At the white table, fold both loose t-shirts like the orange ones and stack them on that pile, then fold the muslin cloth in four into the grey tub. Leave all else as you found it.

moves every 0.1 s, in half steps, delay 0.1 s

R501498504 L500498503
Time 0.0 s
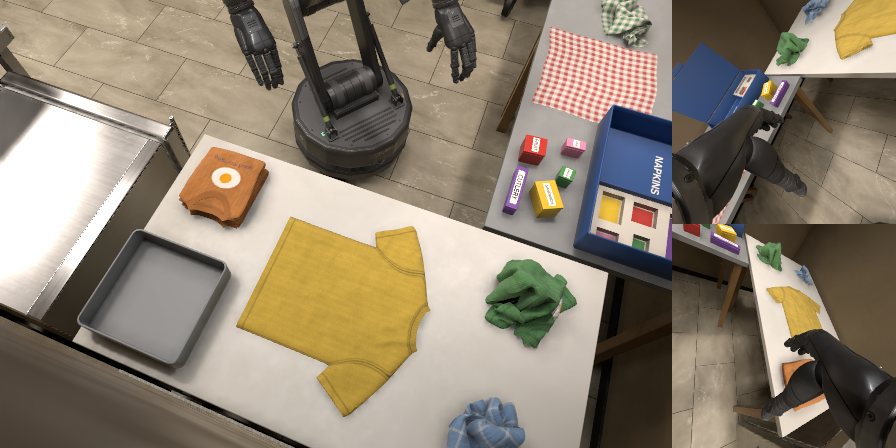C563 R456719467500600500552500415096t515488623i521606624m504606625r487607622l472604602e417613532 L565728478500600500448500586096t515512623i521394624m504394625r487393622l472396602e604680560

B502500498
B507501493
B514502485
L504500499 B521504477
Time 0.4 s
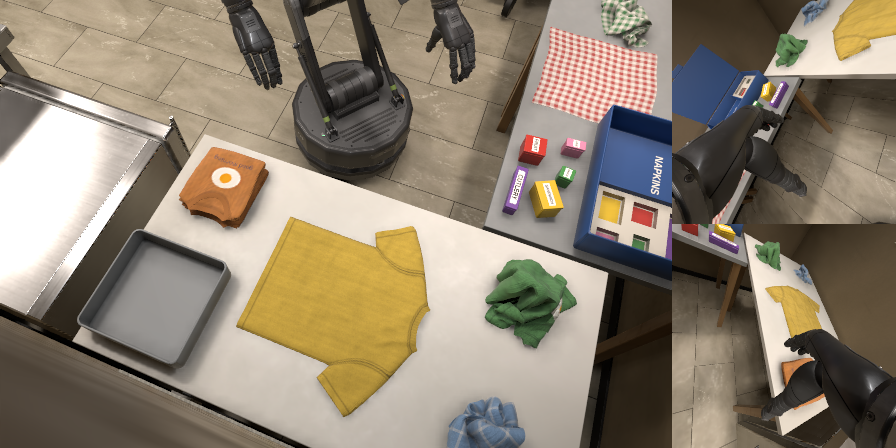C563 R455719467500600500551500414096t515488623i521606624m504606625r487607622l472604602e417613532 L564728476500600500449500586096t515512623i521394624m504394625r487393622l472396602e604680559

B529505470
B536506463
B542506456
B547506450
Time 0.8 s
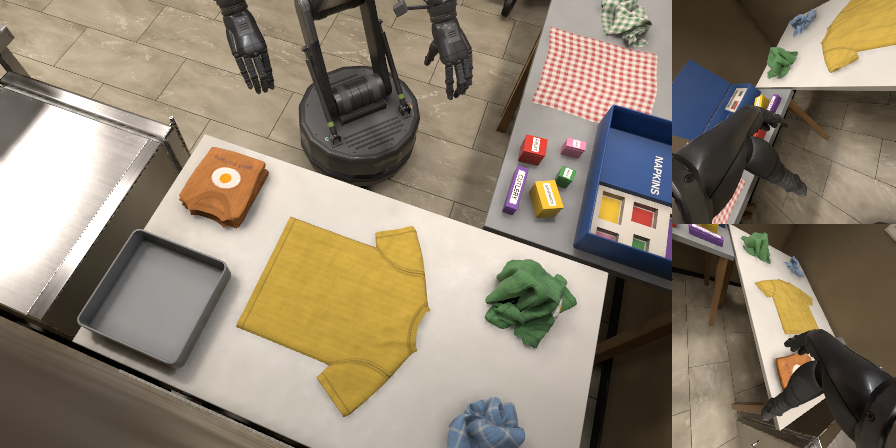C563 R452719464500600500543500410096t515488623i521606624m504606625r487607622l472604602e419613531 L561728463500600500457500590096t515512623i521394624m504394625r487393622l472396602e608680543

B553506445
B557507440
B561508437
B564508433
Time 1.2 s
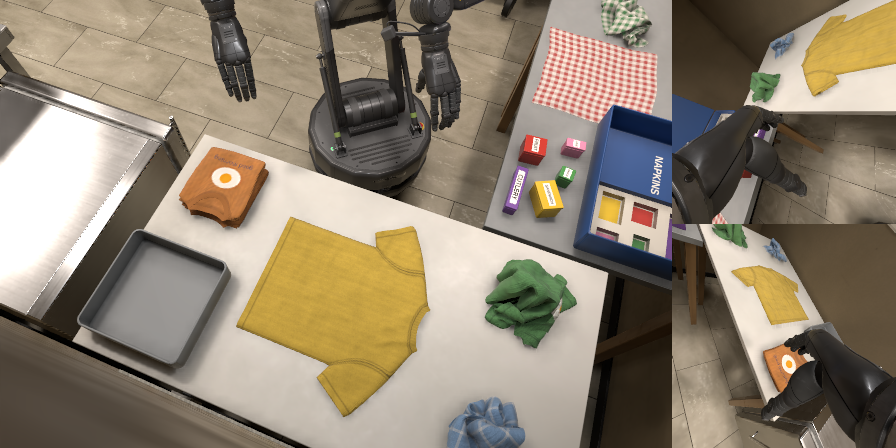C563 R443719458500600500528500404096t515488623i521606624m504606625r487607622l472604602e421613530 L551728439500600500472500596096t515512623i521394624m504394625r487393622l472396602e610680513

B567508430
B568507428
R501500499 B569508428
B569508428
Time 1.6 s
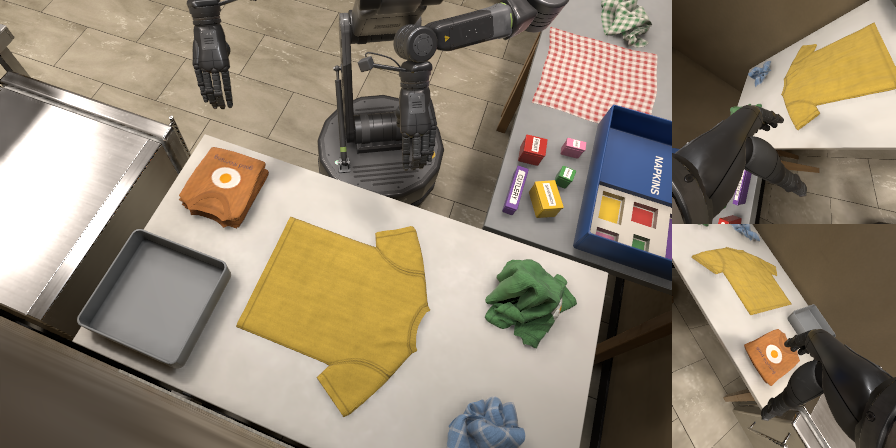C563 R432719452500600500508500400096t515488623i521606624m504606625r487607622l472604602e425613528 L534728413500600500492500600096t515512623i521394624m504394625r487393622l472396602e606680474

B568508429
B566507431
B563507433
B560507436
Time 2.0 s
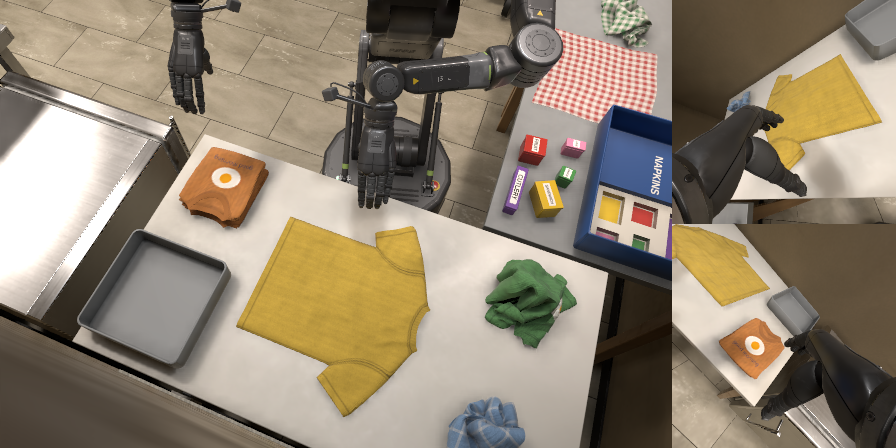C563 R420719449500600500488500401096t515488623i521606624m504606625r487607622l472604602e427613525 L511728390500600500512500599096t515512623i521394624m504394625r487393622l472396602e595680435

B556507441
B552507446
B546506452
B541506457
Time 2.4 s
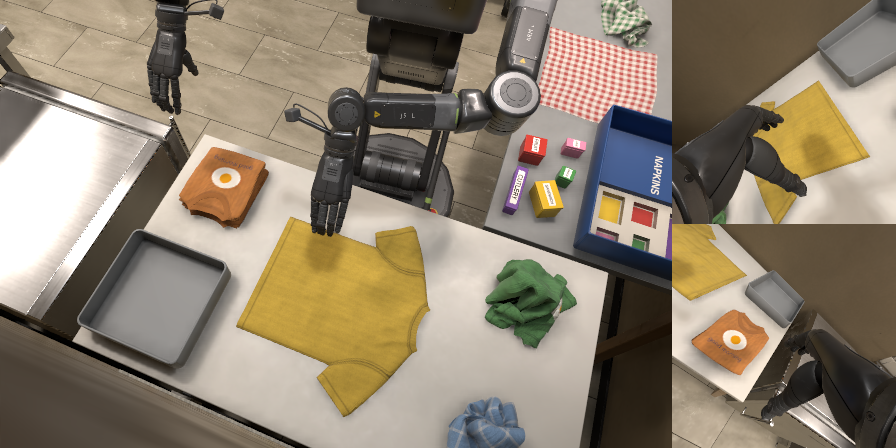C563 R409720448500600500472500404096t515488623i521606624m504606625r487607622l472604602e429613522 L490728375500600500528500596096t515512623i521394624m504394625r487393622l472396602e579680405

B534505464
B528504471
B520503479
B513503486
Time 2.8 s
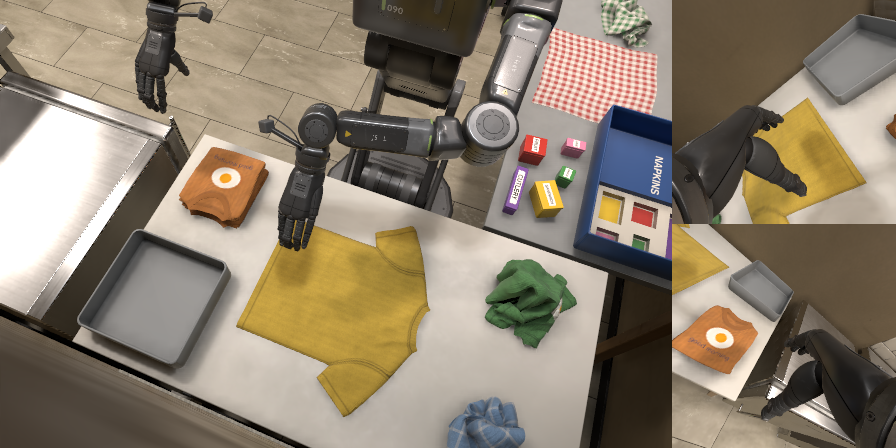C563 R403719449500600500463500407096t515488623i521606624m504606625r487607622l472604602e431613520 L476728368500600500537500593096t515512623i521394624m504394625r487393622l472396602e566680388

B506501493
hold
hold
hold
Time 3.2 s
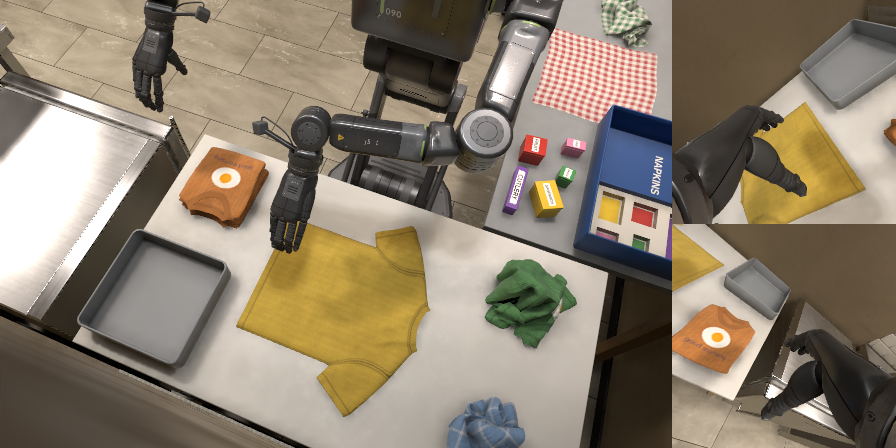C563 R402719449500600500461500408096t515488623i521606624m504606625r487607622l472604602e431613520 L473728367500600500539500592096t515512623i521394624m504394625r487393622l472396602e563680384

hold
hold
B503500500
B511500501
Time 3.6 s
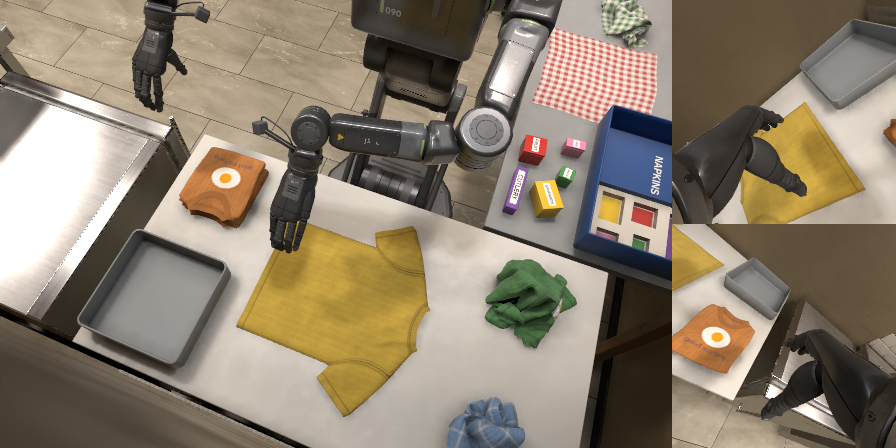C563 R401719449500600500461500408096t515488623i521606624m504606625r487607622l472604602e431613519 L473728367500600500539500592096t515512623i521394624m504394625r487393622l472396602e563680384

B525500502
B539500503
B549499504
B555499504
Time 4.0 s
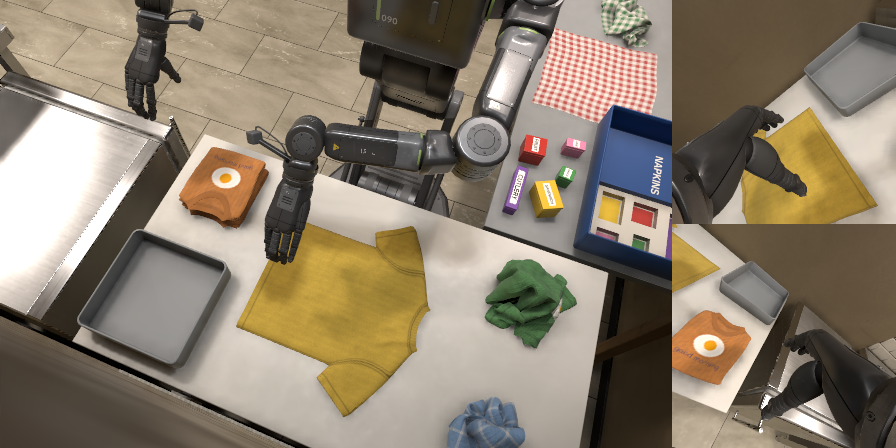C563 R398719440500600500461500408096t515488623i521606624m504606625r487607622l472604602e427613511 L470727358500600499539501592096t515512623i521394624m504394625r487393622l472396602e560680376

B556499504
B553500504
B545500504
B534500503
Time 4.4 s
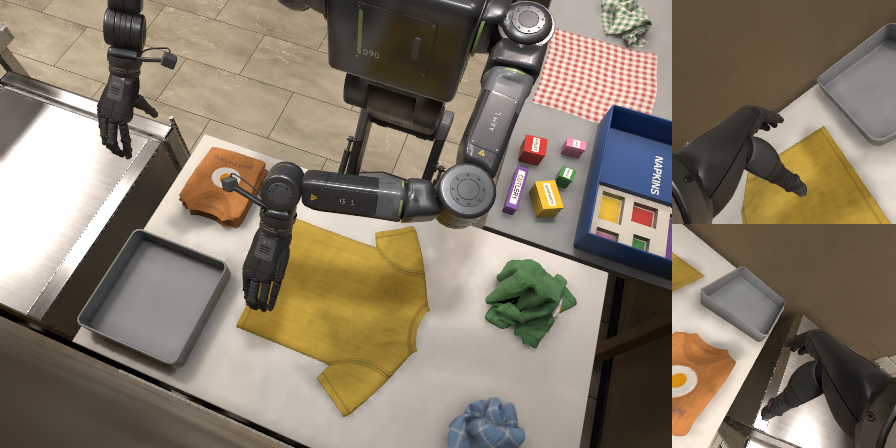C563 R388720415501600501463501407096t515488623i521606624m504606625r487607622l472604602e418613489 L462729335500600500538499593096t515512623i521394624m504394625r487393622l472396602e552680356

B520500502
hold
hold
hold
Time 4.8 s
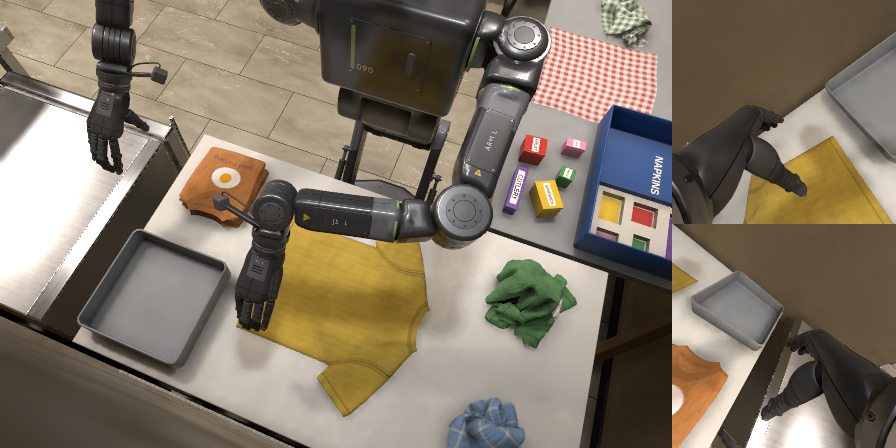C563 R386719408501600500463501407096t515488623i521606624m504606625r487607622l472604602e414613480 L460728328500600500537500593096t515512623i521394624m504394625r487393622l472396602e550680346

hold
hold
hold
hold
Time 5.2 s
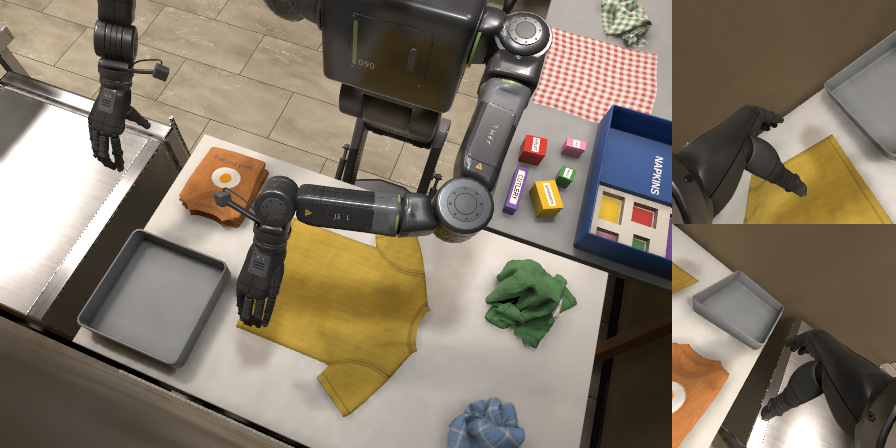C563 R386719409500600500463500407096t515488623i521606624m504606625r487607622l472604602e414613480 L460728329500600500537500593096t515512623i521394624m504394625r487393622l472396602e550680347

hold
hold
hold
Re493514516
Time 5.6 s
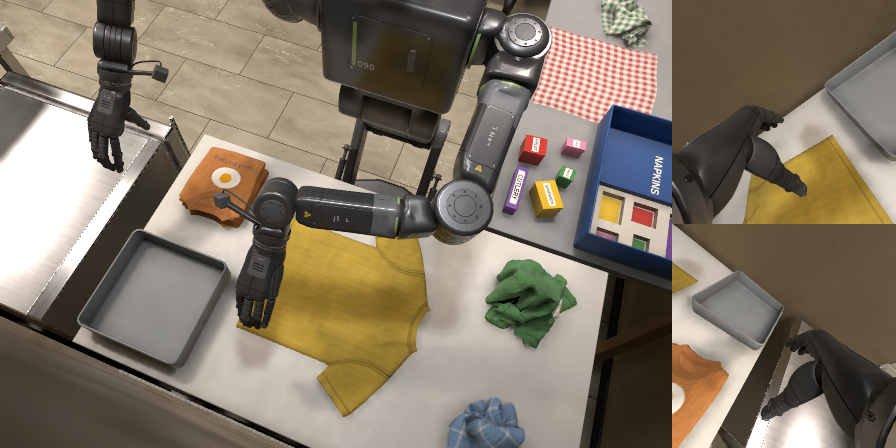C563 R386719409500600500463500407096t515488623i521606624m504606625r487607622l472604602e414613479 L460728329500600500537500593096t515512623i521394624m504394625r487393622l472396602e550680347

Re489528534
Re486542548
Re486548551
Re487550550
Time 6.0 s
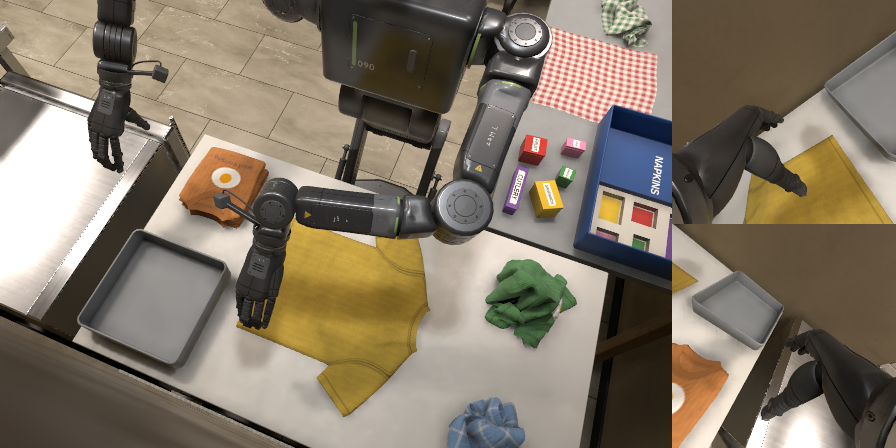C563 R386719409500600500463500407096t515488623i521606624m504606625r487607622l472604602e412617485 L460728328500600500537500593096t515512623i521394624m504394625r487393622l472396602e550680347

Re489550545
R506498500t500502501i500498501m500498500r500498500l500499501e492546537 L504498501t500498501i500502501m500502500r500502500l500501501
R524498496500494500500t500507501i500493501m500492500r500492500l500495503e494532525 L523498511500506500500t500493501i500507501m500508500r500508500l500505503
R548498491500486500500t500511501i500489501m500488500r500488500l500492504 L544498524500512500500t500489501i500511501m500512500r500512500l500508504
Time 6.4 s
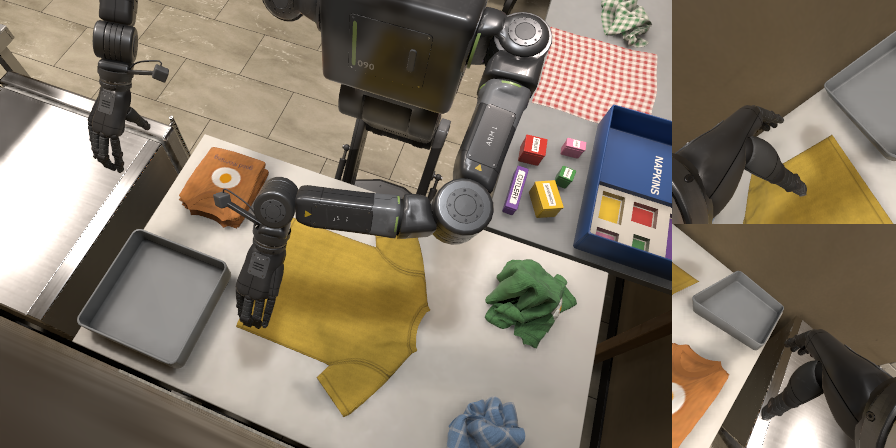C563 R387719409500600500463500407096t515489623i521604625m504605625r487605622l472604603e410627494 L460728329500600500537500593096t515511623i521396625m504395625r487395622l472396603e550680347

R579500486500476500500t500512500i500487500m500488500r500488500l501492504 L572500541500520500500t500488500i500513500m500512500r500512500l501508504
R602502480500468500500t500512500i500489500m500488500r500488500l501492504 L591502553500526500500t500488500i500511500m500512500r500512500l501508504
R613506477500464500500t500512500i500489500m500488500r500488500l500492503 L601504560500530500500t500488500i500511500m500512500r500512500l500508503
R610508477500462500500t500512500i500489500m500488500r500488500l500491502 L598506560500530500500t500488500i500511500m500512500r500512500l500509502e599504486
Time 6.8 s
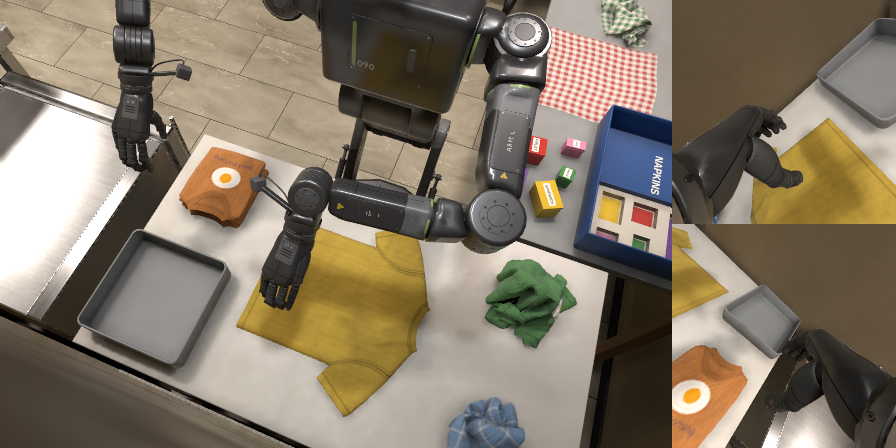C563 R402720406501600500480500402070t515504624i521589625m504589625r488589622l473593608e410629495 L474728337500600499550501587070t515496624i521411625m504411625r488410622l473407608e563682343

R606512478500462500500i500496500m500499500r500495500l500493501 L592508558501532499500i500504500m500501500r500505500l500508501e596500491
R602514480500462500500t500501500i500499500m500499500l500498500 L588510556501532499500t500499500i500501500m500501500l500502500e593500497
R599516480500464500500t500501500i500499500m500499500r500499500l500496500 L585514553503532500500t500499500i500501500m500501500r500502500l500504500e592504504
R593518480500464500500t501512499i500492499m500494499r500498500 L582516551503530500500t500488499i500508499m500506499r500502500l500503500e592502507
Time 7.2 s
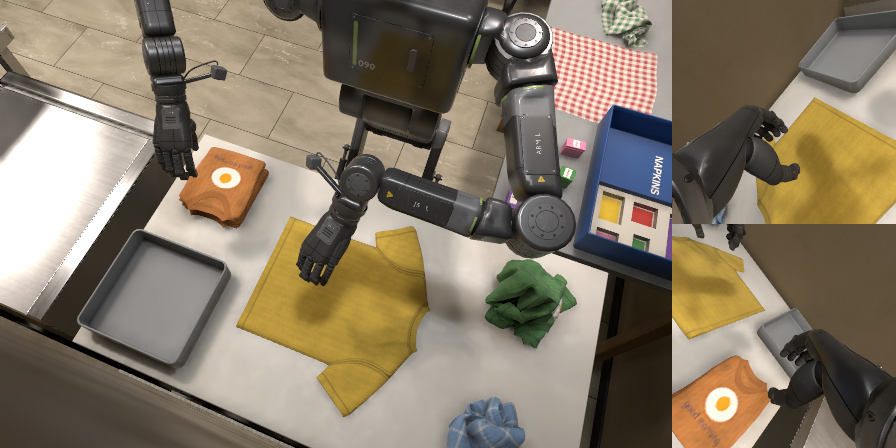C563 R422723402500600500505500400055t515513624i521582625m504584625r488582622l472586609e406636493 L492730348500600499567501574055t515487624i521418625m504416625r488418622l472415609e582683341

R590520480499464499500t500501500i500498500m500499500l500499500 L579518548501530499500t500499500i500502500m500501500l500501500
R586524481499462499500t500503500i500498500m500498500l500499500 L575518546501530499500t500497500i500502500m500502500l500501500
R581526481500462500500t499495500i500502500 L569520544500532500500t500505500i500498500
R576528483500462500500i500501500m500499500l500499500 L567522541500532500500t500503500i500499500m500501500l500501500
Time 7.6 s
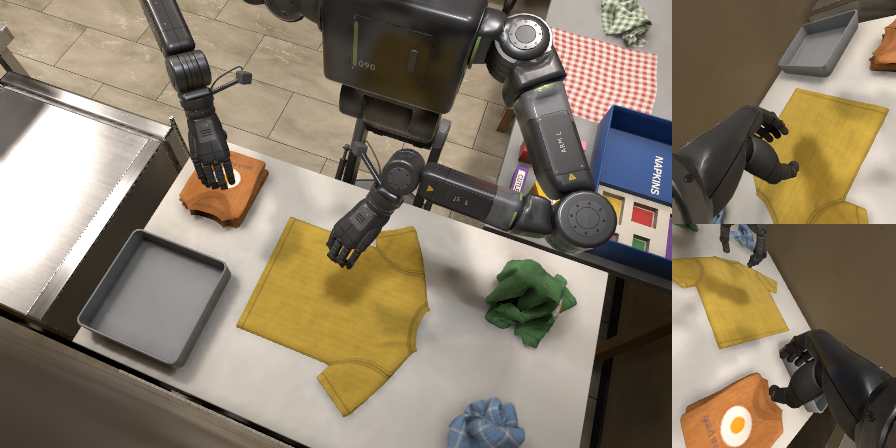C563 R439727398500600500530500405047t515517624i521578625m504580625r488580622l472582609e400654489 L507734358500600500581500559047t515483624i521422625m504420625r488420622l472418609e599683344

R573528483500464500500 L564526538500530500500
R571530483500464500500 L560526537501530499500
R569534481500464500500 L555528535503530500500
R564536481500462500500 L552530532501530501500
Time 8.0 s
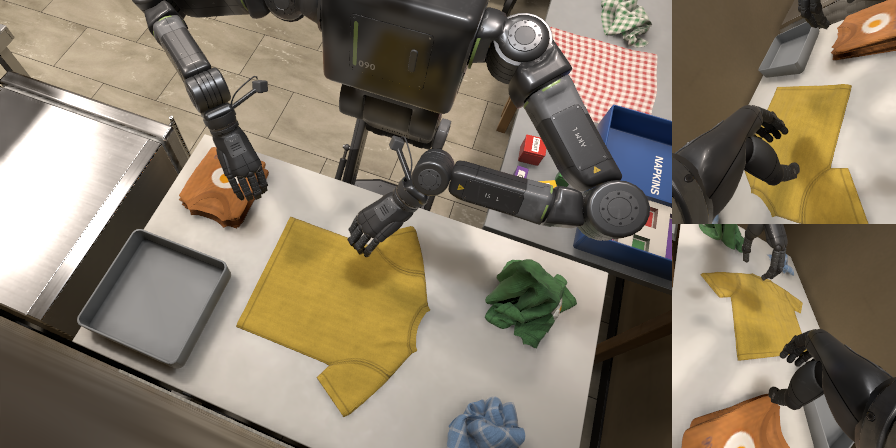C563 R453733395500600500553500415050t515514624i521579625m504579625r488580622l472582609e401686483 L519739366500600500591500541050t515486624i521421625m504421625r488420622l472418609e614684349

R561540481500462500500 L550534530500530500500e554488528
R555540484500462500500 L544534530500532500500
R552542484500464500500 L540534525500530500500
R548544486500464500500 L537536525500530500500
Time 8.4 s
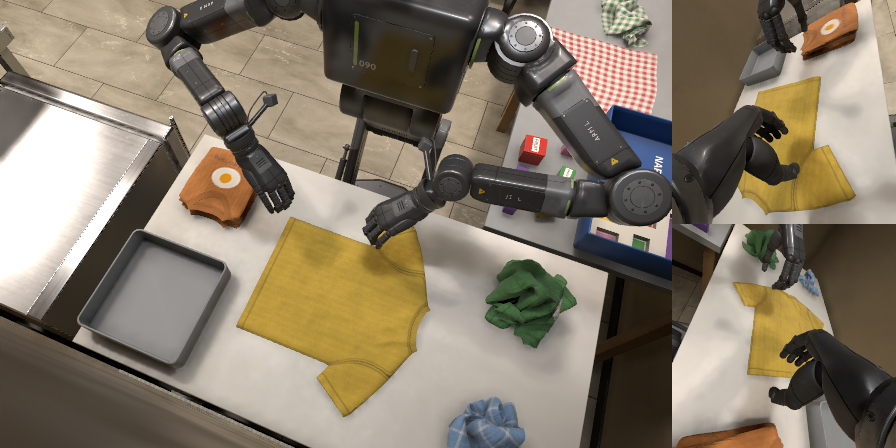C563 R465741392500600500573500431050t515514624i521579625m504579625r488580622l472582609e405702473 L528745372500600499598500520050t515486624i521421625m504421625r488420622l472418609e625682355

R545548486500464500500 L533538524501530499500
R541550484499464499500 L528540523501530499500
R537562486499474499500 L524550518500522500500
R531574486500484500500 L521562515500514500500
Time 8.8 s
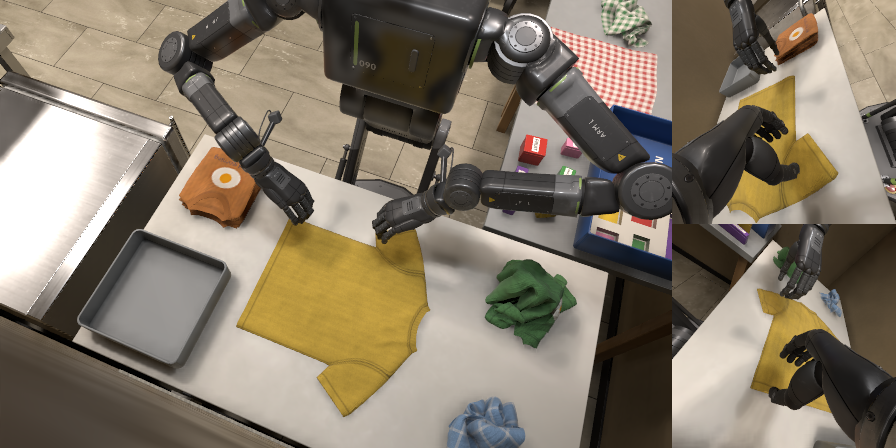C563 R474751389500600500587500451050t515514624i521579625m504579625r488580622l472582609e411711464 L534753377500600500600500501050t515486624i521421625m504421625r488420622l472418609e630681358

R524578493 L517564514
R517566494 L510554510
R508540497 L504532507
L500512503
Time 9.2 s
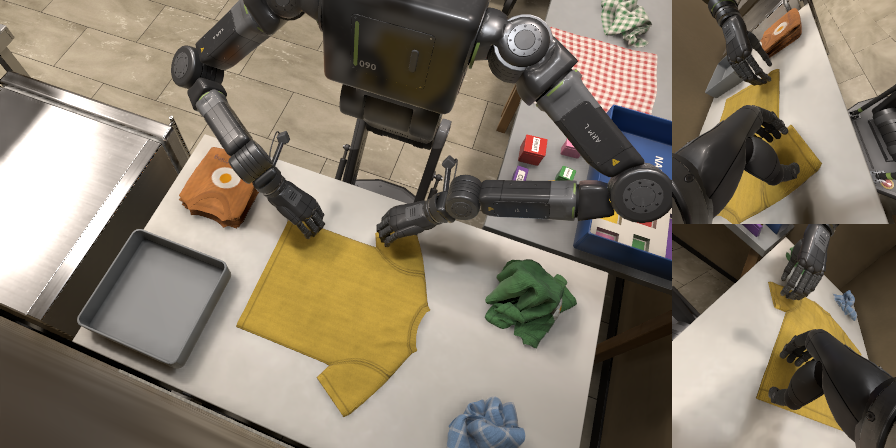C563 R478765387500600500589500455050t515514624i521579625m504579625r488580622l472582609e416718462 L537765379500600500600500496050t515486624i521421625m504421625r488420622l472418609e631685360

hold
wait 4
R499498499 L499498499
hold
hold
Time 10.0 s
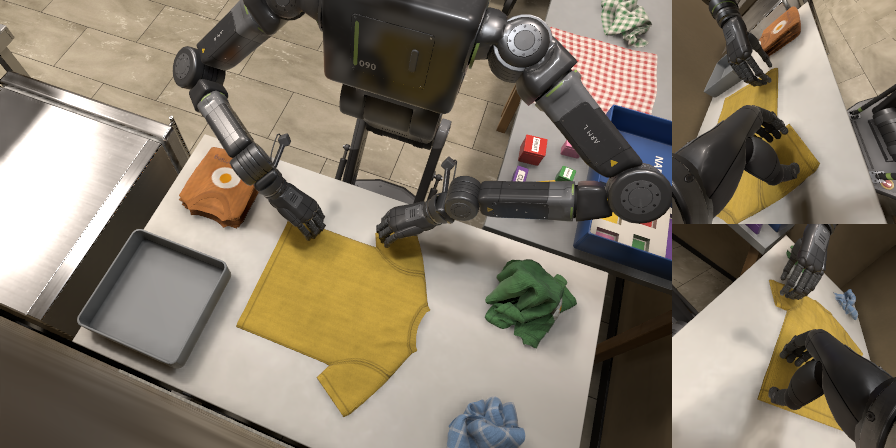C563 R478766387500600500589500455050t515514624i521579625m504579625r488580622l472582609e417718462 L537766379500600500600500497050t515486624i521421625m504421625r488420622l472418609e631686361

L500498500
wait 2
R499502501 L500504500
R497508500 L500508500
R496516501 L499516501
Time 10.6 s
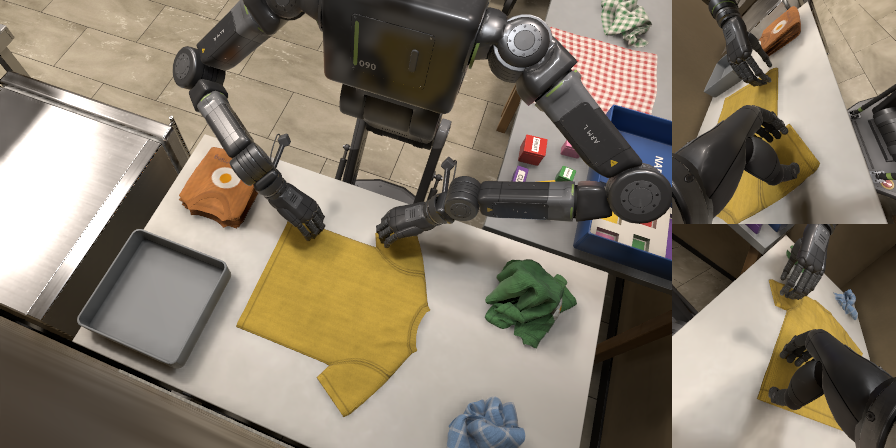C563 R478766387500600500589500455050t515514624i521579625m504579625r488580622l472582609e417718462 L537766379500600500600500497050t515486624i521421625m504421625r488420622l472418609e631686361

R496520501 L500520503
R497518503 L500520503
R499514501 L500514500
R499508501
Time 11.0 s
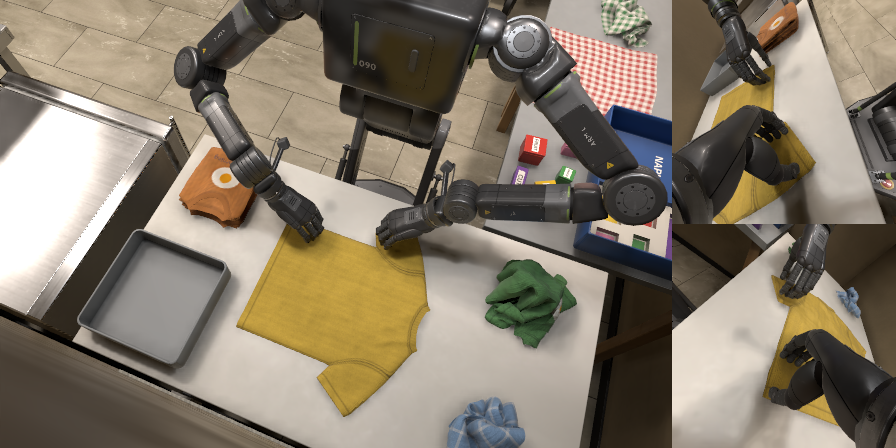C563 R477770387500600500589500455050t515514624i521579625m504579625r488580622l472582609e417719463 L537770380500600500600500497050t515486624i521421625m504421625r488420622l472418609e630689361

hold
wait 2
R500502500 L500502500
R500506500 L500506500
hold
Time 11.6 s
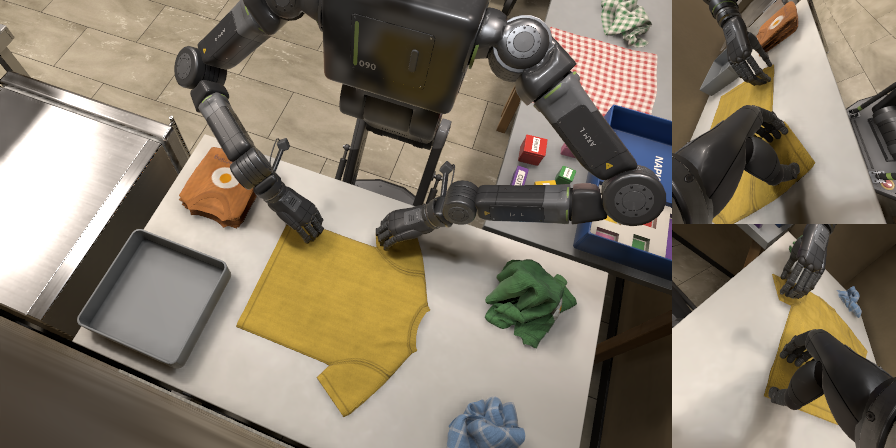C563 R477771387500600500589500455050t515514624i521579625m504579625r488580622l472582609e417719463 L537771379500600500600500497050t515486624i521421625m504421625r488420622l472418609e630689361

hold
L500500500
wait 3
R500502500 L500502500
L500504500
R500502500
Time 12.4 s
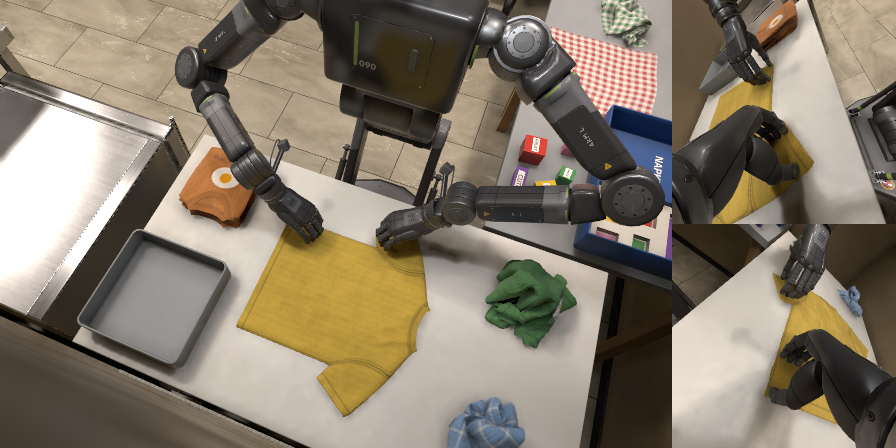C563 R477771387500600500589500455050t515514624i521579625m504579625r488580622l472582609e418719463 L537772379500600500600500497050t515486624i521421625m504421625r488420622l472418609e630690361

Li500499500
hold
Rt501500501
Rm500501501 Lm500499501
Rt500505500i500495500m500496500r500495500l500496500 Lt500495500i500505500m500504500r500505500l500505500
Rm500495500 Lm500505500
Rt500505500i500495500m500495500r500495500l500496500 Lt500495500r500505500
Rt500504500i500495500m500495500r500495500l500496500 Lt500496500i500505500m500505500r500505500l500505500
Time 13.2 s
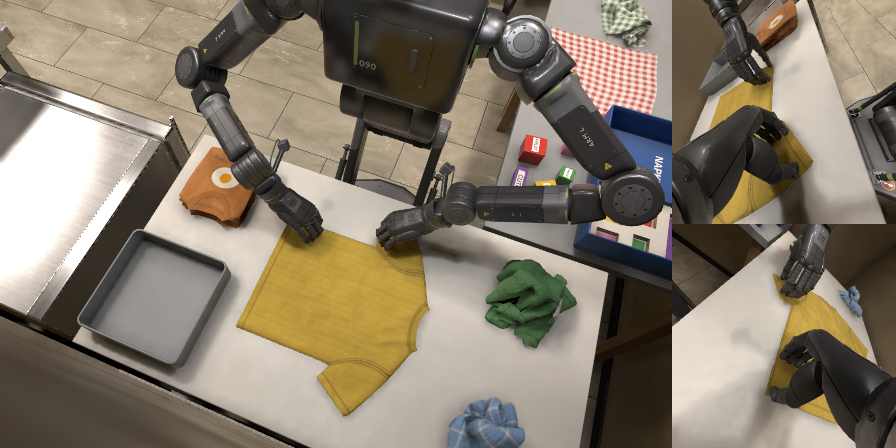C563 R477772387500600500589500455044t515517624i521576625m504577625r488576622l472579609e418719463 L537772379500600500600500497045t515483624i521424625m504423625r488423622l472422609e630690361

Rt500504500i500495500m500495500r500495500l500495500 Lt500496500m500505500r500505500
Rt500505500i500495500m500495500r500495500l500495500 Lt500496500i500504500r500505500l500505500
Ri500495500m500495500r500495500l500495500 Lt500496500i500504500m500505500r500505500l500505500
Rt500505500i500495500m500495500r500495500l500495500 Lt500496500i500504500m500505500r500505500l500505500
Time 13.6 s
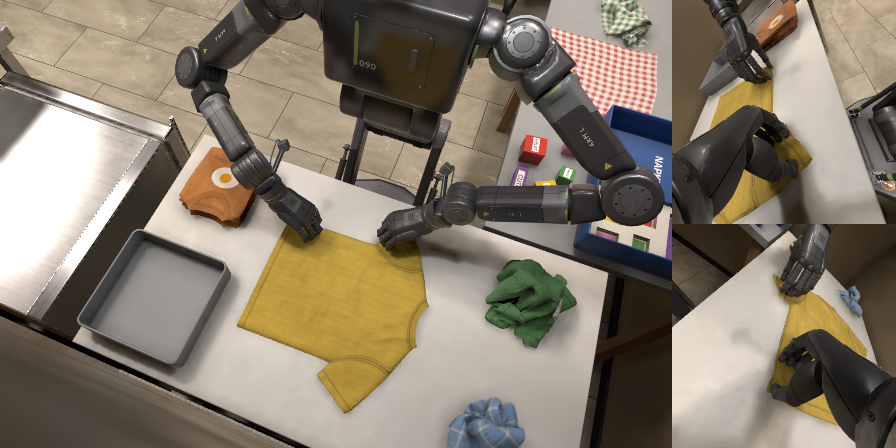C563 R477772387500600500589500455035t515520624i521570625m504572625r488570622l472573609e418719463 L537772379500600500600500497037t515480624i521428625m504428625r488429622l472427609e630690361

Rt500505500i500495500m500495500r500495500l500495500 Lt500496500i500504500m500505500r500505500l500505500
Rt500505500i500495500m500495500r500495500l500495500 Lt500496500i500504500m500505500r500505500l500505500
Rt500506500i500495500m500495500r500495500l500495500 Lt500495500i500504500m500505500r500505500l500505500
Rt501506500i500494500m500495500r500495500l500494500 Lt500495500i500504500m500505500r500505500l500506500
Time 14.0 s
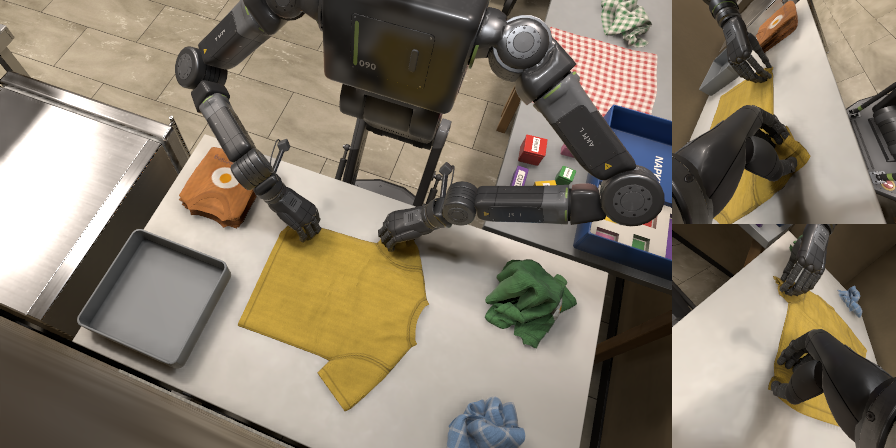C563 R477771387500600500589500455026t514525625i521564626m504567625r488564622l472567609e418719463 L537772379500600500600500497028t515476624i521433625m504432625r488436622l472434609e630690361

Rt501506500i500494500m500494500r500495500l500494500 Lt500495500i500504500m500506500r500505500l501506500
Rt500506500i500494500m500494500r500495500l501494500 Lt500495500i500504500m500506500r500505500l501506500
Rt500506500i500493500m500494500r500494500l501494500 Lt500495500i500504500m500506499r500505500l500506500
R497504500500500500500t500506499i500493499m500493499r500494500l500494500 Lt500495500i500504500m500501499r500505500l500505500
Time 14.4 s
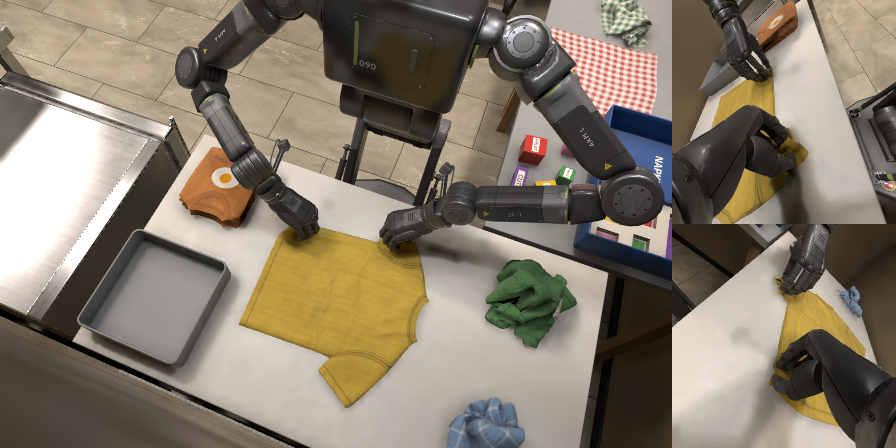C563 R478771387500600500589500455014t515531625i521558626m504562626r488558622l472560609e418719463 L537771379500600500600500496018t515470624i521438625m504437626r488442622l473441609e630690361

Rt500506500i500493499m500493499r500494500l500494500 Lt500495500i500504500r500506500l500506500
Rt500506500i500493499m500493499r500494500l500494500 Lt500495500i500505500r500506500l500506500
Ri500494499m500494500r500494500l500495500 Lt500494500i500505500r500506500
R497504500t500502499i500494498m500493499 Lt500494500i500506500
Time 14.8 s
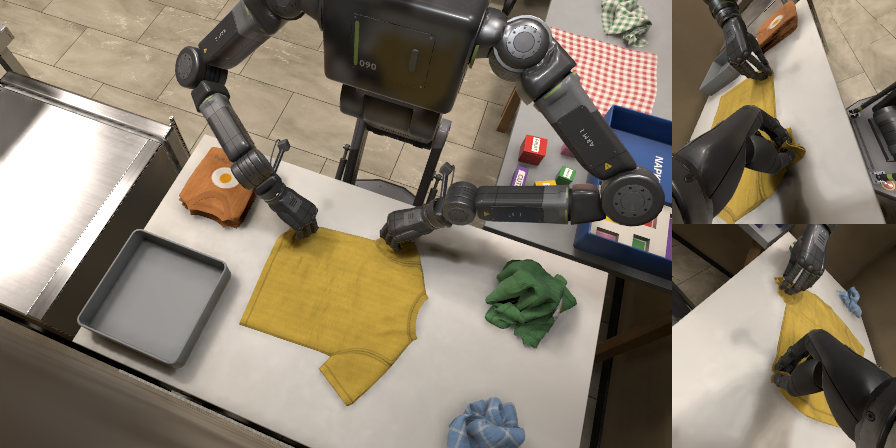C563 R478771387500600500589500455004t515536625i521553626m504556626r487551622l472552610e418719463 L537772379500600500600500497011t515465625i521442626m504437625r487448622l472448610e630690361

Ri499496499m500495499 Lt500494500i500506500r500503499
Rt502517494i498490496m501496497r500499499 Lt500493500i500507499
Rt503529489i498484494m501493496 Lt500492499i500508498
Rt505538483i498479491m501491495 Lt500494499i500505498r500497500l500499500
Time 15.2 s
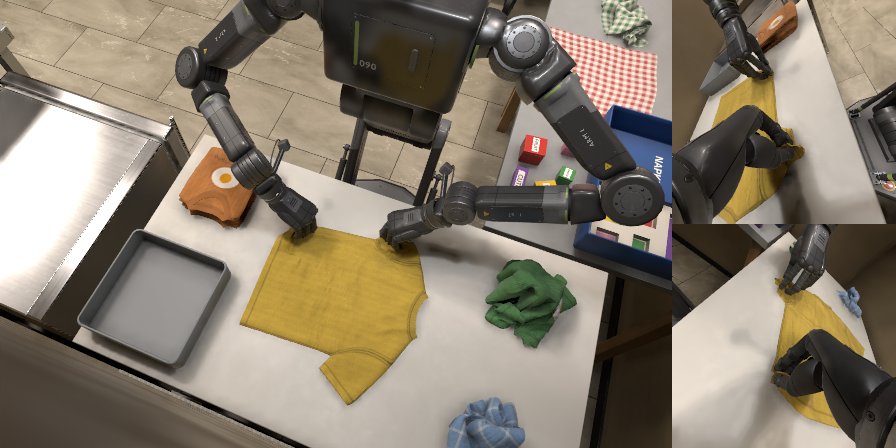C563 R478771387500600500589500455002t514535625i521552626m504553626r487547622l472549610e418719463 L537771379500600500600500497005t515461626i521446627m504437625r487452622l472451609e630690361

Lt501484494i499512496m500504499r500498500l500498500
Lt503472487i498518493m500507498
Lt505464481i497522490m500509497
hold
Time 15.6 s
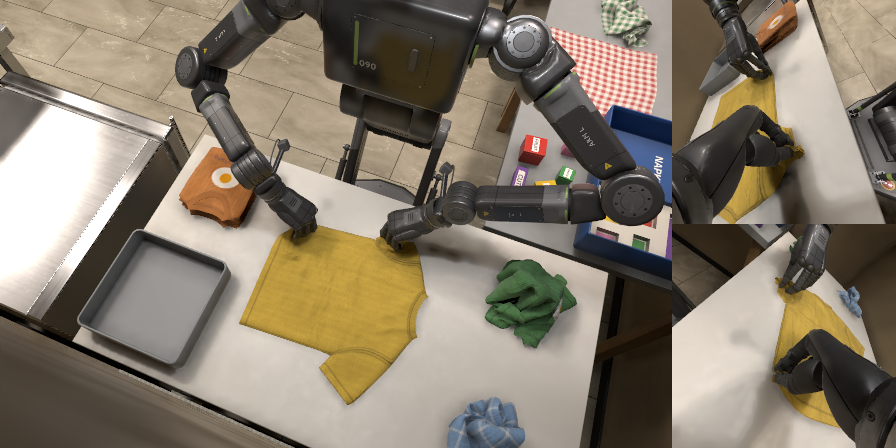C563 R478771387500600500589500455000t514538625i521552626m504553626r487547622l472549610e418719463 L537771380500600500600500497001t514460625i521447626m504440625r487450622l472449609e630690361

hold
hold
Lt507469484
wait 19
R499498499 L500496497501500499500
R500494497503500500500 L499486496504502499500
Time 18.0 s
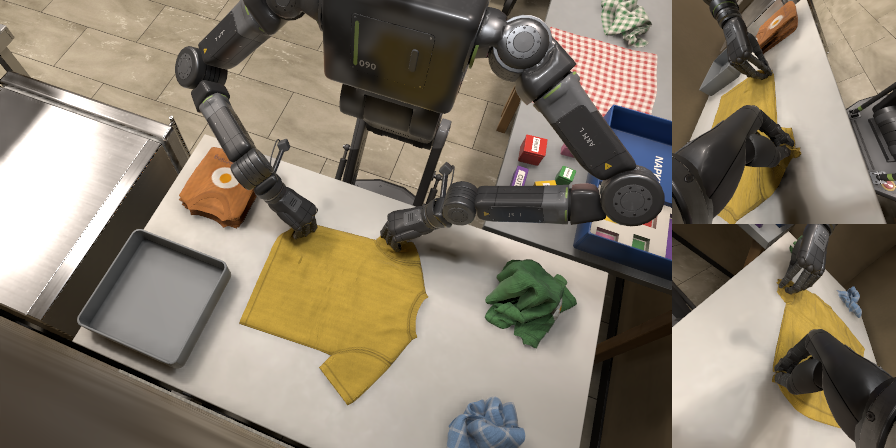C563 R478771387500600500589500455000t514538625i521552626m504553626r487547622l472549610e418719463 L537771379500600500600500497000t511455624i522448626m504441624r487450622l472449609e630690361

R499486493506500497500 L496472490506502497500e490468479
R499480493507500496500i498478490 L493462487508504497500e487460476
R497476492507500496500 L489458483508504497500e486458475
R499478490508500497500 L490458482510504496500
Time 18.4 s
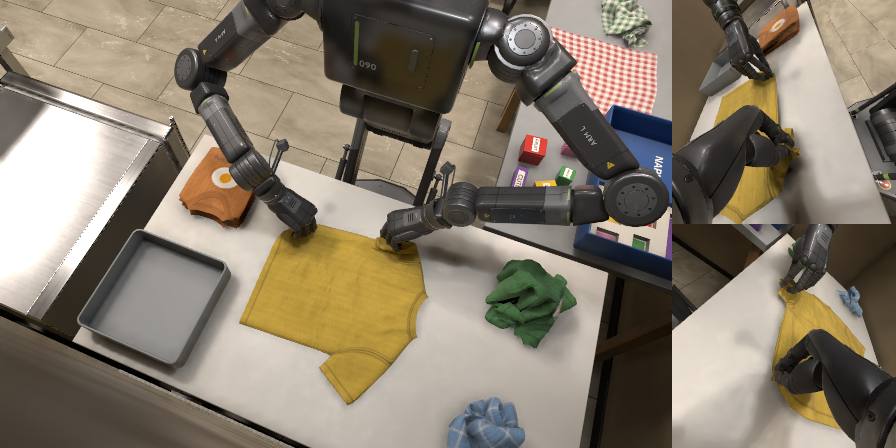C563 R478769387502600503589500455000t514538625i521552626m504553626r487547622l472549610e417719461 L536767378501600503600499495000t511455623i522448626m503440624r487450622l472449609e628685358

R496480487510500496500 L489462477510504496500
R494480486513498496500 L489464475513506496500
R493482482513498496500 L487466470513508496500
R494484480513498496500 L484466468514508494500
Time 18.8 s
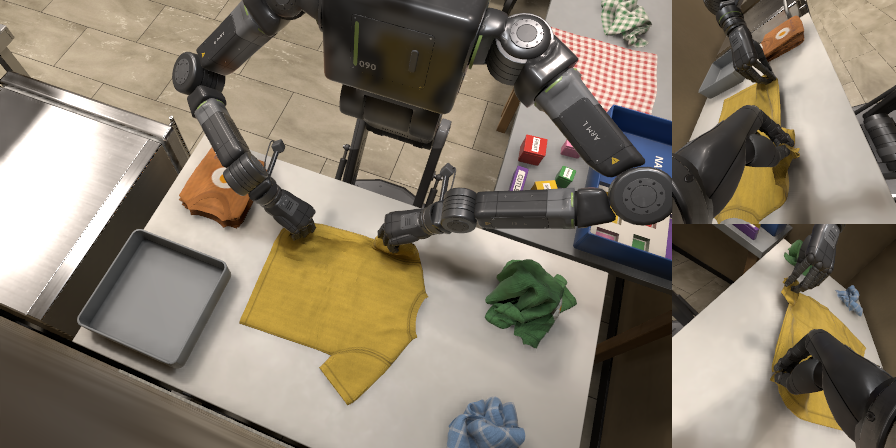C563 R477765385504599509589500455000t514538625i522552626m504553626r487547622l472549610e417719457 L534760374504599510600497492000t511455623i522448626m503440624r487450622l472449609e625676353

R493486479513498493500 L484470465514506494500
R491486480513498493500 L484476465514506494500
R490488479514498494500 L484482465514506497500
R491490477514498494500 L484484462516508496500
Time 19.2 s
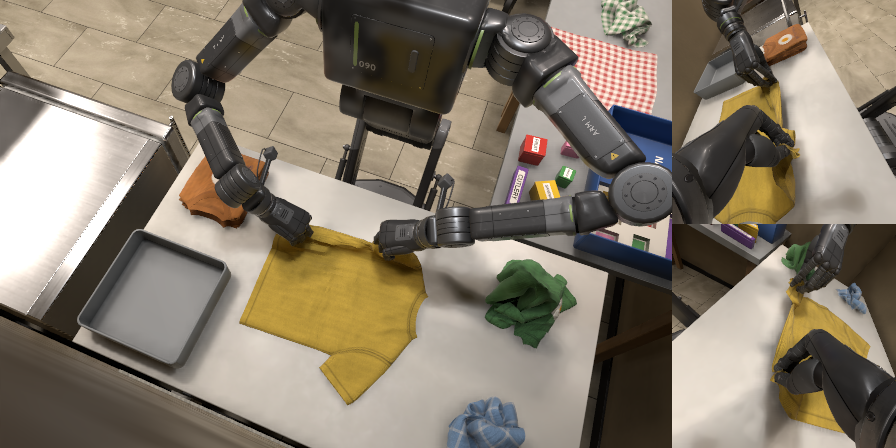C563 R476763381508598518590501457000t514538625i522552626m504553626r487547622l472549610e418719450 L531754368508598519599495487000t511455623i522448626m503440624r487450622l472449609e620669349

R491492475514498494500i497479490 L483488460516508496500
R491492475513498493500 L483488460516508496500
R491494480510500496500 L486494466511506497500e475506489
R494496486508500497500 L489496475510504499500
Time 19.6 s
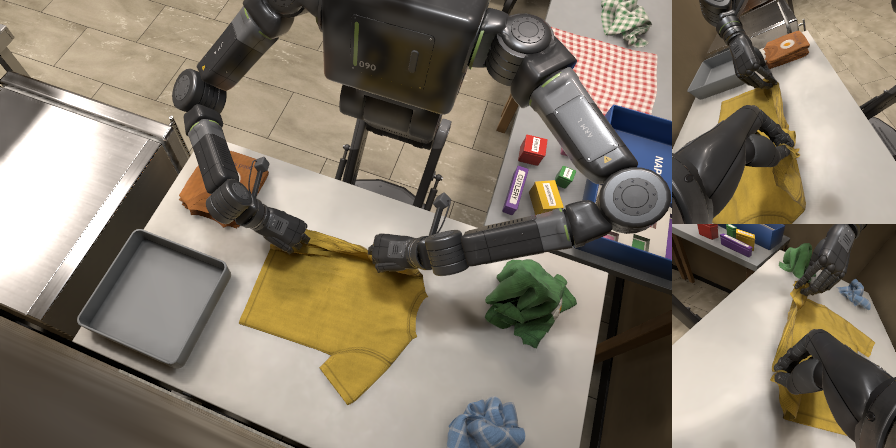C563 R474761376512595528591501458000t514539625i522552626m504553626r487547622l472549610e420718443 L528752360511595528598494481000t511455623i522448626m503440624r487450622l472449609e615671347

L493498487
hold
R500498503
hold
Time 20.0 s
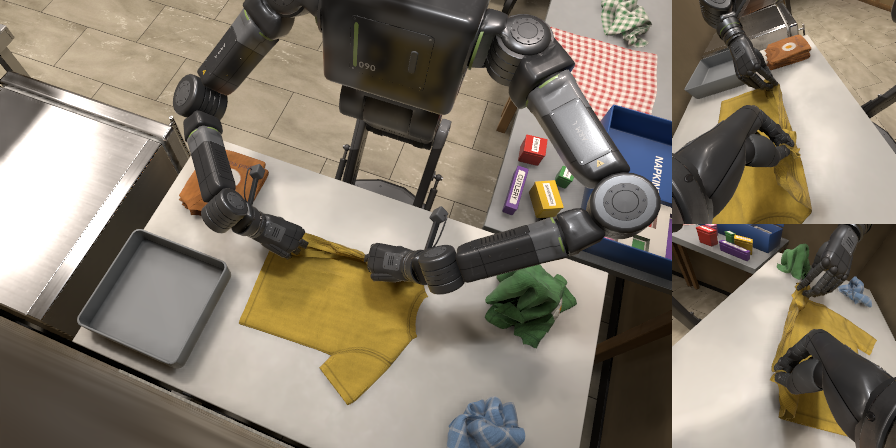C563 R474761374513594531591501458000t514539625i522553626m504553626r487547622l472549610e420718440 L527751356513594532598494479000t511455623i522448626m503440624r487450622l472449609e612672346

hold
hold
hold
R500500503 L501498504
hold
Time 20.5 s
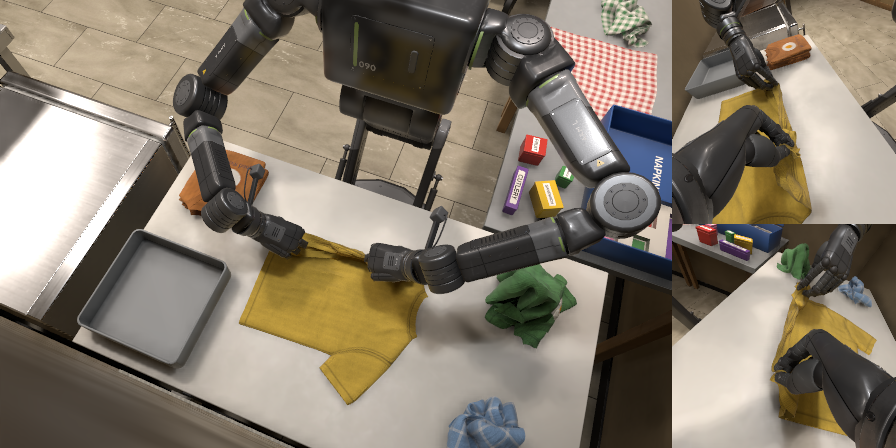C563 R474761374513594531591502458000t514539625i522553626m504553626r487547622l472549610e420718440 L527751356513594532598494479000t511455623i522448626m503440624r487450622l472449609e612672346

hold
R500498503
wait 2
R499498499503500497500 L497500492501500499500
R497500492506500497500 L493502482506500497500
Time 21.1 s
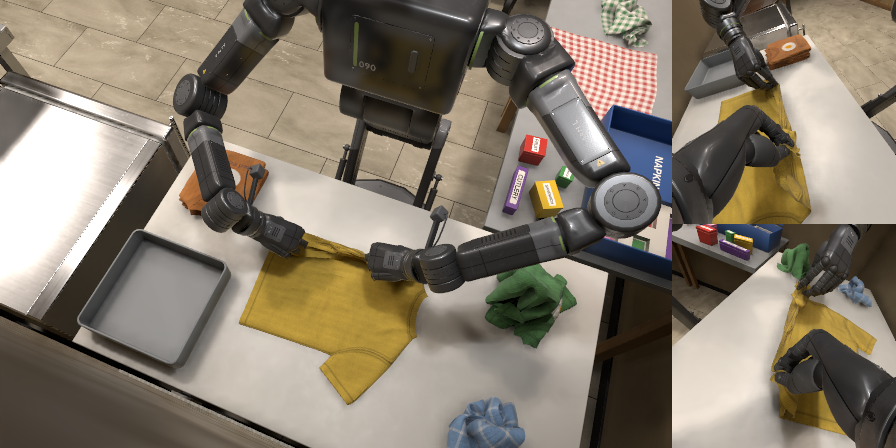C563 R473761375513594531591502458000t514539625i522553626m504553626r487547622l472549610e420718440 L527751357513594532598494479000t511455623i522448626m503440624r487450622l472449609e612672346

R494502483510500496500 L487506470508500497500
R493504479514500494500 L484510465511500494500
R490506479517500494500 L483514460511500494500
R491506480517500494500 L483516460513500496500
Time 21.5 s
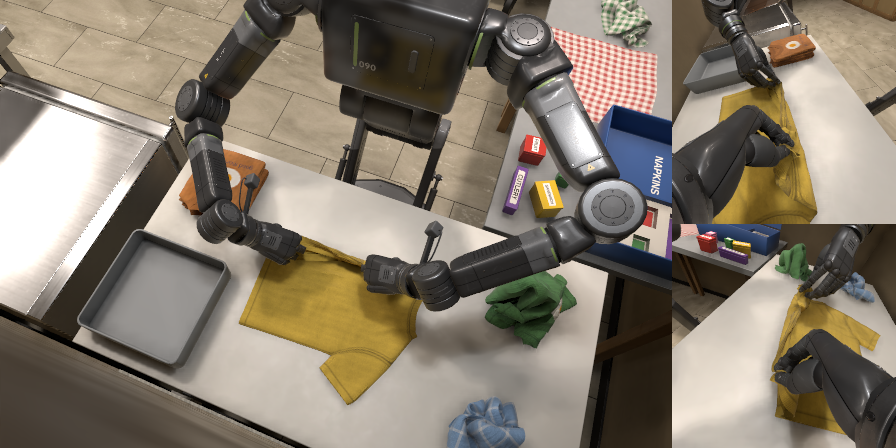C563 R472762371516591539591502458000t514539625i522552626m504553626r487547622l472549610e422718436 L524753351515591538597493478000t511455623i522448626m503440624r487450622l472449609e608674345

R491506480514500494500 L483518463513500496500
R494506483514500494500 L486520466511500494500
R493508484513500496500 L486522469510500496500e450522493
R494508486513500496500 L487526468510500496500e450522496
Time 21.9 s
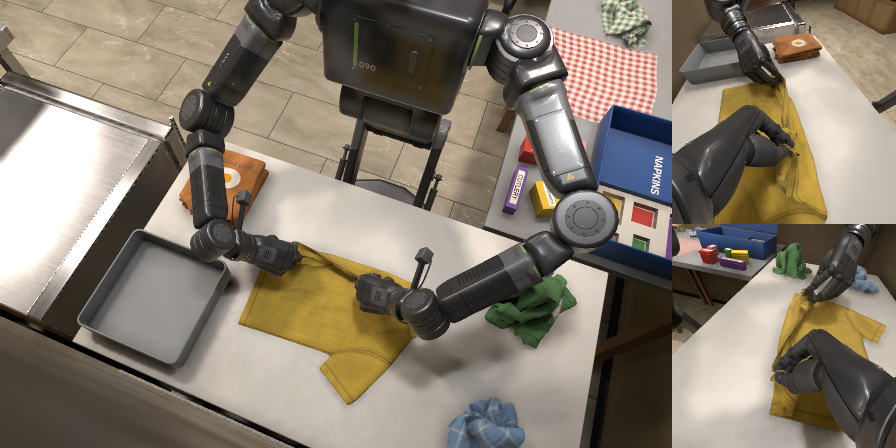C563 R471763368520585548591503458000t514539625i522552626m504553626r487547622l472549610e426717428 L521757343518587546597491478000t511455623i522449626m503440624r487450622l472449609e599680343

R493508484511500494500 L487530468510500496500
R493510487511500494500 L489532472510500496500
R496506490508500497500 L491528477507500496500
R497504494507500499500 L494522486506500497500
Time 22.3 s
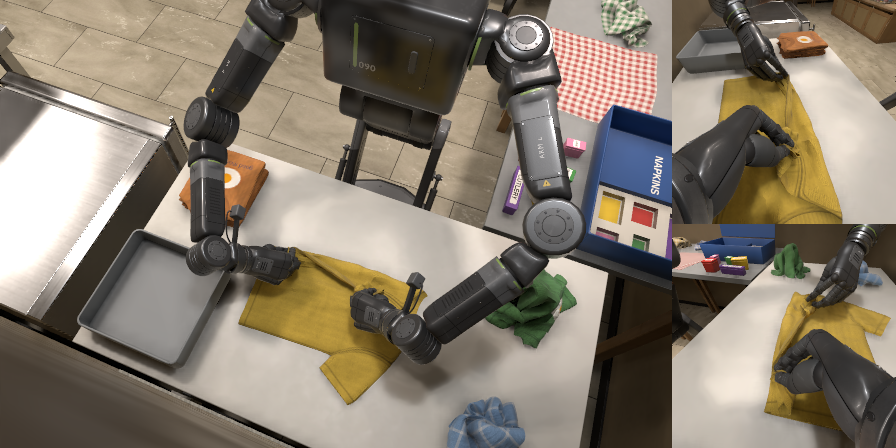C563 R470765365523581555591503459000t514539625i522552626m504553626r487547621l472549610e429717422 L519763337520583552597491477000t511455623i522449626m503440624r487450622l472449609e589685342

L496510493
R499500501
hold
L501498501
hold
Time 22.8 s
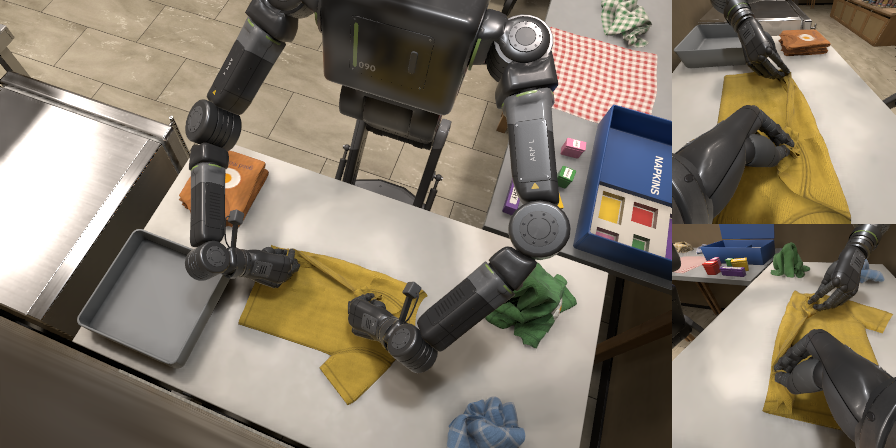C563 R469765364523579557591503459000t514539625i522552626m504553626r487547621l472549610e431716420 L518765336521582553597490477000t511455623i522449626m503440624r487450622l472449609e585688343

R503496503 L503494503
R503492506 L504486510
R506486511 L507476518497500500500
R506482517497500500500 L511468525496500501500
R507480521 L514464531
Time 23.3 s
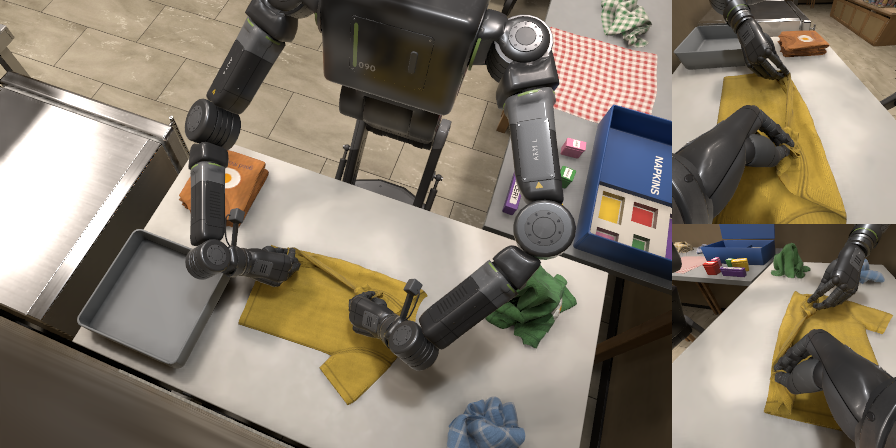C563 R470764365523579557591503459000t514539625i522552626m504553626r487547621l472549610e430716421 L519763337521582553597490477000t511455623i522449626m503440624r487450622l472449609e587687343

R509482523497500500500 L514466534496500501500e541470498
R509484523499500501500 L513470535496500501500e537470500
R510488521496500501500 L514474537496500501500e540472503
R507490521 L516478538497500503500e538480504
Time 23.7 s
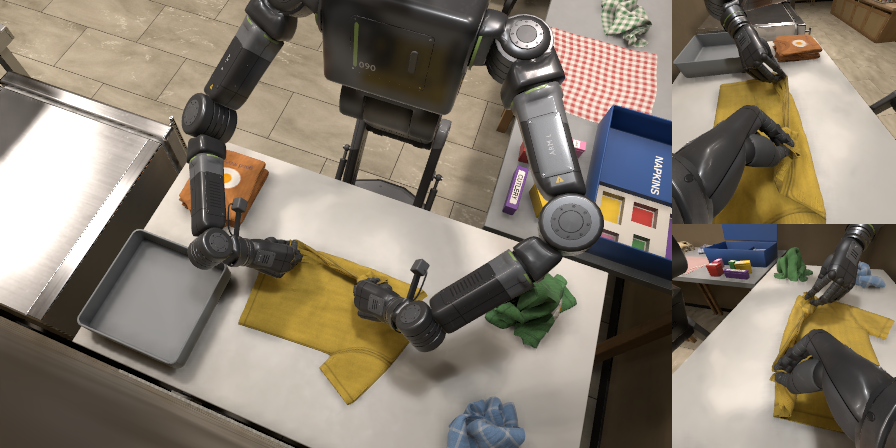C563 R471761369523580555591503459000t514539625i522552626m504553626r487547621l472549610e427717426 L521757343520584550597490477000t511455623i522449626m503440624r487450622l472449609e596681342

R509494523497500500500 L517480540494500503500
R509494523497500500500 L517482542494500503500
R509496523496500501500 L519484544494500503500
R509498523 L517486545494500503500
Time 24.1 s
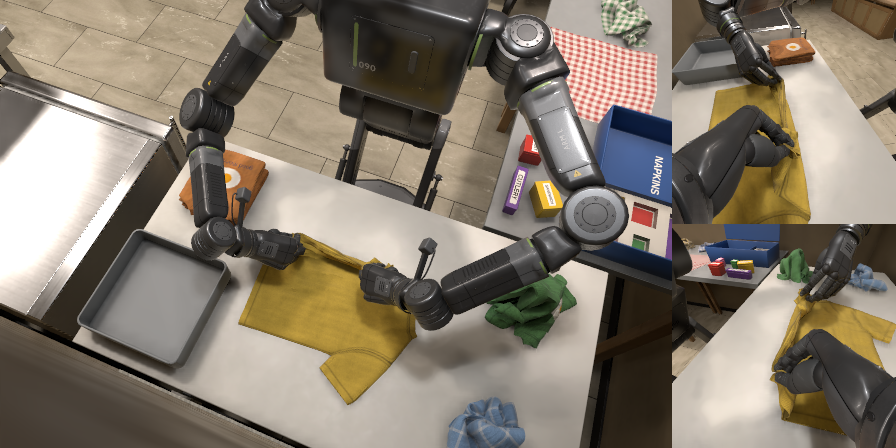C563 R473760373522582553591502459000t514539625i522552626m504553626r487547621l472549610e425718430 L524753350519586547597491477000t511455623i522449626m503440624r487450622l472449609e603677343

R509498523497500503500 L519490544494500503500
R510502524496500501500 L517498542493500504500
R510508524496500501500 L517510540492500503500e521490507
R510512524496500501500 L514516537493500501500
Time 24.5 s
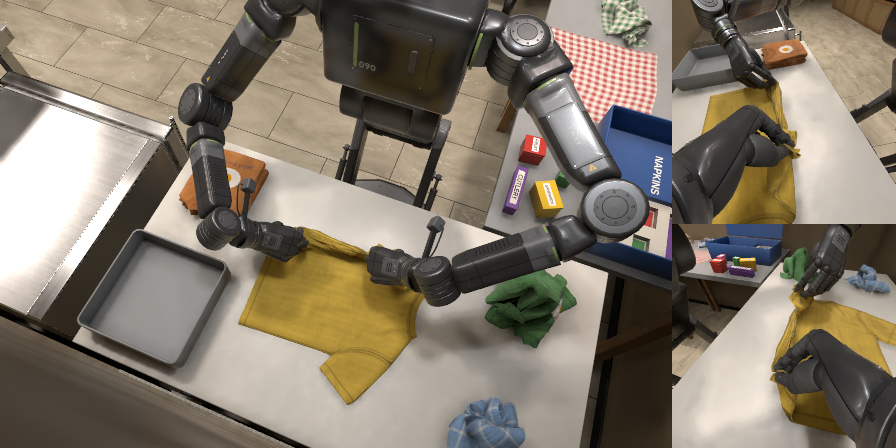C563 R474760377521583551591503459000t514539625i522552626m504553626r487547621l472549610e424719435 L528752359517588543597492478000t511455623i522449626m503440624r487450622l472449609e610675345

R506512520496500501500 L510514530496500501500
R504508513 L506512520497500503500
hold
R503500503 L503500503
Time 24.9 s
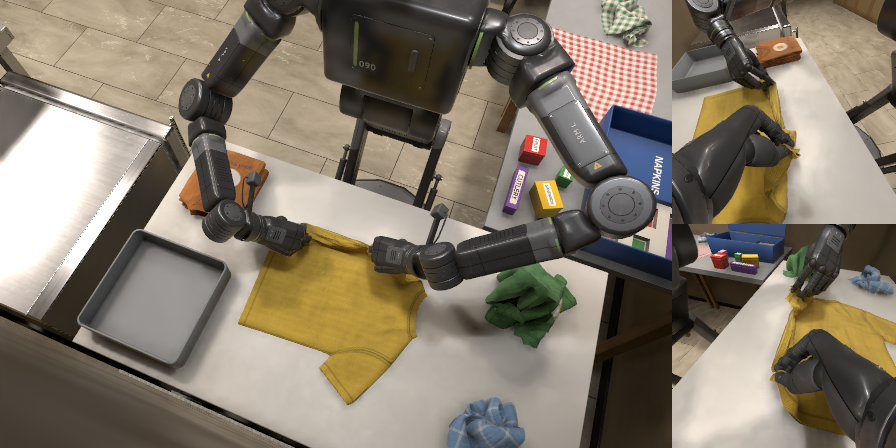C563 R476763380520585549591502458000t514539625i522552626m504553626r487547621l472549610e423720438 L530755364516590540597493478000t511454623i522449626m503440624r487450622l472449609e613674346

hold
hold
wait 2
R499498499503500500500 L497500494503500497500
R497498494507500499500 L494500486506500497500
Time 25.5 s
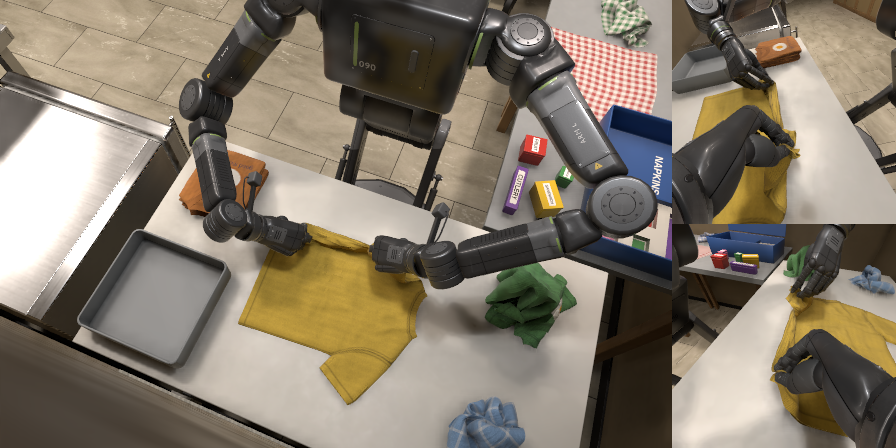C563 R476763381520585549591502459000t514539625i522552626m504553626r487547621l472549610e423720439 L530755364515590540597493478000t511454623i522449626m503440624r487450622l472449609e613675347

R496500490510500496500 L489500475511500494500
R494502489514500494500 L486500469514500494500
R493502487516500493500 L486500466516500493500
R493500484517500494500 L486500466516500493500
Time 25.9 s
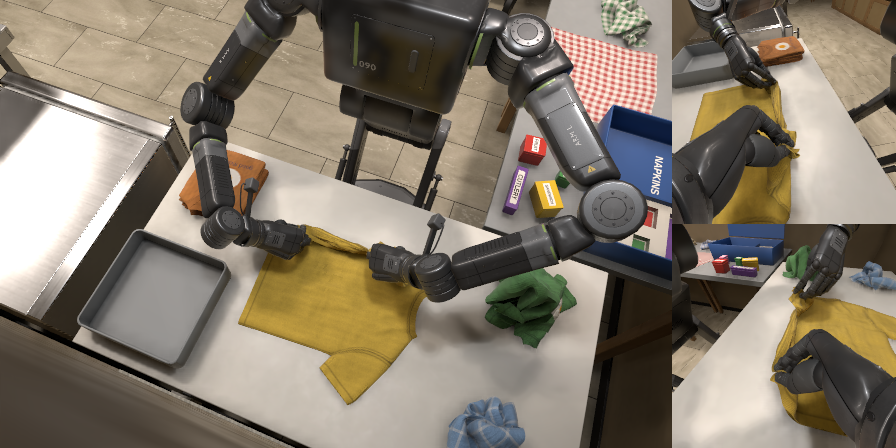C563 R475763379522581554591503459000t514539625i522552626m504553626r487547621l472549610e425720435 L528756360518587546597492477000t511455623i522449626m503440624r487450622l472449609e609677345

R493502484514500494500 L486504469514500494500
R493502484514500494500 L486508469513500496500
R493502484513500496500 L486514469513500496500e456518493
R494502483513500496500 L487518470513500493500
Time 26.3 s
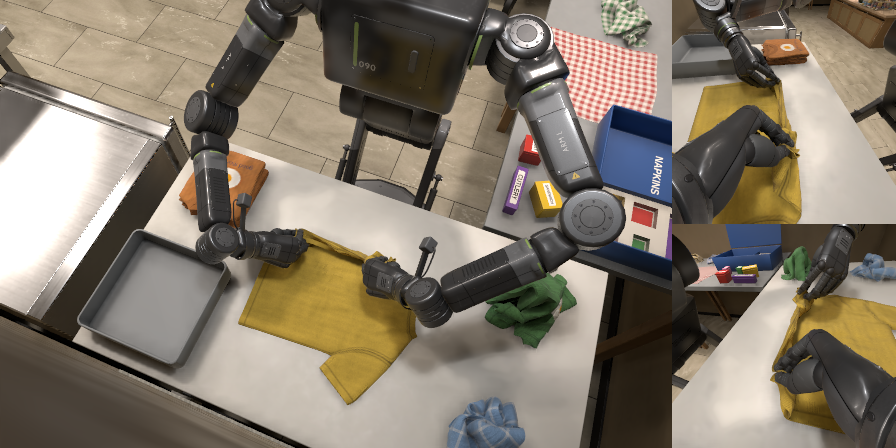C563 R474764376526574562591503459000t514539625i522552626m504553626r487547621l472549610e428719429 L526756354521581554597490477000t511455623i522449626m503440624r487450622l472449609e602681344

R493502484511500494500 L489520472511500494500
R494502486511500494500 L490520473511500494500
R494502486510500496500 L490524476510500496500
R496502487511500497500 L489524477510500496500
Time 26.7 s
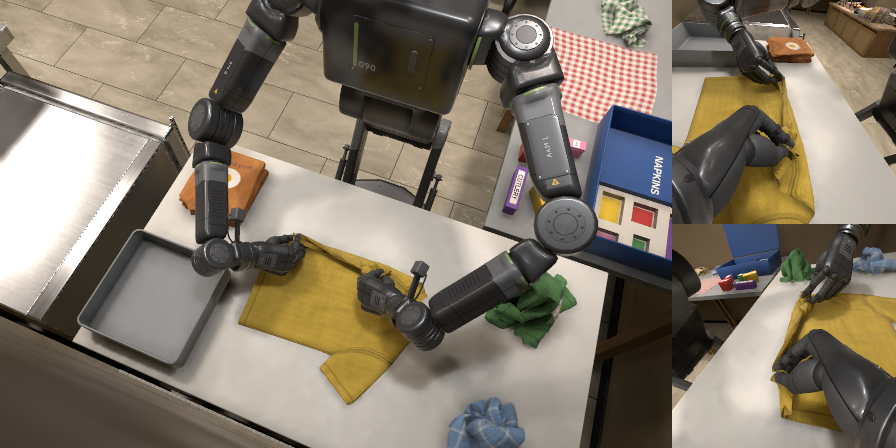C563 R473764373528567568591503459000t514539625i522552626m504553626r487547621l472549610e431718423 L523760348524575561596489476000t511455623i522449626m503440624r487450622l472449609e593685343

R494502489508500497500 L493522482507500496500
R496500493506500497500 L496516487506500497500
L499508496
hold
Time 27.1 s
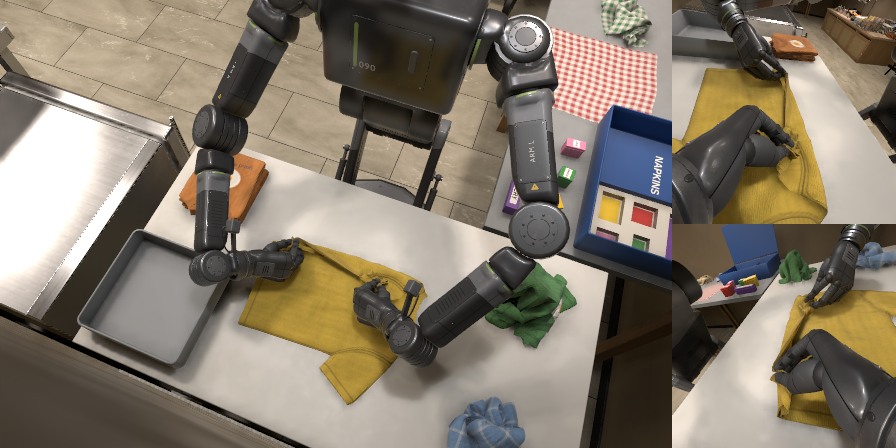C563 R472765370530562572591504459000t514539625i522552626m504553626r487547621l472549610e435717417 L522765344526571565596488475000t511454623i522449626m503440624r487450622l472449609e585690344

L501498501
hold
hold
Rt505530486i498482492m500493496r500503501l500502500 Lt508475488i497517493m501505498r500498500l500498500
Rt503511495i499498498m500504499r500508500l498509501 Lt506494497i499498500m501497500r500489501l499492501
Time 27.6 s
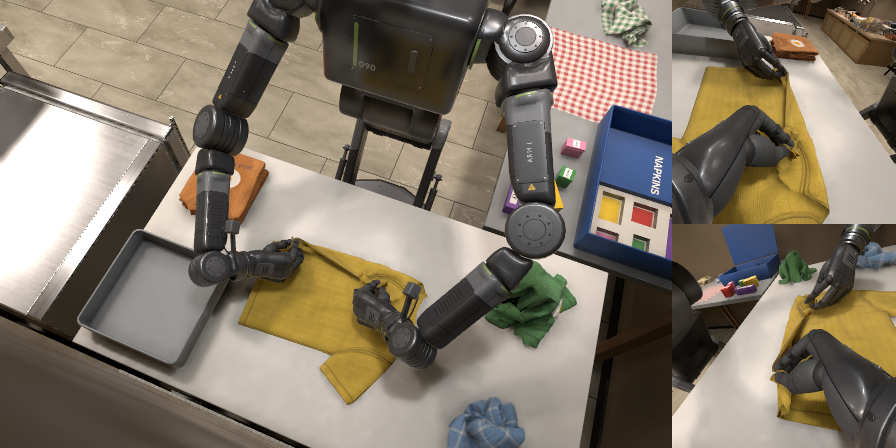C563 R472765370530562573591504459000t514539625i522552626m504553626r487547621l472549610e435717417 L522765344526571566596488475000t511454623i522449626m503440624r487450622l472449609e584691344

Rt502489499i500514500m500517500r499526502l499521501 Lt504518501i500482501m500489501r500479500l500479500
Rt502480500i502520499m500515500r499524500l500522500 Lt505524502i500482500m500486501r500483500l500482500
Rt501476501i501520499m500517500r501517500 Lt505528501i499478498m500488501r501491499l501485499
Rt500486500i500512499m500508500r501507499l501507499 Lt501515500i499488498m500495500r500493500l501492499
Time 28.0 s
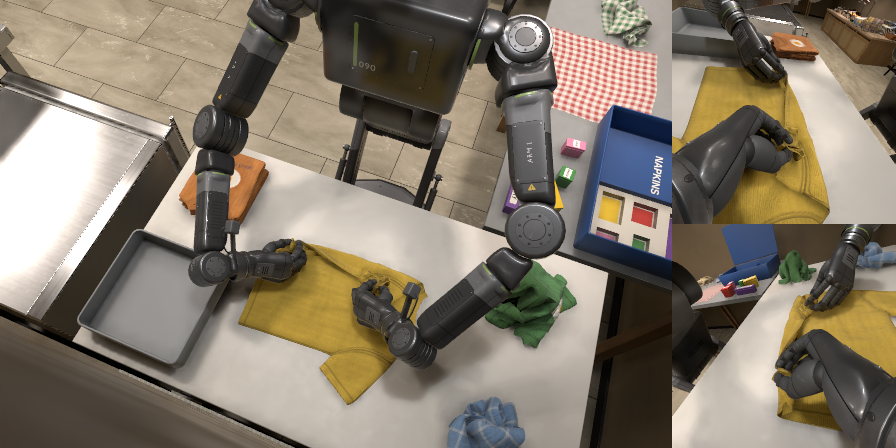C563 R472765370530562573591504459018t515532624i521564626m504566625r486568623l471568611e435717417 L522765344526571566596488475019t514467624i522437627m504431625r487432622l472431610e584691344

Rt500496500i500503500l501505499 Lt500505499i499494499
Rr500501499
Li500501500
hold
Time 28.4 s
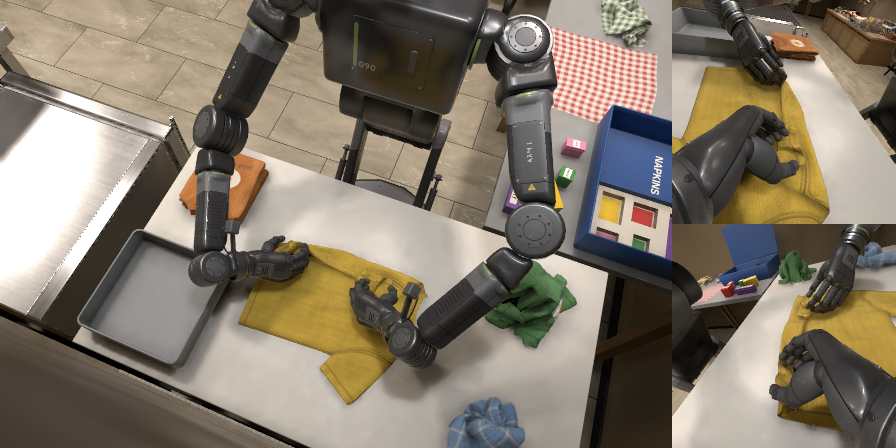C563 R472765370530562573591504459041t515519624i521575625m504574625r487575622l472576609e435717417 L522765344526571566596488475041t515481624i521425625m504426625r487426622l472424609e584691344

R500498500 L499498501
R500498497 L499498499
R497498494 L497496497
R497498494 L499496496
R497498494 L499496496
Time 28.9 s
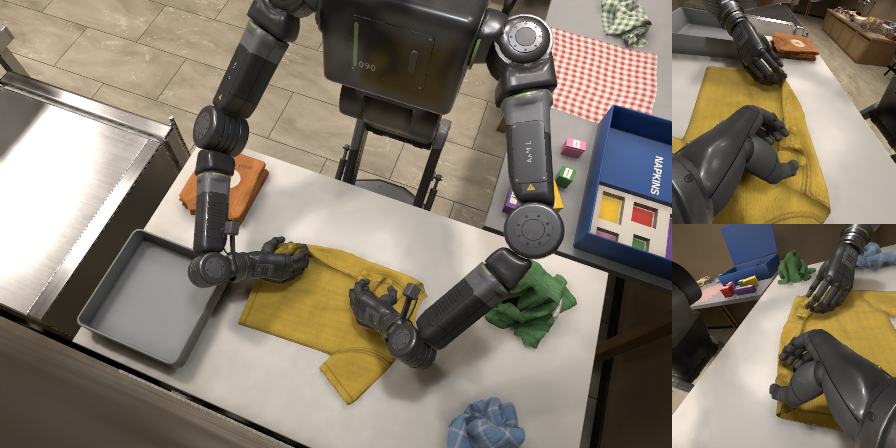C563 R471765369530562573591504459040t515519624i521574626m504574625r487575621l472577609e435716416 L522765343526571566596488475041t515481624i521426625m504426625r487426622l472423609e584691344

R499498496 L499496496
R497496494 L497496497
R497496494 L497496497
R497496494 L499496496
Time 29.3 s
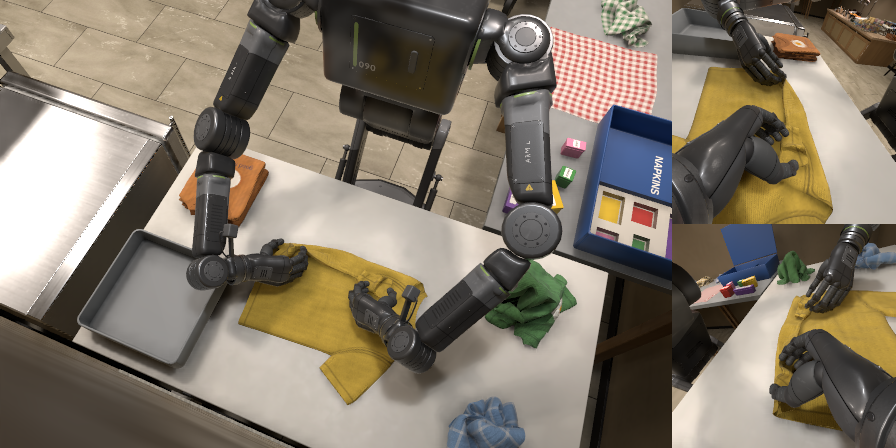C563 R471765368530562573591503459040t515519624i521574626m504574625r487575621l472577609e436715415 L521765342526571566596488475041t515481624i521426625m504426625r487426622l472423609e583691344

R499498496 L499498496
R497498494 L499498496
R497498494 L497498497
R499496496 L499496496
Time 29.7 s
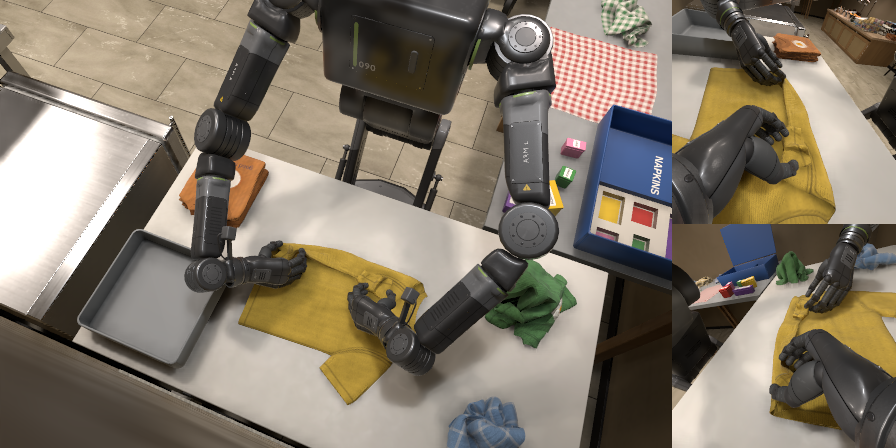C563 R470764367530562573591504459040t515519624i521574626m504574625r487575621l472577609e437714413 L521765341526571566596488475041t515481624i521426625m504426625r487426622l472423609e581691344

hold
hold
hold
hold
L500498503
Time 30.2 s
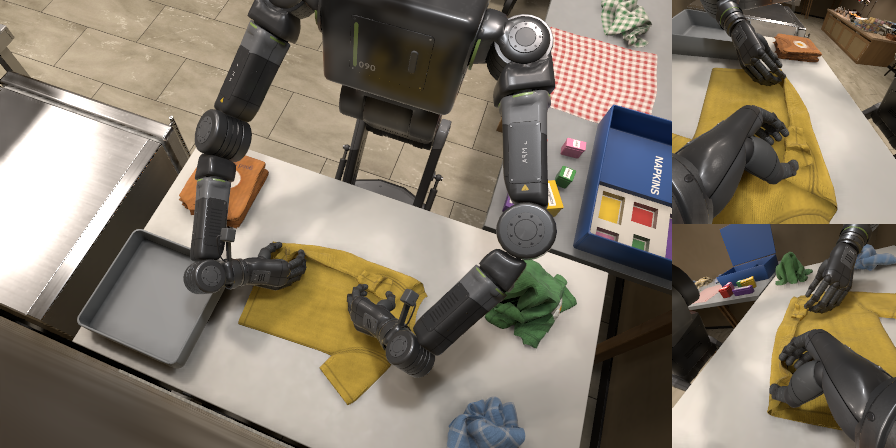C563 R470764366530562573591504459040t515519624i521574626m504574625r487575621l472577609e437714412 L520764340526571566596488475041t515481624i521426625m504426625r487426622l472423609e581691344

hold
L501498504
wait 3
R499494499496500504500 L499492499496498501500
R497488494490504510500 L497488494489496503500
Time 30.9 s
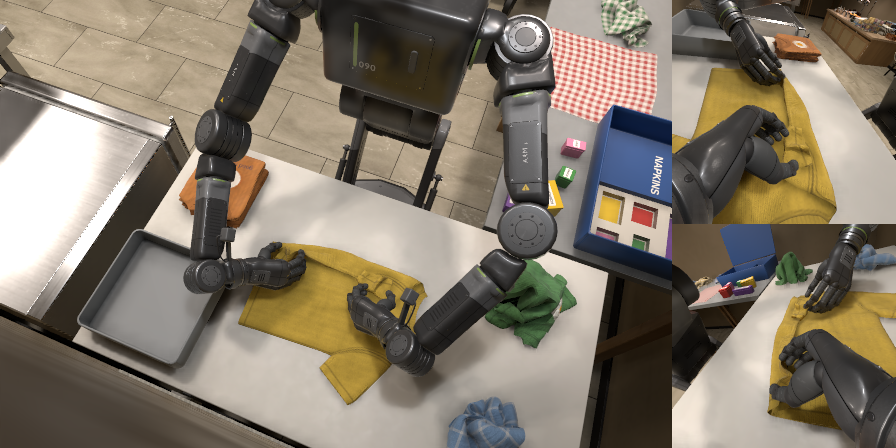C563 R470764366530562573591504459040t515519624i521574626m504574625r487575621l472577609e437714412 L520764340526571566596488475041t515481624i521426625m504426625r487426622l472423609e581691344

R496482490483506514500 L494480489480494503500e525466489
R496478487477508517500 L493476487476494504500
R493474484473510518500 L493472484472492506500
R493474484472510520500 L493474484472492506500
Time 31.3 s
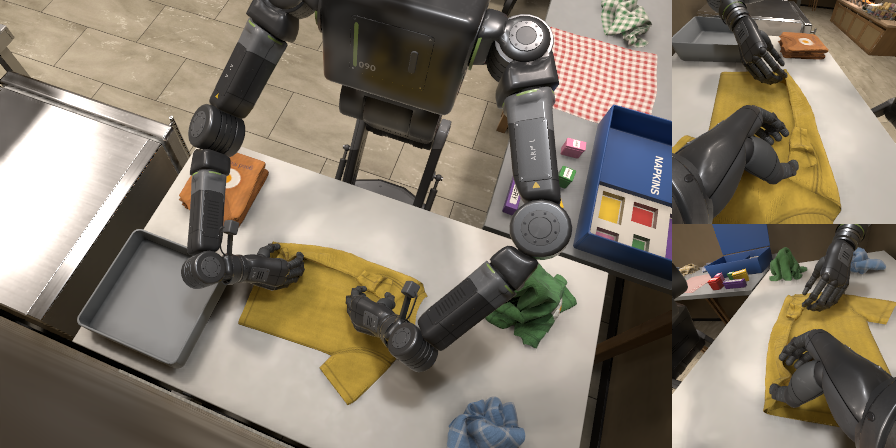C563 R469762363527571565589507456040t515519624i521574626m504574625r487575621l472577609e433714416 L519762338523578558597487479041t515481624i521426625m504426625r487426622l472423609e586686342

R491474483475512520500e465490530 L493476482472490506500
R491476480476516518500 L493478482475488506500
R489478477476518518500 L494478480475486506500
R490478479475518517500 L493478479476486504500
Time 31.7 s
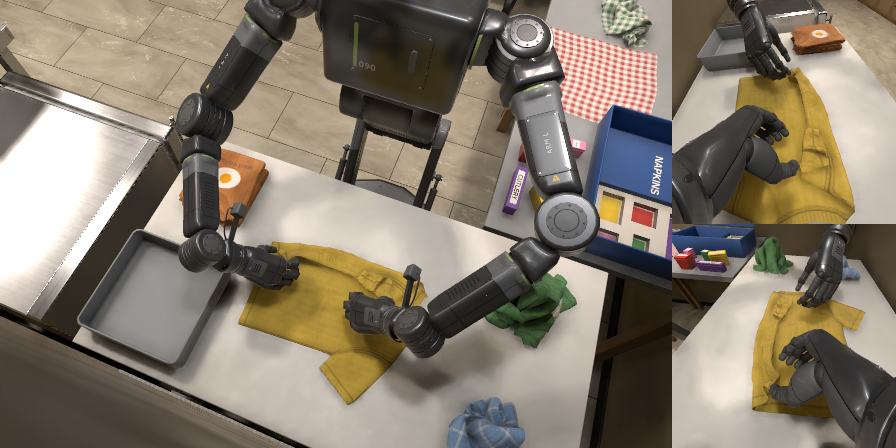C563 R467758359521585549584510447040t515519624i521574626m504574625r487575621l472577609e426713422 L518758334517588544598487488041t515481624i521426625m504426625r487426622l472423609e593679342

R487478479475518517500 L494478477476488504500
R484480479476518516500 L496478479477486506500
R486480477476518516500 L496480479476486507500e520468500
R486480475477518517500 L496482476476486504500
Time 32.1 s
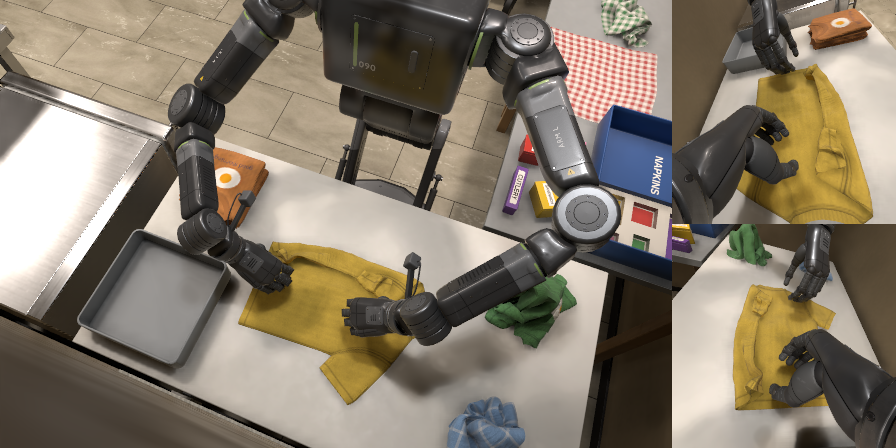C563 R464754354515594532576510435040t515519624i521574626m504574625r487575621l472577609e421712427 L516754329510595530599489499041t515481624i521426625m504426625r487426622l472423609e598674342

R484482473476518518500 L494482475476486504500
R483482475476518518500 L494482475476486504500
R486486480480514514500 L497484480479488504500
R490488484484510510500 L497488486486492503500
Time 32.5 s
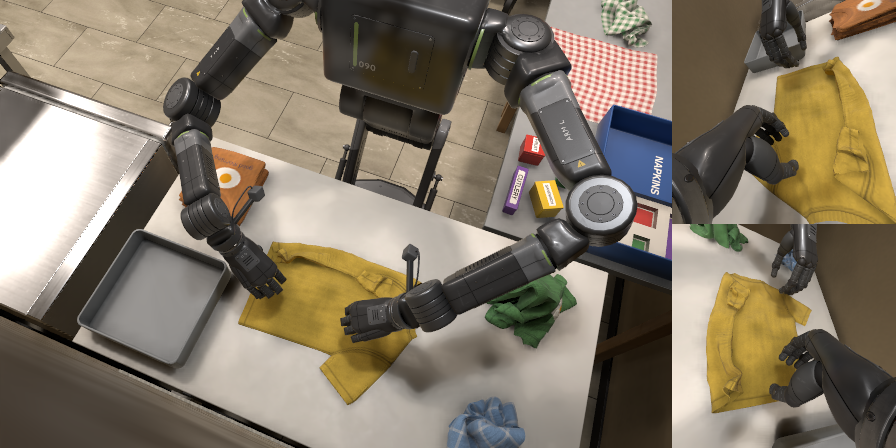C563 R461751347507599515566507425040t515519624i521574626m504574625r487575621l472577609e419711431 L515751323505599515599493510041t515481624i521426625m504426625r487426622l472423609e601667342

L499492493493496501500
R499496499496502501500
hold
hold
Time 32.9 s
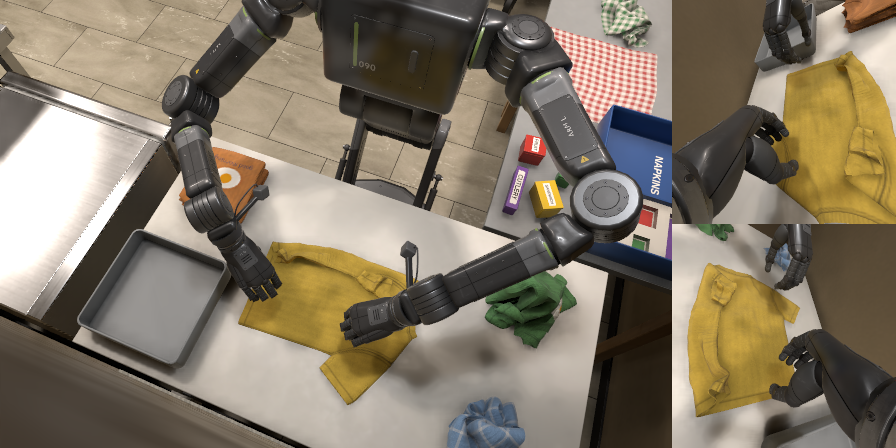C563 R460750345503600508562504422040t515519624i521574626m504574625r487575621l472577609e418711432 L514750320503600509599495515041t515481624i521426625m504426625r487426622l472423609e601664342

R501498501
hold
hold
hold
R501496501
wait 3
R496500490499494501500t500502500i500498500m500498500r500498500l500498500 L493500487499504501500t500498500i500502500m500502500r500502500l500502500
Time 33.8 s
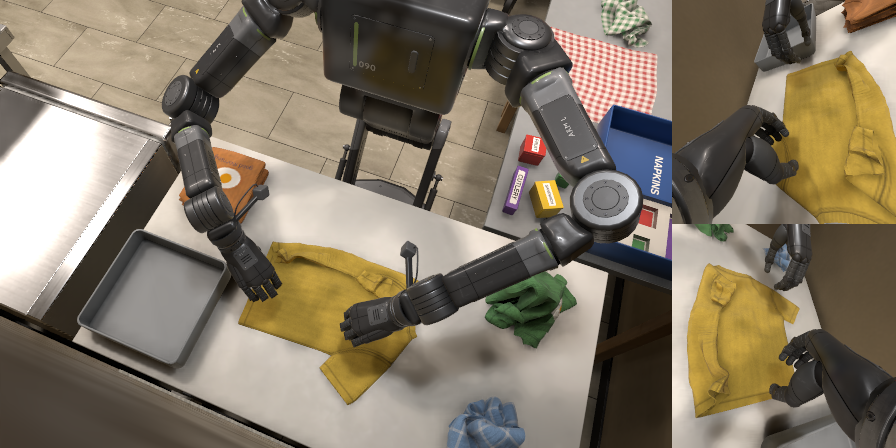C563 R460750345503600508562504422040t515519624i521574626m504574625r487575621l472577609e418711432 L514750320503600509599495514041t515481624i521426625m504426625r487426622l472423609e601664342

R491500477497488500500t500505500i500497500m500499500 L486500469497510503500t500497500i500501500m500501500
R484504462496478501500t500502500i500499500m500498500 L474506446496516501500t500491499i500504499m500503499
R479510453493472501500 L470510434494518503500t500499500i500500501m500501500e452544495
R477518452493468501500 L469518435494520503500t500495500i500503500m500502500e442546496
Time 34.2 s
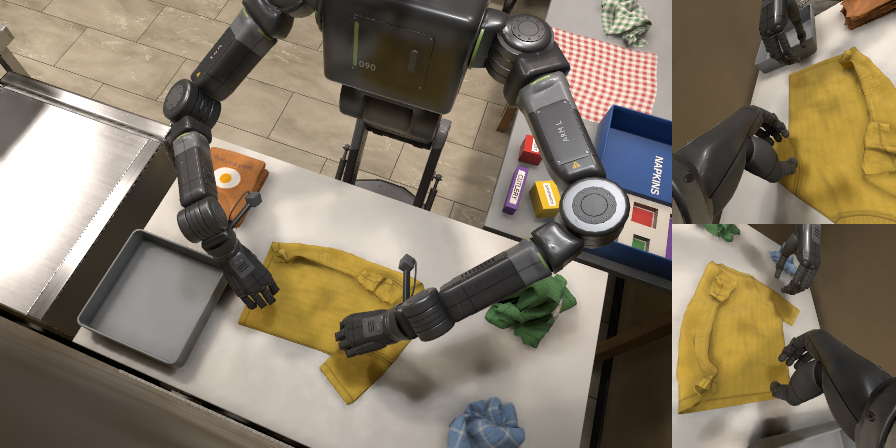C563 R457751339502600506570503428035t516522624i521572626m504573625r487573621l472575609e419710428 L511751313503600507600497507033t515476624i521429625m504428625r487427622l472425609e598669341

R479524456493468501500 L472522441493522504500t500503501i500499501m500500501e441548500
R483526463493468501500 L473526451493522504500e435550503
R486530466493468501500 L477530458493520504500m500499500
R487540470494476503500 L481540465494516503500
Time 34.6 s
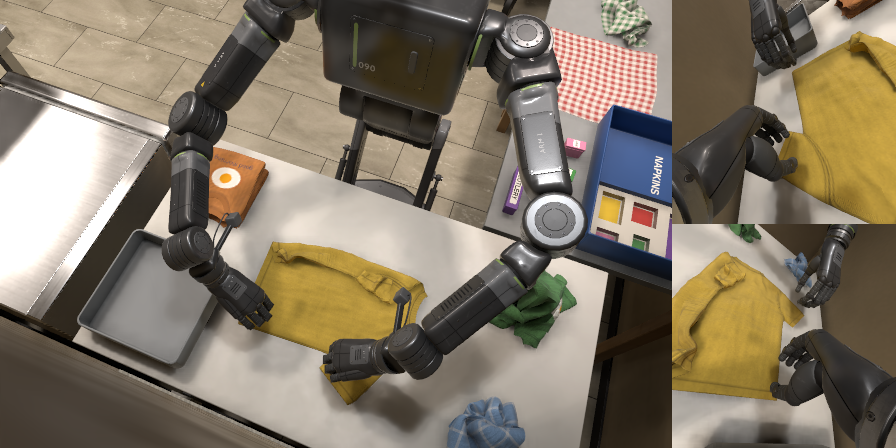C563 R453756330501600502584500445036t515522624i521573626m504572625r487573621l472575609e424708418 L505756301501600503600499493035t515478624i521428626m504428626r487428622l472425609e586678341

R490548476496486501500 L484550470496510501500
R493550484497494500500 L489550480
R496540490 L493542490
R499522496 L499522496
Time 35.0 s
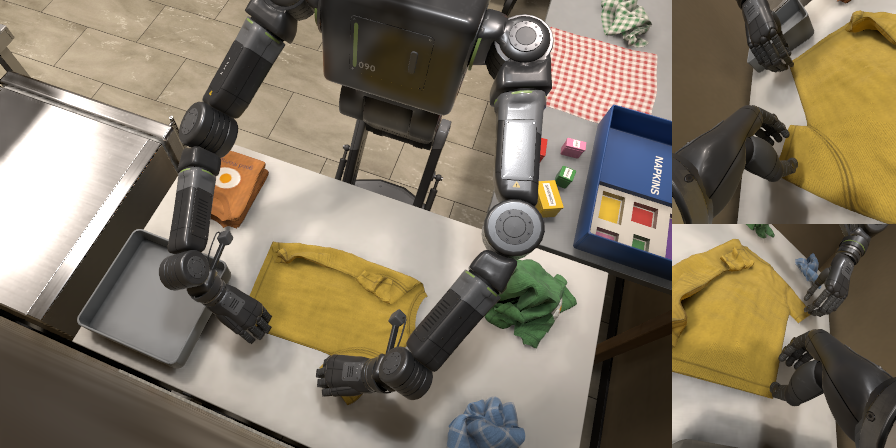C563 R451765326501600500588499453036t515522624i521573626m504572625r487573621l472575609e431707411 L502765295500600501599500487036t515478624i521428626m504428625r487428622l472425609e573688343

R500508500 L500506500
hold
hold
R500500503 L501500501
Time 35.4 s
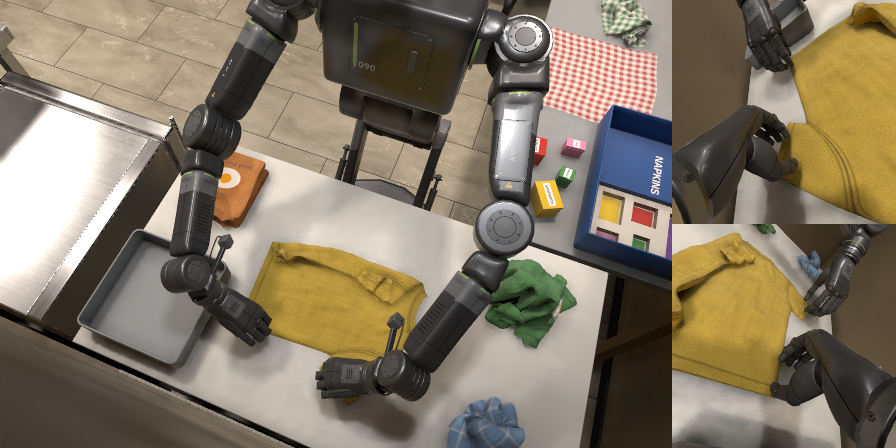C563 R451768325501600499588499453036t515522624i521573626m504572625r487573621l472575609e433708410 L502767295500600501599500487036t515478624i521428626m504428625r487428622l472425609e570690344

R500504503 L501504499
R500508503 L500510497
R501512501 L501512496
R501514501 L501512496
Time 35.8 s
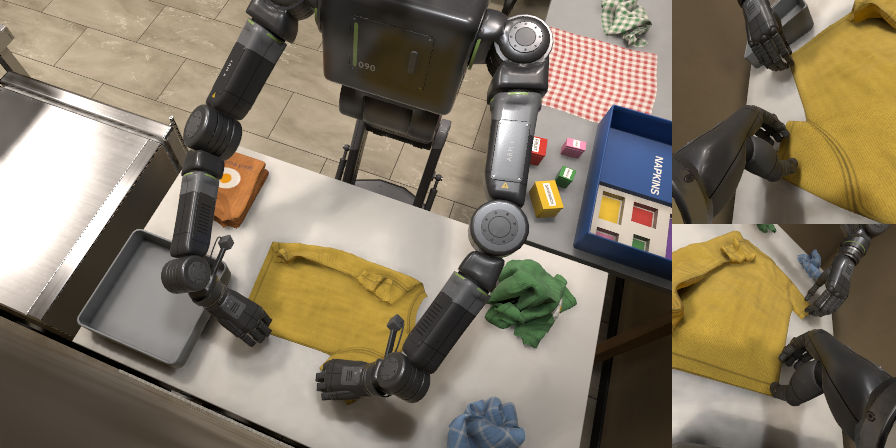C563 R451769325501600499588499453036t515522624i521573626m504572625r487573621l472575609e433708410 L502769294500600501599500487036t515478624i521428626m504428625r487428622l472425609e568691345

R501514501 L501510496
R500510503 L503510497
R503506503 L503508500
Rt499500500
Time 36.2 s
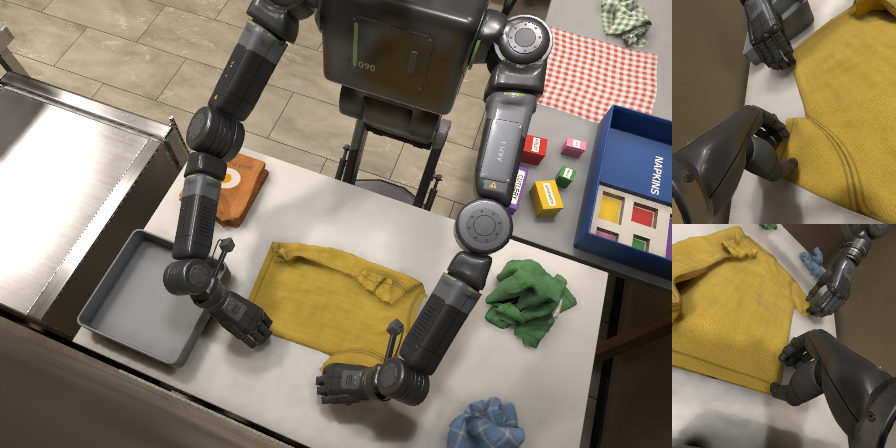C563 R451771325501600499588499453036t516522624i521573626m504572625r487573621l472575609e435709409 L502771293500600501599500487036t516478624i521428626m504428625r487428622l472425609e562693347

Lt499501500
hold
Li500499499
hold
Rt500505500i500495500m500495500r500496500l500495500 Lt500495500i500505500m500505500r500506500l500505500
L503502503i500503500
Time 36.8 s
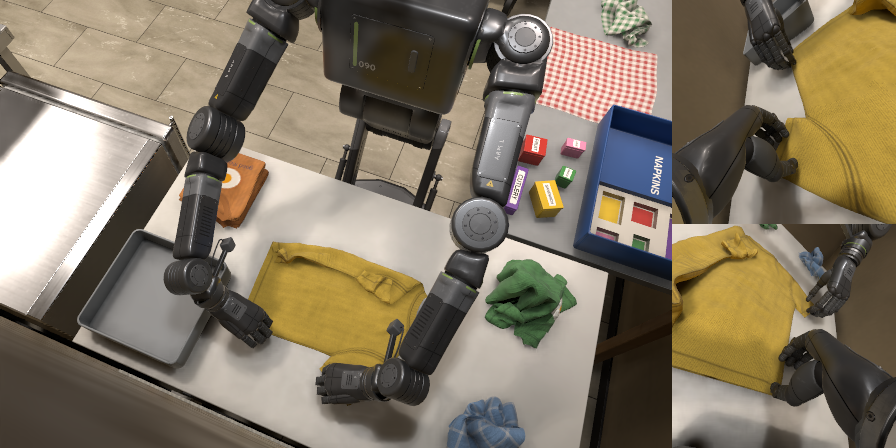C563 R451772325500600499588499453036t515521624i521572625m504572625r487573621l472575609e435709409 L502772293500600500599500487036t515478624i521428625m504428625r487428622l472425609e561694348

Ri500494500m500495500r500496500l500495500 Li500504500r500506500l500505500
Rt500505500i500494500m500495500r500496500l500495500 Lt500495500i500505500m500504500r500506500l500505500
Ri500494500m500495500r500496500l500495500 Lt500495500i500504501m500504501r500506500l500505500
Rt500505500i500494500m500495500r500496500l501495500 Lt500495500i500504501m500504501r500506500l500505500
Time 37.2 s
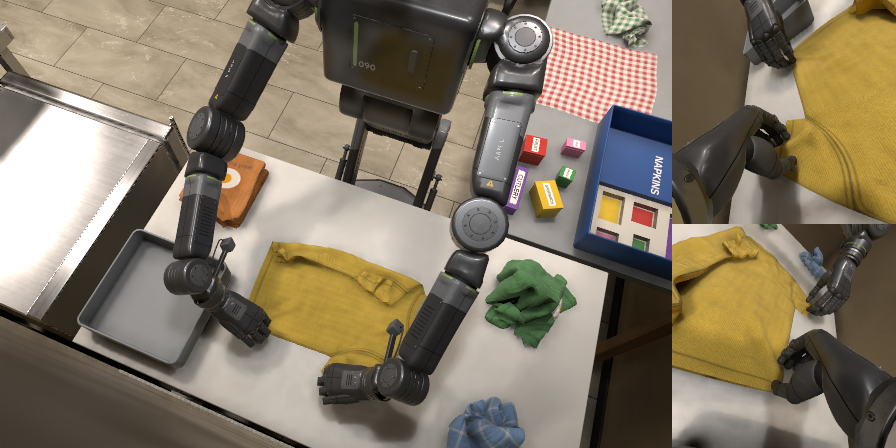C563 R451772325500600499588499453024t515526625i521566626m504565625r487567621l472568609e435708409 L502772293500600500599500487025t515474625i521433625m504434625r487436622l472432609e561694348

Rt500505500i500494500m500495500r500496500l501495500 Lt500495500i500505500m500504500r500506500l500505500
Rt500505500i500493500m500495500r500496500l500495500 L503504503t500495500i500507500m500505500r500506500l500505500
Rt500505500i500493500m500495500r500496500l500495500 L503504503t500495500i500507500m500505500r500506500l500505500
Rt500506500i500492499m500494500r500496500l500495500 Lt500495499i500507499m500505500r500506499l501505500
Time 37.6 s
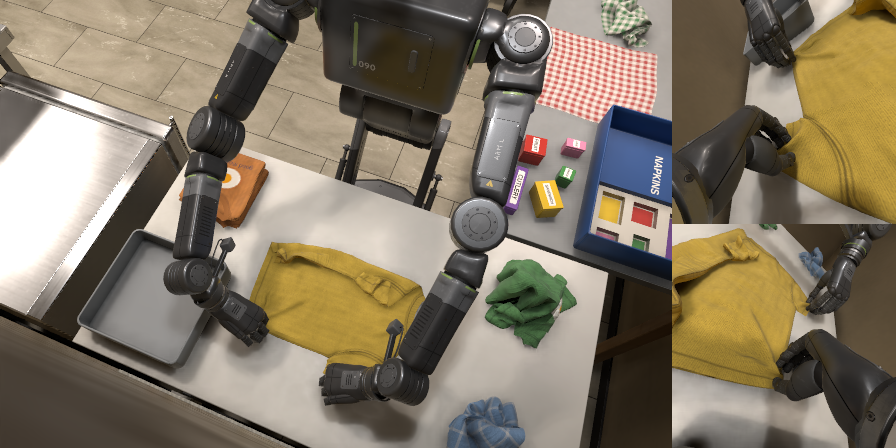C563 R451771325501600499588499453013t515531625i521559626m504559626r487562621l472562609e435708409 L502771293500600500599500487014t515468625i521439626m504440625r487444622l472439609e560694348

R501504501t500506500i500492499m500494500r500496500l500495500 Lt500494500i500508499m500505500r500506499l501505500
Rt500506500i500492499m500494500r500496500l500495500 Li500507499m500505500r500506500l500505500
Rt500507500i500493499m500494500r500496500l500495500 Lt500496500i500506500m500504500r500505500l500505500
Rt500507499m500494499r500495500l500495500 Lt500494499i500506499m500505500l500505500
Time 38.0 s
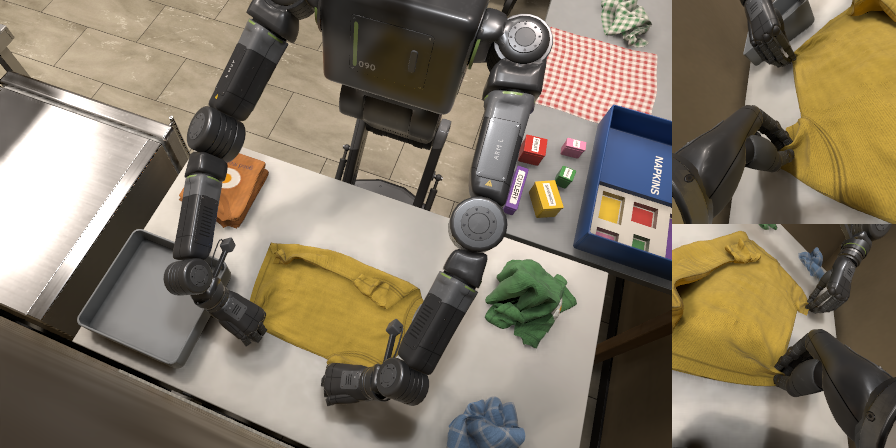C563 R451771325501600499588499453002t515535625i522552626m504552626r487557621l472555609e435708408 L502771293500600500599500487003t515463625i521446626m504446625r487451622l472445609e560694348

Rt501510497i499493498m500497499r500493500l500494500 Lt500493499i500507498m500505500l500505500
Rt502524491i498487494m501493496r500492500 Lt500496500i500504499m500505500
Rt504535484i497481491m501490494 Lt500491497i499507498m500502499
Rt505537482i497479490m501489494 Lt502477492i498514495m500506497
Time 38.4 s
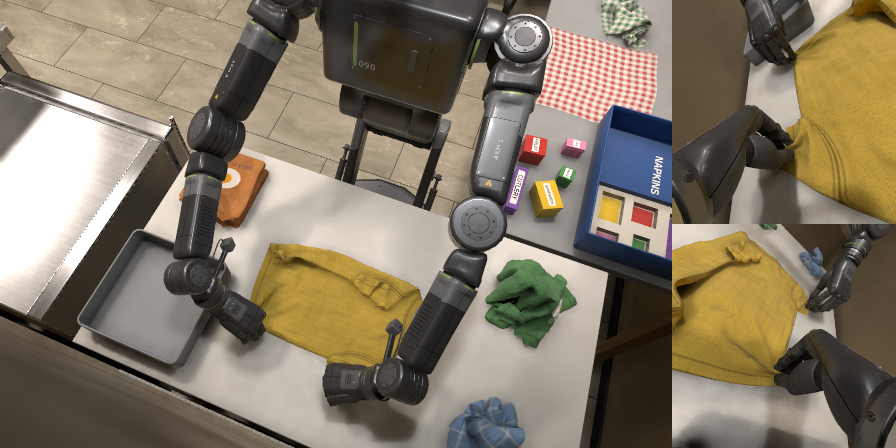C563 R451771325501600499588499453000t514537625i522551626m504550626r487549622l472549609e435708408 L501771293500600500599500487001t515464626i522447627m504449626r487453621l472450609e560694348

Lt504466484i497521491m501509495
Lt504463482i498522490m501510495
hold
L503504503t504463482
R503504503
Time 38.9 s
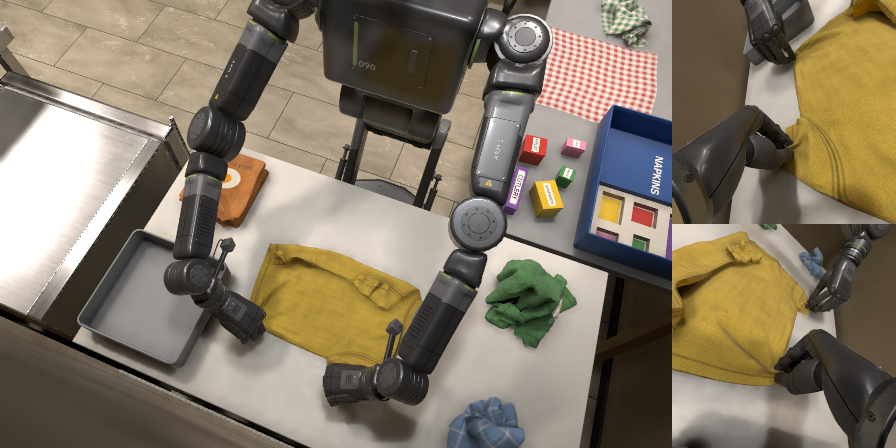C563 R451771325501600499588499453000t514538625i521552626m504550626r487547621l472549609e435708408 L502771293500600500599500487000t515463625i521448626m504448626r487453621l472451609e560694348

R504504501 L501504504
hold
R504504501 L500504503
R504504501 L499504504
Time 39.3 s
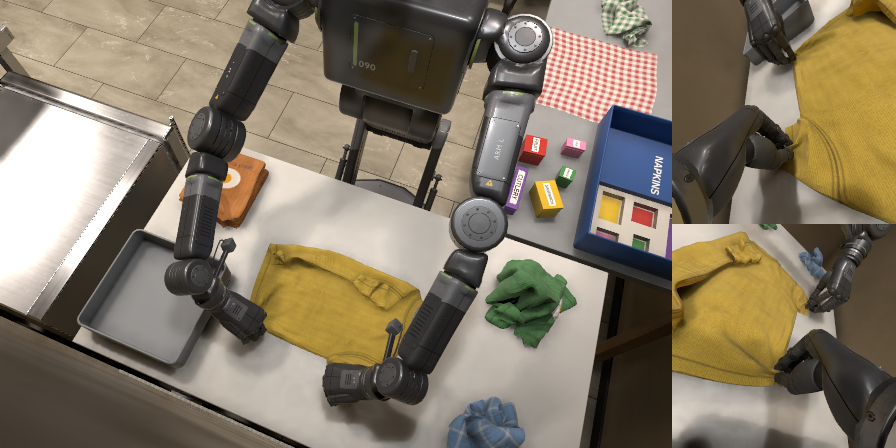C563 R452771325501600499588499453000t514538625i521552626m504550626r487547621l472549609e435708408 L502771293500600500599500487000t515462625i521447626m504449626r487453621l472451609e560694348

R504504501
L500504506
R504504501 L500504506
hold
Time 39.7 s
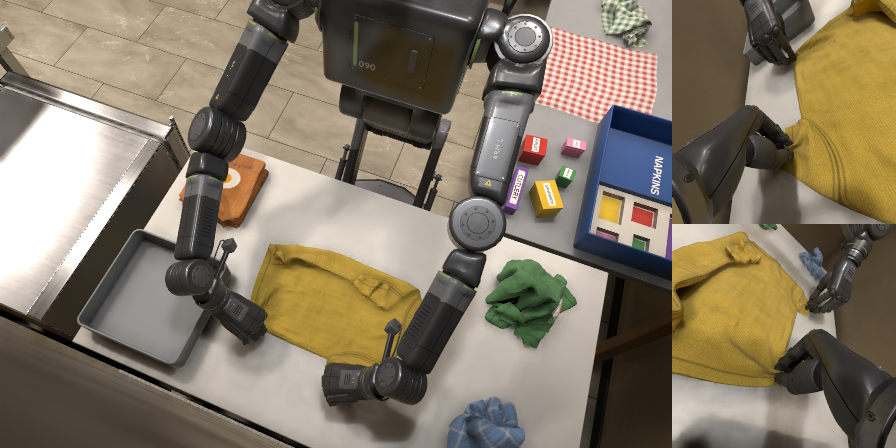C563 R452771325501600499588499453000t514538625i521552626m504550626r487547621l472549609e436708408 L501771293500600500599500487000t515462625i521447626m504449626r487453621l472451609e560694348

R504504501 L499504504
hold
L499504507
hold
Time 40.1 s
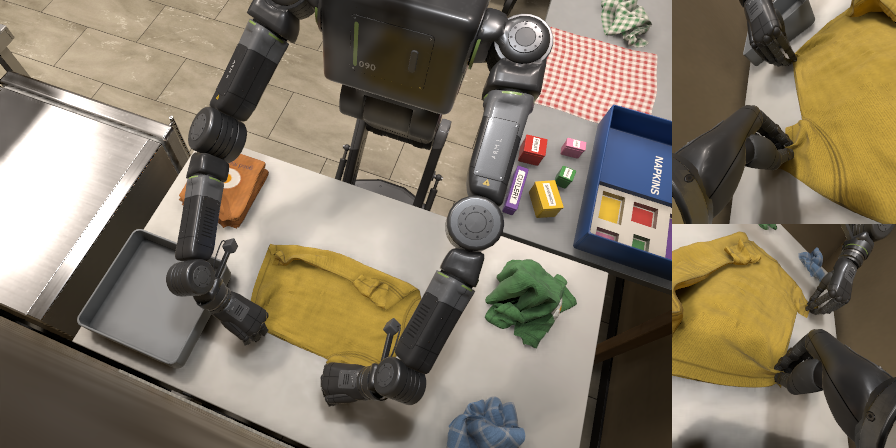C563 R453772324501600499588499453000t514538625i521552626m504550626r487547621l472549609e436708408 L501771293500600500599500487000t515463625i521447626m504449626r487453621l472451609e559694348

hold
hold
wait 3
R503498503497500503500 L503494506499502501500
R504494504494500503500 L504484510494502503500
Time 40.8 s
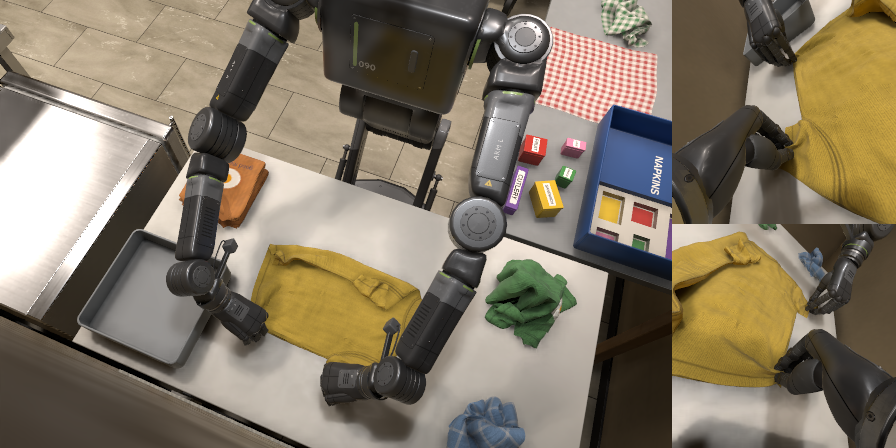C563 R453771324501600499588499453000t514538625i521552626m504550626r487547621l472549609e436708408 L500771293500600500599500487000t515462625i521447626m503449626r487453621l472451609e560693348

R504486507490500504500 L506468514490500504500
R506478511489500506500 L509456520487500504500e589460473
R506474514486500506500 L511452525486500506500e583456478
R507476516484498507500 L513454530484502507500e572458484
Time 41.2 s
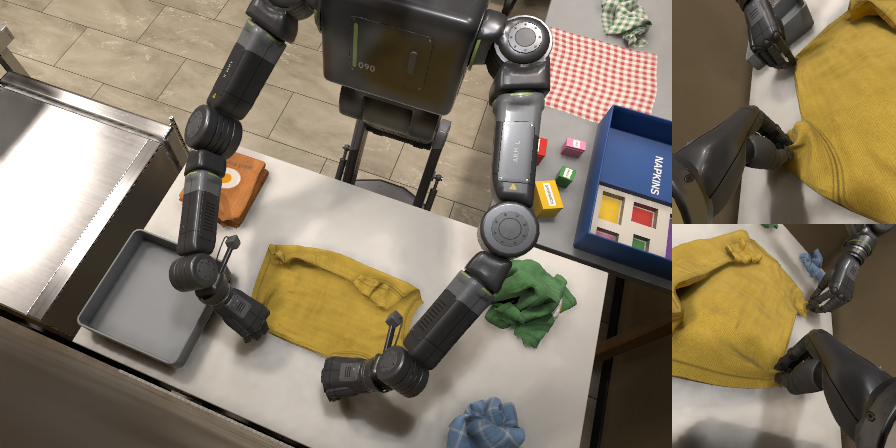C563 R453769325498600494588499453000t514538625i521552626m504550626r487547621l472549609e432711413 L501767295498600494599501486000t515462625i521448626m503448626r487453621l472451609e574689344

R506476517482498507500 L513458532483502509500
R509474520482498507500e469506543 L511458534482504507500
R509478523480498509500 L514462540482504507500
R511480525480498509500 L516466541480504509500
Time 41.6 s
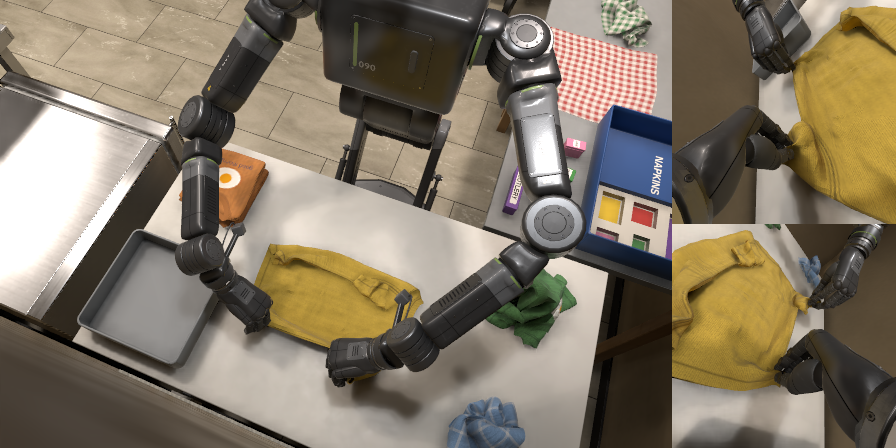C563 R454765328493598482589498454000t514539625i521552626m504550626r487547621l472549609e427713421 L503759300493598483599504485000t515462625i521448626m503448626r487453621l472451609e589681341

R510484527479498507500 L519474544479504507500
R510488527479498507500 L519482544479504507500
R509494525482498507500 L514488540482502507500
R510496521484500507500 L513494535486502506500e514464500
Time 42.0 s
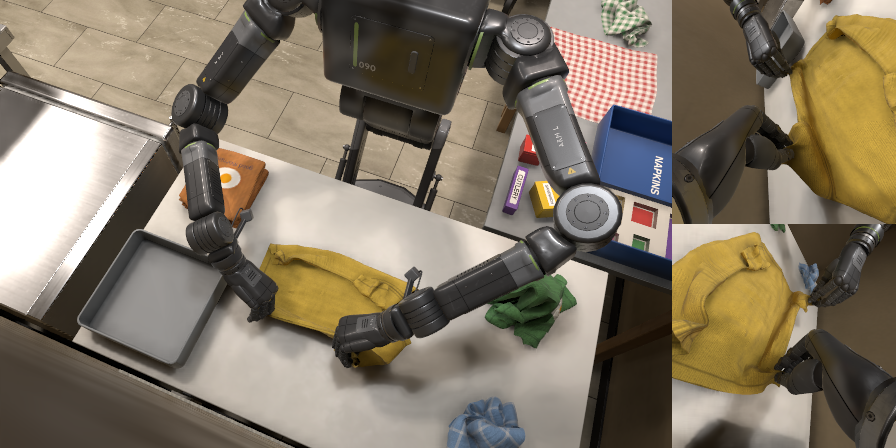C563 R456762332488594469590497456000t514539625i521552626m504550626r487547621l472549609e422715430 L506753308488594469598506481000t515462625i521448626m503448626r487453621l472451609e598672341

R507496518486500506500 L511496534487504504500e523494506
R510498521484498507500 L514498540484504504500e548536517
R510496527480498509500 L517496545479504507500e567570529
R514504531477498511500 L520504548476504507500e571586539
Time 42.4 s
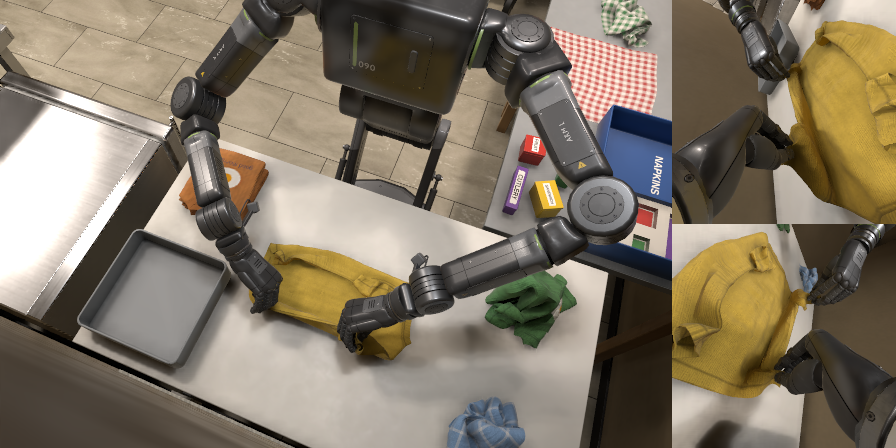C563 R457761335484590459590496457000t514539625i521552626m504550626r487547621l472549609e420716437 L508752314484590460597508479000t515462625i521448626m503448626r487453621l472451609e604670343

R511504531476498513500 L520508545475504509500e562588545
R511508528477498511500 L520518542475502509500e552584549
R510512527476498510500 L517526540475502509500e544580552
R511516525477498509500 L516532538476504507500e536574552
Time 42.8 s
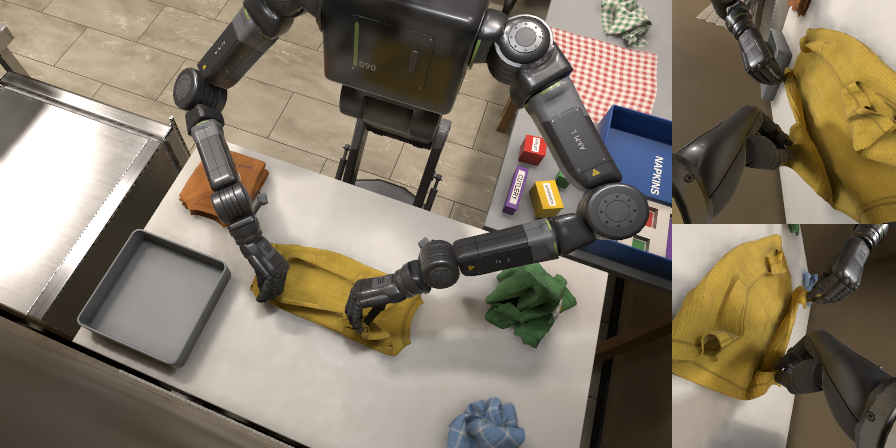C563 R459762340478581445591497458000t514539625i521552626m504550626r487547621l472549609e419719447 L512754323478582447596509475000t515462625i521448626m503448626r487453621l472451609e616687351

R510516524480498509500 L514532537477504506500e528566551
R507516521483498509500 L516534532479504504500e524560549
R507518518484498510500 L513538530479502504500e519558549
R506518517486498509500 L510538524482502504500e511552545
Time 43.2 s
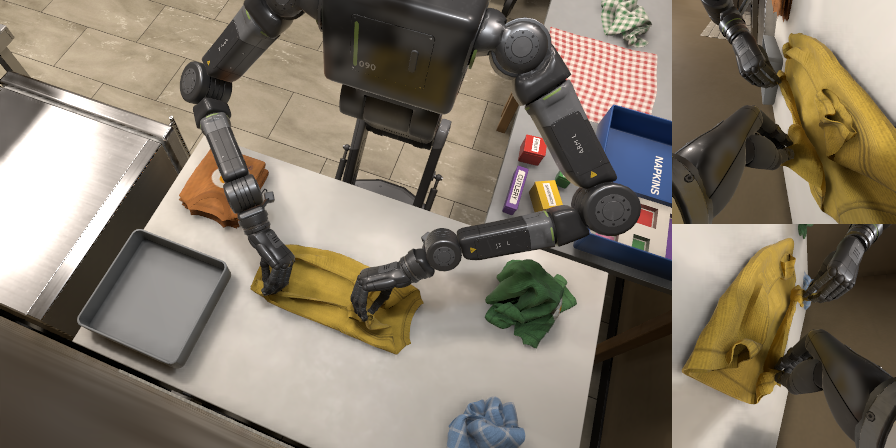C563 R461765344475571434592496460000t514539625i521552626m504549626r487547621l472549609e421723455 L515760329474572436595509472000t515462625i521448626m503448626r487453621l472451609e623700361

R506514511489500506500t505534483 L504532518486502503500e507542538
R501508507493500504500 L504520510
L501508504496502501500
hold
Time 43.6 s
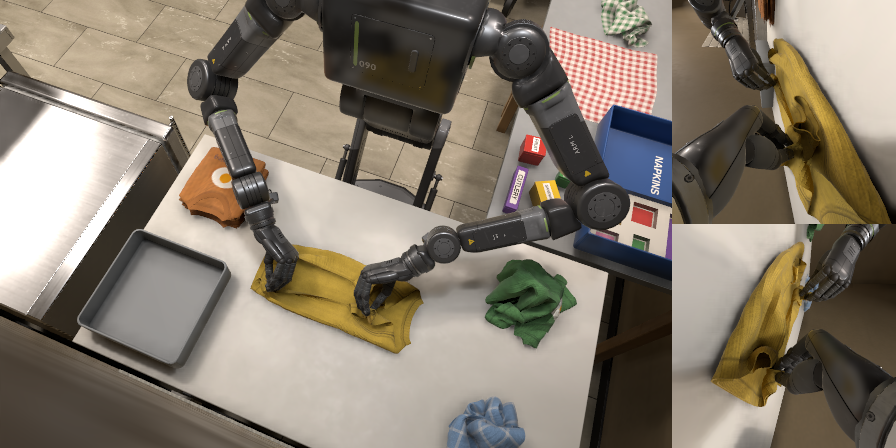C563 R462767347472564429592497461000t514539625i521552626m504549626r487547621l472549609e424725459 L516766333472565429595508470000t515462625i521447626m503448626r487453621l472451609e624708369

L499498499500500500500
hold
hold
hold
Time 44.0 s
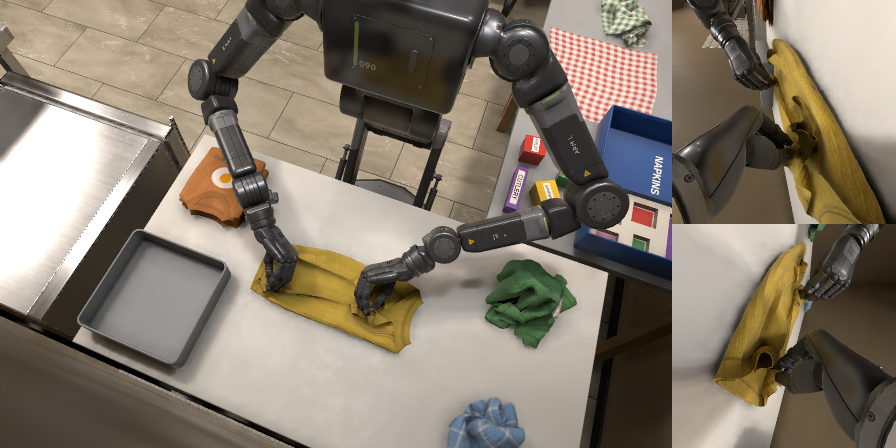C563 R462767347472564429592497461000t514539625i521552626m504549626r487547621l472549609e424725460 L516766333472565429595508469000t515462625i521447626m503448626r487453621l472451609e624709369

hold
L500500500
R499500499
hold
L500498500
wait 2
Rt505533484l500501500 Lt504465483i498521491r500499500
Rt503521490i499489495m500499497r499507501l499506501 Lt503477490i500511495m501502497r500493501l498494501
Rt501498498i500507500m500513500r499515501l498518501 Lt501500497i500493499m500489499r500484501l498485501
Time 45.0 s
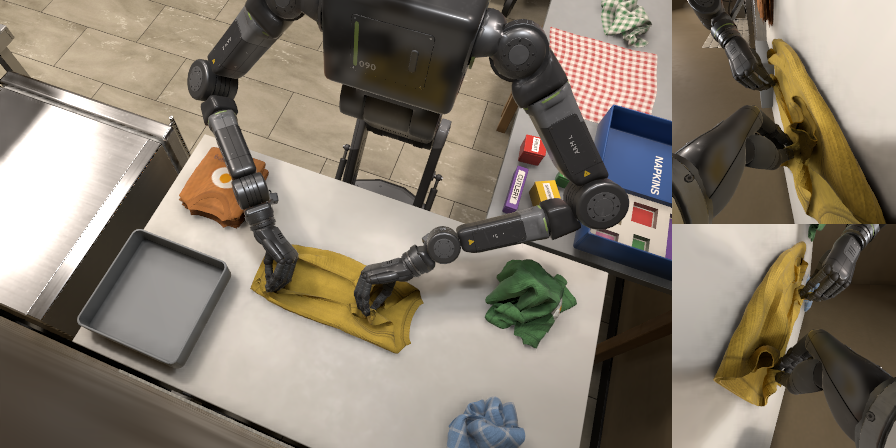C563 R462768346472564429592497461000t514539625i521552626m504549626r487547621l472549609e424725459 L516767333472565429595508469000t515462625i521447626m503448626r487453621l472451609e624709369

Rt500484500i499516500m500519501r500518500l499520501 Lt499515499i499483500m500480501r500482500l501481500
Rt501480501i499519499m500515500r500519500l501518499 Lt500518500i499483500m500484500r500481500l501484500
Rm500512500r501511499l503507499 Lt500516501i499486500m500490500r500489499
Rt500494500i500506499m500506499r501506500l502505499 Lt500506500i500495499l501494499
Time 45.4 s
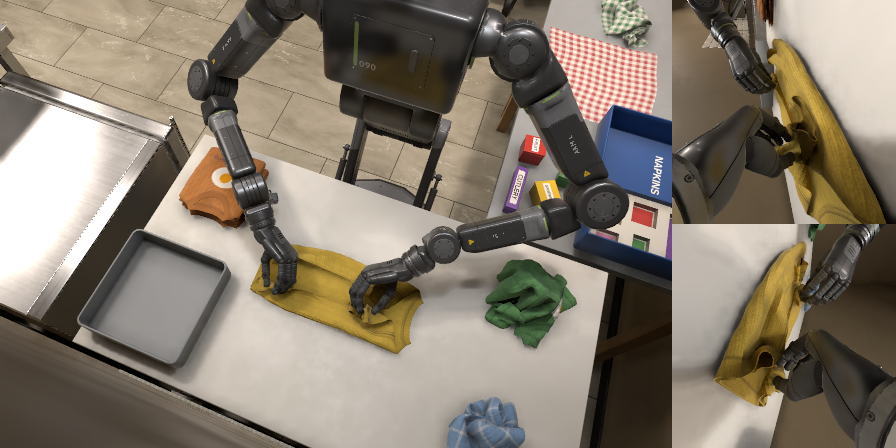C563 R462768346472564429592497461023t515528624i521566626m504566626r487566622l471569610e424725459 L516767332472565429595508469026t515472624i521434626m504431626r487434622l472432610e624709369

Ri500501500m500503500 Lt500501500
Rt500501500r500501500
Lm500501500l500499500
hold
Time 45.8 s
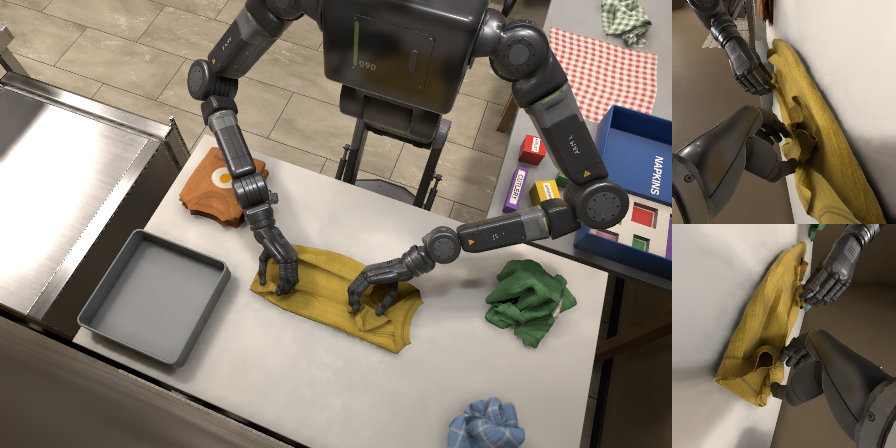C563 R462768346472564429592497461034t515522624i521572625m504571625r488572622l473574609e424725459 L516767332472565429595508469035t515478624i521429625m504428625r487428621l472426609e624709369

R501498504 L500498503
R501498507 L501498504
R503496508 L504496507
R503496508 L504496507
R504496507 L503496508
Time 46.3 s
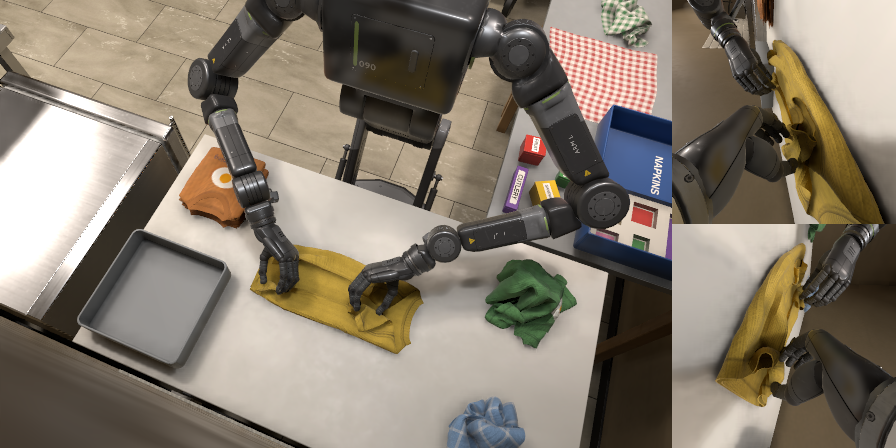C563 R462767347472564429592497461034t515522624i521572625m504571625r488572622l473574609e424725460 L516766333471565429595508469035t515478624i521429625m504429625r487428621l472426609e625709369

R501498507 L503498508
R503496506 L503498508
R501496507 L504498507
R504496507 L503496506
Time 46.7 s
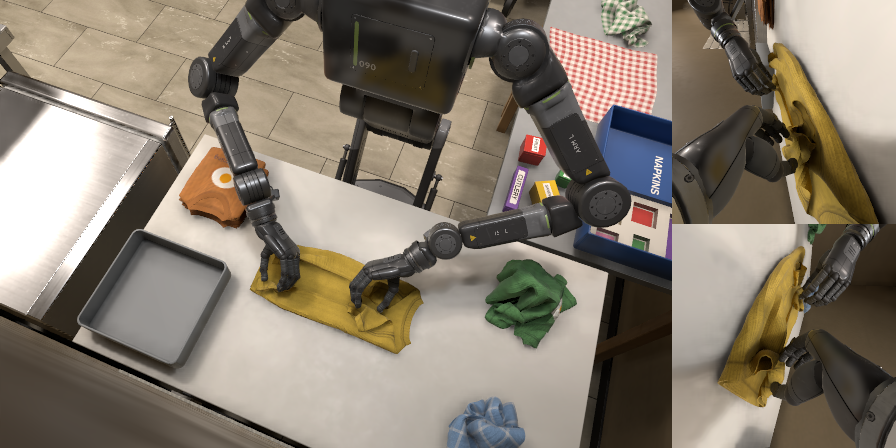C563 R463767349472564429592497461034t515522624i521572625m504571625r488572622l473574609e424725461 L517766335471565429595508469035t515478624i521429625m504429625r487428621l472426609e626709370

R501498507 L503496506
R504498507 L501496507
R503496506 L503498508
hold
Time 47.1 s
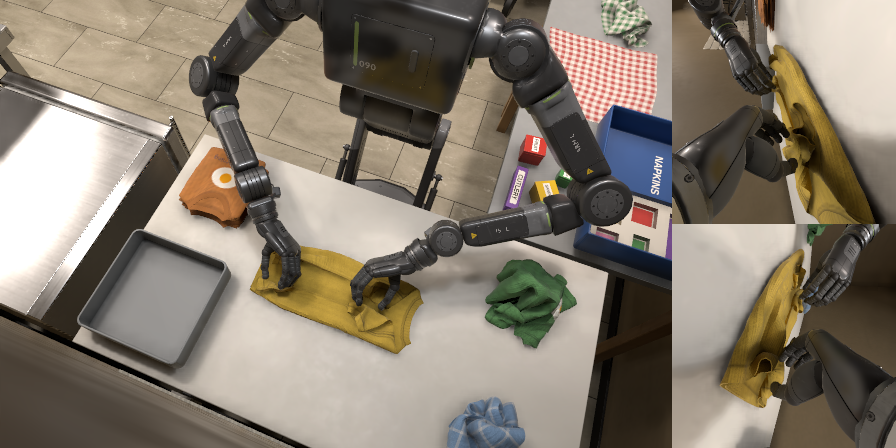C563 R463767350472564429592497461034t515522624i521572625m504571625r488572622l473574609e424725463 L517766336472565429595508469035t515478624i521429625m504429625r487428621l472426609e626709371

hold
R499500501
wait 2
R501490501503500497500 L500490503504500499500
R504478507510500496500 L501480507510502496500
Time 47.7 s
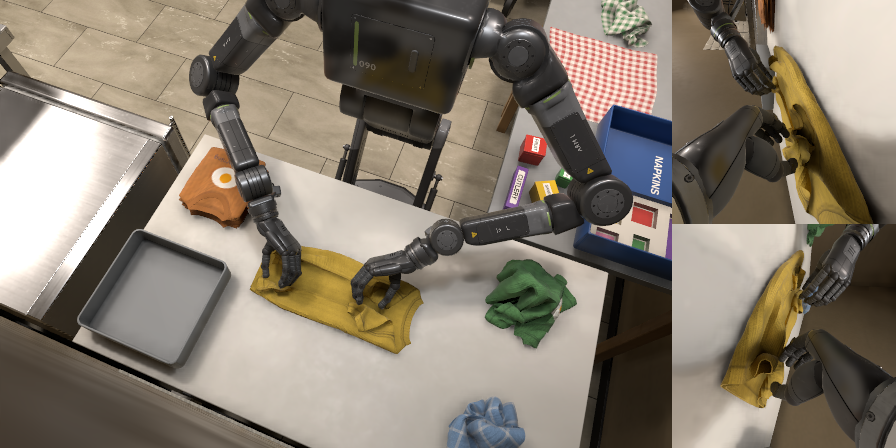C563 R463766351472564429592497461034t515522624i521572625m504571625r488572622l473574609e424725463 L518766337472565429595508469035t515478624i521429625m504429625r487428621l472426609e627709371

R509464511518500493500 L506466508517502491500
R513454516528500489500 L511458508525502486500
R518450515532500487500 L516454501532502484500
R523454517534498486500 L516458493534504483500
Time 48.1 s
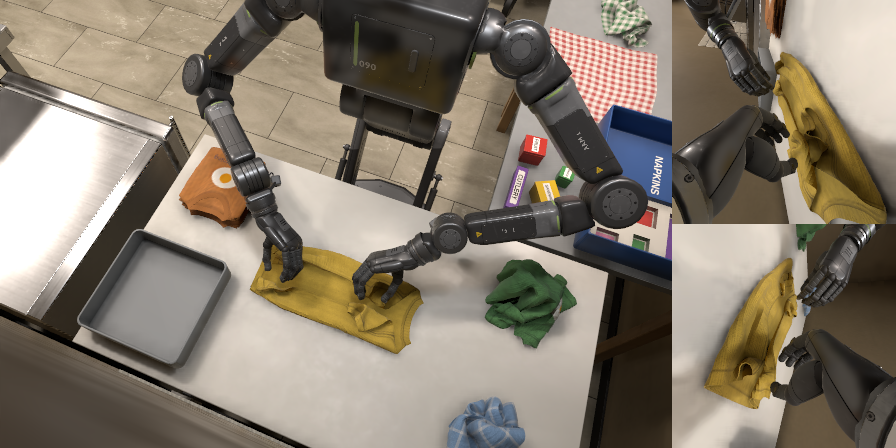C563 R465760353476575439592498461034t515522624i521572625m504571625r488572622l473574609e421723461 L519759339475575439595506469035t515478624i521429625m504429625r487428621l472426609e627700364

R527462515534498486500 L517464486534506483500
R527464513534498486500 L520466480532506484500
R530468510531498489500 L524470476531504486500
R531472508528498489500 L525472472530502487500
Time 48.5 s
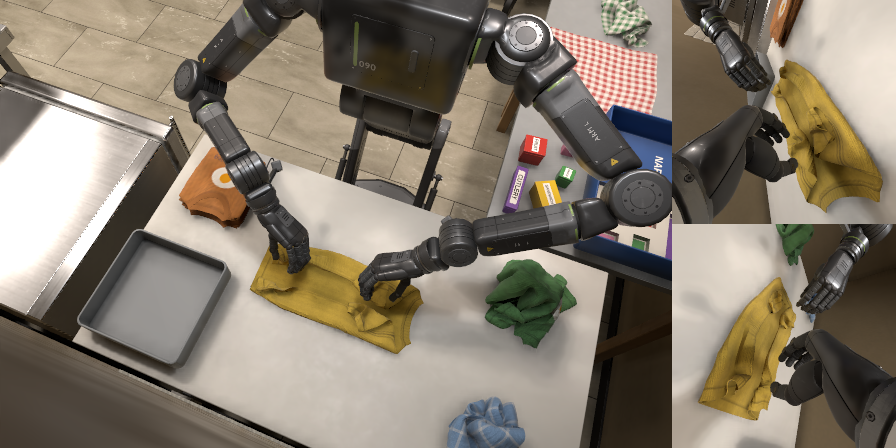C563 R471753357484589457592498461034t515522624i521572625m504571625r488572622l473574609e418720453 L523753336482589458594503467035t515478624i521429625m504429625r487428621l472426609e625680354

R530478507527500490500 L525476469527500487500
R534478506527500490500 L528476460527500487500
R541478504530498487500 L534476455531502486500
R551480503532498487500 L539476443534504486500
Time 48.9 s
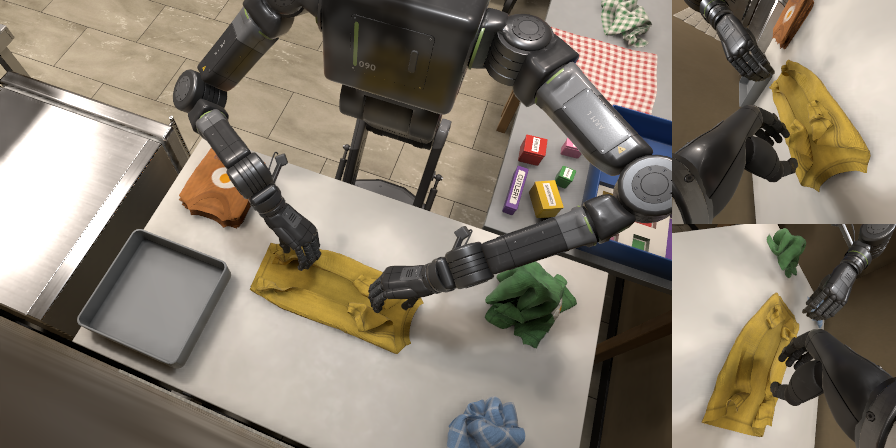C563 R477749359490596474592499462034t515522624i521572625m504571625r488572622l473574609e420719443 L529749330490596475594501466035t515478624i521429625m504429625r487428621l472426609e621666350

R554482500534498486500 L544480436534506486500
R548488500528498489500 L539488438530506487500
R538494501523500491500 L530492448524504490500
R523496503514500494500 L517494469514502494500
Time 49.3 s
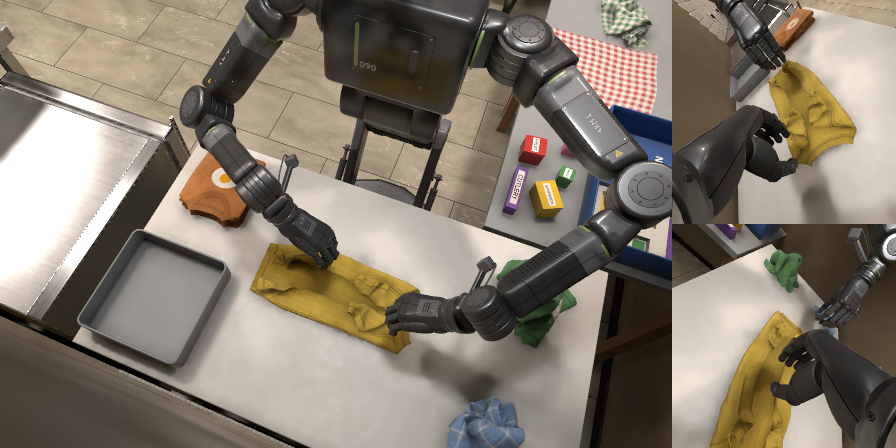C563 R488746359499600495593500463034t515522624i521572625m504571625r488572622l473574609e425718432 L538746318498600496593500463035t515478624i521429625m504429625r487428621l472426609e619669349

R508496503
R501496504
R500498503
hold
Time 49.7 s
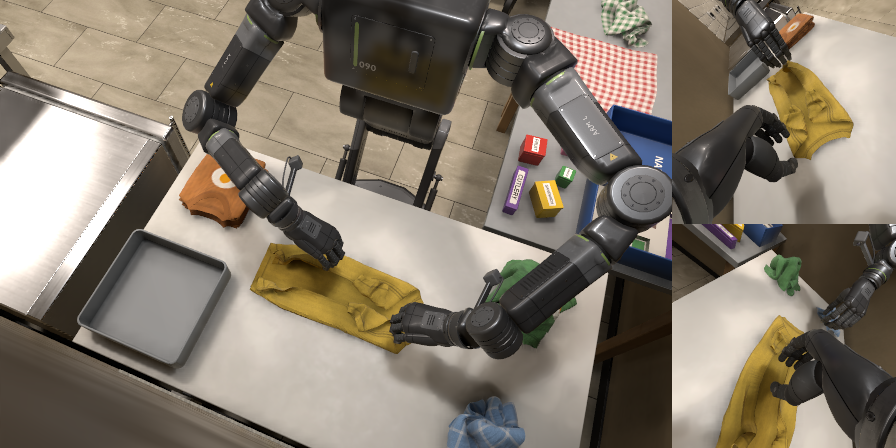C563 R490746360500600500593500463034t515522624i521572625m504571625r488572622l473574609e427719429 L539746316500600501593500463035t515478624i521429625m504429625r487428621l472426609e617670348

R507500499t500501500r500498500l500498500 Lr500502500l500502500
R528498491t500506499i500497500m500499500 L496498499t500495499i500502499m500502499
R557498483t500501500i500499500m500499500 L493500499t500498500i500502500m500502500
R585500474t500505499i500497499m500498499 L487502499t500495499
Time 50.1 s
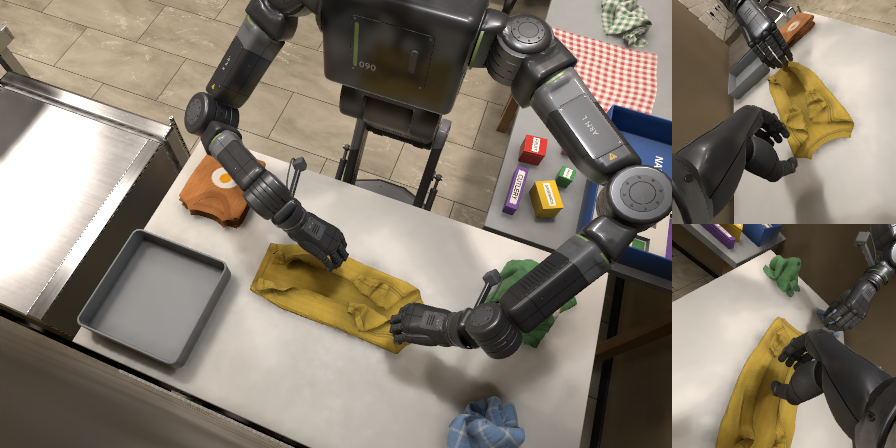C563 R493746358501600500593499463030t515525624i521570625m504571625r488570622l473572609e428719428 L539746315500600500593500463031t515476624i521430625m504430625r487430621l472428609e616670348

R603504467t500499500i500499500m500499500 L484506499t500491499i499504500m500502500
R607506466 L483508497t500501500i499500500m500499500r500499500
R600506467 L484512499m500499500r500500501
R593510471 L484514499i500498500m500499500
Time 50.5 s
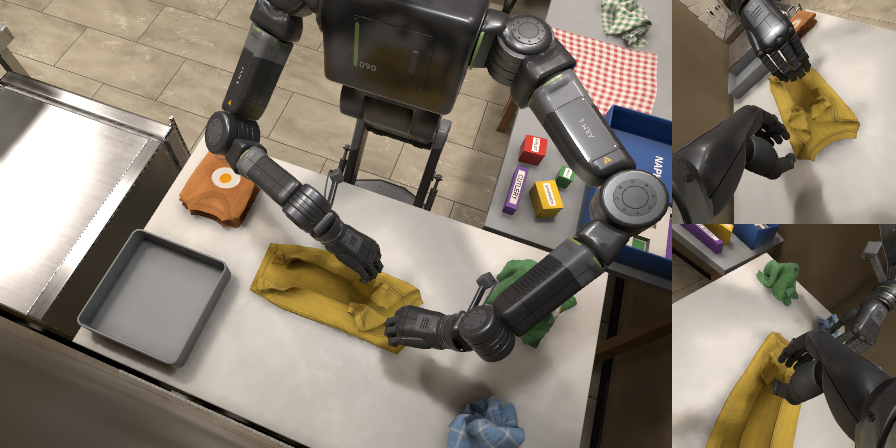C563 R513748352500600500593500463029t515525624i521569625m504570625r488570622l473572609e440721417 L536748314500600500593500463026t515472624i520432625m504431625r487430621l472428609e614671346

R583512473 L486518500
R575516479 L486520500
R565516480 L486522500
R559518483 L487524501e479510493
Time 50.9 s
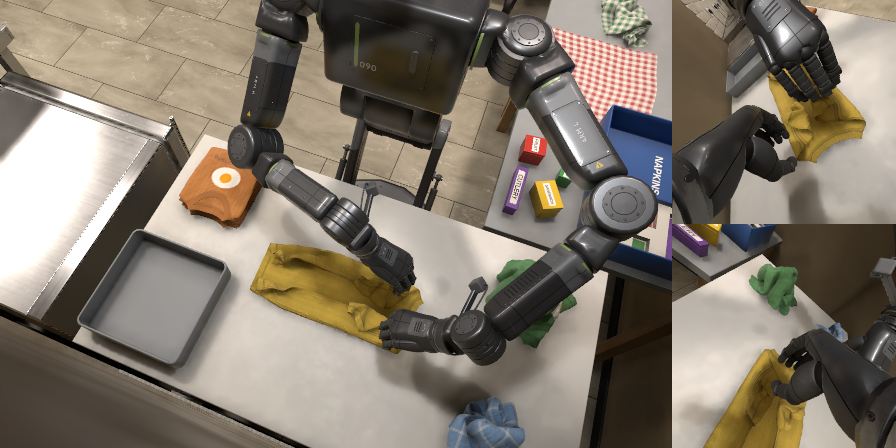C563 R529751347500600500593500463029t515525624i521569625m504570625r488570622l473572609e454721409 L534752314500600500593500463031t515476624i521430625m504430625r487430622l472428609e611673345

R552526484e538490479 L487530501
R545546489e523486477 L487542501
R535560490e513484479 L490552504
R524562493e508486483 L492550503
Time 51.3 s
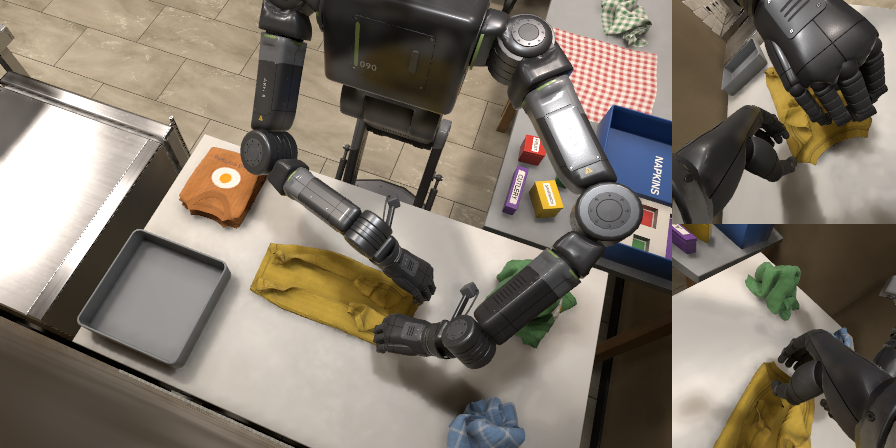C563 R539758343500600500593500463029t515525624i521569625m504570625r488570622l473572609e461719405 L532759313500600501593500463031t515476624i521430625m504430625r487430622l472428609e607676344

R516548496e506488489 L494536503
R504528499 L497520503
hold
hold
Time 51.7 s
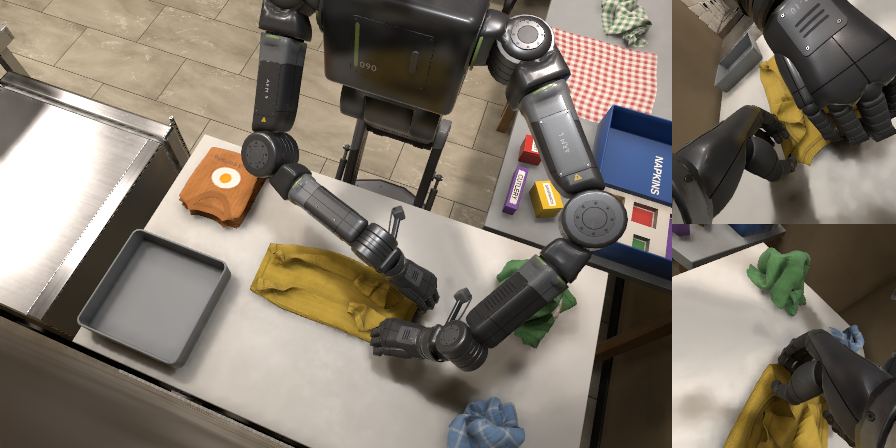C563 R542766342500600500593500463029t515525624i521569625m504570625r488570622l473572609e462717402 L531766314500600501593500463031t515476624i521430625m504430625r487430622l472428609e604681344

hold
hold
hold
R499496504
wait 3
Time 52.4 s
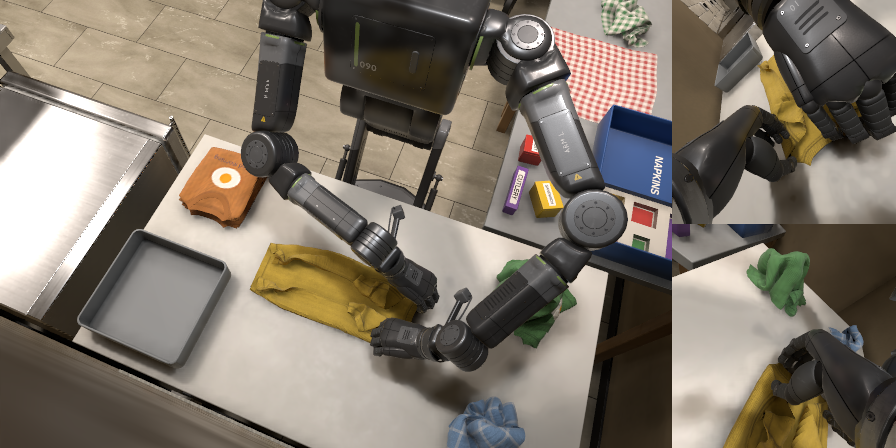C563 R542766342500600499593499463029t515525624i521569625m504570625r488570622l473572609e462717403 L531766314500600500593500463031t515476624i521430625m504430625r487430622l472428609e604681344

R499502504 L499500501
R497504503e496492493 L497504503
R497508503e493488490 L496508504
R497510500e494486489 L496512504
R500512503e499492493 L496512501
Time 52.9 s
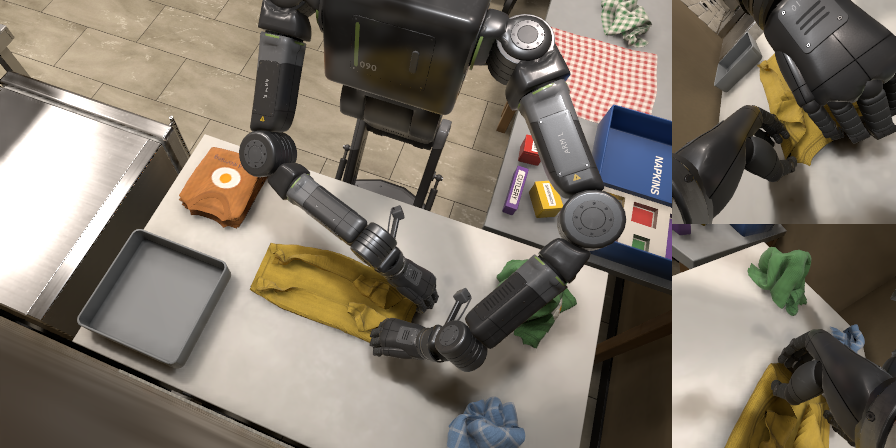C563 R542767342500600499593500463029t515525624i521569625m504570625r488570622l473572609e461716402 L530767314500600500593500463031t515476624i521430625m504430625r487430622l472428609e603682344

R499512504e497492494 L496512501
R499512504e497492494 L494512503
R497512503e499492493 L496512504
R497510503e499492493 L496510504
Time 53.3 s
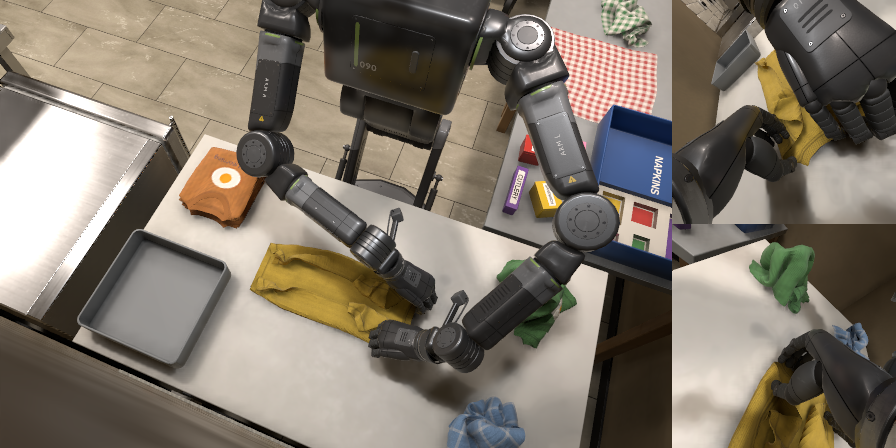C563 R542770343500600500593500463029t515525624i521569625m504570625r488570622l473572609e460714401 L530770314500600500593500463031t515476624i521430625m504430625r487430622l472428609e602684345

R497506503e499492493 L497506503i500499500r500502500l500502500
R497504503e500494494 Lt500495499i500501500m500501500r500505500l500505500
Rt500499501 L500504503t500492499i500502500m500501500
hold
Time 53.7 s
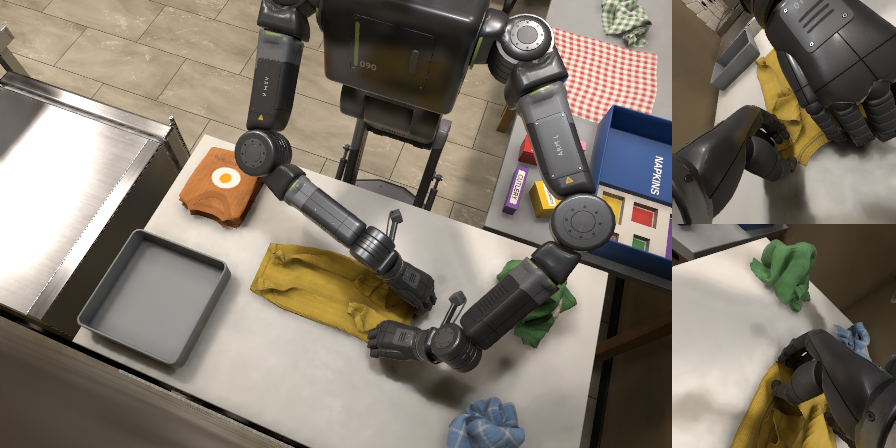C563 R542771343500600499593499463029t515525624i521569625m504570625r488570622l473572609e460713400 L529771314500600500593500463029t515475624i521432625m504432625r487432622l472430609e601684345

R499504501t500498501 Lm500501500l500502500
Lt500499500r500501500
Lt500502501r500502500l500502500
R497504503t499504500i500495500m500495500r500495500l500495500 Lt501495499i500504500m500503500
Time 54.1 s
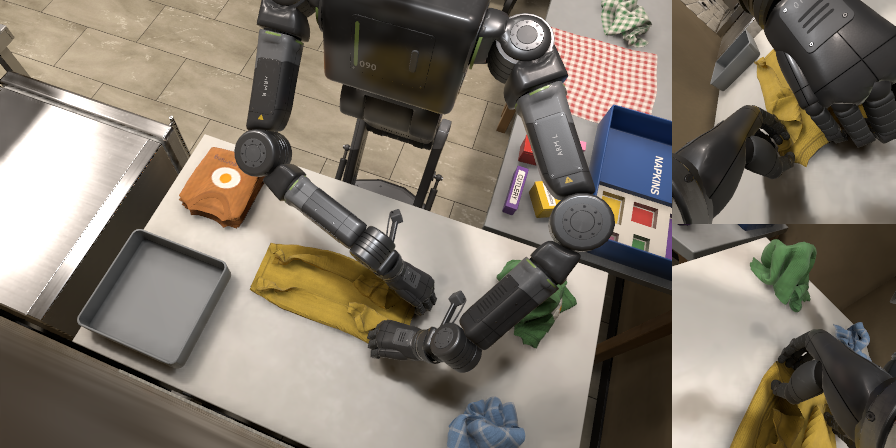C563 R542771342500600499593500463029t516525624i521569625m504570625r488570622l473572609e460712399 L529771314499600500593501463021t515468623i521433625m504433624r487436622l472434609e601685345

R493504504t499505500 L499502501t502484495i500510498m500506499
R492504506i500495500m500495500r500495500l500495500 L496502504t503473489i500515496m501509498r500501500l500501500
R492504506t500505500i500495500m500495500r500495500l500495500 L496502504t502477490i500514496m501508498r500502500l500503500
R493504504t499504500i500495500m500495500r500495500l500495500 L494502506t501486494m500506499r500503500
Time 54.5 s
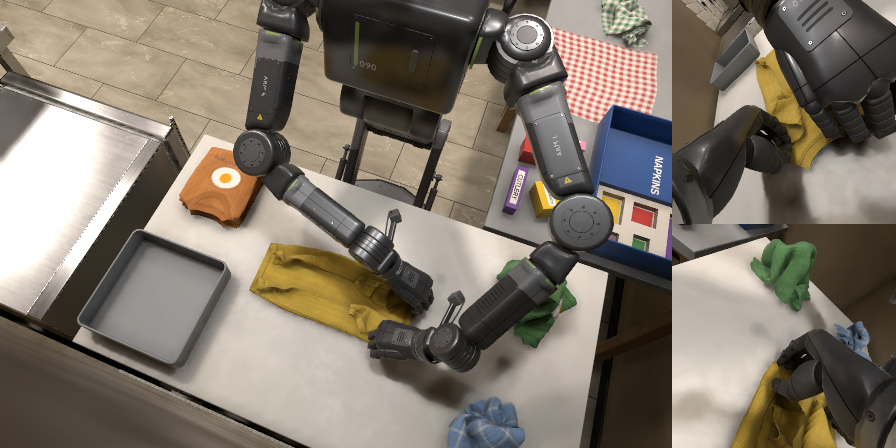C563 R541771343500600499593500463020t516529625i521564625m504564625r488565622l473567609e459712400 L528772314500600500593501463000t517455619i521441623m504440623r487437622l472435609e600685345

R492504506t499504500i500494500m500495500r500495500l500495500 L494500506t501485493i499511496m500504499r500504500l500504500
R492504506t499505500i500494500m500495500r500495500l500495500 L494500506i499512496m500504499r500504500
R492504506t499505500i500494500m500495500r500495500l500495500 L493500504t502484492i499513496m500504499l501503500
R492504506t500505500i500493500m500495500r500495500l500495500 L492502506r500502499
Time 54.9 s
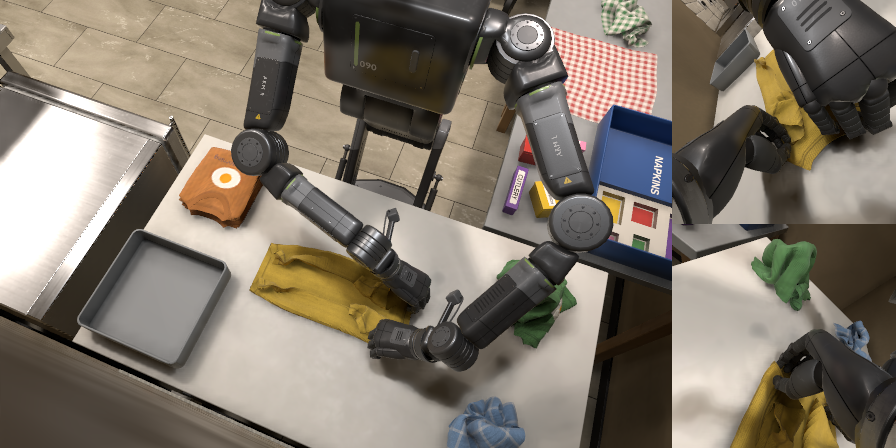C563 R540771343500600499593500463009t515534625i521557626m504558626r488558622l472560609e458713400 L528772314500600500593500463000t516454619i520441624m504443622r487442622l472440609e600685344

R492504506t500506500i500493500m500495500r500495500l500495500 L492502506t502483492i500514495m500504499r500502500l500502500
R492504506t500506500i500492499m500494500r500495500l500495500 L493502507i500514495m500505499l500502500
R492506506t499506500i500493498m500494500r500495500l500494500 L493502507t502482491r500502500l500502500
Rt499508499i500496498m500494499r500495500l500494500 L494502506t502482491i499515495l500502500
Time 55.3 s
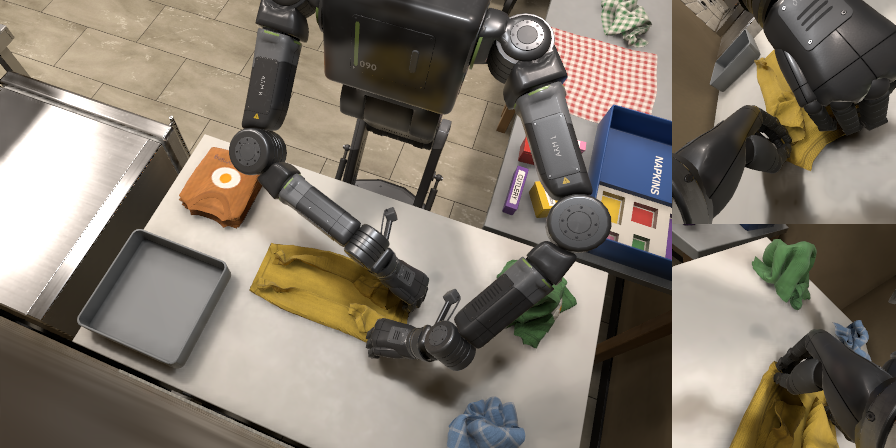C563 R539771344501600499593499463000t516538625i522552626m504552626r487552622l472554609e457713400 L526772315500600500593500463000t516454620i521442624m504445623r487444622l472442609e599685344

Rt500510497i499493498m500497499r500496500 Lt502481491m500505498r500502500
Rt502523491i498486494m501494496 Ll500501500
Rt503534484i497480491m501490494 Lt503480490i499515494m501505498l500501500
Rt504536482i497478490 Lt503480490m501506498r500501500l500501500
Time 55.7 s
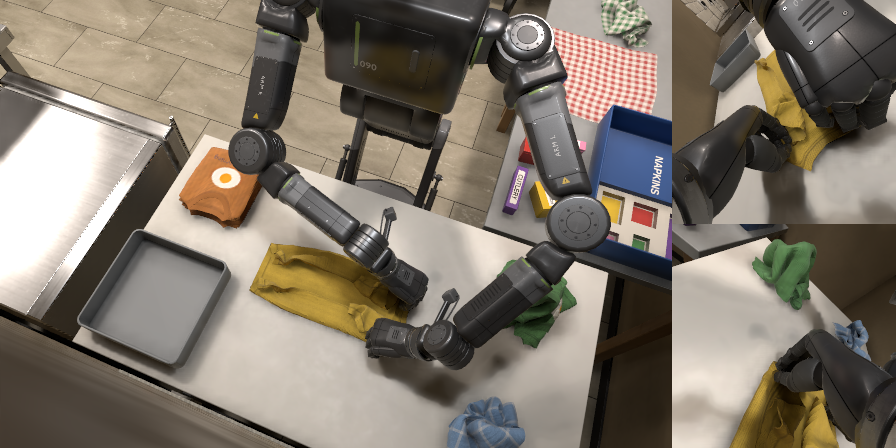C563 R539771344501600499593499463000t516540625i522552626m504551626r487548622l472549609e456713401 L526771315500600500593500463000t516454621i521442625m504445623r487446622l472444609e599685344

R496506504 Li498516494l500501500
hold
Li498515494
L501500501500500500500t502489495i500509496m500500499r500496500l500496501
L506496500501500501500t500508502i500496500m500490501r500489500l499490501
L507492499t499521503i500487500m500484501r501485500l499485500
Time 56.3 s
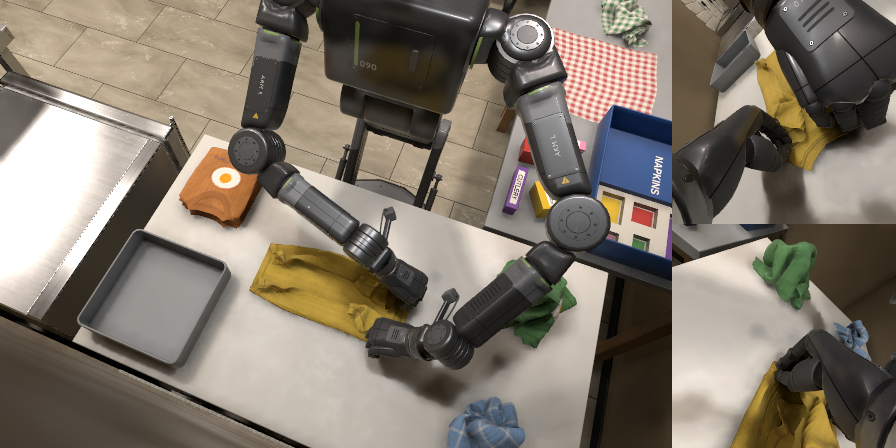C563 R539771344501600499593499463000t515540625i521552626m504551626r487547622l472549609e456713401 L526771315500600500593501463000t516455621i521442625m504445624r487446622l472444609e599685344

L507490499500500503500t499525504i500486501m500485502r501490499l501490499
L506490500500500503500t500518502i500488501m500488501r500491500l501492499
L504494501501500504500t500507500i500496500m500496500l501495500
L504496501t500501500l500496500
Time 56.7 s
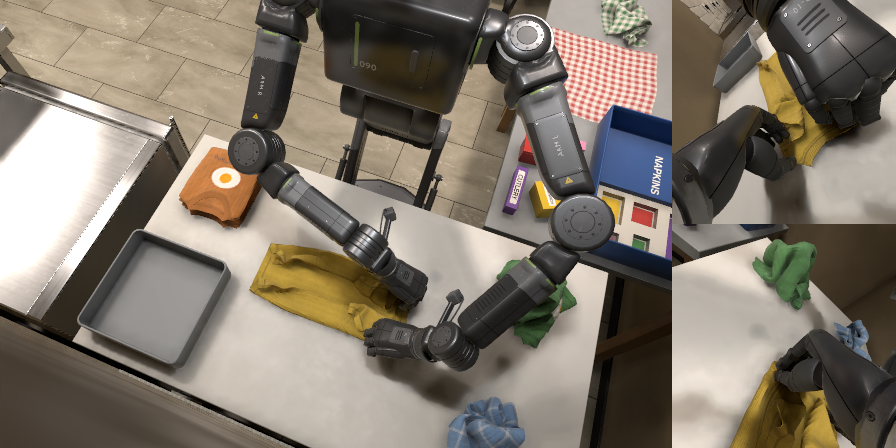C563 R539771344501600499593499463000t515540625i521552626m504551626r487547622l472549609e456713401 L527770314498600501593502463034t515477624i521429625m504429625r488432621l472430609e601685345

L504496499501500504500i500501500m500502500
L504496499
L506498500503500503500
L507498501501500501500
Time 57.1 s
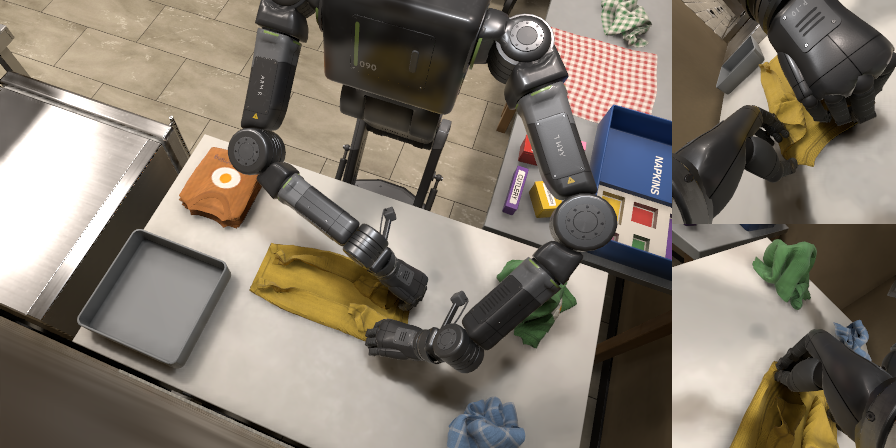C563 R539771344501600499593499463000t515540625i521552626m504551626r487547622l472549609e456713401 L528770314495600502593505463035t515478624i521428625m504428625r487428622l472426609e602686345

L506498500500500503500
L501498501500500503500
hold
hold
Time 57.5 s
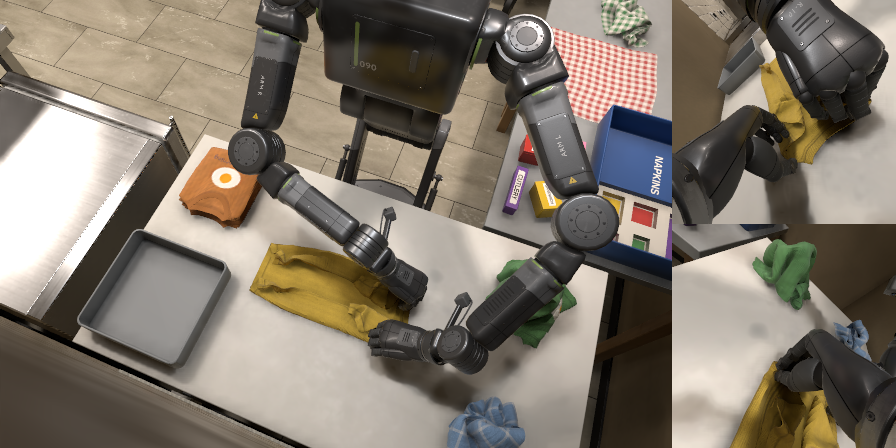C563 R539771344501600499593499463000t515540625i521552626m504551626r487547622l472549609e456713401 L529770314494600503593507463035t515478624i521428625m504429625r487428622l472426609e603686346

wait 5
L496498504
L492498506
L490502507
L492506506
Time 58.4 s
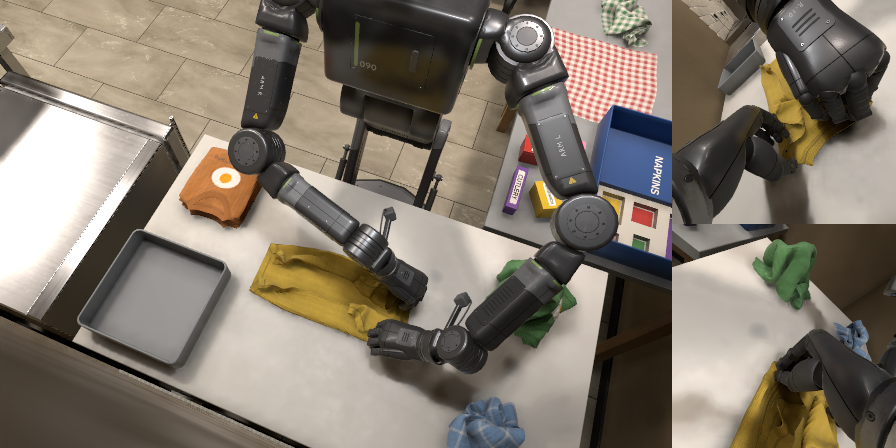C563 R539771344501600499593499463000t515540625i521552626m504551626r487547622l472549609e456713401 L529770314493600503593507463035t515478624i521428625m504429625r487428622l472426609e603686346

L496508504
L499506501
L499504501
hold
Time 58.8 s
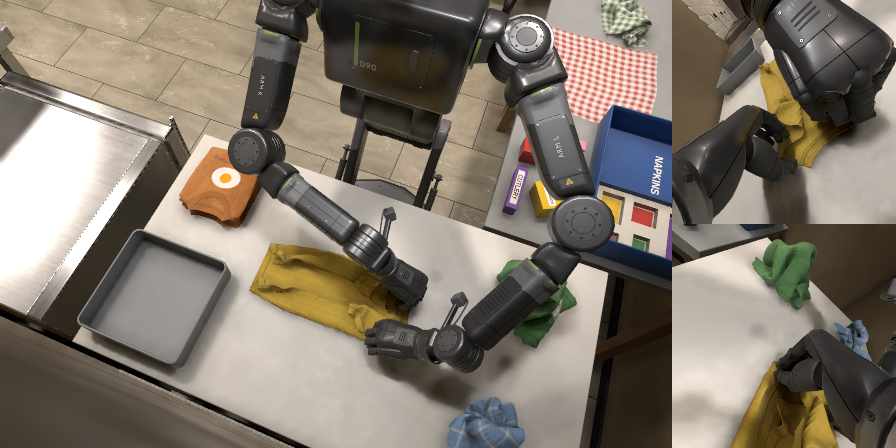C563 R539771344501600499593499463000t515540625i521552626m504551626r487547622l472549609e456713401 L528771315493600503593507463034t515478624i521429625m504429625r487428622l472426609e602687346

hold
hold
Lt500495500i500505500m500505500r500506500l500505500
L496502504
L494502506i500505500m500505500r500506500l500505500
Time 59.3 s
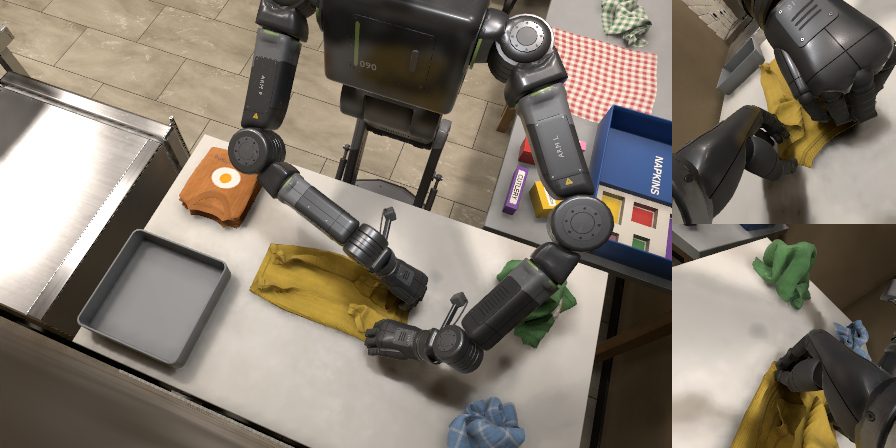C563 R539771344501600499593499463000t515540625i521552626m504551626r487547622l472549609e456713401 L527771315493600503593507463030t515476624i521431625m504431625r487431622l472429609e601688346

L494502506500500497500t500496500i500505500m500505500r500506500l500505500
L496502504t500496500i500505500m500505500r500506500l500505500
L496502504t500496500i500505500m500505500r500506500l500505500
L496504504t500496500i500506500m500505500r500506500l500506500
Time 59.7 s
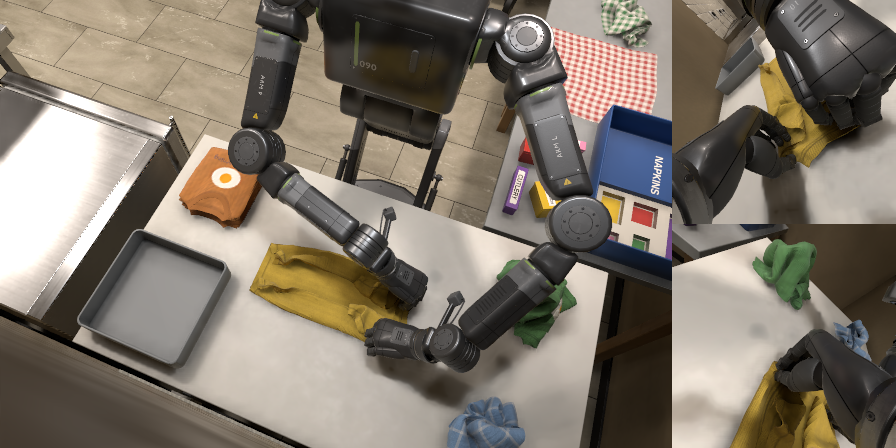C563 R539771344501600499593499463000t515540625i521552626m504551626r487547622l472549609e456713401 L526771315494600503593507463020t515471624i521437626m504437625r487439622l472435609e601687345

L496504504t500495500i500506500m500505500r500506500l500505500
L496504504499500499500t499495500i500506500m500505500r500506500l501506500
L497504506t499494500i500507500m500505500r500506500l501506500
L497504506t499494500i500507500m500505500r500506499l500506500
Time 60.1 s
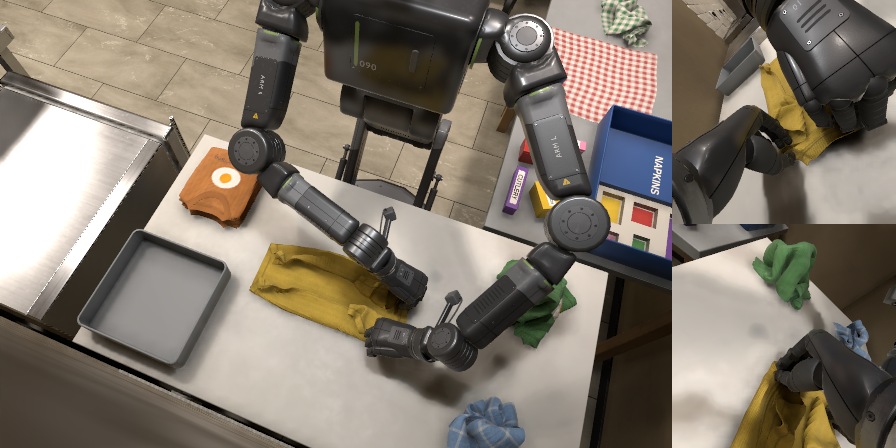C563 R539771344501600499593499463000t515540625i521552626m504551626r487547622l472549609e456713401 L525771316494600503593507463010t515467625i521443626m504442625r487446622l472442609e600687345

L499504504t500494500i500508499m500505500r500506499l500505500
L499506504500500497500t500492499i500508498m500505500l500506500
Lt500496499m500506500
L500506503t500489497i499506498m500503499
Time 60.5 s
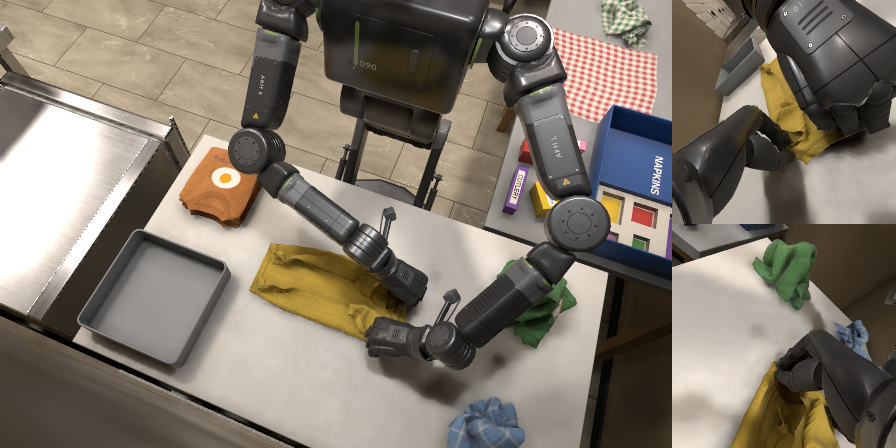C563 R539771344501600499593499463000t515540625i521552626m504551626r487547622l472549609e456713401 L524771316495600502593506463004t515466626i521449626m504446626r487453621l472449610e600687345

Lt502476492i498512496m500505497
Lt503465485i498517492m501508495
Lt504462482i498520491m501509495
hold
hold
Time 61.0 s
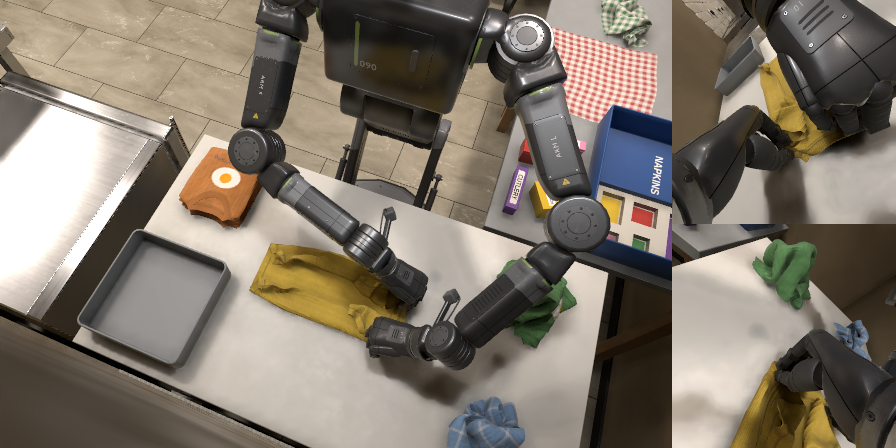C563 R539771344501600499593499463000t515540625i521552626m504551626r487547622l472549609e456713401 L525771316495600502593506463000t515463625i521449626m505447625r487453621l472451609e600687345

hold
R493496504 L499496504t504463482i497521490m500510495e499490496
R489486506500500500500 L494484506499500496500
R483470509500500497500 L487470507497500494500
R482458510497500494500 L480456509497500494500
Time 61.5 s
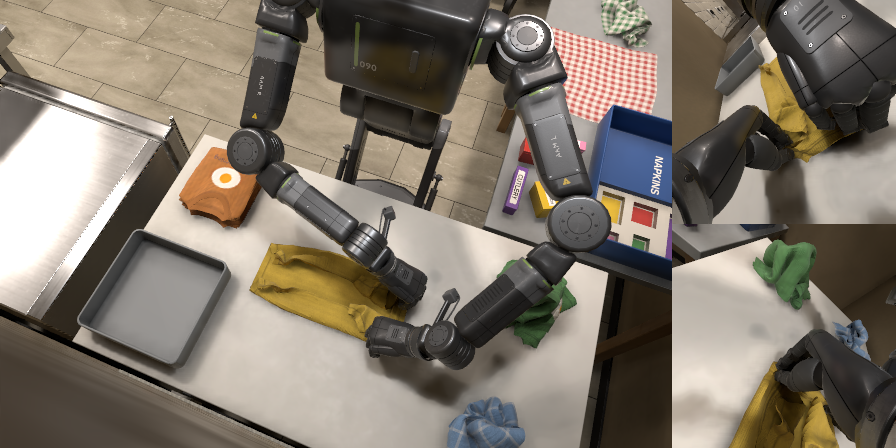C563 R538770344500600499593499463000t515541625i521552626m504551626r487547622l472549609e455713401 L524770316496600502593505463000t515463625i521449626m504448625r487453621l472451609e600685344

R479452513497500494500 L479452510497500494500
R476454513497500494500 L477454511497500492500
R475454511497500494500 L475456511497500492500
R472458511499500493500 L472456511497498492500
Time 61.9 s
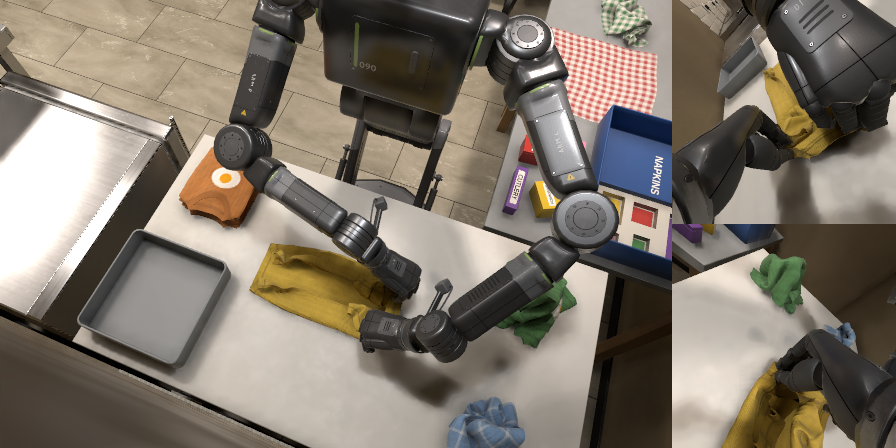C563 R534762346504600498593496463000t515541625i521552626m504551626r487547622l472549609e448711402 L521762317500600500593500463000t515463625i521448626m504448625r487453621l472451609e599679343

R470458513497500492500 L472458511496498493500e483462492
R468460516497500492500 L470460513497498494500e476462490
R466460517496500493500 L466462514497500494500
R465464516497500494500 L465466516499500493500
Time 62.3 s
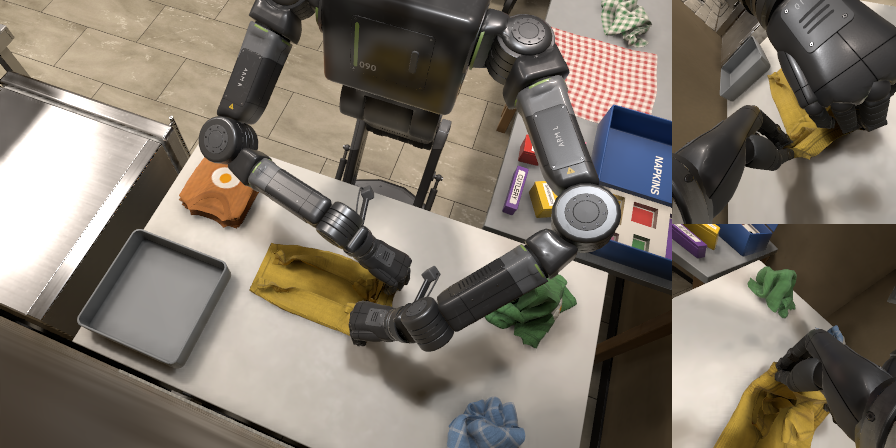C563 R528754348509600496592490463000t515541625i521552626m504551626r487547622l472549609e441709406 L515754319505600498593494464000t515463625i521448626m504448625r487453621l472451609e596671341

R470470513499500496500 L470472513497500494500
R476478510499500496500 L477478511497498494500
R487488507 L487488507
hold
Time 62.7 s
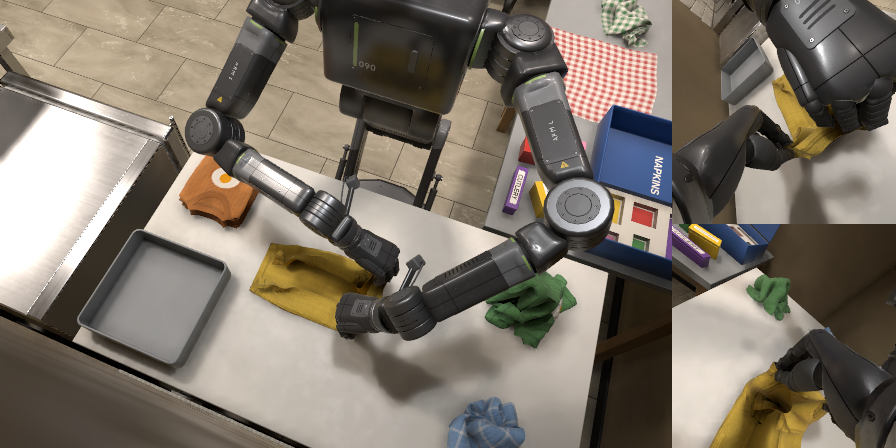C563 R523748350512599494592486463000t515541625i521552626m504551626r487547622l472549609e434708409 L510749321509600497593490465000t515463625i521448626m504448625r487453621l472451609e591667340

hold
R501498501
hold
hold
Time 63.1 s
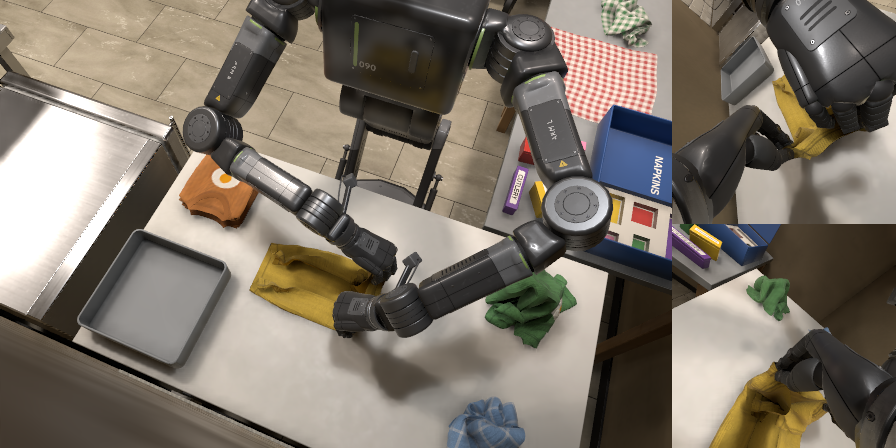C563 R522748350513599494592486463000t515541625i521552626m504551626r487547622l472549609e433708409 L509749321510599497593489465000t515463625i521448626m504448625r487453621l472451609e590666340

R490488507500500497500 L492488506499500499500
R477478511499500496500 L479478510499500496500
R463468517497500494500 L465468516497500494500
R451464521496500493500 L455466520496500490500
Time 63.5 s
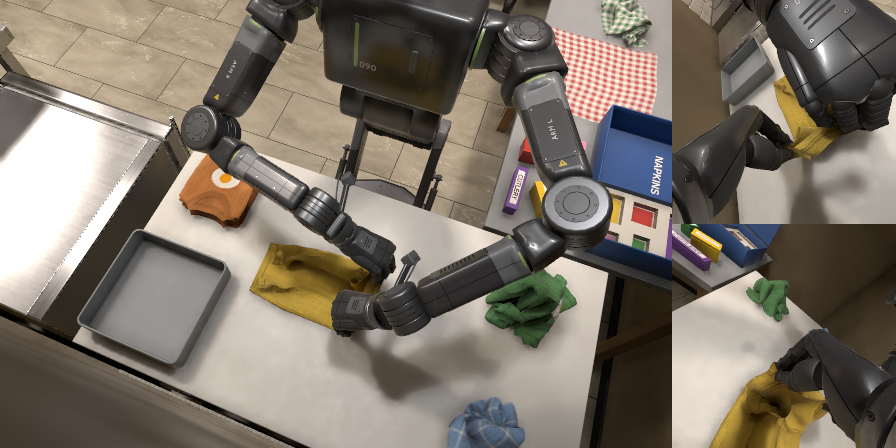C563 R521746351514599494592485463000t515541625i521552626m504551626r487547622l472549609e432708411 L508747322511599496593489465000t515463625i521449626m504448625r487453621l472451609e589665339

R445466524497500492500 L449468523496498490500
R445472524497500492500 L448472524496498490500e441466500
R448482524497500492500 L449480523496498490500
R448488524497500492500 L448486521494500492500
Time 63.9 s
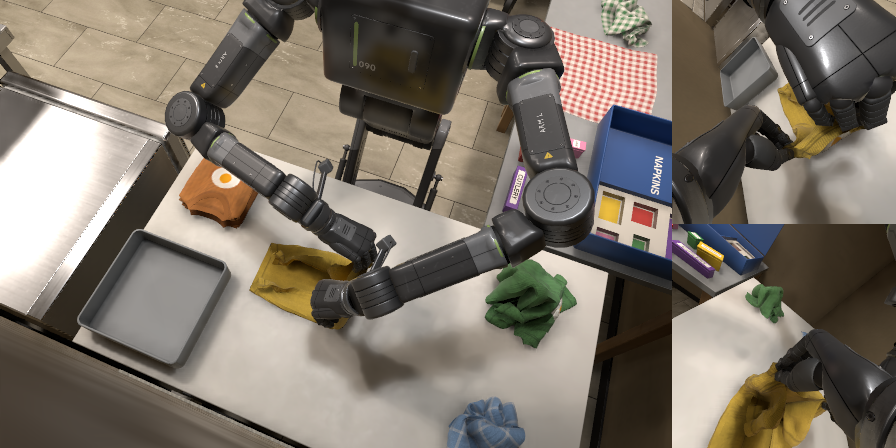C563 R511740355519598492591479463000t515541625i521552626m504551626r487547622l472549609e423705418 L499741325517598494592482466000t515463625i521449626m504448625r487453621l472451609e580659339

R444500526496500490500 L446498523494500492500
R442504524496500490500 L445504524494498492500
R441512526497500489500 L444510526496498490500
R444518526496498487500 L445514524496498490500
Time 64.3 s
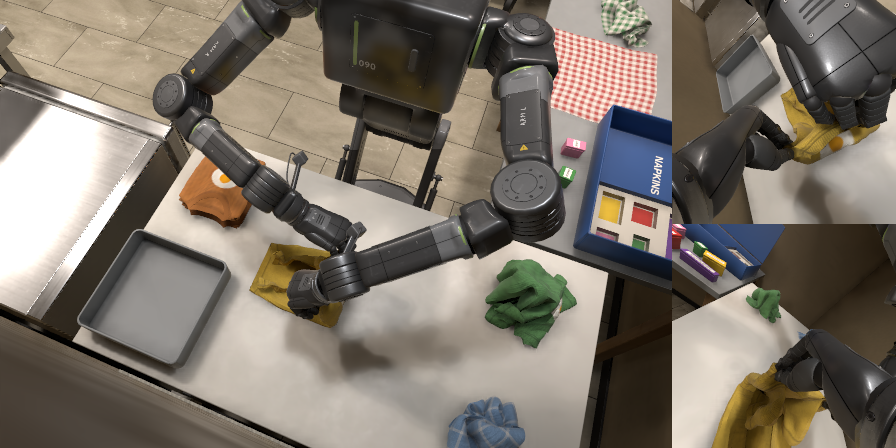C563 R500739359525596489589472464000t515541625i521552626m504551626r487547622l472549609e415705429 L488740329523597491591475468000t515463625i521449626m504448625r487453621l472451609e567657340

R444524526494500489500 L446518523496500490500
R446526523494500489500 L449522523494498492500
R449528520496500490500e485506550 L452524523494498492500
R452532520497500489500e490508544 L455528520496498493500
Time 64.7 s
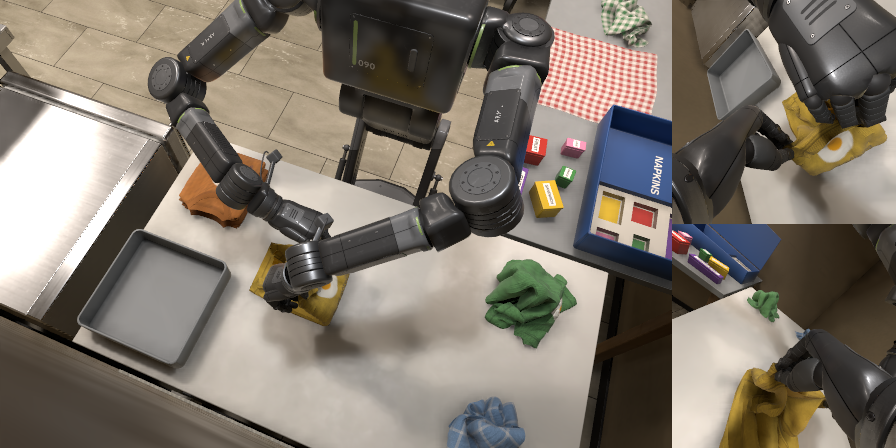C563 R489743363533593486587464465000t515541625i521551626m504551626r487547622l472549609e411706442 L477744334530595489590468469000t515463625i521449626m504448625r487453621l472451609e553659344

R456536519496500490500 L458534517496500493500e446544526
R459542519496500490500 L460538517494500494500e452554526
R463546517496500490500 L465544516494498494500e455560528
R463550517497500492500 L466544514496498496500e453556533
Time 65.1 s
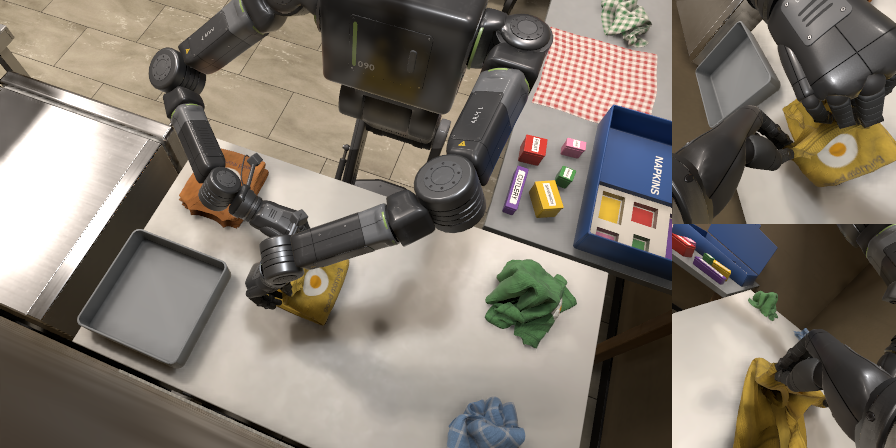C563 R480751367540590483584457466000t515541625i521551626m504551626r487547622l472549609e410708450 L469751337535593486588462471000t515463625i521449626m504448625r487453621l472451609e542667348

R468550516497500492500 L469548514497498497500e456560536
R472550514497500494500 L475548514497498497500e463558537
R477542511499500496500 L482542510e468550533
R484532507499500499500 L487530507499498499500e477536528
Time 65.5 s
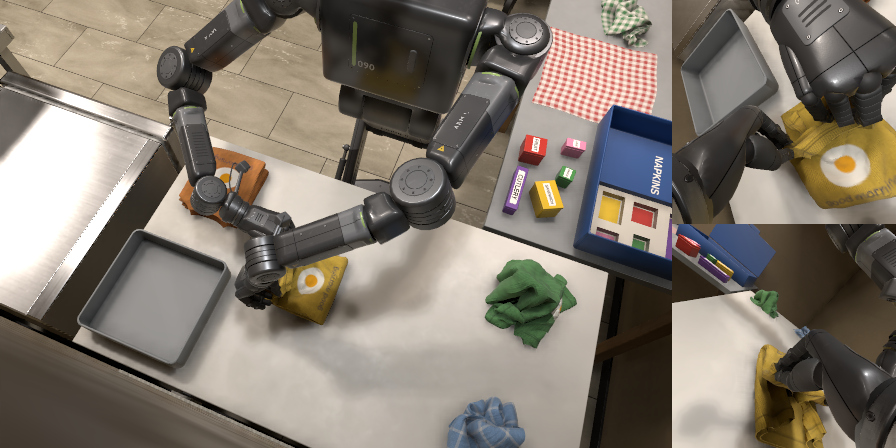C563 R473761369545587481581451467000t514541625i521551626m504551626r487547622l472549609e412712455 L462760339538591485587459473000t515463625i521449626m504448625r487453621l472451609e534678355

R493516504499500499500 L493516504
hold
hold
hold
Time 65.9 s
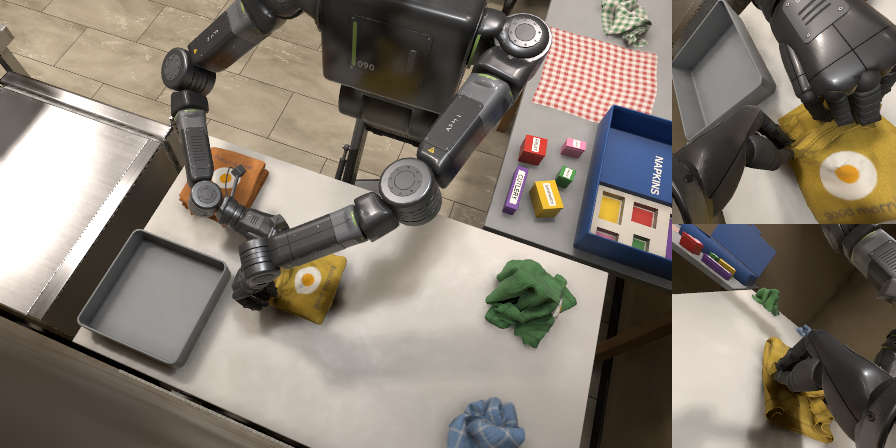C563 R470765371547586481580449468000t514541625i521551626m504551626r487547622l472549609e413714456 L460765340539591485587458475000t515463625i521449626m504448625r487453621l472451609e531683359

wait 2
R504498499 L504498499
hold
R506498500 L506498500
hold
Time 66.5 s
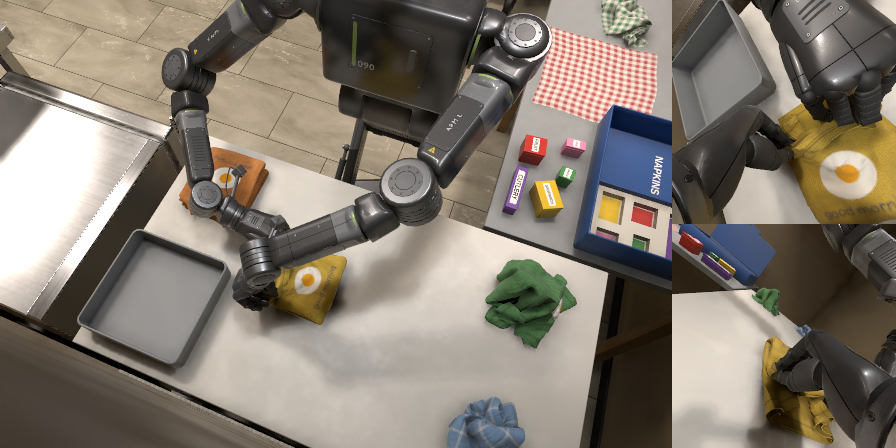C563 R471765370547586481580450468000t514541625i521551626m504551626r487547622l472549609e413714456 L460765340539591485587458475000t515463625i521449626m504448625r487453621l472451609e531683359

hold
hold
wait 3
R493494504499500496500 L494494503
R484490507496500490500 L487490507
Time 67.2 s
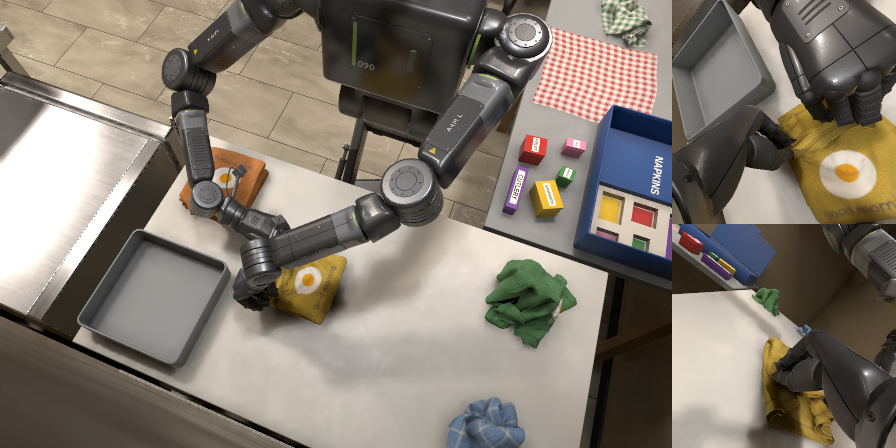C563 R471765370547586481580450468000t514541625i521551626m504551626r487547622l472549609e413714456 L460765340539591485587458474000t515463625i521449626m504448625r487453621l472451609e532683358

R479490510494500486500 L482486510
R482490510494500486500 L484488510e483508517
R490494507 L490490507
hold
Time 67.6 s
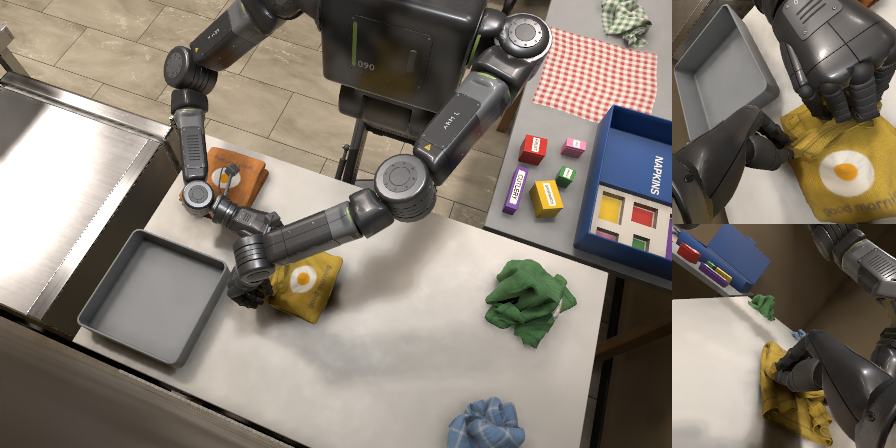C563 R467763372553582478576442469000t514541625i521551626m504551626r487547622l472549609e414715459 L457763341539591485587458474000t515463625i521449626m504448625r487453621l472451609e529683361

hold
hold
hold
R497496503499500499500t504532484i498481491m501491495r500501500l500501500 L500498503t504466484i498520491m501507496r500499501l500499500
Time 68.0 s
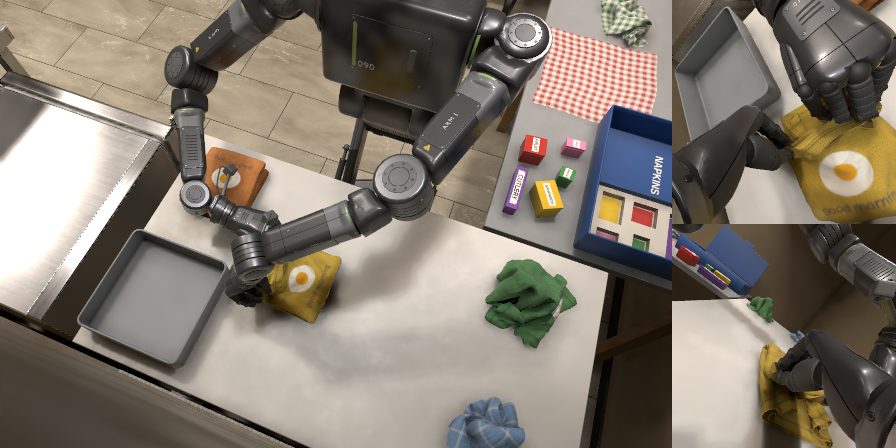C563 R467763372554581478575441469000t514541625i521551626m504551626r487547622l472549609e414715459 L457763342539591485587458474000t515463625i521449626m504448625r487453621l472451609e528684361

R493494504t503517492i499493497m500500498r499508501l499508501 L496496504t502481491i499508496m500499498r500492501l499493501
R492494506t501495498i500511500m500513500r500515501l499516501 L493496507t501502498i500489501m500489500r500487501l498486501e487510513
R492494506t501483500i500513499m500519501r500517500l500520500 L492494506t500513500i500488499m500487500r500477501l500480500e489512514
R492496506t501481500i500517499m501516499 L493496507t500516500i500483499m500485501r500484500e489510514
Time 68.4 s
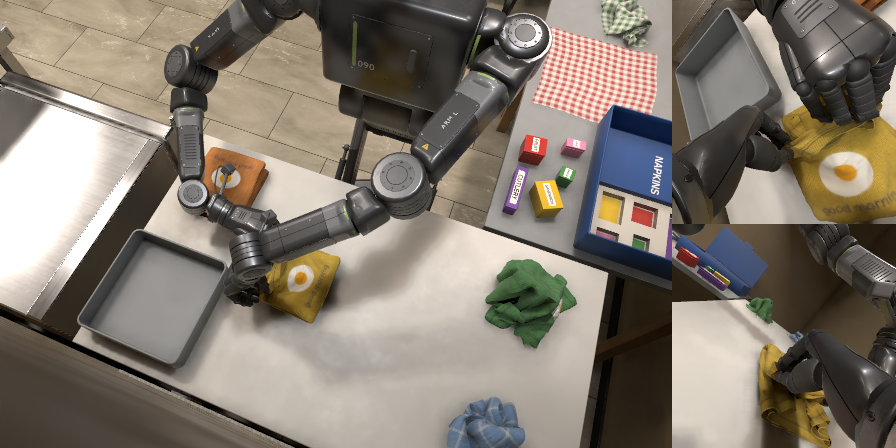C563 R465763372555580477575441470000t514541624i521554626m504555625r487555623l471556610e414715460 L455762342539591485587458474002t515462624i521446626m504444624r487446622l471444610e527684362

R492494506t500486501m500508500r500508499l501508499 L494496506i500488499m500491501r500492499l501492499e489506514
R492494506t500496500i500506500r500505499 L494496506t500504500i500494500m500496500r500498499l501496499e489508514
R492494506i500501500 L494496506
R492496506m500499499r500502500 L493496507
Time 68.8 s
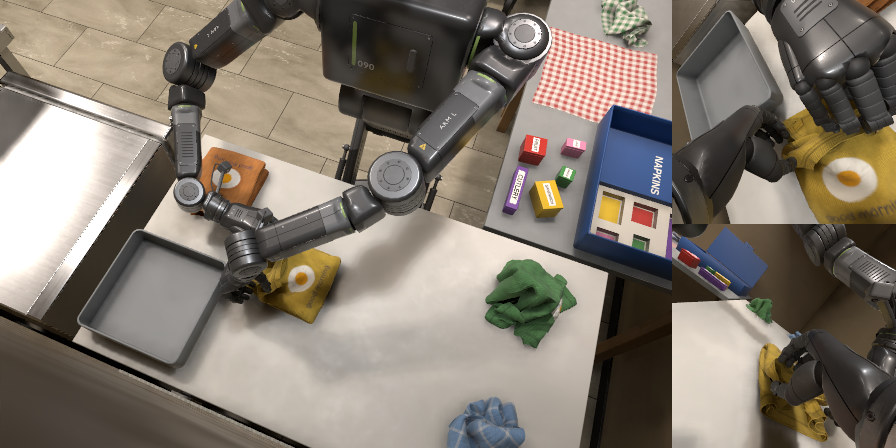C563 R463762373555581477575441470031t515524624i521570625m504570626r487568621l472571609e413714461 L454762343539591485587458475032t515477624i521430625m504430625r487431622l472430609e526686365

R492494506m500499499 L493496507
R490494504 L493496507
R490494504 L494494506
L499496504
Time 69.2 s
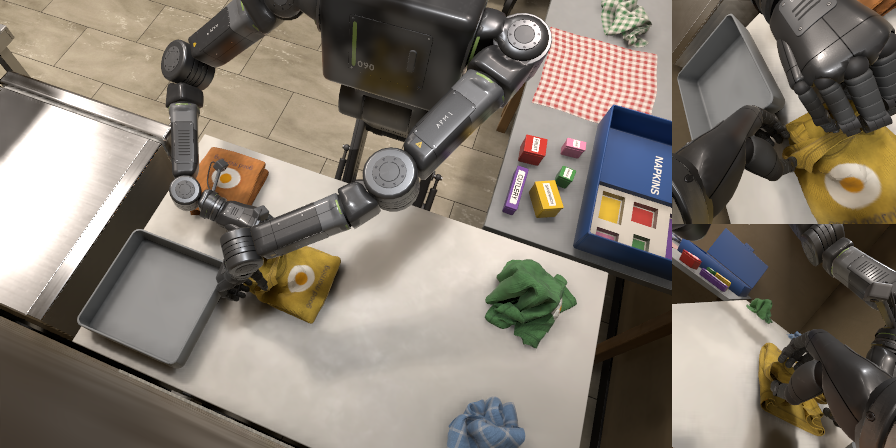C563 R461761374555580477575441470030t515524624i521570625m504569625r487570621l472571609e412713461 L452762344539591485587458474031t515476624i521430625m504431625r487430622l473428609e523686367

L501496501
hold
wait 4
L503498503
hold
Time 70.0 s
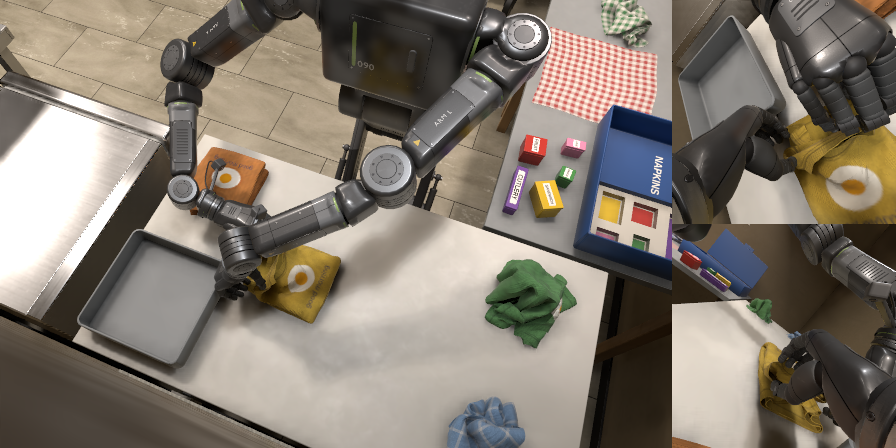C563 R460761374555580477575441470030t515524624i521570625m504569625r487570621l472571609e412713462 L451762344539591485587458474031t515476624i521430625m504431625r487430622l473428609e522686368

hold
L503496503
hold
L504496501
R503490500501500504500t500505500i500496500m500496500r500495500l501495500 L504490499500500503500
R506476500504500510500 L506478497503500508500
R510460496509498520500t500505500i500496500m500496500r500495500l500495500 L510464490507500516500
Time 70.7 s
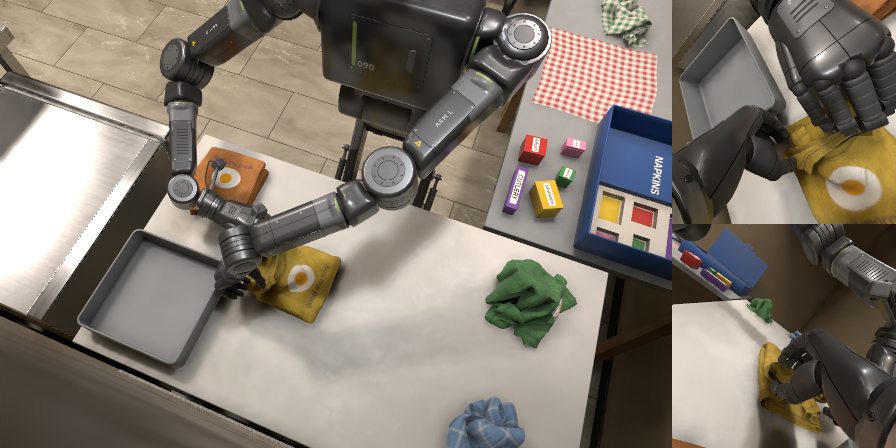C563 R460760374554581478576442469026t515526624i521568625m504567625r487567622l472569609e412713462 L451761344538591485588459474031t515476624i521430625m504431625r487430622l473428609e523686367

R517452489511498528500t500504500i500496500m500496500r500495500l500496500 L516450484510500524500
R524454479513500532500t500504500i500496500m500496500e470452468 L523446477510500527500
R534468472513500532500t500501500i500498500m500499500r500497500l500497500 L528450474511500525500
R542482463513500532500t500506499i500497500m500499500r500496500l500496500 L535458467511500525500
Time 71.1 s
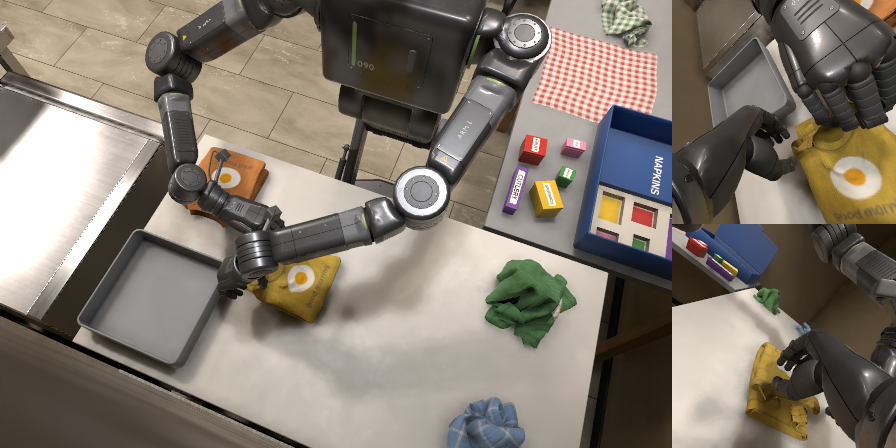C563 R463753372538591485585460466016t515532624i521563625m504562625r487562622l472564609e407706459 L453752341524597490593474472031t515476624i521430625m504431625r487430622l473428609e535684356

R552488453511500531500t500501500i500499500m500499500r501500500l500500499 L544464462511500525500
R555490447513502530500t500504499i500498500r500501500l500501500 L551470457511498525500
R552492450513500530500t501509497i500495498m500497499 L554478460510498524500e579512471
R542506457511500528500t500498500i500499500m500499500 L554486463509500520500e569510479
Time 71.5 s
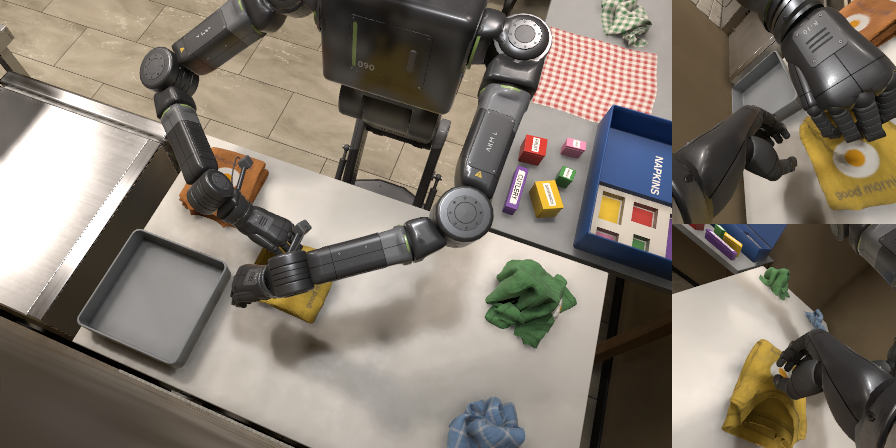C563 R472751363518598493591481464011t515535624i521561625m504561625r488561622l472563609e407703444 L461746334507600498596493472031t515476624i521430625m504431625r487430622l473428609e551686348

R528528466509500523500 L551492469
R517544477506502517500t499494502i500503501 L542496474
R507550487504500513500 L532498482
R490542499503500508500 L521498490500500500500
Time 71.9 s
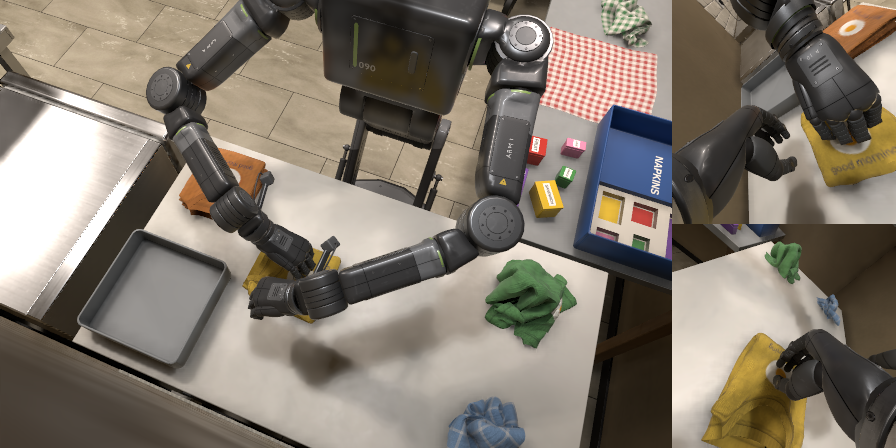C563 R476757357503600499593497463012t515533624i521560625m504560625r487561622l472563609e413703431 L469745328500600500596500471031t515476624i521430625m504431625r487430622l473428609e563687344

R465528513
R446514523
R439506527
R441506528
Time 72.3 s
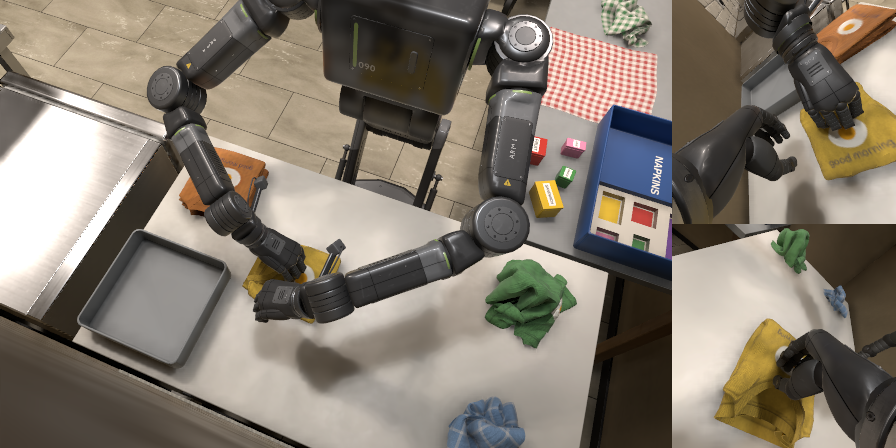C563 R469763359500600500593500463013t515533624i521561625m504561625r487561622l472563609e412704433 L471745327500600500596500471031t515476624i521430625m504431625r487430622l473428609e565687344

R444504526
R452504523
R460500517e486486523
R475498511e490488513
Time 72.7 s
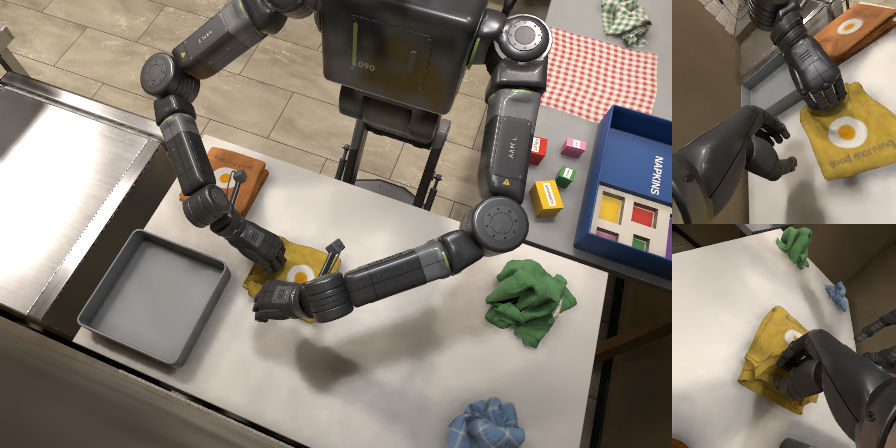C563 R458764363500600500593499463013t515533624i521561625m504561625r487561622l472563609e408703440 L471745327500600500596500471031t515476624i521430625m504431625r487430622l473428609e565687344

hold
hold
hold
hold
Re494484494
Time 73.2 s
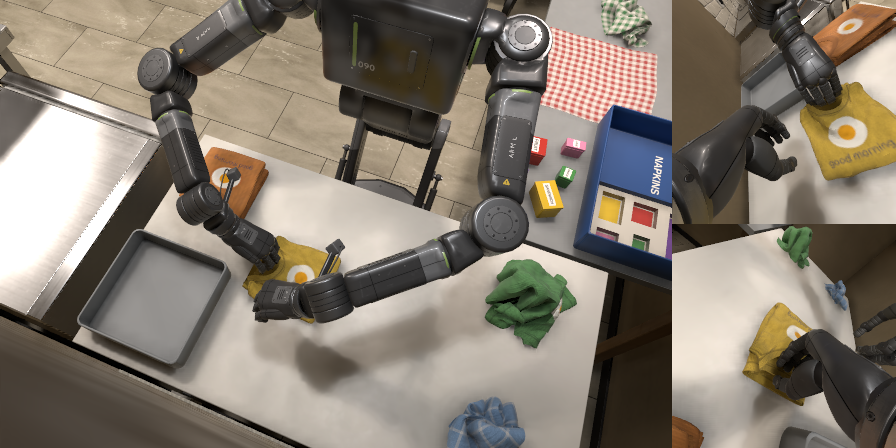C563 R455764364500600500593500463013t515533624i521561625m504561625r487561622l472563609e407701442 L471745327500600500596500471031t515476624i521430625m504431625r487430622l473428609e565687344

Re489470486
Re484460484
Re486460483
Re489460483
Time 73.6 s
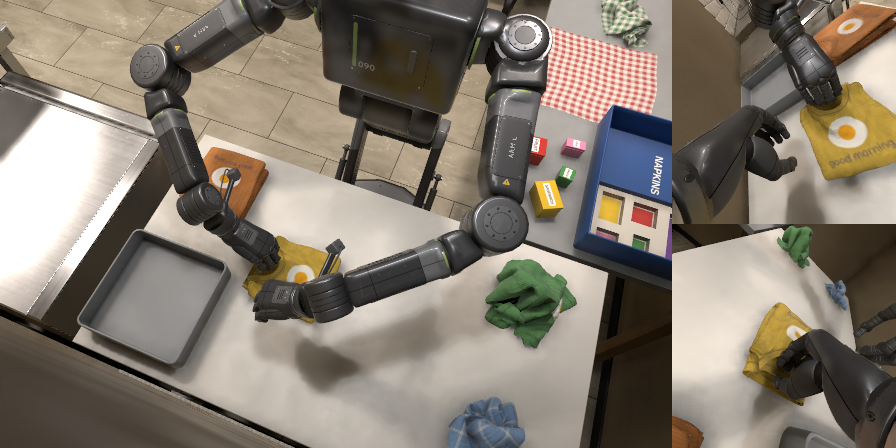C563 R455764364500600500593500463013t515533624i521561625m504561625r487561622l472563609e405696440 L471745327500600500596500471031t515476624i521430625m504431625r487430622l473428609e565687344

Rt500499500i500501500m500502500r500501500l500501500e491462483 Lt500501500i500499500m500499500r500499500l500499500
R503488503500506500500t500493500i500507500m500507500r500507500l500507500 L506498500500502500500t500506500i500494500m500494500r500494500l500494500
R503476506500514500500t500487500i500512500m500512500r500512500l500510500e487472507 L508498500500504500500t500507500i500493500m500493500r500493500l500493500
R506458508500524500500t500486500i500513500m500513500r500513500l500511500 L510498499500508500500i500495500l500495500
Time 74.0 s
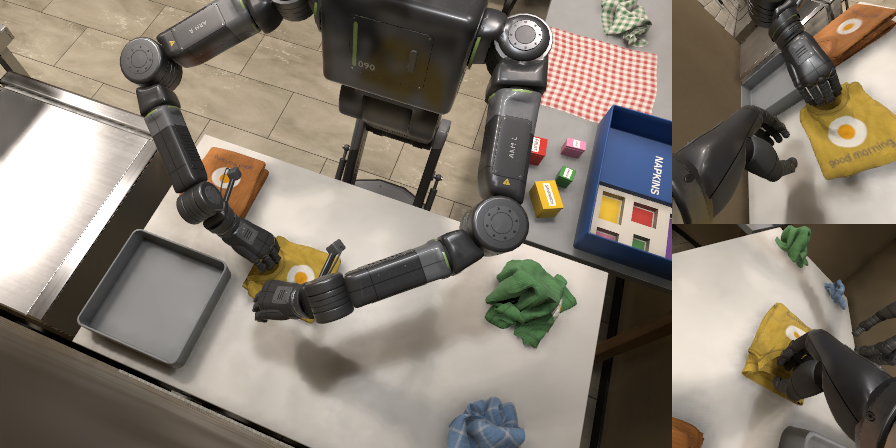C563 R455763364500600500592500461021t515529624i521565625m504565625r487565622l472567610e403689437 L471745327500600500596500470037t515479624i521427625m504427625r487427622l473424609e565687344

R506446511499532501500r500509500l500510500 L513498499500510500500
R507450513499538501500 L514498497501512501500
R509466514500540500500 L514498497501512501500
R513480513501542499500 L513498496501512501500
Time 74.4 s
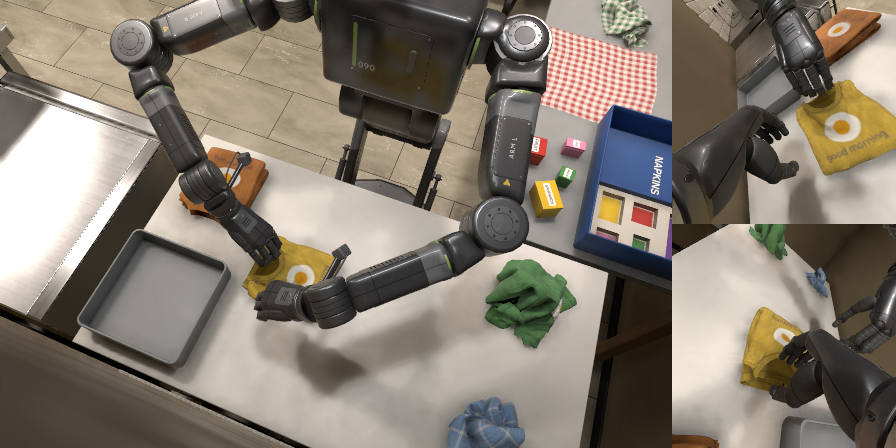C563 R456754366500600499581500442043t515518624i521576625m504576625r487577622l472579610e400683442 L473745326500600501593500464044t515483624i521424625m504423625r487423622l472421609e565688344

R516488510500542500500 L508498497499510501500
R517490508500540500500 L510498499499510501500
R523492508500540500500 L508498500501510501500
R525490508500540500500 L511498500501510501500
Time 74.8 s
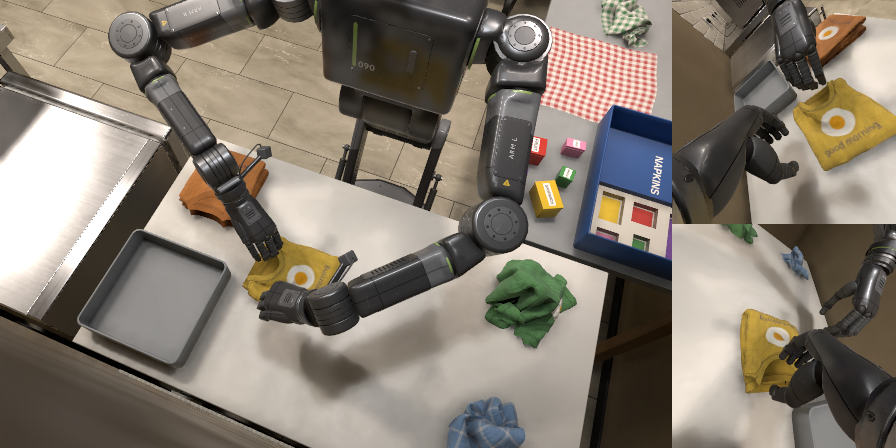C563 R458752368500600500562500422043t515517624i521576625m504576625r487577622l472579610e399682447 L475745325499600501590501457044t515483624i521424625m504423625r487423622l472421609e565688344

R527492507500542500500 L510500501501510501500
R530492504500542500500 L510500501500510503500
R533494504500542500500e511528486 L508500500501510501500
R534494503500540500500 L508500500501510501500
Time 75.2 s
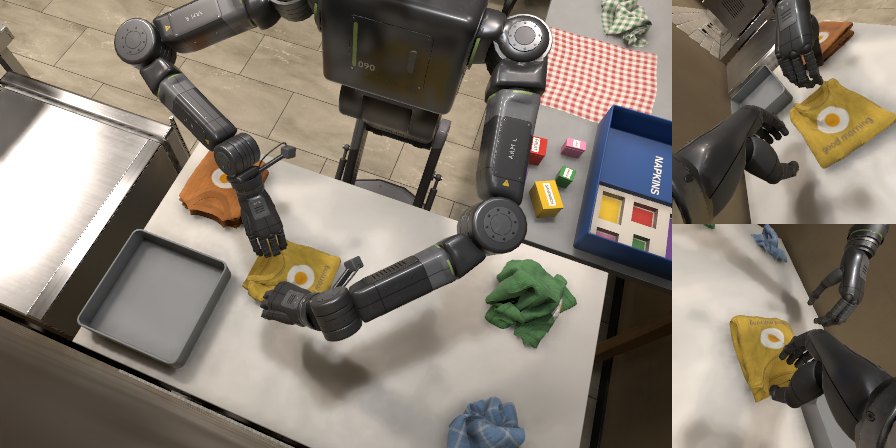C563 R464751369500600500538500408043t515517624i521576625m504576625r487577622l472579610e400686447 L476745325498600502587503451044t515483624i521424625m504423625r487423622l472421609e565689345

R533494501500540500500 L507500501501508501500
R534496500500540500500 L508502503501510501500
R535496498500542500500 L508502503501510501500
R535496498500540500500 L508502503500510503500
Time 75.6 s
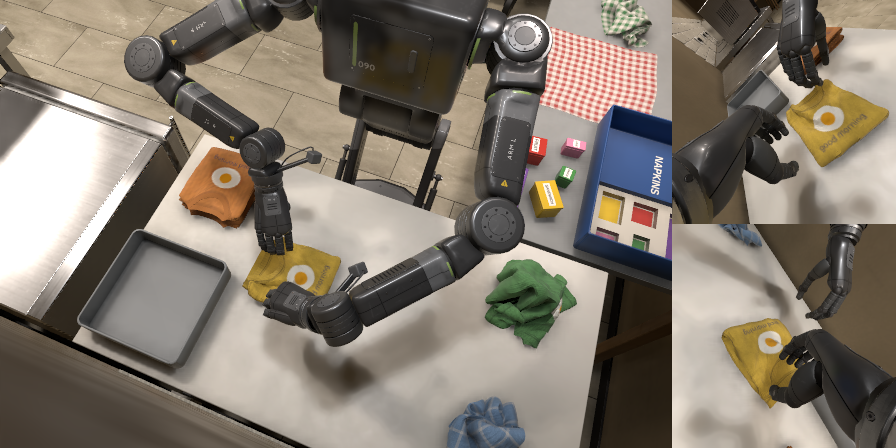C563 R470750370500600500512500401043t515517624i521576625m504576625r487577622l472579610e403693443 L477746325497600503584504445044t515483624i521424625m504423625r487423622l472421609e564689345

R535496498500540500500 L507502504499510501500
R533496498499540501500 L508502503500510500500
R531496497499540501500e541536450 L507502504501510501500
R530498496500540500500e544532450 L507502501501508501500
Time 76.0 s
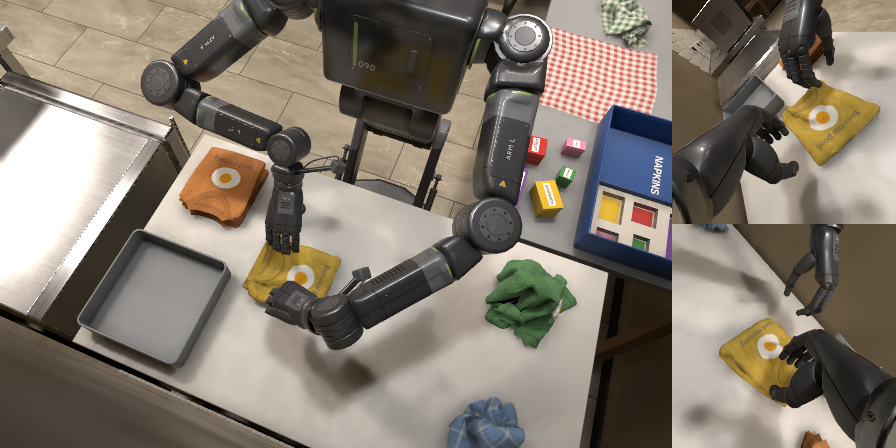C563 R476750369500600499484499401043t515517624i521576625m504576625r487577622l472579610e410701435 L478747326497600503580504440044t515483624i521424625m504423625r487423622l472421609e563690345

R527498493501540501500 L507502504501508501500
R524498493500540503500 L506502503501508501500
R524500493500540503500 L506504506501508501500
R524502493497540503500 L503504506499508501500
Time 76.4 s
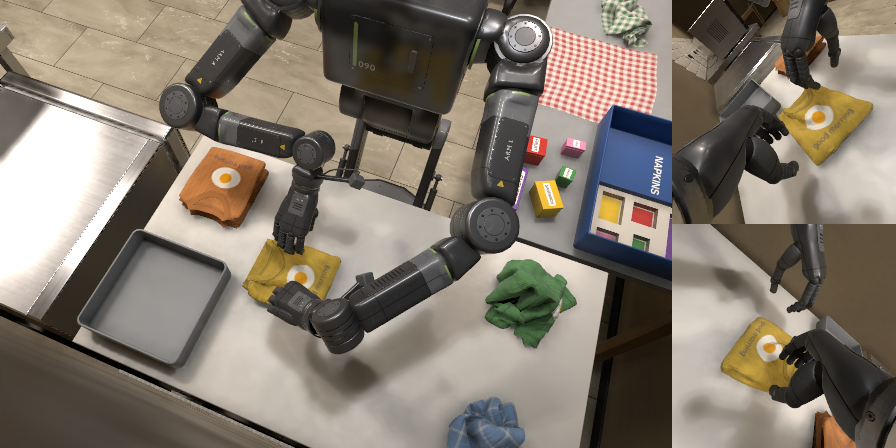C563 R480750368499600499458499409043t515517624i521576625m504576625r487577622l472579610e419708426 L479748326496600504576506436044t515483624i521424625m504423625r487423622l472421609e562690346

R524502493497540503500 L504506507500510500500
R523506494499540504500e558526464 L504510507501508501500
R524508493500540503500e542484438 L506510506501508501500
R527510493499540501500e527430405 L506512506501508501500
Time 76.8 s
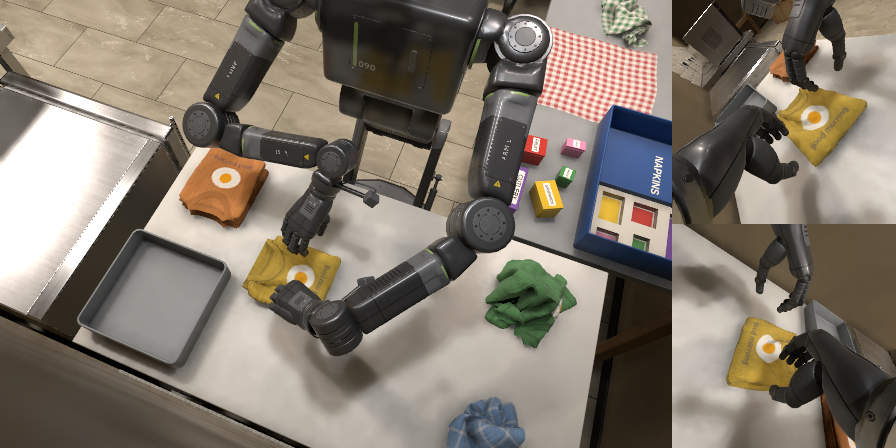C563 R485751366497600499435497424043t515517624i521576625m504576625r487577622l472579610e430715419 L480749327496600505572507431044t515483624i521424625m504423625r487423622l472421609e561691347

R524508490497540503500e525400392 L506514506500508500500
R520510491499540504500e538410408 L504514507501508501500
R518510493499540504500e548432429 L504514510501508501500
R520512494497540503500e552452445 L504514510501508501500
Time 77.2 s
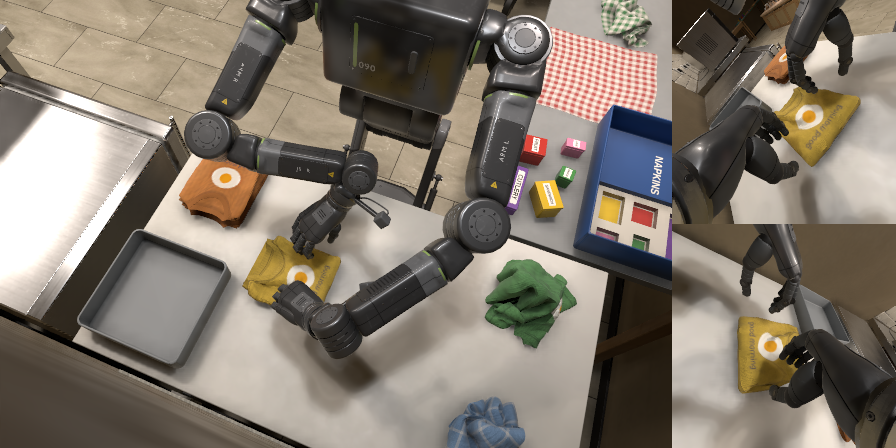C563 R489754364495600498417495444043t515517624i521576625m504576625r487577622l472579610e437700401 L481752328495600506568508427044t515483624i521424625m504423625r487423622l472421609e559693347

R521512493497542503500e555466456 L504516510500508500500
R523514491497542503500e555478464 L506516508500508500500
R523514491499540501500e556488472 L504518510500508500500
R520514494499534501500e545492480 L503516508501508501500
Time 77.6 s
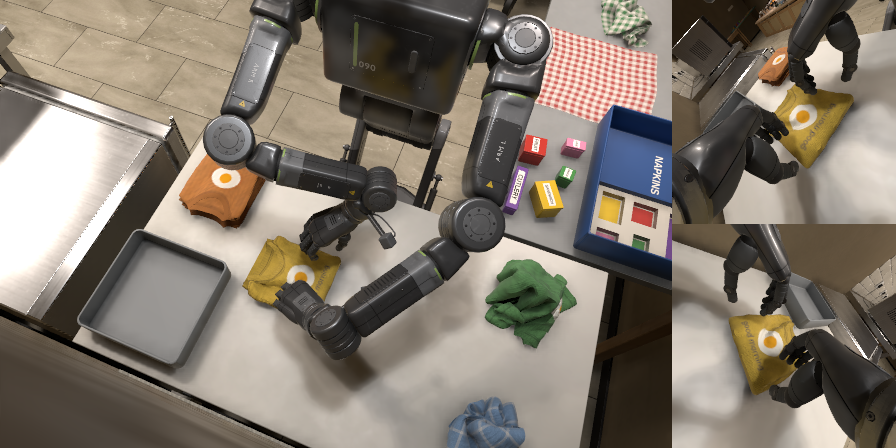C563 R493757362492600498405492470043t515517624i521576625m504576625r487577622l472579610e448692392 L482756330495600507564508424044t515483624i521424625m504423625r487423622l472421609e558694349

R516510496499526501500e532496487 L501512507
R507504499499516501500e521498493 L501504504
R503500500
hold
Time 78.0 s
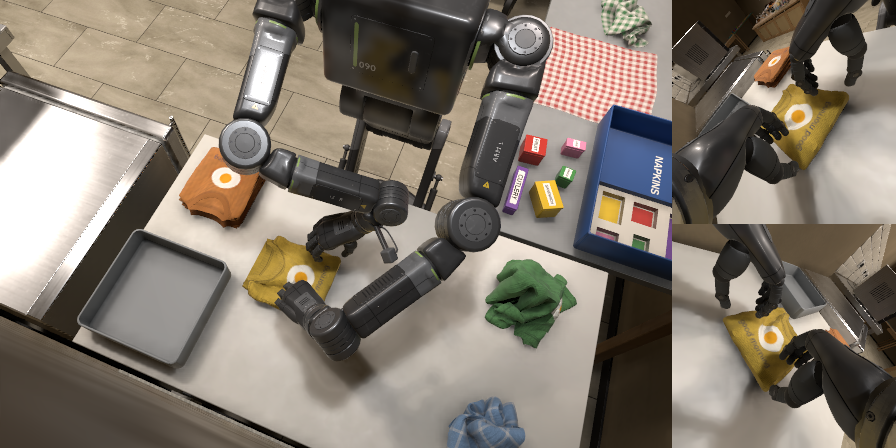C563 R495759361491600499401491486043t515517624i521576625m504576625r487577622l472579610e455692389 L482758331495600508562509422044t515483624i521424625m504423625r487423622l472421609e556695350

hold
hold
hold
R499500504 L499498501
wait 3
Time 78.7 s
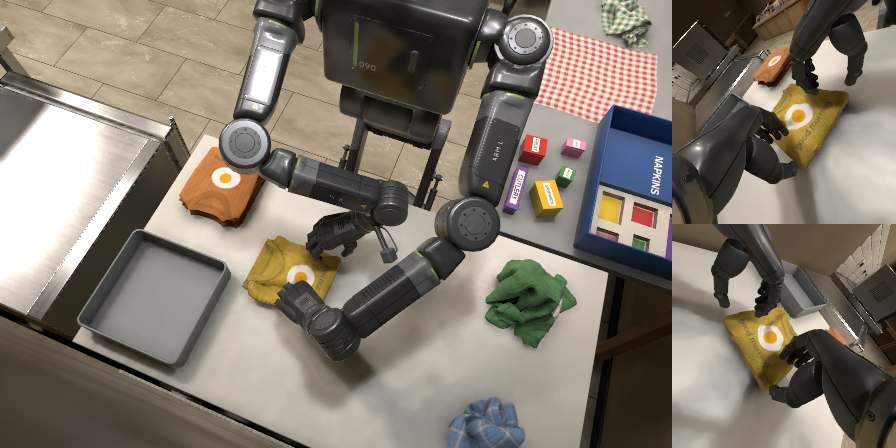C563 R495759361491600499401491486043t515517624i521576625m504576625r487577622l472579610e455692389 L482759330495600508562509422044t515483624i521424625m504423625r487423622l472421609e556695350

R499504501 L500502506
R497510500 L500508506
R496516499 L501516507
R494520497 L501522507
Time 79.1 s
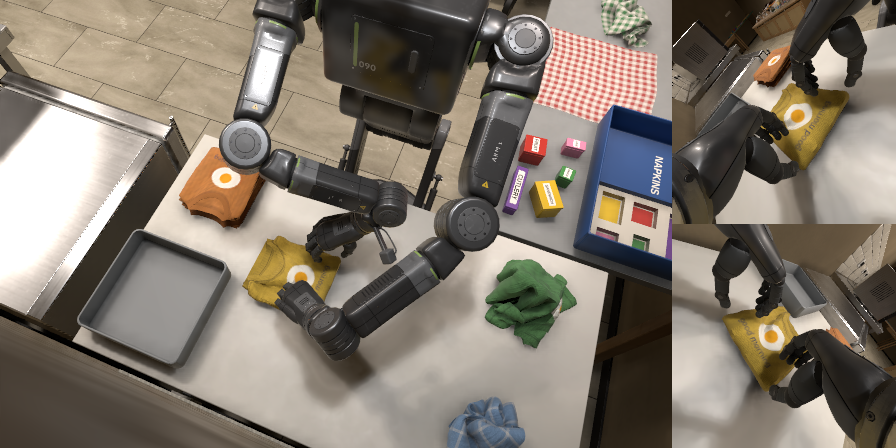C563 R495760361491600499401491486043t515517624i521576625m504576625r487577622l472579610e455692389 L482760331495600508562509422044t515483624i521424625m504423625r487423622l472421609e556695350

R496522499 L501524507
R496524499 L501524507
R497524500 L501524504
R499524501 L501524504
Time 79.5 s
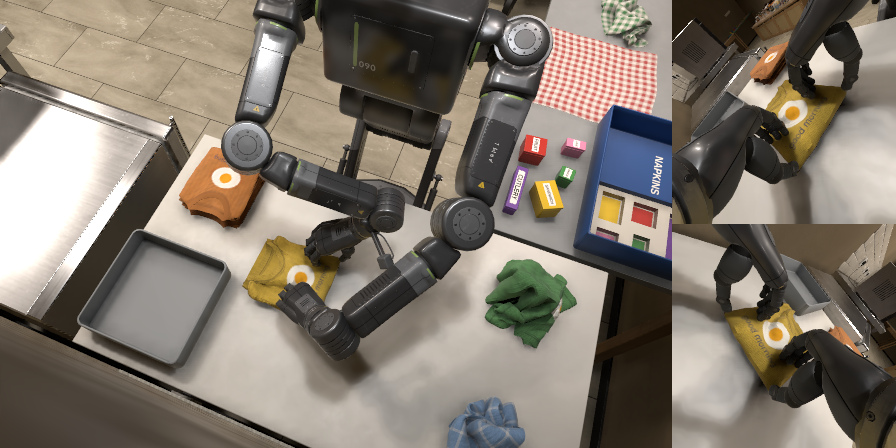C563 R494765360491600499401491486043t515517624i521576625m504576625r487577622l472579610e455694390 L482765332495600508562509422044t515483624i521424625m504423625r487423622l472421609e555698351

R501524501e504526510 L500524503
R501524501e504530513 L500524503
R500520503 L500520503
R499514501 L500512503
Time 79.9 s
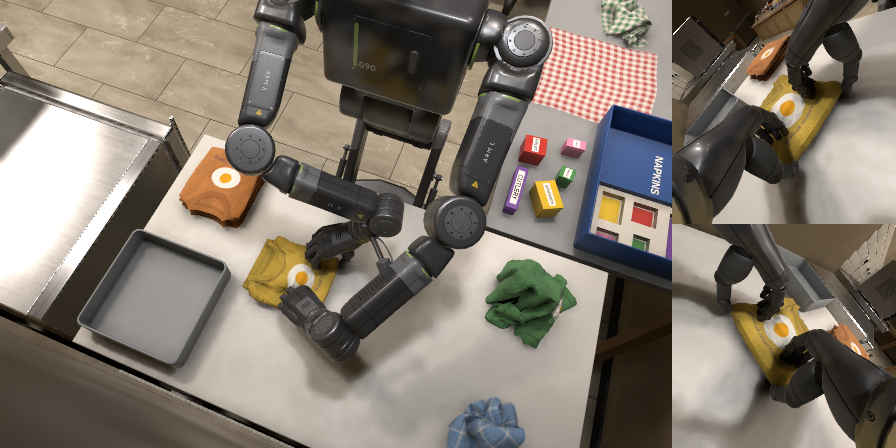C563 R494770360491600499401491486043t515517624i521576625m504576625r487577622l472579610e456699391 L482770332495600508562509422044t515483624i521424625m504423625r487423622l472421609e552699353

R500508503 L500506503
Rm500501501
hold
Rm501501501 Lr501501500
Ri500500501 Li500499500m499500501
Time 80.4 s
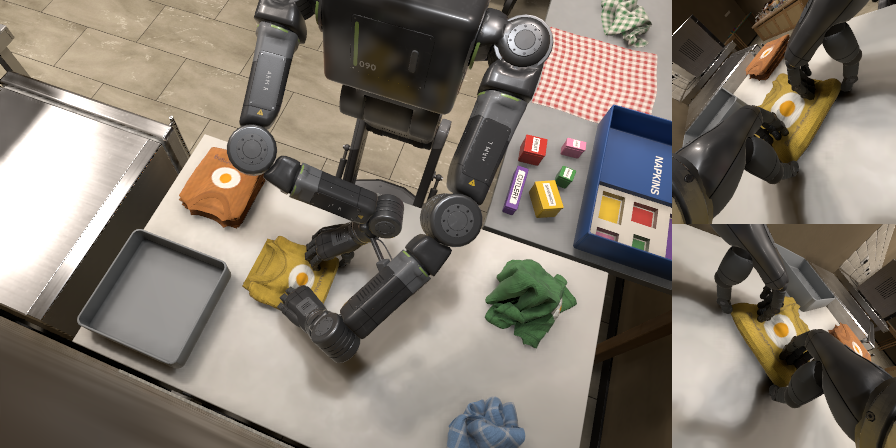C563 R494771360490599499402490486044t515517624i521576625m504576625r487577622l472579610e456700392 L482771332494600508562510422044t515483624i521424625m504424625r488423622l472421609e550700354

Rr501500500
hold
Rm500501501
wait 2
R497504503t500501500i499498500m500499501r499499500 L499502501t500499500m500501500r499501500l500502500
R496504504501500496500t500505500i500494500m500495500r499495500l500496500 L496502501497500497500t500495500i500504500m500505500r499505500l500505500
R494504506i500493500m500495500 L494502503l500505500
R494504506t500505500i500493500m500495500r500495500 L494502503t500495500i500504500m500505500r500505500l500505500
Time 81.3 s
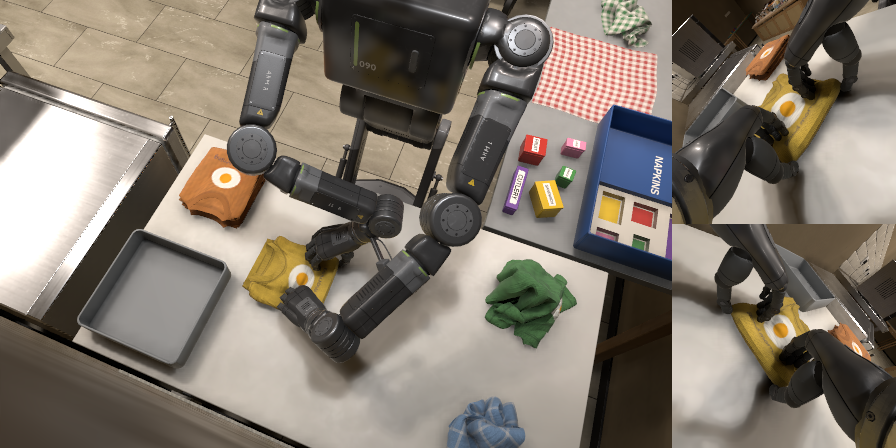C563 R494771360490600499402490486041t515518624i521574626m504574626r487575622l472578610e456700392 L481771332495600508562510422042t515482624i521425625m504425625r487425622l472423609e550700354

R494506506t500504500i500492499m500495500r500495500l500496500 L496504501t500496500i500504500m500505500r500505500l500505500
R496506507t500504500i500492499m500495500r500495500l501496500 L496504501496500499500t500496500i500504500m500505500r500505500l500505500
R496506507501500496500t500504500i500493499m500495500r500495500l501496500 L496504501t500495500i500504500m500505500r500506500l500505500
Rt500505500i499494500m500495500r500495500l500495500 L496504501t500495499i500504500m500505500r500506500l500505500
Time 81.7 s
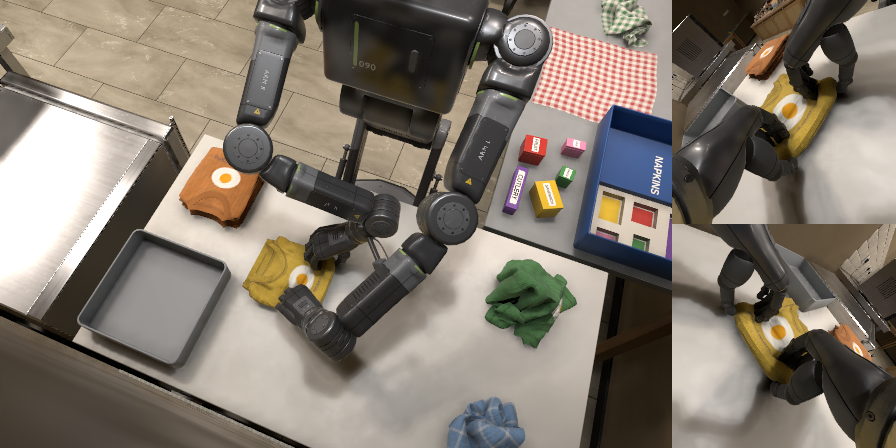C563 R492771361491600499401491486030t515523625i522568626m504569625r487569622l472573610e455699392 L480771333495600507562509422032t515477625i521430625m504431625r487431622l472430609e548699355

R496506507t500505500i499494500m500495500r500495500l500495500 L496504501t500495499m500505500r500506500l500505500
R497506508t500505500i499494500m500495500r500495500l500495500 L496504501t500495500i500504500r500506500l500505500
R497506508501500496500t499505500i500492499m500495500r500495500l500494500 L497504500497500497500m500504500r500506500l500505500
R497506508t499505500i500492499m500495500r500494500l500494500 L497504500t500497500i499503500m500504500r500506500l500505500
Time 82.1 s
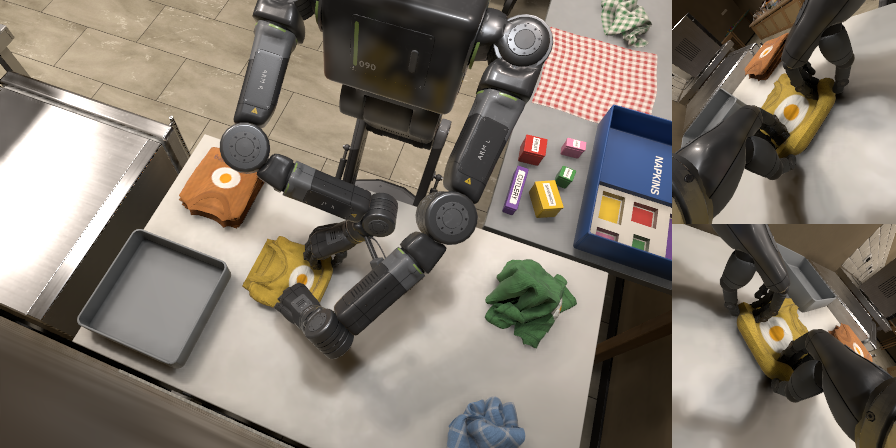C563 R491771361492600498401492486020t516528625i521563626m504564625r487563622l472567610e453699393 L479771333495600507561508421022t515472624i522434625m504436625r487438622l472436609e548699355

R496508510t499506500i500497499m500495500r500494500l500494500 L497504500t500495500i499503501m500504501r500506500l500505500
R497508508503500497500t500506499m500495500r500494500l500494500 L496504501t499495500i500503501m500504501r500506499l500505500
R497508508t500507499m500495500r500494500l500494500 L496504501496498499500t499495500i500504500m500505500r500507499l501505500
R497508508503500497500t500507499m500499500r500494499l500494500 L494506500t499494500i500506500m500506500r500506500l501505500
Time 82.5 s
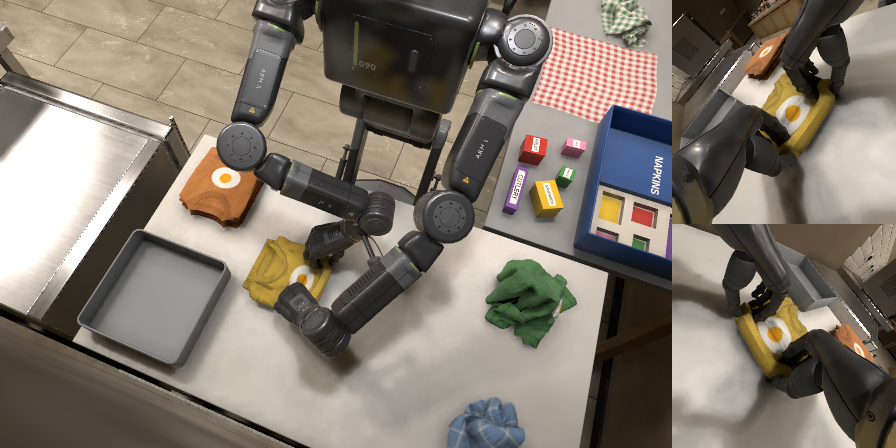C563 R491771361493600498401493485012t515533625i522560625m504559626r487557622l472560610e452699393 L478770334496600506561507421015t516469625i521438626m504439626r487445622l472443609e547699355

Rr500493499l500494500 Lt500493500i500506500m500506500r500505500l500505500
Rt500507498i499498499m500498499r500499499l500500499 Lt500492499i500506500m500501500r501504500l500505500
Rt501519493i499491497m500493498l501501499 Lt499496499i499508499l500504500
Rt503529486i499485494m500490496 Lt500487496i499507497m500504498r501500500l501500500
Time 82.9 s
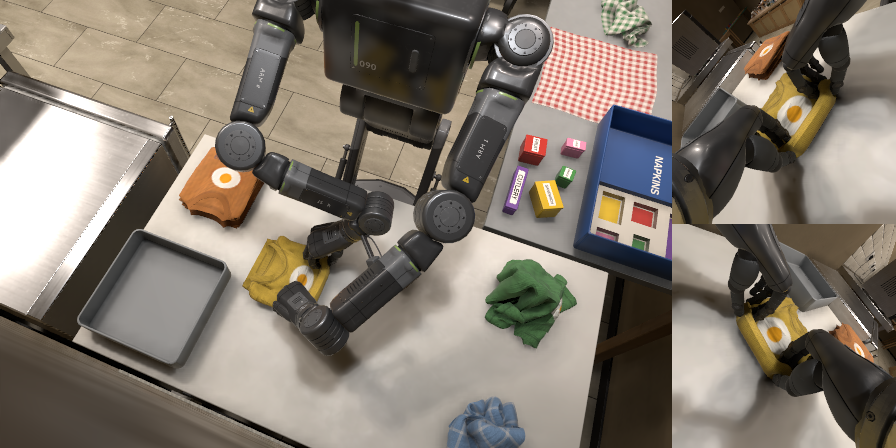C563 R490771361493600499401493485009t516535625i521560625m505559625r487551622l472553609e451699393 L478770334496600505562506421010t516467626i522441627m504443626r487451622l472449609e547699356

Rt503531485i499483494m500490496 Lt501475491i498513495m500508497r500499500l500499500
Lt503465485i498519492m500511496
Lt503464483i498520491m500510496
Rm500490496
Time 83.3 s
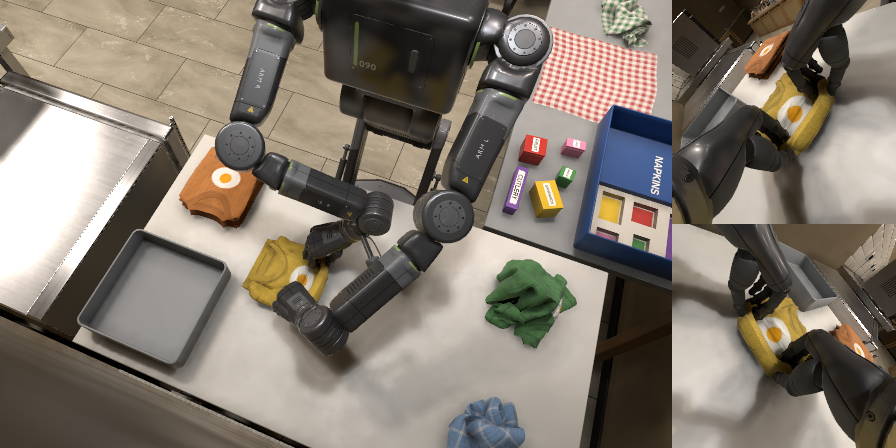C563 R490771361493600499401493485004t516539624i521559625m504558625r487554622l473555609e451699393 L478770334496600505562506421005t516463625i521442626m504444625r488451622l472449609e547699356

hold
Rm500489496
R500506508l500499500
R499500510r501498500 L500500500
R496488510t503530485i499483493 L497488500
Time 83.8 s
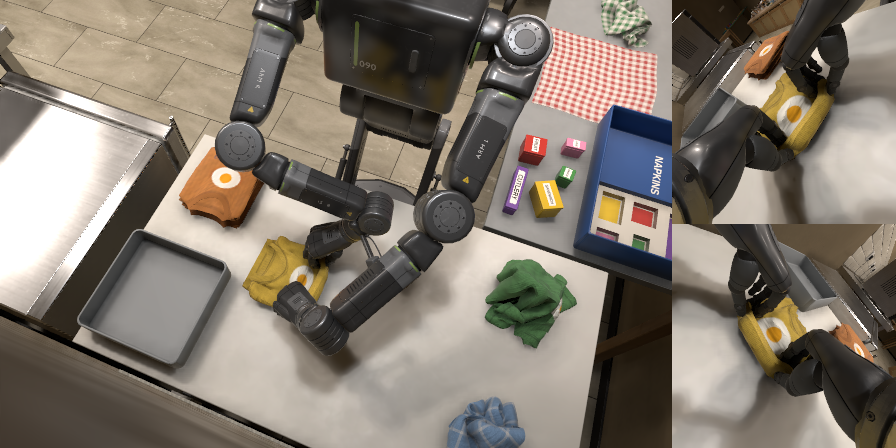C563 R490770361493600499401493485004t516539624i521559625m504558625r487554622l473554609e451699393 L478770334496600505561506421004t515462625i516443626m504445625r487450622l472449609e547699356

R492472509 L493470501
R487454510 L490452504e517480480
R486442511 L487440507e515472479
R483440511 L486438509
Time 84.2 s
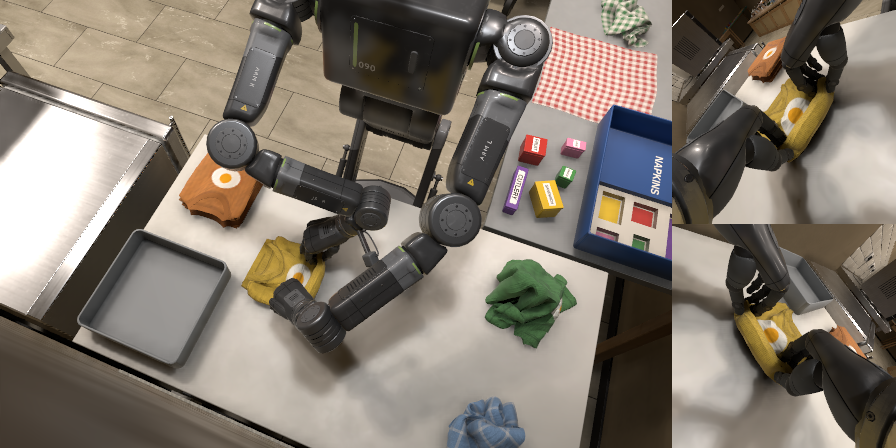C563 R488765363494600499401494485004t516540624i522558625m503558626r488552622l473554609e448697394 L476764334497600505562506421004t514462625i516443626m504444626r487450622l472449609e549698353

R480442511e470458496 L482440510
R477444511m501489495e472448492 L479442510
R477442511e472442492 L476442510
R476444513e469444497 L475442511
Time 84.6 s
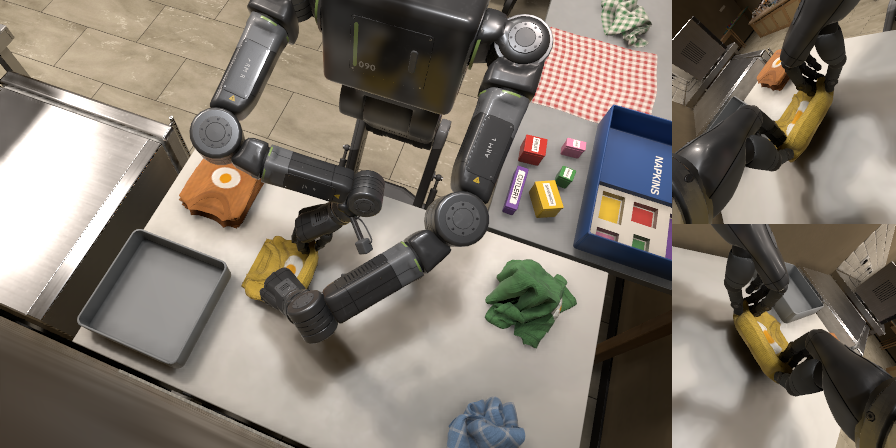C563 R484753364494600499401494485004t516540624i522558625m503558626r488552622l473554609e442689393 L472753336497600505562506422004t514462625i516443626m504444626r487450622l472449609e551693351

R475444514e467444502 L473442513
R475444514e472446503 L472442514m501510495
R476444513e473446504 L476442513
R477442511e476442504 L479442510
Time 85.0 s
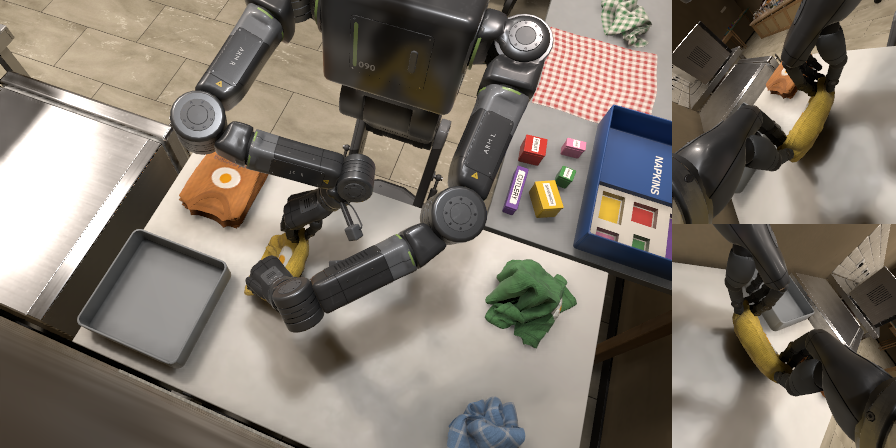C563 R479743367494600499401494485004t516540624i522558625m503558626r488552622l473554609e436678393 L467742338497600505562506421004t514462625i516443626m504444626r487450622l472449609e548687350

R480438509500498500500e480424503 L483438509500498500500
R483434509500496500500e486406503 L486434509500494500500
R484434510500494500500e487406507 L490434507500494500500e501482496
R484440510501494499500e489416511 L492440506500492500500e501472493
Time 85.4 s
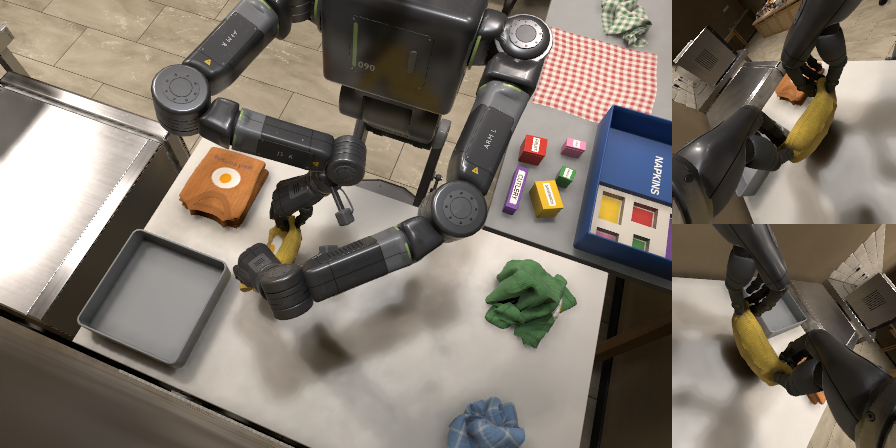C563 R475731368494600499402494484004t516540624i522558625m503558626r488552622l473554609e432664393 L463730339497600504564505423004t514462625i516443626m504444626r487450622l472449609e547682349

R484454510503488500500e489426517 L496454504500488500500
R480468509501480501500e489436520 L499468501500480500500
R480480509500474500500e480450526 L504482501500474500500
R477482509500470500500e470462533 L504482501500470500500
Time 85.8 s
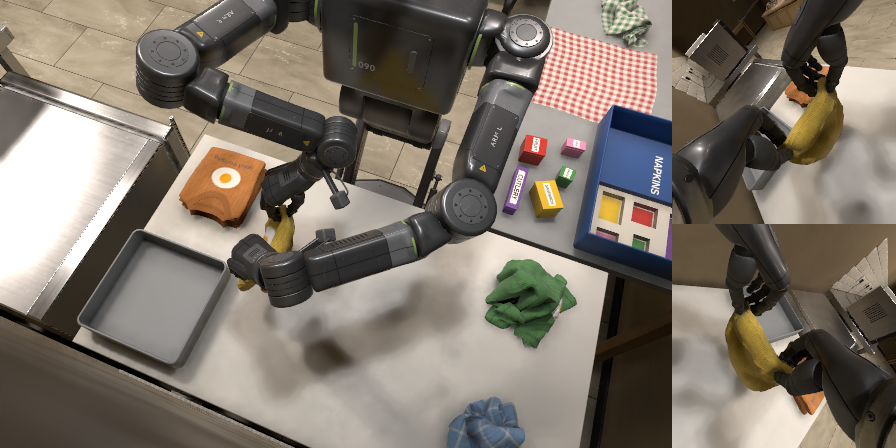C563 R471723370494600499404494474003t516540624i522559625m503558626r488552622l473554609e430649396 L462722340497600504571506429004t514462625i516443626m504444626r487450622l472449609e549678347

R475486509500470500500 L506484503500468500500
R473486507500468500500 L504486504500468500500
R472486506500470500500 L506486506500470500500
R470488504500468500500 L507488504500470500500
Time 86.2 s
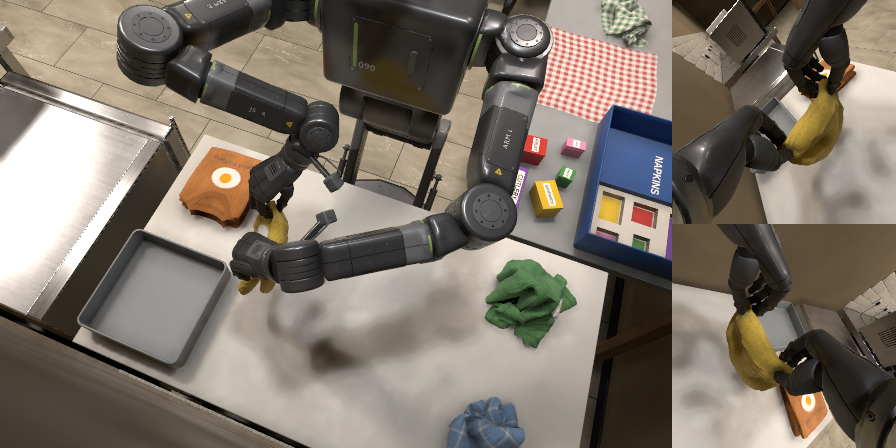C563 R466720371495600498411495454003t517540624i522559625m503558626r488552622l473554609e423643403 L463720340496600504584505446004t514462625i516443626m504444626r487450622l472449609e556677344

R469490503500470500500 L507490504499470501500
R469490503500470500500 L507492504499468501500
R469492503500470500500 L507492507500468500500e528484491
R470492502499468501500e455506562 L509492506500468500500e527480493
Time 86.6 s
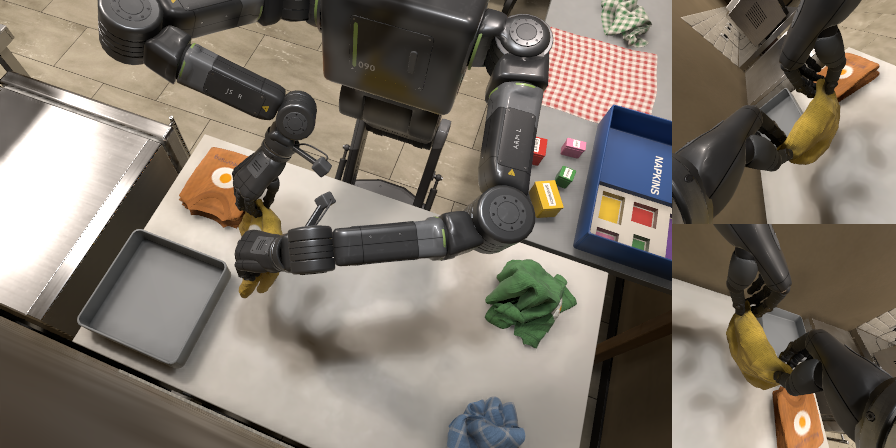C563 R459718371496600497422495437003t518540624i522559625m503558626r488552622l473554609e415641413 L464718341495600502593505464004t513462625i516443626m504444626r487450622l472449609e563676342

R472492500499468501500 L506492506500470500500
R472494500500470500500 L506494506500470500500
R473494499500470500500 L504494504500468500500
R475494497500470500500 L504494504500468500500
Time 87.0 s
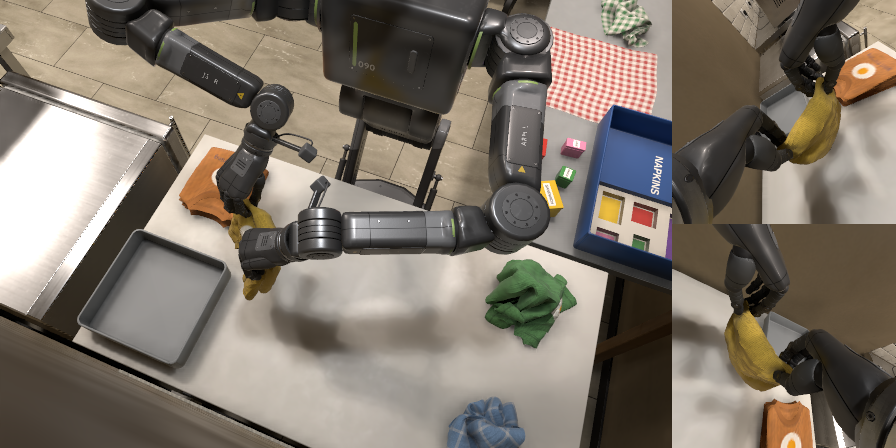C563 R453718371496600496437495422003t518540624i522559625m503557626r488552622l473554609e407642425 L464717342495600501599505484004t513462625i516443626m504444626r487450622l472449609e567673341

R476496496500468500500 L503496506500468500500
R475496494500470500500 L503494506500468500500
R473494493500470500500e480504559 L501496507500468500500
R473494490500470500500e480508559 L500496508500470500500
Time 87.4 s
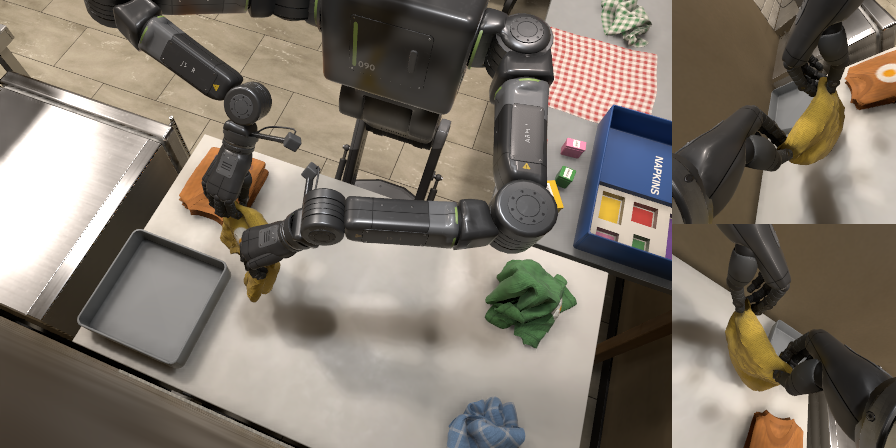C563 R448717369497600495455495411003t519541623i522559625m503557626r488552622l473554609e401644437 L464717343495600500600505506004t513462625i516443626m504444626r487450622l472449609e569670340

R473496487500468500500e482524555 L499496507500470500500
R473496487500470500500e483528551 L499496507500468500500
R472496486500470500500e490518541 L497494508500468500500
R473496485500470500500 L497496508500468500500
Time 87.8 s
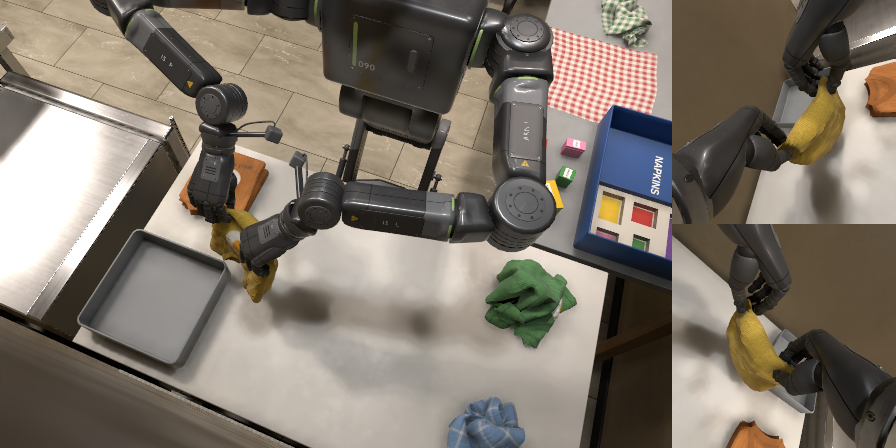C563 R442717367498600495475495403002t520541623i522559625m503557626r488552622l473554609e398647448 L463716344495600499596505527004t512462625i516443626m504444626r487450622l472449609e568668340

R473498482500470500500 L497496508500470500500
R473496479500470500500e494518525 L496496510500470500500e477492506
R473496479500468500500e496516518 L494496511500468500500e472490506
R473496479500468500500 L493498510500468500500
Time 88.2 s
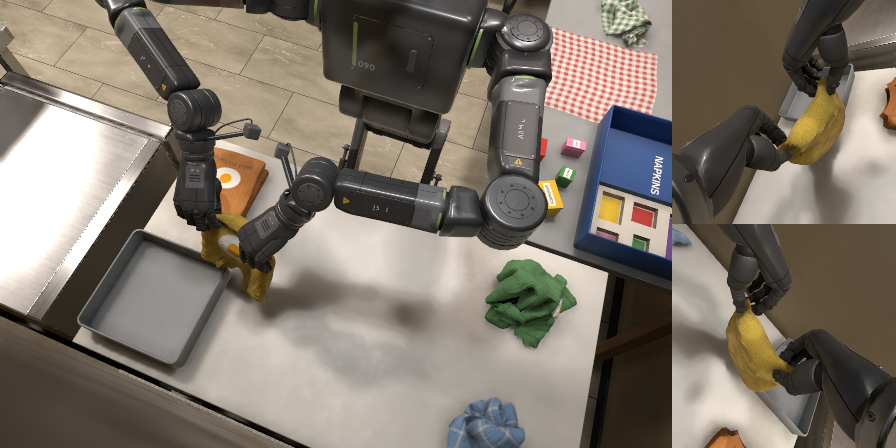C563 R437716363499600495496495400002t520541623i522559625m503557626r488552622l473554609e396649454 L462716345495600498589506546004t512462625i516443626m504444626r487450622l472449609e565668341

R477496480500472500500 L496498510500472500500
R483496483499478499500 L497496508500478500500
R493498490 L500496506500486500500
R497498497499494501500
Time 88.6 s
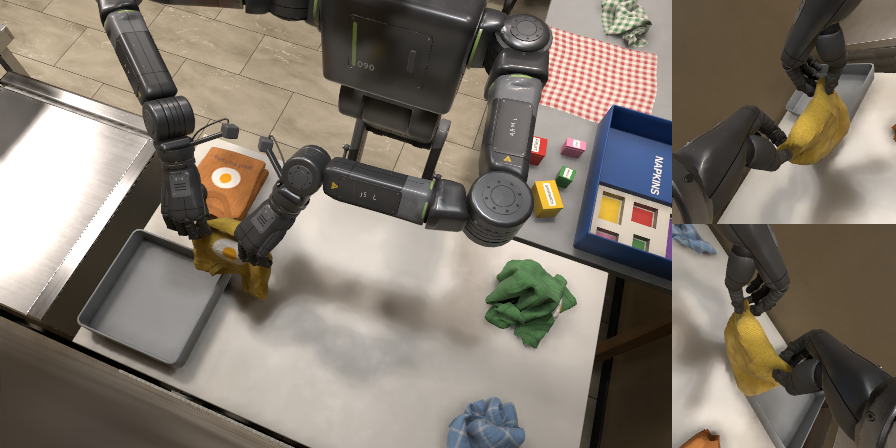C563 R432716359501600495513495401002t520541623i522560625m503557625r488552622l473554609e396650455 L461716347495600498579505561004t512462625i516443625m504444626r487450622l472449609e560667342

hold
hold
L503498500
hold
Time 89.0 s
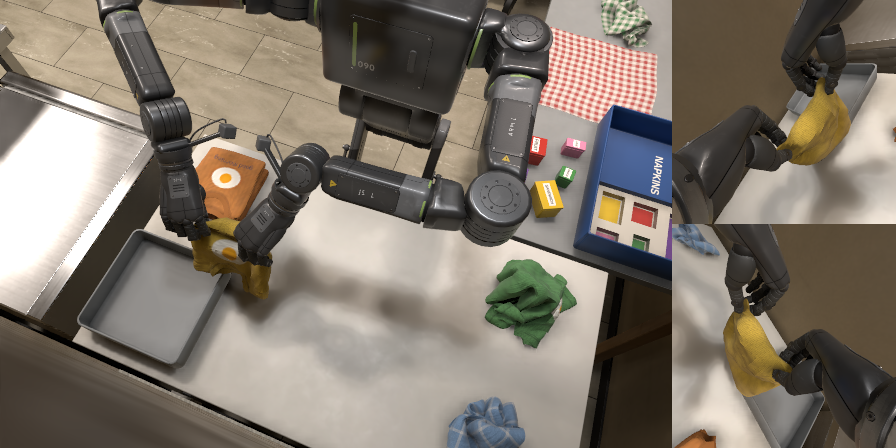C563 R432716359500600494515494401002t520541623i522560625m503557625r488552622l473554609e396650455 L461716347495600497578505562004t512462625i516443626m504444626r487450622l472449609e559667342

hold
R504496501
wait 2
R503498500
hold
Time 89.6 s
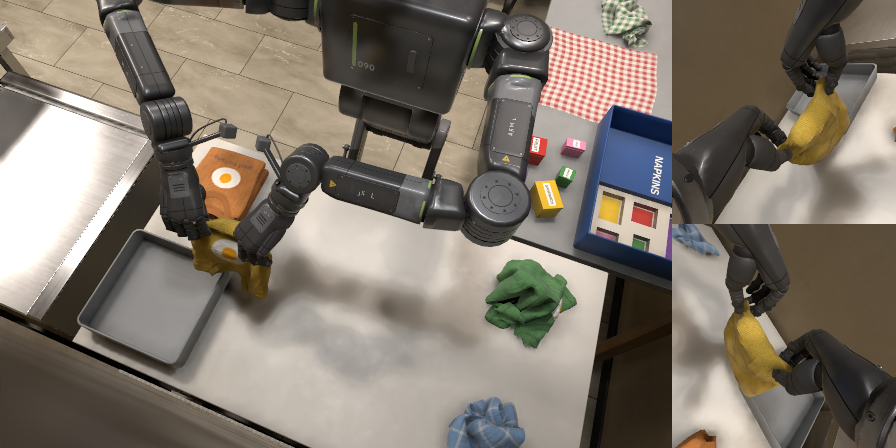C563 R432716359500600494514494401002t520541623i522560625m503557625r488552622l473554609e396650455 L460716347495600497578505562004t512462625i516443625m504444626r487450622l472449609e559667342

hold
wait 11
B499498500
B495491500
B489478500
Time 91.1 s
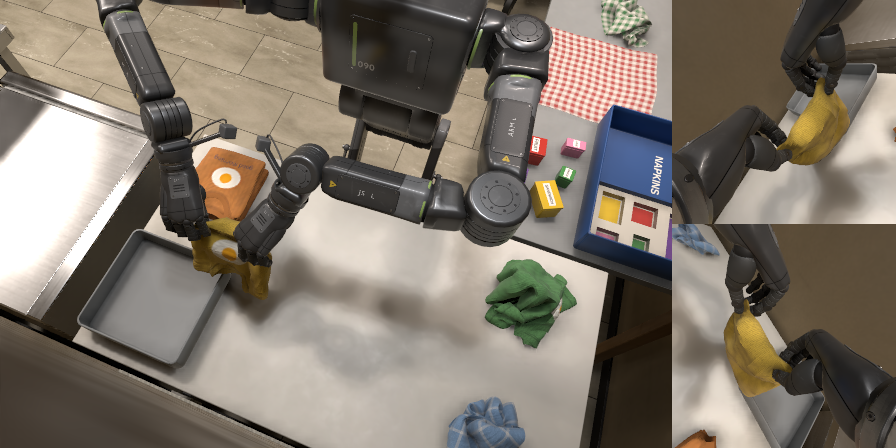C563 R432716359500600494514494401002t520541623i522560625m503557625r488552622l473554609e396650455 L460716347495600498578505562004t512462625i516443625m504444626r487450622l472449609e559667342

B482466499
B477455499
B473449498
B472446499
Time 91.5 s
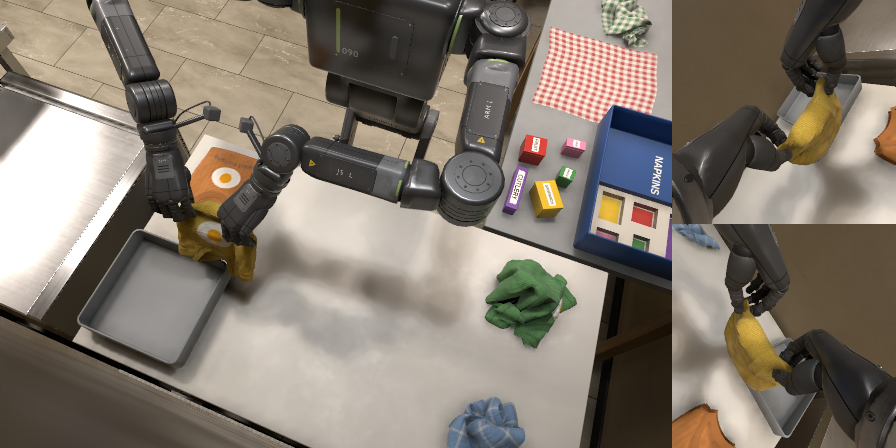C563 R421716372500600494514494401002t520541623i522560625m503557625r488552622l473554609e387650466 L450716360495600498579505562004t512462625i516443625m504444626r487450622l472449609e550667352

B473449499
B476454499
B480462499
B487473499
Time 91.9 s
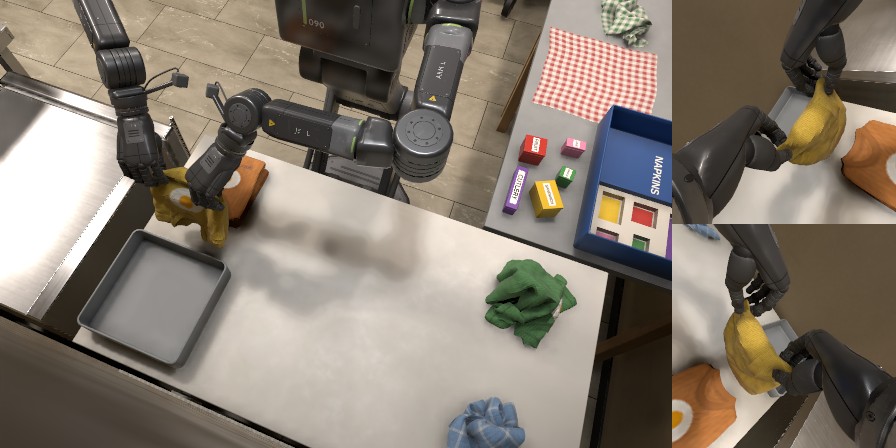C563 R405716390501600494514494401002t520541623i522560625m503557625r488552622l473554609e372650483 L433716378496600497579505561004t512462625i516443625m504444626r487450622l472449609e534667370

B493487500
L507500496500500500500
L506500494
L506498497
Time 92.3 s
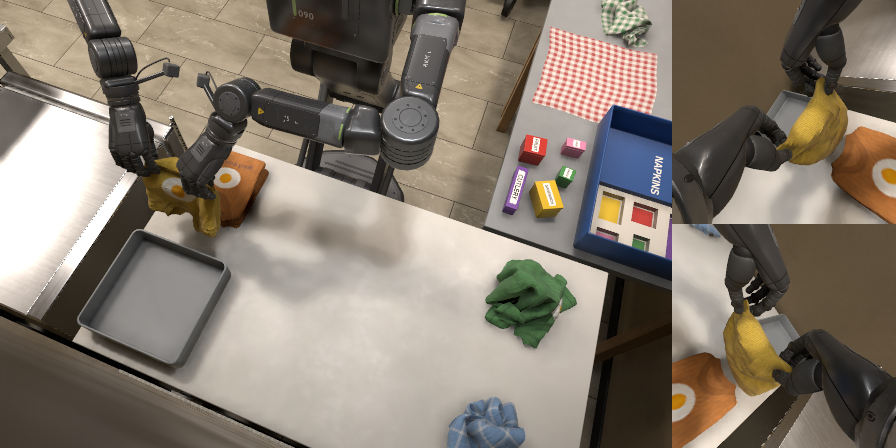C563 R402716394500600494514494401002t520541623i522560625m503557625r488552622l473554609e367650489 L430716382496600497579505561004t512462625i516443625m504444626r487450622l472449609e530667376

hold
hold
hold
hold
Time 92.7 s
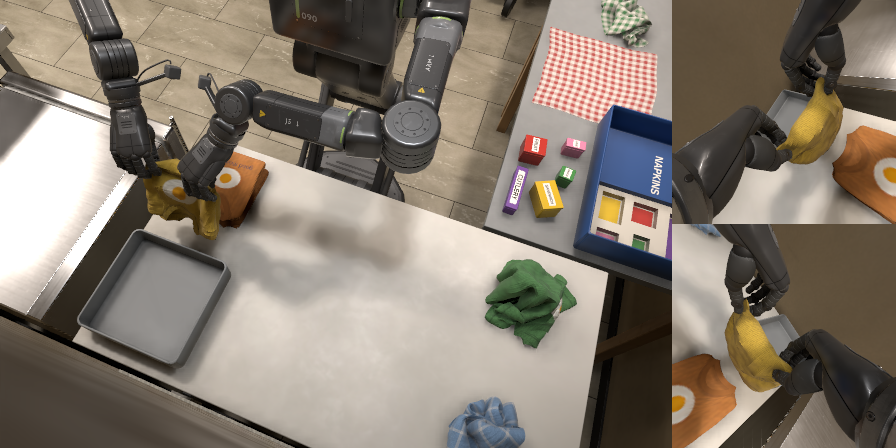C563 R402716394500600494514494401002t520541623i522560625m503557625r488552622l473554609e367650490 L430716382496600497579505561004t512462625i516443625m504444626r487450622l472449609e529667376

hold
hold
hold
hold
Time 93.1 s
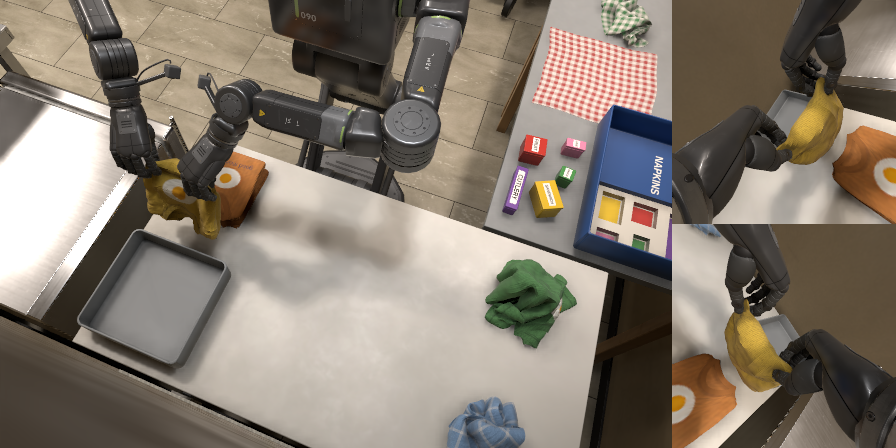C563 R402716394500600494514494401002t520541623i522560625m503557625r488552622l473554609e367650490 L431716382496600497579505561004t512462625i516443625m504444626r487450622l472449609e529667376

hold
hold
hold
hold
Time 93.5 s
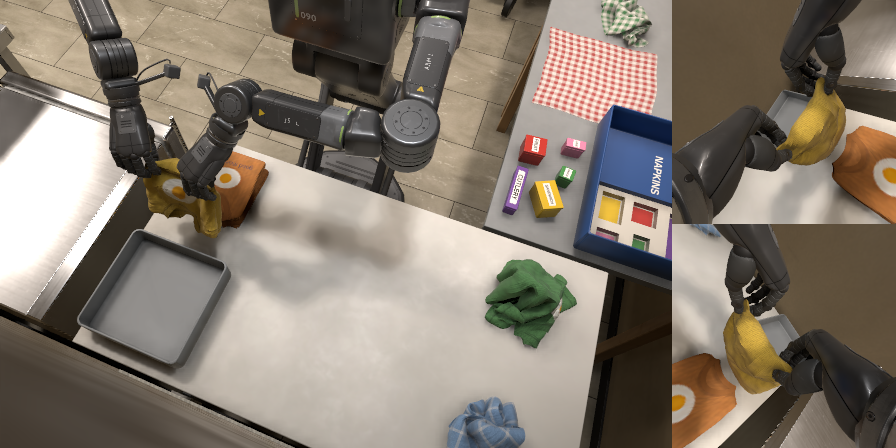C563 R402716394500600494514494401002t520541623i522560625m503557625r488552622l473554609e367650490 L430716382496600497579505561004t512462625i516443625m504444626r487450622l472449609e529667376

hold
hold
hold
hold
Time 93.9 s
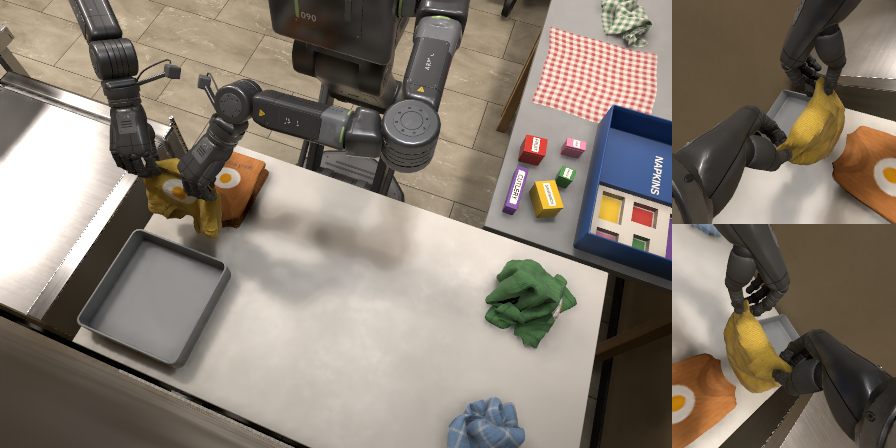C563 R402716394500600494514494401002t520541623i522560625m503557625r488552622l473554609e367650490 L430716382496600497579505561004t512462625i516443625m504444626r487450622l472449609e529667376

hold
hold
hold
hold
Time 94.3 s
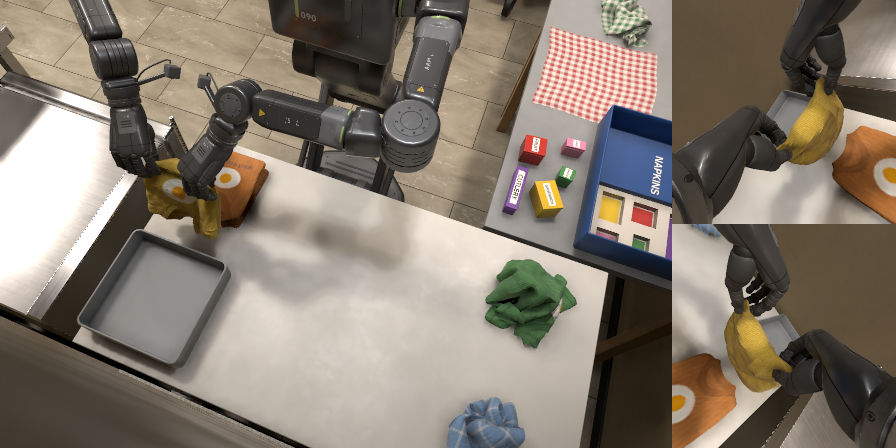C563 R402716394500600494514494401002t520541623i522560625m503557625r488552622l473554609e367650490 L430716382496600497579505561004t512462625i516443625m504444626r487450622l472449609e529667376

hold
hold
hold
hold
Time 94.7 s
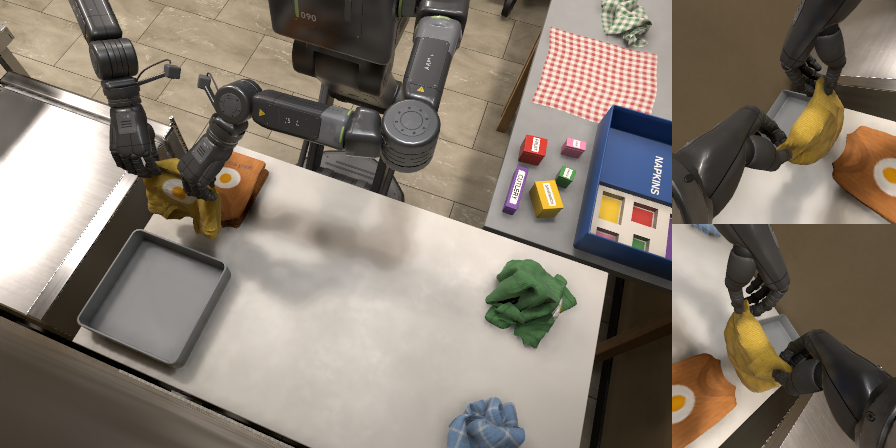C563 R402716394500600494514494401002t520541623i522560625m503557625r488552622l473554609e367650490 L430716382496600497579505561004t512462625i516443625m504444626r487450622l472449609e529667376

hold
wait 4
R504504504 L504506504
R504512507 L506514508
R504524513 L506526514
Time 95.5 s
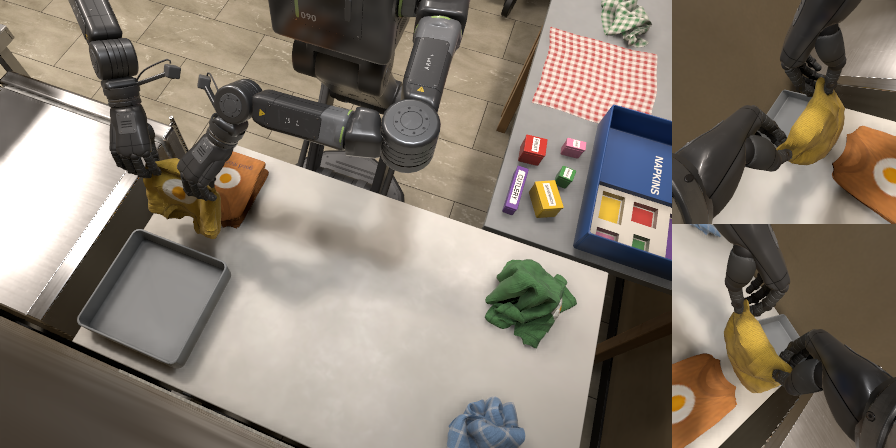C563 R402716394500600494514494401002t520541623i522560625m503557625r488552622l473554609e367650490 L430716382496600497579505561004t512462625i516443625m504444626r487450622l472449609e529667376

R504530516 L507532518
R507536521 L510536521
R509534523 L511534523497498500500
R511532525497500500500 L513534524496498501500
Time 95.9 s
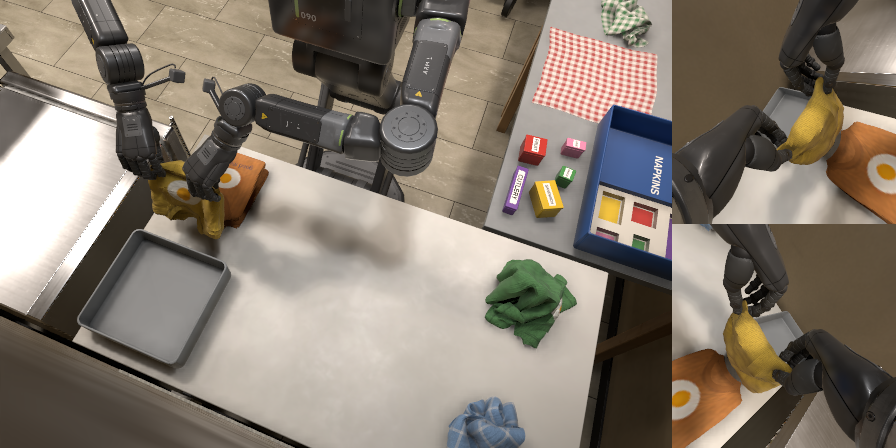C563 R403722397500600494514494401002t520541623i522560625m503557625r488552622l473554609e366653491 L431722385496600497579505561004t512462625i516443625m504444626r487450622l472449609e529671377

R513530527496500501500 L513532527496500501500
R514530528496500501500 L516532527496500501500
R516530530497500503500 L516530530496500501500e497514503
R514530531497498503500 L517530531496500501500
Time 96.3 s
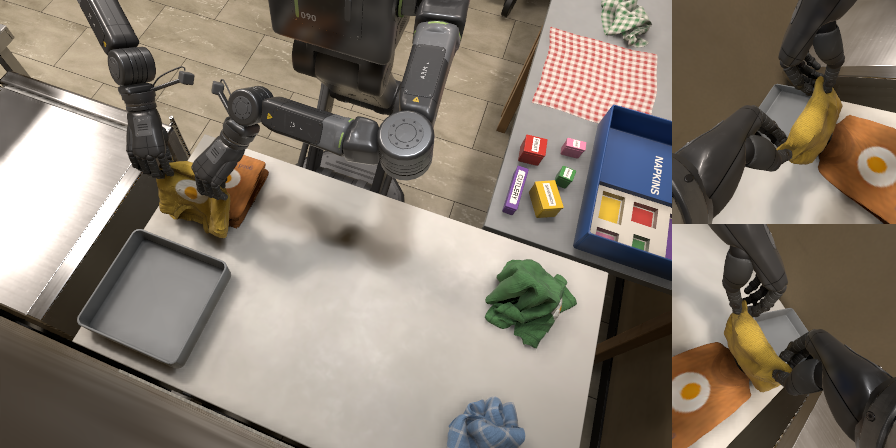C563 R404729402500600492514492401002t520541623i522560625m503557625r488552622l473554609e366657494 L433729390495600494579508561004t512462625i516443626m504444626r487450622l472449609e529676377

R514530531496500501500 L516528530496500501500
R514528531496500501500 L514528531496500501500
R514528531494500503500 L514528531496500501500
R514528531 L516530532496500501500
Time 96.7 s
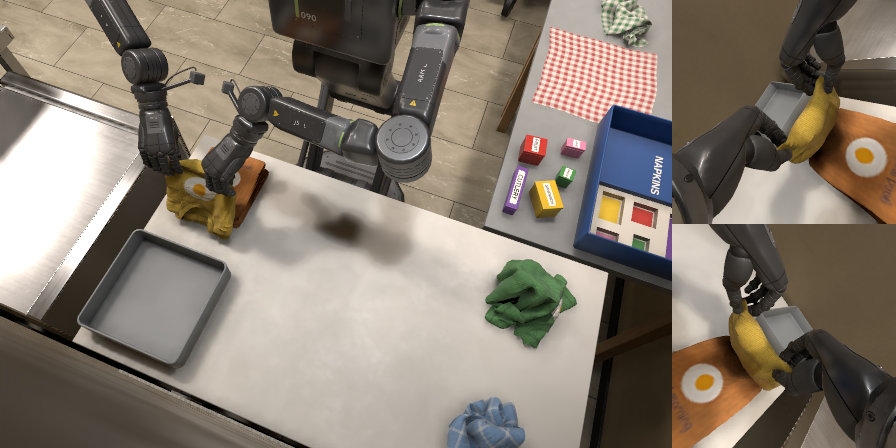C563 R407735407499599490514490401002t520541623i522560626m503557625r488552622l473554609e365661499 L435735396494599491579510561004t512462625i516443626m504444626r487450622l472449609e528679378

R516528532496500501500 L517528531496498501500
R516526532496500501500 L516528532496500501500
R516526532494500503500 L516526532496500501500
R516526532 L516526532496500501500
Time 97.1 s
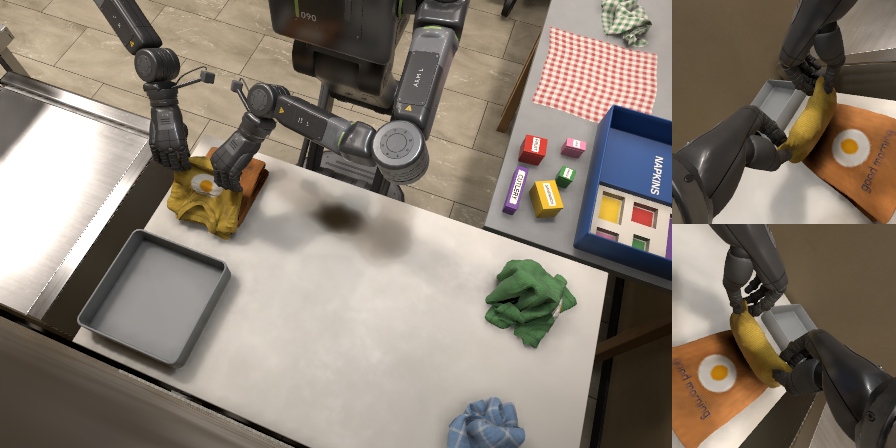C563 R409741413498599487514487402002t520541623i522560626m503557625r488552622l473554609e366665503 L438741402493599489578513561004t512462625i516443626m504444626r487450622l472449609e528684379

R516526532496500501500 L516526532494500503500e490520510
R516526532496500501500 L516526532494500503500e489520511
R514526534494500503500 L516526532e489520511
R514526534494500503500 L516524532496498501500
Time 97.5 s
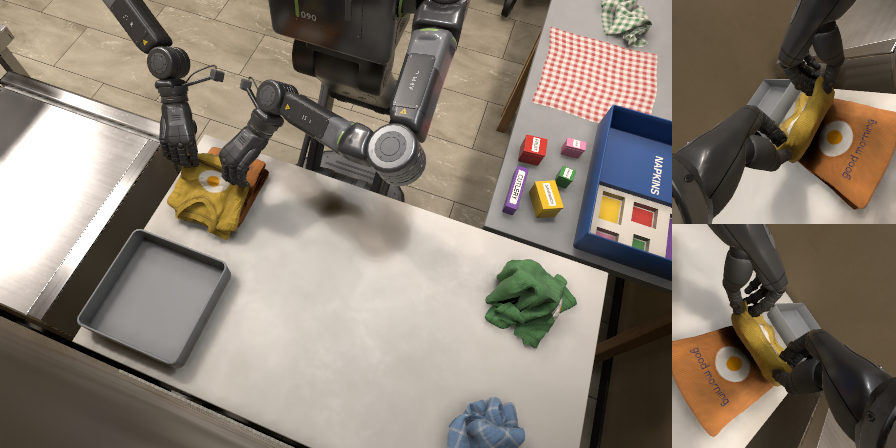C563 R412747419496599484514484402002t520541623i522560626m503557625r488552622l473554609e366668507 L440747408491598485578516560004t512462624i516443626m504444626r487450622l472449609e526689381

R516524532 L517526534496498501500
R516524532496500501500 L517524534494500503500
R516524532494500503500 L517524534
R516524535 L516524532496500501500
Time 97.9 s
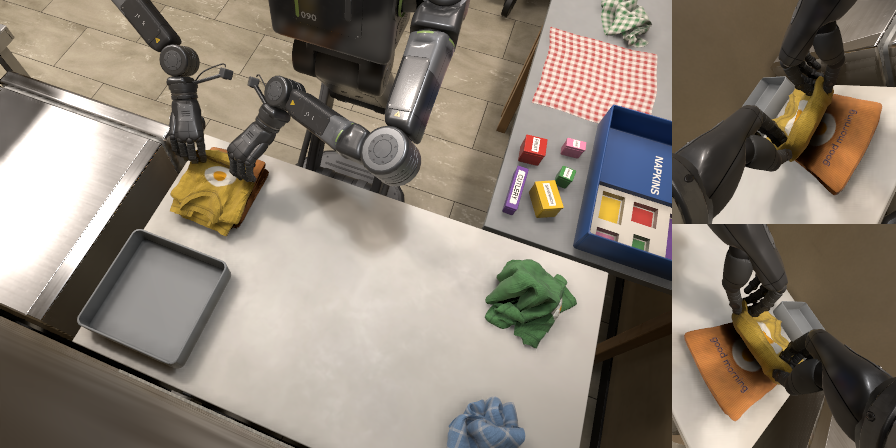C563 R414752426495598480514481403002t521541623i522560626m503557625r488552622l473554609e367671510 L443752414490598482578519560004t512462624i516443626m504444626r487450622l472449609e524694384

R516524532t499528486 L514524531
R513520527 L513520527e489516511
R509514520 L511514520
R506506511 L507506510
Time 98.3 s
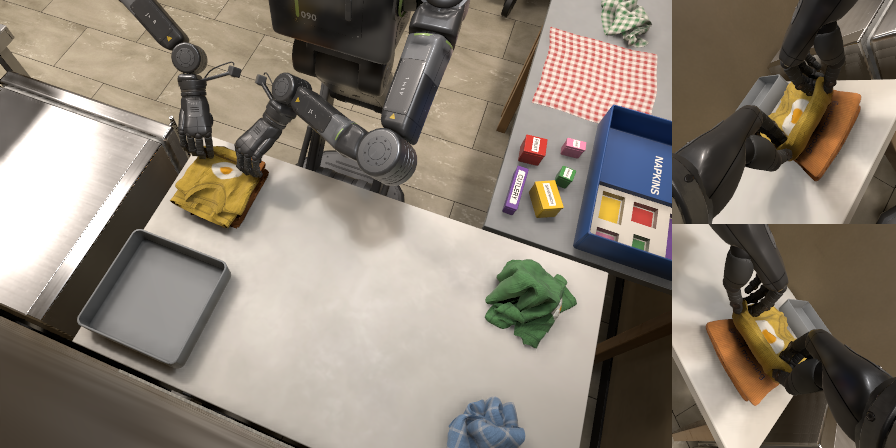C563 R417757432494597478515479403002t521542623i522560626m503557625r488552622l473554609e367673512 L445757421489598480578520559004t512462624i516443626m504444626r487450622l472449609e523699387

hold
hold
Ri498481493
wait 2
Ri497480492r500499500l500499500
R500500497 L503500497
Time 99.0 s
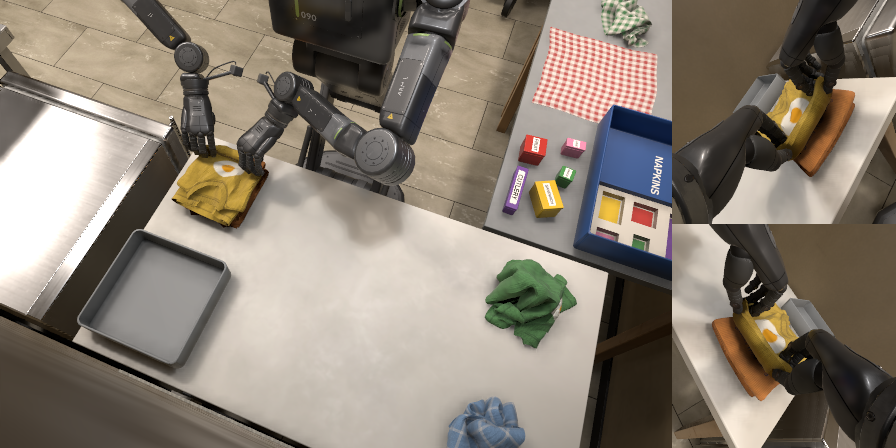C563 R417758434494598479515480403002t521542623i523560626m503557625r488552622l473554609e367673512 L446758422489598480578520560004t512462624i516443626m504444626r487450622l472449609e522699387

hold
hold
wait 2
R503504503504500499500 L504506501504500499500
R503508506507500499500 L504510504507500499500
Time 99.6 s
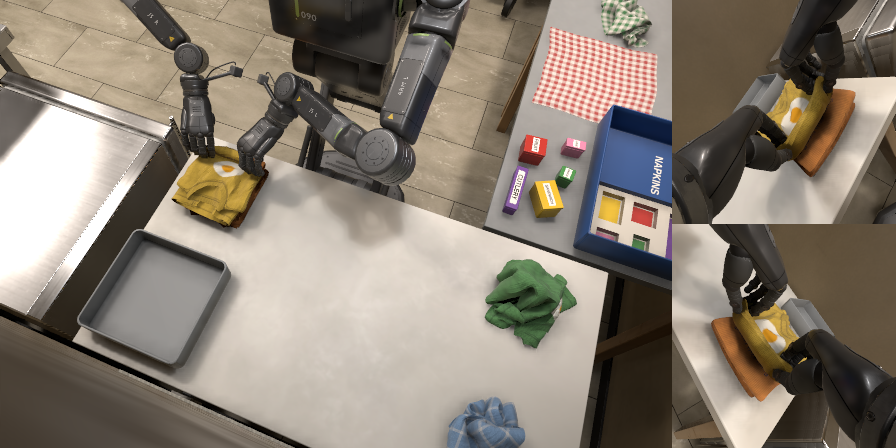C563 R417758433494598479515480403002t520542623i521561626m503557625r488551622l473553609e367673512 L446758422489598480578520559004t512462624i516443626m504444626r487450622l472449609e523699387

L504508504506500497500
R501502501503500500500
hold
hold
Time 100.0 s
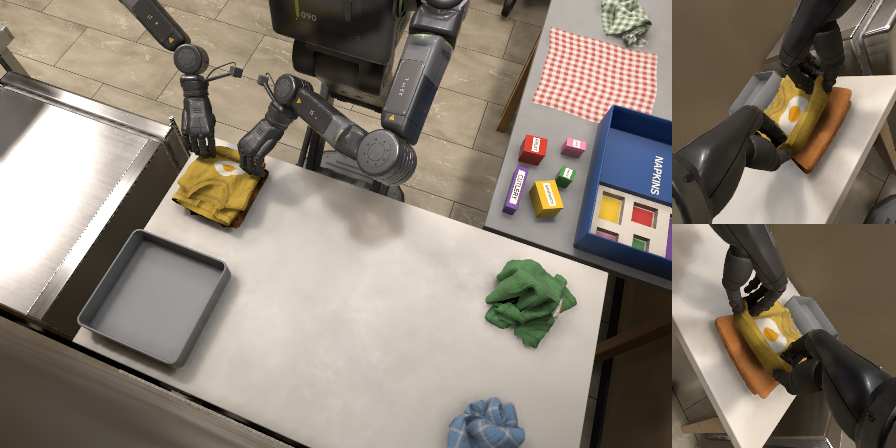C563 R417759434495598482515482403002t520542623i521561626m503556625r488551622l473553609e367673512 L446759423491598484578517560004t512462624i516443626m504444626r487450622l472449609e523700387

hold
R501500501t499524488i499483493m501492496r500502500l499502501 L504500501t506471486i503518493m501508496r500499500l500498500
R501500504501500499500t497506496i500495497m501502499r499511501l498509501 L506500503503500500500t504489495i504505498m500497499r499489500l499492501
R501498507t495485501i500509499m501512500r500516500l499518501 L507498504t503511500i504490500m500488500r500480500l499479501
R501498507503500500500t495478501i500513500m500517500r500518500l500517500 L507498504t502519500i503483499m500484499r500478499l500482500
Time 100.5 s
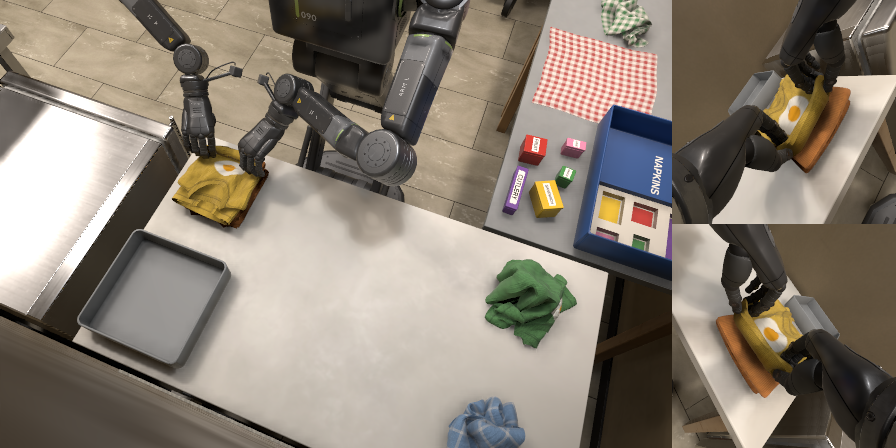C563 R418759435496598482515483403004t520541623i521562625m504559625r487557622l471558610e367673512 L447759423491598484578517560006t514461624i519441626m504441626r487444622l471444610e523700387

R501498507503500500500t496476501i500514500m500516500l501512500 L507498504501500499500t501522500i502484499m500485499r501486499l501484499
R501498504t498487500i500508500m500508500r500509500l501508499 L506498503t500514500m500492500r500493499
R501496504501500499500t500496500i500502500m500502500 L506496503503500500500t500504500i500497500r500498500l501495499
R501496504501500499500t500501500 L504496504503500500500i500501500
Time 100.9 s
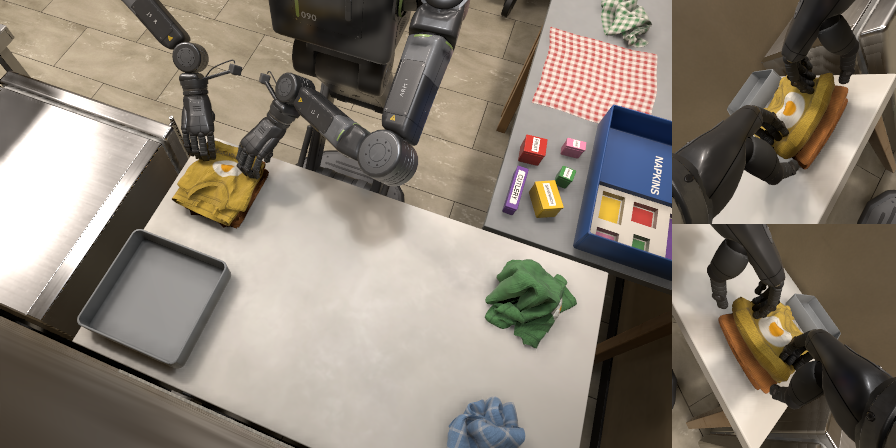C563 R417759436496599483514484402043t515518624i521576625m504575625r488573622l472575609e367673513 L448759424492599485578516560043t515482624i521424625m504425625r487426621l472425609e524700387

R501498504504500499500i500499500 L504498504
R503498506 L504498504501500499500m500501500
R503498506 L506498503503500500500
R503498506501500499500 L506498503503500500500
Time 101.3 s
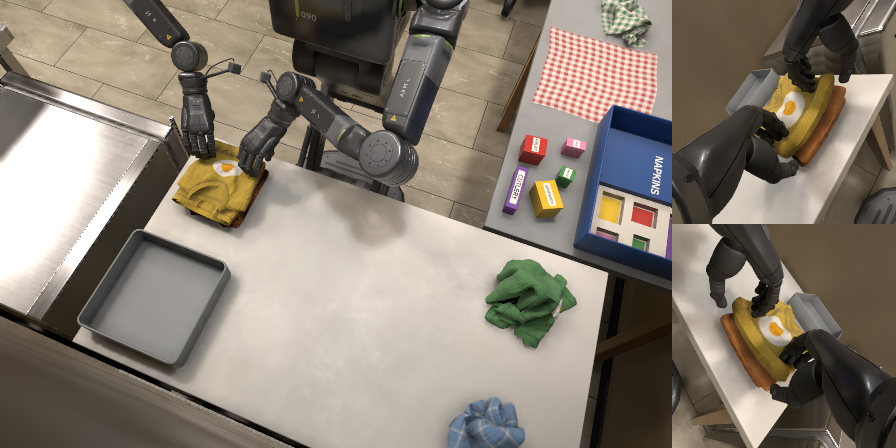C563 R417759437497599485514486402041t515519624i521575625m504575625r487575622l472577609e368672514 L449759425492599487578514561041t515481624i521426625m504425625r487425622l473424609e524701387

R503498506 L506498503503500500500
R501496504503500500500 L506498503
R501498504 L504498501501500499500
hold
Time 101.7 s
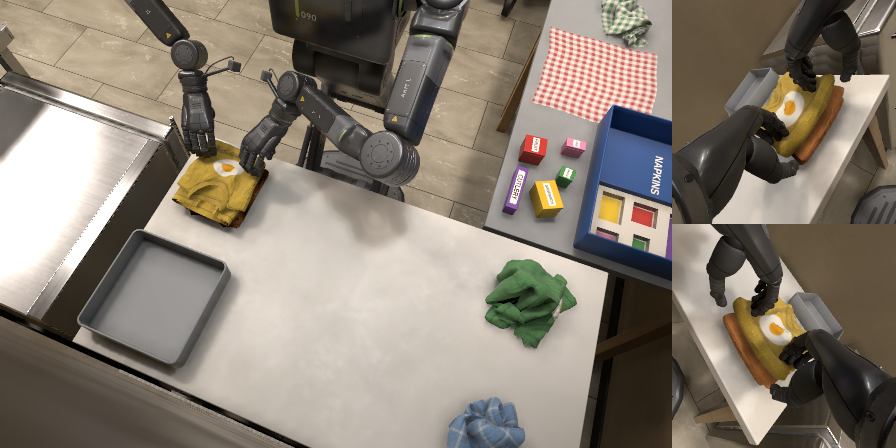C563 R417759438497599486514487402041t515519624i521575625m504575625r487575622l472577609e368672515 L449759426492599488578513561041t515481624i521426625m504426625r487425622l473424609e525701387

hold
R501498499
hold
R497492500 L504492499
R490482504 L511482497
R484466507 L517466494e507478487
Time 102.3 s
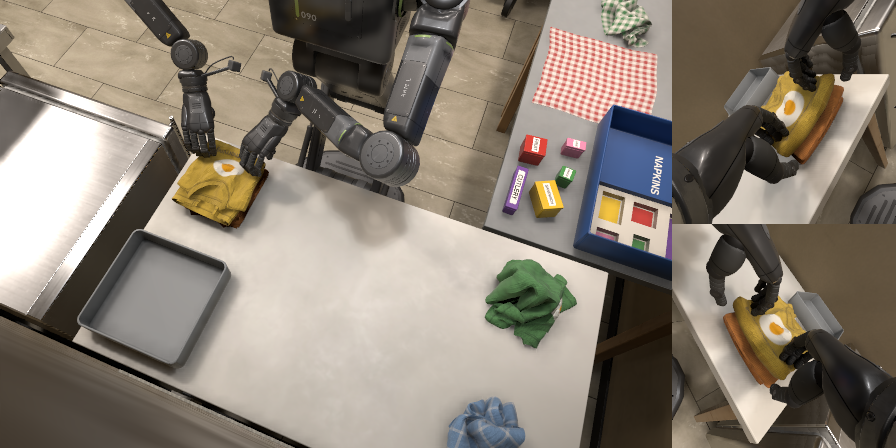C563 R417759439497599487514487402041t515519624i521575625m504575625r487575622l472577609e368671515 L449759426493599489578513561041t515481624i521426625m504426625r487425622l473424609e525701387

R483450509 L523452491e508470483
R486440506501500499500 L524442490503500500500e513466479
R493438499506500497500 L524440487506500497500e517466477
R501436487508500497500 L518436482508500497500e521462479
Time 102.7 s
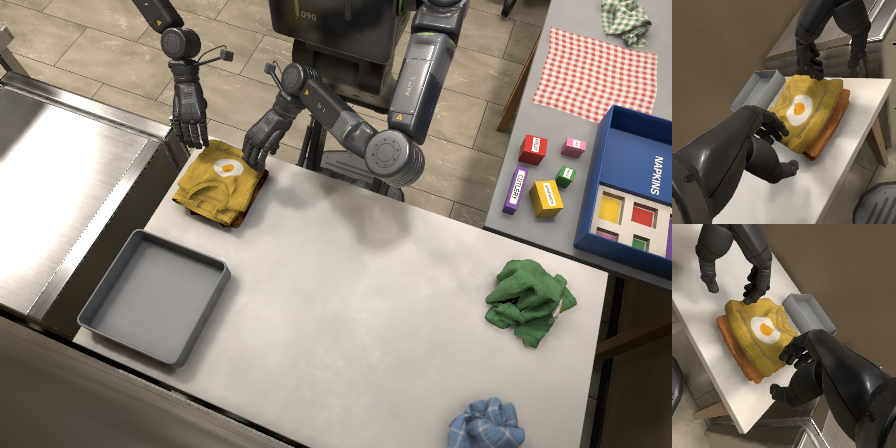C563 R414750440498599487514487402041t515519624i521575625m504575625r487575622l472577609e370667525 L453751424493599489578513561041t515481624i521426625m504426625r487425622l473424609e527696384

R507438476510500496500 L511436477510500496500e521460479
R507452476507498496500 L507442476508500497500e518462482
R506476486 L504456479507500496500
R503492497 L503470486504500499500
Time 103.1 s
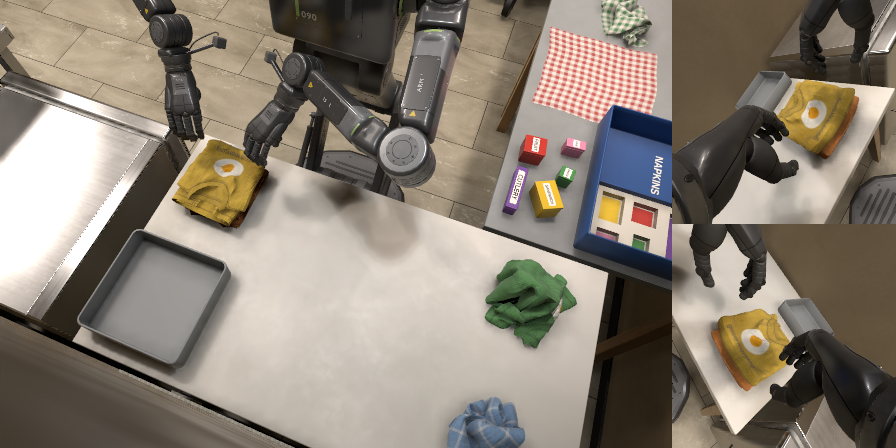C563 R414739437500600492514492401041t515519624i521575625m504575625r487575622l472577609e371665527 L456739421495600495579507562041t515481624i521426625m504426625r487425622l473423609e532688380

hold
hold
hold
hold
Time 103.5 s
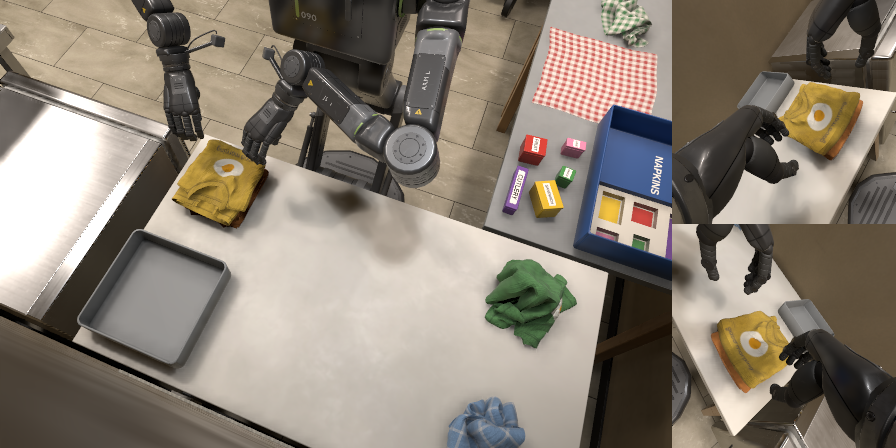C563 R414738437500600493515493401041t515519624i521575625m504575625r487575622l472577609e371665527 L456735419496600497579506562041t515481624i521426625m504426625r487425622l473423609e533686378

B502503504
B508512516
B515525533
R507498490 B522538549
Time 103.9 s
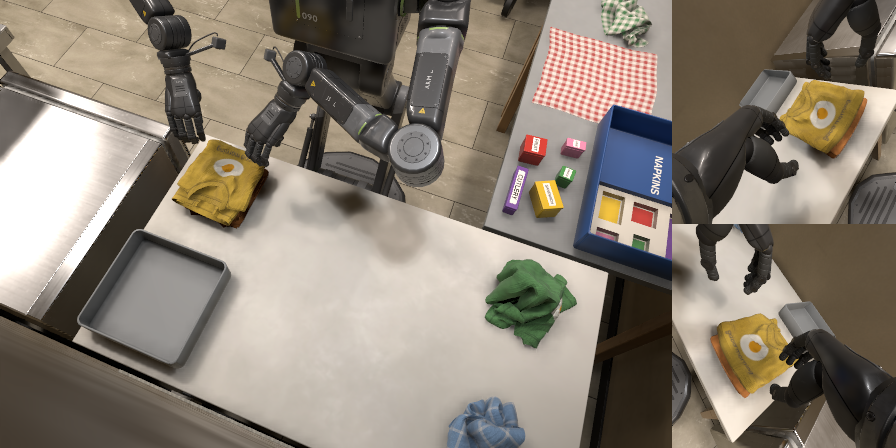C563 R417738433501600492517492402041t515519624i521575625m504575625r487575622l472577609e371665523 L459735417496600496577506564041t515481624i521426625m504426625r487425622l473423609e536686377

B527547561
B531553568
B531554570
B529550565
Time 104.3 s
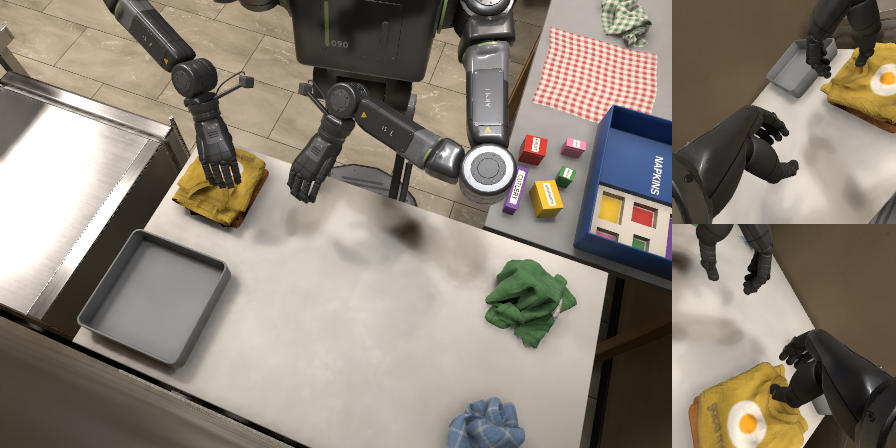C563 R442738400502600493534493406041t515519624i521575625m504575625r487575622l472577609e379665484 L486735391496600496564506576041t515481624i521426625m504426625r487425622l473423609e566686369

B524542556
R496498510500502500500 B518532542
B511518524
hold
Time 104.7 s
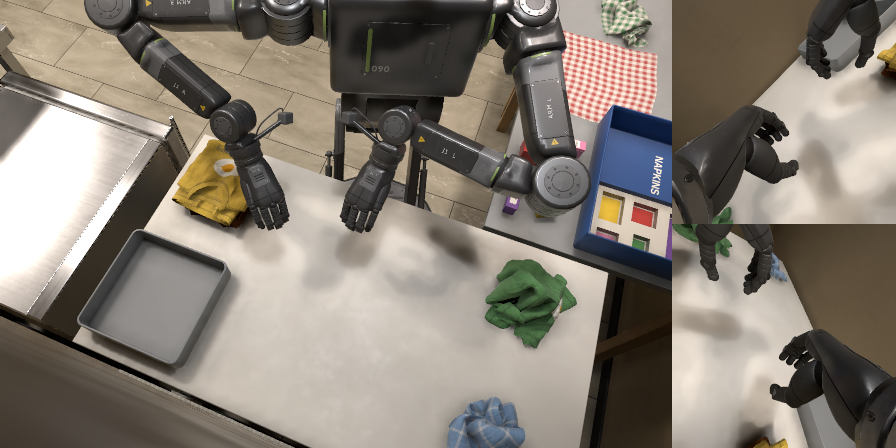C563 R466738378502600494547494412041t515519624i521575625m504575625r487575622l472577609e392665450 L511735376497600496553506585041t515481624i521426625m504426625r487425622l473423609e594686365

hold
R493500501
L500498500
hold
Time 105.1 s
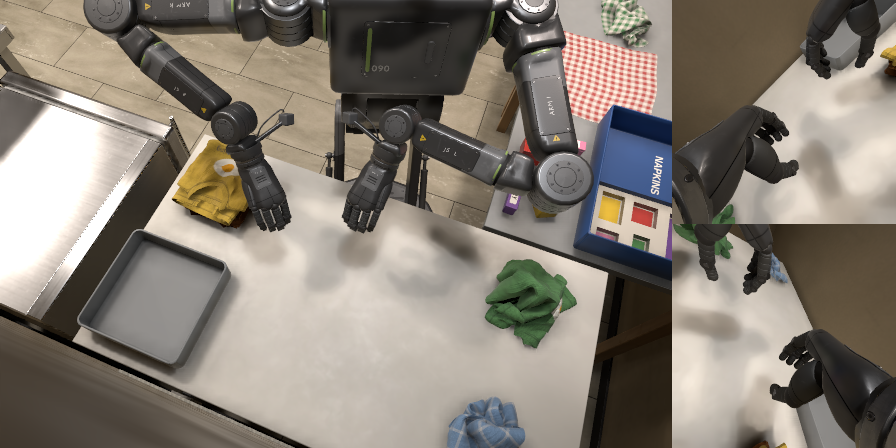C563 R465738378503600494547493412041t515519624i521575625m504575625r487575622l472577609e394665447 L510735376497600495552506585041t515481624i521426625m504426625r487425622l473423609e597686364

hold
hold
hold
hold
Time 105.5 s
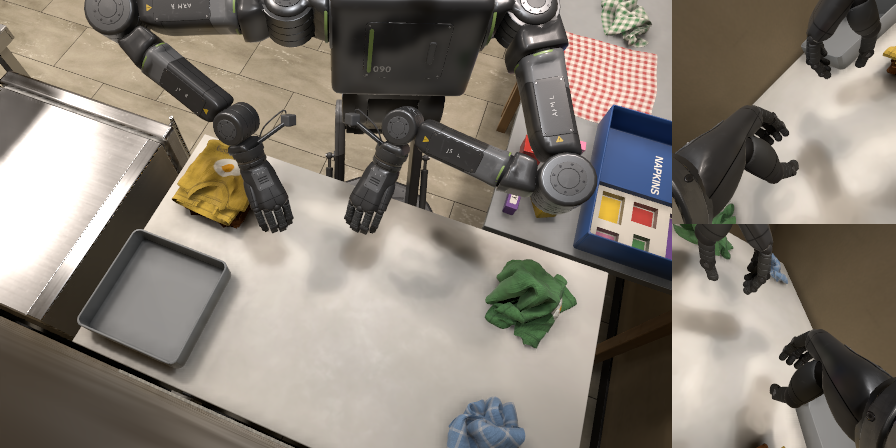C563 R466738378503600494548493412041t515519624i521575625m504575625r487575622l472577609e394665446 L511735375497600495552506585041t515481624i521426625m504426625r487425622l473423609e598686364

hold
hold
R521500496501494501500r500497500l500497500 L523496486500504500500t500496500i500503500m500503500r500503500l500503500
R542502491501488501500t500506500i500497500m500498500 L544494467500510500500t500494499i500502500m500502499
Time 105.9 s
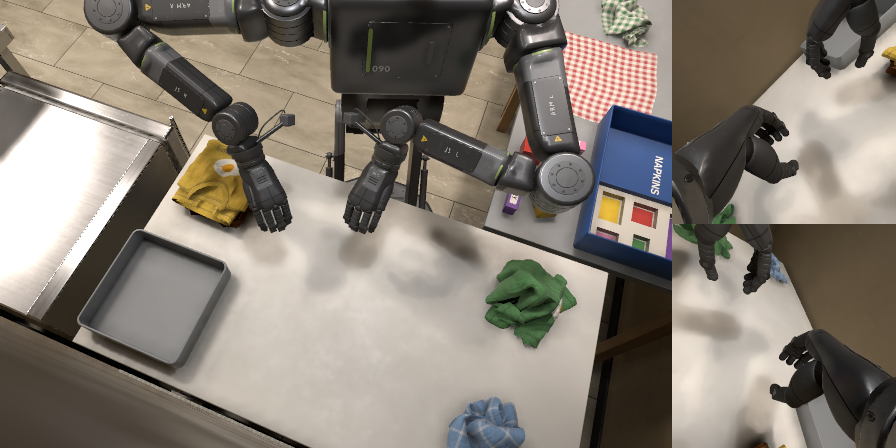C563 R466738378503600494547493412041t515519624i521575625m504575625r487575622l472577609e394665446 L511735376497600495552506585041t515481624i521426625m504426625r487425622l473424609e598686364

R572504487501480501500t500502500i500498500 L571490446501518499500t500498500i500500501m500502500
R589506484503476503500t500505500i500498500 L587490432504522499500t500497500i500501500e630450528
R600508484503472503500t501512498i500493499m500496499 L597490425504524499500t500491499i499505500m500503500e636444542
R600508484503472503500t500501500i500499500m500499500 L594492425501524499500t500499500i500502500m500501500e620448549
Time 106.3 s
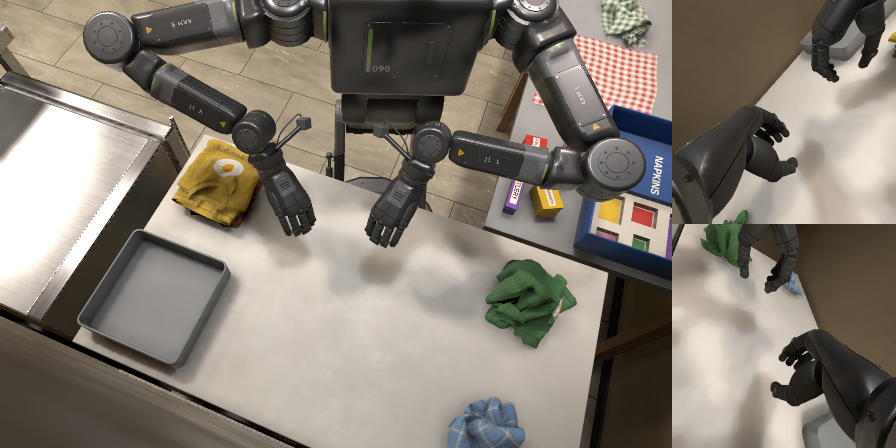C563 R480739376502600496559495420034t515523624i521572625m504573625r488572622l472574609e395668431 L525733365498600497562504578034t515477624i521428625m504428625r487428622l473426609e616680367

R602510486503470503500t500497500m500499500 L590494426501524499500t499503500e601452552
R602512486503470503500t499493501 L586496428501524499500m500499500
R603512484501472501500 L585496429503524497500i500499500
R603514484501472501500e575512391 L582496432503526497500
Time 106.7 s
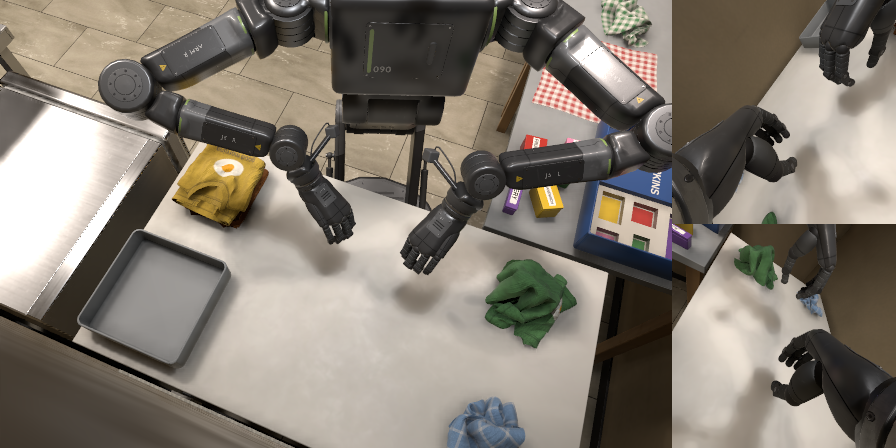C563 R500742373501600498574498433033t515523624i521571625m504571625r488572622l472574609e404673407 L543733351499600498574502567033t515477624i521429625m504429625r487428622l473426609e637670377

R605514485501472501500 L580496430501526499500
R605516485501474501500 L575498430500528500500
R606518487503478500500 L572502433500532500500
R606518487500482500500 L568504435501536499500
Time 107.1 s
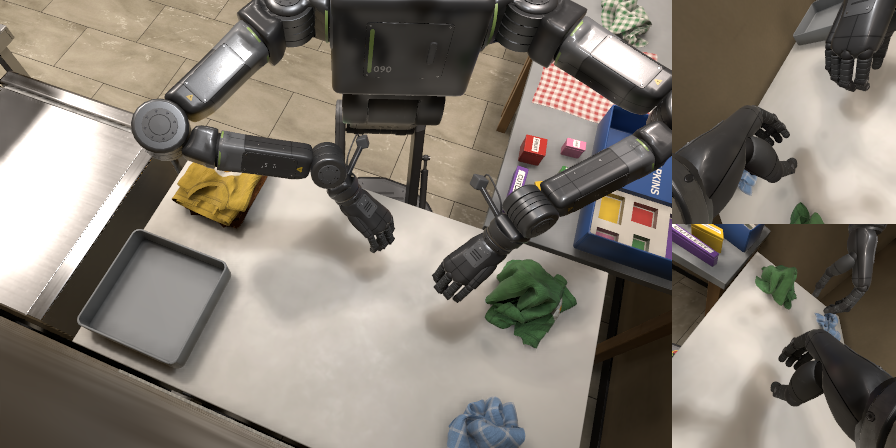C563 R520745370500600500585500448034t515522624i521571625m504571625r488572622l472574609e421676386 L558733337499600500585500553034t515478624i521429625m504429625r487428622l473426609e645664384

R606520487500484500500e599520437 L566506436500538500500
R607522485499484499500e603516444 L563510436499540499500
R607524485499484499500 L561514439499540499500
R607524485499484499500 L556516438499540499500
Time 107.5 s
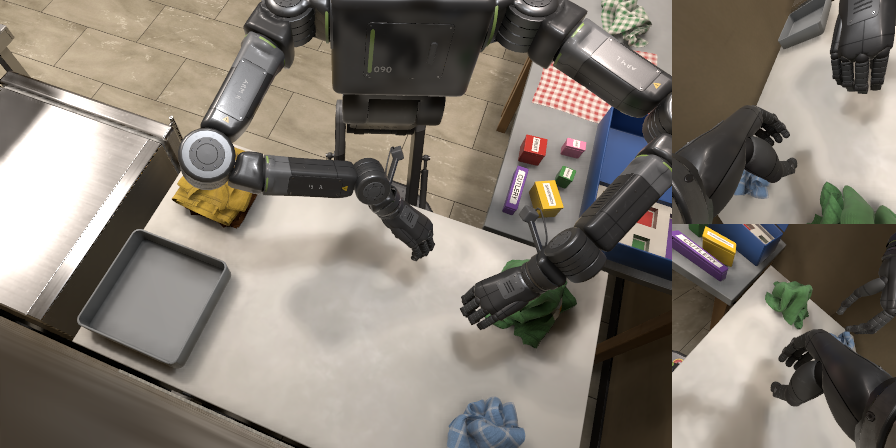C563 R542750367499600500591501458034t515522624i521571625m504571625r488572622l472574609e441680374 L572735324500600500595500530034t515478624i521429625m504429625r487428622l473426609e646667385

R609526487499484499500 L554518438500540500500
R607526485499484499500 L549520439500538500500
R589522490499488499500 L539518452500532500500
R565516491499490499500e569504493 L530512465499522499500
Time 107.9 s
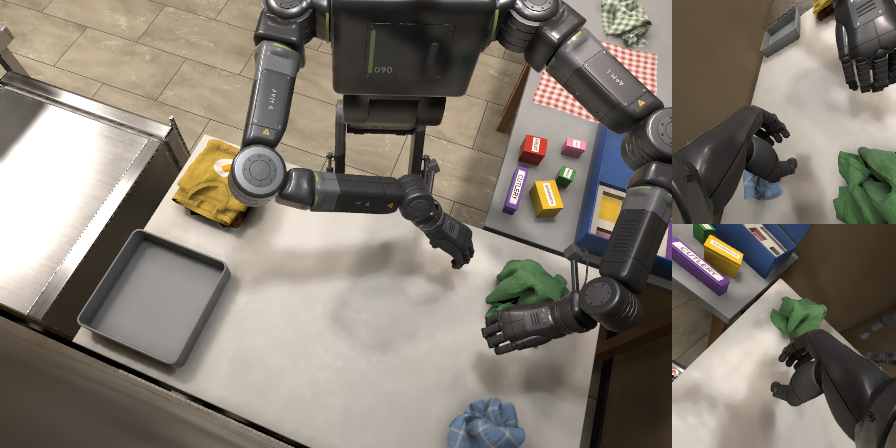C563 R563755364499600500595501468034t515522624i521571625m504571625r488572622l472574609e462684368 L582739311499600501600501505034t515478624i521429625m504429625r487428622l473426609e638674379

R533508498e538498496 L514504483497512500500
Re516498499 L504500496
R497498503
L499496501
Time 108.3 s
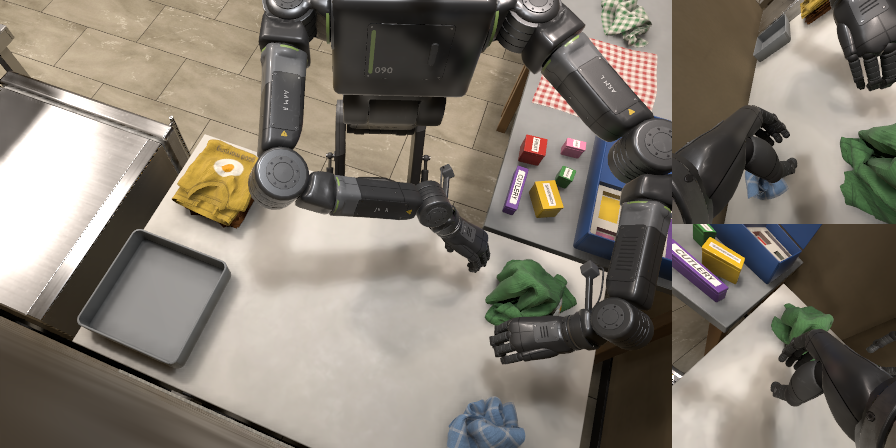C563 R570757363500600500596500471034t515522624i521571625m504571625r488572622l472574609e472684367 L585740308499600500600501497034t515478624i521429625m504429625r487428622l473426609e632676375

hold
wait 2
R497500503 L496496504
hold
R496498504
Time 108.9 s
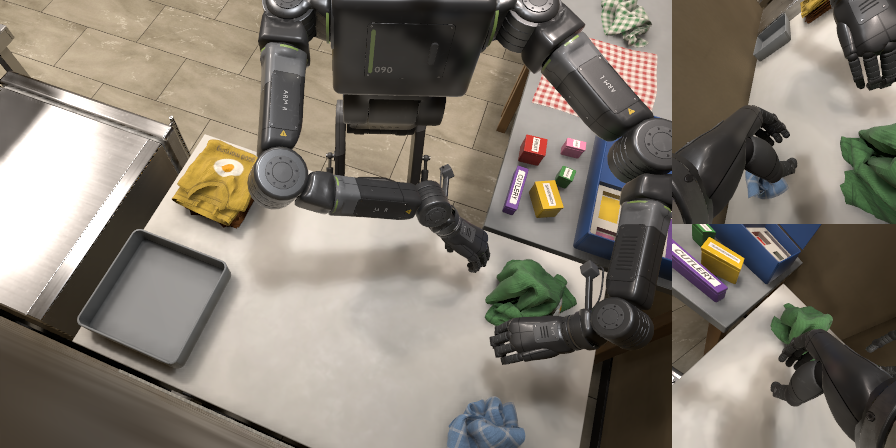C563 R570757363500600499596500471034t515522624i521571625m504571625r488572622l472574609e471684367 L585740308499600500600501497034t515478624i521429625m504429625r487428622l473426609e632676375

hold
hold
hold
R499498501t500499501i500502501
Rt500492502i499510502m500492496r500495498l501499500
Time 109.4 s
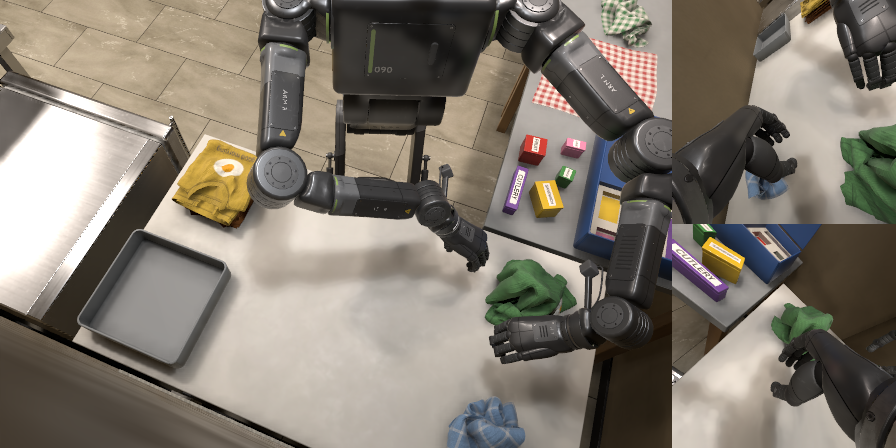C563 R569757363500600499596500471034t515522624i521571625m504571625r488572622l472574609e471684367 L585740308499600500600501497034t515478624i521429625m504429625r487428622l473426609e632676375

Rt500480502i497520502m501476477r501478485l503485496
Rt500473499i495528498m502475462r502468464l507468480
Rt501474497i496523497m502484461r502475455l506468462
Rm501495476r502490464l504483460
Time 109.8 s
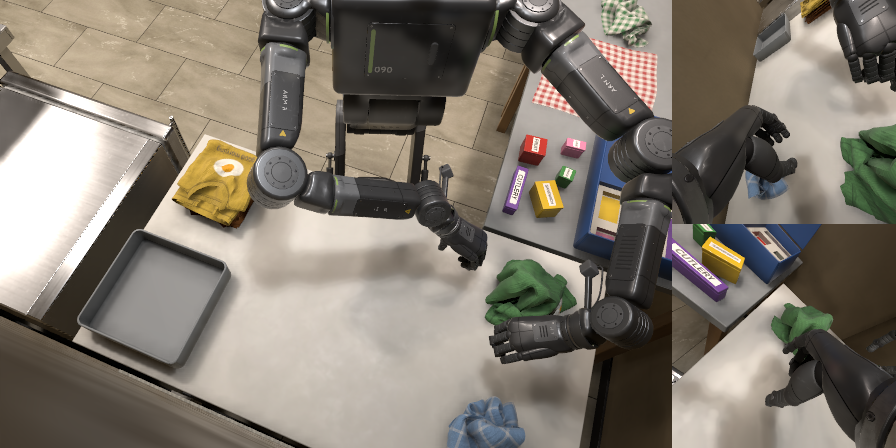C563 R569757363500600499596500471056t515500626i517597626m505546594r489543596l477548597e471684367 L585740308499600500600501497034t515478624i521429625m504429625r487428622l473426609e632676375

Ri499505498m500498490r500500480
Rt500498499m500499494r500502493l500500490
Rm500500496r500501496
Rl500500498
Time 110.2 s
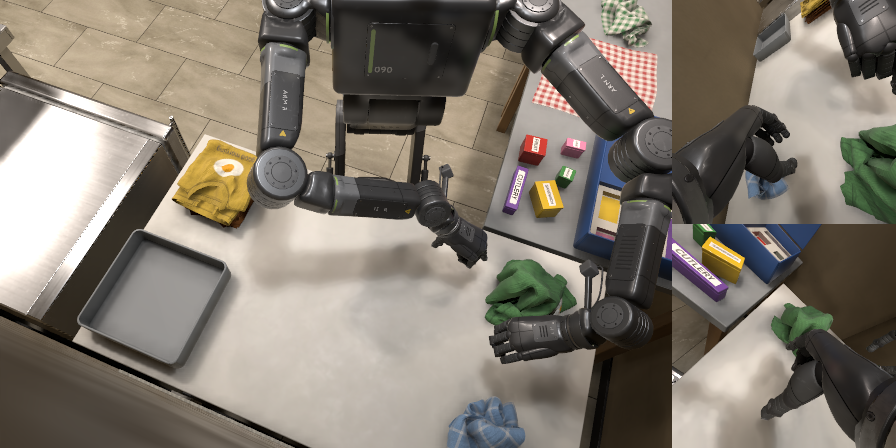C563 R569757363500600499596500471069t515488623i515602625m506543576r490540568l479539563e471684367 L585740308499600500600501497034t515478624i521429625m504429625r487428622l473426609e632676375

Rr500500499
Rl501500498
Rl501500498
hold
hold
Rl500500499
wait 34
R497498500 L496496501
R493498499500502500500 L490496499500502500500 B500500503
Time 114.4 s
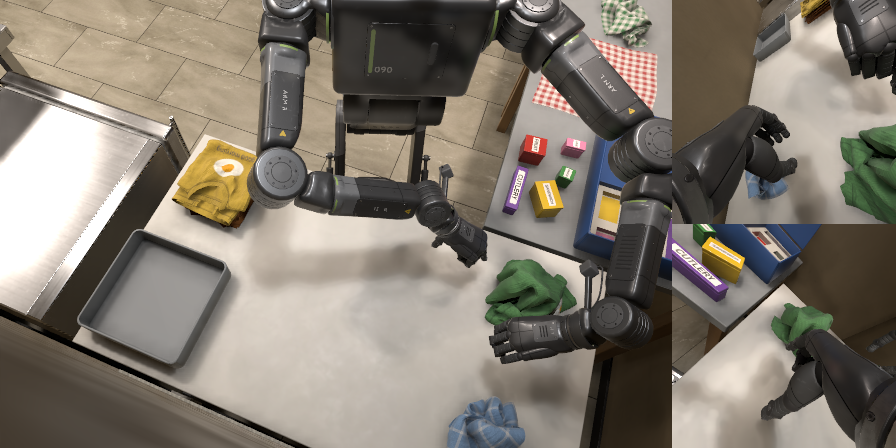C563 R569757363500600499596500471070t515488623i515602625m506543575r490540566l479539560e471684367 L585740308499600500600501497034t515478624i521429625m504429625r487428622l473426609e632676375

R489498497 L482496496499504499500 B500501506
R483498497500504500500 L475498494499504499500 B499501511
R479498493500506500500 L467498490500506500500 B499501514
R475498492500508500500 L462498487500506500500 B499501517
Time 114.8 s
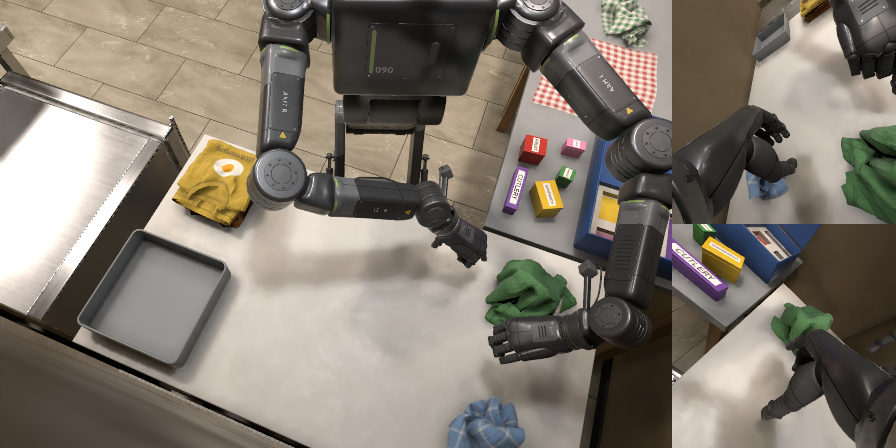C563 R569758363500600500596500471070t515488623i515602625m506543575r490540566l479539560e471684366 L585740308500600500600500497034t515478624i521429625m504429625r487428622l473426609e631676375

R470498490500508500500 L452496486500508500500 B499502519
R469498489500508500500 L450498485500510500500 B498502521
R467498487500510500500 L449498483500510500500e445498473 B498502523
R466496489500510500500 L448498485500510500500 B499502523
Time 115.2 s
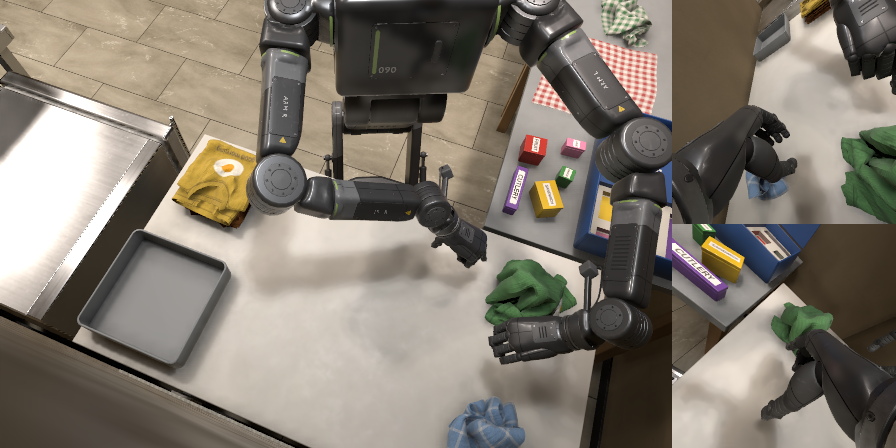C563 R569757363500600500596500471070t515488623i515602625m506543575r490540566l479539560e471685364 L585740308499600500600501496034t515478624i521429625m504429625r487428622l473426609e628677376

R465498487500510500500 L445496485499510499500 B499502523
R466498486500510500500 L446496483500510500500 B499502522
R469498489500508500500 L452498483500508500500 B498502521
R470498490500508500500 L456496487500508500500 B499502519
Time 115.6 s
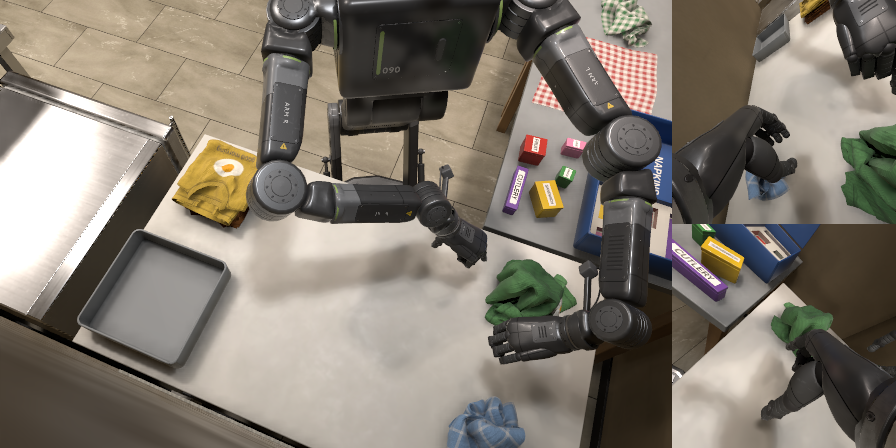C563 R569757363500600500596500471070t515488623i515602625m506543575r490540566l479539560e471685361 L585740308500600500600501496034t515478624i521429625m504429625r487428622l473426609e622677377

R476498493500506500500 L463498492499506499500 B499501517
R480498494500506500500 L470496493499506499500 B499501513
R486498494 L479498493 B499501509
L486496497500502500500 B500501505
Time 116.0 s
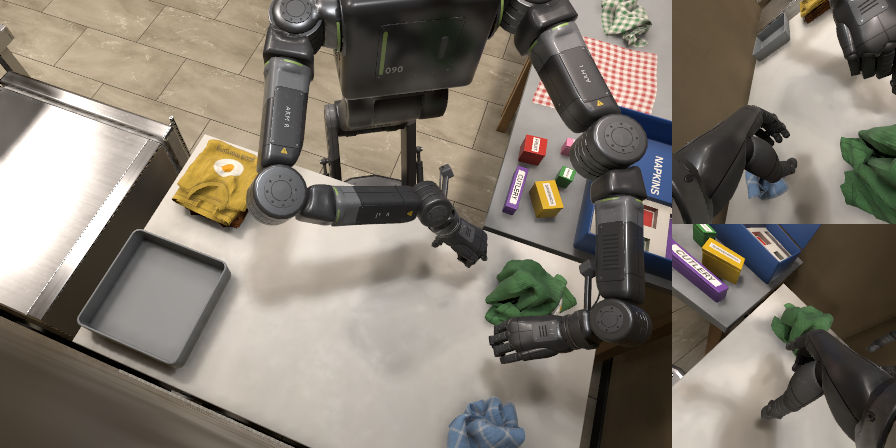C563 R569757363500600500596500471070t515488623i515602625m506543575r490540566l479539560e471686359 L585740308500600500600500497034t515478624i521429625m504429625r487428622l473426609e617677378

R496498501
R499498501
hold
L499498504
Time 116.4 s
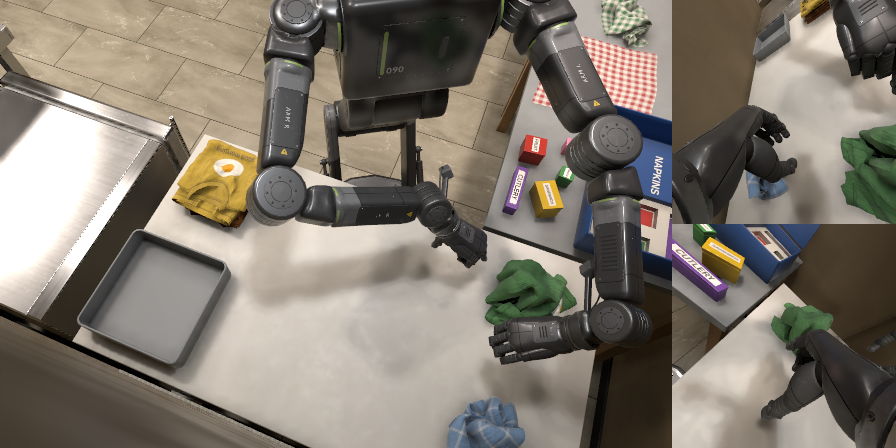C563 R569757363500600500596500471070t515488623i515602625m506543575r490540566l479539560e471686359 L585740308500600500600500497034t515478624i521429625m504429625r487428622l473426609e615678378

hold
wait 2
R508494503t500511502i500494501 L496498510500502500500r500503500l500503500
R521492504497498500500t500517502i500489501 L492498517500506500500t501494499i500504499m500501499
R537488506496494501500t500516501i500490500 L489500523500508500500t500499500i500502500m500502500
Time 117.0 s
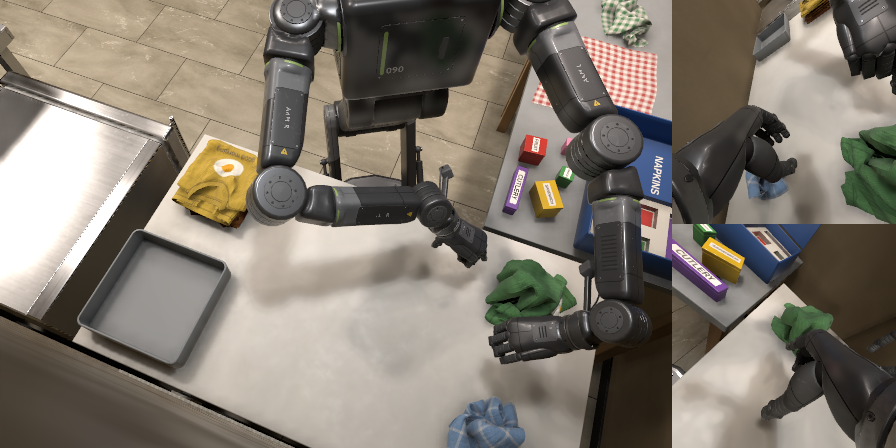C563 R570757363500600500596500471067t515490623i515600625m506543575r490540566l479539560e472686359 L585740308500600500600500496034t515478624i521429625m504429625r487429622l473427609e616678378

R545486506496492501500t500512500 L489502528500510500500t501497500i500502500m500501500
R551484505494492500500t500511500i500494499 L489506531500512500500t501489498i500505499m500503500
R551488505494494500500t500514500i500490500 L489510531500512500500t500501500i500501500m500499500
R548490505494492500500t500512500i500489500 L489514528500512500500t500495499i500504499m500502500
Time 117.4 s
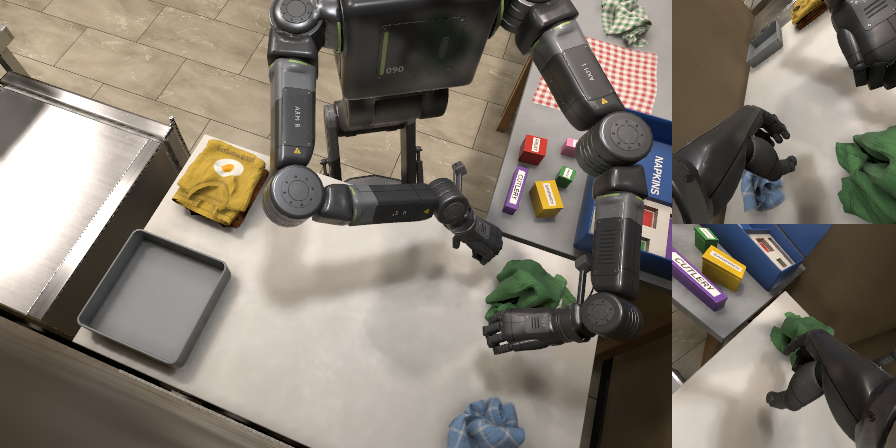C563 R578755363499600497597500475042t515509624i515589626m506543575r490540566l479539560e480685358 L583741313500600500599500490026t516473623i521432625m504431625r487431622l472429609e620678380

R547492504496492501500t500510500i500489500 L492514528500512500500t499505502i500498501m500500501
R547494501494492500500t500508500i500488500e550486501 L493516527500514500500
R547496501494494500500t500499500i500497500m500500499e552490504 L494518525500514500500
R545496500494494500500t501511497i501487497m500500498r500500498l500501499 L497520525500512500500
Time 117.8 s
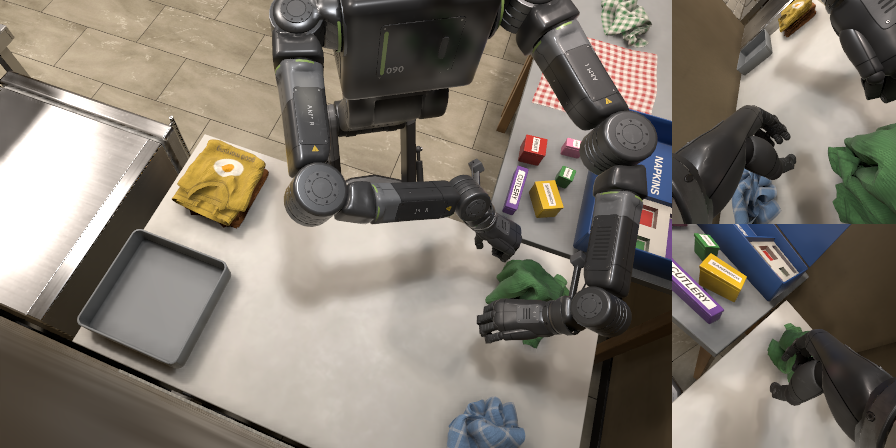C563 R588754364499600494598500480021t515522625i515574626m506543575r490540566l479539560e490683358 L581744318500600500598500481026t515473624i521433625m504431626r487431622l472429609e623680382

R545496500496492501500t500502500i500495500m500501500r500501500l500501500 L500522525500512500500
R544496498494492500500t500508498i500491498m500500499r500500499e544514513 L503522523499512499500
R542500497494492500500t501516495i502484495m500500497r500500498l500500498e538524515 L504524521499512499500
R542506497494494500500t499500500i500499500m500500501r500500501l500499500e535540521 L504528521499510499500
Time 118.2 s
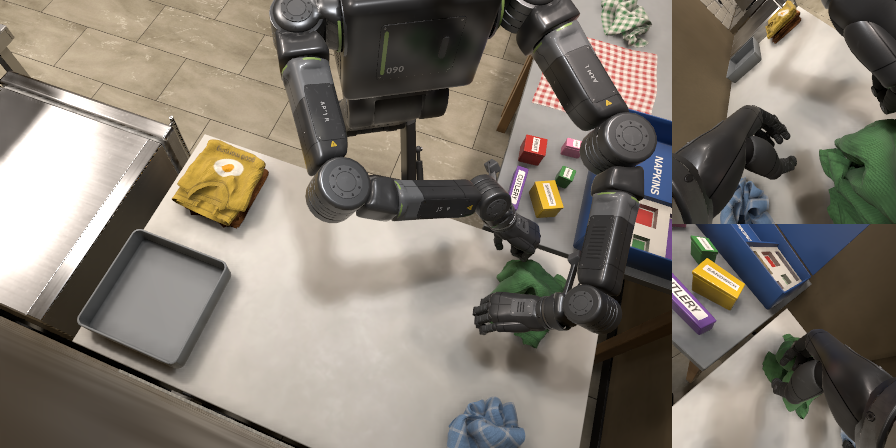C563 R597753363498600491599500485012t516528624i516566625m506544574r490541565l479540559e499683360 L581749322500600500596500473028t515474625i521432625m504431626r487431622l472429609e625682383

R541512496492494500500t500505499i500495499m500500499r500500499l500500499e535540524 L506534520500508497500
R541518496492496500500t499489503i498511503m500500502r500500502l500500501e537544528 L507540518499508496500
R540524494492496500500e538542530 L509544517499508496500
R533522496494496500500m500500502l501500501e533536527 L507540516500508497500
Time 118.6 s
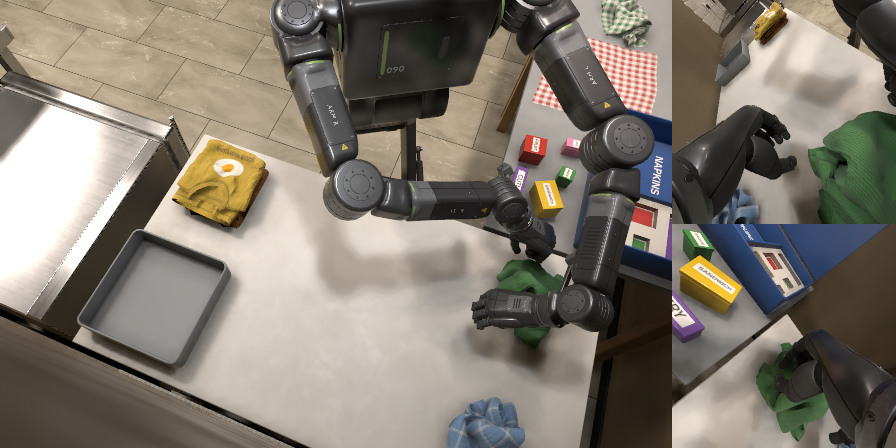C563 R606756362498599486599500489003t515533622i516560623m506543573r490540565l478539558e506690364 L583756326502600499594498467028t515474625i521432625m504431626r487431622l472429609e625685384

R523516497494496500500e524526521 L507528510499506499500
R510506499 L503514508
hold
R499498501 L497498503
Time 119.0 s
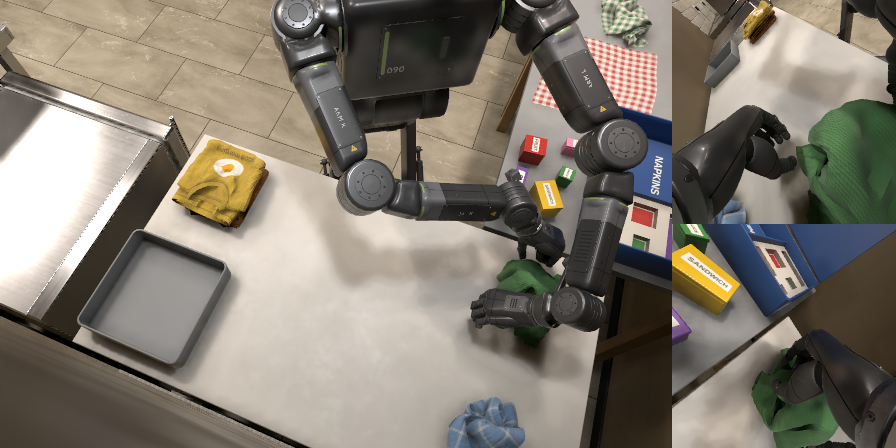C563 R611760361498598483600501492014t515526624i515567625m506544574r490540566l479539559e511696369 L585762328503600498593497463028t515474625i521432625m504431626r487431622l472429609e625688385

hold
hold
hold
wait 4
R497504503 L497500500
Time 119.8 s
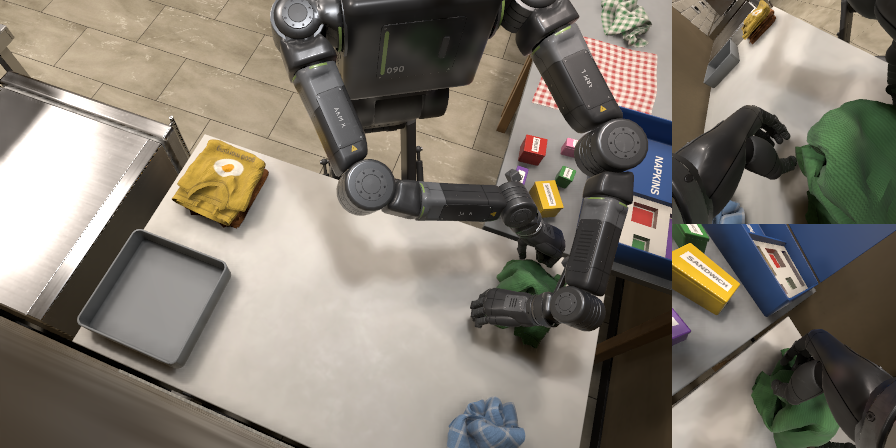C563 R611760361498598483600500492014t515526624i515567625m506544574r490540566l479539559e511696369 L585762328503600498593497463028t515474625i521432625m504431626r487431622l472429609e625688385

R499510501e499520510 L497504500
R499520501e501530516 L497510500
R497524500e500532517 L497514500
R496528501e501526516 L497518500
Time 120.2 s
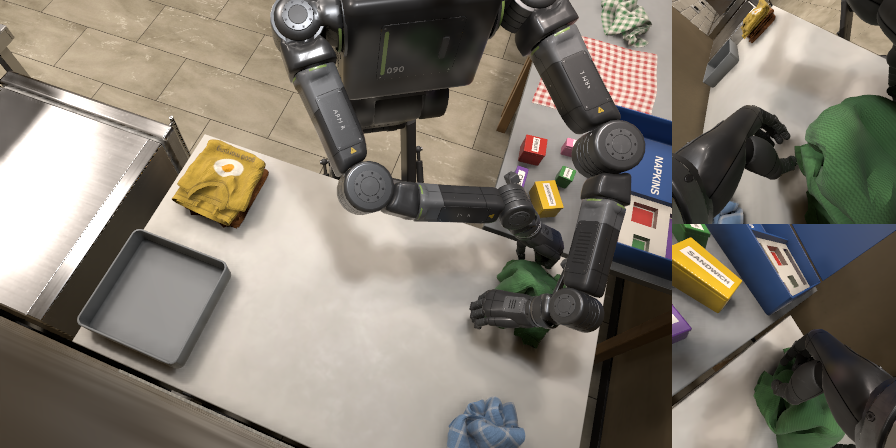C563 R611763361498598483600500491014t515526624i515567625m506544574r490540566l479539559e511699370 L585764327503600498593497463028t515474625i521432625m504431626r487431622l472429609e624689385

R497528500e500526517 L497520500
R497528500e501526518 L497524500
R497526500e503526517 L497524500
R497522500 L499520501
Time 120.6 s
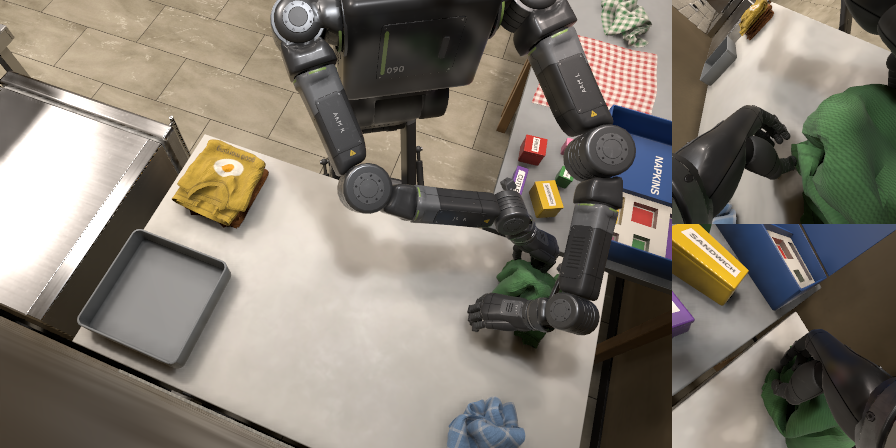C563 R611769361498598483600500492014t515526624i515567625m506544574r490540566l479539559e511704373 L584769327503600498593497463028t515474625i521432625m504431626r487431622l472429609e621691384

R497516500 L499516501
L497508503
hold
hold
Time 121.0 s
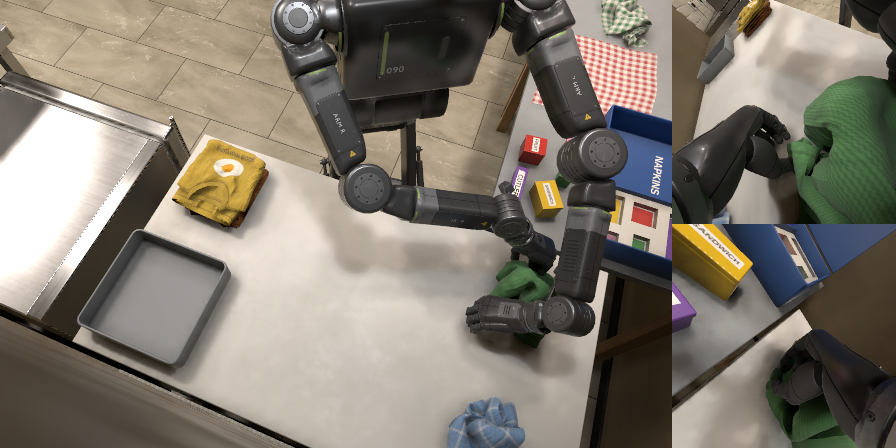C563 R611771361498598483600500492014t515526624i515567625m506544574r490540566l479539559e511707375 L584772327503600498593497463028t515474625i521432625m504431626r487431622l472429609e618693384

hold
R494500500t501502500i500498500 L503498500t500495500i500504500m500504500r500504500l500503500
R493500501t500504500i500497500 Lt500493500i500505500m500506500r500505500l500505500
R490500501i500497500 L504498499i500506500m500506500r500505500
R490500501t500503500i500496500 L503498500t500494500i500506500m500506500r500505500l500505500
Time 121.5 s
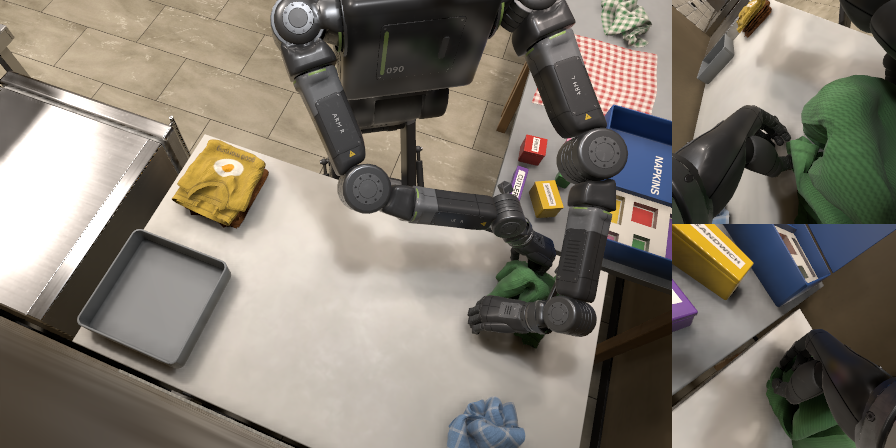C563 R610771361498598483600500492011t515528624i515565625m506543574r490540566l479539559e511707375 L585772327503600498593497463019t515470625i521436626m504436626r487435622l472433609e618693384

R490500501t501503500 L504498499t500494500i500506500m500506500r500505500l500505500
R490500501i500496500 L503498500t500494500i500506500m500506500r500505500
R490500501t500502501i500496501 L503498500t500494499i500506499m500506499r500505500l500504500
R490500501t500502501 L503500500t500493499i500506499m500506499r500505500l500504500
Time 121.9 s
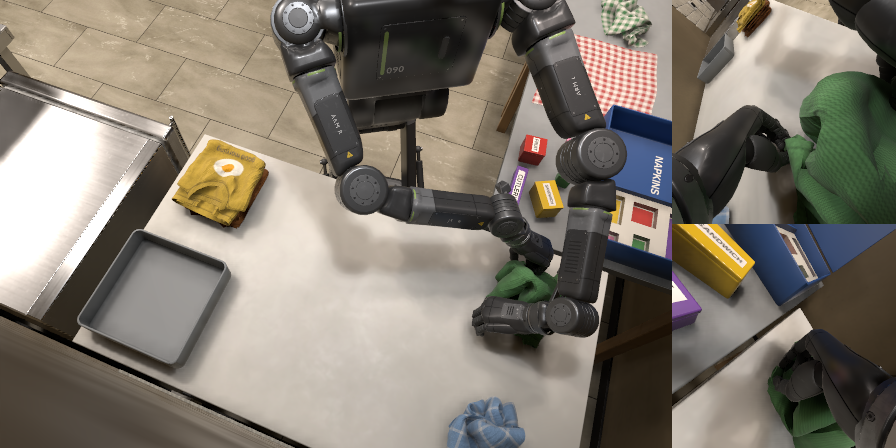C563 R609771361498598483600500492005t515533624i516561625m506543574r490540566l479539559e509707374 L586772326503600498593497463007t515464625i521443626m504443626r487441622l472438609e618693384

R490500501t500502501i500495500 L504500499i500506500m500506500r500505500l500504500
R490502501t500503500i501493499 L503498500t501495500i500505500m500505500r500506500l500505500
R492502500t500504500i501493499 Lt500494500i500507499m500505500r500506500l500505500
Ri501494499 Lt500494499i500505498m500502499r500506500l500505500
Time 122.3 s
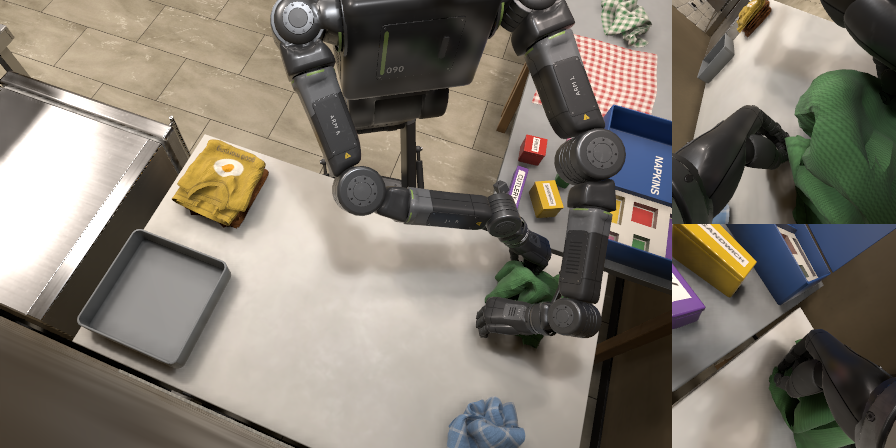C563 R608771361499598483600500492000t514537624i516555626m506543574r490540566l479539559e508707374 L587771326503600498593497463000t515461625i522446627m504448626r487448622l472444609e617693384

Rt501503500i501495499 Lt502484494i499511496m500505497l501507500
Rt501504500i501494499 Lt503472487i497518493m501509495
Rt501505500 L499500501t504464481i497523490m501511494
Rt501501500i501494498 Lt505465482r500501500l500501500
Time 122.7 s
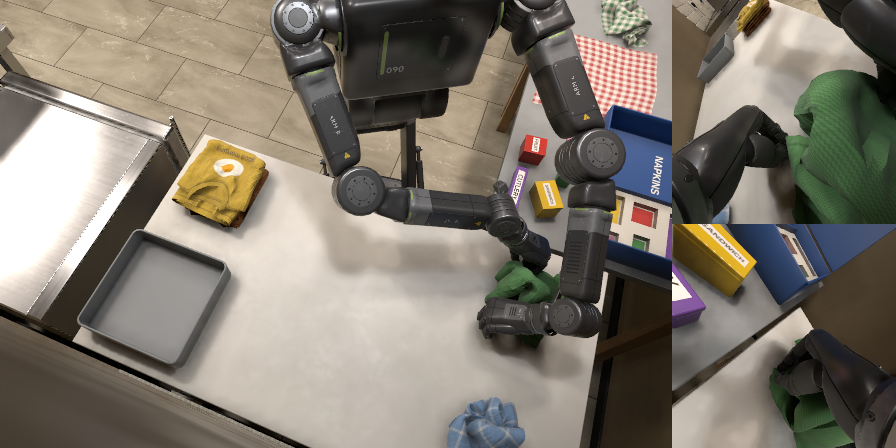C563 R608771361499598483600500492000t514538625i516554626m506543574r490540566l479539559e508707374 L587772326503600498593497463000t514460625i518446626m504449626r487452622l473451609e617693384

Rt502513496i502486495m500500499r500500499l500500499
Rt503525489i505474488m500500497r500500497l500500497
Rt505535483i507465481
Rm500500497r500500497 Lm500504498
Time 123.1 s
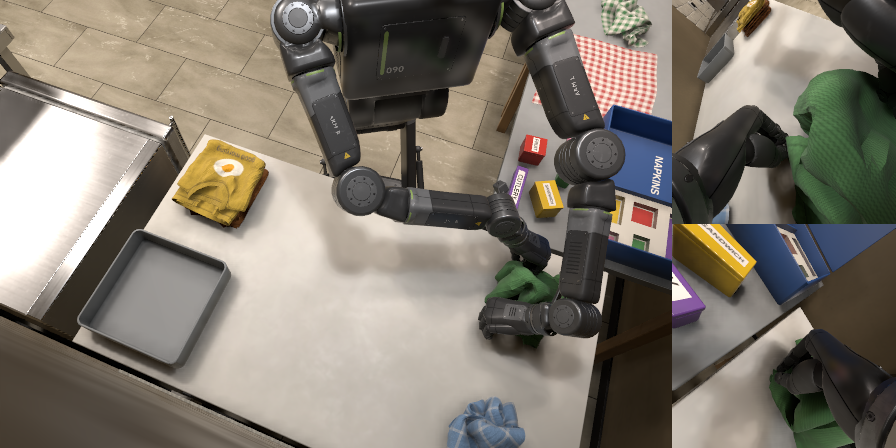C563 R608771361499598483600500492000t514539625i516553626m506544573r490540564l479539557e508707374 L587772326503600498593497463000t515458625i521446627m505455622r487453622l472451609e617694384

R494498503m500500497r500500497l501501498 L497492500
R493490504m500500497l501501498 L493484499
R493480507m500500497r500500497l501501498 L490472496
R490470510m500500497r500500497l500500498 L486462494
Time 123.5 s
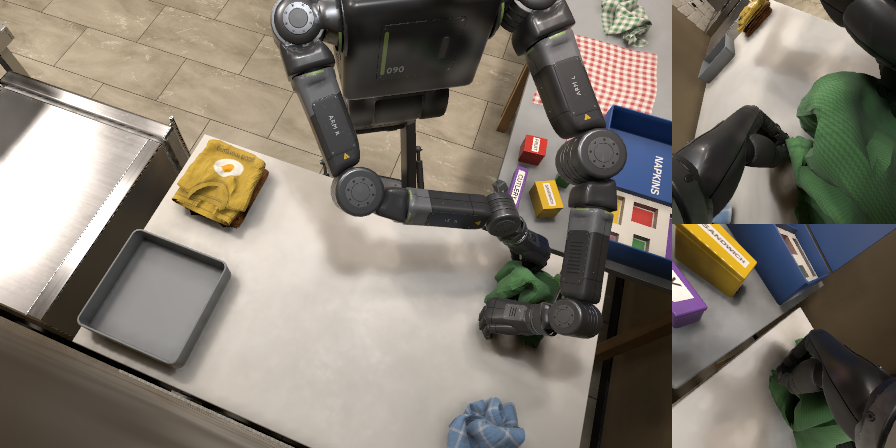C563 R607771361498598483600500492000t514539625i517552626m506544569r490540561l479540555e507707374 L586770326503600498593497463000t515458625i521446627m504456622r487453622l472451609e618693384

R487462513503500500500m500500497l500500498 L483456494500498500500e506474491
R482462510506500500500m500500497r500501497l500500498 L480456494501496501500
R482460510510500499500m500500497l500501498 L480460494501494501500
R479460510510500499500m500501498 L479462493501492501500
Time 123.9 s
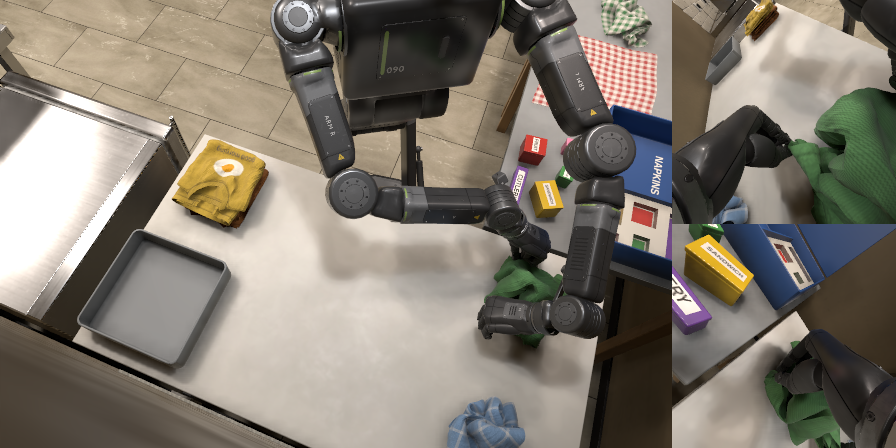C563 R605764363498599485600500492000t514539625i517552626m506544565r490541558l479540552e505705371 L584762324502600499593497465000t515458625i521446627m504456622r487453622l472451609e619689383

R476458510510500499500m500501498r499501499 L479462493500492503500
R475458511510500499500l500501499 L479464493501492504500
R476464510510500499500r500501499 L480470494
R477470509508500500500r500502499 L482476496501496501500
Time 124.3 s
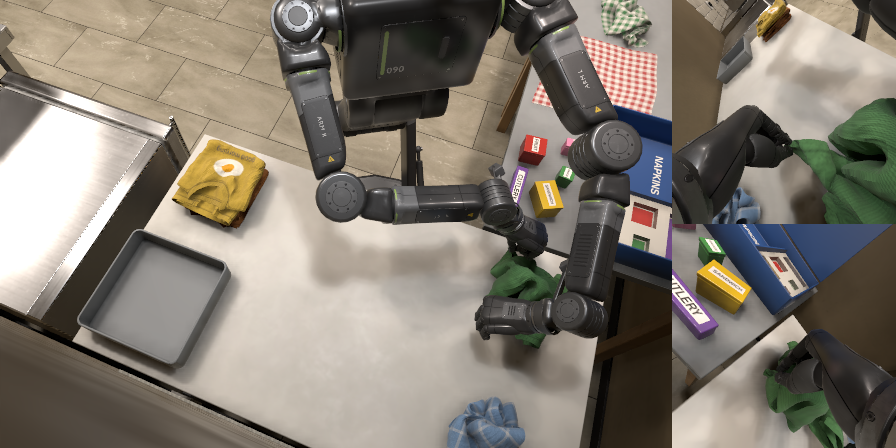C563 R601756365500600492600500492000t514539625i517552626m506545563r490542556l478542551e499704369 L580756322500600500595500469000t515458625i521446627m504456622r487453622l472451609e620686382

R486482506 L487486499
L496492501500498500500
hold
R499498501
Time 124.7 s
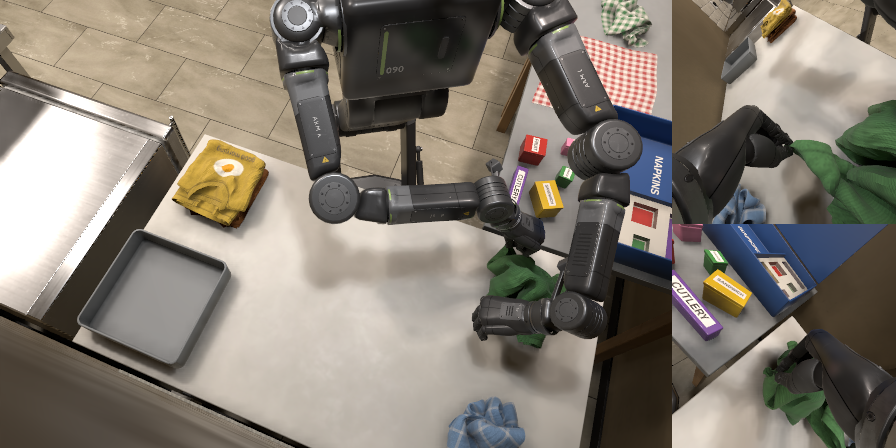C563 R599754366499600495600500491000t514539625i517552626m506545563r490543556l478542551e497702367 L578754322500600500596500471000t515458625i521446627m504456622r487453622l472451609e620685382

hold
hold
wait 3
R492486503501498499500 L496486499500496500500
R483470506 L493472493500494500500
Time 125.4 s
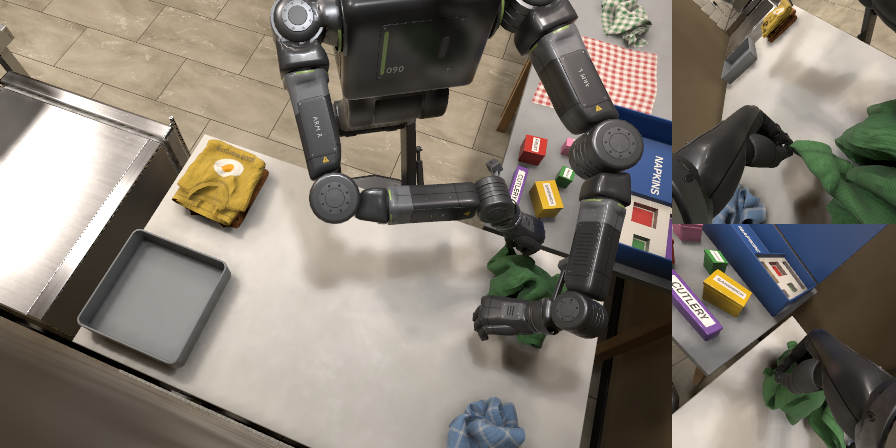C563 R599754366499600495600500492000t514539625i517552626m506545563r490543556l478542551e497702367 L578754322500600500596500471000t515458625i521446627m504456622r487453622l472451609e620685382

R472452506503496500500 L490450487500490500500
R463440509504494501500e469468477 L489440486500488500500e508466494
R459432507504492501500e465464476 L489432486500486500500
R460432509504492499500e466466480 L490432487500486500500
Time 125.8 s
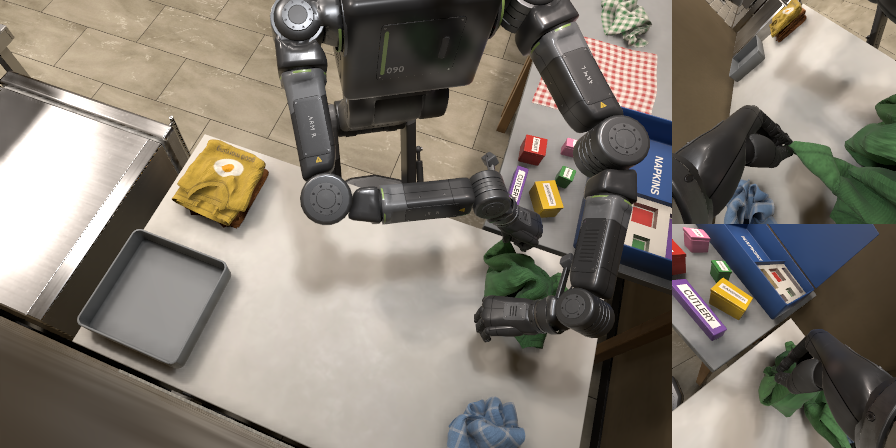C563 R594746367500600496600500494000t514539625i517552626m506545563r490543556l478542551e492699364 L577746319500600500597500477000t515458625i521446627m504456622r487453622l472451609e621681381

R462432510504492499500 L489430489500486500500
R460432509506494500500 L489432492500486500500
R459434510504494501500 L489434494500486500500
R462434510501494501500 L487432496499486499500
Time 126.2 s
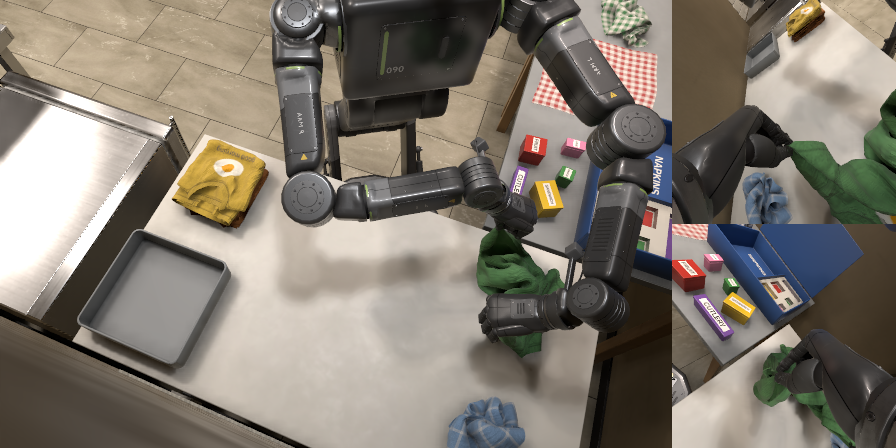C563 R587733368500600499600500499000t514539625i517552626m506545563r490543556l478542551e485693361 L575733317500600500599500486000t515458625i521446627m504456622r487453622l472451609e624674381

R460434511500492500500 L486432497499486499500
R460432511500492500500 L484432499500484500500
R460432511501492501500 L484434501500484500500e511464506
R462434510501492501500 L482432501500484500500e510460507
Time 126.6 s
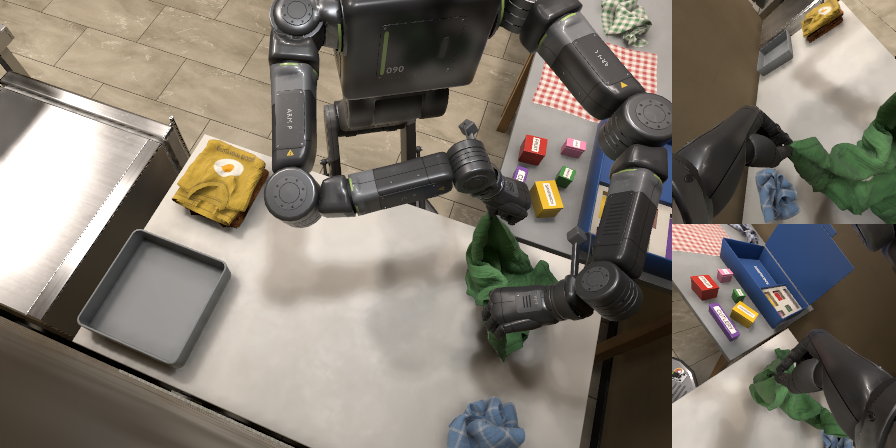C563 R579720370500600500600500504000t514539625i517552626m506545563r490543556l478542551e479687358 L573720316500600500600500496000t515457624i521446627m504456622r487453622l472451609e626668382

R462432510500492500500 L479432504500486500500e506462503
R460438511500494500500 L480438506500486500500e504466501
R468446510500494500500 L483446506500488500500
R476456507 L489454506499490501500
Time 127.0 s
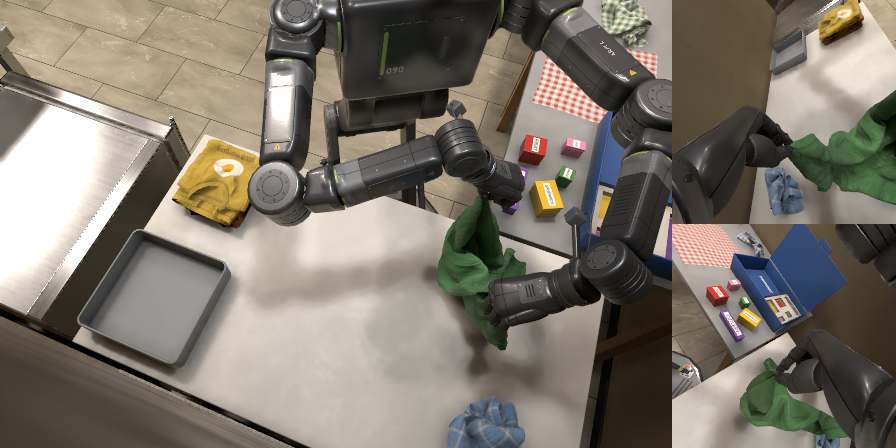C563 R572708372500600500600500509000t514539625i517552626m506545563r490543556l478542551e474681357 L569708316500600500600500506000t515457624i521446627m504456622r487453622l472451609e628660383

R487478504 L493478504
hold
L499498501
hold
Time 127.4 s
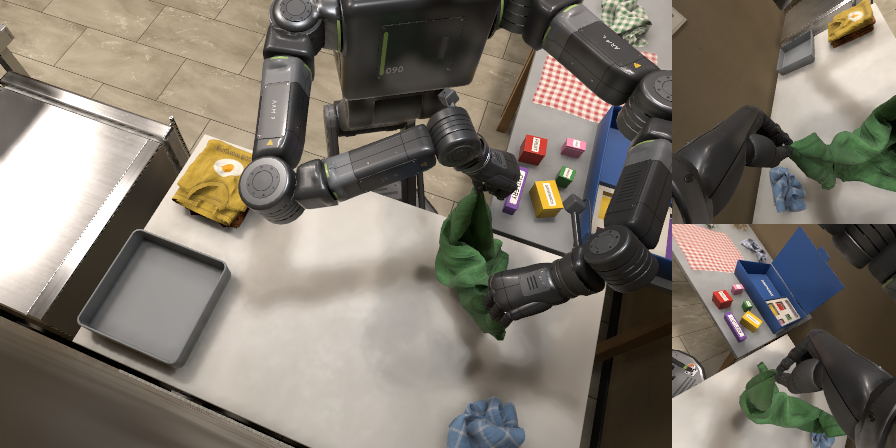C563 R569702372500600500599500510000t514539625i517552626m506545563r490543556l478542551e472678357 L568702316500600500599500511000t515457624i521446627m504456622r487453622l472451609e629657383

hold
R499498504
hold
L499496504
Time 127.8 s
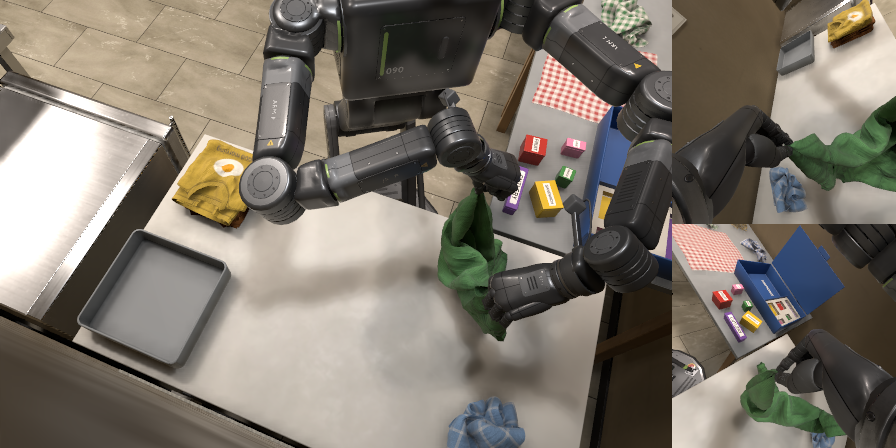C563 R569702372500600500599500510000t514539625i517552626m506545563r490543556l478542551e472678357 L568702316500600500599500511000t515457624i521446627m504456622r487453622l472451609e629657383

hold
hold
hold
hold
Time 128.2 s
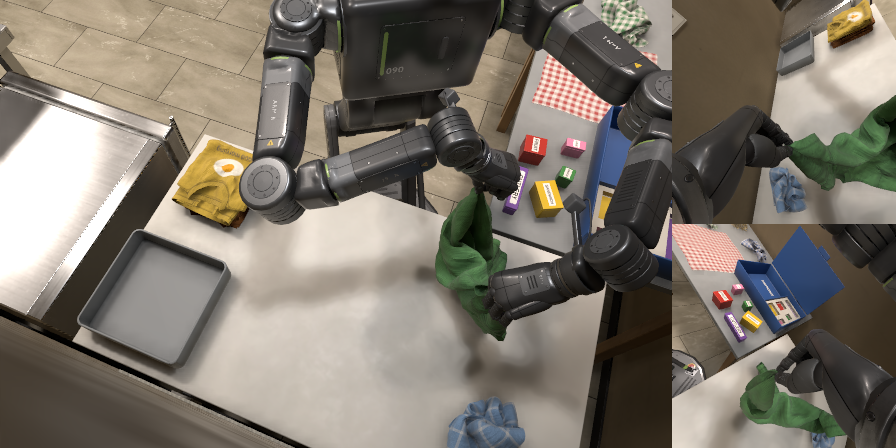C563 R569702372500600500599500511000t514539625i517552626m506545563r490543556l478542551e472678357 L568702317500600500599500511000t515457624i521446627m504456622r487453622l472451609e629657383

hold
hold
hold
hold
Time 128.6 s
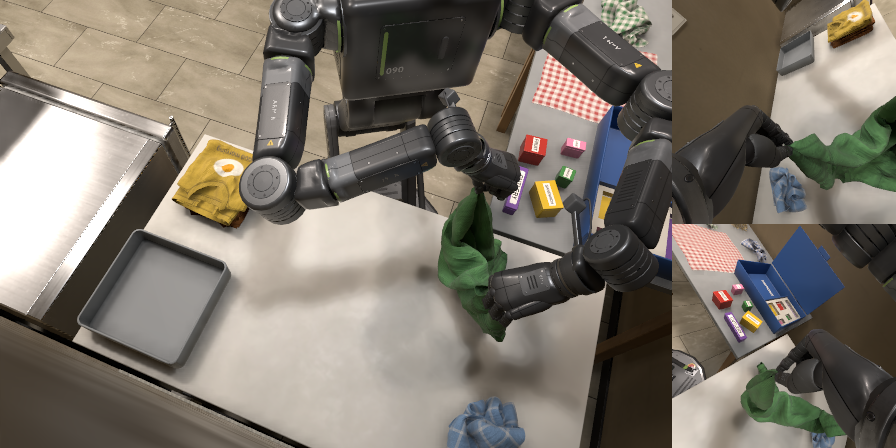C563 R569702372500600500599500510000t514539625i517552626m506545563r490543556l478542551e472678357 L568702317500600500599500511000t515457624i521446627m504456622r487453622l472451609e629657383

hold
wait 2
R487510504 L493506499500498500500
R476526507500502500500 L487512493500496500500
R459546510500506500500 L479524487501492499500
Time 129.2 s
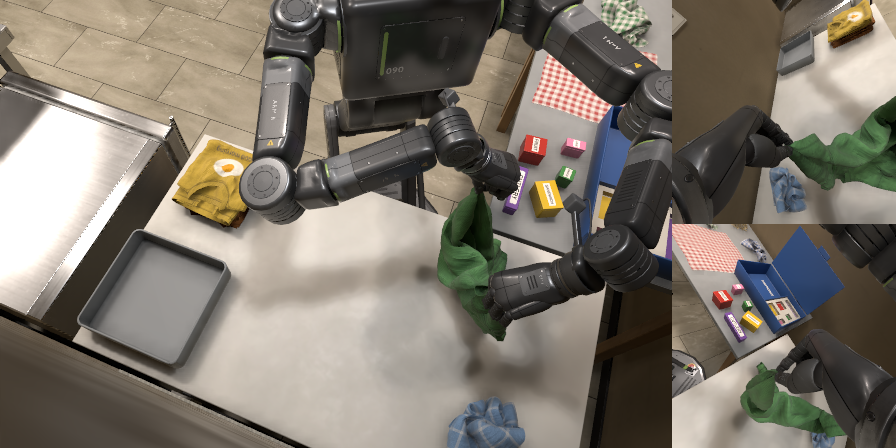C563 R569703373500600500599500510000t514539625i517552626m506545563r490543556l478542551e471678357 L568702316500600500599500511000t515457624i521446627m504456622r487453622l472451609e629657383

R449558511500508500500 L473528482500490500500
R445566513500508500500e435534523 L469534480500490500500
R446568511500508500500 L470532479499490499500
R449568511500508500500 L472532480499490499500
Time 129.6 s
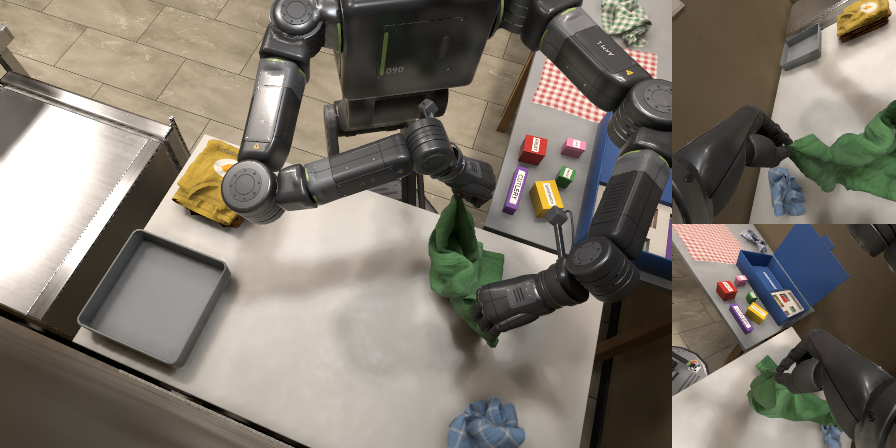C563 R560714374500600500600500506000t514539625i517552626m506545563r490543556l478542551e461684360 L563708313500600500599500517000t515457624i521446627m504456622r487453622l472451609e625660381

R449570511501508501500 L473532482500490500500
R452570511500508500500 L473532482500490500500
R453572510500508500500 L473530482500490500500
R455572509500508500500 L472532480499488501500
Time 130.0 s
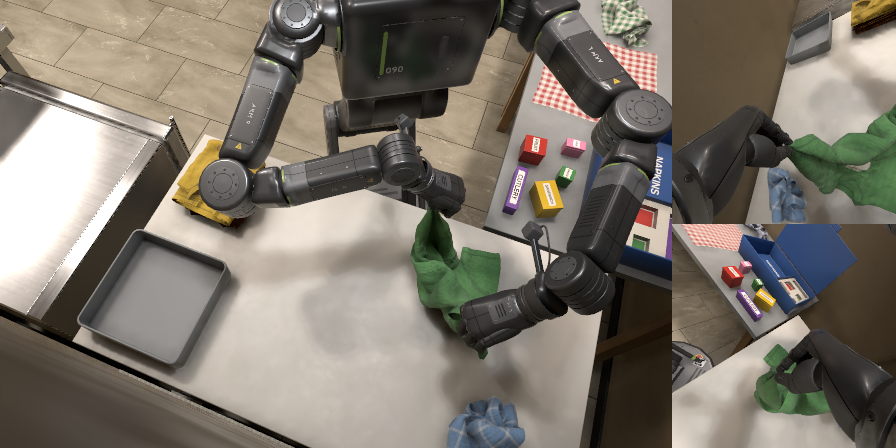C563 R550728376500600500600500501000t514539625i517552626m506545563r490543556l478542551e449691366 L558715308500600500597500523000t515457624i521446627m504456622r487453622l472451609e619663378

R455574509500508500500 L472530480499488501500
R456574507499508501500 L473530482499488499500
R458574509499508501500 L473530482499488499500
R459574504500510500500 L473528482497488500500e466510492
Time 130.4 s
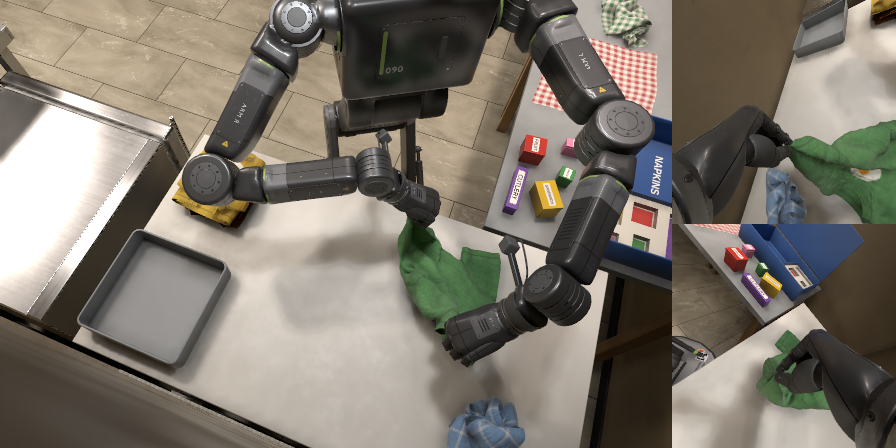C563 R541742377500600500600500495000t514539625i517552626m506545563r490543556l478542551e439698375 L552721304500600500595500531000t515457624i521446627m504456622r487453622l472451609e613667376

R460574506500508500500 L474528483500488500500e465510496
R469562503500506500500 L479522487500490500500e469508494
R479546504500504500500 L486516492
R490524501500504500500 L496508496499496501500
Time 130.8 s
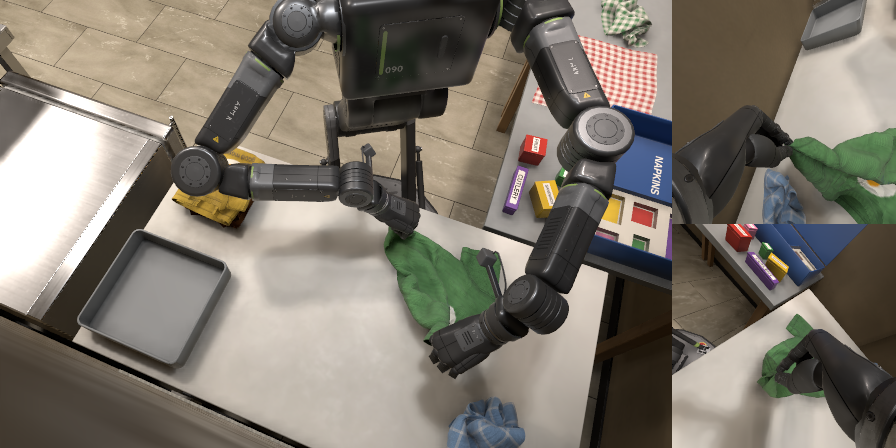C563 R533757378500600500599500490000t514539625i517552626m506545563r490543556l478542551e432702383 L547727300500600500593500538000t515457624i521446627m504456622r487453622l472451609e606669375

hold
hold
hold
hold
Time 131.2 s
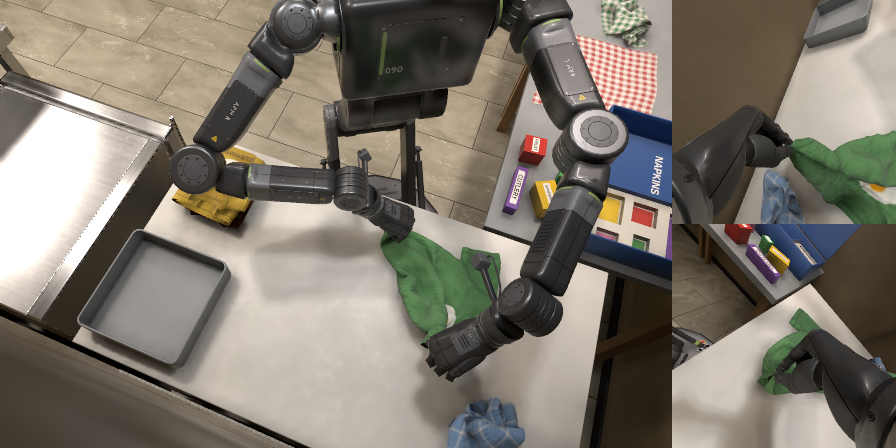C563 R532760378500600500599500488000t514539625i517552626m506545563r490543556l478542551e430703384 L546729300500600500592500539000t515457624i521446627m504456622r487453622l472451609e605670375

R500498503
hold
R503498503
R504498504
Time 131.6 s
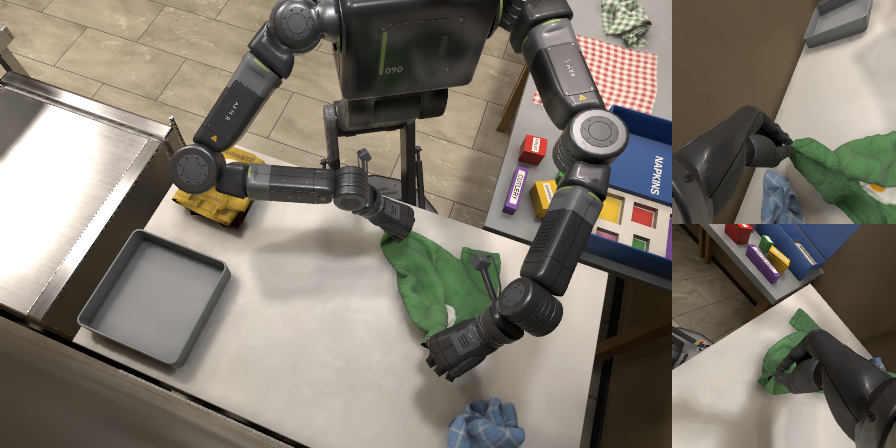C563 R532760378500600500599500488000t514539625i517552626m506545563r490543556l478542551e430703385 L546729300500600500592500539000t515457624i521446627m504456622r487453622l472451609e605670375

hold
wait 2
R500496503t505531485i506470484m500500501r500500501l500499501
R500494503t503515493i502488494m500499505r500499502l501498504
R499494504t501496498i499507499m500499509r500499505l501498506
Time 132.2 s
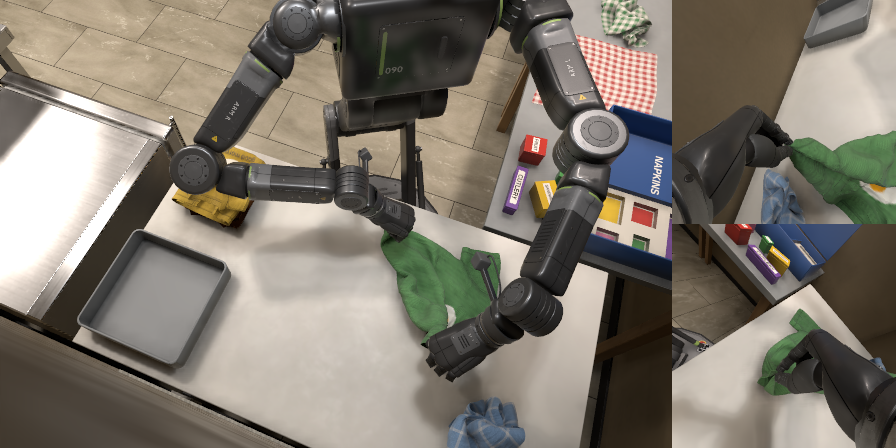C563 R532760378500600500599500488000t514539625i517552626m506545563r490543556l478542551e431703384 L546729300500600500592500539000t515457624i521446627m504456622r487453622l472451609e605670375

R499494504t501489500i498517501m500501508r500498505
R499494504t501487501i498515500m500501504l500499503
R499494504t501491501i499510500m500500502r500500502l500500502
Ri500501499r500500502l500500502
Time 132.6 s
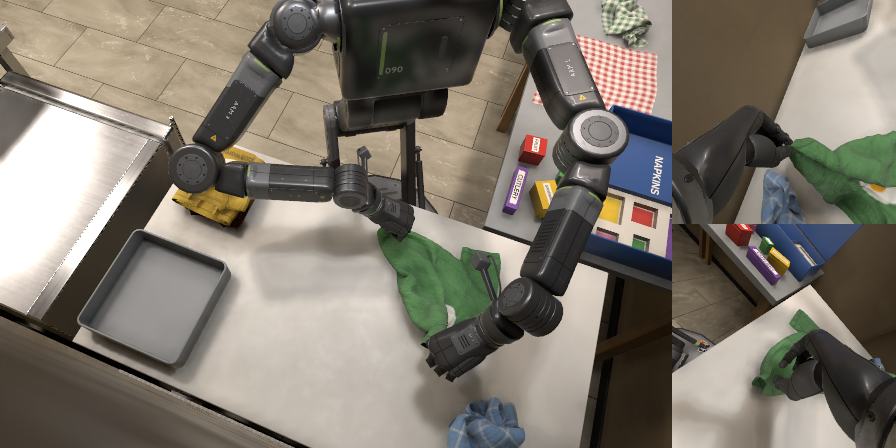C563 R531759379500600500599500488009t515530624i515565626m506545572r490541562l479540557e430703385 L546729300500600500592500539000t515457624i521446627m504456622r487453622l472451609e605670375

Ri500499500m500500501r500500502
Rt500501500m500500501r500500502l500500502
Rr500500502
Rm500499501
R504492504r500499501
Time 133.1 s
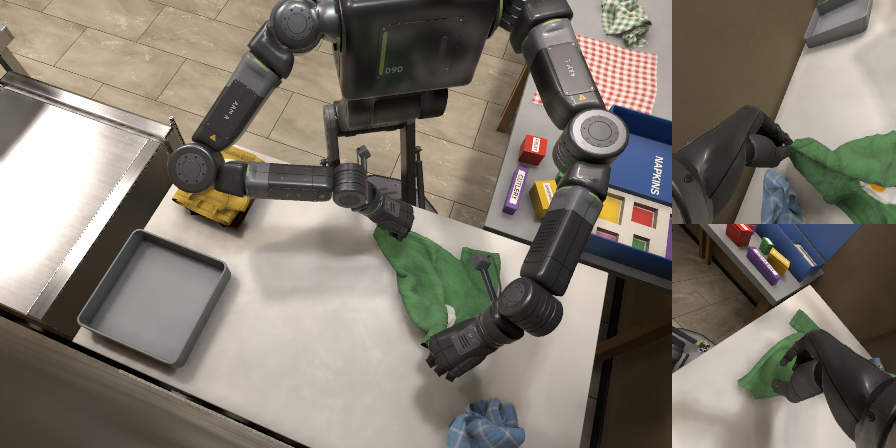C563 R531759379500600500599500488012t515528624i515566625m506544573r490541565l478540559e430702385 L546729300500600500592500539000t515457624i521446627m504456622r487453622l472451609e605670375

R511472503499502501500r500499501
R524454501499504501500
R541446498500506500500
R557454497500506500500e552504462
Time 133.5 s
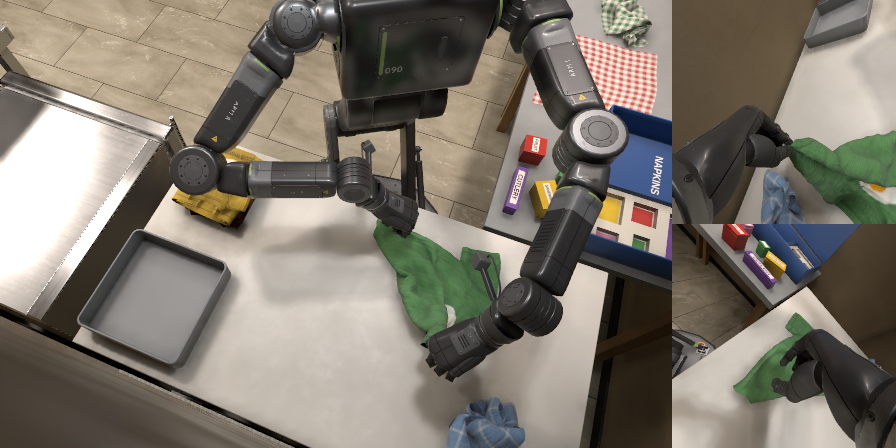C563 R534753379500600500599500486011t515528624i515566625m506543574r490540566l478540560e431702383 L546728300500600500592500539000t515457624i521446627m504456622r487453622l472451609e605670375

R569474490500508500500e565512460
R579492486499508499500
R590504480499510499500 L501498501
R598506478499508499500
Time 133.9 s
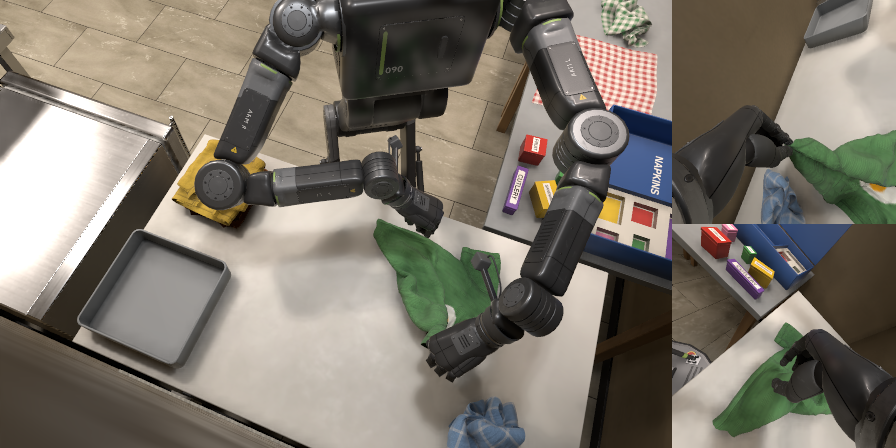C563 R548749376500600500598500481011t515528624i515566625m506543574r490540566l478540560e444704376 L546729300500600500592500539000t515457624i521446627m504456622r487453622l472451609e605670375

R603508476499508499500
R603508476499508499500
R602510474499510499500
R595514476499508499500
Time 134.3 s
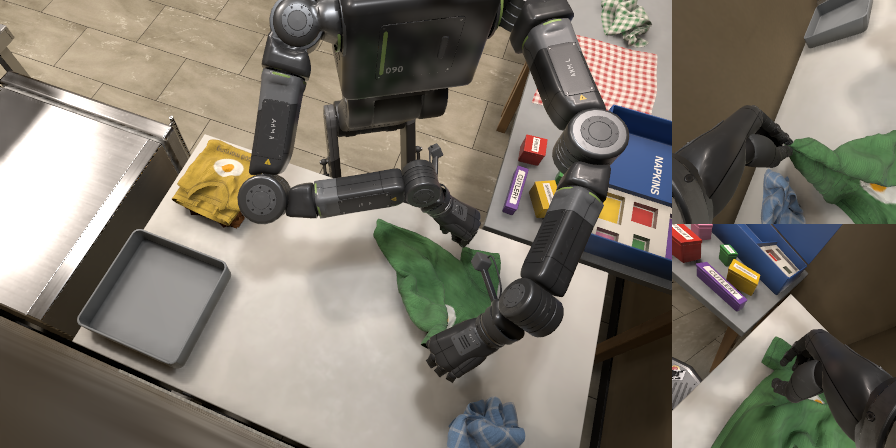C563 R568751371501600500597499476011t515528624i515566625m506543574r490540566l478540560e463710371 L546729299500600500592500539000t515457624i521446627m504456622r487453622l472451609e605670375

R588518477500508497500
R578526481500508497500e574508503
R571544483499508499500
R562556486497506497500
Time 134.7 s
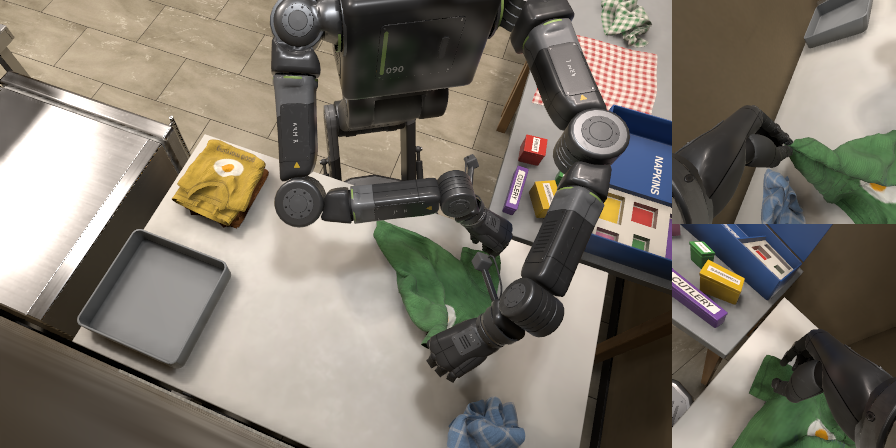C563 R585756367501600500595499470011t515528624i515566625m506543574r490540566l478540560e480712371 L546729299500600500592500539000t515457624i521446627m504456622r487453622l472451609e605670375

R547556490
R530544493499502499500
R514524497499502499500
hold
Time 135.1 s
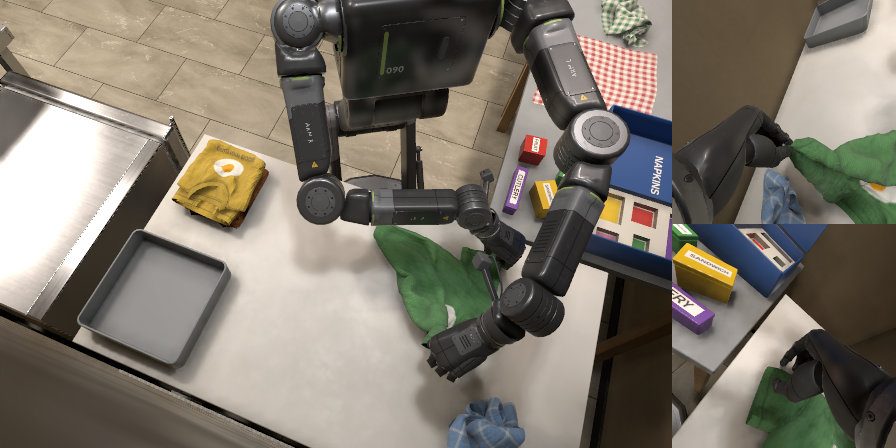C563 R594766365502600500595498468011t515528624i515566625m506543574r490540566l478540560e490715374 L546728299500600500592500539000t515457624i521446627m504456622r487453622l472451609e605670375

hold
hold
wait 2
R497502500
R497506500
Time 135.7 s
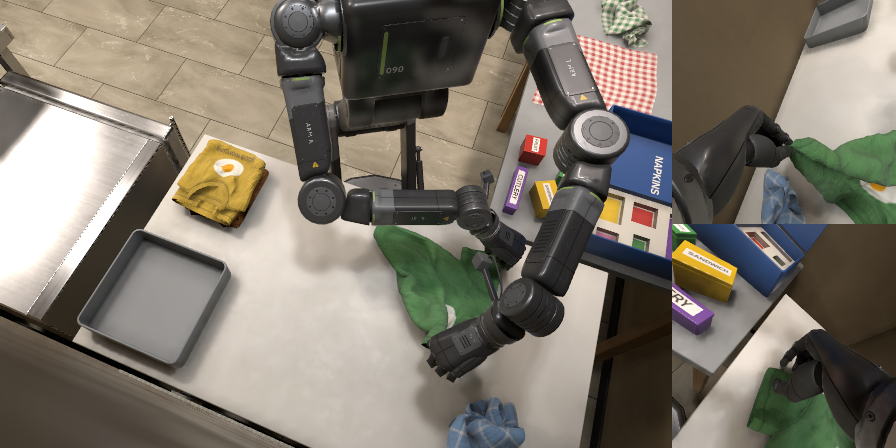C563 R594766365503600499595497468011t515528624i515566625m506543574r490540566l478540560e491716375 L546728299500600500592500539000t515457624i521446627m504456622r487453622l472451609e605670375

R494512500
R494516500
R493518499
R493518499
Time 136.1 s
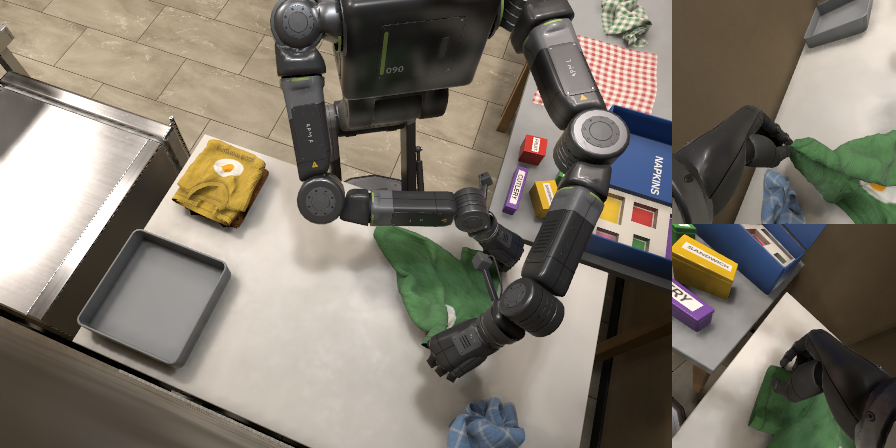C563 R593768364503600499595497468011t515528624i515566625m506543574r490540566l478540560e490716376 L546728299500600500592500539000t515457624i521446627m504456622r487453622l472451609e605670375

R494514500
R496510501
R499504501
hold
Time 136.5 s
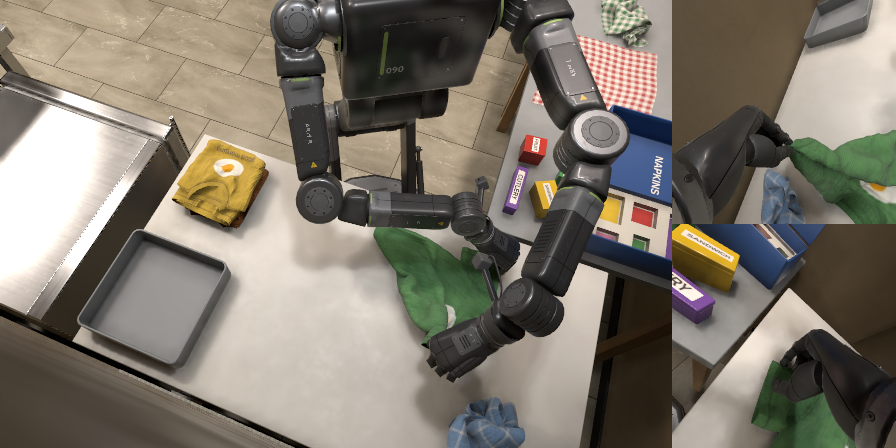C563 R592771364503600499595497468011t515528624i515566625m506543574r490540566l478540560e490718376 L546728299500600500592500539000t515457624i521446627m504456622r487453622l472451609e605670375

Rt500499500
hold
Rt499499500
R496502501t499504500i500495500
R494502503
R492502503t500504500i501494500
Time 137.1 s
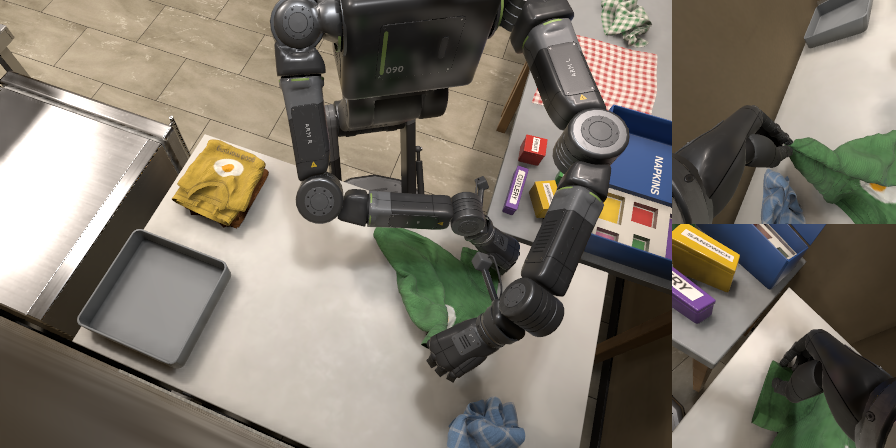C563 R592771364503600499595497468009t515530624i515564626m506543574r490540566l478540560e490717376 L546728300500600500592500539000t515457624i521446627m504456622r487453622l472451609e605670375

Rt500504500i501494500
R493502501i501494500
R492502503t500503500i501494500
R492502503t500504500i501494500
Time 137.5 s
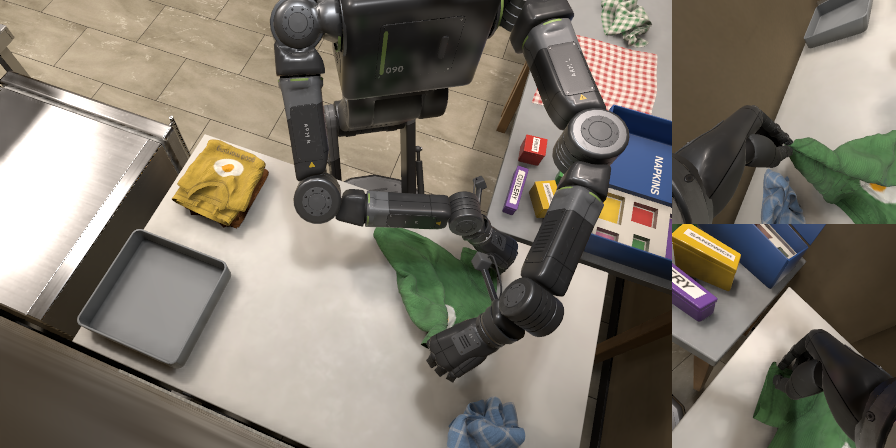C563 R591772364503600499595497468001t516534624i516557626m506543574r490540566l478540560e489718376 L546728300500600500592500539000t515457624i521446627m504456622r487453622l472451609e605670375

R492502503i500494499
Rt499503500i500493498
R494502503t499503500i501493498
Rt500504500i501494498
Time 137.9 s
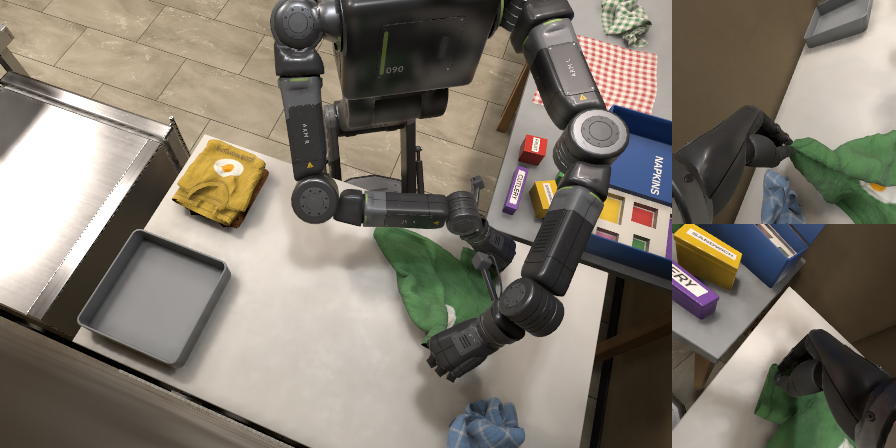C563 R590772364503600499595497468000t515538624i516553626m506543574r490540566l478540560e487718377 L546728300500600500592500539000t515457624i521446627m504456622r487453622l472451609e605670375

Ri500499499
Rt500502500i501497499
Rt501512496i503485495m500500499r500500499l501500499
Rt502523490i505473488m500500497r500500497l501500497
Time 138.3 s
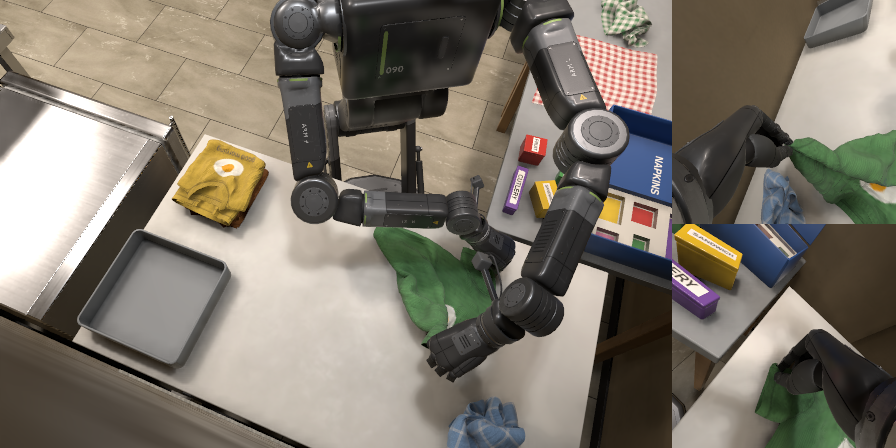C563 R590771365503600499595497468000t515539625i517554626m506543574r490540566l478540560e487718377 L546728300500600500592500539000t515457624i521446627m504456622r487453622l472451609e605670375

Rt504532484i507465481
Rm500500497r500500497
Rm500500497r500500497l500500498
Ri507466481m500500497l501500498
R499492501m500500497r500500497l501501498 L500494503
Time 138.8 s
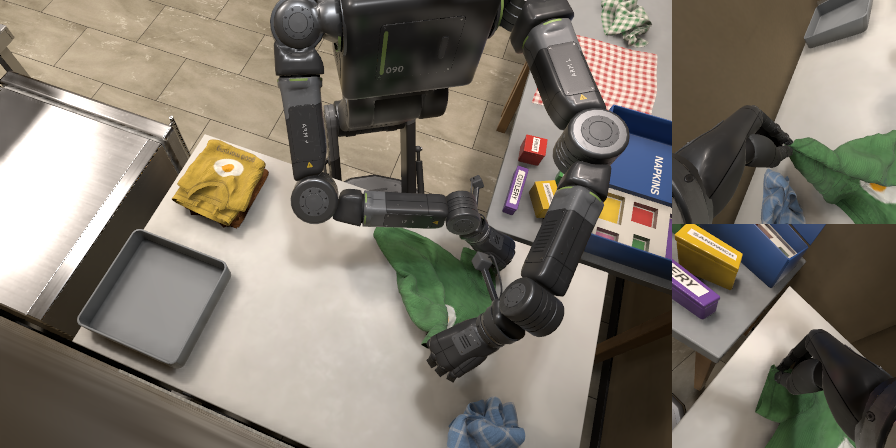C563 R590772365503600499595497468000t515540624i516553626m506543570r490540562l479540556e487718377 L546728300500600500592500539000t515457624i521446627m504456622r487453622l472451609e605670375

R497476503499498499500m500500497r500500497l500501498 L500488500499498501500
R494454506499494496500m500500497l500500498 L501480499499496504500
R492432509499492496500m500500497r500501497l500500498e482474476 L501474499497496506500
R490424510499492496500l500501498e482468473 L501468499497496506500
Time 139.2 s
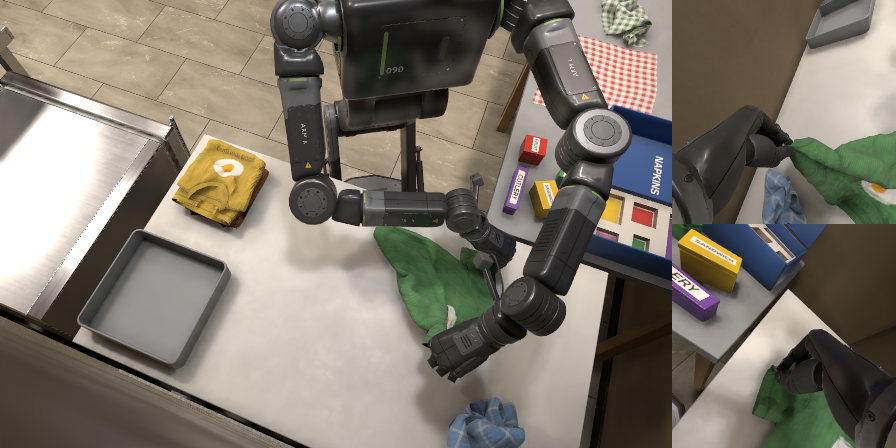C563 R589768365504600499595496469000t515540624i517553626m506543566r490540559l479540554e486717375 L547727299499600499591502541000t515457624i521446627m504456622r487453622l472451609e606669375

R490420510499492493500m500501498 L503466497497496506500
R489422511499490493500r499501499l500501499 L506466497497494506500
R486422511499490493500m500501499r499502499 L504466499497494506500
R486424514500490494500 L504464499497492506500
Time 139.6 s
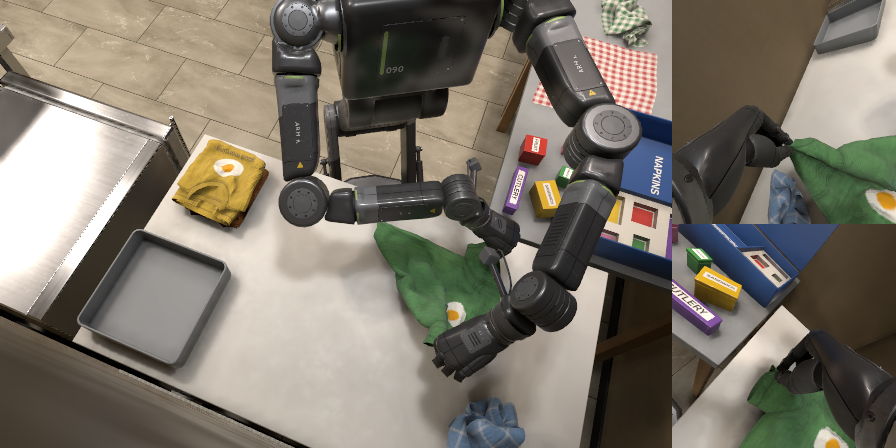C563 R587753366508600498596492475000t515540624i517553626m506544563r490541557l478541552e482711371 L547721298495600497590506543000t515457624i521446627m504456622r487453622l472451609e609667375

R483426514500490494500 L506462497497492506500
R482426516499488493500 L506462497497492506500
R477426517499488493500 L506460497497492506500
R476426518499488493500 L506458497497492506500
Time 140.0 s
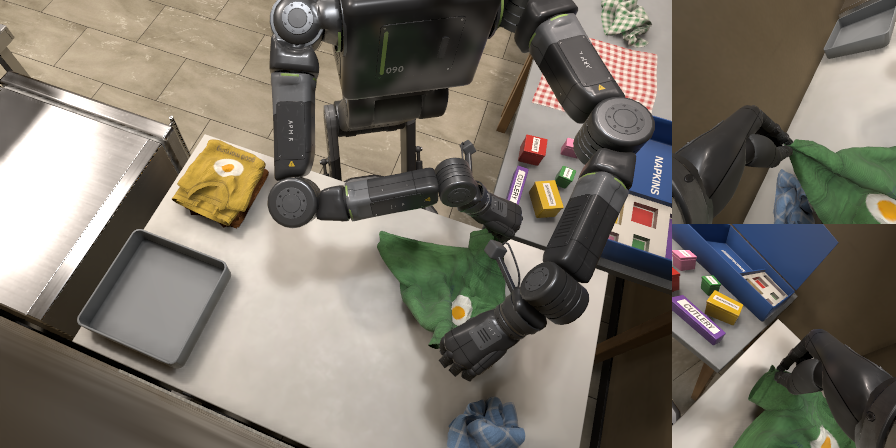C563 R585738369512599498598487482000t515540624i517552626m506545563r490543556l478542551e478706367 L548714297491599495587510548000t515457624i521446627m504456622r487453622l472451609e612664376

R473426518500488494500 L507458499496492507500
R473428518500488494500 L508458497494492506500e518476507
R472428520501490493500 L511458497496492504500
R472426520500490492500 L508454497497492506500
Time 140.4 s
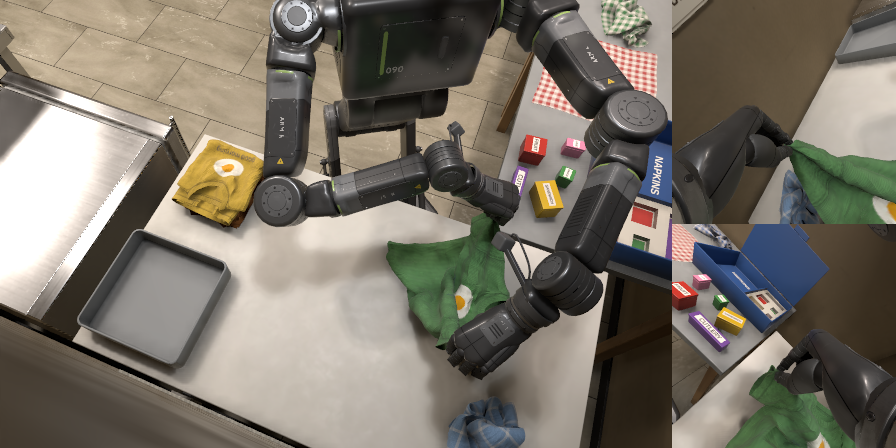C563 R580724372517599499598483490000t515540624i517552626m506545563r490543556l478542551e473701364 L550707296487599492584515552000t514457624i521446627m504456622r487453622l472451609e616661377

R469428520499488493500 L510458499497492506500
R470428518499488493500 L511454497497492506500
R470430518500488494500 L513454499497492506500
R472430517501488493500 L514452497497490506500
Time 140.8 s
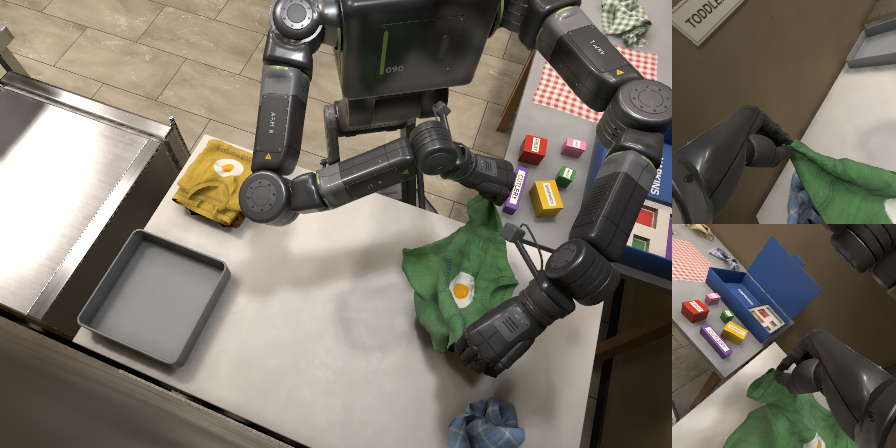C563 R574710375522597499597478497000t515540624i517552626m506545563r490543556l478542551e467695362 L551698295484598489581519556000t514457624i521445627m504456622r487453622l472451609e619657379

R472430517501486493500 L516452499494490506500
R470428518501486493500e475464492 L517452497494490506500
R469430517501486493500e475464492 L520452497494490506500e518474510
R468430518501484493500 L521450496496488504500
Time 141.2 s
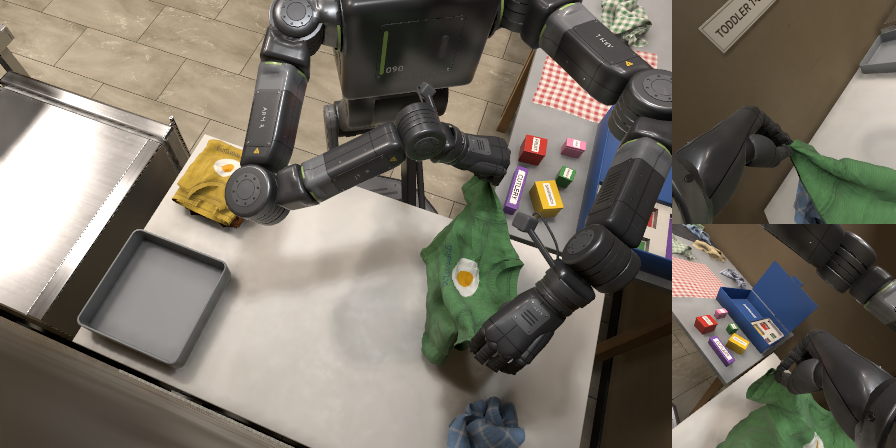C563 R569697379527596502596473505000t515540624i517552626m506545563r490543556l478542551e463688361 L554689294481597485576524561000t514457624i521445627m504456622r487453622l472451609e623653381

R466432517501484493500 L523448497496488504500
R466430517501486493500 L524448496494490506500
R466432517501486493500 L527448496494490506500
R466432517501486493500 L530448496494490506500
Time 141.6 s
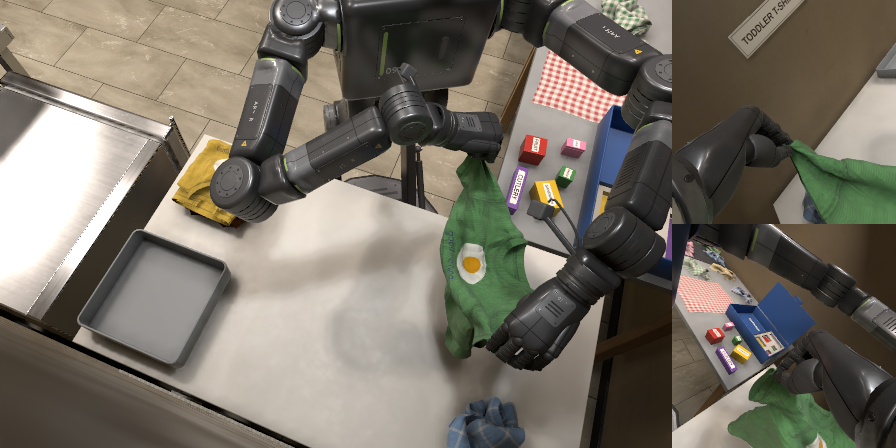C563 R562683382531595506594468515000t515540624i517552626m506545563r490543556l478542551e458683360 L559680293479596481570528565000t514457624i521445627m504456622r487453622l472451609e626648383

R465432516501484493500 L528446497496488504500
R469442514500488494500 L525452497496490504500
R475454511501490496500 L520460497496492504500
R484474510500494497500t504531484 L511478500
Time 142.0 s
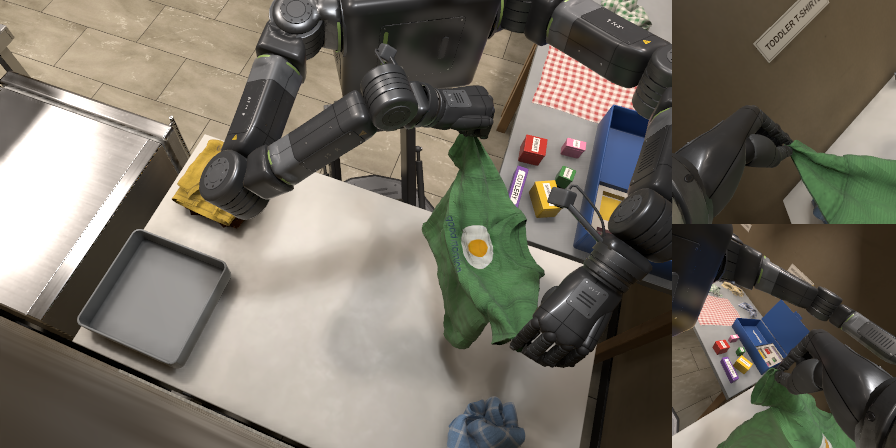C563 R556670384535593509590464524000t515540624i517552626m506545563r490543556l478542551e455678360 L564670291478594476564533569000t514457624i521445627m504456622r487453622l472451609e629644385

R493486504 L504490501
hold
hold
hold
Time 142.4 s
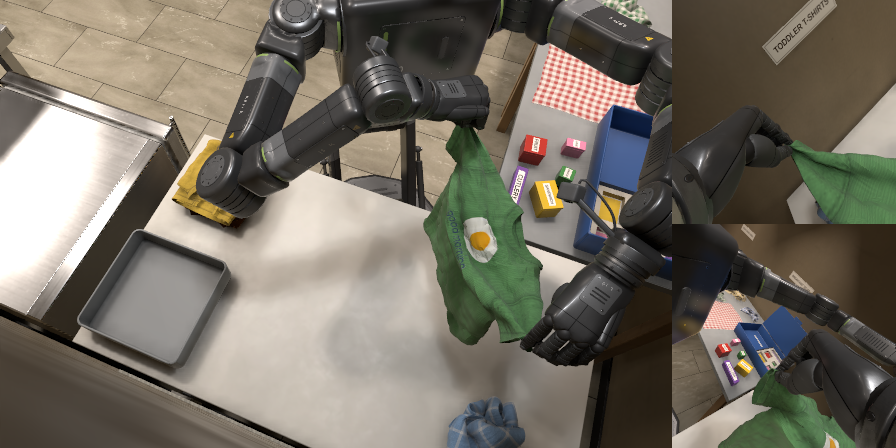C563 R554667385536593510589462526000t515540624i517552626m506545563r490543556l478542551e454677360 L566667291477594474563534570000t514457624i521445627m504456622r487453622l472451609e630644386

hold
hold
hold
hold
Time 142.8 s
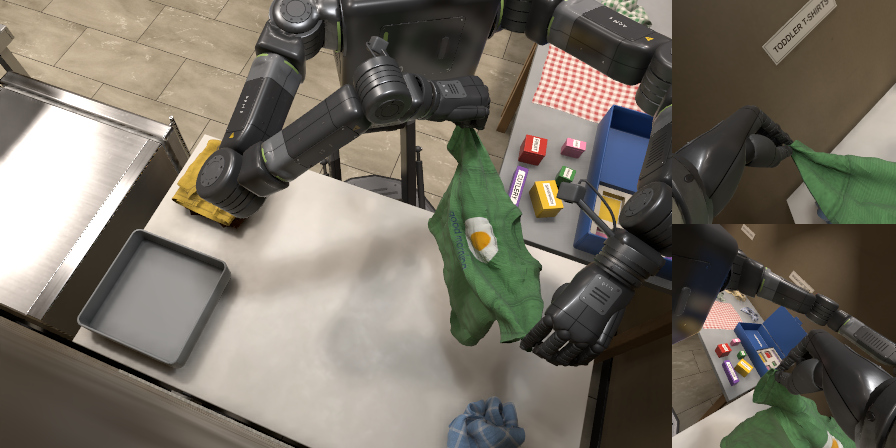C563 R554667385536593510589462526000t515540624i517552626m506545563r490543556l478542551e454677360 L566667291477594475563534570000t514457624i521445627m504456622r487453622l472451609e630644386

hold
hold
hold
hold
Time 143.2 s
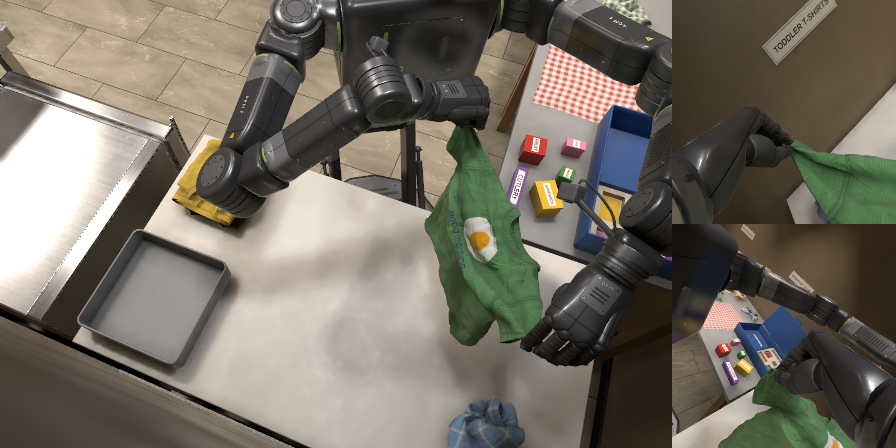C563 R554667385536593510589462526000t515540624i517552626m506545563r490543556l478542551e454677360 L566667291477594474563534570000t514457624i521445627m504456622r487453622l472451609e630644386

R500498503
hold
hold
hold
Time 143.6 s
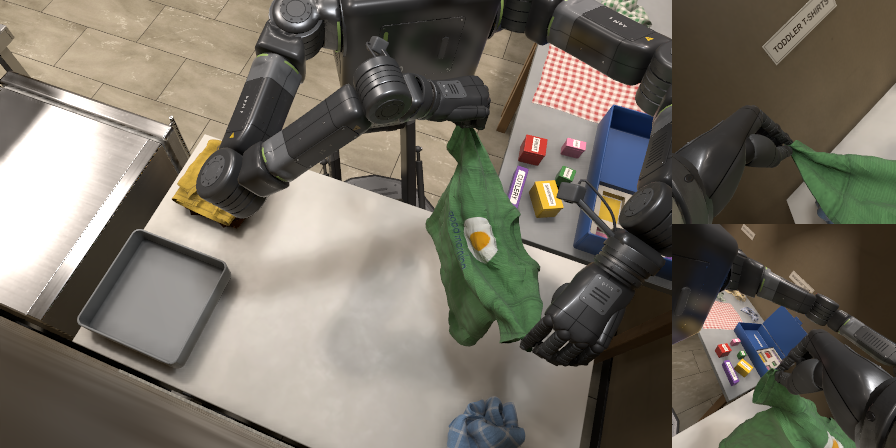C563 R554667385536593510589462526000t515540624i517552626m506545563r490543556l478542551e454677360 L566667291477594475563534570000t514457624i521445627m504456622r487453622l472451609e630644386

hold
hold
hold
hold
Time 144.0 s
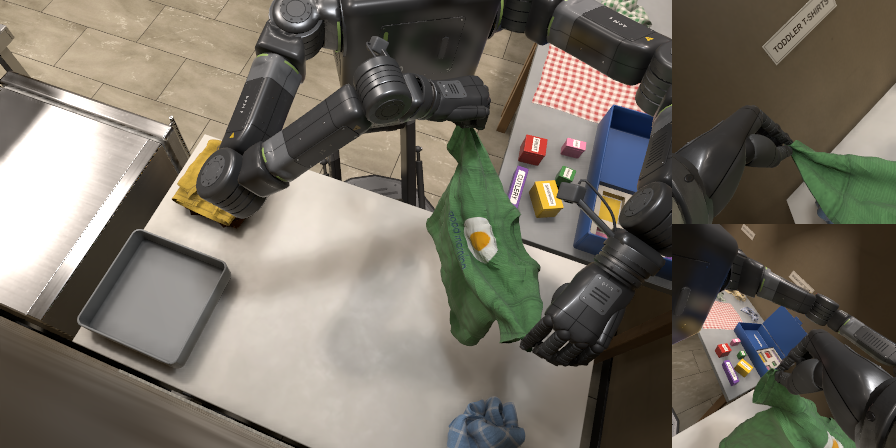C563 R554667385536593510589462526000t515540624i517552626m506545563r490543556l478542551e454677360 L566667291477594475563534570000t514457624i521445627m504456622r487453622l472451609e630644386

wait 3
R500498503
R503498503500498500500 L503498503500498500500 B500500498
L507498504 B500500496
R506498503500498500500 L513496504500498500500e507492507 B500500494
R507498504500498500500 L517496506500496500500 B500500493
R509498506500496500500 L521496507 B500500491
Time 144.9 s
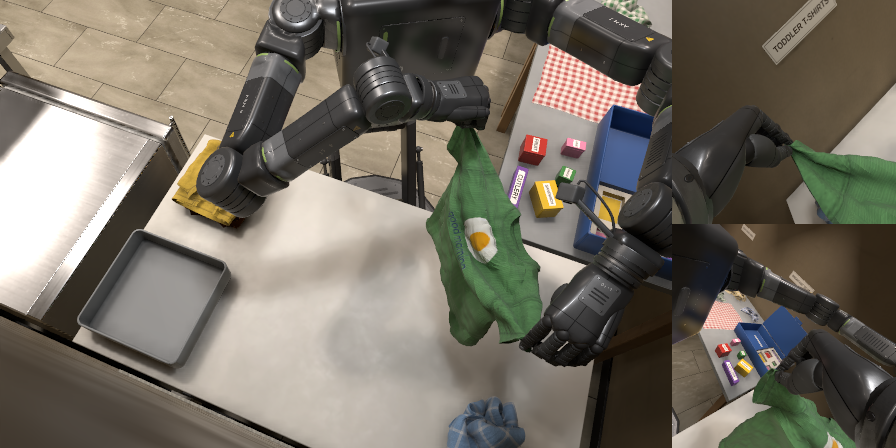C563 R554667385536593510589462526000t515540624i517552626m506545563r490543556l478542551e454677361 L566668291477594475563534570000t514457624i521445627m504456622r487453622l472451609e630643386

R509500506500496500500 L524500507500496500500 B499500489
R511498506500494500500 L527498507500496500500 B499500488
R511498506500494500500 L530498510500494500500 B499500487
R514498506500494500500 L533496510500494500500 B500500485
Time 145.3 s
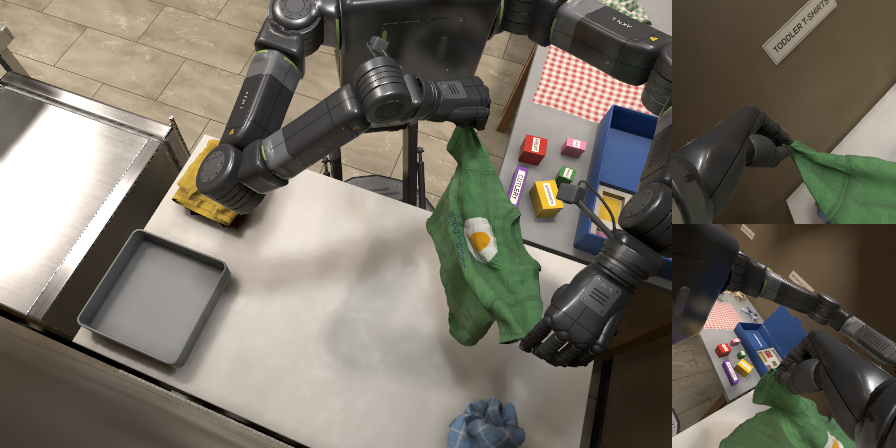C563 R554667385536593510589462526000t515540624i517552626m506545563r490543556l478542551e454677363 L566668291477594475563534570000t514457624i521445627m504456622r487453622l472451609e631642385

R514498506500494500500 L537498508500492500500 B500499483
R517498506500492500500 L540498508500492500500 B500499482
R517498506500492500500 L544498510500492500500 B499500481
R516498507500492500500 L542496511500492500500 B499500480
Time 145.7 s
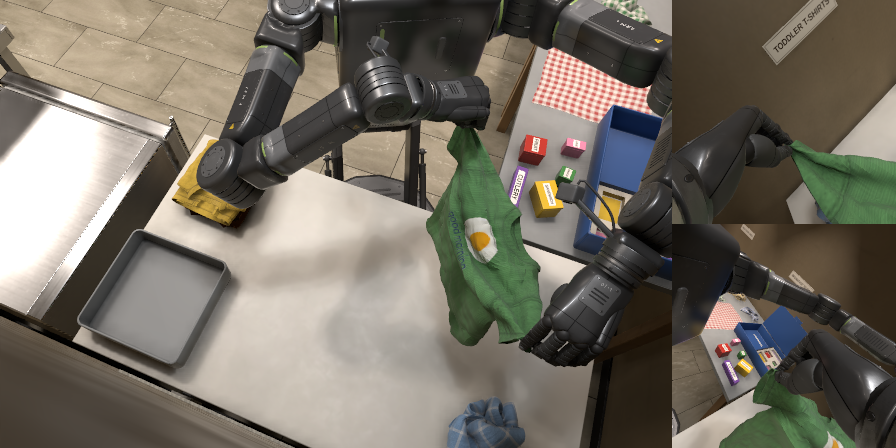C563 R554667385536593510589463526000t515540624i517552626m506545563r490543556l478542551e454677365 L566667290477594475562534570000t514457624i521445627m504456622r487453622l472451609e633642384

R520498508500492500500 L548496514500492500500e528492523 B499500479
R520498508500490500500 L550496513499492499500 B499500478
R520498506500490500500 L551498511500490500500 B499500477
R521498507499490499500 L551498511500490500500 B499499476
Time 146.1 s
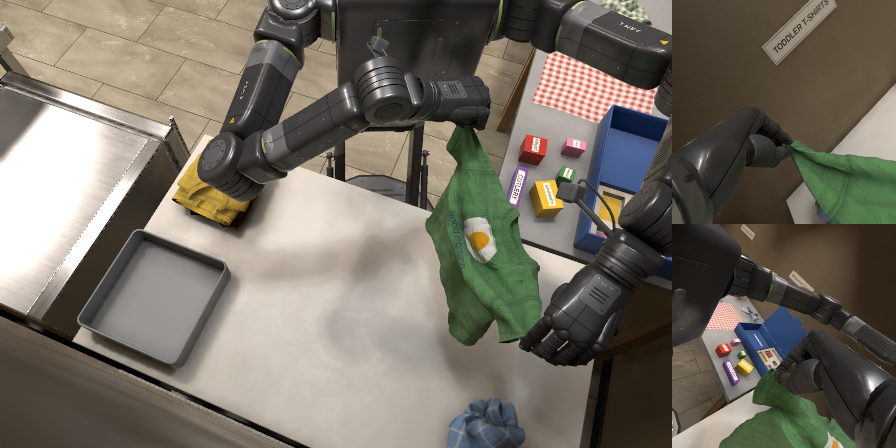C563 R554667385536593511589463526000t515540624i517552626m506545563r490543556l478542551e454677369 L566667291477594474563534570000t514457624i521445627m504456622r487453622l472451609e635641383

R521498507499490499500 L552498513500490500500 B499499475
R520498508500490500500 L554498514501490499500 B499500475
R520498508500490500500 L555496515501490499500 B499500475
R524498510500490500500 L559496514500490500500 B499500474
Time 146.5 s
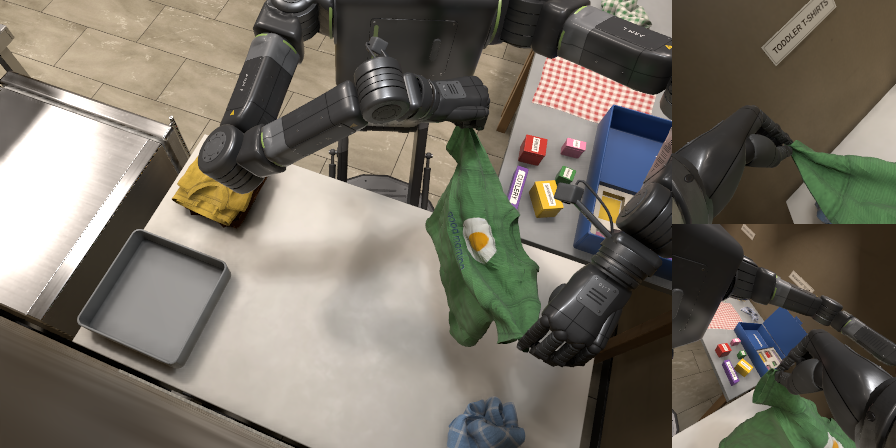C563 R554667385536593510589463526000t515540624i517552626m506545563r490543556l478542551e453677373 L565667291477594475563534570000t514457624i521445627m504456622r487453622l472451609e637642381

R525498508500490500500 L558498513500490500500e535500530 B499500473
R521498507500490500500 L555498513500490500500e533494530 B499500474
R521498507500490500500 L555496513500488500500e533496530 B499500474
R521498507500490500500 L557498514500488500500 B500499474
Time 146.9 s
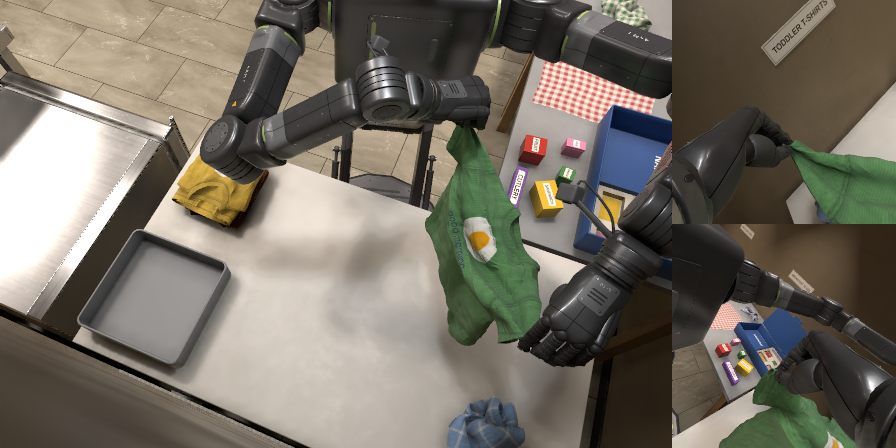C563 R554667385536593510589463525000t515540624i517552626m506545563r490543556l478542551e454677377 L565667291477594475563534569000t514457624i521445627m504456622r487453622l472451609e639642379

R523496508500490500500 L554496514499490499500 B500499474
R521498507499490499500 L555498513500490497500 B499500475
R520498508499490499500 L552496513501490499500 B499500475
R521498510500490500500 L554496514500490500500 B499500476
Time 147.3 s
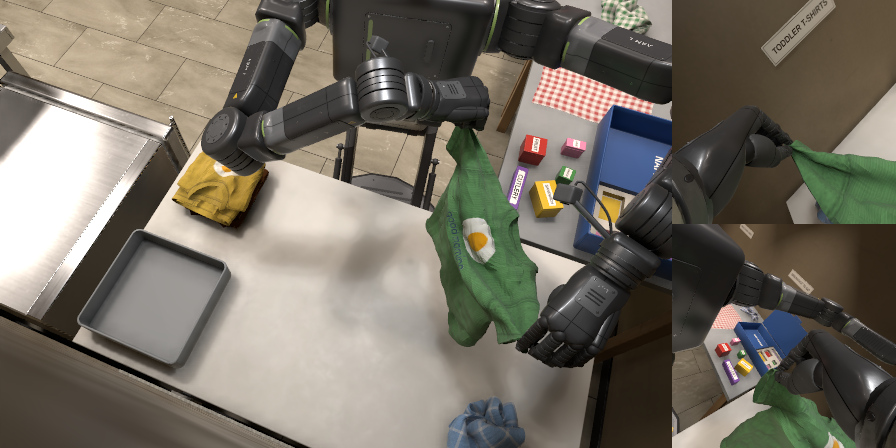C563 R553667385536593510589463525000t515540624i517552626m506545563r490543556l478542551e454677382 L564667290477594475563534569000t514457624i521445627m504456622r487453622l472451609e641643378

R521498510500490500500 L552496513500490500500 B499500476
R517498506500490500500 L548498511500492500500 B499500477
R518498507500490500500 L547498513500492500500e527506524 B499499478
R517498506500492500500 L544498513500492500500e528500528 B499499479
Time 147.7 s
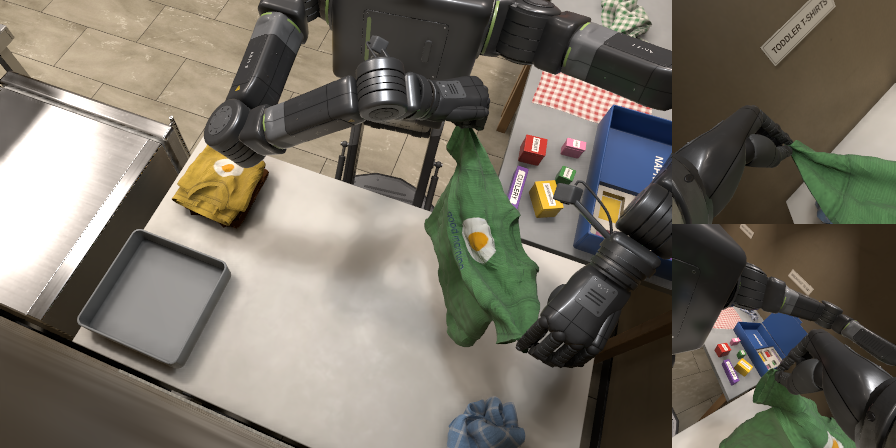C563 R554667385536593510589463525000t515540624i517552626m506545563r490543556l478542551e454677386 L564667290477594475563534570000t514457624i521445627m504456622r487453622l472451609e642645376

R516498507500492500500 L540496511500492500500e526502525 B499500480
R514498508499492499500 L540496511500492500500 B500500481
R516498507 L540498508500492500500 B500500483
R514498506500494500500 L535498507500492500500 B500500484
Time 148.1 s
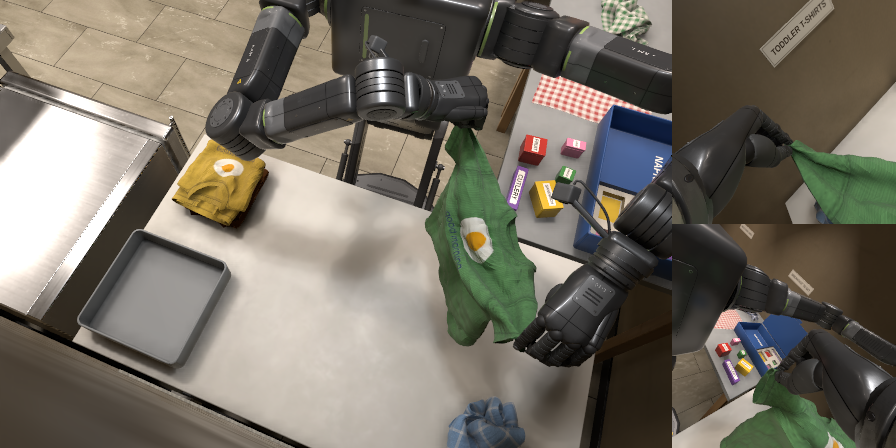C563 R553667385536593510589463525000t515540624i517552626m506545563r490543556l478542551e455676389 L564667291477594475564534569000t514457624i521445627m504456622r487453622l472451609e643645375

R511498506500494500500 L528496508 B499500486
R511498506500494500500 L525496508499496499500 B499500487
R509498506500496500500 L525496508499496499500 B499500488
R507498507500496500500 L521496507500496500500 B500500490
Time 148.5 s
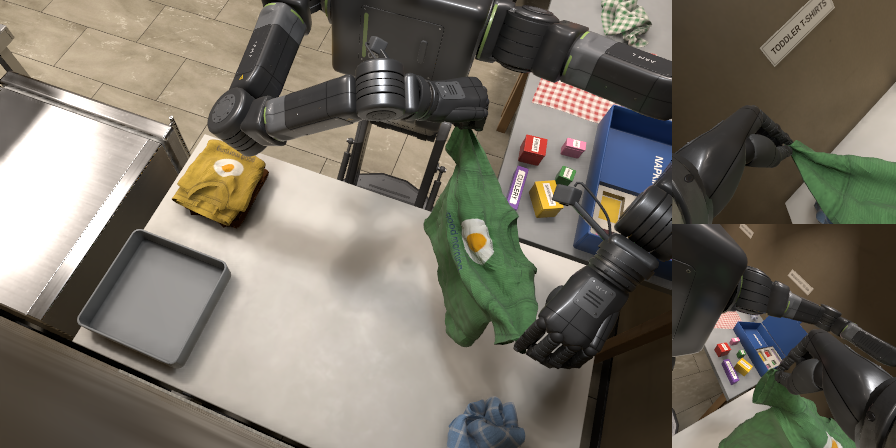C563 R553667385536593510589463525000t515540624i517552626m506545563r490543556l478542551e455676392 L564668290477594475564534569000t514457624i521445627m504456622r487453622l472451609e643647374

R504498504 L517496506500496500500 B500500492
R504498504500498500500 L513498504 B500500494
R503498503500498500500 L509498506500498500500 B500500495
B500500497
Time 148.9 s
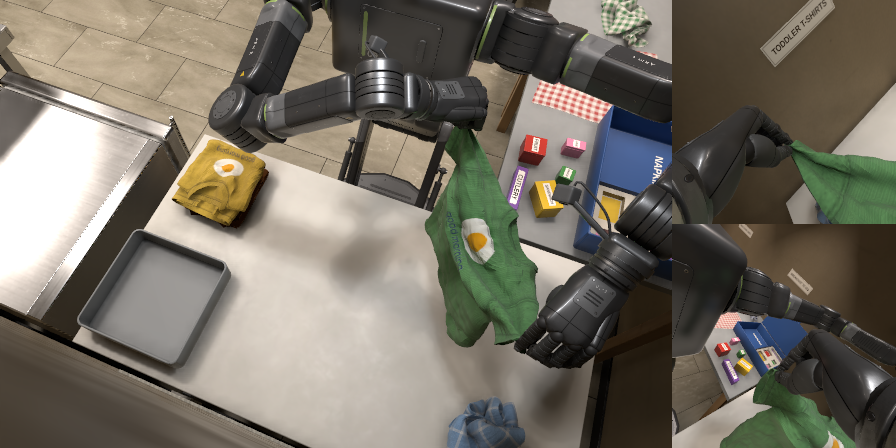C563 R553667385536593510590463524000t515540624i517552626m506545563r490543556l478542551e456676393 L564667290477594475564534569000t514457624i521445627m504456622r487453622l472451609e643648373

L501496504
hold
hold
R508506500500504500500e499488499 L493506499500504500500
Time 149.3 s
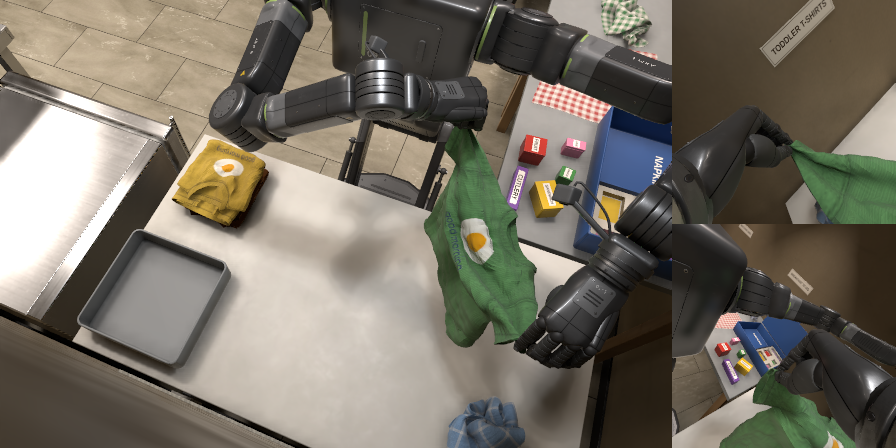C563 R553667385536593510590463524000t515540624i517552626m506545563r490543556l478542551e456676394 L564667290477594475564534569000t514457624i521445627m504456622r487453622l472451609e643649373

R520516494500506500500e496482499 L489514494500508500500
R531528489500512500500e499488499 L482526487500514500500
R538534484499516499500e503488497 L477534483500516500500
R542540486499518499500e503486497 L473542482500518500500
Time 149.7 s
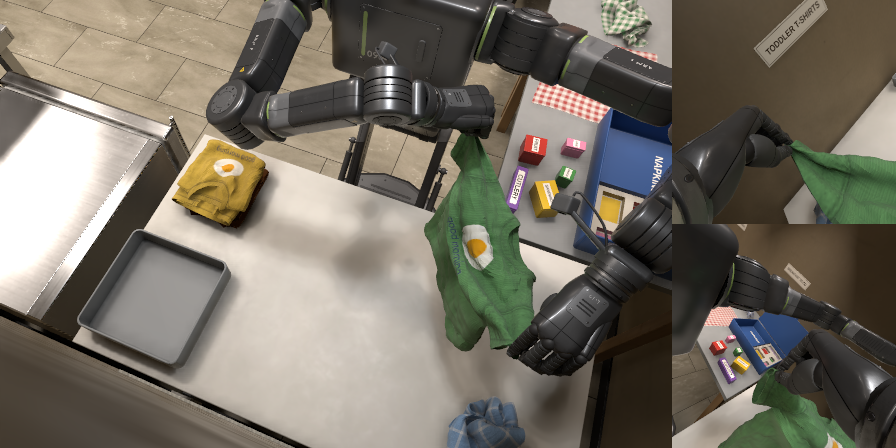C563 R558671383536593508591463519000t515540624i517552626m506545563r490543556l478542551e455674393 L561671288475594477568534565000t514457624i521445627m504456622r487453622l472451609e642649371

R540542486499516499500e506490497 L473542485497520500500
R538544487500516500500e506488497 L472540486497520500500
R535544490500518500500e503482497 L472542489499520501500
R532544490499518499500e500472497 L470546490500518500500
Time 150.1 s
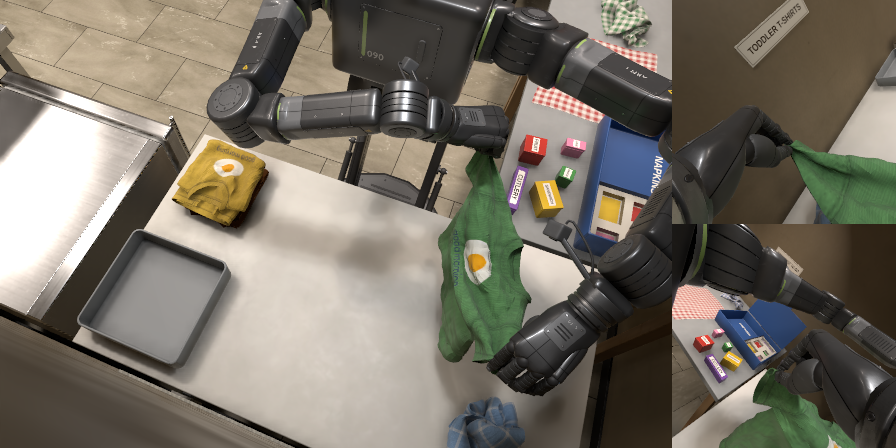C563 R566680379537593504592463509000t515540624i517552626m506545563r490543556l478542551e456672393 L556680284472594480576534555000t514457624i521445627m504456622r487453622l472451609e638651367

R527546490499518499500e503470497 L472546492500518500500
R524548487499516499500e503470497 L470546493500518500500
R520550486500514500500e506472497 L470548493500518500500
R520552483500514500500 L470552493500516500500
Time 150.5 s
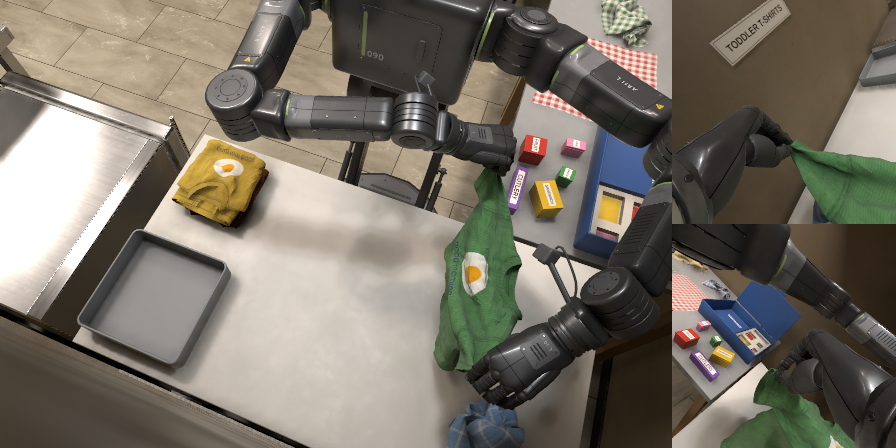C563 R572690376537593499593463499000t515540624i517552626m506545563r490543556l478542551e456666393 L550690282470594484582534545000t514457624i521445627m504456622r487453622l472451609e632655362

R518550482500514500500 L469550494499516501500
R514554483499514499500 L469554497500516500500
R510552484499514499500 L467552502500516500500
R506552489500512500500e510526499 L467550504499514499500
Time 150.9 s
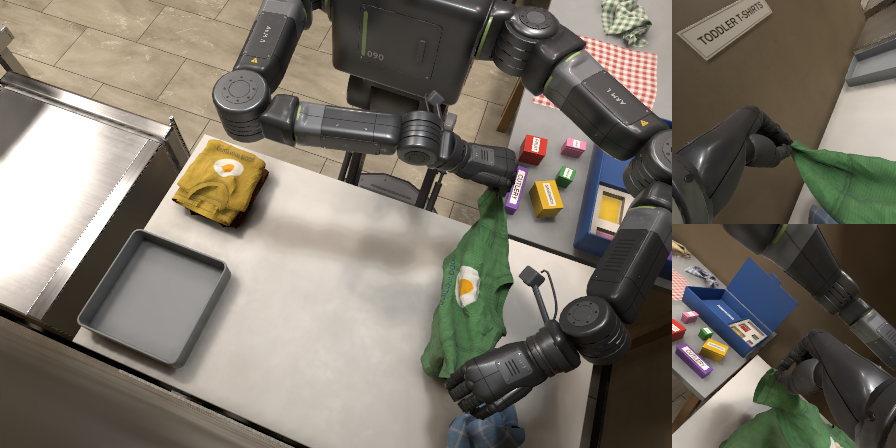C563 R575701372537593496592462490000t515540624i517552626m506545563r490543556l478542551e458666392 L545701281468594487587534536000t514457624i521445627m504456622r487453622l472451609e626661357

R501550496499512501500e510524499 L468550510499514499500
R494548503500508503500e500538503 L465546513499510499500
R486546511500506503500e489548509 L463544517500506500500
R475542514500504503500e483544511 L463542517500504500500
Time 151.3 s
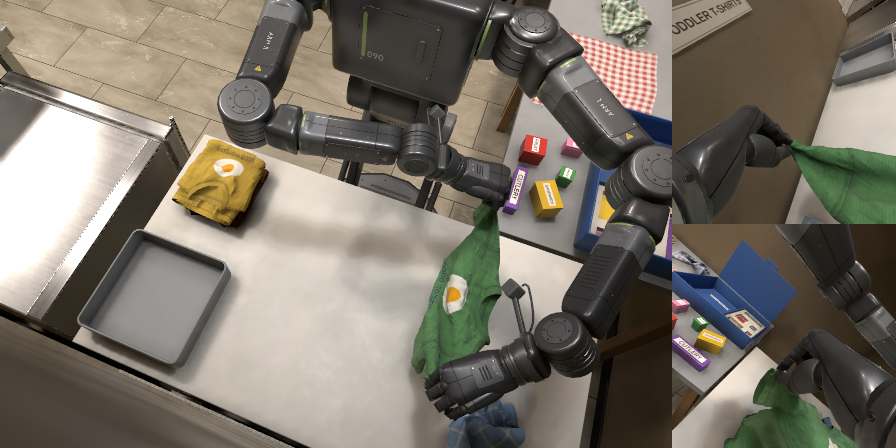C563 R575711371536593494592464484000t515540624i517552626m506545563r490543556l478542551e459671392 L538711282468594490590534528000t514457624i521445627m504456622r487453622l472451609e621666354

R466542517500504503500e475532514 L459542519501504499500
R459542519500504503500 L456542519500504497500
R453544521501504504500 L458542520500504497500
R448542524 L456540521499504499500
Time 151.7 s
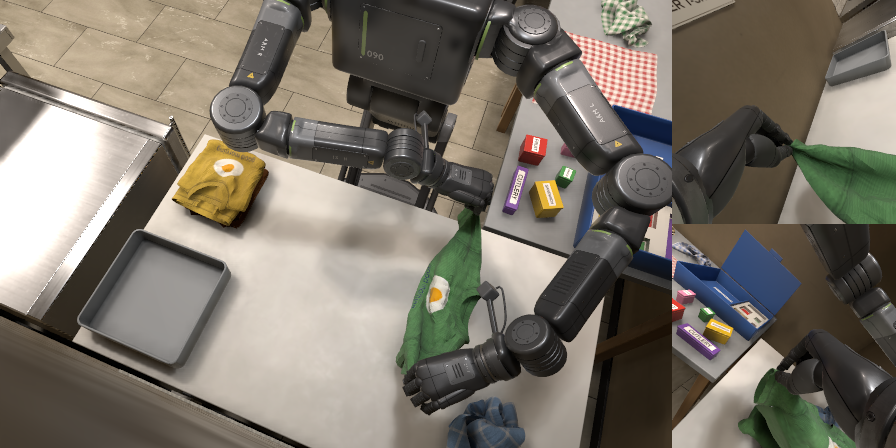C563 R568720374534594493592465481000t515541624i517553626m506545563r490543556l478542551e454678395 L530720285468594491591533526000t514457624i521445627m504456622r487453622l472451609e617670352

R446540526501502504500 L455540520499504499500e470516490
R446540526500504503500 L455538520500504497500e469514489
R446540526501504504500 L455540520501504499500e467516490
R448544524501504504500 L456540521501504499500
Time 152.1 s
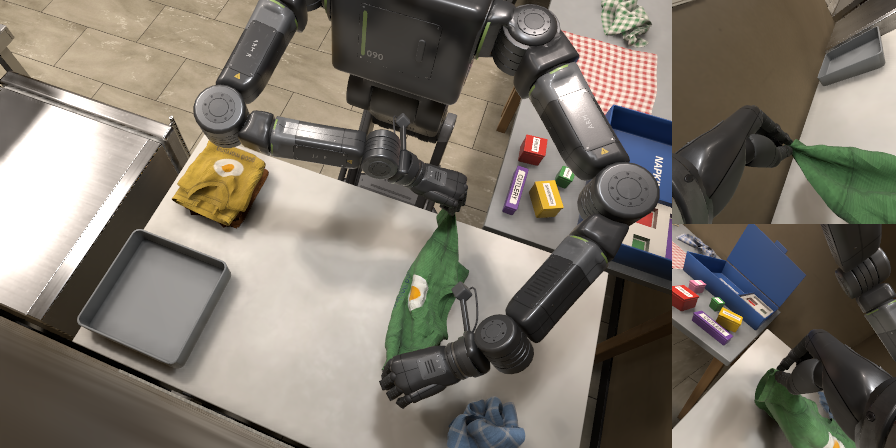C563 R558728378532594493592467479000t515541624i517553626m506545563r490543556l478542551e445683400 L522728288470595492592531523000t514457624i521445627m504456622r487453622l472451609e611673351

R453538521 L455536520500504500500
R458542523500502503500 L458540520500504497500
R459542521500502503500 L458542520500504497500
R459540521501502504500 L456540519500504497500
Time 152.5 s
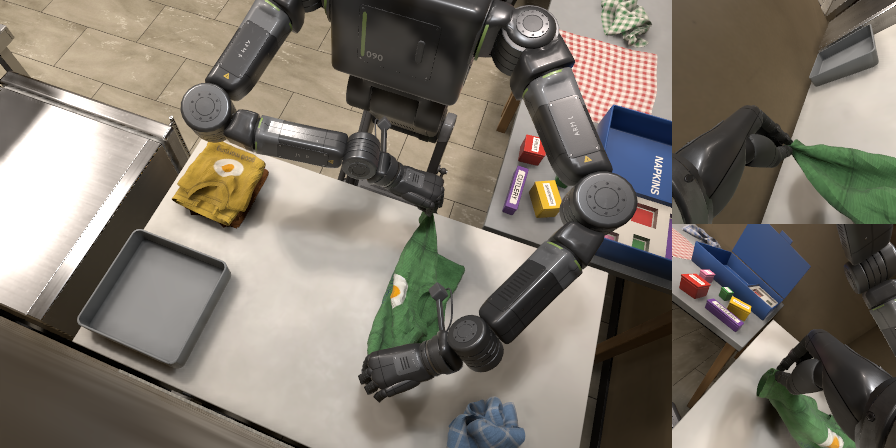C563 R549737382530595493592469477000t514541624i517553626m506545563r490543556l478542551e437688406 L513737292470595494593530521000t514457624i521445627m504456622r487453622l472451609e605677349

R458540520500502503500 L456540519500504497500
R458542520500502503500 L456540519500504497500
R458542520500504503500 L456540519499504499500
R458542520 L455540520499504499500
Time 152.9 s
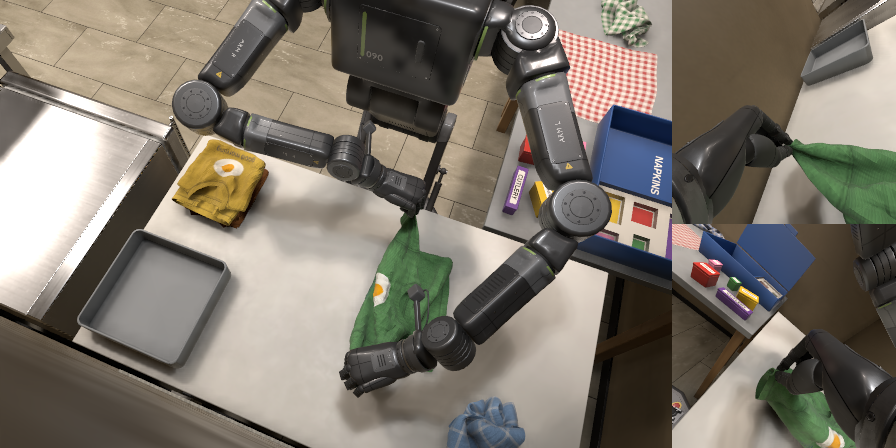C563 R541745385528596492593471475000t514541624i517553626m506545563r490543556l478542551e431691412 L505745295472596495594529518000t514457624i521445627m504456622r487453622l472451609e598682348

R456540521500502503500 L455540520500504497500e451520502
R456540521500502503500 L455538520500504497500e448518502
R456538521500504503500 L456538519500504497500
R456538521503504503500 L455538520500504497500
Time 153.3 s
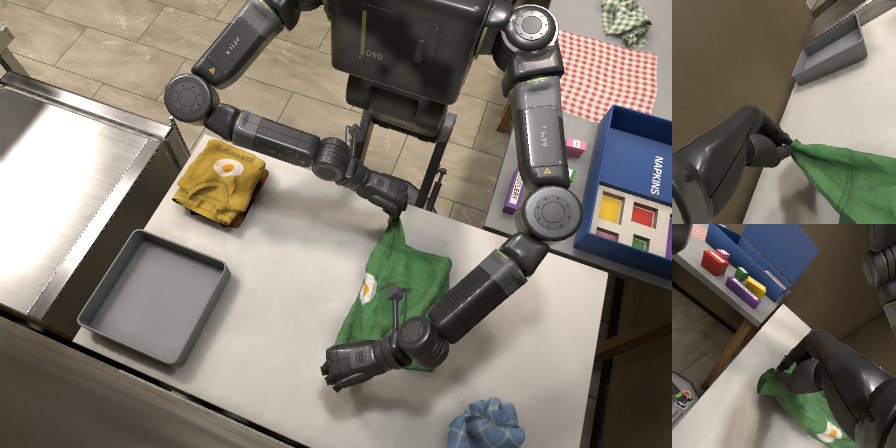C563 R532753389526596492593473474000t514541624i517553626m506545563r490543556l478542551e425694419 L496753298473596495595527516000t514457624i521445627m504456622r487453622l472451609e589686349

R458536523503502503500 L455536520500504497500
R456536521501500504500 L452534520499502496500
R455536523500500506500 L453534519500502494500
R453534521501500507500 L451530519500500494500
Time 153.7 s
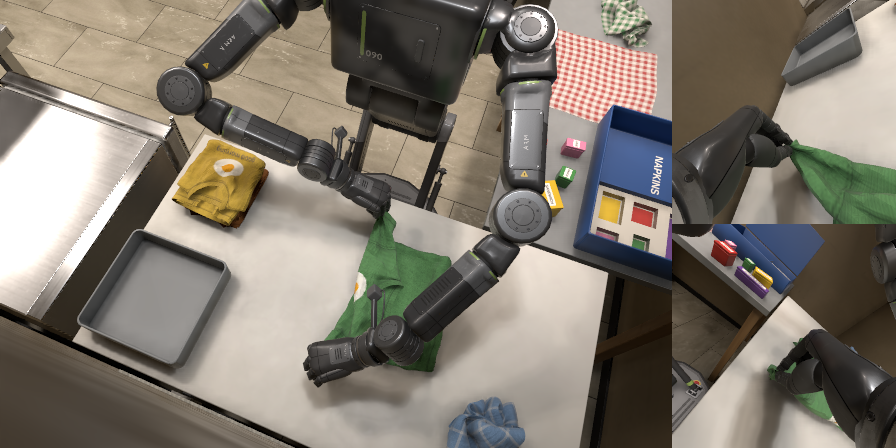C563 R523761393524597493593475472000t514541624i517553626m506545563r490543556l478542551e421694425 L487761302476597496596525514000t514457624i521445627m504456622r487453622l472451609e578691350

R455530523 L451530519500500494500
R462524519501500504500 L458524517
R473518516501500504500 L470518513500500497500
R486510509 L487508507
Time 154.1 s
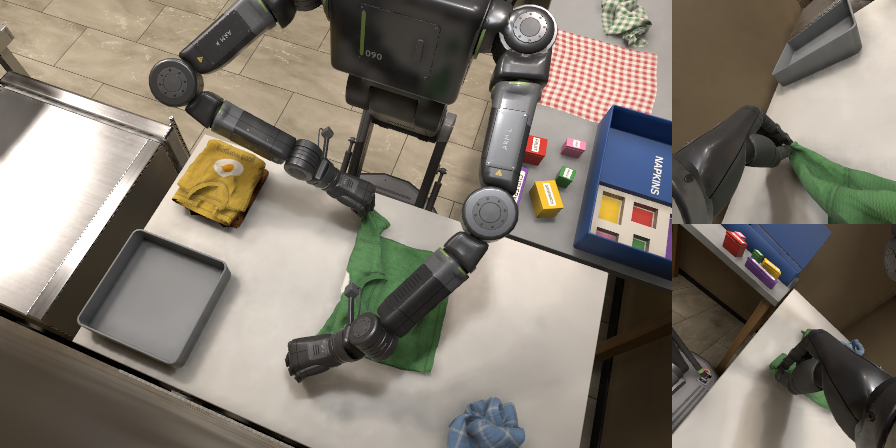C563 R515767396521598494593478472000t514541624i517553626m506545563r490543556l478542551e416692429 L478767305479598497597522514000t514457624i521445627m504456622r487453622l472451609e566695354

hold
hold
hold
hold
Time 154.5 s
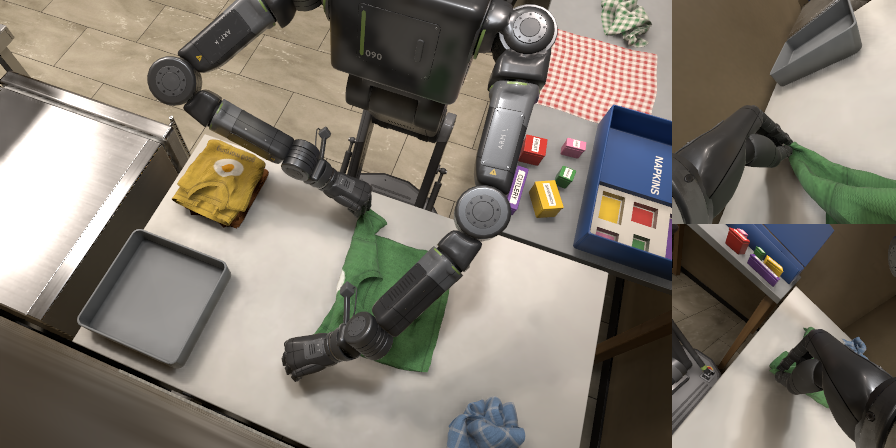C563 R513768397520598494594479472000t514541624i517553626m506545563r490543556l478542551e416692430 L477768305479598497597521514000t514457624i521445627m504456622r487453622l472451609e564695355

hold
hold
L500498500
hold
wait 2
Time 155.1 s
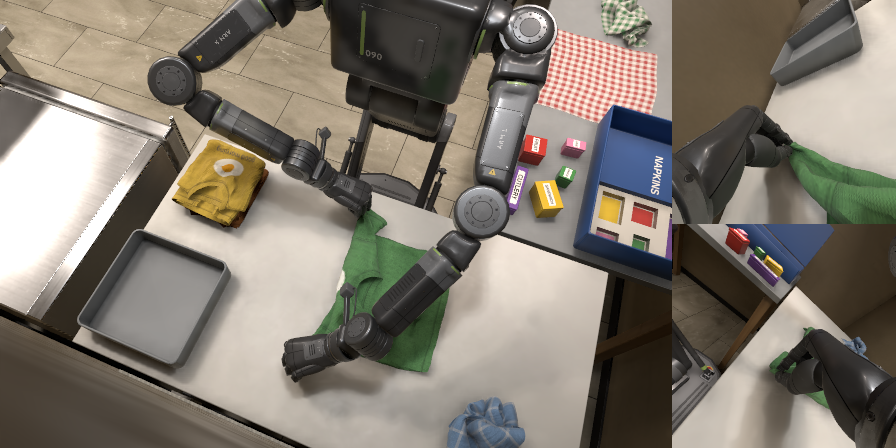C563 R513768397520598494594479472000t514541624i517553626m506545563r490543556l478542551e416692430 L477768305479598497597521514000t514457624i521445627m504456622r487453622l472451609e563696355

R501502507500500503500 L496500496501500496500
R501506513501500507500 L491504492500500492500
R503508517504500510500 L486506489500500489500
R503508517504500510500 L487506493501500490500
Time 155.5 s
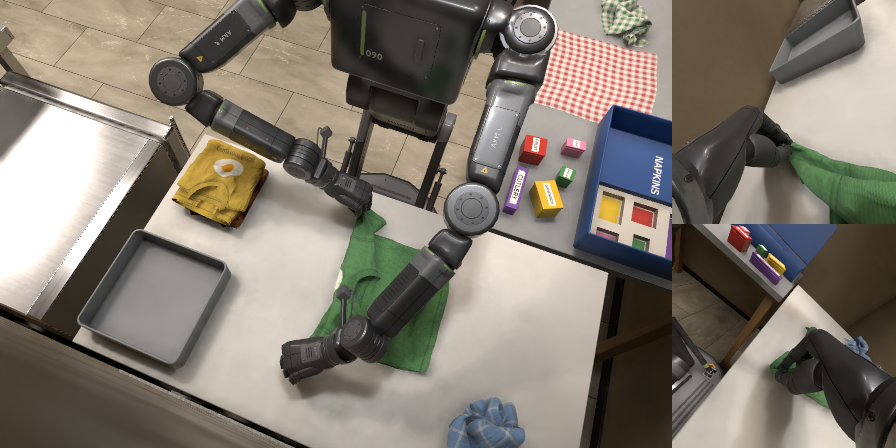C563 R513769398517598495594482472000t514541624i517553626m506545563r490543556l478542551e416693431 L476769303483598497597518514000t514457624i521445627m504456622r487453622l472451609e559696356

R503504511 Le435498531
hold
L506498500499500499500
R503498500
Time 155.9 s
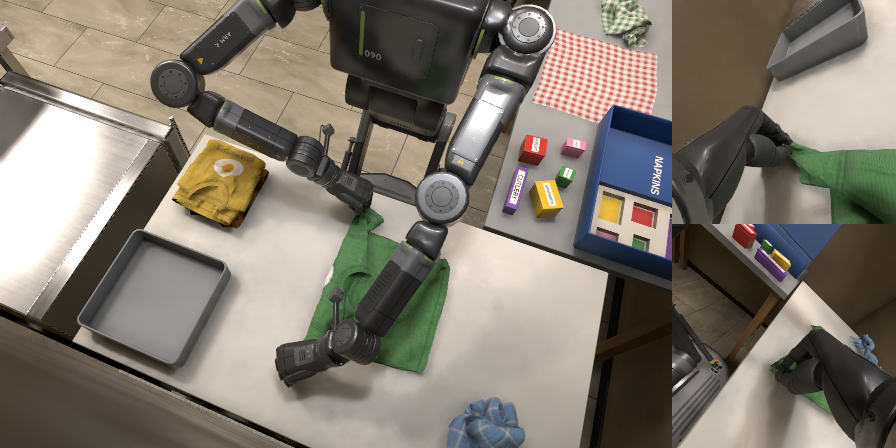C563 R513770400514599496595486471000t514541624i517553626m506545563r490543556l478542551e416695431 L474770303486599498598514514000t514457624i521445627m504456622r487453622l472451609e547695362

hold
hold
R500498503 L501496501
R499496504t504522489i505474487m500500502r500500502l500499501 L500494500t503477489i499517493m500498500r500496500l499496501
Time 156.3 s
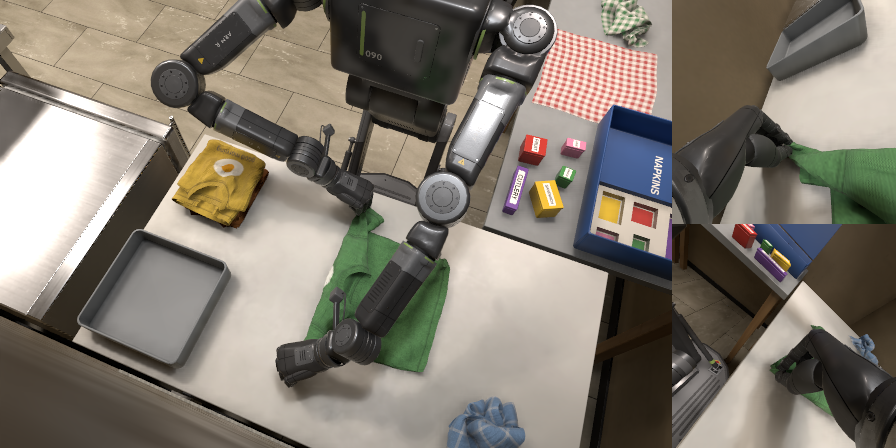C563 R513770400514599496595486471000t514541624i517553626m506545563r490543556l478542551e416695431 L474770303486599498598514514000t514457624i521445627m504456622r487453622l472451609e547695362

R500494506t502504497i501496497m500500506r500498506l501499504 Lt501497497i500502497m500489502r500488500l499490501
R500494506t501490500i499511499m500499510r500498505l500499505 L499492501t500514501i499493499m499485503r500485501l499483501
R500494506t501488501i498515500m500499508r500498507l500499504 Lt500517501i498491498m500482503r500484501l500488500
R499494504t500486502i498514500m500499505 L500492503t500518501i499489499r500492499l500491499
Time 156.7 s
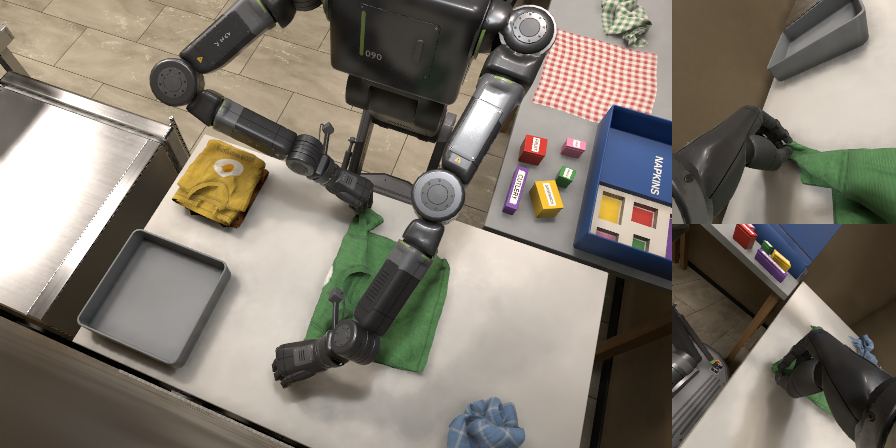C563 R513769401514599496595486472000t515537623i516557625m506544571r490541561l478540555e416695432 L474769302486599498598514514004t515462624i521442626m504444625r487441622l471439610e545695363

R499494504t500494501i499506500m500500502r500500504l500500502 L500494503t500507500i500494500r500496499l501496499
R500496506i499500500 L500494503t500501500e510498493
Ri500498500l501500502
Rt500501500 Li500501500
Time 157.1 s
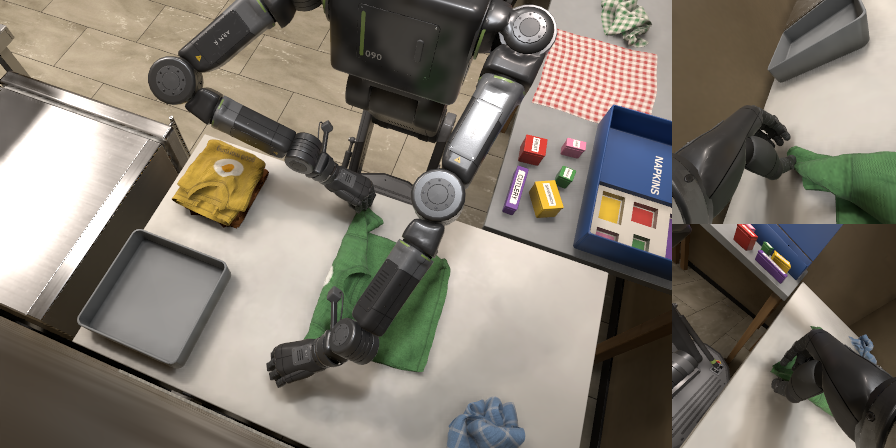C563 R512768401514599496595486472012t515527625i515566625m507543574r490540566l478540558e415694433 L473768303486599498598514514024t515473624i521434625m504435626r487435622l472433609e545695362

hold
R501498501l500499501
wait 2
R501480499500500503500 L501476501500502500500
R503460494 L504458501500506497500
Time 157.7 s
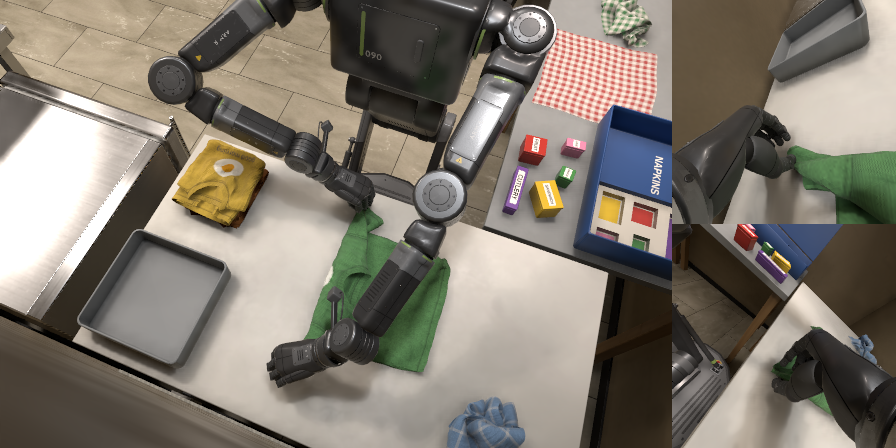C563 R512768402514599496595486471011t515528625i515565625m507543574r490540566l478539560e415694433 L473768303486599498598514514023t515472625i521435625m504435626r487434622l472433609e546695362

R507446487500500506500 L511444503500510494500
R511446477501502507500e506464466 L520448514501514493500
R515458465503502508500e515466453 L531458523500518494500
R518472450504502507500 L545472525499522493500
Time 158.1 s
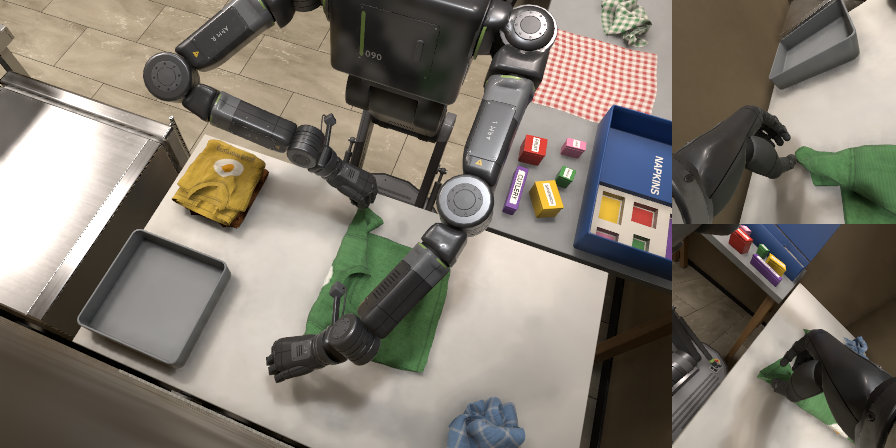C563 R513759398510599497595490471011t515528625i515565625m507543574r490540566l478539560e415690430 L475759304490599499599510507023t515472625i521435625m504435626r487434622l472433609e555688355

R524484436503502506500 L560482531499524493500
R528486424501504507500 L569486535501526493500
R529490416501504507500 L577488539501526493500
R529490411501504507500 L581490541500526494500
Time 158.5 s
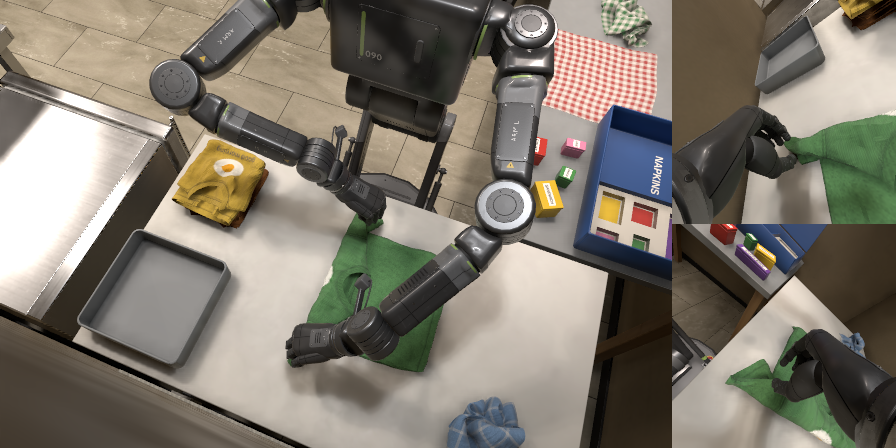C563 R517756385505600499595495469011t515528625i515565625m507543574r490540566l478539560e421685419 L487756310495600500599505490023t515472625i521435625m504435626r487434622l472433609e569683349

R525492412500504506500 L578492541500524494500
R522496415500504506500 L574496542501524493500e562482494
R517506424501504504500 L562504539500524494500
R510516431500506503500 L554514539500522497500
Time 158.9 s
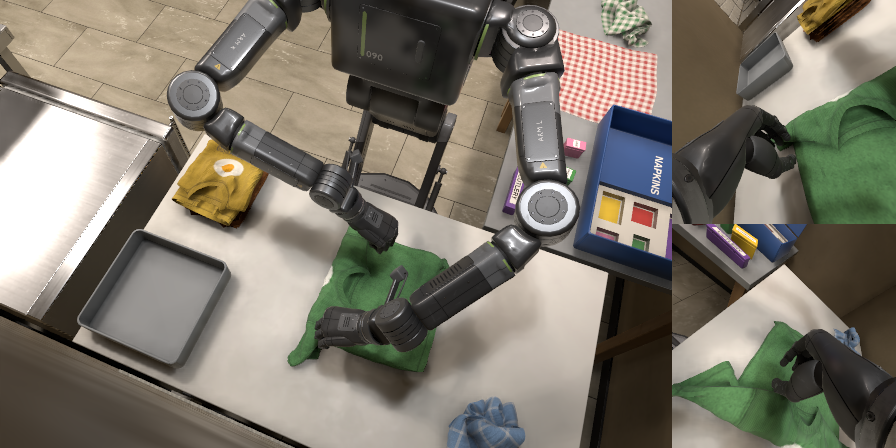C563 R522755368501600500594499466011t515528625i515565625m507543574r490540566l478539560e431682408 L502755318499600500597501474023t515472625i521435625m504435626r487434622l472433609e585679347

R503522446499506501500 L540524534501518499500
R501522462 L527522524501514499500
R500514480499504499500 L513514513
hold
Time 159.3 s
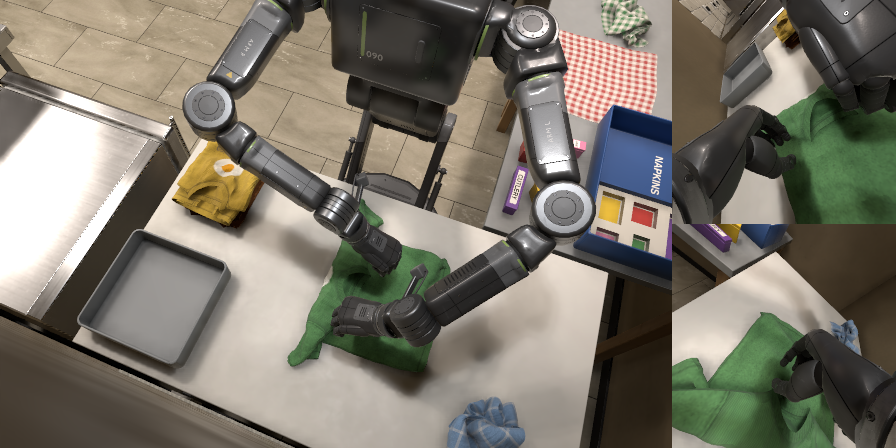C563 R524759357500600500593500464011t515528625i515565625m507543574r490540566l478539560e438684404 L510759323500600500593500463023t515472625i521435625m504435626r487434622l472433609e592680347

hold
hold
hold
hold
hold
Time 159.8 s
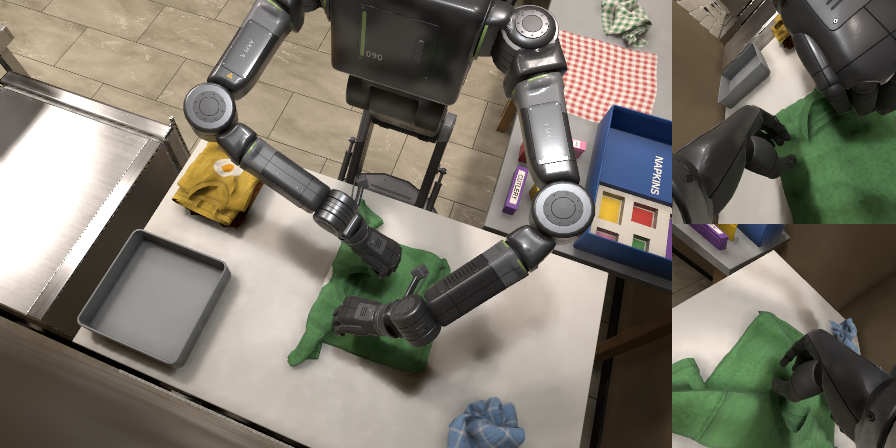C563 R524760357500600500593500462011t515528625i515565625m507543574r490540566l478539560e439685404 L510760323500600501593500463023t515472625i521435625m504435626r487434622l472433609e592681348

R497498503 L497498503
hold
hold
hold
R493500504 L496500507
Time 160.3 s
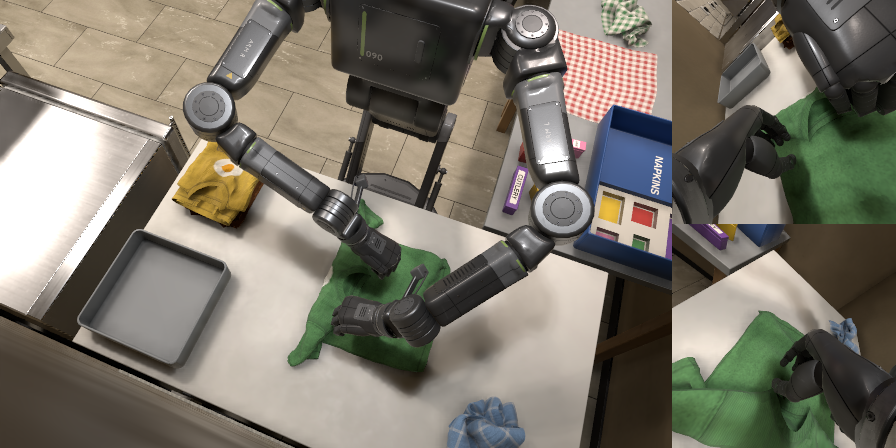C563 R523760357500600500593500462011t515528625i515565625m507543574r490540566l478539560e438685404 L510760323500600500593500463023t515472625i521435625m504435626r487434622l472433609e592681348

R487502507e496496501 L489502511500500503500
R480508511 L482506518501500504500
R476510513 L477508520503500506500
R475514511 L477514520503500506500
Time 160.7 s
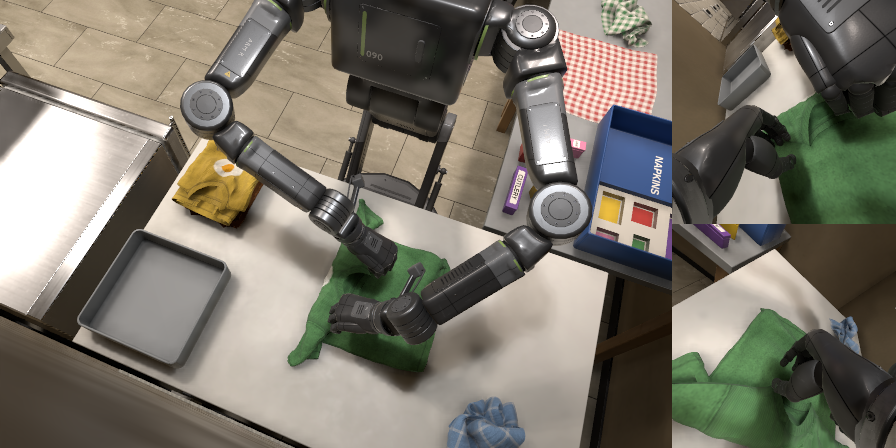C563 R521761358500600500593500462011t515528625i515565625m507543574r490540566l478539560e437684405 L507761325498600501593502463023t515472625i521435625m504435626r487434622l472433609e591682348

R479516510 L482516516501500507500
R483520509 L486520511
R490520507 L492522509501500504500
R494524506 L493524507501500504500
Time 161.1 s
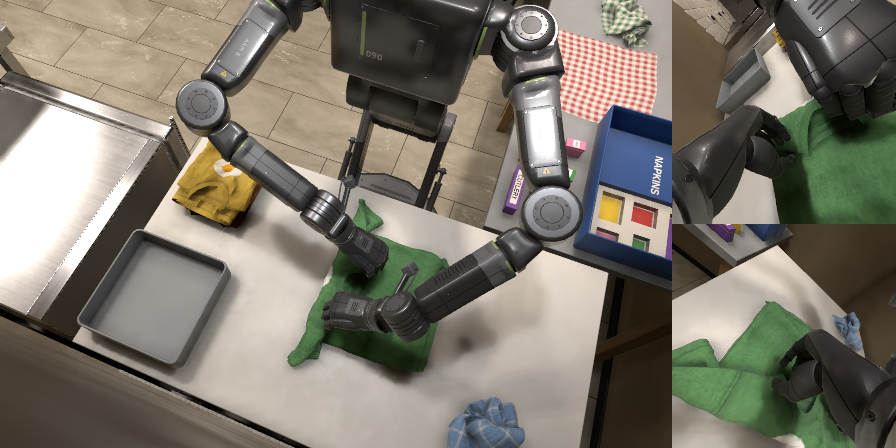C563 R517765360501600500593499462011t515528625i515565625m507543574r490540566l478539560e434686407 L504765328494600502593506463023t515472625i521435625m504435626r487434622l472433609e589686349

R494526506 L494526506e489518506
R496524504 L496522504500500503500e489514503
R497516503 L499516501
R499510501 L500510503
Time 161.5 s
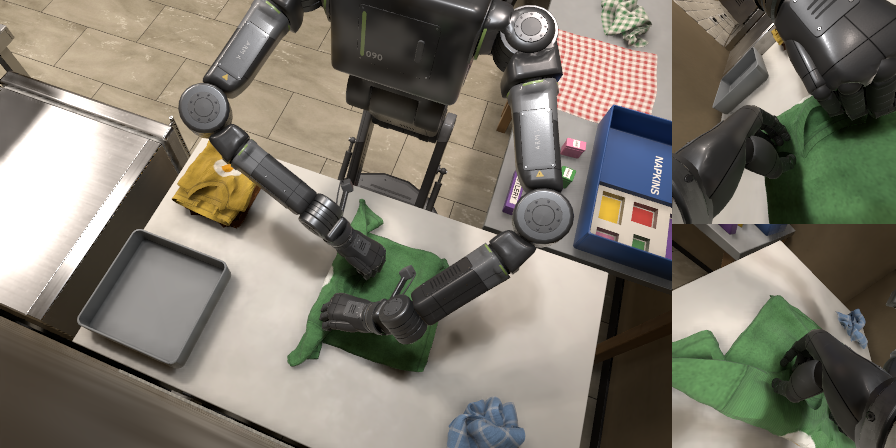C563 R516770360500600500593500462011t515528625i515565625m507543574r490540566l478539560e435689408 L503770328492600503592509463023t515472625i521435625m504435626r487434622l472433609e587689350

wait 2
R500498503
hold
Rt500503500i500498500 Lt500497500i500502500m500503500r500503500l500503500
R497498503t500505500i500496500 L497498503t500494500i500505500m500506500r500505500l500505500
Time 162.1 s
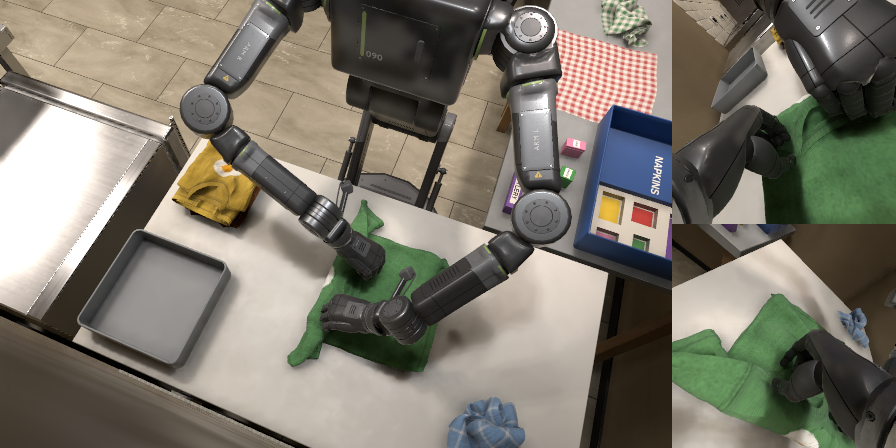C563 R516771360500600500593500462011t515529625i515565625m507543574r490540566l478539560e435690408 L503771328492600503592509463023t515472625i521435625m504435626r487434622l472433609e587691350

R496498504t500505500i500496500 L494498503r500505500l500506500
R493498504t500505500i501495500 L493498504t500495500i500505500m500506500r500505500l500506500
R493498504t500505500i501495500 L493498504499500499500t500495500i500505500m500506500r500505500l500506500
R493498504t500505500i501495500 L494498506t500495500i500505500m500506500r500505500l501506500
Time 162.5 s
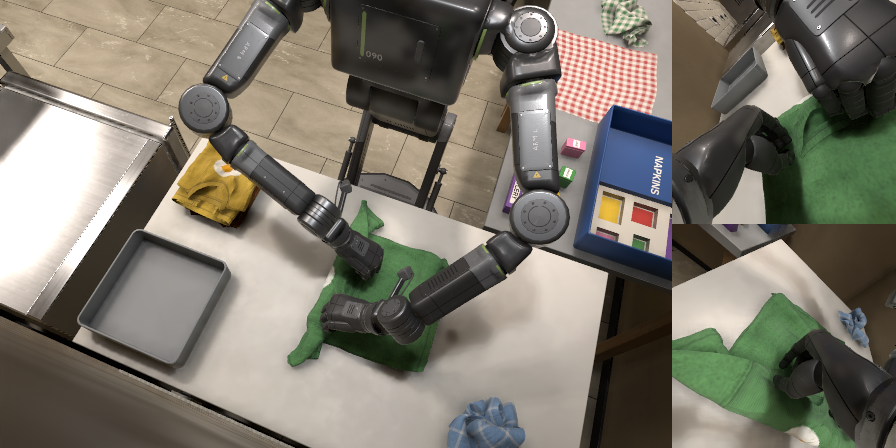C563 R515771360500600500593500462002t515535625i516560625m507544574r490540566l478539560e434690409 L502771329492600503592509463010t515466625i521441625m504442626r487441622l472440609e586691350

R494498506t499505500i500495500 L493498504t500495500i500505500m500506500r500505500l501506500
R493500504t500505500i500495500 L494498506t500495500i500505500m500506500r500505500l500506500
R493500504t500505500i500495500 L493498504500500497500t500494500i500505500m500506500r500506500l500506500
Rt500506500i501495500 Lt500493499i500506499m500505499r500506500
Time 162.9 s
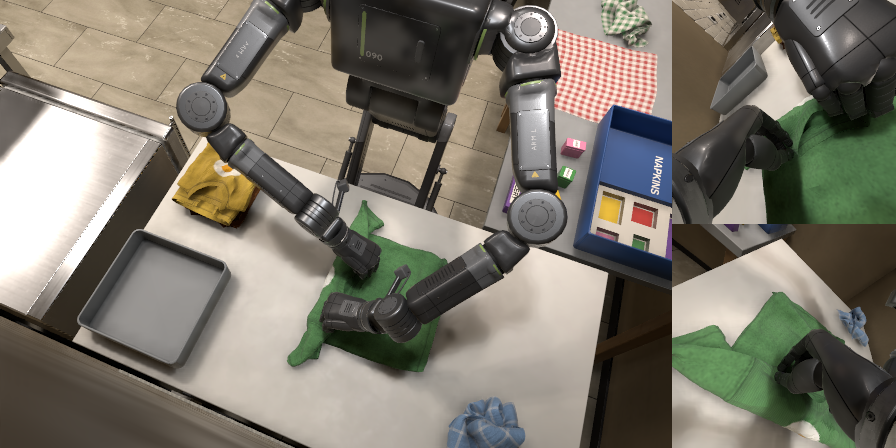C563 R513771361500600500593499462000t515541625i516555626m507544574r490540566l478539560e433690410 L500771329493600503592508463000t515461625i521446626m504449626r487447622l472447610e585690350

Ri501494499 Lt500493499i500506499r500505500
R500498503t500505499i501493498 Lt501491497i500504498m500504498
Rt501513495i502485495m500500499r500500499l501500499 Lt502479492i499511496m501507496
Rt503527488i505473487m500500497r500500497l501500497 Lt504468484i498517492m501511494
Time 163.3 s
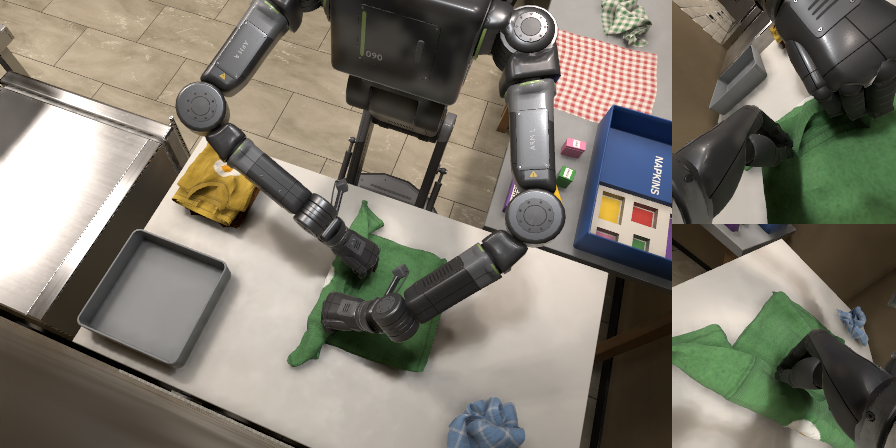C563 R513771361500600500593499462000t515542626i516553626m507544574r490540566l478539560e433690410 L500771329494600503592507463000t515460625i521448626m504451626r487453622l472451609e584690350

Rt504536482i507465480 Lt504465482i498520491m501512494
Rm500500497r500500497l501500497 Lt504472485
Rm500500497r500500497l501501497 Lm501509495
Rm500500497 L500498503
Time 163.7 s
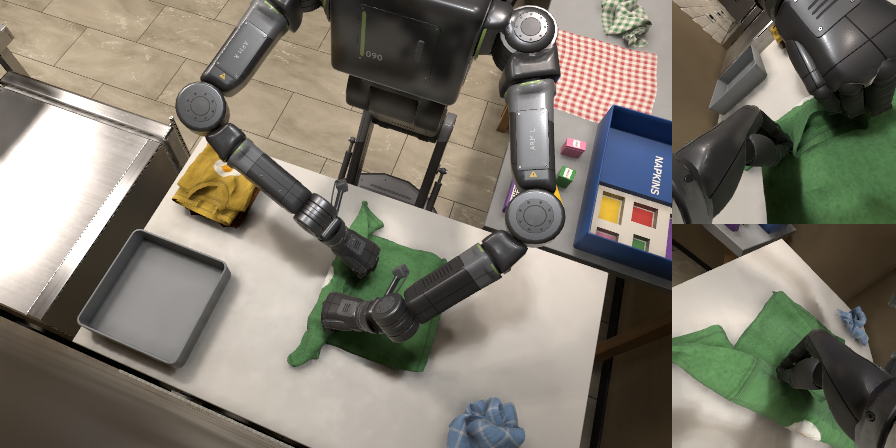C563 R513771361500600500593500462000t511544624i517550625m507544571r490540563l479539556e433690410 L500771329494600503592507463000t513452623i521449626m504453625r487453622l472451609e584690350

R500496503m500500497r500500497l500500498 L499496504
R496490504m500500497r500501497l500500498 L496490504499500499500
R492482506m500500497l500500498 L492484506
R487476507m500500497r500501497l500501498 L487476507499500496500
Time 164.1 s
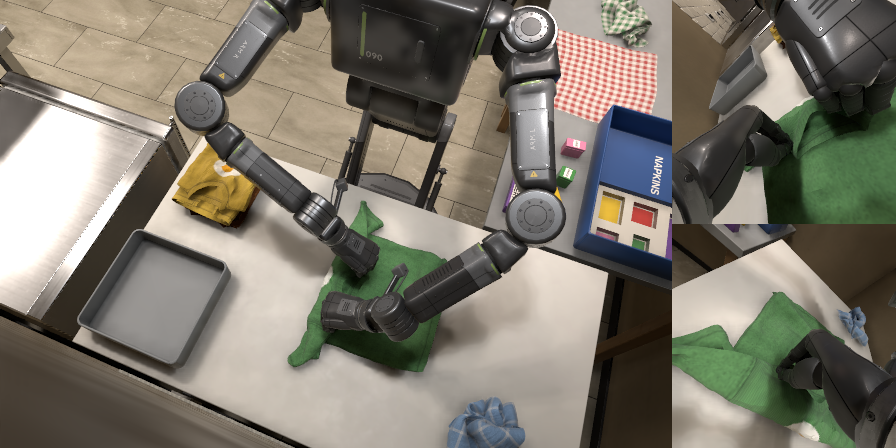C563 R513770361500600500593500463000t510545624i517550625m507544567r490540559l479540553e432690410 L500770329494600502593506463000t514452623i521448626m505453625r487453622l472451609e584690350

R484472507m500500497e486476503 L483470509497500494500
R484470507r500501498l500501499e484474504 L482466507496500493500
R484470507m500501498l500501499 L483470509497500494500
R489478509m500501498r500501499 L489478509499500496500
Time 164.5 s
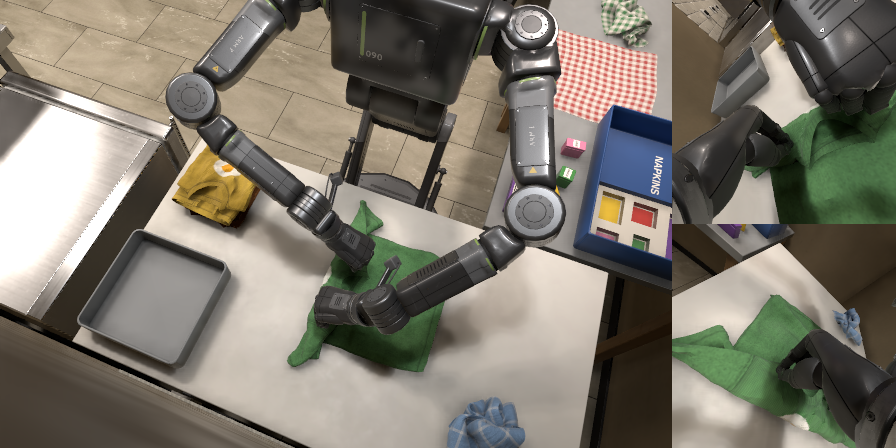C563 R510765362500600500593499462000t510545624i517550625m506544564r490542557l478541551e429686411 L496765331498600501593502463000t514452623i521448626m505453625r487453622l472451609e582685348

R494484506r499501499 L494484506
R499492504t505506498i500493498m500499502r500500502l501500502 L497492503499500499500t501497499i500506498m499499499r500496500l500497500
Ri501493498m500499504r500499504l501499503
Rt505510496i502489496m500499503r500500502 Li500506498m499499499l500497500
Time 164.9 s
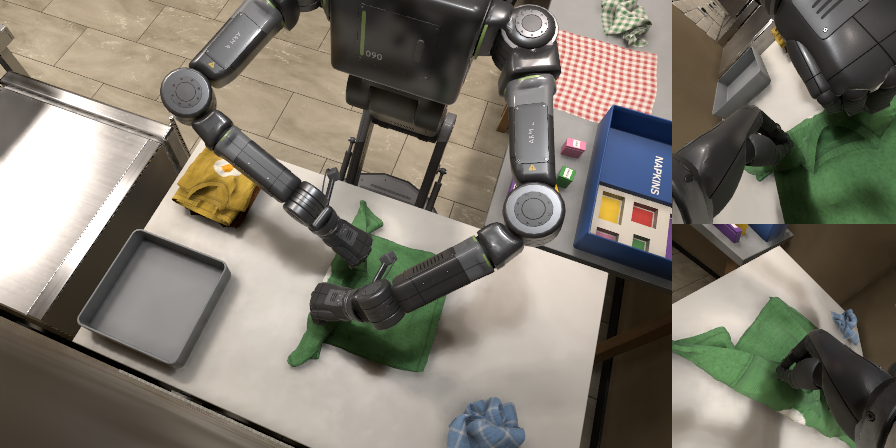C563 R509762363501600500593499462000t512543625i517552626m506545564r490542557l479541552e427684412 L495762331500600500593500463000t514452623i522447626m505452625r487451622l473449609e581682348

Rt503510496i502490497m500501497r500501498l500501498 Lt501496498
Rt502500499i500501500m500500497r500501498l500501498 L500496503t501499499i499505498m499499500
Rm500499502r500499502l500499502 Lt500504500i499502499m499498501
Rt502504498i501497499m500499506r500499504l501498504 Lt500503500
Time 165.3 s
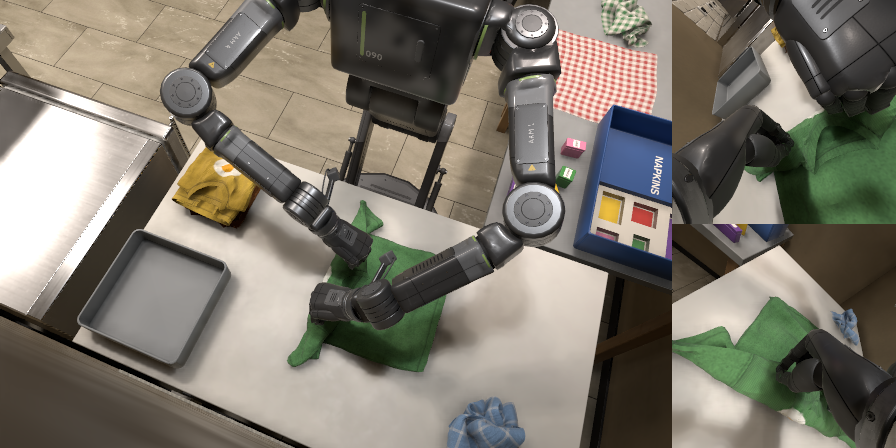C563 R508762363500600500593499462000t513541625i517552626m506545563r490542557l478542552e427684412 L495762331500600500593500463000t514452622i522447626m504451625r487449622l472447609e581682348

Rt502506498i501495499m500500505 Lt500502500i500503499
R503498500500498503500t501505499i500496499 L504498501501500501500t500502500i500502500m499497501r500499500l500499500
R507498496500498508500t501498500i500502500m500500502r500500502l500500502 L510498501506500506500t500508501i501496500m499492501r500495500l499495500
R516498490501498516500t501490500i498511501m500500504r500499503l500499502 L520498500510500513500t500517501i500492500m499489501r501493499l500490500
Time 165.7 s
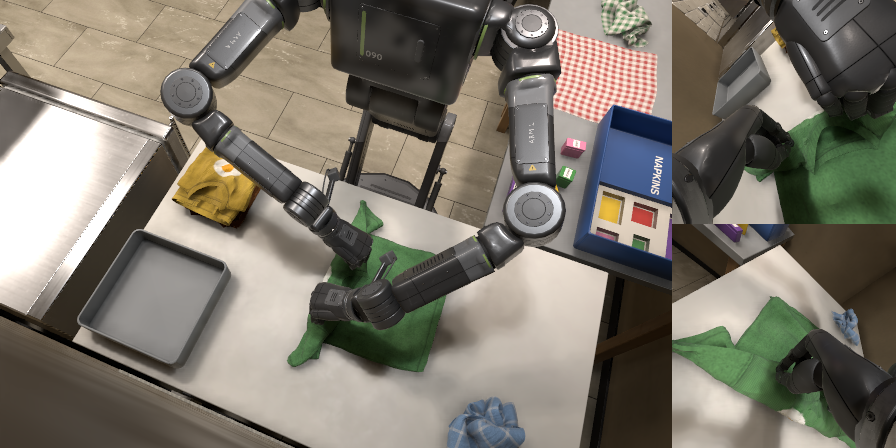C563 R509762363499600500593501463000t513541624i518551626m506544569r490541561l479540555e428684412 L495762331499600501593501463000t514454622i523447626m503450625r487448622l472447609e581682348

R524496484500500523500t501486499i498516500m500500505r500499505l500499503 L531498497514502520500t500518501i501486500m499486501r501489500l500488500
R528496480500498528500t501489500r500499503l500500502 L540498497517502525500t500513501i500488500m500489500l500493500
R530496479500498531500l500500502 L542498497518502527500t500506501i499493500m501493500r500492500l500494500e545540514
R530496479502498530500i499503499 L540500497518502527500i499498500m501498500e537538517
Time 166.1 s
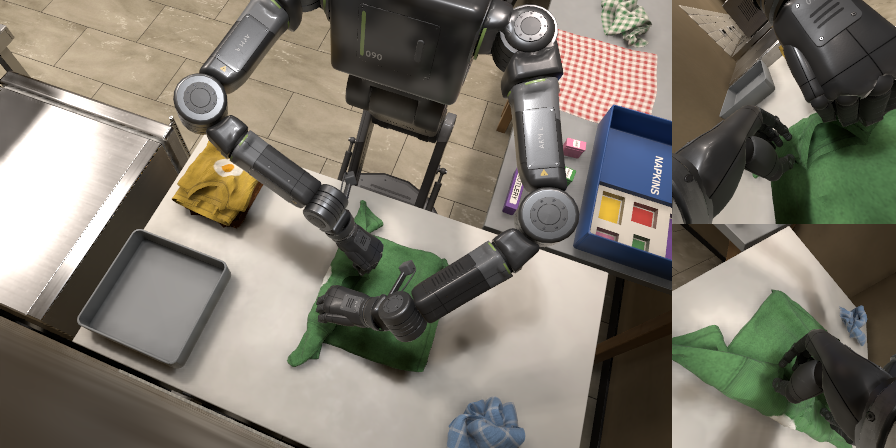C563 R512762359484599500592515464011t515528624i516565626m506544574r490540566l479539559e435680405 L501762331485598510591517463023t514472623i523434626m502435626r488437622l472435609e589688349

R528496480502498530500 L538498496518502527500m501500500
R525498483502498527500t500501500 L534498497517500525500t501499500
R521500487500498523500t500501500 L530498498514500520500i499501499e518540521
R514498491499500516500 L518498501511500514500t501498500i499502499m501501499
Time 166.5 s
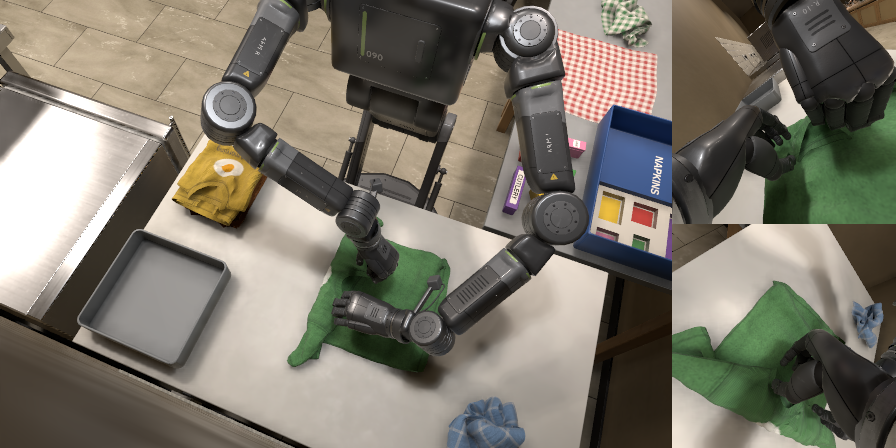C563 R517762355465594501588533465013t515527624i515566625m507544574r490540566l479539559e448677396 L508762330468592522586538465025t514473624i522433626m503434626r488434621l472432609e596696353

L508498503
R499498501500500503500
hold
hold
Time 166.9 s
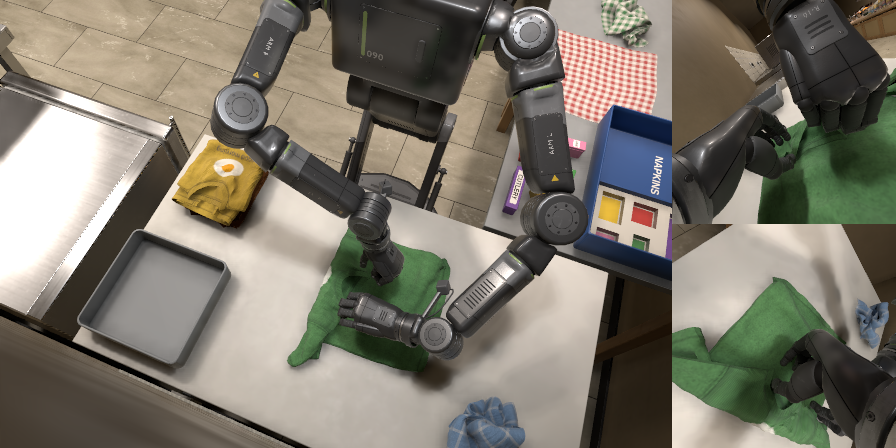C563 R518762354460592501586538465012t515528624i515566625m507544574r490540566l479539559e454676394 L509762330464590525584543467022t515471624i521435625m504435625r488434621l472432609e597700355

R501502501 L500502503
R501506501 L499506504
R500512503 L497514506e490518507
R499514501 L496516504e489522509
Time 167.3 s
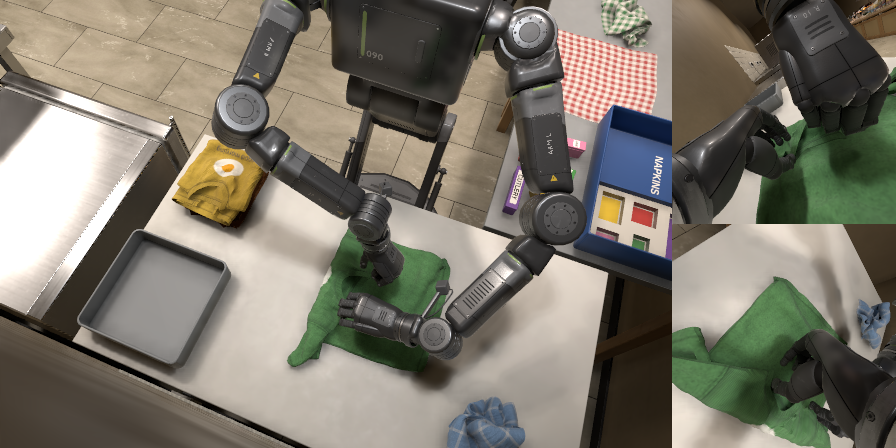C563 R518763354460592501586538466012t515528624i515566625m507544574r490540566l479539559e454676394 L509763331465590525584543467022t515471624i521435625m504435625r488434621l472432609e597700355

R499518501 L499520504499502499500
R499518501 L500518503
R497520503 L499520504
R497520503499500499500 L499520504
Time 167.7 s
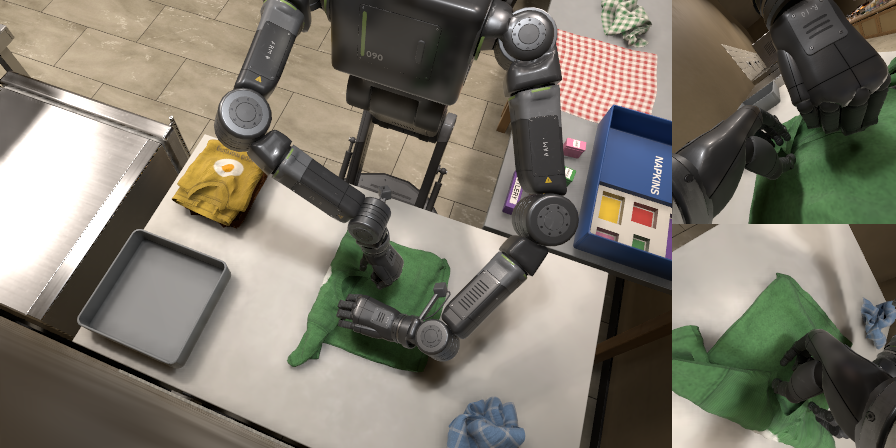C563 R518767354460592501586538466012t515528624i515566625m507544574r490540566l479539559e455679394 L509767331465590525584542466022t515471624i521435625m504435625r488434621l472432609e595703357

R497514503 L496514504
R496506504 L494506503
R487500507 L487500507
R482498510e486492503 L483498509
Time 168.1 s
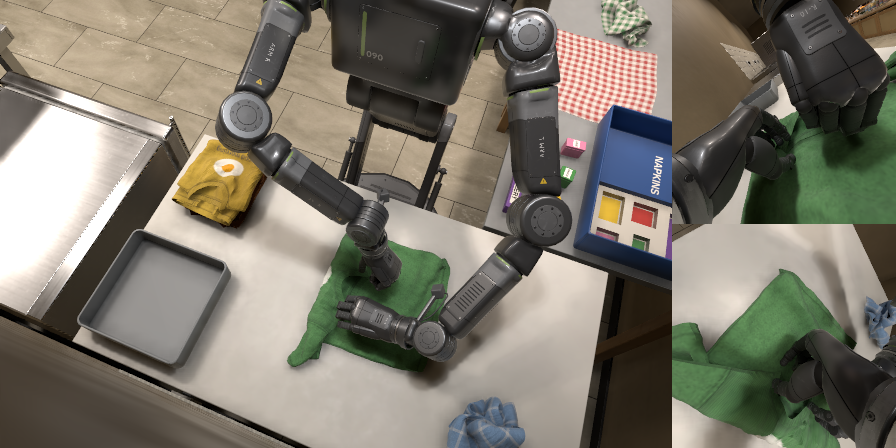C563 R518770354461592500586537465012t515528624i515566625m507544574r490540566l479539559e455681395 L508770331465590525584542466022t515471624i521435625m504435625r488434621l472432609e593705357

R479498510 L479498510t500501501
R483498509i500499500 L482498510
R489498506
L496498504
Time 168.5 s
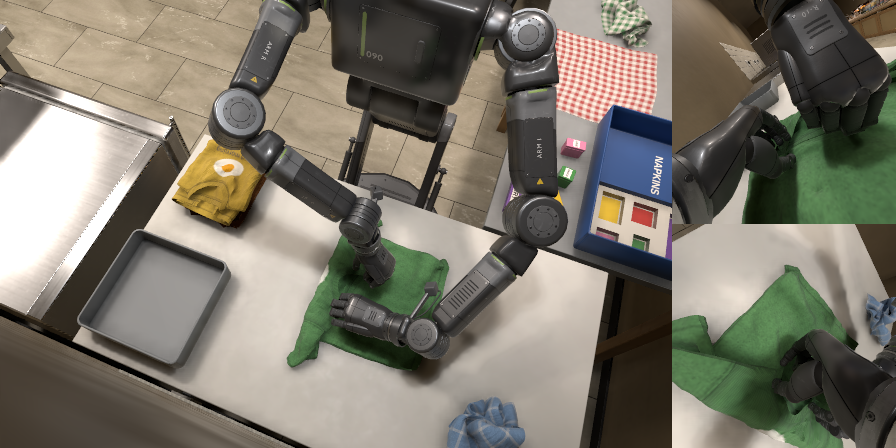C563 R514770356461592500586537465012t515528624i515566625m507544574r490540566l479539559e452680396 L505770333465590525584542466022t515471624i521435625m504435625r488434621l472432609e591706357

hold
hold
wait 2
R497498503499500496500t500498500i500502500 L497500503497500497500t500504500i500497500m500497500r500498500l500497500
R496498504496500490500 L496500504494500492500t500505500
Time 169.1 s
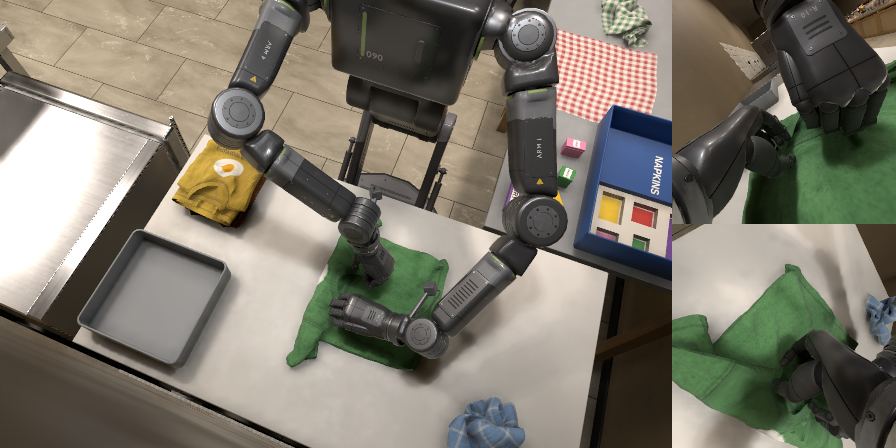C563 R514770356461592500586537465012t515528624i515566625m507544574r490540566l479539559e451680396 L505770333465590525584542466022t515471625i521435625m504435625r488434621l472432609e591706357

R494500506494500483500 L494500503491498486500
R494502506493500479500 L494502503487498482500t499505500
R493502504490500476500 L494502503486498480500
R493502504490500476500 L494502503484500479500t499505501
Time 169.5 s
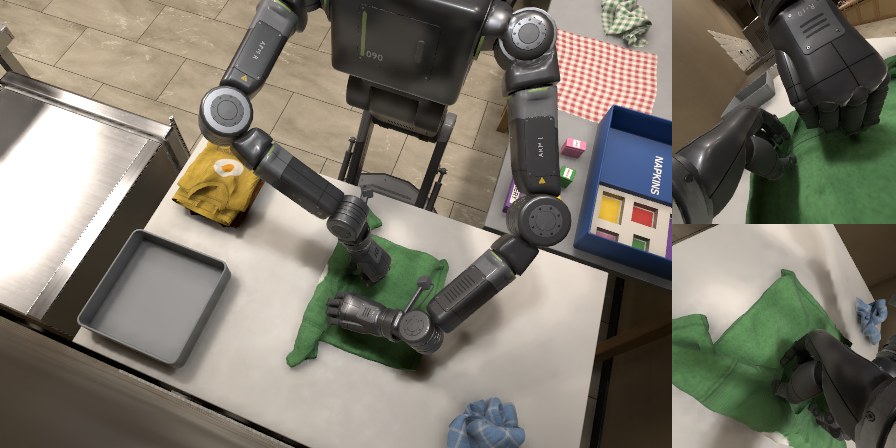C563 R514770356472596497590525464015t515526624i515567625m507544574r490540566l479539559e446681399 L504770333474595519588531464026t516473624i521432625m504432625r488432621l472429609e592703356

R493502504490500476500 L493504504486500477500e490468484
R494502506491500477500 L493504504486498480500t499503501r500501500l500502500e486468483
R494502506491500480500 L494502503489498483500t500497500i500503500m500502500r500505500l500506500
R496500504493500484500 L497502503490500487500t500495499
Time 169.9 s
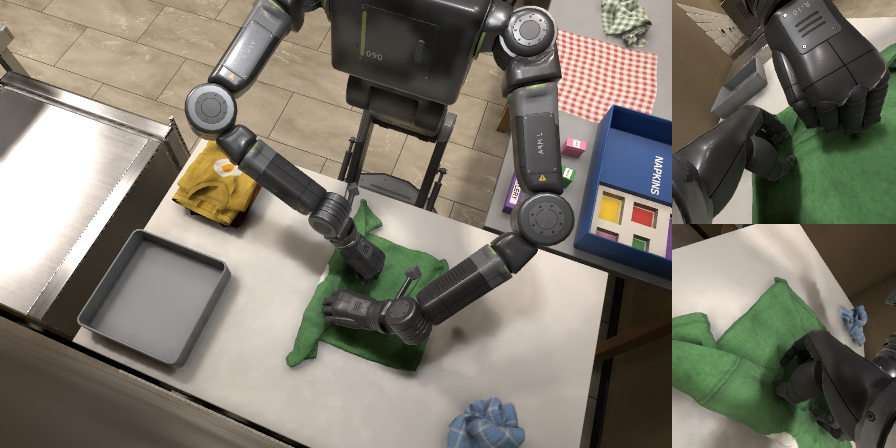C563 R513771356487599490593509463015t515526624i515567625m507544574r490540566l479539559e438685404 L503771333488599510592515463027t516474624i521432625m504432625r488433621l472430609e590697353

R497500503 Lr500504500
Li500502500m500502500r500503500l501503500
Lt499500500i500501500m500501500
Rt501499500 Lr500502500
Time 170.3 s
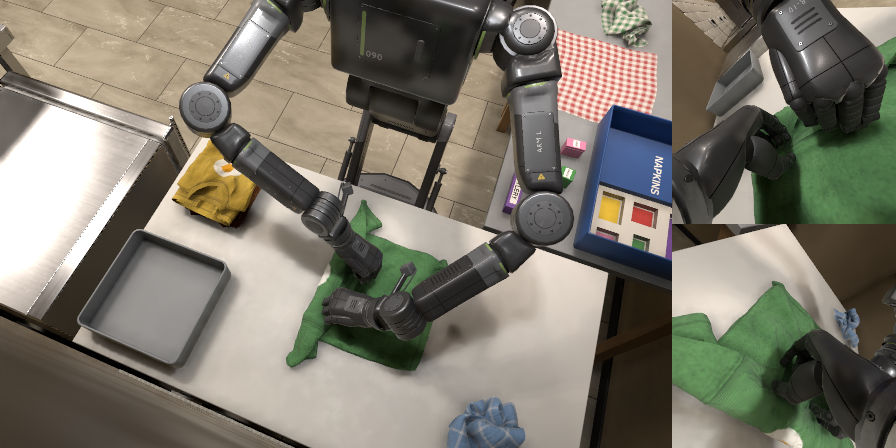C563 R513771356492599488593503463014t515526624i515567625m507544574r490540566l479539559e435687407 L503771332492599506592510462021t516470623i521435625m504434625r488438621l472436609e589694352

Ll500501500
R501500501t501505500i500495500 L501500501t500494499i500504499m500503499
R504500501501500504500t500504500 L504500501501500501500t501483495i499509497m500506498r500501500
R507500499503500506500t500504500i500495500 L506500500503500506500t503473489i499515495m500508497l500501500
R508498497501500507500t500504500i500494500 L507498499503500506500t503475489i499514495m500508497r500502500l500502500
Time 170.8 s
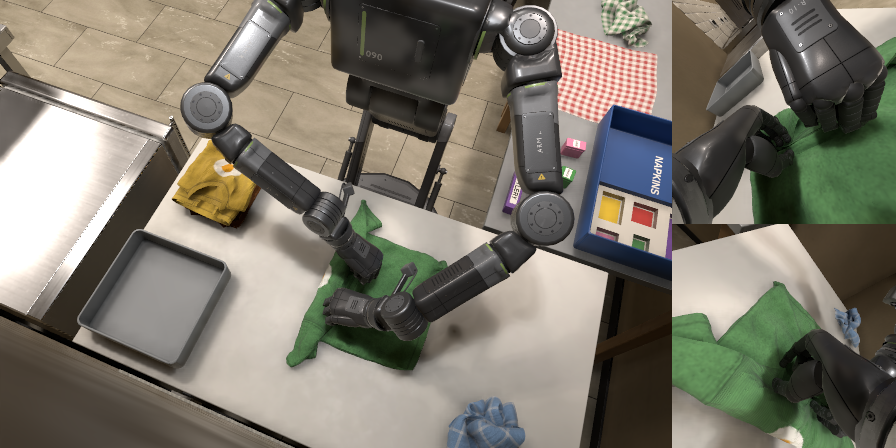C563 R513771356490599489593505463009t515529624i515563626m507544574r490540566l479539559e436687406 L504771332492599507592511462006t516460621i521441624m504438624r488440621l473438609e590695352

R510498499501500507500t500504500 L508498497503498506500t502483492
R508496500501500507500t500504500i501494500 L507498499503500506500i500513496r500502500l500502500
R507498499503500506500t500504500i501494500 L507500499501500507500t502483492m500504499r500502500l500502500
R507498499503500506500t500505500i501494500 L507498499501500507500t502482492i499515495m500505499r500503500l500502500
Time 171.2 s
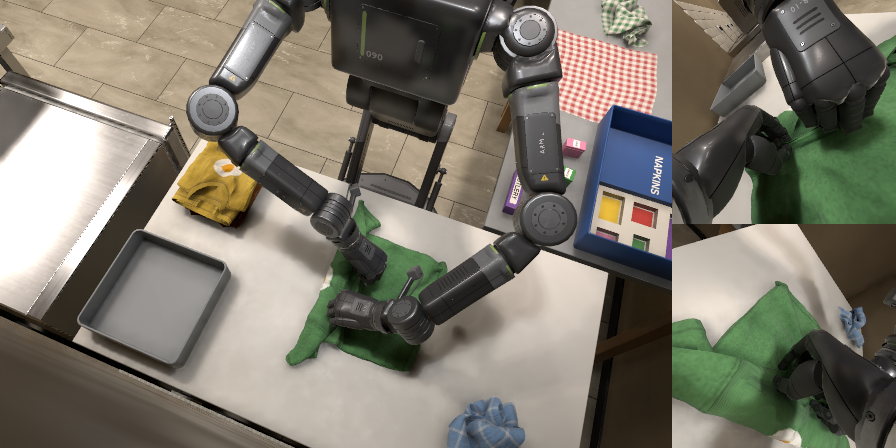C563 R515771356486599490592510463003t515533624i516557626m507544574r490540566l479539559e439686404 L505771332487599509591515462000t517456620i521441624m504442623r488442621l472440609e592697353

R507498499503500506500t500505500i501494499 L508498500503500506500m500506499l500502500
R508498500503500508500t500505500i501494499 L508498500503500506500t502481491i499515494r500502500l500502500
Rt501506500i501494499 L506500500501500504500i500516494m501507498r500502500l500503500
Rt500507499 Lt503480491i500517494r500502500
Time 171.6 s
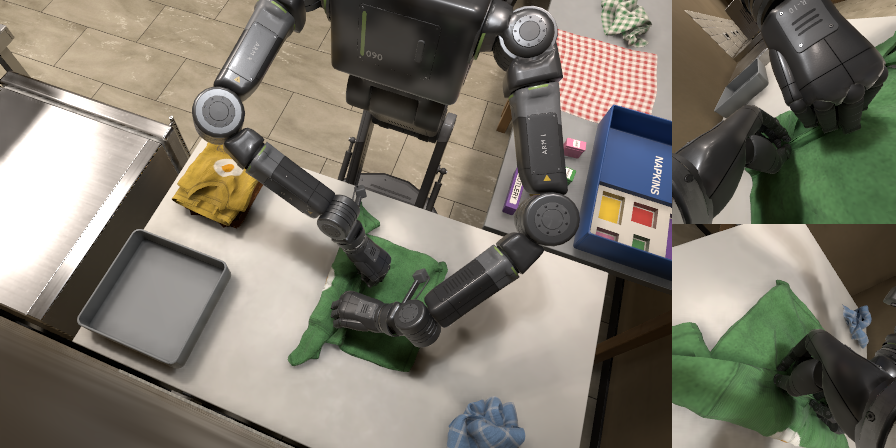C563 R516771355481598492592515463000t515536625i517553626m507544574r490540566l479539559e442685402 L506771331483598511591520463000t516455620i521441625m504443624r488445621l472442609e593698354

Rt500509499
Rt502516495i502487495m500500499r500500499l500500499 L499498501500500500500t502480490r500502500l500501500
Rt503528488i504475488m500500497r500500497l501500498 Lt502479489i497518493m500508497r500502500l500502500
Rt505537481i507466480l501501497
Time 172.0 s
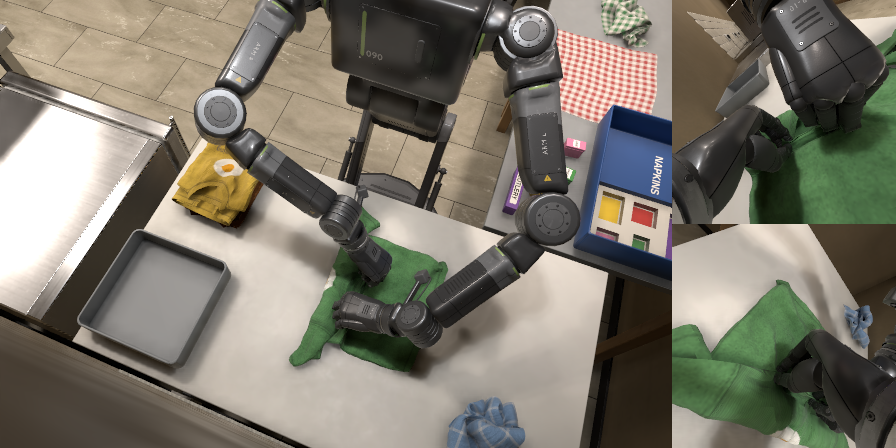C563 R516771355481598492592515463000t515537626i517551626m507544574r490540565l478539559e443685401 L507771331482598511591521463000t517455621i523441625m505444624r488447621l472445609e594699354

Rt505538481i507466480m500500497r500500497
Rm500500497r500500497l501500497 Lt503478489i499519493m500508497r500501500
Rt505537482m500500497r500500497l500500498
Rm500500497r500500497l500500498 Lr500501500l500501500
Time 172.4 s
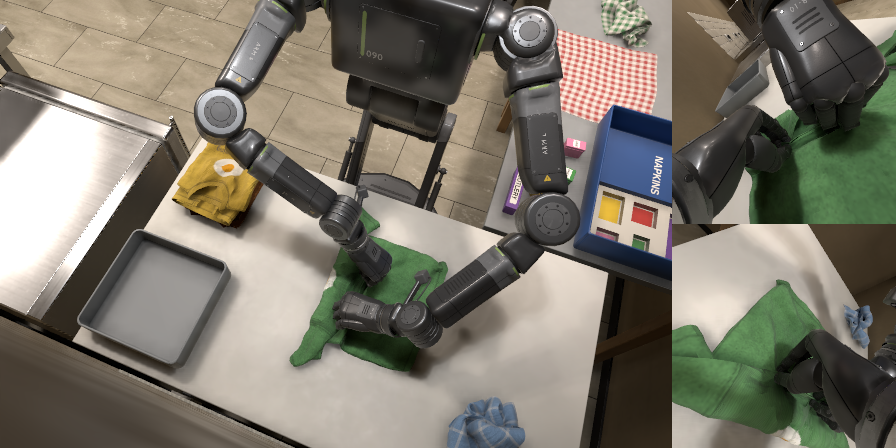C563 R516771355481598492592515463000t514538625i517552626m507544570r491540561l479539555e443685401 L507771331482598511591521463000t515455621i519441626m504445624r488448621l472446609e594699354

R499496501m500500497r500500497l500500498 L499496501t504477488i501520492m501508497r500501500
R497490503m500500497l500501498 L496492504499500499500
R493484504500500497500m500500497r499501498l500501498e489486503 L492484506499500496500t503476488r500501500l500501500
R487476507497500494500m500500497e479482507 L486476509499500496500m500508496r500501500
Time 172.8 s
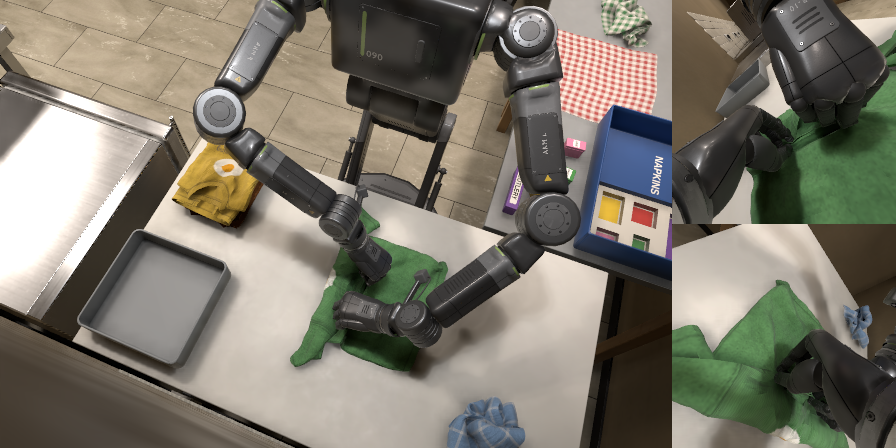C563 R516770355481598493592515463000t514538625i517552626m507544566r491540558l479540553e442685402 L506771331483598511591520463000t517455622i526444626m504445625r488449622l472447609e594698354

R483470509497500494500l500501499 L483468509497500494500r500501500
R482468510497500494500m500501498r500501499l500501499 L482466510497500494500m500509496r500501500
R484470510499500493500 L484468510497500494500l500501500
R487474507r500501499 L487474507497500494500t502477488
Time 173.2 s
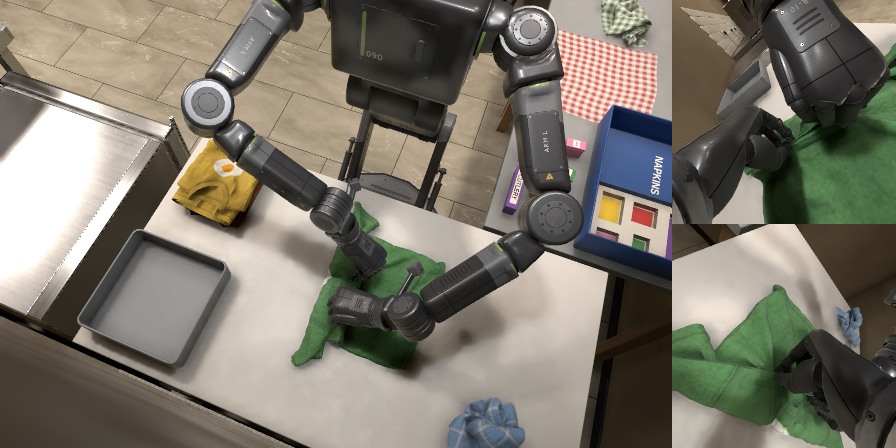C563 R513765356485598491592511463000t514538625i517552626m507545563r490541557l478541551e438681403 L503765332486599509591516463000t517454622i526444625m503446625r488450622l472448609e593694352

R492482506499500496500r500502499 L492482506r500501500
Lt502476488
hold
hold
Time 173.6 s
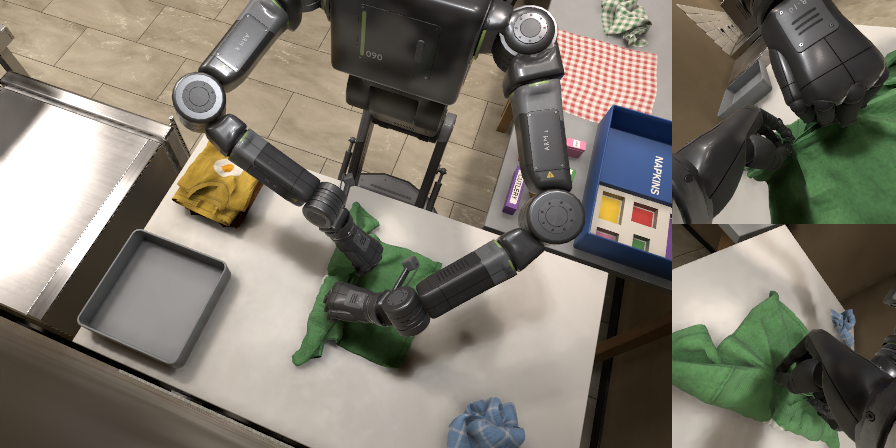C563 R512762357487599490593508463000t514538625i517552626m507545563r490543556l478542551e434680405 L502762333488599508592514463000t517454622i527444626m503447625r488451622l472449609e592692351

Li493518492
hold
R497496503 L497496503i494519492
R492490506499500499500 L492490506500500497500i498522491
R484482507497500497500 L483480509499500496500
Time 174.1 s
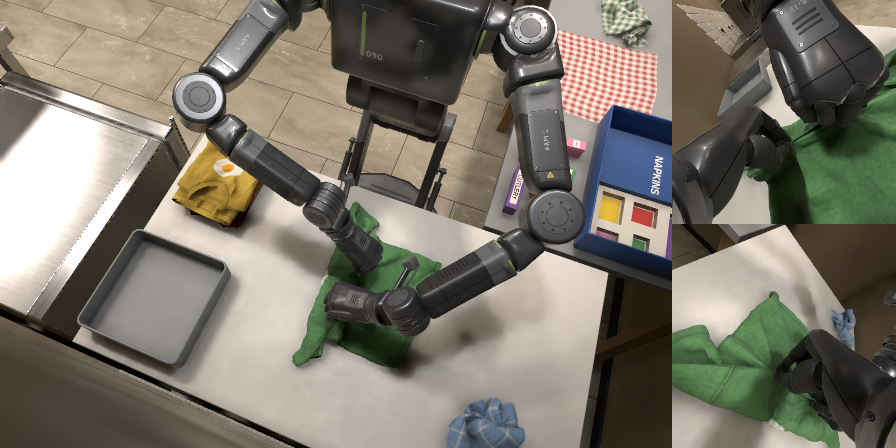C563 R511762357487599490593508463000t514538625i517552626m507545563r490543556l478542551e434680405 L502762333489599508592514463000t516454622i517440626m503446625r488451622l472449609e592692351

R476474513497500494500 L475474511496500493500
R469472514497500492500 L469470514494500492500l501501500e473468487
R466474517497500492500 L466474517496500490500e466468489
R463480517497500492500 L463478517496500490500m502508496e463474492
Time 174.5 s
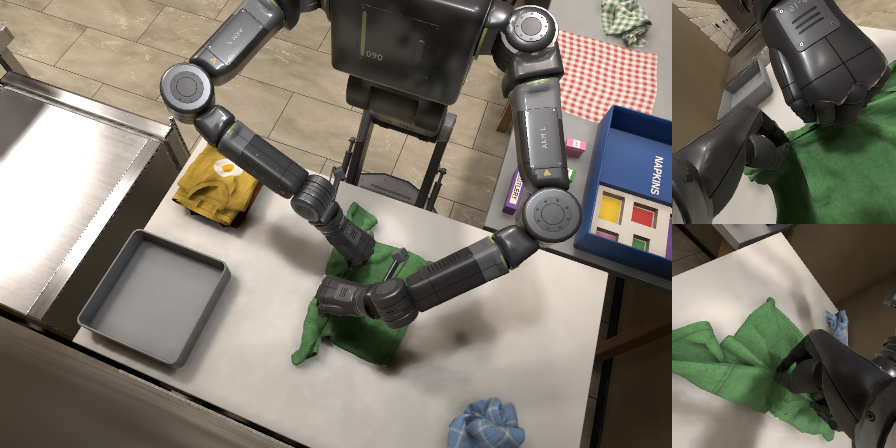C563 R507758359492599488593504463000t514538625i517552626m507545563r490543556l478542551e429678409 L497758335494600506592508462000t516454622i516440626m503447625r488451622l472449610e589688349

R463488517497500492500 L463488517496500490500e462482496
R463496517497500492500 L463494517496498490500e456484496
R463502517497500492500 L462502519496498490500e453486499
R462506519497500492500 L460504517496496490500
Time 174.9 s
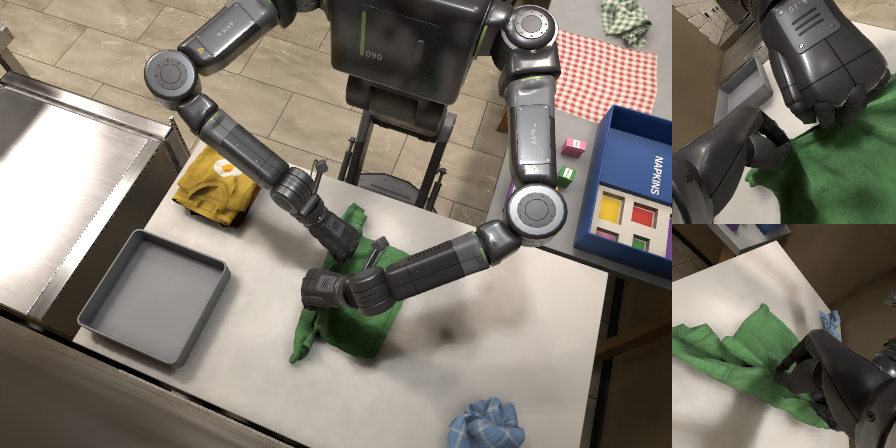C563 R500756361497599486593498463000t514538625i517552626m507545563r490543556l478542551e421676416 L490756338500600504593501463000t517454622i517440626m504446625r488451622l473450609e582683348

R462510519496500490500 L459508519496496490500
R462512519496500490500e473506538 L462510519494496489500t502476487
R465514519497500492500 L465514519496498490500
R468516516496500493500 L468516516496496490500
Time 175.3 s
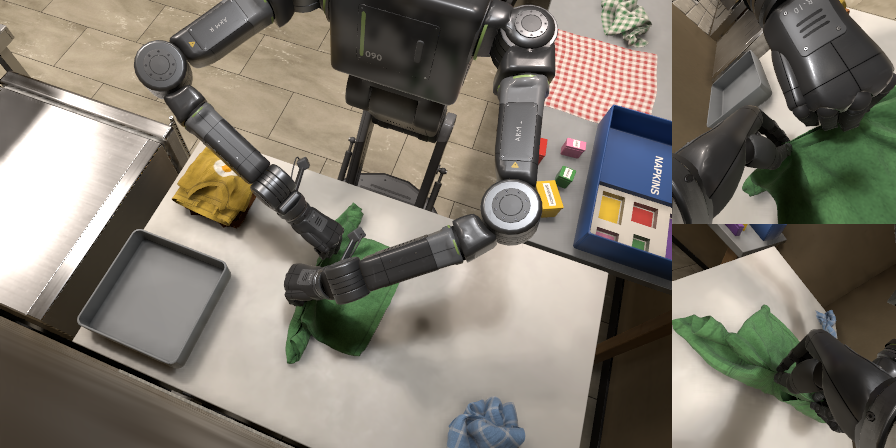C563 R492758365504599484592491463000t514538625i517552626m507545563r490543556l478542551e415678424 L482758341508600501593493465000t517454622i517440626m504446625r488451622l473450609e572682348

R472520514497500494500 L470520513497496492500
R472524514497500494500 L472524514497496492500
R473528513499500493500 L475528514497498492500
R476530513497500494500 L477530511496498493500
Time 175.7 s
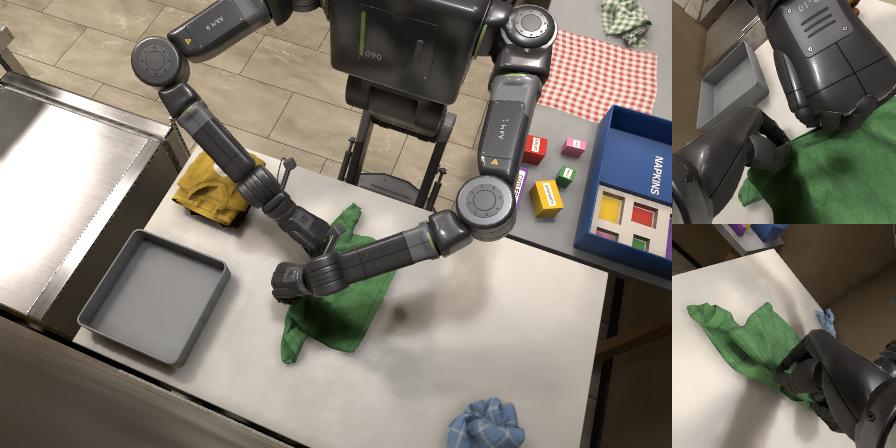C563 R486763367508598482592486463000t514538625i517552626m507545563r490543556l478542551e412681430 L476763343514599500594487468000t517454622i516440626m504446625r488451622l473450609e562683351

R483526509497500494500 L483524509497498494500
R489518506 L489518506499498496500
R496510504 L496508504499498499500
hold
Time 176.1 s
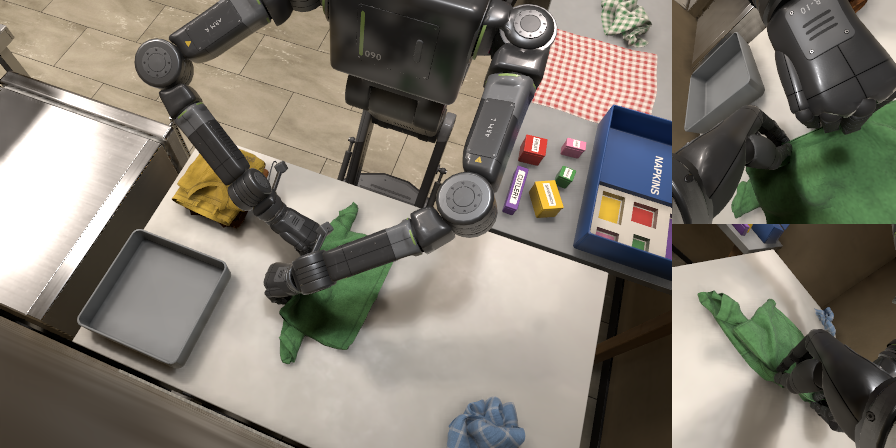C563 R483768368511597481591482463000t514538625i517552626m507545563r490543556l478542551e411688436 L473768345518598498593482469000t517454622i516440626m504446625r488451622l473450609e555685354

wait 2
L503498500
hold
R503498500
R507496499 L506500500
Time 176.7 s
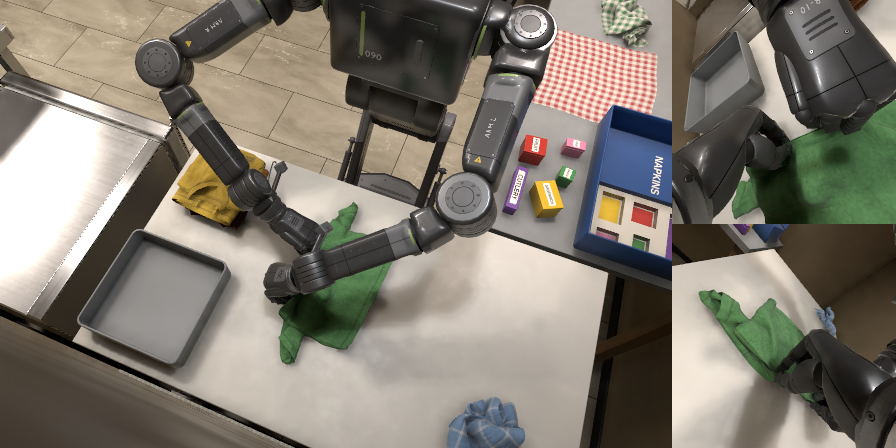C563 R483768369511597481591482463000t514538625i517552626m507545563r490543556l478542551e411688437 L473768345518598498594483469000t517454622i516440626m504446625r488451622l473450609e555686354

hold
hold
hold
R501498501 L501496501i503522491
Rt504531486i506471485m500499501r500500501l500500501 Lt501482490i503520492m501506496r500498500l499498500
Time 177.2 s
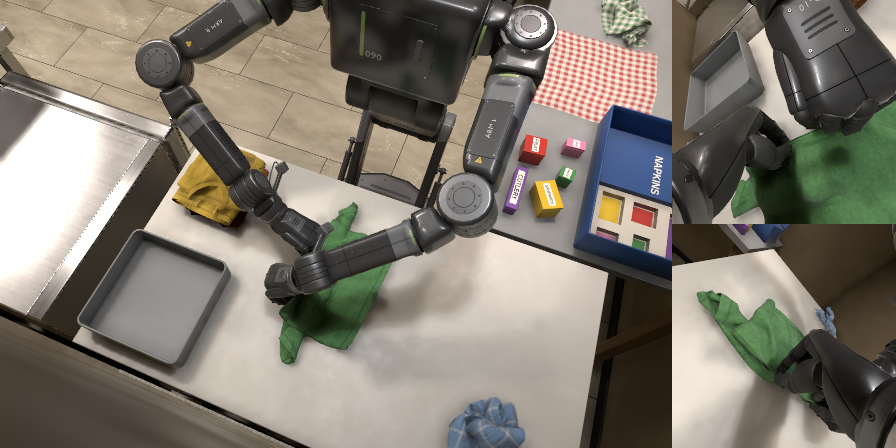C563 R483768368511598481591482463000t514538625i517552626m507545563r490543556l478542551e411688436 L473768345518598498594483469000t517454622i516440626m504446625r488451622l473450609e555686354

R500496503t502513494i502490495m500499505r500497503 L501494501t499497498i503510496m500498499r499492500l498491501
Rt501496498i499508499m500499510r500497506l501498505 L501494501t498513502i503498499m500491500r500491500l499488500
R500494503t501491499i498515500r500499505l500498504 L500494500t497517503i503495499m500489501r500487500l500487500
Rt501490500i498514500m500500506r500500504l500499503 Lt497518502i502494499m500490501
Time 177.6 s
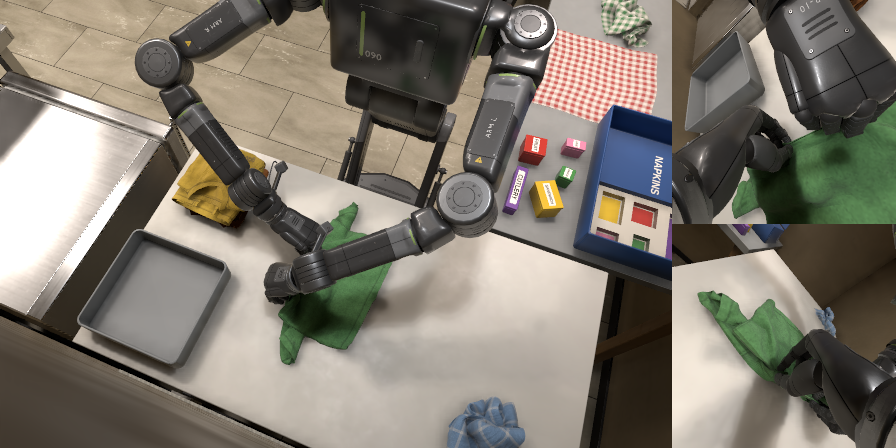C563 R483767369511598481591482463000t514537624i516555625m507544570r490540560l479540554e411688437 L473768345518598498594483469004t517460623i520441625m504441625r487443621l471440610e555685354

R500494500i499508500r500500502l500500502 L500496503t499509501i501496500m500496500r500494500l501495499
Rt500498500i500501500r500500502 L500496503t500502500
R500496500i500499500r500500502l500500502 Lm500501500r500499500
Rr500500502
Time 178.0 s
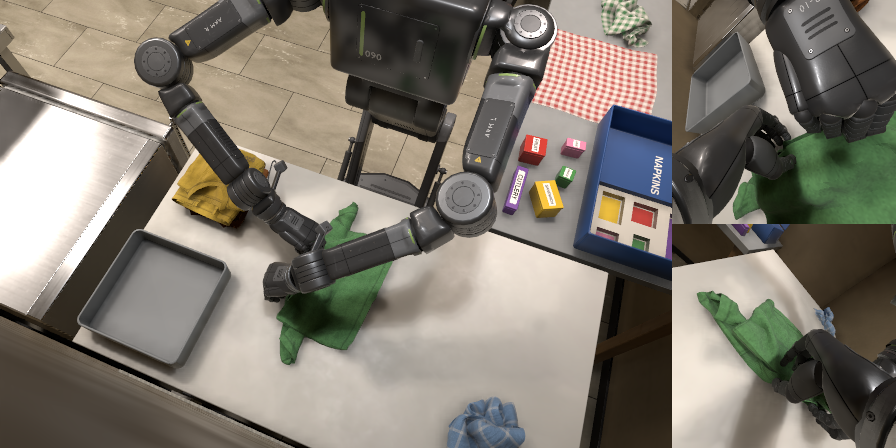C563 R482767368511598481591482463011t515529624i515565625m507544574r490540564l478540557e410688437 L473767345518598498594483469022t515472624i521435625m504435625r487436621l473434609e555685354

Ri500499500r500500502l500500502 Lt500499500
Rl501500501
hold
R504488501501500501500l501499501 L504486501
R506468503506500503500e496468487 L504468499499500504500e511476489
R508452503509500506500e496452479 L506452494499500510500e525468483
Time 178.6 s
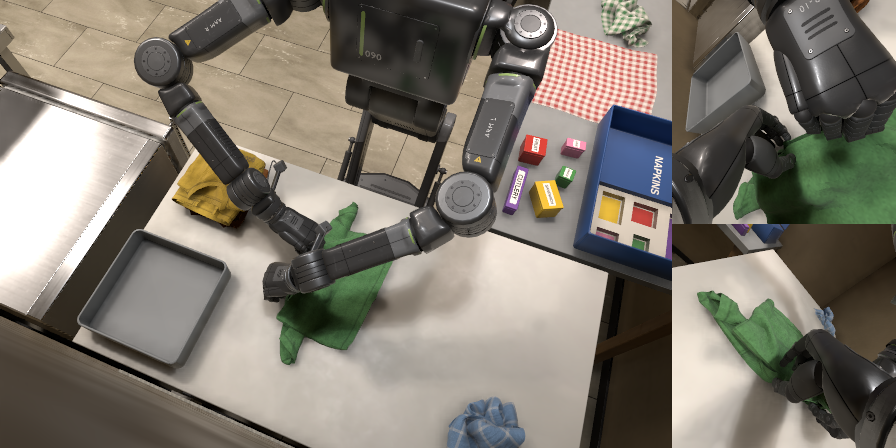C563 R482766369511598481591483463010t515529624i515565625m507544574r490540566l479539559e410687437 L473767345518598498594482469021t515471624i521435625m504436625r487435621l473433609e555685354

R514446503513498507500e500446472 L508448491499500513500
R525458503513498507500e507458467 L517458486500498514500
R542474500510498504500 L527474476500496511500
R562488500508500503500 L541490465503494508500
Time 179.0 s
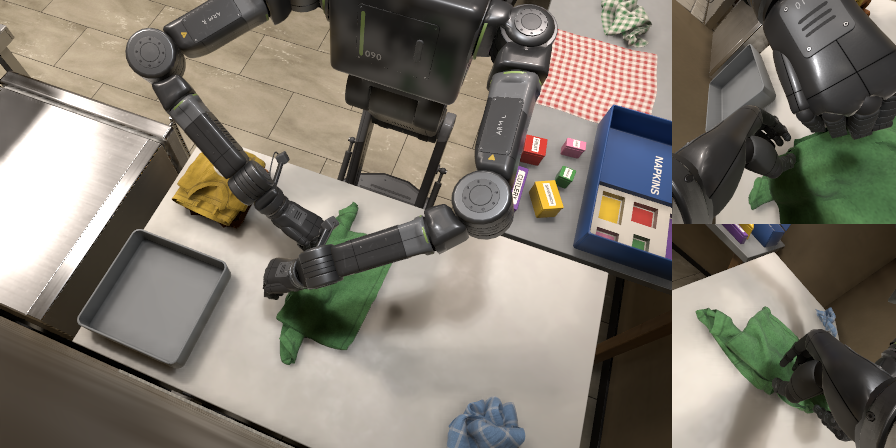C563 R484758369507599488592489463010t515529624i515565625m507544574r490540566l479539560e410678432 L474758343510599497595489470021t515471624i521435625m504436625r487435621l473433609e561679350

R582494497508500503500 L555494456503492508500
R592494493507500504500 L565496452503492508500
R600496490508500503500e561492425 L571496449501492507500e565504491
R598496490507500501500e563496430 L568496449501494507500e557506494
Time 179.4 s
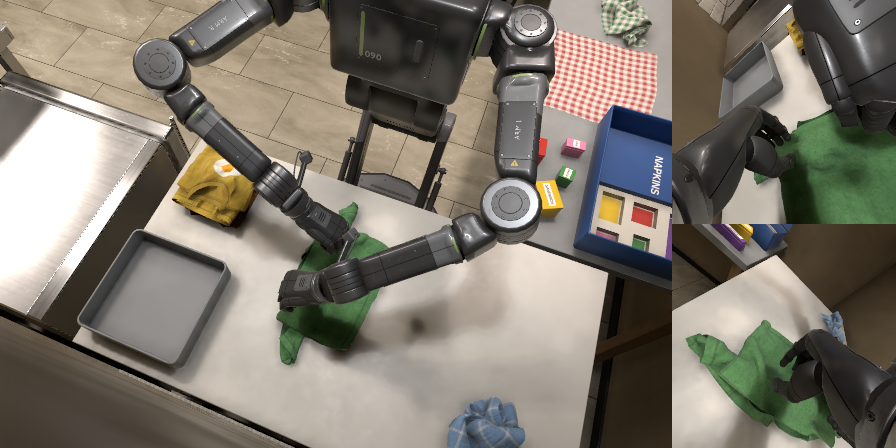C563 R498756369505600494593493463010t515529624i515565625m507544574r490540566l479539560e417675420 L483757335505600499597495474021t515471624i521435625m504436625r487435621l473433609e573681348

R593496491507500501500 L563496450501494507500e555506498
R582508494 L558508456501494504500
R572522493 L551522463501496504500
R558534496500500500500 L542534472
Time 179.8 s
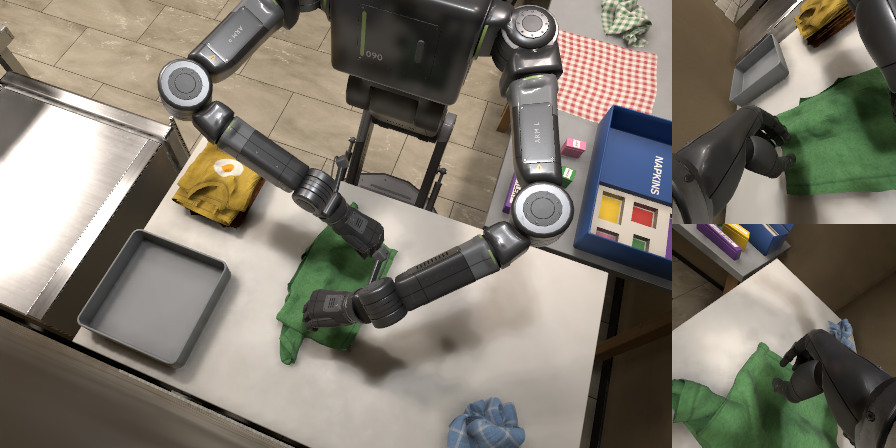C563 R517756367504600499593496463010t515529624i515565625m507544574r490540566l479539560e430676408 L495757325500600500598500479021t515471624i521435625m504436625r487435621l473433609e584682347

R544534496 L531536477
R528524497 L518526487
R511512500 L507512496
hold
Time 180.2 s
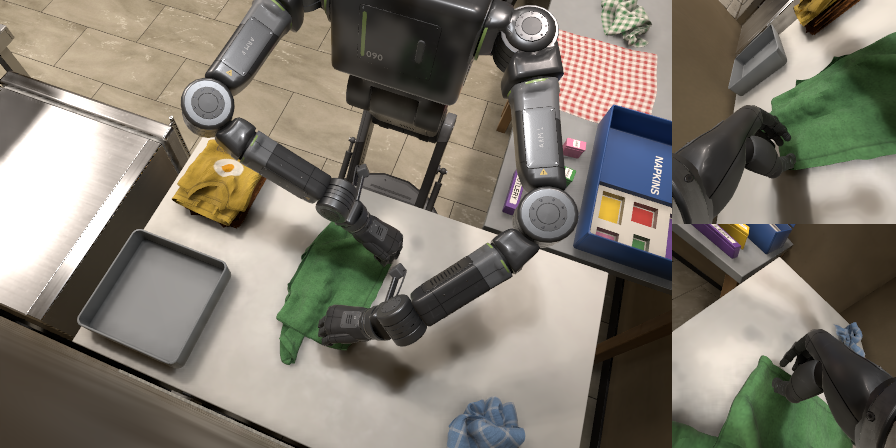C563 R526763365503600499593497463010t515529624i515565625m507544574r490540566l479539560e438682403 L502763320499600500598501479021t515471624i521435625m504436625r487435621l473433609e587687349

hold
hold
hold
hold
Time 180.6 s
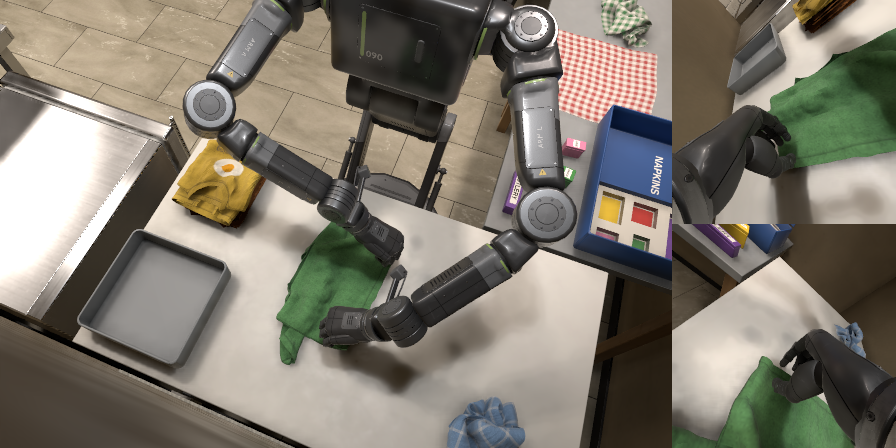C563 R526764365504600499593496463010t515529624i515565625m507544574r490540566l479539560e438682403 L502764320499600500598501479021t515471624i521435625m504436625r487435621l473433609e587688349

L497496503
R497498503 L496496504
hold
hold
hold
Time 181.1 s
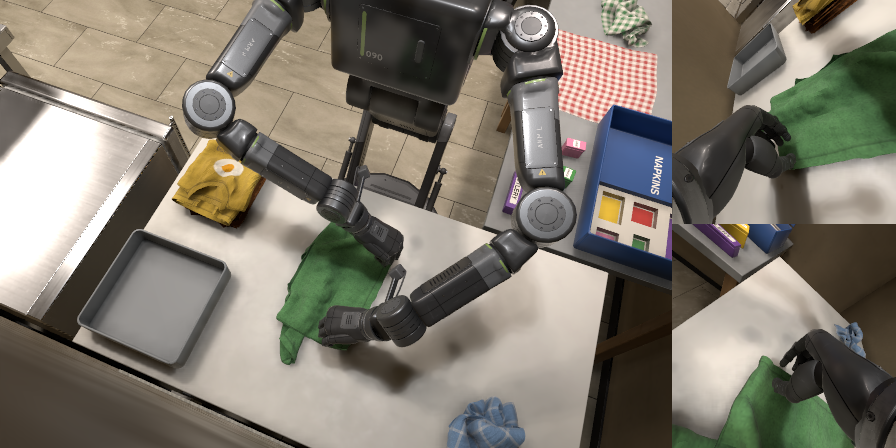C563 R526764365504600499593496463010t515529624i515565625m507544574r490540566l479539560e438682403 L502764320499600500598501479021t515471624i521435625m504436625r487435621l473433609e587687349

R500504503 L500502503
R500510503 L500508503
R500518503 L500518503
R500522503 L500522503
R500524503 L500526503
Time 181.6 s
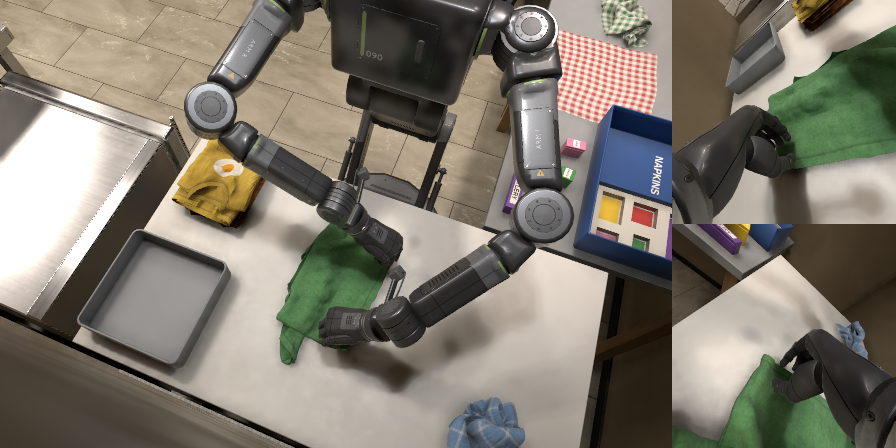C563 R526766365503600499593496463010t515529624i515565625m507544574r490540566l479539560e438684404 L502766320499600500598501479021t515471624i521435625m504436625r487435621l473433609e586689349

R500524503 L500524503
R500520503 L500520500
R500516503 L499514501
L500506503
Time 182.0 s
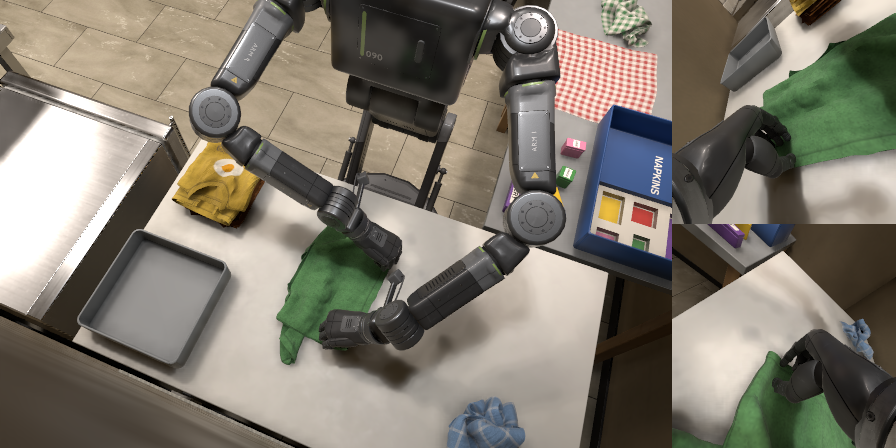C563 R526771366504600499593496463010t515529624i515565625m507544574r490540566l479539560e439687404 L502771320499600500598501479021t515471624i521435625m504436625r487435621l473433609e585692351

Rt500502500i500497500
Rt500507498i501493498m500500498r500500497l500500498
R499500501t500507498i501492498m500500497
Rt500505499i500496499m500500497r500500497l501500497
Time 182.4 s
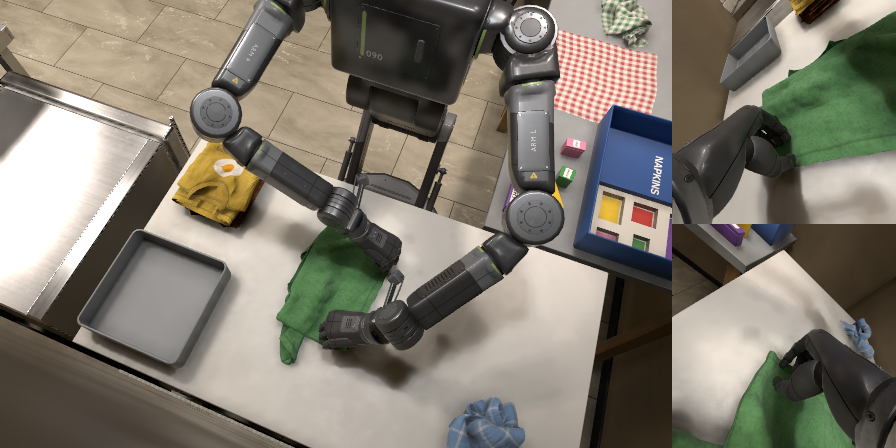C563 R526772365503600499593496463004t515533623i516560624m507544573r490540564l479539559e440688404 L502771320499600500598501479020t515471624i521436625m504436625r487435621l473433609e584693351

R501498501t500500501i500501501m500500497r500500497l501500497 L503500500
R510498499t500498501m500500497 L511500497i499500500
R520498494r500501498l500501499 L523500491e513496499
R531498491m499500500r500501500 L537500486e521496499
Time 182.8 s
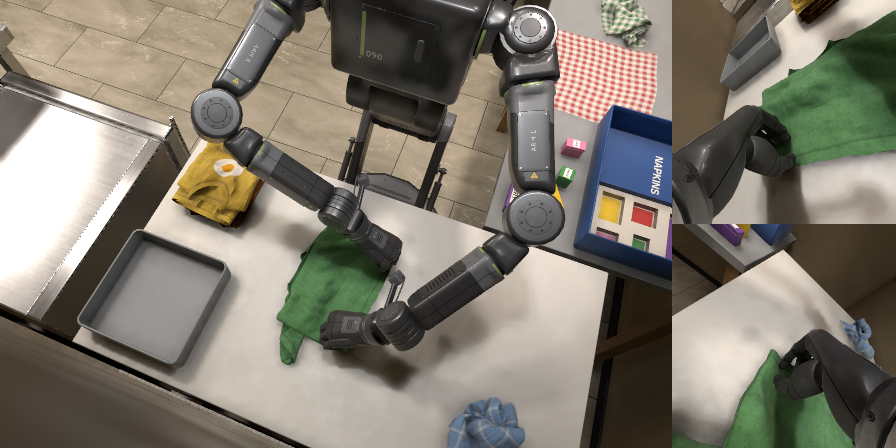C563 R527772365504600499593496463003t515534623i516559625m507544569r490540561l479539555e440688404 L503771320499600500598501479020t515470624i521436625m504436625r487435621l473433609e585693351

R537498489m500500502r500500501l500501501 L545500480e524498501
R540498486i499501500r499500502 L549500479t500502500e525502503
R540498486t500499501m500500502l500500502 L548500480e525502503
R538500487m500500502r500500502 L547500481t500502501e524502501
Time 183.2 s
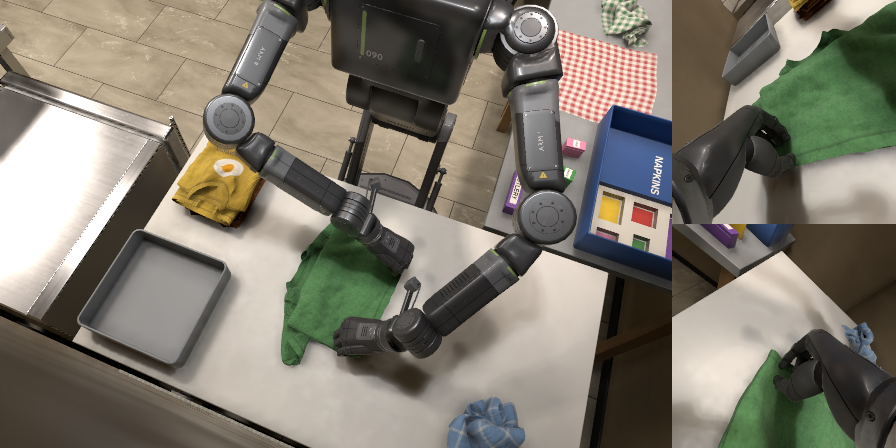C563 R534772362503600499593496463004t515533623i516560625m507544570r490541562l479540556e446689401 L511771316499600500598501479020t515470624i520435625m504436625r487435621l473433609e589692351

R535498487i500501500 L544500481i501501500e523502503
R537500489 L545500480500500500500e520500503
R534500489m500500501r500500501l500499501 L542502483
R528500491 L537500486
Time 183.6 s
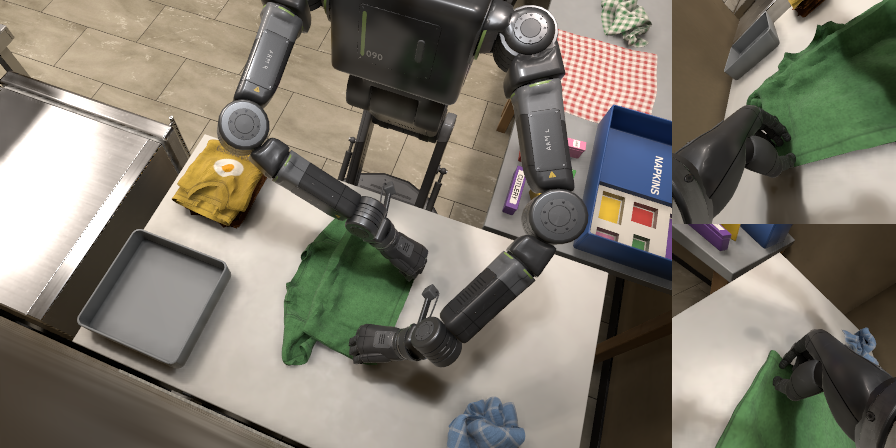C563 R541771360503600499593496463006t515531624i516561625m507544572r490541564l479540558e453690398 L519771312499600500598501479020t515470625i521436625m504436625r487435621l473433609e594692351

R517500494 L523500491
R507500499 L511500497
hold
Lt500503500
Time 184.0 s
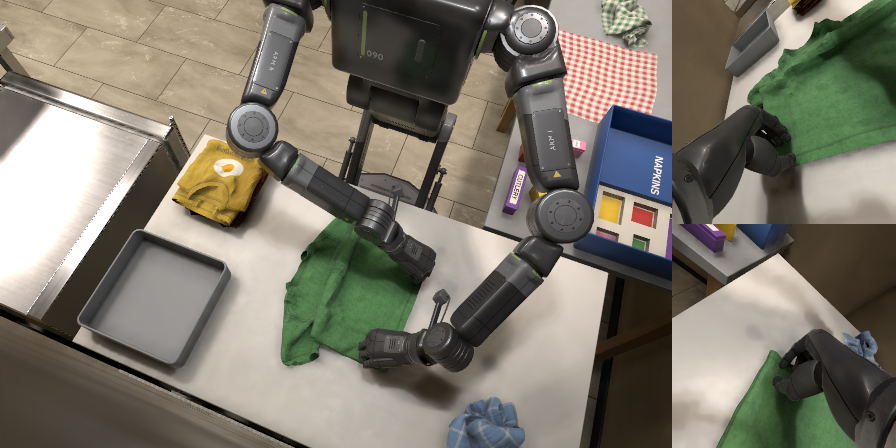C563 R545771358503600499593496463006t515531624i516561625m507544572r490541564l478539558e457691397 L523771310498600500598502479019t515470625i521436625m504436625r487435621l473433609e596692352

hold
R500500503 L503500500
R506500500 L508500497
R513500496m500500501r500500501 L516500496
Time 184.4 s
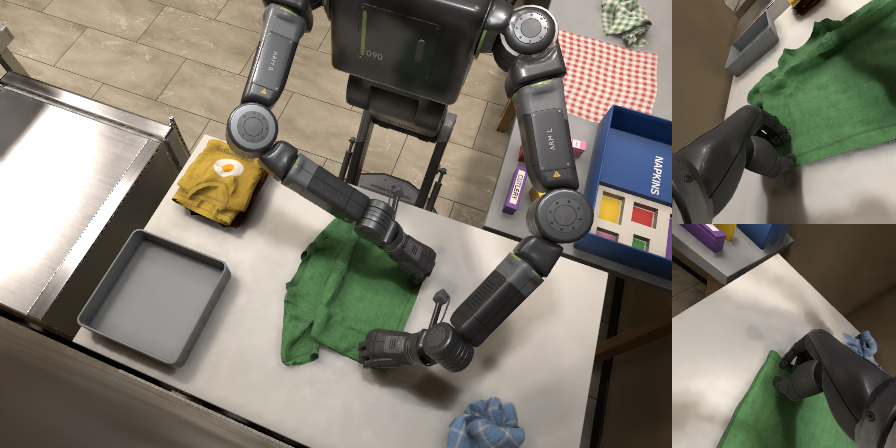C563 R545771358503600499593496463006t515532624i516561625m507544572r490541564l478539558e457691397 L523771310499600500598501479021t515471624i521436625m504436625r487435621l473433609e596692352

R523500491e520522503 L527500490i499500500
R531500489e525534506 L535500487
R537500489e531540508 L541500484
R538500487e534538508 L541500484t499502500
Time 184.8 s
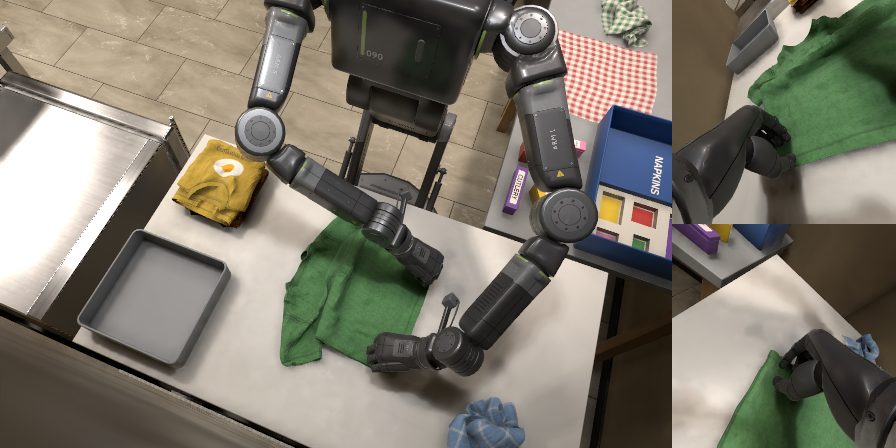C563 R550771356503600499593496463006t515532624i516561625m507544573r490541565l478539558e460694397 L528771308499600500598501479021t515471624i520436625m504436625r487435621l473433609e598692352

R538500487e537536508 L541500484
R535500487e540534508 L541500484i501499500
R535500487e541532510 L538500484t500501501
R535500487e544530510 L538500484
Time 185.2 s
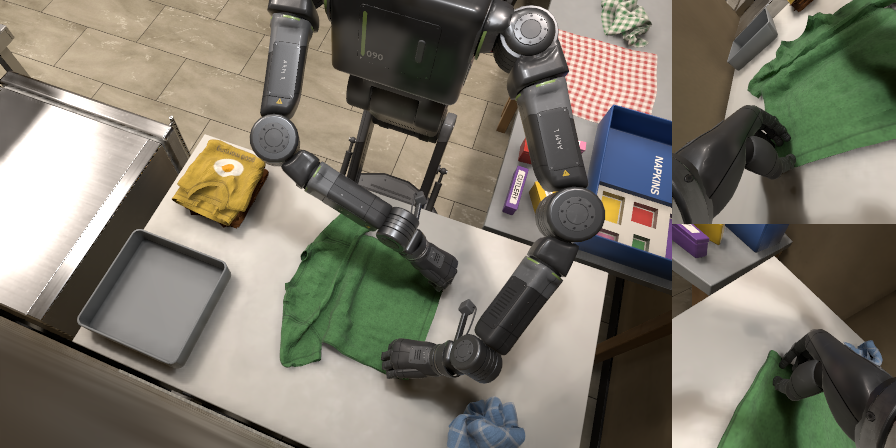C563 R557771353503600499593497463006t515531624i516561625m507544573r490541565l478539558e467701399 L536771304499600500598501479021t515472624i521435625m504436625r487435621l473433609e601692352

R531500489e538526510 L532500487t500498500i500502500r500504500l500504500
R523500494e530518507 L527500490t500495499i500504500m500502500r500506500l500506500
R513500499 L516500496t500496499r500506500
Lt500499500l500504500
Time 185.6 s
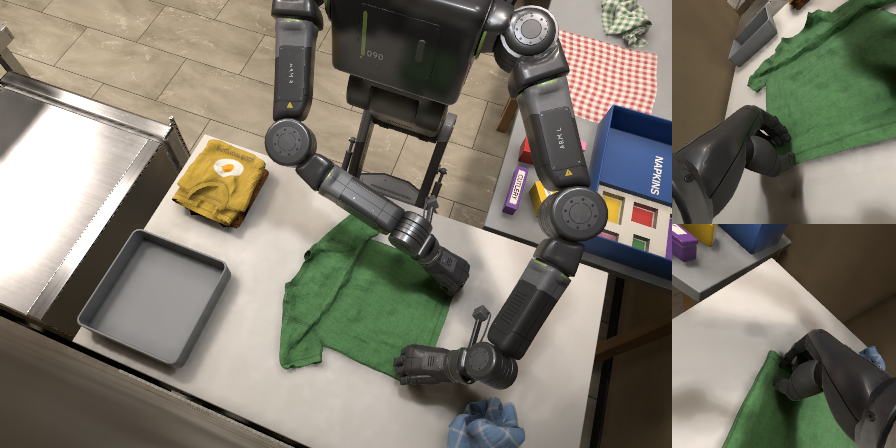C563 R563771351503600499593497463006t515531624i516561625m507544573r490541565l478539558e475705400 L542772302498600500598502479016t515467624i521437626m504437625r487440622l472438609e602692353

R499500501 Lm500501500r500503500
Lm500501500
Ll500501500
R500500500 L501500501m500501500r500501500
R503500500e507508504 L506500500l500501500
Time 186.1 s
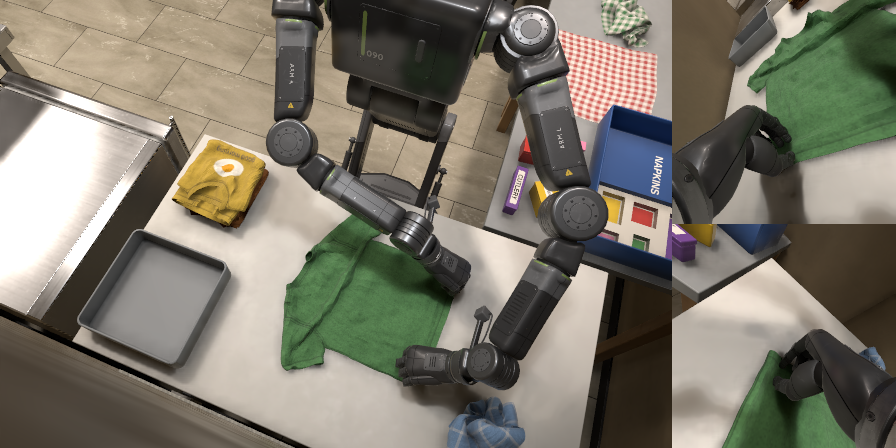C563 R563771351503600499593496463006t515531624i516561625m507544573r490541565l478539558e475706401 L542772302498600500598502479015t515467624i521438626m504438625r487443622l472441609e602692353

R507500499e513512507 L511500497t500501500
R511500497e518514507 L517500494
R513500496e521510504 L518500493
R511500497 L517500494
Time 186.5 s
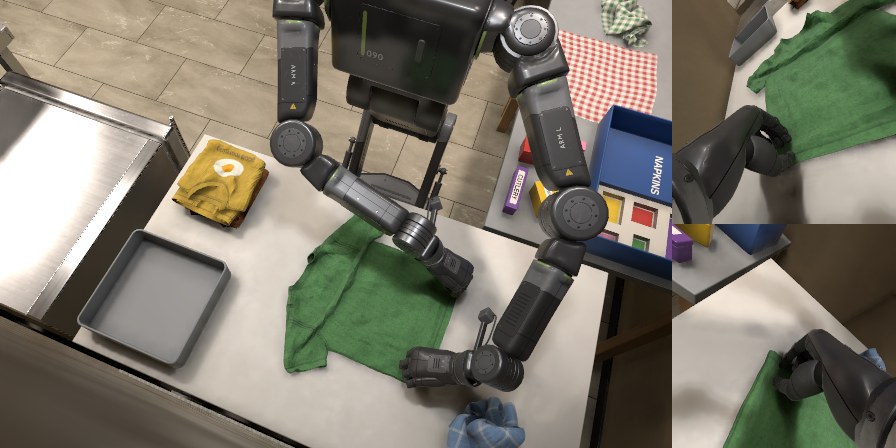C563 R565771350503600499593496463006t515531624i516561625m507544573r490541565l478539558e478707401 L545772301498600500598502479015t516468624i521438626m504438625r487444622l472442609e602692353

R507500499 L511500497
hold
hold
hold
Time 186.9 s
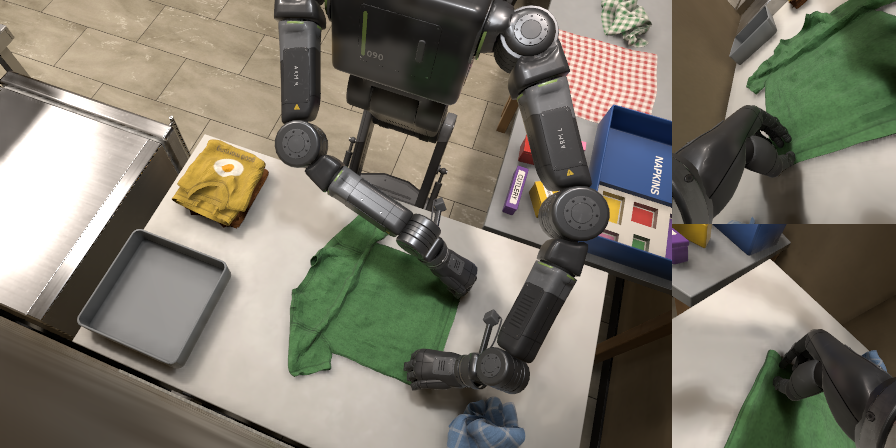C563 R567771350503600499593496463006t515531624i516561625m507544573r490541565l478539558e480708402 L546772300498600500598502479015t516468624i521438625m504438625r487444622l472442609e603692353

R499480501 L500484503t499501500r500499500
R494460500t500498500i499503501l500500501 L501470501t499503500i500498500m500497500r500495500l500495501
R476438490t500495500i499506501m499500501 L499462499t499506500i500495500m500494500r500491500l500491501
R452434480t500494500i499507500r500500501 L496468499t500506500i500493500m500494500r500489500l501491500
R428448471i500505500 L494476497m500496500l500492500
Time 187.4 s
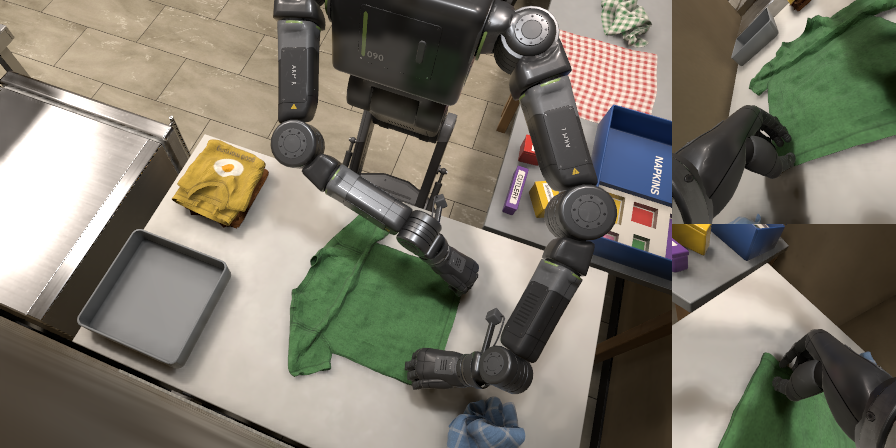C563 R566765349503600499593496463009t515530624i515564626m507544574r490541565l478539559e477706400 L547768299499600500598501479020t515471624i521436625m504436625r487439621l472437610e605690353

R419472468497502500500 L493486496
R416490465496502501500i500501500 L496494496l500497500
R419494465493502501500 L496498496
R416498465494504503500e458488506 L499498496
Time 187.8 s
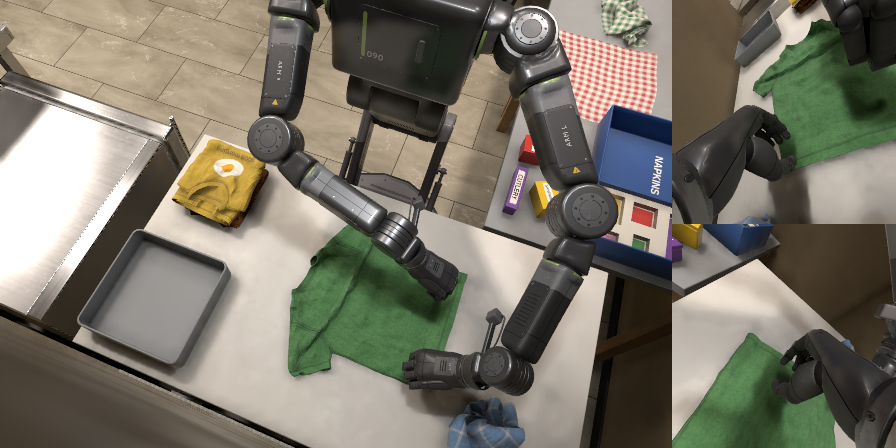C563 R551759342503600497592496462015t515526624i515568625m506544574r490541566l478539559e466702400 L546765298499600500598501479028t515475624i521431625m504432625r487432622l472429610e604689352

R418500466494504503500e459490507 L497498497
R415498464494504503500e462490507 L499498496500500503500
R414500465493502501500e465496510 L497498497
R412498464493504501500 L499496496
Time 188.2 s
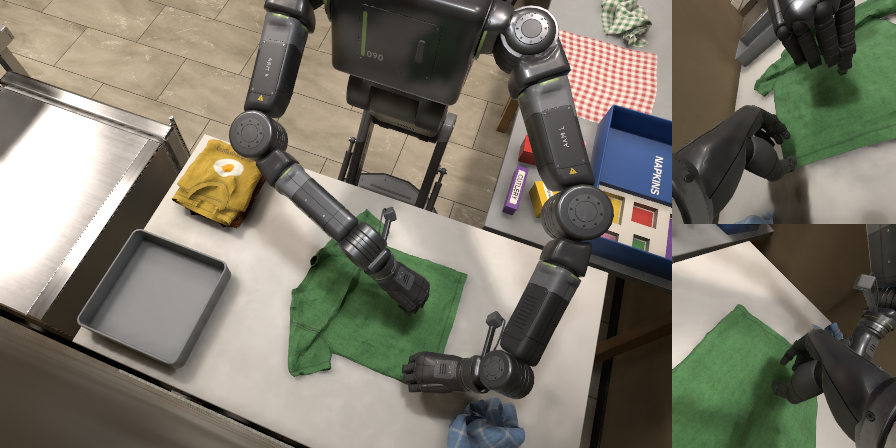C563 R535759335501600493592496460015t515526624i515568625m506544574r490541566l478539559e458701401 L546765297498600500598502479028t515475624i521431625m504432625r487431622l473429609e602690352

R411500465492504503500 L496496496
R411502465494504503500 L497496494
R407504464494504503500 L499496496
R408502462494504503500 L499496496
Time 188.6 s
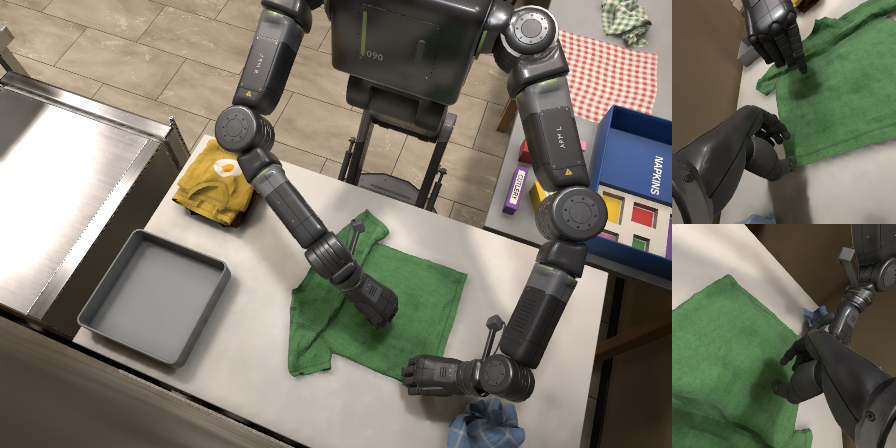C563 R518759327500599488591495458015t515526624i515568625m506544574r490541566l478539559e451700404 L545765295497600501598503479028t515475624i521431625m504432625r487431622l473429609e600690352

R407504464492502503500 L497498497
R405504462492502503500 L497498497
R402506462493504501500 L499498496
R401506461494504503500 L499496496
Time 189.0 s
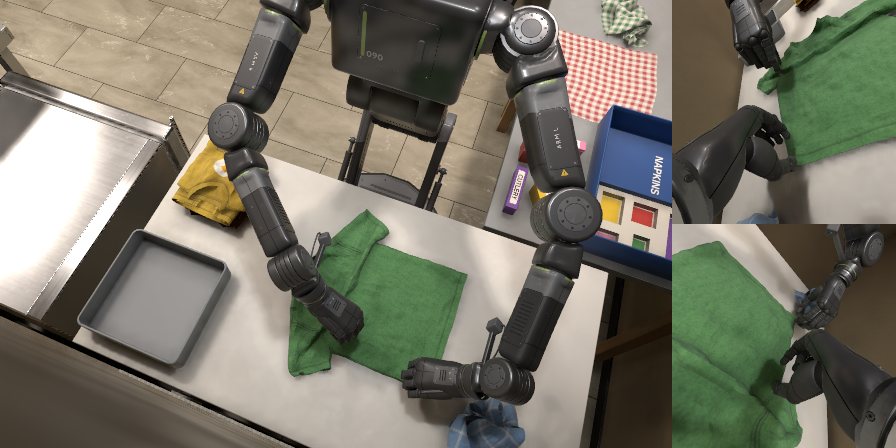C563 R499760319498599484590495457015t515526624i515568625m506544574r490541566l478539559e448700405 L545765294497600500598503479028t515475624i521431625m504432625r487431622l473429609e598690351

R402506462494504503500 L499496496
R419504468494502503500 L500496497
R441504478496502501500
R469502489
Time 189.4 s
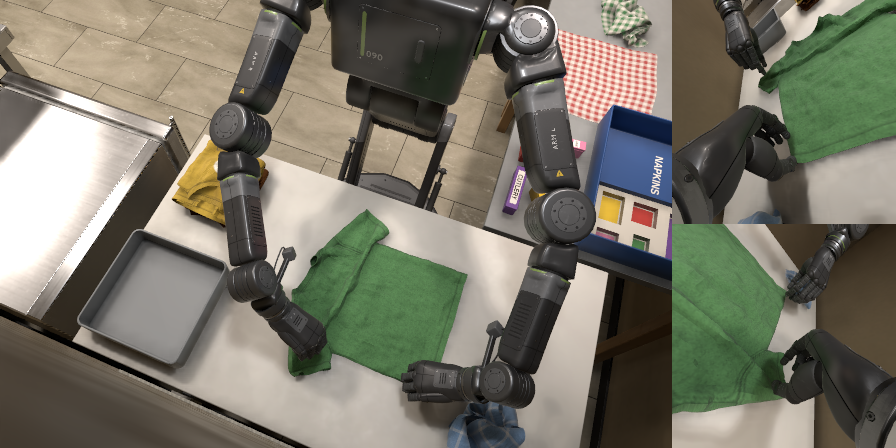C563 R481762310496598480589494455015t515526624i515568625m506544574r490541566l478539559e451698403 L545765293497600501598503479028t515475624i521431625m504432625r487431622l473429609e595690351

R487498499
R497496503499500501500
hold
hold
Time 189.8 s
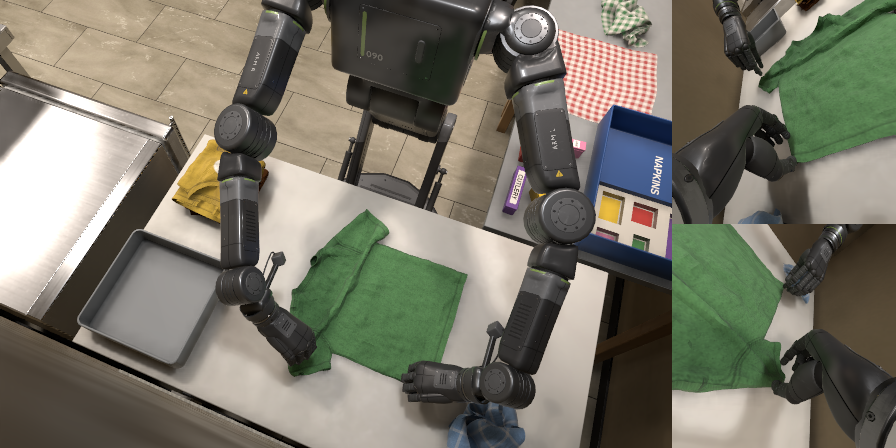C563 R477762308496598479589494454015t515526624i515568625m506544574r490541566l478539559e453697402 L545765293497600501598503479028t515475624i521431625m504432625r487431622l473429609e595690351

hold
hold
R500496506
hold
hold
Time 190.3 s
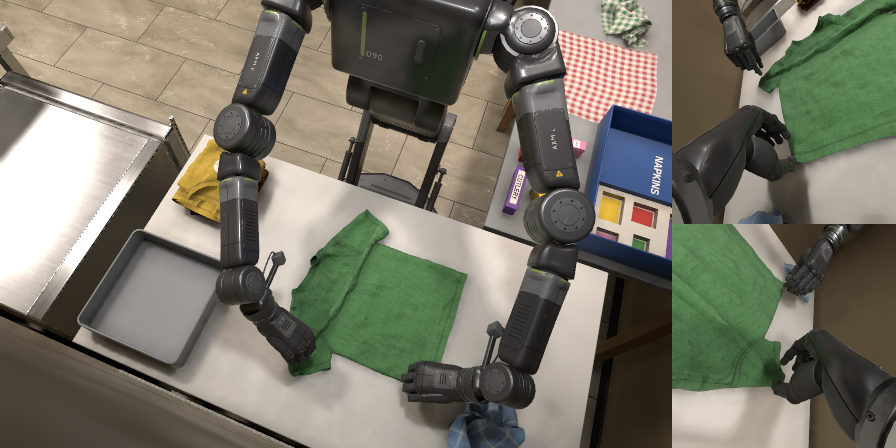C563 R476762309496598479589494454015t515526624i515568625m506544574r490541566l478539559e452697402 L545765293497600501598503479028t515475624i521431625m504432625r487431622l473429609e595690351

hold
R501506504 L499504501
R503516503 L499512501
R503532503 L496524504501500501500
R501538501 L497528503
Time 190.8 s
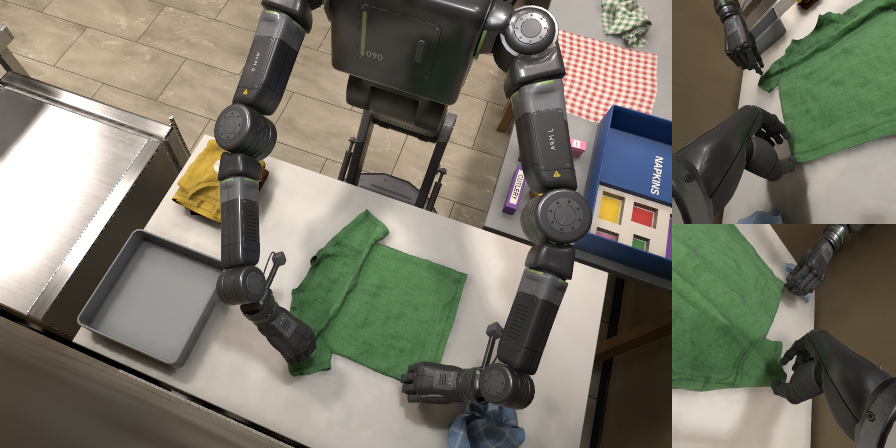C563 R477764309496598479589494454015t515526624i515568625m506544574r490541566l478539559e453698402 L545766292497600501598503479028t515475624i521431625m504432625r487431622l473429609e593691351

R503538503 L496526504
R503526503 L497518503
R501512504
Re511494494 Lt500500501
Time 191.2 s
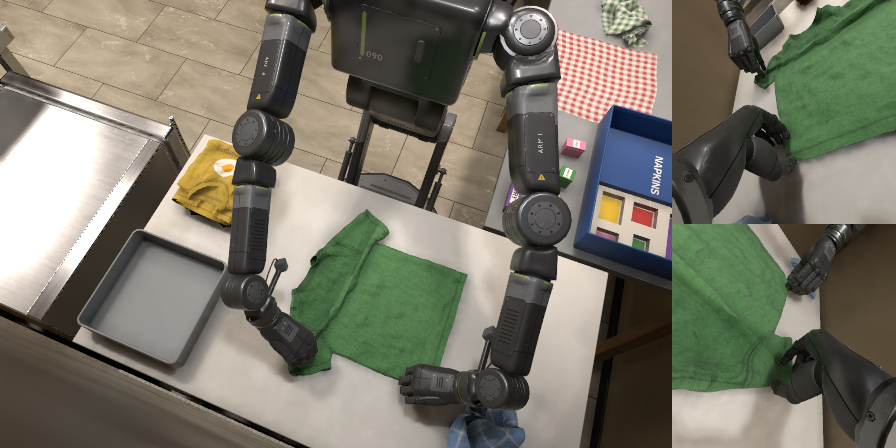C563 R477771308496598479589494454015t515526624i515568625m506544574r490541566l478539559e463697398 L544772292496600501598504479028t515475624i521432625m504432625r487431622l473429609e586695352

hold
Rt501500500
hold
Rt501505500i500495500 Lt500495500i500505500m500505500r500505500l500505500
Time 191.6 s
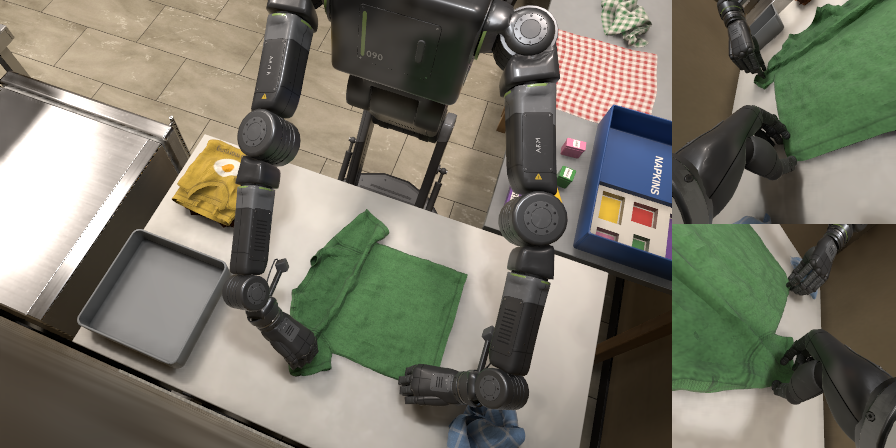C563 R477771308496598479589494454015t514525624i515568625m506544574r490541566l478539559e465696397 L544772292497600501598503479028t515475625i521432625m504432625r487431622l473429609e585695352

R501500504 L497502506
R503502503i500495500e513496499 Lt500494500i500505500m500505500r500505500l500505500
R506502503t501506500i500495500e513498496 L494502506t500494500i500505500m500505500r500505500l500505500
R506502503i500495500e510498499 L494502506i500505500m500505500r500505500l500505500
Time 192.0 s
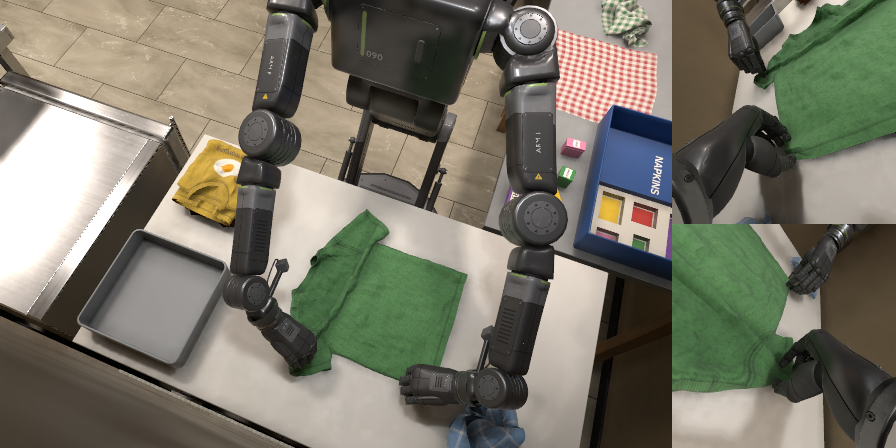C563 R477771308495598479589494454010t514528625i515563625m506544574r490541566l478539559e465696397 L544772292497600501598503479020t515471625i521436626m504437625r487437622l473434609e585695352

R507502504t501506500i500495500e504502501 Lt500494500i500506500m500505500r500505500l500505500
R507502504t502507500i501495500 L494502506t500494500i500506500m500505500r500505500l500506500
Rt502507500i501495500 L494502506t500493500i500506500m500505500r500505500l500506500
R504502504t502507499i501494500 Lt500493499i500507499m500505500r500505500l500506500
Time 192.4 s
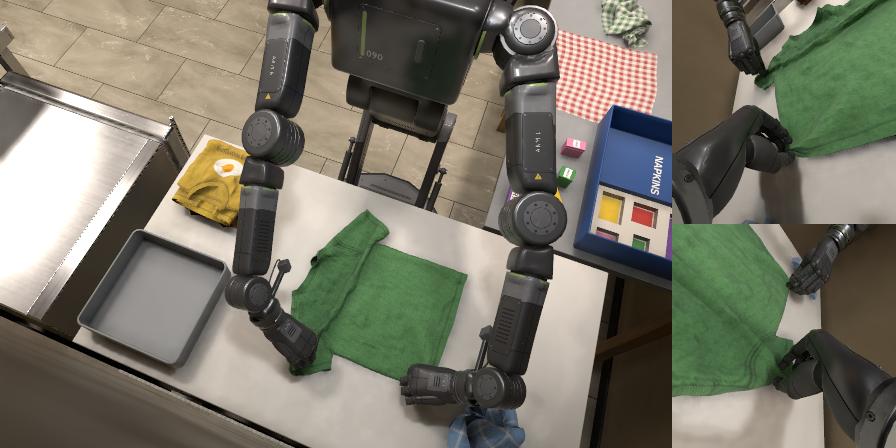C563 R478771308495598479589494454003t513532625i516557626m506544574r490541566l478539559e467695396 L543771293497600501598504479007t515465625i521443626m504443625r487443622l472441609e585695352

Rt501508499i500494500 Lt500493499i500507499m500505500r500505500l500506500
Rt502508499i501494499 Lt500492499i500507499m500505500r500505500l500506500
Ri501493498 Lm500506500r500506500l500505500
Rt501508499 L501504504t500496499i499503499m500504499
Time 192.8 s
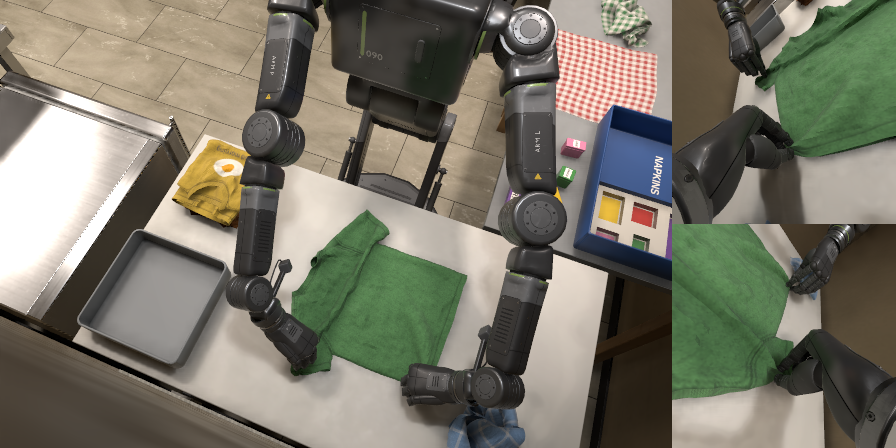C563 R479771308495598479589494454000t514537625i517552626m506544574r490541566l478539559e467695396 L542771293496600501598504479000t515462626i522447626m504448626r487449622l472449610e585695352

Rt502509497i501492497 Lt501483494i498510496m500505497
Rt503522492i503480492m501500497r500500497l501501498 Lt503471487i498516493m501508495
Rt505532485i506469484 Lt504463481i498521490m501510494
Rt506536483i507466481m500500497r500500497l501501497 Lt504464482
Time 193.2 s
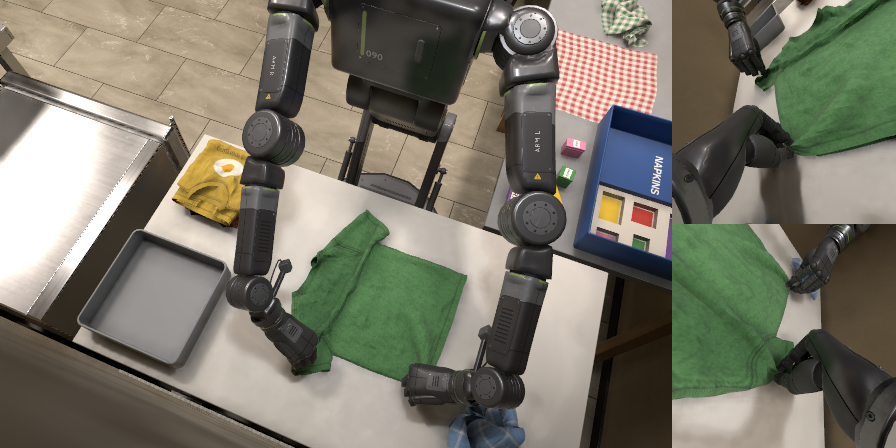C563 R479772308495598479589494454000t514538625i518552626m506544573r490541565l479539558e467695396 L542772293496600501598504479000t515458625i524447626m504453624r487453622l472451610e585695352

Rm500500497r500500497
Rm500500497l500500498 L500504503499500499500m501505497
Rm500500497r500500497l500500498 L500504503
R497498503m500500497r500500497l500500498e483506509 L500502503
R496488501496500501500m500500497l500501498e444518523 L501498504494500500500m501506497
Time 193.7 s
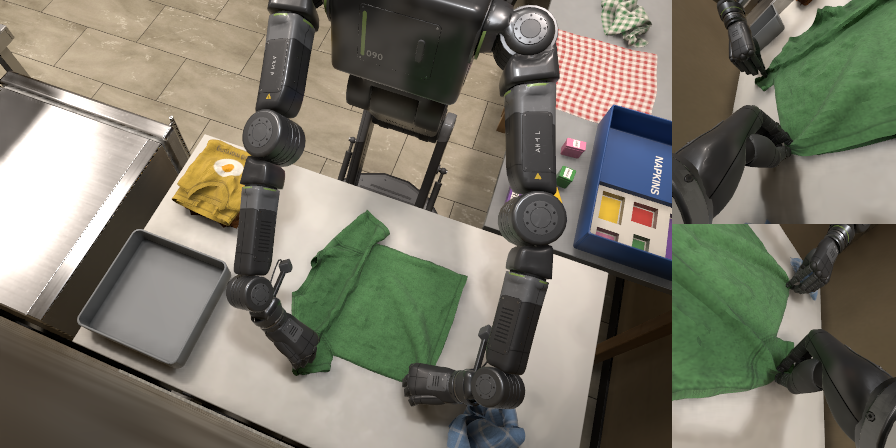C563 R479772308496598479589494454000t513538625i517552626m506544568r490541561l479540555e467695396 L542771293496600501598504479000t512456624i521446627m504453623r487453622l472451610e585695352

R496478504492500503500t506534483i507468482m500500497r500501497l500501498 L503492506492500503500
R500462511487500504500t505526489i505475488m500500497l500501498 L506482508486500506500e581482504
R504450521484500504500t503518493i503482493m500500497r499501497l500501498 L507472513480500509500
R509444531482500507500m500501498l500501498 L510466518477500509500
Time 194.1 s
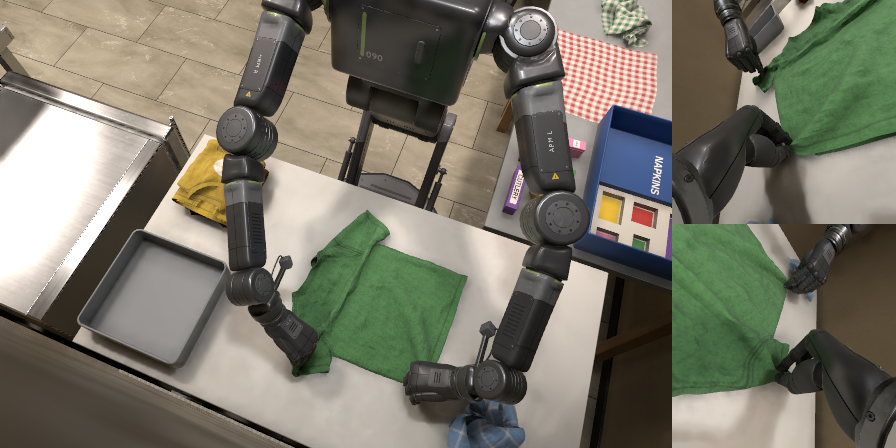C563 R479767308493596474589494454000t513538625i517552626m506544564r490541557l478541552e454699402 L543770293494600494598504479000t512456624i521446627m503453624r487453622l472451610e595694352

R514446540482500507500r499501499 L510468521477500509500
R519454547482500507500r500502499e427478540 L510472524477500509500i498523490
R519462549480500506500e435474537 L511478525479500510500
R520470556480498506500r500501500 L513482530477500511500
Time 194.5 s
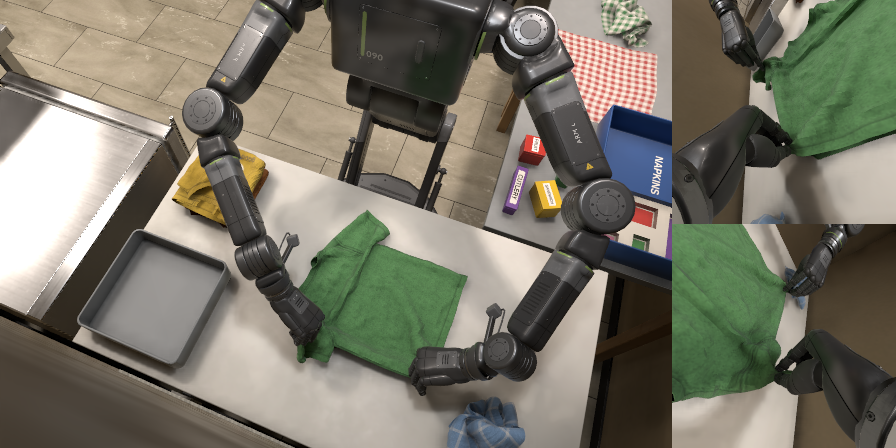C563 R481758315488592462589493455000t514538625i519551626m506545563r490543556l478542551e436696411 L545764296489597479597506478000t513456624i521445627m503453624r487453622l472451610e612689355

R523474559482498507500 L513484530477500511500
R523486562483500506500 L514488531477500509500
R524496564482500507500t503520493 L514494531477500509500
R521506564482500507500 L514500531477500509500
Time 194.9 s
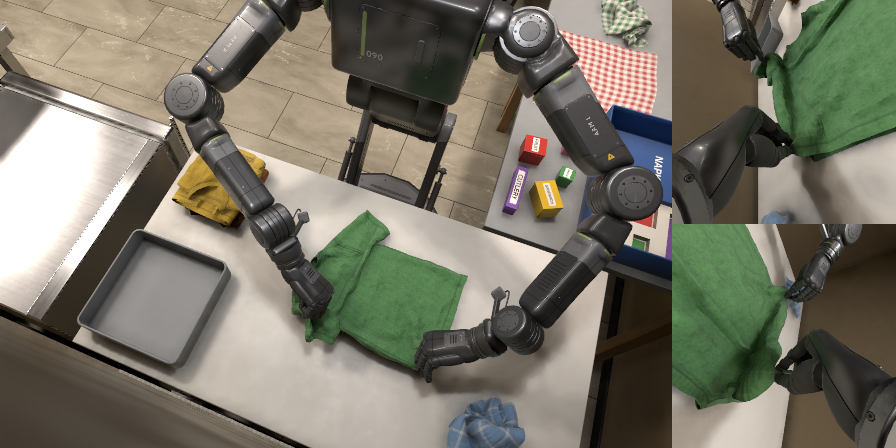C563 R485754326484585450590491456000t514538625i519551626m506545563r490543556l478542551e426695418 L547762301483592465597509477000t513456624i521446627m503453624r487453622l472451610e625688361

R521508561480500509500t503519494 L514502531476500510500
R517518557479500507500 L514506528476500510500
R517528554477500509500 L514512528475500511500
R513540547477500509500t503519493i501482492 L511518523475500511500
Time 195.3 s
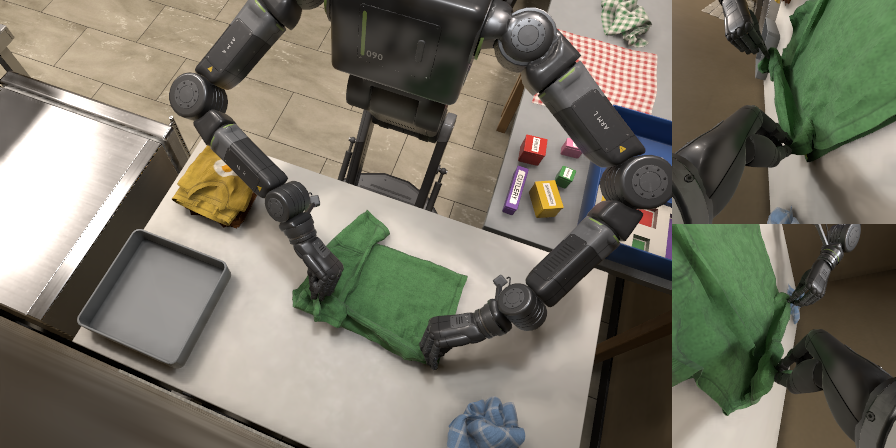C563 R489756337480577439590490458000t514538625i519552626m506545563r490543556l478542551e424706430 L550763306477584450596512475000t513456624i521446627m503453624r487453622l472451610e634689368

R510546535477500511500 L509520520475500511500
R504544524480500509500t503519493 L507520513477500509500
R501536516484500507500i503481493 L503516508482500507500
R500522508490500504500 L501510504487500504500
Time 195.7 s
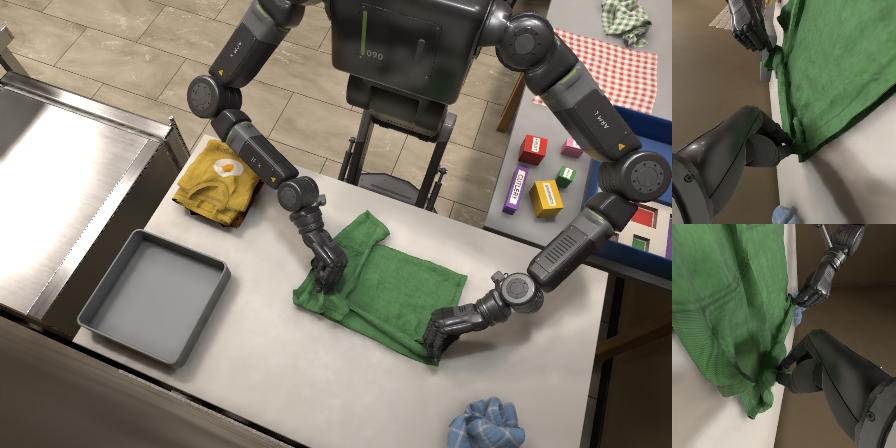C563 R491764343476567429591489459000t512539625i516553626m506545563r490543556l478542551e428719442 L552766309471573438595514473000t513456624i521445627m503453624r487453622l472451610e638697376

hold
L500498500
hold
hold
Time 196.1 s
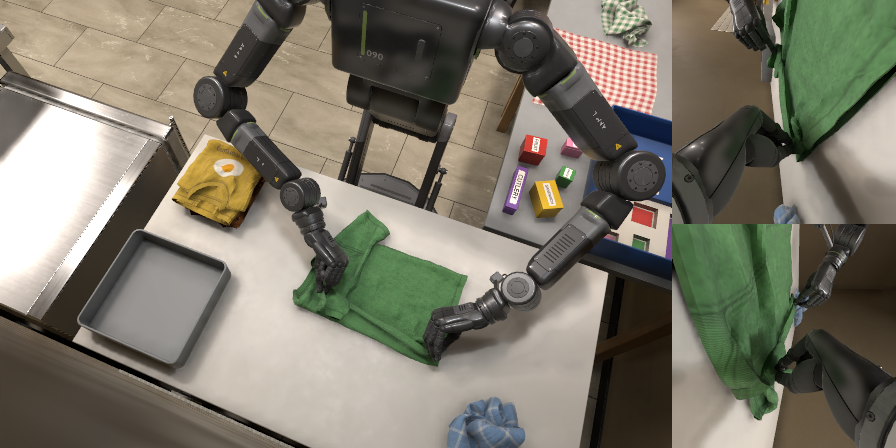C563 R491766343475564427591490459000t514540625i521552626m506545563r490543556l478542551e430722445 L552767309470570435595514472000t513456624i521445627m503453624r487453622l472451610e638701379

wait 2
R497498500
hold
R497500500
hold
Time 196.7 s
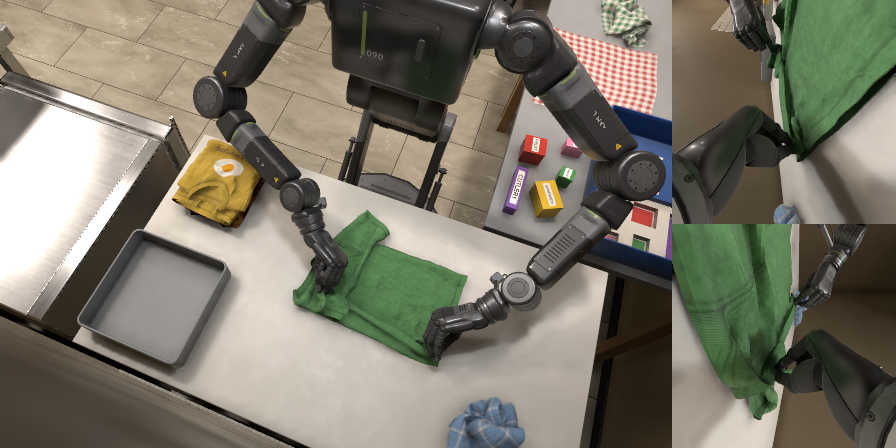C563 R491766343475564427591490459000t514540625i521552626m506545563r490543556l478542551e430722445 L552767309470570435595514472000t513456624i521445627m503453624r487453622l472451610e639701379

hold
hold
L503500506497500500500
L506500511496500501500
R499500504 L509502520492500503500
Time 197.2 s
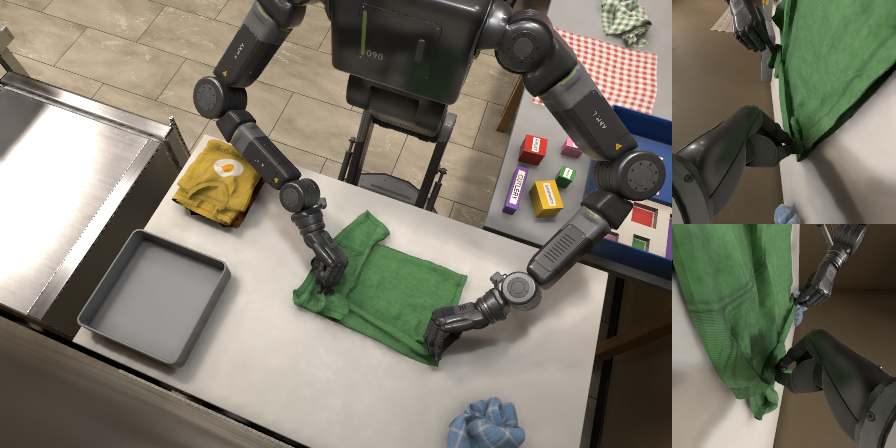C563 R491766343475564427591490459000t514540625i521552626m506545563r490543556l478542551e430722445 L552767309470569434595514472000t513456624i521445627m503453624r487453622l472451610e639701379

L511502523490500504500
R499500504 L510504521490500504500
L507500516
L503500508496500501500
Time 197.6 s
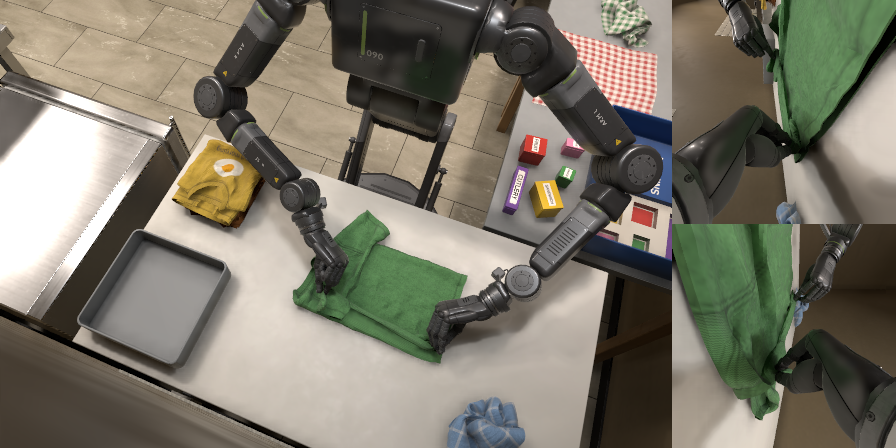C563 R491767343475564427591490459000t514540625i521552626m506545563r490543556l478542551e430722445 L554768313469565431595515471000t513456624i521445627m503453624r487453622l472451610e641704385

hold
hold
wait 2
Rt502514495i498484494m500500501r500500501l500500501 L501498504t506473487i498520492m501504498r500498500l500498500
R499498504t501503498i497495498m500499505r500499502l501499503 L503496506t504491495i500503498m501493500r499490501l499491501
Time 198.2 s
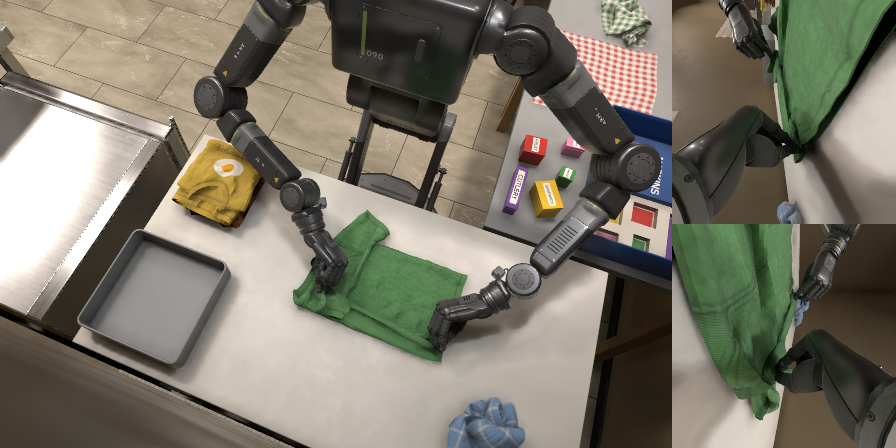C563 R491767343475564427591490459000t514540625i521552626m506545563r490543556l478542551e430722445 L555768313468564430595515471000t513456624i521445627m503453624r487453622l472451610e642705387

R500498506t502490499i497512500m500499509r500499505l501498506 L503496506t502512500i499491499m500483502r499485500l499481500e504506513
Rt504486500i499513500m500501508r500498505l501498507 L501496507t501521501i498487499m499480501r500484500l501480500
R501496504t503485500i498520499m500500506 Lt501524501i498484499m500484501
Rt501492500i499512499m500500502r500500502l500499503 L500496506t500513500i499491499r501491500l501494499
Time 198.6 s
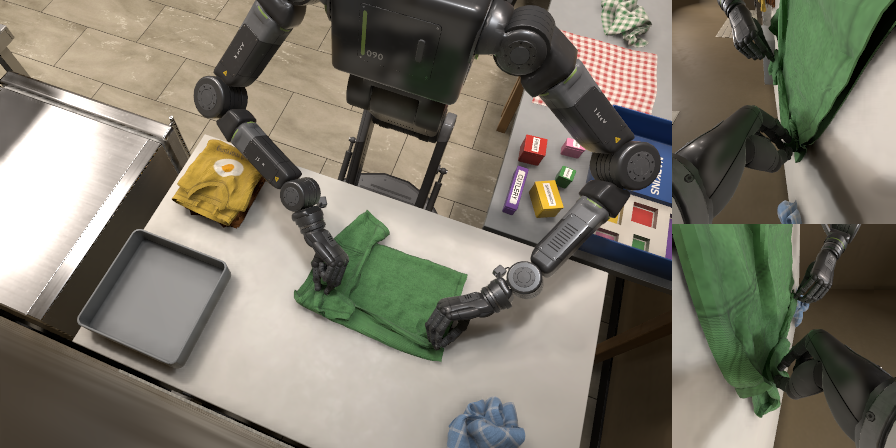C563 R491767344475564427591490459005t514532624i516559626m506544571r490542561l479540556e430723445 L555768314468564430595515471011t515464624i522438626m504438625r487439622l471434610e642706389

R500496506i499505500m500499501r500500502 L501496504t500504500i500497499
Rm500499501r500500502 L501498507t500499501i500501500
R500498506i500499500r500500502 L501498507i500501500
Rm500500501r500500502 L501498507t500499500
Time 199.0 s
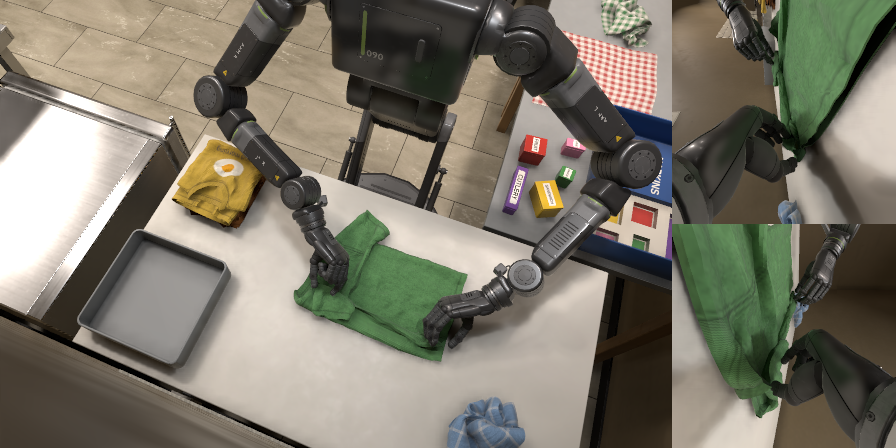C563 R491766345475564427591490459018t515524624i515570626m506544573r490541563l478539559e430723446 L556768315468564430595515471032t515477624i521430625m504431625r488430622l472428609e643706389

R500498503
Rr500499501
Rr500499501
hold
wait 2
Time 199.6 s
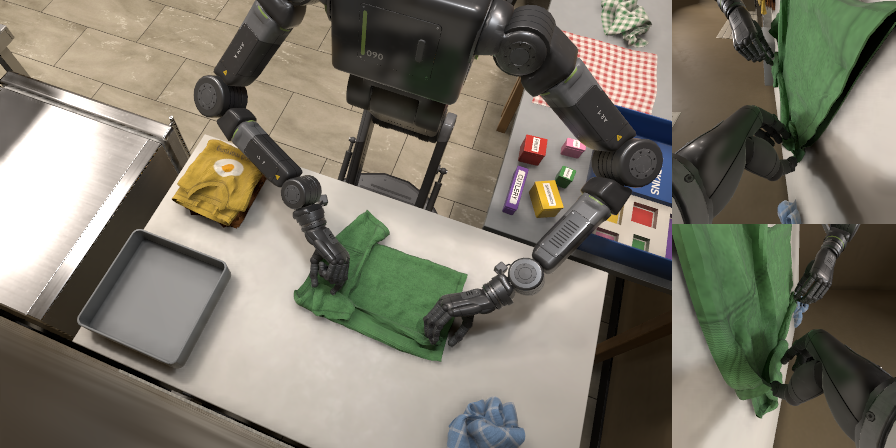C563 R491766345475564427591490459018t515524624i515570625m506543574r490540566l478539559e430723446 L556768316468564430595515471031t515476624i521430625m504430625r488430622l472428609e643706390

R500476506 L503480506
R501456510 L506462511
R507448521504500499500 L510454524506500497500
R513460532510500496500 L510462535513502493500
R523472548518498493500 L514474545521502490500
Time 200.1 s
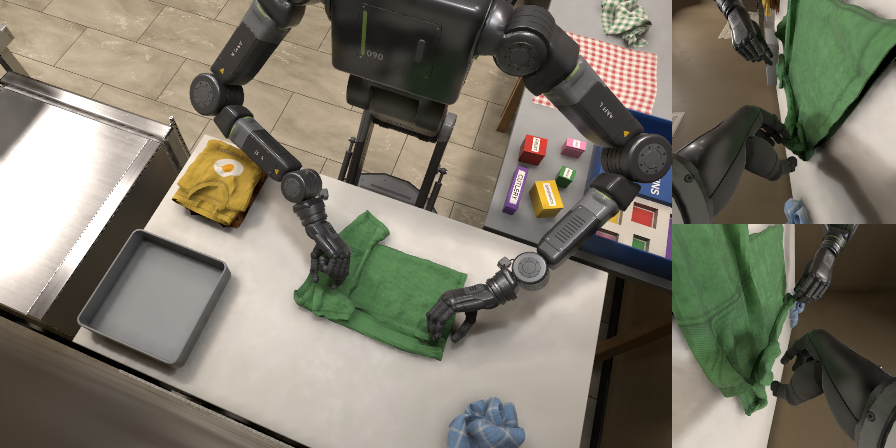C563 R492760347475565428591490459018t515524624i515570625m506543574r490540566l478539559e428720446 L557762318469565431595515471031t515476624i521430625m504430625r488430622l472428609e647700389

R531484559523498491500 L517484551527502487500
R540490571525498491500e490486496 L520490559531502486500
R546494579525498491500e496494499 L520490562531502486500
R547494580527498490500 L520494565532502484500
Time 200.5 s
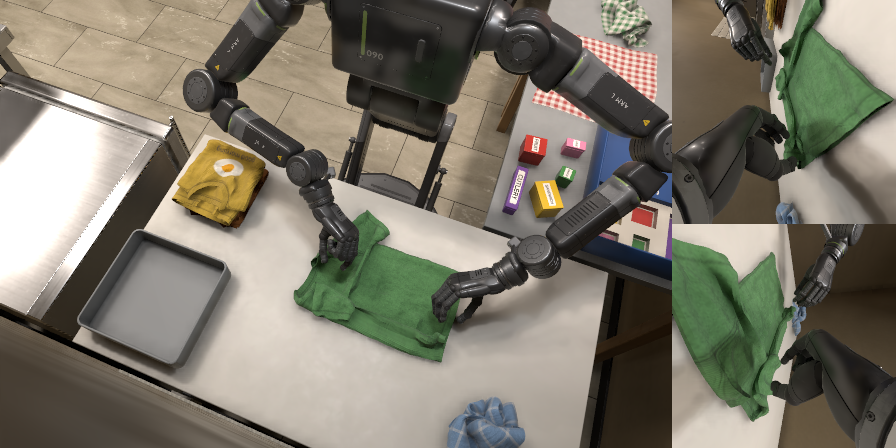C563 R498756358479575437591491459018t515524624i515570625m506543574r490540566l478539559e425718446 L561759328473577443595512472031t515476624i521431625m504430625r488430622l472428609e651685385

R548496582527498490500 L520496562532502484500
R547500578525498491500 L519498558532504484500
R544508575524498493500 L517504554531504486500
R541520572524498493500 L516514552531506486500
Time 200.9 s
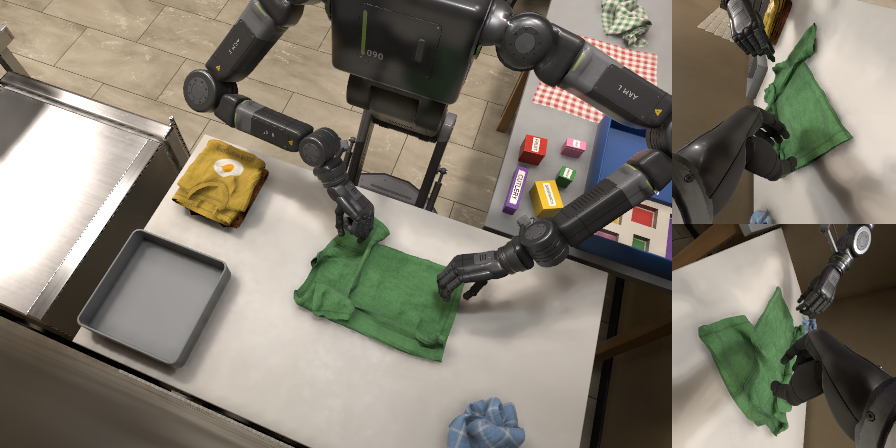C563 R508756374485586451591493459018t515524624i515570625m506543574r490540566l478539559e426719446 L565759340481590461596508473031t515476624i521431625m504430625r488430622l472428609e653677385

R537530568521498493500 L514524548531506486500
R531532556518498493500 L510526541525506489500
R524524541511498494500 L509520528520504491500
R513514521507498496500 L504510516
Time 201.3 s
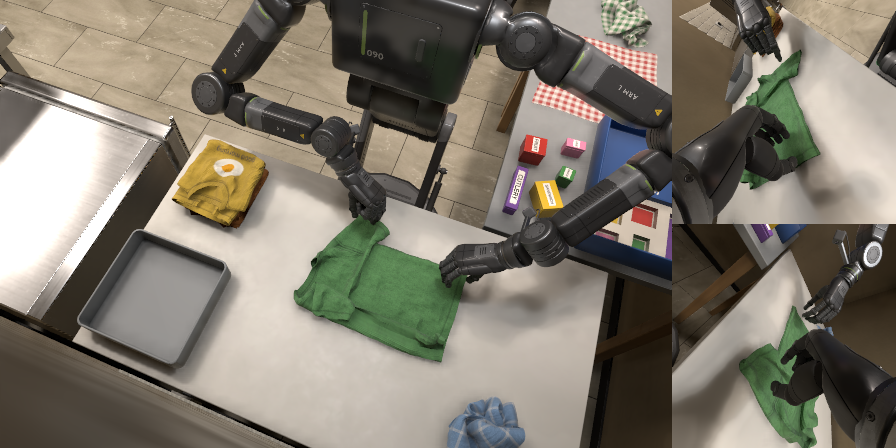C563 R516762388489593464591495459018t515524624i515570625m506543574r490540566l478539559e429723449 L569763351488597480595505471031t515476624i521431625m504430625r488430622l472428609e653677385

hold
R497500500
R497498500
hold
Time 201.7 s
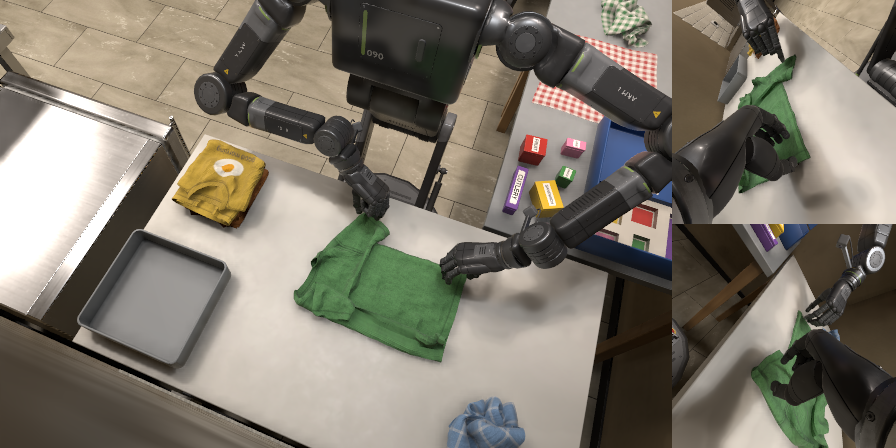C563 R518764391491594467591494460018t515524624i515570625m506543574r490540566l478539559e430724450 L570765353490598485595505470031t515476624i521431625m504430625r488430622l472428609e652678384

hold
hold
R499500499 L497500497
hold
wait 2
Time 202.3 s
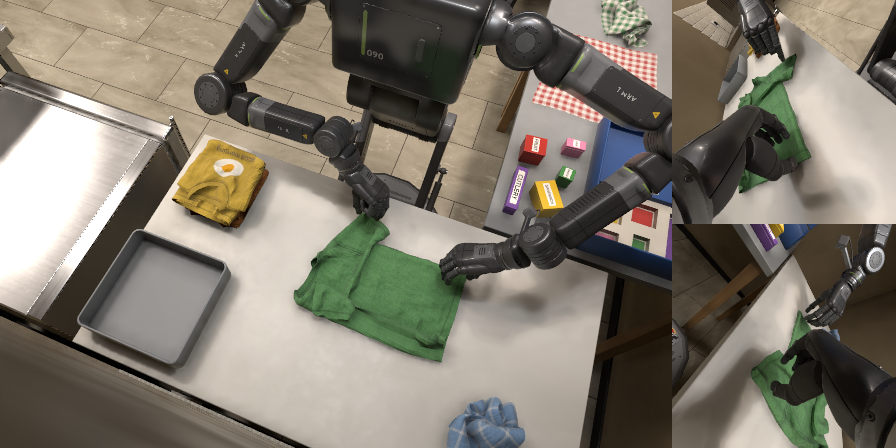C563 R518764391491594467591494460018t515524624i515570625m506543574r490540566l478539559e430724450 L570765352490598485595505470031t515476624i521431625m504430625r488430622l472428609e652678384

R499506499 L497504503
R500516500 L497512503
R501528499 L496524504
R501536499 L496530504e490512490
R501532499 L496528504
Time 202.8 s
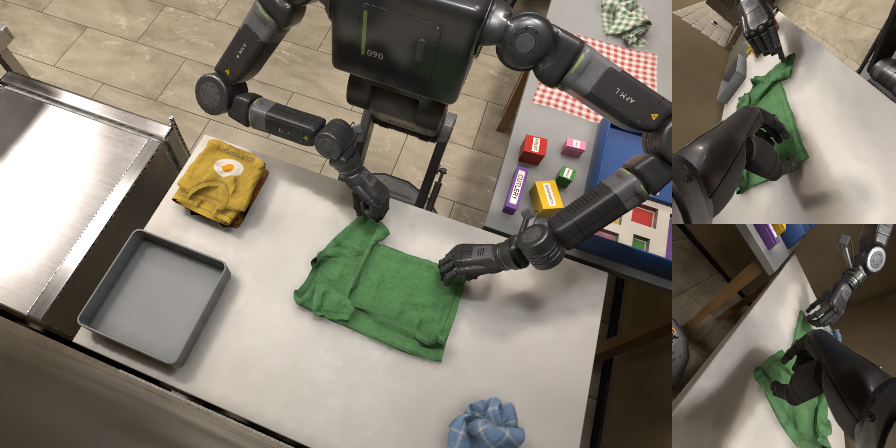C563 R518767391491594467591494460018t515524624i515570625m506543574r490540566l478539559e430724451 L569767353490598485595505470031t515476624i521431625m504430625r488430622l472428609e651680384

R500526500 L496520504
L497510503
Rt500503500i500497500
Rt501507499i501493499m500500497r500500498l501501498 L499504501501500499500r500502500l500502500
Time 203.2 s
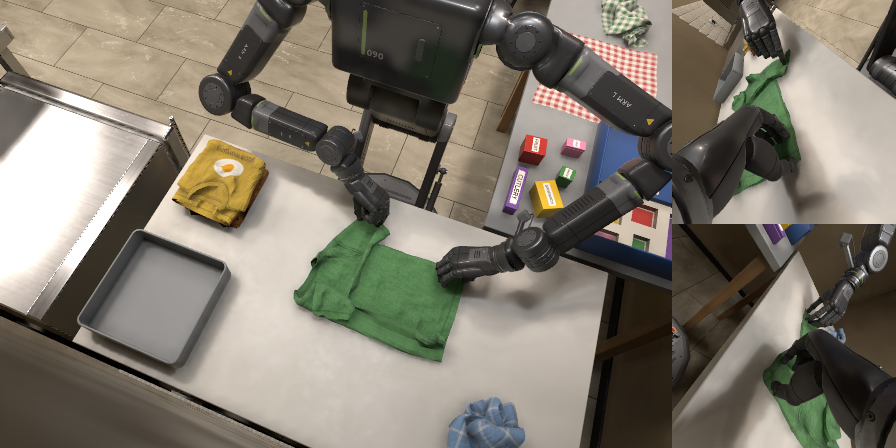C563 R519771390491594467591494460018t515524624i515570625m506543574r490540566l478539559e431726452 L569772353490598484595505470031t514476624i521431625m504430625r488430622l472428609e650681383

R499502499t501509498i501491498r500500497 Lt501495499i500502500m500501500r500505500l500505500
Rt501506499i500494499m500500497l501500497 Lt501493499i500503500
Rt501502500i500499500m500500497r500500497l500500498
Rt501505499i500495499m500500497r500500497l500500498 Lt501489498i500506499m500503500r500502500
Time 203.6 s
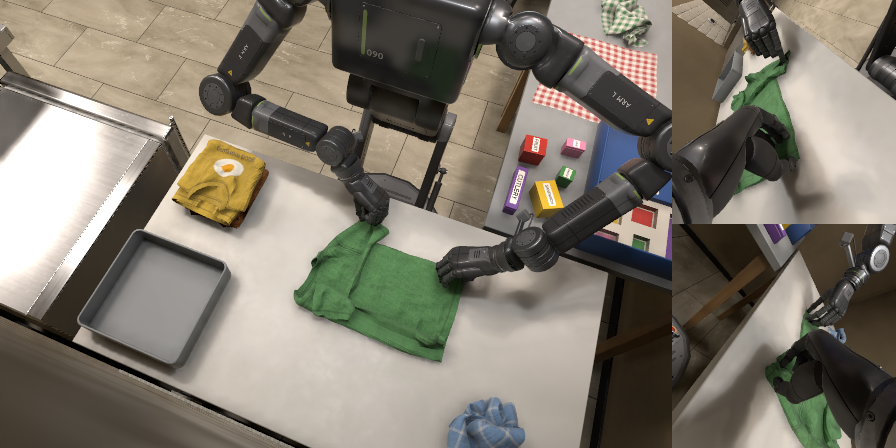C563 R519772390491594467591494460006t515531623i516562624m507543571r490540563l479540557e432726452 L569772353490598485595505470027t515473624i521431625m504431625r488434622l472432609e650681382

R500500500t502517495i502484494m500500497l500501498 L499502501t502480494i500512497m500506499l500502500
R501500499t503527490i504475489m500500497r500501497l500501498 L499502501t503474489i500516495m500509497r500502500
Ri504479490m500500497l500501498 L496502501t503479491i500514496m500508498r500503500l500503500
R501498499t502520491m500500497r500501497l500501498 L494500503t502487495i500510497r500504500l500504500
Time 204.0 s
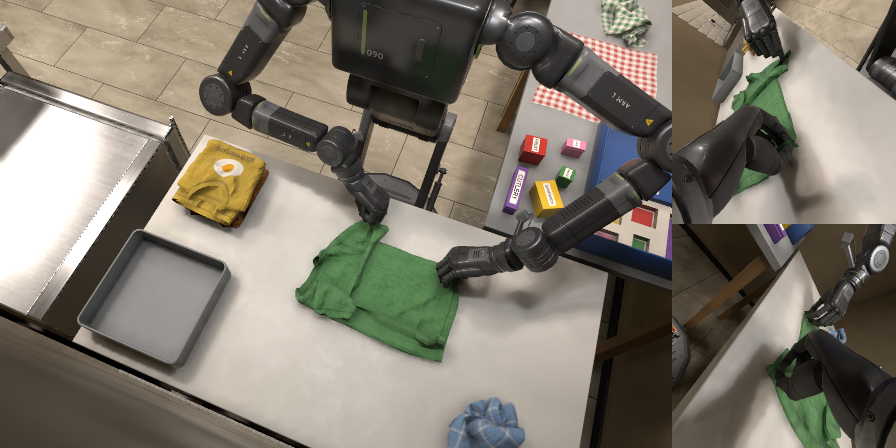C563 R519772390491594467591494460000t516540621i517554622m507543567r490540560l479540554e432726452 L569772353490598485595505470004t516456620i521439624m504437624r488436622l472434609e650682382

R501500499t502521491i503479490l500501498 Lt502486494i499512496m500505499
R503500497t502521490i503478489m500501498r500501498l500501498 L494502503t502484492i499514495m500506498r500503500l500503500
Rt502522490i504477489 L494502503t502483492m500506498r500503500l500503500
R501498499t503523489
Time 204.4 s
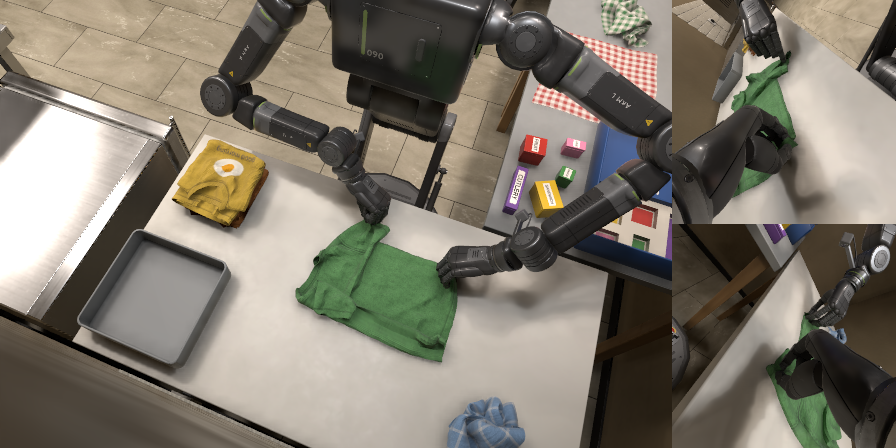C563 R520772390491594467591494460000t516540622i517554623m507544564r490541557l478542552e432726451 L568772354490598485595505470001t516455620i521439624m504440624r488440622l472438609e650682382

Ri504477488m500501499r499501499 Li499515495m501506498
Rt502525489i504476488 Lt502483492i499516495r500501500
Ll501501500
L497502500t502482491i500516494m500506498r500502500
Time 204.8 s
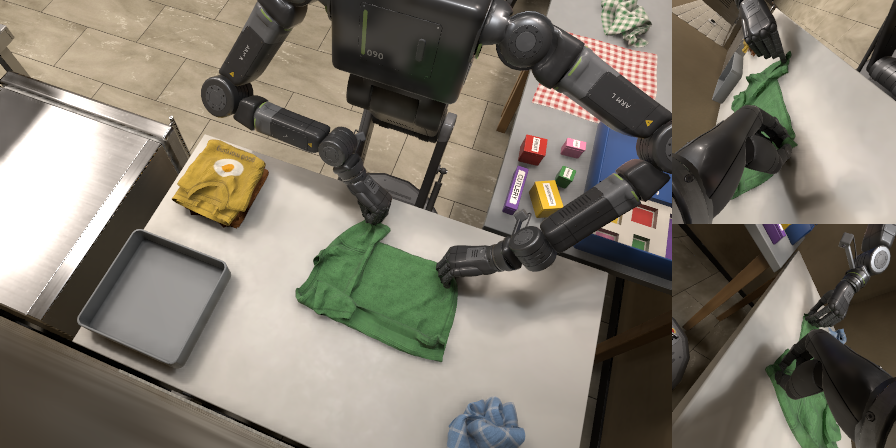C563 R520772390491594467591494460000t516540622i517554623m507545563r490542556l478542551e433726451 L568772354490598485595505470000t516455620i520440625m504441624r488443622l472441609e650682382

Rt503526488i505475487 L497502500t502481491i500517494m500507498l500502500
Ri505474486
Lt502480491
Rt503527487 Lt502479490i499517493m500507497r500501500l500501500
hold
Li499518493r500502500l500501500
Lm501507497
Ri505473486
R499502499
hold
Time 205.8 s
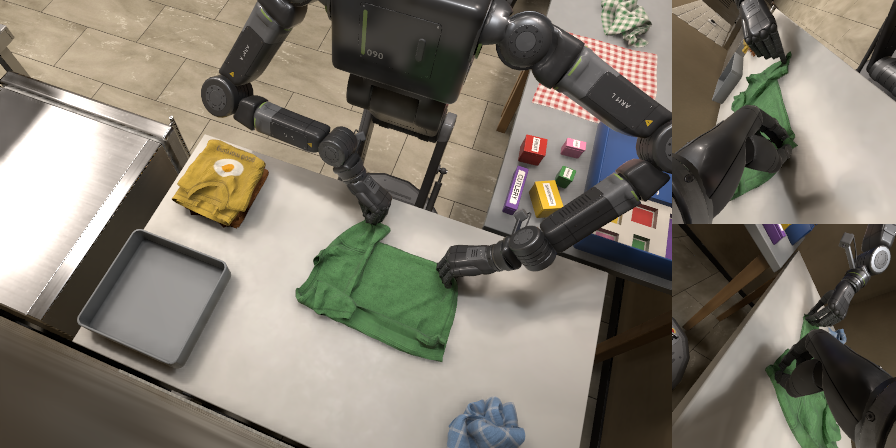C563 R520772390491594467591494460000t516540623i517554624m507545563r490542556l478542551e433726451 L568772354490598485595505470000t516455621i519440625m504442624r488447622l472444609e650682382

Rt503528486
Li501519493
Lt503479489
Lm500508497l500501500
Lt502478489
hold
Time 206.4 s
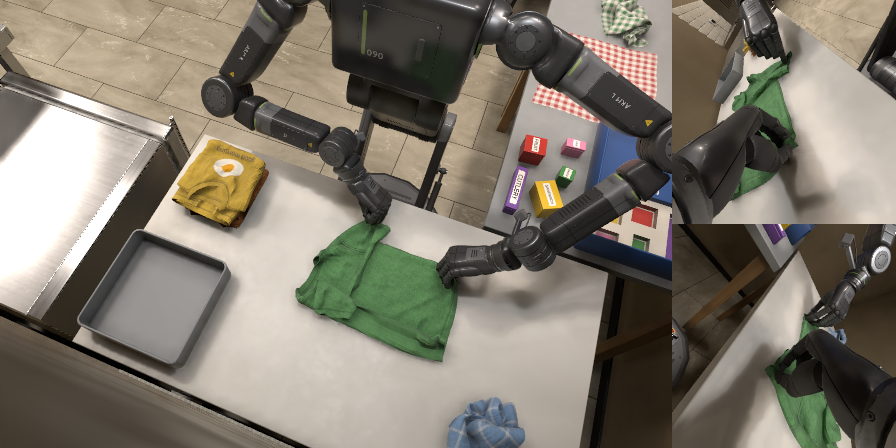C563 R520772390491594467591494460000t516540623i517553624m507545563r490542556l478542551e433726451 L567771354490598485595505470000t517456621i522440625m504443624r488447622l472444609e650682382

Lr500501500
Lt502478489i498519493l501501500
hold
hold
Li499520492m501506497
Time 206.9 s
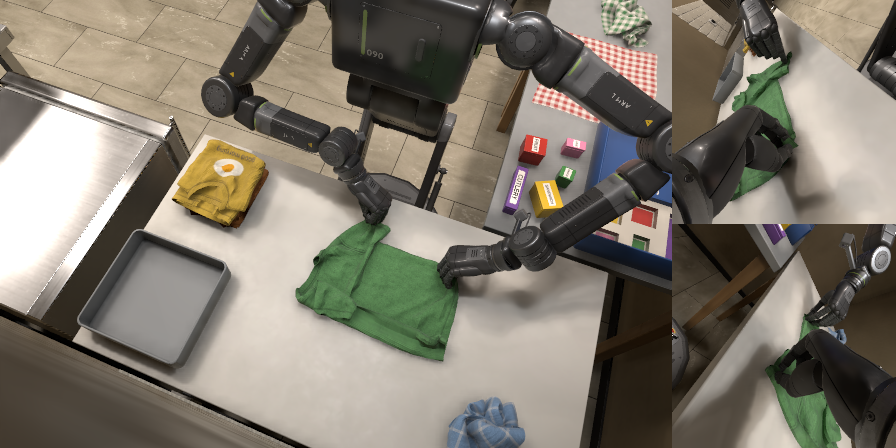C563 R520772390491594467591494460000t516540623i517553624m507545563r490542556l478542551e433726451 L567771354490598485595505470000t517455621i521440626m504445624r488447622l473446609e650682382

R496498499503500500500 L499502499501500499500t502477488r500501500
R494486497506500497500 L499496499506500497500
R493470493510500496500 L499488496510500496500
R493454487516500493500 L497480492514500494500t502479490i501520493m500506498
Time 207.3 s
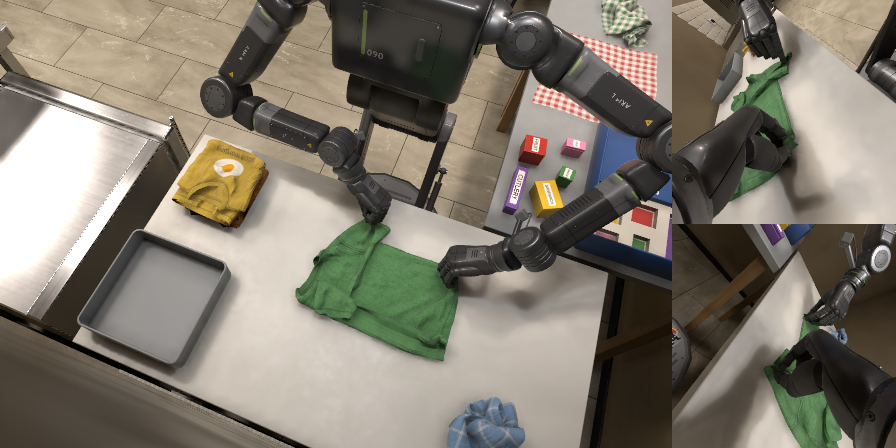C563 R520770390492595469591495460000t516540623i517553624m507545563r490542556l478542551e432726450 L568771354491599487595505470000t516455621i519440626m504445624r488448622l473446609e650682382

R490444482520500491500 L494474489517500491500t501486495i501515495m500503499
R489442477523500491500 L494472489520500491500t500493498i501512497m500502500l500501500
R484446473523500491500 L494474486520500491500i499512496m500503499r500501500
R483450466523500491500 L493476482520500491500t499492497i499513496l500502500
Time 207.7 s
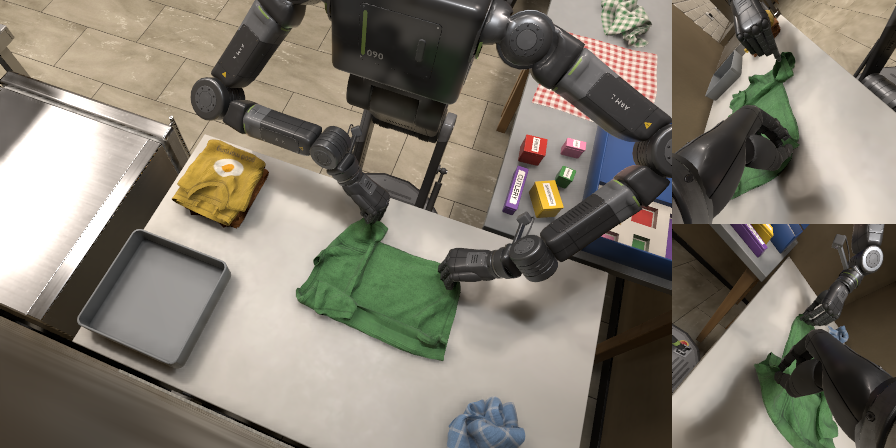C563 R518760386497598482591495459000t516540623i517553624m507545563r490542556l478542551e429720442 L567767352496600499595504471000t517456622i521440627m504445625r488448622l473446609e648682380

R479456459523500491500 L491478480521500490500
R477460455521500490500 L491478477521500490500m501503499
R476466451521500490500 L490480476520500491500
R476472448521500490500 L489484475520500491500t500490496
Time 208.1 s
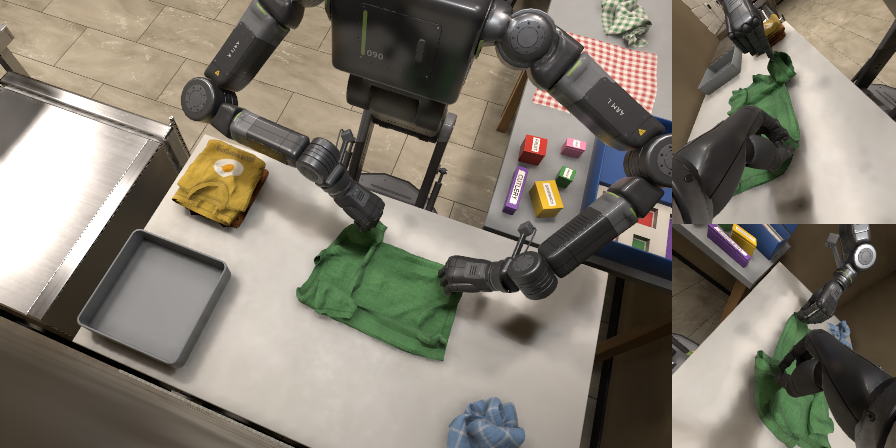C563 R515752379503600496591496458000t516540623i517553624m507545563r490542556l478542551e427713434 L566763349502599513596502471000t517456623i521440627m504446625r488449622l473448609e644684375

R476478445523500491500 L489488475520500491500r500501500
R473490445524500490500 L491492475521500490500
R473498445524500490500 L490496473521500490500
R472506444524502490500 L490498473521500490500
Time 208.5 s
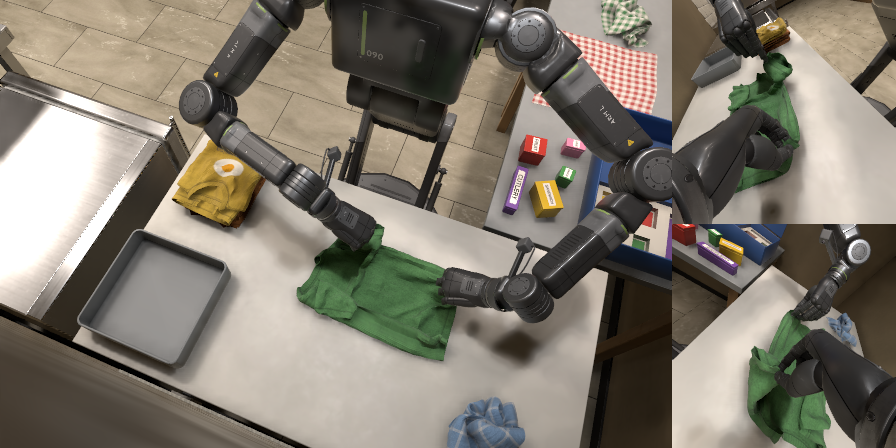C563 R510749368509599512591497458000t516540623i517553624m507545563r490542556l478542551e429708426 L565761344507596527596501471000t517456623i521440627m504446625r488450622l473448609e637687370

R473510445521502490500 L489500475520500491500
R474520446523500491500 L490502476521500490500
R477528452523500491500 L491506477521500490500
R480536458524500490500 L494510480523500491500
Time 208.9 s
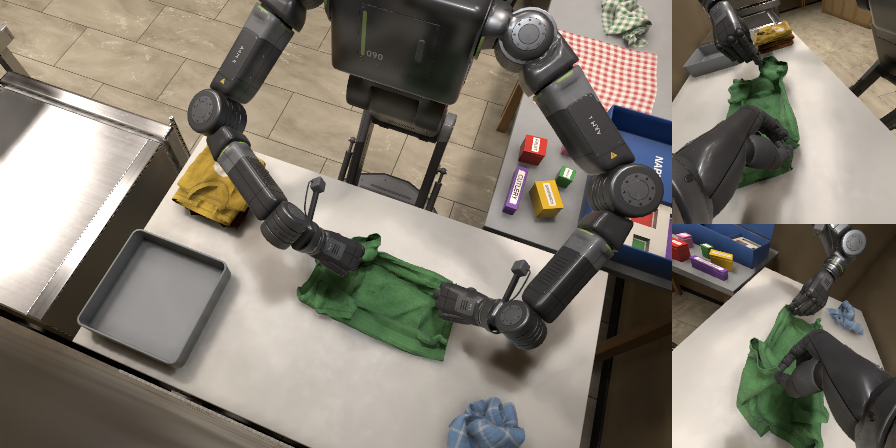C563 R506752358515595528590498457000t516540623i517553624m507545563r490542556l478542551e435707419 L563761339513590541596499471000t517456623i521440627m504446625r488450622l473448609e628691364

R480544466524500490500 L494512483523500491500
R483548472524500490500 L496514487524500490500e435516475
R486550480523500491500 L496514490521500490500
R491542489518500493500 L497512494517500491500
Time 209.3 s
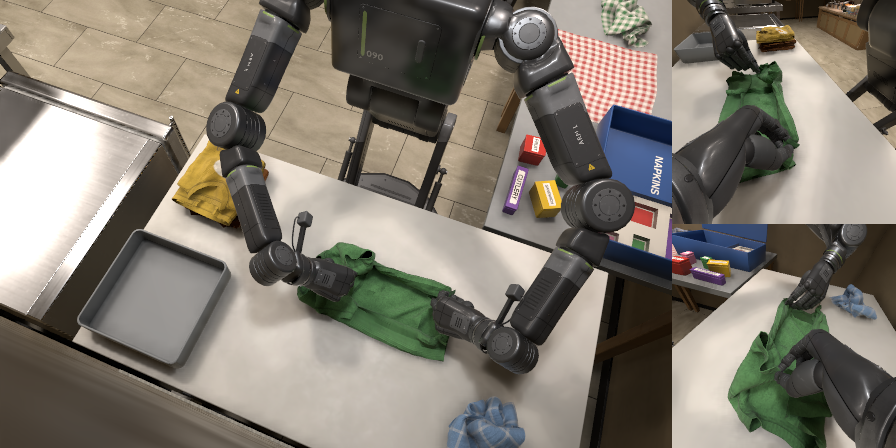C563 R503760351522587544590499457000t516540623i517553624m507545563r490542556l478542551e445708412 L563764336518581555596498471000t517456623i521440627m504446625r488450622l473448609e616695359

R494530497513500496500 L499508499511502494500
R497514500
R497504503
L499498504
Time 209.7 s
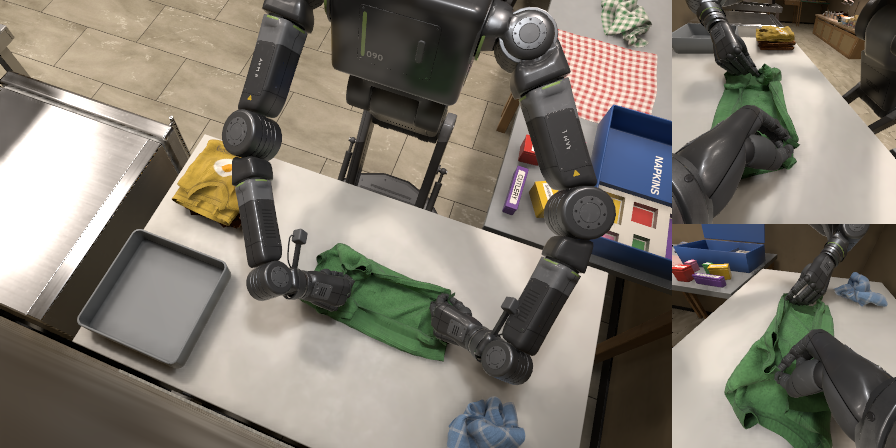C563 R502766350524583550590500457000t516540623i517553624m507545563r490542556l478542551e454707407 L563765335521577561595497470000t518456623i521440627m504446625r488450622l473448609e608697357

hold
Lt499490496
hold
R500496503
R500496506 L500496506
R500496506501500499500
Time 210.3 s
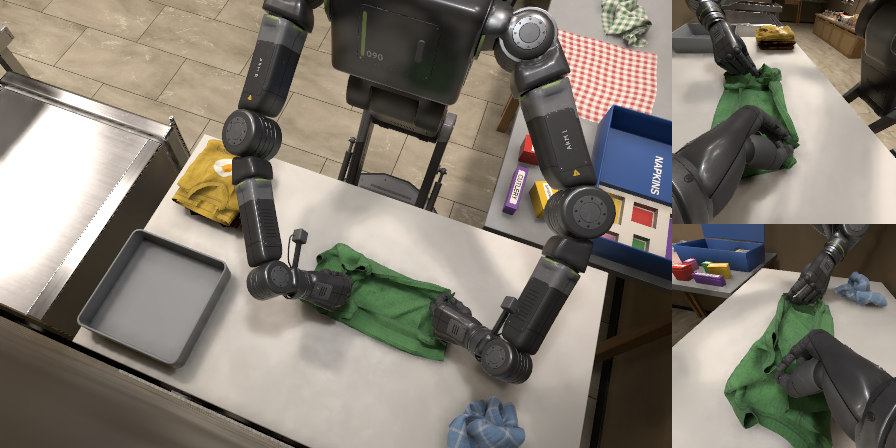C563 R502766350524583550590500457000t516540623i517553624m507545563r490542556l478542551e454707407 L562765335521577560595497470000t517456623i521440627m504446625r488450622l473448609e608697357

hold
L499498501
hold
hold
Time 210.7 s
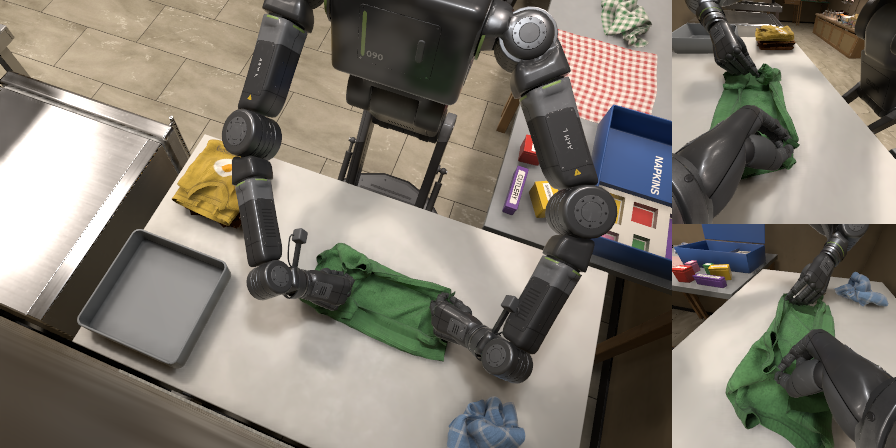C563 R502765350524583551590500457000t516540623i517553624m507545563r490542556l478542551e454707407 L563765336521577560595497470000t517456623i521440627m504446625r488450622l473448609e609697357

hold
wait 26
R497496500499500501500
R494496494496500501500 L500498500
R489496489 L500498497499500501500
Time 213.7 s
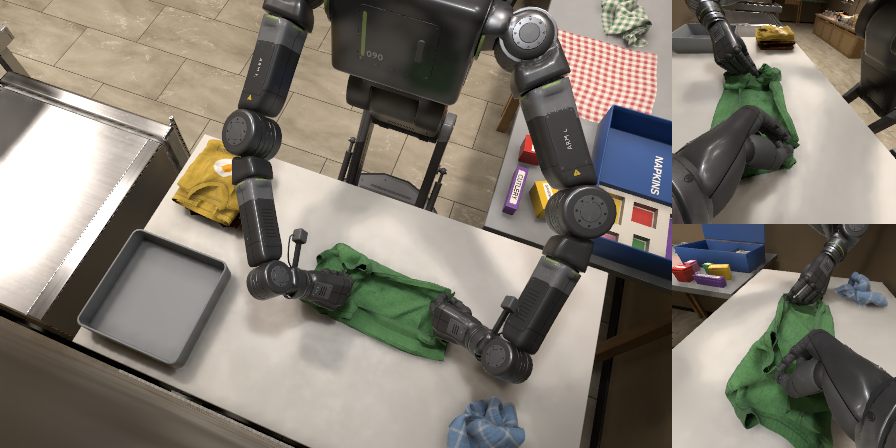C563 R502765350524583550590500457000t516540623i517553624m507545563r490542556l478542551e454707407 L563765335521577560595497470000t517456623i521440627m504446625r488450622l473448609e609697357

R486496483494500503500 L500498497
R484494482494500503500 L500498497496500501500
R484494482492500503500 L500498497
R489496486 L500498497
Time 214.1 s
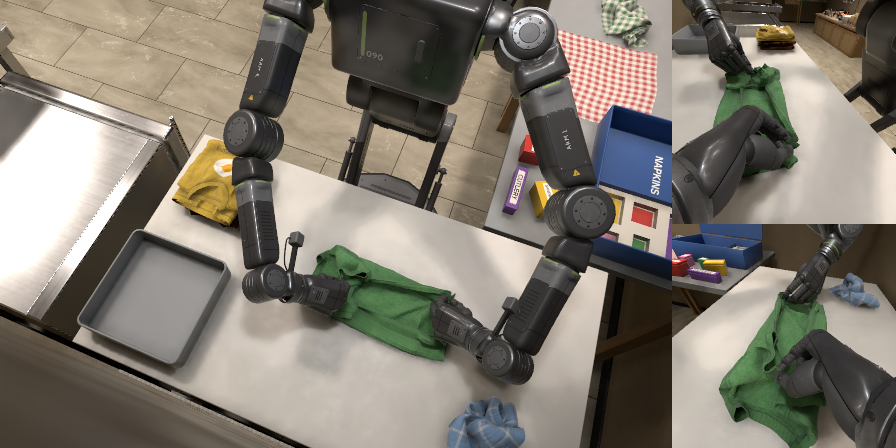C563 R499765346523585547590500457000t516540623i517553624m507545563r490542556l478542551e455705405 L563766334520578559595498470000t517456623i521440627m504446625r488450622l473448609e608697357

R491496489496500501500 L499498499497500500500
L500498500
hold
hold
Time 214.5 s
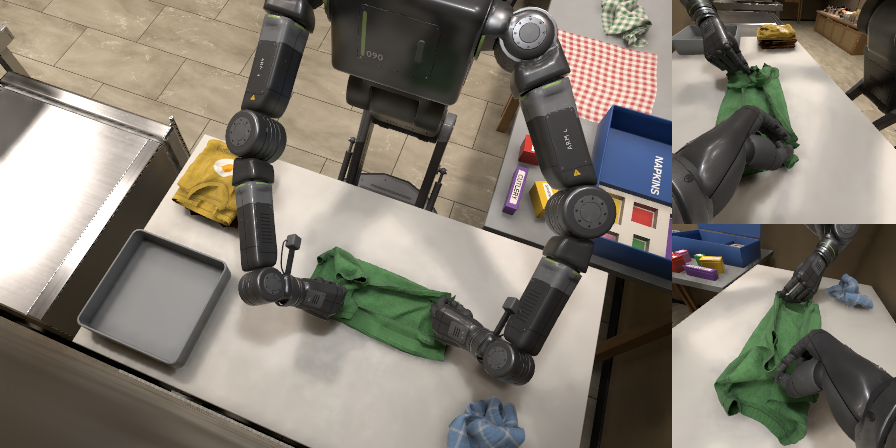C563 R498765344522586545590500457000t516540623i517553624m507545563r490542556l478542551e457703403 L563766333520579558596497470000t517456623i521440627m504446625r488450622l473448609e608697357

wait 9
R499498501
R497498500t502523490i504479489m500499501r500500501l500499501 L499496501t499494498i500509497m500500499r500497500l499497501
R496496499t501506497i501495497m500498504r500499502l500500503 L499496499t498506500i500500498m500493500r500493500l500492501
Rt500489501i499512501m500497508r500499505l501498507 L497496497t498516501i500492499m500488500r500483500l499484500
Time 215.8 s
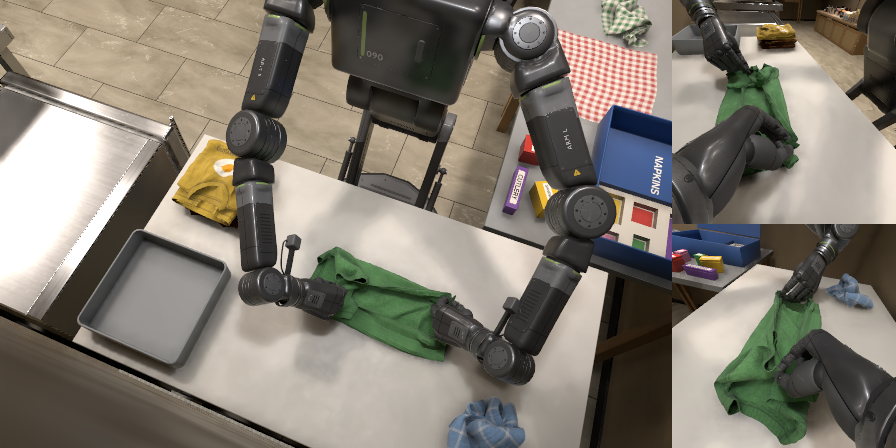C563 R498765344522586545590500457000t516540623i517553624m507545563r490542556l478542551e457703403 L563766333520579558596497470000t517457623i521440627m504445625r488450622l473447609e608697357

R497496500t499484501i498516501m500499506r500498508l501499504 Lt498518501i500490499m500487500r500486500l500487500
R497496500t499482502i498518502m500500504 L499496499t499515501i500491500r500492499l501493499
R497496500t500491501i499508501m499500502r500499505l500500502 Lt499507501m500496501r500494500l501494500
R497496500t500498500i500501500m499500502r500500502 L499496499
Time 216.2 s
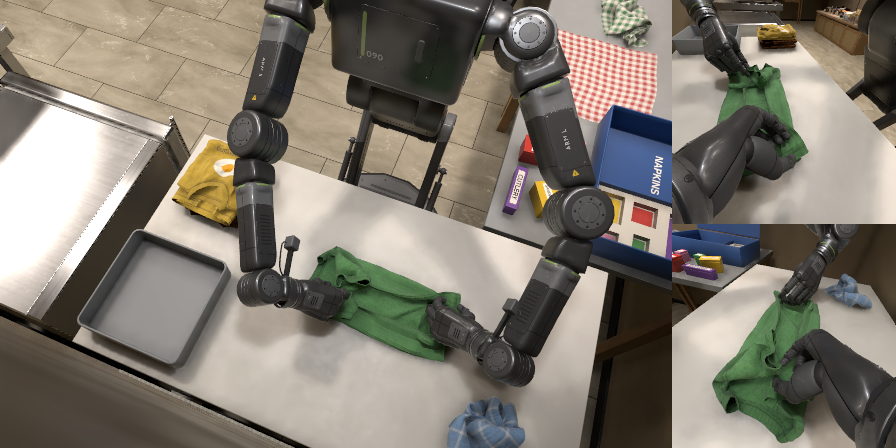C563 R497765343522586545590500457014t515526624i515568625m507543570r490540564l478540556e458702402 L563766333520579558596497470027t515474624i521432625m504432625r488434622l472433610e607697356

R497496500m500500502 L497496500
R497496500m500500502 L497496500t500499500
Rm500501502l501499501
L499496501
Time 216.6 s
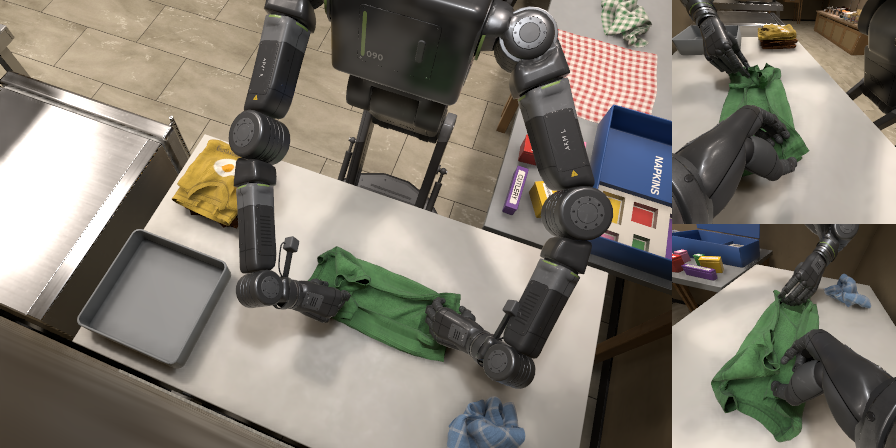C563 R497764342522586545590500457017t515524624i515570625m506542572r490540566l478540558e459702402 L563765332520579558595497470031t515476625i521430625m504431626r488430622l473428610e607697356

Rm500501501
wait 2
R497488500496500501500 L497490497494500503500
R494478497490500504500 L494480492489500506500
R491468494483500506500e451500519 L493468487480500509500
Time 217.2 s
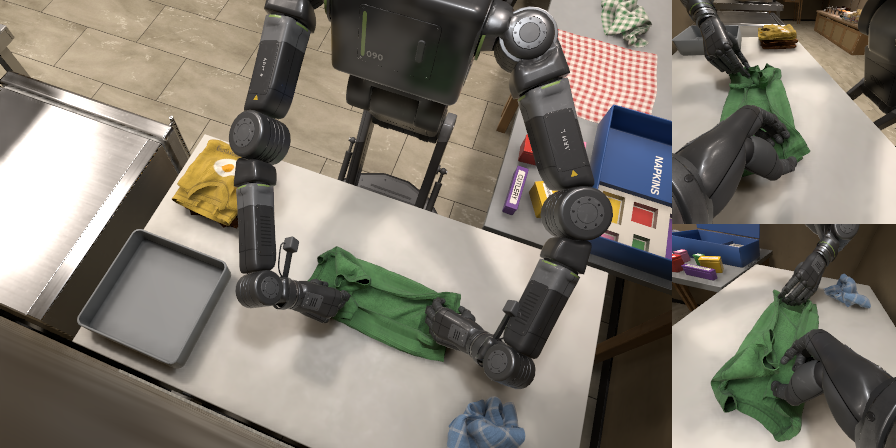C563 R497764342522587545590500457018t515524624i515570625m506543574r490540566l479539559e459702402 L562765332520580557595498470030t515476625i521430625m504431626r488430622l473428610e607697356

R491462494479500507500e444496523 L493462487476498510500
R490460496477500509500 L494460494472496509500
R487464499476502510500 L496462501472494509500
R482470501476502510500 L493466510472492509500
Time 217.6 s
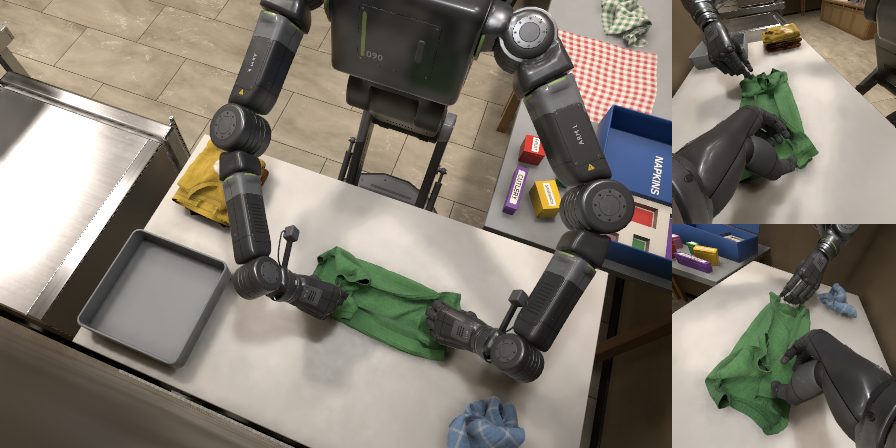C563 R495758340517593533590499457018t515524624i515570625m506543574r490540566l479539559e448701406 L561759328514588545596499472030t515476625i521430625m504431626r488430622l473428610e616692357

R479474504476500510500 L489468511473490507500
R480478506480500506500 L489476511477490506500e544476518
R483486506484500504500 L490482510483492506500
R490492504 L494490506
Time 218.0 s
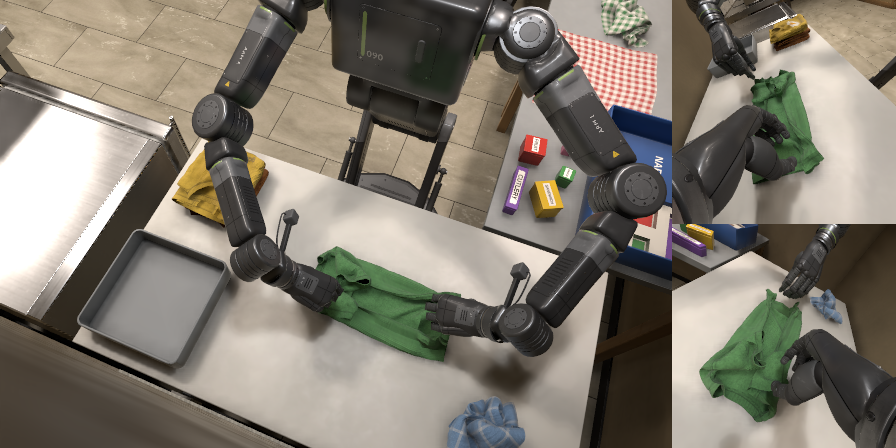C563 R491753339511598518590498457018t515524624i515570625m506543574r490540566l479539559e439701411 L559754329508596528597498478030t515476625i521430625m504431626r488430622l473428610e627687362

hold
hold
hold
hold
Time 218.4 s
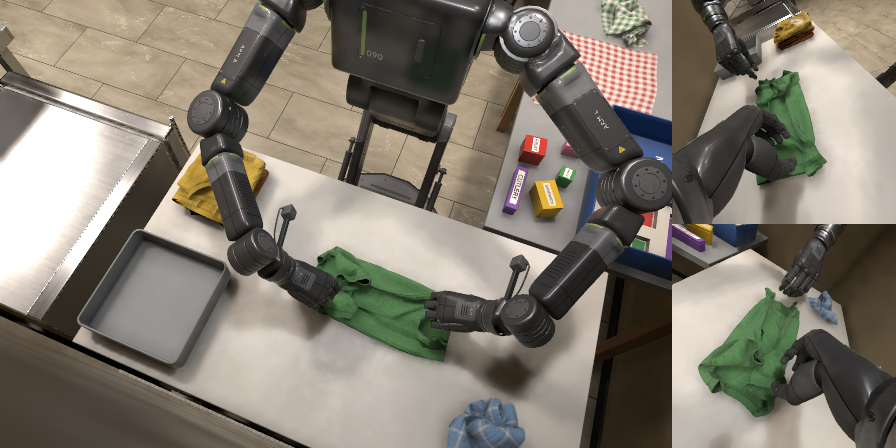C563 R490752339510598515590497457018t515524624i515570625m506543574r490540566l479539559e437701413 L558753329506597525598499479030t515476625i521430625m504431626r488430622l473428610e629686363

R497498503
R496498504 L494496503499502499500 B500500501
R493498504499502501500 L492498503 B500500504
R490498507 L487498501500502500500 B500500506
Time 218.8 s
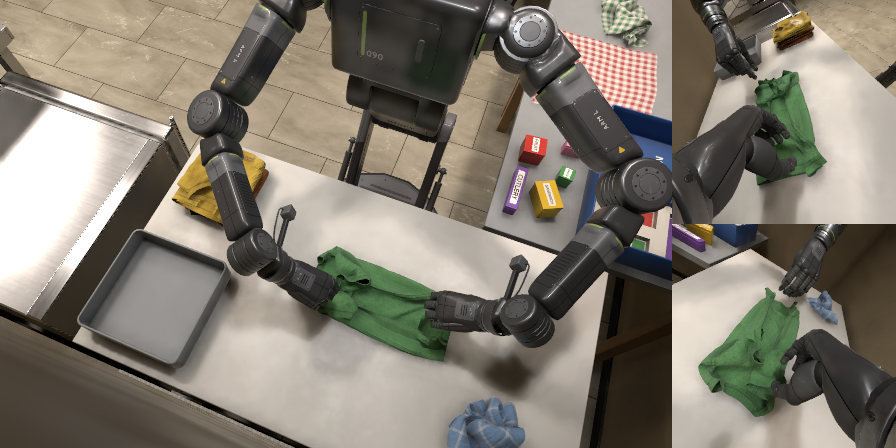C563 R490752340510598515590497457018t515524624i515570625m506543574r490540566l479539559e437701413 L558753329507597525598499479030t515476625i521430625m504431626r488430622l473428610e629686363

R486498509500504500500 L486498500500502500500 B501500508
R484498510 L483496500500504500500 B501500510
R482498510500506500500 L480496497500506500500 B501500512
R479498513500506500500 L476498499500506500500 B500499513
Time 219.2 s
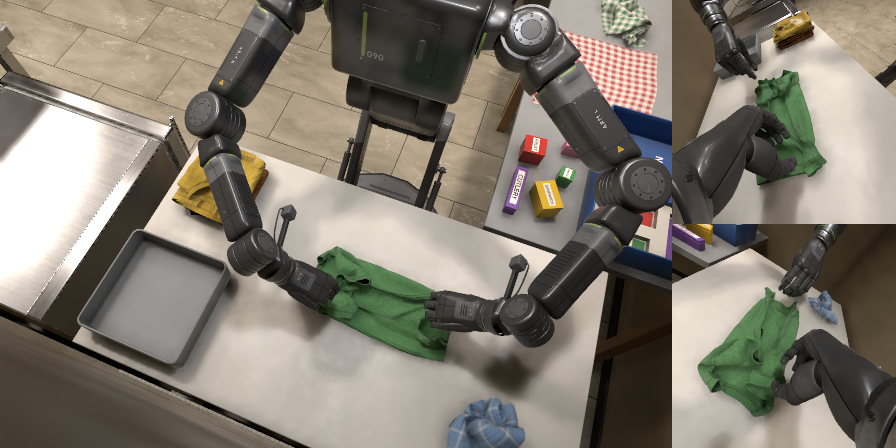C563 R490752339510598515590497458018t515524624i515570625m506543574r490540566l479539559e436701412 L558753329507597525598499479030t515476625i521430625m504431626r488430622l473428610e629687363

R476498516500506500500 L473496499499506501500 B500499515
R473498516500506500500 L470496499499506501500 B500499517
R472498517500508500500 L469496497500508500500 B501500519
R470498516500508500500 L466498497500508500500 B501500519
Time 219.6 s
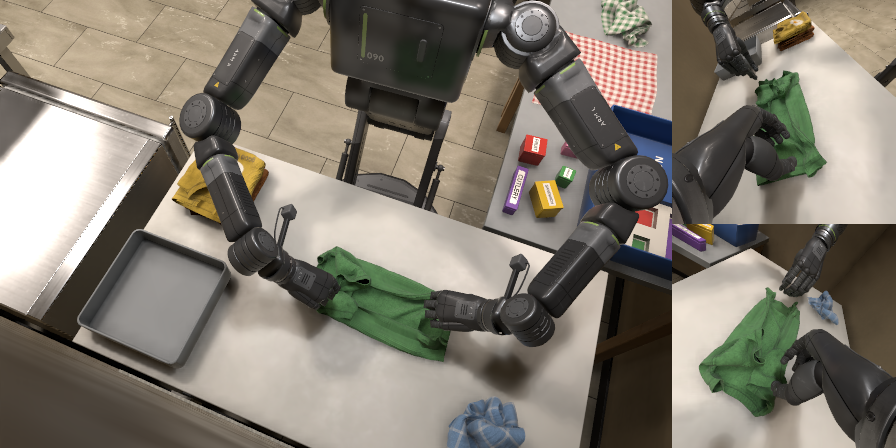C563 R490752340510598515590497457018t515524624i515570625m506543574r490540566l479539559e433702412 L558752330506597525598499480030t515476625i521430625m504431626r488430622l473428610e628688365

R468498516500508500500 L463500497499508499500 B501500521
R466498517500508500500 L463498497499510499500 B501499522
R463498520500510500500 L460496497500510500500 B501499523
R462498521500510500500 L458496497500510500500 B501499524
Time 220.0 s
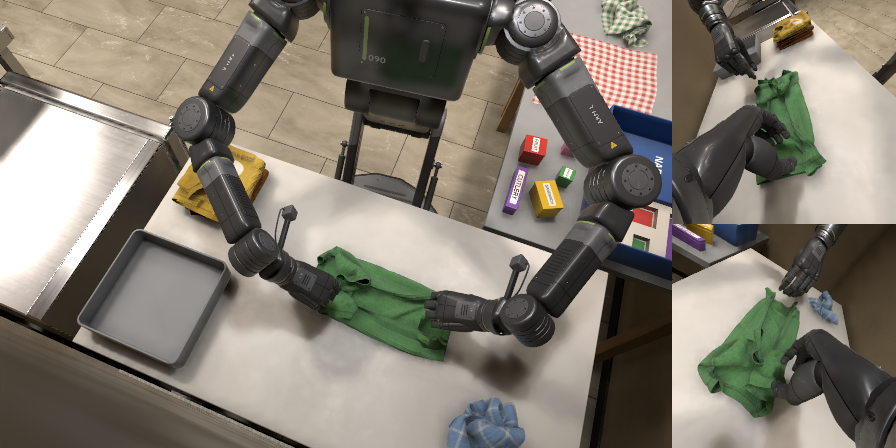C563 R490752339510598515591497458018t515524624i515570625m506543574r490540566l479539559e430702410 L559753329507597525598499479030t515476625i521430625m504431626r488430622l473428610e626689367

R460498520500510500500e466494528 L456498496500510500500 B501500525
R460498520500510500500 L458498497500510500500e457502478 B501500526
R462498521500510500500 L458498494500510500500e457498478 B501500526
R462498521500510500500 L456496496499510501500 B501499526
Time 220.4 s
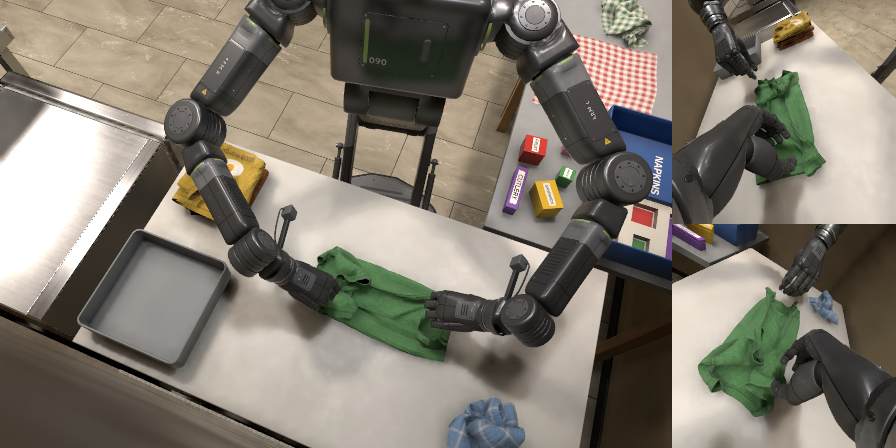C563 R490752339510598515591498458018t515524624i515570625m506543574r490540566l479539559e426701408 L559753330506597525598499480030t515476625i521430625m504431626r488430622l473428610e624690369

R460500523500512500500 L456498496499510501500 B501499526
R459498521500512500500 L456498496500510500500 B501499525
R462498521500510500500 L456498496499512499500 B501499525
R463498520500510500500 L456498496499512499500 B501500525
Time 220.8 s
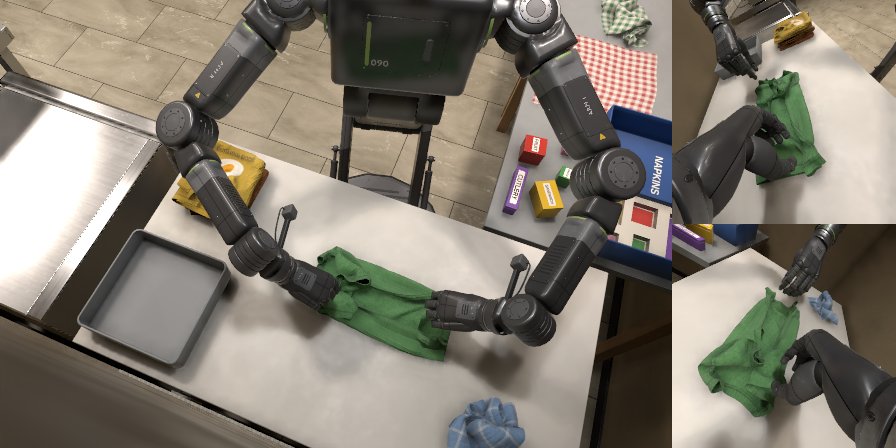C563 R490752340510598515590497457018t515524624i515570625m506543574r490540566l479539559e422701406 L558753330506597525598499480030t515476625i521430625m504431626r488430622l473428610e622691371

R465498519500510500500 L459498496500510500500 B501500525
R465496519500510500500 L462498496500508500500 B501500524
R468498518500508500500 L465498496500508500500 B501499523
R468498518500508500500 L463498497500510500500 B501499521
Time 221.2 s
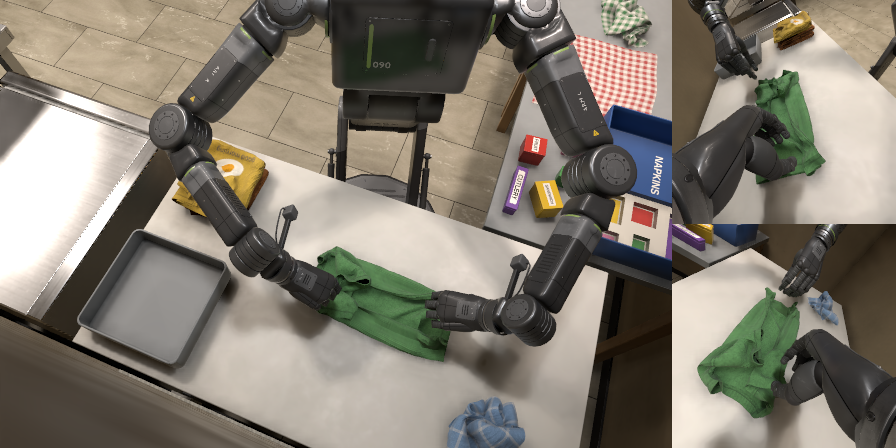C563 R491752339510598515590497458018t515524624i515570625m506543574r490540566l479539559e420700404 L559753330506597525598499480030t515476625i521430625m504431626r488430622l473428610e619691373

R469498517500508500500 L465498499500510500500 B501499520
R470498516500508500500 L469498497499508501500 B501500519
R475498514500508500500 L472496497499506501500 B501500518
R479498513500506500500 L475498497500506500500 B501500516
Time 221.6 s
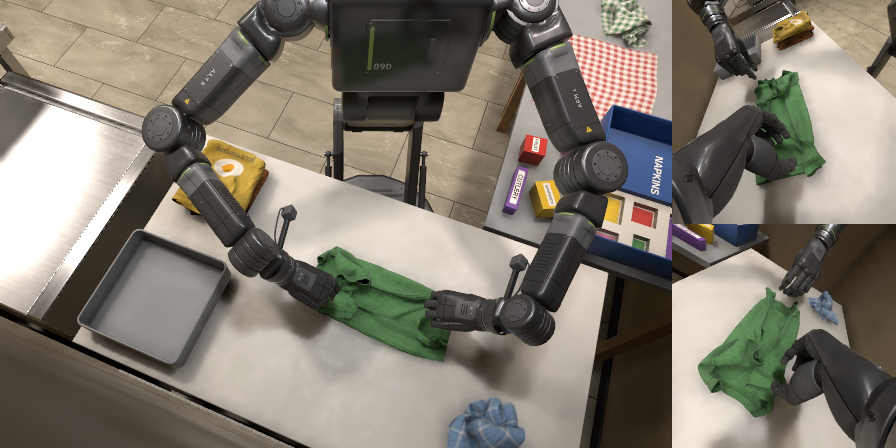C563 R490752339510598515591497458018t515524624i515570625m506543574r490540566l479539559e417699402 L559753330506597525598499480030t515476625i521430625m504431626r488430622l473428610e615692375

R480498511500506500500 L477498497500506500500 B501499514
R482498510 L482498499500506500500 B500499513
R483498509500504500500 L484498499 B500500511
R489498509500504500500 L486498500499504499500e484492493 B500500509
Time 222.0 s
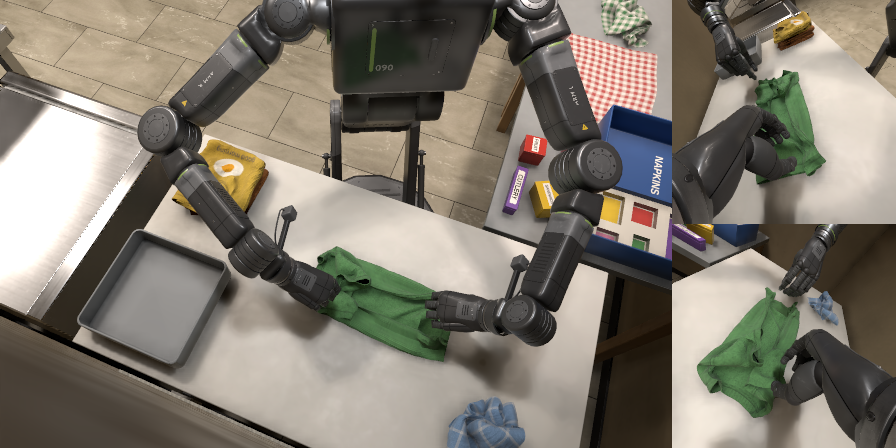C563 R490752339510598515591497458018t515524624i515570625m506543574r490540566l479539559e415698401 L559753330506597525598499480030t515476625i521430625m504431626r488430622l473428610e613692376

R493496507 L490498501 B501500507
R494498506500502500500 L494498500500502500500 B500500505
L496498501
hold
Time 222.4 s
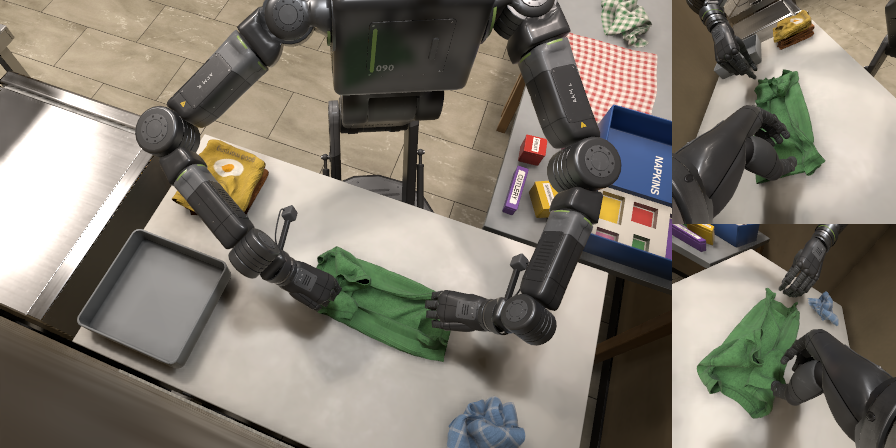C563 R490752339510598515591497458018t515524624i515570625m506543574r490540566l479539559e415697400 L559753330507597525598499480030t515476625i521430625m504431626r488430622l473428610e612691376

hold
hold
hold
Ri500501500
Rt500494502i500508502m500500507r500500503l500500501
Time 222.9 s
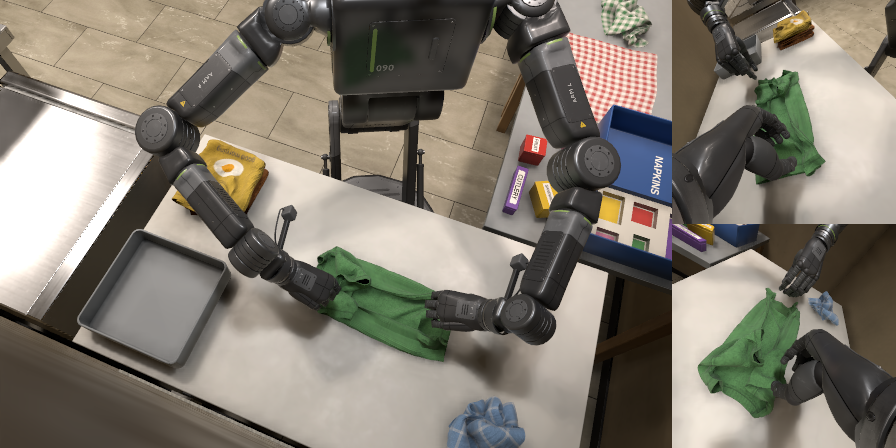C563 R490752339510598515591497458018t515524624i515570625m506543574r490540566l479539559e415697400 L559753330506597525598499480030t515476625i521430625m504431626r488430622l473428610e612691377

Rt500482502i500519502m499506527r500498517l502496509
Rt500472500i501528499m497532546r498518545l500505533
Rt500471497i505526497m499554541r494555552l496534547
Ri502515497m502551524r498559536l492565532
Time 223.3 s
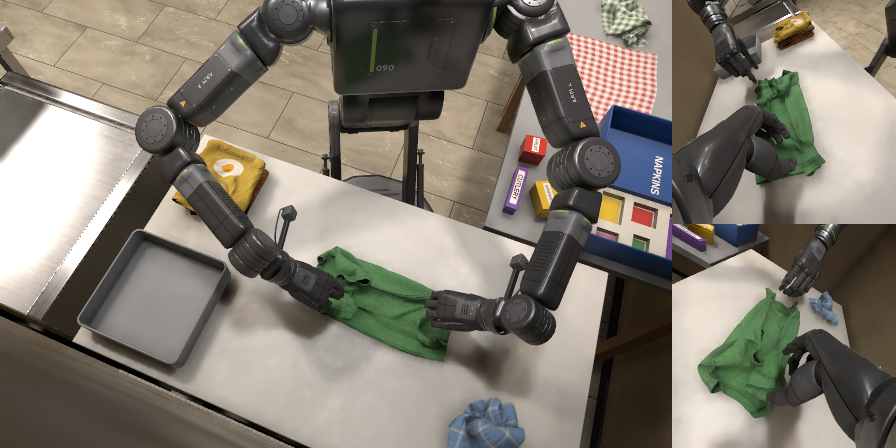C563 R490752339510598515591497458059t515502626i517595626m506559613r489545600l479537583e415697400 L559753330506597525598499480030t515476625i521430625m504431626r488430622l473428610e612691377

Ri502507498m499528505r500543510l494553512
Ri502502500m499516500r502518498l497530496
Ri502501500r501512498l500510496
Rt500508501i501492501m499496499r500500499l500498501 L499496504t500503500i500497500m500497500r500497500l500497500
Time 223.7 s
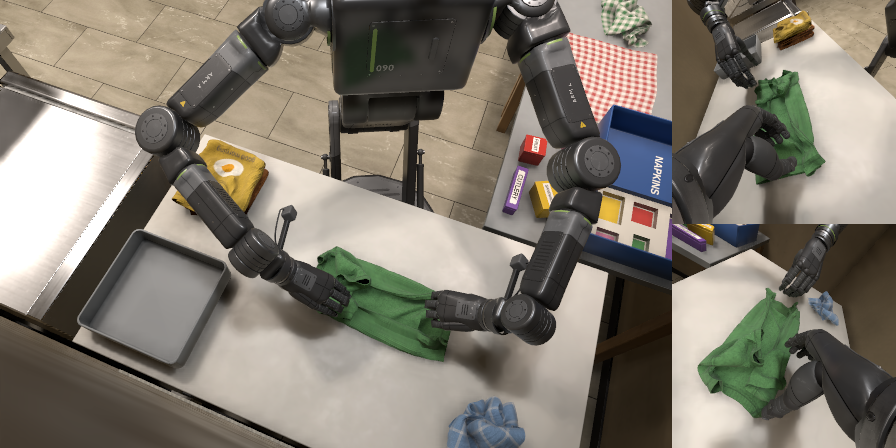C563 R490752339510598515591497458096t515488623i520606624m504603626r488601622l473599605e415697400 L559753330506597525598499480030t515476625i521430625m504431626r488430622l473428610e612691377

R500498503499500501500t500514501i500486501m500489499r500491500l500492504 L489496511496500501500
R497498503t500516501i500486501m500488500 L475494520492500503500
R493498504496500501500t500513500i500488500m500489500r500489500l500490503 L458492531487498504500
R492500506494500503500t500513500i500488500m500488500r500489500l500489501 L445492538484498504500
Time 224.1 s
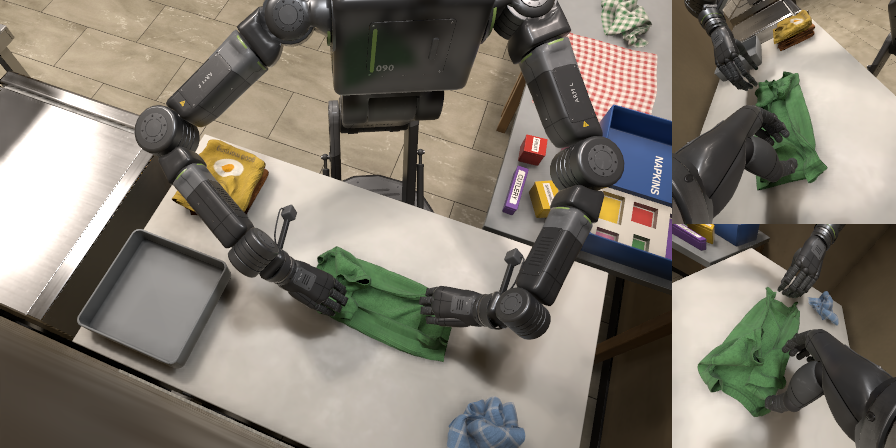C563 R490752339510599514591497458074t515503624i521591625m504593625r488594622l473592608e415697400 L555752332505597522598499480036t515478625i521428625m504428626r488428622l473426610e614691377

R490500504494498503500t500513500i500489500m500488500r500489500l500486501 L438494543482498504500
R492500506494498503500t500512500i500488500m500488500r500489500l500489500 L438494543482498504500
R490500504494498503500t500509500i500495500m500489500r500488500l500496500 L439494541483498506500e513502507
R492502506493500501500t500502500i500495500m500495500r500495500l500498500 L441496543483498506500
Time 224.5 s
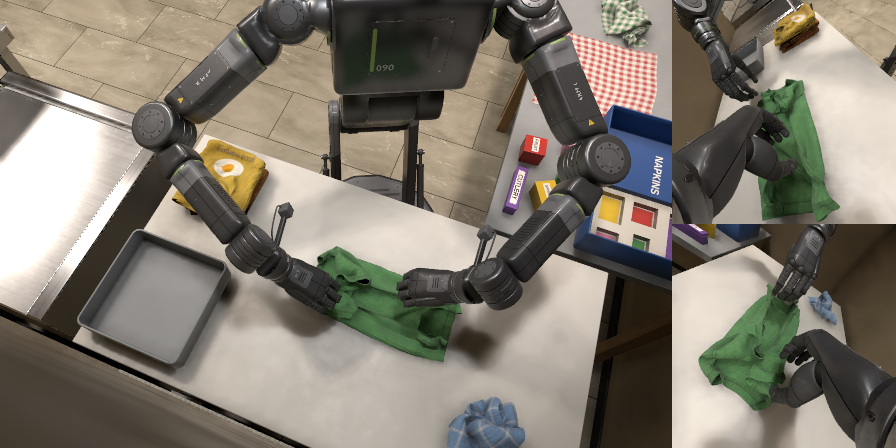C563 R488753340508599510591497459044t515518624i521576626m504578625r488580622l473576609e413696402 L543751339503599510598499482036t515478625i521427625m504428626r488427622l473426610e619693380

R493502504494500503500t500502500i500497500m500496500r500495500l500499500 L441498543484498504500
R493502504494500503500t500502500i500496500m500499500 L439500544486498503500
R493502504494498503500t501509499i500494499m500498500 L438500543493498501500
R492504506494498500500t500502500i500498500 L439502541497498500500
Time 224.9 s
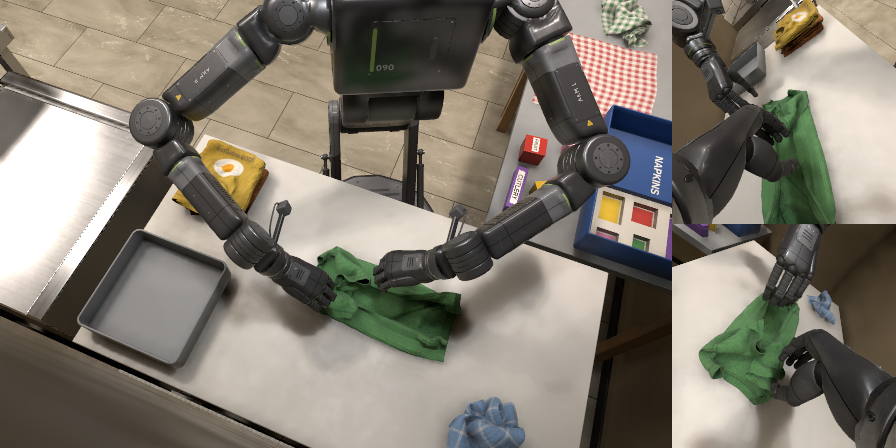C563 R486754340506600506591497459036t515521624i521572625m504573625r488574622l472575609e412696404 L531751346501600500599499483036t515478625i521427625m504428626r488427622l473426610e619693380

R492504506494498500500t500498500i500501500 L439504541499498499500
R492504506496498501500 L439506541500496497500
R492506506496498501500 L439508541e458500486
R493506504496498501500 L439510541500498497500
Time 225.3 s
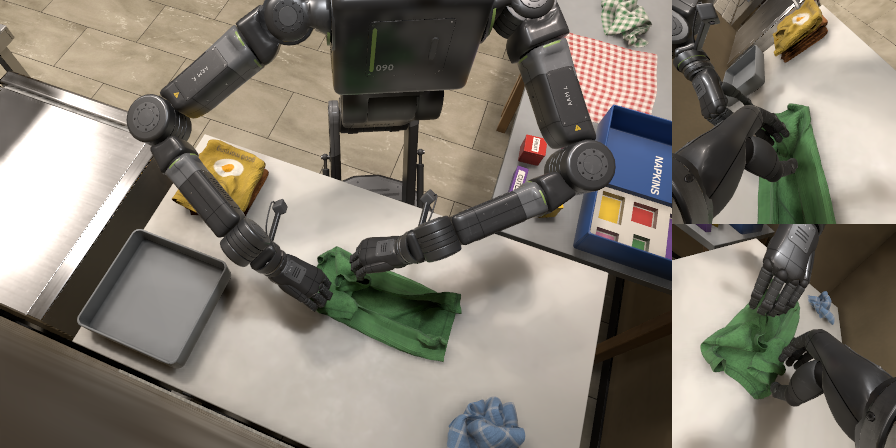C563 R484755341506600503592496461035t515522624i521572625m504572625r488573622l472575609e410695406 L518753354502600500599498485036t515478625i521427625m504428626r488427622l473426610e613695378

R493506504496498501500 L441512540499498499500
R494506506496498501500 L442514541499498499500
R493508507496498501500 L444516543499496499500
R493508507496498501500 L444514540
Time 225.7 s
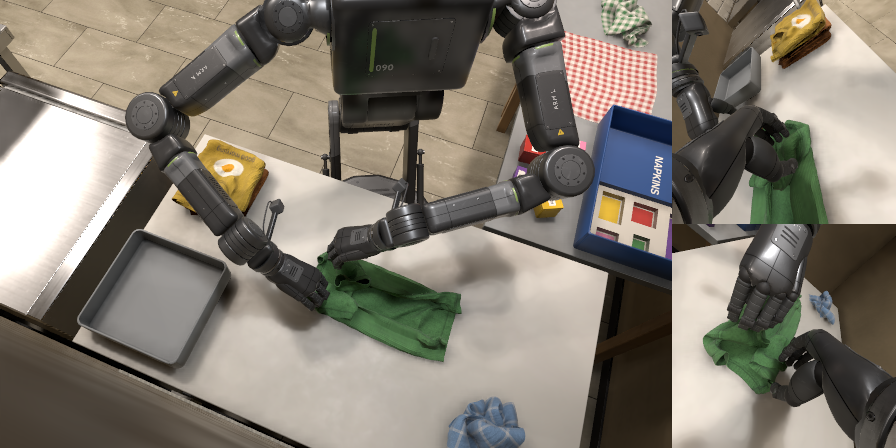C563 R482757341505600501592495462036t515521624i521572625m504572625r488573622l472575609e410695407 L506756362504600500599496486036t515478625i521427625m504428626r488427622l473426610e604696376

R494506506 L452514534499498499500
R497504503497500500500 L468510524
R500500503497500500500 L484504513
R501498501 L497500506
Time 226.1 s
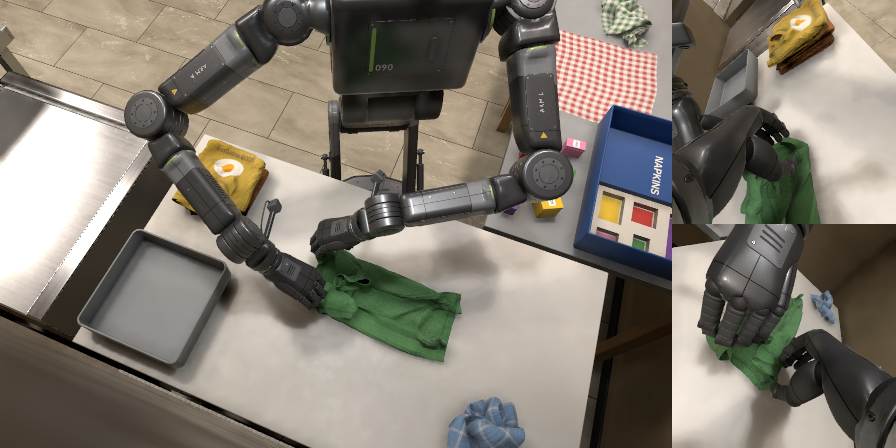C563 R481758342505600499593495463036t515521624i521572625m504572625r488573622l472575609e409695408 L498758367505600499599495488036t515478625i521427625m504428626r488427622l473426610e595698376

L503498503500500500500
L503498503
hold
hold
R503498503
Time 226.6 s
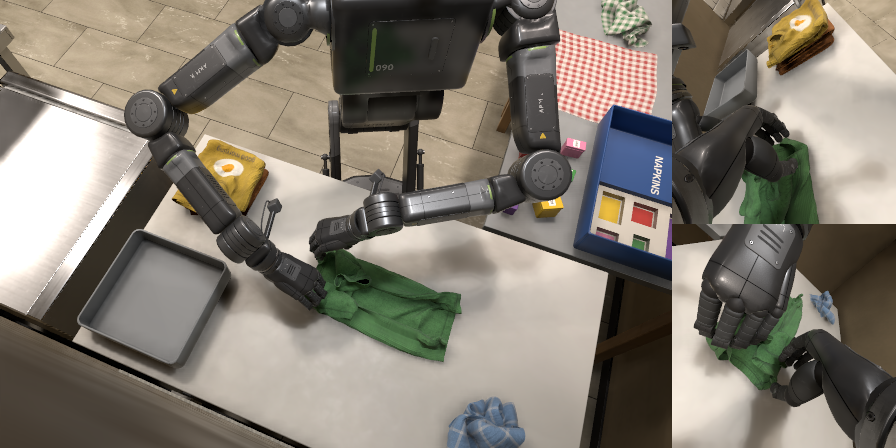C563 R481758342505600498593495463036t515521624i521572625m504572625r488573622l472575609e409695409 L497758367505600499599495488036t515478625i521427625m504428626r488427622l473426610e595698376

R506498503 L504498501
hold
hold
L503498503
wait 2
R501502501 L501504501
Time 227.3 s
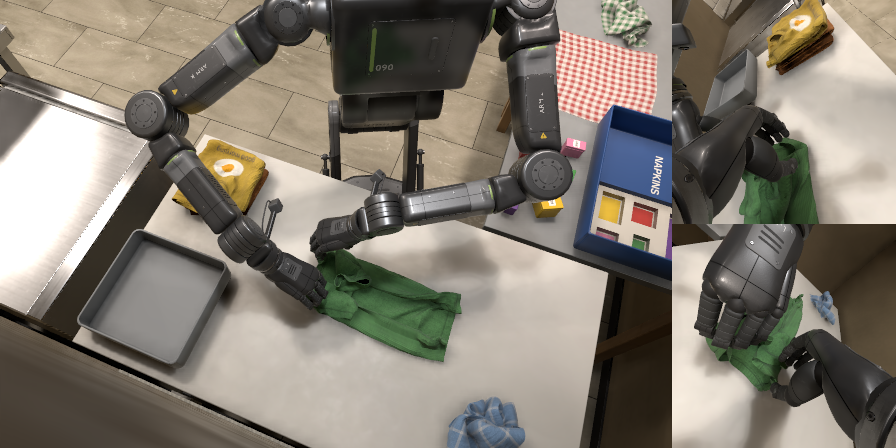C563 R481758342505600498593495463036t515521624i521572625m504572625r488573622l472575609e409695408 L498758368505600499599495488036t515478625i521427625m504428626r488427622l473426610e595698376

R501510501 L501512501
R501524501 L499524501
R501534501499500499500 L499532501499500499500
R501542501 L497540500
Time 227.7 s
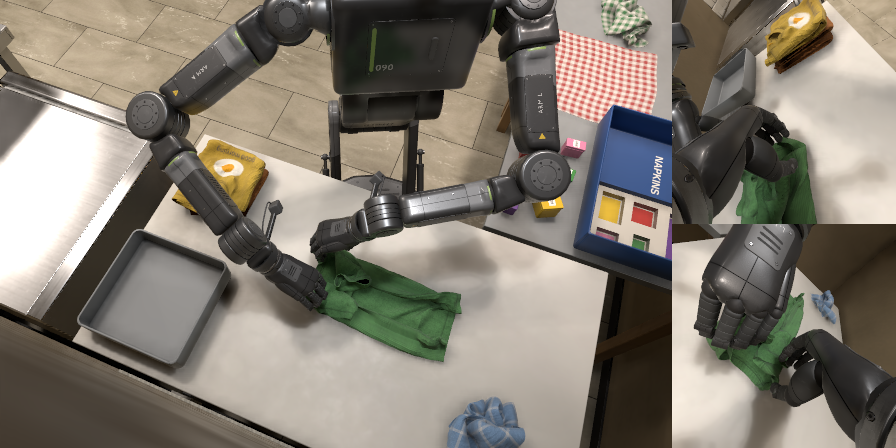C563 R481761342505600498593495463036t515521624i521572625m504572625r488573622l472575609e409696408 L498761367505600499599495488036t515478625i521427625m504428626r488427622l473426610e594700377

R501542501 L497542500500500497500
R501538501499500499500 L497538500
R501528501 L499528501
R501516501 L500516503
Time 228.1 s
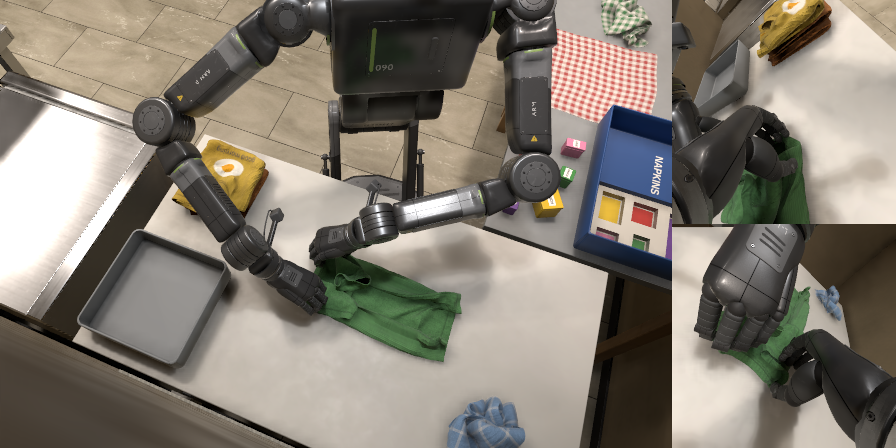C563 R481769342506600498593494463036t515521624i521572625m504572625r488573622l472575609e411700409 L497769367507600499599493488036t515478625i521427625m504428626r488427622l473426610e592703378

R503506503500500500500 L501506501
Rm500501500 Lm500499500
Ri500501500
Lt501500500
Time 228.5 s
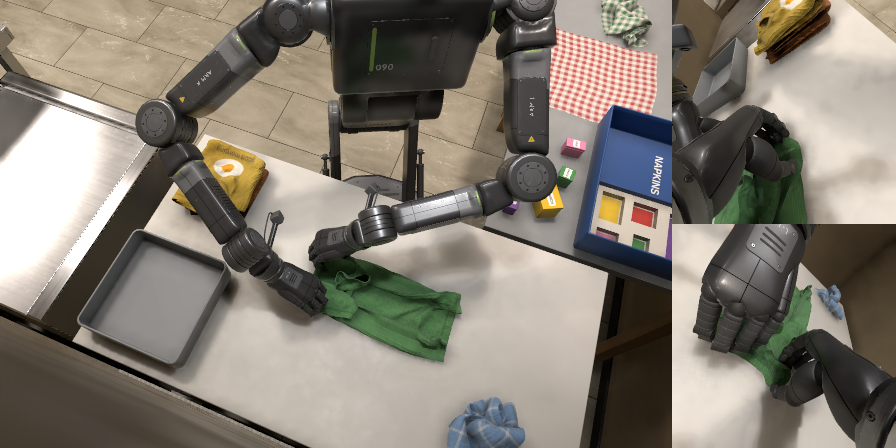C563 R481771342507600497593493463036t515521624i521571625m504572625r488573622l472575609e412701409 L496771367506600499599493488036t515479625i521427625m504428625r488427622l473426610e591705379

Rt500502500i500498500m500498500r500496500l500498500 Lt501496500i500502500m500502500r500503500l500501500
R501500501t500505500i500496500m500496500r500494500l500496500 L504502501t500494500i500504500m500504500r500505500l500503500
R503500500r500494500l500496500 L507502501i500504500r500505500
R506500500t500504500i500496500m500496500r500494500l500495500 Lt500494499i500504500m500504500r500506500l500504500
R506500500t500504500i500496500m500496500r500494500l500495500 L508500500t500494499i500504500m500504500r500506500l500504500
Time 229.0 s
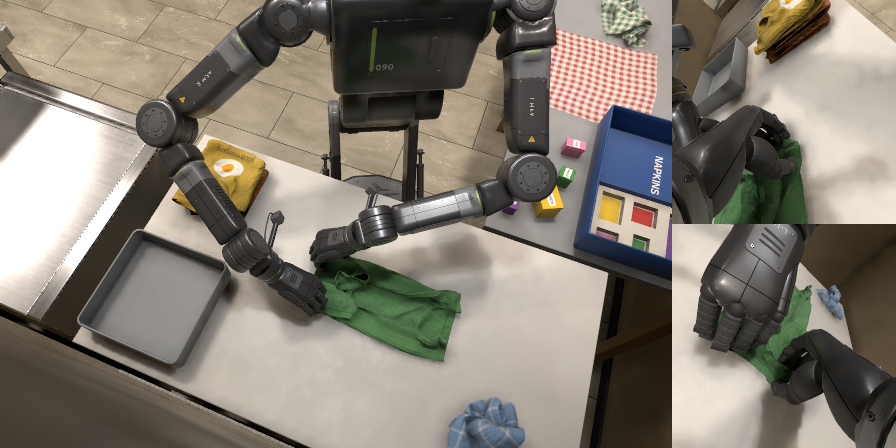C563 R482771341507600497593493463029t515525624i521569625m504569625r488567622l472571609e412701409 L497771367506600499599493488029t515475625i521431625m504432625r488432622l473428610e591705379

Rt500504500i500496500m500496500r500494500l500495500 L508502500t500495500i500504500m500504501r500506500l500505500
R503500500t500504500i500496500m500496500r500494499l500494500 L508500500i500504500m500504500r500506500l500505500
R506500500t500504500i500496500m500496500r500494499l500494500 L507500501t500496500i500505500m500504500r500506500l500506499
Rt500505500i500495500m500496500r500494500l500494500 L508502500t500495500i500505500m500505500r500506500l500506499
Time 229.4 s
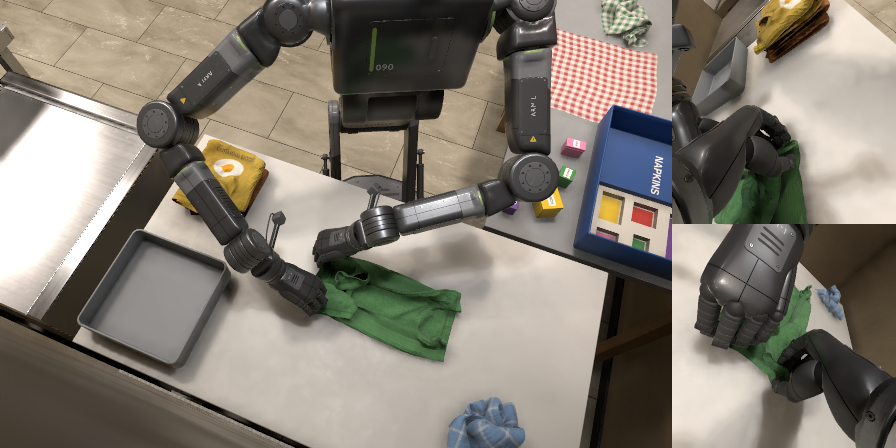C563 R482771341507600497593493463022t515528624i521565625m504564625r488559622l472564610e412702408 L498771367507600499599493488020t515471625i521436625m504437625r488440622l472434610e592705379

R506502500t500505500i500495500m500496500l500494500 L508502500t500495500i500505500r500506500l500506500
R506502500t500506500i500495500m500495500r500495500l500494500 Lt500495500i500505500m500505500r500506500e503494497
Rt500506499i500494499m500495500r500495500l501494500 Lt500494500i500505500m500505500r500506499l500505500
Rt500507499i500494499m500495500r500495500l501494500 L504502501t501494500i500506500m500505500r500506499l500506500
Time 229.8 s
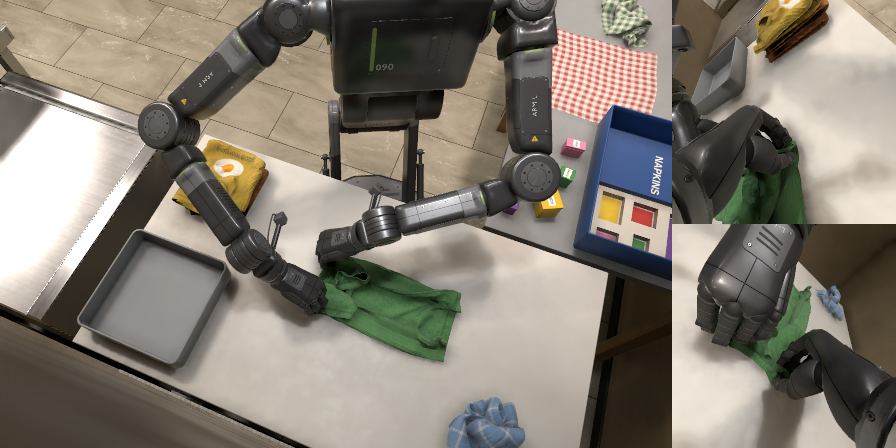C563 R483771341507600497593493463013t515532625i521561626m504559625r488553622l472557610e413702408 L499771367506600499599493488011t514467625i521441626m504442625r487447622l472441609e593704379

Rt500507500i500494500m500495500r500495500l500494500 Lt501493500i500506500m500505500r500505499
Rm500495500l500495500 Lt501497499i500507500m500506500r500504500l500505500
Rt500507499i500499499m500494499 Li500508499m500506500l500506500
Rt500510499m500494500 Li500508498m500507499
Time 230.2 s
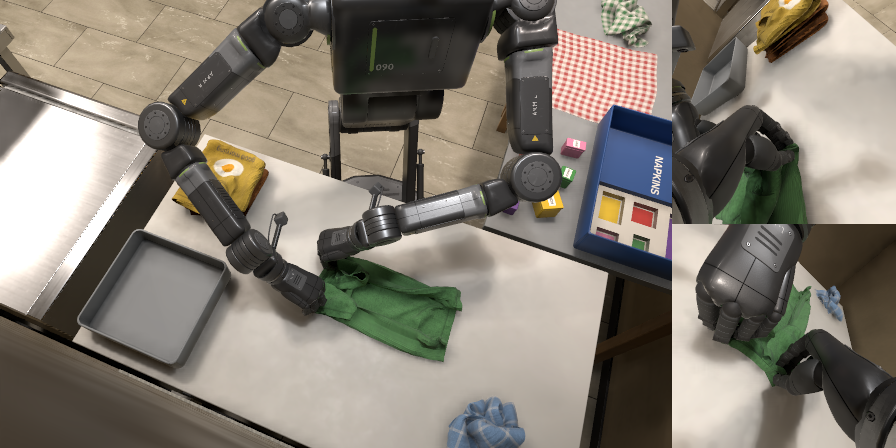C563 R483771341507600497593493463005t515536626i521558627m504554626r488548622l472550610e413702408 L499771367507600499599493488004t514465626i522446626m504446626r487452622l472447609e593704379

Rt500510499m500494500 Lt501490497i499505498m500503498
Rt500506499i500498500m500498499r500502500l500502499 Lt503476492i498509496m500505496
Rt501517494i500491498m501495497r500501500l500501500 Lt504465486i498515493m501508495
Rt503529487i499484495m501491495r500499500 Lt505462483i498517492m501510495
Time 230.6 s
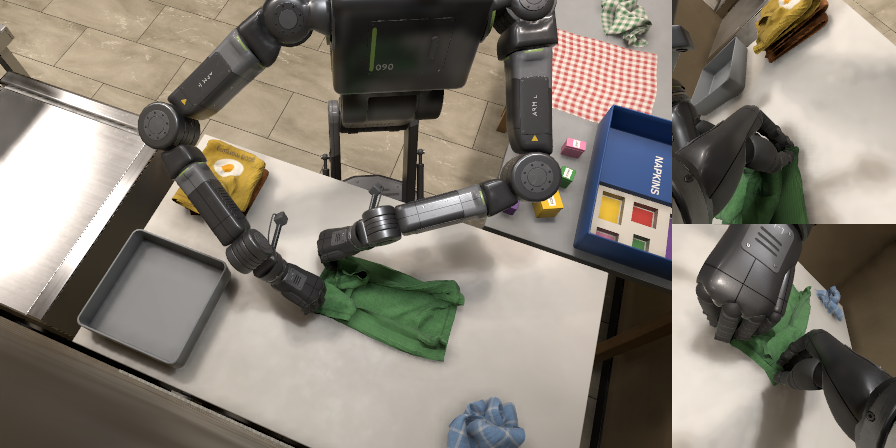C563 R483771341507600497593493463002t515538626i521559626m504552627r488548622l473550609e413702408 L499771367507600499599493488000t514465625i521451625m504449625r487453622l472451609e593704379

Rt504536481i499481492m501488494r500499500l500499500
hold
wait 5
R500502503 L503500500
R504492501 L507492499
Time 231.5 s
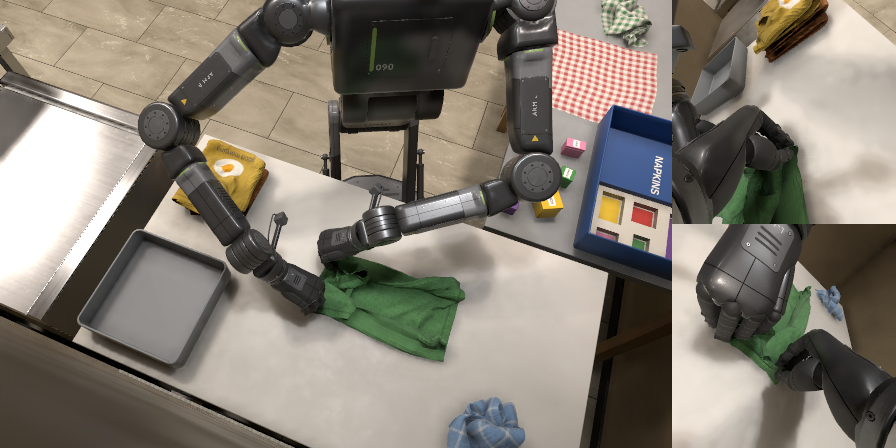C563 R483771341507600497593493463000t516542625i522555625m504553627r488547622l472549609e413702408 L499771367507600499599493488000t514462625i522448626m504448626r487453622l472451609e593704379

R507480499501500501500 L508480497
R513462496501500504500 L514464494500498503500
R518450493501500504500 L517454494501500504500t505465483i497521491
R524444490501500504500t504533483 L523450491503500506500
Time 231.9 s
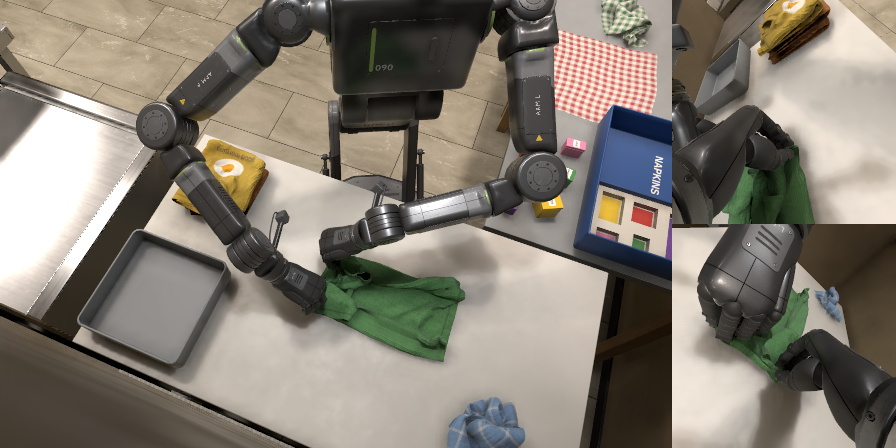C563 R484766340505600498593494463000t516542625i522555625m504553627r488547622l472549609e413701407 L500767366506600499599494488000t514462625i522448626m504448626r487453622l472451609e595702378

R528446489503500506500 L524450490503500506500m501511495
R530448487503500506500 L525452489503500506500t505464483
R534450486503500506500 L530454487503500506500
R535454484503500506500e517486463 L534456486503500506500
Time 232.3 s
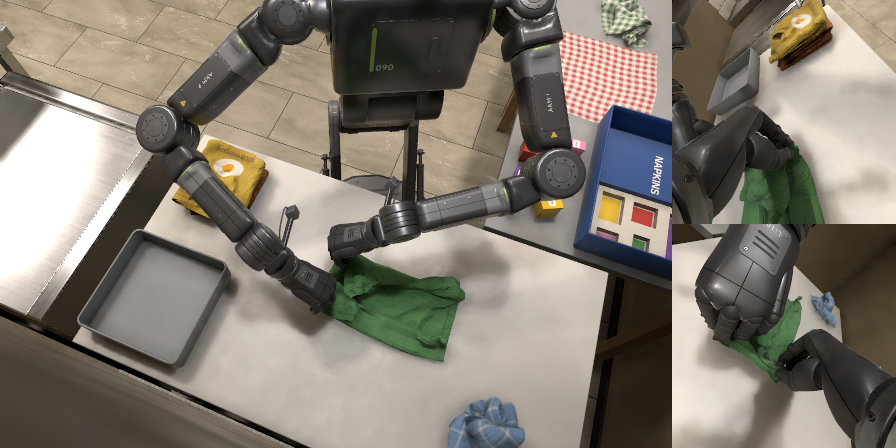C563 R489757337502600500593498463000t516542625i522555625m504553627r488547622l472549609e414699402 L504758364502600501599498488000t515462625i522449626m505448626r487453622l472451609e601699377

R540454483501500507500e522488460 L537458486503500506500i497521490
R541460481501500507500 L538464484503500506500m500512494
R545462483503500506500 L538466484503500506500
R545468480503500506500 L541472484503500506500
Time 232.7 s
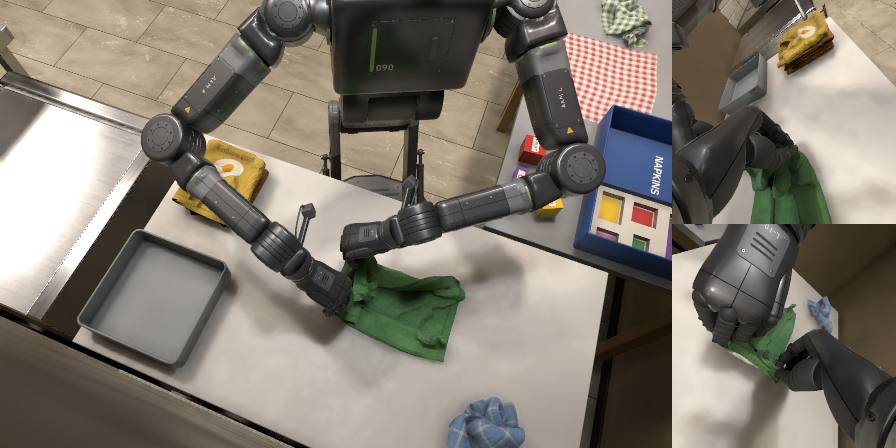C563 R497748334497600501593503463000t516542625i522555625m504553627r488547622l472549609e419697395 L511750361498600503599503488000t514461625i521447626m503449626r487453622l472451609e609696378

R545470480501500507500 L541476484501500507500
R548474480503500508500 L542478483503500508500
R551476480503500508500 L544480481503500508500e537492511
R554478477503500508500 L547482481504500507500
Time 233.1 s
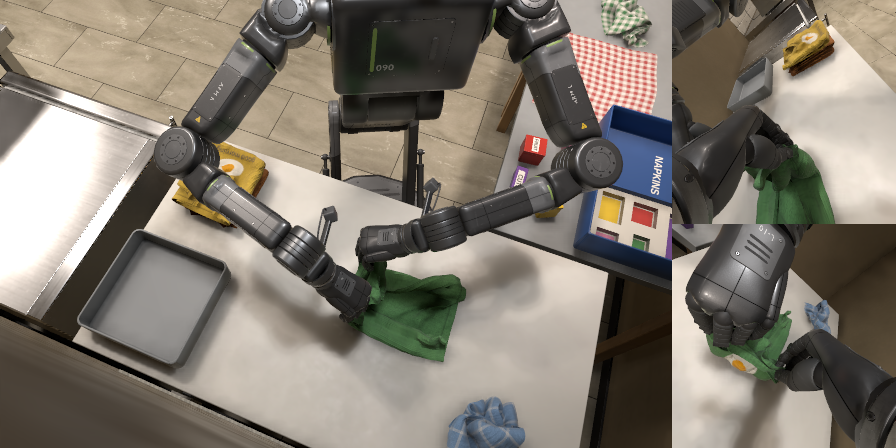C563 R506743330493600503592508463000t516542625i522555625m504553627r488547622l472549609e426696387 L519745357493600504599508488000t514460625i521447626m502450626r487453622l472451609e616695380

R554480477501500507500 L547484481504500507500
R545484483501500507500 L540490486503500506500
R534490489 L528492489501500504500
R517494494500500503500 L516496496
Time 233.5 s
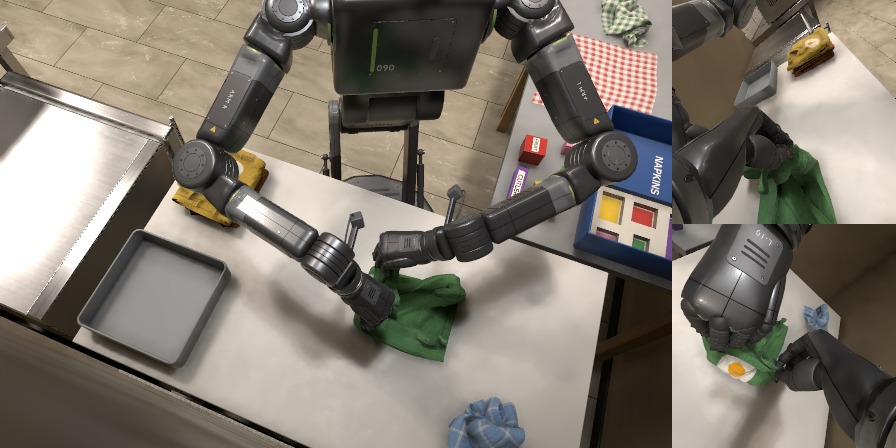C563 R515740325487599505592513463000t516543625i522555625m504553627r488547622l472549609e437695379 L527743353488599506599512489000t514460625i521447626m502450626r487453622l472451609e623694382

hold
R501496501
hold
hold
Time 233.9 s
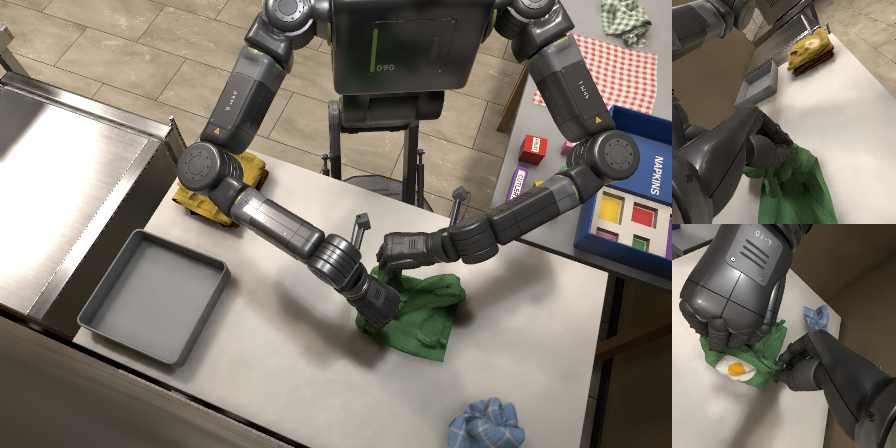C563 R516740325487599505592514463000t516543625i522555625m504553627r488547622l472549609e439695377 L528743353488599507599513489000t514460625i521447626m502450626r487453622l472451609e624694383

hold
hold
hold
R499498501
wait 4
R490500507 L492500506
R479502513500500497500 L482502510499500499500
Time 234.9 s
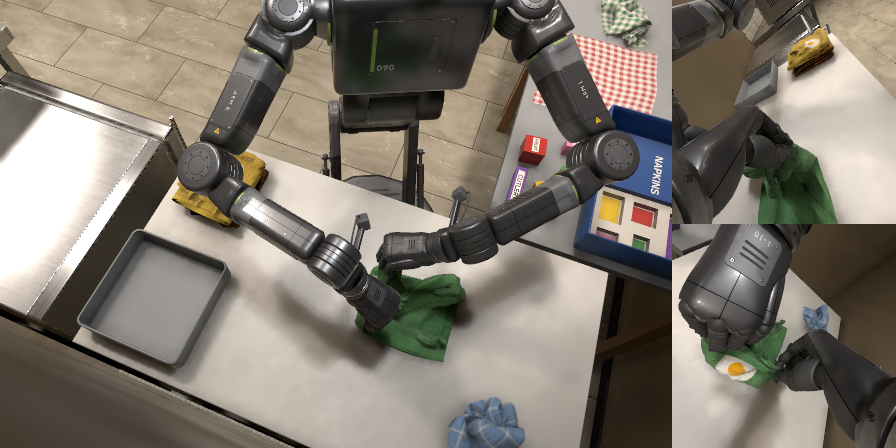C563 R516740325487599505592514463000t516543625i522555625m504553627r488547622l472549609e439695377 L528743353488599507599513489000t514460625i521447626m502450626r487453622l472451609e624694383

R462508519499500493500 L468506516497500494500
R452512523497500492500 L459508519496500493500
R446518526496500493500 L453510521496500493500
R451518524496500493500 L456514521496500493500
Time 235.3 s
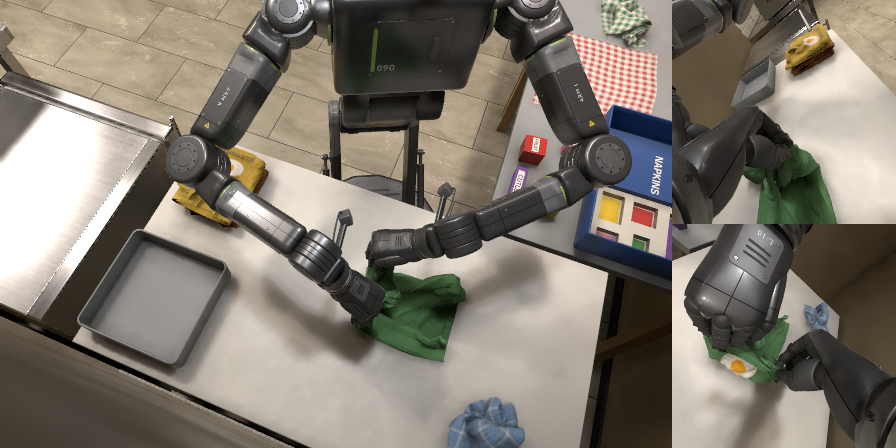C563 R509742328491600504592510463000t516543625i522555625m504553627r488547622l472549609e432696382 L522745355491599505599509488000t514460625i521447626m502450626r487453622l472451609e620694381

R453520524497500492500 L459516521497500492500
R455522523497500492500 L460520520497500492500
R456526521499500493500 L462520519497500494500e460500486
R458528520497500494500e463496537 L462526519497500494500
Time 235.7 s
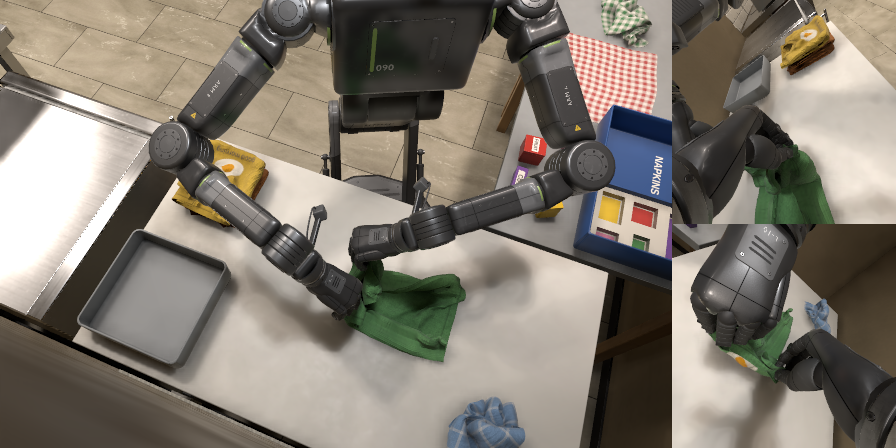C563 R499746332497600501593504463000t516543625i522555625m504553627r488547622l472549609e423697391 L513748359497600503599503488000t514460625i521447626m502450626r487453622l472451609e612695378

R459532521497500494500 L463528517497500494500
R460536520497500494500 L463534520497500494500
R462540519499500496500 L466536520497500494500
R463540517499500496500 L468538518497500494500
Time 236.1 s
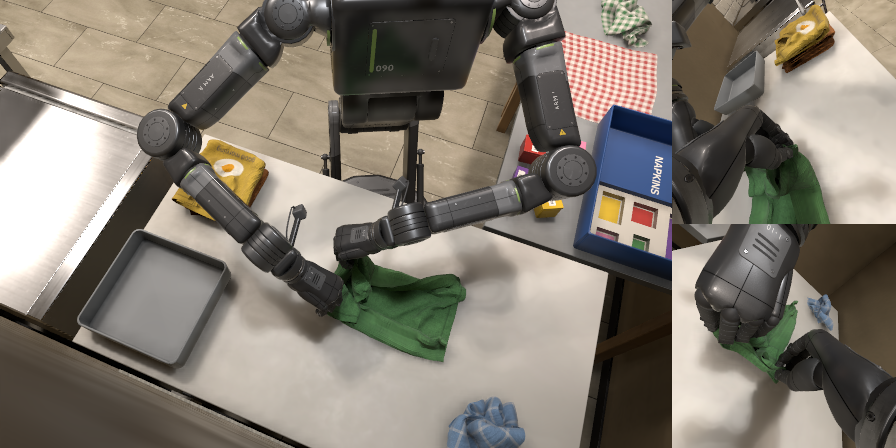C563 R491753336501600500593499463000t516543625i522555625m504553627r488547622l472549609e416697398 L506755362501600502599499488000t514460625i521447626m502450626r487453622l472451609e604696376

R466540517497500494500 L468538516497500494500
R470542516497500494500 L470542516
R473546516499500496500 L473542516497500497500
R476546513499500496500 L476544516497500497500
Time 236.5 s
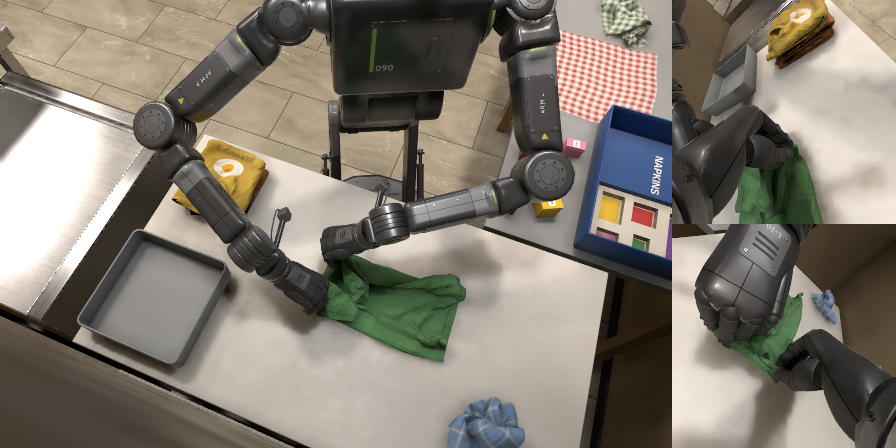C563 R485762338504600498593495463000t516543625i522555625m504553627r488547622l472549609e413698404 L499763365504600501599496488000t514460625i521447626m502450626r487453622l472451609e596700377

R480540511 L479538513497500497500
R486528509499500499500 L486528509497500497500
R494514506
L500504503
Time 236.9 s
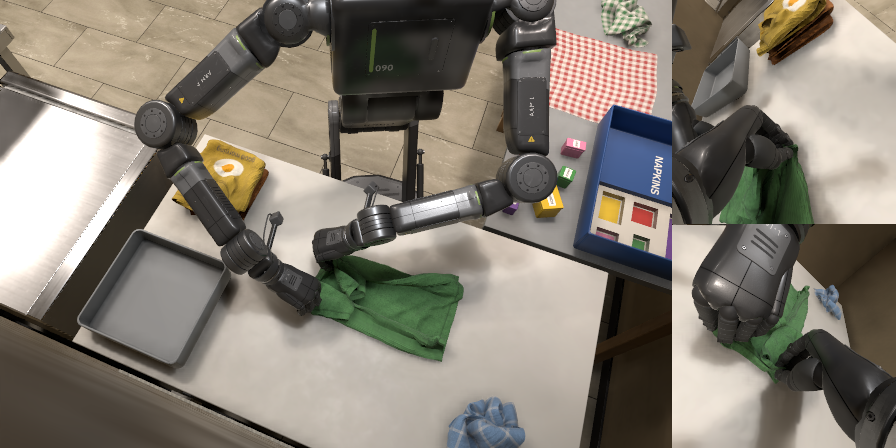C563 R481770340506600498593493463000t516543625i522555625m504553627r488547622l472549609e412700408 L496770367507600499599493488000t514460625i521447626m502450626r487453622l472451609e591703378

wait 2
R501498501
hold
Lt504473487i499517493m503506496r500496500l499496500
L499496501t502494496i500499499m501494499r499486501l499489501
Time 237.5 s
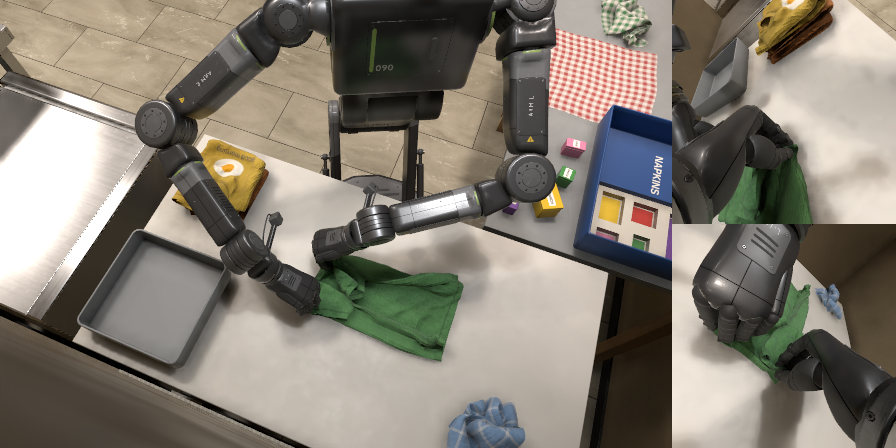C563 R481770340506600498593493463000t516543625i522555625m504553627r488547622l472549609e412701408 L496770367507600499599493488000t514460625i521447626m502450626r487453622l472451609e590704378

L497496503t501512499i499487499m501485499r500477502l499482501
L497494503t500517500i496483500m501487500r500484500l501482500
L497496503t500519501i497484499m501485500r501493499l501489499
L497494503t500509500i498492499m501492500r501497498l501494499
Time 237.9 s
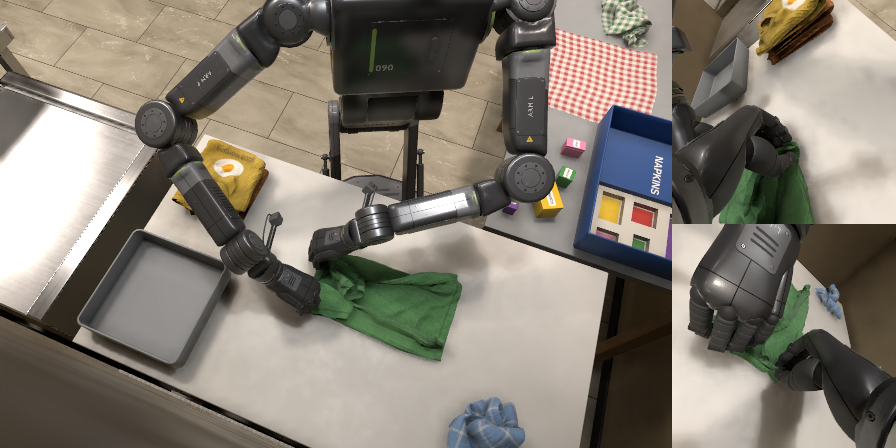C563 R481770340506600498593493463000t516543625i522555625m504553627r488547622l472549609e412701408 L495770367507600499599493488022t515471624i522434626m504436625r487433623l472432610e590704378

L496496501t500502501i499498500m500496500
L499494501t500499500
L499496501m500501500r500499500
L499496501
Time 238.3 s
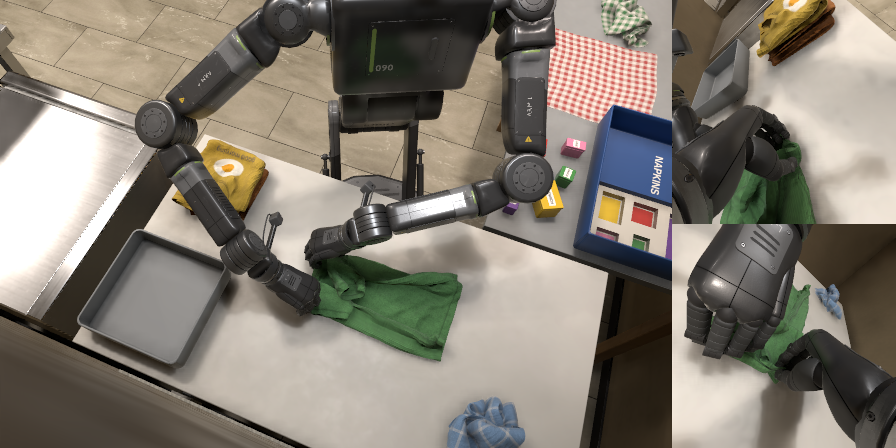C563 R481770340506600498593493463000t516543625i522555625m504553627r488547622l472549609e412701408 L494769367507600499599493488032t515476624i521430626m504430625r488431621l472429609e589703378

L499496501i500501500
hold
hold
hold
L503476503e500484492
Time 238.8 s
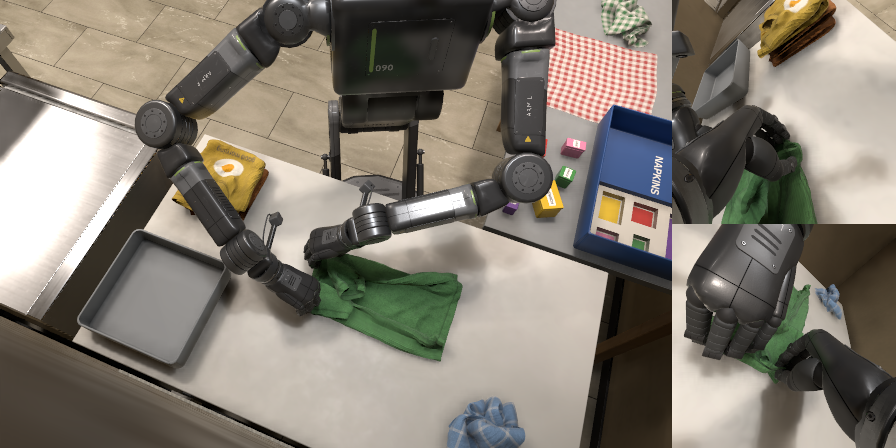C563 R481770340506600498593493463000t516543625i522555625m504553627r488547622l472549609e412701408 L494769367507600499599493488030t515476624i521431626m504431625r488431621l472429609e588703378

L504454504e506472486
L506438506500494500500
L511442506501488501500
L530452504500480503500
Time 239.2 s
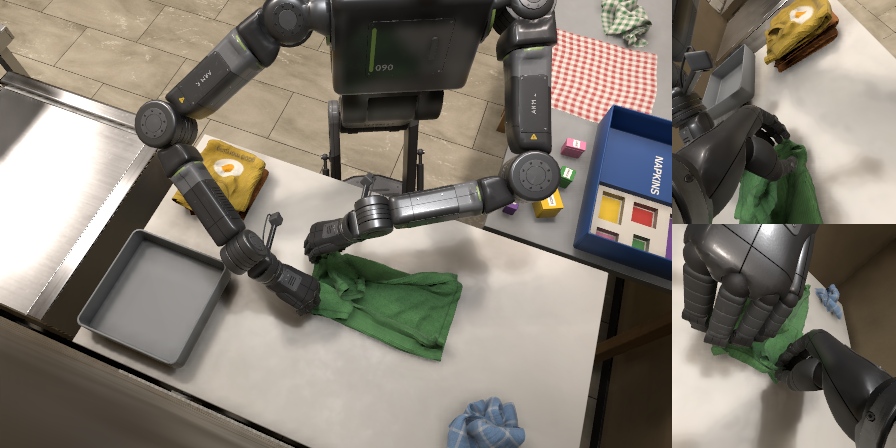C563 R481770340506600498593493463000t516543625i522555625m504553627r488547622l472549609e412701408 L494761368507600499599493490030t515476624i521431626m504431625r488431621l472429609e590699376

L554466497499472504500
L581476493499466504500
L598480487500464506500
L609484484500464506500
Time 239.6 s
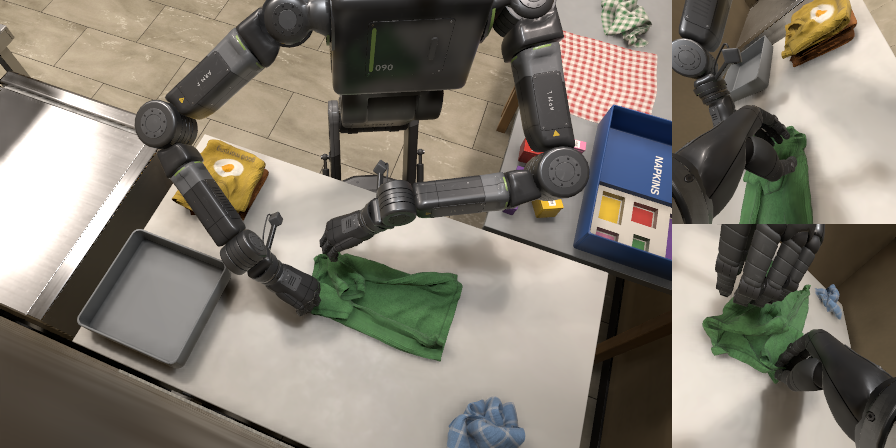C563 R481770340506600498593493463000t516543625i522555625m504553627r488547622l472549609e412701408 L505755367504600499599496510030t515476624i521431626m504431625r488431621l472429609e602697376

L612488481500464506500
L609492481500466503500e601492543
L600494484500466503500e588492545
L589496484499466501500e574496545
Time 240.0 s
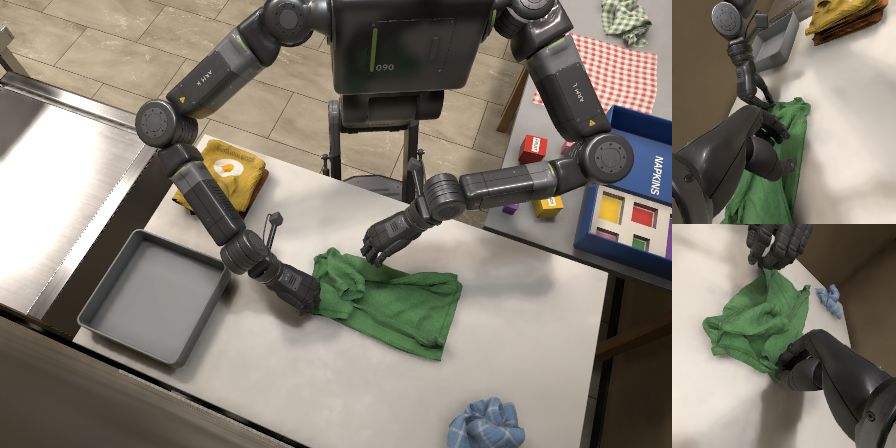C563 R481770340506600498593494463000t516543625i522555625m504553627r488547622l472549609e412701408 L526753363501600500594499533030t515476624i521431626m504431625r488431621l472429609e624697384

L579500486499464501500e564502546
L573500486499466501500
L571500486499466501500
L572504487499464501500
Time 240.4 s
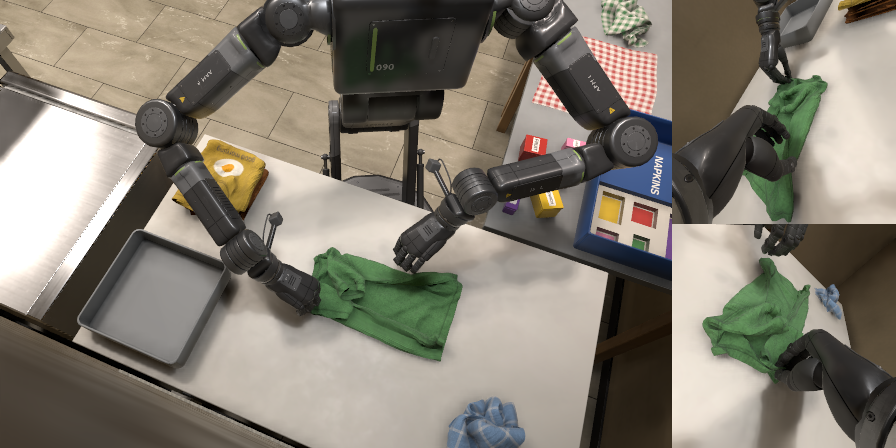C563 R481770340506600498593493463000t516543625i522555625m504553627r488547622l472549609e412700408 L542752360499600499584501555030t515476624i521431626m504431625r488431621l472429609e637696393

L568504488499464501500
L566506487499464501500
L565506486497466500500
L562508486497466500500
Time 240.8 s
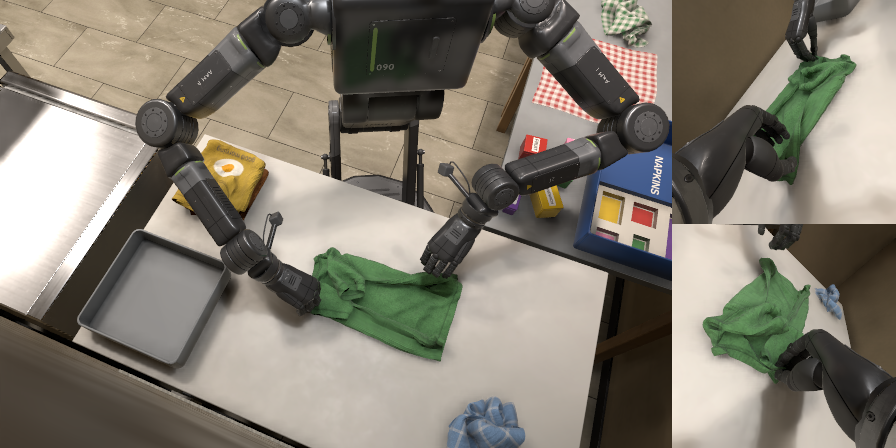C563 R481770340506600498593493463000t516543625i522555625m504553627r488547622l472549609e412701408 L555754357498600498568503573030t515476624i521431626m504431625r488431621l472429609e645697403

L561510487499466501500
L558512487499464501500
L555514487499464501500
L542512489499472501500
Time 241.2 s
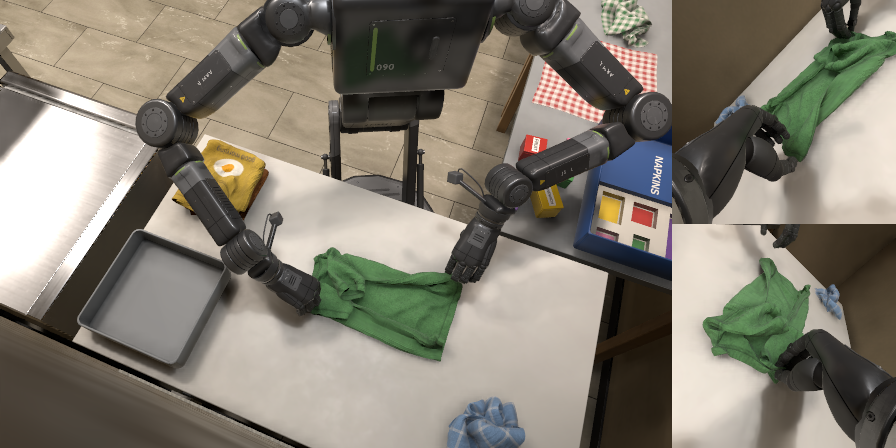C563 R481770340506600498593493463000t516543625i522555625m504553627r488547622l472549609e412701408 L567756354498600496549504587030t515476624i521431626m504431625r488431621l472429609e650698410

L532512490499478501500e509500514
L517506494
hold
L501498501499500499500
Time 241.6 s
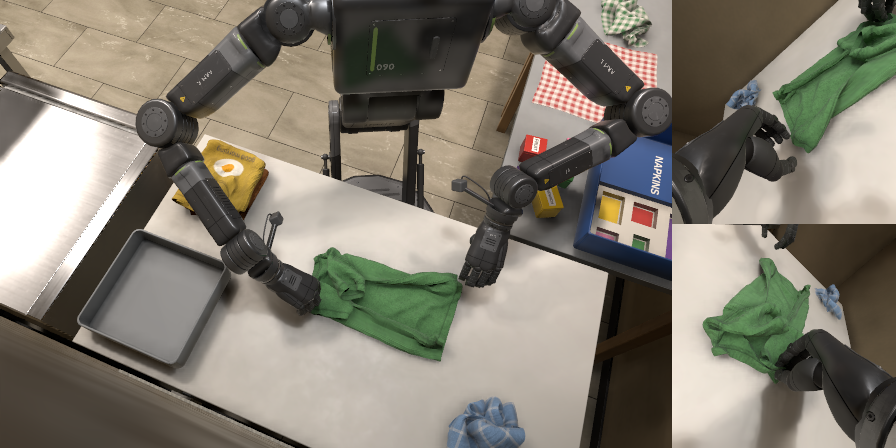C563 R481770340506600498593494463000t516543625i522555625m504553627r488547622l472549609e412700408 L572758353498600495537505593030t515476624i521431626m504431625r488431621l472429609e652698414

hold
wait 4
L499500501
hold
hold
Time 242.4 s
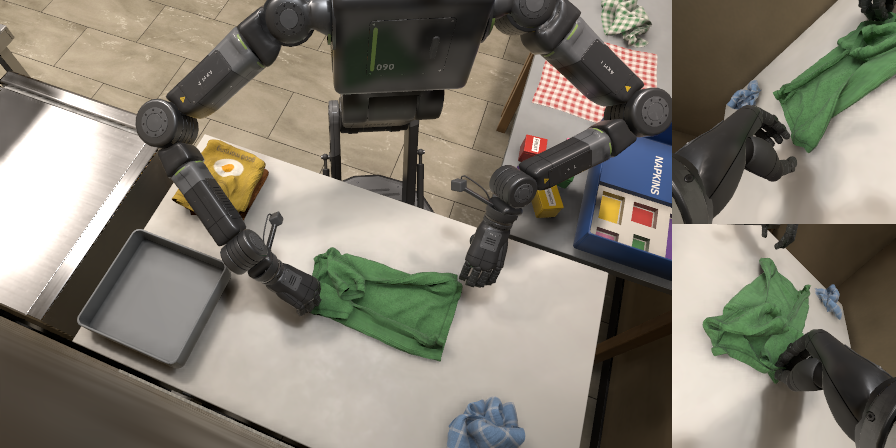C563 R481770340506600498593494463000t516543625i522555625m504553627r488547622l472549609e412700408 L572758353498600495537506593030t515476624i521431626m504431625r488431621l472429609e652699414

hold
L494506500t500499500i500502499r500502500l500501500
L487516499t500494499i500505499m500502500
L482530499t500499500i500502500m500501500
L480540500t500495499i500503499m500502499
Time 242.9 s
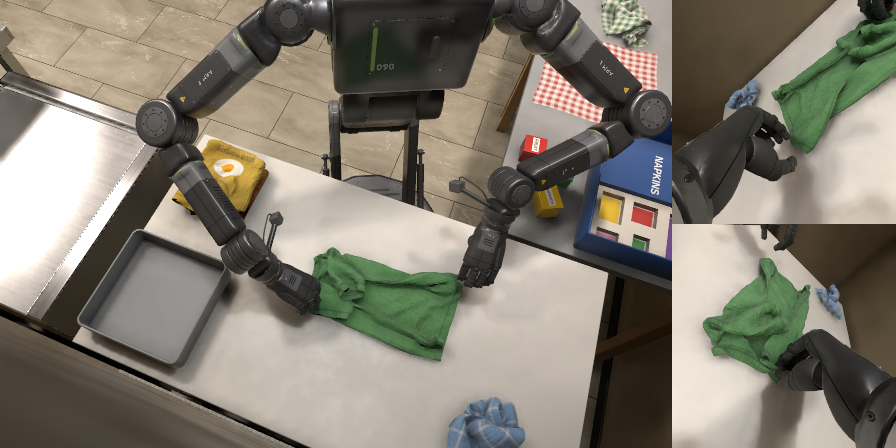C563 R481770340506600498593494463000t516543625i522555625m504553627r488547622l472549609e412700408 L571759352498600495537505593028t515474624i521433625m504431625r488432621l472429609e651700413

L483546500t500501501i500498500m500501500
L487546499
L493538499
L497528500
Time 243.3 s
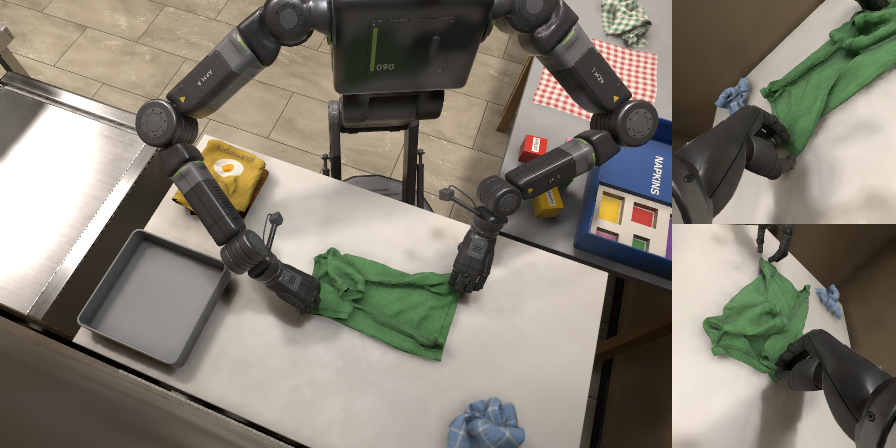C563 R481770340506600498593494463000t516543625i522555625m504553627r488547622l472549609e412700408 L568768352498600495537505593025t515473624i521433625m504433625r488433621l472430609e647705413

L500514500
hold
hold
L500504500t501494500i500504500m500505500r500504500l501505500
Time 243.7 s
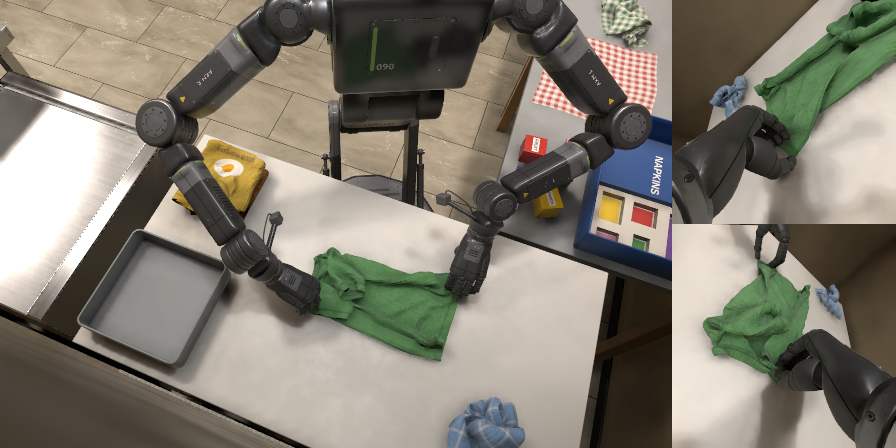C563 R481770340506600498593493463000t516543625i522555625m504553627r488547622l472549609e412700408 L567771352498600495537506593026t514474625i521433625m504433625r488433621l472430609e646707413

L500502497
L499504496m500505500r500504500l500505500
L500504494t501494499i500504500m500505500r500504500l500505500
L500504494t500494499m500505500r500504500l500505500
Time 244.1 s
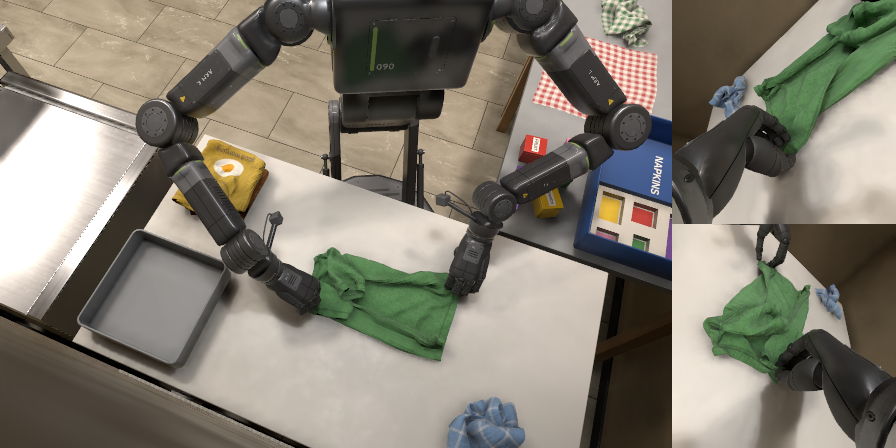C563 R481770340506600498593493463000t516543625i522555625m504553627r488547622l472549609e412700408 L567771351498600495537505593018t515470625i521437625m504438625r488437621l472435609e645707412

L500502494i500504500m500505500r500504500l500506500
L500502494t500496500i500504500m500505500r500504500l500506500
Lt500496500i500504500m500505500r500504500l500506500
L501502499t500496500i500504500m500505500r500504500l500506500
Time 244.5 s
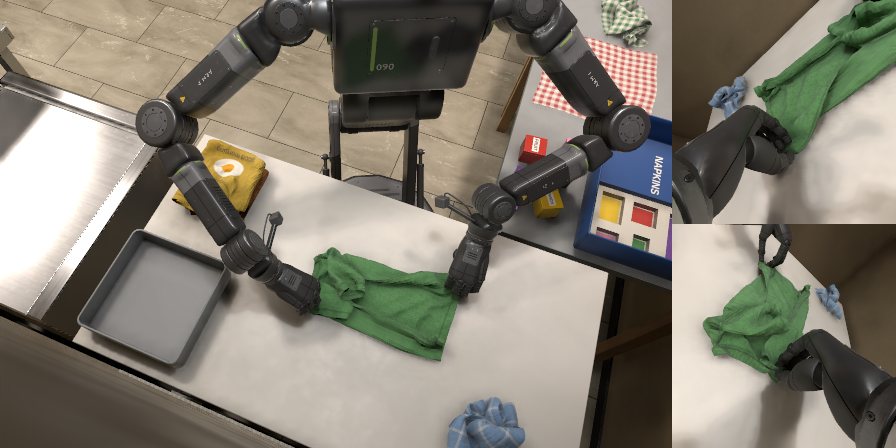C563 R481770340506600498593493463000t516543625i522555625m504553627r488547622l472549609e412701408 L566772350498600495537506593007t515465624i521442625m504445625r488442621l472442609e645708412

Lt500495500i500504500m500505500r500504500l500506500
Lt500495500i500504500m500505500r500504500l500506500
Lt500494500i500504500m500505500r500504500
Lt500493500i500505500r500504500
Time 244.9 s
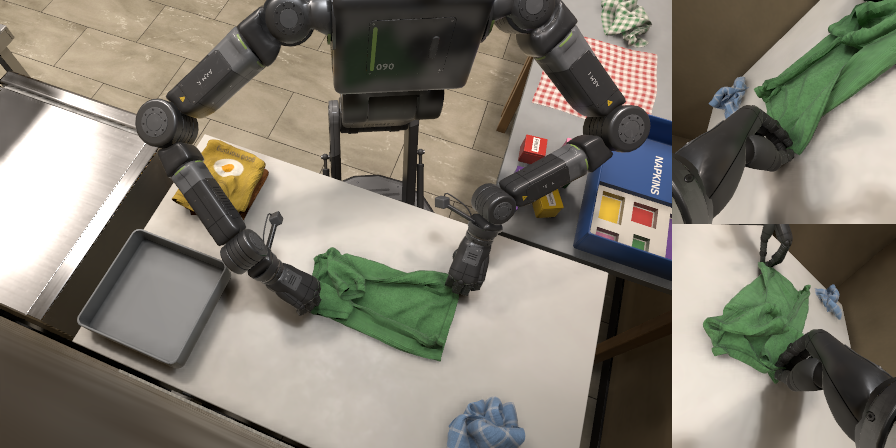C563 R481770340506600498593493463000t516543625i522555625m504553627r488547622l472549609e412700408 L566771350498600495537506593000t515463625i521446625m504450626r488447621l472450610e645708412

Lt500491499i500505500r500504500
L501504501t500496498i500506498m500501499r500504500
Lt501488496m500504498
Lt502475491i499511496m501508497
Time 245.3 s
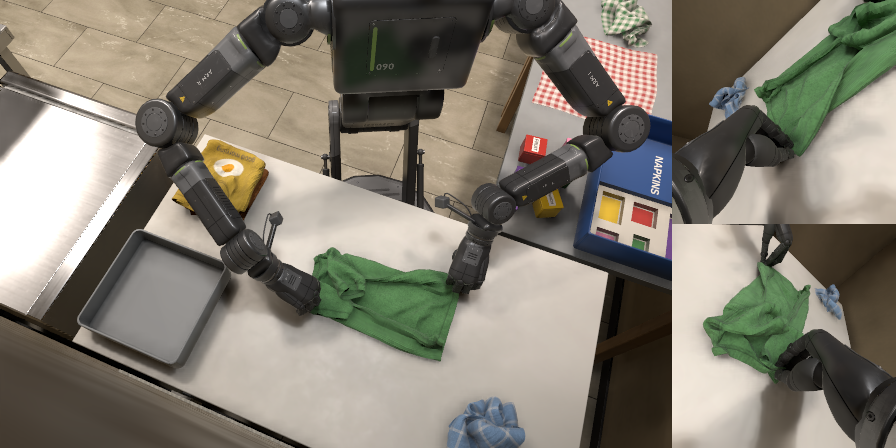C563 R481770340506600498593493463000t516543625i522555625m504553627r488547622l472549609e412700408 L566771350498600494537506593000t515463626i521450625m504450626r488452622l472451610e645707412

Lt504463484i499515493m501511495
Lt505461481i498516492m501511494
Lt505462482
Li500519491
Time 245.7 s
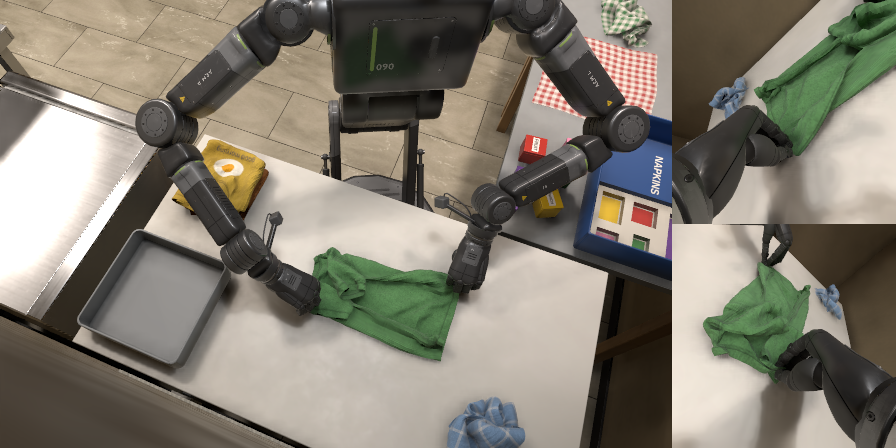C563 R481770340506600498593493463000t516543625i522555625m504553627r488547622l472549609e412700408 L566771350498600494537506593000t514458625i521449626m503451626r488453621l472451610e645708411

hold
hold
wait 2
L503496500503500500500
L503488497507500499500
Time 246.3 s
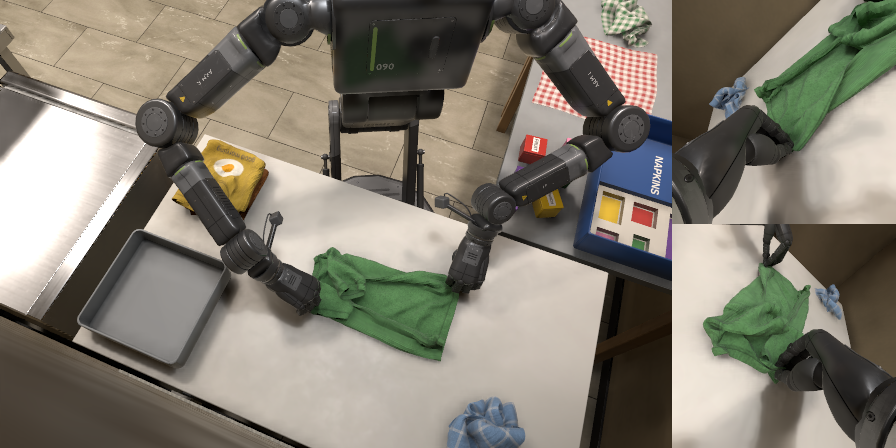C563 R481770340506600498593493463000t516543625i522555625m504553627r488547622l472549609e412700408 L566771350498600494537506593000t514454624i521450626m504451626r488453621l472451610e645708412

L503478492508500497500t505469484
L501472487510500496500
L500470480513500496500e491474463
L499472476516500493500
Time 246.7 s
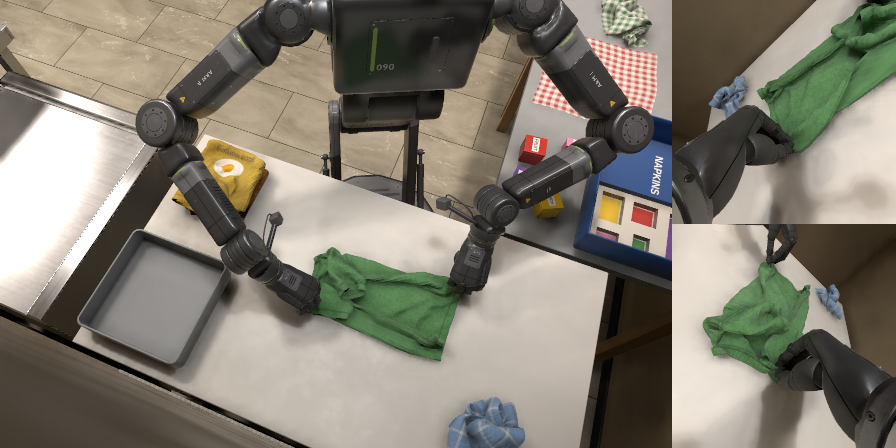C563 R481770340506600498593494463000t516543625i522555625m504553627r488547622l472549609e412700408 L566768348501600500537499593000t514454624i521449626m504450627r488453621l472451610e644705409

L499478476514500494500
L499486482510500496500
L500492489506500497500
hold
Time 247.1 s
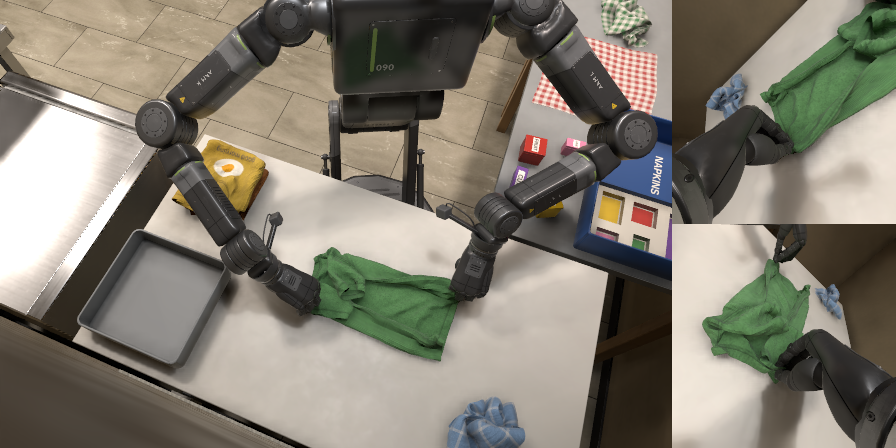C563 R481770340506600498593494463000t516543625i522555625m504553627r488547622l472549609e412701408 L566764344504600509537490592000t514454624i521449626m504450627r488453621l472451610e642701402

hold
hold
hold
L501496493504500499500
L499496482510500496500
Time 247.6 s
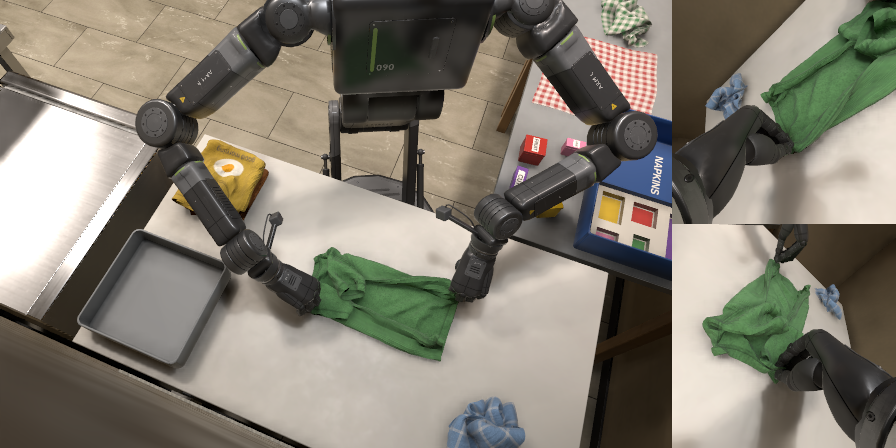C563 R481770340506600498593494463000t516543625i522555625m504553627r488547622l472549609e412701408 L566764344504599510537489592000t514454624i521449626m504450627r488453621l472451610e641701401

L496494467517500494500
L494498460521500493500
L493500453524500490500
L491506455525500489500
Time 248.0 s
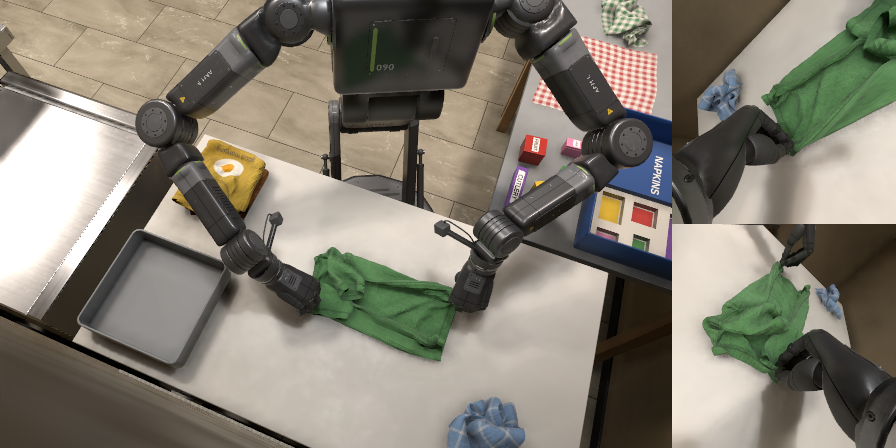C563 R481770340506600498593494463000t516543625i522555625m504553627r488547622l472549609e412701408 L565763338509597522536477590000t514453624i521449626m504450627r488453621l472451610e636699395

L490514459524500490500
L491520466520500491500
L493520476514500494500
L496516487508500497500
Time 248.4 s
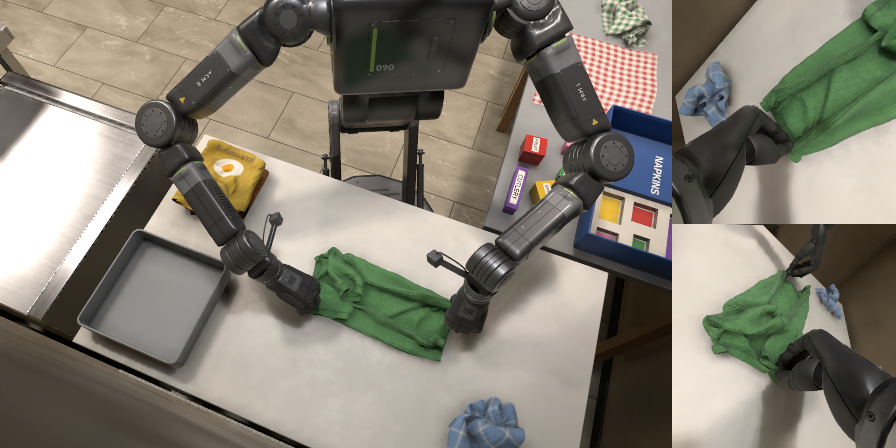C563 R481770340506600498593494463000t516543625i522555625m504553627r488547622l472549609e412701408 L564766330515592537534461585000t514453624i521449626m504450627r488453621l472451610e625698386

L500510494503500497500
hold
hold
hold
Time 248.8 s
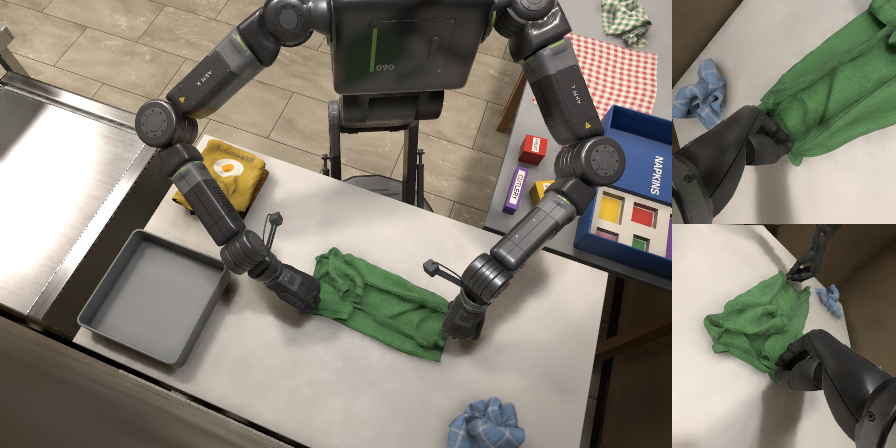C563 R481770340506600498593493463000t516543625i522555625m504553627r488547622l472549609e412701408 L563768329516591539534458584000t514453624i521449626m504450627r488453621l472451610e620699384

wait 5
L503500500497500503500
L503500500492500506500
L501504499484500507500
L501504499479500507500
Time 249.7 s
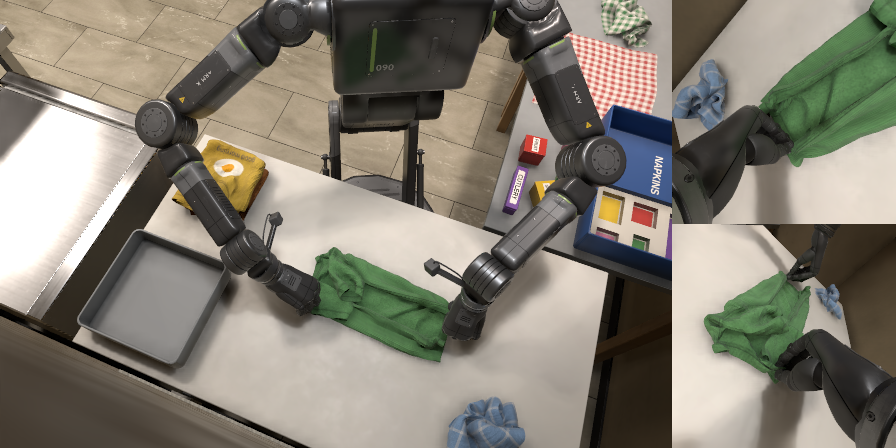C563 R481770340506600498593493463000t516543625i522555625m504553627r488547622l472549609e412701408 L563769329515592537534460585000t514453624i521449626m504450627r488453621l472451610e621699384

L499504499480500509500
L500504500484500507500e520502511
hold
L503500500
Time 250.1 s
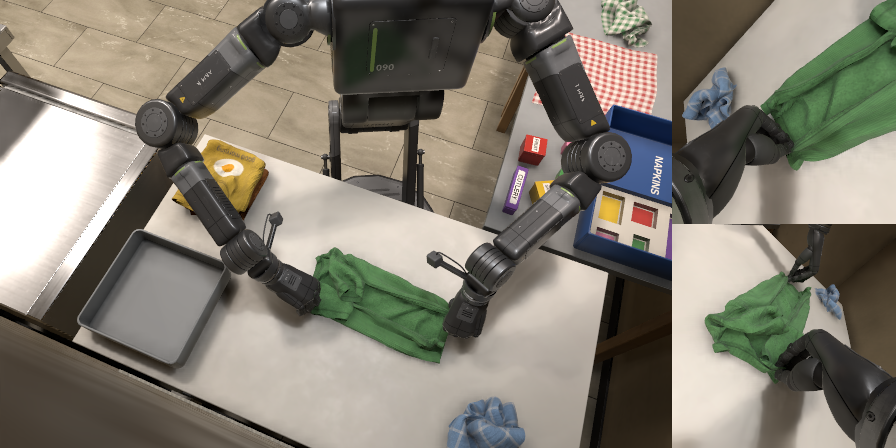C563 R481770340506600498593493463000t516543625i522555625m504553627r488547622l472549609e412701408 L563770328510596525536473589000t514453624i521449626m504450627r488453621l472451610e626701388

hold
hold
hold
L500500500494500503500t504474487i498516493m500510494r499499500l500499500
L499498499490500504500t503491495i499504498m500500497r499492501l499494500
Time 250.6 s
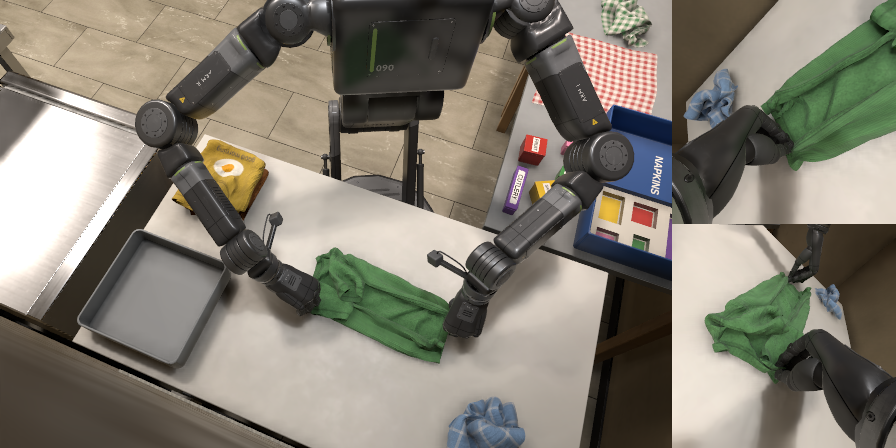C563 R481770340506600498593493463000t516543625i522555625m504553627r488547622l472549609e412701408 L563770327510597524536474590000t514453624i521449626m504450627r488453621l472451610e626700388

L500498497487500504500t502511500i499497498m500491498r500489500l499488500
L499496496487500504500t503513501i500487500m502490499r500484501l500486500
L500496497487500504500t502519502i500488501m501487500r501490500
L499496496489500506500t501512501i500490501m500492501r500494500l500493500
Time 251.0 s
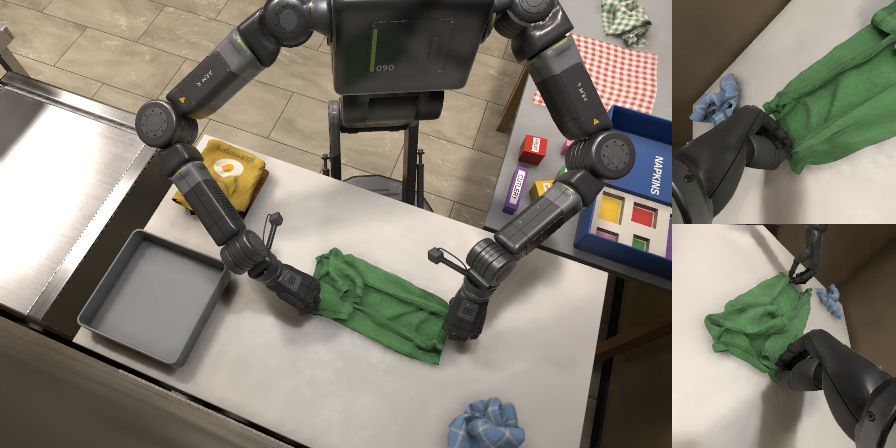C563 R481770340506600498593493463000t516543625i522555625m504553627r488547622l472549609e412701408 L562770326507598517537481591000t514460623i521445624m504443625r487442622l471440610e628701389

L500496497489500506500t500506500m500496500l501496500
L500496497489500506500
L500496500
hold
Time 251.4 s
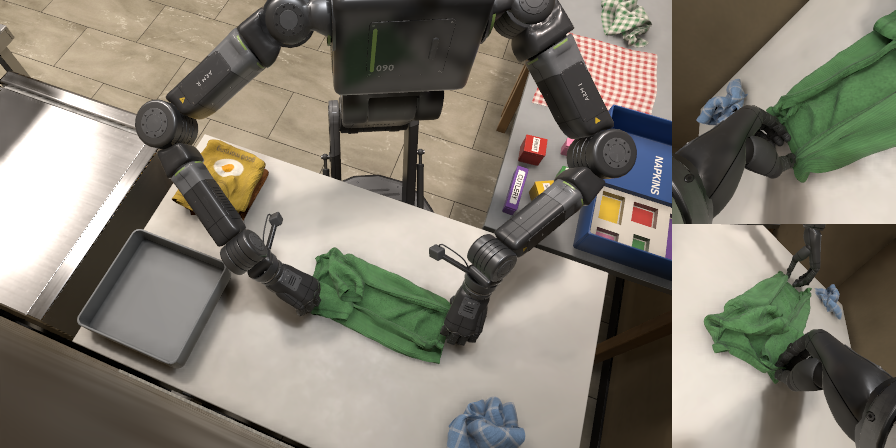C563 R481770340506600498593493463000t516543625i522555625m504553627r488547622l472549609e412701408 L562770325504599510537490592020t515471624i521436626m504435625r487436622l472433610e630702391

hold
L500490500496500501500
L500482497492500503500
L501470499489500506500
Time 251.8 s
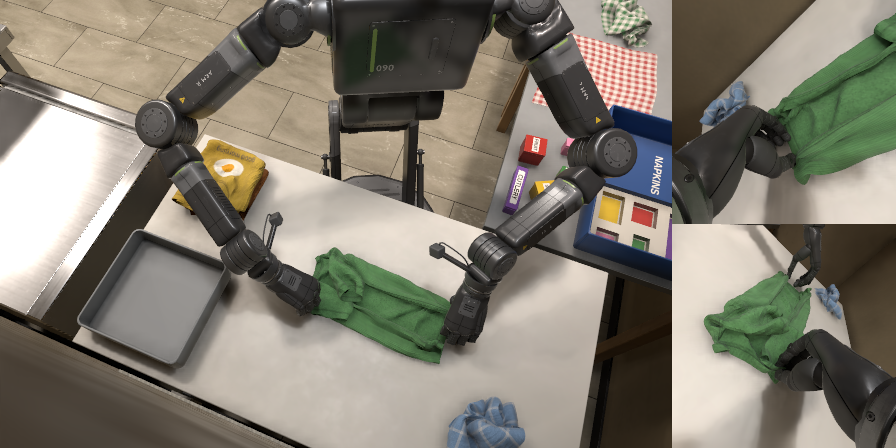C563 R481770340506600498593493463000t516543625i522555625m504553627r488547622l472549609e412701408 L562769324503600507537493592020t515471624i521435626m504435625r487436622l473433609e630703392

L501466501487500504500
L500466511490506504500
L500470520496512501500
L500476525499514501500
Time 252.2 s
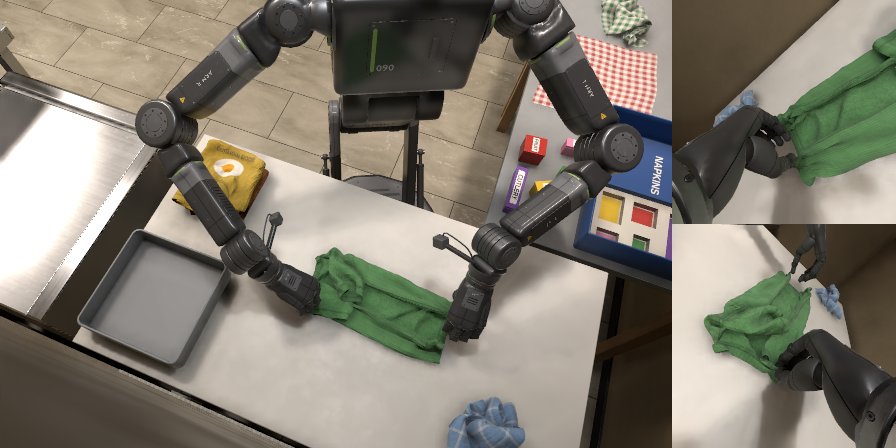C563 R481770340506600498593494463000t516543625i522555625m504553627r488547622l472549609e412701408 L561763325500600500540500592020t515471624i521435626m504435625r487436622l473433609e633702394

L500484523500510500500
L500492517
hold
hold
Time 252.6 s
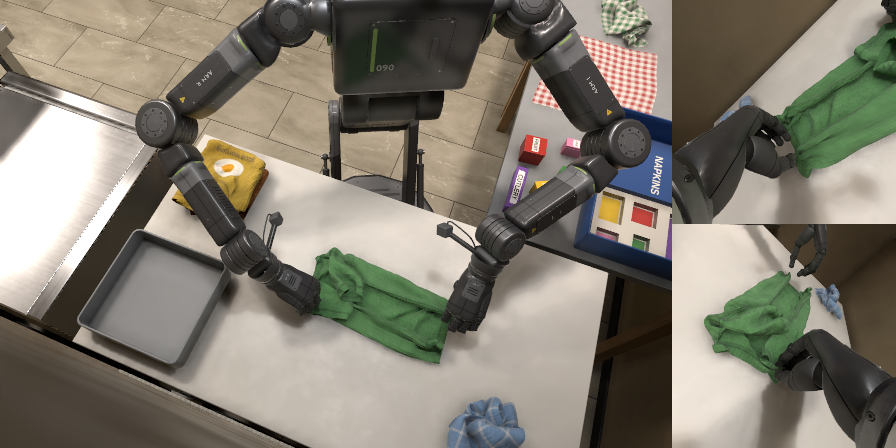C563 R481770340506600498593494463000t516543625i522555625m504553627r488547622l472549609e412701408 L561760329500600499545500589020t515471624i521435626m504435625r487436622l473433609e636700395

hold
L501502510
L501506521
L503516528
L502526530
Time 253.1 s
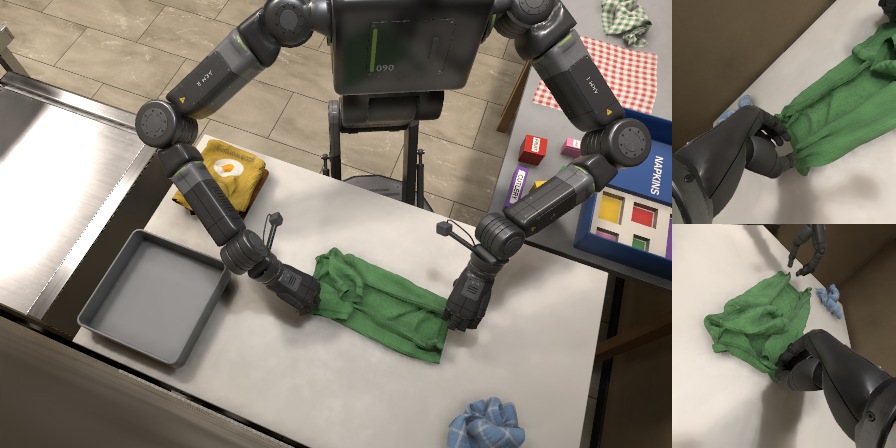C563 R481770340506600498593493463000t516543625i522555625m504553627r488547622l472549609e412701408 L561761330500600500545500589020t515470624i521435626m504435625r487436622l473433609e637701396

L501534521
L501538513
L501536504e494508503
L501530504e494506500
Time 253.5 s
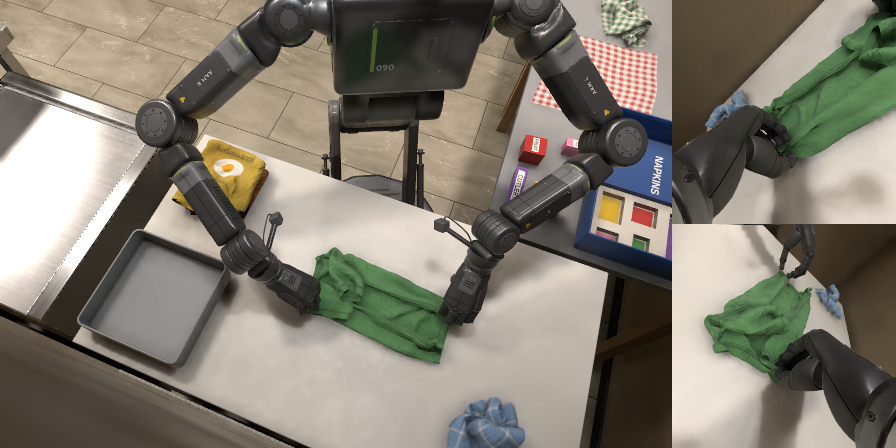C563 R481770340506600498593493463000t516543625i522555625m504553627r488547622l472549609e412701408 L561767334500600500545500589020t515470624i521435626m504435625r487436622l473433609e637704399

Le497502500
L500506503
hold
hold
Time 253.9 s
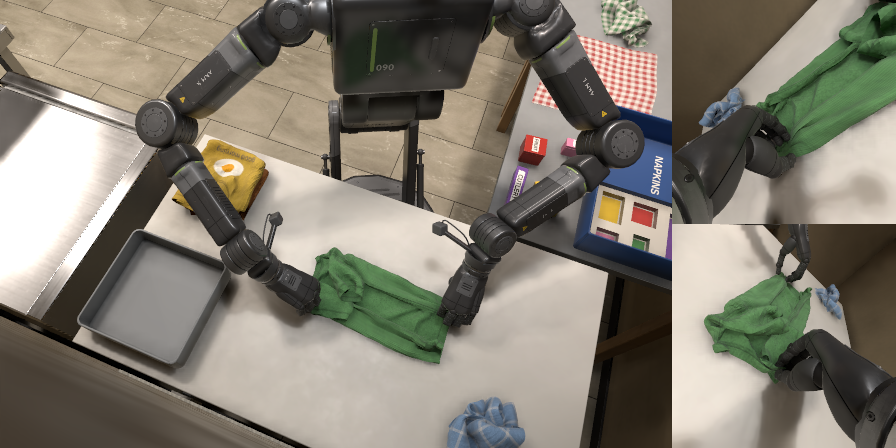C563 R481770340506600498593493463000t516543625i522555625m504553627r488547622l472549609e412701408 L561771334500600499545501589020t515471624i521436625m504436625r487436622l473433609e637705399

L503502503
L503490503t500506500i500494500m500493501r500494500l500494500
L501468504t500507500i500491500m500490501r500492500l500493500
L499448504501504501500i500491500m500490501
L496436504500508500500i500497500m500497500r500497500
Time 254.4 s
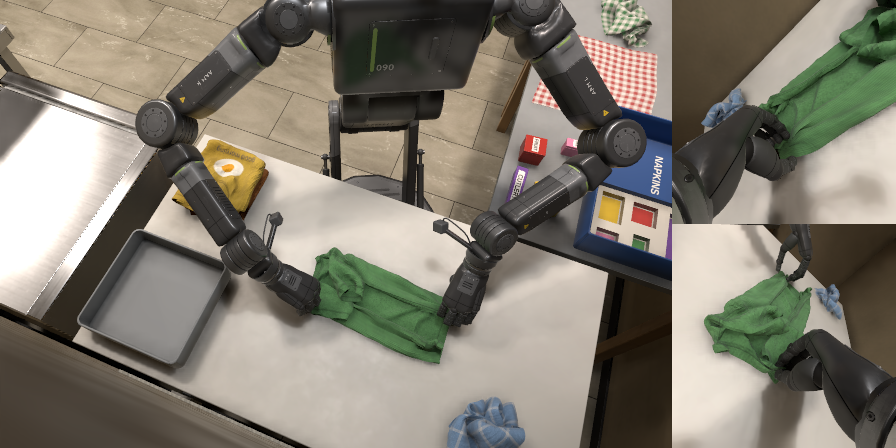C563 R481770340506600498593494463000t516543625i522555625m504553627r488547622l472549609e412701408 L561767335500600499545500589033t515476624i521429625m504428626r487429622l473427610e637704399

L489442509501516499500i500501500m500501500
L476454516501526499500
L459468524501534499500m500502500
L444476531501536499500
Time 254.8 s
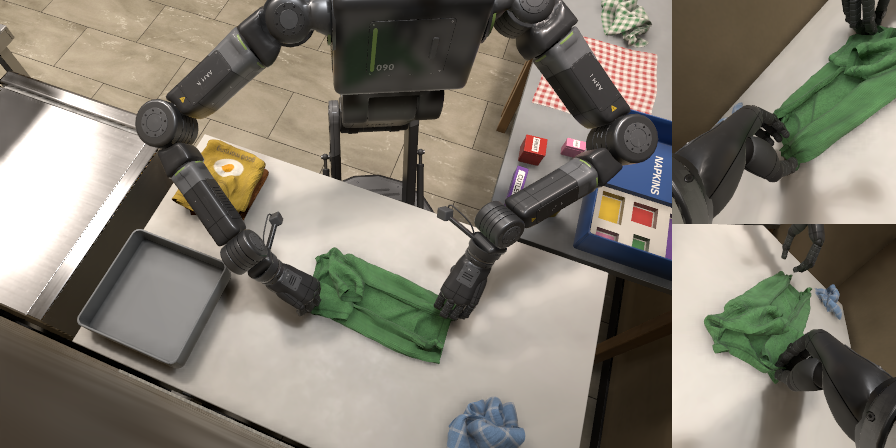C563 R481770340506600498593494463000t516543625i522555625m504553627r488547622l472549609e412701408 L558757336501600500556499583035t515477624i521428625m504428626r487428622l473426610e639699397

L432480537501536499500
L425482541503536500500
L421486543503536500500e460490463
L418488543501536499500e453492462
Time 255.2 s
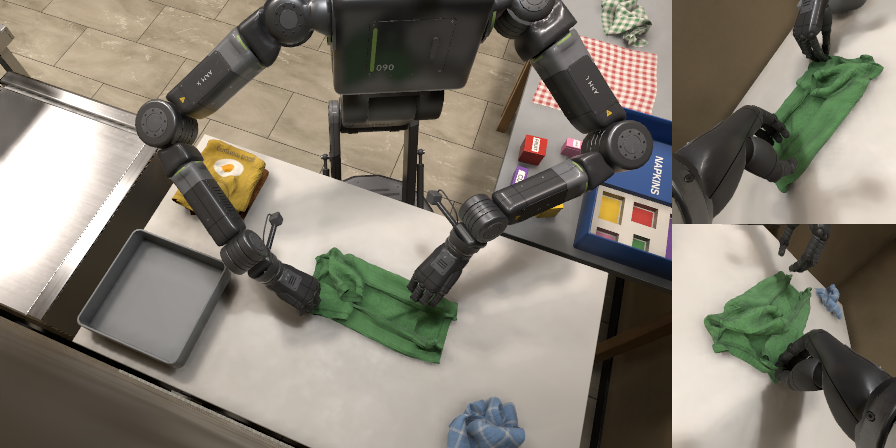C563 R481770340506600498593494463000t516543625i522555625m504553627r488547622l472549609e412701408 L544754344502600501575498566034t515477624i521429625m504429626r487428622l473426609e634697392

L421492540501536499500
L427494540501536499500
L429498537501536499500
L432498537501536499500
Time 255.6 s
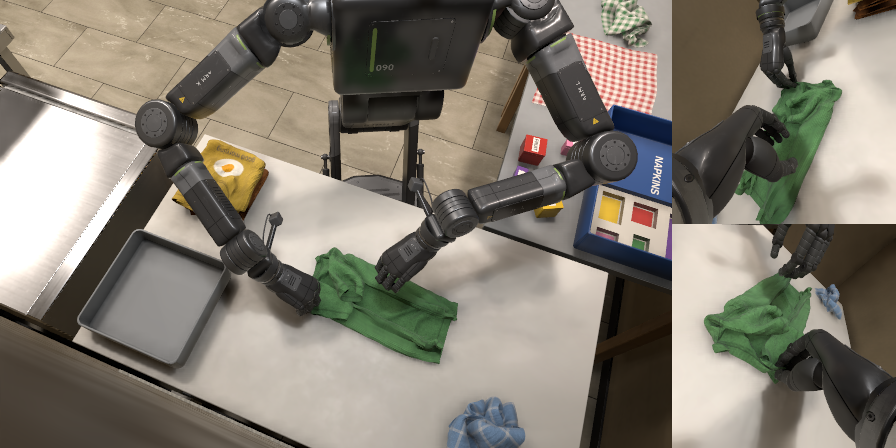C563 R481770340506600498593493463000t516543625i522555625m504553627r488547622l472549609e412701408 L529753351504600501589496546034t515477624i521429625m504429626r487428622l473426609e625696385

L431502536500538500500
L434504536500536500500
L434508536500536500500
L434510536500536497500
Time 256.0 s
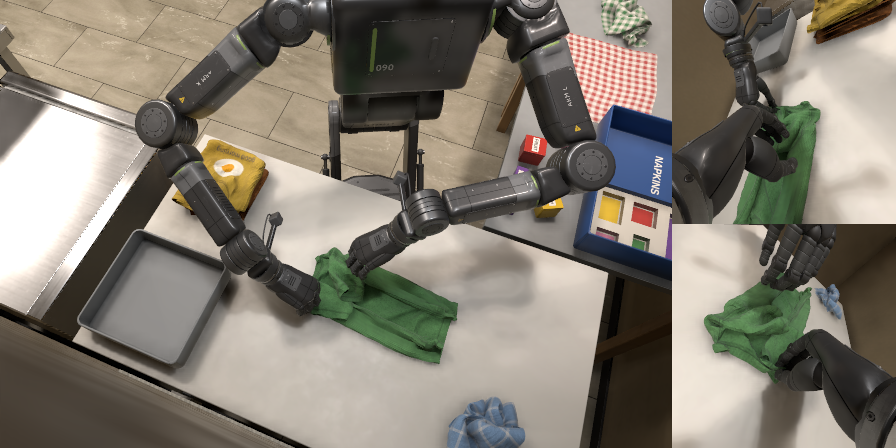C563 R481770340506600498593494463000t516543625i522555625m504553627r488547622l472549609e412701408 L515754357505600501597495523034t515477624i521429625m504429626r487428622l473426609e614696380

L431514536500536497500
L429516537500536497500
L436516533500532500500
L451512527500526500500e443502495
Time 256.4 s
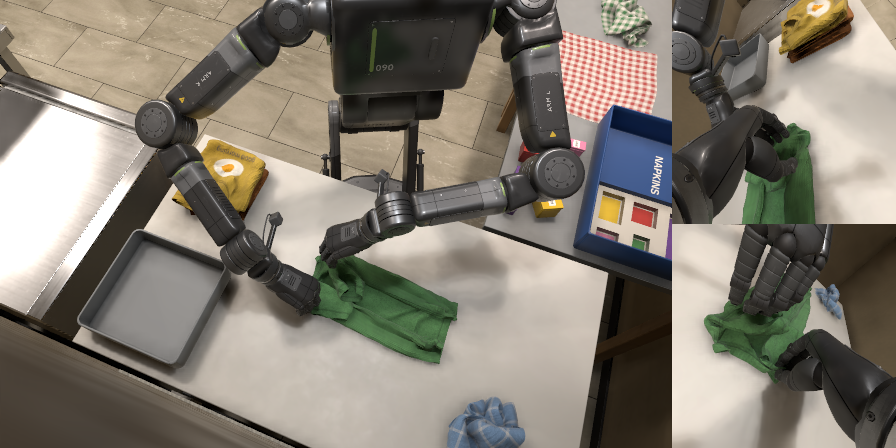C563 R481770340506600498593493463000t516543625i522555625m504553627r488547622l472549609e412701408 L501757364507600500600493498034t515477624i521429625m504429626r487428622l473426609e600697376

L470508518500516500500
L487502510500508500500
hold
hold
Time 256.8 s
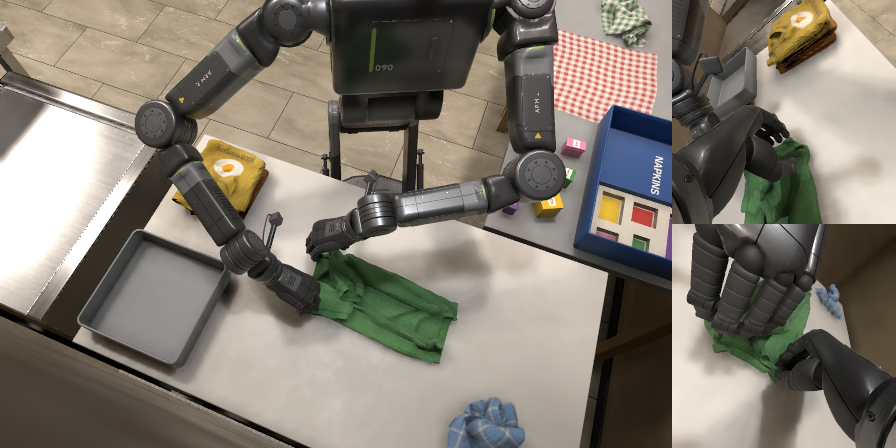C563 R481770340506600498593493463000t516543625i522555625m504553627r488547622l472549609e412701408 L496759367507600499599493488034t515477624i521429625m504429626r487428622l473426609e592698376

L501506501
L501516501
L499530501
L499538501
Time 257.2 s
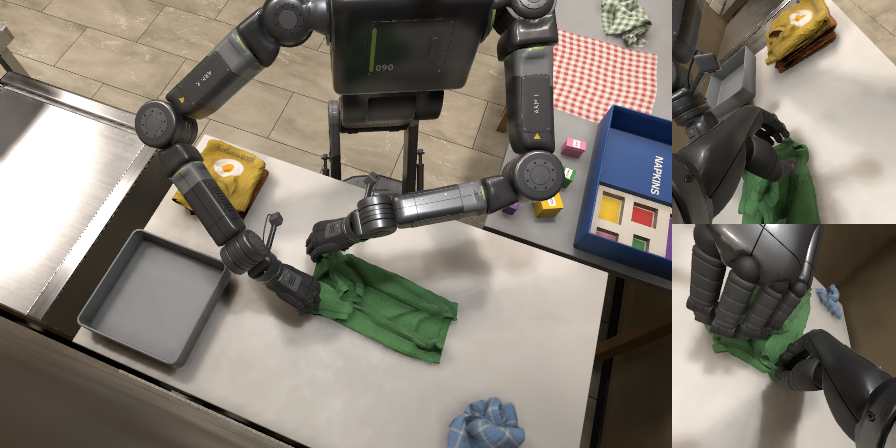C563 R481770340506600498593493463000t516543625i522555625m504553627r488547622l472549609e412701408 L496761367507600499599493488034t515477624i521429625m504429626r487428622l473426609e591699376

L499542501
L499540501
L499534501
L500526503
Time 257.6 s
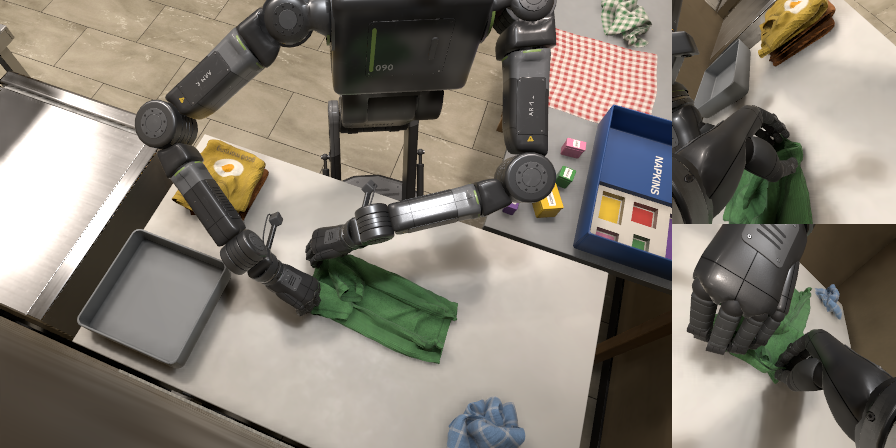C563 R481770340506600498593493463000t516543625i522555625m504553627r488547622l472549609e412701408 L495769367507600499599493488034t515477624i521429625m504429626r487428622l473426609e590703378

hold
hold
hold
L504502501t500496500i500505500m500504500r500506500l500504500
L507502501
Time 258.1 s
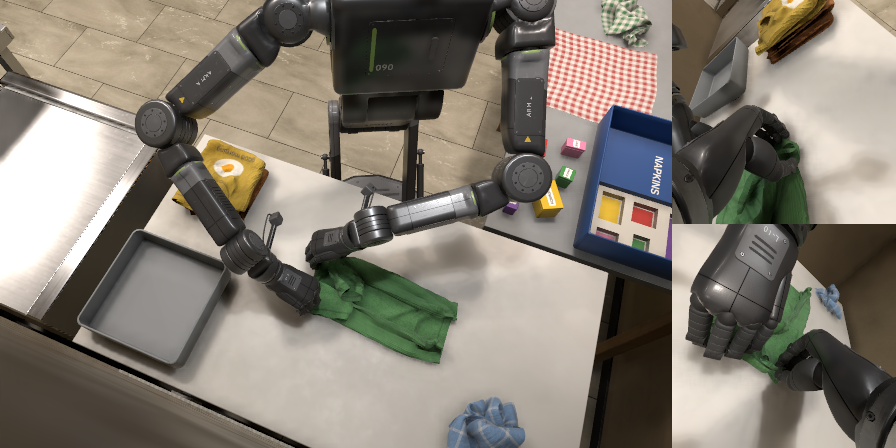C563 R481770340506600498593493463000t516543625i522555625m504553627r488547622l472549609e412701408 L494771367507600499599493488034t515478624i521429625m504430625r487428622l473426610e589705379

Lt500496500i500505500m500504500r500506500l500504500
L507502501t500496500i500505500m500504500r500506500l500505500
L507500501t500496500i500505500m500504501r500506500l500505500
L510500501t500496500i500505500m500504501r500506500l500506500
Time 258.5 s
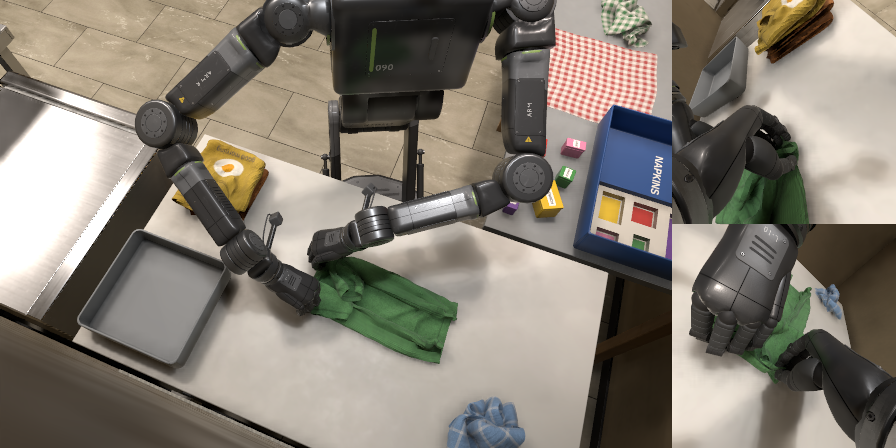C563 R481770340506600498593493463000t516543625i522555625m504553627r488547622l472549609e412701408 L495771367507600499599493488023t515473624i521435626m504435625r487436622l472432610e589705379

Lt500495500i500506500m500504501r500506500l500506500
L507502501i500506500m500505500r500506500l500506500
L507502501t500495500i500506500m500505500r500506500l500506500
L508502500t500495500i500506500m500505500r500506500l500506500
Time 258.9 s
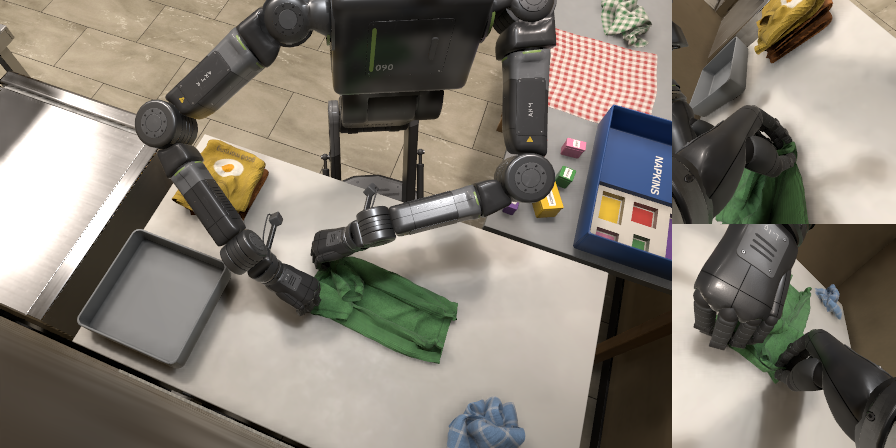C563 R481770340506600498593493463000t516543625i522555625m504553627r488547622l472549609e412701408 L496771367507600499599493488013t515470625i521442626m504441625r487444622l472440610e590705379

Lt500494500i500507500m500505500r500506499l500506500
Lt500494500i500507499m500505500r500507499l500506500
L504502501t500493500i500508498m500505500l500506500
Lt500497499m500506500
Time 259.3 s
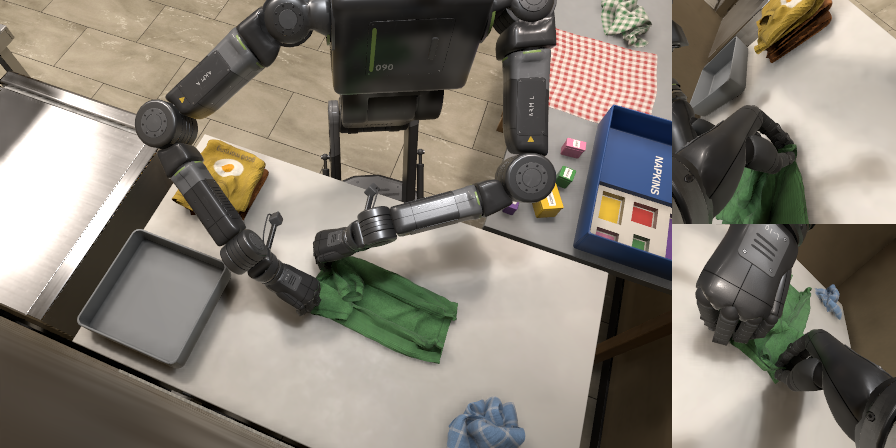C563 R481770340506600498593493463000t516543625i522555625m504553627r488547622l472549609e412701408 L496771367507600499599493488005t515467625i521447626m504446626r487451622l472447610e591705379

Lm500506499
Lt501492498i499504499m500502499
Lt502479495i498508497m500503498
Lt504468488i498514494m501506496
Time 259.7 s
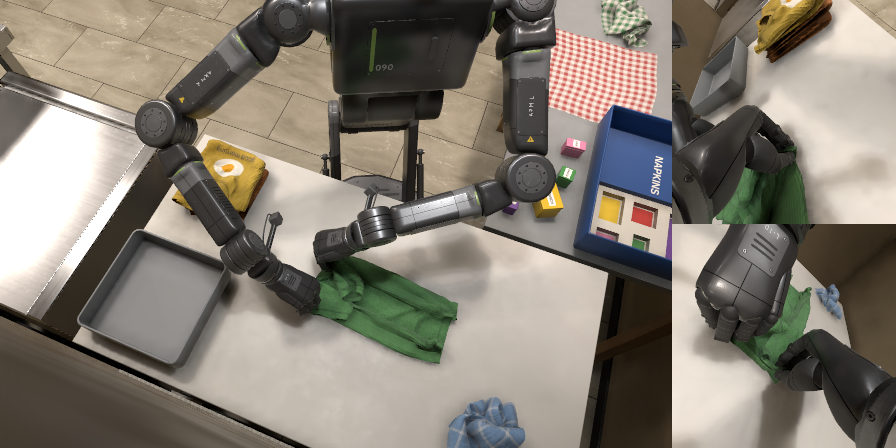C563 R481770340506600498593493463000t516543625i522555625m504553627r488547622l472549609e412701408 L496771367507600499599493488003t514467625i521450626m504449626r487453621l472450610e590705379

Lt506461482i498519491m501509495
hold
hold
R504488499 L506490500501500501500
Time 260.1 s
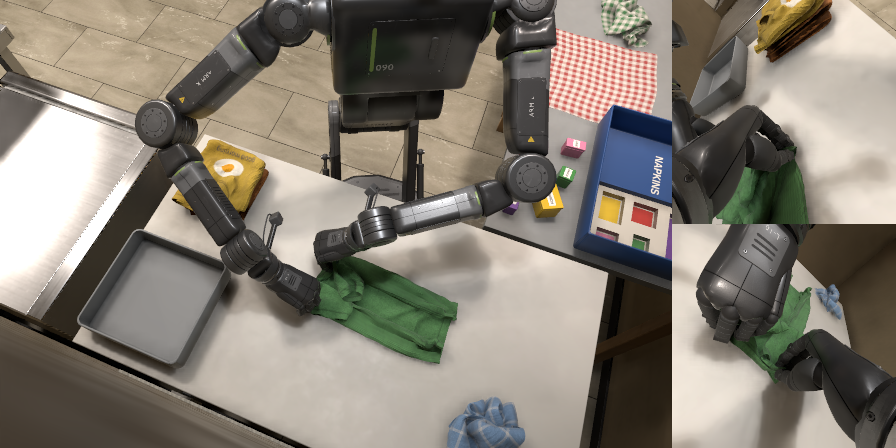C563 R481770340506600498593493463000t516543625i522555625m504553627r488547622l472549609e412701408 L497771366507600499599493488000t514464625i521450626m504448626r487453621l472451610e591705379

R508476497 L510478499
R516460493500500503500 L516462496501500504500
R520452491501500504500 L518450493501500504500e527474487
R527448490503500506500 L524446490503500506500
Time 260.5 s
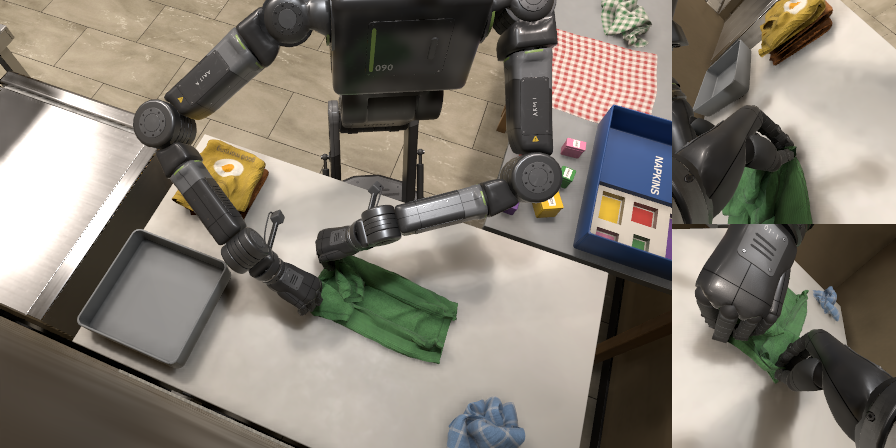C563 R482765339505600498593494463000t516543625i522555625m504553627r488547622l472549609e412700407 L498767366505600500599495488000t514464625i521449626m504447626r487453621l472451610e593703378

R528450489503500506500 L525450489503500506500
R534450486501500507500 L528454489503500506500
R535452484 L531454486501500504500
R540454483501500504500 L535458484501500504500
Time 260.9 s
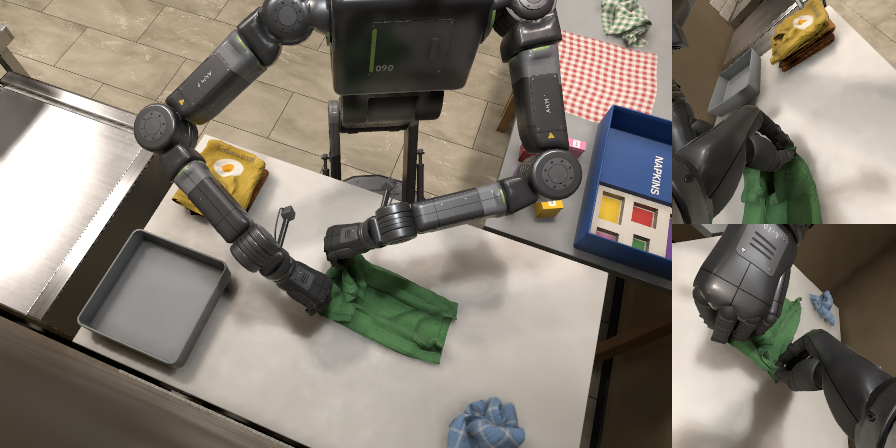C563 R488756336501600500593499463000t516543625i522555625m504553627r488547622l472549609e414698402 L503757363502600501599499488000t514464625i521449626m504447626r487453621l472451610e599699377

R540458483503500506500 L538460484503500506500
R545460483503500506500 L540464483503500506500
R544466481501500507500 L540468483503500506500
R547468481501500507500e535490456 L540474483503500506500
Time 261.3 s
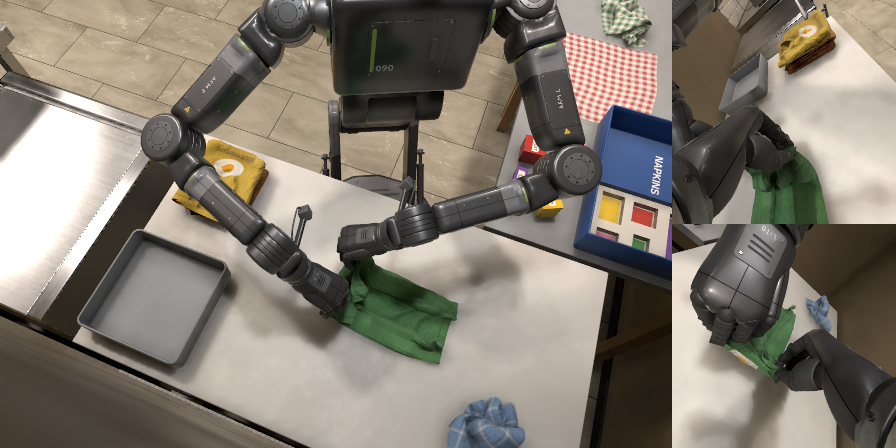C563 R495748333498600501593502463000t516543625i522555625m504553627r488547622l472549609e419697395 L510750360498600503599502488000t514464625i521449626m504447626r487453621l472451610e607696377

R545470480503500508500 L541476484503500508500
R548472480503500508500 L542478483503500508500
R551476480503500508500 L545480483503500508500
R552478479501500507500 L545482483504500507500
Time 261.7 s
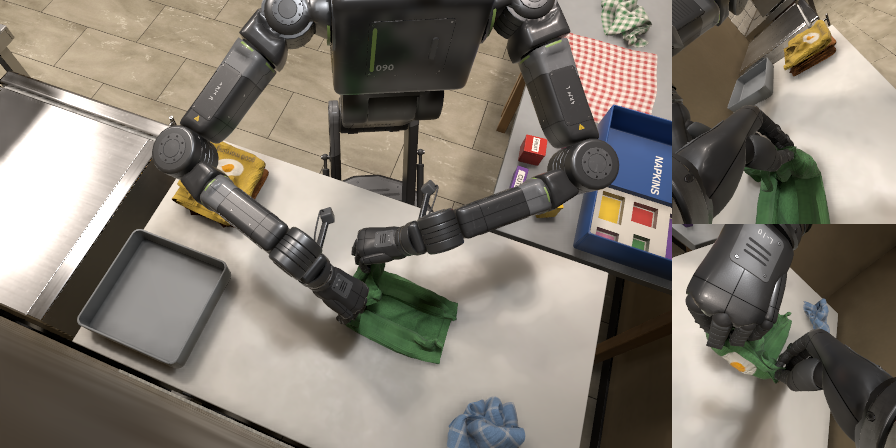C563 R504743329492600503592508463000t516543625i522555625m504553627r488547622l472549609e426695387 L517746356493600504599508488000t514463625i521449626m504447626r487453621l472451610e614695379

R552480479501500507500 L545486483504500507500
R544486481503500506500 L538490484503500506500
R535490487503500506500 L528492489501500504500
L514494497e511494503
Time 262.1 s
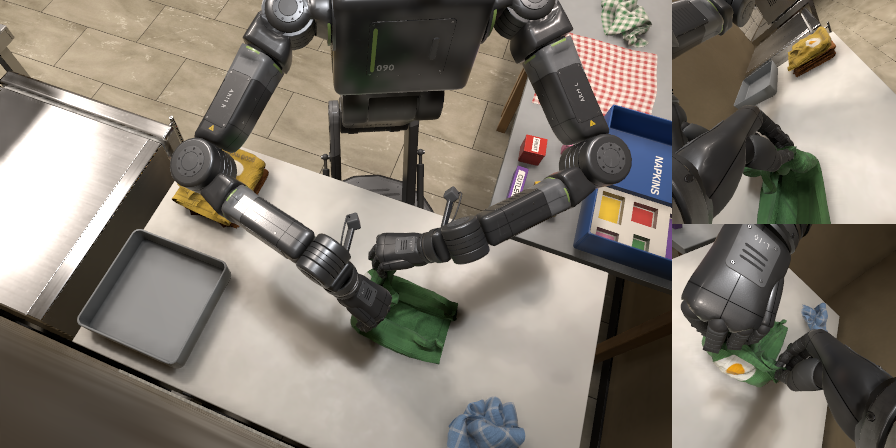C563 R513740324488599505592513463000t516543625i522555625m504553627r488547622l472549609e436694379 L525743353488599507599513488000t514463625i521449626m504447626r487453621l472451610e621695382

R507494499 L506498500
hold
hold
L500498503
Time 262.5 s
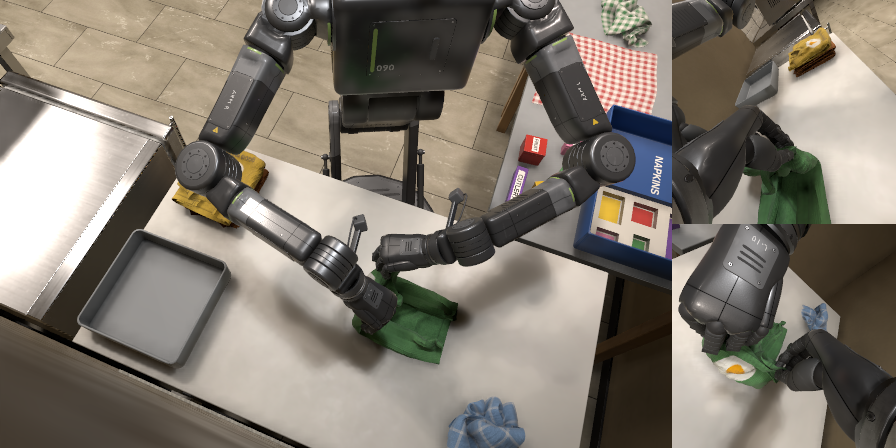C563 R515739324487599505592514463000t516543625i522555625m504553627r488547622l472549609e438694377 L526743352488599507598513488000t514463625i521449626m504447626r487453621l472451610e622695383

hold
hold
hold
R500498503
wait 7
R513500496 L511500497500500503500
R525502491500500503500 L523500491
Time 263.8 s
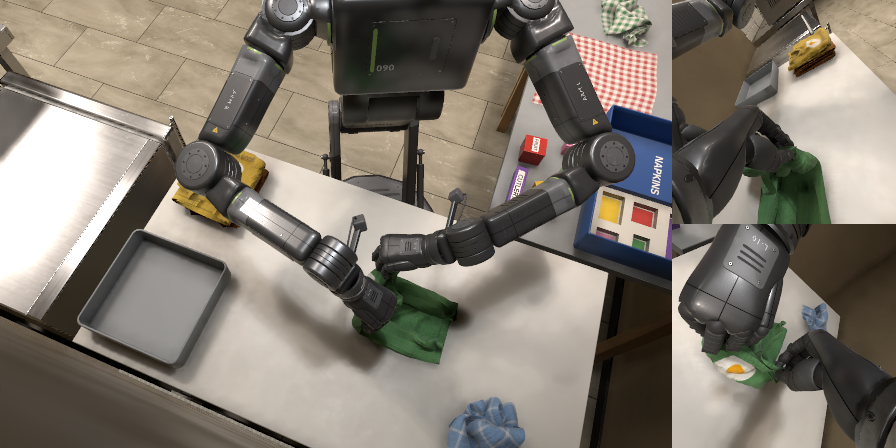C563 R515739324487599505592514463000t516543625i522555625m504553627r488547622l472549609e438694377 L526743352488599507598513488000t514463625i521449626m504447626r487453621l472451610e622695382

R542506483501500504500 L538506484501500504500
R552510479503500506500 L548508480503500506500
R556516477504500507500 L552514479504500507500
R555518479501500507500 L551514480504500507500
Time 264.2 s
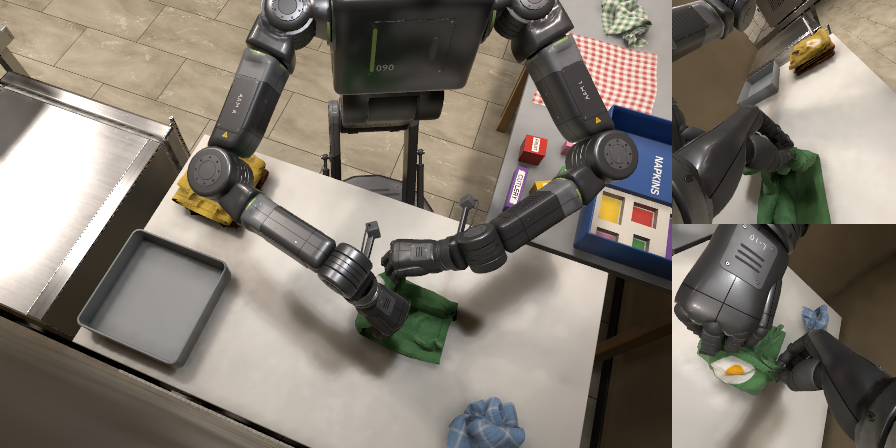C563 R521741321485599507591517463000t516543625i522555625m504553627r488547622l472549609e446694373 L532744349485599508598516488000t514463625i521449626m504447626r487453621l472451610e625696385

R552522479501500507500 L547518481501500507500
R549526479501500507500 L544520481501500507500
R548530480501500507500 L541526481503500506500
R545532480501500507500 L538530481503500506500
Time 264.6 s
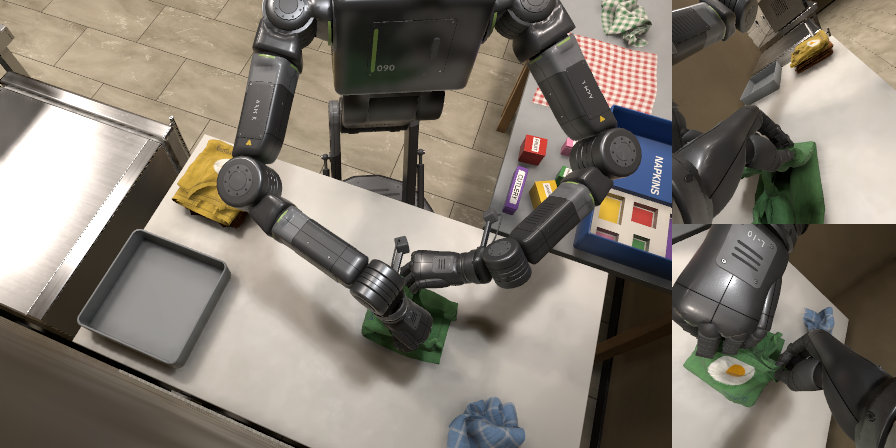C563 R532746316480598509590522464000t516543625i522555625m504553627r488547622l472549609e460694369 L542748345480597510597521489000t514463625i521449626m504447626r487453621l472451610e629699389

R544538481501500507500 L537534483503500506500
R542542480501500507500 L535538484501500507500e499514507
R540544483501500507500 L534540486501500507500
R534542486501500504500 L531542489503500506500
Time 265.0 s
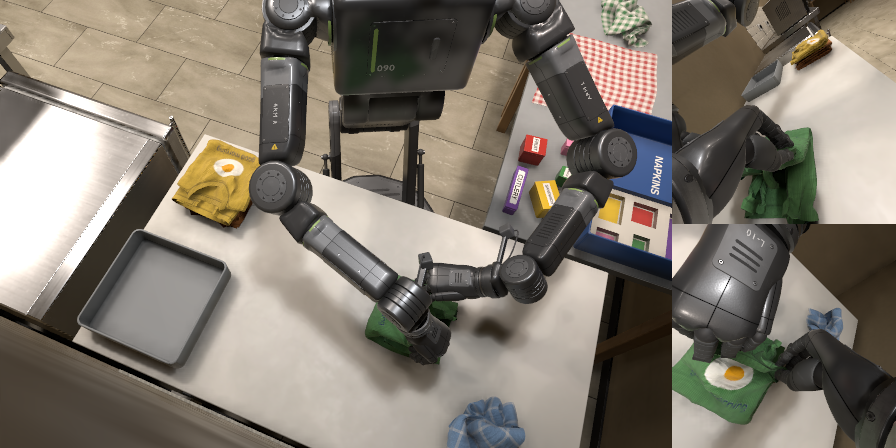C563 R540753312475596511589527464000t516543625i522555625m504553627r488547622l472549609e475695367 L549755342475596512596526489000t514463625i521449626m504447626r487453621l472451610e629702391

R527538490501500504500e566492504 L523536491501500504500
R517530494e552492501 L514528494501500504500
R507514496e531492500 L506514497
hold
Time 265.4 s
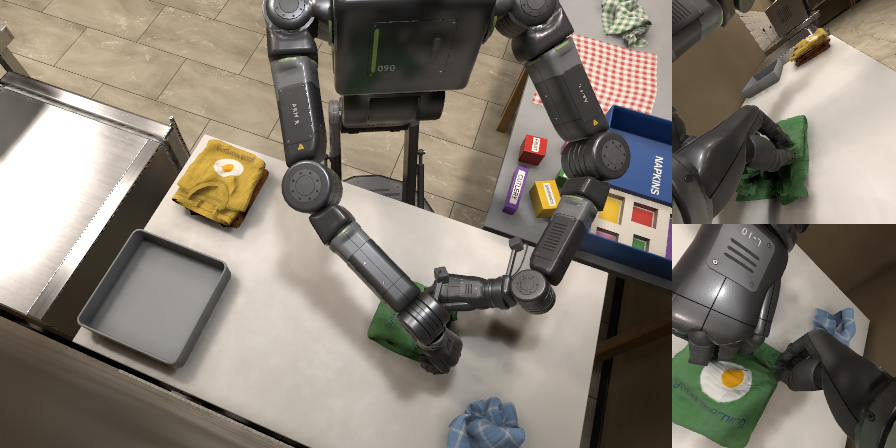C563 R546761310472595512588531465000t516543625i522555625m504553627r488547622l472549609e488694368 L554762339472595513595530490000t514463625i521449626m504447626r487453621l472451610e627705392

L499498501
R497496503
hold
hold
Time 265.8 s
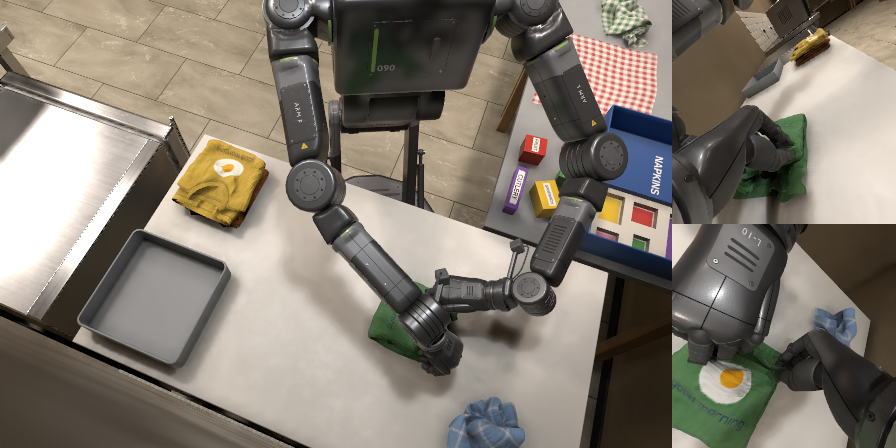C563 R547762309472595512588531464000t516543625i522555625m504553627r488547622l472549609e489693368 L555763339471595513595530490000t514463625i521449626m504447626r487453621l472451610e627706392

hold
hold
R494498503 L496496501
hold
hold
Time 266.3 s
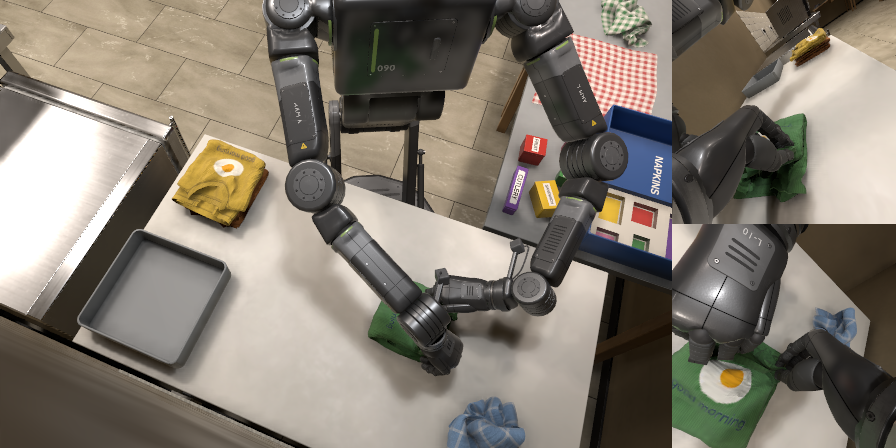C563 R546762309472595512588531464000t516543625i522555625m504553627r488547622l472549609e488694368 L555763339471595513595530490000t514463625i521449626m504447626r487453621l472451610e627706392

hold
R501498501t503532483m501488494l500501500 L500498500
R504498501t502522489i498490495m501494495r499504500l499505501 L503498500t504474489i499512495m500506496r500495501l500496500
R506496500t500502497i499501499m500504498r499512500l499512501e516490496 L506498500t502493496i500498498m500495498r499486501l499491500
R504496499t499487500i499509501m500510499r500516500l500518501e516488496 L506498500t501507499i500488500m500489499r500486501l499484501
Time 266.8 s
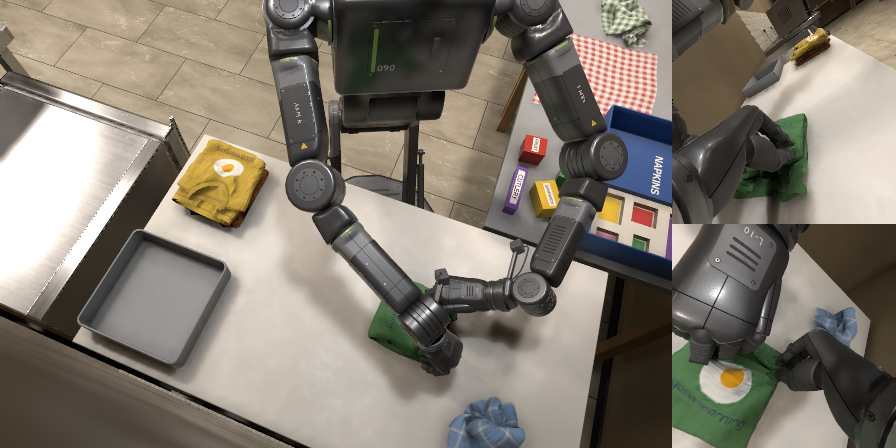C563 R547762309472595512588531464000t516543624i522555625m504553627r488548622l472551609e489694368 L555763339471595513595530490000t514463625i521449626m504447626r487452622l472450610e627706392

R504498499t499484501i499510501m500511500r501511500l501513499e516488499 L506498500t501510500i499486500m500489500r501491499l500489500
R504500501500500500500t499483501i499509501m500509500r501508500e517494500 L506498500t501512501i499487499m500491500r501492499
R503498500t500493500i500503500m500504500r500504500l501502499e516496501 L506498500t500506500i500495499m500496500l501495499
R504498501t500499500l500501500 L504498501t500501500i500500499m500499500
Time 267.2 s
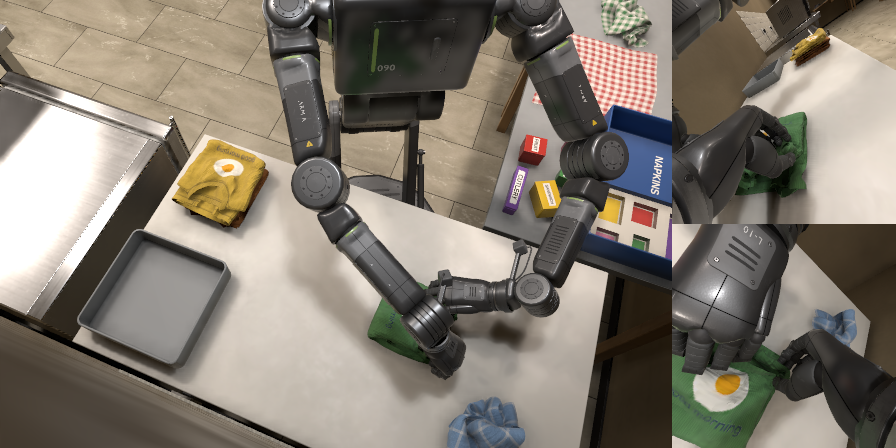C563 R548762309472595512588531464021t515529625i521565626m504565625r488563622l472567609e491691367 L556763338471595513595530490022t515471624i521435626m504435625r488438621l472436610e627705392

R503498500m500499500 L504496501i500502500m500501500
R503498500t500502500 L504496501
L503498500m500501500
R501496501 Lt500496499i500499500r500504500l500504500
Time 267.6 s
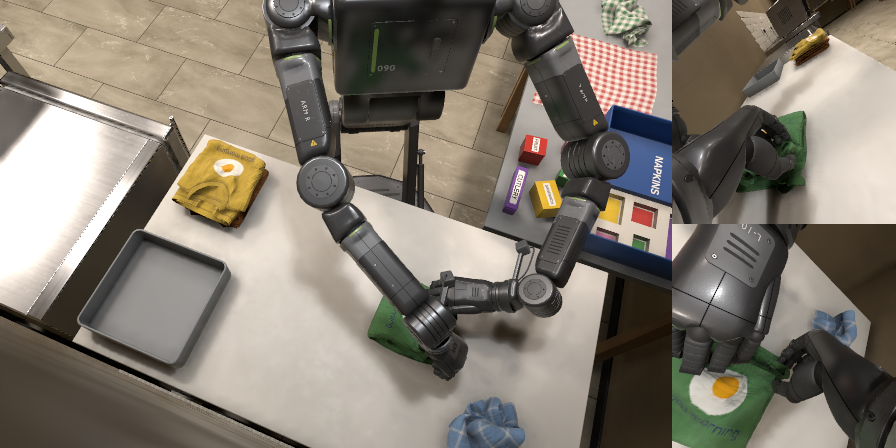C563 R549762308471595512588531464023t515528624i521566626m504565625r487566622l472568609e493691368 L557763338471595513595530490023t515472624i521435625m504434625r488434621l472432609e628705392

Lt501492499i500501500m500501500
hold
Li500502500r500502500l501502500
R499492501499500499500 L501492501499500496500t500499500m500501500r500502500l501502500
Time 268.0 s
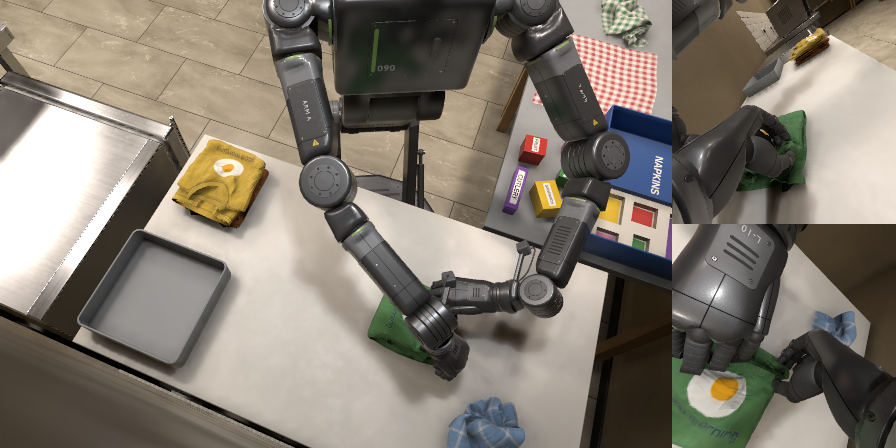C563 R550762308472595512588531465022t515528624i521566626m504565625r487566622l472568609e494691368 L558763338471595513595530490016t516466623i521435625m504435625r488438621l472436609e628705392

R501484501496500493500 L506484500497500492500t499501500r500502500l500502500
R503472500494500486500 L508472500494500486500t499502500m500501500r500502500l500502500
R501466501491500477500e435502492 L506464500490500479500m500501500
R493462504490500473500e419506493 L499458504487500473500t500502500
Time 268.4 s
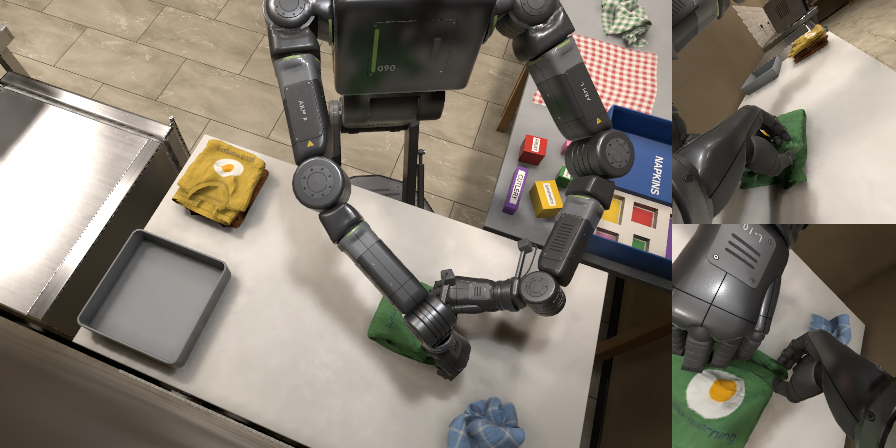C563 R550760308475596510589526464022t515528624i521566626m504565625r487566622l472568609e490691367 L559761338476596512596525489015t515466623i521436625m504436625r488440621l472438609e629703392

R479464510489500475500 L492462509486500472500i500499500
R470470513490500476500 L484468513489500475500
R469478514491500480500 L483476511489500480500t500505501m500498500r500494500l500494500
R477486511496500487500 L484486510493500487500t500504501
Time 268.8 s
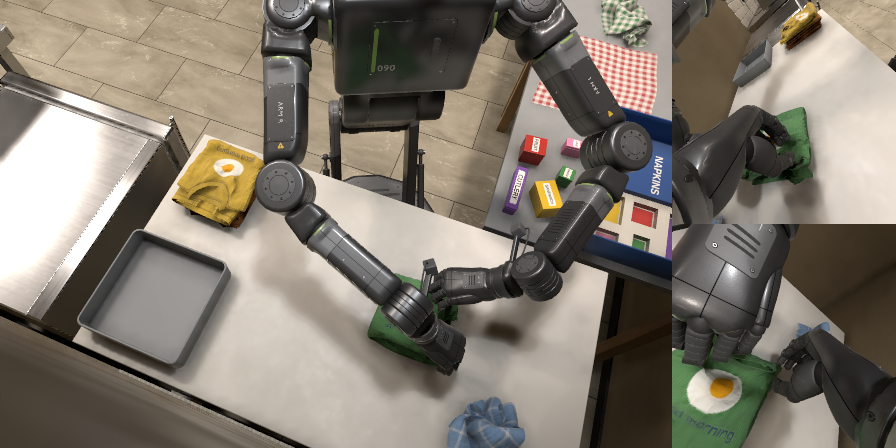C563 R548753308492600503592508463022t515528624i521566626m504565625r487566622l472568609e473693367 L559754338494600503599507488017t515467623i521436625m504436625r488441621l473439609e633696390

R487492507499500493500 Ll500495500
L497498503499500499500r500498500
hold
hold
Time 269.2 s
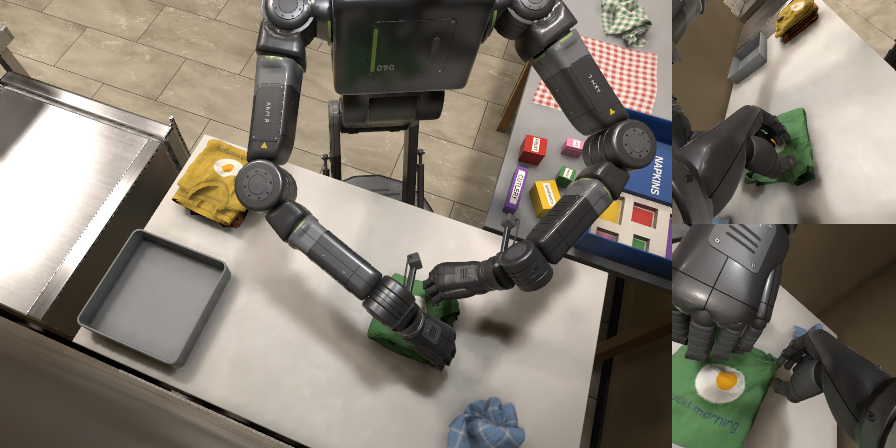C563 R545752310499600501593502463022t515528624i521566626m504565625r487566622l472568609e466695368 L557753339500600500599500488022t515471624i521435625m504434625r488435621l472433609e633694389

hold
hold
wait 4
R497496503500498500500t500494500i500505500m500506500r500506500l500506500 L497494506500492500500t500506500i500494500m500495500r500494500l500494500
R493494504499496499500t500489500i500510500m500511500r500510500l500511500 L497492508501484499500t500511500i500489500m500489500r500489500l500489500
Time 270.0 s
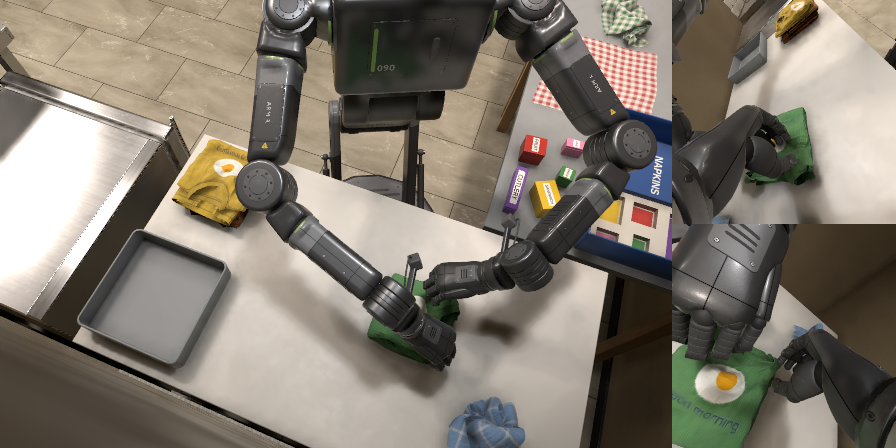C563 R545752309498600501593502463022t515528624i521566626m504565625r487566622l472568609e466695368 L557753339499600500599501488022t515472624i521435625m504434625r488434621l472432609e633694389

R489494503499494499500r500510500 L496490513501474499500l500490500e521488510
R484494504500494497500i500506500 L496490513500468500500
R484492504500494497500 L494490514499464499500
R484492504499492496500 L494490514500462500500
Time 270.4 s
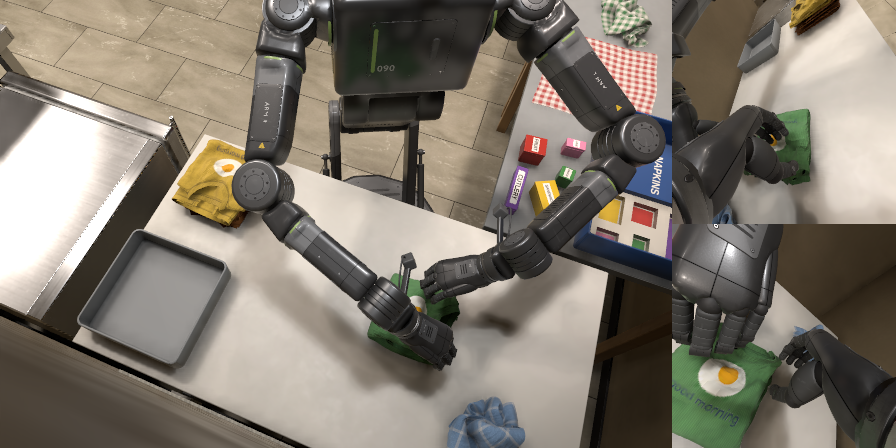C563 R543751310499600501594501466043t515518624i521576626m504576625r487577622l472578609e464695368 L557751341500600500600500506043t515482624i521424625m504424625r488424621l472422609e637692391

R484494504499492496500 L492492514500462500500
R484496504500492497500 L493492513500462500500
R484496504500492497500 L490492513500462500500
R482496504499492499500 L490494513500462500500
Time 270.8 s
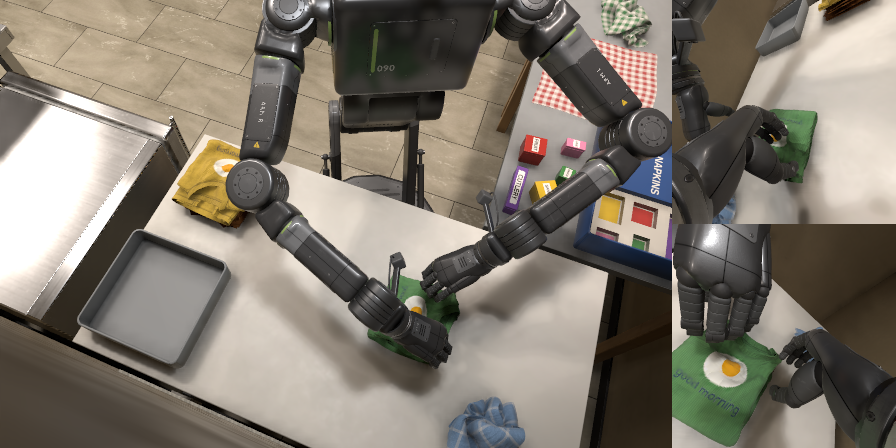C563 R541750310502600500596498471044t515517624i521576626m504576625r487577622l472578609e461696369 L556750344500600500595500531044t515482624i521424625m504423625r488423621l472421609e641691394

R483496506499494499500 L490496513500462500500
R484496507500494497500 L489496511500462500500
R486496506499492496500 L489494511500462500500
R483498506499492496500 L489496511500462500500
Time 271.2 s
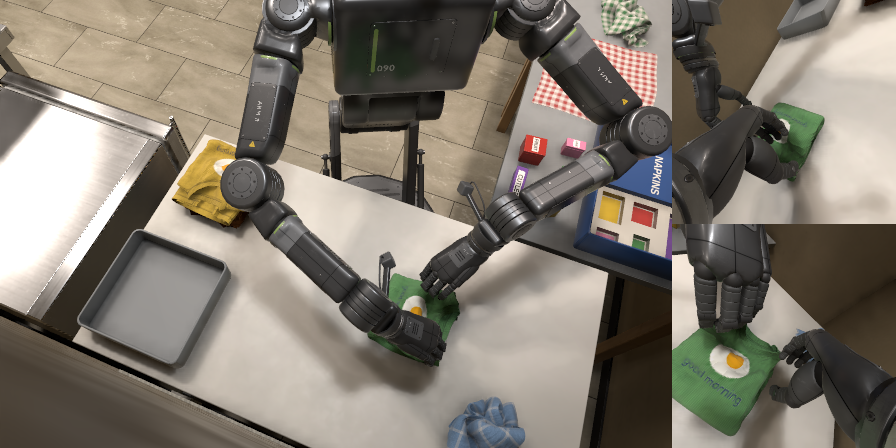C563 R538750311503600500597497476044t515517624i521576626m504576625r487577622l472578609e459696370 L554749345500600500584500555044t515482624i521424625m504423625r488423621l472421609e642692396

R483496506500492497500 L487496510500462500500
R484498507500492497500 L487498510500462500500e487516499
R486498506500492497500 L487496507500462500500
R484498507499492499500 L487498507500462500500
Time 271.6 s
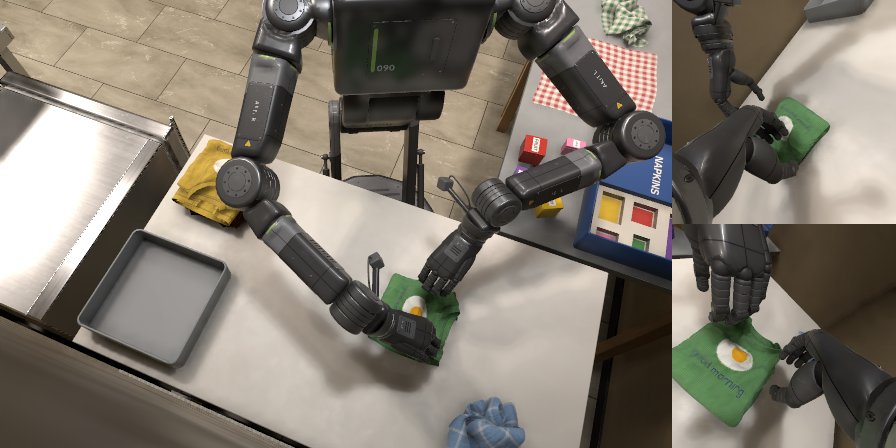C563 R535750312506600499598494482044t515517624i521576626m504576625r487577622l472578609e457697371 L552749347500600500567500574044t515482624i521424625m504423625r488423621l472421609e641696397

R484498507499494499500 L487498507499462499500
R484498507499494499500 L486498509499462499500
R486500509500492497500 L486498506497464500500
R486500509501492499500 L484500507497464500500
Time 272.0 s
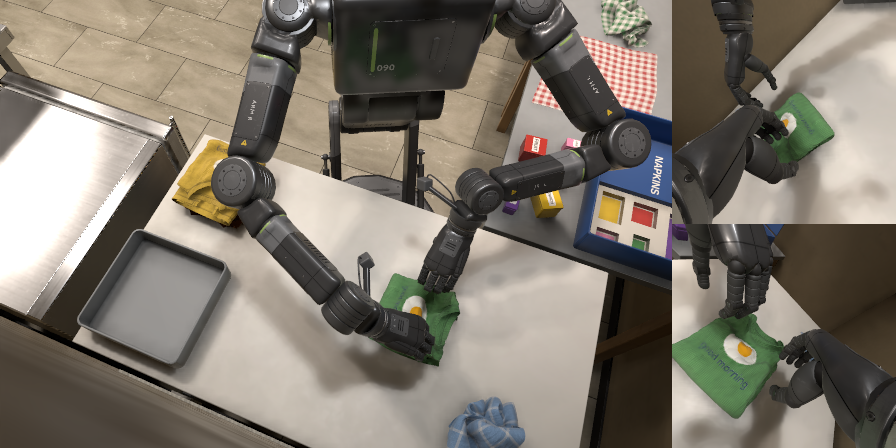C563 R532750313507600499599493486044t515517624i521576626m504576625r487577622l472578609e454697372 L549749348500600499546500589044t515482624i521424625m504423625r488423621l472421609e637701396

R486502509500492500500 L484502504497464500500
R484502507500492500500 L483504506497462500500
R486504509500492500500 L484506504496462499500
R486504509500492500500 L483506506496462499500
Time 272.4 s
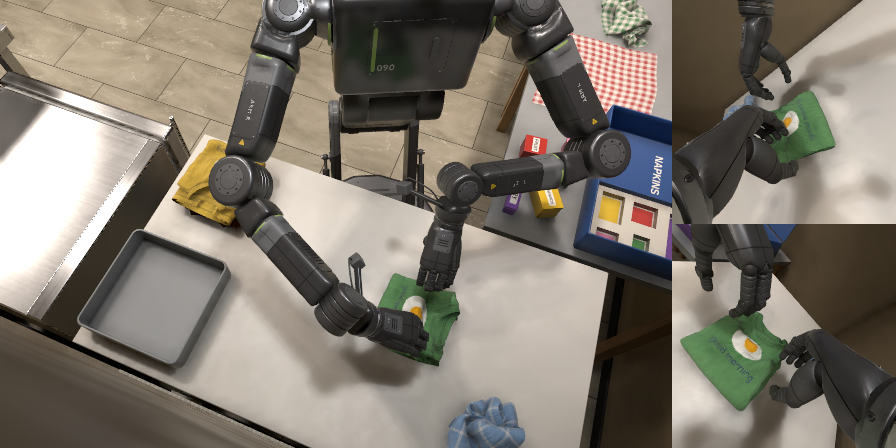C563 R529751314507600500599493492044t515517624i521576626m504576625r487577622l472578609e453698372 L546750349500600498522502597044t515482624i521424625m504423625r488423621l472421609e630707395

R486504509499492499500 L483506503496464499500e450524487
R486506509500492500500 L482508501497462500500e448522487
R487508510500492500500 L482510501497462500500
R487508510500492500500 L482510501497462500500
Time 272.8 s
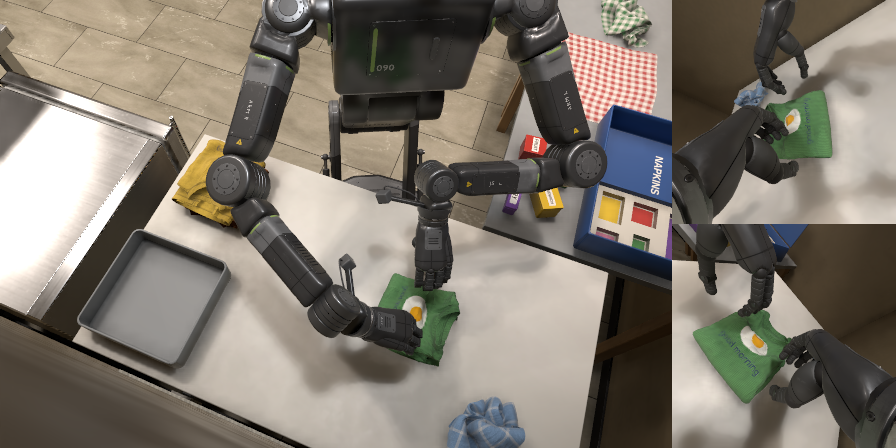C563 R527752315508600500600492497044t515517624i521576626m504576625r487577622l472578609e452699373 L543751349501600496497505600044t515482624i521424625m504423625r488423621l472421609e620712393

R486510509500492500500 L480510500497464500500
R486508509500492500500 L479512499497464500500
R487510510500492500500 L479512499496464499500
R486510511501494499500 L480514500496462499500
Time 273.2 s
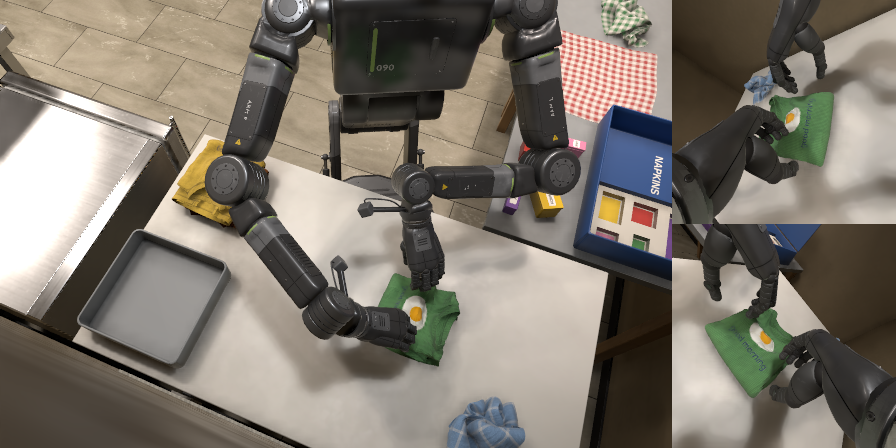C563 R524754317508600500600492503044t515517624i521576626m504576625r487577622l472578609e451700374 L539754348502600494472506596044t515482624i521424625m504423625r488423621l472421609e609717392

R486512511501494499500 L479512499497462500500
R486512511499492499500 L479514499497464500500e441512497
R490510510 L482512499497470500500
R494506509500494500500 L487508499499478499500
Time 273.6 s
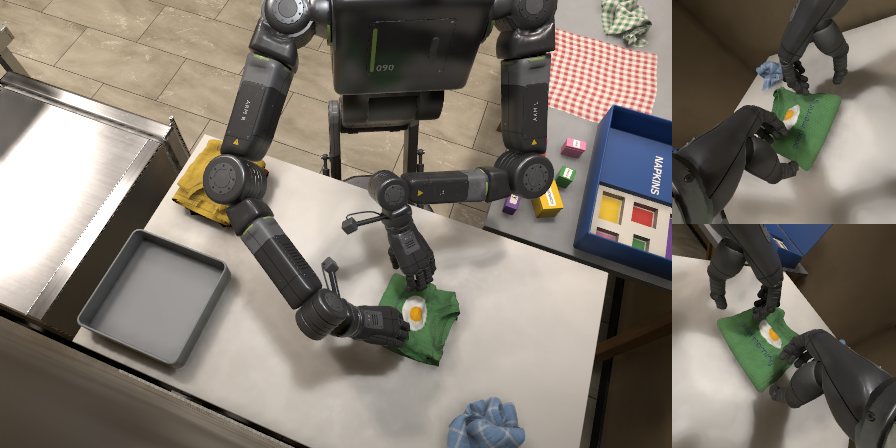C563 R521757319509600501599491507044t515517624i521576626m504576625r487577622l472578609e450701375 L535757348504600493449508586044t515482624i521424625m504423625r488423621l472421609e597721392

R499500504 L494502500500488500500
hold
hold
hold
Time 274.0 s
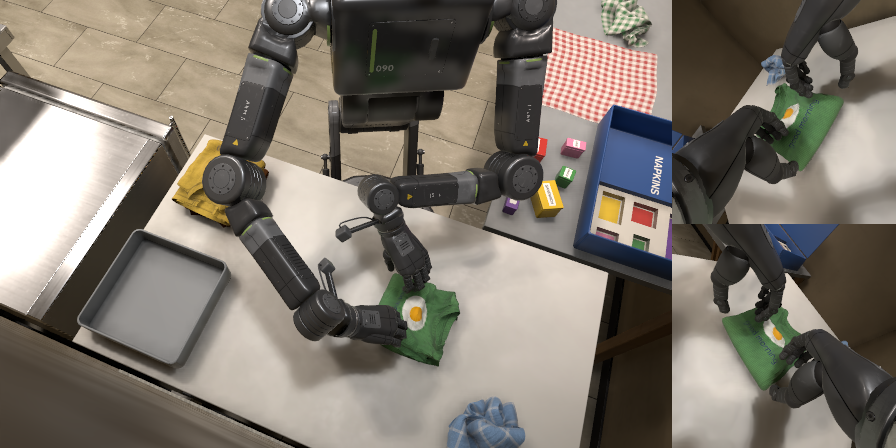C563 R520758319509600501599491509044t515517624i521576626m504576625r487577622l472578609e449702376 L533758347505600493442508581044t515482624i521424625m504423625r488423621l472421609e592722392

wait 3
R504498501 L504500501
Re500492497
hold
hold
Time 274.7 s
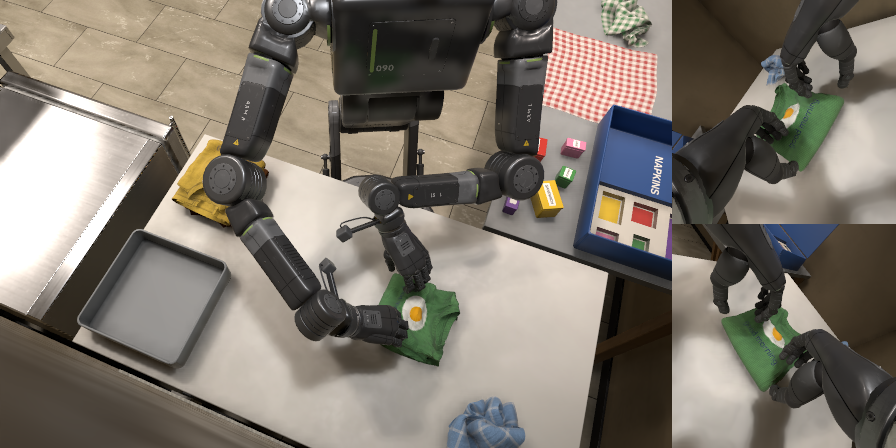C563 R521758319509600501599491509044t515517624i521576626m504576625r487577622l472578609e450701375 L534758347505600493443508582044t515482624i521424625m504423625r488423621l472421609e592722392

L501498501
hold
R503502503 L501502501
R503510503 L501510501
R503524503 L503524503
R504534504 L504534501
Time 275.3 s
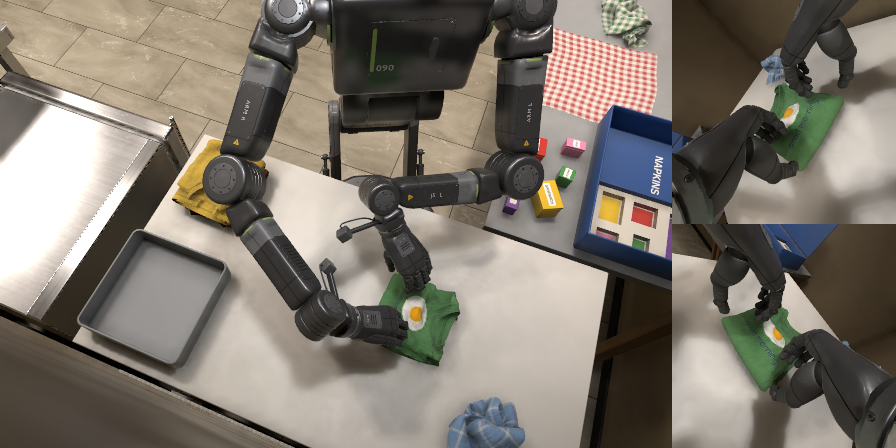C563 R521759319509600501599491509044t515517624i521576626m504576625r487577622l472578609e450701375 L534759347505600493443508582044t515482624i521424625m504423625r488423621l472421609e592722392

R504542504 L504542501
R504544504 L503544500
R504540504 L501540501
R504530504 L503532503
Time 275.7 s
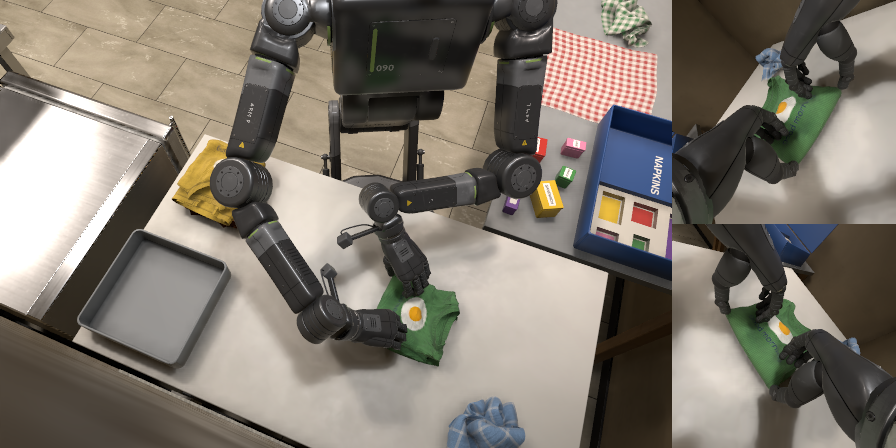C563 R521767319509600501599491509044t515517624i521576626m504576625r487577622l472578609e453705376 L534767347505600493443508582044t515482624i521424625m504423625r488423621l472421609e593724395

R501520504 L503520503
hold
Li500500501
hold
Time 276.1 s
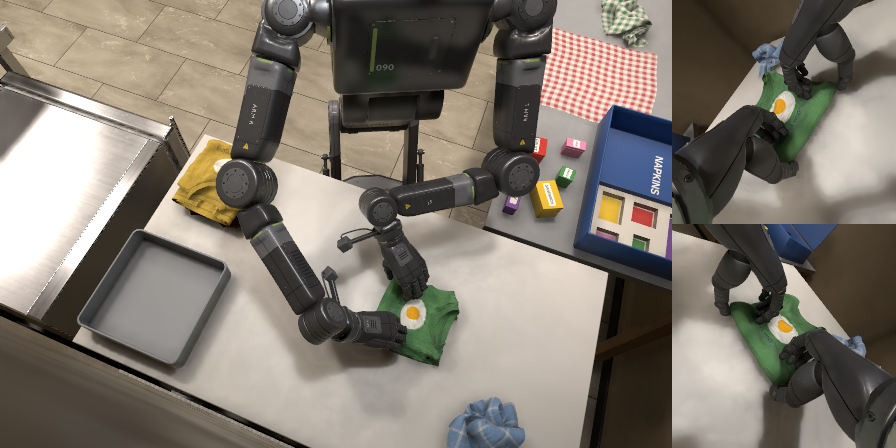C563 R522771320509600501599490509043t515517624i521576625m504576625r487577622l472578609e454706377 L534771347505600492443509581044t515482624i521424625m504423625r488423621l472421609e592725396

hold
R504504501t500506500i500495500m500496500r500495500l500495500 L503504500t500495500i500504500m500504501r500505500l500504500
R506504500 L506504497i500506500
R507504501i500495500m500496500r500495500l500495500 L508504497t500495500m500505500l500504500
R506504500t500504500i500495500m500496501r500495500l500495500 L508506497t500496500i500506500m500505500r500504500l500504500
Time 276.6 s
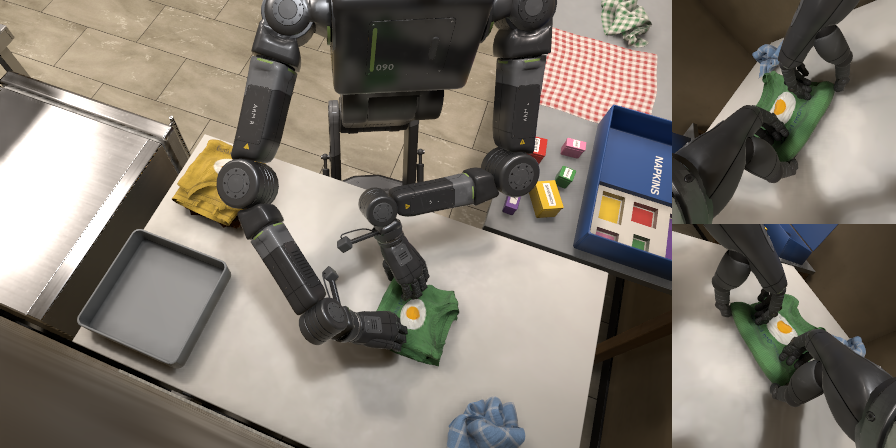C563 R522771320510600501599490509037t515521624i521573625m504573625r487573622l472575609e455707377 L534771346505600492443510581039t515479624i521426626m504426625r488427621l472424609e592725396

R506504500t500504500i500495500m500496501r500495500l500495500 L507506499t500496500i500506500m500505500r500504500l500504500e507496496
R506506500t500504500i500495500m500496501r500495500l500495500 L507506499t500496500i500506500r500504500l500505500
R506506500t500504500i500495500m500495500r500495500l500495500 L507506499t500496500i500507500m500505500r500504500l500505500
R506506500t500504500i500495500m500495500r500495500l500495500 L507506499t500495500i500507499m500504500r500504500l500505500
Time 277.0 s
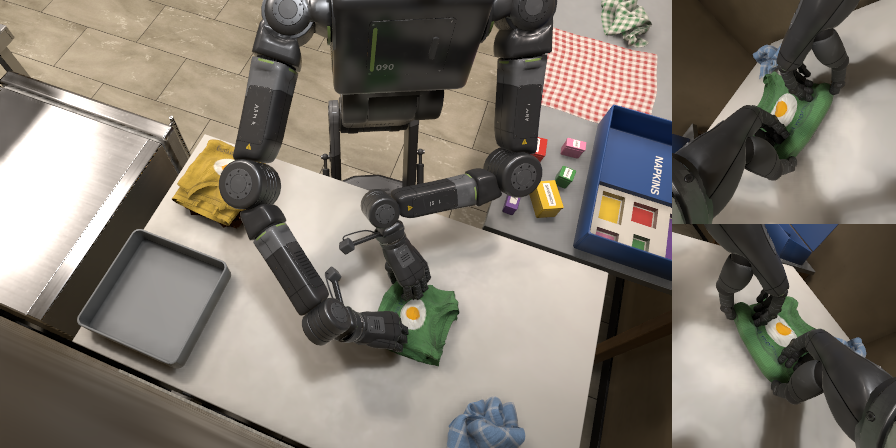C563 R524770320510600501599490509027t515525624i521568625m504568625r487567622l472569609e456707376 L535771345505600492443510581029t515475625i521432626m504431625r488432621l472429609e593724395

R506506500t500505500i500495500m500496500r500495500l500495500 L508506500t500495500i500508499m500504500r500504500l500506500
Rt500505500i500494500m500496501r500495500l501495500 L508508500t500495500i500507500m500504501r500504501l500506500
R504506499t500505500i500494500m500496501r500495500l501495500 L507506499t500495500i500506500m500504501r500504501l500506500
R504506499t500506500i500494500m500496501r500495500l500495500 L507508499t500495499i500507499m500504500r500504500l500506500
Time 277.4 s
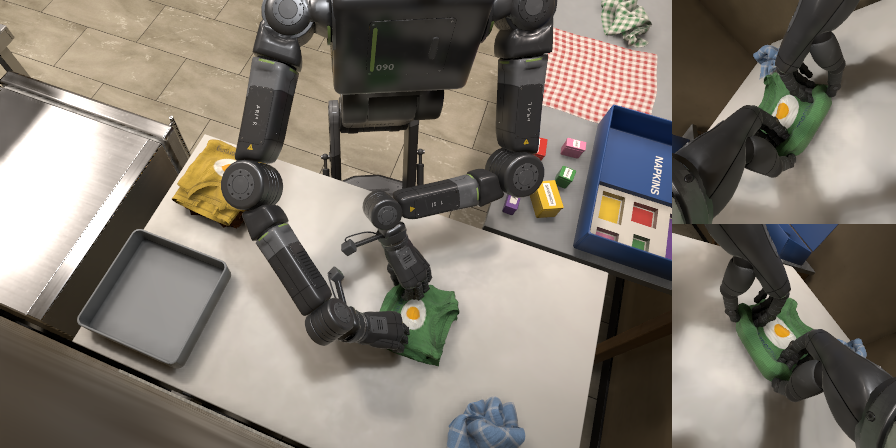C563 R525770320510600501599490509018t515529625i521562626m504563625r487561622l472563609e457707376 L536771345505600492443510581018t515470625i521438626m504436625r488437621l472437609e594724395

R503508500t499507500i499493500m500495500r500495500l500495500 Lt500494500i500508499m500505500r500506500l500506500
Rt499507499i499493499m500495500r500495500l500495500 Li500506499m500505500r500505500l501506500
Ri499492499m500494500r500494500l500495500 Lt500494499i500502499m500504500r500505500l501506500
Rt500504499i500496499m500494500r500494500l500495500 Lt500492499m500505500r500506500l500506500
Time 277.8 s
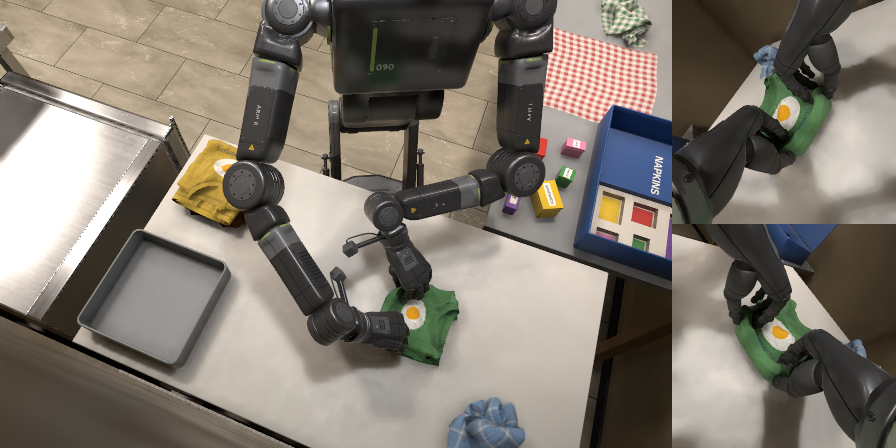C563 R526770319510600501599490509011t515532626i521557627m504558626r487555622l472556609e458706376 L537770344505600492443510581011t515467625i521442626m504441625r488443622l472444610e595724395

Rt500506498i500495498m500499499 Lt500496499i499503499m500501500r500505500
Rt501519494i499489496m500496497r500497500l500497500 Lt501485495i499509497m500503498l500499500
Rt502531488i499483493m500493496 Lt502473489i499516495m500507497r500502500l501499500
Rt503537483i498479491m500491496 Lt503466484i499520492m500510496
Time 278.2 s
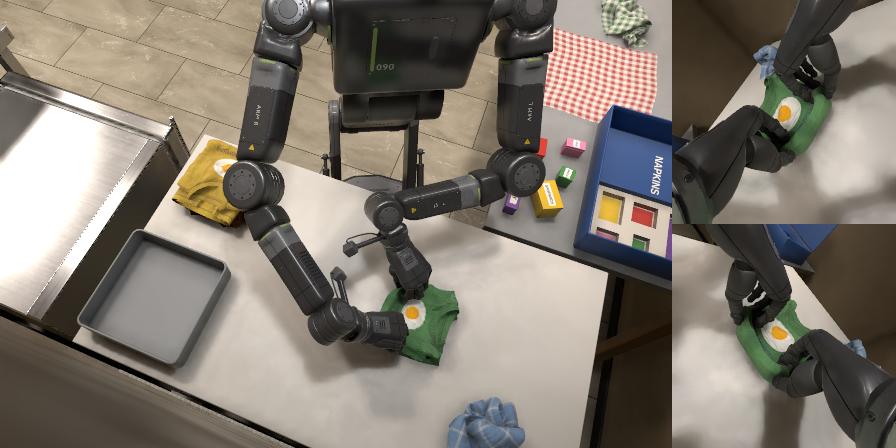C563 R526770319510600501599490509008t516533625i521556626m504556625r487549622l472551609e458706376 L537770344505600492443509581008t516465625i521443626m504442625r488448622l472449610e595724395

hold
Rt503534484 L501508504t503468484r500502499
Lt502467484
Rm501491496 Li491516493
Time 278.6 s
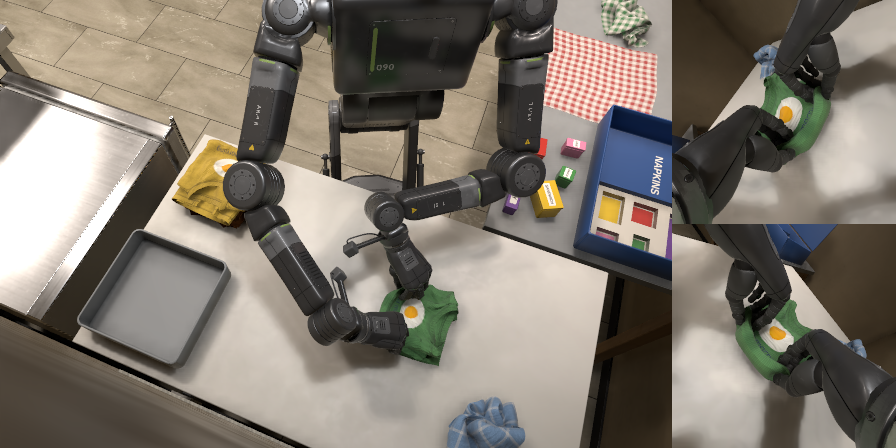C563 R526770319510600501599490509004t516536625i523554626m504555625r487548622l472550609e458706376 L537771344505600492443509581003t517463625i528446625m504444625r487448622l473448610e595724395

Rr500499500 Lm500509496
R497500500 L504500504i493518492
R499488499m500490496 L509486506r500502500
R501466496 L513466504
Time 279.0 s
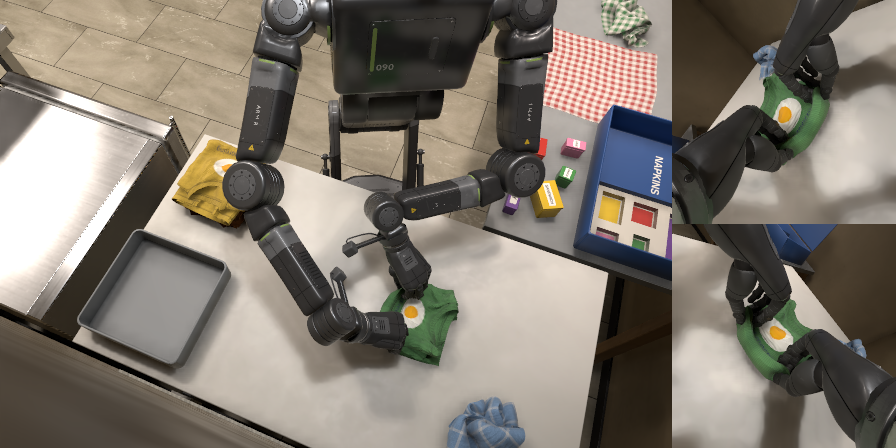C563 R526770319510600501599490509004t516537625i523555626m505555625r487548622l472550609e458706376 L537770344505600492443509582003t514462624i518444626m503444625r487449622l473448610e595724395

R507444493l501499500 L514444503
R514426491t503534484e490466484 L518430501
R518424493499502501500e493464482 L521426499
R523426494e499464482 L525426497
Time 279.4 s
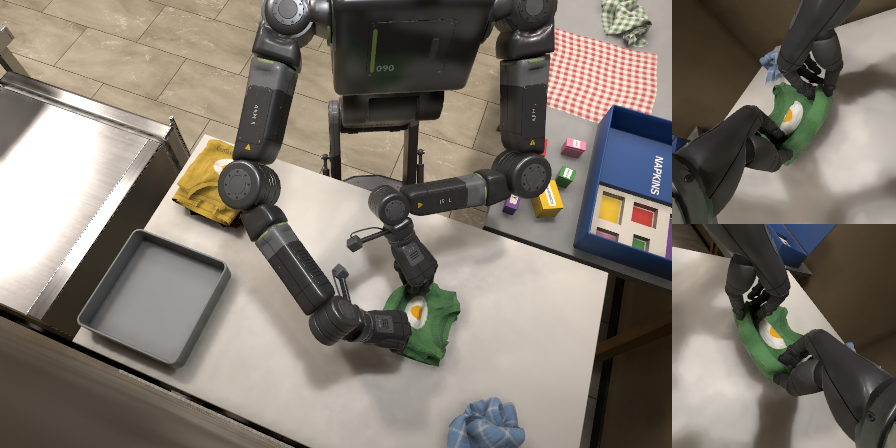C563 R527761318509600501599491509003t516537625i523555626m504555625r487547622l473550609e456703374 L539761344505600493443509582003t514462624i516444626m503445625r487450622l473448610e597722393

R525426491i496479491 L528428494500502500500e530460470
R528426491500502500500 L530430493e541428448
R527426493 L531430491e546402436
R524428496500504500500 L533428493501504499500e544402448
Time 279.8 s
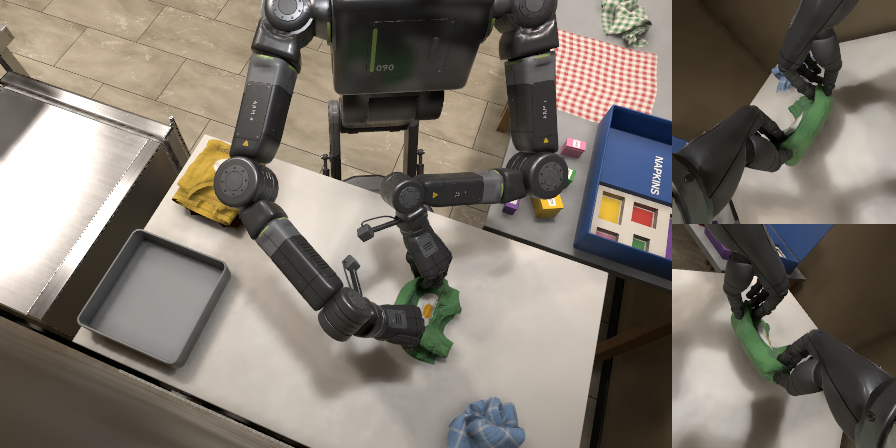C563 R532747316509600501599491508003t517537625i525555627m504555626r487547622l473549609e456696370 L544748342505600493444509582003t514462624i516444626m503445625r487450622l473448610e603714387

R523422497500506500500 L531424494501508499500e542418466
R520420500500510500500 L531422497500510500500e541434479
R517422500500512500500i493480491 L531422497500512500500e541440484
R514428503500514500500 L525428497500514500500e541436487
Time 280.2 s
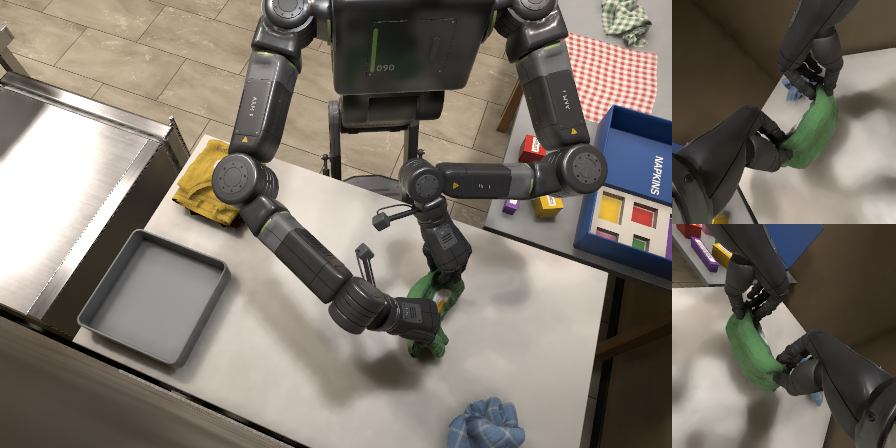C563 R537733315509600501600491504003t517537625i526554626m504555626r487547622l473549609e457690368 L550734341505600492447509584003t514462624i516444626m503445625r487450622l473448610e612697379

R509440506500516500500 L517440500500516500500e534434489
R499452510500522500500 L508454503500520500500e533436493
R486462517500526500500i495479491 L503462506501526499500e533446498
R476468524499530501500 L499466504501530499500e533462504
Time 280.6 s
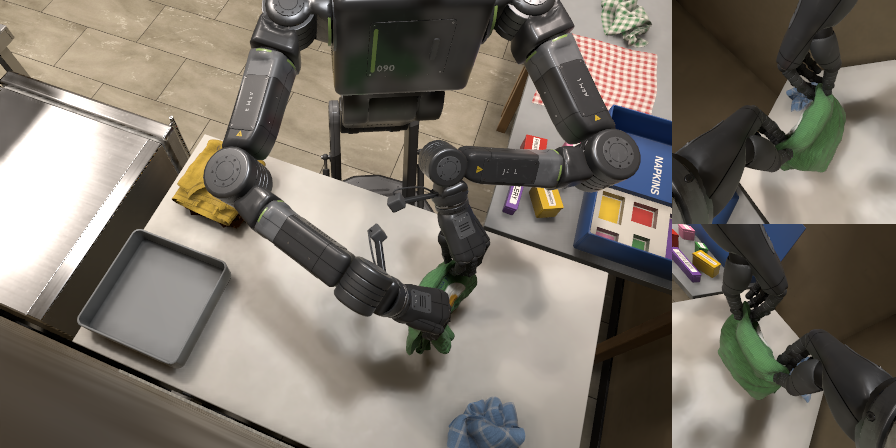C563 R539721316509600500599491493003t516537625i524555627m504555626r487547622l473549609e454685367 L554722340504600492457509590003t514461624i516444626m503445625r487450622l473448610e619685377

R469474528499530501500 L496472507500532500500e528476508
R466478531500532500500i498478490 L496480507500532500500
R466480534500532497500 L496482507500532500500
R468488535500532500500 L493488507501530501500
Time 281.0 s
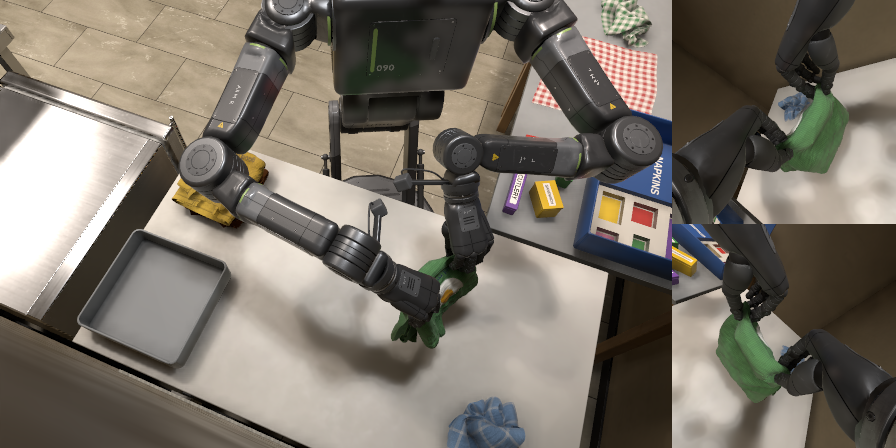C563 R533716321508600497596492472003t514537625i521555627m504555626r487547622l473549609e443682370 L553716341503600491477509597003t514461624i516443626m503445625r487450622l473448610e625678378

R468492535500532500500 L490490507501532501500
R466492537501532501500 L487492510500532500500
R465494538500530500500 L484492510499532501500
R466494540500532500500 L482494513499532501500
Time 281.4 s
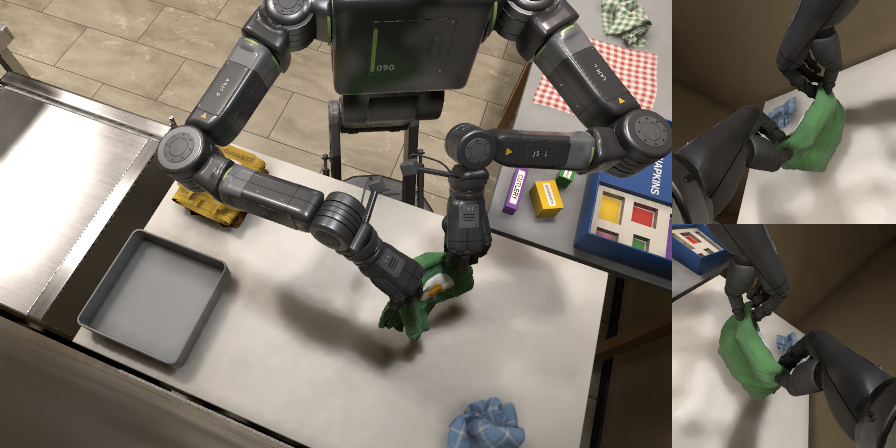C563 R527714327508600496587491452003t513537625i521555627m504556626r487547622l473549609e433681375 L551714342501600492498508600002t515461624i516443626m503445625r487450622l473448610e629677381

R468496541500532500500 L480496511500532500500
R473496541500532500500 L484498510500532500500l500501500
R478498540501530501500 L487498510500530500500
R480498540501532501500 L492500509500530500500
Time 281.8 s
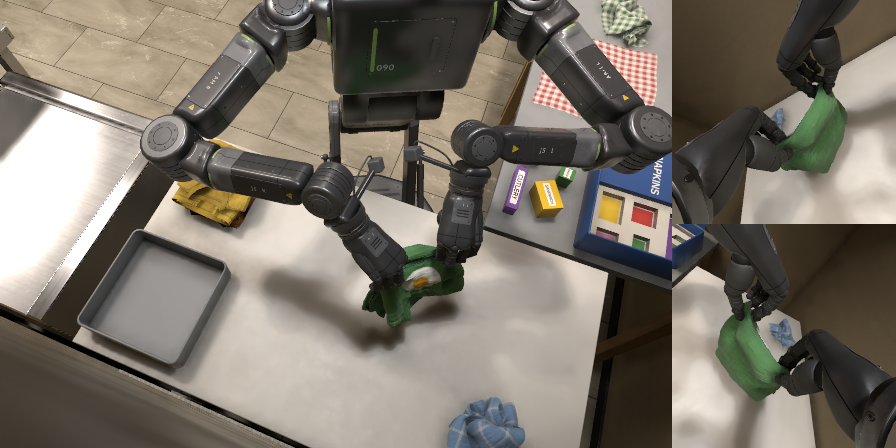C563 R520714335507600494575491435003t513537624i520555626m504556626r487547622l473549609e426681381 L547714344499600491519509598002t515461624i516443626m503445625r487450622l473448610e632677382

R483498540501532501500 L492500509500532500500
R487498535500528500500 L494498506500528500500
R493498530500522500500 L494498506499522501500i503521491
R494498520500514500500 L497498503499514501500
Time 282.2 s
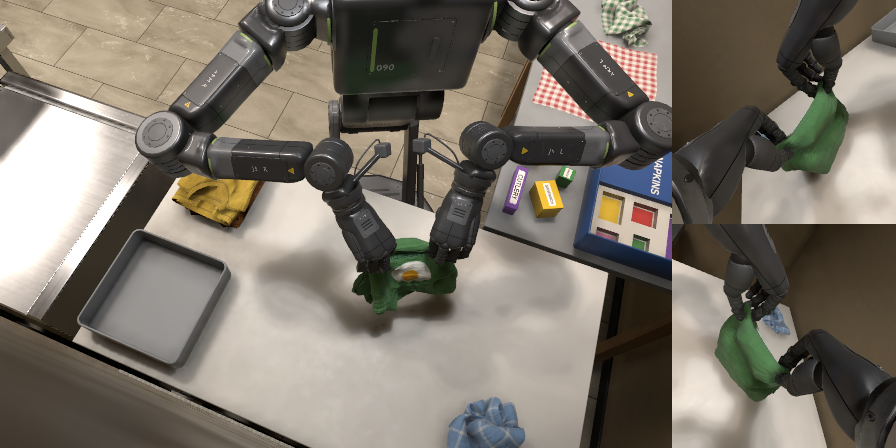C563 R517713342506600493560491420003t513537624i520554626m504556626r487547622l473549609e423682383 L545714346497600492539508592002t516461624i516443626m503445625r487450622l473449610e635677384

R497498511501506501500
R500498506501502501500 Lt500468484i493520492
Li491519492
Li490518492
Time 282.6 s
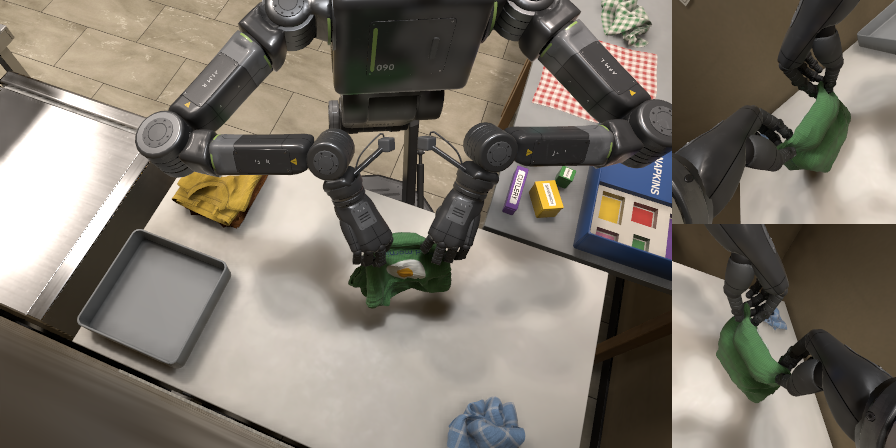C563 R516713344505600493554491417003t512537624i520554626m504556626r487547622l473549609e423682383 L545714346496600492545509589002t520461624i529445626m503444625r487451622l473449610e636677385

hold
Li493519491
L500498503i502522491r500501500
L501498504
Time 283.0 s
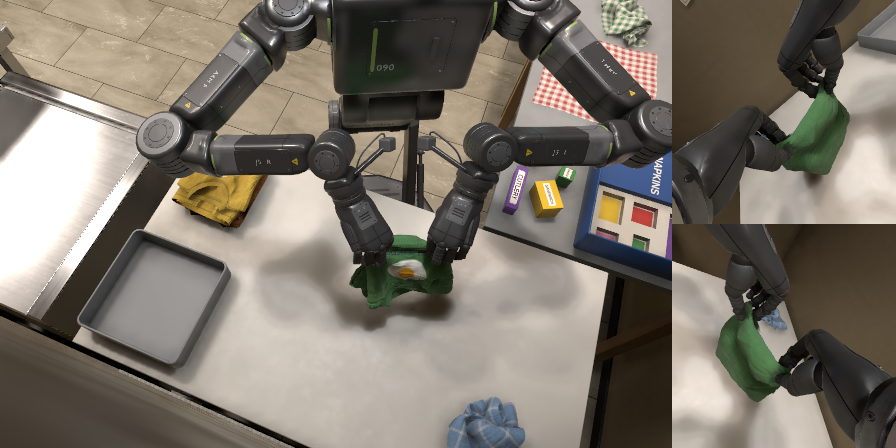C563 R516713344505600493554491417003t512537624i520554626m504556626r487547622l473549609e424682383 L545714346496600492545509589002t515460624i516443626m503445625r487451622l473449610e636677385

hold
hold
hold
hold
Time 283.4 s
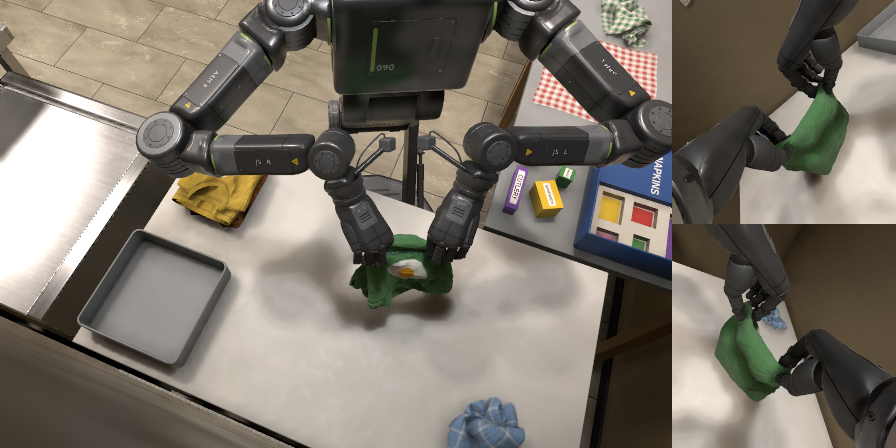C563 R516713344505600493555491417003t512537624i520554626m504556626r487547622l473549609e424682383 L545714346496600492545509589002t515460624i516443626m503445625r487451622l473449610e636677385

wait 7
L500498503
R501494501 L500496503
R500484503 L500484503
R500468503 L501468501
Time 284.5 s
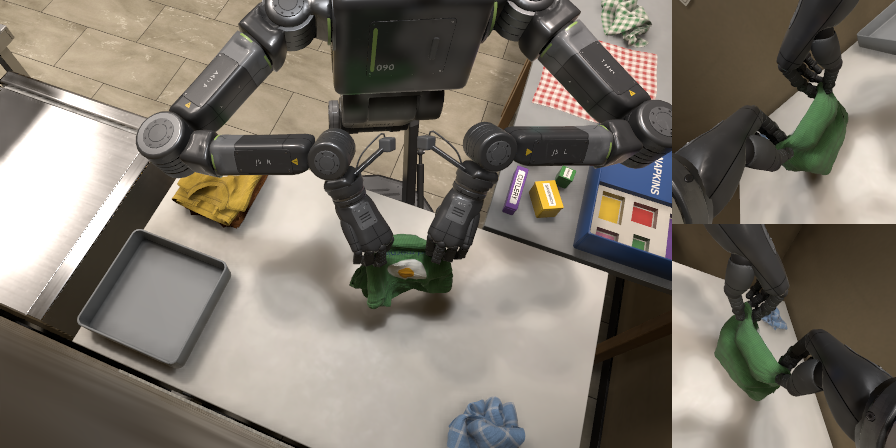C563 R516713344505600493555492417003t512537624i520554626m504556626r487547622l473549609e424682383 L545714346496600492545509589002t515460624i516443626m503445625r487451622l473449610e636677385

R500452503e501470490 L501450501
R500442500 L500444503
R500448500 L500450503
R500462503 L501464501
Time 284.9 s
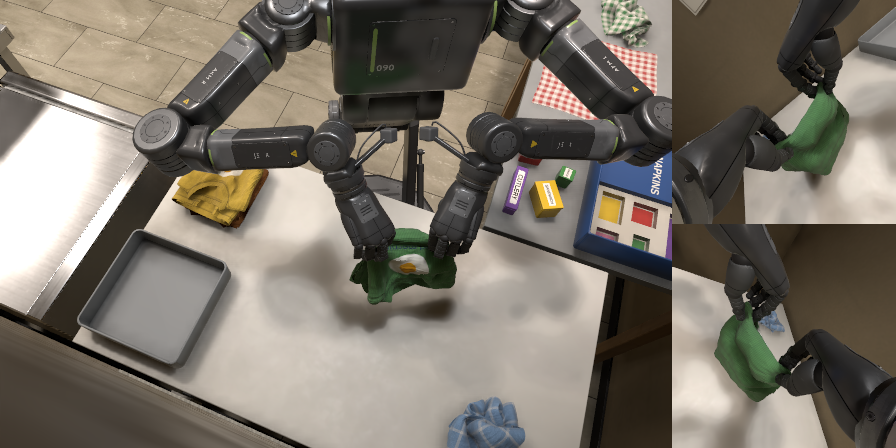C563 R516706344505600493555491417003t512537624i520554626m504556626r487547622l473549609e424677381 L545706346496600492545509589002t515460624i516443626m503445625r487451622l473449610e635673384

R500482503 L501480501
R500492503
hold
L503498503
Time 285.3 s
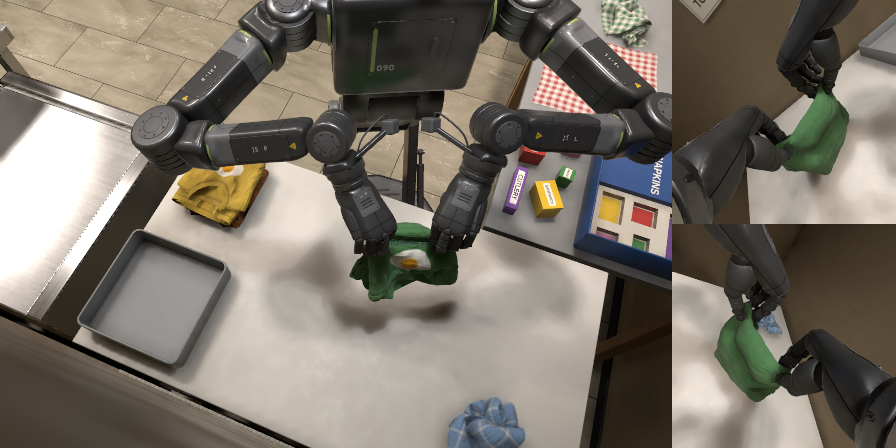C563 R516701344505600493555492417003t512537624i520554626m504556626r487547622l473549609e424675380 L544701346496600492545509589002t515460624i516443626m503445625r487451622l473449610e635671383

hold
B498498496
B494491484
B488482468
B482474452
B476467439
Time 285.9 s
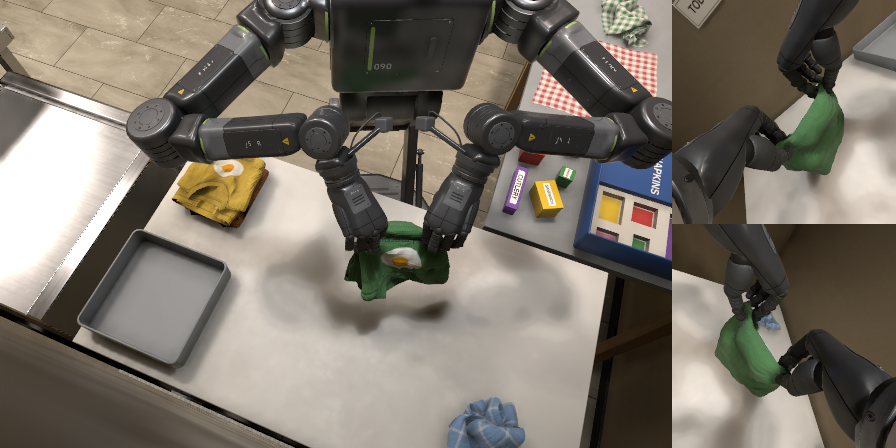C563 R510701347504600493551492414003t512537624i520554626m504556626r487547622l473549609e418675387 L539702347495600492548509587002t515460624i516443626m503445625r487451622l473449610e629671381

Rm500489495 B472462430
B469460426
B469460426
B471462429
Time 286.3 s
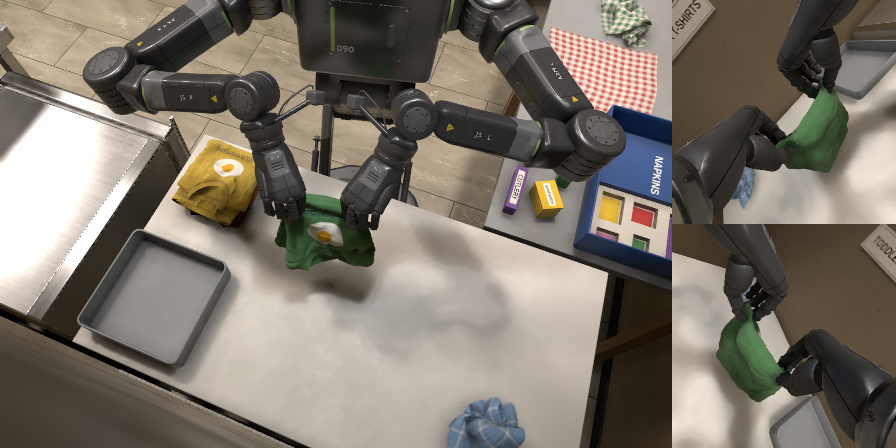C563 R474701364503600492534491406003t512538624i520554626m503556626r487547622l473549609e393675420 L502701359494600493564509576002t516460624i516443626m503445625r487451622l473449610e599670374

B474466436
B478471445
B484479459
B491487475
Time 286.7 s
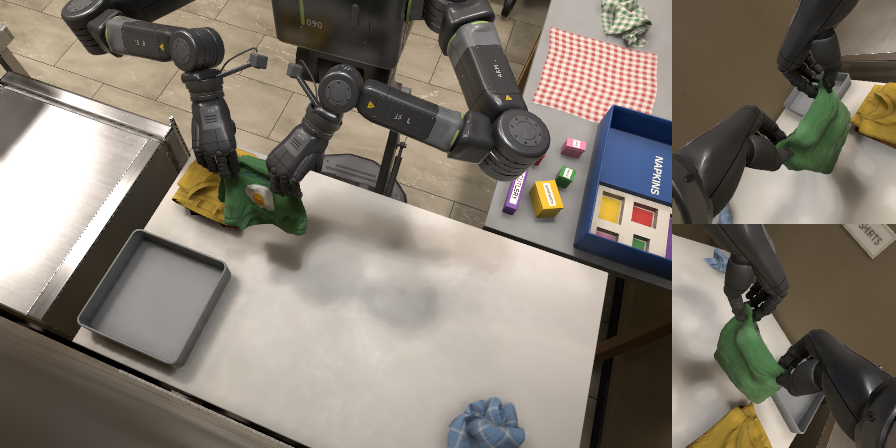C563 R445701387502600491516491402003t511538624i520554626m503556626r487547622l473549609e376675456 L472701377493600494577509563002t516460624i516443626m503445625r487452622l473449610e570671374

hold
hold
hold
hold
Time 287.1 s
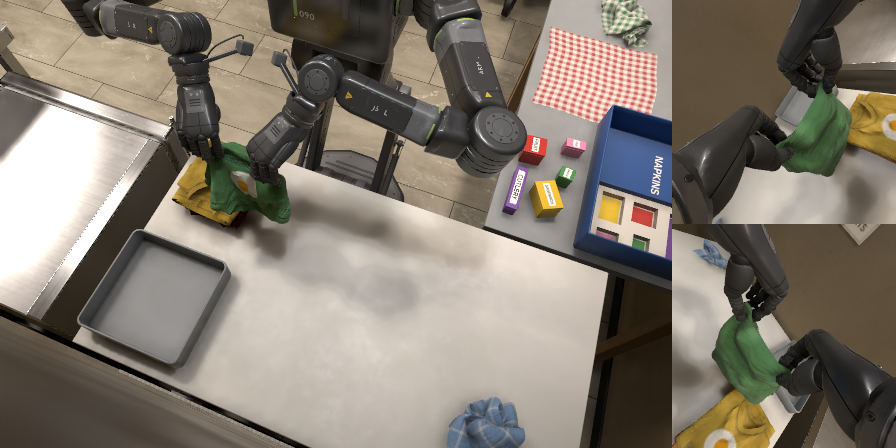C563 R439701393501600491512491401003t511538624i520554626m503556626r487547622l473549609e373675464 L466701381493600494580509560002t516460624i516443626m503445625r487452622l473449610e564671374

hold
hold
hold
hold
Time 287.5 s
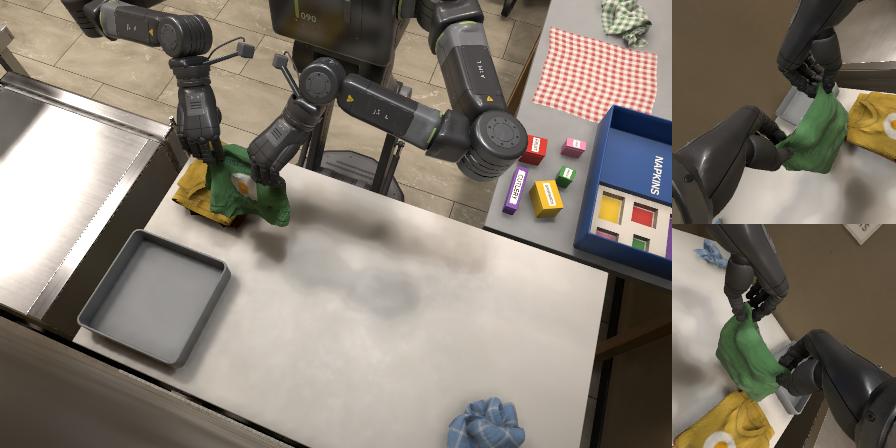C563 R439701392501600492512491401003t511538624i520554626m503556626r487547622l473549609e373675465 L466701381493600494580509560002t516460624i516443626m503445625r487452622l473449610e563671374

hold
hold
hold
hold
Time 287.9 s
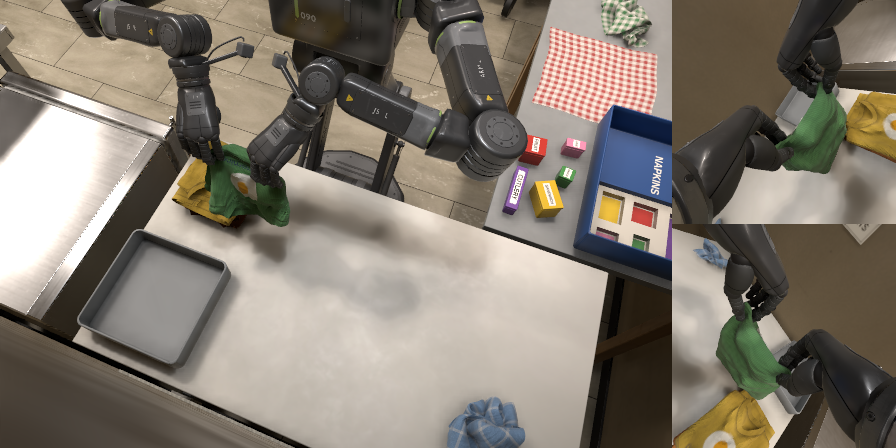C563 R439701392501600492512492401003t511538624i520554626m503556626r487547622l473549609e373675465 L466701381493600494580509560002t516460624i516443626m503445625r487452622l473449610e563671374

hold
hold
L501498501
hold
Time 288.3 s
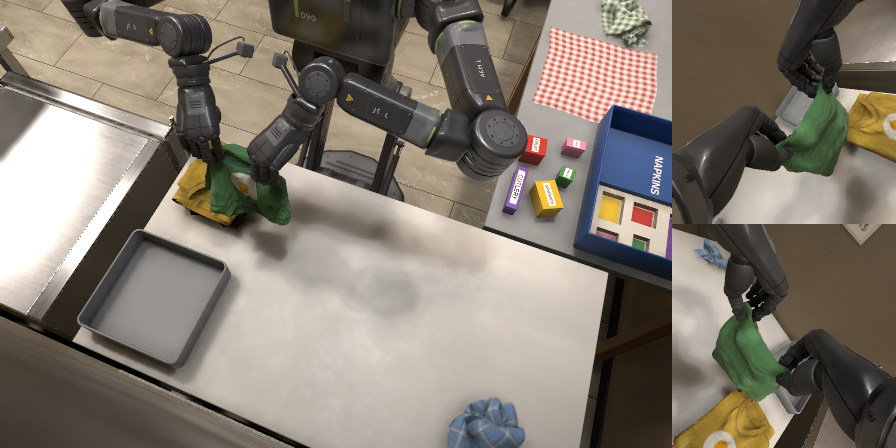C563 R439701392501600492512491401003t511538624i520554626m503556626r487547622l473549609e373675465 L466701381493600494580509560002t516460624i516443626m503445625r487452622l473449610e563671374

hold
hold
hold
hold
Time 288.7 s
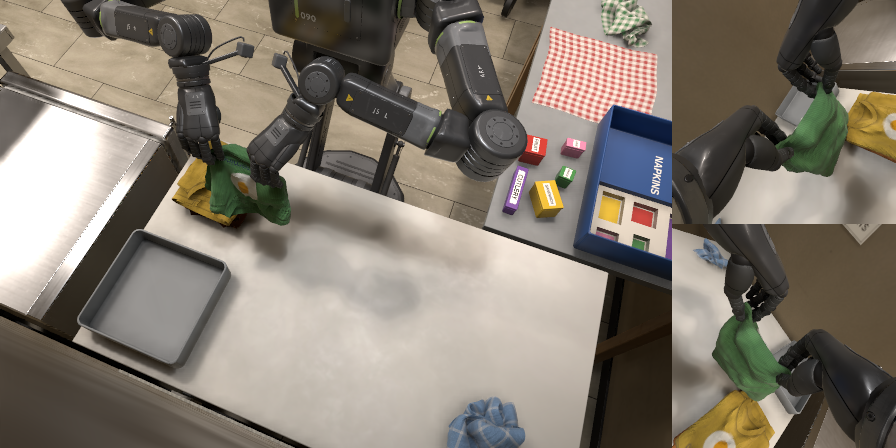C563 R439701392501600492512492401003t511538624i520554626m503556626r487547622l473549609e373675465 L465701381493600494579509560002t516460624i516443626m503445625r487452622l473449610e563671374

hold
hold
hold
hold
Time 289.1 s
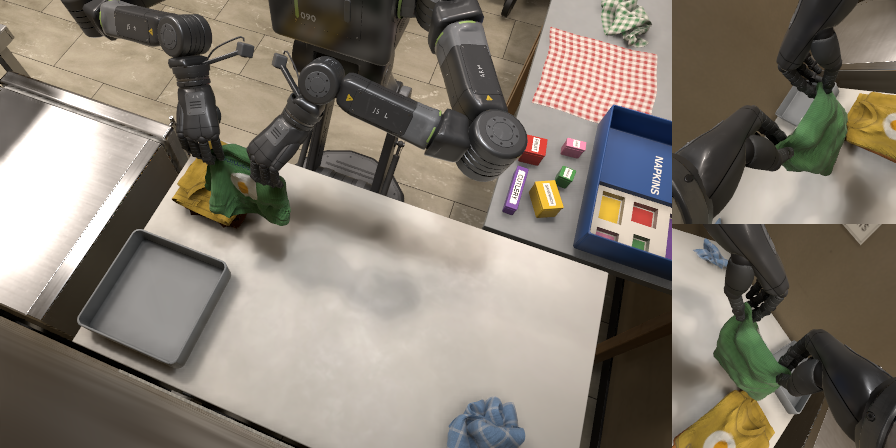C563 R439701392501600492512492401003t511538624i520554626m503556626r487547622l473549609e373675465 L465701381493600494580509560002t516460624i516443626m503445625r487452622l473449610e563671374

hold
hold
hold
hold
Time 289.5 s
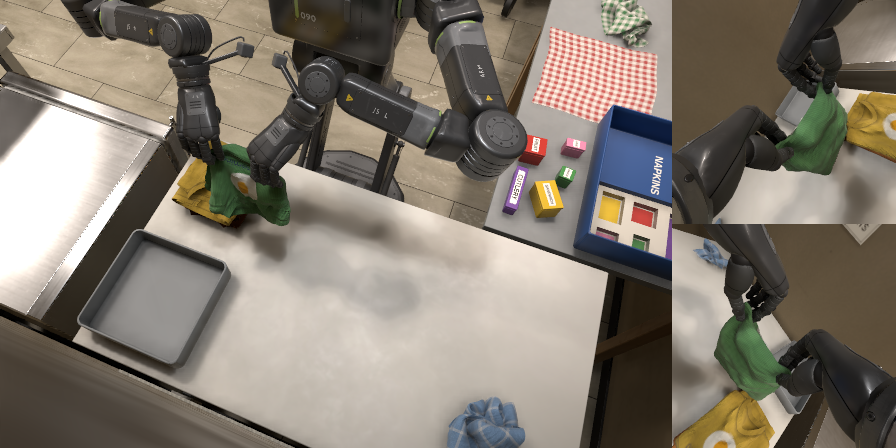C563 R439701392501600492512492401003t511538624i520554626m503556626r487547622l473549609e373675465 L465701381493600494580509560002t516460624i516443626m503445625r487452622l473449610e563671374

hold
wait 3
R487498501 L489498500
R469498500 L472496500
R446498500500498500500 L452496500500498500500
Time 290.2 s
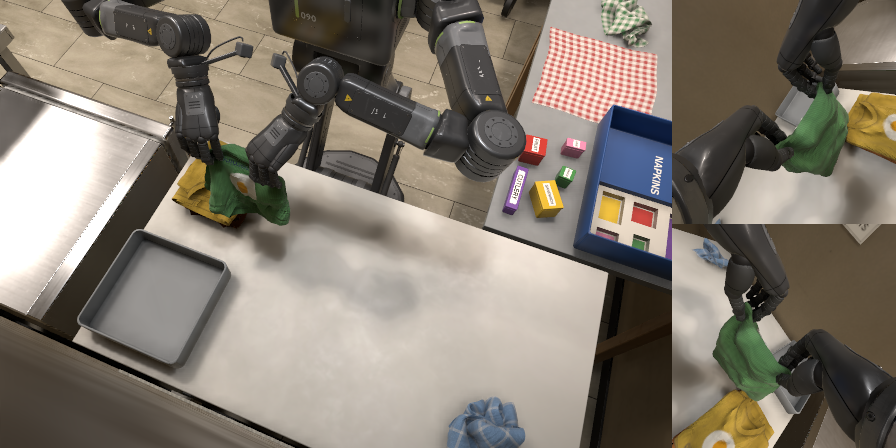C563 R438701392501600492512492401003t511538624i520554626m503556626r487547622l473549609e373675465 L464701381493600495580509560002t516460624i516443626m503445625r487452622l473449610e562671374

R432498500 L436496502
R425498502500498500500 L429498503500498500500
R424498506500498500500 L426498506500498500500
R421498512 L425498510
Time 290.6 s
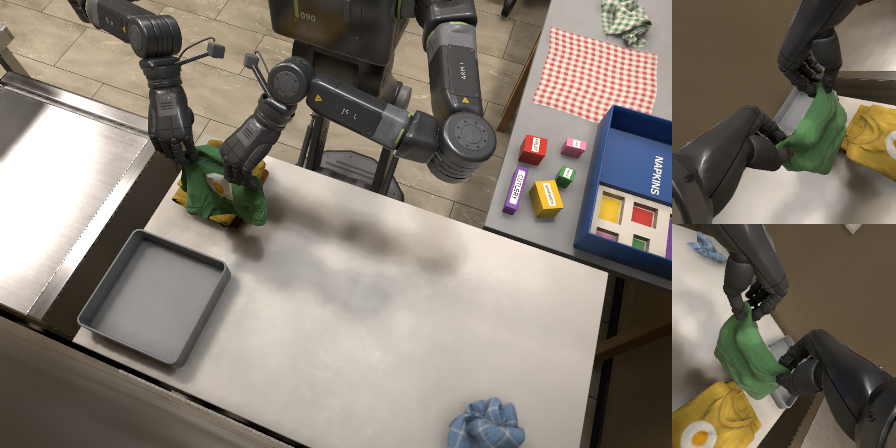C563 R425701392501600492513492401003t511538624i520554626m503556626r487547622l473549609e369675475 L452701381493600495579509561002t516460624i516443626m503445625r487452622l473449610e550671373

R417500516 L421500514e415490509
R417504519499500501500 L421504517
R422510519 L425510516
R446522514 L448520513
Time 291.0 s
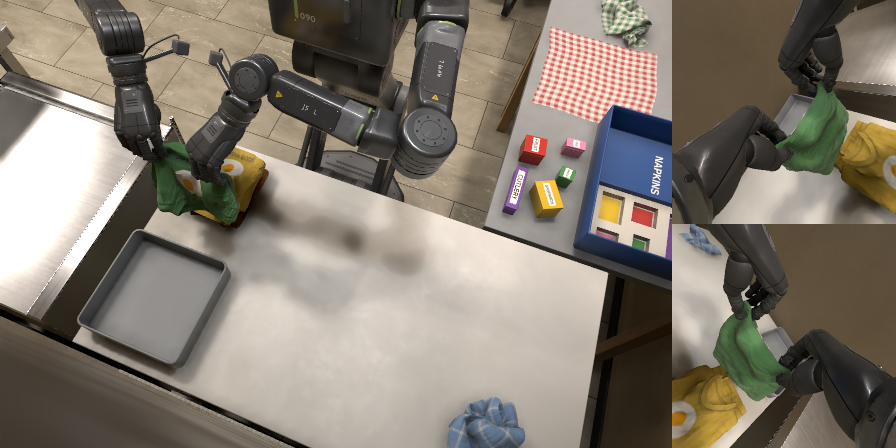C563 R408702394501600491514491401003t511538624i520554626m503556626r487547622l473549609e366674487 L436702383493600495579509561002t516460624i516443626m503445625r487452622l473449610e535669374

R475534509 L476534507
R496554504e500508520 L499554504
R504568507 L507568507
R513572521 L513572521
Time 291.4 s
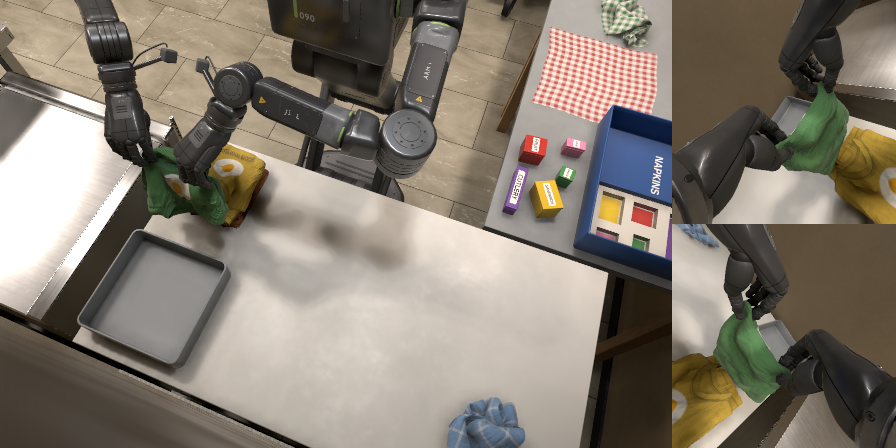C563 R403710396501600491514491401003t511538624i520554626m503556626r487547622l473549609e366675494 L430710385493600495579509561002t516460624i516443626m503445625r487452622l473449610e528673376

R517566537 L519566535
R521556549 L523558548
R523554556 L526554554e501532507
R526552556 L527552555
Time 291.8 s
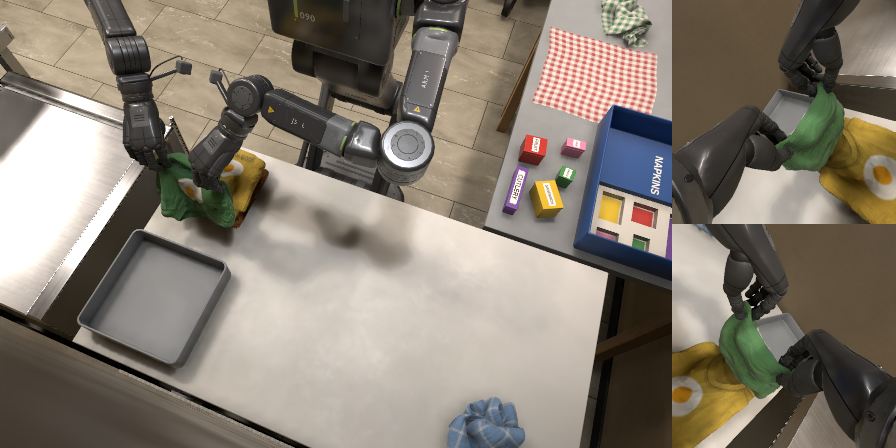C563 R405723403501600491514491401003t511538624i520554626m503556626r487547622l473549609e366677500 L433723392493600495579509561002t516460624i516443626m503445625r487452622l473449610e529681378

R524550552 L526548551
R521540544 L521540544
R517530534 L517530531
R510514518 L510516518
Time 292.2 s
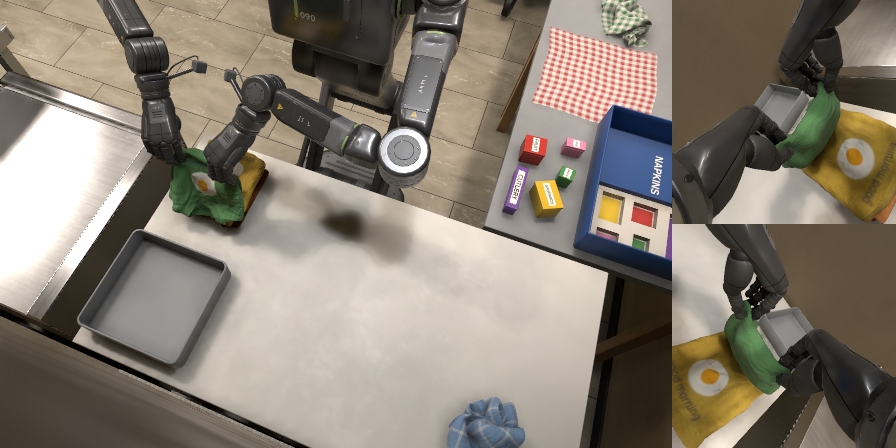C563 R409732412501600491514491401003t511538624i520554626m503556626r487547622l473549609e367677508 L437732401492600494578509561002t516460624i516443626m503445625r487452622l473449610e529688379

R506506508
hold
hold
hold
hold
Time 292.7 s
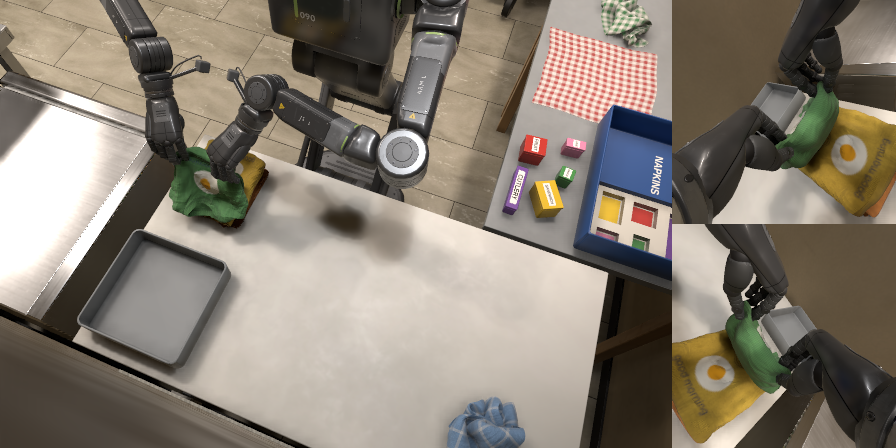C563 R410734414501600491514491401003t511538624i520554626m503556626r487547622l473549609e367677509 L437734403493600495579509561002t516460624i516443626m503445625r487452622l473449610e529690380

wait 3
R506504506 L507502504
R509510514497500500500 L510510513497500500500
R513520527496500501500 L516520524496500501500
R516526535496500501500 L516526532496500501500
R517528540494500503500 L519528538494500503500e492518511
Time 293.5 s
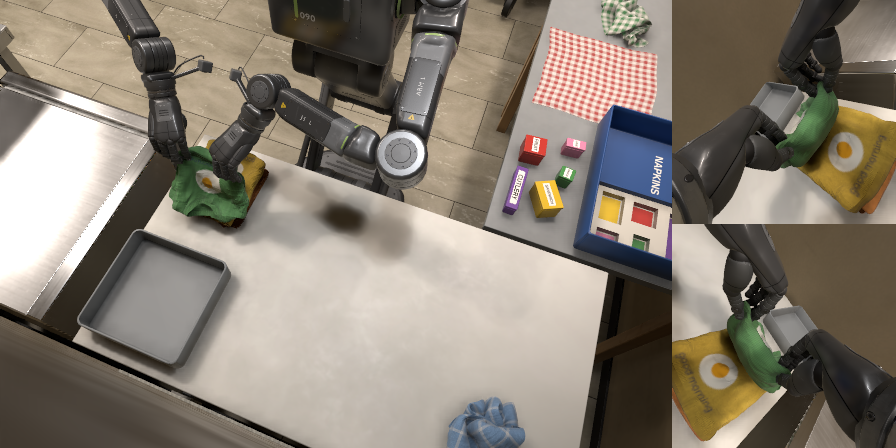C563 R411736416501599490514490402003t511538624i520554626m503556626r487547622l473549609e367677511 L438736405492599493579510561002t516460624i516443627m503445625r487452622l473449610e529691380

R520528540493500504500 L519528538492500503500
R520528540493500504500 L519526538492500503500
R520528540492500503500 L520528540492500503500
R517528540490500504500 L519528538490500504500
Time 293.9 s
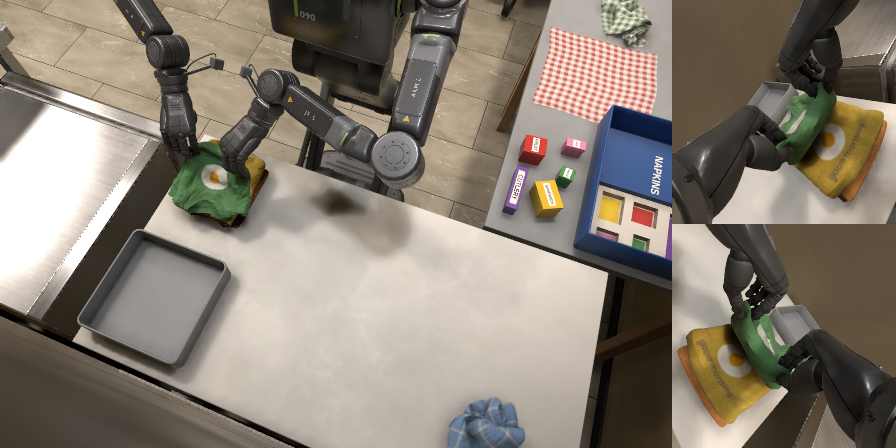C563 R414742423499599485514486402003t511538624i520554626m503556626r487547622l473549609e368676516 L441741412490599488578515560002t516460624i516443627m503445625r487452622l473449610e528695383

R517528540487500504500 L520530537487500504500
R516524532489500506500 L516524530487498504500
R513518524490500504500 L511518523490500504500e484514513
R510510513 L509510511
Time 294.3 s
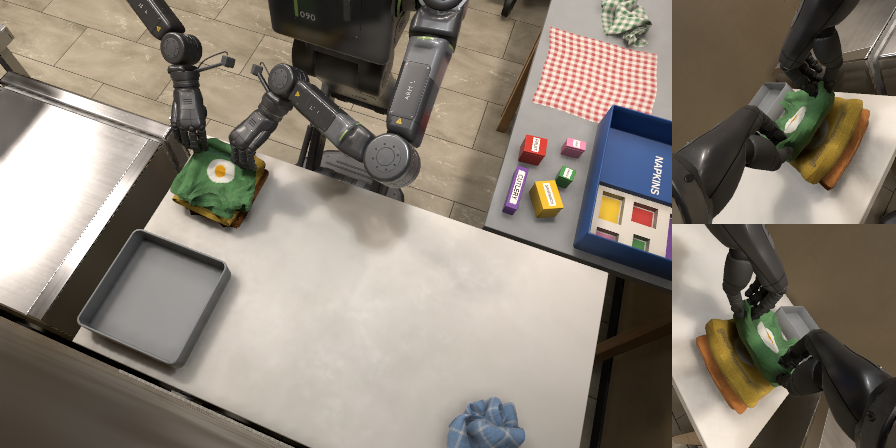C563 R416747430496597478515479403003t511538624i520554626m503556626r487547622l473549609e369675521 L444747419487597481578522559002t516460624i516442627m503445625r487452622l473449610e526701386

R504504504497500500500
R503498500m502488494
hold
hold
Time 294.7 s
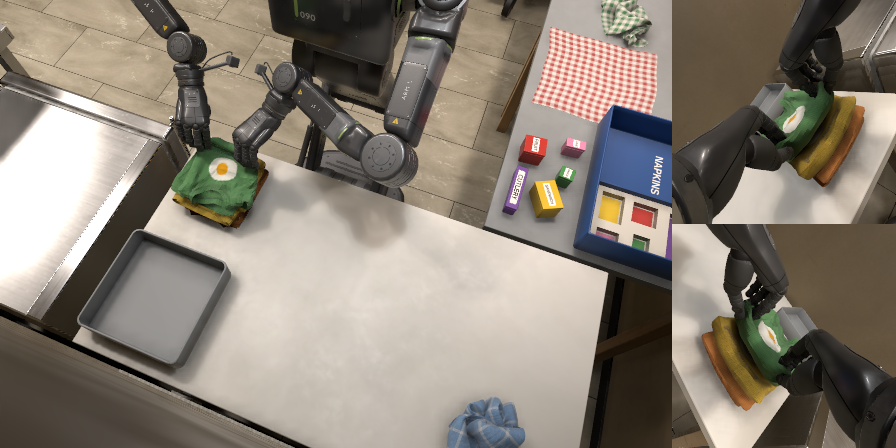C563 R417748432495597475515476404003t511538624i520554626m503556626r487547622l473549609e370675522 L445748421486597479577524559002t516460624i516442627m503445625r487452622l473449610e525702387

hold
hold
R501498499
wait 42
R503502503 L504502501
R506506506 L504506504
R506510508 L504510507
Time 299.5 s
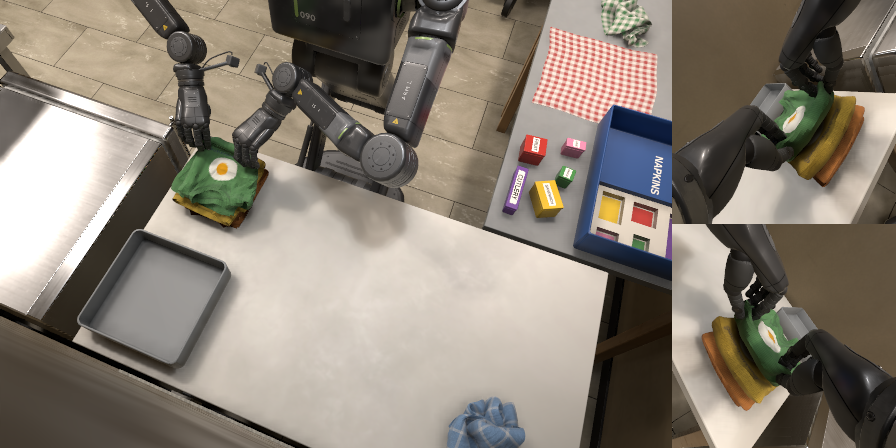C563 R417748432495597475515476404003t512538624i520554626m504556626r487547622l473549609e370675522 L445749421486597479577524559002t516460624i516442627m503445625r487452622l473449610e525702387

R504510507 L506510506
L504506504
hold
hold
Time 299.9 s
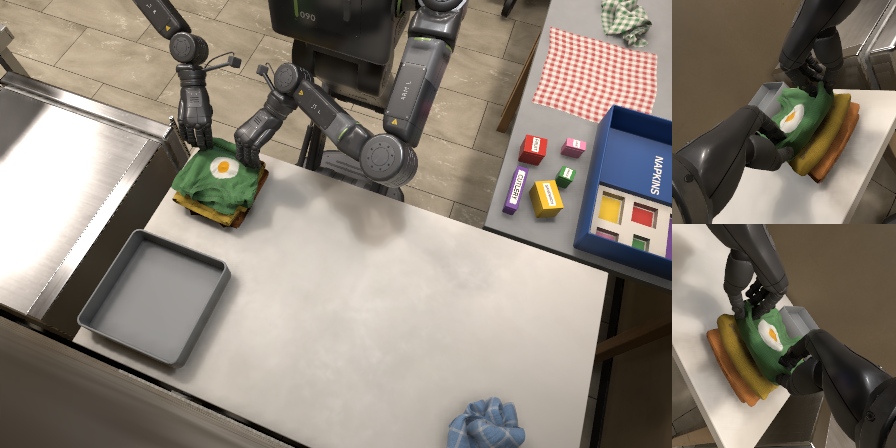C563 R418750433495597475515476404003t512538624i520554626m504556626r487547622l473549609e370676522 L445751422486597479577524559002t516460624i516442627m503445625r487452622l473449610e525704388

hold
R504500501t507530486i499481492m500490495r500501500l499501500 L504498499t503472487i503521492m501507497r500498500l499499500
R504498504t505513494i500496497m500500497r499511501l498508501 L504498501t501489494i504507496m501498499r500489501l498492501
R503498506t503491499i500512500m500511499r499521501l498522501 L506498503t499512500i504490499m501488500r500479500l499481501
R503498506t503481500i499514499m500516499r500523501l500523500 L507498504t499522501i503485500m501483500r500477500l500478500
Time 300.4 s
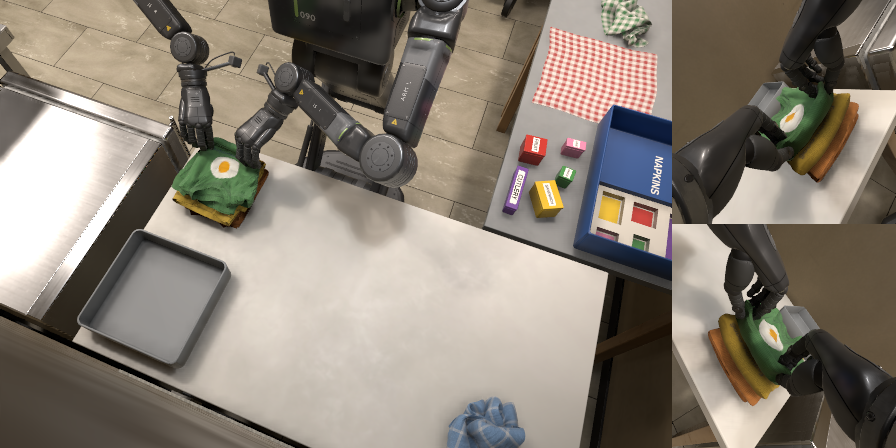C563 R418751434495597475515476404004t513538624i521557626m504558626r487553622l471554610e370676522 L445751423486597479577524559004t517460623i518441626m504442625r487445622l471445610e525704388

R503498506t502478501i500518499m500515500r501513499 L507498504t498523501i502484499m500484500l501487499
R503498506t501486501r501508498l501508499 L507498504t499514500m500491500r500492499l502493499
R503498506t500496500i500506499m500503500r500505499l501504499 L504500504t500504499i501497499l501495499
R504498504r500504500 L504500504t500499500
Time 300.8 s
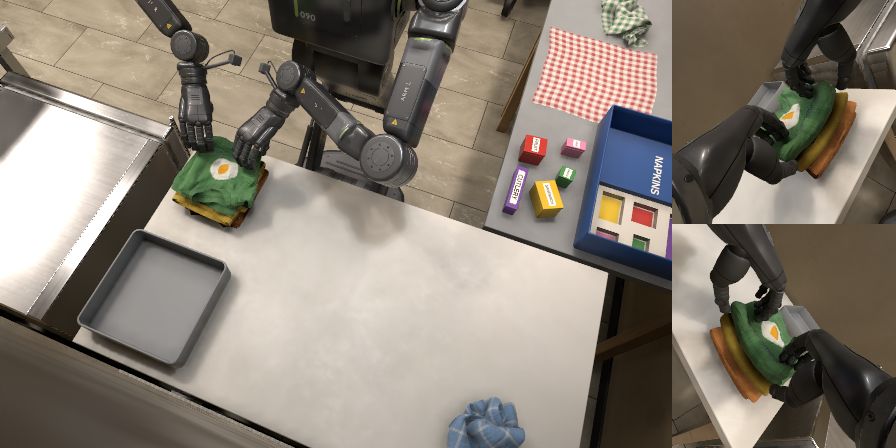C563 R418751435495597475515476404042t515518624i521575625m504575625r487572622l472575610e370675523 L447750424486597479578524559042t515482624i521425625m504425625r487426622l473426610e525704388

R504498504i500499500 L504498504
R503498506l500501500 L507498504m500501500
R504500507 L506498506
hold
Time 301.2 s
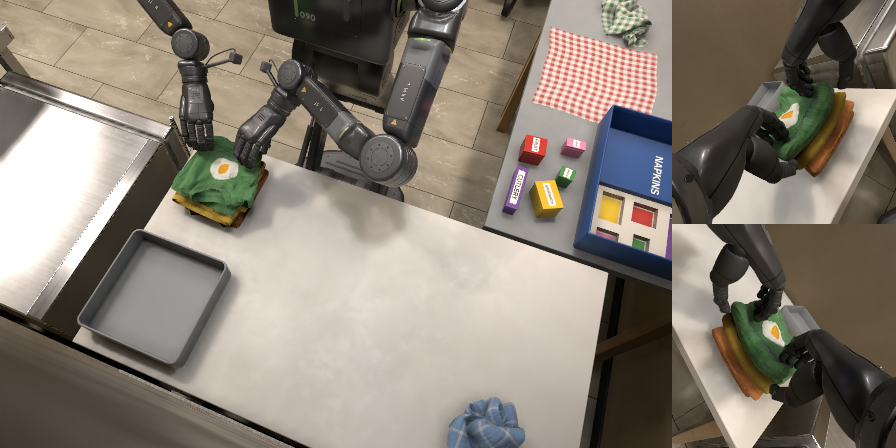C563 R418751436495597475515476404041t515519624i521575625m504575625r487575622l472577609e370674524 L447750425486597479578524559041t515481624i521425625m504425625r487425621l473423609e525705389

R503498503 L503498503
hold
hold
hold
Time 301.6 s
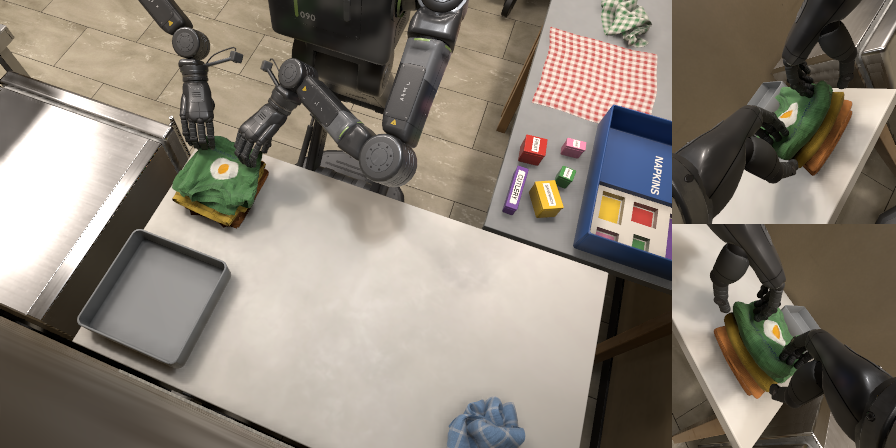C563 R418751437495597475515476404041t515519624i521575625m504575625r487575622l472577609e370673524 L448750426486597479578524559040t515480624i521425625m504426625r487425621l473423609e525705389

hold
hold
R500500497 L501500496
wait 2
R503498497 L503498497
hold
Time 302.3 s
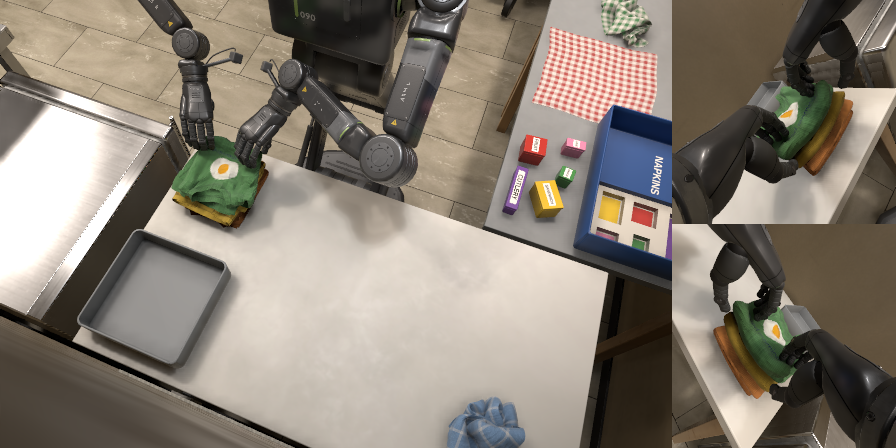C563 R418751437495597475515476404041t515519624i521575625m504575625r487575622l472577609e370673524 L448751425487597479578524559040t515480624i521425625m504426625r487425621l473423609e525705389

L501498499
R499492499503500500500 L501492499501500499500
R497480497507500499500 L503480497506500497500
R493464493513500499500 L503464492513498493500e500476486
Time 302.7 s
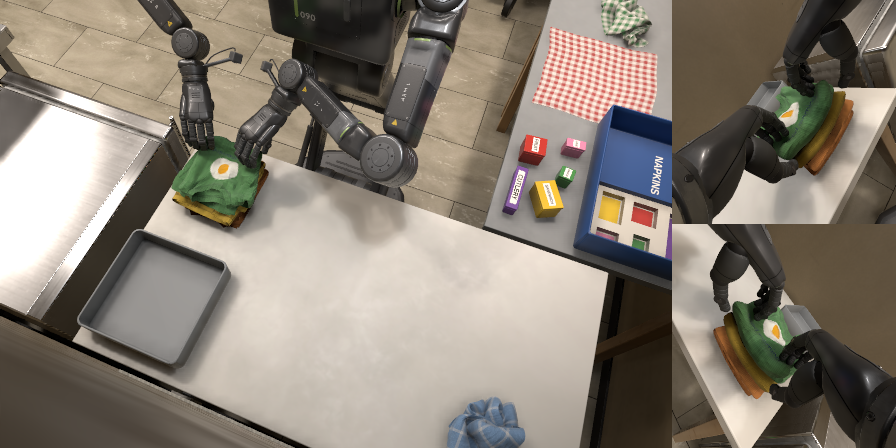C563 R418750437495597476515477404041t515519624i521575625m504575625r487575622l472577609e370673524 L448750425487597479578523559040t515480624i521425625m504426625r487425621l473423609e525705389

R491450489518502496500 L501450484518498490500
R490440482524502493500 L497440477520500489500
R489438472525500491500 L491440469521500490500
R487442462524500490500 L486442460523500491500
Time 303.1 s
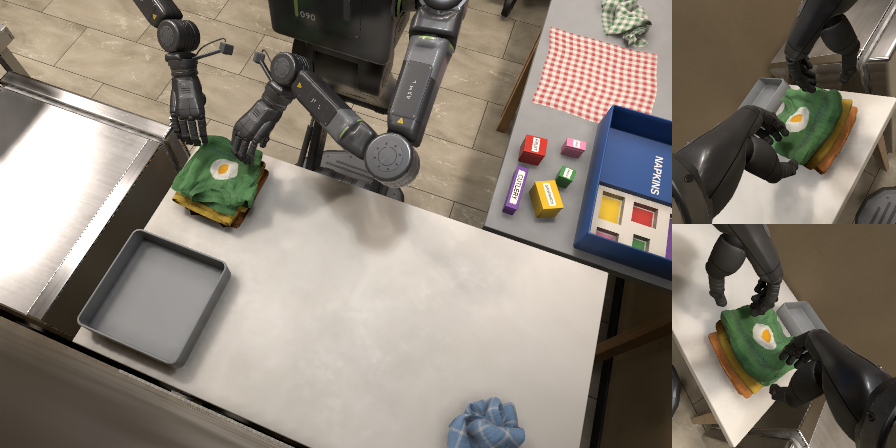C563 R416741435498599489514489402041t515519624i521575625m504575625r487575622l472577609e370669524 L448740422494599491578511561040t515480624i521425625m504426625r487425621l473423609e526700385

R486446455521500490500 L483446455523500491500
R487450453520500491500 L486448452520500491500e513460479
R490450453516498493500 L489452452516500493500
R494452452511500494500 L493454451511500497500
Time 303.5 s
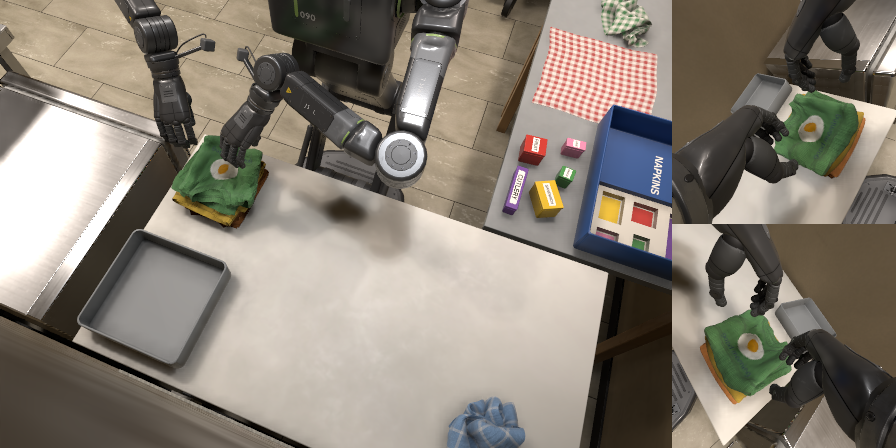C563 R413730427504600503514503401041t515519624i521575625m504575625r487575622l472577609e368672518 L445730414499600505579497562040t515480624i521425625m504426625r487425621l473423609e529693381

R500456449510500496500e491518438 L497456449508500497500
R504458445510500496500 L503458443508500497500
R507460442510500496500 L505460441510500496500
R508466446508500497500 L508466443508500497500
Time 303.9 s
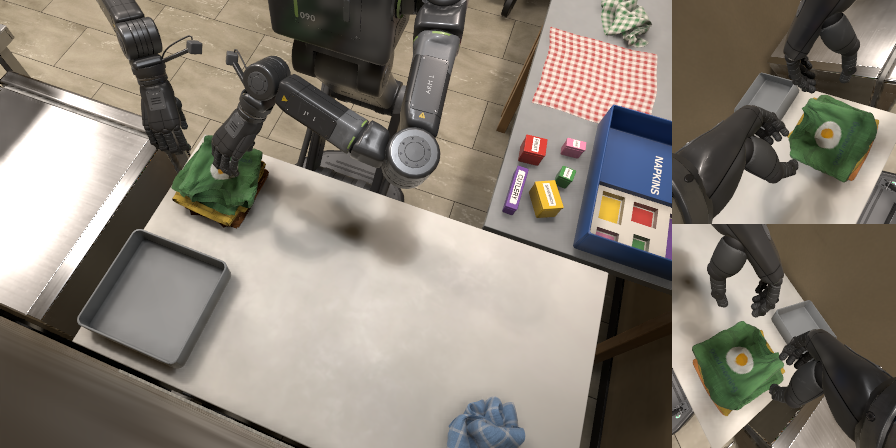C563 R413722417507599510514509401041t515519624i521575625m504575625r487575622l472577609e366676505 L444722404502599512578491561040t515480624i521425625m504426625r487425621l473423609e532687378

R508474455507500499500 L508474455506500497500
R507482470 L507482470504500499500
R506490486 L504490487
hold
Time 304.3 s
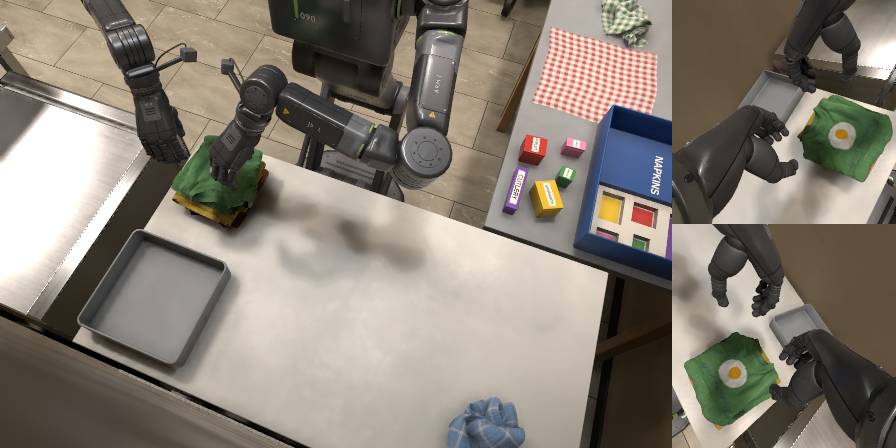C563 R414718409508599514515513402041t515519624i521575625m504575625r487575622l472577609e367679493 L445717396504599516578487561040t515480624i521425625m504426625r487425621l473423609e536684377

hold
hold
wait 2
L504500501
R503498503
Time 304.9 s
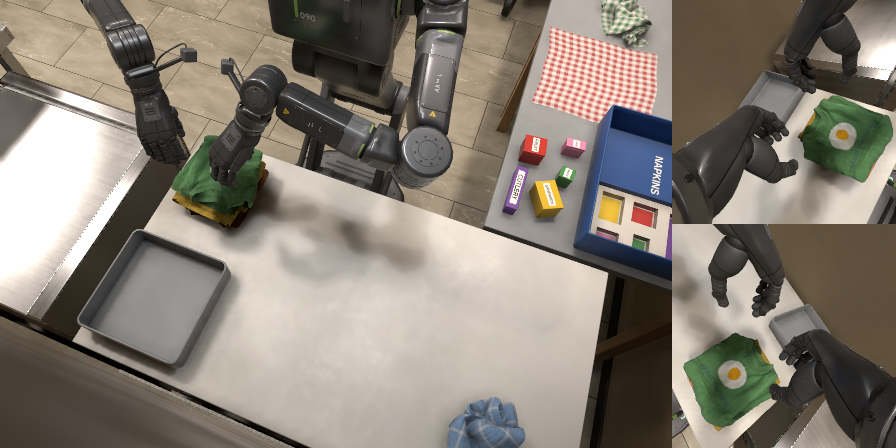C563 R414718409508599514515513402041t515519624i521575625m504575625r487575622l472577609e367679492 L445717396504599516578487561040t515480624i521425625m504426625r487425621l473423609e536684376

hold
hold
hold
B501503501
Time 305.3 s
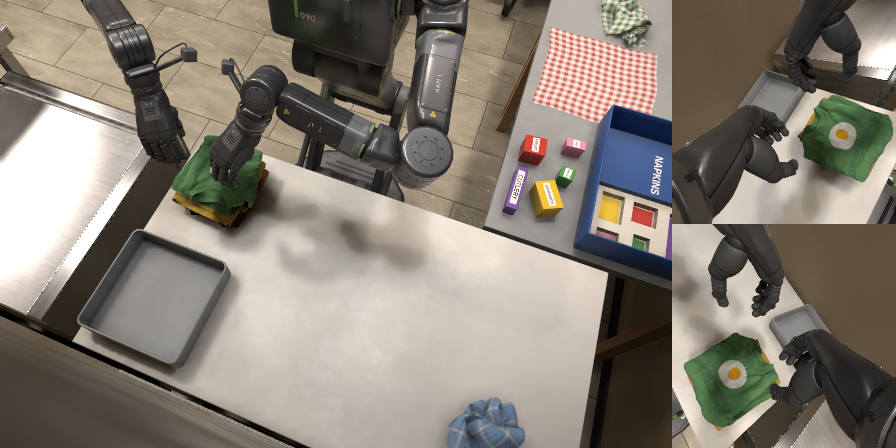C563 R414718409508599514515513402041t515519624i521575625m504575625r487575622l472577609e367679493 L445718396504599516578487561040t515480624i521425625m504426625r487425621l473423609e536684376

B505512504
B511525509
L510498496 B517539514
B521550517
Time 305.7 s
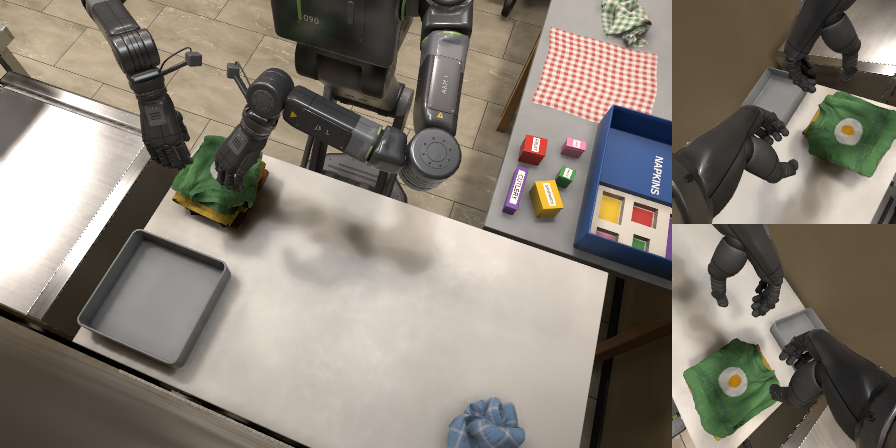C563 R419718404509599514516512402041t515519624i521575625m504575625r487575622l472577609e370679487 L450717392504599516577487562040t515480624i521425625m504426625r487425621l473423609e541684373

B524556519
B525558520
B523554519
B520547516
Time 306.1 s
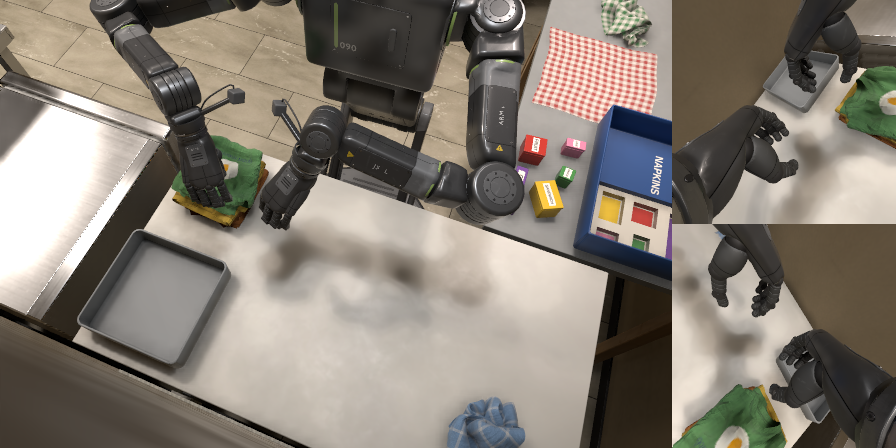C563 R442717380507599515522513403041t515519624i521575625m504575625r487575622l472577609e386679463 L475718369502599517574487566040t515480624i521425625m504426625r487425621l473423609e564684359

B516536513
B510522508
B503509504
hold
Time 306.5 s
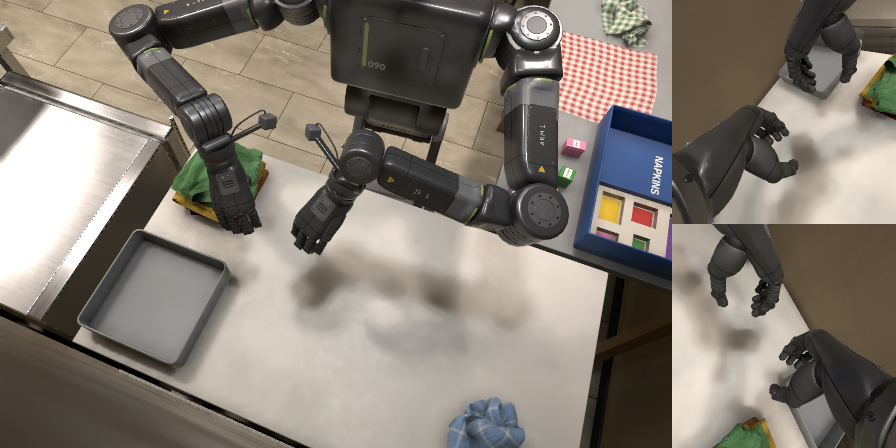C563 R456717368506599515524513404041t515519624i521575625m504575625r487575622l472577609e399679448 L488718358501599517572487569040t515480624i521425625m504426625r487425621l473423609e579684349

hold
hold
hold
hold
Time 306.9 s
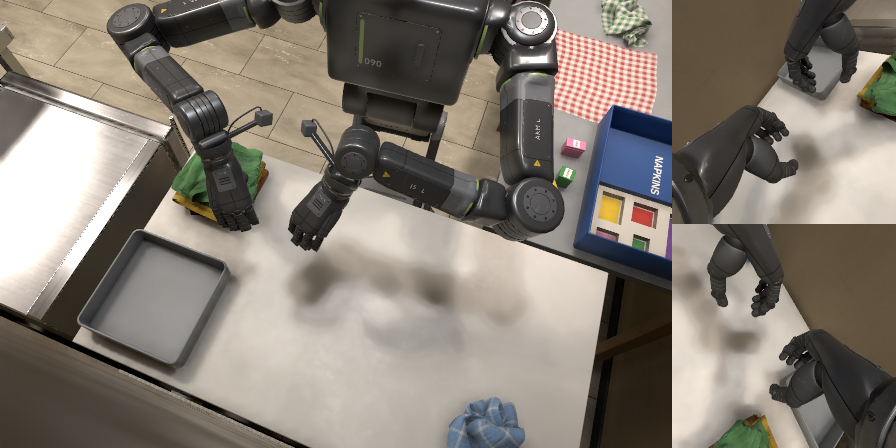C563 R454718370507599515525513404041t515519624i521575625m504575625r487575622l472577609e399679448 L486717360502599516572487569040t515480624i521425625m504426625r487425621l473423609e579684349

hold
hold
hold
hold
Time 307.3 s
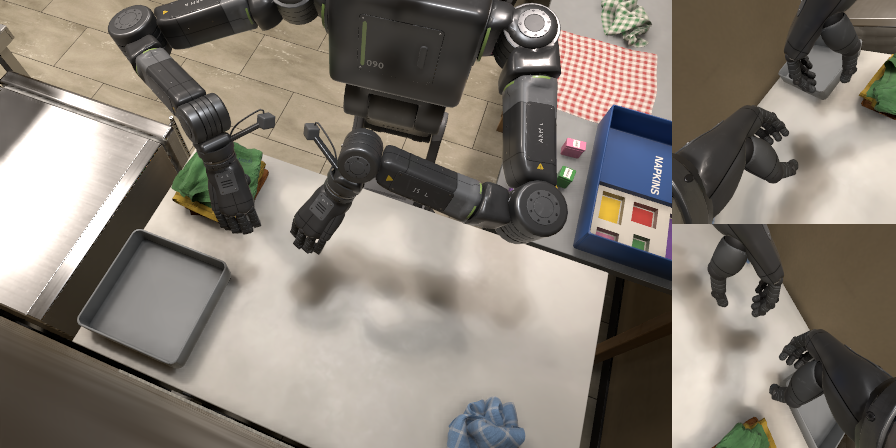C563 R455718369507599515525513404041t515519624i521575625m504575625r487575622l472577609e399679447 L487717359502599517572487569040t515480624i521425625m504426625r487425621l473423609e580684349

hold
L520502491t500496500i500503500m500503500r500504500l500504500
L540506483497498500500t500495500i500504500m500504500r500505500l500505500
L565510471i500504500l500505500
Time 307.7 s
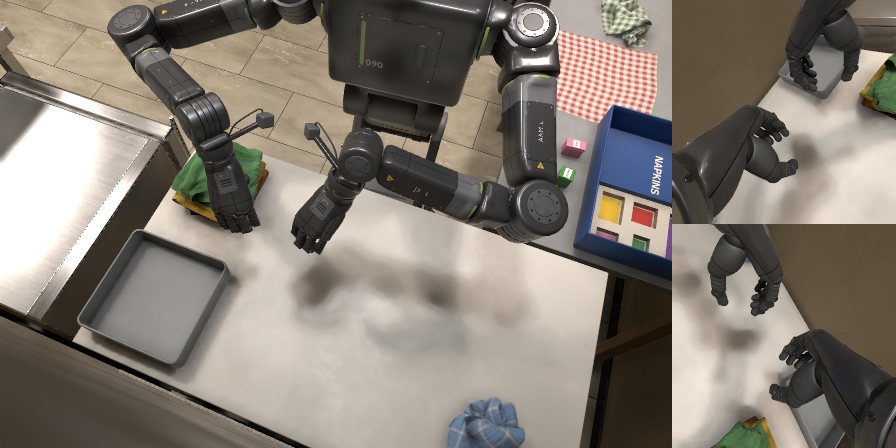C563 R454718369507599515525513404041t515519624i521575625m504575625r487575622l472577609e399679447 L489718358502599516572487569037t515479624i521427625m504428625r487427621l473425609e581684349

L579512463494496500500t500496500i500504500m500504500r500504500l500504500
L588516457494496500500t500501500i500501500m500500501
L586518456494496500500t500494499i500502500m500501500
L585518454496496499500t500499500m500501500
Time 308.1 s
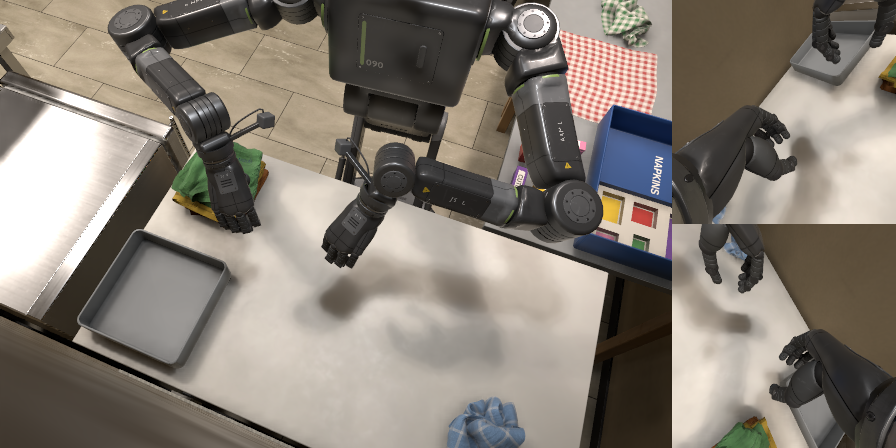C563 R455718369507599515525513404041t515519624i521575625m504575625r487575622l472577609e399679447 L504721351501599513570490571030t515475624i521431625m504431625r487432621l472430609e595685350

L583518453496496499500t500496500e589494521
L583520453494496500500t501490498i500505499m500504499
L583522453494496500500t500499500i500500501m500500501
L583522453494496500500t499504501i500500501m500500501
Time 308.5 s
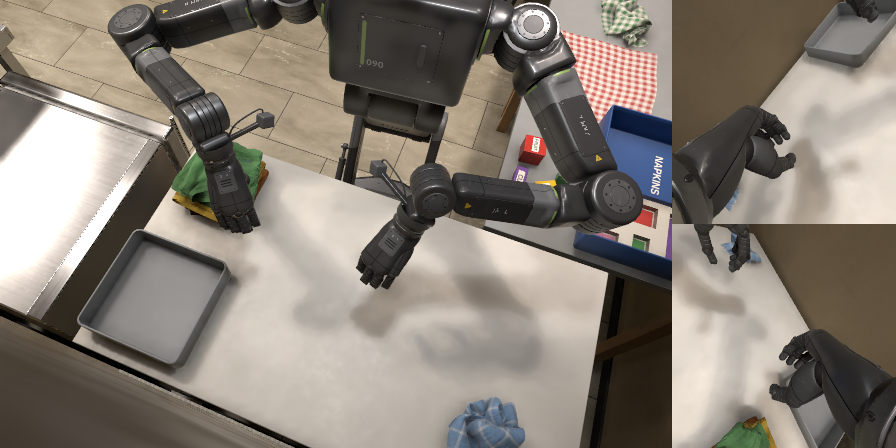C563 R455718369507599515525513404041t515519624i521575625m504575625r487575622l472577609e399679447 L520725342502600510568492573019t516468623i521434625m504433625r487432621l472430609e613685354

L580522453494496500500
L580524450494496500500
L579524452496496499500t500501500
L579524449496496499500
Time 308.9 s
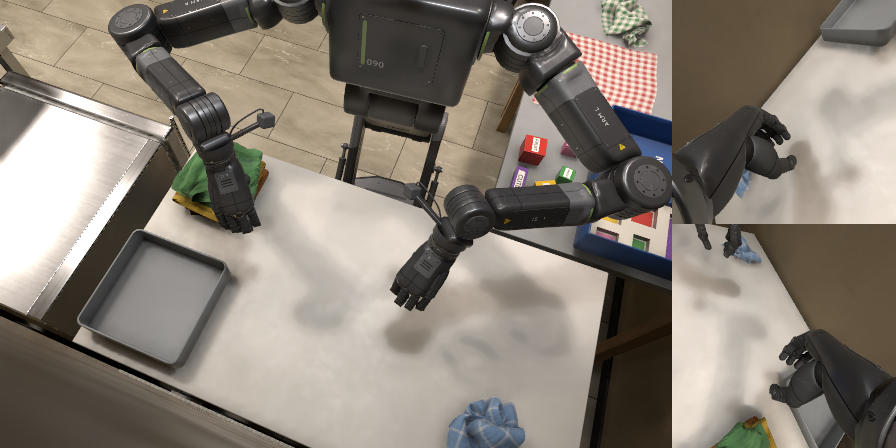C563 R455718369507599515525513404041t515519624i521575625m504575625r487575622l472577609e399679447 L536730332501600506566494575026t515474625i521433626m504432626r487432621l472430609e627685362

L578524450494496500500
L578524450494496500500e547484532
L579524449494496500500
L582524443496496501500
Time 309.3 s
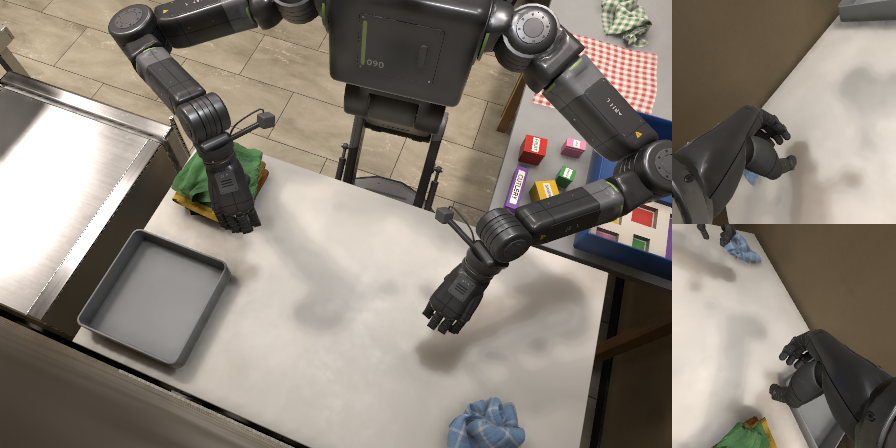C563 R455718369507599515525513404041t515519624i521575625m504575625r487575622l472577609e399679447 L551735322502600503564497577026t515474624i521433626m504432626r487432621l472430609e638683369

L583524442496496501500
L585526440497494503500
L586526439497494503500
L585528437497494503500
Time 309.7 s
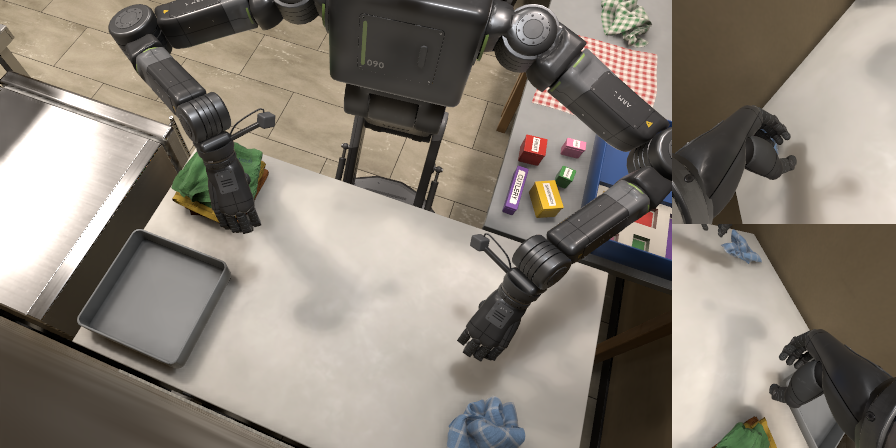C563 R455717369507599515525513404041t515519624i521575625m504575625r487575622l472577609e399679447 L567740310500600501561499579026t515474624i521433626m504432626r487432621l472430609e644681374

L582528437497494500500
L573530438497494500500
L566534439496496501500
L555538442496496501500
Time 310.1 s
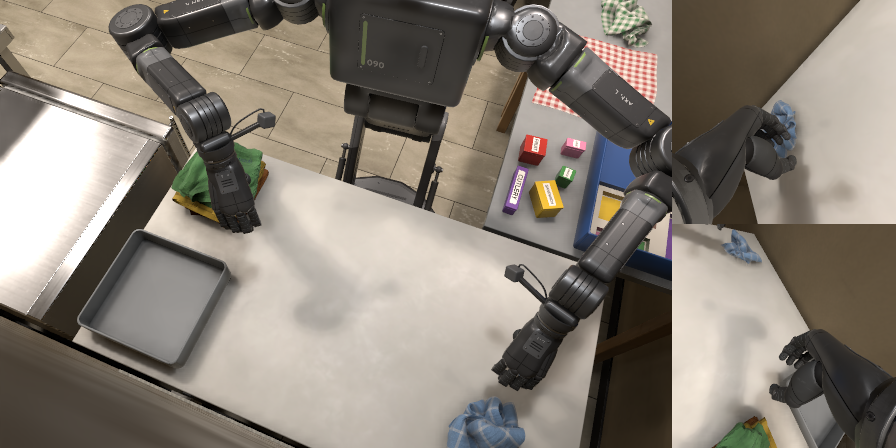C563 R455717369507599515525513404041t515519624i521575625m504575625r487575622l472577609e399679447 L583746298499600500558501581026t515474624i521433626m504432626r487432621l472430609e646681376

L546542445497494503500
L531548449e470524479
L520556452e462526473
L508554460497500500500
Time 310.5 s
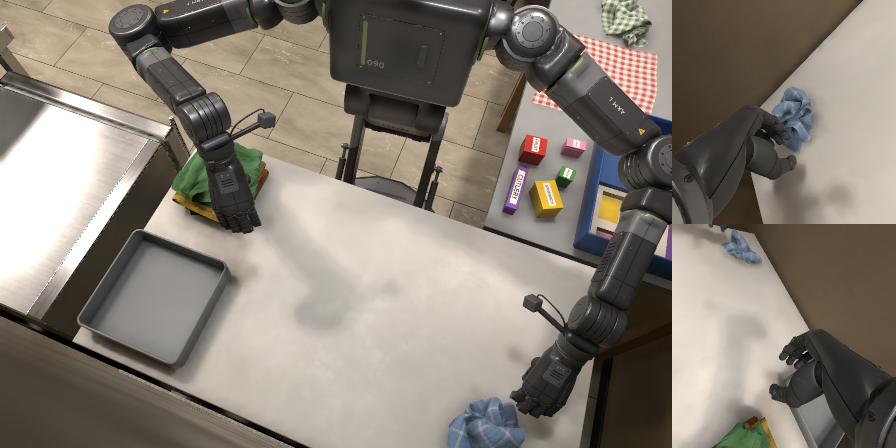C563 R455717369507599515525513404041t515519624i521575625m504575625r487575622l472577609e399679447 L591756287498600498556503583026t515474624i521433626m504432626r487432621l472430609e642685374

L503544469
L500526486
hold
hold
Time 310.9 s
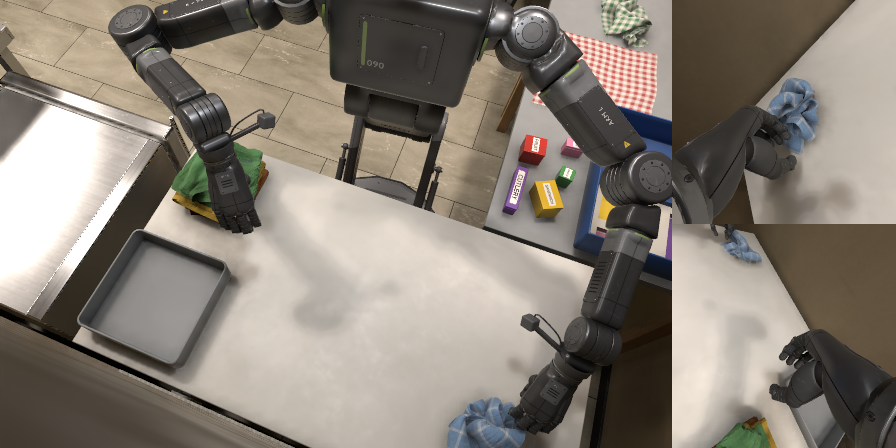C563 R455718369507599515525513404041t515519624i521575625m504575625r487575622l472577609e399679447 L592764281498600497556503583026t515474624i521433626m504432626r487432621l472430609e635690369

L499496501
hold
hold
L499504501t500497499i500503499m500502499r500502500l500502500
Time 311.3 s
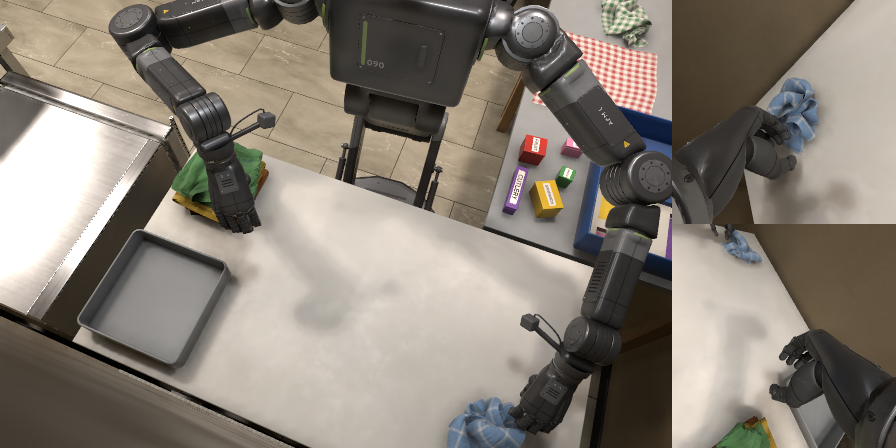C563 R455717369507599515525513404041t515519624i521575625m504575625r487575622l472577609e399679447 L592764281498600497556504583026t515474624i521433626m504432626r487432621l472430609e635691369

L499512501t501492499i500505499m500503499
L497522500t500498500i500502500m500501500
L496524493t500496499i500503499m500501499
L493524487t500503500i500498500m500500501
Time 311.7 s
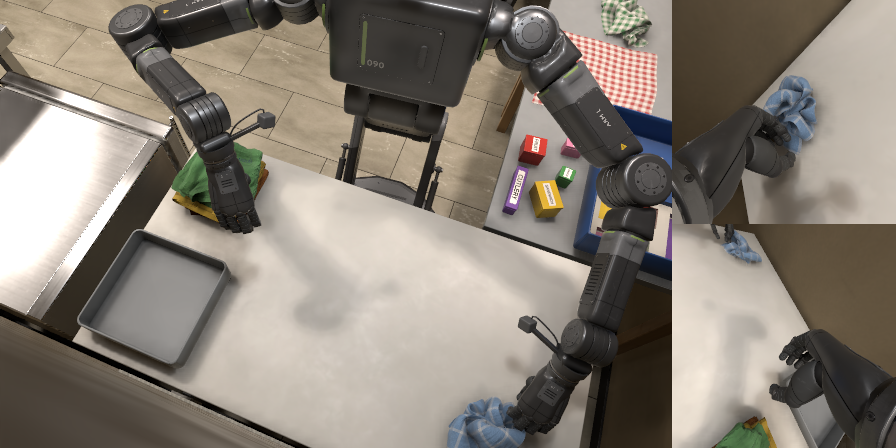C563 R455717369507599515525513404041t515519624i521575625m504575625r487575622l472577609e399679447 L592767281498600497556504583019t515469624i521436625m504434625r487434621l472432609e634692369

L489520483
L490518487501498499500t500503501m500500501
L494514494503498497500
L499508499m500500499
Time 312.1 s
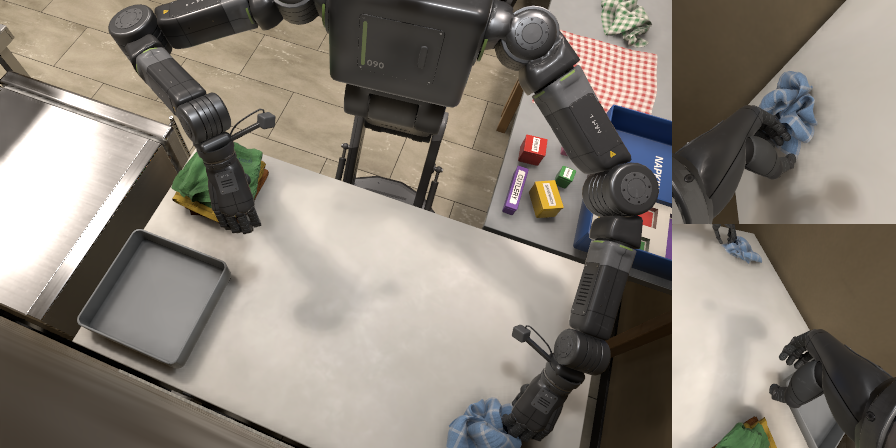C563 R455718369507599515525513404041t515519624i521575625m504575625r487575622l472577609e399679447 L590771278498600498556503583022t515471624i521435625m504435626r487434621l472432609e629695367

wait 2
Lt499500500
hold
Lt499495500i500504500m500504500r500504500l500505500
hold
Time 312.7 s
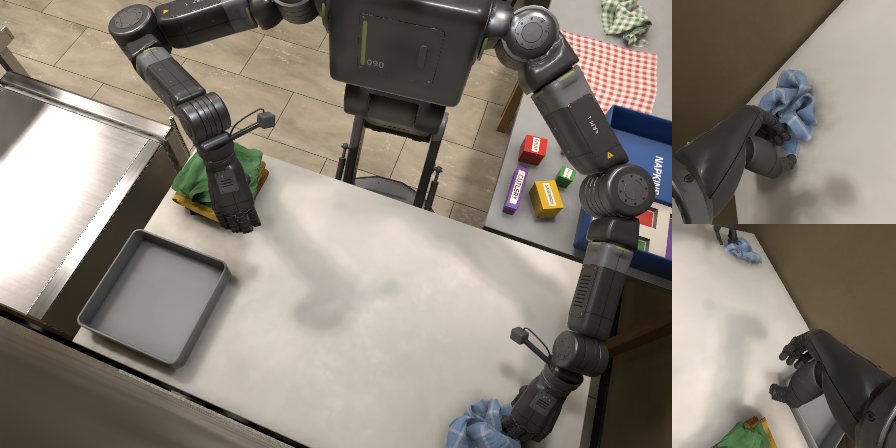C563 R455717369507599515525513404041t515519624i521575625m504575625r487575622l472577609e399679447 L590772278499600499555502583023t516472624i521435625m504435625r487434621l472432609e627696366

Li500504500m500504500r500504500l500505500
Lt500494499i500504500m500504500r500505500l500505500
Lt500494499i500504500m500504500l500505500
Li500504500m500504500r500505500l500505500
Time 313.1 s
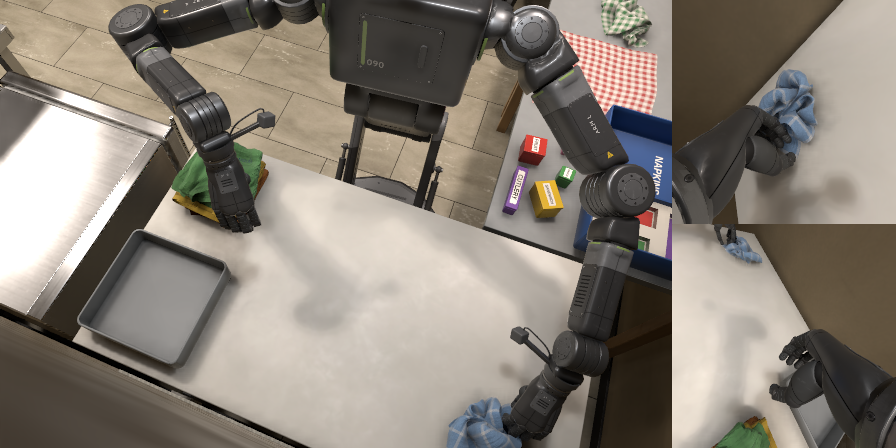C563 R455717369507599515525513404041t515519624i521575625m504575625r487575622l472577609e399679447 L590772278499600499555502583013t515468624i521440625m504440625r487440621l472439609e627696366

Lt500496500i500504500m500505500r500505500l500505500
Lt500496500i500504500m500505500r500505500l500505500
Lt500496500i500505500m500505500r500505500l500505500
Lt500494500i500505500m500505500r500505500l501506500
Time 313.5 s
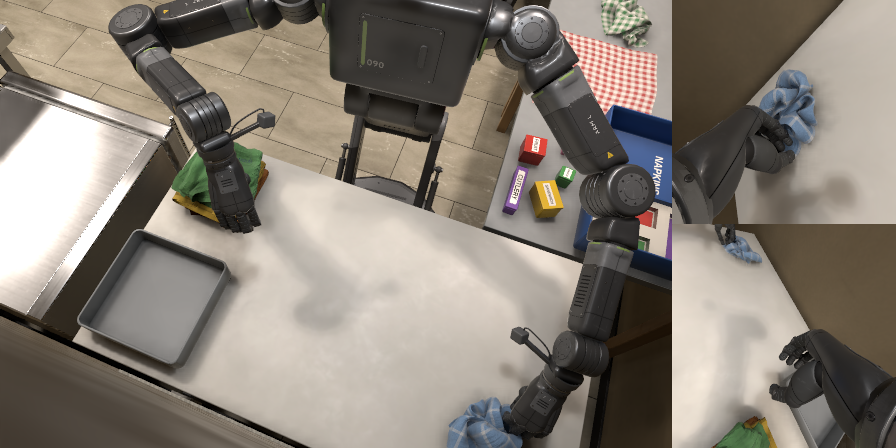C563 R455717369507599515525513404041t515519624i521575625m504575625r487575622l472577609e399679447 L590772278499600499555502583005t515465625i521445625m504446625r487446621l472445609e627696366

Lt500494500i500505500m500505500r500505500
Lt500493499i500505499m500505500r501505500
L500504503t500492499i500505499m500504500
Lt500492499l500501500
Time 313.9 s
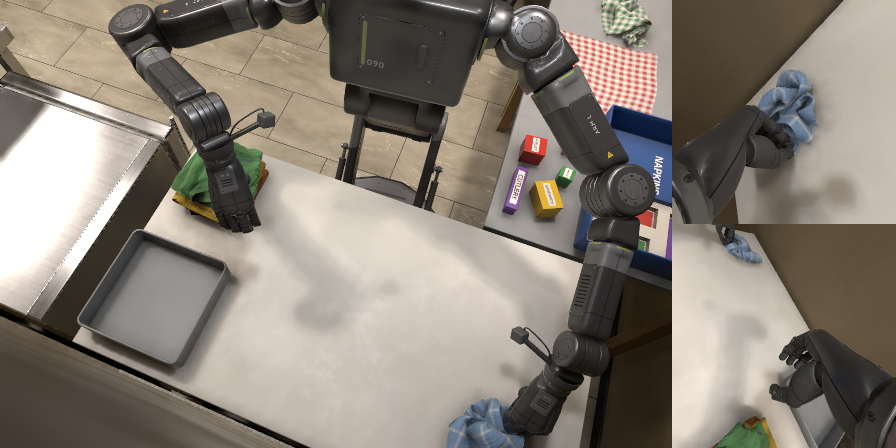C563 R455717369507599515525513404041t515519624i521575625m504575625r487575622l472577609e399679447 L590772278499600499555502583000t515461625i521450625m504452625r487452622l473450609e627696366

hold
Lt500490496i499505498m500503498
Lt502478491i498512496m501506497
Lt504467483i498518492m501509495
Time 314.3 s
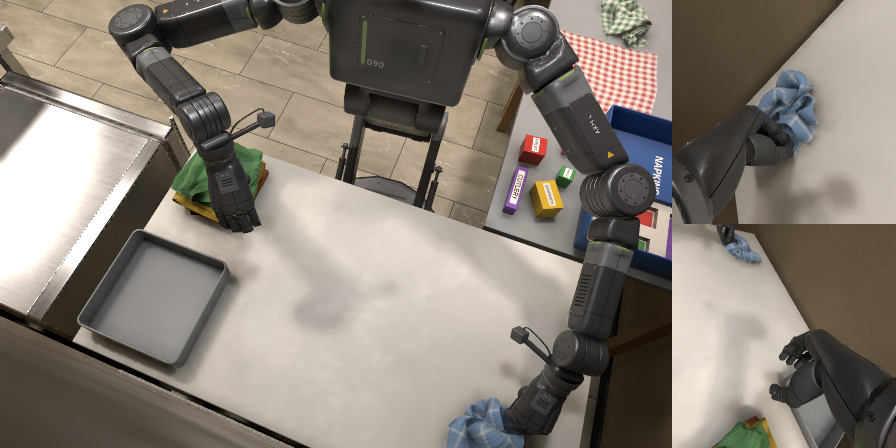C563 R455717369507599515525513404041t515519624i521575625m504575625r487575622l472577609e399679447 L590772278499600499555502583000t515459625i521450626m504453625r488453622l473451609e627696366

Lt504467482i498519491m501509495
Lt505468483
hold
hold
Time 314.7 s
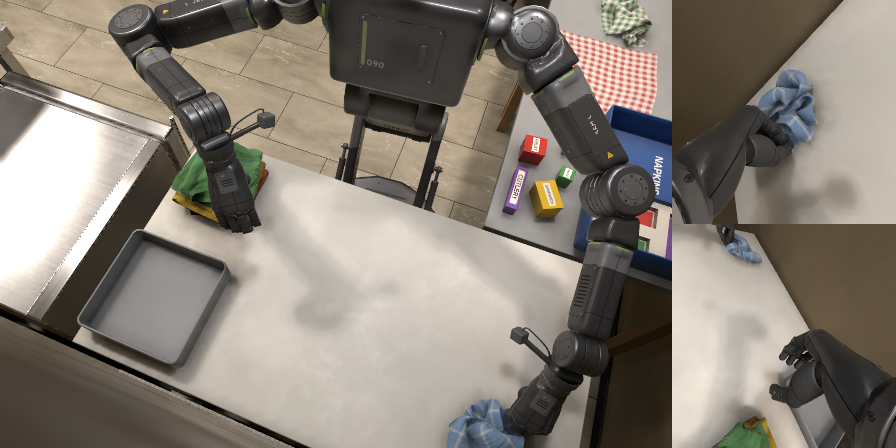C563 R455717369507599515525513404041t515519624i521575625m504575625r487575622l472577609e399679447 L590772278499600498555502583000t514455624i521449626m505454625r488453622l473451609e627696366

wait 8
L500492506
L503478508
L506458514
L506446520499500501500
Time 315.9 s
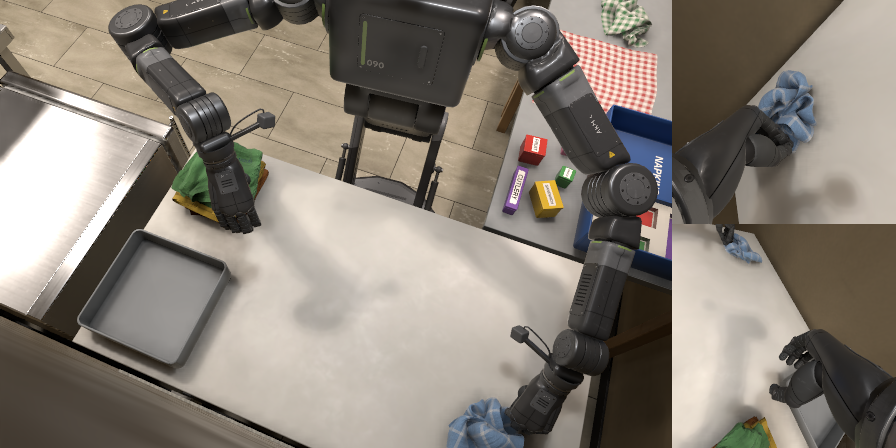C563 R455718369507599515525513404041t515519624i521575625m504575625r487575622l472577609e399679447 L590771278499600499555502583000t515455624i521449626m505454625r488453622l473451609e629695366

L503440525496500501500
L500440525494500503500
L496440527493502504500t500501500i500501499m499496500r500496500l500496500
L492442525494502506500e537466523
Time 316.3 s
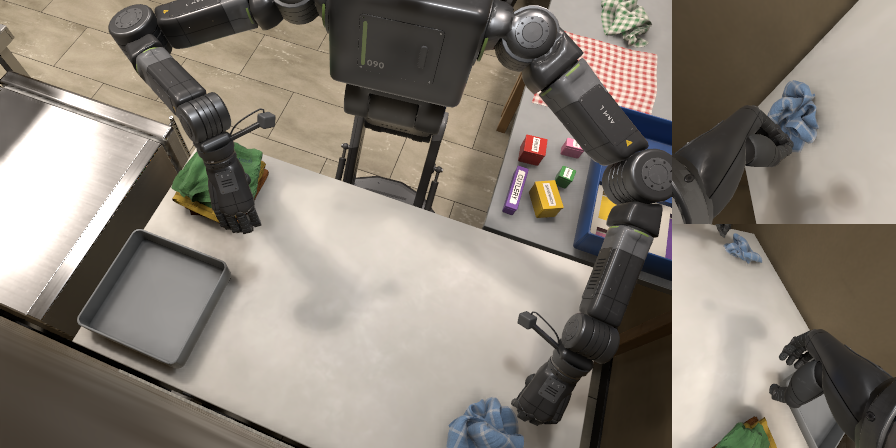C563 R455717369507599515525513404041t515519624i521575625m504575625r487575622l472577609e399679447 L591760282498600496555504583000t515455624i521449626m505454625r488453622l473451609e637689370

L492452523496500504500t501495498i500505498m499498499
L493464518t502484493i499511496m500502498
L496482513t501489496i500508497m500501499
L497490506t500498499i500504499m500499501
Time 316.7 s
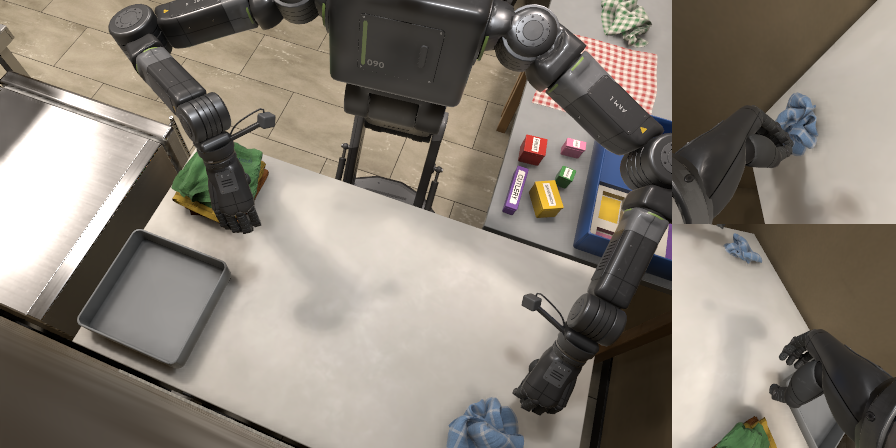C563 R455717369507599515525513404041t515519624i521575625m504575625r487575622l472577609e399679447 L589751286495600493555508583000t515455624i521447626m504451624r488449622l473447609e643684374

hold
Lt500499499i499503499
Lt500499499
Lt500498499
Li500503499
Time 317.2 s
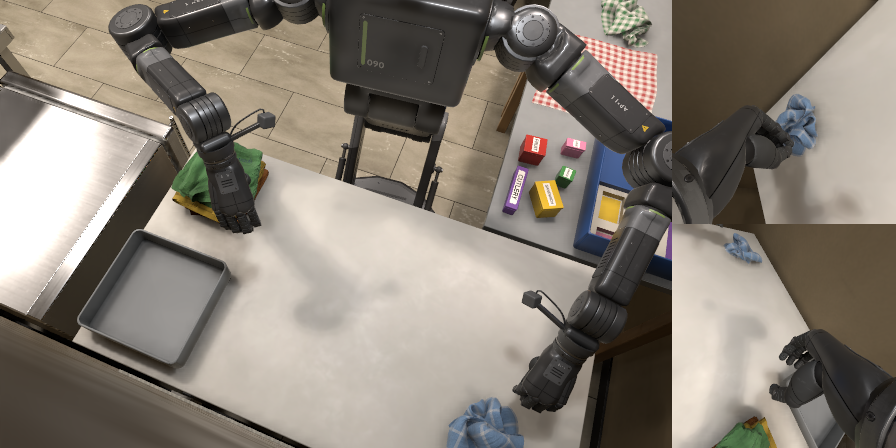C563 R455717369507599515525513404041t515519624i521575625m504575625r487575622l472577609e399679447 L589750287495600493555508583000t515457623i521447626m504451625r488449622l473447609e643683374

L497498503
hold
hold
L499496501
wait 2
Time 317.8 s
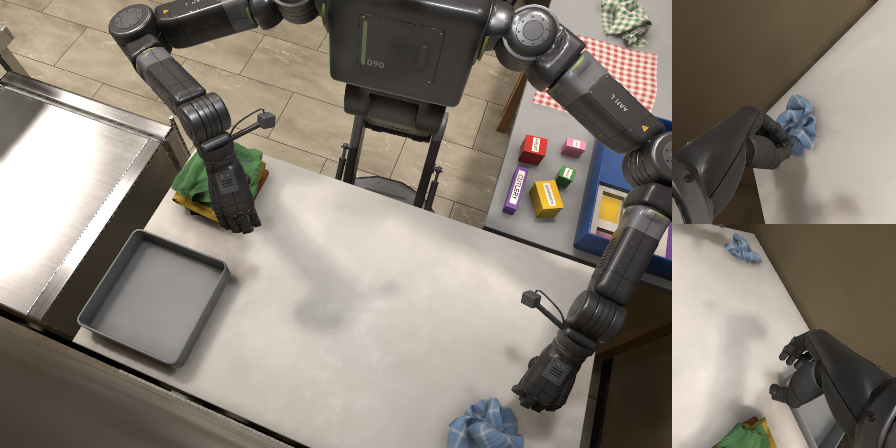C563 R455717369507599515525513404041t515519624i521575625m504575625r487575622l472577609e399679447 L588750287495600493555508583000t515457623i522448626m504451625r488449622l473447609e643683374

Lt500499499i500501499m500498500r499499500l500498500
Lt500507501i501494501m500492501r499493500l500494500
Lt499514501i501486502m500487501r500487501l499489500
Lt499516501i500487500m500489500r501490500l500488500
Lt500511500i499492499m500491500r500491500l500491500
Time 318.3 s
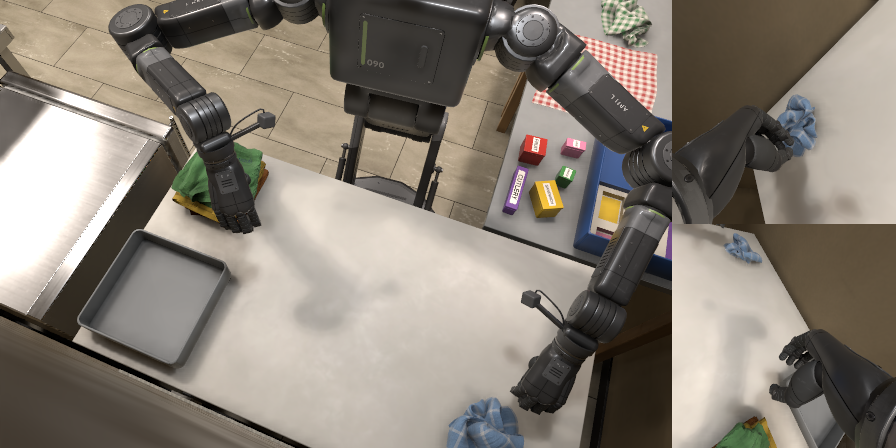C563 R455717369507599515525513404041t515519624i521575625m504575625r487575622l472577609e399679447 L588750287495600493555508583005t515462624i523442627m504444626r487443622l472442609e643683374

hold
Lt501501500l500498500
hold
L501504501i499500500
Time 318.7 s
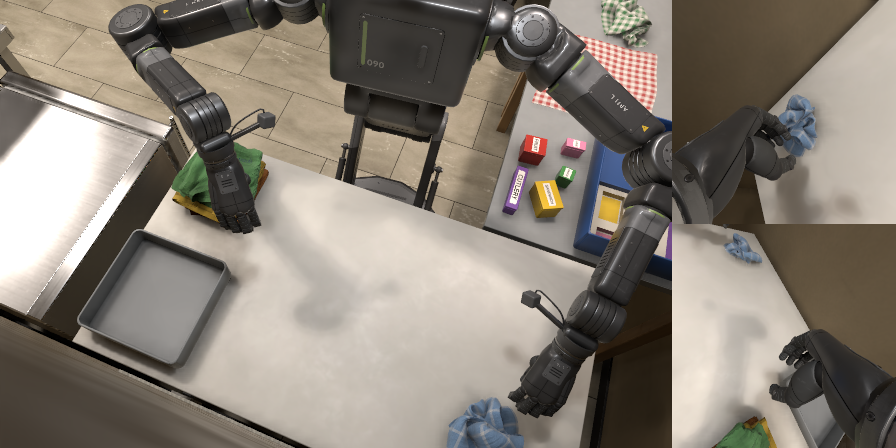C563 R455717369507599515525513404041t515519624i521575625m504575625r487575622l472577609e399679447 L588750287495600493555508583024t515473624i522434626m504435626r487434622l472433609e643683374

L503512497500496500500t500499500i499501499
L507524493501494499500
L507534487503490497500
L507542484506488497500
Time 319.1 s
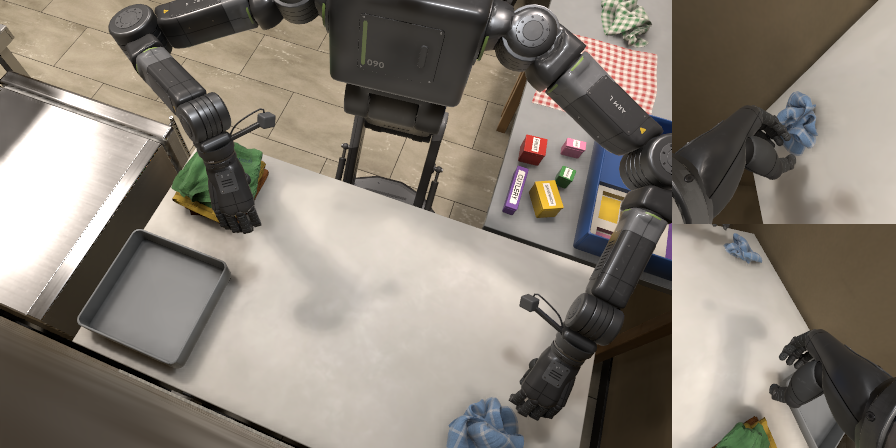C563 R455717369507599515525513404041t515519624i521575625m504575625r487575622l472577609e399679447 L589753286496600494553507584023t515472624i521435625m504435626r487434622l472432609e642684374

L506544483506486497500
L504544482503488497500
L500544480503490497500
L497542477503492497500
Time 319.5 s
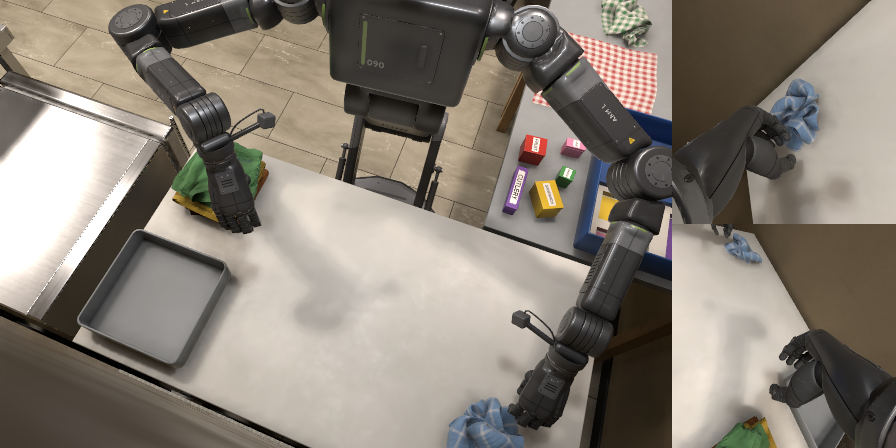C563 R455718369507599515525513404041t515519624i521575625m504575625r487575622l472577609e399679447 L590762282498600497546504589023t515472624i521435625m504435626r487434622l472432609e637688370

L494538475503492497500
L491528475
L490516476
L491506483
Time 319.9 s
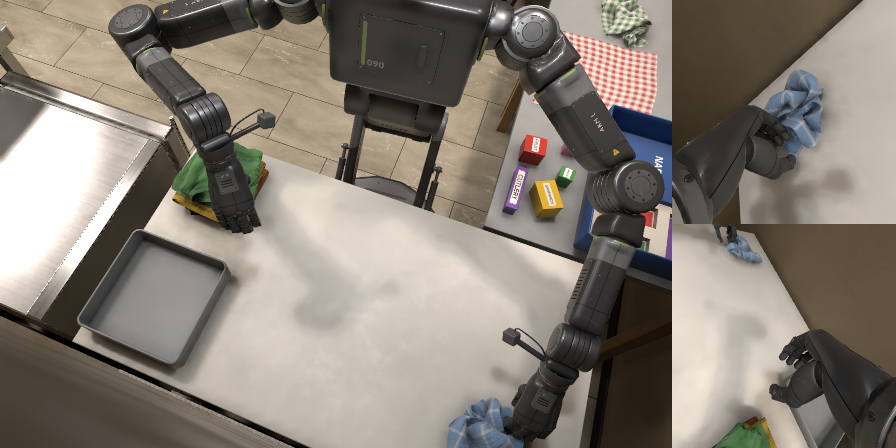C563 R455718369507599515525513404041t515519624i521575625m504575625r487575622l472577609e399679447 L589769277499600499542501591023t515472624i521435625m504435626r487434622l472432609e630693366

hold
L500498500
hold
hold
L497498497
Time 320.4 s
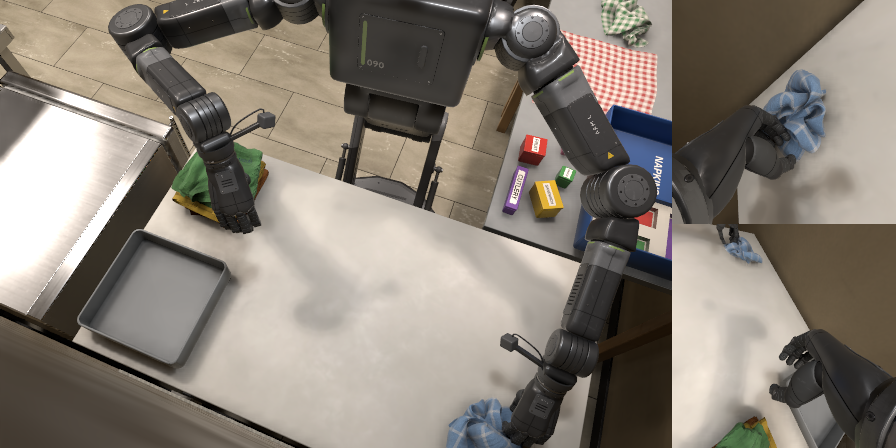C563 R455717369507599515525513404041t515519624i521575625m504575625r487575622l472577609e399679447 L589770275499600498542502591023t515472624i521435625m504435626r487434622l472432609e627694365

L496500493
L493502490
L496504493
L496506496
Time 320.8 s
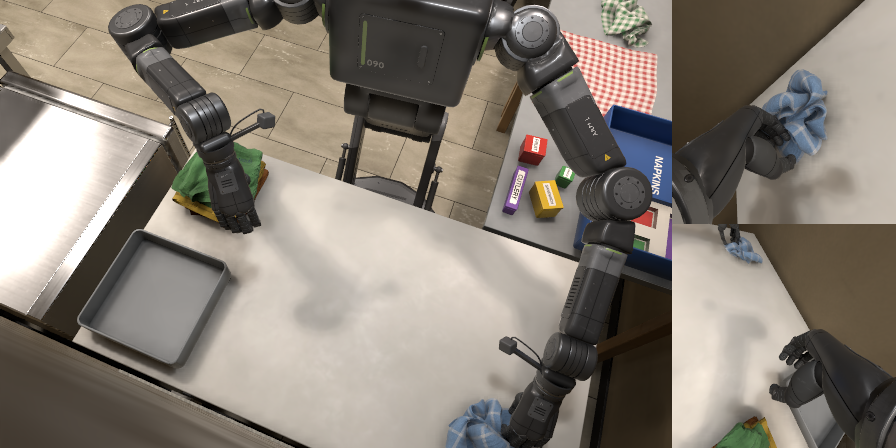C563 R455718369507599515525513404041t515519624i521575625m504575625r487575622l472577609e399679447 L588771273499600499542502591023t515472624i521435625m504435626r487434622l472432609e625695364

L499508499
hold
hold
hold
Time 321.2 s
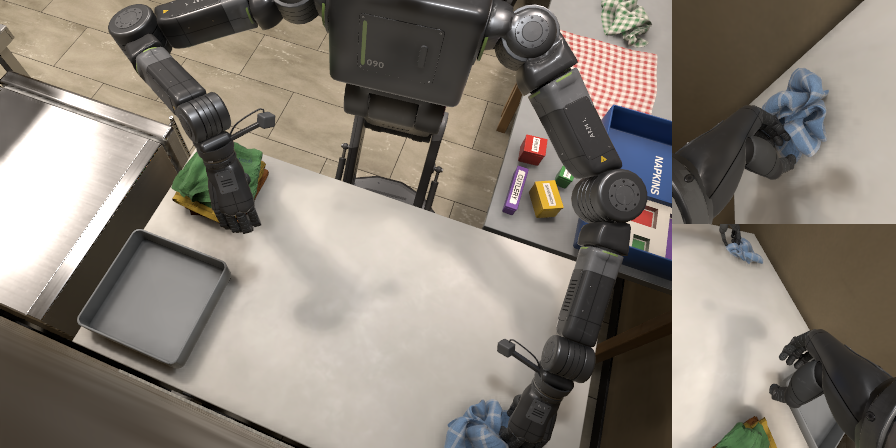C563 R455717369507599515525513404041t515519624i521575625m504575625r487575622l472577609e399679447 L587772273499600498542502591022t515472624i521435625m504435625r487434622l472432609e623696363

hold
Lt500498501i500501501m500503500r500503500l500503500
L501502504t500496501i500503501m500505500r500506500l500505500
Lt500495500i500504500m500506500l500506500
Lt500493500i500507500m500506500r500506500l500506500
Lt500493500i500507500m500506500r500506500l500506500
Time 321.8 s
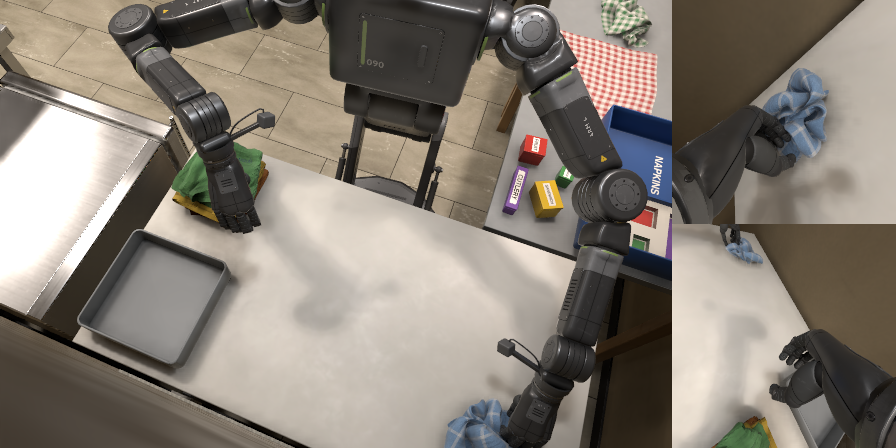C563 R455717369507599515525513404041t515519624i521575625m504575625r487575622l472577609e399679447 L587772273499600498542502591017t515470625i521437626m504439626r487439622l472437609e623696363

Li500506500m500506500r500506500l500506500
Lt500493499i500507499m500506499r500506500l500506500
Lt501492499i500507499m500506499r500506500l501506500
Li500506500m500505500r500506500l501506500
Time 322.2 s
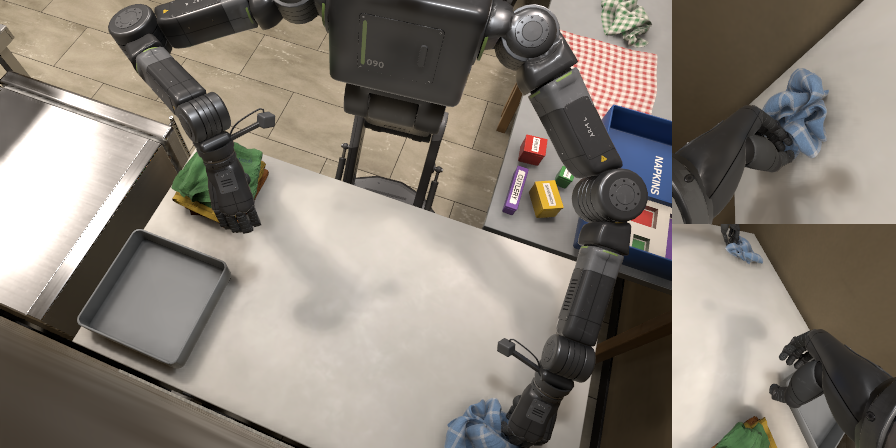C563 R455717369507599515525513404041t515519624i521575625m504575625r487575622l472577609e399679447 L587772273499600498542502591003t514464625i521445626m504447625r487446622l472444610e623696363

Lt500494500i500505499m500505500r500505500l501505500
Lt500494500i500505499
hold
Lt501491497m500503499
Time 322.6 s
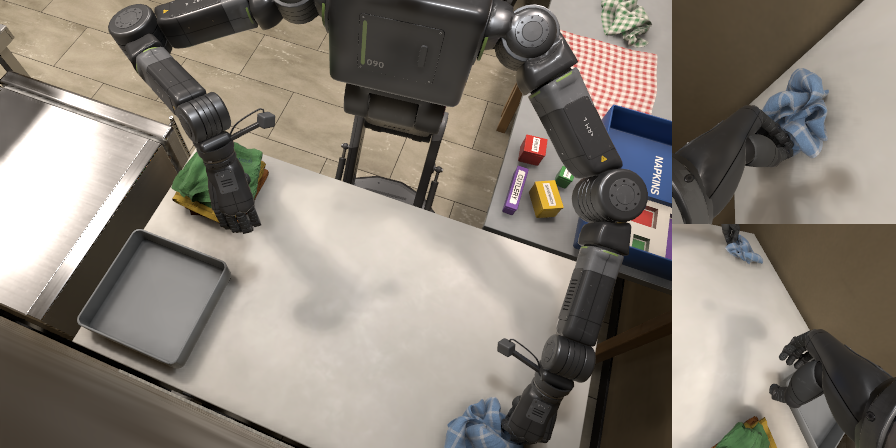C563 R455717369507599515525513404041t515519624i521575625m504575625r487575622l472577609e399679447 L587772273499600498542502591000t514459626i521450626m504452626r487452622l473451610e623696363

Lt503477491i498513495m501507497
Lt504466484i497518491m501509495
Lt505465483i497520491m501509495
hold
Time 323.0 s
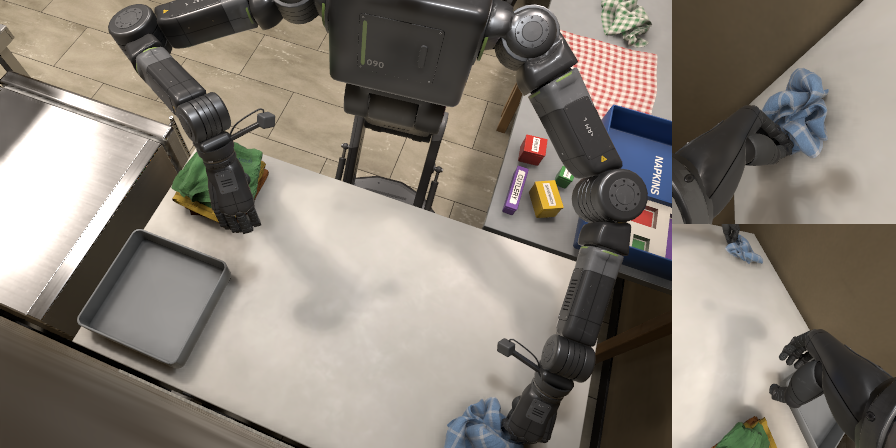C563 R455718369507599515525513404041t515519624i521575625m504575625r487575622l472577609e399679447 L587772273499600498542502591000t514455625i521450626m504454625r487453622l473451610e623696363

L501502504
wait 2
L503502506
hold
L501502507
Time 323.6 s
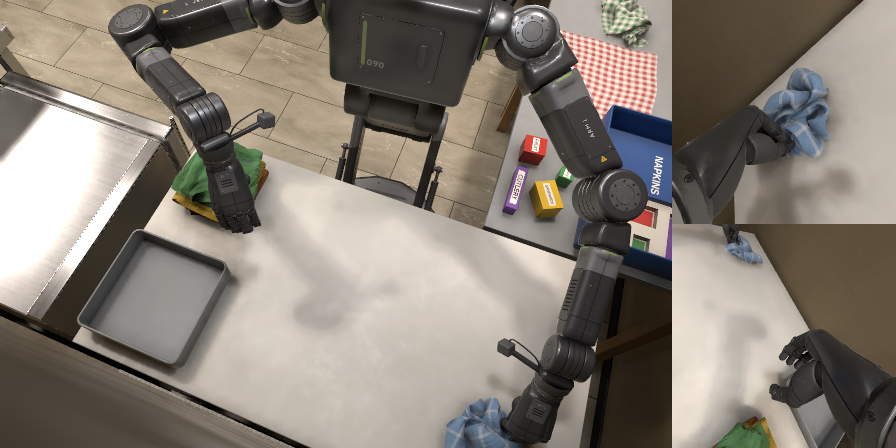C563 R455718369507599515525513404041t515519624i521575625m504575625r487575622l472577609e399679447 L587772273499600498542502591000t514452624i523451625m503454625r487453622l473451610e623696364

hold
hold
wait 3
L503496506
L503490508
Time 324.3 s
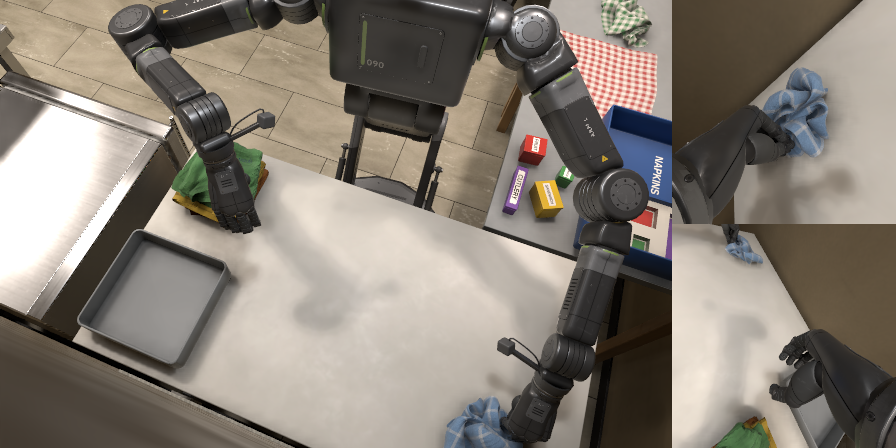C563 R455718369507599515525513404041t515519624i521575625m504575625r487575622l472577609e399679447 L587772273499600498542502591000t514452624i523451625m503454625r487453622l473451610e624696364

L506482511
L503474514
L504472516e525478506
L501472516
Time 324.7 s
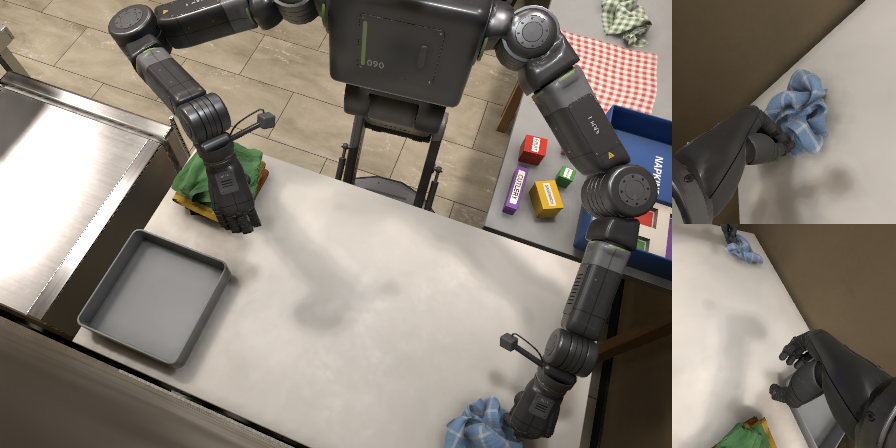C563 R455718369507599515525513404041t515519624i521575625m504575625r487575622l472577609e399679447 L588769275500600498542502591000t514452624i523451625m503454625r487453622l473451610e627694365

L500476514
L499482513t501505501i498499500m501496500r500497500l500496500
hold
Lt500505500i499500500m500496500
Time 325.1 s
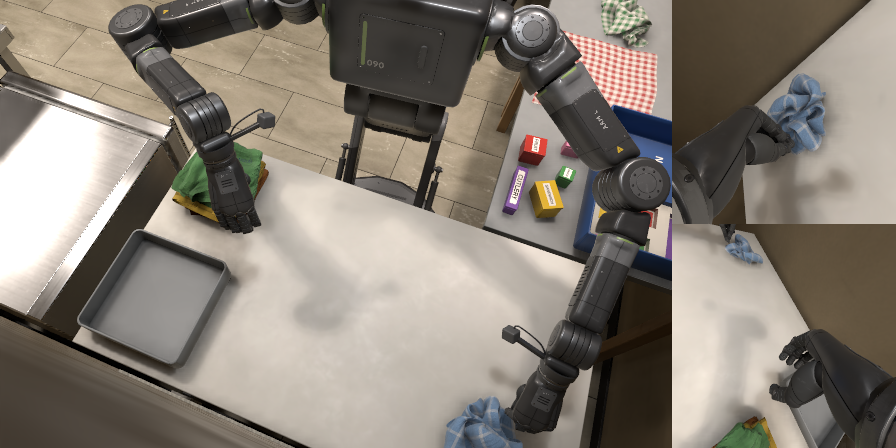C563 R455717369507599515525513404041t515519624i521575625m504575625r487575622l472577609e399679447 L588765278500600498542502591000t514453624i523448626m504453625r487451622l473449609e631691366

Lt500502499
Li500503499
Lt500500499
Lt500499499i499503499
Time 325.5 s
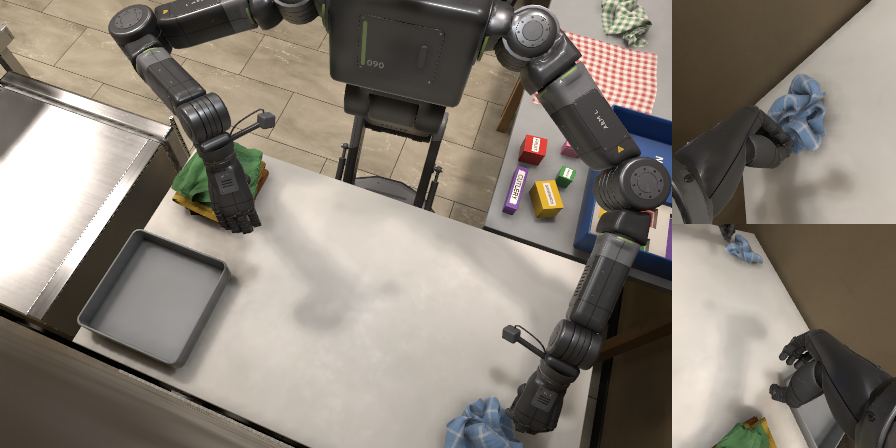C563 R455718369507599515525513404041t515519624i521575625m504575625r487575622l472577609e399679447 L588765278499600498542502591000t514456623i522448626m504451625r487450622l473447610e631691366

Lt500498499m500499501
Li500503499
L500502500499500501500t500501500i500500499m500498501r500498500l500498500
L501506496497500503500t500505500i500496500m499495500r500495500l500496500
L501514493494500503500t500508500i500492501m499493500r500494500l500495500
L501516490493500501500i500495500m500495500l500496500
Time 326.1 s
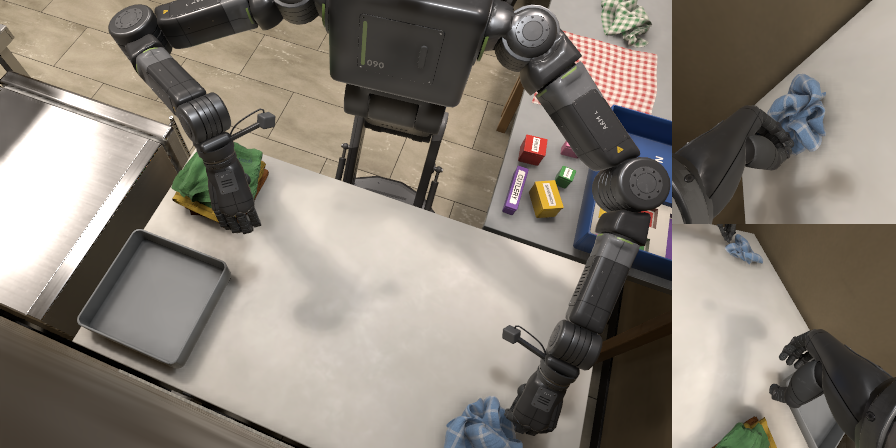C563 R455718369507599515525513404041t515519624i521575625m504575625r487575622l472577609e399679447 L588766277499600498542503591000t514457623i522447626m503448625r487448622l473446610e631691366

L497518489494500503500t501504501
L497514486
L494514486i499500500
L494514489t500499500i499501500
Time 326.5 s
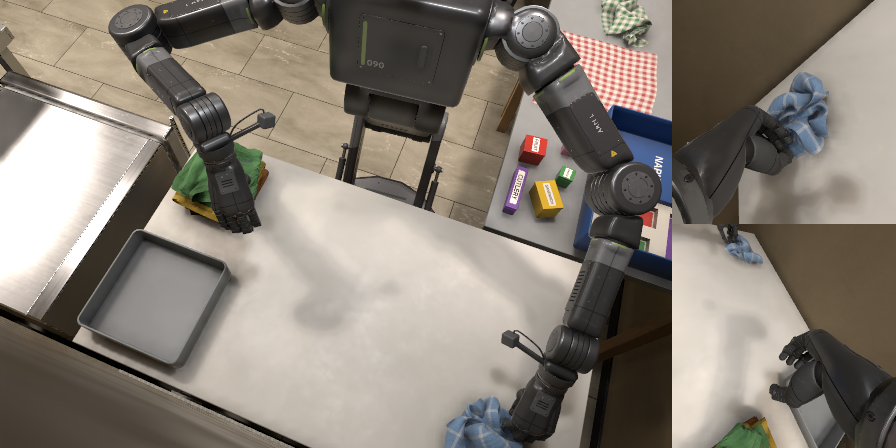C563 R455718369507599515525513404041t515519624i521575625m504575625r487575622l472577609e399679447 L588769275497600494542506590006t514464624i522443626m503443625r487443622l473442610e628694366

L496512493t500499501m501500500
L499510499
Lt501499500i500502500m500501500r500502500l500502500
L500506503499500499500t501494498i499505499m500503499r500507500l500507500
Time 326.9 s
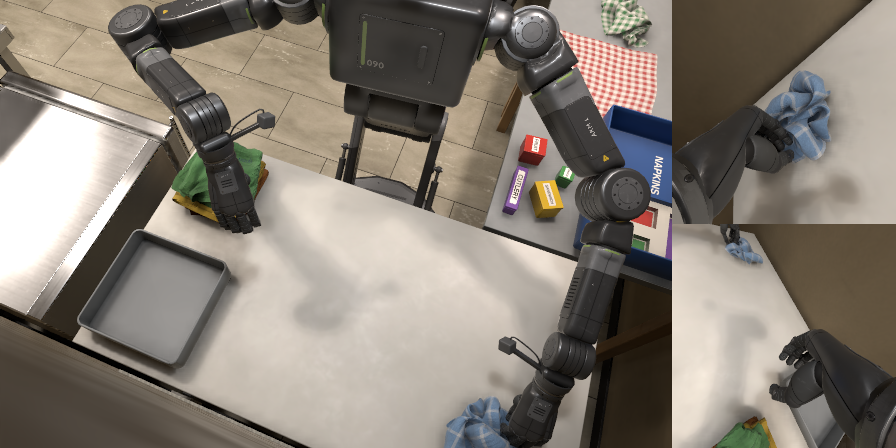C563 R455718369507599515525513404041t515519624i521575625m504575625r487575622l472577609e399679447 L587772272497600494542507591006t515464625i521443626m504443625r487443622l473442610e625696364

Lt500495498i500504499
Lt500497499i500502499
Lt500501500i500499500
L500502503
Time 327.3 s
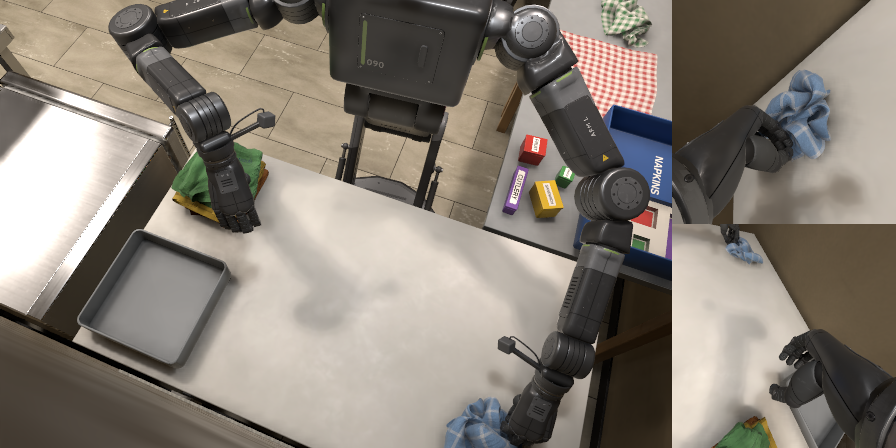C563 R455717369507599515525513404041t515519624i521575625m504575625r487575622l472577609e399679447 L587772273497600494542507591000t515460623i521447625m504446625r487450622l473448610e625696364

L503502508
L504502516m500500501
L506502525t500502501
L509502534
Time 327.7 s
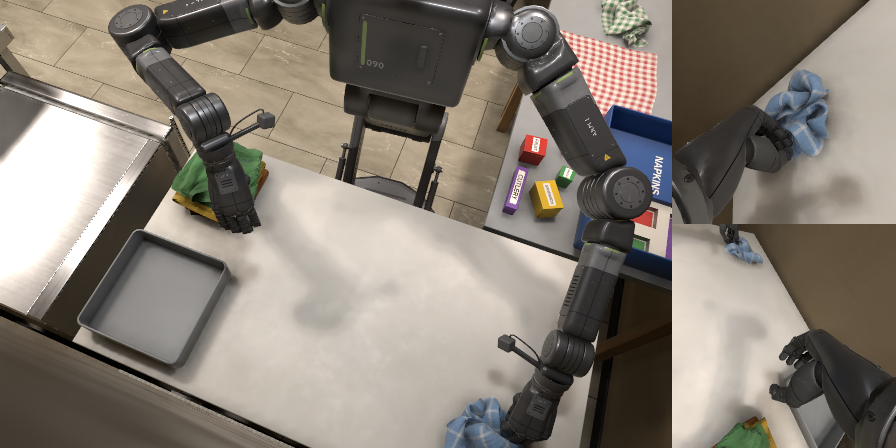C563 R455718369507599515525513404041t515519624i521575625m504575625r487575622l472577609e399679447 L587772274497600494542507591000t515460623i521446625m504446625r487450622l473449610e626696365

L511502537
L513502538
L510504538
L510504538
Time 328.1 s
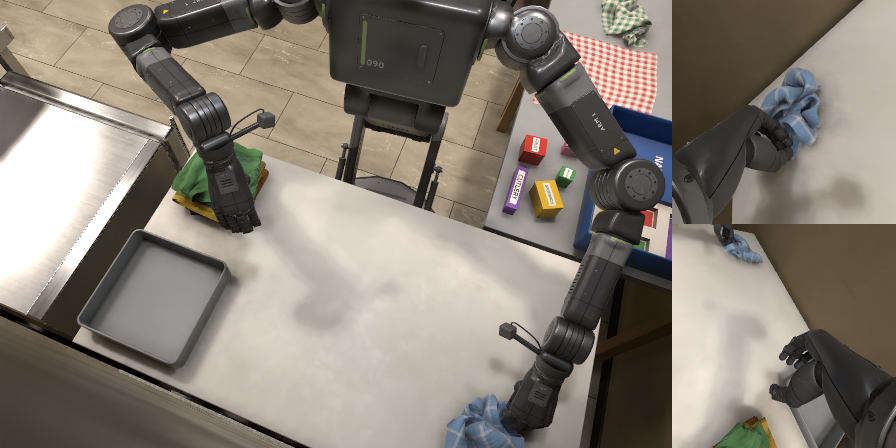C563 R455718369507599515525513404041t515519624i521575625m504575625r487575622l472577609e399679447 L589772280497600493542507591000t515460623i521446625m504446625r487450622l473449610e632694368

L510502538
L511502540
L510502538
L509502537
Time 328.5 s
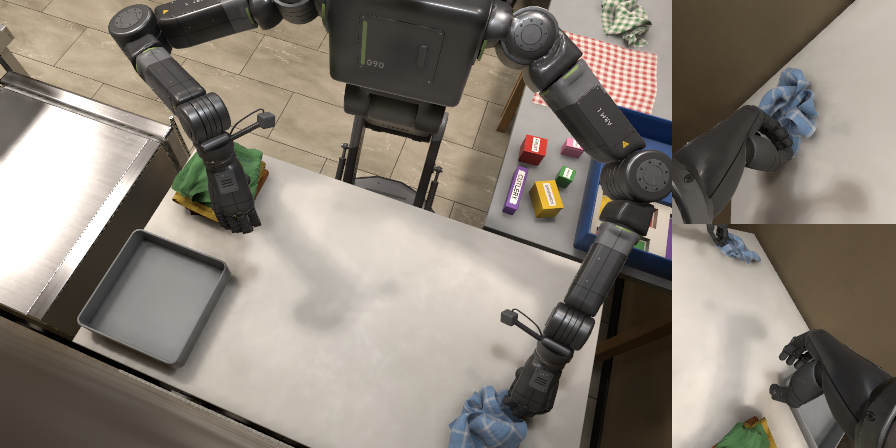C563 R455718369507599515525513404041t515519624i521575625m504575625r487575622l472577609e399679447 L591772286497600493542507590000t515460623i521446625m504446625r487450622l473449610e637693372

L509502531
L507502524t500503501
L504502516
hold
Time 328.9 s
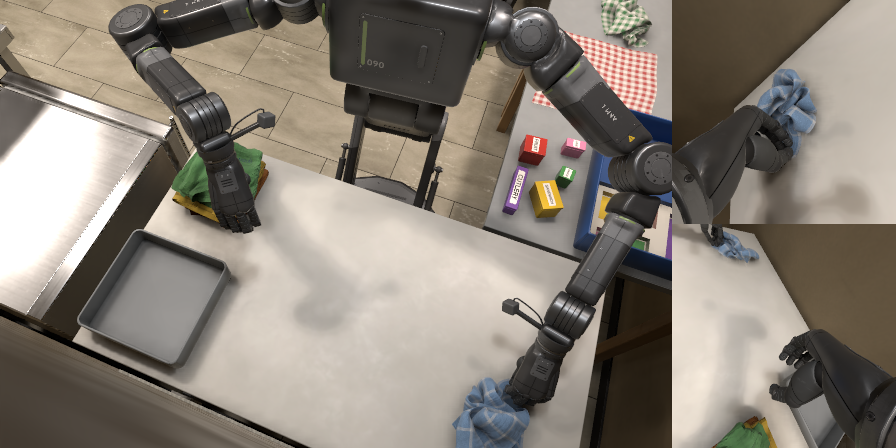C563 R455717369507599515525513404041t515519624i521575625m504575625r487575622l472577609e399679447 L592772291497600493542507590000t515460623i521446625m504446625r487450622l473449610e641692376

hold
hold
L503504514500498500500
L503504525500496500500
L504504541500494500500
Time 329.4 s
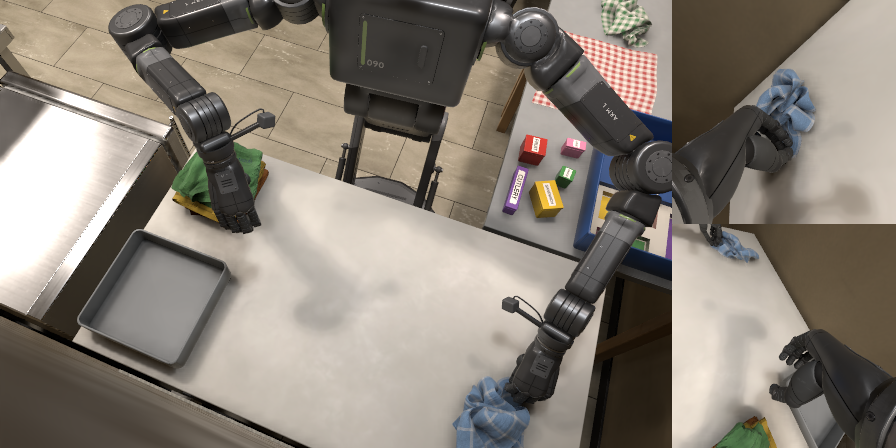C563 R455718369507599515525513404041t515519624i521575625m504575625r487575622l472577609e399679447 L592772293497600493541508591000t515460623i521446625m504446625r487450622l473449610e642692377

L507504552503490500500e526492525
L509504557503490500500
L507504558501490499500
L507504558500490500500
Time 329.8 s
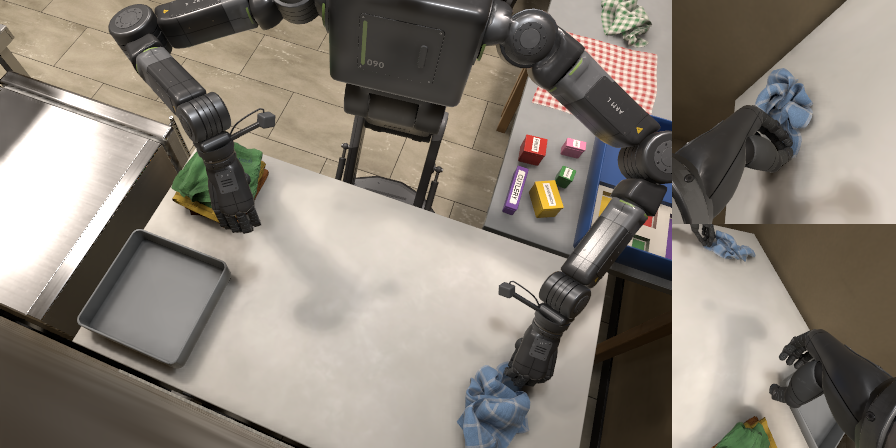C563 R455717369507599515525513404041t515519624i521575625m504575625r487575622l472577609e399679447 L593772301497600493536507593000t515460623i521446625m504446625r487450622l473449610e647690381

L509504557500490500500
L507504547500492500500
L503504537501494499500
L503504523503496500500
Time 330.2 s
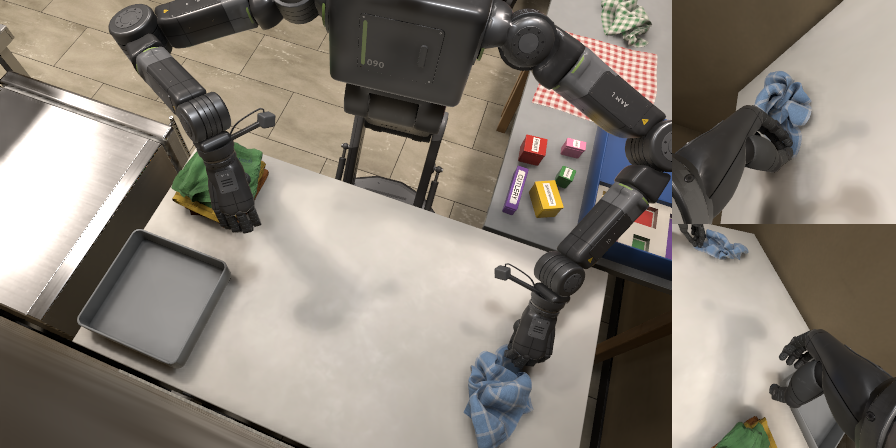C563 R455717369507599515525513404041t515519624i521575625m504575625r487575622l472577609e399679447 L594772311498600492530508595000t515460623i521446625m504446625r487450622l473449610e651689387

hold
Lr500501500
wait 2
L500498503t500504501i500498501m500498500r500498500l499498500
L500492503t500512501i500490501m500490500r500489501l498491501
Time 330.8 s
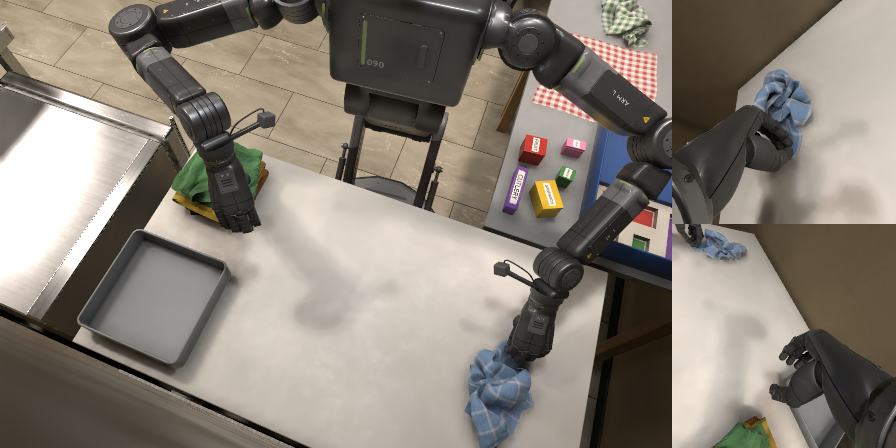C563 R455717369507599515525513404041t515519624i521575625m504575625r487575622l472577609e399679447 L595772312498600493529507595000t515460623i521446625m504446625r487451622l473449610e652689388

L500488503t500519501i500485500m500483500r499478501l499482501
L500486500t500519500i500482500m500481500r500476501l500480500
L499486499i500486500r501484499
L497488497r501492498l501492499
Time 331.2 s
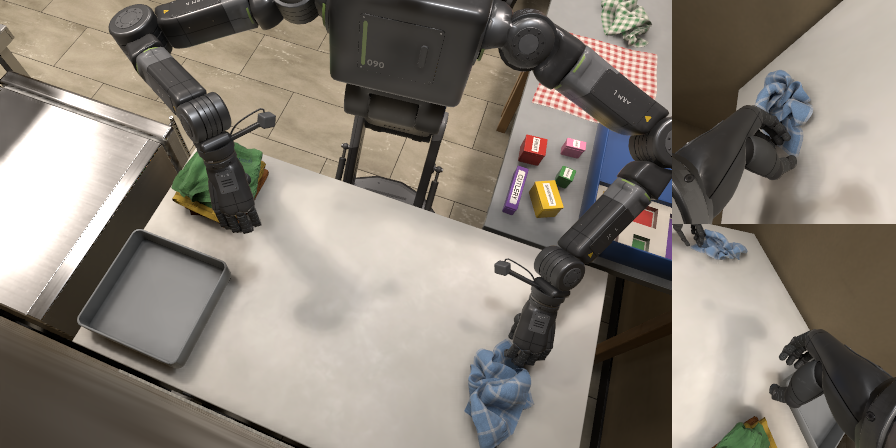C563 R455717369507599515525513404041t515519624i521575625m504575625r487575622l472577609e399679447 L595771313498600494529507595031t515477625i521432625m504430625r486431623l471432611e653688389

L497490497500498500500m500498500l501493499
L499492496m500499500
L499492496500496500500r500499500
L499494493501496499500
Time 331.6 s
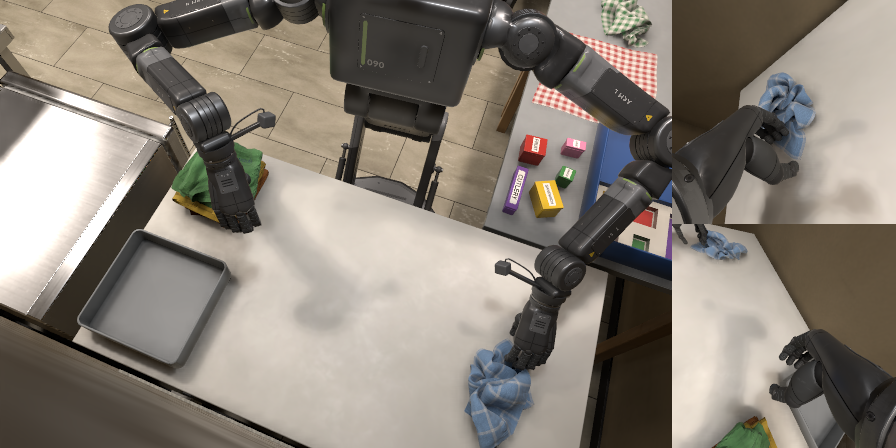C563 R455717369507599515525513404041t515519624i521575625m504575625r487575622l472577609e399679447 L594769312498600494528507596044t515483624i521424626m504424625r487424621l472422609e653688388

L497494492501496499500
L497496489501496499500
L496496487500496500500
L496496487500496500500
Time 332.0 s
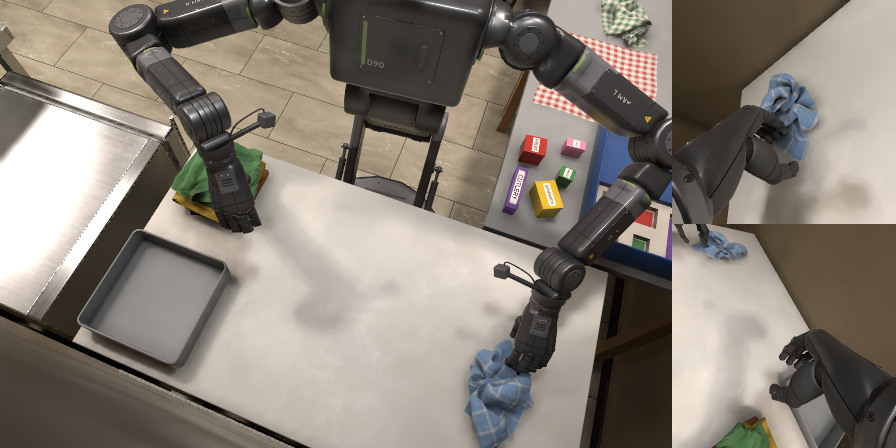C563 R455717369507599515525513404041t515519624i521575625m504575625r487575622l472577609e399679447 L594768310499600495526506596045t515483624i521424626m504424625r487423621l473421609e652688387

L497496492
hold
hold
hold
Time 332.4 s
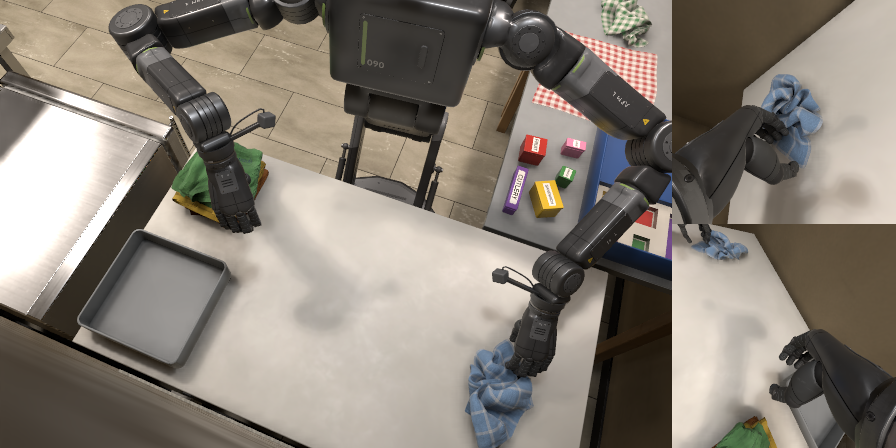C563 R455717369507599515525513404041t515519624i521575625m504575625r487575622l472577609e399679447 L594768308499600495524506597045t515483624i521424626m504424625r487423621l473421609e651689386

L497502497503494500500
L493506493503490500500
L490514490503488500500
L491518492501488499500
L496518496
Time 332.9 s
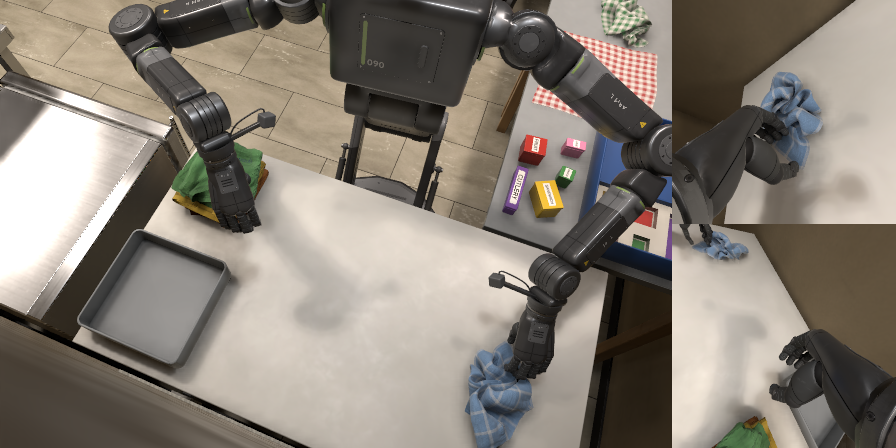C563 R455717369507599515525513404041t515519624i521575625m504575625r487575622l472577609e399679447 L593769307499600496519504598045t515483624i521424626m504424625r487423621l473421609e649691385

L499514499
L500508500
hold
hold
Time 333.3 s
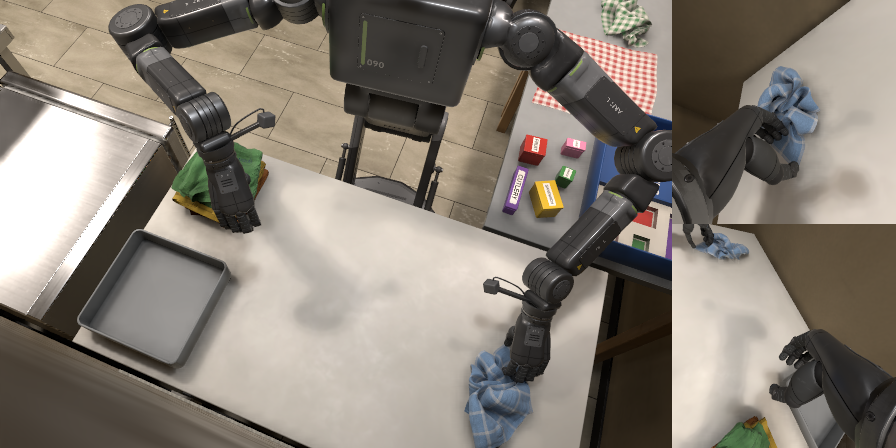C563 R455717369507599515525513404041t515519624i521575625m504575625r487575622l472577609e399679447 L592772306500600496516504599045t515483624i521424626m504424625r487423621l473421609e647694384

hold
L500504503t500496501i500505500m500504500r500504500l500504500
L500504506t500495501i500506500m500505500r500505500l500505500
L501504507499500501500t500495500i500506500m500505500l500505500
L501506507t501494500i500506500m500505500r500505500l500505500
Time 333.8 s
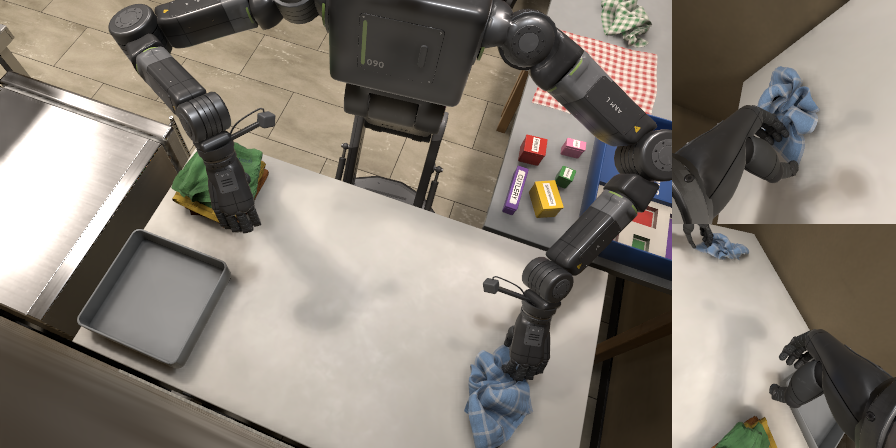C563 R455717369507599515525513404041t515519624i521575625m504575625r487575622l472577609e399679447 L592772307500600497516503599038t514481625i521429626m504428625r487427621l472425609e647693384

L503506506497500500500t501494500i500506500m500505500r500505500l500505500
L501506504i500507500m500505500l500505500
L501506504497500500500t501494500i500507500m500505500r500505500l500505500
L500506506t500493500i500507500m500505500r500504500l500505500
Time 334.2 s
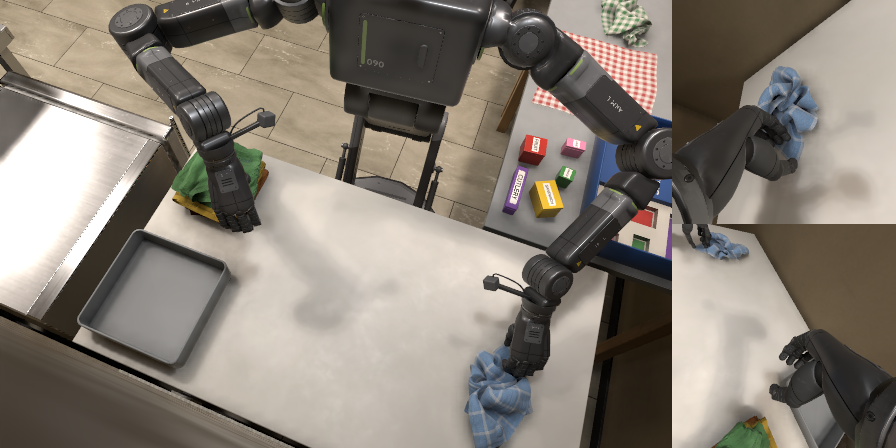C563 R455717369507599515525513404041t515519624i521575625m504575625r487575622l472577609e399679447 L592771308499600496515504599028t515478625i521436626m504434625r487432621l472431609e648693385

L501506507i500507500m500505500r500505500l500505500
L503506506497500500500t501492500i500507500m500505500r500505500l500505500
L503506506t501492499i500507499m500505500r500505500l500505500
Lt501492499i500507499m500505500r500505500l500505500
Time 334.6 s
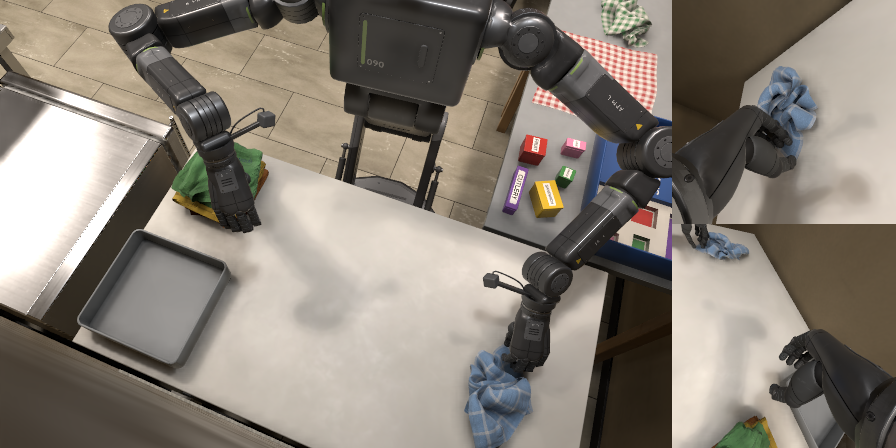C563 R455717369507599515525513404041t515519624i521575625m504575625r487575622l472577609e399679447 L592771309499600495515506599016t514472625i521444626m504440625r487439621l472437609e649693386

L501506504t501492499i500506499m500505500r500505500l500505500
L501506504497500500500i500505499m500505500r500505500l500505500
L501506507t500494500i500504499m500506500r500505500l500505500
Lt500495500m500506500r500505500l501505500
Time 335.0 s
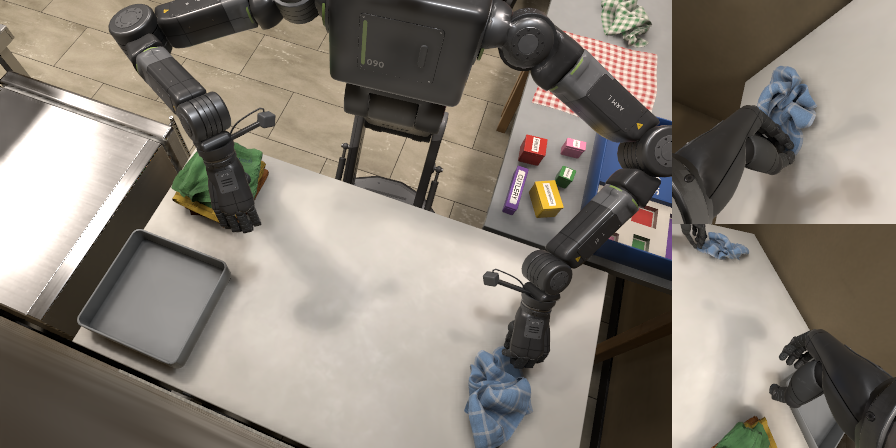C563 R455717369507599515525513404041t515519624i521575625m504575625r487575622l472577609e399679447 L593772309499600493515507599002t515465624i521452625m504446626r487445622l472444609e649693387

Lt500495500m500506500r500505500l501505500
L501506501t500494500r500505500l500505500
Lt500493500r500505500
Lt501492499r500503500l500502500
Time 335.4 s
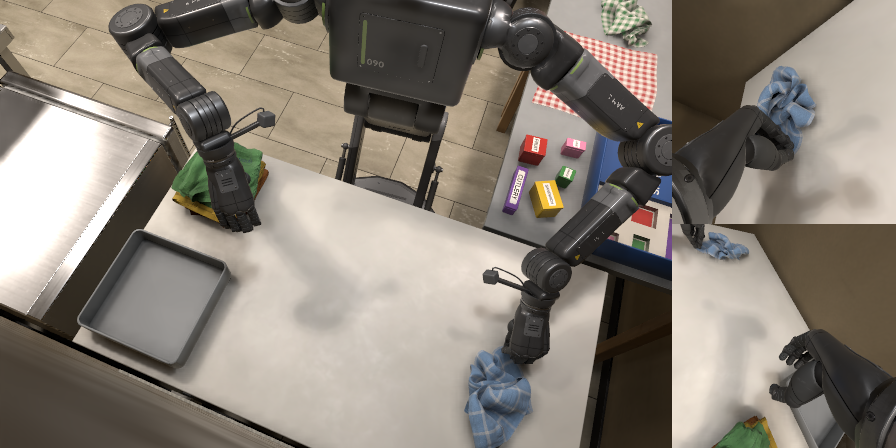C563 R455717369507599515525513404041t515519624i521575625m504575625r487575622l472577609e399679447 L593771310499600493515507599000t514462625i521451625m504452626r487451622l472450609e650693387

Lt501491499m500501499
Lt502484494i499507497m500505497
Lt503473488i498514494m501508496
Lt505463481i497520490m501510494
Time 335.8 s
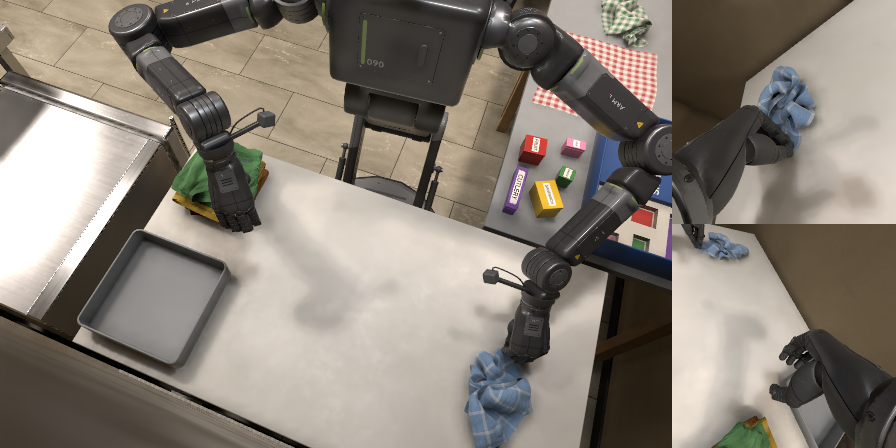C563 R455717369507599515525513404041t515519624i521575625m504575625r487575622l472577609e399679447 L593771310499600493515507599000t514458625i521450625m504453625r487453622l472451609e650693387

Lt505465483
L500504500
Lm498509495
hold
hold
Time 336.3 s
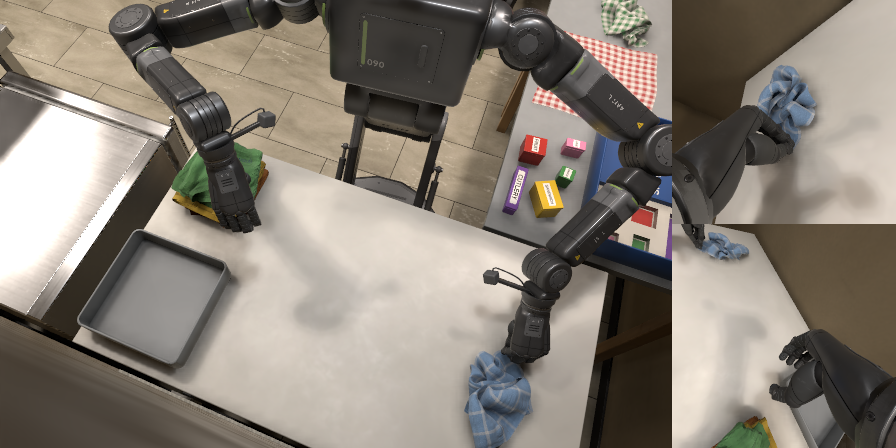C563 R455717369507599515525513404041t515519624i521575625m504575625r487575622l472577609e399679447 L593772310499600493515507599000t516454625i523449626m507453625r487453622l472451609e650693387

L500504503490500501500
L500502506483500503500
L501502507484500501500
hold
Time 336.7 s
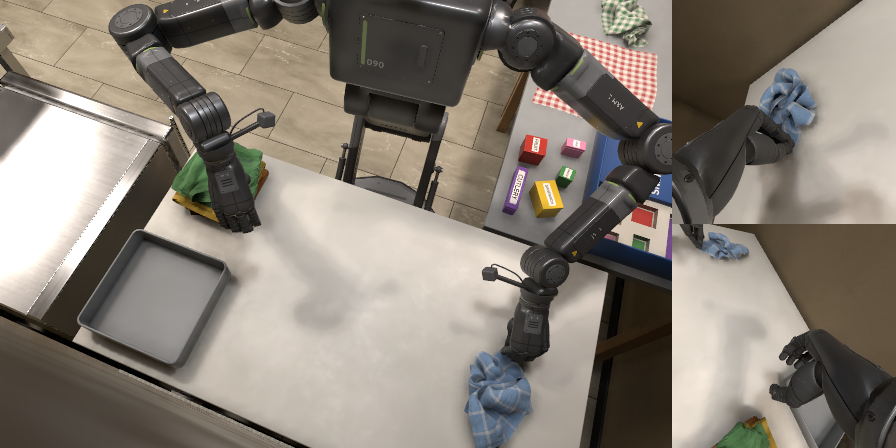C563 R455717369507599515525513404041t515519624i521575625m504575625r487575622l472577609e399679447 L593772310498599486515514598000t516454624i523449626m507453626r487453622l472451609e650694389

hold
L500502500
hold
Lt503474487i496518492m498507496r500497500l499498500
Lt501495496i498503498m498494499r499489501l498490501
L501502501t499519500i500484500m498477500r499478502l499478501
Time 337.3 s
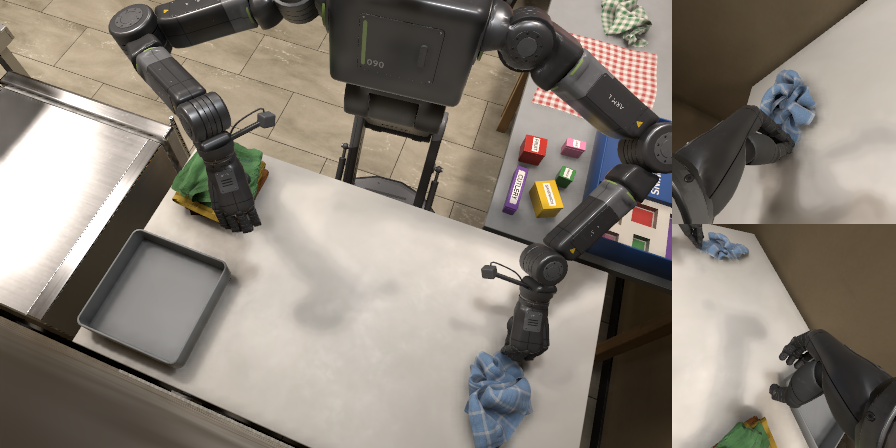C563 R455717369507599515525513404041t515519624i521575625m504575625r487575622l472577609e399679447 L593772310498599484515516598000t516454624i523449626m506453626r487453622l472451609e651694390

L501502501503502500500t501525501i499478500m499476501r500478500l500476500
Lt500528501i500481500m500483500
L501502504t500526501i499487500m500489500r501492499l501491499
Lt499523500i499494499r501494499l501495499
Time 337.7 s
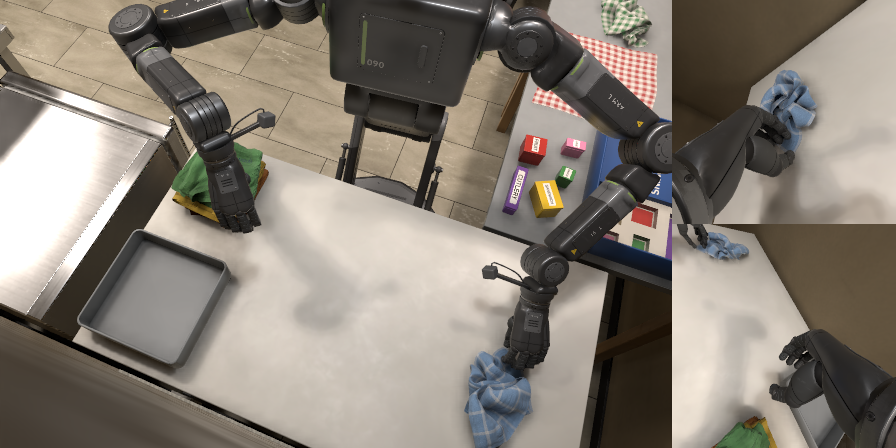C563 R455717369507599515525513404041t515519624i521575625m504575625r487575622l472577609e399679447 L593771310497599485516515598025t516469623i522429626m504430626r487429622l471426610e651694389

Lt499520500
L501506504501500499500t499517500
Lr500499500
L500506506503500500500t499511501
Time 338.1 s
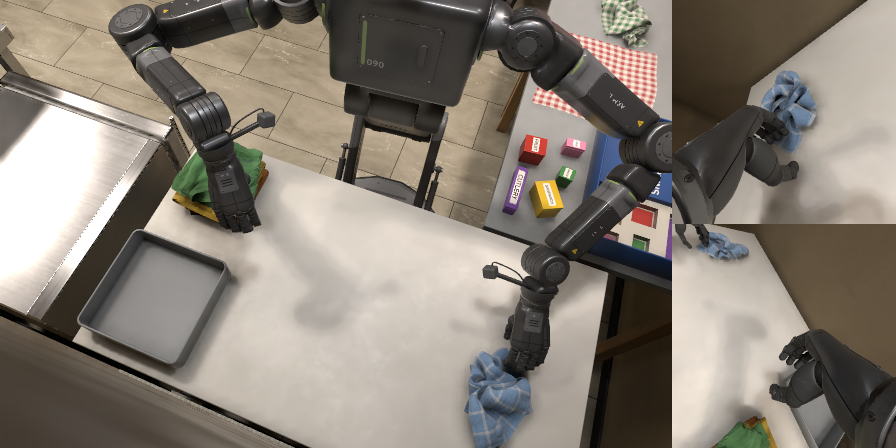C563 R455717369507599515525513404041t515519624i521575625m504575625r487575622l472577609e399679447 L593771310498599486516515598046t516485623i521424625m504424626r488424621l472421609e651693389

L501506507t499508501
Lt499507501
L503506506501500499500t499506501
Lt499504501
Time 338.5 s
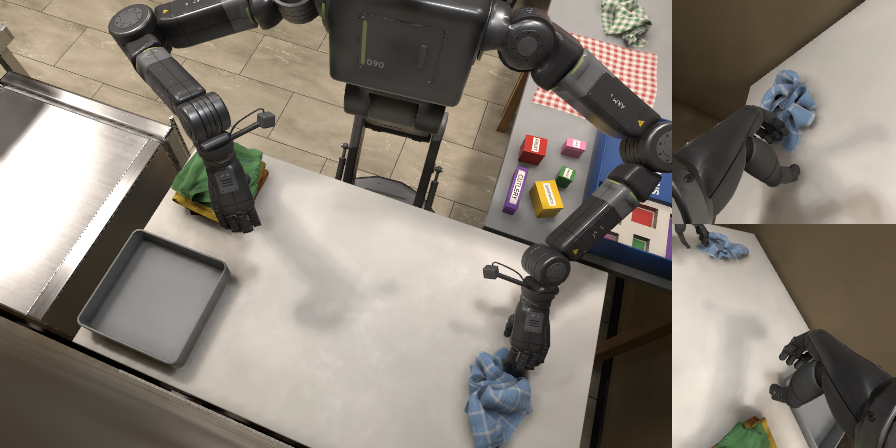C563 R455717369507599515525513404041t515519624i521575625m504575625r487575622l472577609e399679447 L593771311497599487515513598050t515488624i521423625m504424626r488423621l472421609e651693389

Lt499503501
Lt499502501
Lt499501501
Lt499500500
Lt499499500
Lt499499500
L501508501500500500500t499498500
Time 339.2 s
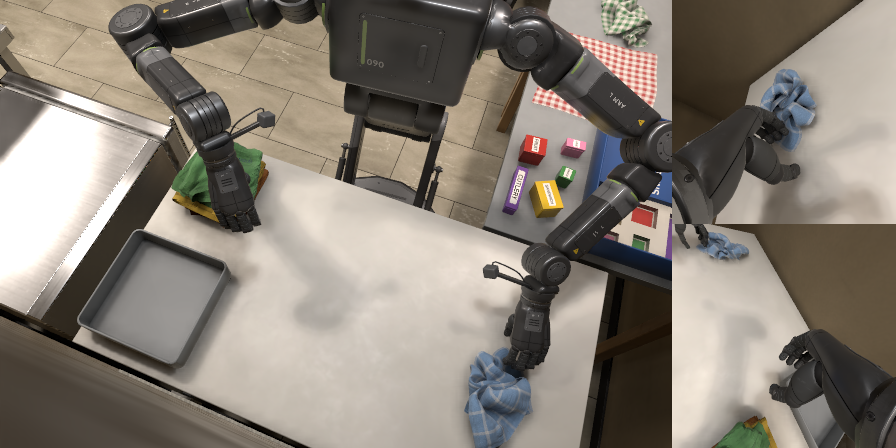C563 R455717369507599515525513404041t515519624i521575625m504575625r487575622l472577609e399679447 L593771311498599488515512598049t515487625i521423625m504424626r488423621l472421609e651693389

L500508500503500500500
L501508499506500497500t499497500
L500510497511500497500t499497500
L501512496514500497500t500496500
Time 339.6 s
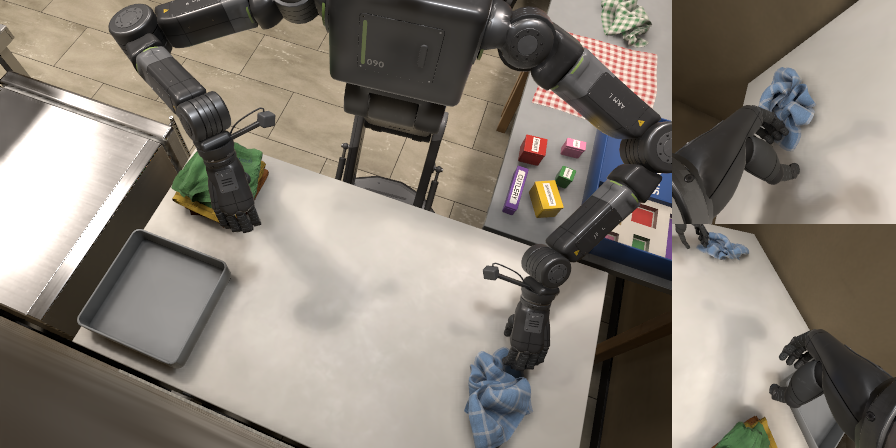C563 R455717369507599515525513404041t515519624i521575625m504575625r487575622l472577609e399679447 L593771311499600491515509598048t515486625i521423625m504424626r488423621l472421609e651693388

L501512496511500497500
L500510497508500497500t500495500
hold
Lt500494499
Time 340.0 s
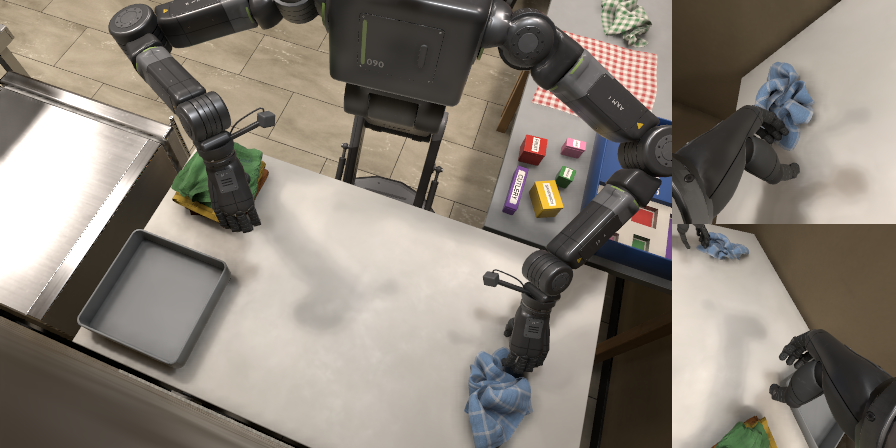C563 R455717369507599515525513404041t515519624i521575625m504575625r487575622l472577609e399679447 L593772311500600499515501599047t515485625i521423625m504424625r488423621l472421609e649692386

hold
Lt500494499
hold
Lt500494500i500505500m500505500r500505500l500507500
L501506504t500490500i500511500m500511500r500511500l500512500
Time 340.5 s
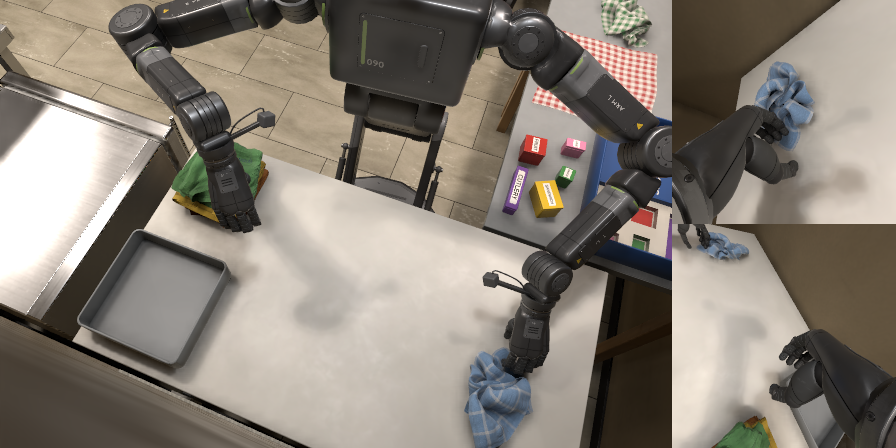C563 R455717369507599515525513404041t515519624i521575625m504575625r487575622l472577609e399679447 L593772311500600499515501599043t515482624i521424625m504424625r488423621l472421609e649693386

Lt500489500i500511500m500512500r500512500l501511500
L503508506t501496500i500501500m500500499r500505500l501503500
L501508504t501485497i500505499m500502499r500504500l500503500
L501508504t503474492i499511497m500505498r500503500l500503500
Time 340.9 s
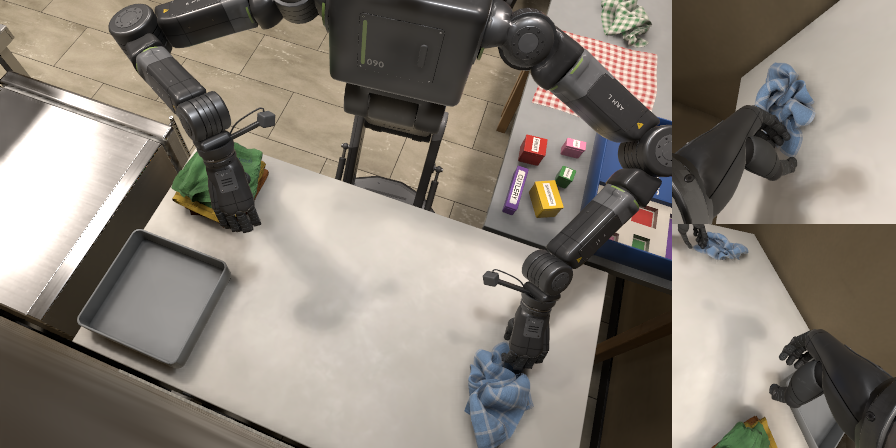C563 R455717369507599515525513404041t515519624i521575625m504575625r487575622l472577609e399679447 L593772311500600499515501599027t515476625i521433625m504434625r488435621l473432609e649692386

L501508504499500501500t504467488i499516495m500509498
Lt502480492m500507498r500503500l500503500e503494500
L501502507t500494498i500506499m500504500r500503500l500504500
Lt500501502i500504500m500502501r500503500
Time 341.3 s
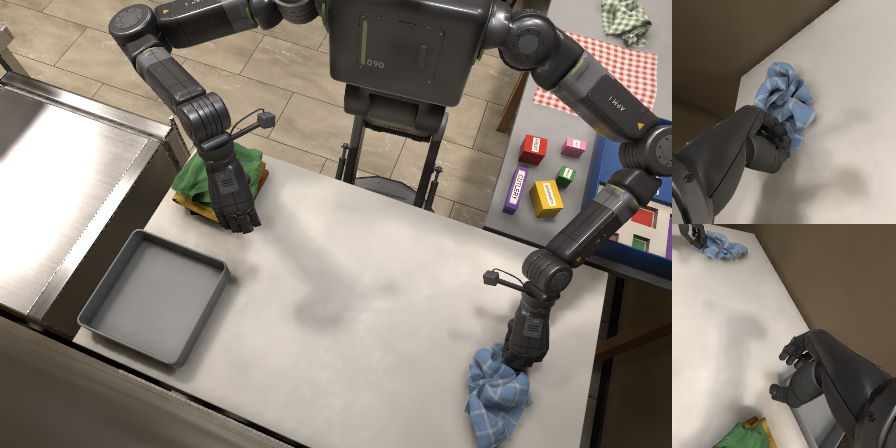C563 R455717369507599515525513404041t515519624i521575625m504575625r487575622l472577609e399679447 L593773312499600499515501599000t517450617i520443622m504440622r488438621l472436609e650692386

Lt500504503i500503500r500503500l500503500
Lt500505503i500502500m500500501r500504500l500503500
Lt499506503i500501500r500504500l500503500
Lt499507503i500500501l500503500
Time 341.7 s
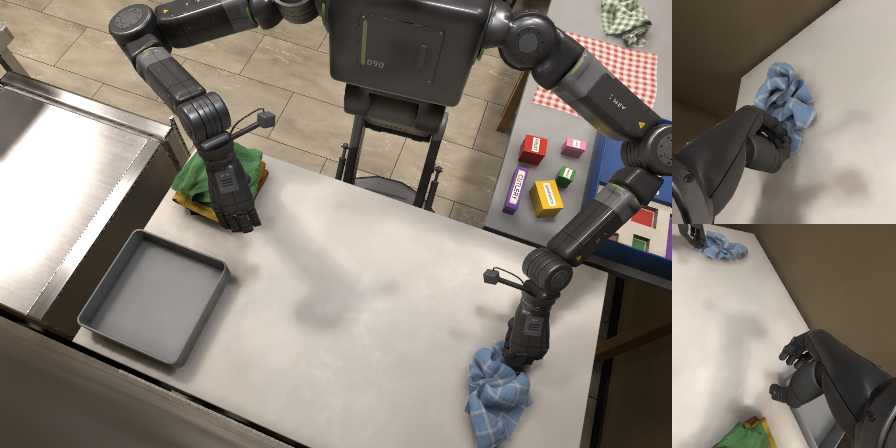C563 R455717369507599515525513404041t515519624i521575625m504575625r487575622l472577609e399679447 L593772312499600498515502599000t516453619i521443624m504442624r488442621l472440609e650691386

Lt499507503i500499501m500499501
Lr500501500
L501504504499502499500t501498500i500501500m500501501l500501500
Lt502486495i500507498m500504499r500501500
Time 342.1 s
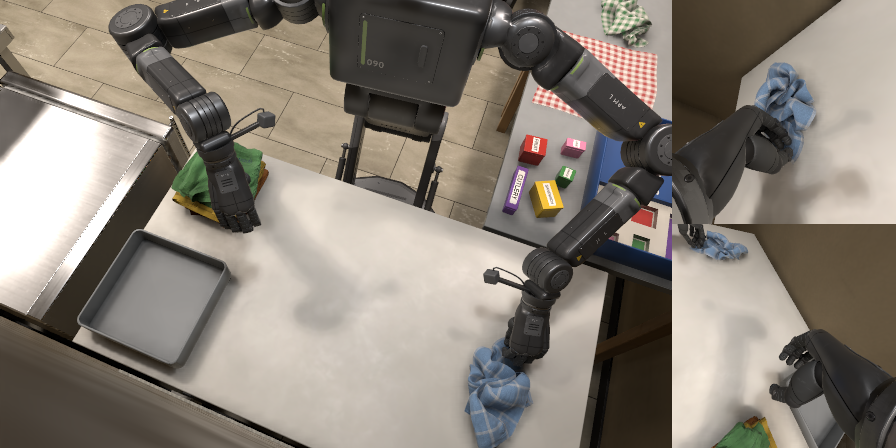C563 R455717369507599515525513404041t515519624i521575625m504575625r487575622l472577609e399679447 L593772312499600498515502599004t515461623i521443624m504442624r488445621l472443609e650691386

L500504506t503476489i500513495m500507497r500501500l500501500
L500504506500500500500t503478488i499513494m500507497r500502500l500502500
Lt503481490i499513495
L500504506499500501500
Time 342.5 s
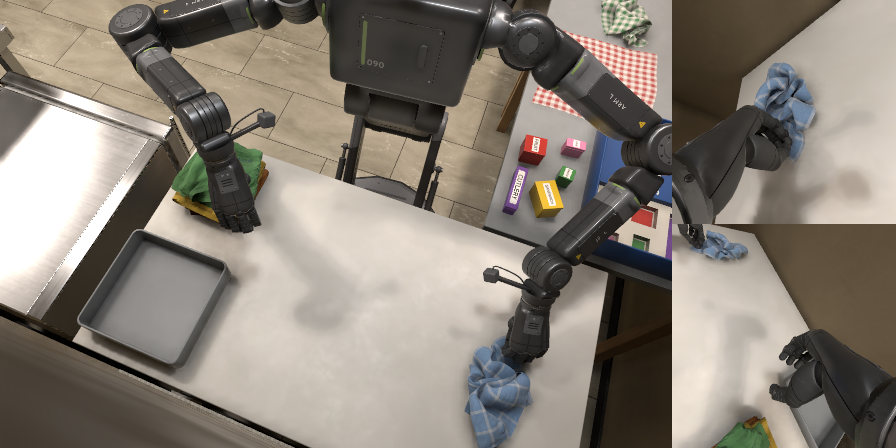C563 R455717369507599515525513404041t515519624i521575625m504575625r487575622l472577609e399679447 L593772313500600497516503599000t515452620i521445624m504447623r488446621l472444609e650691387

Lt500509505i500499502m500499503r500503500l501503500
Lt500507505i500501501m500500503r500505500l500505500
L500504503499500499500t500505504i500503501m500502502l500505500
Lt500499501i500504500m500504500r500504500
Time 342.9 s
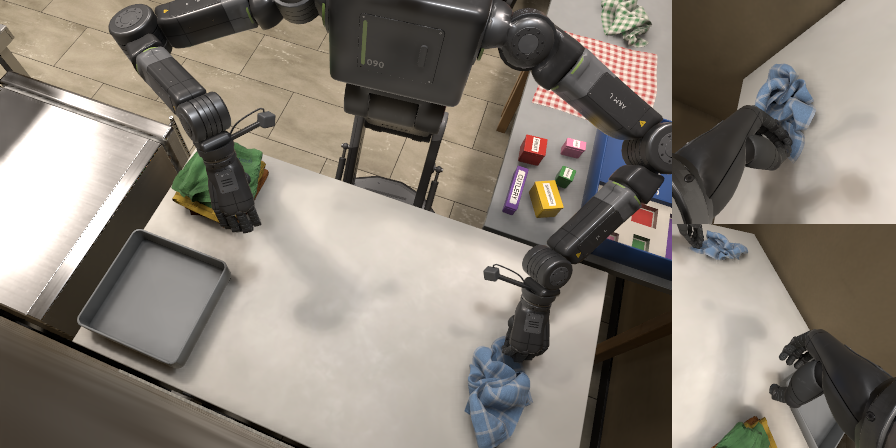C563 R455717369507599515525513404041t515519624i521575625m504575625r487575622l472577609e399679447 L593772313499600496516504599000t515457623i521445625m504447625r488449622l472448609e650691387

Lt500496500i500506499m500505500
Li500507499m500505500
hold
L501508504t501494498i499505498m500502499
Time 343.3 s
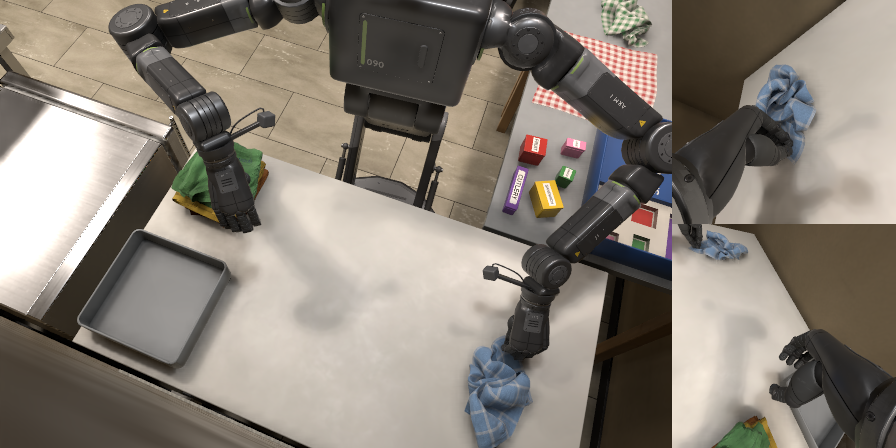C563 R455717369507599515525513404041t515519624i521575625m504575625r487575622l472577609e399679447 L593772313499600495515505599000t514457625i521447626m504451626r488453622l472451609e651691387

L501508504t502481493i498511496m501505497
Lt504470486i498517492m501508495
Lt505467483i498519491m501509495
hold
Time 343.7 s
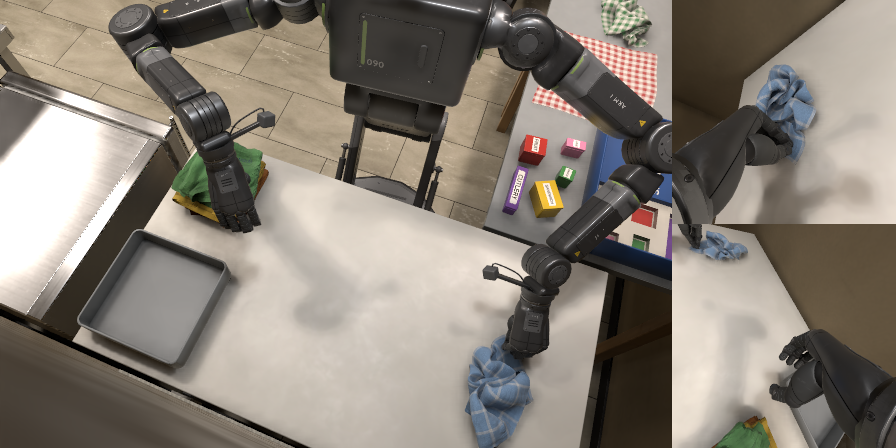C563 R455717369507599515525513404041t515519624i521575625m504575625r487575622l472577609e399679447 L593772313499600495516505599000t514454624i520448626m504452625r488453622l472451609e651691387

L500504503503498500500
L500498503503496500500t505472485
L499490501503490500500
L499480499503486500500t505474486
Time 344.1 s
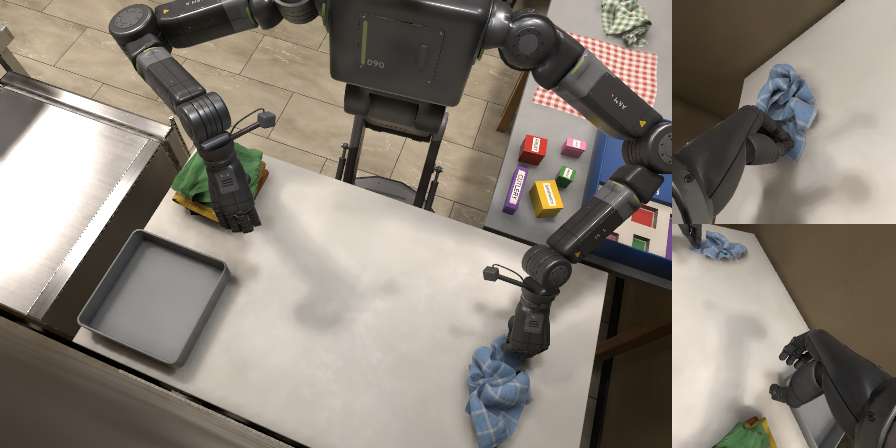C563 R455717369507599515525513404041t515519624i521575625m504575625r487575622l472577609e399679447 L593772313499600496514504599000t514449623i523449626m502453625r488453622l472451609e650691387

L497474497503484500500
L497476497501488499500
L497484500500492500500
L497492500t505477487
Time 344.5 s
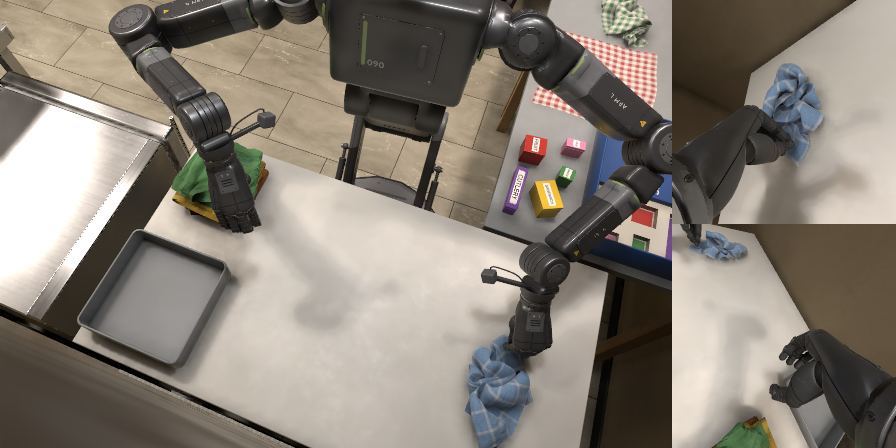C563 R455717369507599515525513404041t515519624i521575625m504575625r487575622l472577609e399679447 L593768313500600497505503600000t514447622i523450625m502453625r488453622l472451609e650691387

Lt502510503i498500500m502497501r500496500l500496500
Lt501511502i499499500
hold
Lt500507501m500498500
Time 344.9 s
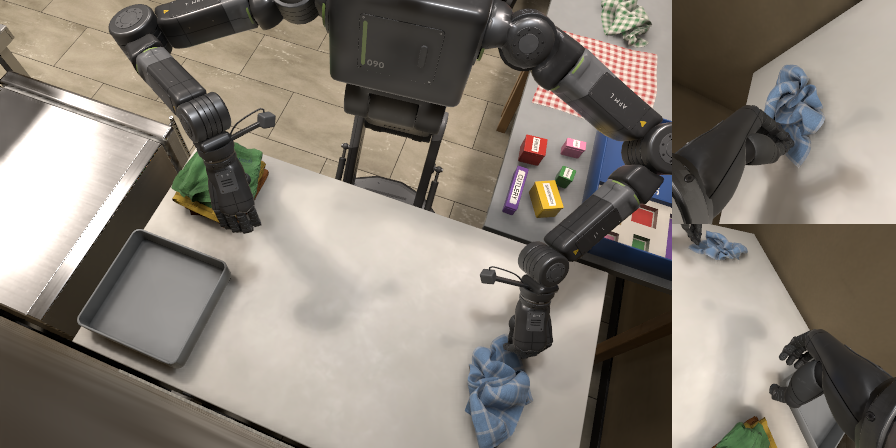C563 R455717369507599515525513404041t515519624i521575625m504575625r487575622l472577609e399679447 L593767312500600497503503600000t514449622i522447626m504451625r488451621l472448609e650691387

Lt499504500i500504499m500499500
hold
L500498500500498500500t499508502i501499501m499494502r499496501l500497501
L500498500500494500500t498521503i501486503m499485503r499485501l499488502
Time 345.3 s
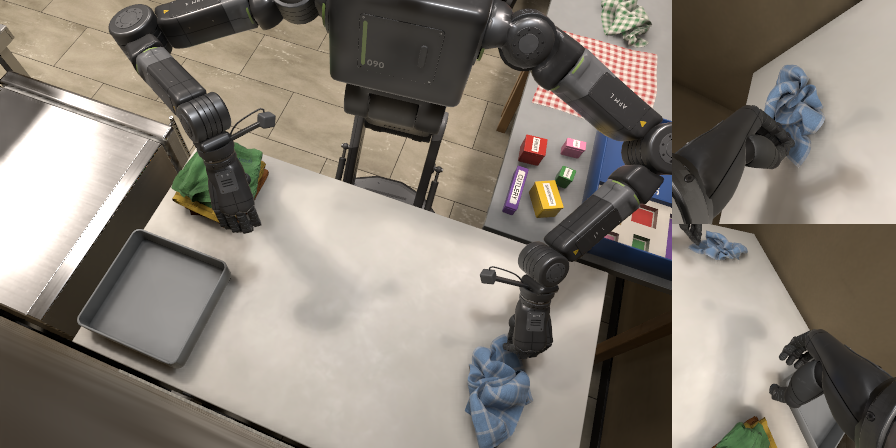C563 R455717369507599515525513404041t515519624i521575625m504575625r487575622l472577609e399679447 L593767312500600497503503600000t515451621i523448626m504452624r488449622l472447609e650691387

L500498500500492500500t498528502i502477502m499474503r500476500l500479501
L500498500500492500500t499529501i500479501m500474501
L501498499501492499500i499485499m501485499r501490499l501486499
L500500497501492499500t501509500i498493498m501493498r500494499l501493499
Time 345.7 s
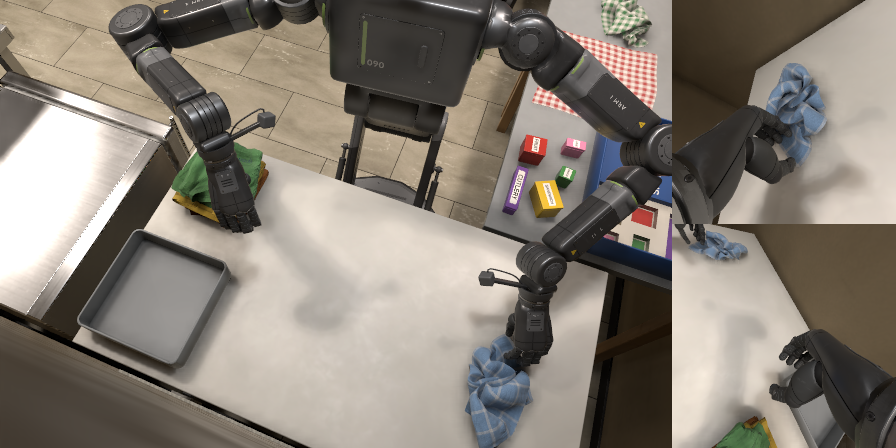C563 R455717369507599515525513404041t515519624i521575625m504575625r487575622l472577609e399679447 L593767312500600497498503600039t513480623i525426628m503426627r487426622l472426611e650692386

L499500496500492500500i498497498l501495499
L500500497500492500500t501500501i498500499r500497500
L500500497500492500500i499500499
L501500496500492500500
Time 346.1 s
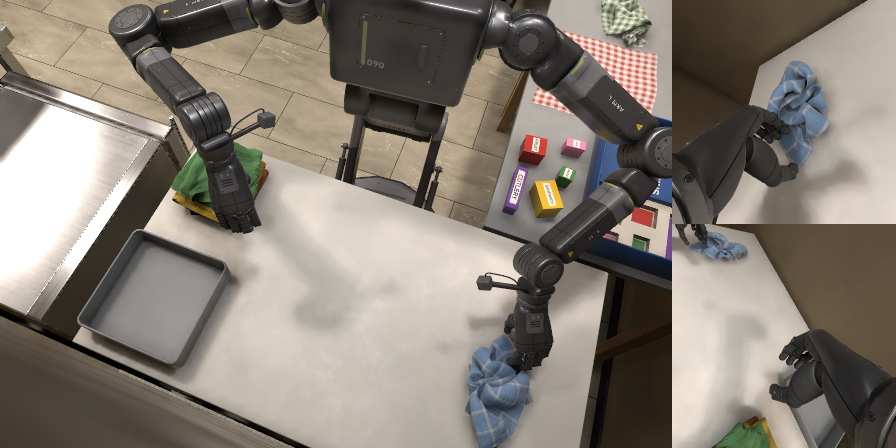C563 R455717369507599515525513404041t515519624i521575625m504575625r487575622l472577609e399679447 L593768312500600498493502600048t514485624i522422626m504422625r487422621l473420609e649693386

L500500494500492500500t501499501i499501499m500501500
L501500493500492500500
L501504493501490501500
L501506490503490500500
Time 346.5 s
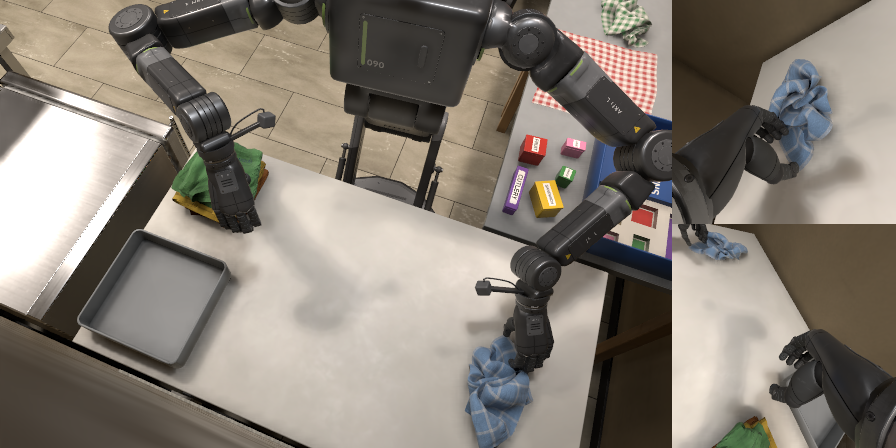C563 R455717369507599515525513404041t515519624i521575625m504575625r487575622l472577609e399679447 L593768310500600498487502599046t515484625i521423625m504423625r488422621l473420609e647694385

L501508490503492500500
L503506489501492499500
L501506493500494500500
hold
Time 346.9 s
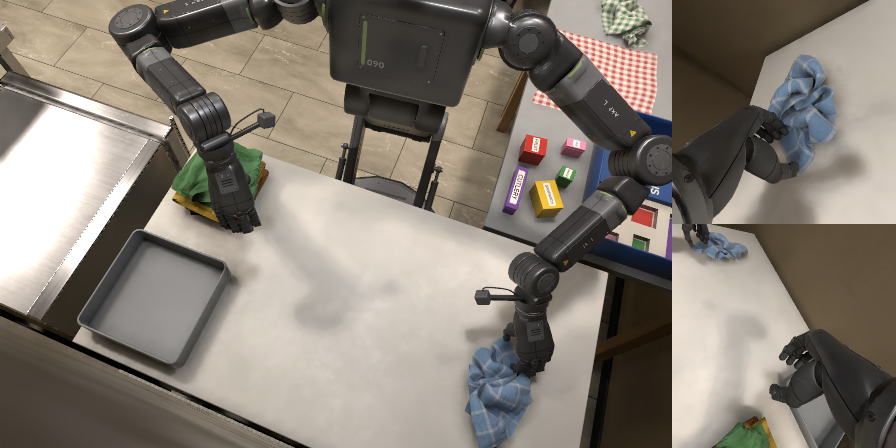C563 R455717369507599515525513404041t515519624i521575625m504575625r487575622l472577609e399679447 L594770308500600500481500598046t515484625i521423625m504423625r488422621l473420609e645696383

hold
hold
L501502499
L500508497
L500510497
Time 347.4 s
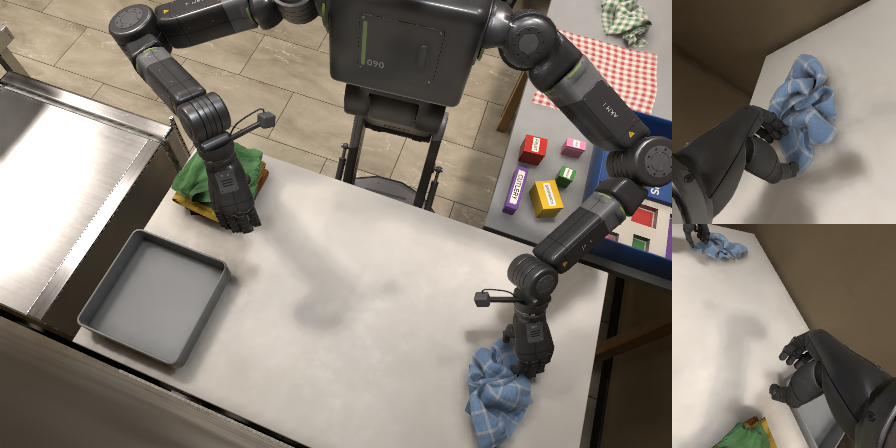C563 R455717369507599515525513404041t515519624i521575625m504575625r487575622l472577609e399679447 L594770308500600499481501598046t515484625i521423625m504423625r488422621l473420609e645697383

L500510497
L501506499
hold
hold
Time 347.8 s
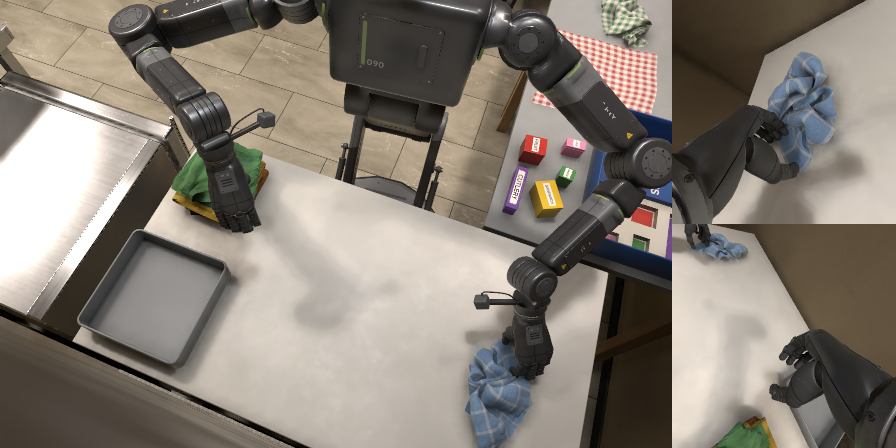C563 R455717369507599515525513404041t515519624i521575625m504575625r487575622l472577609e399679447 L594772307500600499481501598047t515485625i521423625m504423625r488422621l473420609e644698383

Lm500499500
Lt501499499
L500504503t500494500i500505500m500506500r500505500l500504500
L500504503497500500500t500488500i500511500m500511500r500511500l500510500
L500502506t500488500i500512500m500512500r500512500l500511500
L501504507497500500500t501494500i500501500m501500500r500506500l500507500
L500504506496500499500t502487497i500506499m500503499r500506500l500507500
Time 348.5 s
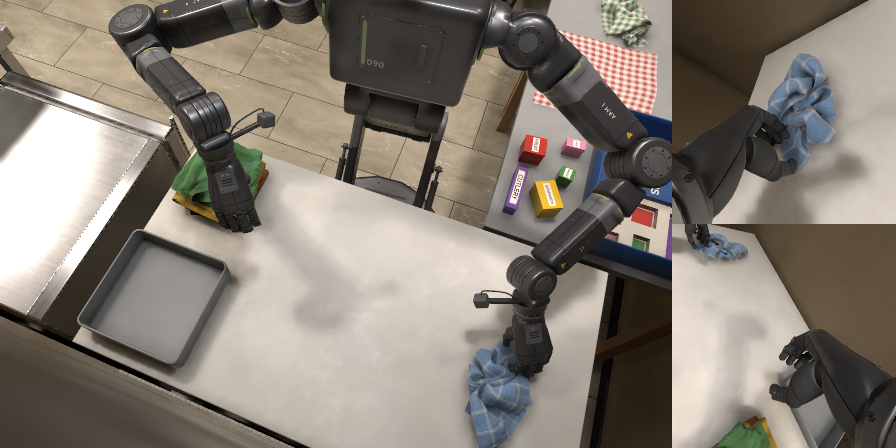C563 R455717369507599515525513404041t515519624i521575625m504575625r487575622l472577609e399679447 L594772307500600499481501598030t514477625i521432625m504432625r488431622l473429609e644698383

L500504506t503476492i500512496m500507498r500505500l500506500
L499504504t504469488i499518495m500511497
L499500504497500500500t502478491m500508498r500503500l500503500
L497498506t500492497m500505499r500504500l500503500
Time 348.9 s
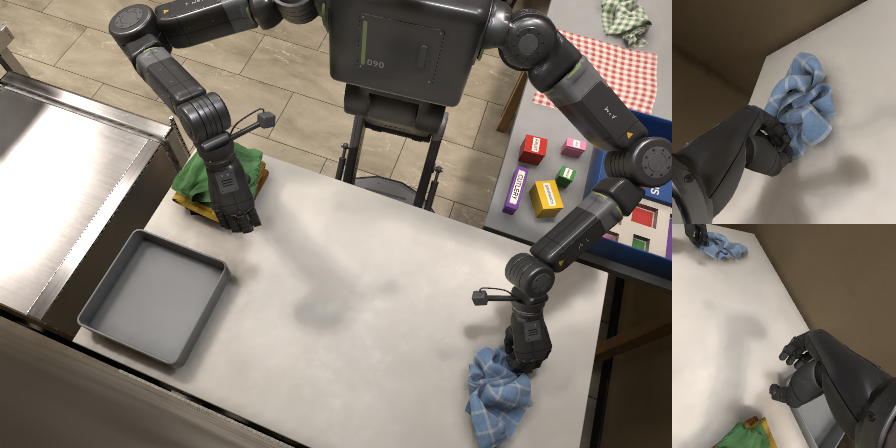C563 R455717369507599515525513404041t515519624i521575625m504575625r487575622l472577609e399679447 L594772308501600497481503598000t517454618i521444622m504439623r488438622l473436609e645698384

L500498506496500499500t500500501i500505499m500502500r500504500l500504500
L500498506t500504503i500504500m500500501r500504500l500504500
Lt500507503i500502500r500503500l500503500
Lt500507503i500501500m500500501r500503500l500503500
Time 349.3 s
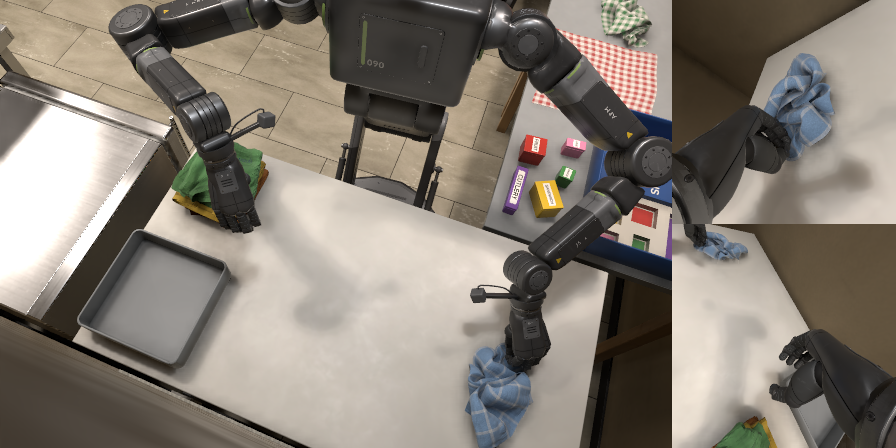C563 R455717369507599515525513404041t515519624i521575625m504575625r487575622l472577609e399679447 L593772309501600495481506598000t516453618i520443624m504443623r488442622l472441610e645698385

Lt500507503m500500501r500503500
Lt499506503i500499501
hold
Lt501492498i500505499m500502500l500501500
L500500500497500500500t502481492i500511496m500506498r500501500
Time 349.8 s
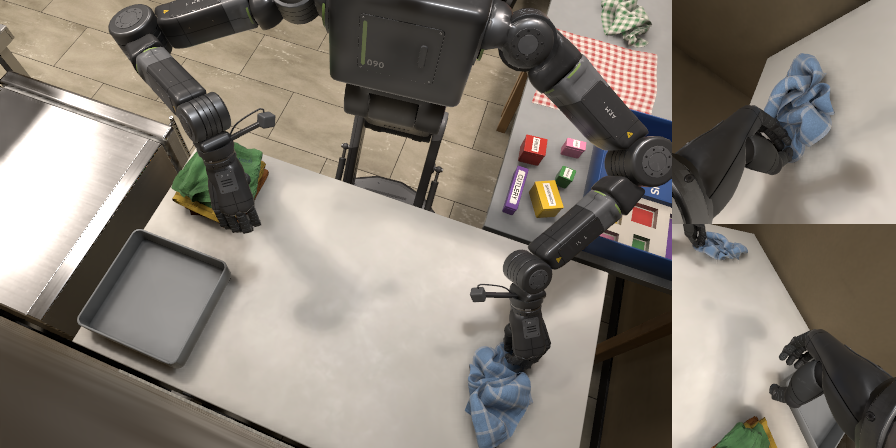C563 R455717369507599515525513404041t515519624i521575625m504575625r487575622l472577609e399679447 L593772309501600495481506598003t516461622i520443624m504443624r488446622l472444609e645698385

L500500500494500500500t503475488i500514494m500508497l500502500
L499500501494500500500i499513495r500502500
L500500503496500499500l500502500
Li498514494m501504499r500502500
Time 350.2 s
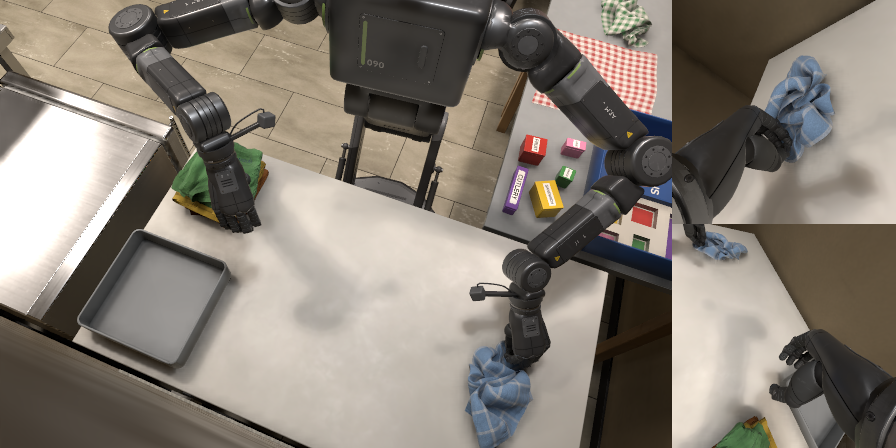C563 R455717369507599515525513404041t515519624i521575625m504575625r487575622l472577609e399679447 L593772309501600492481508598000t515452620i521446624m504448623r488447622l472445610e645699385

Lt504482491i499516494m501505499r500502500l500502500
L500500500i500516493
Lm500505498
Lt504480490i500517493m500505498r500501500l500501500
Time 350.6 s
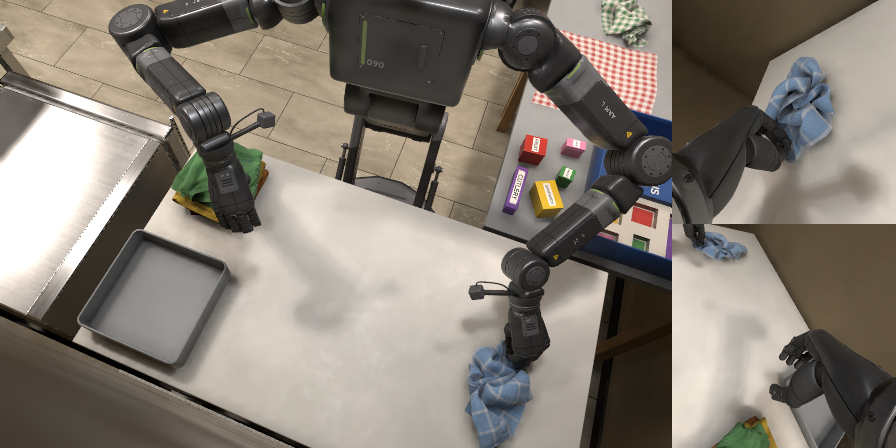C563 R455717369507599515525513404041t515519624i521575625m504575625r487575622l472577609e399679447 L593772309502600491481509598000t515452620i519445625m504449623r488449622l472447610e645699385

Lr500501500
Ll500501500
Li503518492m501506497r500501500l500501500
Lt504479489
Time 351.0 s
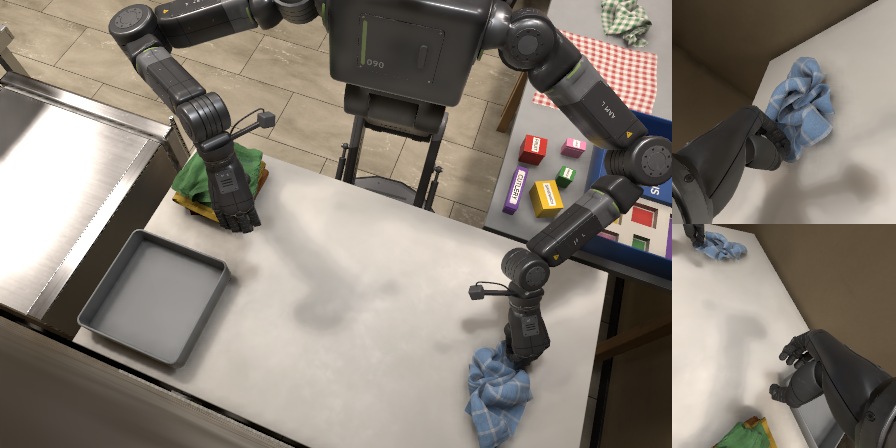C563 R455717369507599515525513404041t515519624i521575625m504575625r487575622l472577609e399679447 L593772309502600491481509598000t515452621i516445625m504449624r488451622l472448610e645699385

Lr500501500
Li496516493m500505498l501501500
L500494503r500501500
L500488503
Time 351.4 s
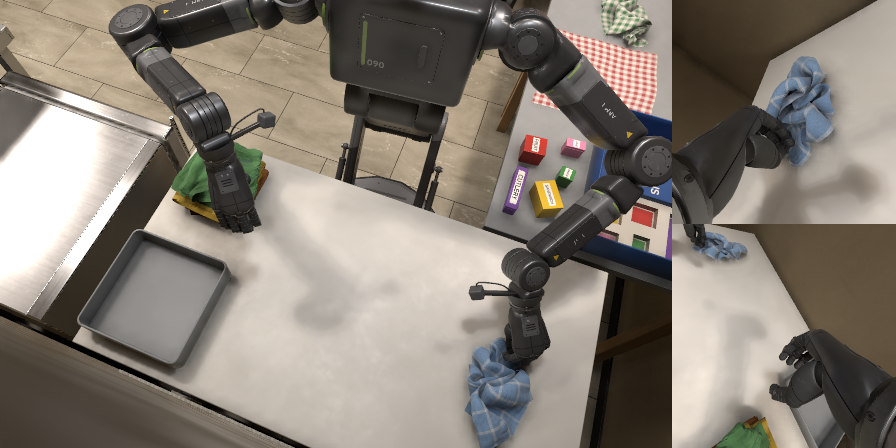C563 R455717369507599515525513404041t515519624i521575625m504575625r487575622l472577609e399679447 L593772309502600491481509598000t515448619i524448624m504450623r488451622l472449610e645699385

L500478503503500500500i499518492
L497470503l500501500
L497470503
L499476504
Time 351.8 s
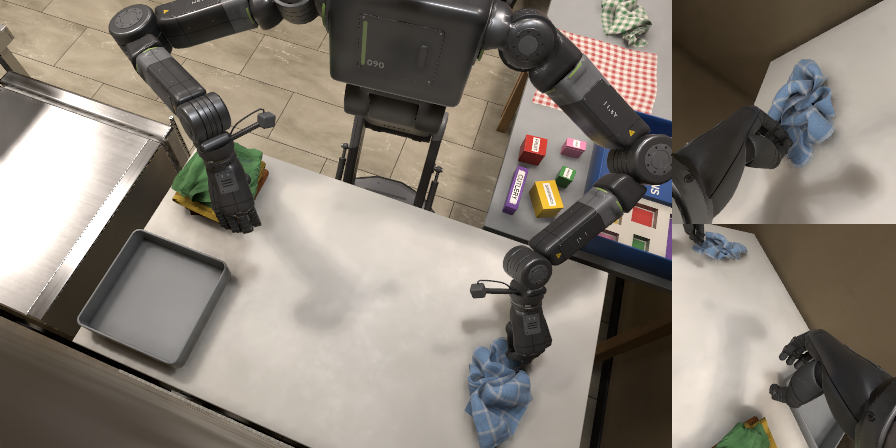C563 R455717369507599515525513404041t515519624i521575625m504575625r487575622l472577609e399679447 L593769310502600492481508598000t514449619i521446625m504450623r488452622l473450610e646697385

L500486503501500501500t504485492i498516493r500497500l500497500
Lt502493496i499511496m500502499
L500498500t501501499i501507498m500500501
Lt501509502i503503500m500498502
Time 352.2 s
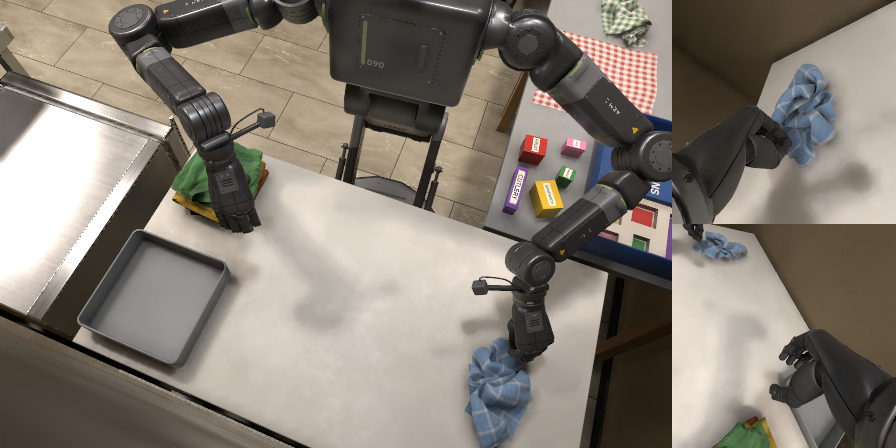C563 R455717369507599515525513404041t515519624i521575625m504575625r487575622l472577609e399679447 L593766310501600493481507598000t514449620i519445626m504450623r488450622l473449610e647696385

Lt500509502i501501500m500497502
L501494504500502500500t499508502
L500486511503506500500
L500474520503510500500
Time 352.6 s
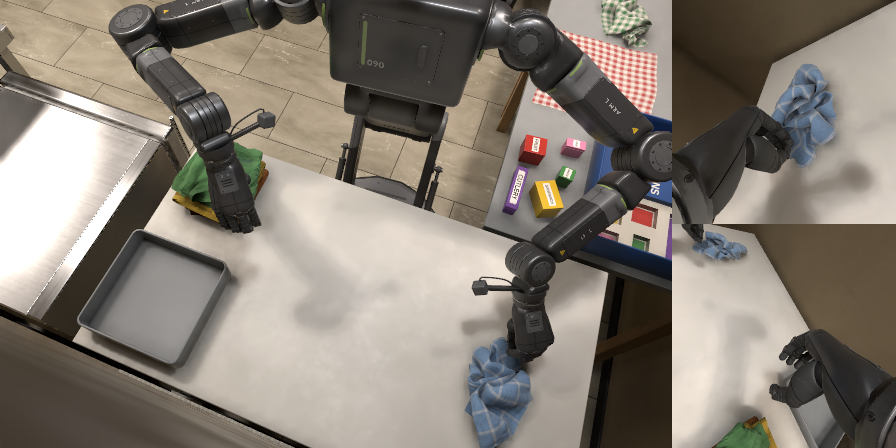C563 R455717369507599515525513404041t515519624i521575625m504575625r487575622l472577609e399679447 L593766310501600493481507598000t514456621i522447626m504448625r488449622l473448610e647695385

L497462528506516500500t501491497i499506498m500503499
L499460530506516500500t500505502i499501500m500501500
L497464525507514501500t500505502
L499476518504510501500t501505502m500501500
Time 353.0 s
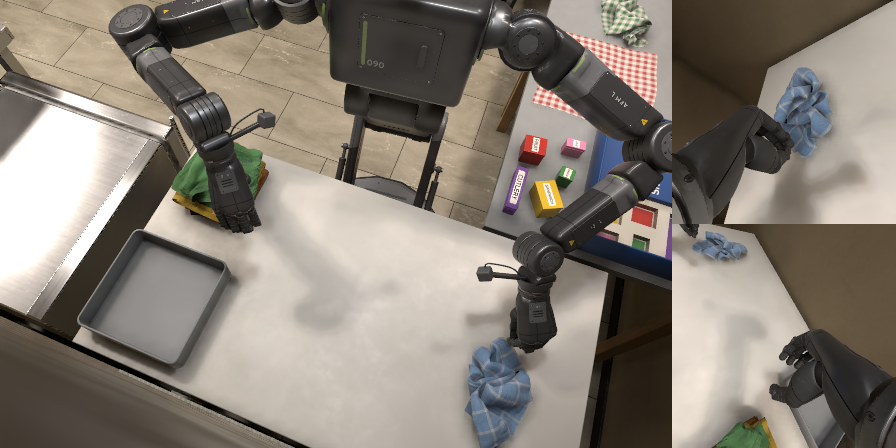C563 R455717369507599515525513404041t515519624i521575625m504575625r487575622l472577609e399679447 L593760315501600496490504599000t514457621i522449625m503449625r488449622l473448610e651690387

L499486510t501501501
Lt501499501i500501500
hold
Lt500498500
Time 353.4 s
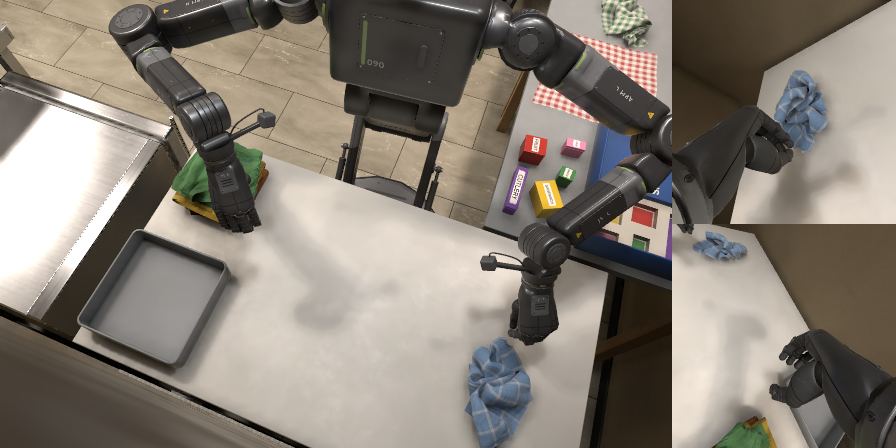C563 R455717369507599515525513404041t515519624i521575625m504575625r487575622l472577609e399679447 L592757317500600498494502600000t514462624i521448626m503450625r488449622l473448610e653687388

Lt500496500
hold
Lt500498501i499499500
Lt500509503i500487503m501505494r501503498l500500499
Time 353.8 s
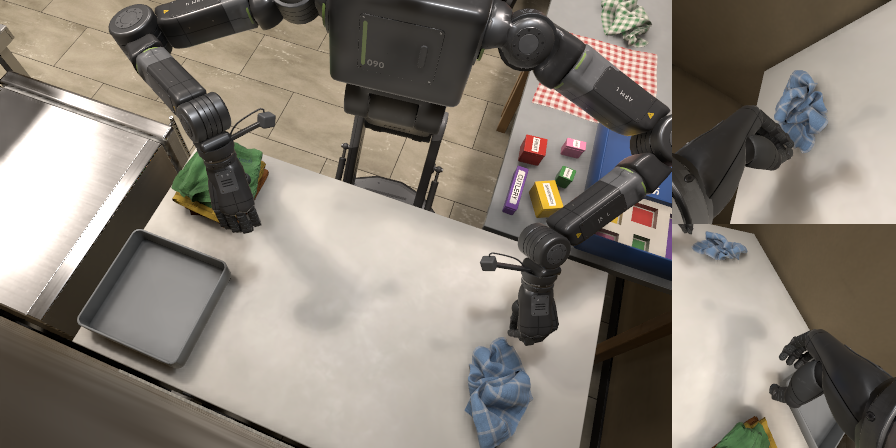C563 R455717369507599515525513404041t515519624i521575625m504575625r487575622l472577609e399679447 L592757317500600498494502600000t514459624i522448626m503450625r488449622l473448610e653687388

Lt500525503i499472503m502512477r502513485l504507494
Lt500543500i496460500m502510460r503517463l509517477
Lt501537498i495465497m501500459r501509454l508515460
Lt501530495i496476496r500496464l502504461
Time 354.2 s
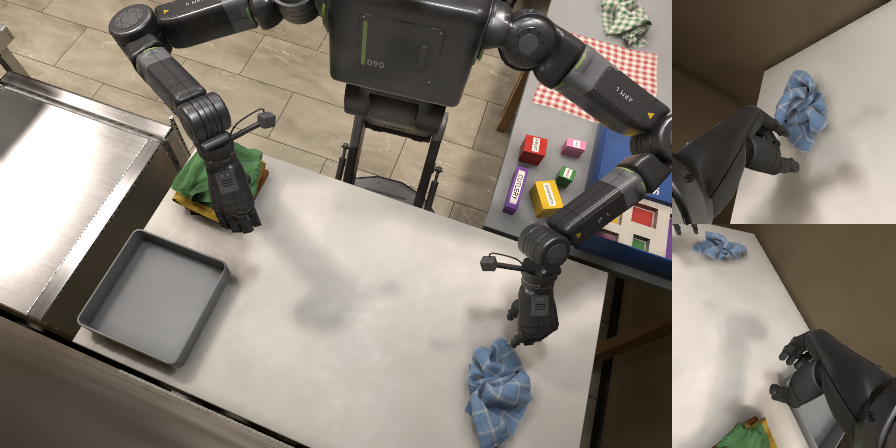C563 R455717369507599515525513404041t515519624i521575625m504575625r487575622l472577609e399679447 L592757317500600498494502600036t514491627i519417629m506462592r490466594l480461594e653687388

Li497483495r500493482l499497474
Lm500499497r500497495l499496490
Lr500500498l500499497
Lr500500499l500500499
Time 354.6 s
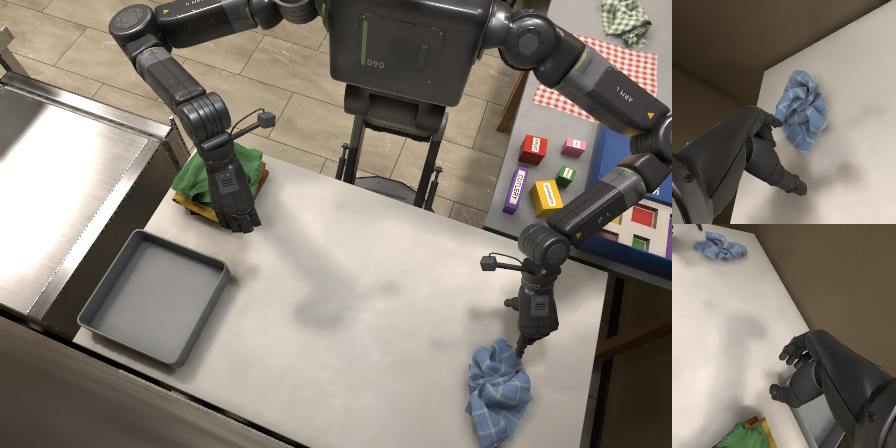C563 R455717369507599515525513404041t515519624i521575625m504575625r487575622l472577609e399679447 L592757317500600498494502600069t515512623i515399625m506457574r490460567l479461561e653687388

Ll500500499
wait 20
L500498500500496500500t500490501i500504500
L500500497500494500500t500484501i500510500
L499500496500492500500t500484501i500509500
L497500497500490500500t500486501i500506499
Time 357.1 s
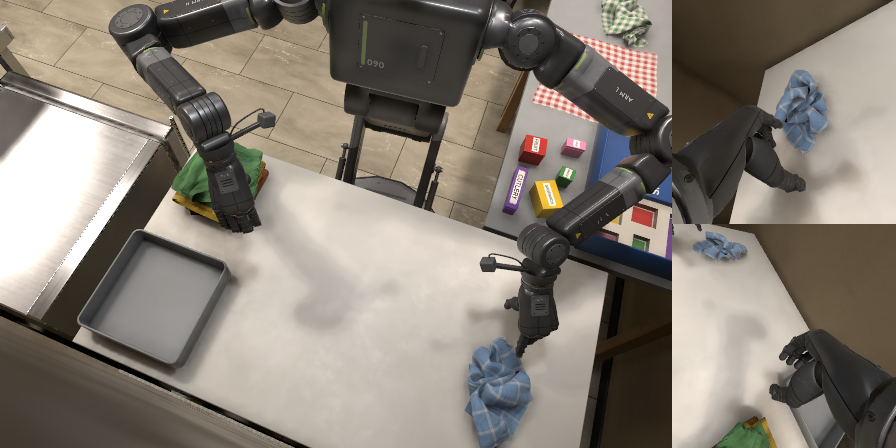C563 R455717369507599515525513404041t515519624i521575625m504575625r487575622l472577609e399679447 L592757317500600498492502600058t515503624i515405627m506457574r490460566l479461560e652688388

L499500499500490500500t500486500i500507499
L499502499500490500500t500487500i500510500
L499502499500492500500t500490500i500511500
L497502497500492500500t500491500i500512500
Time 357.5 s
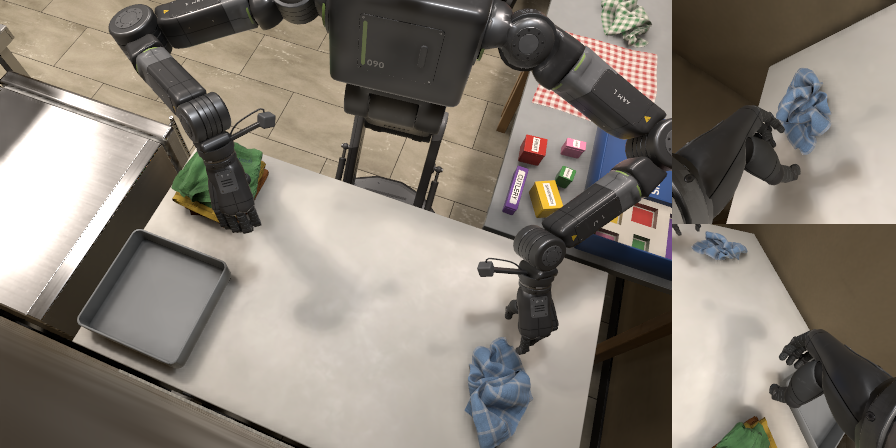C563 R455717369507599515525513404041t515519624i521575625m504575625r487575622l472577609e399679447 L592757316500600498486502599035t515486624i515416625m506457574r490460566l479461560e651689387

L499504496500492500500t500492500i500512500
L499504496499490499500t500499499i500504499
L500506497499490499500t501487497i502514497m500500498r500499498l500500498
L500506497499490499500t500498500i500503500m500499500r500499500l500500499
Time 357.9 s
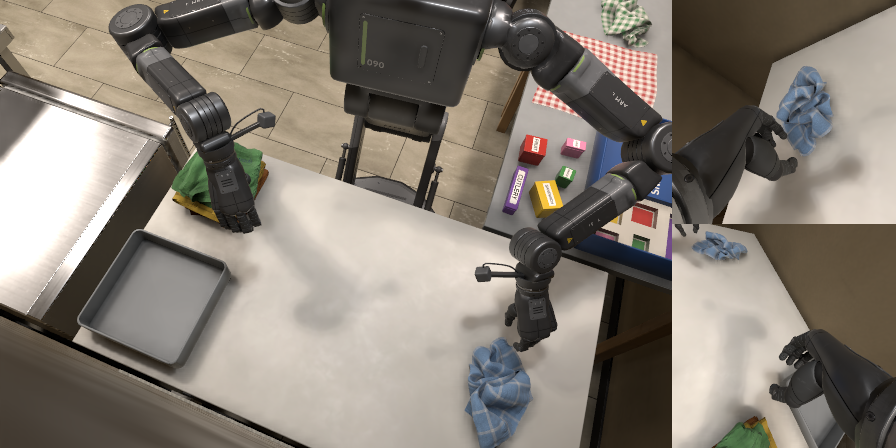C563 R455717369507599515525513404041t515519624i521575625m504575625r487575622l472577609e399679447 L592758316500600498480502598020t515477624i515428626m506457574r490460566l479461560e650691386

L500508494500490500500t500494499i500508499m500500499r500500499
L500508494500490500500t499504501i498497501m500500501r500500501l500500501
L500510494500492500500t500496499i500505499r499500500l501500500
L500510494499492499500t499503501i499497501r500500501l500500501
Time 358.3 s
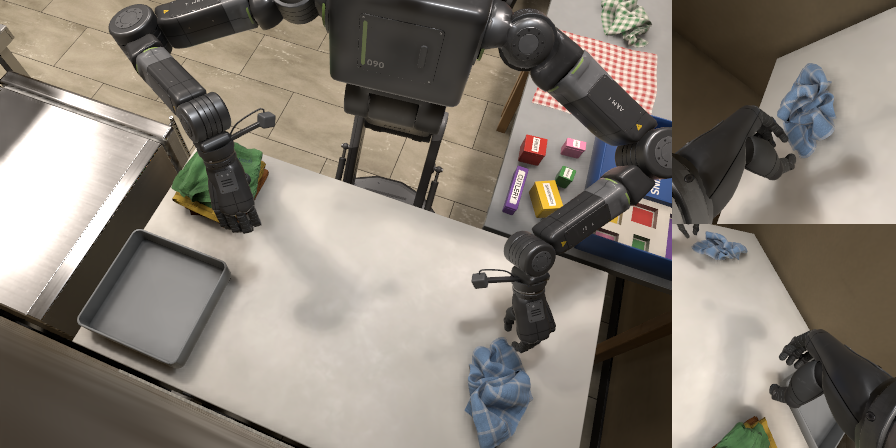C563 R455717369507599515525513404041t515519624i521575625m504575625r487575622l472577609e399679447 L592760315501600498473502596011t516472623i516435624m506457573r490460565l478461559e648694385

L500512494499492499500
L500512494499490499500
L503514494500490500500
L500516494499492501500t500501500
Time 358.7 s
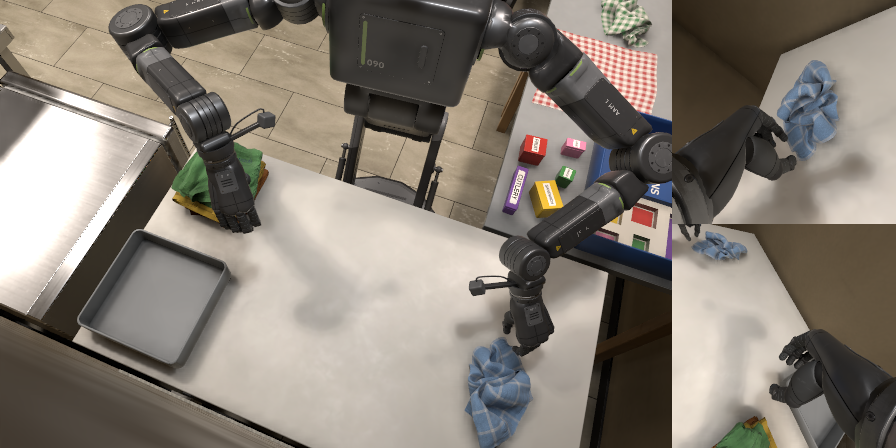C563 R455717369507599515525513404041t515519624i521575625m504575625r487575622l472577609e399679447 L592763313501600497468503595015t515474624i515432625m506457574r490460566l478461560e646696384

L501518493500494500500
L501520493500494500500
L501522493500494500500
L503522494500494500500
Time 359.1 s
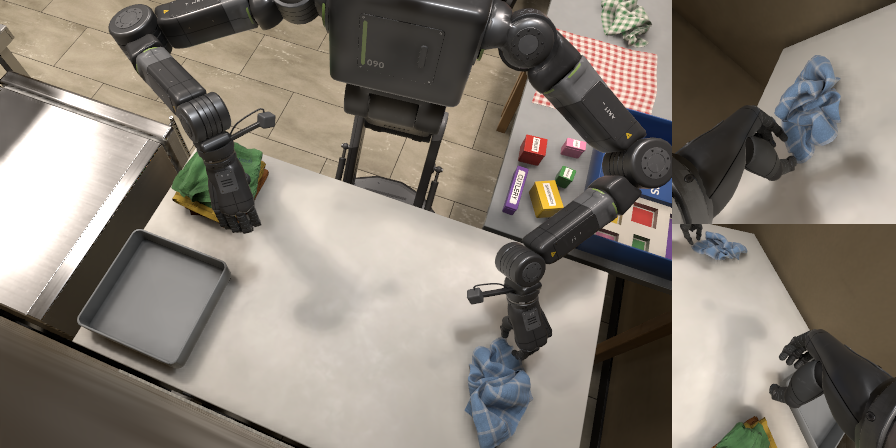C563 R455717369507599515525513404041t515519624i521575625m504575625r487575622l472577609e399679447 L592766312501600497463503593016t515475624i515432625m506457574r490460566l478461560e644699384

L500516497
hold
hold
hold
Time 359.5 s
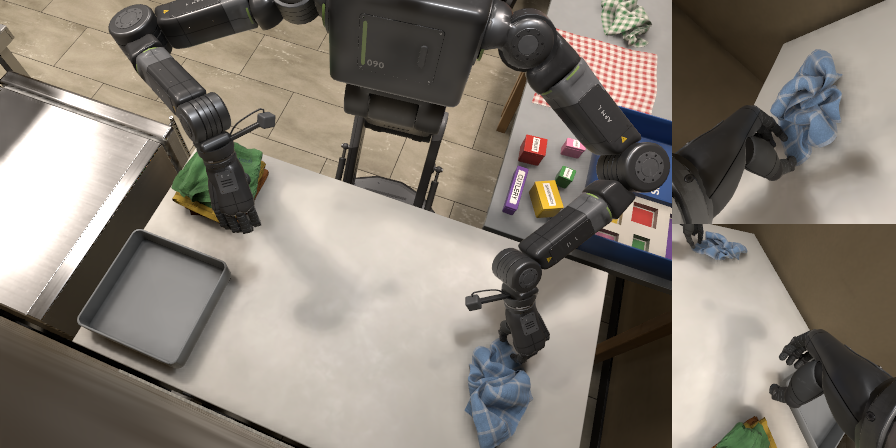C563 R455717369507599515525513404041t515519624i521575625m504575625r487575622l472577609e399679447 L593770311501600497461503592016t515475624i515432625m506457574r490460566l478461560e642701383

L503502500
L504508499
L504512499
L503512500
hold
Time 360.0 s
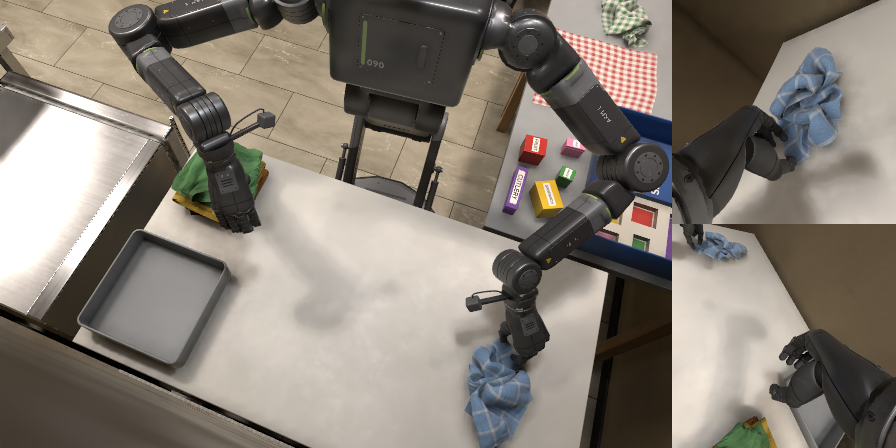C563 R455717369507599515525513404041t515519624i521575625m504575625r487575622l472577609e399679447 L593771311501600497461503592016t515475624i515432625m506457574r490460566l478461560e642702383

hold
L501504501
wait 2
Lt500496500i500505500
L501504501499500499500
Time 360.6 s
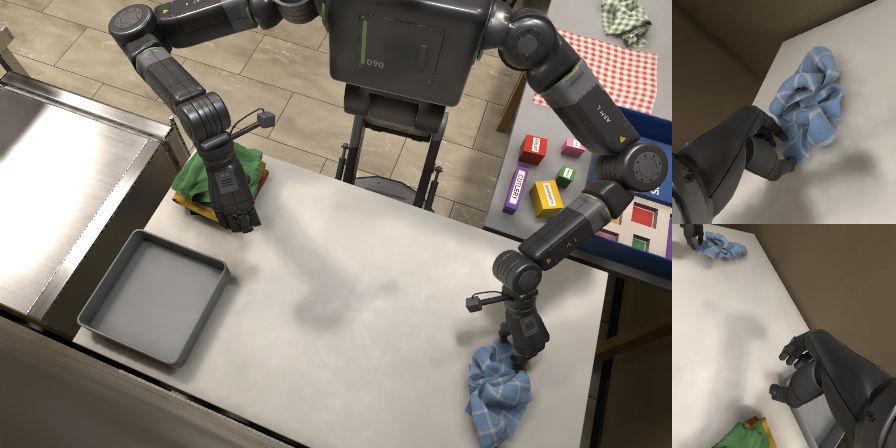C563 R455717369507599515525513404041t515519624i521575625m504575625r487575622l472577609e399679447 L593772310501600497461503592016t515475624i515432625m506457574r490460566l478461560e642702383

L503504500t500496500i500506500
Lt500496500i500506500
L501504499i501506500
L501504499t500496500i501506500
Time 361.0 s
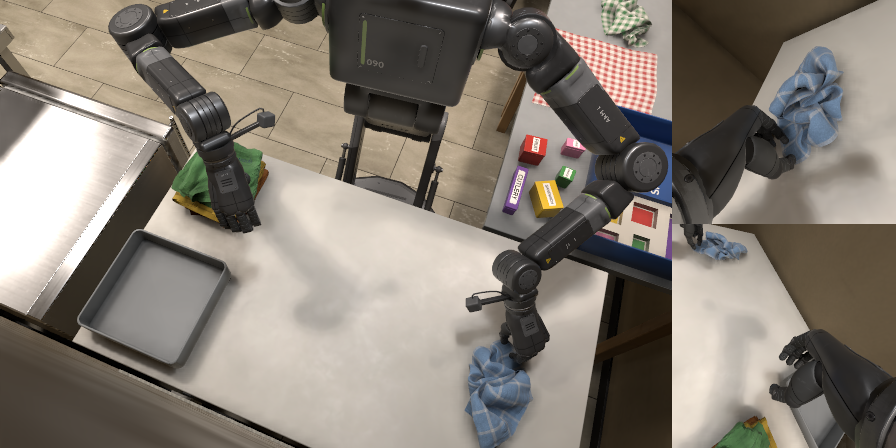C563 R455717369507599515525513404041t515519624i521575625m504575625r487575622l472577609e399679447 L593772310502600497461504592009t515472624i515438626m506457574r490460566l478461560e642702383

L501504499t501496500i501506500
Lt501496500i501506500
Lt501495500i501507499
L501504499499500499500t501494500i501508498
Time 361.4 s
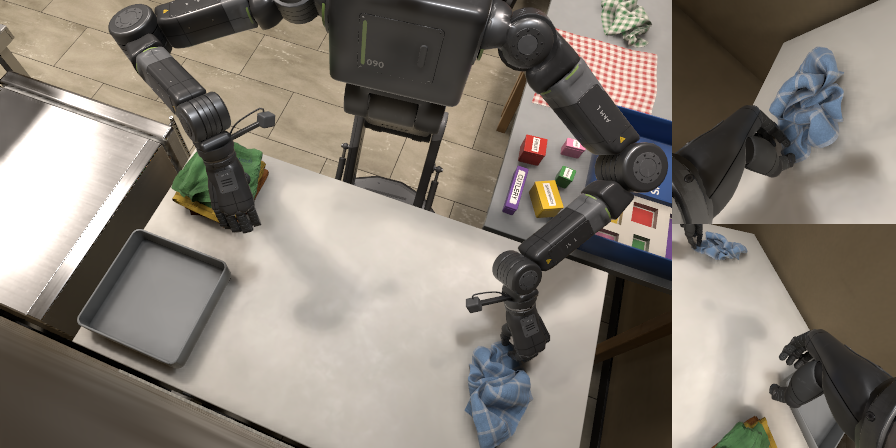C563 R455717369507599515525513404041t515519624i521575625m504575625r487575622l472577609e399679447 L594772310502600497461504592005t515470625i516444627m506457574r490460566l478461560e642702383

Lt500494500i500506498
Lt500494500
Lt500494500
Lt500493500i500501500
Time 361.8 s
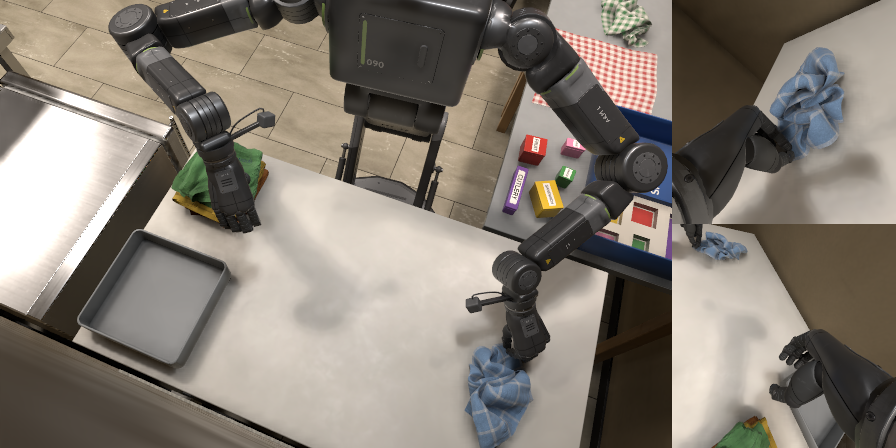C563 R455717369507599515525513404041t515519624i521575625m504575625r487575622l472577609e399679447 L594772310502600496461504592000t515464625i517452625m506457574r490460566l478461560e642702383

Lt500492500
L501506501t500491499
Lt501489497i501505498
Lt503477492i504519492m500500498r500500498l501500498
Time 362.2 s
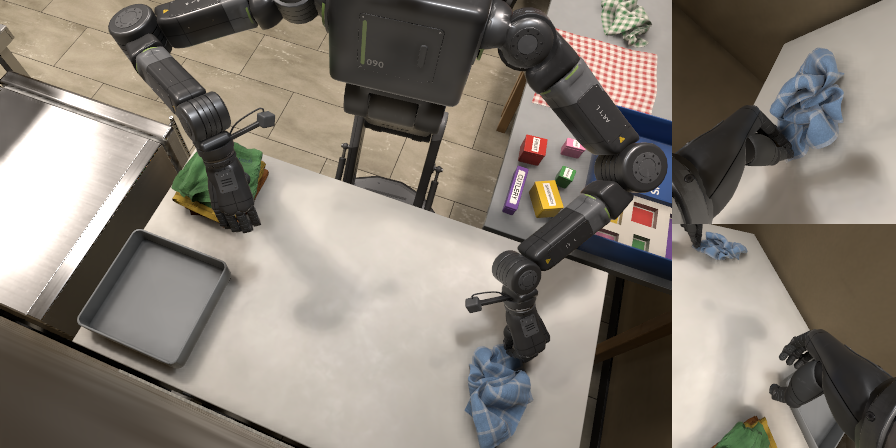C563 R455717369507599515525513404041t515519624i521575625m504575625r487575622l472577609e399679447 L593771310502600496461504592000t514460626i517450625m506457574r490460566l478461560e642702383

Lt504466485i506530484m500500497r500500497
Lt505463482i507534480l501499497
Lt506462482m500500497r500500497
Lm500500497r500500497l501500497
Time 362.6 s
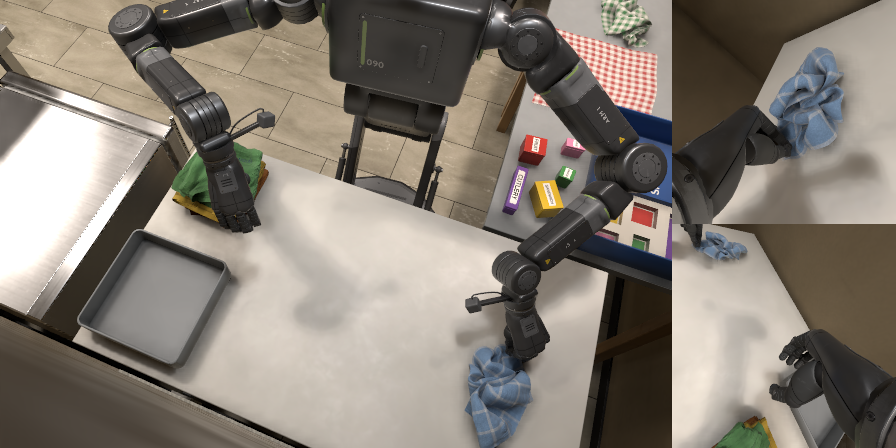C563 R455717369507599515525513404041t515519624i521575625m504575625r487575622l472577609e399679447 L593772310502600496461505592000t510457625i517452625m506457571r490460563l479460557e642702383

Lm501500497r500500497l500500498
Li505522485m501500497r500500497l500500498
Lm500500497r500500497l500500498
L500498500m500500497l500499498
L499490501501498501500m500500497r500499498l500499498e503490494
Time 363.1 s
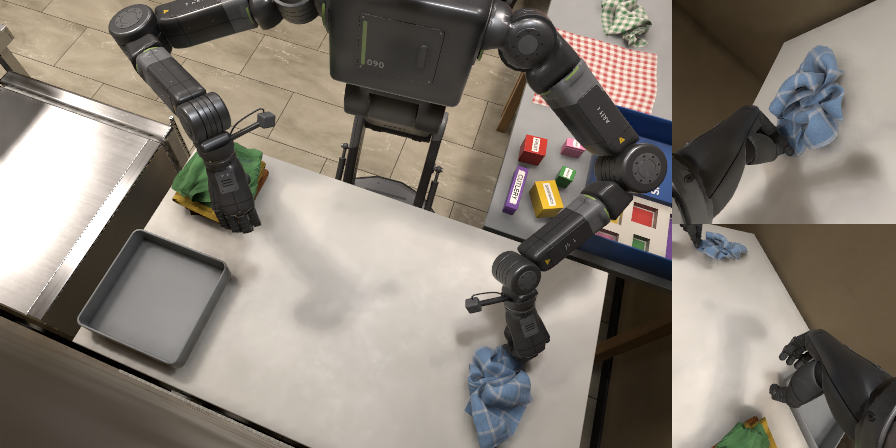C563 R455717369507599515525513404041t515519624i521575625m504575625r487575622l472577609e399679447 L594772310502600496461504592000t508449622i519462620m506454568r490460559l479460554e642702383

L497480500503496503500m500500497l500499498
L497474500503494503500t511472486r499499498
L499478501r499499499l500499499
L499484501503498500500l500499499
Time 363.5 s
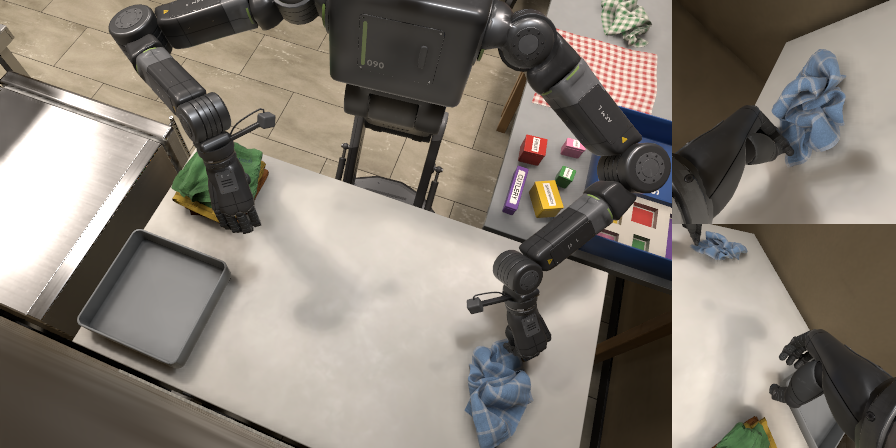C563 R455717369507599515525513404041t515519624i521575625m504575625r487575622l472577609e399679447 L593769310501600498458502591000t508448622i519462620m506452568r490459557l478459552e642701382

Lm500501498r500498499
Lt507509502i497487505m500502499r500499501l501501501
Lm500504501r500501504l501502504
Li498489504m500504503r500502506l501502506
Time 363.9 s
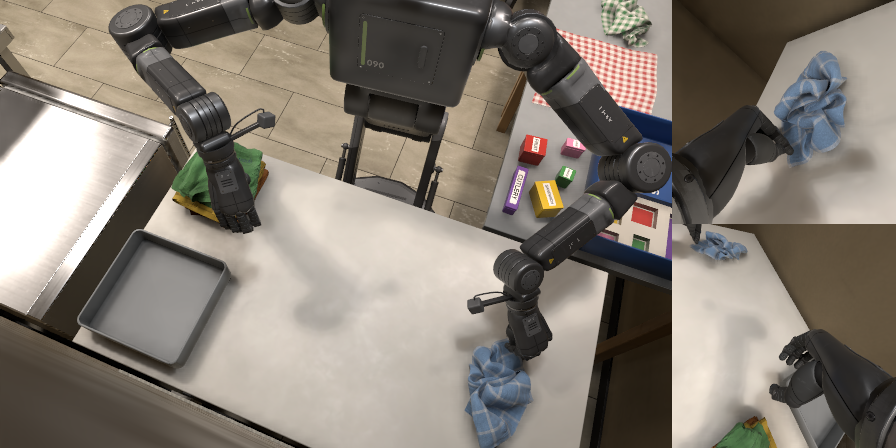C563 R455717369507599515525513404041t515519624i521575625m504575625r487575622l472577609e399679447 L593768310501600499458502591000t508450622i518459622m506453567r490458557l478459552e642700382

Lt510478489i504519489m501502500r500500502l500500502
L500498500499498501500t509480491i504515492m501500498r500499499l500499499
L499494501499494501500t507497498i501499500m501500500r500499500l501500500
L496492501500490500500t504519503i499479505m500500502r500502503l501502503
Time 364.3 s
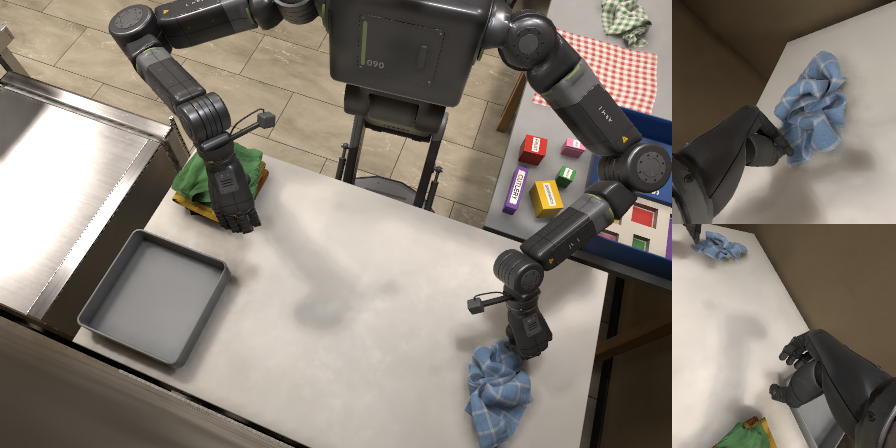C563 R455717369507599515525513404041t515519624i521575625m504575625r487575622l472577609e399679447 L593768310501600498457502590000t508448620i519462620m507455568r490458560l478459554e642700382

L496490501500488500500t502530505i498468505r500501505l500501504
L496492501500486500500t502528505i499470505m499501505r500501505l500501504
L496492501500488500500t505519503i498478502r500500502l500500502
L494494500500488500500r500500501
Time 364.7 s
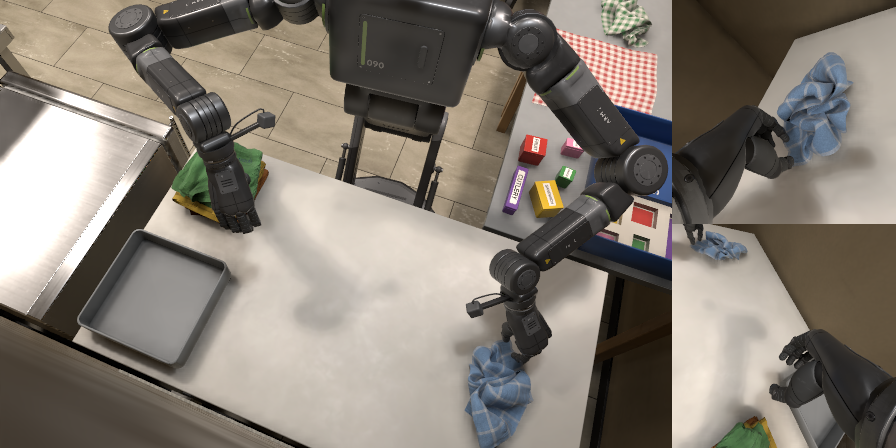C563 R455717369507599515525513404041t515519624i521575625m504575625r487575622l472577609e399679447 L592766310500600498450502586016t511475625i518433625m506456572r490460565l479461559e641701381

L496496499500488500500t503503500i498496500
L496498501500488500500
L494498500499488499500
L494498500499488499500
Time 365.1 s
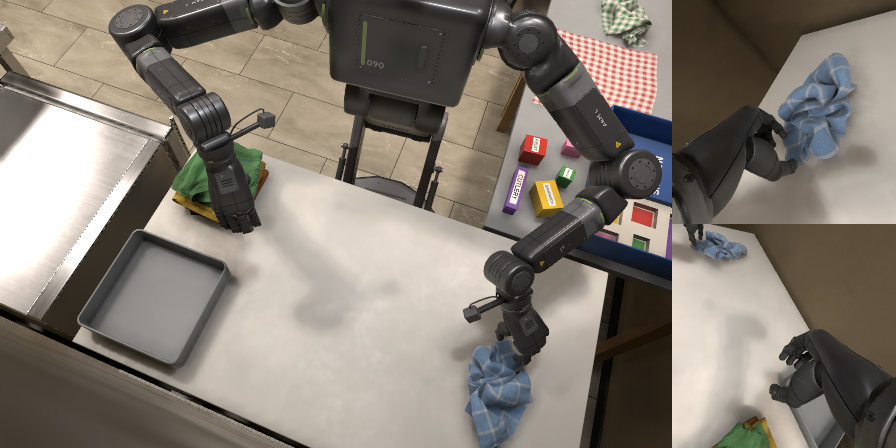C563 R455717369507599515525513404041t515519624i521575625m504575625r487575622l472577609e399679447 L591766310501600499443501582023t514479625i516427625m506457574r490460566l479461559e638703380

L494500500499488499500t501500499i499500500
L494502500500488500500
L494504500500488500500
L493504499500488500500
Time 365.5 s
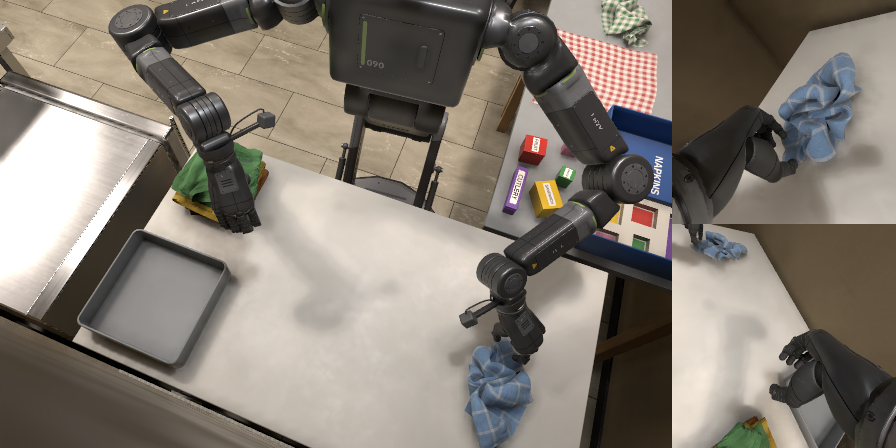C563 R455717369507599515525513404041t515519624i521575625m504575625r487575622l472577609e399679447 L590766310501600498436502577023t515479624i515427625m506457574r490460566l479461559e636705379

L493506499500488500500
L494506500500490500500
L497504500499494499500
L499500501
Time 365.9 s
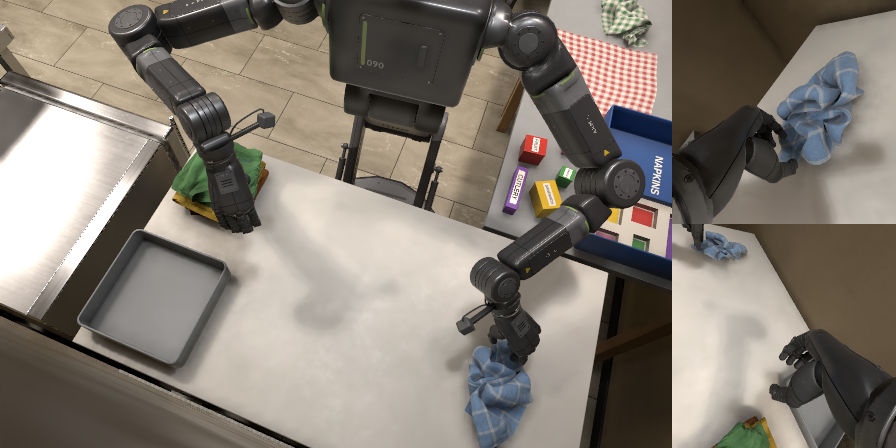C563 R455718369507599515525513404041t515519624i521575625m504575625r487575622l472577609e399679447 L589768309501600498431502572023t515479624i515427625m506457574r490460566l479461559e633707378

hold
hold
L501506501501500501500
L503514500
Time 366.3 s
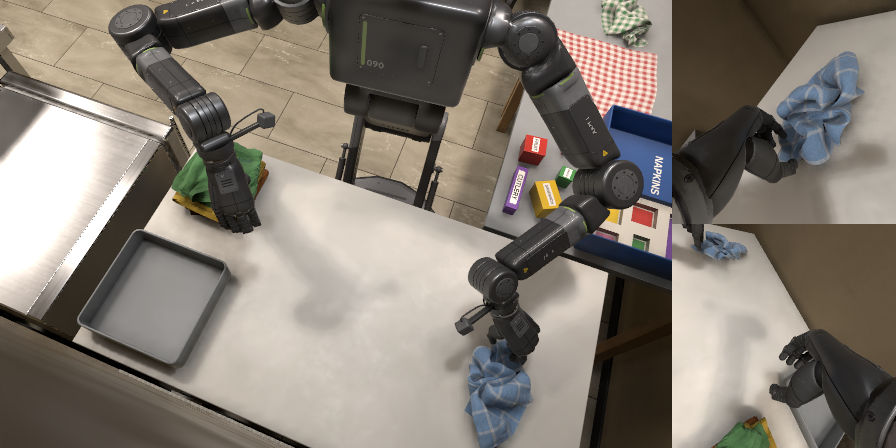C563 R455717369507599515525513404041t515519624i521575625m504575625r487575622l472577609e399679447 L589768309502600498431503572023t515479624i515427625m506457574r490460566l479461559e632708377

L503520503
L503518503501500501500
L501512501
hold
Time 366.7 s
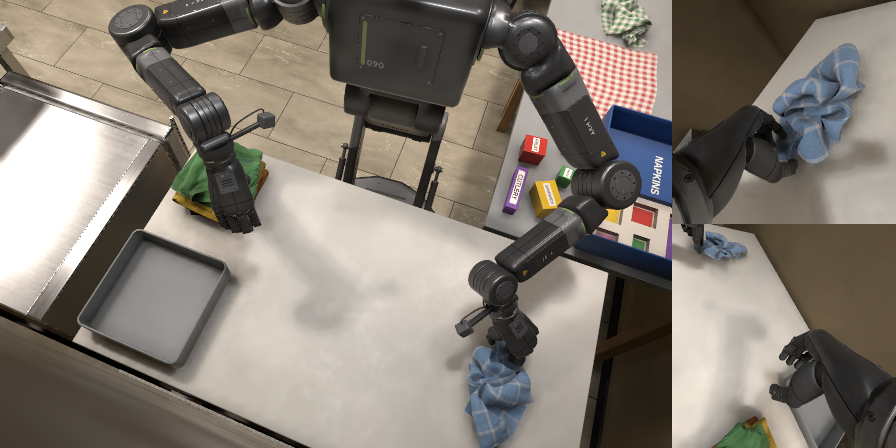C563 R455718369507599515525513404041t515519624i521575625m504575625r487575622l472577609e399679447 L589772310501600499430501572023t515479624i515427625m506457574r490460566l479461559e632709378

hold
Lt500498500i500502500
L499500501499500499500t500496500i500505500
hold
Lt500496500i500505500
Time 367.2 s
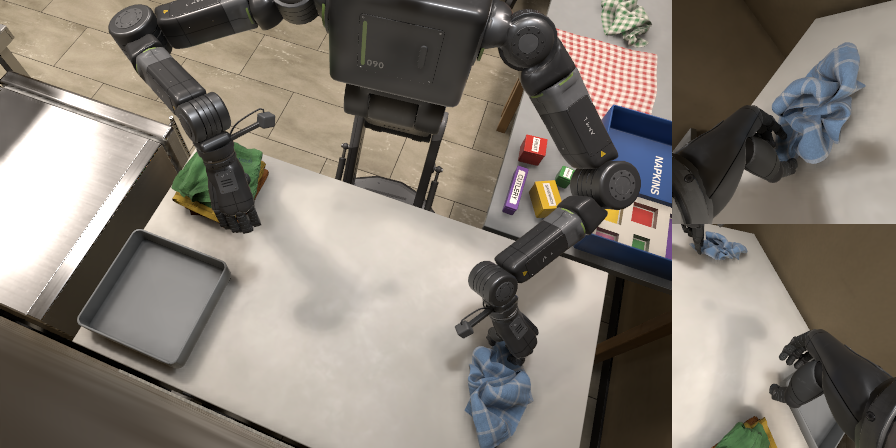C563 R455717369507599515525513404041t515519624i521575625m504575625r487575622l472577609e399679447 L589772309501600499430502572020t514478624i515429625m506457574r490460566l479461559e631709378

Lt501496500i500505500
Li500505500
Lt501496500i500505500
Lt500496500i500505500
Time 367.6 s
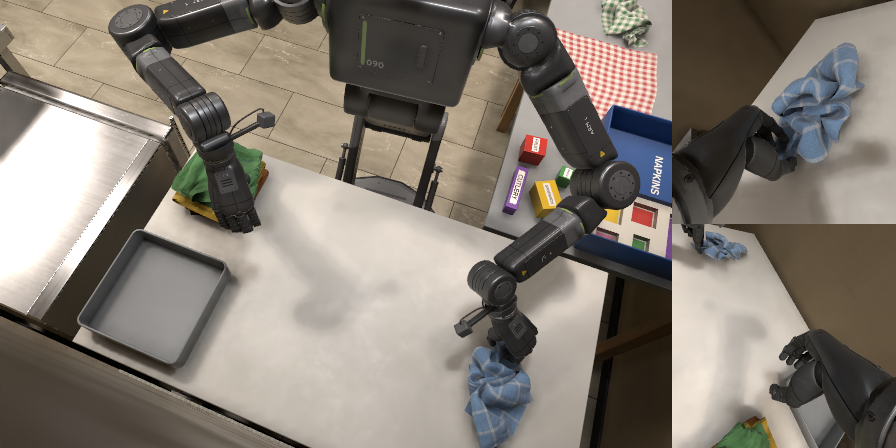C563 R455717369507599515525513404041t515519624i521575625m504575625r487575622l472577609e399679447 L589772310501600499430502572015t515476624i515435626m506457574r490460566l479461559e631709378

Lt500495500i500506500
Lt500495500i500506500
Lt500495500i500506500
Lt500495500i501506500
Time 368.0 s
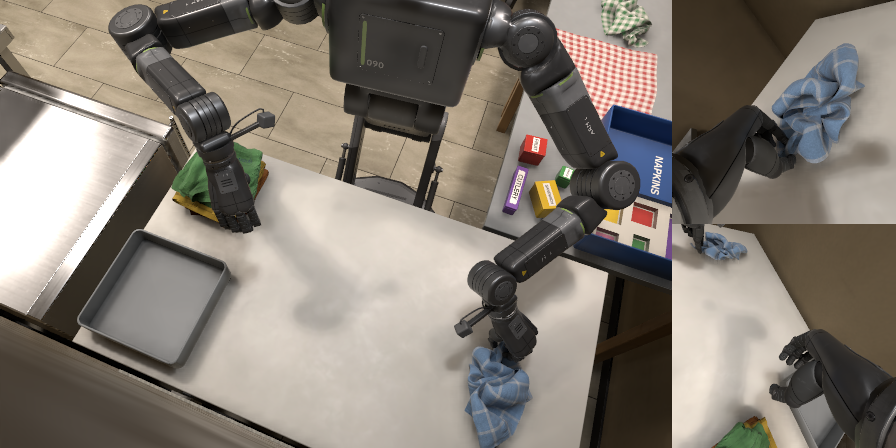C563 R455717369507599515525513404041t515519624i521575625m504575625r487575622l472577609e399679447 L589772310501600498430502572008t515471624i516441626m506457574r490460566l479461559e631709378

Lt500495500i501507500
L501502501t500495500i501507499
Lt500495500i501507499
Lt500494500i501506499
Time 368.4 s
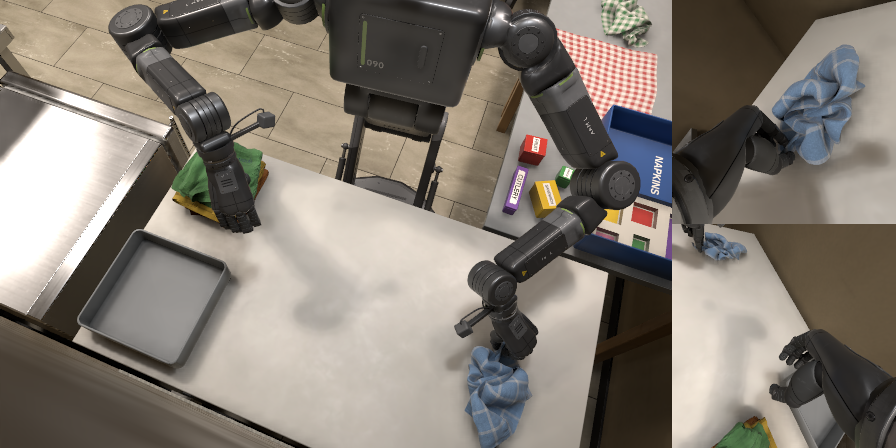C563 R455717369507599515525513404041t515519624i521575625m504575625r487575622l472577609e399679447 L589772309501600498430502572000t515466625i517448626m506457574r490460566l479461559e631709378

Lt500493500
Lt500492499
Lt500490499
Lt500489499
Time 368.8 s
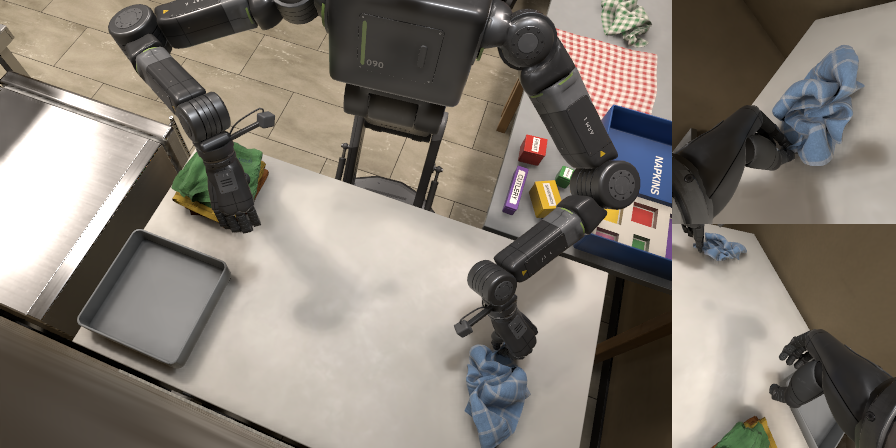C563 R455717369507599515525513404041t515519624i521575625m504575625r487575622l472577609e399679447 L589771310501600498430502572000t515464626i517449625m506457574r490460566l479461559e631709378

Lt501492497i500503499
L503502500t501487495i501508497m500500498r500500499l500499499
L503492500t502481494i502515495m500500497r500500497l501500497
L500478500l501500497
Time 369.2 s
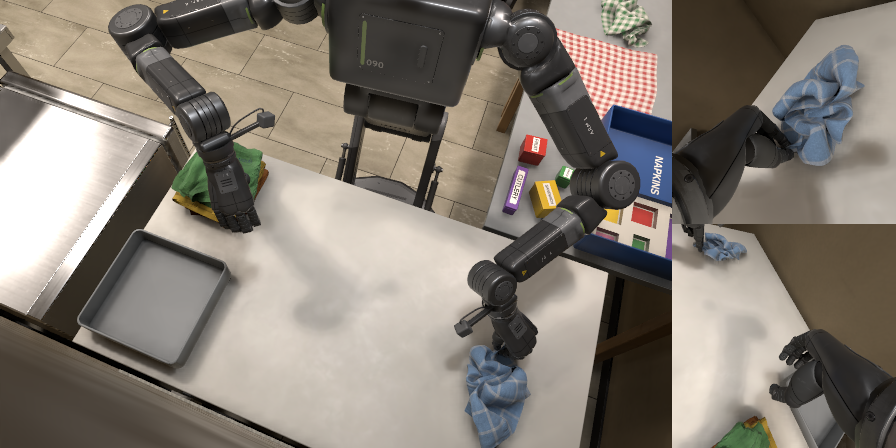C563 R455718369507599515525513404041t515519624i521575625m504575625r487575622l472577609e399679447 L589771310501600499430502572000t514462626i517448626m506457573r490460565l478461559e631709378

L497458500499504499500m500500497r500500497l501499497
L493446501499510499500i503515494m501500497r500500497l501500498e516474493
L492440503497516497500m501500497l500500498
L492440503497522497500m500500497r500500497l500500498
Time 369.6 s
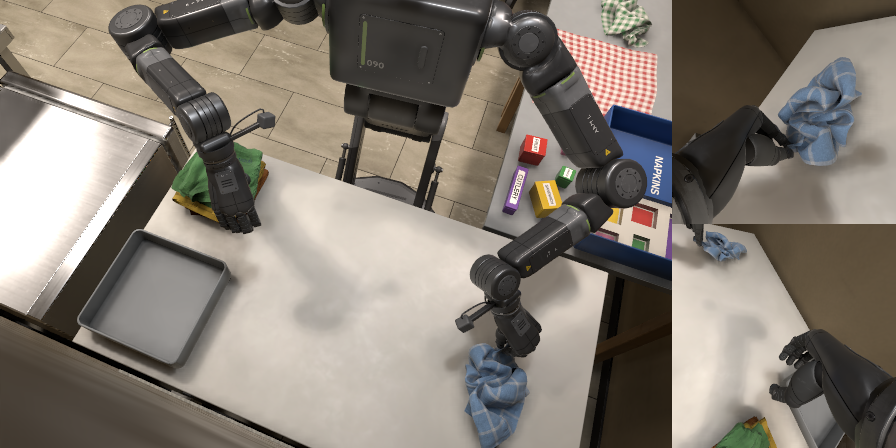C563 R455717369507599515525513404041t515519624i521575625m504575625r487575622l472577609e399679447 L588764309502600498433503575000t514461626i517447626m506457569r490460561l479460555e633706377

L490442501497524497500m500500497l500500498
L489444500496524499500m500500497r500499497l500499498
L489454500496518499500m500500497l500499498
L492466500499514499500m500499498
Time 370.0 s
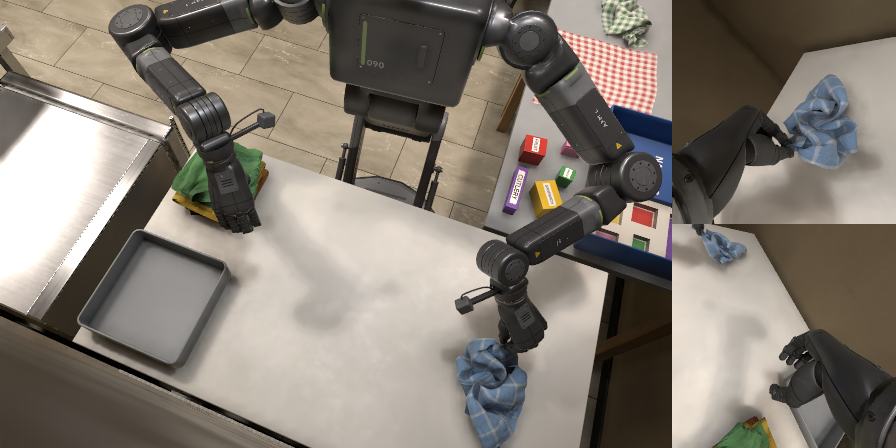C563 R455717369507599515525513404041t515519624i521575625m504575625r487575622l472577609e399679447 L586753309503600495446506584000t515460626i518447626m507457565r490459558l479460553e637701377

L496482501499508499500m500499498r499499499l500499499
Lm500499499
Lm500499499r500499499l500499499
Lr500499499
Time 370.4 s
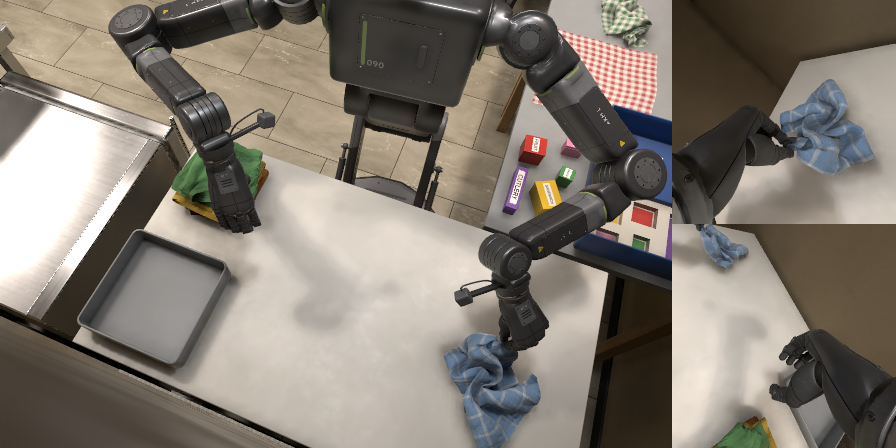C563 R455718369507599515525513404041t515519624i521575625m504575625r487575622l472577609e399679447 L585750309504600494450507586000t515460626i518447626m506455563r490458557l478459551e638699377

hold
Lr500499499
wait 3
L497480500499506499500
L493458499496514499500
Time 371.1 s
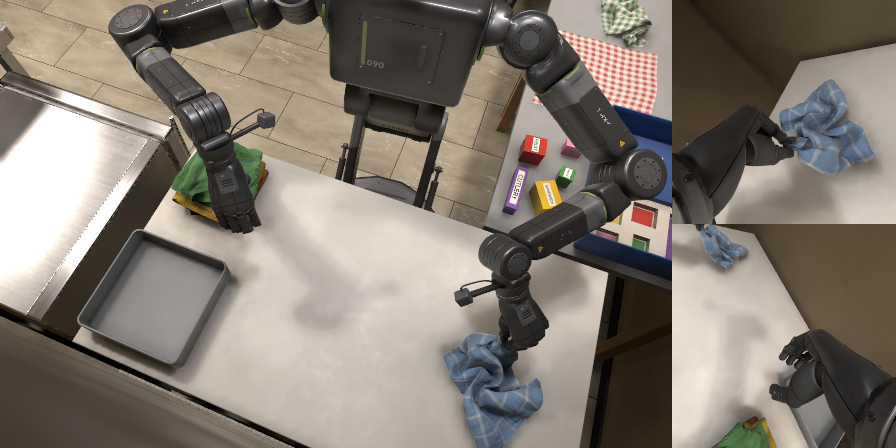C563 R455717369507599515525513404041t515519624i521575625m504575625r487575622l472577609e399679447 L585750309504600494450507586000t515460626i518447626m506455563r490457556l478458551e638699377

L487428496493524499500
L484412496492530497500
L480400497490534499500e524454499
L480400500490536499500
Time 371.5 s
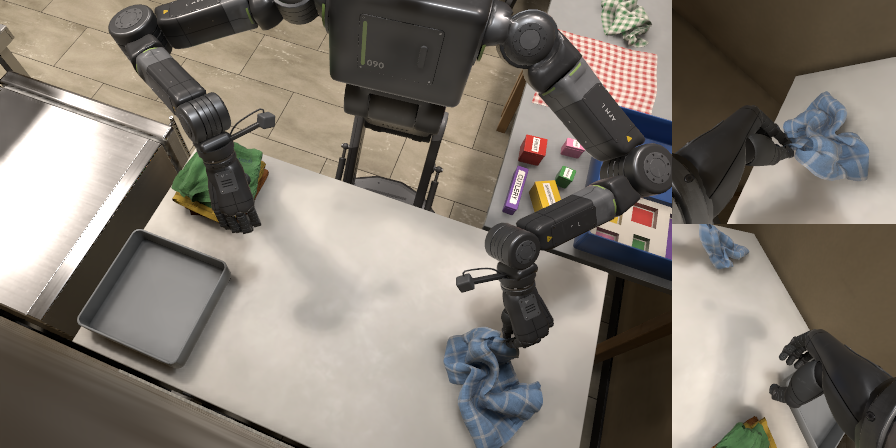C563 R455717369507599515525513404041t515519624i521575625m504575625r487575622l472577609e399679447 L583738308504599489463511592000t515460626i518447626m506455563r490457556l478458551e641695377

L477400503490536499500
L477402506489534497500
L476402507487534499500
L477404511487532499500
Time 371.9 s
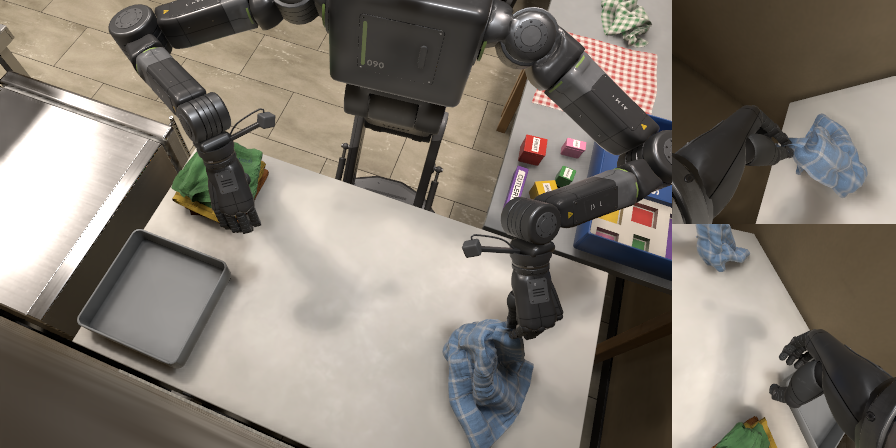C563 R455717369507599515525513404041t515519624i521575625m504575625r487575622l472577609e399679447 L579719308502598482485518597000t515460626i518447626m506455563r490457556l478458551e645687377

L476404513486530500500
L473402516483528503500
L470404516483526506500e511468503
L469404517484526504500
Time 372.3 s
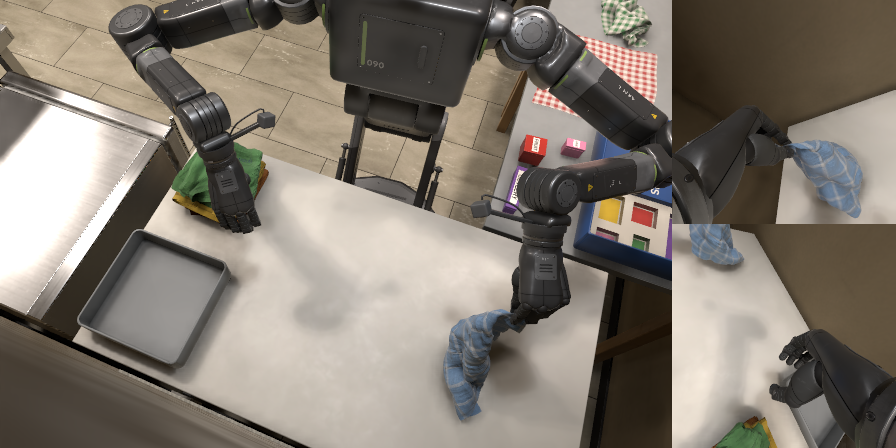C563 R455717369507599515525513404041t515519624i521575625m504575625r487575622l472577609e399679447 L574701310498596472506528596000t515460626i518447626m506455563r490457556l478458551e647681378

L468406516483526503500
L465410519483528503500
L460412520482528504500
L460414520482526504500
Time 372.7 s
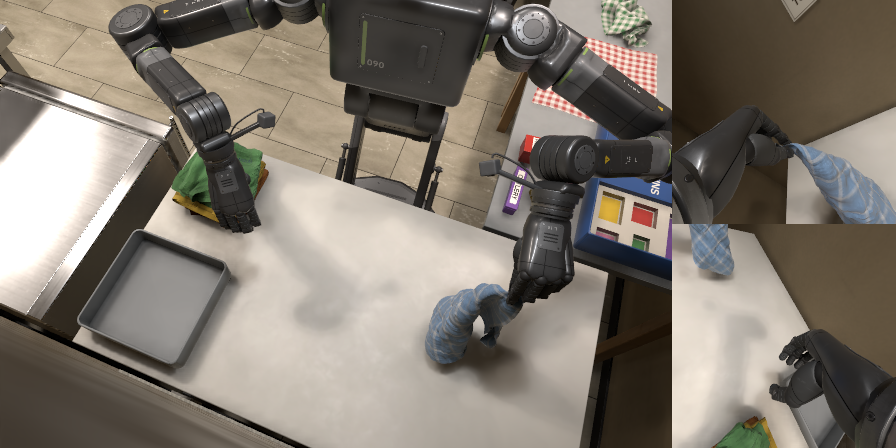C563 R455717369507599515525513404041t515519624i521575625m504575625r487575622l472577609e399679447 L567682313490592462522539589000t514460626i518447626m506455563r490457556l478458551e647676377

L458416520483526506500
L455420523484526507500
L451424524486524509500
L446426526486524509500
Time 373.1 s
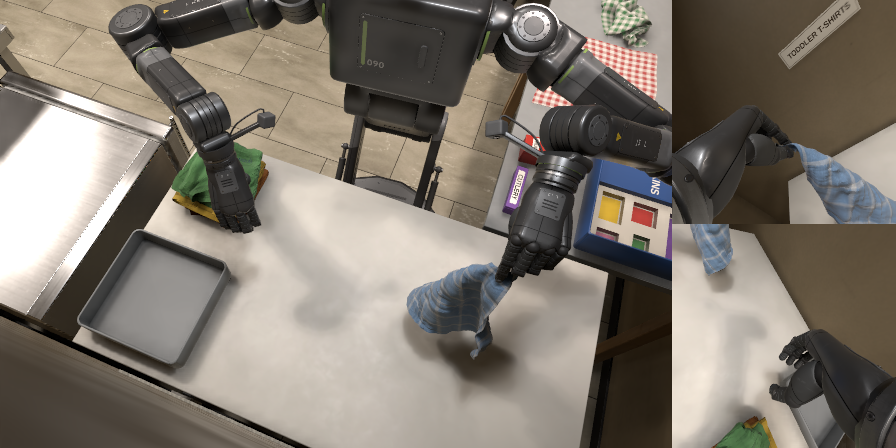C563 R455717369507599515525513404041t515519624i521575625m504575625r487575622l472577609e399679447 L558666316479587455536550579000t514460626i518447626m506455563r490457556l478458551e645674373

L441426526487524510500
L438430528487524510500
L432432531487524510500e456484462
L432436531486522509500
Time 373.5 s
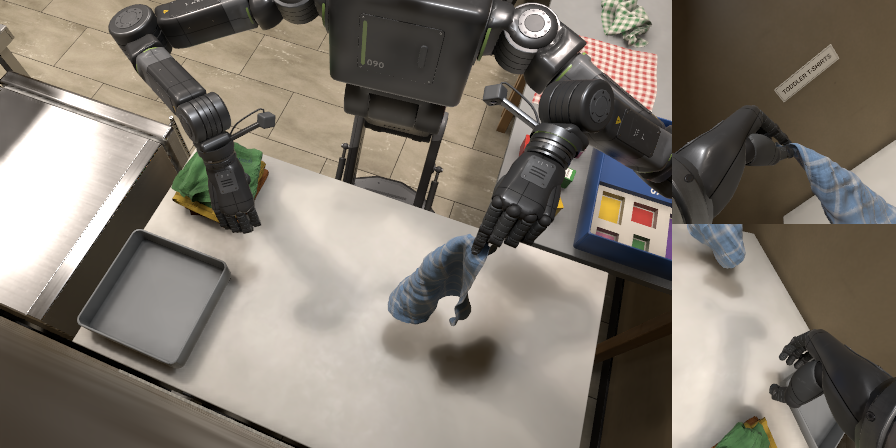C563 R455717369507599515525513404041t515519624i521575625m504575625r487575622l472577609e399679447 L546651321467581452544559568000t514460626i518447626m506455563r490457556l478458551e638672366

L442448527487518507500
L456462521490514507500
L477478511
L493490504
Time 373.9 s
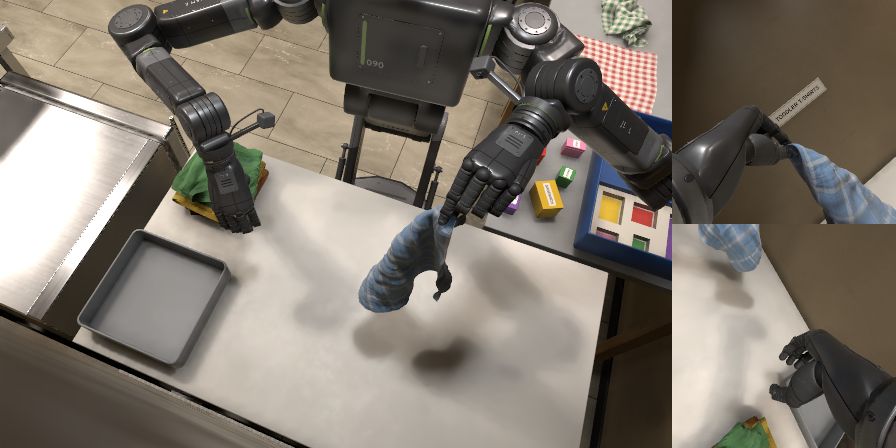C563 R455718369507599515525513404041t515519624i521575625m504575625r487575622l472577609e399679447 L534641326457575450549566557000t514460626i518447626m506455563r490457556l478458551e630669360

hold
hold
hold
hold
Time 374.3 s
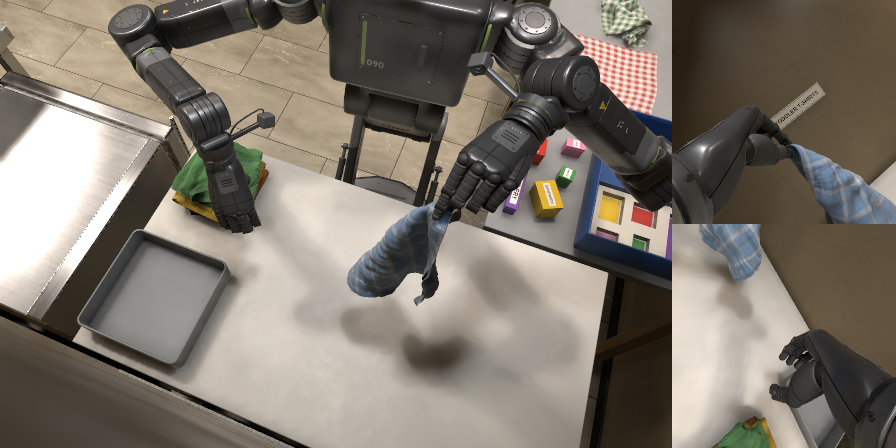C563 R455718369507599515525513404041t515519624i521575625m504575625r487575622l472577609e399679447 L533640326455574450549567556000t514460626i518447626m506455563r490457556l478458551e629669359

L501500501
hold
hold
L503498503
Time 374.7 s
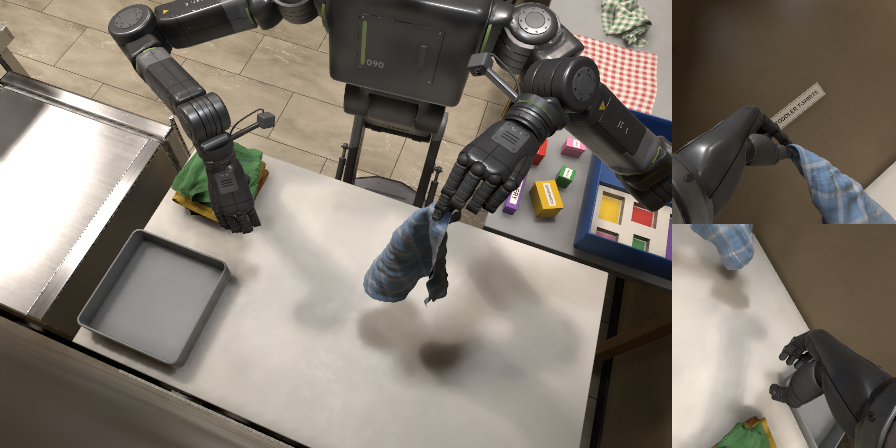C563 R455718369507599515525513404041t515519624i521575625m504575625r487575622l472577609e399679447 L533640326455574450549567556000t514460626i518447626m506455563r490457556l478458551e629669359

hold
hold
hold
hold
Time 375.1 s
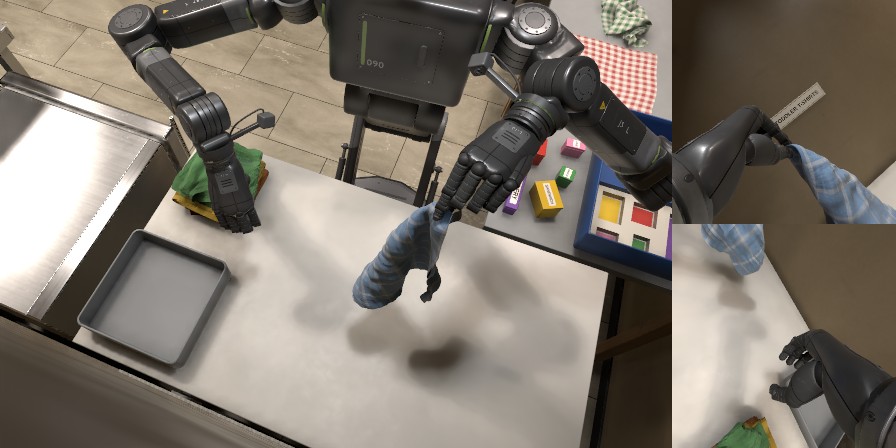C563 R455718369507599515525513404041t515519624i521575625m504575625r487575622l472577609e399679447 L533640327455574450549567556000t514460626i518447626m506455563r490457556l478458551e629669360

hold
hold
hold
hold
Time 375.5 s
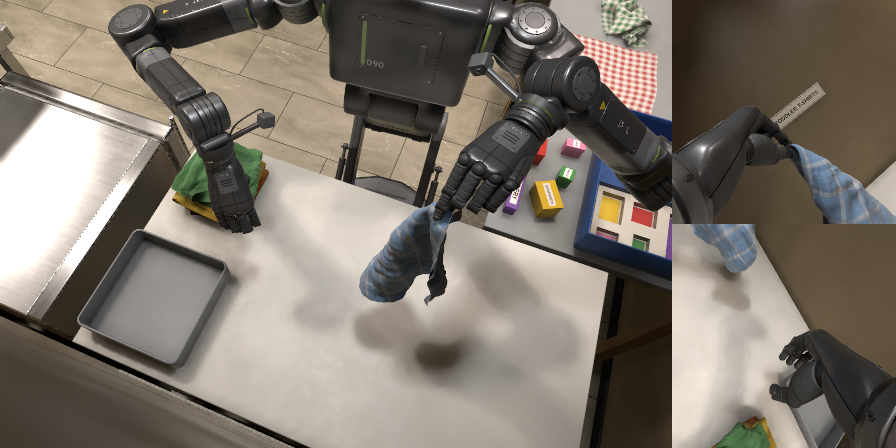C563 R455718369507599515525513404041t515519624i521575625m504575625r487575622l472577609e399679447 L533640327455574450549567556000t514460626i518447626m506455563r490457556l478458551e629669360

hold
hold
hold
hold
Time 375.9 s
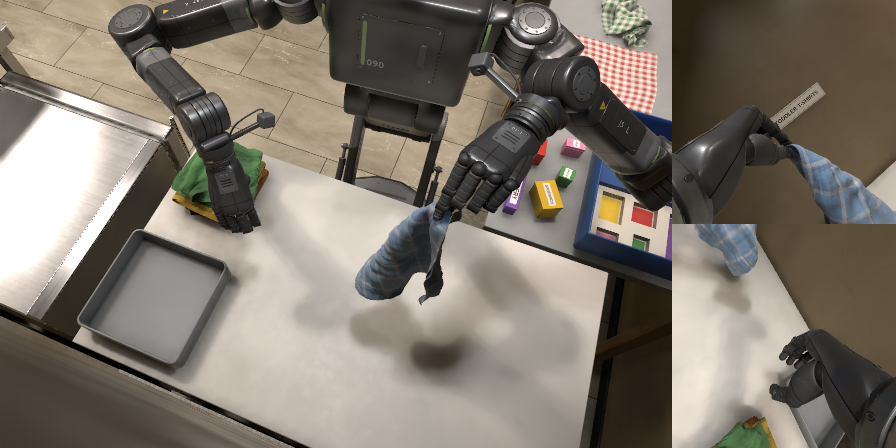C563 R455718369507599515525513404041t515519624i521575625m504575625r487575622l472577609e399679447 L533640327455574450549567556000t514460626i518447626m506455563r490457556l478458551e629669360

hold
hold
hold
hold
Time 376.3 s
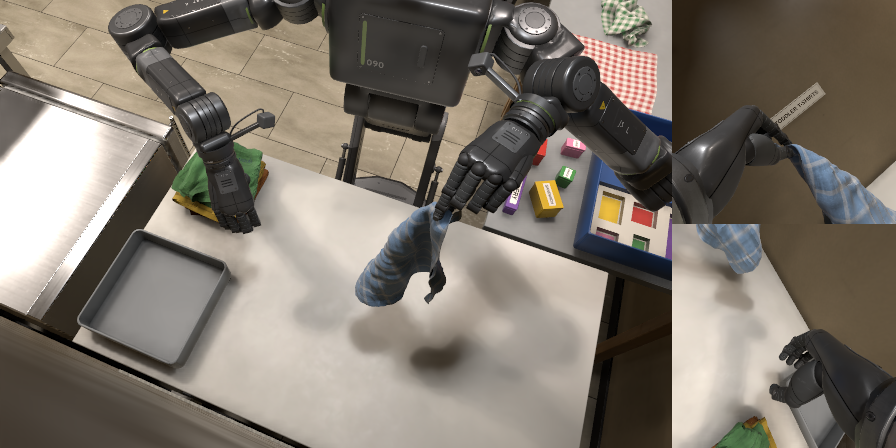C563 R455718369507599515525513404041t515519624i521575625m504575625r487575622l472577609e399679447 L533640327455574450549567556000t514460626i518447626m506455563r490457556l478458551e629669360

hold
hold
hold
hold
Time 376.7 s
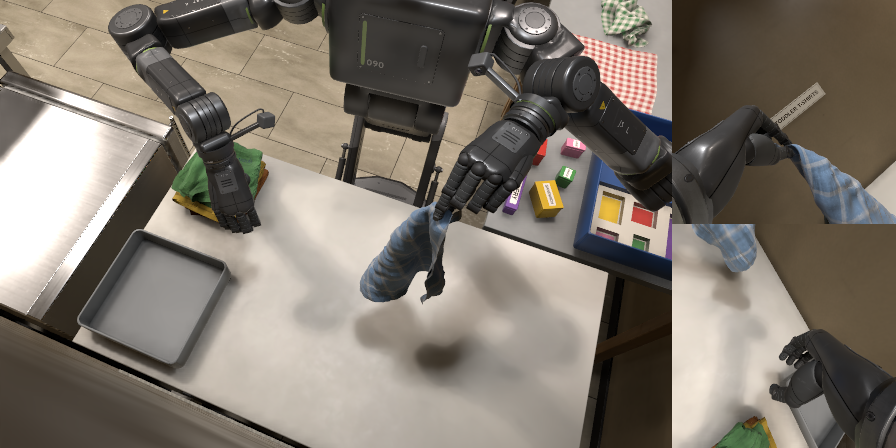C563 R455718369507599515525513404041t515519624i521575625m504575625r487575622l472577609e399679447 L533640327455574450549567556000t514460626i518447626m506455563r490457556l478458551e629669360

hold
hold
hold
hold
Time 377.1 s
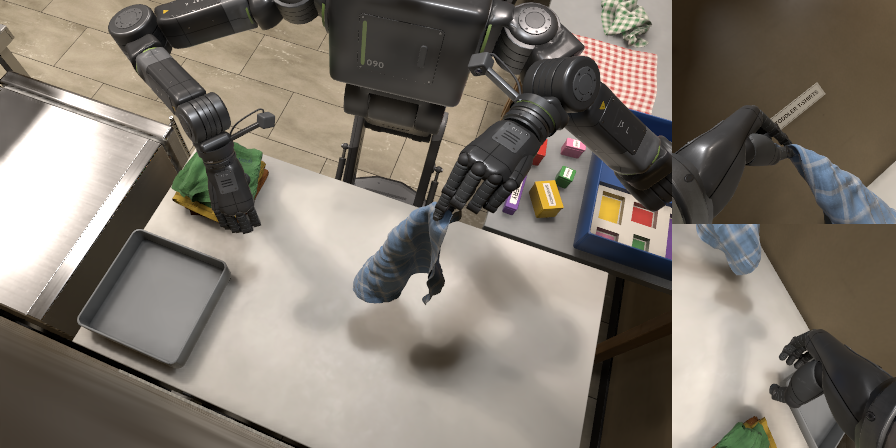C563 R455718369507599515525513404041t515519624i521575625m504575625r487575622l472577609e399679447 L533640327455574450549567556000t514460626i518447626m506455563r490457556l478458551e629669360

hold
hold
hold
hold
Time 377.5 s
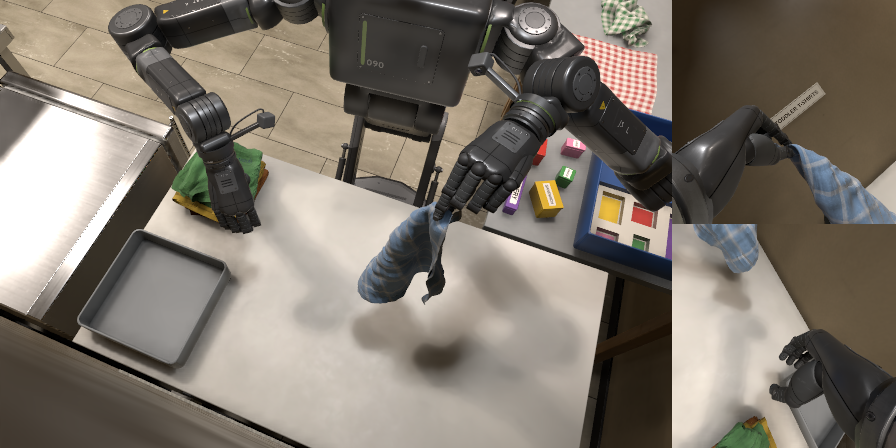C563 R455718369507599515525513404041t515519624i521575625m504575625r487575622l472577609e399679447 L533640327455574450549567556000t514460626i518447626m506455563r490457556l478458551e629669360

hold
R504498499496498499500 L501498501500506500500
R507498496490494499500 L503498500500512500500
R511498491486490497500 L504498499500520500500
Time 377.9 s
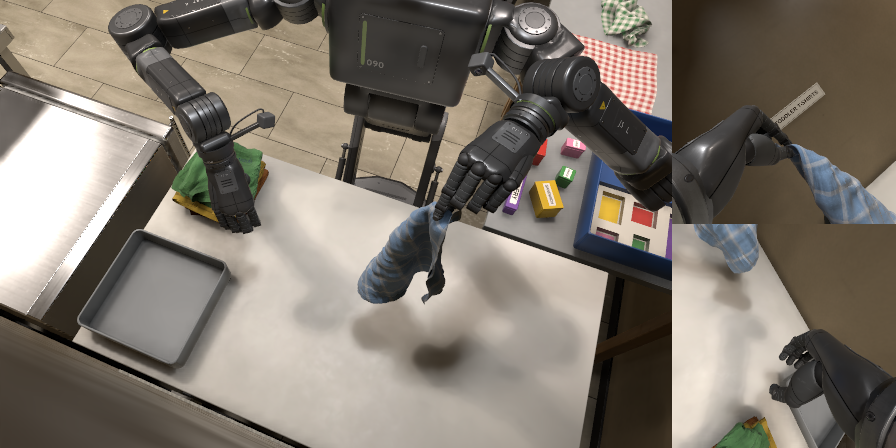C563 R455718369507599514525512404041t515519624i521575625m504575625r487575622l472577609e399679447 L533640327455574451550567555000t514460626i518447626m506455563r490457556l478458551e629670360

R513496490482488496500 L503498500500524500500
R516496487479486496500 L503498500500526500500
R516498487477486497500 L503500500500528500500
R516498487479486496500 L503498500500528500500
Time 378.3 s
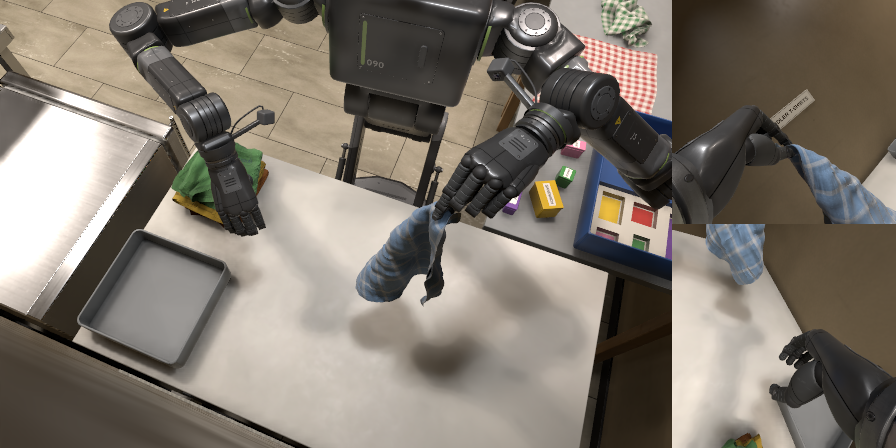C563 R457717366509600503532500405041t515519624i521575625m504575625r487575622l472577609e399680450 L533640326448575458558566547000t514460626i518447626m506455563r490457556l478458551e632671362

R514498489479486496500 L503498497500528500500
R516498490477486494500 L503496497499528501500
R517500489477486494500 L501496499500528503500
R517500489479486496500 L503498500501528501500
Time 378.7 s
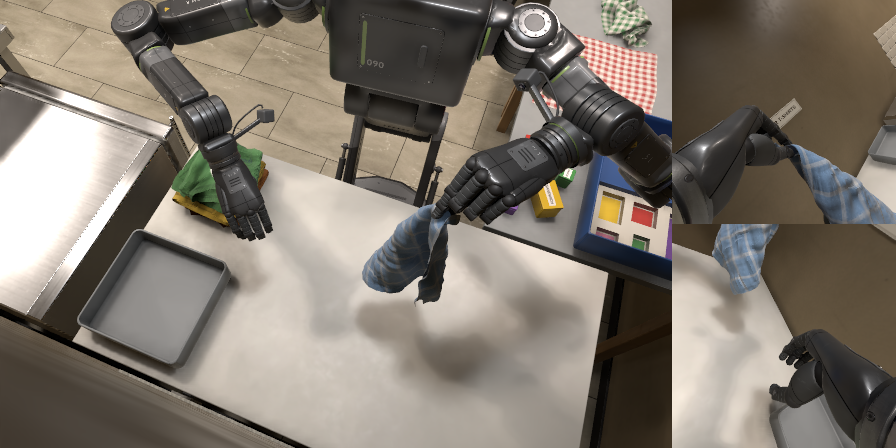C563 R460717363512599490541486410041t515519624i521575625m504575625r487575622l472577609e399681453 L533640326441574468566567535000t514460626i518447626m506455563r490457556l478458551e634673363

R517500489479486496500 L503498500500528500500
R516500490479488496500 L501500499500528500500
R517500491479488496500 L500500500500528500500
R517500491482486493500 L501498499500526500500
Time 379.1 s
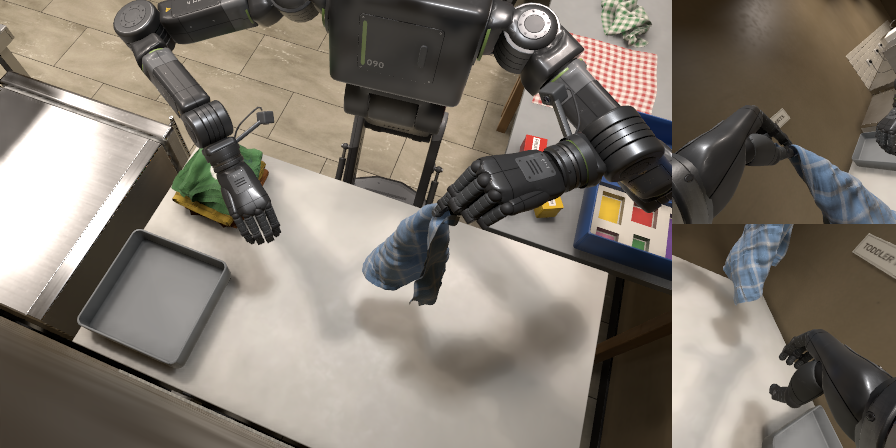C563 R464717360516596477549472417041t515519624i521575625m504575625r487575622l472577609e399683455 L534640326436574480571567522000t514460626i518447626m506455563r490457556l478458551e631676362

R518500490486486492500 L501498499500526500500
R517500489487486490500 L501498499500526500500
R520500489489486489500 L501498501500528500500
R518502490489486489500 L501498501500528500500
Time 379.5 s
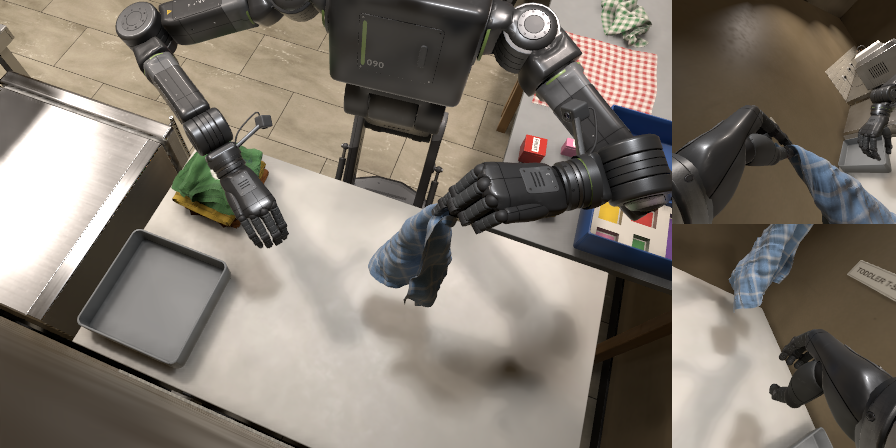C563 R468717358524592469554461426041t515519624i521575625m504575625r487575622l472577609e399684455 L534640326433574492574567509000t513460626i518447626m506455563r490457556l478458551e626678359

R518502490489486489500 L501498501500528500500
R518502490489486489500 L501498501500528500500
R518502490489488489500 L503498503499528499500
R518504490489488492500 L503498503499526499500
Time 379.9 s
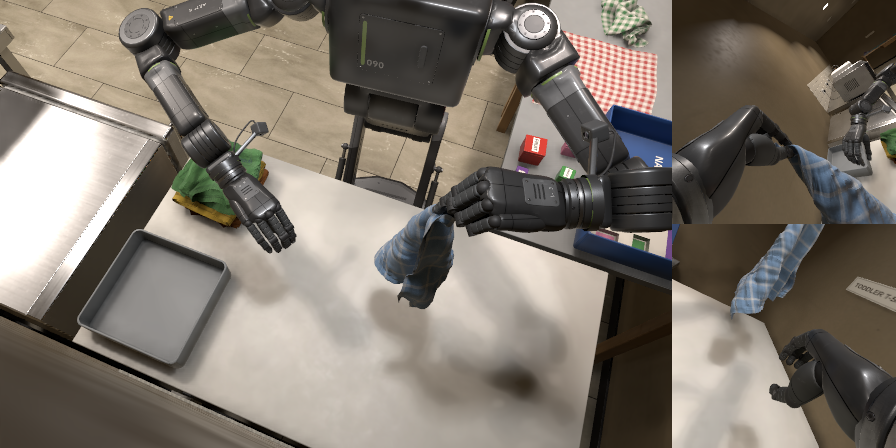C563 R471718355534587465557451434041t515519624i521575625m504575625r487575622l472577609e400687453 L534640327433574505574567495000t513460626i518448626m506455563r490457556l478458551e620679356

R521504490489486492500e510526487 L503498503500526500500e472488486
R521504490489486492500 L501498504500528500500
R521504490489486489500 L501496504500528500500
R520504491489486489500 L501498504500528500500
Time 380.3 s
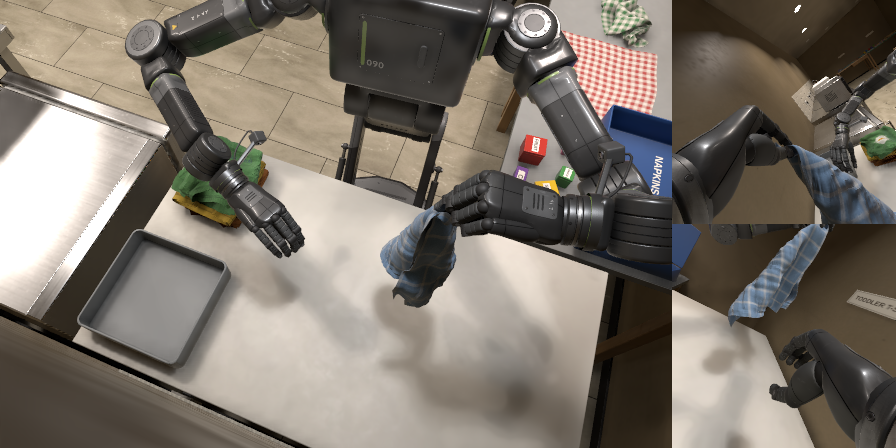C563 R475719353543582462560443444041t515519624i521575625m504575625r487575622l472577609e402693451 L534640327435574517572567481000t513460626i518448626m506455563r490457556l478458551e614677353

R518504493489486489500 L501498504500526500500
R517502494490490493500 L501498504500522500500
R513502496491494494500 L501496504500516500500
R510500499496496496500 L501498504
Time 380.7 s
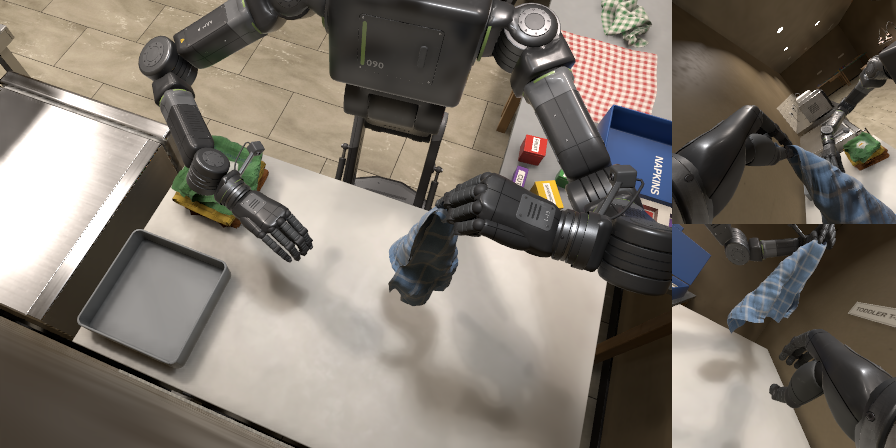C563 R479720351552576460560435453041t515519624i521575625m504575625r487575622l472577609e407701449 L534640328439574528567567469000t513460626i518448626m506455563r490457556l478458551e607674350

R504500501
hold
hold
hold
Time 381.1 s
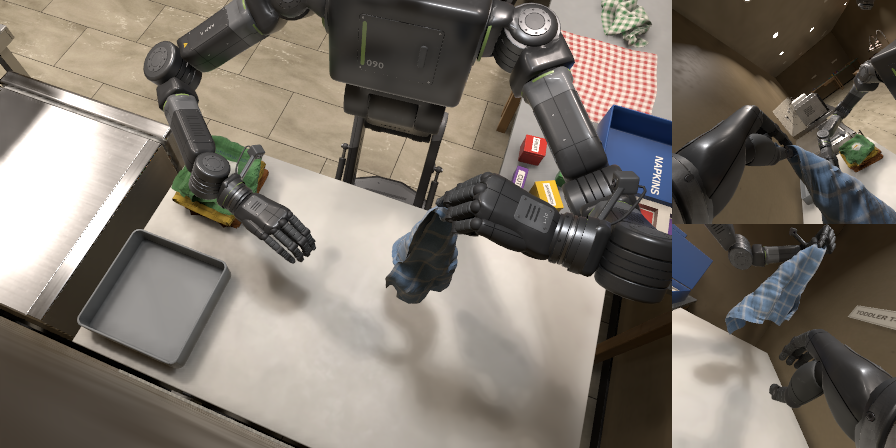C563 R480720350554574460559433455041t515519624i521575625m504575625r487575622l472577609e408704449 L534640328440574530566567467000t513460626i518448626m506455563r490457556l478458551e606674350

hold
R500498503
hold
R500498503
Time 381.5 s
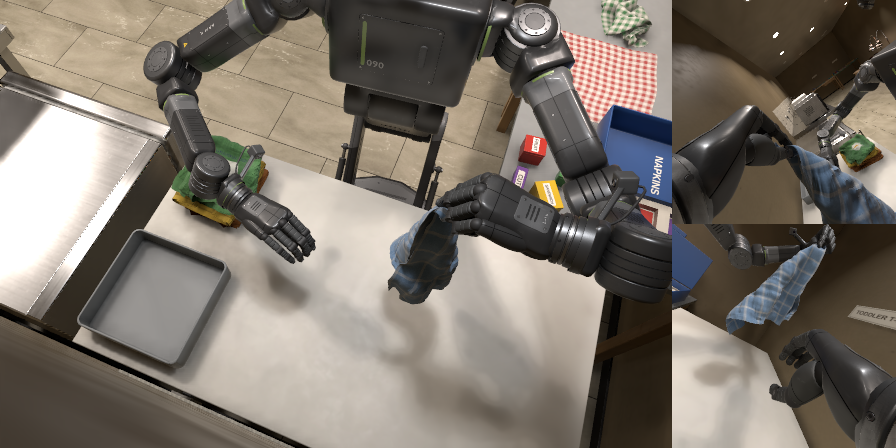C563 R480720350554574460559433455041t515519624i521575625m504575625r487575622l472577609e408703449 L534640328440574530566567467000t513460626i518448626m506455563r490457556l478458551e606674350

hold
hold
hold
hold
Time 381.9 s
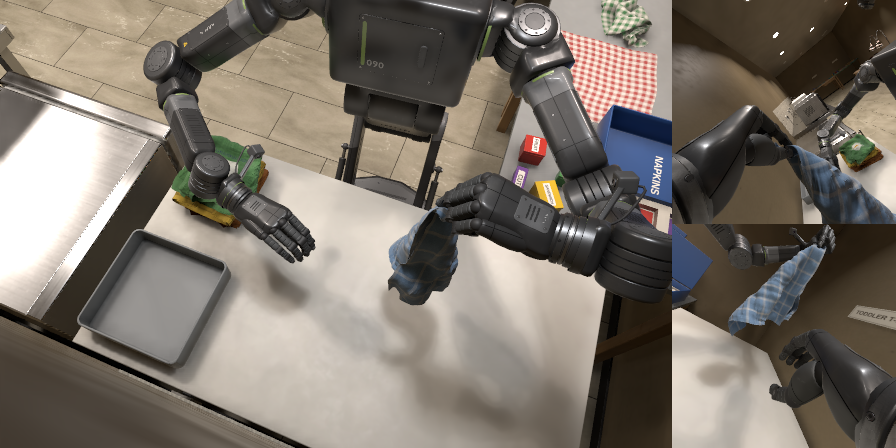C563 R480720350554574460559433455041t515519624i521575625m504575625r487575622l472577609e408703449 L534640328440574530566567467000t513460626i518448626m506455563r490457556l478458551e606674350

hold
hold
hold
hold
hold
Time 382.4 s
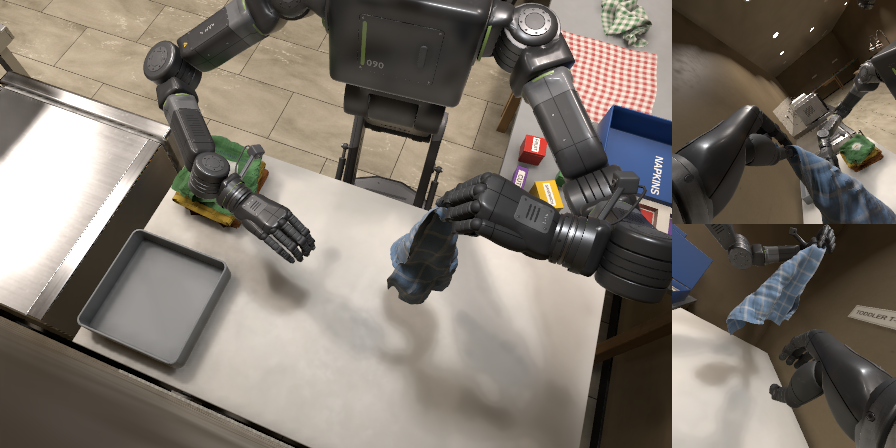C563 R480720350554574460559433455041t515519624i521575625m504575625r487575622l472577609e408703449 L534640328440574530566567467000t513460626i518448626m506455563r490457556l478458551e606674350

hold
hold
hold
Rt499497501i499505501m500495498r500498499
Rt500487502i498516502m500482486r501484492l502492499
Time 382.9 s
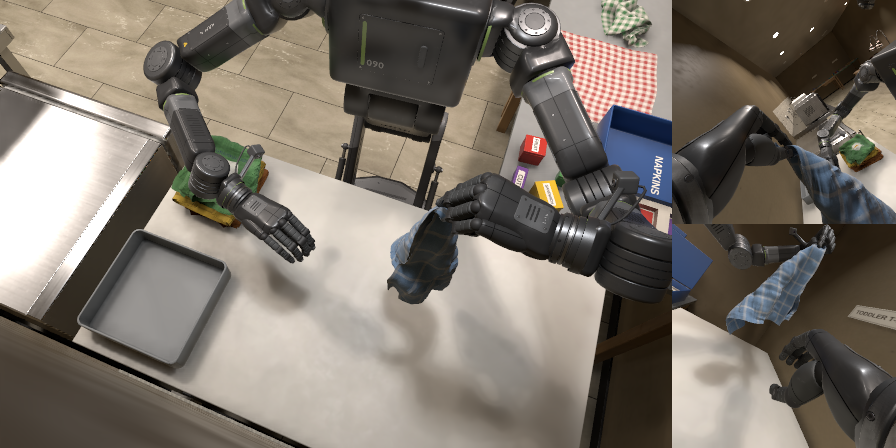C563 R480720350554574460559433455041t515519624i521575625m504575625r487575622l472577609e408703449 L534640328440574530566567467000t513460626i518448626m506455563r490457556l478458551e606674350

Rt500478501i496522501m501471468r502468473l505472489
Rt500476499i495520498m502476460r502469454l506464470
Rt500481497i496515496m502488466r502482458l504473457
Rm501498485r501496476l502490466
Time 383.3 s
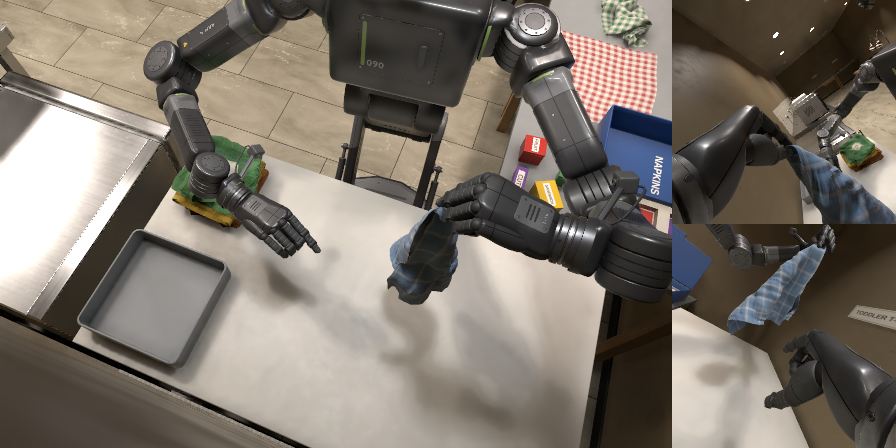C563 R480720350554574460559433455059t515498626i517598626m505546594r489543594l477549597e408703449 L534640328440574530566567467000t513460626i518448626m506455563r490457556l478458551e606674350

Rt500496499m500499494l500499481
Rm500500496r500500498l501500496
Rt500503501i500498500r500501496l500500497
R501498499503502494500t500509501i500492500
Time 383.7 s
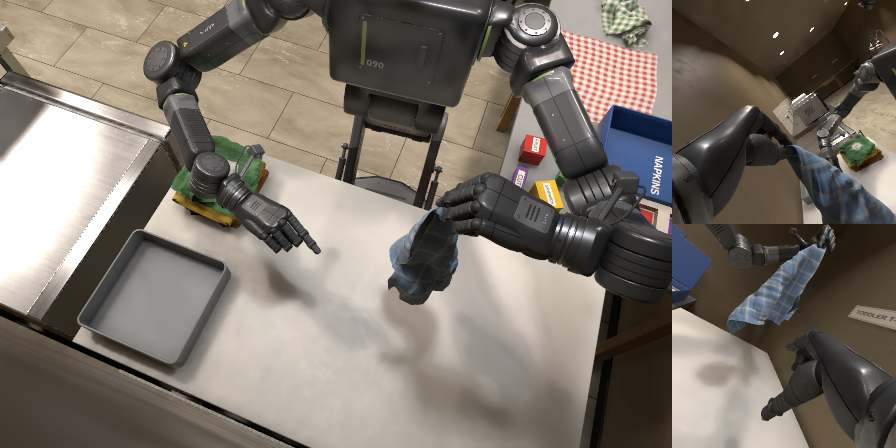C563 R480720350554574460559433455069t515488623i515601625m506543576r490539570l479538562e408703449 L534640328440574530566567467000t513460626i518448626m506455563r490457556l478458551e606674350

R504496496508502489500t500511501i500490500l500501498
R507496490514504480500t500512500
R510496487517506474500t500511500i500492499
R511496486520508469500t500512500i500489500e513516490
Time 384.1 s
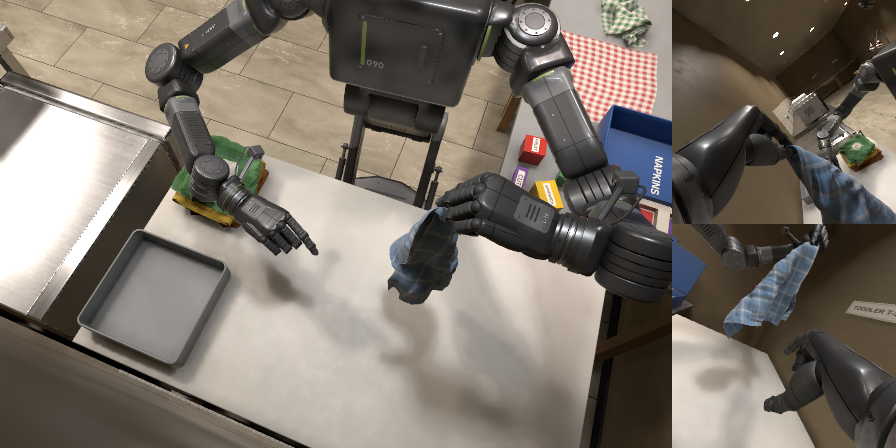C563 R481720349558572463554431451052t515500624i515590626m506543574r490540566l479539560e409705448 L534640328440574530566567467000t513460626i518448626m506455563r490457556l478458551e606674350

R514494486520508469500t500513500i500488500
R514494486518508470500t500512500i500490500
R517496486518506470500t500509500i500495500
R516494484518508470500t500502500i500497500
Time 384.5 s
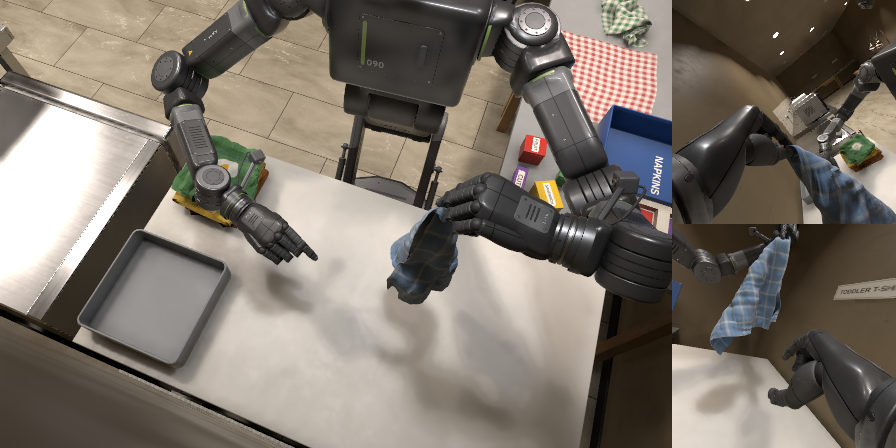C563 R484719346571564469537429439031t515514624i515577626m506543574r490540566l479539560e411708446 L534640328440574530566567467000t513460626i518448626m506455563r490457556l478458551e606674350

R517492483520508469500t500502500
R518494484520508472500i500496500l500500499
R518494484518506470500t501506499i501492499m500500498r500500498l500500498
R518494484518506470500t500501500i500501500m500500501r500501500l501500500
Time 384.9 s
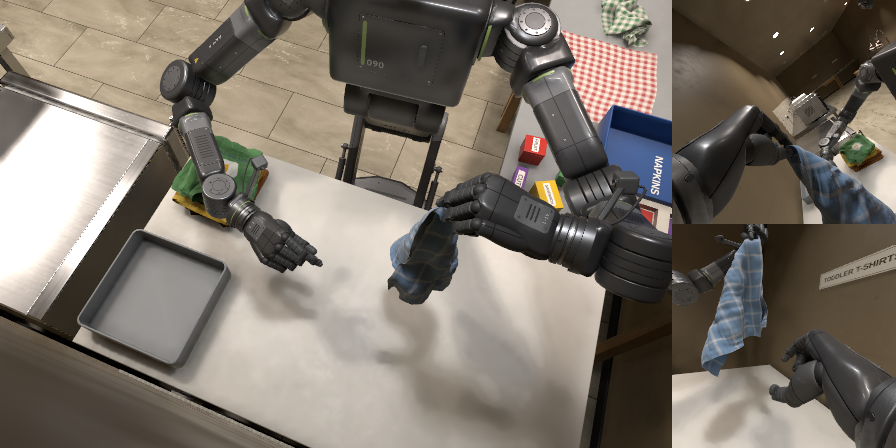C563 R488717343581552473519433429025t515518624i515574626m506543574r490540566l479539560e415712444 L534640328440574530566567467000t513460626i518448626m506455563r490457556l478458551e606674350

R521492484520508469500i500503500m500500501r500500501l500500501
R523492483520508472500r500500501
R524494484520508472500
R523494483518506470500
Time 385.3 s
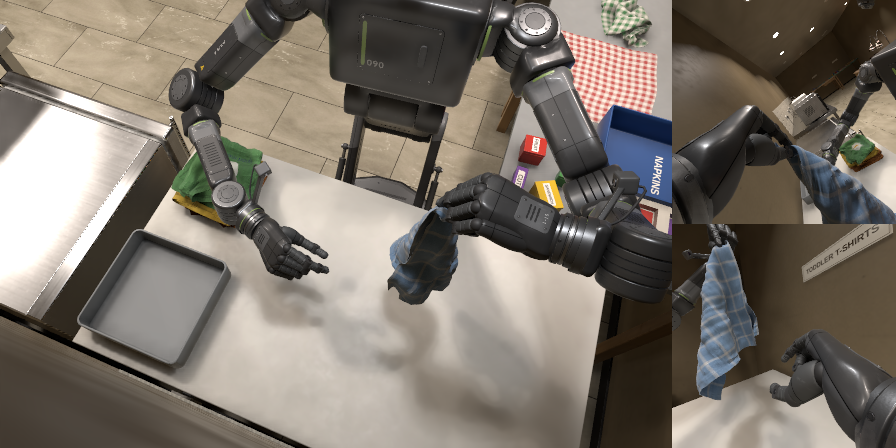C563 R492716339589538475502441419024t515520624i515574625m506543574r490540566l479539560e419716442 L534640328440574530566567467000t513460626i518448626m506455563r490457556l478458551e606674350

R524494484520508469500e531530491
R525492483520508469500e531530491
R527490484518508470500e528524489
R528488483518508470500e525518486
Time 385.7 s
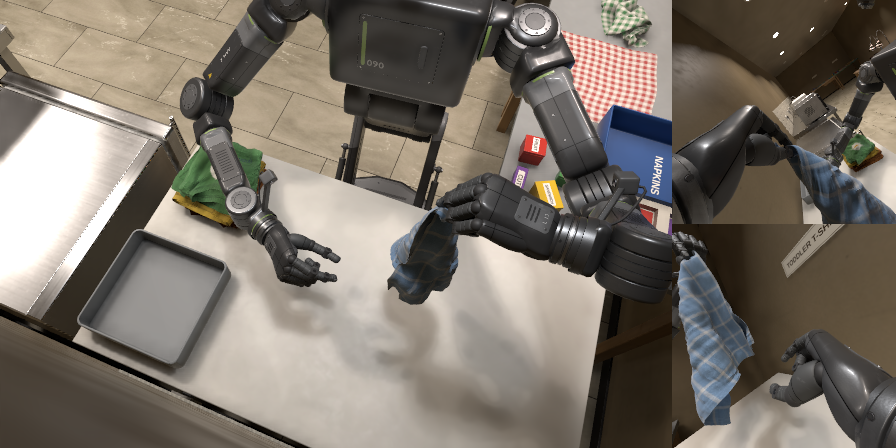C563 R497715336594523475487453412024t515520624i515574625m506543574r490540566l478539560e424721440 L534640328440574530566567467000t513460626i518448626m506455563r490457556l478458551e606674350

R531490483520508472500e527516484
R532488482520506472500e528516483
R532488482518506470500e527514482
R535488481520508469500e525512477
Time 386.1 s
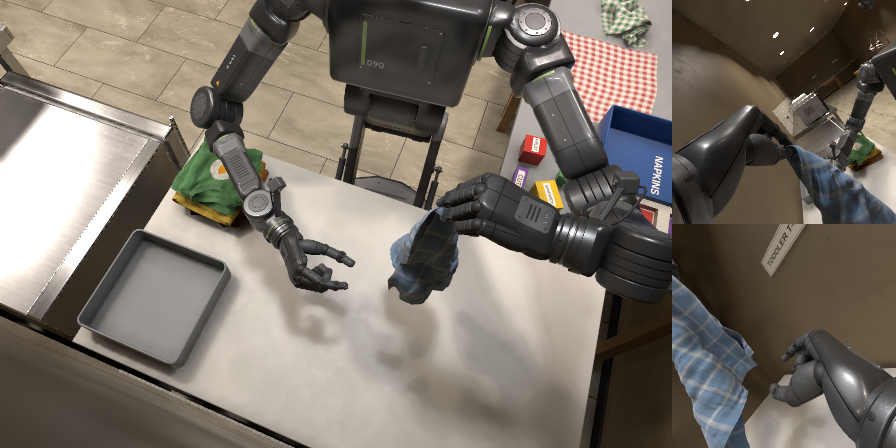C563 R502712332596507472475469408024t515520624i515574625m506543574r490540566l478539560e429725437 L534640328440574530566567467000t513460626i518448626m506455563r490457556l478458551e606674350

R537488480521508470500
R538486481520508472500
R535486481517506472500
R531490486514506477500
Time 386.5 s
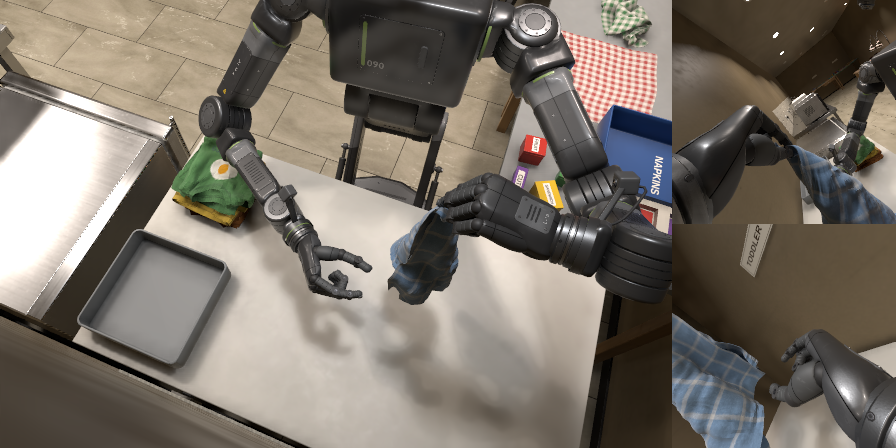C563 R510709327594492467466488407024t515520624i515574625m506543574r490540566l478539560e434726432 L534640328440574530566567467000t513460626i518448626m506455563r490457556l478458551e606674350

R521492490511504483500
R511492497506502491500
R503496500
hold
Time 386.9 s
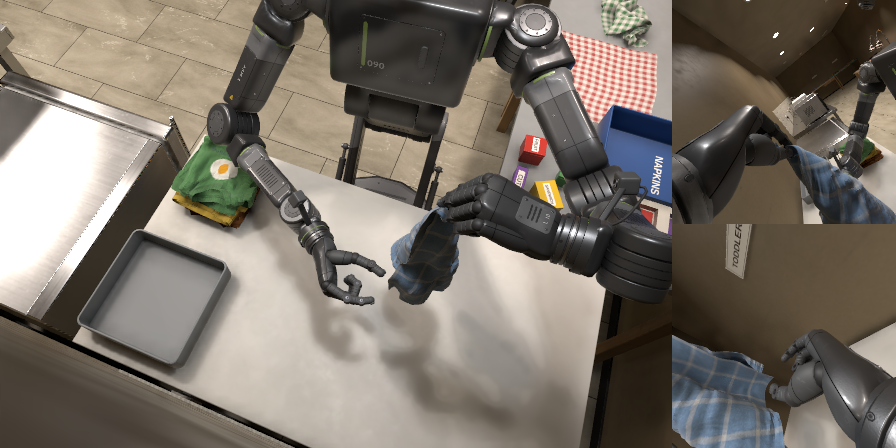C563 R514708325592483464463500407024t515520624i515574625m506543574r490540566l478539560e438728430 L535640328440574530566567467000t513460626i518448626m506455563r490457556l478458551e606674350

hold
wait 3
R497496503
hold
hold
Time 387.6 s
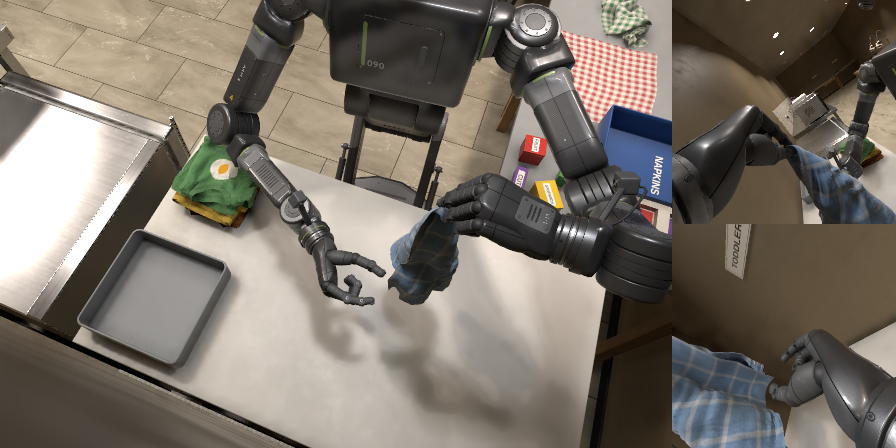C563 R514707325592483464463500407024t515520624i515574625m506543574r490540566l478539560e438728429 L535640328440574530566567467000t513460626i518448626m506455563r490457556l478458551e606674350

hold
R506496500
R514496497
R524494493
R530492490
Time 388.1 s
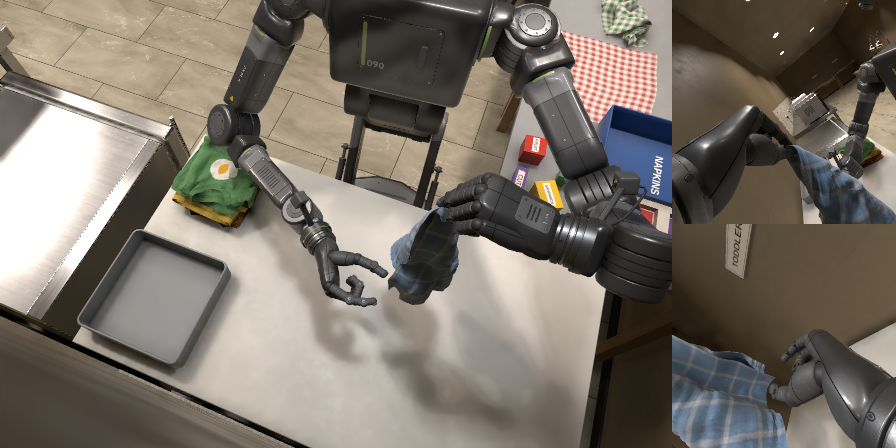C563 R516707324592483464463500407024t515520624i515574625m506543574r490540566l478539560e439728429 L534640328440574530566567467000t513460626i518448626m506455563r490457556l478458551e606674350

R534490489
R534490489
R534490489
R532488490
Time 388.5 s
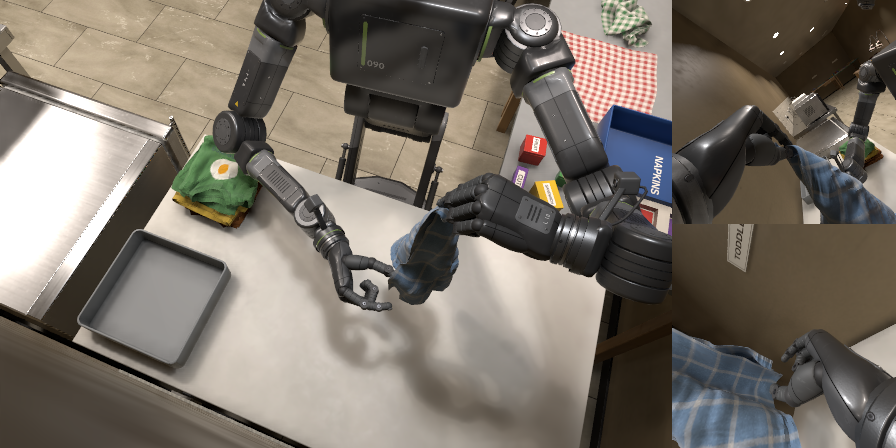C563 R522706321592483464463500407024t515520624i515574625m506543574r490540566l478539560e442727424 L535640328440574530566567467000t513460626i518448626m506455563r490457556l478458551e606674350

R528490491
R520490494
R510494499
hold
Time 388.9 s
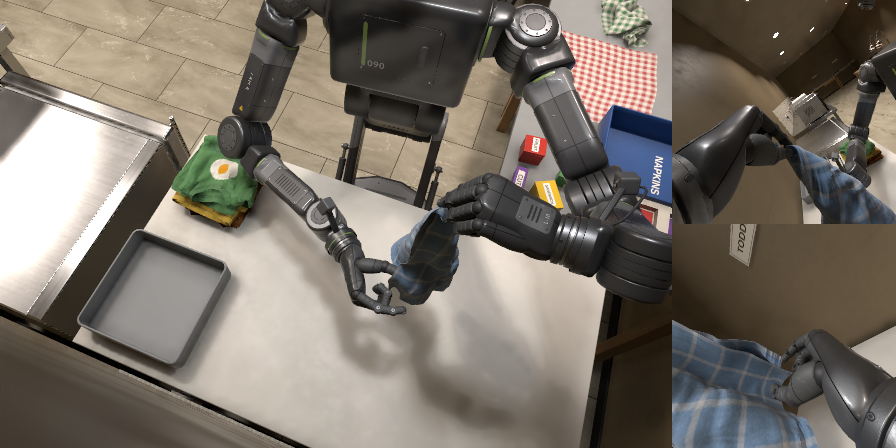C563 R528704319592483464463500407024t515520624i515574625m506543574r490540566l478539560e446727420 L535640328440574530566567467000t513460626i518448626m506455563r490457556l478458551e606674350

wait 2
Rt500506500i500495500
R499498501
hold
Rt500505500i500495500
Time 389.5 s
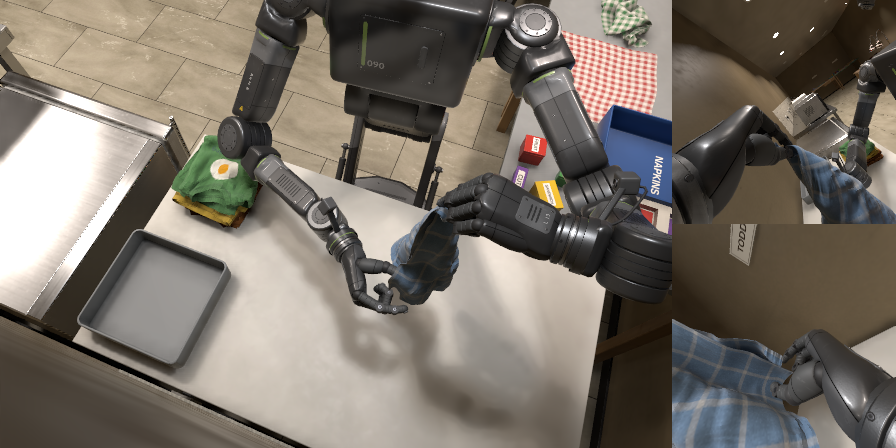C563 R528704319592483464463500407019t515524624i516571625m506543574r490540566l478539560e446726419 L535640328440574530566567467000t513460626i518448626m506455563r490457556l478458551e606674350

Rt500504500
Rt500504500i500495500
Rt500504500i500495500
Rt500504500i500495500
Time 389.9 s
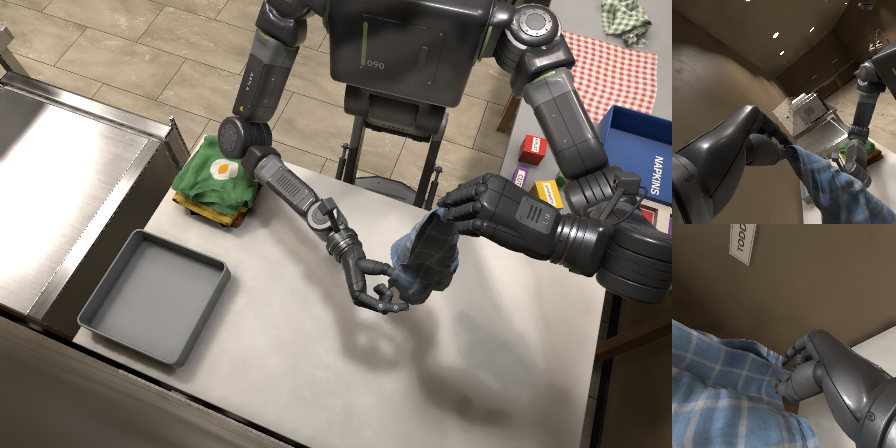C563 R528704319592483464463500407011t515528624i516566626m506543574r490540566l478539560e446726419 L535640328440574530566567467000t513460626i518448626m506455563r490457556l478458551e606674350

Rt500504500i500495500
Rt500504500i500495500
Rt499505500i500495500
Rt499505500i500494500
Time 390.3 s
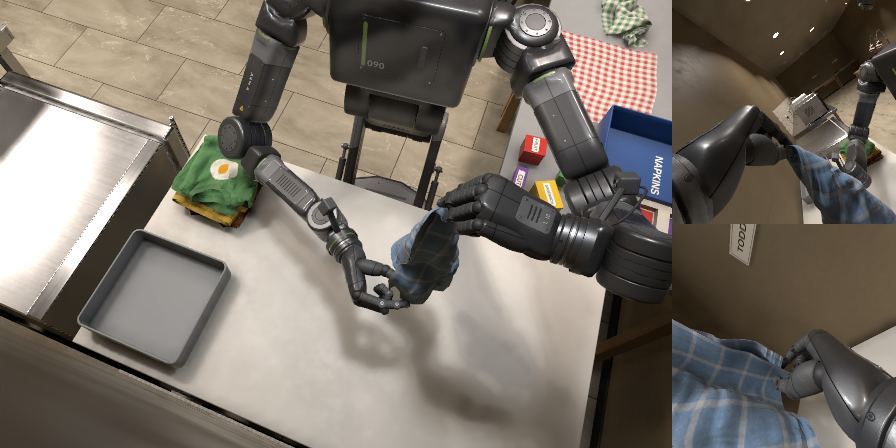C563 R528704319592483464463500407003t515533625i516560626m506543574r490540566l478539560e446726419 L535640328440574530566567467000t513460626i518448626m506455563r490457556l478458551e606674350

Rt500505500i501494500
Rt500505500i501494500
Rt500505500i501494499
Rt500506500i501494499
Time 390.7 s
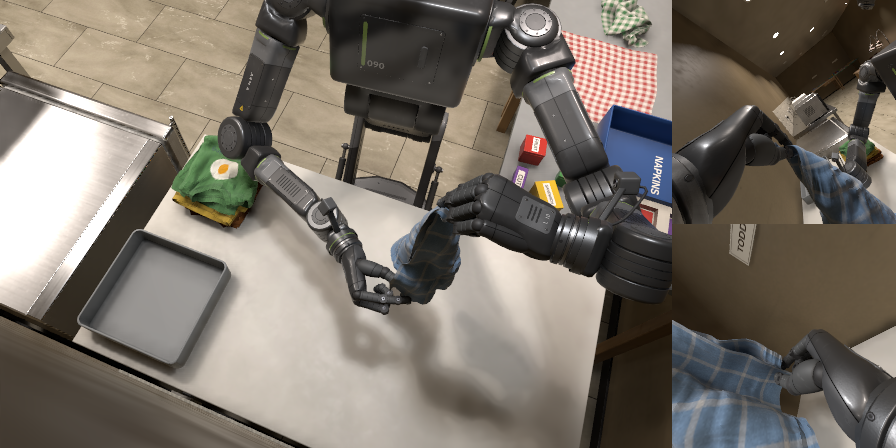C563 R528704319592483464463500407000t515538625i516554626m506543574r490540566l478539560e446726419 L535640328440574530566567467000t513460626i518448626m506455563r490457556l478458551e606674350

Rt500508499i501493498
Rt500506499i500495499
Rt501510496i501491497m500500499r500500499l501500499
Rt501514494i502486495m500500497r500500497l501500497
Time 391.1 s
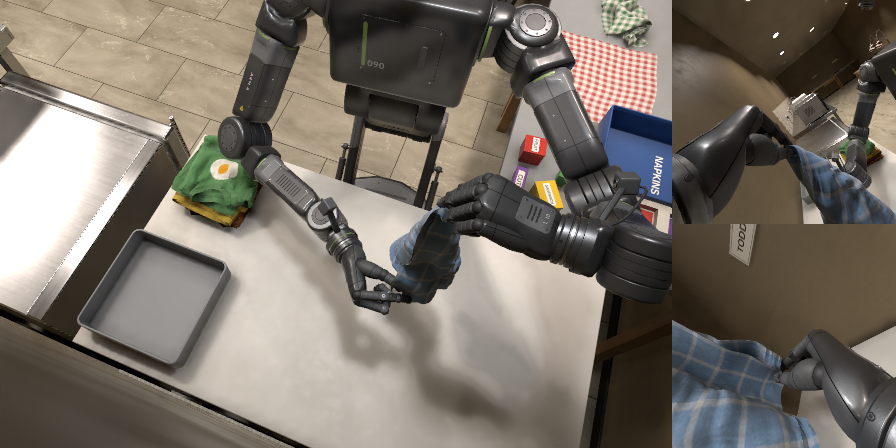C563 R528704319592483464463500407000t514538626i516553626m506543574r490540566l478539560e446726419 L535640328440574530566567467000t513460626i518448626m506455563r490457556l478458551e606674350

Rt502517494i503485495
Rm500500497r500500497l501500497
Ri502486495m500500497r500500497l501500497
Rm500500497r500500497
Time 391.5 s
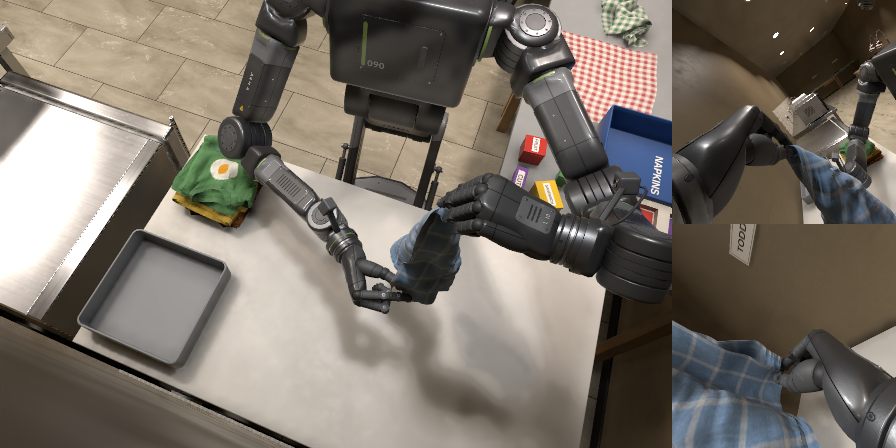C563 R528704319592483464463500407000t516537626i518551626m506543571r490540563l479539557e446726419 L535640328440574530566567467000t513460626i518448626m506455563r490457556l478458551e606674350

Rm500500497r500500497l500500498
Rm500500497r500500497l500500498
Rm500500497l500500498
Rm500500497r500501498l500501498
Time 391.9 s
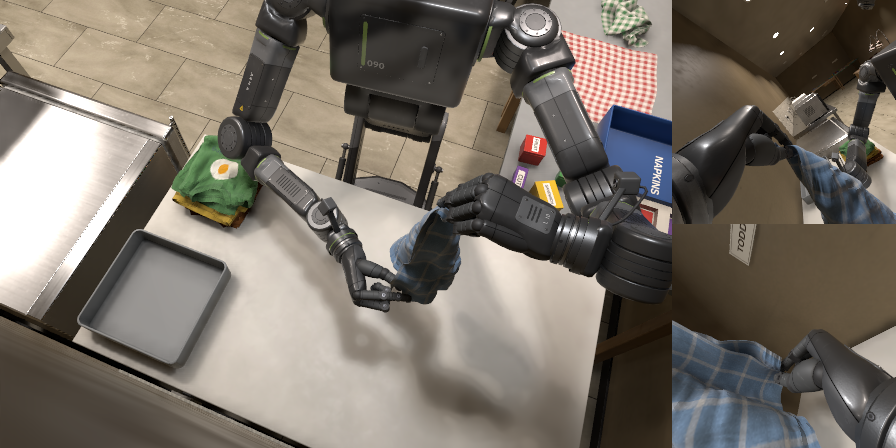C563 R528704319592483464463500407000t515537626i517551626m506543567r491540560l479540554e446726419 L535640328440574530566567467000t513460626i518448626m506455563r490457556l478458551e606674350

Rm500500497
R490498507504498499500m500501498r499501498l500501499 L499498501499500499500
R477498511510494499500m500501498r499501499l500501499 L499500499497498497500
R459496519518488501500m500501499e409426483 L499506496494494497500
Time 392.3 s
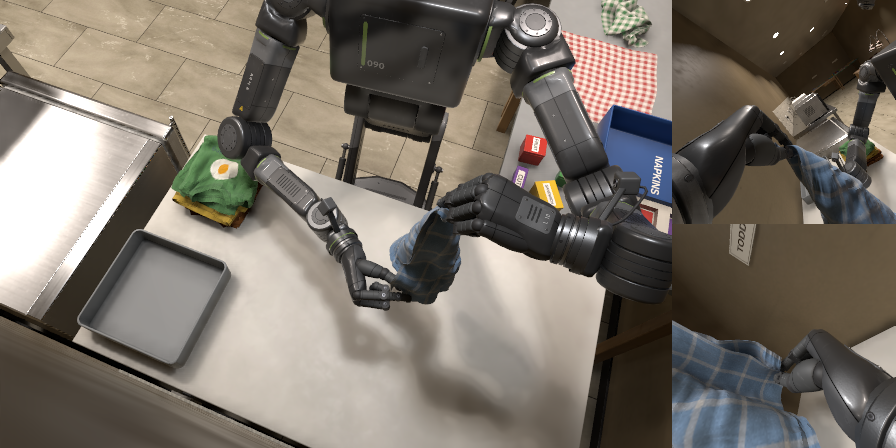C563 R528704319592483464463501407000t515537626i517551626m506544564r490541557l479541552e445726419 L535640328440574530566567467000t513460626i518448626m506455563r490457556l478458551e606674350

R444496526524482501500r500502499l500501499e385392482 L497510494492492497500
R431496530528478503500e381372489 L500516494490490496500
R428498533531478503500e397374502 L500520497490490496500
R425494536528480508500e410368509 L500524500490492493500
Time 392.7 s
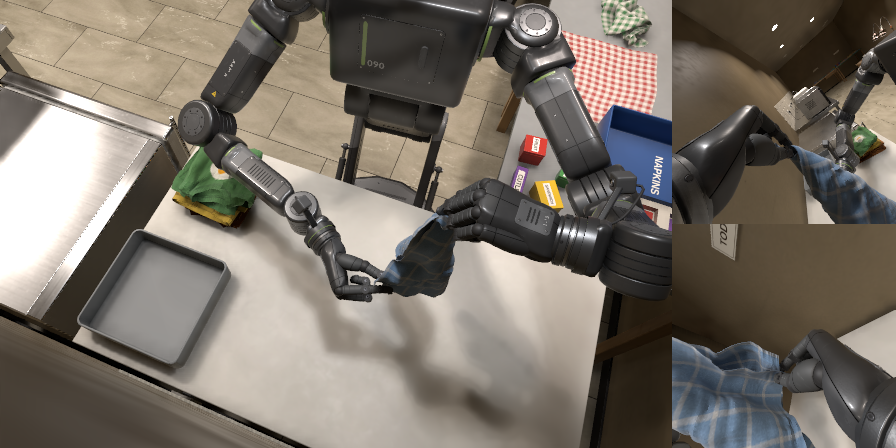C563 R518705324595488471473515405000t515537626i517551626m506545563r490542556l478542551e426708417 L535643326441577524569564467000t513460626i518448626m506455563r490457556l478458551e607674350

R424490540523484520500 L499526504487494490500
R421484543518486527500 L500532506486496486500
R420480547517488531500 L499538507486498486500
R424476546516488532500 L497542506486500486500
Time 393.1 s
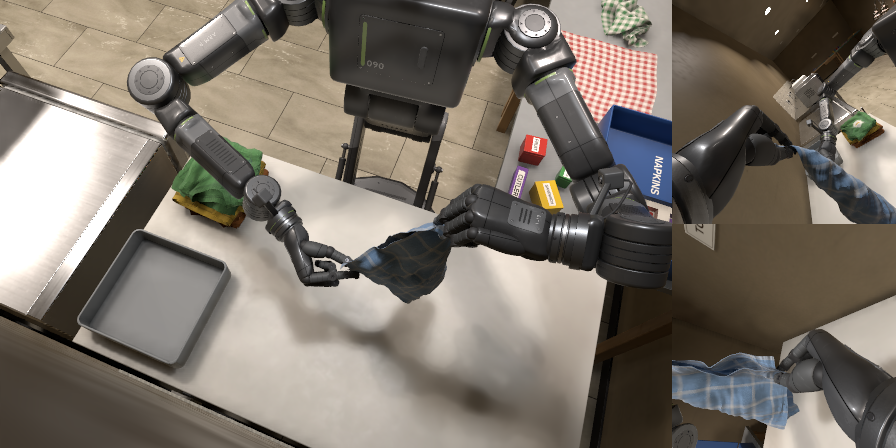C563 R503704331598503481481528406000t515537626i517552626m506545563r490543556l478542551e410682420 L535649325445582515575557465000t513460626i518448626m506455563r490457556l478458551e610676351

R434474541513488535500e480364531 L499540504486500486500e503508503
R448472536507490535500 L500536503487498487500e514502506
R458472531502494538500 L500534503489498489500
R463468528499498538500 L500534503489498489500
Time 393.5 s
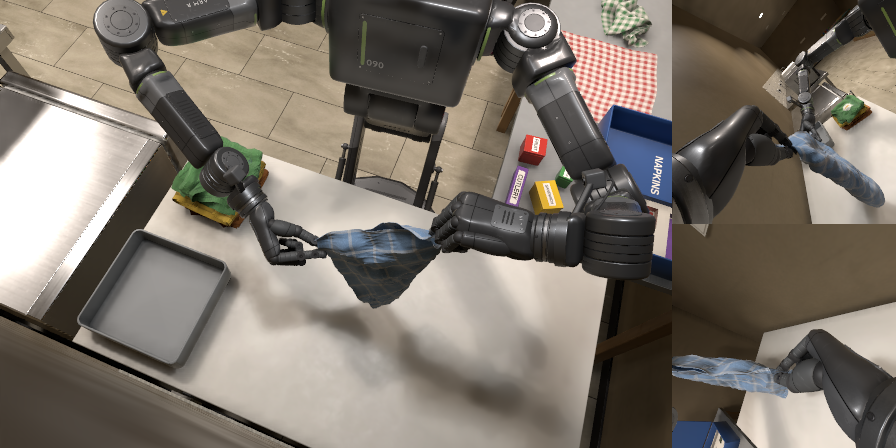C563 R490700339596526489481532407000t515537626i517552626m506545563r490543556l478542551e404655427 L534657326453588507580546461000t513460626i518448626m506455563r490457556l478458551e612677352

R468464527496498538500 L500530506489498489500
R475464523496498535500 L501526504490496490500
R480468520497496531500e530416518 L500522503491498492500
R483470517497496528500e523440520 L500520503493498493500
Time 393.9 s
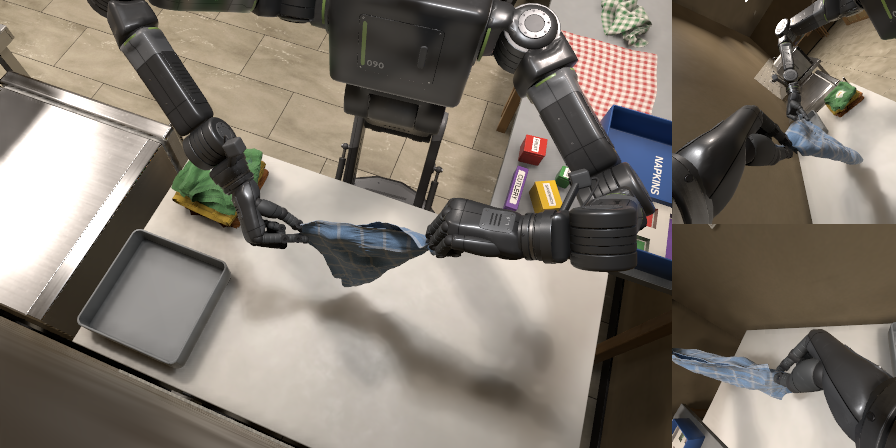C563 R482695344587548489474525407000t515537626i517552626m506545563r490543556l478542551e409632431 L535664326459591499584537460000t513460626i518448626m506455563r490457556l478458551e614678353

R484470516499498530500e511462525 L499524504491498492500
R484466516496500533500e513464527 L499528504491498492500
R484462516496504535500e517458528 L499532504490498490500
R486460517494504537500e520458528 L499534504490498490500
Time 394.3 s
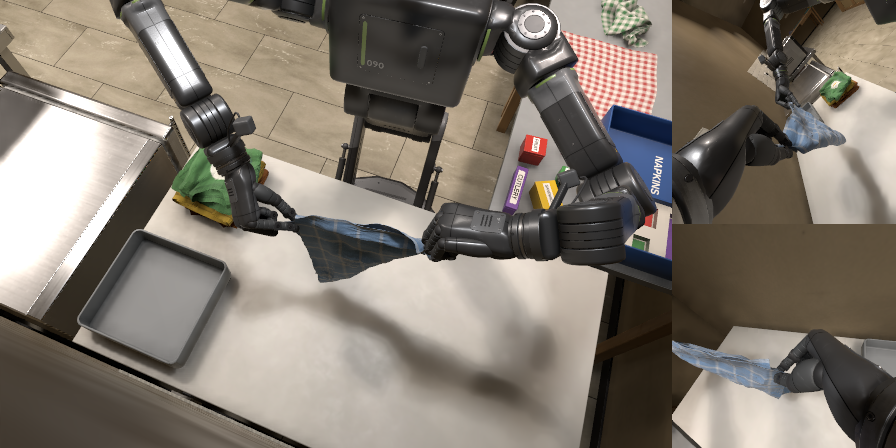C563 R478690347576564489471518406000t515537626i517552626m506545563r490543556l478542551e412622436 L534669326465593494586530459000t513460626i518447626m506455563r490457556l478458551e616679354

R489458514494506537500e516466524 L500536506487496490500
R490458513494506537500e513474521 L500536503489496492500
R493462510496506533500e510480513 L500530503491498492500
R496472507496504527500e510486507 L500526503493498493500
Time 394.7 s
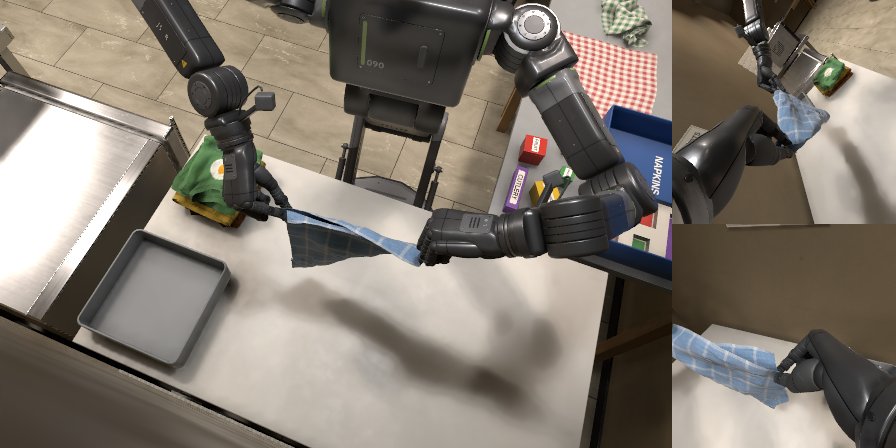C563 R475683349557580484465506407000t515537626i517552626m506545563r490543556l478542551e415615442 L534676326471595486589521459000t513460626i518447626m506455563r490457556l478458551e618681355

R499482504497502517500e506492503 L500514503
R500492503
hold
hold
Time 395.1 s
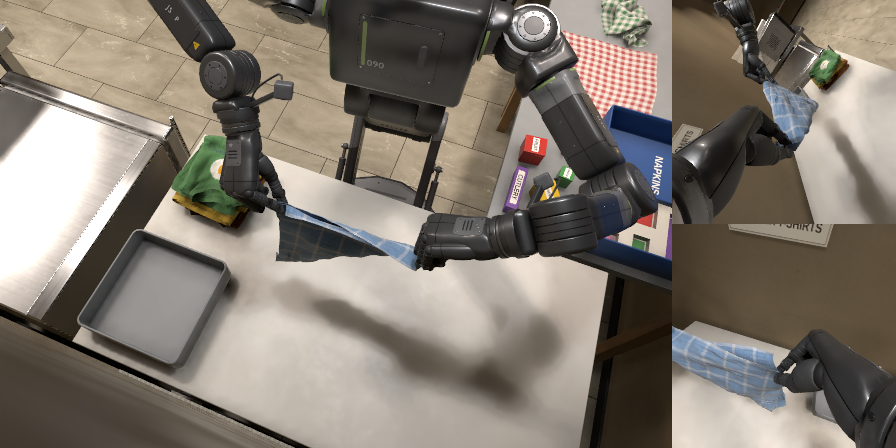C563 R474680350546587481463500407000t515537626i517551626m506545563r490543556l478542551e417613442 L534680326474595483590517459000t513460626i518447626m506455563r490457556l478458551e619682356

hold
hold
hold
hold
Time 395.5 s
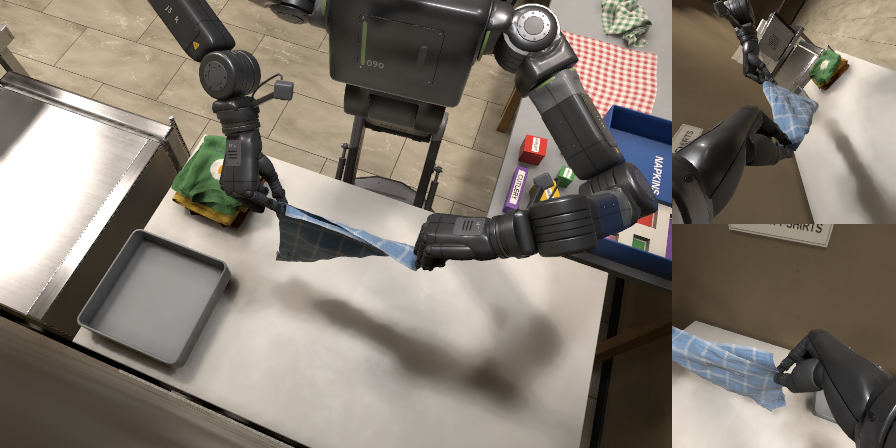C563 R474680350546587481463500407000t515537626i517551626m506545563r490543556l478542551e417613442 L534680326474595483590517459000t513460626i518447626m506455563r490457556l478458551e619682356

hold
hold
hold
L500498503499500499500
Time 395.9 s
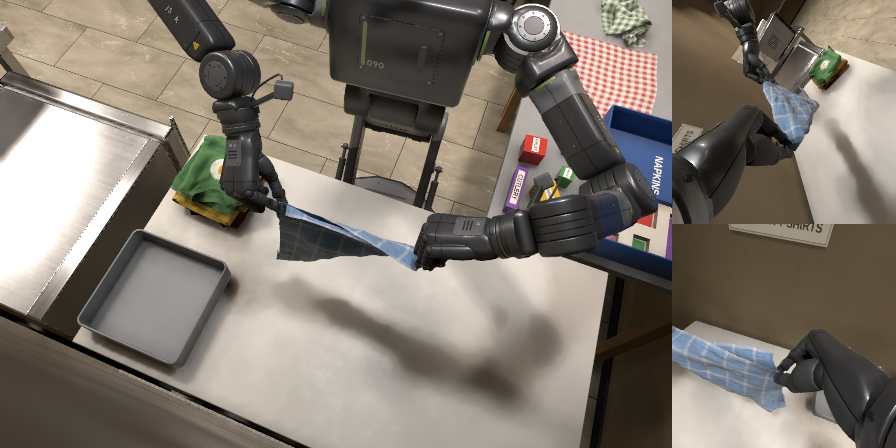C563 R474680350546587481463500407000t515537626i517551626m506545563r490543556l478542551e417613442 L534680326474595483590517459000t513460626i518447626m506455563r490457556l478458551e619682356

hold
hold
R504498501t501517495i502487496
R508498500t501514496i502490497e496508493
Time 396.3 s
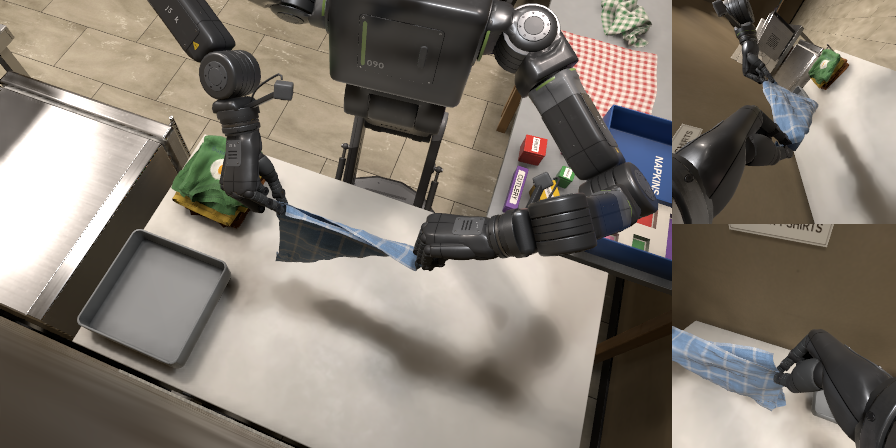C563 R474680350546587481463500407000t515537626i517551626m506545563r490543556l478542551e417613442 L534680326474595483590517459000t513460626i518447626m506455563r490457556l478458551e618682356

R508498500t501512496i502491497m500500501r500500501l500500501
Rt501510497i501492497m500500502r500500502l501499502
Rt501509497m500499503r500499503l501499503
Ri501493498m500499504r500499503l501499503
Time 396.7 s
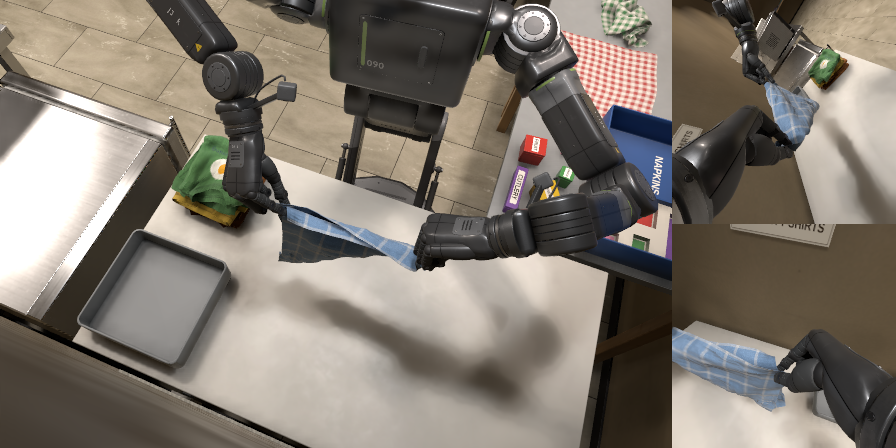C563 R475680349546587481463500407000t515538626i517553626m506545564r490543557l478542552e416614441 L534680326474595482590517459000t513460626i518447626m506455563r490457556l478458551e618682356

Rt501508498i501493498m500499504r500499503
Rt501507498i501494498m500500503l500499502
Rm500500503r500499502l500499502
Rr500499502
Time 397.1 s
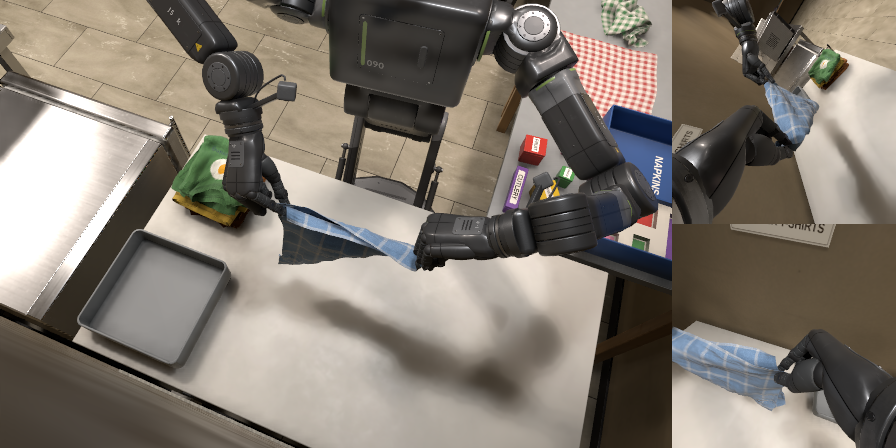C563 R475680350546587481463500407000t515538626i516552626m506543568r490541561l479540555e416614441 L534680326474595482590517459000t513460626i518447626m506455563r490457556l478458551e618682356

Rm500500502l500500502
Rr500500501
Rm500500501r500500501
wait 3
Rm500500501
hold
hold
R501508501499496493500t501512497i501492498 L501490504503500503500
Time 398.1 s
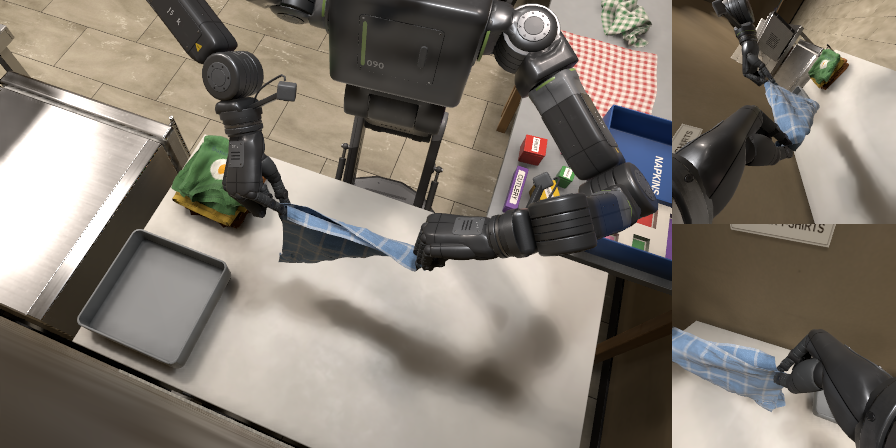C563 R475680349546587481463500407000t515537626i517552626m506543572r490540563l478540557e416614441 L534680326474595482590517459000t513460626i518447626m506455563r490457556l478458551e618682356

R503520500497490489500t501516495i502488496m500500497r500501498l501500498e470542496 L501480504507498504500
R503538497494484480500t502518494i503486494r500500497e453570493 L499470504511496508500
R506548494493480476500i503485494m500500497l501501498e450586490 L496464504513494510500
R508556491491478472500m500500497r500500497l500500498e458588486 L494460506514494511500
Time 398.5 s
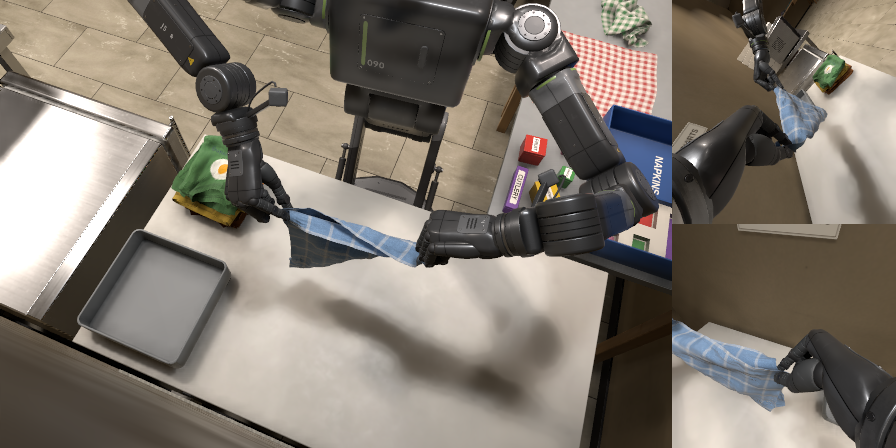C563 R476685349555582483470501405000t516538625i518553626m506544570r490541561l479540556e412621440 L534676326471595487590522462000t513460626i518447626m506455563r490457556l478458551e618682356

R514554486491478472500m500500497l500500498e466586480 L496460507514494514500
R521554482491480469500m500500497r500500497l500500498e474582475 L497460506514492514500
R528556477494484466500m500500497r500501497l500501498e484586462 L500462506514492514500
R537558474494488466500m500500497l500501498e490588459 L500462506513492516500
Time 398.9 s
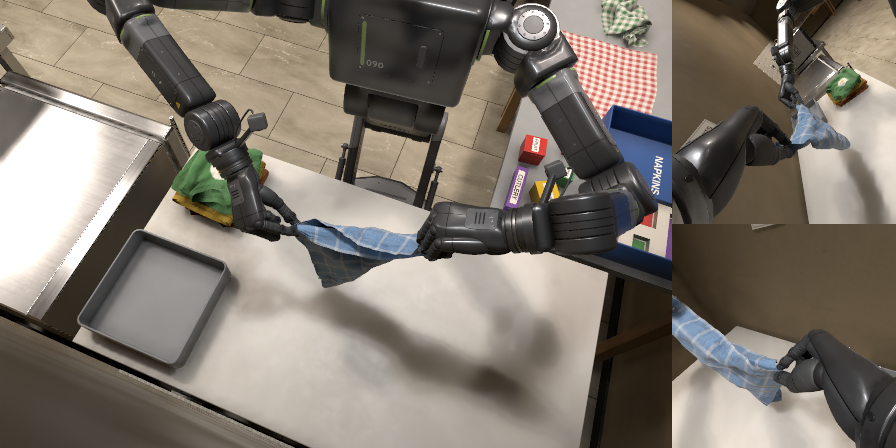C563 R480695346572568489484501401000t516539625i519553626m506544566r491541558l479540553e405637436 L533669327463593494589533469000t513460626i518447626m506455563r490457556l478458551e618681355

R542554469496490467500m500501498e494606458 L499464507513492516500
R547550467496490470500m500501498r499501499l500501499e500630460 L499470507511490514500e501506501
R548544466497490472500m500501499e507646467 L496470507510492513500e507500504
R551540469497490472500r499501499e521646470 L496474507510492513500
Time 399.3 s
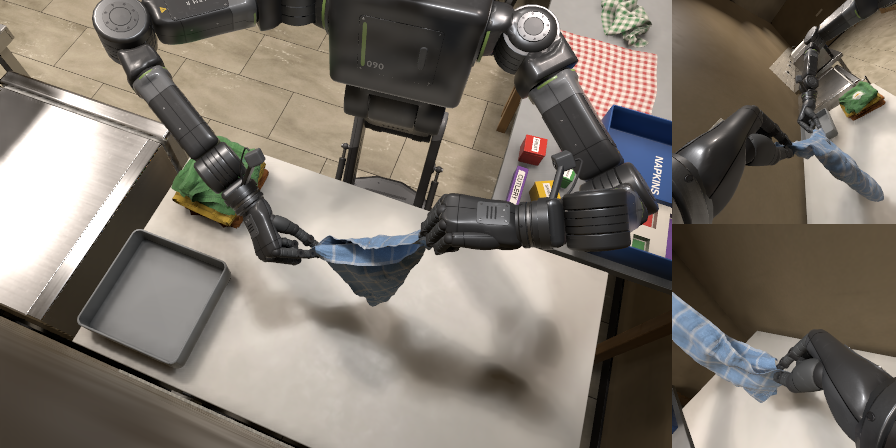C563 R489705340586551493492501400000t516539625i519553626m506545563r490542556l478542551e404658428 L532662328454589499587544477000t513460626i518447626m506455563r490457556l478458551e618681355

R558538467496490470500 L499476507510492513500
R564530467496492470500 L500476506510490513500
R568524466497494472500r500501500 L500476506507492513500
R572522464498494473500 L497478506507492513500
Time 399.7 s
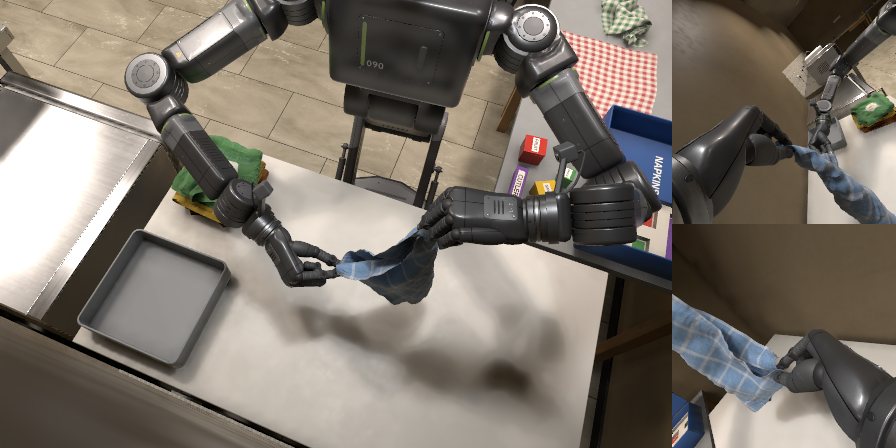C563 R500712333594533499498500400000t516539625i519553626m506545563r490542556l478542551e409686422 L531658329447585502584553486000t513460626i518447626m506455563r490457556l478458551e620682357

R573520463500494475500 L496482507506492511500
R576518463500494475500 L496484507506490511500
R580514462500494475500 L499486507506490511500
R579510466500496475500 L500486506506492511500
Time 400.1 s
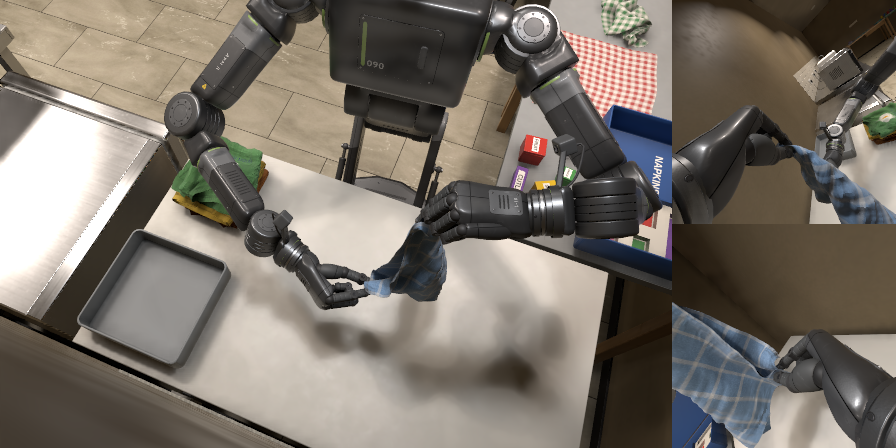C563 R515715325599516503503500400000t516539625i519553626m506545563r490543556l478542551e424705416 L530654330440580502580560493000t513460626i518447626m506455563r490457556l478458551e621683358

R566504473500496480500 L500490506504494510500
R547502481500498486500e554524480 L497494506503496506500
R523500491e527506487
Re507500496 L496496504
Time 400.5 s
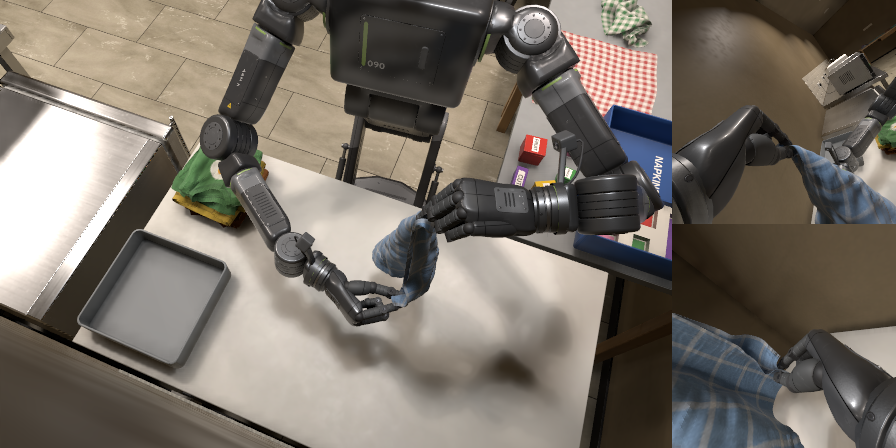C563 R528716320600504506506500400000t516539625i519553626m506545563r490543556l478542551e440715410 L530653330436577502577564497000t513460626i518447626m506455563r490457556l478458551e623685359

R497498503
hold
hold
hold
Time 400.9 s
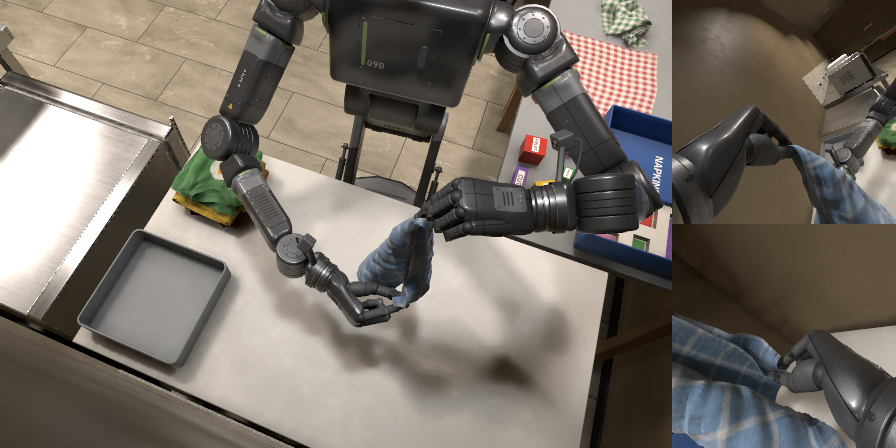C563 R528716320600503505505500400000t516539625i519553626m506545563r490543556l478542551e441716410 L530653330436577502577564497000t513460626i518447626m506455563r490457556l478458551e623685359

hold
L496498504
hold
L496496504
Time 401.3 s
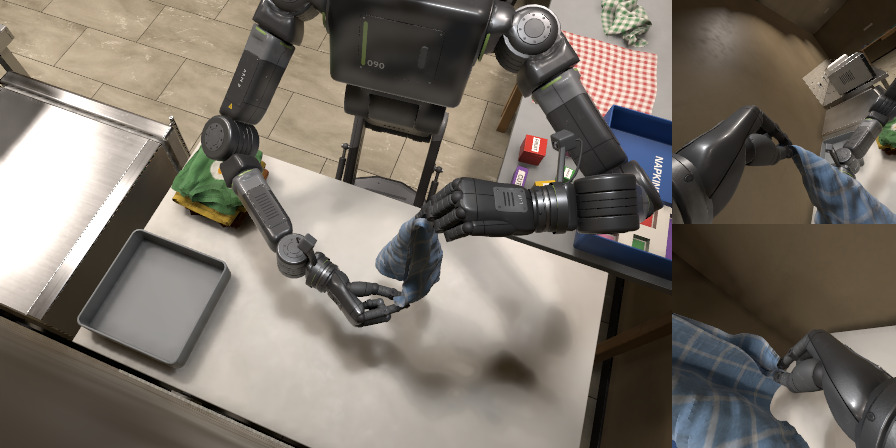C563 R528716320600504505505500400000t516539625i519553626m506545563r490543556l478542551e441715410 L530653330436577502577564497000t513460626i518447626m506455563r490457556l478458551e623685359

hold
hold
hold
hold
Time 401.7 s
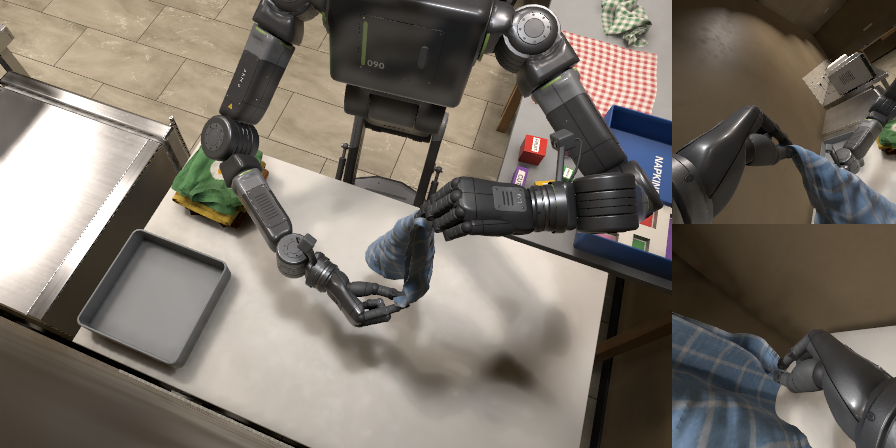C563 R528716320600504505505500400000t516539625i519553626m506545563r490543556l478542551e441715410 L530653330436577502577564497000t513460626i518447626m506455563r490457556l478458551e623685359

hold
hold
hold
hold
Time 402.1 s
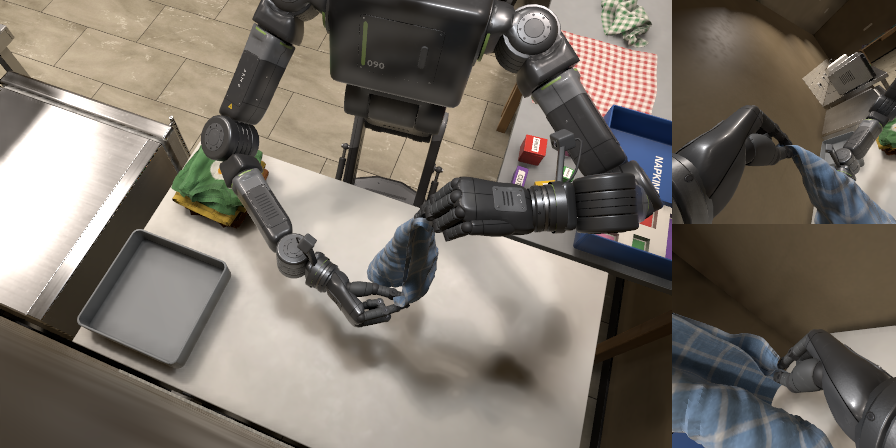C563 R528716320600504505505500400000t516539625i519553626m506545563r490543556l478542551e441715410 L530653330436577502577564497000t513460626i518447626m506455563r490457556l478458551e623685359

hold
hold
hold
hold
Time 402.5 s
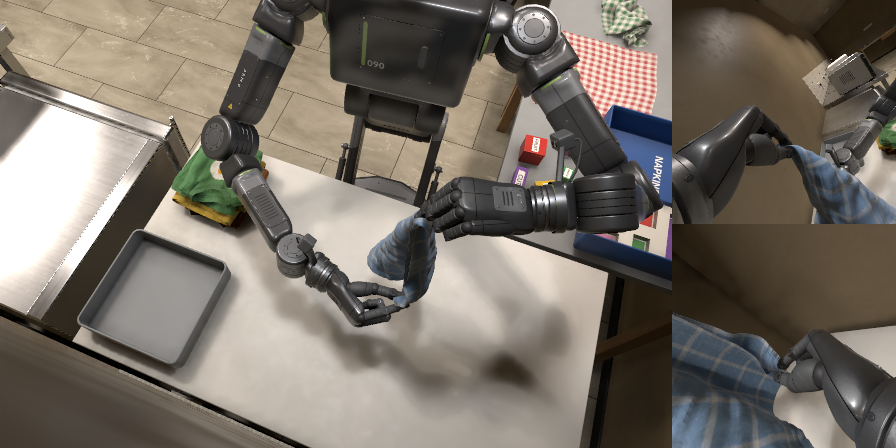C563 R528716320600504505505500400000t516539625i519553626m506545563r490543556l478542551e441715410 L530653330436577502577564497000t513460626i518447626m506455563r490457556l478458551e623685359

hold
hold
hold
hold
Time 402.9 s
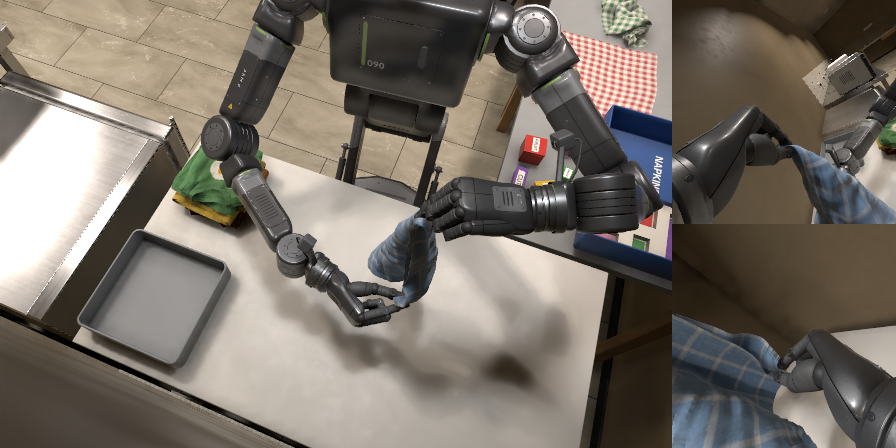C563 R528716320600504505505500400000t516539625i519553626m506545563r490543556l478542551e441715410 L530653330436577502577564497000t513460626i518447626m506455563r490457556l478458551e623685359

hold
hold
hold
hold
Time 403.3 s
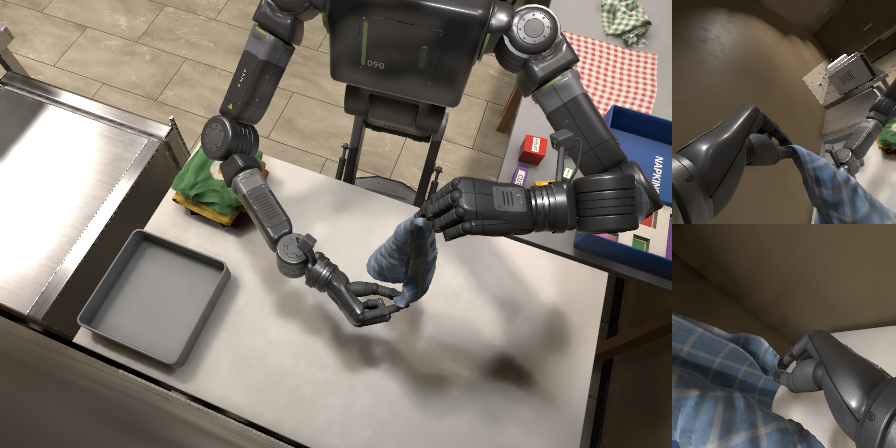C563 R528716320600504505505500400000t516539625i519553626m506545563r490543556l478542551e441715410 L530653330436577502577564497000t513460626i518447626m506455563r490457556l478458551e623685359

hold
hold
hold
hold
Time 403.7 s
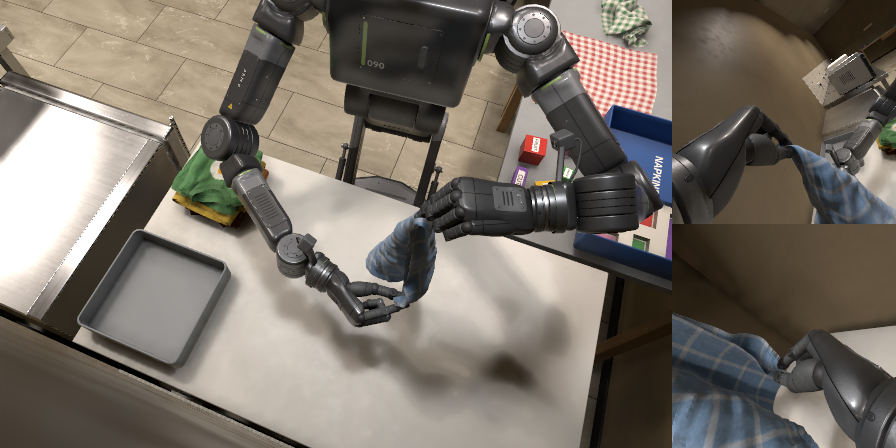C563 R528716320600504505505500400000t516539625i519553626m506545563r490543556l478542551e441715410 L530653330436577502577564497000t513460626i518447626m506455563r490457556l478458551e623685359

hold
hold
hold
hold
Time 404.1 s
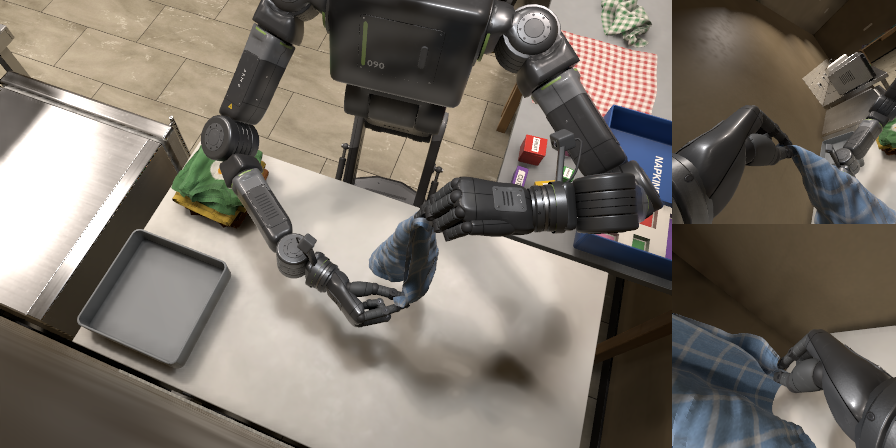C563 R528716320600504505505500400000t516539625i519553626m506545563r490543556l478542551e441715410 L530653330436577502577564497000t513460626i518447626m506455563r490457556l478458551e623685359

hold
hold
hold
hold
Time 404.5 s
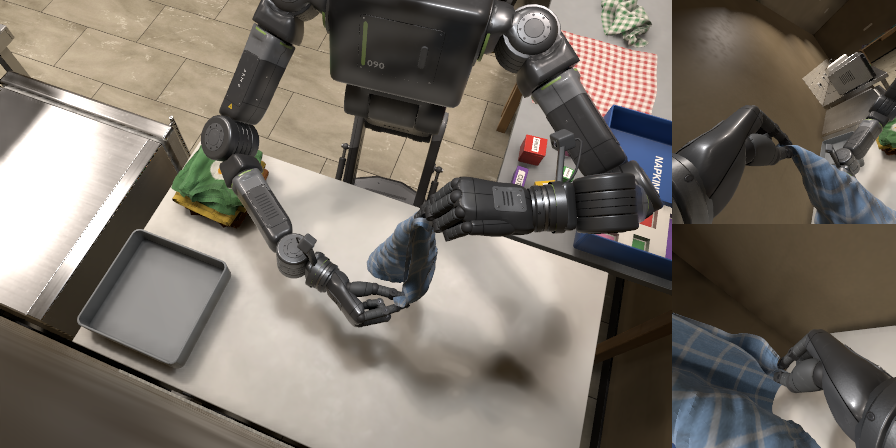C563 R528716320600504505505500400000t516539625i519553626m506545563r490543556l478542551e441715410 L530653330436577502577564497000t513460626i518447626m506455563r490457556l478458551e623685359

hold
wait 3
R497498503t500513496i500488496m500500501r500499501l501499501
R496500501t499502498i498500499m500499506r500500503l500499501
R494500503t499492499i497512500m500499509r500497509l501497505
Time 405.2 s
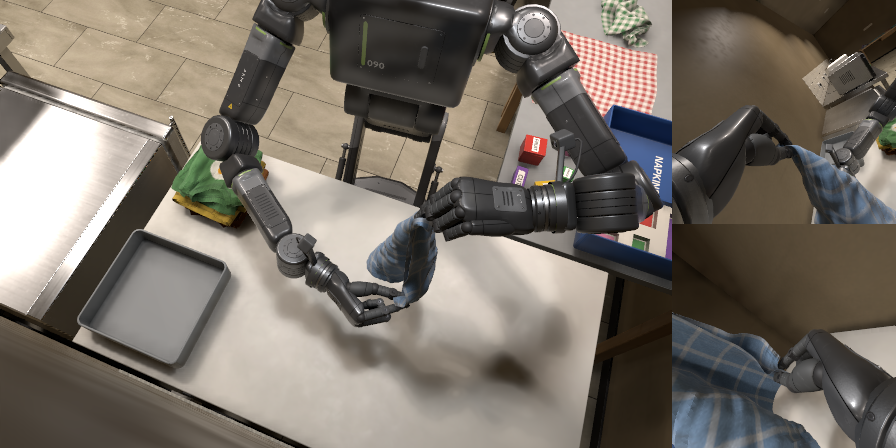C563 R528716320600504505505500400000t515538625i518553626m506545563r490542557l478541552e441715410 L530653330436577502577564497000t513460626i518447626m506455563r490457556l478458551e623685359

R494500503t500490499i497513499m500501507r500498508l501498506
R494500503t500490499i497514498m500500506
R494502503t500495500i499506499m500500502r500500502l500500503
Rm500500501r500500501
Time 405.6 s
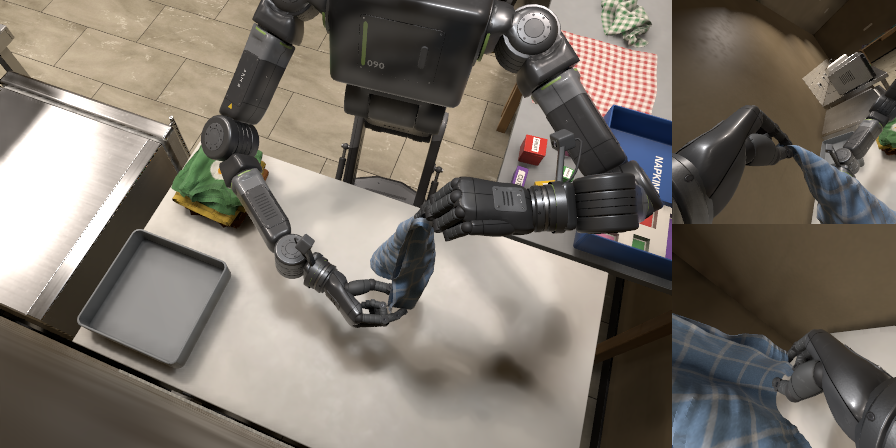C563 R527717320600504505505500400011t515529624i515565625m506544573r490540565l479539558e441716410 L530653330436577502577564497000t513460626i518447626m506455563r490457556l478458551e623685359

Rm500500501r500500501l500500502
hold
Rm500499501
hold
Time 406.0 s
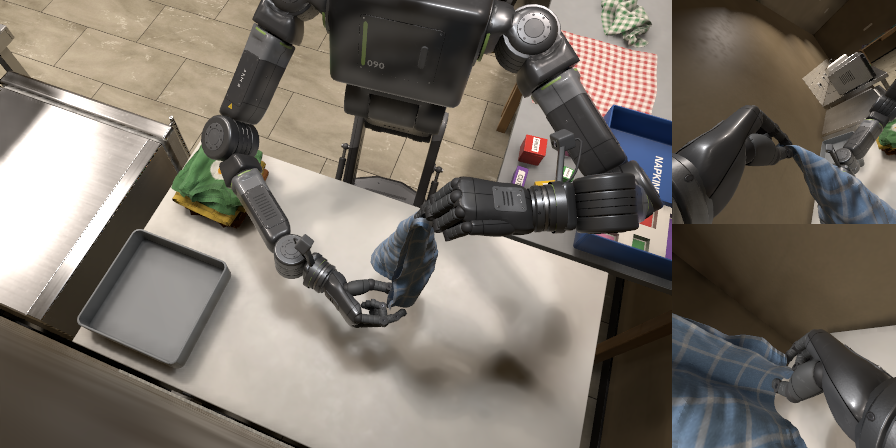C563 R527717320600504505505500400012t515528624i515566625m506544574r490540566l479539560e441716411 L530653330436577502577564497000t513460626i518447626m506455563r490457556l478458551e623685359

hold
hold
hold
R496498501
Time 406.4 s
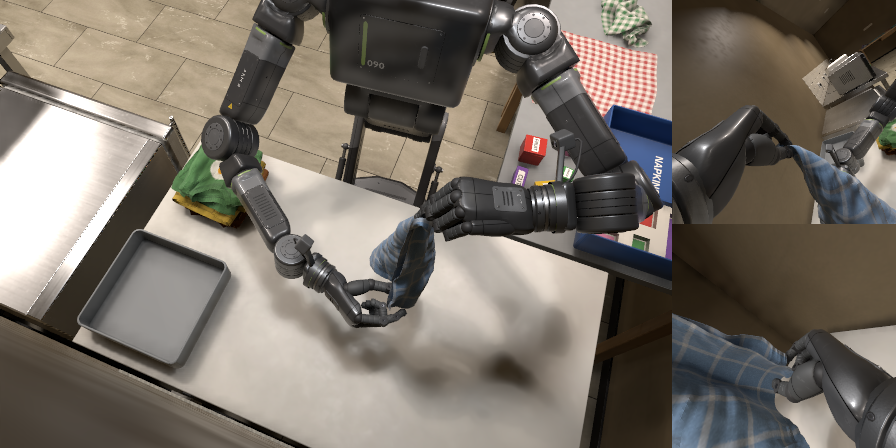C563 R527717320600504505505500400012t515528624i515566625m506543574r490540566l479539560e441716411 L530653330436577502577564497000t513460626i518447626m506455563r490457556l478458551e623685359

hold
hold
hold
hold
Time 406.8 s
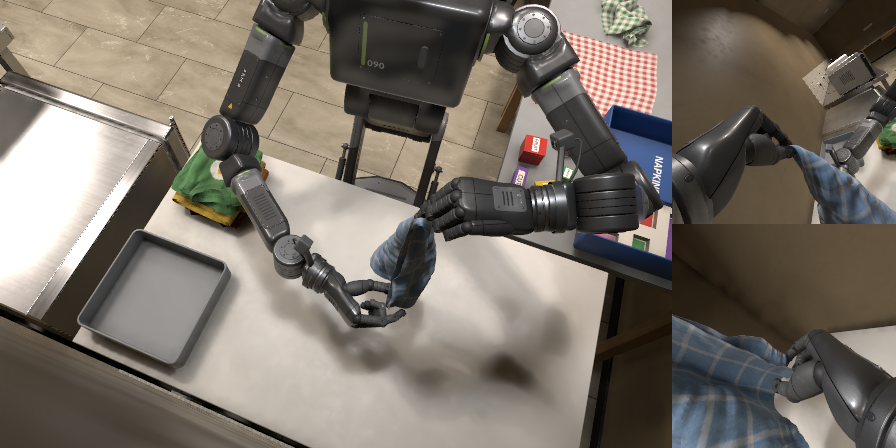C563 R526717320600504505505500400012t515528624i515566625m506543574r490540566l479539560e441716411 L530653330436577502577564497000t513460626i518447626m506455563r490457556l478458551e623685359

hold
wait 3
R497498503
R494500503
R490504501
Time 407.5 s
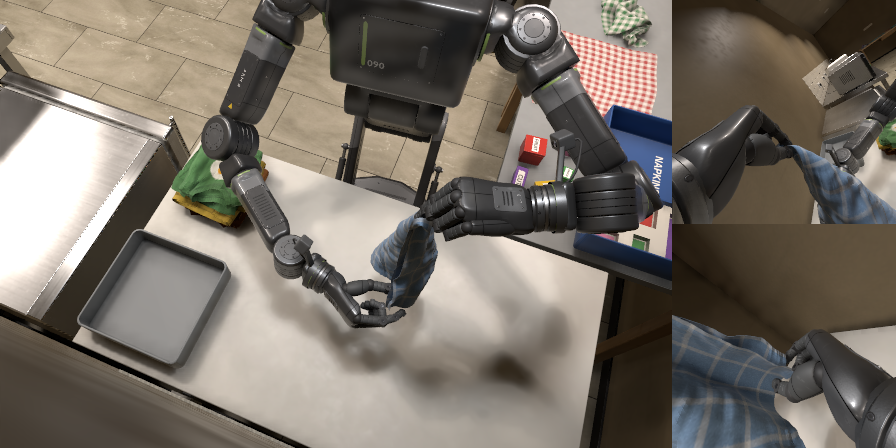C563 R526717320600504505505500400012t515528624i515566625m506543574r490540566l479539560e441716411 L530653330436577502577564497000t513460626i518447626m506455563r490457556l478458551e623685359

R487508501
R487508501
R489508503
R490506501
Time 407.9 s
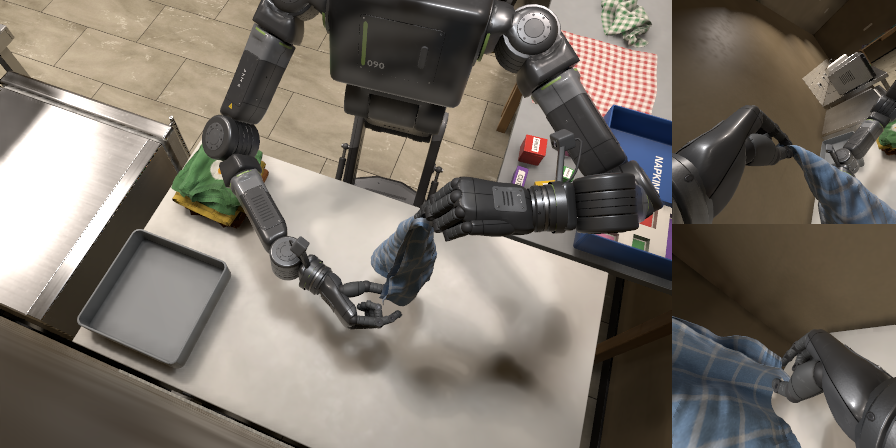C563 R524719319600504505505500400012t515528624i515566625m506543574r490540566l479539560e441717411 L530653330436577502577564497000t513460626i518447626m506455563r490457556l478458551e623685359

R493504501
R496500501
hold
hold
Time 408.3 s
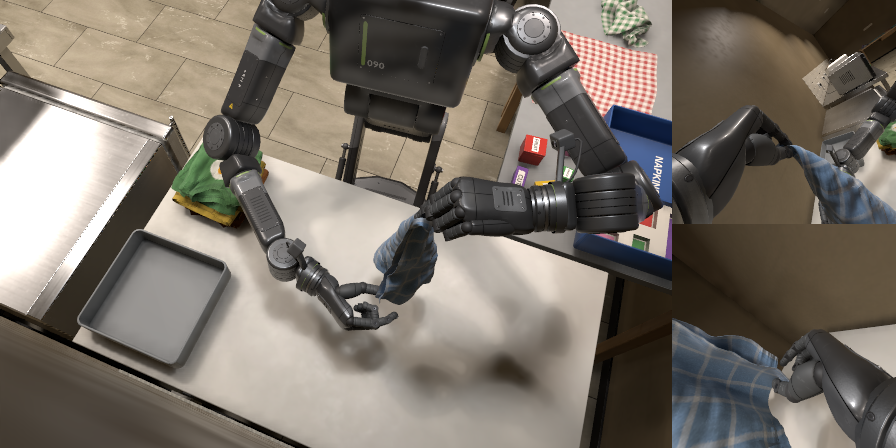C563 R523720319600504505505500400012t515528624i515566625m506543574r490540566l479539560e441718412 L530653330436577502577564497000t513460626i518447626m506455563r490457556l478458551e623685359

hold
hold
hold
hold
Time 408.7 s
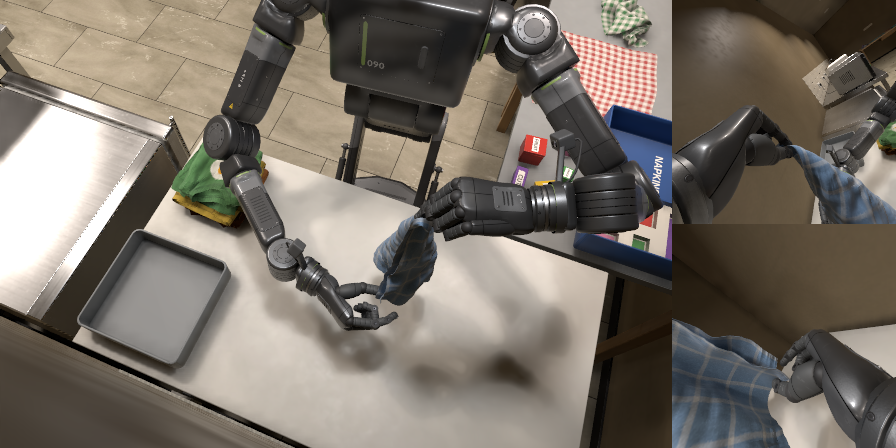C563 R523720319600504505505500400012t515528624i515566625m506543574r490540566l479539560e441718412 L530653330436577502577564497000t513460626i518447626m506455563r490457556l478458551e623685359

hold
hold
hold
hold
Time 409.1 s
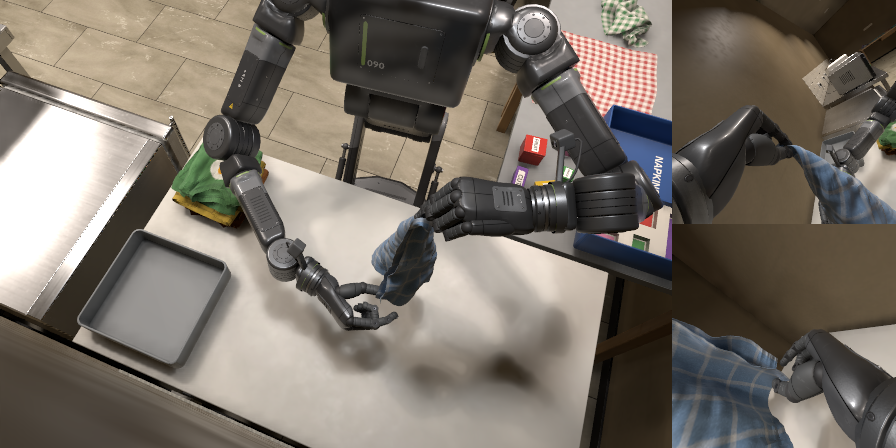C563 R523720319600504505505500400012t515528624i515566625m506543574r490540566l479539560e441718412 L530653330436577502577564497000t513460626i518447626m506455563r490457556l478458551e623685359

hold
R494498503
R492498503
R489498503
R487498504
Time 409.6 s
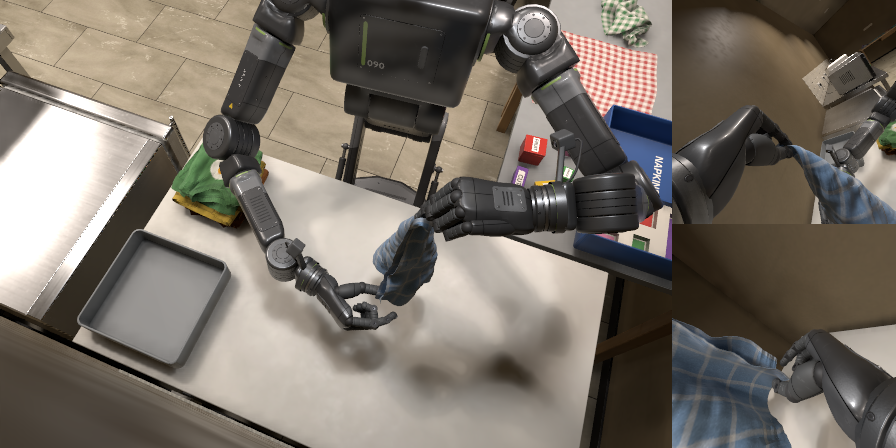C563 R522720319600504505505500400012t515528624i515566625m506543574r490540566l479539560e441718412 L530653330436577502577564497000t513460626i518447626m506455563r490457556l478458551e623685359

R487498504
R490496504
R494496503
hold
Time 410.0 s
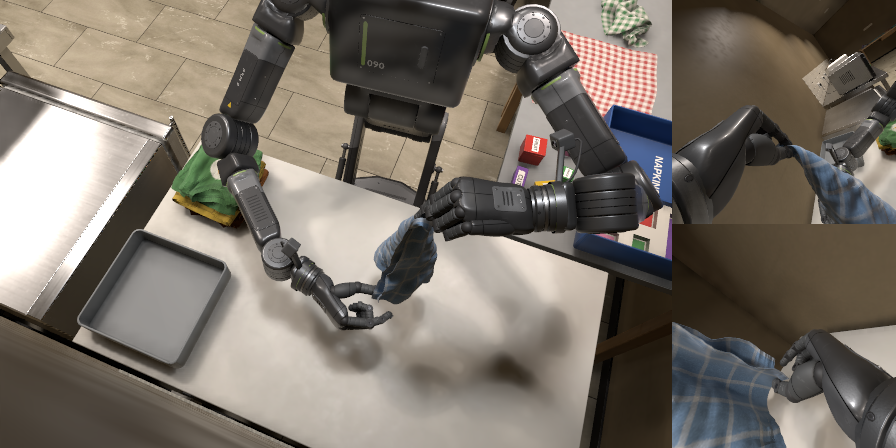C563 R520720319600504505505500400012t515528624i515566625m506543574r490540566l479539560e440717413 L530653330436577502577564497000t513460626i518447626m506455563r490457556l478458551e623685359

hold
hold
Rt500505500i500496500
hold
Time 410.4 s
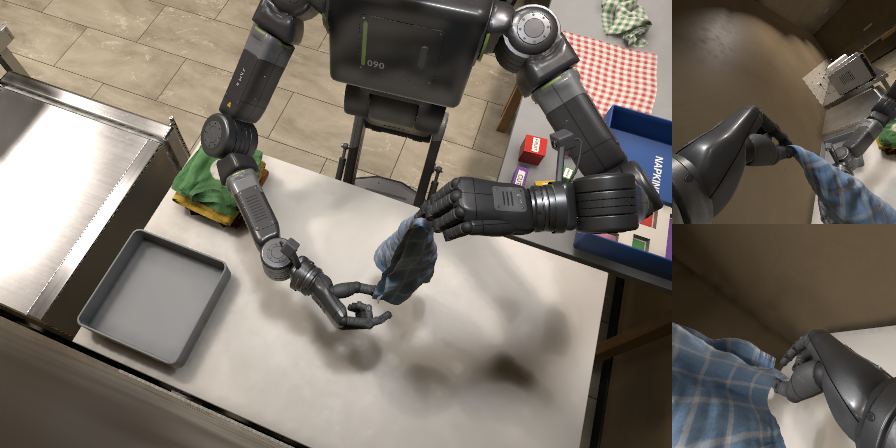C563 R520720319600504505505500400012t515528624i515566625m506543574r490540566l479539560e440717413 L530653330436577502577564497000t513460626i518447626m506455563r490457556l478458551e623685359

Rt500505500
Rt500505500i500496500
Rt500505500i500496500
Rt500505500i500496500
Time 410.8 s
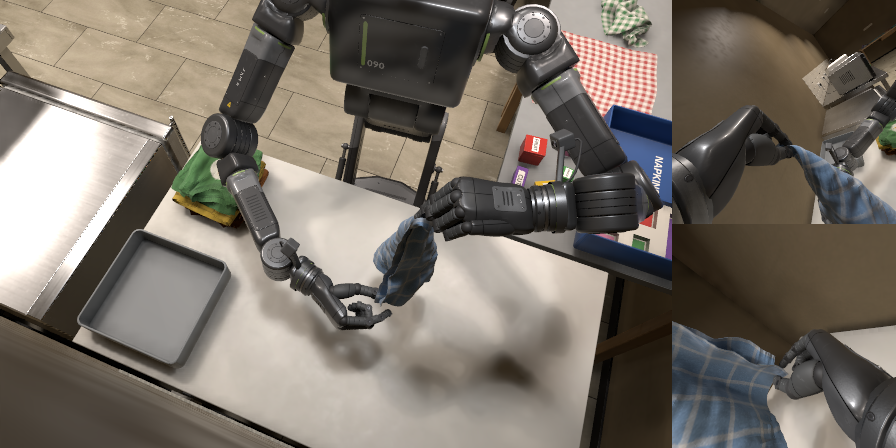C563 R520720319600504505505500400004t515534625i515562625m506543574r490540566l479539560e440717413 L530653330436577502577564497000t513460626i518447626m506455563r490457556l478458551e623685359

Rt500505500i501496500
Rt500505500i501496500
Rt500505500i501496500
Rt500506500i500496500
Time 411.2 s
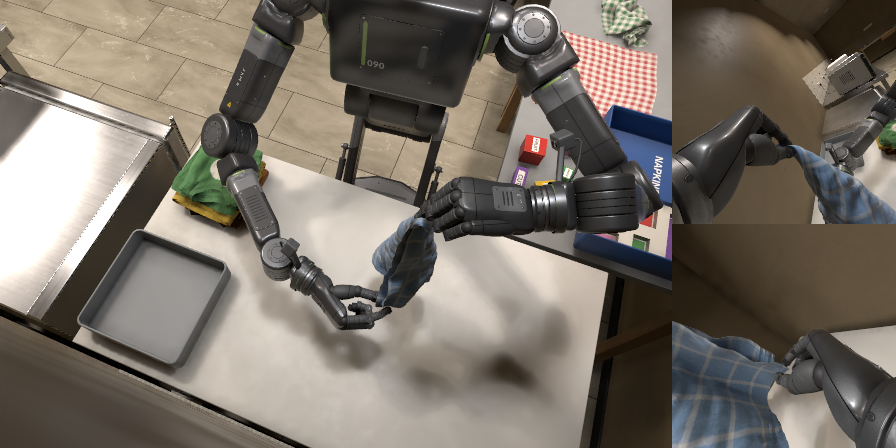C563 R520720319600504505505500400000t515540625i516557625m506543574r490540566l479539560e440717413 L530653330436577502577564497000t513460626i518447626m506455563r490457556l478458551e623685359

Ri500495500
Rt500506499i501494499
Ri501492498
hold
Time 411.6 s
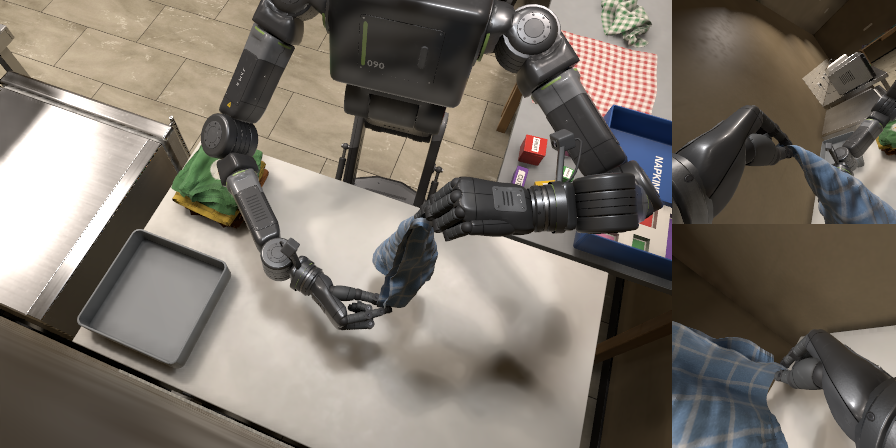C563 R520720319600504505505500400000t515541626i516555627m506543574r490540566l479539560e440717413 L530653330436577502577564497000t513460626i518447626m506455563r490457556l478458551e623685359

Rt501511497i502488497m500500499r500500499l500500499
Rt501515495i503484495m500500497r500500497l501500497
Rt501517494i503483494
Rt501518494m500500497r500500497l501501497
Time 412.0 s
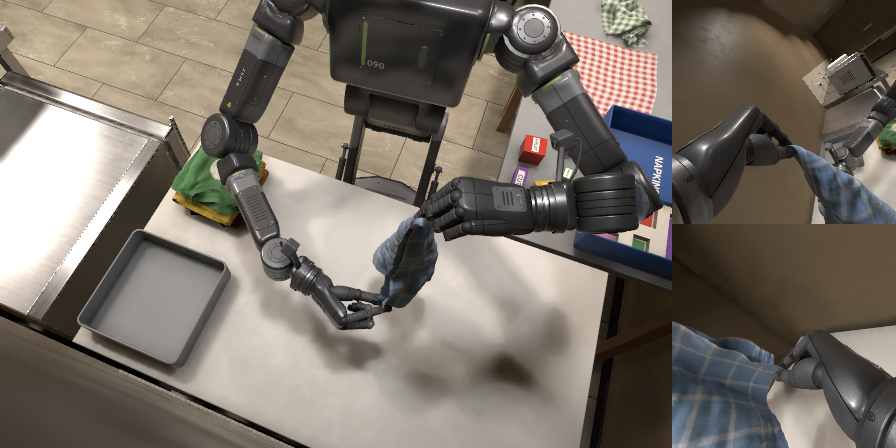C563 R520720319600504505505500400000t515541626i517554626m506543573r490540565l479539559e440717413 L530653330436577502577564497000t513460626i518447626m506455563r490457556l478458551e623685359

Rm500500497r500500497l501500497
Rm500500497l500500498
Rm500500497r500500497l500500498
Rm500500497l500500498
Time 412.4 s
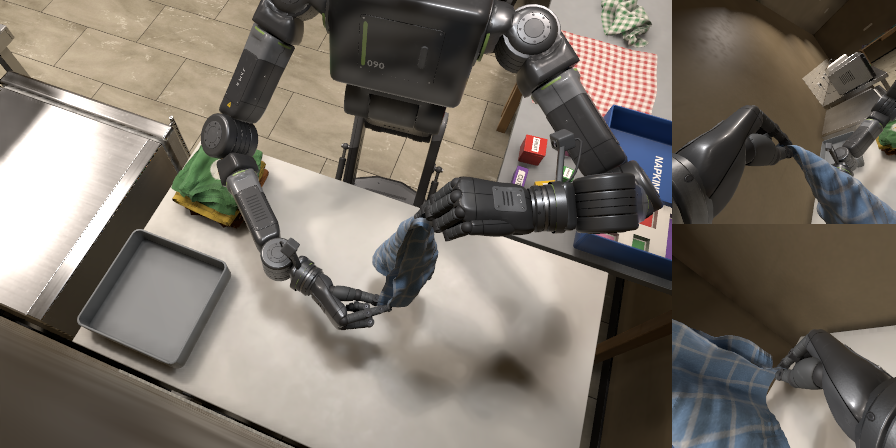C563 R520720319600504505505500400000t514542625i517553626m506543569r490540561l479539555e440717413 L530653330436577502577564497000t513460626i518447626m506455563r490457556l478458551e623685359

Rm500500497r500501497l500501498
Rm500500497r500501497l500501498
Rm500500497
R496498504m500501498r500501498l500501499
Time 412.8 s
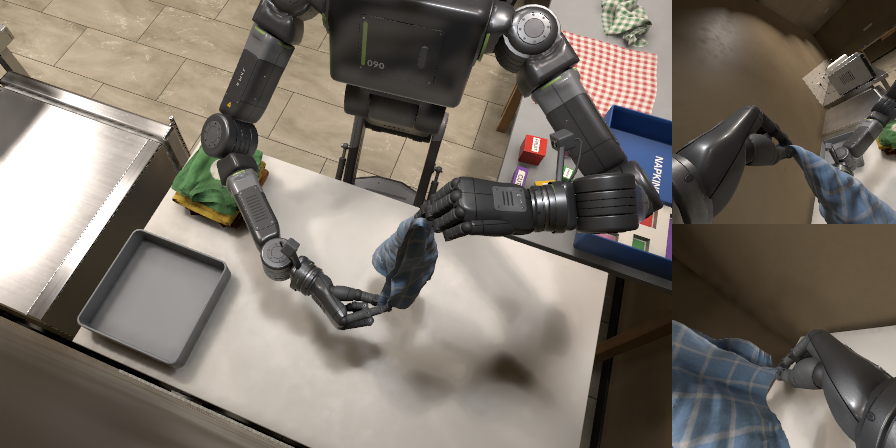C563 R520720319600504505505500400000t514542625i517553626m506543565r490541558l479540553e440717413 L530653330436577502577564497000t513460626i518447626m506455563r490457556l478458551e623685359

R484496507499500504500l500501499 L499498501499502499500
R468494510497500511500m500501499r500501499 L500500497496502496500
R449488514496502518500r499502499 L499502493494504492500
R436484519497502523500 L497504489493506490500
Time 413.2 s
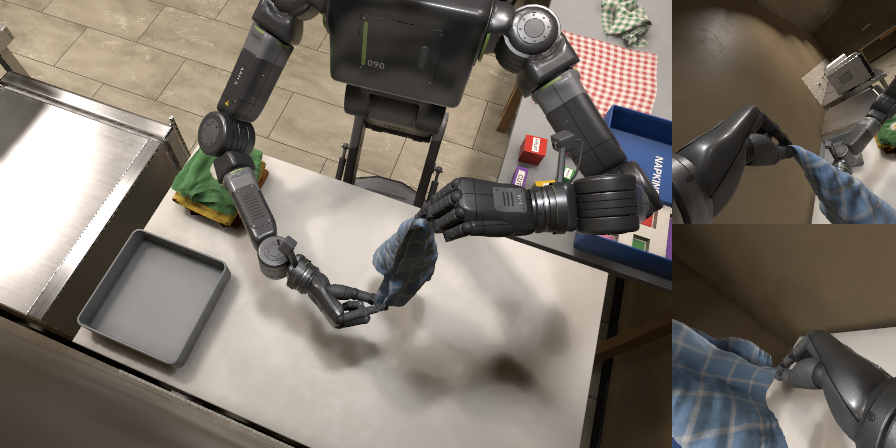C563 R518720320600507505505499400000t514542625i517553626m506544563r490542556l478541551e437716414 L530653330437577502577563496000t513460626i518447626m506455563r490457556l478458551e622685359

R431480521496502524500 L497504489493506490500
R431478521494502525500e432442520 L497508489490506490500
R432474523494504525500 L500510489491506489500
R435470523496506527500 L499512487491506489500
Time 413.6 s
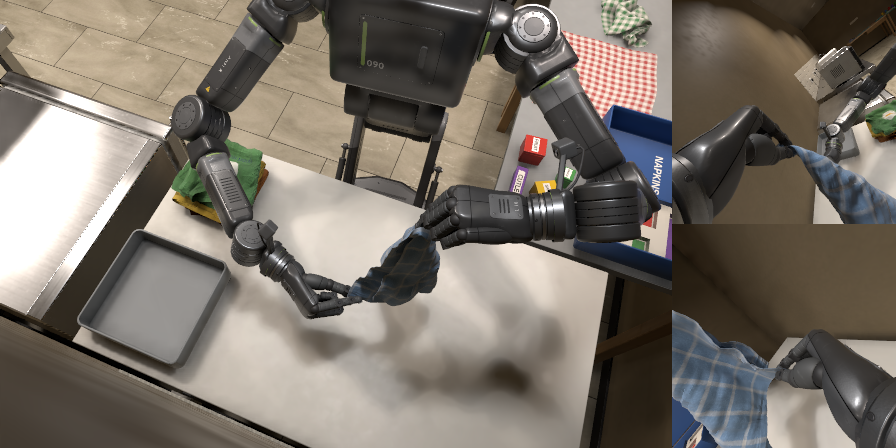C563 R505718323597523503504497400000t514543625i517553626m506545563r489543556l478542551e424707417 L530654327442581500581558490000t513460626i518447626m506455563r490457556l478458551e620682357

R438470523497506525500 L500514486491506489500
R439468521496506527500 L500516486490506490500
R442468521496508527500 L501518487491506489500
R445466521496510527500 L500520489491506489500
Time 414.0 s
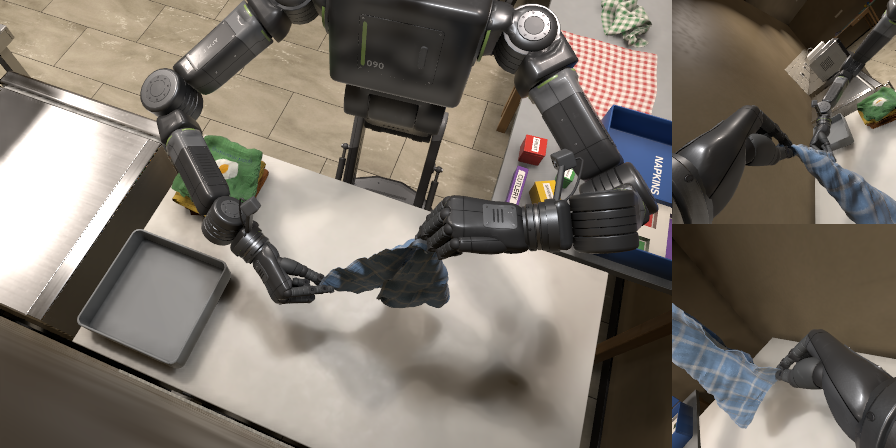C563 R492713327592539498500495400000t514543625i517553626m506545563r489543556l478542551e413694422 L530658324448586498585551483000t513460626i518447626m506455563r490457556l478458551e617681355

R449466523497510525500 L500520489491506489500
R453464521497510525500e469422526 L500522489490506490500
R459462521499510524500 L501524487491506489500
R465460519499512524500 L501524487491506489500
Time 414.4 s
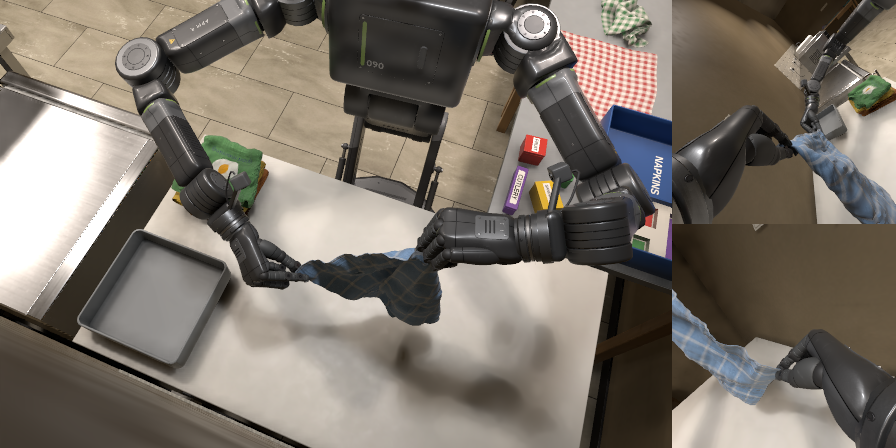C563 R481707331583555491494492400000t514543625i517553626m506545563r489543556l478542551e405679428 L530662321455589495587543477000t513460626i518447626m506455563r490457556l478458551e615680354

R469460517499514524500 L500524486491506489500
R472458517499514524500 L500526486490506490500
R476456516499514524500 L500526489490506490500
R480456514500516523500 L501526490493506490500
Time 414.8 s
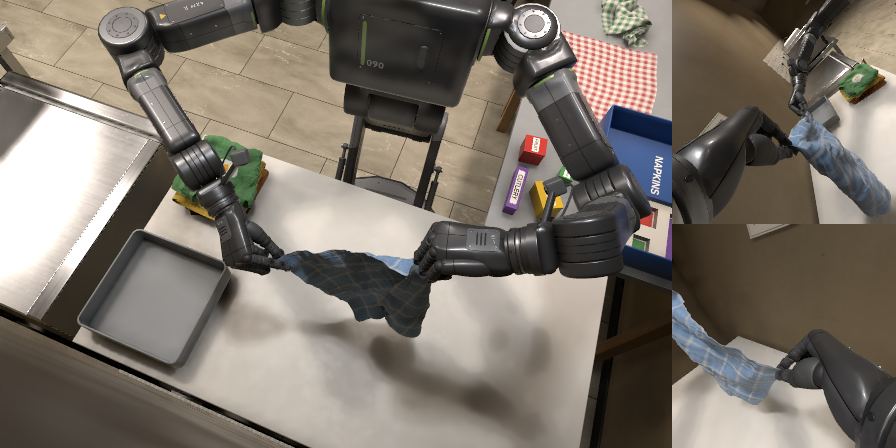C563 R474700333572567483487489401000t514543625i517553626m506545563r489543556l478542551e401667433 L530668318461592491589535471000t513460626i518447626m506455563r490457556l478458551e613679353

R483456511500518523500 L501526490493506490500
R487456510501518521500 L501528487493506490500
R494458509501518521500 L501528487490506490500
R499458507501518521500e507468484 L501530487490506490500
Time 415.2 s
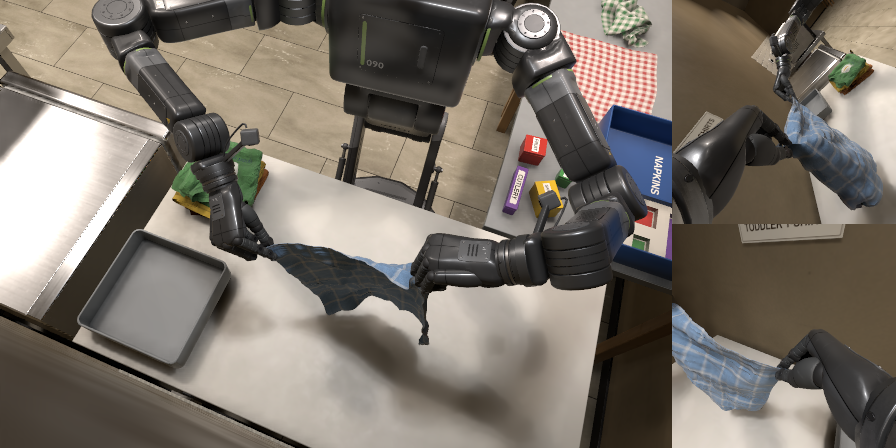C563 R469693335558577475477486404000t514543625i517553626m506545563r489543556l478542551e401662435 L531674315467594488590528466000t513460626i518447626m506455563r490457556l478458551e612679353

R503458506503518520500e510466479 L501530490493506490500
R504458504501518518500e511464477 L501528490494504492500
R504470504501516516500 L501528493494504492500
R503474506500512511500 L501514496494504494500
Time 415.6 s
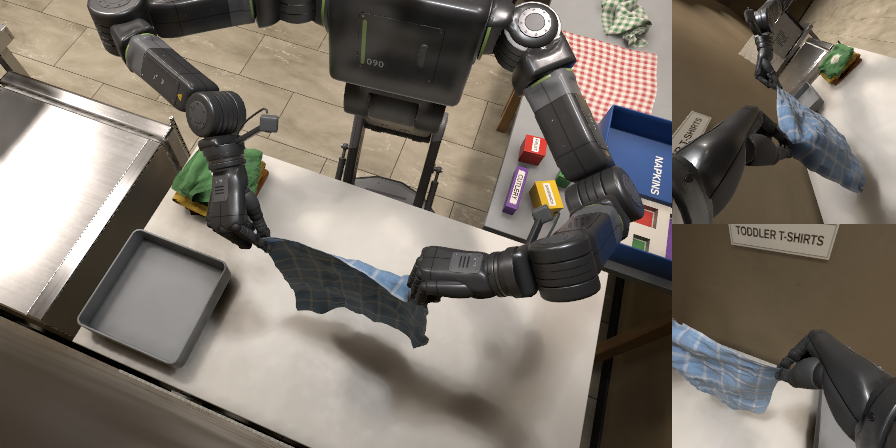C563 R469685336544585470467484407000t514543625i517553626m506545563r489543556l478542551e402656432 L531680312473595485590520461000t513460626i518447626m506455563r490457556l478458551e610680352

R501486504 L501506499
hold
R501498501501500501500
hold
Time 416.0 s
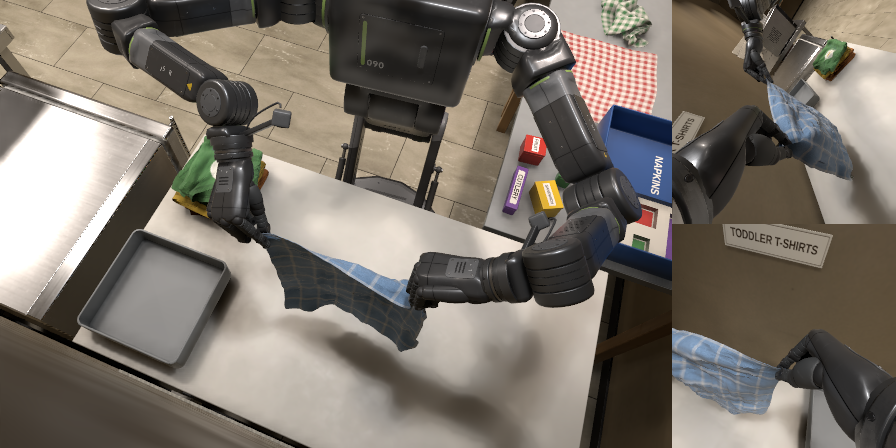C563 R469682336538587468463482409000t514542625i517553626m506545563r489543556l478542551e403653430 L531682311475595483590517459000t513460626i518447626m506455563r490457556l478458551e610680352

hold
R500498503
hold
hold
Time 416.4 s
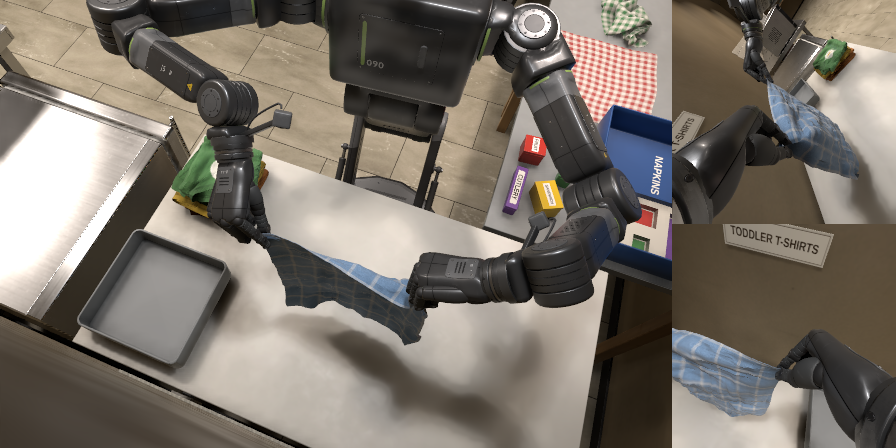C563 R469682336538587468463483409000t514542625i517553626m506545563r489543556l478542551e403653430 L531682311475595483590517459000t513460626i518447626m506455563r490457556l478458551e610680352

R503500503
hold
hold
hold
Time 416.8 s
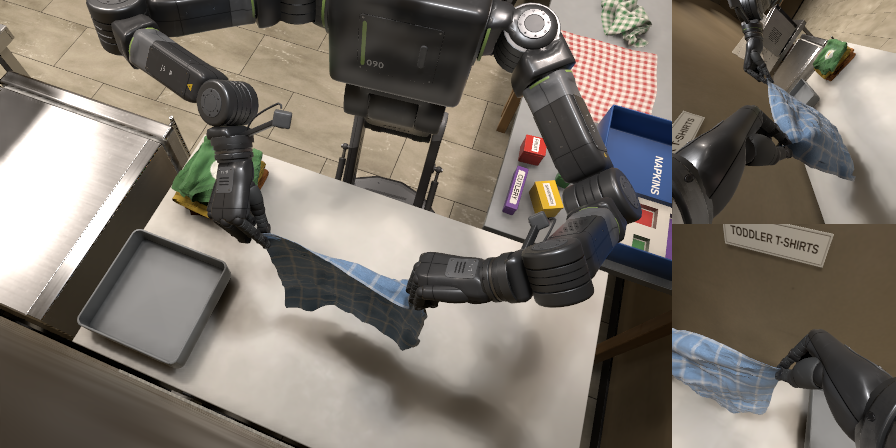C563 R469682336538587468463483409000t514542625i517553626m506545563r489543556l478542551e403653430 L531682311475595483590517459000t513460626i518447626m506455563r490457556l478458551e610680352

hold
hold
hold
hold
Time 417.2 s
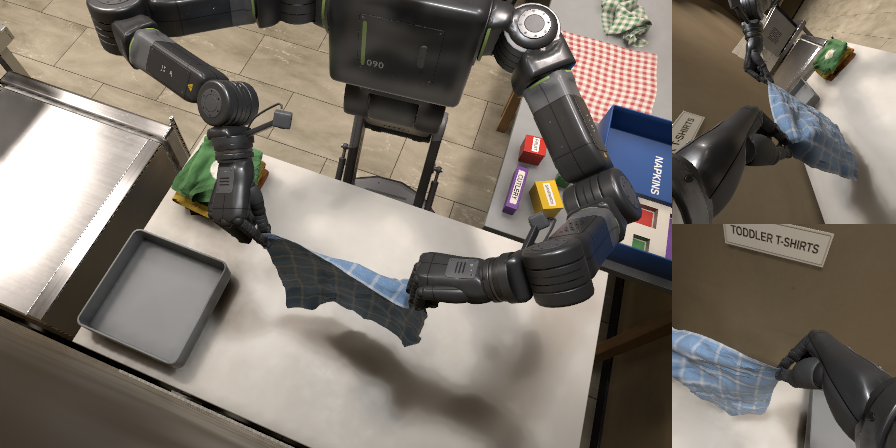C563 R469682336538587468463483409000t514542625i517553626m506545563r489543556l478542551e403653430 L531682311475595483590517459000t513460626i518447626m506455563r490457556l478458551e610680352

hold
hold
hold
hold
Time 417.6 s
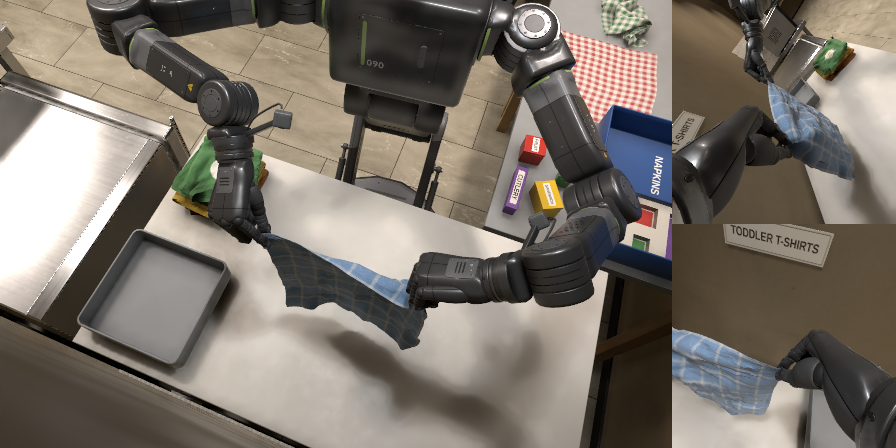C563 R469682336538587468463483409000t514542625i517553626m506545563r489543556l478542551e403653430 L531682311475595483590517459000t513460626i518447626m506455563r490457556l478458551e610680352

hold
hold
hold
hold
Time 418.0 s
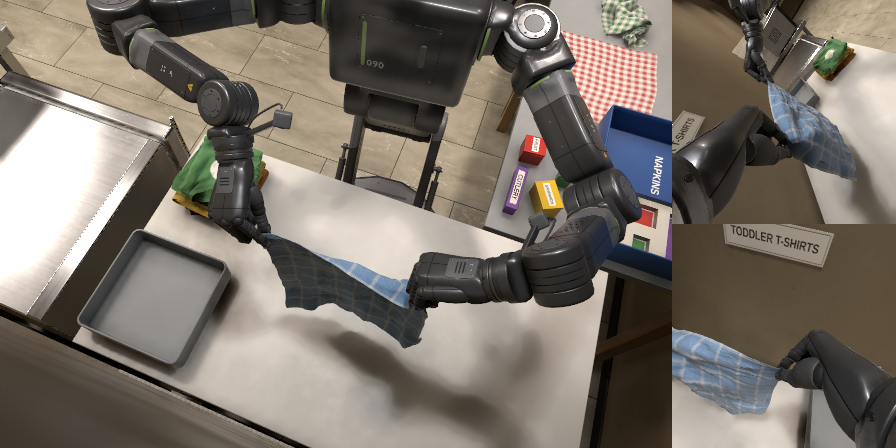C563 R469682336538587468463483409000t514542625i517553626m506545563r489543556l478542551e403653430 L531682311475595483590517459000t513460626i518447626m506455563r490457556l478458551e610680352

R500498500 L500500500
R496500490497500500500 L496504490499500501500
R490502476496500501500 L490510476
R484510462494500503500 L484520462496500501500
R481516453492500503500 L480528452494500503500
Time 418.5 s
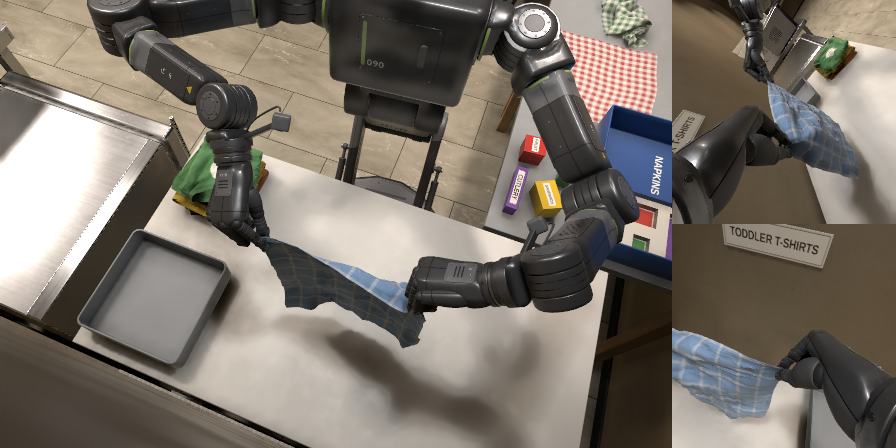C563 R468683334538587467464481409000t514542625i517553626m506545563r489543556l478542551e404654429 L530684309474595483590517459000t513460626i518447626m506455563r490457556l478458551e608680352

R483522458490500504500 L481536456493500501500
R487524468490500504500 L487542468493500501500
R491532480490500504500 L491550480493500501500
R494540489492502503500e500520494 L496556487494498503500
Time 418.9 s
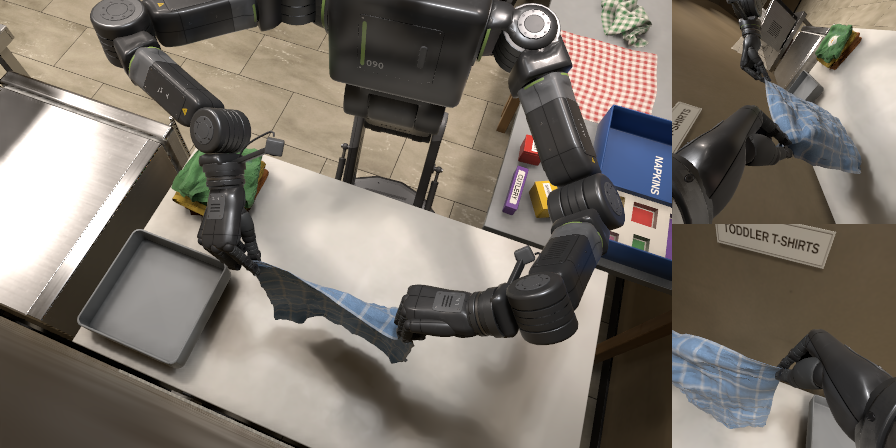C563 R465687325535586463464475410000t514542625i517553626m506545563r489543556l478542551e405657426 L526691300473594479589516458000t513460626i518447626m506455563r490457556l478458551e603681351

R496546493493502501500 L497562492494500503500
R499548496493500501500 L499562496e507528510
R501548504494500503500 L503556503496500501500
R506544514 L507548513
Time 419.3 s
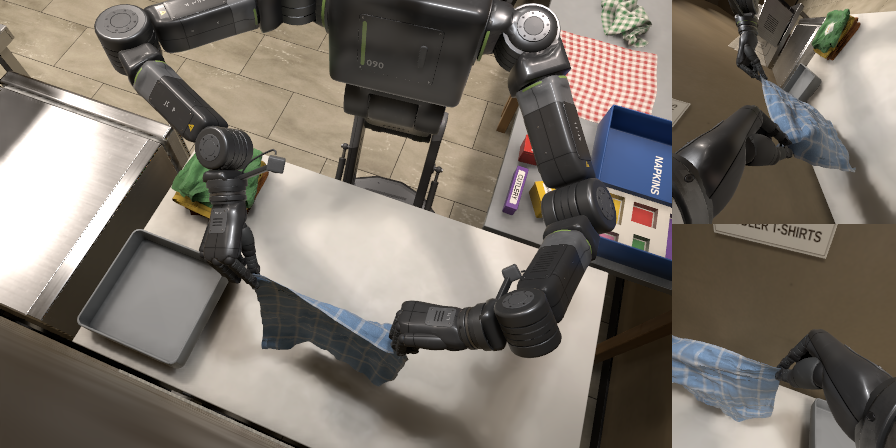C563 R463696323534584458464470411000t514542625i517553626m506545563r489543556l478542551e405662425 L525703298472593476589516458000t513460626i518447626m506455563r490457556l478458551e603687352

R513538532497502503500 L514542531
R520536548497502503500 L517536545
R526534559496500504500 L523534554
R527534561 L523534556
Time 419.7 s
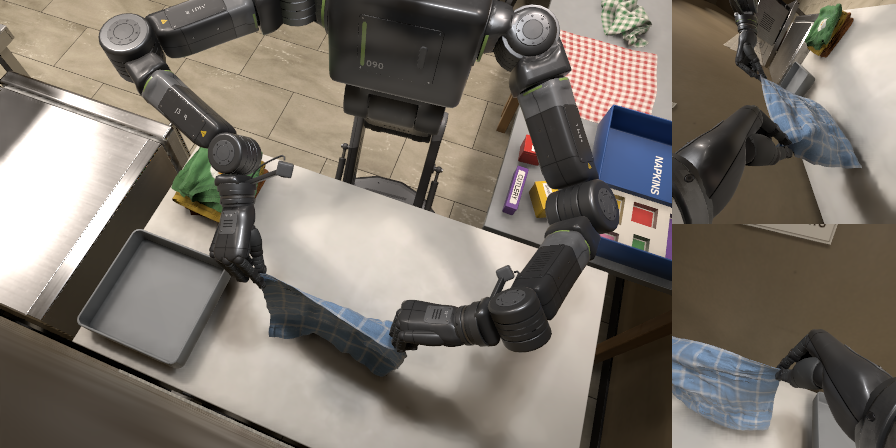C563 R465704328532584456464468412000t514542625i517553626m506545563r489543556l478542551e404668428 L527712302472593475589516458000t513460626i518447626m506455563r490457556l478458551e609693356

R524536558499500501500e494522520 L521534552
R521538552e496518516 L520536548
R520540548501500501500 L519536544
R520538548 L519536544
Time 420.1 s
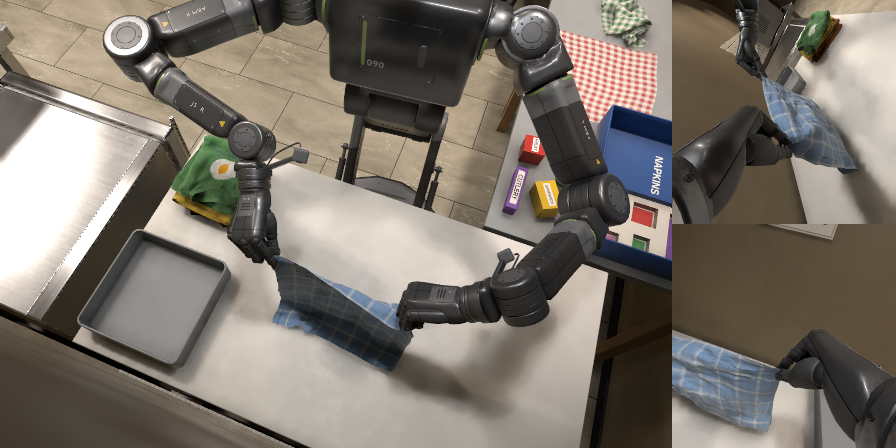C563 R470712339531584455465466413000t514542625i517553626m506545563r489543556l478542551e402673432 L531719312471592474589516458000t513460626i518447626m506455563r490457556l478458551e618699362

R520538551501500501500 L519534544
R520538548 L519534544
R520538548501500501500 L519534544e535508530
R520538548 L519534544e534506528
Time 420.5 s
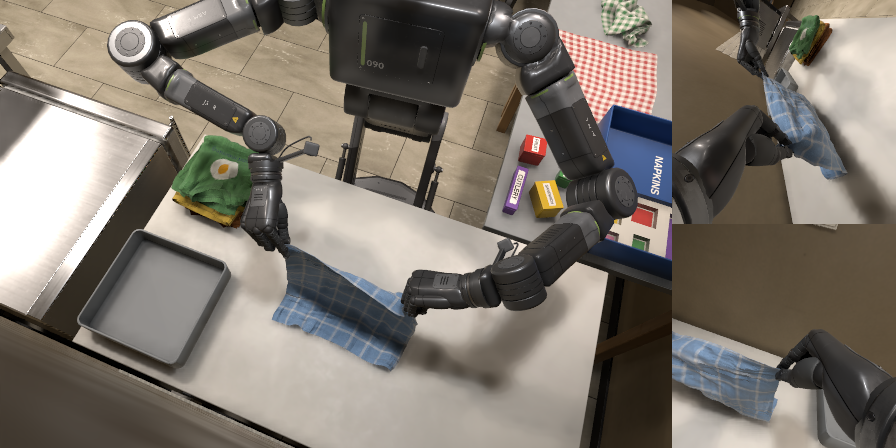C563 R474720348530584455465466413000t514542625i517553626m506545563r489543556l478542551e402678434 L535726321471592475589516458000t513460626i518447626m506455563r490457556l478458551e625703368

R520538548501502501500 L519536544503500500500e531506528
R520540548503502500500 L517536545504500499500
R520538548504500501500 L517534542
R520538548e504522507 L517534542504500499500
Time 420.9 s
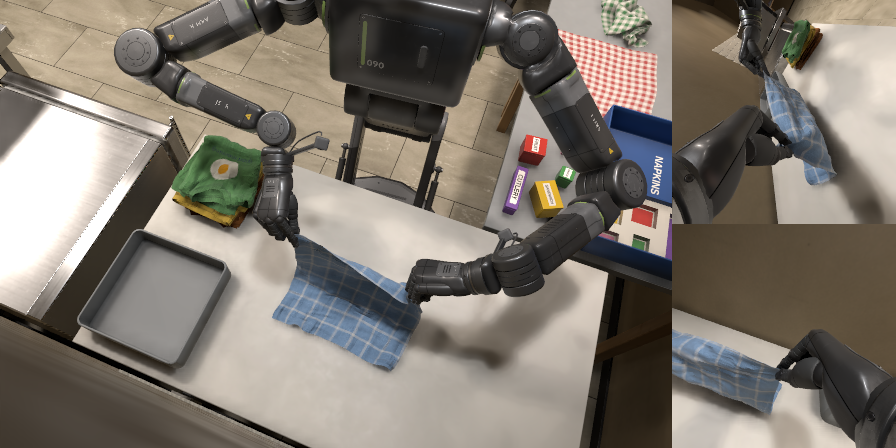C563 R477727357529585456464467413000t514542625i517553626m506545563r489543556l478542551e403683436 L538733329472593476589516458000t513460626i518447626m506455563r490457556l478458551e631704374

R520536548503500500500 L519534544
R520536548503500500500 L517534545504500499500
R520536548506500500500 L517532545504500499500
R520536551507500499500 L517530545506502497500
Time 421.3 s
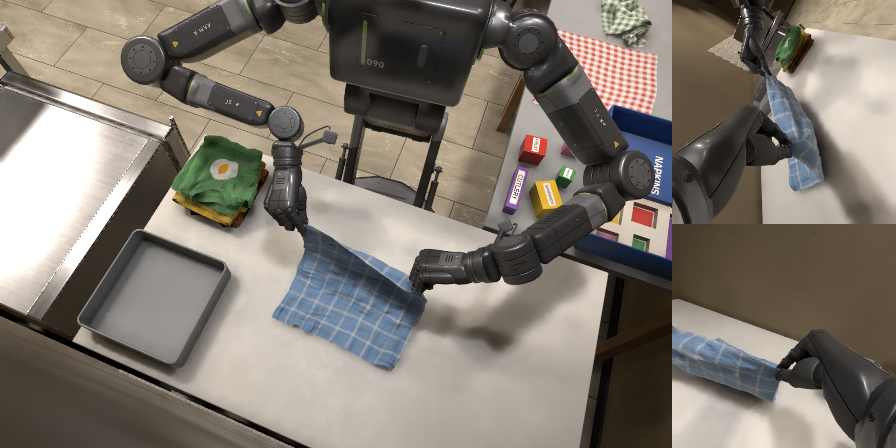C563 R481735366529586458465469412000t514542625i517553626m506545563r489543556l478542551e404688438 L541740337472594478590517459000t513460626i518447626m506455563r490457556l478458551e637705380

R519534549506500497500 L520528545506502497500
R520532548506500497500e506524508 L520526545506500497500
R516526541e507520504 L516522538
R511518531e506514503 L511516528504500499500
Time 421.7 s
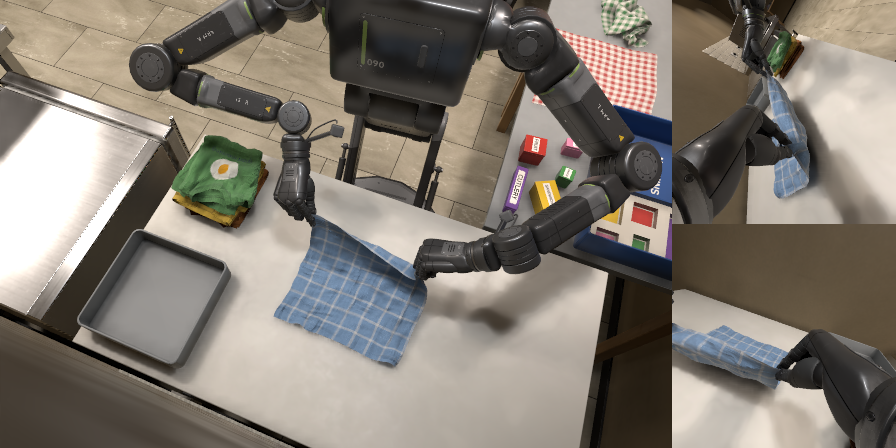C563 R485742376530587461464473411000t514542625i517553626m506545563r489543556l478542551e405694441 L545746346474595482590517459000t513460626i518447626m506455563r490457556l478458551e642704385

R506510517501500499500 L506508514
R503502506 L501502507
hold
hold
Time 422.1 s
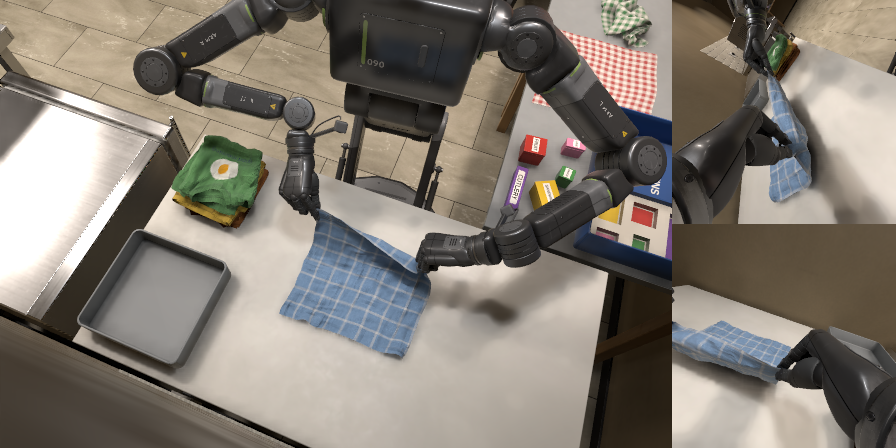C563 R487745380531587462464474410000t514542625i517553626m506545563r489543556l478542551e406696441 L547749350474595483590517459000t513460626i518447626m506455563r490457556l478458551e644704387

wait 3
R499500499 L500500497
hold
hold
L499498499
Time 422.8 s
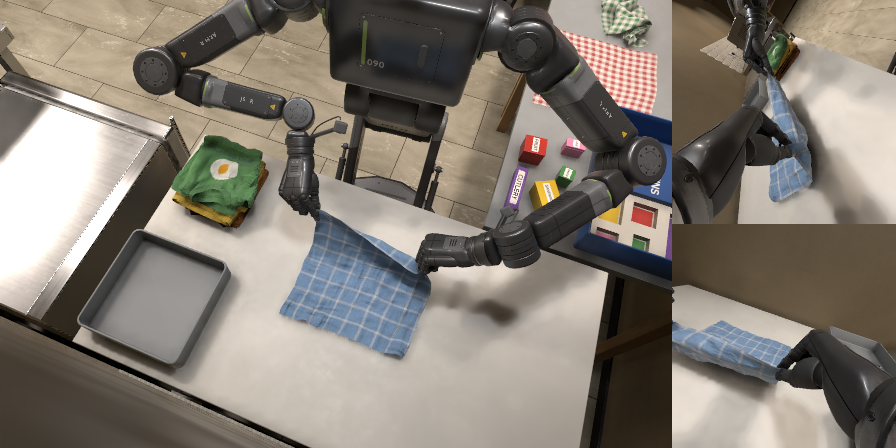C563 R487745380531587462464474410000t514542625i517553626m506545563r489543556l478542551e406696441 L547749350474595483590517459000t513460626i518447626m506455563r490457556l478458551e643704387

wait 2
R496496490503500500500 L497496494
R491494477 L494494486503500497500
R484492462506500497500 L490492473507500496500
R479494453507500496500 L484494465510500496500
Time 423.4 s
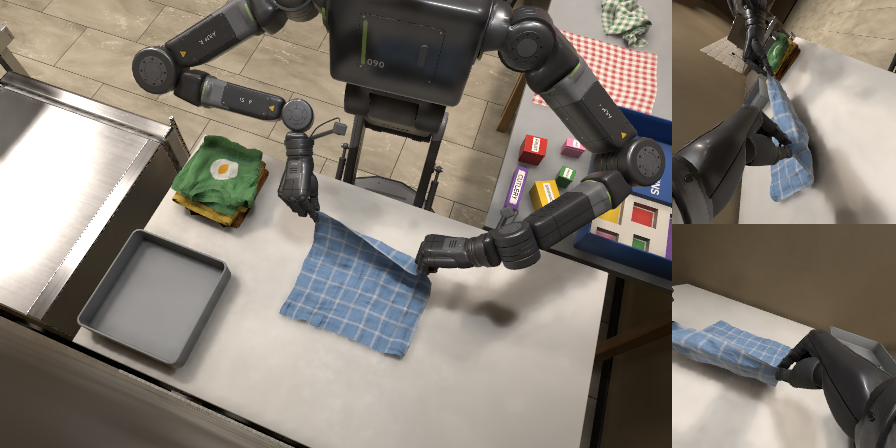C563 R486744378531588463464475410000t514542625i517553626m506545563r489543556l478542551e405695440 L546748349475595484590517459000t513460626i518447626m506455563r490457556l478458551e642704386

R474496446510500496500 L483494460510500496500
R476500445511500497500e497472477 L481498459508500494500
R477504446511502497500e498474473 L481502459507498493500
R479506448513502499500 L481506459506498491500
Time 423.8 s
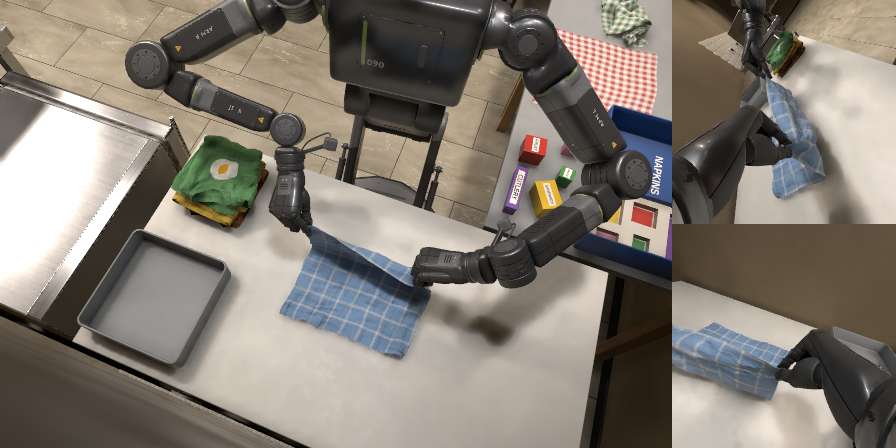C563 R482744369533589469464481409000t514542625i517553626m506545563r489543556l478542551e404690438 L543748342478597490590517460000t513460626i518447626m506455563r490457556l478458551e636707380

R480510449513500499500 L483506458506498491500
R480514449514500497500 L483508458506500491500
R479520451514500497500 L483514460506500494500
R480520452513500499500 L483520463506500494500
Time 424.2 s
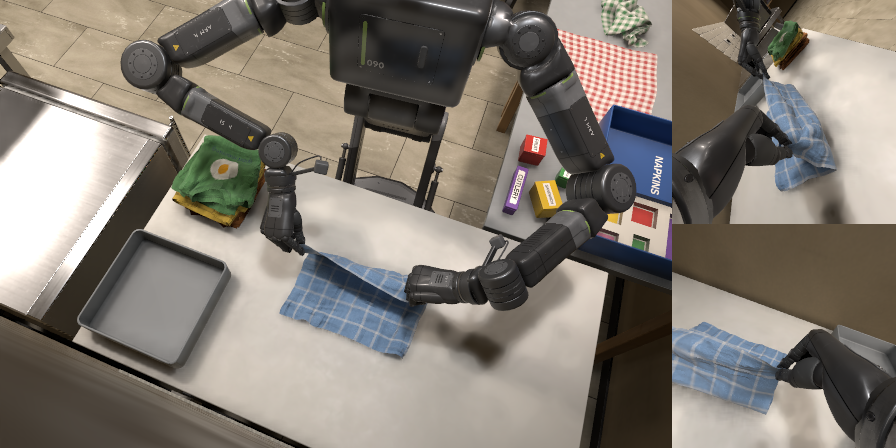C563 R478747358534591477463490408000t514543625i517553626m506545563r489543556l478542551e405686432 L540749333483598494591513462000t513460626i518447626m506455563r490457556l478458551e627708374

R481524453513500499500e511488466 L484522462504500493500
R481528456514500500500 L484524462506500491500
R481532459514500500500 L483528463504500493500
R484534462514500500500 L484530465506498494500
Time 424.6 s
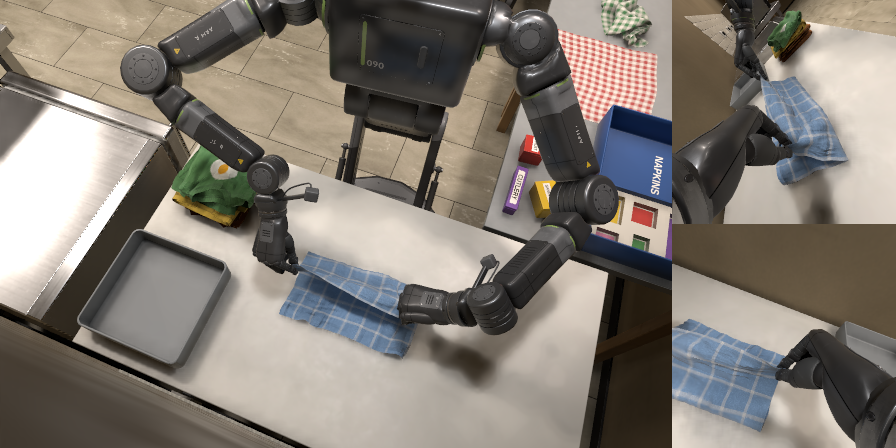C563 R474752349535592485463499407000t514543625i517553626m506545563r489543556l478542551e407684426 L537754326488599499592511462000t513460626i518447626m506455563r490457556l478458551e618709368

R484536462514500500500 L484532465506498494500
R487538465516500499500 L486536466504500496500
R487542468514500497500 L487538470501500496500
R489542472511502497500e521504470 L489540475
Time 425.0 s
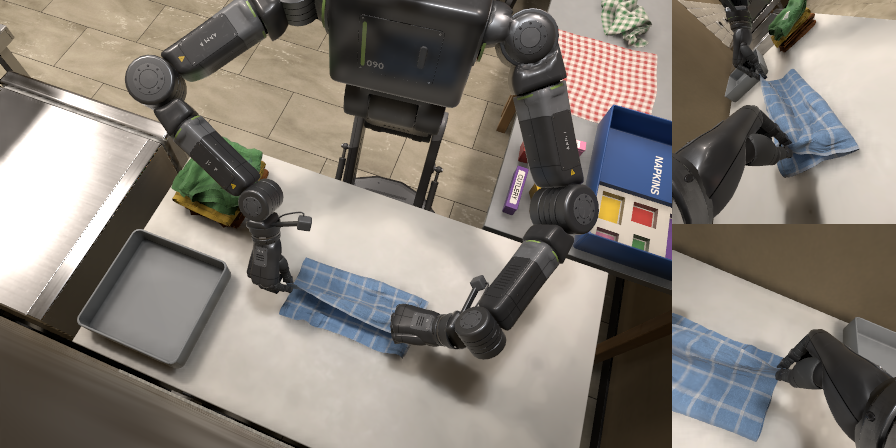C563 R471759342536593495463509407000t514543625i517553626m506545563r489543556l478542551e411684419 L534761318491600503593509463000t513460626i518447626m506455563r490457556l478458551e607710364

R490536479508502497500e520504474 L493534482497500497500
R494526486507500499500 L494526489
R496514493 L499514496499500499500
hold
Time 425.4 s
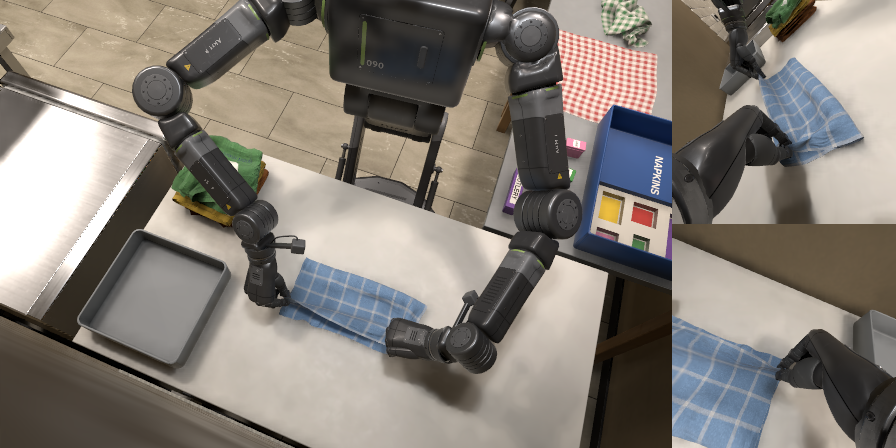C563 R469767337538593502463517409000t514543625i517553626m506545563r489543556l478542551e414685414 L532768314493600503593507463000t513460626i518447626m506455563r490457556l478458551e600710363

hold
R501498504
hold
hold
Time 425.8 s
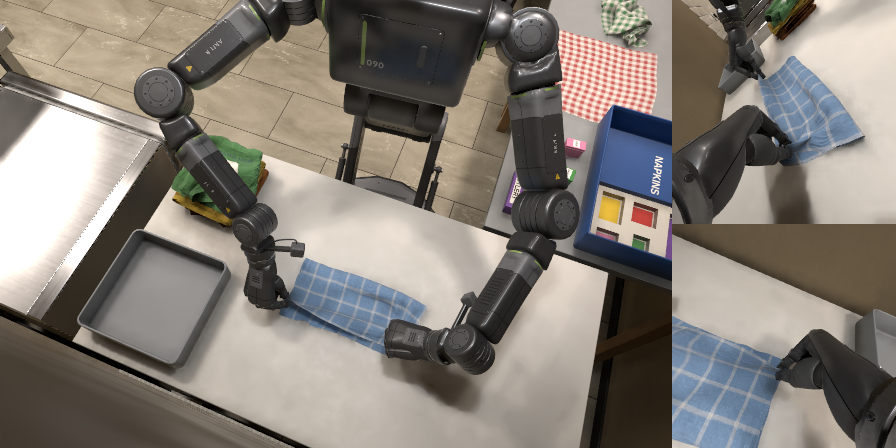C563 R469768337538593502463517409000t514543625i517553626m506545563r489543556l478542551e415685414 L532769314494600503593507463000t513460626i518447626m506455563r490457556l478458551e599710363

hold
hold
hold
L501496501
R501498504
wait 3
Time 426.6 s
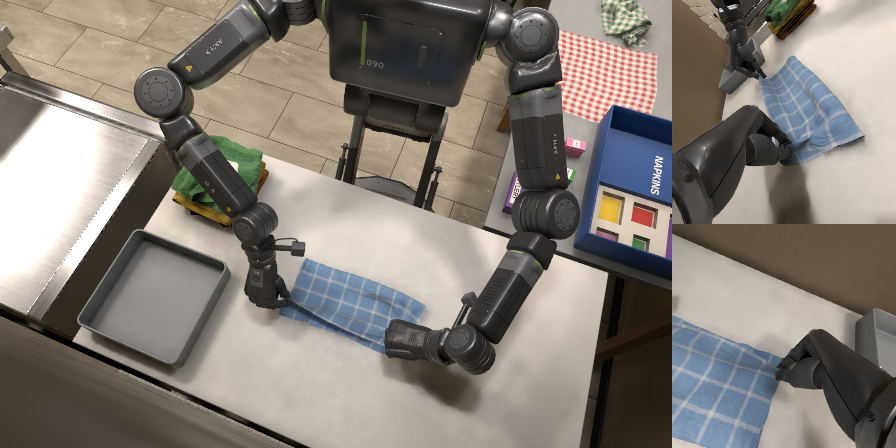C563 R469768337538593502463517409000t514543625i517553626m506545563r489543556l478542551e415685414 L532769314494600503593507463000t513460626i518447626m506455563r490457556l478458551e599710363

R499500499 L501500501
R499502496 L501502499
R497504494 L500504494499500499500
R497504494 L500504492
R497504494 L501504493500500497500
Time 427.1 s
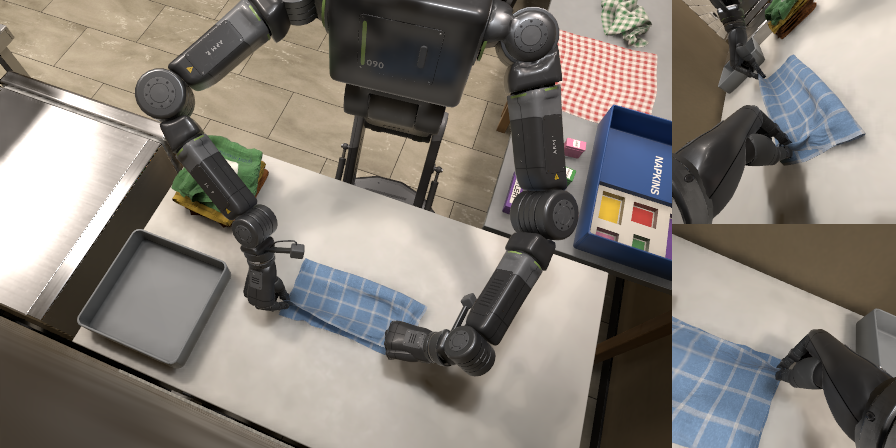C563 R469769336538593502463517409000t514543625i517553626m506545563r489543556l478542551e415685414 L532770313494600502593506463000t513460626i518447626m506455563r490457556l478458551e599710362

R496502496 L501504496500500497500
R499500499
hold
hold
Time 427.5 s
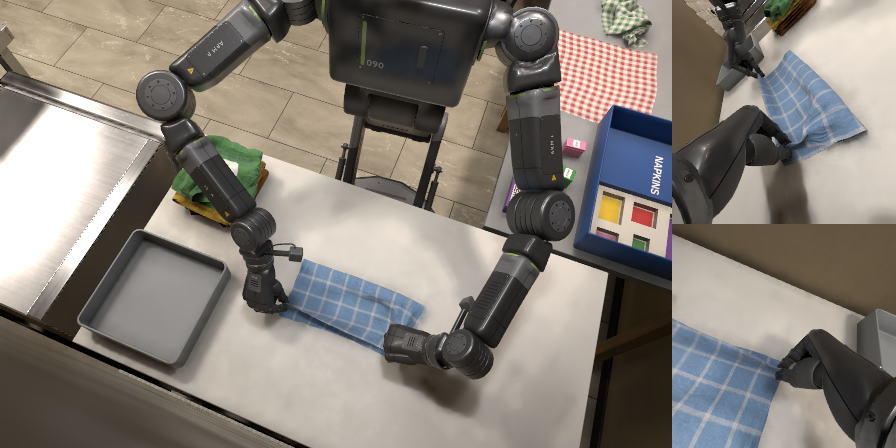C563 R468769335538593502463517409000t514543625i517553626m506545563r489543556l478542551e416686413 L532771312495600502593505463000t513460626i518447626m506455563r490457556l478458551e597709362

hold
R499498499t502513496i501487495m500500501r500500501 L503498500t503487495i500513495m500500501r500500501l500500501
Rt502501498i500498498m500499505l501498502 Lt503498498i499501498m500501505r500501504l500500503
R497498497t502487499i498512500m500499509r500499505l500499504 L503496500t503511499i498488500m500502510r500503509l500501505
R497496497t502485499i498516500m500499506r500498505l500498505 L503496500t503516499i498484499m500500508r500501506l501502504
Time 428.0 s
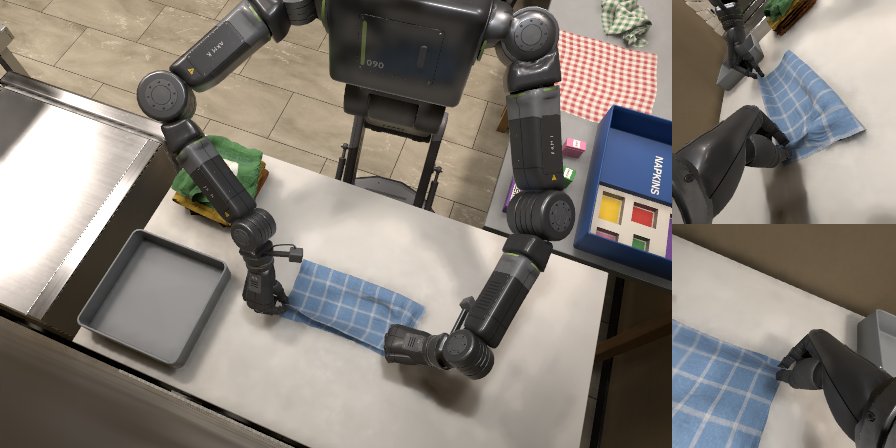C563 R468769334538593502463517409000t513541625i516555626m506544566r490543557l478540552e416686413 L532771312495600502593505463000t513460625i517446626m506456566r490458558l478458553e597709362

R499496496t501483499i499515499 L503496500t502516500i498484500m500500502r500501503l500501503
R499496496t500491500i500506499m500500502r500500502l501500502 Lt500509500i499492500m500500502r500500502l500500503
R499496496r500500502l501500502 L501496501t500503500m500500502l500500502
R499496496m500500502 L503496500r500500502
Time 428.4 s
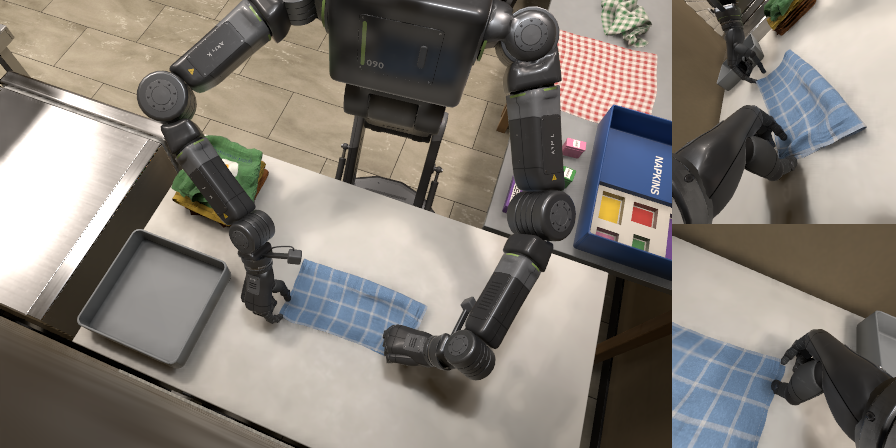C563 R467769333538593502463517409016t515525624i515569625m507543571r490542562l478539557e416686412 L533770311495600502593505463018t515476625i515430625m507456572r490460564l478460557e597709361

Rm500500502r500500502l500500502 Li500501500m500500502r500500502l500500501
R500498497t500501500r500500502l500500502 Lt500499500
R499498499 L501496501l501500501
Rr500499501 Ll501501501
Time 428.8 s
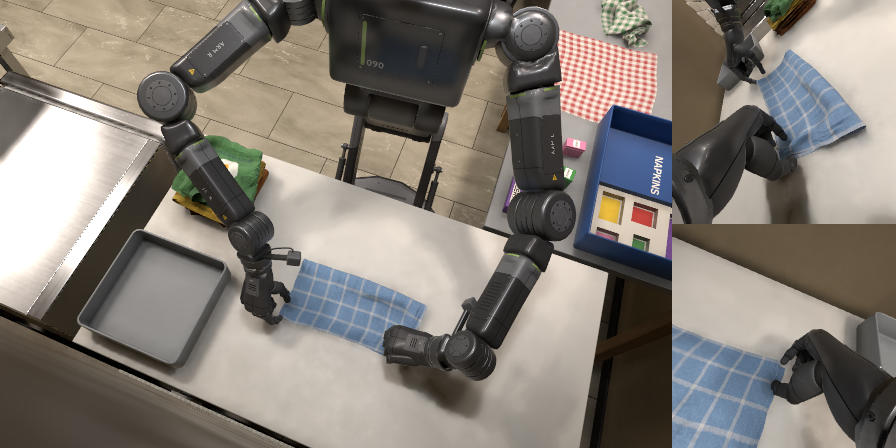C563 R467769332538593502463517409016t515525624i515569625m507543573r490541564l478539559e416685412 L533770311495600502593505463018t515476624i515431625m507456574r490460566l478460558e597709361

Rr500499501
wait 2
R501488501 L500488503
R501476501497500500500 L500474503
R503462503493500501500 L501460501500500503500
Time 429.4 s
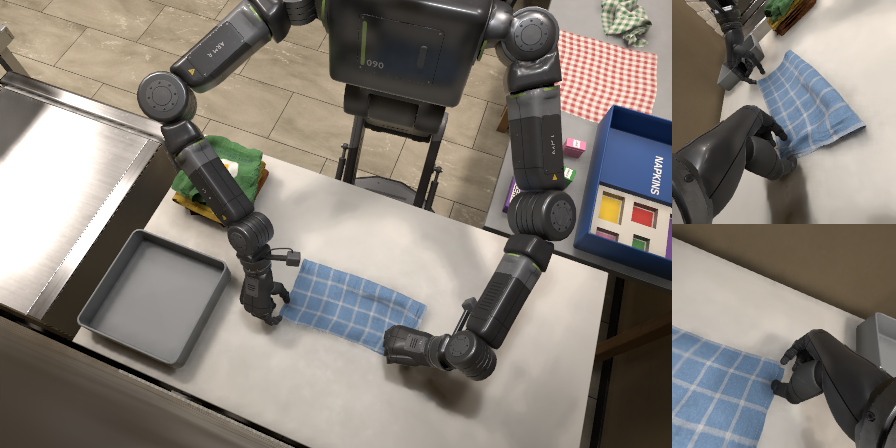C563 R467769332538593502463517409016t515525624i515569625m507543574r490541566l478539560e416685412 L533770311495600502593505463017t515475624i515431625m507456574r490460566l479461559e597709361

R504458504493500501500 L506454500501500504500
R511456506493500501500e490480504 L514452494503500508500
R520458508492500500500 L523454489504500513500
R533462513492500500500 L535460481507500516500
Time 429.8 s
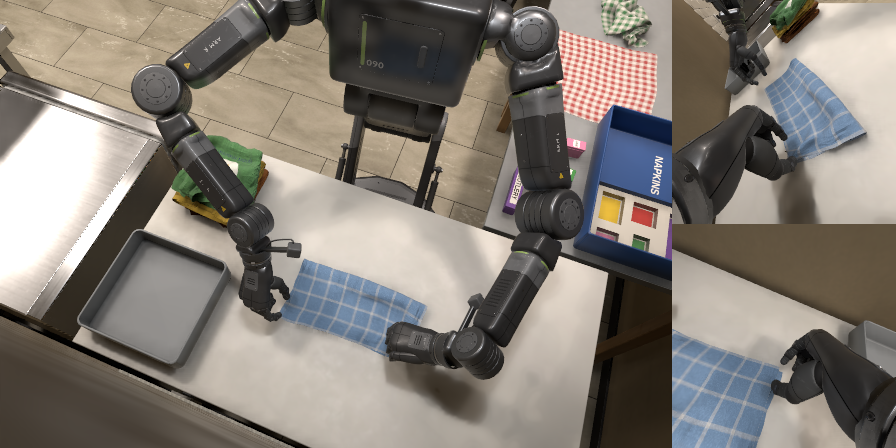C563 R468761333537593498463513408016t515526624i515569625m507543574r490541566l478539560e414683414 L534762311493600503593508463017t515475624i515431625m507456574r490460566l479461559e600707361

R540464514492500500500 L545464480507500516500e516480490
R540472514494500500500 L545474480504500513500
R533478510496500499500 L535482484503500508500
R518488507 L520490491
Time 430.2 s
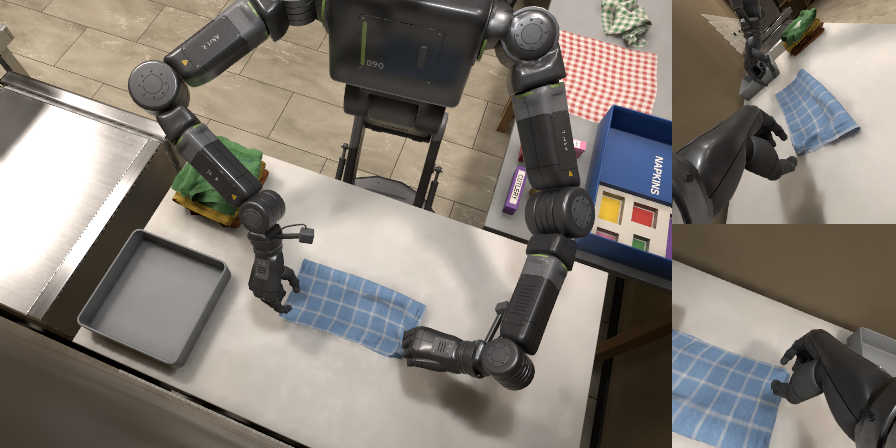C563 R475755335537593493463508408016t515526624i515569625m507543574r490541566l478539560e413682414 L541755307483598507591519463017t515475624i515431625m507456574r490460566l479461559e604704360

R507496504 L507494499501500501500
hold
L499498501
hold
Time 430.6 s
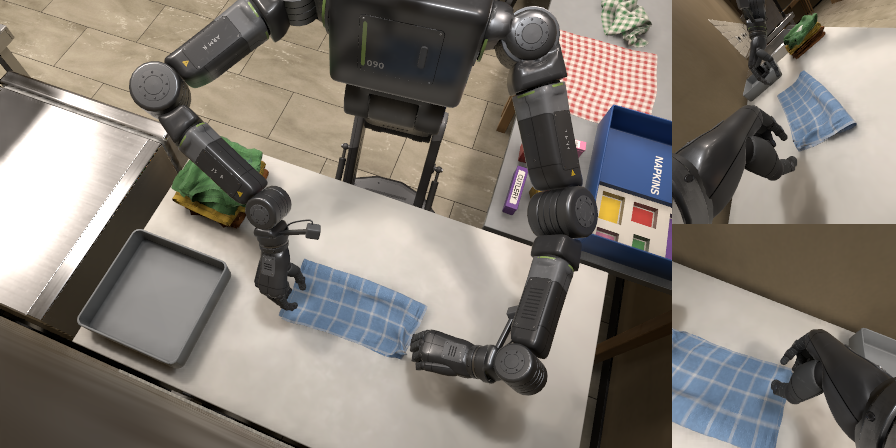C563 R477754335537592492463507407016t515526624i515569625m507543574r490541566l478539560e414682414 L544754306481598508591521464017t515475624i515431625m507456574r490460566l479461559e604703359

hold
R511496506499494501500t500498500i500501500
R523494508499486504500
R541494513497476506500
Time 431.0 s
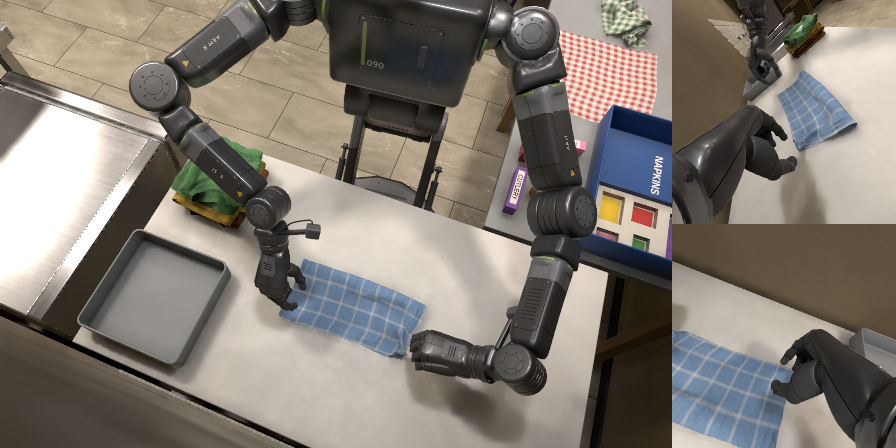C563 R477754335537592493464507407016t515525624i515569625m507543574r490541566l478539560e414682414 L544754305481598508591521464017t515475624i515431625m507456574r490460566l479461559e604703359

R551494514499468507500
R557496514497464508500
R557494514497464508500e518482470
R558494513497464508500
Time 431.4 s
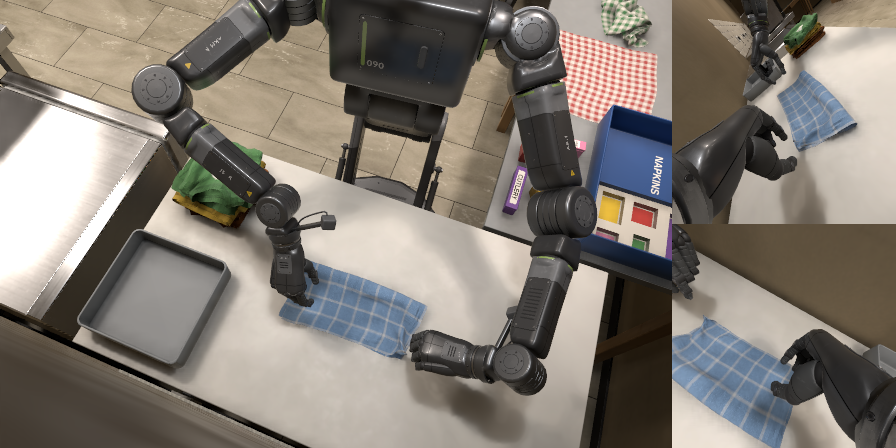C563 R486753338534594498482505402018t515524624i515570625m507543574r490541566l478539560e416681411 L544754306481598508591521464017t515475624i515431625m507456574r490460566l479461559e604703359

R557494511499464507500
R557496508499464507500
R557496508497464508500
R557496505497464508500
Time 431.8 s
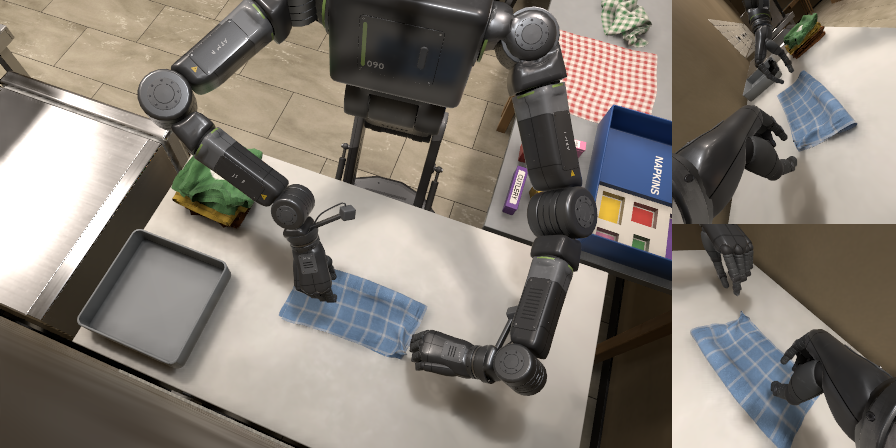C563 R497752340528596505507503400018t515524624i515570625m507543574r490541566l478539560e421678405 L544754305481598508591521464017t515475624i515431625m507456574r490460566l479461559e604703359

R558496504497462508500e541474459
R557498500499464507500e545470457
R557496500496464507500e547470459 L500498503
R555498498496464507500
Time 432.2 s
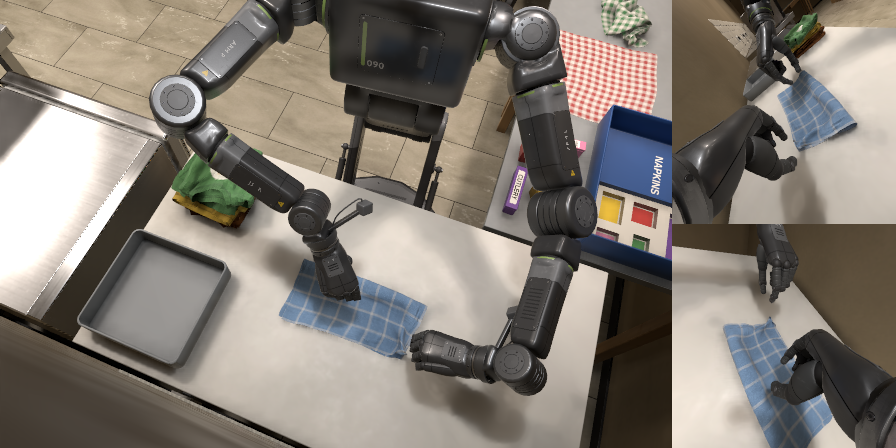C563 R508752341521597509531502405018t515524624i515570625m507543574r490541566l478539560e428673397 L544754305481598508591521464017t515475624i515431625m507456574r490460566l479461559e604703359

R557498497493464507500
R557498494492466506500
R557502494490466504500
R557504494490464504500e552498473
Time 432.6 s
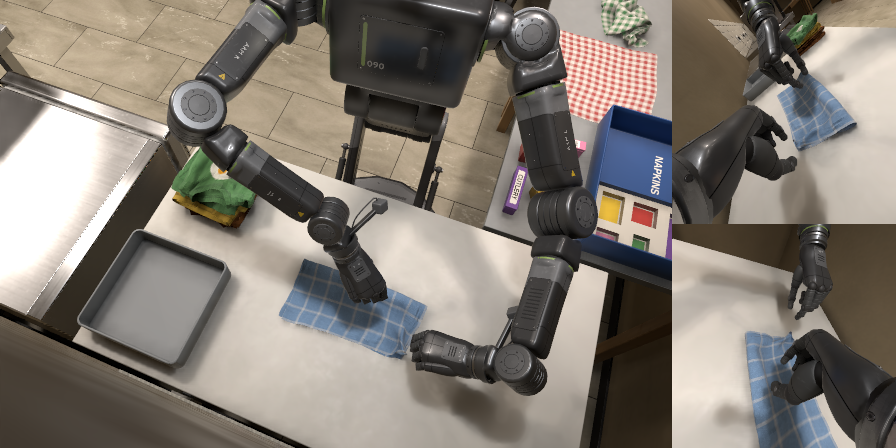C563 R519752340514599510553501415018t515524624i515570625m507543574r490541566l478539560e438669390 L544754305481598508591521464017t515475624i515431625m507456574r490460566l479461559e604703359

R558506493489464506500e552510476
R558508493489466506500e547522481
R558514493490466504500e547532484
R557514491490464504500e554530483
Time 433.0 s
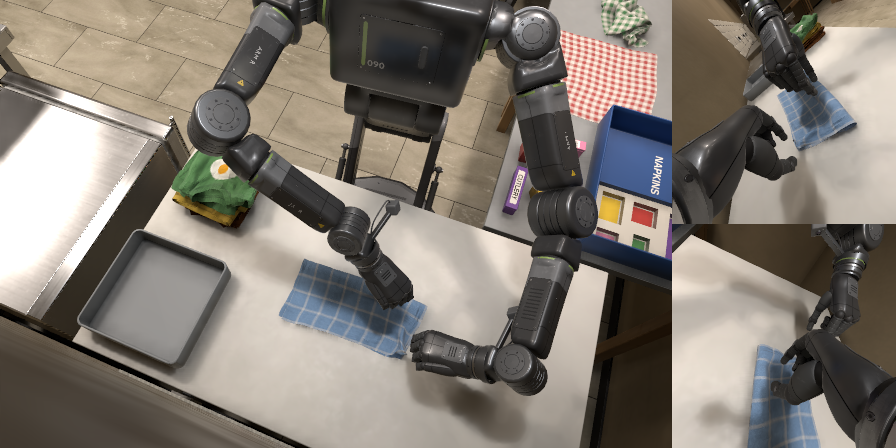C563 R531754338508599506572498430018t515524624i515570625m507543574r490541566l478539560e448670385 L544754305481598508591521464017t515475624i515431625m507456574r490460566l479461559e604703359

R554518489489464506500
R551522486490464507500
R548528486493466507500
R535536487496474507500e548572505
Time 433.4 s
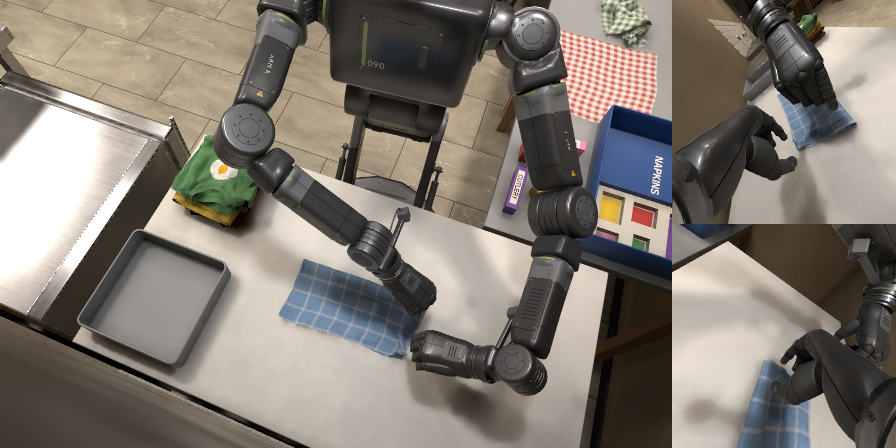C563 R542758335504600501586497450018t515524624i515570625m507543574r490541566l478539560e458676383 L544754305481598508591521464017t515475624i515431625m507456574r490460566l479461559e604703359

R524540490499482504500e544576510
R510530496500490503500
hold
hold
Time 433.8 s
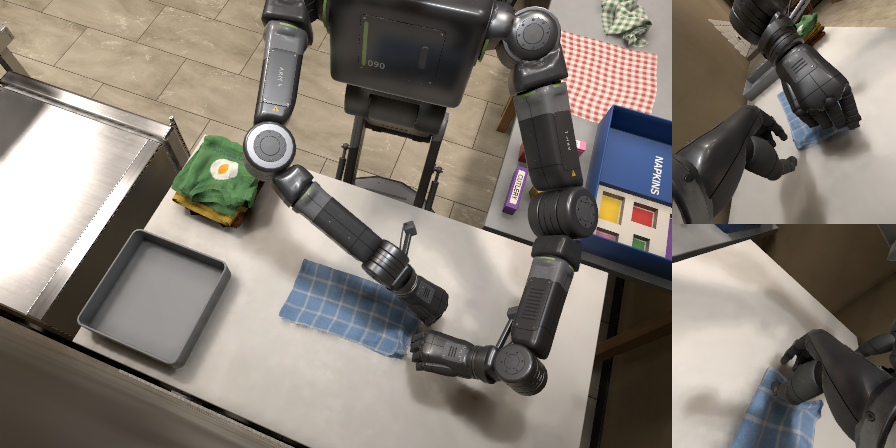C563 R547765333500600501593500462018t515524624i515570625m507543574r490541566l478539560e467689384 L544754305481598508591521464017t515475624i515431625m507456574r490460566l479461559e604703359

hold
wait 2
R496498501
hold
hold
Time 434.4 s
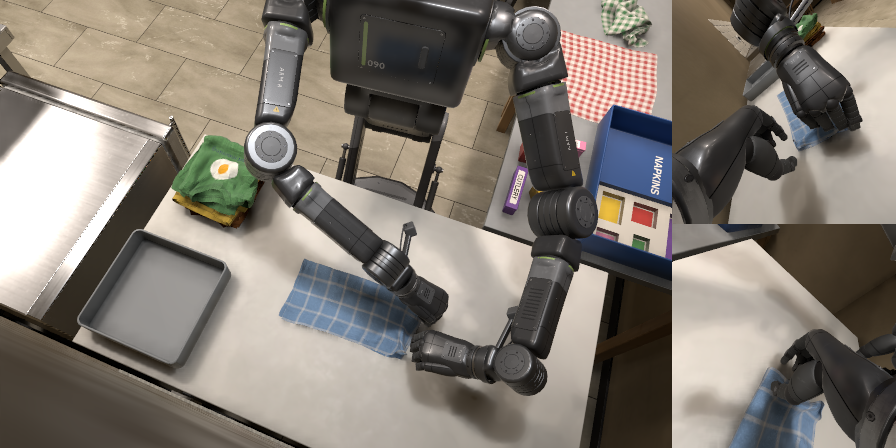C563 R547765332500600500593500463018t515524624i515570625m507543574r490541566l478539560e467689384 L544754305481598508591521464017t515475624i515431625m507456574r490460566l479461559e604703359

hold
R500500503
R500506503e504516504
R501512504e506526508
R501516504e507528510
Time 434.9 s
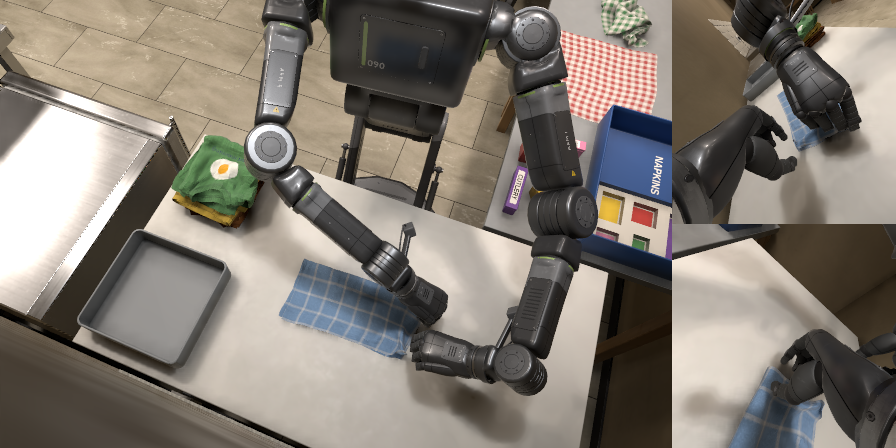C563 R547766332500600500593500463018t515524624i515570625m507543574r490541566l478539560e467690384 L544754305481598508591521464017t515475624i515431625m507456574r490460566l479461559e604703359

R500518503e509526508
R501518504e510526507
R500516503e509524508
R500510503e507520507
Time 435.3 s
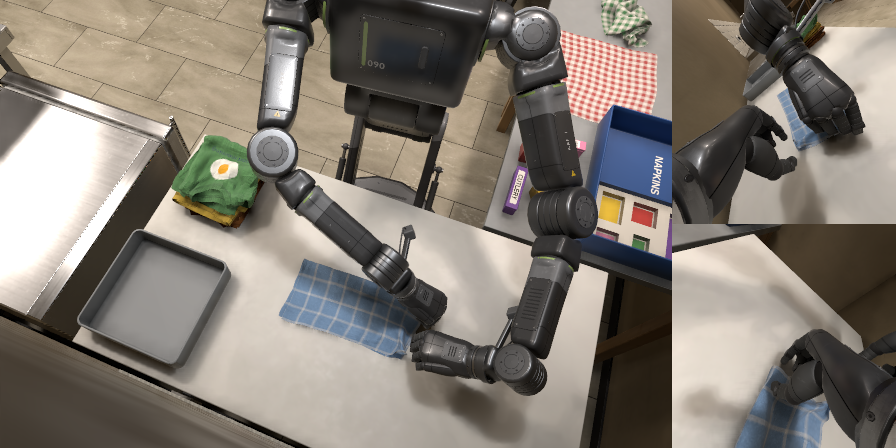C563 R547770333500600500593500463018t515524624i515570625m507543574r490541566l478539560e468695386 L544754306481598508591521464017t515475624i515431625m507456574r490460566l479461559e604703359

Re504510504
R500500503
hold
hold
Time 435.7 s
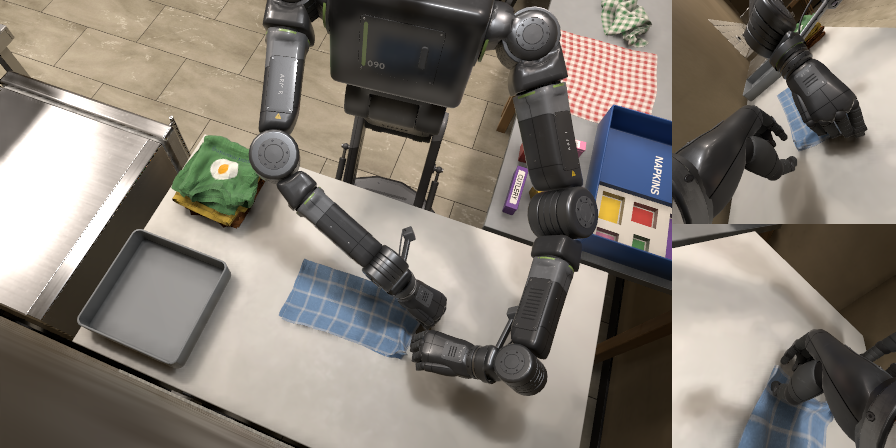C563 R548772333500600500593500463018t515524624i515570625m507543574r490541566l478539560e468697387 L544754305481598508591521464017t515475624i515431625m507456574r490460566l479461559e604703359

hold
Rt500505500i500496500
R497496503e500510506
R496496504t500505500e499516507
R494498506t500505500i500496500e497516508
Rt500504500e499514507
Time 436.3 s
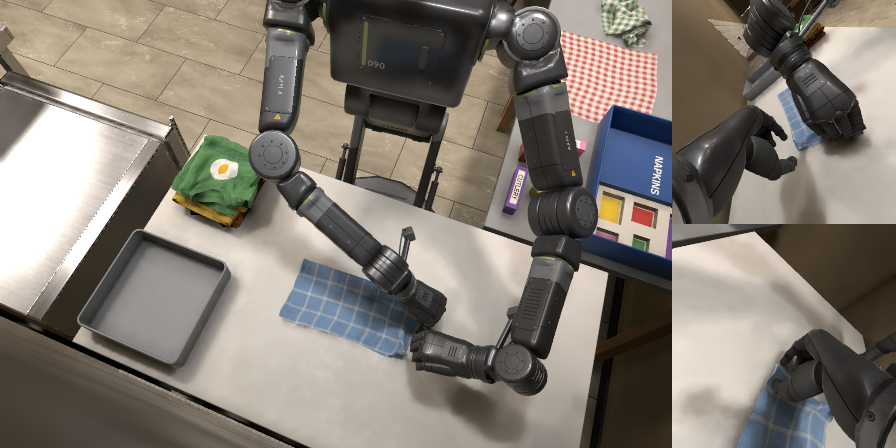C563 R547771333500600500593500463012t515528624i516566625m507543574r490541566l478539560e468699388 L544754305481598508591521464017t515475624i515431625m507456574r490460566l479461559e604703359

R496498504t500504500i500496500
R496498504t500505500i500496500e500512506
Ri500496500e500512506
R496498504t500505500i500496500
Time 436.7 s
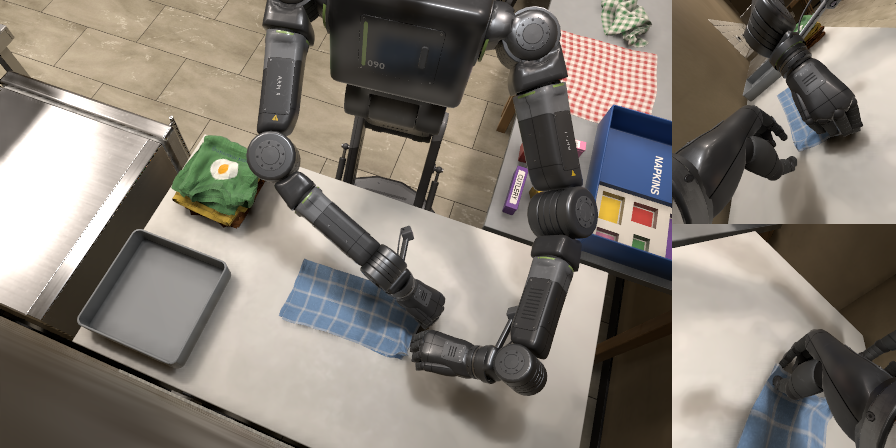C563 R547772333500600500593500463005t515533625i516562625m507543574r490541566l478539560e467701389 L544754306481598508591521464017t515475624i515431625m507456574r490460566l479461559e604703359

Rt499505500i500496500
R494496503t500505500i501495500
Rt500505500i501495500
Rt500505500i501495500
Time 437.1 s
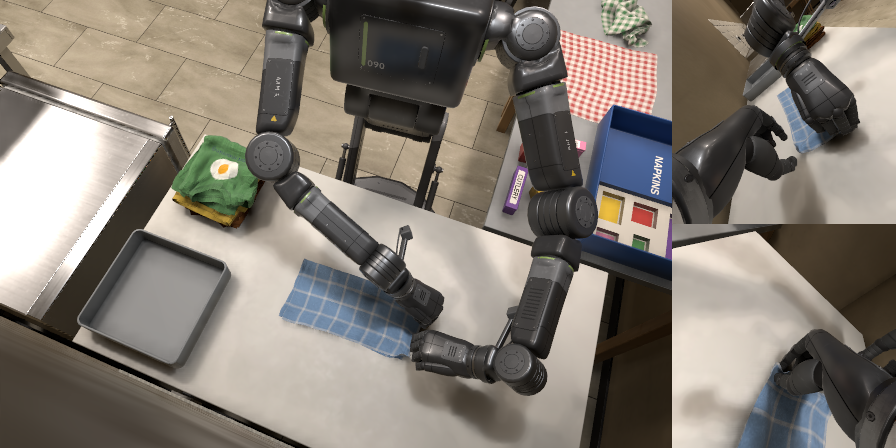C563 R546772333500600500593500463000t515538625i516557625m507543574r490541566l478539560e467702389 L544754306481598508591521464017t515475624i515431625m507456574r490460566l479461559e604703359

Rt500506500i500495500
Rt500506499i501494499
Rt500507499i501493498
Rt500505498i501495499
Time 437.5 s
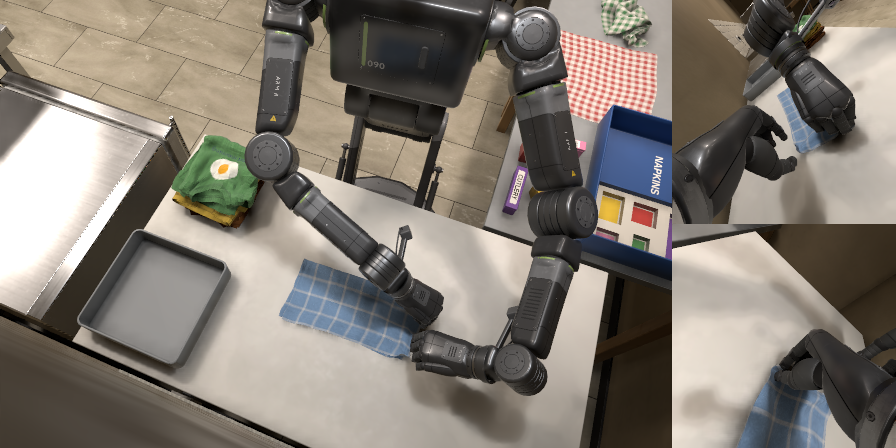C563 R546771333500600500593500463000t515540626i516554626m507543574r490541566l478539560e466702389 L544754305481598508591521464017t515475624i515431625m507456574r490460566l479461559e604703359

Rt500510497i501490497m500500499r500500499l501500499
Rt501515495i502485495m500500497r500500497l501500497
Rt501518494i502484494
Ri503485494m500500497r500500497
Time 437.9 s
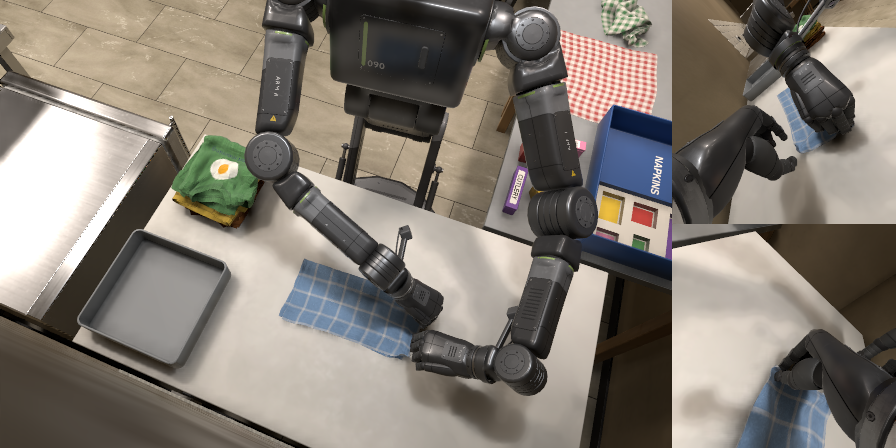C563 R546771333500600500593500463000t515540626i516553626m507543573r490541564l479539558e466702389 L544754305481598508591521464017t515475624i515431625m507456574r490460566l479461559e604703359

Rm500500497r500500497l501501498
Rm500500497l501501498
Rm500500497r500500497l501501498
R497496503m500500497l500500498
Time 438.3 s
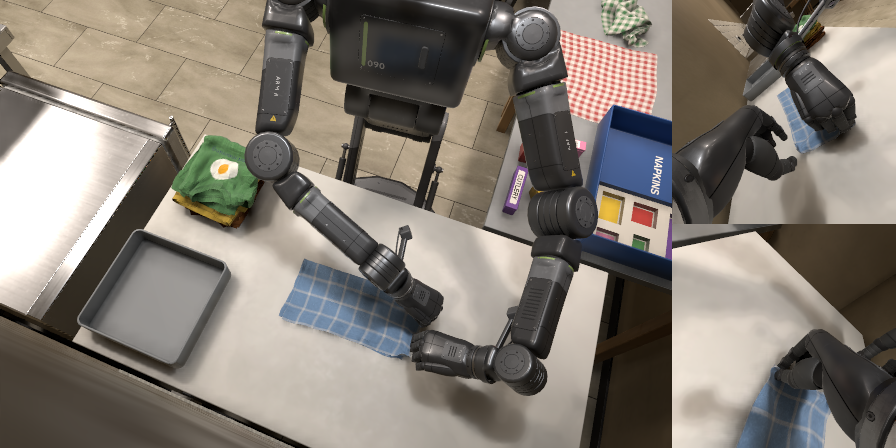C563 R546771333500600500593500463000t515542626i518553626m507543569r490540561l479540555e466702389 L544754305481598508591521464017t515475624i515431625m507456574r490460566l479461559e604703359

R497488503499500499500m500500497r500501497l500500498
R496480501499500496500m500500497l500500498
R494470503497500492500r500501498l500501498
R493464504496500490500m500501498r500501498
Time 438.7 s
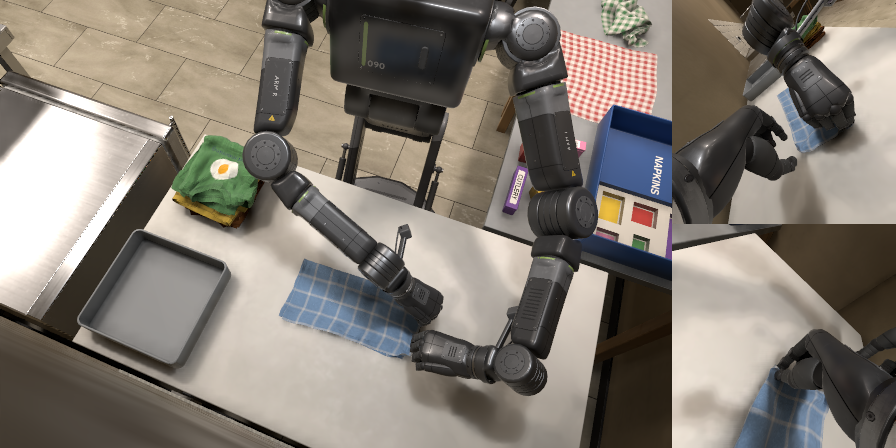C563 R546770333501600500593499463000t515542626i518553626m507544565r490541558l479540553e465701389 L544754305481598508591521464017t515475624i515431625m507456574r490460566l479461559e604703359

R492462506494500489500
R489462503494500486500m500501499r500501499l500501499
R486464503494500483500
R483464506494500483500
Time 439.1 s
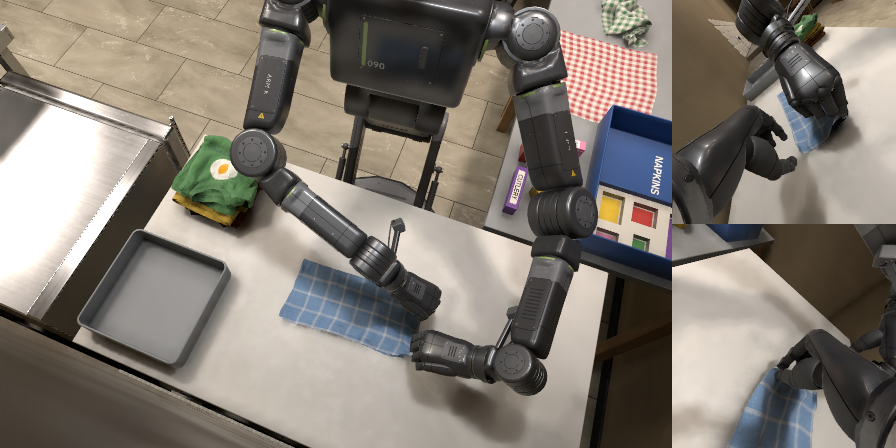C563 R544763333509600496592491463000t515542626i518553626m507545563r490542556l478541551e459701391 L544754305481598508591521464017t515475624i515431625m507456574r490460566l479461559e604703359

R482466507493500484500r499501500
R480468506494500486500
R483474506496500490500
R487482504497500492500
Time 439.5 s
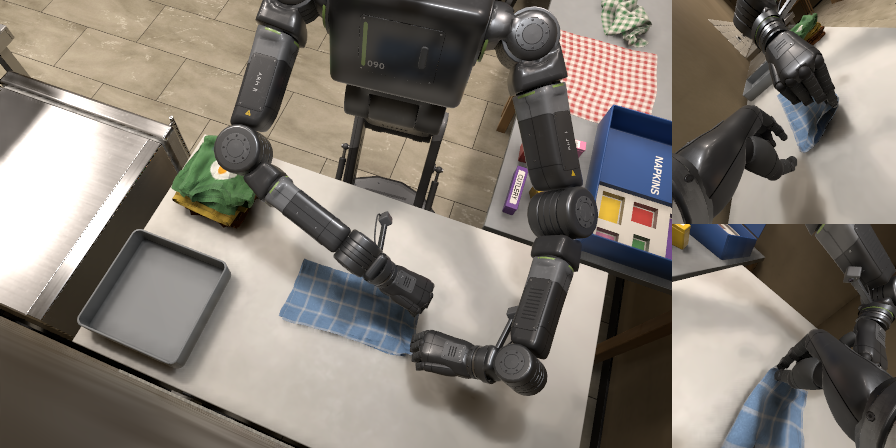C563 R542757334519598492591479463000t515541626i518553626m507545563r490543556l478542551e451702394 L544754305481598508591521464017t515475624i515431625m507456574r490460566l479461559e604703359

hold
hold
hold
hold
hold
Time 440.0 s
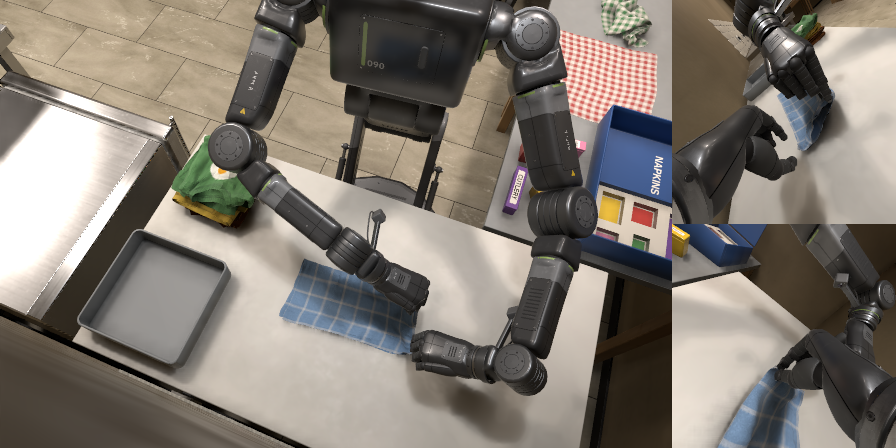C563 R540755334523597491590476464000t515541626i518553626m507545563r489543556l478542551e449703395 L544754305481598508591521464017t515475624i515431625m507456574r490460566l479461559e604703359

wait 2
R499498504496500501500 L497502506501500501500t500505500i500495500
R499496507492500500500 L497506508500500503500
R499494507486500500500 L496512513501500504500
R497494508483500500500 L496516516501500507500t500502500
R497492508480500500500 L493520518503500508500
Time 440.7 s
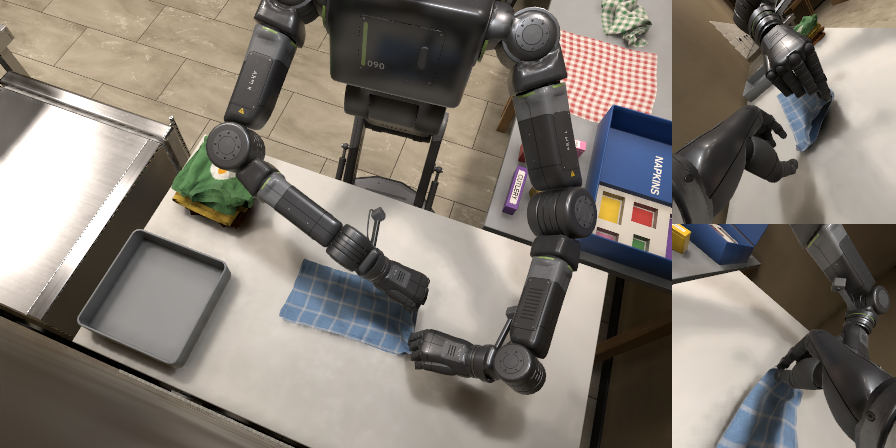C563 R540754334522596486590474465000t515541626i518553626m507545563r489543556l478542551e447703396 L544755306479597508591522464024t515480625i515426625m507456574r490460566l479461559e604704360

R496492507480500500500e483500509 L493524518503500506500
R497492508480498500500e486500509 L490522516503500506500
R497492508483498500500 L490524516
R496494507486498500500 L490526516501500504500
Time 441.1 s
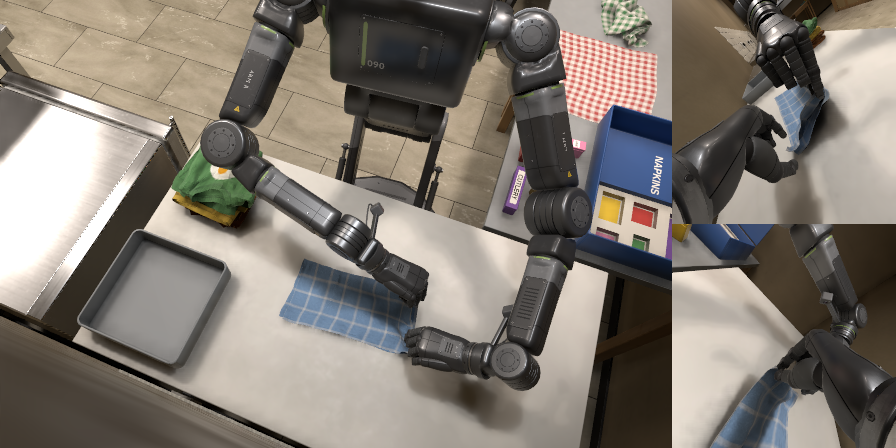C563 R540753335522594474590470469000t515541626i518553626m507545563r489543556l478542551e444703398 L542760309475596510589527464025t515481625i515426625m507456574r490460566l479461559e604707362

R497494506487500499500 L492528514501500504500
R499494504490500499500 L493528513501500504500
R499496504494500500500 L494528511
L494522509
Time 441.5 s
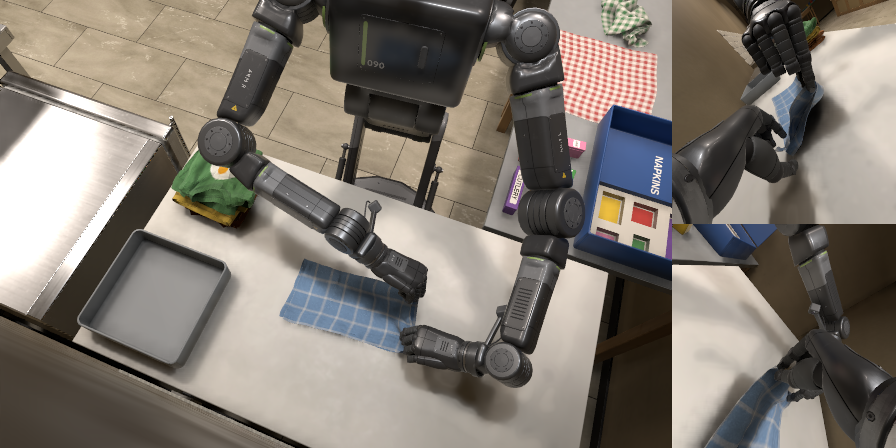C563 R539753335523591466590467472000t515541626i518553626m507545563r489543556l478542551e442705400 L540766312472595512589530465025t515481625i515426625m507456574r490460566l479461559e602710363

L494516506
hold
hold
hold
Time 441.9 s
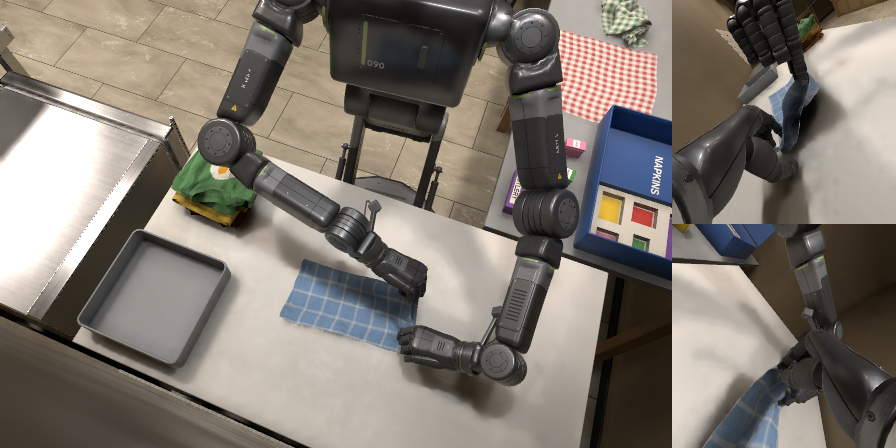C563 R539752335523591465590467473000t515541626i518553626m507545563r489543556l478542551e442705400 L540770313472595512588531465025t515480624i515426625m507456574r490460566l479461559e600711364

R500498503
hold
L499498504
hold
hold
Lt500501500
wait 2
L497500506t500495500i500505500
L494502509
L494502509t500495500i500505500
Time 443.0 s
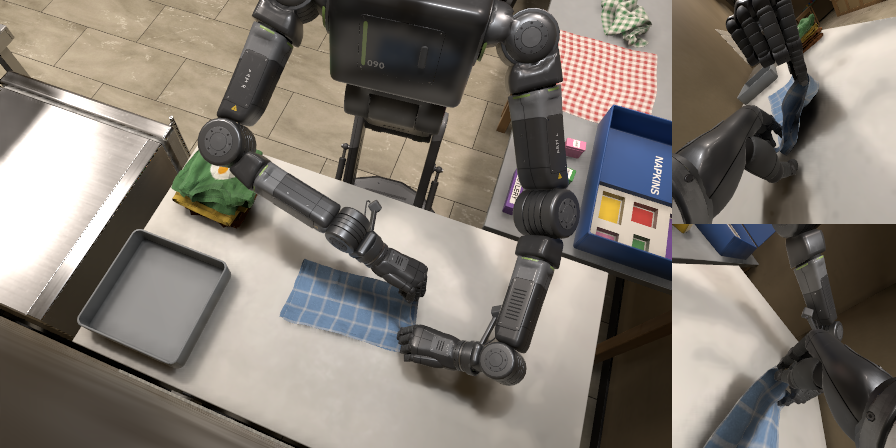C563 R540752335523591465590467473000t515541626i518553626m507545563r489543556l478542551e442705400 L539770313472595512588530465022t515478624i515428626m507456574r490460566l479461559e600712364

L493502507t500496500i500505500
L493502507t501496500i500505500
L492502509t500496500i500505500
L492502509t500496500i500506500
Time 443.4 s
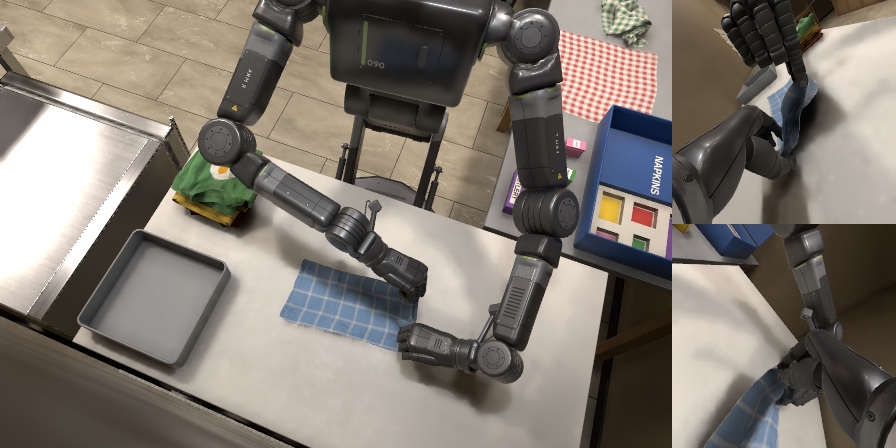C563 R540752335523591465590467473000t515541626i518553626m507545563r489543556l478542551e442705400 L538770314472595511589530465013t515473624i515434626m507456574r490460566l479461559e601712364

L492502509t500497500i500505500
L492502509t500497500i500506500
L492500509t500497500i500506500
L492500509t500497500i501506500
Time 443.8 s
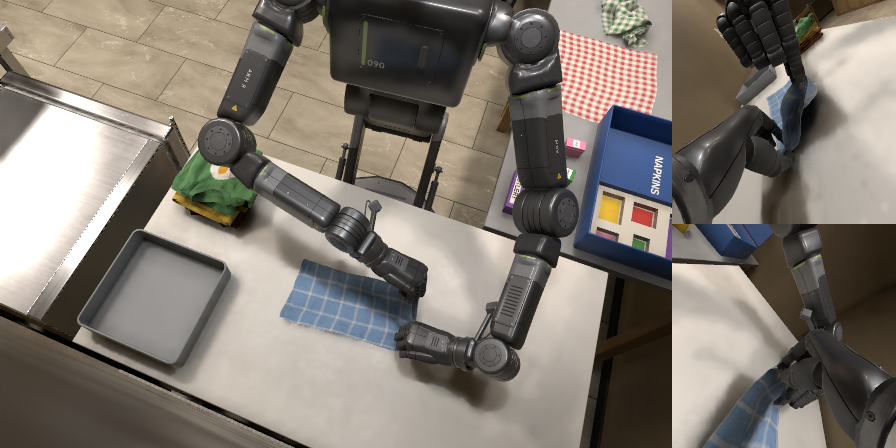C563 R540752335523591465590467473000t515541626i518553626m507545563r489543556l478542551e442705400 L537771315472595511589530465005t515468624i516441626m507456574r490460566l479461559e601713365

L490500507t500497501i501506500
Lt500497500i501506499
L496500504t500496500i501507498
Lt500495500
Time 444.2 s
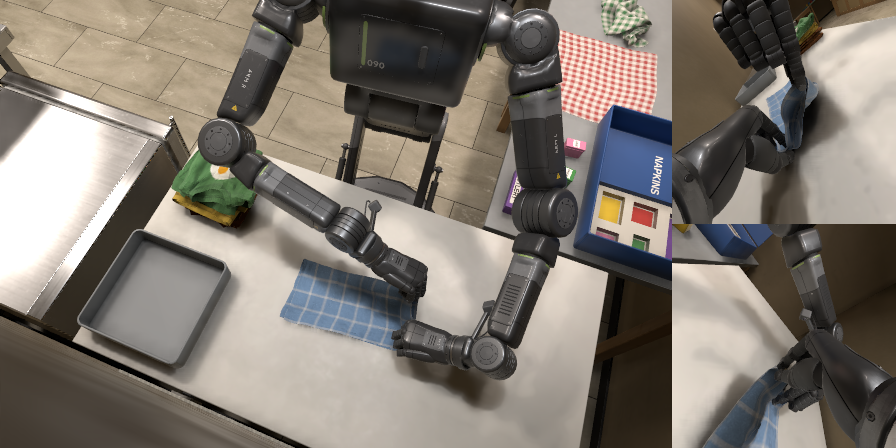C563 R540752335523591465590467473000t515541626i518553626m507545563r489543556l478542551e442705400 L536771316472595512589530465000t515465624i517448626m507456574r490460566l479461559e601713365

hold
Lt500494500
Lt500493499
Lt501495498i501504499
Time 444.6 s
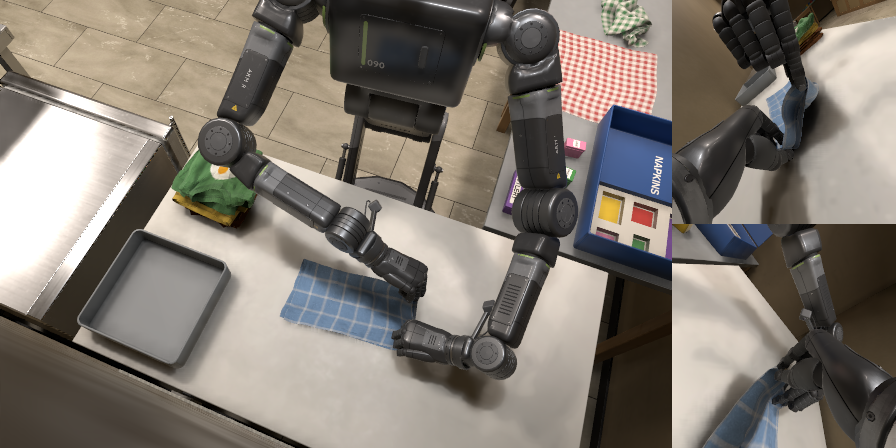C563 R540752335523591465590467473000t515541626i518553626m507545563r489543556l478542551e442705400 L536771316472595511589530465000t514462625i516447626m507456574r490460566l479461559e601713365

Lt501490496i501509497m500500498r500500498l500500499
Lt502486495i502514495m500500497r500500497l500500497
Lm500500497l501500497
Lm500500497r500500497
Lm500500497r500500497l501499498
Lm500500497l500500498
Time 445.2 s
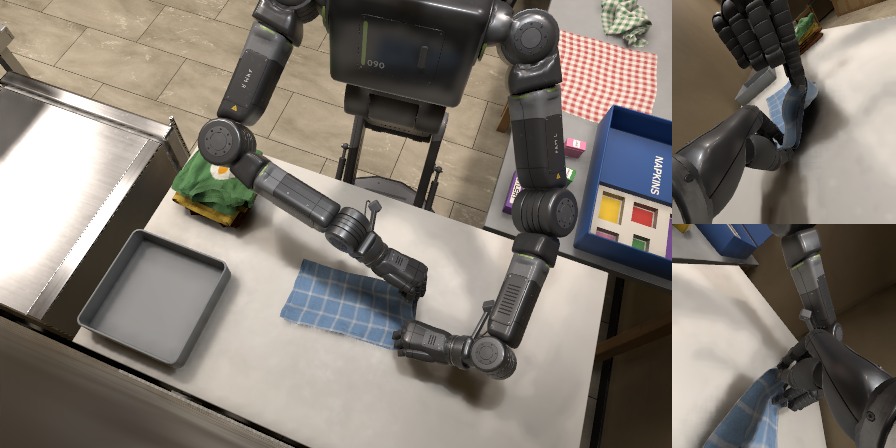C563 R540752335523591465590467473000t515541626i518553626m507545563r489543556l478542551e442705400 L536771316472595512588531465000t514462625i516448626m507456571r490460563l479461556e601714365

L497494500m500500497r500500497l500500498
L496488499m500500497l500500498
L491480494499500499500m500500497r500500497l500499498
R499498504501500501500 L490470490497500497500m500500497l500499498
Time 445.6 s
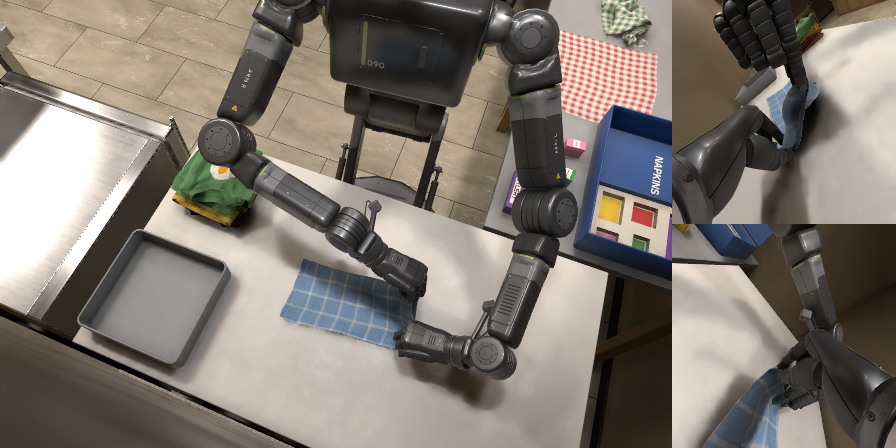C563 R540752335523591465590467473000t515541626i518553626m507545563r489543556l478542551e442705400 L536770316472595512589530465000t514462625i516448626m507456567r491460560l479460554e601713365

R499496504504500501500 L489464489497500494500m500500497r499499498
R499496504506502503500 L487460490497500494500m500499498l500499499
R497496503507502501500 L486462494497500494500l500499499
R499496504507502501500 L486462494497500494500m500499499r500499499
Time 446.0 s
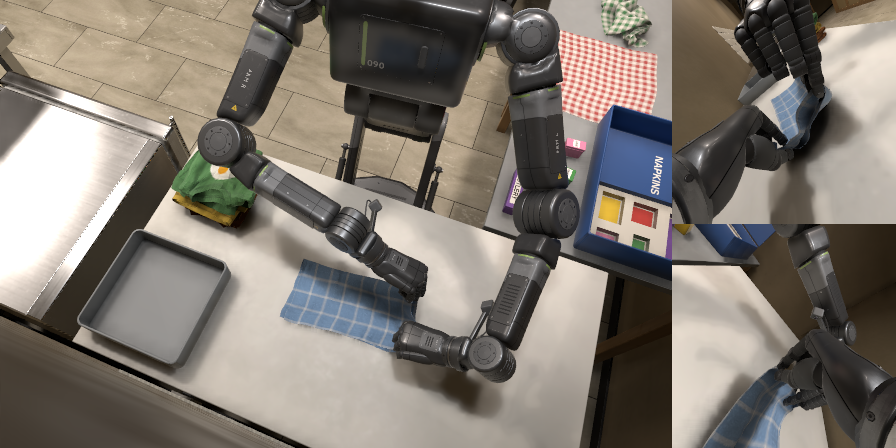C563 R539752336521592467591469472000t515541626i518553626m507545563r489543556l478542551e443704400 L534765313475596510589527464000t514462625i516448626m507456563r490459557l479459552e600711363

R497496503507500501500 L484462496497500494500
R499494504507500501500 L483462497499500493500r500499499e499480484
R497494503507500501500 L484464499497500494500r500499499
R499494504 L486470500499500496500
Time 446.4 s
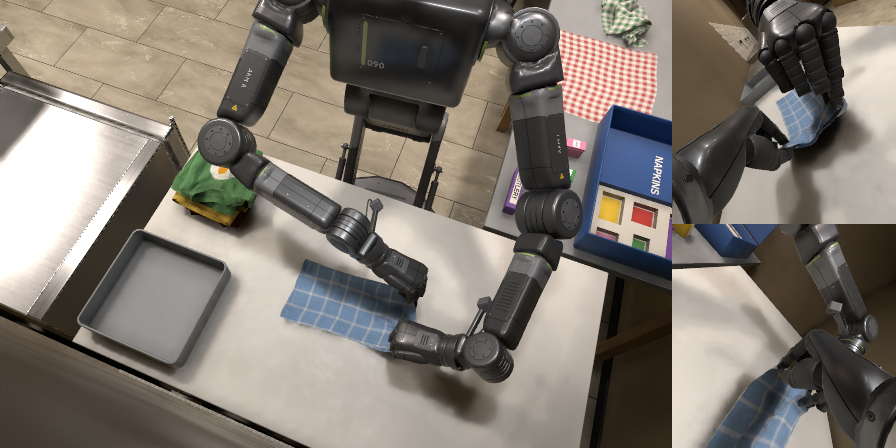C563 R539752336520594472591471470000t515541626i518553626m507545563r489543556l478542551e443703399 L531758312478597509590523464000t514462625i516448626m507455563r490458557l478458551e600708361

R499496504503500500500 L490480501r500499499
hold
hold
hold
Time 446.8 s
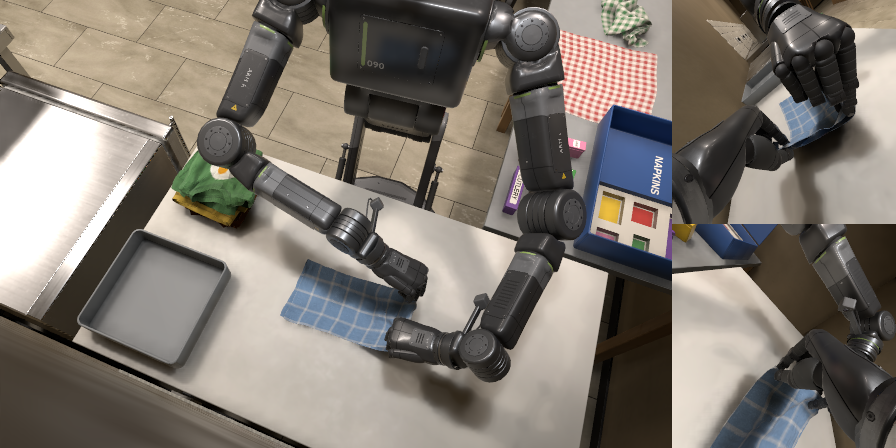C563 R539752336520595474591472469000t515541626i518553626m507545563r489543556l478542551e443702398 L530754312480598508591521464000t514462625i516448626m507455563r490457556l478458551e600706360

R489492506500502503500 L492492506499500499500
R479486510 L480486509497500494500
R466478514500500503500 L465480513496500493500
R455478517503500503500 L452476517497500492500
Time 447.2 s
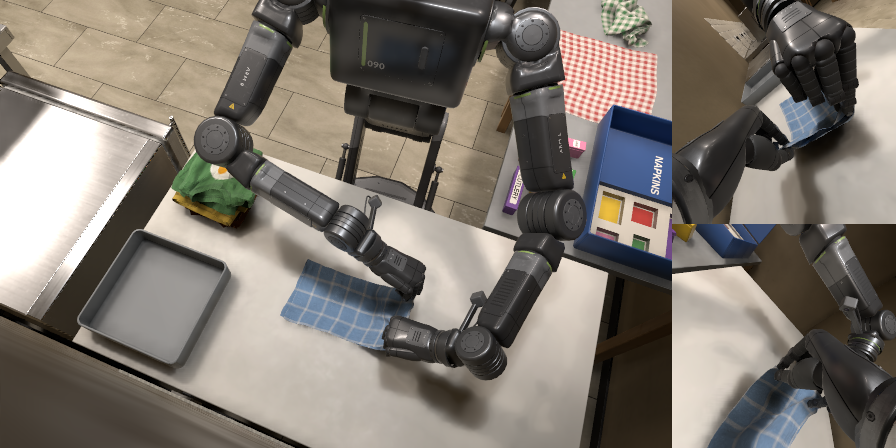C563 R537750337518595474591474468000t515541626i518553626m507545563r489543556l478542551e441702399 L527753312482598507591519464000t514462625i516448626m507455563r490457556l478458551e600706360

R449476520503500503500 L446476520497500492500
R449478523503502503500 L448476521496500490500
R448480524501500504500 L448480524494500492500
R449482523504500504500e458474520 L448480524494500492500
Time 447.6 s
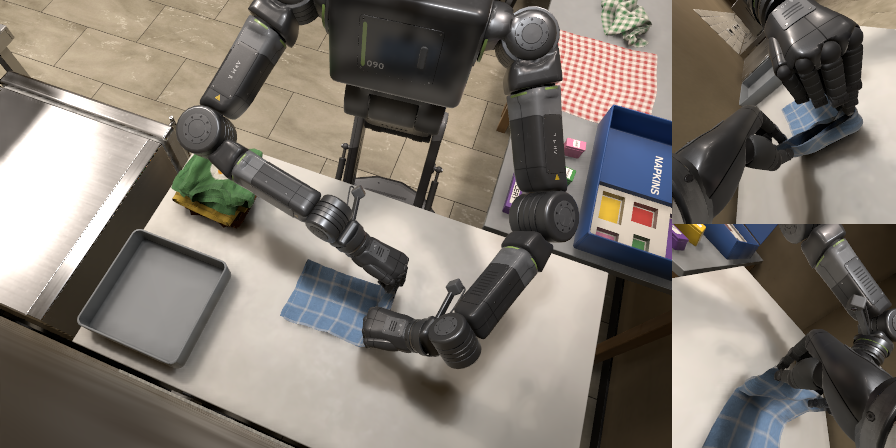C563 R527746341516596476591476467000t515541626i518553626m507545563r489543556l478542551e433699402 L518749316489599505592512463000t514462625i516448626m507455563r490457556l478458551e596705358

R448484524e459474521 L445484524497500492500
R449488523503500503500 L445488524497500492500
R448494524503500503500 L445494524497500492500
R446498523 L448496524496500493500
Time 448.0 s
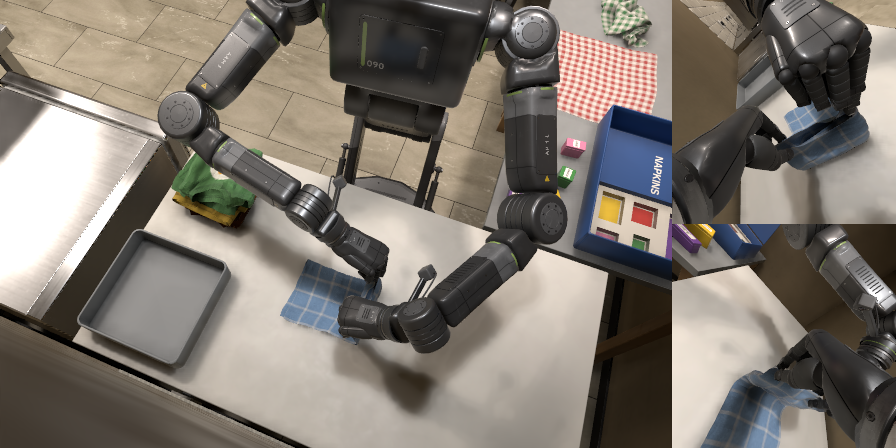C563 R516744345514596477592479467000t515542626i518553626m507545563r489543556l478542551e425694407 L507746320494600503593506463000t514462625i516448626m507455563r490457556l478458551e590704357

R446504523504500501500 L448502524496500493500
R446510523 L448508524496500493500
R451512524504502501500 L449512523497500494500e456492499
R452516523 L452514523497500494500
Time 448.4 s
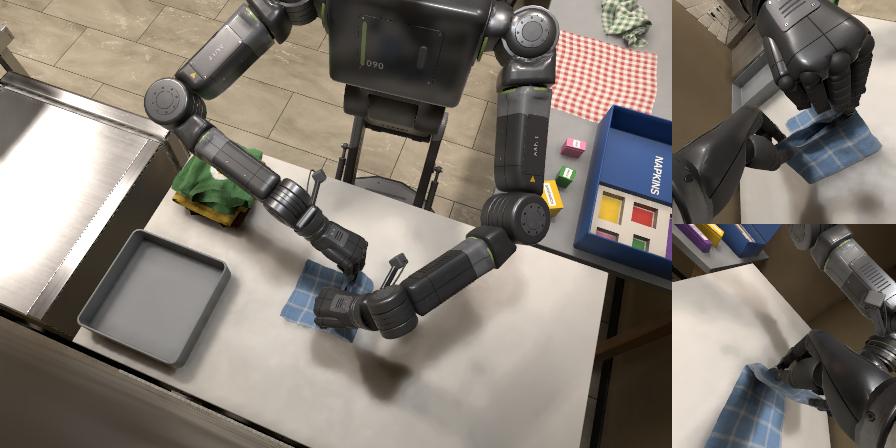C563 R506745349514597479592480466000t515542626i518553626m507545563r489543556l478542551e418693414 L497747324500600500593501463000t514462625i516448626m507455563r490457556l478458551e582703357

R453520521504500501500 L455516520496500493500
R455526520504500501500 L456522521496500493500
R456530519504500501500 L458528520496500493500
R459536519504500501500 L459534519499500493500
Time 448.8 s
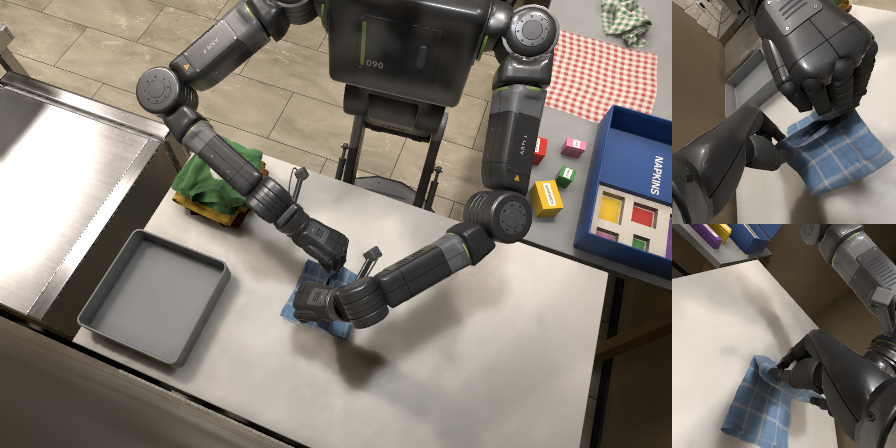C563 R496750353513597482592481465000t515542626i518553626m507545563r489543556l478542551e413692421 L488751328504600498593495463000t514462625i516448626m507455563r490457556l478458551e573702357

R463540517504500501500 L463536517497500494500
R466542514503500500500 L465536516496500493500
R470544513503500500500 L470540516496500493500
R473542513503500500500 L472540514497500494500e453494513
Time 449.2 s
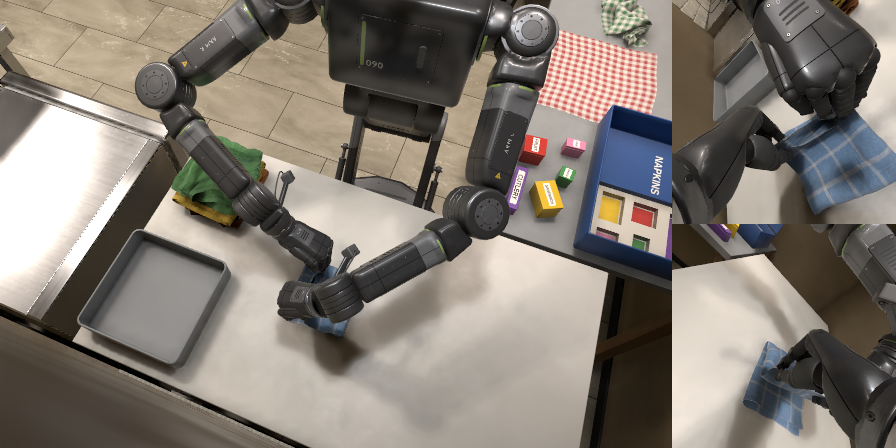C563 R488758356513598484592482465000t515542626i518553626m507545563r489543556l478542551e411694426 L480759331510599496592490463000t514462625i516448626m507455563r490457556l478458551e564703360

R479536510503500500500 L479536513497500494500e463492509
R486528509e499506507 L484524507e472490506
R493516504 L493512504
hold
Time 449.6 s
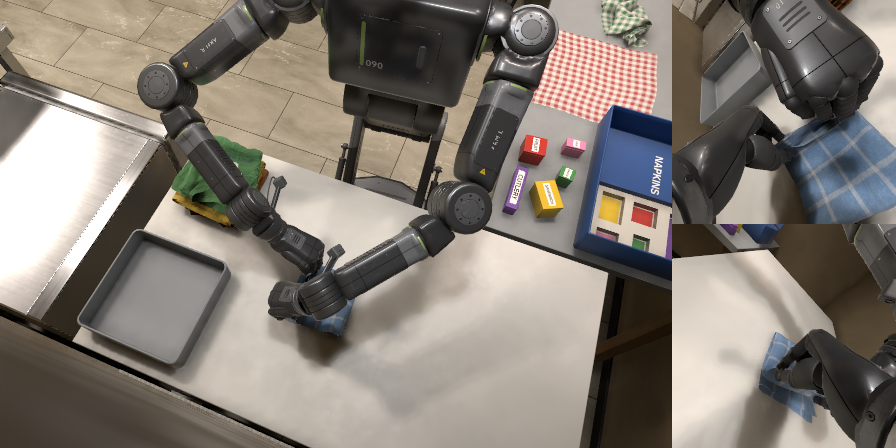C563 R484765358513598486592483465000t515542626i518553626m507545563r489543556l478542551e411697429 L476766332513599495592486463000t514462625i516448626m507455563r490457556l478458551e556702362

hold
hold
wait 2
R506496500 L504498501
hold
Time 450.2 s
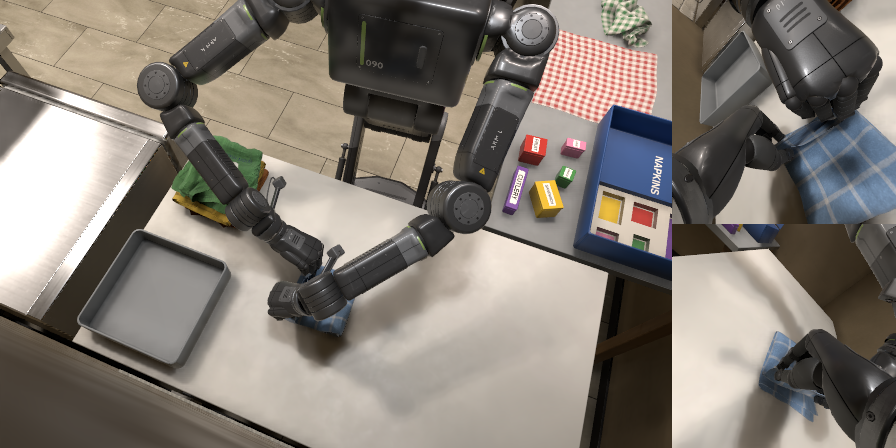C563 R484765358513598486592483465000t515542626i518553626m507545563r489543556l478542551e411697429 L475766333513599495592486463000t514462625i516448626m507455563r490457556l478458551e556701362

hold
R503498500 L503498500
hold
hold
R501500501 L500500503
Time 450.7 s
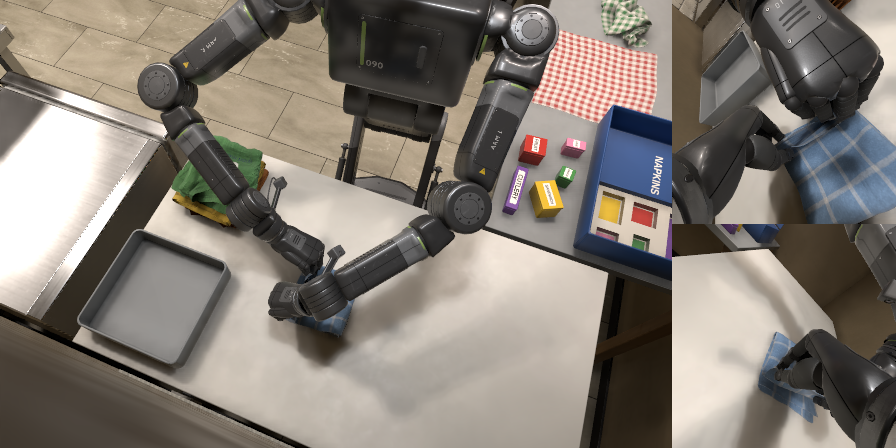C563 R484765358513598486592483465000t515542626i518553626m507545563r489543556l478542551e411697429 L476766332513599495592486463000t514462625i516448626m507455563r490457556l478458551e556702362

R500504503 L500504503
R497508503 L499508504e489492497
R497508503 L497508503
hold
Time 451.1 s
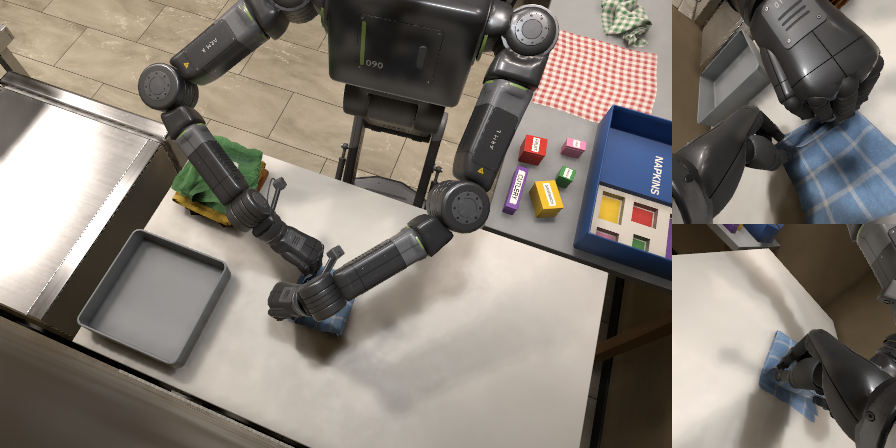C563 R484766358513598486592483465000t515542626i518553626m507545563r489543556l478542551e411697429 L475768333513599495592486463000t514462625i516448626m507455563r490457556l478458551e555701362

R500500503 L500500503500500500500
hold
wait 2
R500498503t501513496i500488496m500500501l500500501 L501498501t502488496i502510496m500500501r500500501
Rt500501499i498499499m500499505r500498504 L499498501t501499498i500500499m500501505r500501504l501502502
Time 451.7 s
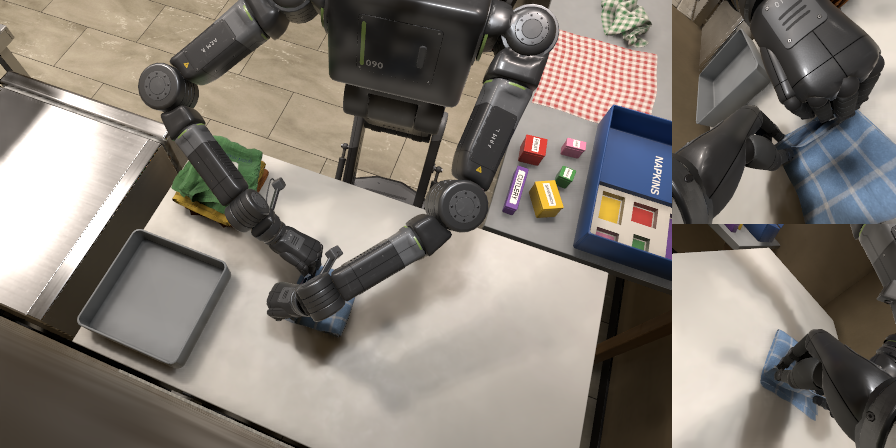C563 R484767358513598486592483465000t515542626i518553626m507545563r489543556l478542551e411698429 L475768333513599495592486463000t514462625i516448626m507455563r490457556l478458551e554701362

R497498503t500488499i497512499m500499509r501497508l501498504 L497496503t501510500i499488500m500499507r500502509l500501504e493490499
R497496503t501486499i498518501m500501508r501498505l501497507 L496496504t500514500i498484500m500501509r500501506l500502505e493486496
R496496504t501485499i498520500m500500506r500500503 L497496503t500514500i499484500e494486494
R497496503t500491499i499509499r500500502 L499498504t500507500i499492500r500500502l500500502e493492499
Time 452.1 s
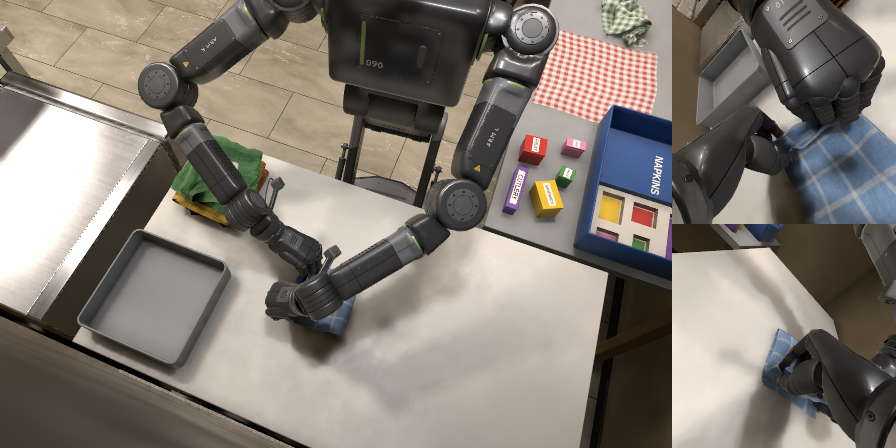C563 R483767358513598486592483465005t515533625i515561626m507544571r490540562l478540555e411697430 L474768333513599495592486463008t515469624i516438626m507455570r490459563l478460555e553699362

R497498503i500501499l500500502 L497496503m499500502r500501503l500500502e493492499
R497498503t500499500m499500501r500500502 L496496504r500500502e492492500
R497498506r500500502 L496498504r500500501l500500502
R497496503
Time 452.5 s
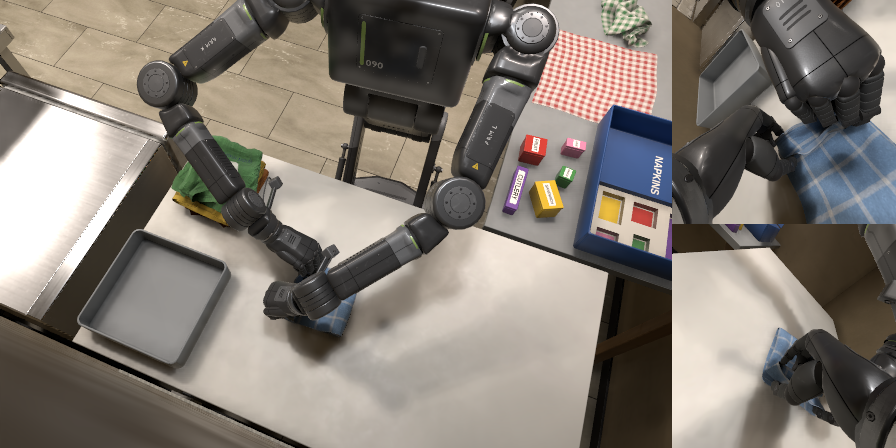C563 R482767359513598486592483465018t515524624i515570625m506544574r490540564l478539559e410697431 L473768333513599495592486463018t515476624i515430626m506456574r490460566l478461558e552697361

L500498503l501500501
hold
R501498501
hold
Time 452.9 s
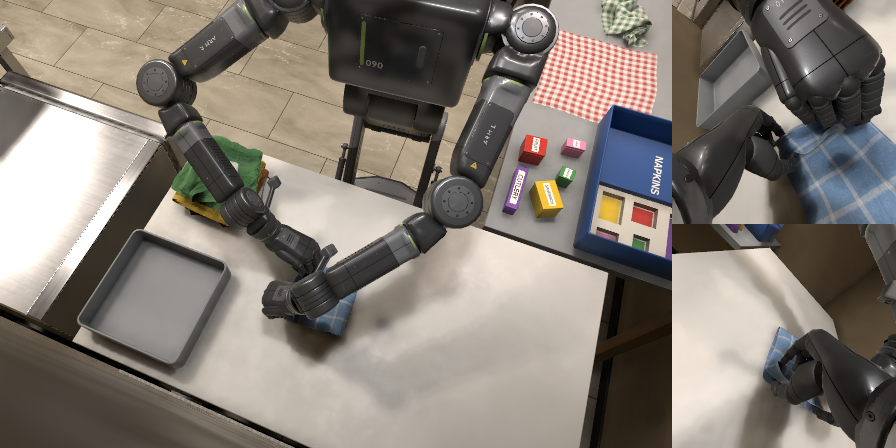C563 R481767359513598486592483465018t515524625i515569626m506544574r490540566l478539559e410697431 L472768334513599495592486463018t515476624i515430626m506456574r490459566l479461559e552697362

hold
R500488503 L500488503
R497480503 L499476504500500503500
R494466503 L500462503503500506500
R494460506 L504456501504500507500e523484483
R494456506500502500500 L510454499503498508500e532482479
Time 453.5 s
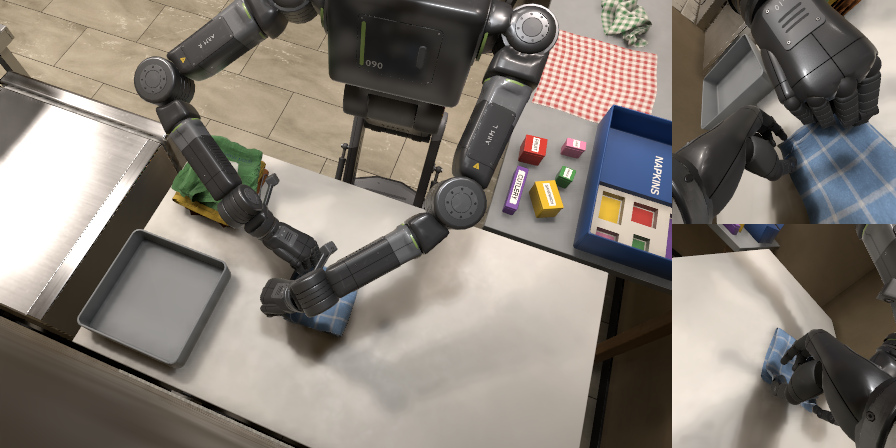C563 R480764359513598486592483465018t515524625i515569626m506544574r490540566l478539559e409696432 L471764334511599495592488463018t515476624i515430626m506456574r490459566l479461559e553696360

R494458509500504500500 L514454497503496511500e542486477
R494460509 L525458494506496511500
R496462510500504500500 L532458490506496511500
R499466507 L535468490503496508500
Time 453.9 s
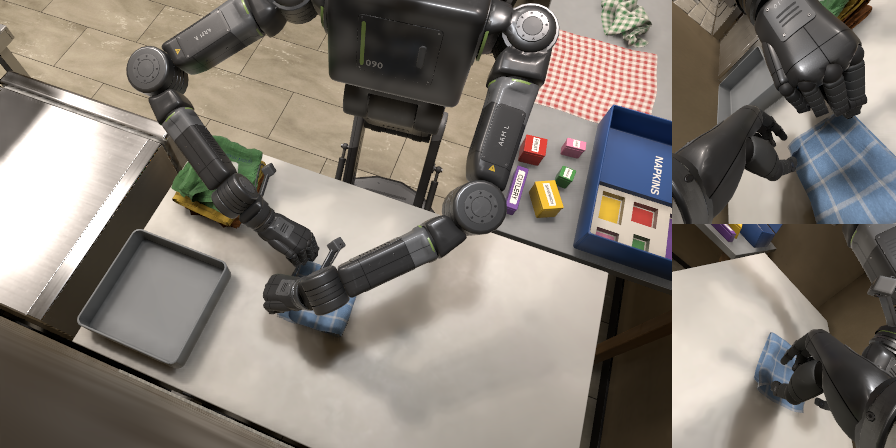C563 R478756361513598485591483463018t515524625i515569626m506544574r490540566l478539559e406691435 L474756334505600498593495464018t515476624i515430626m506456574r490459566l479461559e561694356

R500476508 L530476493501498507500
R500486506 L517486497
L506494500501500501500
L501498501
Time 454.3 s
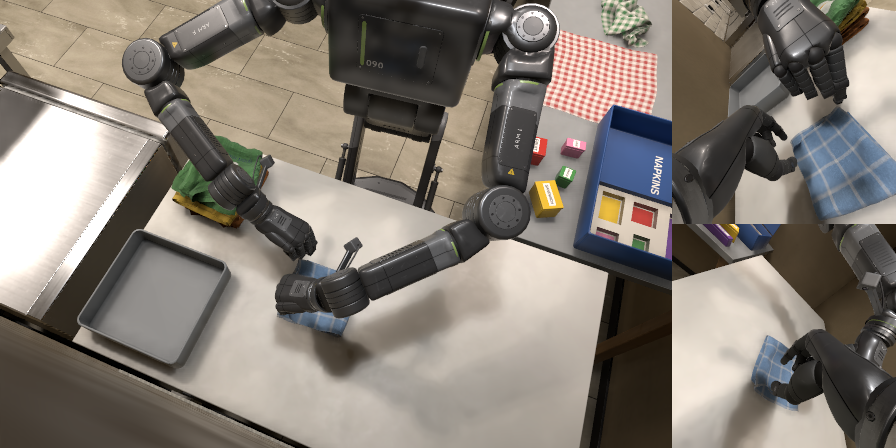C563 R478751362512598485591483462018t515524625i515569626m506544574r490540566l478539559e404689436 L479751332500600499594500466018t515476624i515430626m506456574r490459566l479461559e570694354

hold
hold
R506498500t500495500i500505500 L517494497501498501500
R507496499501500501500 L535490493500496503500
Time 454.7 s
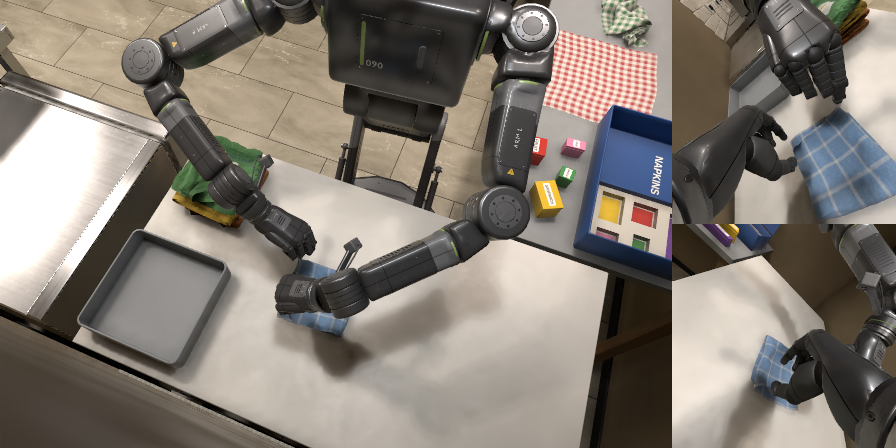C563 R477751362513598485591483462018t515524625i515569626m506544574r490540566l478539559e404689436 L479751332500600500594500466018t515476624i515430626m506456574r490459566l479461559e570694354

R511496494t500496500 L558486487501494504500
R514494491503500503500 L569482487501492504500
R516496490504500504500 L578480487503490506500
R517496489503500506500 L579480488503492506500e585494497
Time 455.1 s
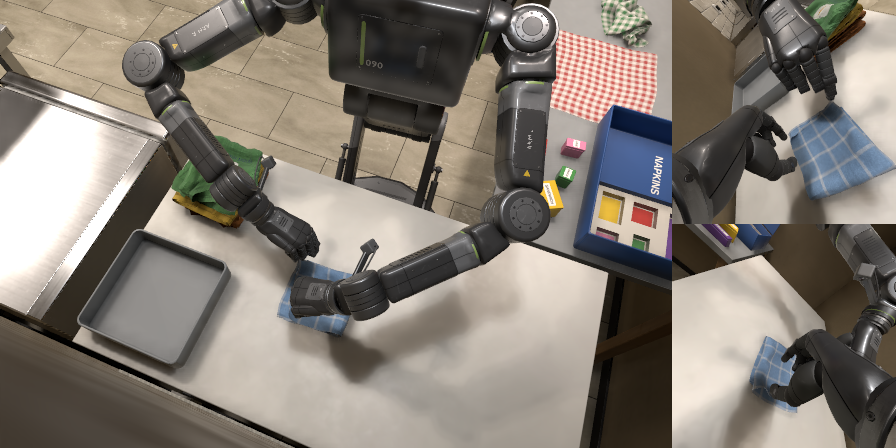C563 R479751361512598486591484462025t515519625i515574626m506544574r490540566l478539559e405689434 L488749330498600501595502470018t515476624i515430626m506456574r490459566l479461559e580694353

R518498487501500504500 L579478488503492506500
R518498484501500504500 L576476491501492504500
R518496484504498504500e513494467 L575476493501490504500
R521498484504498504500 L576478494500490506500
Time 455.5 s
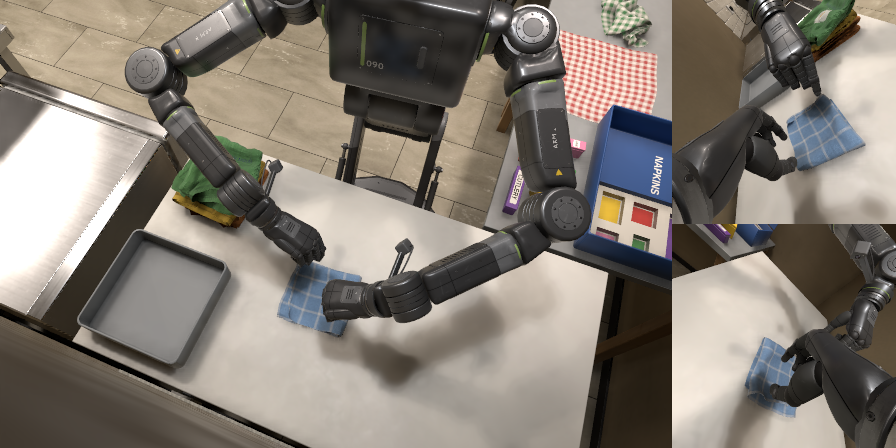C563 R482750358509599488591487461025t515519625i515574626m506544574r490540566l478539559e407689430 L503745327494600501597506475018t515476624i515430626m506456574r490459566l479461559e597693353

R524498479 L576476497501486504500
R527500476503500506500 L576476500501482504500
R530498473503500506500 L574472503501480504500
R532500470506500506500 L576472505500480503500
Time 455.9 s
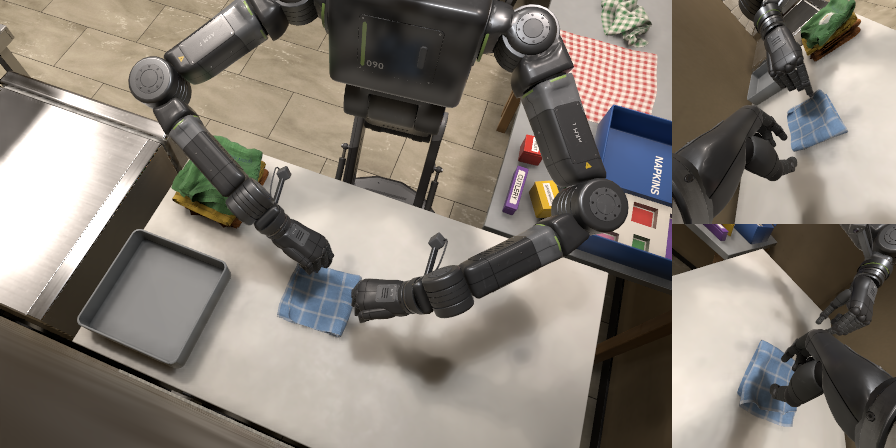C563 R486751354506599490592491462025t515519625i515574626m506544574r490540566l478539559e410689423 L517741327491600501598509485018t515476624i515430626m506456574r490459566l479461559e613692356

R535504467504500504500 L576472508500480503500e578476532
R538504465503498506500 L576472511500480503500e579470536
R535504465503498506500 L575472512500480503500
R534506466504500504500 L574472514501480501500
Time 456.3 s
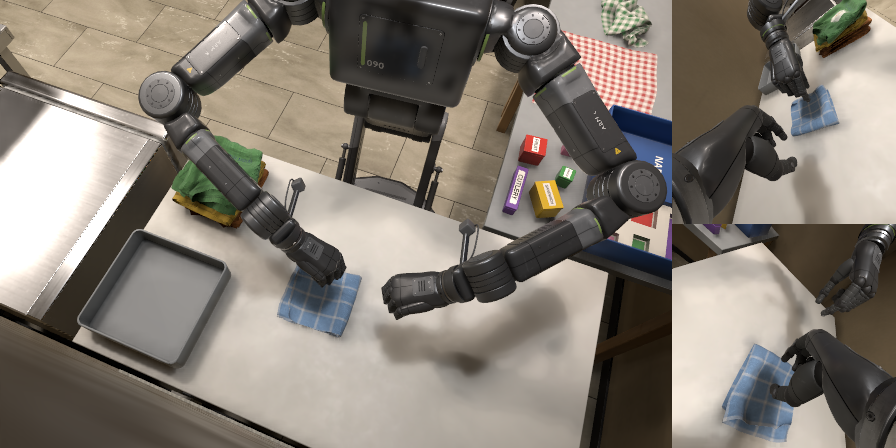C563 R493751348503600494592495462025t515519625i515574626m506544574r490540566l478539559e417690414 L532736328488599499599512499018t515476624i515430626m506456574r490459566l479461559e629687363

R531506469504500504500 L574474517501480501500
R528508472503500506500 L574476517500480503500
R524508473503500506500 L578476521500480503500
R521510476504500504500 L584476527500478503500
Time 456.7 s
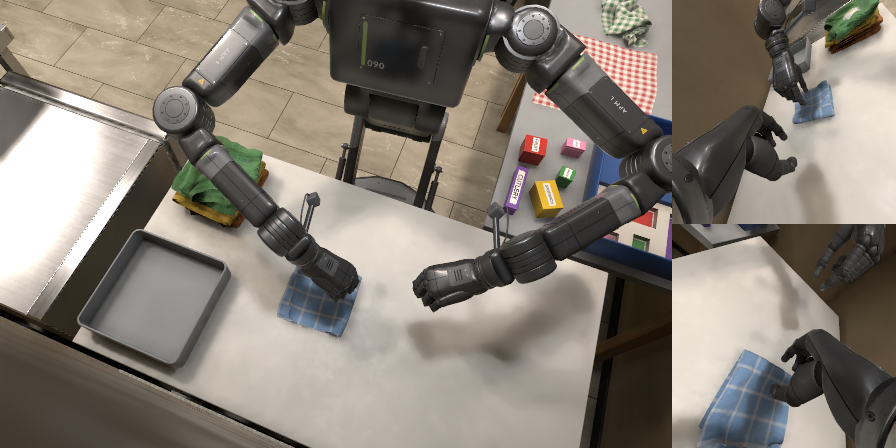C563 R499753341499600497593500463025t515519625i515574626m506544574r490540566l478539559e425691405 L547731330487599498598513512018t515476624i515430626m506456574r490459566l479461559e642682373

R520512477504500501500 L588476531500476503500
R518516479504500501500 L586478532500474503500
R516524484504500504500 L572482529500474503500
R513528487504500504500 L551486522500476503500
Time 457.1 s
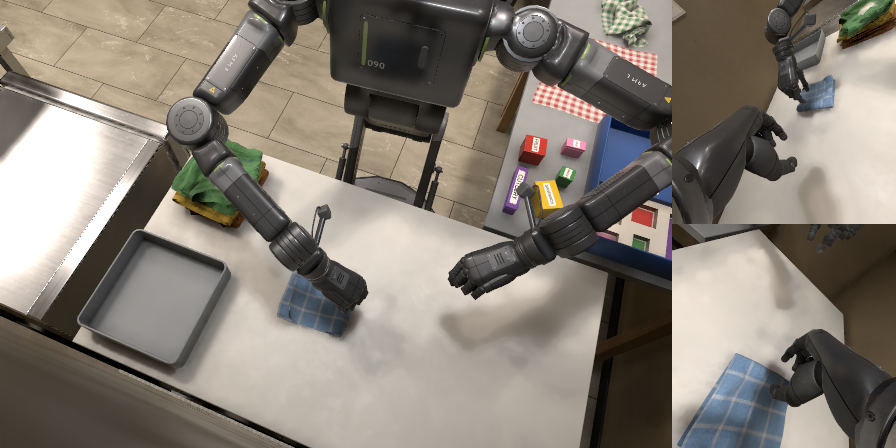C563 R503756336497600500593503463025t515519625i515574626m506544574r490540566l478539559e431692400 L564727335485599495595516528018t515476624i515430626m506456574r490459566l479461559e656673388

R507534493 L527492513500484503500
R503532497e514510494 L509496506
R500520500
hold
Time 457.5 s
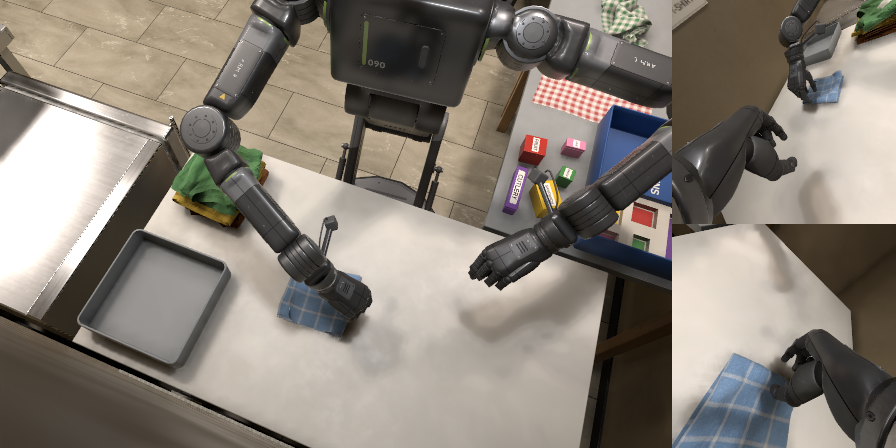C563 R505762334495600502593505463025t515519625i515574626m506544574r490540566l478539559e436695398 L571725338484598493590518539018t515476624i515430626m506456574r490459566l479461559e660668396

hold
hold
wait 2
R496498501 L497498503
R494498503 L496498504
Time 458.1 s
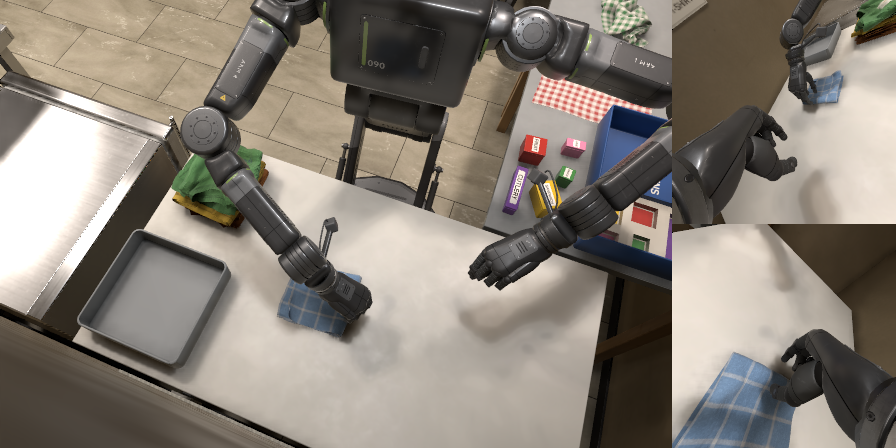C563 R505763334495600502593505463025t515519625i515574626m506544574r490540566l478539559e437694398 L571725338484598494591517539018t515476624i515430626m506456574r490459566l479461559e660668396

hold
L497498503
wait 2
R499502501
R499506501
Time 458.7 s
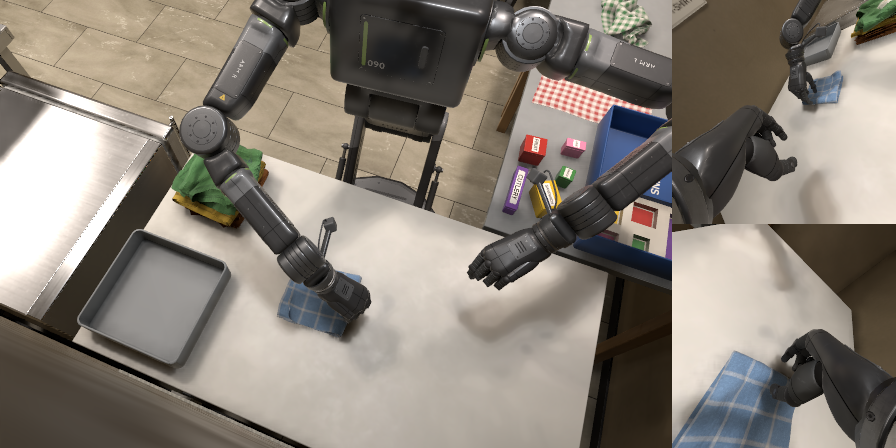C563 R505763334495600502593505463025t515519625i515574626m506544574r490540566l478539559e436694398 L570725338484598494591517539018t515476624i515430626m506456574r490459566l479461559e660668396

R500512503
R500516503
R500518503
R499518501
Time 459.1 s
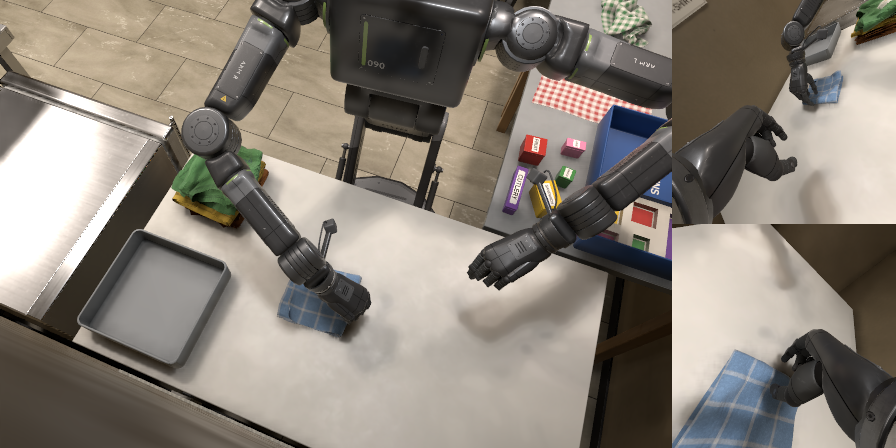C563 R505766334495600502593505463025t515519625i515574626m506544574r490540566l478539559e437696398 L570725338484598494591517539018t515476624i515430626m506456574r490459566l479461559e660668396

R499516501
R499516501
R500514503
R499510501
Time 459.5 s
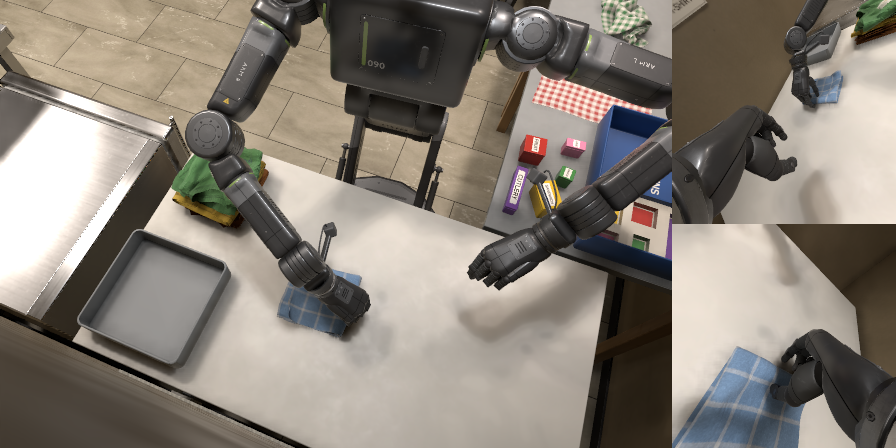C563 R505769334495600502593505463025t515519625i515574626m506544574r490540566l478539559e438698398 L570725338484598494591517539018t515476624i515430626m506456574r490459566l479461559e660668396

R499504501
hold
hold
hold
R497498503t500507500i500494500
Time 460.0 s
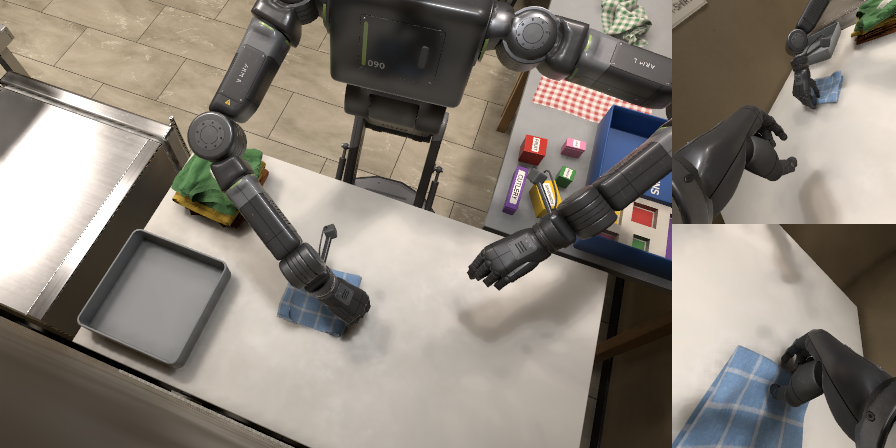C563 R505771334495600502593505463025t515519625i515574626m506544574r490540566l478539559e439699398 L570725338484598494591517539018t515476624i515430626m506456574r490459566l479461559e660668396

R494498503
R493498504t500507500i500494500
R493498504t500505500i499494500
R493498504499500499500t500505500i500494500
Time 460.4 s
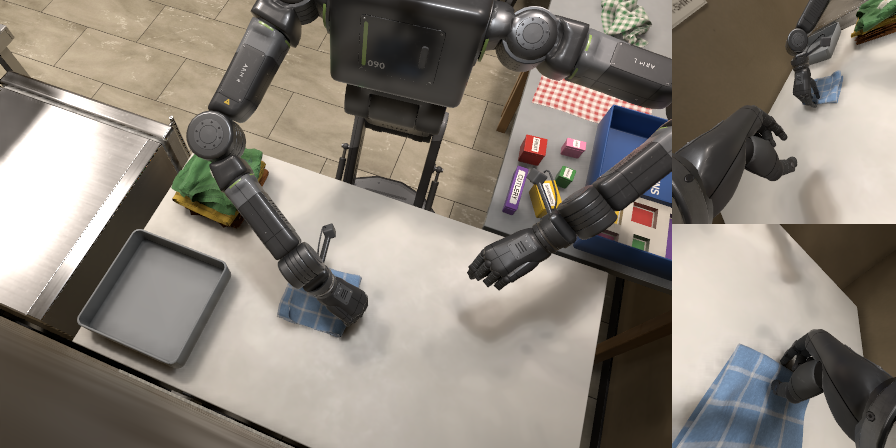C563 R504771334495600502593505463015t515526625i515569626m506544574r490540566l478539559e438699399 L570725338484598494591517539018t515476624i515430626m506456574r490459566l479461559e660668396

R493498504t500505500i500494500
R493498504t500505500i501493500
R494500503t500505500i501493500
R494500503t500505500i501493500
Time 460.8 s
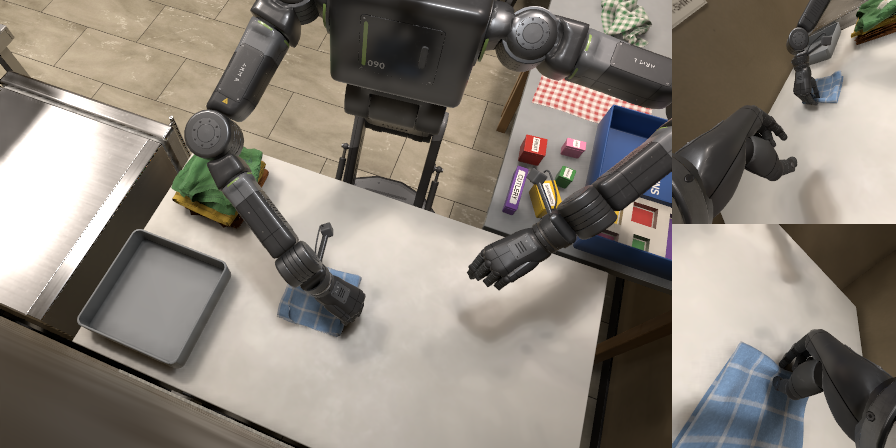C563 R503771335496600501593505463005t515532625i516561626m506544574r490540566l478539559e437699400 L570725338484598494591517539018t515476624i515430626m506456574r490459566l479461559e660668396

R493500504500500497500t500506500i501493500
R493498504t500507499i501492499
R493498504t500507499i501491498
Rt501507499i501491497
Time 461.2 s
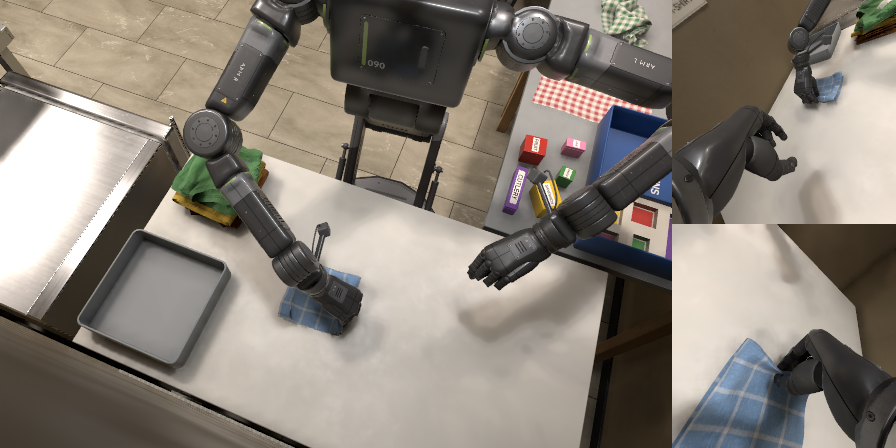C563 R502771335497600501593503463000t514537625i516556627m506544574r490540566l478539559e436699400 L570725338484598494591517539018t515476624i515430626m506456574r490459566l479461559e660668396

Rt501504500i500496499
Rt501507498i501491498m500500499
Rt502512496i502486496m501500497r500500497l501501498
Rt502515495i503482494
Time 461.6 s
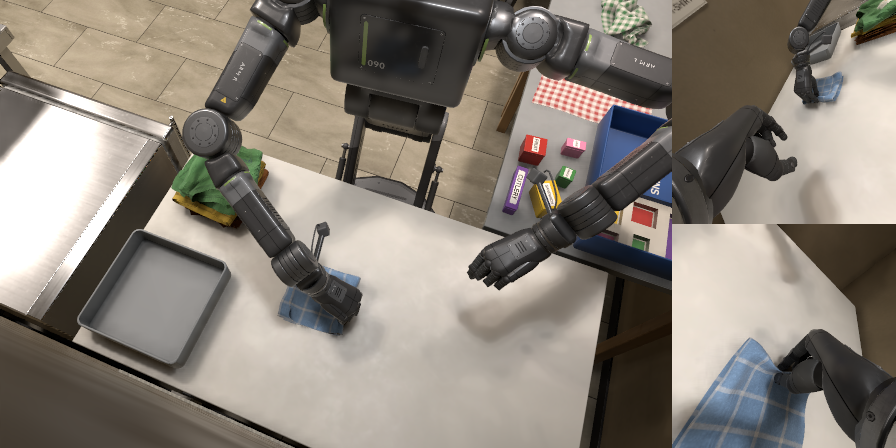C563 R502771335497600502593504463000t514537625i516554626m506544574r490540566l478539559e436699401 L570725338484598494591517539018t515476624i515430626m506456574r490459566l479461559e660668396

Rm500500497r500500497l501501497
Rm500500497r500500497
Rm500500497r500500497l500500498
Rm500500497r500500497l500500498
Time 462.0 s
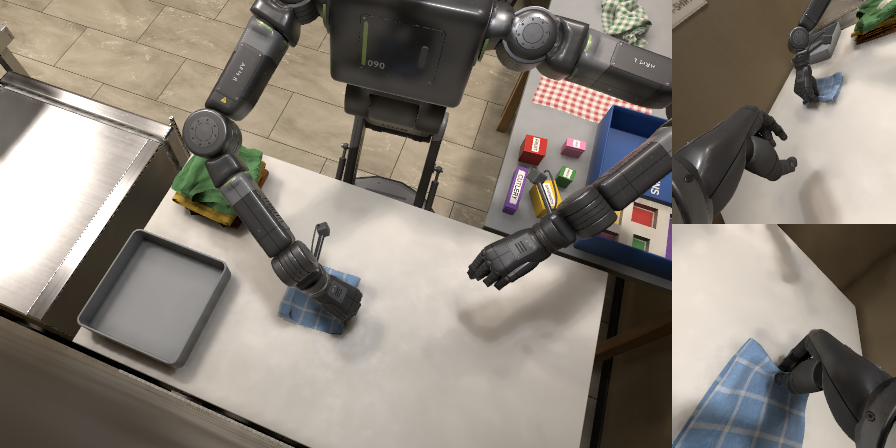C563 R502771335497600502593504463000t514538625i516553626m506544570r490540562l479540556e436699401 L570725338484598494591517539018t515476624i515430626m506456574r490459566l479461559e660668396

Rm500500497r500500497l500500498
Rm500500497l500501498
Rm500500497r500501497l500501498
Rm500500497l500501498
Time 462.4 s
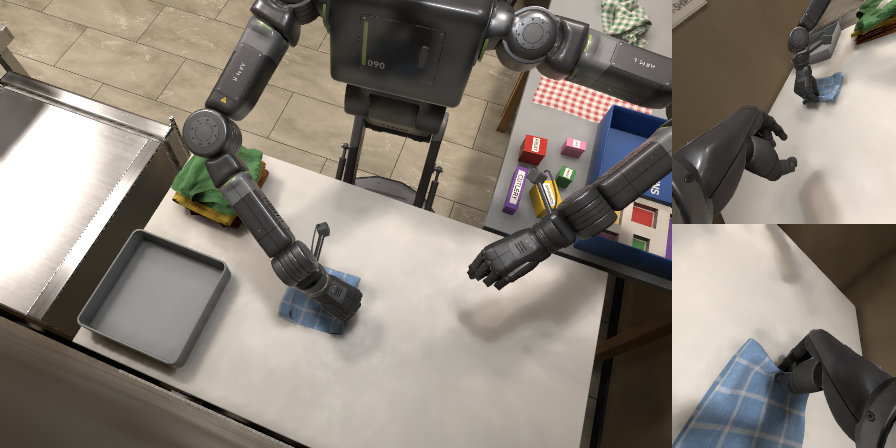C563 R502771335497600502593504463000t514538625i516553626m506544566r490540559l479541553e436699401 L570725338484598494591517539018t515476624i515430626m506456574r490459566l479461559e660668396

R497494503m500501498l500501498
R496484504m500501498r499501499
R493470504
R490456504r499502499
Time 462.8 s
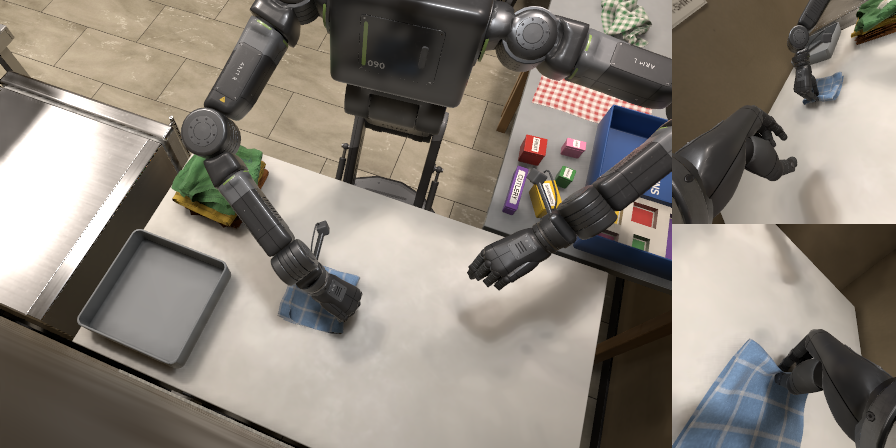C563 R502770336497600502593503463000t514538625i516553626m506545563r490542556l478542551e435699401 L570725338484598494591517539018t515476624i515430626m506456574r490459566l479461559e660668396

R486448506
R483446509e473468504
R479448510499500499500e472468509
R475448511500500497500
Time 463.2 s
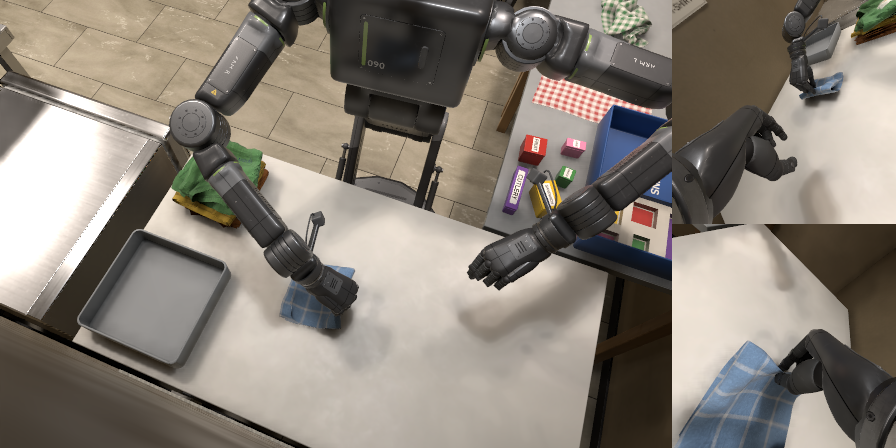C563 R499760336497600501593503463000t514538625i516553626m506545562r490543556l478542551e431694402 L570725338484598494591517539018t515476624i515430626m506456574r490459566l479461559e660668396

R473450513499500496500
R472452514
R472452514500500497500
R472450511500500497500
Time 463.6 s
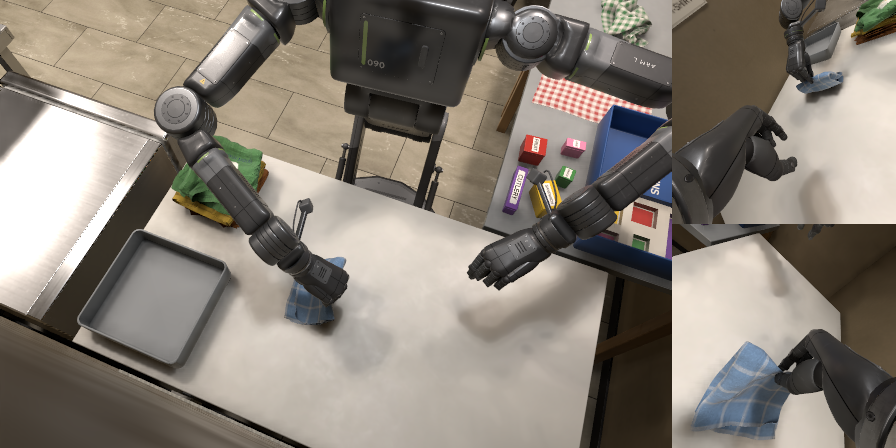C563 R494751339499600500593501463000t514538625i516553626m506545562r490543556l478542551e425690405 L570725338484598494591517539018t515476624i515430626m506456574r490459566l479461559e660668396

R472452511
R473452513500502497500
R473450513499504496500
R472450511e475476520
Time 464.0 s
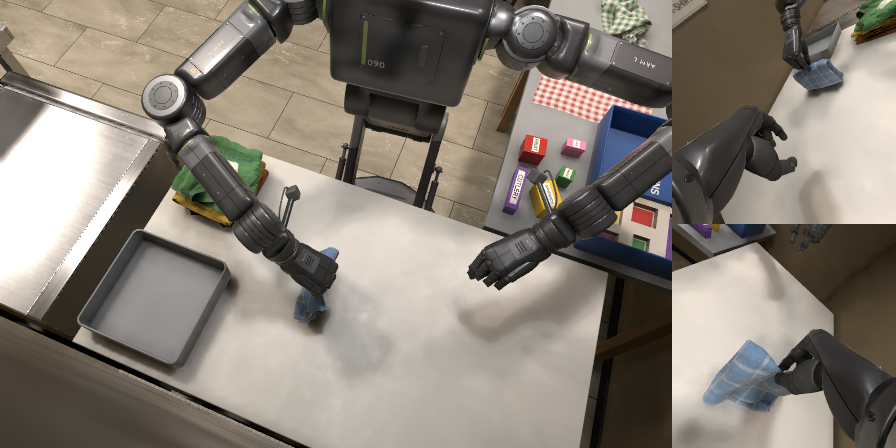C563 R489741341501600500592499462000t514538625i516553626m506545562r490543556l478542551e420686408 L570725338484598494591517539018t515476624i515430626m506456574r490459566l479461559e660668396

R473450510499502499500e477472517
R472452509499502499500e479472516
R475456509500502497500
R479466507500502497500
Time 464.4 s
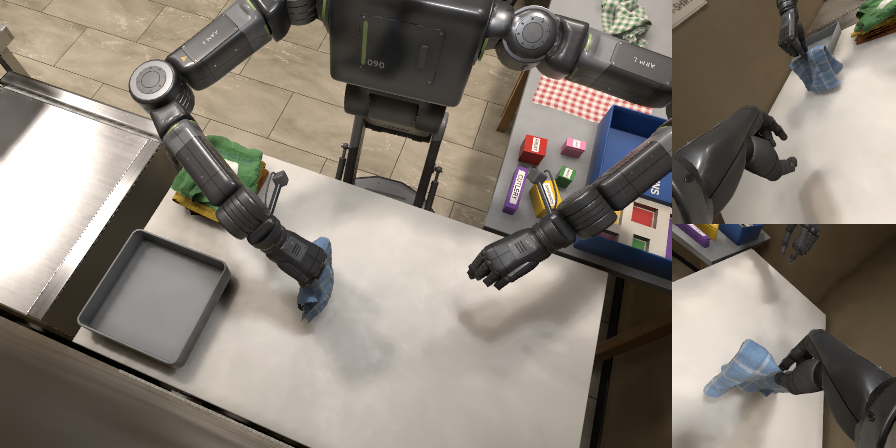C563 R484732342502600499592497460000t514538625i516553626m506545562r490543556l478542551e415681412 L570725338484598494591517539018t515476624i515430626m506456574r490459566l479461559e660668396

R487476507
hold
hold
hold
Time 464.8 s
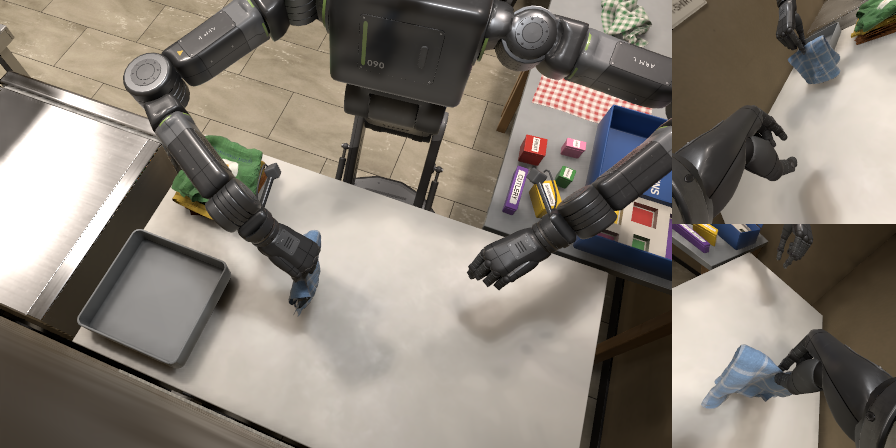C563 R482728343503600499591497459000t514538625i516553626m506545562r490543556l478542551e413679414 L570725338484598494591517539018t515476624i515430626m506456574r490459566l479461559e660668396

hold
hold
hold
hold
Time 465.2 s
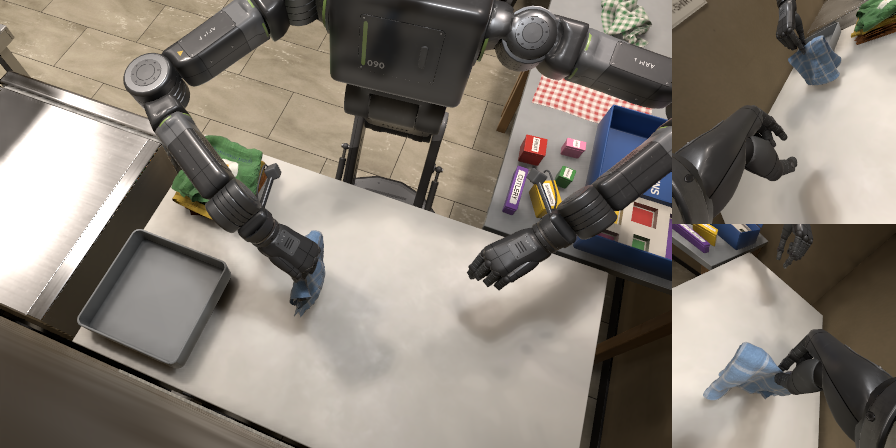C563 R482728343503600499591497459000t514538625i516553626m506545562r490543556l478542551e413679414 L570725338484598494591517539018t515476624i515430626m506456574r490459566l479461559e660668396

R499498501
hold
hold
hold
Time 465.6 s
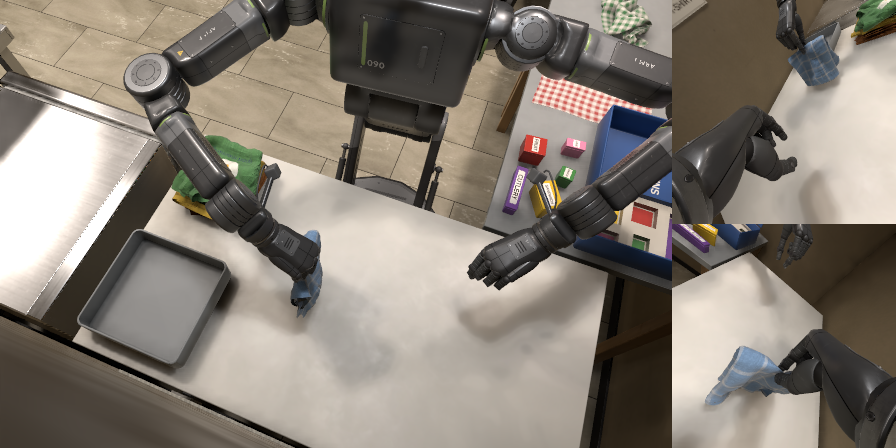C563 R482728343503600499591497459000t514538625i516553626m506545562r490543556l478542551e413679414 L570725338484598494591517539018t515476624i515430626m506456574r490459566l479461559e660668396

hold
hold
hold
hold
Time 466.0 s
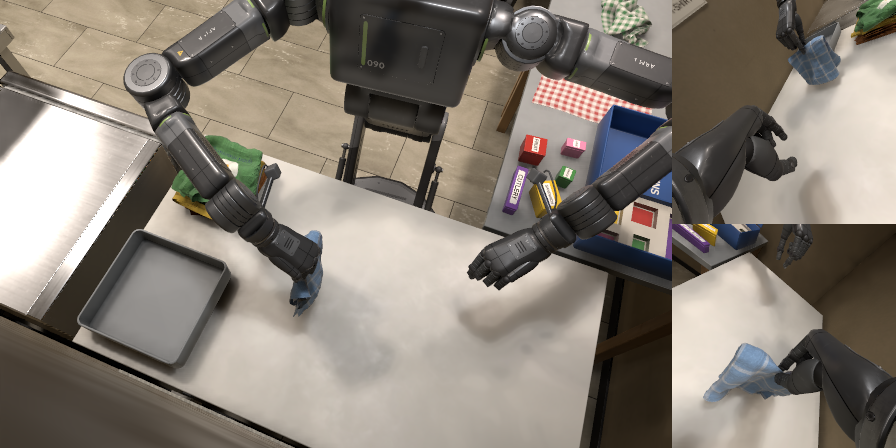C563 R482728343503600499591497459000t514538625i516553626m506545562r490543556l478542551e413679414 L570725338484598494591517539018t515476624i515430626m506456574r490459566l479461559e660668396

hold
hold
hold
hold
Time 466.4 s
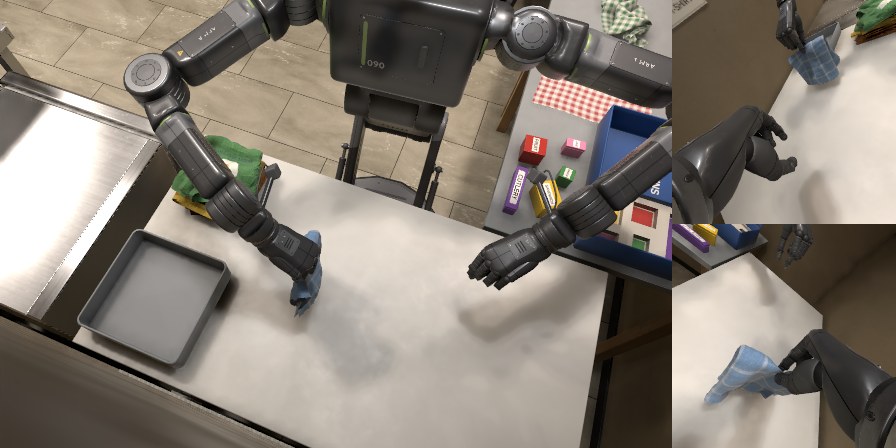C563 R482728343503600499591497459000t514538625i516553626m506545562r490543556l478542551e413679414 L570725338484598494591517539018t515476624i515430626m506456574r490459566l479461559e660668396

hold
hold
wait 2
R487484501500504500500
R476470501500510500500
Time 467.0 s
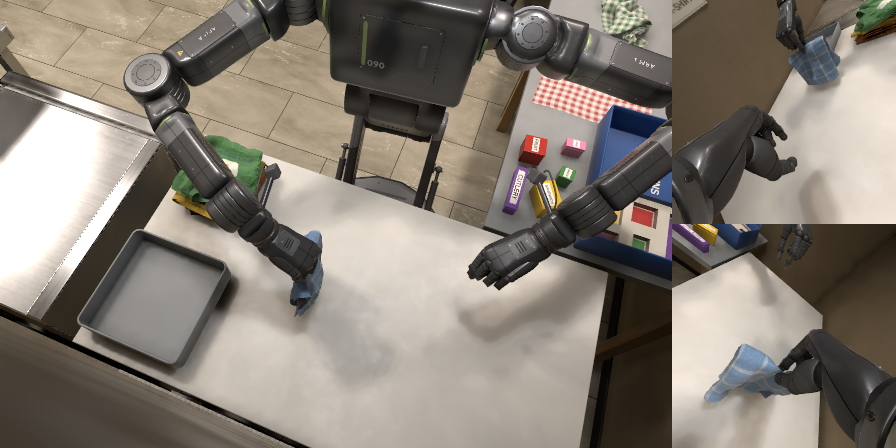C563 R482728343503600499591497459000t514538625i516553626m506545562r490543556l478542551e413679414 L570725338484598494591517539018t515476624i515430626m506456574r490459566l479461559e660668396

R460450503500518500500
R452442503500522500500
R443442503500524500500
R443454503500524500500
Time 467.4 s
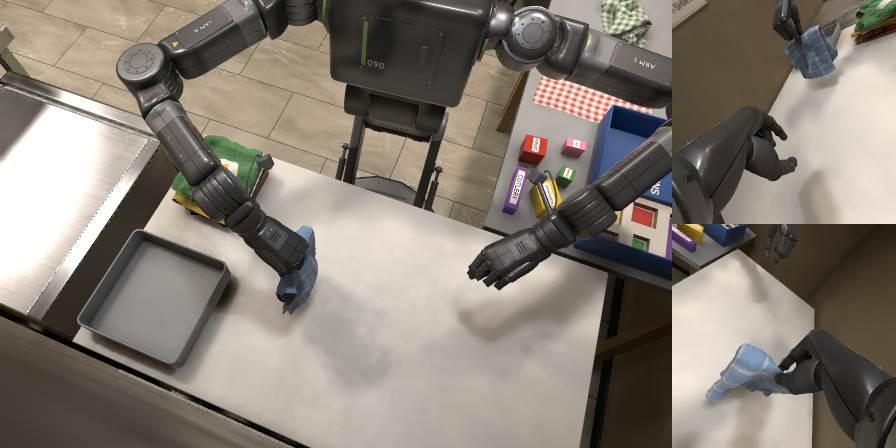C563 R475720343503600499587497450000t514538625i516553626m506545562r490543556l478542551e410675418 L570725338484598494591517539018t515476624i515430626m506456574r490459566l479461559e660668396

R442466504500528500500
R441474503500530500500
R438480503500532500500
R438482503500530500500e482482538
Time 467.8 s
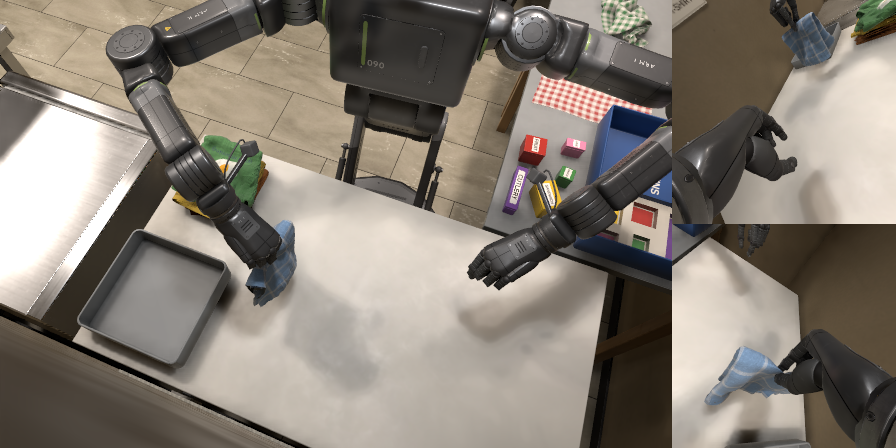C563 R464713343503600498576497435000t514538625i516553626m506545562r490543556l478542551e405671425 L570725338484598494591517539018t515476624i515430626m506456574r490459566l479461559e660668396

R436482504500530500500
R436484504500530500500
R438488506500532500500
R439488504499532501500
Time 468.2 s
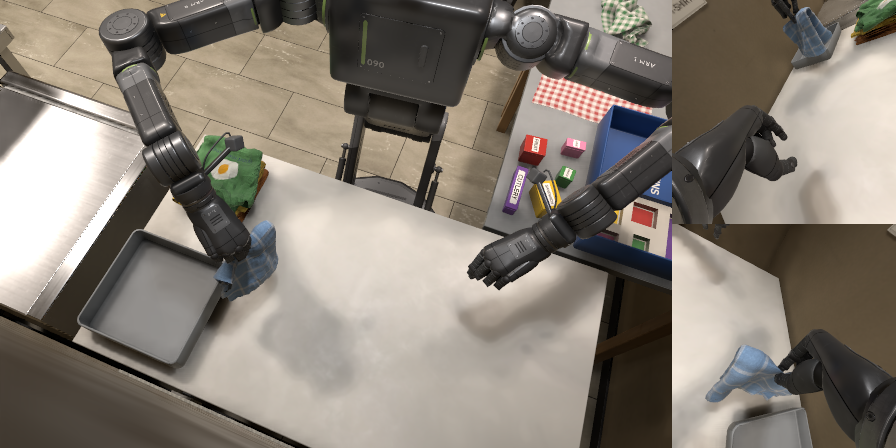C563 R452710343502600498561497421000t514538625i516553626m506545562r490543556l478542551e402668432 L570725338484598494591517539018t515476624i515430626m506456574r490459566l479461559e660668396

R439490504499532501500
R439492504500530500500
R439496504500530500500
R441498503501532501500
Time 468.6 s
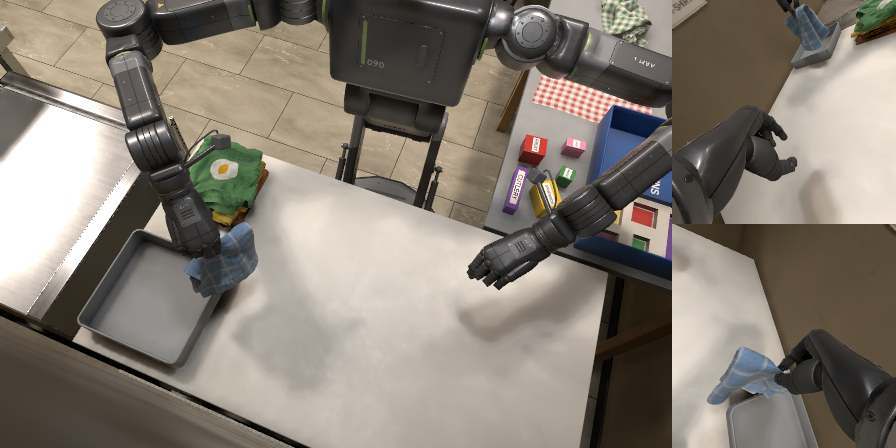C563 R440708344502600497543496410000t514538625i516552626m506545562r490543556l478542551e400667439 L570725338484598494591517539018t515476624i515430626m506456574r490459566l479461559e660668396

R443500503504532501500
R443498503506532500500
R443500503506530500500e496490516
R445502502504530501500
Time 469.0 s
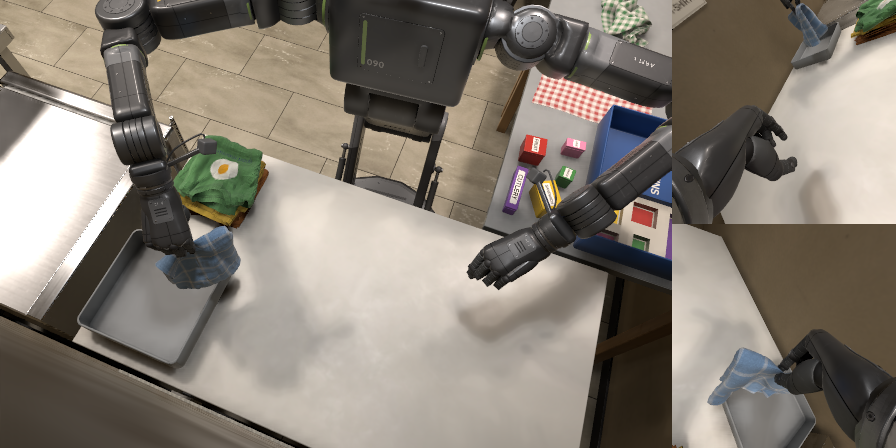C563 R428708344501600499522499403000t514538625i516552626m506545562r490543556l478542551e399667442 L570725338484598494591517539018t515476624i515430626m506456574r490459566l479461559e660668396

R443502503504530501500
R445502504504532501500
R446504506504532499500
R446506506506532500500
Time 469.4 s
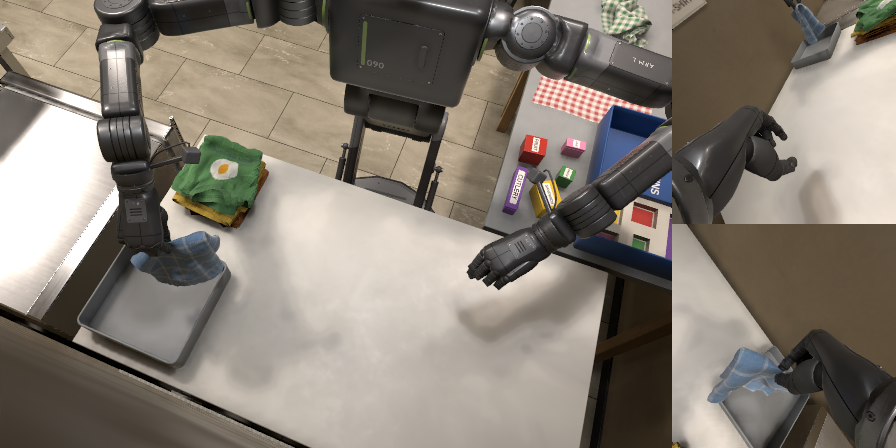C563 R417709345501600502502502400000t513537625i517552626m506545562r490543556l478542551e398665444 L570725338484598494591517539018t515476624i515430626m506456574r490459566l479461559e660668396

R445508507506530500500
R445510510504530501500
R446522511504530501500
R448534513506530500500
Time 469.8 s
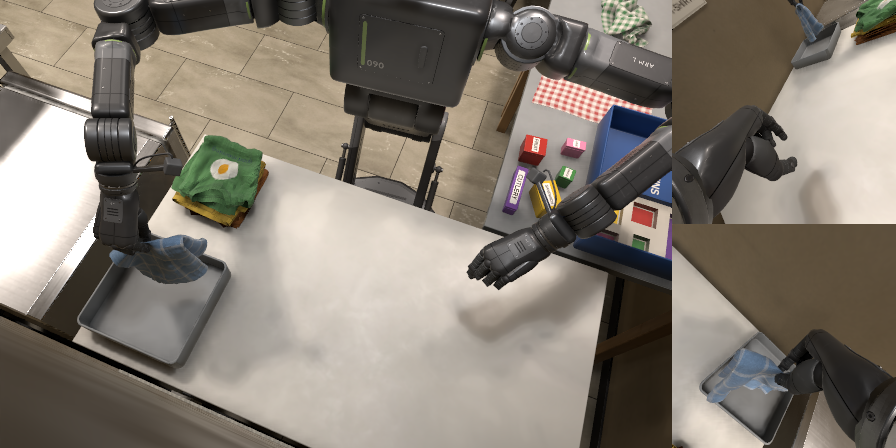C563 R407711346502600505481505402000t513537625i517552626m506545562r490543556l478542551e398666445 L570725338484598494591517539018t515476624i515430626m506456574r490459566l479461559e660668396

R455538511506524500500
R466530509504518501500
R483516506503510500500
R494504503
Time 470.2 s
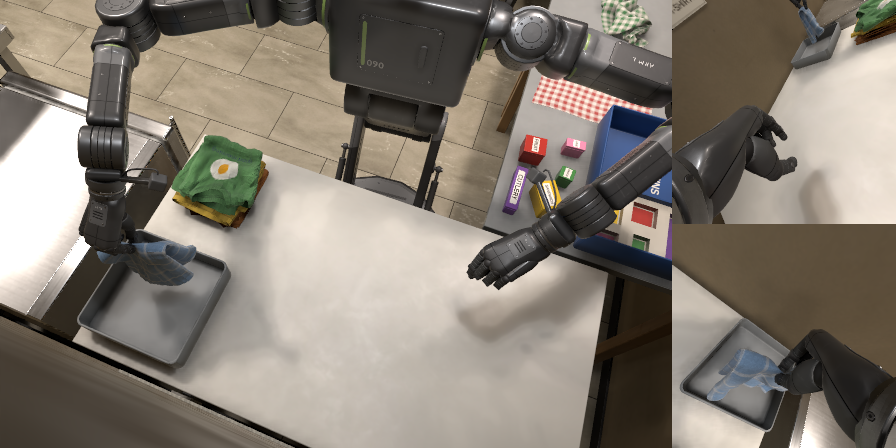C563 R398717348503600508465508407000t513537625i517552626m506545562r490543556l478542551e398667446 L570725338484598494591517539018t515476624i515430626m506456574r490459566l479461559e660668396

hold
hold
hold
hold
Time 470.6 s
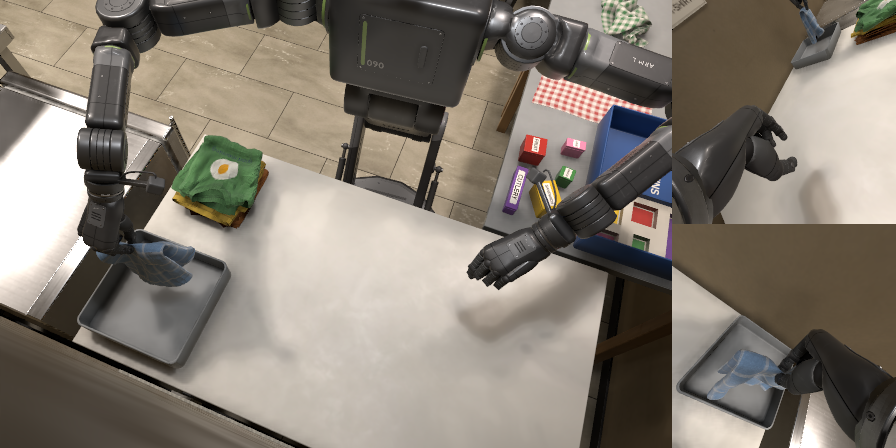C563 R397718348503600508463509408000t513537625i517552626m506545562r490543556l478542551e398667446 L570725338484598494591517539018t515476624i515430626m506456574r490459566l479461559e660668396

hold
R503498500
hold
hold
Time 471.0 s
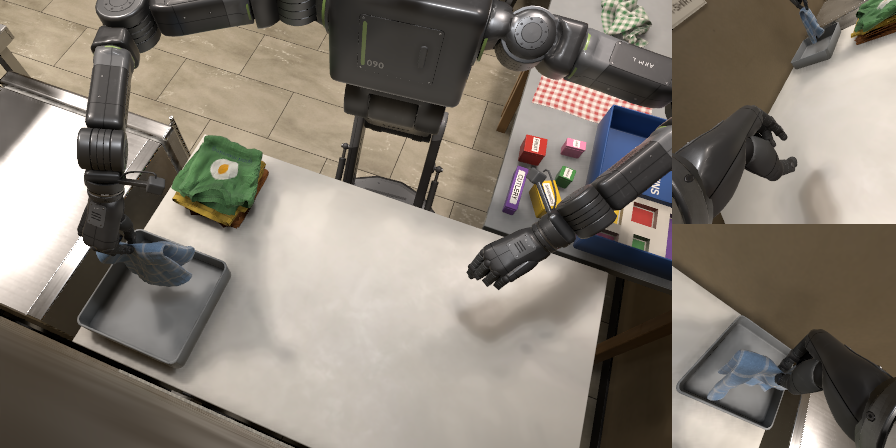C563 R397718348503600508463509408000t513537625i517552626m506545562r490543556l478542551e398667446 L570725338484598494591517539018t515476624i515430626m506456574r490459566l479461559e660668396

hold
hold
hold
hold
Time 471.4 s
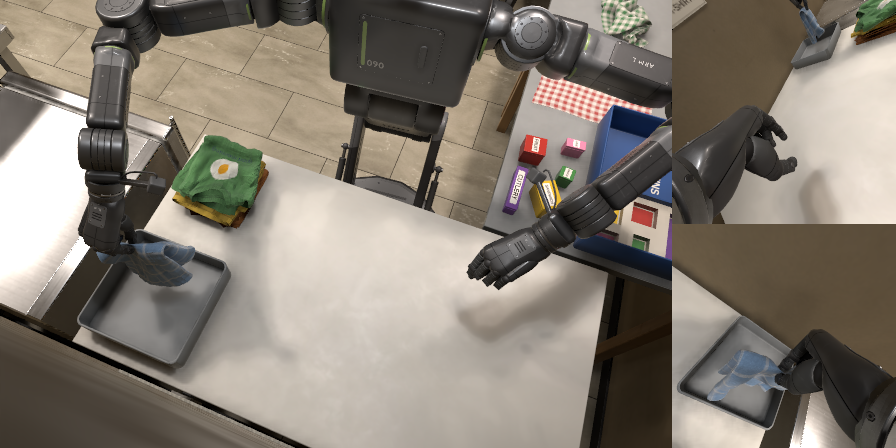C563 R397718348503600508463509408000t513537625i517552626m506545562r490543556l478542551e398667446 L570725338484598494591517539018t515476624i515430626m506456574r490459566l479461559e660668396

hold
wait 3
R500506497
R501516496499500501500
R503530494e501502493
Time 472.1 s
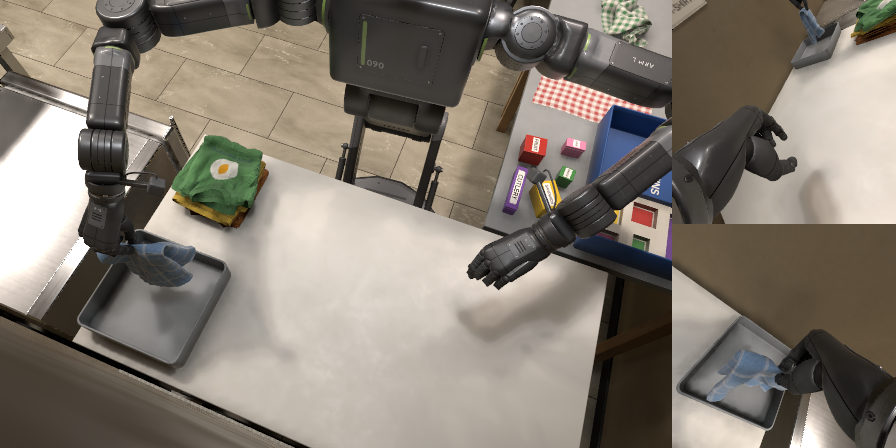C563 R397719348503600508463509408000t513537625i517552626m506545562r490543556l478542551e398668445 L570725339484598494591517539018t515476624i515430626m506456574r490459566l479461559e660668396

R504536496497500500500
R506536500
R506536508500500500500
R510532518503500500500
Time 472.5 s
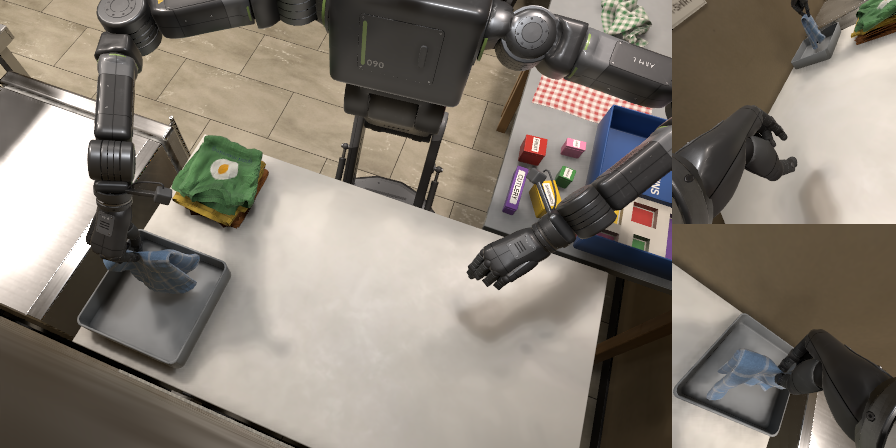C563 R398726347503600507463508407000t513537625i517552626m506545562r490543556l478542551e398669445 L570725338484598494591517539018t515476624i515430626m506456574r490459566l479461559e660668396

R510530527504500499500
R513530530504500499500
R510530527504500499500
R509532517504500499500
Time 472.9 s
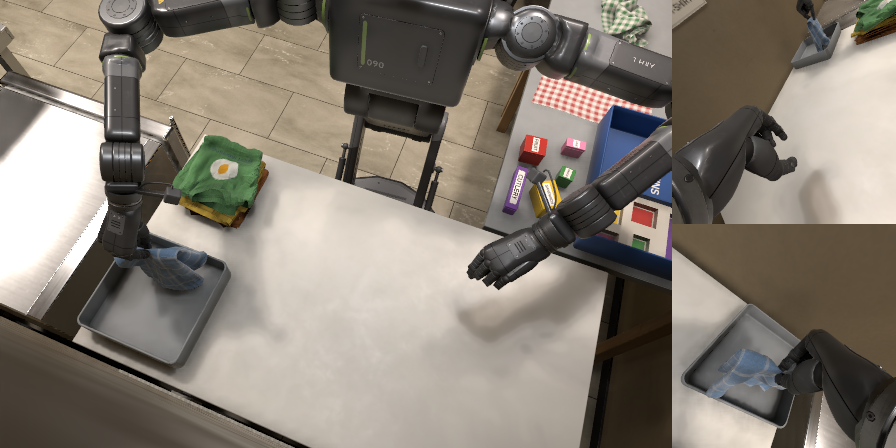C563 R400732352503599510463510408000t513537625i517552626m506545562r490543556l478542551e398670447 L570725338484598494591517539018t515476624i515430626m506456574r490459566l479461559e660668396

R501532504503500497500
R494530486503500497500
R490528476
R489528469
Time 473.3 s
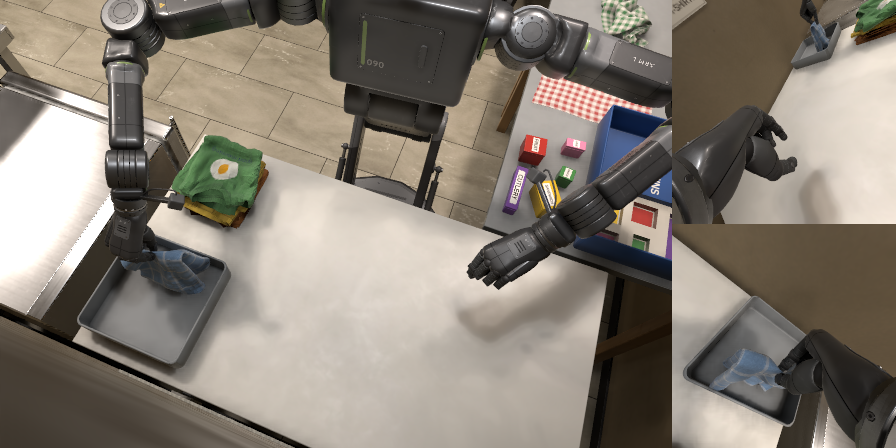C563 R400739352505599512463513408000t513537625i517552626m506545562r490543556l478542551e398672447 L570725339484598493591517539018t515476624i515430626m506456574r490459566l479461559e660668396

R487528470
R489528472499500501500
R490528473497500503500
R490528473494500503500
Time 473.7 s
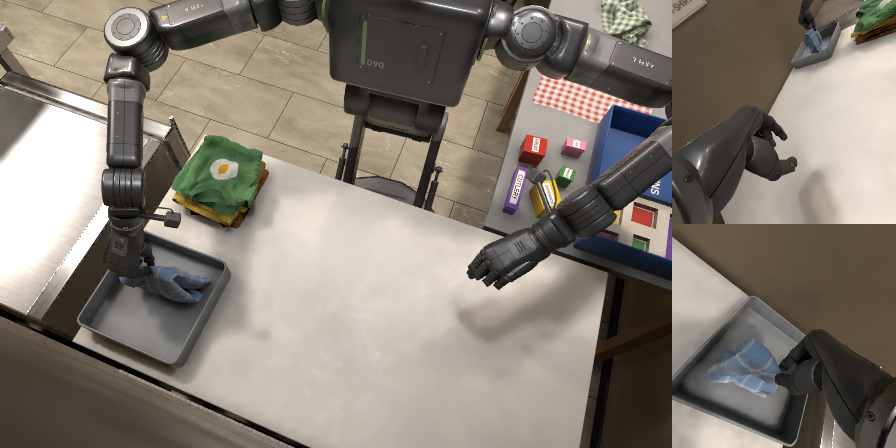C563 R397745346505599512463513408000t513537625i517552626m506545562r490543556l478542551e400675440 L570725338484598494591517539018t515476624i515430626m506456574r490459566l479461559e660668396

R489528475
R490528476494500503500
R490528476494500503500e510510476
R490530476492500503500
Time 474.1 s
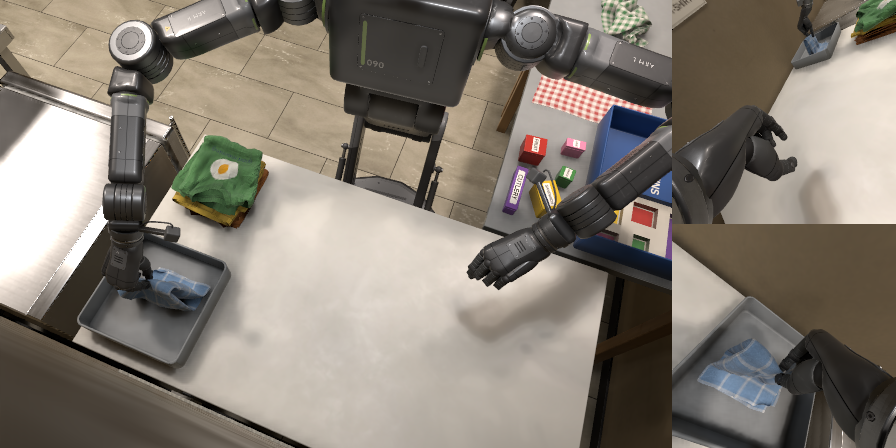C563 R395751341504600509463510407000t513537625i517552626m506545562r490543556l478542551e402678435 L570725338484598494591517539018t515476624i515430626m506456574r490459566l479461559e660668396

R490530476492500503500
R490530479490500504500
R490530479490502504500
R490530479489502506500
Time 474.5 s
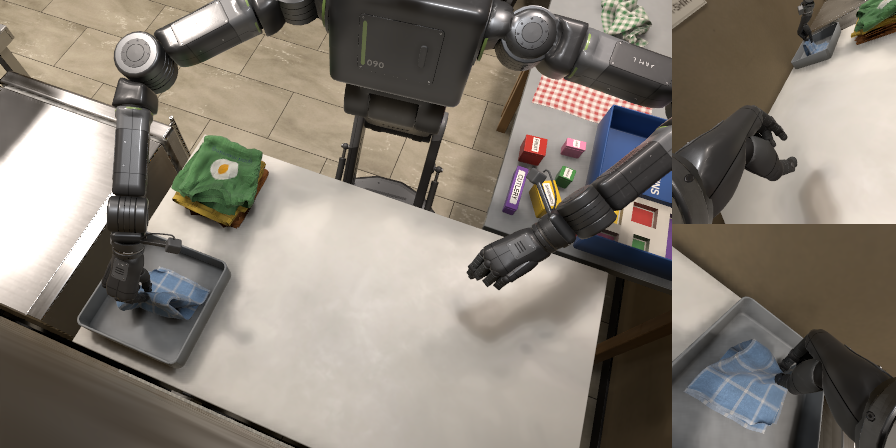C563 R393757336502600503463504407000t513537625i517552626m506545562r490543556l478542551e404681431 L570725338484598494591517539018t515476624i515430626m506456574r490459566l479461559e660668396

R493530479489500506500
R493530479486500506500
R491532483486500506500
R493528484487500504500
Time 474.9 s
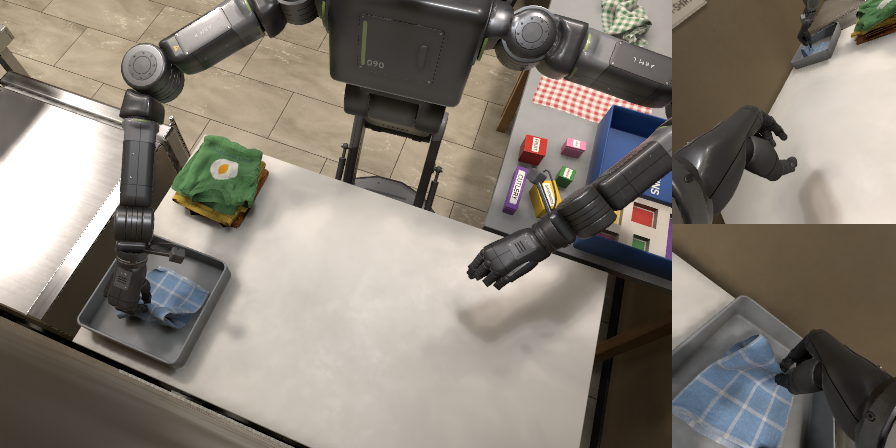C563 R392763331498600495463495407000t513537625i517552626m506545562r490543556l478542551e406686429 L570725338484598494591517539018t515476624i515430626m506456574r490459566l479461559e660668396

R494520489492500503500
hold
R500502500499500501500
hold
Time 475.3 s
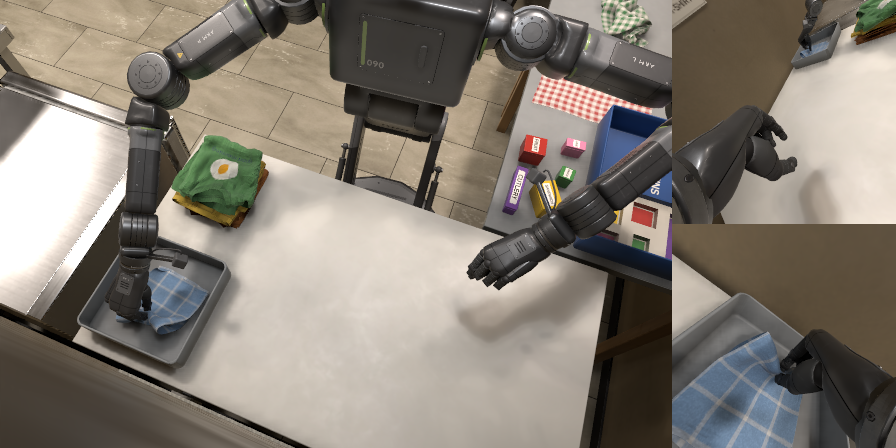C563 R391767329497600491463490408000t513537625i517552626m506545562r490543556l478542551e408689427 L570725338484598494591517539018t515476624i515430626m506456574r490459566l479461559e660668396

hold
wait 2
R499502501499500501500
R499506499496500501500
R499508499494500503500
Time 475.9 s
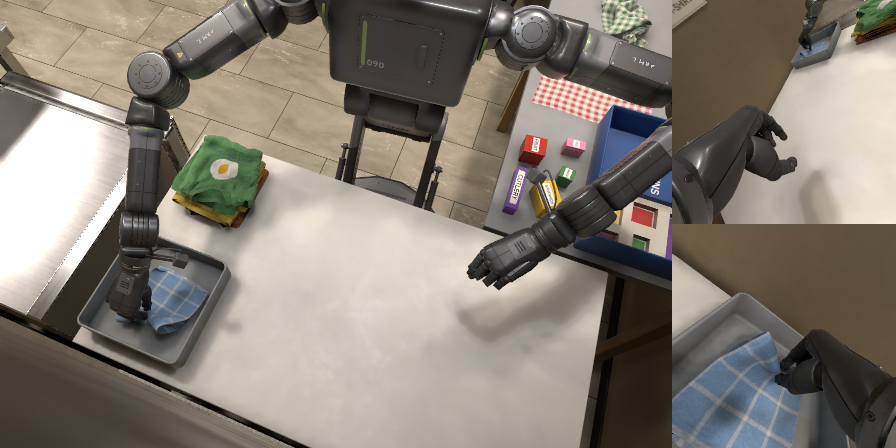C563 R391767329496599490463489408000t513537625i517552626m506545562r490543556l478542551e408689427 L570725338484598494591517539018t515476624i515430626m506456574r490459566l479461559e660668396

R499508499
R500504500497500500500
hold
hold
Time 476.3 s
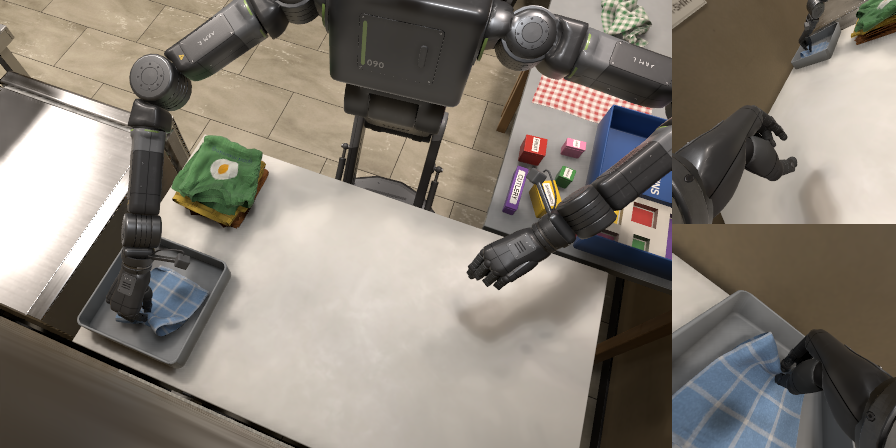C563 R390769328495599488463487408000t513537625i517552626m506545562r490543556l478542551e409691427 L570725338484598494591517539018t515476624i515430626m506456574r490459566l479461559e660668396

hold
R499498499499500501500t503513496i502488496m500500501r500500501
Rt502503498i500499499m500499505r500499502l500500502
R497498497499500501500t502492499i499512500m500499506r500498505l501497505
R497498497499500501500t502489499i499513499m500498508r500498509l501497507
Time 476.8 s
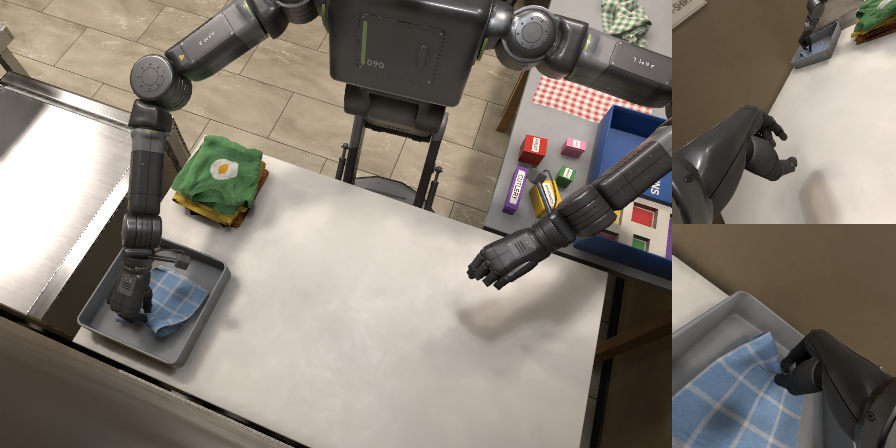C563 R390769328495599487463486408000t513535625i517552626m506544565r490542557l478542552e409691427 L570725338484598494591517539018t515476624i515430626m506456574r490459566l479461559e660668396

R499498496497500500500t501489499i498517498m500499507
R500498497497500500500t500493500i499510499m500500502l500500504
R500498497t500498500i499504500m500500502
R499498499499500501500i500500501m500500502
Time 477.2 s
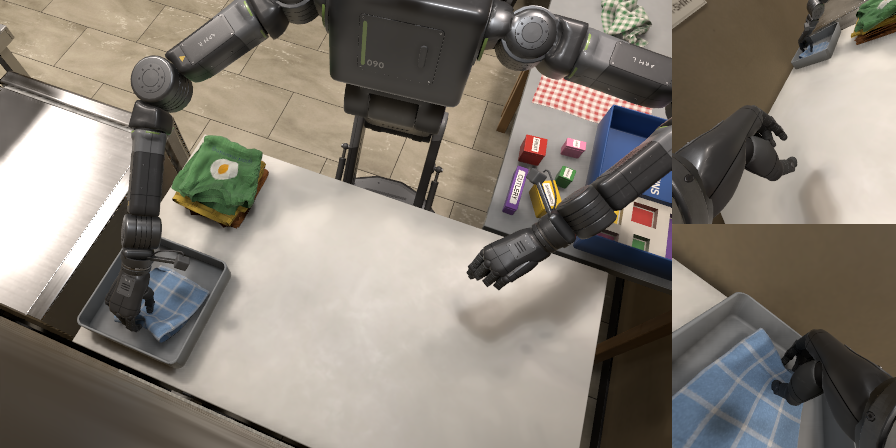C563 R390769327494599485463484408016t515525624i515569625m506543572r490541565l478539559e409692427 L570725338484598494591517539018t515476624i515430626m506456574r490459566l479461559e660668396

R500498497497500503500m500500502
R499498499
hold
hold
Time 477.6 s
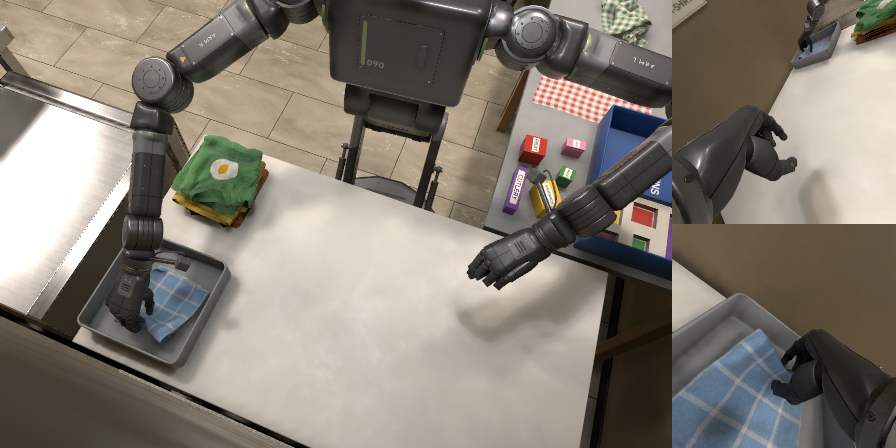C563 R390769326493599484463483409016t515525624i515569626m506543574r490541566l478539560e410692427 L570725338484598494591517539018t515476624i515430626m506456574r490459566l479461559e660668396

hold
R500486500
R499474499
R497456497
R500448500e484468507
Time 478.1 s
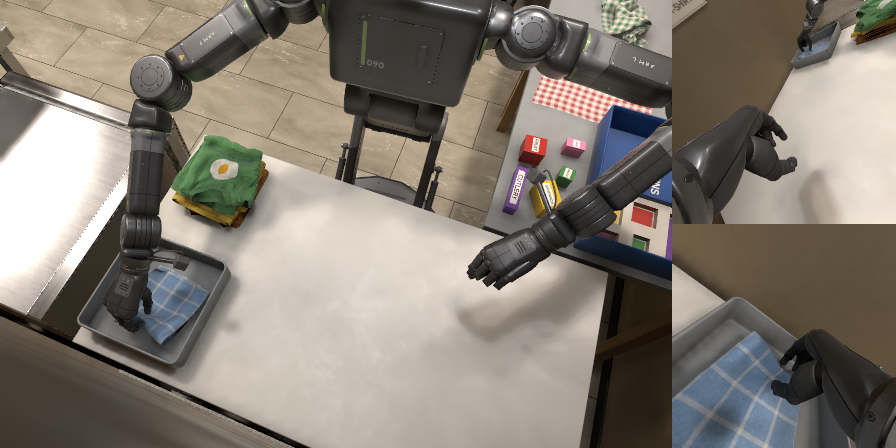C563 R389766326493599484463483409016t515525624i515569626m506543574r490541566l478539560e409691427 L570725338484598494591517539018t515476624i515430626m506456574r490459566l479461559e660668396

R501438504501500499500e482462513
R503440508503500497500
R504440513506500497500
R507444516506500497500
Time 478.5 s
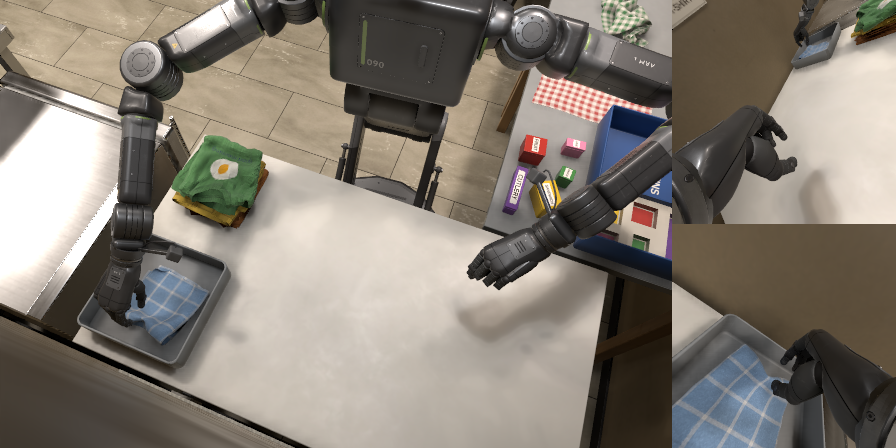C563 R390755327494599485463484408016t515525624i515569626m506543574r490541566l478539560e406685430 L570725338484598494591517539018t515476624i515430626m506456574r490459566l479461559e660668396

R507442518504500499500
R509444520506500497500
R510444521506500497500
R511446523506500497500
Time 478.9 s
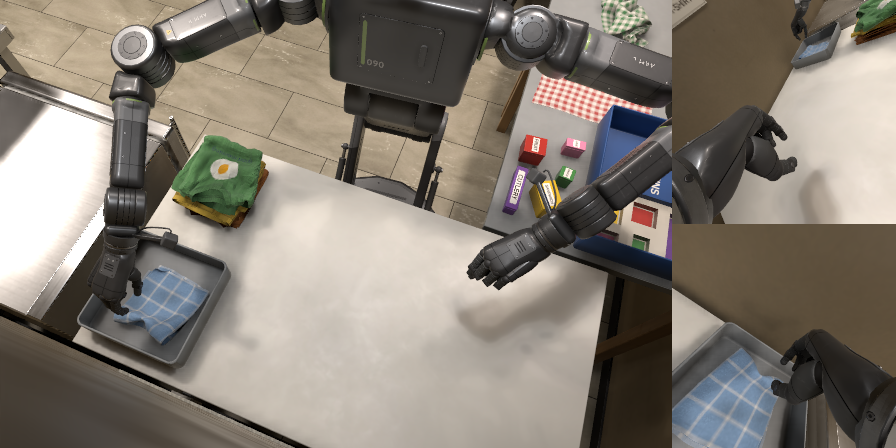C563 R391744330495599489463488408016t515525624i515569626m506543574r490541566l478539560e403680434 L570725338484598494591517539018t515476624i515430626m506456574r490459566l479461559e660668396

R511448525504500499500
R511448528506500497500
R514450531506500497500
R517452531506500497500
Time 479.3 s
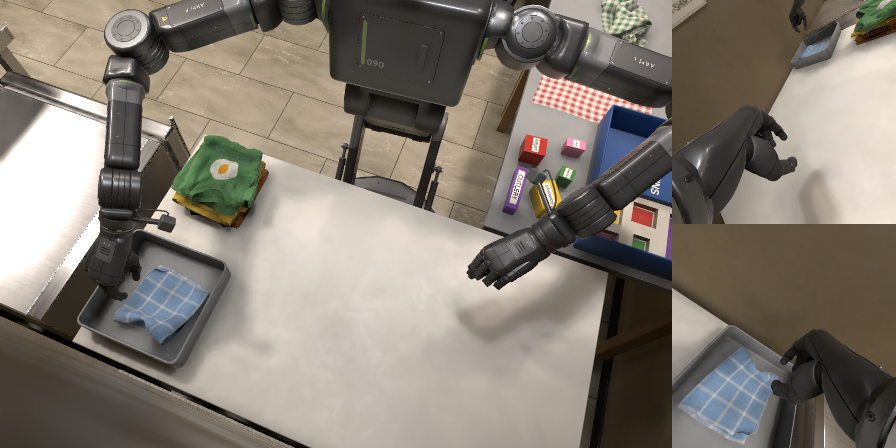C563 R393734335497600492463492408016t515525624i515569626m506543574r490541566l478539560e400675439 L570725338484598494591517539018t515476624i515430626m506456574r490459566l479461559e660668396

R514460528504500499500
R511470523
R506484514501500499500
R503494506
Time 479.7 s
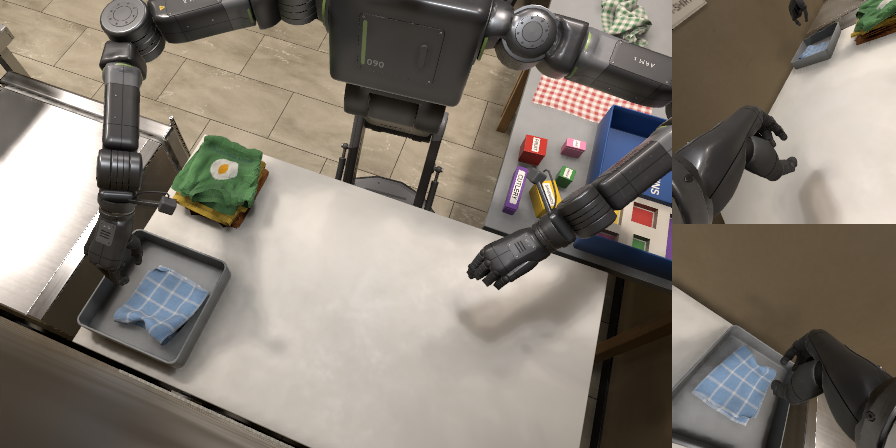C563 R396727340498600495463494407016t515525624i515569626m506543574r490541566l478539560e399672443 L570725338484598494591517539018t515476624i515430626m506456574r490459566l479461559e660668396

hold
hold
Rt504502501i500503500m500500501
Rt528515498i500524499m499501514r500499507l501500501
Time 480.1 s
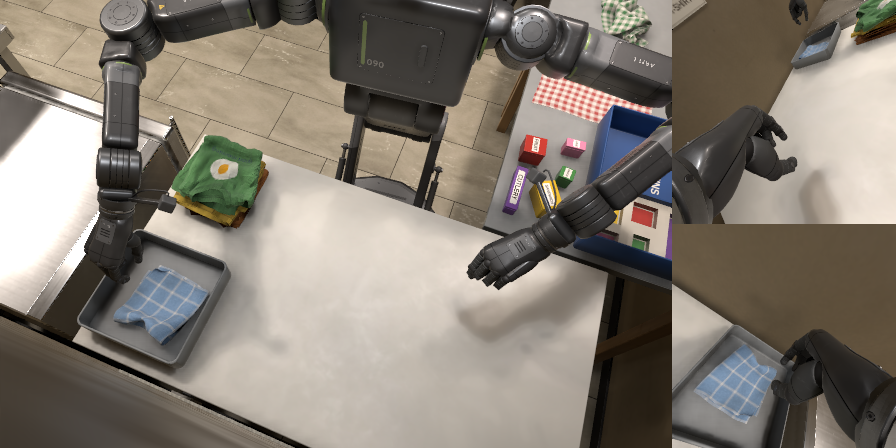C563 R396727341498600495462495407016t515525624i515569626m506543574r490541566l478539560e399672444 L570725338484598494591517539018t515476624i515430626m506456574r490459566l479461559e660668396

Rt547534485i503550491m497530546r499507532l500500516
Rt546552468i507561478m496582544r495547553l493522540
Rt520559457i509549473m499601514r493592533l482564536
Rt495547463i509526480m501576486r494591502l478581507
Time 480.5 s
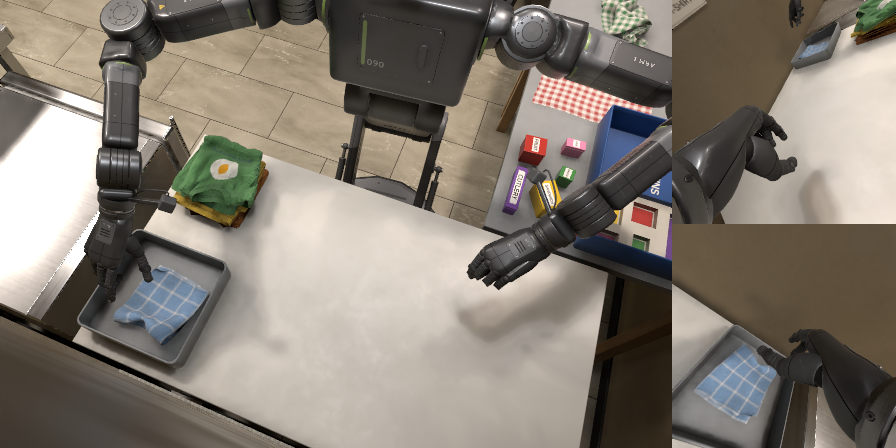C563 R396727341498600495462495407030t568566604i520626612m503596627r487564614l477548591e399672444 L570725338484598494591517539018t515476624i515430626m506456574r490459566l479461559e660668396

Rt487527479m502532482l486555490
Rt489510493i503503496m501510491r500517488l497525484
Rt494503499m500506493r500509491l502508493
R504502504t497502499m500505495l502505495
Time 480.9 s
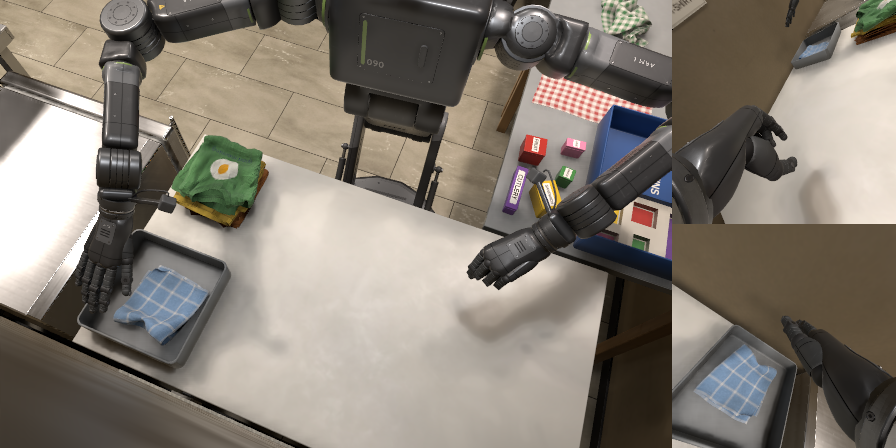C563 R396727341498600495463495407028t558603575i527643597m505649606r483639603l459620589e399672444 L570725338484598494591517539018t515476624i515430626m506456574r490459566l479461559e660668396

R511510511503500500500t499501500
R520520520506500500500e499496504
R527530527507500501500t499500500l500499500
R530536530508500503500t501500500l500499500
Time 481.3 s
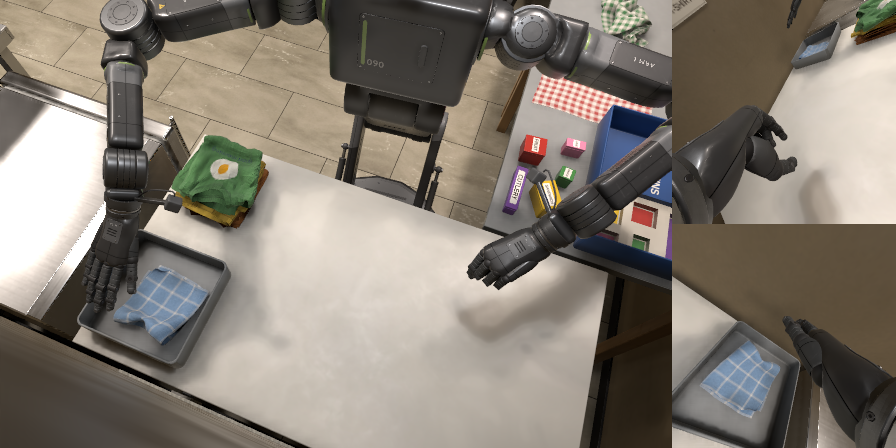C563 R398730343498600497462497407030t556604575i527643597m504654602r482645598l461621588e399672445 L570725338484598494591517539018t515476624i515430626m506456574r490459566l479461559e660668396

R530542530510500501500t500500499l500499500
R527542527510500501500l499504495
R524544521508498500500t499500500
R521546518510498501500
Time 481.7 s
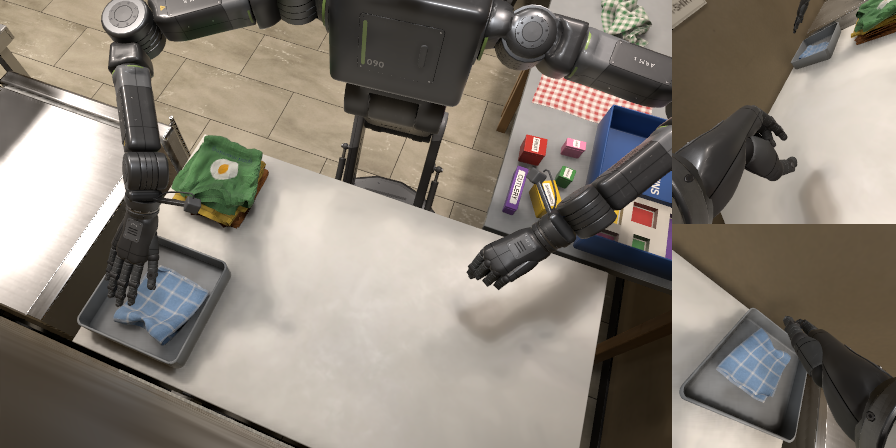C563 R404738349497600503462502407030t556604574i527643597m504654602r482645598l461619589e398673446 L570725338484598494591517539018t515476624i515430626m506456574r490459566l479461559e660668396

R517546514510500501500
R514546511508500503500l500499501
R509546506507500501500l500502497
R507548501506500500500
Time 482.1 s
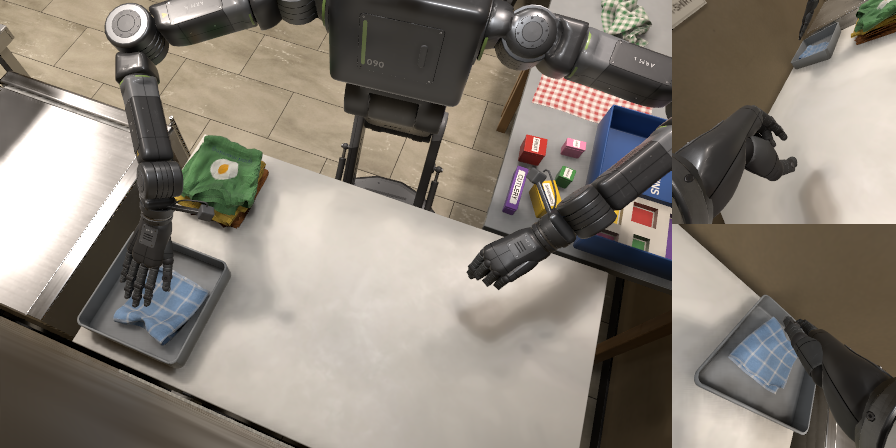C563 R407748352495599509463507407030t555604574i527643597m504654602r482645598l461620589e399676444 L570725338484598494591517539018t515476624i515430626m506456574r490459566l479461559e660668396

R504552499
R501556499e507518482
R500556497l499502497
R497550492
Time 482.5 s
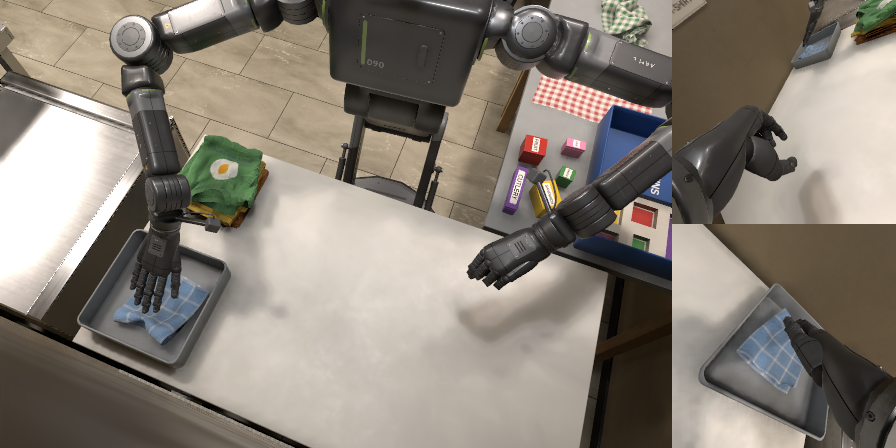C563 R408758351496599512463509408030t555604574i527643597m504654602r482645598l461621588e401680441 L570725338484598494591517539018t515476624i515430626m506456574r490459566l479461559e660668396

R496546487
R493540479
R487534468
R484526465
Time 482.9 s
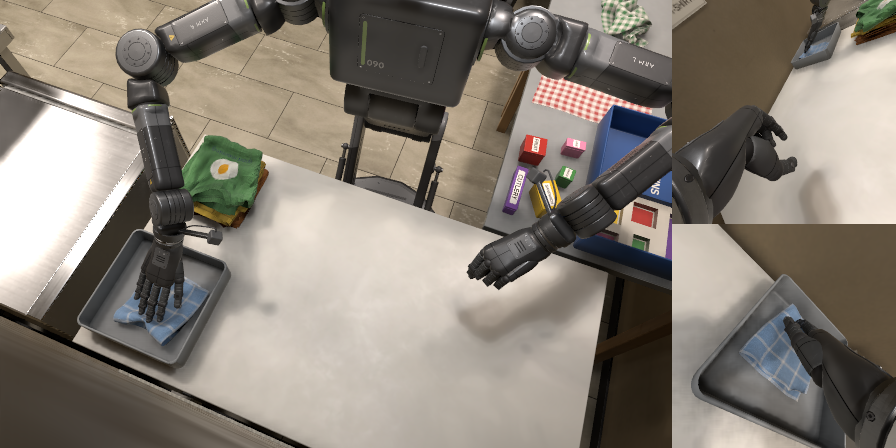C563 R407767348496599512463509408030t555604574i527643597m504654602r482645598l461621588e403684437 L570725338484598493591517539018t515476624i515430626m506456574r490459566l479461559e660668396

R486518469
R491510480
R497504492499500501500
hold
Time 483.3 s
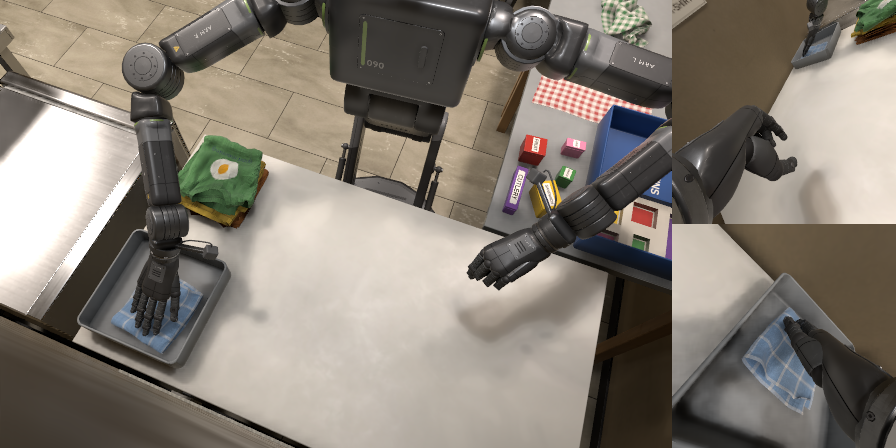C563 R405771342496599512463509408030t555604574i527643597m504654602r482645598l461621588e406687431 L570725338484598494591517539018t515476624i515430626m506456574r490459566l479461559e660668396

hold
hold
R499498501
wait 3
R500498503
R501500504
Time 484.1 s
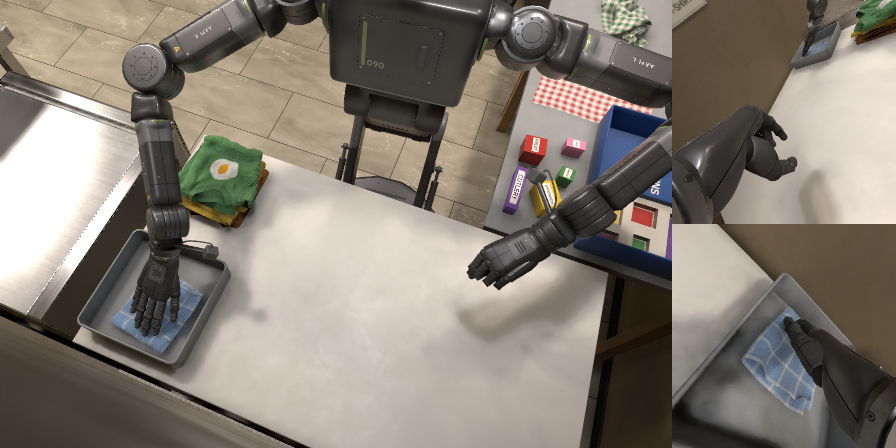C563 R404771343495599511463509408030t555604574i527643597m504654602r482645598l461621588e406687431 L570725338484598494591517539018t515476624i515430626m506456574r490459566l479461559e660668396

R503504506
R503506508
R504506510
R504504510
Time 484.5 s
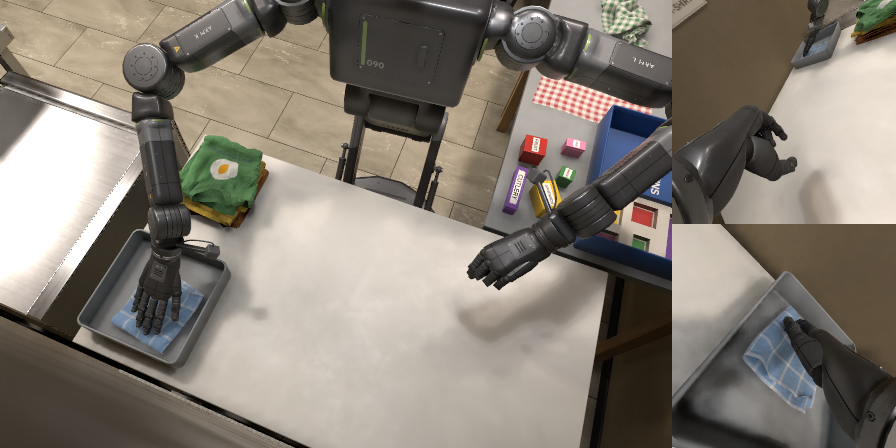C563 R405772344495599511463509408030t555604574i527643597m504654602r482645598l460621588e406687431 L570725338484598494591517539018t515476624i515430626m506456574r490459566l479461559e660668396

R503504508
R501502507
hold
hold
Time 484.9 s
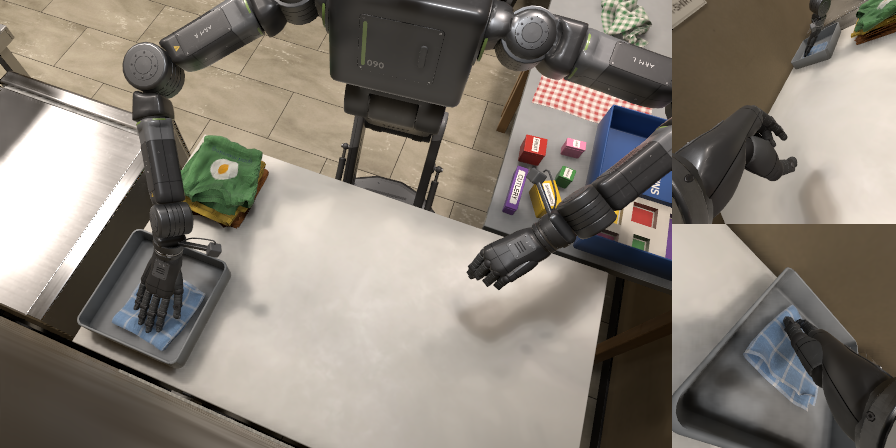C563 R405773345495599511463508408030t555604574i527643597m504654602r482645598l460621588e405688432 L570725338484598494591517539018t515476624i515430626m506456574r490459566l479461559e660668396

Rl500499501
Rl500502497
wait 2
R501486501
R501470504
R501450507e487470513
R501438510
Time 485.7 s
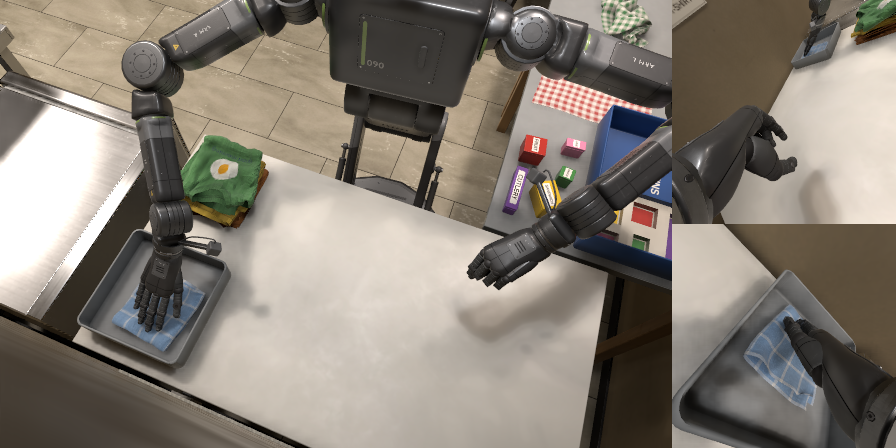C563 R406771345495599511463509408030t555604574i527643597m504654602r482645598l461621588e405687433 L570725338484598494591517539018t515476624i515430626m506456574r490459566l479461559e660668396

R503430511
R503430514
R501428516
R500430517
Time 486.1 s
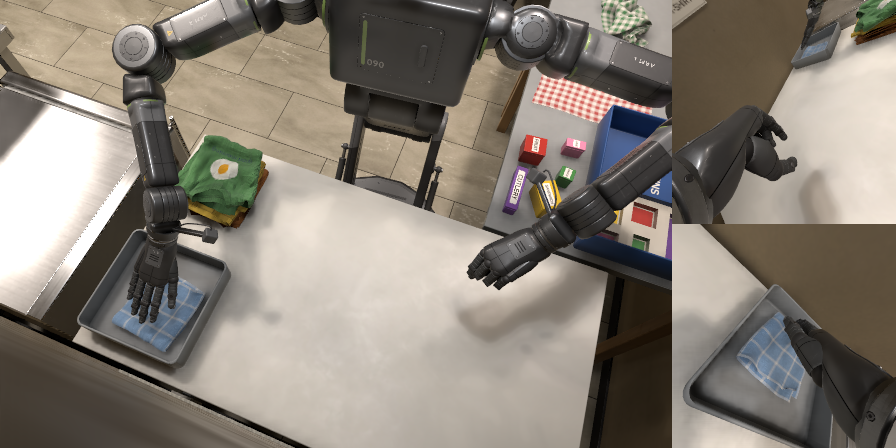C563 R406758347495599511463508408030t555604574i527643597m504654602r482645598l461621588e402680437 L570725338484598494591517539018t515476624i515430626m506456574r490459566l479461559e660668396

R501430518
R503430517499500499500
R504430518499500496500
R504430518497500494500
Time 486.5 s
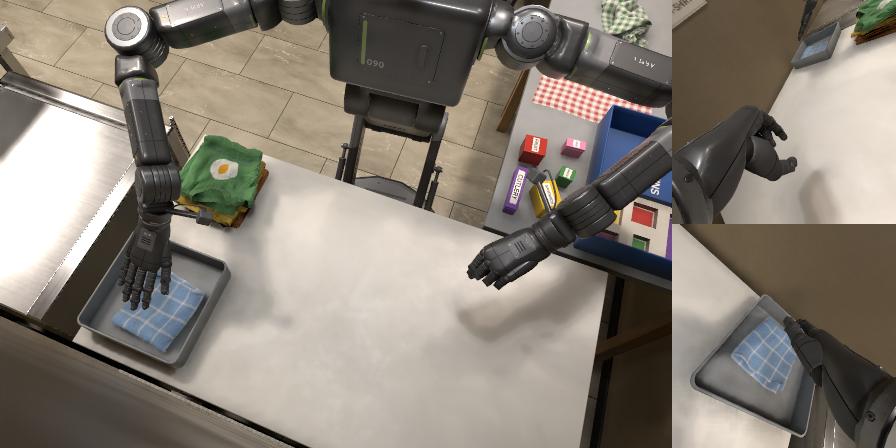C563 R406745350495599511463508408030t555604574i527643597m504654602r482645598l461621588e399675443 L570725338484598494591517539018t515476624i515430626m506456574r490459566l479461559e660668396

R504432518496500493500
R503432520494500494500
R503432520494500494500e493474533
R504432518496500496500e494474528
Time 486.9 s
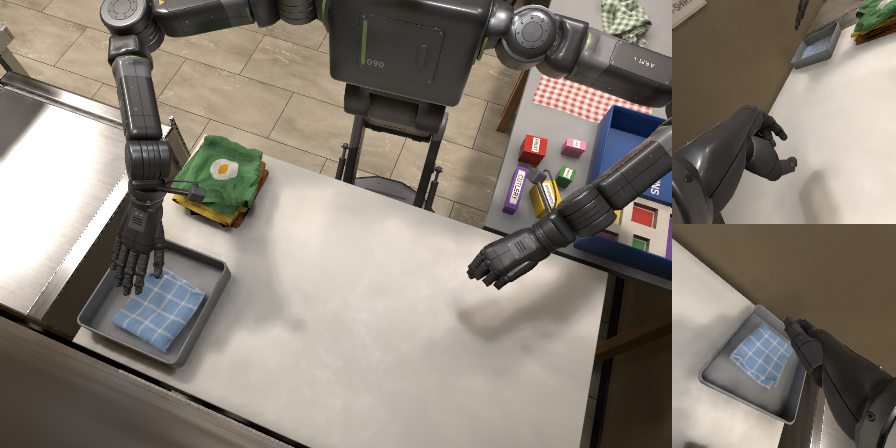C563 R407732354499600508463507407030t555604574i527643597m504654602r482645598l461621588e398671449 L570725338484598494591517539018t515476624i515430626m506456574r490459566l479461559e660668396

R506444517l500499501
R504458513499500496500l499502497
R501478507
hold
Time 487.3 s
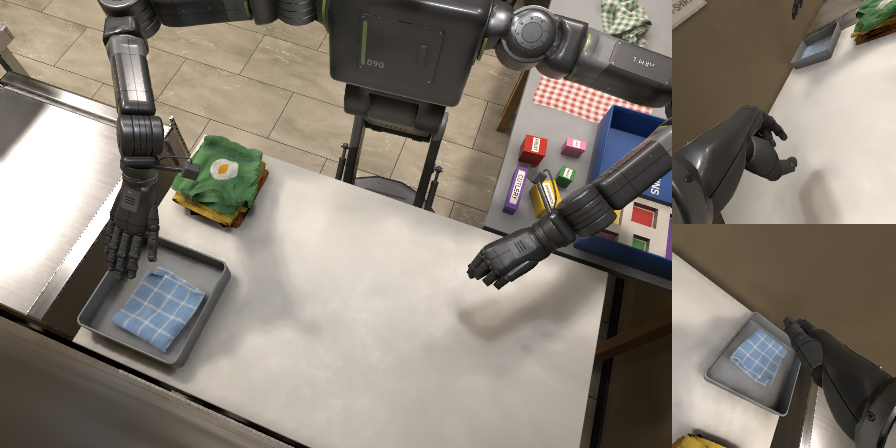C563 R408720357501600505463505407030t555604574i527643597m504654602r482645598l461620589e397667454 L570725339484598494591517539018t515476624i515430626m506456574r490459566l479461559e660668396

hold
hold
hold
R511490506499500501500 L501496501t500502500i500498500
R523482511499498501500 L500490503t500508500i500492500
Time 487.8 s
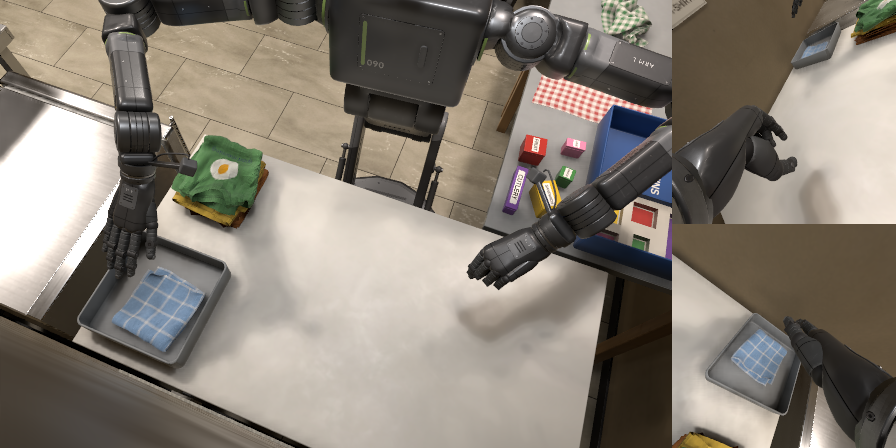C563 R408720357502600505463506407030t555604574i527643597m504654602r482645598l460621588e397667454 L570725338484598493591517539018t515476624i515430626m506456574r490459566l479461559e660668396

R537470517497494500500 L501484504t500513500i500487500
R545464520497490500500 L501482504t500517500i500484500
R552460524496490501500 L503482506t500518500i500483500
R555460524496490501500 L503482506t500518500i500483500
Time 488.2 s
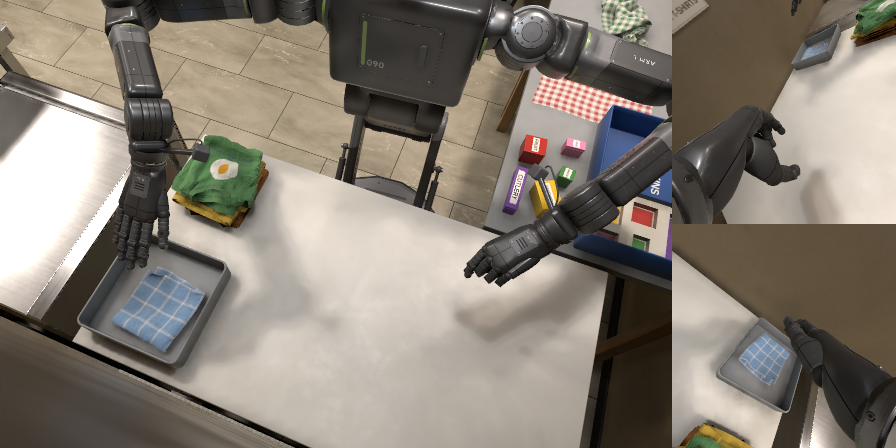C563 R415714361501600503467503406030t555604574i527643597m504654602r482645598l460621588e397666457 L570722339484598493591517539041t515491625i515415626m506456574r490459566l479461559e661667397

R555462524497490500500 L503480506t500516499i500484498
R555464524499490501500 L503480506t500512498i500489498
R557468522499490501500 L501482507
R557470522497490500500 L501482507
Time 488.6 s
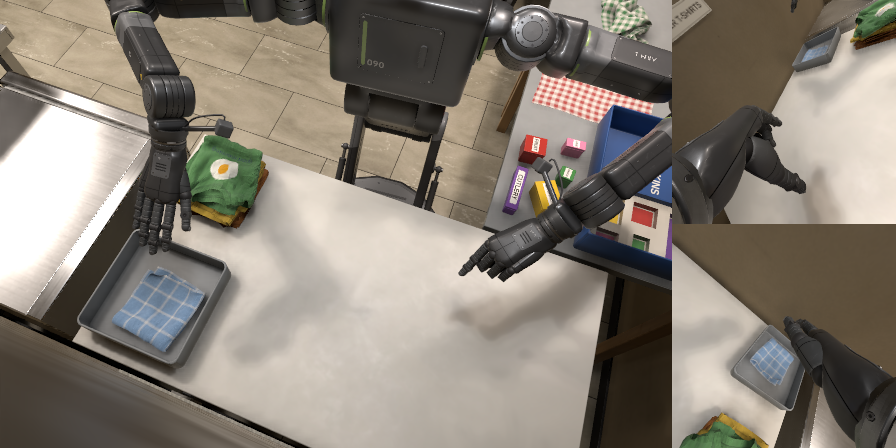C563 R426707365500600501473501404030t555604574i527643597m504654602r482645598l460621588e396665459 L571719340484599494591517539069t515510624i515397624m506456574r490459566l479461559e661666398

R557472522496490501500l500499501 L503482506
R557472522496488501500l500502497 L504482507
R559474522496486501500 L504482510
R561476521496486501500 L503482511
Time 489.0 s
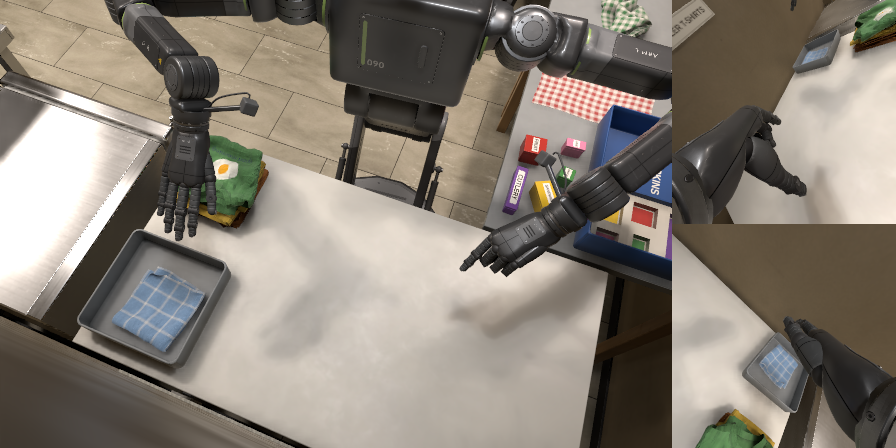C563 R437701370499600498481498402030t555604574i527643597m504654602r482645598l461620589e396664459 L571716342484598493591517539072t515512623i515395624m506456574r490459566l479461559e662664400

R561478521496488501500 L503482508
R561478521496488501500e500488480 L503484508
R564480521497486503500e506484477 L504484510
R561482521497486503500 L503484511
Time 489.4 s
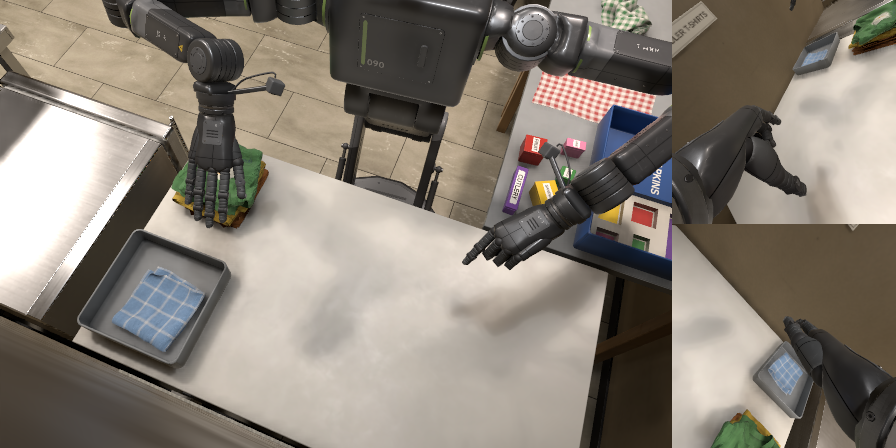C563 R450697374498600494489494401030t555604574i527643597m504654602r482645598l461621588e397662456 L572712344484598493591517539072t515512623i515395624m506456574r490459566l479461559e663663402

R551486517496490501500 L503486508
R538488513497492500500 L503490506
R521494507 L501494504
R507498501500498500500
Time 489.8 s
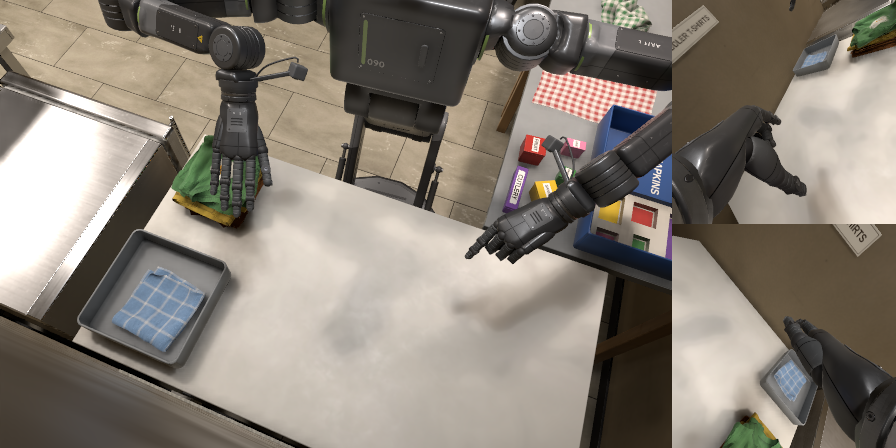C563 R459694377497600492497492400030t555604574i527643597m504654602r482645598l461621588e397660452 L573710345484598493591517539072t515512623i515395624m506456574r490459566l479461559e663661404

hold
hold
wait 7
R497500500l500499501 L500500497
Rl499502497
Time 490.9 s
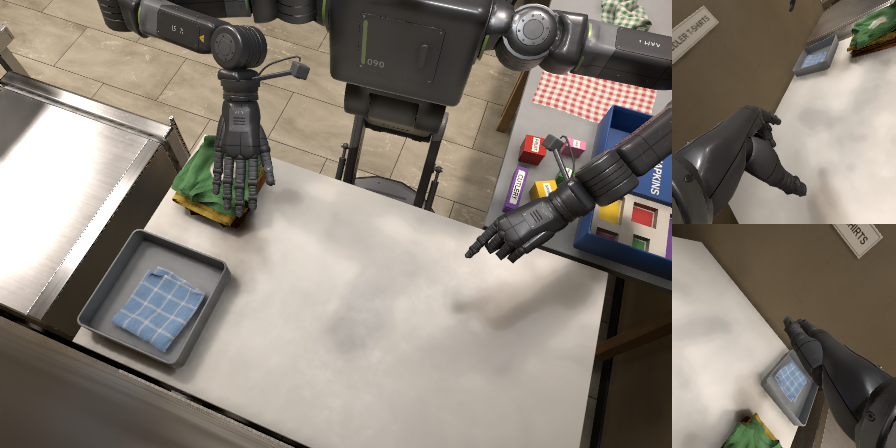C563 R459694377497600492497492400030t555604574i527643597m504654602r482645598l461621588e397660451 L573710346484598493591517539072t515512623i515395624m506456574r490459566l479461559e663661404

hold
L499498499
hold
hold
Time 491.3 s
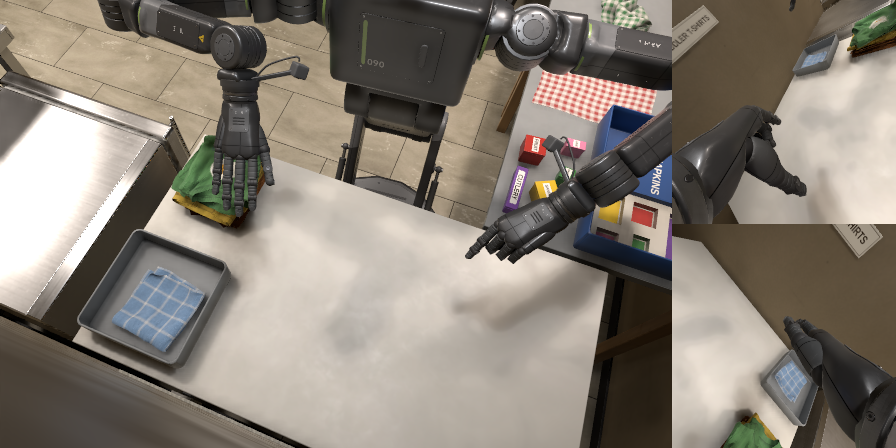C563 R459695377497600492497492400030t555604574i527643597m504654602r482645598l460621588e397660451 L573710345484598494591517539072t515512623i515395624m506456574r490459566l479461559e663661404

hold
hold
hold
hold
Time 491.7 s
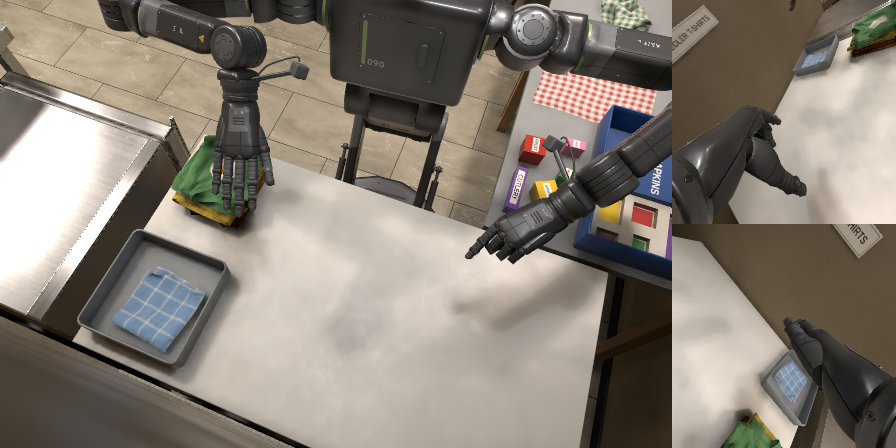C563 R459695377497600492497492400030t555604574i527643597m504654602r482645598l460621588e397660451 L573710345484598493591517539072t515512623i515395624m506456574r490459566l479461559e663661404

hold
hold
hold
hold
hold
hold
Rl500499501
Rl500502497
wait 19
Rl500499501
Rl499502497
done
